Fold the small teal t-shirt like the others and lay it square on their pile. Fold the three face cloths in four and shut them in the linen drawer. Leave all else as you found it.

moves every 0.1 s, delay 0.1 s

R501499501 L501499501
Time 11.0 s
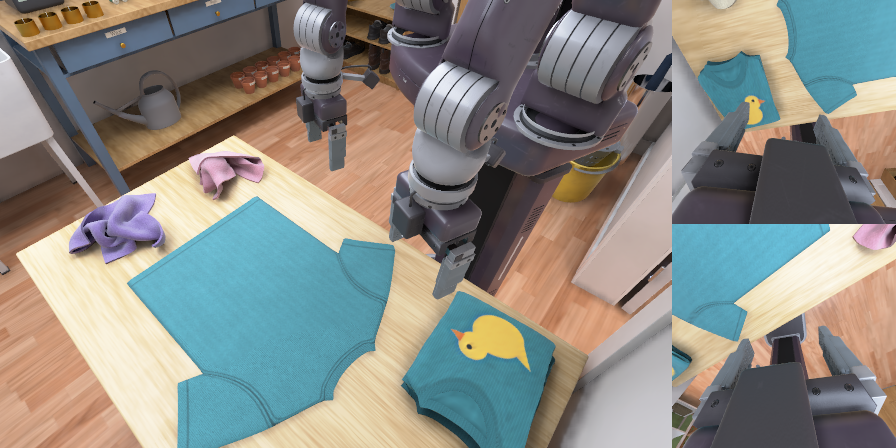C548 R497613403500600500455500590094e518494427 L532602327500600500455500589094e562487353

B498497503
B493489512
B486477525
R501499505 B480465537
B475456546
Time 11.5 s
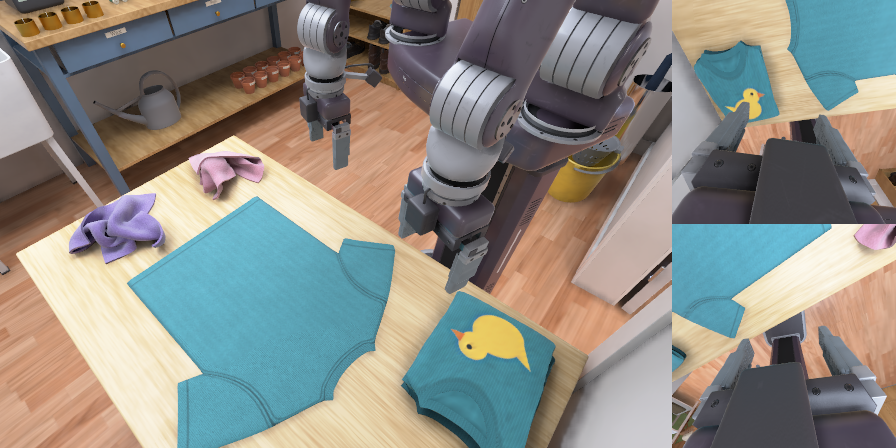C548 R499613405500600501451499587094e518493430 L538602331500600500451500587094e565487358

B471450552
B469446557
B469444559
B470446557
B472451552
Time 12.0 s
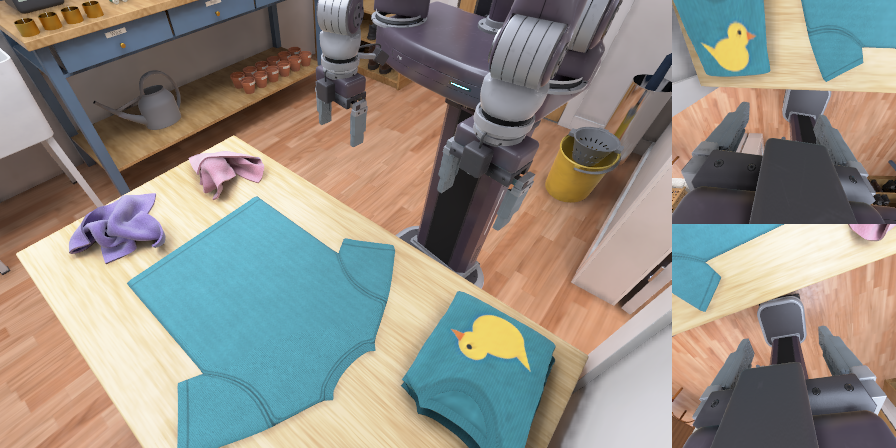C548 R505613422500600500435500576094e519494448 L558602357500600500434500575094e578487386

B476459544
B481468535
B487479523
B494491510
hold
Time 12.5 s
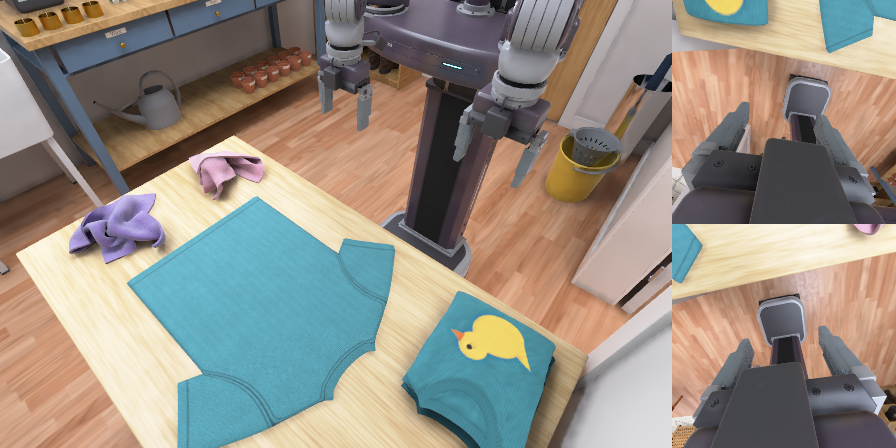C548 R507613434500600500425500566094e517494462 L568601376500600499425500566094e585487410

hold
hold
hold
hold
hold
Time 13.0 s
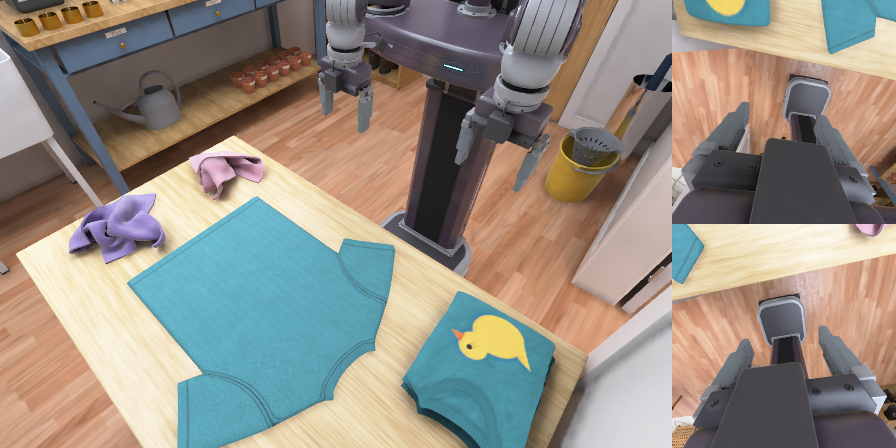C548 R507613433500600500425500567094e517494462 L568602374500600500425500566094e586487410

hold
hold
hold
B507500500
B521500500
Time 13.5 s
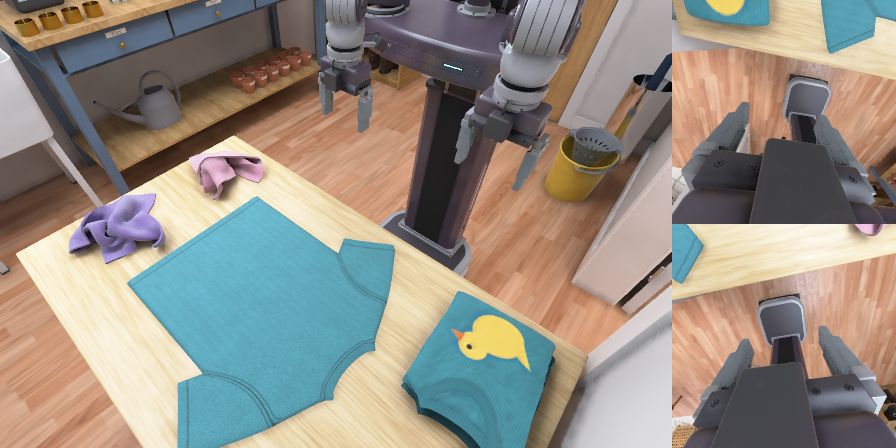C548 R507613432500600500425500567094e517494462 L568602374500600500425500566094e585487410

B536500500
B547500501
B552500501
B552500501
B546500500
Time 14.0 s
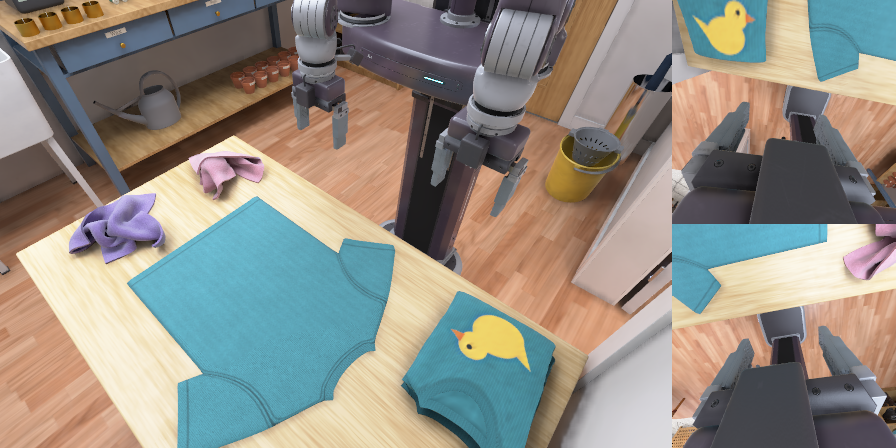C548 R493613416500600500425500566094e505494448 L553602357500600500425500566094e573488396

B535500500
B520500500
hold
hold
hold
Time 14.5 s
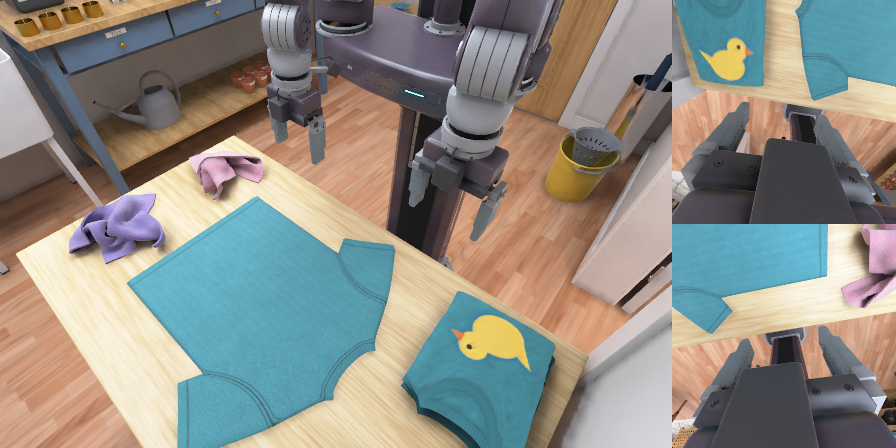C548 R485613407500600500425500566094e495493437 L545602348500600500425500566094e563487385

hold
hold
hold
L500499501
hold
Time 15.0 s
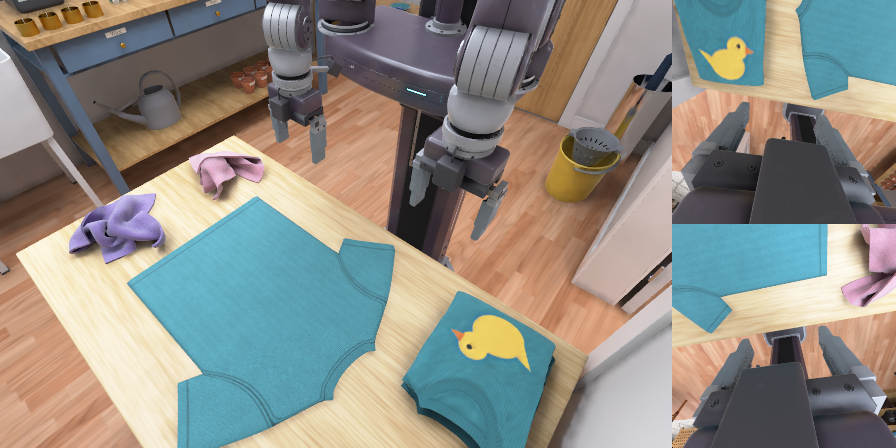C548 R484613406500600500425500566094e495494436 L545602348500600500425500566094e563487384

hold
hold
R499500501500499500497 L499500501500501500497
R498501501500498500493 L499502502500502500493
R497503501500496500500 L499504503500504500500
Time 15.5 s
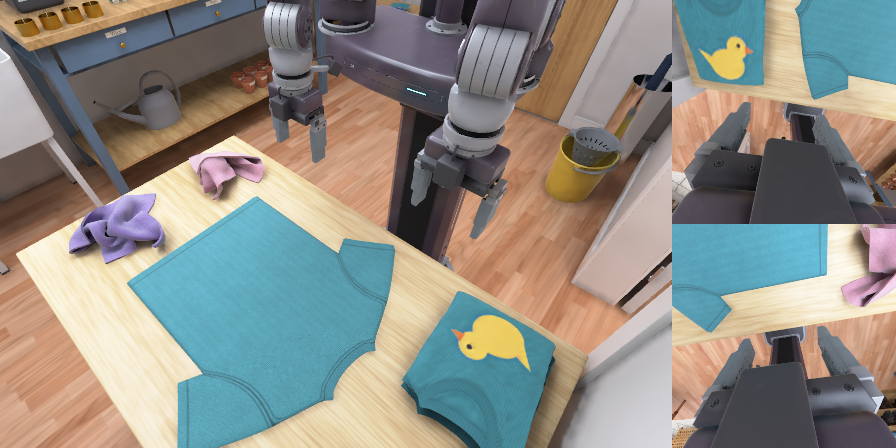C548 R485613407500600500424500566087e495494436 L545602349500600500426500567087e563487384

R496504501500494500497 L498505505500506500497
R495506501500492500500 L497507506500508500500
R494507501500490500496 L496509506500510500496
R492508502500488500500 L495511507500512500500
R491509501499487500497 L495512508500513500497
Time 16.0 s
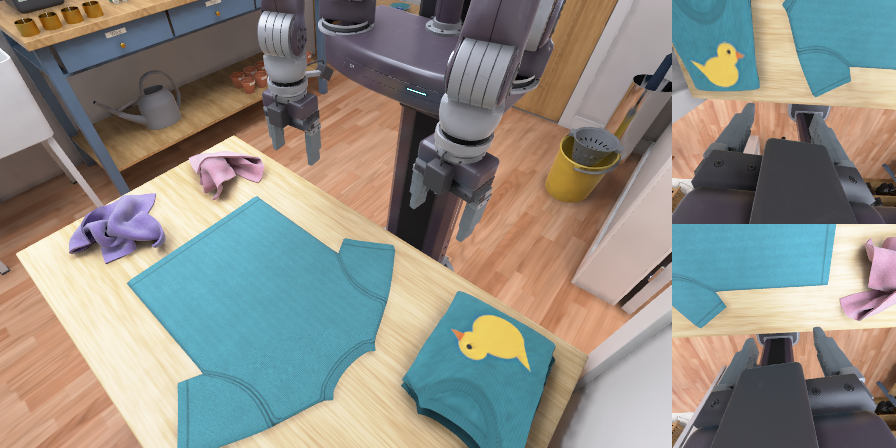C548 R482616407500600501416500554080e492496434 L544606351500600500436500577080e561489383

R490511501499486500500 L494514509500514500500
R490512502500484500497 L494515509500515500497
R489512501500483501500 L493516510500517501500
R488512501500483501496 L493517510499518501496
R488513502500482500500 L493518510499518500500
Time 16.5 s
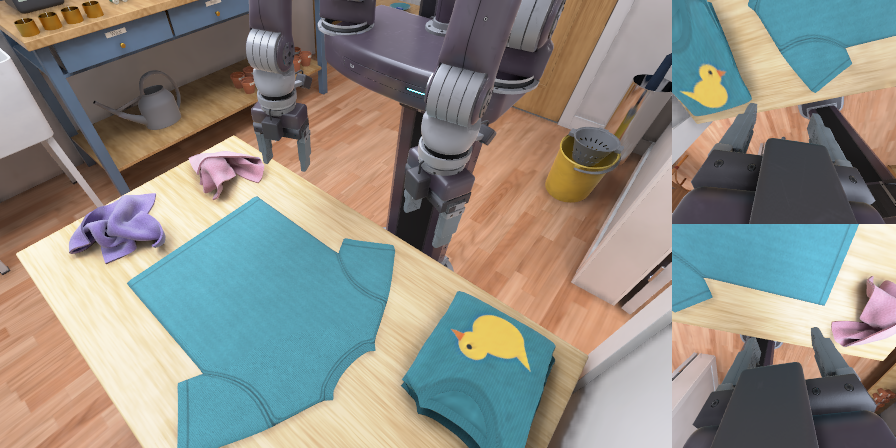C548 R476623407500600500404500528070e488501431 L540615355500600500460500592070e556494380

R488514501499481500497 L492518510500518500497
R487514501499481500500 L492518510500519500500
R486515501500481500497 L492518511500520500497
R486515501500480501500 L492519512500520501500
R487514501500480501496 L493519511500519501496
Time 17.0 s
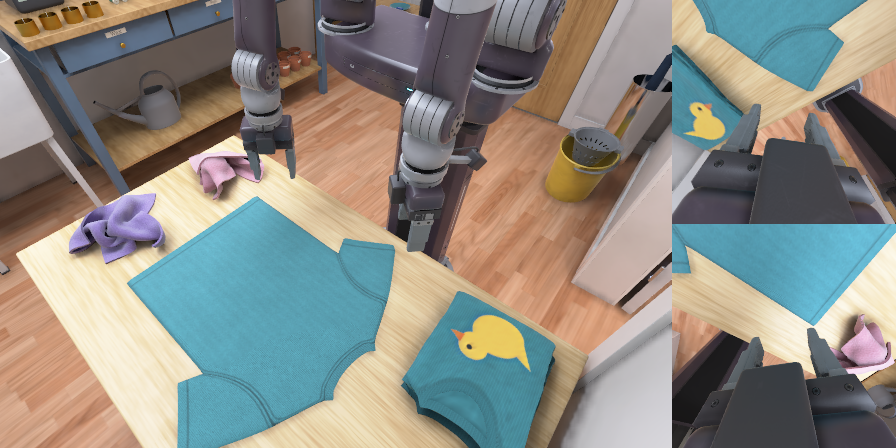C548 R469631407501600500400501493064e481508428 L535625360501600500495500600064e548501377

R487514501499481500500 L493518510500519500500
R488514501500481500497 L492518510500519500497
R488513501500482501500 L493518511500518500500
R488513501500482501497 L493517510500518501497
R489512501499483500500 L494517510500517501500
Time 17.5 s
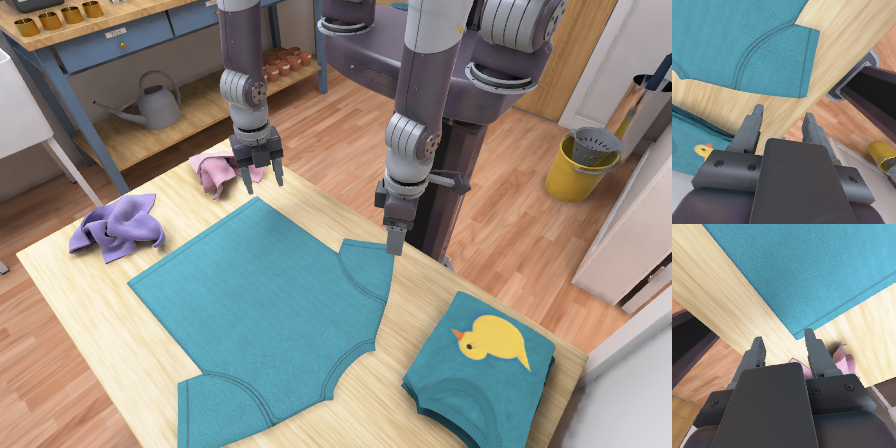C548 R462639406500600500409500459054e475515426 L531636365501600500529500596054e541509375

R489512501499484500496 L494516509500516500496
R490511501500485500500 L494514508500515500500
R491509501500486501497 L495513508500513500497
R493508501500488501500 L496512507500512501500
R493508501500490500496 L496510506500511501496
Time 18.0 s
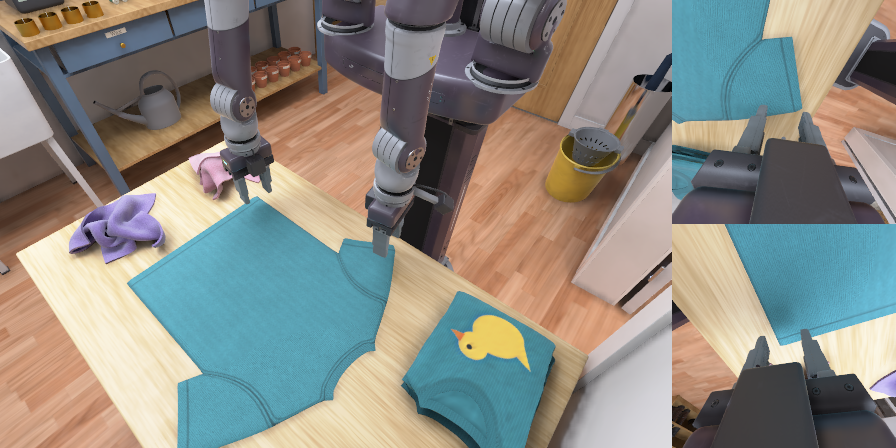C548 R456645407500600500424500435047e470522425 L528644369501600500555499584047e534517375

R494506500500491500500 L497508505500509500500
R495504500499493500497 L498507505499507500497
R498503501499495500500 L499504504499504500500
R499502501500497501500 L500502503500503500500
hold
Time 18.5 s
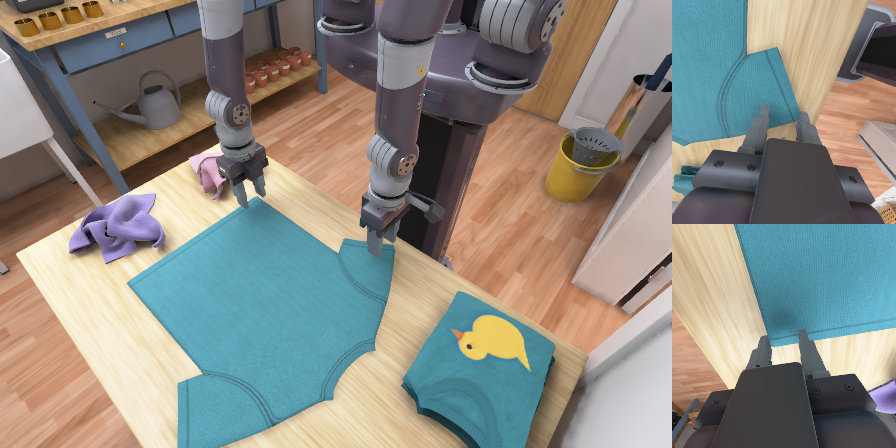C548 R454648407501600500434500425040e467525425 L526648371500600500565500576040e533522377

hold
hold
hold
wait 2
R501498501 L501499501
L502499501
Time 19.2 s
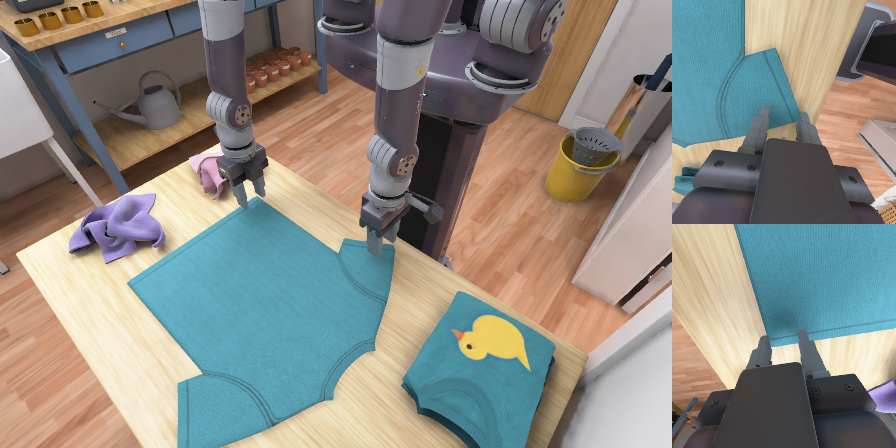C548 R453648407500600500434500425040e467525424 L526648371500600500566500575040e532522377

hold
R501499501 L501499501
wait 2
R500501501 L500501501
R500503501 L501504501
R501506501 L501507500
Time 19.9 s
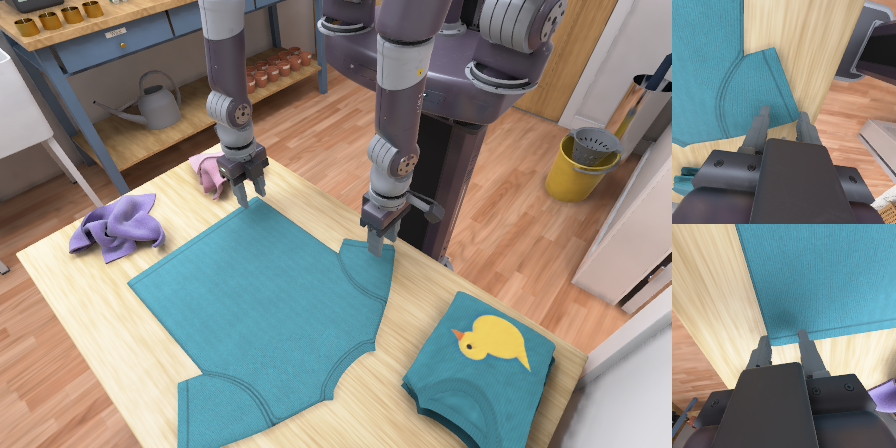C548 R454648407500600500434500425040e467525425 L526648372500600500566499575040e532522377

R501508501 L501509500
R501509501 L501509501
R501509501 L500509501
R501507501 L500507501
R501505501 L501505501
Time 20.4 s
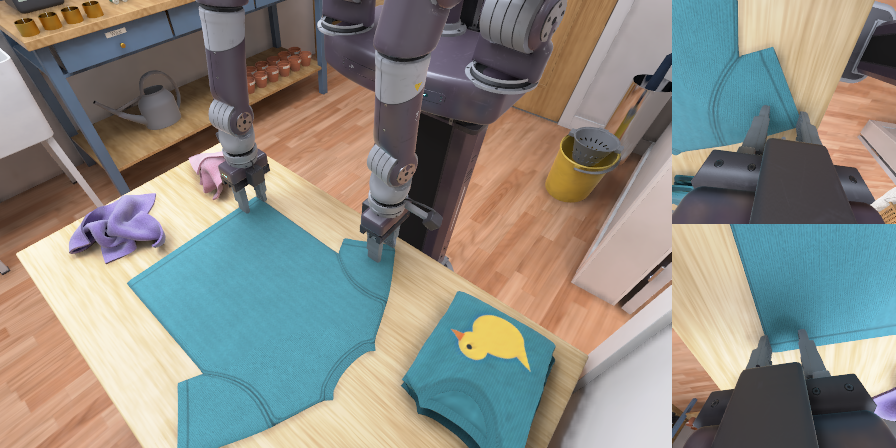C548 R454653407500600500434500425040e467529423 L526653371500600501566499575040e531527376

Le506506505
hold
L501504501500500500500
hold
hold
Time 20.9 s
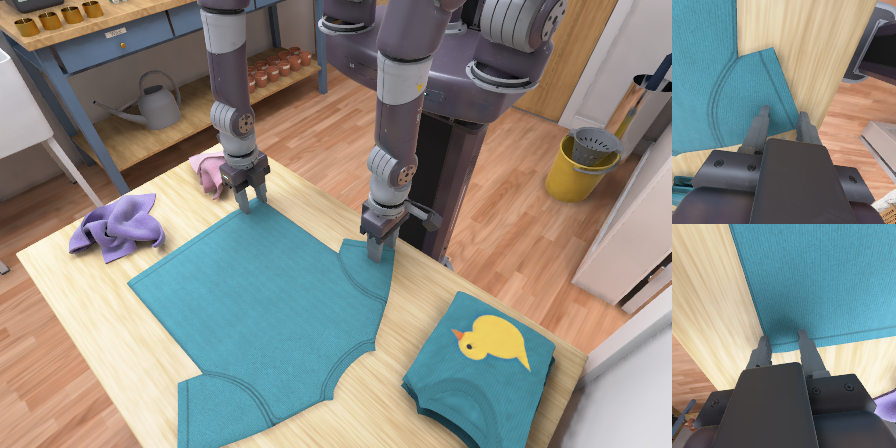C548 R454653407499600500434499425040e467530423 L526653371500600500566500575040e533527377

R501502501 L501503501
R501502501500500499495 L501502501500500500495
L501501501
hold
hold
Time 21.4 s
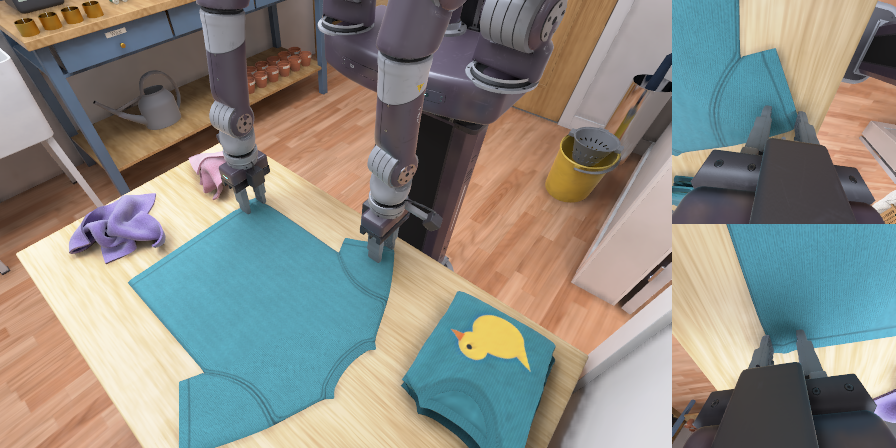C548 R453653407500600500434499425035e466530423 L526653371500600500566500575035e533527377

R501501501500500499495 L501501501500500500495
hold
hold
R501502502501500500500
R501502502501500500495 L501502501500500500494
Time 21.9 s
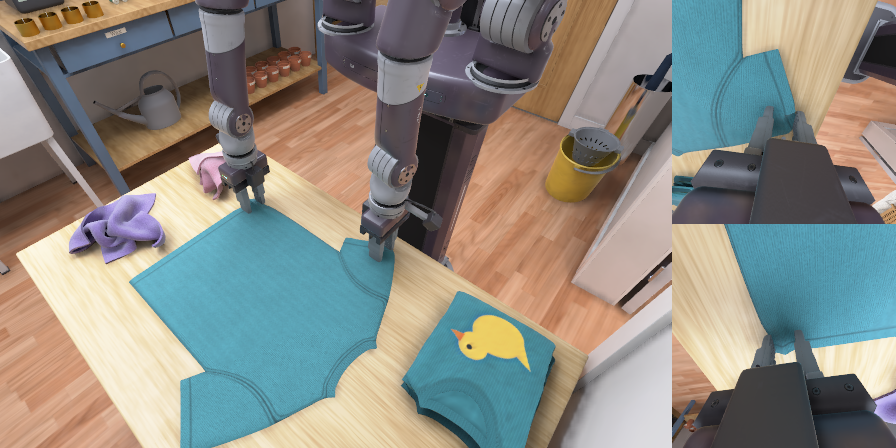C548 R453653407500600499434500425030e466530424 L526653371500600500566500575030e533527377

hold
hold
R502502501500500500494 L501501501500500499495
hold
L501502501500500500500
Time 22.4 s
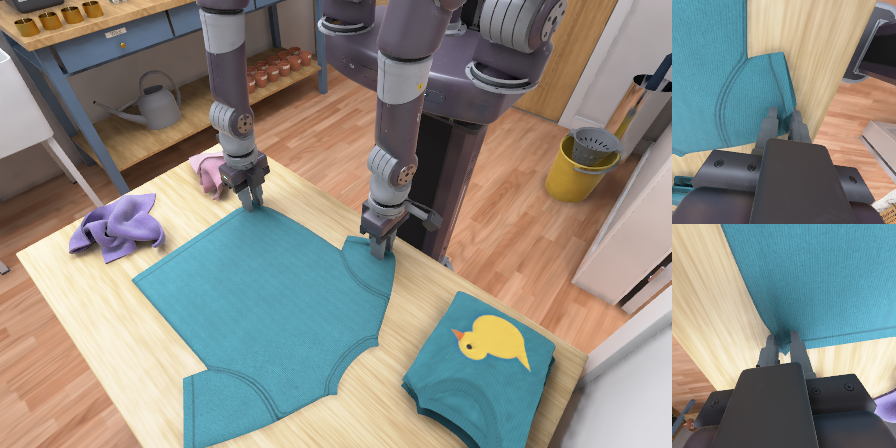C548 R453653406499600500434499425019e466530423 L526653371500600500566500575020e533527378

hold
hold
R502502502500500499495 L501501501500500500495
hold
hold
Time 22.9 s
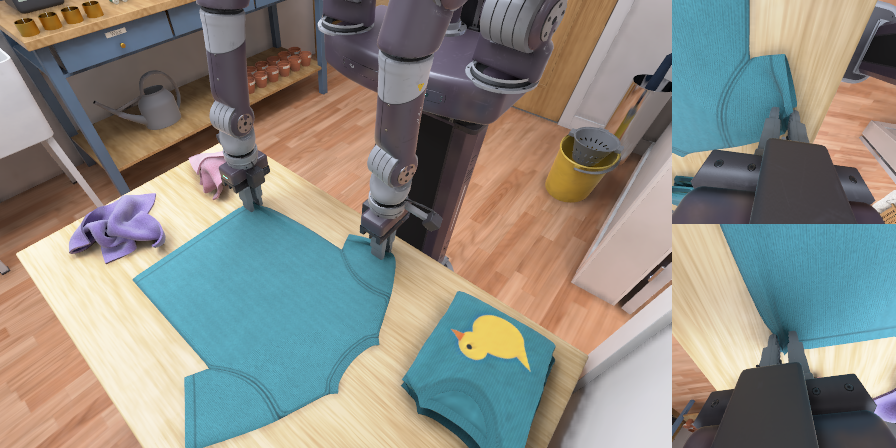C548 R453653406499600499434499425015e466530423 L526653371500600500566500575015e533527378

hold
R501502502501500499495 L501502501500500500495
hold
hold
hold
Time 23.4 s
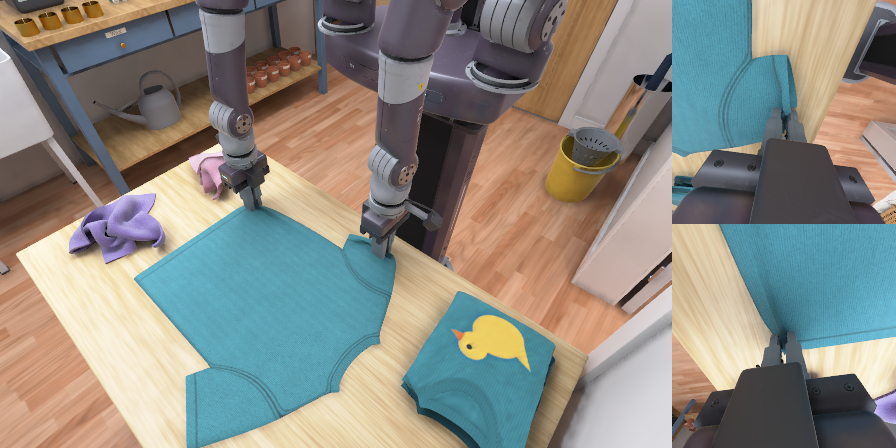C548 R453653406500600500434500425011e466530423 L526653371500600500566501575011e533527378

R502502502500500500497 L501501501500500499497
R502502502500500500497
Le498502498
R501502501501500500497 L501501501500500500500e496502496
L501502501500500500495e497501496
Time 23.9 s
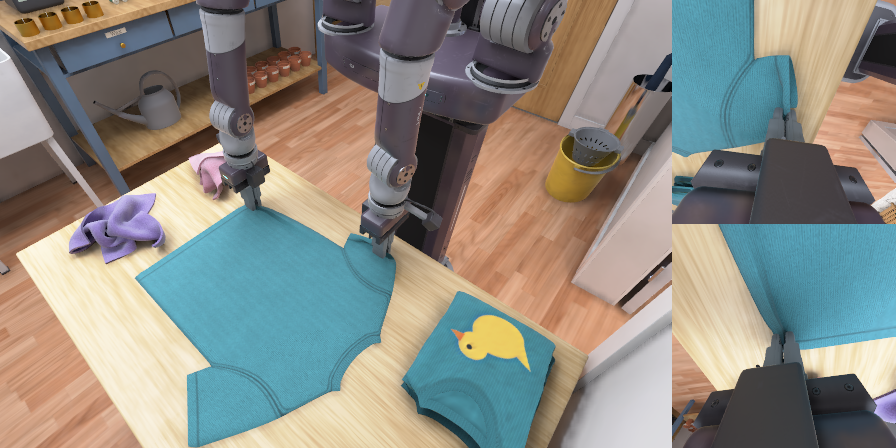C548 R454653407500600500434499425004e466530423 L526653371500600500566500575006e534527379

Le497502496
hold
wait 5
R501500502 L501500501
R502498502 L502498502
R503496503 L502496503
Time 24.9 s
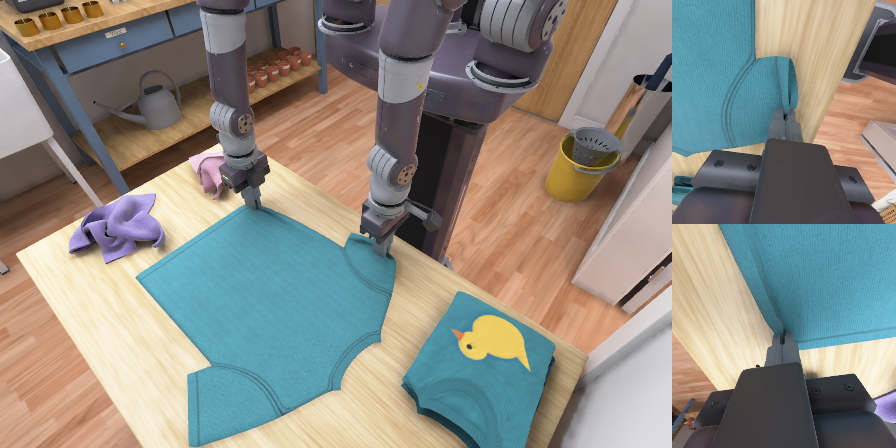C548 R454653407499600500434500424004e467530423 L526653371500600500566500575004e534527378

R503495504 L503495503
R505496506 L505496505
R507498508 L508498507
R510499511 L510499511
R512499513 L513499514
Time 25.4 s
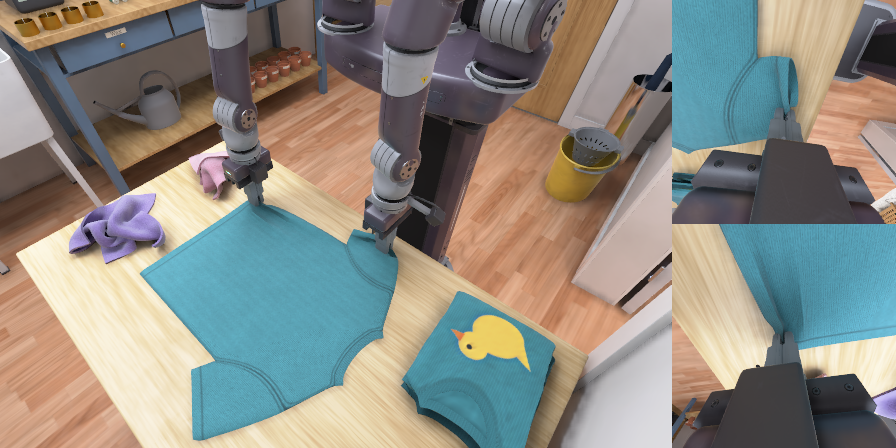C548 R455652409500600500434500425004e467528424 L528652373500600500566500575004e535526380

R515499517 L515499517
R516499519 L517499519
R517499520 L518499520
R517499519 L518499519
R517499519 L518500519
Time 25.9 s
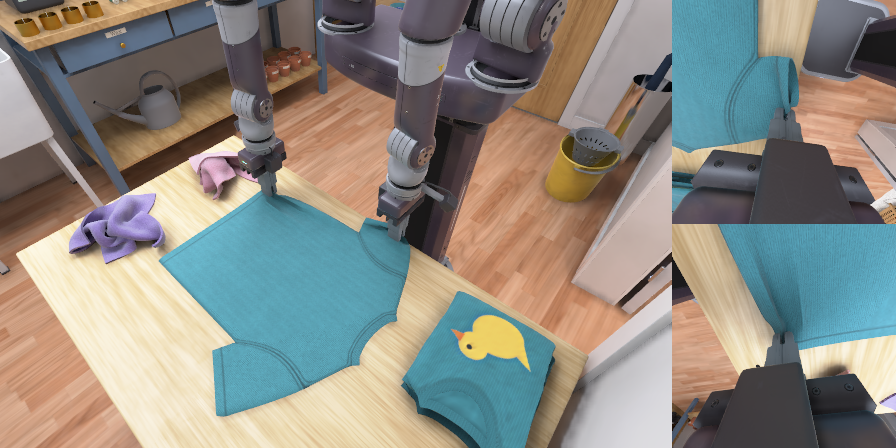C548 R463651417500600500434500425004e469526426 L535651382500600500566500575004e541525386

R516500519 L517500518
R514500517 L515499516
R512500514 L512499513
R509499510 L509500510
R506499507 L506500507
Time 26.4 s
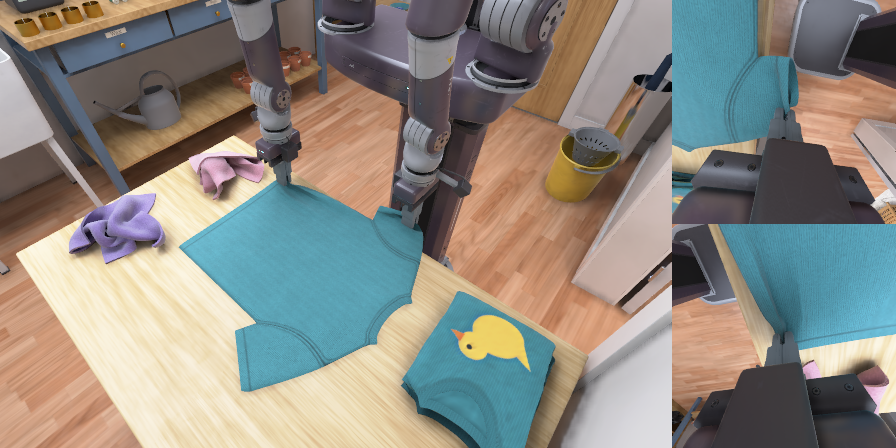C548 R471651426500600500434500425004e472525427 L543651391500600500566500575004e541525390

L503499503
R502500501
Re497500497 L501500501e473505481
hold
hold
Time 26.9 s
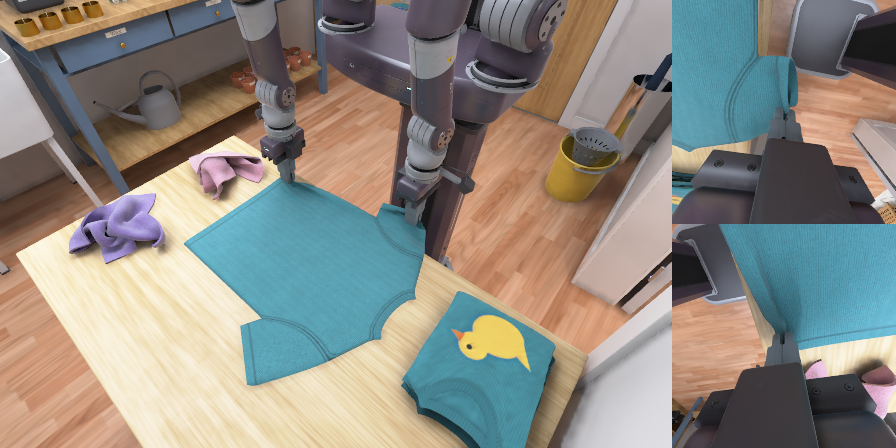C548 R472651428500600500434500425004e472525427 L545651392500600500566500575004e537525387

hold
hold
hold
hold
hold
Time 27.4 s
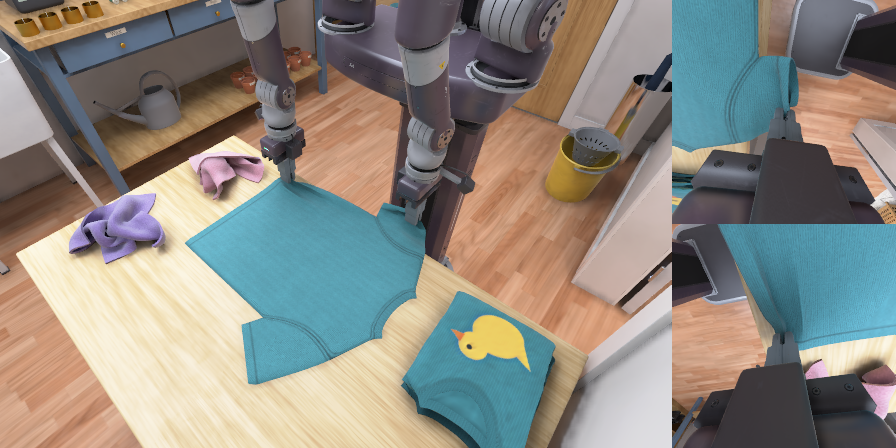C548 R472651428500600500434500425004e472525427 L545652393500600500566500575004e535526386

hold
hold
hold
Re503499507
Re507500513
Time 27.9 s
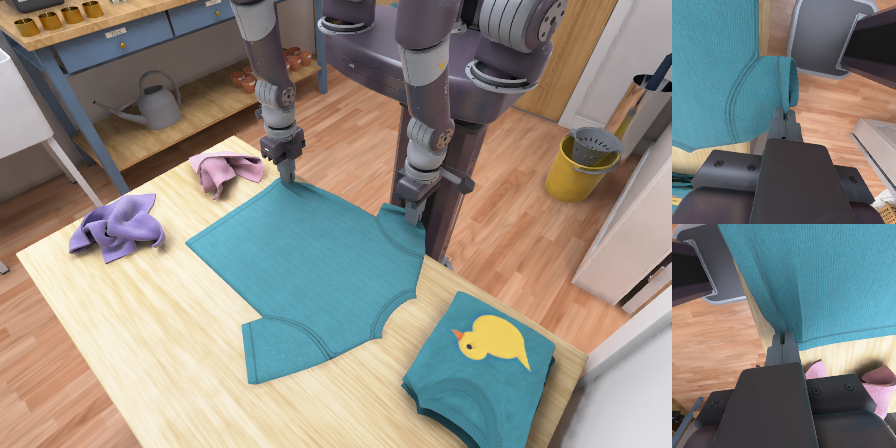C548 R472651428500600500434500425004e472525427 L545652392500600500566500575004e535526386

Re511500518
Re512501519
Re513501520
Re513501520
Re514501521
R501499501500500499500 L500497501
R501498501501500499500 L500493500
R500497501502501499500 L500490500
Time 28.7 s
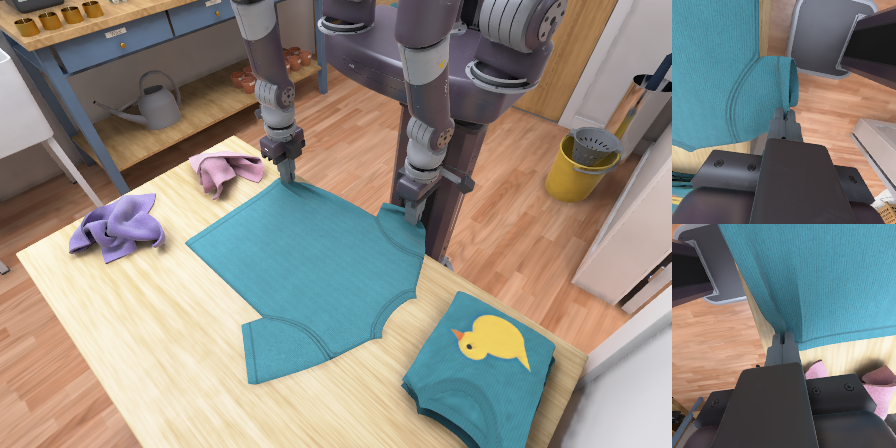C548 R472651428501600500434501425004e472525428 L544651392500600500566500575004e535526386

R500496500502500498500 L499488499
R500496500502500498500 L498488498
R500496500502500498500 L498487497
R500496499502500498500 L496486496
R499496499503500497500 L494486494
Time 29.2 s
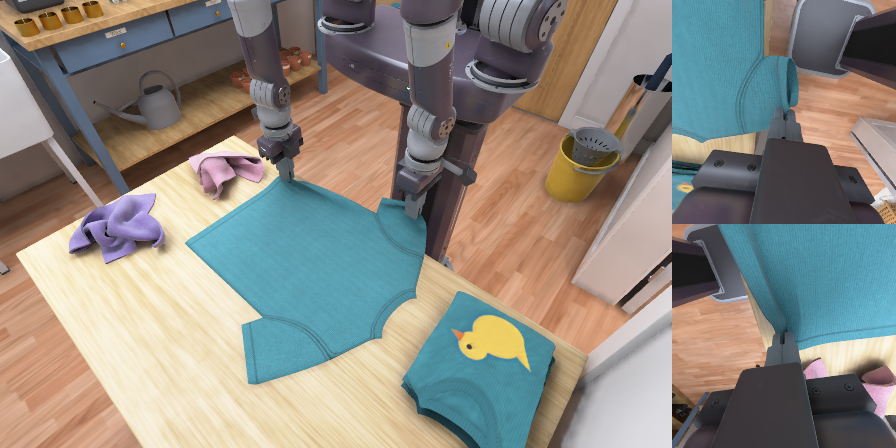C548 R472649427504600505434506425004e471523427 L543644391500600500566500575004e538517387

R499496499503500497500 L493486492
R499496498503500497500 L491486490
R498495497503500497500 L490486489
R497495497503500496500 L489486488
R497496496503500496500e520504535 L487487486
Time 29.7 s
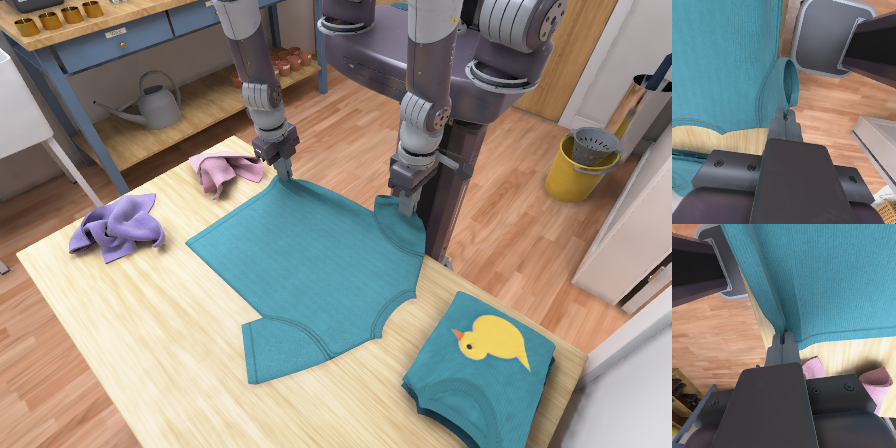C548 R471648427507599510435513425004e467522421 L539637386500600500566500575004e540511387

R496496494503501495500e517502528 L484489484e499491495
R500493496503501493500 L484490483
R501491495502500493500e519506532 L483490482e487492485
R498497495503500495500e523518536 L482494481e480495480
R496498496504500497500 L480496480
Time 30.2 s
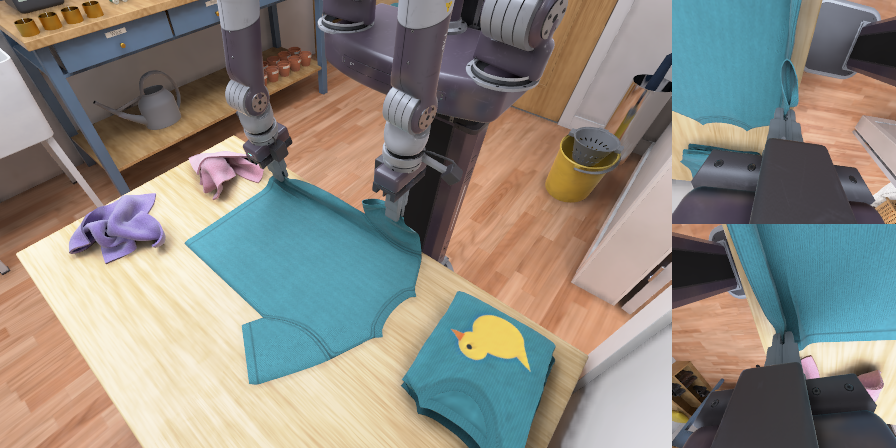C548 R469646424514598516436521426004e472523430 L530632376500600500566500575004e539506384

R496498496504500497500 L481498479500500500500
R496499496504500497500 L481500479501500499500
R497500496504500497500 L482501480502500498500
R497500496504500497500 L482503481503500498500
R496500496503500496500 L482505481503500497500
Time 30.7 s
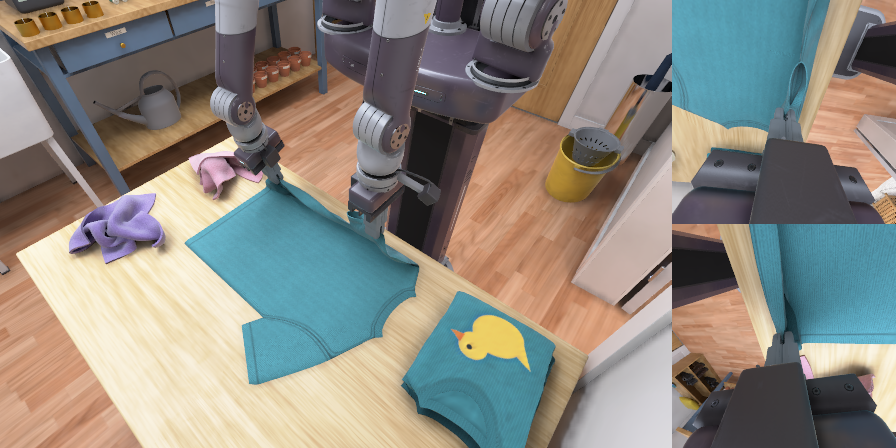C548 R466645421520595523437530428004e474528433 L520632365503600503566496575004e534507378

R496501496503500496500 L484507482504500496500
R497502497504500497500 L485509484505500496500
R498502497504500498500 L486510485505500496500
R498502498503500497500 L488511487504500496500
R498502498503500497500 L490512489504500496500
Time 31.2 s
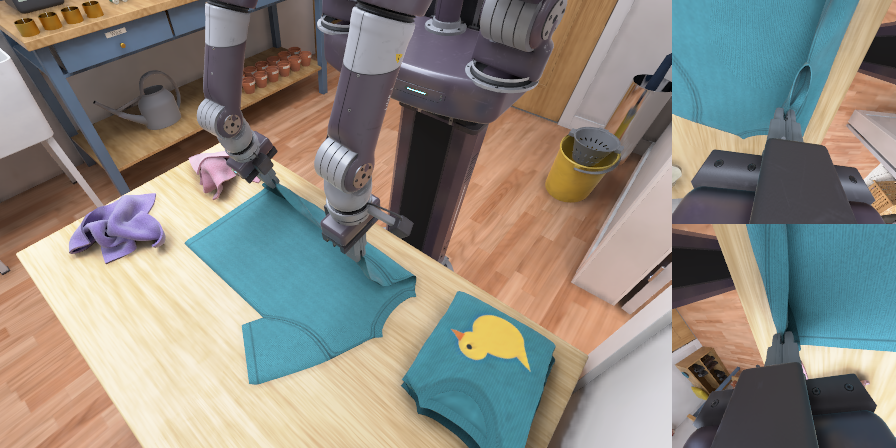C548 R464646419525592529439539431004e471533430 L511636356510599511566485574004e529517372

R498502498503500497500 L492512491504500496500
R499502499503500497500 L493512492504500497500
R499502499502500498500 L494513494503500497500
R500503500502500498500 L495512496503500498500
R500503500502500498500 L497511497502500498500
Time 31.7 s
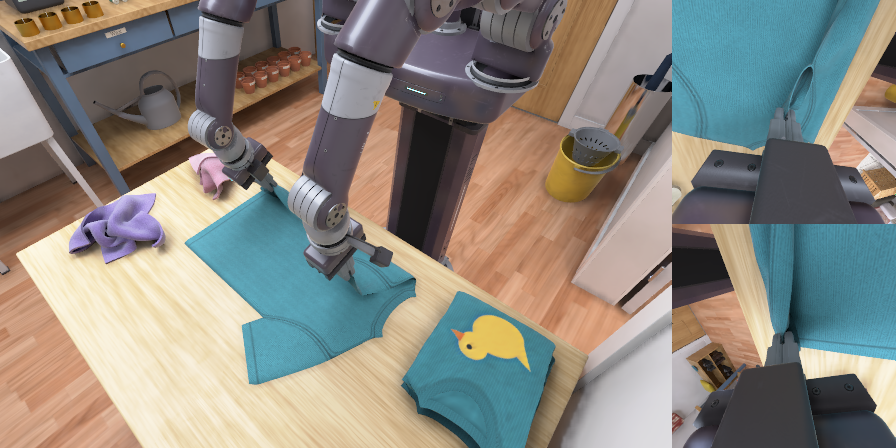C548 R463648418530589534441545433004e469538428 L507643351517597518564475573004e525529367

R500502500502500498500 L499511498501499499500
R501502500502500498500 L499510499
R501502501502500498500 L500509500501500500500
Re491499488 L500506500e495506495
Re492497490
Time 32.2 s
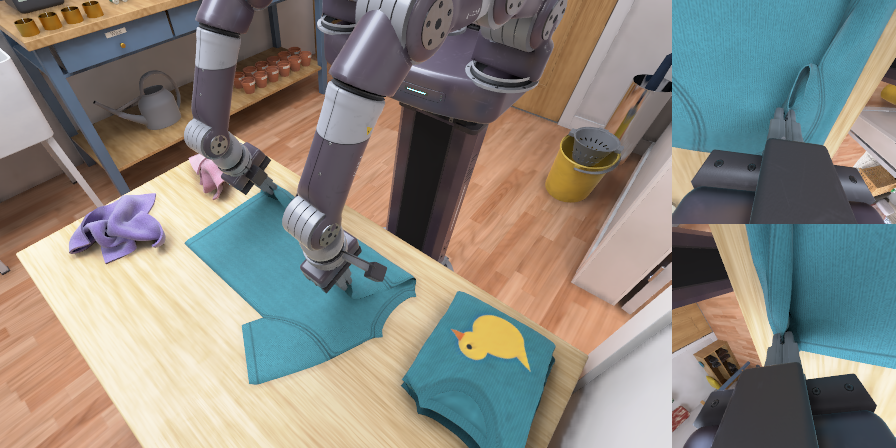C548 R463649418533587537443550435004e467542426 L506649350518596521563472572004e524536365

Re495497493 Le499502499
hold
hold
hold
hold
hold
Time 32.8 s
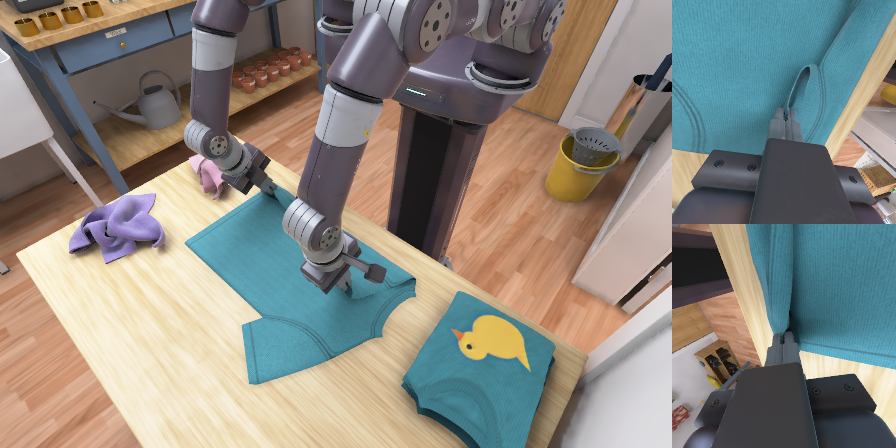C548 R463649418533587537443550435004e466540424 L506649350518596521563472572004e523536364

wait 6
R500499500498500502510 L500499500498500501510
R499499499495500505517 L499499499497500502518
R498498497492500508500 L498499498496500503500
R497497497490500509511 L497499497495500505510
R496498496489500510500 L496499496494500505500
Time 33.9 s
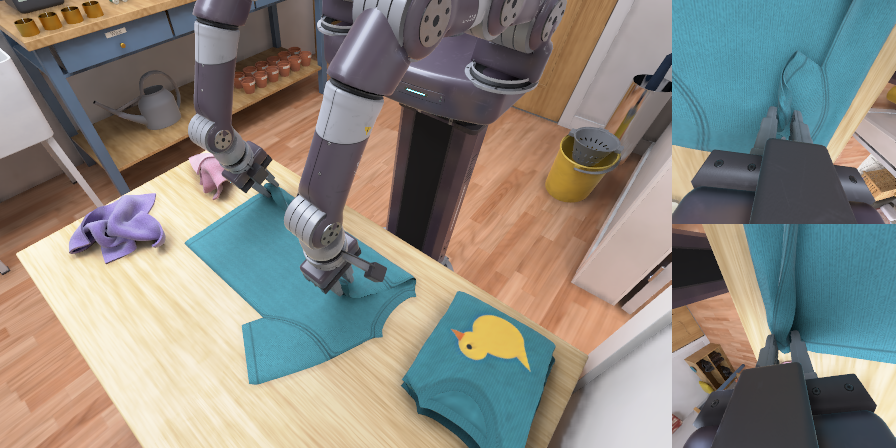C548 R462649417528591531440542432021e467537425 L505650349516597517564477573022e523535365

R496498496489500510500 L496499495495500505500
R495499495490500509500 L495499494495500504500
R494499493491500508504 L494499493495500504504
R492500492492500507500 L492499491496500504500
R491499490492500507500 L491499490496500504500
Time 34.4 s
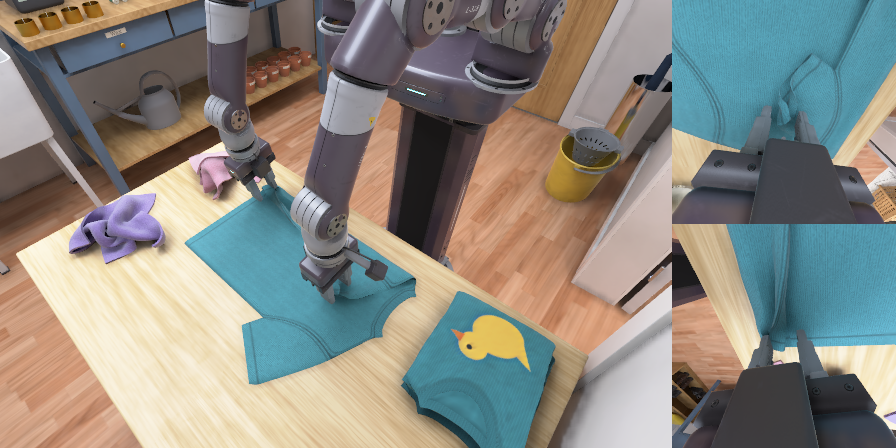C548 R460649414512598513435518426036e470530429 L502649346507599508566489575036e524532365

R491499489493500507500 L490499489496500503500
R490499489494500506504 L490499489497500503504
R490499489495500504500 L491498489497500503500
R490499489497500503500 L492498491497500503500
R490495489 L493495492497500503500
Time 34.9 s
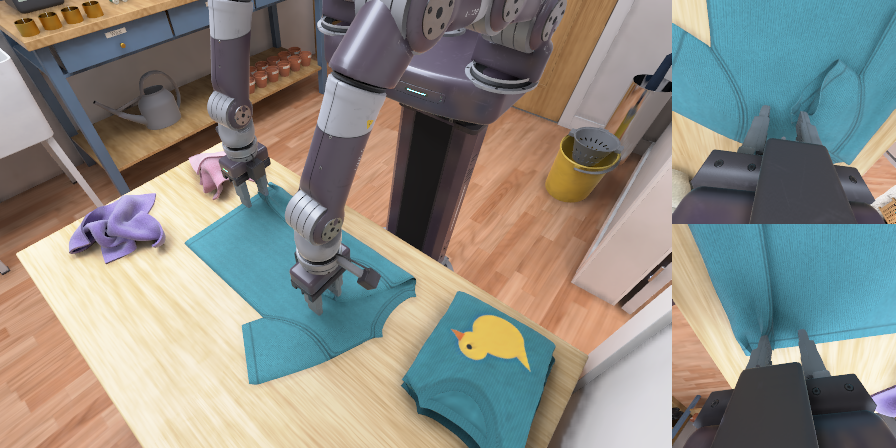C548 R454649408501600501434502425040e471529430 L497649340502600502566497575040e524534365

R490490489 L494490493497500503500
R490485490 L494484494497500503500
R489480489 L494479494497500503500
R490477489 L495477495497500502500
R491477490 L496478495497500502500
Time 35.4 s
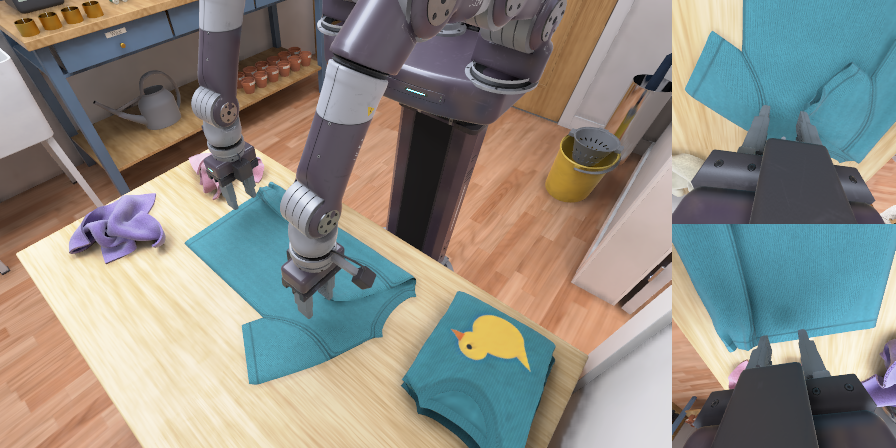C548 R449643402500600500434500425040e470526430 L493643336496600497566505575040e525529366

R493483493 L497483497
R495488496 L498488498
R498494498 L499493499
R500497500
hold
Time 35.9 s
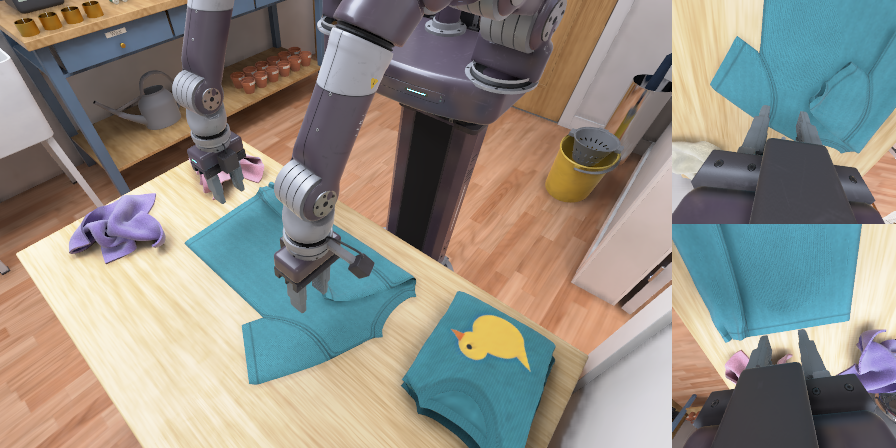C548 R445636398500600501434500425040e470522430 L492636334495600494566508575040e526524367

hold
B501500500
L501499501 B508500500
B521500500
B535500501
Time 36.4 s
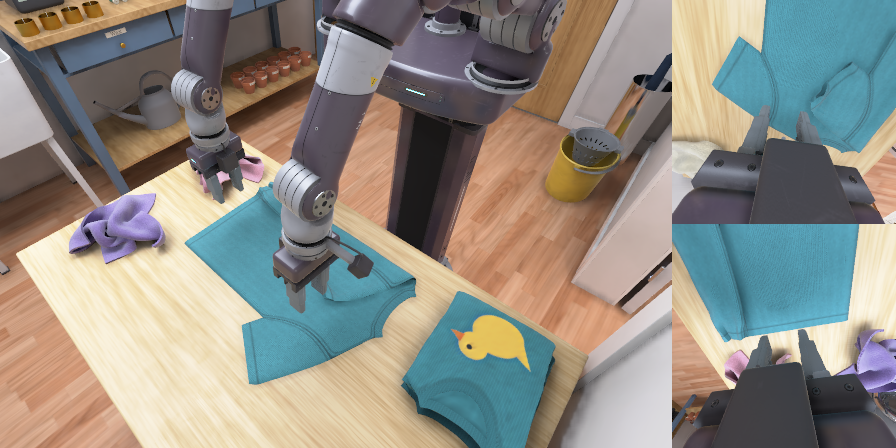C548 R444635397500600500434500425040e470522430 L491635333494600494566508575040e525524366

L497502497500500500500 B543501501
L498502497 B545501501
B539500501
R502498502499500500500 B527500501
hold
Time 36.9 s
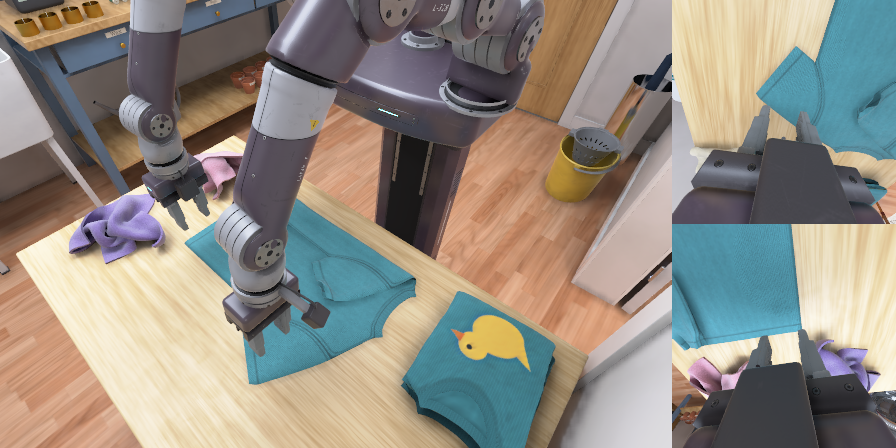C548 R429636379500600501434501425040e456522414 L476636315495600494566508575040e512524351

hold
R504497504
hold
hold
hold
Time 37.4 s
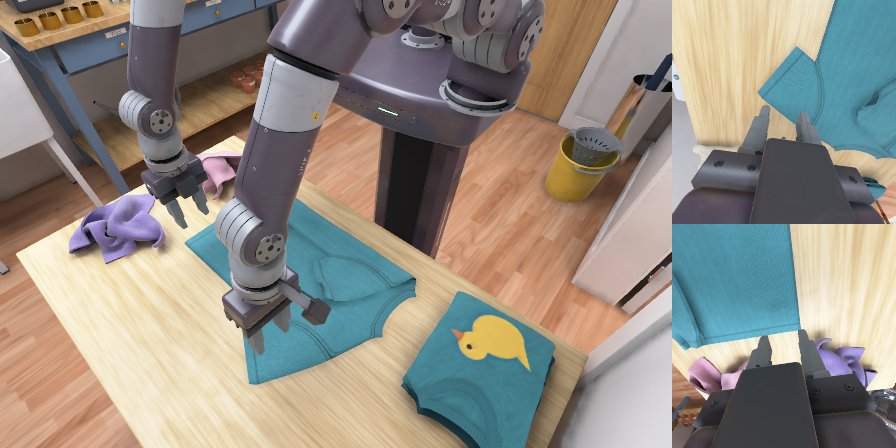C548 R430635380500600500434500425040e455522412 L477635315494600493565509575040e511523349

hold
hold
hold
hold
hold
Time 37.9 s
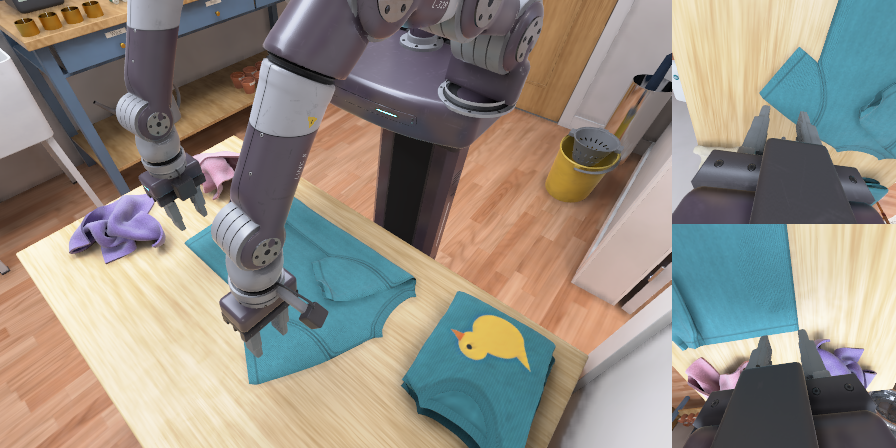C548 R429635379500600500434500425040e454522412 L477635315494600493565509575040e511523349

R500501500 L500502500
R500504501 L499503500
R501507501 L498506499501500499500
R501509501 L497509498502500499500
R500512501 L497512498502500498500
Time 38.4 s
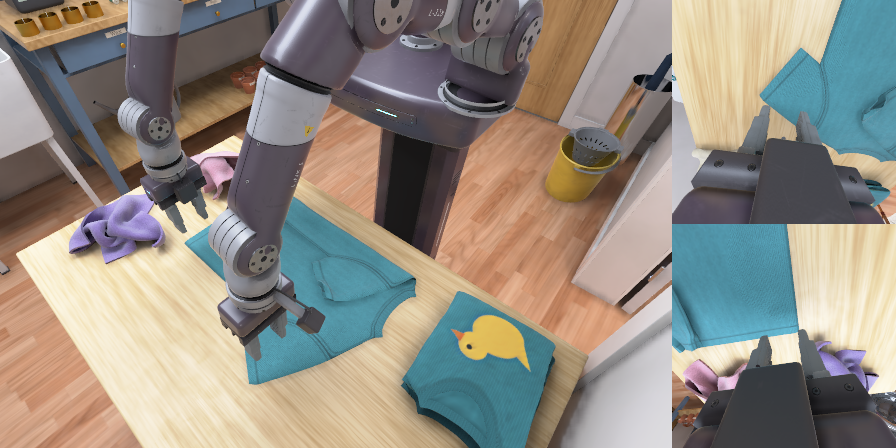C548 R429638379500600500434500425040e454524411 L476638314495600495566507575040e510525348

R500514501 L496514497502500498500
R500514501 L496514497
R500514500 L496514497502500499500
R501513501 L496513498502500499500
R501511501 L497511498501500499500
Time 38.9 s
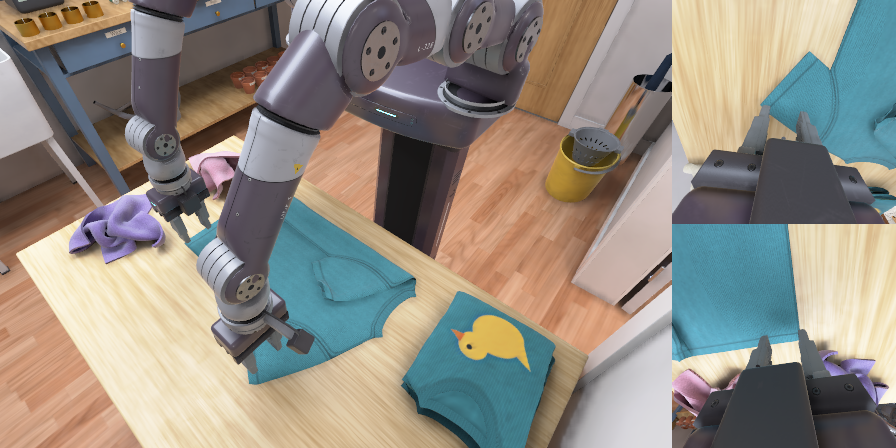C548 R429646379500600500434500425040e452530409 L473646312499600499566502575040e508535346

R500507501 L498508499500500499500
R501505501 L499505500500500499500
hold
hold
hold
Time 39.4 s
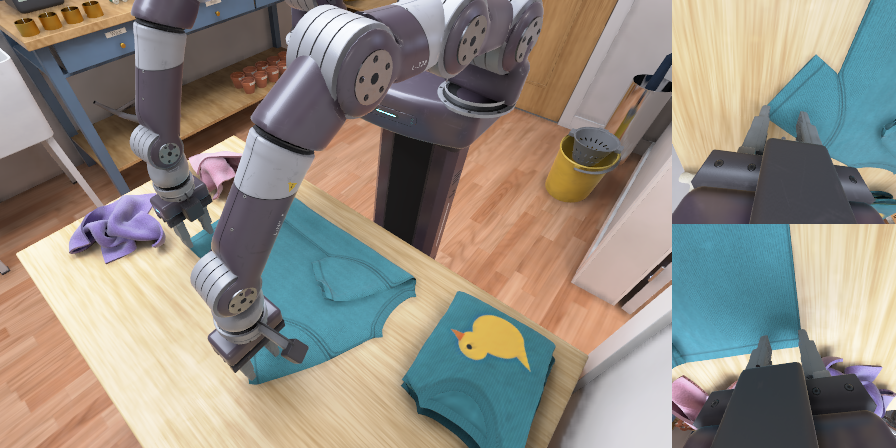C548 R429649379500600500434500425040e452533409 L472649312500600500566500575040e507541345

R500502501 L501502500
R500505502 L501505500
R500507502 L501508500
R500508502 L501509501
R501508501 L501508501
R501506501 L501506501
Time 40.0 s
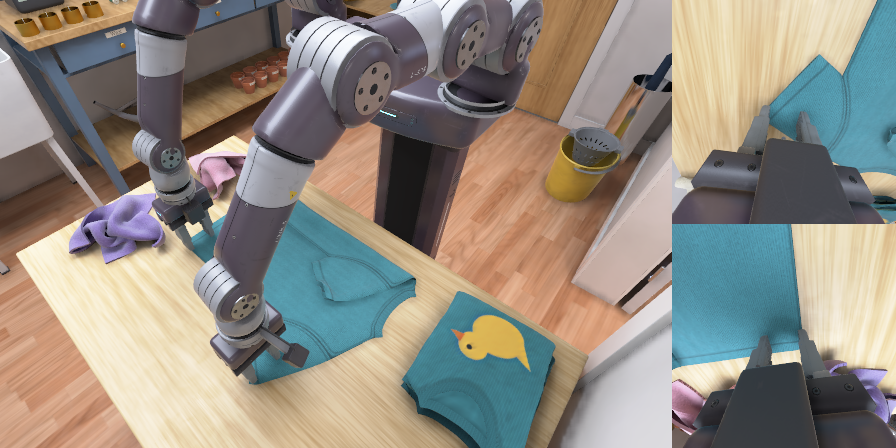C548 R429652380500600500434500425040e451535408 L472652311500600500566500575040e506544345

R501503501
hold
hold
R502503502500501500495 L502503501501500500495
R502503503500501500490 L503502502501500500490
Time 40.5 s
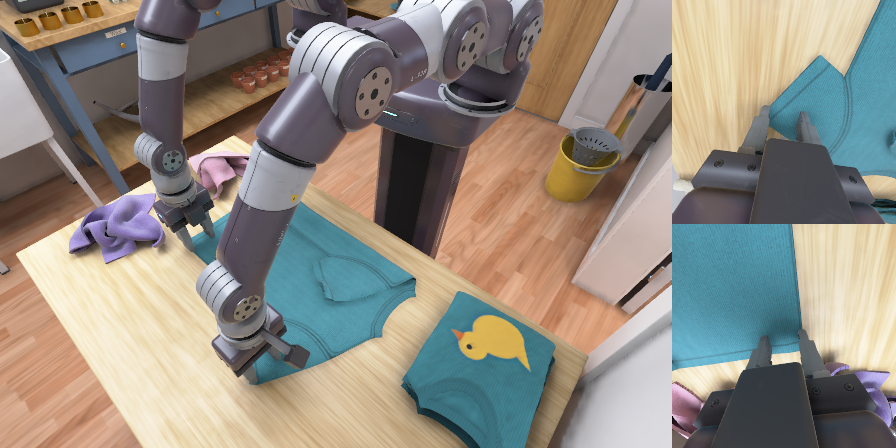C548 R429653380500600500434500425040e451537408 L472653311500600499566501575040e506545345

R503503503500500500500 L503502503
R503502503500500500495 L503502504500500499495
R503502504 L504502505
R503503504500500500495 L504502504500500500495
R504503505 L504502504
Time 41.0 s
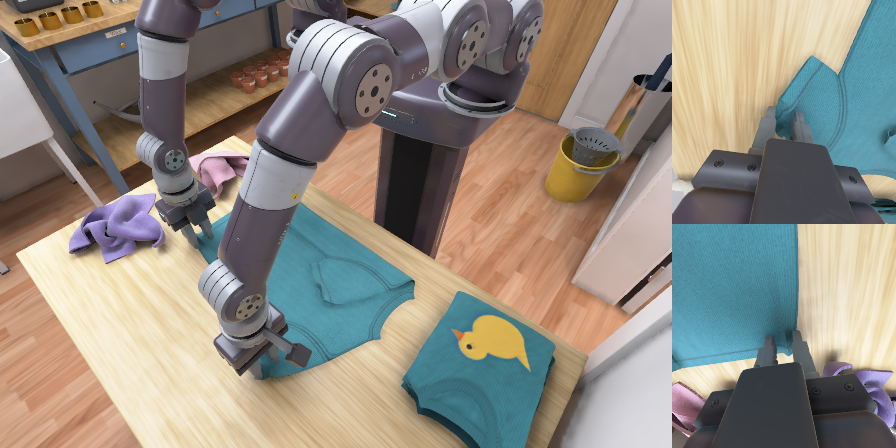C548 R429653380500600500434500425025e451536408 L473653312500600500566500575025e506544345

R504503504500500500495 L504502504501500499495
R504502504 L504502504
R503502504500500500495 L503502504500500500495
R504503504 L504502504
R503503504500500500497 L504502504500500500497
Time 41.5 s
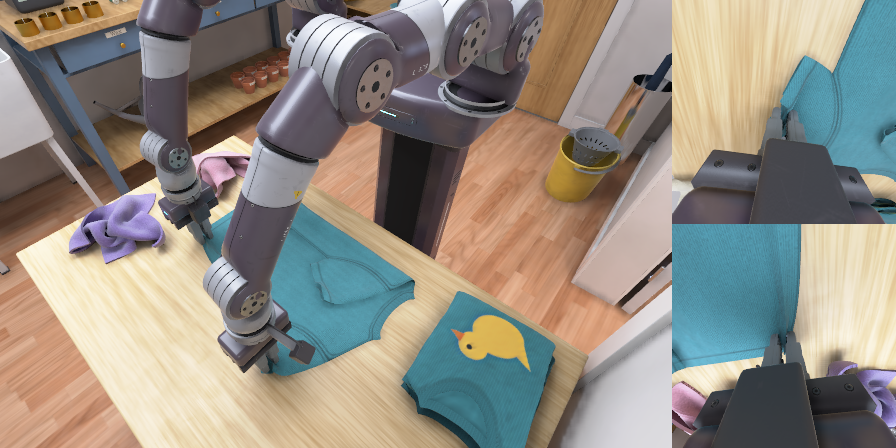C548 R430653382500600500434500425010e452535408 L474653313500600500566501575011e507543345

R504503505 L504502505
R503503504 L503502504
R503503504 L503502503
hold
hold
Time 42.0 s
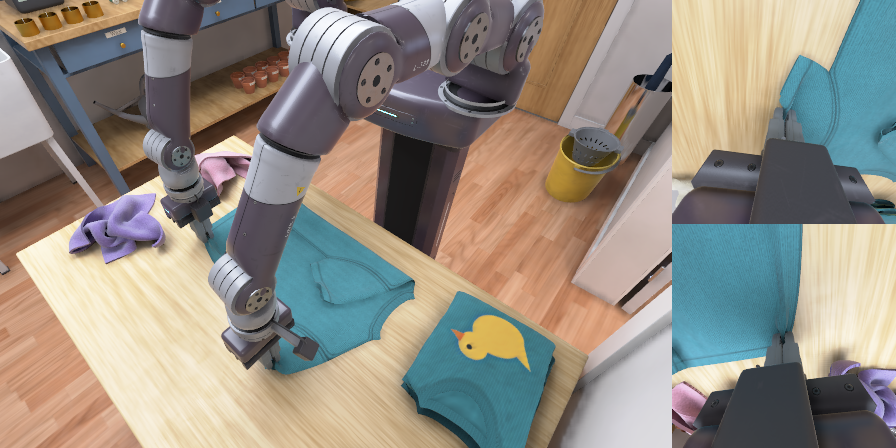C548 R431653382499600500434499425005e452535409 L475653314499600499566501575006e507542345

L502502502501500499495
hold
hold
hold
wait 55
Re496500495 Le501503500
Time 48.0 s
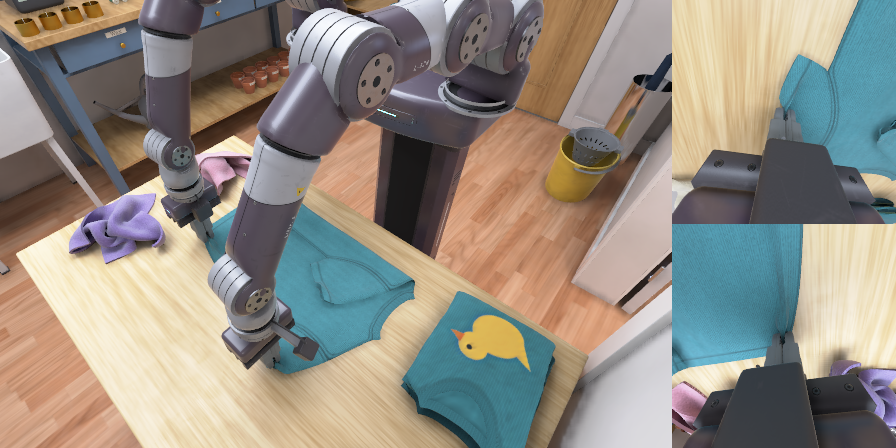C548 R431653383499600500434500425005e452535409 L475653314500600500566500575004e507542345

hold
hold
hold
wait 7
R502501502500500500500 L502499502
R502500502499500501500 L502496502
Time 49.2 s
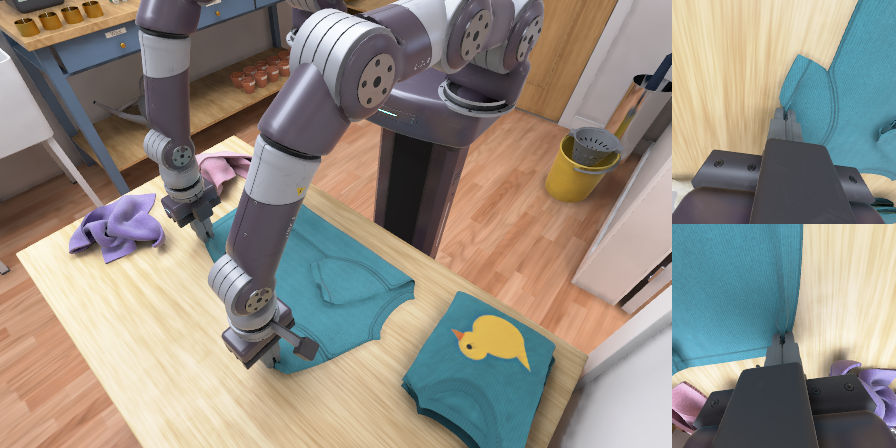C548 R431653383499600500434499425005e451534408 L475653315500600500566500575004e507542345

R502499502 L502492502
R502498503498500501500 L502489503
R502497503498500502500 L503488504
R501495502498500502500 L504488504
R501495501498500502500 L504487504
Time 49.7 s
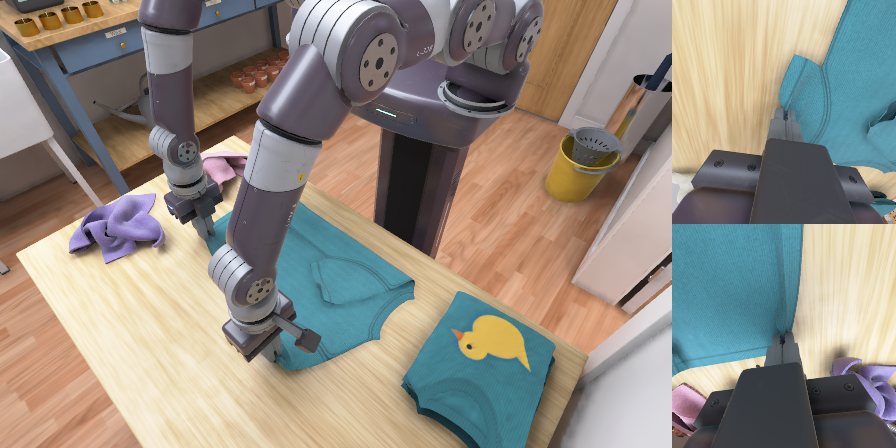C548 R432652383497600497434496425005e452532409 L476649316500600500566500575004e507538346

R501495502497500502500 L505487506
R502495503497500503500 L507487508
R503494502497500502500 L508486509
R504494501497500502500 L509486510
R504495503497500503500 L510486511
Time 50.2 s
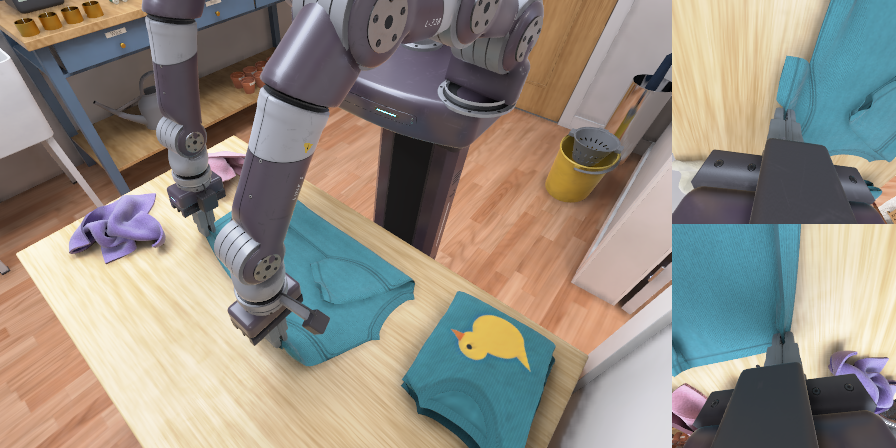C548 R432650384493599492434489425005e453529410 L479642319500600500566500575004e509529348

R503495505497500503500 L512487512
R503495506497500503500 L513487514
R503495505497500503500 L515488516
R504495505497500503500 L515489517
R505495505497500503500 L516490517
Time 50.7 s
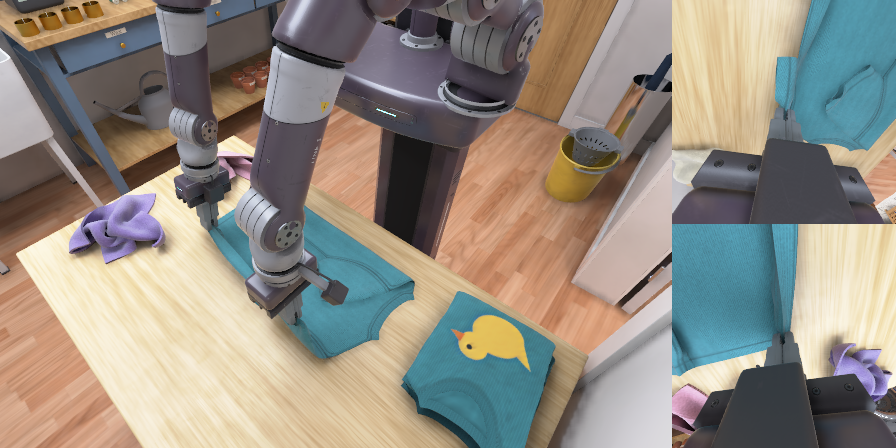C548 R434647386488598486435482426005e456526413 L486635326500600500566500575004e512520351

R505496505497500503500 L517492518
R505497505497500503500 L518493519
R506497505497500503500 L518495519500500500500
R506497506497500503500 L518496519499500500500
R505497506497500503500 L518498519499500501500
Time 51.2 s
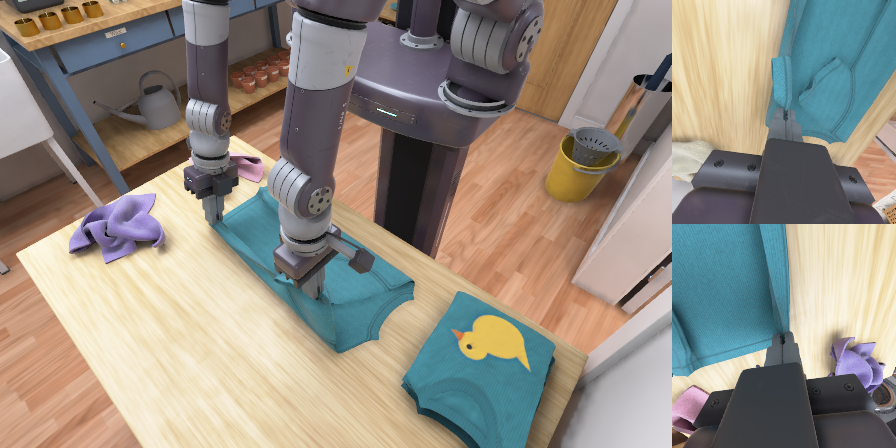C548 R436646388483597481436474427005e464527423 L494632336500600500566500575004e515512355

R505498506497500503500 L517499519498500502500
R505499505497500503500e476482465 L516501518497500503500e495491499
R504500504497500503500 L513502517497500504500
R504500504497500503500e472480461 L512503512496500503500e498499502
R505500505497500503500e437472410 L512503510496500502500e503501506
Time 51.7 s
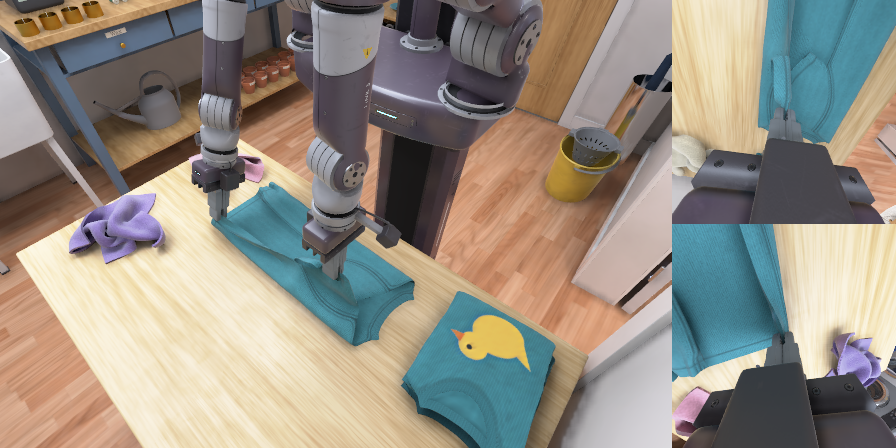C548 R439646390480595475437468429005e470530430 L502633345494600495566507575004e516508357

R498502507499502507500 L512504510495500503500
R500508513500502508500 L513509513495500504500
R501504514499501508500 L513507514494500506500
R503502509497500505500 L512508514494500506500
R504502505497500503500 L511508513495500505500
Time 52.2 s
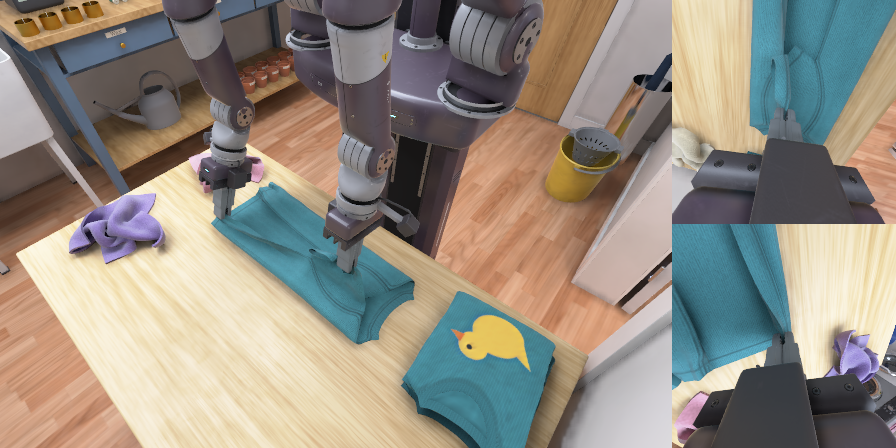C548 R440646392475592471439461431005e454524408 L508636351487598486565519573004e516510360

R503502504497500503500 L509509510495500504500
R502503502497500503500 L507510507495500504500
R502503501497500503500 L506511506496500504500
R502503501 L505510505497500503500
R502502502498500502500 L504509504497500503500
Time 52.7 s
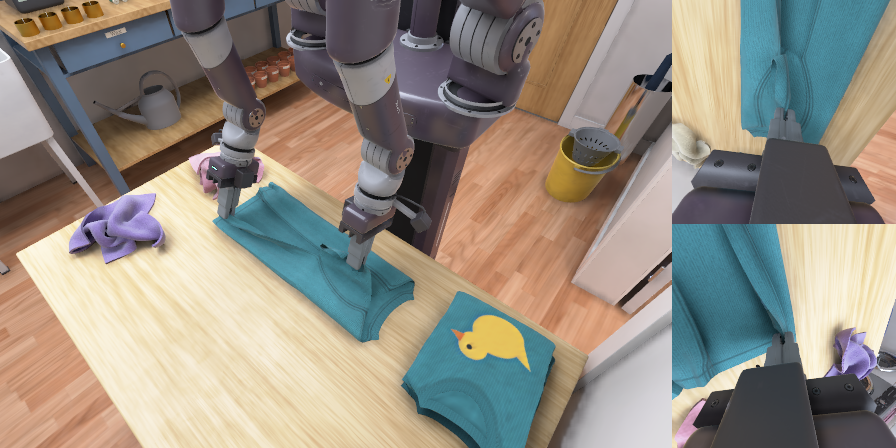C548 R441648393470589466441455433005e455528407 L512642355480595478563530572004e512519360

R501502502498500502500 L504509504
R501502501498500502500 L503509503498500502500
R501502501498500502500 L502508502
R501502501498500502500 L501507501
Re489507486 L501504501
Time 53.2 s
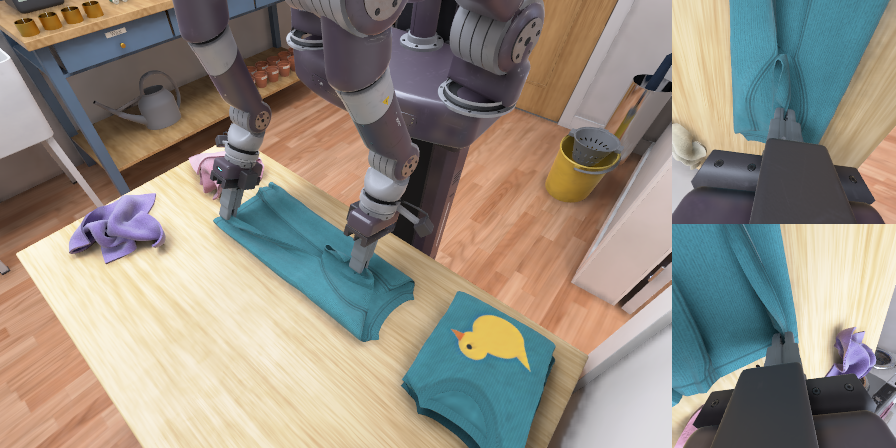C548 R442649394467587463443451435005e455531406 L513647357477594475562534570004e510527359

L501501501
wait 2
R499499500 L499499499
R499500499 L497499497
R498500498 L495499494
R498499497 L495499493
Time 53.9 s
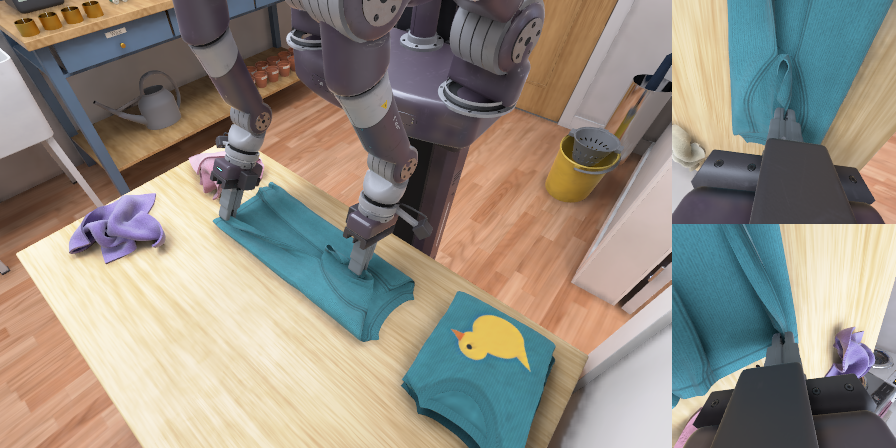C548 R441650393467587463443450435005e455532406 L512648356477594475562534571004e509528359

R498499498 L495500494
R499499499500500500505 L497500497500500500510
R500499500502500498500 L499499499501500499506
R502499502505500495512 L501499502502500497506
R504499504508500493500 L503499504504500496500
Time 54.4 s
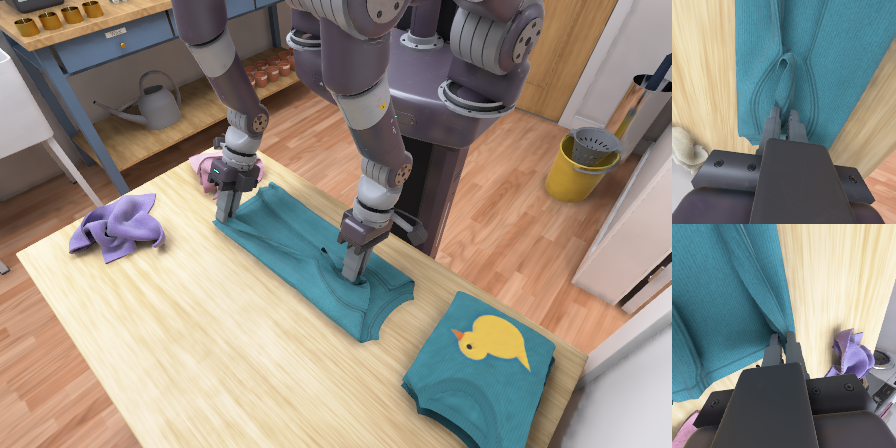C548 R440650392468587464442451434010e454531406 L510648353478594476562533571012e510526358

R504498504510500491509 L505499505506500495520
R505498505511500490500 L506500505507500494500
R505498505511500490500 L505500506507500493500
R506499506510500491500 L506499508507500494500
R507499508509500492500 L508499509506500495503
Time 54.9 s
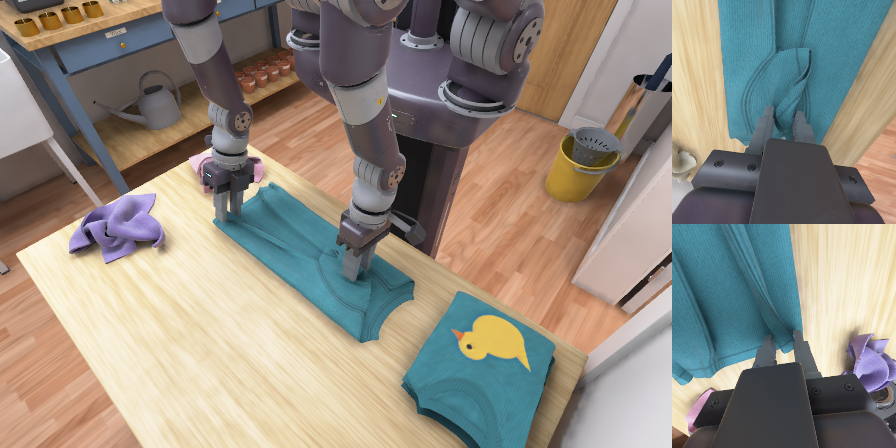C548 R442649394482596480436473428028e453525407 L512648356488598486565519574030e511523357

R509499510508500493500 L511499511506500495500
R511499512508500493503 L512499513506500495500
R511500513507500493500 L512499513505500495500
R511500513506500494500 L511500513504500496503
R511499512505500496500 L509500511503500497500
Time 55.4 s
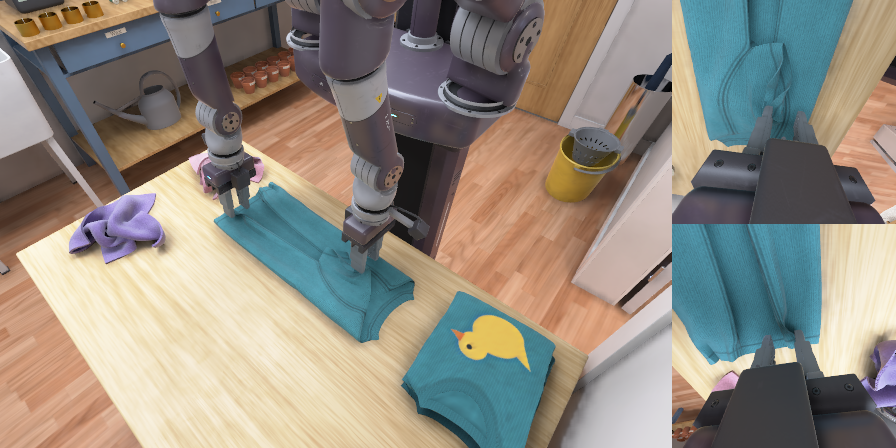C548 R447649400495600495434493425031e453523407 L517648361497600496566505575033e511522357

R509498511503500497500 L507498508502499498500
R506494512501502498500 L503494506502497499500
R502487514500505500504 L498490506501494500500
R498479517500508500500 L493484509500489500500
R495473520500511500503 L490478511500485500503
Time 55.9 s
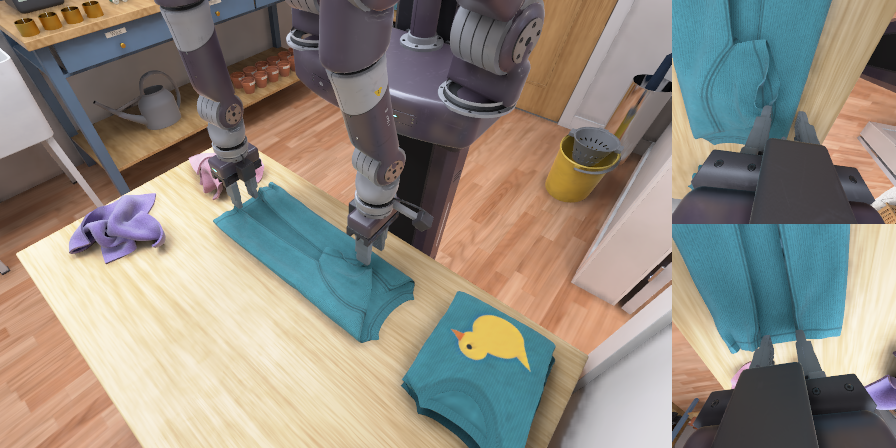C548 R450647406500600500432500427034e453520409 L519646365500600500563500578036e511520359

R494471520500512500500 L489476512500484500500
R493471518501512500500 L490477511500485500500
R494476514501510500500 L492482508500488500500
R496484509500507500500 L494487505500491500500
R499492505e497493503 L497493503e503494505
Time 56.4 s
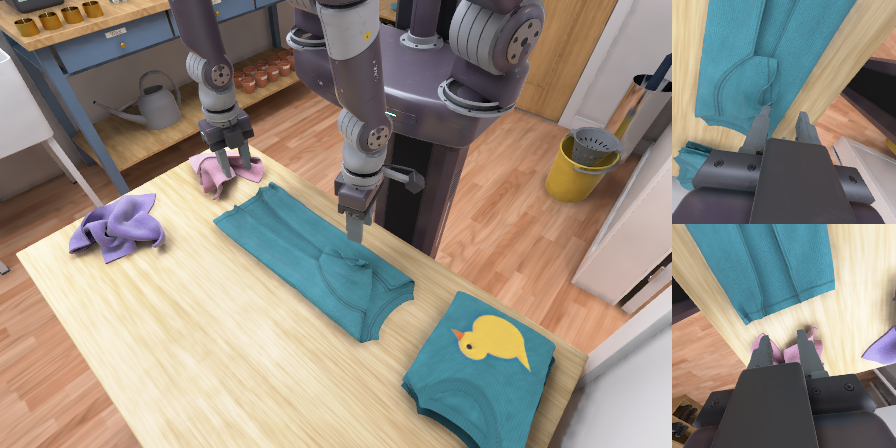C548 R447632415500600500418500442037e452506421 L514635371500600500540500592039e512508370

R500497502501501500503e497497499 Le500498501
L501500500
hold
hold
hold
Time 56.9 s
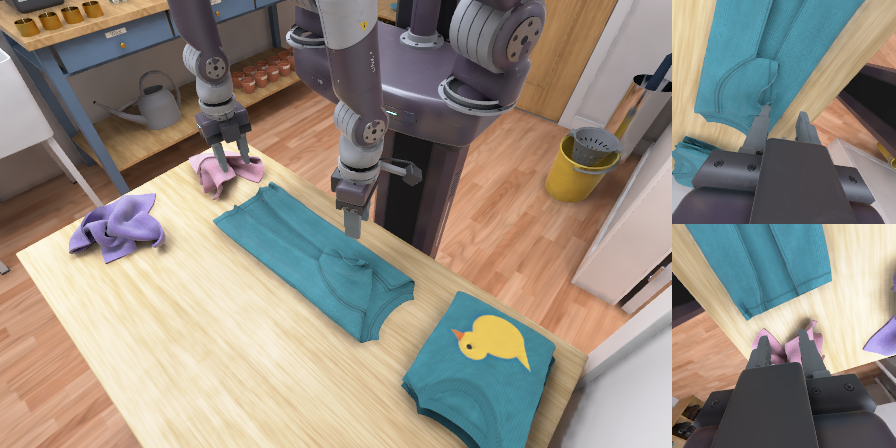C548 R446631416500600500417500445040e451504422 L513633371500600500536500593039e512506371

hold
R500498502500501500500 L498500502500498500500
R497497504500502500500 L495500503500496500500
R494496508500504500500e499498511 L491500506500494500500
R491495511500505500500e499497516 L486500508500492500500e492501510
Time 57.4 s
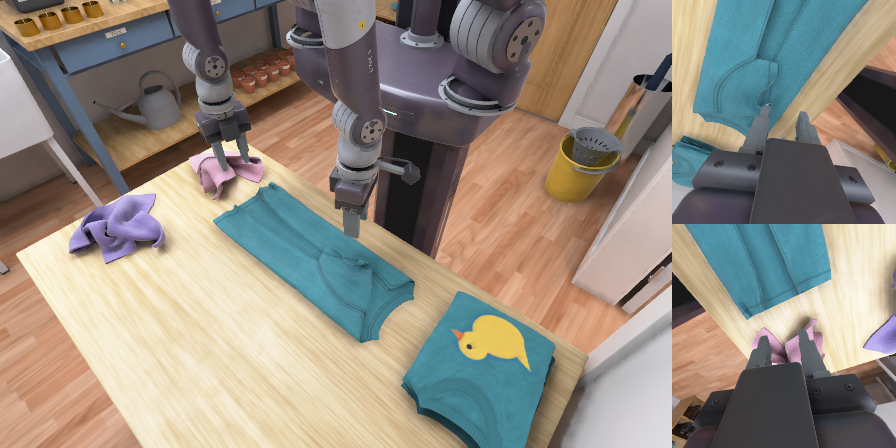C548 R445630418500600500416500446040e451504424 L511633372500600500533500594039e511507373

R488492514500507500500e497495518 L481500511500489500500e489501512
R484491516500509501500e495493518 L478500513500487501500e488502514
R483491519500510500500 L475502514500485501500e490503517
R481490520500511500500e496497512 L473502515500483500500e493504519
R480488521500512500500 L470501517500482500500e491505519
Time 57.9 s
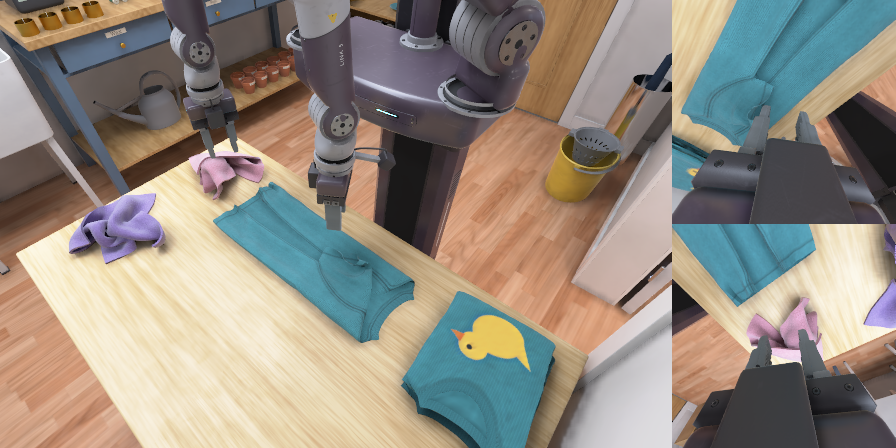C548 R438627425500600500409500458040e449501432 L501634378500600500513500599039e506507380

R479488522500512500500 L469501517500481500500e489505519
R478488522500512500500 L467501518500481500500e490505519
R479488522501512500500 L467502518500481501500e491507518
R480488522501512501500 L468502518500481501500e490509517
R480489521501511501500 L469503518500481501500e490509516
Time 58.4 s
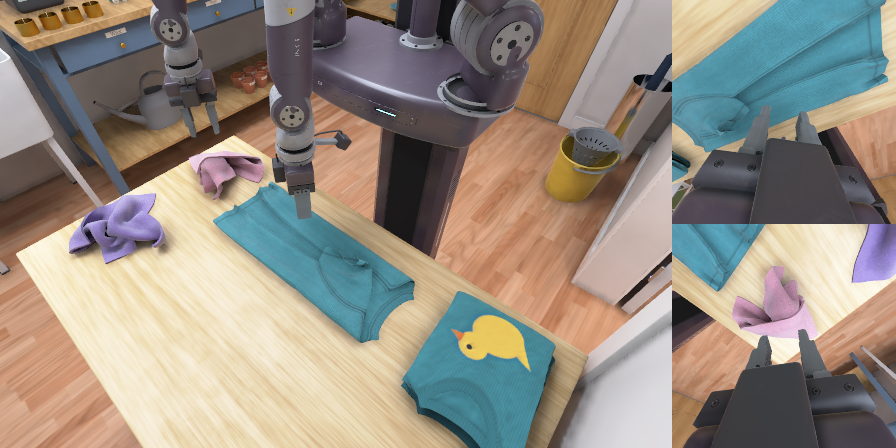C548 R426621436501600500402501479040e445497444 L484635387500600500479500598039e500510390

R482490519500510500500 L471503517500482501500e490511514
R484490517500510500500 L473503516500483500500e491511512
R486491514501508501500 L476503515500485500500
R490493511501506500500 L479504513500486501500
R493495508500505500500 L482504511501489501500
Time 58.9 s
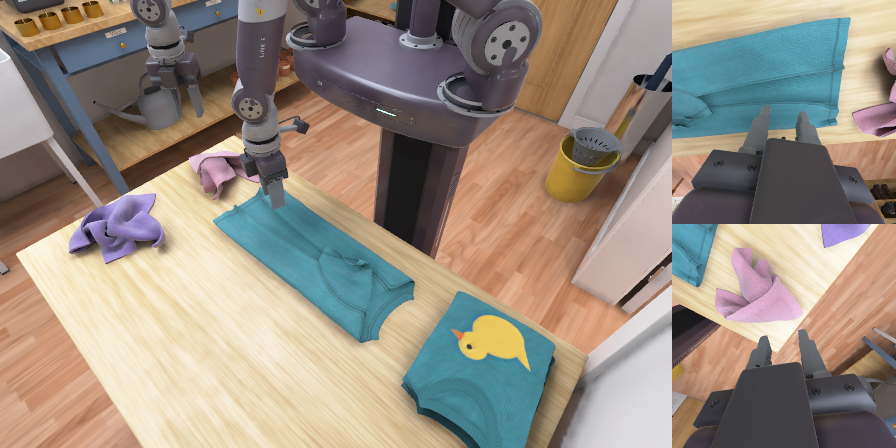C548 R416616446500600500400500497040e444495451 L468637396501600499449501586039e495516397

R496496505 L485505510501490501500
R499498503 L487508509500491501500
R501499501 L488510509500492501500
L488512509500492500500
L489513508500493500500
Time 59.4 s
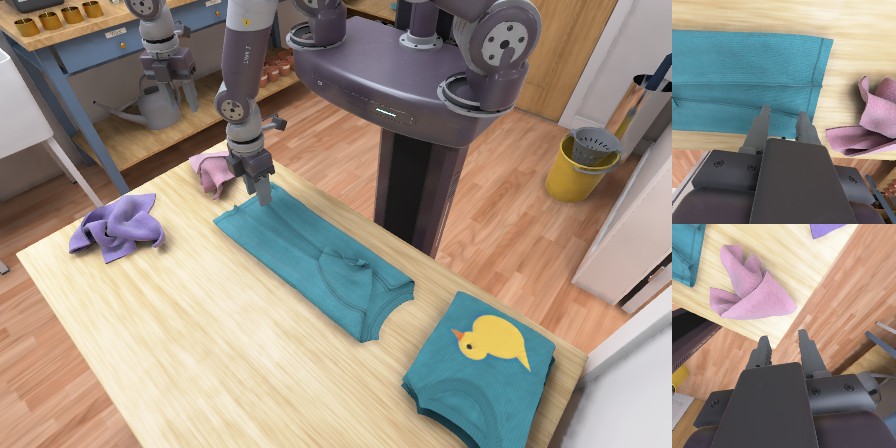C548 R414614448500600500400500502040e444495453 L459641401500600500434500575039e492522401

L491514507500494501500
L492512506500494501500
L495508505500496501500
L497505503500498501500
hold
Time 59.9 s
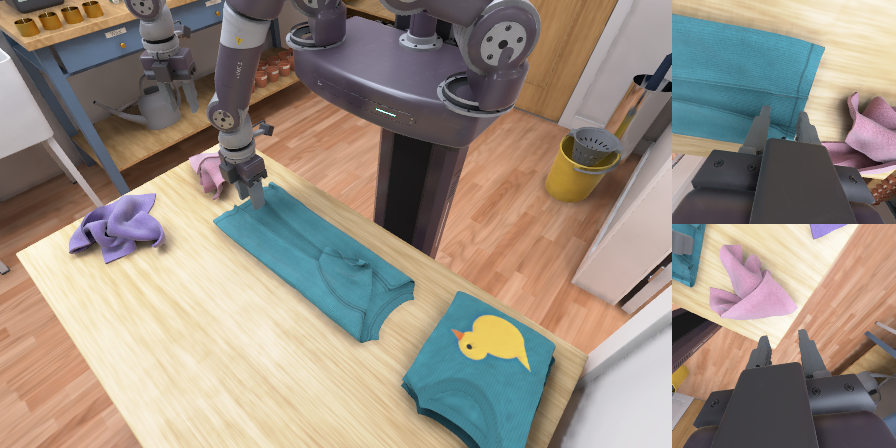C548 R414615448500600500400500502040e444495453 L454648404500600500425501567039e489530403

hold
L501499500
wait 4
R502499499 L501499499
hold
hold
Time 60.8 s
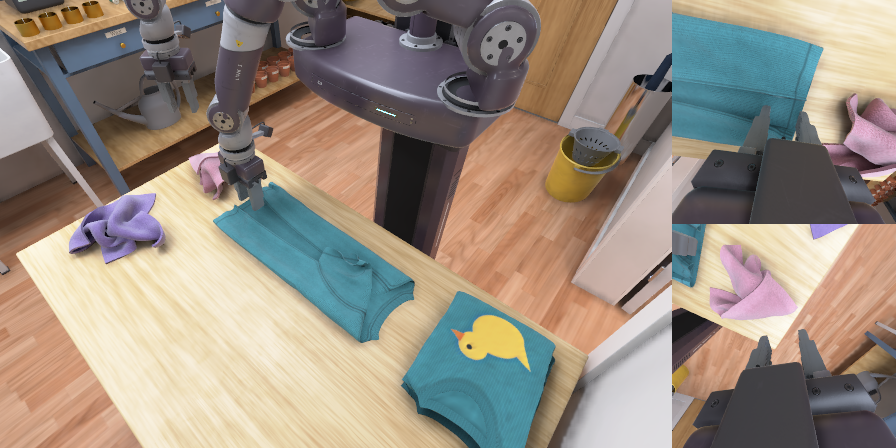C548 R414615448500600500400500502040e444495453 L453649405500600500425500566039e488531403

hold
L502502500
L502505500
L501508500
L501510500
L501509500
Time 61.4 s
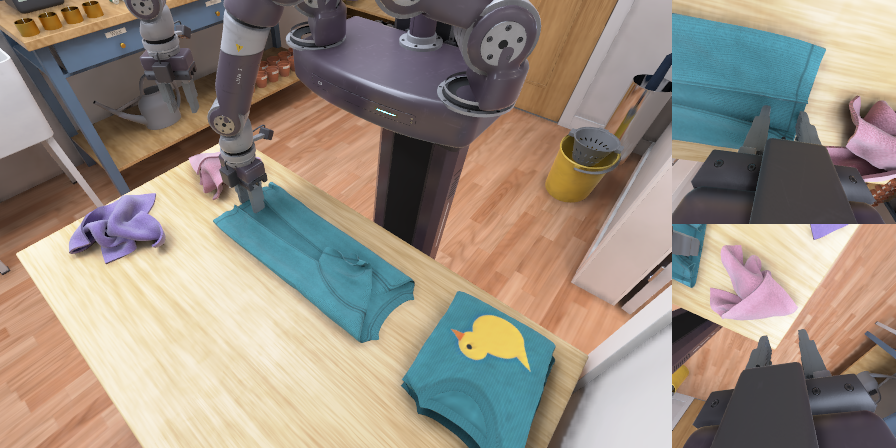C548 R414615448500600500400500502040e444495453 L453652404500600500425500566039e488534403

L501506499
L501503499
hold
hold
L501503500
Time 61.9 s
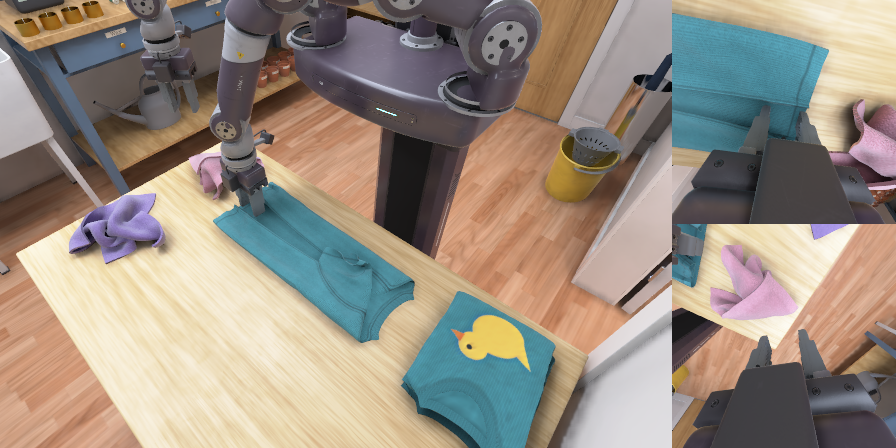C548 R414615448500600500400500502040e444495453 L453653404500600500425500566039e487535403

L502503499500499500496
L503503498
L504503498500500499495
L505502497
L505502497500500499495
L506503497
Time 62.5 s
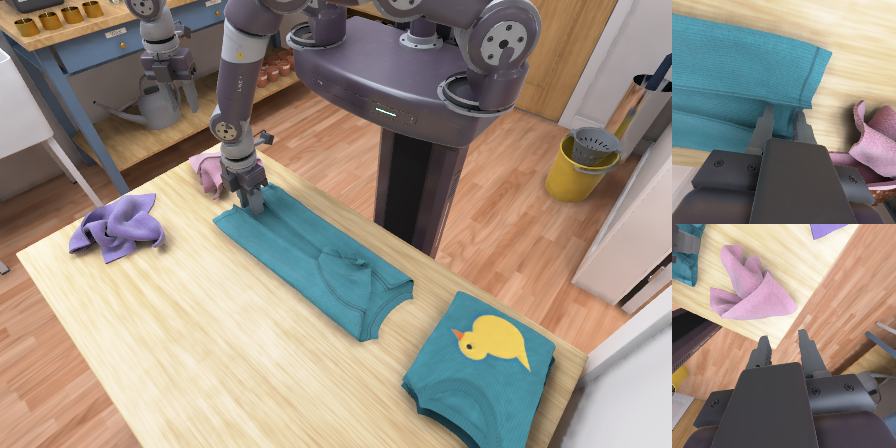C548 R414615448500600500400500502040e444495453 L453653404500600500425500566030e487535402

L506503497499500500495
L506502497
L506502497500500499495
hold
L505502498500500500495
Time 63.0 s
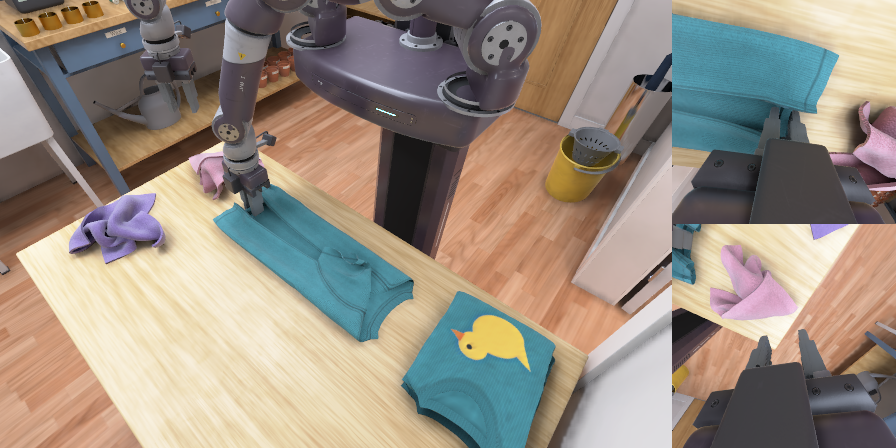C548 R414615448500600500400500502040e444495453 L455653403500600500425500566015e488534402

L506502497
L506502497500500499497
L506502497
hold
hold
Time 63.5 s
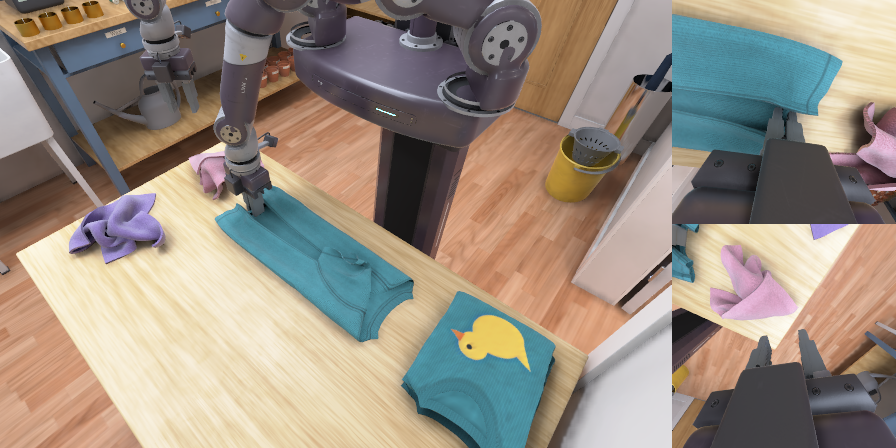C548 R414615448500600500400500502040e444495453 L456653402500600501425499566007e488534401

hold
L504502499
hold
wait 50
L504499499500500500500
L504495498501500501500
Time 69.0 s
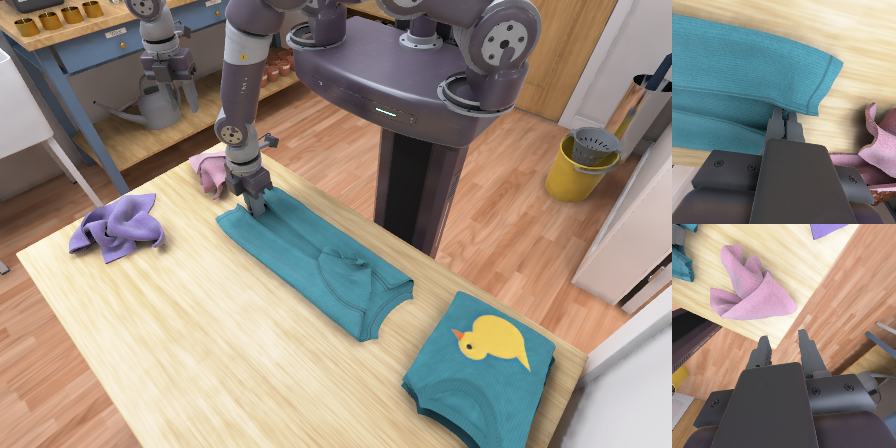C548 R414615448500600500400500502040e444495453 L456653401500600500425499566007e488534401

L504492498501500502500
L504489498501500502500
L505488497502500502500
L505488496502500502500
L505487496502500502500
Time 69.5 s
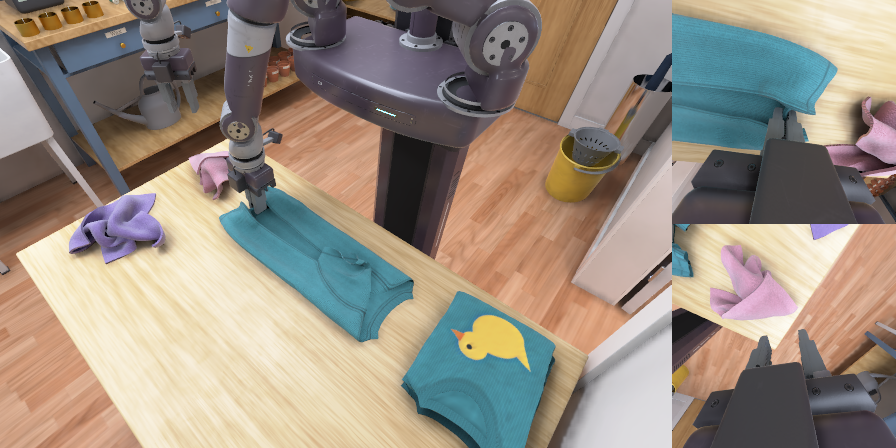C548 R414615448500600500400500502040e444495453 L458649400496600503425495566007e490529399

L506487496502500503500
L507486494503500503500
L508486493503500503500
L509485493502500503500
L511485492502500503500
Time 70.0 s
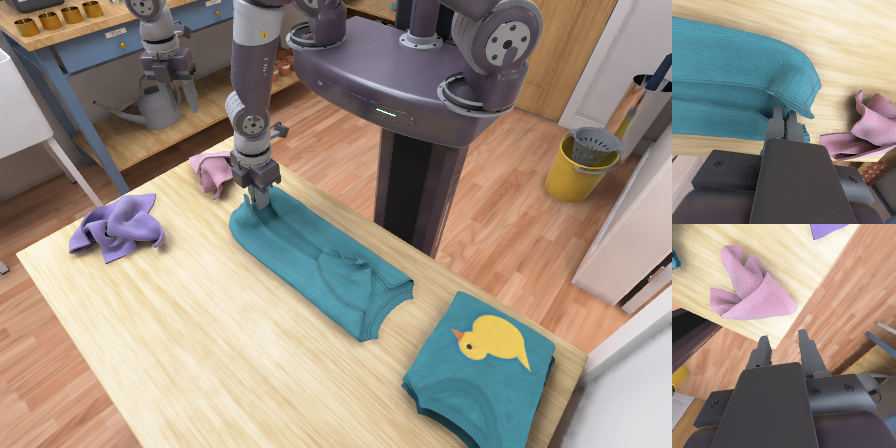C548 R414615448500600500400500502040e444495453 L461642397491599508426488566007e493522395

L512485491503500503500
L513486490503500503500
L513486489503500503500
L514486488503500503500
L516486487503500503500
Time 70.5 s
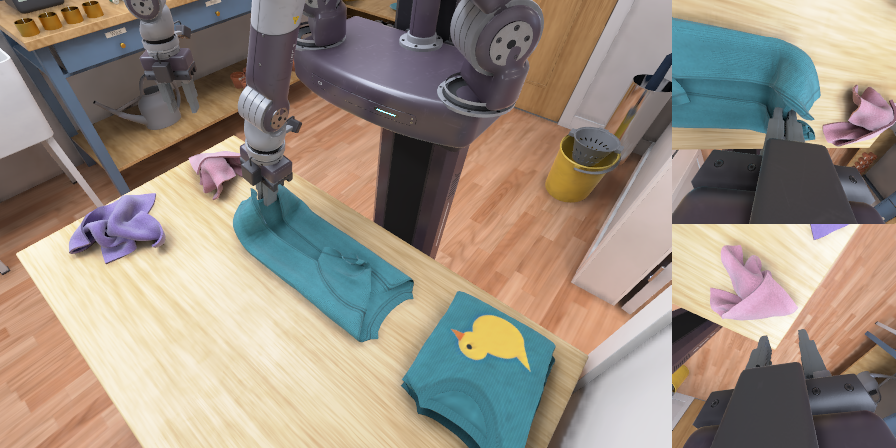C548 R414615448500600500400500502040e444495453 L467634392485598513426480565007e502515390

L517487486503500503500
L518488485503500503500
L519488485503500503500
L519489484503500503500
L519490483503500503500
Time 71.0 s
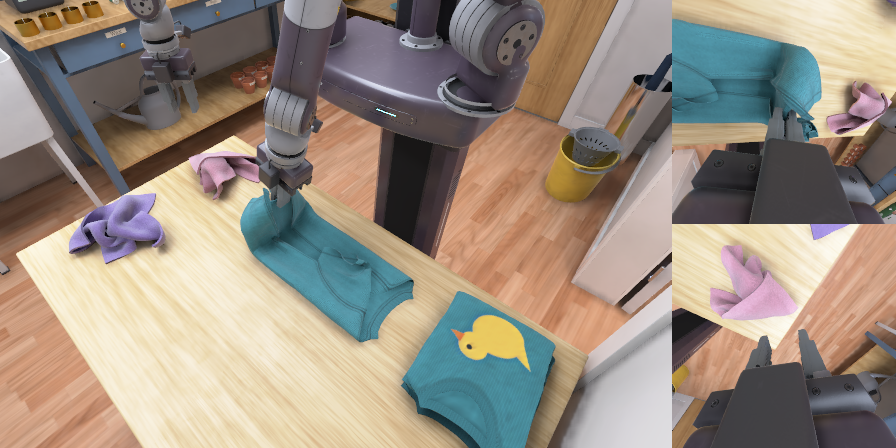C548 R414615448500600500400500502040e444495453 L475627384478596518428472563007e514510384

L520492482503500503500
L521493482504500503500
L522494482504500503500
L522495482503500503500
L521496483503500504500
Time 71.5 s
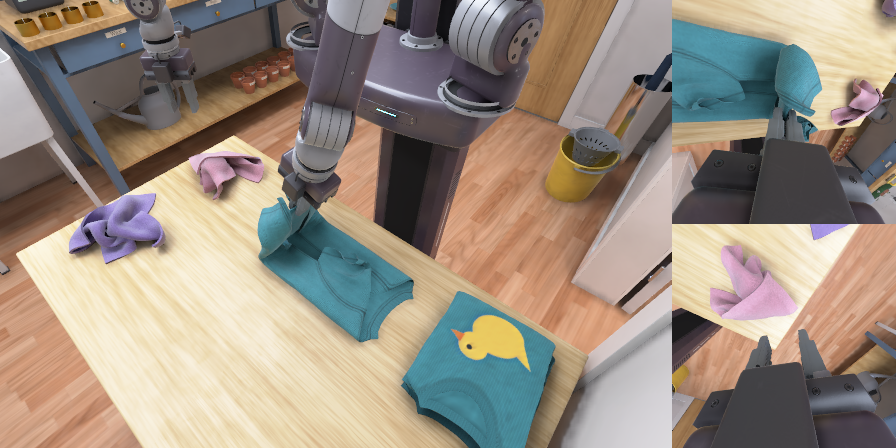C548 R414615448500600500400500502040e444495453 L486623374472593524430463561007e526508377

L521498482503500504500
L521500482503500503500
L521501482503500503500
L520502483503500503500
L519503483503500503500
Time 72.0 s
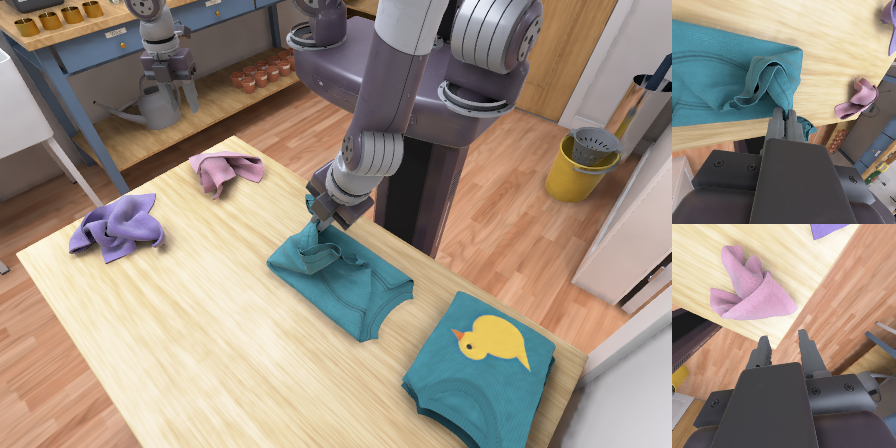C548 R414615448500600500400500502040e444495453 L498623364465589530434454559007e537509368

L519504484503500503500
L518505484503500504500
L517507485503500503500
L516508486503500503500
L515508487503500503500
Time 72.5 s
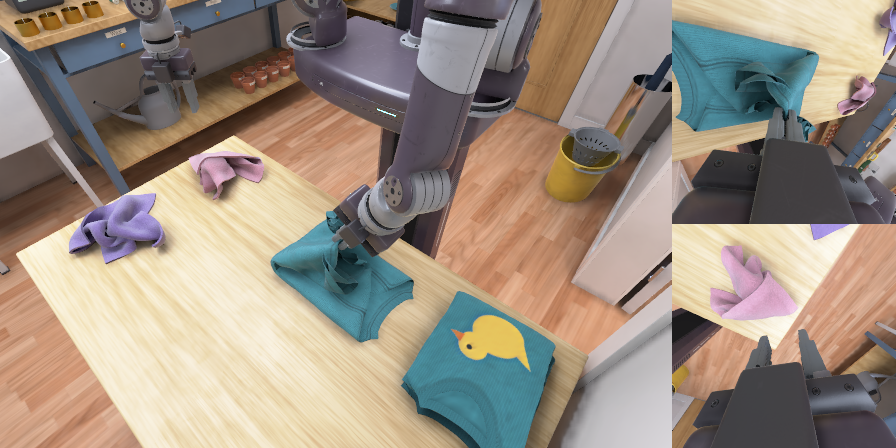C548 R414615448500600500400500502040e444495453 L507627355459584536437446556007e543515359

L515509488503500503500
L513510489502500503500
L512510490502500503500
L511510491503499503500
L510511492502499503500
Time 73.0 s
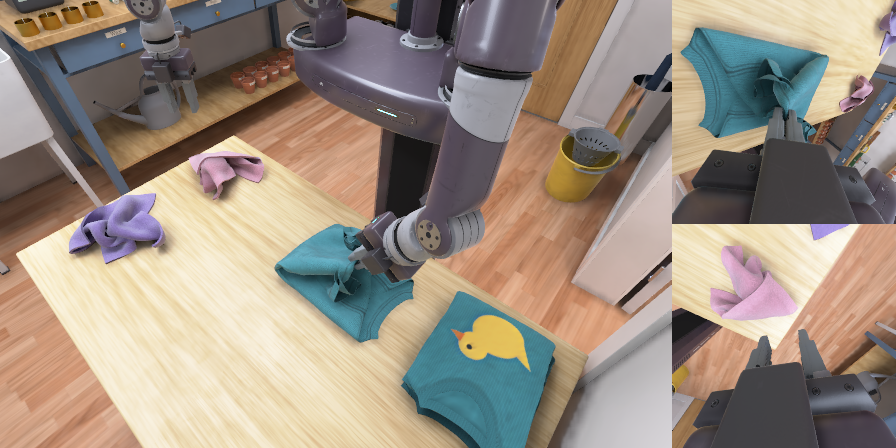C548 R414614448500600500400500502040e444495453 L513632350455580540440440553007e547521352

L509511493502500503500
L508511494502500503500
L507511495502500502500
L506510495502500502500
L505510496502500502500
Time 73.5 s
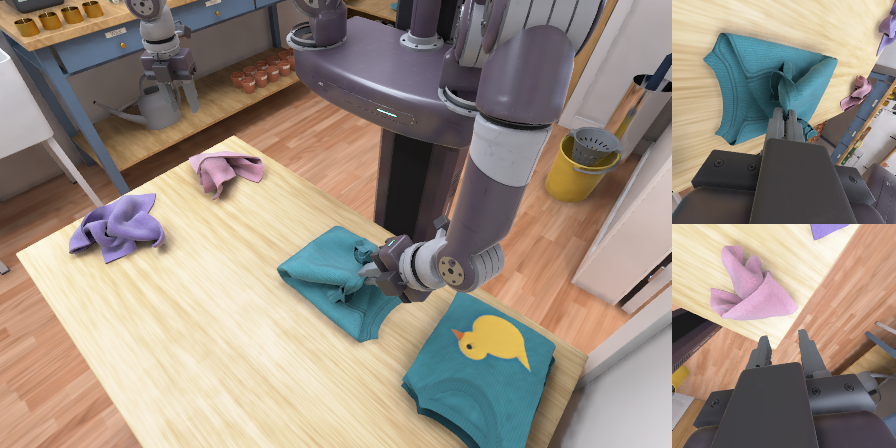C548 R414614448500600500400500502040e444495453 L517638346450575544444434549007e552531345

R501499501 L505510497502500502500
L504509498501500502500
L503509498501500502500
L503508498501500502500
L502507499501500502500
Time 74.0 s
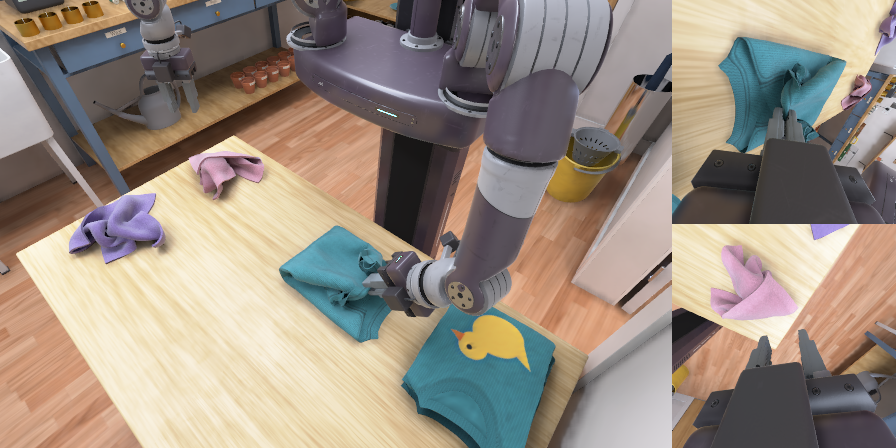C548 R414614448500600500400500502040e444495453 L519644344448572546446430547007e554538341

L501504500
L501501500
hold
hold
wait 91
L500495501
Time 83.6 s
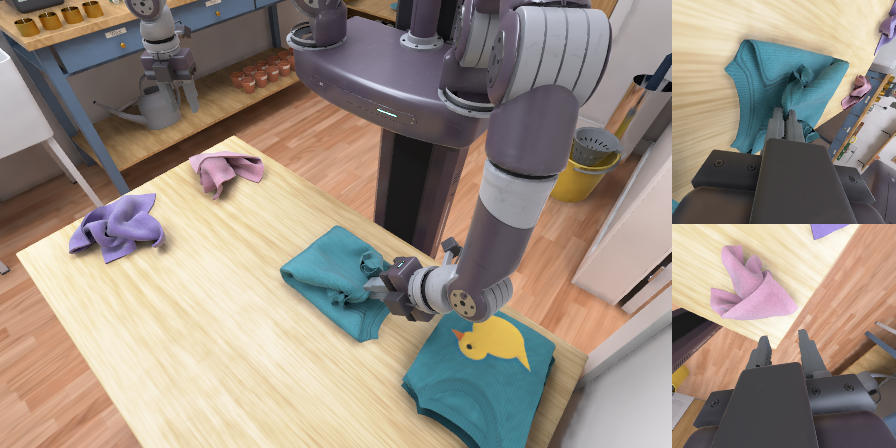C548 R414614448500600500400500502040e444495453 L519645344447571547447429547007e554539341

L500491502499500499500
L500488502498500498500
L499487502498500498500
L498486502498500498500
L497486503498500498500
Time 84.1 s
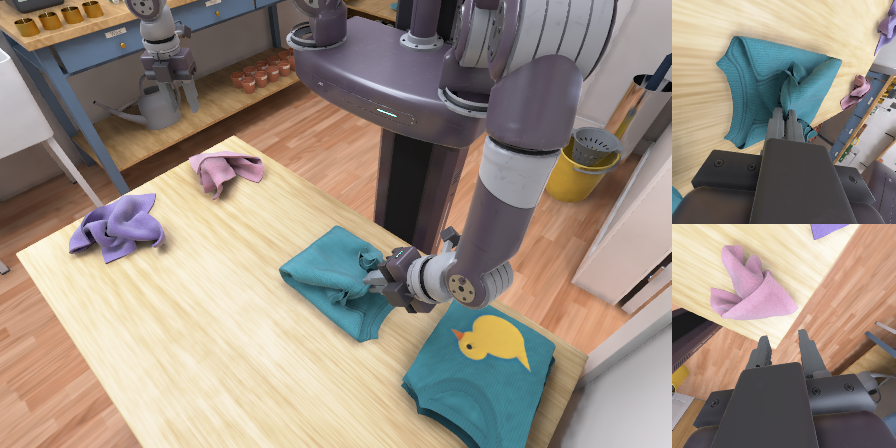C548 R414614448500600500400500502040e444495453 L518640345449573545445432549007e553534343

L497485504498500498500
L496484505498500497500
L495484506498500497500
L494484507498500497500
L494484508498500498500
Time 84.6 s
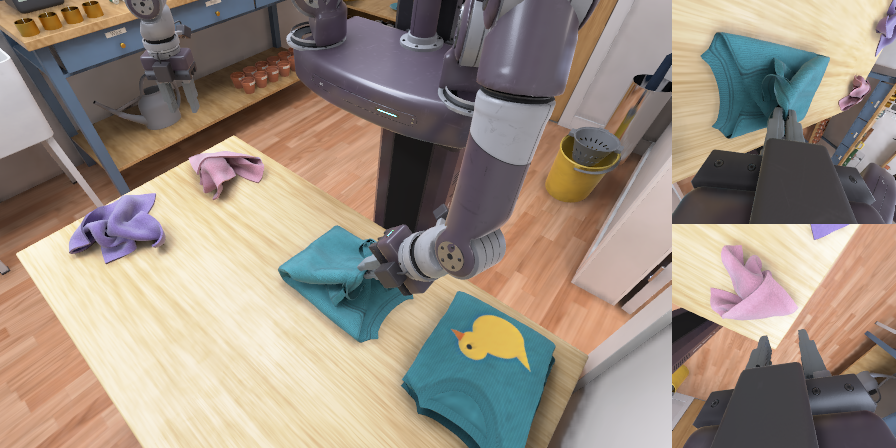C548 R414614448500600500400500502040e444495453 L516632347453578541441437551007e551525348

L493483508498500498500
L491484510498500497500
L490484511497500497500
L489485512497501497500
L488486512497501497500
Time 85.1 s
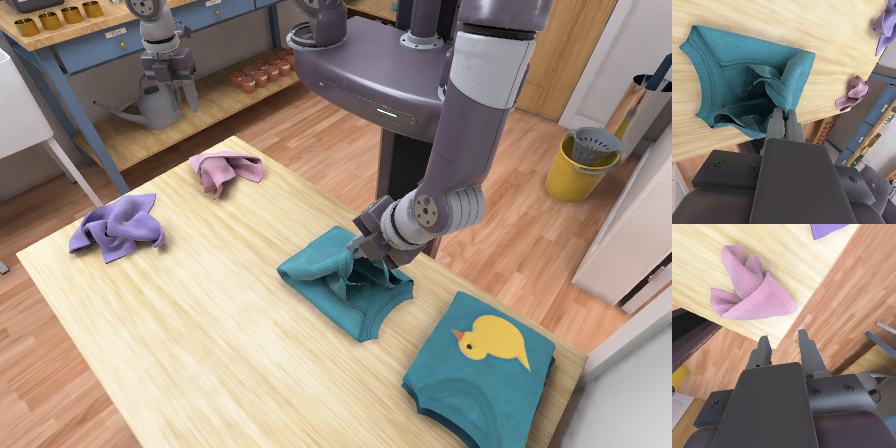C548 R414614448500600500400500502040e444495453 L511624352457582537438443554007e547515356

L486486514498500497500
L485487515497500497500
L485488515497500497500
L484489516497500497500
L483491517497500497500
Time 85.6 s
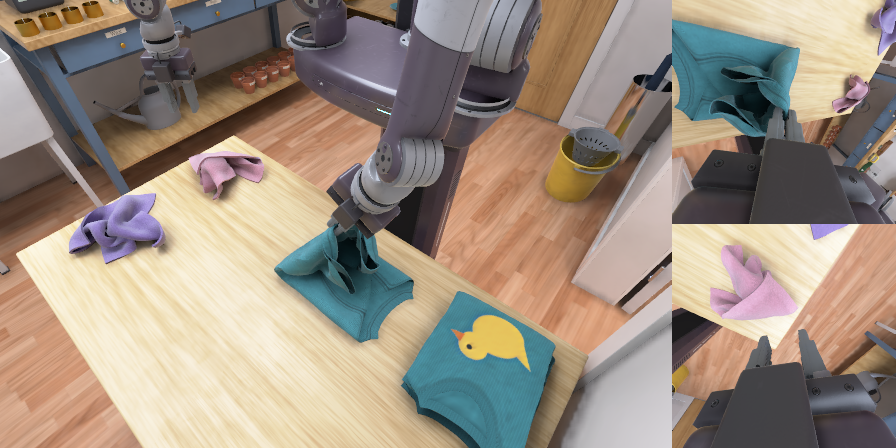C548 R414614448500600500400500502040e444495453 L502617359463587532435451557007e542507366

L482493518497500497500
L482494519497500497500
L481496519497500497500
L481497519497500497500
L481499520497500497500
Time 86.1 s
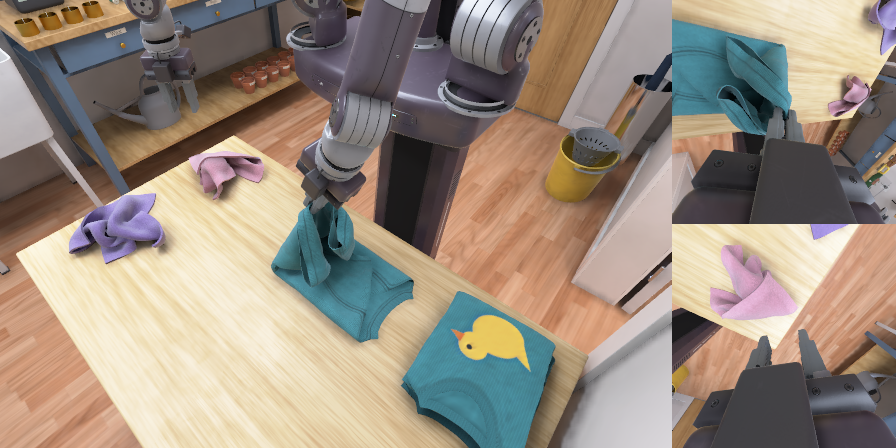C548 R414614448500600500400500502040e444495453 L492615369469591527431459560007e537502375

L480501519497500497500
L479503519497500497500
L480505519497500496500
L481507519497500496500
L482508519497500497500
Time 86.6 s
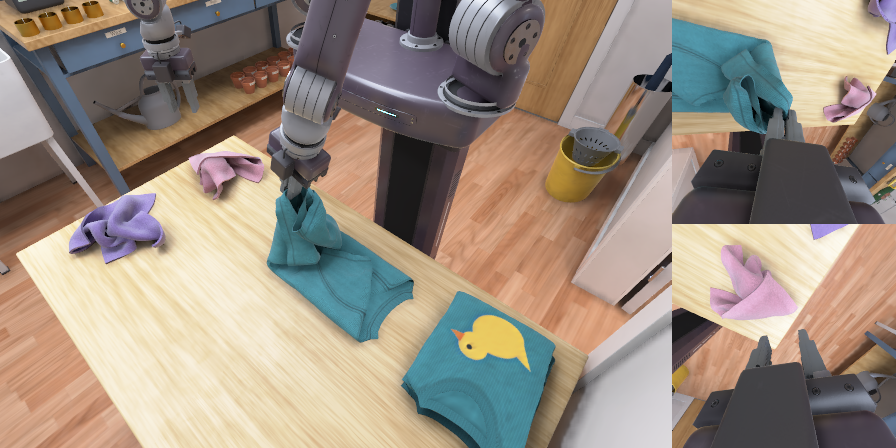C548 R414614448500600500400500502040e444495453 L480616379476595521428468562007e527502381

L482509518497500498500
L482510517497501497500
L483512516497501497500
L484513515497500497500
L486514515497500497500
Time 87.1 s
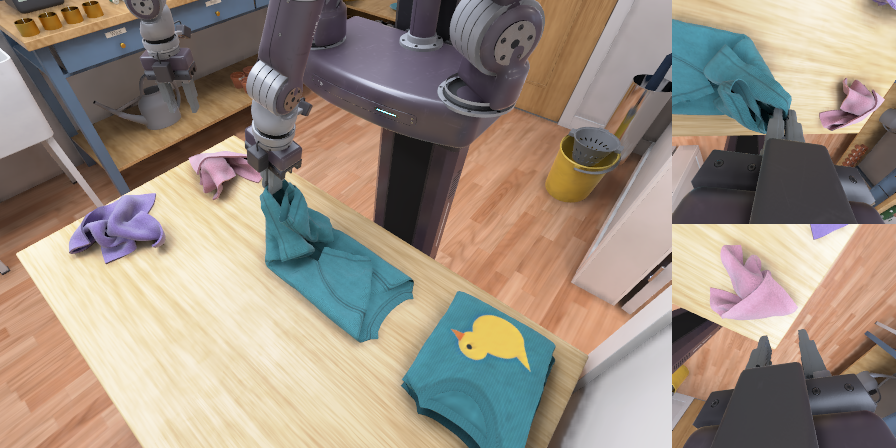C548 R414615448500600500400500502040e444495453 L470623389483597516427477564007e514505387

L487515514497500498500
L487515513497500498500
L488516512497500497500
L490516511498500497500
L491516509498500498500
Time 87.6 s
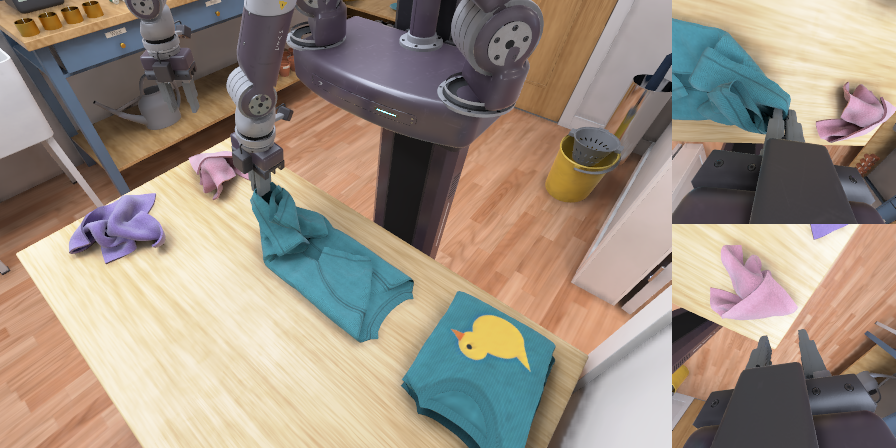C548 R414614448500600500400500502040e444495453 L462631396489599510426485565007e502512393

L492516509497500498500
L494517508497500498500
L494516507498500498500
L495515505498500498500
L497515504498500498500
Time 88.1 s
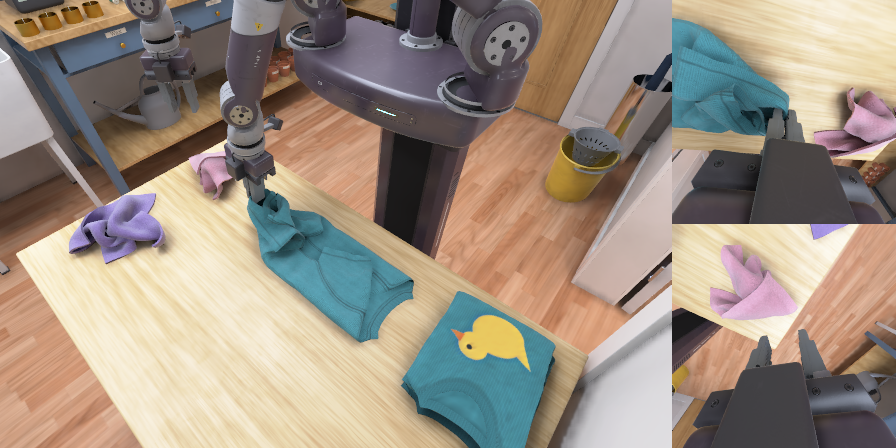C548 R414614448500600500400500502040e444495453 L458640400494600506425492566007e495521397

L498514504498500498500
L498514504498500498500
L499513503498500498500
L499512502498500498500
L499511501498500499500
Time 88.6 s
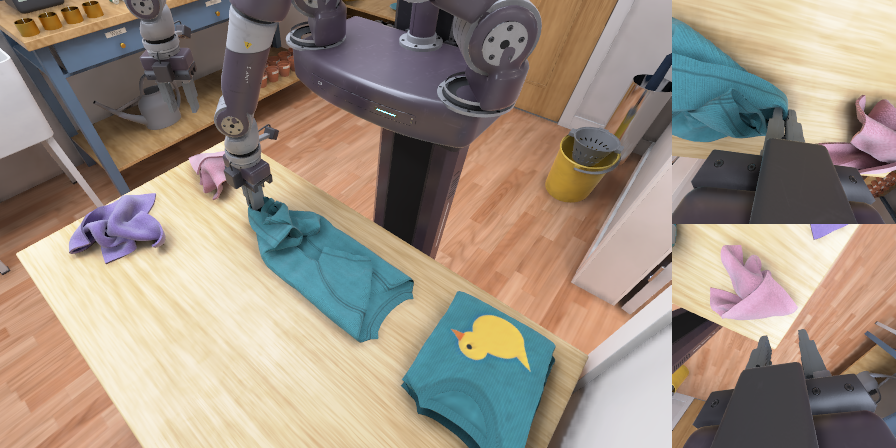C548 R414614448500600500400500502040e444495453 L456648402499600502425498566007e491530400

L500509501498500499500
L502505500
hold
hold
hold
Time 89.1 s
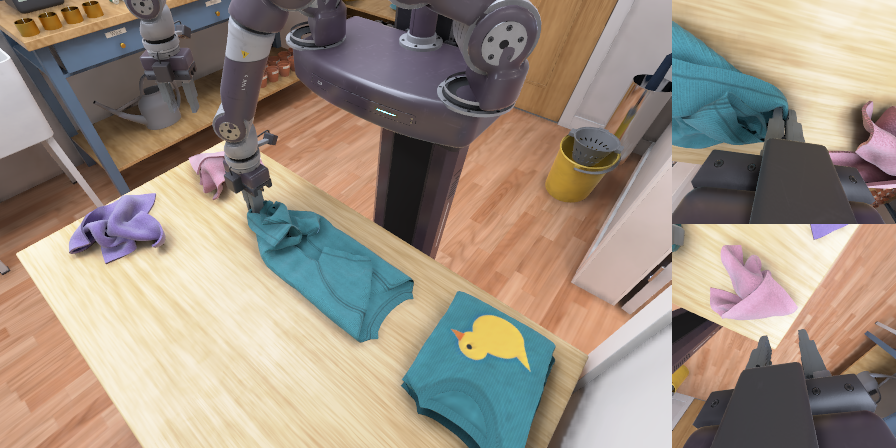C548 R414614448500600500400500502040e444495453 L456652402500600500425500566007e490534401

hold
L500499501500500500505
L499499502500500500517
L498498503
L498497503
L499493502
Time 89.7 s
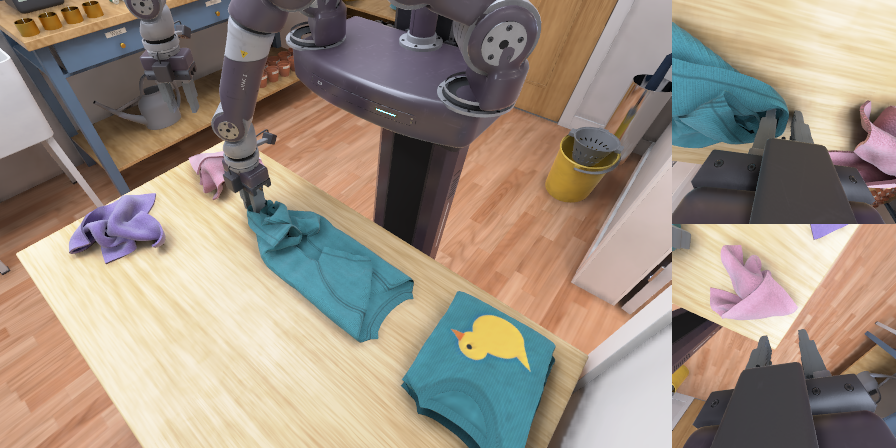C548 R414615448500600500400500502040e444495453 L455652402500600500425501566024e490534402

L499489501500500500504
L499484501
L499479501
L499477500
L499477498500500500505
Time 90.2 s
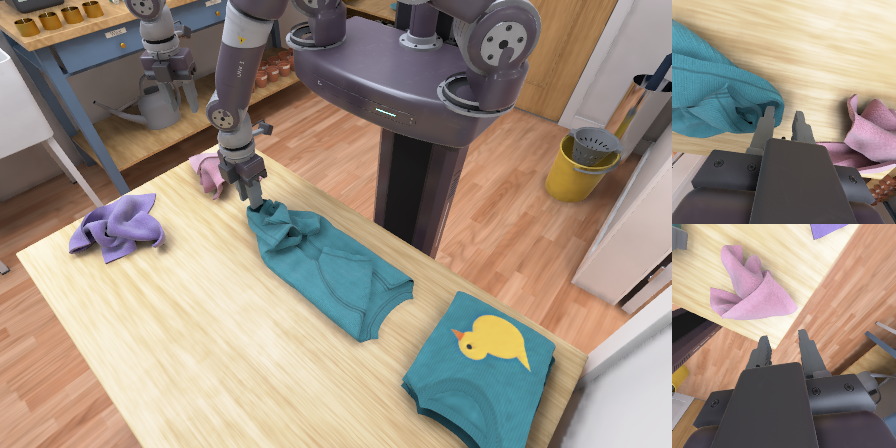C548 R414615448500600500400500502040e444495453 L454645403500600500425500566028e491529402

L499476494500498500500
L500476490500495500504
L500476486500492500500
L500476483500490500503
L501481485500491500500
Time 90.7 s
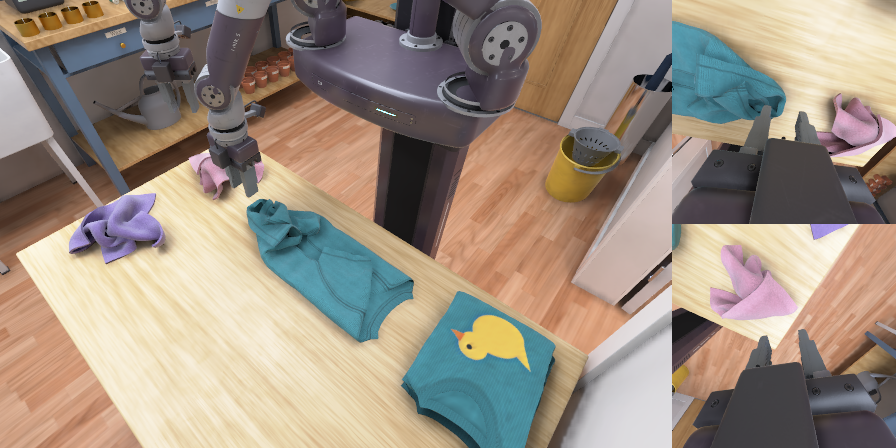C548 R414615448500600500400500502040e444495453 L453633399500600500421500561037e495520399

L501487489500493500500
L501493494500496500500
L501497498
hold
hold
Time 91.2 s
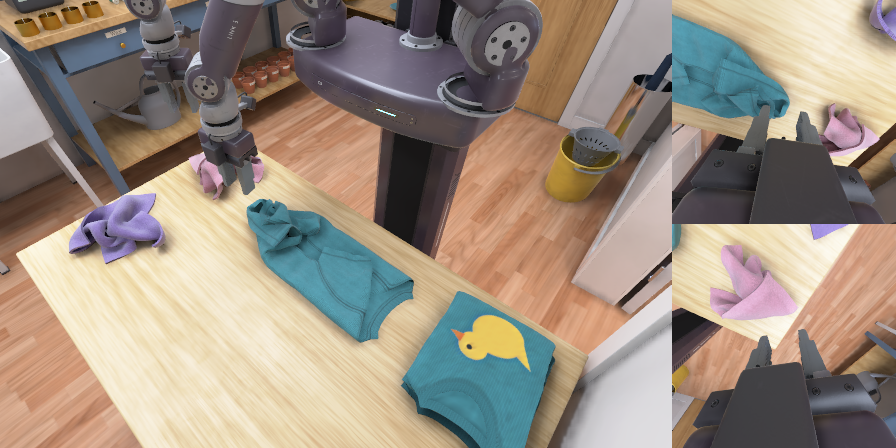C548 R414615448500600500400500502040e444495453 L453627394500600500415500552040e497516396

B499501500
B493507500
B483517499
B473527498
B468532498
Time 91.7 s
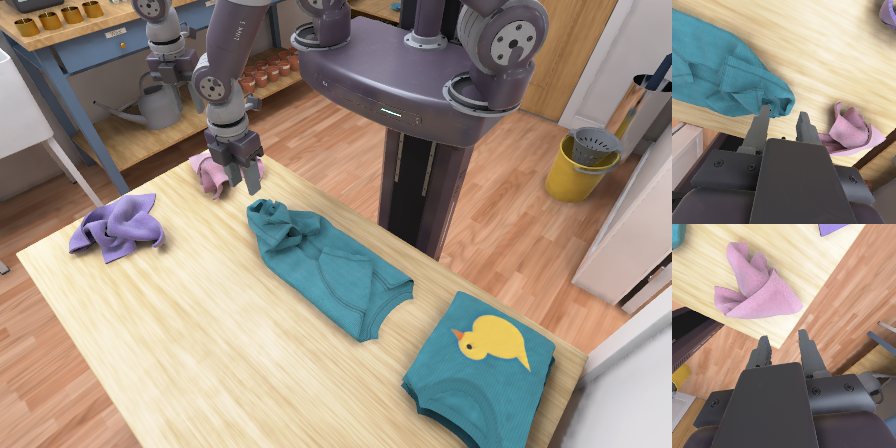C548 R419615449501600500400501502040e449495454 L458628395501600500415501552040e501515397

R506496500500501501500 B470530498
B478523498
B490511499
B497510500
B497520500
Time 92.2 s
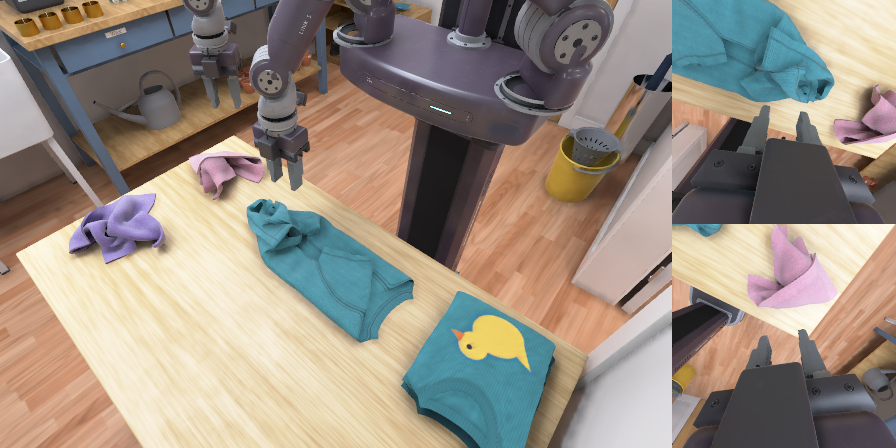C548 R438614450499600500400499503040e467495455 L477626396499600500415499553040e519516398

B494536500
B491548500
B489555500
B489557500
B490553500
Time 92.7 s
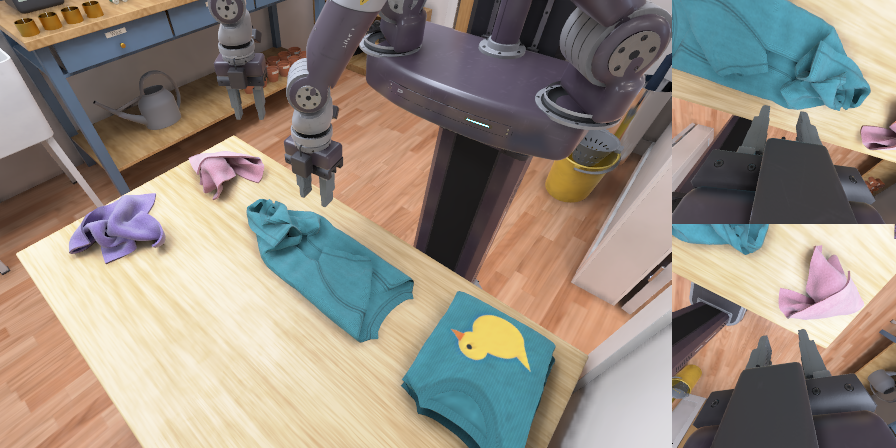C548 R458614438500600500400500503040e485494444 L496626383499600500415499553040e536515387

B492543500
B494530500
B497515500
hold
hold
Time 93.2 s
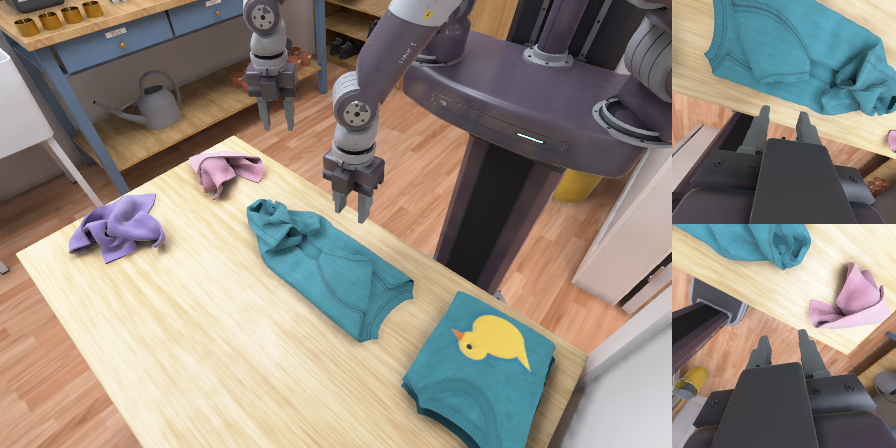C548 R472614429500600500400500503040e501495434 L510627374499600500415499553040e553516377

hold
hold
hold
hold
hold
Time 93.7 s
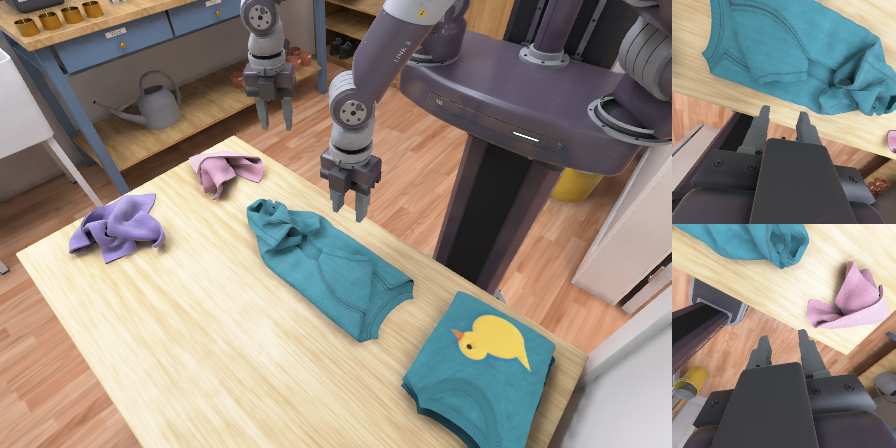C548 R471614429500600500400500503040e501495434 L510627375500600500415500553040e553515377

hold
R503500498500501500500 L500500496500499500500
R507500494500502500500 L500500489500498500500
R512501487500503501500 L499500479500497501500
R516503482500505501500 L498501472500496502500
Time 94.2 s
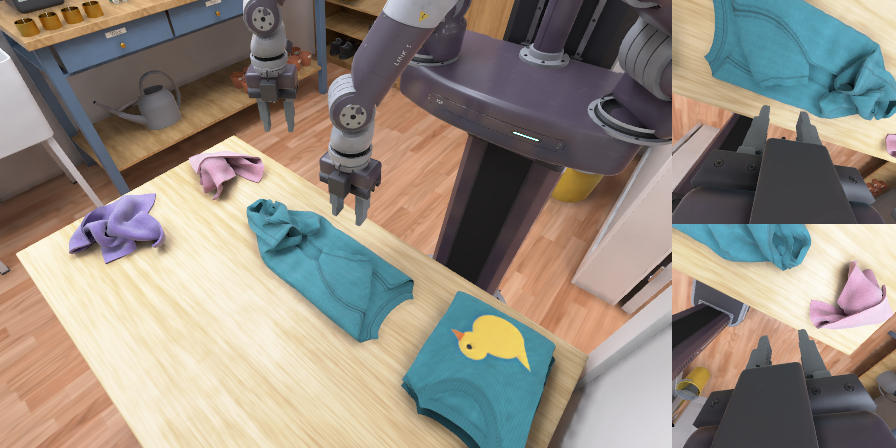C548 R472615428500600500400500505040e501495433 L509627372500600500414500551040e553516376

R521505478499507501500 L497503466500494502500
R524506474499508501500 L496503462500493501500
R526507470499509501500 L496503461500494501500
R529508466499510501500 L496504460499494502500
R532509464498510501500 L497504462499494502500
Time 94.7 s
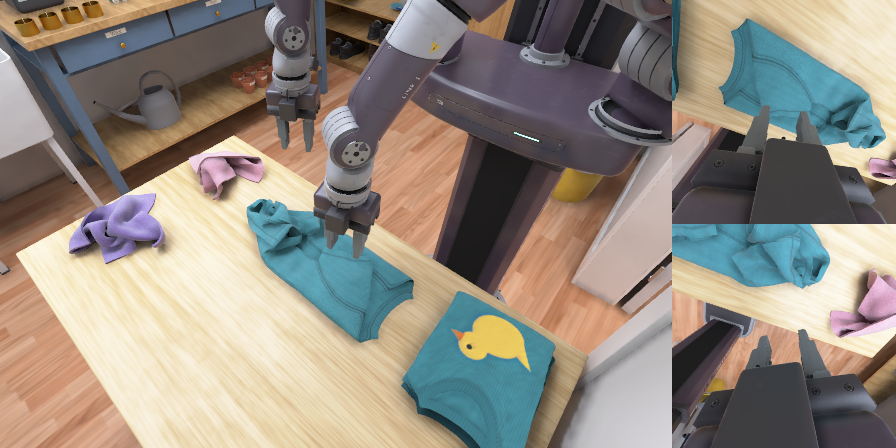C548 R485619412498600499402498521040e506496421 L506629351497600500409497540040e553520362

R533509462498510502500 L499504465500494502500
R535510462498511501500 L501504472500495501500
R535511461498511501500 L502505479499496501500
R535512461499511501500 L504506486499497501500
R534512462499511502500 L504506491
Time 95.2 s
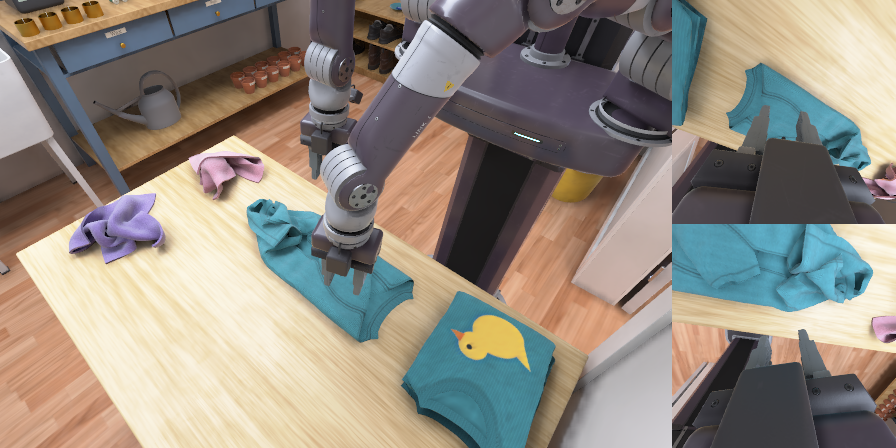C548 R500624394496600497408498538040e513499408 L506632337496600500406496533040e553524355

R534513463499510503500 L505507492500499501500
R533513467498509502500 L506508493500498501500
R528512470498508501500 L505510494
R523512473498507500500 L503511494500499501500
R520513475498506500500 L503511494500499501500
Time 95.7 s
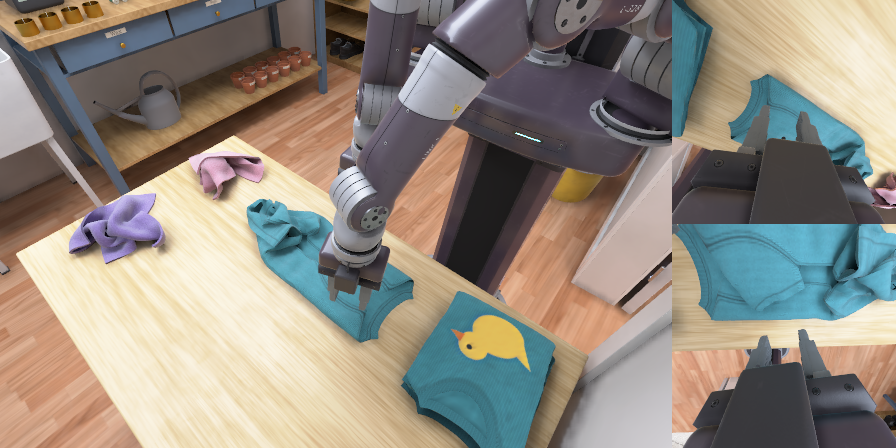C548 R516631376491600497416494553040e530508401 L508637333494600500405495531040e553527352

R520515477498505500500 L504511494
R520516477498505501500 L505511495499499501500
R520517476498505501500 L504510496
R519518477498504501500 L504510497500499501500
R517518479499504500500 L503509497
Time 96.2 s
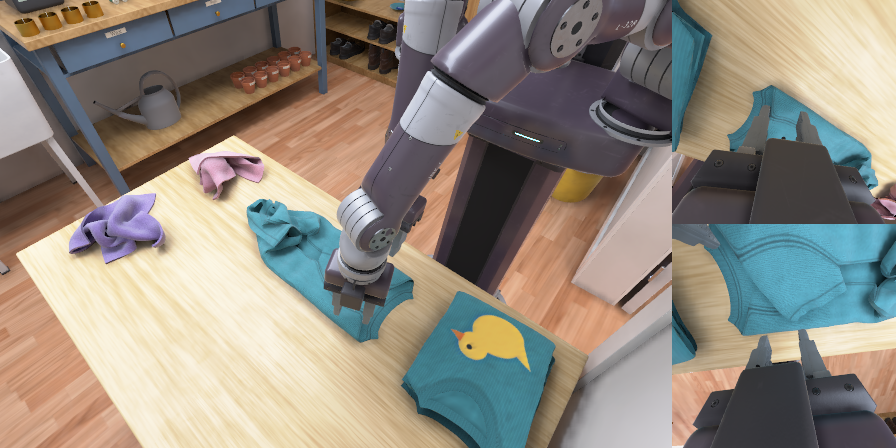C548 R526639363489599495421494561040e538518394 L510643330493600499405493529040e553531349

R515516481499504500500 L503508497
R512514484499503501500 L502506498
R509510489 L501504499500499500500
R507507493499501500500 L501502500
hold
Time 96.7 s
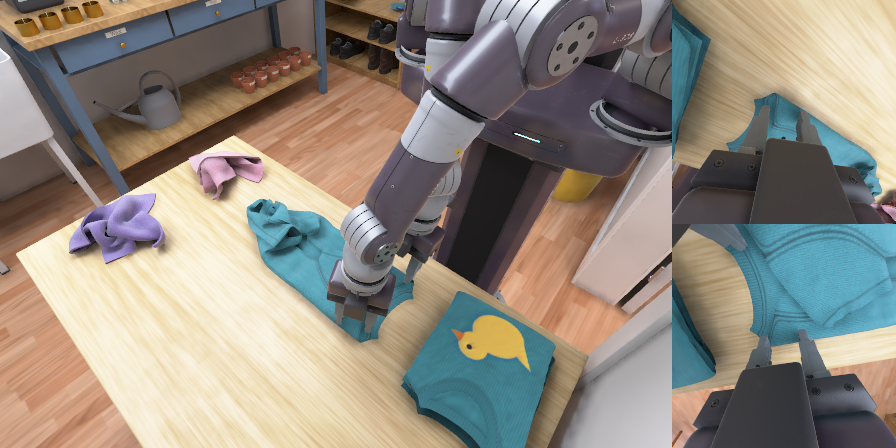C548 R532647355488599495425494566040e543527387 L511647329493600500404493528040e553534348

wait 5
R500499501 L500499501
hold
R500500501
hold
hold
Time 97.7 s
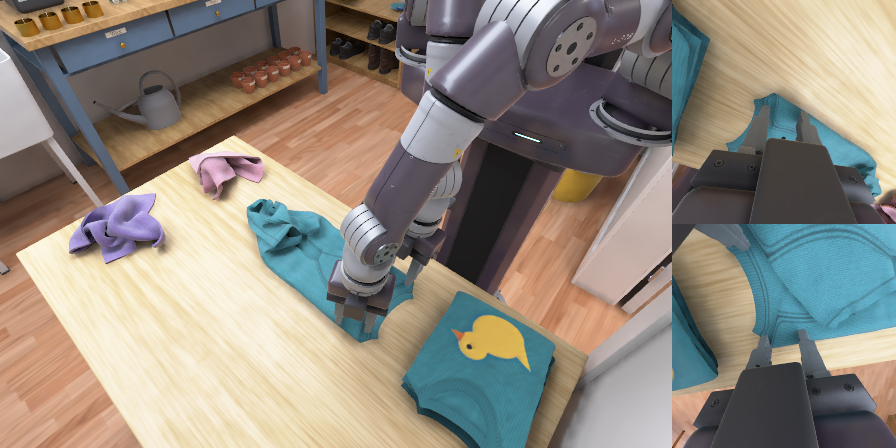C548 R533648354488599495425494566040e543528387 L511647329493600500404493528040e553535348

R500502501 L501502502
R500505502 L500505502
R500509502 L500509502
R499511502 L500511502500500501500
R499510502500500501497 L500510502
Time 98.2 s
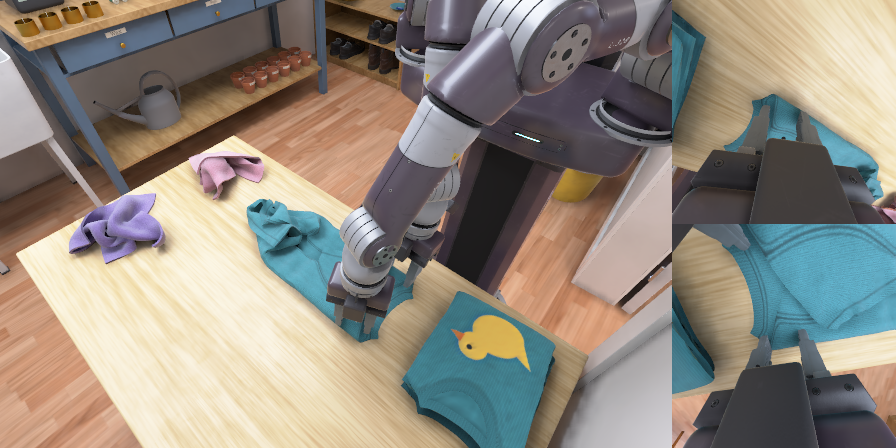C548 R532650355488599495425494566040e543530386 L511650329493600500404493528040e552537348

R500507501500500501496 L500507502
R501504502
R500504502500500500503 L501502501
R500504502
hold
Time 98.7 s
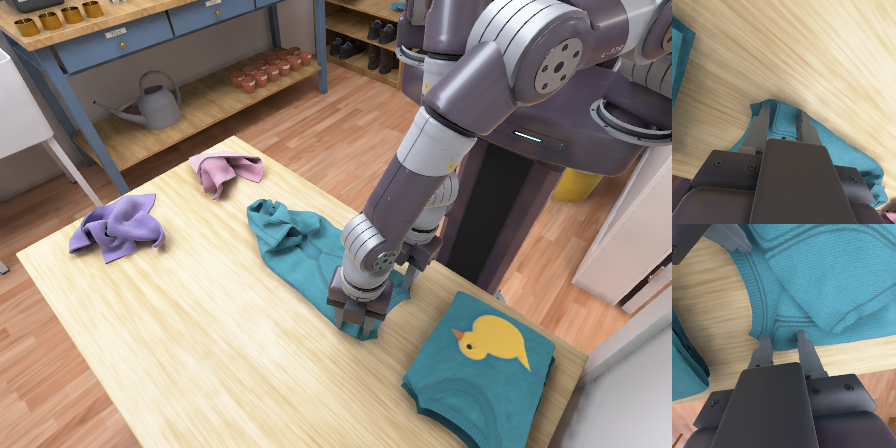C548 R532652355487599494425494566038e543533386 L510653330492600500404492528040e552539347

hold
hold
hold
R500504502501500500496 L500502501500500500495
R499503503501500500490 L499502501500500500490
R498503504 L498502502
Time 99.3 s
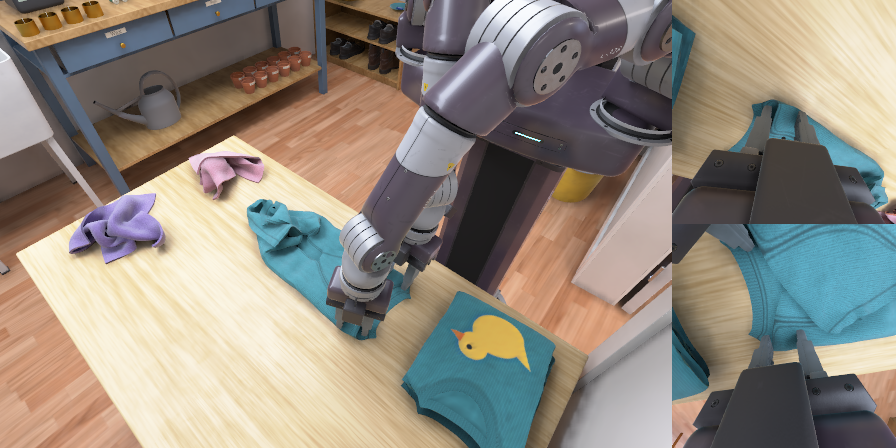C548 R532652355488599495425494566029e543533386 L510653330493600500404493528030e551540348

R497503504500500501495 L497501502500500501495
R497503505 L497501502
R498503505501500500495 L498502502500500500495
R498503505501500500500 L498502502
R498503504501500500495 L498501502500500500494
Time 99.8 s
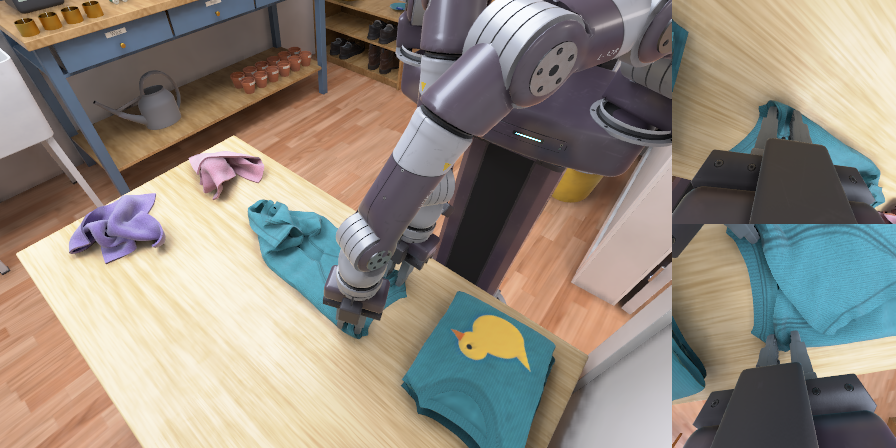C548 R531652355488599495425494566020e542532386 L509653330492600500404493528021e551540348

R497503505 L498501502
R498503505500500500494 L498502501500500500495
R498503505 L498502501
R498503505500500501497 L498501502500500500497
R498503504 L497502502
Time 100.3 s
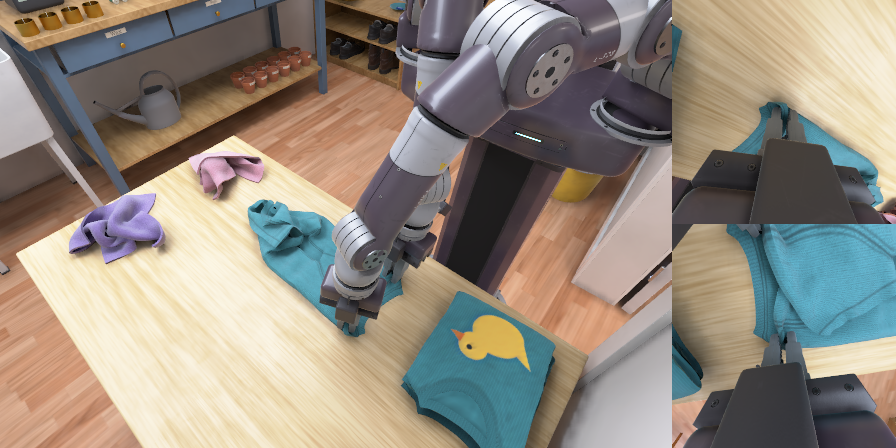C548 R530652356488599494425495566008e541532387 L507653331492600500404493528007e551541348

R498503504501500500500 L498502501
hold
L499502501
hold
R499503503
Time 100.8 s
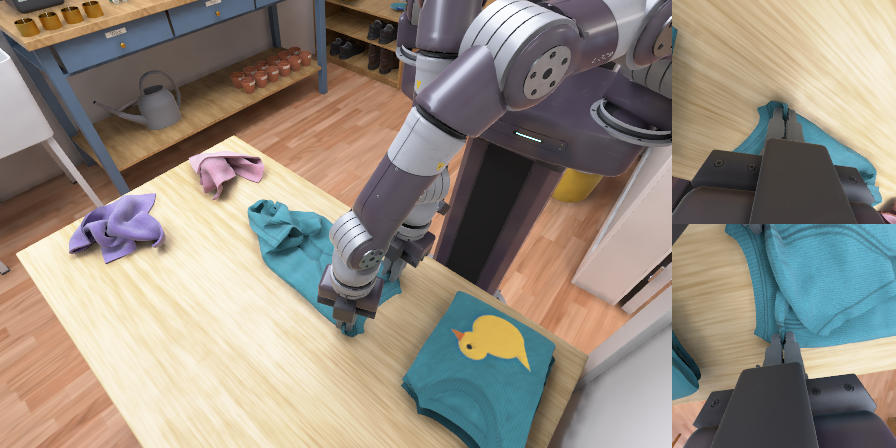C548 R529652357487599494425494566007e541532387 L507653331492600500404493528007e550541349

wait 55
R499501503 L500499501
R499498503 L500496501
R500492503 L499491501500500500495
R500486502499500500495 L499485501
R500481502499500499500 L500480502499500500500
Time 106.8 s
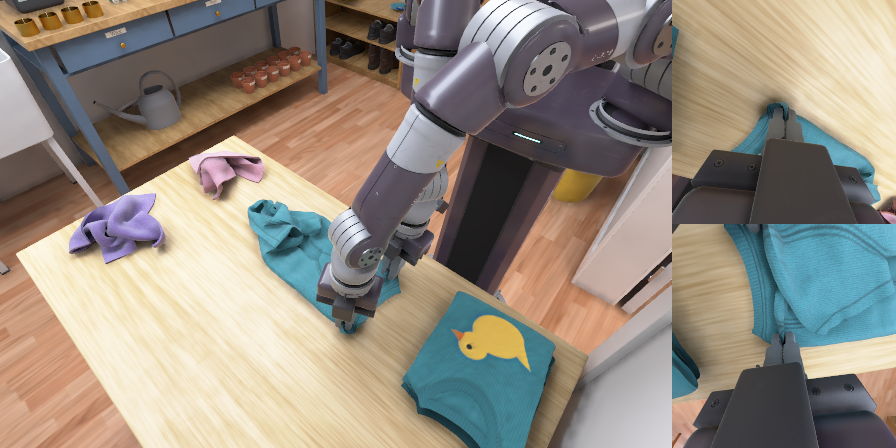C548 R529651357488599495425494566006e541531388 L506651331492600500404493528003e550540349

R500478502 L501477502499500499500
R500475501 L500475501
R500474501499500499500 L499474501499500499500
R500473501 L499472501499500499500
R500472501499500499500 L500472502499500499500
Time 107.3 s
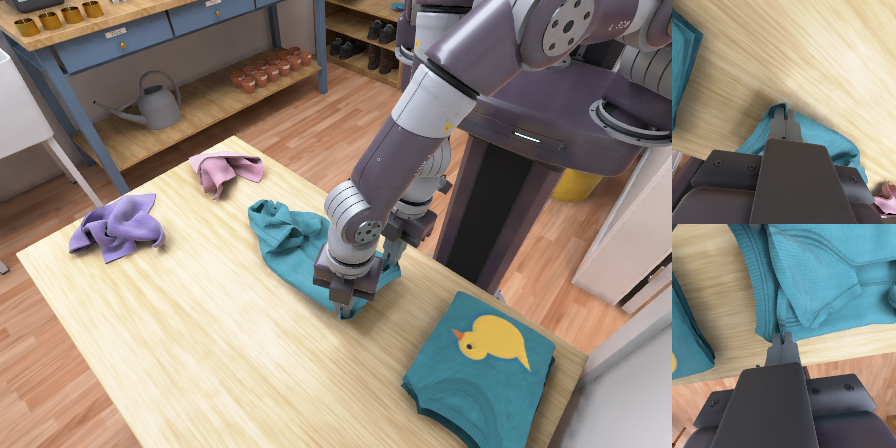C548 R528639358489599493425496566004e541520391 L506639331493600498404494528003e552530351

R500472501 L500472502499500499500
R500473501500500499500 L500473502499500498500
R500475501500500499500 L499475501
R499477501 L499477501
R500480501500500499500 L499479501
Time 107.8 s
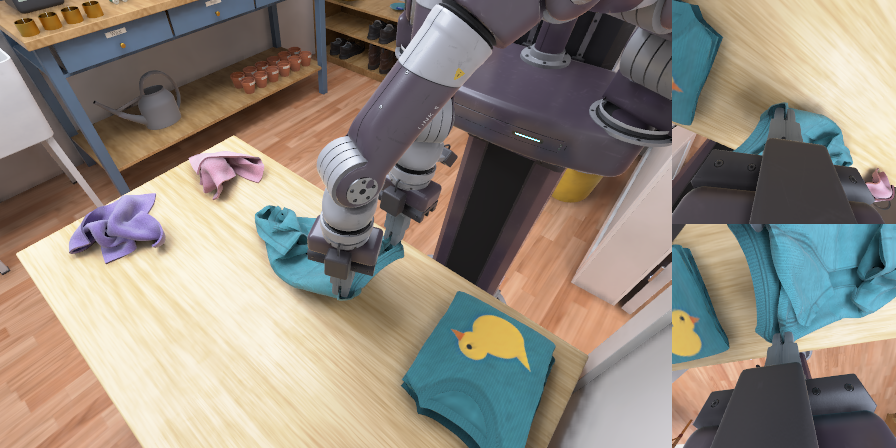C548 R528624358491599492425499566004e541506398 L505624332496600497404497528003e556519354

R501484501 L501483501499500499500
R500488501499500500500 L501488501
R500493501 L500492501
R501496500
hold
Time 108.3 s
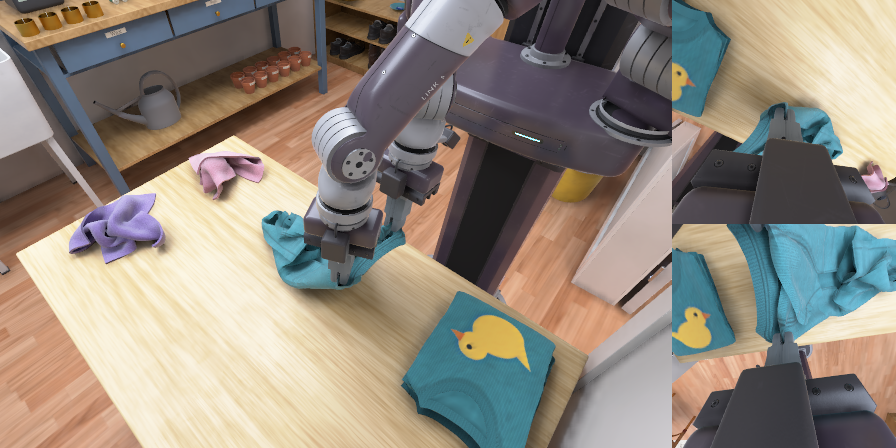C548 R528617359492599491425500566004e541503401 L505617332496600496404498528003e557516355

hold
hold
hold
R501498501 L501497501
R501494501e499495499 L501493501e499494500
R501487501e499488499 L501487501e499488499
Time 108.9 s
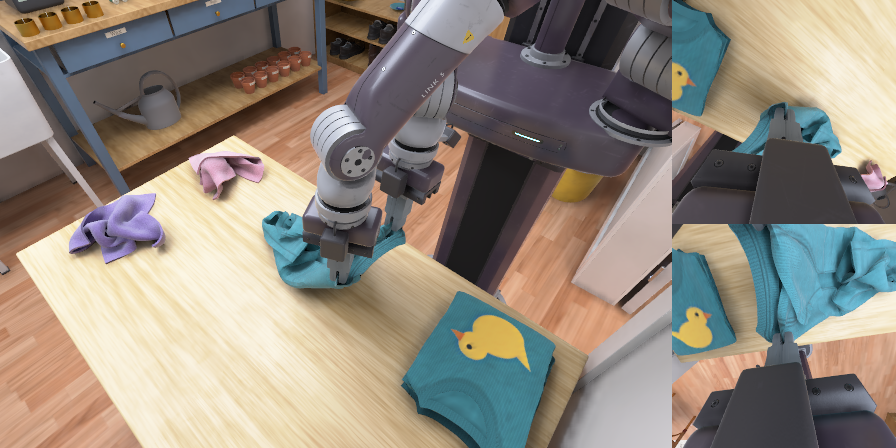C548 R528617358492599491425500566004e541502402 L505616332496600496404498528003e557516355

R501481501e499482499 L501482500e499483499
R501477501e499479500 L501477500e500479499
R501472501e500475501 L501472501e501475500
R501471501e500474501 L501471501e501474500
R501474501e499476500 L501473501e500476500
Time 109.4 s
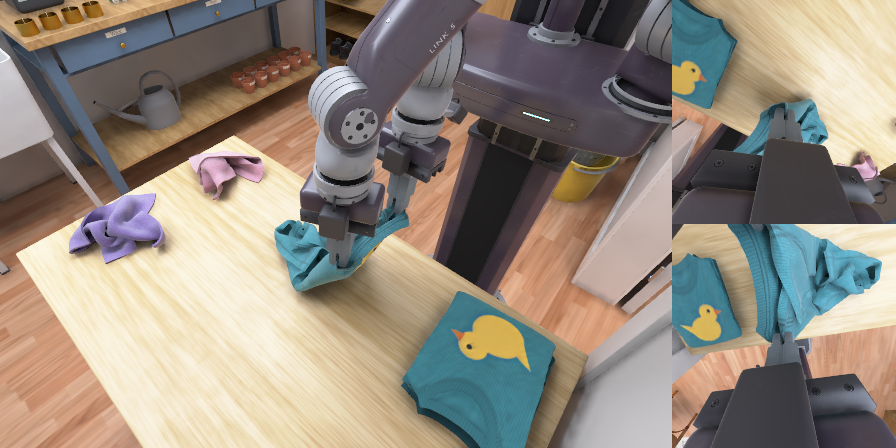C548 R528605359492599491425500566004e541492402 L505605332496600496404498528003e557505355

R501477500e499479499 L501476500e500478499
R501478500e499479499 L501478500e499479499
R501476500e499478500 L501477500e499478500
R501477501e499478499 L501477501e499479500
R501478501e499479499 L501478501e499480500
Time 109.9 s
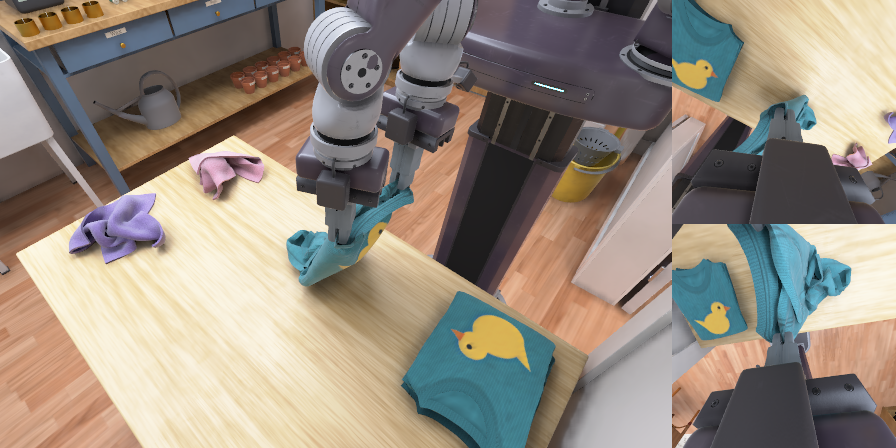C548 R528592358492599491425500566004e541480403 L505592332496600496404498528003e557493355

R501478501e499480499 L501478501e499480500
R501478501e499480499 L501478501e499480499
R501479501e499480499 L501478500e499480499
R501478501e499479499 L501478500e499479499
R501480500e499480497 L501480501e499481499
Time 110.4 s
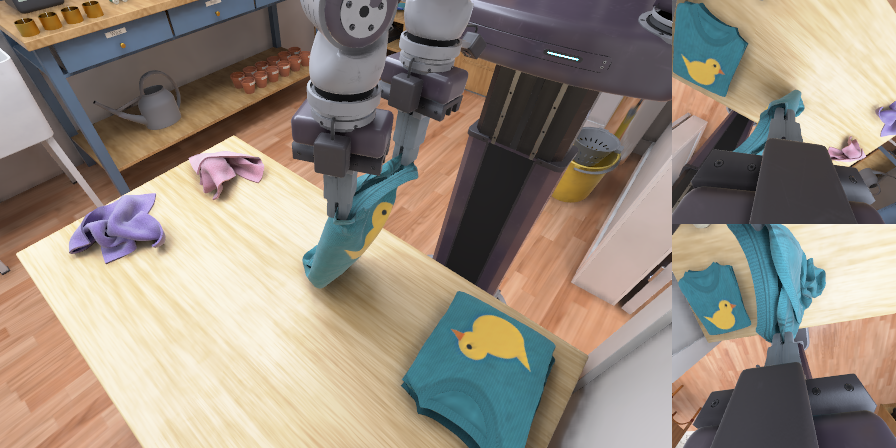C548 R528580359492599491425500566004e541466402 L505579332497600496404498528003e557479355

R501485500e498484496 L501485501e498485499
R501492501e499491497 L501491501e498491499
hold
hold
hold
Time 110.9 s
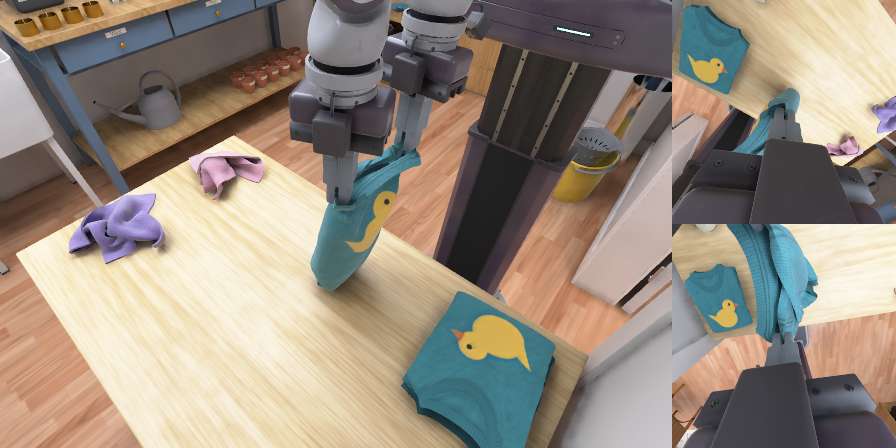C548 R528576359492599491425500566004e541461401 L505576332497600496404498528003e556474355

hold
hold
hold
hold
hold
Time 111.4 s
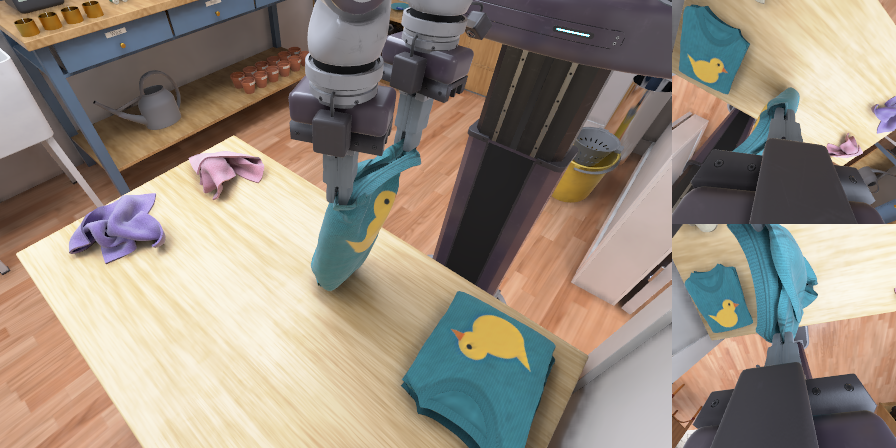C548 R528576359492599491425500566004e541461401 L505576332496600496404498528003e557474355

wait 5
R501497501500499500500 L502497500500499500500
R501495501500498500500 L503495499500497500500
R500491501501496500500 L505492497500495501500
R500489501501493501500 L507489496501493501500
R500486501501491501500 L509486495501491501500
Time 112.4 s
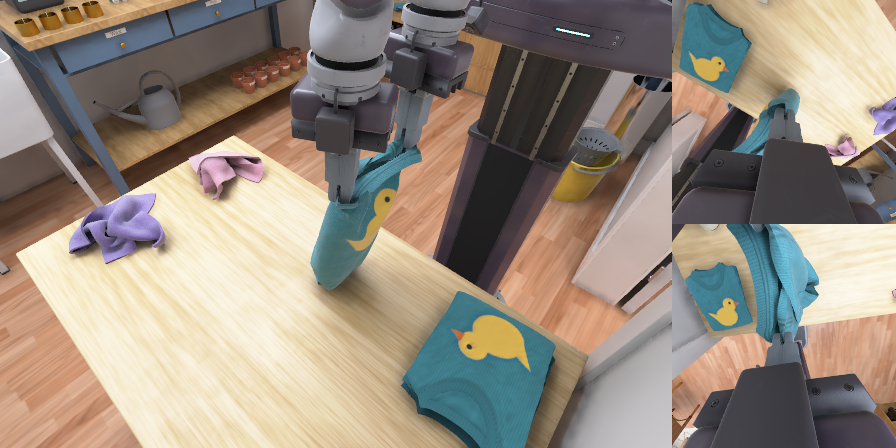C548 R527574359492599491423500563004e541460402 L506574332496600496403497524003e558473355

R499484501501490501500 L511484495501490501500
R498483501501489502500 L511483494501489502500
R498483501501488502500 L511482493501488502500
R499482500501488502500 L511482493501487501500
R499482500501487502500 L511483493501487501500
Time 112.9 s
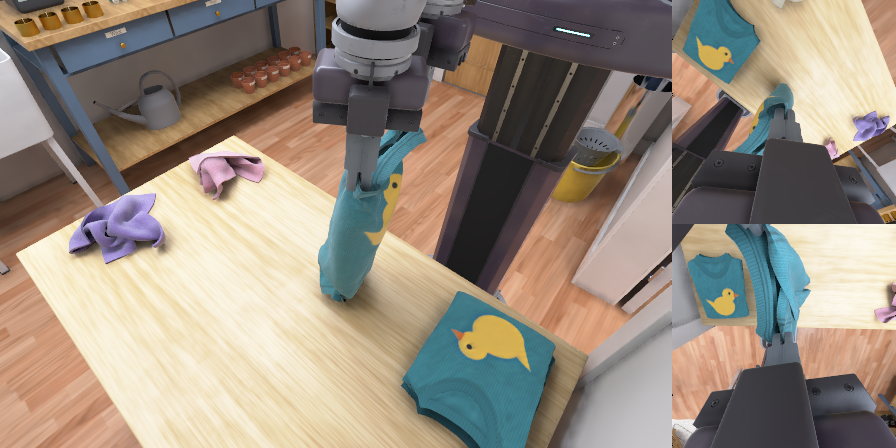C548 R526566359491599491412497548004e542455407 L511566328494600497400494506003e563466353

R498484500501487502500 L511484493501487501500
R497486500501487502500 L511486494501487502500
R497488500501488502500 L509487494500488502500
R496488499501488502500 L509488494500488502500
R495489498501487503500 L508488494500487502500
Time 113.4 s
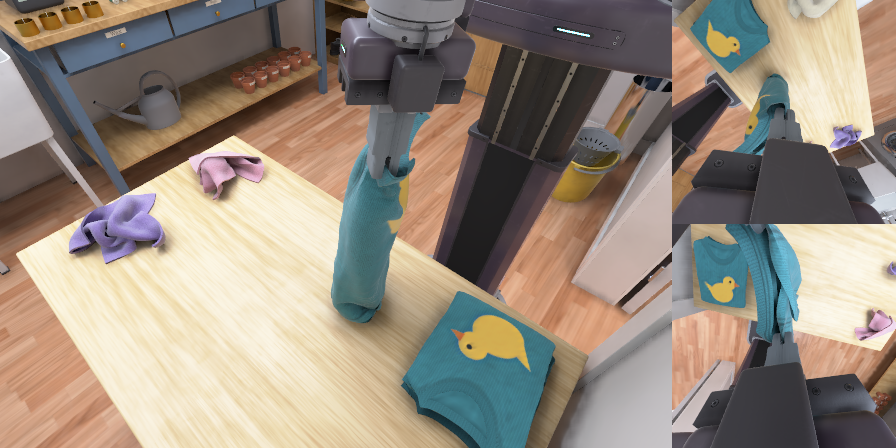C548 R525558358490599490404493526004e542452410 L516559325491600497402491482003e569460353

R493489496500486503500 L508489494500486503500
R492489494499486504500 L508489493500486504500
R491489494499486504500 L509489493500486504500
R490490493500486505500 L508489493499486504500
R489490492500485505500 L508490494499485504500
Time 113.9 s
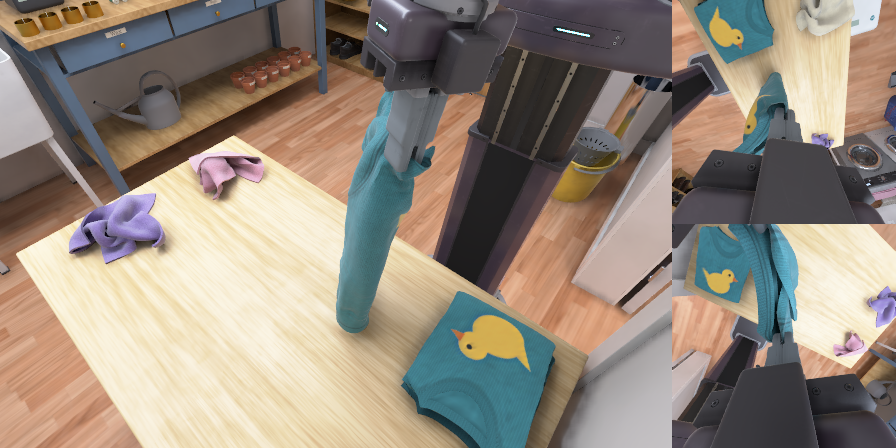C548 R521553356487598487401487501004e542450412 L520553321486599494410485459003e575455353

R490491492499486505500 L508491494499485504500
R490492492499486505500 L508492494500486504500
R490493492499486505500 L507492495500487505500
R491493491500486505500 L507493495499486505500
R492494490500487505500 L507494495499486504500
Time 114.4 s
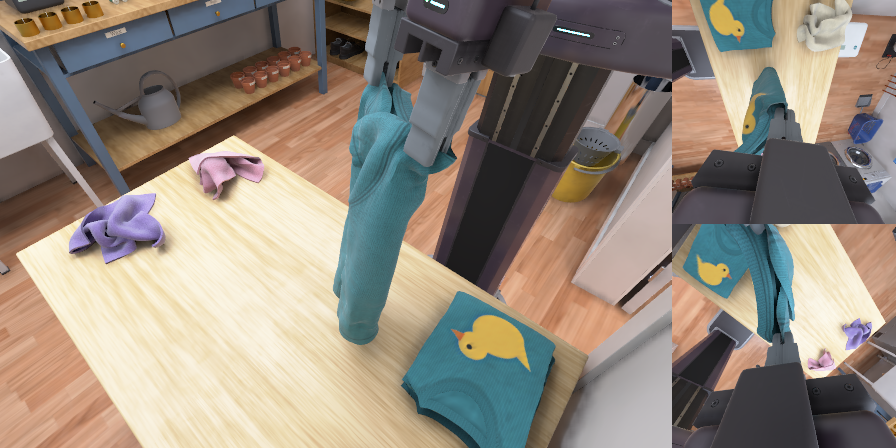C548 R515549351483597482405479476003e540449412 L524549317481598489425478437003e581451354

R493495490499487505500 L508495495499486504500
R493495488498485505500 L509495495498486504500
R493495487497484504500 L509494495497485504500
R493495486497485504500 L509495496497485504500
R493495485497485504500 L509495496497485504500
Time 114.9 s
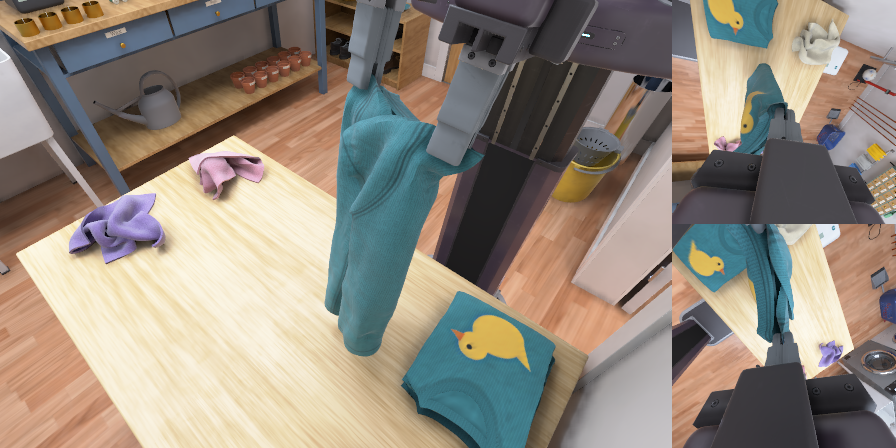C548 R510546344481595476417471452003e539450410 L528546314477595481447471421003e585448356

R495496485496486504500 L508496496497486503500
R495496486496487504500 L508496496497486503500
R496496488496489503500 L507497497497488503500
R497497491497490503500 L506497498497490503500
R498497494498493502500 L505497499498493502500
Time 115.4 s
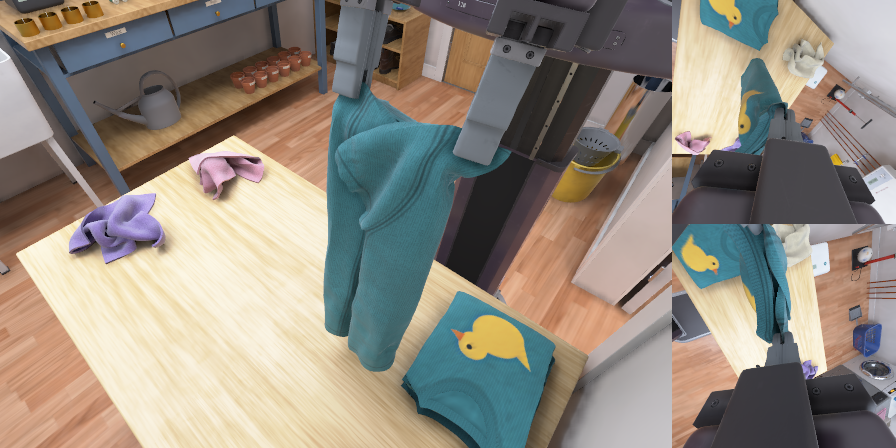C548 R507545336482592465433463436003e537450408 L532545311477593470470464412003e588446358

R499498496499496502500 L504497499498495501500
R500499498499498501500
hold
L500499501500500501500
hold
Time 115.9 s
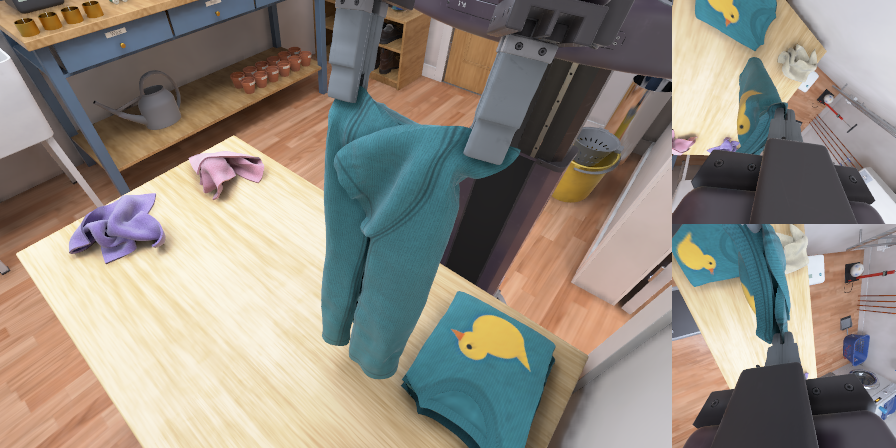C548 R506544334482591462439460432003e536451407 L533544311478591466478461411003e589446359

hold
hold
hold
L501499501
hold
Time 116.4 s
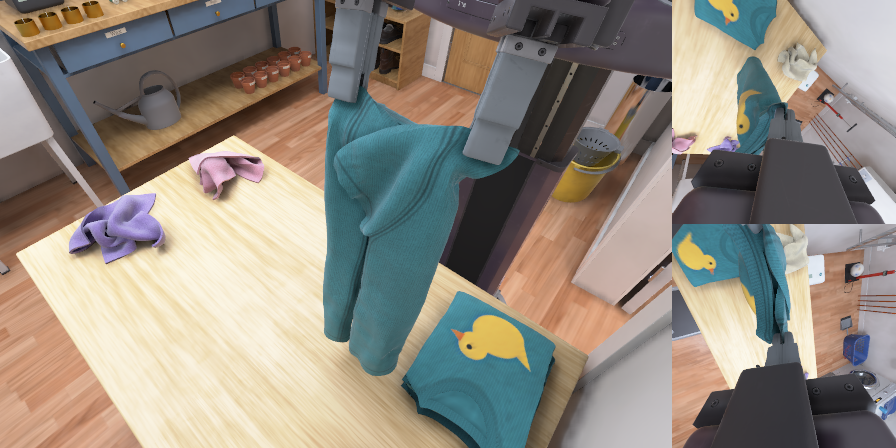C548 R506544334482591462439460432003e536451407 L533544311477591466478461411003e589446359

hold
hold
hold
hold
hold
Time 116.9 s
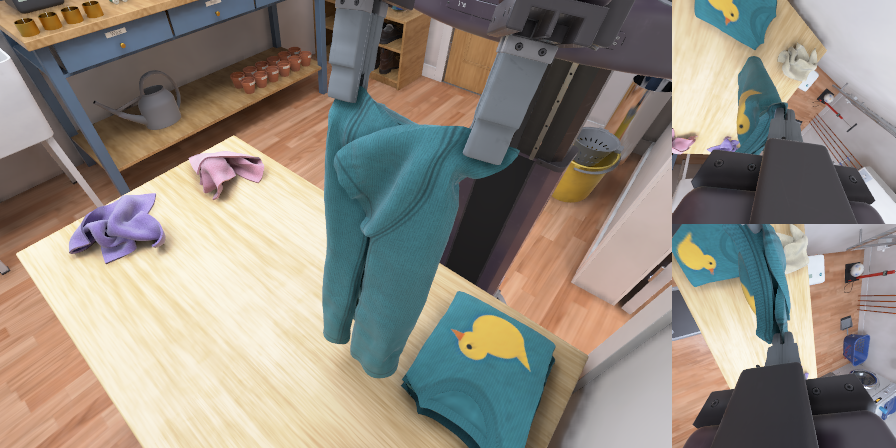C548 R506544334482591462439460432003e536451407 L533544311477591466478461411003e589446359

hold
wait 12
B505506500
B513517500
B519525500
B519524501
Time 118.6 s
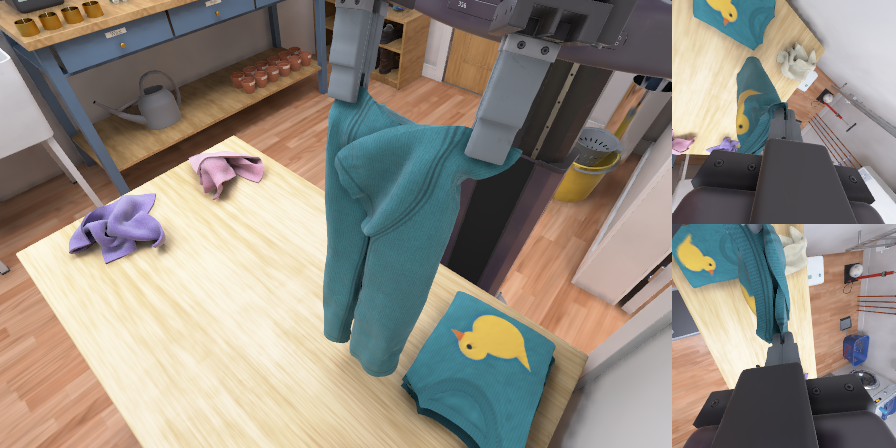C548 R507544332483591461439459432003e537451404 L533544309477591465478460411003e590446356

B512515501
hold
hold
hold
hold
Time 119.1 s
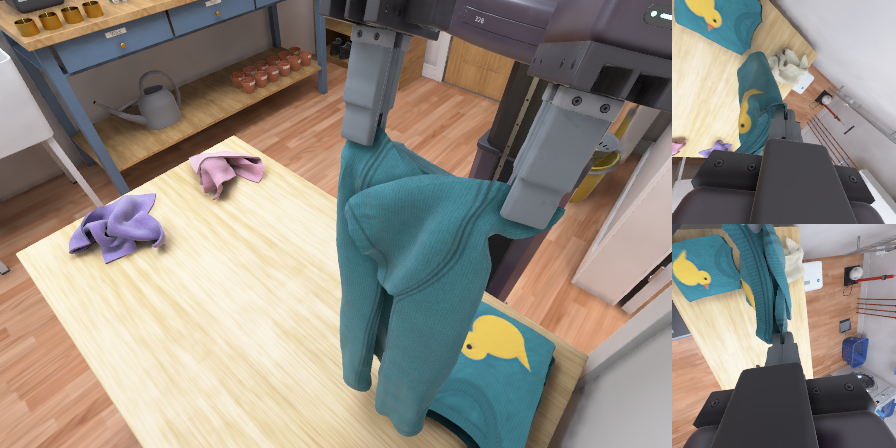C548 R509545320482591462439460431003e539450396 L536545297477591466478461410003e592446348

hold
hold
hold
hold
hold
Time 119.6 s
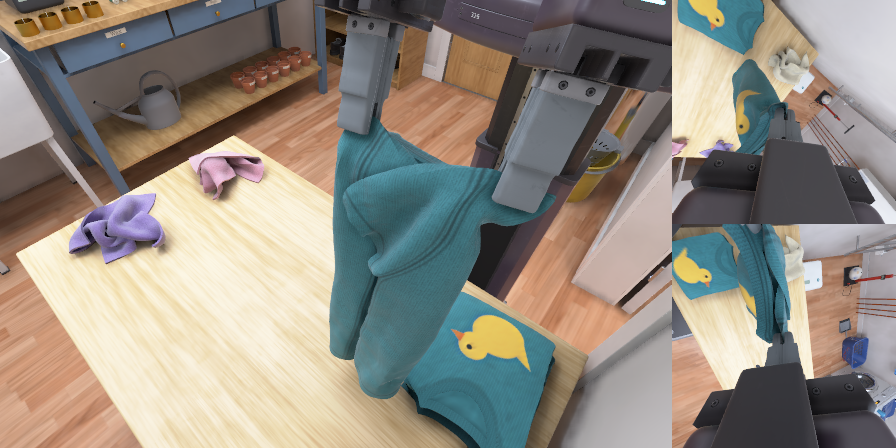C548 R509545321483591462439460431003e539451395 L535545298477591466478461410003e591446347

hold
R500499503
hold
R501500497 L501501497
R503499496 L503500495
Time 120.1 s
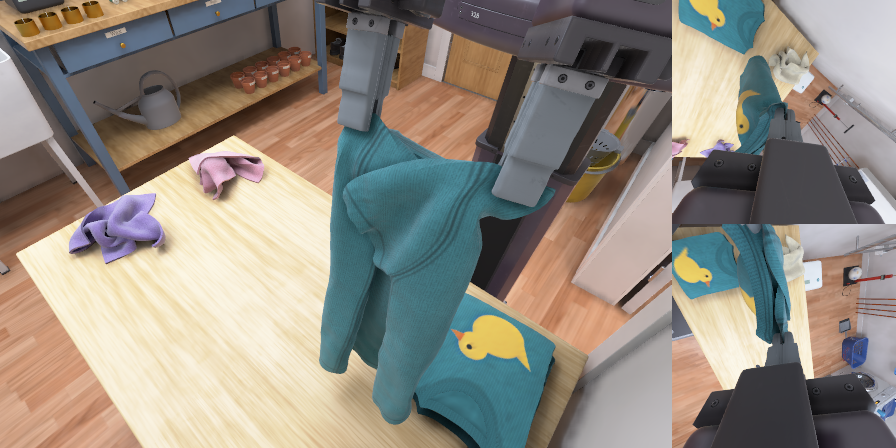C548 R509544322483591462439460432003e539451395 L535544299477591466478461411003e591446347

R506499494499499500500 L506499494499499500500
R509499492 L509498493
R511499489498499500500 L511499490498499500500
R511500486498498500500 L512500486498499500500
R512500484498498500500 L513500484498498500500
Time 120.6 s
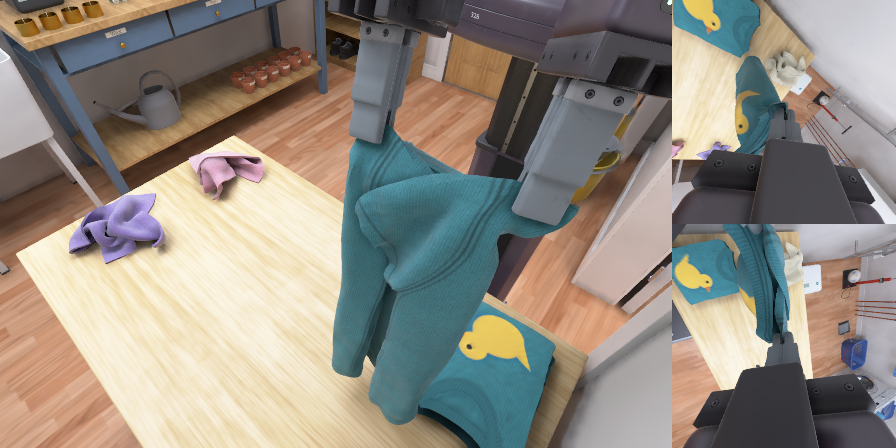C548 R512544317483590460440459431003e540452392 L539544294478591464479459411003e593446345

R513500483498498500500 L514500483498498501500
R514499481497498500500 L515499482498498501500
R515500482497498500500 L515499483498498500500
R515499482497498500500 L514499483497499500500
R514500483497498500500 L514499483497499500500
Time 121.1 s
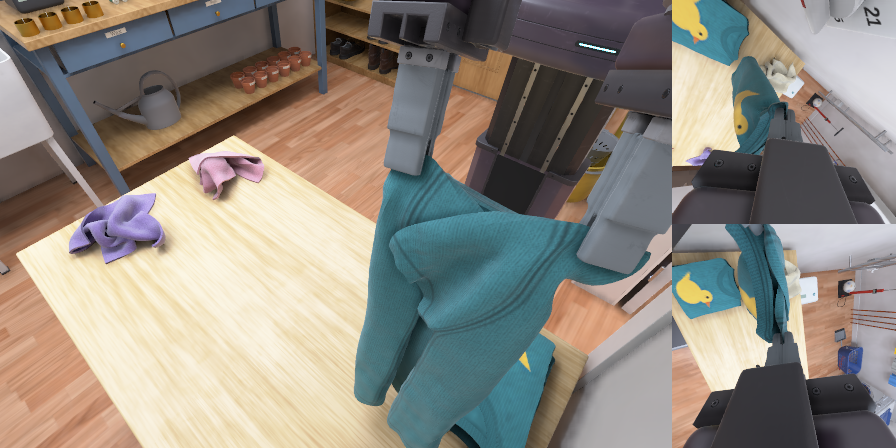C548 R518545307485589457442456431003e541455388 L545545285478589461482457412003e595446343

R512499484 L513499484498498500500
R511499486498499500500 L512499486498498500500
R510500488498498500500 L510499488
R508499490 L509499491498499500500
R506499494498499500500 L506499494
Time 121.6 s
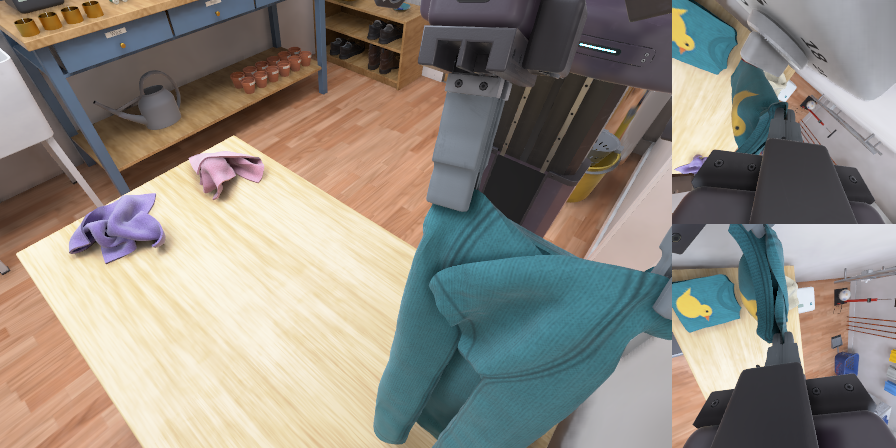C548 R525545298486587453444454431003e544458383 L552545276479588458483454413003e597447339

R504499497 L504498497
R502499500 L502498499
hold
hold
hold
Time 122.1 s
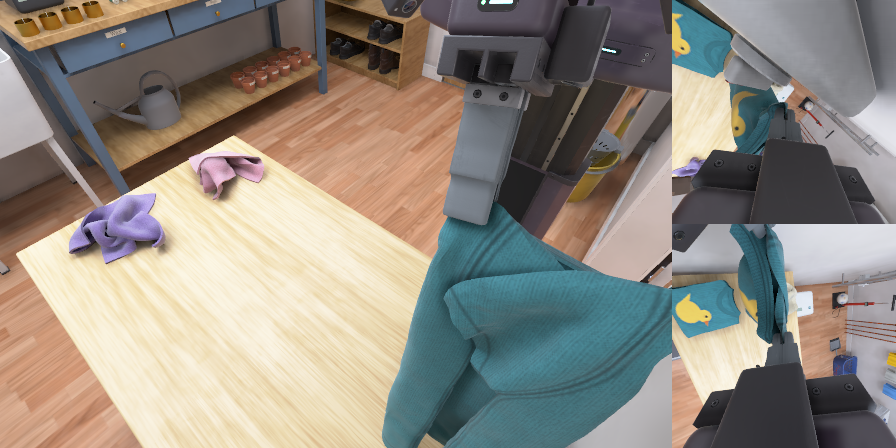C548 R527545296486587452445453431003e544458382 L554545274479588457484453413003e598447338

L500499502
hold
hold
hold
hold
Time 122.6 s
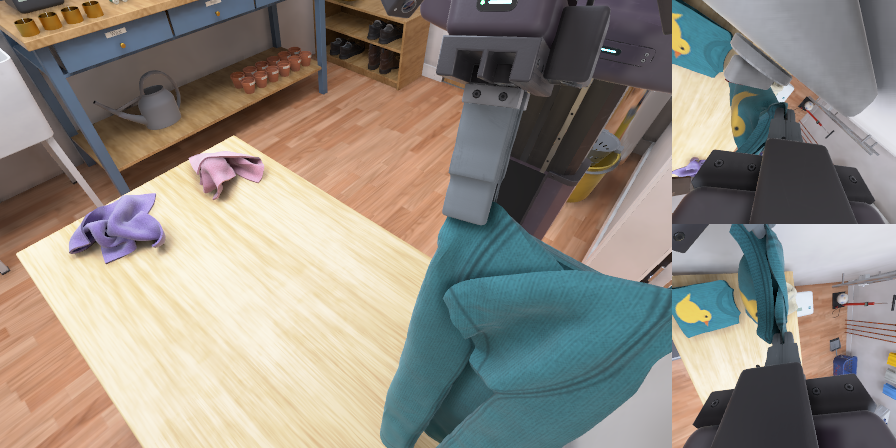C548 R527545296486587452445453431003e544458382 L554545274479588457484453413003e598447338

hold
hold
hold
hold
R500500502 L500500502
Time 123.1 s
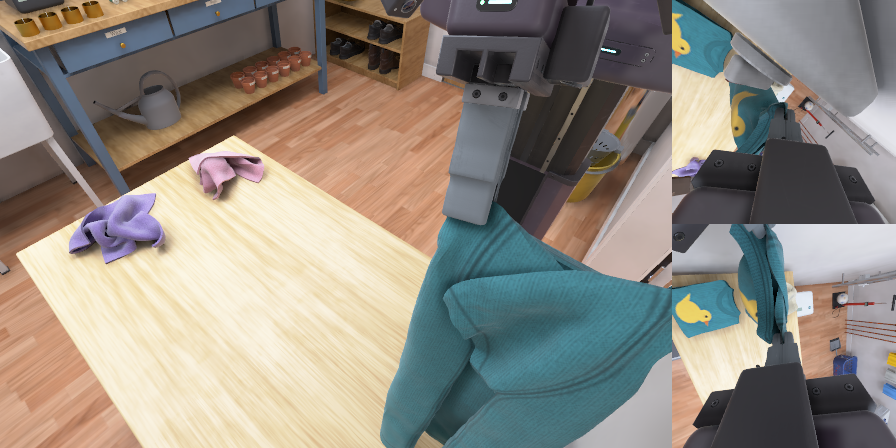C548 R527545296486587452445453431003e544458382 L554545274479588457484453413003e598447338

R500502502 L500502502
R501505502501500500500 L501505502501500500500
R501507502501500499500 L501507502501500499500
R501509502501500499500 L501508502501500499500
R501510503502500499500 L502509503502500499500
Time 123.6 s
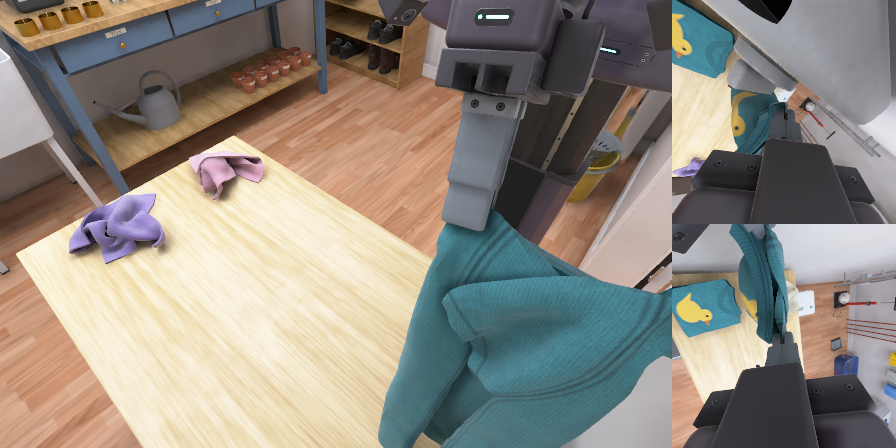C548 R527547296487587453444454431003e544459381 L554547274480588458484454413003e597448337

R502509504502500499500 L502509503502500498500
R502508504502500498500 L502509504502500498500
R503507505 L503508505
R504506506501499499500 L504506506501500499500
R506505508502499498500 L506505508502500498500
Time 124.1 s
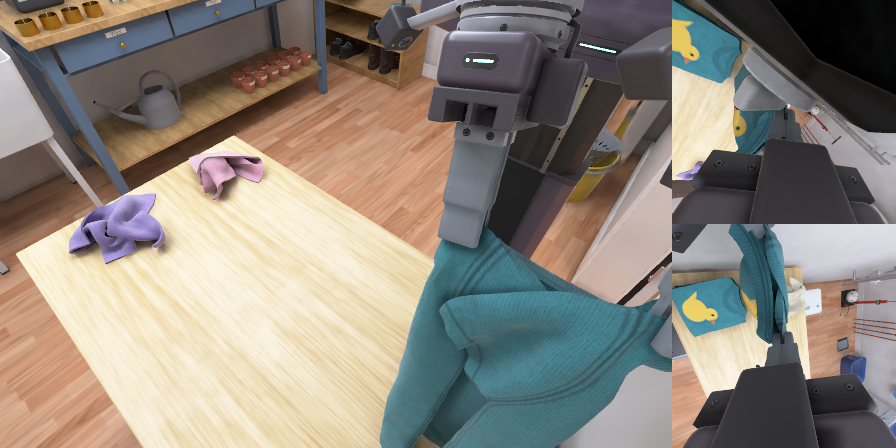C548 R528553297489589456443458430003e543462379 L555553275482590461482458411003e595450335

R507506511503500498500 L507505511503499498500
R508506512502500498500 L508505512502499498500
R509506512502500498500 L509506512502500498500
R509507513503500498500 L510507513503500498500
R509507513503500498500 L510507512503500498500
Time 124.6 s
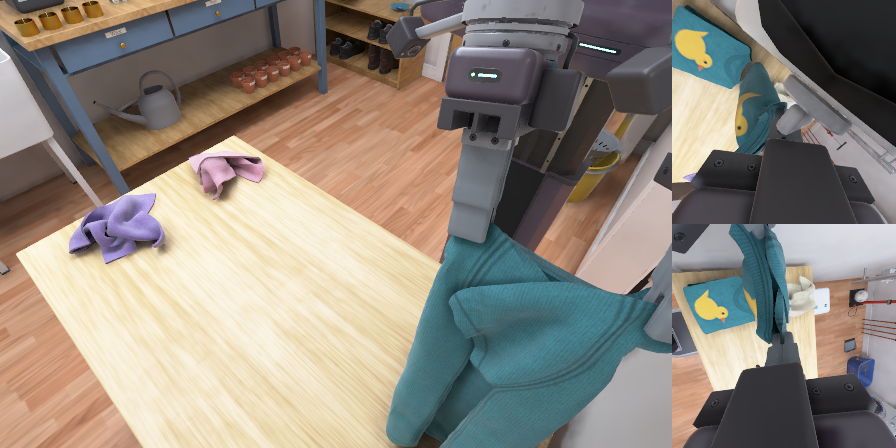C548 R531556302492591459442463428003e544461379 L559556280485592464481462410003e596450336

R510509512503500498500 L511510513503500499500
R512511513503500498500 L513514514503500499500
R514512514504500497500 L516518516504499500500
R515514515504499497500 L518522517505499501500
R515516514504499497500 L516517514504500499500
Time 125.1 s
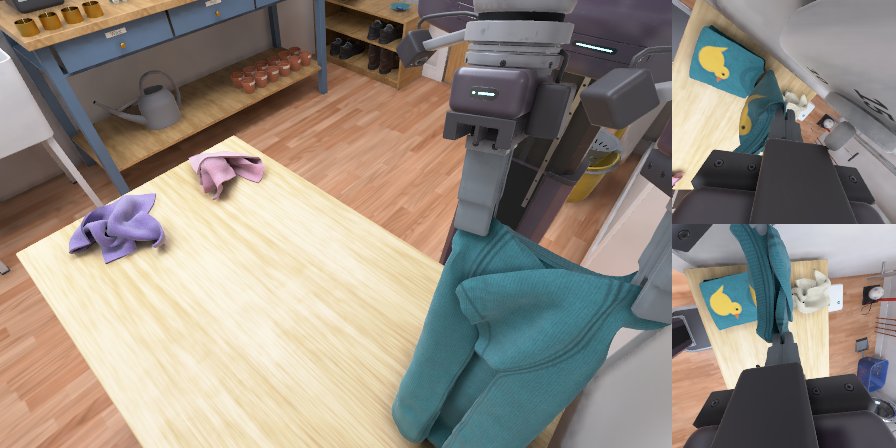C548 R536562309496593464440470426003e546462380 L563562287491595470479469407003e595451336

R513517515504500497500 L516519517505499497500
R512516515504500497500 L513519516505498499500
R511515514504500497500 L511516515504500497500
R509513513503500497500 L509513513503500497500
R507511512503500497500 L508510512502500498500
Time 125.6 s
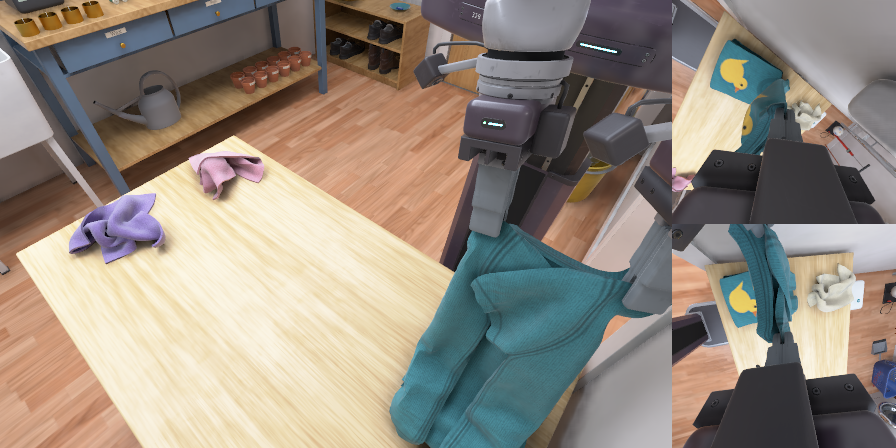C548 R543571316501596471439478424003e547464378 L570571294495597477478476405003e594455334

R506507510 L506507510502500498500
R504504507501500499500 L504504507
R502502504 L502502504
hold
hold
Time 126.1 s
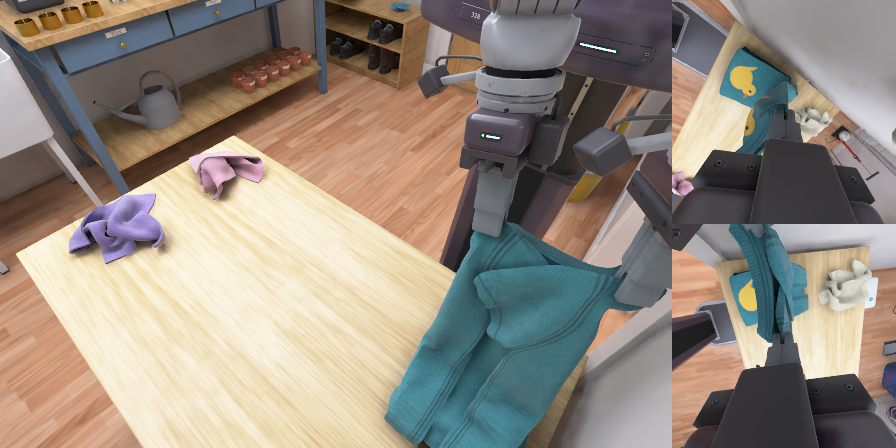C548 R545575320504597474438482423003e547466378 L573575298497598479477479405003e594457333

hold
R500499501
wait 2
R501499503 L502500503
R503500505501500500500 L503500504501500499500
R505500508501500499500 L505500507
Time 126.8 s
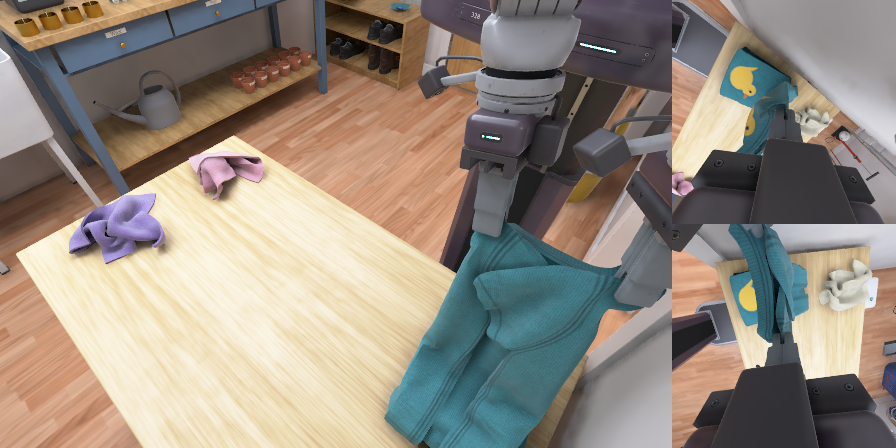C548 R546575320504597474438482423003e547466378 L573575298497598479477479405003e594457334

R507501510502500498500 L507501510502500499500
R509501512502500498500 L509502513502500498500
R511502514502499498500 L510502514502500498500
R512502516503499498500 L512502516503500498500
R513503517503500498500 L513502517503500498500
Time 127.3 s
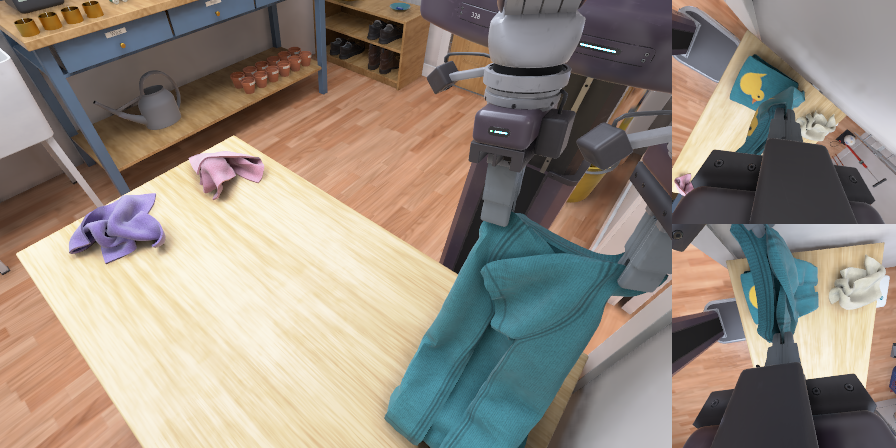C548 R550577325507597478438487423003e549465379 L577577303500599483477483404003e595456335

R513503517503500497500 L514502517503500497500
R513503518503500497500 L514503518503500497500e500498501
R513502518503500497500 L513503518503499497500
R513502517503500498500 L512503517503500497500
R512503517503500498500 L513503516503500498500
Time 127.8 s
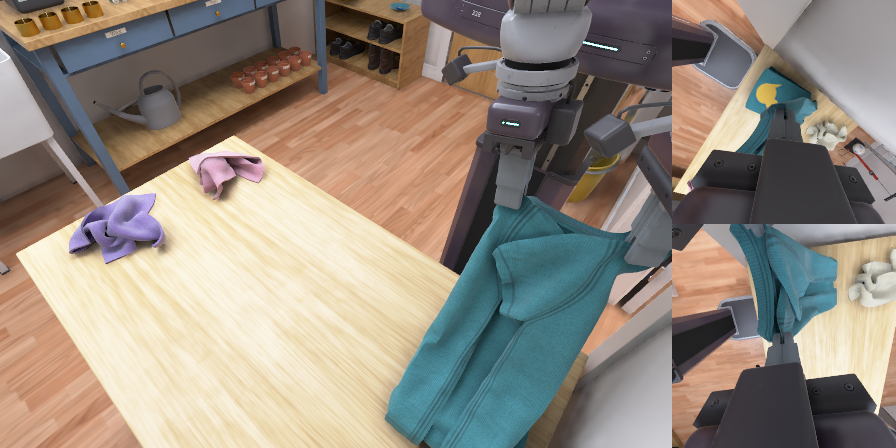C548 R557578334511598483437494422003e551464381 L584578312505599488476490403003e595456336

R511502515503500498500 L512502515503500498500
R510501513503500498500 L510501514503500498500
R508501511502500498500 L508501511
R505501508 L506501508501500499500
R504500506501500499500 L504500506
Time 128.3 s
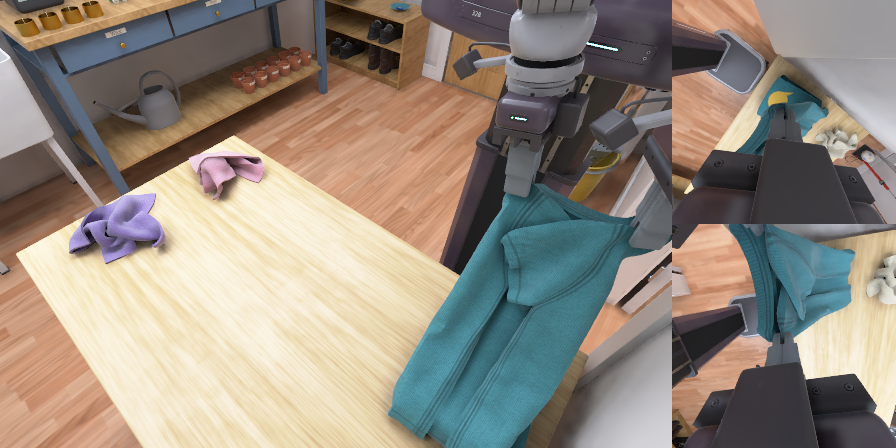C548 R562580340514598487437499422003e553464383 L589580318507599492476494403003e596456337

hold
hold
hold
hold
hold
hold
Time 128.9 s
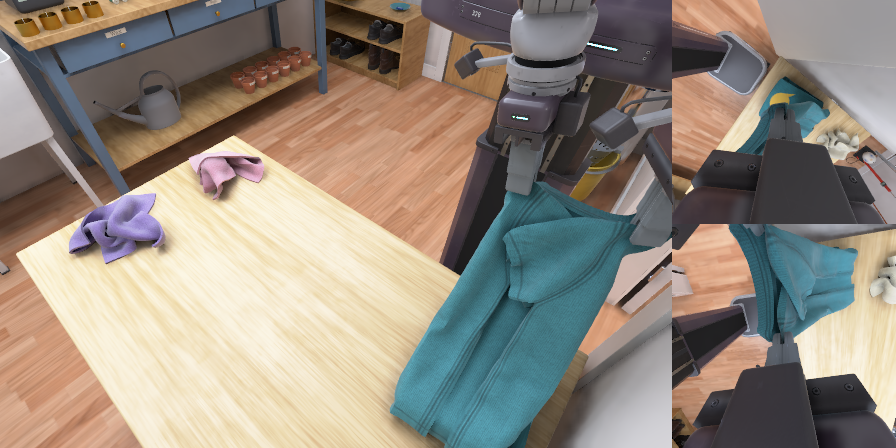C548 R563580341515598488437500422003e553464383 L590580319508599493476495403003e597456337

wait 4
R501499503 L501500503
R503500505 L503500505
R505500507 L505500507501500499500
R506500509501500499500 L507500509
R507500510 L508500511501500499500
R508500511501500499500 L508500511501500499500
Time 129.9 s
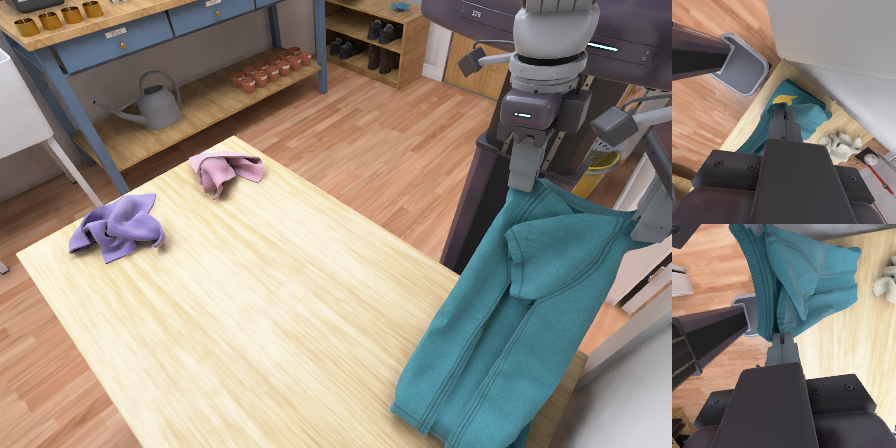C548 R565580343515598489437501422003e554464384 L592580321509599494476496403003e598456339

R508501511501500499500 L508501511
R507501510501500499500 L507501510501500499500
R505500507501499499500 L505500507
R503500505 L503500505
L502500503501500500500
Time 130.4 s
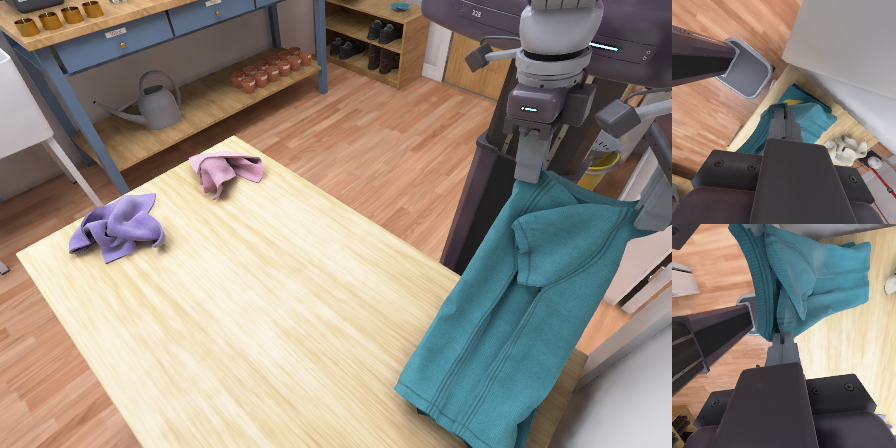C548 R568581348517598490437503422003e556464386 L595581326510599495476498403003e599456340

hold
R500499501 L500499501
hold
hold
hold
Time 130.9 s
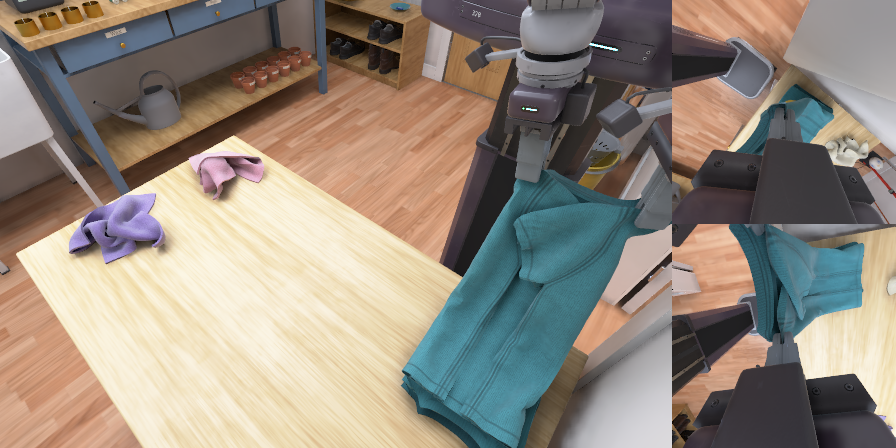C548 R568581348517598490438503422003e556464386 L596581326510599496476499403003e599456340

hold
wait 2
R500502501 L500502501
R500504501 L500504501
R500508501 L500508501
R500512501 L500512500
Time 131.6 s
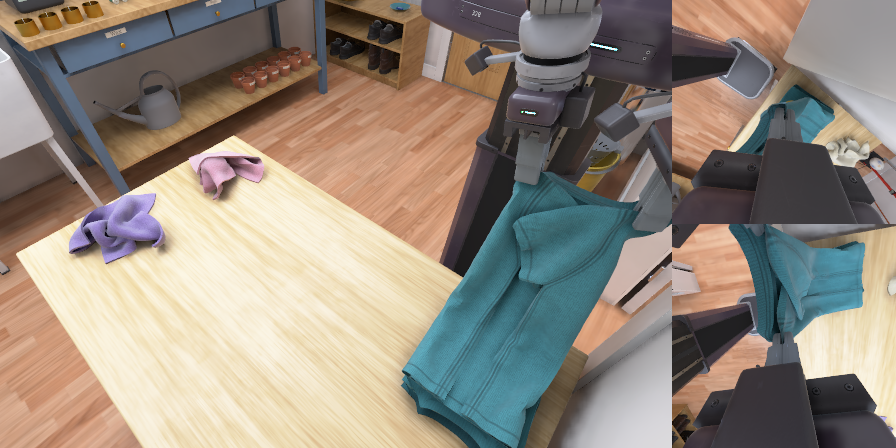C548 R568582348517598490438503422003e556464386 L596582326510599496476499403003e599457340

R500516501501500499500 L500516500
R500518500 L500517500501500499500
R500520500 L500519500
R499520500 L500520500
R499519500501500499500 L500519500500500500500
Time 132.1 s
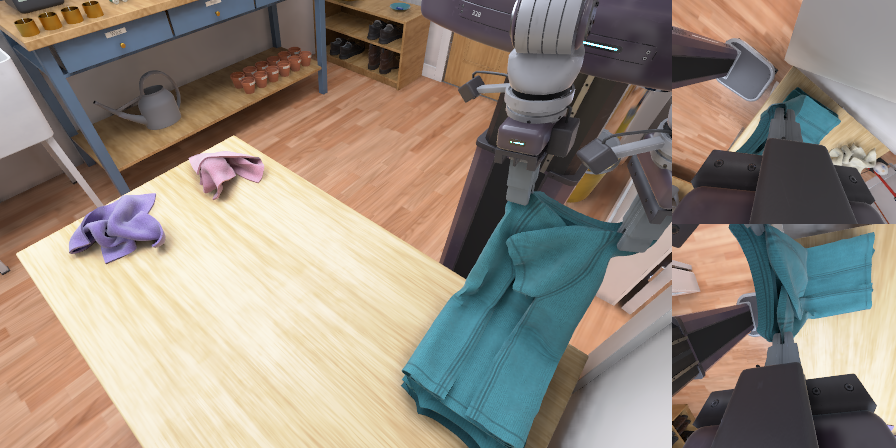C548 R569592347518598492438505422003e556472382 L596592325511599497476500403003e597466337

R500518500 L500518500
R500516500 L499516500501500499500
R499514500501500499500 L499513499
R497511498 L498511498
R496509496501501499500e498506496 L496509496501500499500e500511500
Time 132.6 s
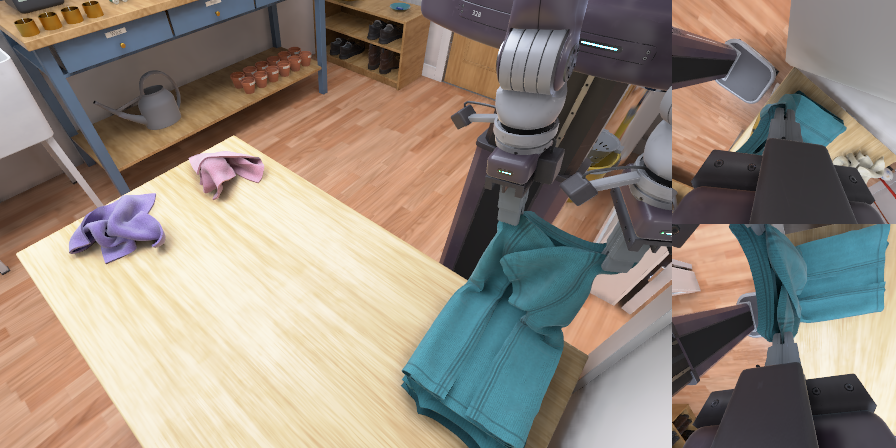C548 R568601346519598494438507422003e555481378 L595601324513599499476502403003e595475334

R494507494501500499500e495508491 L494507494e495510494
R492507492501500499500e493508489 L492506492502500499500e490508488
R490506489501500499500e492508488 L490506489
R489507488502500499500e491510490 L489507488501500499500
R489506488501500499500 L489506488501500499500
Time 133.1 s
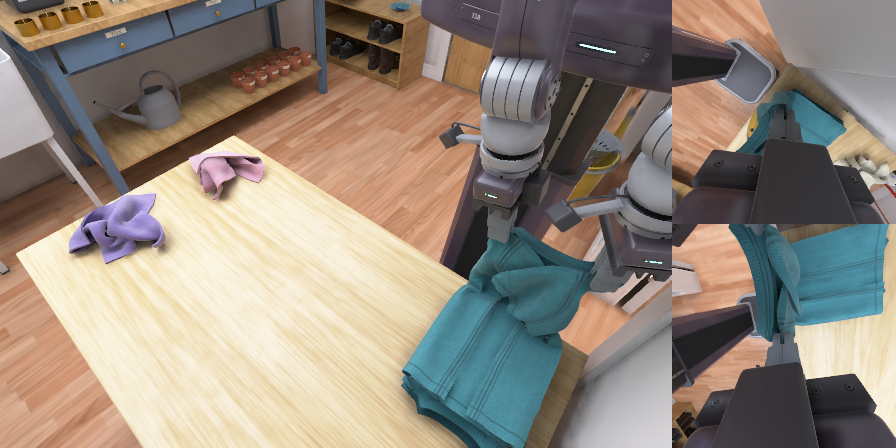C548 R564606341521598496438510422003e552486373 L591606320514599501476505403003e592480330

R489507489501500499500 L489507489501500499500
R490507489 L489507489501500499500
R490507488501500499500 L490507489
R489508487 L489507487
R488508488 L488508487501500499500
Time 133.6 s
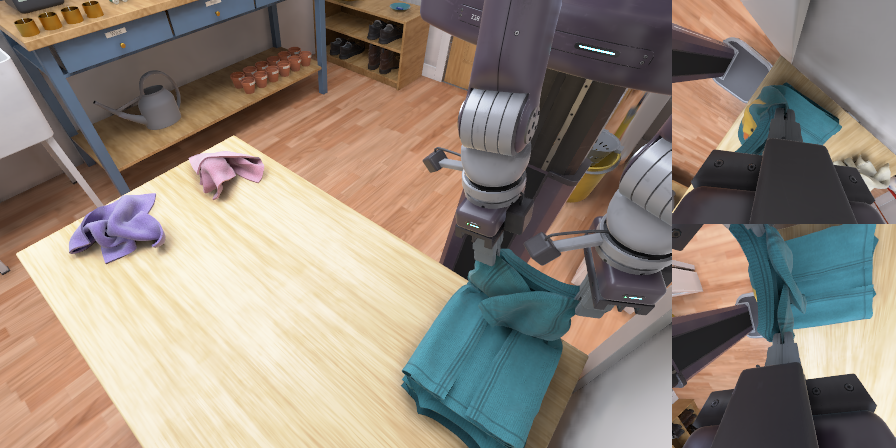C548 R558610334523597498438513423003e548492368 L586610313516599503476507403003e586485324

R488508487500500499500 L488508487
R488508486 L488508487e490511488
R489509487e495508494 L488508487500500500500e491511489
R489509488500500500500 L489509488
R490509489 L490509489500500500500
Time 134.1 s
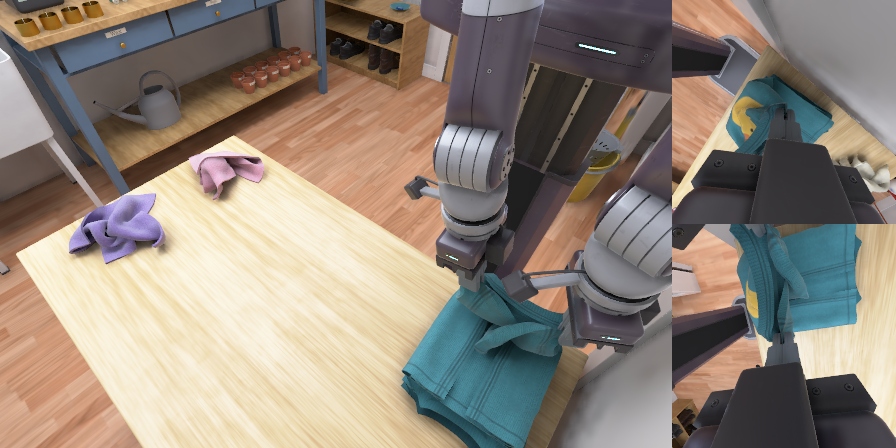C548 R552615327524597499438514423003e544499364 L579615305518598505476509403003e582491318

R491508490501500500500 L491508489500500500500
R491510491 L491510490
R491511491500501499500 L491511491500500500500
R491512490 L491512491
R491514490 L492513491501500500500
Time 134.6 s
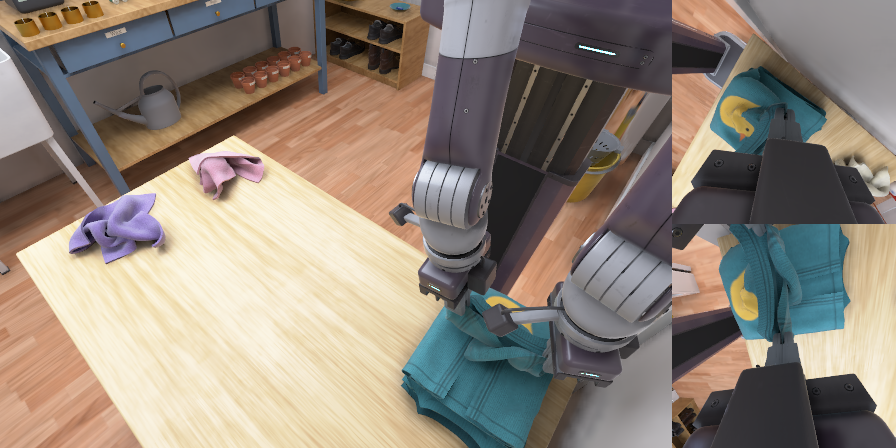C548 R547621321525597500438516423003e540508361 L574621298518598505476510403003e579499315

R492515492500500500500 L492514491
R492514492 L492514491500500500500
R493513492500500500500 L493514492
R493512493 L493513493
R494511494 L494511495500500500500
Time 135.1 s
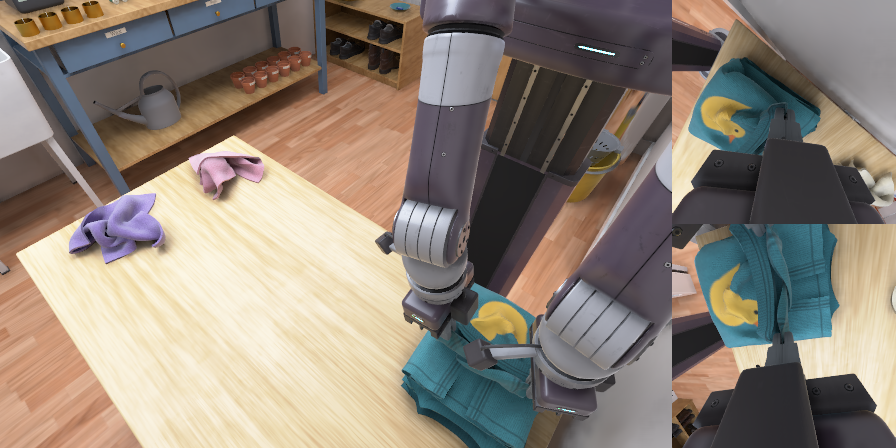C548 R543629315525597501438517423003e537519359 L570629293518598507476511403003e578508313

R496509495 L495509496
R497506497 L497506497
R498504499500500500500 L498503498
hold
hold
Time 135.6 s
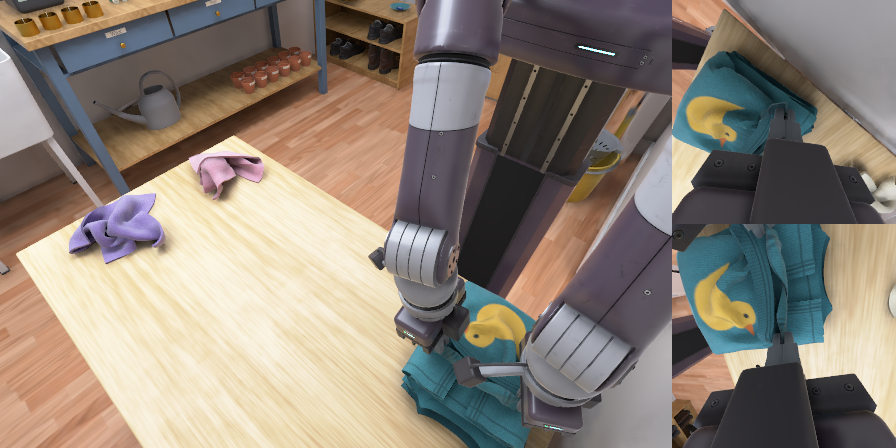C548 R541633312525597501438517423003e536526358 L568633291518598507476511403003e577514312

hold
hold
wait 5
L500499501500500499500
hold
hold
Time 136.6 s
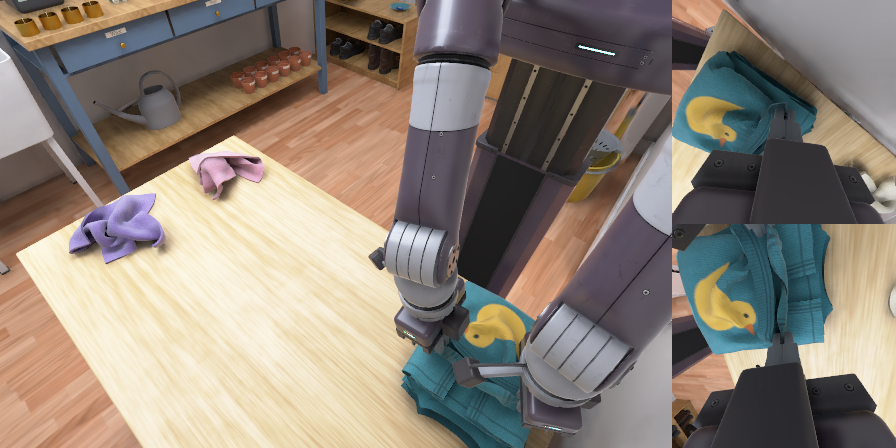C548 R541633313525597501438517423003e536526358 L568633291519598507476511403003e577514312

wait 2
R499501501 L500501501
R499502500 L500502500499500501500
R499504499499500500500 L499504499
R499505498498500501500 L499505499499500501500
R498505498498500502500 L498505498498500501500
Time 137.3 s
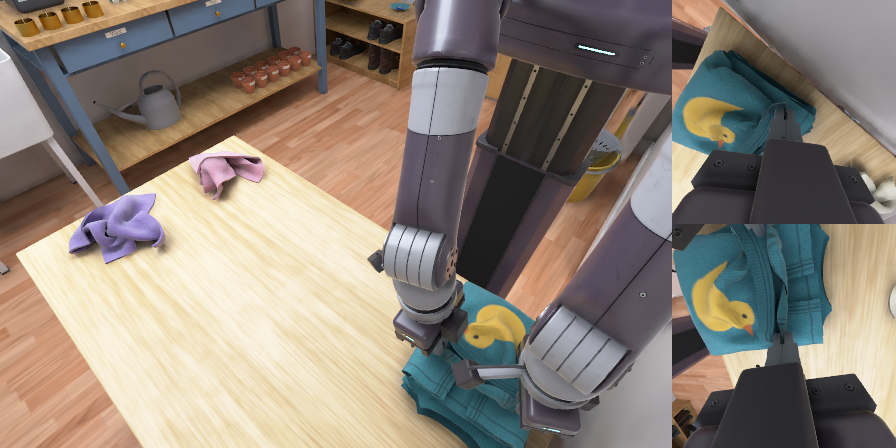C548 R541634312525597501438517423003e536528358 L568634290518598506476510403003e577516312

R498504497498500502510 L498504497498500502510
R498503497498500502506 L498502497498500502506
R498501498498500503504 L498501498497500503504
R497500498497500504500 L497500498497500504500
R497500498497500505512 L497500497497500504514
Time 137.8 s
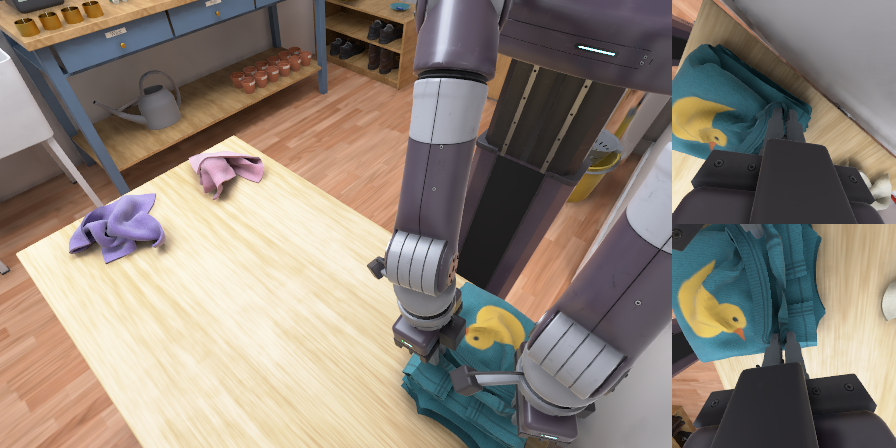C548 R539636310522598497438512423014e537530359 L566636288515599502476506403013e577517312

R497500497497500505500 L496499496496500504500
R496500496497499504500 L496500496496500504500
R495500495497500503500 L495500496497500503500
R494500494497500503500 L494500494497500502500
R493499493497500503500 L493500493497500502500
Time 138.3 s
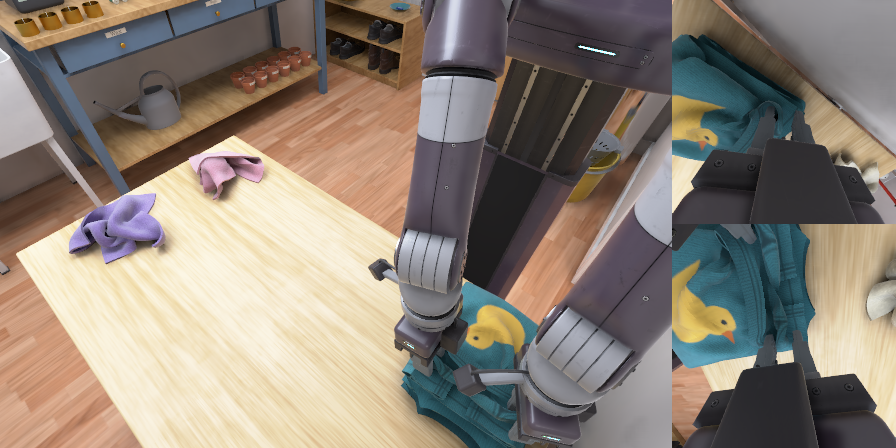C548 R538637307514599492437503422026e538529358 L564637286508600497476499403027e578517312

R492499492497500502500 L492500492498500502500
R491500491498500502500 L491499490498500502500
R491500490498500502500 L491499490498500502500
R491500490 L491500490498500502500
R491500490498500501500 L491500490497500502500
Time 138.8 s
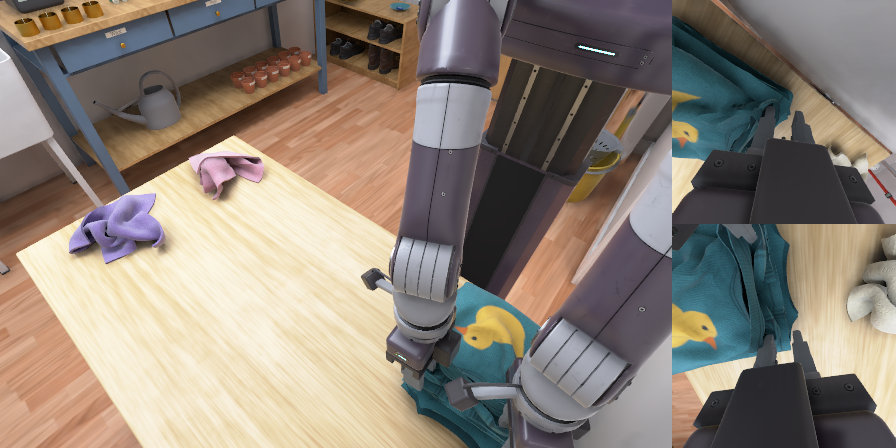C548 R533637302510599488437497422026e537532358 L560637280505600493476494403027e578519311

R491499491497500502500 L491499491
R492499493497500502503 L492499492498500501500
R494499494497500502500 L494499494497500502500
R495498496 L495498496497500502503
R495493497497500502500 L495493497497500502500
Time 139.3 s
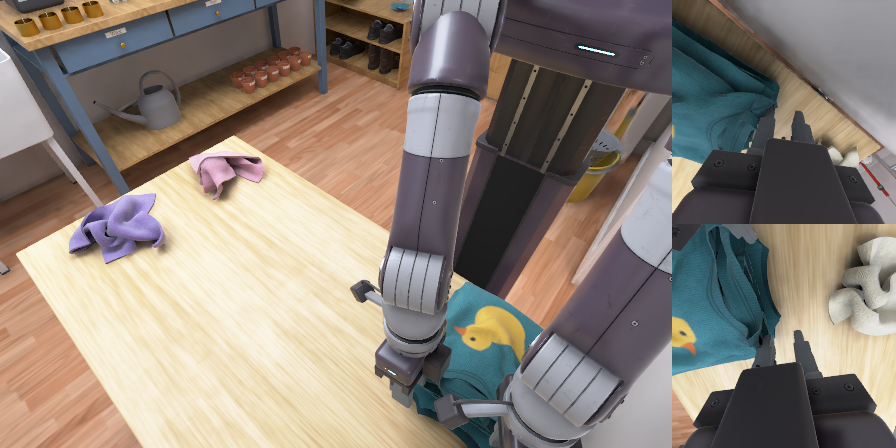C548 R529638297508598484438492422029e536537359 L556638275502599489476490403027e577521311

R495488499497500502500 L496488499497500502500
R495480500497500502500 L496480501497500502500
R495474502497500503500 L494474502497500503500
R495471503497500503500 L494472503498500502500
R495472503498500502500 L495472503498500502500
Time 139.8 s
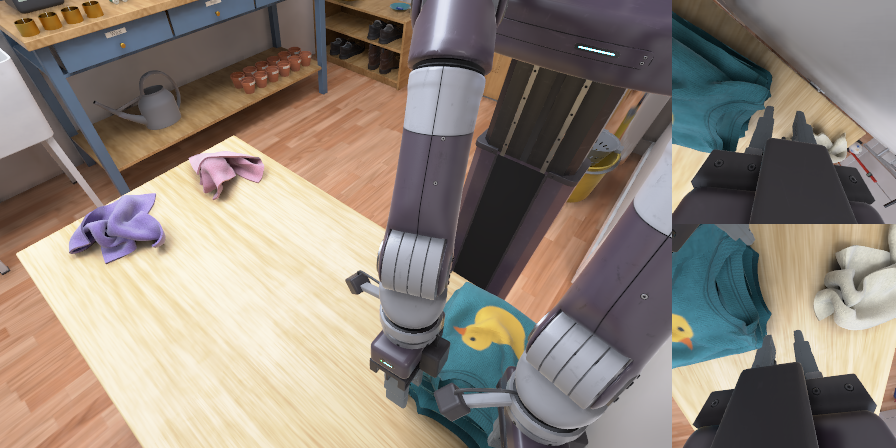C548 R526630296504598479438486423029e536527358 L553630274498599483477483404030e577514312

R496477503499500501500 L496477502498500501500
R497484503499500501500 L497484502499500501500
L499492502
R500497501
hold
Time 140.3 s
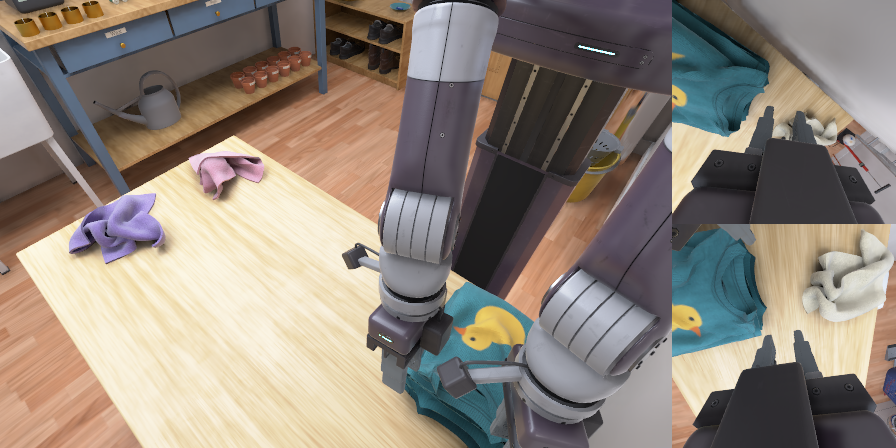C548 R524620296501597476438482423029e535516359 L551620274496598481477480405030e577505314

hold
R503499504500500500503 L503499504
R506499508 L506499508500500500503
R510500513501500499500 L510499513501500499500
R515500518502500499500e506496506 L515500518
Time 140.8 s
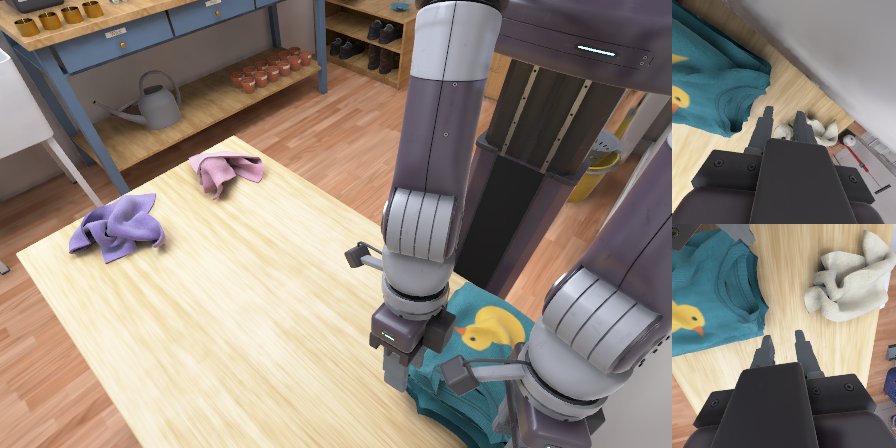C548 R525620297502597477438482423032e536515359 L552620275496598481477481405033e578504314

R519500522502500499500 L519500523501500499500
R522501525502500499500 L522501526502500499500
R525502529502500498500 L525502529503500498500
R527502530503500498503 L527502531503500498500
R528502531503500498500 L527502532503500498500
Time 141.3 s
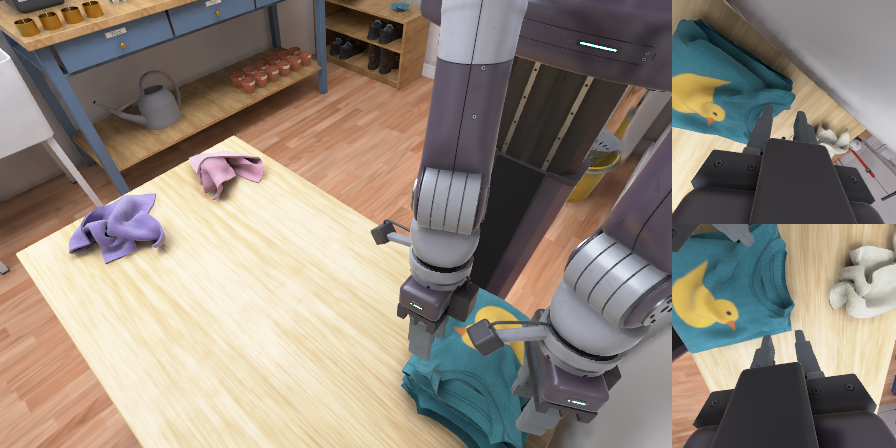C548 R536621309504598480438486423032e541510362 L563621287498599484477484404033e581501318

R527503531503500498500 L527503532503500498503
R526503531503500498500 L526503531503500498500
R525503529503500498500 L525503529503500498500
R522503526503500498500 L523503527503500498500
R519503522 L519504523502500498500
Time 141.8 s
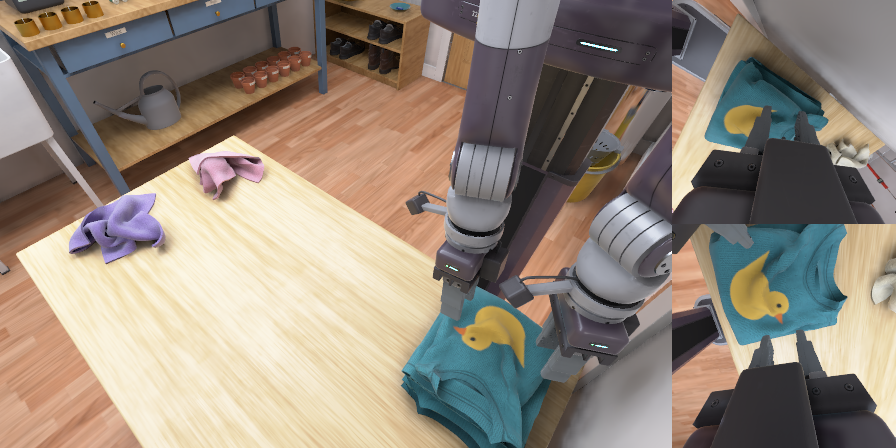C548 R550623325507599485438492422035e548505366 L576623303501599490476490403036e589500325

R515504517502500499500 L515504518
R511505513502500499500 L511504513502500499500
R507506509502500498500 L507506509502500499500
R504509506 L505509507
R503512505501500499500 L503512505501500499500
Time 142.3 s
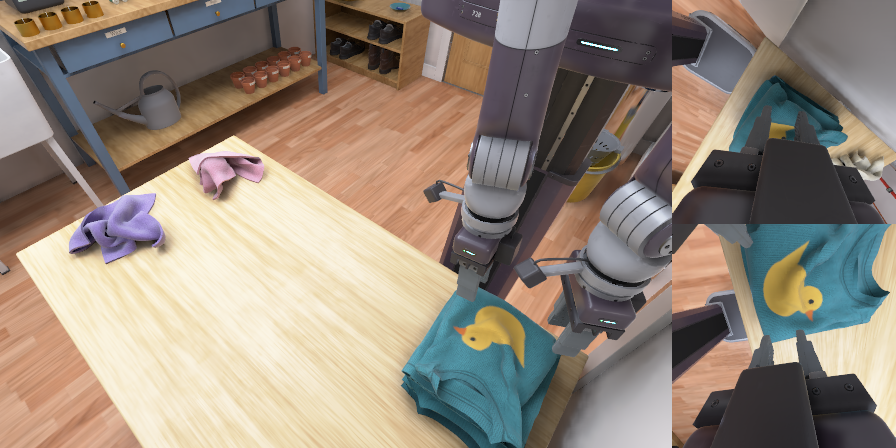C548 R557626332509599488437496422035e552506368 L584626311503600493476494403036e592501329

R503515505 L503515505501500499500
R503517504501500499500 L503517504
R503517504 L503517504500500499500
R503515504 L502516504
R502514503 L501514504501500500500
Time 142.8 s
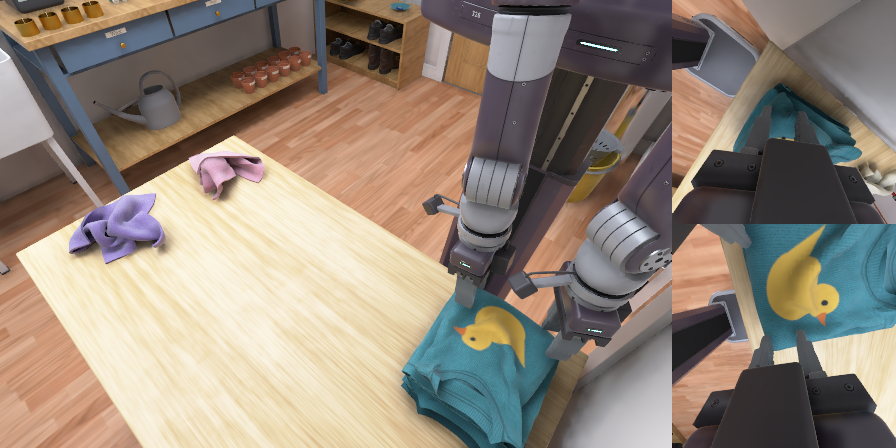C548 R559635334510599491437499422035e553514368 L585635313505600494476496403036e592510329

R501511502500500499500 L501510503
R501507502 L501506502500500500500
R500503502
L500500501
hold
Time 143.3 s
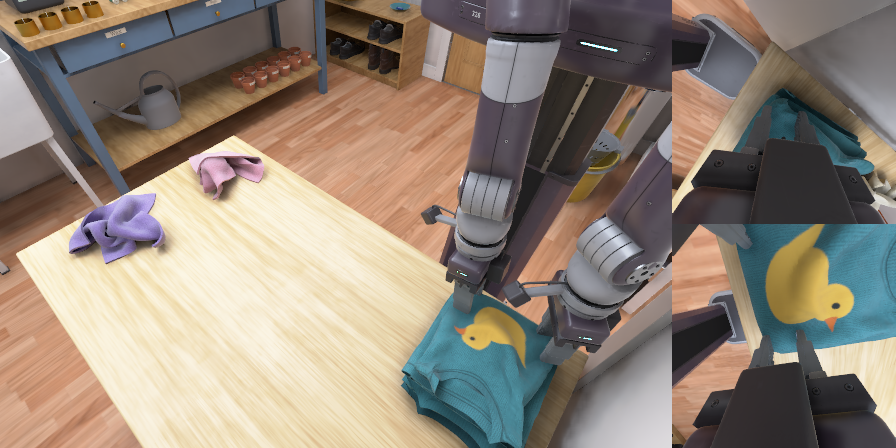C548 R560640335511599491437500422034e553519368 L586640314505600495476497403035e592515329

hold
hold
R500500501 L500500501
R500502501 L500502502
R500503501 L500503502
R500504502 L501504501
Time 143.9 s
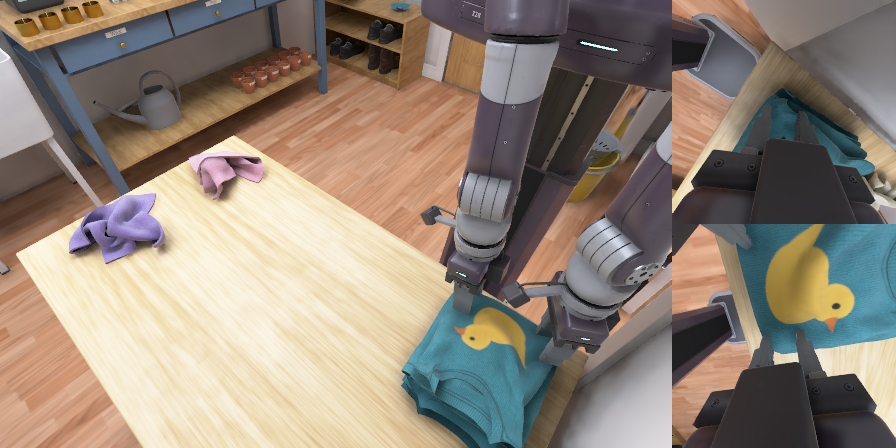C548 R560640335511599491437500422034e553520368 L586641314505600495476497403036e592515329

R500504502 L500504501
R500504502 L500503501
hold
hold
R500500502 L500499501
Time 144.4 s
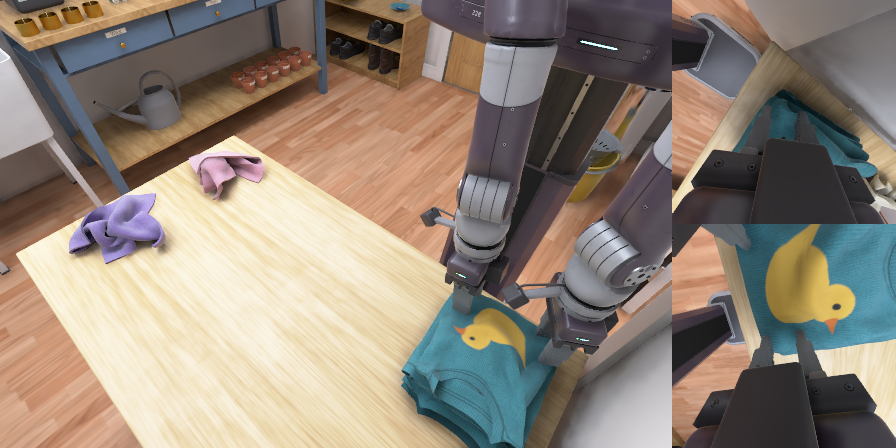C548 R560641335511599490437499422034e553521368 L586641314505600495476497403036e592516328

R500496502 L500495501
R500490502 L500489501
R499484502 L499483501
R499480502 L499479502
R499479502 L499478502
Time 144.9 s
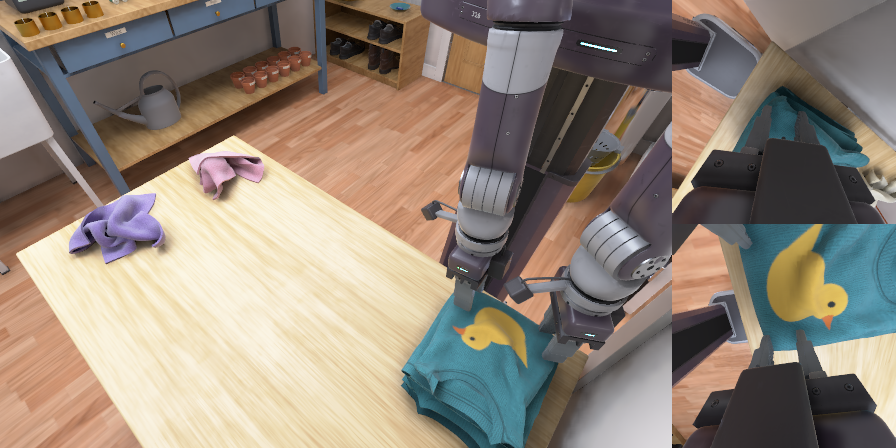C548 R559635335511599491437500422035e553515369 L586635314505600495476497403036e592510329

R499478501 L499479501
R497480502 L497481501
R492482502 L491481501
R486483502500501500500 L485482502500501499500
R478482503500502500500 L477483502500502499500
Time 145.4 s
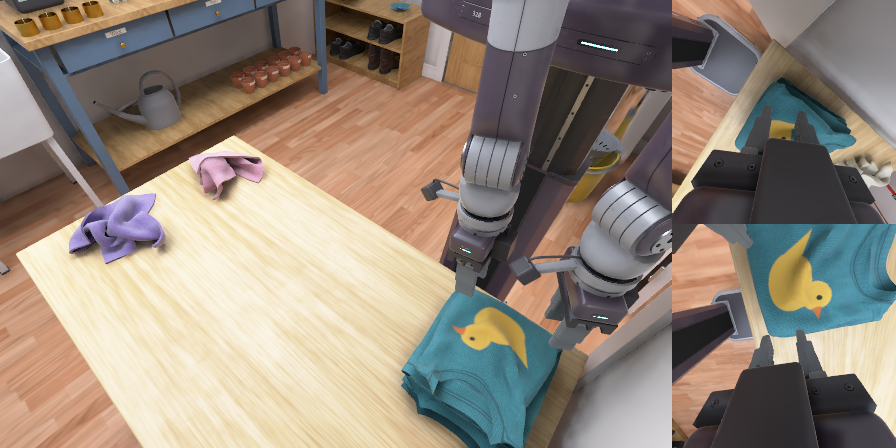C548 R557626335511599491437500422035e552507370 L583626314505600495476496403036e591502329

R474483505500503500500 L473484503500503500500
R477487505 L476487502
R484491503500502500500 L482491502500502500500
R492496502 L491495502
hold
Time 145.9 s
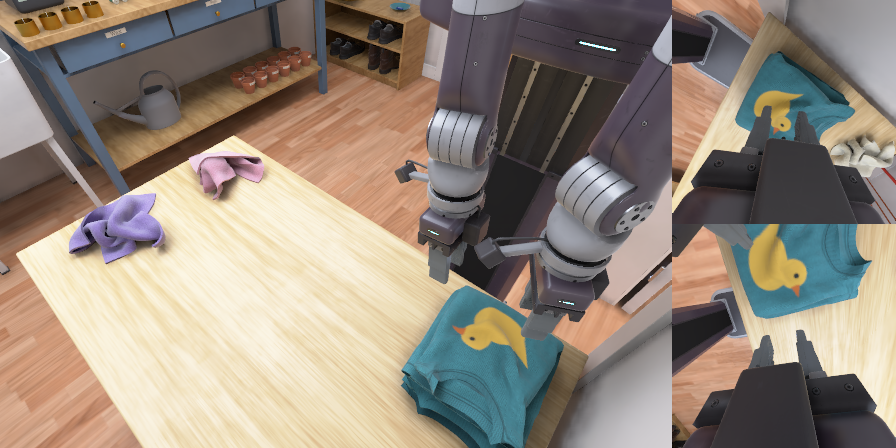C548 R546619337511599490434500425035e544500372 L571619314505600495472496404036e583495331

hold
R501499501
B500499500
B502491500
B505476500
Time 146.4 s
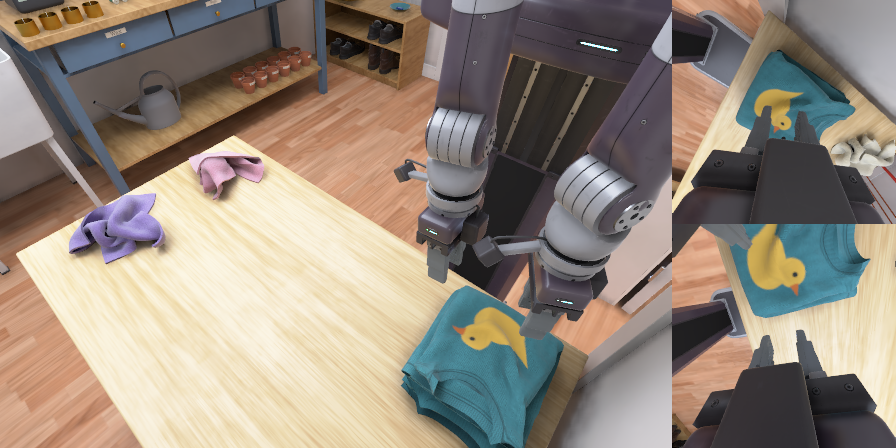C548 R545619337511599490434500425035e543500373 L571619315505600495472497404036e581495331

R497499503500500500500 B507461501
B508452501
B508450501
B508457500
L504500499 B505470500
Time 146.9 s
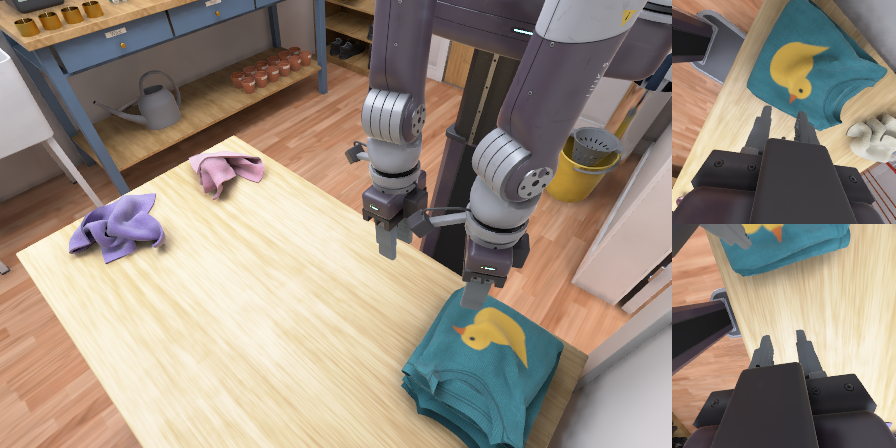C548 R525619349511599490434500425035e526500383 L551619327506600495472496404036e565495342

hold
hold
hold
hold
hold
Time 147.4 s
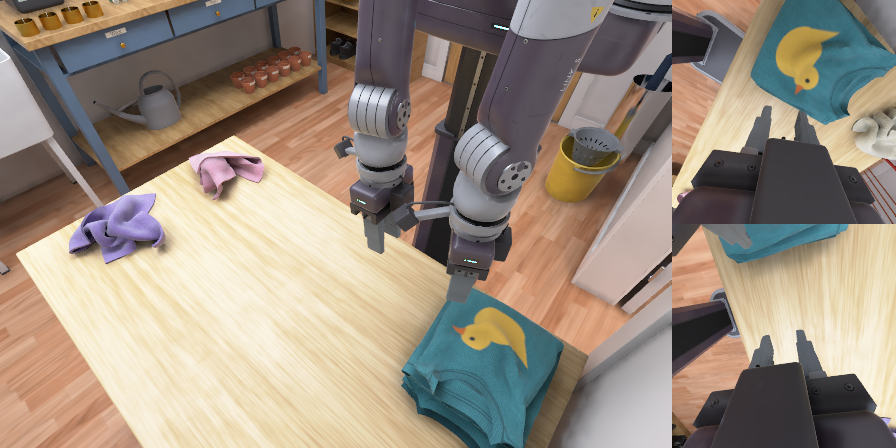C548 R524619350510599491434500425035e521500386 L549619328505600495472497404036e559495345

hold
hold
hold
hold
hold
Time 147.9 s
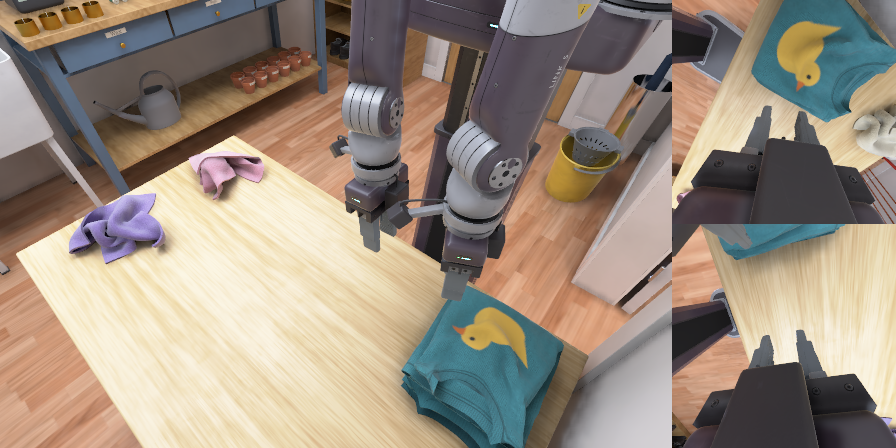C548 R522619351511599490434500425035e520500387 L547619329505600495472497404036e559495345

hold
R498499502500500500503
R496498504 L499499501500501500500
R495497505 L499499500500503500500
R494496506500501500500 L499498499500504500500
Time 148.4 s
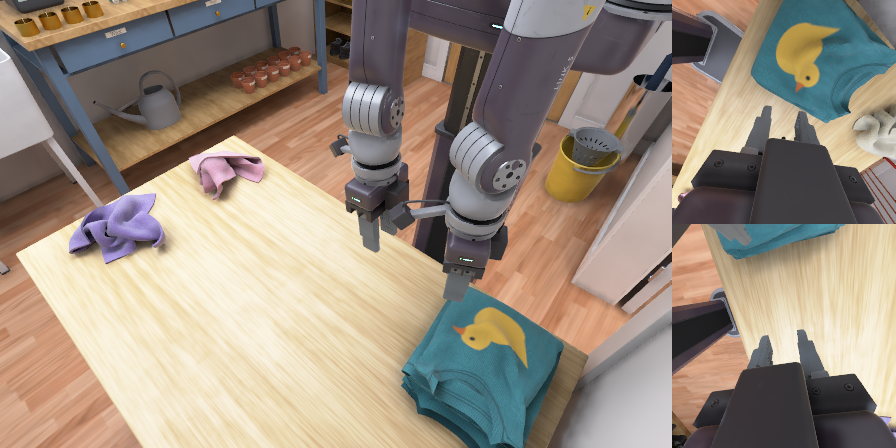C548 R521619352511599490434500425038e520499387 L548619329505600495471497404036e559495345

R491495508 L498498497500506500500
R488494510500501500500 L497498497500507500500
R486493511 L497498497500507501500
R485492512500501500503 L496497496499508501500
R483492513500502499500 L496497495499510500500
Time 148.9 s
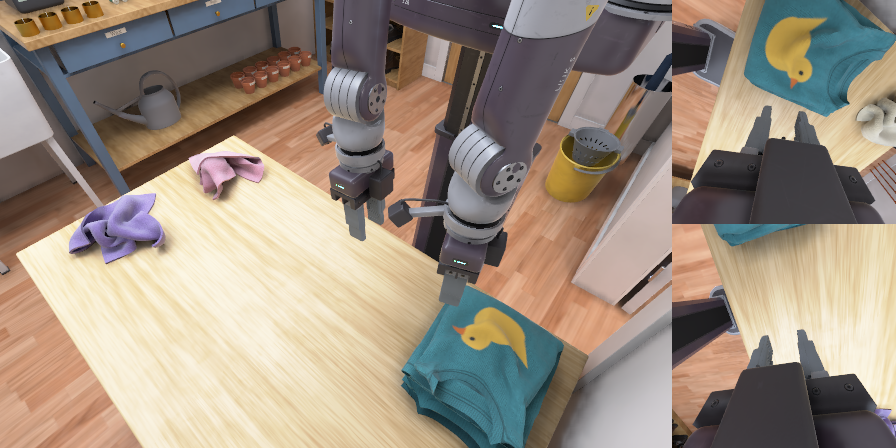C548 R515616356511599490433500426038e516497390 L546619326504600495460497408036e558494343

R482491515500502499500 L496497494500511500500
R481490516500502500500 L496497494500512500500
R480490516500502500500 L495496493500513501500
R478490516500502500500 L494496493499514501500
R477490517501502500500 L494496492499514500500
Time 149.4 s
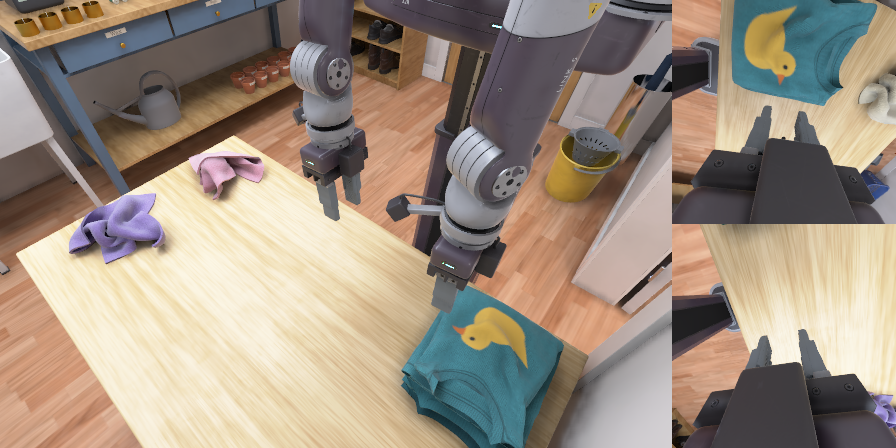C548 R505611363512599489430501428041e510492397 L544617323502600494441496419036e557493341

R476489518501502500503 L494496491499515500500
R477488518500502500500 L494496491499516500500
R477488518500502500500 L493496491499517501500
R476489518501502500500 L493496491499517501500
R476489518501502500500 L494496491499517500500
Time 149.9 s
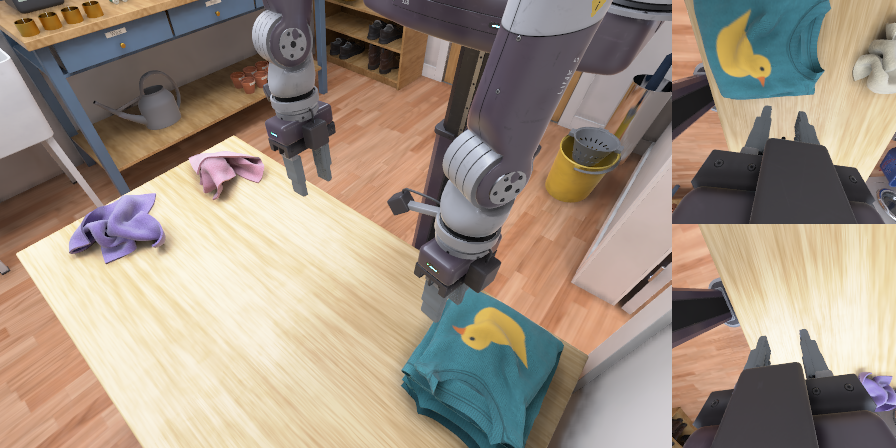C548 R492605372512599489428501431044e503487404 L540615317499600492420494440036e555492338

R476488518500502500500 L493496490499518500500
R477488518500502500500 L493495489499518500500
R477489517501502500503 L493495489498519500500
R478490516 L493496489498519500500
R479490516501502500500 L492496489498519500500
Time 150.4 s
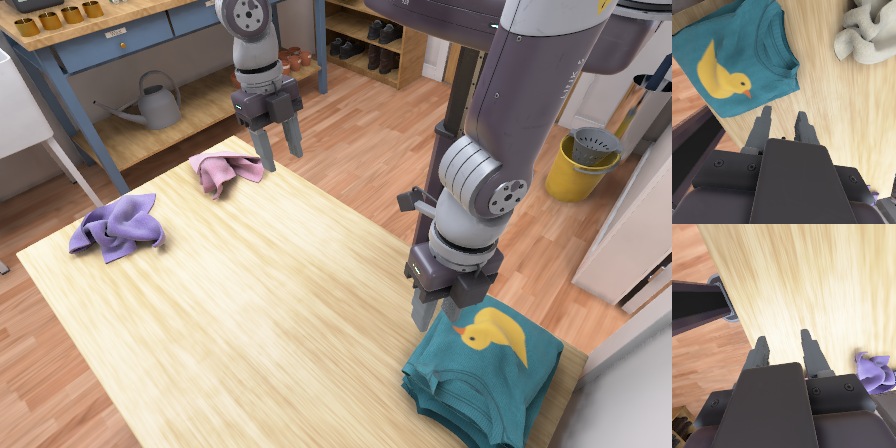C548 R478599382512599489425502434047e495482413 L536613311496599490404494474036e552490332

R480490515500502500500 L492495489498519500500
R481490514500501500500 L492495489498519500500
R483491513500501500500 L493495488498519500500
R484492512 L493495488498519500500
R486493511501501500500 L493495489497519500500
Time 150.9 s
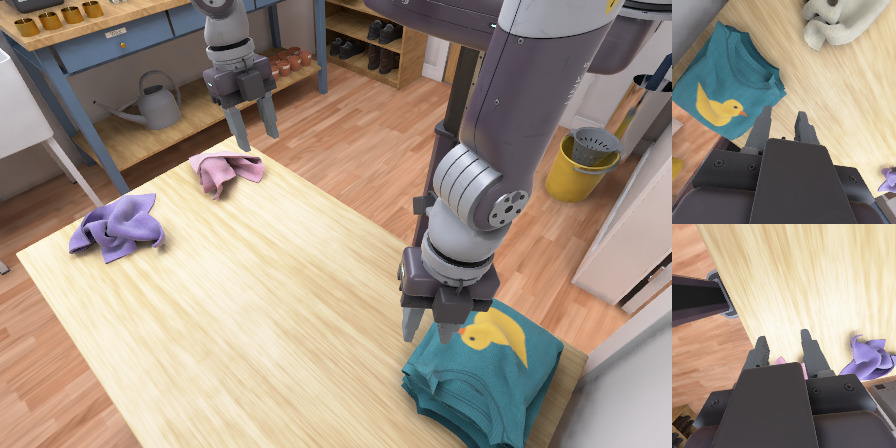C548 R468595388513598488423502436047e492480417 L532611305493599489400494506036e550488328

R488494510501502500503 L493496489497519499500
R491495508 L493495489497519499500
R493495506 L493495489497519500500
R495496505500500500500 L493496489498519500500
R497498503 L493496489498518499500
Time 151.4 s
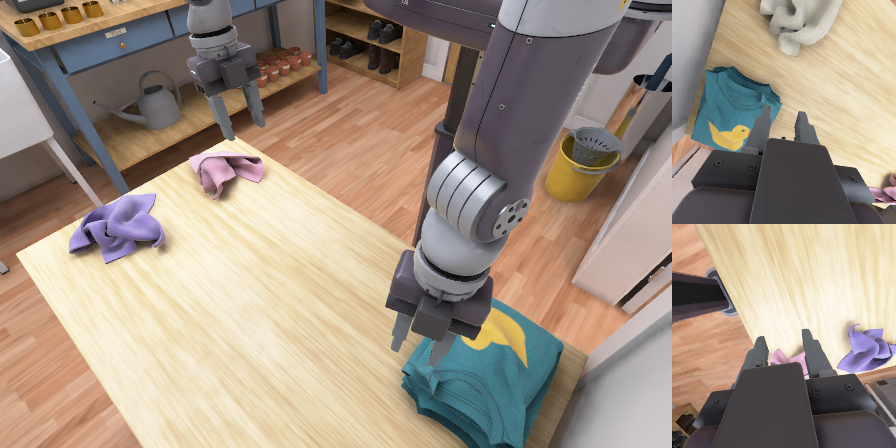C548 R462592393513599488422503437050e489479420 L528609299490599486409497540036e549487326

L493495489498518499500
R501499501 L493495489497518500500
L494496490497517500500
L495496491497516499500
L495496491497516499500
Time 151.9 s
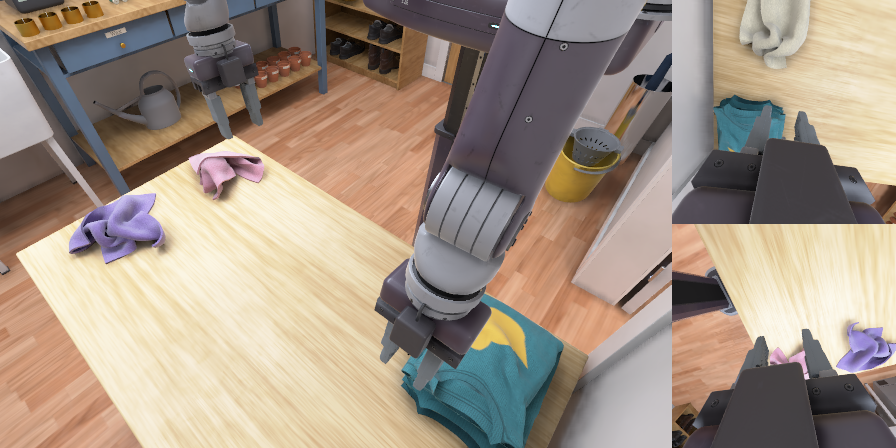C548 R462592393513599489422503437050e489479421 L524607293487598486426500567036e550488324

L494496491497515499500
L495496492497514499500
L495496493497513500500
L496497493497512500500
L496497494497511499500
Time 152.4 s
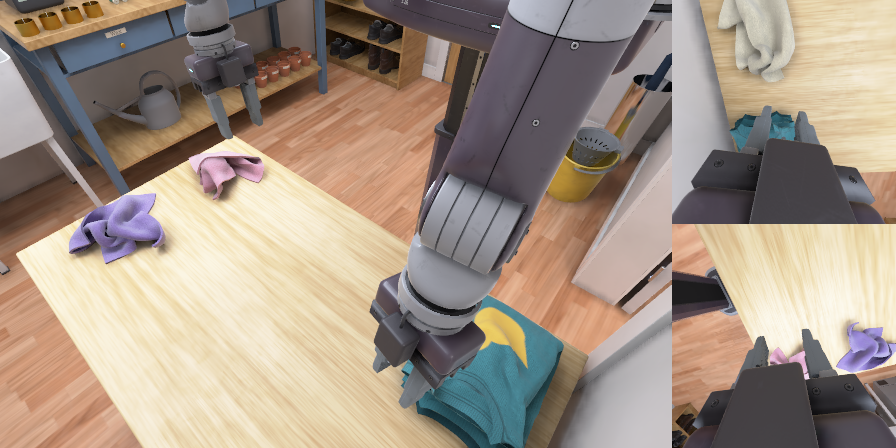C548 R462592393513599489422503437050e489479421 L520606288485598484446505584036e550489323

L496497494498510499500
L497497495498509500500
L498497496498508500500
L498497496498507500500
L498498497499506500500
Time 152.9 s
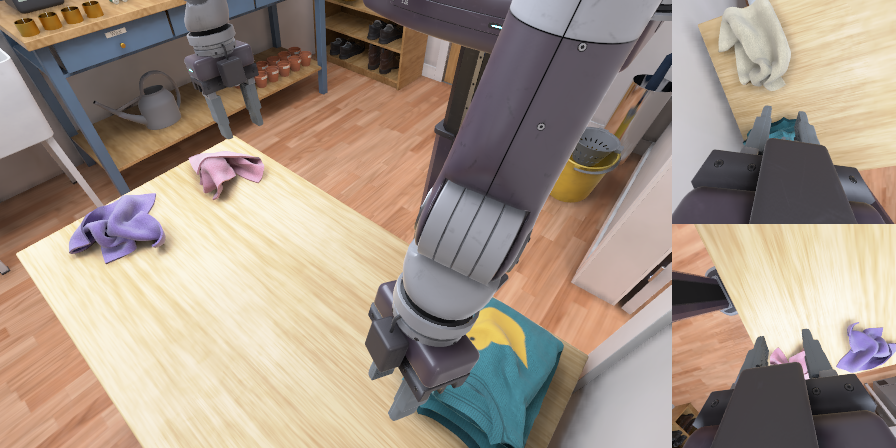C548 R462592393513599489422503437050e489479421 L518605285483597483461509592036e551489323

L499498498499504500500
L500498499499503500500
hold
L501499500
hold
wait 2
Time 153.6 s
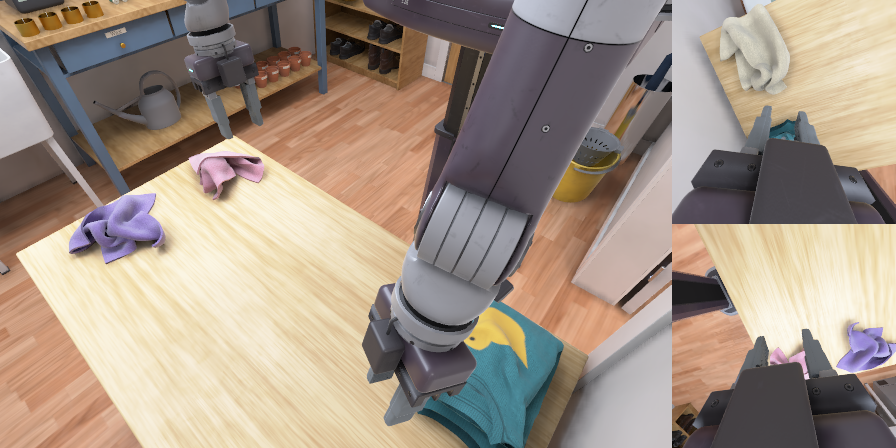C548 R462592393513599489422503437050e489479421 L518604284482597483467510594036e551489323

R501503501e499505499 L501503501e499505500
R501509501e499511499 L501509501e499512500
R501516500e499518499 L501517501e499519500
R501522500e498523499 L500522500e499524499
R501524501e497524499 L500524500e498525499
R501521501e498522499 L501520501e499522499
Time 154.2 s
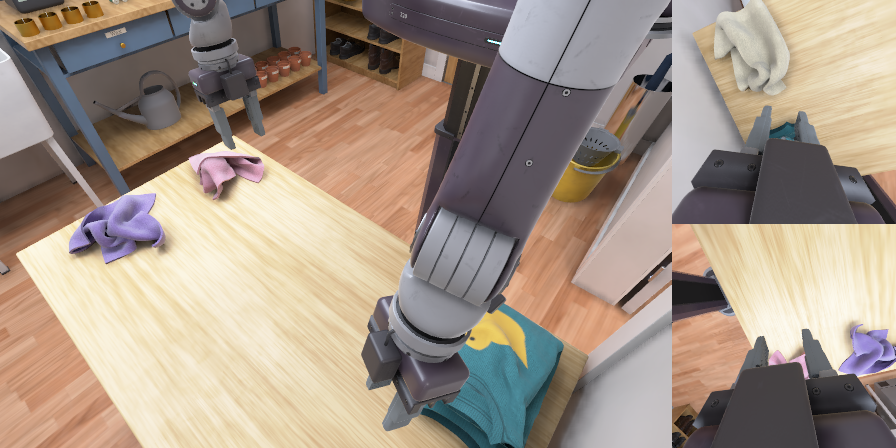C548 R462599393513598489422503437050e488485420 L518611284482597483467510594036e551496322

R500518501e499520499 L502518501e499520500
R501516501e500518500 L501516501e500519500
R501518501e500520500 L501518501e499520500
R501517500e499519499 L501517501e499519500
R500516500e499517499 L501516500e500518500
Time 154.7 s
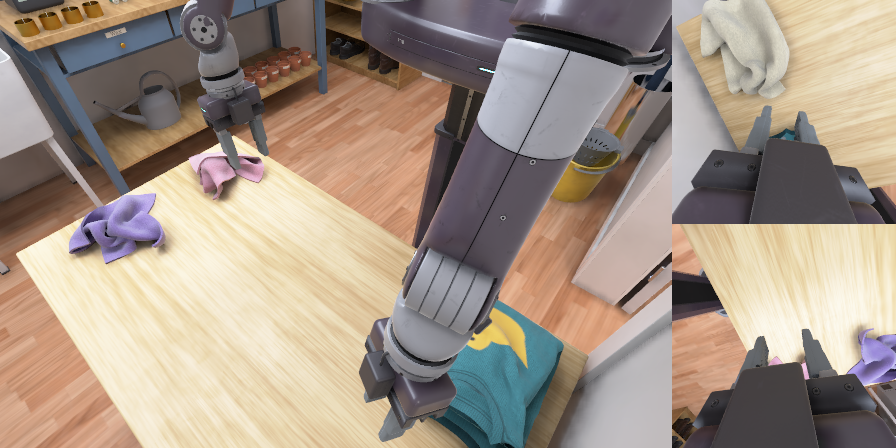C548 R462610393513599489422503437050e488496420 L518622284482597483467510594036e550507322

R501517501e499518500 L501517500e500519500
R501516501e500518500 L501517501e500519500
R501518501e500520500 L501518501e499520500
R501517500e499519499 L501517501e499519500
R501516500e499517499 L501516501e500518500
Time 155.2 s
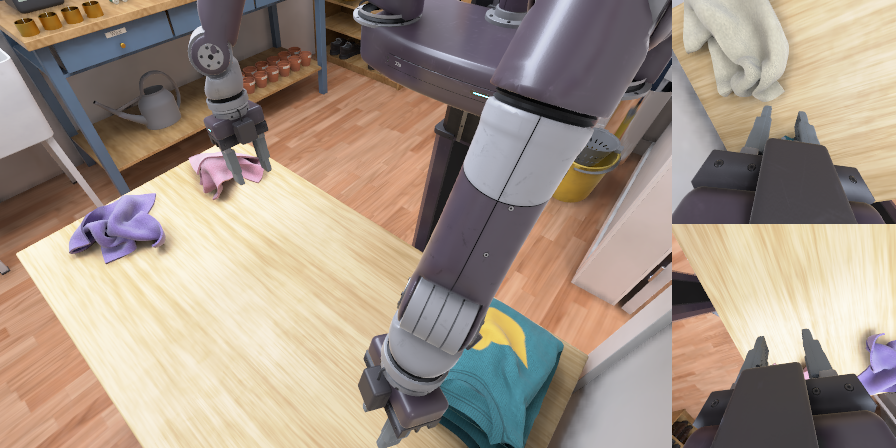C548 R462619393513599489422503437050e488506420 L518632284482597483467511594036e550517322

R501511501e501515501 L501511500e501514501
R501505501
R501500501 L501499501
hold
hold
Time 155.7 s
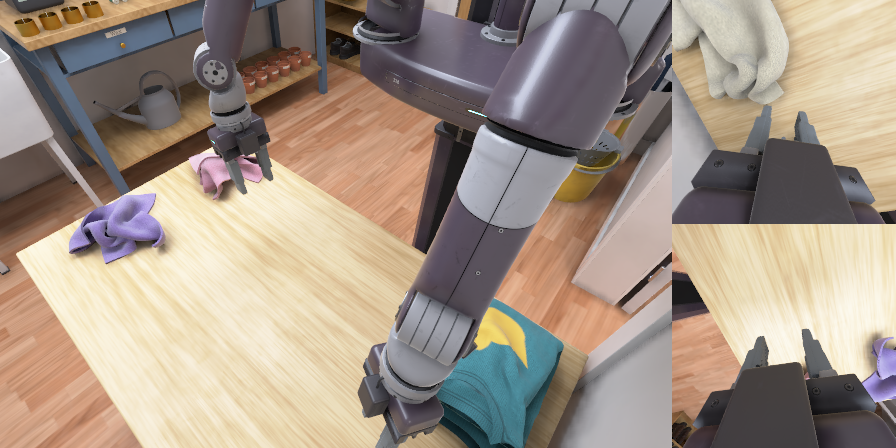C548 R462624393513599489422503437050e489511421 L518637284482597483467511594036e551522323

hold
L499502498500500499500
L498504496501500498500
L496507493501500497500
L495509491501500496500
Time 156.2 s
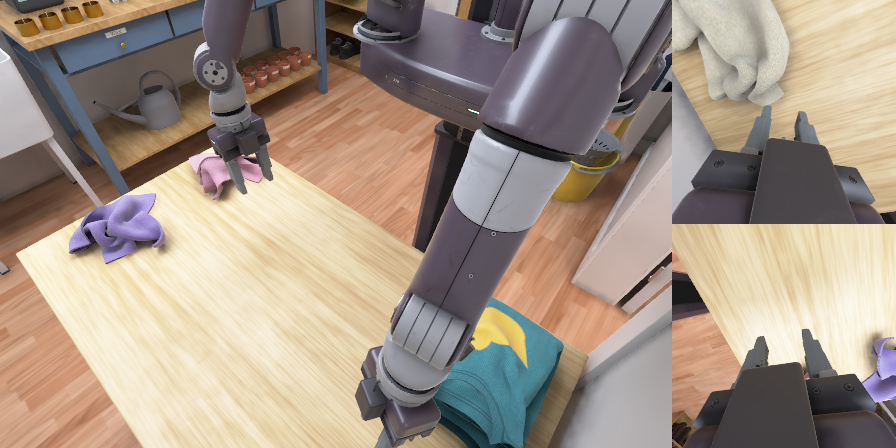C548 R462624393513599489422503437050e489511421 L517638283484597484467510594036e550523322

L495511490501500495500
L494512490501500495500
L495513492501500497500
L497512494500500498500
L499512496
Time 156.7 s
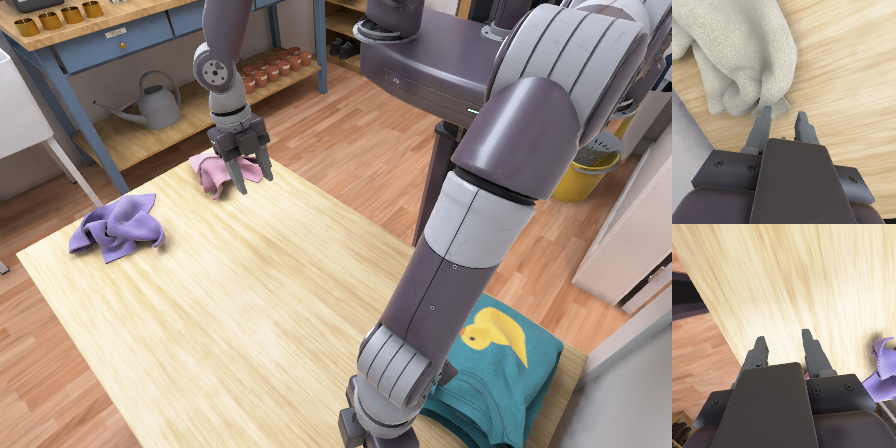C548 R462624393513599489422503437050e489511421 L514645278492599486468511594036e548537321

L500513498
L500515499500500500500
L500514500
L501511500
L501508500
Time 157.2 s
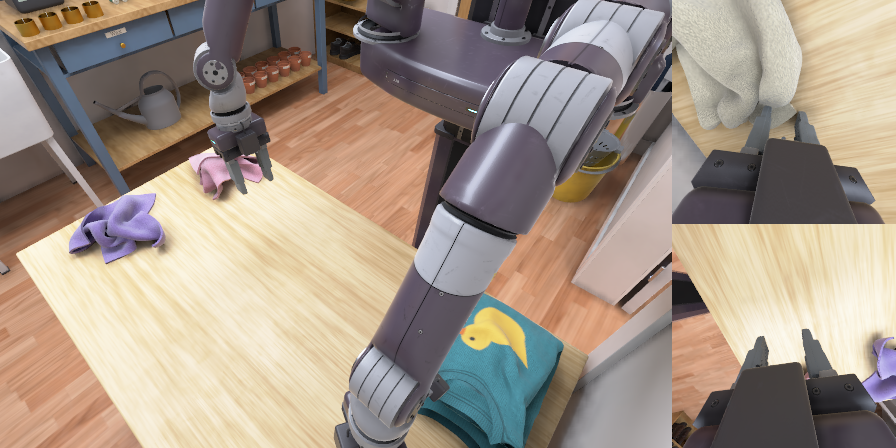C548 R462624393513599489422503437050e489511421 L513651276493599486468511594036e548544321

hold
hold
L501505501
hold
L501505501501500500495
L501504501
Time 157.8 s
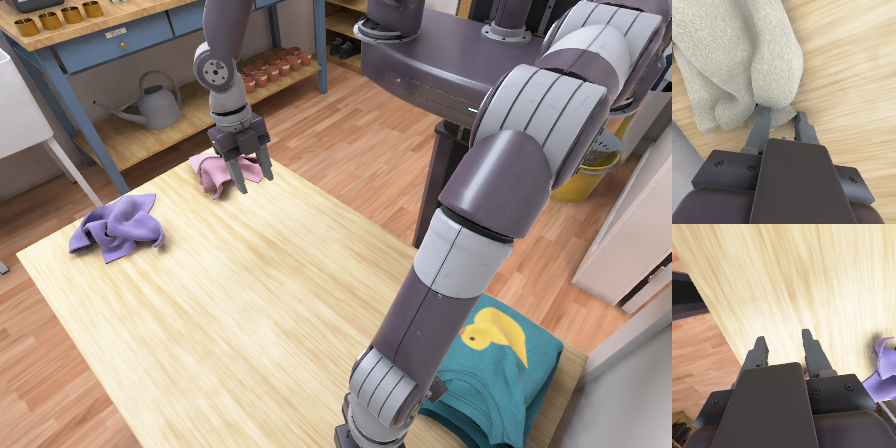C548 R462624393513599488422503437050e488511420 L513652276493599485468512594036e548545321

L502503501501500500495
hold
L502503501501500500494
hold
L503503501501500500495
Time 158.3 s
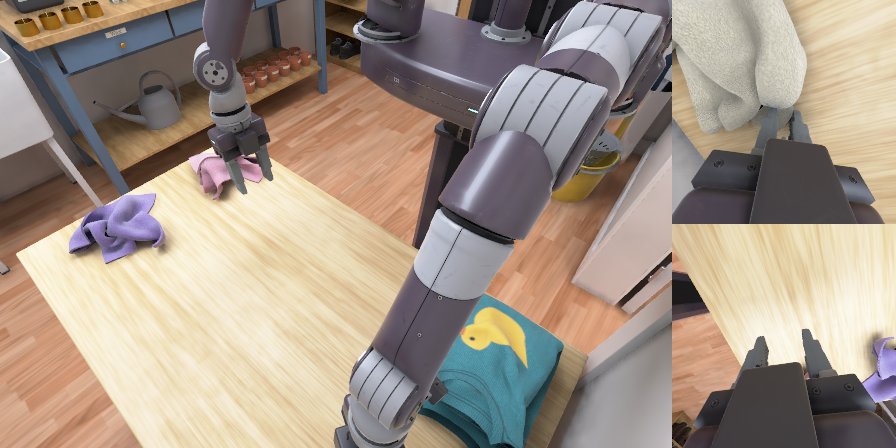C548 R462624393513599488422503437050e488511421 L513652275493599485468512594020e548545321

hold
L502504501502500500495
hold
L503504501501500499496
hold
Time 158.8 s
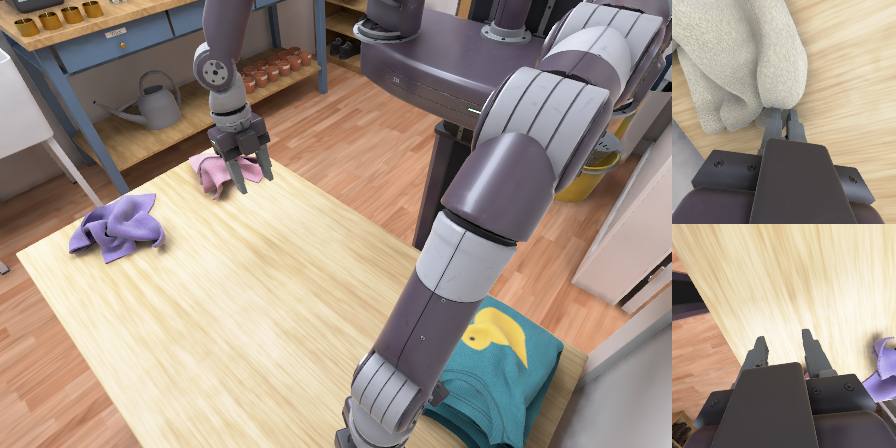C548 R462624393513599488422503437050e488511421 L513652275492599485468511594011e548545320

L502504501
hold
hold
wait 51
L502500502500500501500
L502496503500500502500
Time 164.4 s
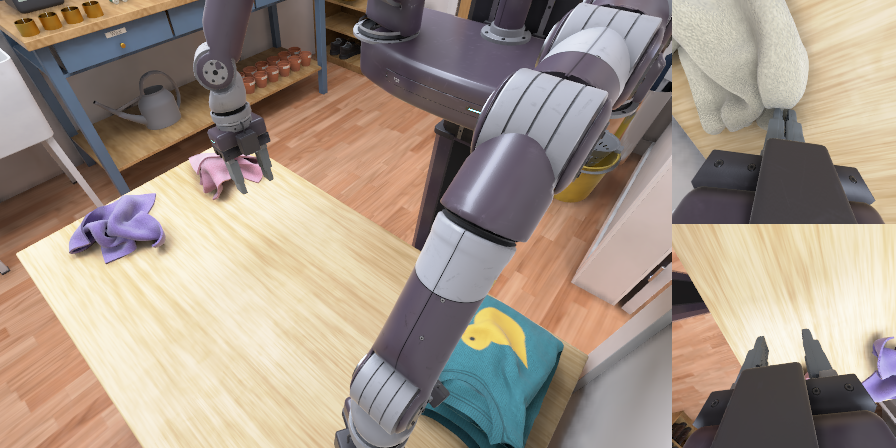C548 R462624393513598488422503437050e488511421 L513652275493599485468512594007e548546321

L500490504500500502500
L498484505499500503500
L498481505498500504495
L499481505498500504500
L499484504499500503500
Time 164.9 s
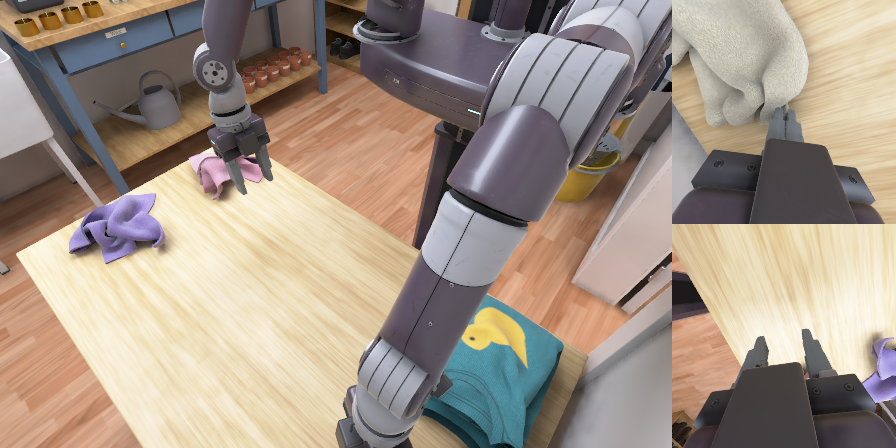C548 R462624393513599489422503437050e489511421 L512647276488598483467512594004e548537321

L499489503499500502500
hold
L500498500
hold
L501499501
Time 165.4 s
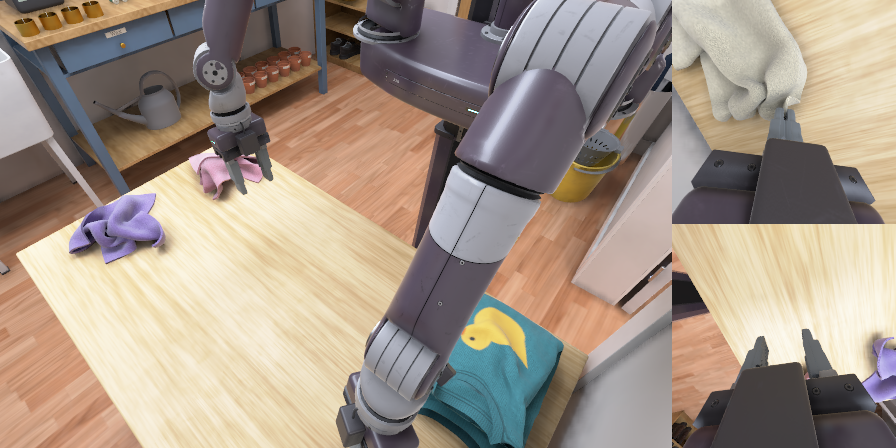C548 R462624393513599489422503437050e489511421 L512642277485597482467513594003e548532321

hold
R501498501 L501497501
R501493500e499495500 L501492500e500495500
R501485500e499487499 L501485500e500488499
R501478501e499480499 L501479501e500481499
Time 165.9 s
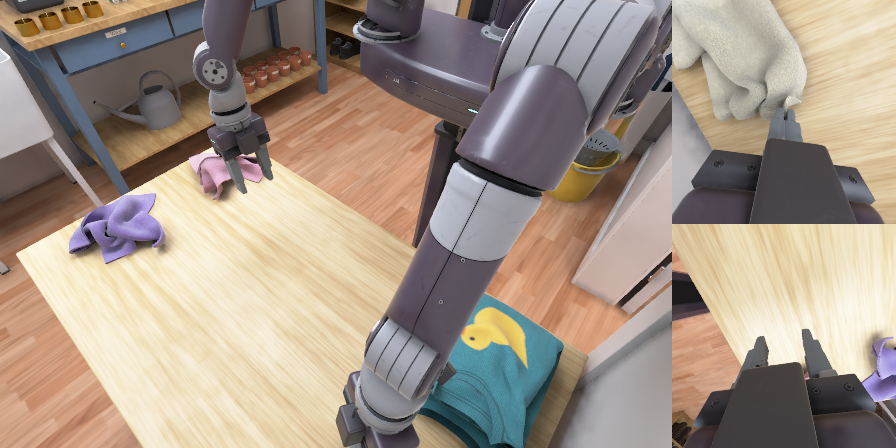C548 R462623393513599489422503437050e489510421 L512641277485597482467513594003e548531322

R501474501e499476500 L501474501e500477500
R501472501e501475501 L501472501e501475500
R501473501e501476500 L501473501e500476500
R501476501e499478499 L500475500e500478500
R501479500e498481499 L501479501e500481499
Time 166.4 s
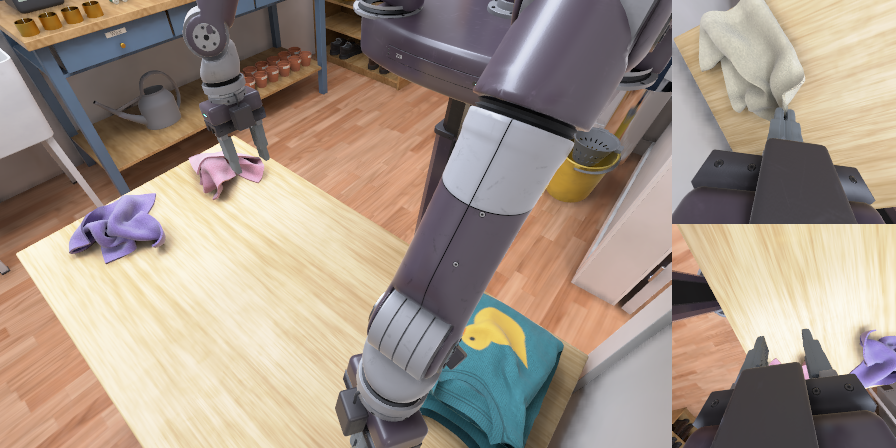C548 R462610393513599488422503437050e489497421 L512628277485597482467513594003e549518322

R500478500e499480499 L501478501e500480499
R500477501e499479499 L501477501e500479499
R502477501e499478499 L501476501e500479500
R502480501e499481499 L501480501e500482500
R501481501e498483499 L501481500e500484499
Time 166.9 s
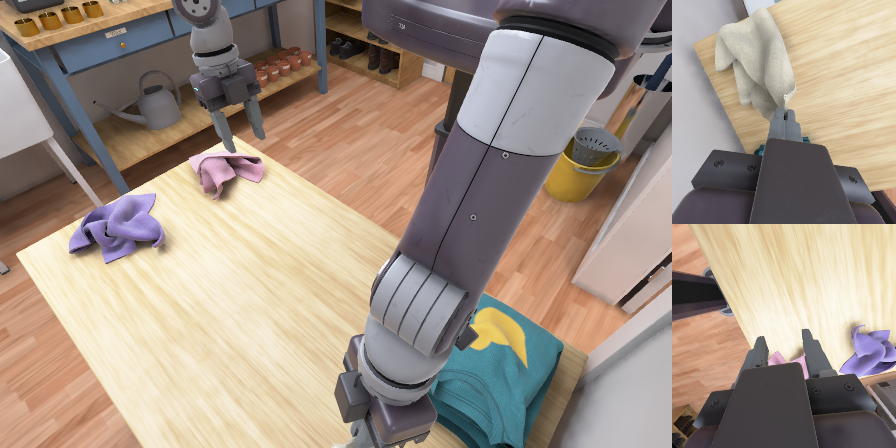C548 R462598393513599489422503437050e489485421 L512616277485597482467513594003e549506322

R500484501e497485498 L501484500e500486499
R501489500e497490498 L500489500e500490499
R501496500
hold
hold
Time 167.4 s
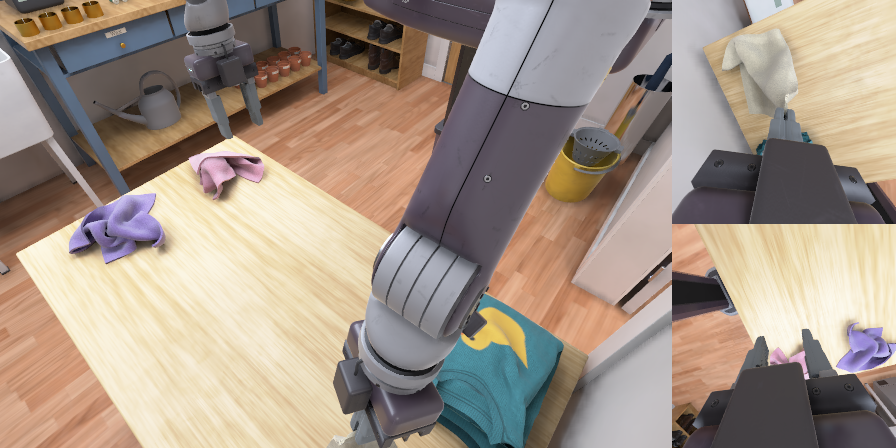C548 R462592393513599489422503437050e488479421 L512610277485597482467513594003e548499321

hold
hold
hold
L500497503500501500500
L498494505499502501500
L494491508498504501500
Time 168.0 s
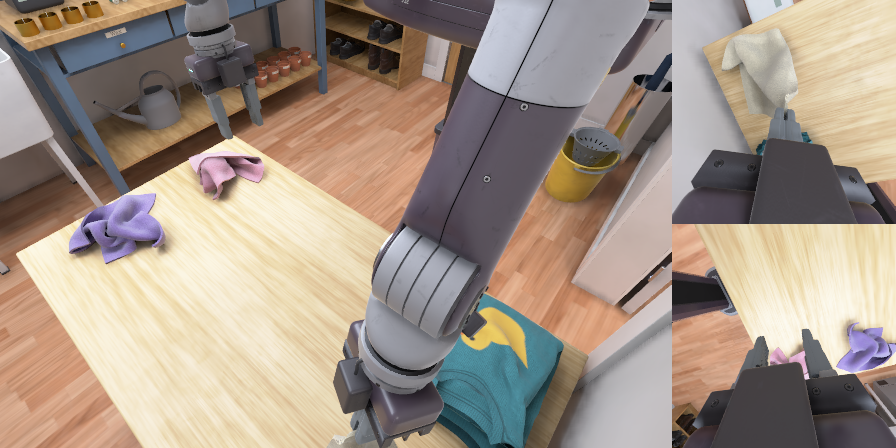C548 R462592393513599489422503437050e489479421 L512609278485597482468513594003e548499322

L492488512497505501500
L490485515497507501500
L487482518496508501500
L486481520496509500500
L485480521495510500500
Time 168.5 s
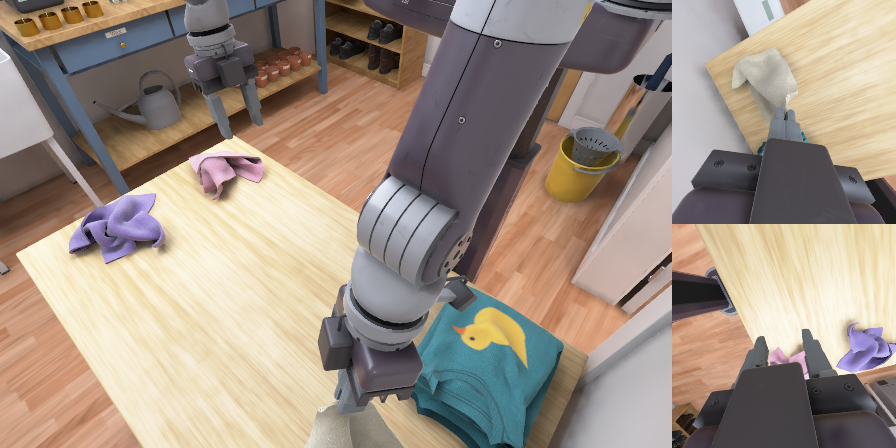C548 R462592393513599489422503437050e489479421 L506603284481596478477517596003e546492326

L485479522495510500500
L486479522495510500500
L487479522496511500500
L489480522496511499500
L492482520496510499500
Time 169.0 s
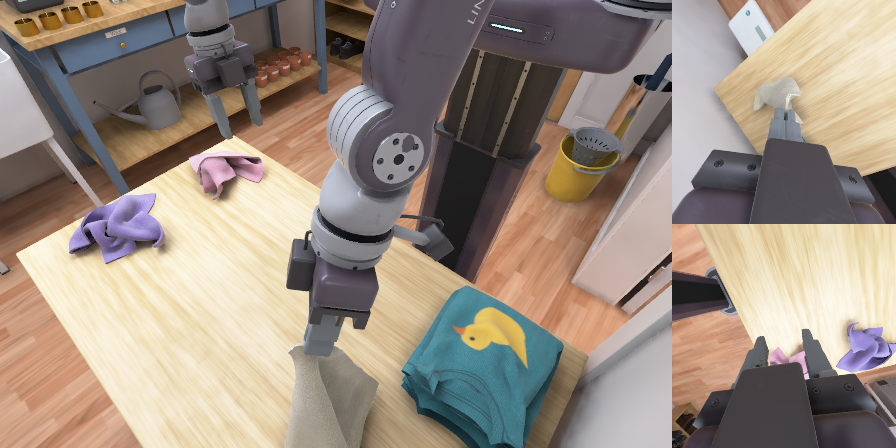C548 R462592393513599489422503437050e489479421 L498592294476593473495526596003e542481335

L494484518497509498500
L497485518498509497500
L499485519498510497500
L502485520498510497500
L504484523499510496500
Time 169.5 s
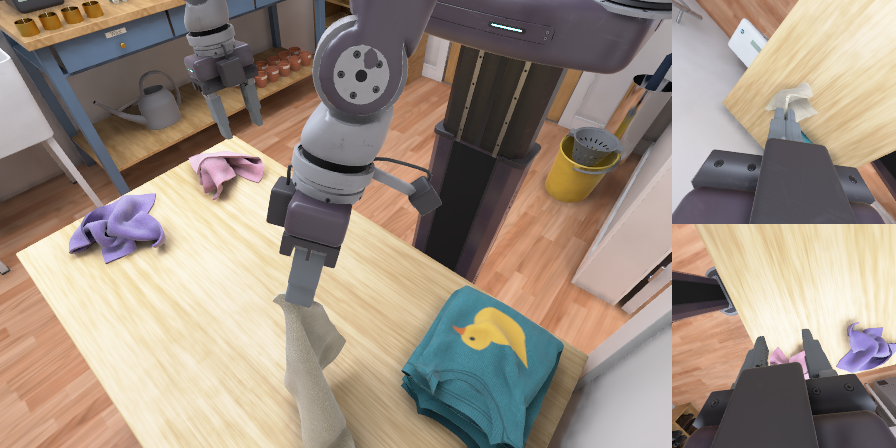C548 R462592393513599489422503437050e489479421 L494584304475593473513531594003e541473343

L506484525499511495500
L508485526500512495500
L509485526500511495500
L510485527500511494500
L511485527501512494500
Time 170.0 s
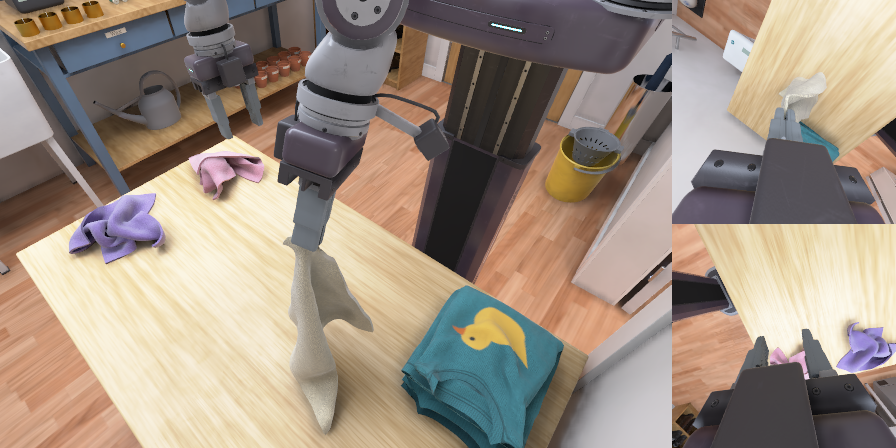C548 R462592393513598489422503437050e489479421 L496575317478594476533531589003e543464351

L511486527501512495500
L511487526501511495500
L511488525501510495500
L511488522502509495500
L510489519502508496500
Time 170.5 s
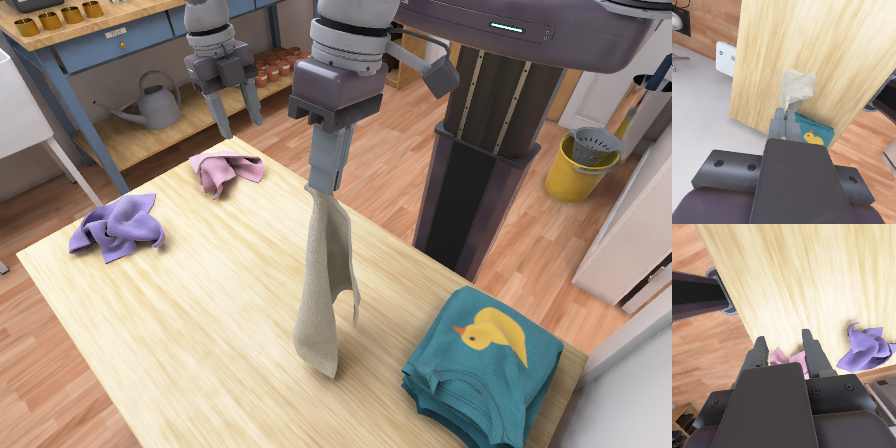C548 R462592393513598489422503437050e489479421 L501568330482596480553526580003e547456359

L508491517501507497500
L507493514501506497500
L506495510501504498500
L504497506501503499500
L503498503
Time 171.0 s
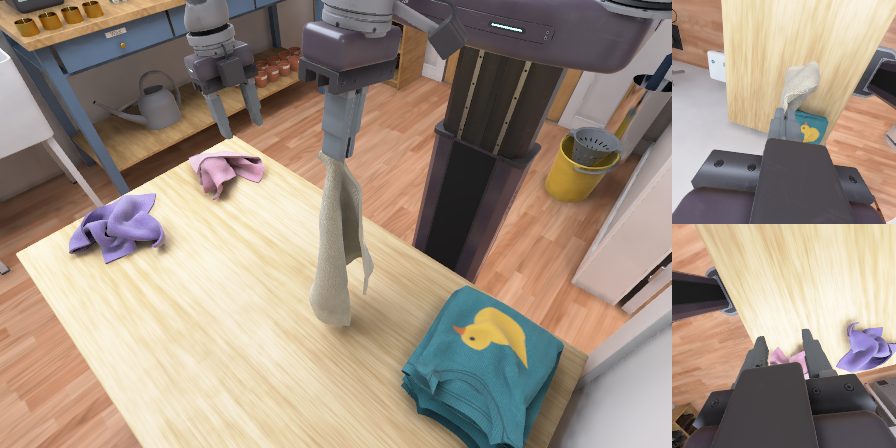C548 R462592393513598489422503437050e489479421 L504564338486598484564521574003e550451363

hold
hold
hold
hold
hold
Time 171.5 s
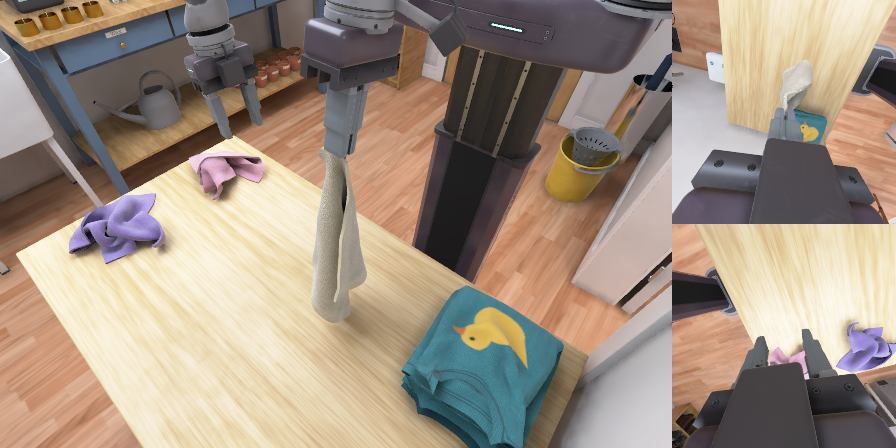C548 R462592393513598489422503437050e489479421 L505564339486598485565521573003e550451363

hold
hold
hold
hold
hold
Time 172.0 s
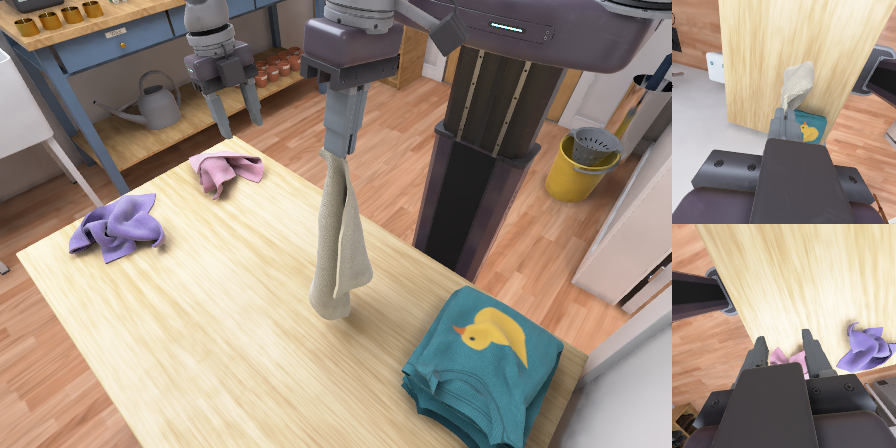C548 R462592393513598489422503437050e489479421 L505564339486598485565521573003e550451363

hold
hold
hold
hold
hold
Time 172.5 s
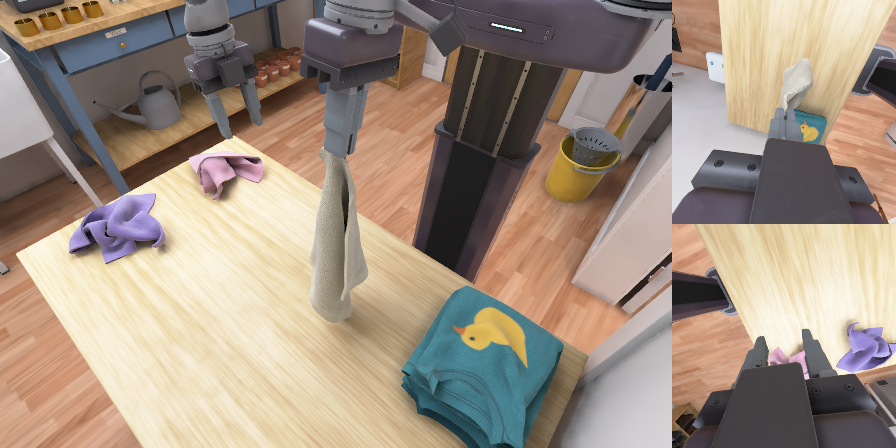C548 R462592393513598489422503437050e489479421 L505564339486598485565521573003e550451363

hold
hold
hold
hold
hold
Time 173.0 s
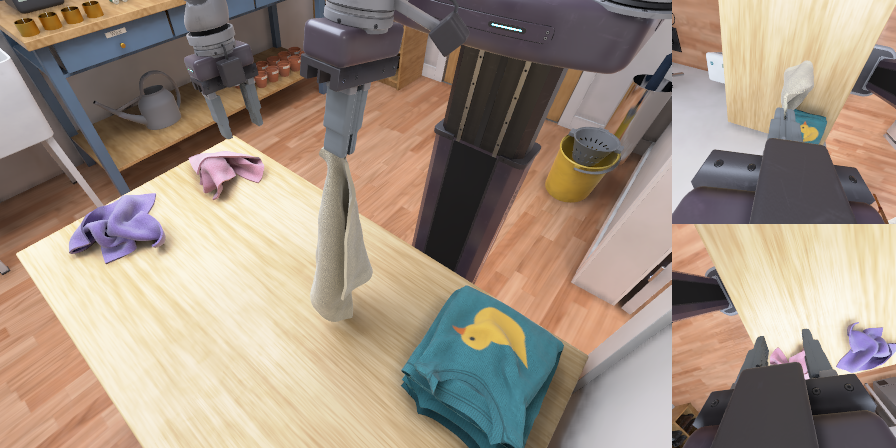C548 R462592393513598489422503437050e489479421 L505564339486598485565521573003e550451363

hold
hold
hold
hold
hold
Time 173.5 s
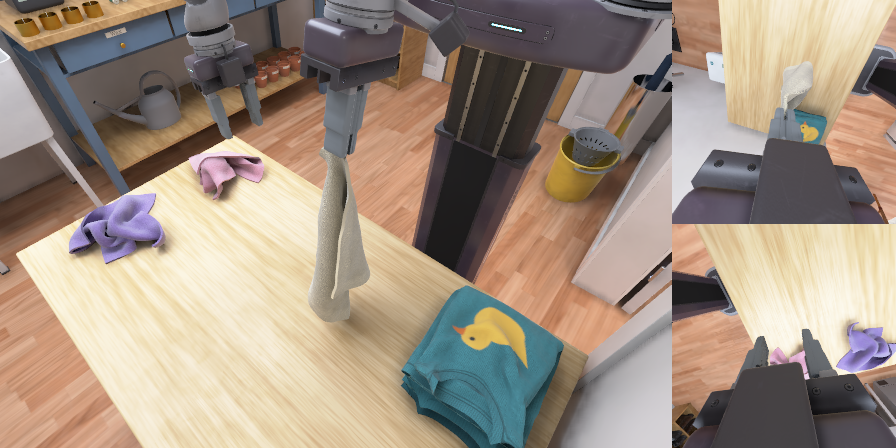C548 R462592393513598489422503437050e489479421 L505564339486598485565521573003e550451363

hold
hold
hold
hold
hold
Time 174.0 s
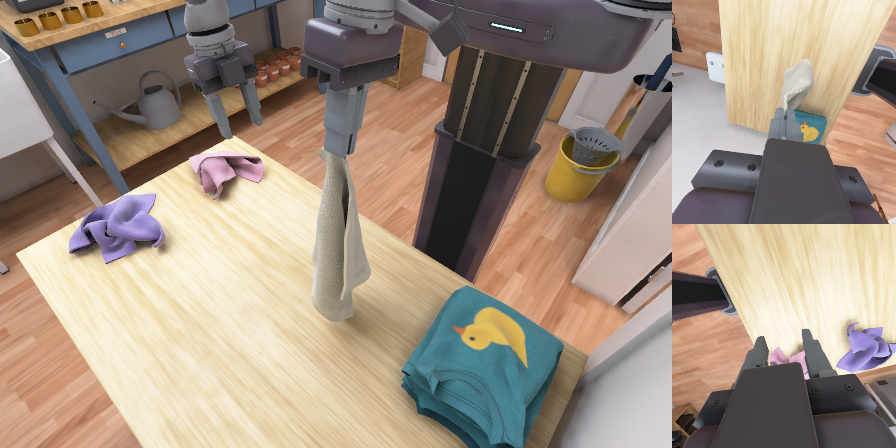C548 R462592393513598489422503437050e489479421 L505564339486598485565521573003e550451363

hold
hold
hold
hold
hold
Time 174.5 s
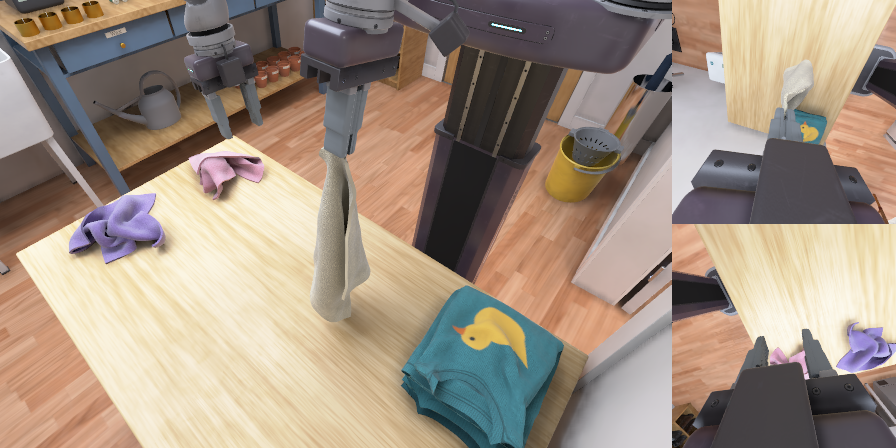C548 R462592393513598489422503437050e489479421 L505564339486598485565521573003e550451363

hold
hold
hold
hold
hold
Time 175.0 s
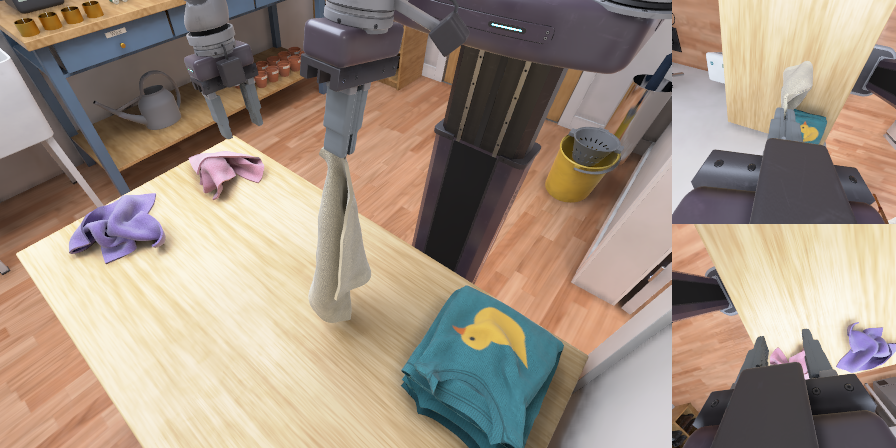C548 R462592393513598489422503437050e489479421 L505564339486598485565521573003e550451363

hold
hold
hold
hold
hold
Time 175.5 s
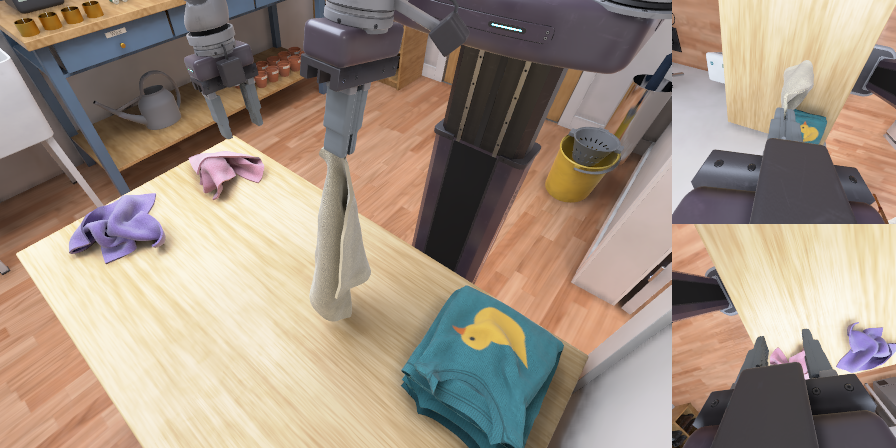C548 R462592393513598489422503437050e489479421 L505564339486598485565521573003e550451363

hold
hold
hold
hold
hold
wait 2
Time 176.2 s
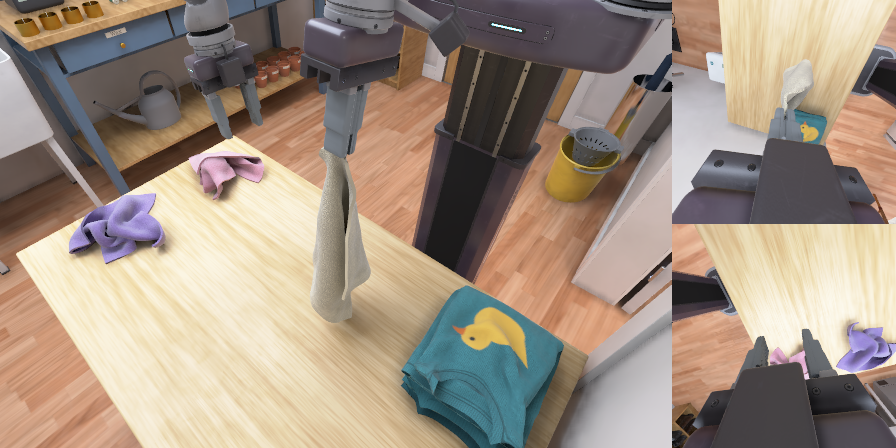C548 R462592393513598489422503437050e489479421 L505564339486598485565521573003e550451363

hold
hold
hold
hold
hold
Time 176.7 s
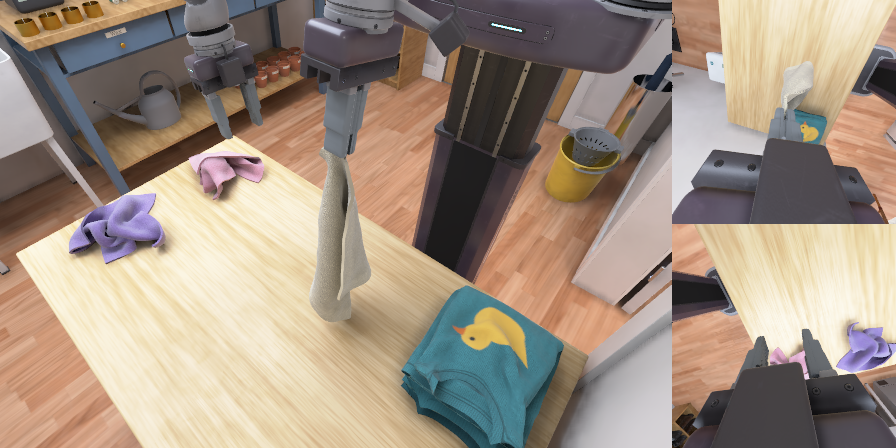C548 R462592393513598489422503437050e489479421 L505564339486598485565521573003e550451363

hold
hold
hold
hold
hold
hold
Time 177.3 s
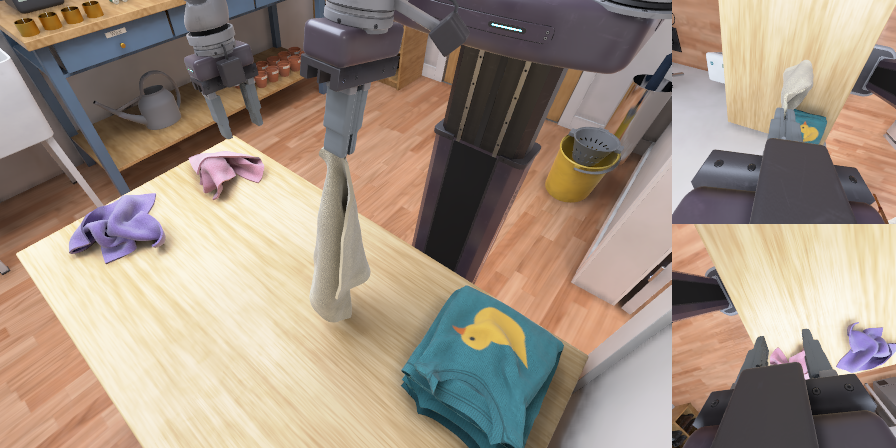C548 R462592393513598489422503437050e489479421 L505564339486598485565521573003e550451363

hold
hold
hold
hold
R502499500501501501500 L501497500501498501500
R502500500501502502500 L501494499501495501500
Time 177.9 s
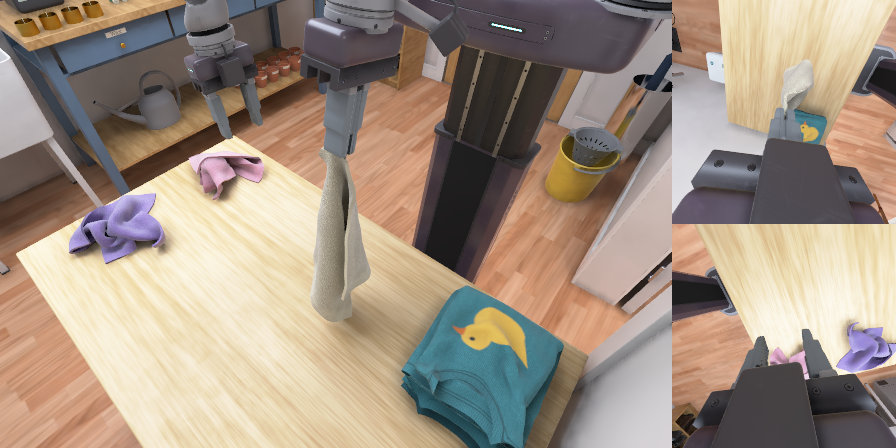C548 R462592393513599489422503437050e489479421 L505564339486598485564521574003e550451363

R503500499502503503500 L502490498502492502500
R504501498503504505497 L501488498503489503500
R505501497503505506500 L501488498503487504500
R506501496503505507500 L501488497503486504500
R506501496502506507500 L501490498504486503500
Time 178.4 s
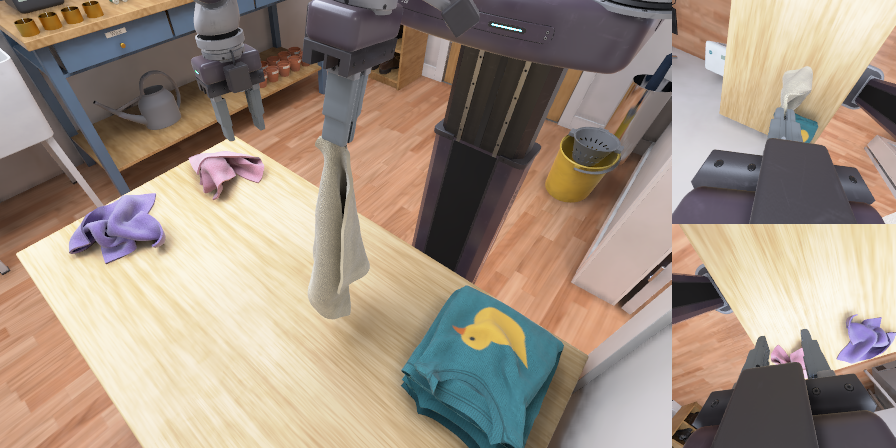C548 R463593392504600492418499443047e491478419 L504559338483598486549520585003e554449363

R506501496501507507500 L501492498504485503500
R506502497500506506500 L501492498503484503500
R506502497499506505497 L501492498503483503500
R506502497497506505500 L500493498503482503500
R507502496495506504500 L500494498504482503500
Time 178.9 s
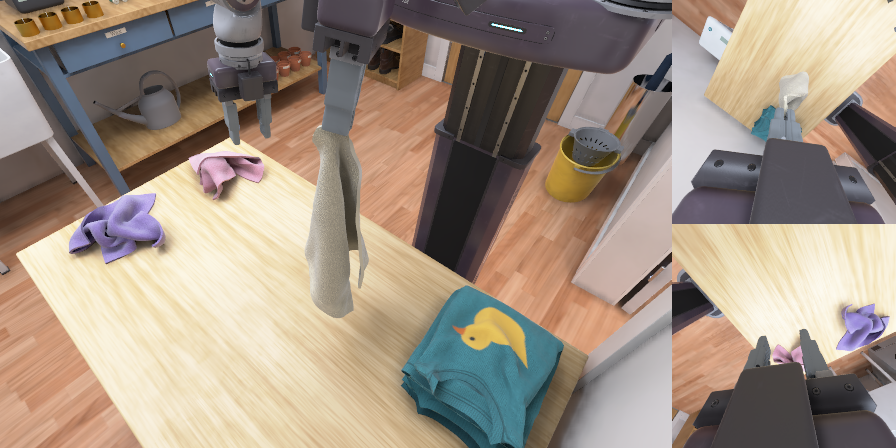C548 R465594390492599493412490453044e495477416 L504555337482597487521516596003e557447363

R507503495494506504500 L501495499504482503500
R508503495494506505500 L501497499503482503500
R509503495493506506500 L501498499503482503500
R509503495491506506497 L500498499503482503500
R509504495491506506500 L501499499504482503500
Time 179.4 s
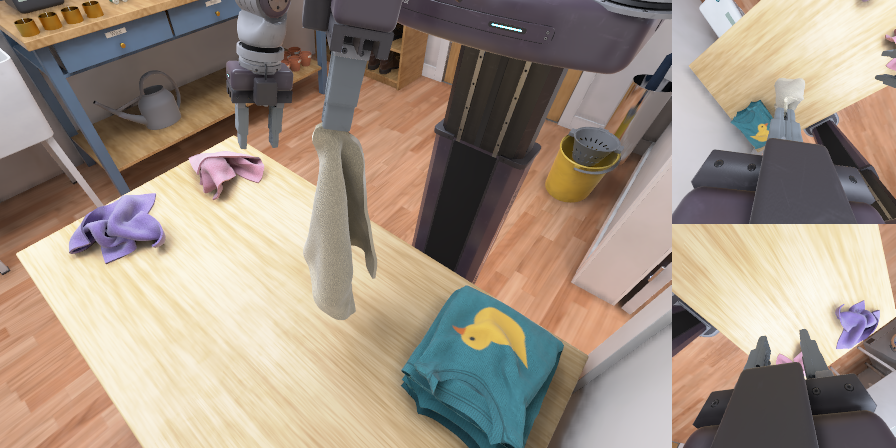C548 R469596387482597483409477465044e499477417 L504553336481597487487510599003e558446363

R510504494490506506500 L501499499504483503500
R511504494489506505500e505505497 L501499498504483503500e500501499
R511504493488506505500e502506494 L501499499503482503500
R511504494488506504500e501508492 L501499499503482503500
R511504494487506504500e501511491 L501499499504482503500
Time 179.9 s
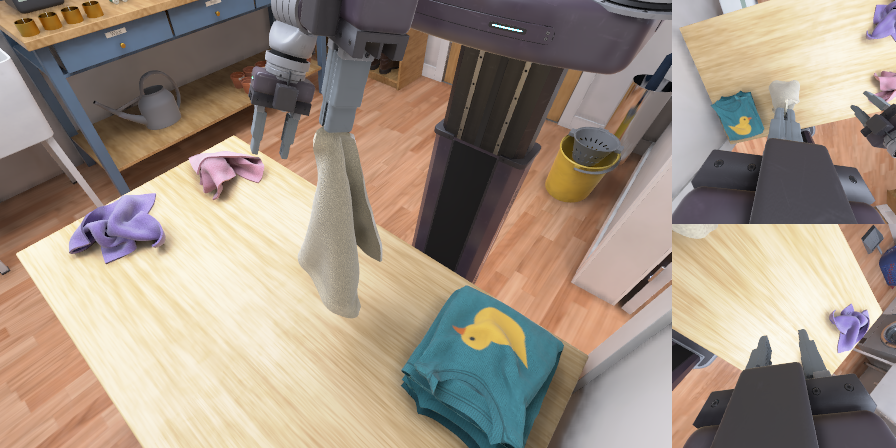C548 R474599383470590467409463481041e503480416 L504553335479597487456502590003e558446363

R511505494487506504500e499514489 L501499499504482503500
R511505493486505504497e499516488 L501499500504481503500
R511504494486504503500e497518488 L501498499504482503500
R511503494486504502500e499519489 L501498499504482503500e501500498
R511503494486504502500e499521488 L501499499504482503500
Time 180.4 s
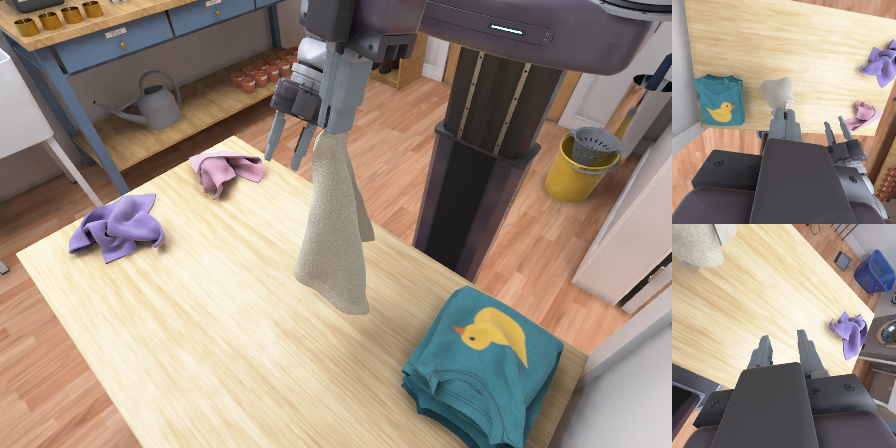C548 R479602380461577450410456501038e502487410 L504553334478597487429493570003e558446362

R510503494486503501500e500523489 L502500500504482503500e501501500
R511502494486503500500e500523490 L502499499504482503500e501500500
R511501494486502500497e501523490 L501498499504481503500e500498499
R510502494488501500500e501523490 L501499500504481503500e499499498
R509502494489501499500e501521490 L501499500504482503500
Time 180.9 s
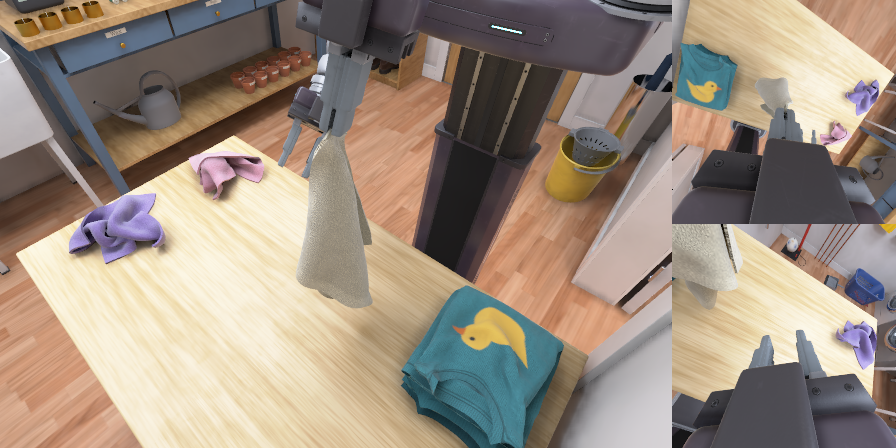C548 R485603376458563434411458517035e503499404 L504553333477597487410484541003e559446362

R509501494489501499500e502520490 L501499500505482503500e502501500
R509499494490501499500e502518491 L501499500505482503500e501500499
R509499494491500498500e502515492 L501499499504483503500e499498499
R508499494491500498500e503515494 L502500499504483503500e499499499
R508499495491500498500e503514496 L501499500504483503500
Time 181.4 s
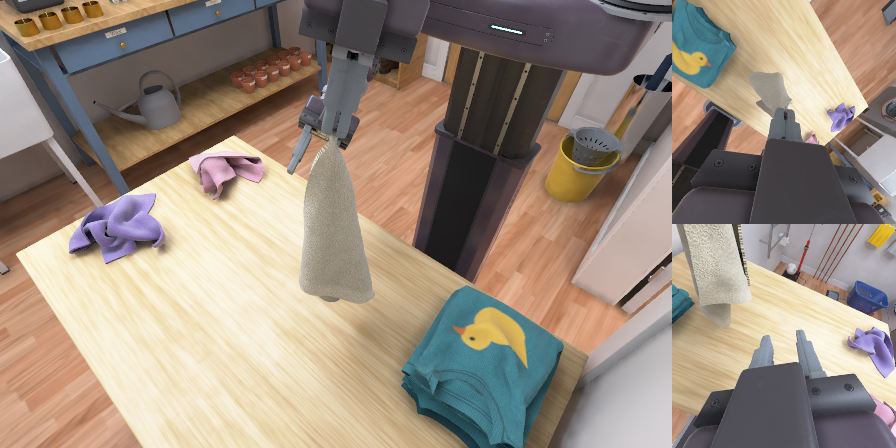C548 R489604372458551425410464525035e504509399 L504553333476596487403477509003e559446362

R509499494491500497500e504513496 L501499500504482503500e502501501
R509499494492499497500e503512495 L501499500504482503500e501500500
R509498494492499497500e503512496 L501499500504483503500e499499499
R509499494492499496500 L501499500504484503500
R509498493491499496497 L501499499504484503500
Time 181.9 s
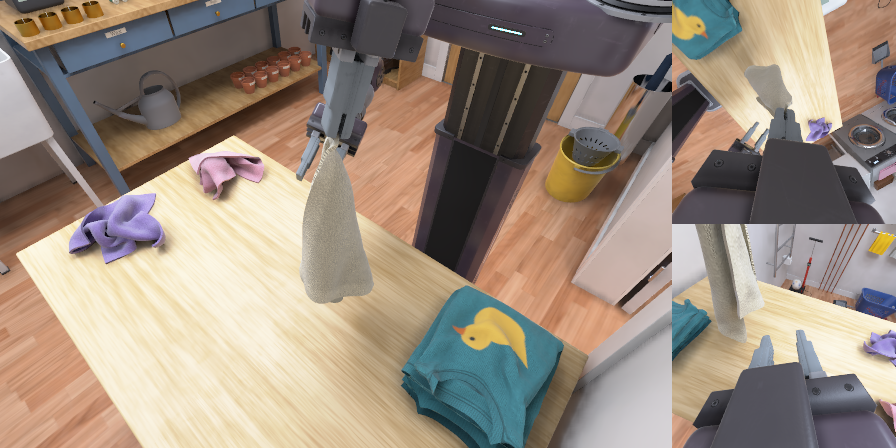C548 R493604369461541417408474530035e506515397 L504553332475596487407472476003e559446362

R510498494492498496500 L501499499504483503500
R510498495492498496500 L501499500504483503500
R509498495493498496500 L501499500504484502500
R509499494493498496500 L501499500504485502500
R508499494493498496500 L501499500504485502500
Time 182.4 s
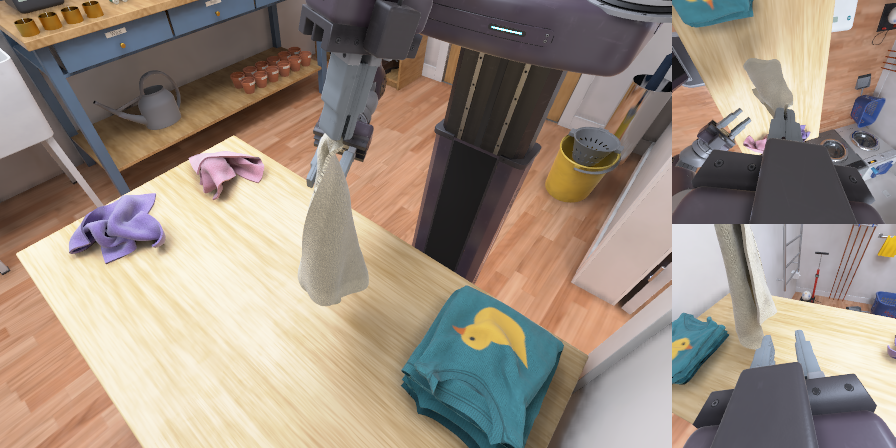C548 R498603365467531411406487530032e509521397 L504553331474596486422471445003e560446361

R508499495494498496500 L501499500504485503500
R507498495494498497500 L501499500504485503500
R507498496495499497500 L501499500504486502500
R506498496496499497500 L501499500504486502500
R506498497496498497500 L501499500504486502500
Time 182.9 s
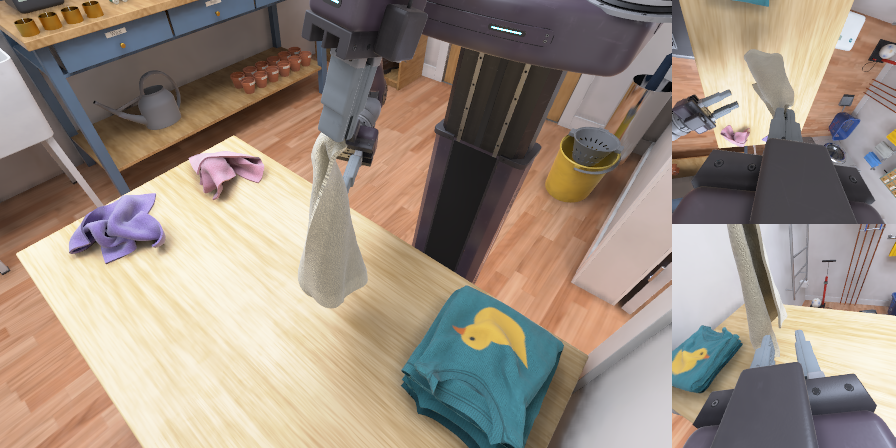C548 R501603362471524407404495529032e511524397 L504553331474596487438473426003e560446361

R505499498497499498500 L501499500503487502500
R504499498497499498500 L500499500503487502500
L501499500503487502500
R502499500 L501499500504487502500
L501499500504487502500
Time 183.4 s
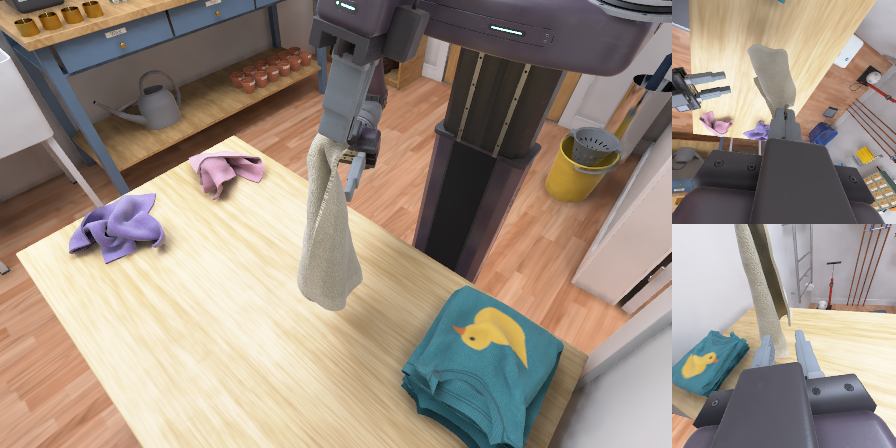C548 R503603361474521406404500527032e512526397 L504553330474596486459476412003e560446361

L500499500503488502500
L500499500502490501500
L501499500502493501500
hold
L501499501500499500500
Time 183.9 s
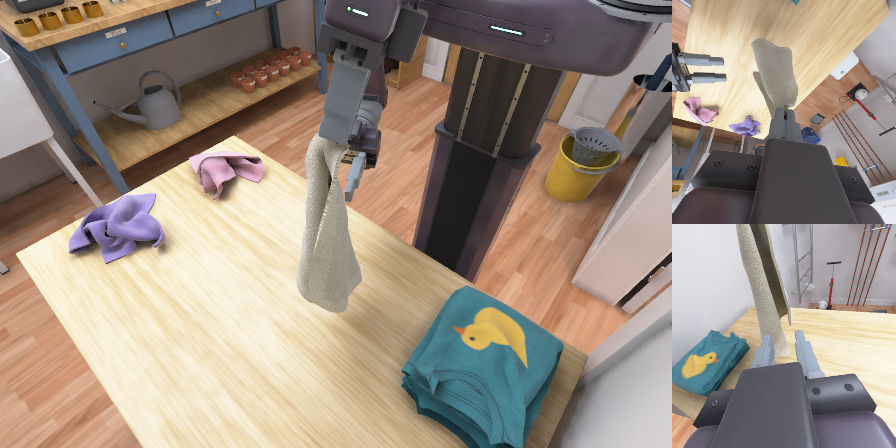C548 R503603361474521406404500527032e512526396 L504553330474596487476480405003e560446361

hold
hold
hold
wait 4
R499500499499499500500
R498500497
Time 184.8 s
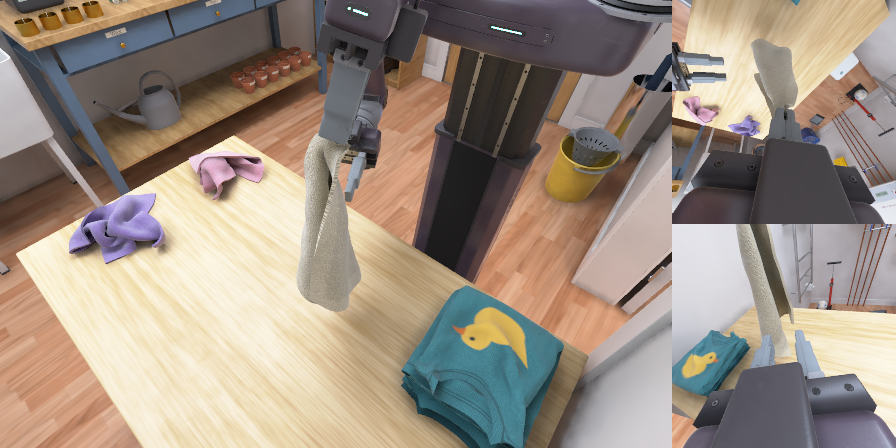C548 R503603361474521406404500527032e512526396 L504553330474596486476480405003e560446361

R496501494499498500500
R494502492499497500500
R492503490499496500500
R491503489499496500500
R491503489499496500500
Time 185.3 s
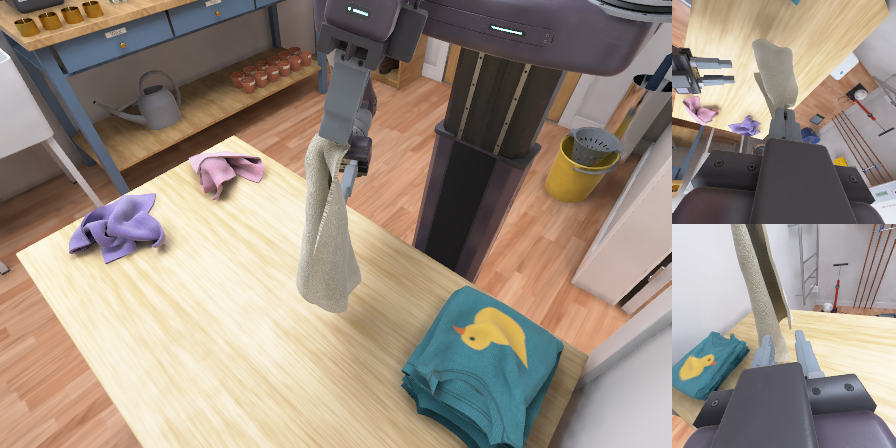C548 R500604357479519404402500522032e506527398 L504553330474596486476480405003e560446361

R490502489499496500500
R491503490499497500500
R492502491
R494502490500499500500
R496502490
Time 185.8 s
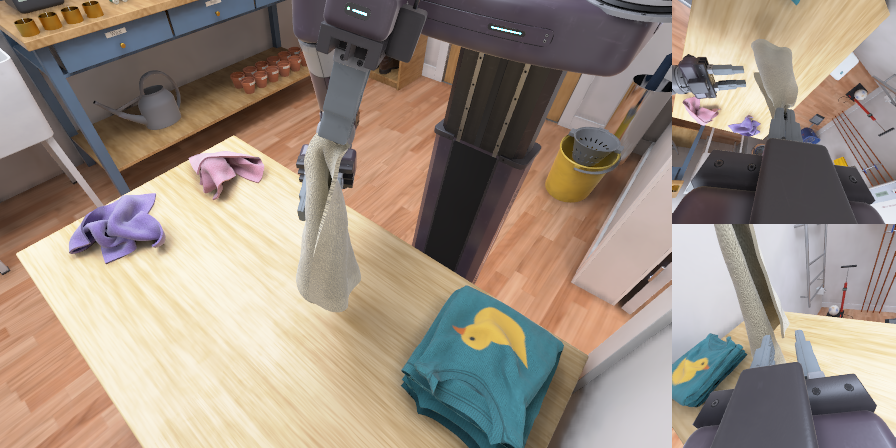C548 R494606351483517403401500517032e499529399 L504553330474596486476480405003e560446361

R497502489
R498501488
R499501488
R499501488
R500501489
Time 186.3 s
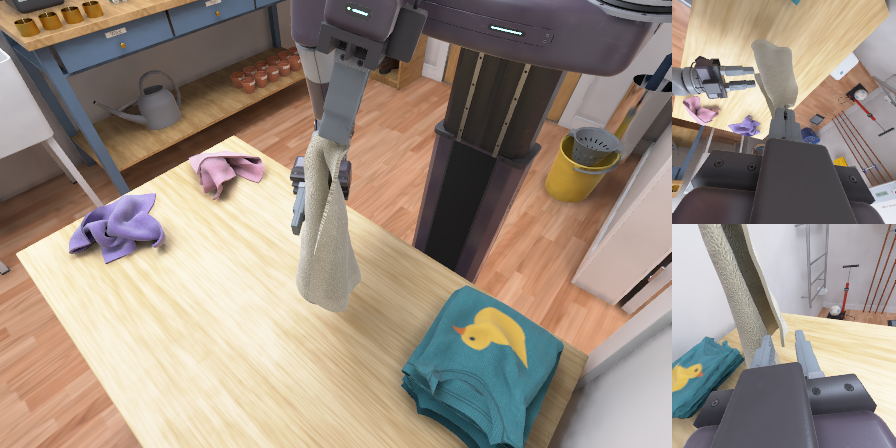C548 R493607344484517403401500516032e500529397 L504553330474596486476480405003e560446361

R501501491
R501500493
R501500496
hold
R501499500
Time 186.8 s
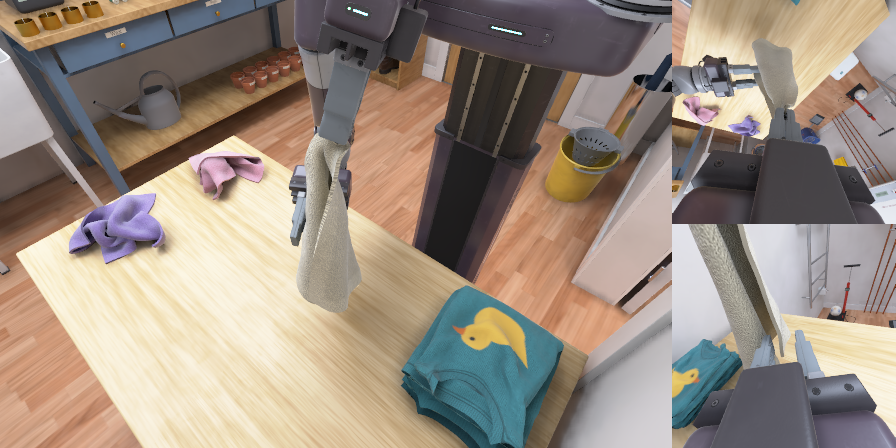C548 R493608340484517403401501516032e501530395 L504553330474596486476480405003e560446361

hold
hold
hold
hold
hold
hold
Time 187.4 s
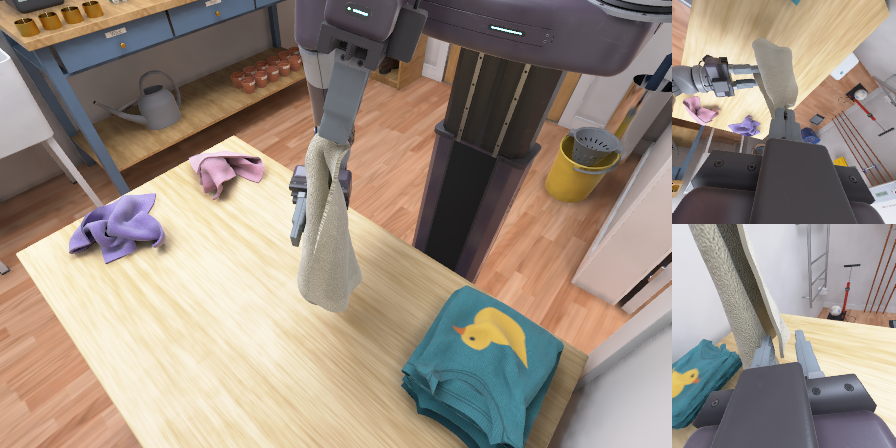C548 R493608340484517403401500516032e501530395 L504553330474596486476480405003e560446361

hold
hold
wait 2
R500499501500500501488
hold
R501500500
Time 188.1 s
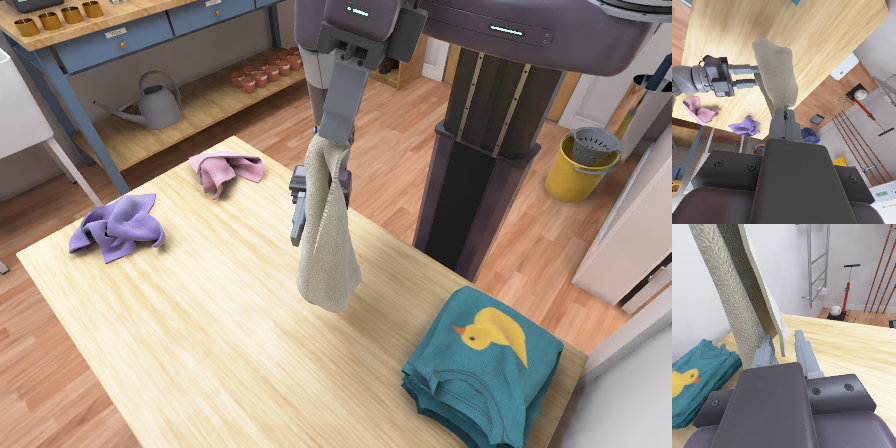C548 R493608340484517403401500516019e501530395 L504553330474596486476480405003e560446361

hold
R501499500500500500490
R500499500
R500499500500500500491
R501499499
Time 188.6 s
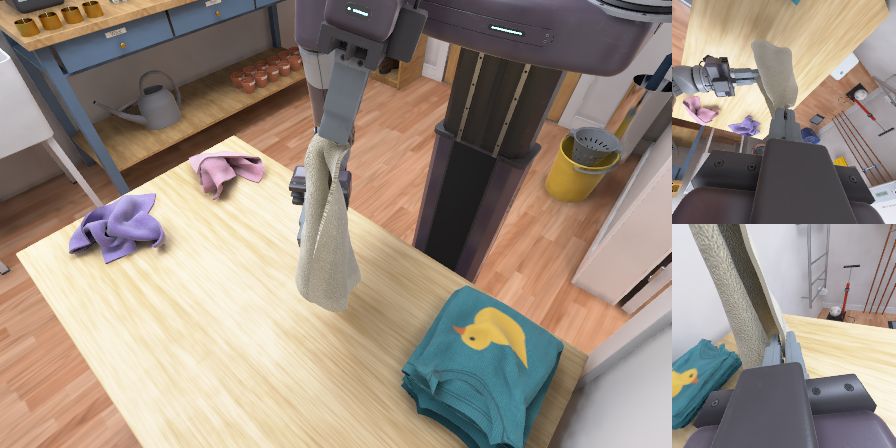C548 R493608339484517403401500516009e501530395 L504553330474596486476480405003e560446361

hold
hold
hold
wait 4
R500500501e494502490 Le500500500
Re490503482 Le500500499
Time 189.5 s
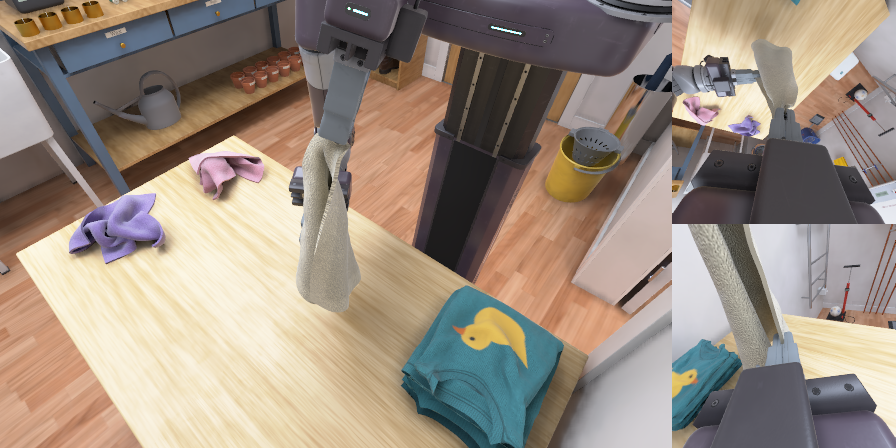C548 R493608339484517403401500516003e502530394 L504553330474596486476480405003e560446361

Re490503481 Le499501499
Re492502483
Re492503485 Le500500500
Re492503483
Re493504485
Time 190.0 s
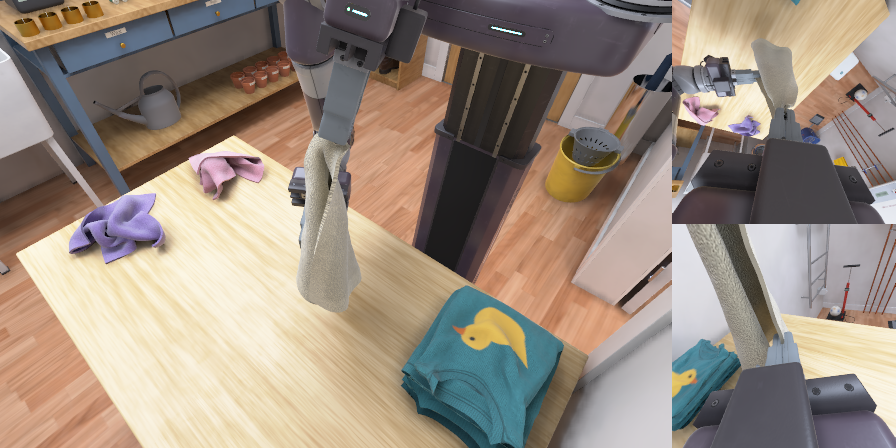C548 R492608339484518403401500516003e497531386 L504553330474596486476480405003e560446361

R501499500e492505486 Le499501499
Re491505483 Le499501499
R500499501
R499498501500501501500
R499498503502501502500
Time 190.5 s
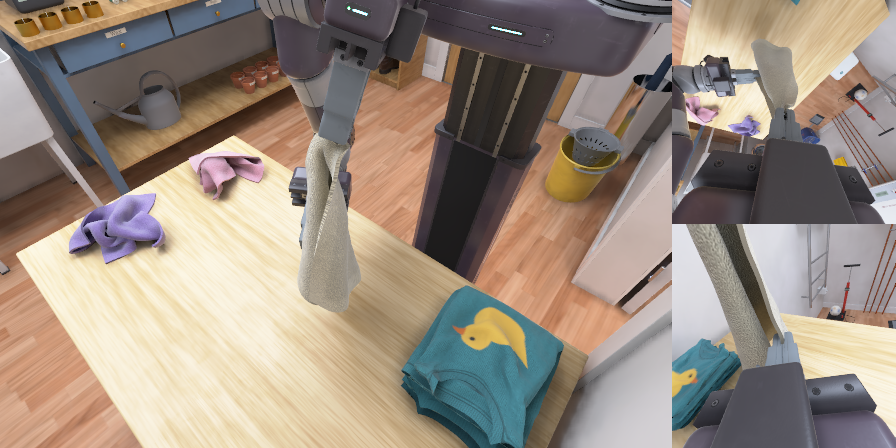C548 R493608339484518403401500516003e494532380 L504553330474596486476480405003e560446361

R499497504503502503500 L502500502
R497497506504503504500 L502501502500501500500
R496497507506503506500 L502502501
R495497508507503506500e500489494 L502502501501501500500e499501498
R494496509508504507500 L502502502501502500500
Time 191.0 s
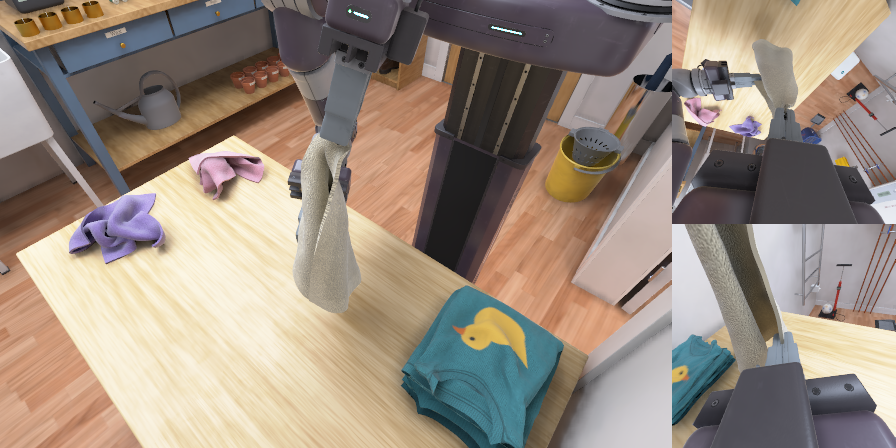C548 R491607341479523405402492520003e494529379 L504553330474596487475480405003e559447361

R494496509509504507500 L502502502
R494496510510504507500 L502503502501502499500
R494495511510504507500 L502503502501502499500
R493495511510503507500 L502503502501502500500
R493495511511503507500 L503503502501502500500
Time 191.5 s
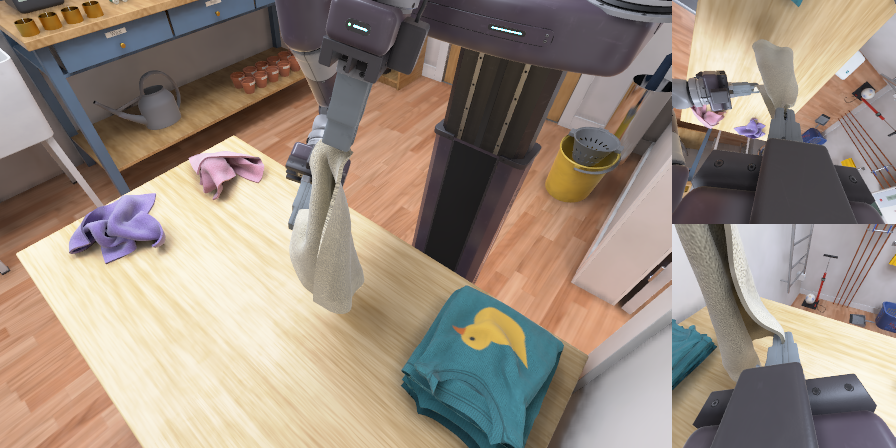C548 R487605346469535412406477524003e495521377 L504555331475596489471482406003e559447360

R494495511511503506500 L503503502501502500500
R494495511510502506500 L503504503500503500500
R494496510510501505500 L503504503500503500500
R495496509510500503500 L503504503501502500500
R495495509509499502500 L503504502501502500500
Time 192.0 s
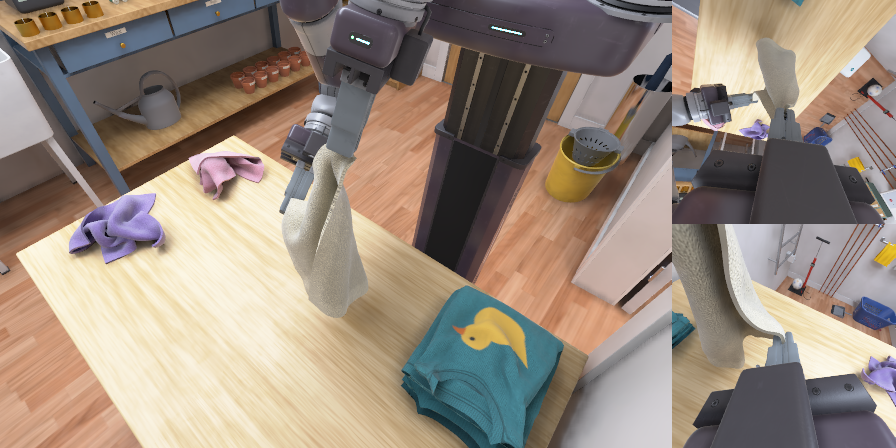C548 R484603352462547421410463521003e496512376 L505558332474596491466483407003e558448359

R496494509509499502500 L503503502501503500500
R496494509510498502500 L502503503501503500500
R496494509510498502500 L502503503501502501500
R496494510511497502500 L503504503501502501500
R496494510511497502500 L504504503501503501500
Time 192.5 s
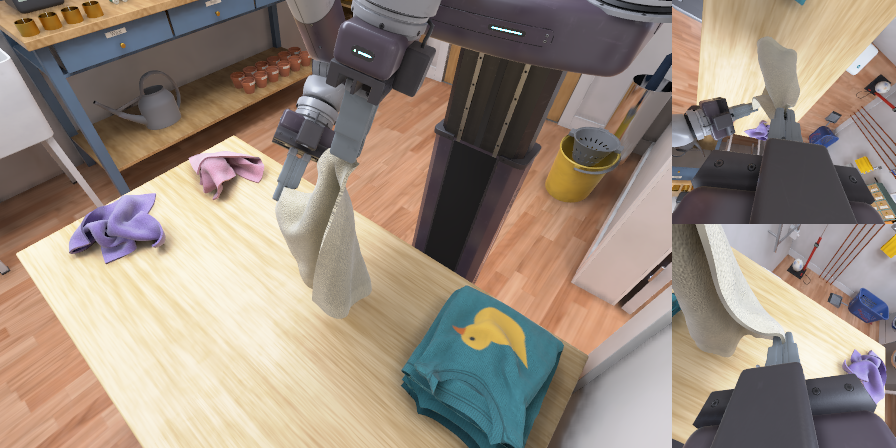C548 R481601356462559429411456511003e493502378 L506560332473596494463484409003e557449357

R496494510512497502500 L504504503501503501500
R496494510512496502500 L503504503501503501500
R497493510512495501500 L504505503502503501500
R496493509512495500500 L504505504502503501500
R496493509512495500500 L504505504502504501500
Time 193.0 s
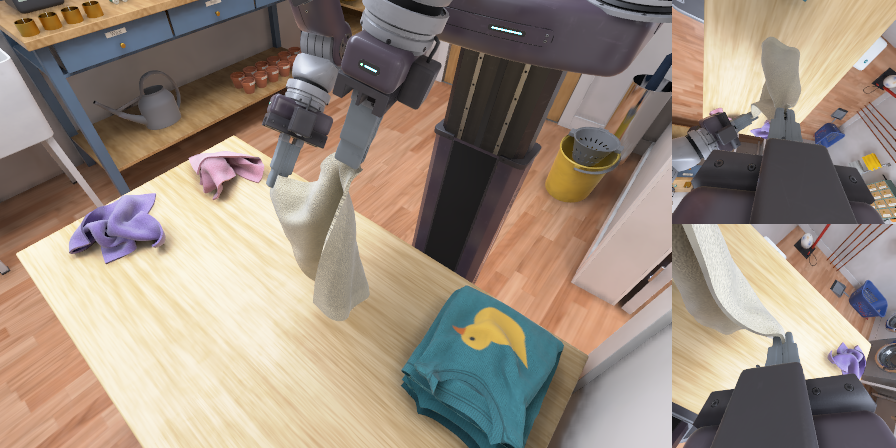C548 R479598362465572441412453495003e491490381 L508563334471596498458486410003e557450356

R497493510512495500500 L505506505502504501500
R498493510511495500500 L505507505503504502500
R498493509511494500500 L505506504503504502500
R498493508511494499500 L505506504502504502500
R498492508510494499500 L505506505502504502500
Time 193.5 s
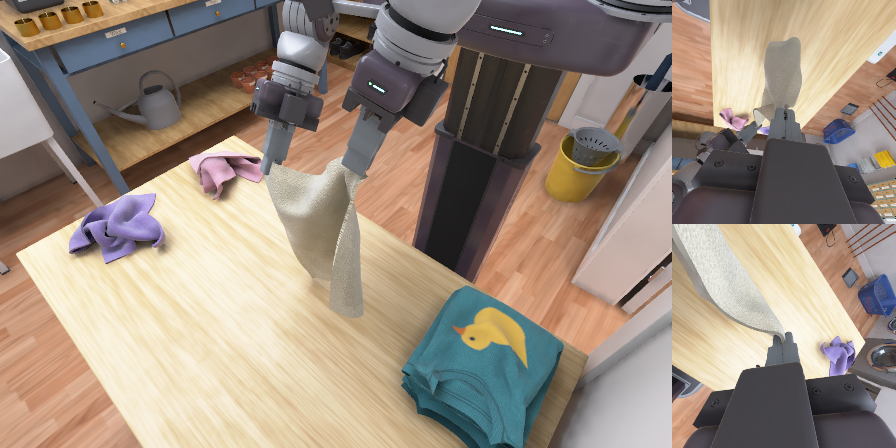C548 R477594366469583454414455477003e490478386 L509567336469595504452488413003e557452353

R498492508510494499500 L505507505502504502500
R498492508510494498500 L505507505503504502500
R499493508510494498500 L505506505503504502500
R499492507509493498500 L505506505502504503500
R499491507509492497500 L505506505502504503500
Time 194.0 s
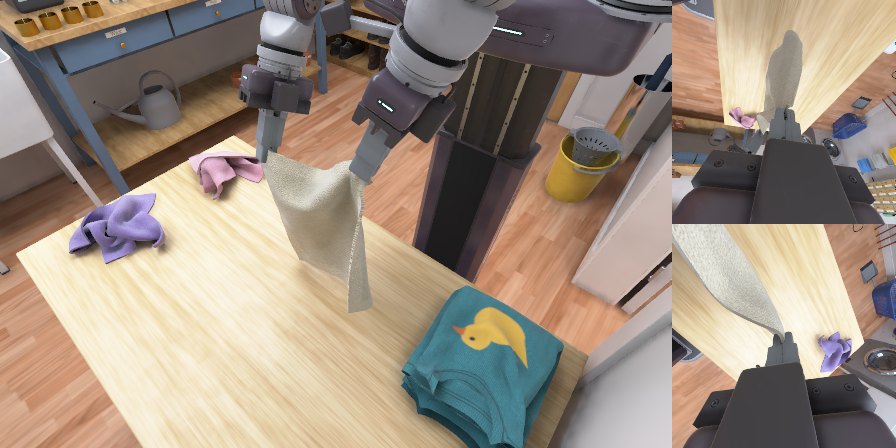C548 R475591370476591467416463460003e491469391 L511570338466593510447490416003e557455351

R499491508509492497500 L505506504502504502500
R499491508509493496500 L505506504503504502500
R500490507509493496500 L505506505503504502500
R500491506509492496500 L505506505502503502500
R499492508508493497500 L504505504502503502500
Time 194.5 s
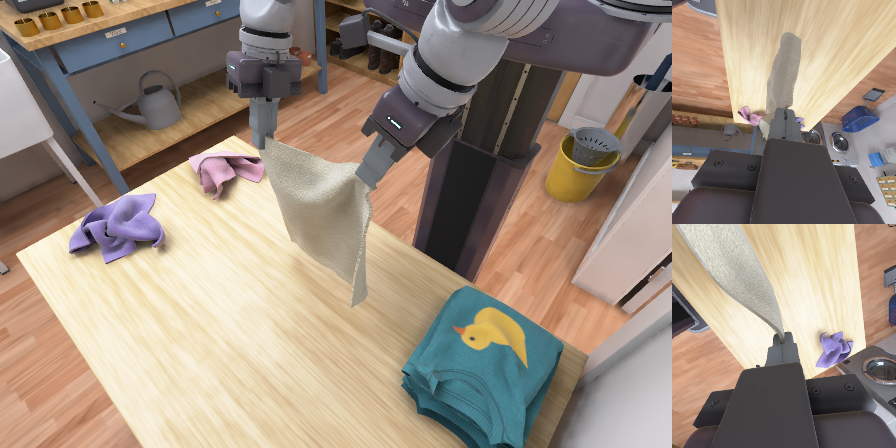C548 R474586374485597479421476443003e491463396 L513574340463591517441491419003e557458348

R498492509507494497500 L504505504502503502500
R501491505505494496500 L504504504502503502500
R502492503504494496500 L504504504502502502500
R502493504503494496500 L504503503501502502500
R501494504502495496500 L504503503501502501500
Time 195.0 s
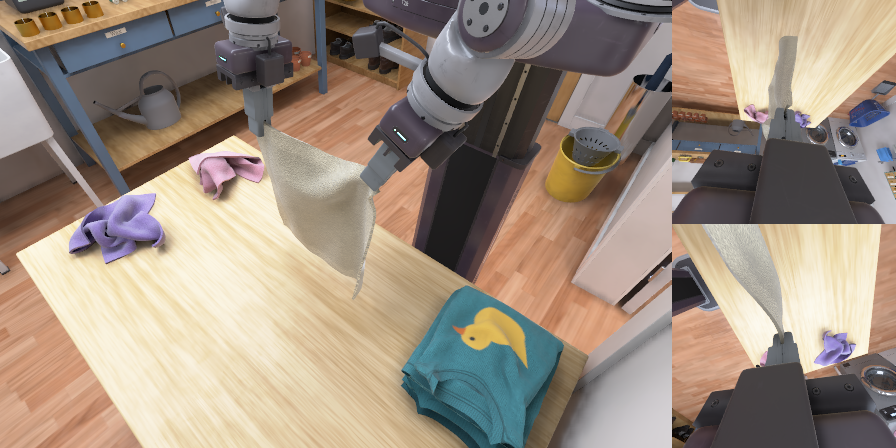C548 R474582377493599490427488432003e492459399 L515577341460589522438491422003e557461345

R500495505501495496500 L503502503501502501500
R501495505500496495500 L502502503501502501500
R501495503499496495500 L502502502
R501496502499497497500 L502501502
R501498502499498498500
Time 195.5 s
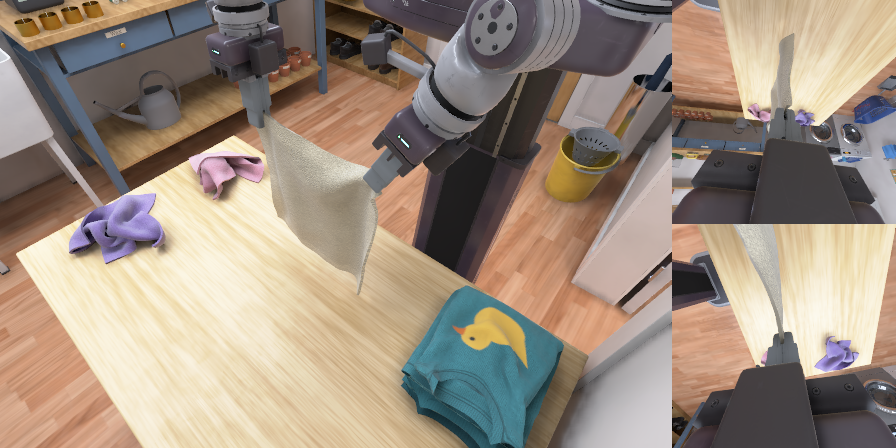C548 R474579379502600491433494426003e490458403 L516579342459588524436491424003e557463344

L501499501501501500500
R501499501
hold
hold
hold
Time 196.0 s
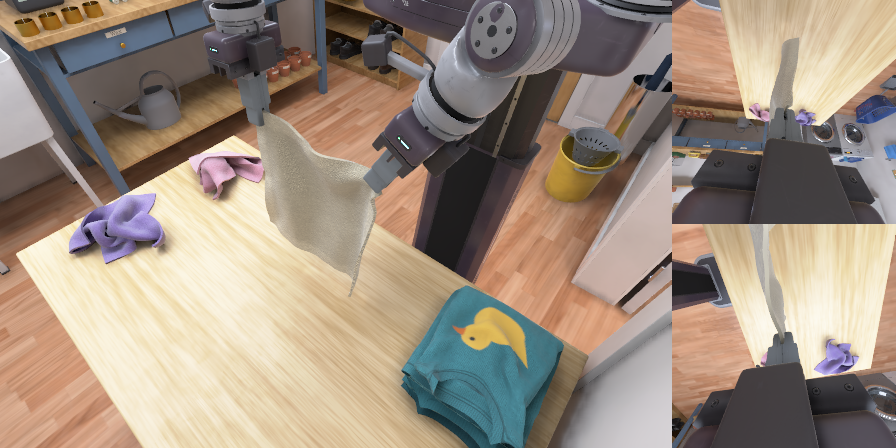C548 R474579379504599490434495425003e489458403 L516579342459588525435492424003e557463344

hold
R501499502 L502500502
hold
hold
hold
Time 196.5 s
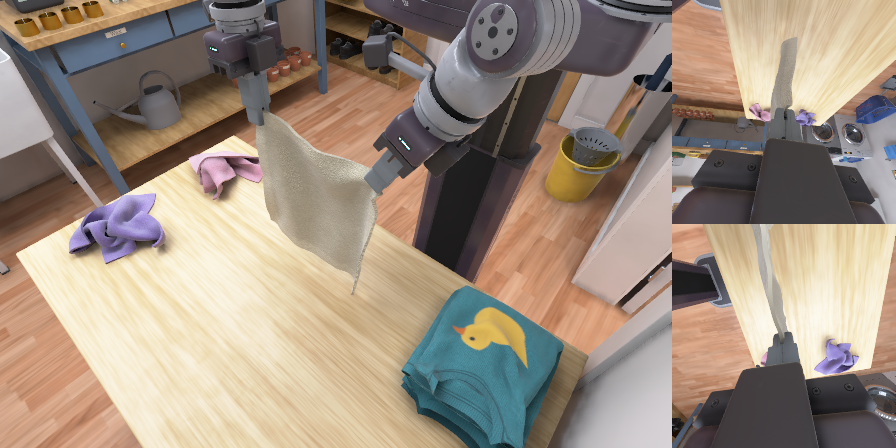C548 R474579379503599490434495425003e489457404 L516579343459588525436492424003e557463344

hold
hold
hold
hold
hold
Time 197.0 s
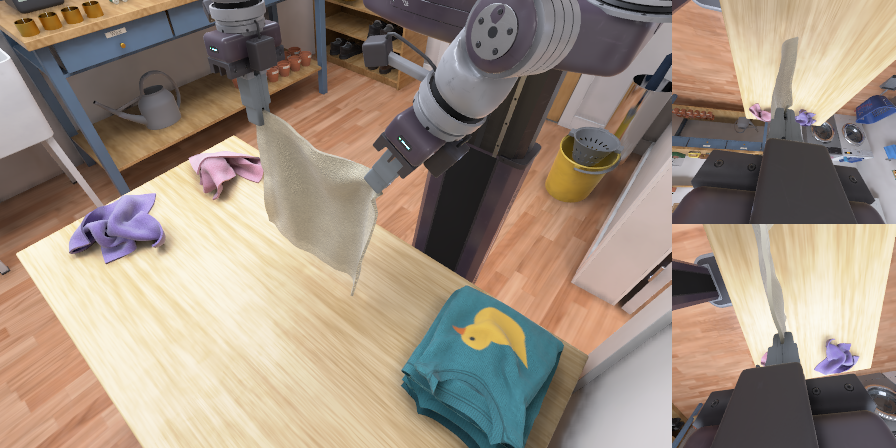C548 R474579379503599490434495425003e489458404 L516579343459588525435492424003e557463344

hold
hold
hold
hold
hold
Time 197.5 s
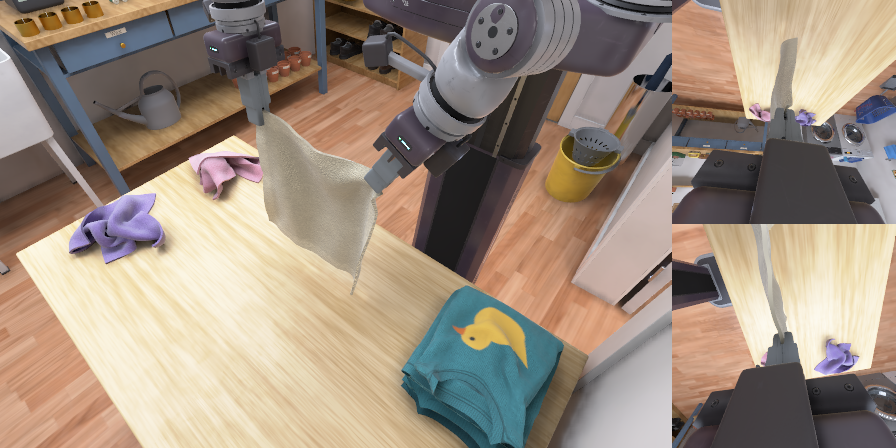C548 R474579379503599490434495425003e489457404 L516579343459588525435492424003e557463344

hold
hold
hold
hold
hold
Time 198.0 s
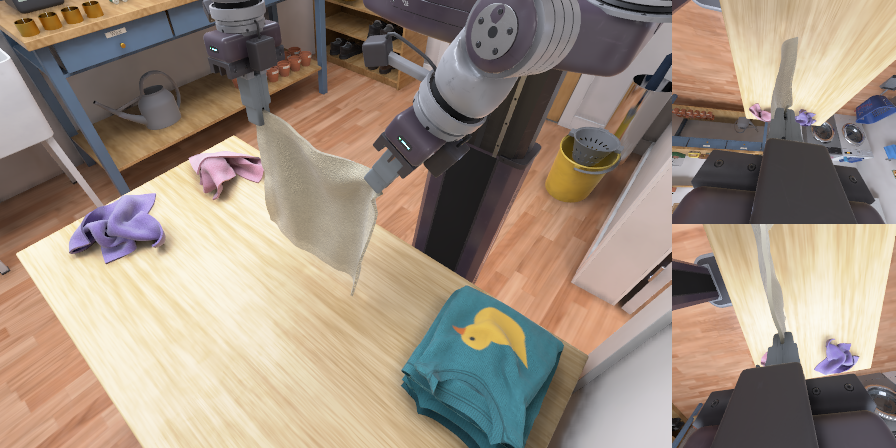C548 R474579379503599490434495425003e489457404 L516579343459588525435492424003e557463344

hold
hold
hold
hold
hold
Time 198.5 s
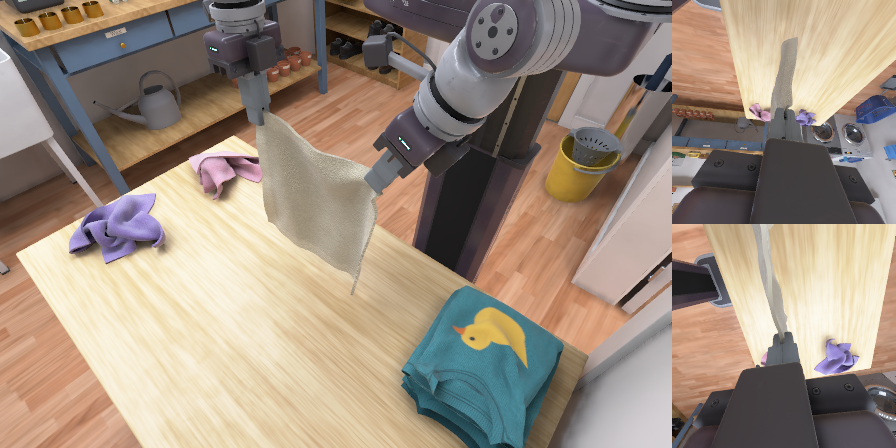C548 R474579379503599490434495425003e489457404 L516579343459588525435492424003e557463344

hold
hold
hold
hold
hold
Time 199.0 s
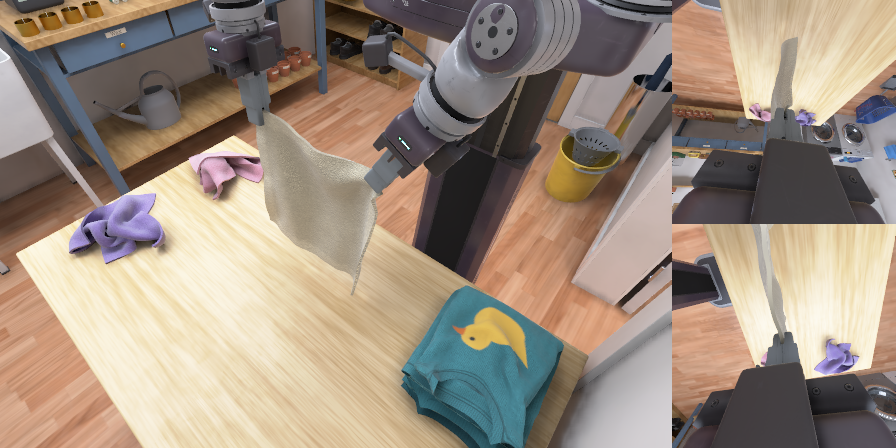C548 R474579379503599490434495425003e489458404 L516579343459588525435492424003e557463344

hold
R502500501
R501501501 L501501500
R501503501 L501502500
R500505500 L500505500
R500507500 L500507500
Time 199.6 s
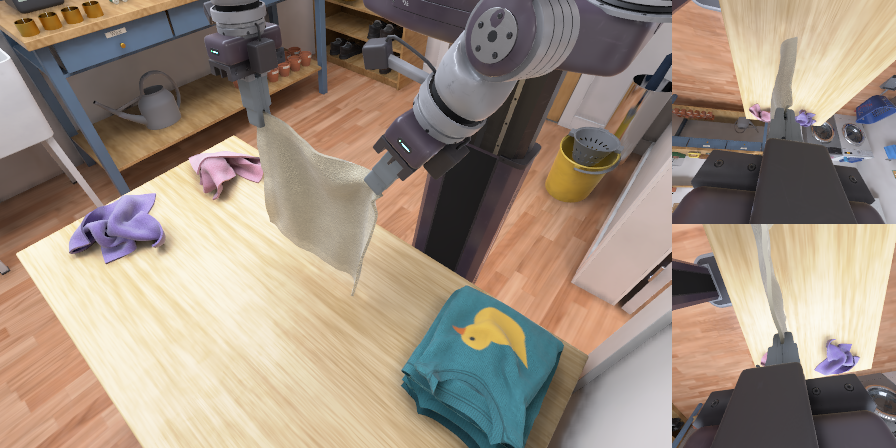C548 R474580379504599490434495425003e489458403 L516580342459588525435492424003e557464343

R500509500 L500510500501500499500
R500511500 L500511500
R500512500 L500512500
R500512500501500500500 L500511500500500500500
R500511500 L501511500501500499500
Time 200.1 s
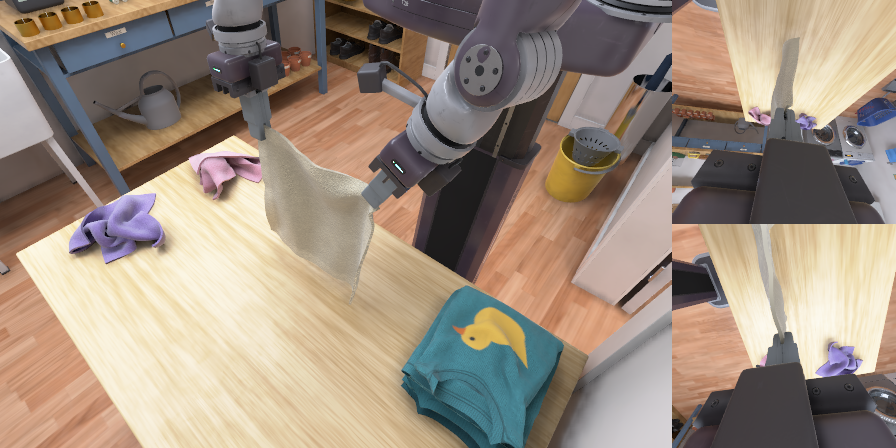C548 R473586379504599490434495425003e487463401 L515586342460588526435494424003e554469341

R501511501 L501511500
R503510502 L502510502
R504509504 L504509505
R507509508 L508509508500500499500
R510509512 L510509510501500499500
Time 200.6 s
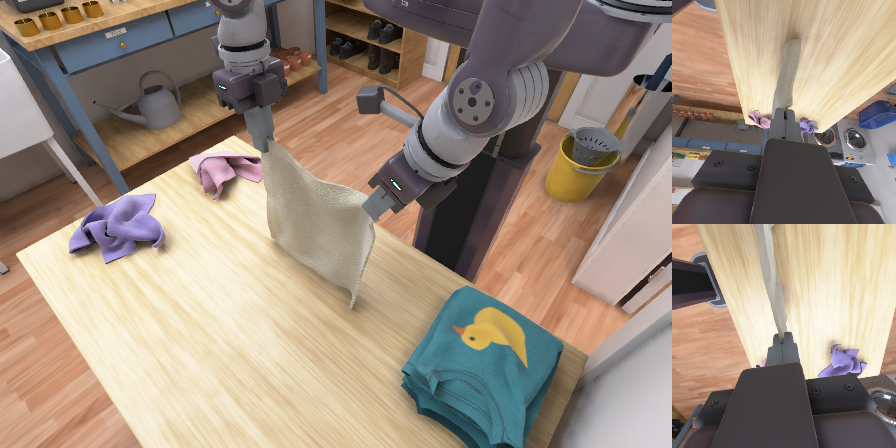C548 R474592379504599491434495425003e485468398 L516592343461588527436495424003e552474339

R512510513 L511510512
R513510514501500499500 L512510514
R513510514 L512510514
R512510514 L512510513501500499500
R511511513 L512510512
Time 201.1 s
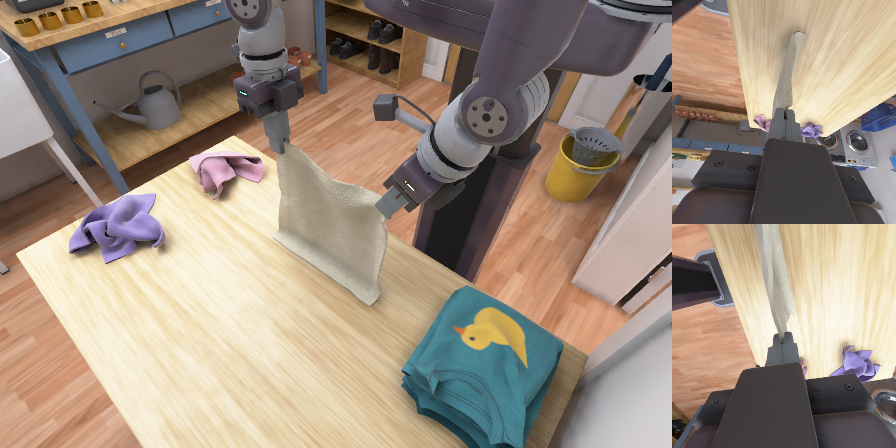C548 R480598385504600491433496426003e487472401 L521597349462588528436496424003e552478340

R512511513501499499500 L512510512
R512510513 L512510512
R512510512501500500500 L512511513501501499500
R512511513 L512511513
R512512513501500499500 L512511513501500499500
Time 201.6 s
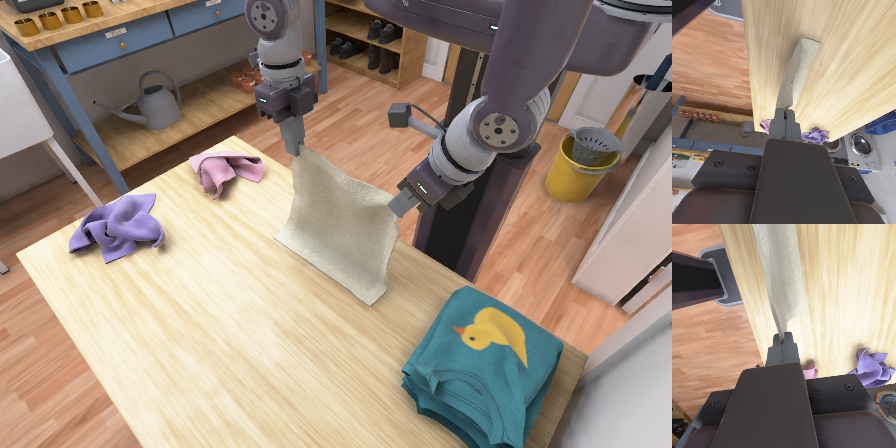C548 R485604392505600492434498425003e491478406 L527604355463588529435498424003e553483341

R512511513 L511511513
R511511512501500499500 L511511512501500499500
R511510511 L511511511
R511510511501500499500 L511511511501500499500
R510511511 L510511511
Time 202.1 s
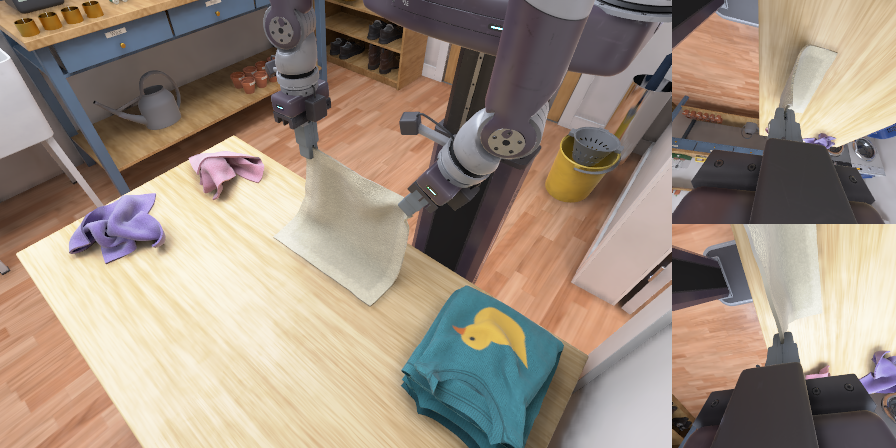C548 R491610398506600494433499425003e495484410 L533610361464588530436500424003e553489342

R510511511501500499500 L510511511501500499500
R511512512502500499500 L511511512
R511512512 L511512512501500499500
R510512511501499499500 L510512511502500499500
R510512511501500498500 L510512510502501499500
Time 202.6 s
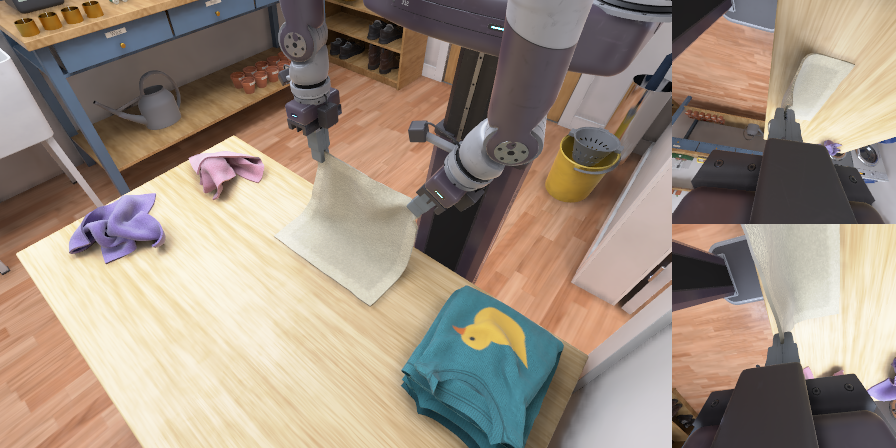C548 R496617404508600496433502425003e498491413 L538617367465588532436503423003e552496344

R509510510502500498500 L509510509501501498500
R508508509 L508508508501500498500
R506506506 L505506506
R504504504 L504504504
R502501503500500500500
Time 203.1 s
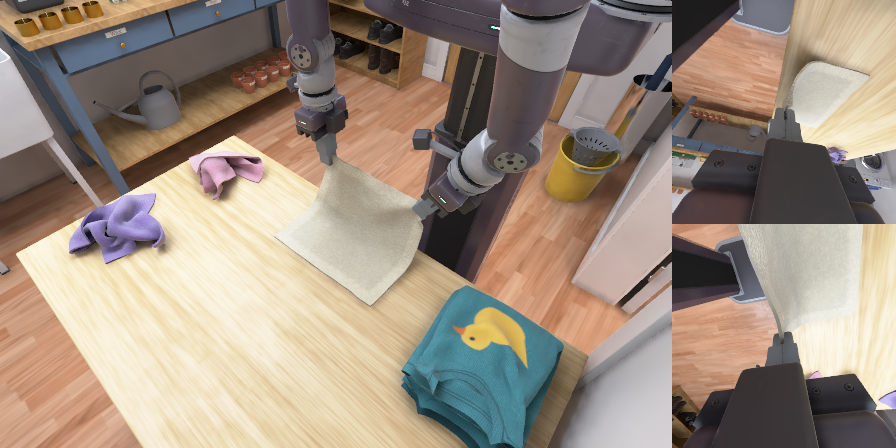C548 R499622407510599498434505425003e498496414 L541622371467588534435506424003e552502344

hold
L501499501
hold
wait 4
L500500500
hold
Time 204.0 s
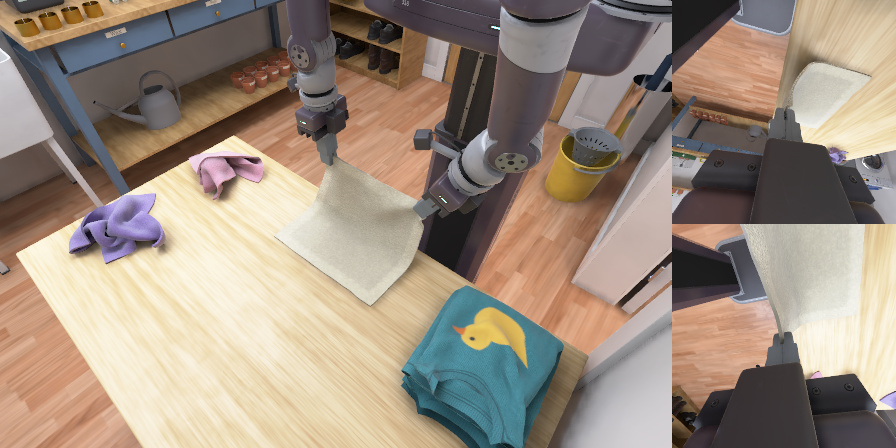C548 R499622408510599498434505425003e498496414 L541622371467588534435505424003e552503344

L501499500
hold
hold
hold
R500500499501500499500 L500500500501500500500
R499501498 L498501499501500499500
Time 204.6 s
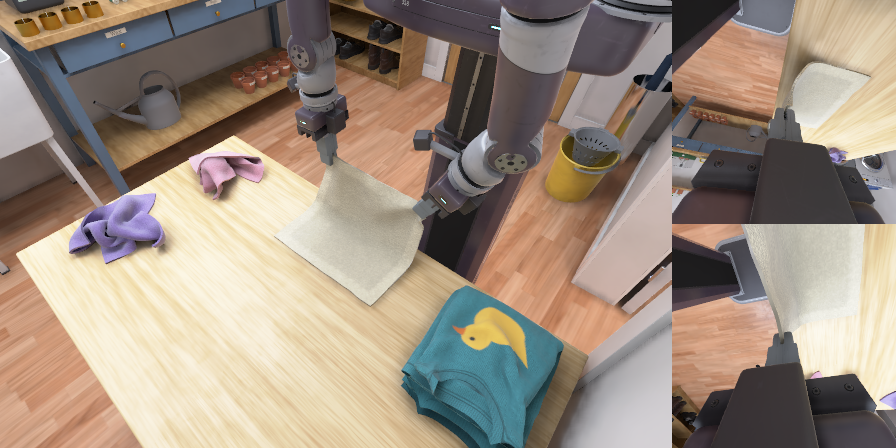C548 R499622408510599498434505425003e498496414 L541622371467588534435505424003e552503344

R496502496502500498500 L496502496502500498500
R493502494503500498500 L494503494503500498500
R492504494503500497500 L492504493504500497500
R491505493503500497500 L491504492504500497500
R490505492504500496500e477507479 L491505491503500496500
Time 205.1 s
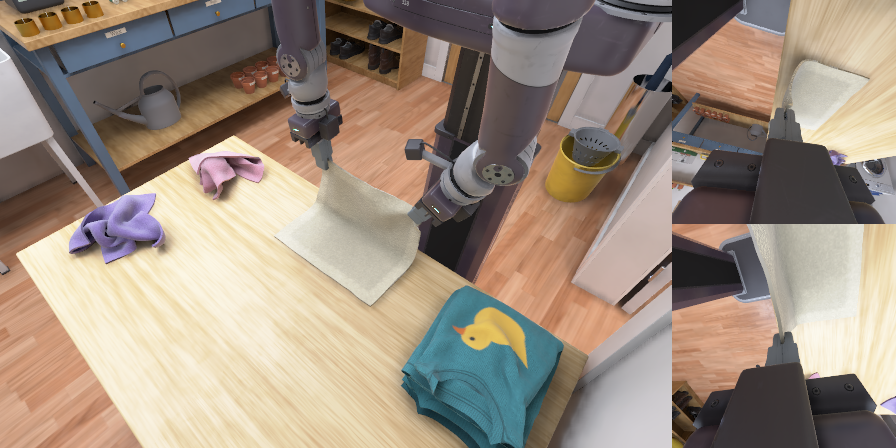C548 R496624405514599502434510426003e491498406 L538623368470588538436511424003e550504341

R489505491504500496500e475508477 L490505491503500496500e495503496
R489506491504500497500e486505486 L490506492504500497500e490508489
R489507491504500497500 L491507492504500497500
R489507491504500497500 L492507491504500497500
R490509490503500497500 L490508490504500497500
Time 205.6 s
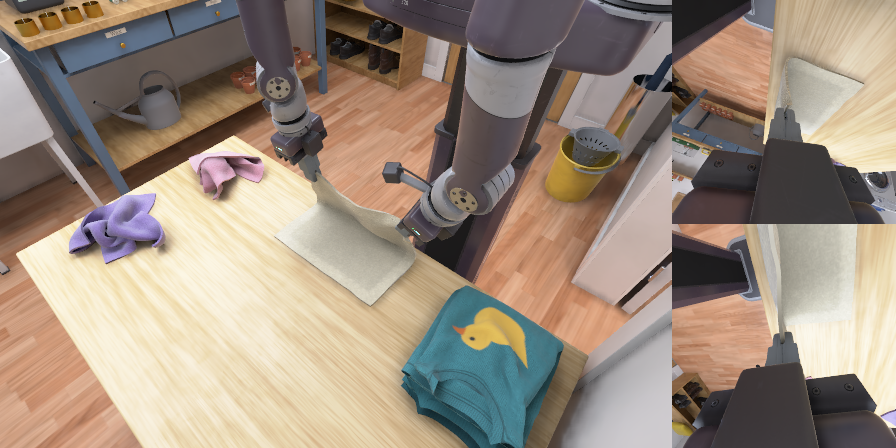C548 R490627400520597509435521427003e481502397 L533627364476586544437520425003e545508336

R490513489503500497500 L489512490504500497500
R489515488504500496500e484520484 L488515490504500496500
R489517489504500496500e480522480 L488516489504499496500
R488519489504500496500 L487517488504499496500
R487521487504500496500 L488518487504500496500
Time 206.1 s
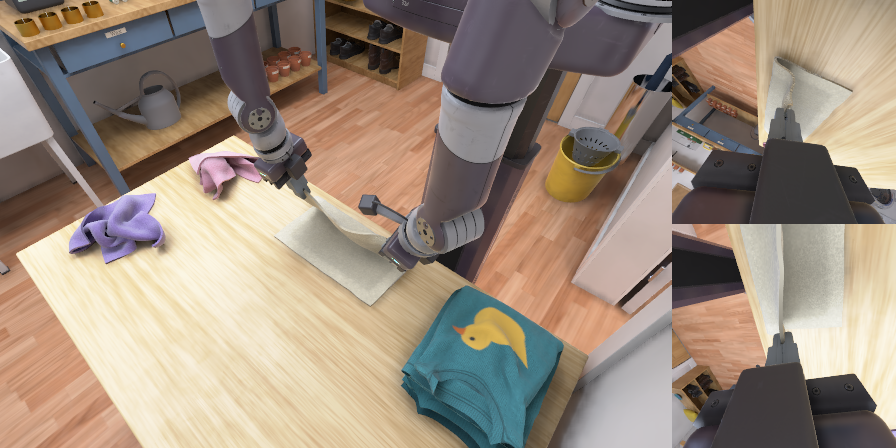C548 R485634395527595517437531429003e473511389 L527634358482584551438531427003e542516332

R487520487504500497500 L489519489504500496500
R488519488504500497500 L490518490504500497500
R489517489503500497500 L490516490504500497500
R491515491503500498500 L492514491503499497500
R493513493502500498500 L493512493502499498500
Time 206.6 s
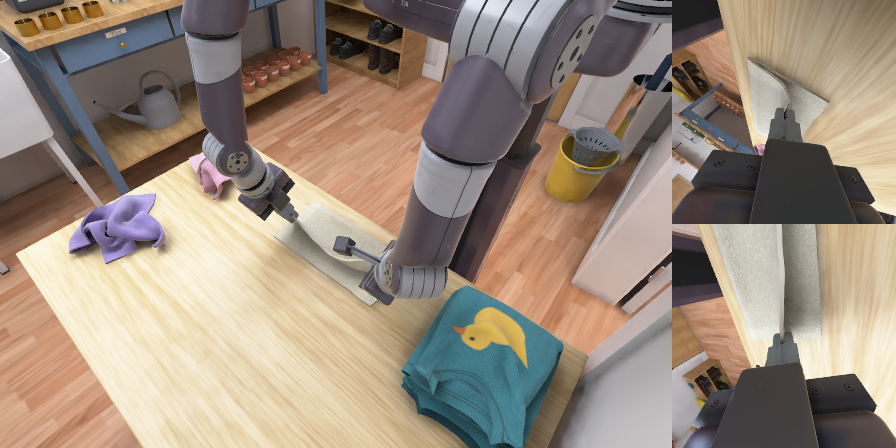C548 R478645389534591525440541431003e473527389 L520644351488581558441541431003e542531331

R496509495 L495508495501500499500
R497505497501500499500 L498504498501500499500
R499502499 L499502499
hold
hold
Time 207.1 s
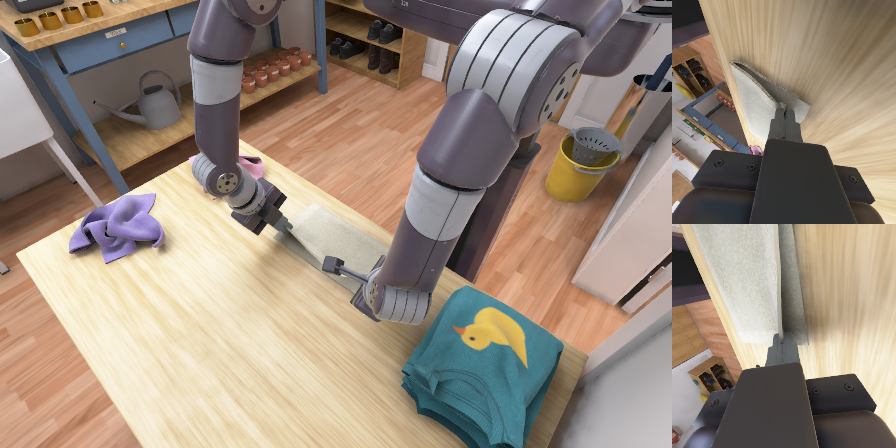C548 R475650386536589527441544433003e474535390 L518648349490580560442544431003e544538332

hold
hold
hold
R501499500
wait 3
R500499500498500502510 L500499500498500502510
R499499499496500504513 L499499499496500504513
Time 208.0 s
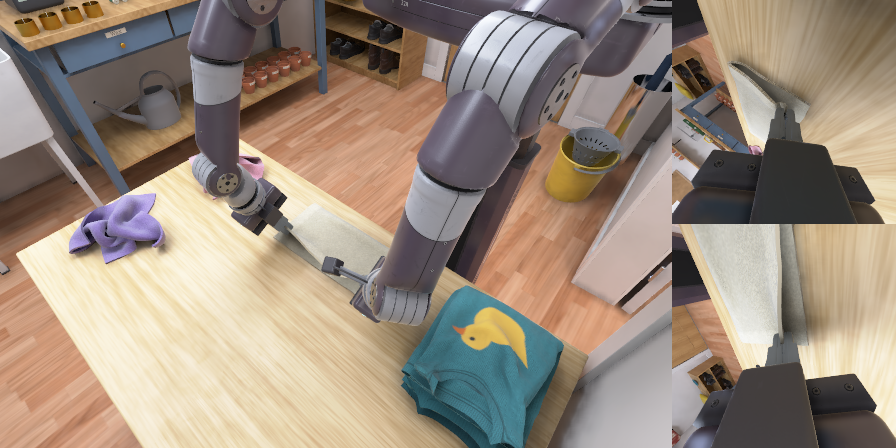C548 R475650386535590527441544433003e474535390 L518648348490580559442544431004e544538332

R498499498494500505500 L498500498494500506500
R497499497492501507508 L498500497493500507508
R496499496492501508500 L497500496492500507500
R496499496492500508500 L497500495492500507500
R495499494493499506500 L496499495493500506500
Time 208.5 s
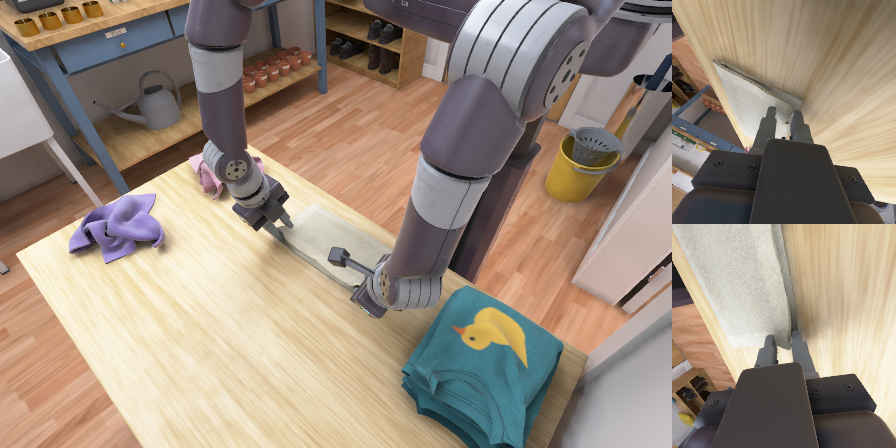C548 R473650384525596515436528429024e473529389 L516648347480585550438528427024e543534332

R494500493494500505500 L494499493494500505500
R492500491495500505500 L492500491494499505500
R490500489495500505500 L491500489495499505500
R490499488495500504500 L490500489495500504500
R491499490496500504503 L491500489495500503503
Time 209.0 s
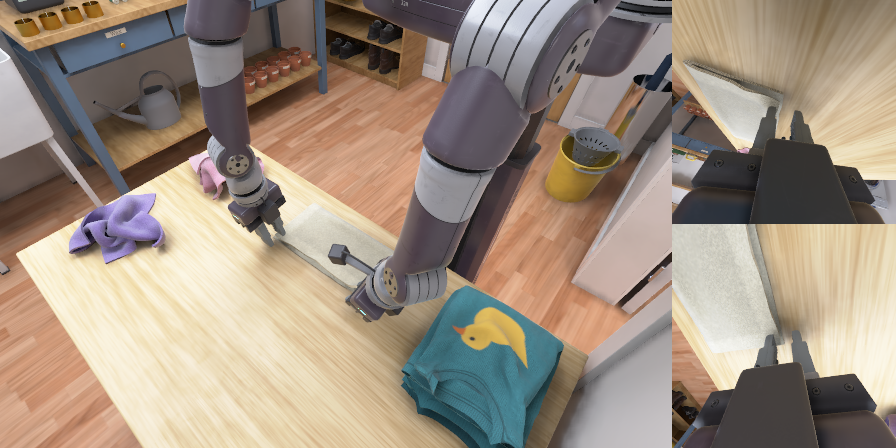C548 R469650379516599505434514426024e473527389 L512649342472587540436514424024e543532332

R493500492496500504500 L493500492496500503500
R495499495496500503500 L495499495497501503500
R496496499497501503500 L497496499496502503500
R495492504498502503504 L498493502495504502504
R493486508498503504500 L497490505494506501500
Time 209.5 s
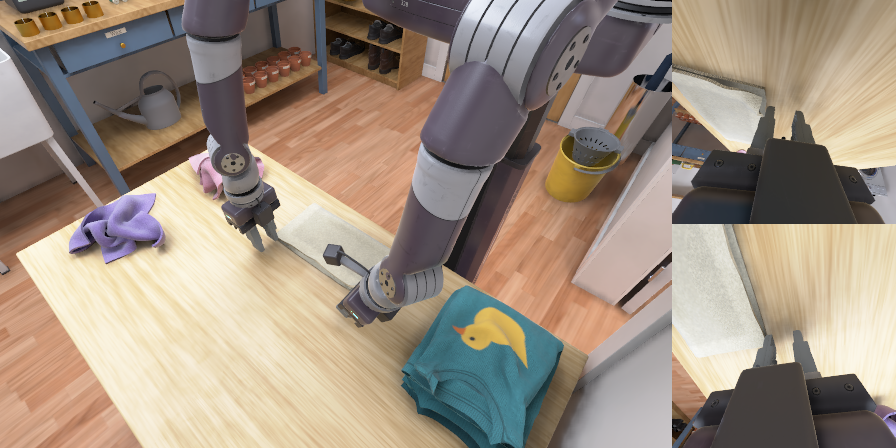C548 R465649376510599498433505426031e472525390 L508648338468589533433504426031e542530333

R490480511499504504500 L495486507493507500500
R487476515500505504500 L493482508491508499500
R486474516500505504504 L492480510490510498505
R487473517500505504500 L492479510491510498500
R487473517500505504503 L493480509492510497500
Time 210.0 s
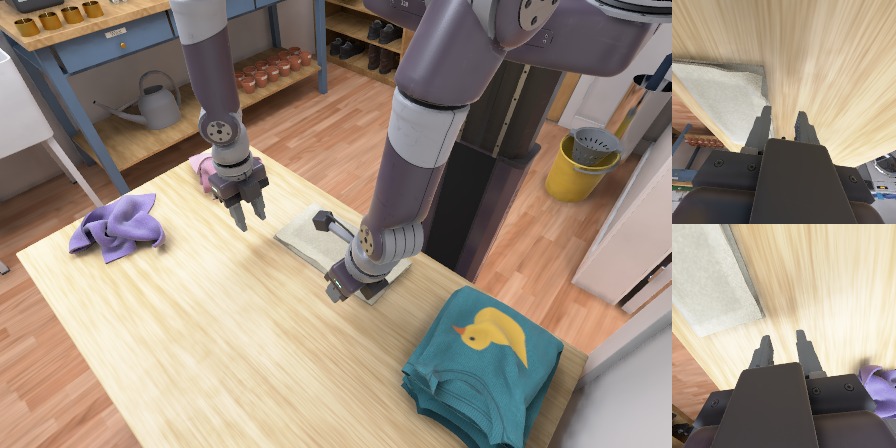C548 R458638382503600496427499431035e468515393 L504640342474593525424496436036e537521339

R488475516500505504500 L494481509493509497500
R491478514500504503500 L494484508493508498504
R495484511500503502500 L496488506495506498500
R498490508500502501500 L498492504497504499500
R501495505 L500496502
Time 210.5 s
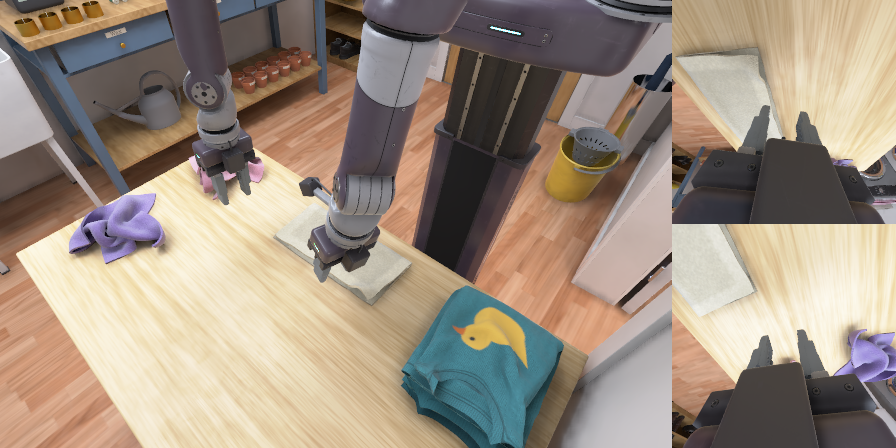C548 R451627388497600496422495437038e465503399 L500632346481597516415492448040e531511346

R502498502500501501503
L502499500
R503499500500500500500
hold
R502499501
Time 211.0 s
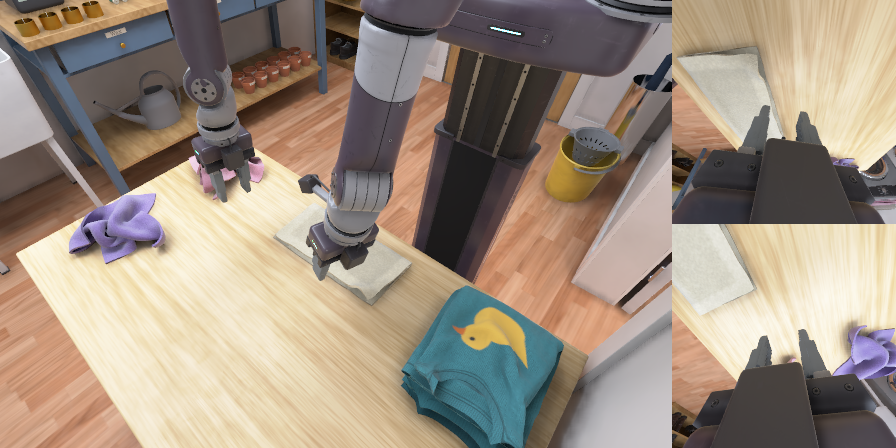C548 R451627389497600496422495438041e465501399 L500631346481597516415492448040e531510347

hold
hold
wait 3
R503499501 L503499500
hold
hold
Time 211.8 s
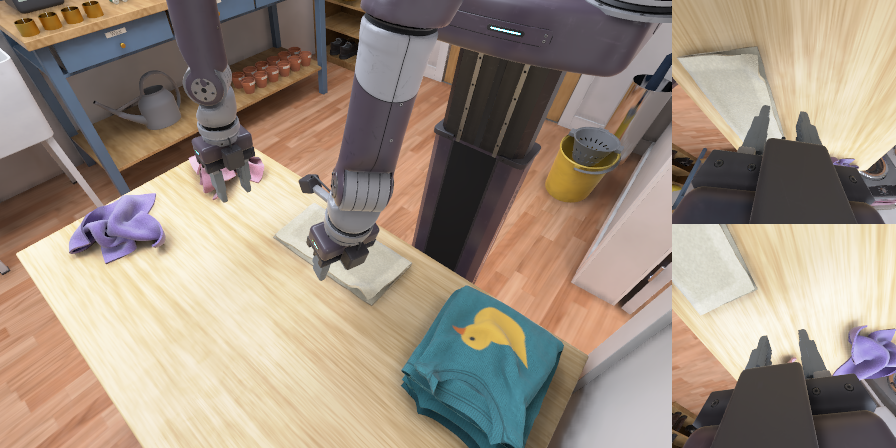C548 R451627389497600496422495438041e465501399 L501631346481597516415492448040e531510347

hold
R501498502 L501499502500501500500
R500497504500501500500 L500500504499503500500
R498495508500502500500 L499500508498506500500
R496494511500503500500 L498500511497508500500
R494492514500505500500 L497500513497510500500
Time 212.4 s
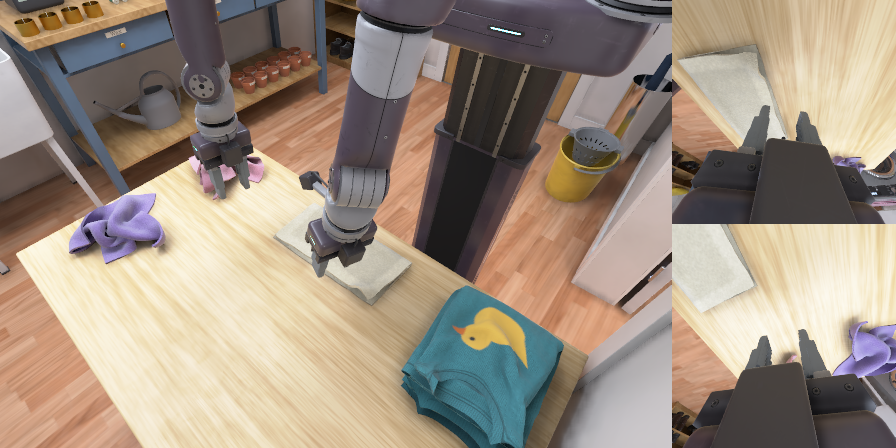C548 R450625391497600496421495439041e464500401 L500632348482597515412491454040e530510348

R493491516501505499500 L496500515497512500503
R491489519501506499500 L495500518496514500500
R490489520501506499500 L494501520495515500500
R490488521501507499500 L494501521495517500500
R490488522501507499500 L494501522496518500500
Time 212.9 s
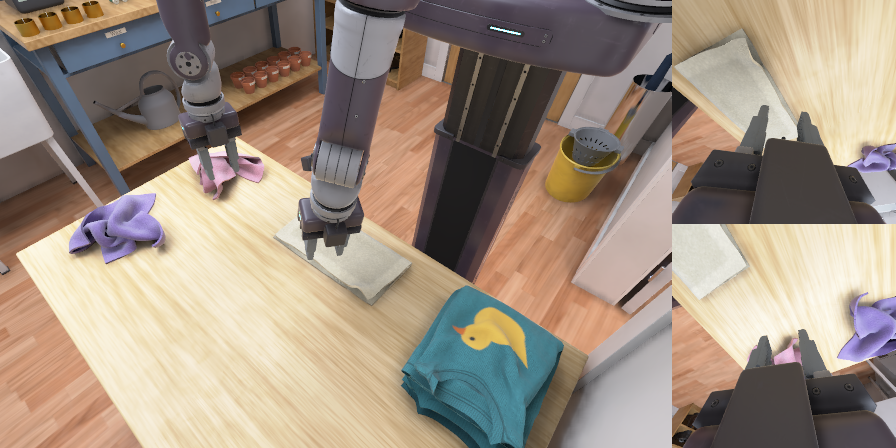C548 R444620401498600497414497449041e459495410 L496632358487598511402489481043e525510359

R490487522501507500500 L493501523496518500500
R489487522501507500500 L493502524496518499500
R489487521501507499500 L493502524496519499500
R489488520501506499500 L493502523496519499500
R490489518501505499500 L493502522496518499500
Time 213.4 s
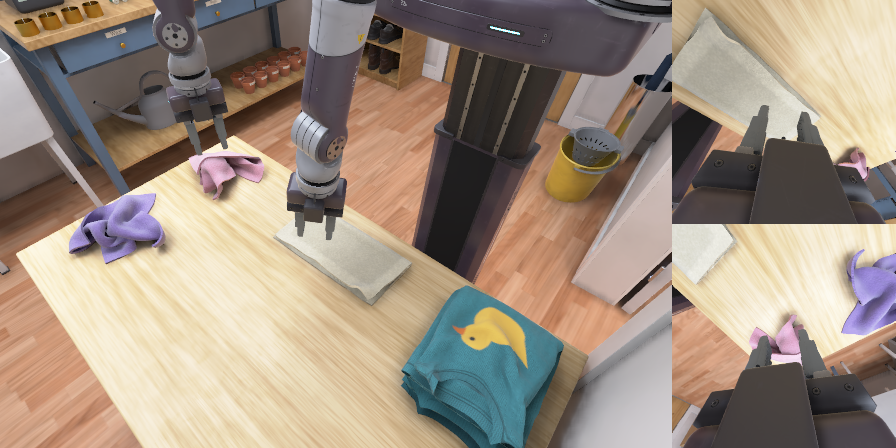C548 R438614411499600498409499460041e456490418 L492634370492599508401491512043e521511368

R491490516501505500500 L493502522496518499500
R493491513501505500500 L494502520497516499500
R495492511501504500500 L495503519498515499500
R496494508 L495503517498514499500
R498496505500501500500 L496503515498512499500
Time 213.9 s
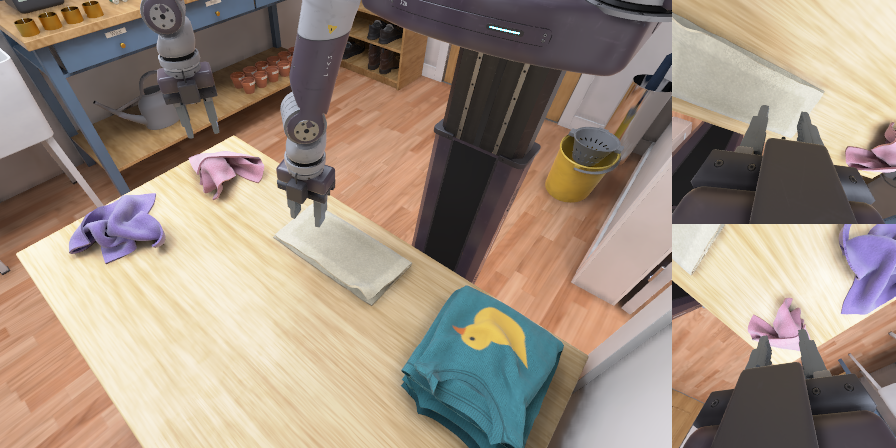C548 R433610419500600500405500467041e455487424 L488635380496600503409495542043e519514379

R499498502500501500500 L497505513499510499500
L498509512499510499500
R502499500 L498512512499509499500
L498515512499509499500
L498516511499508500500
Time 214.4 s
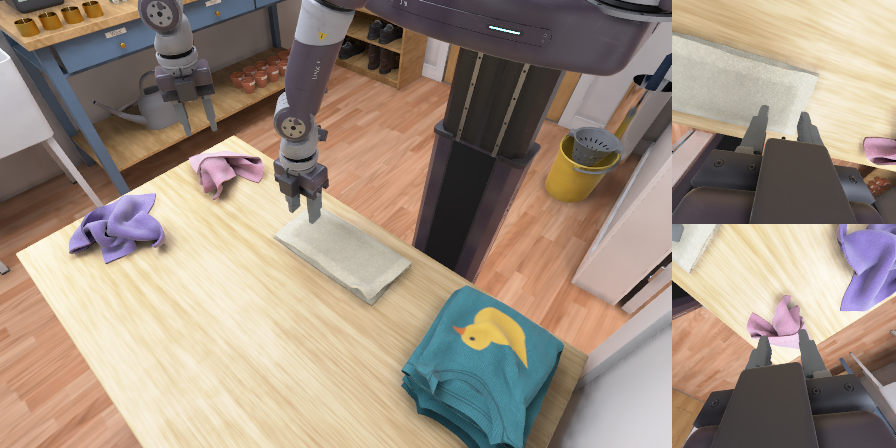C548 R432609420500600500405500468041e455487425 L485640387499600501419499558043e519521385

L499515509500507500500
L500511507500505500500
L500507504500503500500
L500503502
hold
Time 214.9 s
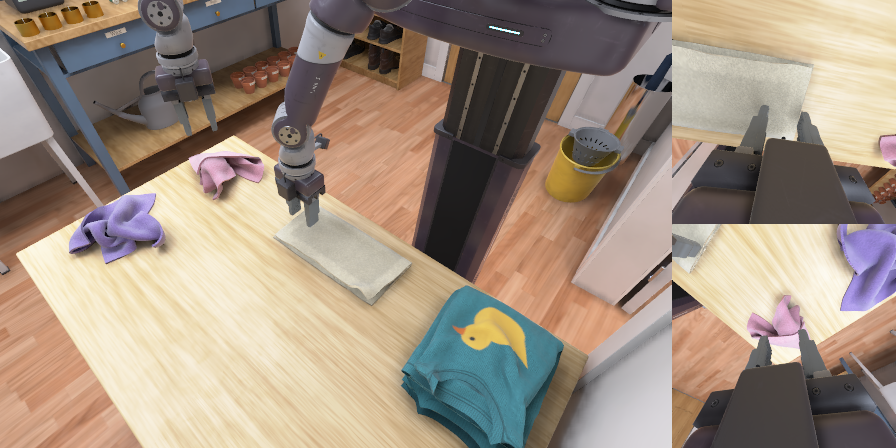C548 R432609420500600500405500468041e455487425 L484647391500600500425500566043e521530388

hold
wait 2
L501502499
L501505499
L502509499
L502510498
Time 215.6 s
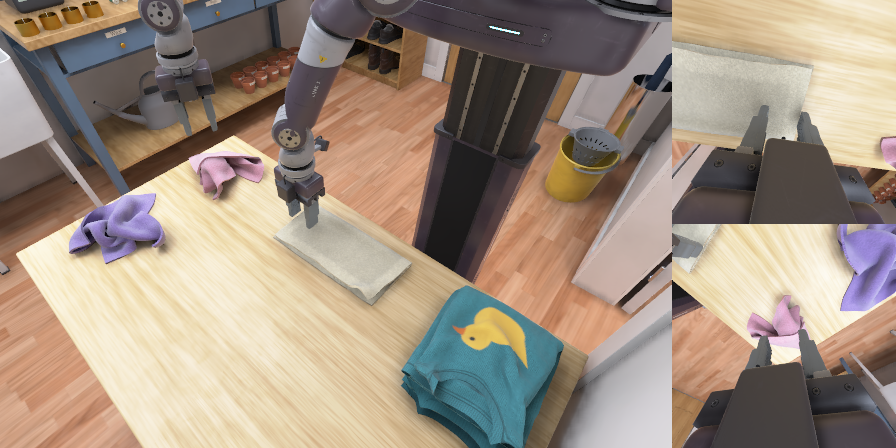C548 R432609420500600500405500468041e455487425 L484648391500600500425500566043e521532388

L501509498
L501506499
hold
L502502500
hold
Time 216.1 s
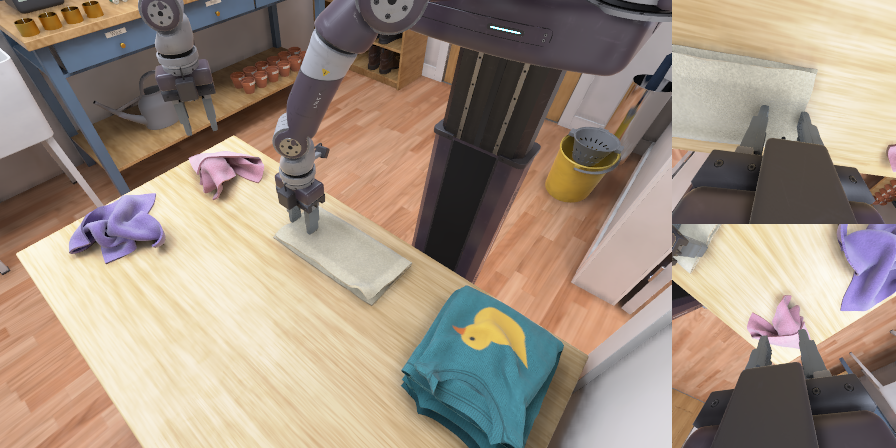C548 R432609420500600500405500468041e455487425 L484652390500600500425500566043e522537388

hold
L503501499500501500496
L504501498500501500490
L504501497
L505501497500500501494
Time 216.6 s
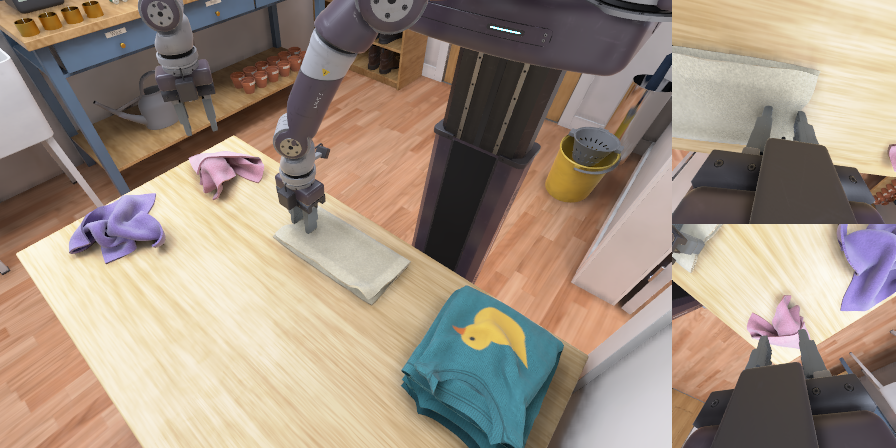C548 R432609420500600500405500468041e455487425 L484652390500600500425500566033e522536387

L506502497
L506502497500500500494
L506501497
L506502498500500499494
L506502498
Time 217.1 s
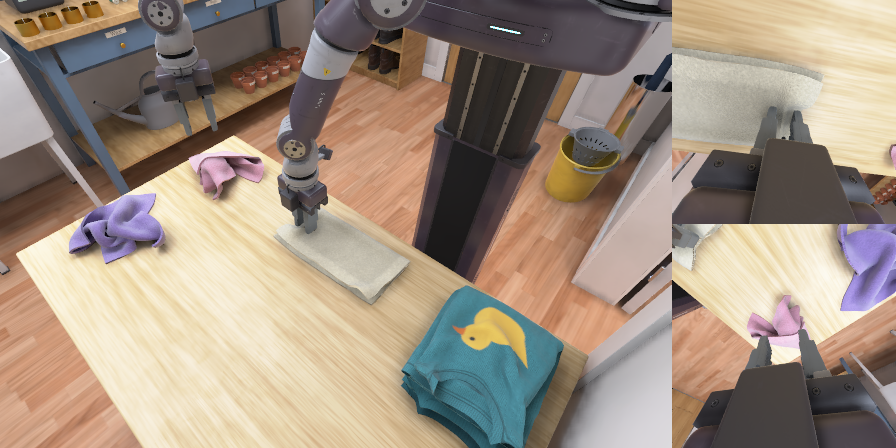C548 R432609420500600500405500468041e455487425 L485652389499600501425499566017e522535387

L506502498500500500494
L506502497
L506503498500500500495
hold
L504502499499500499495
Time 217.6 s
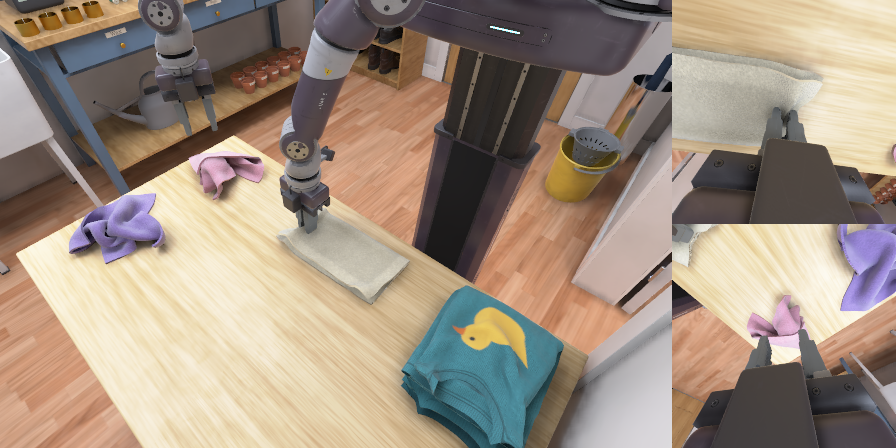C548 R432609420500600500405500468041e455487425 L486652388499600501425499566010e522534386

L504502499499500499495
L504503499500500499495
hold
hold
hold
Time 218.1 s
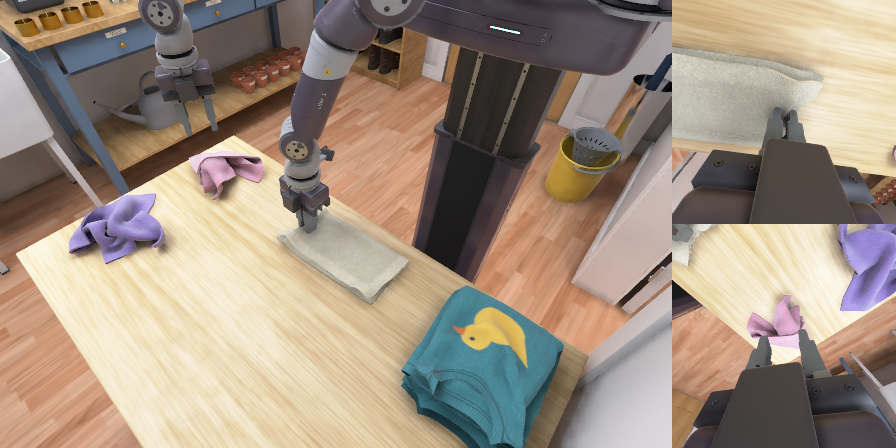C548 R432609420500600500405500468041e455487425 L486652388500600501425499566009e522534386

L504501499500500501500
L505498498501500502500
L506495498503500503500
L505491499505500504500
L504487499506500506500
L504486497506500506500
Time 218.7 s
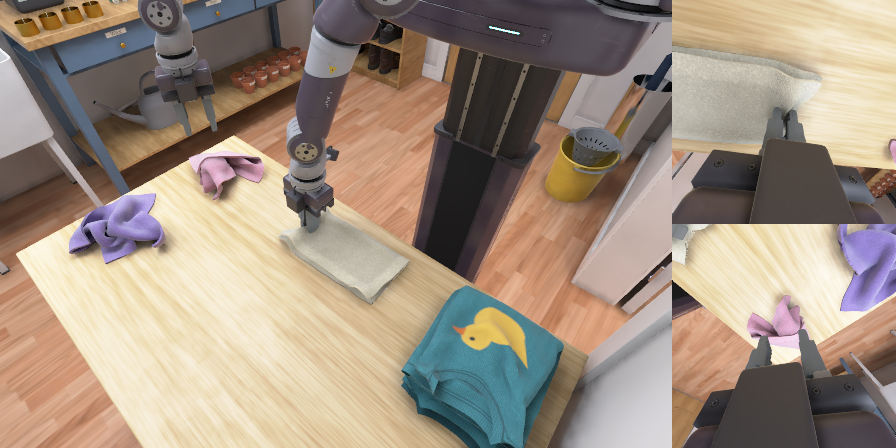C548 R432609420500600500405500468041e455487425 L488650387495600505425493566009e521530384

L505487496505500506500
L504488497504500505500
L504490497503500504500e503491493
L504493498502500503500
hold
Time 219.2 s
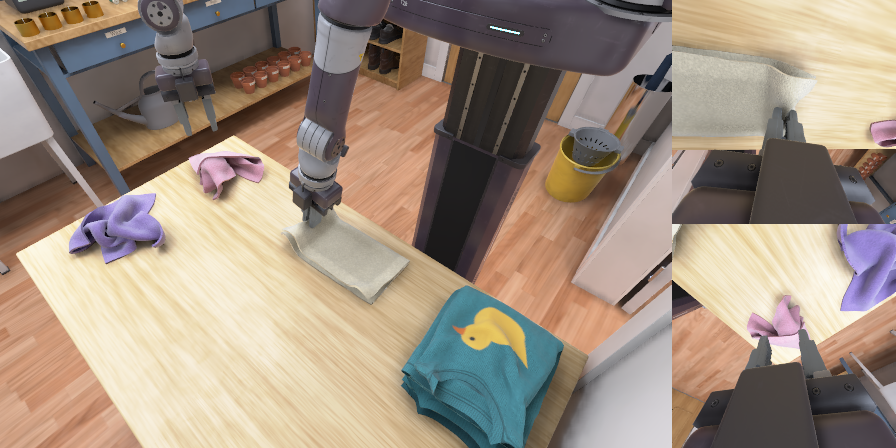C548 R432609420500600500405500468041e455487425 L489644386486598513426481565009e522522379

L501499500501500501500
hold
hold
hold
hold
L503498500501500501500
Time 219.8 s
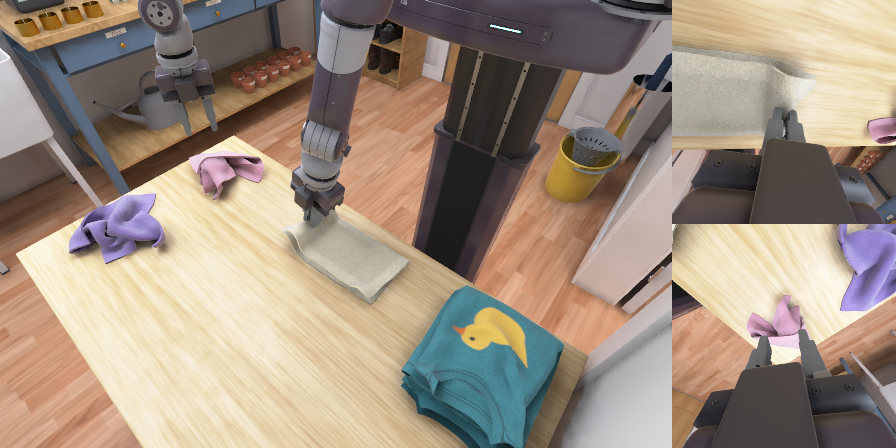C548 R432609420500600500405500468041e455487425 L489643385484598514427479565009e522522379

L504497498502500502500
L506497496503500504500
L508496494504500505500
L510494493506500506500
L512493492507500507500
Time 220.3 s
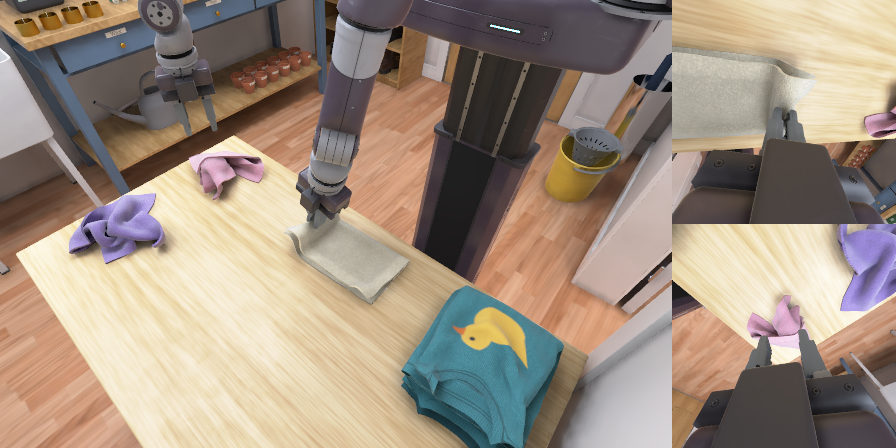C548 R432609420500600500405500468041e455487425 L491642384479596518428472563009e527522376

L514493491507500508500
L514493491507500508500
L514494491507500508500
L514495490508500508500
L514496490508500507500
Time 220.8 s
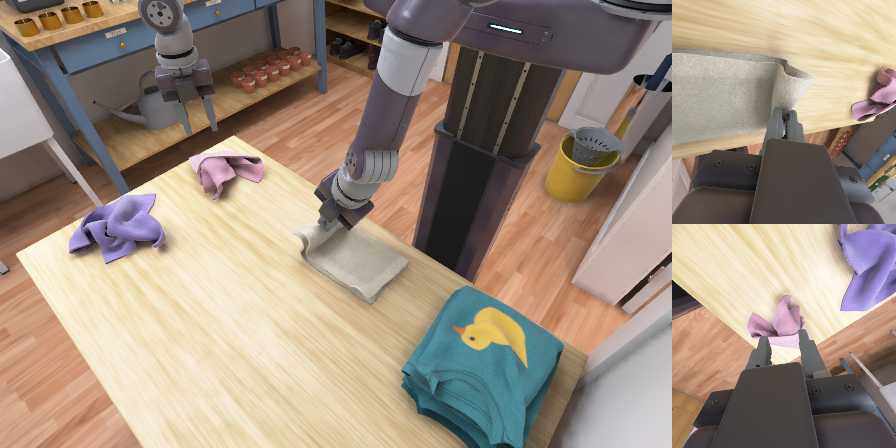C548 R432609420500600500405500468041e455487425 L498638378465589530433454559008e541522368

L513497491507500507500
L512498491506500507500
L512499492506500507500
L512500492506500507500
L513501492506500507500
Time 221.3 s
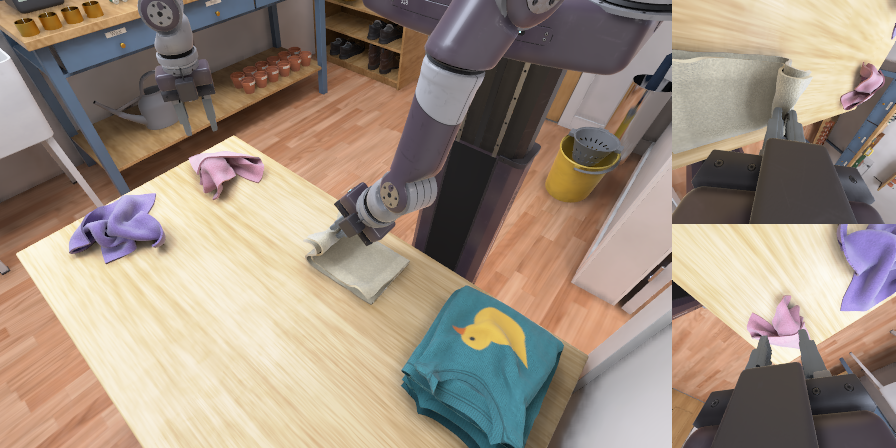C548 R432609420500600500405500468041e455487425 L504637373455580540440440553008e550525360

L513501491507500507500
L512502491507500507500
L512503491506500507500
L512503491505499506500
L512503492504499505500
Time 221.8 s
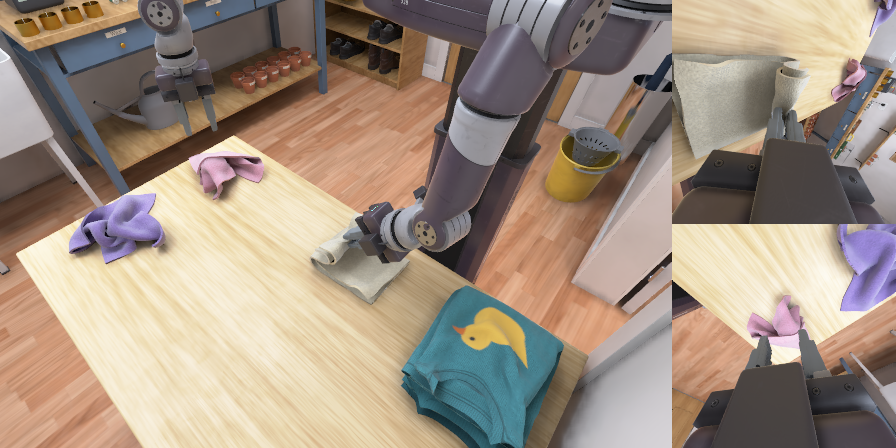C548 R432609420500600500405500468041e455487425 L510639368446569548449427546008e557532352

L511503492504500505500
L510504492504500504500
L511505492503500503500
L510506492502500503500
Re500501501 L510508492502500503500e506513488
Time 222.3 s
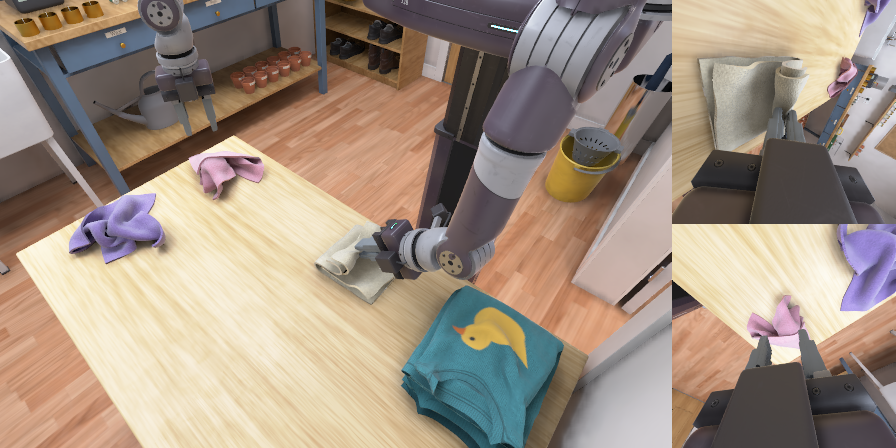C548 R432609420500600500405500468041e455487426 L515642364441562552454421541008e562539347

Re500501501 L510508493502500503500e501512483
Re500501500 L509507494502500502500e495509478
Re500500499 L506505495502500501500e487505473
Re500501498 L505503497501500501500e483502471
Le489500482
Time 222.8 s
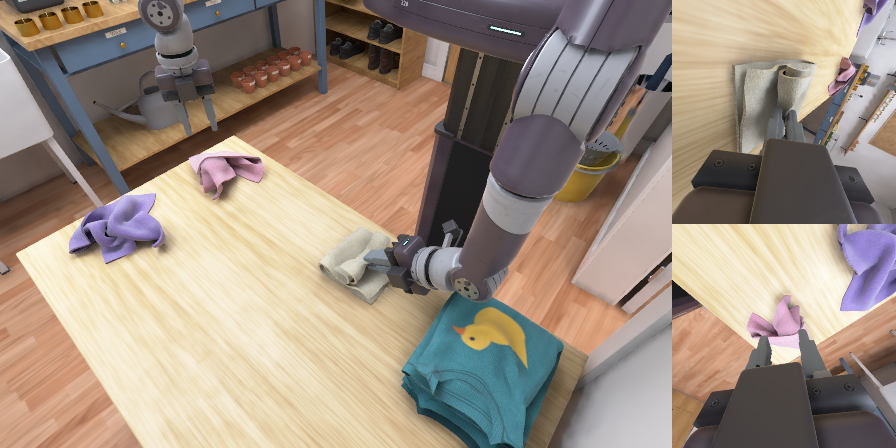C548 R432609420500600500405500468041e455487426 L519646360439557554457418538008e562544337

hold
hold
hold
hold
L502500499498500498507
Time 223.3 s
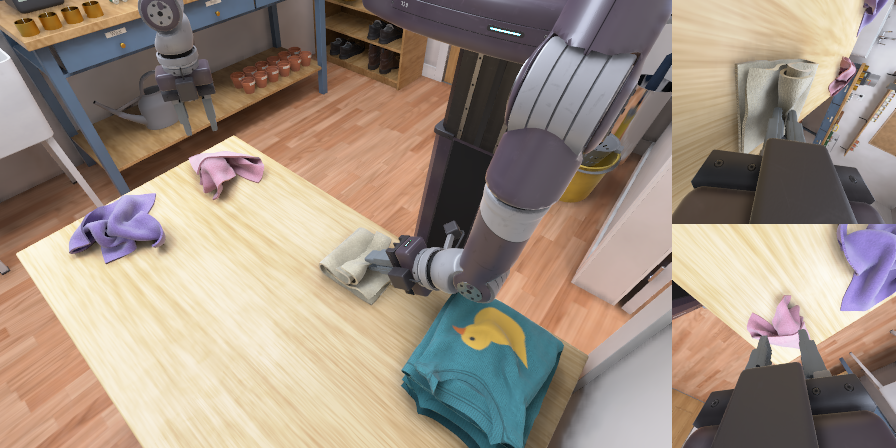C548 R432609420500600500405500468041e455487426 L520646360439557554457418538008e559544332

L502500499496500496510
L502500499494500493500
L503501499491500490497
L504502498488500487500
L505502498487500486507
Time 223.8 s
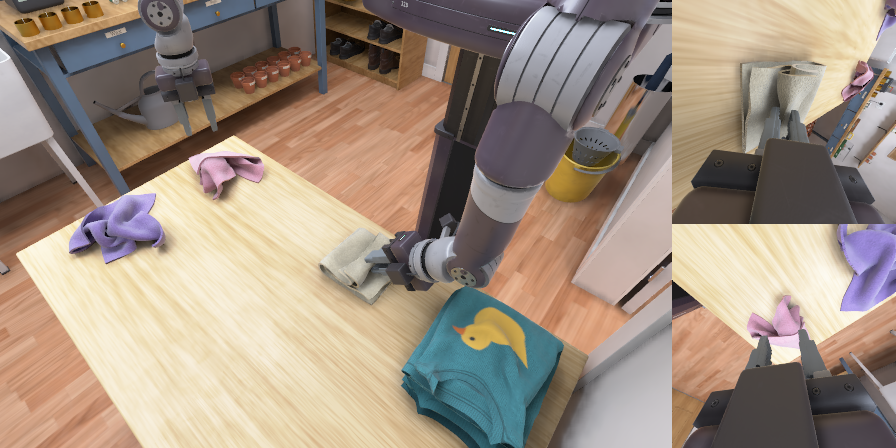C548 R432609420500600500405500468041e455487426 L520646360446570547447429546015e555538334

L505502497488501486500
L505501497489501487500
L505500497489500488500
L505500497489500488504
L505500496490500489500
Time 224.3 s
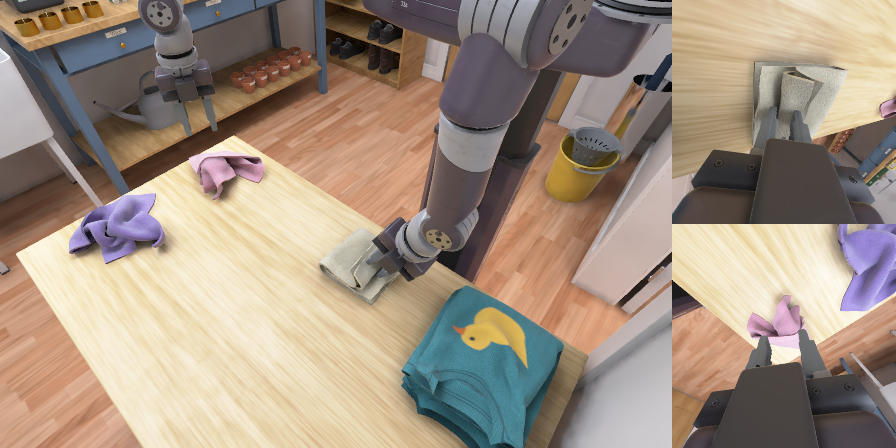C548 R432609420500600500405500468041e455487426 L522647358466589530433455559026e546528342

L506500496490500489500
L507500495490500489500
L507500495491500490504
L507500495492500492500
L507500496494500493500
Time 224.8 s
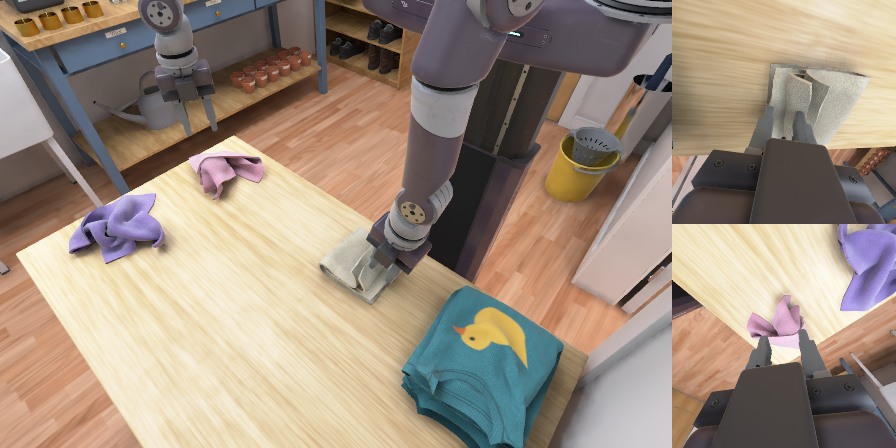C548 R432609420500600500405500468041e455487426 L525648356484598514426479564030e541523351

L507500495495501494500
L507500494496501496500
L508500494497500497500
L509499493497500497500
L510499492497500497500
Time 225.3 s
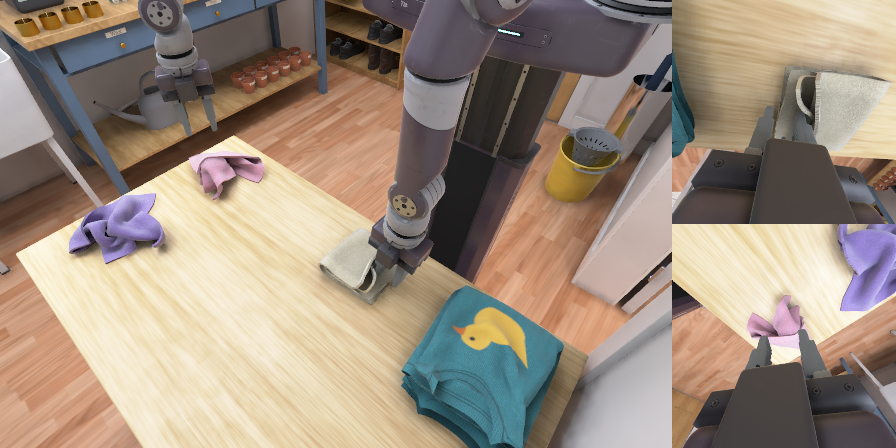C548 R432609420500600500405500468041e455487426 L528648353493600506425491566030e540522353

L511500492497500497500
L511500492497500497500
L510500493498500498500
L509499493498500498500
L508500494
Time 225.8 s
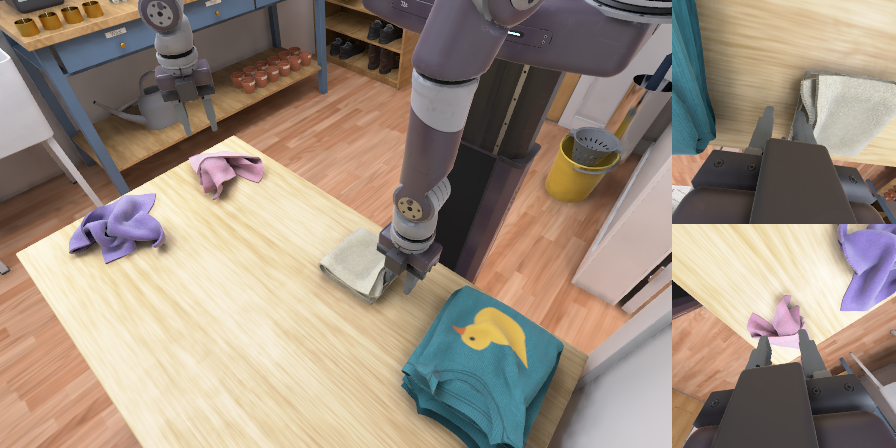C548 R432609420500600500405500468041e455487426 L533648349498600502425497566030e542522352

L506500496499500499500
L505499498
L503494499
L501489500
L501483501
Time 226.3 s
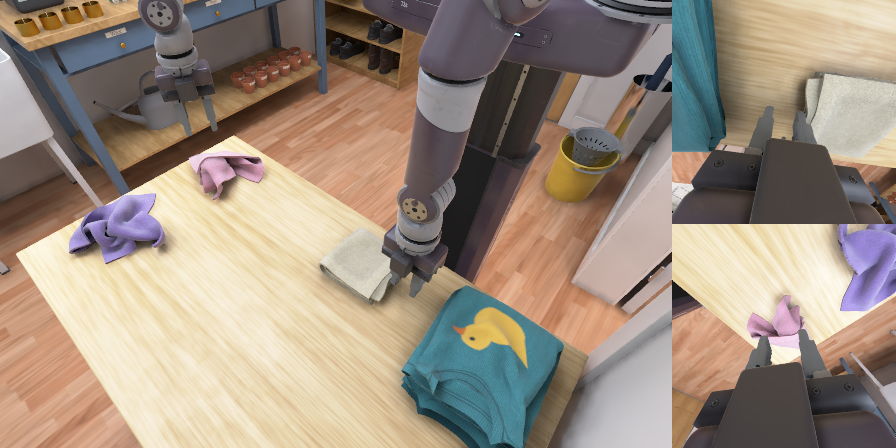C548 R432609420500600500405500468041e455487426 L535647347500600500425499566030e543521351

L500477501
L500474501
L501475502
L501480501
L501486501
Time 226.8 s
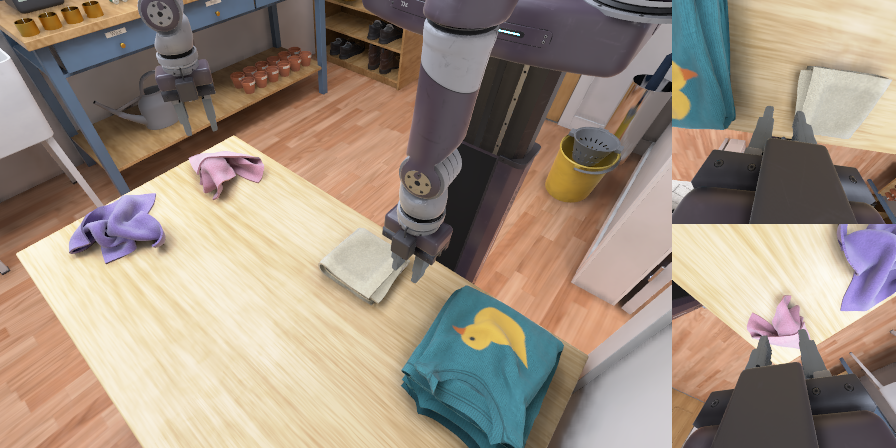C548 R432609420500600500405500468041e455487426 L534635348499600500425499566030e543510352

L501493501
hold
hold
L503497498
L503494497500501500500
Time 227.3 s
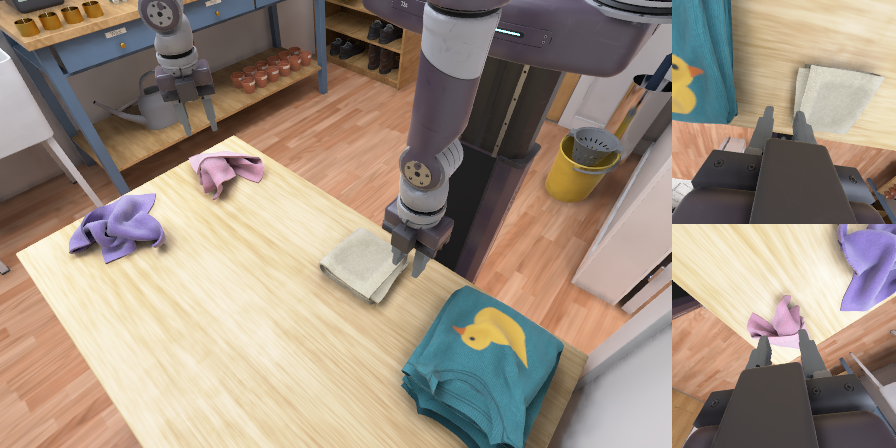C548 R432609420500600500405500468041e455487426 L534633348500600500425499566030e542506352

L503491494499502501500
L505488492499502501500
L506484490500503501500
L506481489500504501500
L506479487499504501500
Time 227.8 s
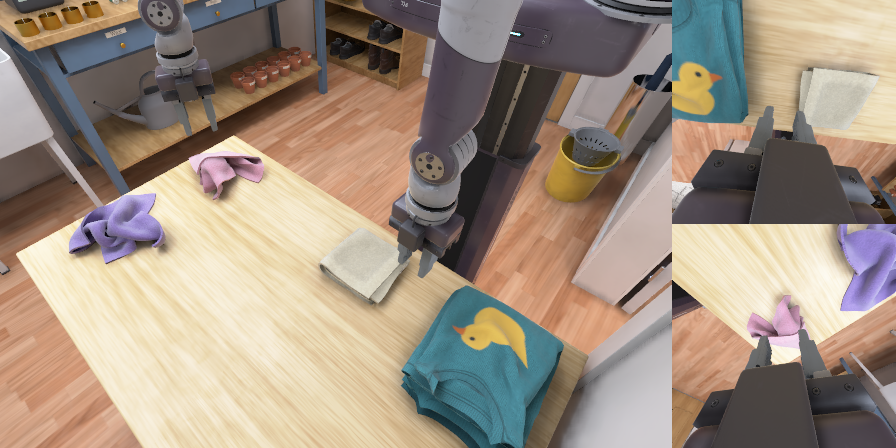C548 R432609420500600500405500468041e455487426 L536626343498600500428499569030e545501349

L507478486498504501500
L508478486498504501500
L508478487499504501500
L506478487499504501500
L506480488499504501500
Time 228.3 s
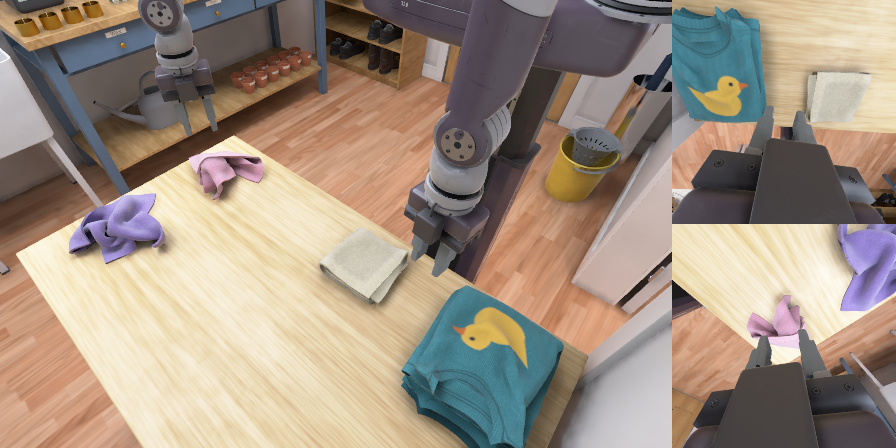C548 R432609420500600500405500468041e455487426 L539615336496600498433499575030e551490346

L505483489499503501500
L505486490499502500500
L504489493499502500500
L503493496
hold
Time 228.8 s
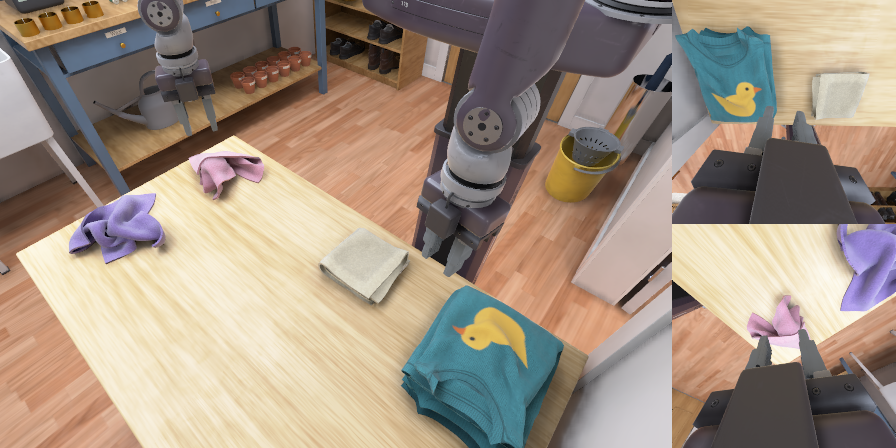C548 R432609420500600500405500468041e455487426 L540607331494600496437500578030e554481342

L502499500
hold
hold
B500499500
B500494500
B500483500
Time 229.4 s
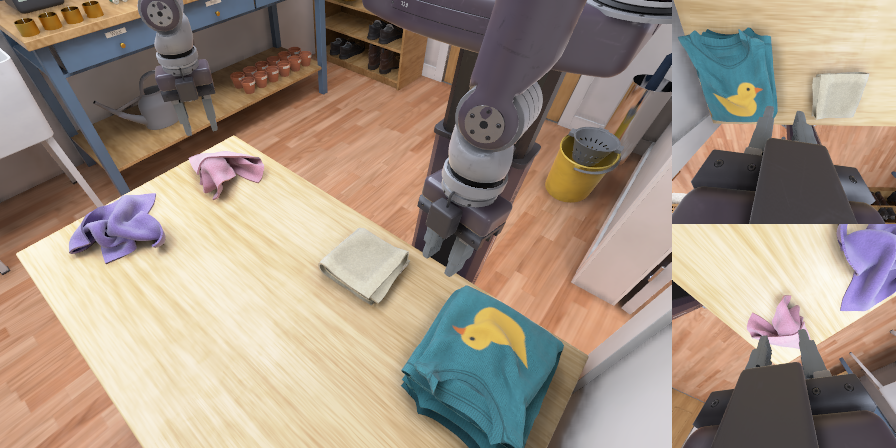C548 R432609420500600500405500468041e455487426 L540606331495600496437500578030e554481342

B499471500
B499460500
B498451500
B498444500
B498440500
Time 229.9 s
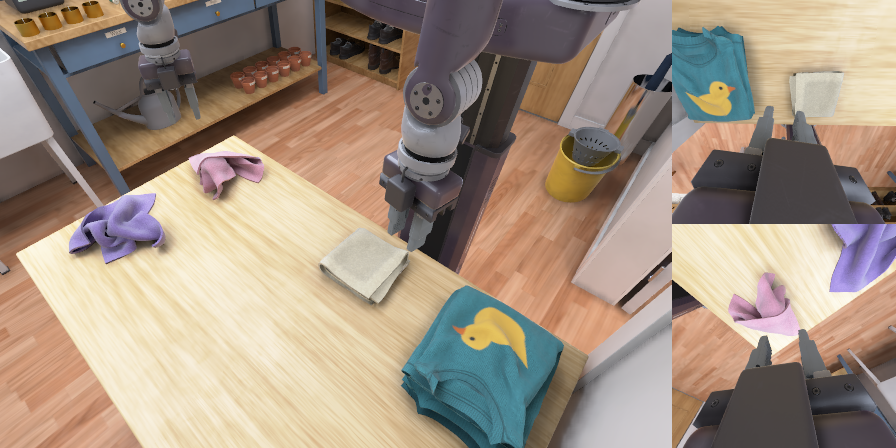C548 R416609435500600500405500468041e438487441 L524607346495600496437500578030e537481358

B499439500
B499441500
B498446500
B498451500
B499460500
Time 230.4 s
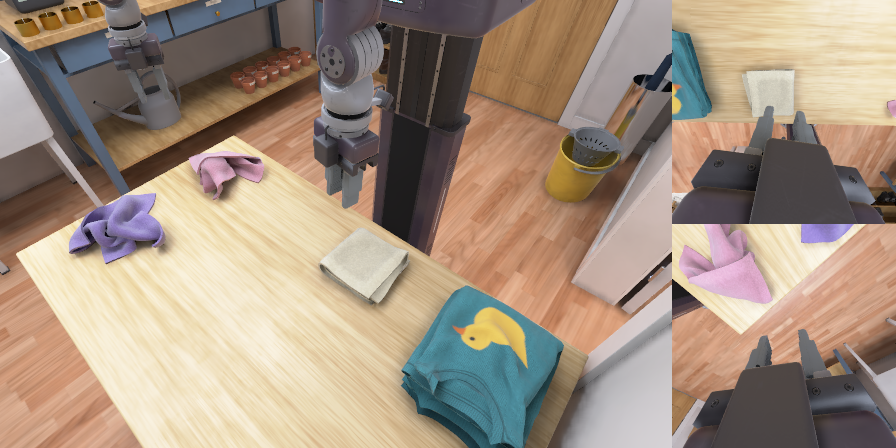C548 R395610454500600500405500468041e420487458 L503607365495600496437500578030e519481375

B499470500
B499482500
hold
hold
hold
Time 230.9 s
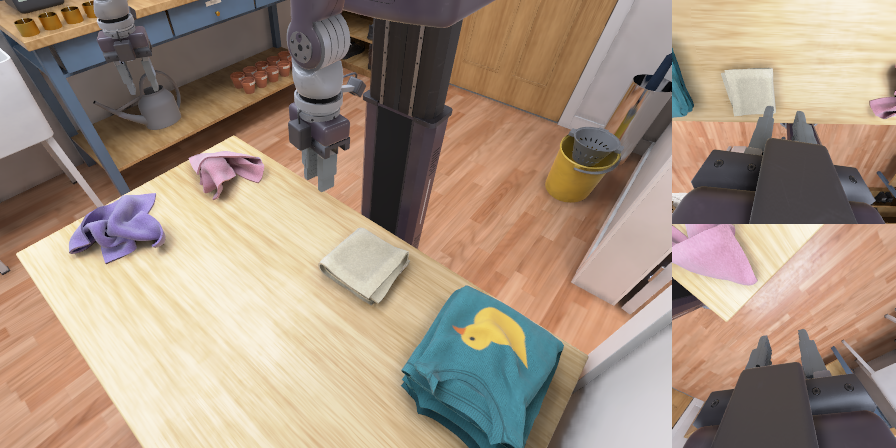C548 R387609462500600500405500468041e410486467 L495606373495600496437500578030e509481384

hold
hold
hold
hold
hold
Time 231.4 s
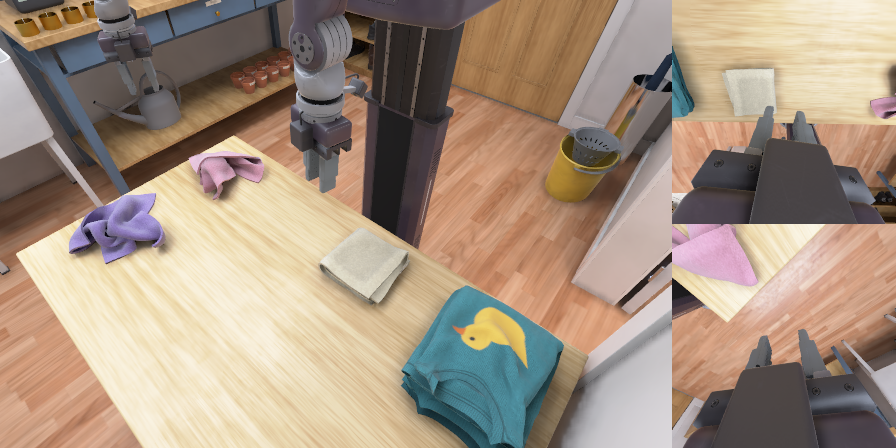C548 R387609462500600500405500468041e410487468 L496606373495600496437500578030e509481384

hold
hold
R503499499500501500500
R505500498500503500500
R509501496500505500500
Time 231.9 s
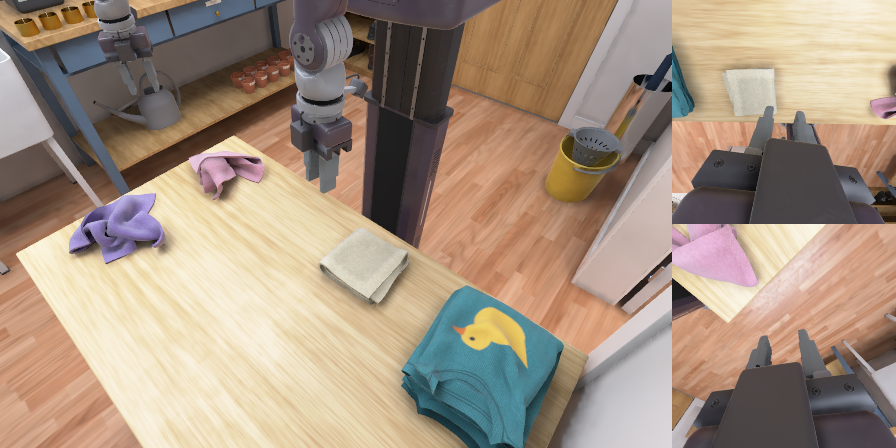C548 R388609461500600500405500469041e410487467 L496607373495600496437500578030e509481384

R513501494500506500500
R517502491500508501500
R521503489501511501497
R524503488501513500500
R525504487500514500500
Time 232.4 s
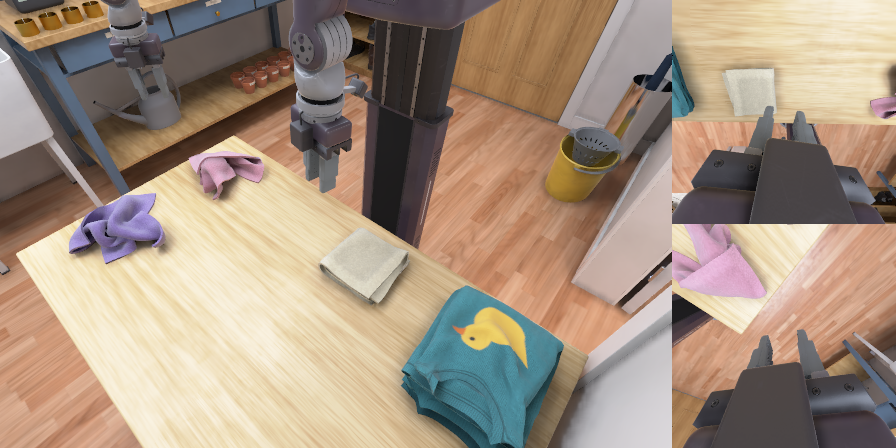C548 R396611457499600501401500484038e412487463 L496606373495600496437500578030e509481384

R525505487500513500500
R523504488500512500500
R525504488501514500500
R529506487501516501500
R533508485502518501500
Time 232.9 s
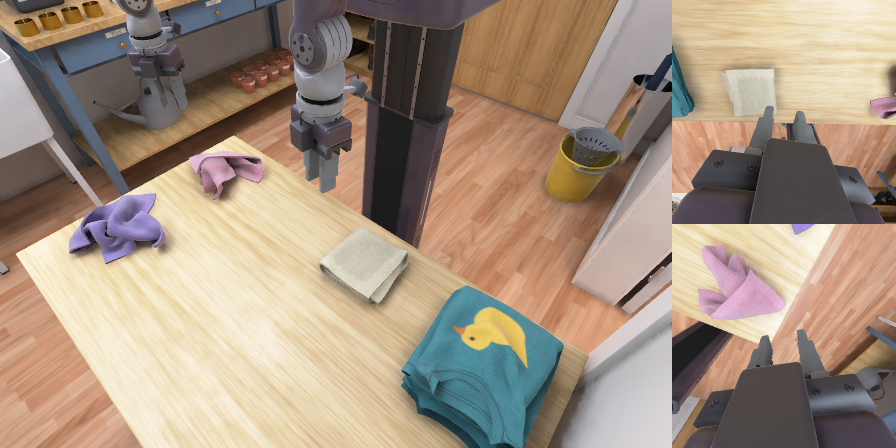C548 R408614450500600500400500510038e415487454 L496606373495600496437500578030e509481384

R534508484502518501500
R533507483501519501500
R533507483500519500500
R533508484500519500500
R531509485500519500500
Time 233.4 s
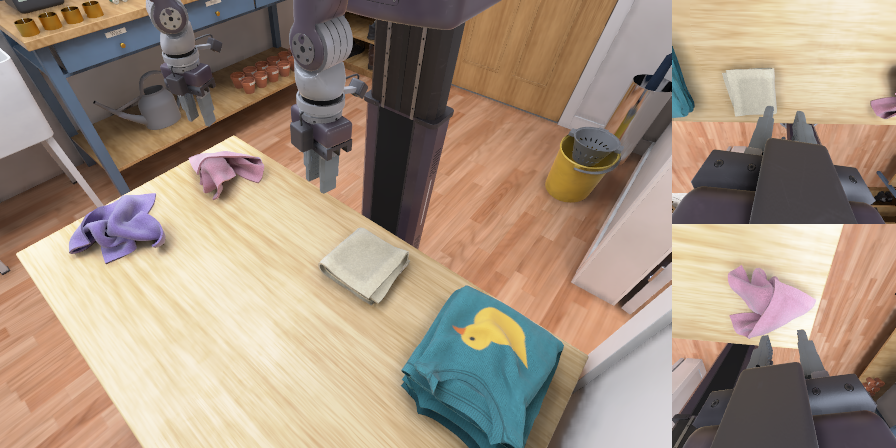C548 R426619441499600503410498543038e424492439 L496607373495600496437500578030e509481384

R530509485500519501500
R528509486500517501500
R526509487500516500500
R523509489500515500500
R521509491501515500500
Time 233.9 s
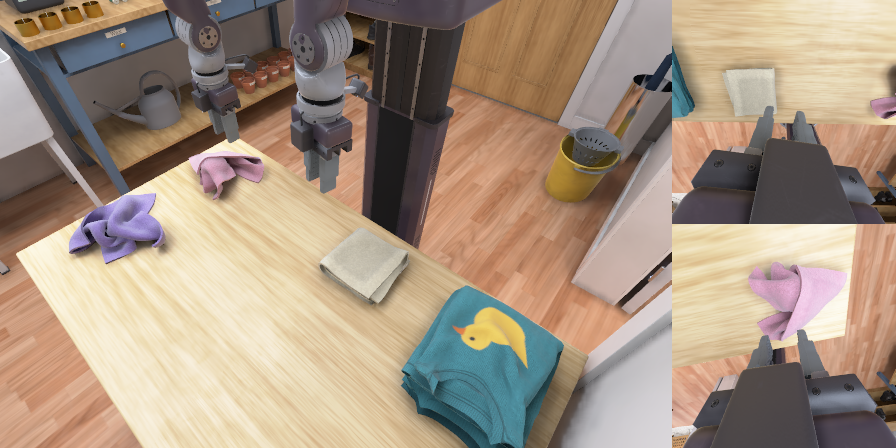C548 R441624433499600504428496569038e436497426 L496607373495600496437500578030e509481384

R518509492500513501500
R515509494500511501500
R511509497500509500500
R508510499500508500500
R506511500500507501500
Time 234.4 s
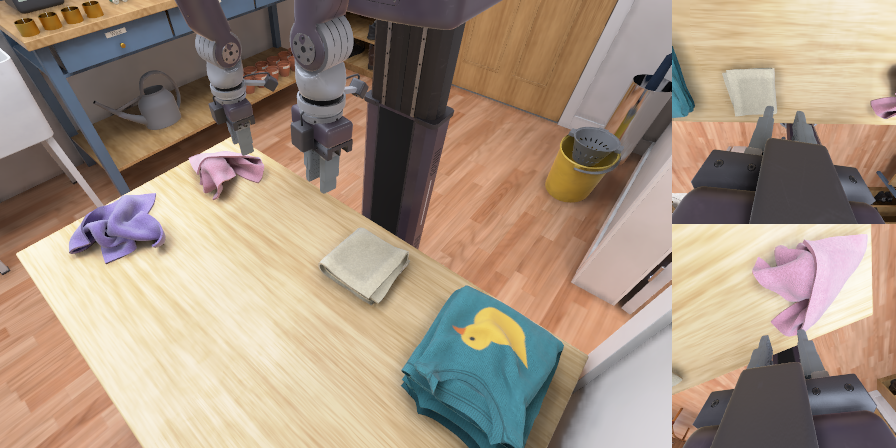C548 R449629430499600506445494583038e445503419 L496607373495600496437500578030e509481384

R505513500501507501500e520511522
R505514500501506501500
R509514501500507500500
R508514502501507500500
R505517503501506500500
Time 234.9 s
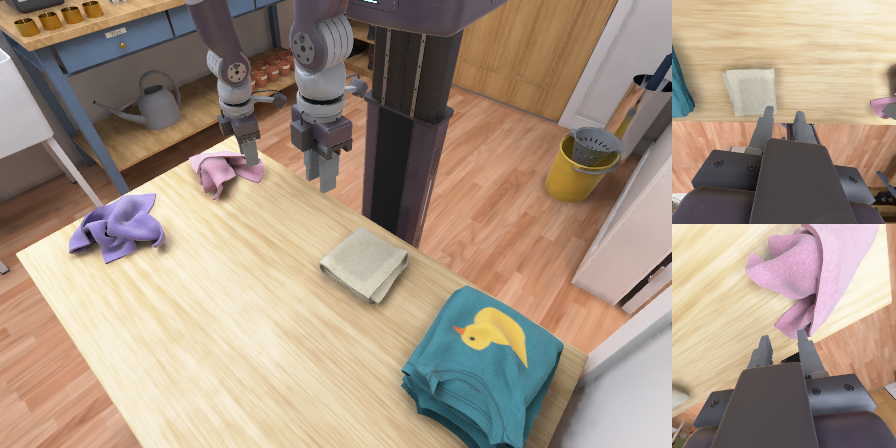C548 R451637429498600507456493589038e452510424 L496606373494600496437500578030e509481384

R503516501501505501500e533522559
R504515501501504501500
R509509501500505499500
R515508500499506497500
R516511499e510512512
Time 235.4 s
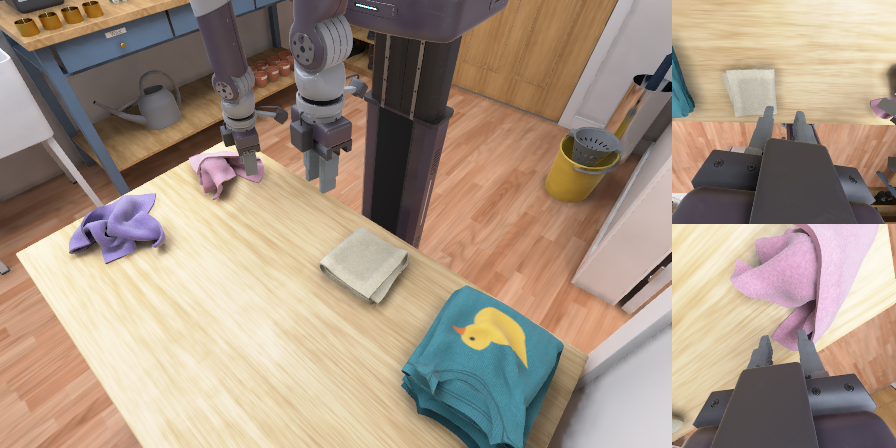C548 R449644430493599510461488591038e456517428 L496606373495600496437500578030e509481384

R513508498e501508496
Re494502486
R501500501
hold
Re496500493
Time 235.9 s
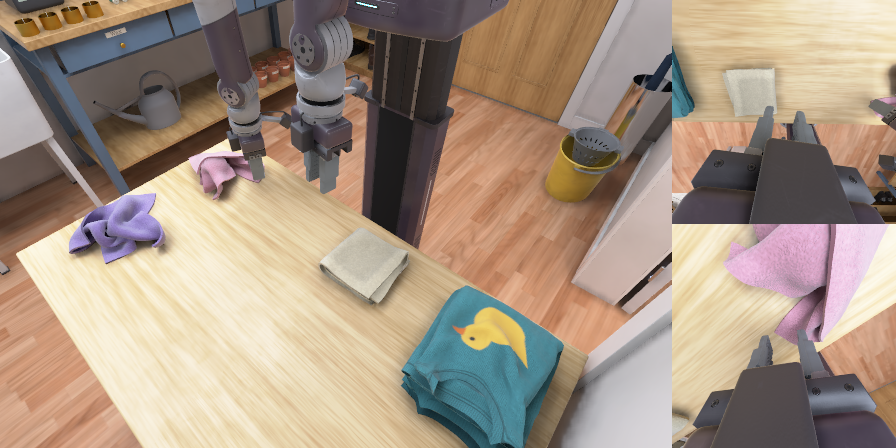C548 R453647429497600509464491593038e457520428 L496607372495600496437500578030e509481384

hold
hold
hold
hold
hold
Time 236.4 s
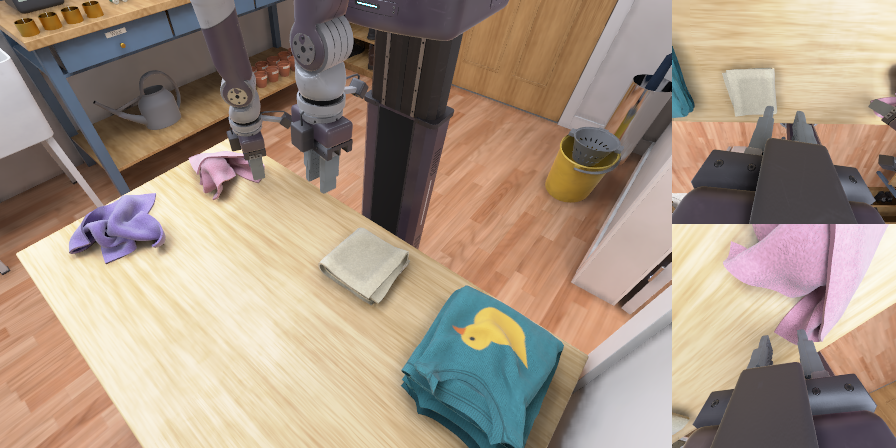C548 R453647429497600509464491593038e456520426 L496607373495600496437500578030e509481384

hold
R499500502
R498500502
hold
hold
R500499501
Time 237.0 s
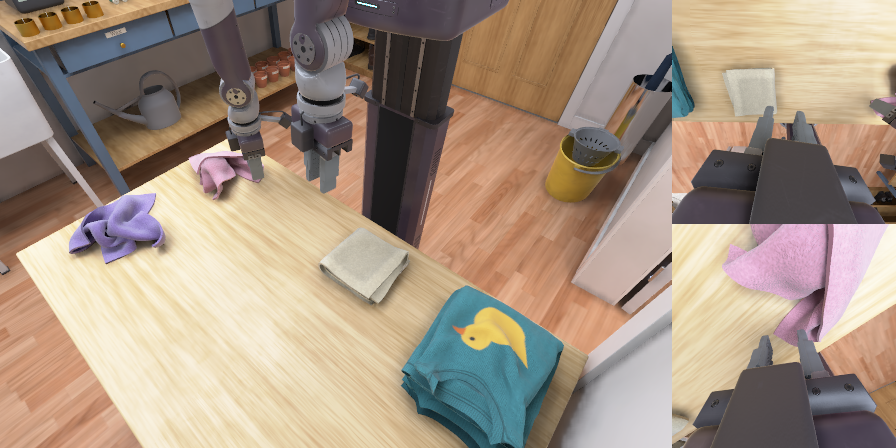C548 R453647430497600509464491593038e455520426 L496607373495600496437500578030e509481384

hold
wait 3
R500503501
R500507501
R500511501
R500513501
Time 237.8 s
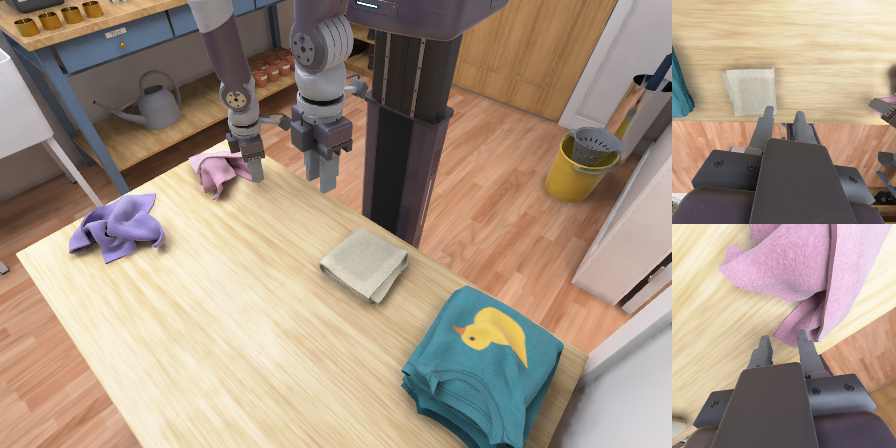C548 R452649430497600509464491593038e455522426 L496607373495600496437500578030e509481384

R499511501
R500509502
R500505501500500500497
hold
hold
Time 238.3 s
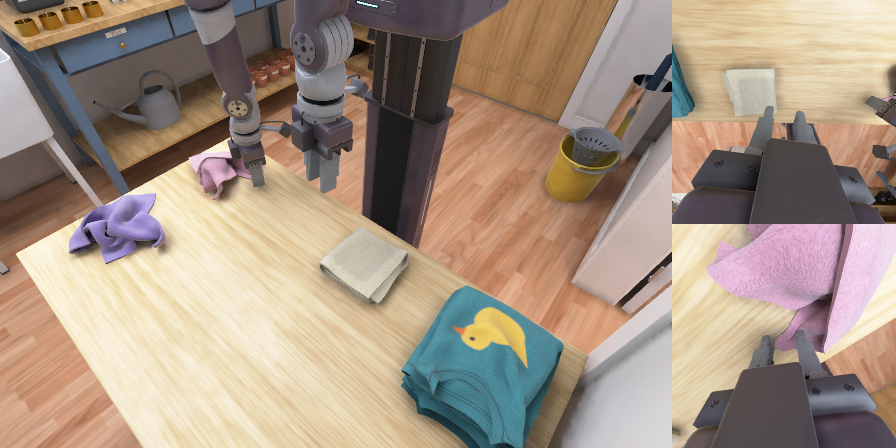C548 R452653430497600509464490593035e455527426 L496606373495600496437500578030e509481384

hold
hold
hold
R501502501499500500496
hold
R500503500500500499497
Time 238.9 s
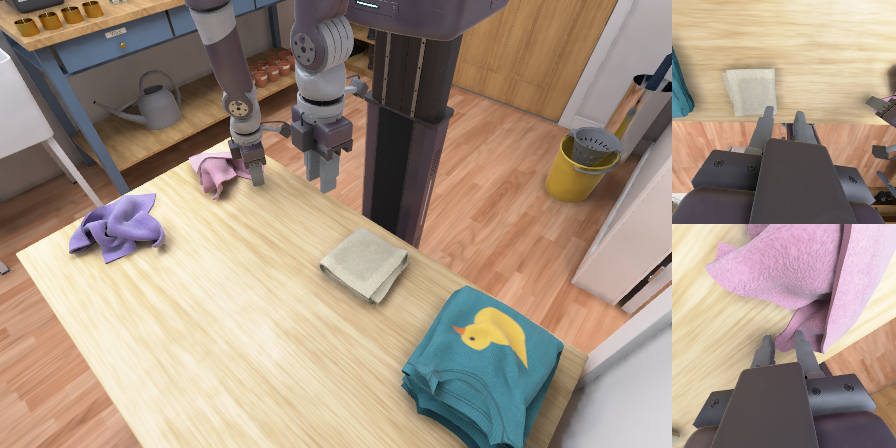C548 R452653430496599509465490593031e455527426 L496607373495600496437500578030e509481384

hold
R500502500499500499497
hold
R500503500499501499497
hold
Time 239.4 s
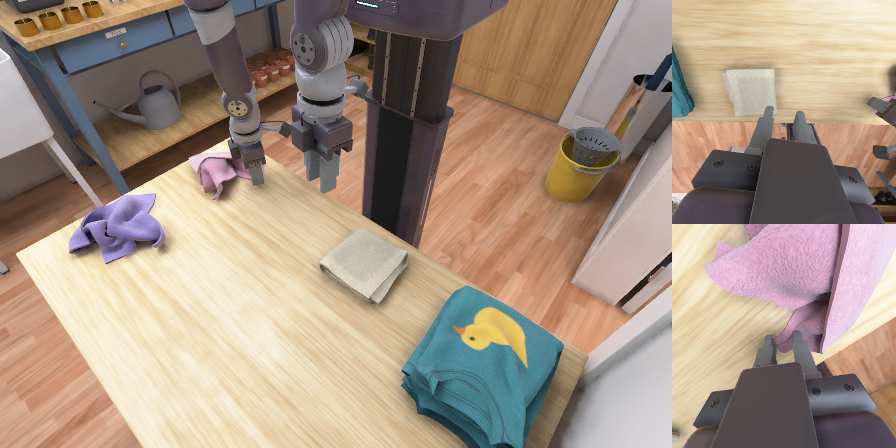C548 R452653430497599510465490593024e454527426 L496607373495600496437500578030e509481384

R501503500499500500496
hold
R500503501
hold
R501503500500500499495
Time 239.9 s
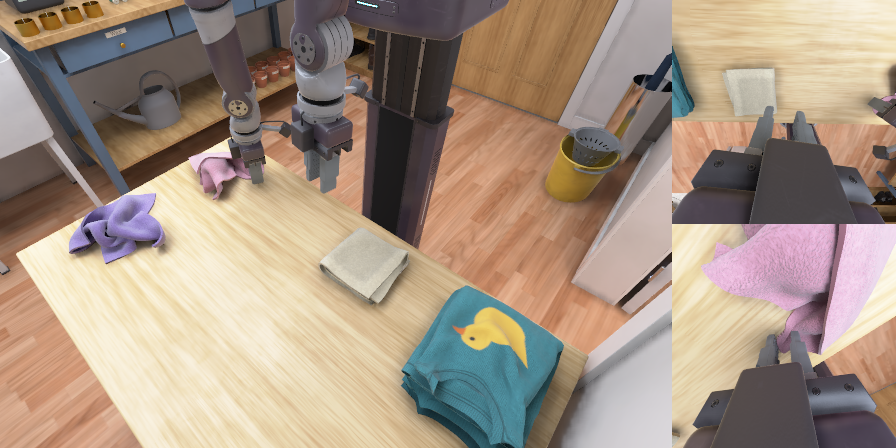C548 R452653430497600509465490593021e455527426 L496607373495600496437500578030e509481384

R500503501
hold
hold
R500503500499500500494
R500503501
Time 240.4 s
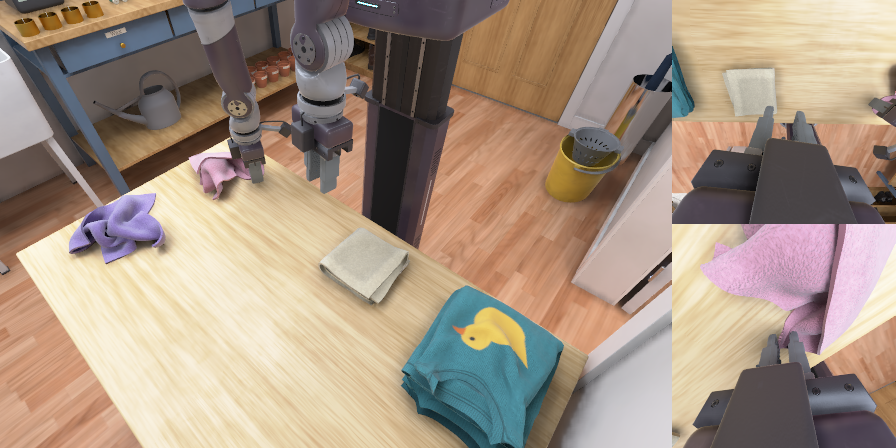C548 R452653431497599510465490593013e454527426 L496607373495600496437500578030e509481384

hold
hold
R500503501500500499495
hold
hold
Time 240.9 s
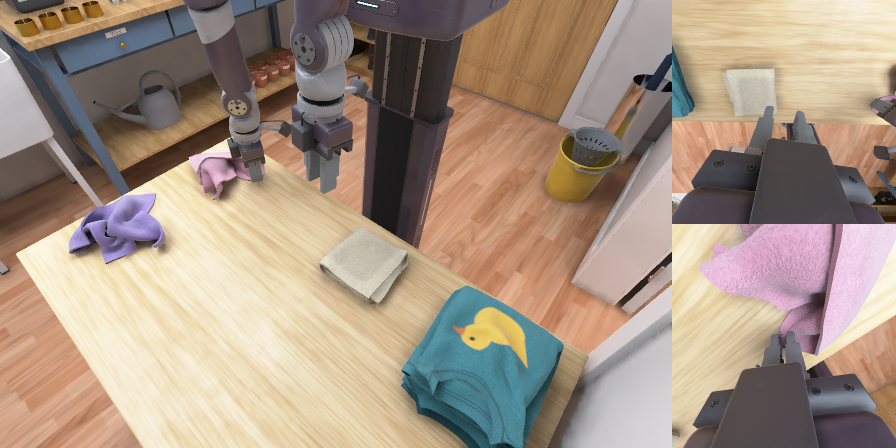C548 R452653431497599510465490593010e454527426 L496607373495600496437500578030e509481384

hold
R500504501499500500495
hold
hold
hold
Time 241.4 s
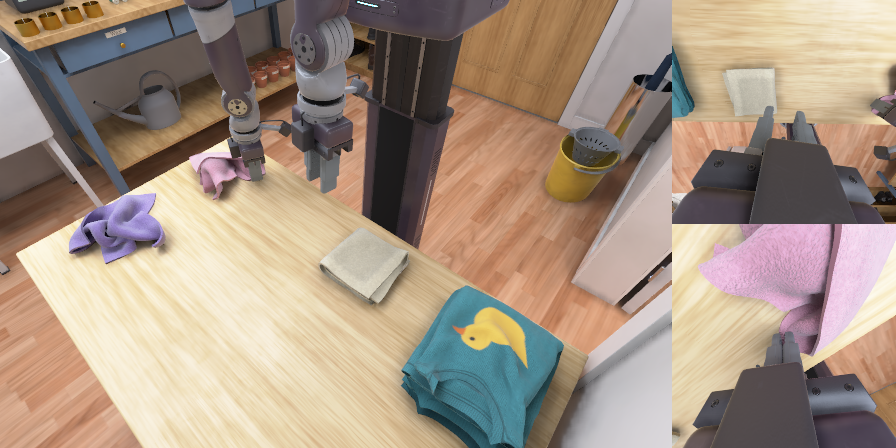C548 R452653431497600509465490593005e454527427 L496607373495600496437500578030e509481384

hold
R500504501500500499490
hold
hold
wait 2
Re499504498
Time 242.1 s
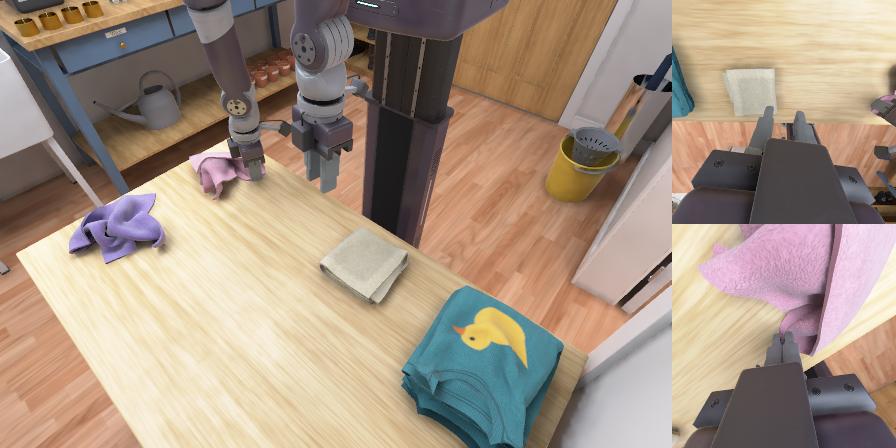C548 R452653431497599510465490593005e454527426 L496607373495600496437500578030e509481384

Re498504495
R500504500499500500500e497504494
hold
hold
hold
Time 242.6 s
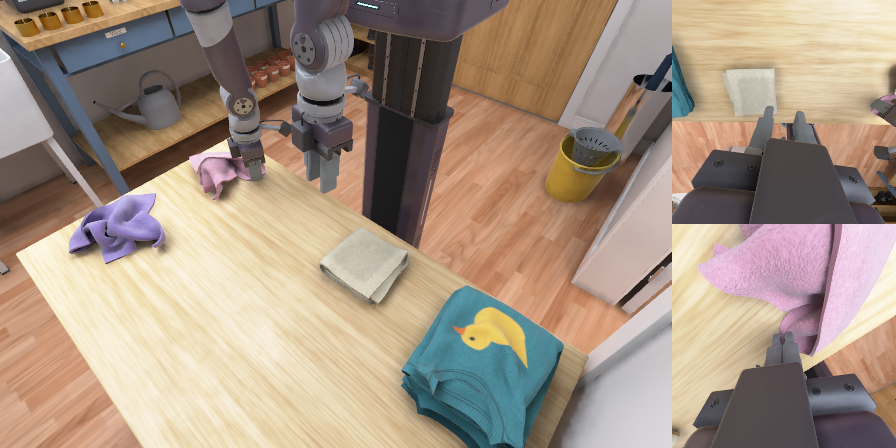C548 R452653431497599510465490593005e453527424 L496607373495600496437500578030e509481384

R500502499e493503489 L500499501499501498500
R500499499e491501485 L499499501498502496500
R500495498498501499500e494495493 L498499501497502495500e494500501
R500489498497502500500 L498499501497502495500
R500484498497503500500 L499498503496502494500
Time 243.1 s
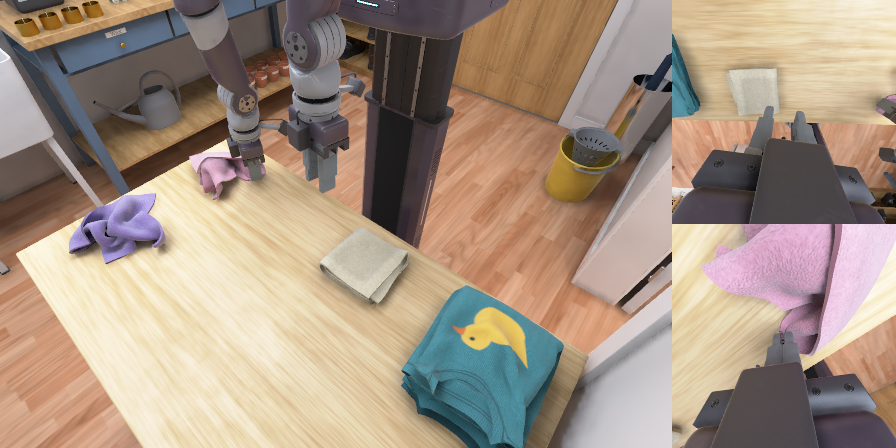C548 R451652430498600509465491593004e451526420 L495606372499600494439504579030e506481385

R500481498497503500500 L500498502496503494500
R500479498497504500500 L499499502496503494500
R499479497497504500500 L499499502495503494500
R499479496497504500500 L498499501495504495500
R499479496497504500500 L498498501494504495500
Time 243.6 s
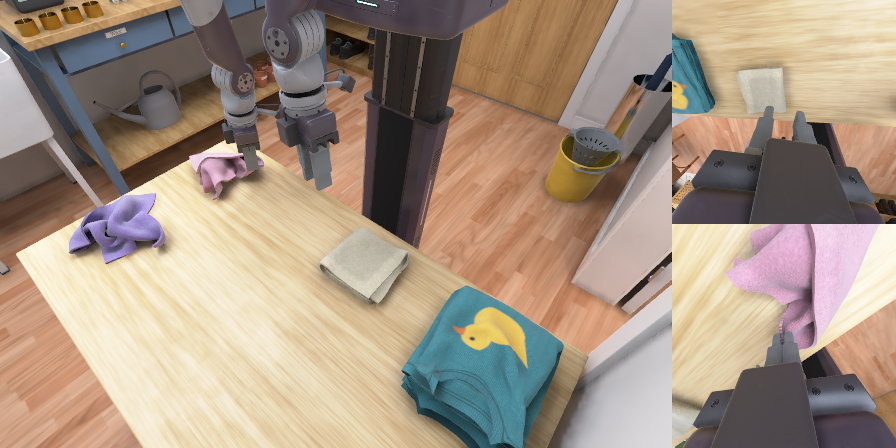C548 R451642429498600503471496596004e450516422 L495606373510599486444517581030e500481389

R499480496498505501500 L498499501494504495500
R499480496499505500500 L498499501494504495500
R500479495498506500500 L499499501493505496500
R499478494498507500500 L498498501493505497500
R499477493498508500500 L497498501493505497500
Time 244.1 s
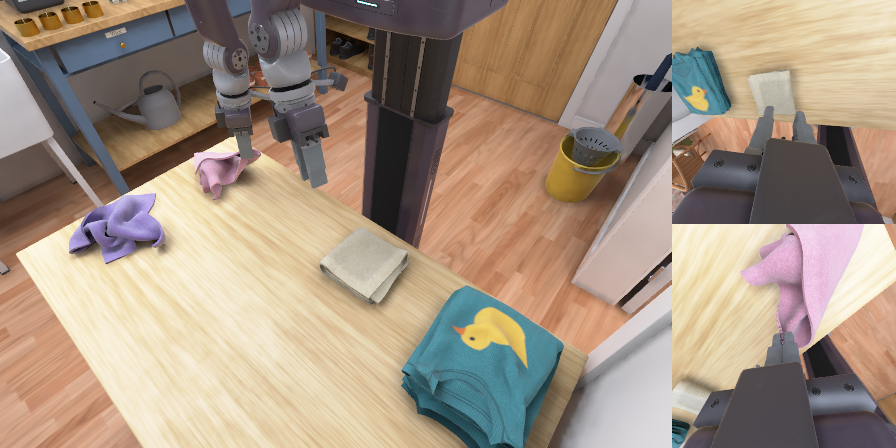C548 R450631426497600500480500598004e450505423 L493606373517595475453530583030e497483395

R499476492498508500500 L497498501492506498500
R499475493499509500500 L498499502492506499500
R499475492499510500500 L498498502492506500500
R499474491498511499500 L498498501492506501500
R499474491498511499500 L497498501492506501500
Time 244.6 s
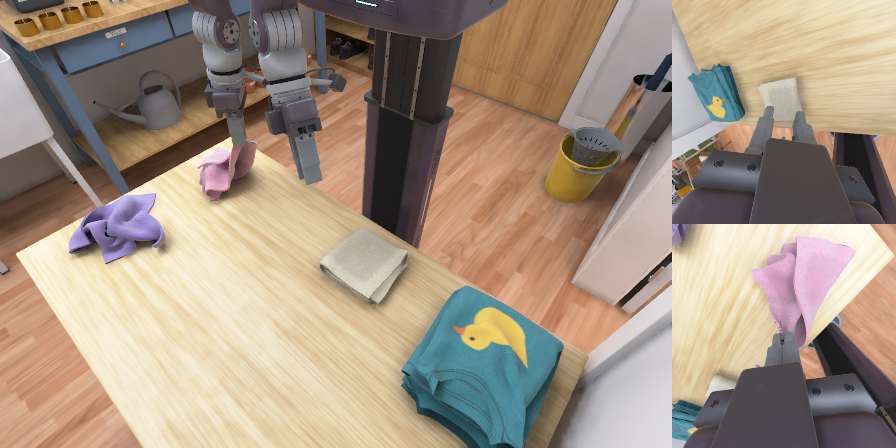C548 R449618422497600497495503600004e453492426 L491605374517590460462543582030e495485403

R498474491499511500500 L497499502493507502500
R498474490499511500500 L498499502493507503500
R499474489498511499500 L498498501493507505500
R499474490498512499500 L498498501493508506500
R499474490498512499500e507480511 L498498501494508506500
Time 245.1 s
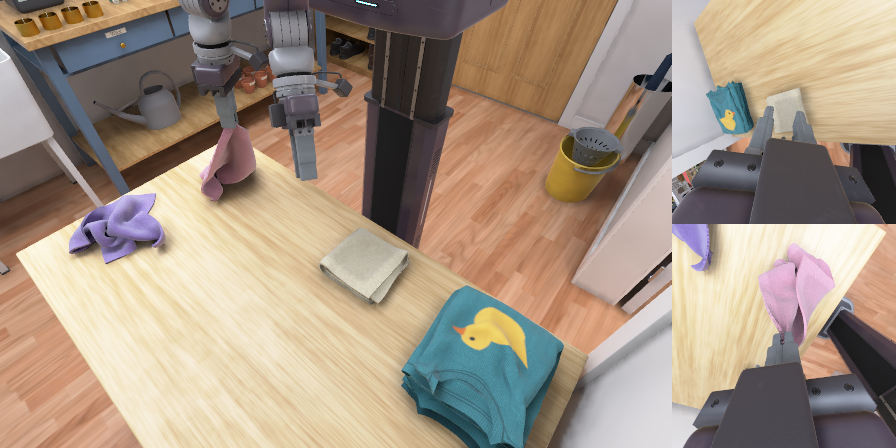C548 R448604417497600495516506599004e456479431 L489605374507584447470553579030e497488409

R499475490499511499500e507482510 L498498501494507507500e487503502
R499476490499511500500 L497498501495507508500
R497477489498512500500 L496499502496508509500
R499478490498512499500 L497500502496507510500
R500477490498511499500 L499498502497507511500
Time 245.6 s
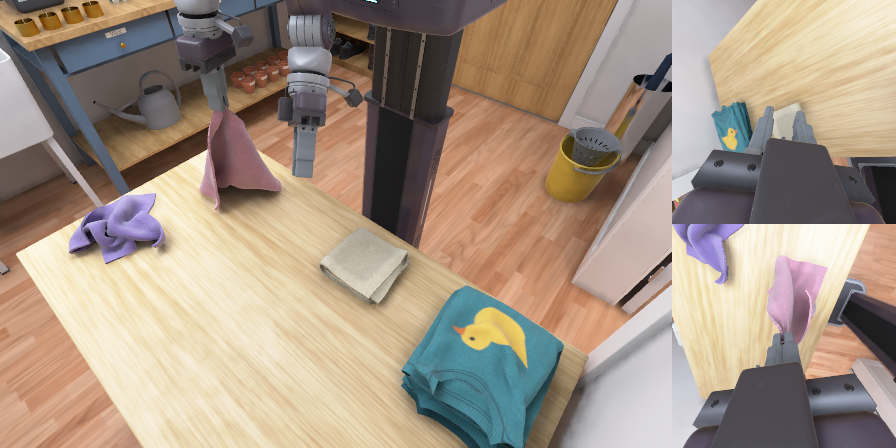C548 R447591411497600492536508593004e459469436 L488604375488578439474557578030e496490411

R500479490498510500500 L499498502498508512500
R499480490498510500500 L498498501498508513500
R499482490498510499500 L497499501499507513500
R499482489498510499500 L497499501500507513500
R499482489498511500500 L497498501501507513500
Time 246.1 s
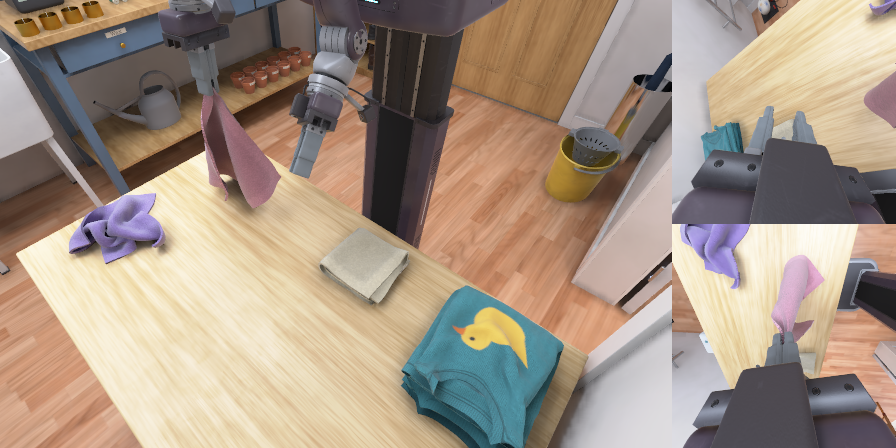C548 R446580406496599489553511584004e462462440 L486604375464570438472555579030e501495410

R499481490497511500500 L498498502502506513500
R500480489496511500500 L498498502503506514500
R500481488496512499500 L498499502503507514500
R499482487496512499500 L498499502503506513500
R499482487496512499500 L498498502504506514500
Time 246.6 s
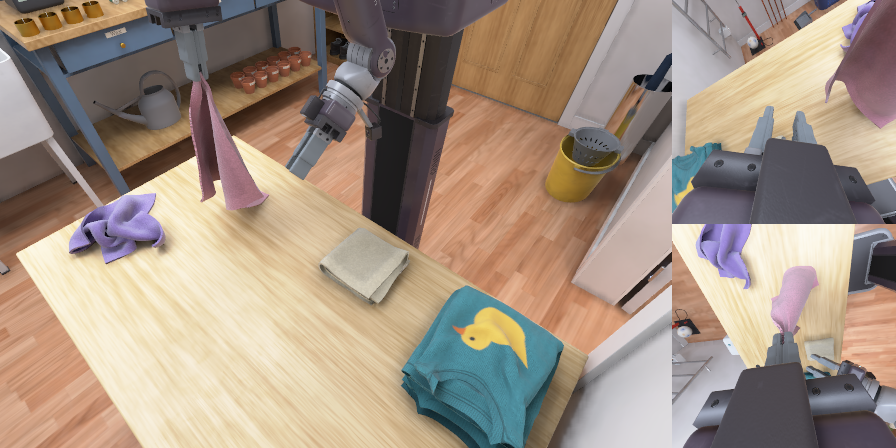C548 R446571399494599485569515570003e465457444 L484603375441560446469545584030e507501401

R499482487496511499500 L497498502505506514500
R499482488496511499500 L498499502505506513500
R499483489496511499500 L498499501506505513500
R499484489496510499500 L498498501506505513500e517516475
R500485489496510499500 L498498502506505512500e514516474
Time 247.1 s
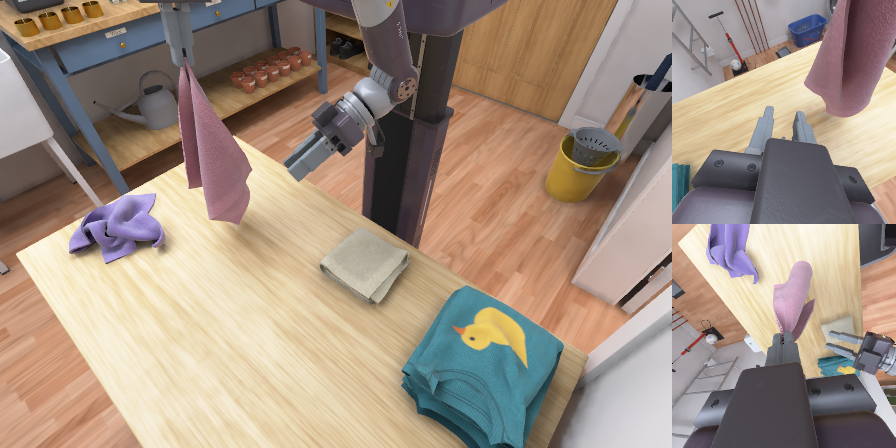C548 R445562392493598479583518553003e467453446 L483603376423548458469529590030e516509389

R500486490496509499500 L499499502506505511500
R499487491496508499500 L498499501506504511500
R500489493497507499500 L498498501506504511500
R500491495497506499500 L499499502506504510500
R500493496498505499500 L499499502506504509500
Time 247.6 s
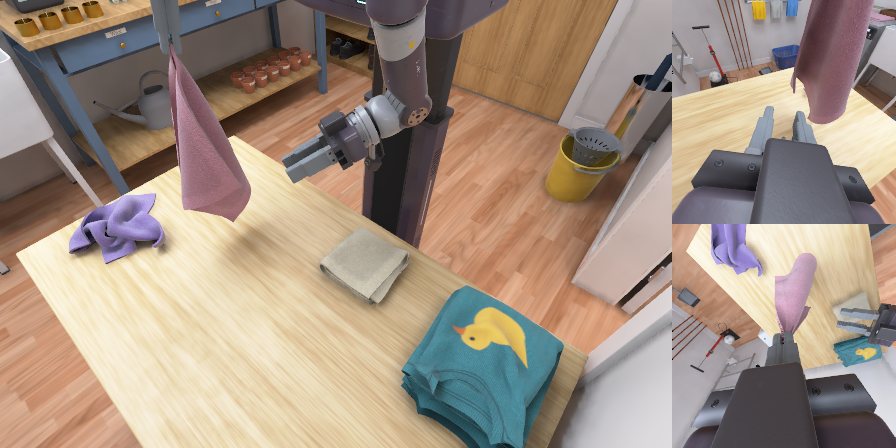C548 R444555387491596474590519538003e468452449 L482602376411534469472513595030e524516379

R500495497498504500500 L498499502506504508500
R500496498499502500500 L498498502505503507500
L500498501503502505500
L500499501
L500500501500500500500
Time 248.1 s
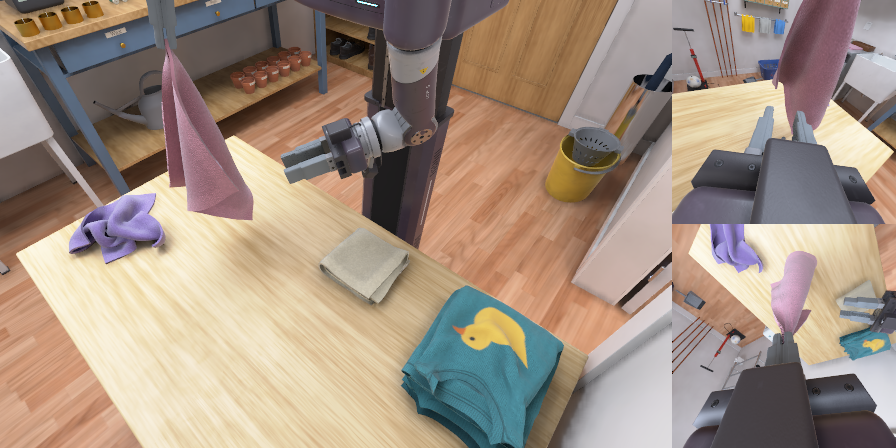C548 R444553385490596472593519533003e469452449 L481602376406524477476500597030e529522375

hold
hold
hold
hold
L500499501
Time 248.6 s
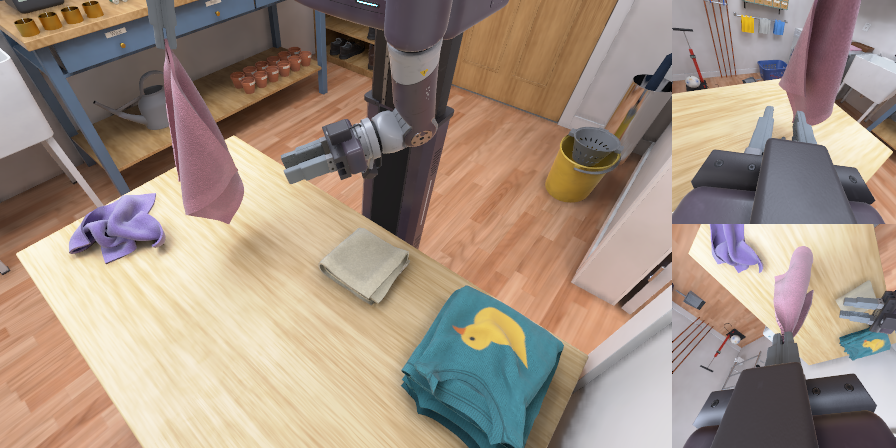C548 R444553385490596472592519533003e469452449 L481602376406524477476500597030e529522375

R501499501 L499499502
hold
hold
hold
hold
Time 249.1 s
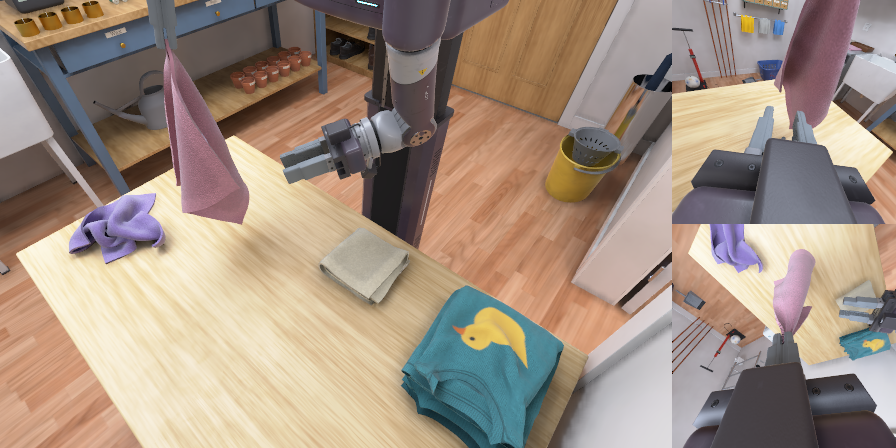C548 R444553385490596472592519533003e469452449 L481602376406524477476500597030e528522376

hold
hold
hold
hold
hold
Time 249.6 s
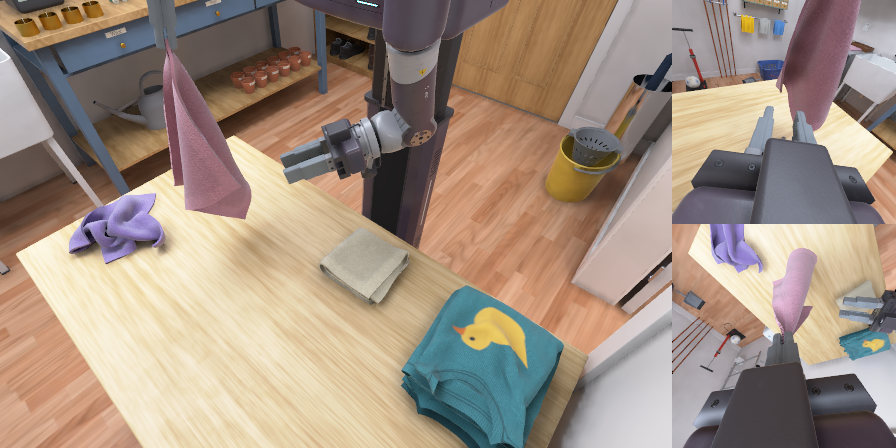C548 R444553385490596472592519533003e469452449 L481602376406524477476500597030e528522376

hold
hold
hold
hold
hold
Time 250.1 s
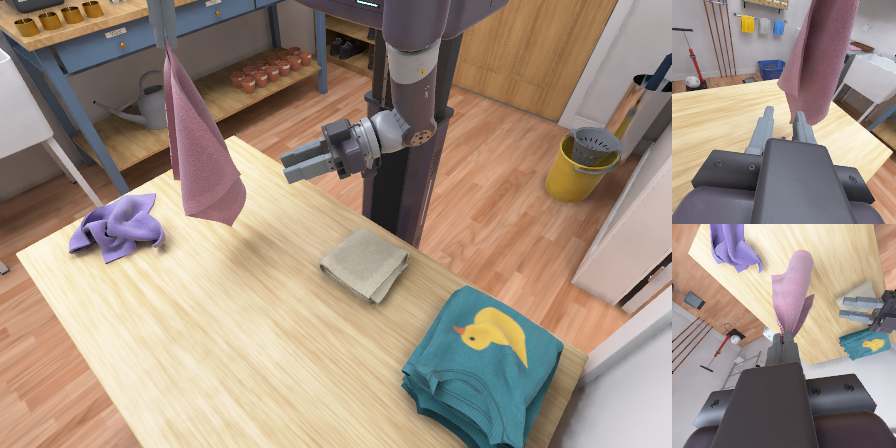C548 R444553385490596472592519533003e469452449 L481602376406524477476500597030e528522376

hold
hold
hold
hold
hold
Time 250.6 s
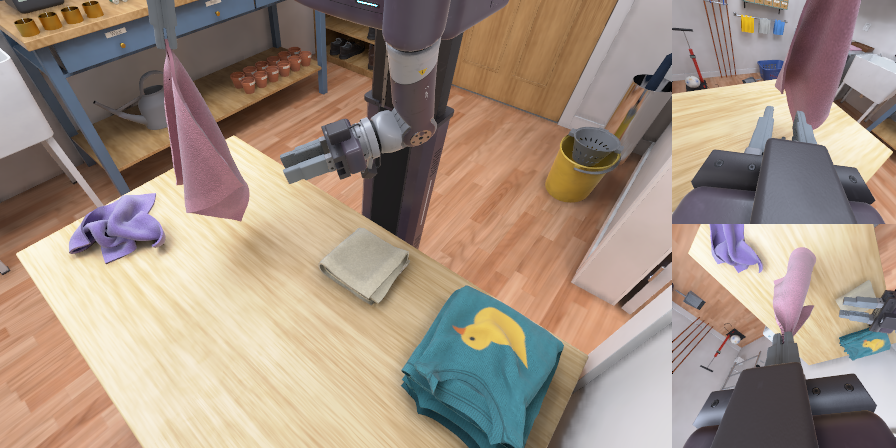C548 R444553385490596472592519533003e469452449 L481602376406524477476500597030e528522376

hold
hold
hold
hold
hold
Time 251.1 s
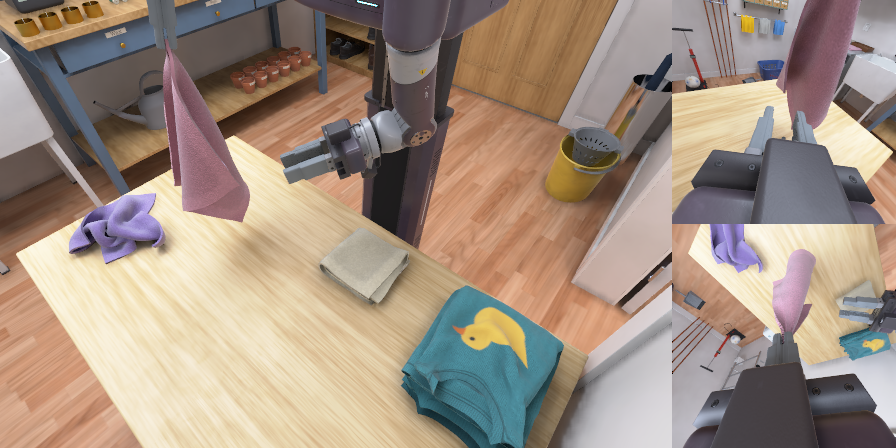C548 R444553385490596472592519533003e469452449 L481602376406524477476500597030e528522376

hold
hold
hold
hold
hold
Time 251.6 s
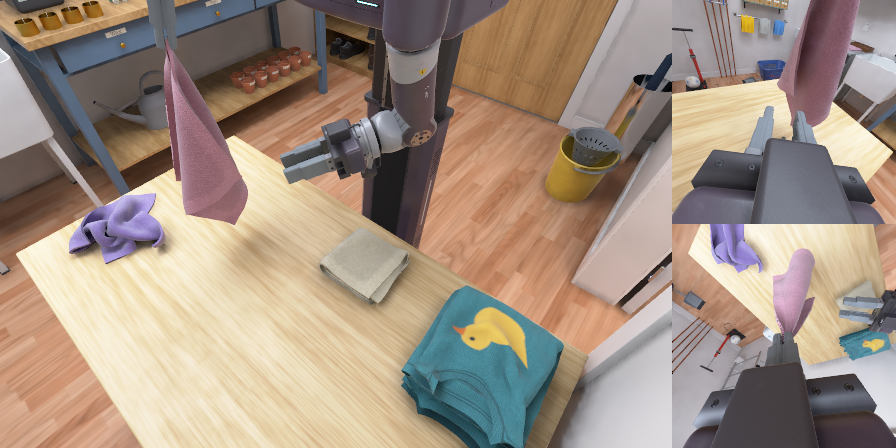C548 R444553385490596472592519533003e469452449 L481602376406524477476500597030e528522376

hold
hold
hold
hold
hold
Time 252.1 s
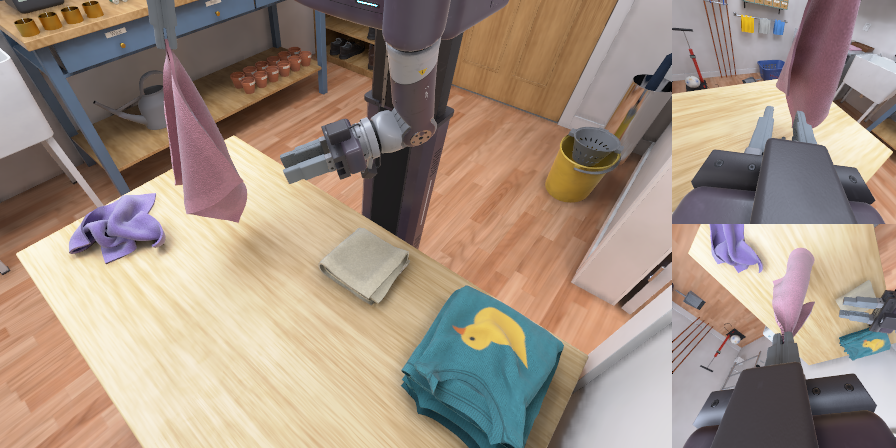C548 R444553385490596472592519533003e469452449 L481602376406524477476500597030e528522376

hold
hold
hold
hold
hold
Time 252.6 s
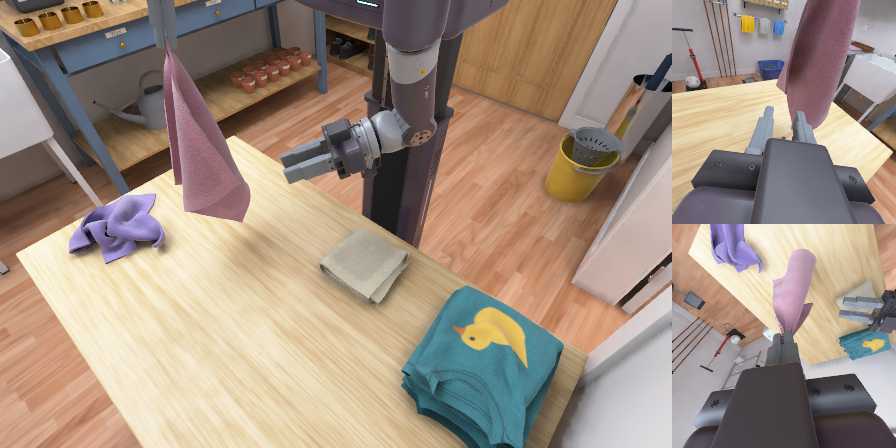C548 R444553385490596472592519533003e469452449 L481602376406524477476500597030e528522376

hold
hold
hold
hold
hold
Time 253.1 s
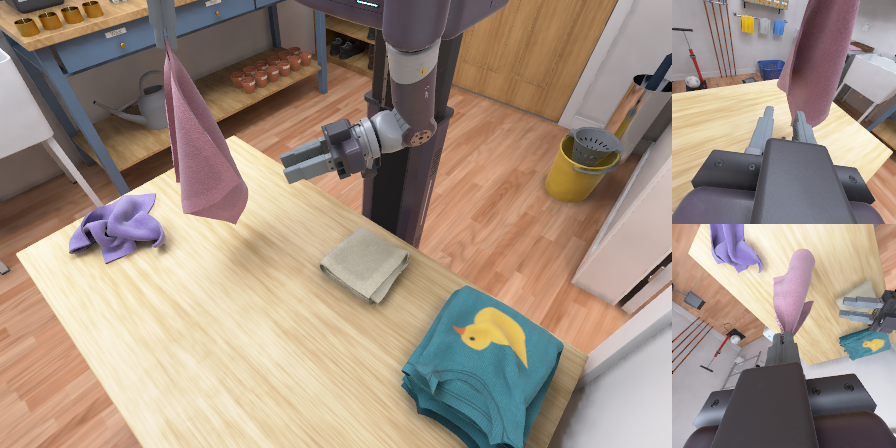C548 R444553385490596472592519533003e469452449 L481602376406524477476500597030e528522376

hold
hold
hold
hold
hold
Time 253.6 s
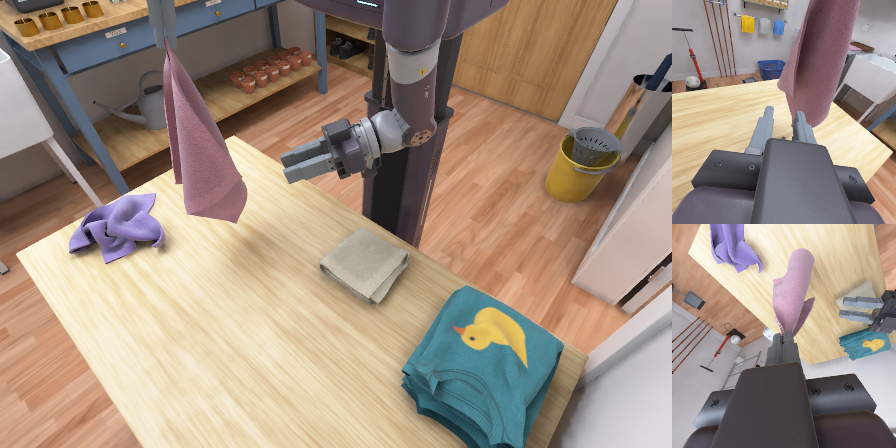C548 R444553385490596472592519533003e469452449 L481602376406524477476500597030e528522376

hold
hold
hold
hold
hold
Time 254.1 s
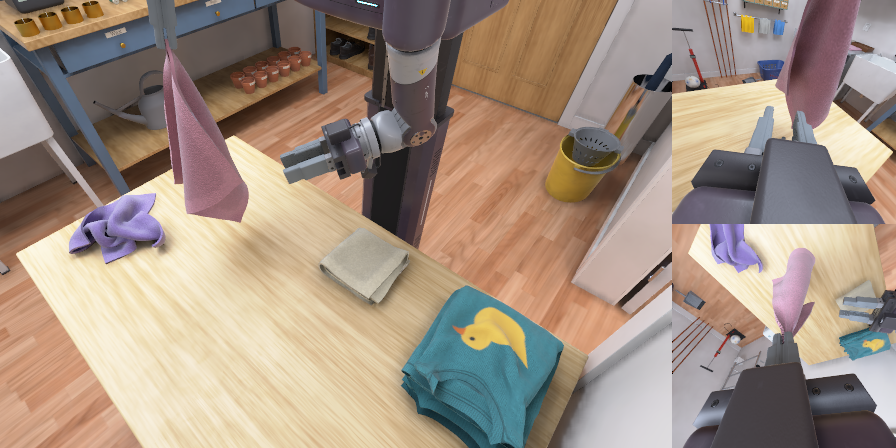C548 R444553385490596472592519533003e469452449 L481602376406524477476500597030e528522376

hold
hold
hold
hold
hold
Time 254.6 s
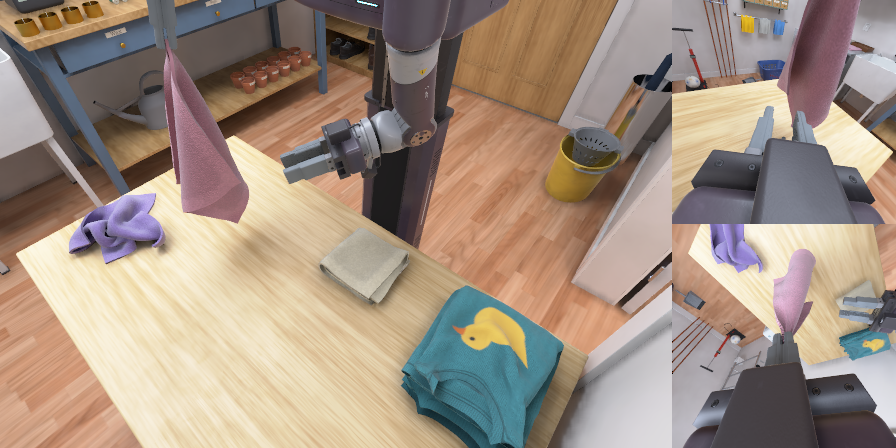C548 R444553385490596472592519533003e469452449 L481602376406524477476500597030e528522376

hold
hold
hold
hold
hold
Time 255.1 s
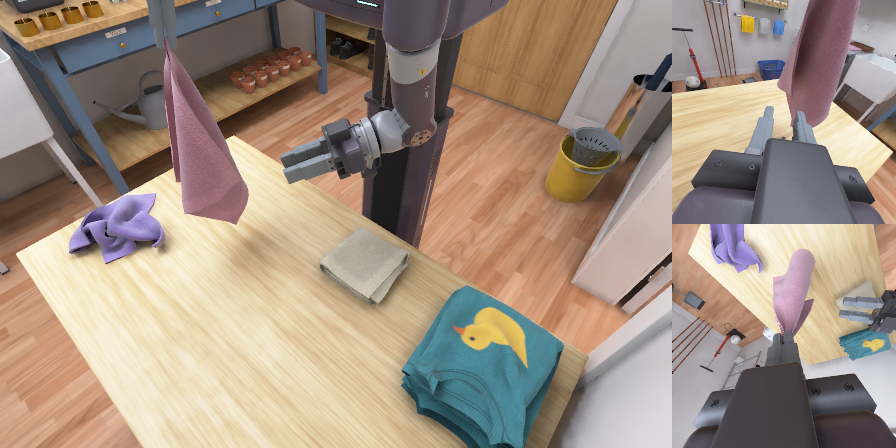C548 R444553385490596472592519533003e469452449 L481602376406524477476500597030e528522376

hold
hold
hold
hold
hold
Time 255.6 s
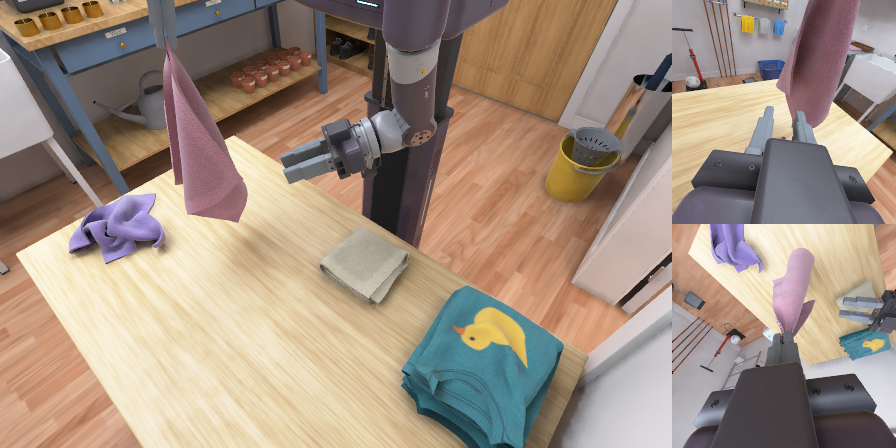C548 R444553385490596472592519533003e469452449 L481602376406524477476500597030e528522376

hold
hold
L500499501500499500500
L498499501
L496499502500498500500
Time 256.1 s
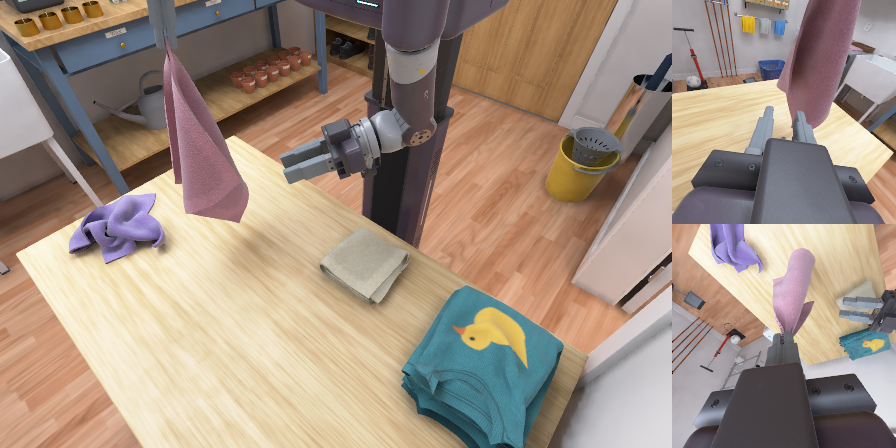C548 R445553385490596472592519533003e469452449 L481602376406524476475500597030e528522376

L494499502500496500500
L492500503500495500500
L491500503499495500503
L490500502499494500500
L490499502499493501500
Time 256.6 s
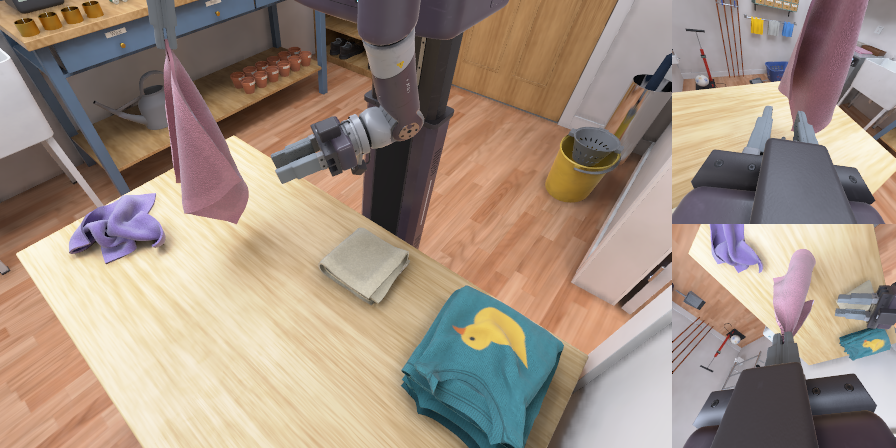C548 R444553385490596472592519533003e469452449 L476602377408524468467500594033e518522383

L489499502499494501500
L489499502499494501500
L489499501499494501500
L489499501500495501500
L490500500500496501500
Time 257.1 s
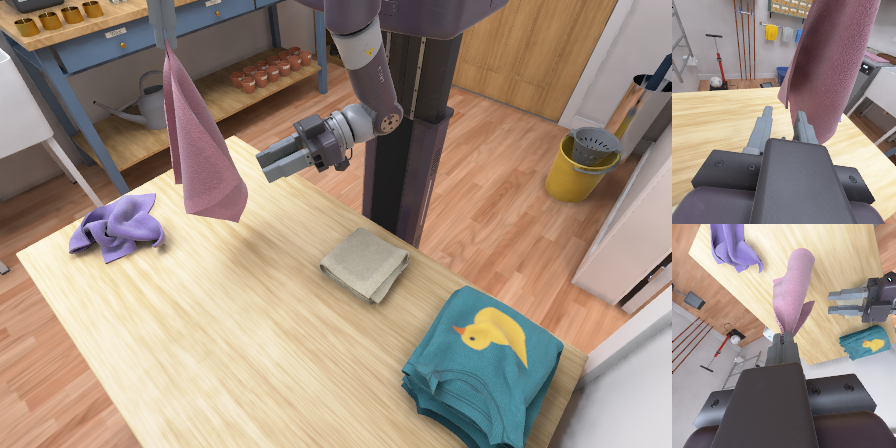C548 R444553385490596472592519533003e469452449 L470602377411522459458500591033e510523391

L491500499500497501500
L492500498
L491500497500499500500
L491500496500499500500
L490500496500498500500
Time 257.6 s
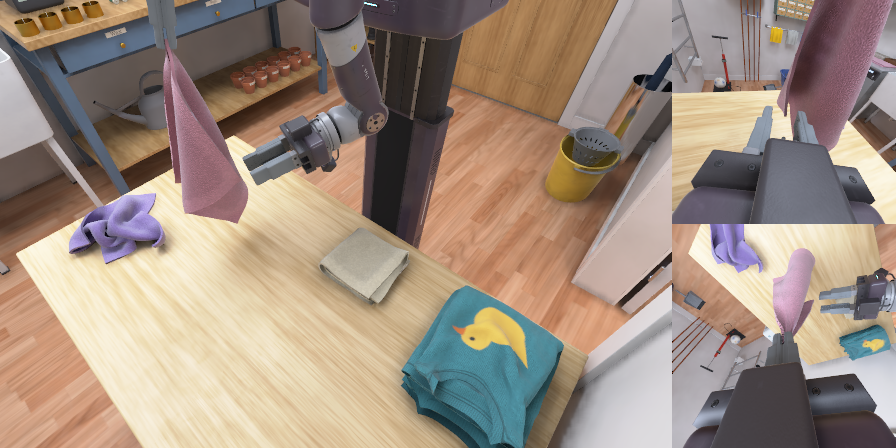C548 R444553385490596472592519533003e469452449 L465603376413521456455500589033e506523396

L490501495
L490501495500499500500
L492501495500499500500
L493501496
L495500497
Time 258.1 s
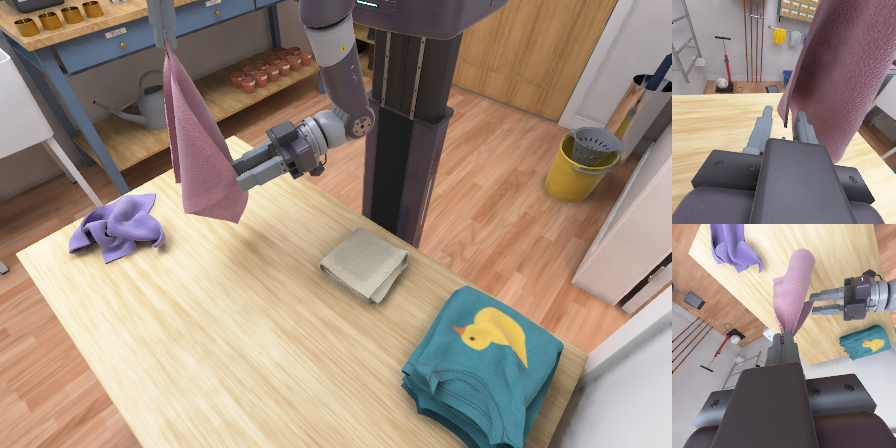C548 R444553385490596472592519533003e469452449 L459603373414521454452500588033e503523397

L497500499
L499500500
hold
hold
L500499500500499500494
L499500500500499500487
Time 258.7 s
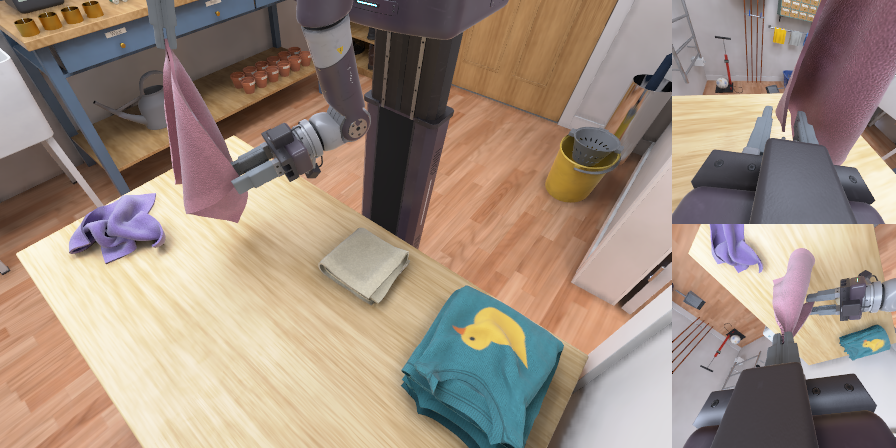C548 R444553385490596472592519533003e469452449 L458604372414521454452500588033e503524396

L498501500
R501499501 L499501500
L500500500
hold
L501499501500500500493
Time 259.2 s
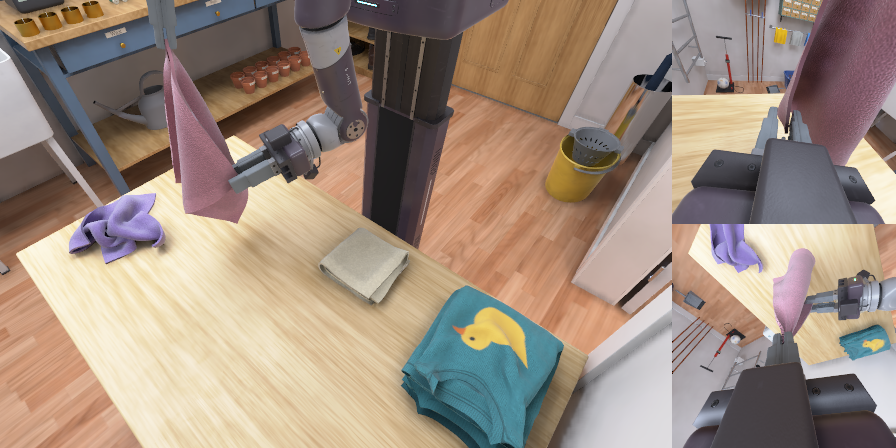C548 R444553385490596472593519533003e469452449 L457604372414521453452500588020e502524397

hold
L501499501499500500495
hold
hold
L500499500500500500495
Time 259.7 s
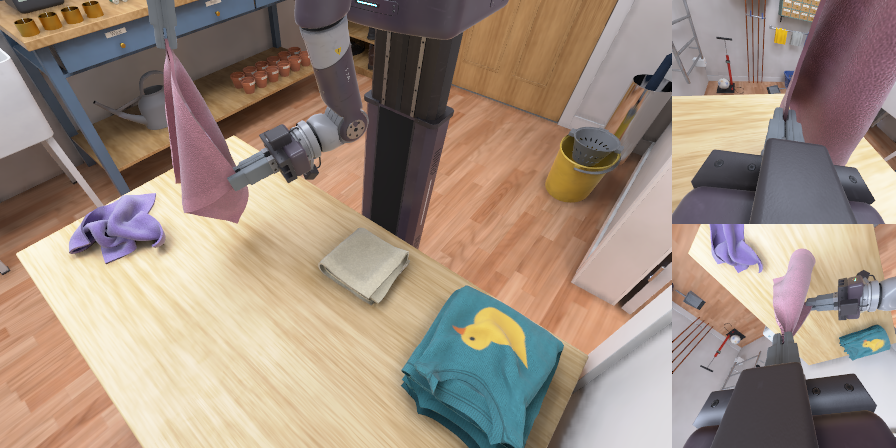C548 R444553385490596472592519533003e469452449 L457604372414521453452500588006e502524397

hold
L501499501
hold
hold
hold
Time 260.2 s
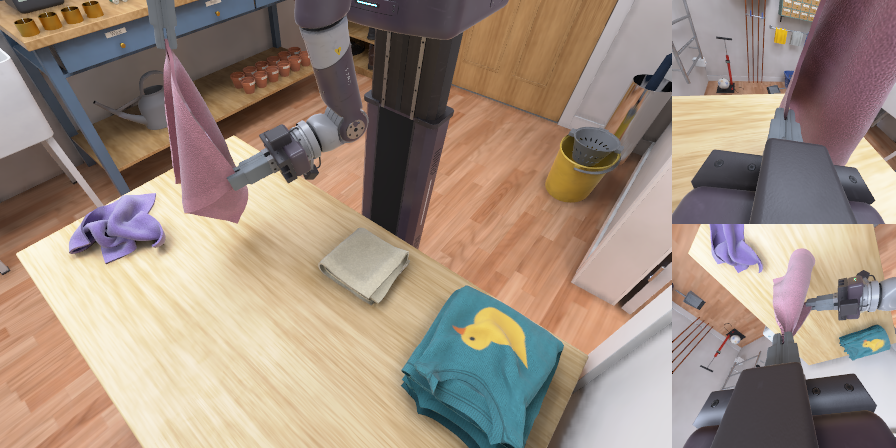C548 R444553385490596472592519533003e469452449 L457604372414521453452500588003e502524397

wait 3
Le494501496
Le489502493
Le488502492
hold
L501499500500500500500e492501495
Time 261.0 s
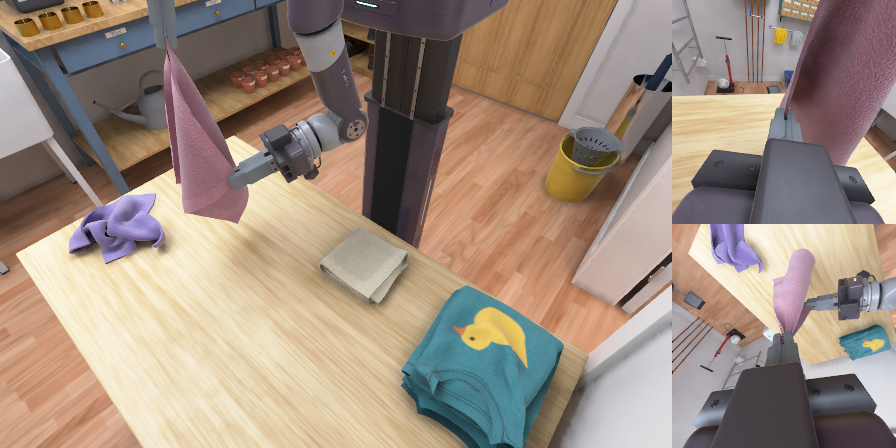C548 R444553385490596472592519533003e469452449 L457604372414521453452500588003e499525395

R501499502501499499500 L501498501500500499500
R500500503 L502497501500500497500
R500500503501499499500 L503495500500501496500
R500500504501498499500 L504494499500501495500
R499500504502498499500 L505493499499501494500
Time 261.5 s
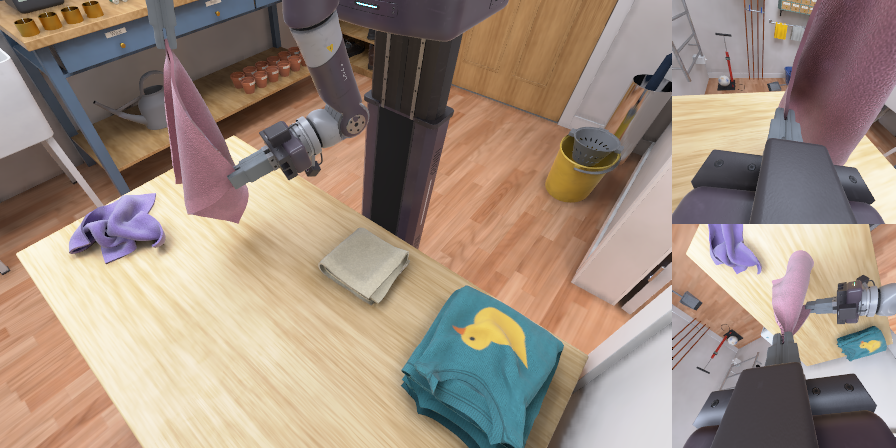C548 R444553386492596474592517535003e468452449 L458603371415525454453502588003e497522393

R499501505502498499500 L505492500499501493500
R499501505501498499500 L505490499500501492500
R498501506501498499500 L506489499500501490500
R498501507501497498500 L507489499499502489500
R498501507502497498500 L507489499499503489500
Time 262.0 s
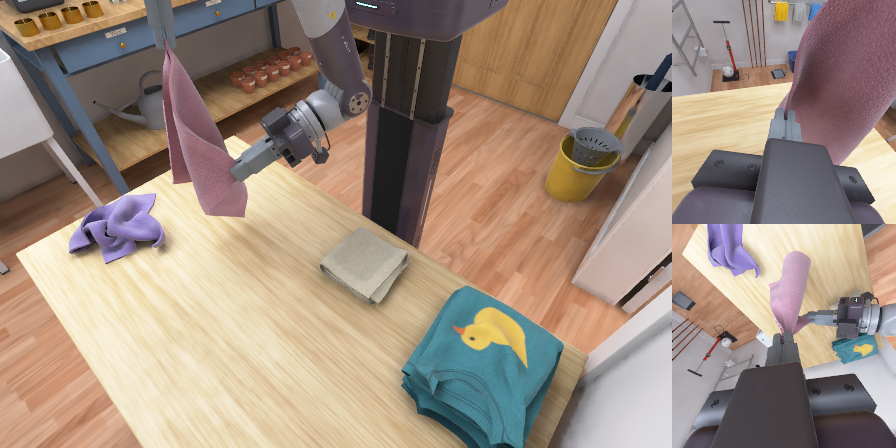C548 R443554388495597476591514539003e467453449 L461599371419538455455509589003e498511391

R498501507502497499500 L506489499500503489500
R498501506501497499500 L507489499500503489500
R498502507501497498500 L507489499500503489500
R498502508501497498500 L507488499500504488500
R498502508501497498500 L508488500500504487500
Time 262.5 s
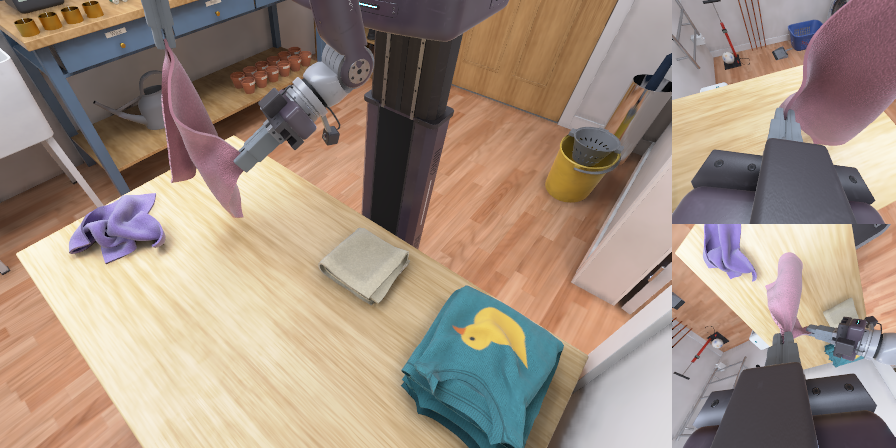C548 R441555391500598478589510545003e465453450 L464593370426554460463518591003e501496390

R498502507501497497500 L508489500500505488500
R498502507501497497500 L507490500500505489500
R498502507500497498500 L506490500500505489500
R499503507500496498500 L506491500500505489500
R499503506500496498500 L506492501500506489500
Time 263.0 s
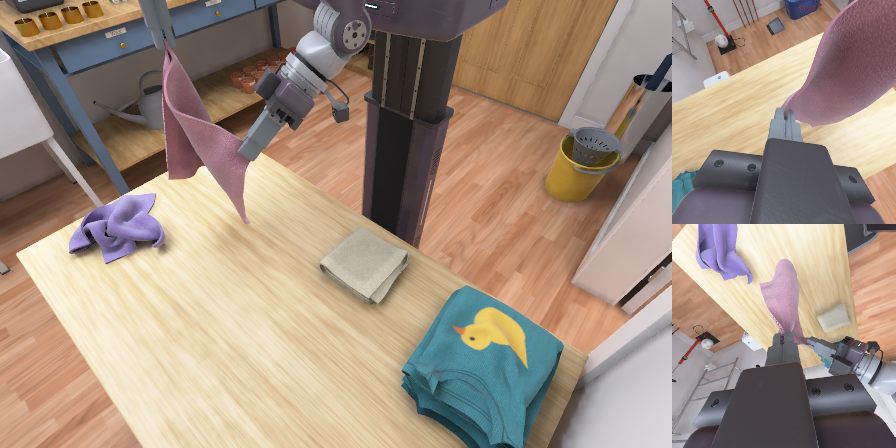C548 R440557394505598479586506550003e462454450 L468588369436569466476524594003e507481391

R499502506500497497500 L506493501500506490500
R499502506500497497500 L506494502501506490500
R499503506500496498500 L505494502500506490500
R499504506500496498500 L505495503499506489500
R499504506499496497500 L506495503499507489500
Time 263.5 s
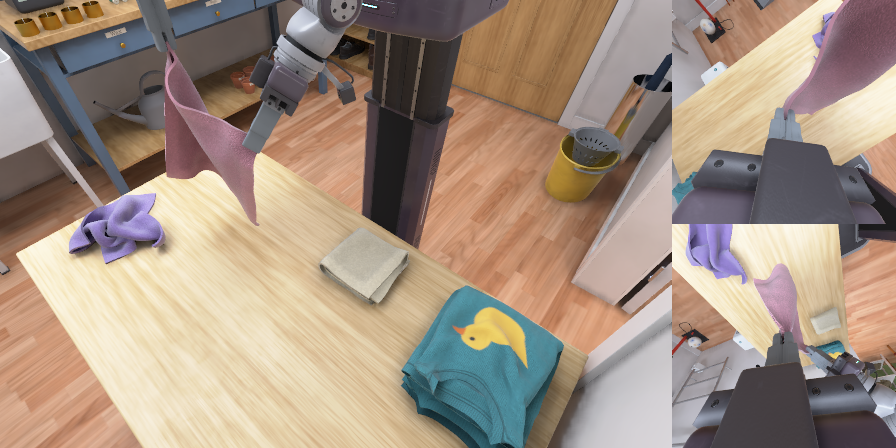C548 R439559397511597480583502556003e460455450 L471585370447580473491527596003e511471392

R500505507499497497500 L506495503500508489500
R500506507499497498500 L506495503500508488500
R500506507499496498500 L506495504499509488500
R500506507498496497500 L506495504499509489500
R500507507498497497500 L506496504500509490500
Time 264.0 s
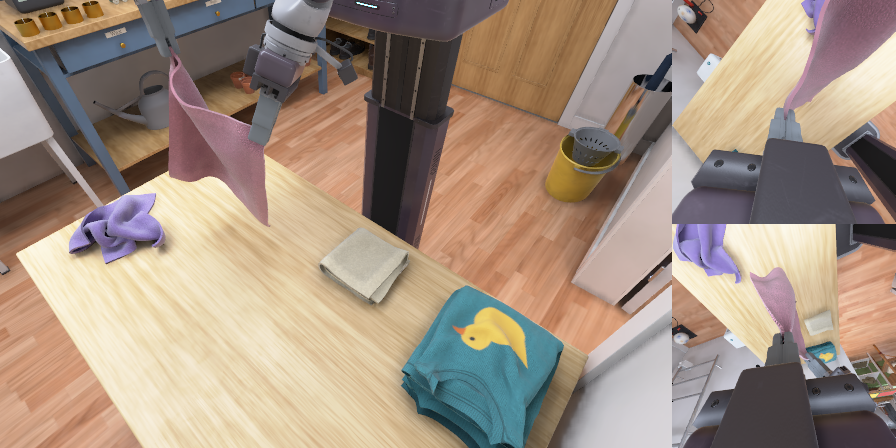C548 R438562400517596479579499561003e457456450 L474582371461590478511528595003e513465395

R500508508498497498500 L506497504500509489500
R500508508498497498500 L505497503500509490500
R500508507498497498500 L505497504500509491500
R500508507498497498500 L505497503500508492500
R500508507497497499500 L504497502500507493500e492495496
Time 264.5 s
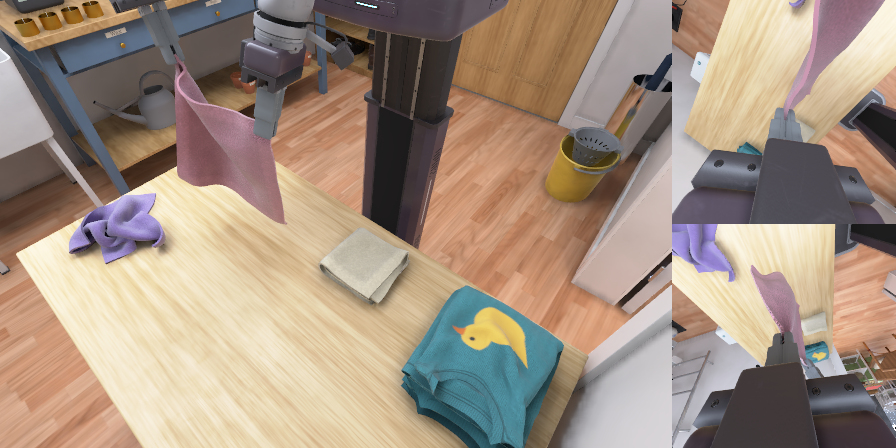C548 R438567403523595477576498565003e453459451 L476581373475595484531524592003e513462397

R500509507497497499500 L503497502501507495500
R500509507498497499500 L503498502501507495500
R501509507498497498500 L504500502502507496500
R500507507497497498500 L503499502503508497500e501500497
R500507506497498499500 L503499502504508498500
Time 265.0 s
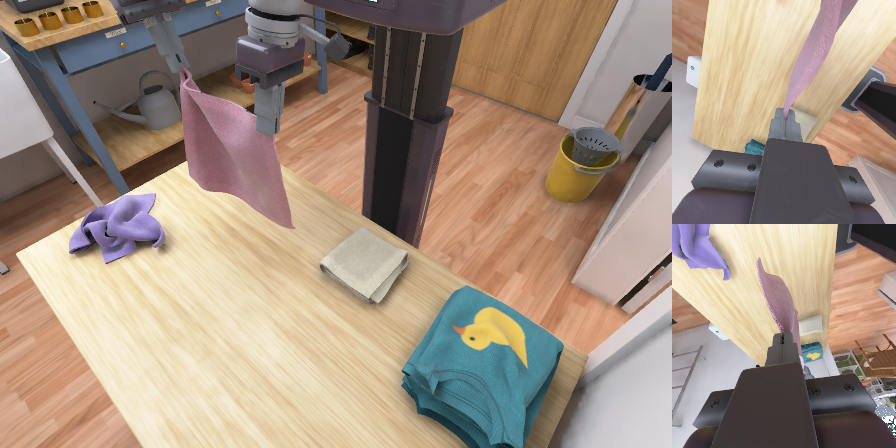C548 R437572407527592473572499569003e448462451 L478580373483598489546518587003e510460395

R502507506497498499500 L502497503504508498500
R501506506497498499500 L503497502503507498500
R501507506497498499500 L503499502503507498500
R500506505498498500500 L502499501503507498500
R500506504498498500500e493503499 L502498501503507499500
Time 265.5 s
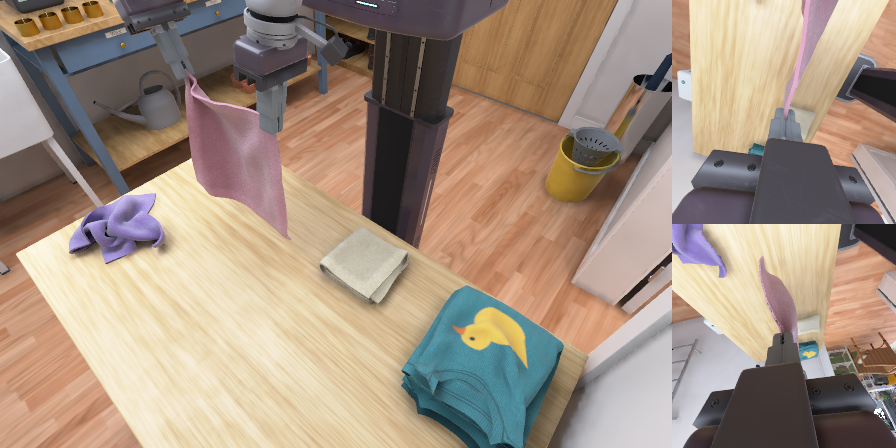C548 R437576410530590470570501572003e446465452 L478580374485599497556511582003e511460394

R501505504497498499500 L502499501503506499500
R501504504497498499500 L502499501503505500500
R501503503498499500500 L502499501503504500500
R501502503498499500500 L502498502503504500500
R501501502498499500500
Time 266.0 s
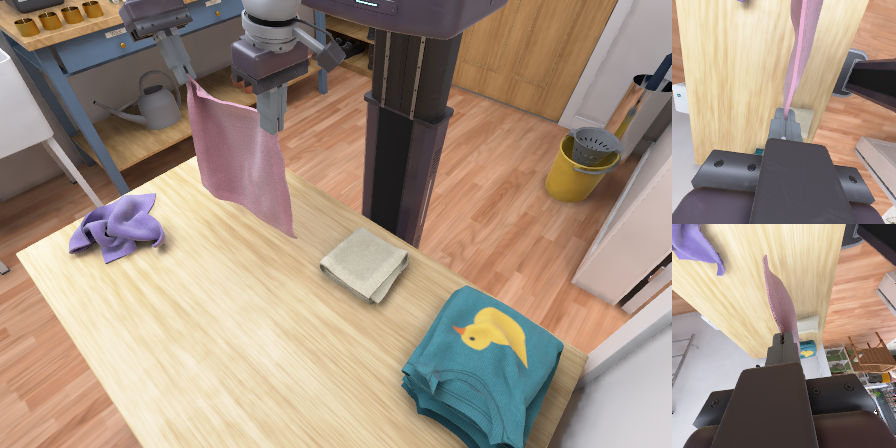C548 R437579411532589467568503573003e444467452 L479580374486599504564506577003e512461392

R501501501498499500500 L502499501501502500500
hold
R501500501499499500500
R501499501
hold
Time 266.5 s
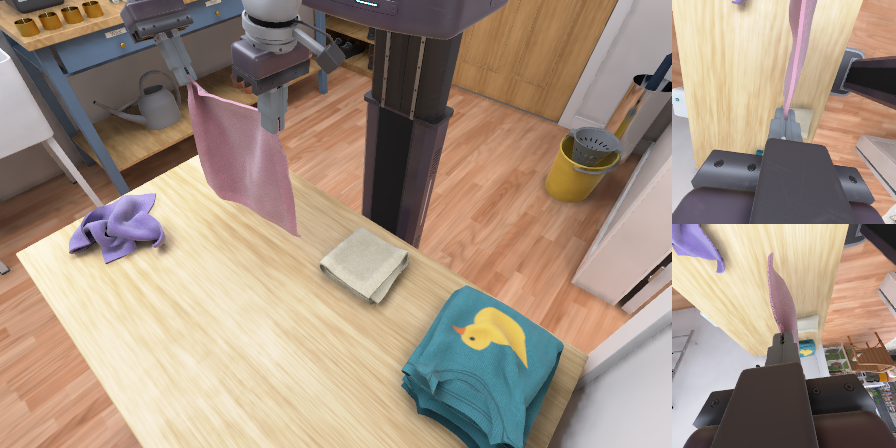C548 R437579411532588465567505574003e443468453 L479579375486599506566505575003e513461392

hold
hold
hold
R502499500
hold
hold
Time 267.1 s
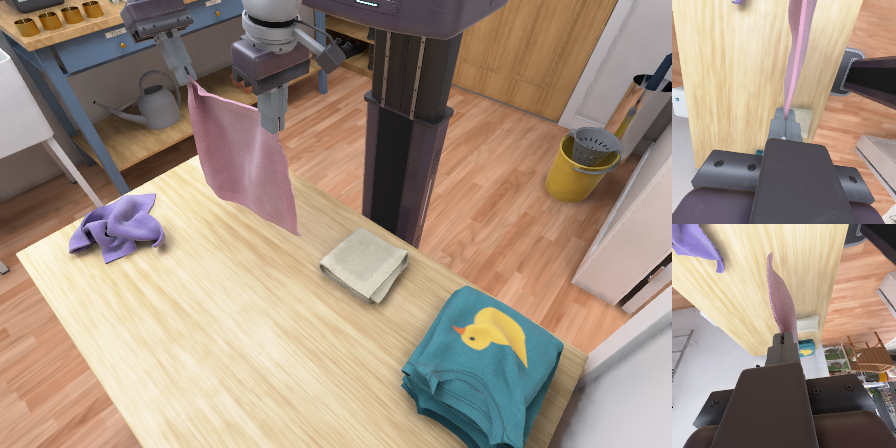C548 R437579411532588465567505574003e443468453 L479579375486599505566505575003e513461392

L502499500
hold
hold
hold
hold
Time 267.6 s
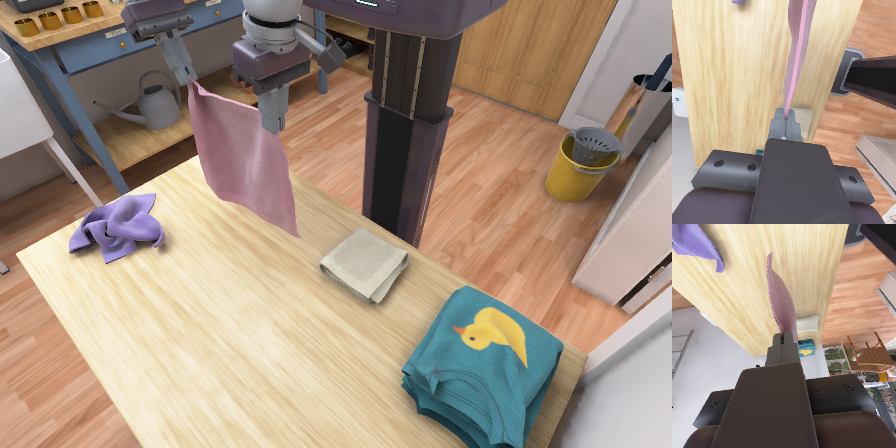C548 R437579411532588465567505574003e443468453 L479579375486599505566505575003e513461392

hold
hold
hold
hold
R501501501e496500496 L500502500e493501495
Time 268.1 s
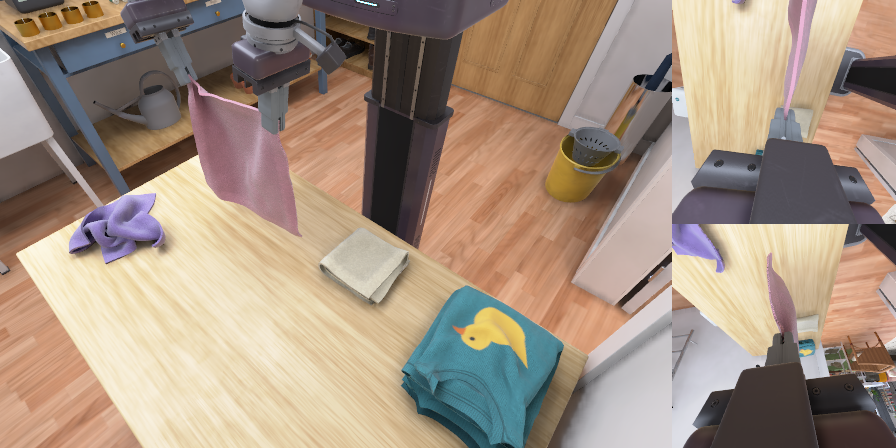C548 R437579411532588465567505574003e443468453 L479579375486599505566505575003e513461392

R500504500 L499506500
R498508499 L499512499
R498512498 L499516498
R498512498 L498517498
R498513499 L499517498
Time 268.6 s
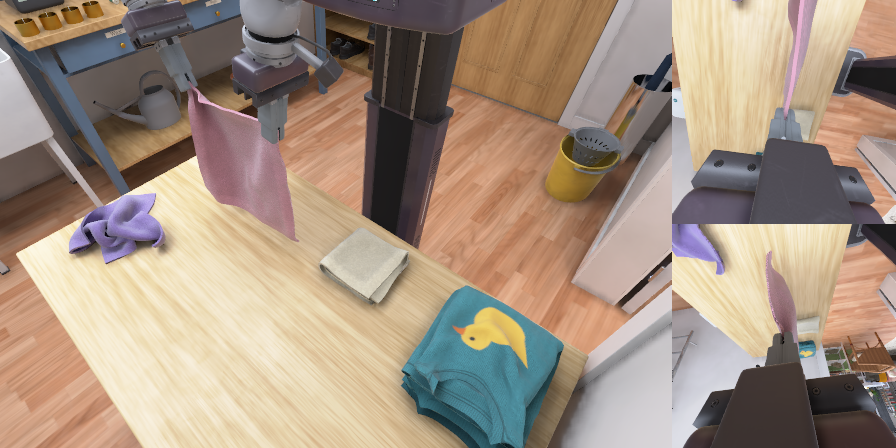C548 R436583410533588465567505574003e441470451 L478584374486599506566505575003e509464389

R499512500 L500516499
R500511500 L500514500
R502508502 L502510502
R504506504 L504507504
R507505507501500500500 L507505507500500499500
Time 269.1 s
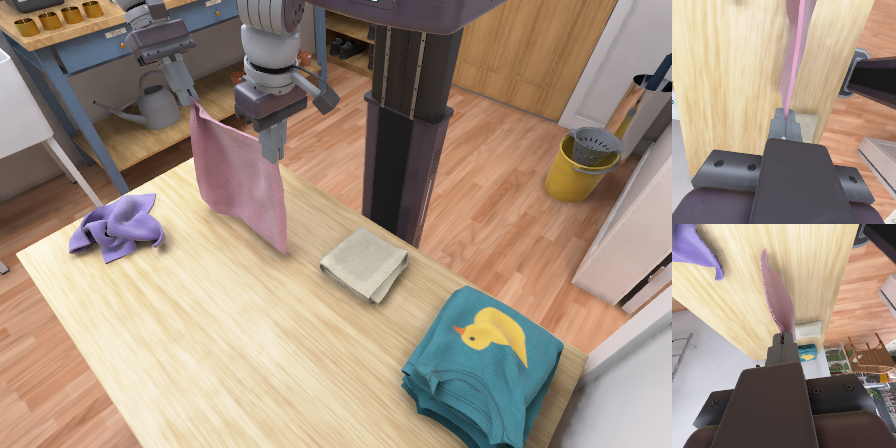C548 R436589410533588465567505574003e438476449 L478593373486599506566505575003e506472386

R509505509 L509504509
R510505511 L510505511501500499500
R510505511501500499500 L511506512
R510507511 L511507511
R510508511 L511508511501500499500
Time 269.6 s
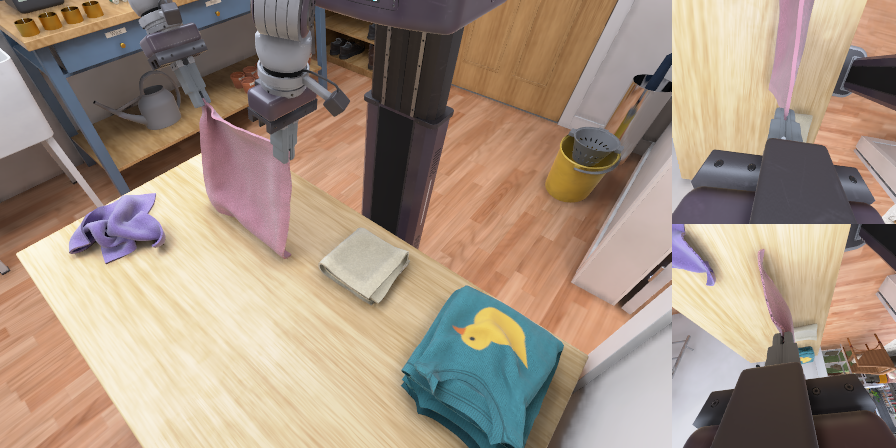C548 R440592414533588466567503574003e439477450 L481596378487599506565504576003e506473388

R510509511 L510509511
R511510511501500499500 L511510511
R512510512 L511510511501501500500
R512511513 L512511512
R513513514501499500500 L513513514501500499500
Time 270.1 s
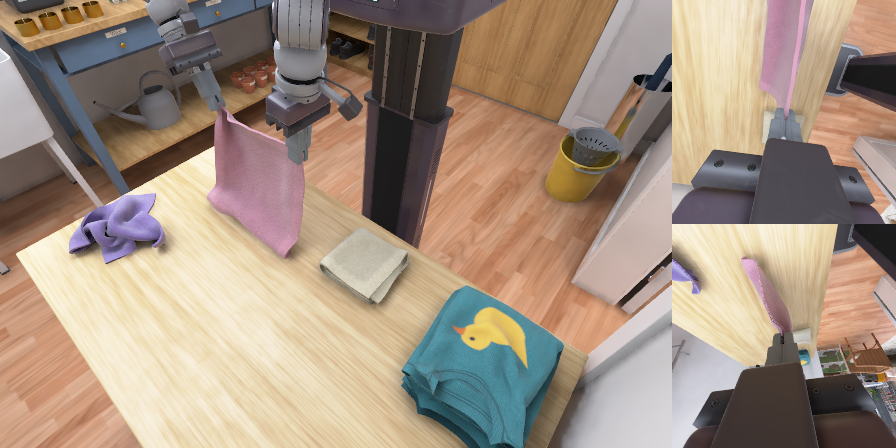C548 R445598420534588467567502574003e438481451 L486601383488599508566502575003e509477390

R514514515 L514514515
R514515515 L514515516
R514516516501500499500 L515516516
R514516516 L515516515501500499500
R514515514 L514515514
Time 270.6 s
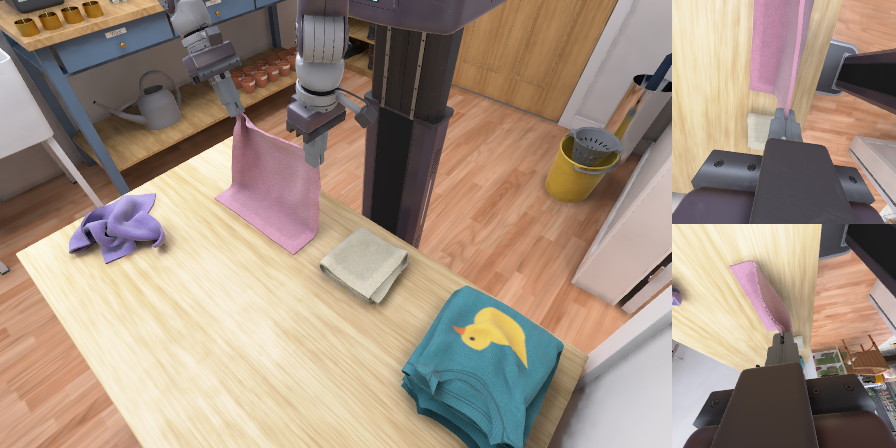C548 R452607428535588468567500574003e439489453 L494610392489599508566501575003e514487396

R512514513501500500500 L512514513
R511513512 L511513512501501499500
R511512512501500499500 L511512511
R511512512 L511512511502500499500
R511512511502499499500 L511512511502500499500
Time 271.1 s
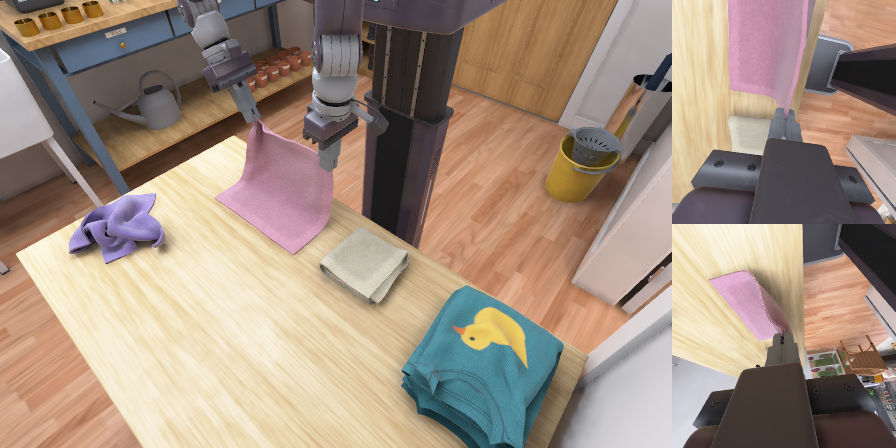C548 R457614434536588469567499574003e439495454 L499617398491599510566499575003e516492400

R510511510502499499500 L510511511502500499500
R508510509501500499500 L509510509501500499500
R508508508501500499500 L508508507501500499500
R506505506 L506506506501500499500
R504503504501500499500 L504503504
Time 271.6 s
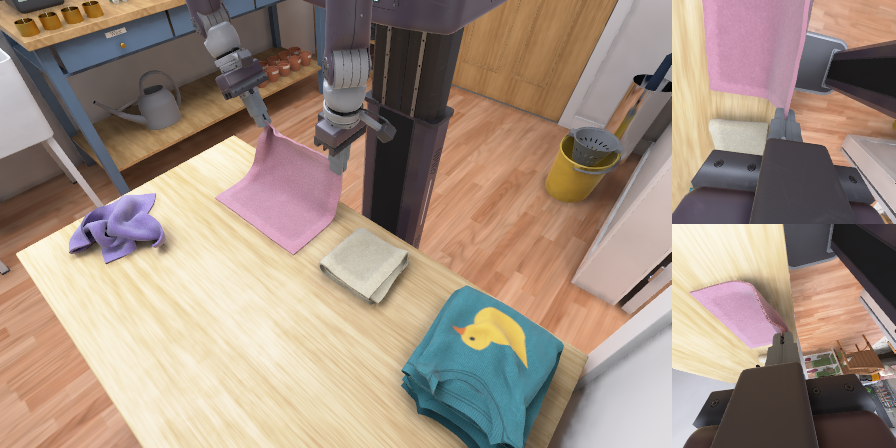C548 R461620439538588471567496574003e439501456 L503623402493599513566495575003e518498401

R502501502
L501500501
hold
hold
hold
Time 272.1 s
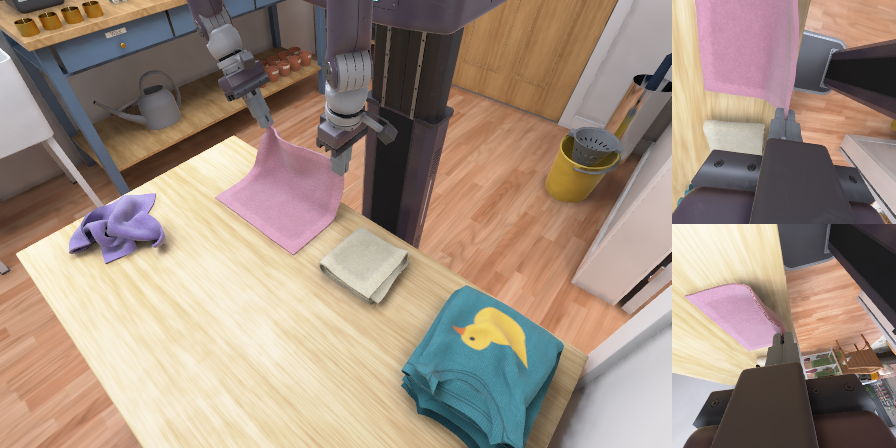C548 R462621440539588472567494574003e439502456 L504624403493599513566495575003e517499401

hold
hold
hold
hold
hold
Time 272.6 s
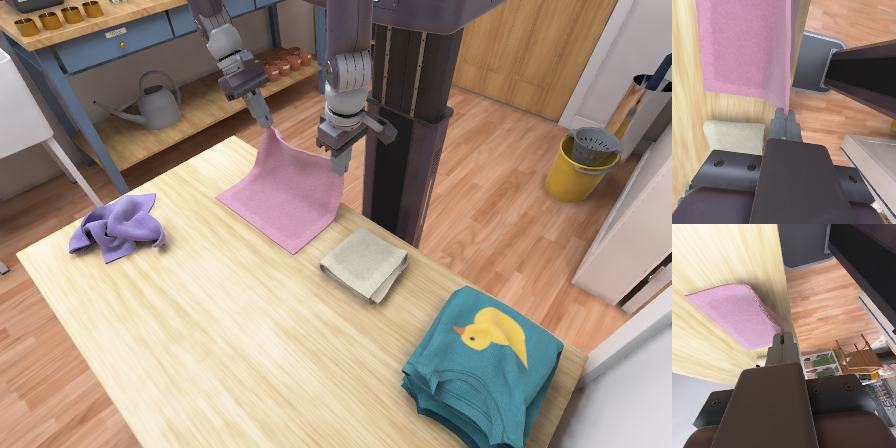C548 R462621440539588472567494574003e439502456 L504624403493599513566495575003e517499401

hold
hold
hold
hold
hold
hold
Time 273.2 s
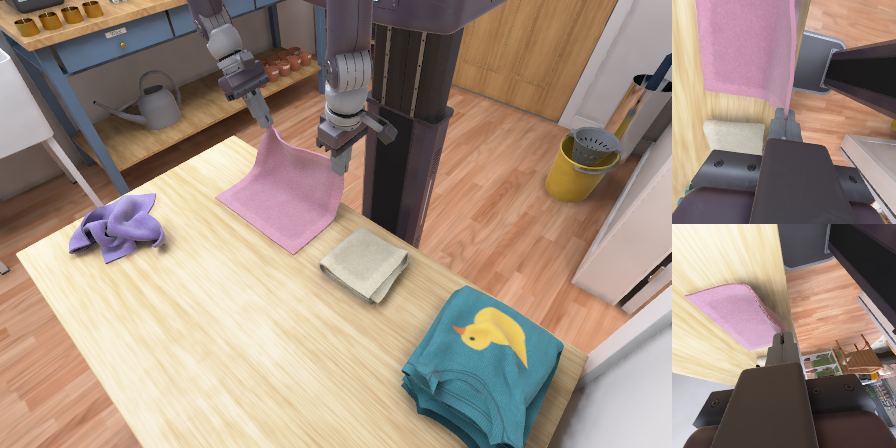C548 R462621440539588472567494574003e439502456 L504624403493599513566495575003e517499401

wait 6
R500500499 L500500500501500499500
R498501498501500499500 L499500498
R494502496502500498500 L496501495502500498500
R492503494503500498500 L493502493503500498500
R490504492503500497500 L492504491504500497500
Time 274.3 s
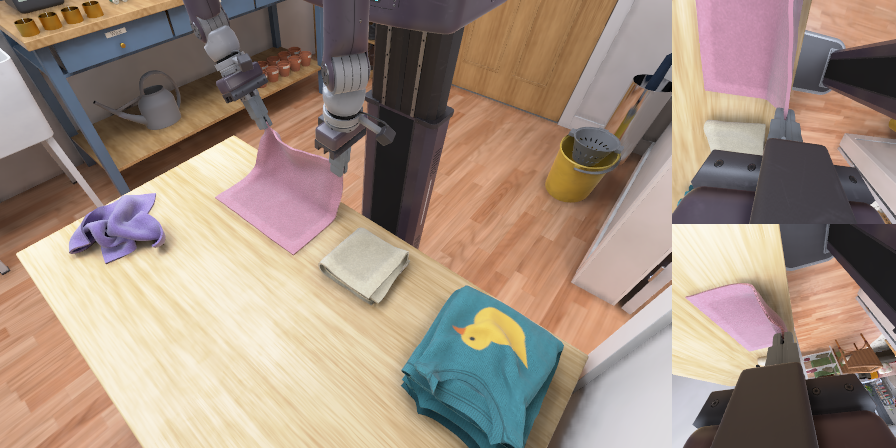C548 R461622439540588473567492574003e437502454 L503625402494599514566493575003e514499399

R489505491504500497500 L491504490504500497500
R488506490504500497500 L490505489504500496500
R489506490504500497500e494505494 L490505489504500496500e474506477
R489506490504500496500 L491505490504500497500e477507478
R490506490503500497500e487509486 L490505490503500497500e489504488
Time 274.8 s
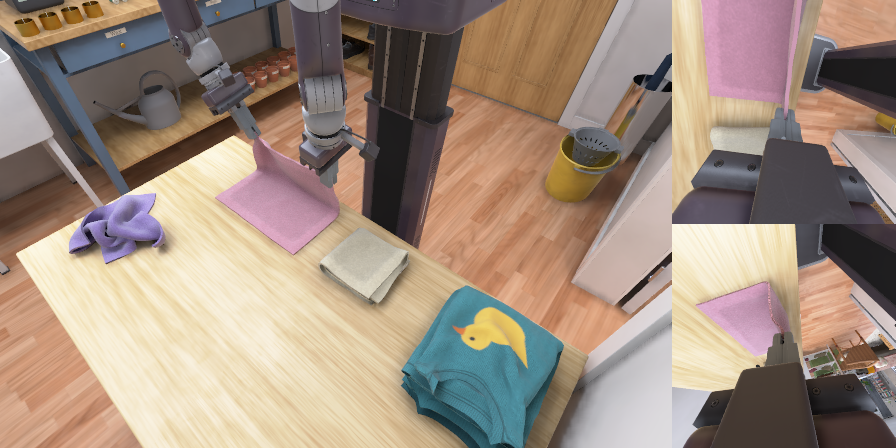C548 R455625434545587479566483573003e432506449 L498627397501598522565483574003e502502387

R491507490503500497500e487510486 L490506489503500497500
R491509489503500497500 L491508489503500497500
R491510488504500497500e498508495 L491509489503500498500e483512481
R490512488504500497500e495517490 L490511489504500497500
R489515487503500497500 L489514489504500497500
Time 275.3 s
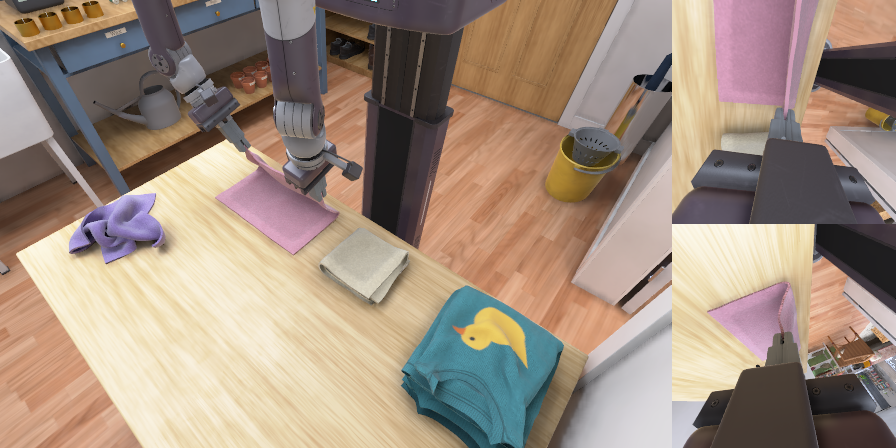C548 R449629428550585485565474572003e428512443 L493631391506596528564475573003e496507379

R490516487503500496500 L488515487504500497500
R489515487504500496500 L489514488504500497500
R490516488504500497500 L490515488504500497500
R490516488503500497500 L490515488503500497500
R491516488503500497500 L491515489503499497500
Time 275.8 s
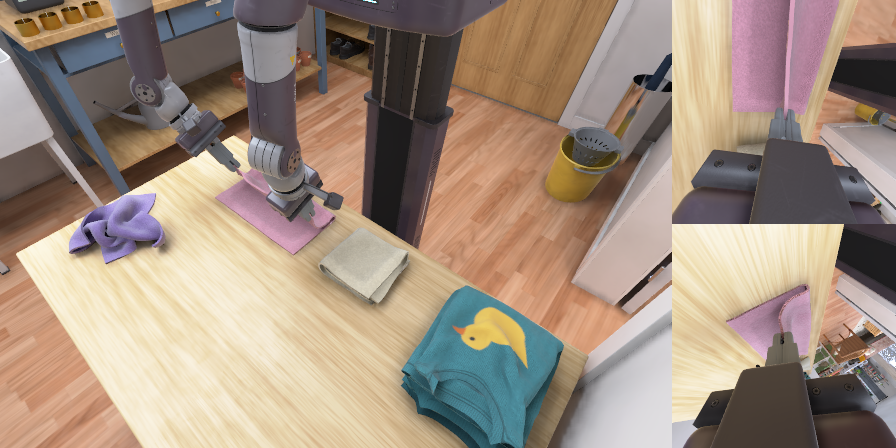C548 R443638421556582492562465570003e426525439 L487640384513593536562465570003e494519375

R492515490503500498500 L491514490503499498500
R492514490503500498500 L492513491503500498500
R493511491502501498500 L494511493502500498500
R495509493502501498500 L495509495502500498500
R496506495 L497506496
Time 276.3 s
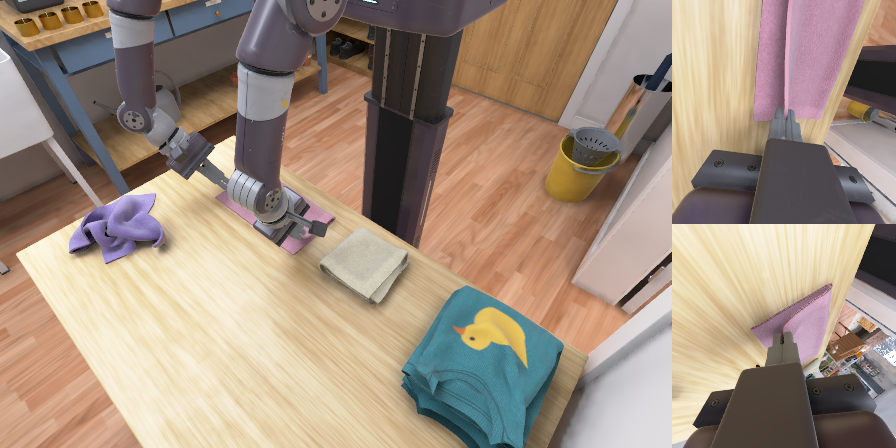C548 R438646415560580497560458568003e427539438 L482647379517590541559458568003e495533375

R499504499 L498503498
hold
R502499501
hold
hold
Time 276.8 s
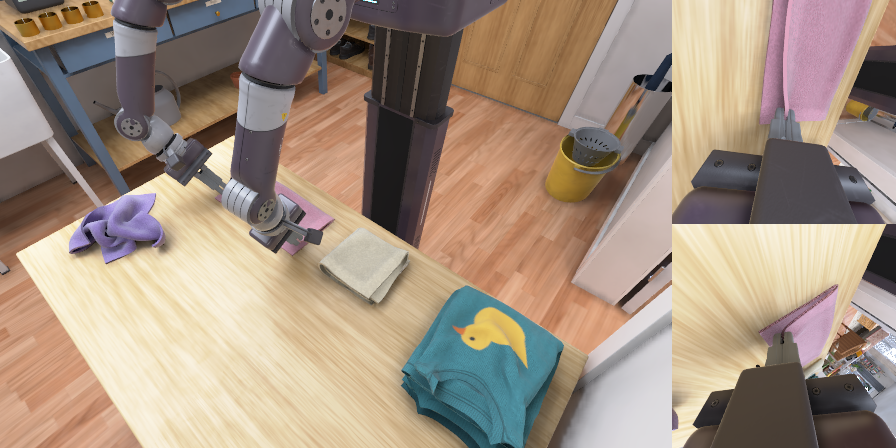C548 R437648414561579497560457567003e428543439 L481649377518589541559457568003e496537375

hold
hold
R500499500499500501510e496498496 L501500500499500501510e501502500
R499500499498500502509e495496496 L500500499498500502509e500498500
R499500498497500503500e498495498 L499500498497500503500
R498499497495500505506 L499499498495500504506
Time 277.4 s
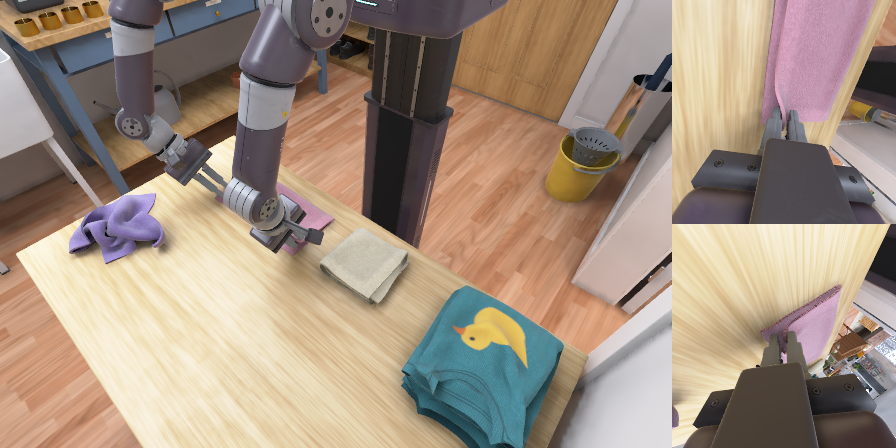C548 R436649413559580495561459568012e427542438 L481649377516590540560459569012e496536375

R498499497493500506500 L498499498493500506500
R498499498493500506508 L498500498493500506506
R498499498494500506500 L498500497494500506500
R497499497495500505500 L497499496494500505500
R497499496495500505500 L497499495495500505500
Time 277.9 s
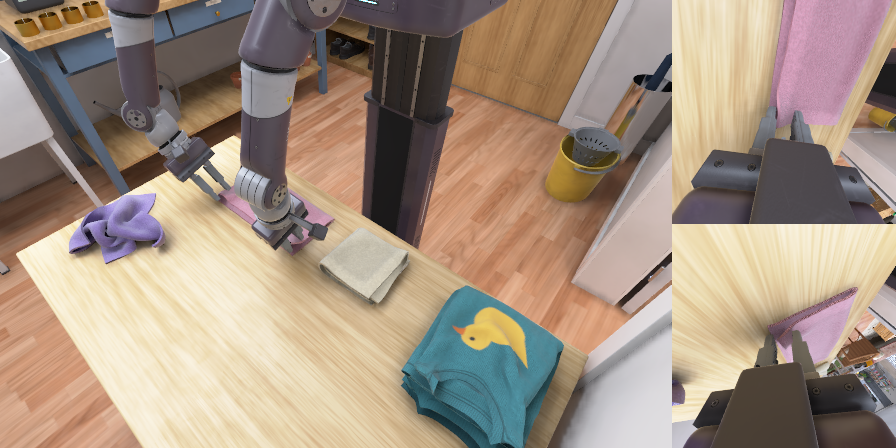C548 R435648412551585486564473572024e426536438 L479650375507595529563473573024e495531375

R496499495496500504500 L497499495495500504500
R495500495496500504500 L495499493496500504500
R494500494496500503500 L493500493496500503500
R493499492496500503500 L492500492496500503500
R493499492497500503500 L492499491496500503500
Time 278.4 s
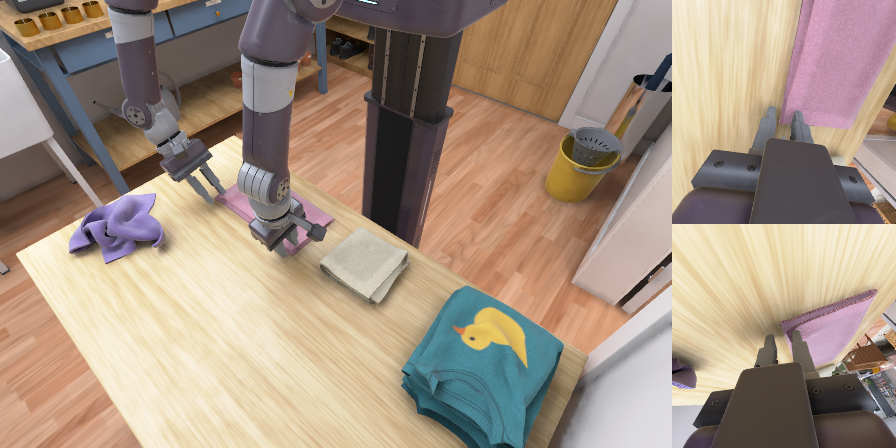C548 R432649408545587479566483573024e426535438 L476650372501598521565483574024e495529375

R494499492497500503500 L493499491497500503500
R495499493496500503500 L494500492497500503500
R496499494496500503500 L496500494497500503500
R496499496497500504503 L497499496497500503503
R497496497497500504500 L497496498496499503500
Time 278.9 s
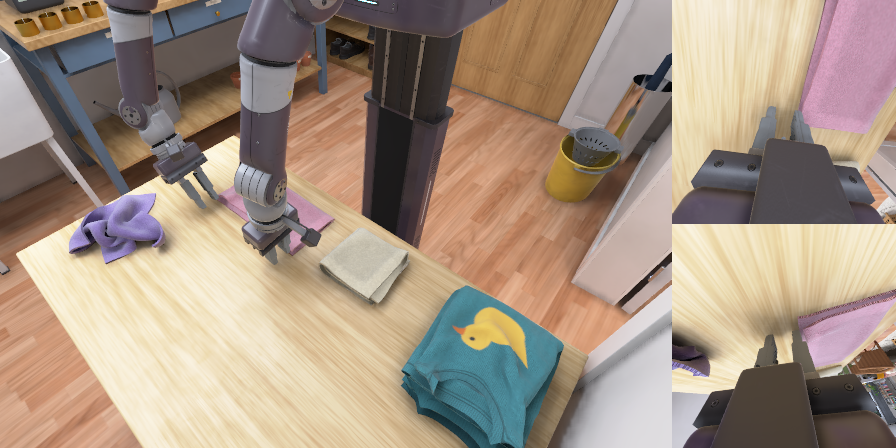C548 R429649404541587474566491574024e426535438 L472650367495599516565491575024e495529375

R497493499497500504504 L498493499496498503504
R496489501498500505500e497484498 L498489499496496502500
R496485503499500505500 L499486500496495502505
R495482503499500505500 L499484501497494501500
R495482503499500505500 L498483501497493501500
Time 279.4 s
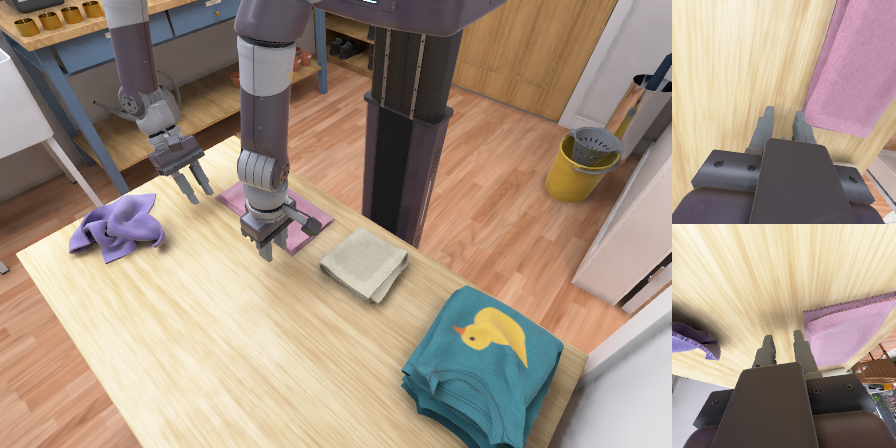C548 R426644404533590470567500574028e425528437 L471645367491599508561499579029e494524376

R495485503500500505500 L498485502498493500500
R494488504501500505503 L498487503499492500500
R493492504501500505500 L498490505499491499500
R492494504501501505500 L497492507500491499503
R491496505502501505500 L497493510501490498500
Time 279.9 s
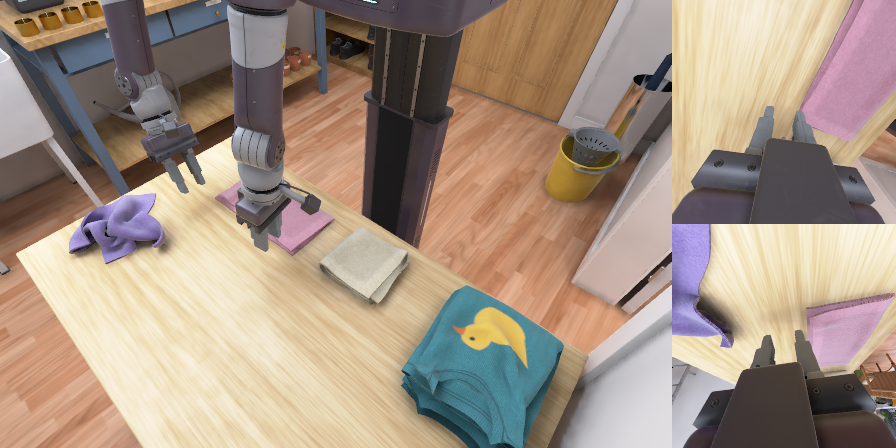C548 R422638406525592470567506574031e425519437 L469639368490599504548502588029e492516379

R489496505502500505500 L495493513501489498503
R487496506502500505500 L495494516501487498500
R486495506503501506500 L494494518501486499500
R486496507503501506500 L494494519501486499500
R485496507503500506500 L494494521501486498500
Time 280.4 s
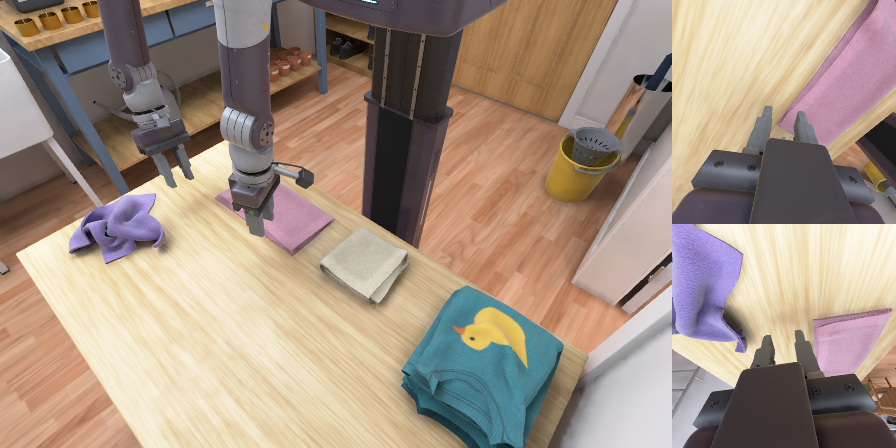C548 R415636408515595474567510574031e424516438 L465636376492600503527499596034e488512383

R484497507503500506500 L492495522501485498500
R484497507503501506503 L492496522501485498503
R484497508504501506500 L493496522501485498500
R484497508504500506500 L494497521501485499500
R485497507503500506500 L494498519501486499500
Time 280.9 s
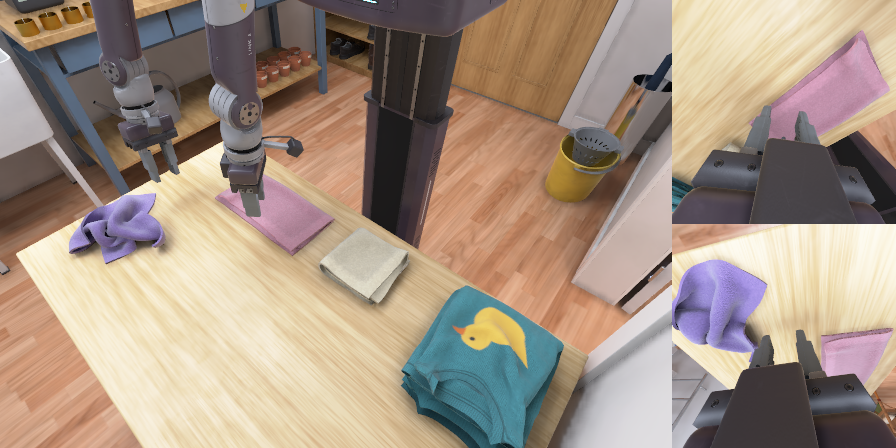C548 R406635412505598479566512574034e423514439 L461633387495600503500497600037e482509392

R485497507503501506500 L493498518501486499500
R487498507503501505500 L493499518500487499500
R488498506503500505500 L493500518500487499503
R489497505503500505500 L494501518500487499500
R490497505502501504500 L493502518500487499500
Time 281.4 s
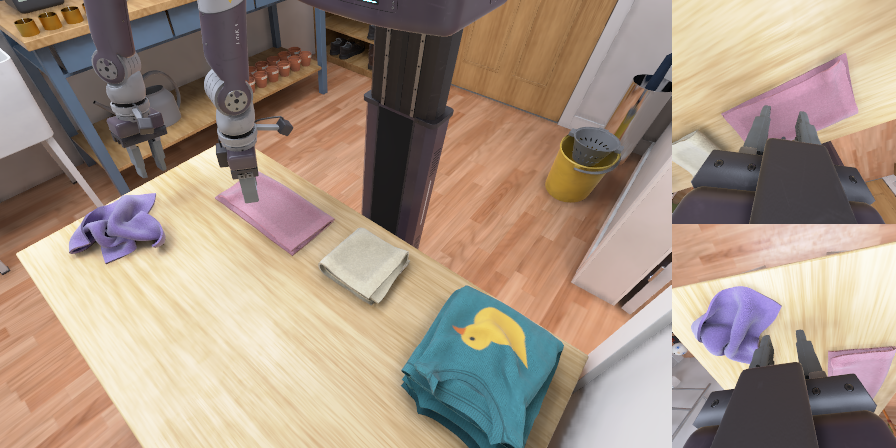C548 R397634415495599485565515574034e421513439 L457634397497600503475497597040e478509401

R492498504502501503500 L493503519500487499500
R495498504501500503500 L494504520500486499500
R497499503501500502500 L493504520500486500500
R498498502 L493504520500486500500
L493505519500487499503
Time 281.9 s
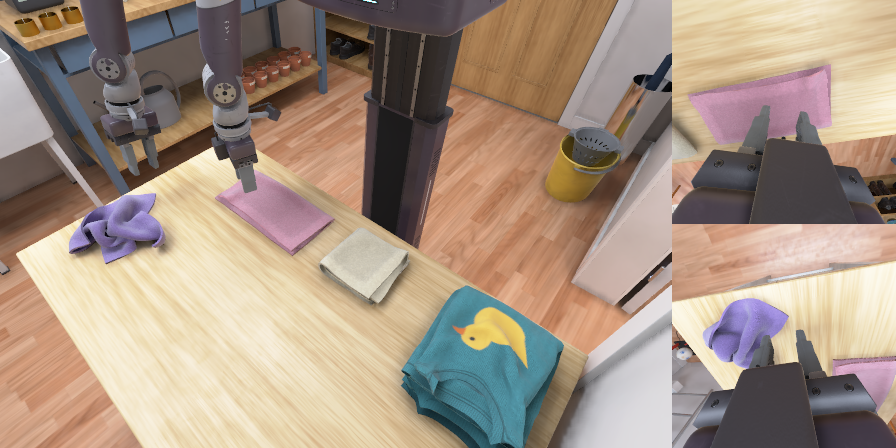C548 R393633417491599487565516574034e420512439 L452636407498600501452498588040e476512410

R502499501500500501500 L494505518500487499500
L494505517500488500500
L495504516499489500500
L495504515499490500500
L496504513500491500500
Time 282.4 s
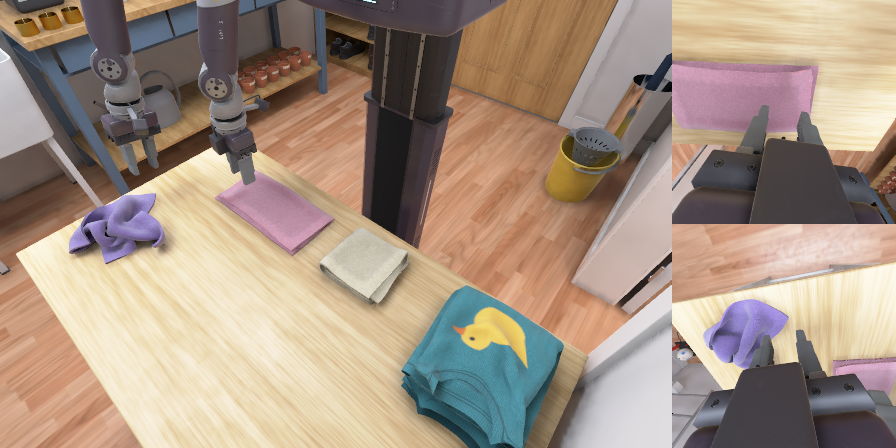C548 R393633417490599487565516574034e420512439 L448639416500600500433500575043e474516418

L497503511500493500500
L498502509500494500500
L499502506500496500500
L499501504500497500500
hold
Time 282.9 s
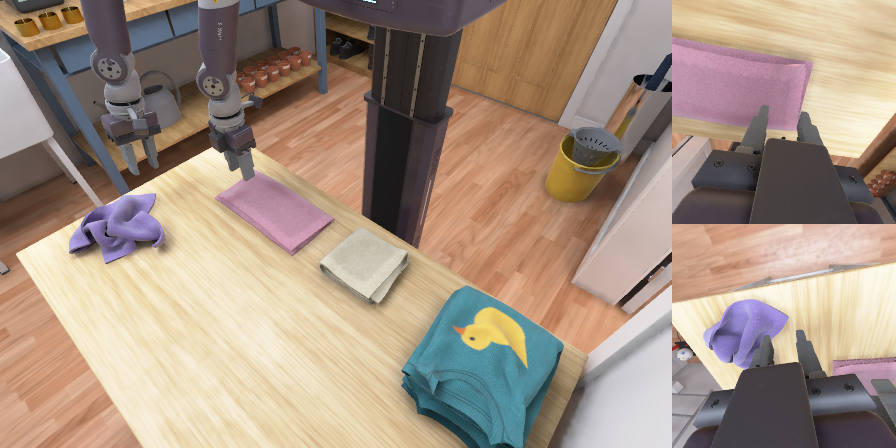C548 R393633417490599487565516574034e420512439 L446641421500600500425500567043e474519422

hold
L502499500
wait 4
L502499499
hold
hold
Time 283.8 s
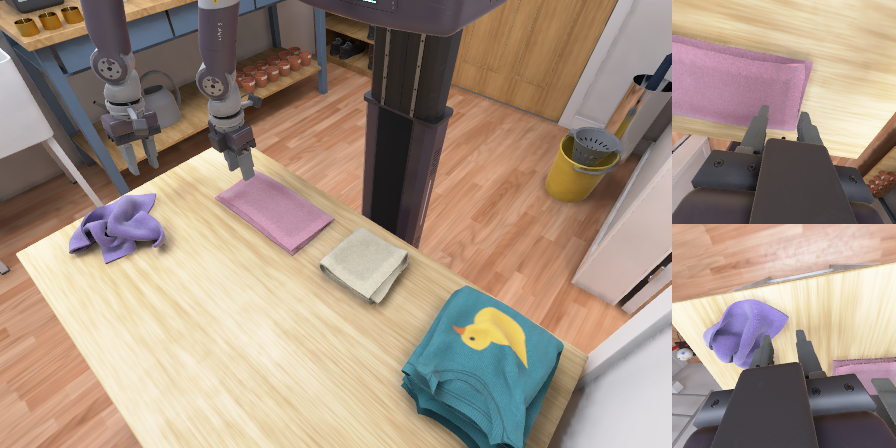C548 R393633417490599487565516574034e420512439 L446641421500600500425500566043e474520422

hold
L501501501
L501504501
L501508500
L501511500
L501513501
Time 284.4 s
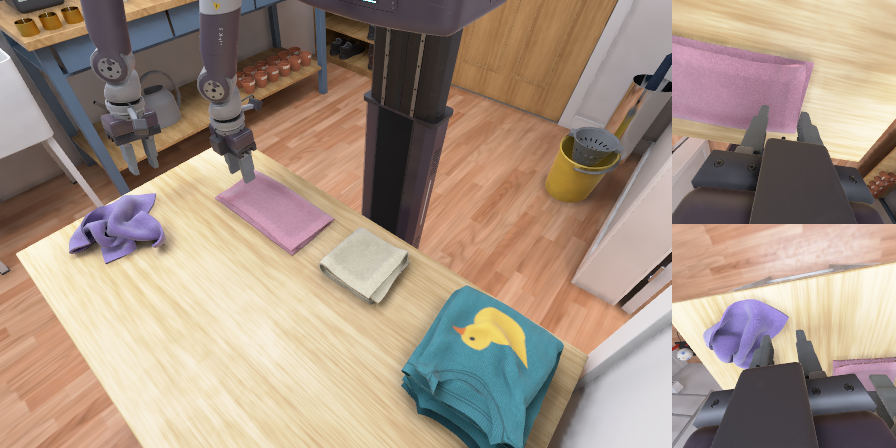C548 R393633417490599487565516574034e420512439 L446643421500600500425500566043e474522422

L501513501
L501512500
L501510500
L501507500
L501506500
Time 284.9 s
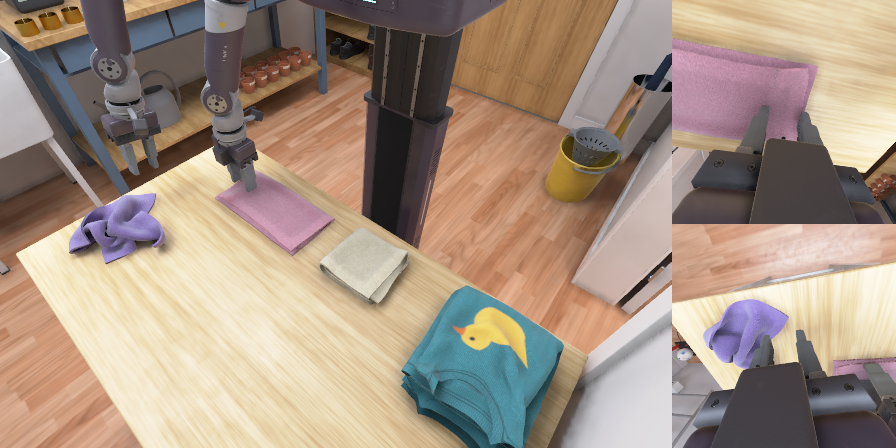C548 R393633417490599487565516574034e420512439 L446650422500600500425500566043e475529423

L501505500
L502504500
L502503500
L502504500
L502504500
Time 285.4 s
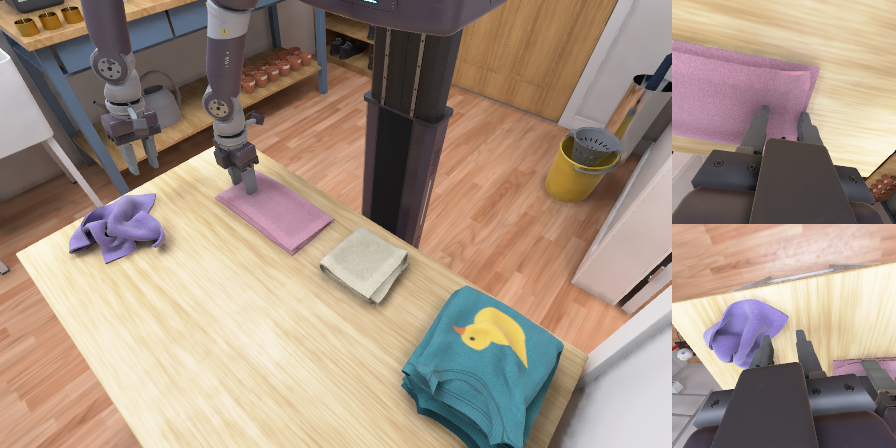C548 R393633417490599487565516574034e420512439 L446652422500600500425500566042e476532423

hold
L502504500
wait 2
L503504499500500500496
L504504499500500500490
L505504498
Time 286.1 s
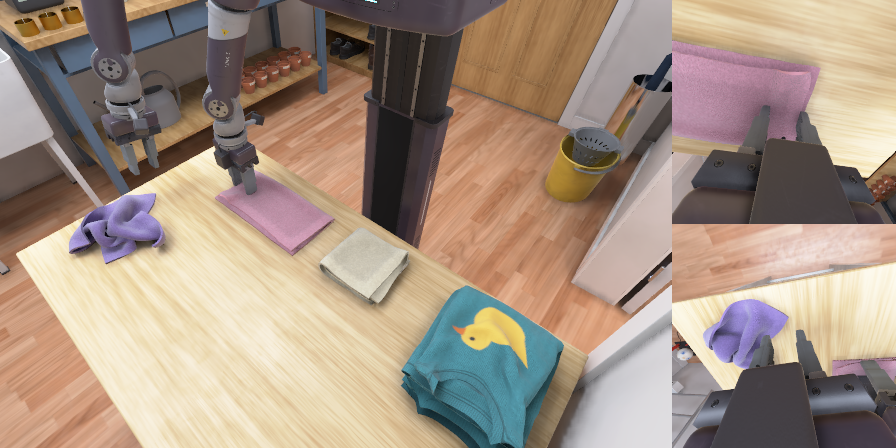C548 R393633417490599487565516574034e420512439 L446652421500600500425500566033e476532423

L506504497500500500494
R501499500 L506504497
L506504497500500500494
L507504497
L507504497500500500494
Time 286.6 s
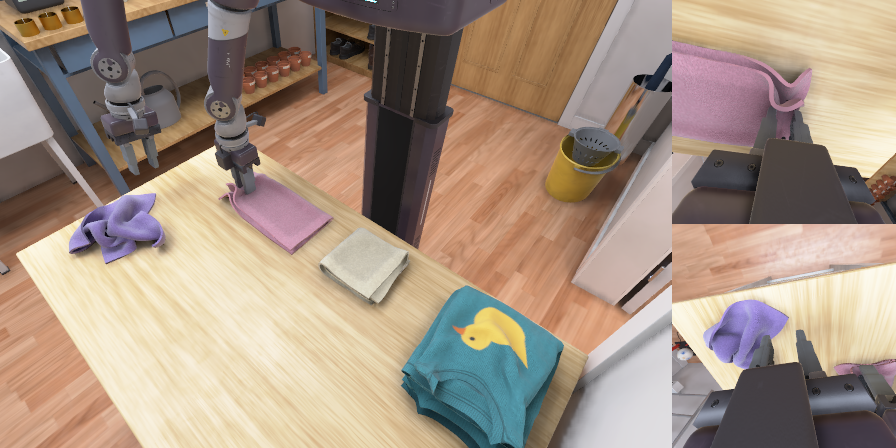C548 R393633417490599487565516574034e420512439 L447652420500600500425500566022e476532422

L507504497
L506504498500500499494
L507504497
L506504498500500500495
L506504498
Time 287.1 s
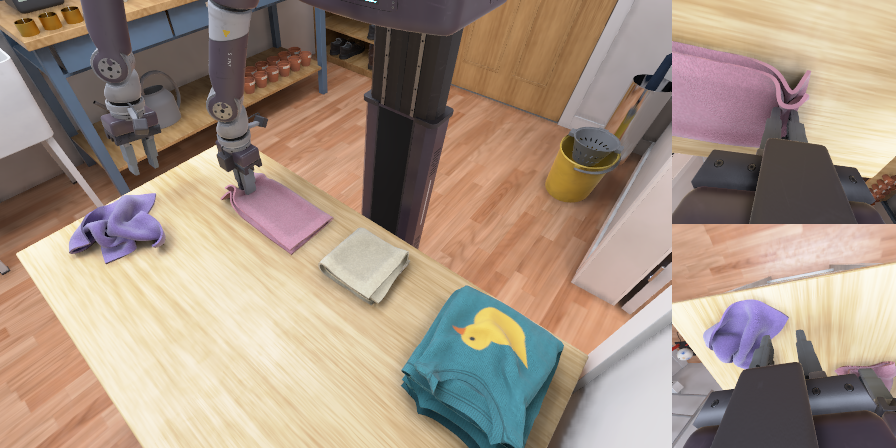C548 R393633417490599487565516574034e420512439 L448652419499600500425500566008e476531421

hold
L505504499500500499500
hold
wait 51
L505502499
L505500499501500500500
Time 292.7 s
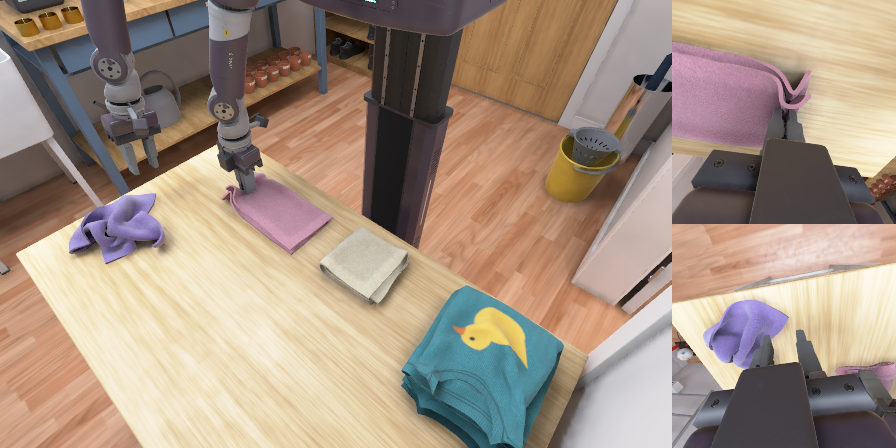C548 R393633417490599487565516574034e420512439 L448652419499600500425499566008e476531421

L505498499502500502500
L505494499503500503500
L504490500505500504500
L503487498505500505500
L504488496504500505500
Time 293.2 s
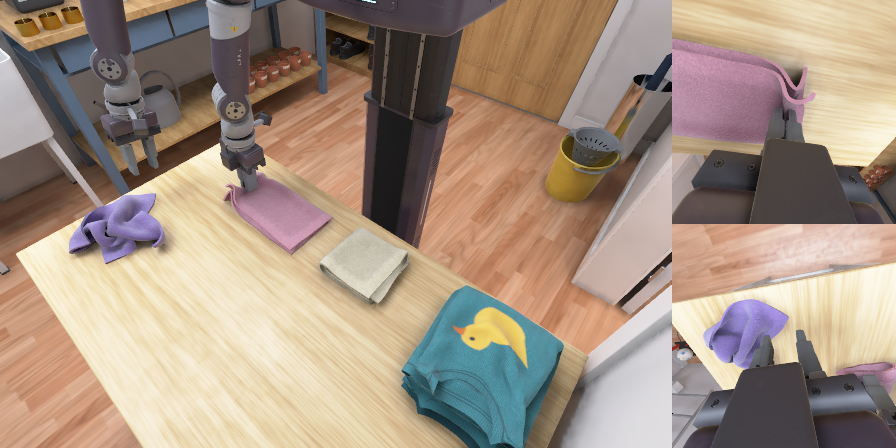C548 R393633417490599487565516574034e420512439 L449649419494600506425492566006e475527418

L505488496504500505500
L506489497505500505500
Re501501500 L507490497505500505500e515495490
L508493497505500505500
L508494496505500505495
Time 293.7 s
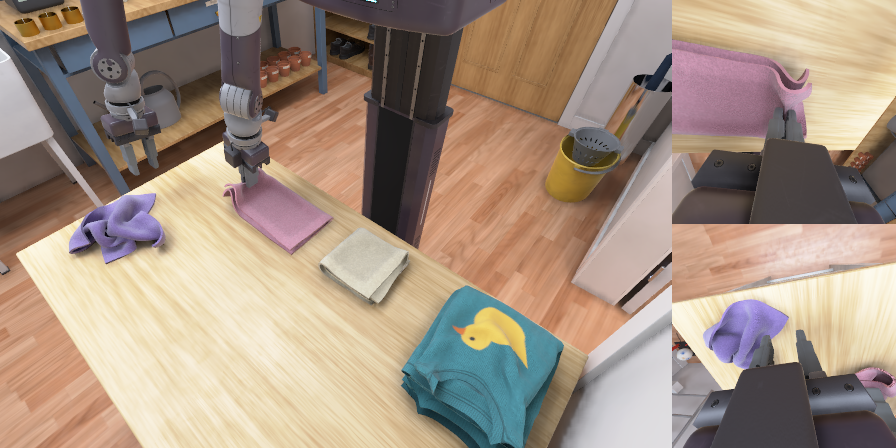C548 R393633417490599487565516574034e420512439 L451643417485598514426479564006e481522413

L509495495505500506500
L510494494505500506500
L511494493506500506500
L512494492506500506500
L512495492506500507500
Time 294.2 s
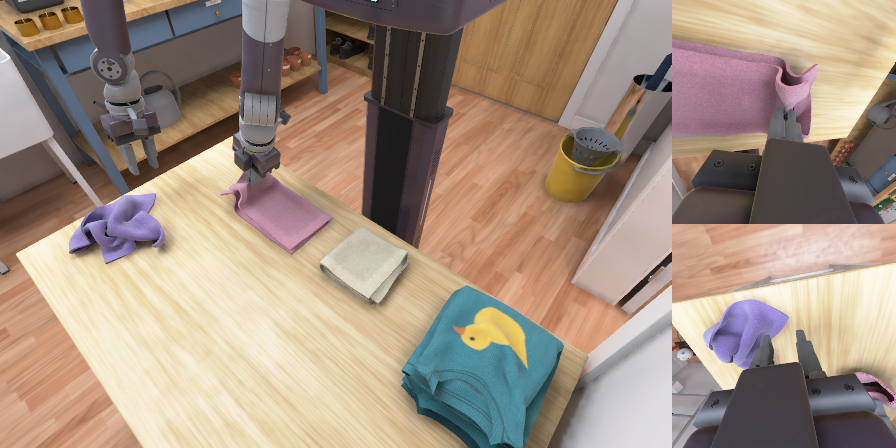C548 R393633417490599487565516574034e420512439 L455641413474594523429465562004e493522408

L512495492506500507500
L512496491506500506500
L512496491506500506500
L513497491506500507500
L512497491506500507500
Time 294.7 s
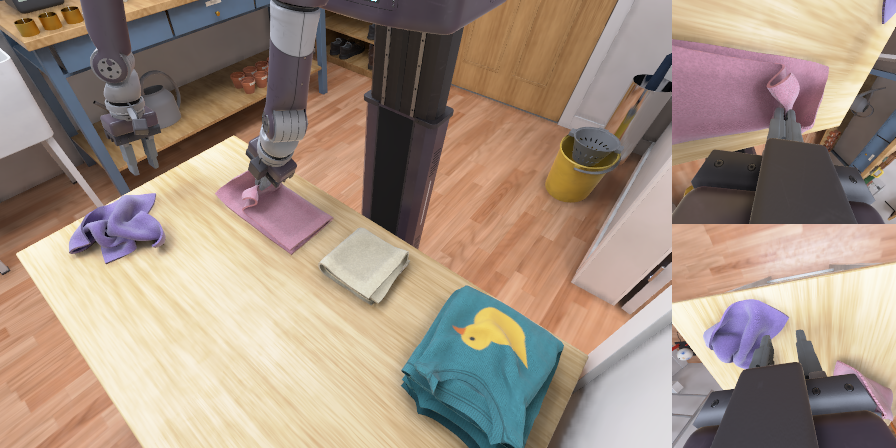C548 R393633417490599487565516574034e420512439 L461638408462586533435449557004e505523399

L512498491506500506500e510506483
L512499491506500506500
L512500491506500507500
L512501491506500507500
L512502491506500507500
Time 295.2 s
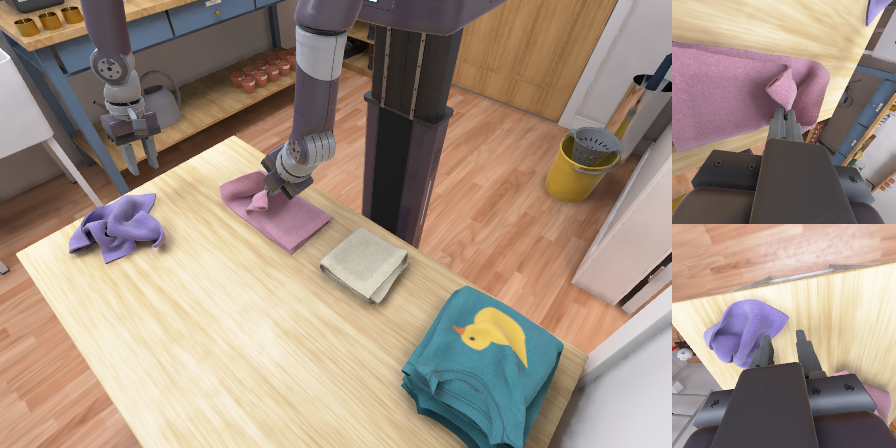C548 R393633417490599487565516574034e420512439 L467638403453578541442437552004e510526392

L512502490506499507500
L513502490506499507500
L512503491506500506500
L511503492505500505500
L510503492504500504500
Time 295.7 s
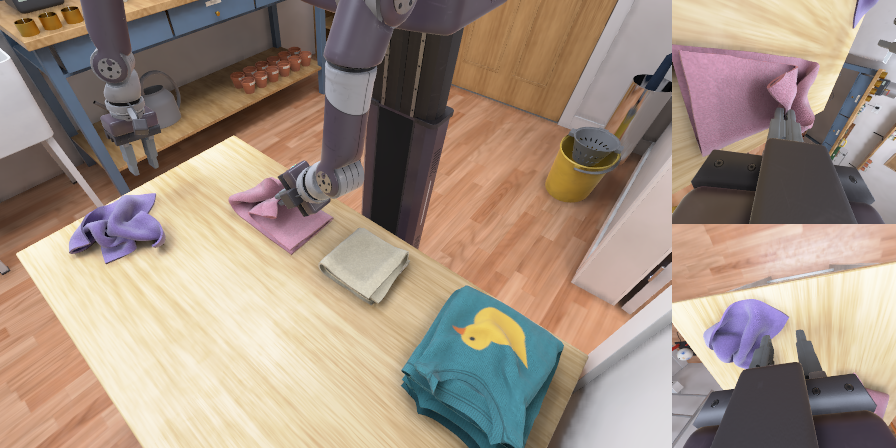C548 R393633417490599487565516574034e420512439 L473640398444567549449426544004e518534384

L509503493503500504500
L509504494502500503500
L509505493502500503500
L509506493502500503500
Re499501500 L508507494502500502500e502510485
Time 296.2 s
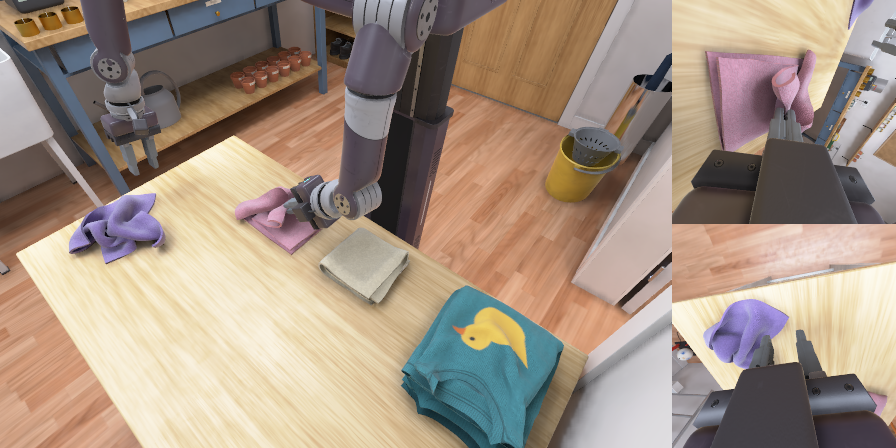C548 R393633417490599487565516574034e420512439 L478642394441561552454421540004e523540380

L507506494502500502500
L507505495
L506503496501500501500
L505502498501500501500
L504502499
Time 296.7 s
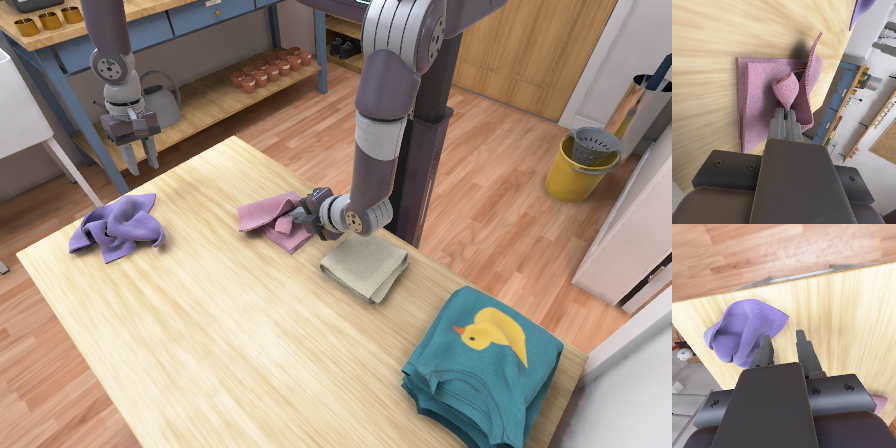C548 R393633417490599487565516574034e420512439 L481646391439558554456419538004e526545375

hold
R501499501
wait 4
L500499501
hold
hold
hold
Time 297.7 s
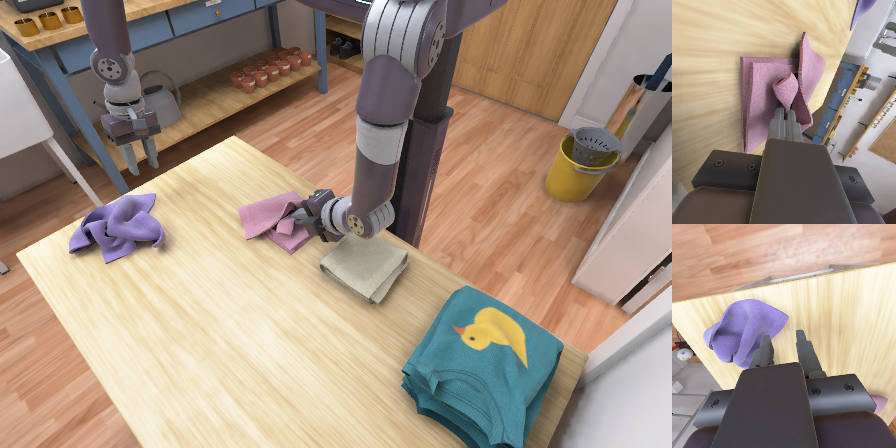C548 R393633417490599487565516574034e420512439 L481646390439558554456418538004e525546373

L501500500499500499510
L501500500498500498506
L502500500496500496500
L502501500493500493500
L502501499491500491504
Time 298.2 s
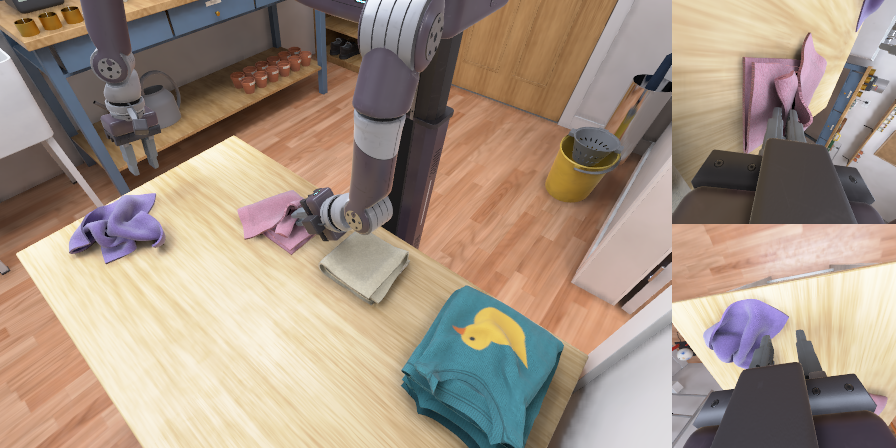C548 R393633417490599488565516574034e420512439 L482647390442563551453422541009e524544373

L503502499491500489508
L504502499490500489500e474478491
L504501498490500489505e470478489
L504500498490501488500
L504501498490501489500
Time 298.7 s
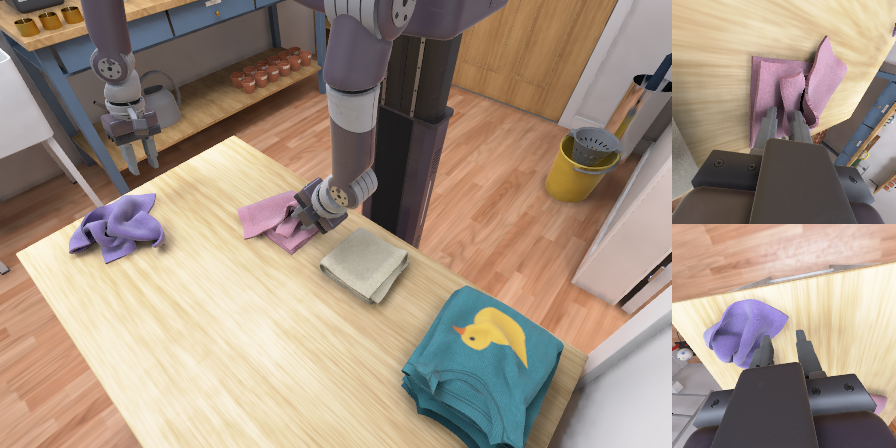C548 R393633417490599487565516574034e420512439 L483648389456581539439441553022e515533372

L505502499490500489500
L505501498491500490504
L505500497491500489500
L505500495490500489500
L506501495490500489500
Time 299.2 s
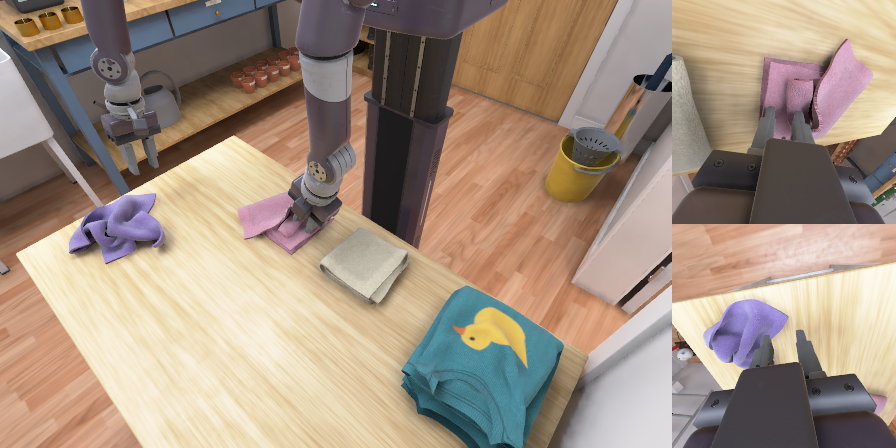C548 R393633417490599487565516574034e420512439 L485649387474594523430465561026e507526379

L506501495491500490504
L506500496492500491500
L506499496493500493500
L507499495494501494500
L508500494495501495500
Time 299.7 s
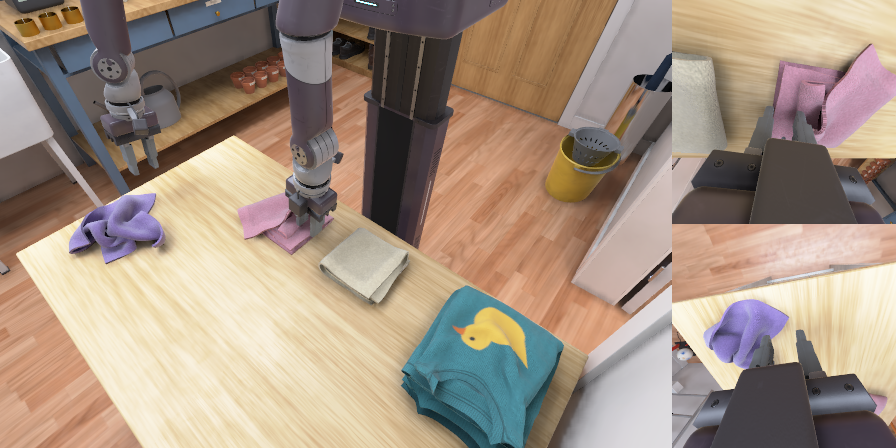C548 R393633417490599487565516574034e420512439 L487649385489599509425486565030e502523385

L509500493496500496500
L510499493497500496500
L510499492497500496500
L511500493497500497500
L510499493497500498500
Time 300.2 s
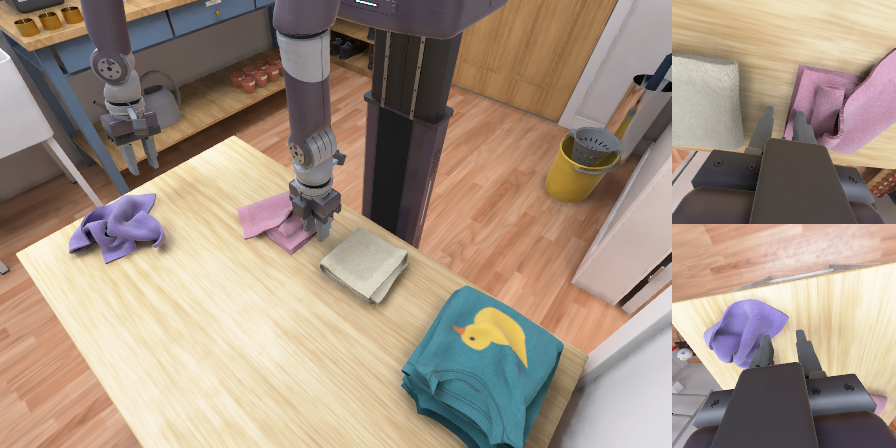C548 R393633417490599487565516574034e420512439 L492649381497600503425496566030e501523385

L509499493498500498500
L507499495
L505499497499500499500
L503497498499501499500
L501494498500502500500
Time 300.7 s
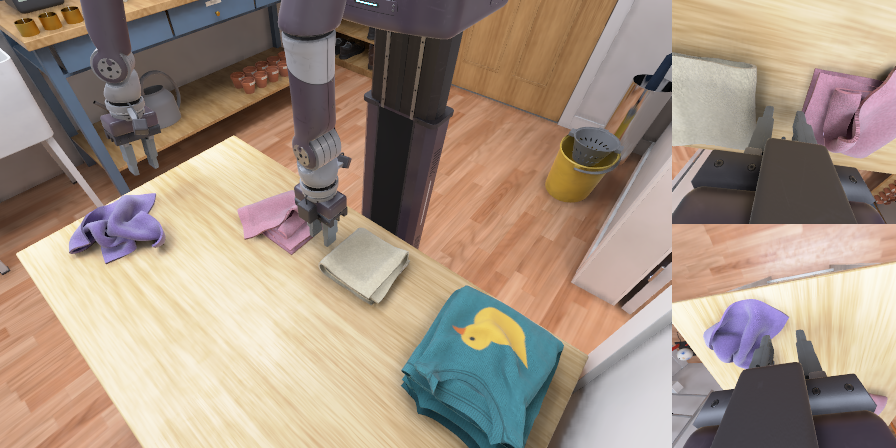C548 R393633417490599487565516574034e420512439 L495649378500600500425500566030e503523384

L500489498500503500500
L500485498500505500500
L499483498500507500500
L499483497500507500503
L499485497500507500500
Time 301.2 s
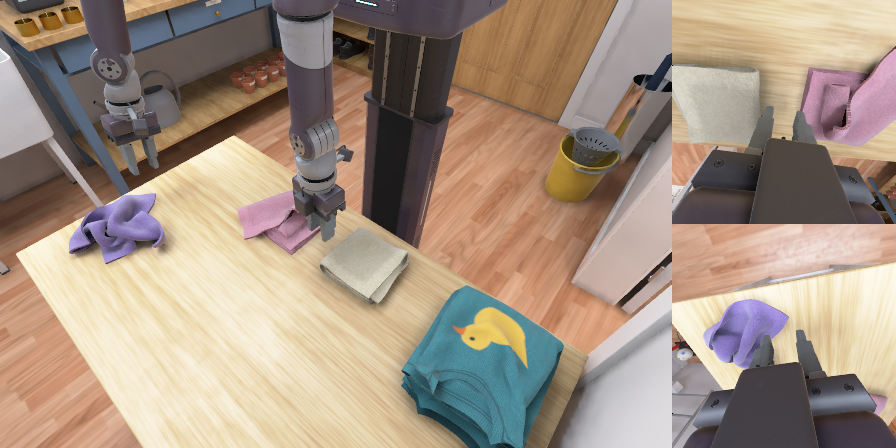C548 R393633417490599487565516574034e420512439 L494642376500600500431500573030e502517382

L498487497500508500500
L496489497500509500500
L495491498500510500500
L493492499500512500500
L490492499500514500500
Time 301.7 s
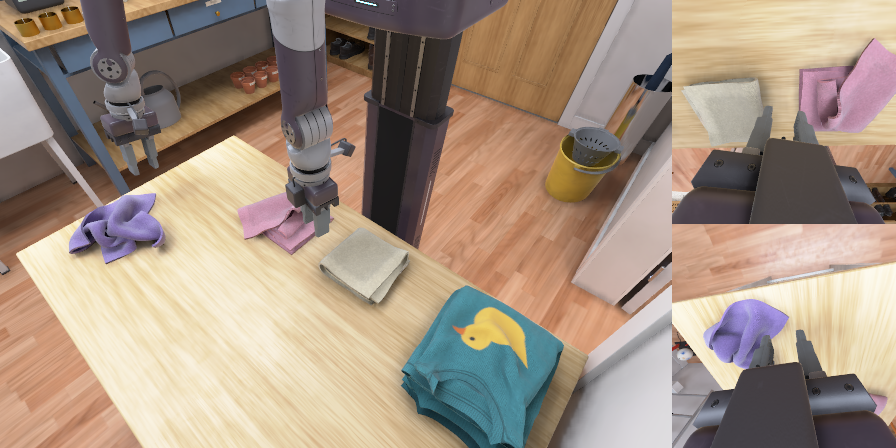C548 R393633417490599487565516574034e420512439 L492636374500600500444500583033e500510381

L488492499500515500500
L486493499500516500500
L484493499500516500500
L485494500500515500500
L490495500500511501500
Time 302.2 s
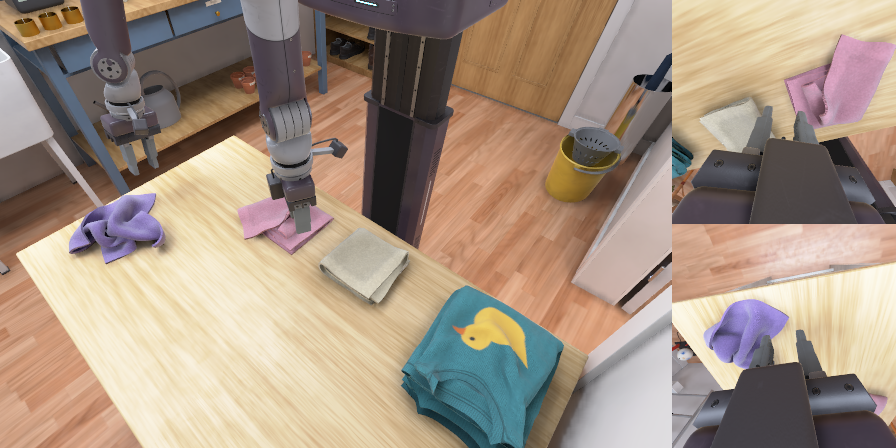C548 R393633417490599487565516574034e420512439 L484633374501600500470500595033e492507379

L496497500
hold
hold
hold
hold
hold
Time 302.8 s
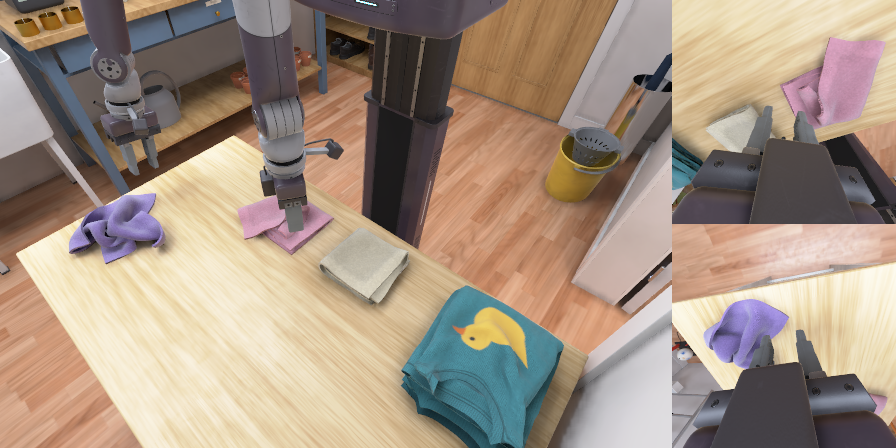C548 R393633417490599487565516574034e420512439 L482632374500600500476500597033e490506379

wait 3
L501500501
hold
hold
L502499501
hold
hold
Le505501502
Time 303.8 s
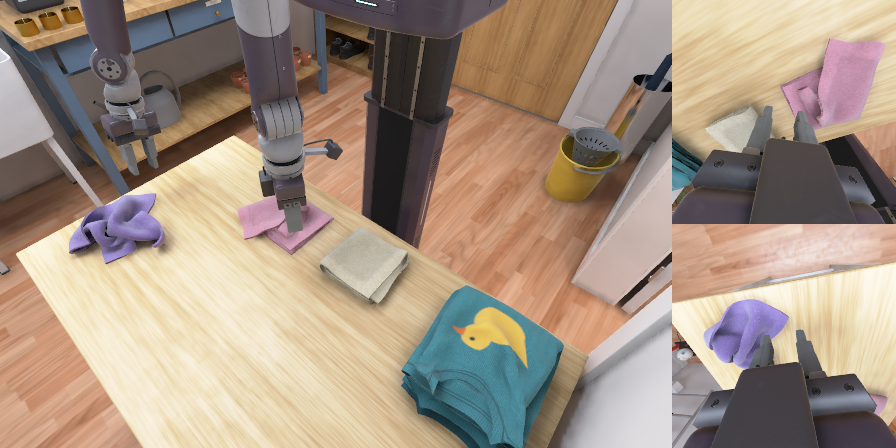C548 R393633417490599487565516574034e420512439 L482632374500600500476500597033e490506379

Le508502505
Le512503507
L499499501500503500500
L492496501500509500500
L486494502501515500500e511502516
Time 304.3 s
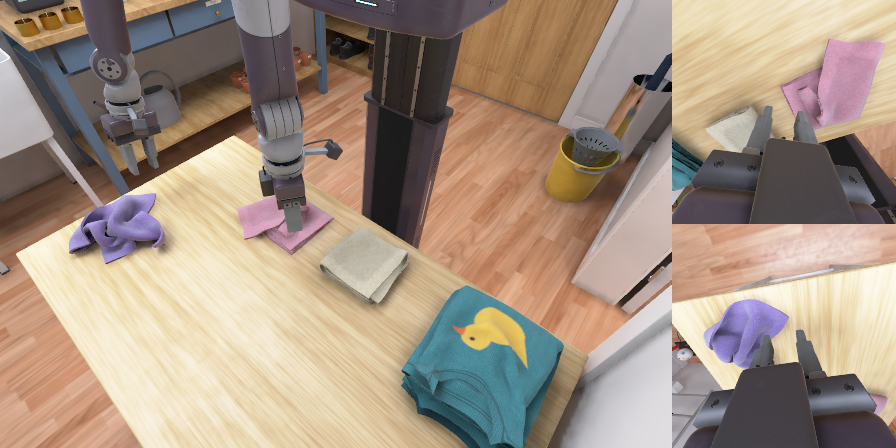C548 R393633417490599487565516574034e420512439 L481632373499600500478500598033e490506379

L483495502501517500500e511503516
L485495501501516498503
L484493499501514497500
L487497500501513496500
L488498500501511495500e512510517
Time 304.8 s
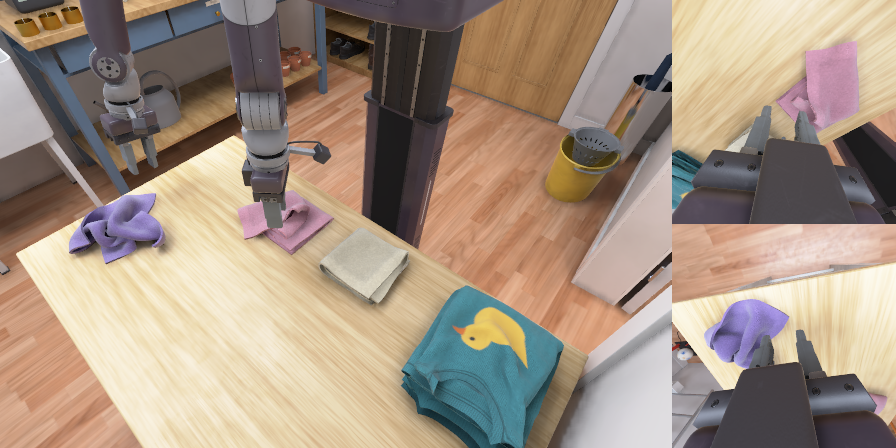C548 R393633417490599487565516574034e420512439 L473629374495600499505501600036e487503382

L490497500500508495500e513509517
L495494497498507496500e514505515
L497494498
L499497501500501500500
hold
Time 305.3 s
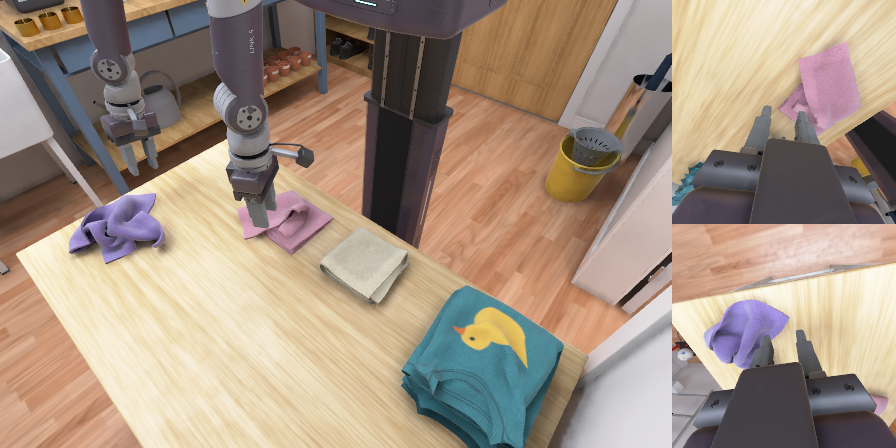C548 R393633417490599487565516574034e420512439 L468629374500600500519500598036e487505385

hold
hold
L500500501500501500500
L498502502501502500500
L496504505502503499500
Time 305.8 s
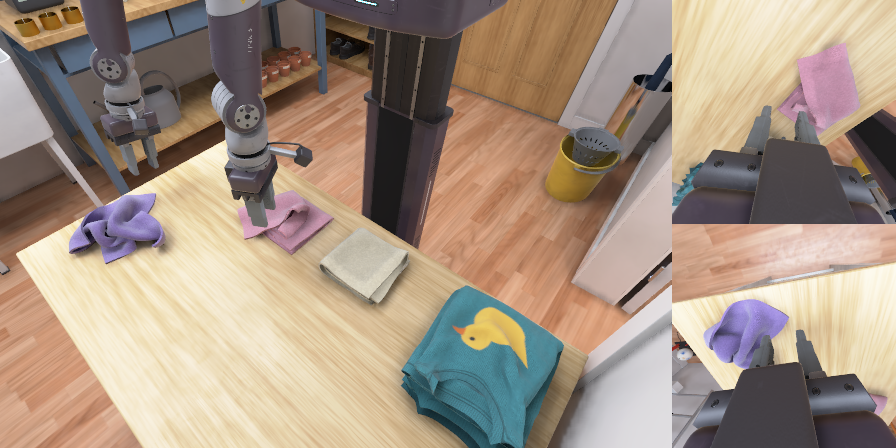C548 R393633417490599487565516574034e420512439 L468628374500600500520500598036e486504385

L494506507502504499500
L492508508502505499500
L490510509503506499500
L489511509503507499500
L488511509503507499500
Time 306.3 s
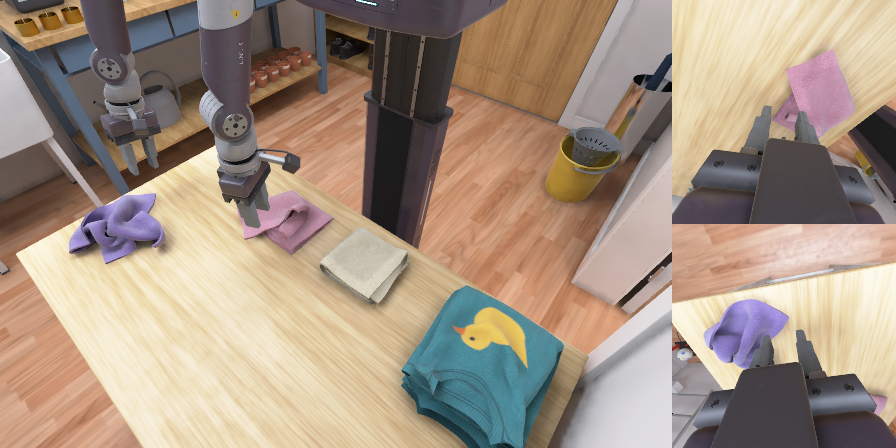C548 R393633417490599487565516574034e420512439 L462634378503600505530494595036e484512388

L489512510503507500500
L490512510503507500500
L491512509503506500500
L492511507503505500500
L494510505502505500500
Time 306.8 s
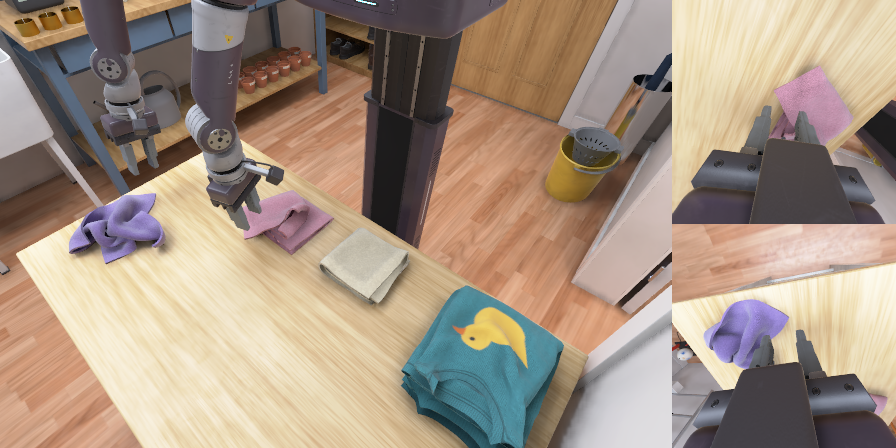C548 R393633417490599487565516574034e420512439 L456640383505599510541489590036e482521391

L497510504
L499509502500502500500
L500508501
L501508501500501501500
L501509501500501501500
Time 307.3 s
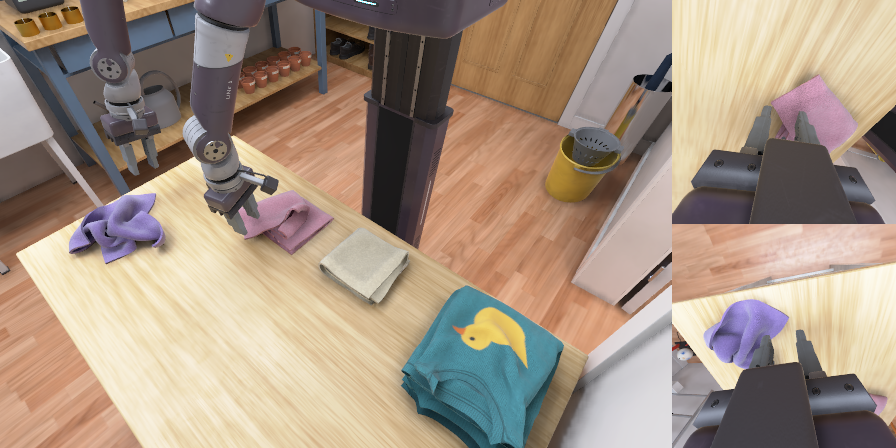C548 R393633417490599487565516574034e420512439 L455645384507599511544488589036e482527392

L501509500
L501509500500501500500
L501508500
L501508501500501501500
L501507501
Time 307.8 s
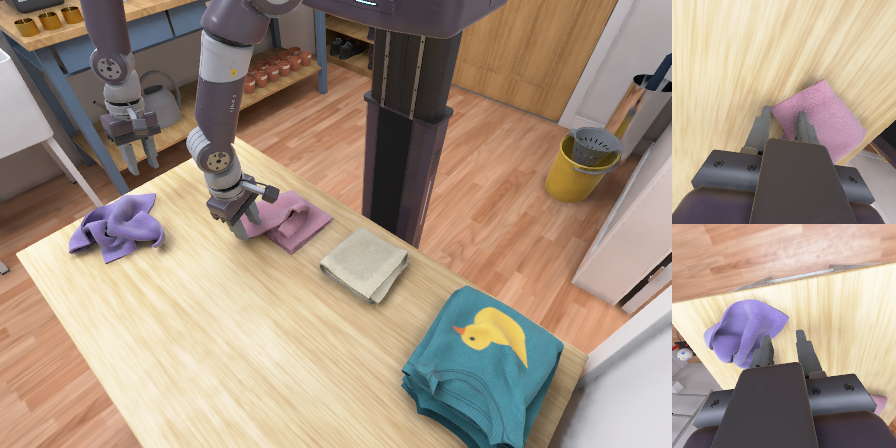C548 R393633417490599487565516574034e420512439 L455650384506599511546488588036e483533392

L501506501
L501505500
L501505500
L501505500
L501505500
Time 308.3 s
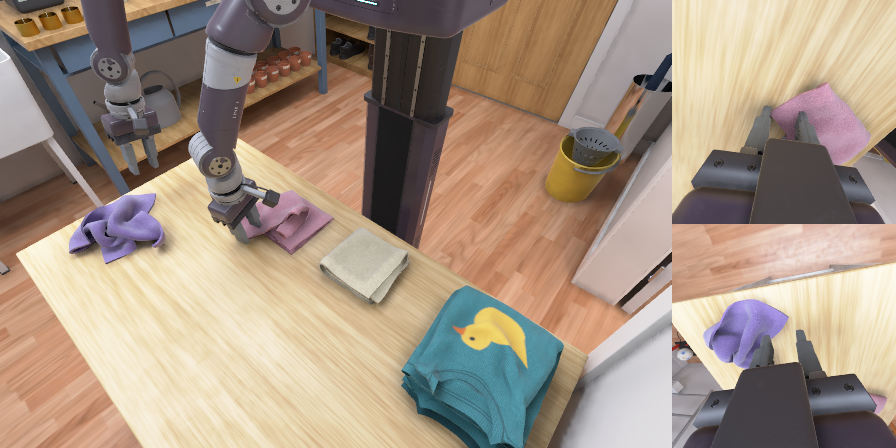C548 R393633417490599487565516574034e420512439 L455652384506599511547487588036e484536393

hold
hold
L502505501499501501496
L502504502499501501490
L503504503
L503504503500500501496
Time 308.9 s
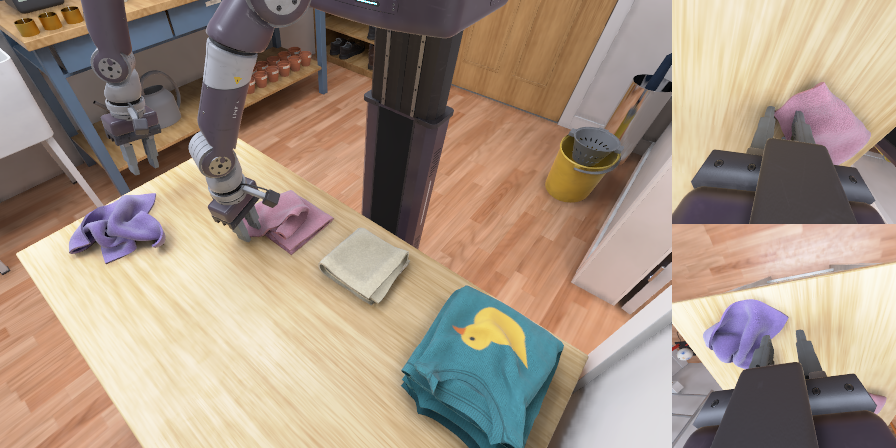C548 R393633417490599487565516574034e420512439 L455652385506599511547487587027e483536393

L503504504
L503504503499499500496
L504504504
L504505504499500501495
L504505504500500501500
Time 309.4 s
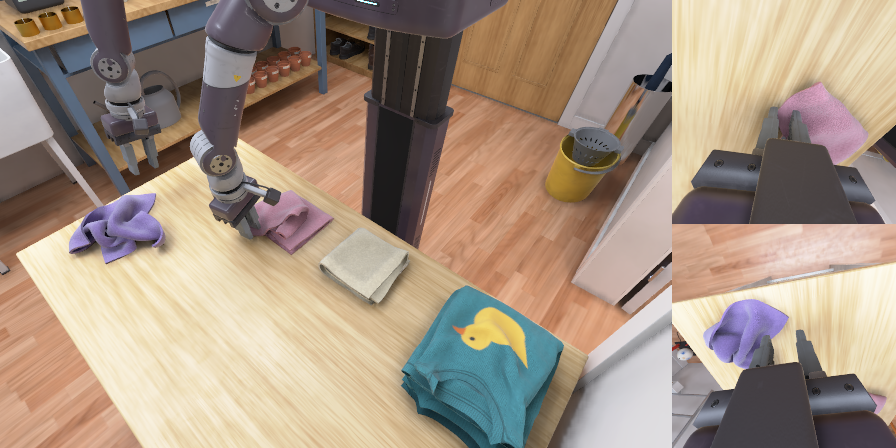C548 R393633417490599487565516574034e420512439 L455652386506599511547487587019e483535393

L503505504500500501496
L504505504
L504505504500500500497
L504505505500500500500
L504506504499500501495
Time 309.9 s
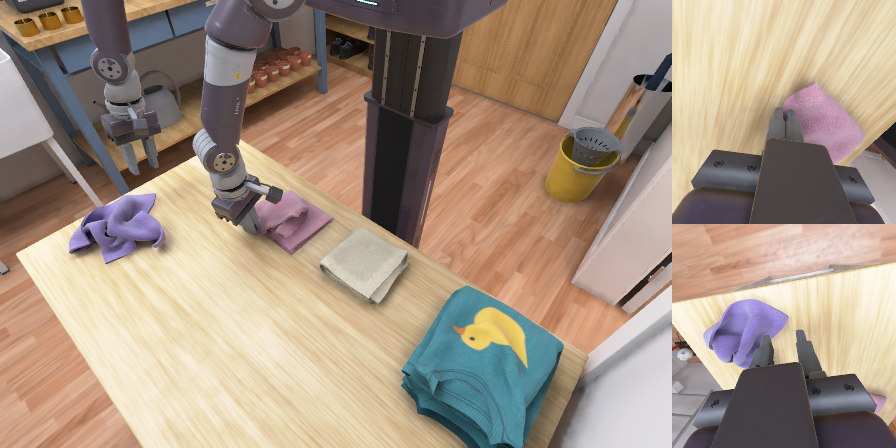C548 R393633417490599487565516574034e420512439 L456652387506599511547487587004e483534394

hold
L503506502
hold
hold
hold
L503503502
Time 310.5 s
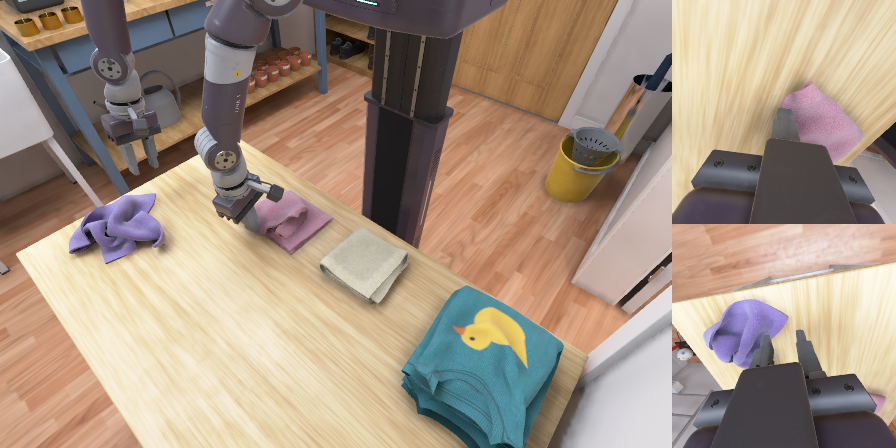C548 R393633417490599487565516574034e420512439 L456652388506599510547488587000e482534394

L503501502500500500510
L502497501499500501506
L502492500
L502489500498500501500
L501488499498500501511
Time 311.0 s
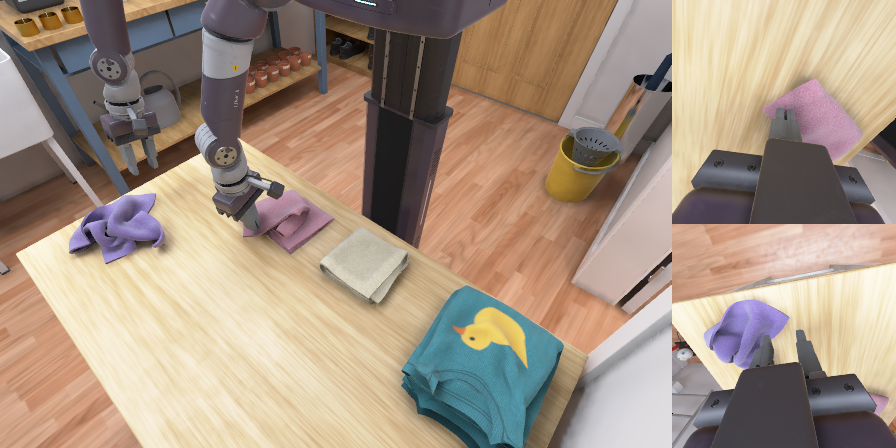C548 R393633417490599487565516574034e420512439 L456650388505599509547489587002e482531394

L501489499
L500491498499500501518
L500493497498500501500
L499492497498500501508
L500493497
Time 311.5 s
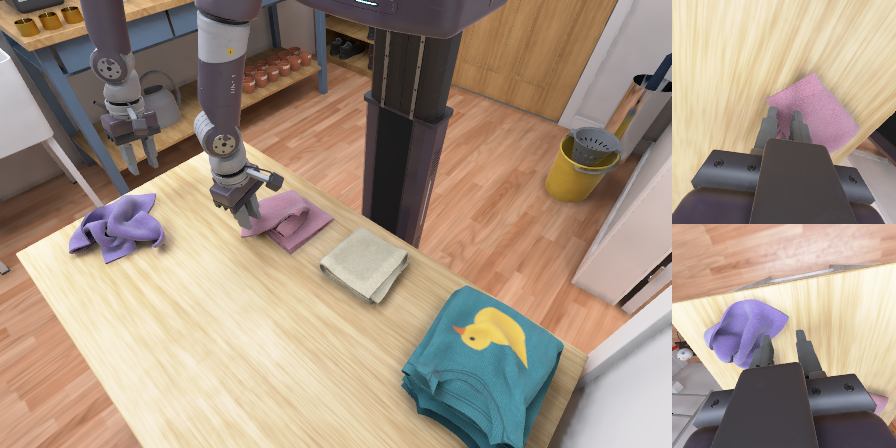C548 R393633417490599487565516574034e420512439 L456645387503600506548493588030e481525394

L500494497499500501509
L500495498
L501496499
hold
hold
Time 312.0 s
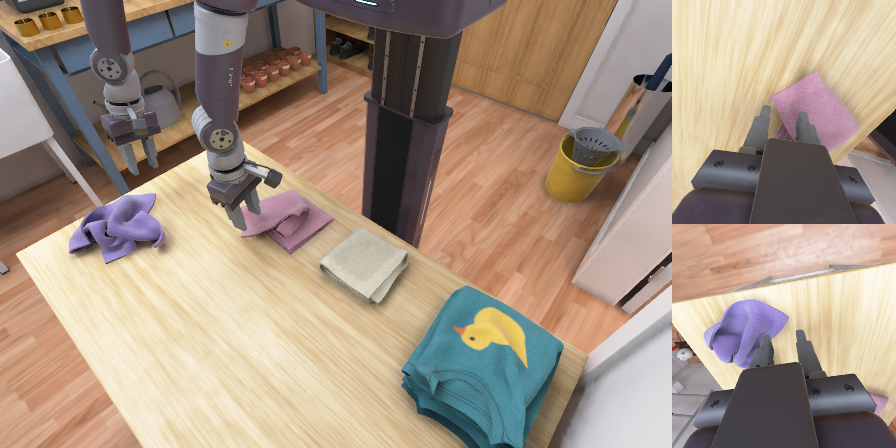C548 R393633417490599487565516574034e420512439 L455643386503600505548495588038e481522394

hold
hold
hold
L502499500
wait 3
L501500500
L500501499500502500500
L499503499499503500500
L499504499499504501503
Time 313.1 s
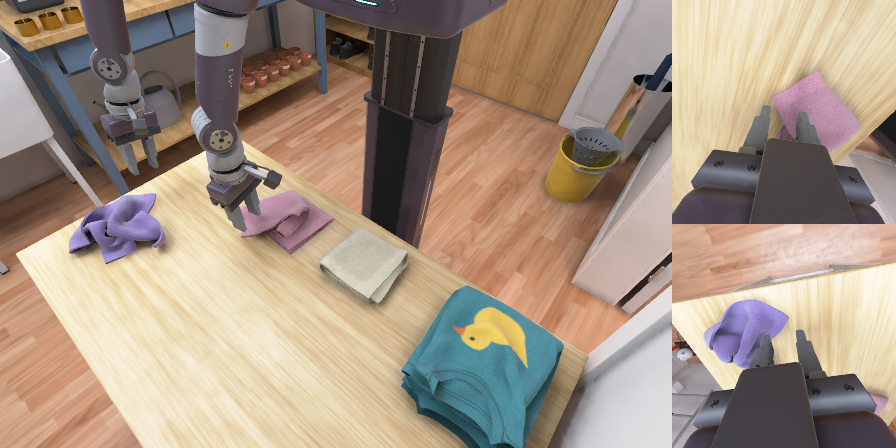C548 R393633417490599487565516574034e420512439 L455644385503600505549495587038e481523394

L498505500499505501500
L497505499500506501500
L498506499500506500500
L498506499499505500500
L498506500499504501500
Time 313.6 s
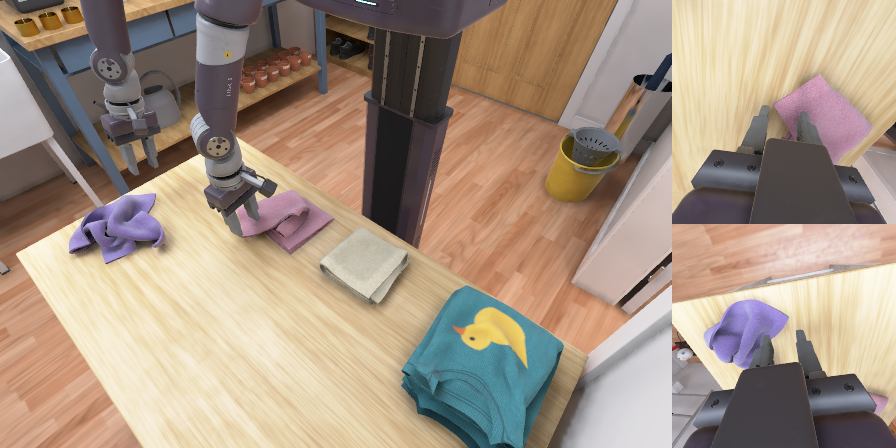C548 R393633417490599487565516574034e420512439 L453647385503600503557496582041e481527395

L499505501500504501500
L500505500
L501505500500502500500
L501506500
L501506501500501500500
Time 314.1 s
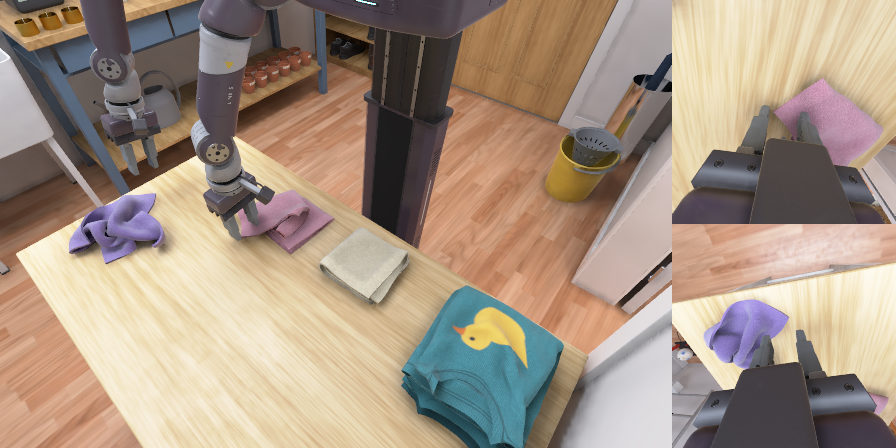C548 R393633417490599487565516574034e420512439 L453650385503600503561496579041e481531395

L501505500500501501500
L502505500
L501506500500501500500
L501506500499501500500
L501506500499501501500
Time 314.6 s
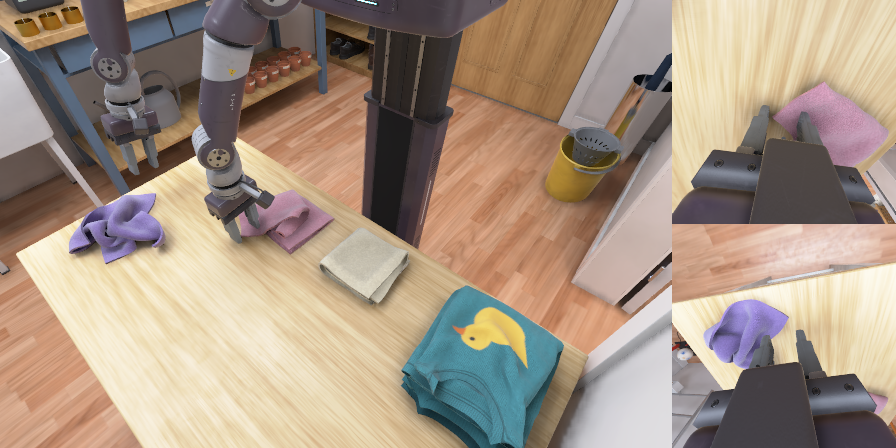C548 R393633417490599487565516574034e420512439 L452652385503600503563495578042e482534395

L501507500
hold
hold
L502505501499500501496
L503504502499500501490
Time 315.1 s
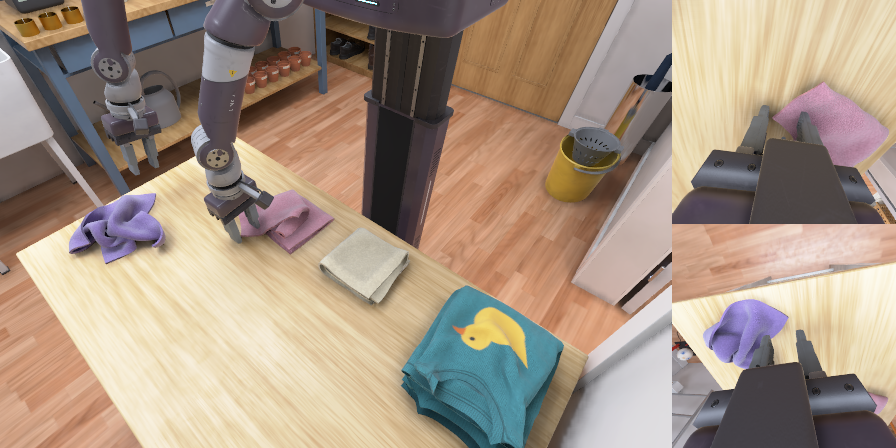C548 R393633417490599487565516574034e420512439 L453653385504600504563495577038e482535396

L503504502
L504503502499500502495
L505503503
L505503503499500501495
L505503504
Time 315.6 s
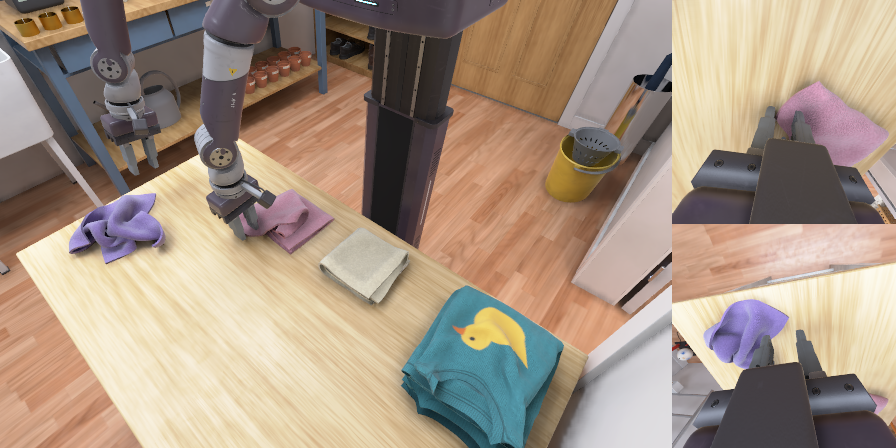C548 R393633417490599487565516574034e420512439 L453653386502600503564496577022e482534396

L505503503500500500494
L505503504
L505503503500499500495
L506503503
L505503503499500500497
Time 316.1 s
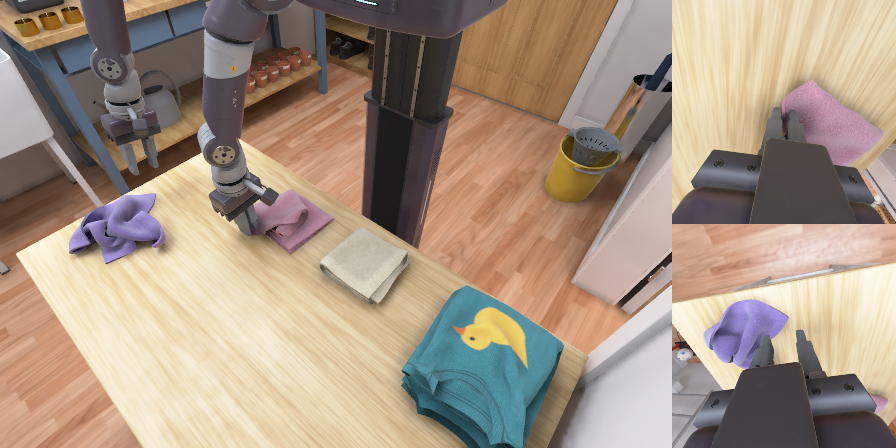C548 R393633417490599487565516574034e420512439 L454653387502600503563496577010e481533396

L506503504
L505503503500500500495
L505503503
hold
hold
hold
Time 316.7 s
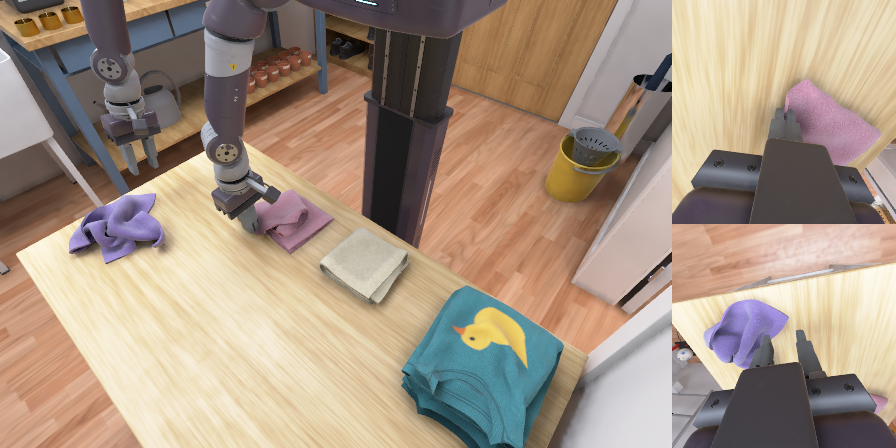C548 R393633417490599487565516574034e420512439 L455653388502600503563497577003e481532397

hold
R502498501501497502497 L504501501
R503497501501494503500 L504498501500500501500
R504495501501493504500 L504494501
R505493502501493505500 L504488501
R506491502501492505500 L502483500499500501500
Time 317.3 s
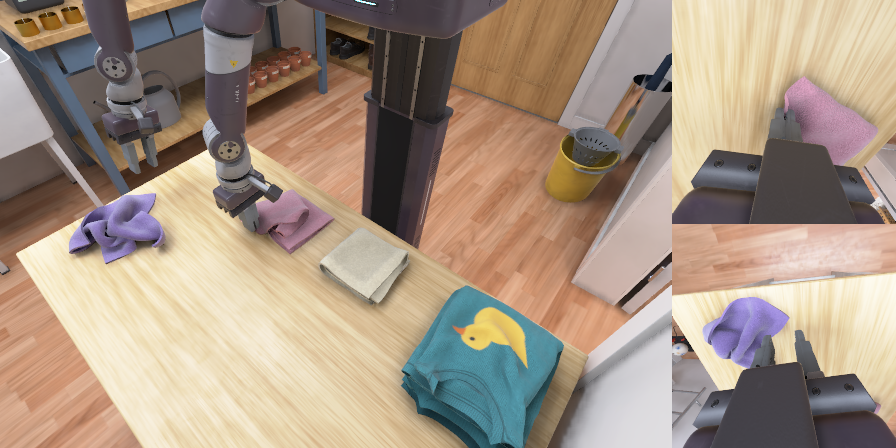C548 R393632417487598488558518579031e420511439 L456651388501600503564497577003e480530397

R507490503501491505500 L502481500
R507489504501491505500 L502480500499500501500
R507488504501491506500 L502479500
R508487503501490506500 L502479500500500501500
R509486503502489506500 L502479499500500502500
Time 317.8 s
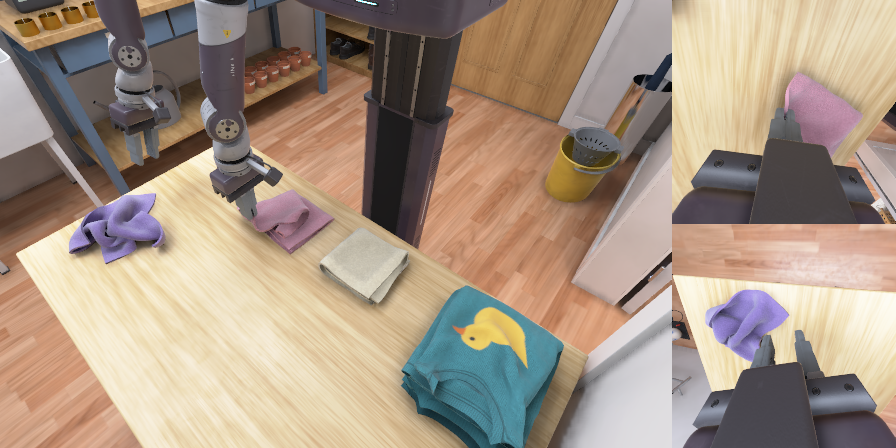C548 R396627418479597487543522588031e422505437 L456641388499600501564500577003e479519397

R509485503502489506500 L502479499
R509485503501489506500 L502479499499500501500
R510485503501488506500 L503479499499500501500
R511485503501488506500 L502478499499500502500
R510485503500487507500 L502476498499500502500
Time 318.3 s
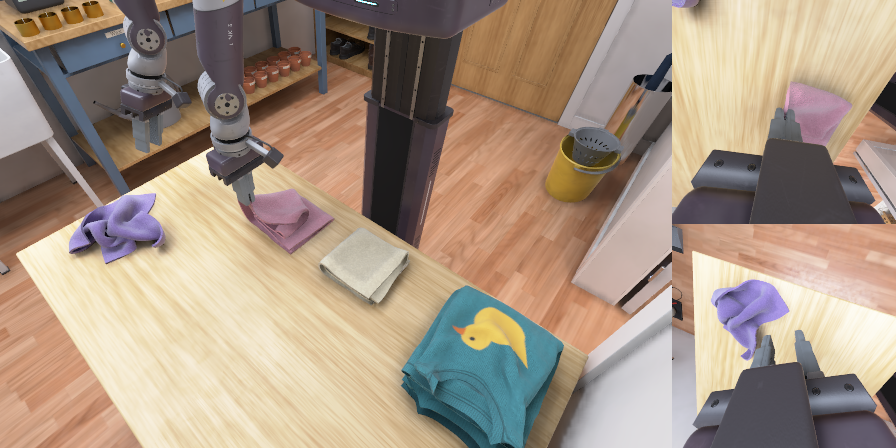C548 R400619419471594483520523595031e426497436 L457630388497600500564502577003e480508396

R510485503500487507500 L502475498499500502500
R510486502500487507500 L503475498
R510486502500487507500 L503474497499499502500
R510488502500487507500 L502474497
R510488502500486507500 L502473498499500502500
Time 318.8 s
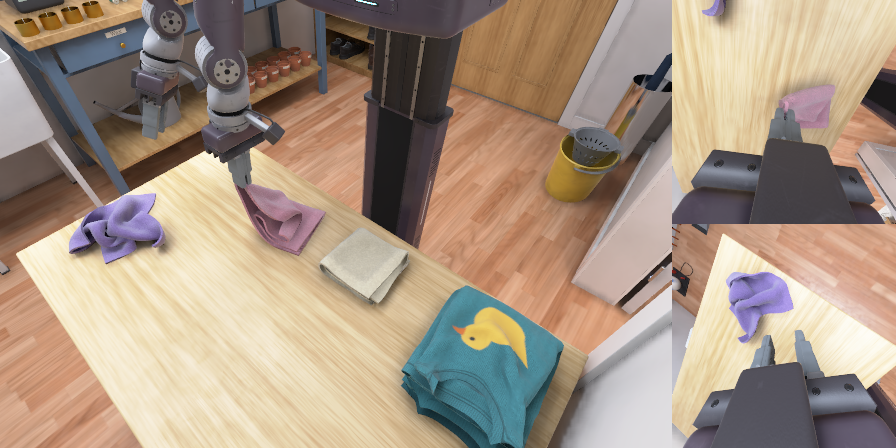C548 R405612421464590475494524597031e428492437 L457617387493600498563506578003e482495396

R510489502500486507500 L503473498
R509490501499486507500 L503473497499500502500
R509493501498486507500 L503473497
R509494501498486507500 L502474497499500502500
R509496501498486507500 L502475497
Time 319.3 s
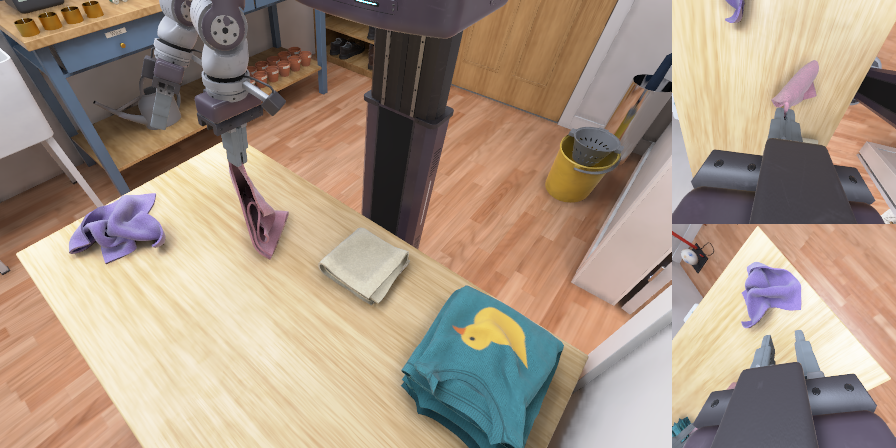C548 R410607421461585464466523591031e429490438 L458603385490599497563509577003e487482397

R509496500498486507500 L503475497499500502500
R510497499498486507500 L503475497
R510497498497486507500 L503477497499500501500
R512497499496486506500 L502478497499500502500
R512496498496487506500 L502479497499500502500
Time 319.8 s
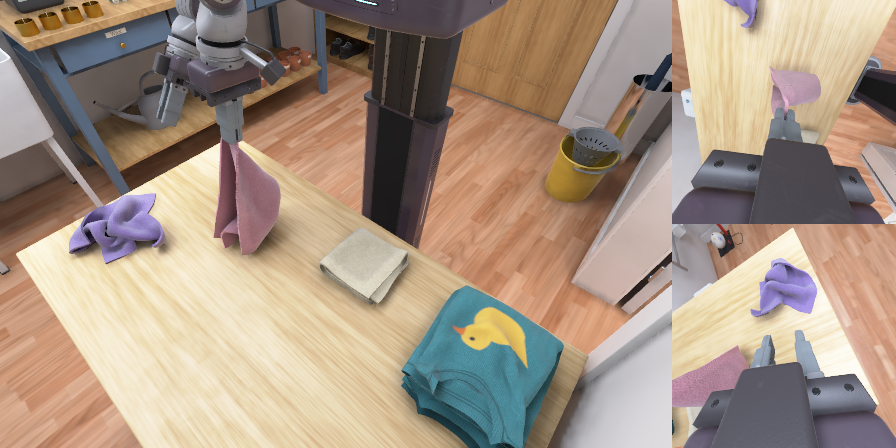C548 R414606421462578450441521578031e426493441 L459590383487599495563512577003e494471398

R512497498496487507500 L502480497499500502500
R512497497496487507500 L502481498498500502500
R513497497495487506500 L501482497
R513497497495488506500 L501483497499500501500
R513497497494488506500 L501483497499500502500
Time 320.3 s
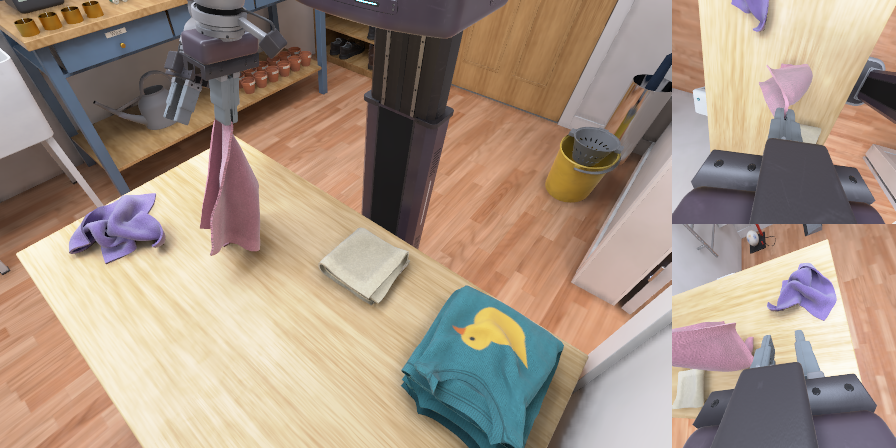C548 R420604419467569436422518560031e422499444 L459580382484598493562516577003e500463400

R512497496494489506500 L501483497499500502500
R513497496494489506500 L501483496499500502500
R513497496494489506500 L501483496499500502500
R514497497494490506500 L500482496
R513497497494490505500 L500483496499500501500
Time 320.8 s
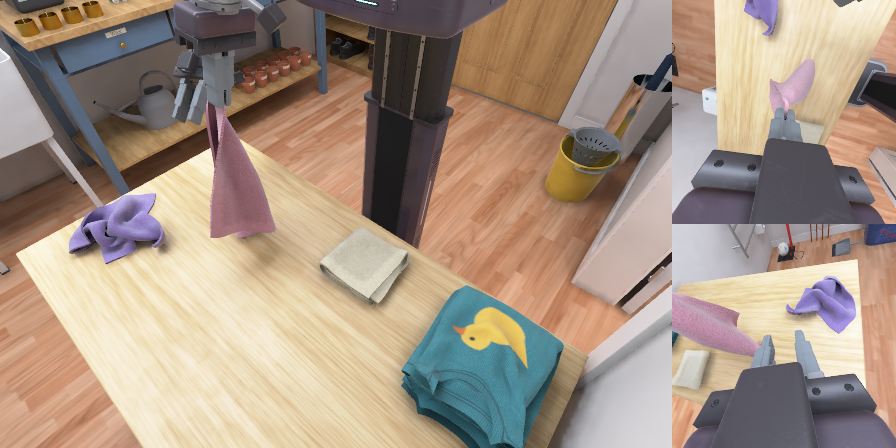C548 R427603417474558423410514541031e419506448 L459571380480598491561519577003e505458402

R512497496493491505500 L499483495499500502500
R513498496493491505500 L500484496499500502500
R512498496493492505500 L500485496499500501500
R512498496493492504500 L500485496498500501500
R511498497494492504500 L500485495
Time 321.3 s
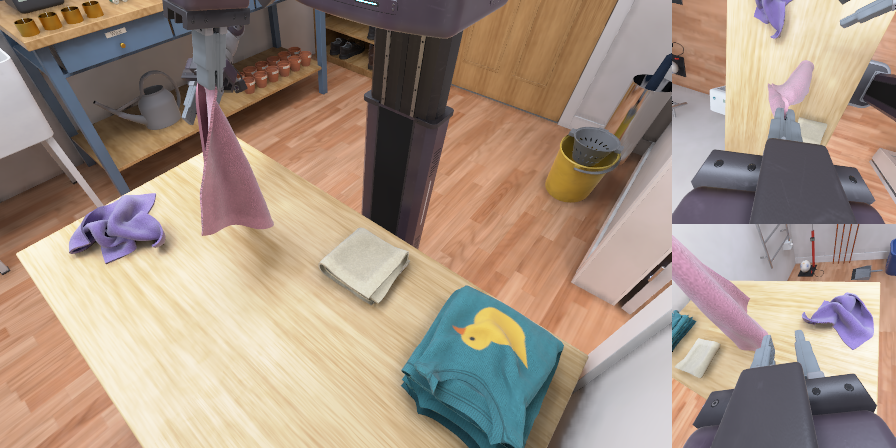C548 R433603415483546413403509524031e417514452 L458563377478597490561522576003e510454403

R511498497494493504500 L500486496499500502500
R509498497493494504500 L500488496
R509498498493494503500 L500489496499500502500
R508498498494495503500 L500490497
R507498498494495503500 L500491498499500501500
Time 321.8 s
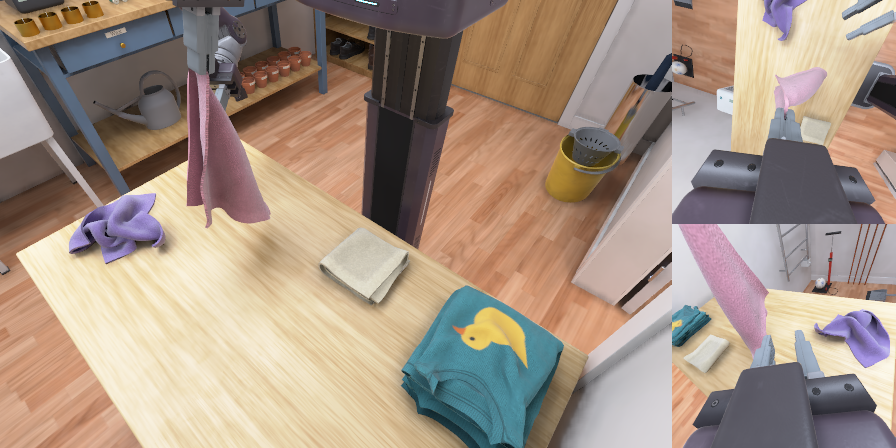C548 R437602414491535407401505511031e416520456 L458556375476596488560525576003e514451404

R506498498495495503500 L500492498499500501500
R505499499495496503500 L500493498499500501500
R504499499495497502500 L501495499499500501500
R503499499495497502500
L501499500
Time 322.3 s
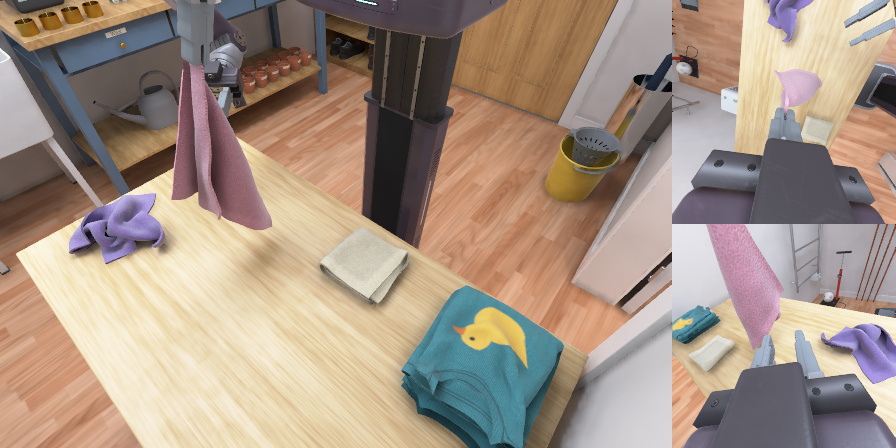C548 R439602413497525403400501504031e415525458 L457553374475596486560527575003e516450405

L501499500500500501500
hold
hold
hold
hold
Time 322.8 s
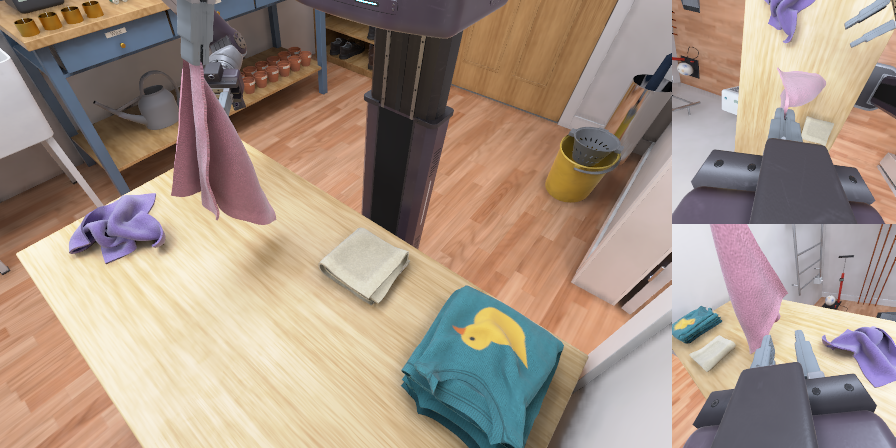C548 R439602413498524403400500502031e415526459 L457553374474596486560527575003e516449405

hold
hold
hold
hold
hold
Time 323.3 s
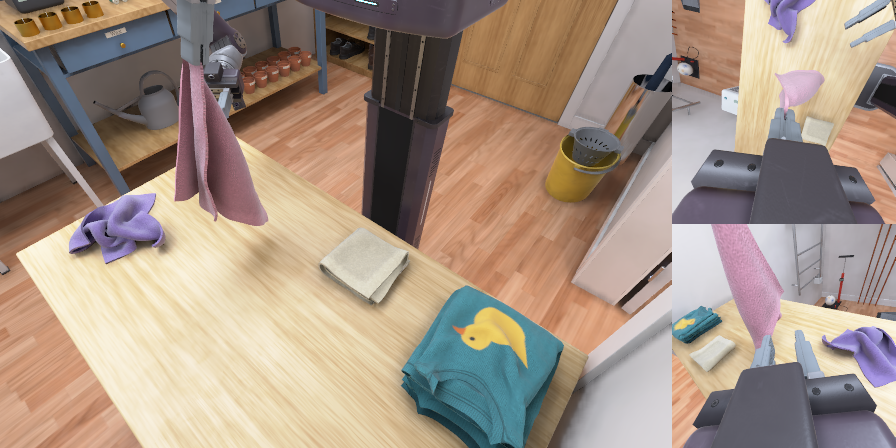C548 R439602413498524403400500503031e415526459 L457553374474596486560527575003e516449405

hold
hold
hold
hold
hold
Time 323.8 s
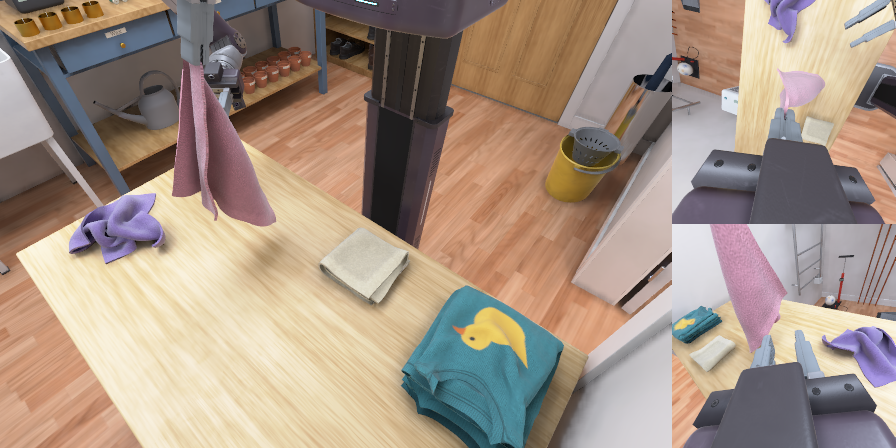C548 R439602413498524403400500503031e415526459 L457553374474596486560527575003e516449405

hold
hold
hold
hold
hold
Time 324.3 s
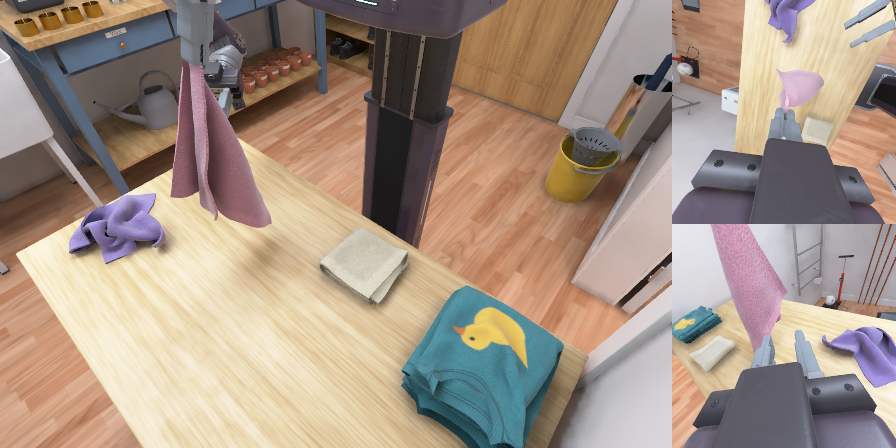C548 R439602413498524403400500503031e415526459 L457553374474596486560527575003e516449405

hold
hold
hold
hold
hold
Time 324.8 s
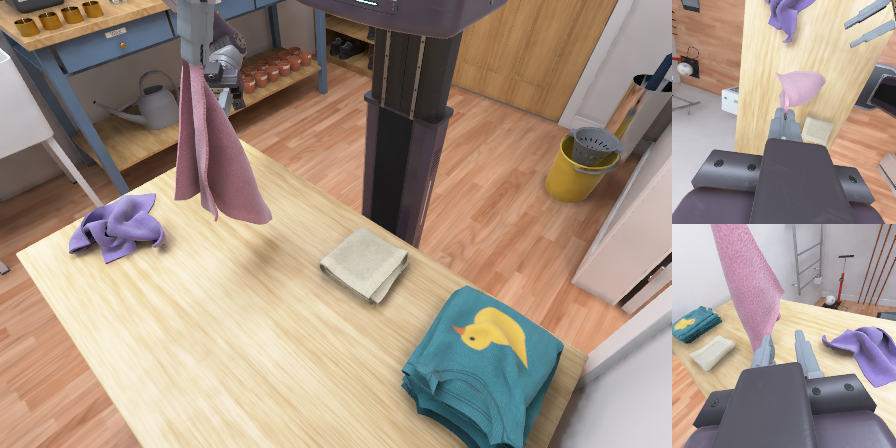C548 R439602413498524403400500503031e415526459 L457553374474596486560527575003e516449405

hold
hold
hold
hold
hold
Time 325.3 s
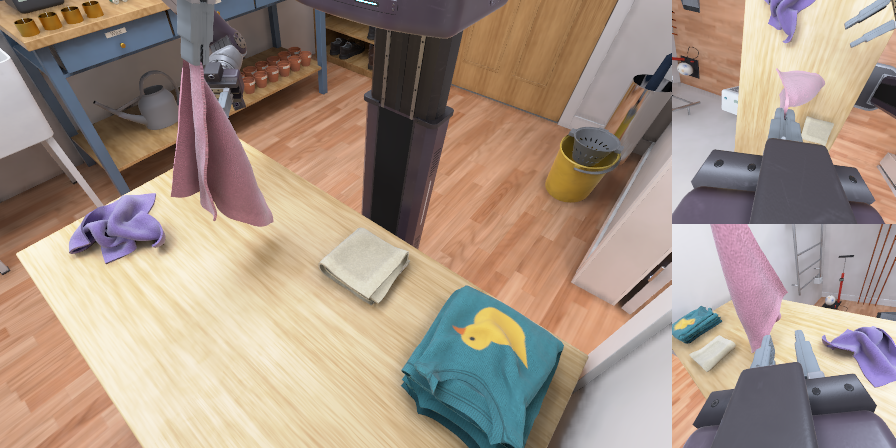C548 R439602413498524403400500503031e415526459 L457553374474596486560527575003e516449405

hold
hold
hold
hold
hold
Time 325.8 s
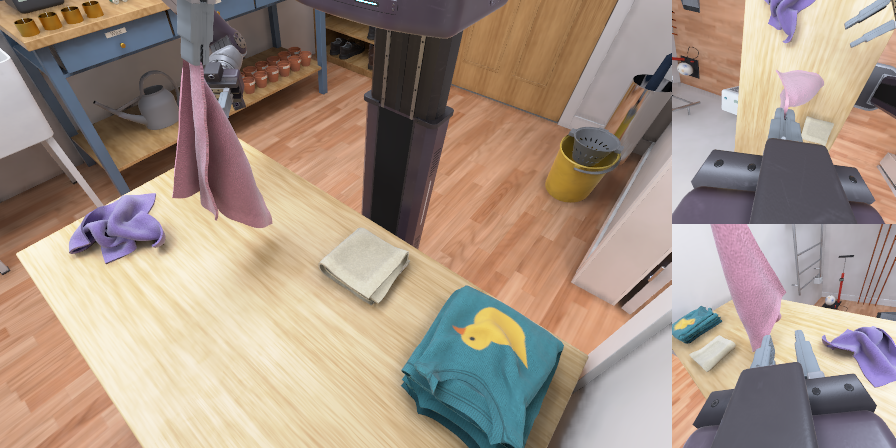C548 R439602413498524403400500503031e415526459 L457553374474596486560527575003e516449405

hold
hold
hold
hold
hold
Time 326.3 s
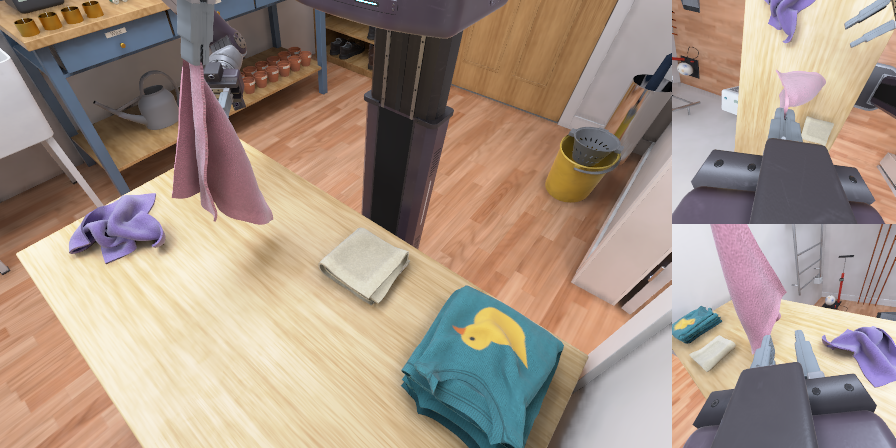C548 R439602413498524403400500503031e415526459 L457553374474596486560527575003e516449405

hold
hold
hold
hold
hold
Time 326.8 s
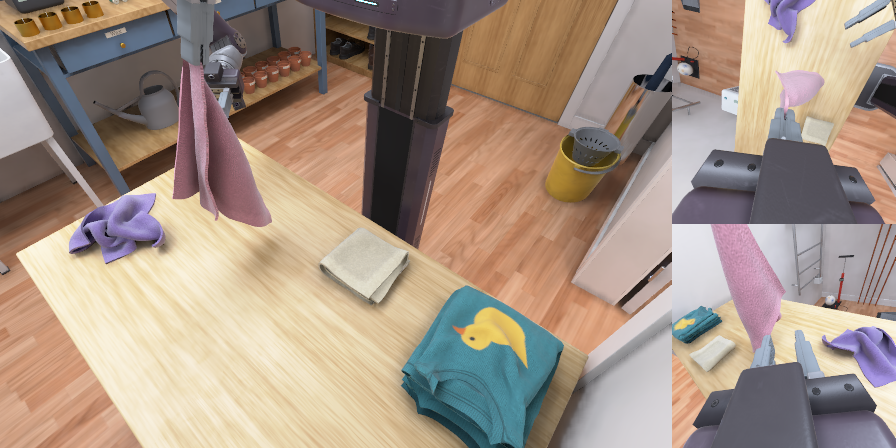C548 R439602413498524403400500503031e415526459 L457553374474596486560527575003e516449405

hold
hold
hold
hold
R501499501500498500500 L502499500500502500500
R500499501500497500500 L502499500500504500500
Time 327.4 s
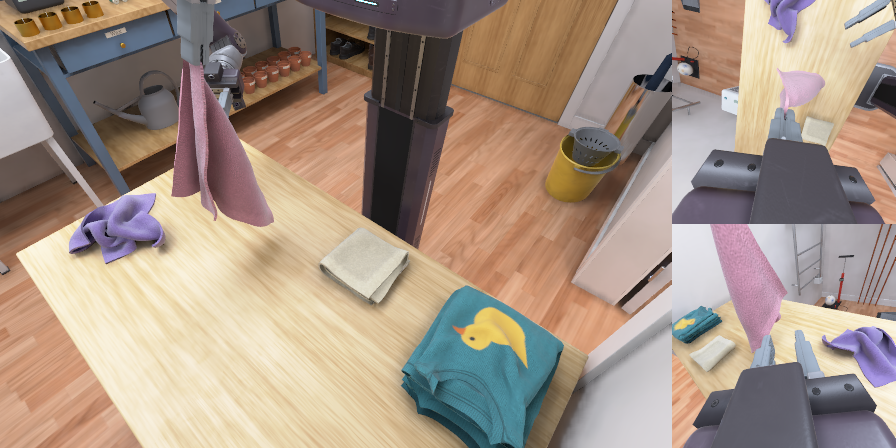C548 R439602413498524403400501502031e415526459 L457553374474596487560527575003e516449405

R499499501500496500500 L502499500499505500500
R498499500500495500500 L501499500499505500500
R498499500500495500500 L501499501500506501500
R497499501499495500500 L502499501500506501500
R496499501499494500500 L503499500500506500500
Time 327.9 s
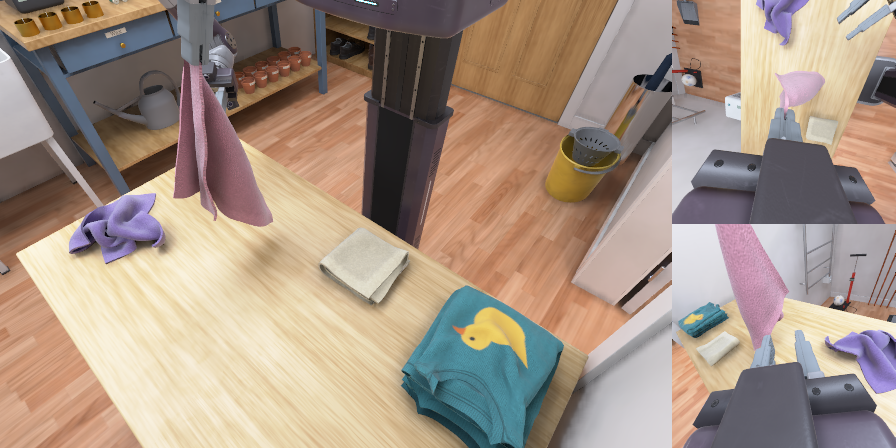C548 R438602413506524403400501494031e413524462 L457553374473595489567527569003e516449404

R496499501500494500500 L502499500500507500500
R495499501500494500500 L502499501500508500500
R495499501500494500500 L502499501500508500500
R495499501500493500500 L502499501500508500500
R495499501500493501500 L502499500500509500500
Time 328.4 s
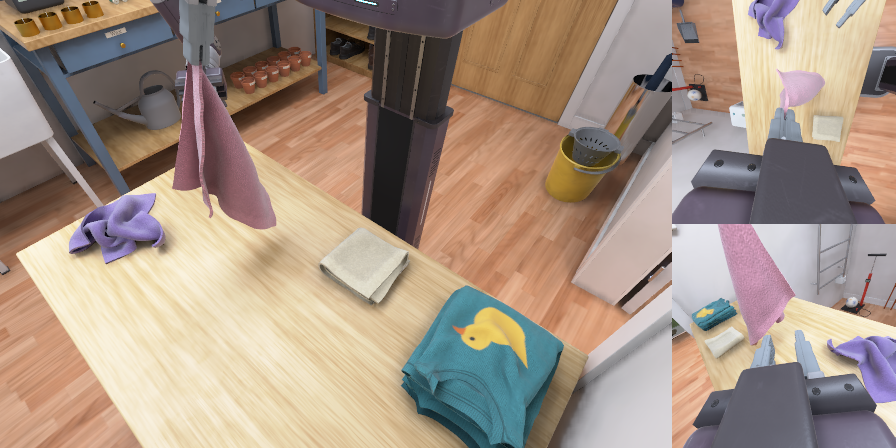C548 R435602413517523404401501483031e411522465 L457553374472596493576527559003e517449403

R495499501499493500500 L502499500500509500500
R495499500499493500500 L502499501500509501500
R495499500500492500500 L502499501500509501500
R495499500500492500500 L502499501500509500500
R495499500500492500500 L502499501500510500500
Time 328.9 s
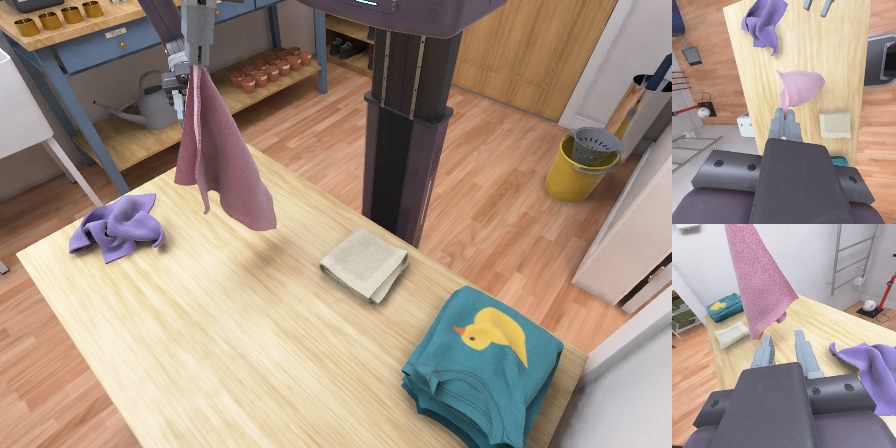C548 R431602414530522407405500469031e409521467 L457553375470595497584527546003e517450402

R496499500500492500500 L502499500500510500500
R497499499499492500500 L503499500500510500500
R497499498499492500500 L503499501500510500500
R498499498500492500500 L502499501500510500500
R498499499500492500500 L502499501500510500500
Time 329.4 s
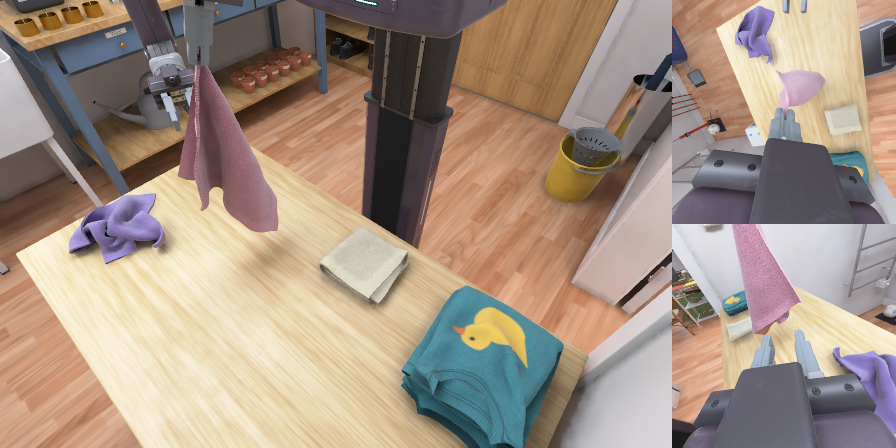C548 R428602413544522413410501455031e409521466 L458553375471596503592527530003e517450401

R499499498500492500500 L502499501500510500500
R499499497500492500500 L502499501500510500500
R499499497500492500500 L502500500500510500500
R499499497499492500500 L503500500500510500500
R500499496499492500500 L503499501500510501500
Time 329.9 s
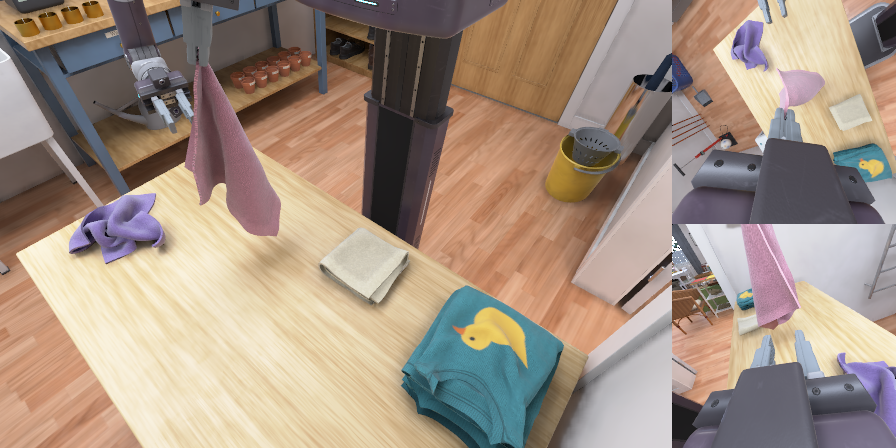C548 R427602412556522420418501443031e409523464 L458553375472596508596527513003e517451399

R500499496500492501500 L502498501500510501500
R500499496500492500500 L502499501500510500500
R499499495500492500500 L502499501500509500500
R499499495499492500500 L502499501500509500500
R499499496499493500500 L502499500500509500500
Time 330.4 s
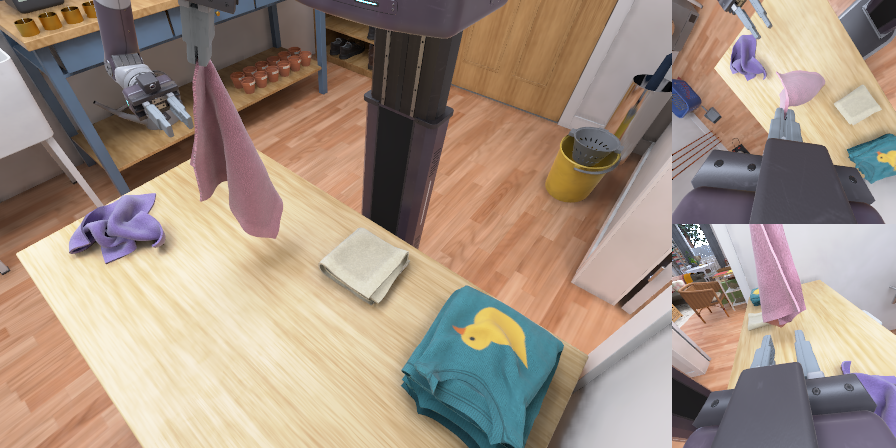C548 R426602409568521430428500431031e410526460 L458553376473596513596527496003e516452398

R500499496500493500500 L502499500500509500500
R500499496500493500500 L503499501500509500500
R500499496500493500500 L503499501500509500500
R500499496500494500500 L502499501500508500500
R500499496499494500500 L501499501500507500500
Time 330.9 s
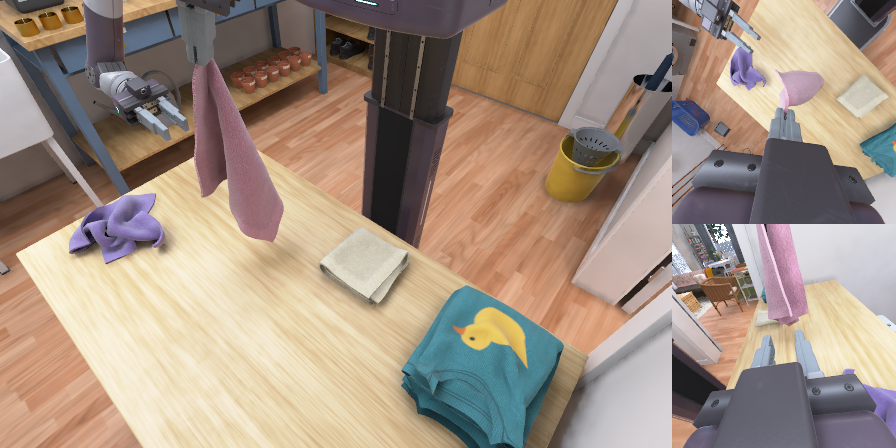C548 R425602407576521439438500422031e411530457 L459553376476596517594527480003e515453397

R501499496499494500500 L502500501500507500500
R500498497500495500500 L502500500500507501500
R501499497500495500500 L502499500500507501500
R501499498500495500500 L502499501500506500500
R501499498500495500500 L502499501500506500500
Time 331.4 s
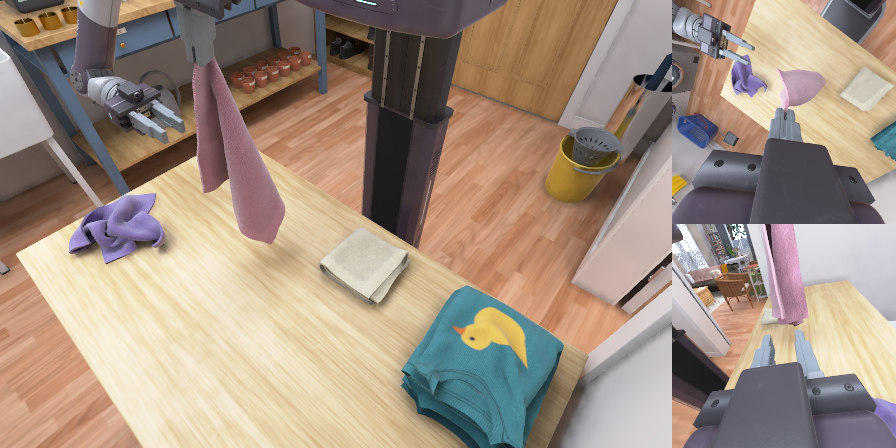C548 R424602405583521448447500415031e413536454 L459553376478596520591527468003e515454396

R501499499500496500500 L502499501500506500500
R501499499499497500500 L502499500500505500500
hold
L501499500
hold
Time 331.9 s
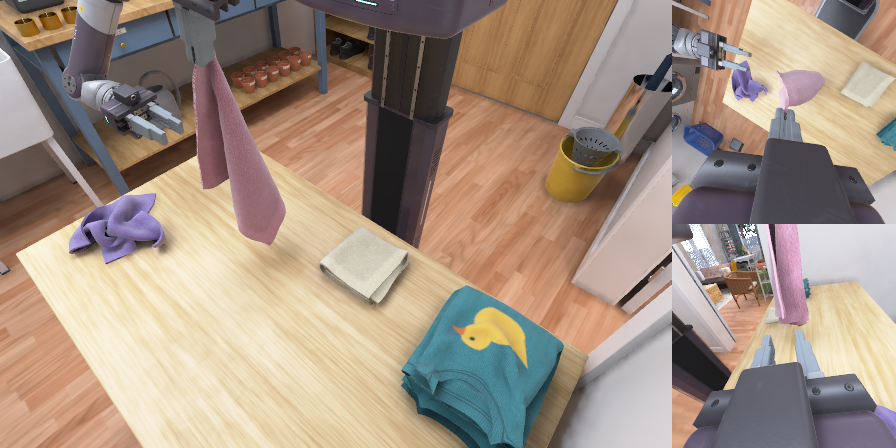C548 R424602405585520452451500413031e415539453 L459553376480596521588527462003e514454395

hold
hold
hold
hold
hold
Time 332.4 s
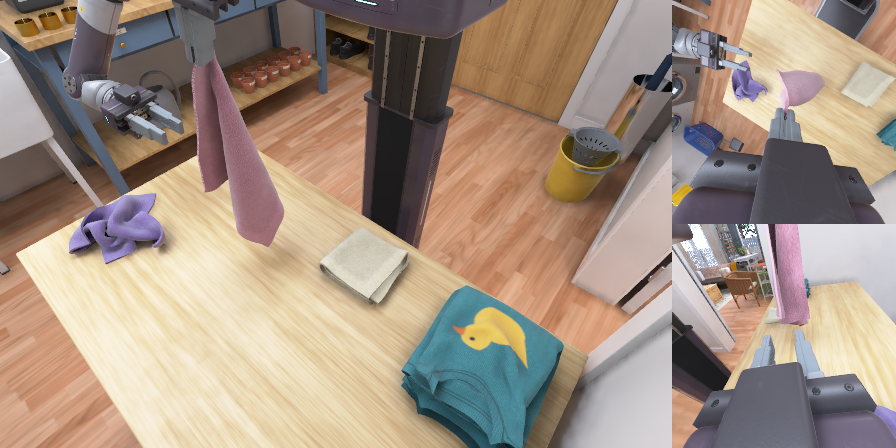C548 R424602405585520452451500413031e415539453 L459553376480596521588527462003e514454395

hold
hold
hold
hold
hold
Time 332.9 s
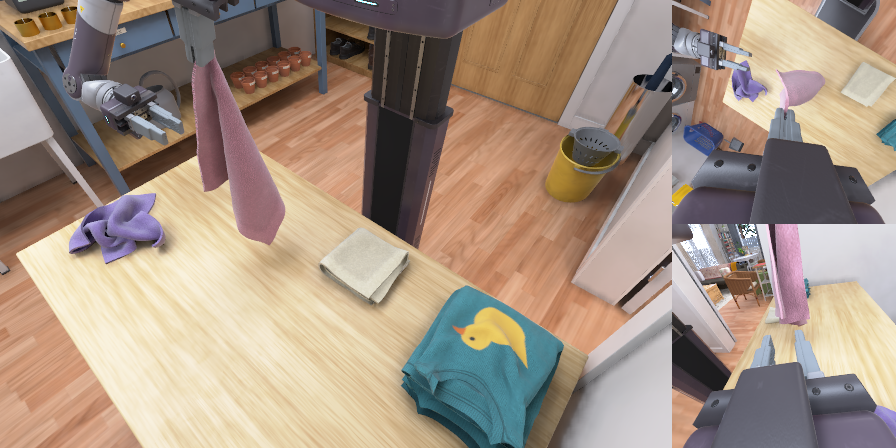C548 R424602405585520452451500413031e414539453 L459553376480596521588527462003e514454395

hold
hold
hold
hold
hold
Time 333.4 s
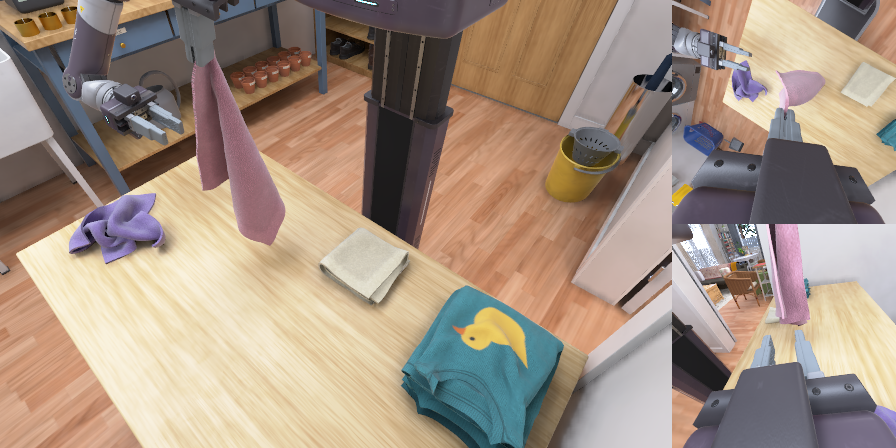C548 R424602405585520452451500413031e414539453 L459553376480596521588527462003e514454395

hold
hold
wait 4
R503499500
R504499500
R506498499500501500500
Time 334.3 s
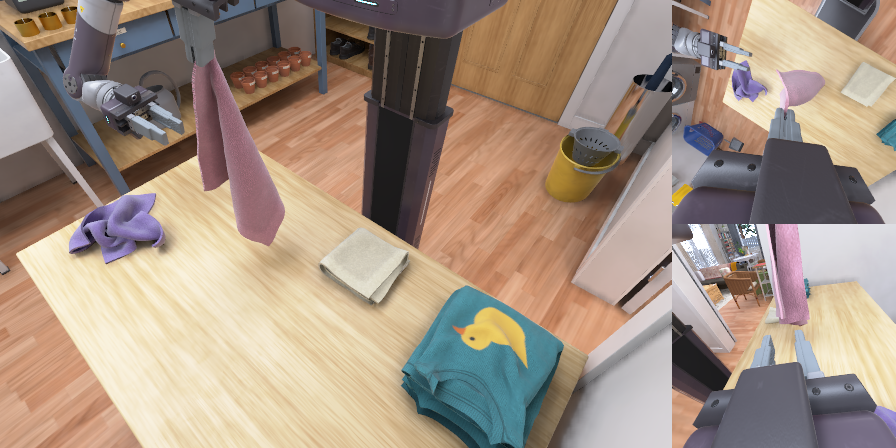C548 R424602404585520452451500413031e415538453 L459553376480596521588527462003e514454395

R509498498500502500500
R511499496500503500500
R512499495500503501500
R514499496500503500500
R514499495500503500500
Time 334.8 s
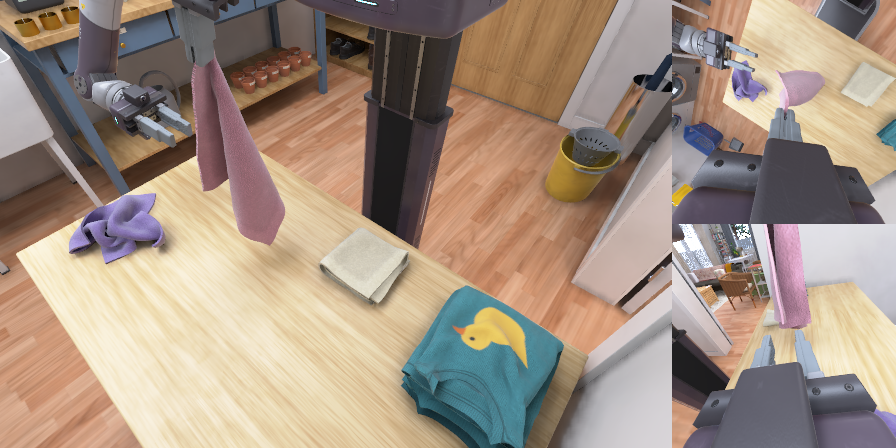C548 R429602403583520448447499415031e414534451 L459553376480596521588527462003e514454395

R514500495501503500500
R515500495500503500500
R515499495500503500500
R513499495
R512499495500502500500
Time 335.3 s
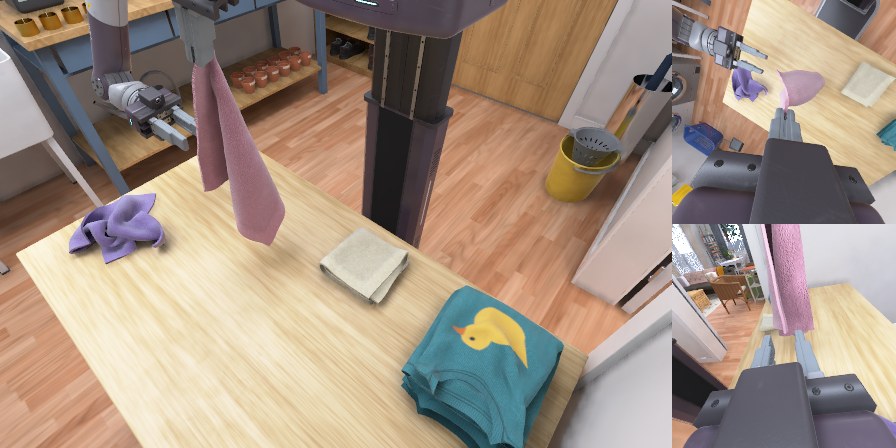C548 R436602400580520444442500418031e415530448 L459553376480596521588527462003e514454395

R511500494500502501500
R510500494500502501500
R510500494500501500500
R510500494500501500500
R510500494500501500500
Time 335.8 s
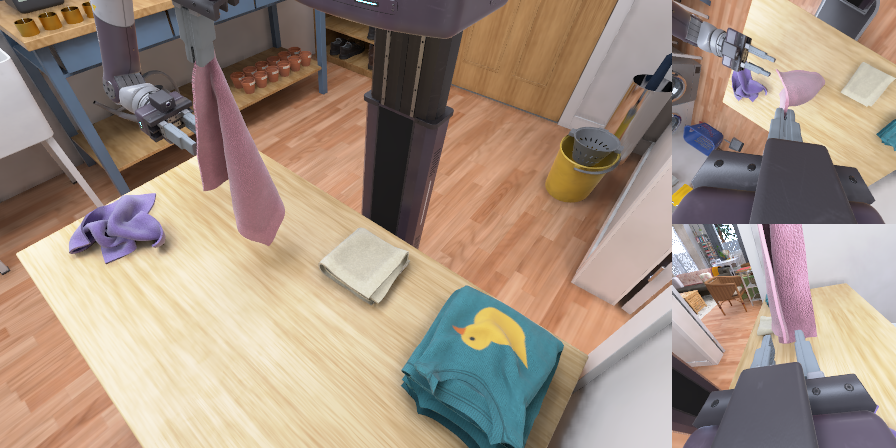C548 R441603396579520441440500420031e417528445 L459553376480596521588527462003e514454395

R509500493500501500500
R509501493500501500500
R509501494500501500500
R509501495
R508500496500501500500
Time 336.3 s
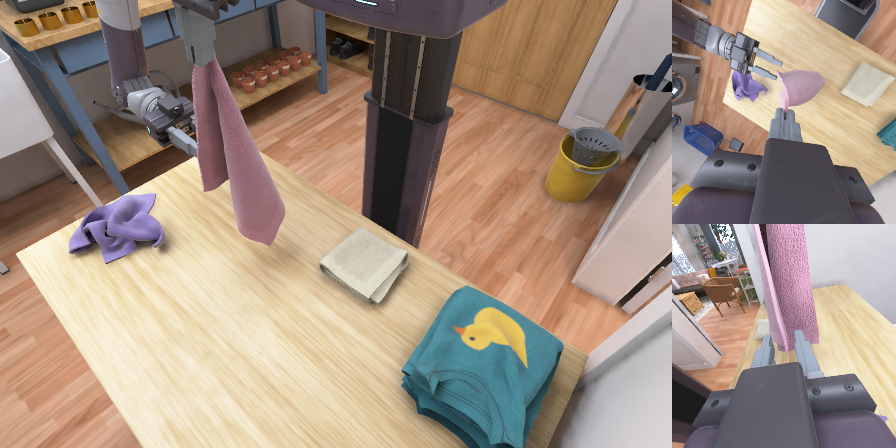C548 R446604392578520440439500421031e420528441 L459553376480596521588527462003e514454395

R507500496
R505500497
hold
R502499500
hold
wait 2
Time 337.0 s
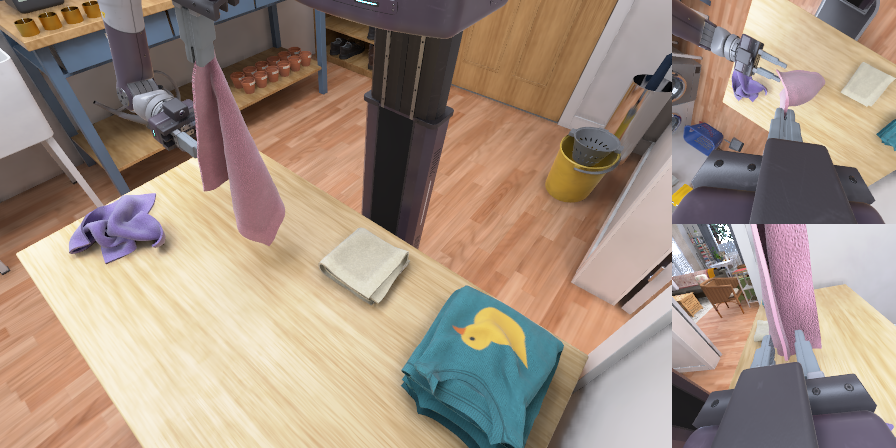C548 R448604391577520439438500421031e421528440 L459553376480596521588527462003e514454395

R501499500500500500493
hold
hold
hold
R501499501500500500494
hold
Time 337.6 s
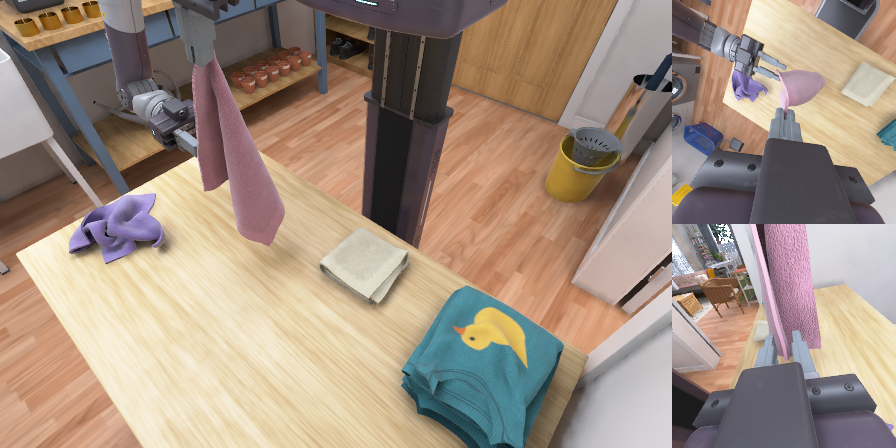C548 R448604391577520439438500421024e421528440 L459553376480596521588527462003e514454395

hold
hold
R501499500500500501494
hold
R501499501500500500500
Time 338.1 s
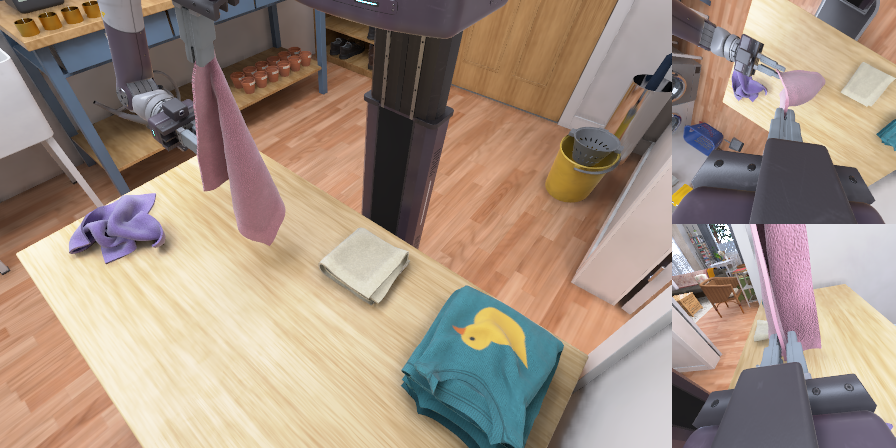C548 R448604391577520439438500421012e421528440 L459553376480596521588527462003e514454395

hold
R501499501500500500496
hold
R502499500500500500497
hold
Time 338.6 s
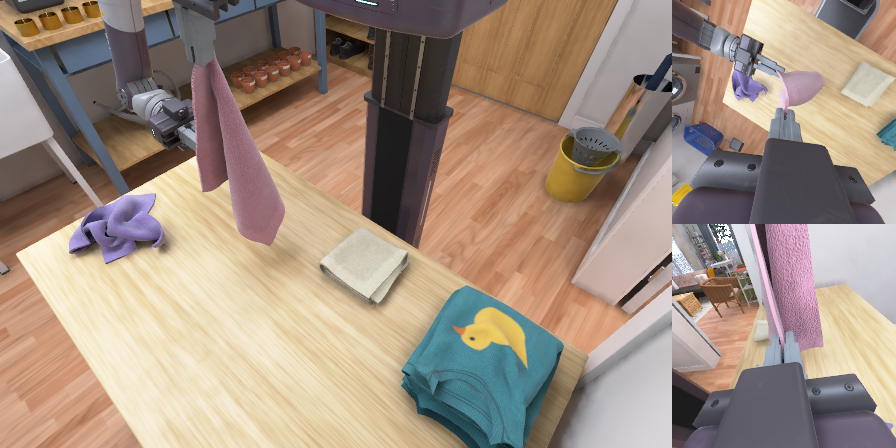C548 R448604391577520439438500421006e421528440 L459553376480596521588527462003e514454395

hold
hold
hold
hold
hold
hold
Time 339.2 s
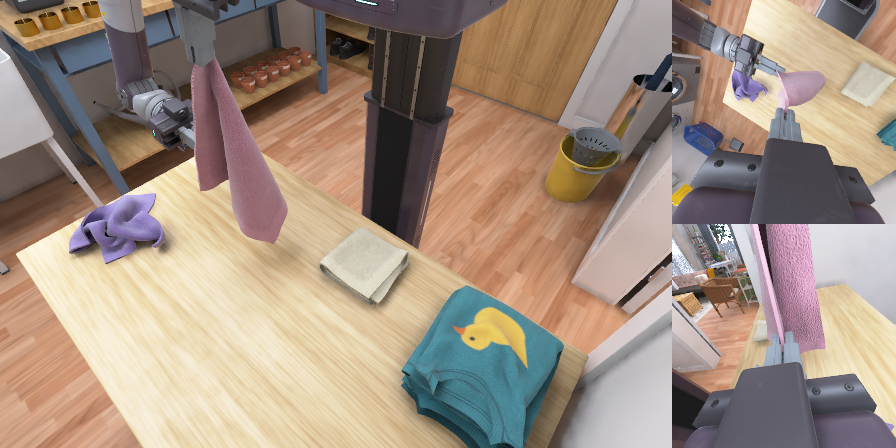C548 R448604391577520440438500421006e421528440 L459553376480596521588527462003e514454395

hold
hold
hold
hold
hold
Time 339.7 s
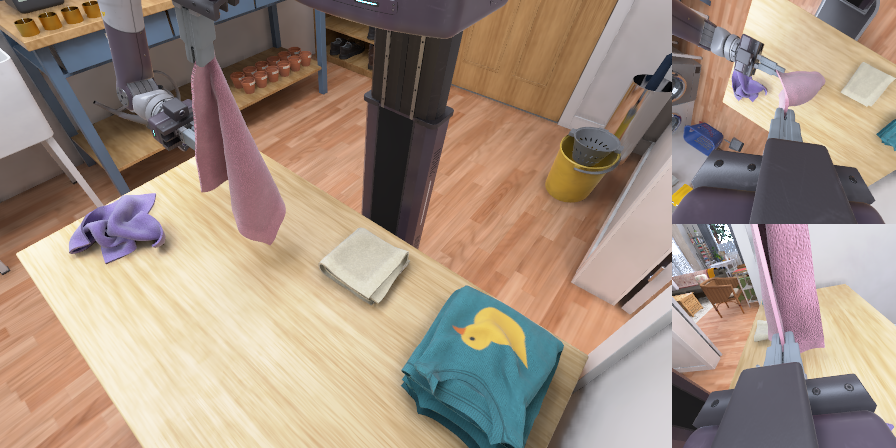C548 R448604391577520440438500421006e421528440 L459553376480596521588527462003e514454395

R500499501501500501500 L502499501501499500500
R500498502502500502500 L502499501502498500500
R500496502502500503500 L502500500502497500500
R499495503502500504500 L503500500502496500500
R499494504503500504500 L504500501502496500500
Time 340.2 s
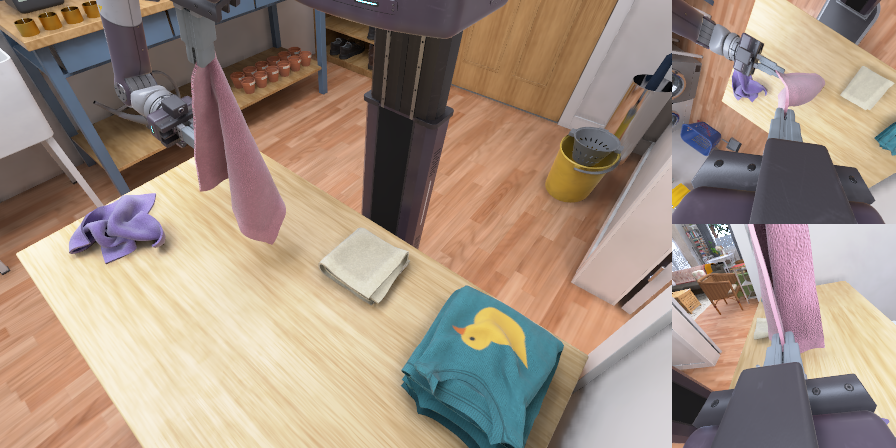C548 R448603391576524440438500421006e421525440 L459553376479595523590528466003e514455395

R498492504503500504500 L504500501502496500500
R497491505503500504500 L504500500502496500500
R497491506503500504500 L504501500502495500500
R497491506504500504500 L505501501502495500500
R496489506504500504500 L505501501502495500500
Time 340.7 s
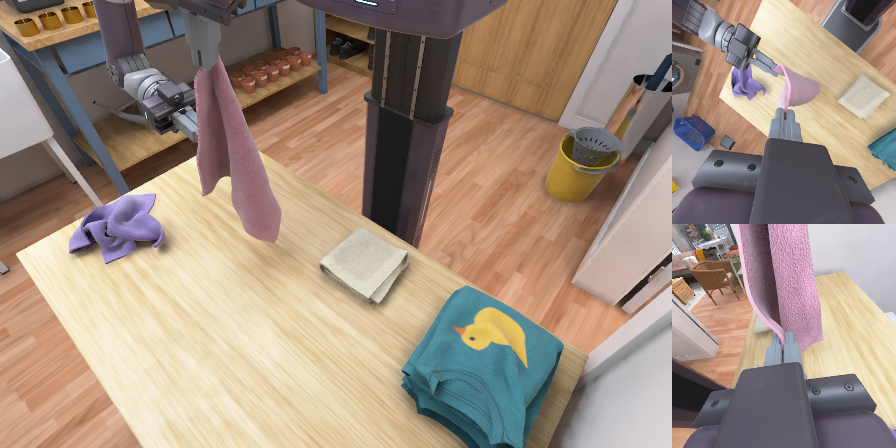C548 R446599394574533441438500422006e420516441 L460554376477594525592529474003e515454394

R496489506504500504500 L505501501503494500500
R496489506504500505500 L505502501503494500500
R496489507504500505500 L506502500503494500500
R496489507504500505500 L506502500503494500500
R496489507504500505500 L506502501502493500500
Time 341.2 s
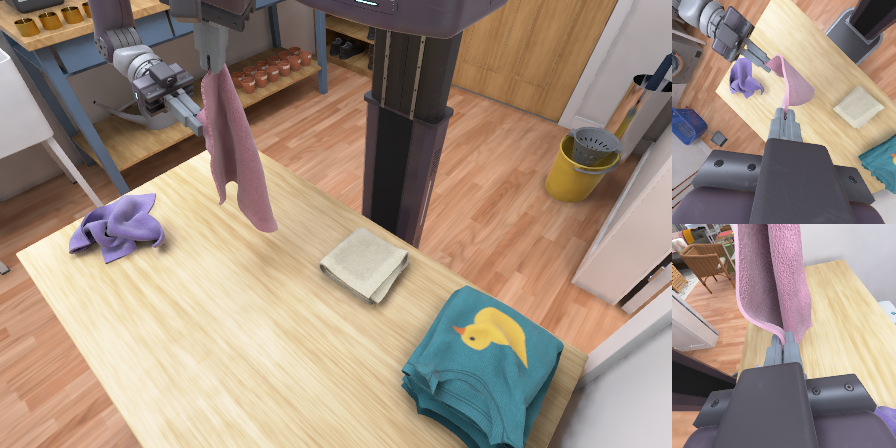C548 R443594397570543443437500422006e420505443 L463555376475593527594530486003e516454393

R496489507504500505500 L506502501502493499500
R496490507504500506500 L506502500503493499500
R497491507504500506500 L505502500503493499500
R497492506505500506500 L505502500503493500500
R497492505505500505500 L506502501503493500500
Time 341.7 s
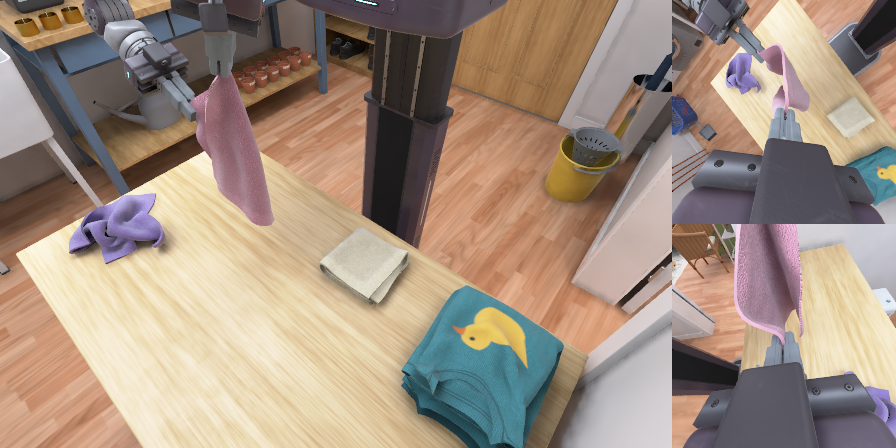C548 R440589401565554447437499423006e421494445 L465557376473592528596529499003e517454392

R498493505504500506500 L506502501503492499500
R499495505504501506500 L505502501503492499500
R499496505505501506500 L504502500503492499500
R499496504505500506500 L505503500502493499500
R499496504505500506500 L505504501502492499500
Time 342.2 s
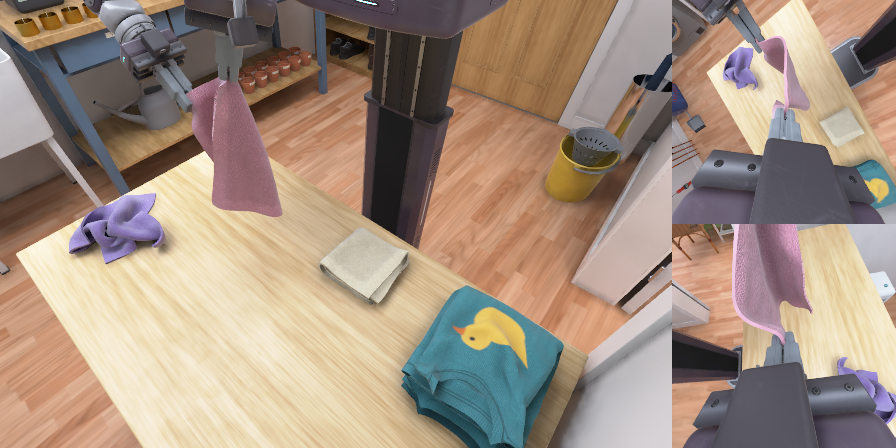C548 R439586403558565451436499423006e425485446 L467559376470591529595527514003e518454390

R499496505505500506500 L505504501503492499500
R499496505505500506500 L505504501503492499500
R499497504505500506500 L506505501503492499500
R500497505505501506500 L506506500502492499500
R500497505505501506500 L506507500502492499500
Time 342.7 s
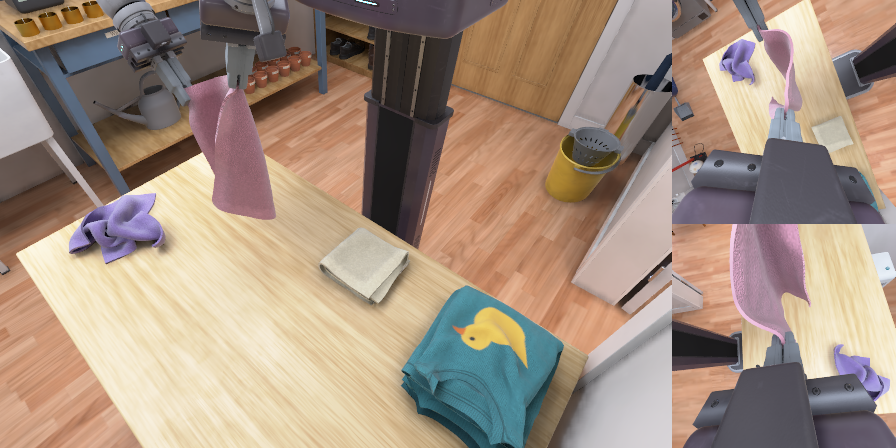C548 R437585405549576457435499424006e429478446 L469562376467590529593524529003e518455389

R500497505505500506500 L506507501503493499500
R499497505504500506500 L505507501503493498500
R499497505504500506500 L505508501502492498500
R500497505505500506500 L506508501502492498500
R500497505505500506500 L506508501502492499500
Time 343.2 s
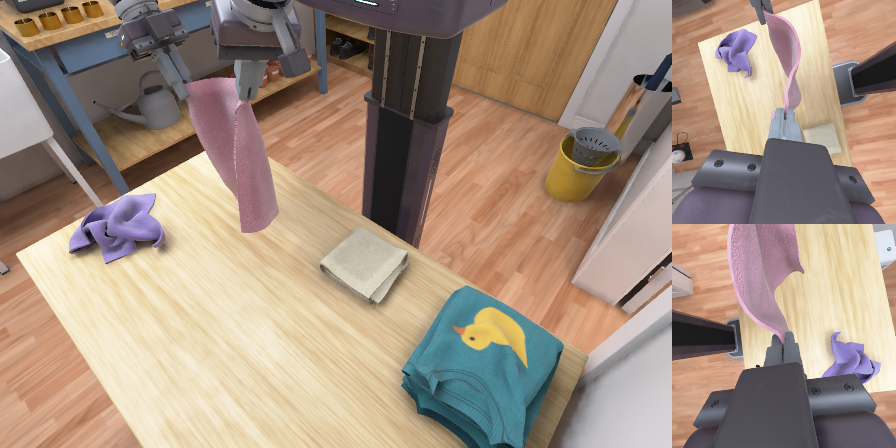C548 R436584407540584463435498424006e433472446 L471566376466589529588520542003e518456387

R500497505505501506500 L506508501502492499500
R500497505504501506500 L506507501502493498500
R500497505504500505500 L506507501502493498500
R500498505504500505500 L505508501502493498500
R500498504504501505500 L505508501502493499500
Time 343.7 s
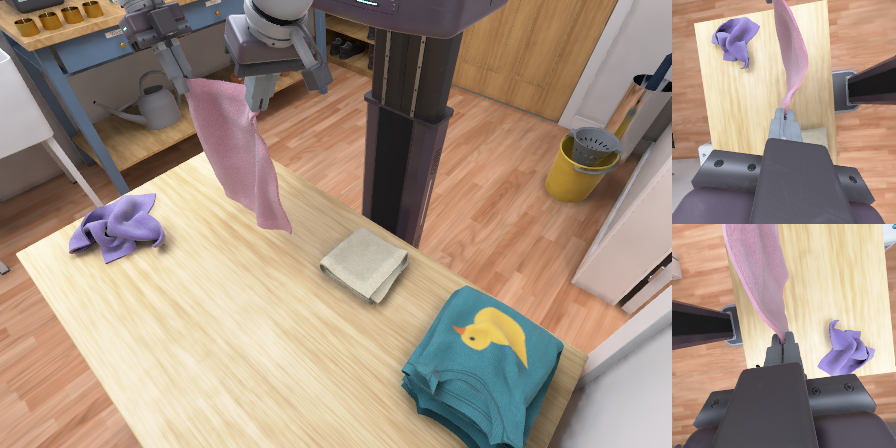C548 R436582410531590470435497424006e438468446 L474570376465589528582516555003e517458384

R500498504504501505500 L505507501502493499500
R500498504504500505500 L505507501502494498500
R500498504504500505500 L504506501502494498500
R500498504504500505500 L504506501502494499500
R501498504503501505500 L504506501501494499500
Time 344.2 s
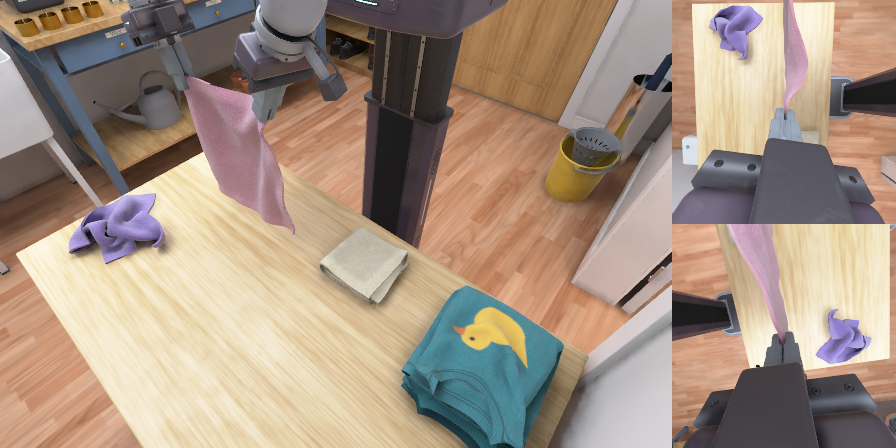C548 R435582411522595476434496425006e442464445 L476575376464589527576511565003e516460382

R501498504503501504500 L504505501501494498500
R501499503503500504500 L504504501501494498500
R500499502503500504500 L503504501501495499500
R501499502503500504500 L502503501501496499500
R501499503503500503500 L502502501502496499500
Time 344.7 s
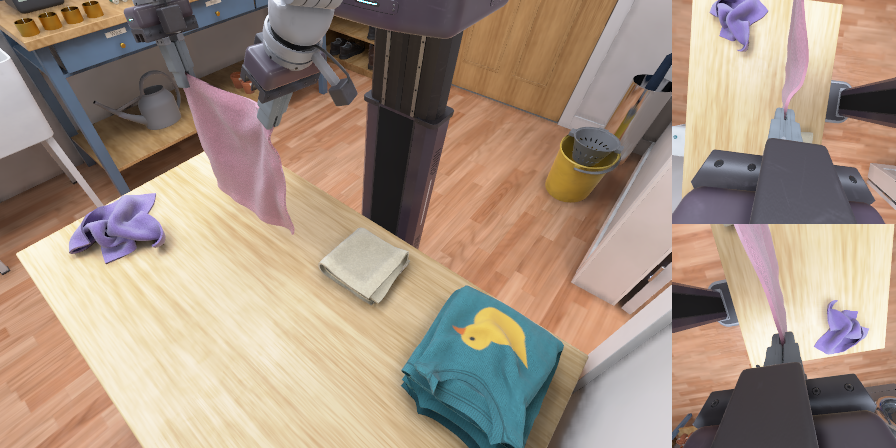C548 R435581413514597481434495425006e445462445 L477578376464590525569508572003e516462381

R501499502502501503500 L502501501501496499500
R500499502502501503500 L502501501501496499500
hold
hold
L500499501
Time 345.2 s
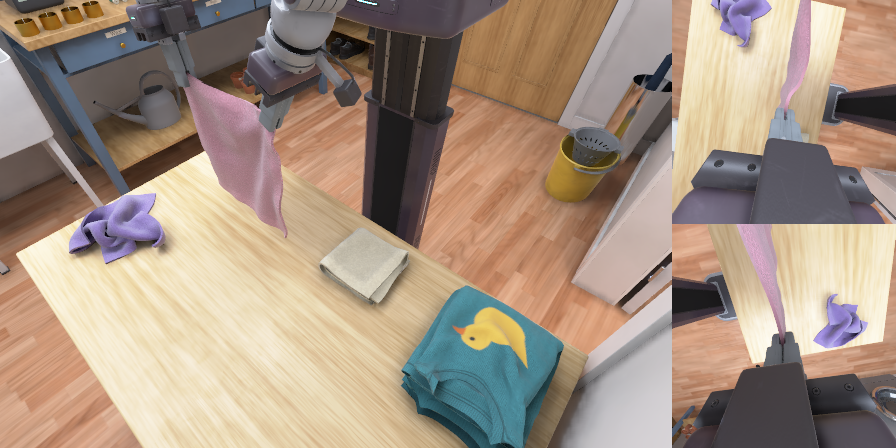C548 R435581413510598484433495426006e447461444 L478578376464590525565505576003e515462380

hold
hold
hold
R501502500e495501494 L501502500e495500495
R500505500 L500505500
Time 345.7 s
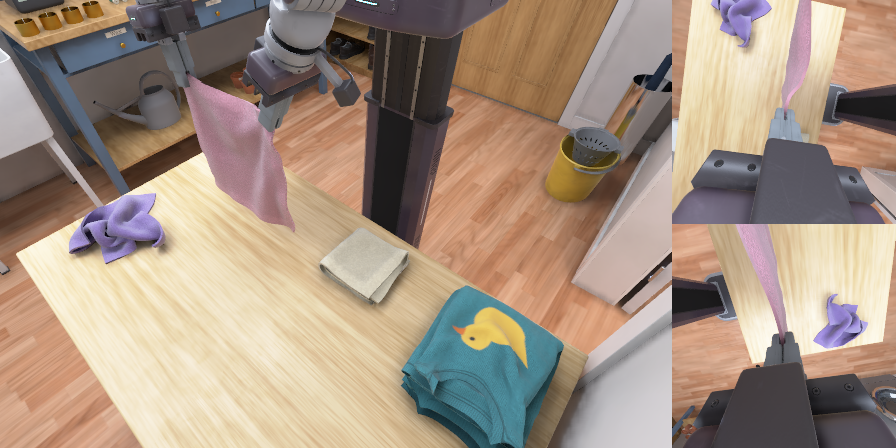C548 R435581413510598484434495425006e447461444 L477578376464590525565505576003e515462380

R498509498 L498509498
R498513498 L497513498
R497514497 L497513498
R498514498 L498514498
R498513499 L499513498
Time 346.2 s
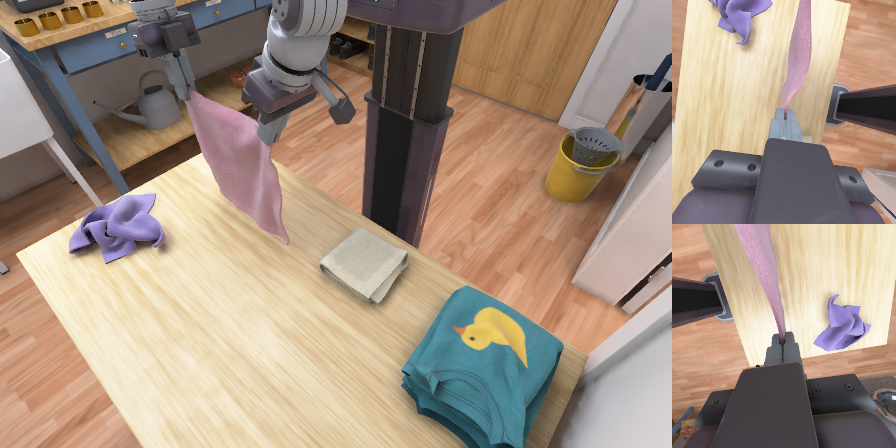C548 R434588411510598484434495425006e444466440 L476585375464590525565505576003e512467376

R500512500 L500512500
R501509502 L502509502
R504506505 L504506504500499499500
R506505507500500500500 L507505507
R509504510 L508504510
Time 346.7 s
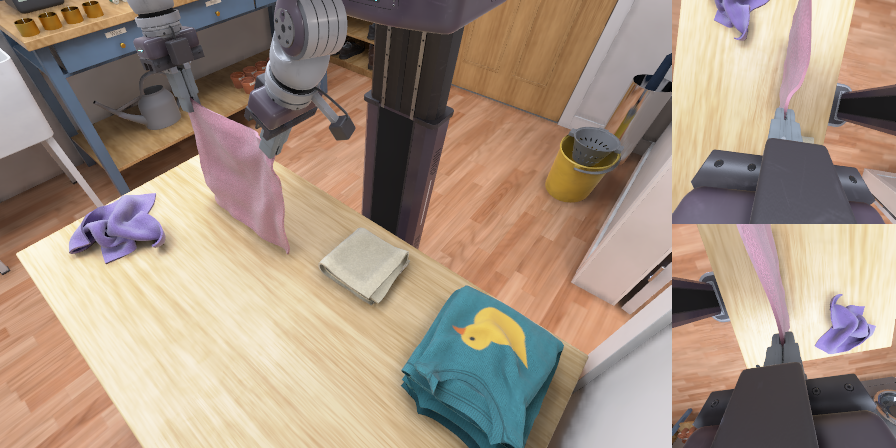C548 R434594412510598484434495425006e442471437 L477591375464590525565505576003e509472374

R509504510501500499500 L508503509501500500500
R508504509 L508504509
R507504508 L508505508501500499500
R508505508 L508506509
R510507510501500499500 L510507511
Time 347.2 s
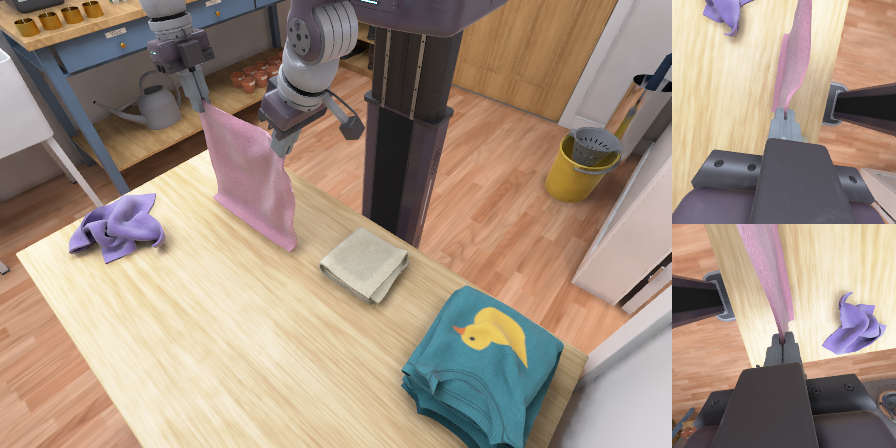C548 R437596416511598485434496425006e443472438 L480593379465590526565503576003e509473374

R511508512 L510508512501500499500
R511510512501500499500 L511509512
R511511512502500499500 L511511512501500499500
R512513513502500498500 L513514514502500499500
R512513513 L514514515502500498500
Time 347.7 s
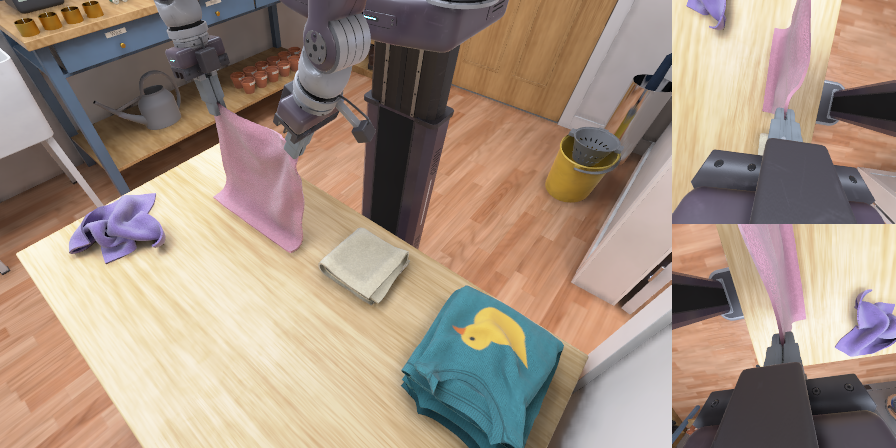C548 R443601422513598488434500425006e445477440 L485598385466590528565501576003e513478378

R512514514502500499500 L514515515502500498500
R513515515503500498500 L514516516502500497500
R514517516503500498500 L514516516503500497500
R513516515502500498500 L513516515503500497500
R512515514502500498500 L513515514503499498500
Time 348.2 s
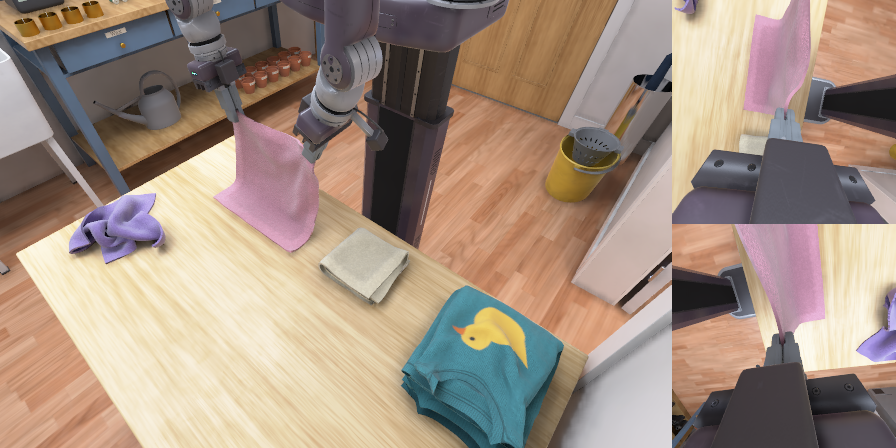C548 R449610429516598492434505425006e445484440 L491607392470590532565495576003e515486380

R511514513502500498500 L512514513502499498500
R511513512502500498500 L511513512502500498500
R510512511502500498500 L511513511502500498500
R510512511502500498500 L510512510502500498500
R509512510502500498500 L509512510502500497500
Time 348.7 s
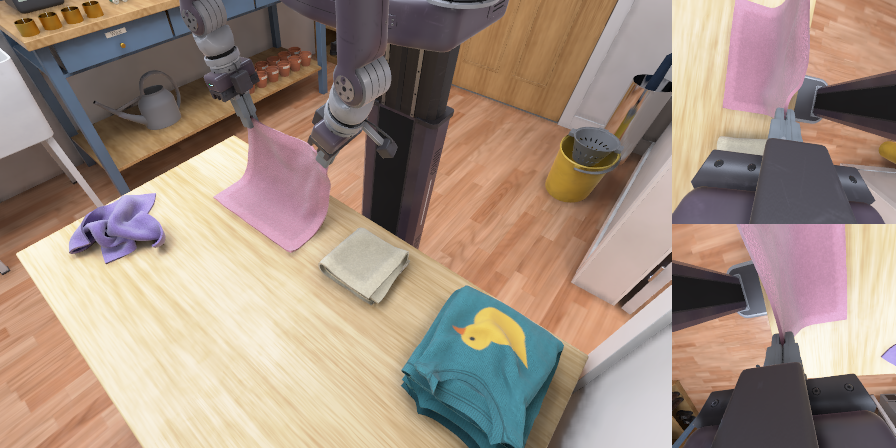C548 R455617435520598496434510426006e445492441 L497615398472589536565490576003e516494381

R509512509502500498500 L509512510502500497500
R507510508502500499500 L508510509502500498500
R507508508502500499500 L506508507502500499500
R505505506 L505506506
R504504504 L504504504
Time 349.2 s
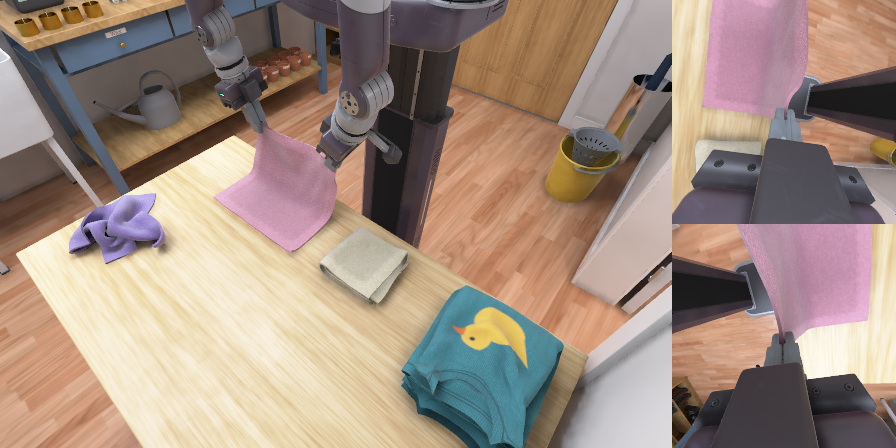C548 R458623439523597499434515426006e445498440 L500621403476589539564485575003e516500381

L502501502500500499500
L501500501
hold
hold
hold
hold
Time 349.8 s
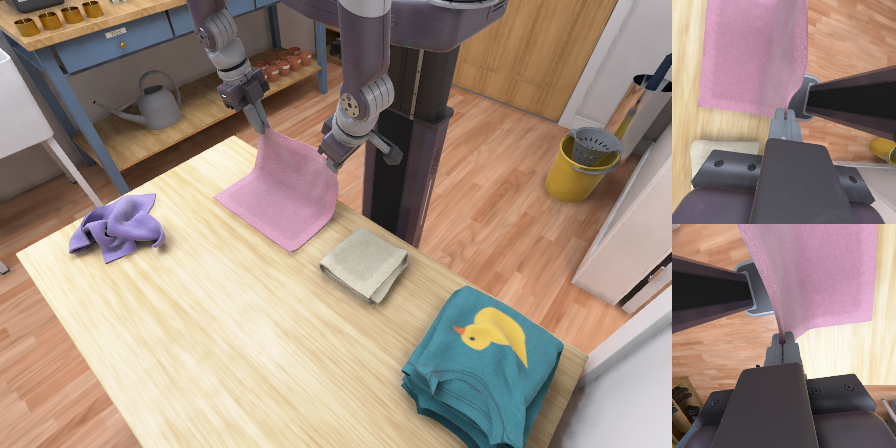C548 R459624440523597499434515426006e445499440 L501621403476589539564484575003e516501382

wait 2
R499500500500500499500 L499500500
R498501499 L498500498501500500500
R496501496500500498500 L496502496
R494502494500500497500 L495503494501500499500
R492504493500500497500 L493504492501500498500
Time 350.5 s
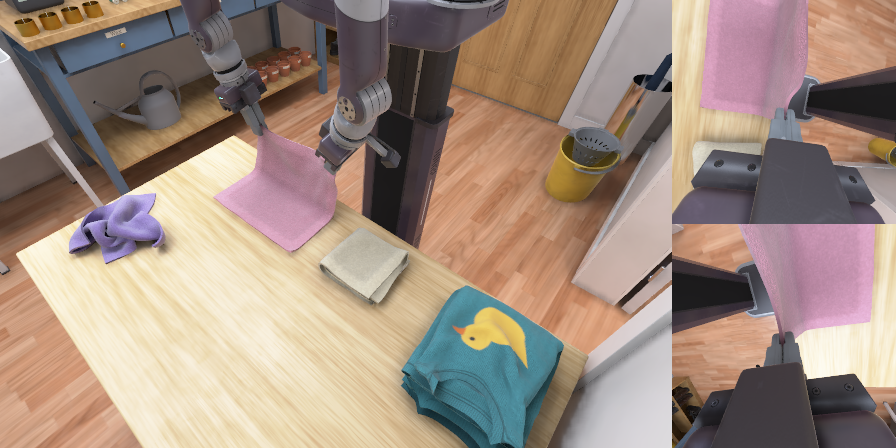C548 R457625438526597499435517426006e443500439 L500622402476589540564483575003e516502381

R491504492499501497500 L492505491502500498500
R490504491500501497500 L491506491
R490505490500501497500 L491505490501500499500
R491505491500501497500 L491505490502500498500
R491505491501500498500 L492506491
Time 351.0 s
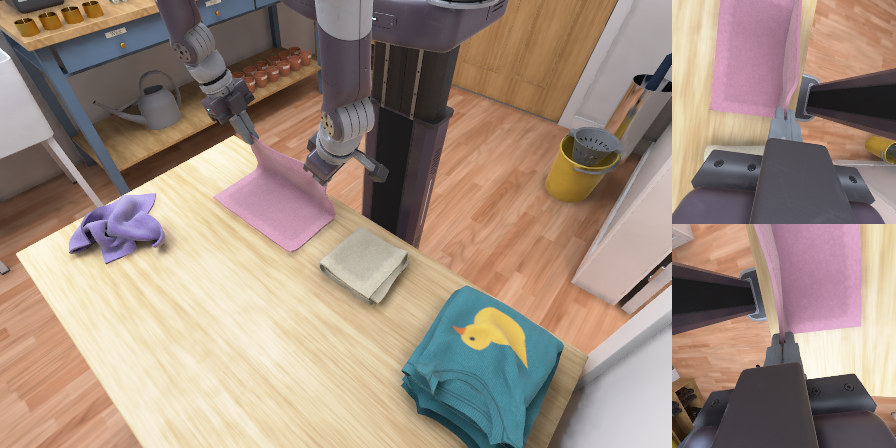C548 R452628434531595499435521427006e435503435 L495625396479588542564479574003e512505377

R491506491502500498500 L492508491502499499500
R491508491502500498500 L491509490502499498500
R490510490502500498500 L491511489502500498500
R490511489502500497500 L490512489503500498500
R490513489503500497500 L489514488503500497500
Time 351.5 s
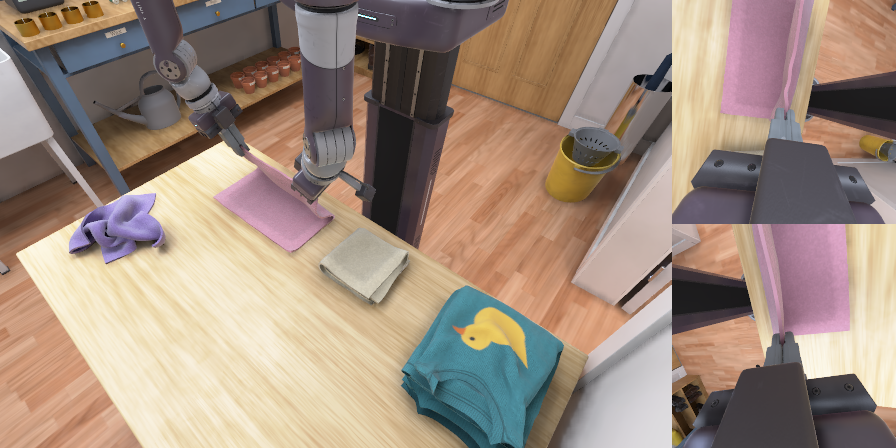C548 R447632428536593503436527428005e431509431 L490631390482587546563474573003e508511372

R489514489503500498500 L488515488503500497500
R489515489503500498500 L488516488503500497500
R489515489503500497500 L489516488503500497500
R490515489503500497500 L490516488503500497500
R490514490503500497500 L490516488503499497500
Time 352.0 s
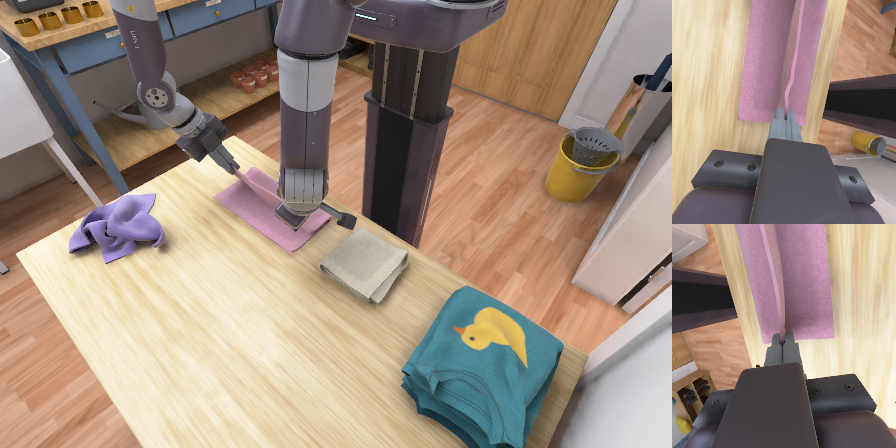C548 R441640422541591509438535430005e429520429 L483639383488585552561465571003e505523369

R491513491503500498500 L491515489503499498500
R492512492503500498500 L492514491503500498500
R494511492502500498500 L493511493502500498500
R495509494501500499500 L494509494
R496506497501500499500 L496506496501500499500
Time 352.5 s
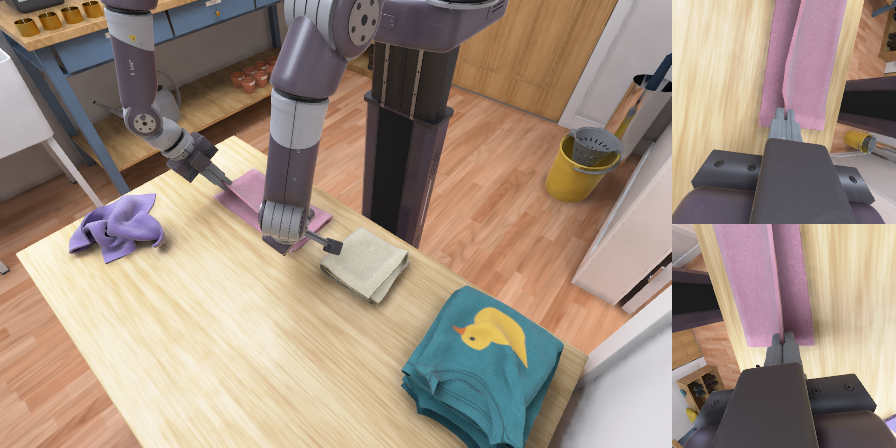C548 R436647417545588514440541432005e429532429 L479647378491582556559459569003e504536368

R498503498 L498504498
hold
hold
hold
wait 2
L500499501
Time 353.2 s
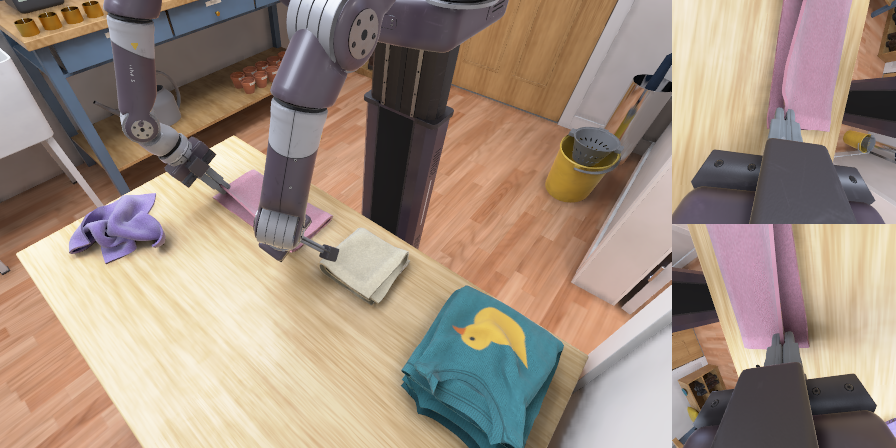C548 R435649416545588514440542432005e430536430 L478648377492582557559458569003e504540368

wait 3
R500499500499500501510 L501499501499500501510
R499500500498500502507 L500499500498500502500
R499500499497500503500 L499499499497500503500
R498500498495500504505 L499499498496500504505
R497499497494500505500 L499499497494500505500
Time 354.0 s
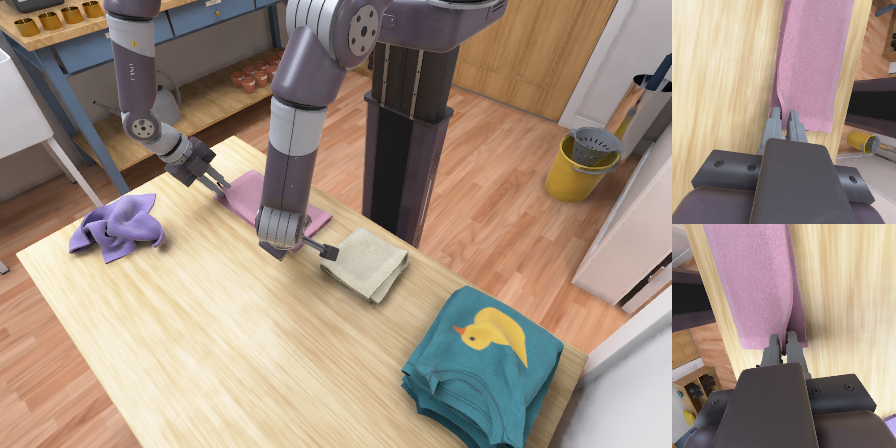C548 R435649415543589512439539431012e429535429 L477649376490583555560461570013e504539368

R497500498494501505510 L499500496494500505506
R497500498494501505500 L499499496494500505500
R497500498494500505500 L498499496494500505500
R496499497495500505500 L498499495495500504500
R495499496496500504500 L498500494496500504500
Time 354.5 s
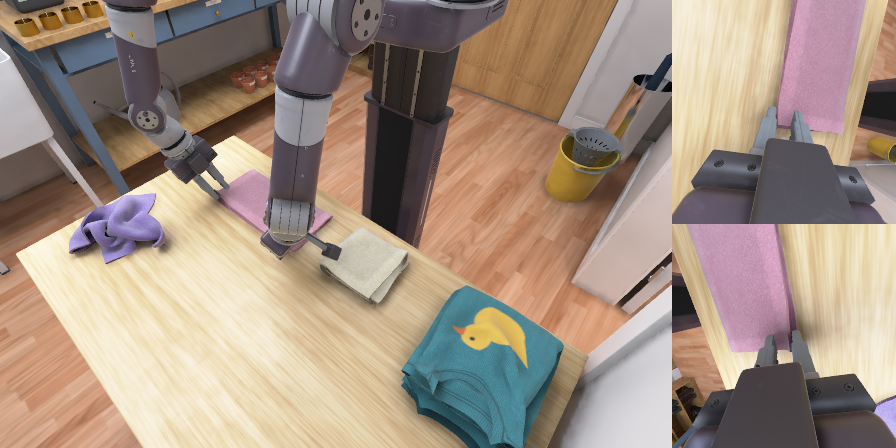C548 R433649414535594502436526428024e429530430 L476649374482587546563475573024e505535368

R494499494497500504500 L498499492496500504500
R493499493496500504500 L497499490496500504500
R493499492496500503500 L497500490496500504500
R492499493496500503500 L497500490496500503500
R492499493497500503500 L497499490496500503500
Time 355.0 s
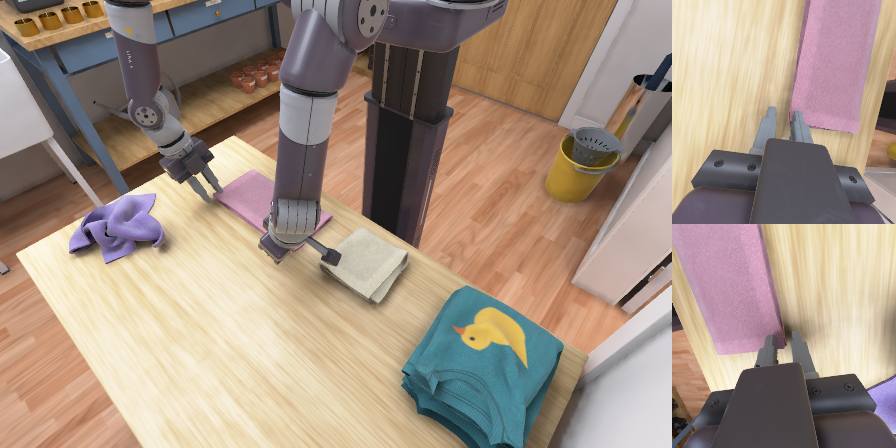C548 R429649410528596494434515426024e429529430 L474649369475589539565485575024e507534368

R493499493497500503503 L497499490496500503503
R494499494497500503500 L498499493497500503500
R495499496496500503500 L498499495497499502500
R496496498496500503500 L498497497497499501500
R496493500496500503500 L498493499497498500500
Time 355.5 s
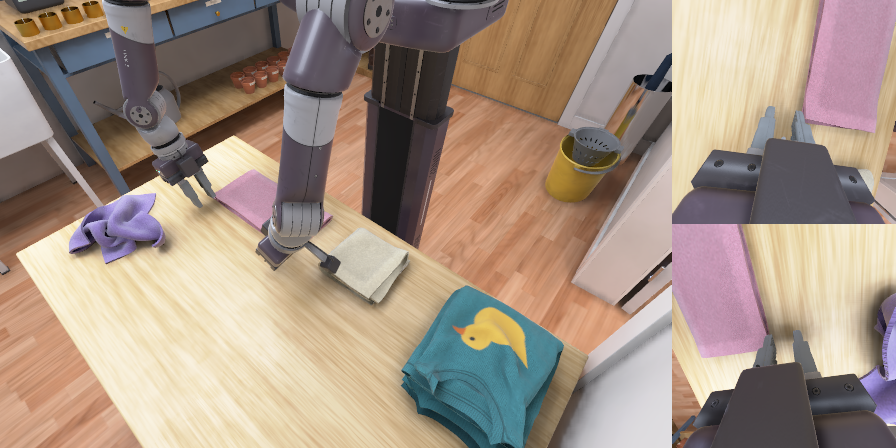C548 R425649406523597489434507425027e428528430 L473649364471590533565493576027e507533367

R496489502497500503500 L499489500497497499500
R496485502497500503500 L498486500497496498503
R496483502497500503503 L498485501497495498500
R495483502497500503500 L498484501497494497500
R495485503497500503500 L498485502498493496500
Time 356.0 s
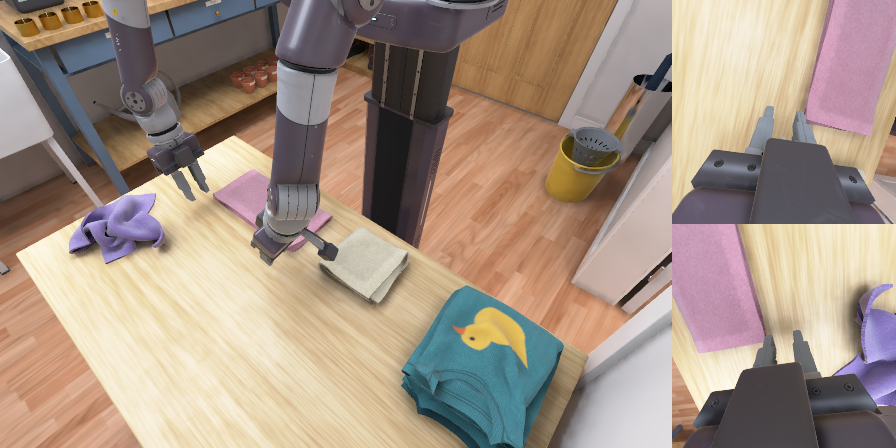C548 R422643406518597483434500425030e427522432 L471644364471592527560495580030e506527369

R495488503497500503500 L498488503499494496500
R494491503497500503500 L497491504499493496500
R492493504496501503500 L497493507499493495504
R490494504496501504503 L496494509499492495500
R488494505496501504500 L496494512500491495500
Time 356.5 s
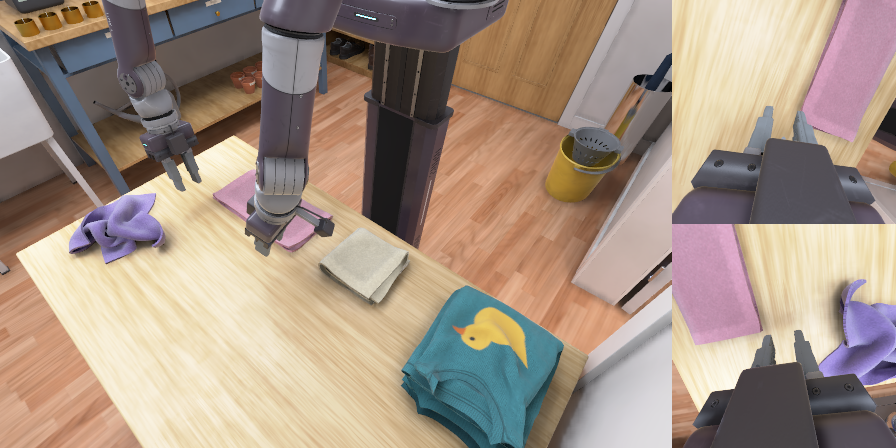C548 R419638408513597478433492426030e426516435 L470638365476595521549493587034e502519372

R487494506496501505500 L496494514500490495500
R486494506496501505500 L495494516500489495504
R485495506497501505500 L494495518500488495500
R485496506497501505503 L494496520500488495500
R485496506497501505500 L494496520500488496500
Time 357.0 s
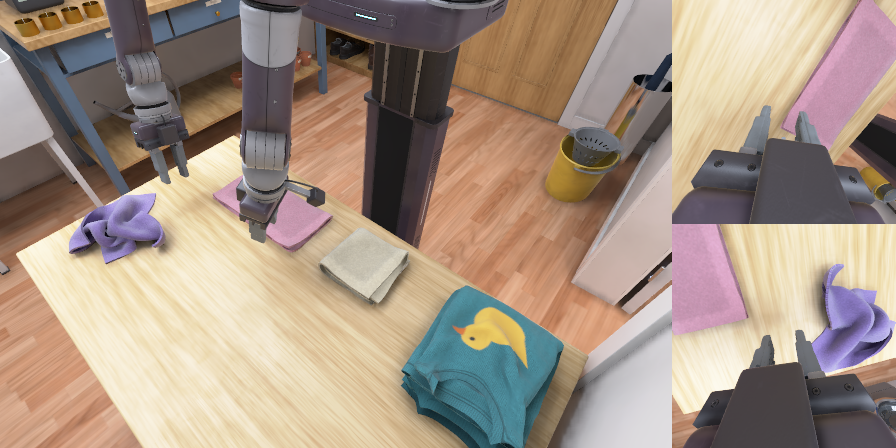C548 R411635410505596471433481428033e425514441 L466635373481597517530490595038e496514378

R486496506497501505500 L494496521500487496504
R487496505497501505500 L494496521500487496500
R488496504498501505500 L493496522500487496500
R490497504499501504500 L493497522499487496500
R493498503499500504503 L494498520499488496504
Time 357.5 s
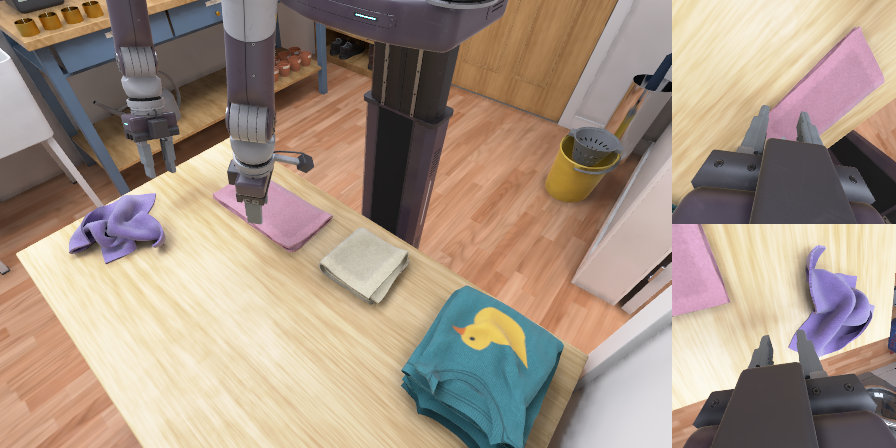C548 R403633413496594466434472430036e425514446 L462634384485598512506488599042e489511387

R494498502500500503500 L495499519500488496500
R495498502500501503500 L495499517500488497500
R496498502500501503500 L494499517500488497500
R496498502501501503500 L494500517499489498503
R496498502501500503500 L494502518499488498500
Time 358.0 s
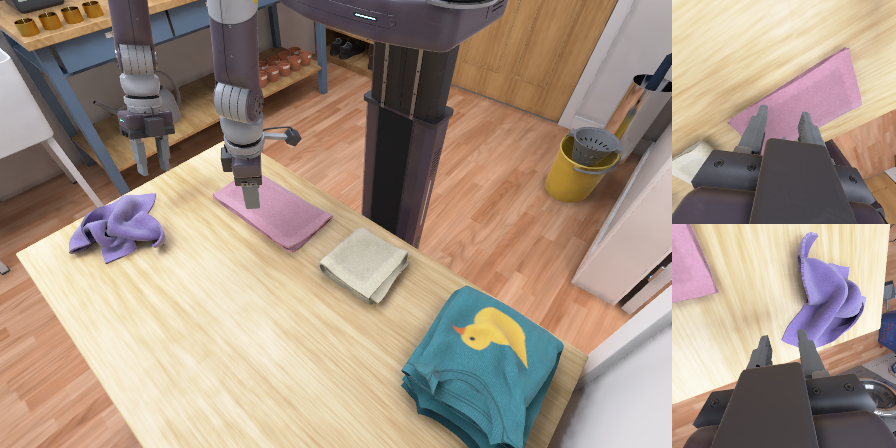C548 R399633414490593465435468431039e426515449 L458633394490599509483490598046e482509396

R496498502501500504500 L494502519499487497500
R496498502502501504500 L494503519500487497500
R496498501502501504500 L493504519500486498504
R497498501502501504500 L493504519499486498500
R497498502502501504500 L493504519499486497500
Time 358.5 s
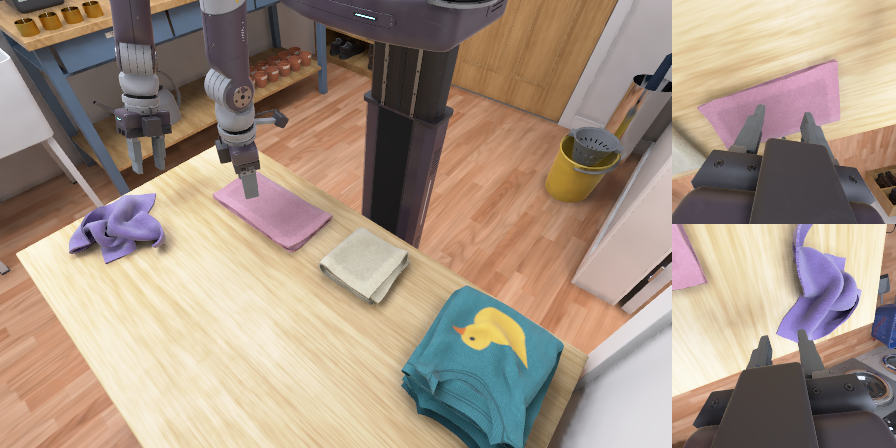C548 R396633415484593468437466431039e428515449 L454635404494600505460493591053e477511406

R497498502501501504500 L493504519499486498500
R497498502501501503503 L493505518499486498503
R498498501502500503500 L493505517499487498500
R498499501502500503500 L494505516499488499500
R498499501502501503500 L495504515499489499500
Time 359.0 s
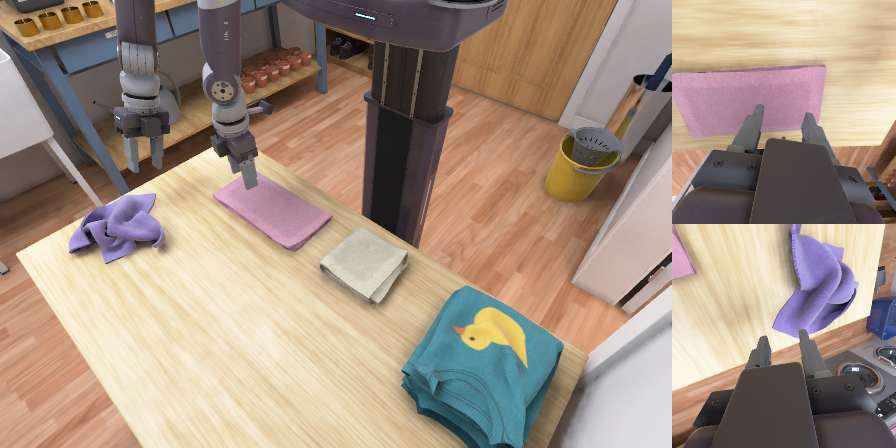C548 R394632416478593471438464430042e432516450 L450638414498600502439497579056e475515415

R499498501501501503500 L496504513499491499503
R500498501501500502500 L496503511499493499500
R500499500501500502500 L498502509500494500500
R500499500 L499501506500495500500
L499501504500497500500
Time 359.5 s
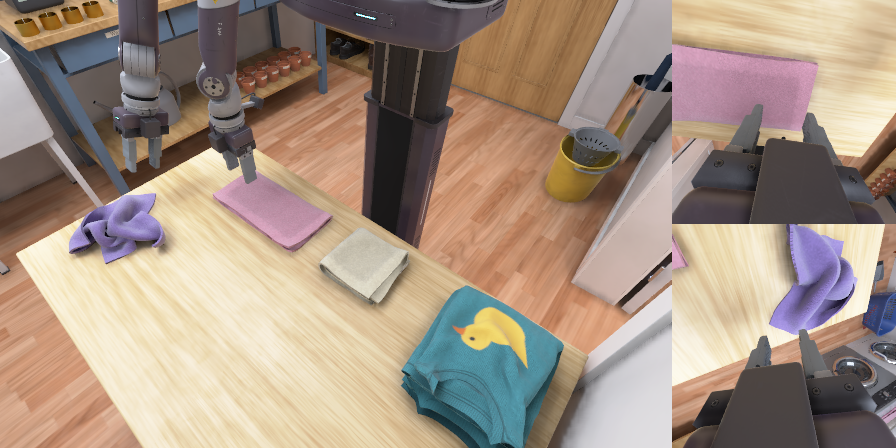C548 R392632416474593473439463430042e434517451 L447640420500600500427500568059e474519421

L500500502
R501499501
hold
hold
hold
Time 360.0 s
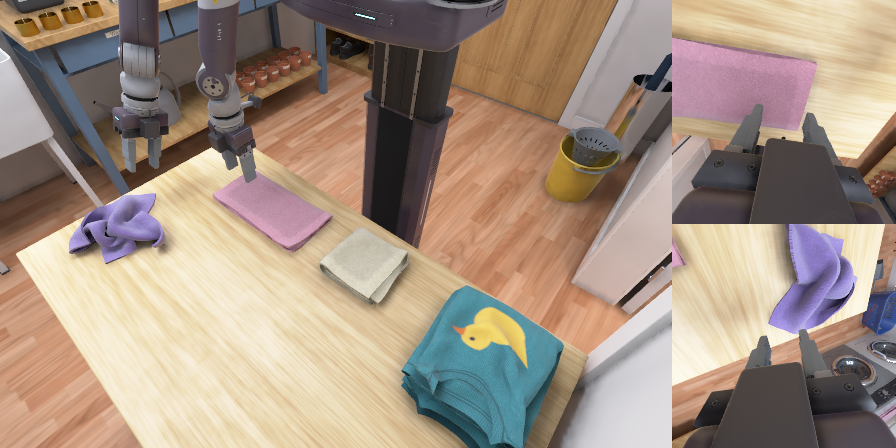C548 R392632416474593473439463430042e434517451 L446641421500600500425500566059e474519422

hold
hold
R502499499 L502499499
hold
R502498500
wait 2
L501501500
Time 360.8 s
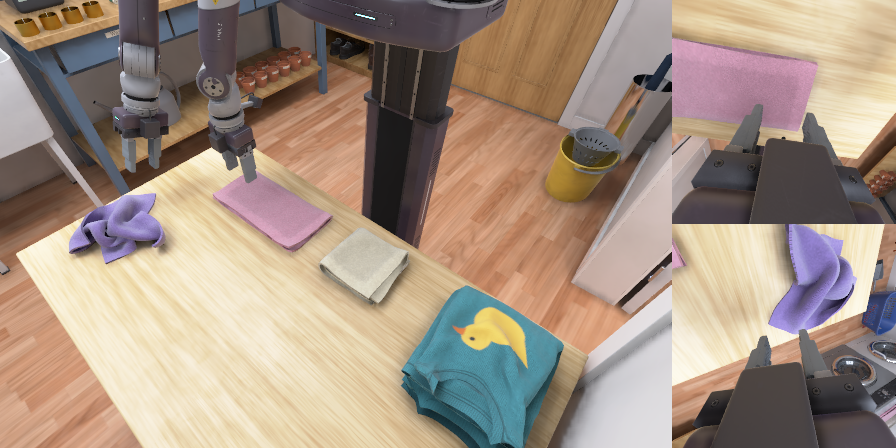C548 R392632416474593473439463430042e434517451 L446641421500600500425500566059e474519422

L501504500
L501508499
L501512499
L501514498
L501513498
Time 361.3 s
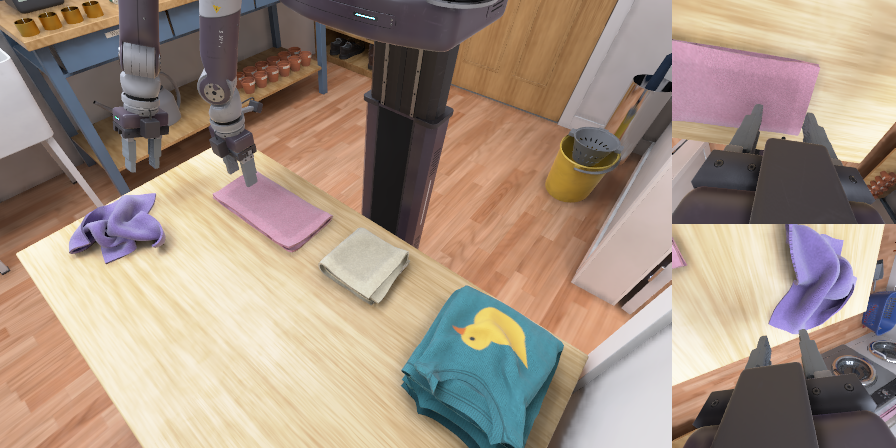C548 R392632416474593473439463430042e434517451 L446644420500600500425500566059e474523422

L501512499
L501510500
L501507500
L501505500
L501504500
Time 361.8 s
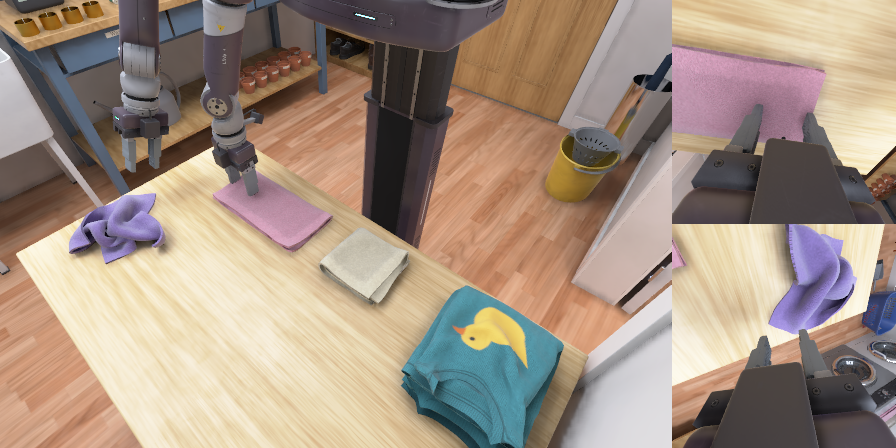C548 R392632416474593473439463430042e434517451 L446651420500600500425500566059e474530421

L501504500
L501504500
L501504500
L501504500
L501504500
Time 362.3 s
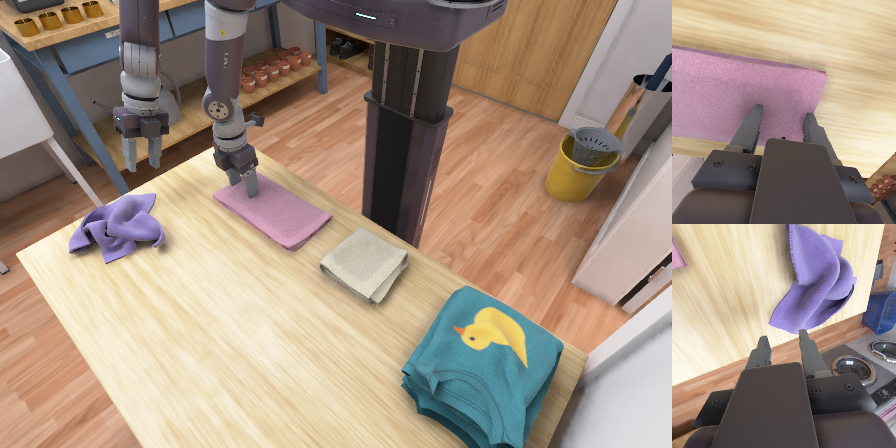C548 R392632416474593473439463430042e434517451 L446652420500600500425500566059e474532421

hold
hold
L502504499500500500495
L503504498500500500490
L505504497
L506504497500500500493
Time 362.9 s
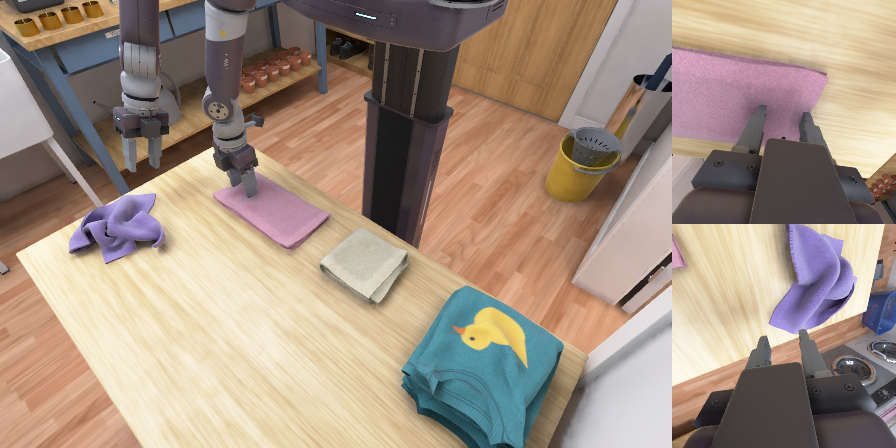C548 R392632416474593473439463430042e434517451 L446652420500600500425500566049e474532421

L507504497
L507504497500500500494
L507504496
R501499500 L506504497500500499494
L507504497
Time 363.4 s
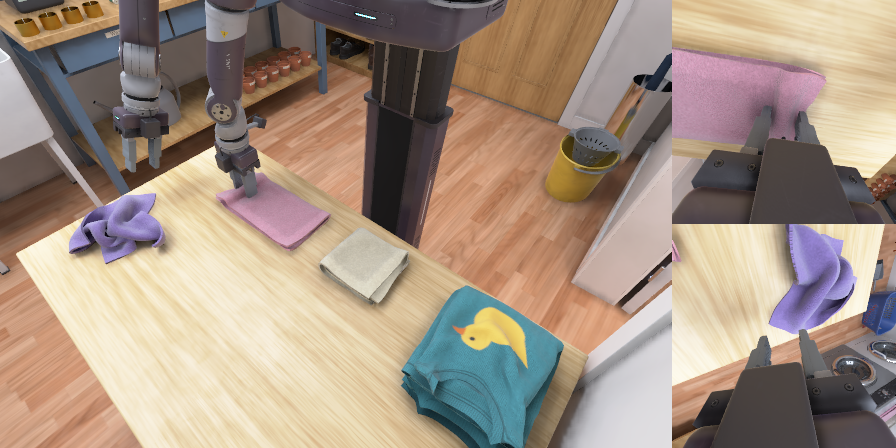C548 R392632416474593473439463430042e434517451 L447652418499600500425499566030e474531420

L507504497499500499494
L507504496
L507504497500500500493
L507504497
L507504497500500499493
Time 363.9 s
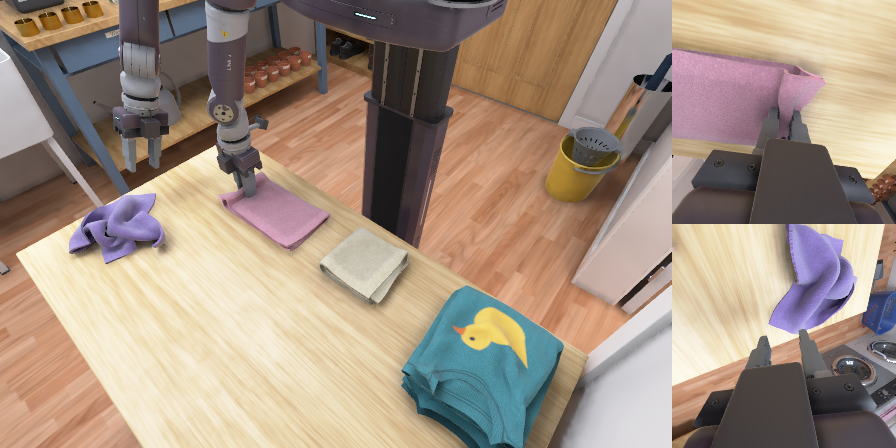C548 R392632416474593473439463430042e434517451 L448652417499600500425499566019e474530419

L507504497
L507504497500500499492
hold
L505504499500500499494
L505504499500500499494
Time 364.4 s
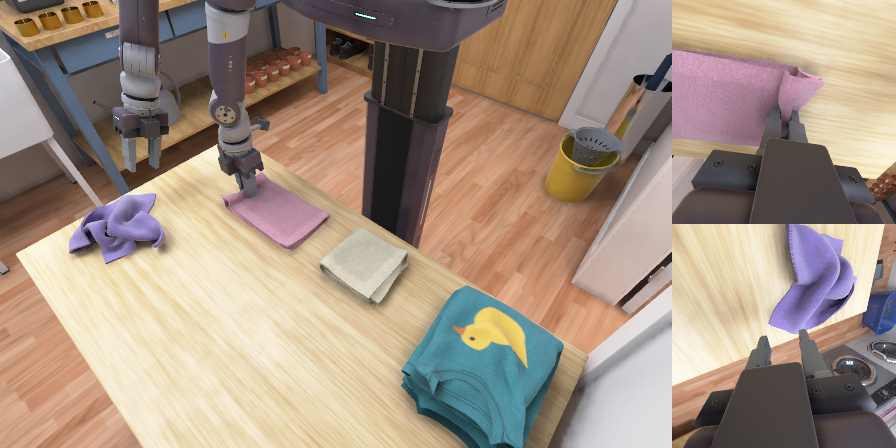C548 R392632416474593473439463430042e434517451 L449652416499600500425499566013e475530418

L505504499500500500494
hold
L505504499499500499500
hold
hold
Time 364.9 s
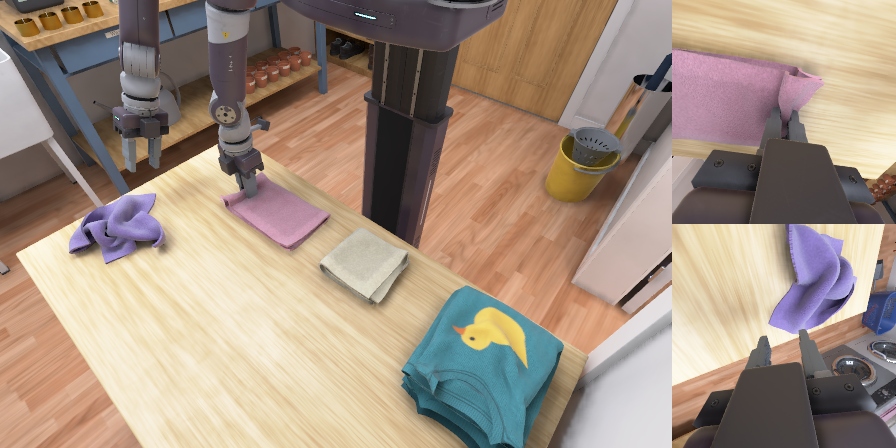C548 R392632416474593473439463430042e434517451 L449652416499600500425500566013e475530418

hold
L505503499501500500500
L505501499
L506498499502500501500
L505495499503500503500
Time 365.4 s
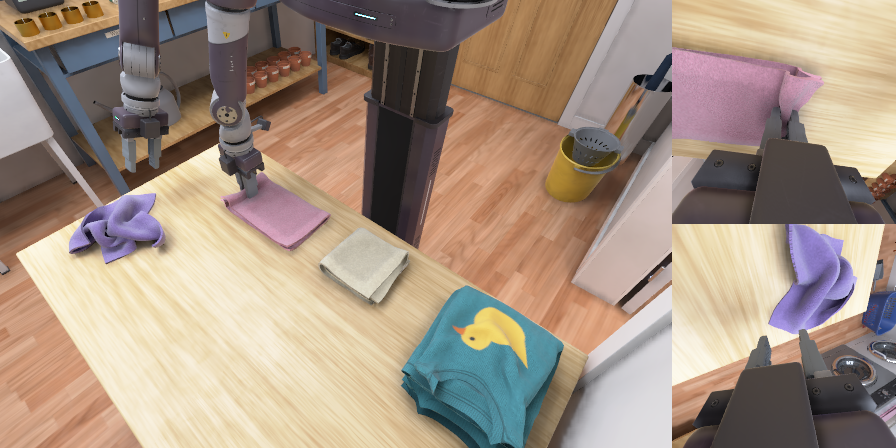C548 R392632416474593473439463430042e434517451 L450652416499600501425498566012e475530418

L504492500504500504500
L504490499504500504500
L504489498505500505500
L505489497505500505500
L505490497505500506500
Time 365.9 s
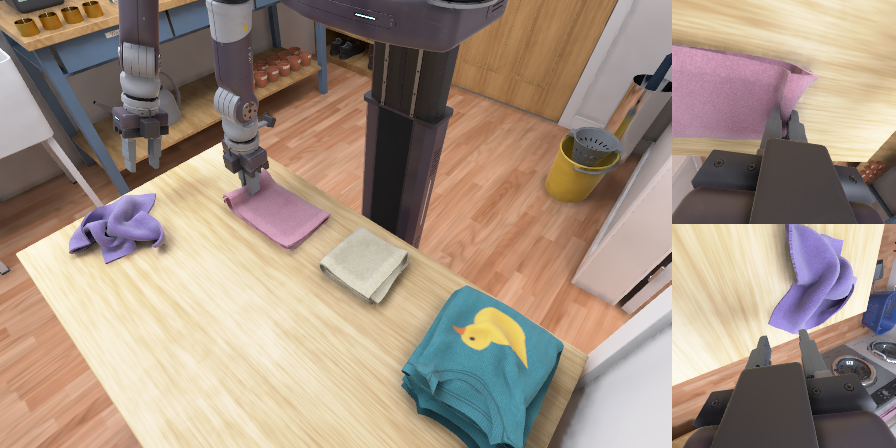C548 R392632416474593473439463430042e434517451 L451648416491599509426487565012e475525414

L506492497505500506500e514495490
L508494497505500505500
L508494497506500506500
L508494496506500507500
L510494494506500508500
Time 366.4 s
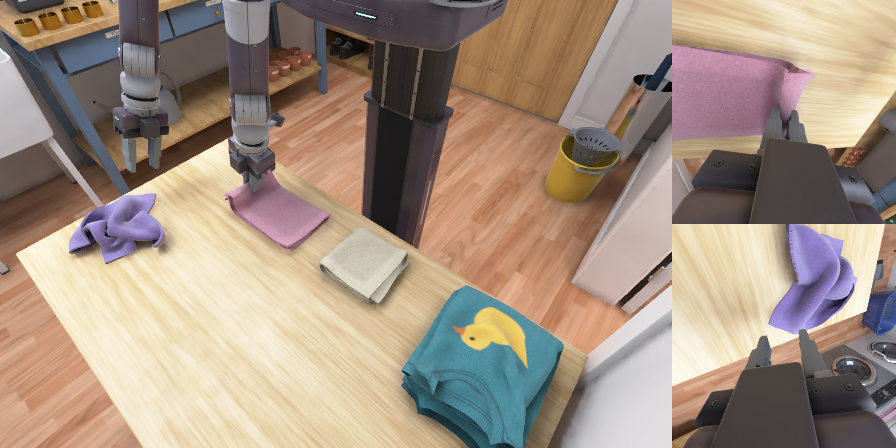C548 R392632416474593473439463430042e434517451 L453644414479596518428473563012e483522408

L512495493507500508500
L512495492508500508500
L512495492508500508500
L511496492507500507500
L511497493507500507500
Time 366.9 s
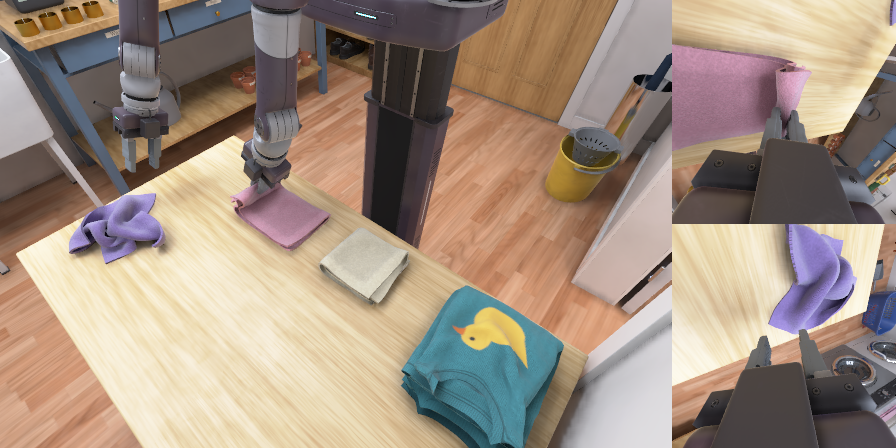C548 R392632416474593473439463430042e434517451 L458641409466589530433454559012e494523400

L511497493507500507500
L511498492506500507500
L511499492506500507500
L511500493507500507500
L510500493506500507500
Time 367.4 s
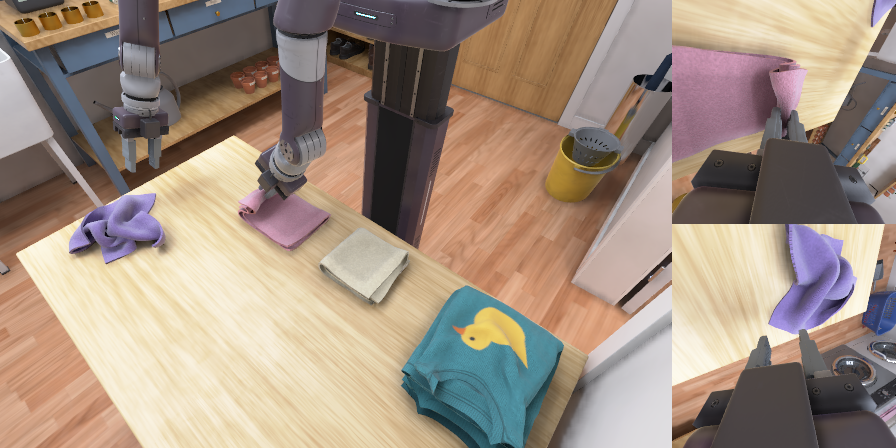C548 R392632416474593473439463430042e434517451 L463640405455580540440440553012e502526391

L511500493506500507500
L510501492506500507500
L510502492505500507500
L510502493505500506500
L509501494504500505500
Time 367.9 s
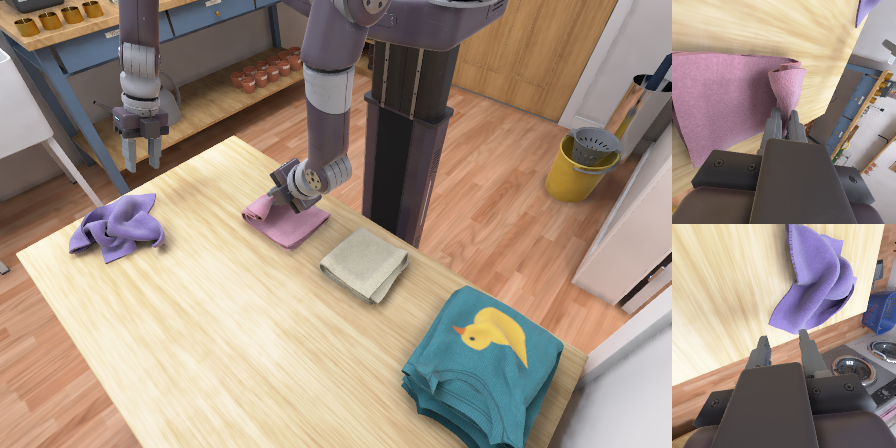C548 R392632416474593473439463430042e434517451 L469641401445569548448427546012e509533382

L508501494504500504500
L507502494503500503500
L508504495502500503500
L508504495502500503500
L508504494502500502500
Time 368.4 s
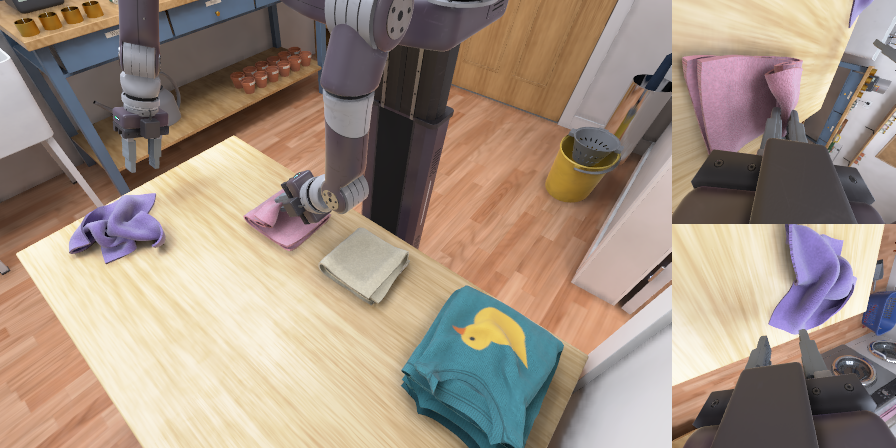C548 R392632416474593473439463430042e434517451 L473643397441562552454422541012e515539377

L507504495502500502500
L506504495501500502500
L505504496501500502500
L505504497
L504502498501500501500
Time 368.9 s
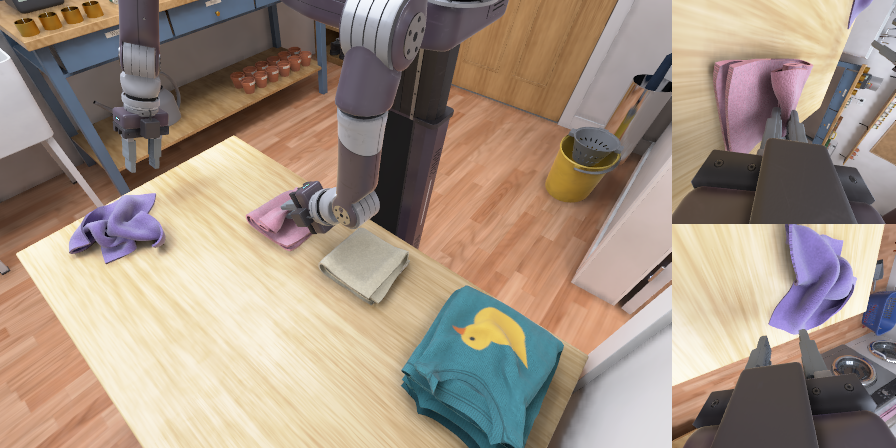C548 R392632416474593473439463430042e434517451 L476645395439558554457419539012e519544374

L503501499
hold
hold
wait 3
L500500500
hold
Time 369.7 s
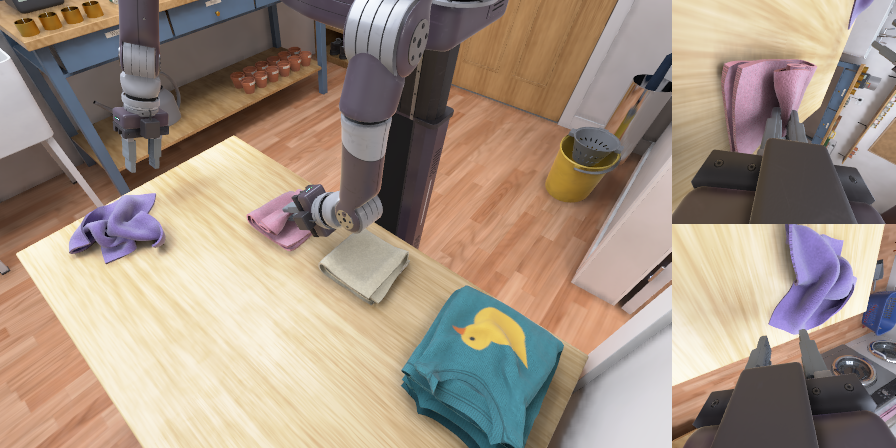C548 R392632416474593473439463430042e434517451 L477646394439558554457418538012e520545374

hold
hold
L501499501499500499504
L501499500498500498509
L501500500496500496500
L502500500494500494510
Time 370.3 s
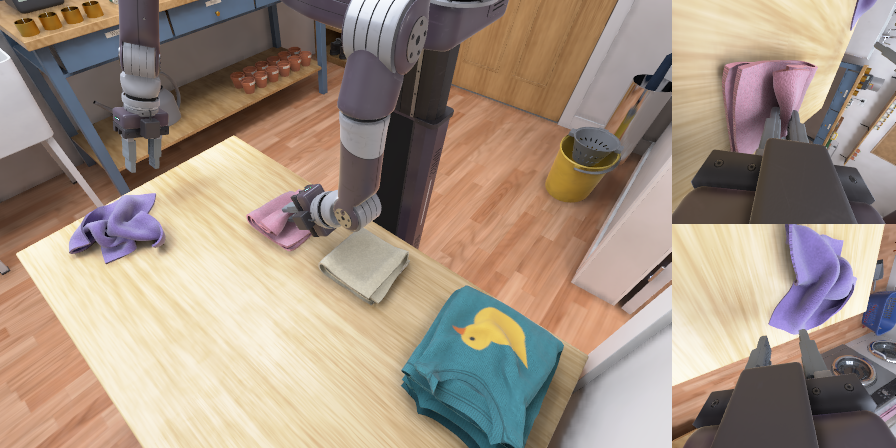C548 R392632416474593474439463430042e434517451 L477646394440560553455420540014e520545374

L503500499493500492503e485483496
L503500498492500491497
L502500498492500491500
L503500498491500491507
L503501498491500491500
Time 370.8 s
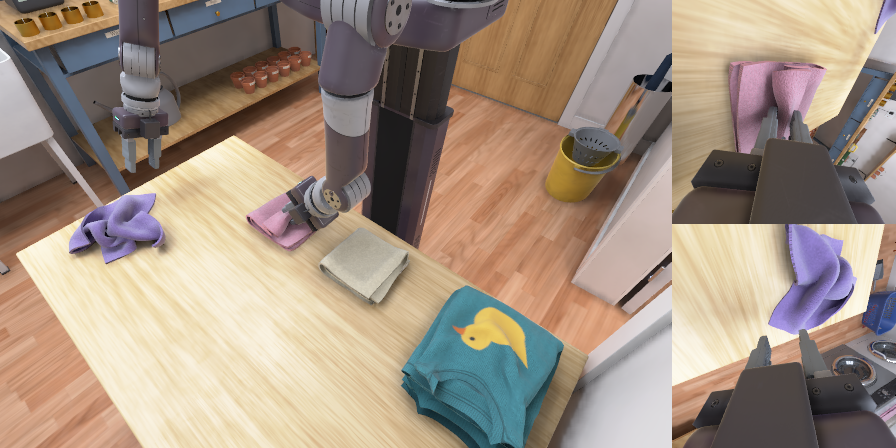C548 R392632416474593474439463430042e434517451 L477647393450575544444433549028e514536374

L503501498492500491500
L503500497493500491500
L504500496492501491500
L505500494491500490500
L506500494491500490504
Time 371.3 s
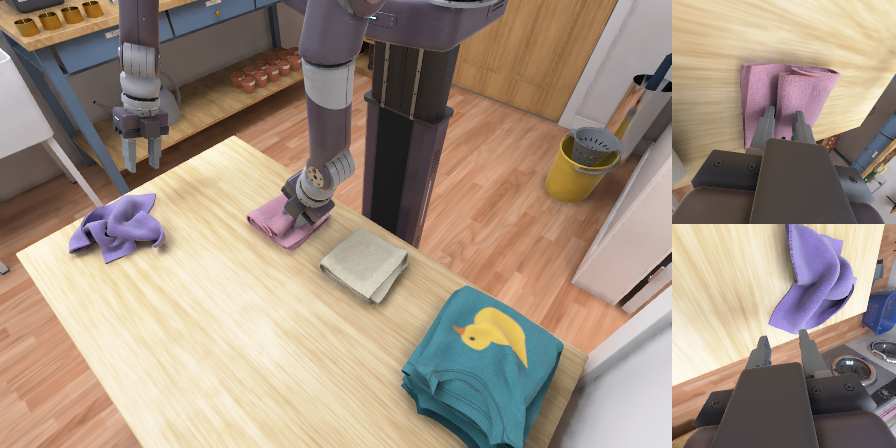C548 R392632416474593474439463430042e434517451 L479648391464588532434452558028e508529379

L507500493491500490500
L506500493491500490500
L506500493492500491500
L505500494493500493500
L504500496495500495500
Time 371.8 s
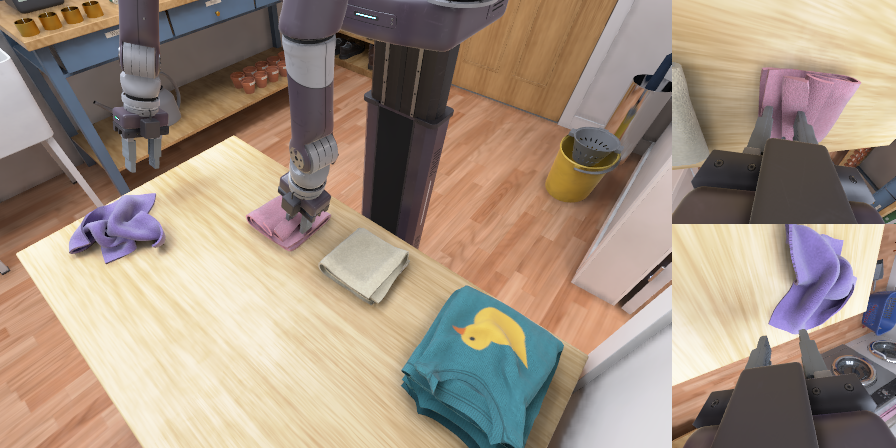C548 R392632416474593473439463430042e434517451 L481648387480596517427473563032e503524384

L503499498497500496503
L503499499
hold
hold
hold
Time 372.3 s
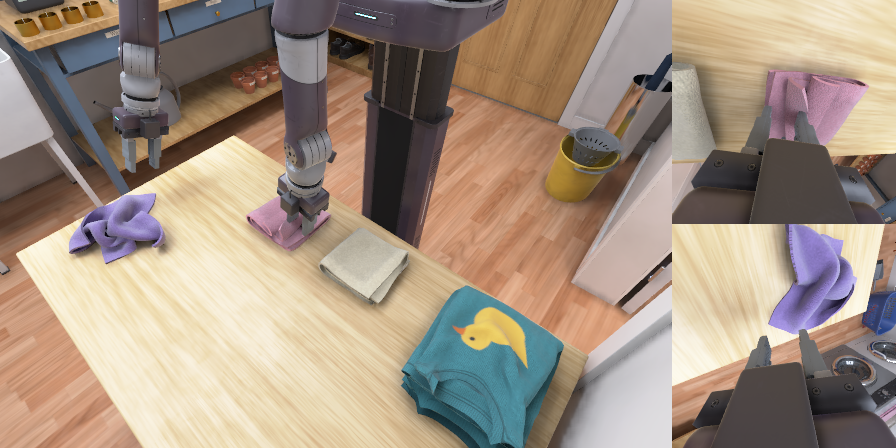C548 R392632416474593473439463430042e434517451 L482648386484598514426479564035e501523385

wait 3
L501500500
L502500499499500500497
L504499497499500499500
L505499496498500498500
L505500496498500498500
L506500495498501498500
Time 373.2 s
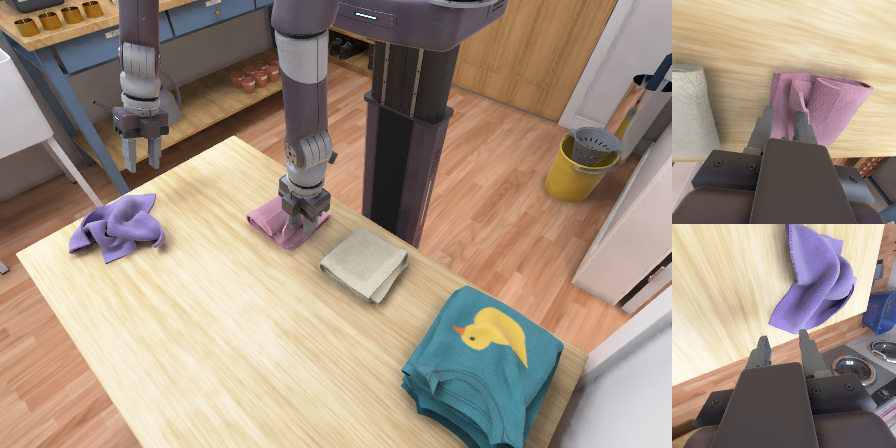C548 R392632416474593473439463430042e434517451 L483648384486598512426482565032e501523385

L507500494498501497500
L508500493497500497500
L508500493497500497497
L508500493497500497500
L508500493497500497500
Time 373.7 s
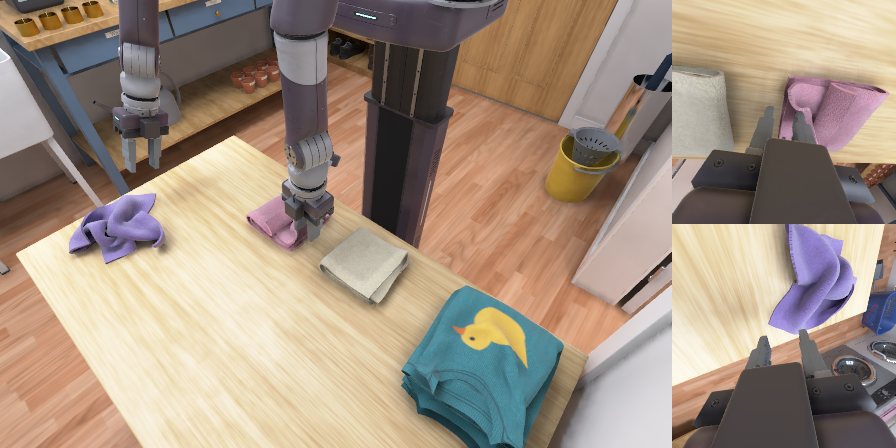C548 R392632416474593473439463430042e434517451 L487648381491599508426488566029e501523383

L507499493
L506500494498500498500
L506500494498500498500
L505500496
L505499497499500499497
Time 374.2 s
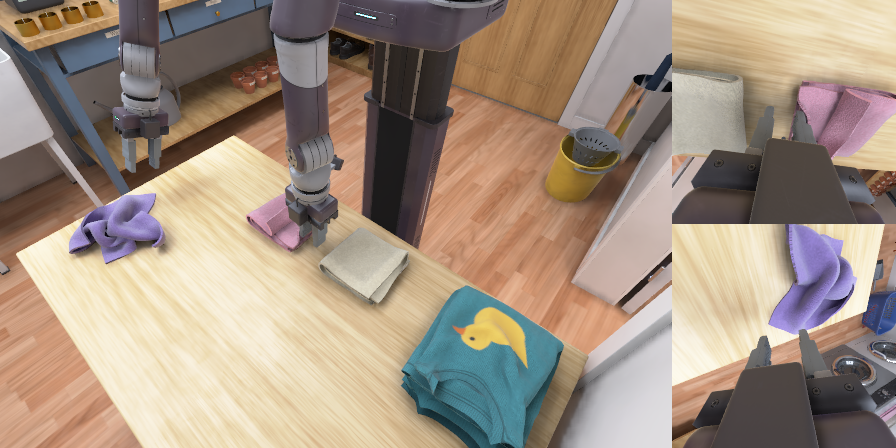C548 R392632416474593473439463430042e434517451 L490649377495600504425494566029e500523381

L504497497
L503495497
L502493498
L501491499
L500490500
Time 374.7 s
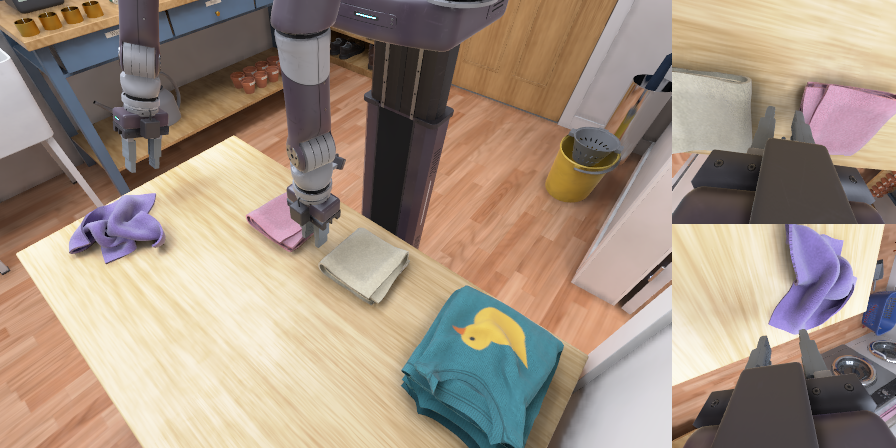C548 R392632416474593473439463430042e434517451 L491647376496600503425495566026e501521380

L497490501500500500497
L496490503500500500497
L494490505
L492489506
L490489506
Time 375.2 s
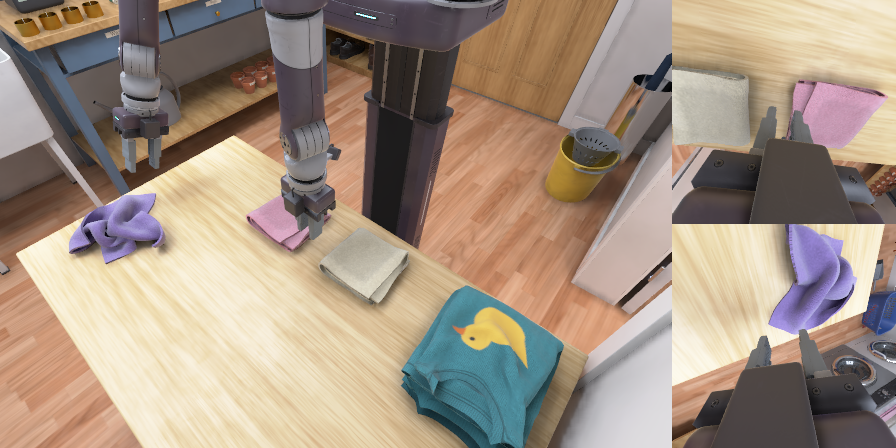C548 R392632416474593473439463430042e434517451 L488641376496600503425495566023e499516381

L490489507
L490489507
L490489507
L491491507500500500497
L492492506
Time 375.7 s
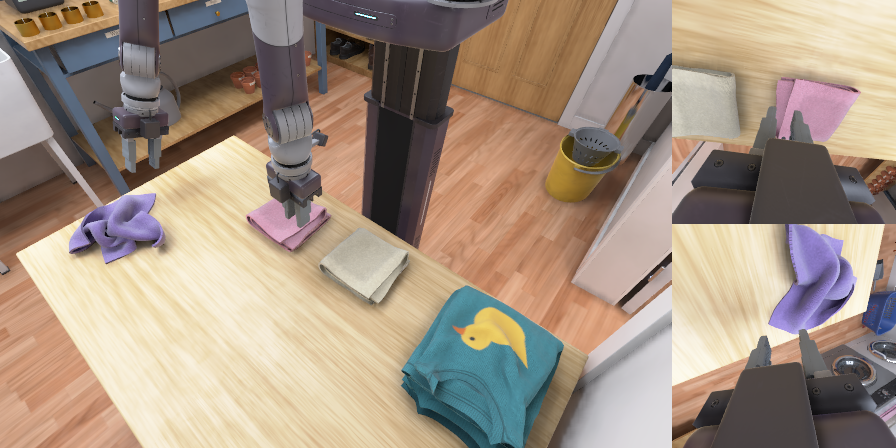C548 R392632416474593473439463430042e434517451 L481635380496600503425495566022e492509384

L493493505
L495495504
L498497503
hold
L501499501
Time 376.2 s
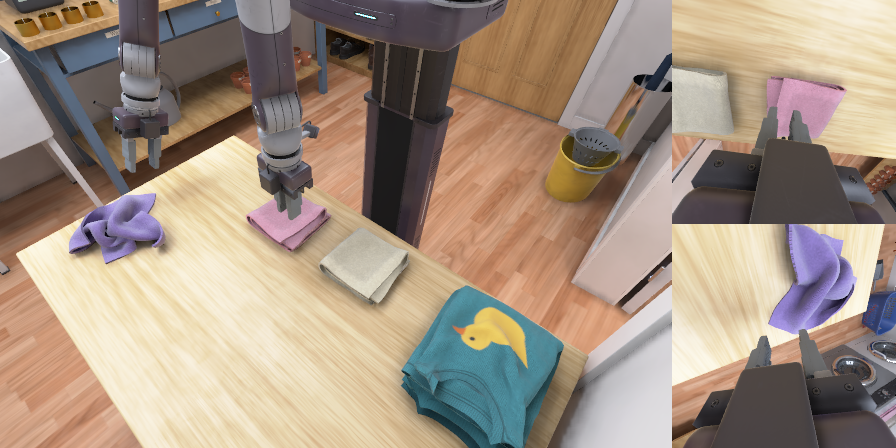C548 R392632416474593473439463430042e434517451 L478633382496600503425495566020e490507385

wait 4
L502499501
hold
hold
hold
R501499500501501501503
R501500500502501502500
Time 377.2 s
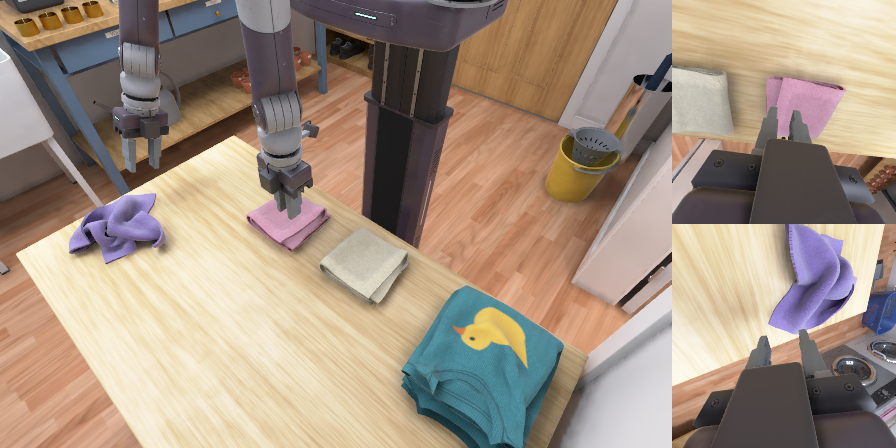C548 R392632416474593473439463430042e434517451 L478633382496600503425495566020e490507386

R501501500503501502500
R501502500503501502500
R500502499503501501500 L502499500
R500502499504501501500
R500503499504501501500
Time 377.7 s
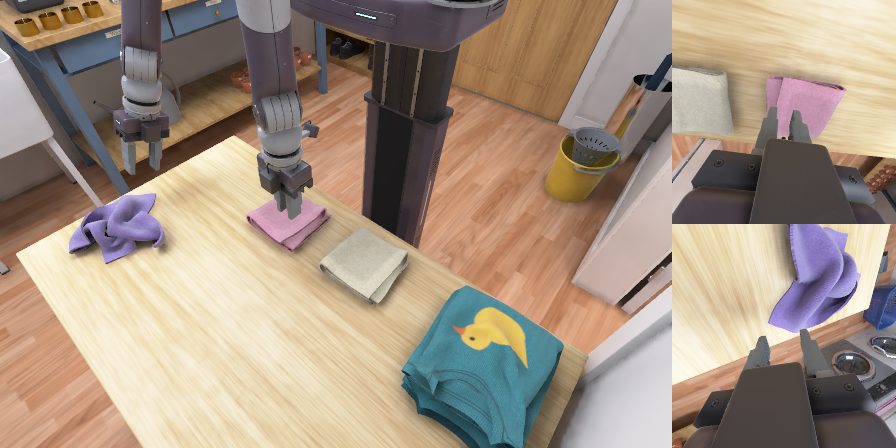C548 R392633416471593479439464430045e436519449 L479633382496600503425495566020e490507385

R499504499504502501500
R499505499504502500500
R499505499504501499500
R498505498505501498500
R499505498505501498500 L502500501
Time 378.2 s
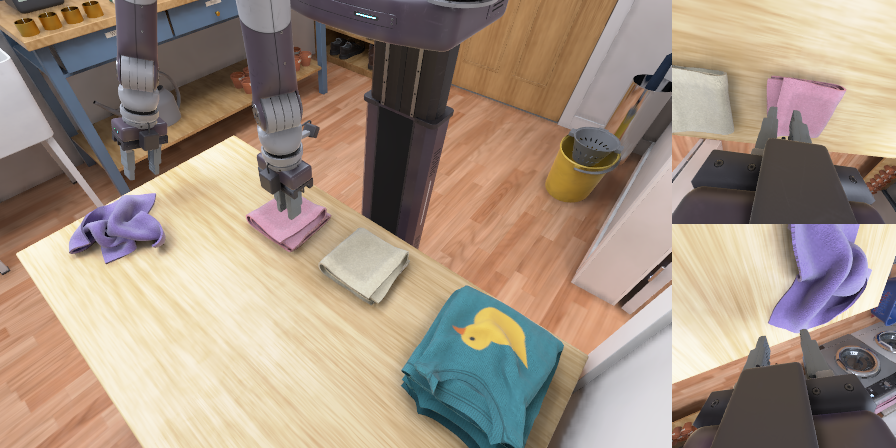C548 R391636415470594486437470429045e434520444 L479633382496600503425495566020e490507385

R499506498504501497500
R499506499503501497500
R499506499503500496500
R499505499503500496500
R498505500503500495500
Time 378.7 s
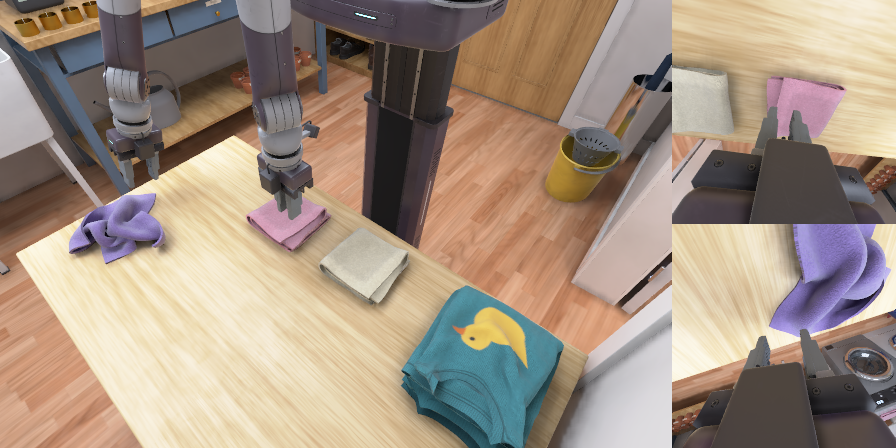C548 R390639414476597494434479427045e427521437 L479633382496600503425495566020e490507386

R498504499502500495500
R499504499501499495500
R500504499500499495500
R501505499500499495500
R501505500499499495500
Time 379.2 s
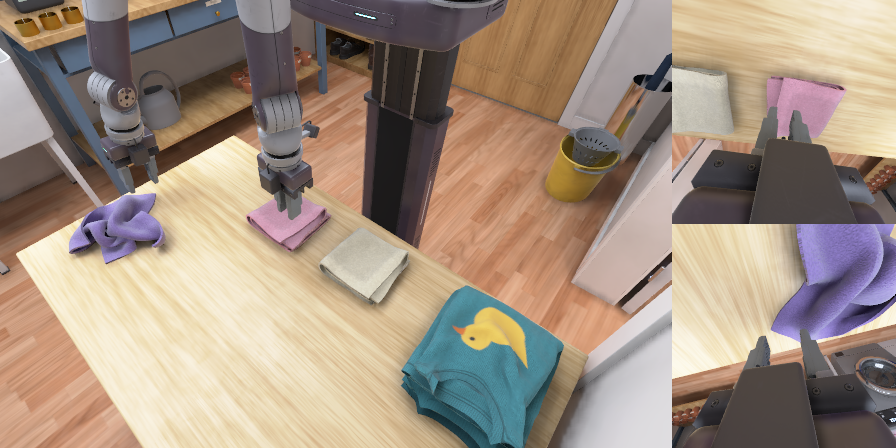C548 R389643414486599498433489426045e422525436 L479633382496600503425495566020e490507386

R500506500499499495500
R500506500499499495500
R501507500499499496500
R501507500499499497500
R502507500499499498500
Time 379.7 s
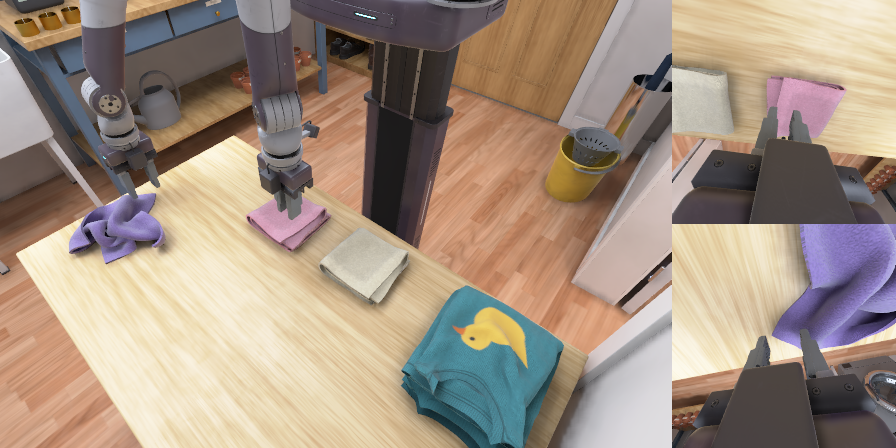C548 R389647413495600497434494425045e421530438 L479633382496600503425495566020e490507386

R502507501
R501507500
R501507500
R501506500
R501505501
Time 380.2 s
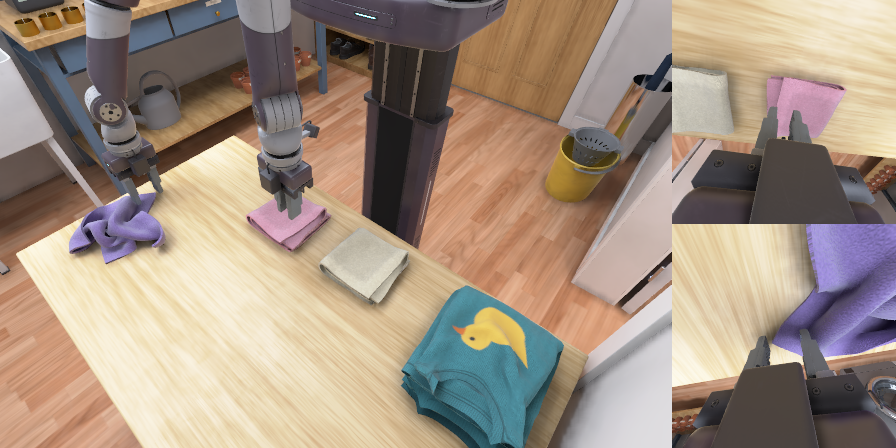C548 R389651413497600496434495425045e421536439 L479633382496600503425495566020e490507386

R501505501500500500497
R501503500
R503503501
R502504501
hold
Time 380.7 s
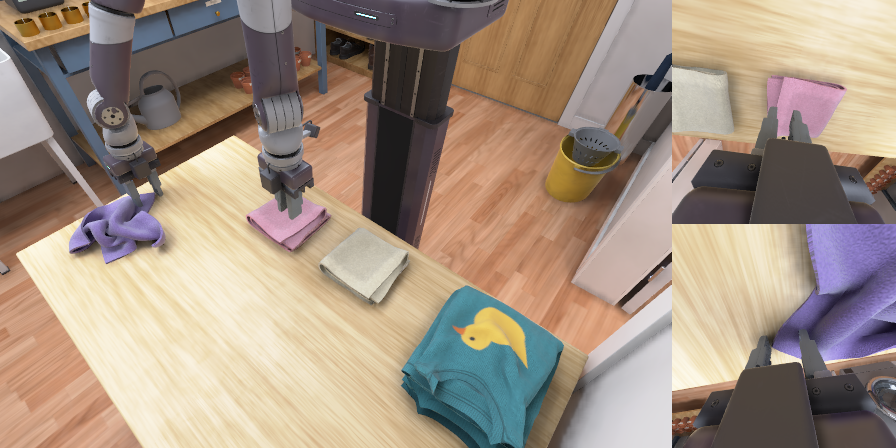C548 R389653413497600495434494425042e421538439 L479633382496600503425495566020e490507386

hold
R501504500500500499497
R501504499500500499490
R501504499
R501503499500500500496
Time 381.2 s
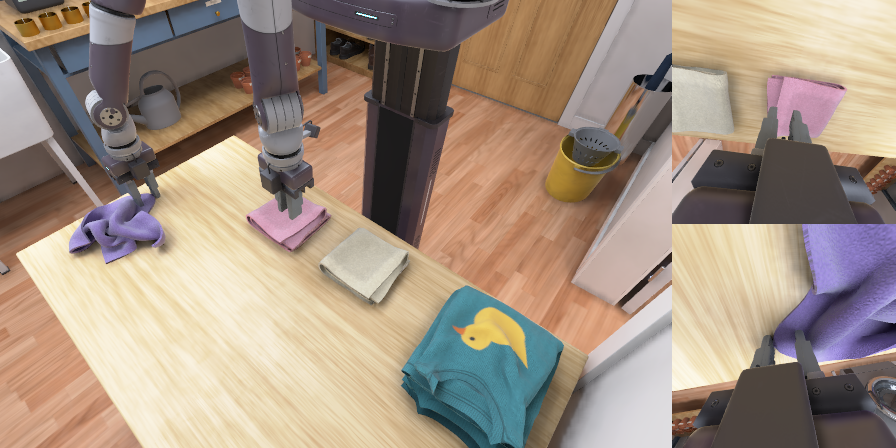C548 R388653413497600495434494425031e422539439 L479633382496600503425495566020e490507385

R500504498
R500504499501500499494
R500503498
R501504499500500499495
R500504498
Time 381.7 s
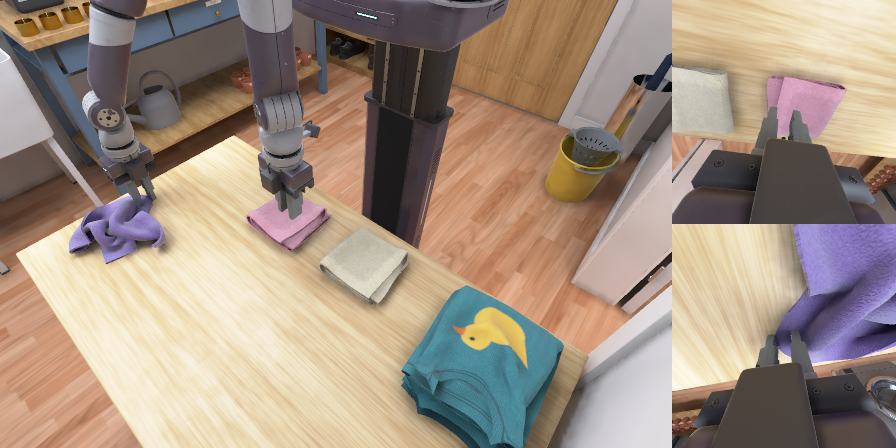C548 R387653411497600495434494425016e422540439 L479633382496600503425495566020e490507385

R500504499501500500495
R500504498
R501504499500500499497
R500504498
R500504499
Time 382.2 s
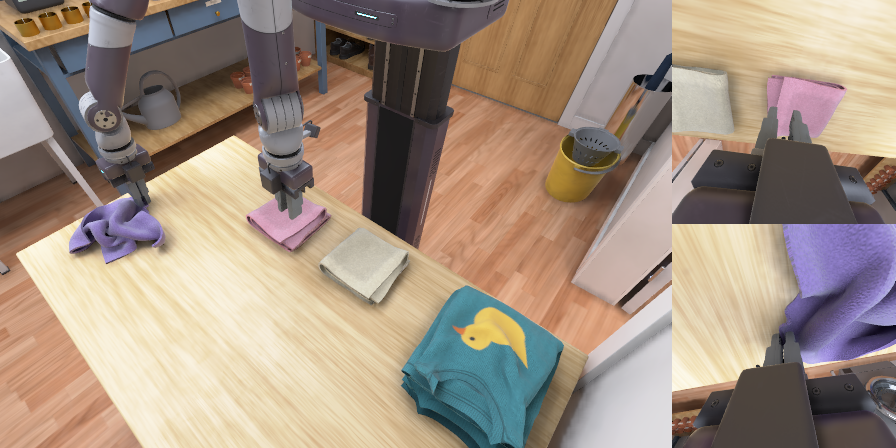C548 R386653410497600495434494425007e422541439 L479633382496600503425495566020e490507385

R500504499
hold
hold
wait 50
R501503500 L500499500499501499512
R501501500 L500498500497502498500
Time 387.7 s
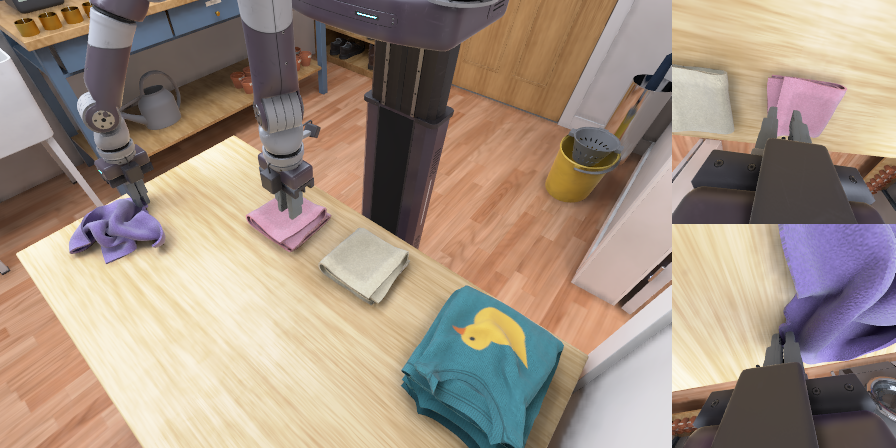C548 R386653410497600495434495425007e422542439 L479633382496600503425495566020e490507385

R501497499 L500497501496503498500
R501493499499500501500 L500495501496503498500
R502488499 L500493501496504498500
R502484499 L501493501495504498500
R502482499 L501492501495504498500
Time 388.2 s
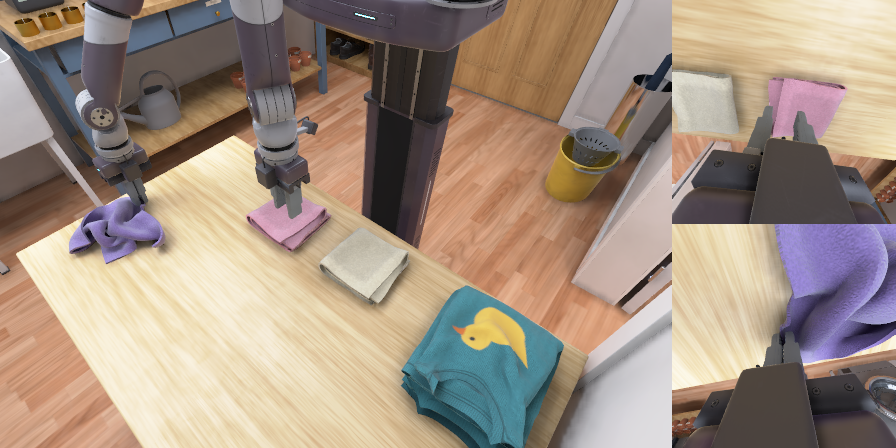C548 R386651409496600495434493425006e422538438 L478631382500600497429502570032e487505388

R502482498499500501500 L501491501495504498500
R502481497 L501491501494505498500
R502481498 L500490501494505499500
R502481498500500501500 L499489501494505499500
R503481498 L500489501493505499500
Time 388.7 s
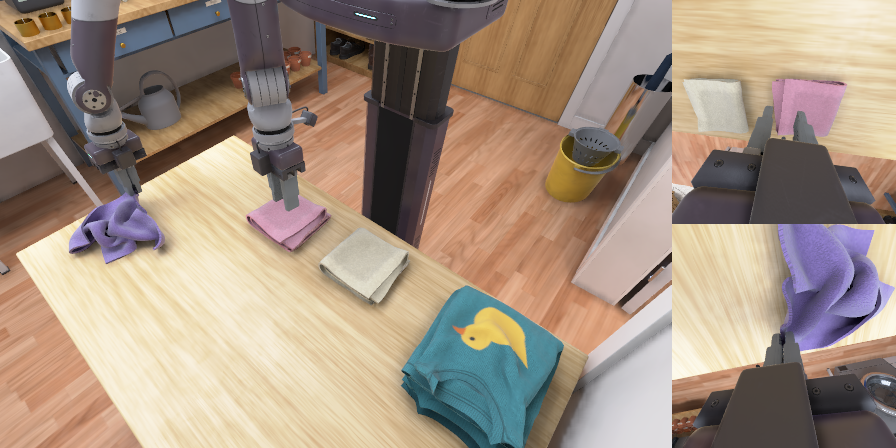C548 R386641408495600493434492425006e421528437 L477627382503599487435512575032e485501394

R504481498499500500500 L499489501493505500500
R504481499499500500500 L500489501493506500500
R504480499499500501500 L500488501493506500500
R505479498 L499488501493506501500
R506478498499500501500 L499489501493506502500
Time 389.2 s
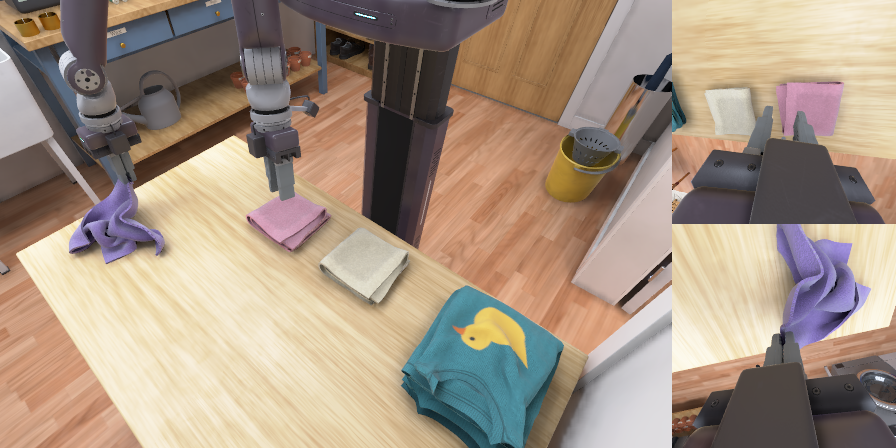C548 R388631407494599492434490425006e422517436 L476621382502597474443522579032e485496401

R506477498 L499490501493506502500
R506476498 L499490501493506502500
R506475498499500500500 L498489501493507503500
R507475499499500501500 L498490501493507504500
R508474498499500501500 L498492501494507504500
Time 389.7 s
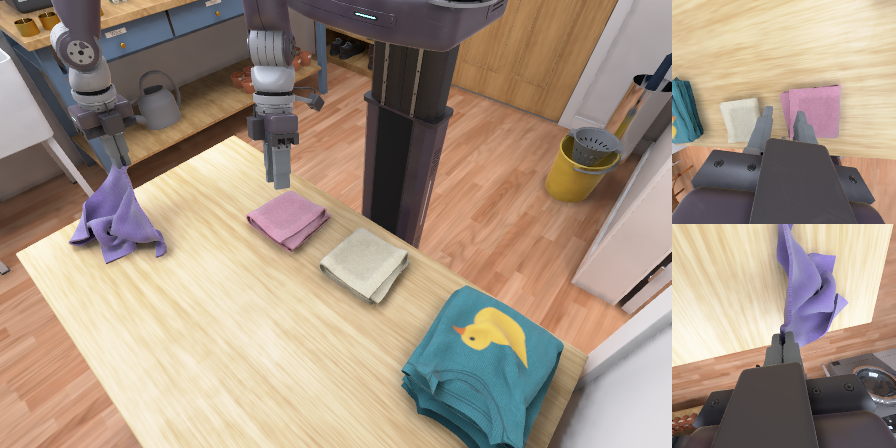C548 R390620406492599490434488426006e424505436 L475615383494593462451530582032e486493407

R508474498 L499493501494507504500
R508474498499500500500 L499493501494507505500
R508474498499500501500 L499494501494508506500
R508474498499500501500 L498495501495508507500
R509475498 L498495501495508507500
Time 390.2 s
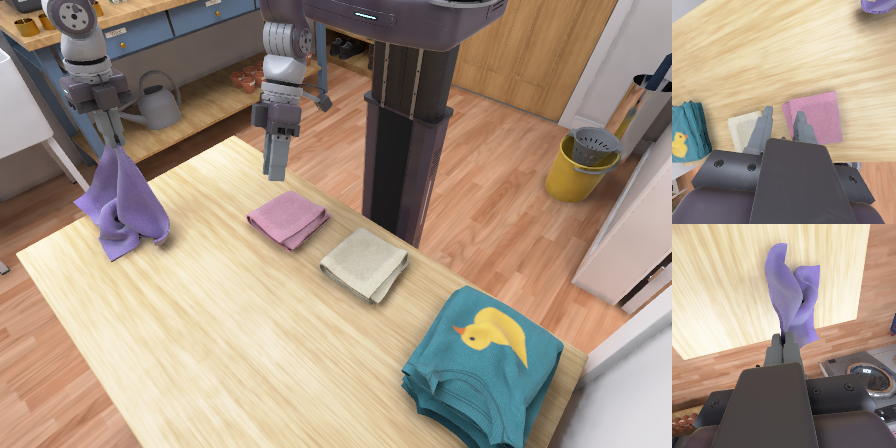C548 R394606405491599488434485426006e429492437 L473612383481587454460536584032e488493411

R509475498499499500500 L497495502496507508500
R508475498499500501500 L497495502496508508500
R508476499499500501500 L496495502497508508500
R509477499499500501500 L496495502497508509500
R508479498499500500500 L496495503498508509500
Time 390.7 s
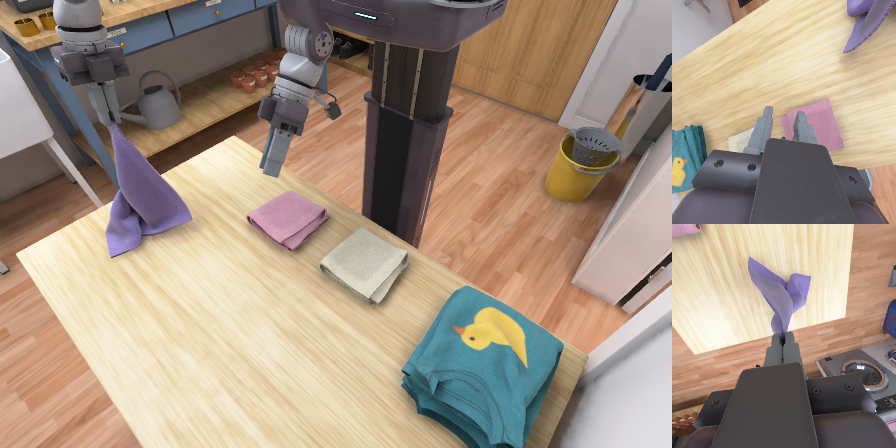C548 R398593404489598486435483426006e434481440 L471609384463579452467537587032e489495412

R508480498499500500500 L496496503499508509500
R508480499499500501500 L495496503499508510500
R509481500499500501500 L495495503499508510500
R509481499499500500500 L495495503500508510500
R509482499498500500500 L496496503501508510500
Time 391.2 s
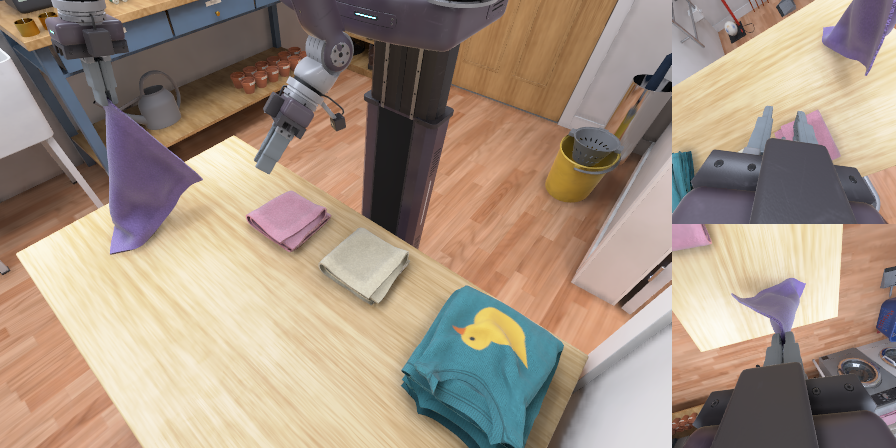C548 R401583403488598484435480427006e439472443 L468607386443570456474535590032e491499409

R509481500 L495496504502508510500
R510481501499500501500 L495496504502508510500
R510481501 L495496504503508510500
R511482500499500500500 L495496503503508510500
R511481500499500500500 L496496503503508509500
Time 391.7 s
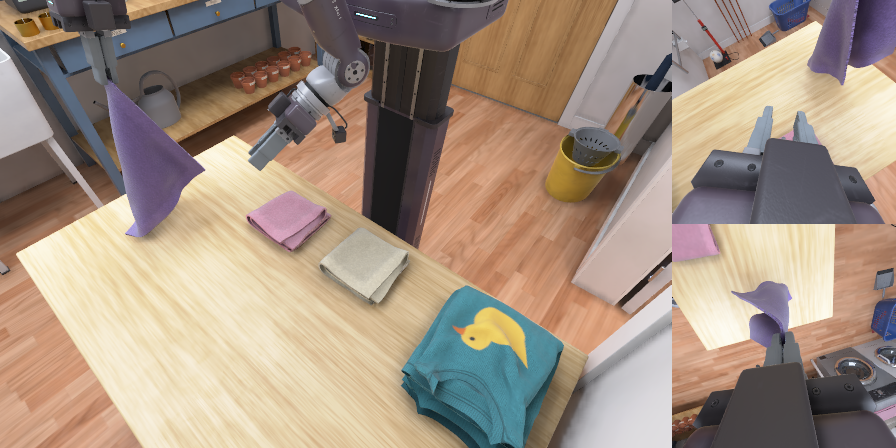C548 R406573403487597482435478427006e445465446 L465605387426559467481528594032e494504401

R511481501 L495496503504507509500
R511482502499500501500 L496496503504507509500
R511483501 L496496503504507509500
R511483501499499500500 L496497503505507509500
R510484501499499500500 L496497503505507508500
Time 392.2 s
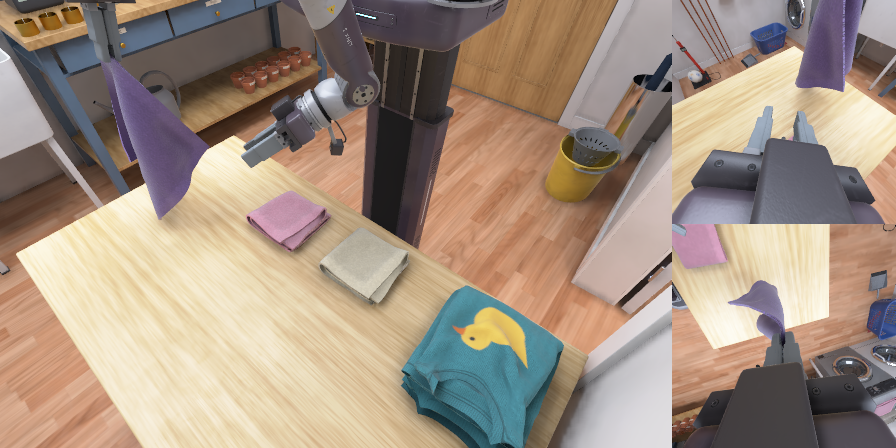C548 R411564403486597480435476428006e452458451 L462604389414548481490520598032e498510391

R509485502499500500500 L496497503505507508500
R509486501 L496497503505507507500
R509487501499500500500 L497498502505506507500
R508489502 L498498502505506506500
R507490502499500500500 L498498502505506506500
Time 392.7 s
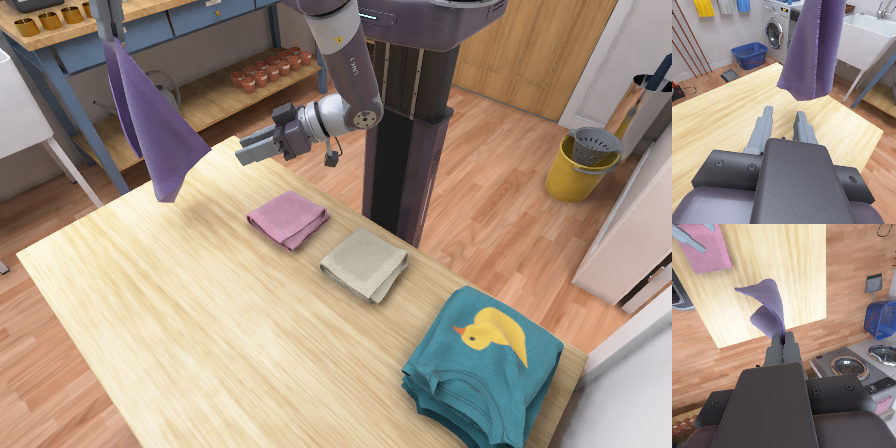C548 R416557404486597478436474428006e457454455 L459603390407536496500510599032e503515383

R506492502 L498497502505505506500
R505493501499500501500 L499498502505505505500
R503495501 L499499501504505505500
R502496501 L500499501503504504500
L501499501502502502500
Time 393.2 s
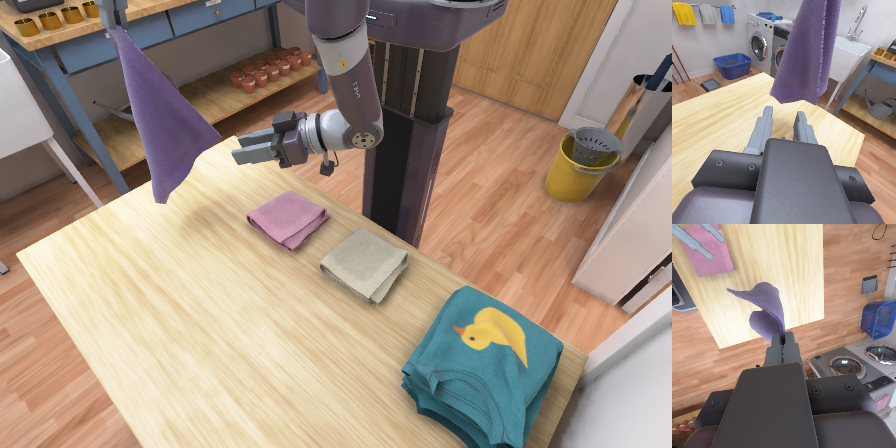C548 R418553404485596477436473428006e460452458 L458602390404526508509502600032e506520377

L501499501501501501500
R501499501
hold
hold
hold
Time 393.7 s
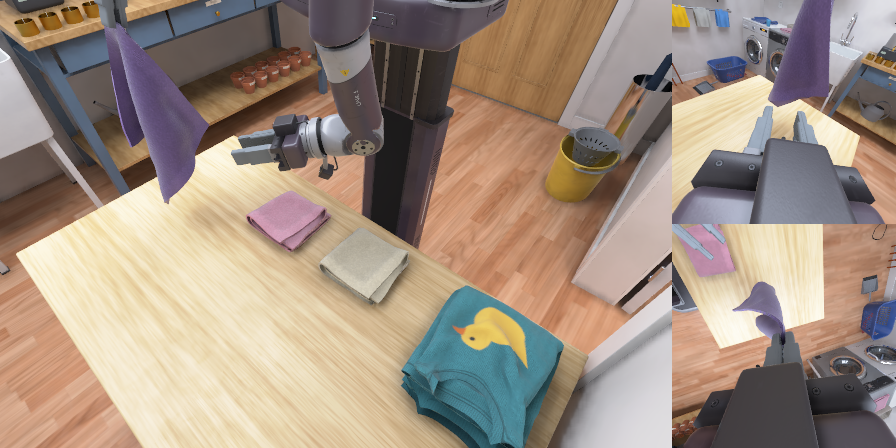C548 R418553404485596477436473428006e460451458 L458602390404524511511500599032e507521376

hold
R500500502
hold
R501499501
hold
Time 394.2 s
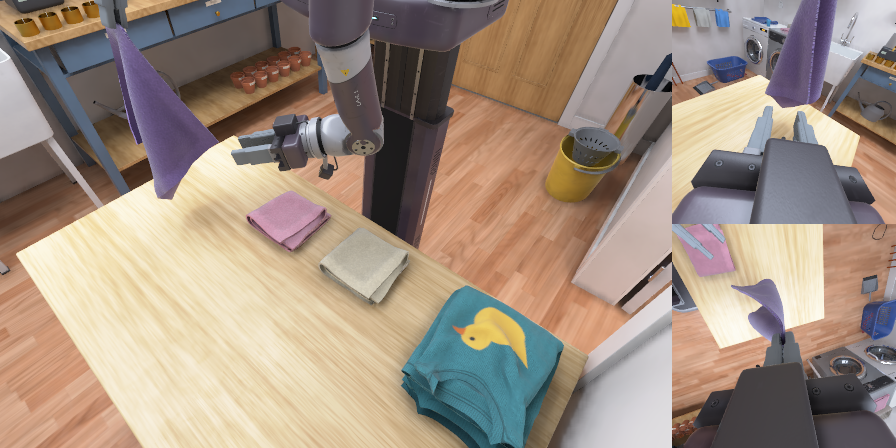C548 R418553404485596477436473428006e460452458 L458602390404524511511500599032e507521376

hold
hold
hold
hold
hold
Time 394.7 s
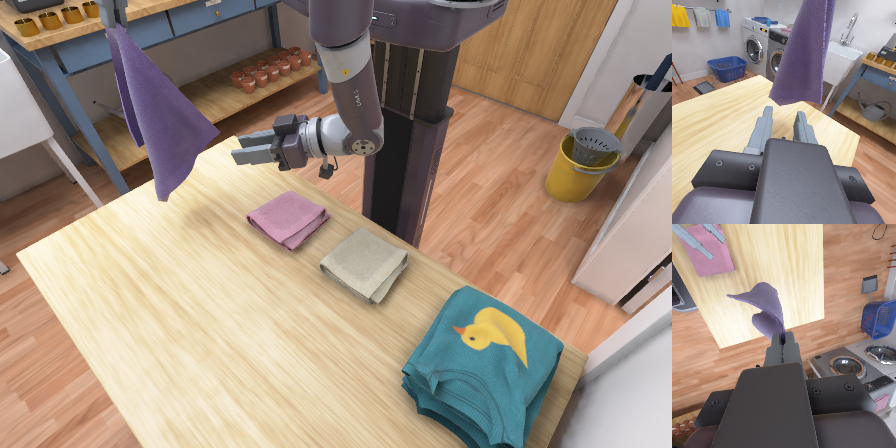C548 R418553404485596477436473428006e460451458 L458602390404524511511500599032e507521376

hold
hold
hold
hold
hold
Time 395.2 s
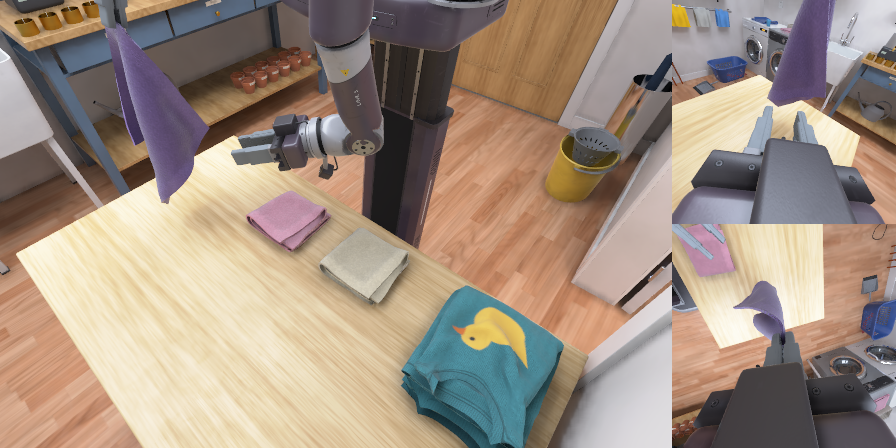C548 R418553404485596477436473428006e460451458 L458602390404524511511500599032e507521376

hold
hold
hold
hold
hold
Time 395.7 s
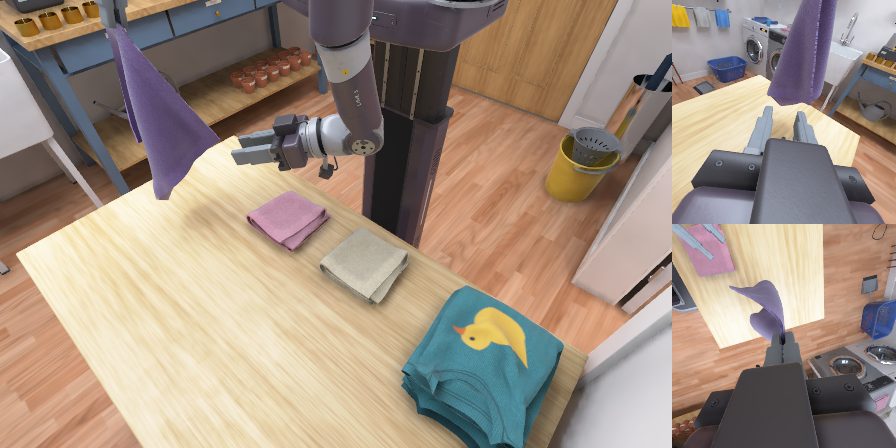C548 R418553404485596477436473428006e460451458 L458602390404524511511500599032e507521376

hold
hold
hold
hold
hold
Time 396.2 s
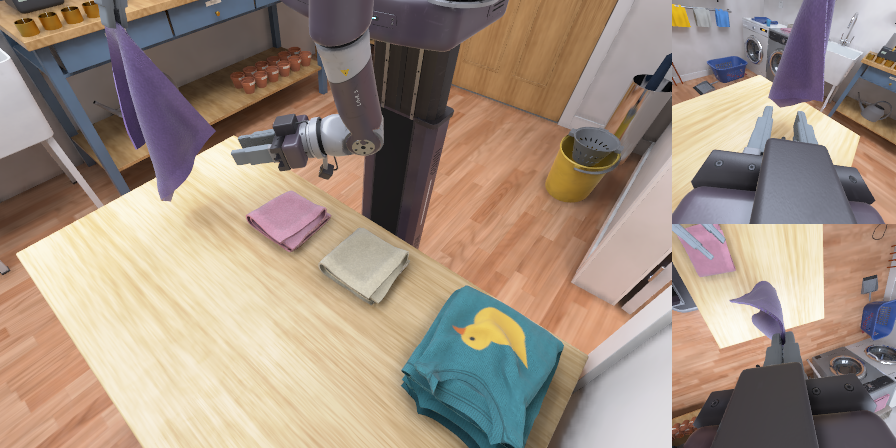C548 R418553404485596477436473428006e460451458 L458602390404524511511500599032e507521376

hold
hold
hold
hold
hold
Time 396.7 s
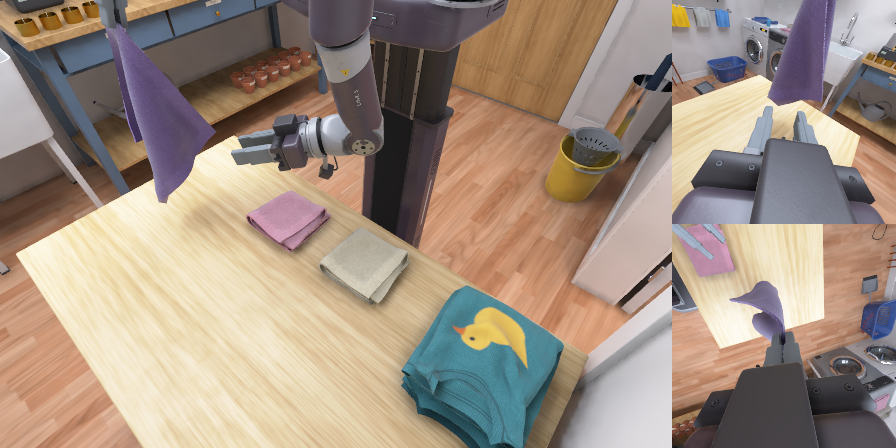C548 R418553404485596477436473428006e460451458 L458602390404524511511500599032e507521376

hold
hold
hold
hold
hold
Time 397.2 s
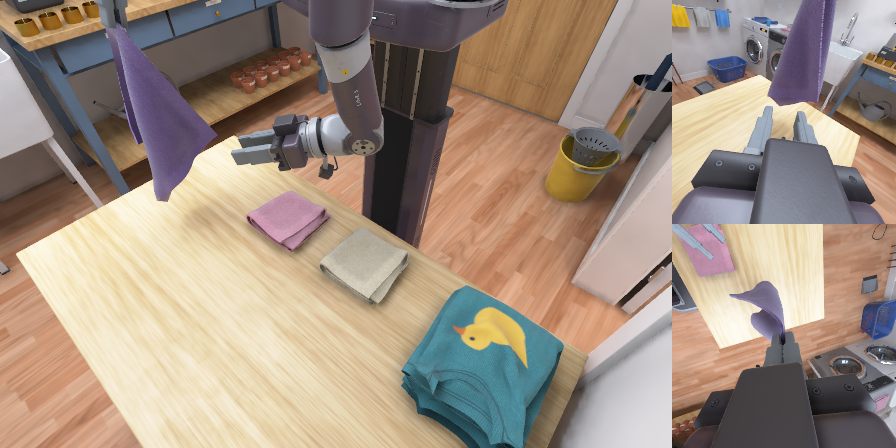C548 R418553404485596477436473428006e460451458 L458602390404524511511500599032e507521376

hold
hold
hold
hold
hold
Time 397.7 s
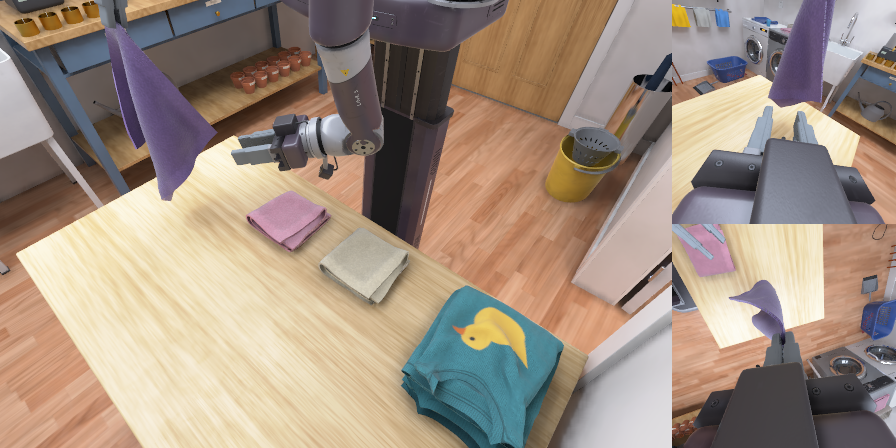C548 R418553404485596477436473428006e460451458 L458602390404524511511500599032e507521376

hold
hold
R501499501499502500500
R501499501499504500500
R501499501500505500500
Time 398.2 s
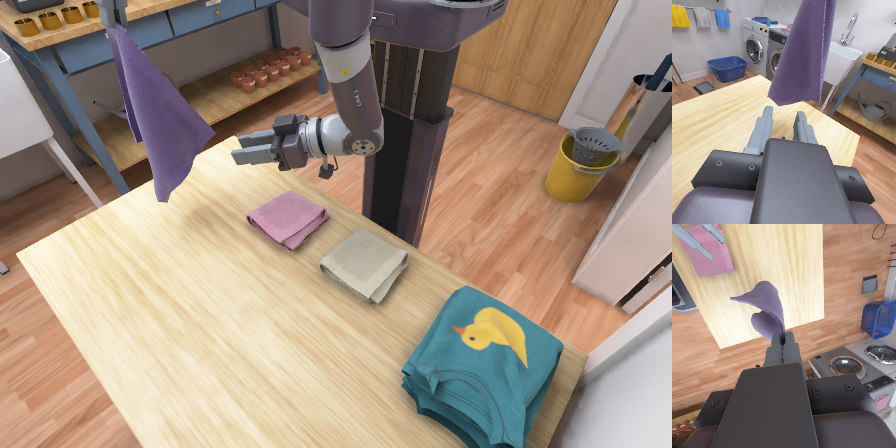C548 R418553404485596477435472429006e460451458 L458602390404524511511500599032e507521376

R502499501500506500500
R502499502500506500500
R502499502500506500500
R501499502500507500500
R501500502500508500500
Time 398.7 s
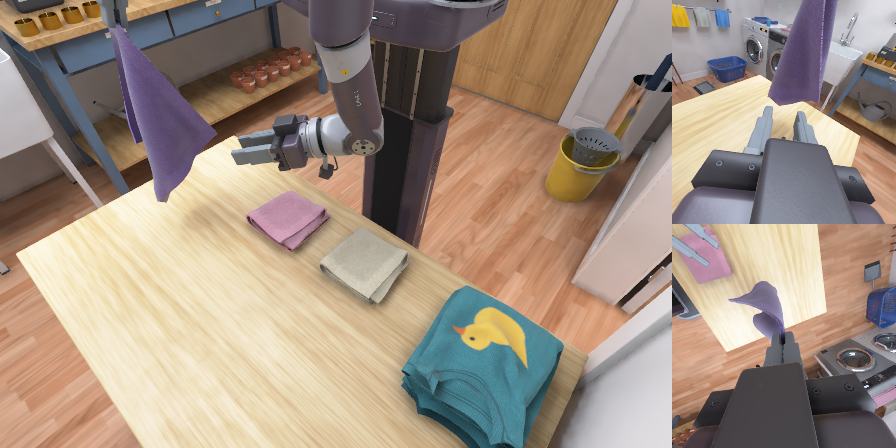C548 R419553405482596478428472436006e461451458 L458602390404524511511500599032e507521376

R502500502500508500500
R502499502500508500500
R502498502500509500500
R502499502500509500500
R502499502500510500500
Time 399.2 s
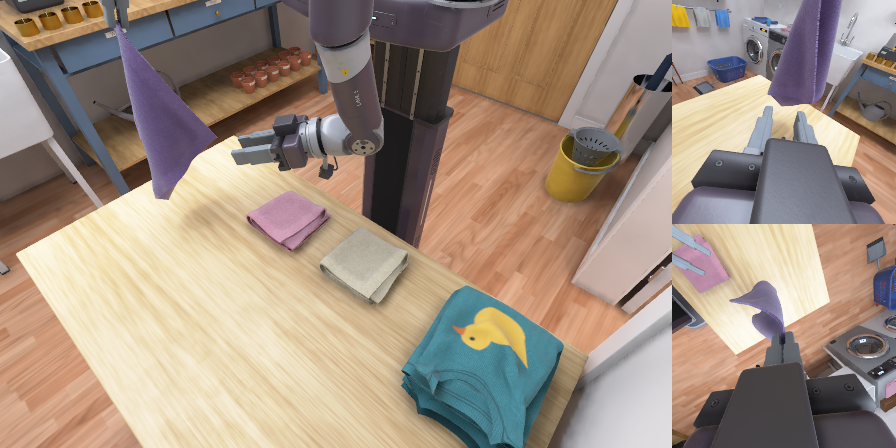C548 R419553405479596481419472448006e462451457 L458602390404524511511500599032e507521376

R502499502501510500500
R502499502500510500500
R502500502500510500500
R503499503500510500500
R503499503500510500500
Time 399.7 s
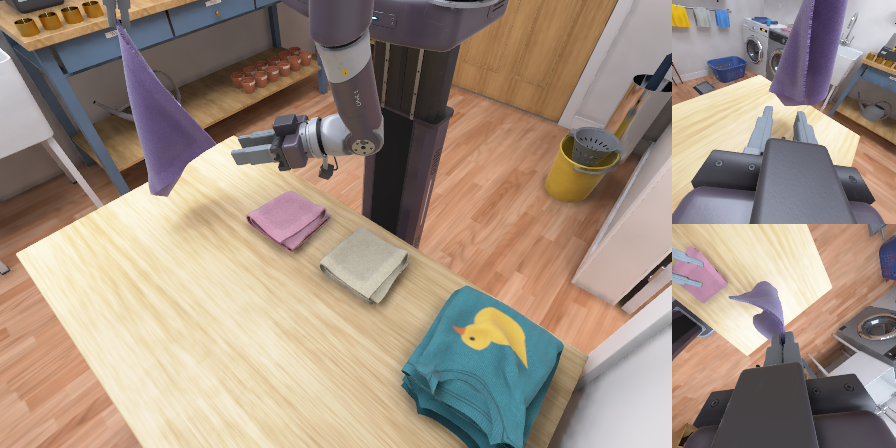C548 R419553406476596486411473464006e462451456 L458602390404524511511500599032e507521376

R502499503500510500500
R501499502500510500500
R502499502500510500500
R502499502500509500500
R502499503500509500500
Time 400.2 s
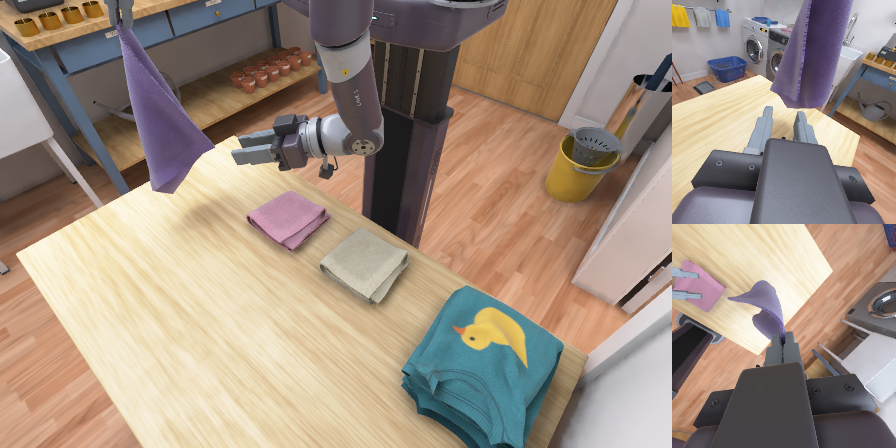C548 R420553407474596490406473481006e463451456 L458602390404524511511500599032e507521376

R502500503500510500500
R502499502500510500500
R502499502500509500500
R502499502500509500500
R502499502500508500500
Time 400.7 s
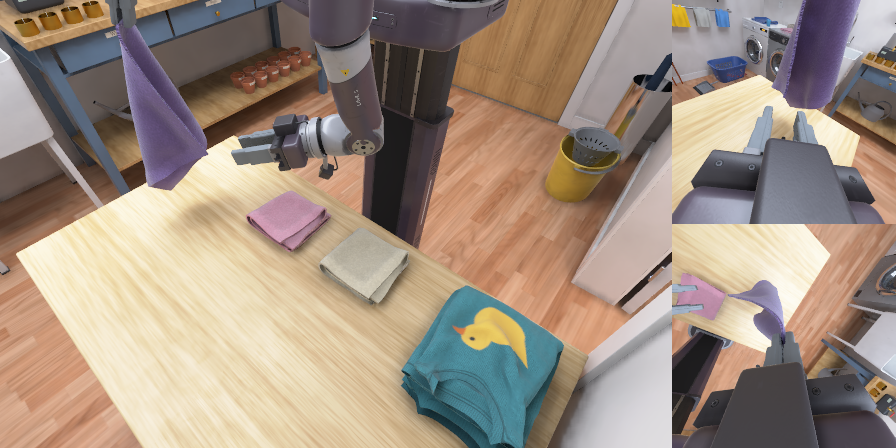C548 R421553408473596496404473499006e464452454 L458602390404524511511500599032e507521376

R502499502500508500500
R502499502500508500500
R501499502500508500500
R501499502500507499500
R502500502500506499500
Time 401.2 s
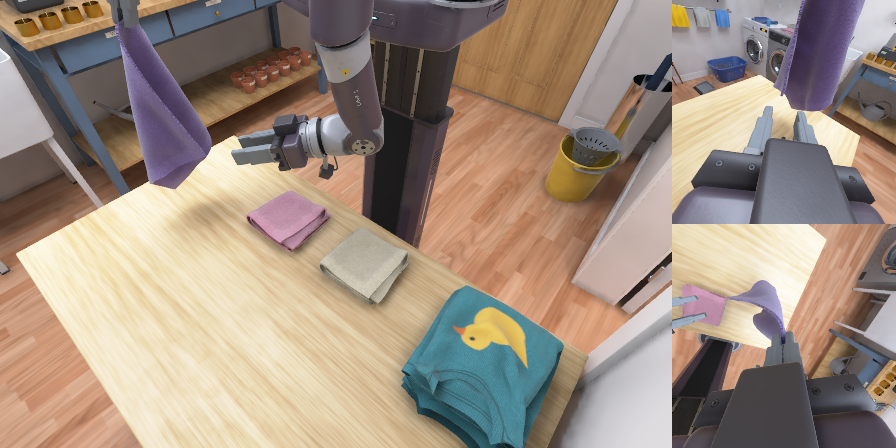C548 R421553408472596499405473512006e464452453 L458602390404524511511500599032e507521376

R501499502500506500500
R501499501500506501500
R501499501500505500500
hold
hold
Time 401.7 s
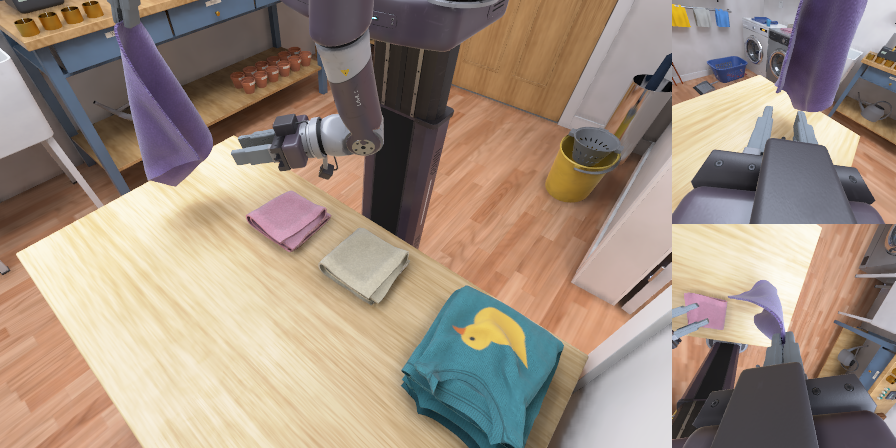C548 R421553408473596502406473523006e464453453 L458602390404524511511500599032e507521376

hold
hold
hold
hold
hold
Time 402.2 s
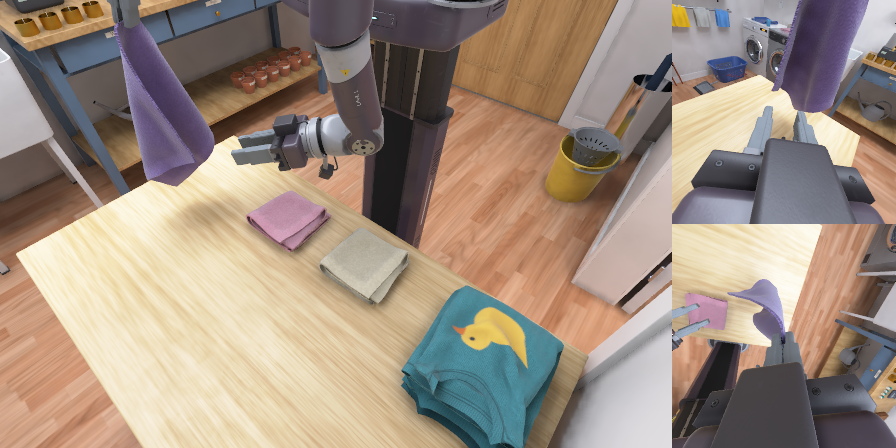C548 R421553408473596502406473523006e464453453 L458602390404524511511500599032e507521376

hold
hold
hold
hold
hold
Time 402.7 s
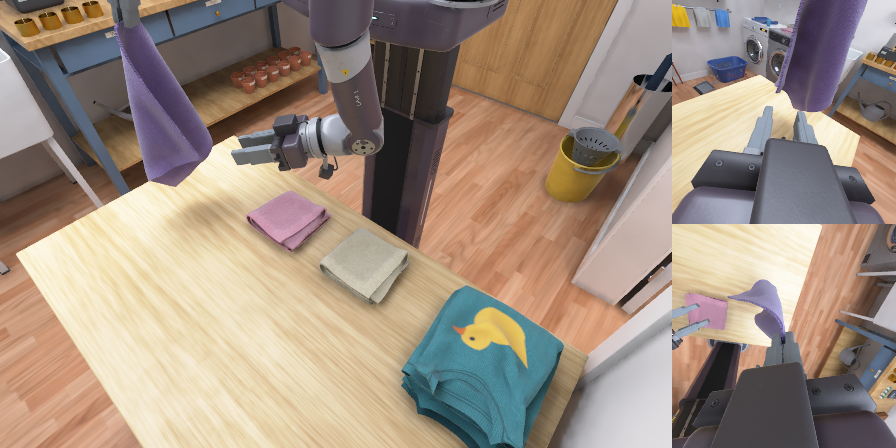C548 R421553408473596502406473523006e464453453 L458602390404524511511500599032e507521376

hold
L500499501
L498499500500501500500
L496499499500502500500
L495500499500503500500
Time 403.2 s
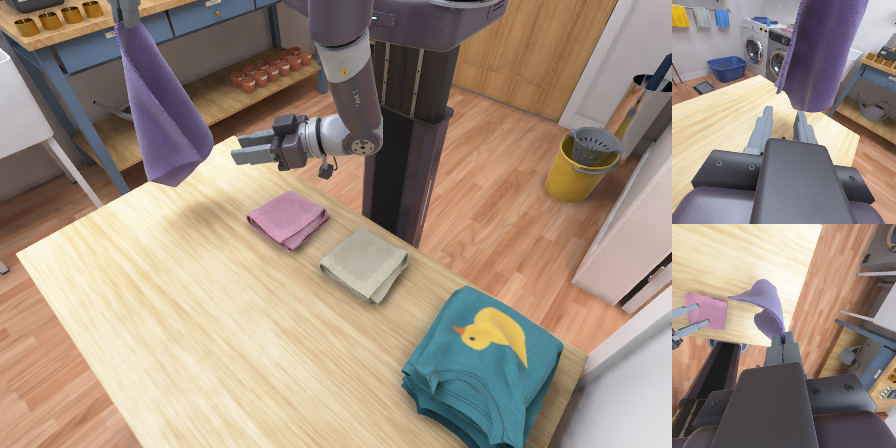C548 R421553408473596502406473523006e464453453 L458602390404524511512500599032e507520376

L494500499500504501500
L492499498500505501500
L491499498500505501500
L490499498500505501500
L490499499500505501500
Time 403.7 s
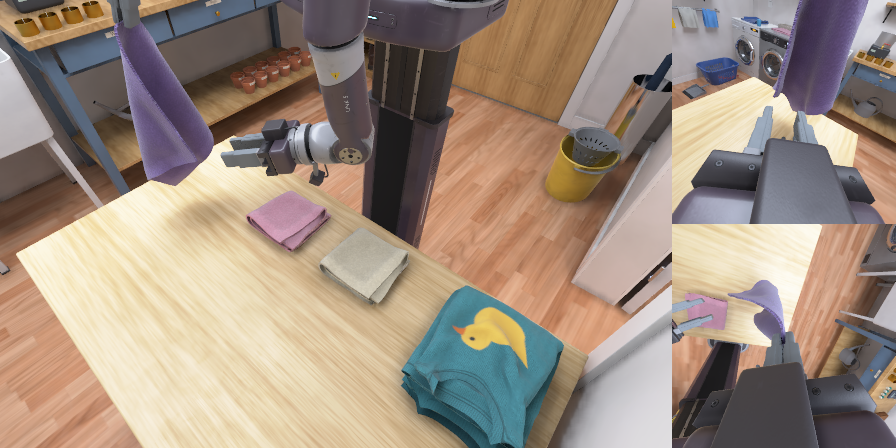C548 R421553408473596502406473523006e464453453 L453602389404523518519500598032e506521375

L490499498500505501500
L490500499500505501500
L490499499500504501500
L491499500501503500500
L492500500500502500500
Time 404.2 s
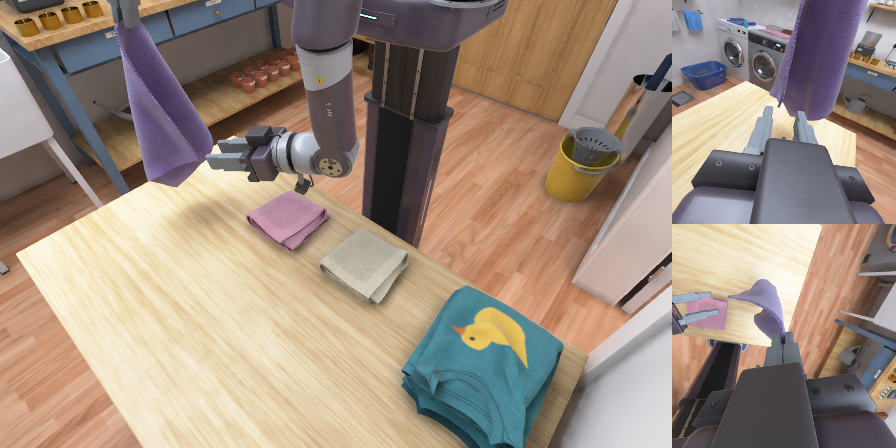C548 R421553408473596502406473523006e464453453 L448602388406521527528500596032e505522374

L492500502500502501500
L492500503
L491500503500501500500
L490500504
L490501505500501500500
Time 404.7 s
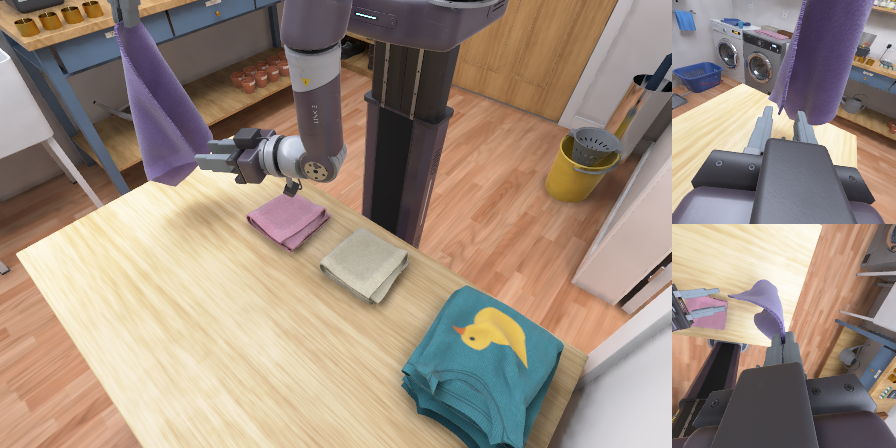C548 R421553408473596502406473523006e464453453 L443602388407520530531500595032e503523375

L491501505500501500500
L491501505500501500500
L491501505
L493501504500501500500
L494500503
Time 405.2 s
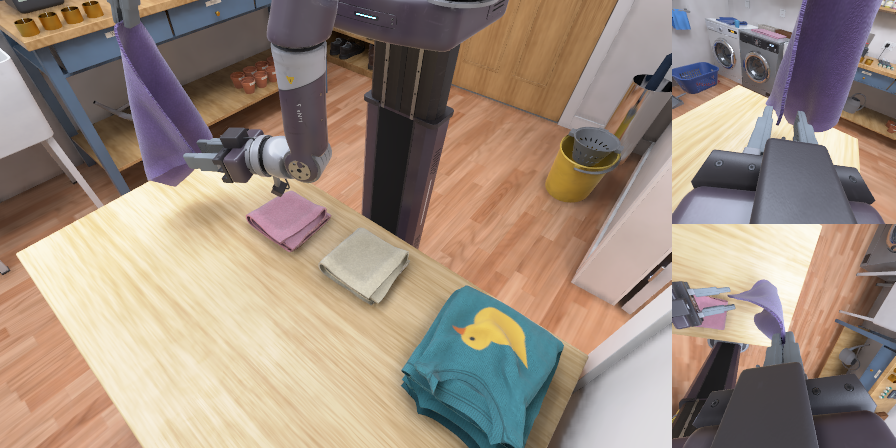C548 R421553408473596502406473523006e464453453 L437603390407520532532500595032e499524378

L496500503
L498500502
hold
hold
L501499501
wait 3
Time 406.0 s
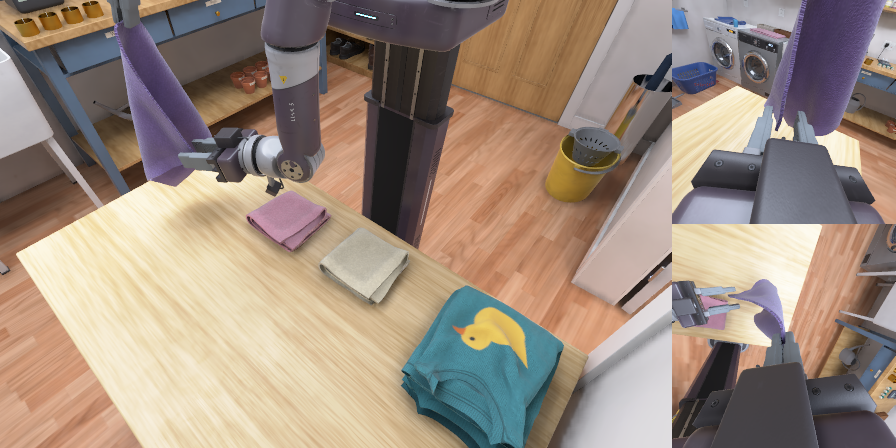C548 R421553408473596502406473523006e464453453 L435604391408520532533500594032e498525380

hold
L500499501
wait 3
L501499500499500500493
L501499499499500500486
L500499499500500500500
hold
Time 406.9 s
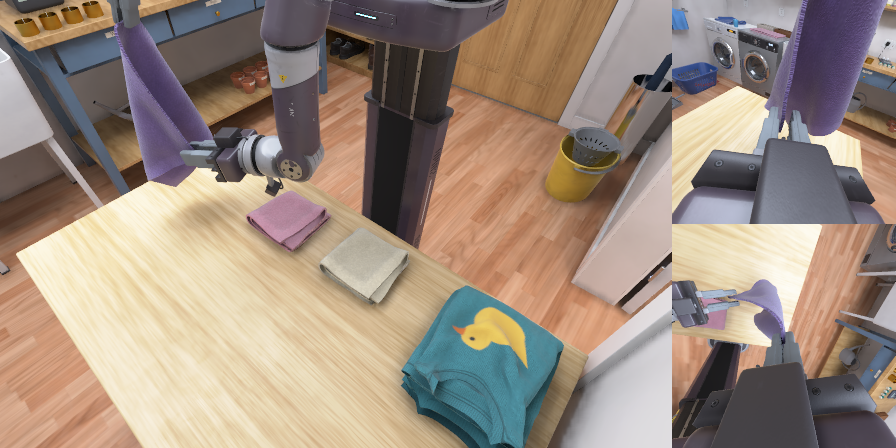C548 R421553408473596502406473523006e464453453 L434604391408521532533500594018e498524380

L500499500
L501499500500500500494
L501499500
hold
L500499500500500500496
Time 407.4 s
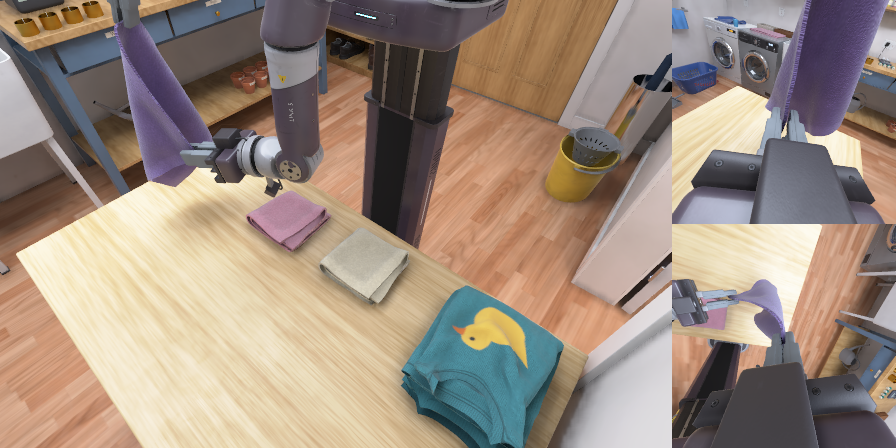C548 R421553408473596502406473523006e464453453 L434604390408521532533500594012e498524379

hold
L501499500
L501499500500500500495
hold
hold
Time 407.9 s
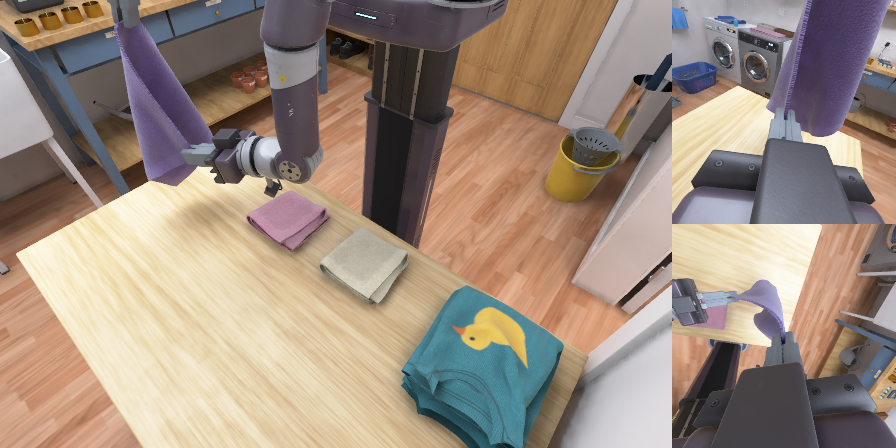C548 R421553408473596502406473523006e464453453 L434604390408521532533500594003e498524379

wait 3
R501499501501499499500 L501498500499500500500
R500499502502498498500 L501497501
R500500503502497498500 L502496501498499498500
R499500503501496498500 L502495501497499497500
R498500504501496497500 L502494501496499497500
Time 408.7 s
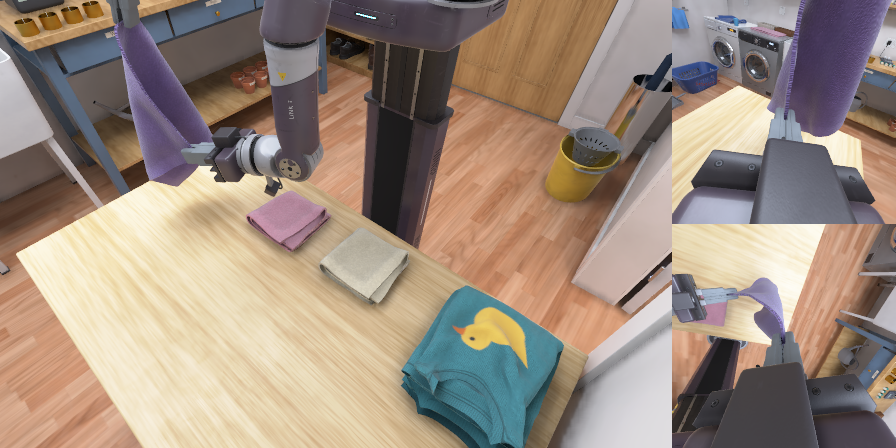C548 R421553409475597504405475519006e463453452 L434603390408522531532501595003e498523379

R498500505502496497500 L503492502496499497500
R498500506502496497500 L503491502495499495500
R497501506502496496500 L503491502494499494500
R497501507502495496500 L504490502493499494500
R496501507502495496500 L504489502493499494500
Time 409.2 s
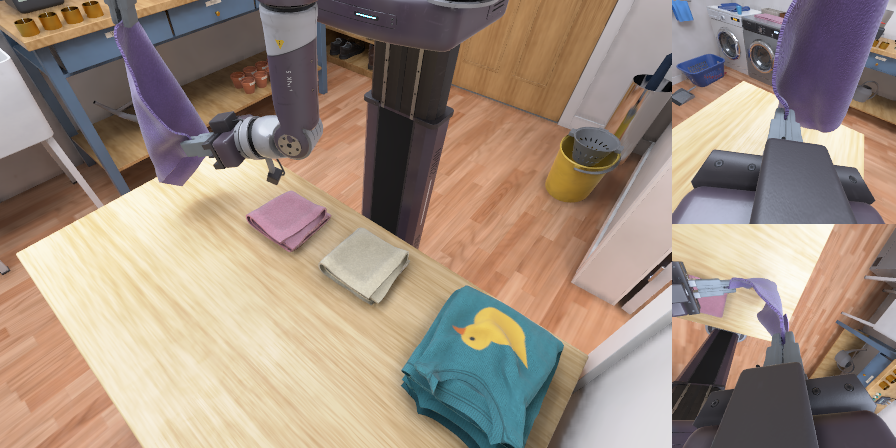C548 R419554411481598505403480511006e460454452 L435599390409532527531506595003e498513382

R496501507501495496500 L504489502493499494500
R496501508501495496500 L504489503493499493500
R496501508501494496500 L504489502492499493500
R496502508501494496500 L505488502492499492500
R496502508500494495500 L505489503493499492500
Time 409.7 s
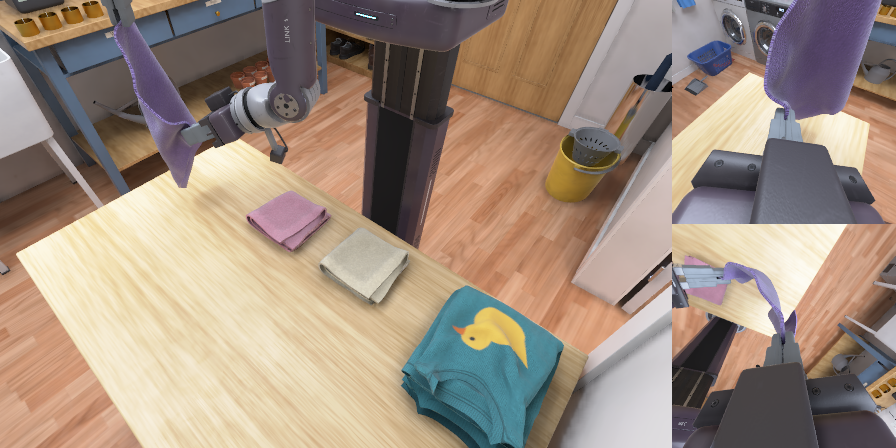C548 R417555415488599507401488501006e457455453 L437594391414546520530515594003e498500387

R496502508500494495500 L504489503493499492500
R496502508500493495500 L504490503492500492500
R496502508500493495500 L504490502493500492500
R496502508500493495500 L504491503493500492500
R496502507499494496500 L505492503494500493500
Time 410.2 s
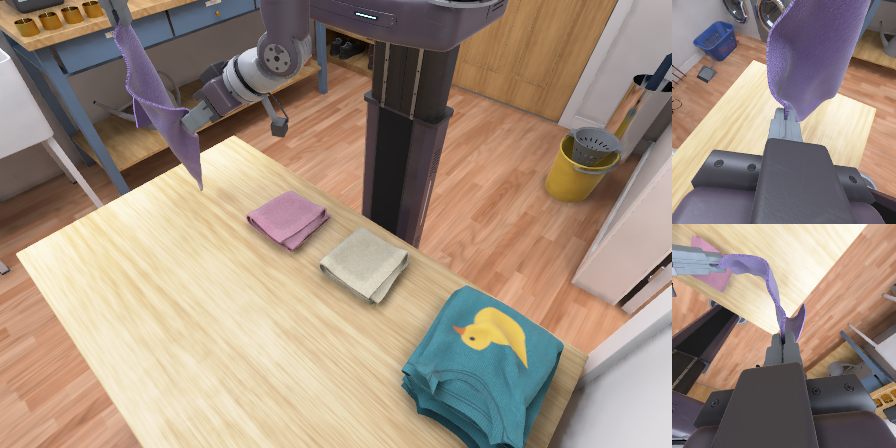C548 R414556419497600506401498489006e453456454 L439589392422561512532522592003e500487394

R497502507499494496500 L505493503494500493500
R498502507498493495500 L504493503495501493500
R498503506498493495500 L503494504496502492500
R497503506498493496500 L504496504496502492500
R498503507497493496500 L504496504496502492500
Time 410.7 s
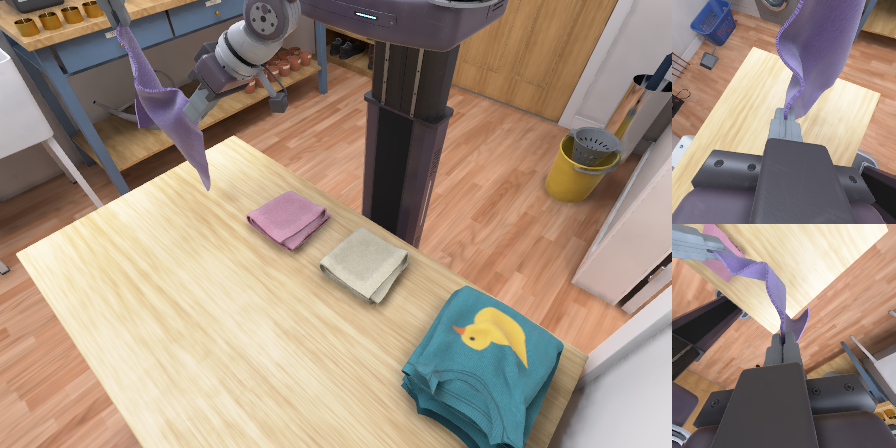C548 R412558422505600504403506477006e449457456 L441585394431572507536526590003e502479400

R499504507497493495500 L505496505496502491500
R499505508497493496500 L504496506496502490500
R498506508497493496500 L504496506497503490500
R498506508496494496500 L504497506497503490500
R498507507496494497500 L505497506497503490500
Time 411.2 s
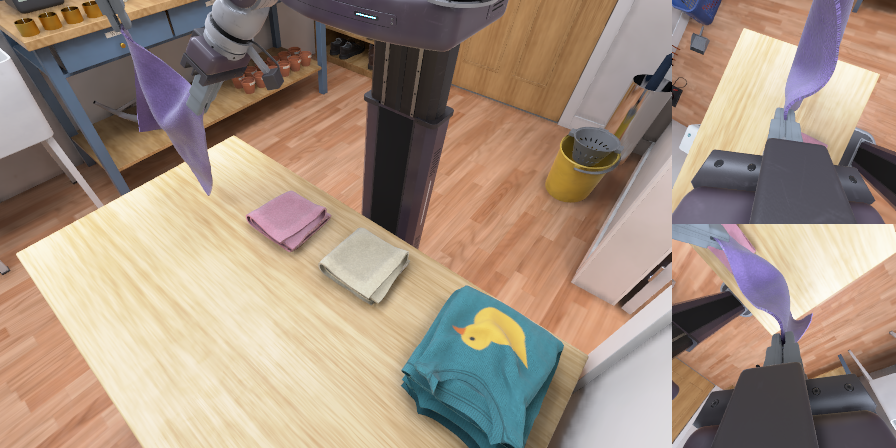C548 R410561426513599500408512464006e444459457 L442584397444583504544525586003e502473405

R498507508495494497500 L505497506498503490500
R499507508495493497500 L505497506498504490500
R499507508495494498500 L505498506499504491500
R498508508495494498500 L505498505499503492500
R499508507495494498500 L504498504499503493500
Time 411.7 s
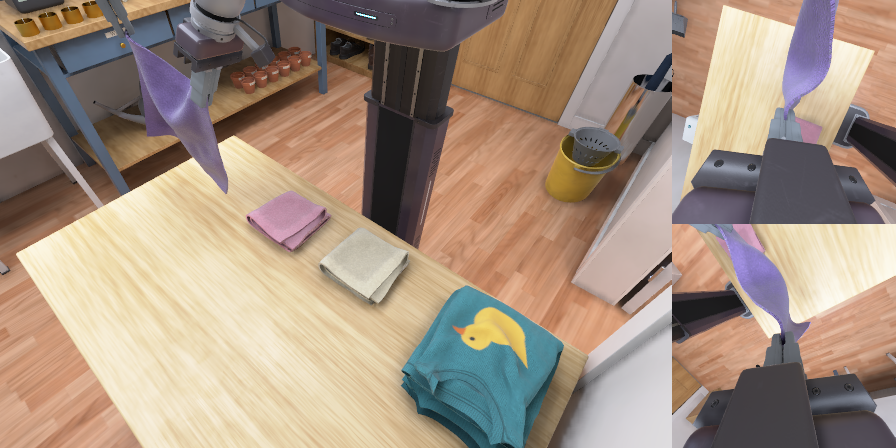C548 R408565430520598493413514452006e439461460 L444582400460592504553520583003e498468407

R499508507495494498500 L504498503499503495500
R500508508495494499500 L504498503500502496500
R499507508495495499500 L504498503500502496500
R499507507495495499500 L504498502500502496500
R499507507495495500500 L504499502501503496500
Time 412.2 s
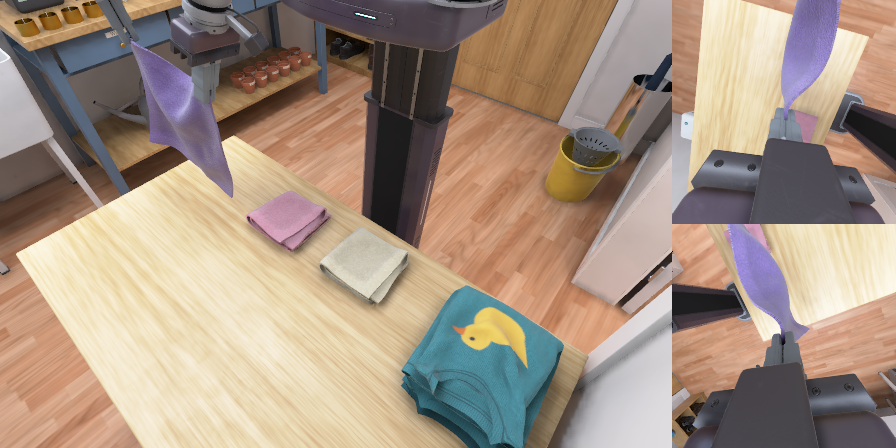C548 R407570433524596486419512442006e435464462 L445582401469595504558515580003e498467409

R500507506495495500500 L503499502501503497500
R500507506495495500500 L503498502501502497500
R500507506495496500500 L503498502501502497500
R500506506495496501500 L503498501501502497500
R500505505495496501500 L504499502501502497500
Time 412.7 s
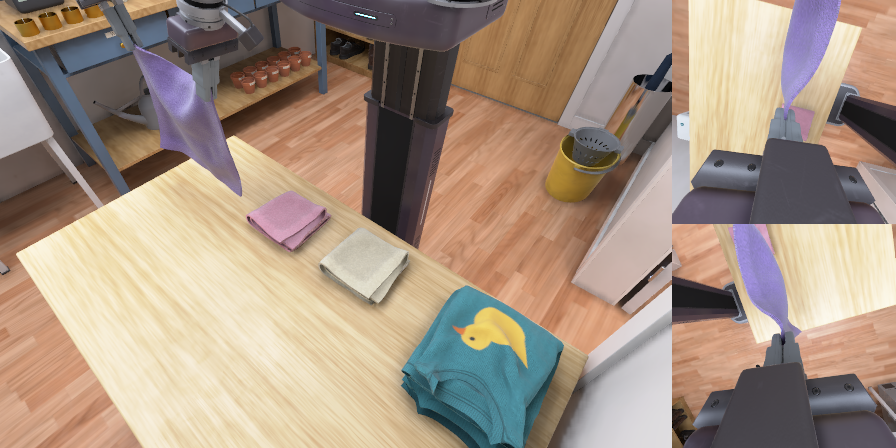C548 R406575437527594479425507434006e430467465 L446581402475597507562510578003e497468409

R500505505495496501500 L503499502501502498500
R500504504495496501500 L503499502501502498500
R501504504496497501500 L502498501
R501503503496497501500 L502498501501501499500
R501502502496497501500 L502499501501502499500
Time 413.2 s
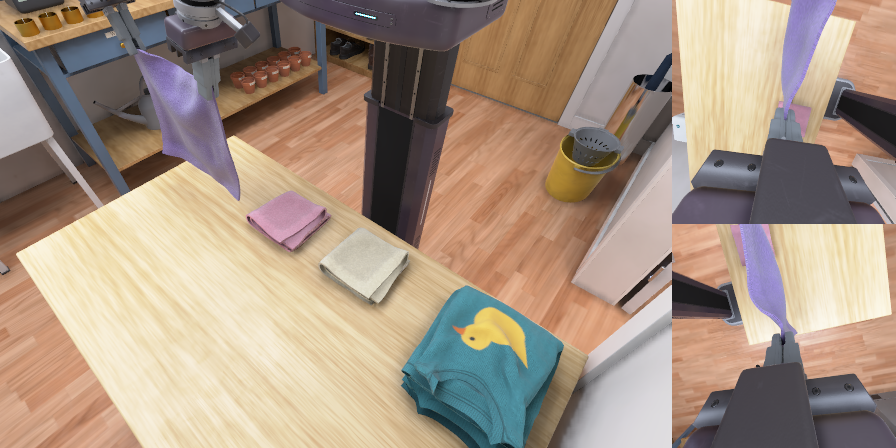C548 R405578439527592473430500429006e428469468 L446581403479597509564507576003e497468409

R501501501497498501500
R501500501497498501500
hold
hold
R502499500
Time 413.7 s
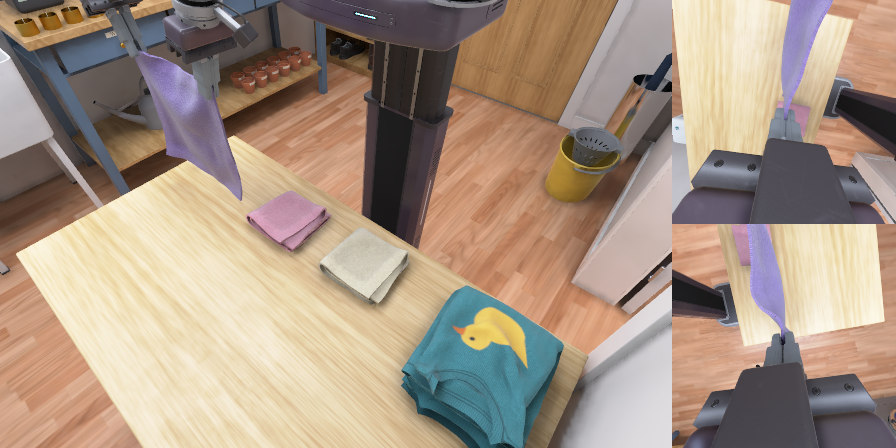C548 R405579440528591469433495426006e427470469 L447581403481598510566506575003e497468409

hold
hold
hold
L503499500
R502498500
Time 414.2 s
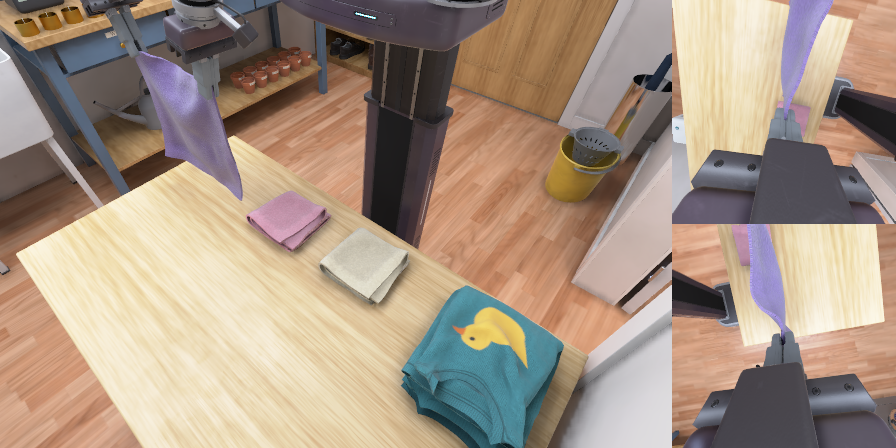C548 R405579440528591469433495426006e427470469 L447581403481598510566506575003e497468409

hold
hold
R502499500
hold
hold
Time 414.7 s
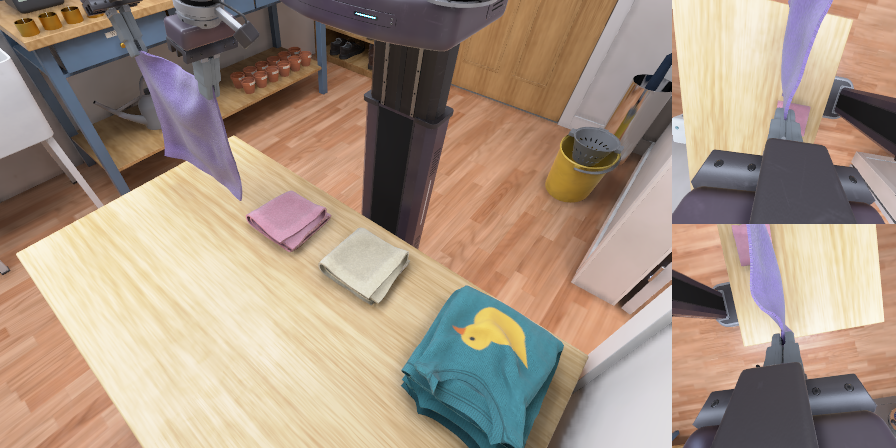C548 R405579440528591469433495426006e427470469 L447581403481598510566506575003e497468409

R502499500
hold
hold
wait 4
R501502500e494500498 L502501500e494499498
R501505500 L501505500
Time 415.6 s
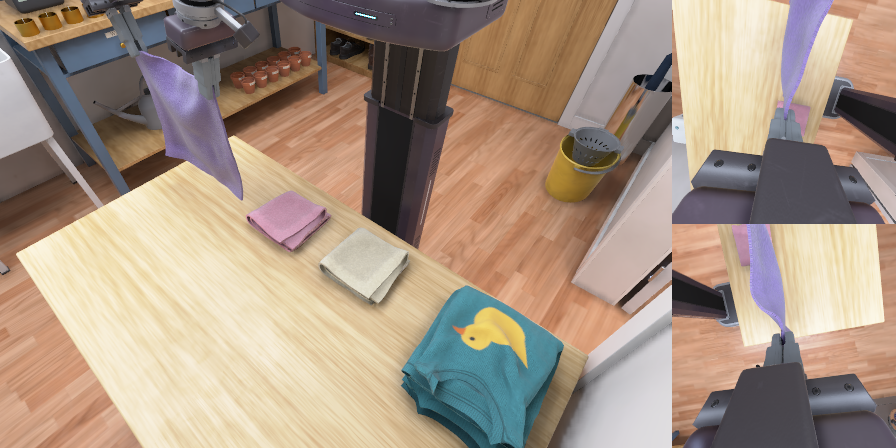C548 R405579440528591469433495426006e427470469 L447581403481598510566506575003e497468409

R500509500 L500509500500500500500
R500512501 L501513500
R500513501 L501513500
R501514500 L502514499
R501514500 L502514500
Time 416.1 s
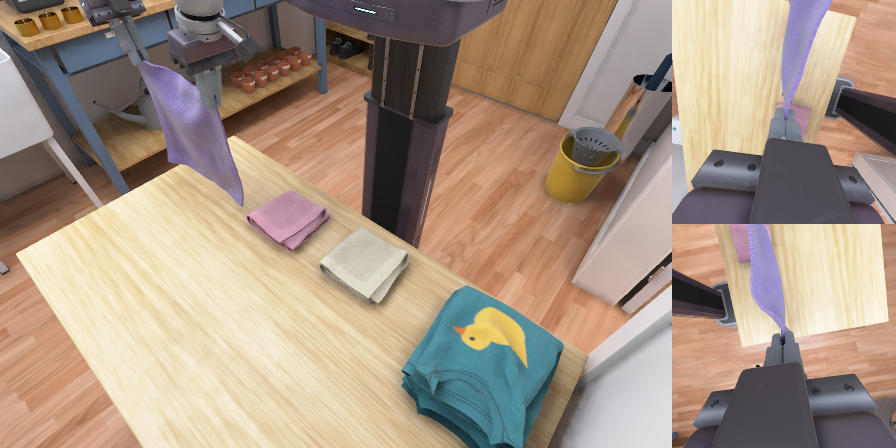C548 R404584440528591469433495426006e423473468 L446586403481598510566505575003e493471407

R501511501 L502512500
R503509503 L503509502
R505506504 L505506504
R507505507 L508505507501500499500
R509504509501500500500 L510504509
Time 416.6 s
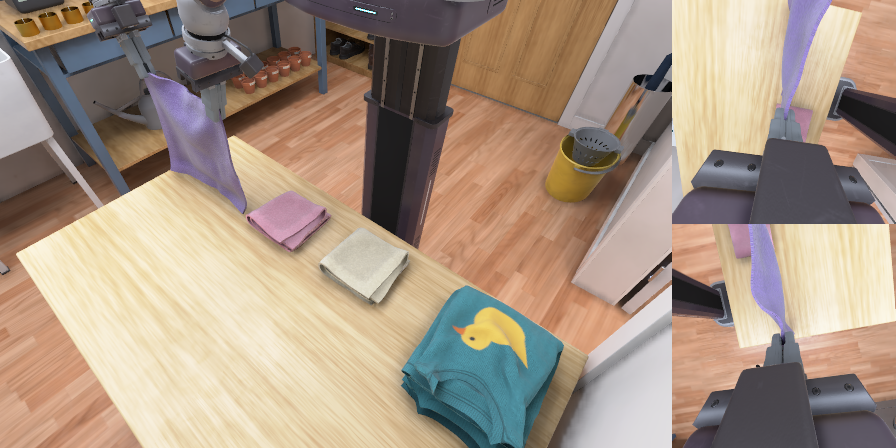C548 R405591440528591469433495426006e420477468 L447593404481598510566505575003e490475407

R511504510 L511505510
R511505510501500499500 L511506510501500500500
R511507510 L511507510501500499500
R511508510501499499500 L510507510501500499500
R511508511 L511509511502500499500
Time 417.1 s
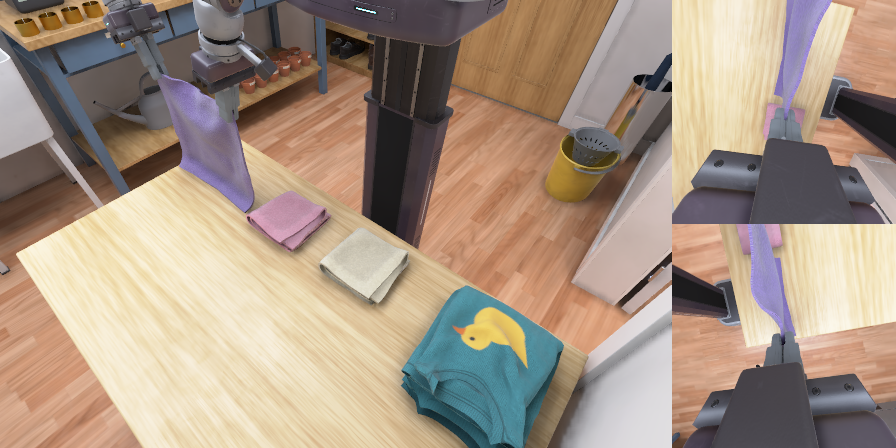C548 R409594445529591470433497426006e419478470 L451596409482598511565504576003e489476409

R511509511501500500500 L512510511
R512510511502500499500 L512511511502501499500
R512511512502500499500 L513511511
R513513512502500499500 L513513512502500499500
R513515513 L513514513502500499500
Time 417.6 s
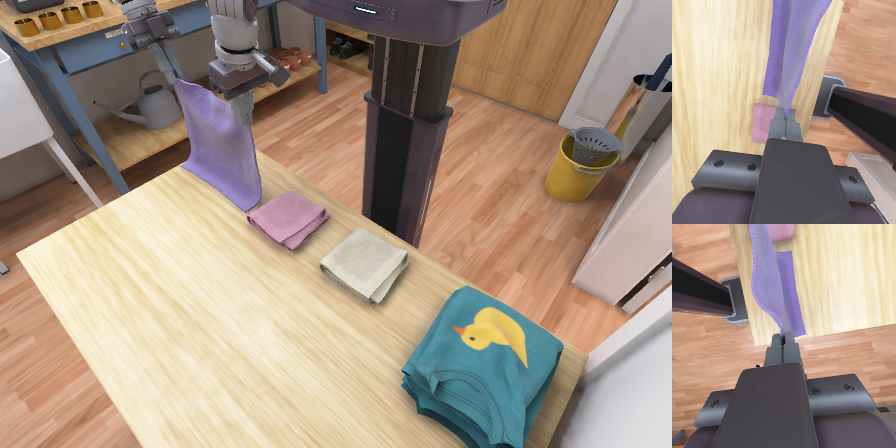C548 R414600451530591472433499426006e418482472 L457602415484598513566500575003e487480411

R514515514501500499500 L514516514502500498500
R514516514502500499500 L515516514502500498500
R513515513502500499500 L514516514
R512515512502500499500 L513515512502500499500
R512514511502500498500 L513514511502500498500
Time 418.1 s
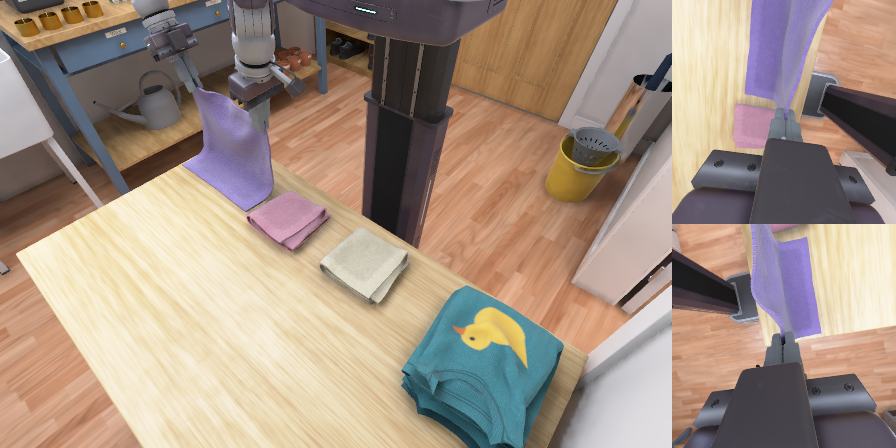C548 R421609459532591474433503426006e414490476 L463611423487598517566496575003e485488415

R511513510 L512513510502500498500
R511512510502500499500 L511513510502500499500
R511512510502500499500 L510513510502500499500
R510512509502500499500 L511512509502500498500
R510511509 L510511509502500498500
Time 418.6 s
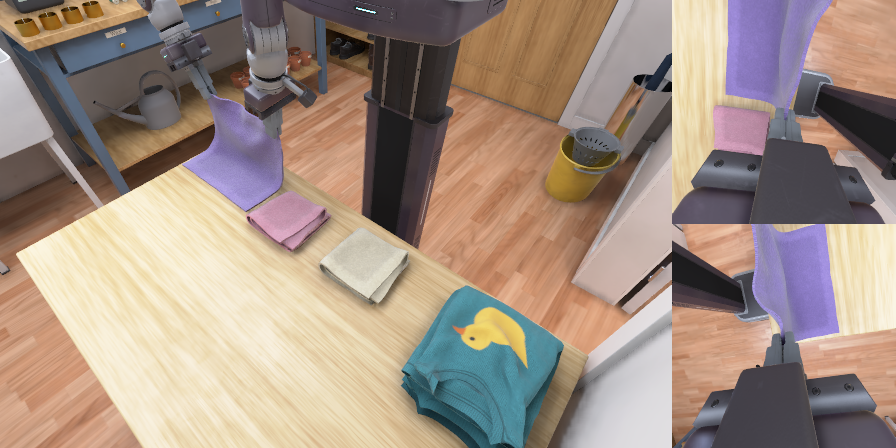C548 R425616464535591477433507426006e412495478 L468618427489597520565492575003e485494417

R508510508501499499500 L508510508502500499500
R507508506 L508508506502500499500
R505505504501500500500 L506506504
R504503503 L504503503
R503501502501500500500 L503501501
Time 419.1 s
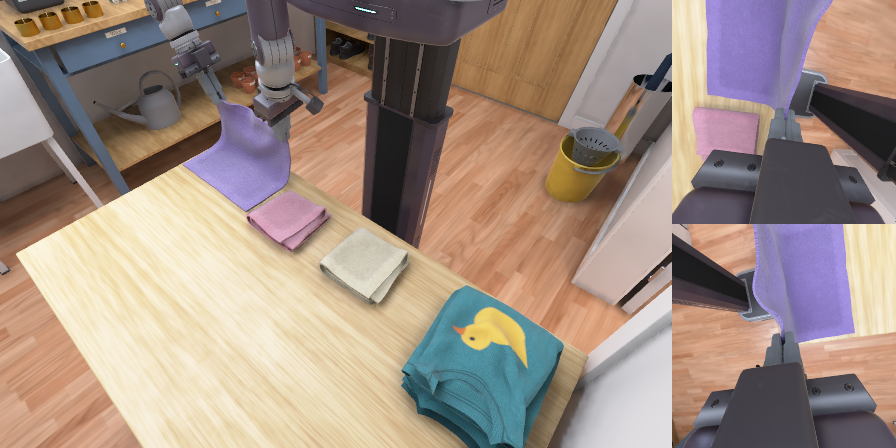C548 R429621468536591478434509426006e412500480 L471624431492597522565488575003e484499419

hold
hold
hold
hold
hold
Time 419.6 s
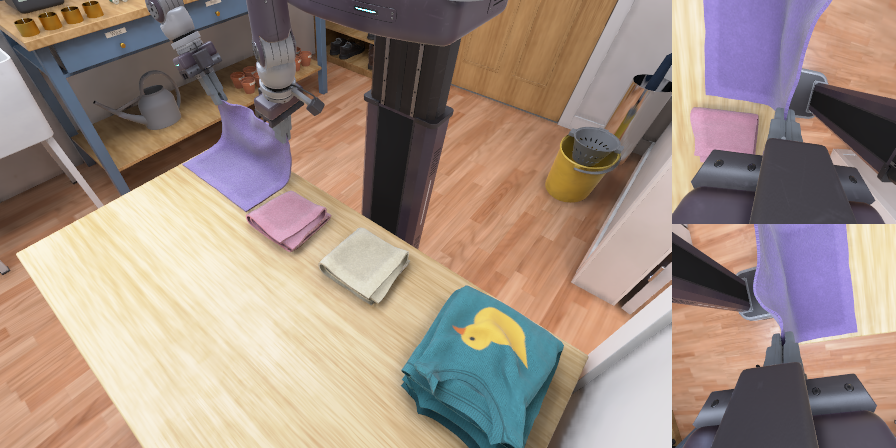C548 R429622468536591479434510426006e412501481 L471624431492597522565488575003e484499419

hold
R501499499 L501500500
R499500497501500499500 L500501498501500499500
R497502495 L498501496502500499500
R495503494501500499500 L496502494502500498500
R494503493502500499500 L494503493502500498500
R494504492502500498500 L494505492503500498500
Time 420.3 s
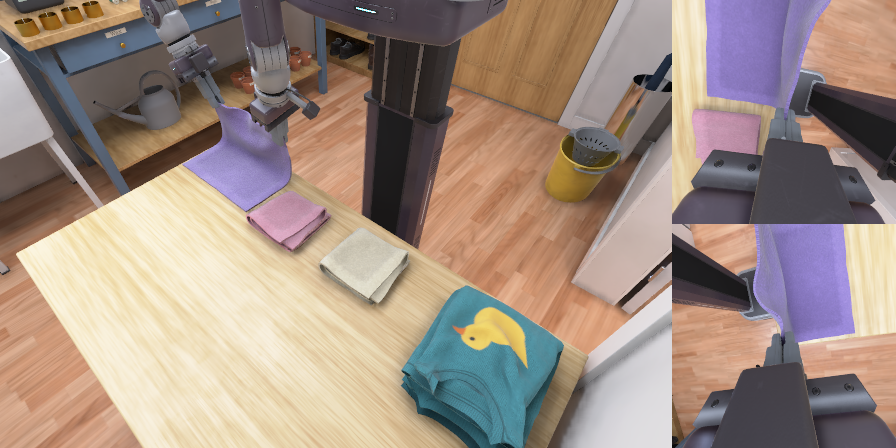C548 R427623466538590481434512426006e412502478 L469625429494597525565485575003e481500416

R493505492502500498500 L494505492503500498500
R492505491502500498500 L494505491503500498500
R493505491502500498500 L493505491503500498500
R493506491502500499500 L493506491503500498500
R493507491502501499500 L494507491502500498500
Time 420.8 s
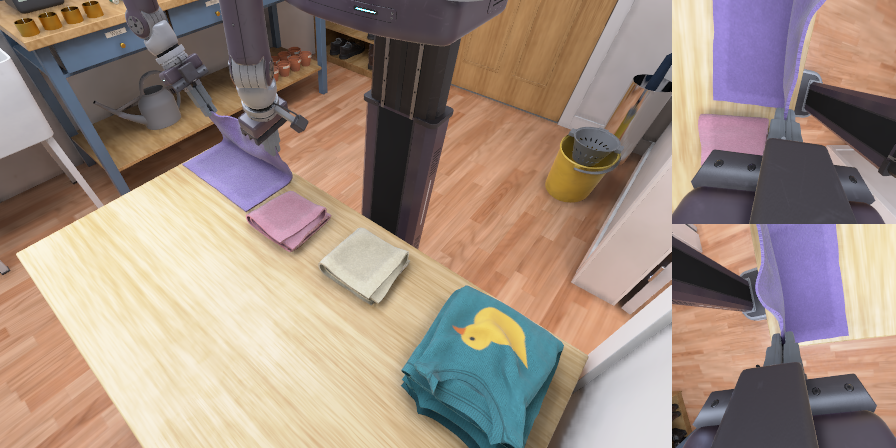C548 R423626461542590485435518426006e410506473 L465628425498595530564478573003e478504410

R493508491502501498500 L494508491502500498500
R492510491502500498500 L493509491503500497500
R491512490502500498500 L492511491503500497500
R491514488503500498500 L491513489503500497500
R490515488503500498500 L491514489503500497500
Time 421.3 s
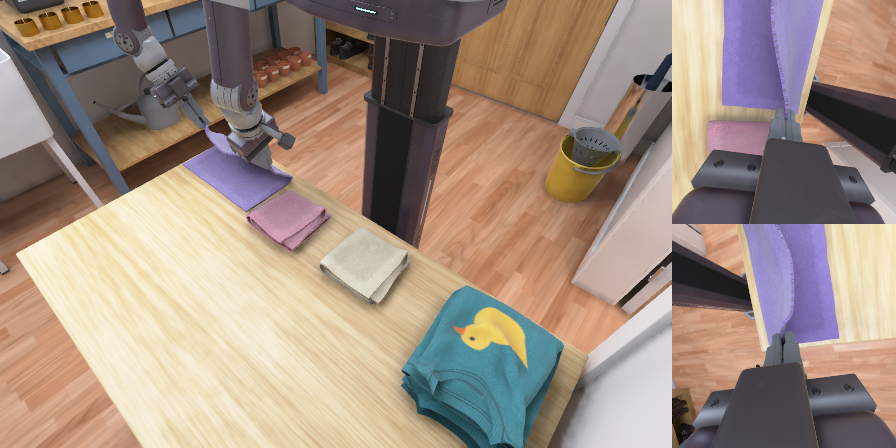C548 R418632456545588488435524428006e409513468 L461634419503594534563472572003e477512405

R490516488503500498500 L491515488504500498500
R491516489502500498500 L492515489504500498500
R491516489502500498500 L492515489503500497500
R491515489502500498500 L492515490503499497500
R492514490502500498500 L492513491503499498500
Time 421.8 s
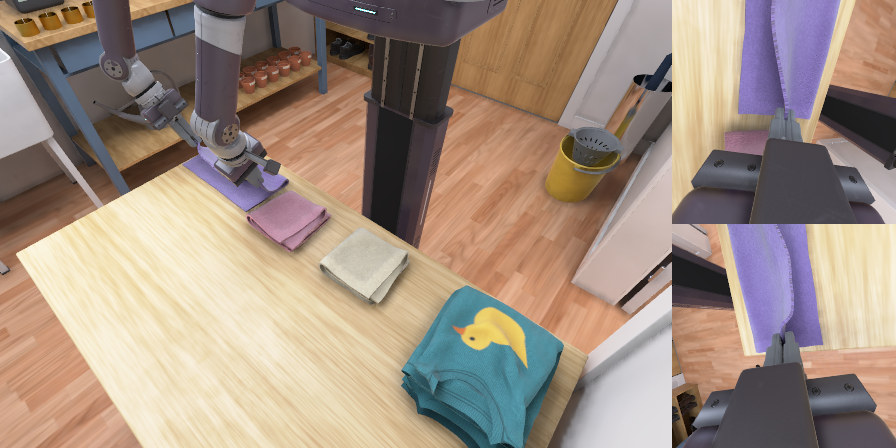C548 R412641450550587493437531429006e409526463 L455642413508591540561463570003e478525399

R493513491502500499500 L494512492503500498500
R494511492502500499500 L495511493
R495509493 L496509494501500499500
R497506496501500500500 L497505496501500499500
R499503498 L499503498
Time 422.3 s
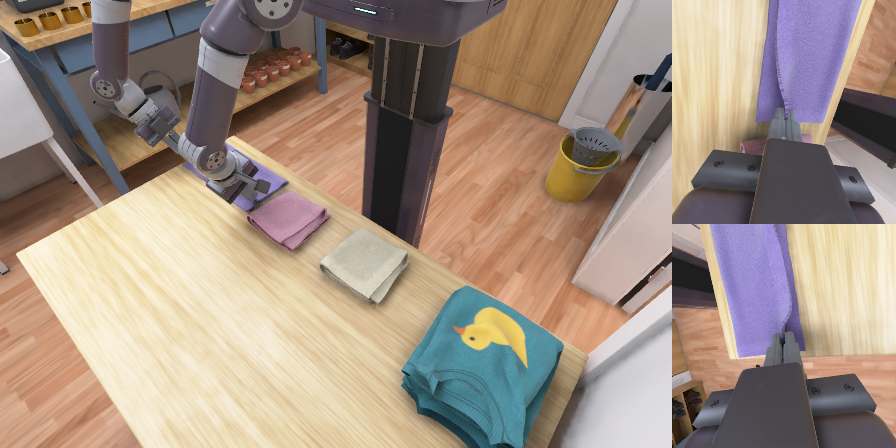C548 R408648445552585497438535430006e411539460 L452648409511589544560459569003e481538397

R500501499500500500500
hold
R502499500
hold
L502499500500500500510
R501499500 L501499499500500501505
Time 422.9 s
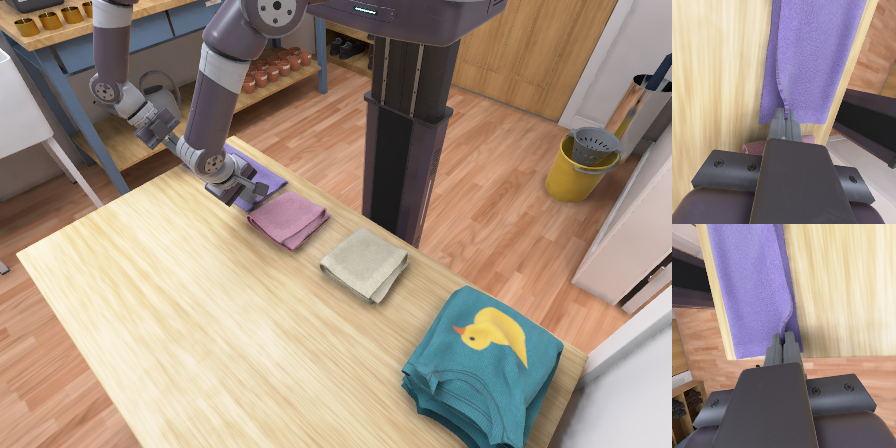C548 R407648445552585497438535430006e412541460 L451649409512589544560458568003e482541397

R500499499499500501506 L501499499499500502506
R499499499497500503500 L500500499497500503500
R498499499496500504506 L499500498495500504511
R498499498495501505500 L498499497494500505500
R498499498495501505506 L499499496494500506506
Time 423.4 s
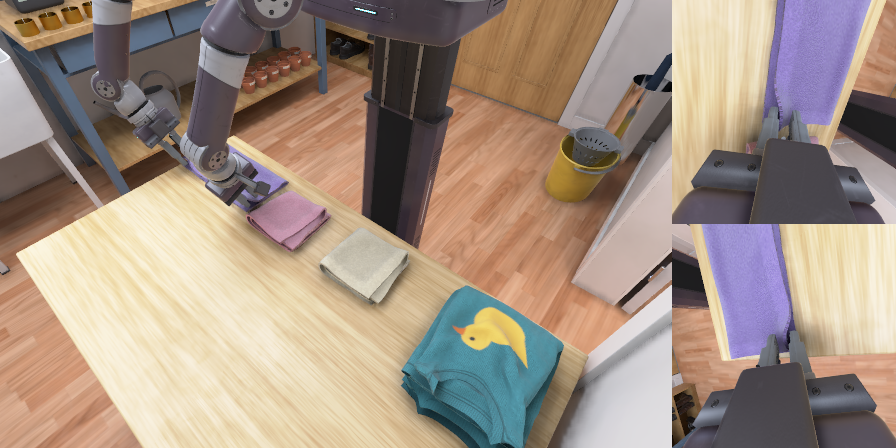C548 R406649444549587493437530429018e412539460 L450649408507592539562465571018e481538397

R497498497495500505500 L499499496494500506500
R497499497495500504500 L498500496494500505500
R496499497496500504500 L497500495495500504500
R494499496496500504500 L496499494496500504500
R493499495496500503500 L496499493496500503500
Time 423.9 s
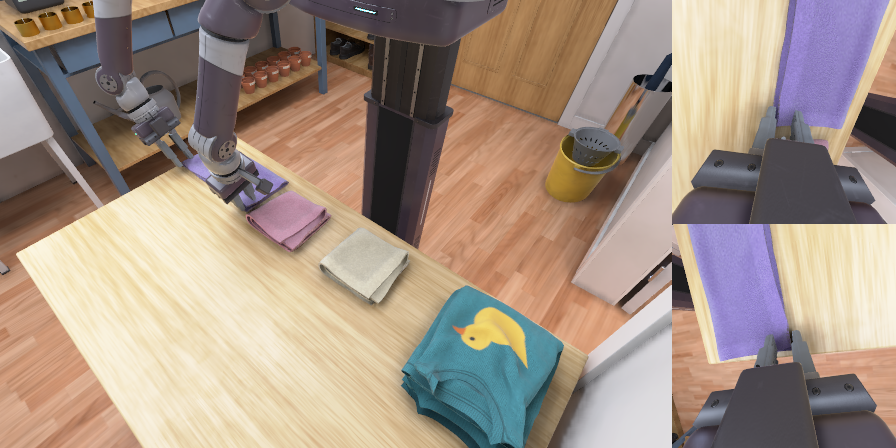C548 R404649443542590485434518427024e411536462 L448650405499595530564478573024e480533398

R492499495497500503500 L494499492496500503500
R491499495497500503500 L492499490497500504500
R490499495497500503500 L493499490497500503500
R490499495497500503500 L494499490496500503500
R492499495497500503500 L493499491496500503500
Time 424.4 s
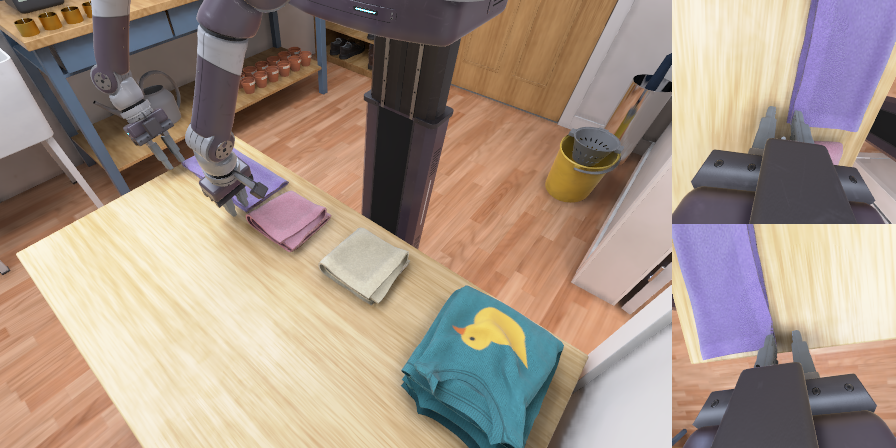C548 R398649440537591480434510426024e411537463 L445650400494597524565486574024e480533398

R494499495497500503500 L495499493497500503500
R495499496498500502503 L497498495497500504503
R497496497499501502500 L499496497496499504500
R499493497500502503500 L499493497496498504500
R500489497501503503500 L500488498497498505500
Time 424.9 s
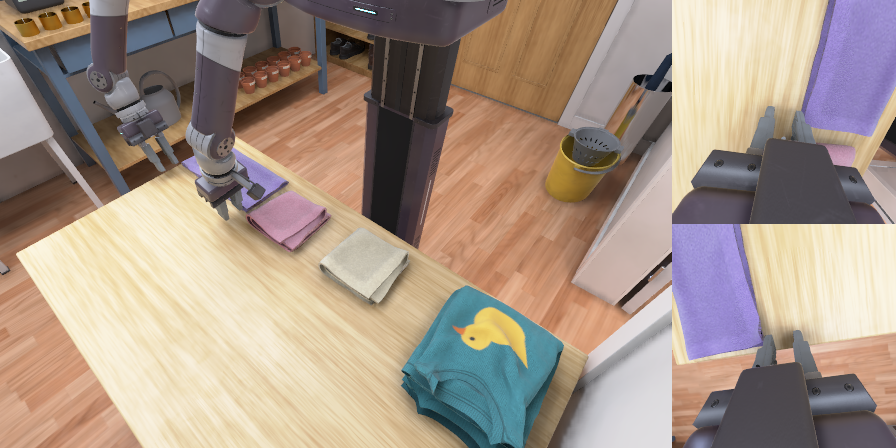C548 R395648437533591476433505426027e410537463 L442649397487598517565495576027e479531398

R500485498502503503500 L501484498497497505500
R501483498502504503500e495477494 L501481497497496505500
R501483497503505503503 L502480497498496505503
R502485498504505503500 L502481497498495504500
R503487498504505502500 L503484497497495504500
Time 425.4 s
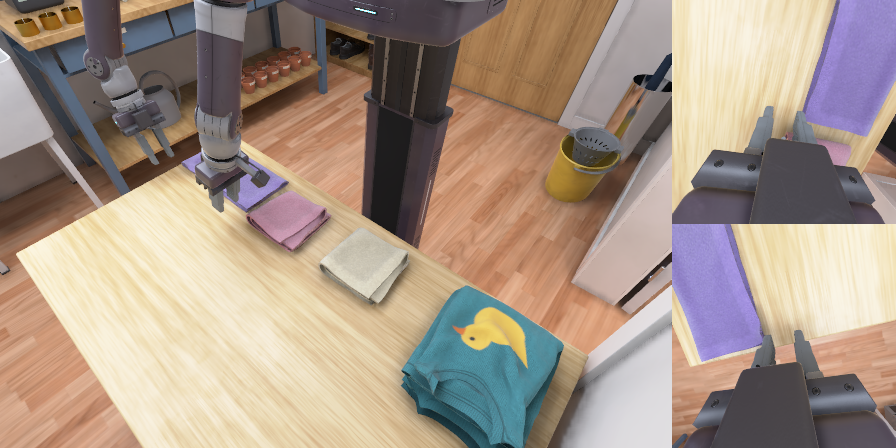C548 R395641436526594478427504432030e409526460 L441640395478597511560505580030e479521398

R505491498503506501500 L504486497497494504500
R506493497504506501503 L507488496497493504500
R509493497504507501500 L510489494497492504500
R512494497504509501500 L514489492498491504504
R515494496504510501500 L517490491499490504500
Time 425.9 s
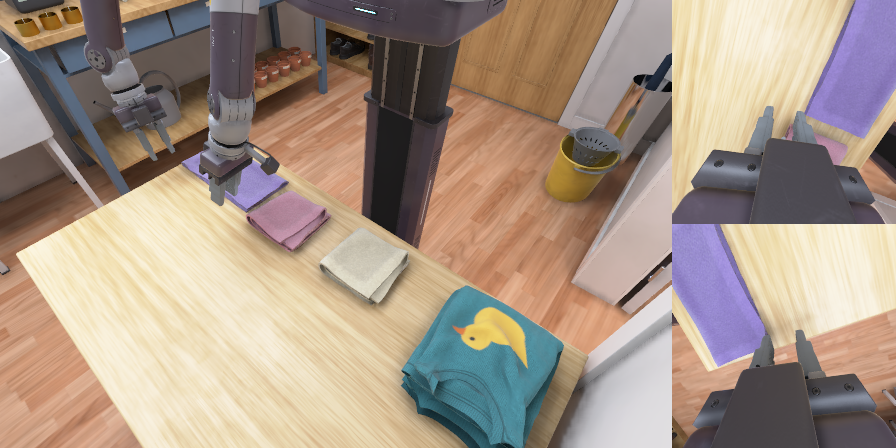C548 R397637435521596481419506441033e411519457 L444633393470595503549513586030e485514400

R516494495505511500504 L519491490499489503504
R518494495505512500500 L520491490500487503500
R519495495504512500500 L521492489500487504500
R521496495504512500500 L521492489500487505500
R522496495504513500503 L522493489500487505503
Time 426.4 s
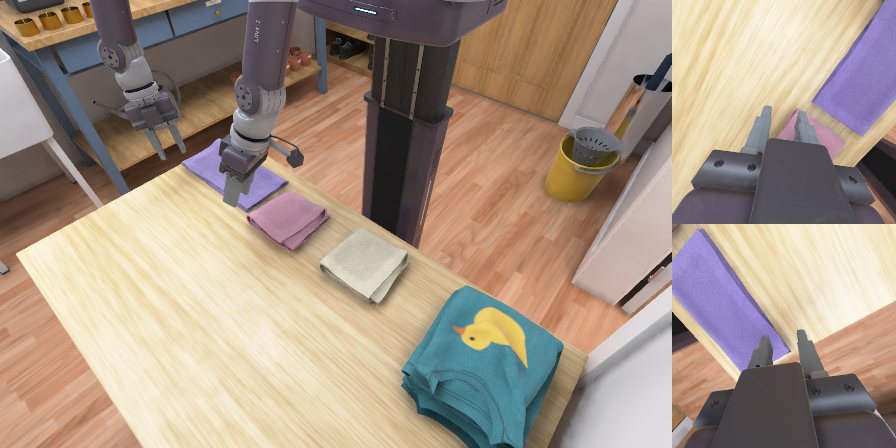C548 R406635432517597485409510460037e414513451 L453628387463593494527517595036e500512402

R522495494504513501500 L521493490501487505500e525499502
R522496494504513500500 L520494489502487505500e518496499
R521497495504513500500 L518495489501488505500e510494496
R521498495504513501504 L517496490501488505500
R520498495503512501500 L515495490501488505500
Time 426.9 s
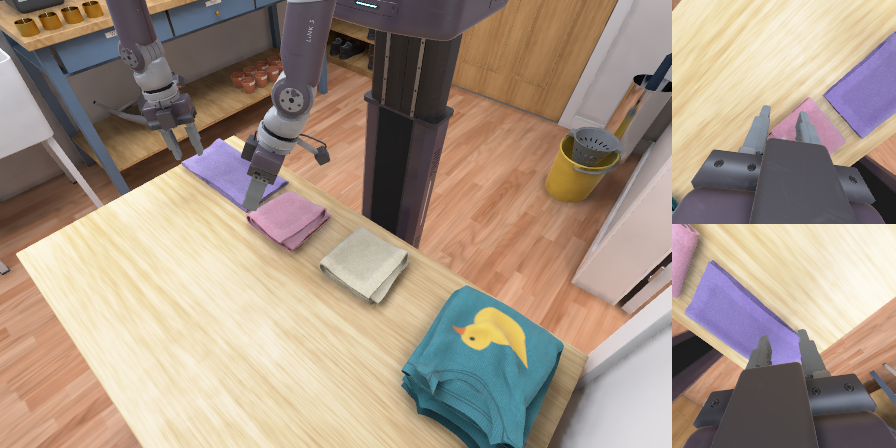C548 R417633429513599489402511485044e420509444 L462625381456589487503516599039e513511403

R520499496503512500500 L515496491501487504503
R519499497503512500500 L516496490501487504500
R519500497503512501500 L516496490501487505500
R520501496503513501500 L516496490501486505500
R521501496503513501504 L516496490500486505500
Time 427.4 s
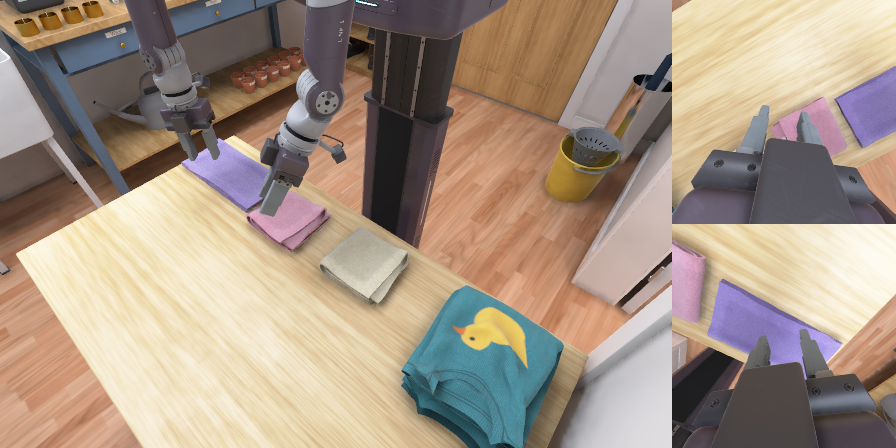C548 R426633426509599492401510508044e428508438 L470623376453585478478513597042e515508400

R522502496503514501500 L516496490500486505500
R522503496502514501504 L516496490501485505503
R523504496502514501500 L516496490501485505500
R522504496502514501500 L516497490500486505500
R522505496503514501500 L515497491500486505500
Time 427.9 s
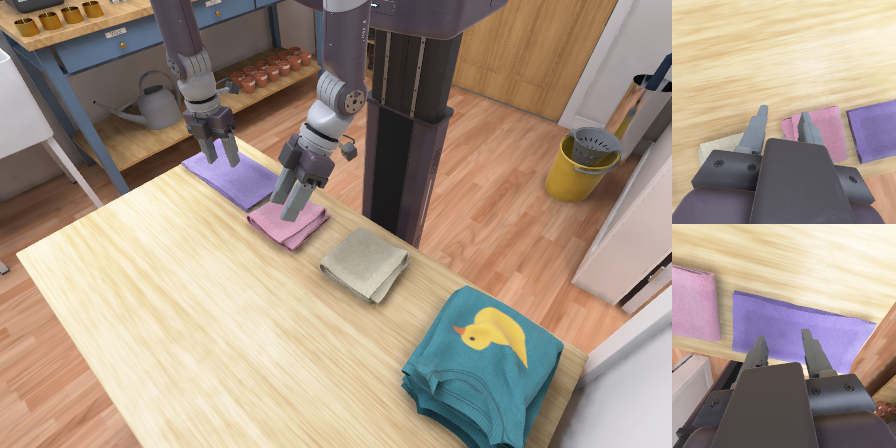C548 R439636423505600495407507537050e442510433 L479621369452581465450508586045e517507398

R521505496502513502500 L514497491500487505500
R520505496502513502500 L513497491499488504500
R518504497502512501504 L513497492499488504503
R516504498501510501500 L511497494500490504500
R515504497501509501500 L509497495500491504500
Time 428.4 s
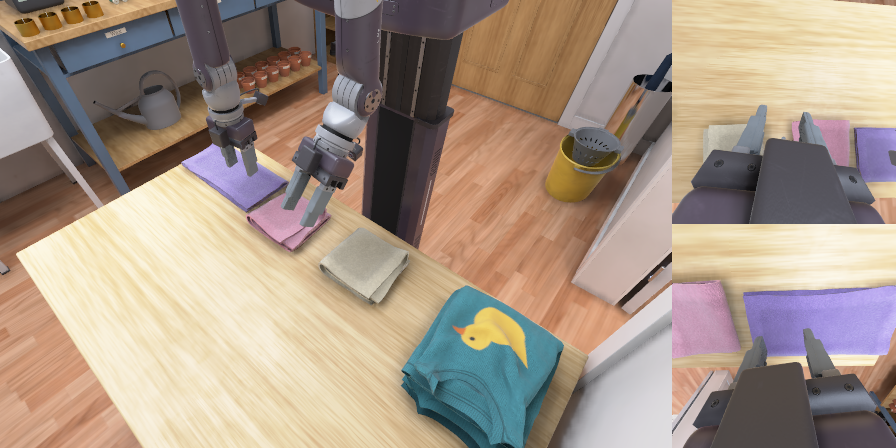C548 R448638421502600499417503556054e451512430 L485620365454577456433503574048e518507397

R513503498501508501500 L508498496499493504500
R510502499500507501500 L507499497499494503500
R507501499500505500500 L505499498500495502500
R505501500500503500503 L503499499500497501503
hold
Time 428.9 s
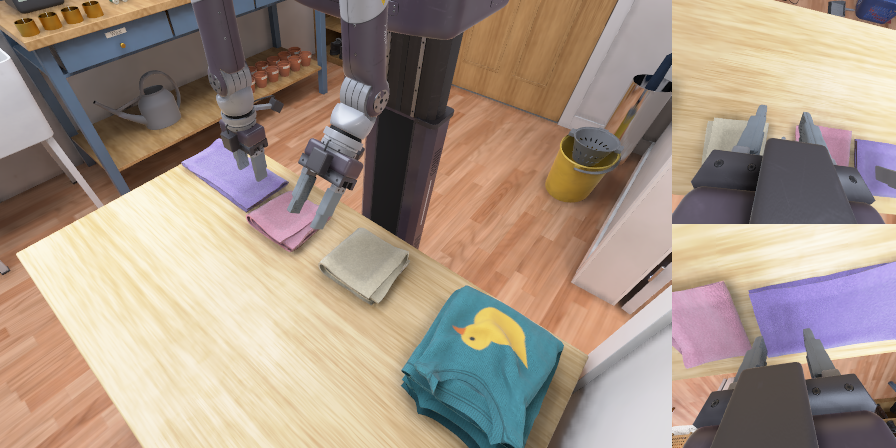C548 R454640420501600500425501566054e457514429 L489619363456575450425500566048e519508396

L501499500
hold
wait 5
R500499502 L499499502
hold
hold
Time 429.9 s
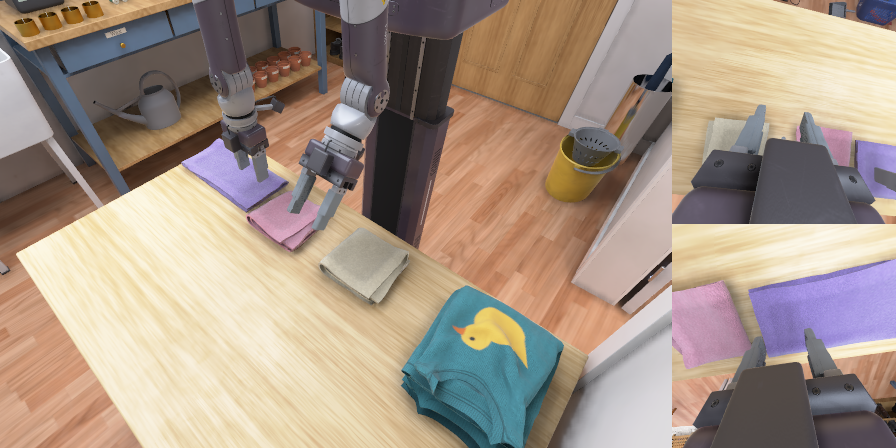C548 R454640420500600500425501566057e457514429 L489619363456574450425500566051e519508396

R500500501
hold
Le496500496
R501501500
R501504500
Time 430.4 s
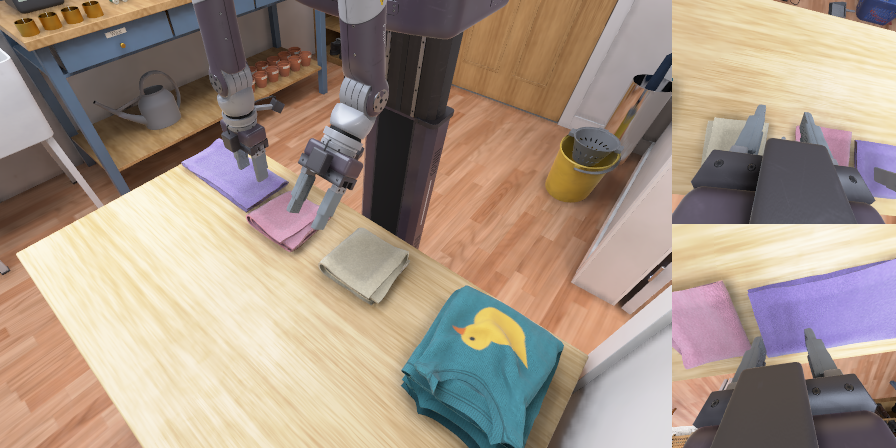C548 R454640420500600500425501566057e457514429 L489619363456574450425500566051e518508395

R501508500
R502511499
R503513499
R502513499
R502512499
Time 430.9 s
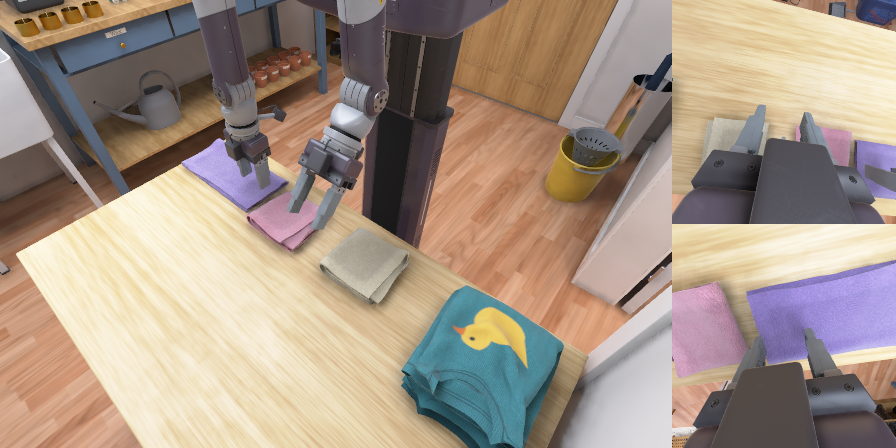C548 R454647419500600500425500566057e458521428 L489619363456574450425500566051e517508395

R501510499
R501508500
R500506501
R500505501
R500504500
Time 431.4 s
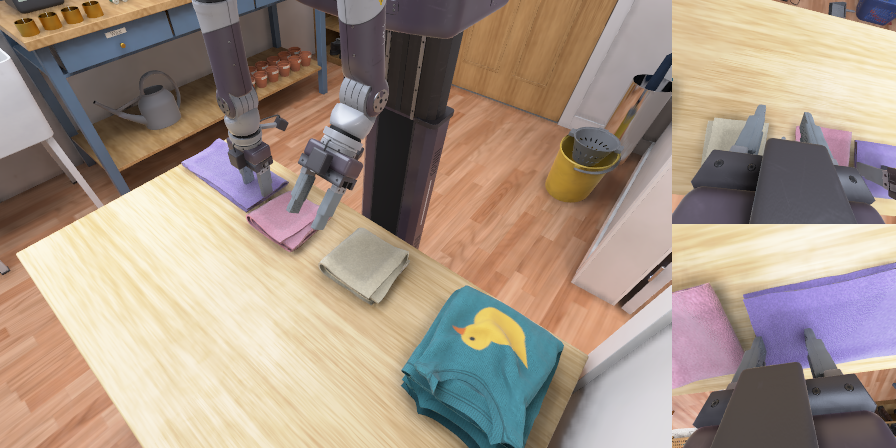C548 R455651419501600500425501566057e458525428 L489619363456574450425500566051e517508395

R501504500
R501504501
R501503501
R501504501
hold
hold
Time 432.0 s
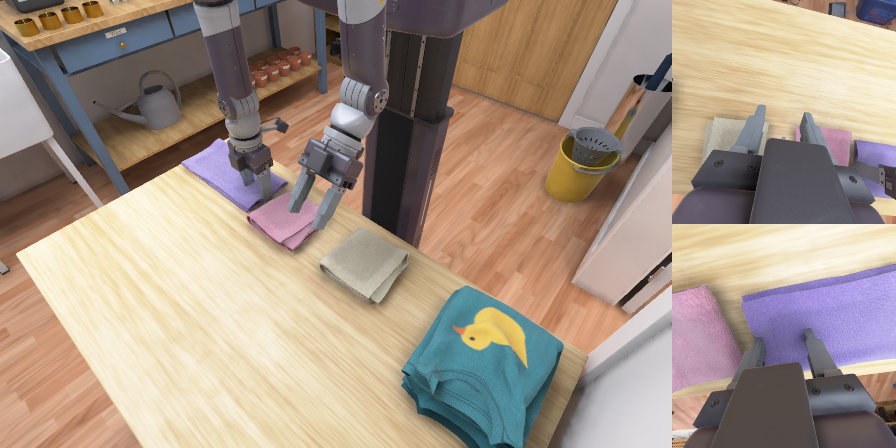C548 R455652419500600500425500566057e458526427 L489619363456574450425500566051e517508395

hold
R500503502500500499494
R499502503500500499490
R498502504500500500500
R498502504500500500493
R497502504
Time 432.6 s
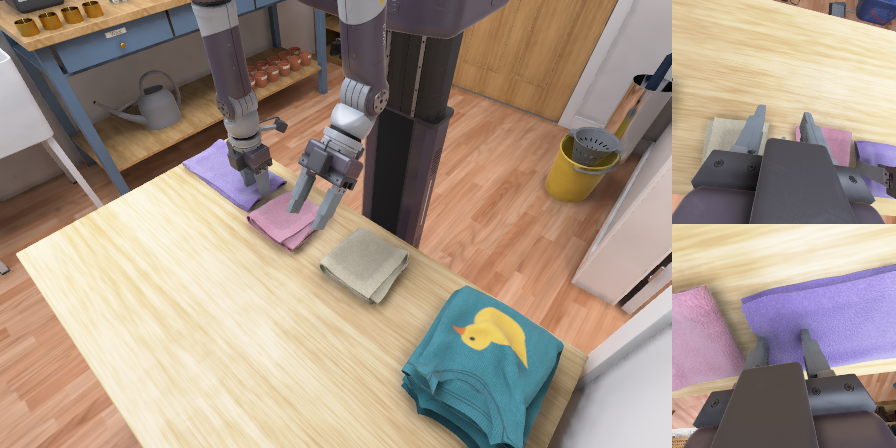C548 R454652419501600500425501566047e458526428 L489620363456574450425500566051e517508395

R498503504500500500494
R498503505
R498502505500500500493
R497502506
R497503505500500500494
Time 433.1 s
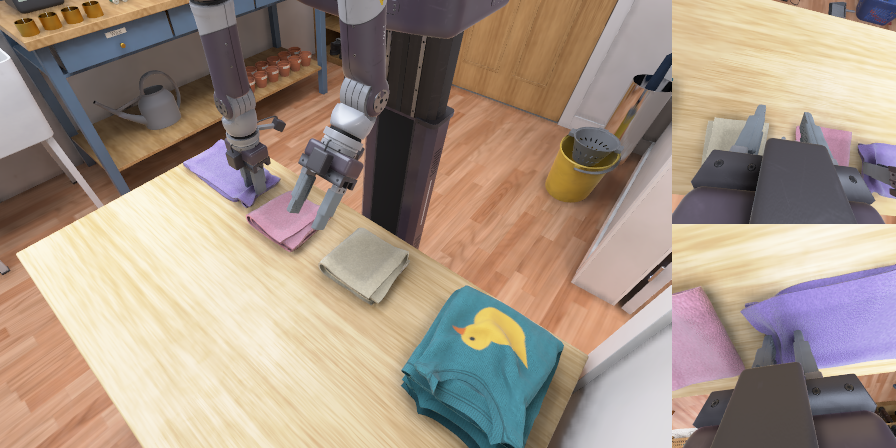C548 R453652420501600499425501566028e456526429 L489619363456574450425500566051e517508395

R498503505
R498503505501500500493
R497503505
R497503505501500501492
R497503505
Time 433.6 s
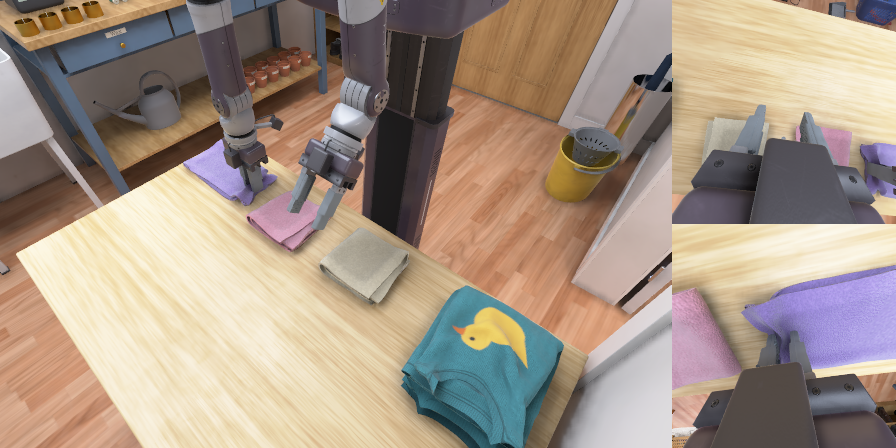C548 R451652421501600499425501566019e455526430 L489619363456574450425500566051e517508395

R498503505500500500492
hold
R500504504501500500494
R500504504501500500494
R500503504500500500494
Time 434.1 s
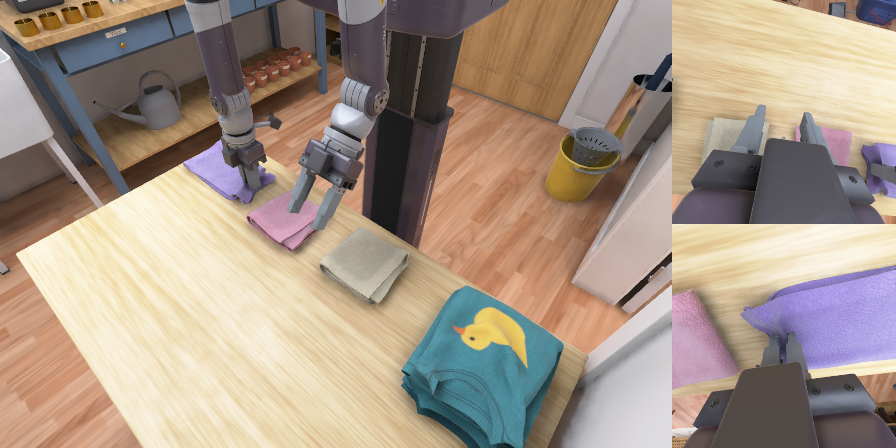C548 R451652422501600499425501566012e454526430 L489619363456574450425500566051e517508395

hold
hold
hold
hold
R500501504500499499500
R500498504499499498500
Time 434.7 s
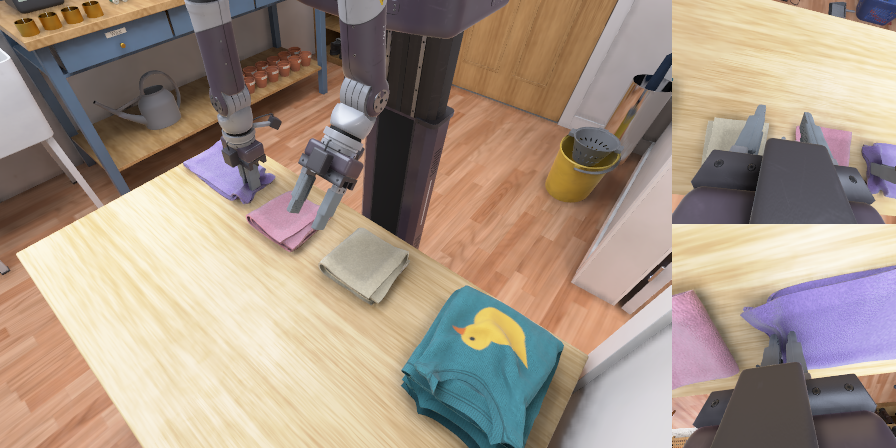C548 R450652422501600499425502566012e454526431 L489619363456574450425500566051e517508395

R500496505498500497500
R500493504497500496495
R500491503496500496495
R499489503496500495495
R499489503496500495500
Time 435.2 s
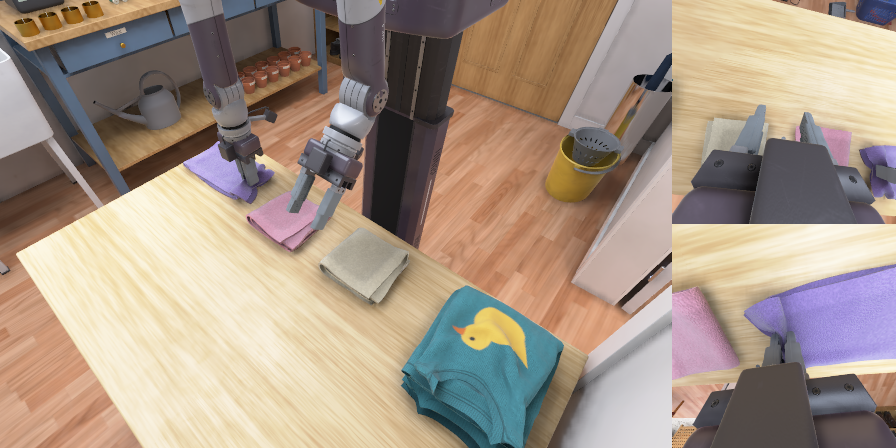C548 R450649423506600494425509566009e451523434 L488619363456574450425500566051e517508395

R498490503495500495500
R498492504495500495500
R496493505495500494500
R494494506494500493500
R492493508493500492500
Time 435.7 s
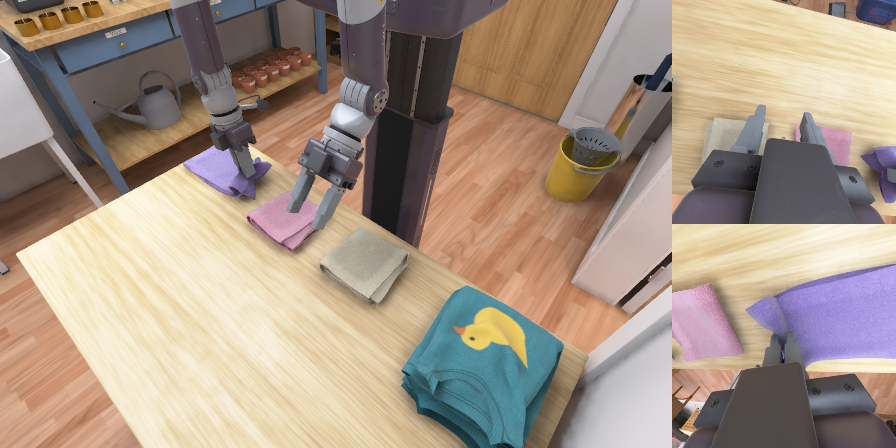C548 R448644424516598486427521565008e444519439 L489619363456574450425500566051e517508395

R491493510493500493500
R492495509495500494500
R494497506496500496500
hold
R500499501499500499500
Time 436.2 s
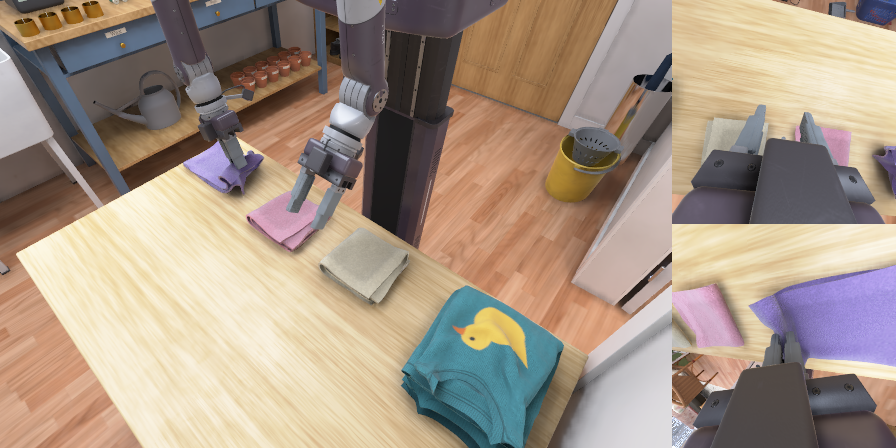C548 R444642429527593476430536562008e433519446 L488619363456574450425500566051e517508395

hold
hold
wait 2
R501499500
R501499499
hold
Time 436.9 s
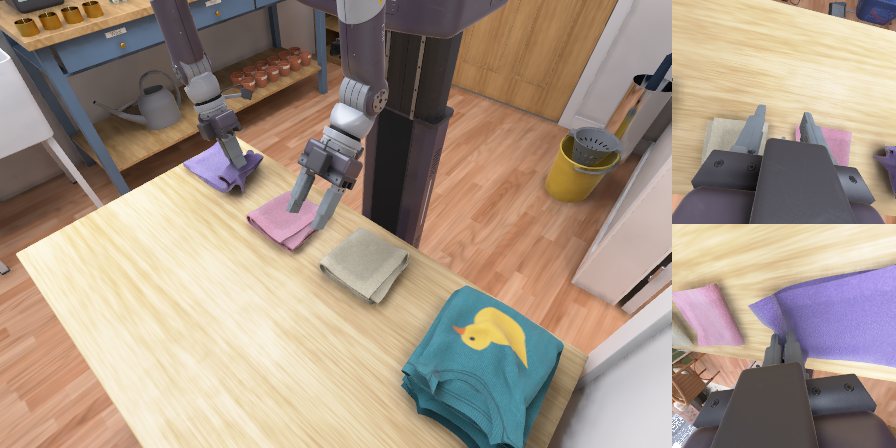C548 R443642429527593476430537562008e432519447 L488619363456574450425500566051e517508395

hold
hold
R502499500501500501500
R504499498502500503500
R506498496504500505500
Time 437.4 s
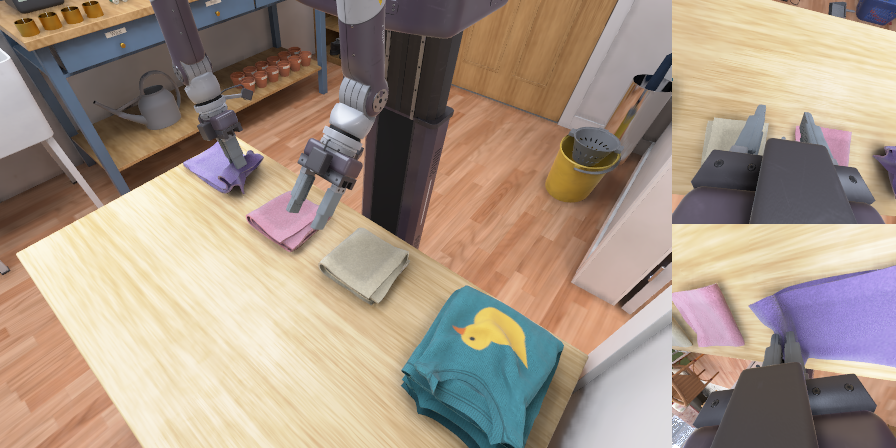C548 R444642428526594477430535562008e433519446 L488619363456574450425500566051e517508395

R508498496506500506500
R508498495507500507500
R508498494508500508500
R508498494507500509500
R507498495507500508500
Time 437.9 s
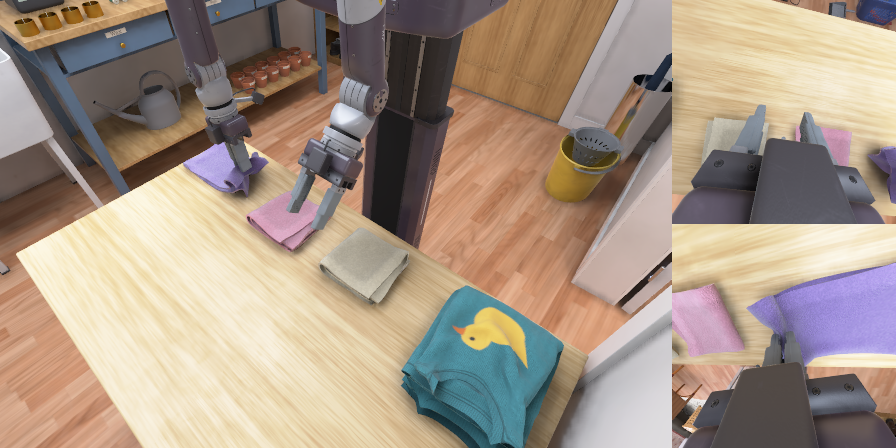C548 R447641425514598488426518565008e443516439 L489619363456574450425500566051e517508395

R507500496506500507500
R506501497506500506500
R505502497505499506500
R505504497505499506500
R504505497505500506500
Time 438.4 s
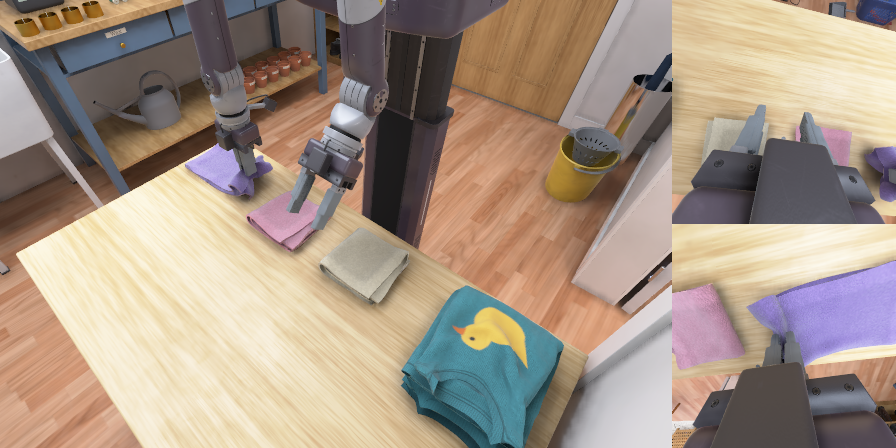C548 R450642422502600498425503566008e453515432 L489619363456574450425500566051e517508395

R504505498504500505500
R503505499503500504500
R502506500
R501506501501500501500
R499505501
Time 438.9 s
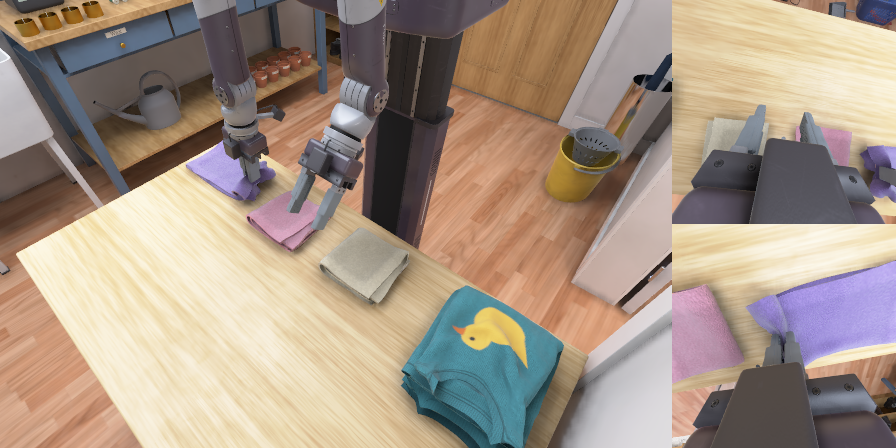C548 R452645421496600504425494566008e458519427 L489619363456574450425500566051e517508395

R499506502500500500500
R499507502499500499500
R499506503499500499500
R499505503499500499500
R499504502
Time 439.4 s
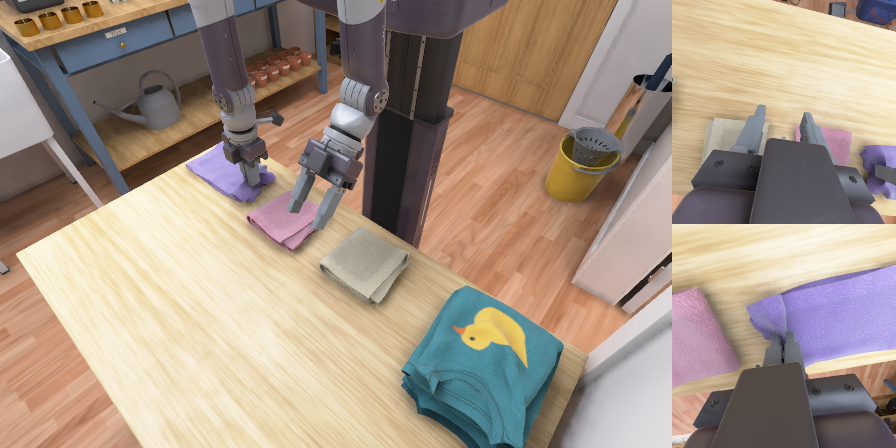C548 R451649422497600503425496566008e457522428 L489619363456574450425500566051e517508395

R499503501499500499510
hold
R502500501
R503500499500500501497
R503500499500500501508
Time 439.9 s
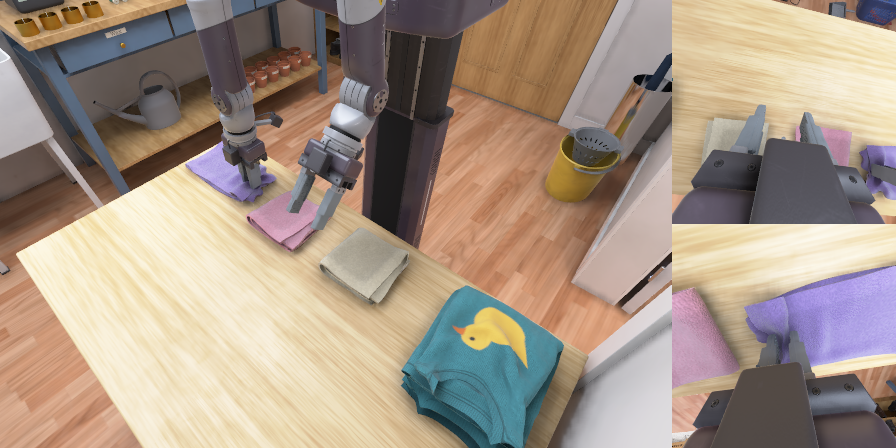C548 R451650422498600502425497566017e456524428 L488619363456574450425500566051e517508395

R504500498
R504500498500500500508
R504500497
R505500497500500500509
R505499497
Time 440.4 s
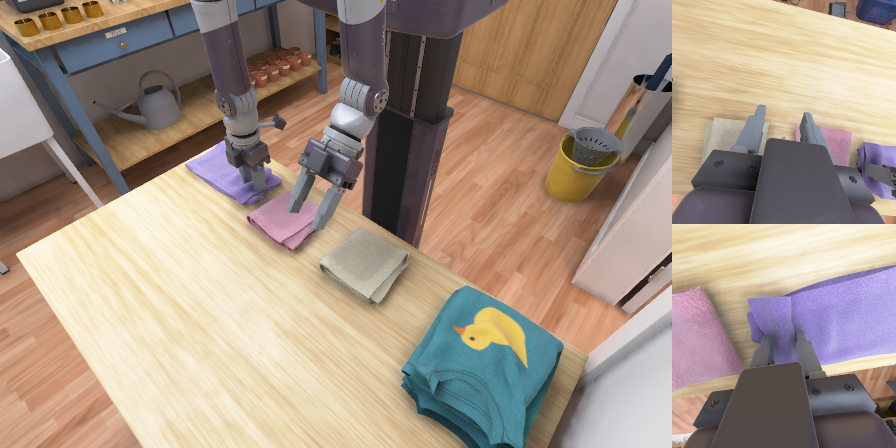C548 R453650420498600502425497566043e458524427 L489619363456574450425500566051e517508395

R504499497499500500508
R504499497
R504500498500500500509
R504500498
R503499499
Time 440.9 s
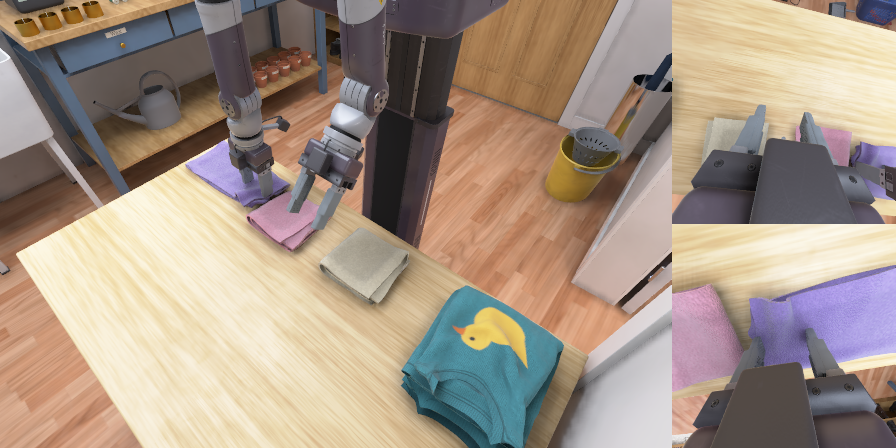C548 R455650418498600502425497566060e460524426 L489619363456574450425500566051e517508395

R502498499
R502496500
R502493500
R501491500501500501504
R501490500
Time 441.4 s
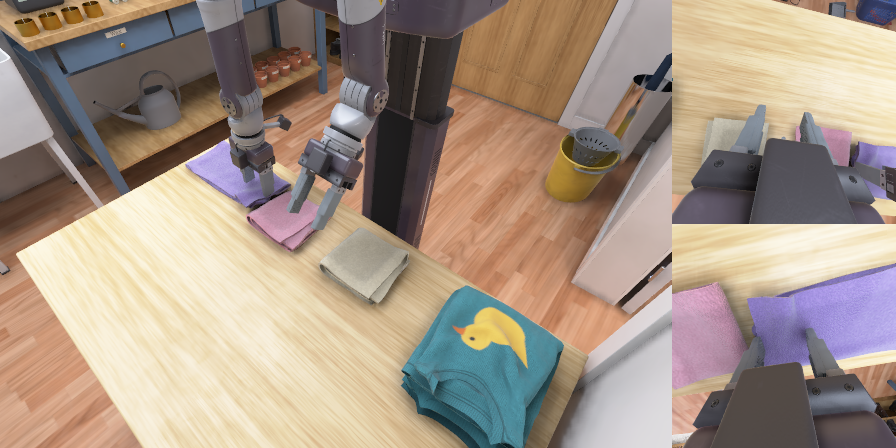C548 R456648418498600502425497566060e461523425 L489619363456574450425500566051e517508395

R501490501501500501500
R501490501
R500490500501500501500
R500492501
R501495501500500501503
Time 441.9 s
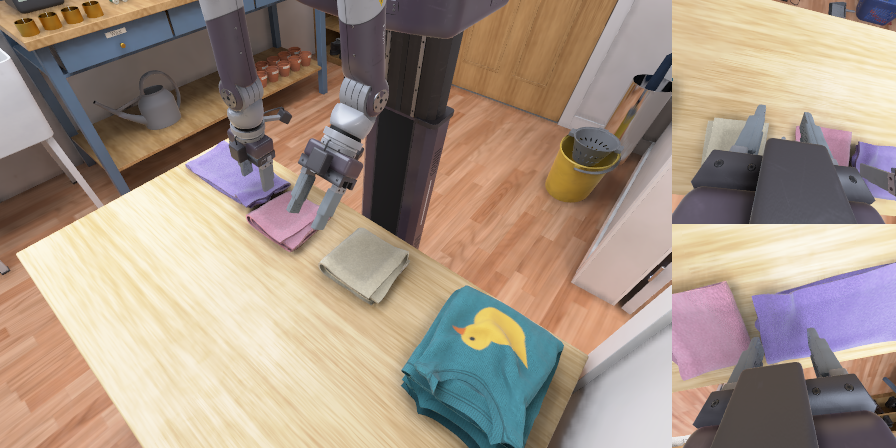C548 R456643417496600504425494566064e462518423 L489619363456574450425500566051e517508395

hold
R501499501500500500500
hold
R500499501
hold
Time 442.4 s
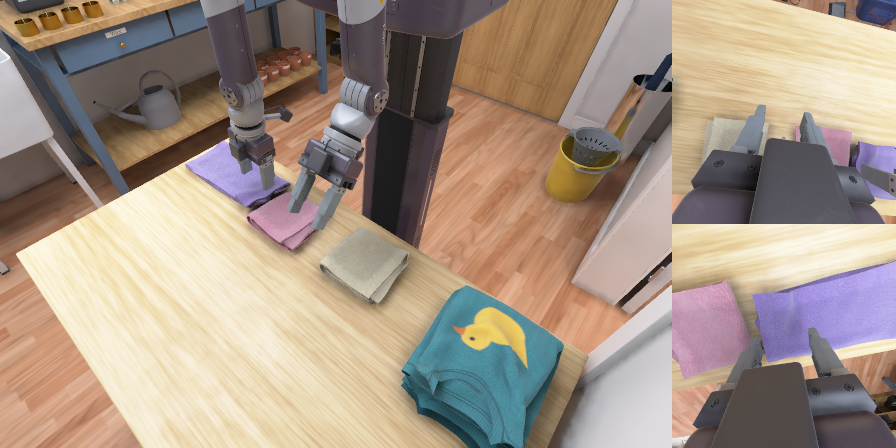C548 R456643417495600504425494566067e462517423 L489619363456574450425500566051e517508395

hold
hold
R501500500500500500497
R501500500500500500496
R502501499
R503502499
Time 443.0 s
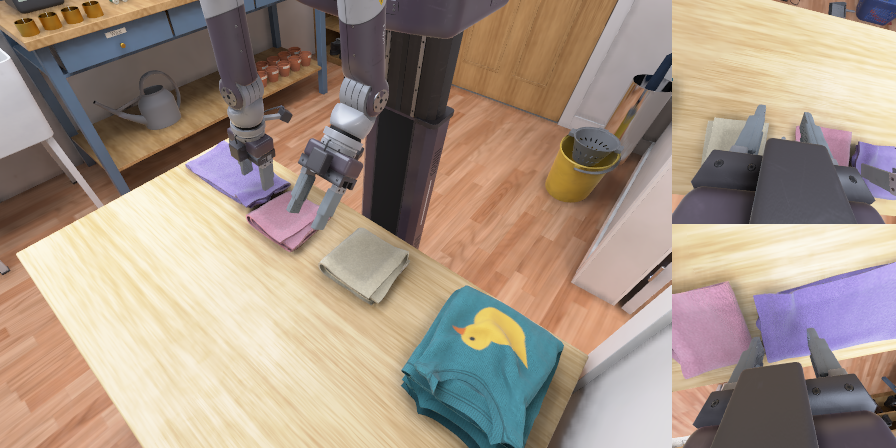C548 R456643417495600504425494566063e462517422 L489619363456574450425500566051e517508395

R504502498499500499500
R503502497499500499497
R503503497
R503504498
R502503499
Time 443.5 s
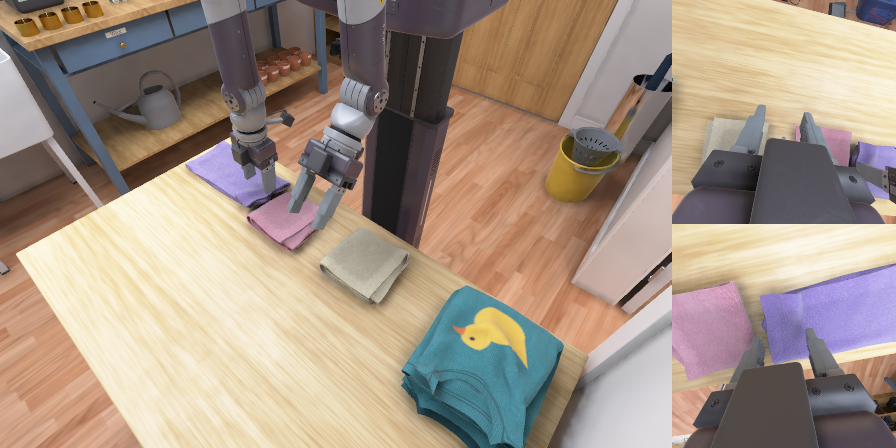C548 R458645415496600504425495566060e463518421 L489619363456574450425500566051e517508395

R501503499499500500500
R501504501
R501505501
R501505501
R500506500
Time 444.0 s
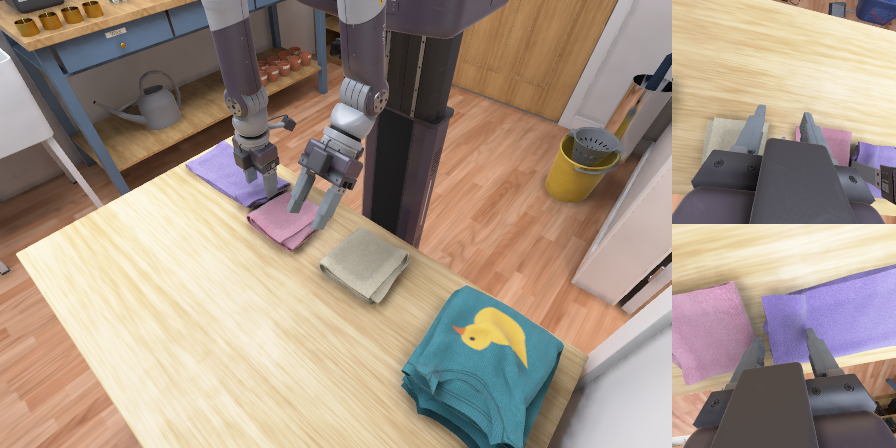C548 R458647415496600503425495566060e463521421 L489619363456574450425500566051e517508395

R500507500
R501507501501500500500
R501507501
R500507502500500501500
R500506501
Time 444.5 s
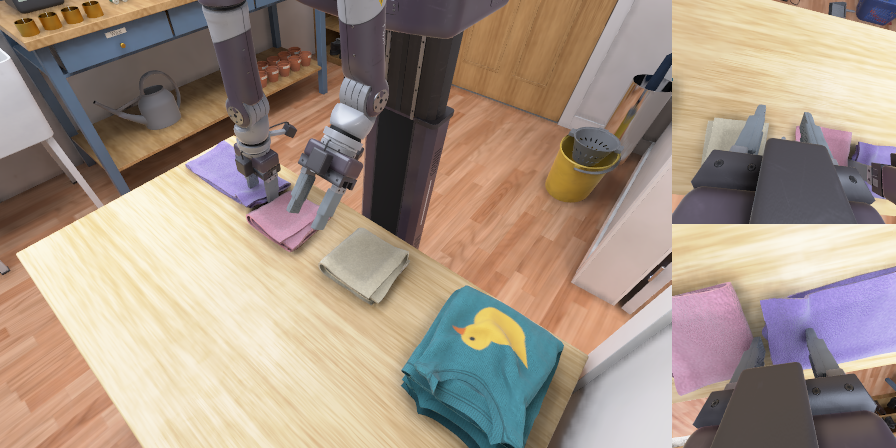C548 R458651415496600504425494566060e463525420 L489619363456574450425500566051e517508395

R501504501
R501503501500500500500
R500503501
hold
hold
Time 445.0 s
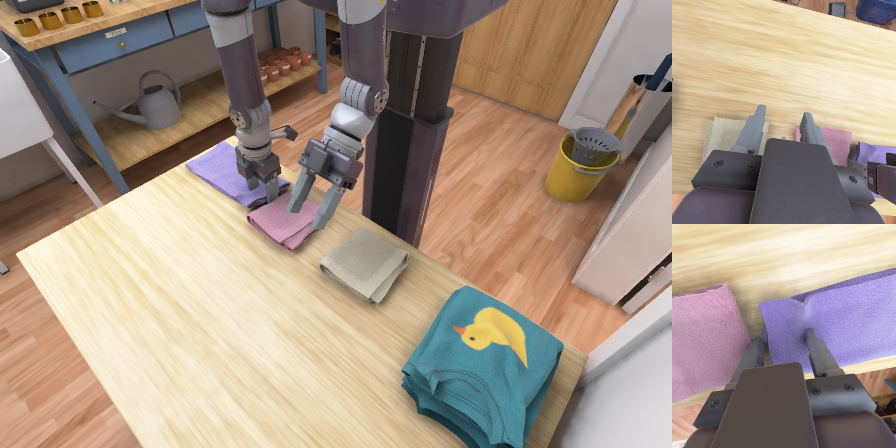C548 R458653415495600504425493566060e464527420 L489619363456574450425500566051e517508395

R500502502500500500494
R498502503500500500488
R498502503
R498502503500500500495
R498502504
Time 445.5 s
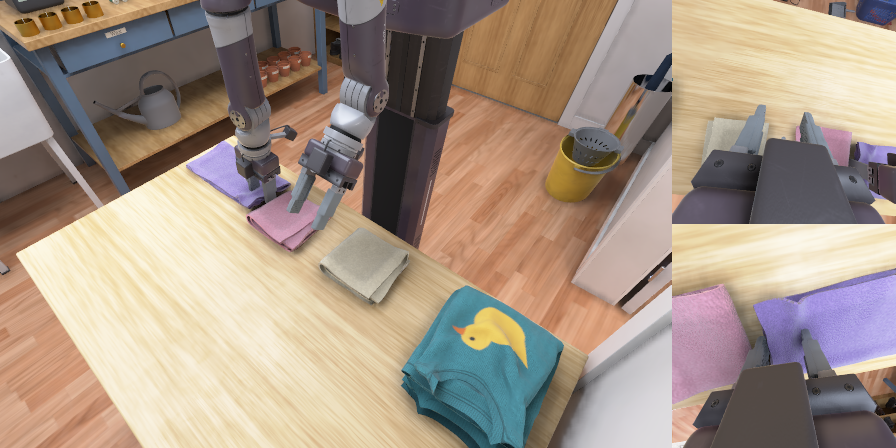C548 R457653415494600505425492566043e463527420 L489619363456574450425500566051e517508395

R498502503500500500494
R497502504
R498503504500500500495
R498503504501500501500
R498502504501500501495
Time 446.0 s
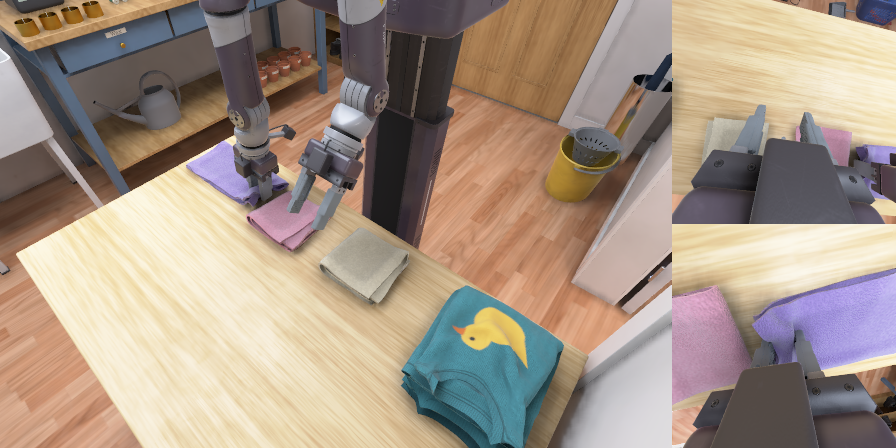C548 R456653416493600506425491566032e463527420 L489619363456574450425500566051e517508395

R497502504501500501500
R498503504501500501494
R498502504501500501500
R498502504502500502494
R497502505502500502500
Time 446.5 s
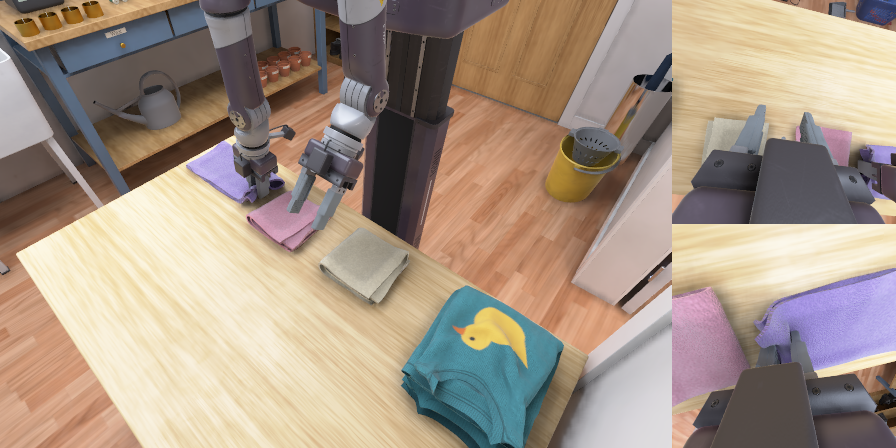C548 R455653417490599509425487565017e463527420 L489619363456574450425500566051e517508395

R498502504502500502494
R497502504502500502500
R498502504502500502494
R498502504
R499502503500500500494
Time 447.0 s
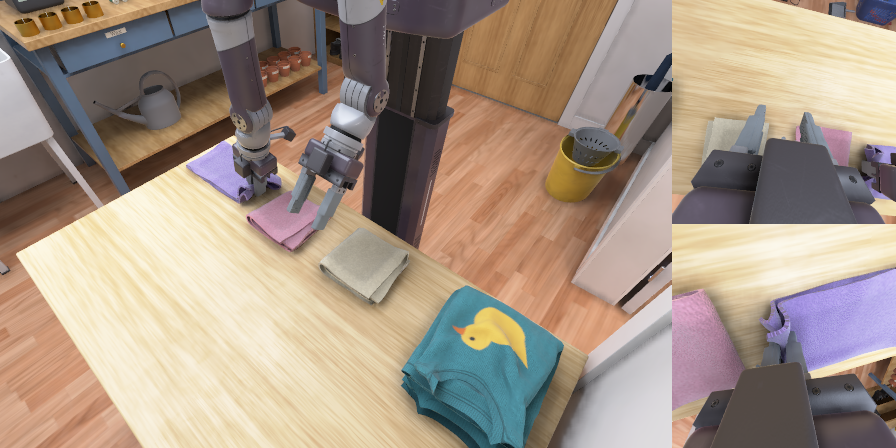C548 R454653418486598512426482565011e464527418 L489619363456574450425500566051e517508395

R499502503500500500494
R499502503500500500495
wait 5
R500501503499501499500
R500499503498501498500
R499496503497500496500
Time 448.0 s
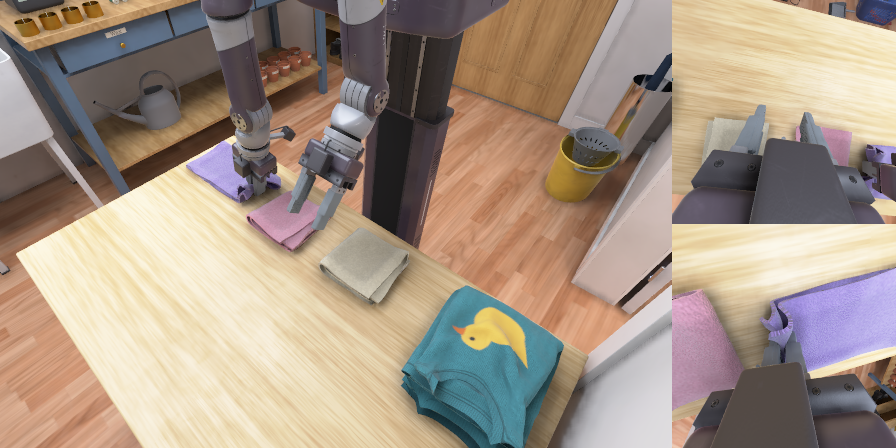C548 R454653418487598512426482565011e464527418 L489619363456574450425500566051e517508395

R499493503495500495500
R499490503494500494500
R500489503494500493500
R500488503493500492500
R499488503493500492500
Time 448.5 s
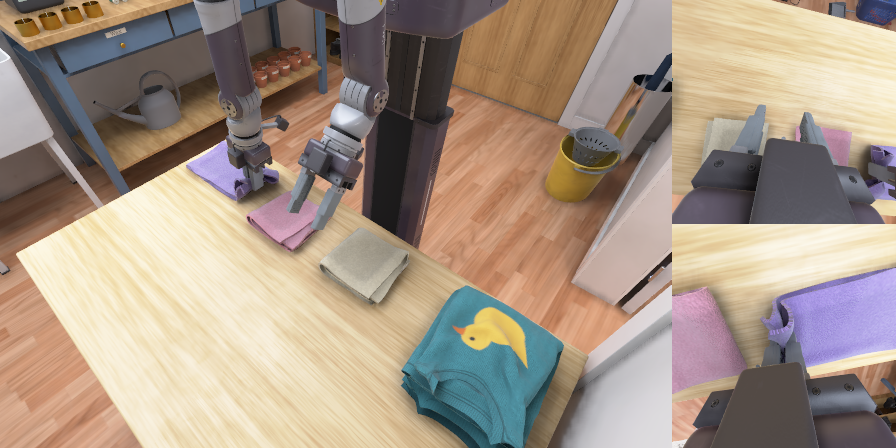C548 R453649419496600504425494566010e459523425 L489619363456574450425500566051e517508395

R498490503493500492500
R498492503493500492500
R497493504494501493500
R496494505494501493500
R495494507493500493500
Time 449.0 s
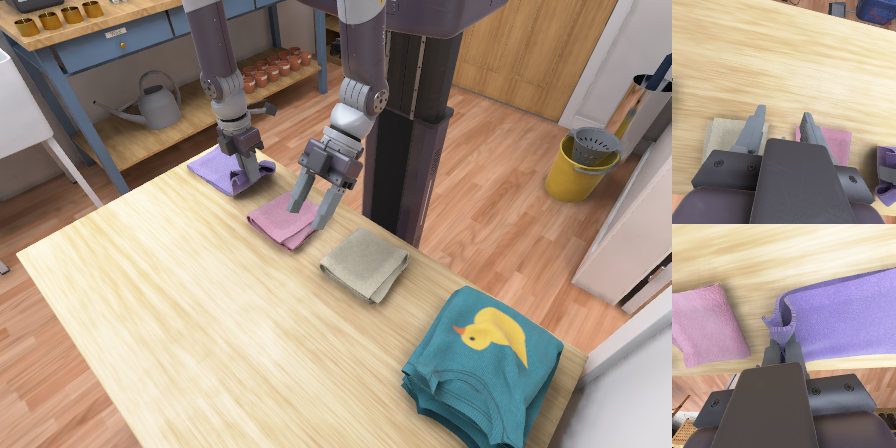C548 R452644421510599492425513565010e452518434 L489619363456574450425500566051e517508395

R493494508493500492500
R492495509493500492500
R491495510493500492500
R490495510493500492500
R491495509494500493500
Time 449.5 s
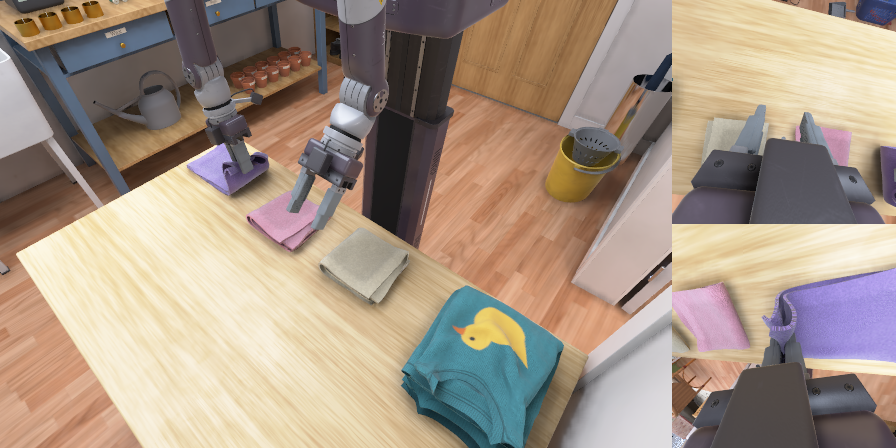C548 R447641425523595480428531563010e441518444 L489619363456574450425500566051e517508395

R492496508495501494500
R494497507496501495500
R496498505496500496500
R498498504
R499498502499500499500
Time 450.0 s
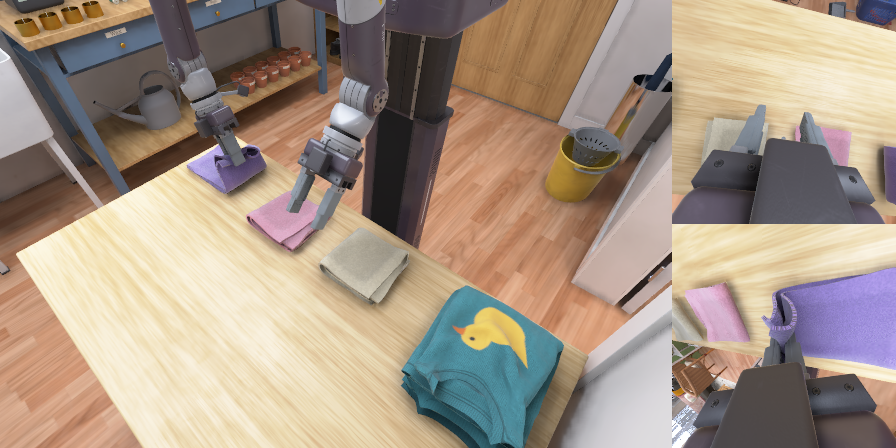C548 R443640429533590472432543560010e432519451 L488619363456574450425500566051e517508395

hold
hold
hold
hold
R500500502499500499500
R498500503498500498500
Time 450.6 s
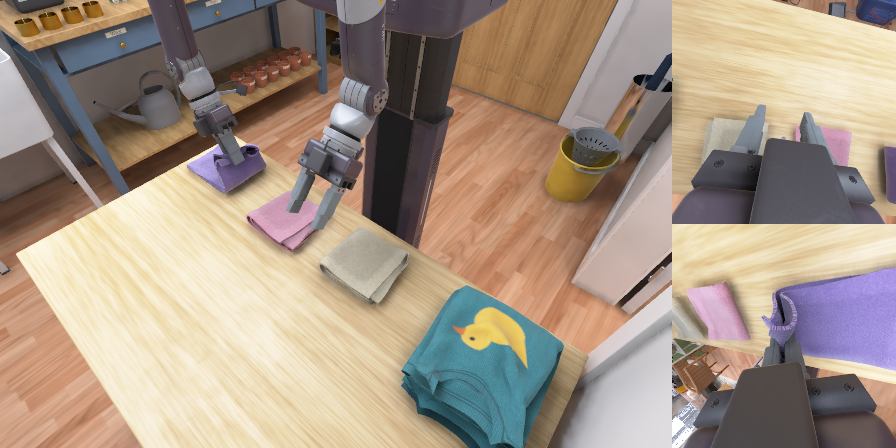C548 R443639429534590471433544559010e431519452 L488619363456574450425500566051e517508395

R495500504497500497500
R493500506496500495500
R492500509494501494500
R491500510494501494500
R489500511494500493500
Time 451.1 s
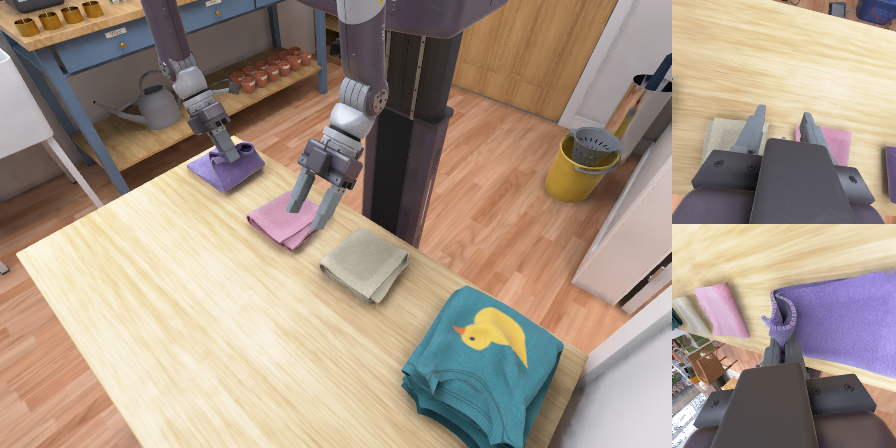C548 R439640433540584465437554556010e426522457 L488619363456574450425500566051e517508395

R489500511494500493500
R489500511494500494500
R489501511494500494500
R491501510495500495500
R491501509496500496500
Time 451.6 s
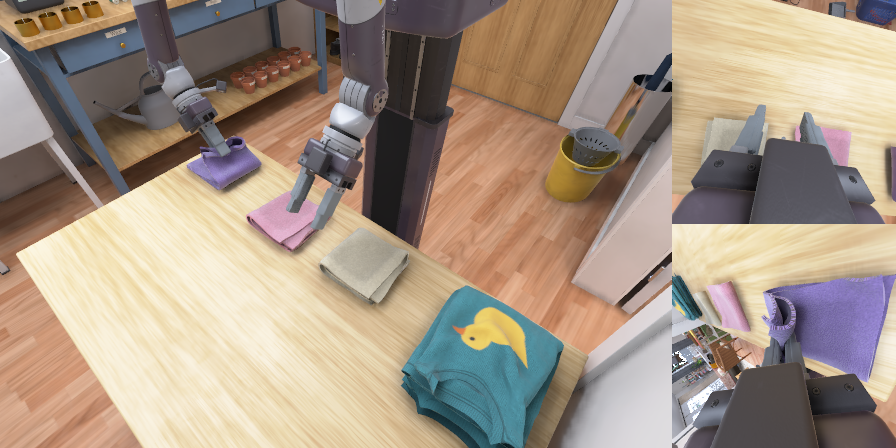C548 R432640438550575456444566550009e419529467 L488619363456574450425500566051e517508395

R492502508497500497500
R494502507498500498500
R493503507499500499500
R493504507499500499500
R493504507498500498500
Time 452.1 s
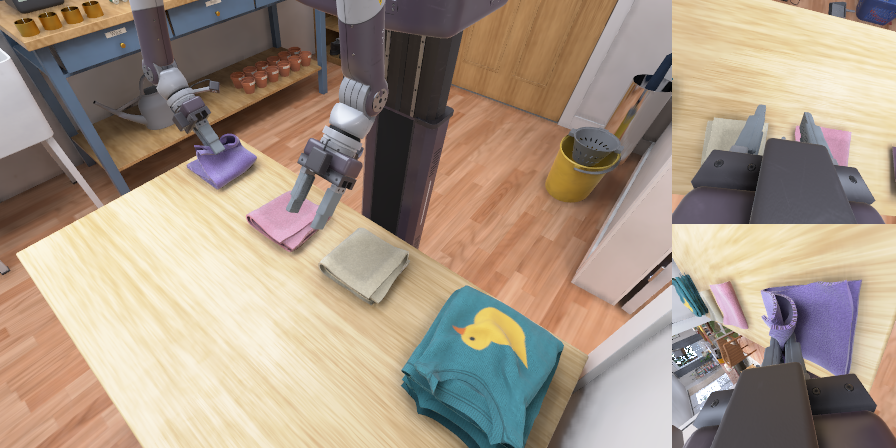C548 R428642443553571454447570547009e416535473 L488619363456574450425500566051e517508395

R493505508
R494505507499500499500
R495504506499500499500
R496503505499500499500
R497503504499500499500
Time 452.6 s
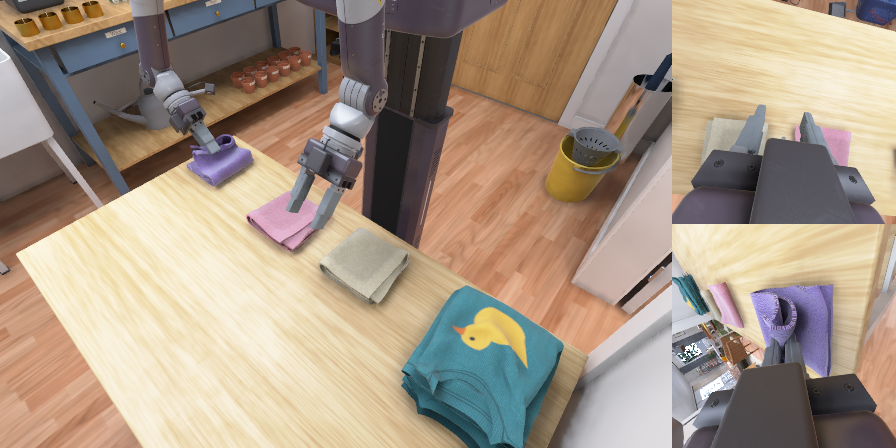C548 R424645446555569452448573545009e415540477 L488619363456574450425500566051e517508395

R498502503
R499501502
Re489499501
Re490499500
hold
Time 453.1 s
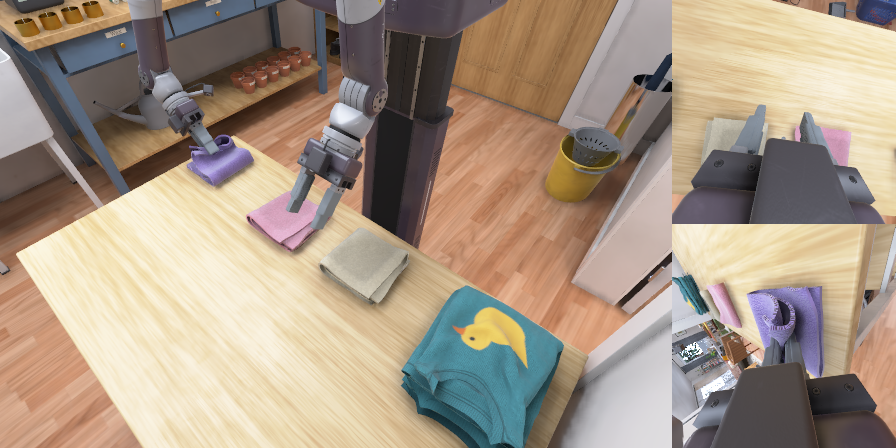C548 R422646447555568452449573545009e413542478 L488619363456574450425500566051e517508395

R502499500
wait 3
R502499500
hold
hold
R502498501
Re493499501
hold
hold
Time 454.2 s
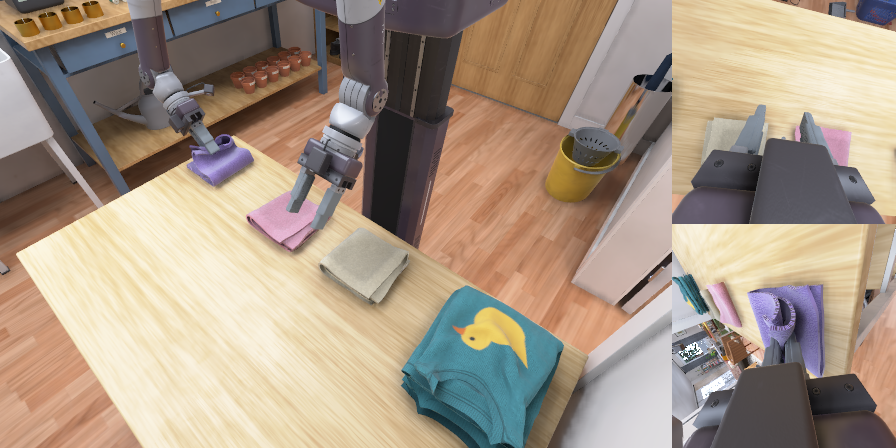C548 R423646448555568452449573545009e413542478 L488619363456574450425500566051e517508395

hold
R501499500500500501506
R501499500501500502510
R500500501503500503500
R500500501504500505497
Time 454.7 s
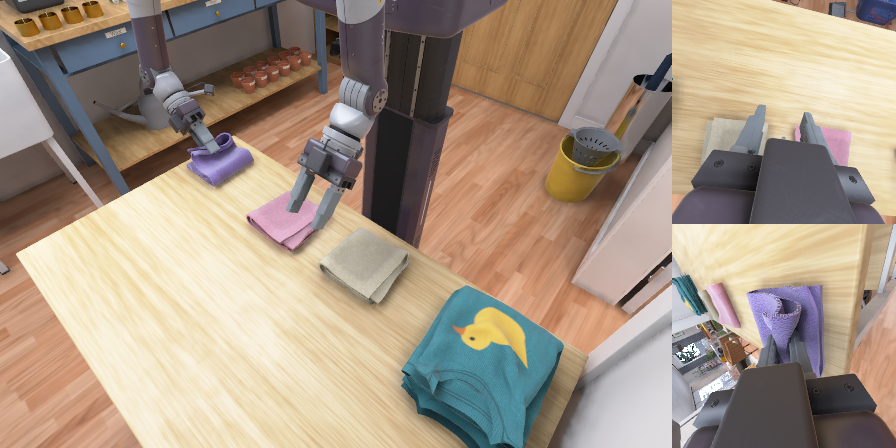C548 R423646448554570453448572546019e412541478 L488619363456574450425500566051e517508395

R499500501506500506500
R499500502507500507505
R499500502507500508500e497485491
R499501502507500508506
R498501502507500507500
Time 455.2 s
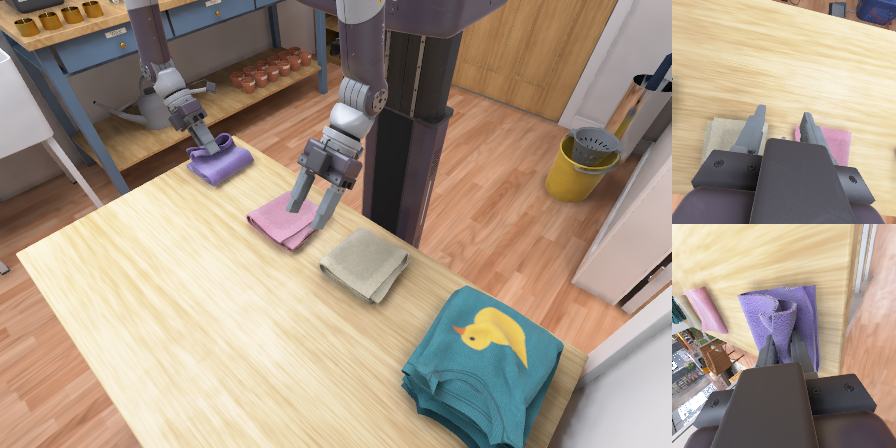C548 R421647448545580461440559553028e412534475 L488619363456574450425500566051e517508395

R498500502507500507500
R498500502506500508500
R498500502506500508500
R497500503507500508500
R497500503508500508503
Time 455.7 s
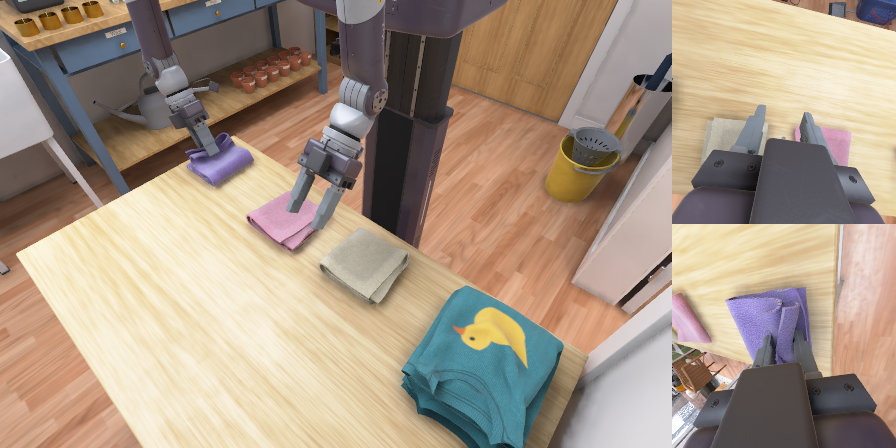C548 R419648449531591472432542560028e413527469 L488619363456574450425500566051e517508395

R497500503508499508500
R496500503507499508500
R496500503506500507500
R496500504506500507500
R495499504506500506500
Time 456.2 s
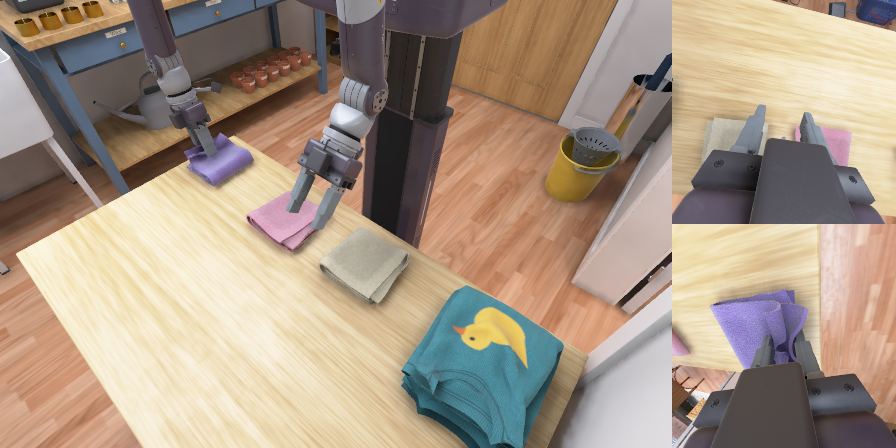C548 R417648451520596483427526564031e415525465 L488619363456574450425500566051e517508395

R496499504505500505500
R495500503504500505500
R494500504504500504497
R494500505503500504496
R494500506503500504500
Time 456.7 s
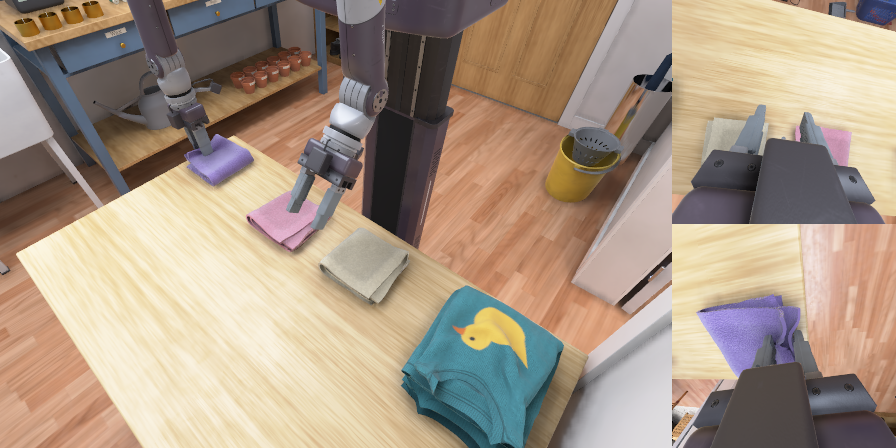C548 R414648453511599491426515565027e417523462 L488619363456574450425500566051e517508395

R492500506503500503500
R493500506503500503500
R492499507502500503500
R493500507502500502500
R493500507502500502500
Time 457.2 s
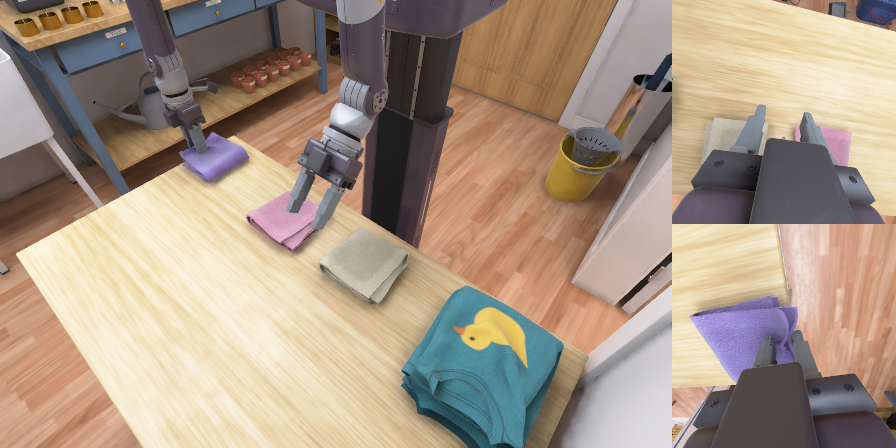C548 R409649456506600495425508566027e416523462 L488619363456574450425500566051e517508395

R493500506502500502500
R495499505
R496499504501500501500
R498497503
R498494502500500501503
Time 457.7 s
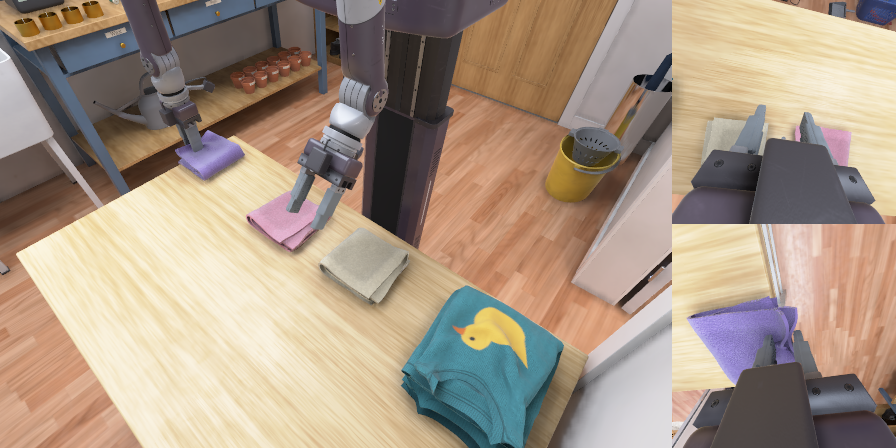C548 R406649458504600497425505566027e413523463 L488619363456574450425500566051e517508395

R499491502
R501490502
R502488500
R504487499500500501505
R506486497499500502500
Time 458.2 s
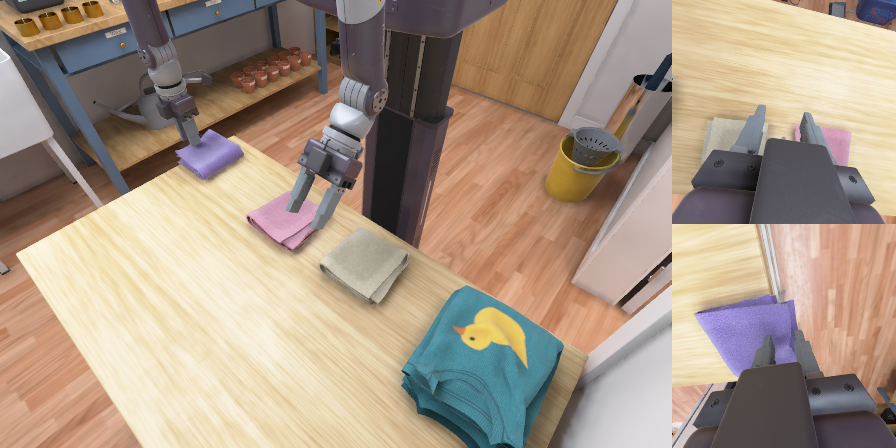C548 R405644459503600497425504566036e413519463 L488619363456574450425500566051e517508395

R509485496498500502503
R512483495498500502500
R513483494498500503503
R513483494498500503500
R514484494498500503503
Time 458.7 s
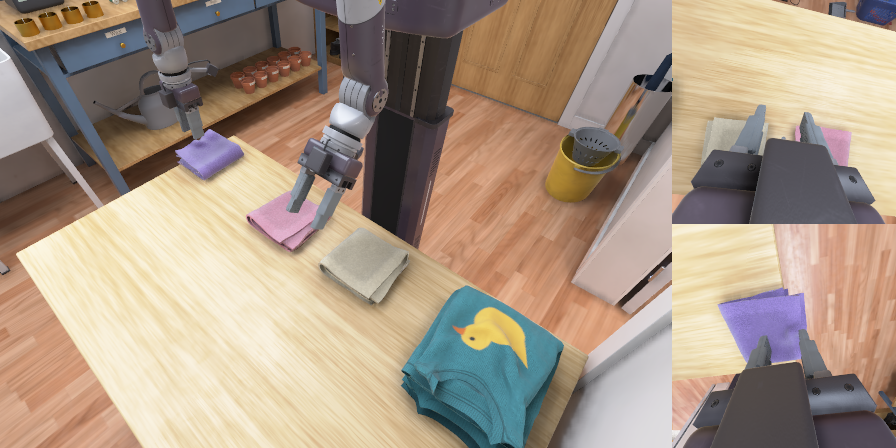C548 R410636456498600494425502566041e423511464 L488619363456574450425500566051e517508395

R514485494498500503500
R513486494498500503503
R512487495498500502500
R510489496498500502500
R507492497
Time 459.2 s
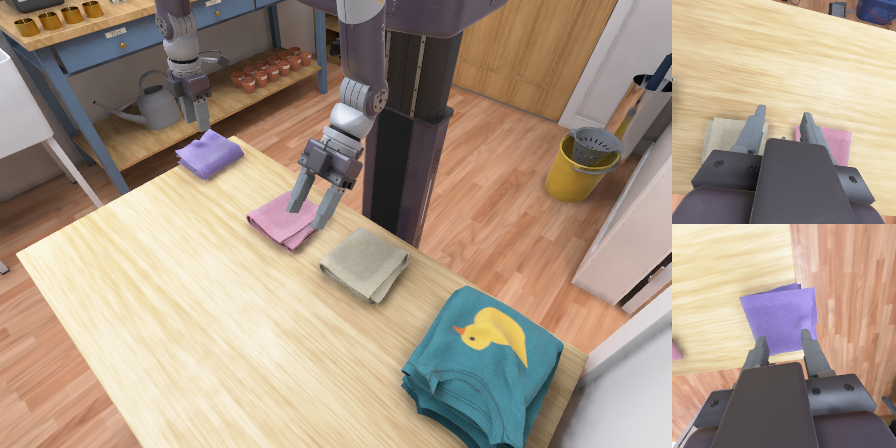C548 R416628453493599490425501566047e436505466 L488619363456574450425500566051e517508395

R505495498499500501500
R503498499
R502499500500500500503
hold
hold
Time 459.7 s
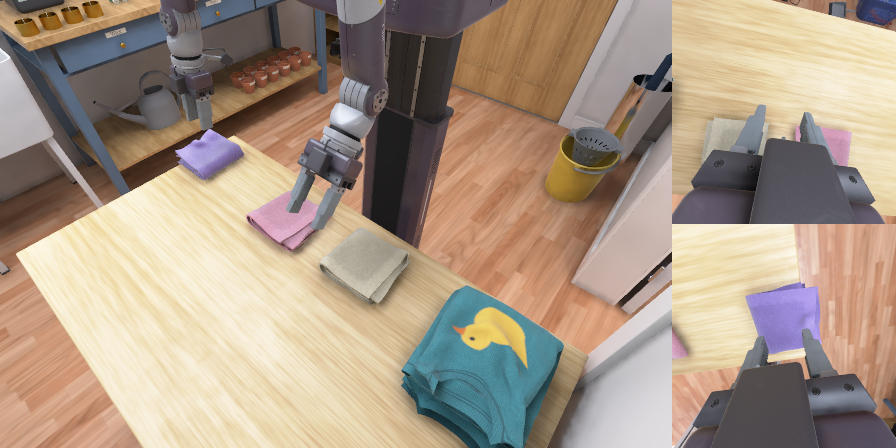C548 R417627452491599490425500566050e440503466 L488619363456574450425500566051e517508395

hold
hold
B497499500
B486498500
B472497499
B458495499
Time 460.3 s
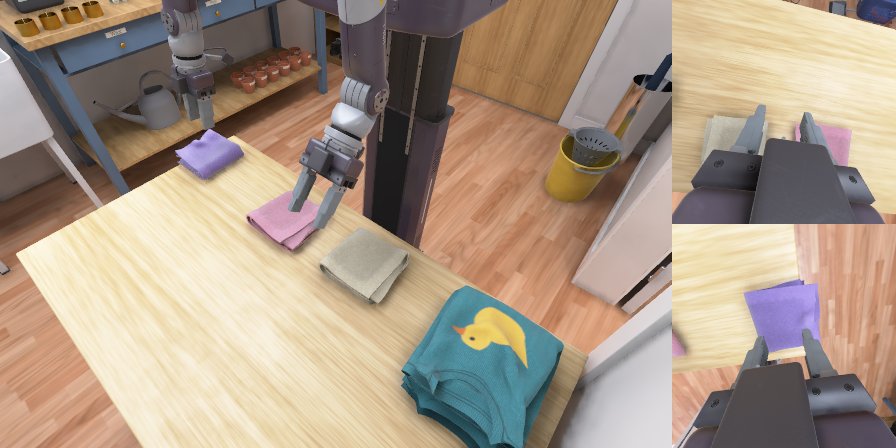C548 R419627454492599490425500566050e441503468 L490620365456575450425500566051e519508397

B448493499
B441492499
B440492499
B442493499
B449494499
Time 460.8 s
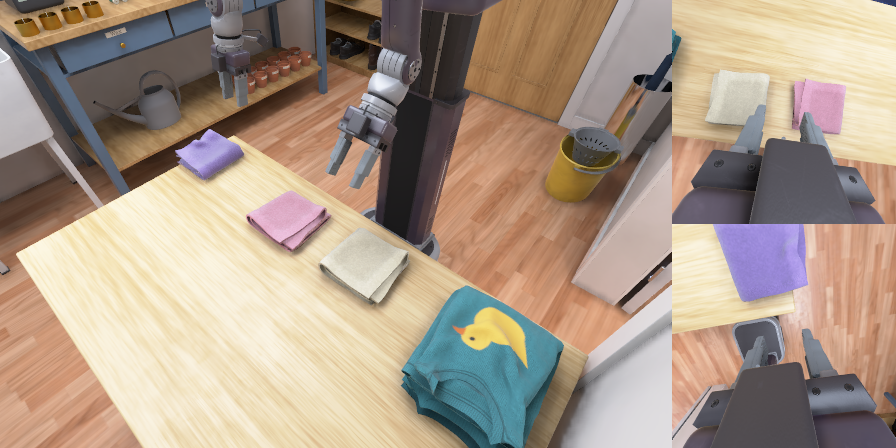C548 R436627480491599489425501566050e457503491 L507619391455574450425500566051e534508420

B461495499
B474496499
B488498500
hold
hold
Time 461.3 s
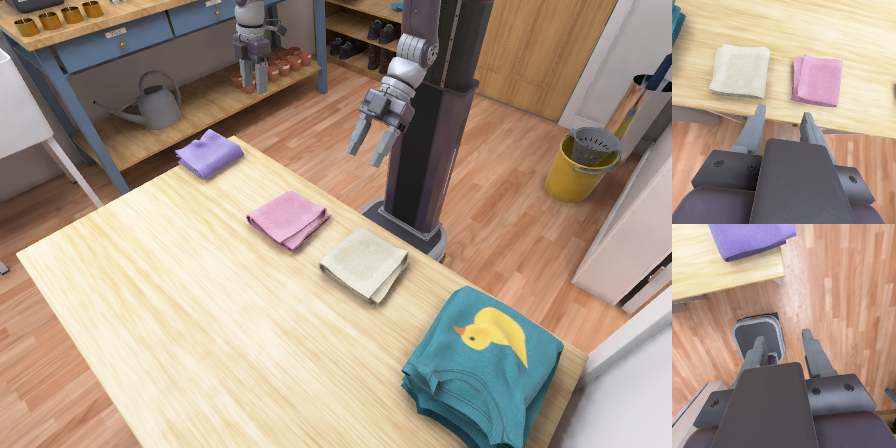C548 R445626493491599489425501566050e467503507 L516619404455574450425500567051e544508435

hold
hold
hold
hold
R500503500e499504499 L501503500e500504500
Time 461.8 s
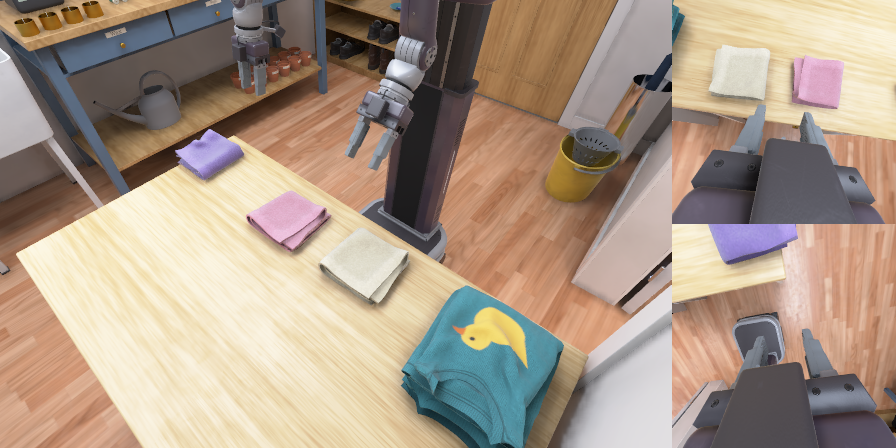C548 R445627493491599490425500566050e467503507 L515619403455574450425500567051e544508435

R500510499e499511499 L500511499e500511500
R501518499e500518500 L500518499e500518500
R501524500e500525500 L501524500e499524500
R501528501e500529500 L501528501e499529499
R501526501e500527501 L501526501e499527500
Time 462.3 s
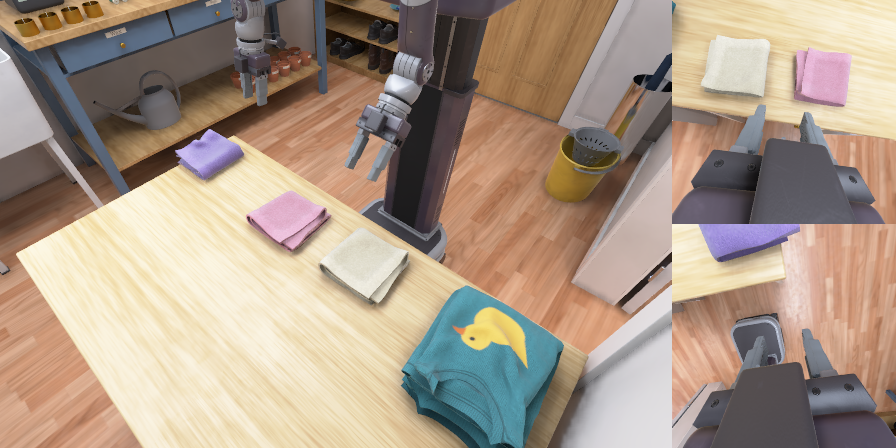C548 R444637492492599490425500566050e467514506 L515630403455574450425500567051e544518434

R501522501e500523500 L501522501e500523500
R501520500e500521500 L501520500e500521500
R501520500e500521500 L501520500e500521500
R501519500e500520500 L501520500e500520500
R501516501e501517501 L501516501e501518501
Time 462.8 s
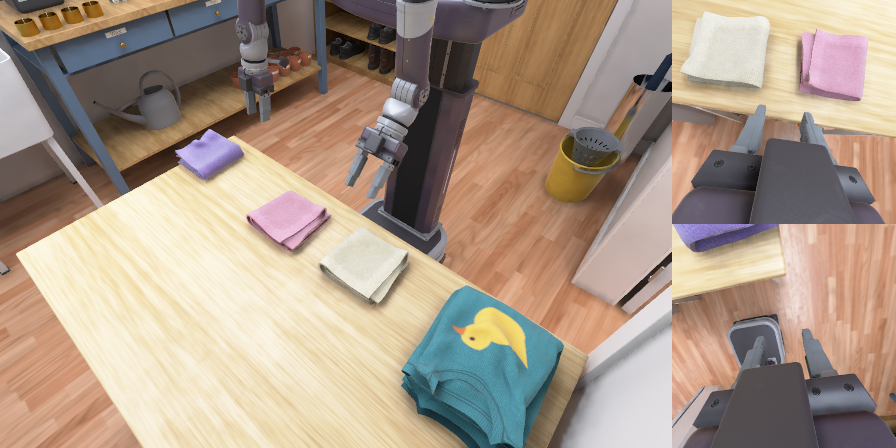C548 R444648492491599490425501566050e467524506 L515641403455574450425500567051e544528434

R501509501e500511501 L501509501e501511501
hold
hold
L502501502
L502502504499500501503e496503500
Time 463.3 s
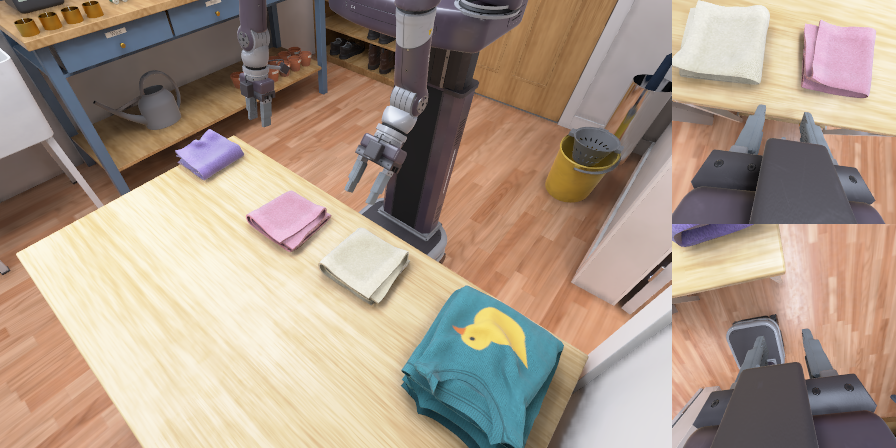C548 R445652492491599490425501566050e467528507 L515644403455574450425500567051e544533435

L503502507e494505501
L504503509498500501504e493507503
L505504511498500502500e491509504
L505505513498500502500e489512505
L504506513497500502500e488513507
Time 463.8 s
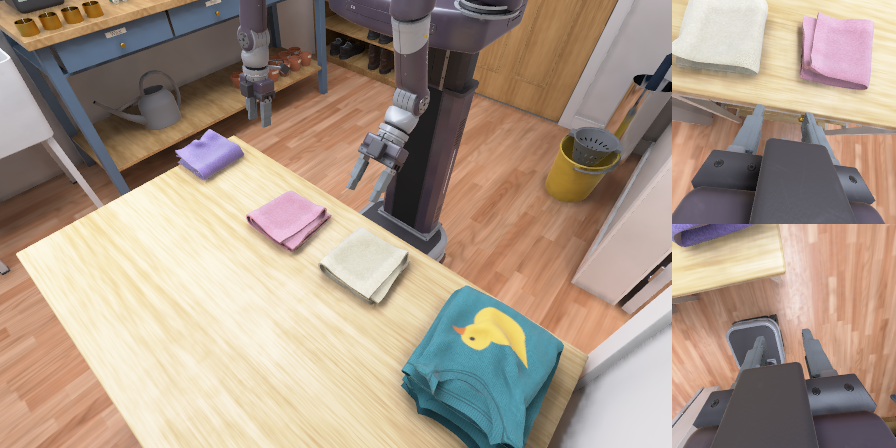C548 R445652492491599490425500566050e467528507 L516646408454572448425500566055e541535436

L504507514497500503504
L504507514498500503500e487516509
L503507513498500502500
R501500500 L501508510498500501500
L500507508498500501500
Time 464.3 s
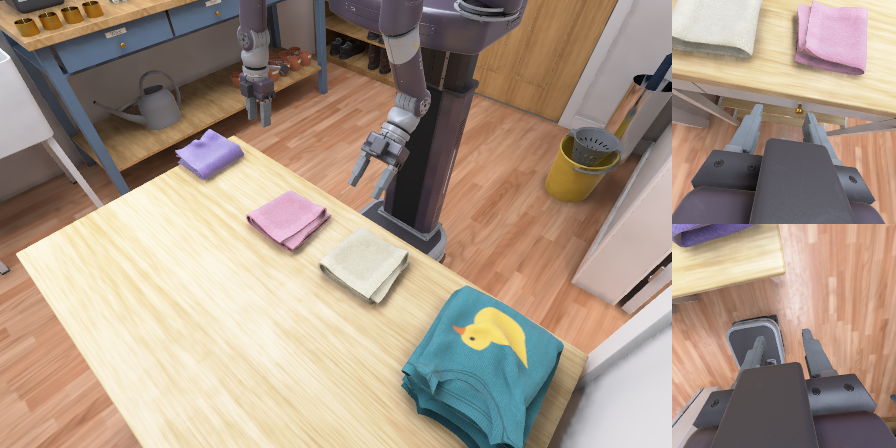C548 R444652492491599490425500566050e467528507 L517650414452568445425500566059e535543440

L498508506499500501500
L497508505
L496509505500500501500
L495510505499500501500
L495512506499500501500
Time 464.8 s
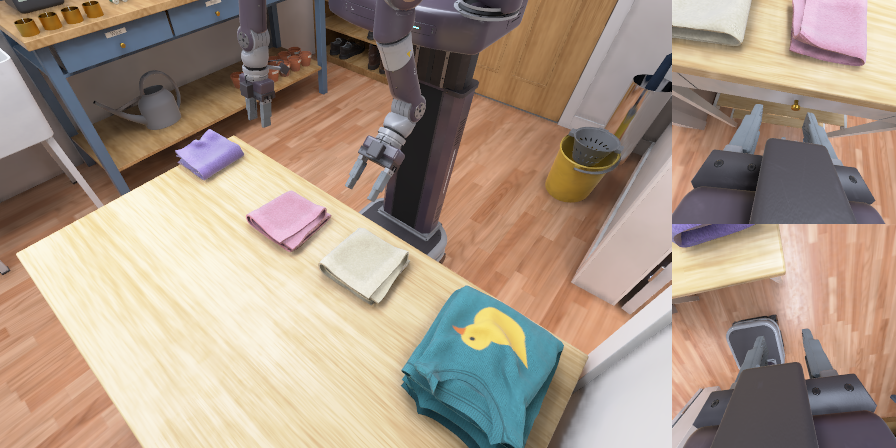C548 R444652492491599490425500566050e467528507 L516655417451566444425500566059e533549445

L496512506
L496512506
L495512506
L495512506499500501500
L496512505
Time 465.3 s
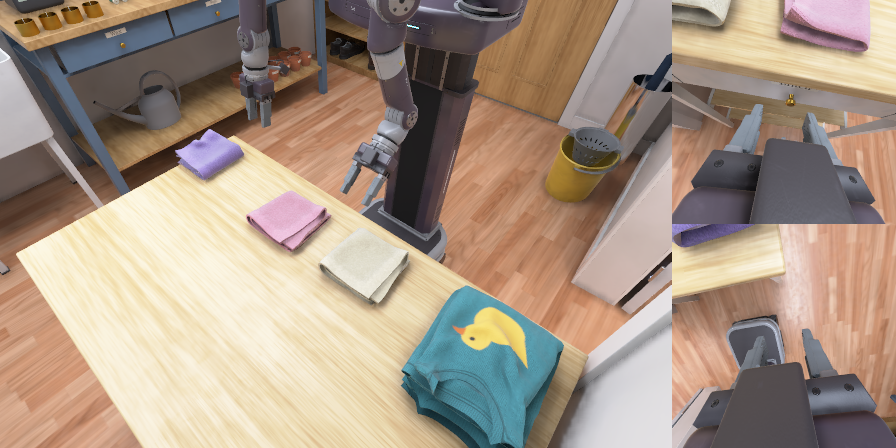C548 R444652492491599490425500566050e467528507 L512662420450565443425500566059e531556450

L496511505
L497510505
L497508504
L499507503
L499504502
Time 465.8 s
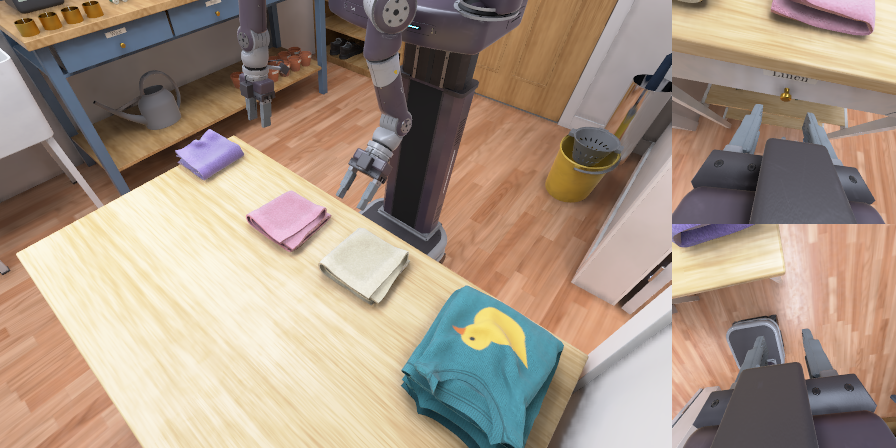C548 R444652492491599490425500566050e467528507 L509668423450564442425500566059e530562455

L499502502
hold
hold
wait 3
L502499499
hold
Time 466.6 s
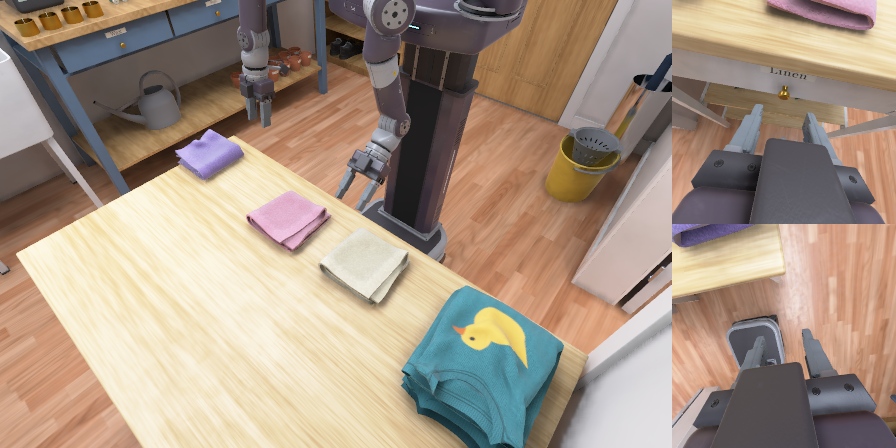C548 R444652492491599490425501566050e467528507 L509669423450565443425500566059e530563455

L502500499
hold
hold
L500500500
L499501498500500500497
L498503496
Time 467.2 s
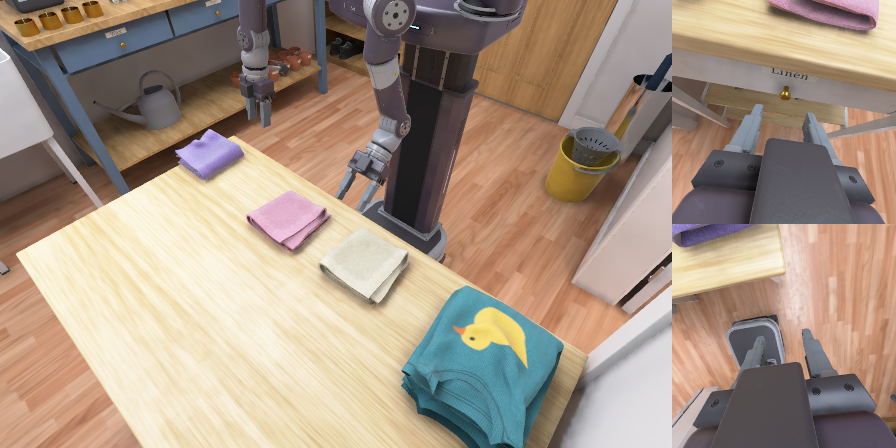C548 R444652492491599490425501566050e467528507 L509669423450565443425500566057e530564454

L497504495
L495506494
L495507493500500501497
L494508492
L493508492500500500500
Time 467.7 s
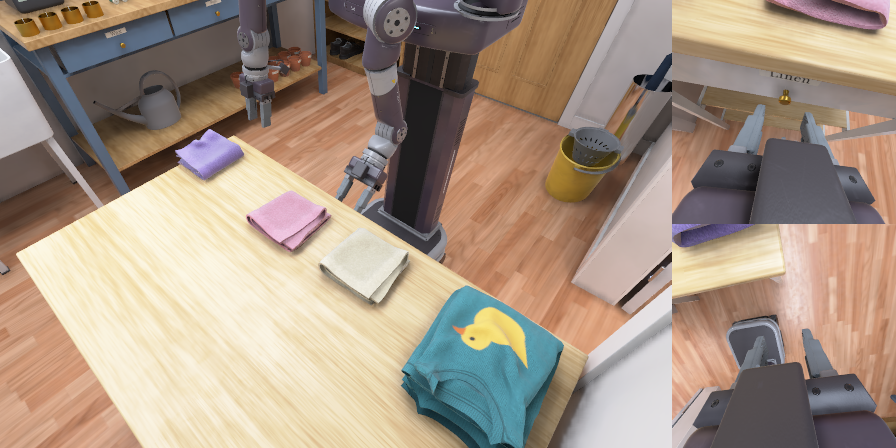C548 R444652492491599490425501566050e467528507 L507672420449564443425500566053e530567452

L494509492
L493508491500500500496
L494508492
L495507493
L495506494
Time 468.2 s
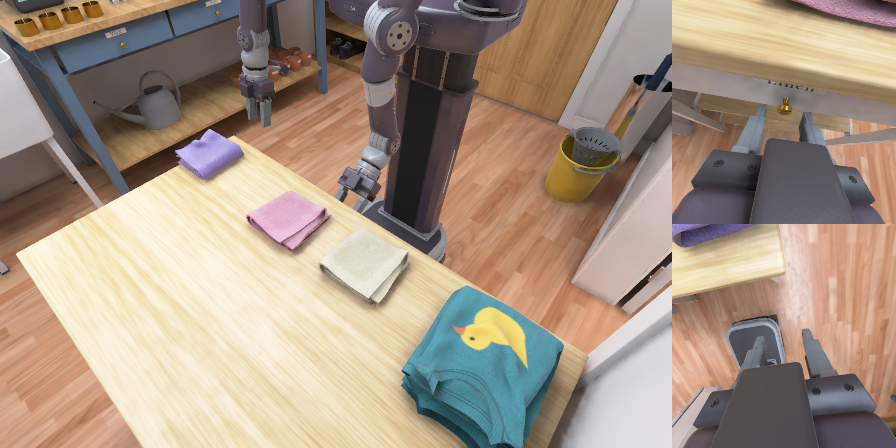C548 R444652492491599490425501566050e467528507 L503677415450564442425500566049e531571448

L496505495500500500496
L497504496
L499502497
L500500499
hold
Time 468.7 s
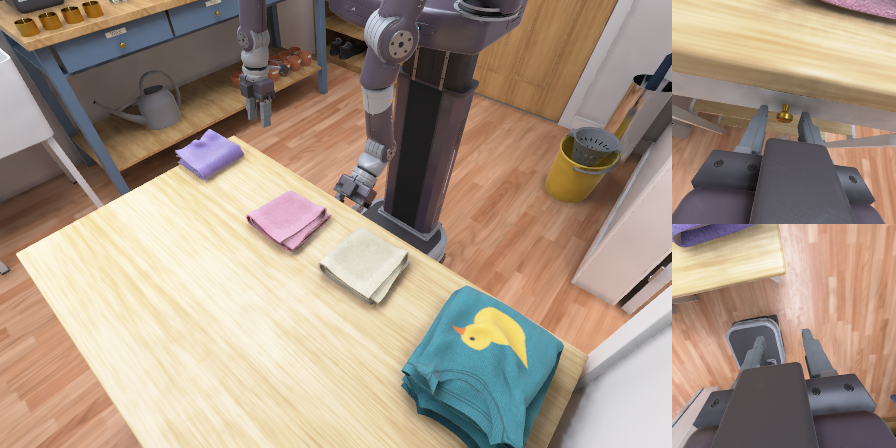C548 R444652492491599490425501566050e467528507 L500680412450564442425500566045e531574446

hold
hold
L501500500500500500491
hold
hold
hold
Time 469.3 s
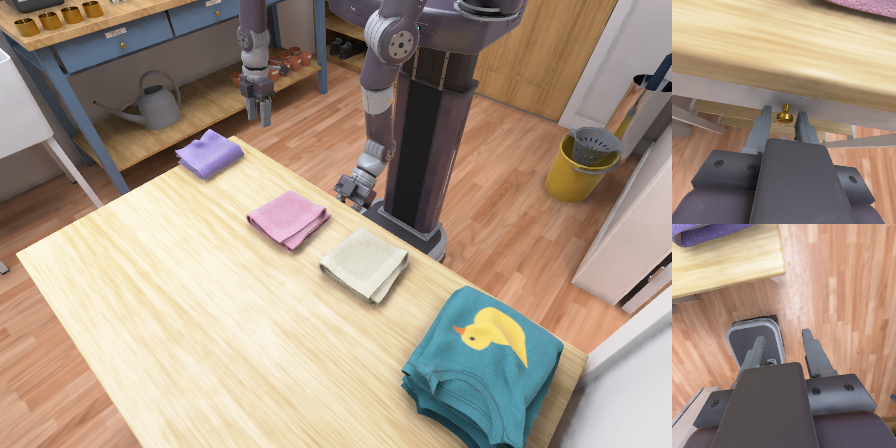C548 R444652492491599490425500566050e467528507 L500680412450564442425500566036e531574446

L501499500500500500491
hold
hold
hold
L501499501500500501491
hold
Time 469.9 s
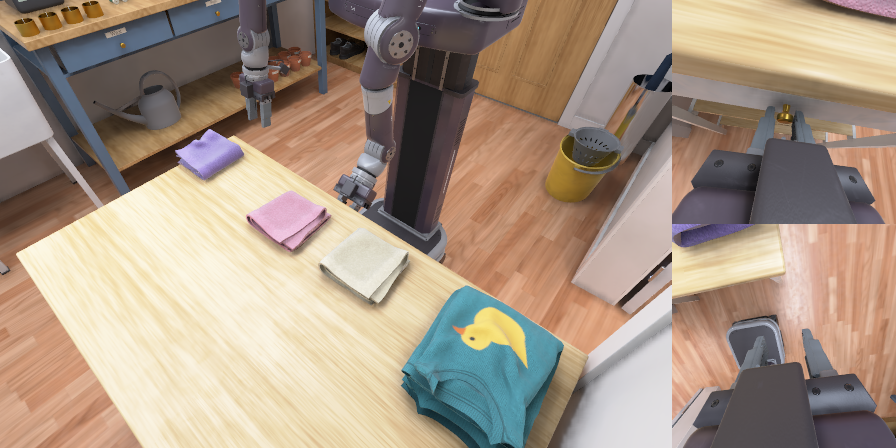C548 R444652492491599490425501566050e467528507 L500680412450564443425500566021e531574446

L502499500
hold
L502499500500500500490
L502499500500500500490
L502499500500500500490
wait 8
L503499501
L505499503501500499500
L506499504
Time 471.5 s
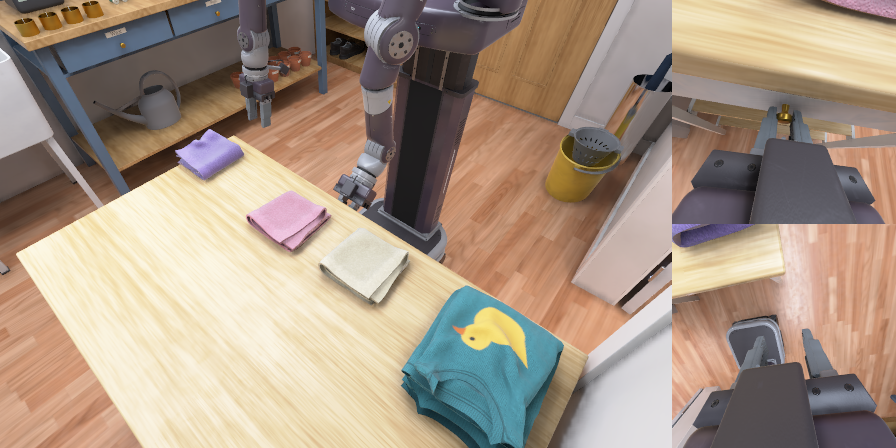C548 R444652492492599490425501566050e467528507 L500680412449564442425500566022e531574446

L508499507501500499500
L510499509501500499500
L512499510502500498500
L512499511
L512499511502500498500
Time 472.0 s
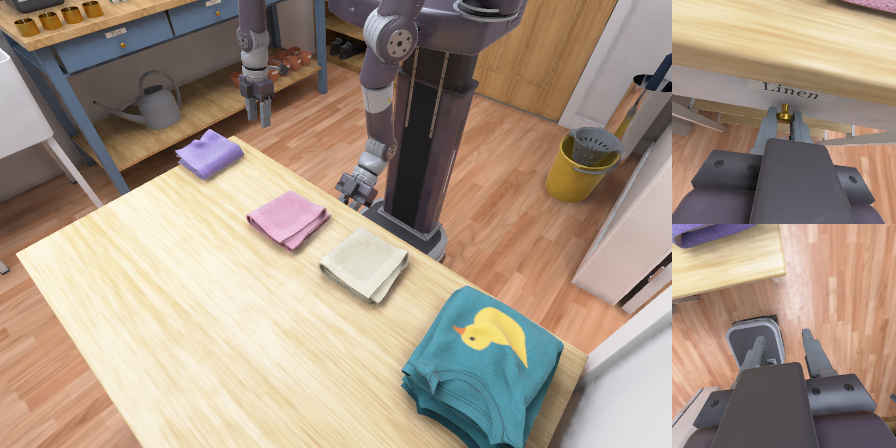C548 R444652492492599490425500566050e467528507 L501680414450566443425500566022e531573447

L512499510
L511499510502500498500
L511499510
L510499509
L510499508501501498500
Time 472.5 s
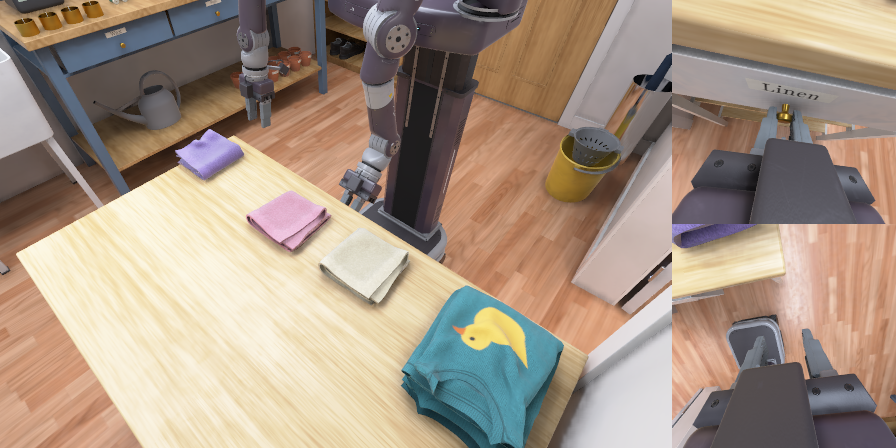C548 R444652492492599490425500566050e467528507 L504680417452568445425500566022e531572449

L509499507
L508499506501500499500
L507499505501500499500
hold
hold
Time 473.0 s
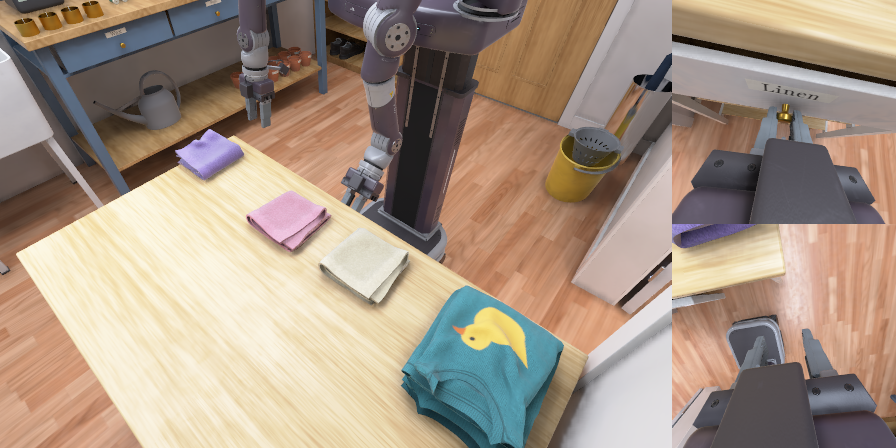C548 R444652492492599490425500566050e467528507 L506680419452569446425500566022e531572450

L506499505
L507499505501500499500
L508499507502500498500
L509499508
L511499509503500497500
L511499510503500497500
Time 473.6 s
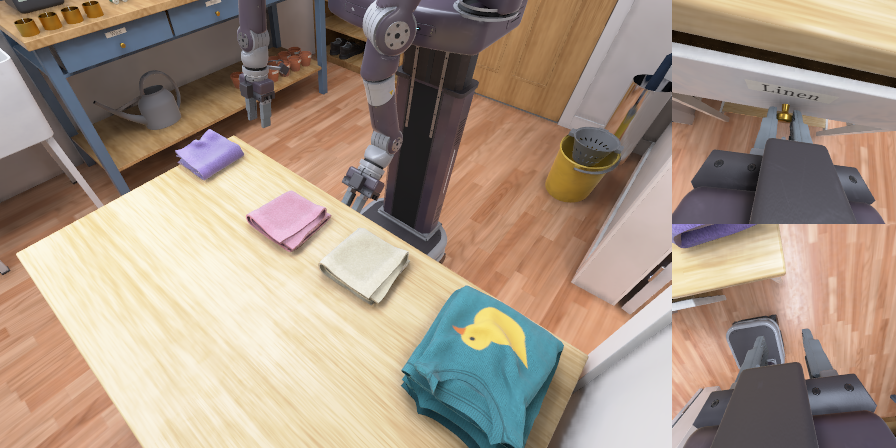C548 R444652492492599490425500566050e467528507 L507680420453570446425500566022e531571450

L512499511503500497500
L513499512503500497500
L513499512504501496500
L513499512504501496500
L514499513504500496500
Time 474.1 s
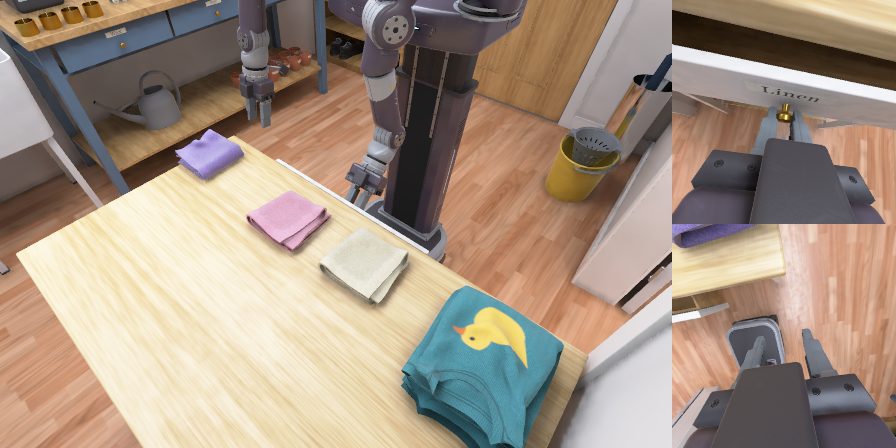C548 R444652492492599490425500566050e467528507 L510680423456575450425500566022e530568452

L514500513504500496500
L514500513504500496500
L514500513505501495500
L513500512505501495500
L512500511504501496500
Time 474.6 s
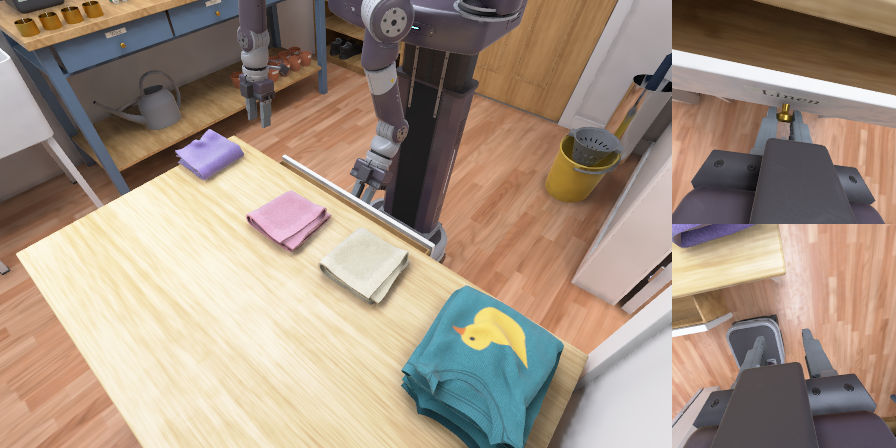C548 R444652492491599490425500566050e467528507 L514680428460580455425500566022e529566453

L513500512503500496500
L514500513504500496500
L514500513504500496500
L514500513504501496500
L514500513504501496500
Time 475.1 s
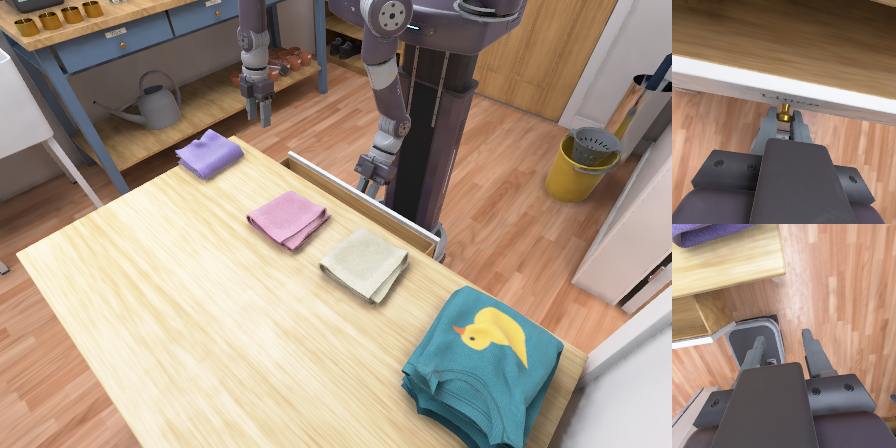C548 R444652492492599490425500566050e467528507 L518680433465584459424500565022e529563455

L515500514505501496500
L515500514505500495500
L515501514505500495500
L514501514504501496500
L514501513504501496500
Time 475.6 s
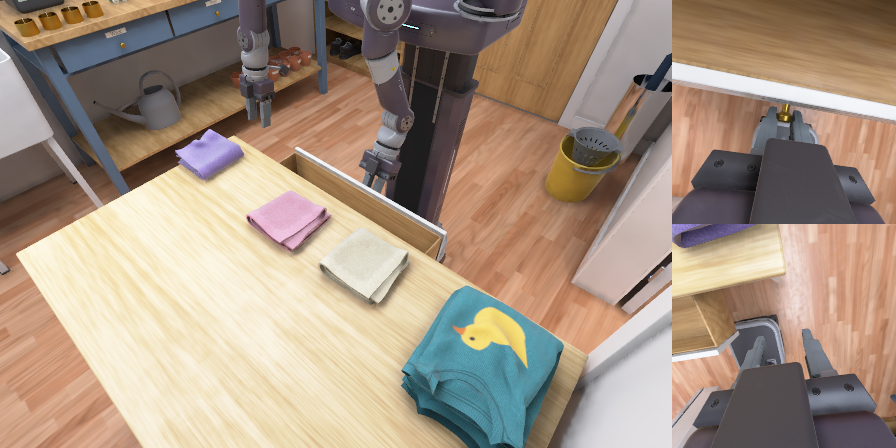C548 R444652492491599490425500566050e467528507 L523680438469588465424500565022e528561457

L513501512504501496500
L512501512504500496500
L511501511504500496500
L510501509
L508501507503501498500
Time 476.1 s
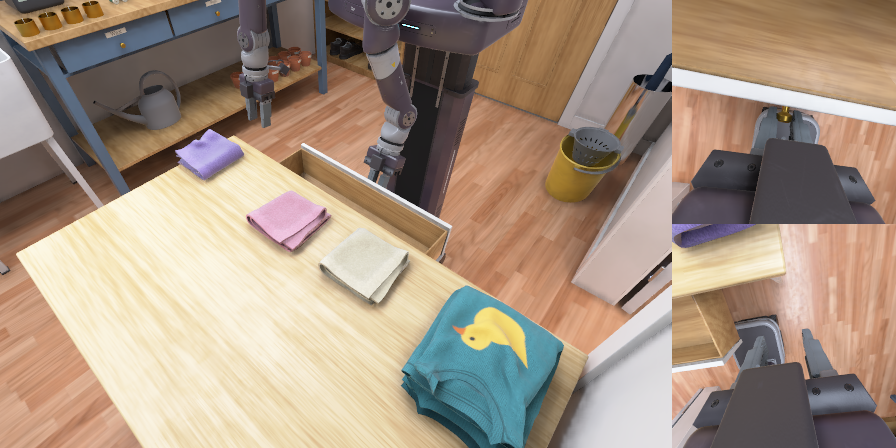C548 R444652492491599490425500566050e467528507 L527680442473591469424500565022e528560460

L507501506502501498500
L506501505
hold
hold
Le488503497
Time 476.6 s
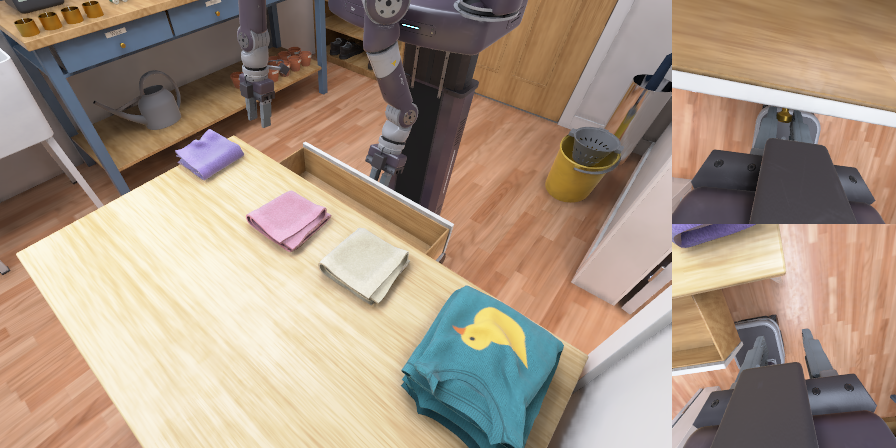C548 R444652492491599490425500566050e467528507 L528680444474592471425500566022e528560460

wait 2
Le472509496
Le465512496
hold
Le453517495
Le447520495
hold
L505501504
L506501505502500498500
L507501506
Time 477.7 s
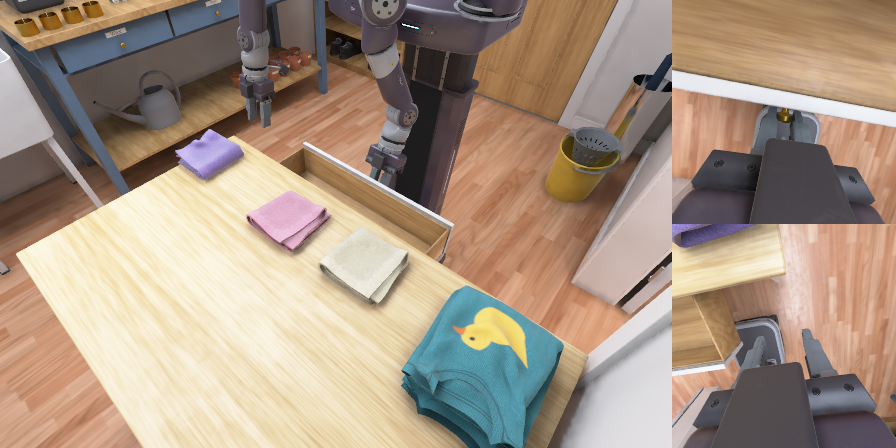C548 R444652492491599490425500566050e467528507 L528680444474592471425500566022e527560460

L508501507503501498500
L509501508503501498500
L510501509503501497500
L510501510503500497500
L511501510503500497500
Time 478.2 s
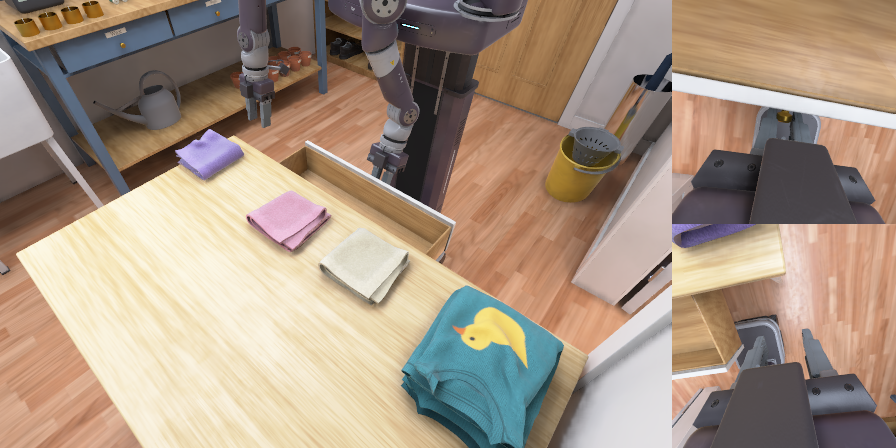C548 R444652492491599490425500566050e467528507 L530680446476593473425500566022e527560462

L511501510503501497500
L512501511503501497500
L501499501500500500500
hold
R500500500 L501499501500500500500
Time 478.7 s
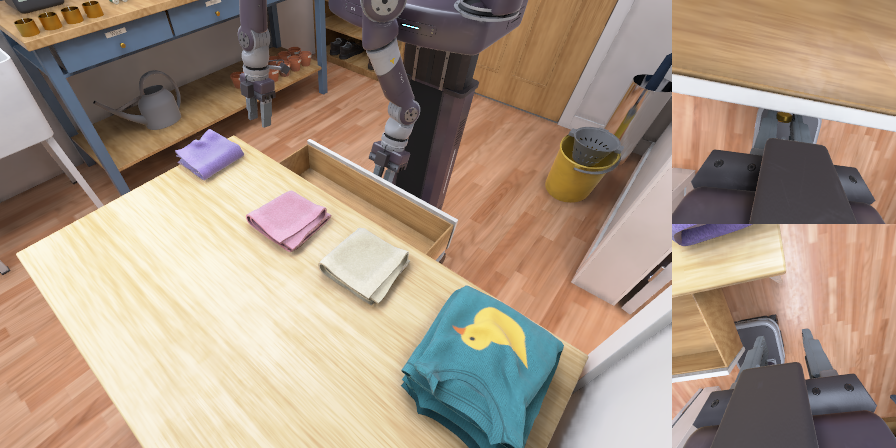C548 R445652492491599490425500566050e468528507 L531680447477594474424500565022e527559462

hold
R499500499
L501499501500500500504
hold
L501499501500500500510
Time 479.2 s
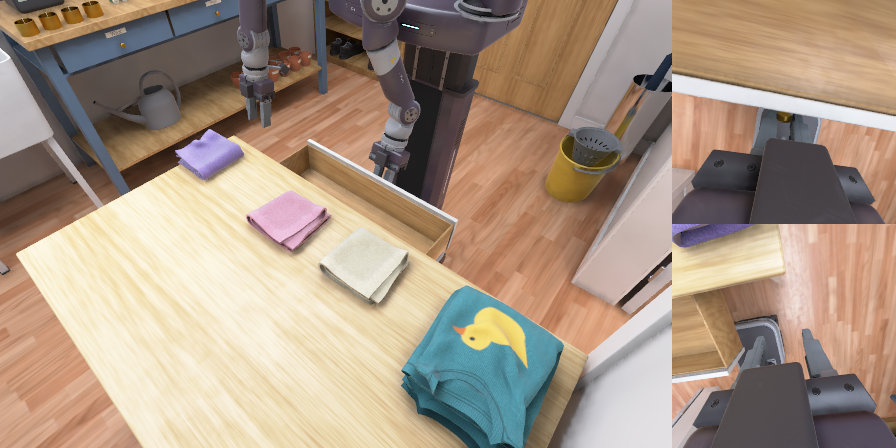C548 R444652492491599490425500566050e467528507 L531680447477594474424500565022e527559462

L501499501500500500508
L501500500500500500512
L501500500
hold
hold
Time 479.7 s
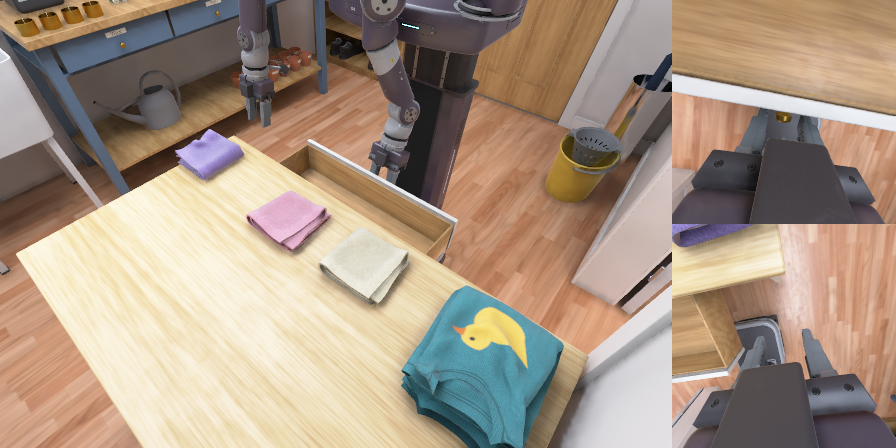C548 R444652492491599490425500566050e467528507 L531680448477594474424500565044e527559462

hold
L502497501501500499500
L502494501502500499500
L502491502503500498500
L502488502503500497500
L503485503504500496500
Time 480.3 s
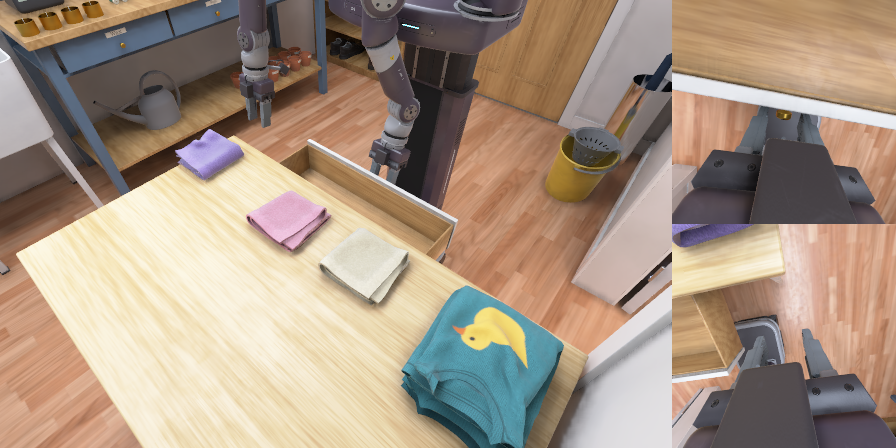C548 R444652492491599490425501566050e467528507 L531678448479595476424500565044e526557461

L503483503505501496503
L503481503505501496500
L503480503504500496500
L503481503504500496500
L502482502504500497500
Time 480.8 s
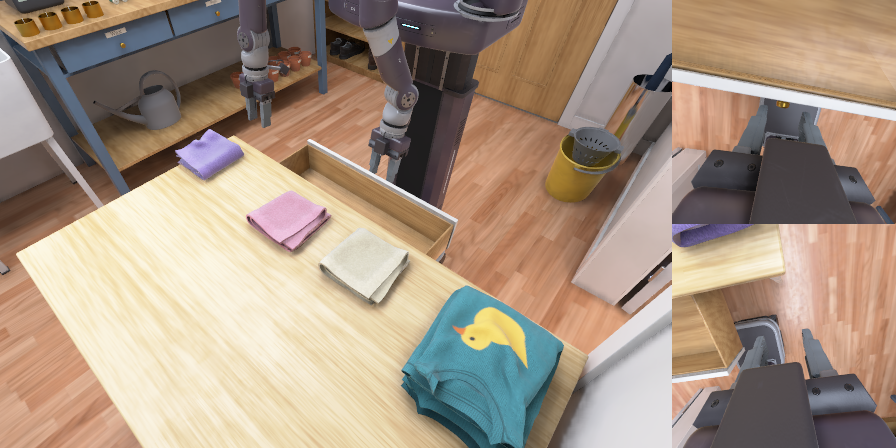C548 R444652492491599490425501566050e467528507 L532669449486598484425500566047e525545457

L501482500503500498500
L501481498502500498500
L502480497502500497500
L502480495502500498503
L503480493502500498500
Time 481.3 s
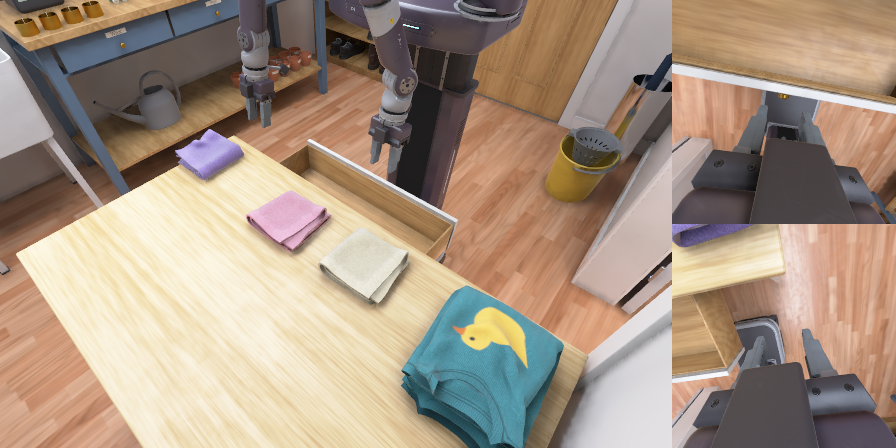C548 R444652492491599490425501566050e467528507 L533659449491599490425500566047e525534453

L503481492502500498500
L502481492
L502483491
L501485489
L500486486
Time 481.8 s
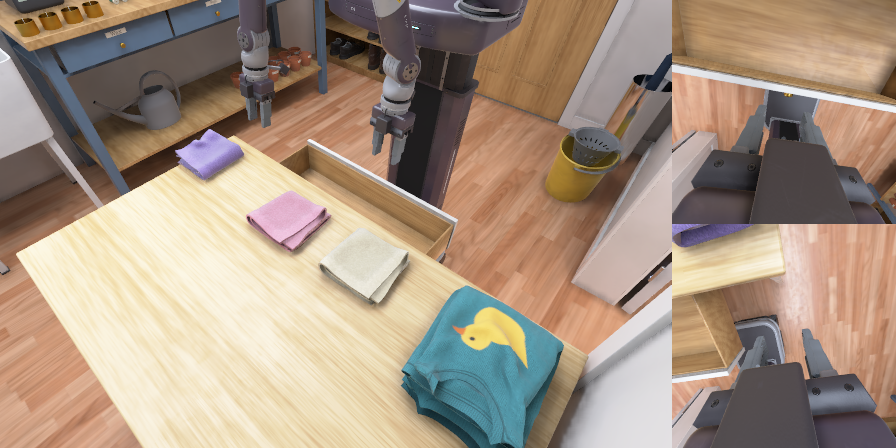C548 R444652492491599490425501566050e467528507 L534648445493599492425500566050e528523446

L497486482
L496486478499500500503
L495487476
L493487473
L492488471498499500500
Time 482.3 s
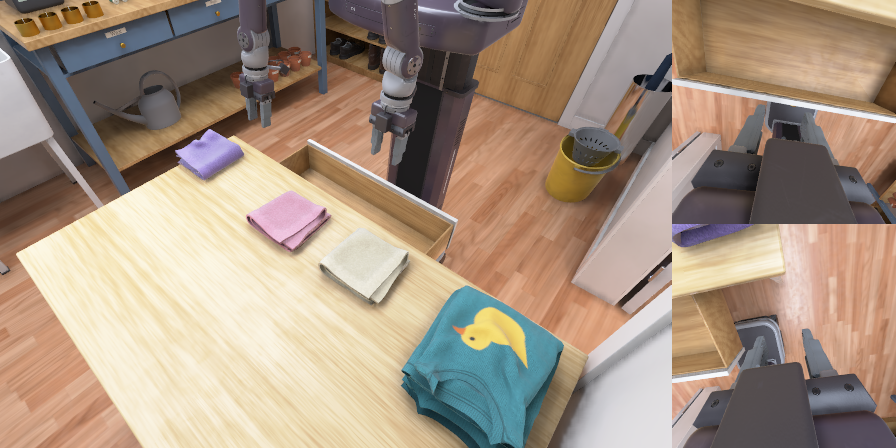C548 R444652492491599490425501566050e467528507 L532641434493599492425500566053e533515438

L492488470
L492489470498500500500
L491490469
L491492470498500500500
L492494474
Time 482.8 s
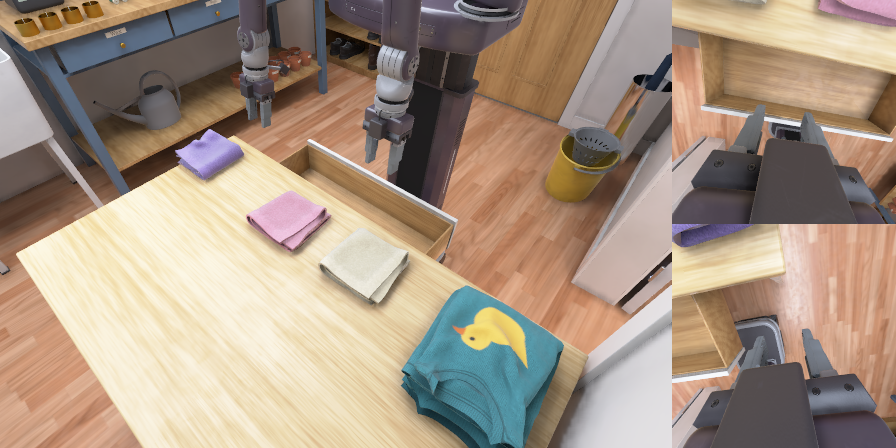C548 R444652492491599490425501566050e467528507 L527635418493599490425501566053e537509429

L496497485
hold
hold
hold
Le506503508
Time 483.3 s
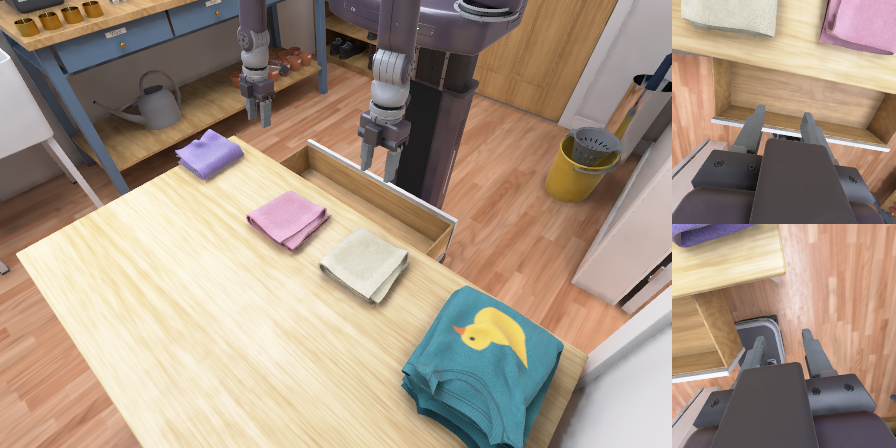C548 R444652492491599490425500566050e467528507 L525634411493599488425502566053e537508425

Le506503508
Le506502508
Le506501508
L499499495500500499500
L496498485499500499500
L493498479
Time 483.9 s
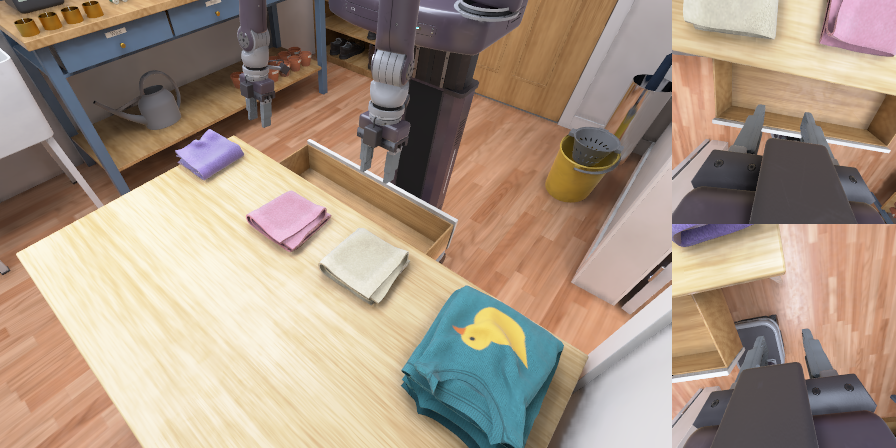C548 R445652492491599490425500566050e467528507 L524634409494599488425503566053e536508424

L492499477499500499500e497502487
L491500477e500504493
L491500477500499498500
L491499478500500498500
L492500481500500497500
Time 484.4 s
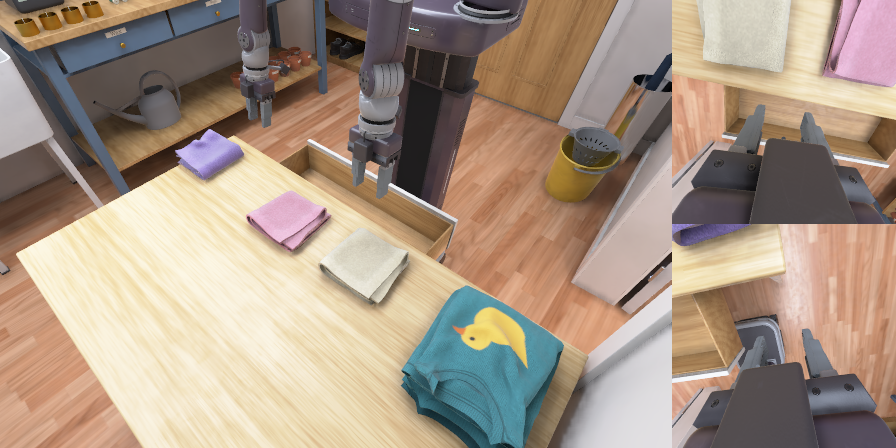C548 R445652492491599490425500566050e467528507 L520633397496599488425505565053e534509417

L492500481499500498500
L493500482499500498500
L492499481500500497500
L491500480501500496500
L490502480502500496500
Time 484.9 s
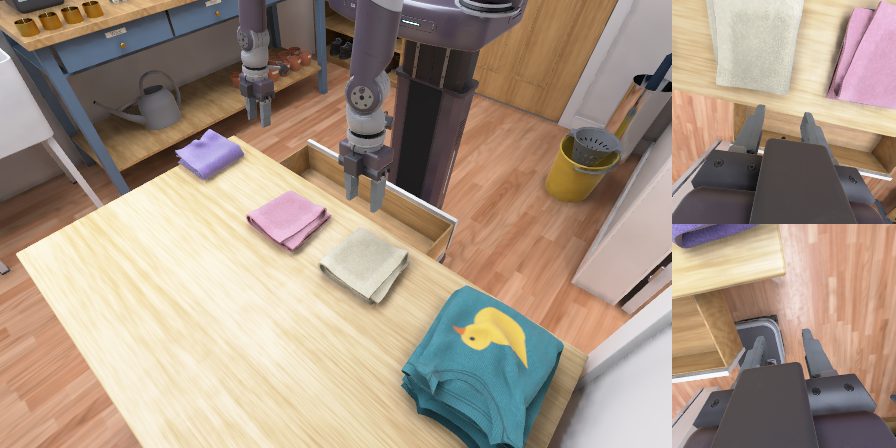C548 R444652492491599490425500566050e467528507 L516634387501599487425510565053e529510410

L489500480502500497500
L490500480501500497500
L491500482500500497500
L493501483500500497500
L494501485500500497500
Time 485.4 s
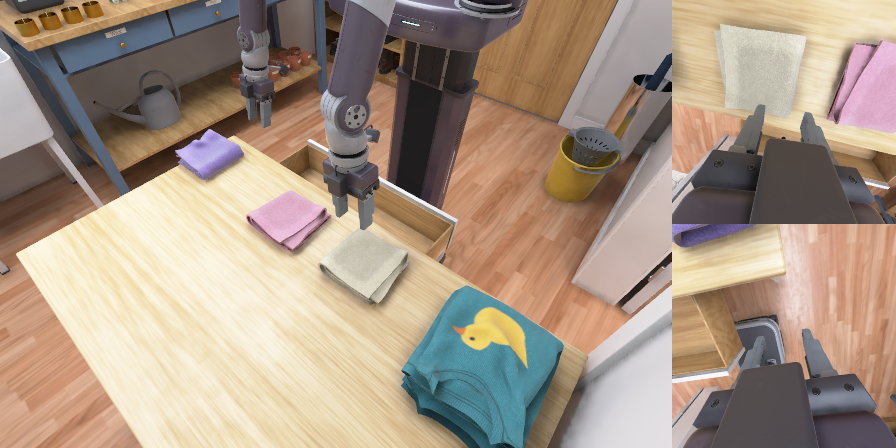C548 R444652492491599490425500566050e467528507 L511635377507599489426513566053e529516408

L495500488500500498500
L496500490500499498500
L497500493
L499500496500500499500
hold
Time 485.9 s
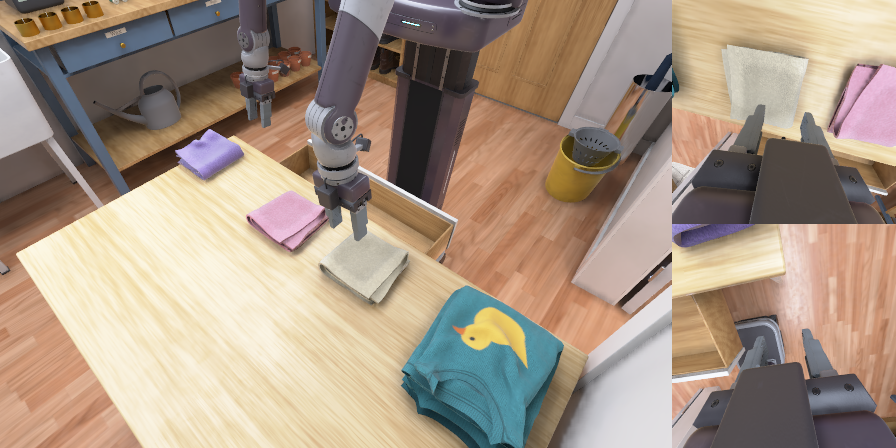C548 R444652492491599490425500566050e467528507 L508636371512599490426515565053e528522406

hold
hold
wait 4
L501502501
L501505501500500500503
L501509500
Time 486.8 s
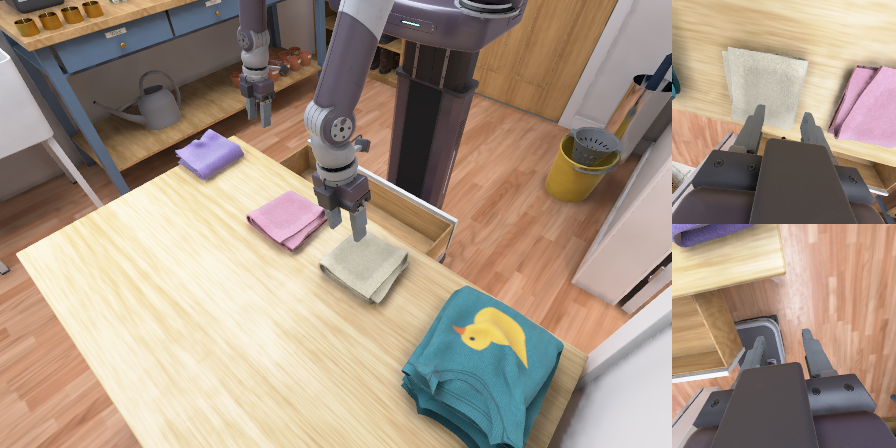C548 R444652492491599490425500566050e467528507 L508636371512599490426515565053e528523406

L501513500
L501515499
L502516500
L502514500
L501513500
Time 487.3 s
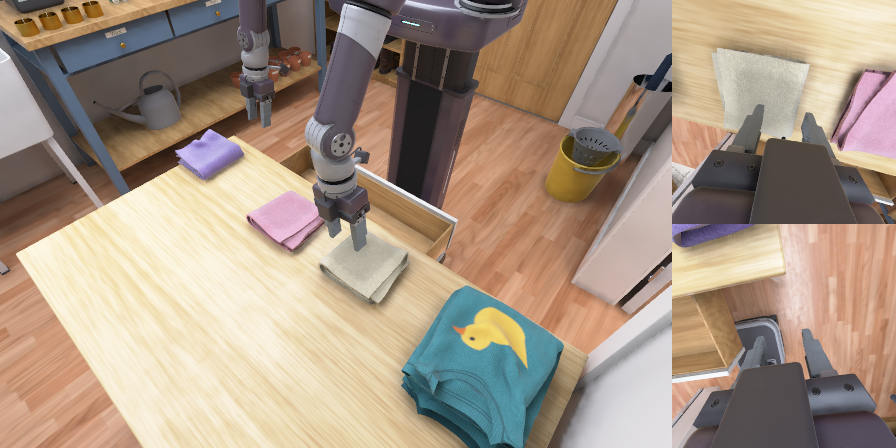C548 R444652492491599490425500566050e467528507 L508643370512599490426515565056e528529405

L500510500
L501508501
L501506501
L501506501
L501506500
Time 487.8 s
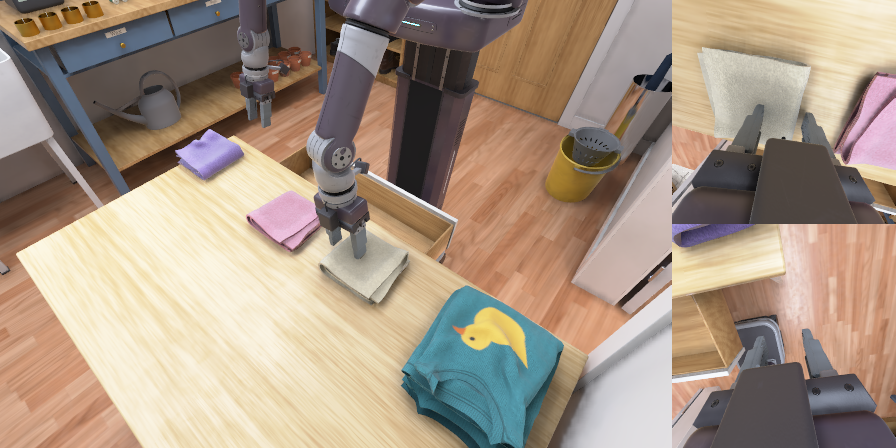C548 R444652492491599490425500566050e467528507 L508649370512599490426516565056e527535405

L501505500
L501504500
L501504501
L501503501
L501503500
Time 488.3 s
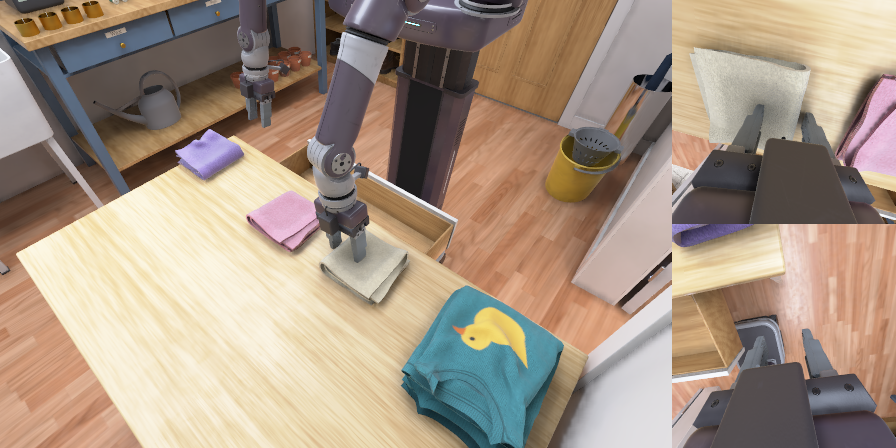C548 R444652492491599490425500566050e467528507 L508652370512599490426516565056e527537405

hold
R501499500
hold
hold
L502502500501500502495
L503503499502500502490
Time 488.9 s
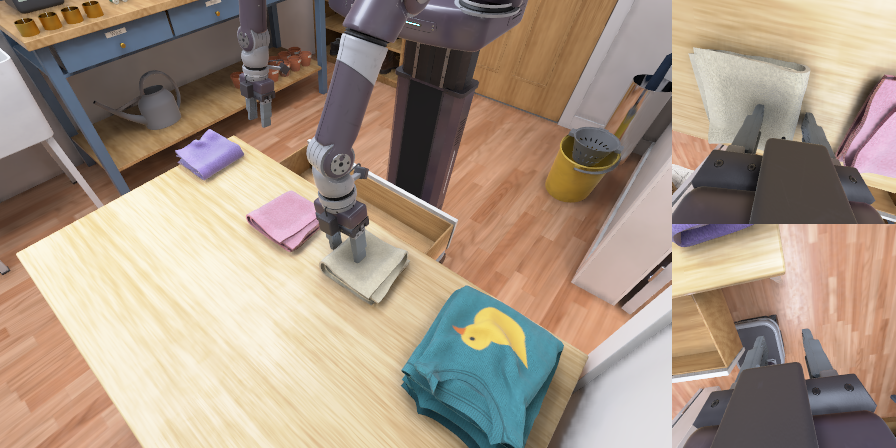C548 R444652492491599490425500566050e467528507 L508652370512599490426516565056e527538405

L504503498501500501500
L503503499500500500495
L504504499
L504504499500500499496
L504503499499500499500
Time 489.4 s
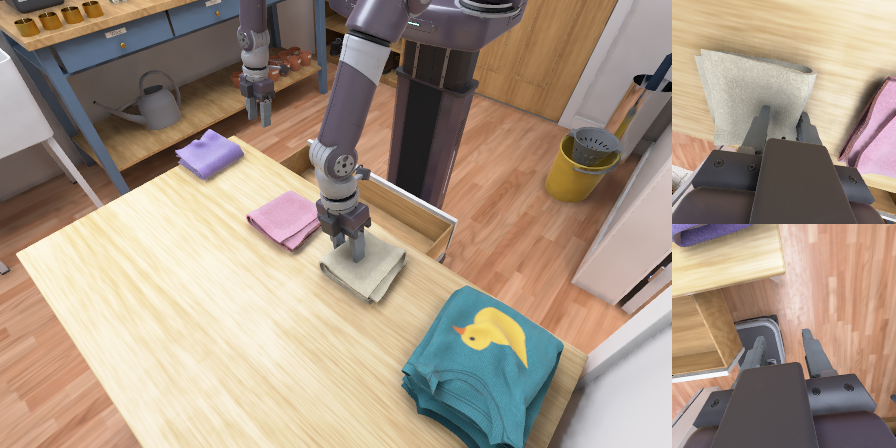C548 R444652492491599490425501566050e467528507 L509652369512599489426516565037e528538404

L504504499499501499495
L504504498499501498500
L504503499498500498495
L504503498498500498500
L505504498499500498494
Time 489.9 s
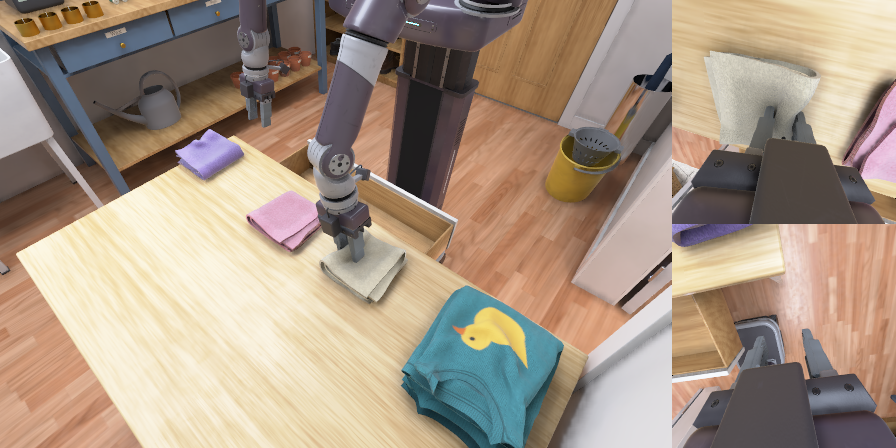C548 R444652492491599490425501566050e467528507 L510652368515598486427521565029e527538405

L505503498498500498500
L505503499498500497493
L505503499498500497500
L505503499498500497492
hold
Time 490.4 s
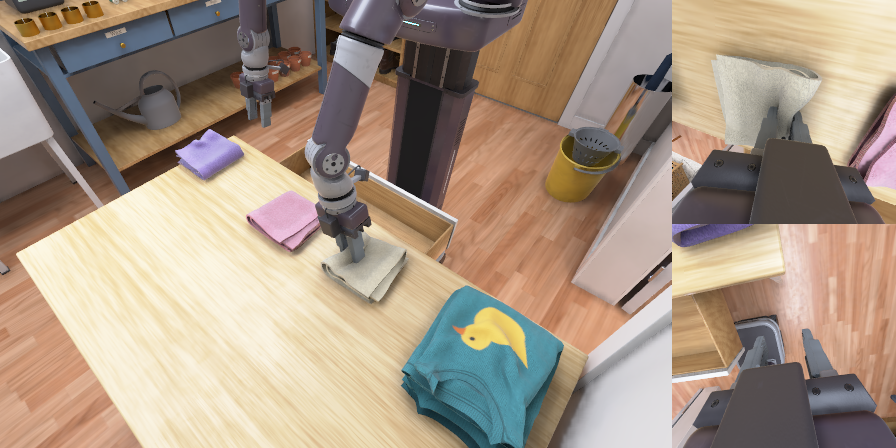C548 R444652492491599490425501566050e467528507 L511652367520596482428527564018e526539406

L504504500499500499491
hold
L503504500500499499493
hold
hold
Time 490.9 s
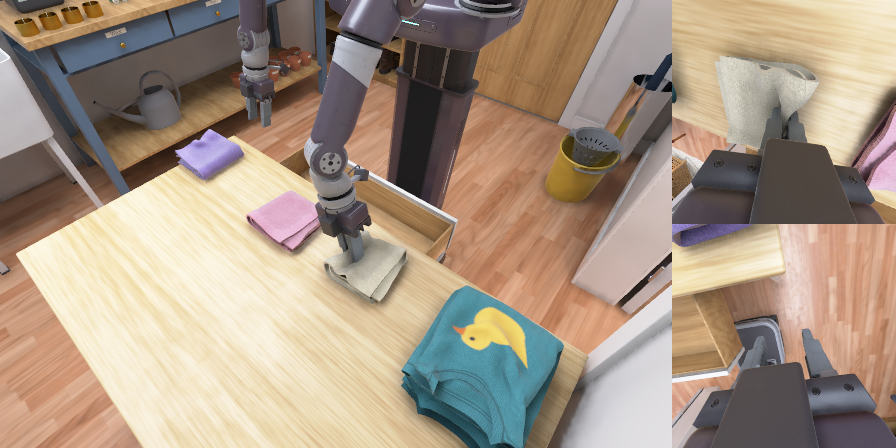C548 R444652492491599490425501566050e467528507 L512651367522596481428529563011e526539406

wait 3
L503503500
L503501500
L503499500500500500500
L503497500
L503493500
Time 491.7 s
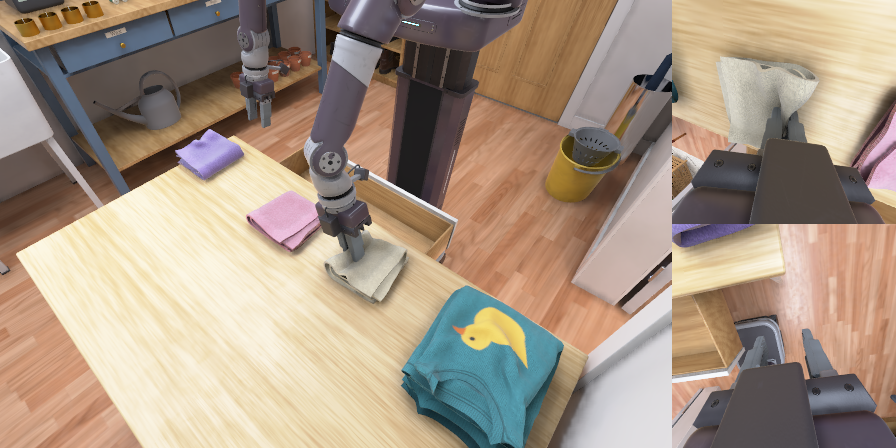C548 R444652492491599490425500566050e467528507 L512651367522596481428529563011e526539406

L503491500499500499500
L503489500
L502487500499500499500
L502486500
L502487500499500499500
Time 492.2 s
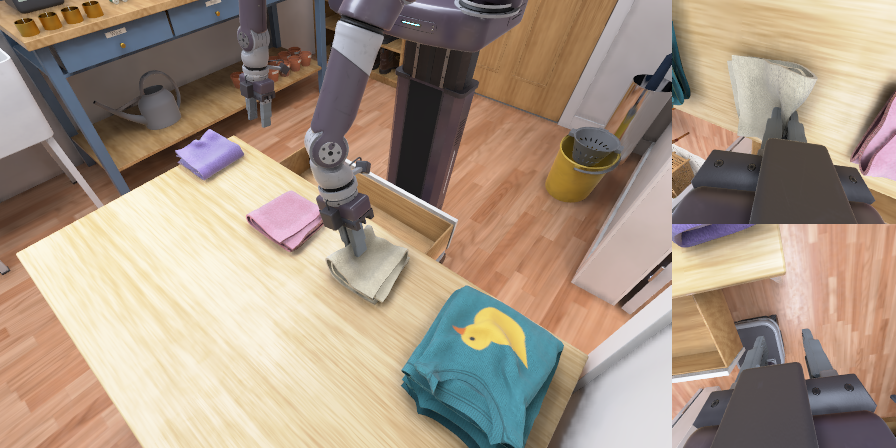C548 R444652492491599490425500566050e467528507 L513646366523595480429531563011e526534406

L502488500
L502488500
L502487500500500499500
L502487500
L503486500499500499500
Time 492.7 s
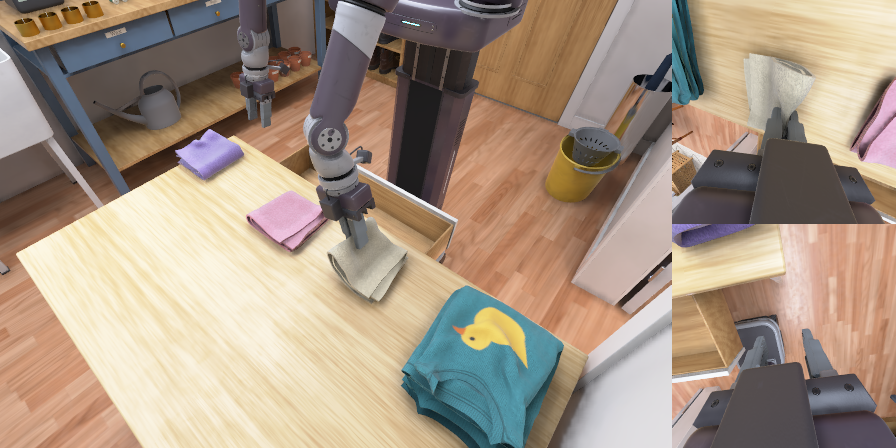C548 R444652492491599490425500566050e467528507 L513639366524595479429532563011e526528407

L504486500
L504484500
L505484500
L504484500
L504484500
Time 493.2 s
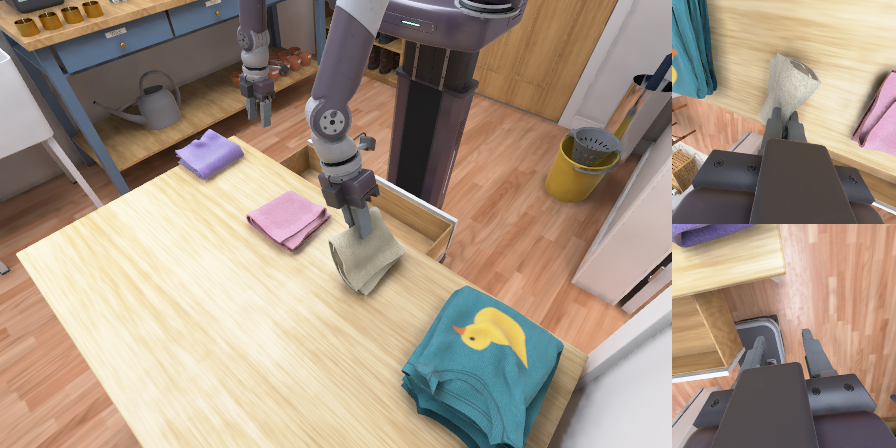C548 R444652492491599490425500566050e467528507 L515632366524594478429533563011e527521407

L505485500
L505485500499499499500
L504486500
L504487500
L504489500
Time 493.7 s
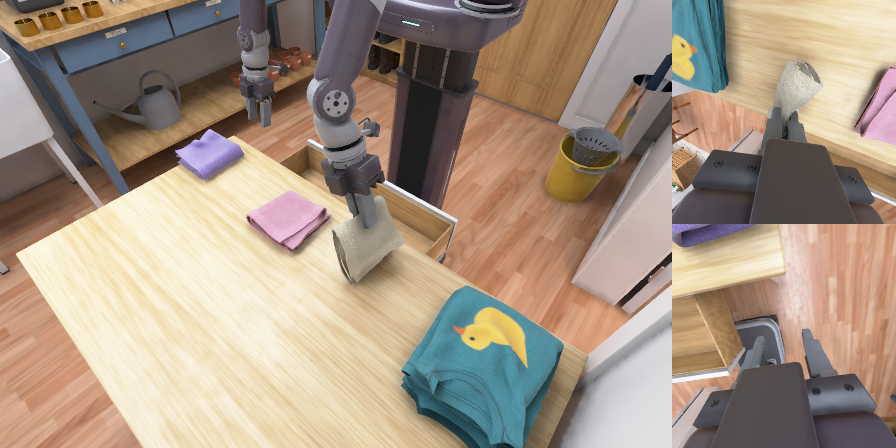C548 R444652492491599490425500566050e467528507 L517624366525594478429534562011e529514408

L503491500
L502493500
L502496500
L502498501
hold
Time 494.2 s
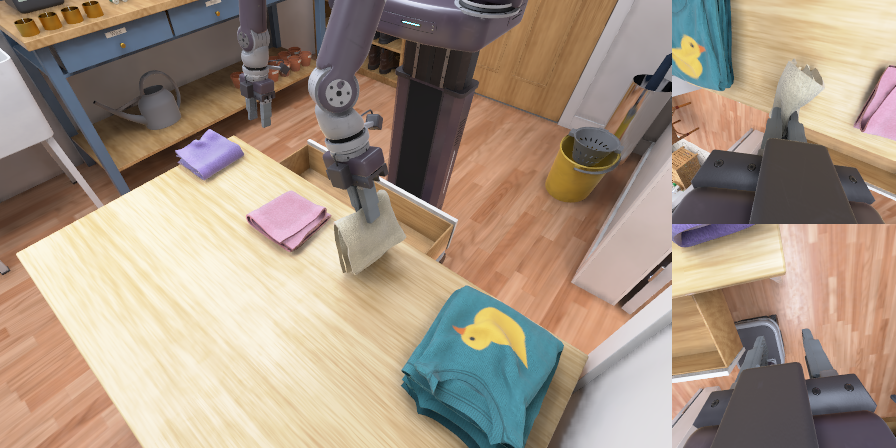C548 R444652492491599490425500566050e467528507 L518621366525594478429534562011e530511409

hold
hold
hold
hold
hold
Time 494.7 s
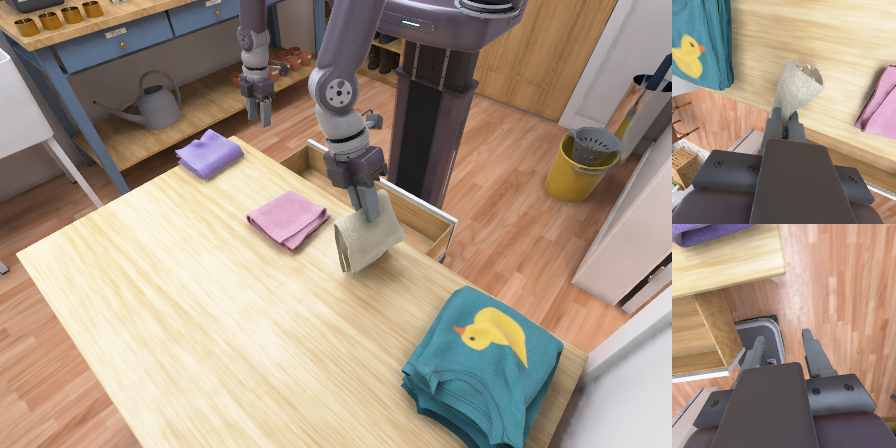C548 R444652492491599490425500566050e467528507 L518621366525594478429534562011e530511409

hold
hold
hold
hold
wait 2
L501498501499502497500
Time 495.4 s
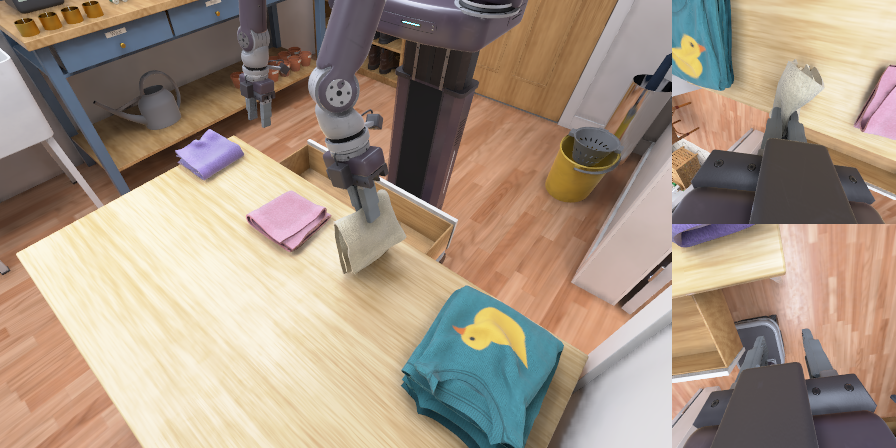C548 R444652492491599490425500566050e467528507 L518621366525594478429534562011e530511409

L502498501497504495500
L502498503497505494500
L503497505497506494500
L504496506496507494500
L505495506496507493500
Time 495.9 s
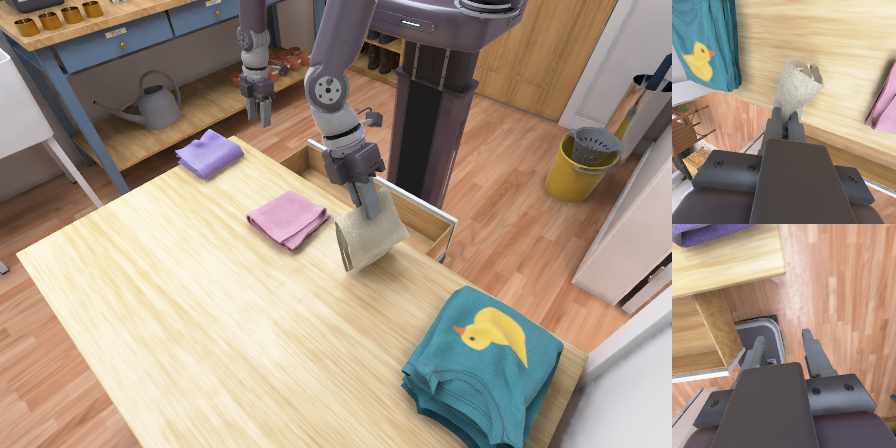C548 R444652492491599490425500566050e467528507 L518620367531591472437542566011e528511411

L505495507496508493500
L506495508496509493500
L506495509496509493500
L506496509496509493500
L506496509496510493500
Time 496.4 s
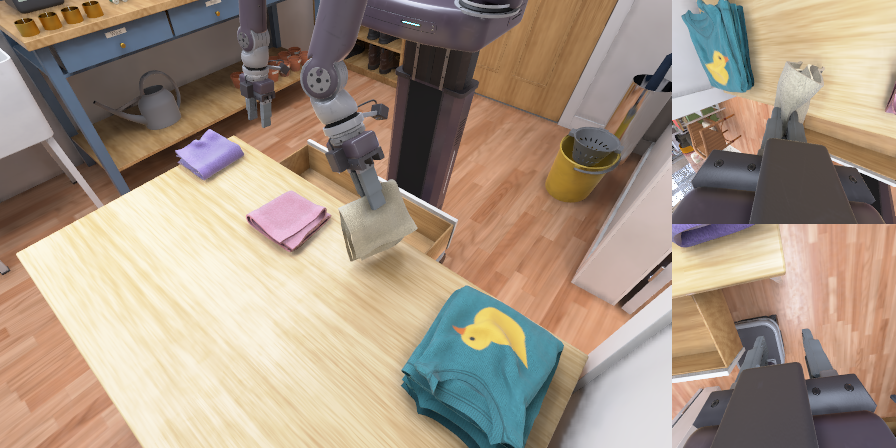C548 R444652492491599490425500566050e467528507 L521618372537583459456554571011e524509417

L507496509497511493500
L507496510497512493500
L507496509497512494500
L507497509497513495500
L507498509497513495500
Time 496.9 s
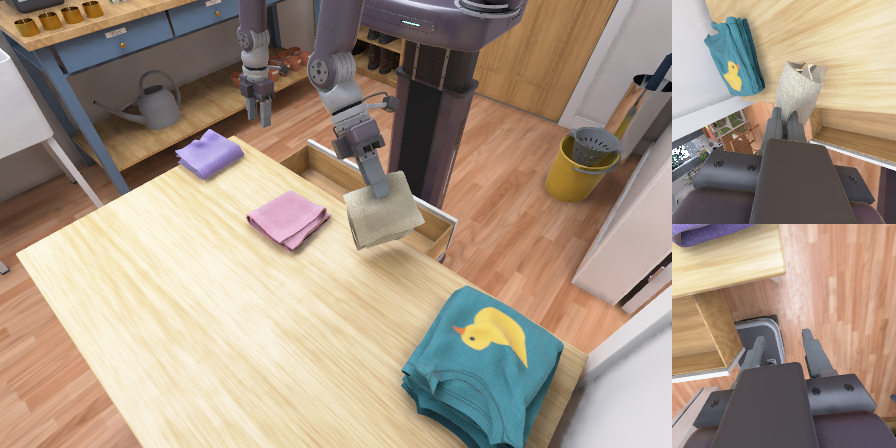C548 R444652492491599490425500566050e467528507 L524617376537577449475561575011e522507420

L507499509497513495500
L507500508498513496500
L508500509499514497500
L508499509499515497500
L509500510499515498500
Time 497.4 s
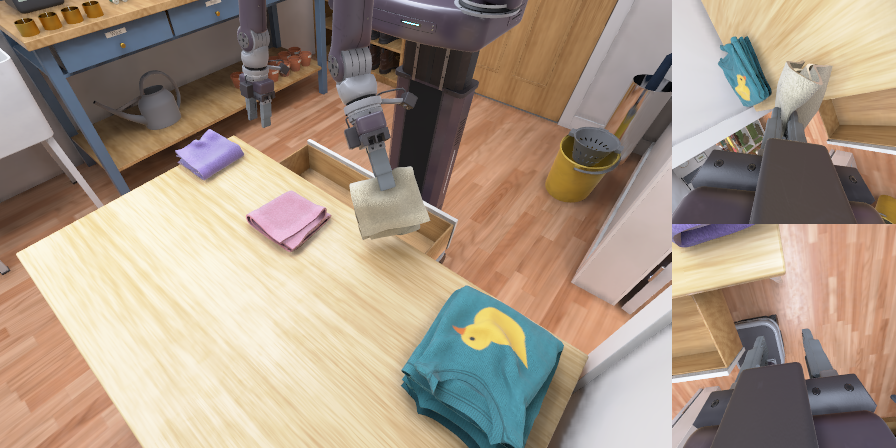C548 R444652492491599490425500566050e467528507 L527617381528573438498565576011e520507424

L509501511500515498500
L509501511501514499500
L509501511501514500500
L509501511501515500500
L510502512502515500500
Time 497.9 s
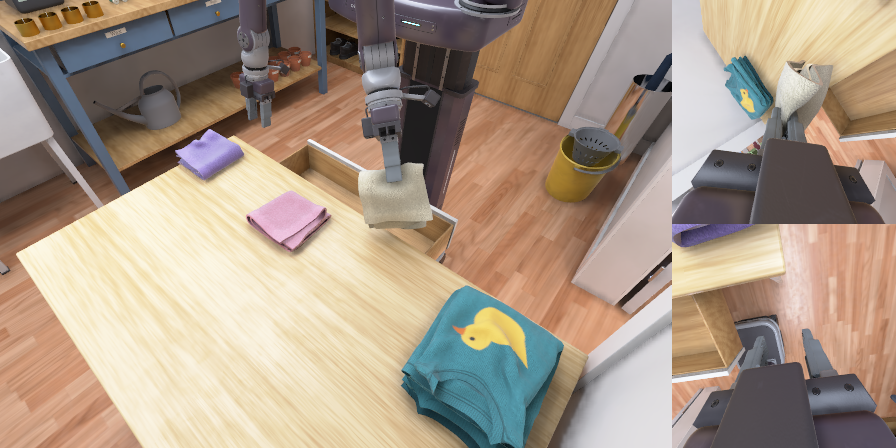C548 R444652492491599490425500566050e467528507 L531617386512573433519565574011e521506424

L509502512503514501500
L509502512504514502500
L509502511504514502500
L509502510504513502500
L509502511504512502500
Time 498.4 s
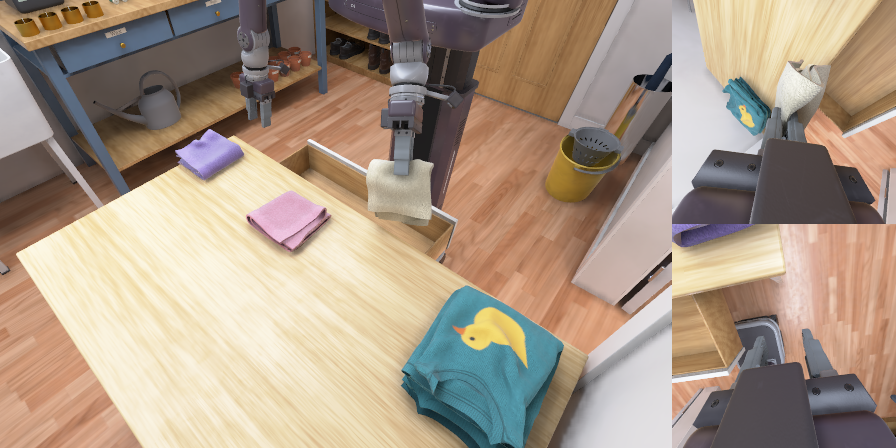C548 R444652492491599490425501566050e467528507 L535619392493577437536561570011e525508419

L509502511505512502500
L507502509505512503500
L507501509505511503500
L506501508505511503500
L506501508505510503500
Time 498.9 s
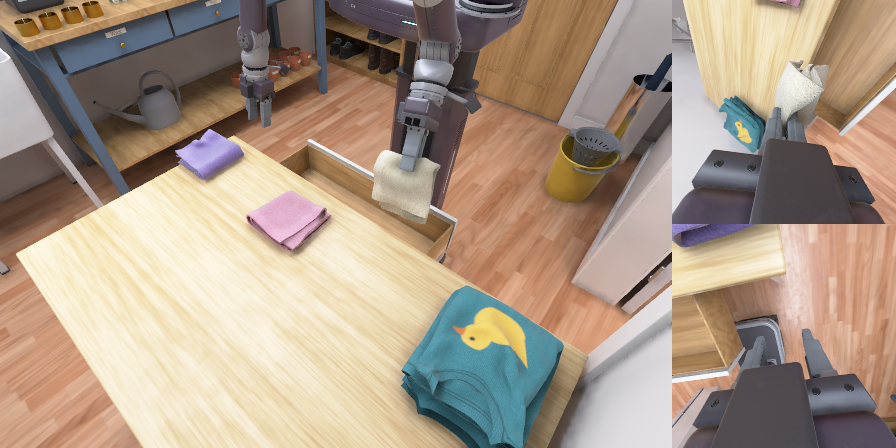C548 R444652492491599490425501566050e467528507 L539620397477581446547557567011e535509409

L505501506505509503500
L504500504505508503500
L503500503504508502500
L502500503503507502500
L501502502
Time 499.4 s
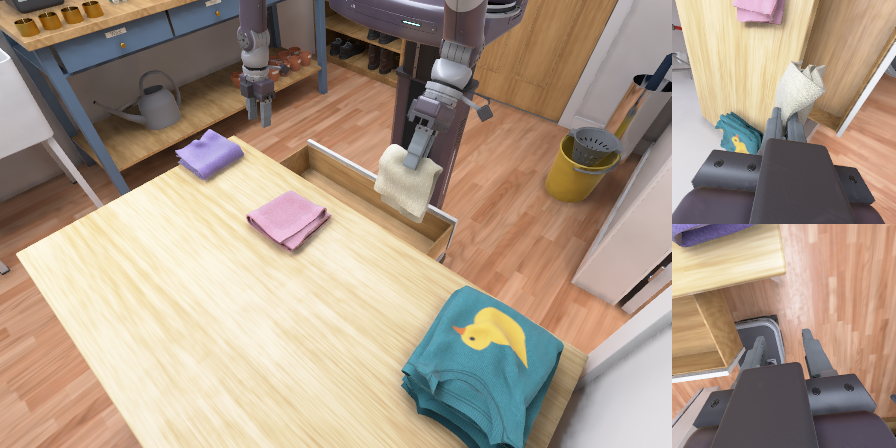C548 R445652492491599490425500566050e467528507 L541621400466584457555555563011e548509401

L501505501500502501500
L500509500499501501500
L500513500498500502500
L500517500497500503500
L501519500497500503500
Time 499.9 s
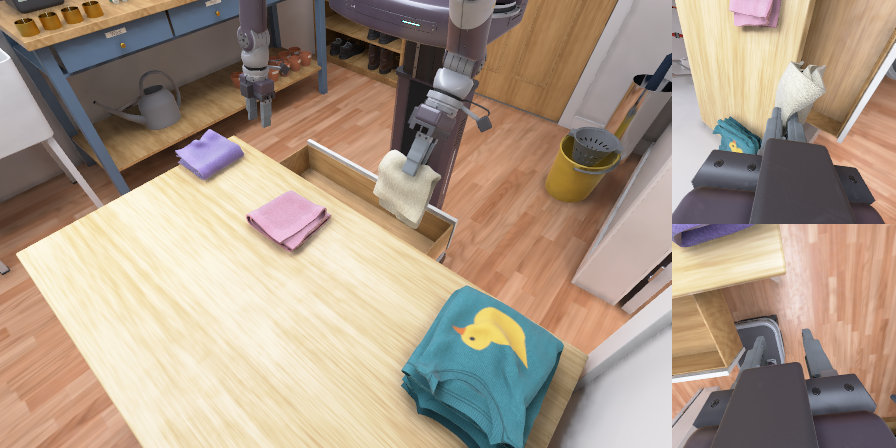C548 R444652492491599490425500566050e467528507 L541627400462582457554558562011e551518397

L500520500497500502500
L500520500496501502500
L500519500496501503500
L500517500497500503500
L499515499497500502500
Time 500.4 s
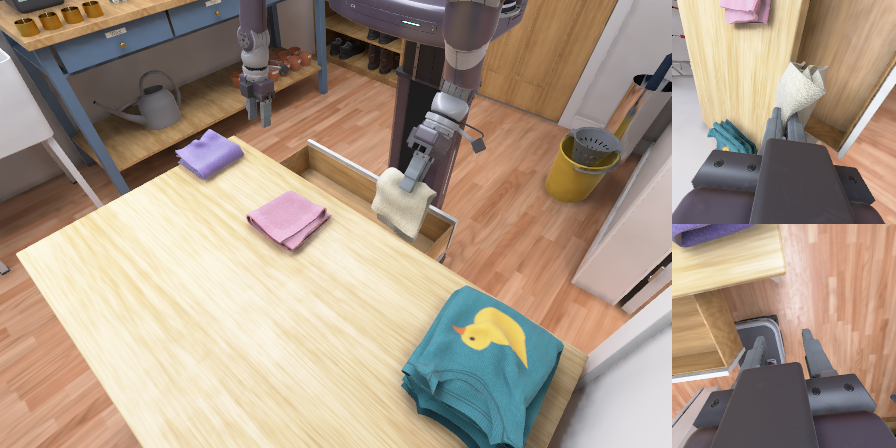C548 R444652492491599490425500566050e467528507 L540637399458578453551563558011e551532394

L498515499497500502500
L497516497497500502500e505513512
L496516496498500502500
L495515495498501502500
L495515494498501502500
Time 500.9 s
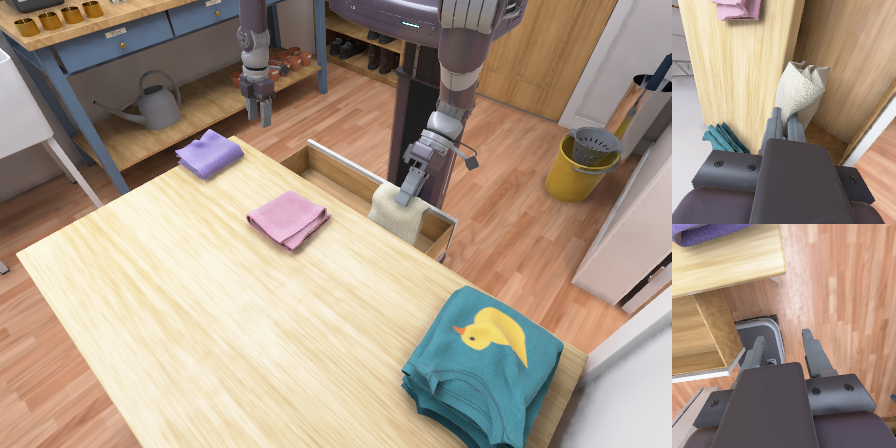C548 R445652492491599490425500566050e467528507 L539646397456574450549567556011e552541397

L495513494497500502500
L496511495
L497507497498500501500
L498504499
L499502500
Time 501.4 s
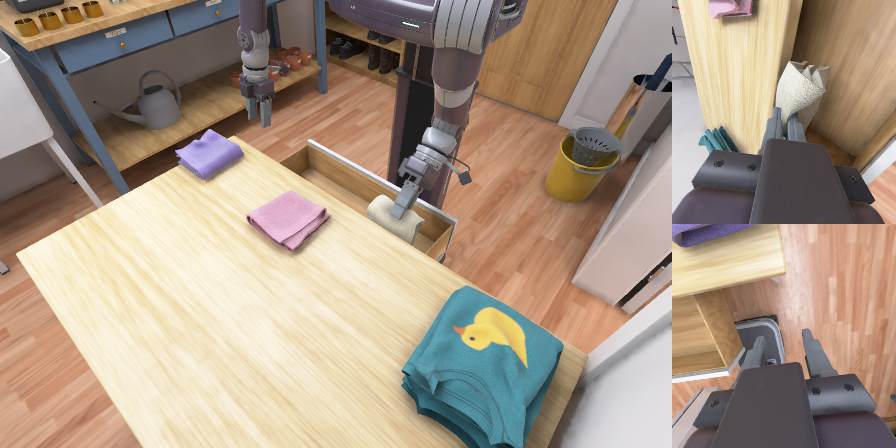C548 R444652492491599490425500566050e467528507 L536652394454571447547570553011e551548398

hold
L501499500499500501500
hold
hold
hold
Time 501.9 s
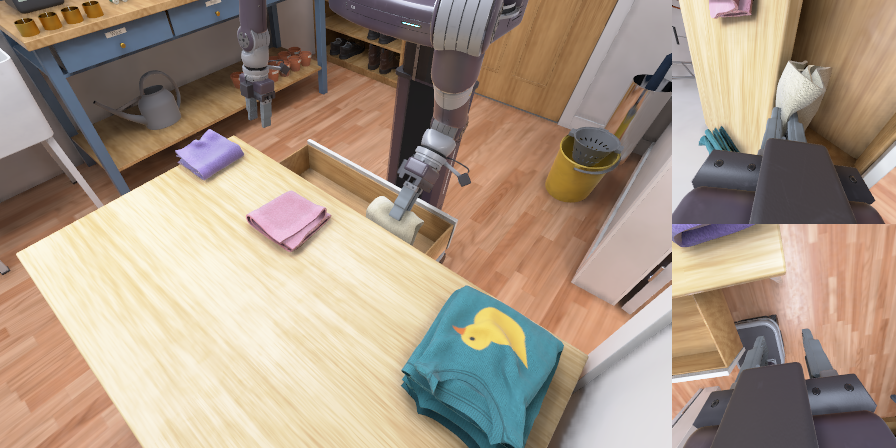C548 R445652492491599490425500566050e467528507 L536652394453571447547570553011e551550398

hold
hold
hold
hold
hold
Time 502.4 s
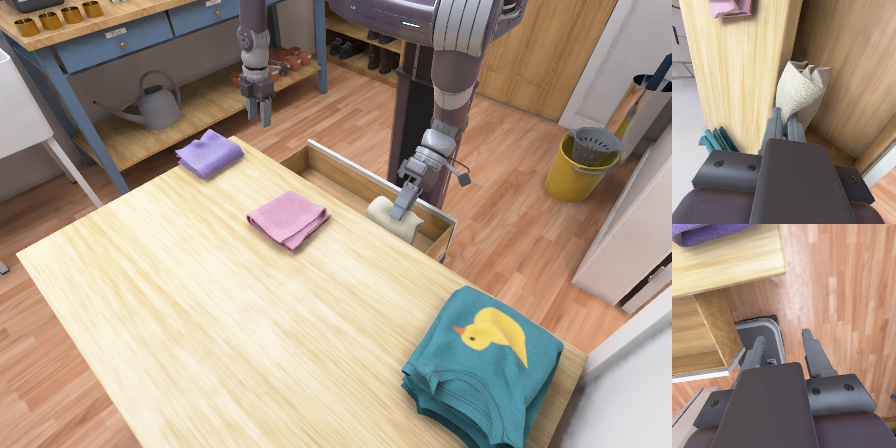C548 R445652492491599490425500566050e467528507 L536652394454571447547570553011e551550398

L500500500
L499502499
L498504498
L498506498
L498507498
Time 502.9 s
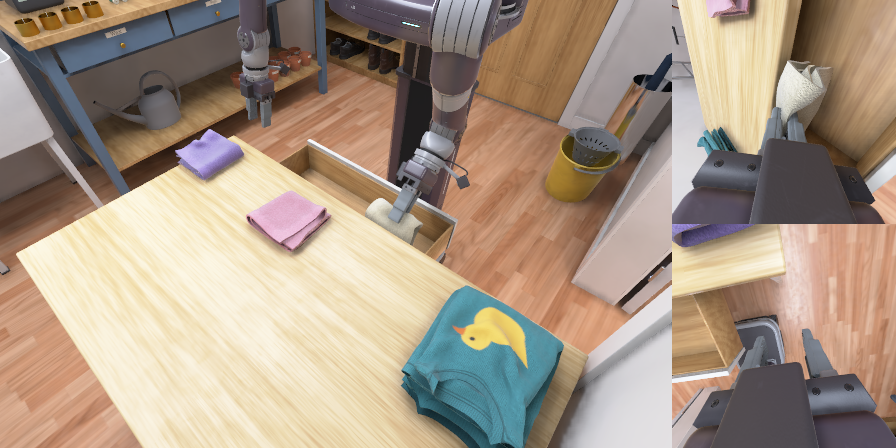C548 R445652492491599490425500566050e467528507 L535654393454571447547570553011e551550398

L499506498
L500506500
L501506502501500500500
L502506503501500499500
L503506504502500498500
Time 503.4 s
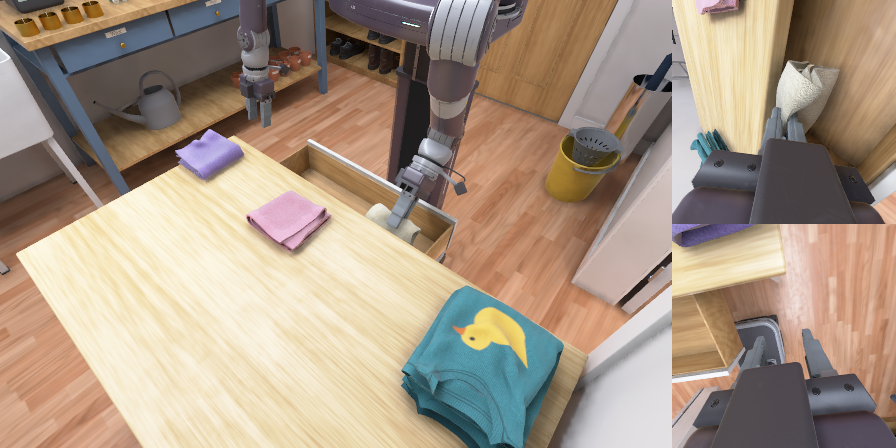C548 R445652492491599490425500566050e467528507 L535658393454572448547569554011e550554399

L504506505502500498500
L505506505503500498500
L506506506503500497500
L506506506504500496500
L505507506504500496500
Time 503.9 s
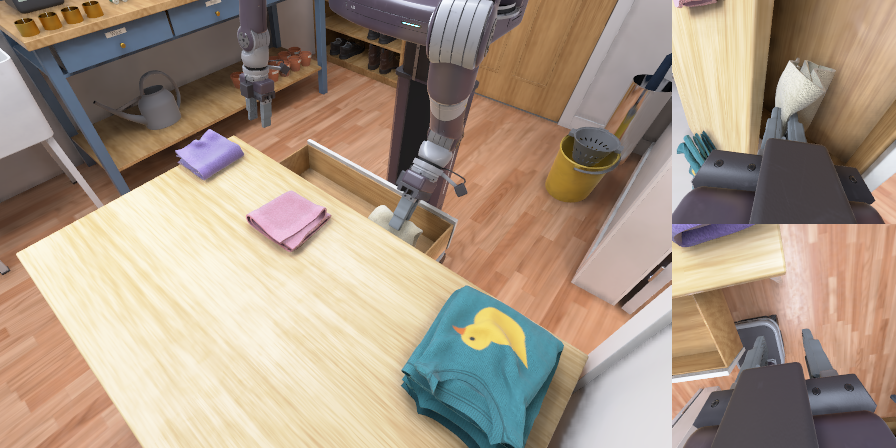C548 R445652492491599490425500566050e467528507 L537662395457576451550565558011e551555399

L505507506504500497500
L505506506504500497500
L505506506504500496500
L505506506504501496500
L506507506505501495500
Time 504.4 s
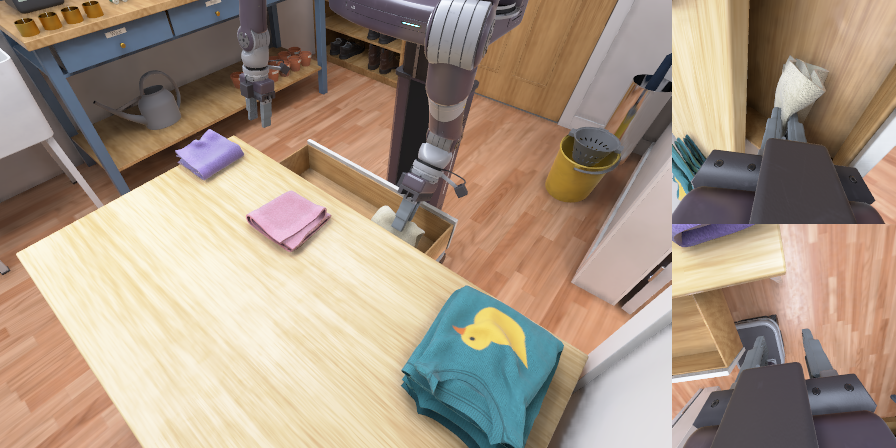C548 R445652492491599490425500566050e467528507 L540666398463583458554556562010e550555399

L506507506505500495500
L506506506505500495500
L505506506505500495500
L505506506505500495500
L505506506505500496500
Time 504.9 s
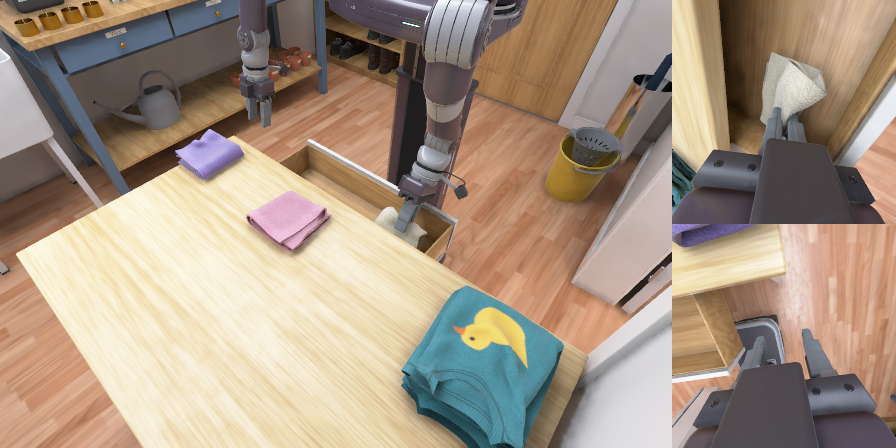C548 R445652492491599490425500566050e467528507 L542670401469588465558547566010e549555399

L505506506505500496500
L505505505506500495500
L505505505506500495500
L505505505506500495500
L505505505506500494500
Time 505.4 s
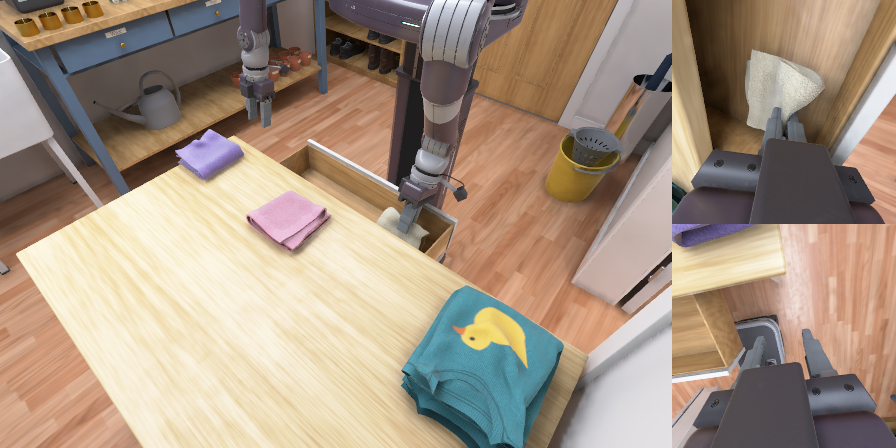C548 R445652492491599490425500566050e467528507 L544673404476593473561536570010e548554399

L504505505506500494500
L504505505506500495500
L504504504506500495500
L503504503505500495500
L503504503504501496500
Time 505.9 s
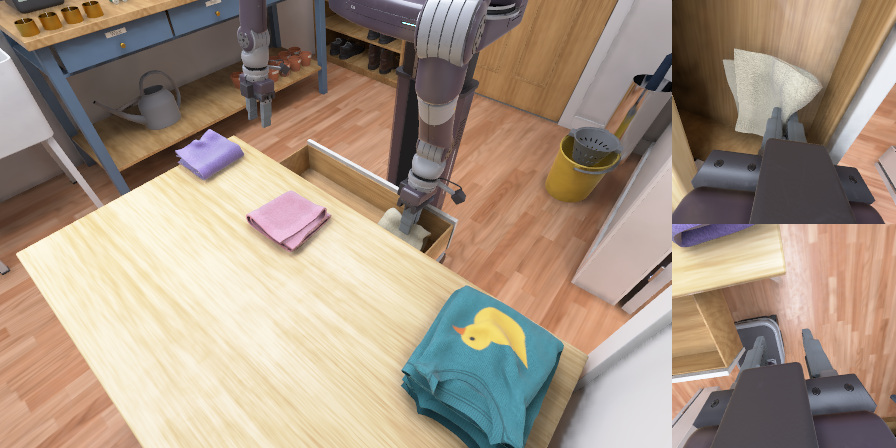C548 R444652492491599490425500566050e467528507 L546676406485597483564522574010e546553399

L503504503504501497500
L501503502503500497500
L500503500503500497500
L499503499
L499503498502500498500
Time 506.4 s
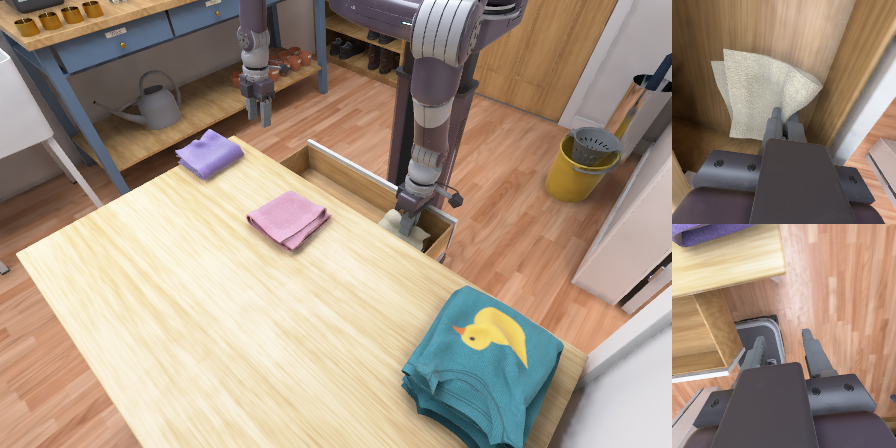C548 R444652492491599490425500566050e467528507 L546678406490599489565515574010e545554399

L498503498
L498502498502500499500
L498501498
L499501499501500499500
hold
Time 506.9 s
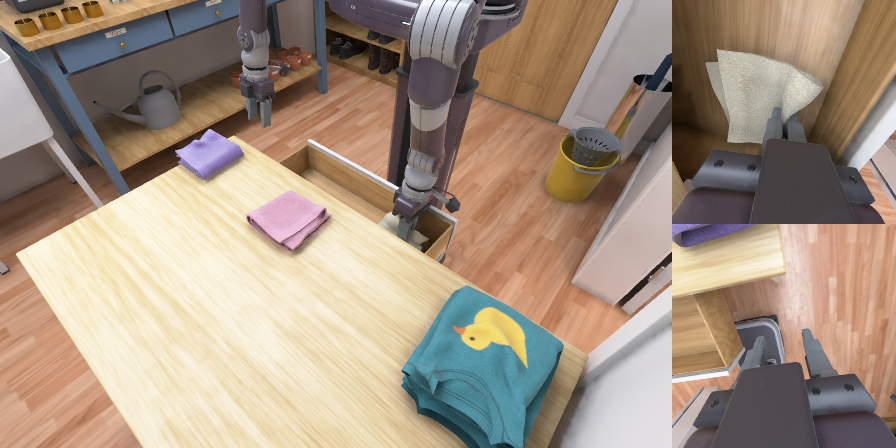C548 R444652492491599490425500566050e467528507 L545680405492599491565512575010e544554399

hold
L501499500
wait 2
R501497500499500500504 L501500501501500499509
R501495499 L501500502501500499510
R502492498498500500500 L502499502501500499504
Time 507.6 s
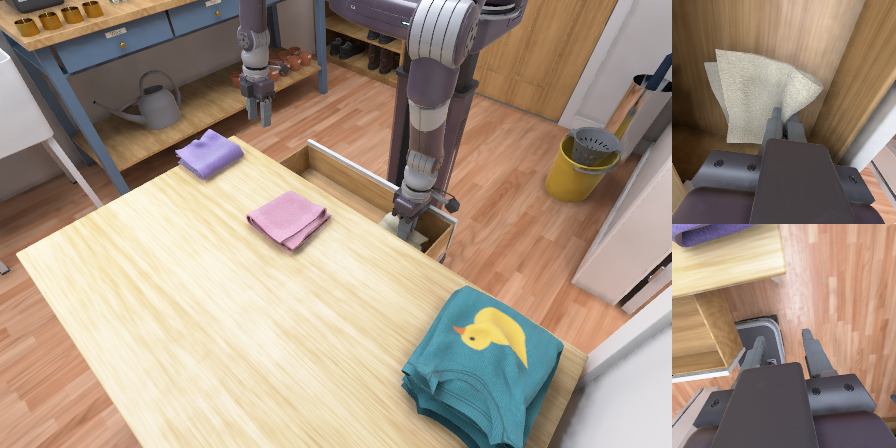C548 R445651492491599489425501566050e468528507 L545680405492599492565511575012e544554399

R502490497498500499500 L503499503502500498503
R502487496498500499500 L503499503503500498500
R502485495498500499500 L503499504503500497507
R502483494498499499500 L503499503503500497500
R502482494498499499500e500484499 L503499503503500498508
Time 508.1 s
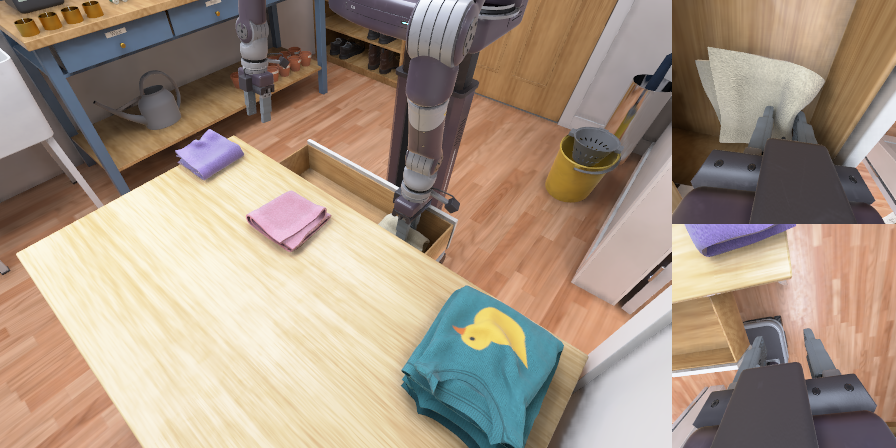C548 R445646490493599486425504566054e469523507 L546680406496600496566506575030e543554399

R503482492497500499500 L503500502502500499500
R503483491497500499500 L502499502501500499500
R504485492
R503486491498499499500 L500496501500500500497
R503489491498499498500 L500494500
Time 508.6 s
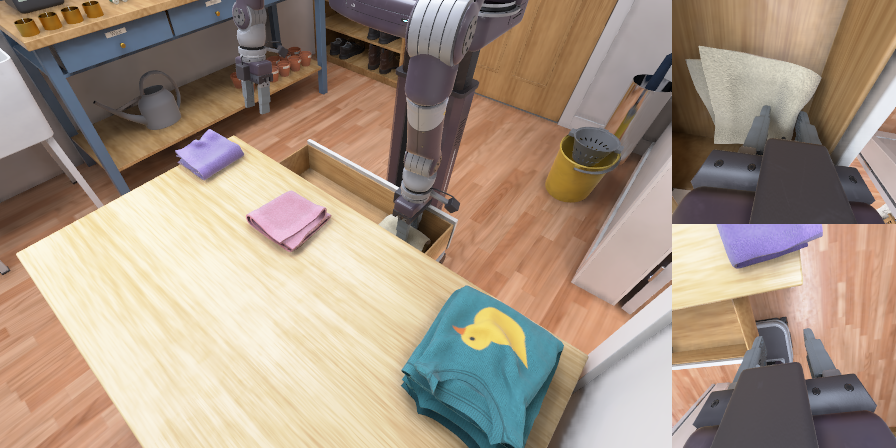C548 R447637486494598482425507566054e470515507 L547680407499600499566502575038e543554399

R503491491498500498500 L501492500
R503493490498500498500 L501491500
R503494488498499498500 L500489501
R503496486498499498500 L500488501
R503496484498499498500 L501487500
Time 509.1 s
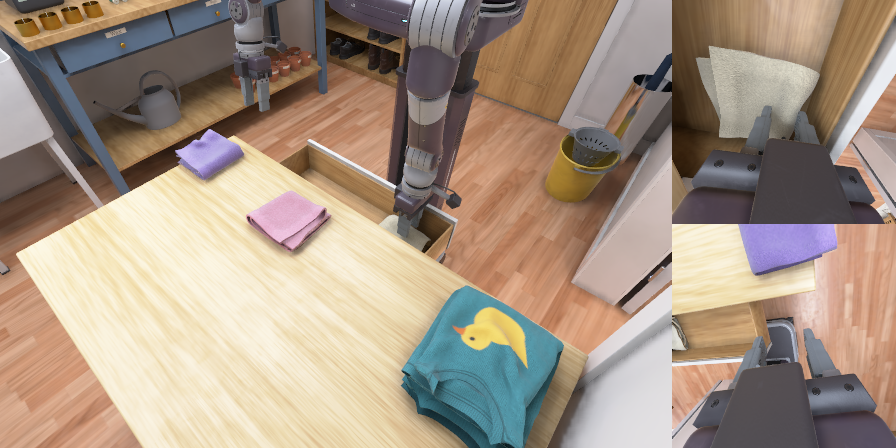C548 R448632480498598479424512564054e470511504 L547676407498600499566502575035e543550399

R503496482498500498500 L501486500
R504496481499500497500 L501486501
R504496479499499497500 L501487501
R504496477499499498500 L500487500
R504496476499499498500 L500486500
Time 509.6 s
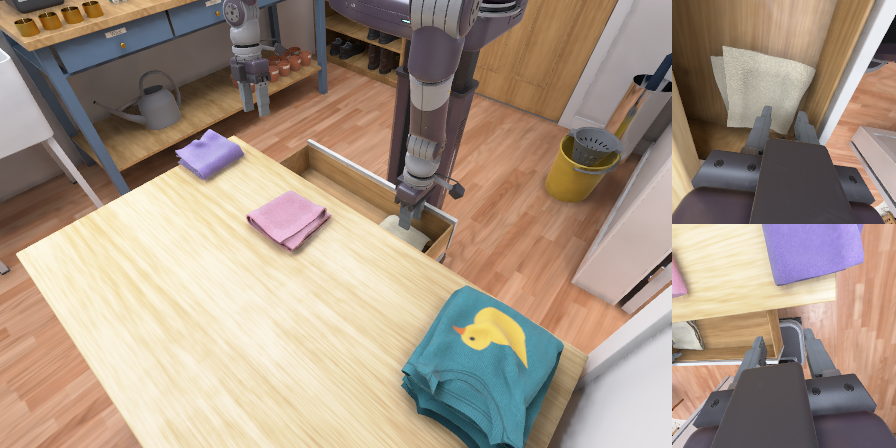C548 R450631470502597477424517563054e469510498 L547669407498600499566502575035e543543398

R504496476499499498500 L501485500
R504496475499500498500 L501485498
R504496474500500498500 L501484498
R504497474500499498500 L501483496499500501500
R504498475500499498500 L502482496
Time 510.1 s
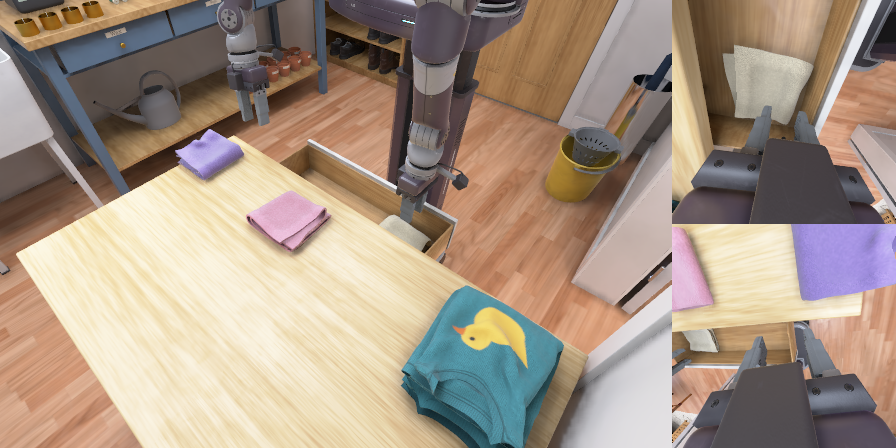C548 R452629456506597477425520563054e468510488 L547661406498600499566502575035e543535398

R504497475500500498500 L502482496499500501500
R505497475500500498500 L502482495499500501500
R505498476500500498500 L502483495499500501500
R505498477501499499500 L503484495499500501500
R505498479501499499500 L503486496499500501500
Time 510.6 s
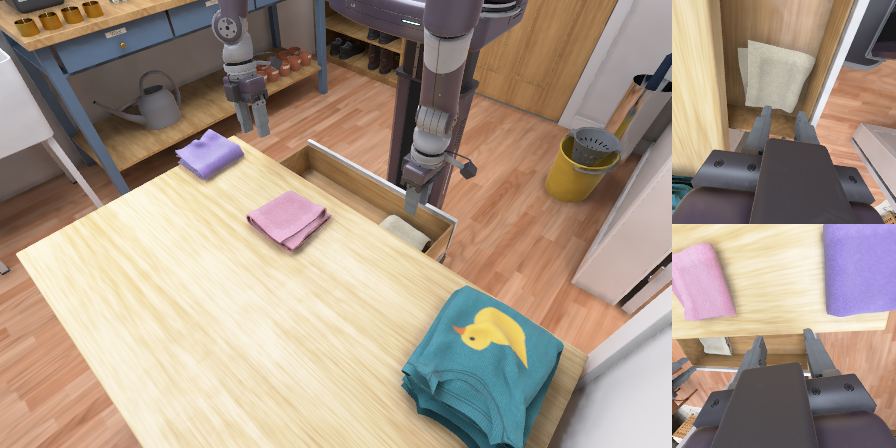C548 R454629443510597478425522562054e468511479 L548652403496600497566505575035e546525398

R505499479501500499500 L503487496499500501500
R506500480501500499500 L503487496
R506500481501500499500 L503488495499500501500
R506501480501500499500 L504489495498500501500
R507502479501500499500 L505489494
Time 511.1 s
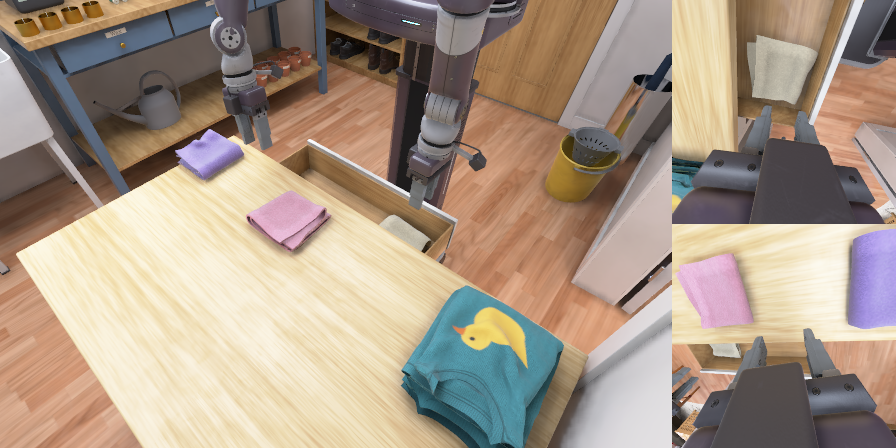C548 R457629431512598481425521562054e471513471 L550645401495600495566507575035e550519398

R508503478501500500500 L506489494
R508503478502500500500 L507489493499500501500
R508504479 L507489493
R508504479501500500500 L507489493499500501500
R508505480501500500500 L507490493499500501500
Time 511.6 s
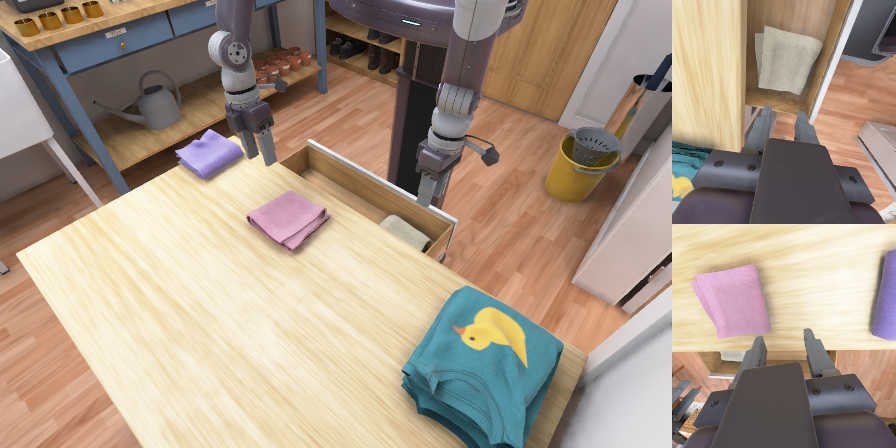C548 R461631419512598485425519563054e474518464 L553639396493600493566510575035e556513397

R507505480501500500500 L506490493
R507505481501501500500 L506491493499500501500
R507504483501501500500 L506492493
R506504485501500501500 L506492494499500500500
R505503487501500501500 L505493496499500500500
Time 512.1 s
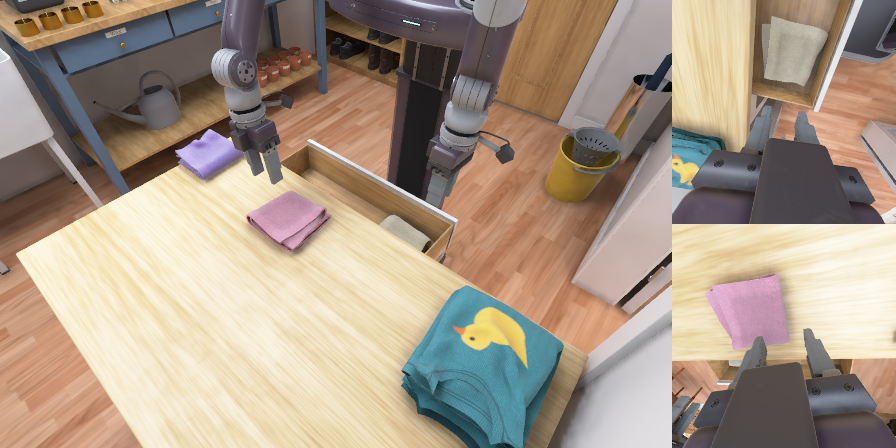C548 R465634408512599488426517565054e479528457 L557634392491599491565512575035e562507397

R505503490 L504494497499500501500
R504503492501500500500 L503495497
R502501494501501501500e502506493 L502496498e502499501
R501501497 L501497499
R501500499 L501498501
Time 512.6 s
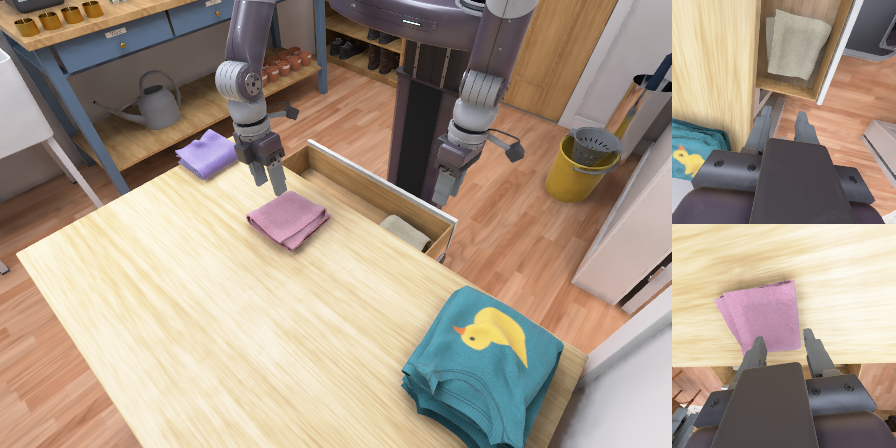C548 R467636402510599491426514566054e480532455 L559632390491599490565513574035e565506397

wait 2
L500499501
R500499502
hold
L499499502
hold
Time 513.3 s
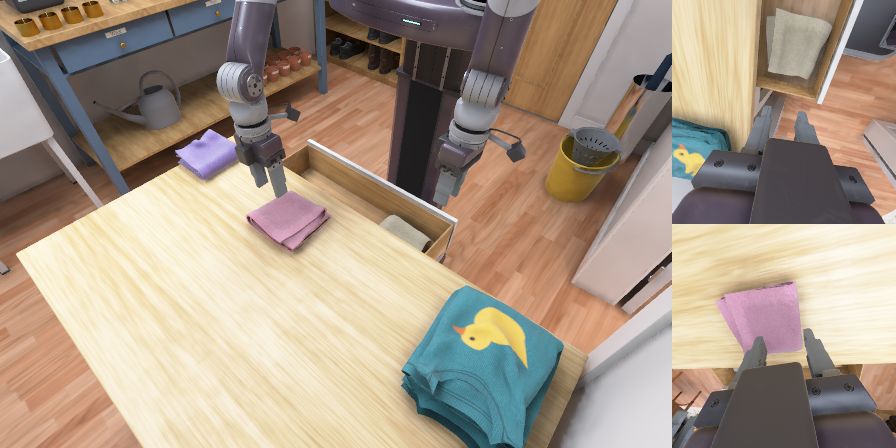C548 R467636402510599491426514566054e481532454 L559632389491599490565513575035e565506397

hold
hold
R500502501
R500505501
R500509502
R499512501
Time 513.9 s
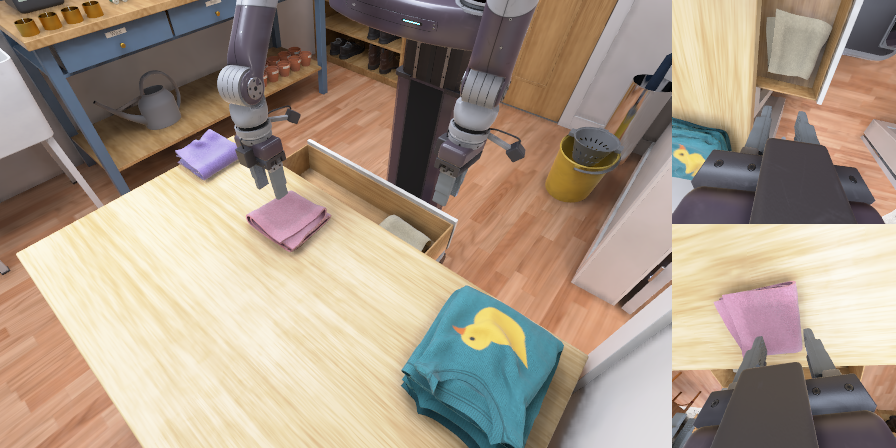C548 R467638402510599491426514566054e481533454 L559632390491599490565513574035e565506397

R499515501
R499515501
R499514502
R499512502
R500509501
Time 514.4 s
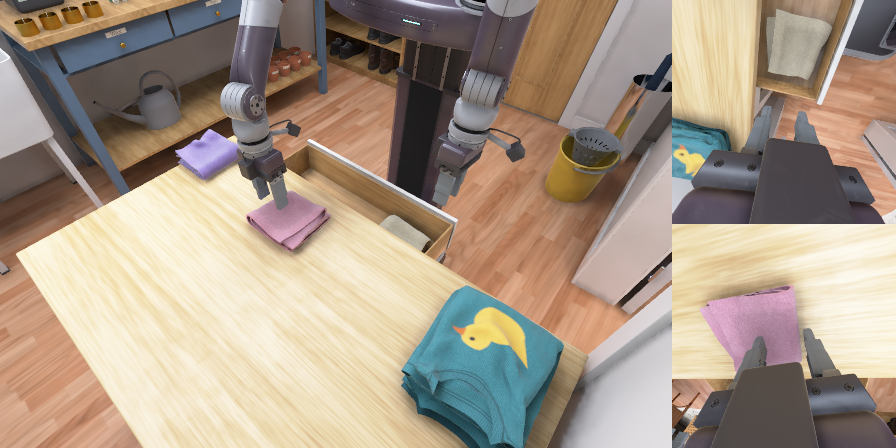C548 R467646402511599491426514566054e480541454 L559632390491599490565513574035e565506397

R500507501500500500500
R500507501
R500507502
R500506502
R500505501
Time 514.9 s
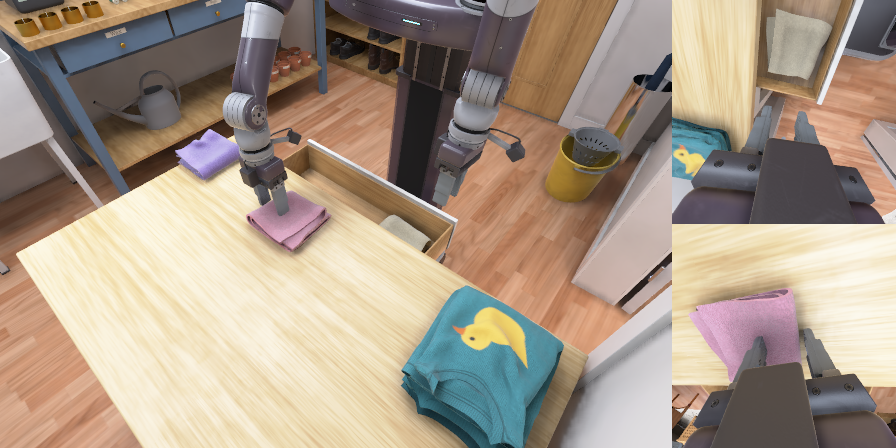C548 R467650402511599491426514566054e480546454 L559632390491599490565513574035e565506397

R500504501
R500504502
R500504502
hold
R500503502
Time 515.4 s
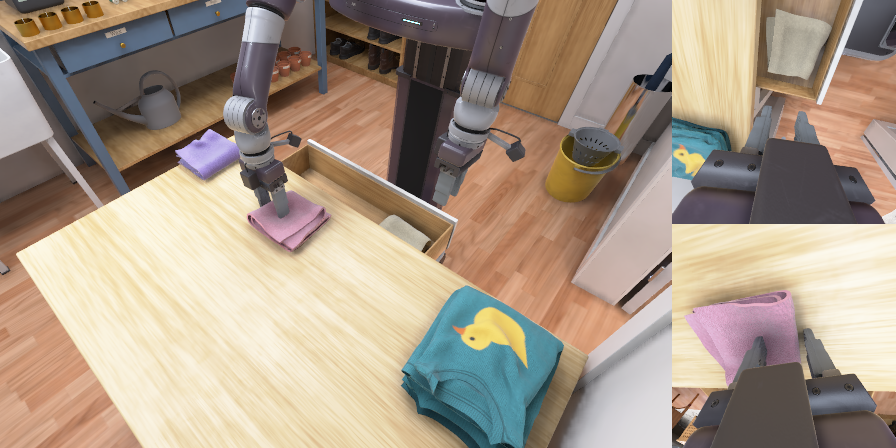C548 R466652402511599490426515565054e480548455 L559632390491599490565513574035e564506397

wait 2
R502504501501500501496
R503504500501500501491
R503504500500500500500
R502505500500500500495
R503504500500500499500
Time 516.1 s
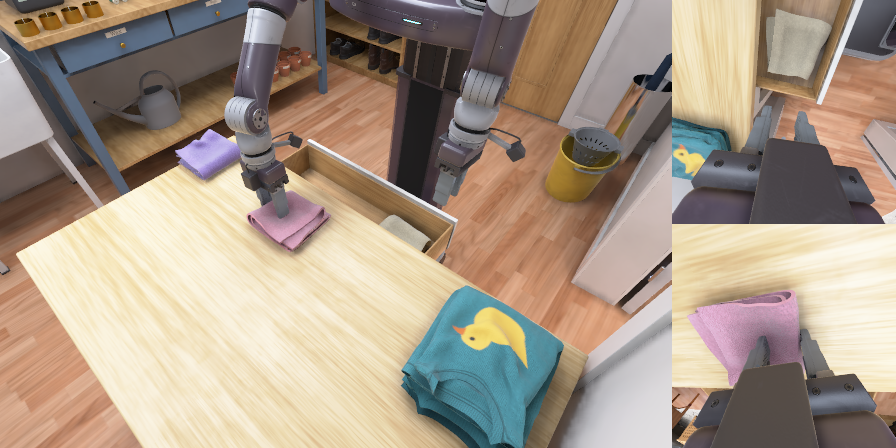C548 R467652401511599490426515565045e481549455 L559632390491599490565514574035e564506397

R503504501499500499495
R503505500499500499500
R503505501499500499494
R503504500499500498500
R503505501499500498494
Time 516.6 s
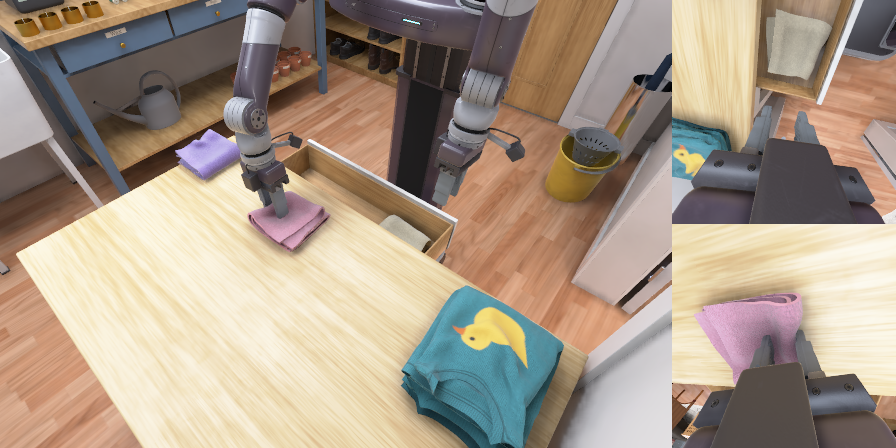C548 R468652400514598487426519565032e480549455 L559632390491599490565513574035e564506397

R503505501498500498500
R503504501498500498494
R504504501498500497500
R503505501499500497493
R504505500498500497500
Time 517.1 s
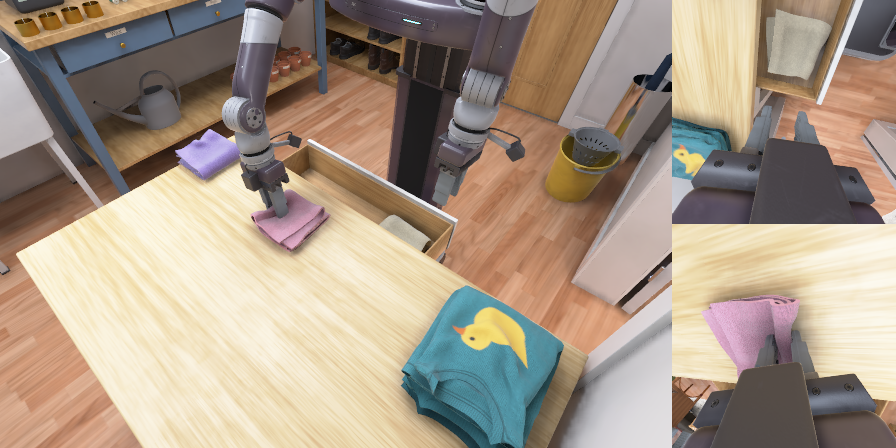C548 R469651399518597483427525564023e479549455 L559632390491599490565513574035e564506397

R504505500498500497492
hold
R502505502500500499492
hold
R502505502500500500493
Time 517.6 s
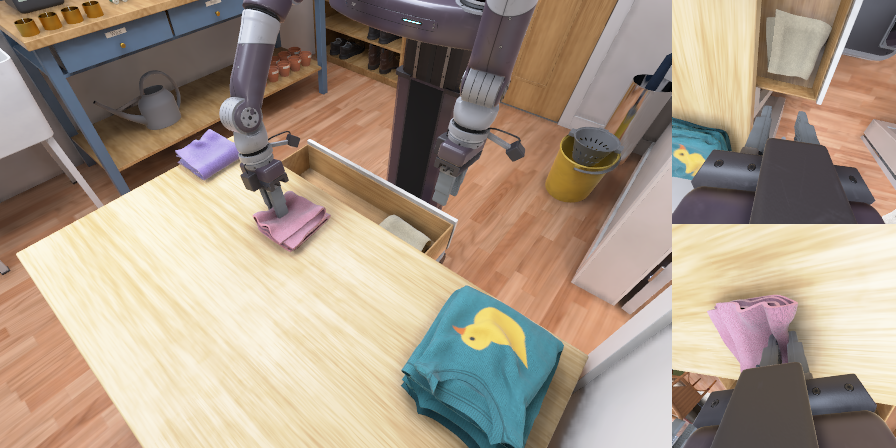C548 R470651398522596480428529563014e478550456 L559632390491599490565514574035e564506397

hold
hold
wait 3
R502504503
R502503502
R502501502
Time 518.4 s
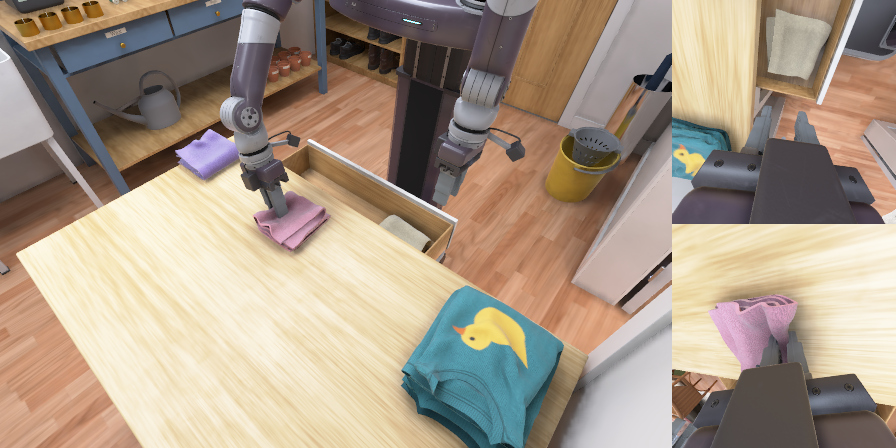C548 R470651398522595480428530563013e478549456 L559632390491599490565513574035e564506397

R502498502
R502494502500500499500
R502491502
R502489502499500499500
R502488501499500499500
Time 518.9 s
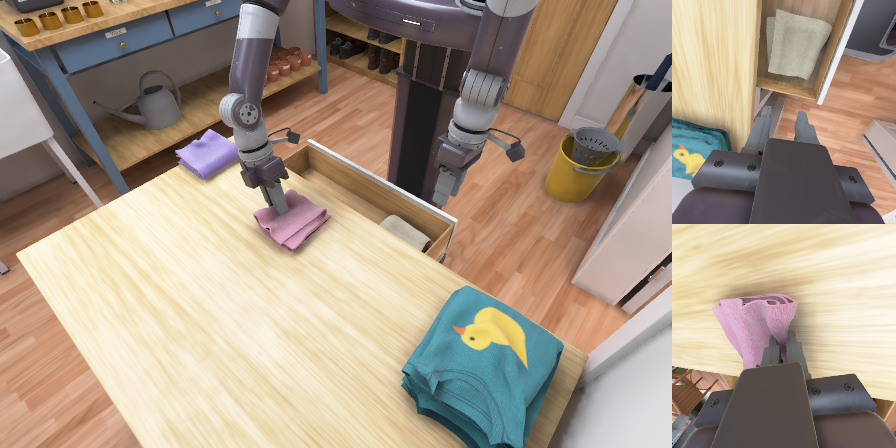C548 R471649398523595480428530563012e478546456 L559632390491599490565513574035e565506397

R501487501
R501486500499500499500
R501487501
R501487501
R501487501500500499500
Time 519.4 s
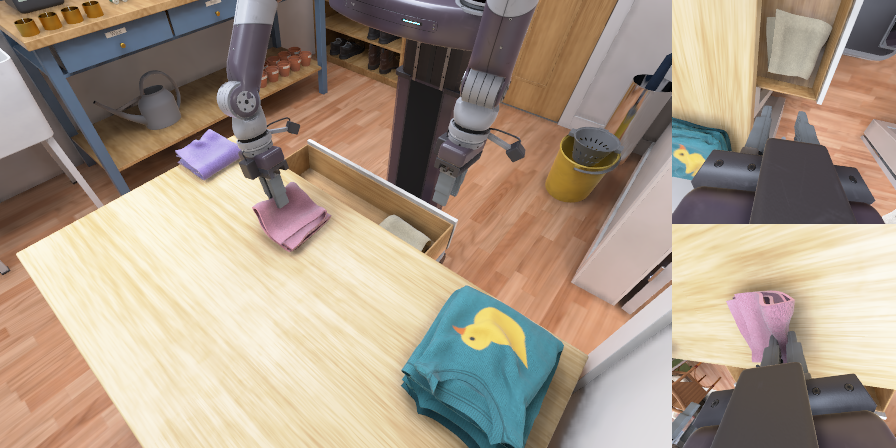C548 R471643398524595479429532563012e478540456 L559632390491599490565513574035e565506397

R502487501
R502486500
R503484501
R504483501499500499500
R504483501
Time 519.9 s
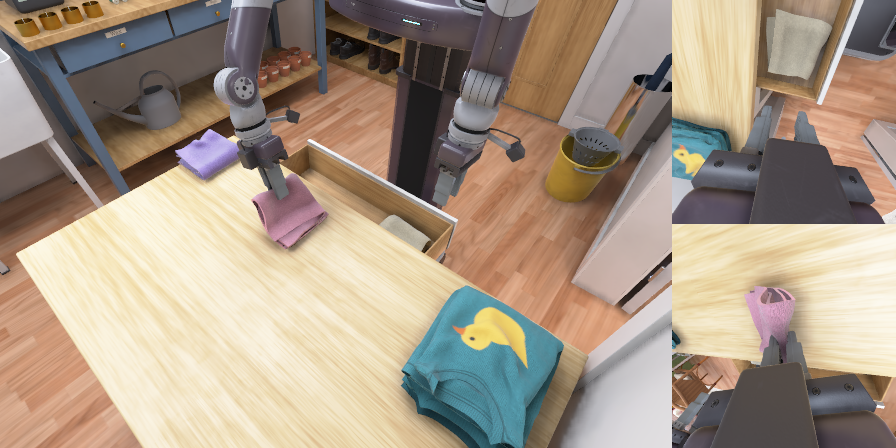C548 R472635398524595479429532563012e479533456 L559632390491599490565513574035e565506397

R504483501
R504483501
R504483501
R504484501
R503485501
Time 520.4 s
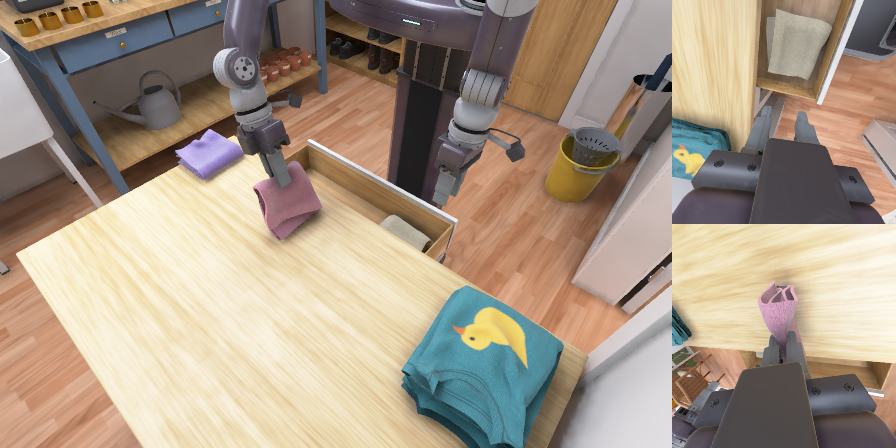C548 R474627397525594478429533562012e480525456 L559632390491599490565513574035e565506397

R503486501
R503488501
R503490501
R502493502499500499500
R501495501
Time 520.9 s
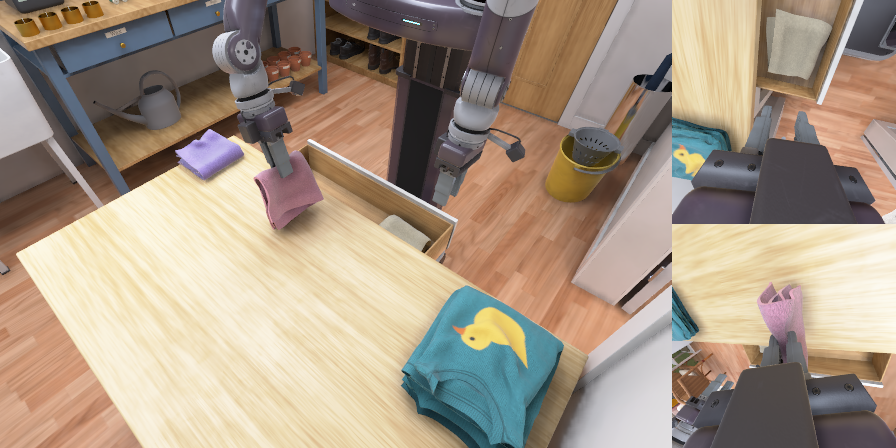C548 R476620397525594478429533562012e481519457 L559632390491599490565513574035e565506397

hold
hold
R500499502
hold
hold
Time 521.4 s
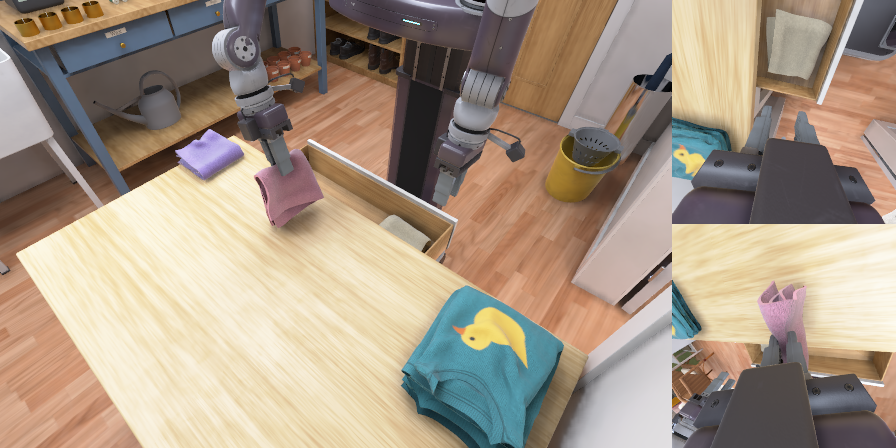C548 R476620397526594477430534562012e481519457 L559632390491599490565513574035e565506397

hold
hold
hold
hold
hold
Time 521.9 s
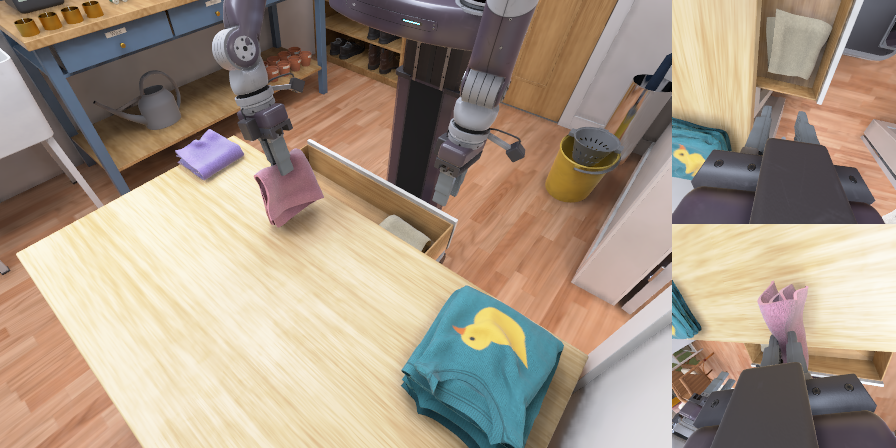C548 R476620397526594477430534562012e481519458 L559632390491599490565513574035e565506397

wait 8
Re502512506
hold
R501498502500503500500
R502498503500506499500
R504497505500508499500
R505496506500509499500
R508496508501510499500
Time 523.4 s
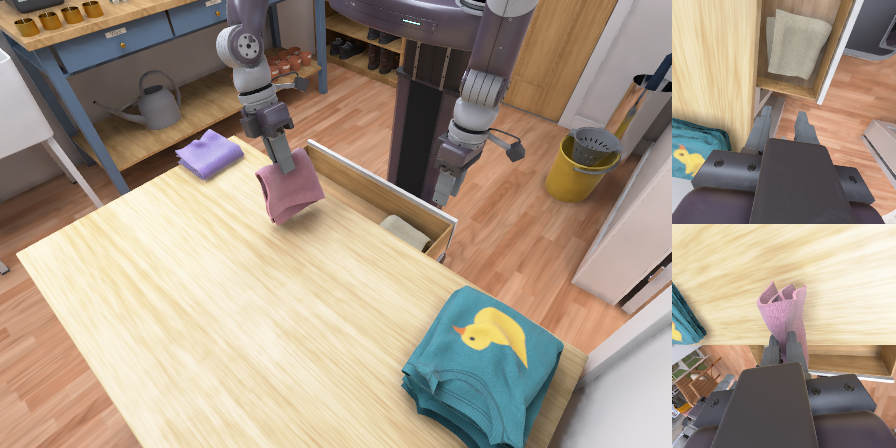C548 R477619398524594475436535568012e482517458 L559632390491599490565513574035e565506397

R509496508501510499500
R510495509500511498500
R510495510501512498500
R511495511501514499500
R512496511501514499500
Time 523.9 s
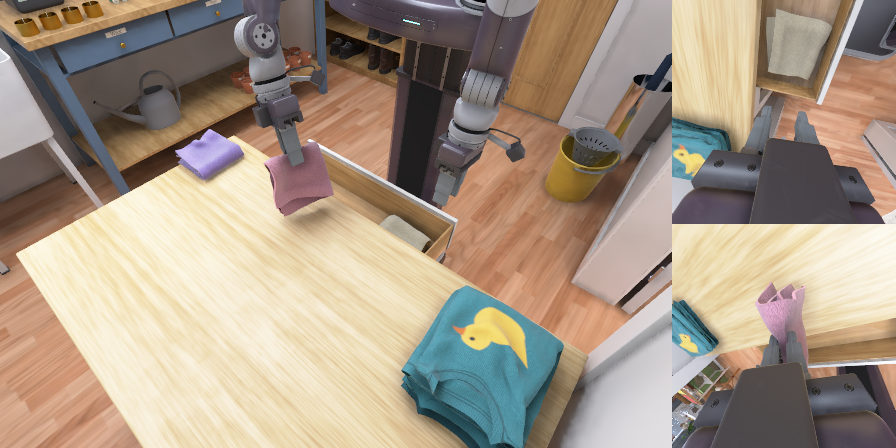C548 R482617402521594472452535581012e485511460 L559632390491599490565513574035e564506397

R512496511501514499500
R511497511501514499500
R511497511501515499500
R511498511500516499500
R511499511500515500500
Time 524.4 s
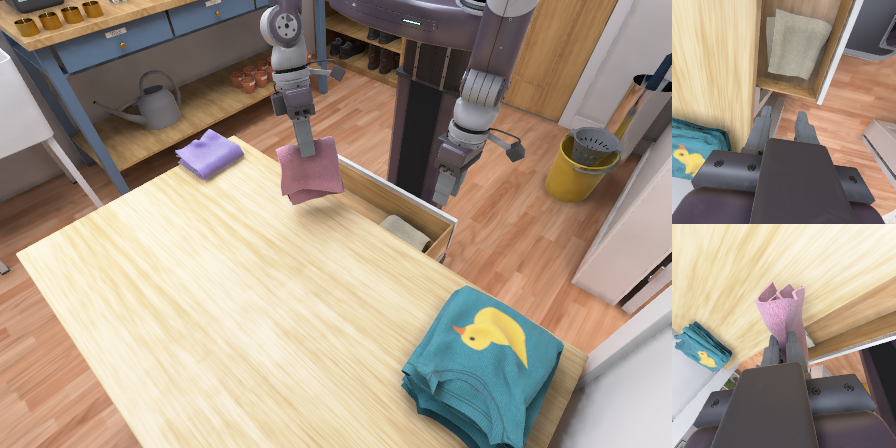C548 R489616407514594469476534591012e491505462 L559632390491599490565513574035e564506397

R512499511501516500500
R513500512501516500500
R513501512500516500500
R514501513500516501500
R515501513500516501500
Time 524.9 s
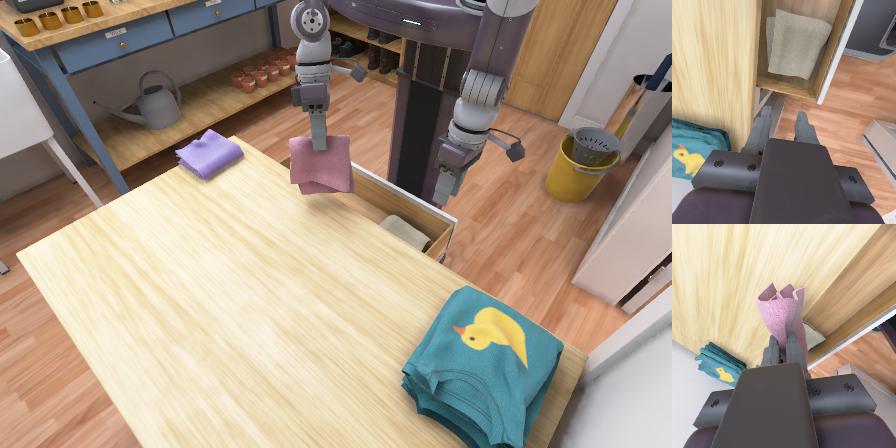C548 R495616413505594466504534594012e498502465 L559632390491599490565513574035e564506397

R515502514499515501500
R515503515499515501500e519502509
R515502515499515502500e519500504
R515502514498514502500e519500501
R515503513498514502500
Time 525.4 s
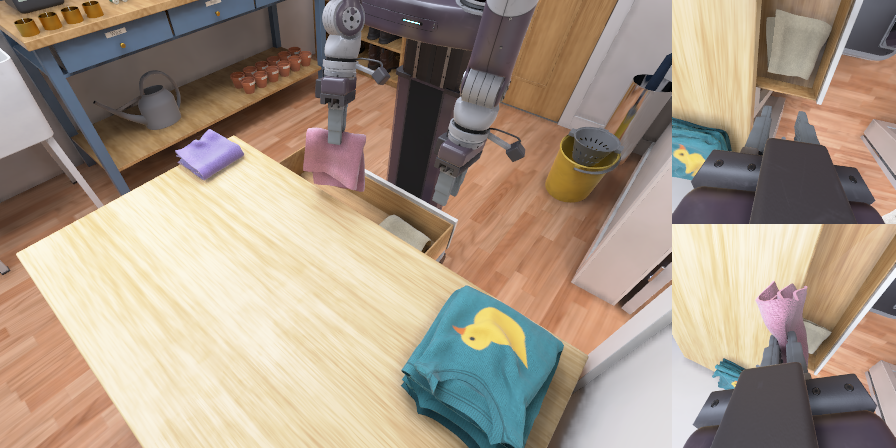C548 R504618419492593465529535589012e508502469 L559632390491599490565513574035e564506397

R515503513498514502500
R513502513498513503500
R512502513498512503500
R511502512498511503500
R510502510497510502500
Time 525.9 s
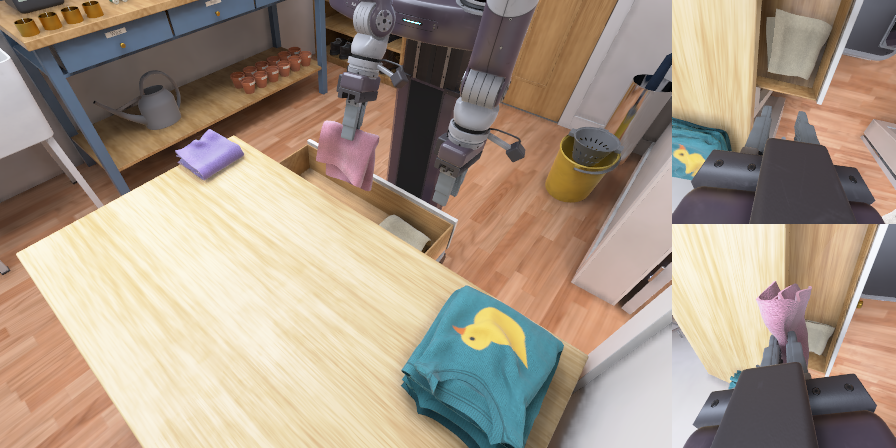C548 R511619425480592465547540578012e518502470 L559632390491599490565513574035e564506397

R509502508497509502500
R507501507497509502500
R505501506498508503500
R503501504498506503500
R501502503498504502500
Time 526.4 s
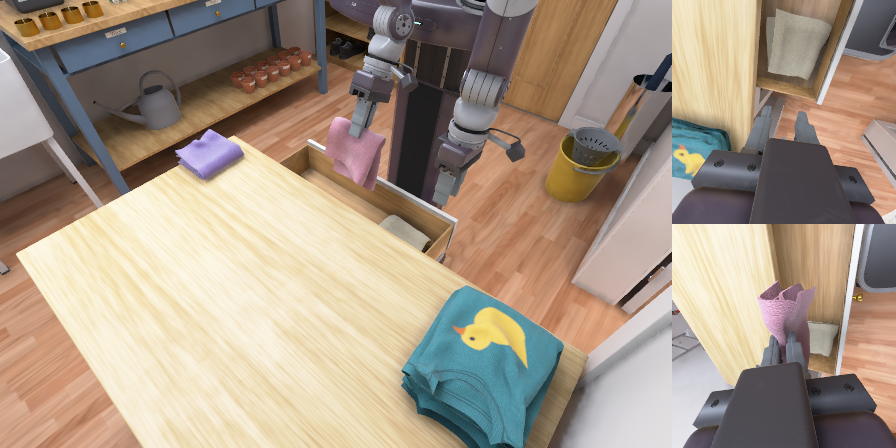C548 R515621429470589465557546568012e526504470 L559632390491599490565513574035e564506397

R500505502
R500509502499500500500
R500513501498500501500
R500517502498500502500
R500519502498500502500
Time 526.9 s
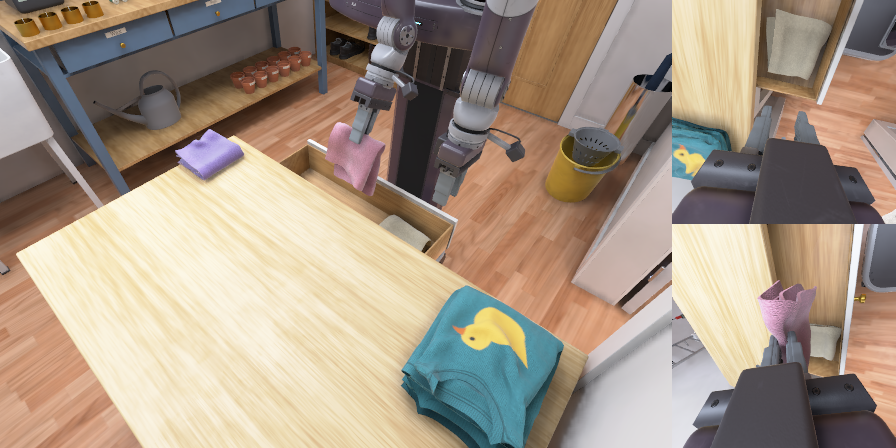C548 R515626429467587464558549565012e528509470 L559632390491599490565513574035e564506397

R500519501497499502500
R500519501497499502500
R500518502497500502500
R500517502497500502500
R499514501497500502500
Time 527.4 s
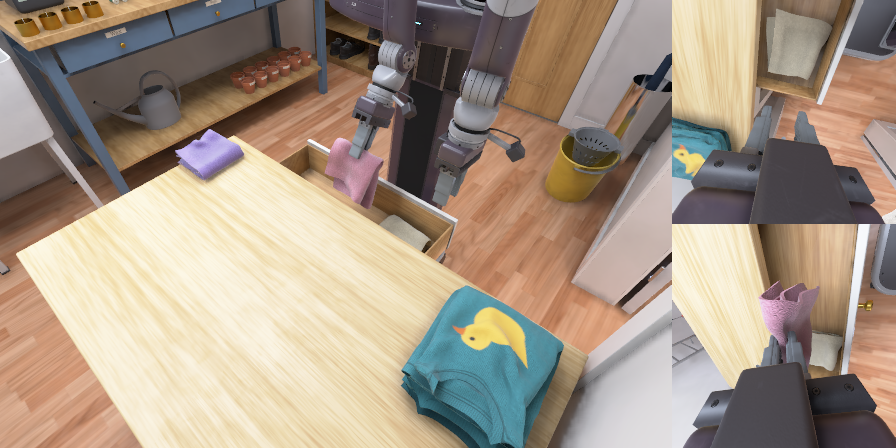C548 R515637429464584460556554563012e531520468 L559632390491599490565513574035e564506397

R499513500496500502500
R498512499496500503500
R497512499496500503500
R496510498496499504500
R496510497496499504500
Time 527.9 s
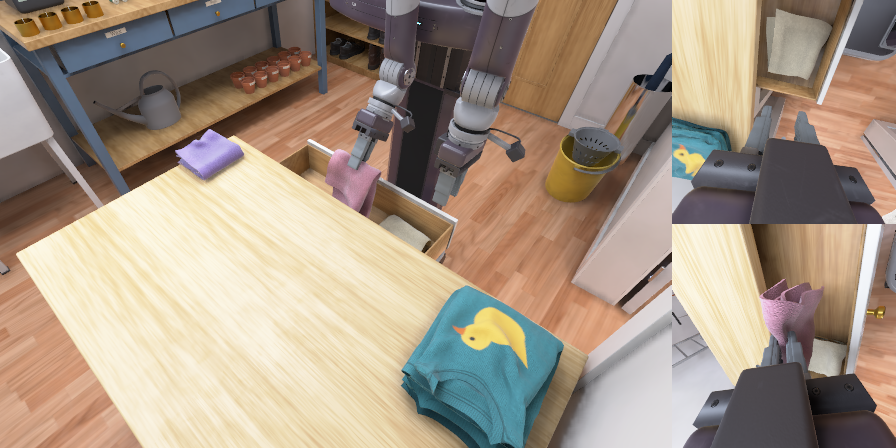C548 R514644428460580455553560560012e532530468 L559632390491599490565513574035e564506397

R496508497496500503500
R496507497496500503500
R495506496497500503500
R494506494497500502500
R493506493497500502500
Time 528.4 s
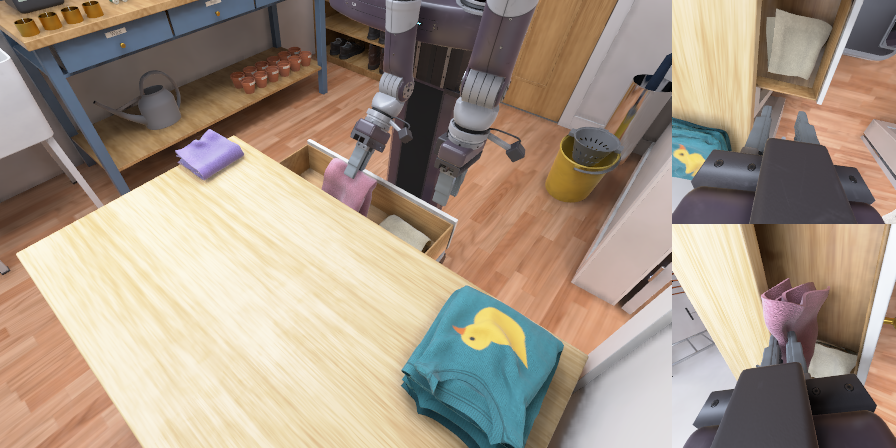C548 R511649425456575450549566556012e533538467 L559632390491599490565513574035e564506397

R492505492497500502500
R492504492498500502500
R492503493498500502500
R494502494
R496501497
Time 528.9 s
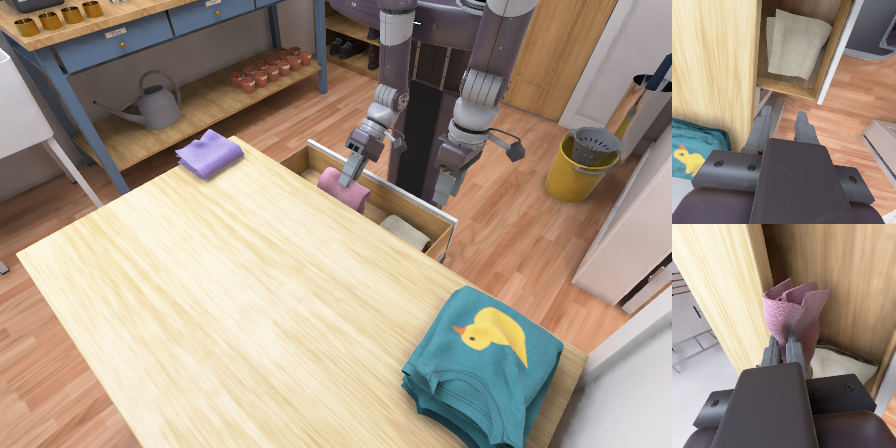C548 R507652420453571448547570554012e530544466 L559632390491599490565513574035e564506397

hold
hold
hold
hold
hold
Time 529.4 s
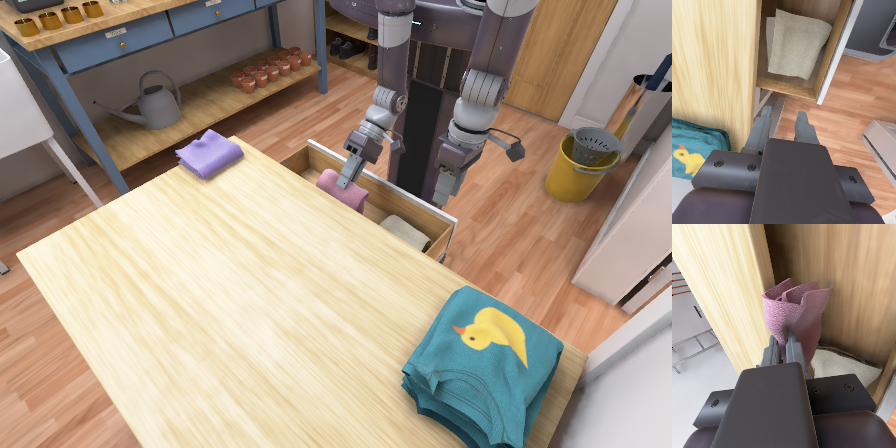C548 R507652419453571448547570553012e530544466 L559632390491599490565513574035e564506397

R498499502
hold
hold
R500499501499500501500
hold
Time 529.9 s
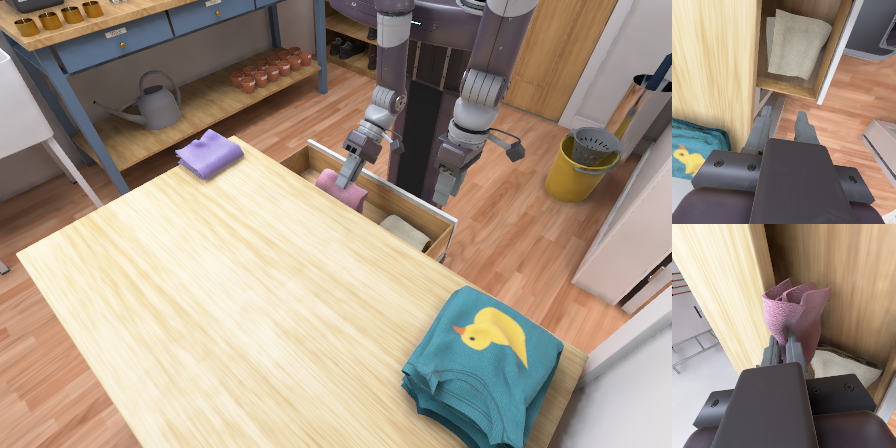C548 R506652420453571448547570553012e529544466 L559632390491599490565513574035e564506397

hold
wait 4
R499501501
R499503500
R498505499
R497506499
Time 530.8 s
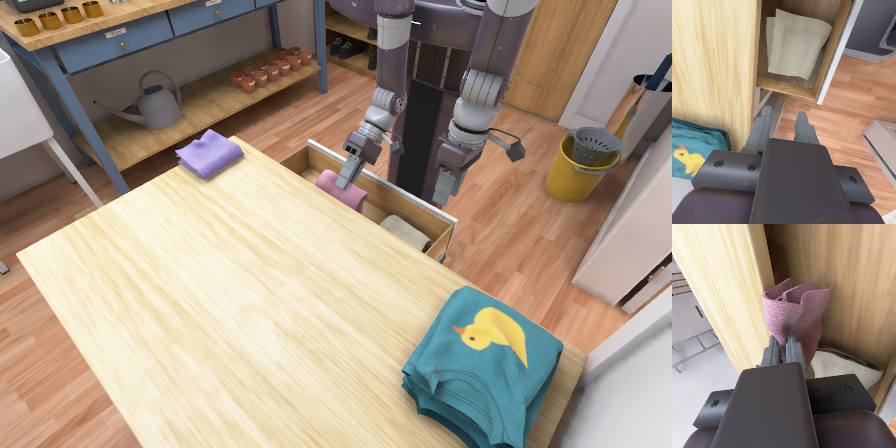C548 R506653419453571447546571553012e529545466 L559632390491599490565513574035e564506397

R497507499
R498507499
R500507500500500499500
R501506502
R502506504501500499500
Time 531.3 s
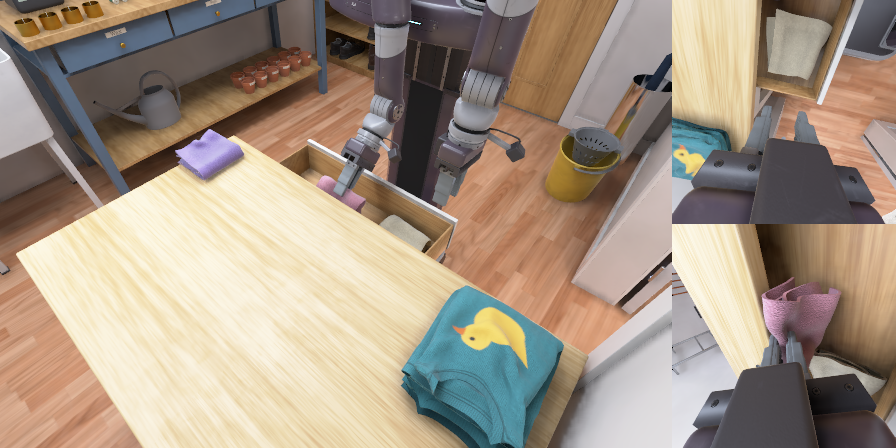C548 R505657418453571447547571553012e528549465 L559632390491599490565513574035e564506397

R503506505502499498500
R504506505503499497500
R504506506503500497500
R504507506503500497500
R505507506504500497500
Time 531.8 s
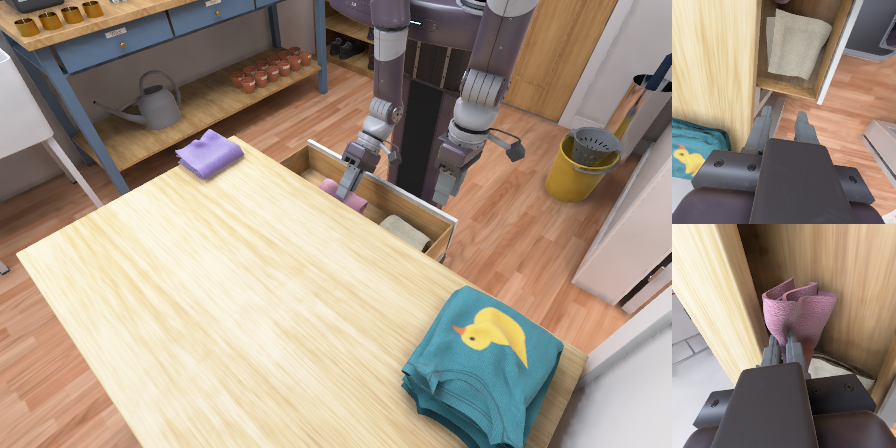C548 R507661420456575450549567556012e528551465 L559632390491599490565513574035e564506397

R505506506504500496500
R505506507504500496500
R504506507504500496500
R504506506504500497500
R504506506504500496500
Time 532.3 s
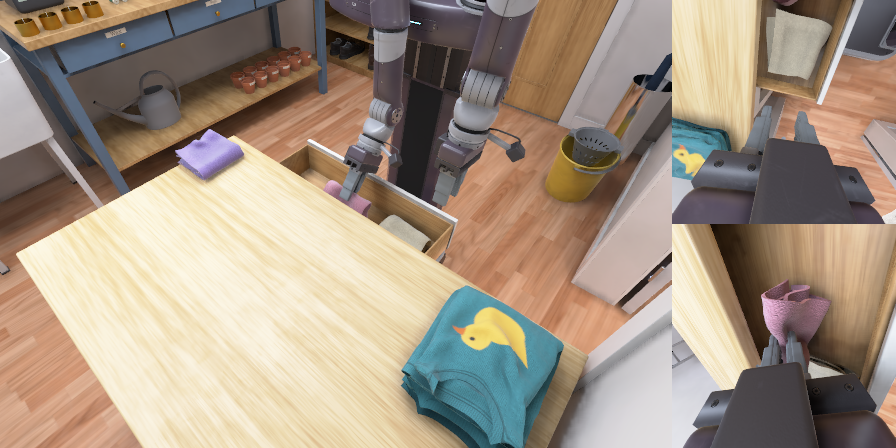C548 R509665423461581456553559561012e528551465 L559632390491599490565513574035e564506397

R505507507504500496500
R505506507504500496500
R505506507505500496500
R505506507505500495500
R505507507505500495500
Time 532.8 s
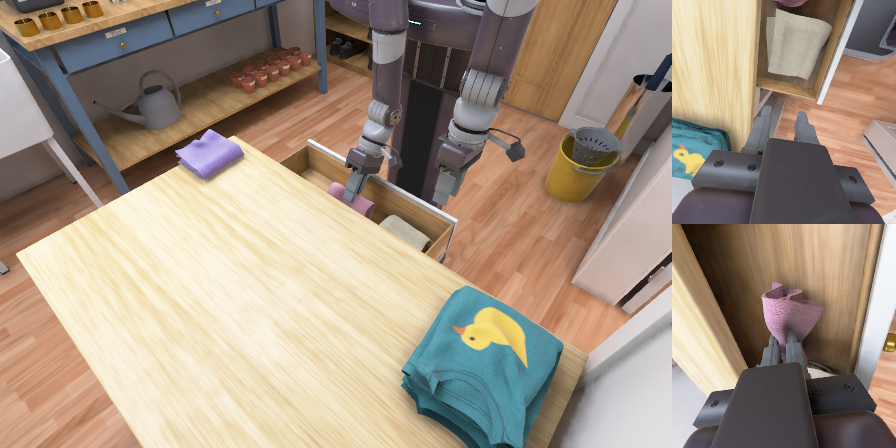C548 R512668426466586462557550565012e527552464 L559632390491599490565513574035e564506397

R504506506505500495500
R504505505505500495500
R504505505505500495500
R504505506505500495500
R504506507506500495500
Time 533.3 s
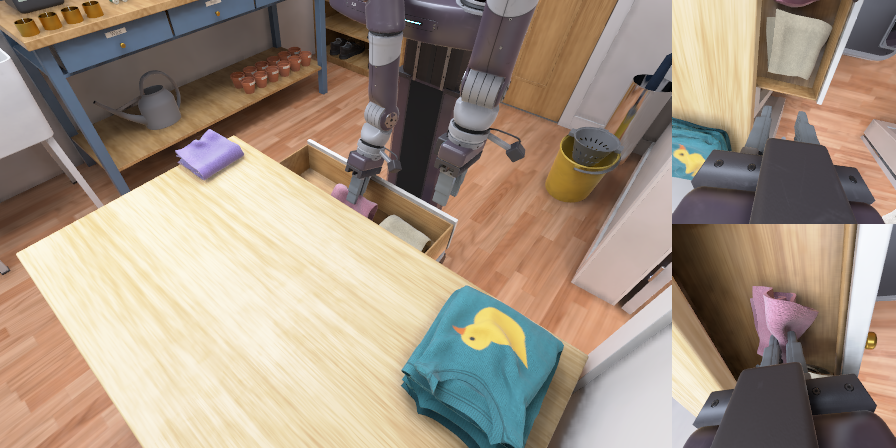C548 R514672428474592471561539569012e526552462 L559632390491599490565513574035e564506397

R504506506506500495500
R503505505505500495500
R503504505505500495500
R504504504505500495500
R503504505505500495500
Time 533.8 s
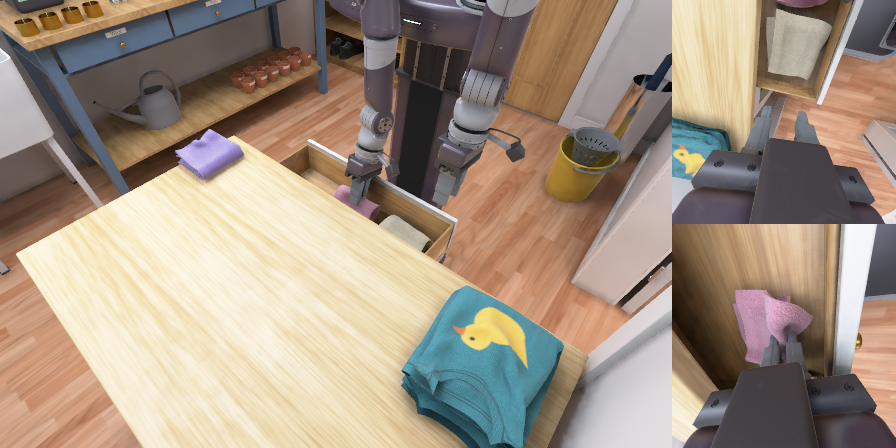C548 R516675431482596480564526572012e523553459 L559632390491599490565513574035e564506397

R502504504504500496500
R501503503503500497500
R501503502503500498500
R499504501502500498500
R498504500502500498500
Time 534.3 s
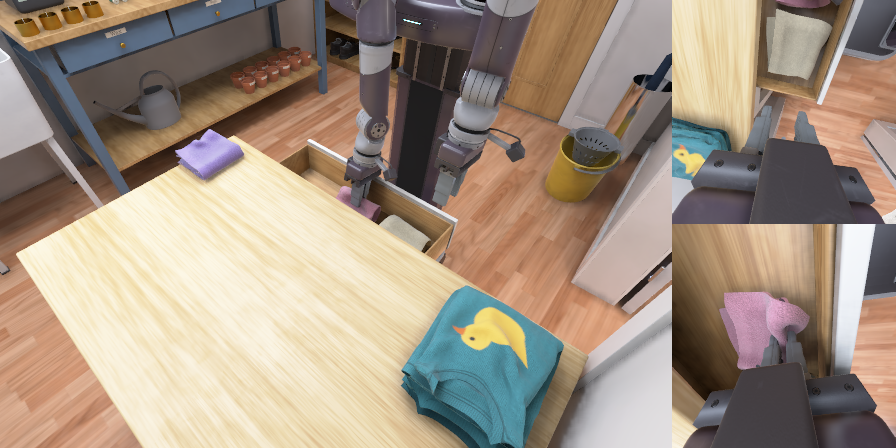C548 R517678432489599487565517574012e522553454 L559632390491599490565513574035e564506397

R498503499502500498500
R498502498
R497503498501500499500
hold
R498501500
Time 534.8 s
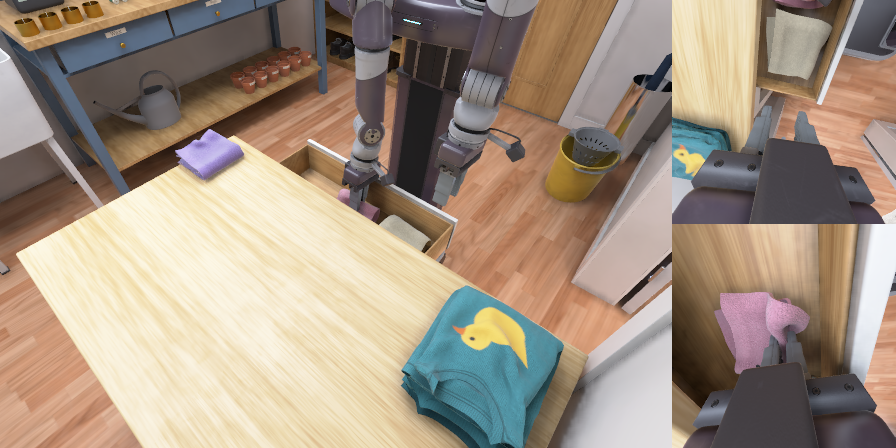C548 R516679431491599491566513574012e520555451 L559632390491599490565513574035e564506397

hold
hold
hold
R500501502500500500507
R501501502500500500510
R501500503500500500505
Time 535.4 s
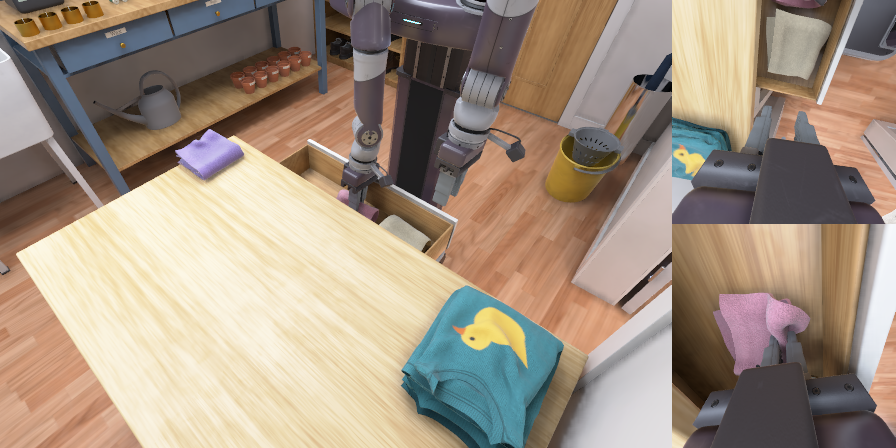C548 R516680430492599491566512574013e519555451 L559632390491599490565513574035e564506397

R502499503500500500507
R503499504
R502499505500500500509
R501498504
R501498503
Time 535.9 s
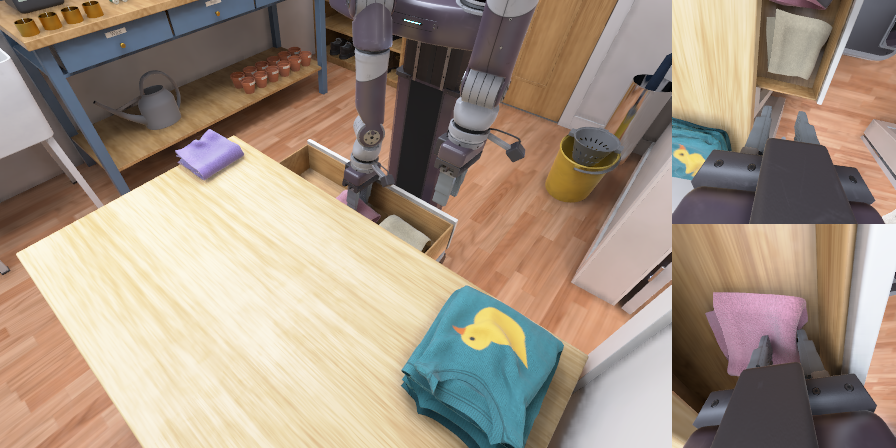C548 R517680431492599491566512574038e520555451 L559632390491599490565513574035e564506397

R501496502
R500493502
R499489502499499500500
R499485501498500501500
R499481501498500502500
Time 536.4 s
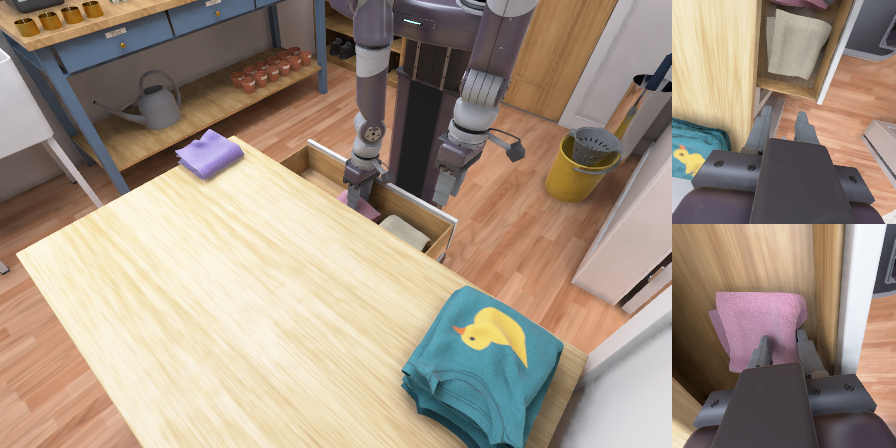C548 R517677432492599491565513575038e520553452 L559632390491599490565513574035e564506397

R499478501
R499477501498500501500
R499477501498500502500
R499476501498500502500
R500478502499500502500
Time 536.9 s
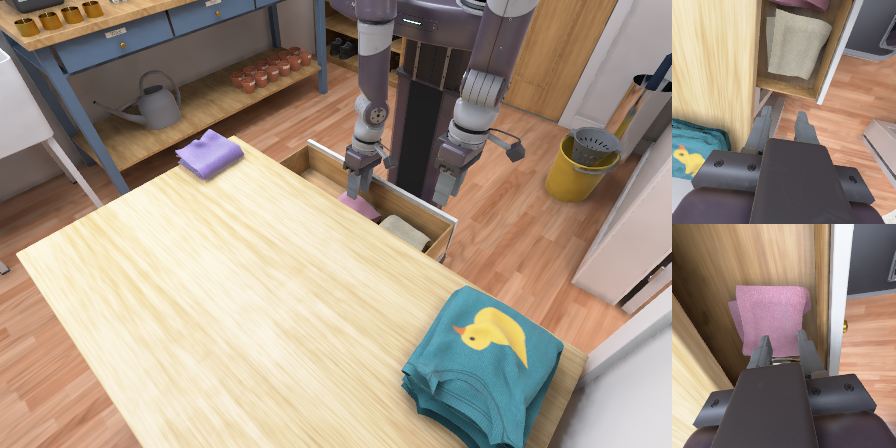C548 R516666431489599487565517574038e521542454 L559632390491599490565513574035e564506397

R499480501499500502500
R499483501499500501500
R499488501
R499492502500500500503
R499494502499498500500
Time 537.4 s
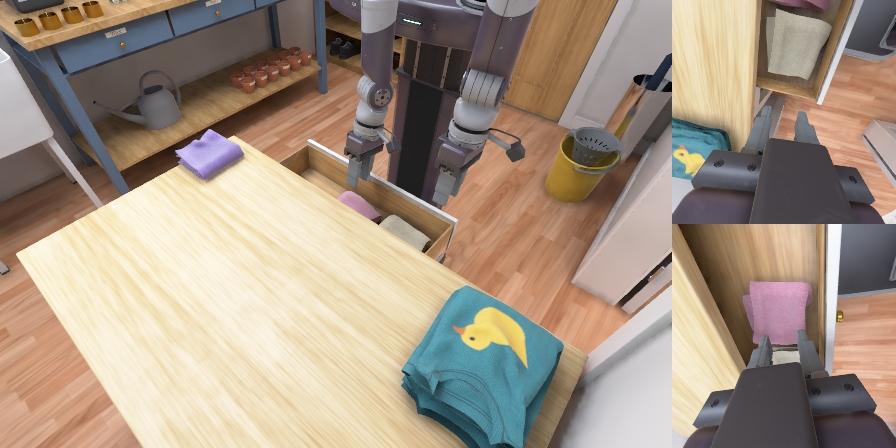C548 R516656431487598485564520574038e522532455 L559632390491599490565513574035e564506397

R498494503499495499500
R495491504500492499500
R492488505500492498500
R489485505500491498500
R488483506499490498500
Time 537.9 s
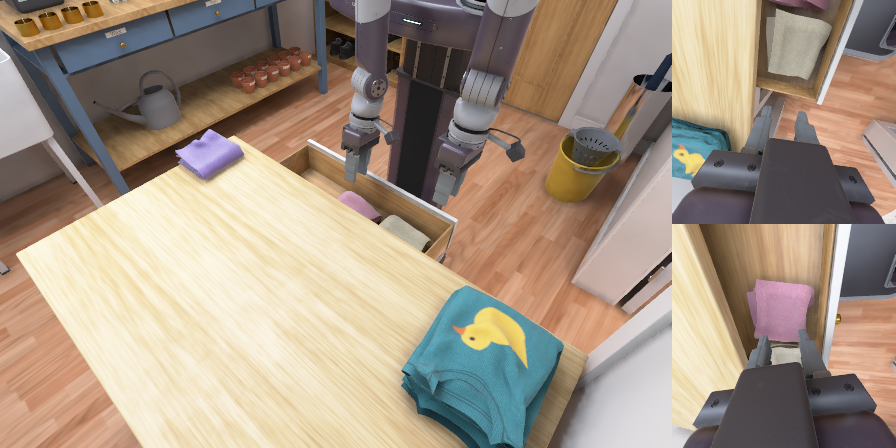C548 R514652432490598483557520580041e518529459 L559632390491599490565513574035e564506397

R486482507499490499500
R485482507500490499503
R484482508500489499500
R484483508500488499500
R483485507500487499500
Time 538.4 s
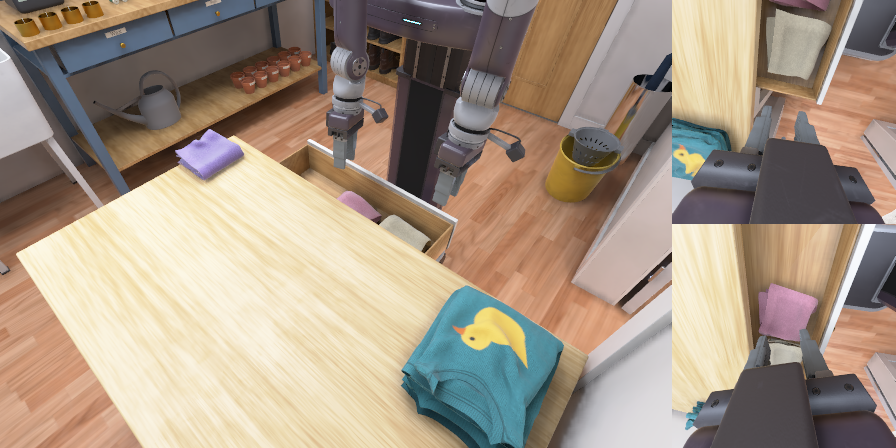C548 R507643435496598481542519589044e509521467 L559632390491599490565513574035e564506397

R483488507500487499500
R481490507500487500500
R480491506500487500503
R477491506501486501500
R473491506501486501500
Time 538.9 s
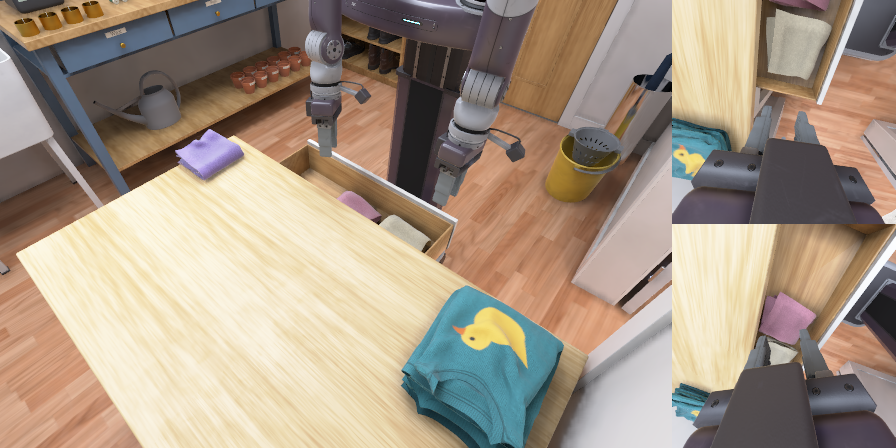C548 R497637437502598480519519596046e501516475 L559632390491599490565513574035e564506397

R471492506501486501500
R469492505501486501500
R468492505501486502500
R467493505501486503500
R466494505502486503500
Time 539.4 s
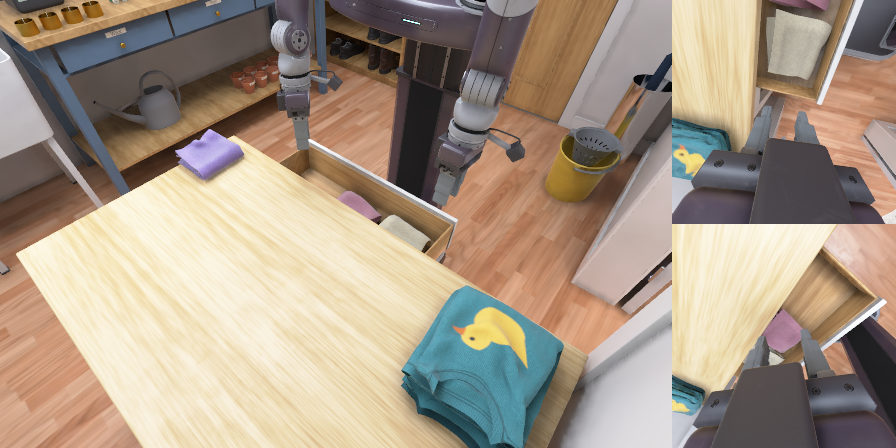C548 R481633440505598483492518598047e490514478 L559632390491599490565513574035e564506397

R466494505503487503503
R467495505503487503500
R467496504503487503500
R469497504503487504500
R471498504503487504500
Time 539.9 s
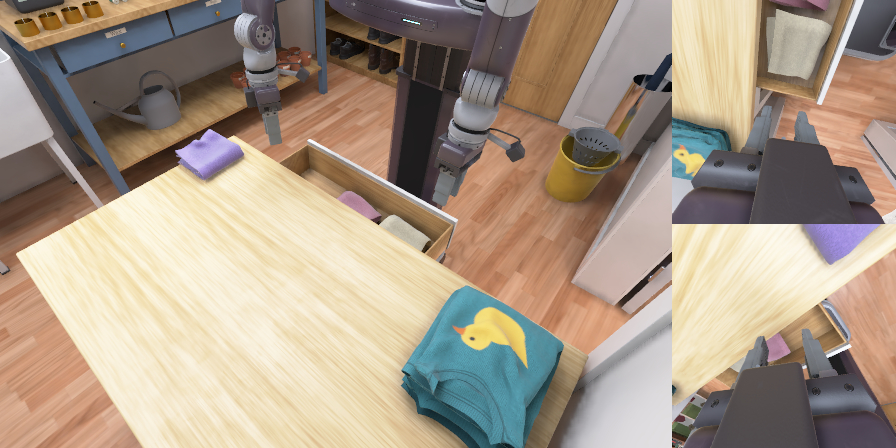C548 R463630441504599488467512594050e480514479 L559632390491599490565513574035e564506397

R472499503504488504500
R472500503504488504500 L500499501
R470502503504489504503
R470503502504489503500
R470504503504490503500
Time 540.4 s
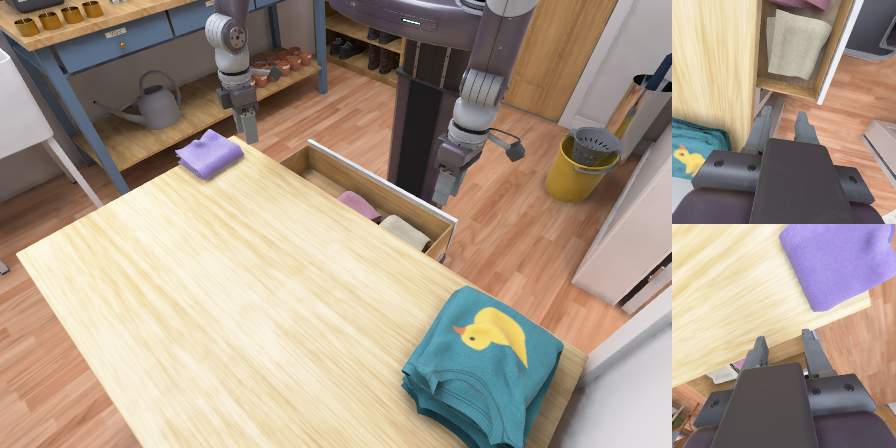C548 R447630443499600496446503584051e473517478 L559632390491599490565513574035e564506397

R470505503504491504500
R472505503505491504500
R475505502505492503500
R478504502504493503500
R481504502504493503503
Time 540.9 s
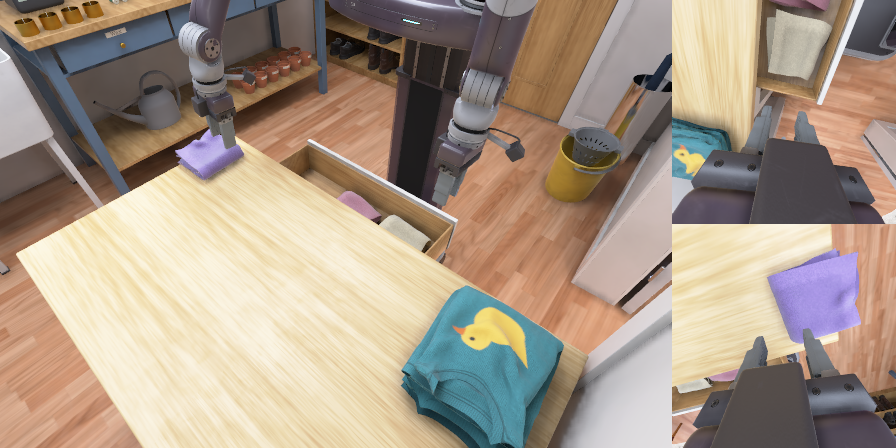C548 R431633444494600504432493573053e466525477 L558632390491599490565513574035e564506397

R487502501504493503500
R492501501503495503500
R497500501502497502500
hold
hold
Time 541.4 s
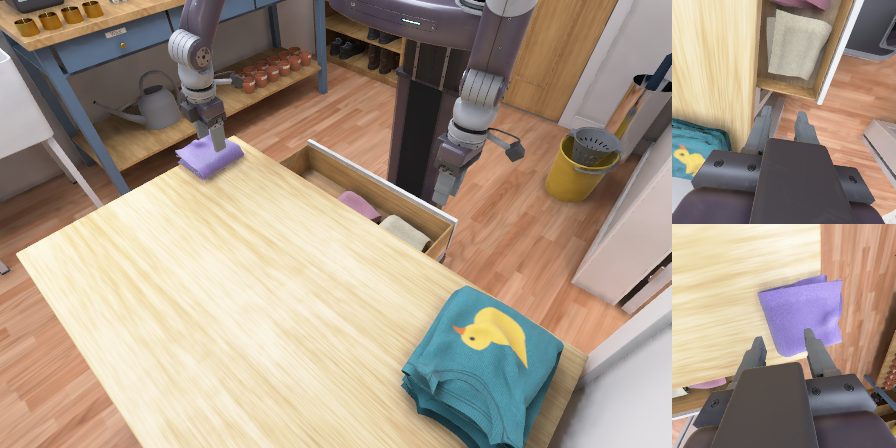C548 R425634444490599509426486566056e464529475 L558632390491599490565513574035e564506397

hold
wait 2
R500502501
R501506501
R502511502
R502515502
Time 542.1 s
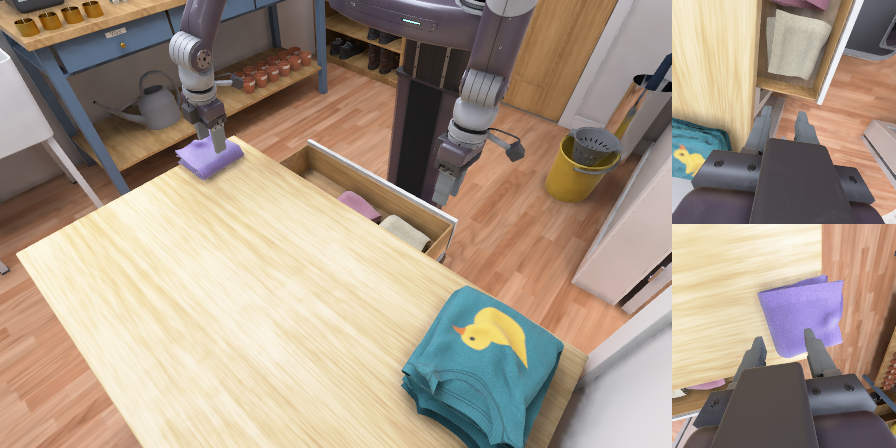C548 R425636444489599510426486565056e464531475 L558632390491599490565513574035e564506397

R502517503
R502517502
R502515502
R502513502
R500510501
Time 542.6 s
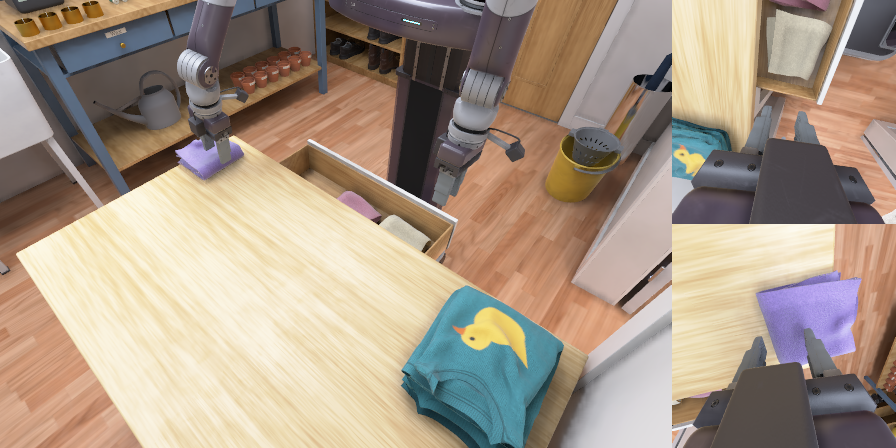C548 R426645444490599510426486565056e464539474 L558632390491599490565513574035e564506397

R500508501
R501507502
R500506501
R500506501
R500506501
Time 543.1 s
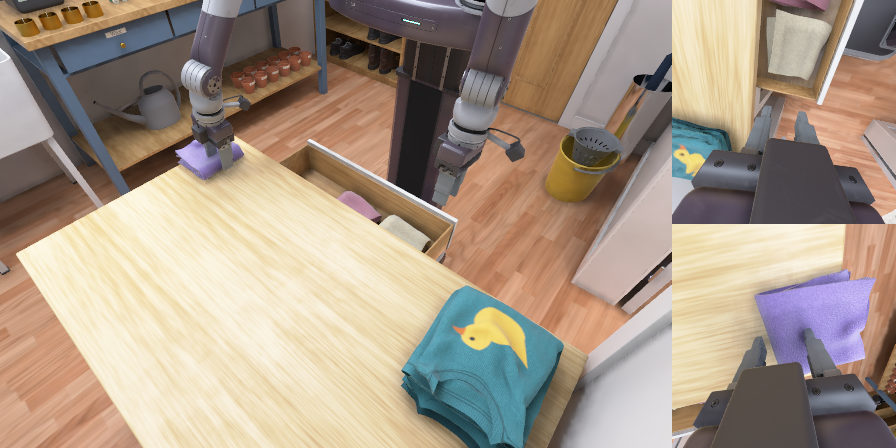C548 R426650444489599510426486565056e464542474 L558632390491599490565513574035e564506397

R500505501
R501504501
R500503501
R500503501
hold
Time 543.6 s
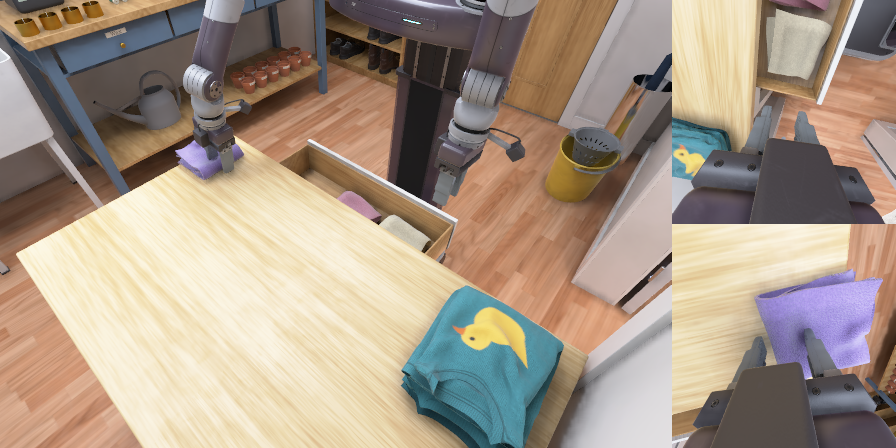C548 R426652444489599510426485565056e464544474 L559632390491599490565513574035e564506397

hold
R499503503499500499494
R498504504499500499489
R498504504
R499504503500500500495
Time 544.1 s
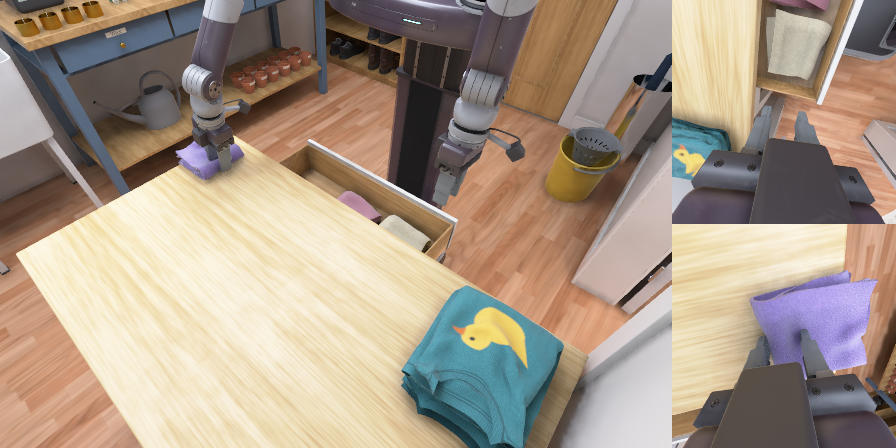C548 R425652445489599510426485566045e463544474 L559632390491599490565513574035e564506397

R498504504501500501500
R498504504501499501495
R498504504501499501500
R499504504501500501495
R498504505501500501500
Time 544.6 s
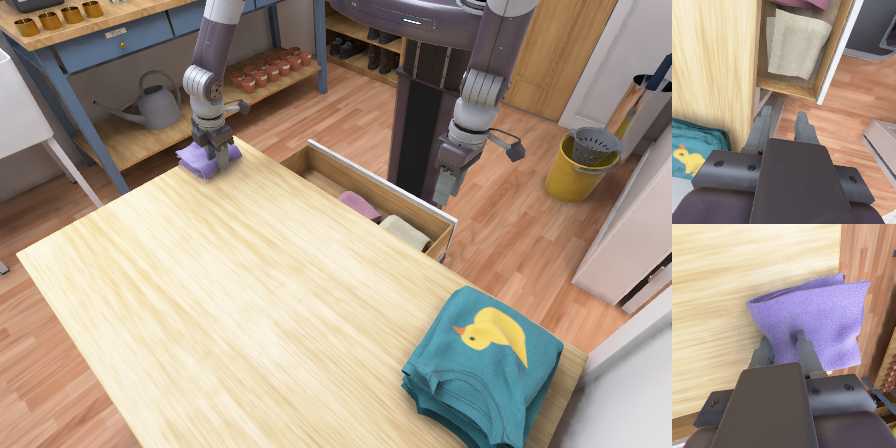C548 R424651446486598512426481565032e463545474 L559632390491599490565513574035e564506397

R499504505502500502495
R499504505502500502500
R499504505502500502494
R498504505502500502500
R499504505503500502494
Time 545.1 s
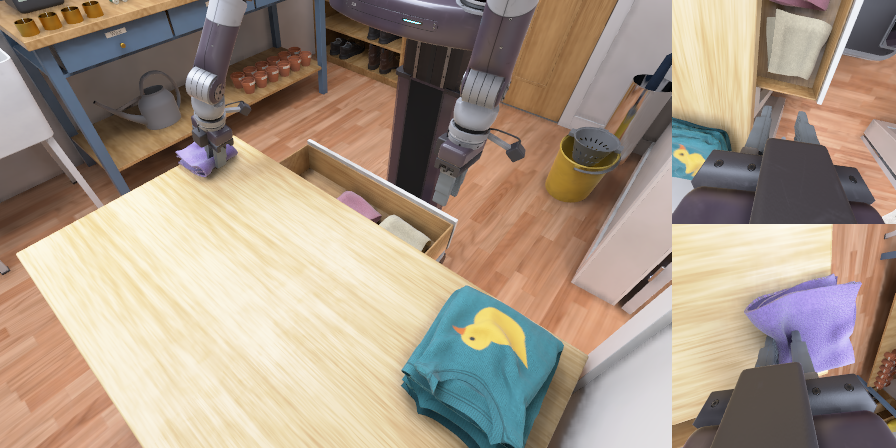C548 R423651446481597515427476564022e464545473 L559632390491599490565513574035e564506397

R498504506503500502500
R499504505502500502492
R499504505502500501500
R500504505501500500492
hold
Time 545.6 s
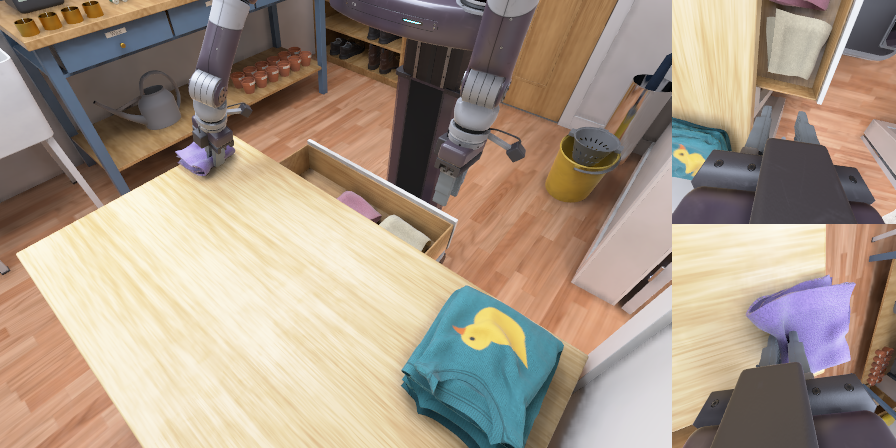C548 R422651447478596519428471563013e465546473 L559632390491599490565513574035e564506397

R501505504500500499493
hold
hold
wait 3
R502504504
R502502504
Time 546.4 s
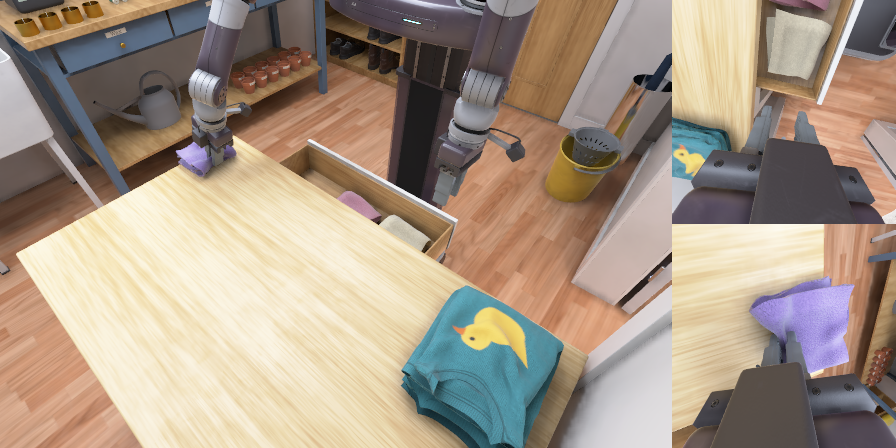C548 R422651447477596519428471563011e465546473 L559632390491599490565513574035e564506397

R502499503501501500500
R503496503
R503492502
R503489501
R503486501501500500500
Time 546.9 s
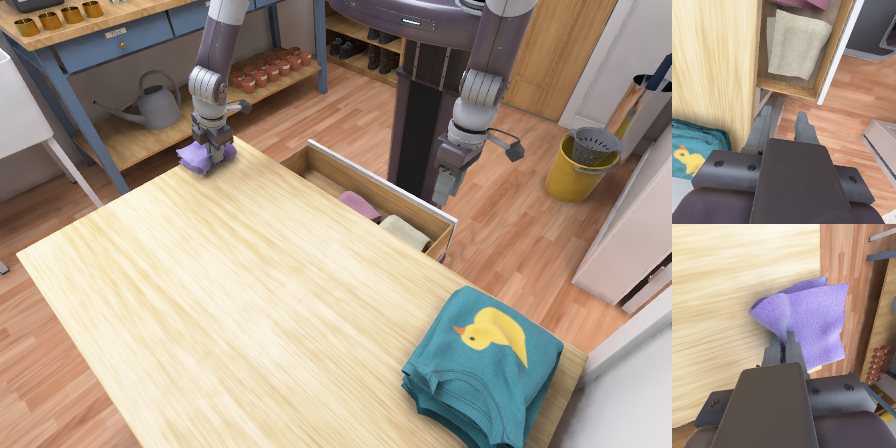C548 R422648447477595520429470563010e466544473 L558632390491599490565513574035e564506397

R502485500
R502485499501500501500
R502485500
R501485500
R501486500
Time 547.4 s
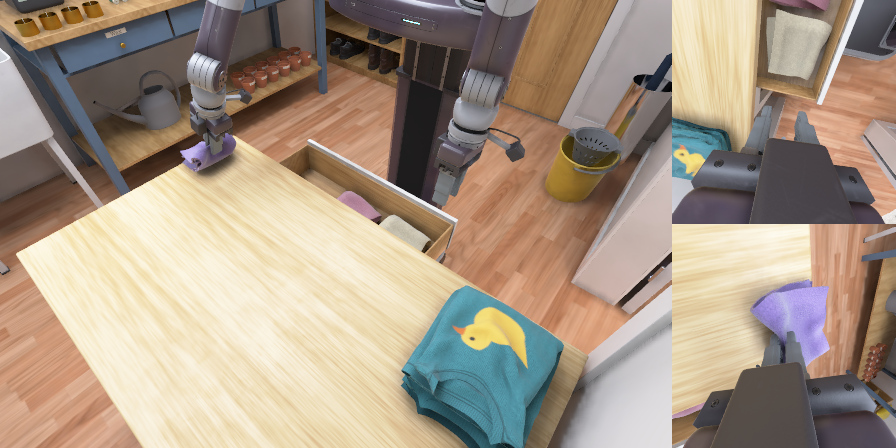C548 R423641447476595521429469563010e467537472 L558632390491599490565513574035e564506397

R502488500501500501500
R501490500
R501493500
R501495501
hold
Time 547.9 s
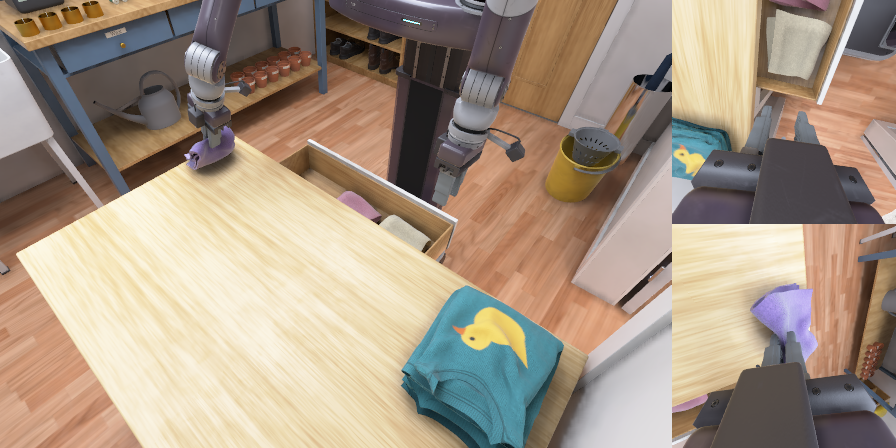C548 R424636446476595521429468563010e468533472 L559632390491599490565513574035e564506397

hold
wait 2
R500499501500499500500
R500497501499496499500
R500494501498494497500
R501489501498492496500
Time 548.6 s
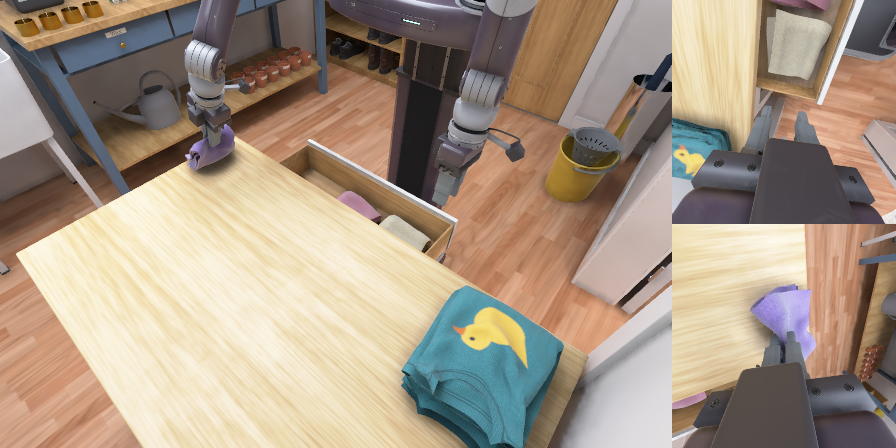C548 R424635446476595520427469560010e468532473 L558632390491599490565513574035e564506397

R502486501497491495500
R502483501497490495500
R503481501496490495500
R503480501496490495500
R503480501496489496500
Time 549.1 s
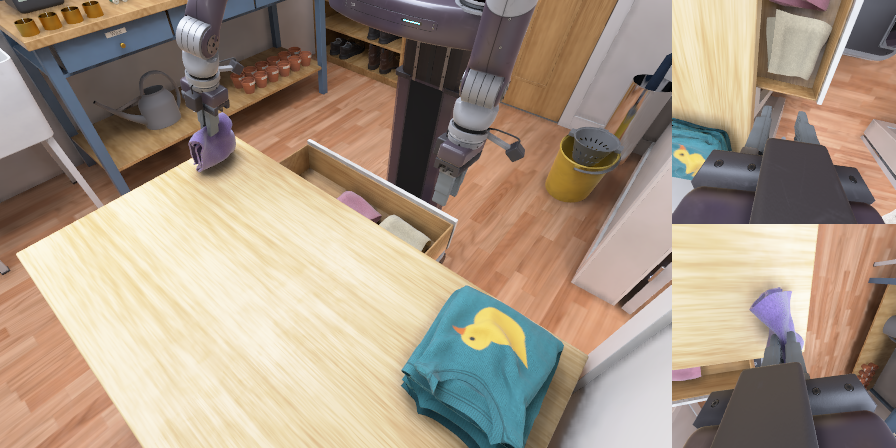C548 R425627446482598510415479549010e467522476 L558632390491599490565513574035e564506397

R504481501496488496500
R504483501495488496500
R504487501495488496500
R505491501495488496500e501493511
R507494502495487497500e502494509 Le500500503
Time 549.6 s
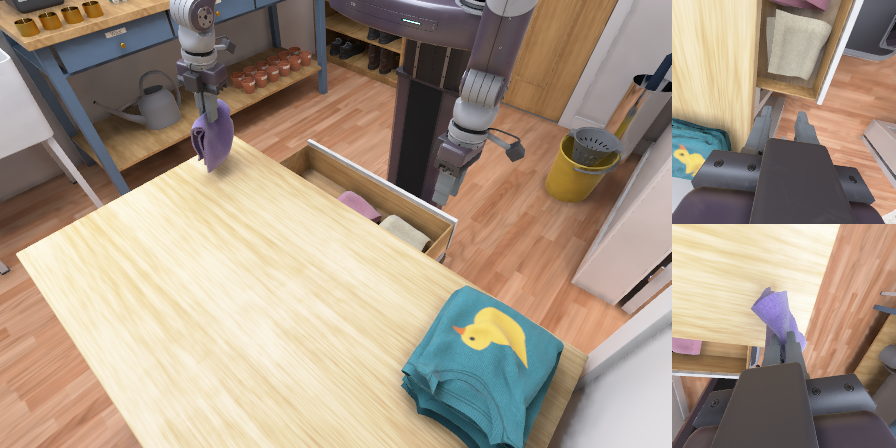C548 R427619446488599498405489529010e468512482 L558632390491599490565513574035e565506398

R510496502495487498500
R513496501495488499500
R517498502495488499500
R521497502495487500500
R524498502496487500500
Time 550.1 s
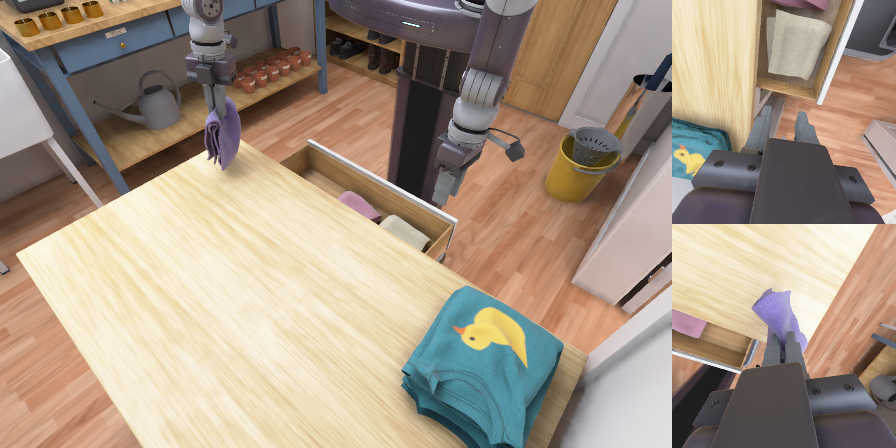C548 R434617447491599488401492510010e470508485 L558632390491599490565513574035e565506398

R527498502496488501500
R528498502495488502500
R528498503496488503500
R528498503496488503500
R527498503496488504500
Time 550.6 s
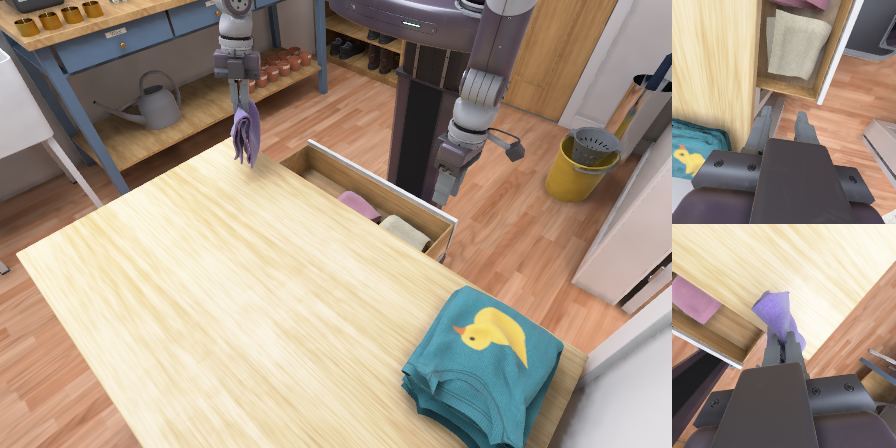C548 R448617447491597478401488489010e477504489 L559632390491599490565513574035e565506398

R527498503497488505500
R525499504497489506500
R523500504497489506500
R521500504498489507500
R521501505499489508500
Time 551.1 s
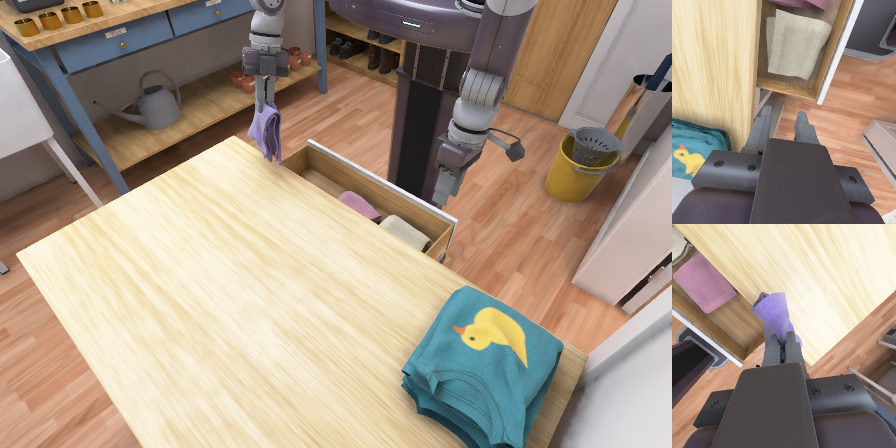C548 R461617449486594470407477470010e489503496 L559632390491599490565513574035e565506398

R521503505499489508500
R521505505499490508500
R521506506499490509500
R522507506499490509500
R521507505499491508500
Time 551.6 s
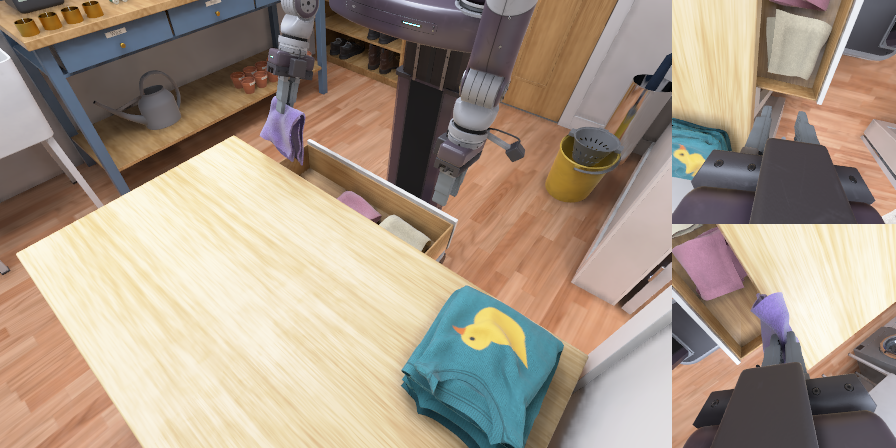C548 R472619451477591465419463454010e497504499 L559632390491599490565513574035e565506398

R521509506500491509500
R519508506500491509500
R516507506501492508500
R514506506501492508500
R512506505500493508500
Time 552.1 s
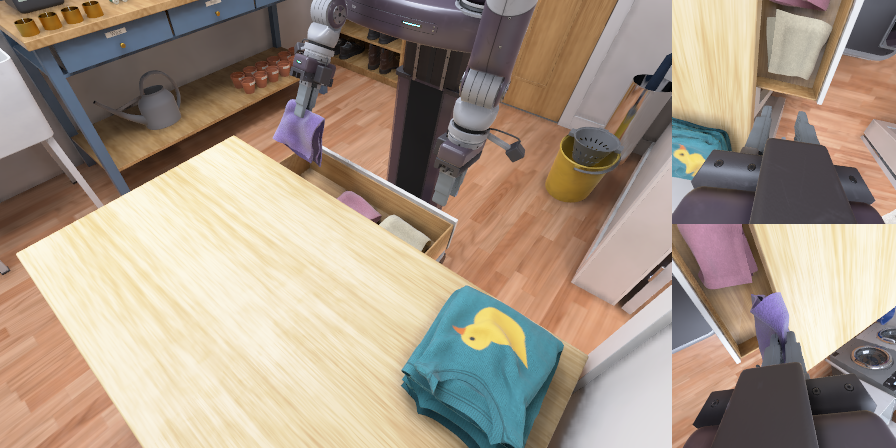C548 R482624454469587462434452443010e503507494 L559632390491599490565513574035e564506398

R508504504500493507500
R505503503501494507500
R502505502
R501509501499498502500
R500516502499499501500
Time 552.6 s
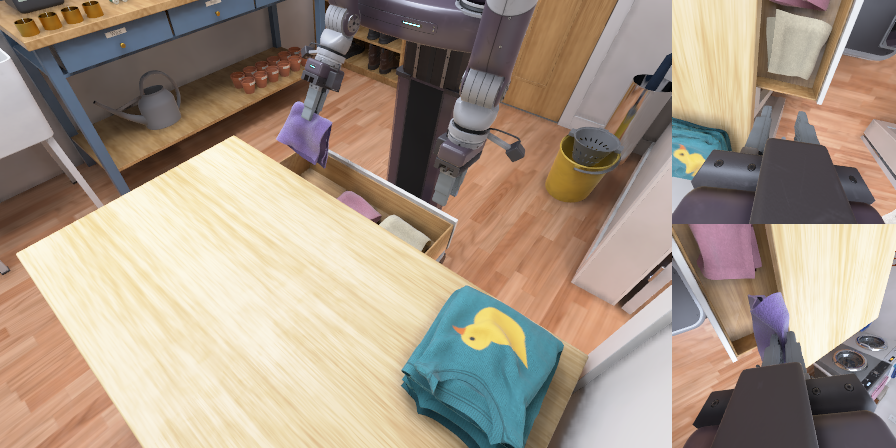C548 R485627454464584459444446437010e508510491 L559632390491599490565513574035e564506398

R500521502499500501500
R500522501498500502500
R500521501498499502500
R500519501497499502500
R498517500497500502500
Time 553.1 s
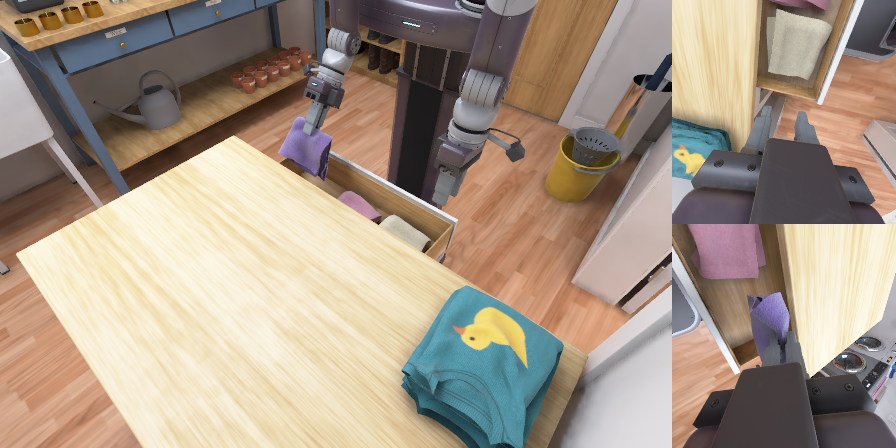C548 R485638454462582457446443438010e508521484 L559632390491599490565513574035e564506398

R497516499496500503500e500524467 Le500500501
R496515497496500504500e500524468
R495514495496499504500e501523488 Le501500501
R495510495496499504500
R494507495496500503500
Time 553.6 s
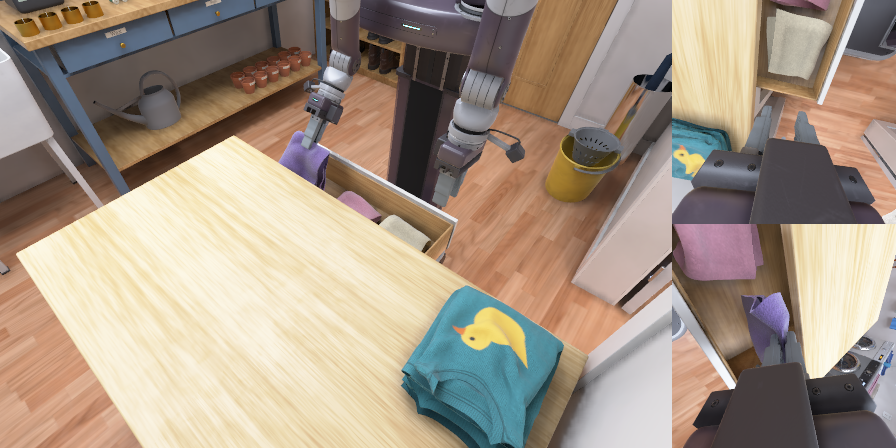C548 R483647452458577452450436442010e508533474 L559632389491599490565513574035e565506399

R493507495497500503500
R492506493497500503500
R492505492497500502500
R492504492497500502500
R493503493
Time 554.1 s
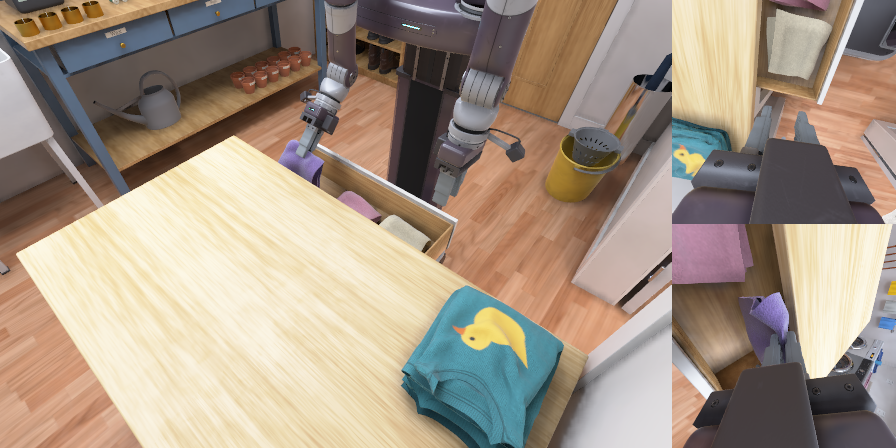C548 R479651448455572448452431445010e506540474 L559632389491599490565513574035e565506399

R495502495499500501500
R496501497499500501500
hold
hold
hold
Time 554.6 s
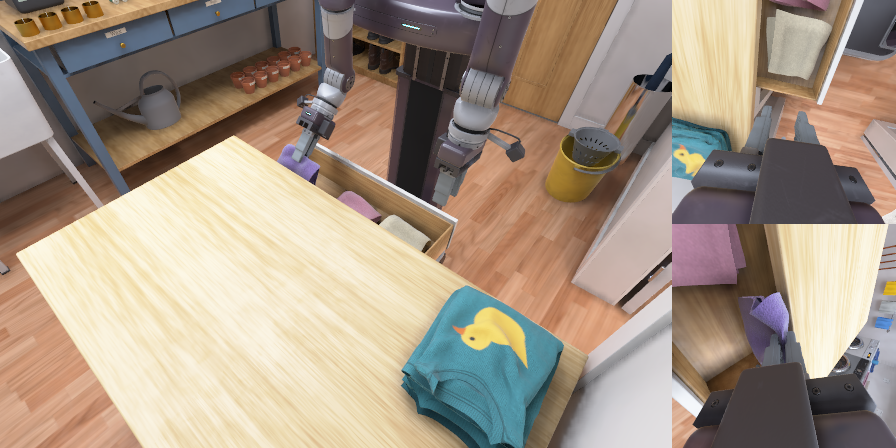C548 R477652445453571447453430446010e504543473 L559632390491599490565513574035e565506399

hold
hold
hold
hold
hold
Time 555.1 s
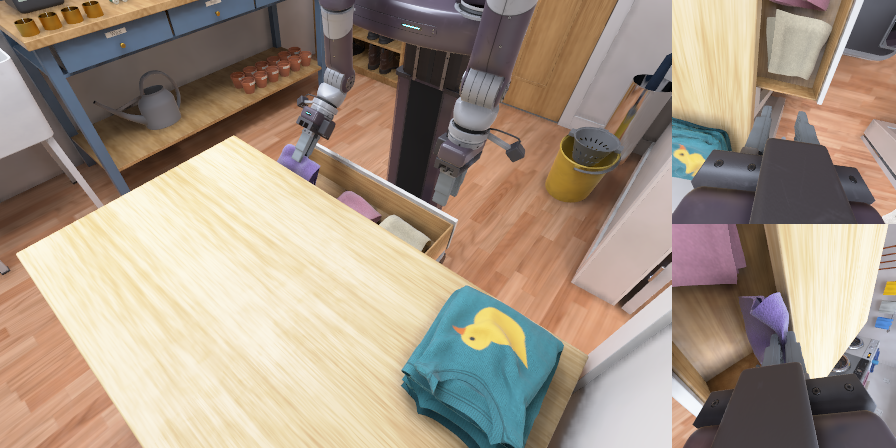C548 R477652445453571447453430446010e504542473 L559632390491599490565513574035e565506399

hold
hold
R500500500
R500501499
R500503498
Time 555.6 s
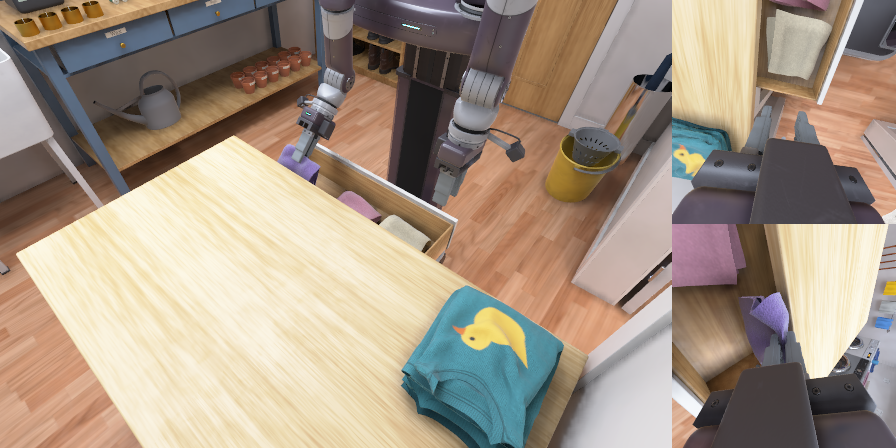C548 R477652445453571447453430446010e504543473 L559632390491599490565513574035e565506399

R499505498
R499507497
R499507497
R500506498
R500506500
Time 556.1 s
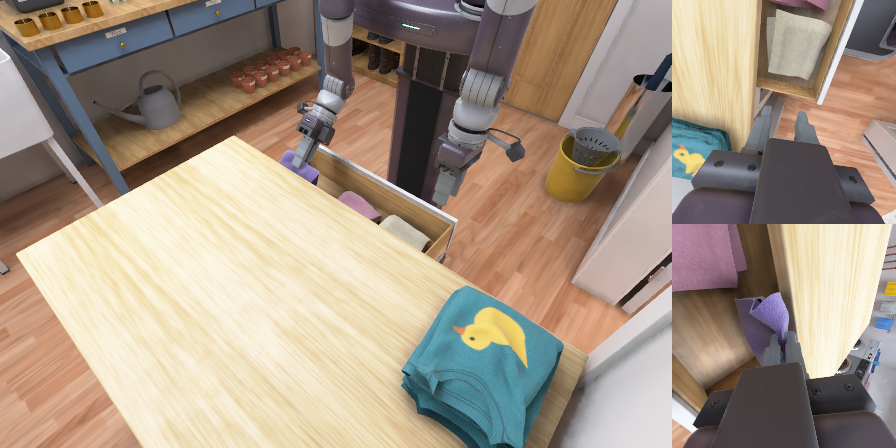C548 R477656443453571447453430447010e504546472 L559632390491599490565513574035e565506399

R501505501
R501505503500500500500
R503504504501500499500
R504504506502500498500
R506504508503500497500
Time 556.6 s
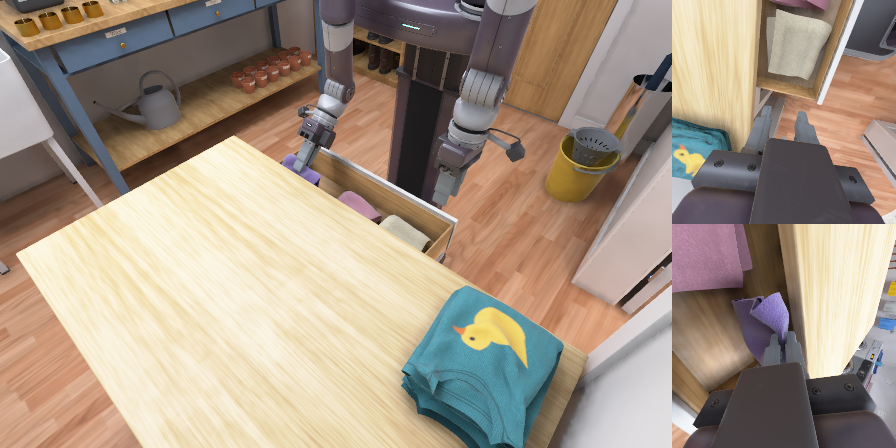C548 R478659444454572448452431446010e505549472 L559632390491599490565513574035e565506399

R506504509503500497500
R507504508504500496500
R507505508504500496500
R506505508504500496500
R506505508504500496500
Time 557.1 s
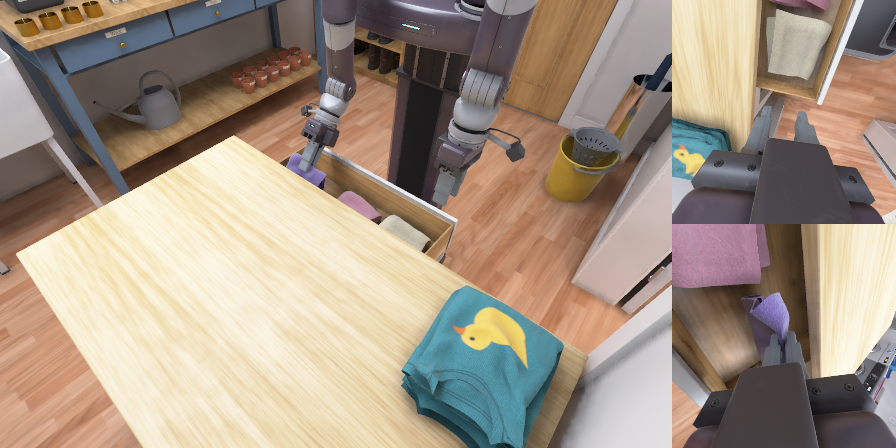C548 R481662448459578453448438441010e505548472 L559632390491599490565513574035e565506399

R505505507505500496500
R505506507505500496500
R505506507505500495500
R505506507505500495500
R505507506505500495500
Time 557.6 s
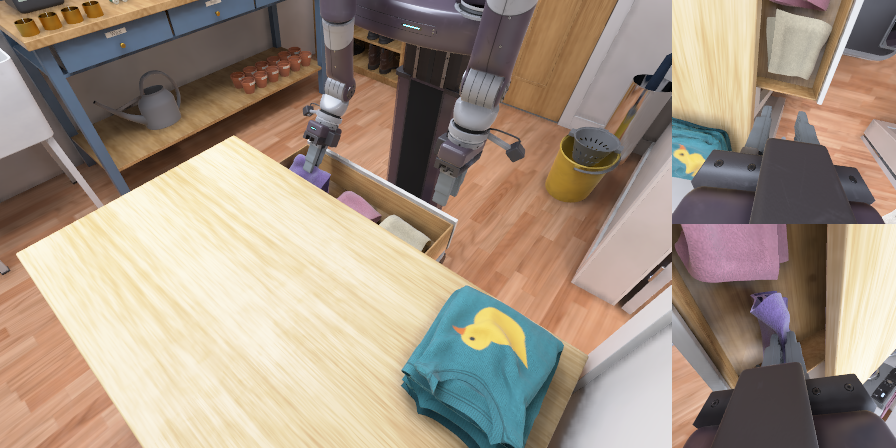C548 R484665451465585460444447437010e505548471 L559632390491599490565513574035e565506399

R505507506505500495500
R505507506505500495500
R504507506505500495500
R504506506505500496500
R504506505505500496500
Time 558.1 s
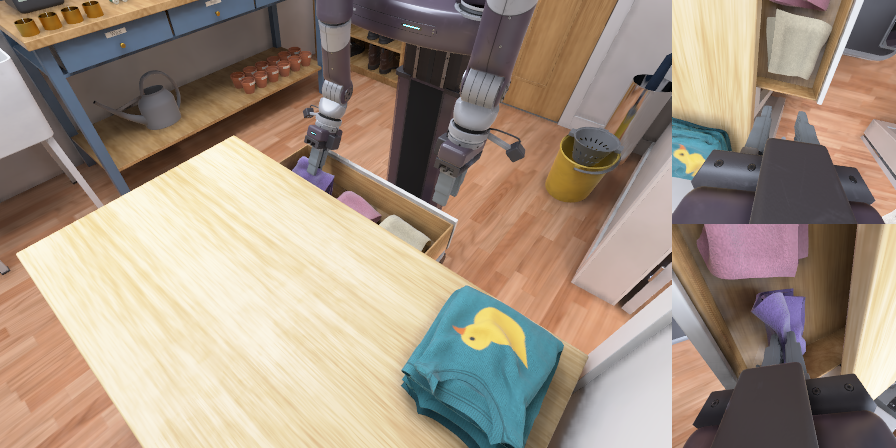C548 R486669453471590468440457432009e503548471 L559632390491599490565513574035e565506399

R503506505505500495500
R503506504505500495500
R503506504505500495500
R503506504505500495500
R502506503505500495500
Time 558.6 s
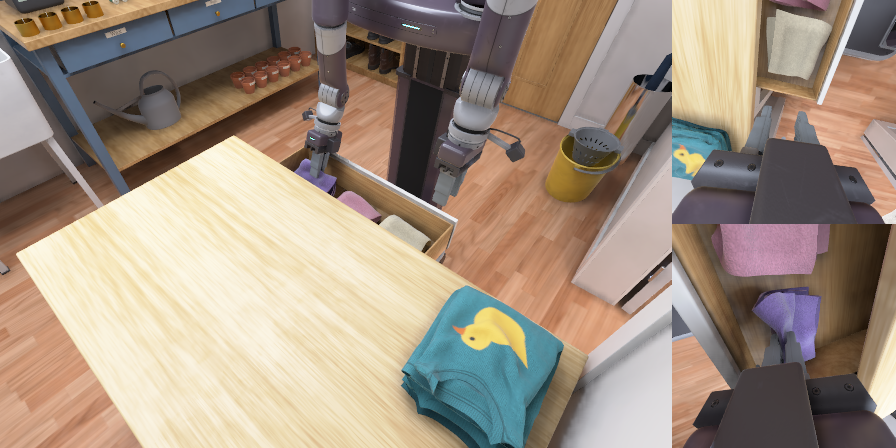C548 R488673455479595476437468429009e501549470 L559632390491599490565513574035e565506399

R502506504505500495500
R502506504504500496500
R502505503504500496500
R502505503504500496500
R501504502503500497500
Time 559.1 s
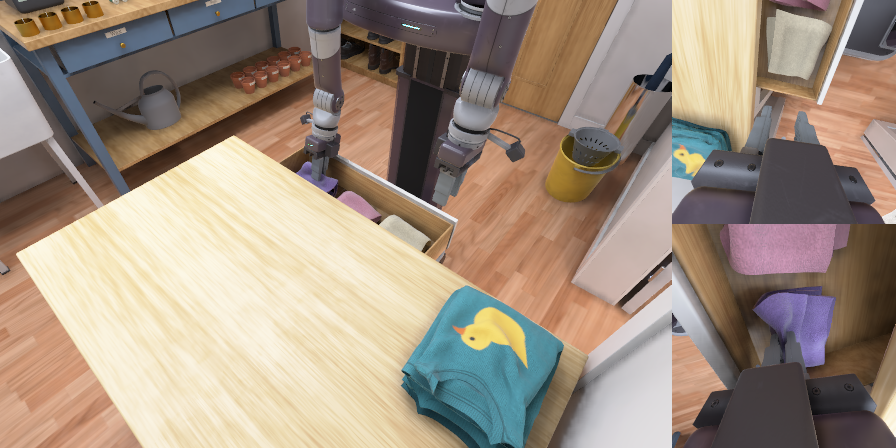C548 R489676456486598484435478427009e498551469 L559632390491599490565513574035e565506399

R500504501502500498500
R500504501502500498500
R499504500502500498500
R498503498502500498500
R498503498
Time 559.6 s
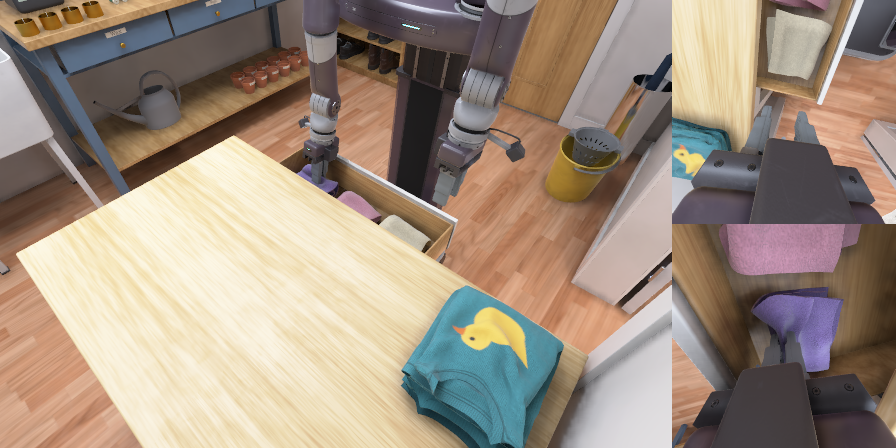C548 R489679456489599488435483426009e497553468 L559632390491599490565513574035e565506399

R498503499502500499500
R498502499501500499500
R498501500501500499500
hold
hold
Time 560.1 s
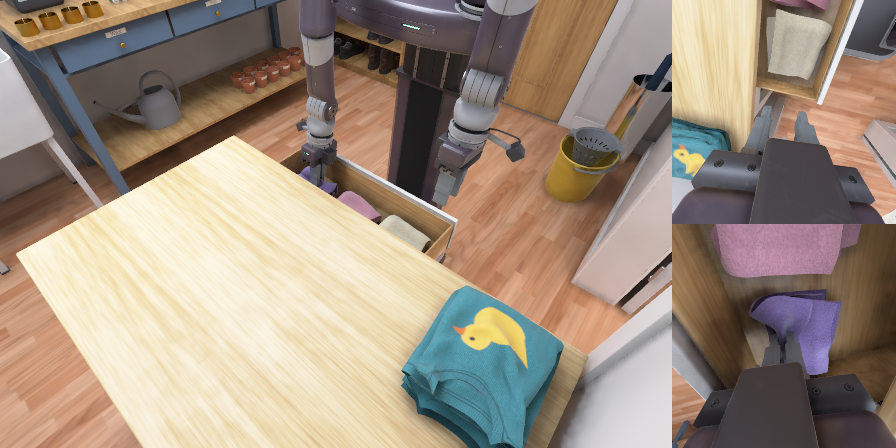C548 R488680455490599489435486426009e495554468 L559632390491599490565513574035e565506399

hold
R500500502500500499508
R501500502501500499510
R501500502501500499504
R501500502501500499503
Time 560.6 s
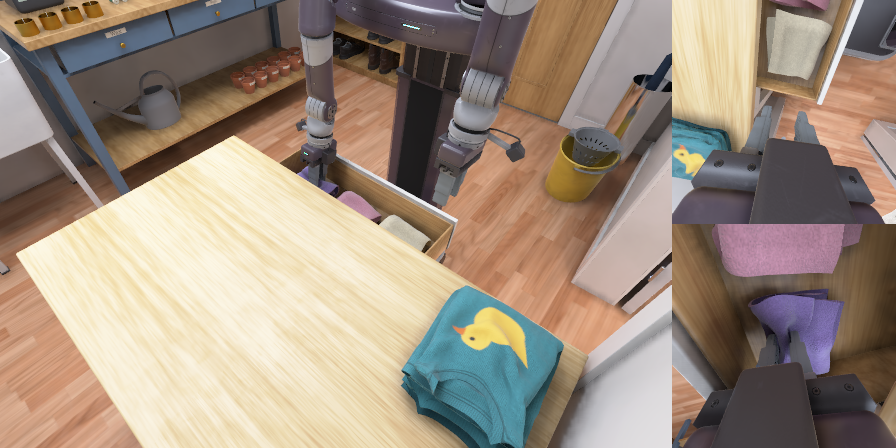C548 R488680455491599490435487426020e495554468 L559632390491599490565513574035e565506399

R502500503501500499500
R502500504501500499508
R502500504502500498500
R502500503502500498508
hold
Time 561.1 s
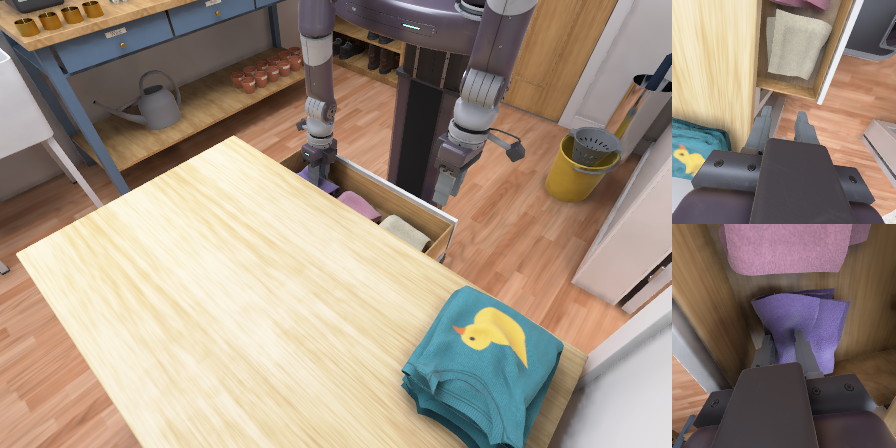C548 R489680456494600493434490425038e495554468 L559632390491599490565513574035e565506399

R501499502
R500498502
R500497501
R500494501
R500491501
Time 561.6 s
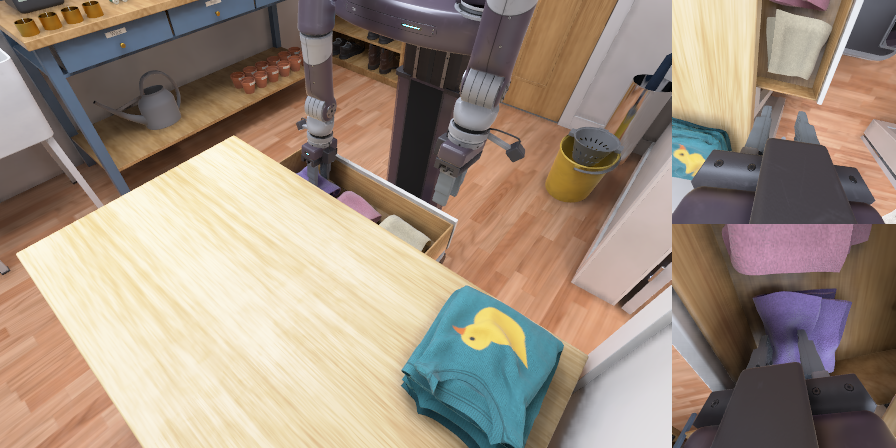C548 R489679457494600493434491425038e495552467 L559632390491599490565513574035e565506399

R500489501499500500500
R500487501499500501500
R500486501
R500485500
R499484501499500500500
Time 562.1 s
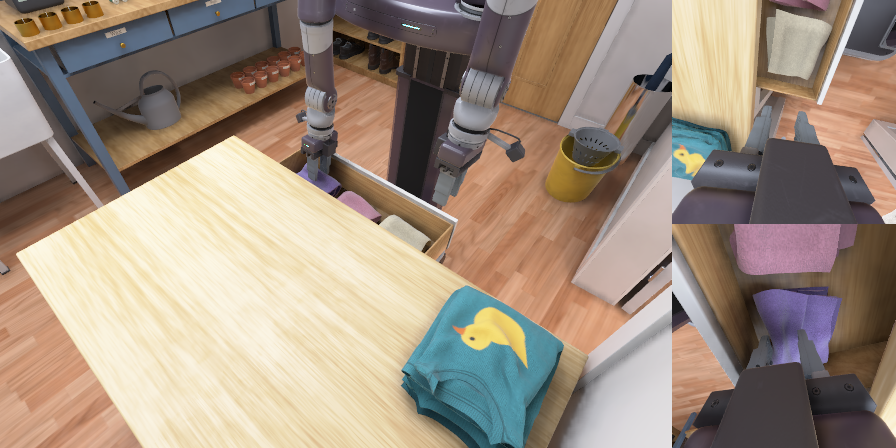C548 R489673457493599493434490425038e495547467 L559632390491599490565513574035e565506399

R499484501499500501500
R500484501499500501500
R500484501499500501500
R499484502
R498483501499500501500
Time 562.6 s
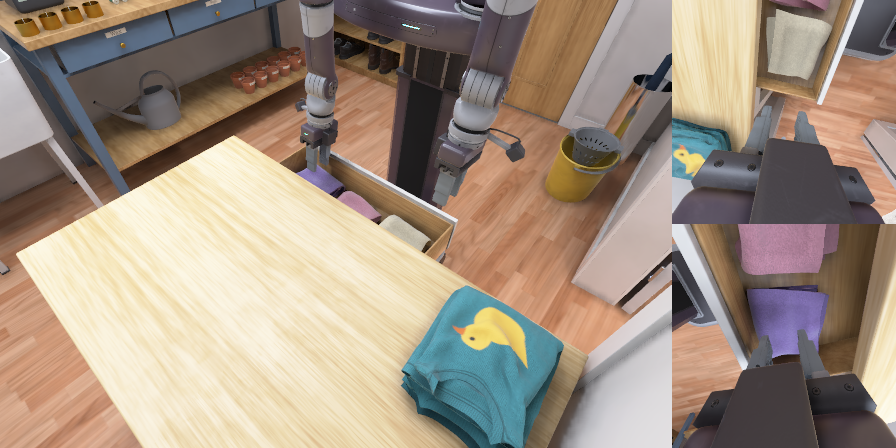C548 R489663456492599491434487425038e495537468 L559632390491599490565513574035e565506399

R497482501
R496482502499500501500
R495481502499500501500
R495481503499500501500
R494481503499500501500e498483507
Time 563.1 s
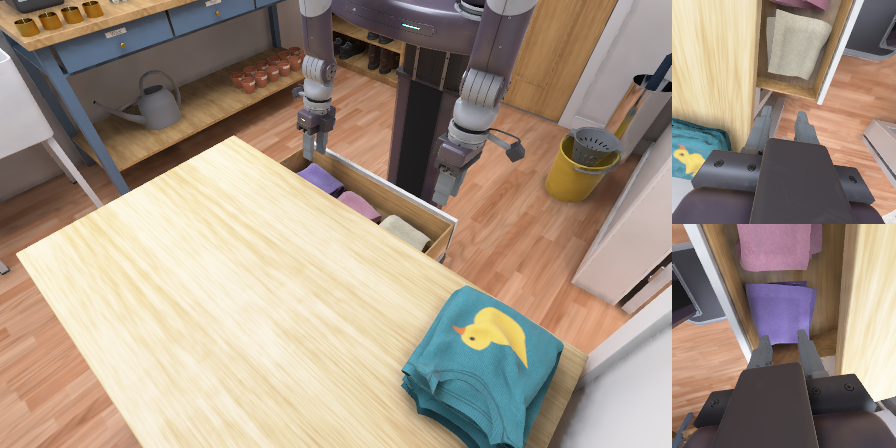C548 R487654457490599489435485426038e495530469 L559632390491599490565513574035e565506399

R493481503499500501500e497483510
R493483503499500501500e496485507 Le499500500
R494486504499500501503
R493487504
R492488505500500501504
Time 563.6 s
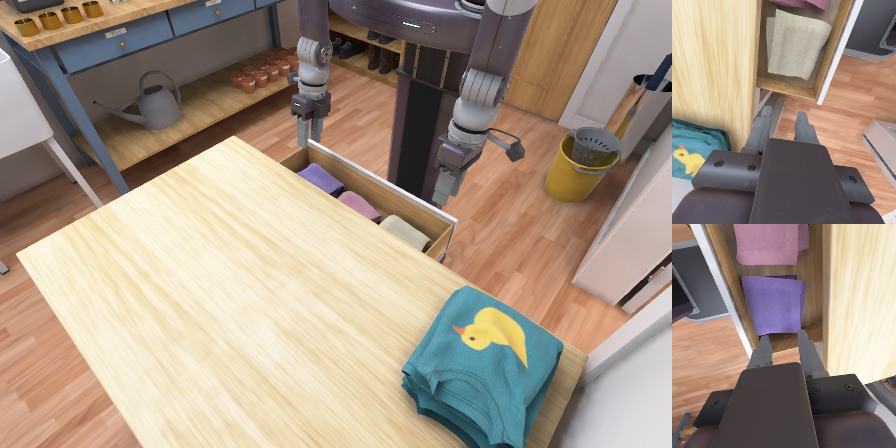C548 R484646458488598487435482426041e493521473 L559632390491599490565513574035e565506398

R491488506
R490488507499500500500
R489489508
R489489509499500501503
R488489509
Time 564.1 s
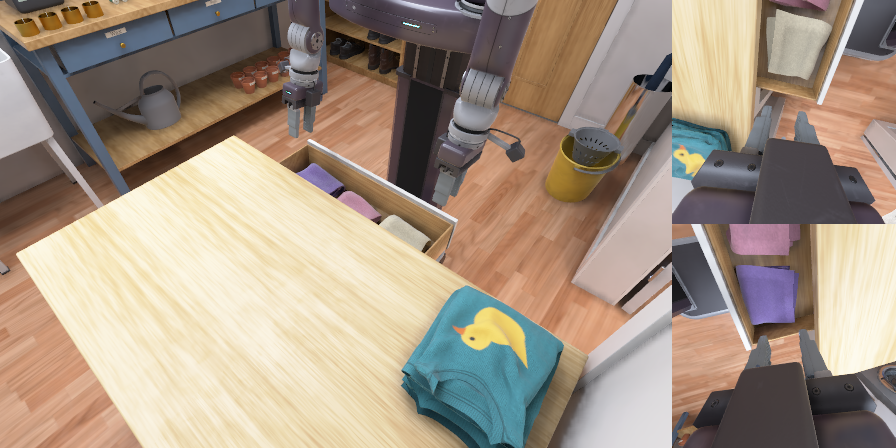C548 R478639461488598486435481426045e490515478 L559632390491599490565513574035e565506398

R488490509
R488491509
R488492510
R489492509499500501500
R490493508499500501503
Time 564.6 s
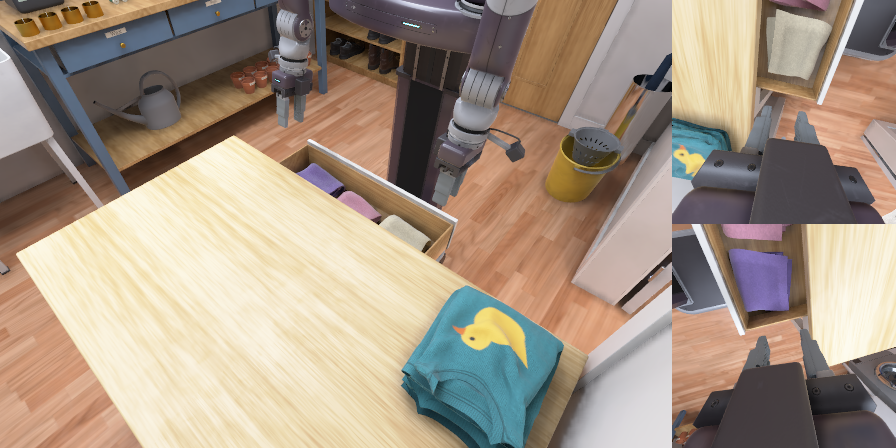C548 R472635465487598485435480426045e485510483 L559632390491599490565513574035e565506398

R492494507
R493495506
R495496504
R497497503
hold
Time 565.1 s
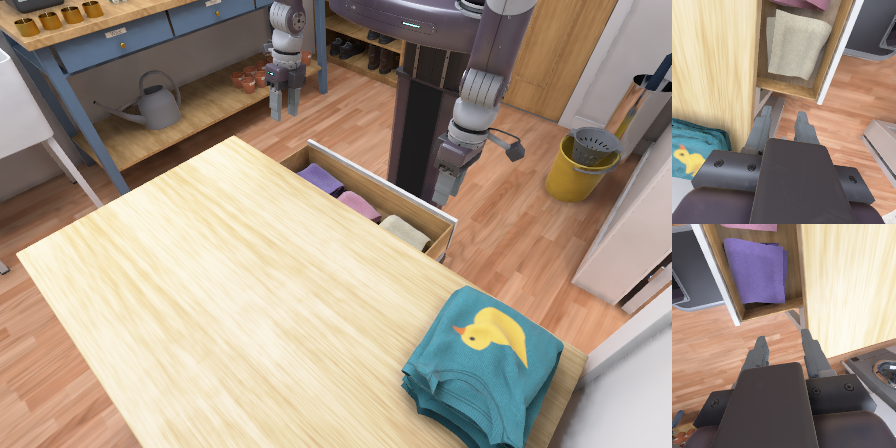C548 R468632468487598484436479426048e483508486 L558632390491599490565513574035e565506398

hold
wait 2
R500500501 L499499503500499500500
L498500505500497500503
L497500508500495501500
L496501511500493501500
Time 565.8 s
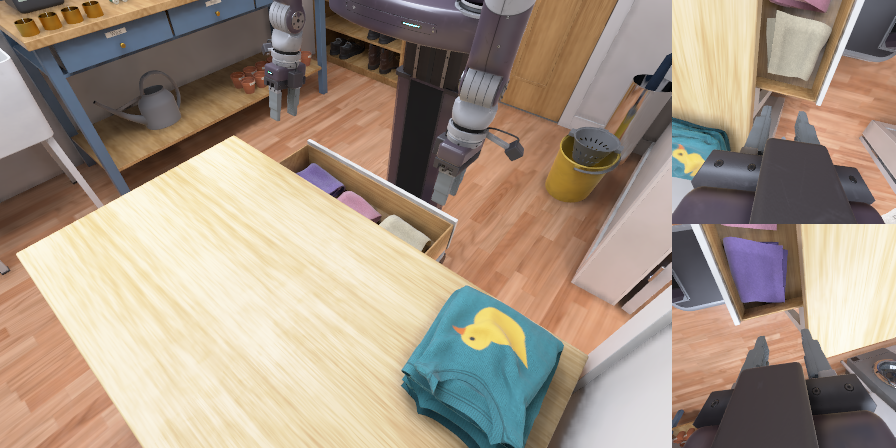C548 R468632468486598485436479426048e482508487 L558632390491599490564513576038e564506399

L494501514500490501500
L493502517500488502500
L492502518500487502500
L491503520501485502500
L490503522501484503500
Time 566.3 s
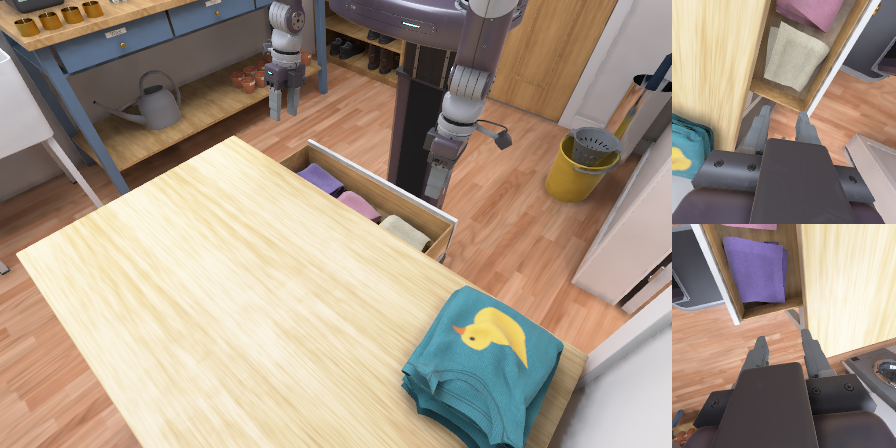C548 R468632468486598485436479426048e482508487 L555633397490599489548515586038e559507400

L490503523501484503503
L490503524502484503500
L490504523502483503500
L490504523501483503500
L491504523501484502500
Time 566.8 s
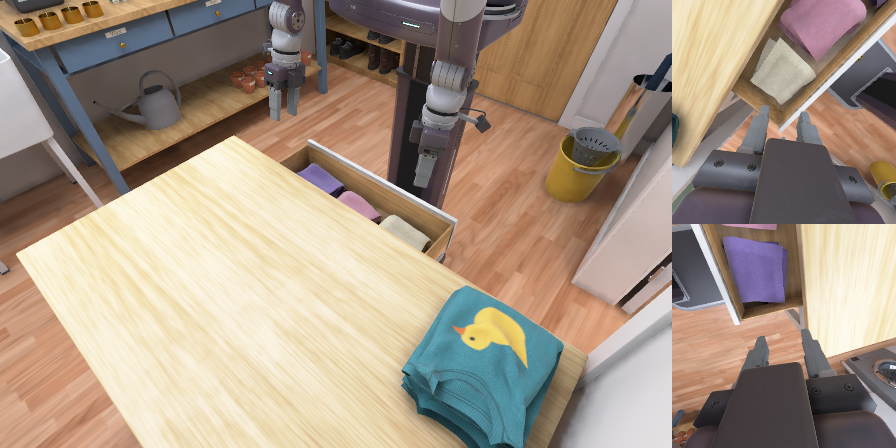C548 R468632468486598485436479426048e482508487 L548636410489599488515514598041e546512405

L492504522502484502500
L492504521502485503500
Re500500501 L492505520502485503500e477511512
L492505520502485502500
L492505521502485502500
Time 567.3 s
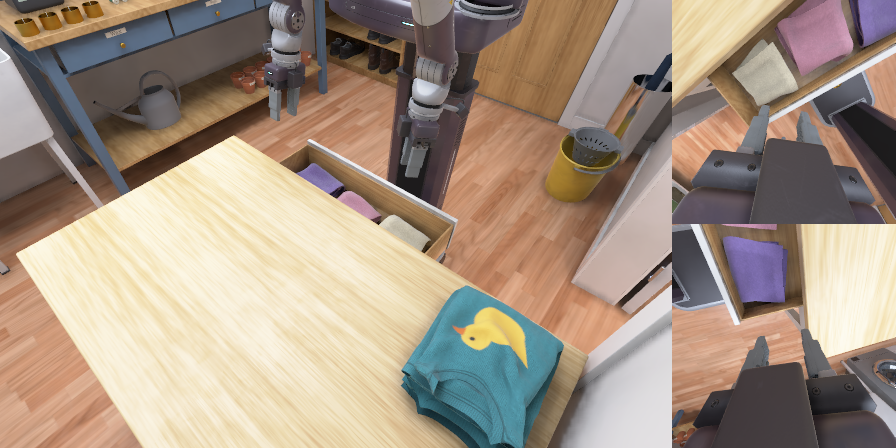C548 R468632468486598485436479426048e482508487 L544638420489598487489512599041e536516411

L492505522502484502503
L492505522502483503500
L492506523502483503500
L492506523502483502500
L492506522502483502500
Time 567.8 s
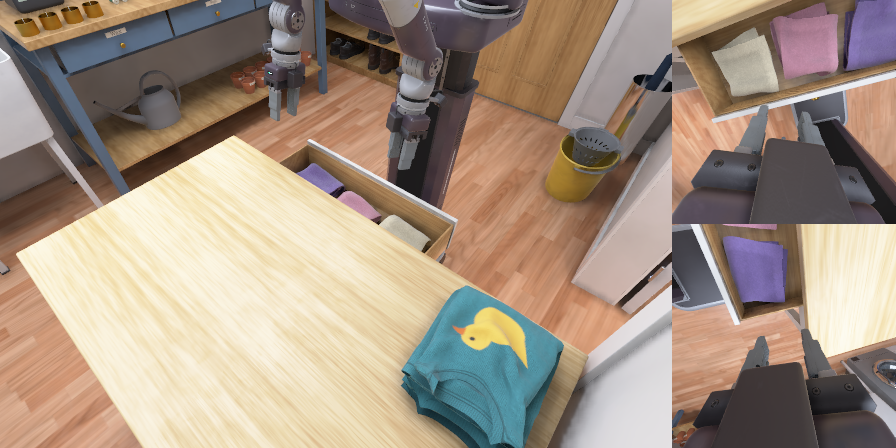C548 R467632468486598485436479426048e482508487 L539642431489598487460507591044e523522423

L493507521502484503500
L494508519502486502500
L494509518502487502500
L495509516502489502500
L497509513501491502500
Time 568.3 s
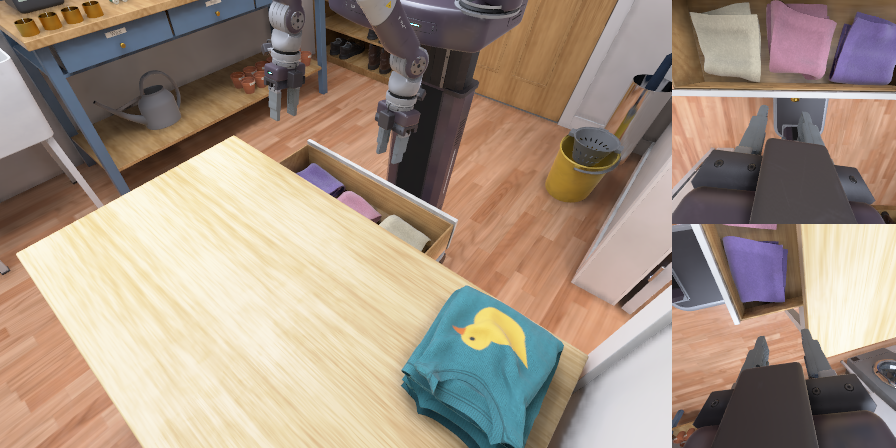C548 R467632468486598485436479426048e482508487 L535646442489599487436503577044e514527440

L498509510501493501500
L498512509501496501500
L499514507500497501500
L500516506500498501500
L500518506500498501500
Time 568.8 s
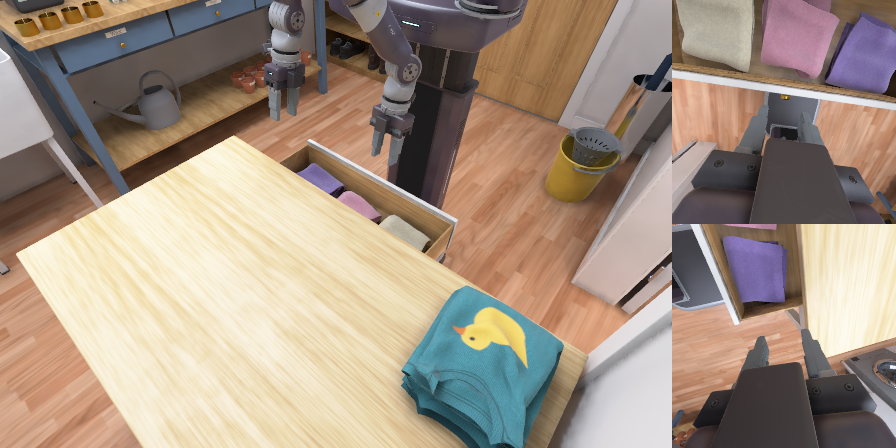C548 R467632468486598485436479426048e482508487 L533653447488598487427501568044e511533449

L500519505500498501500
L501519504499499502500
L501518503499499502500
L501517502499499501500
L500516501498500501500
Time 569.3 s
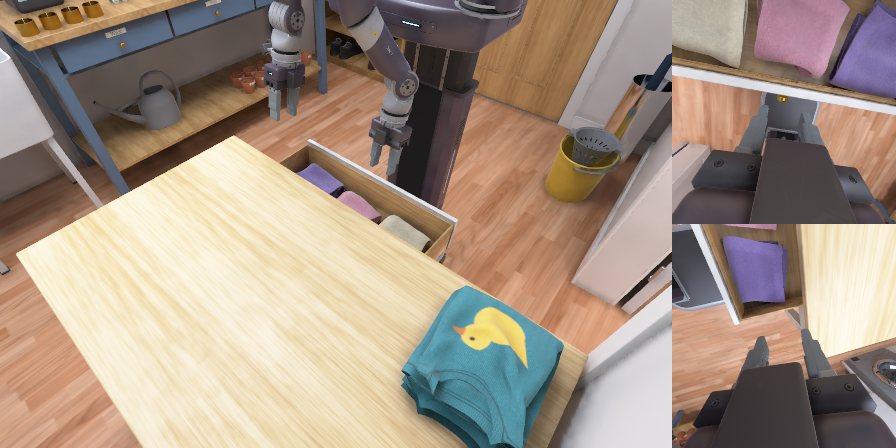C548 R467632468487598485436479426048e482508487 L532663450487598485425500566044e510545454

L500515500498500502500
L500514499498500503500
L500514499498500503500
L500514499497500503500
L499514498496500503500e501518508
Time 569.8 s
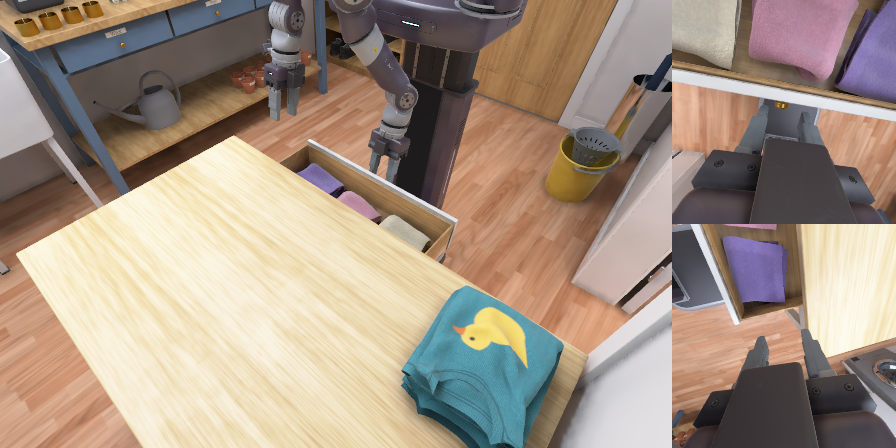C548 R467632468487598485436479426048e482508487 L532672449484597482425500566044e511554457

Re501500501 L499512498497500502500e500517508
L499511499497500503500
L499509499497500503500
L501508499498500502500
L500506499498500502500
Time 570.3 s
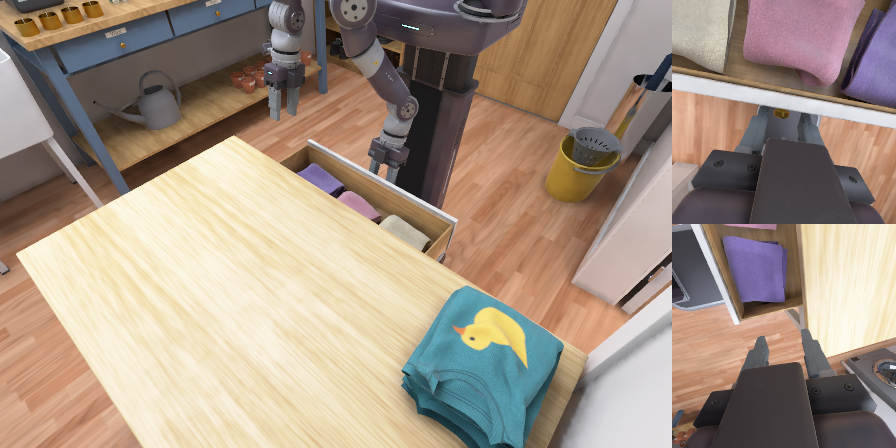C548 R467632468486598484436479426048e483508487 L531678448479595476425500566044e512562461

hold
L501501500
hold
hold
hold
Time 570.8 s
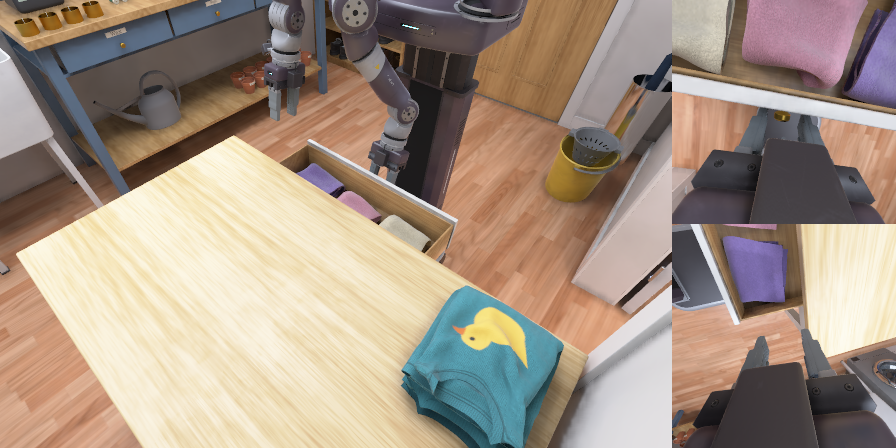C548 R467632468487598485436479426048e483508487 L531680448477594474425500566044e513565462

hold
hold
L501500500
hold
hold
L501499500
hold
L501499500500500500492
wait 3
L501500500500500500491
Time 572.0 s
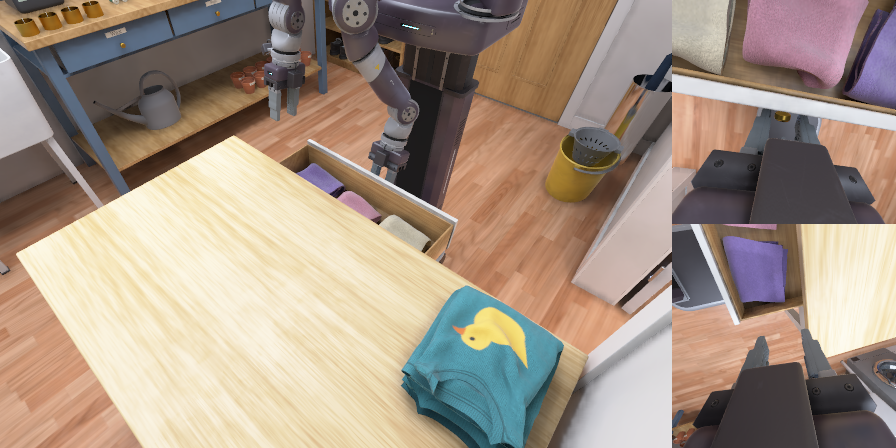C548 R467632468487598485436479426048e483508487 L531680448478594475425500566036e513565462

hold
hold
L501499501500500500491
hold
hold
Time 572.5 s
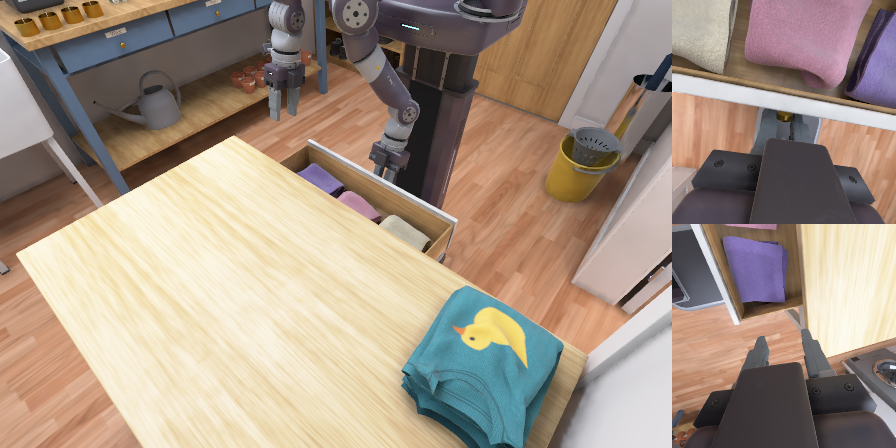C548 R467632468486598485436479426048e483508487 L531680448478594475425500566022e513565462

hold
L499499501500501501490
L499499501500501501490
L499499501500500500490
hold
hold
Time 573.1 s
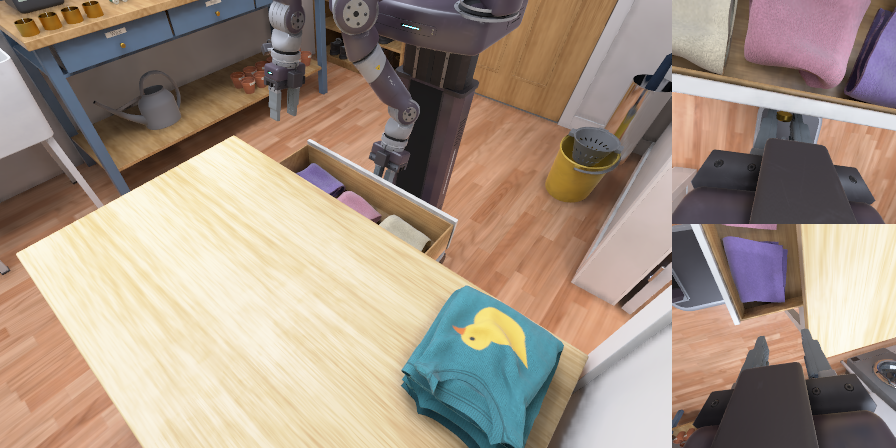C548 R467632468486598485436479426048e483508487 L531680448478594475425500566022e513565462

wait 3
L499499501500500501500
L498499500
L497499499499500501500
L495499497499500502500
L493499495498500502500
L491499493497500503500
L489499491497500504500
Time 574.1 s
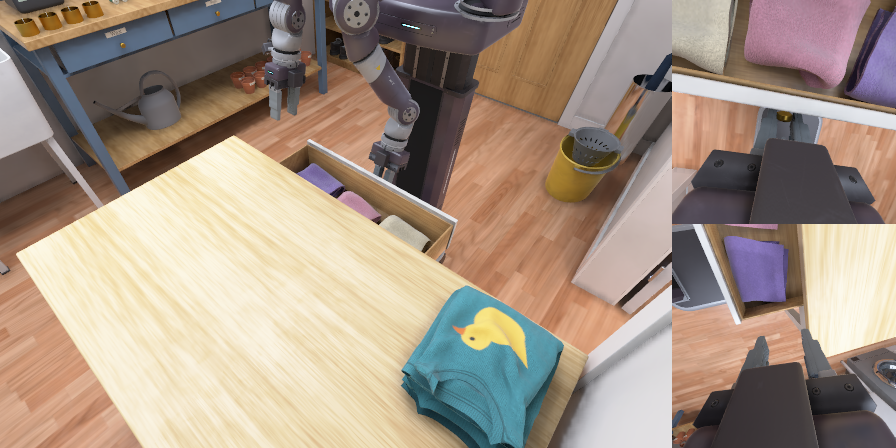C548 R468632468486598484436479426048e483508487 L531680447478594474425501566022e513565461

L489499490497500504500
L488499489497500504500
L488499489497500504500
L488499489496500504500
L488499489496500504500
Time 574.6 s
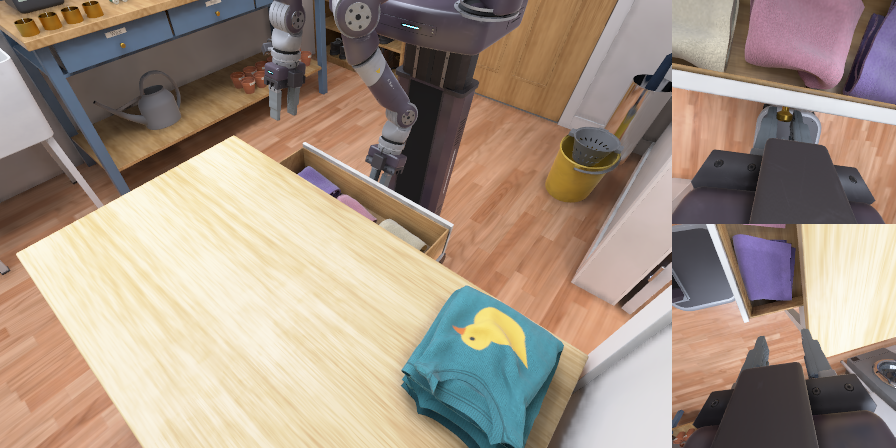C548 R468632468486598484436479426048e483508487 L528680443474592470425500566022e513565458

L487498489496499504500
L487498488496499504500
L488498488496500505500
L488498489496500505500
L489498490497499504500
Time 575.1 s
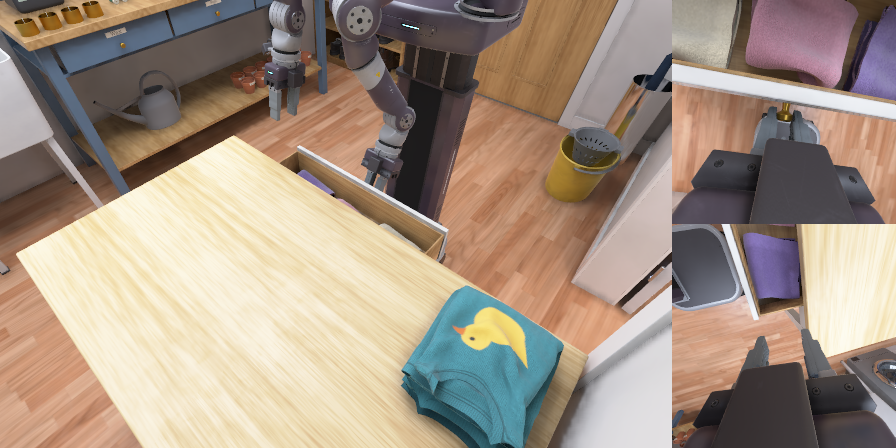C548 R467632468486598484436479426048e483508487 L524681439470589465425501566022e514566456

L488498489496499504500
L488498489496500505500
L488498489496500505500
L488498488496500505500
L487498488495499505500
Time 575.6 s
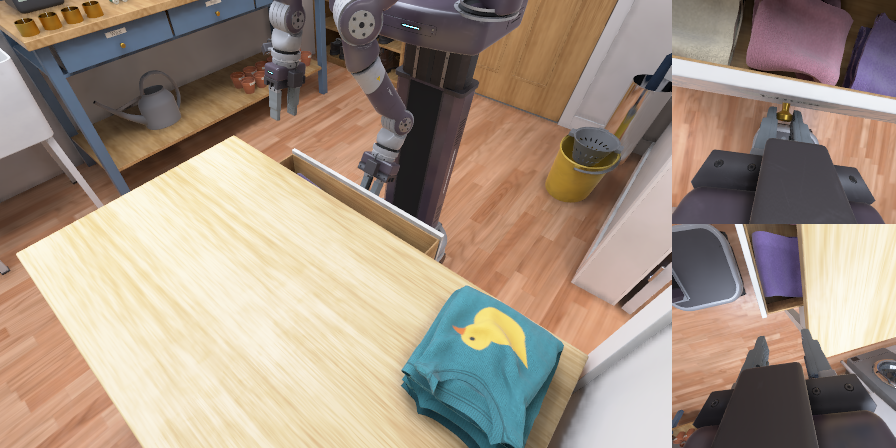C548 R468632468486598484436479426048e483508487 L520681435466586461425500566022e514568454

L488498488495499505500
L488498488495500505500
L488497488495500505500
L488497488495499505500
L487497488495499505500
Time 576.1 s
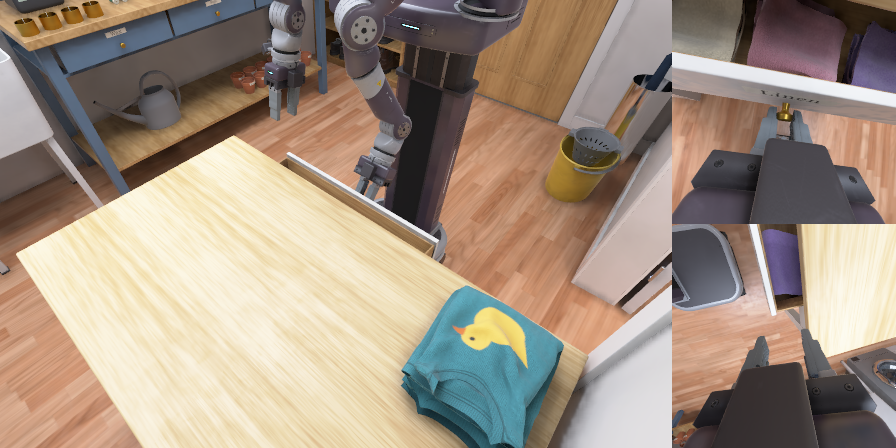C548 R467632468486598484436479426048e483508487 L516681431461581456425501566022e515570452

L488497488496500505500
L488497488496500505500
L488497488496499505500
L488497489496499505500
L488497489496499504500
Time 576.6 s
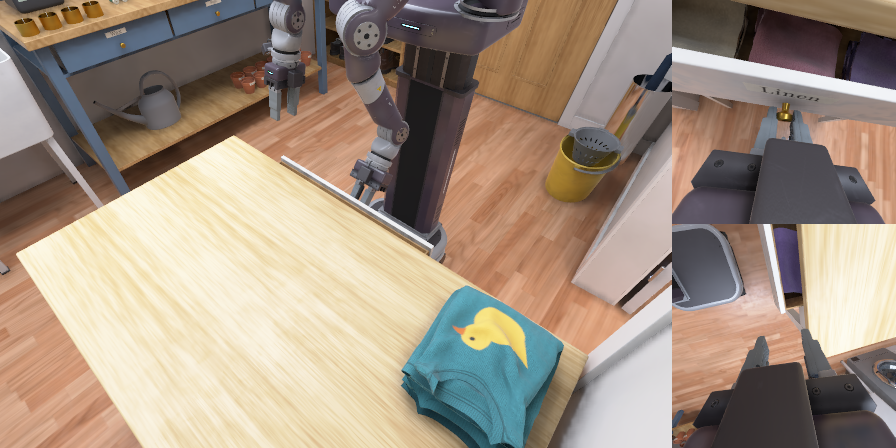C548 R467632468486598484436479426048e483508487 L513680426457576451425500566022e516571450

L489497489497500504500
L489497489497500504500
L489497489
L488497489497499503500
L488497489497499504500
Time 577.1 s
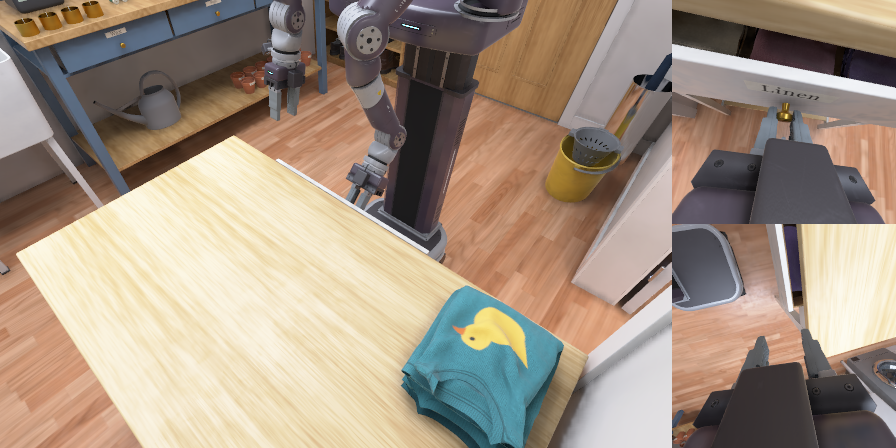C548 R467632468486598484436479426048e483508487 L509680423455573449425500566022e517573448

L488497489496499504500
L488497488
L488497489497500503500
L489497489497500503500
L489497489497500503500
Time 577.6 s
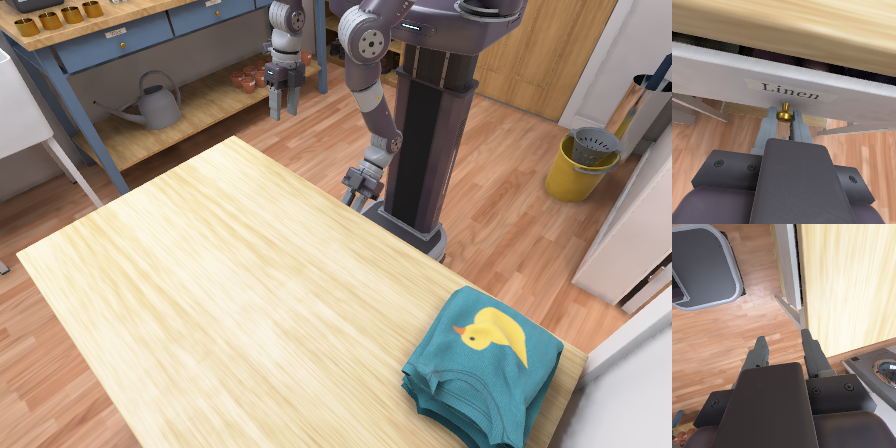C548 R468632468486598484436479426048e483508487 L506680419453570446425501566022e517573446

L489497489497500503500
L489497489
L489497490498499503500
L490497490498499504500
L491497491
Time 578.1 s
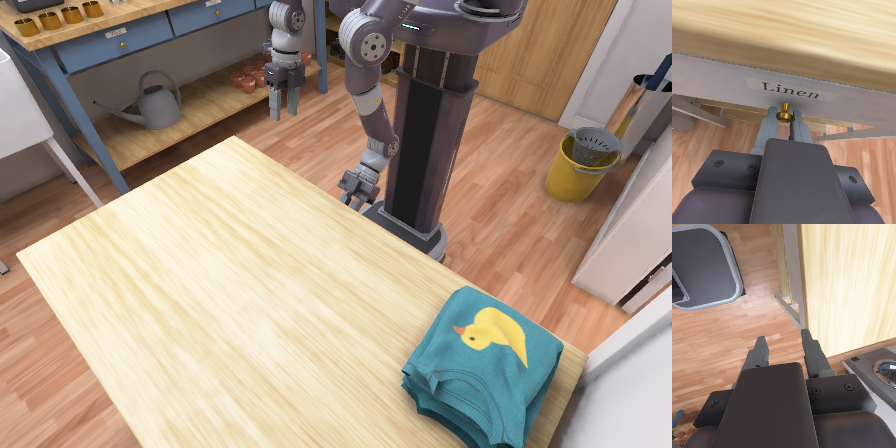C548 R468632468486598484436479426048e483508487 L503680416452568444425501566022e518574444

L491497492498500503500
L492497492
L492497493
L493497493
L493497494498500502500
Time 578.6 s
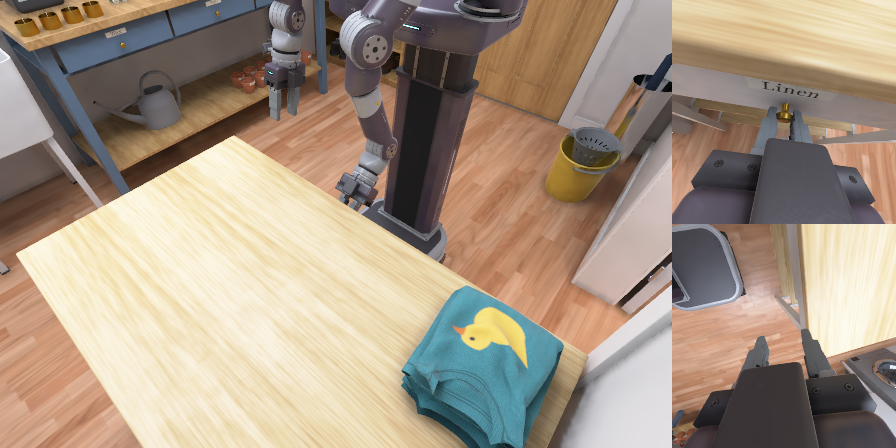C548 R468632468486598484436479426048e483508487 L501680414450566444425500566022e518575442

L494497495
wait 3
L494497495
hold
L493497494
L493497494
L493496493
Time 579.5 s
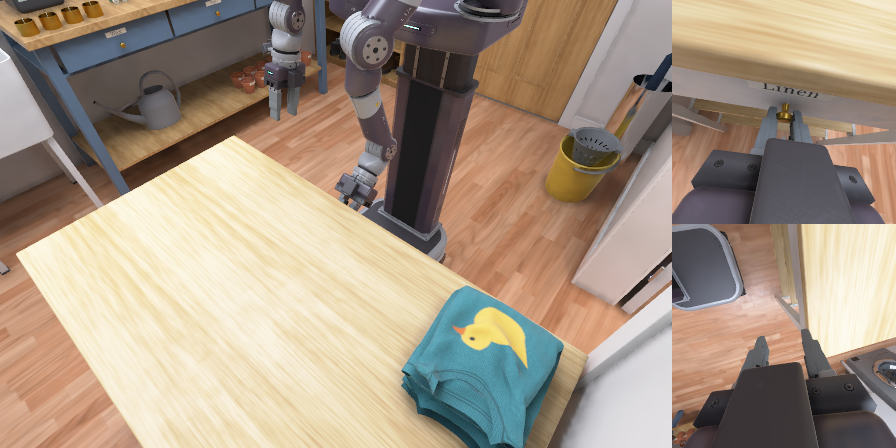C548 R468632468486598484436479426048e483508487 L501680413450566443425500566022e519575442

L493496493
L493496493
L493496494499499502500
hold
hold
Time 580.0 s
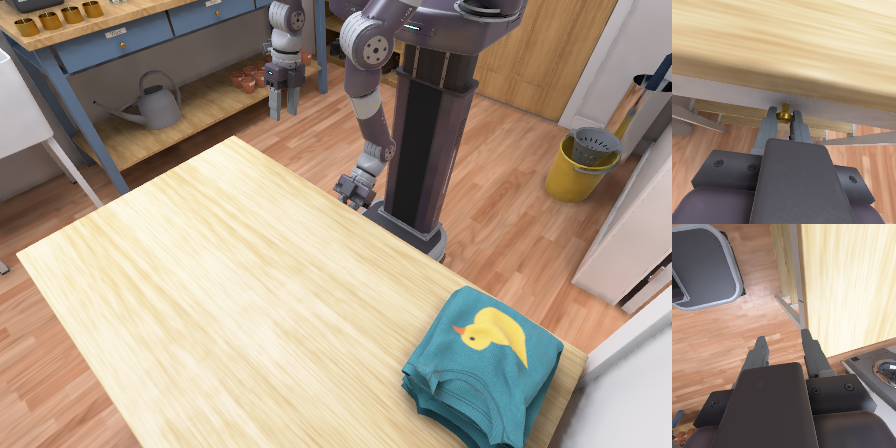C548 R467632468486598484436479426048e483508487 L500680412450566444425500566022e519575441

L494496495
L495496496
L496496497
L497497498499500502510
L498497499
L501499501499499501509
L502499502
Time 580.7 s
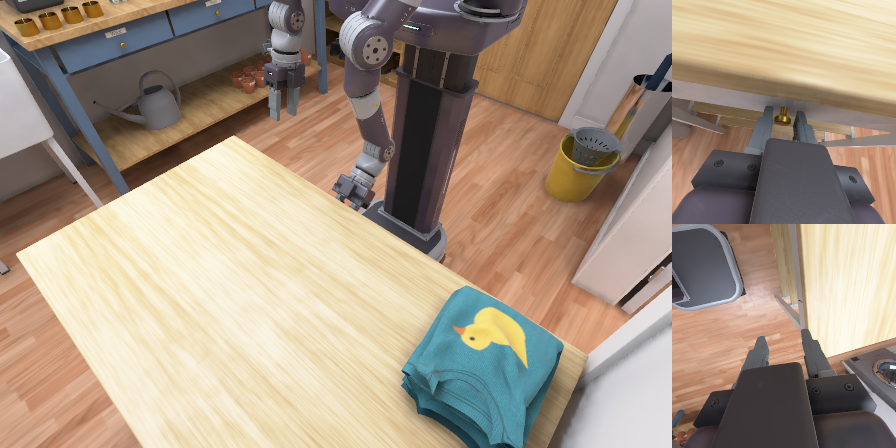C548 R467632468487598485436479426048e483508487 L499680412450565443425500566032e518574441

L502499502500500501509
L502499502
L502499502500500500503
L503498502
L504496504500500500503
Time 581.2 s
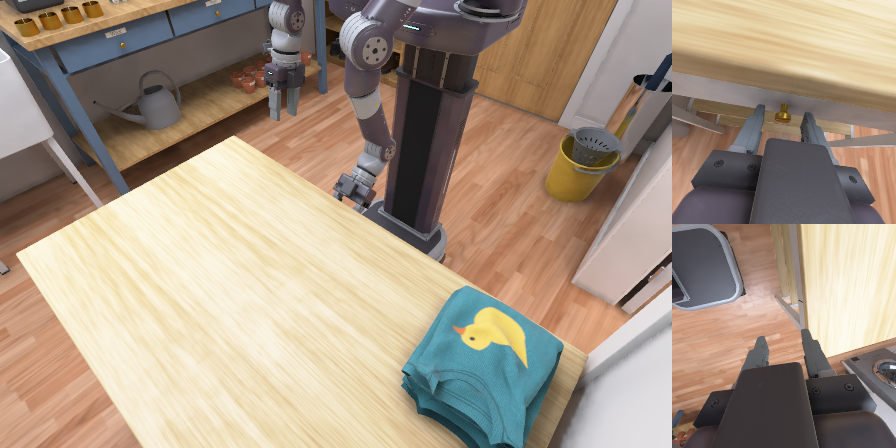C548 R467632468486598485436479426048e483508487 L500680413449565443425499566053e518575443

L505494506
L507492507
L508491508
L508490509499500500505
L509490510
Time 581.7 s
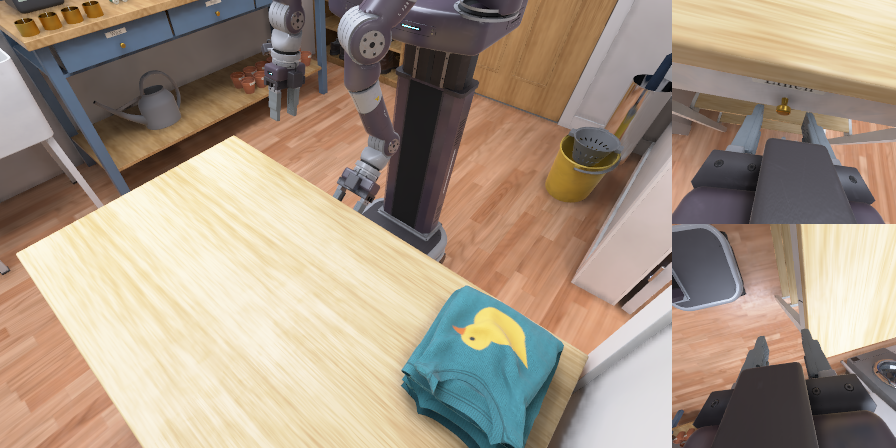C548 R467632468486598485436479426048e483508487 L503677416449565443425499566056e517573445

L509488510500500500503
L510489510500500500500
L508489509500500501503
L508491508
L506492507500500500503
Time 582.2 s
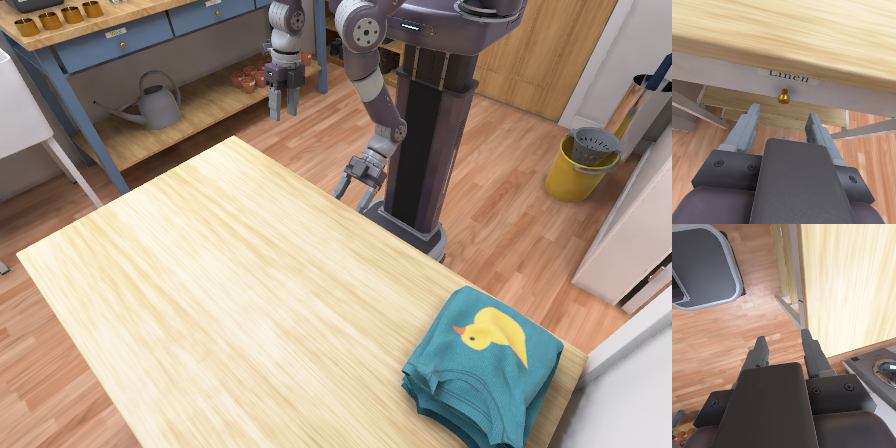C548 R467632468487598485436479426048e483508487 L507671421450565443425500566067e516569450

L505494505
L503495503
hold
hold
hold
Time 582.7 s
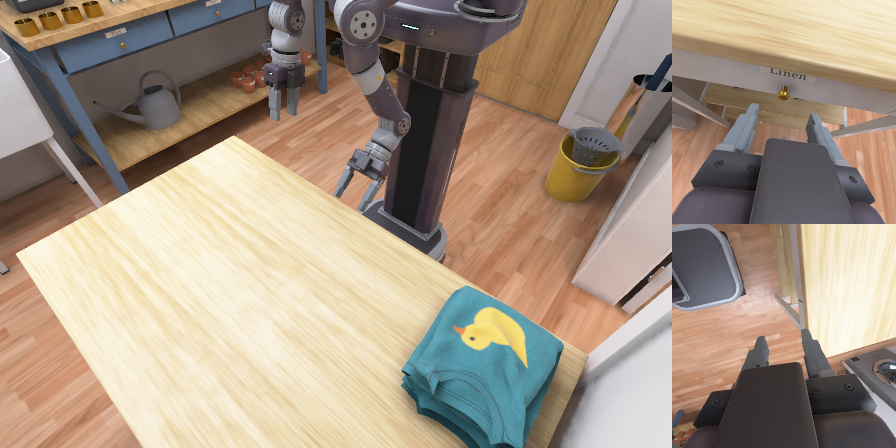C548 R467632468487598485436479426048e483508487 L509669423450565443425500566070e515567453

L502498501
L503496501500500500503
L505493500501500499500
L506490499
L508487499502500498500
L510485499502500498500
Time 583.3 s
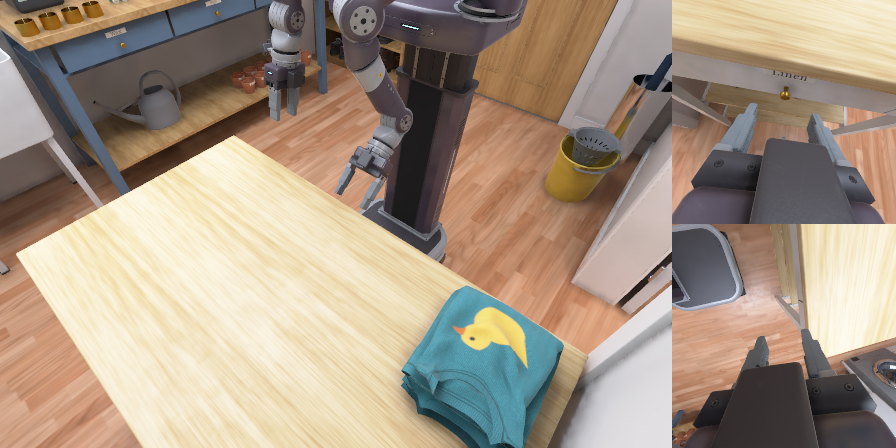C548 R467632468487598484436479426048e483508487 L511666423450566444425500566073e515565452

L511483499502500498500
L511482499502500498500
L511481500503500498503
L511481499503500498504e499481486
L512481499503500497500e497483486
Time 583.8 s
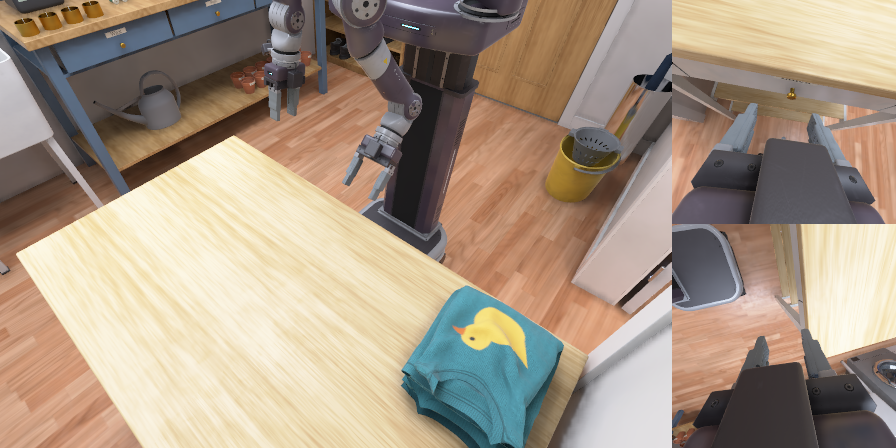C548 R467632468487598485436479426048e483508487 L516657423453570447425500566076e514555446

Re499500500 L511482499502500497500e500482487
L510483499502500498500
L510484500502500499500
L509486500502500499503
L508489499502500498500
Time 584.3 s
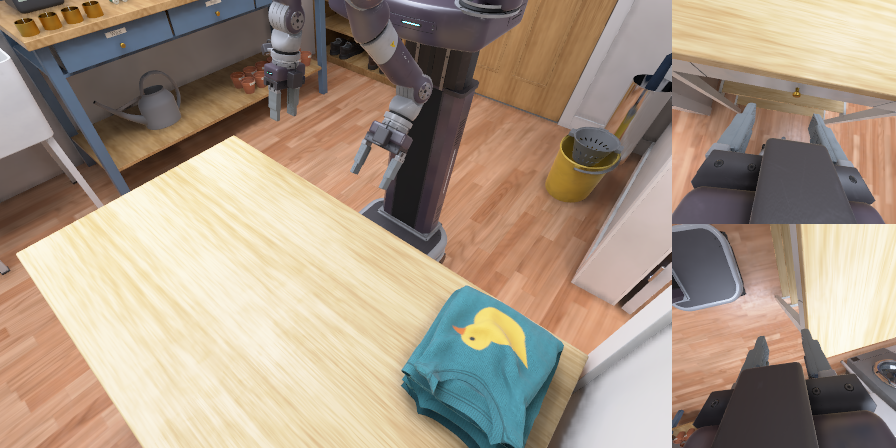C548 R467632468487598485436480426048e483508487 L521648422456575451425500566077e515546439

L505492499
L503494500
hold
hold
L501500500
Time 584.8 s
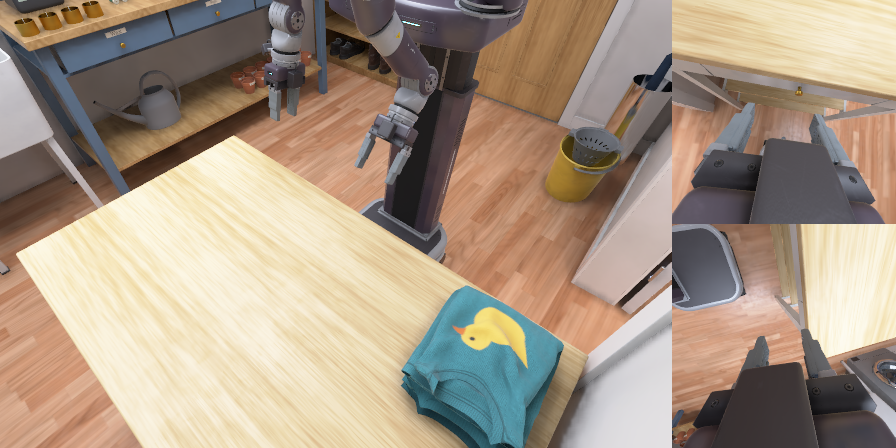C548 R467632468486598485436479426048e483508487 L524644422457577452425500566080e516541436

hold
hold
hold
hold
hold
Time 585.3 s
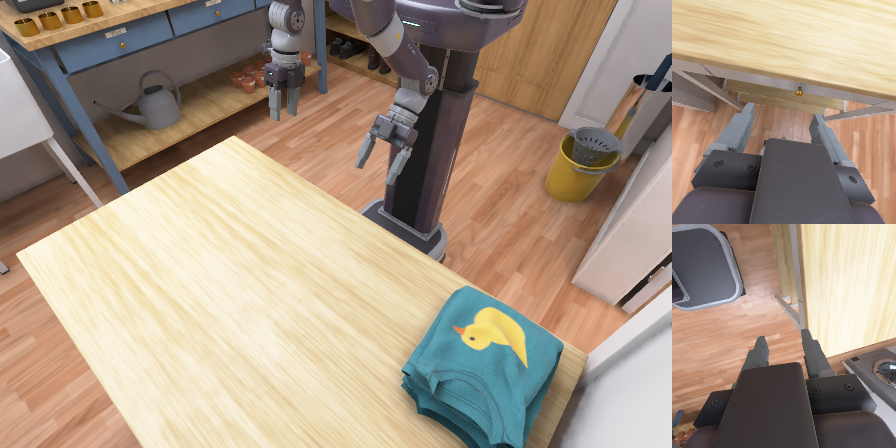C548 R467632468486598485436479426048e483508487 L524644422457577452425500566080e516541436

hold
hold
hold
hold
hold
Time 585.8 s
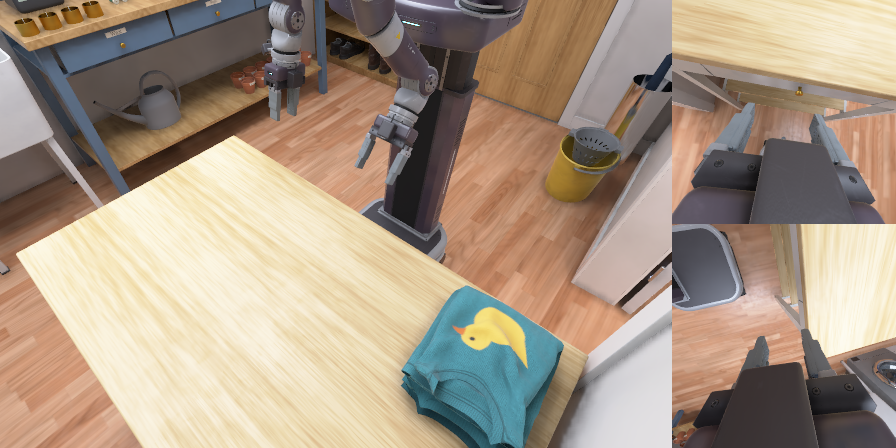C548 R467632468486598485436479426048e483508487 L524644422457577452425500566080e516541436

done
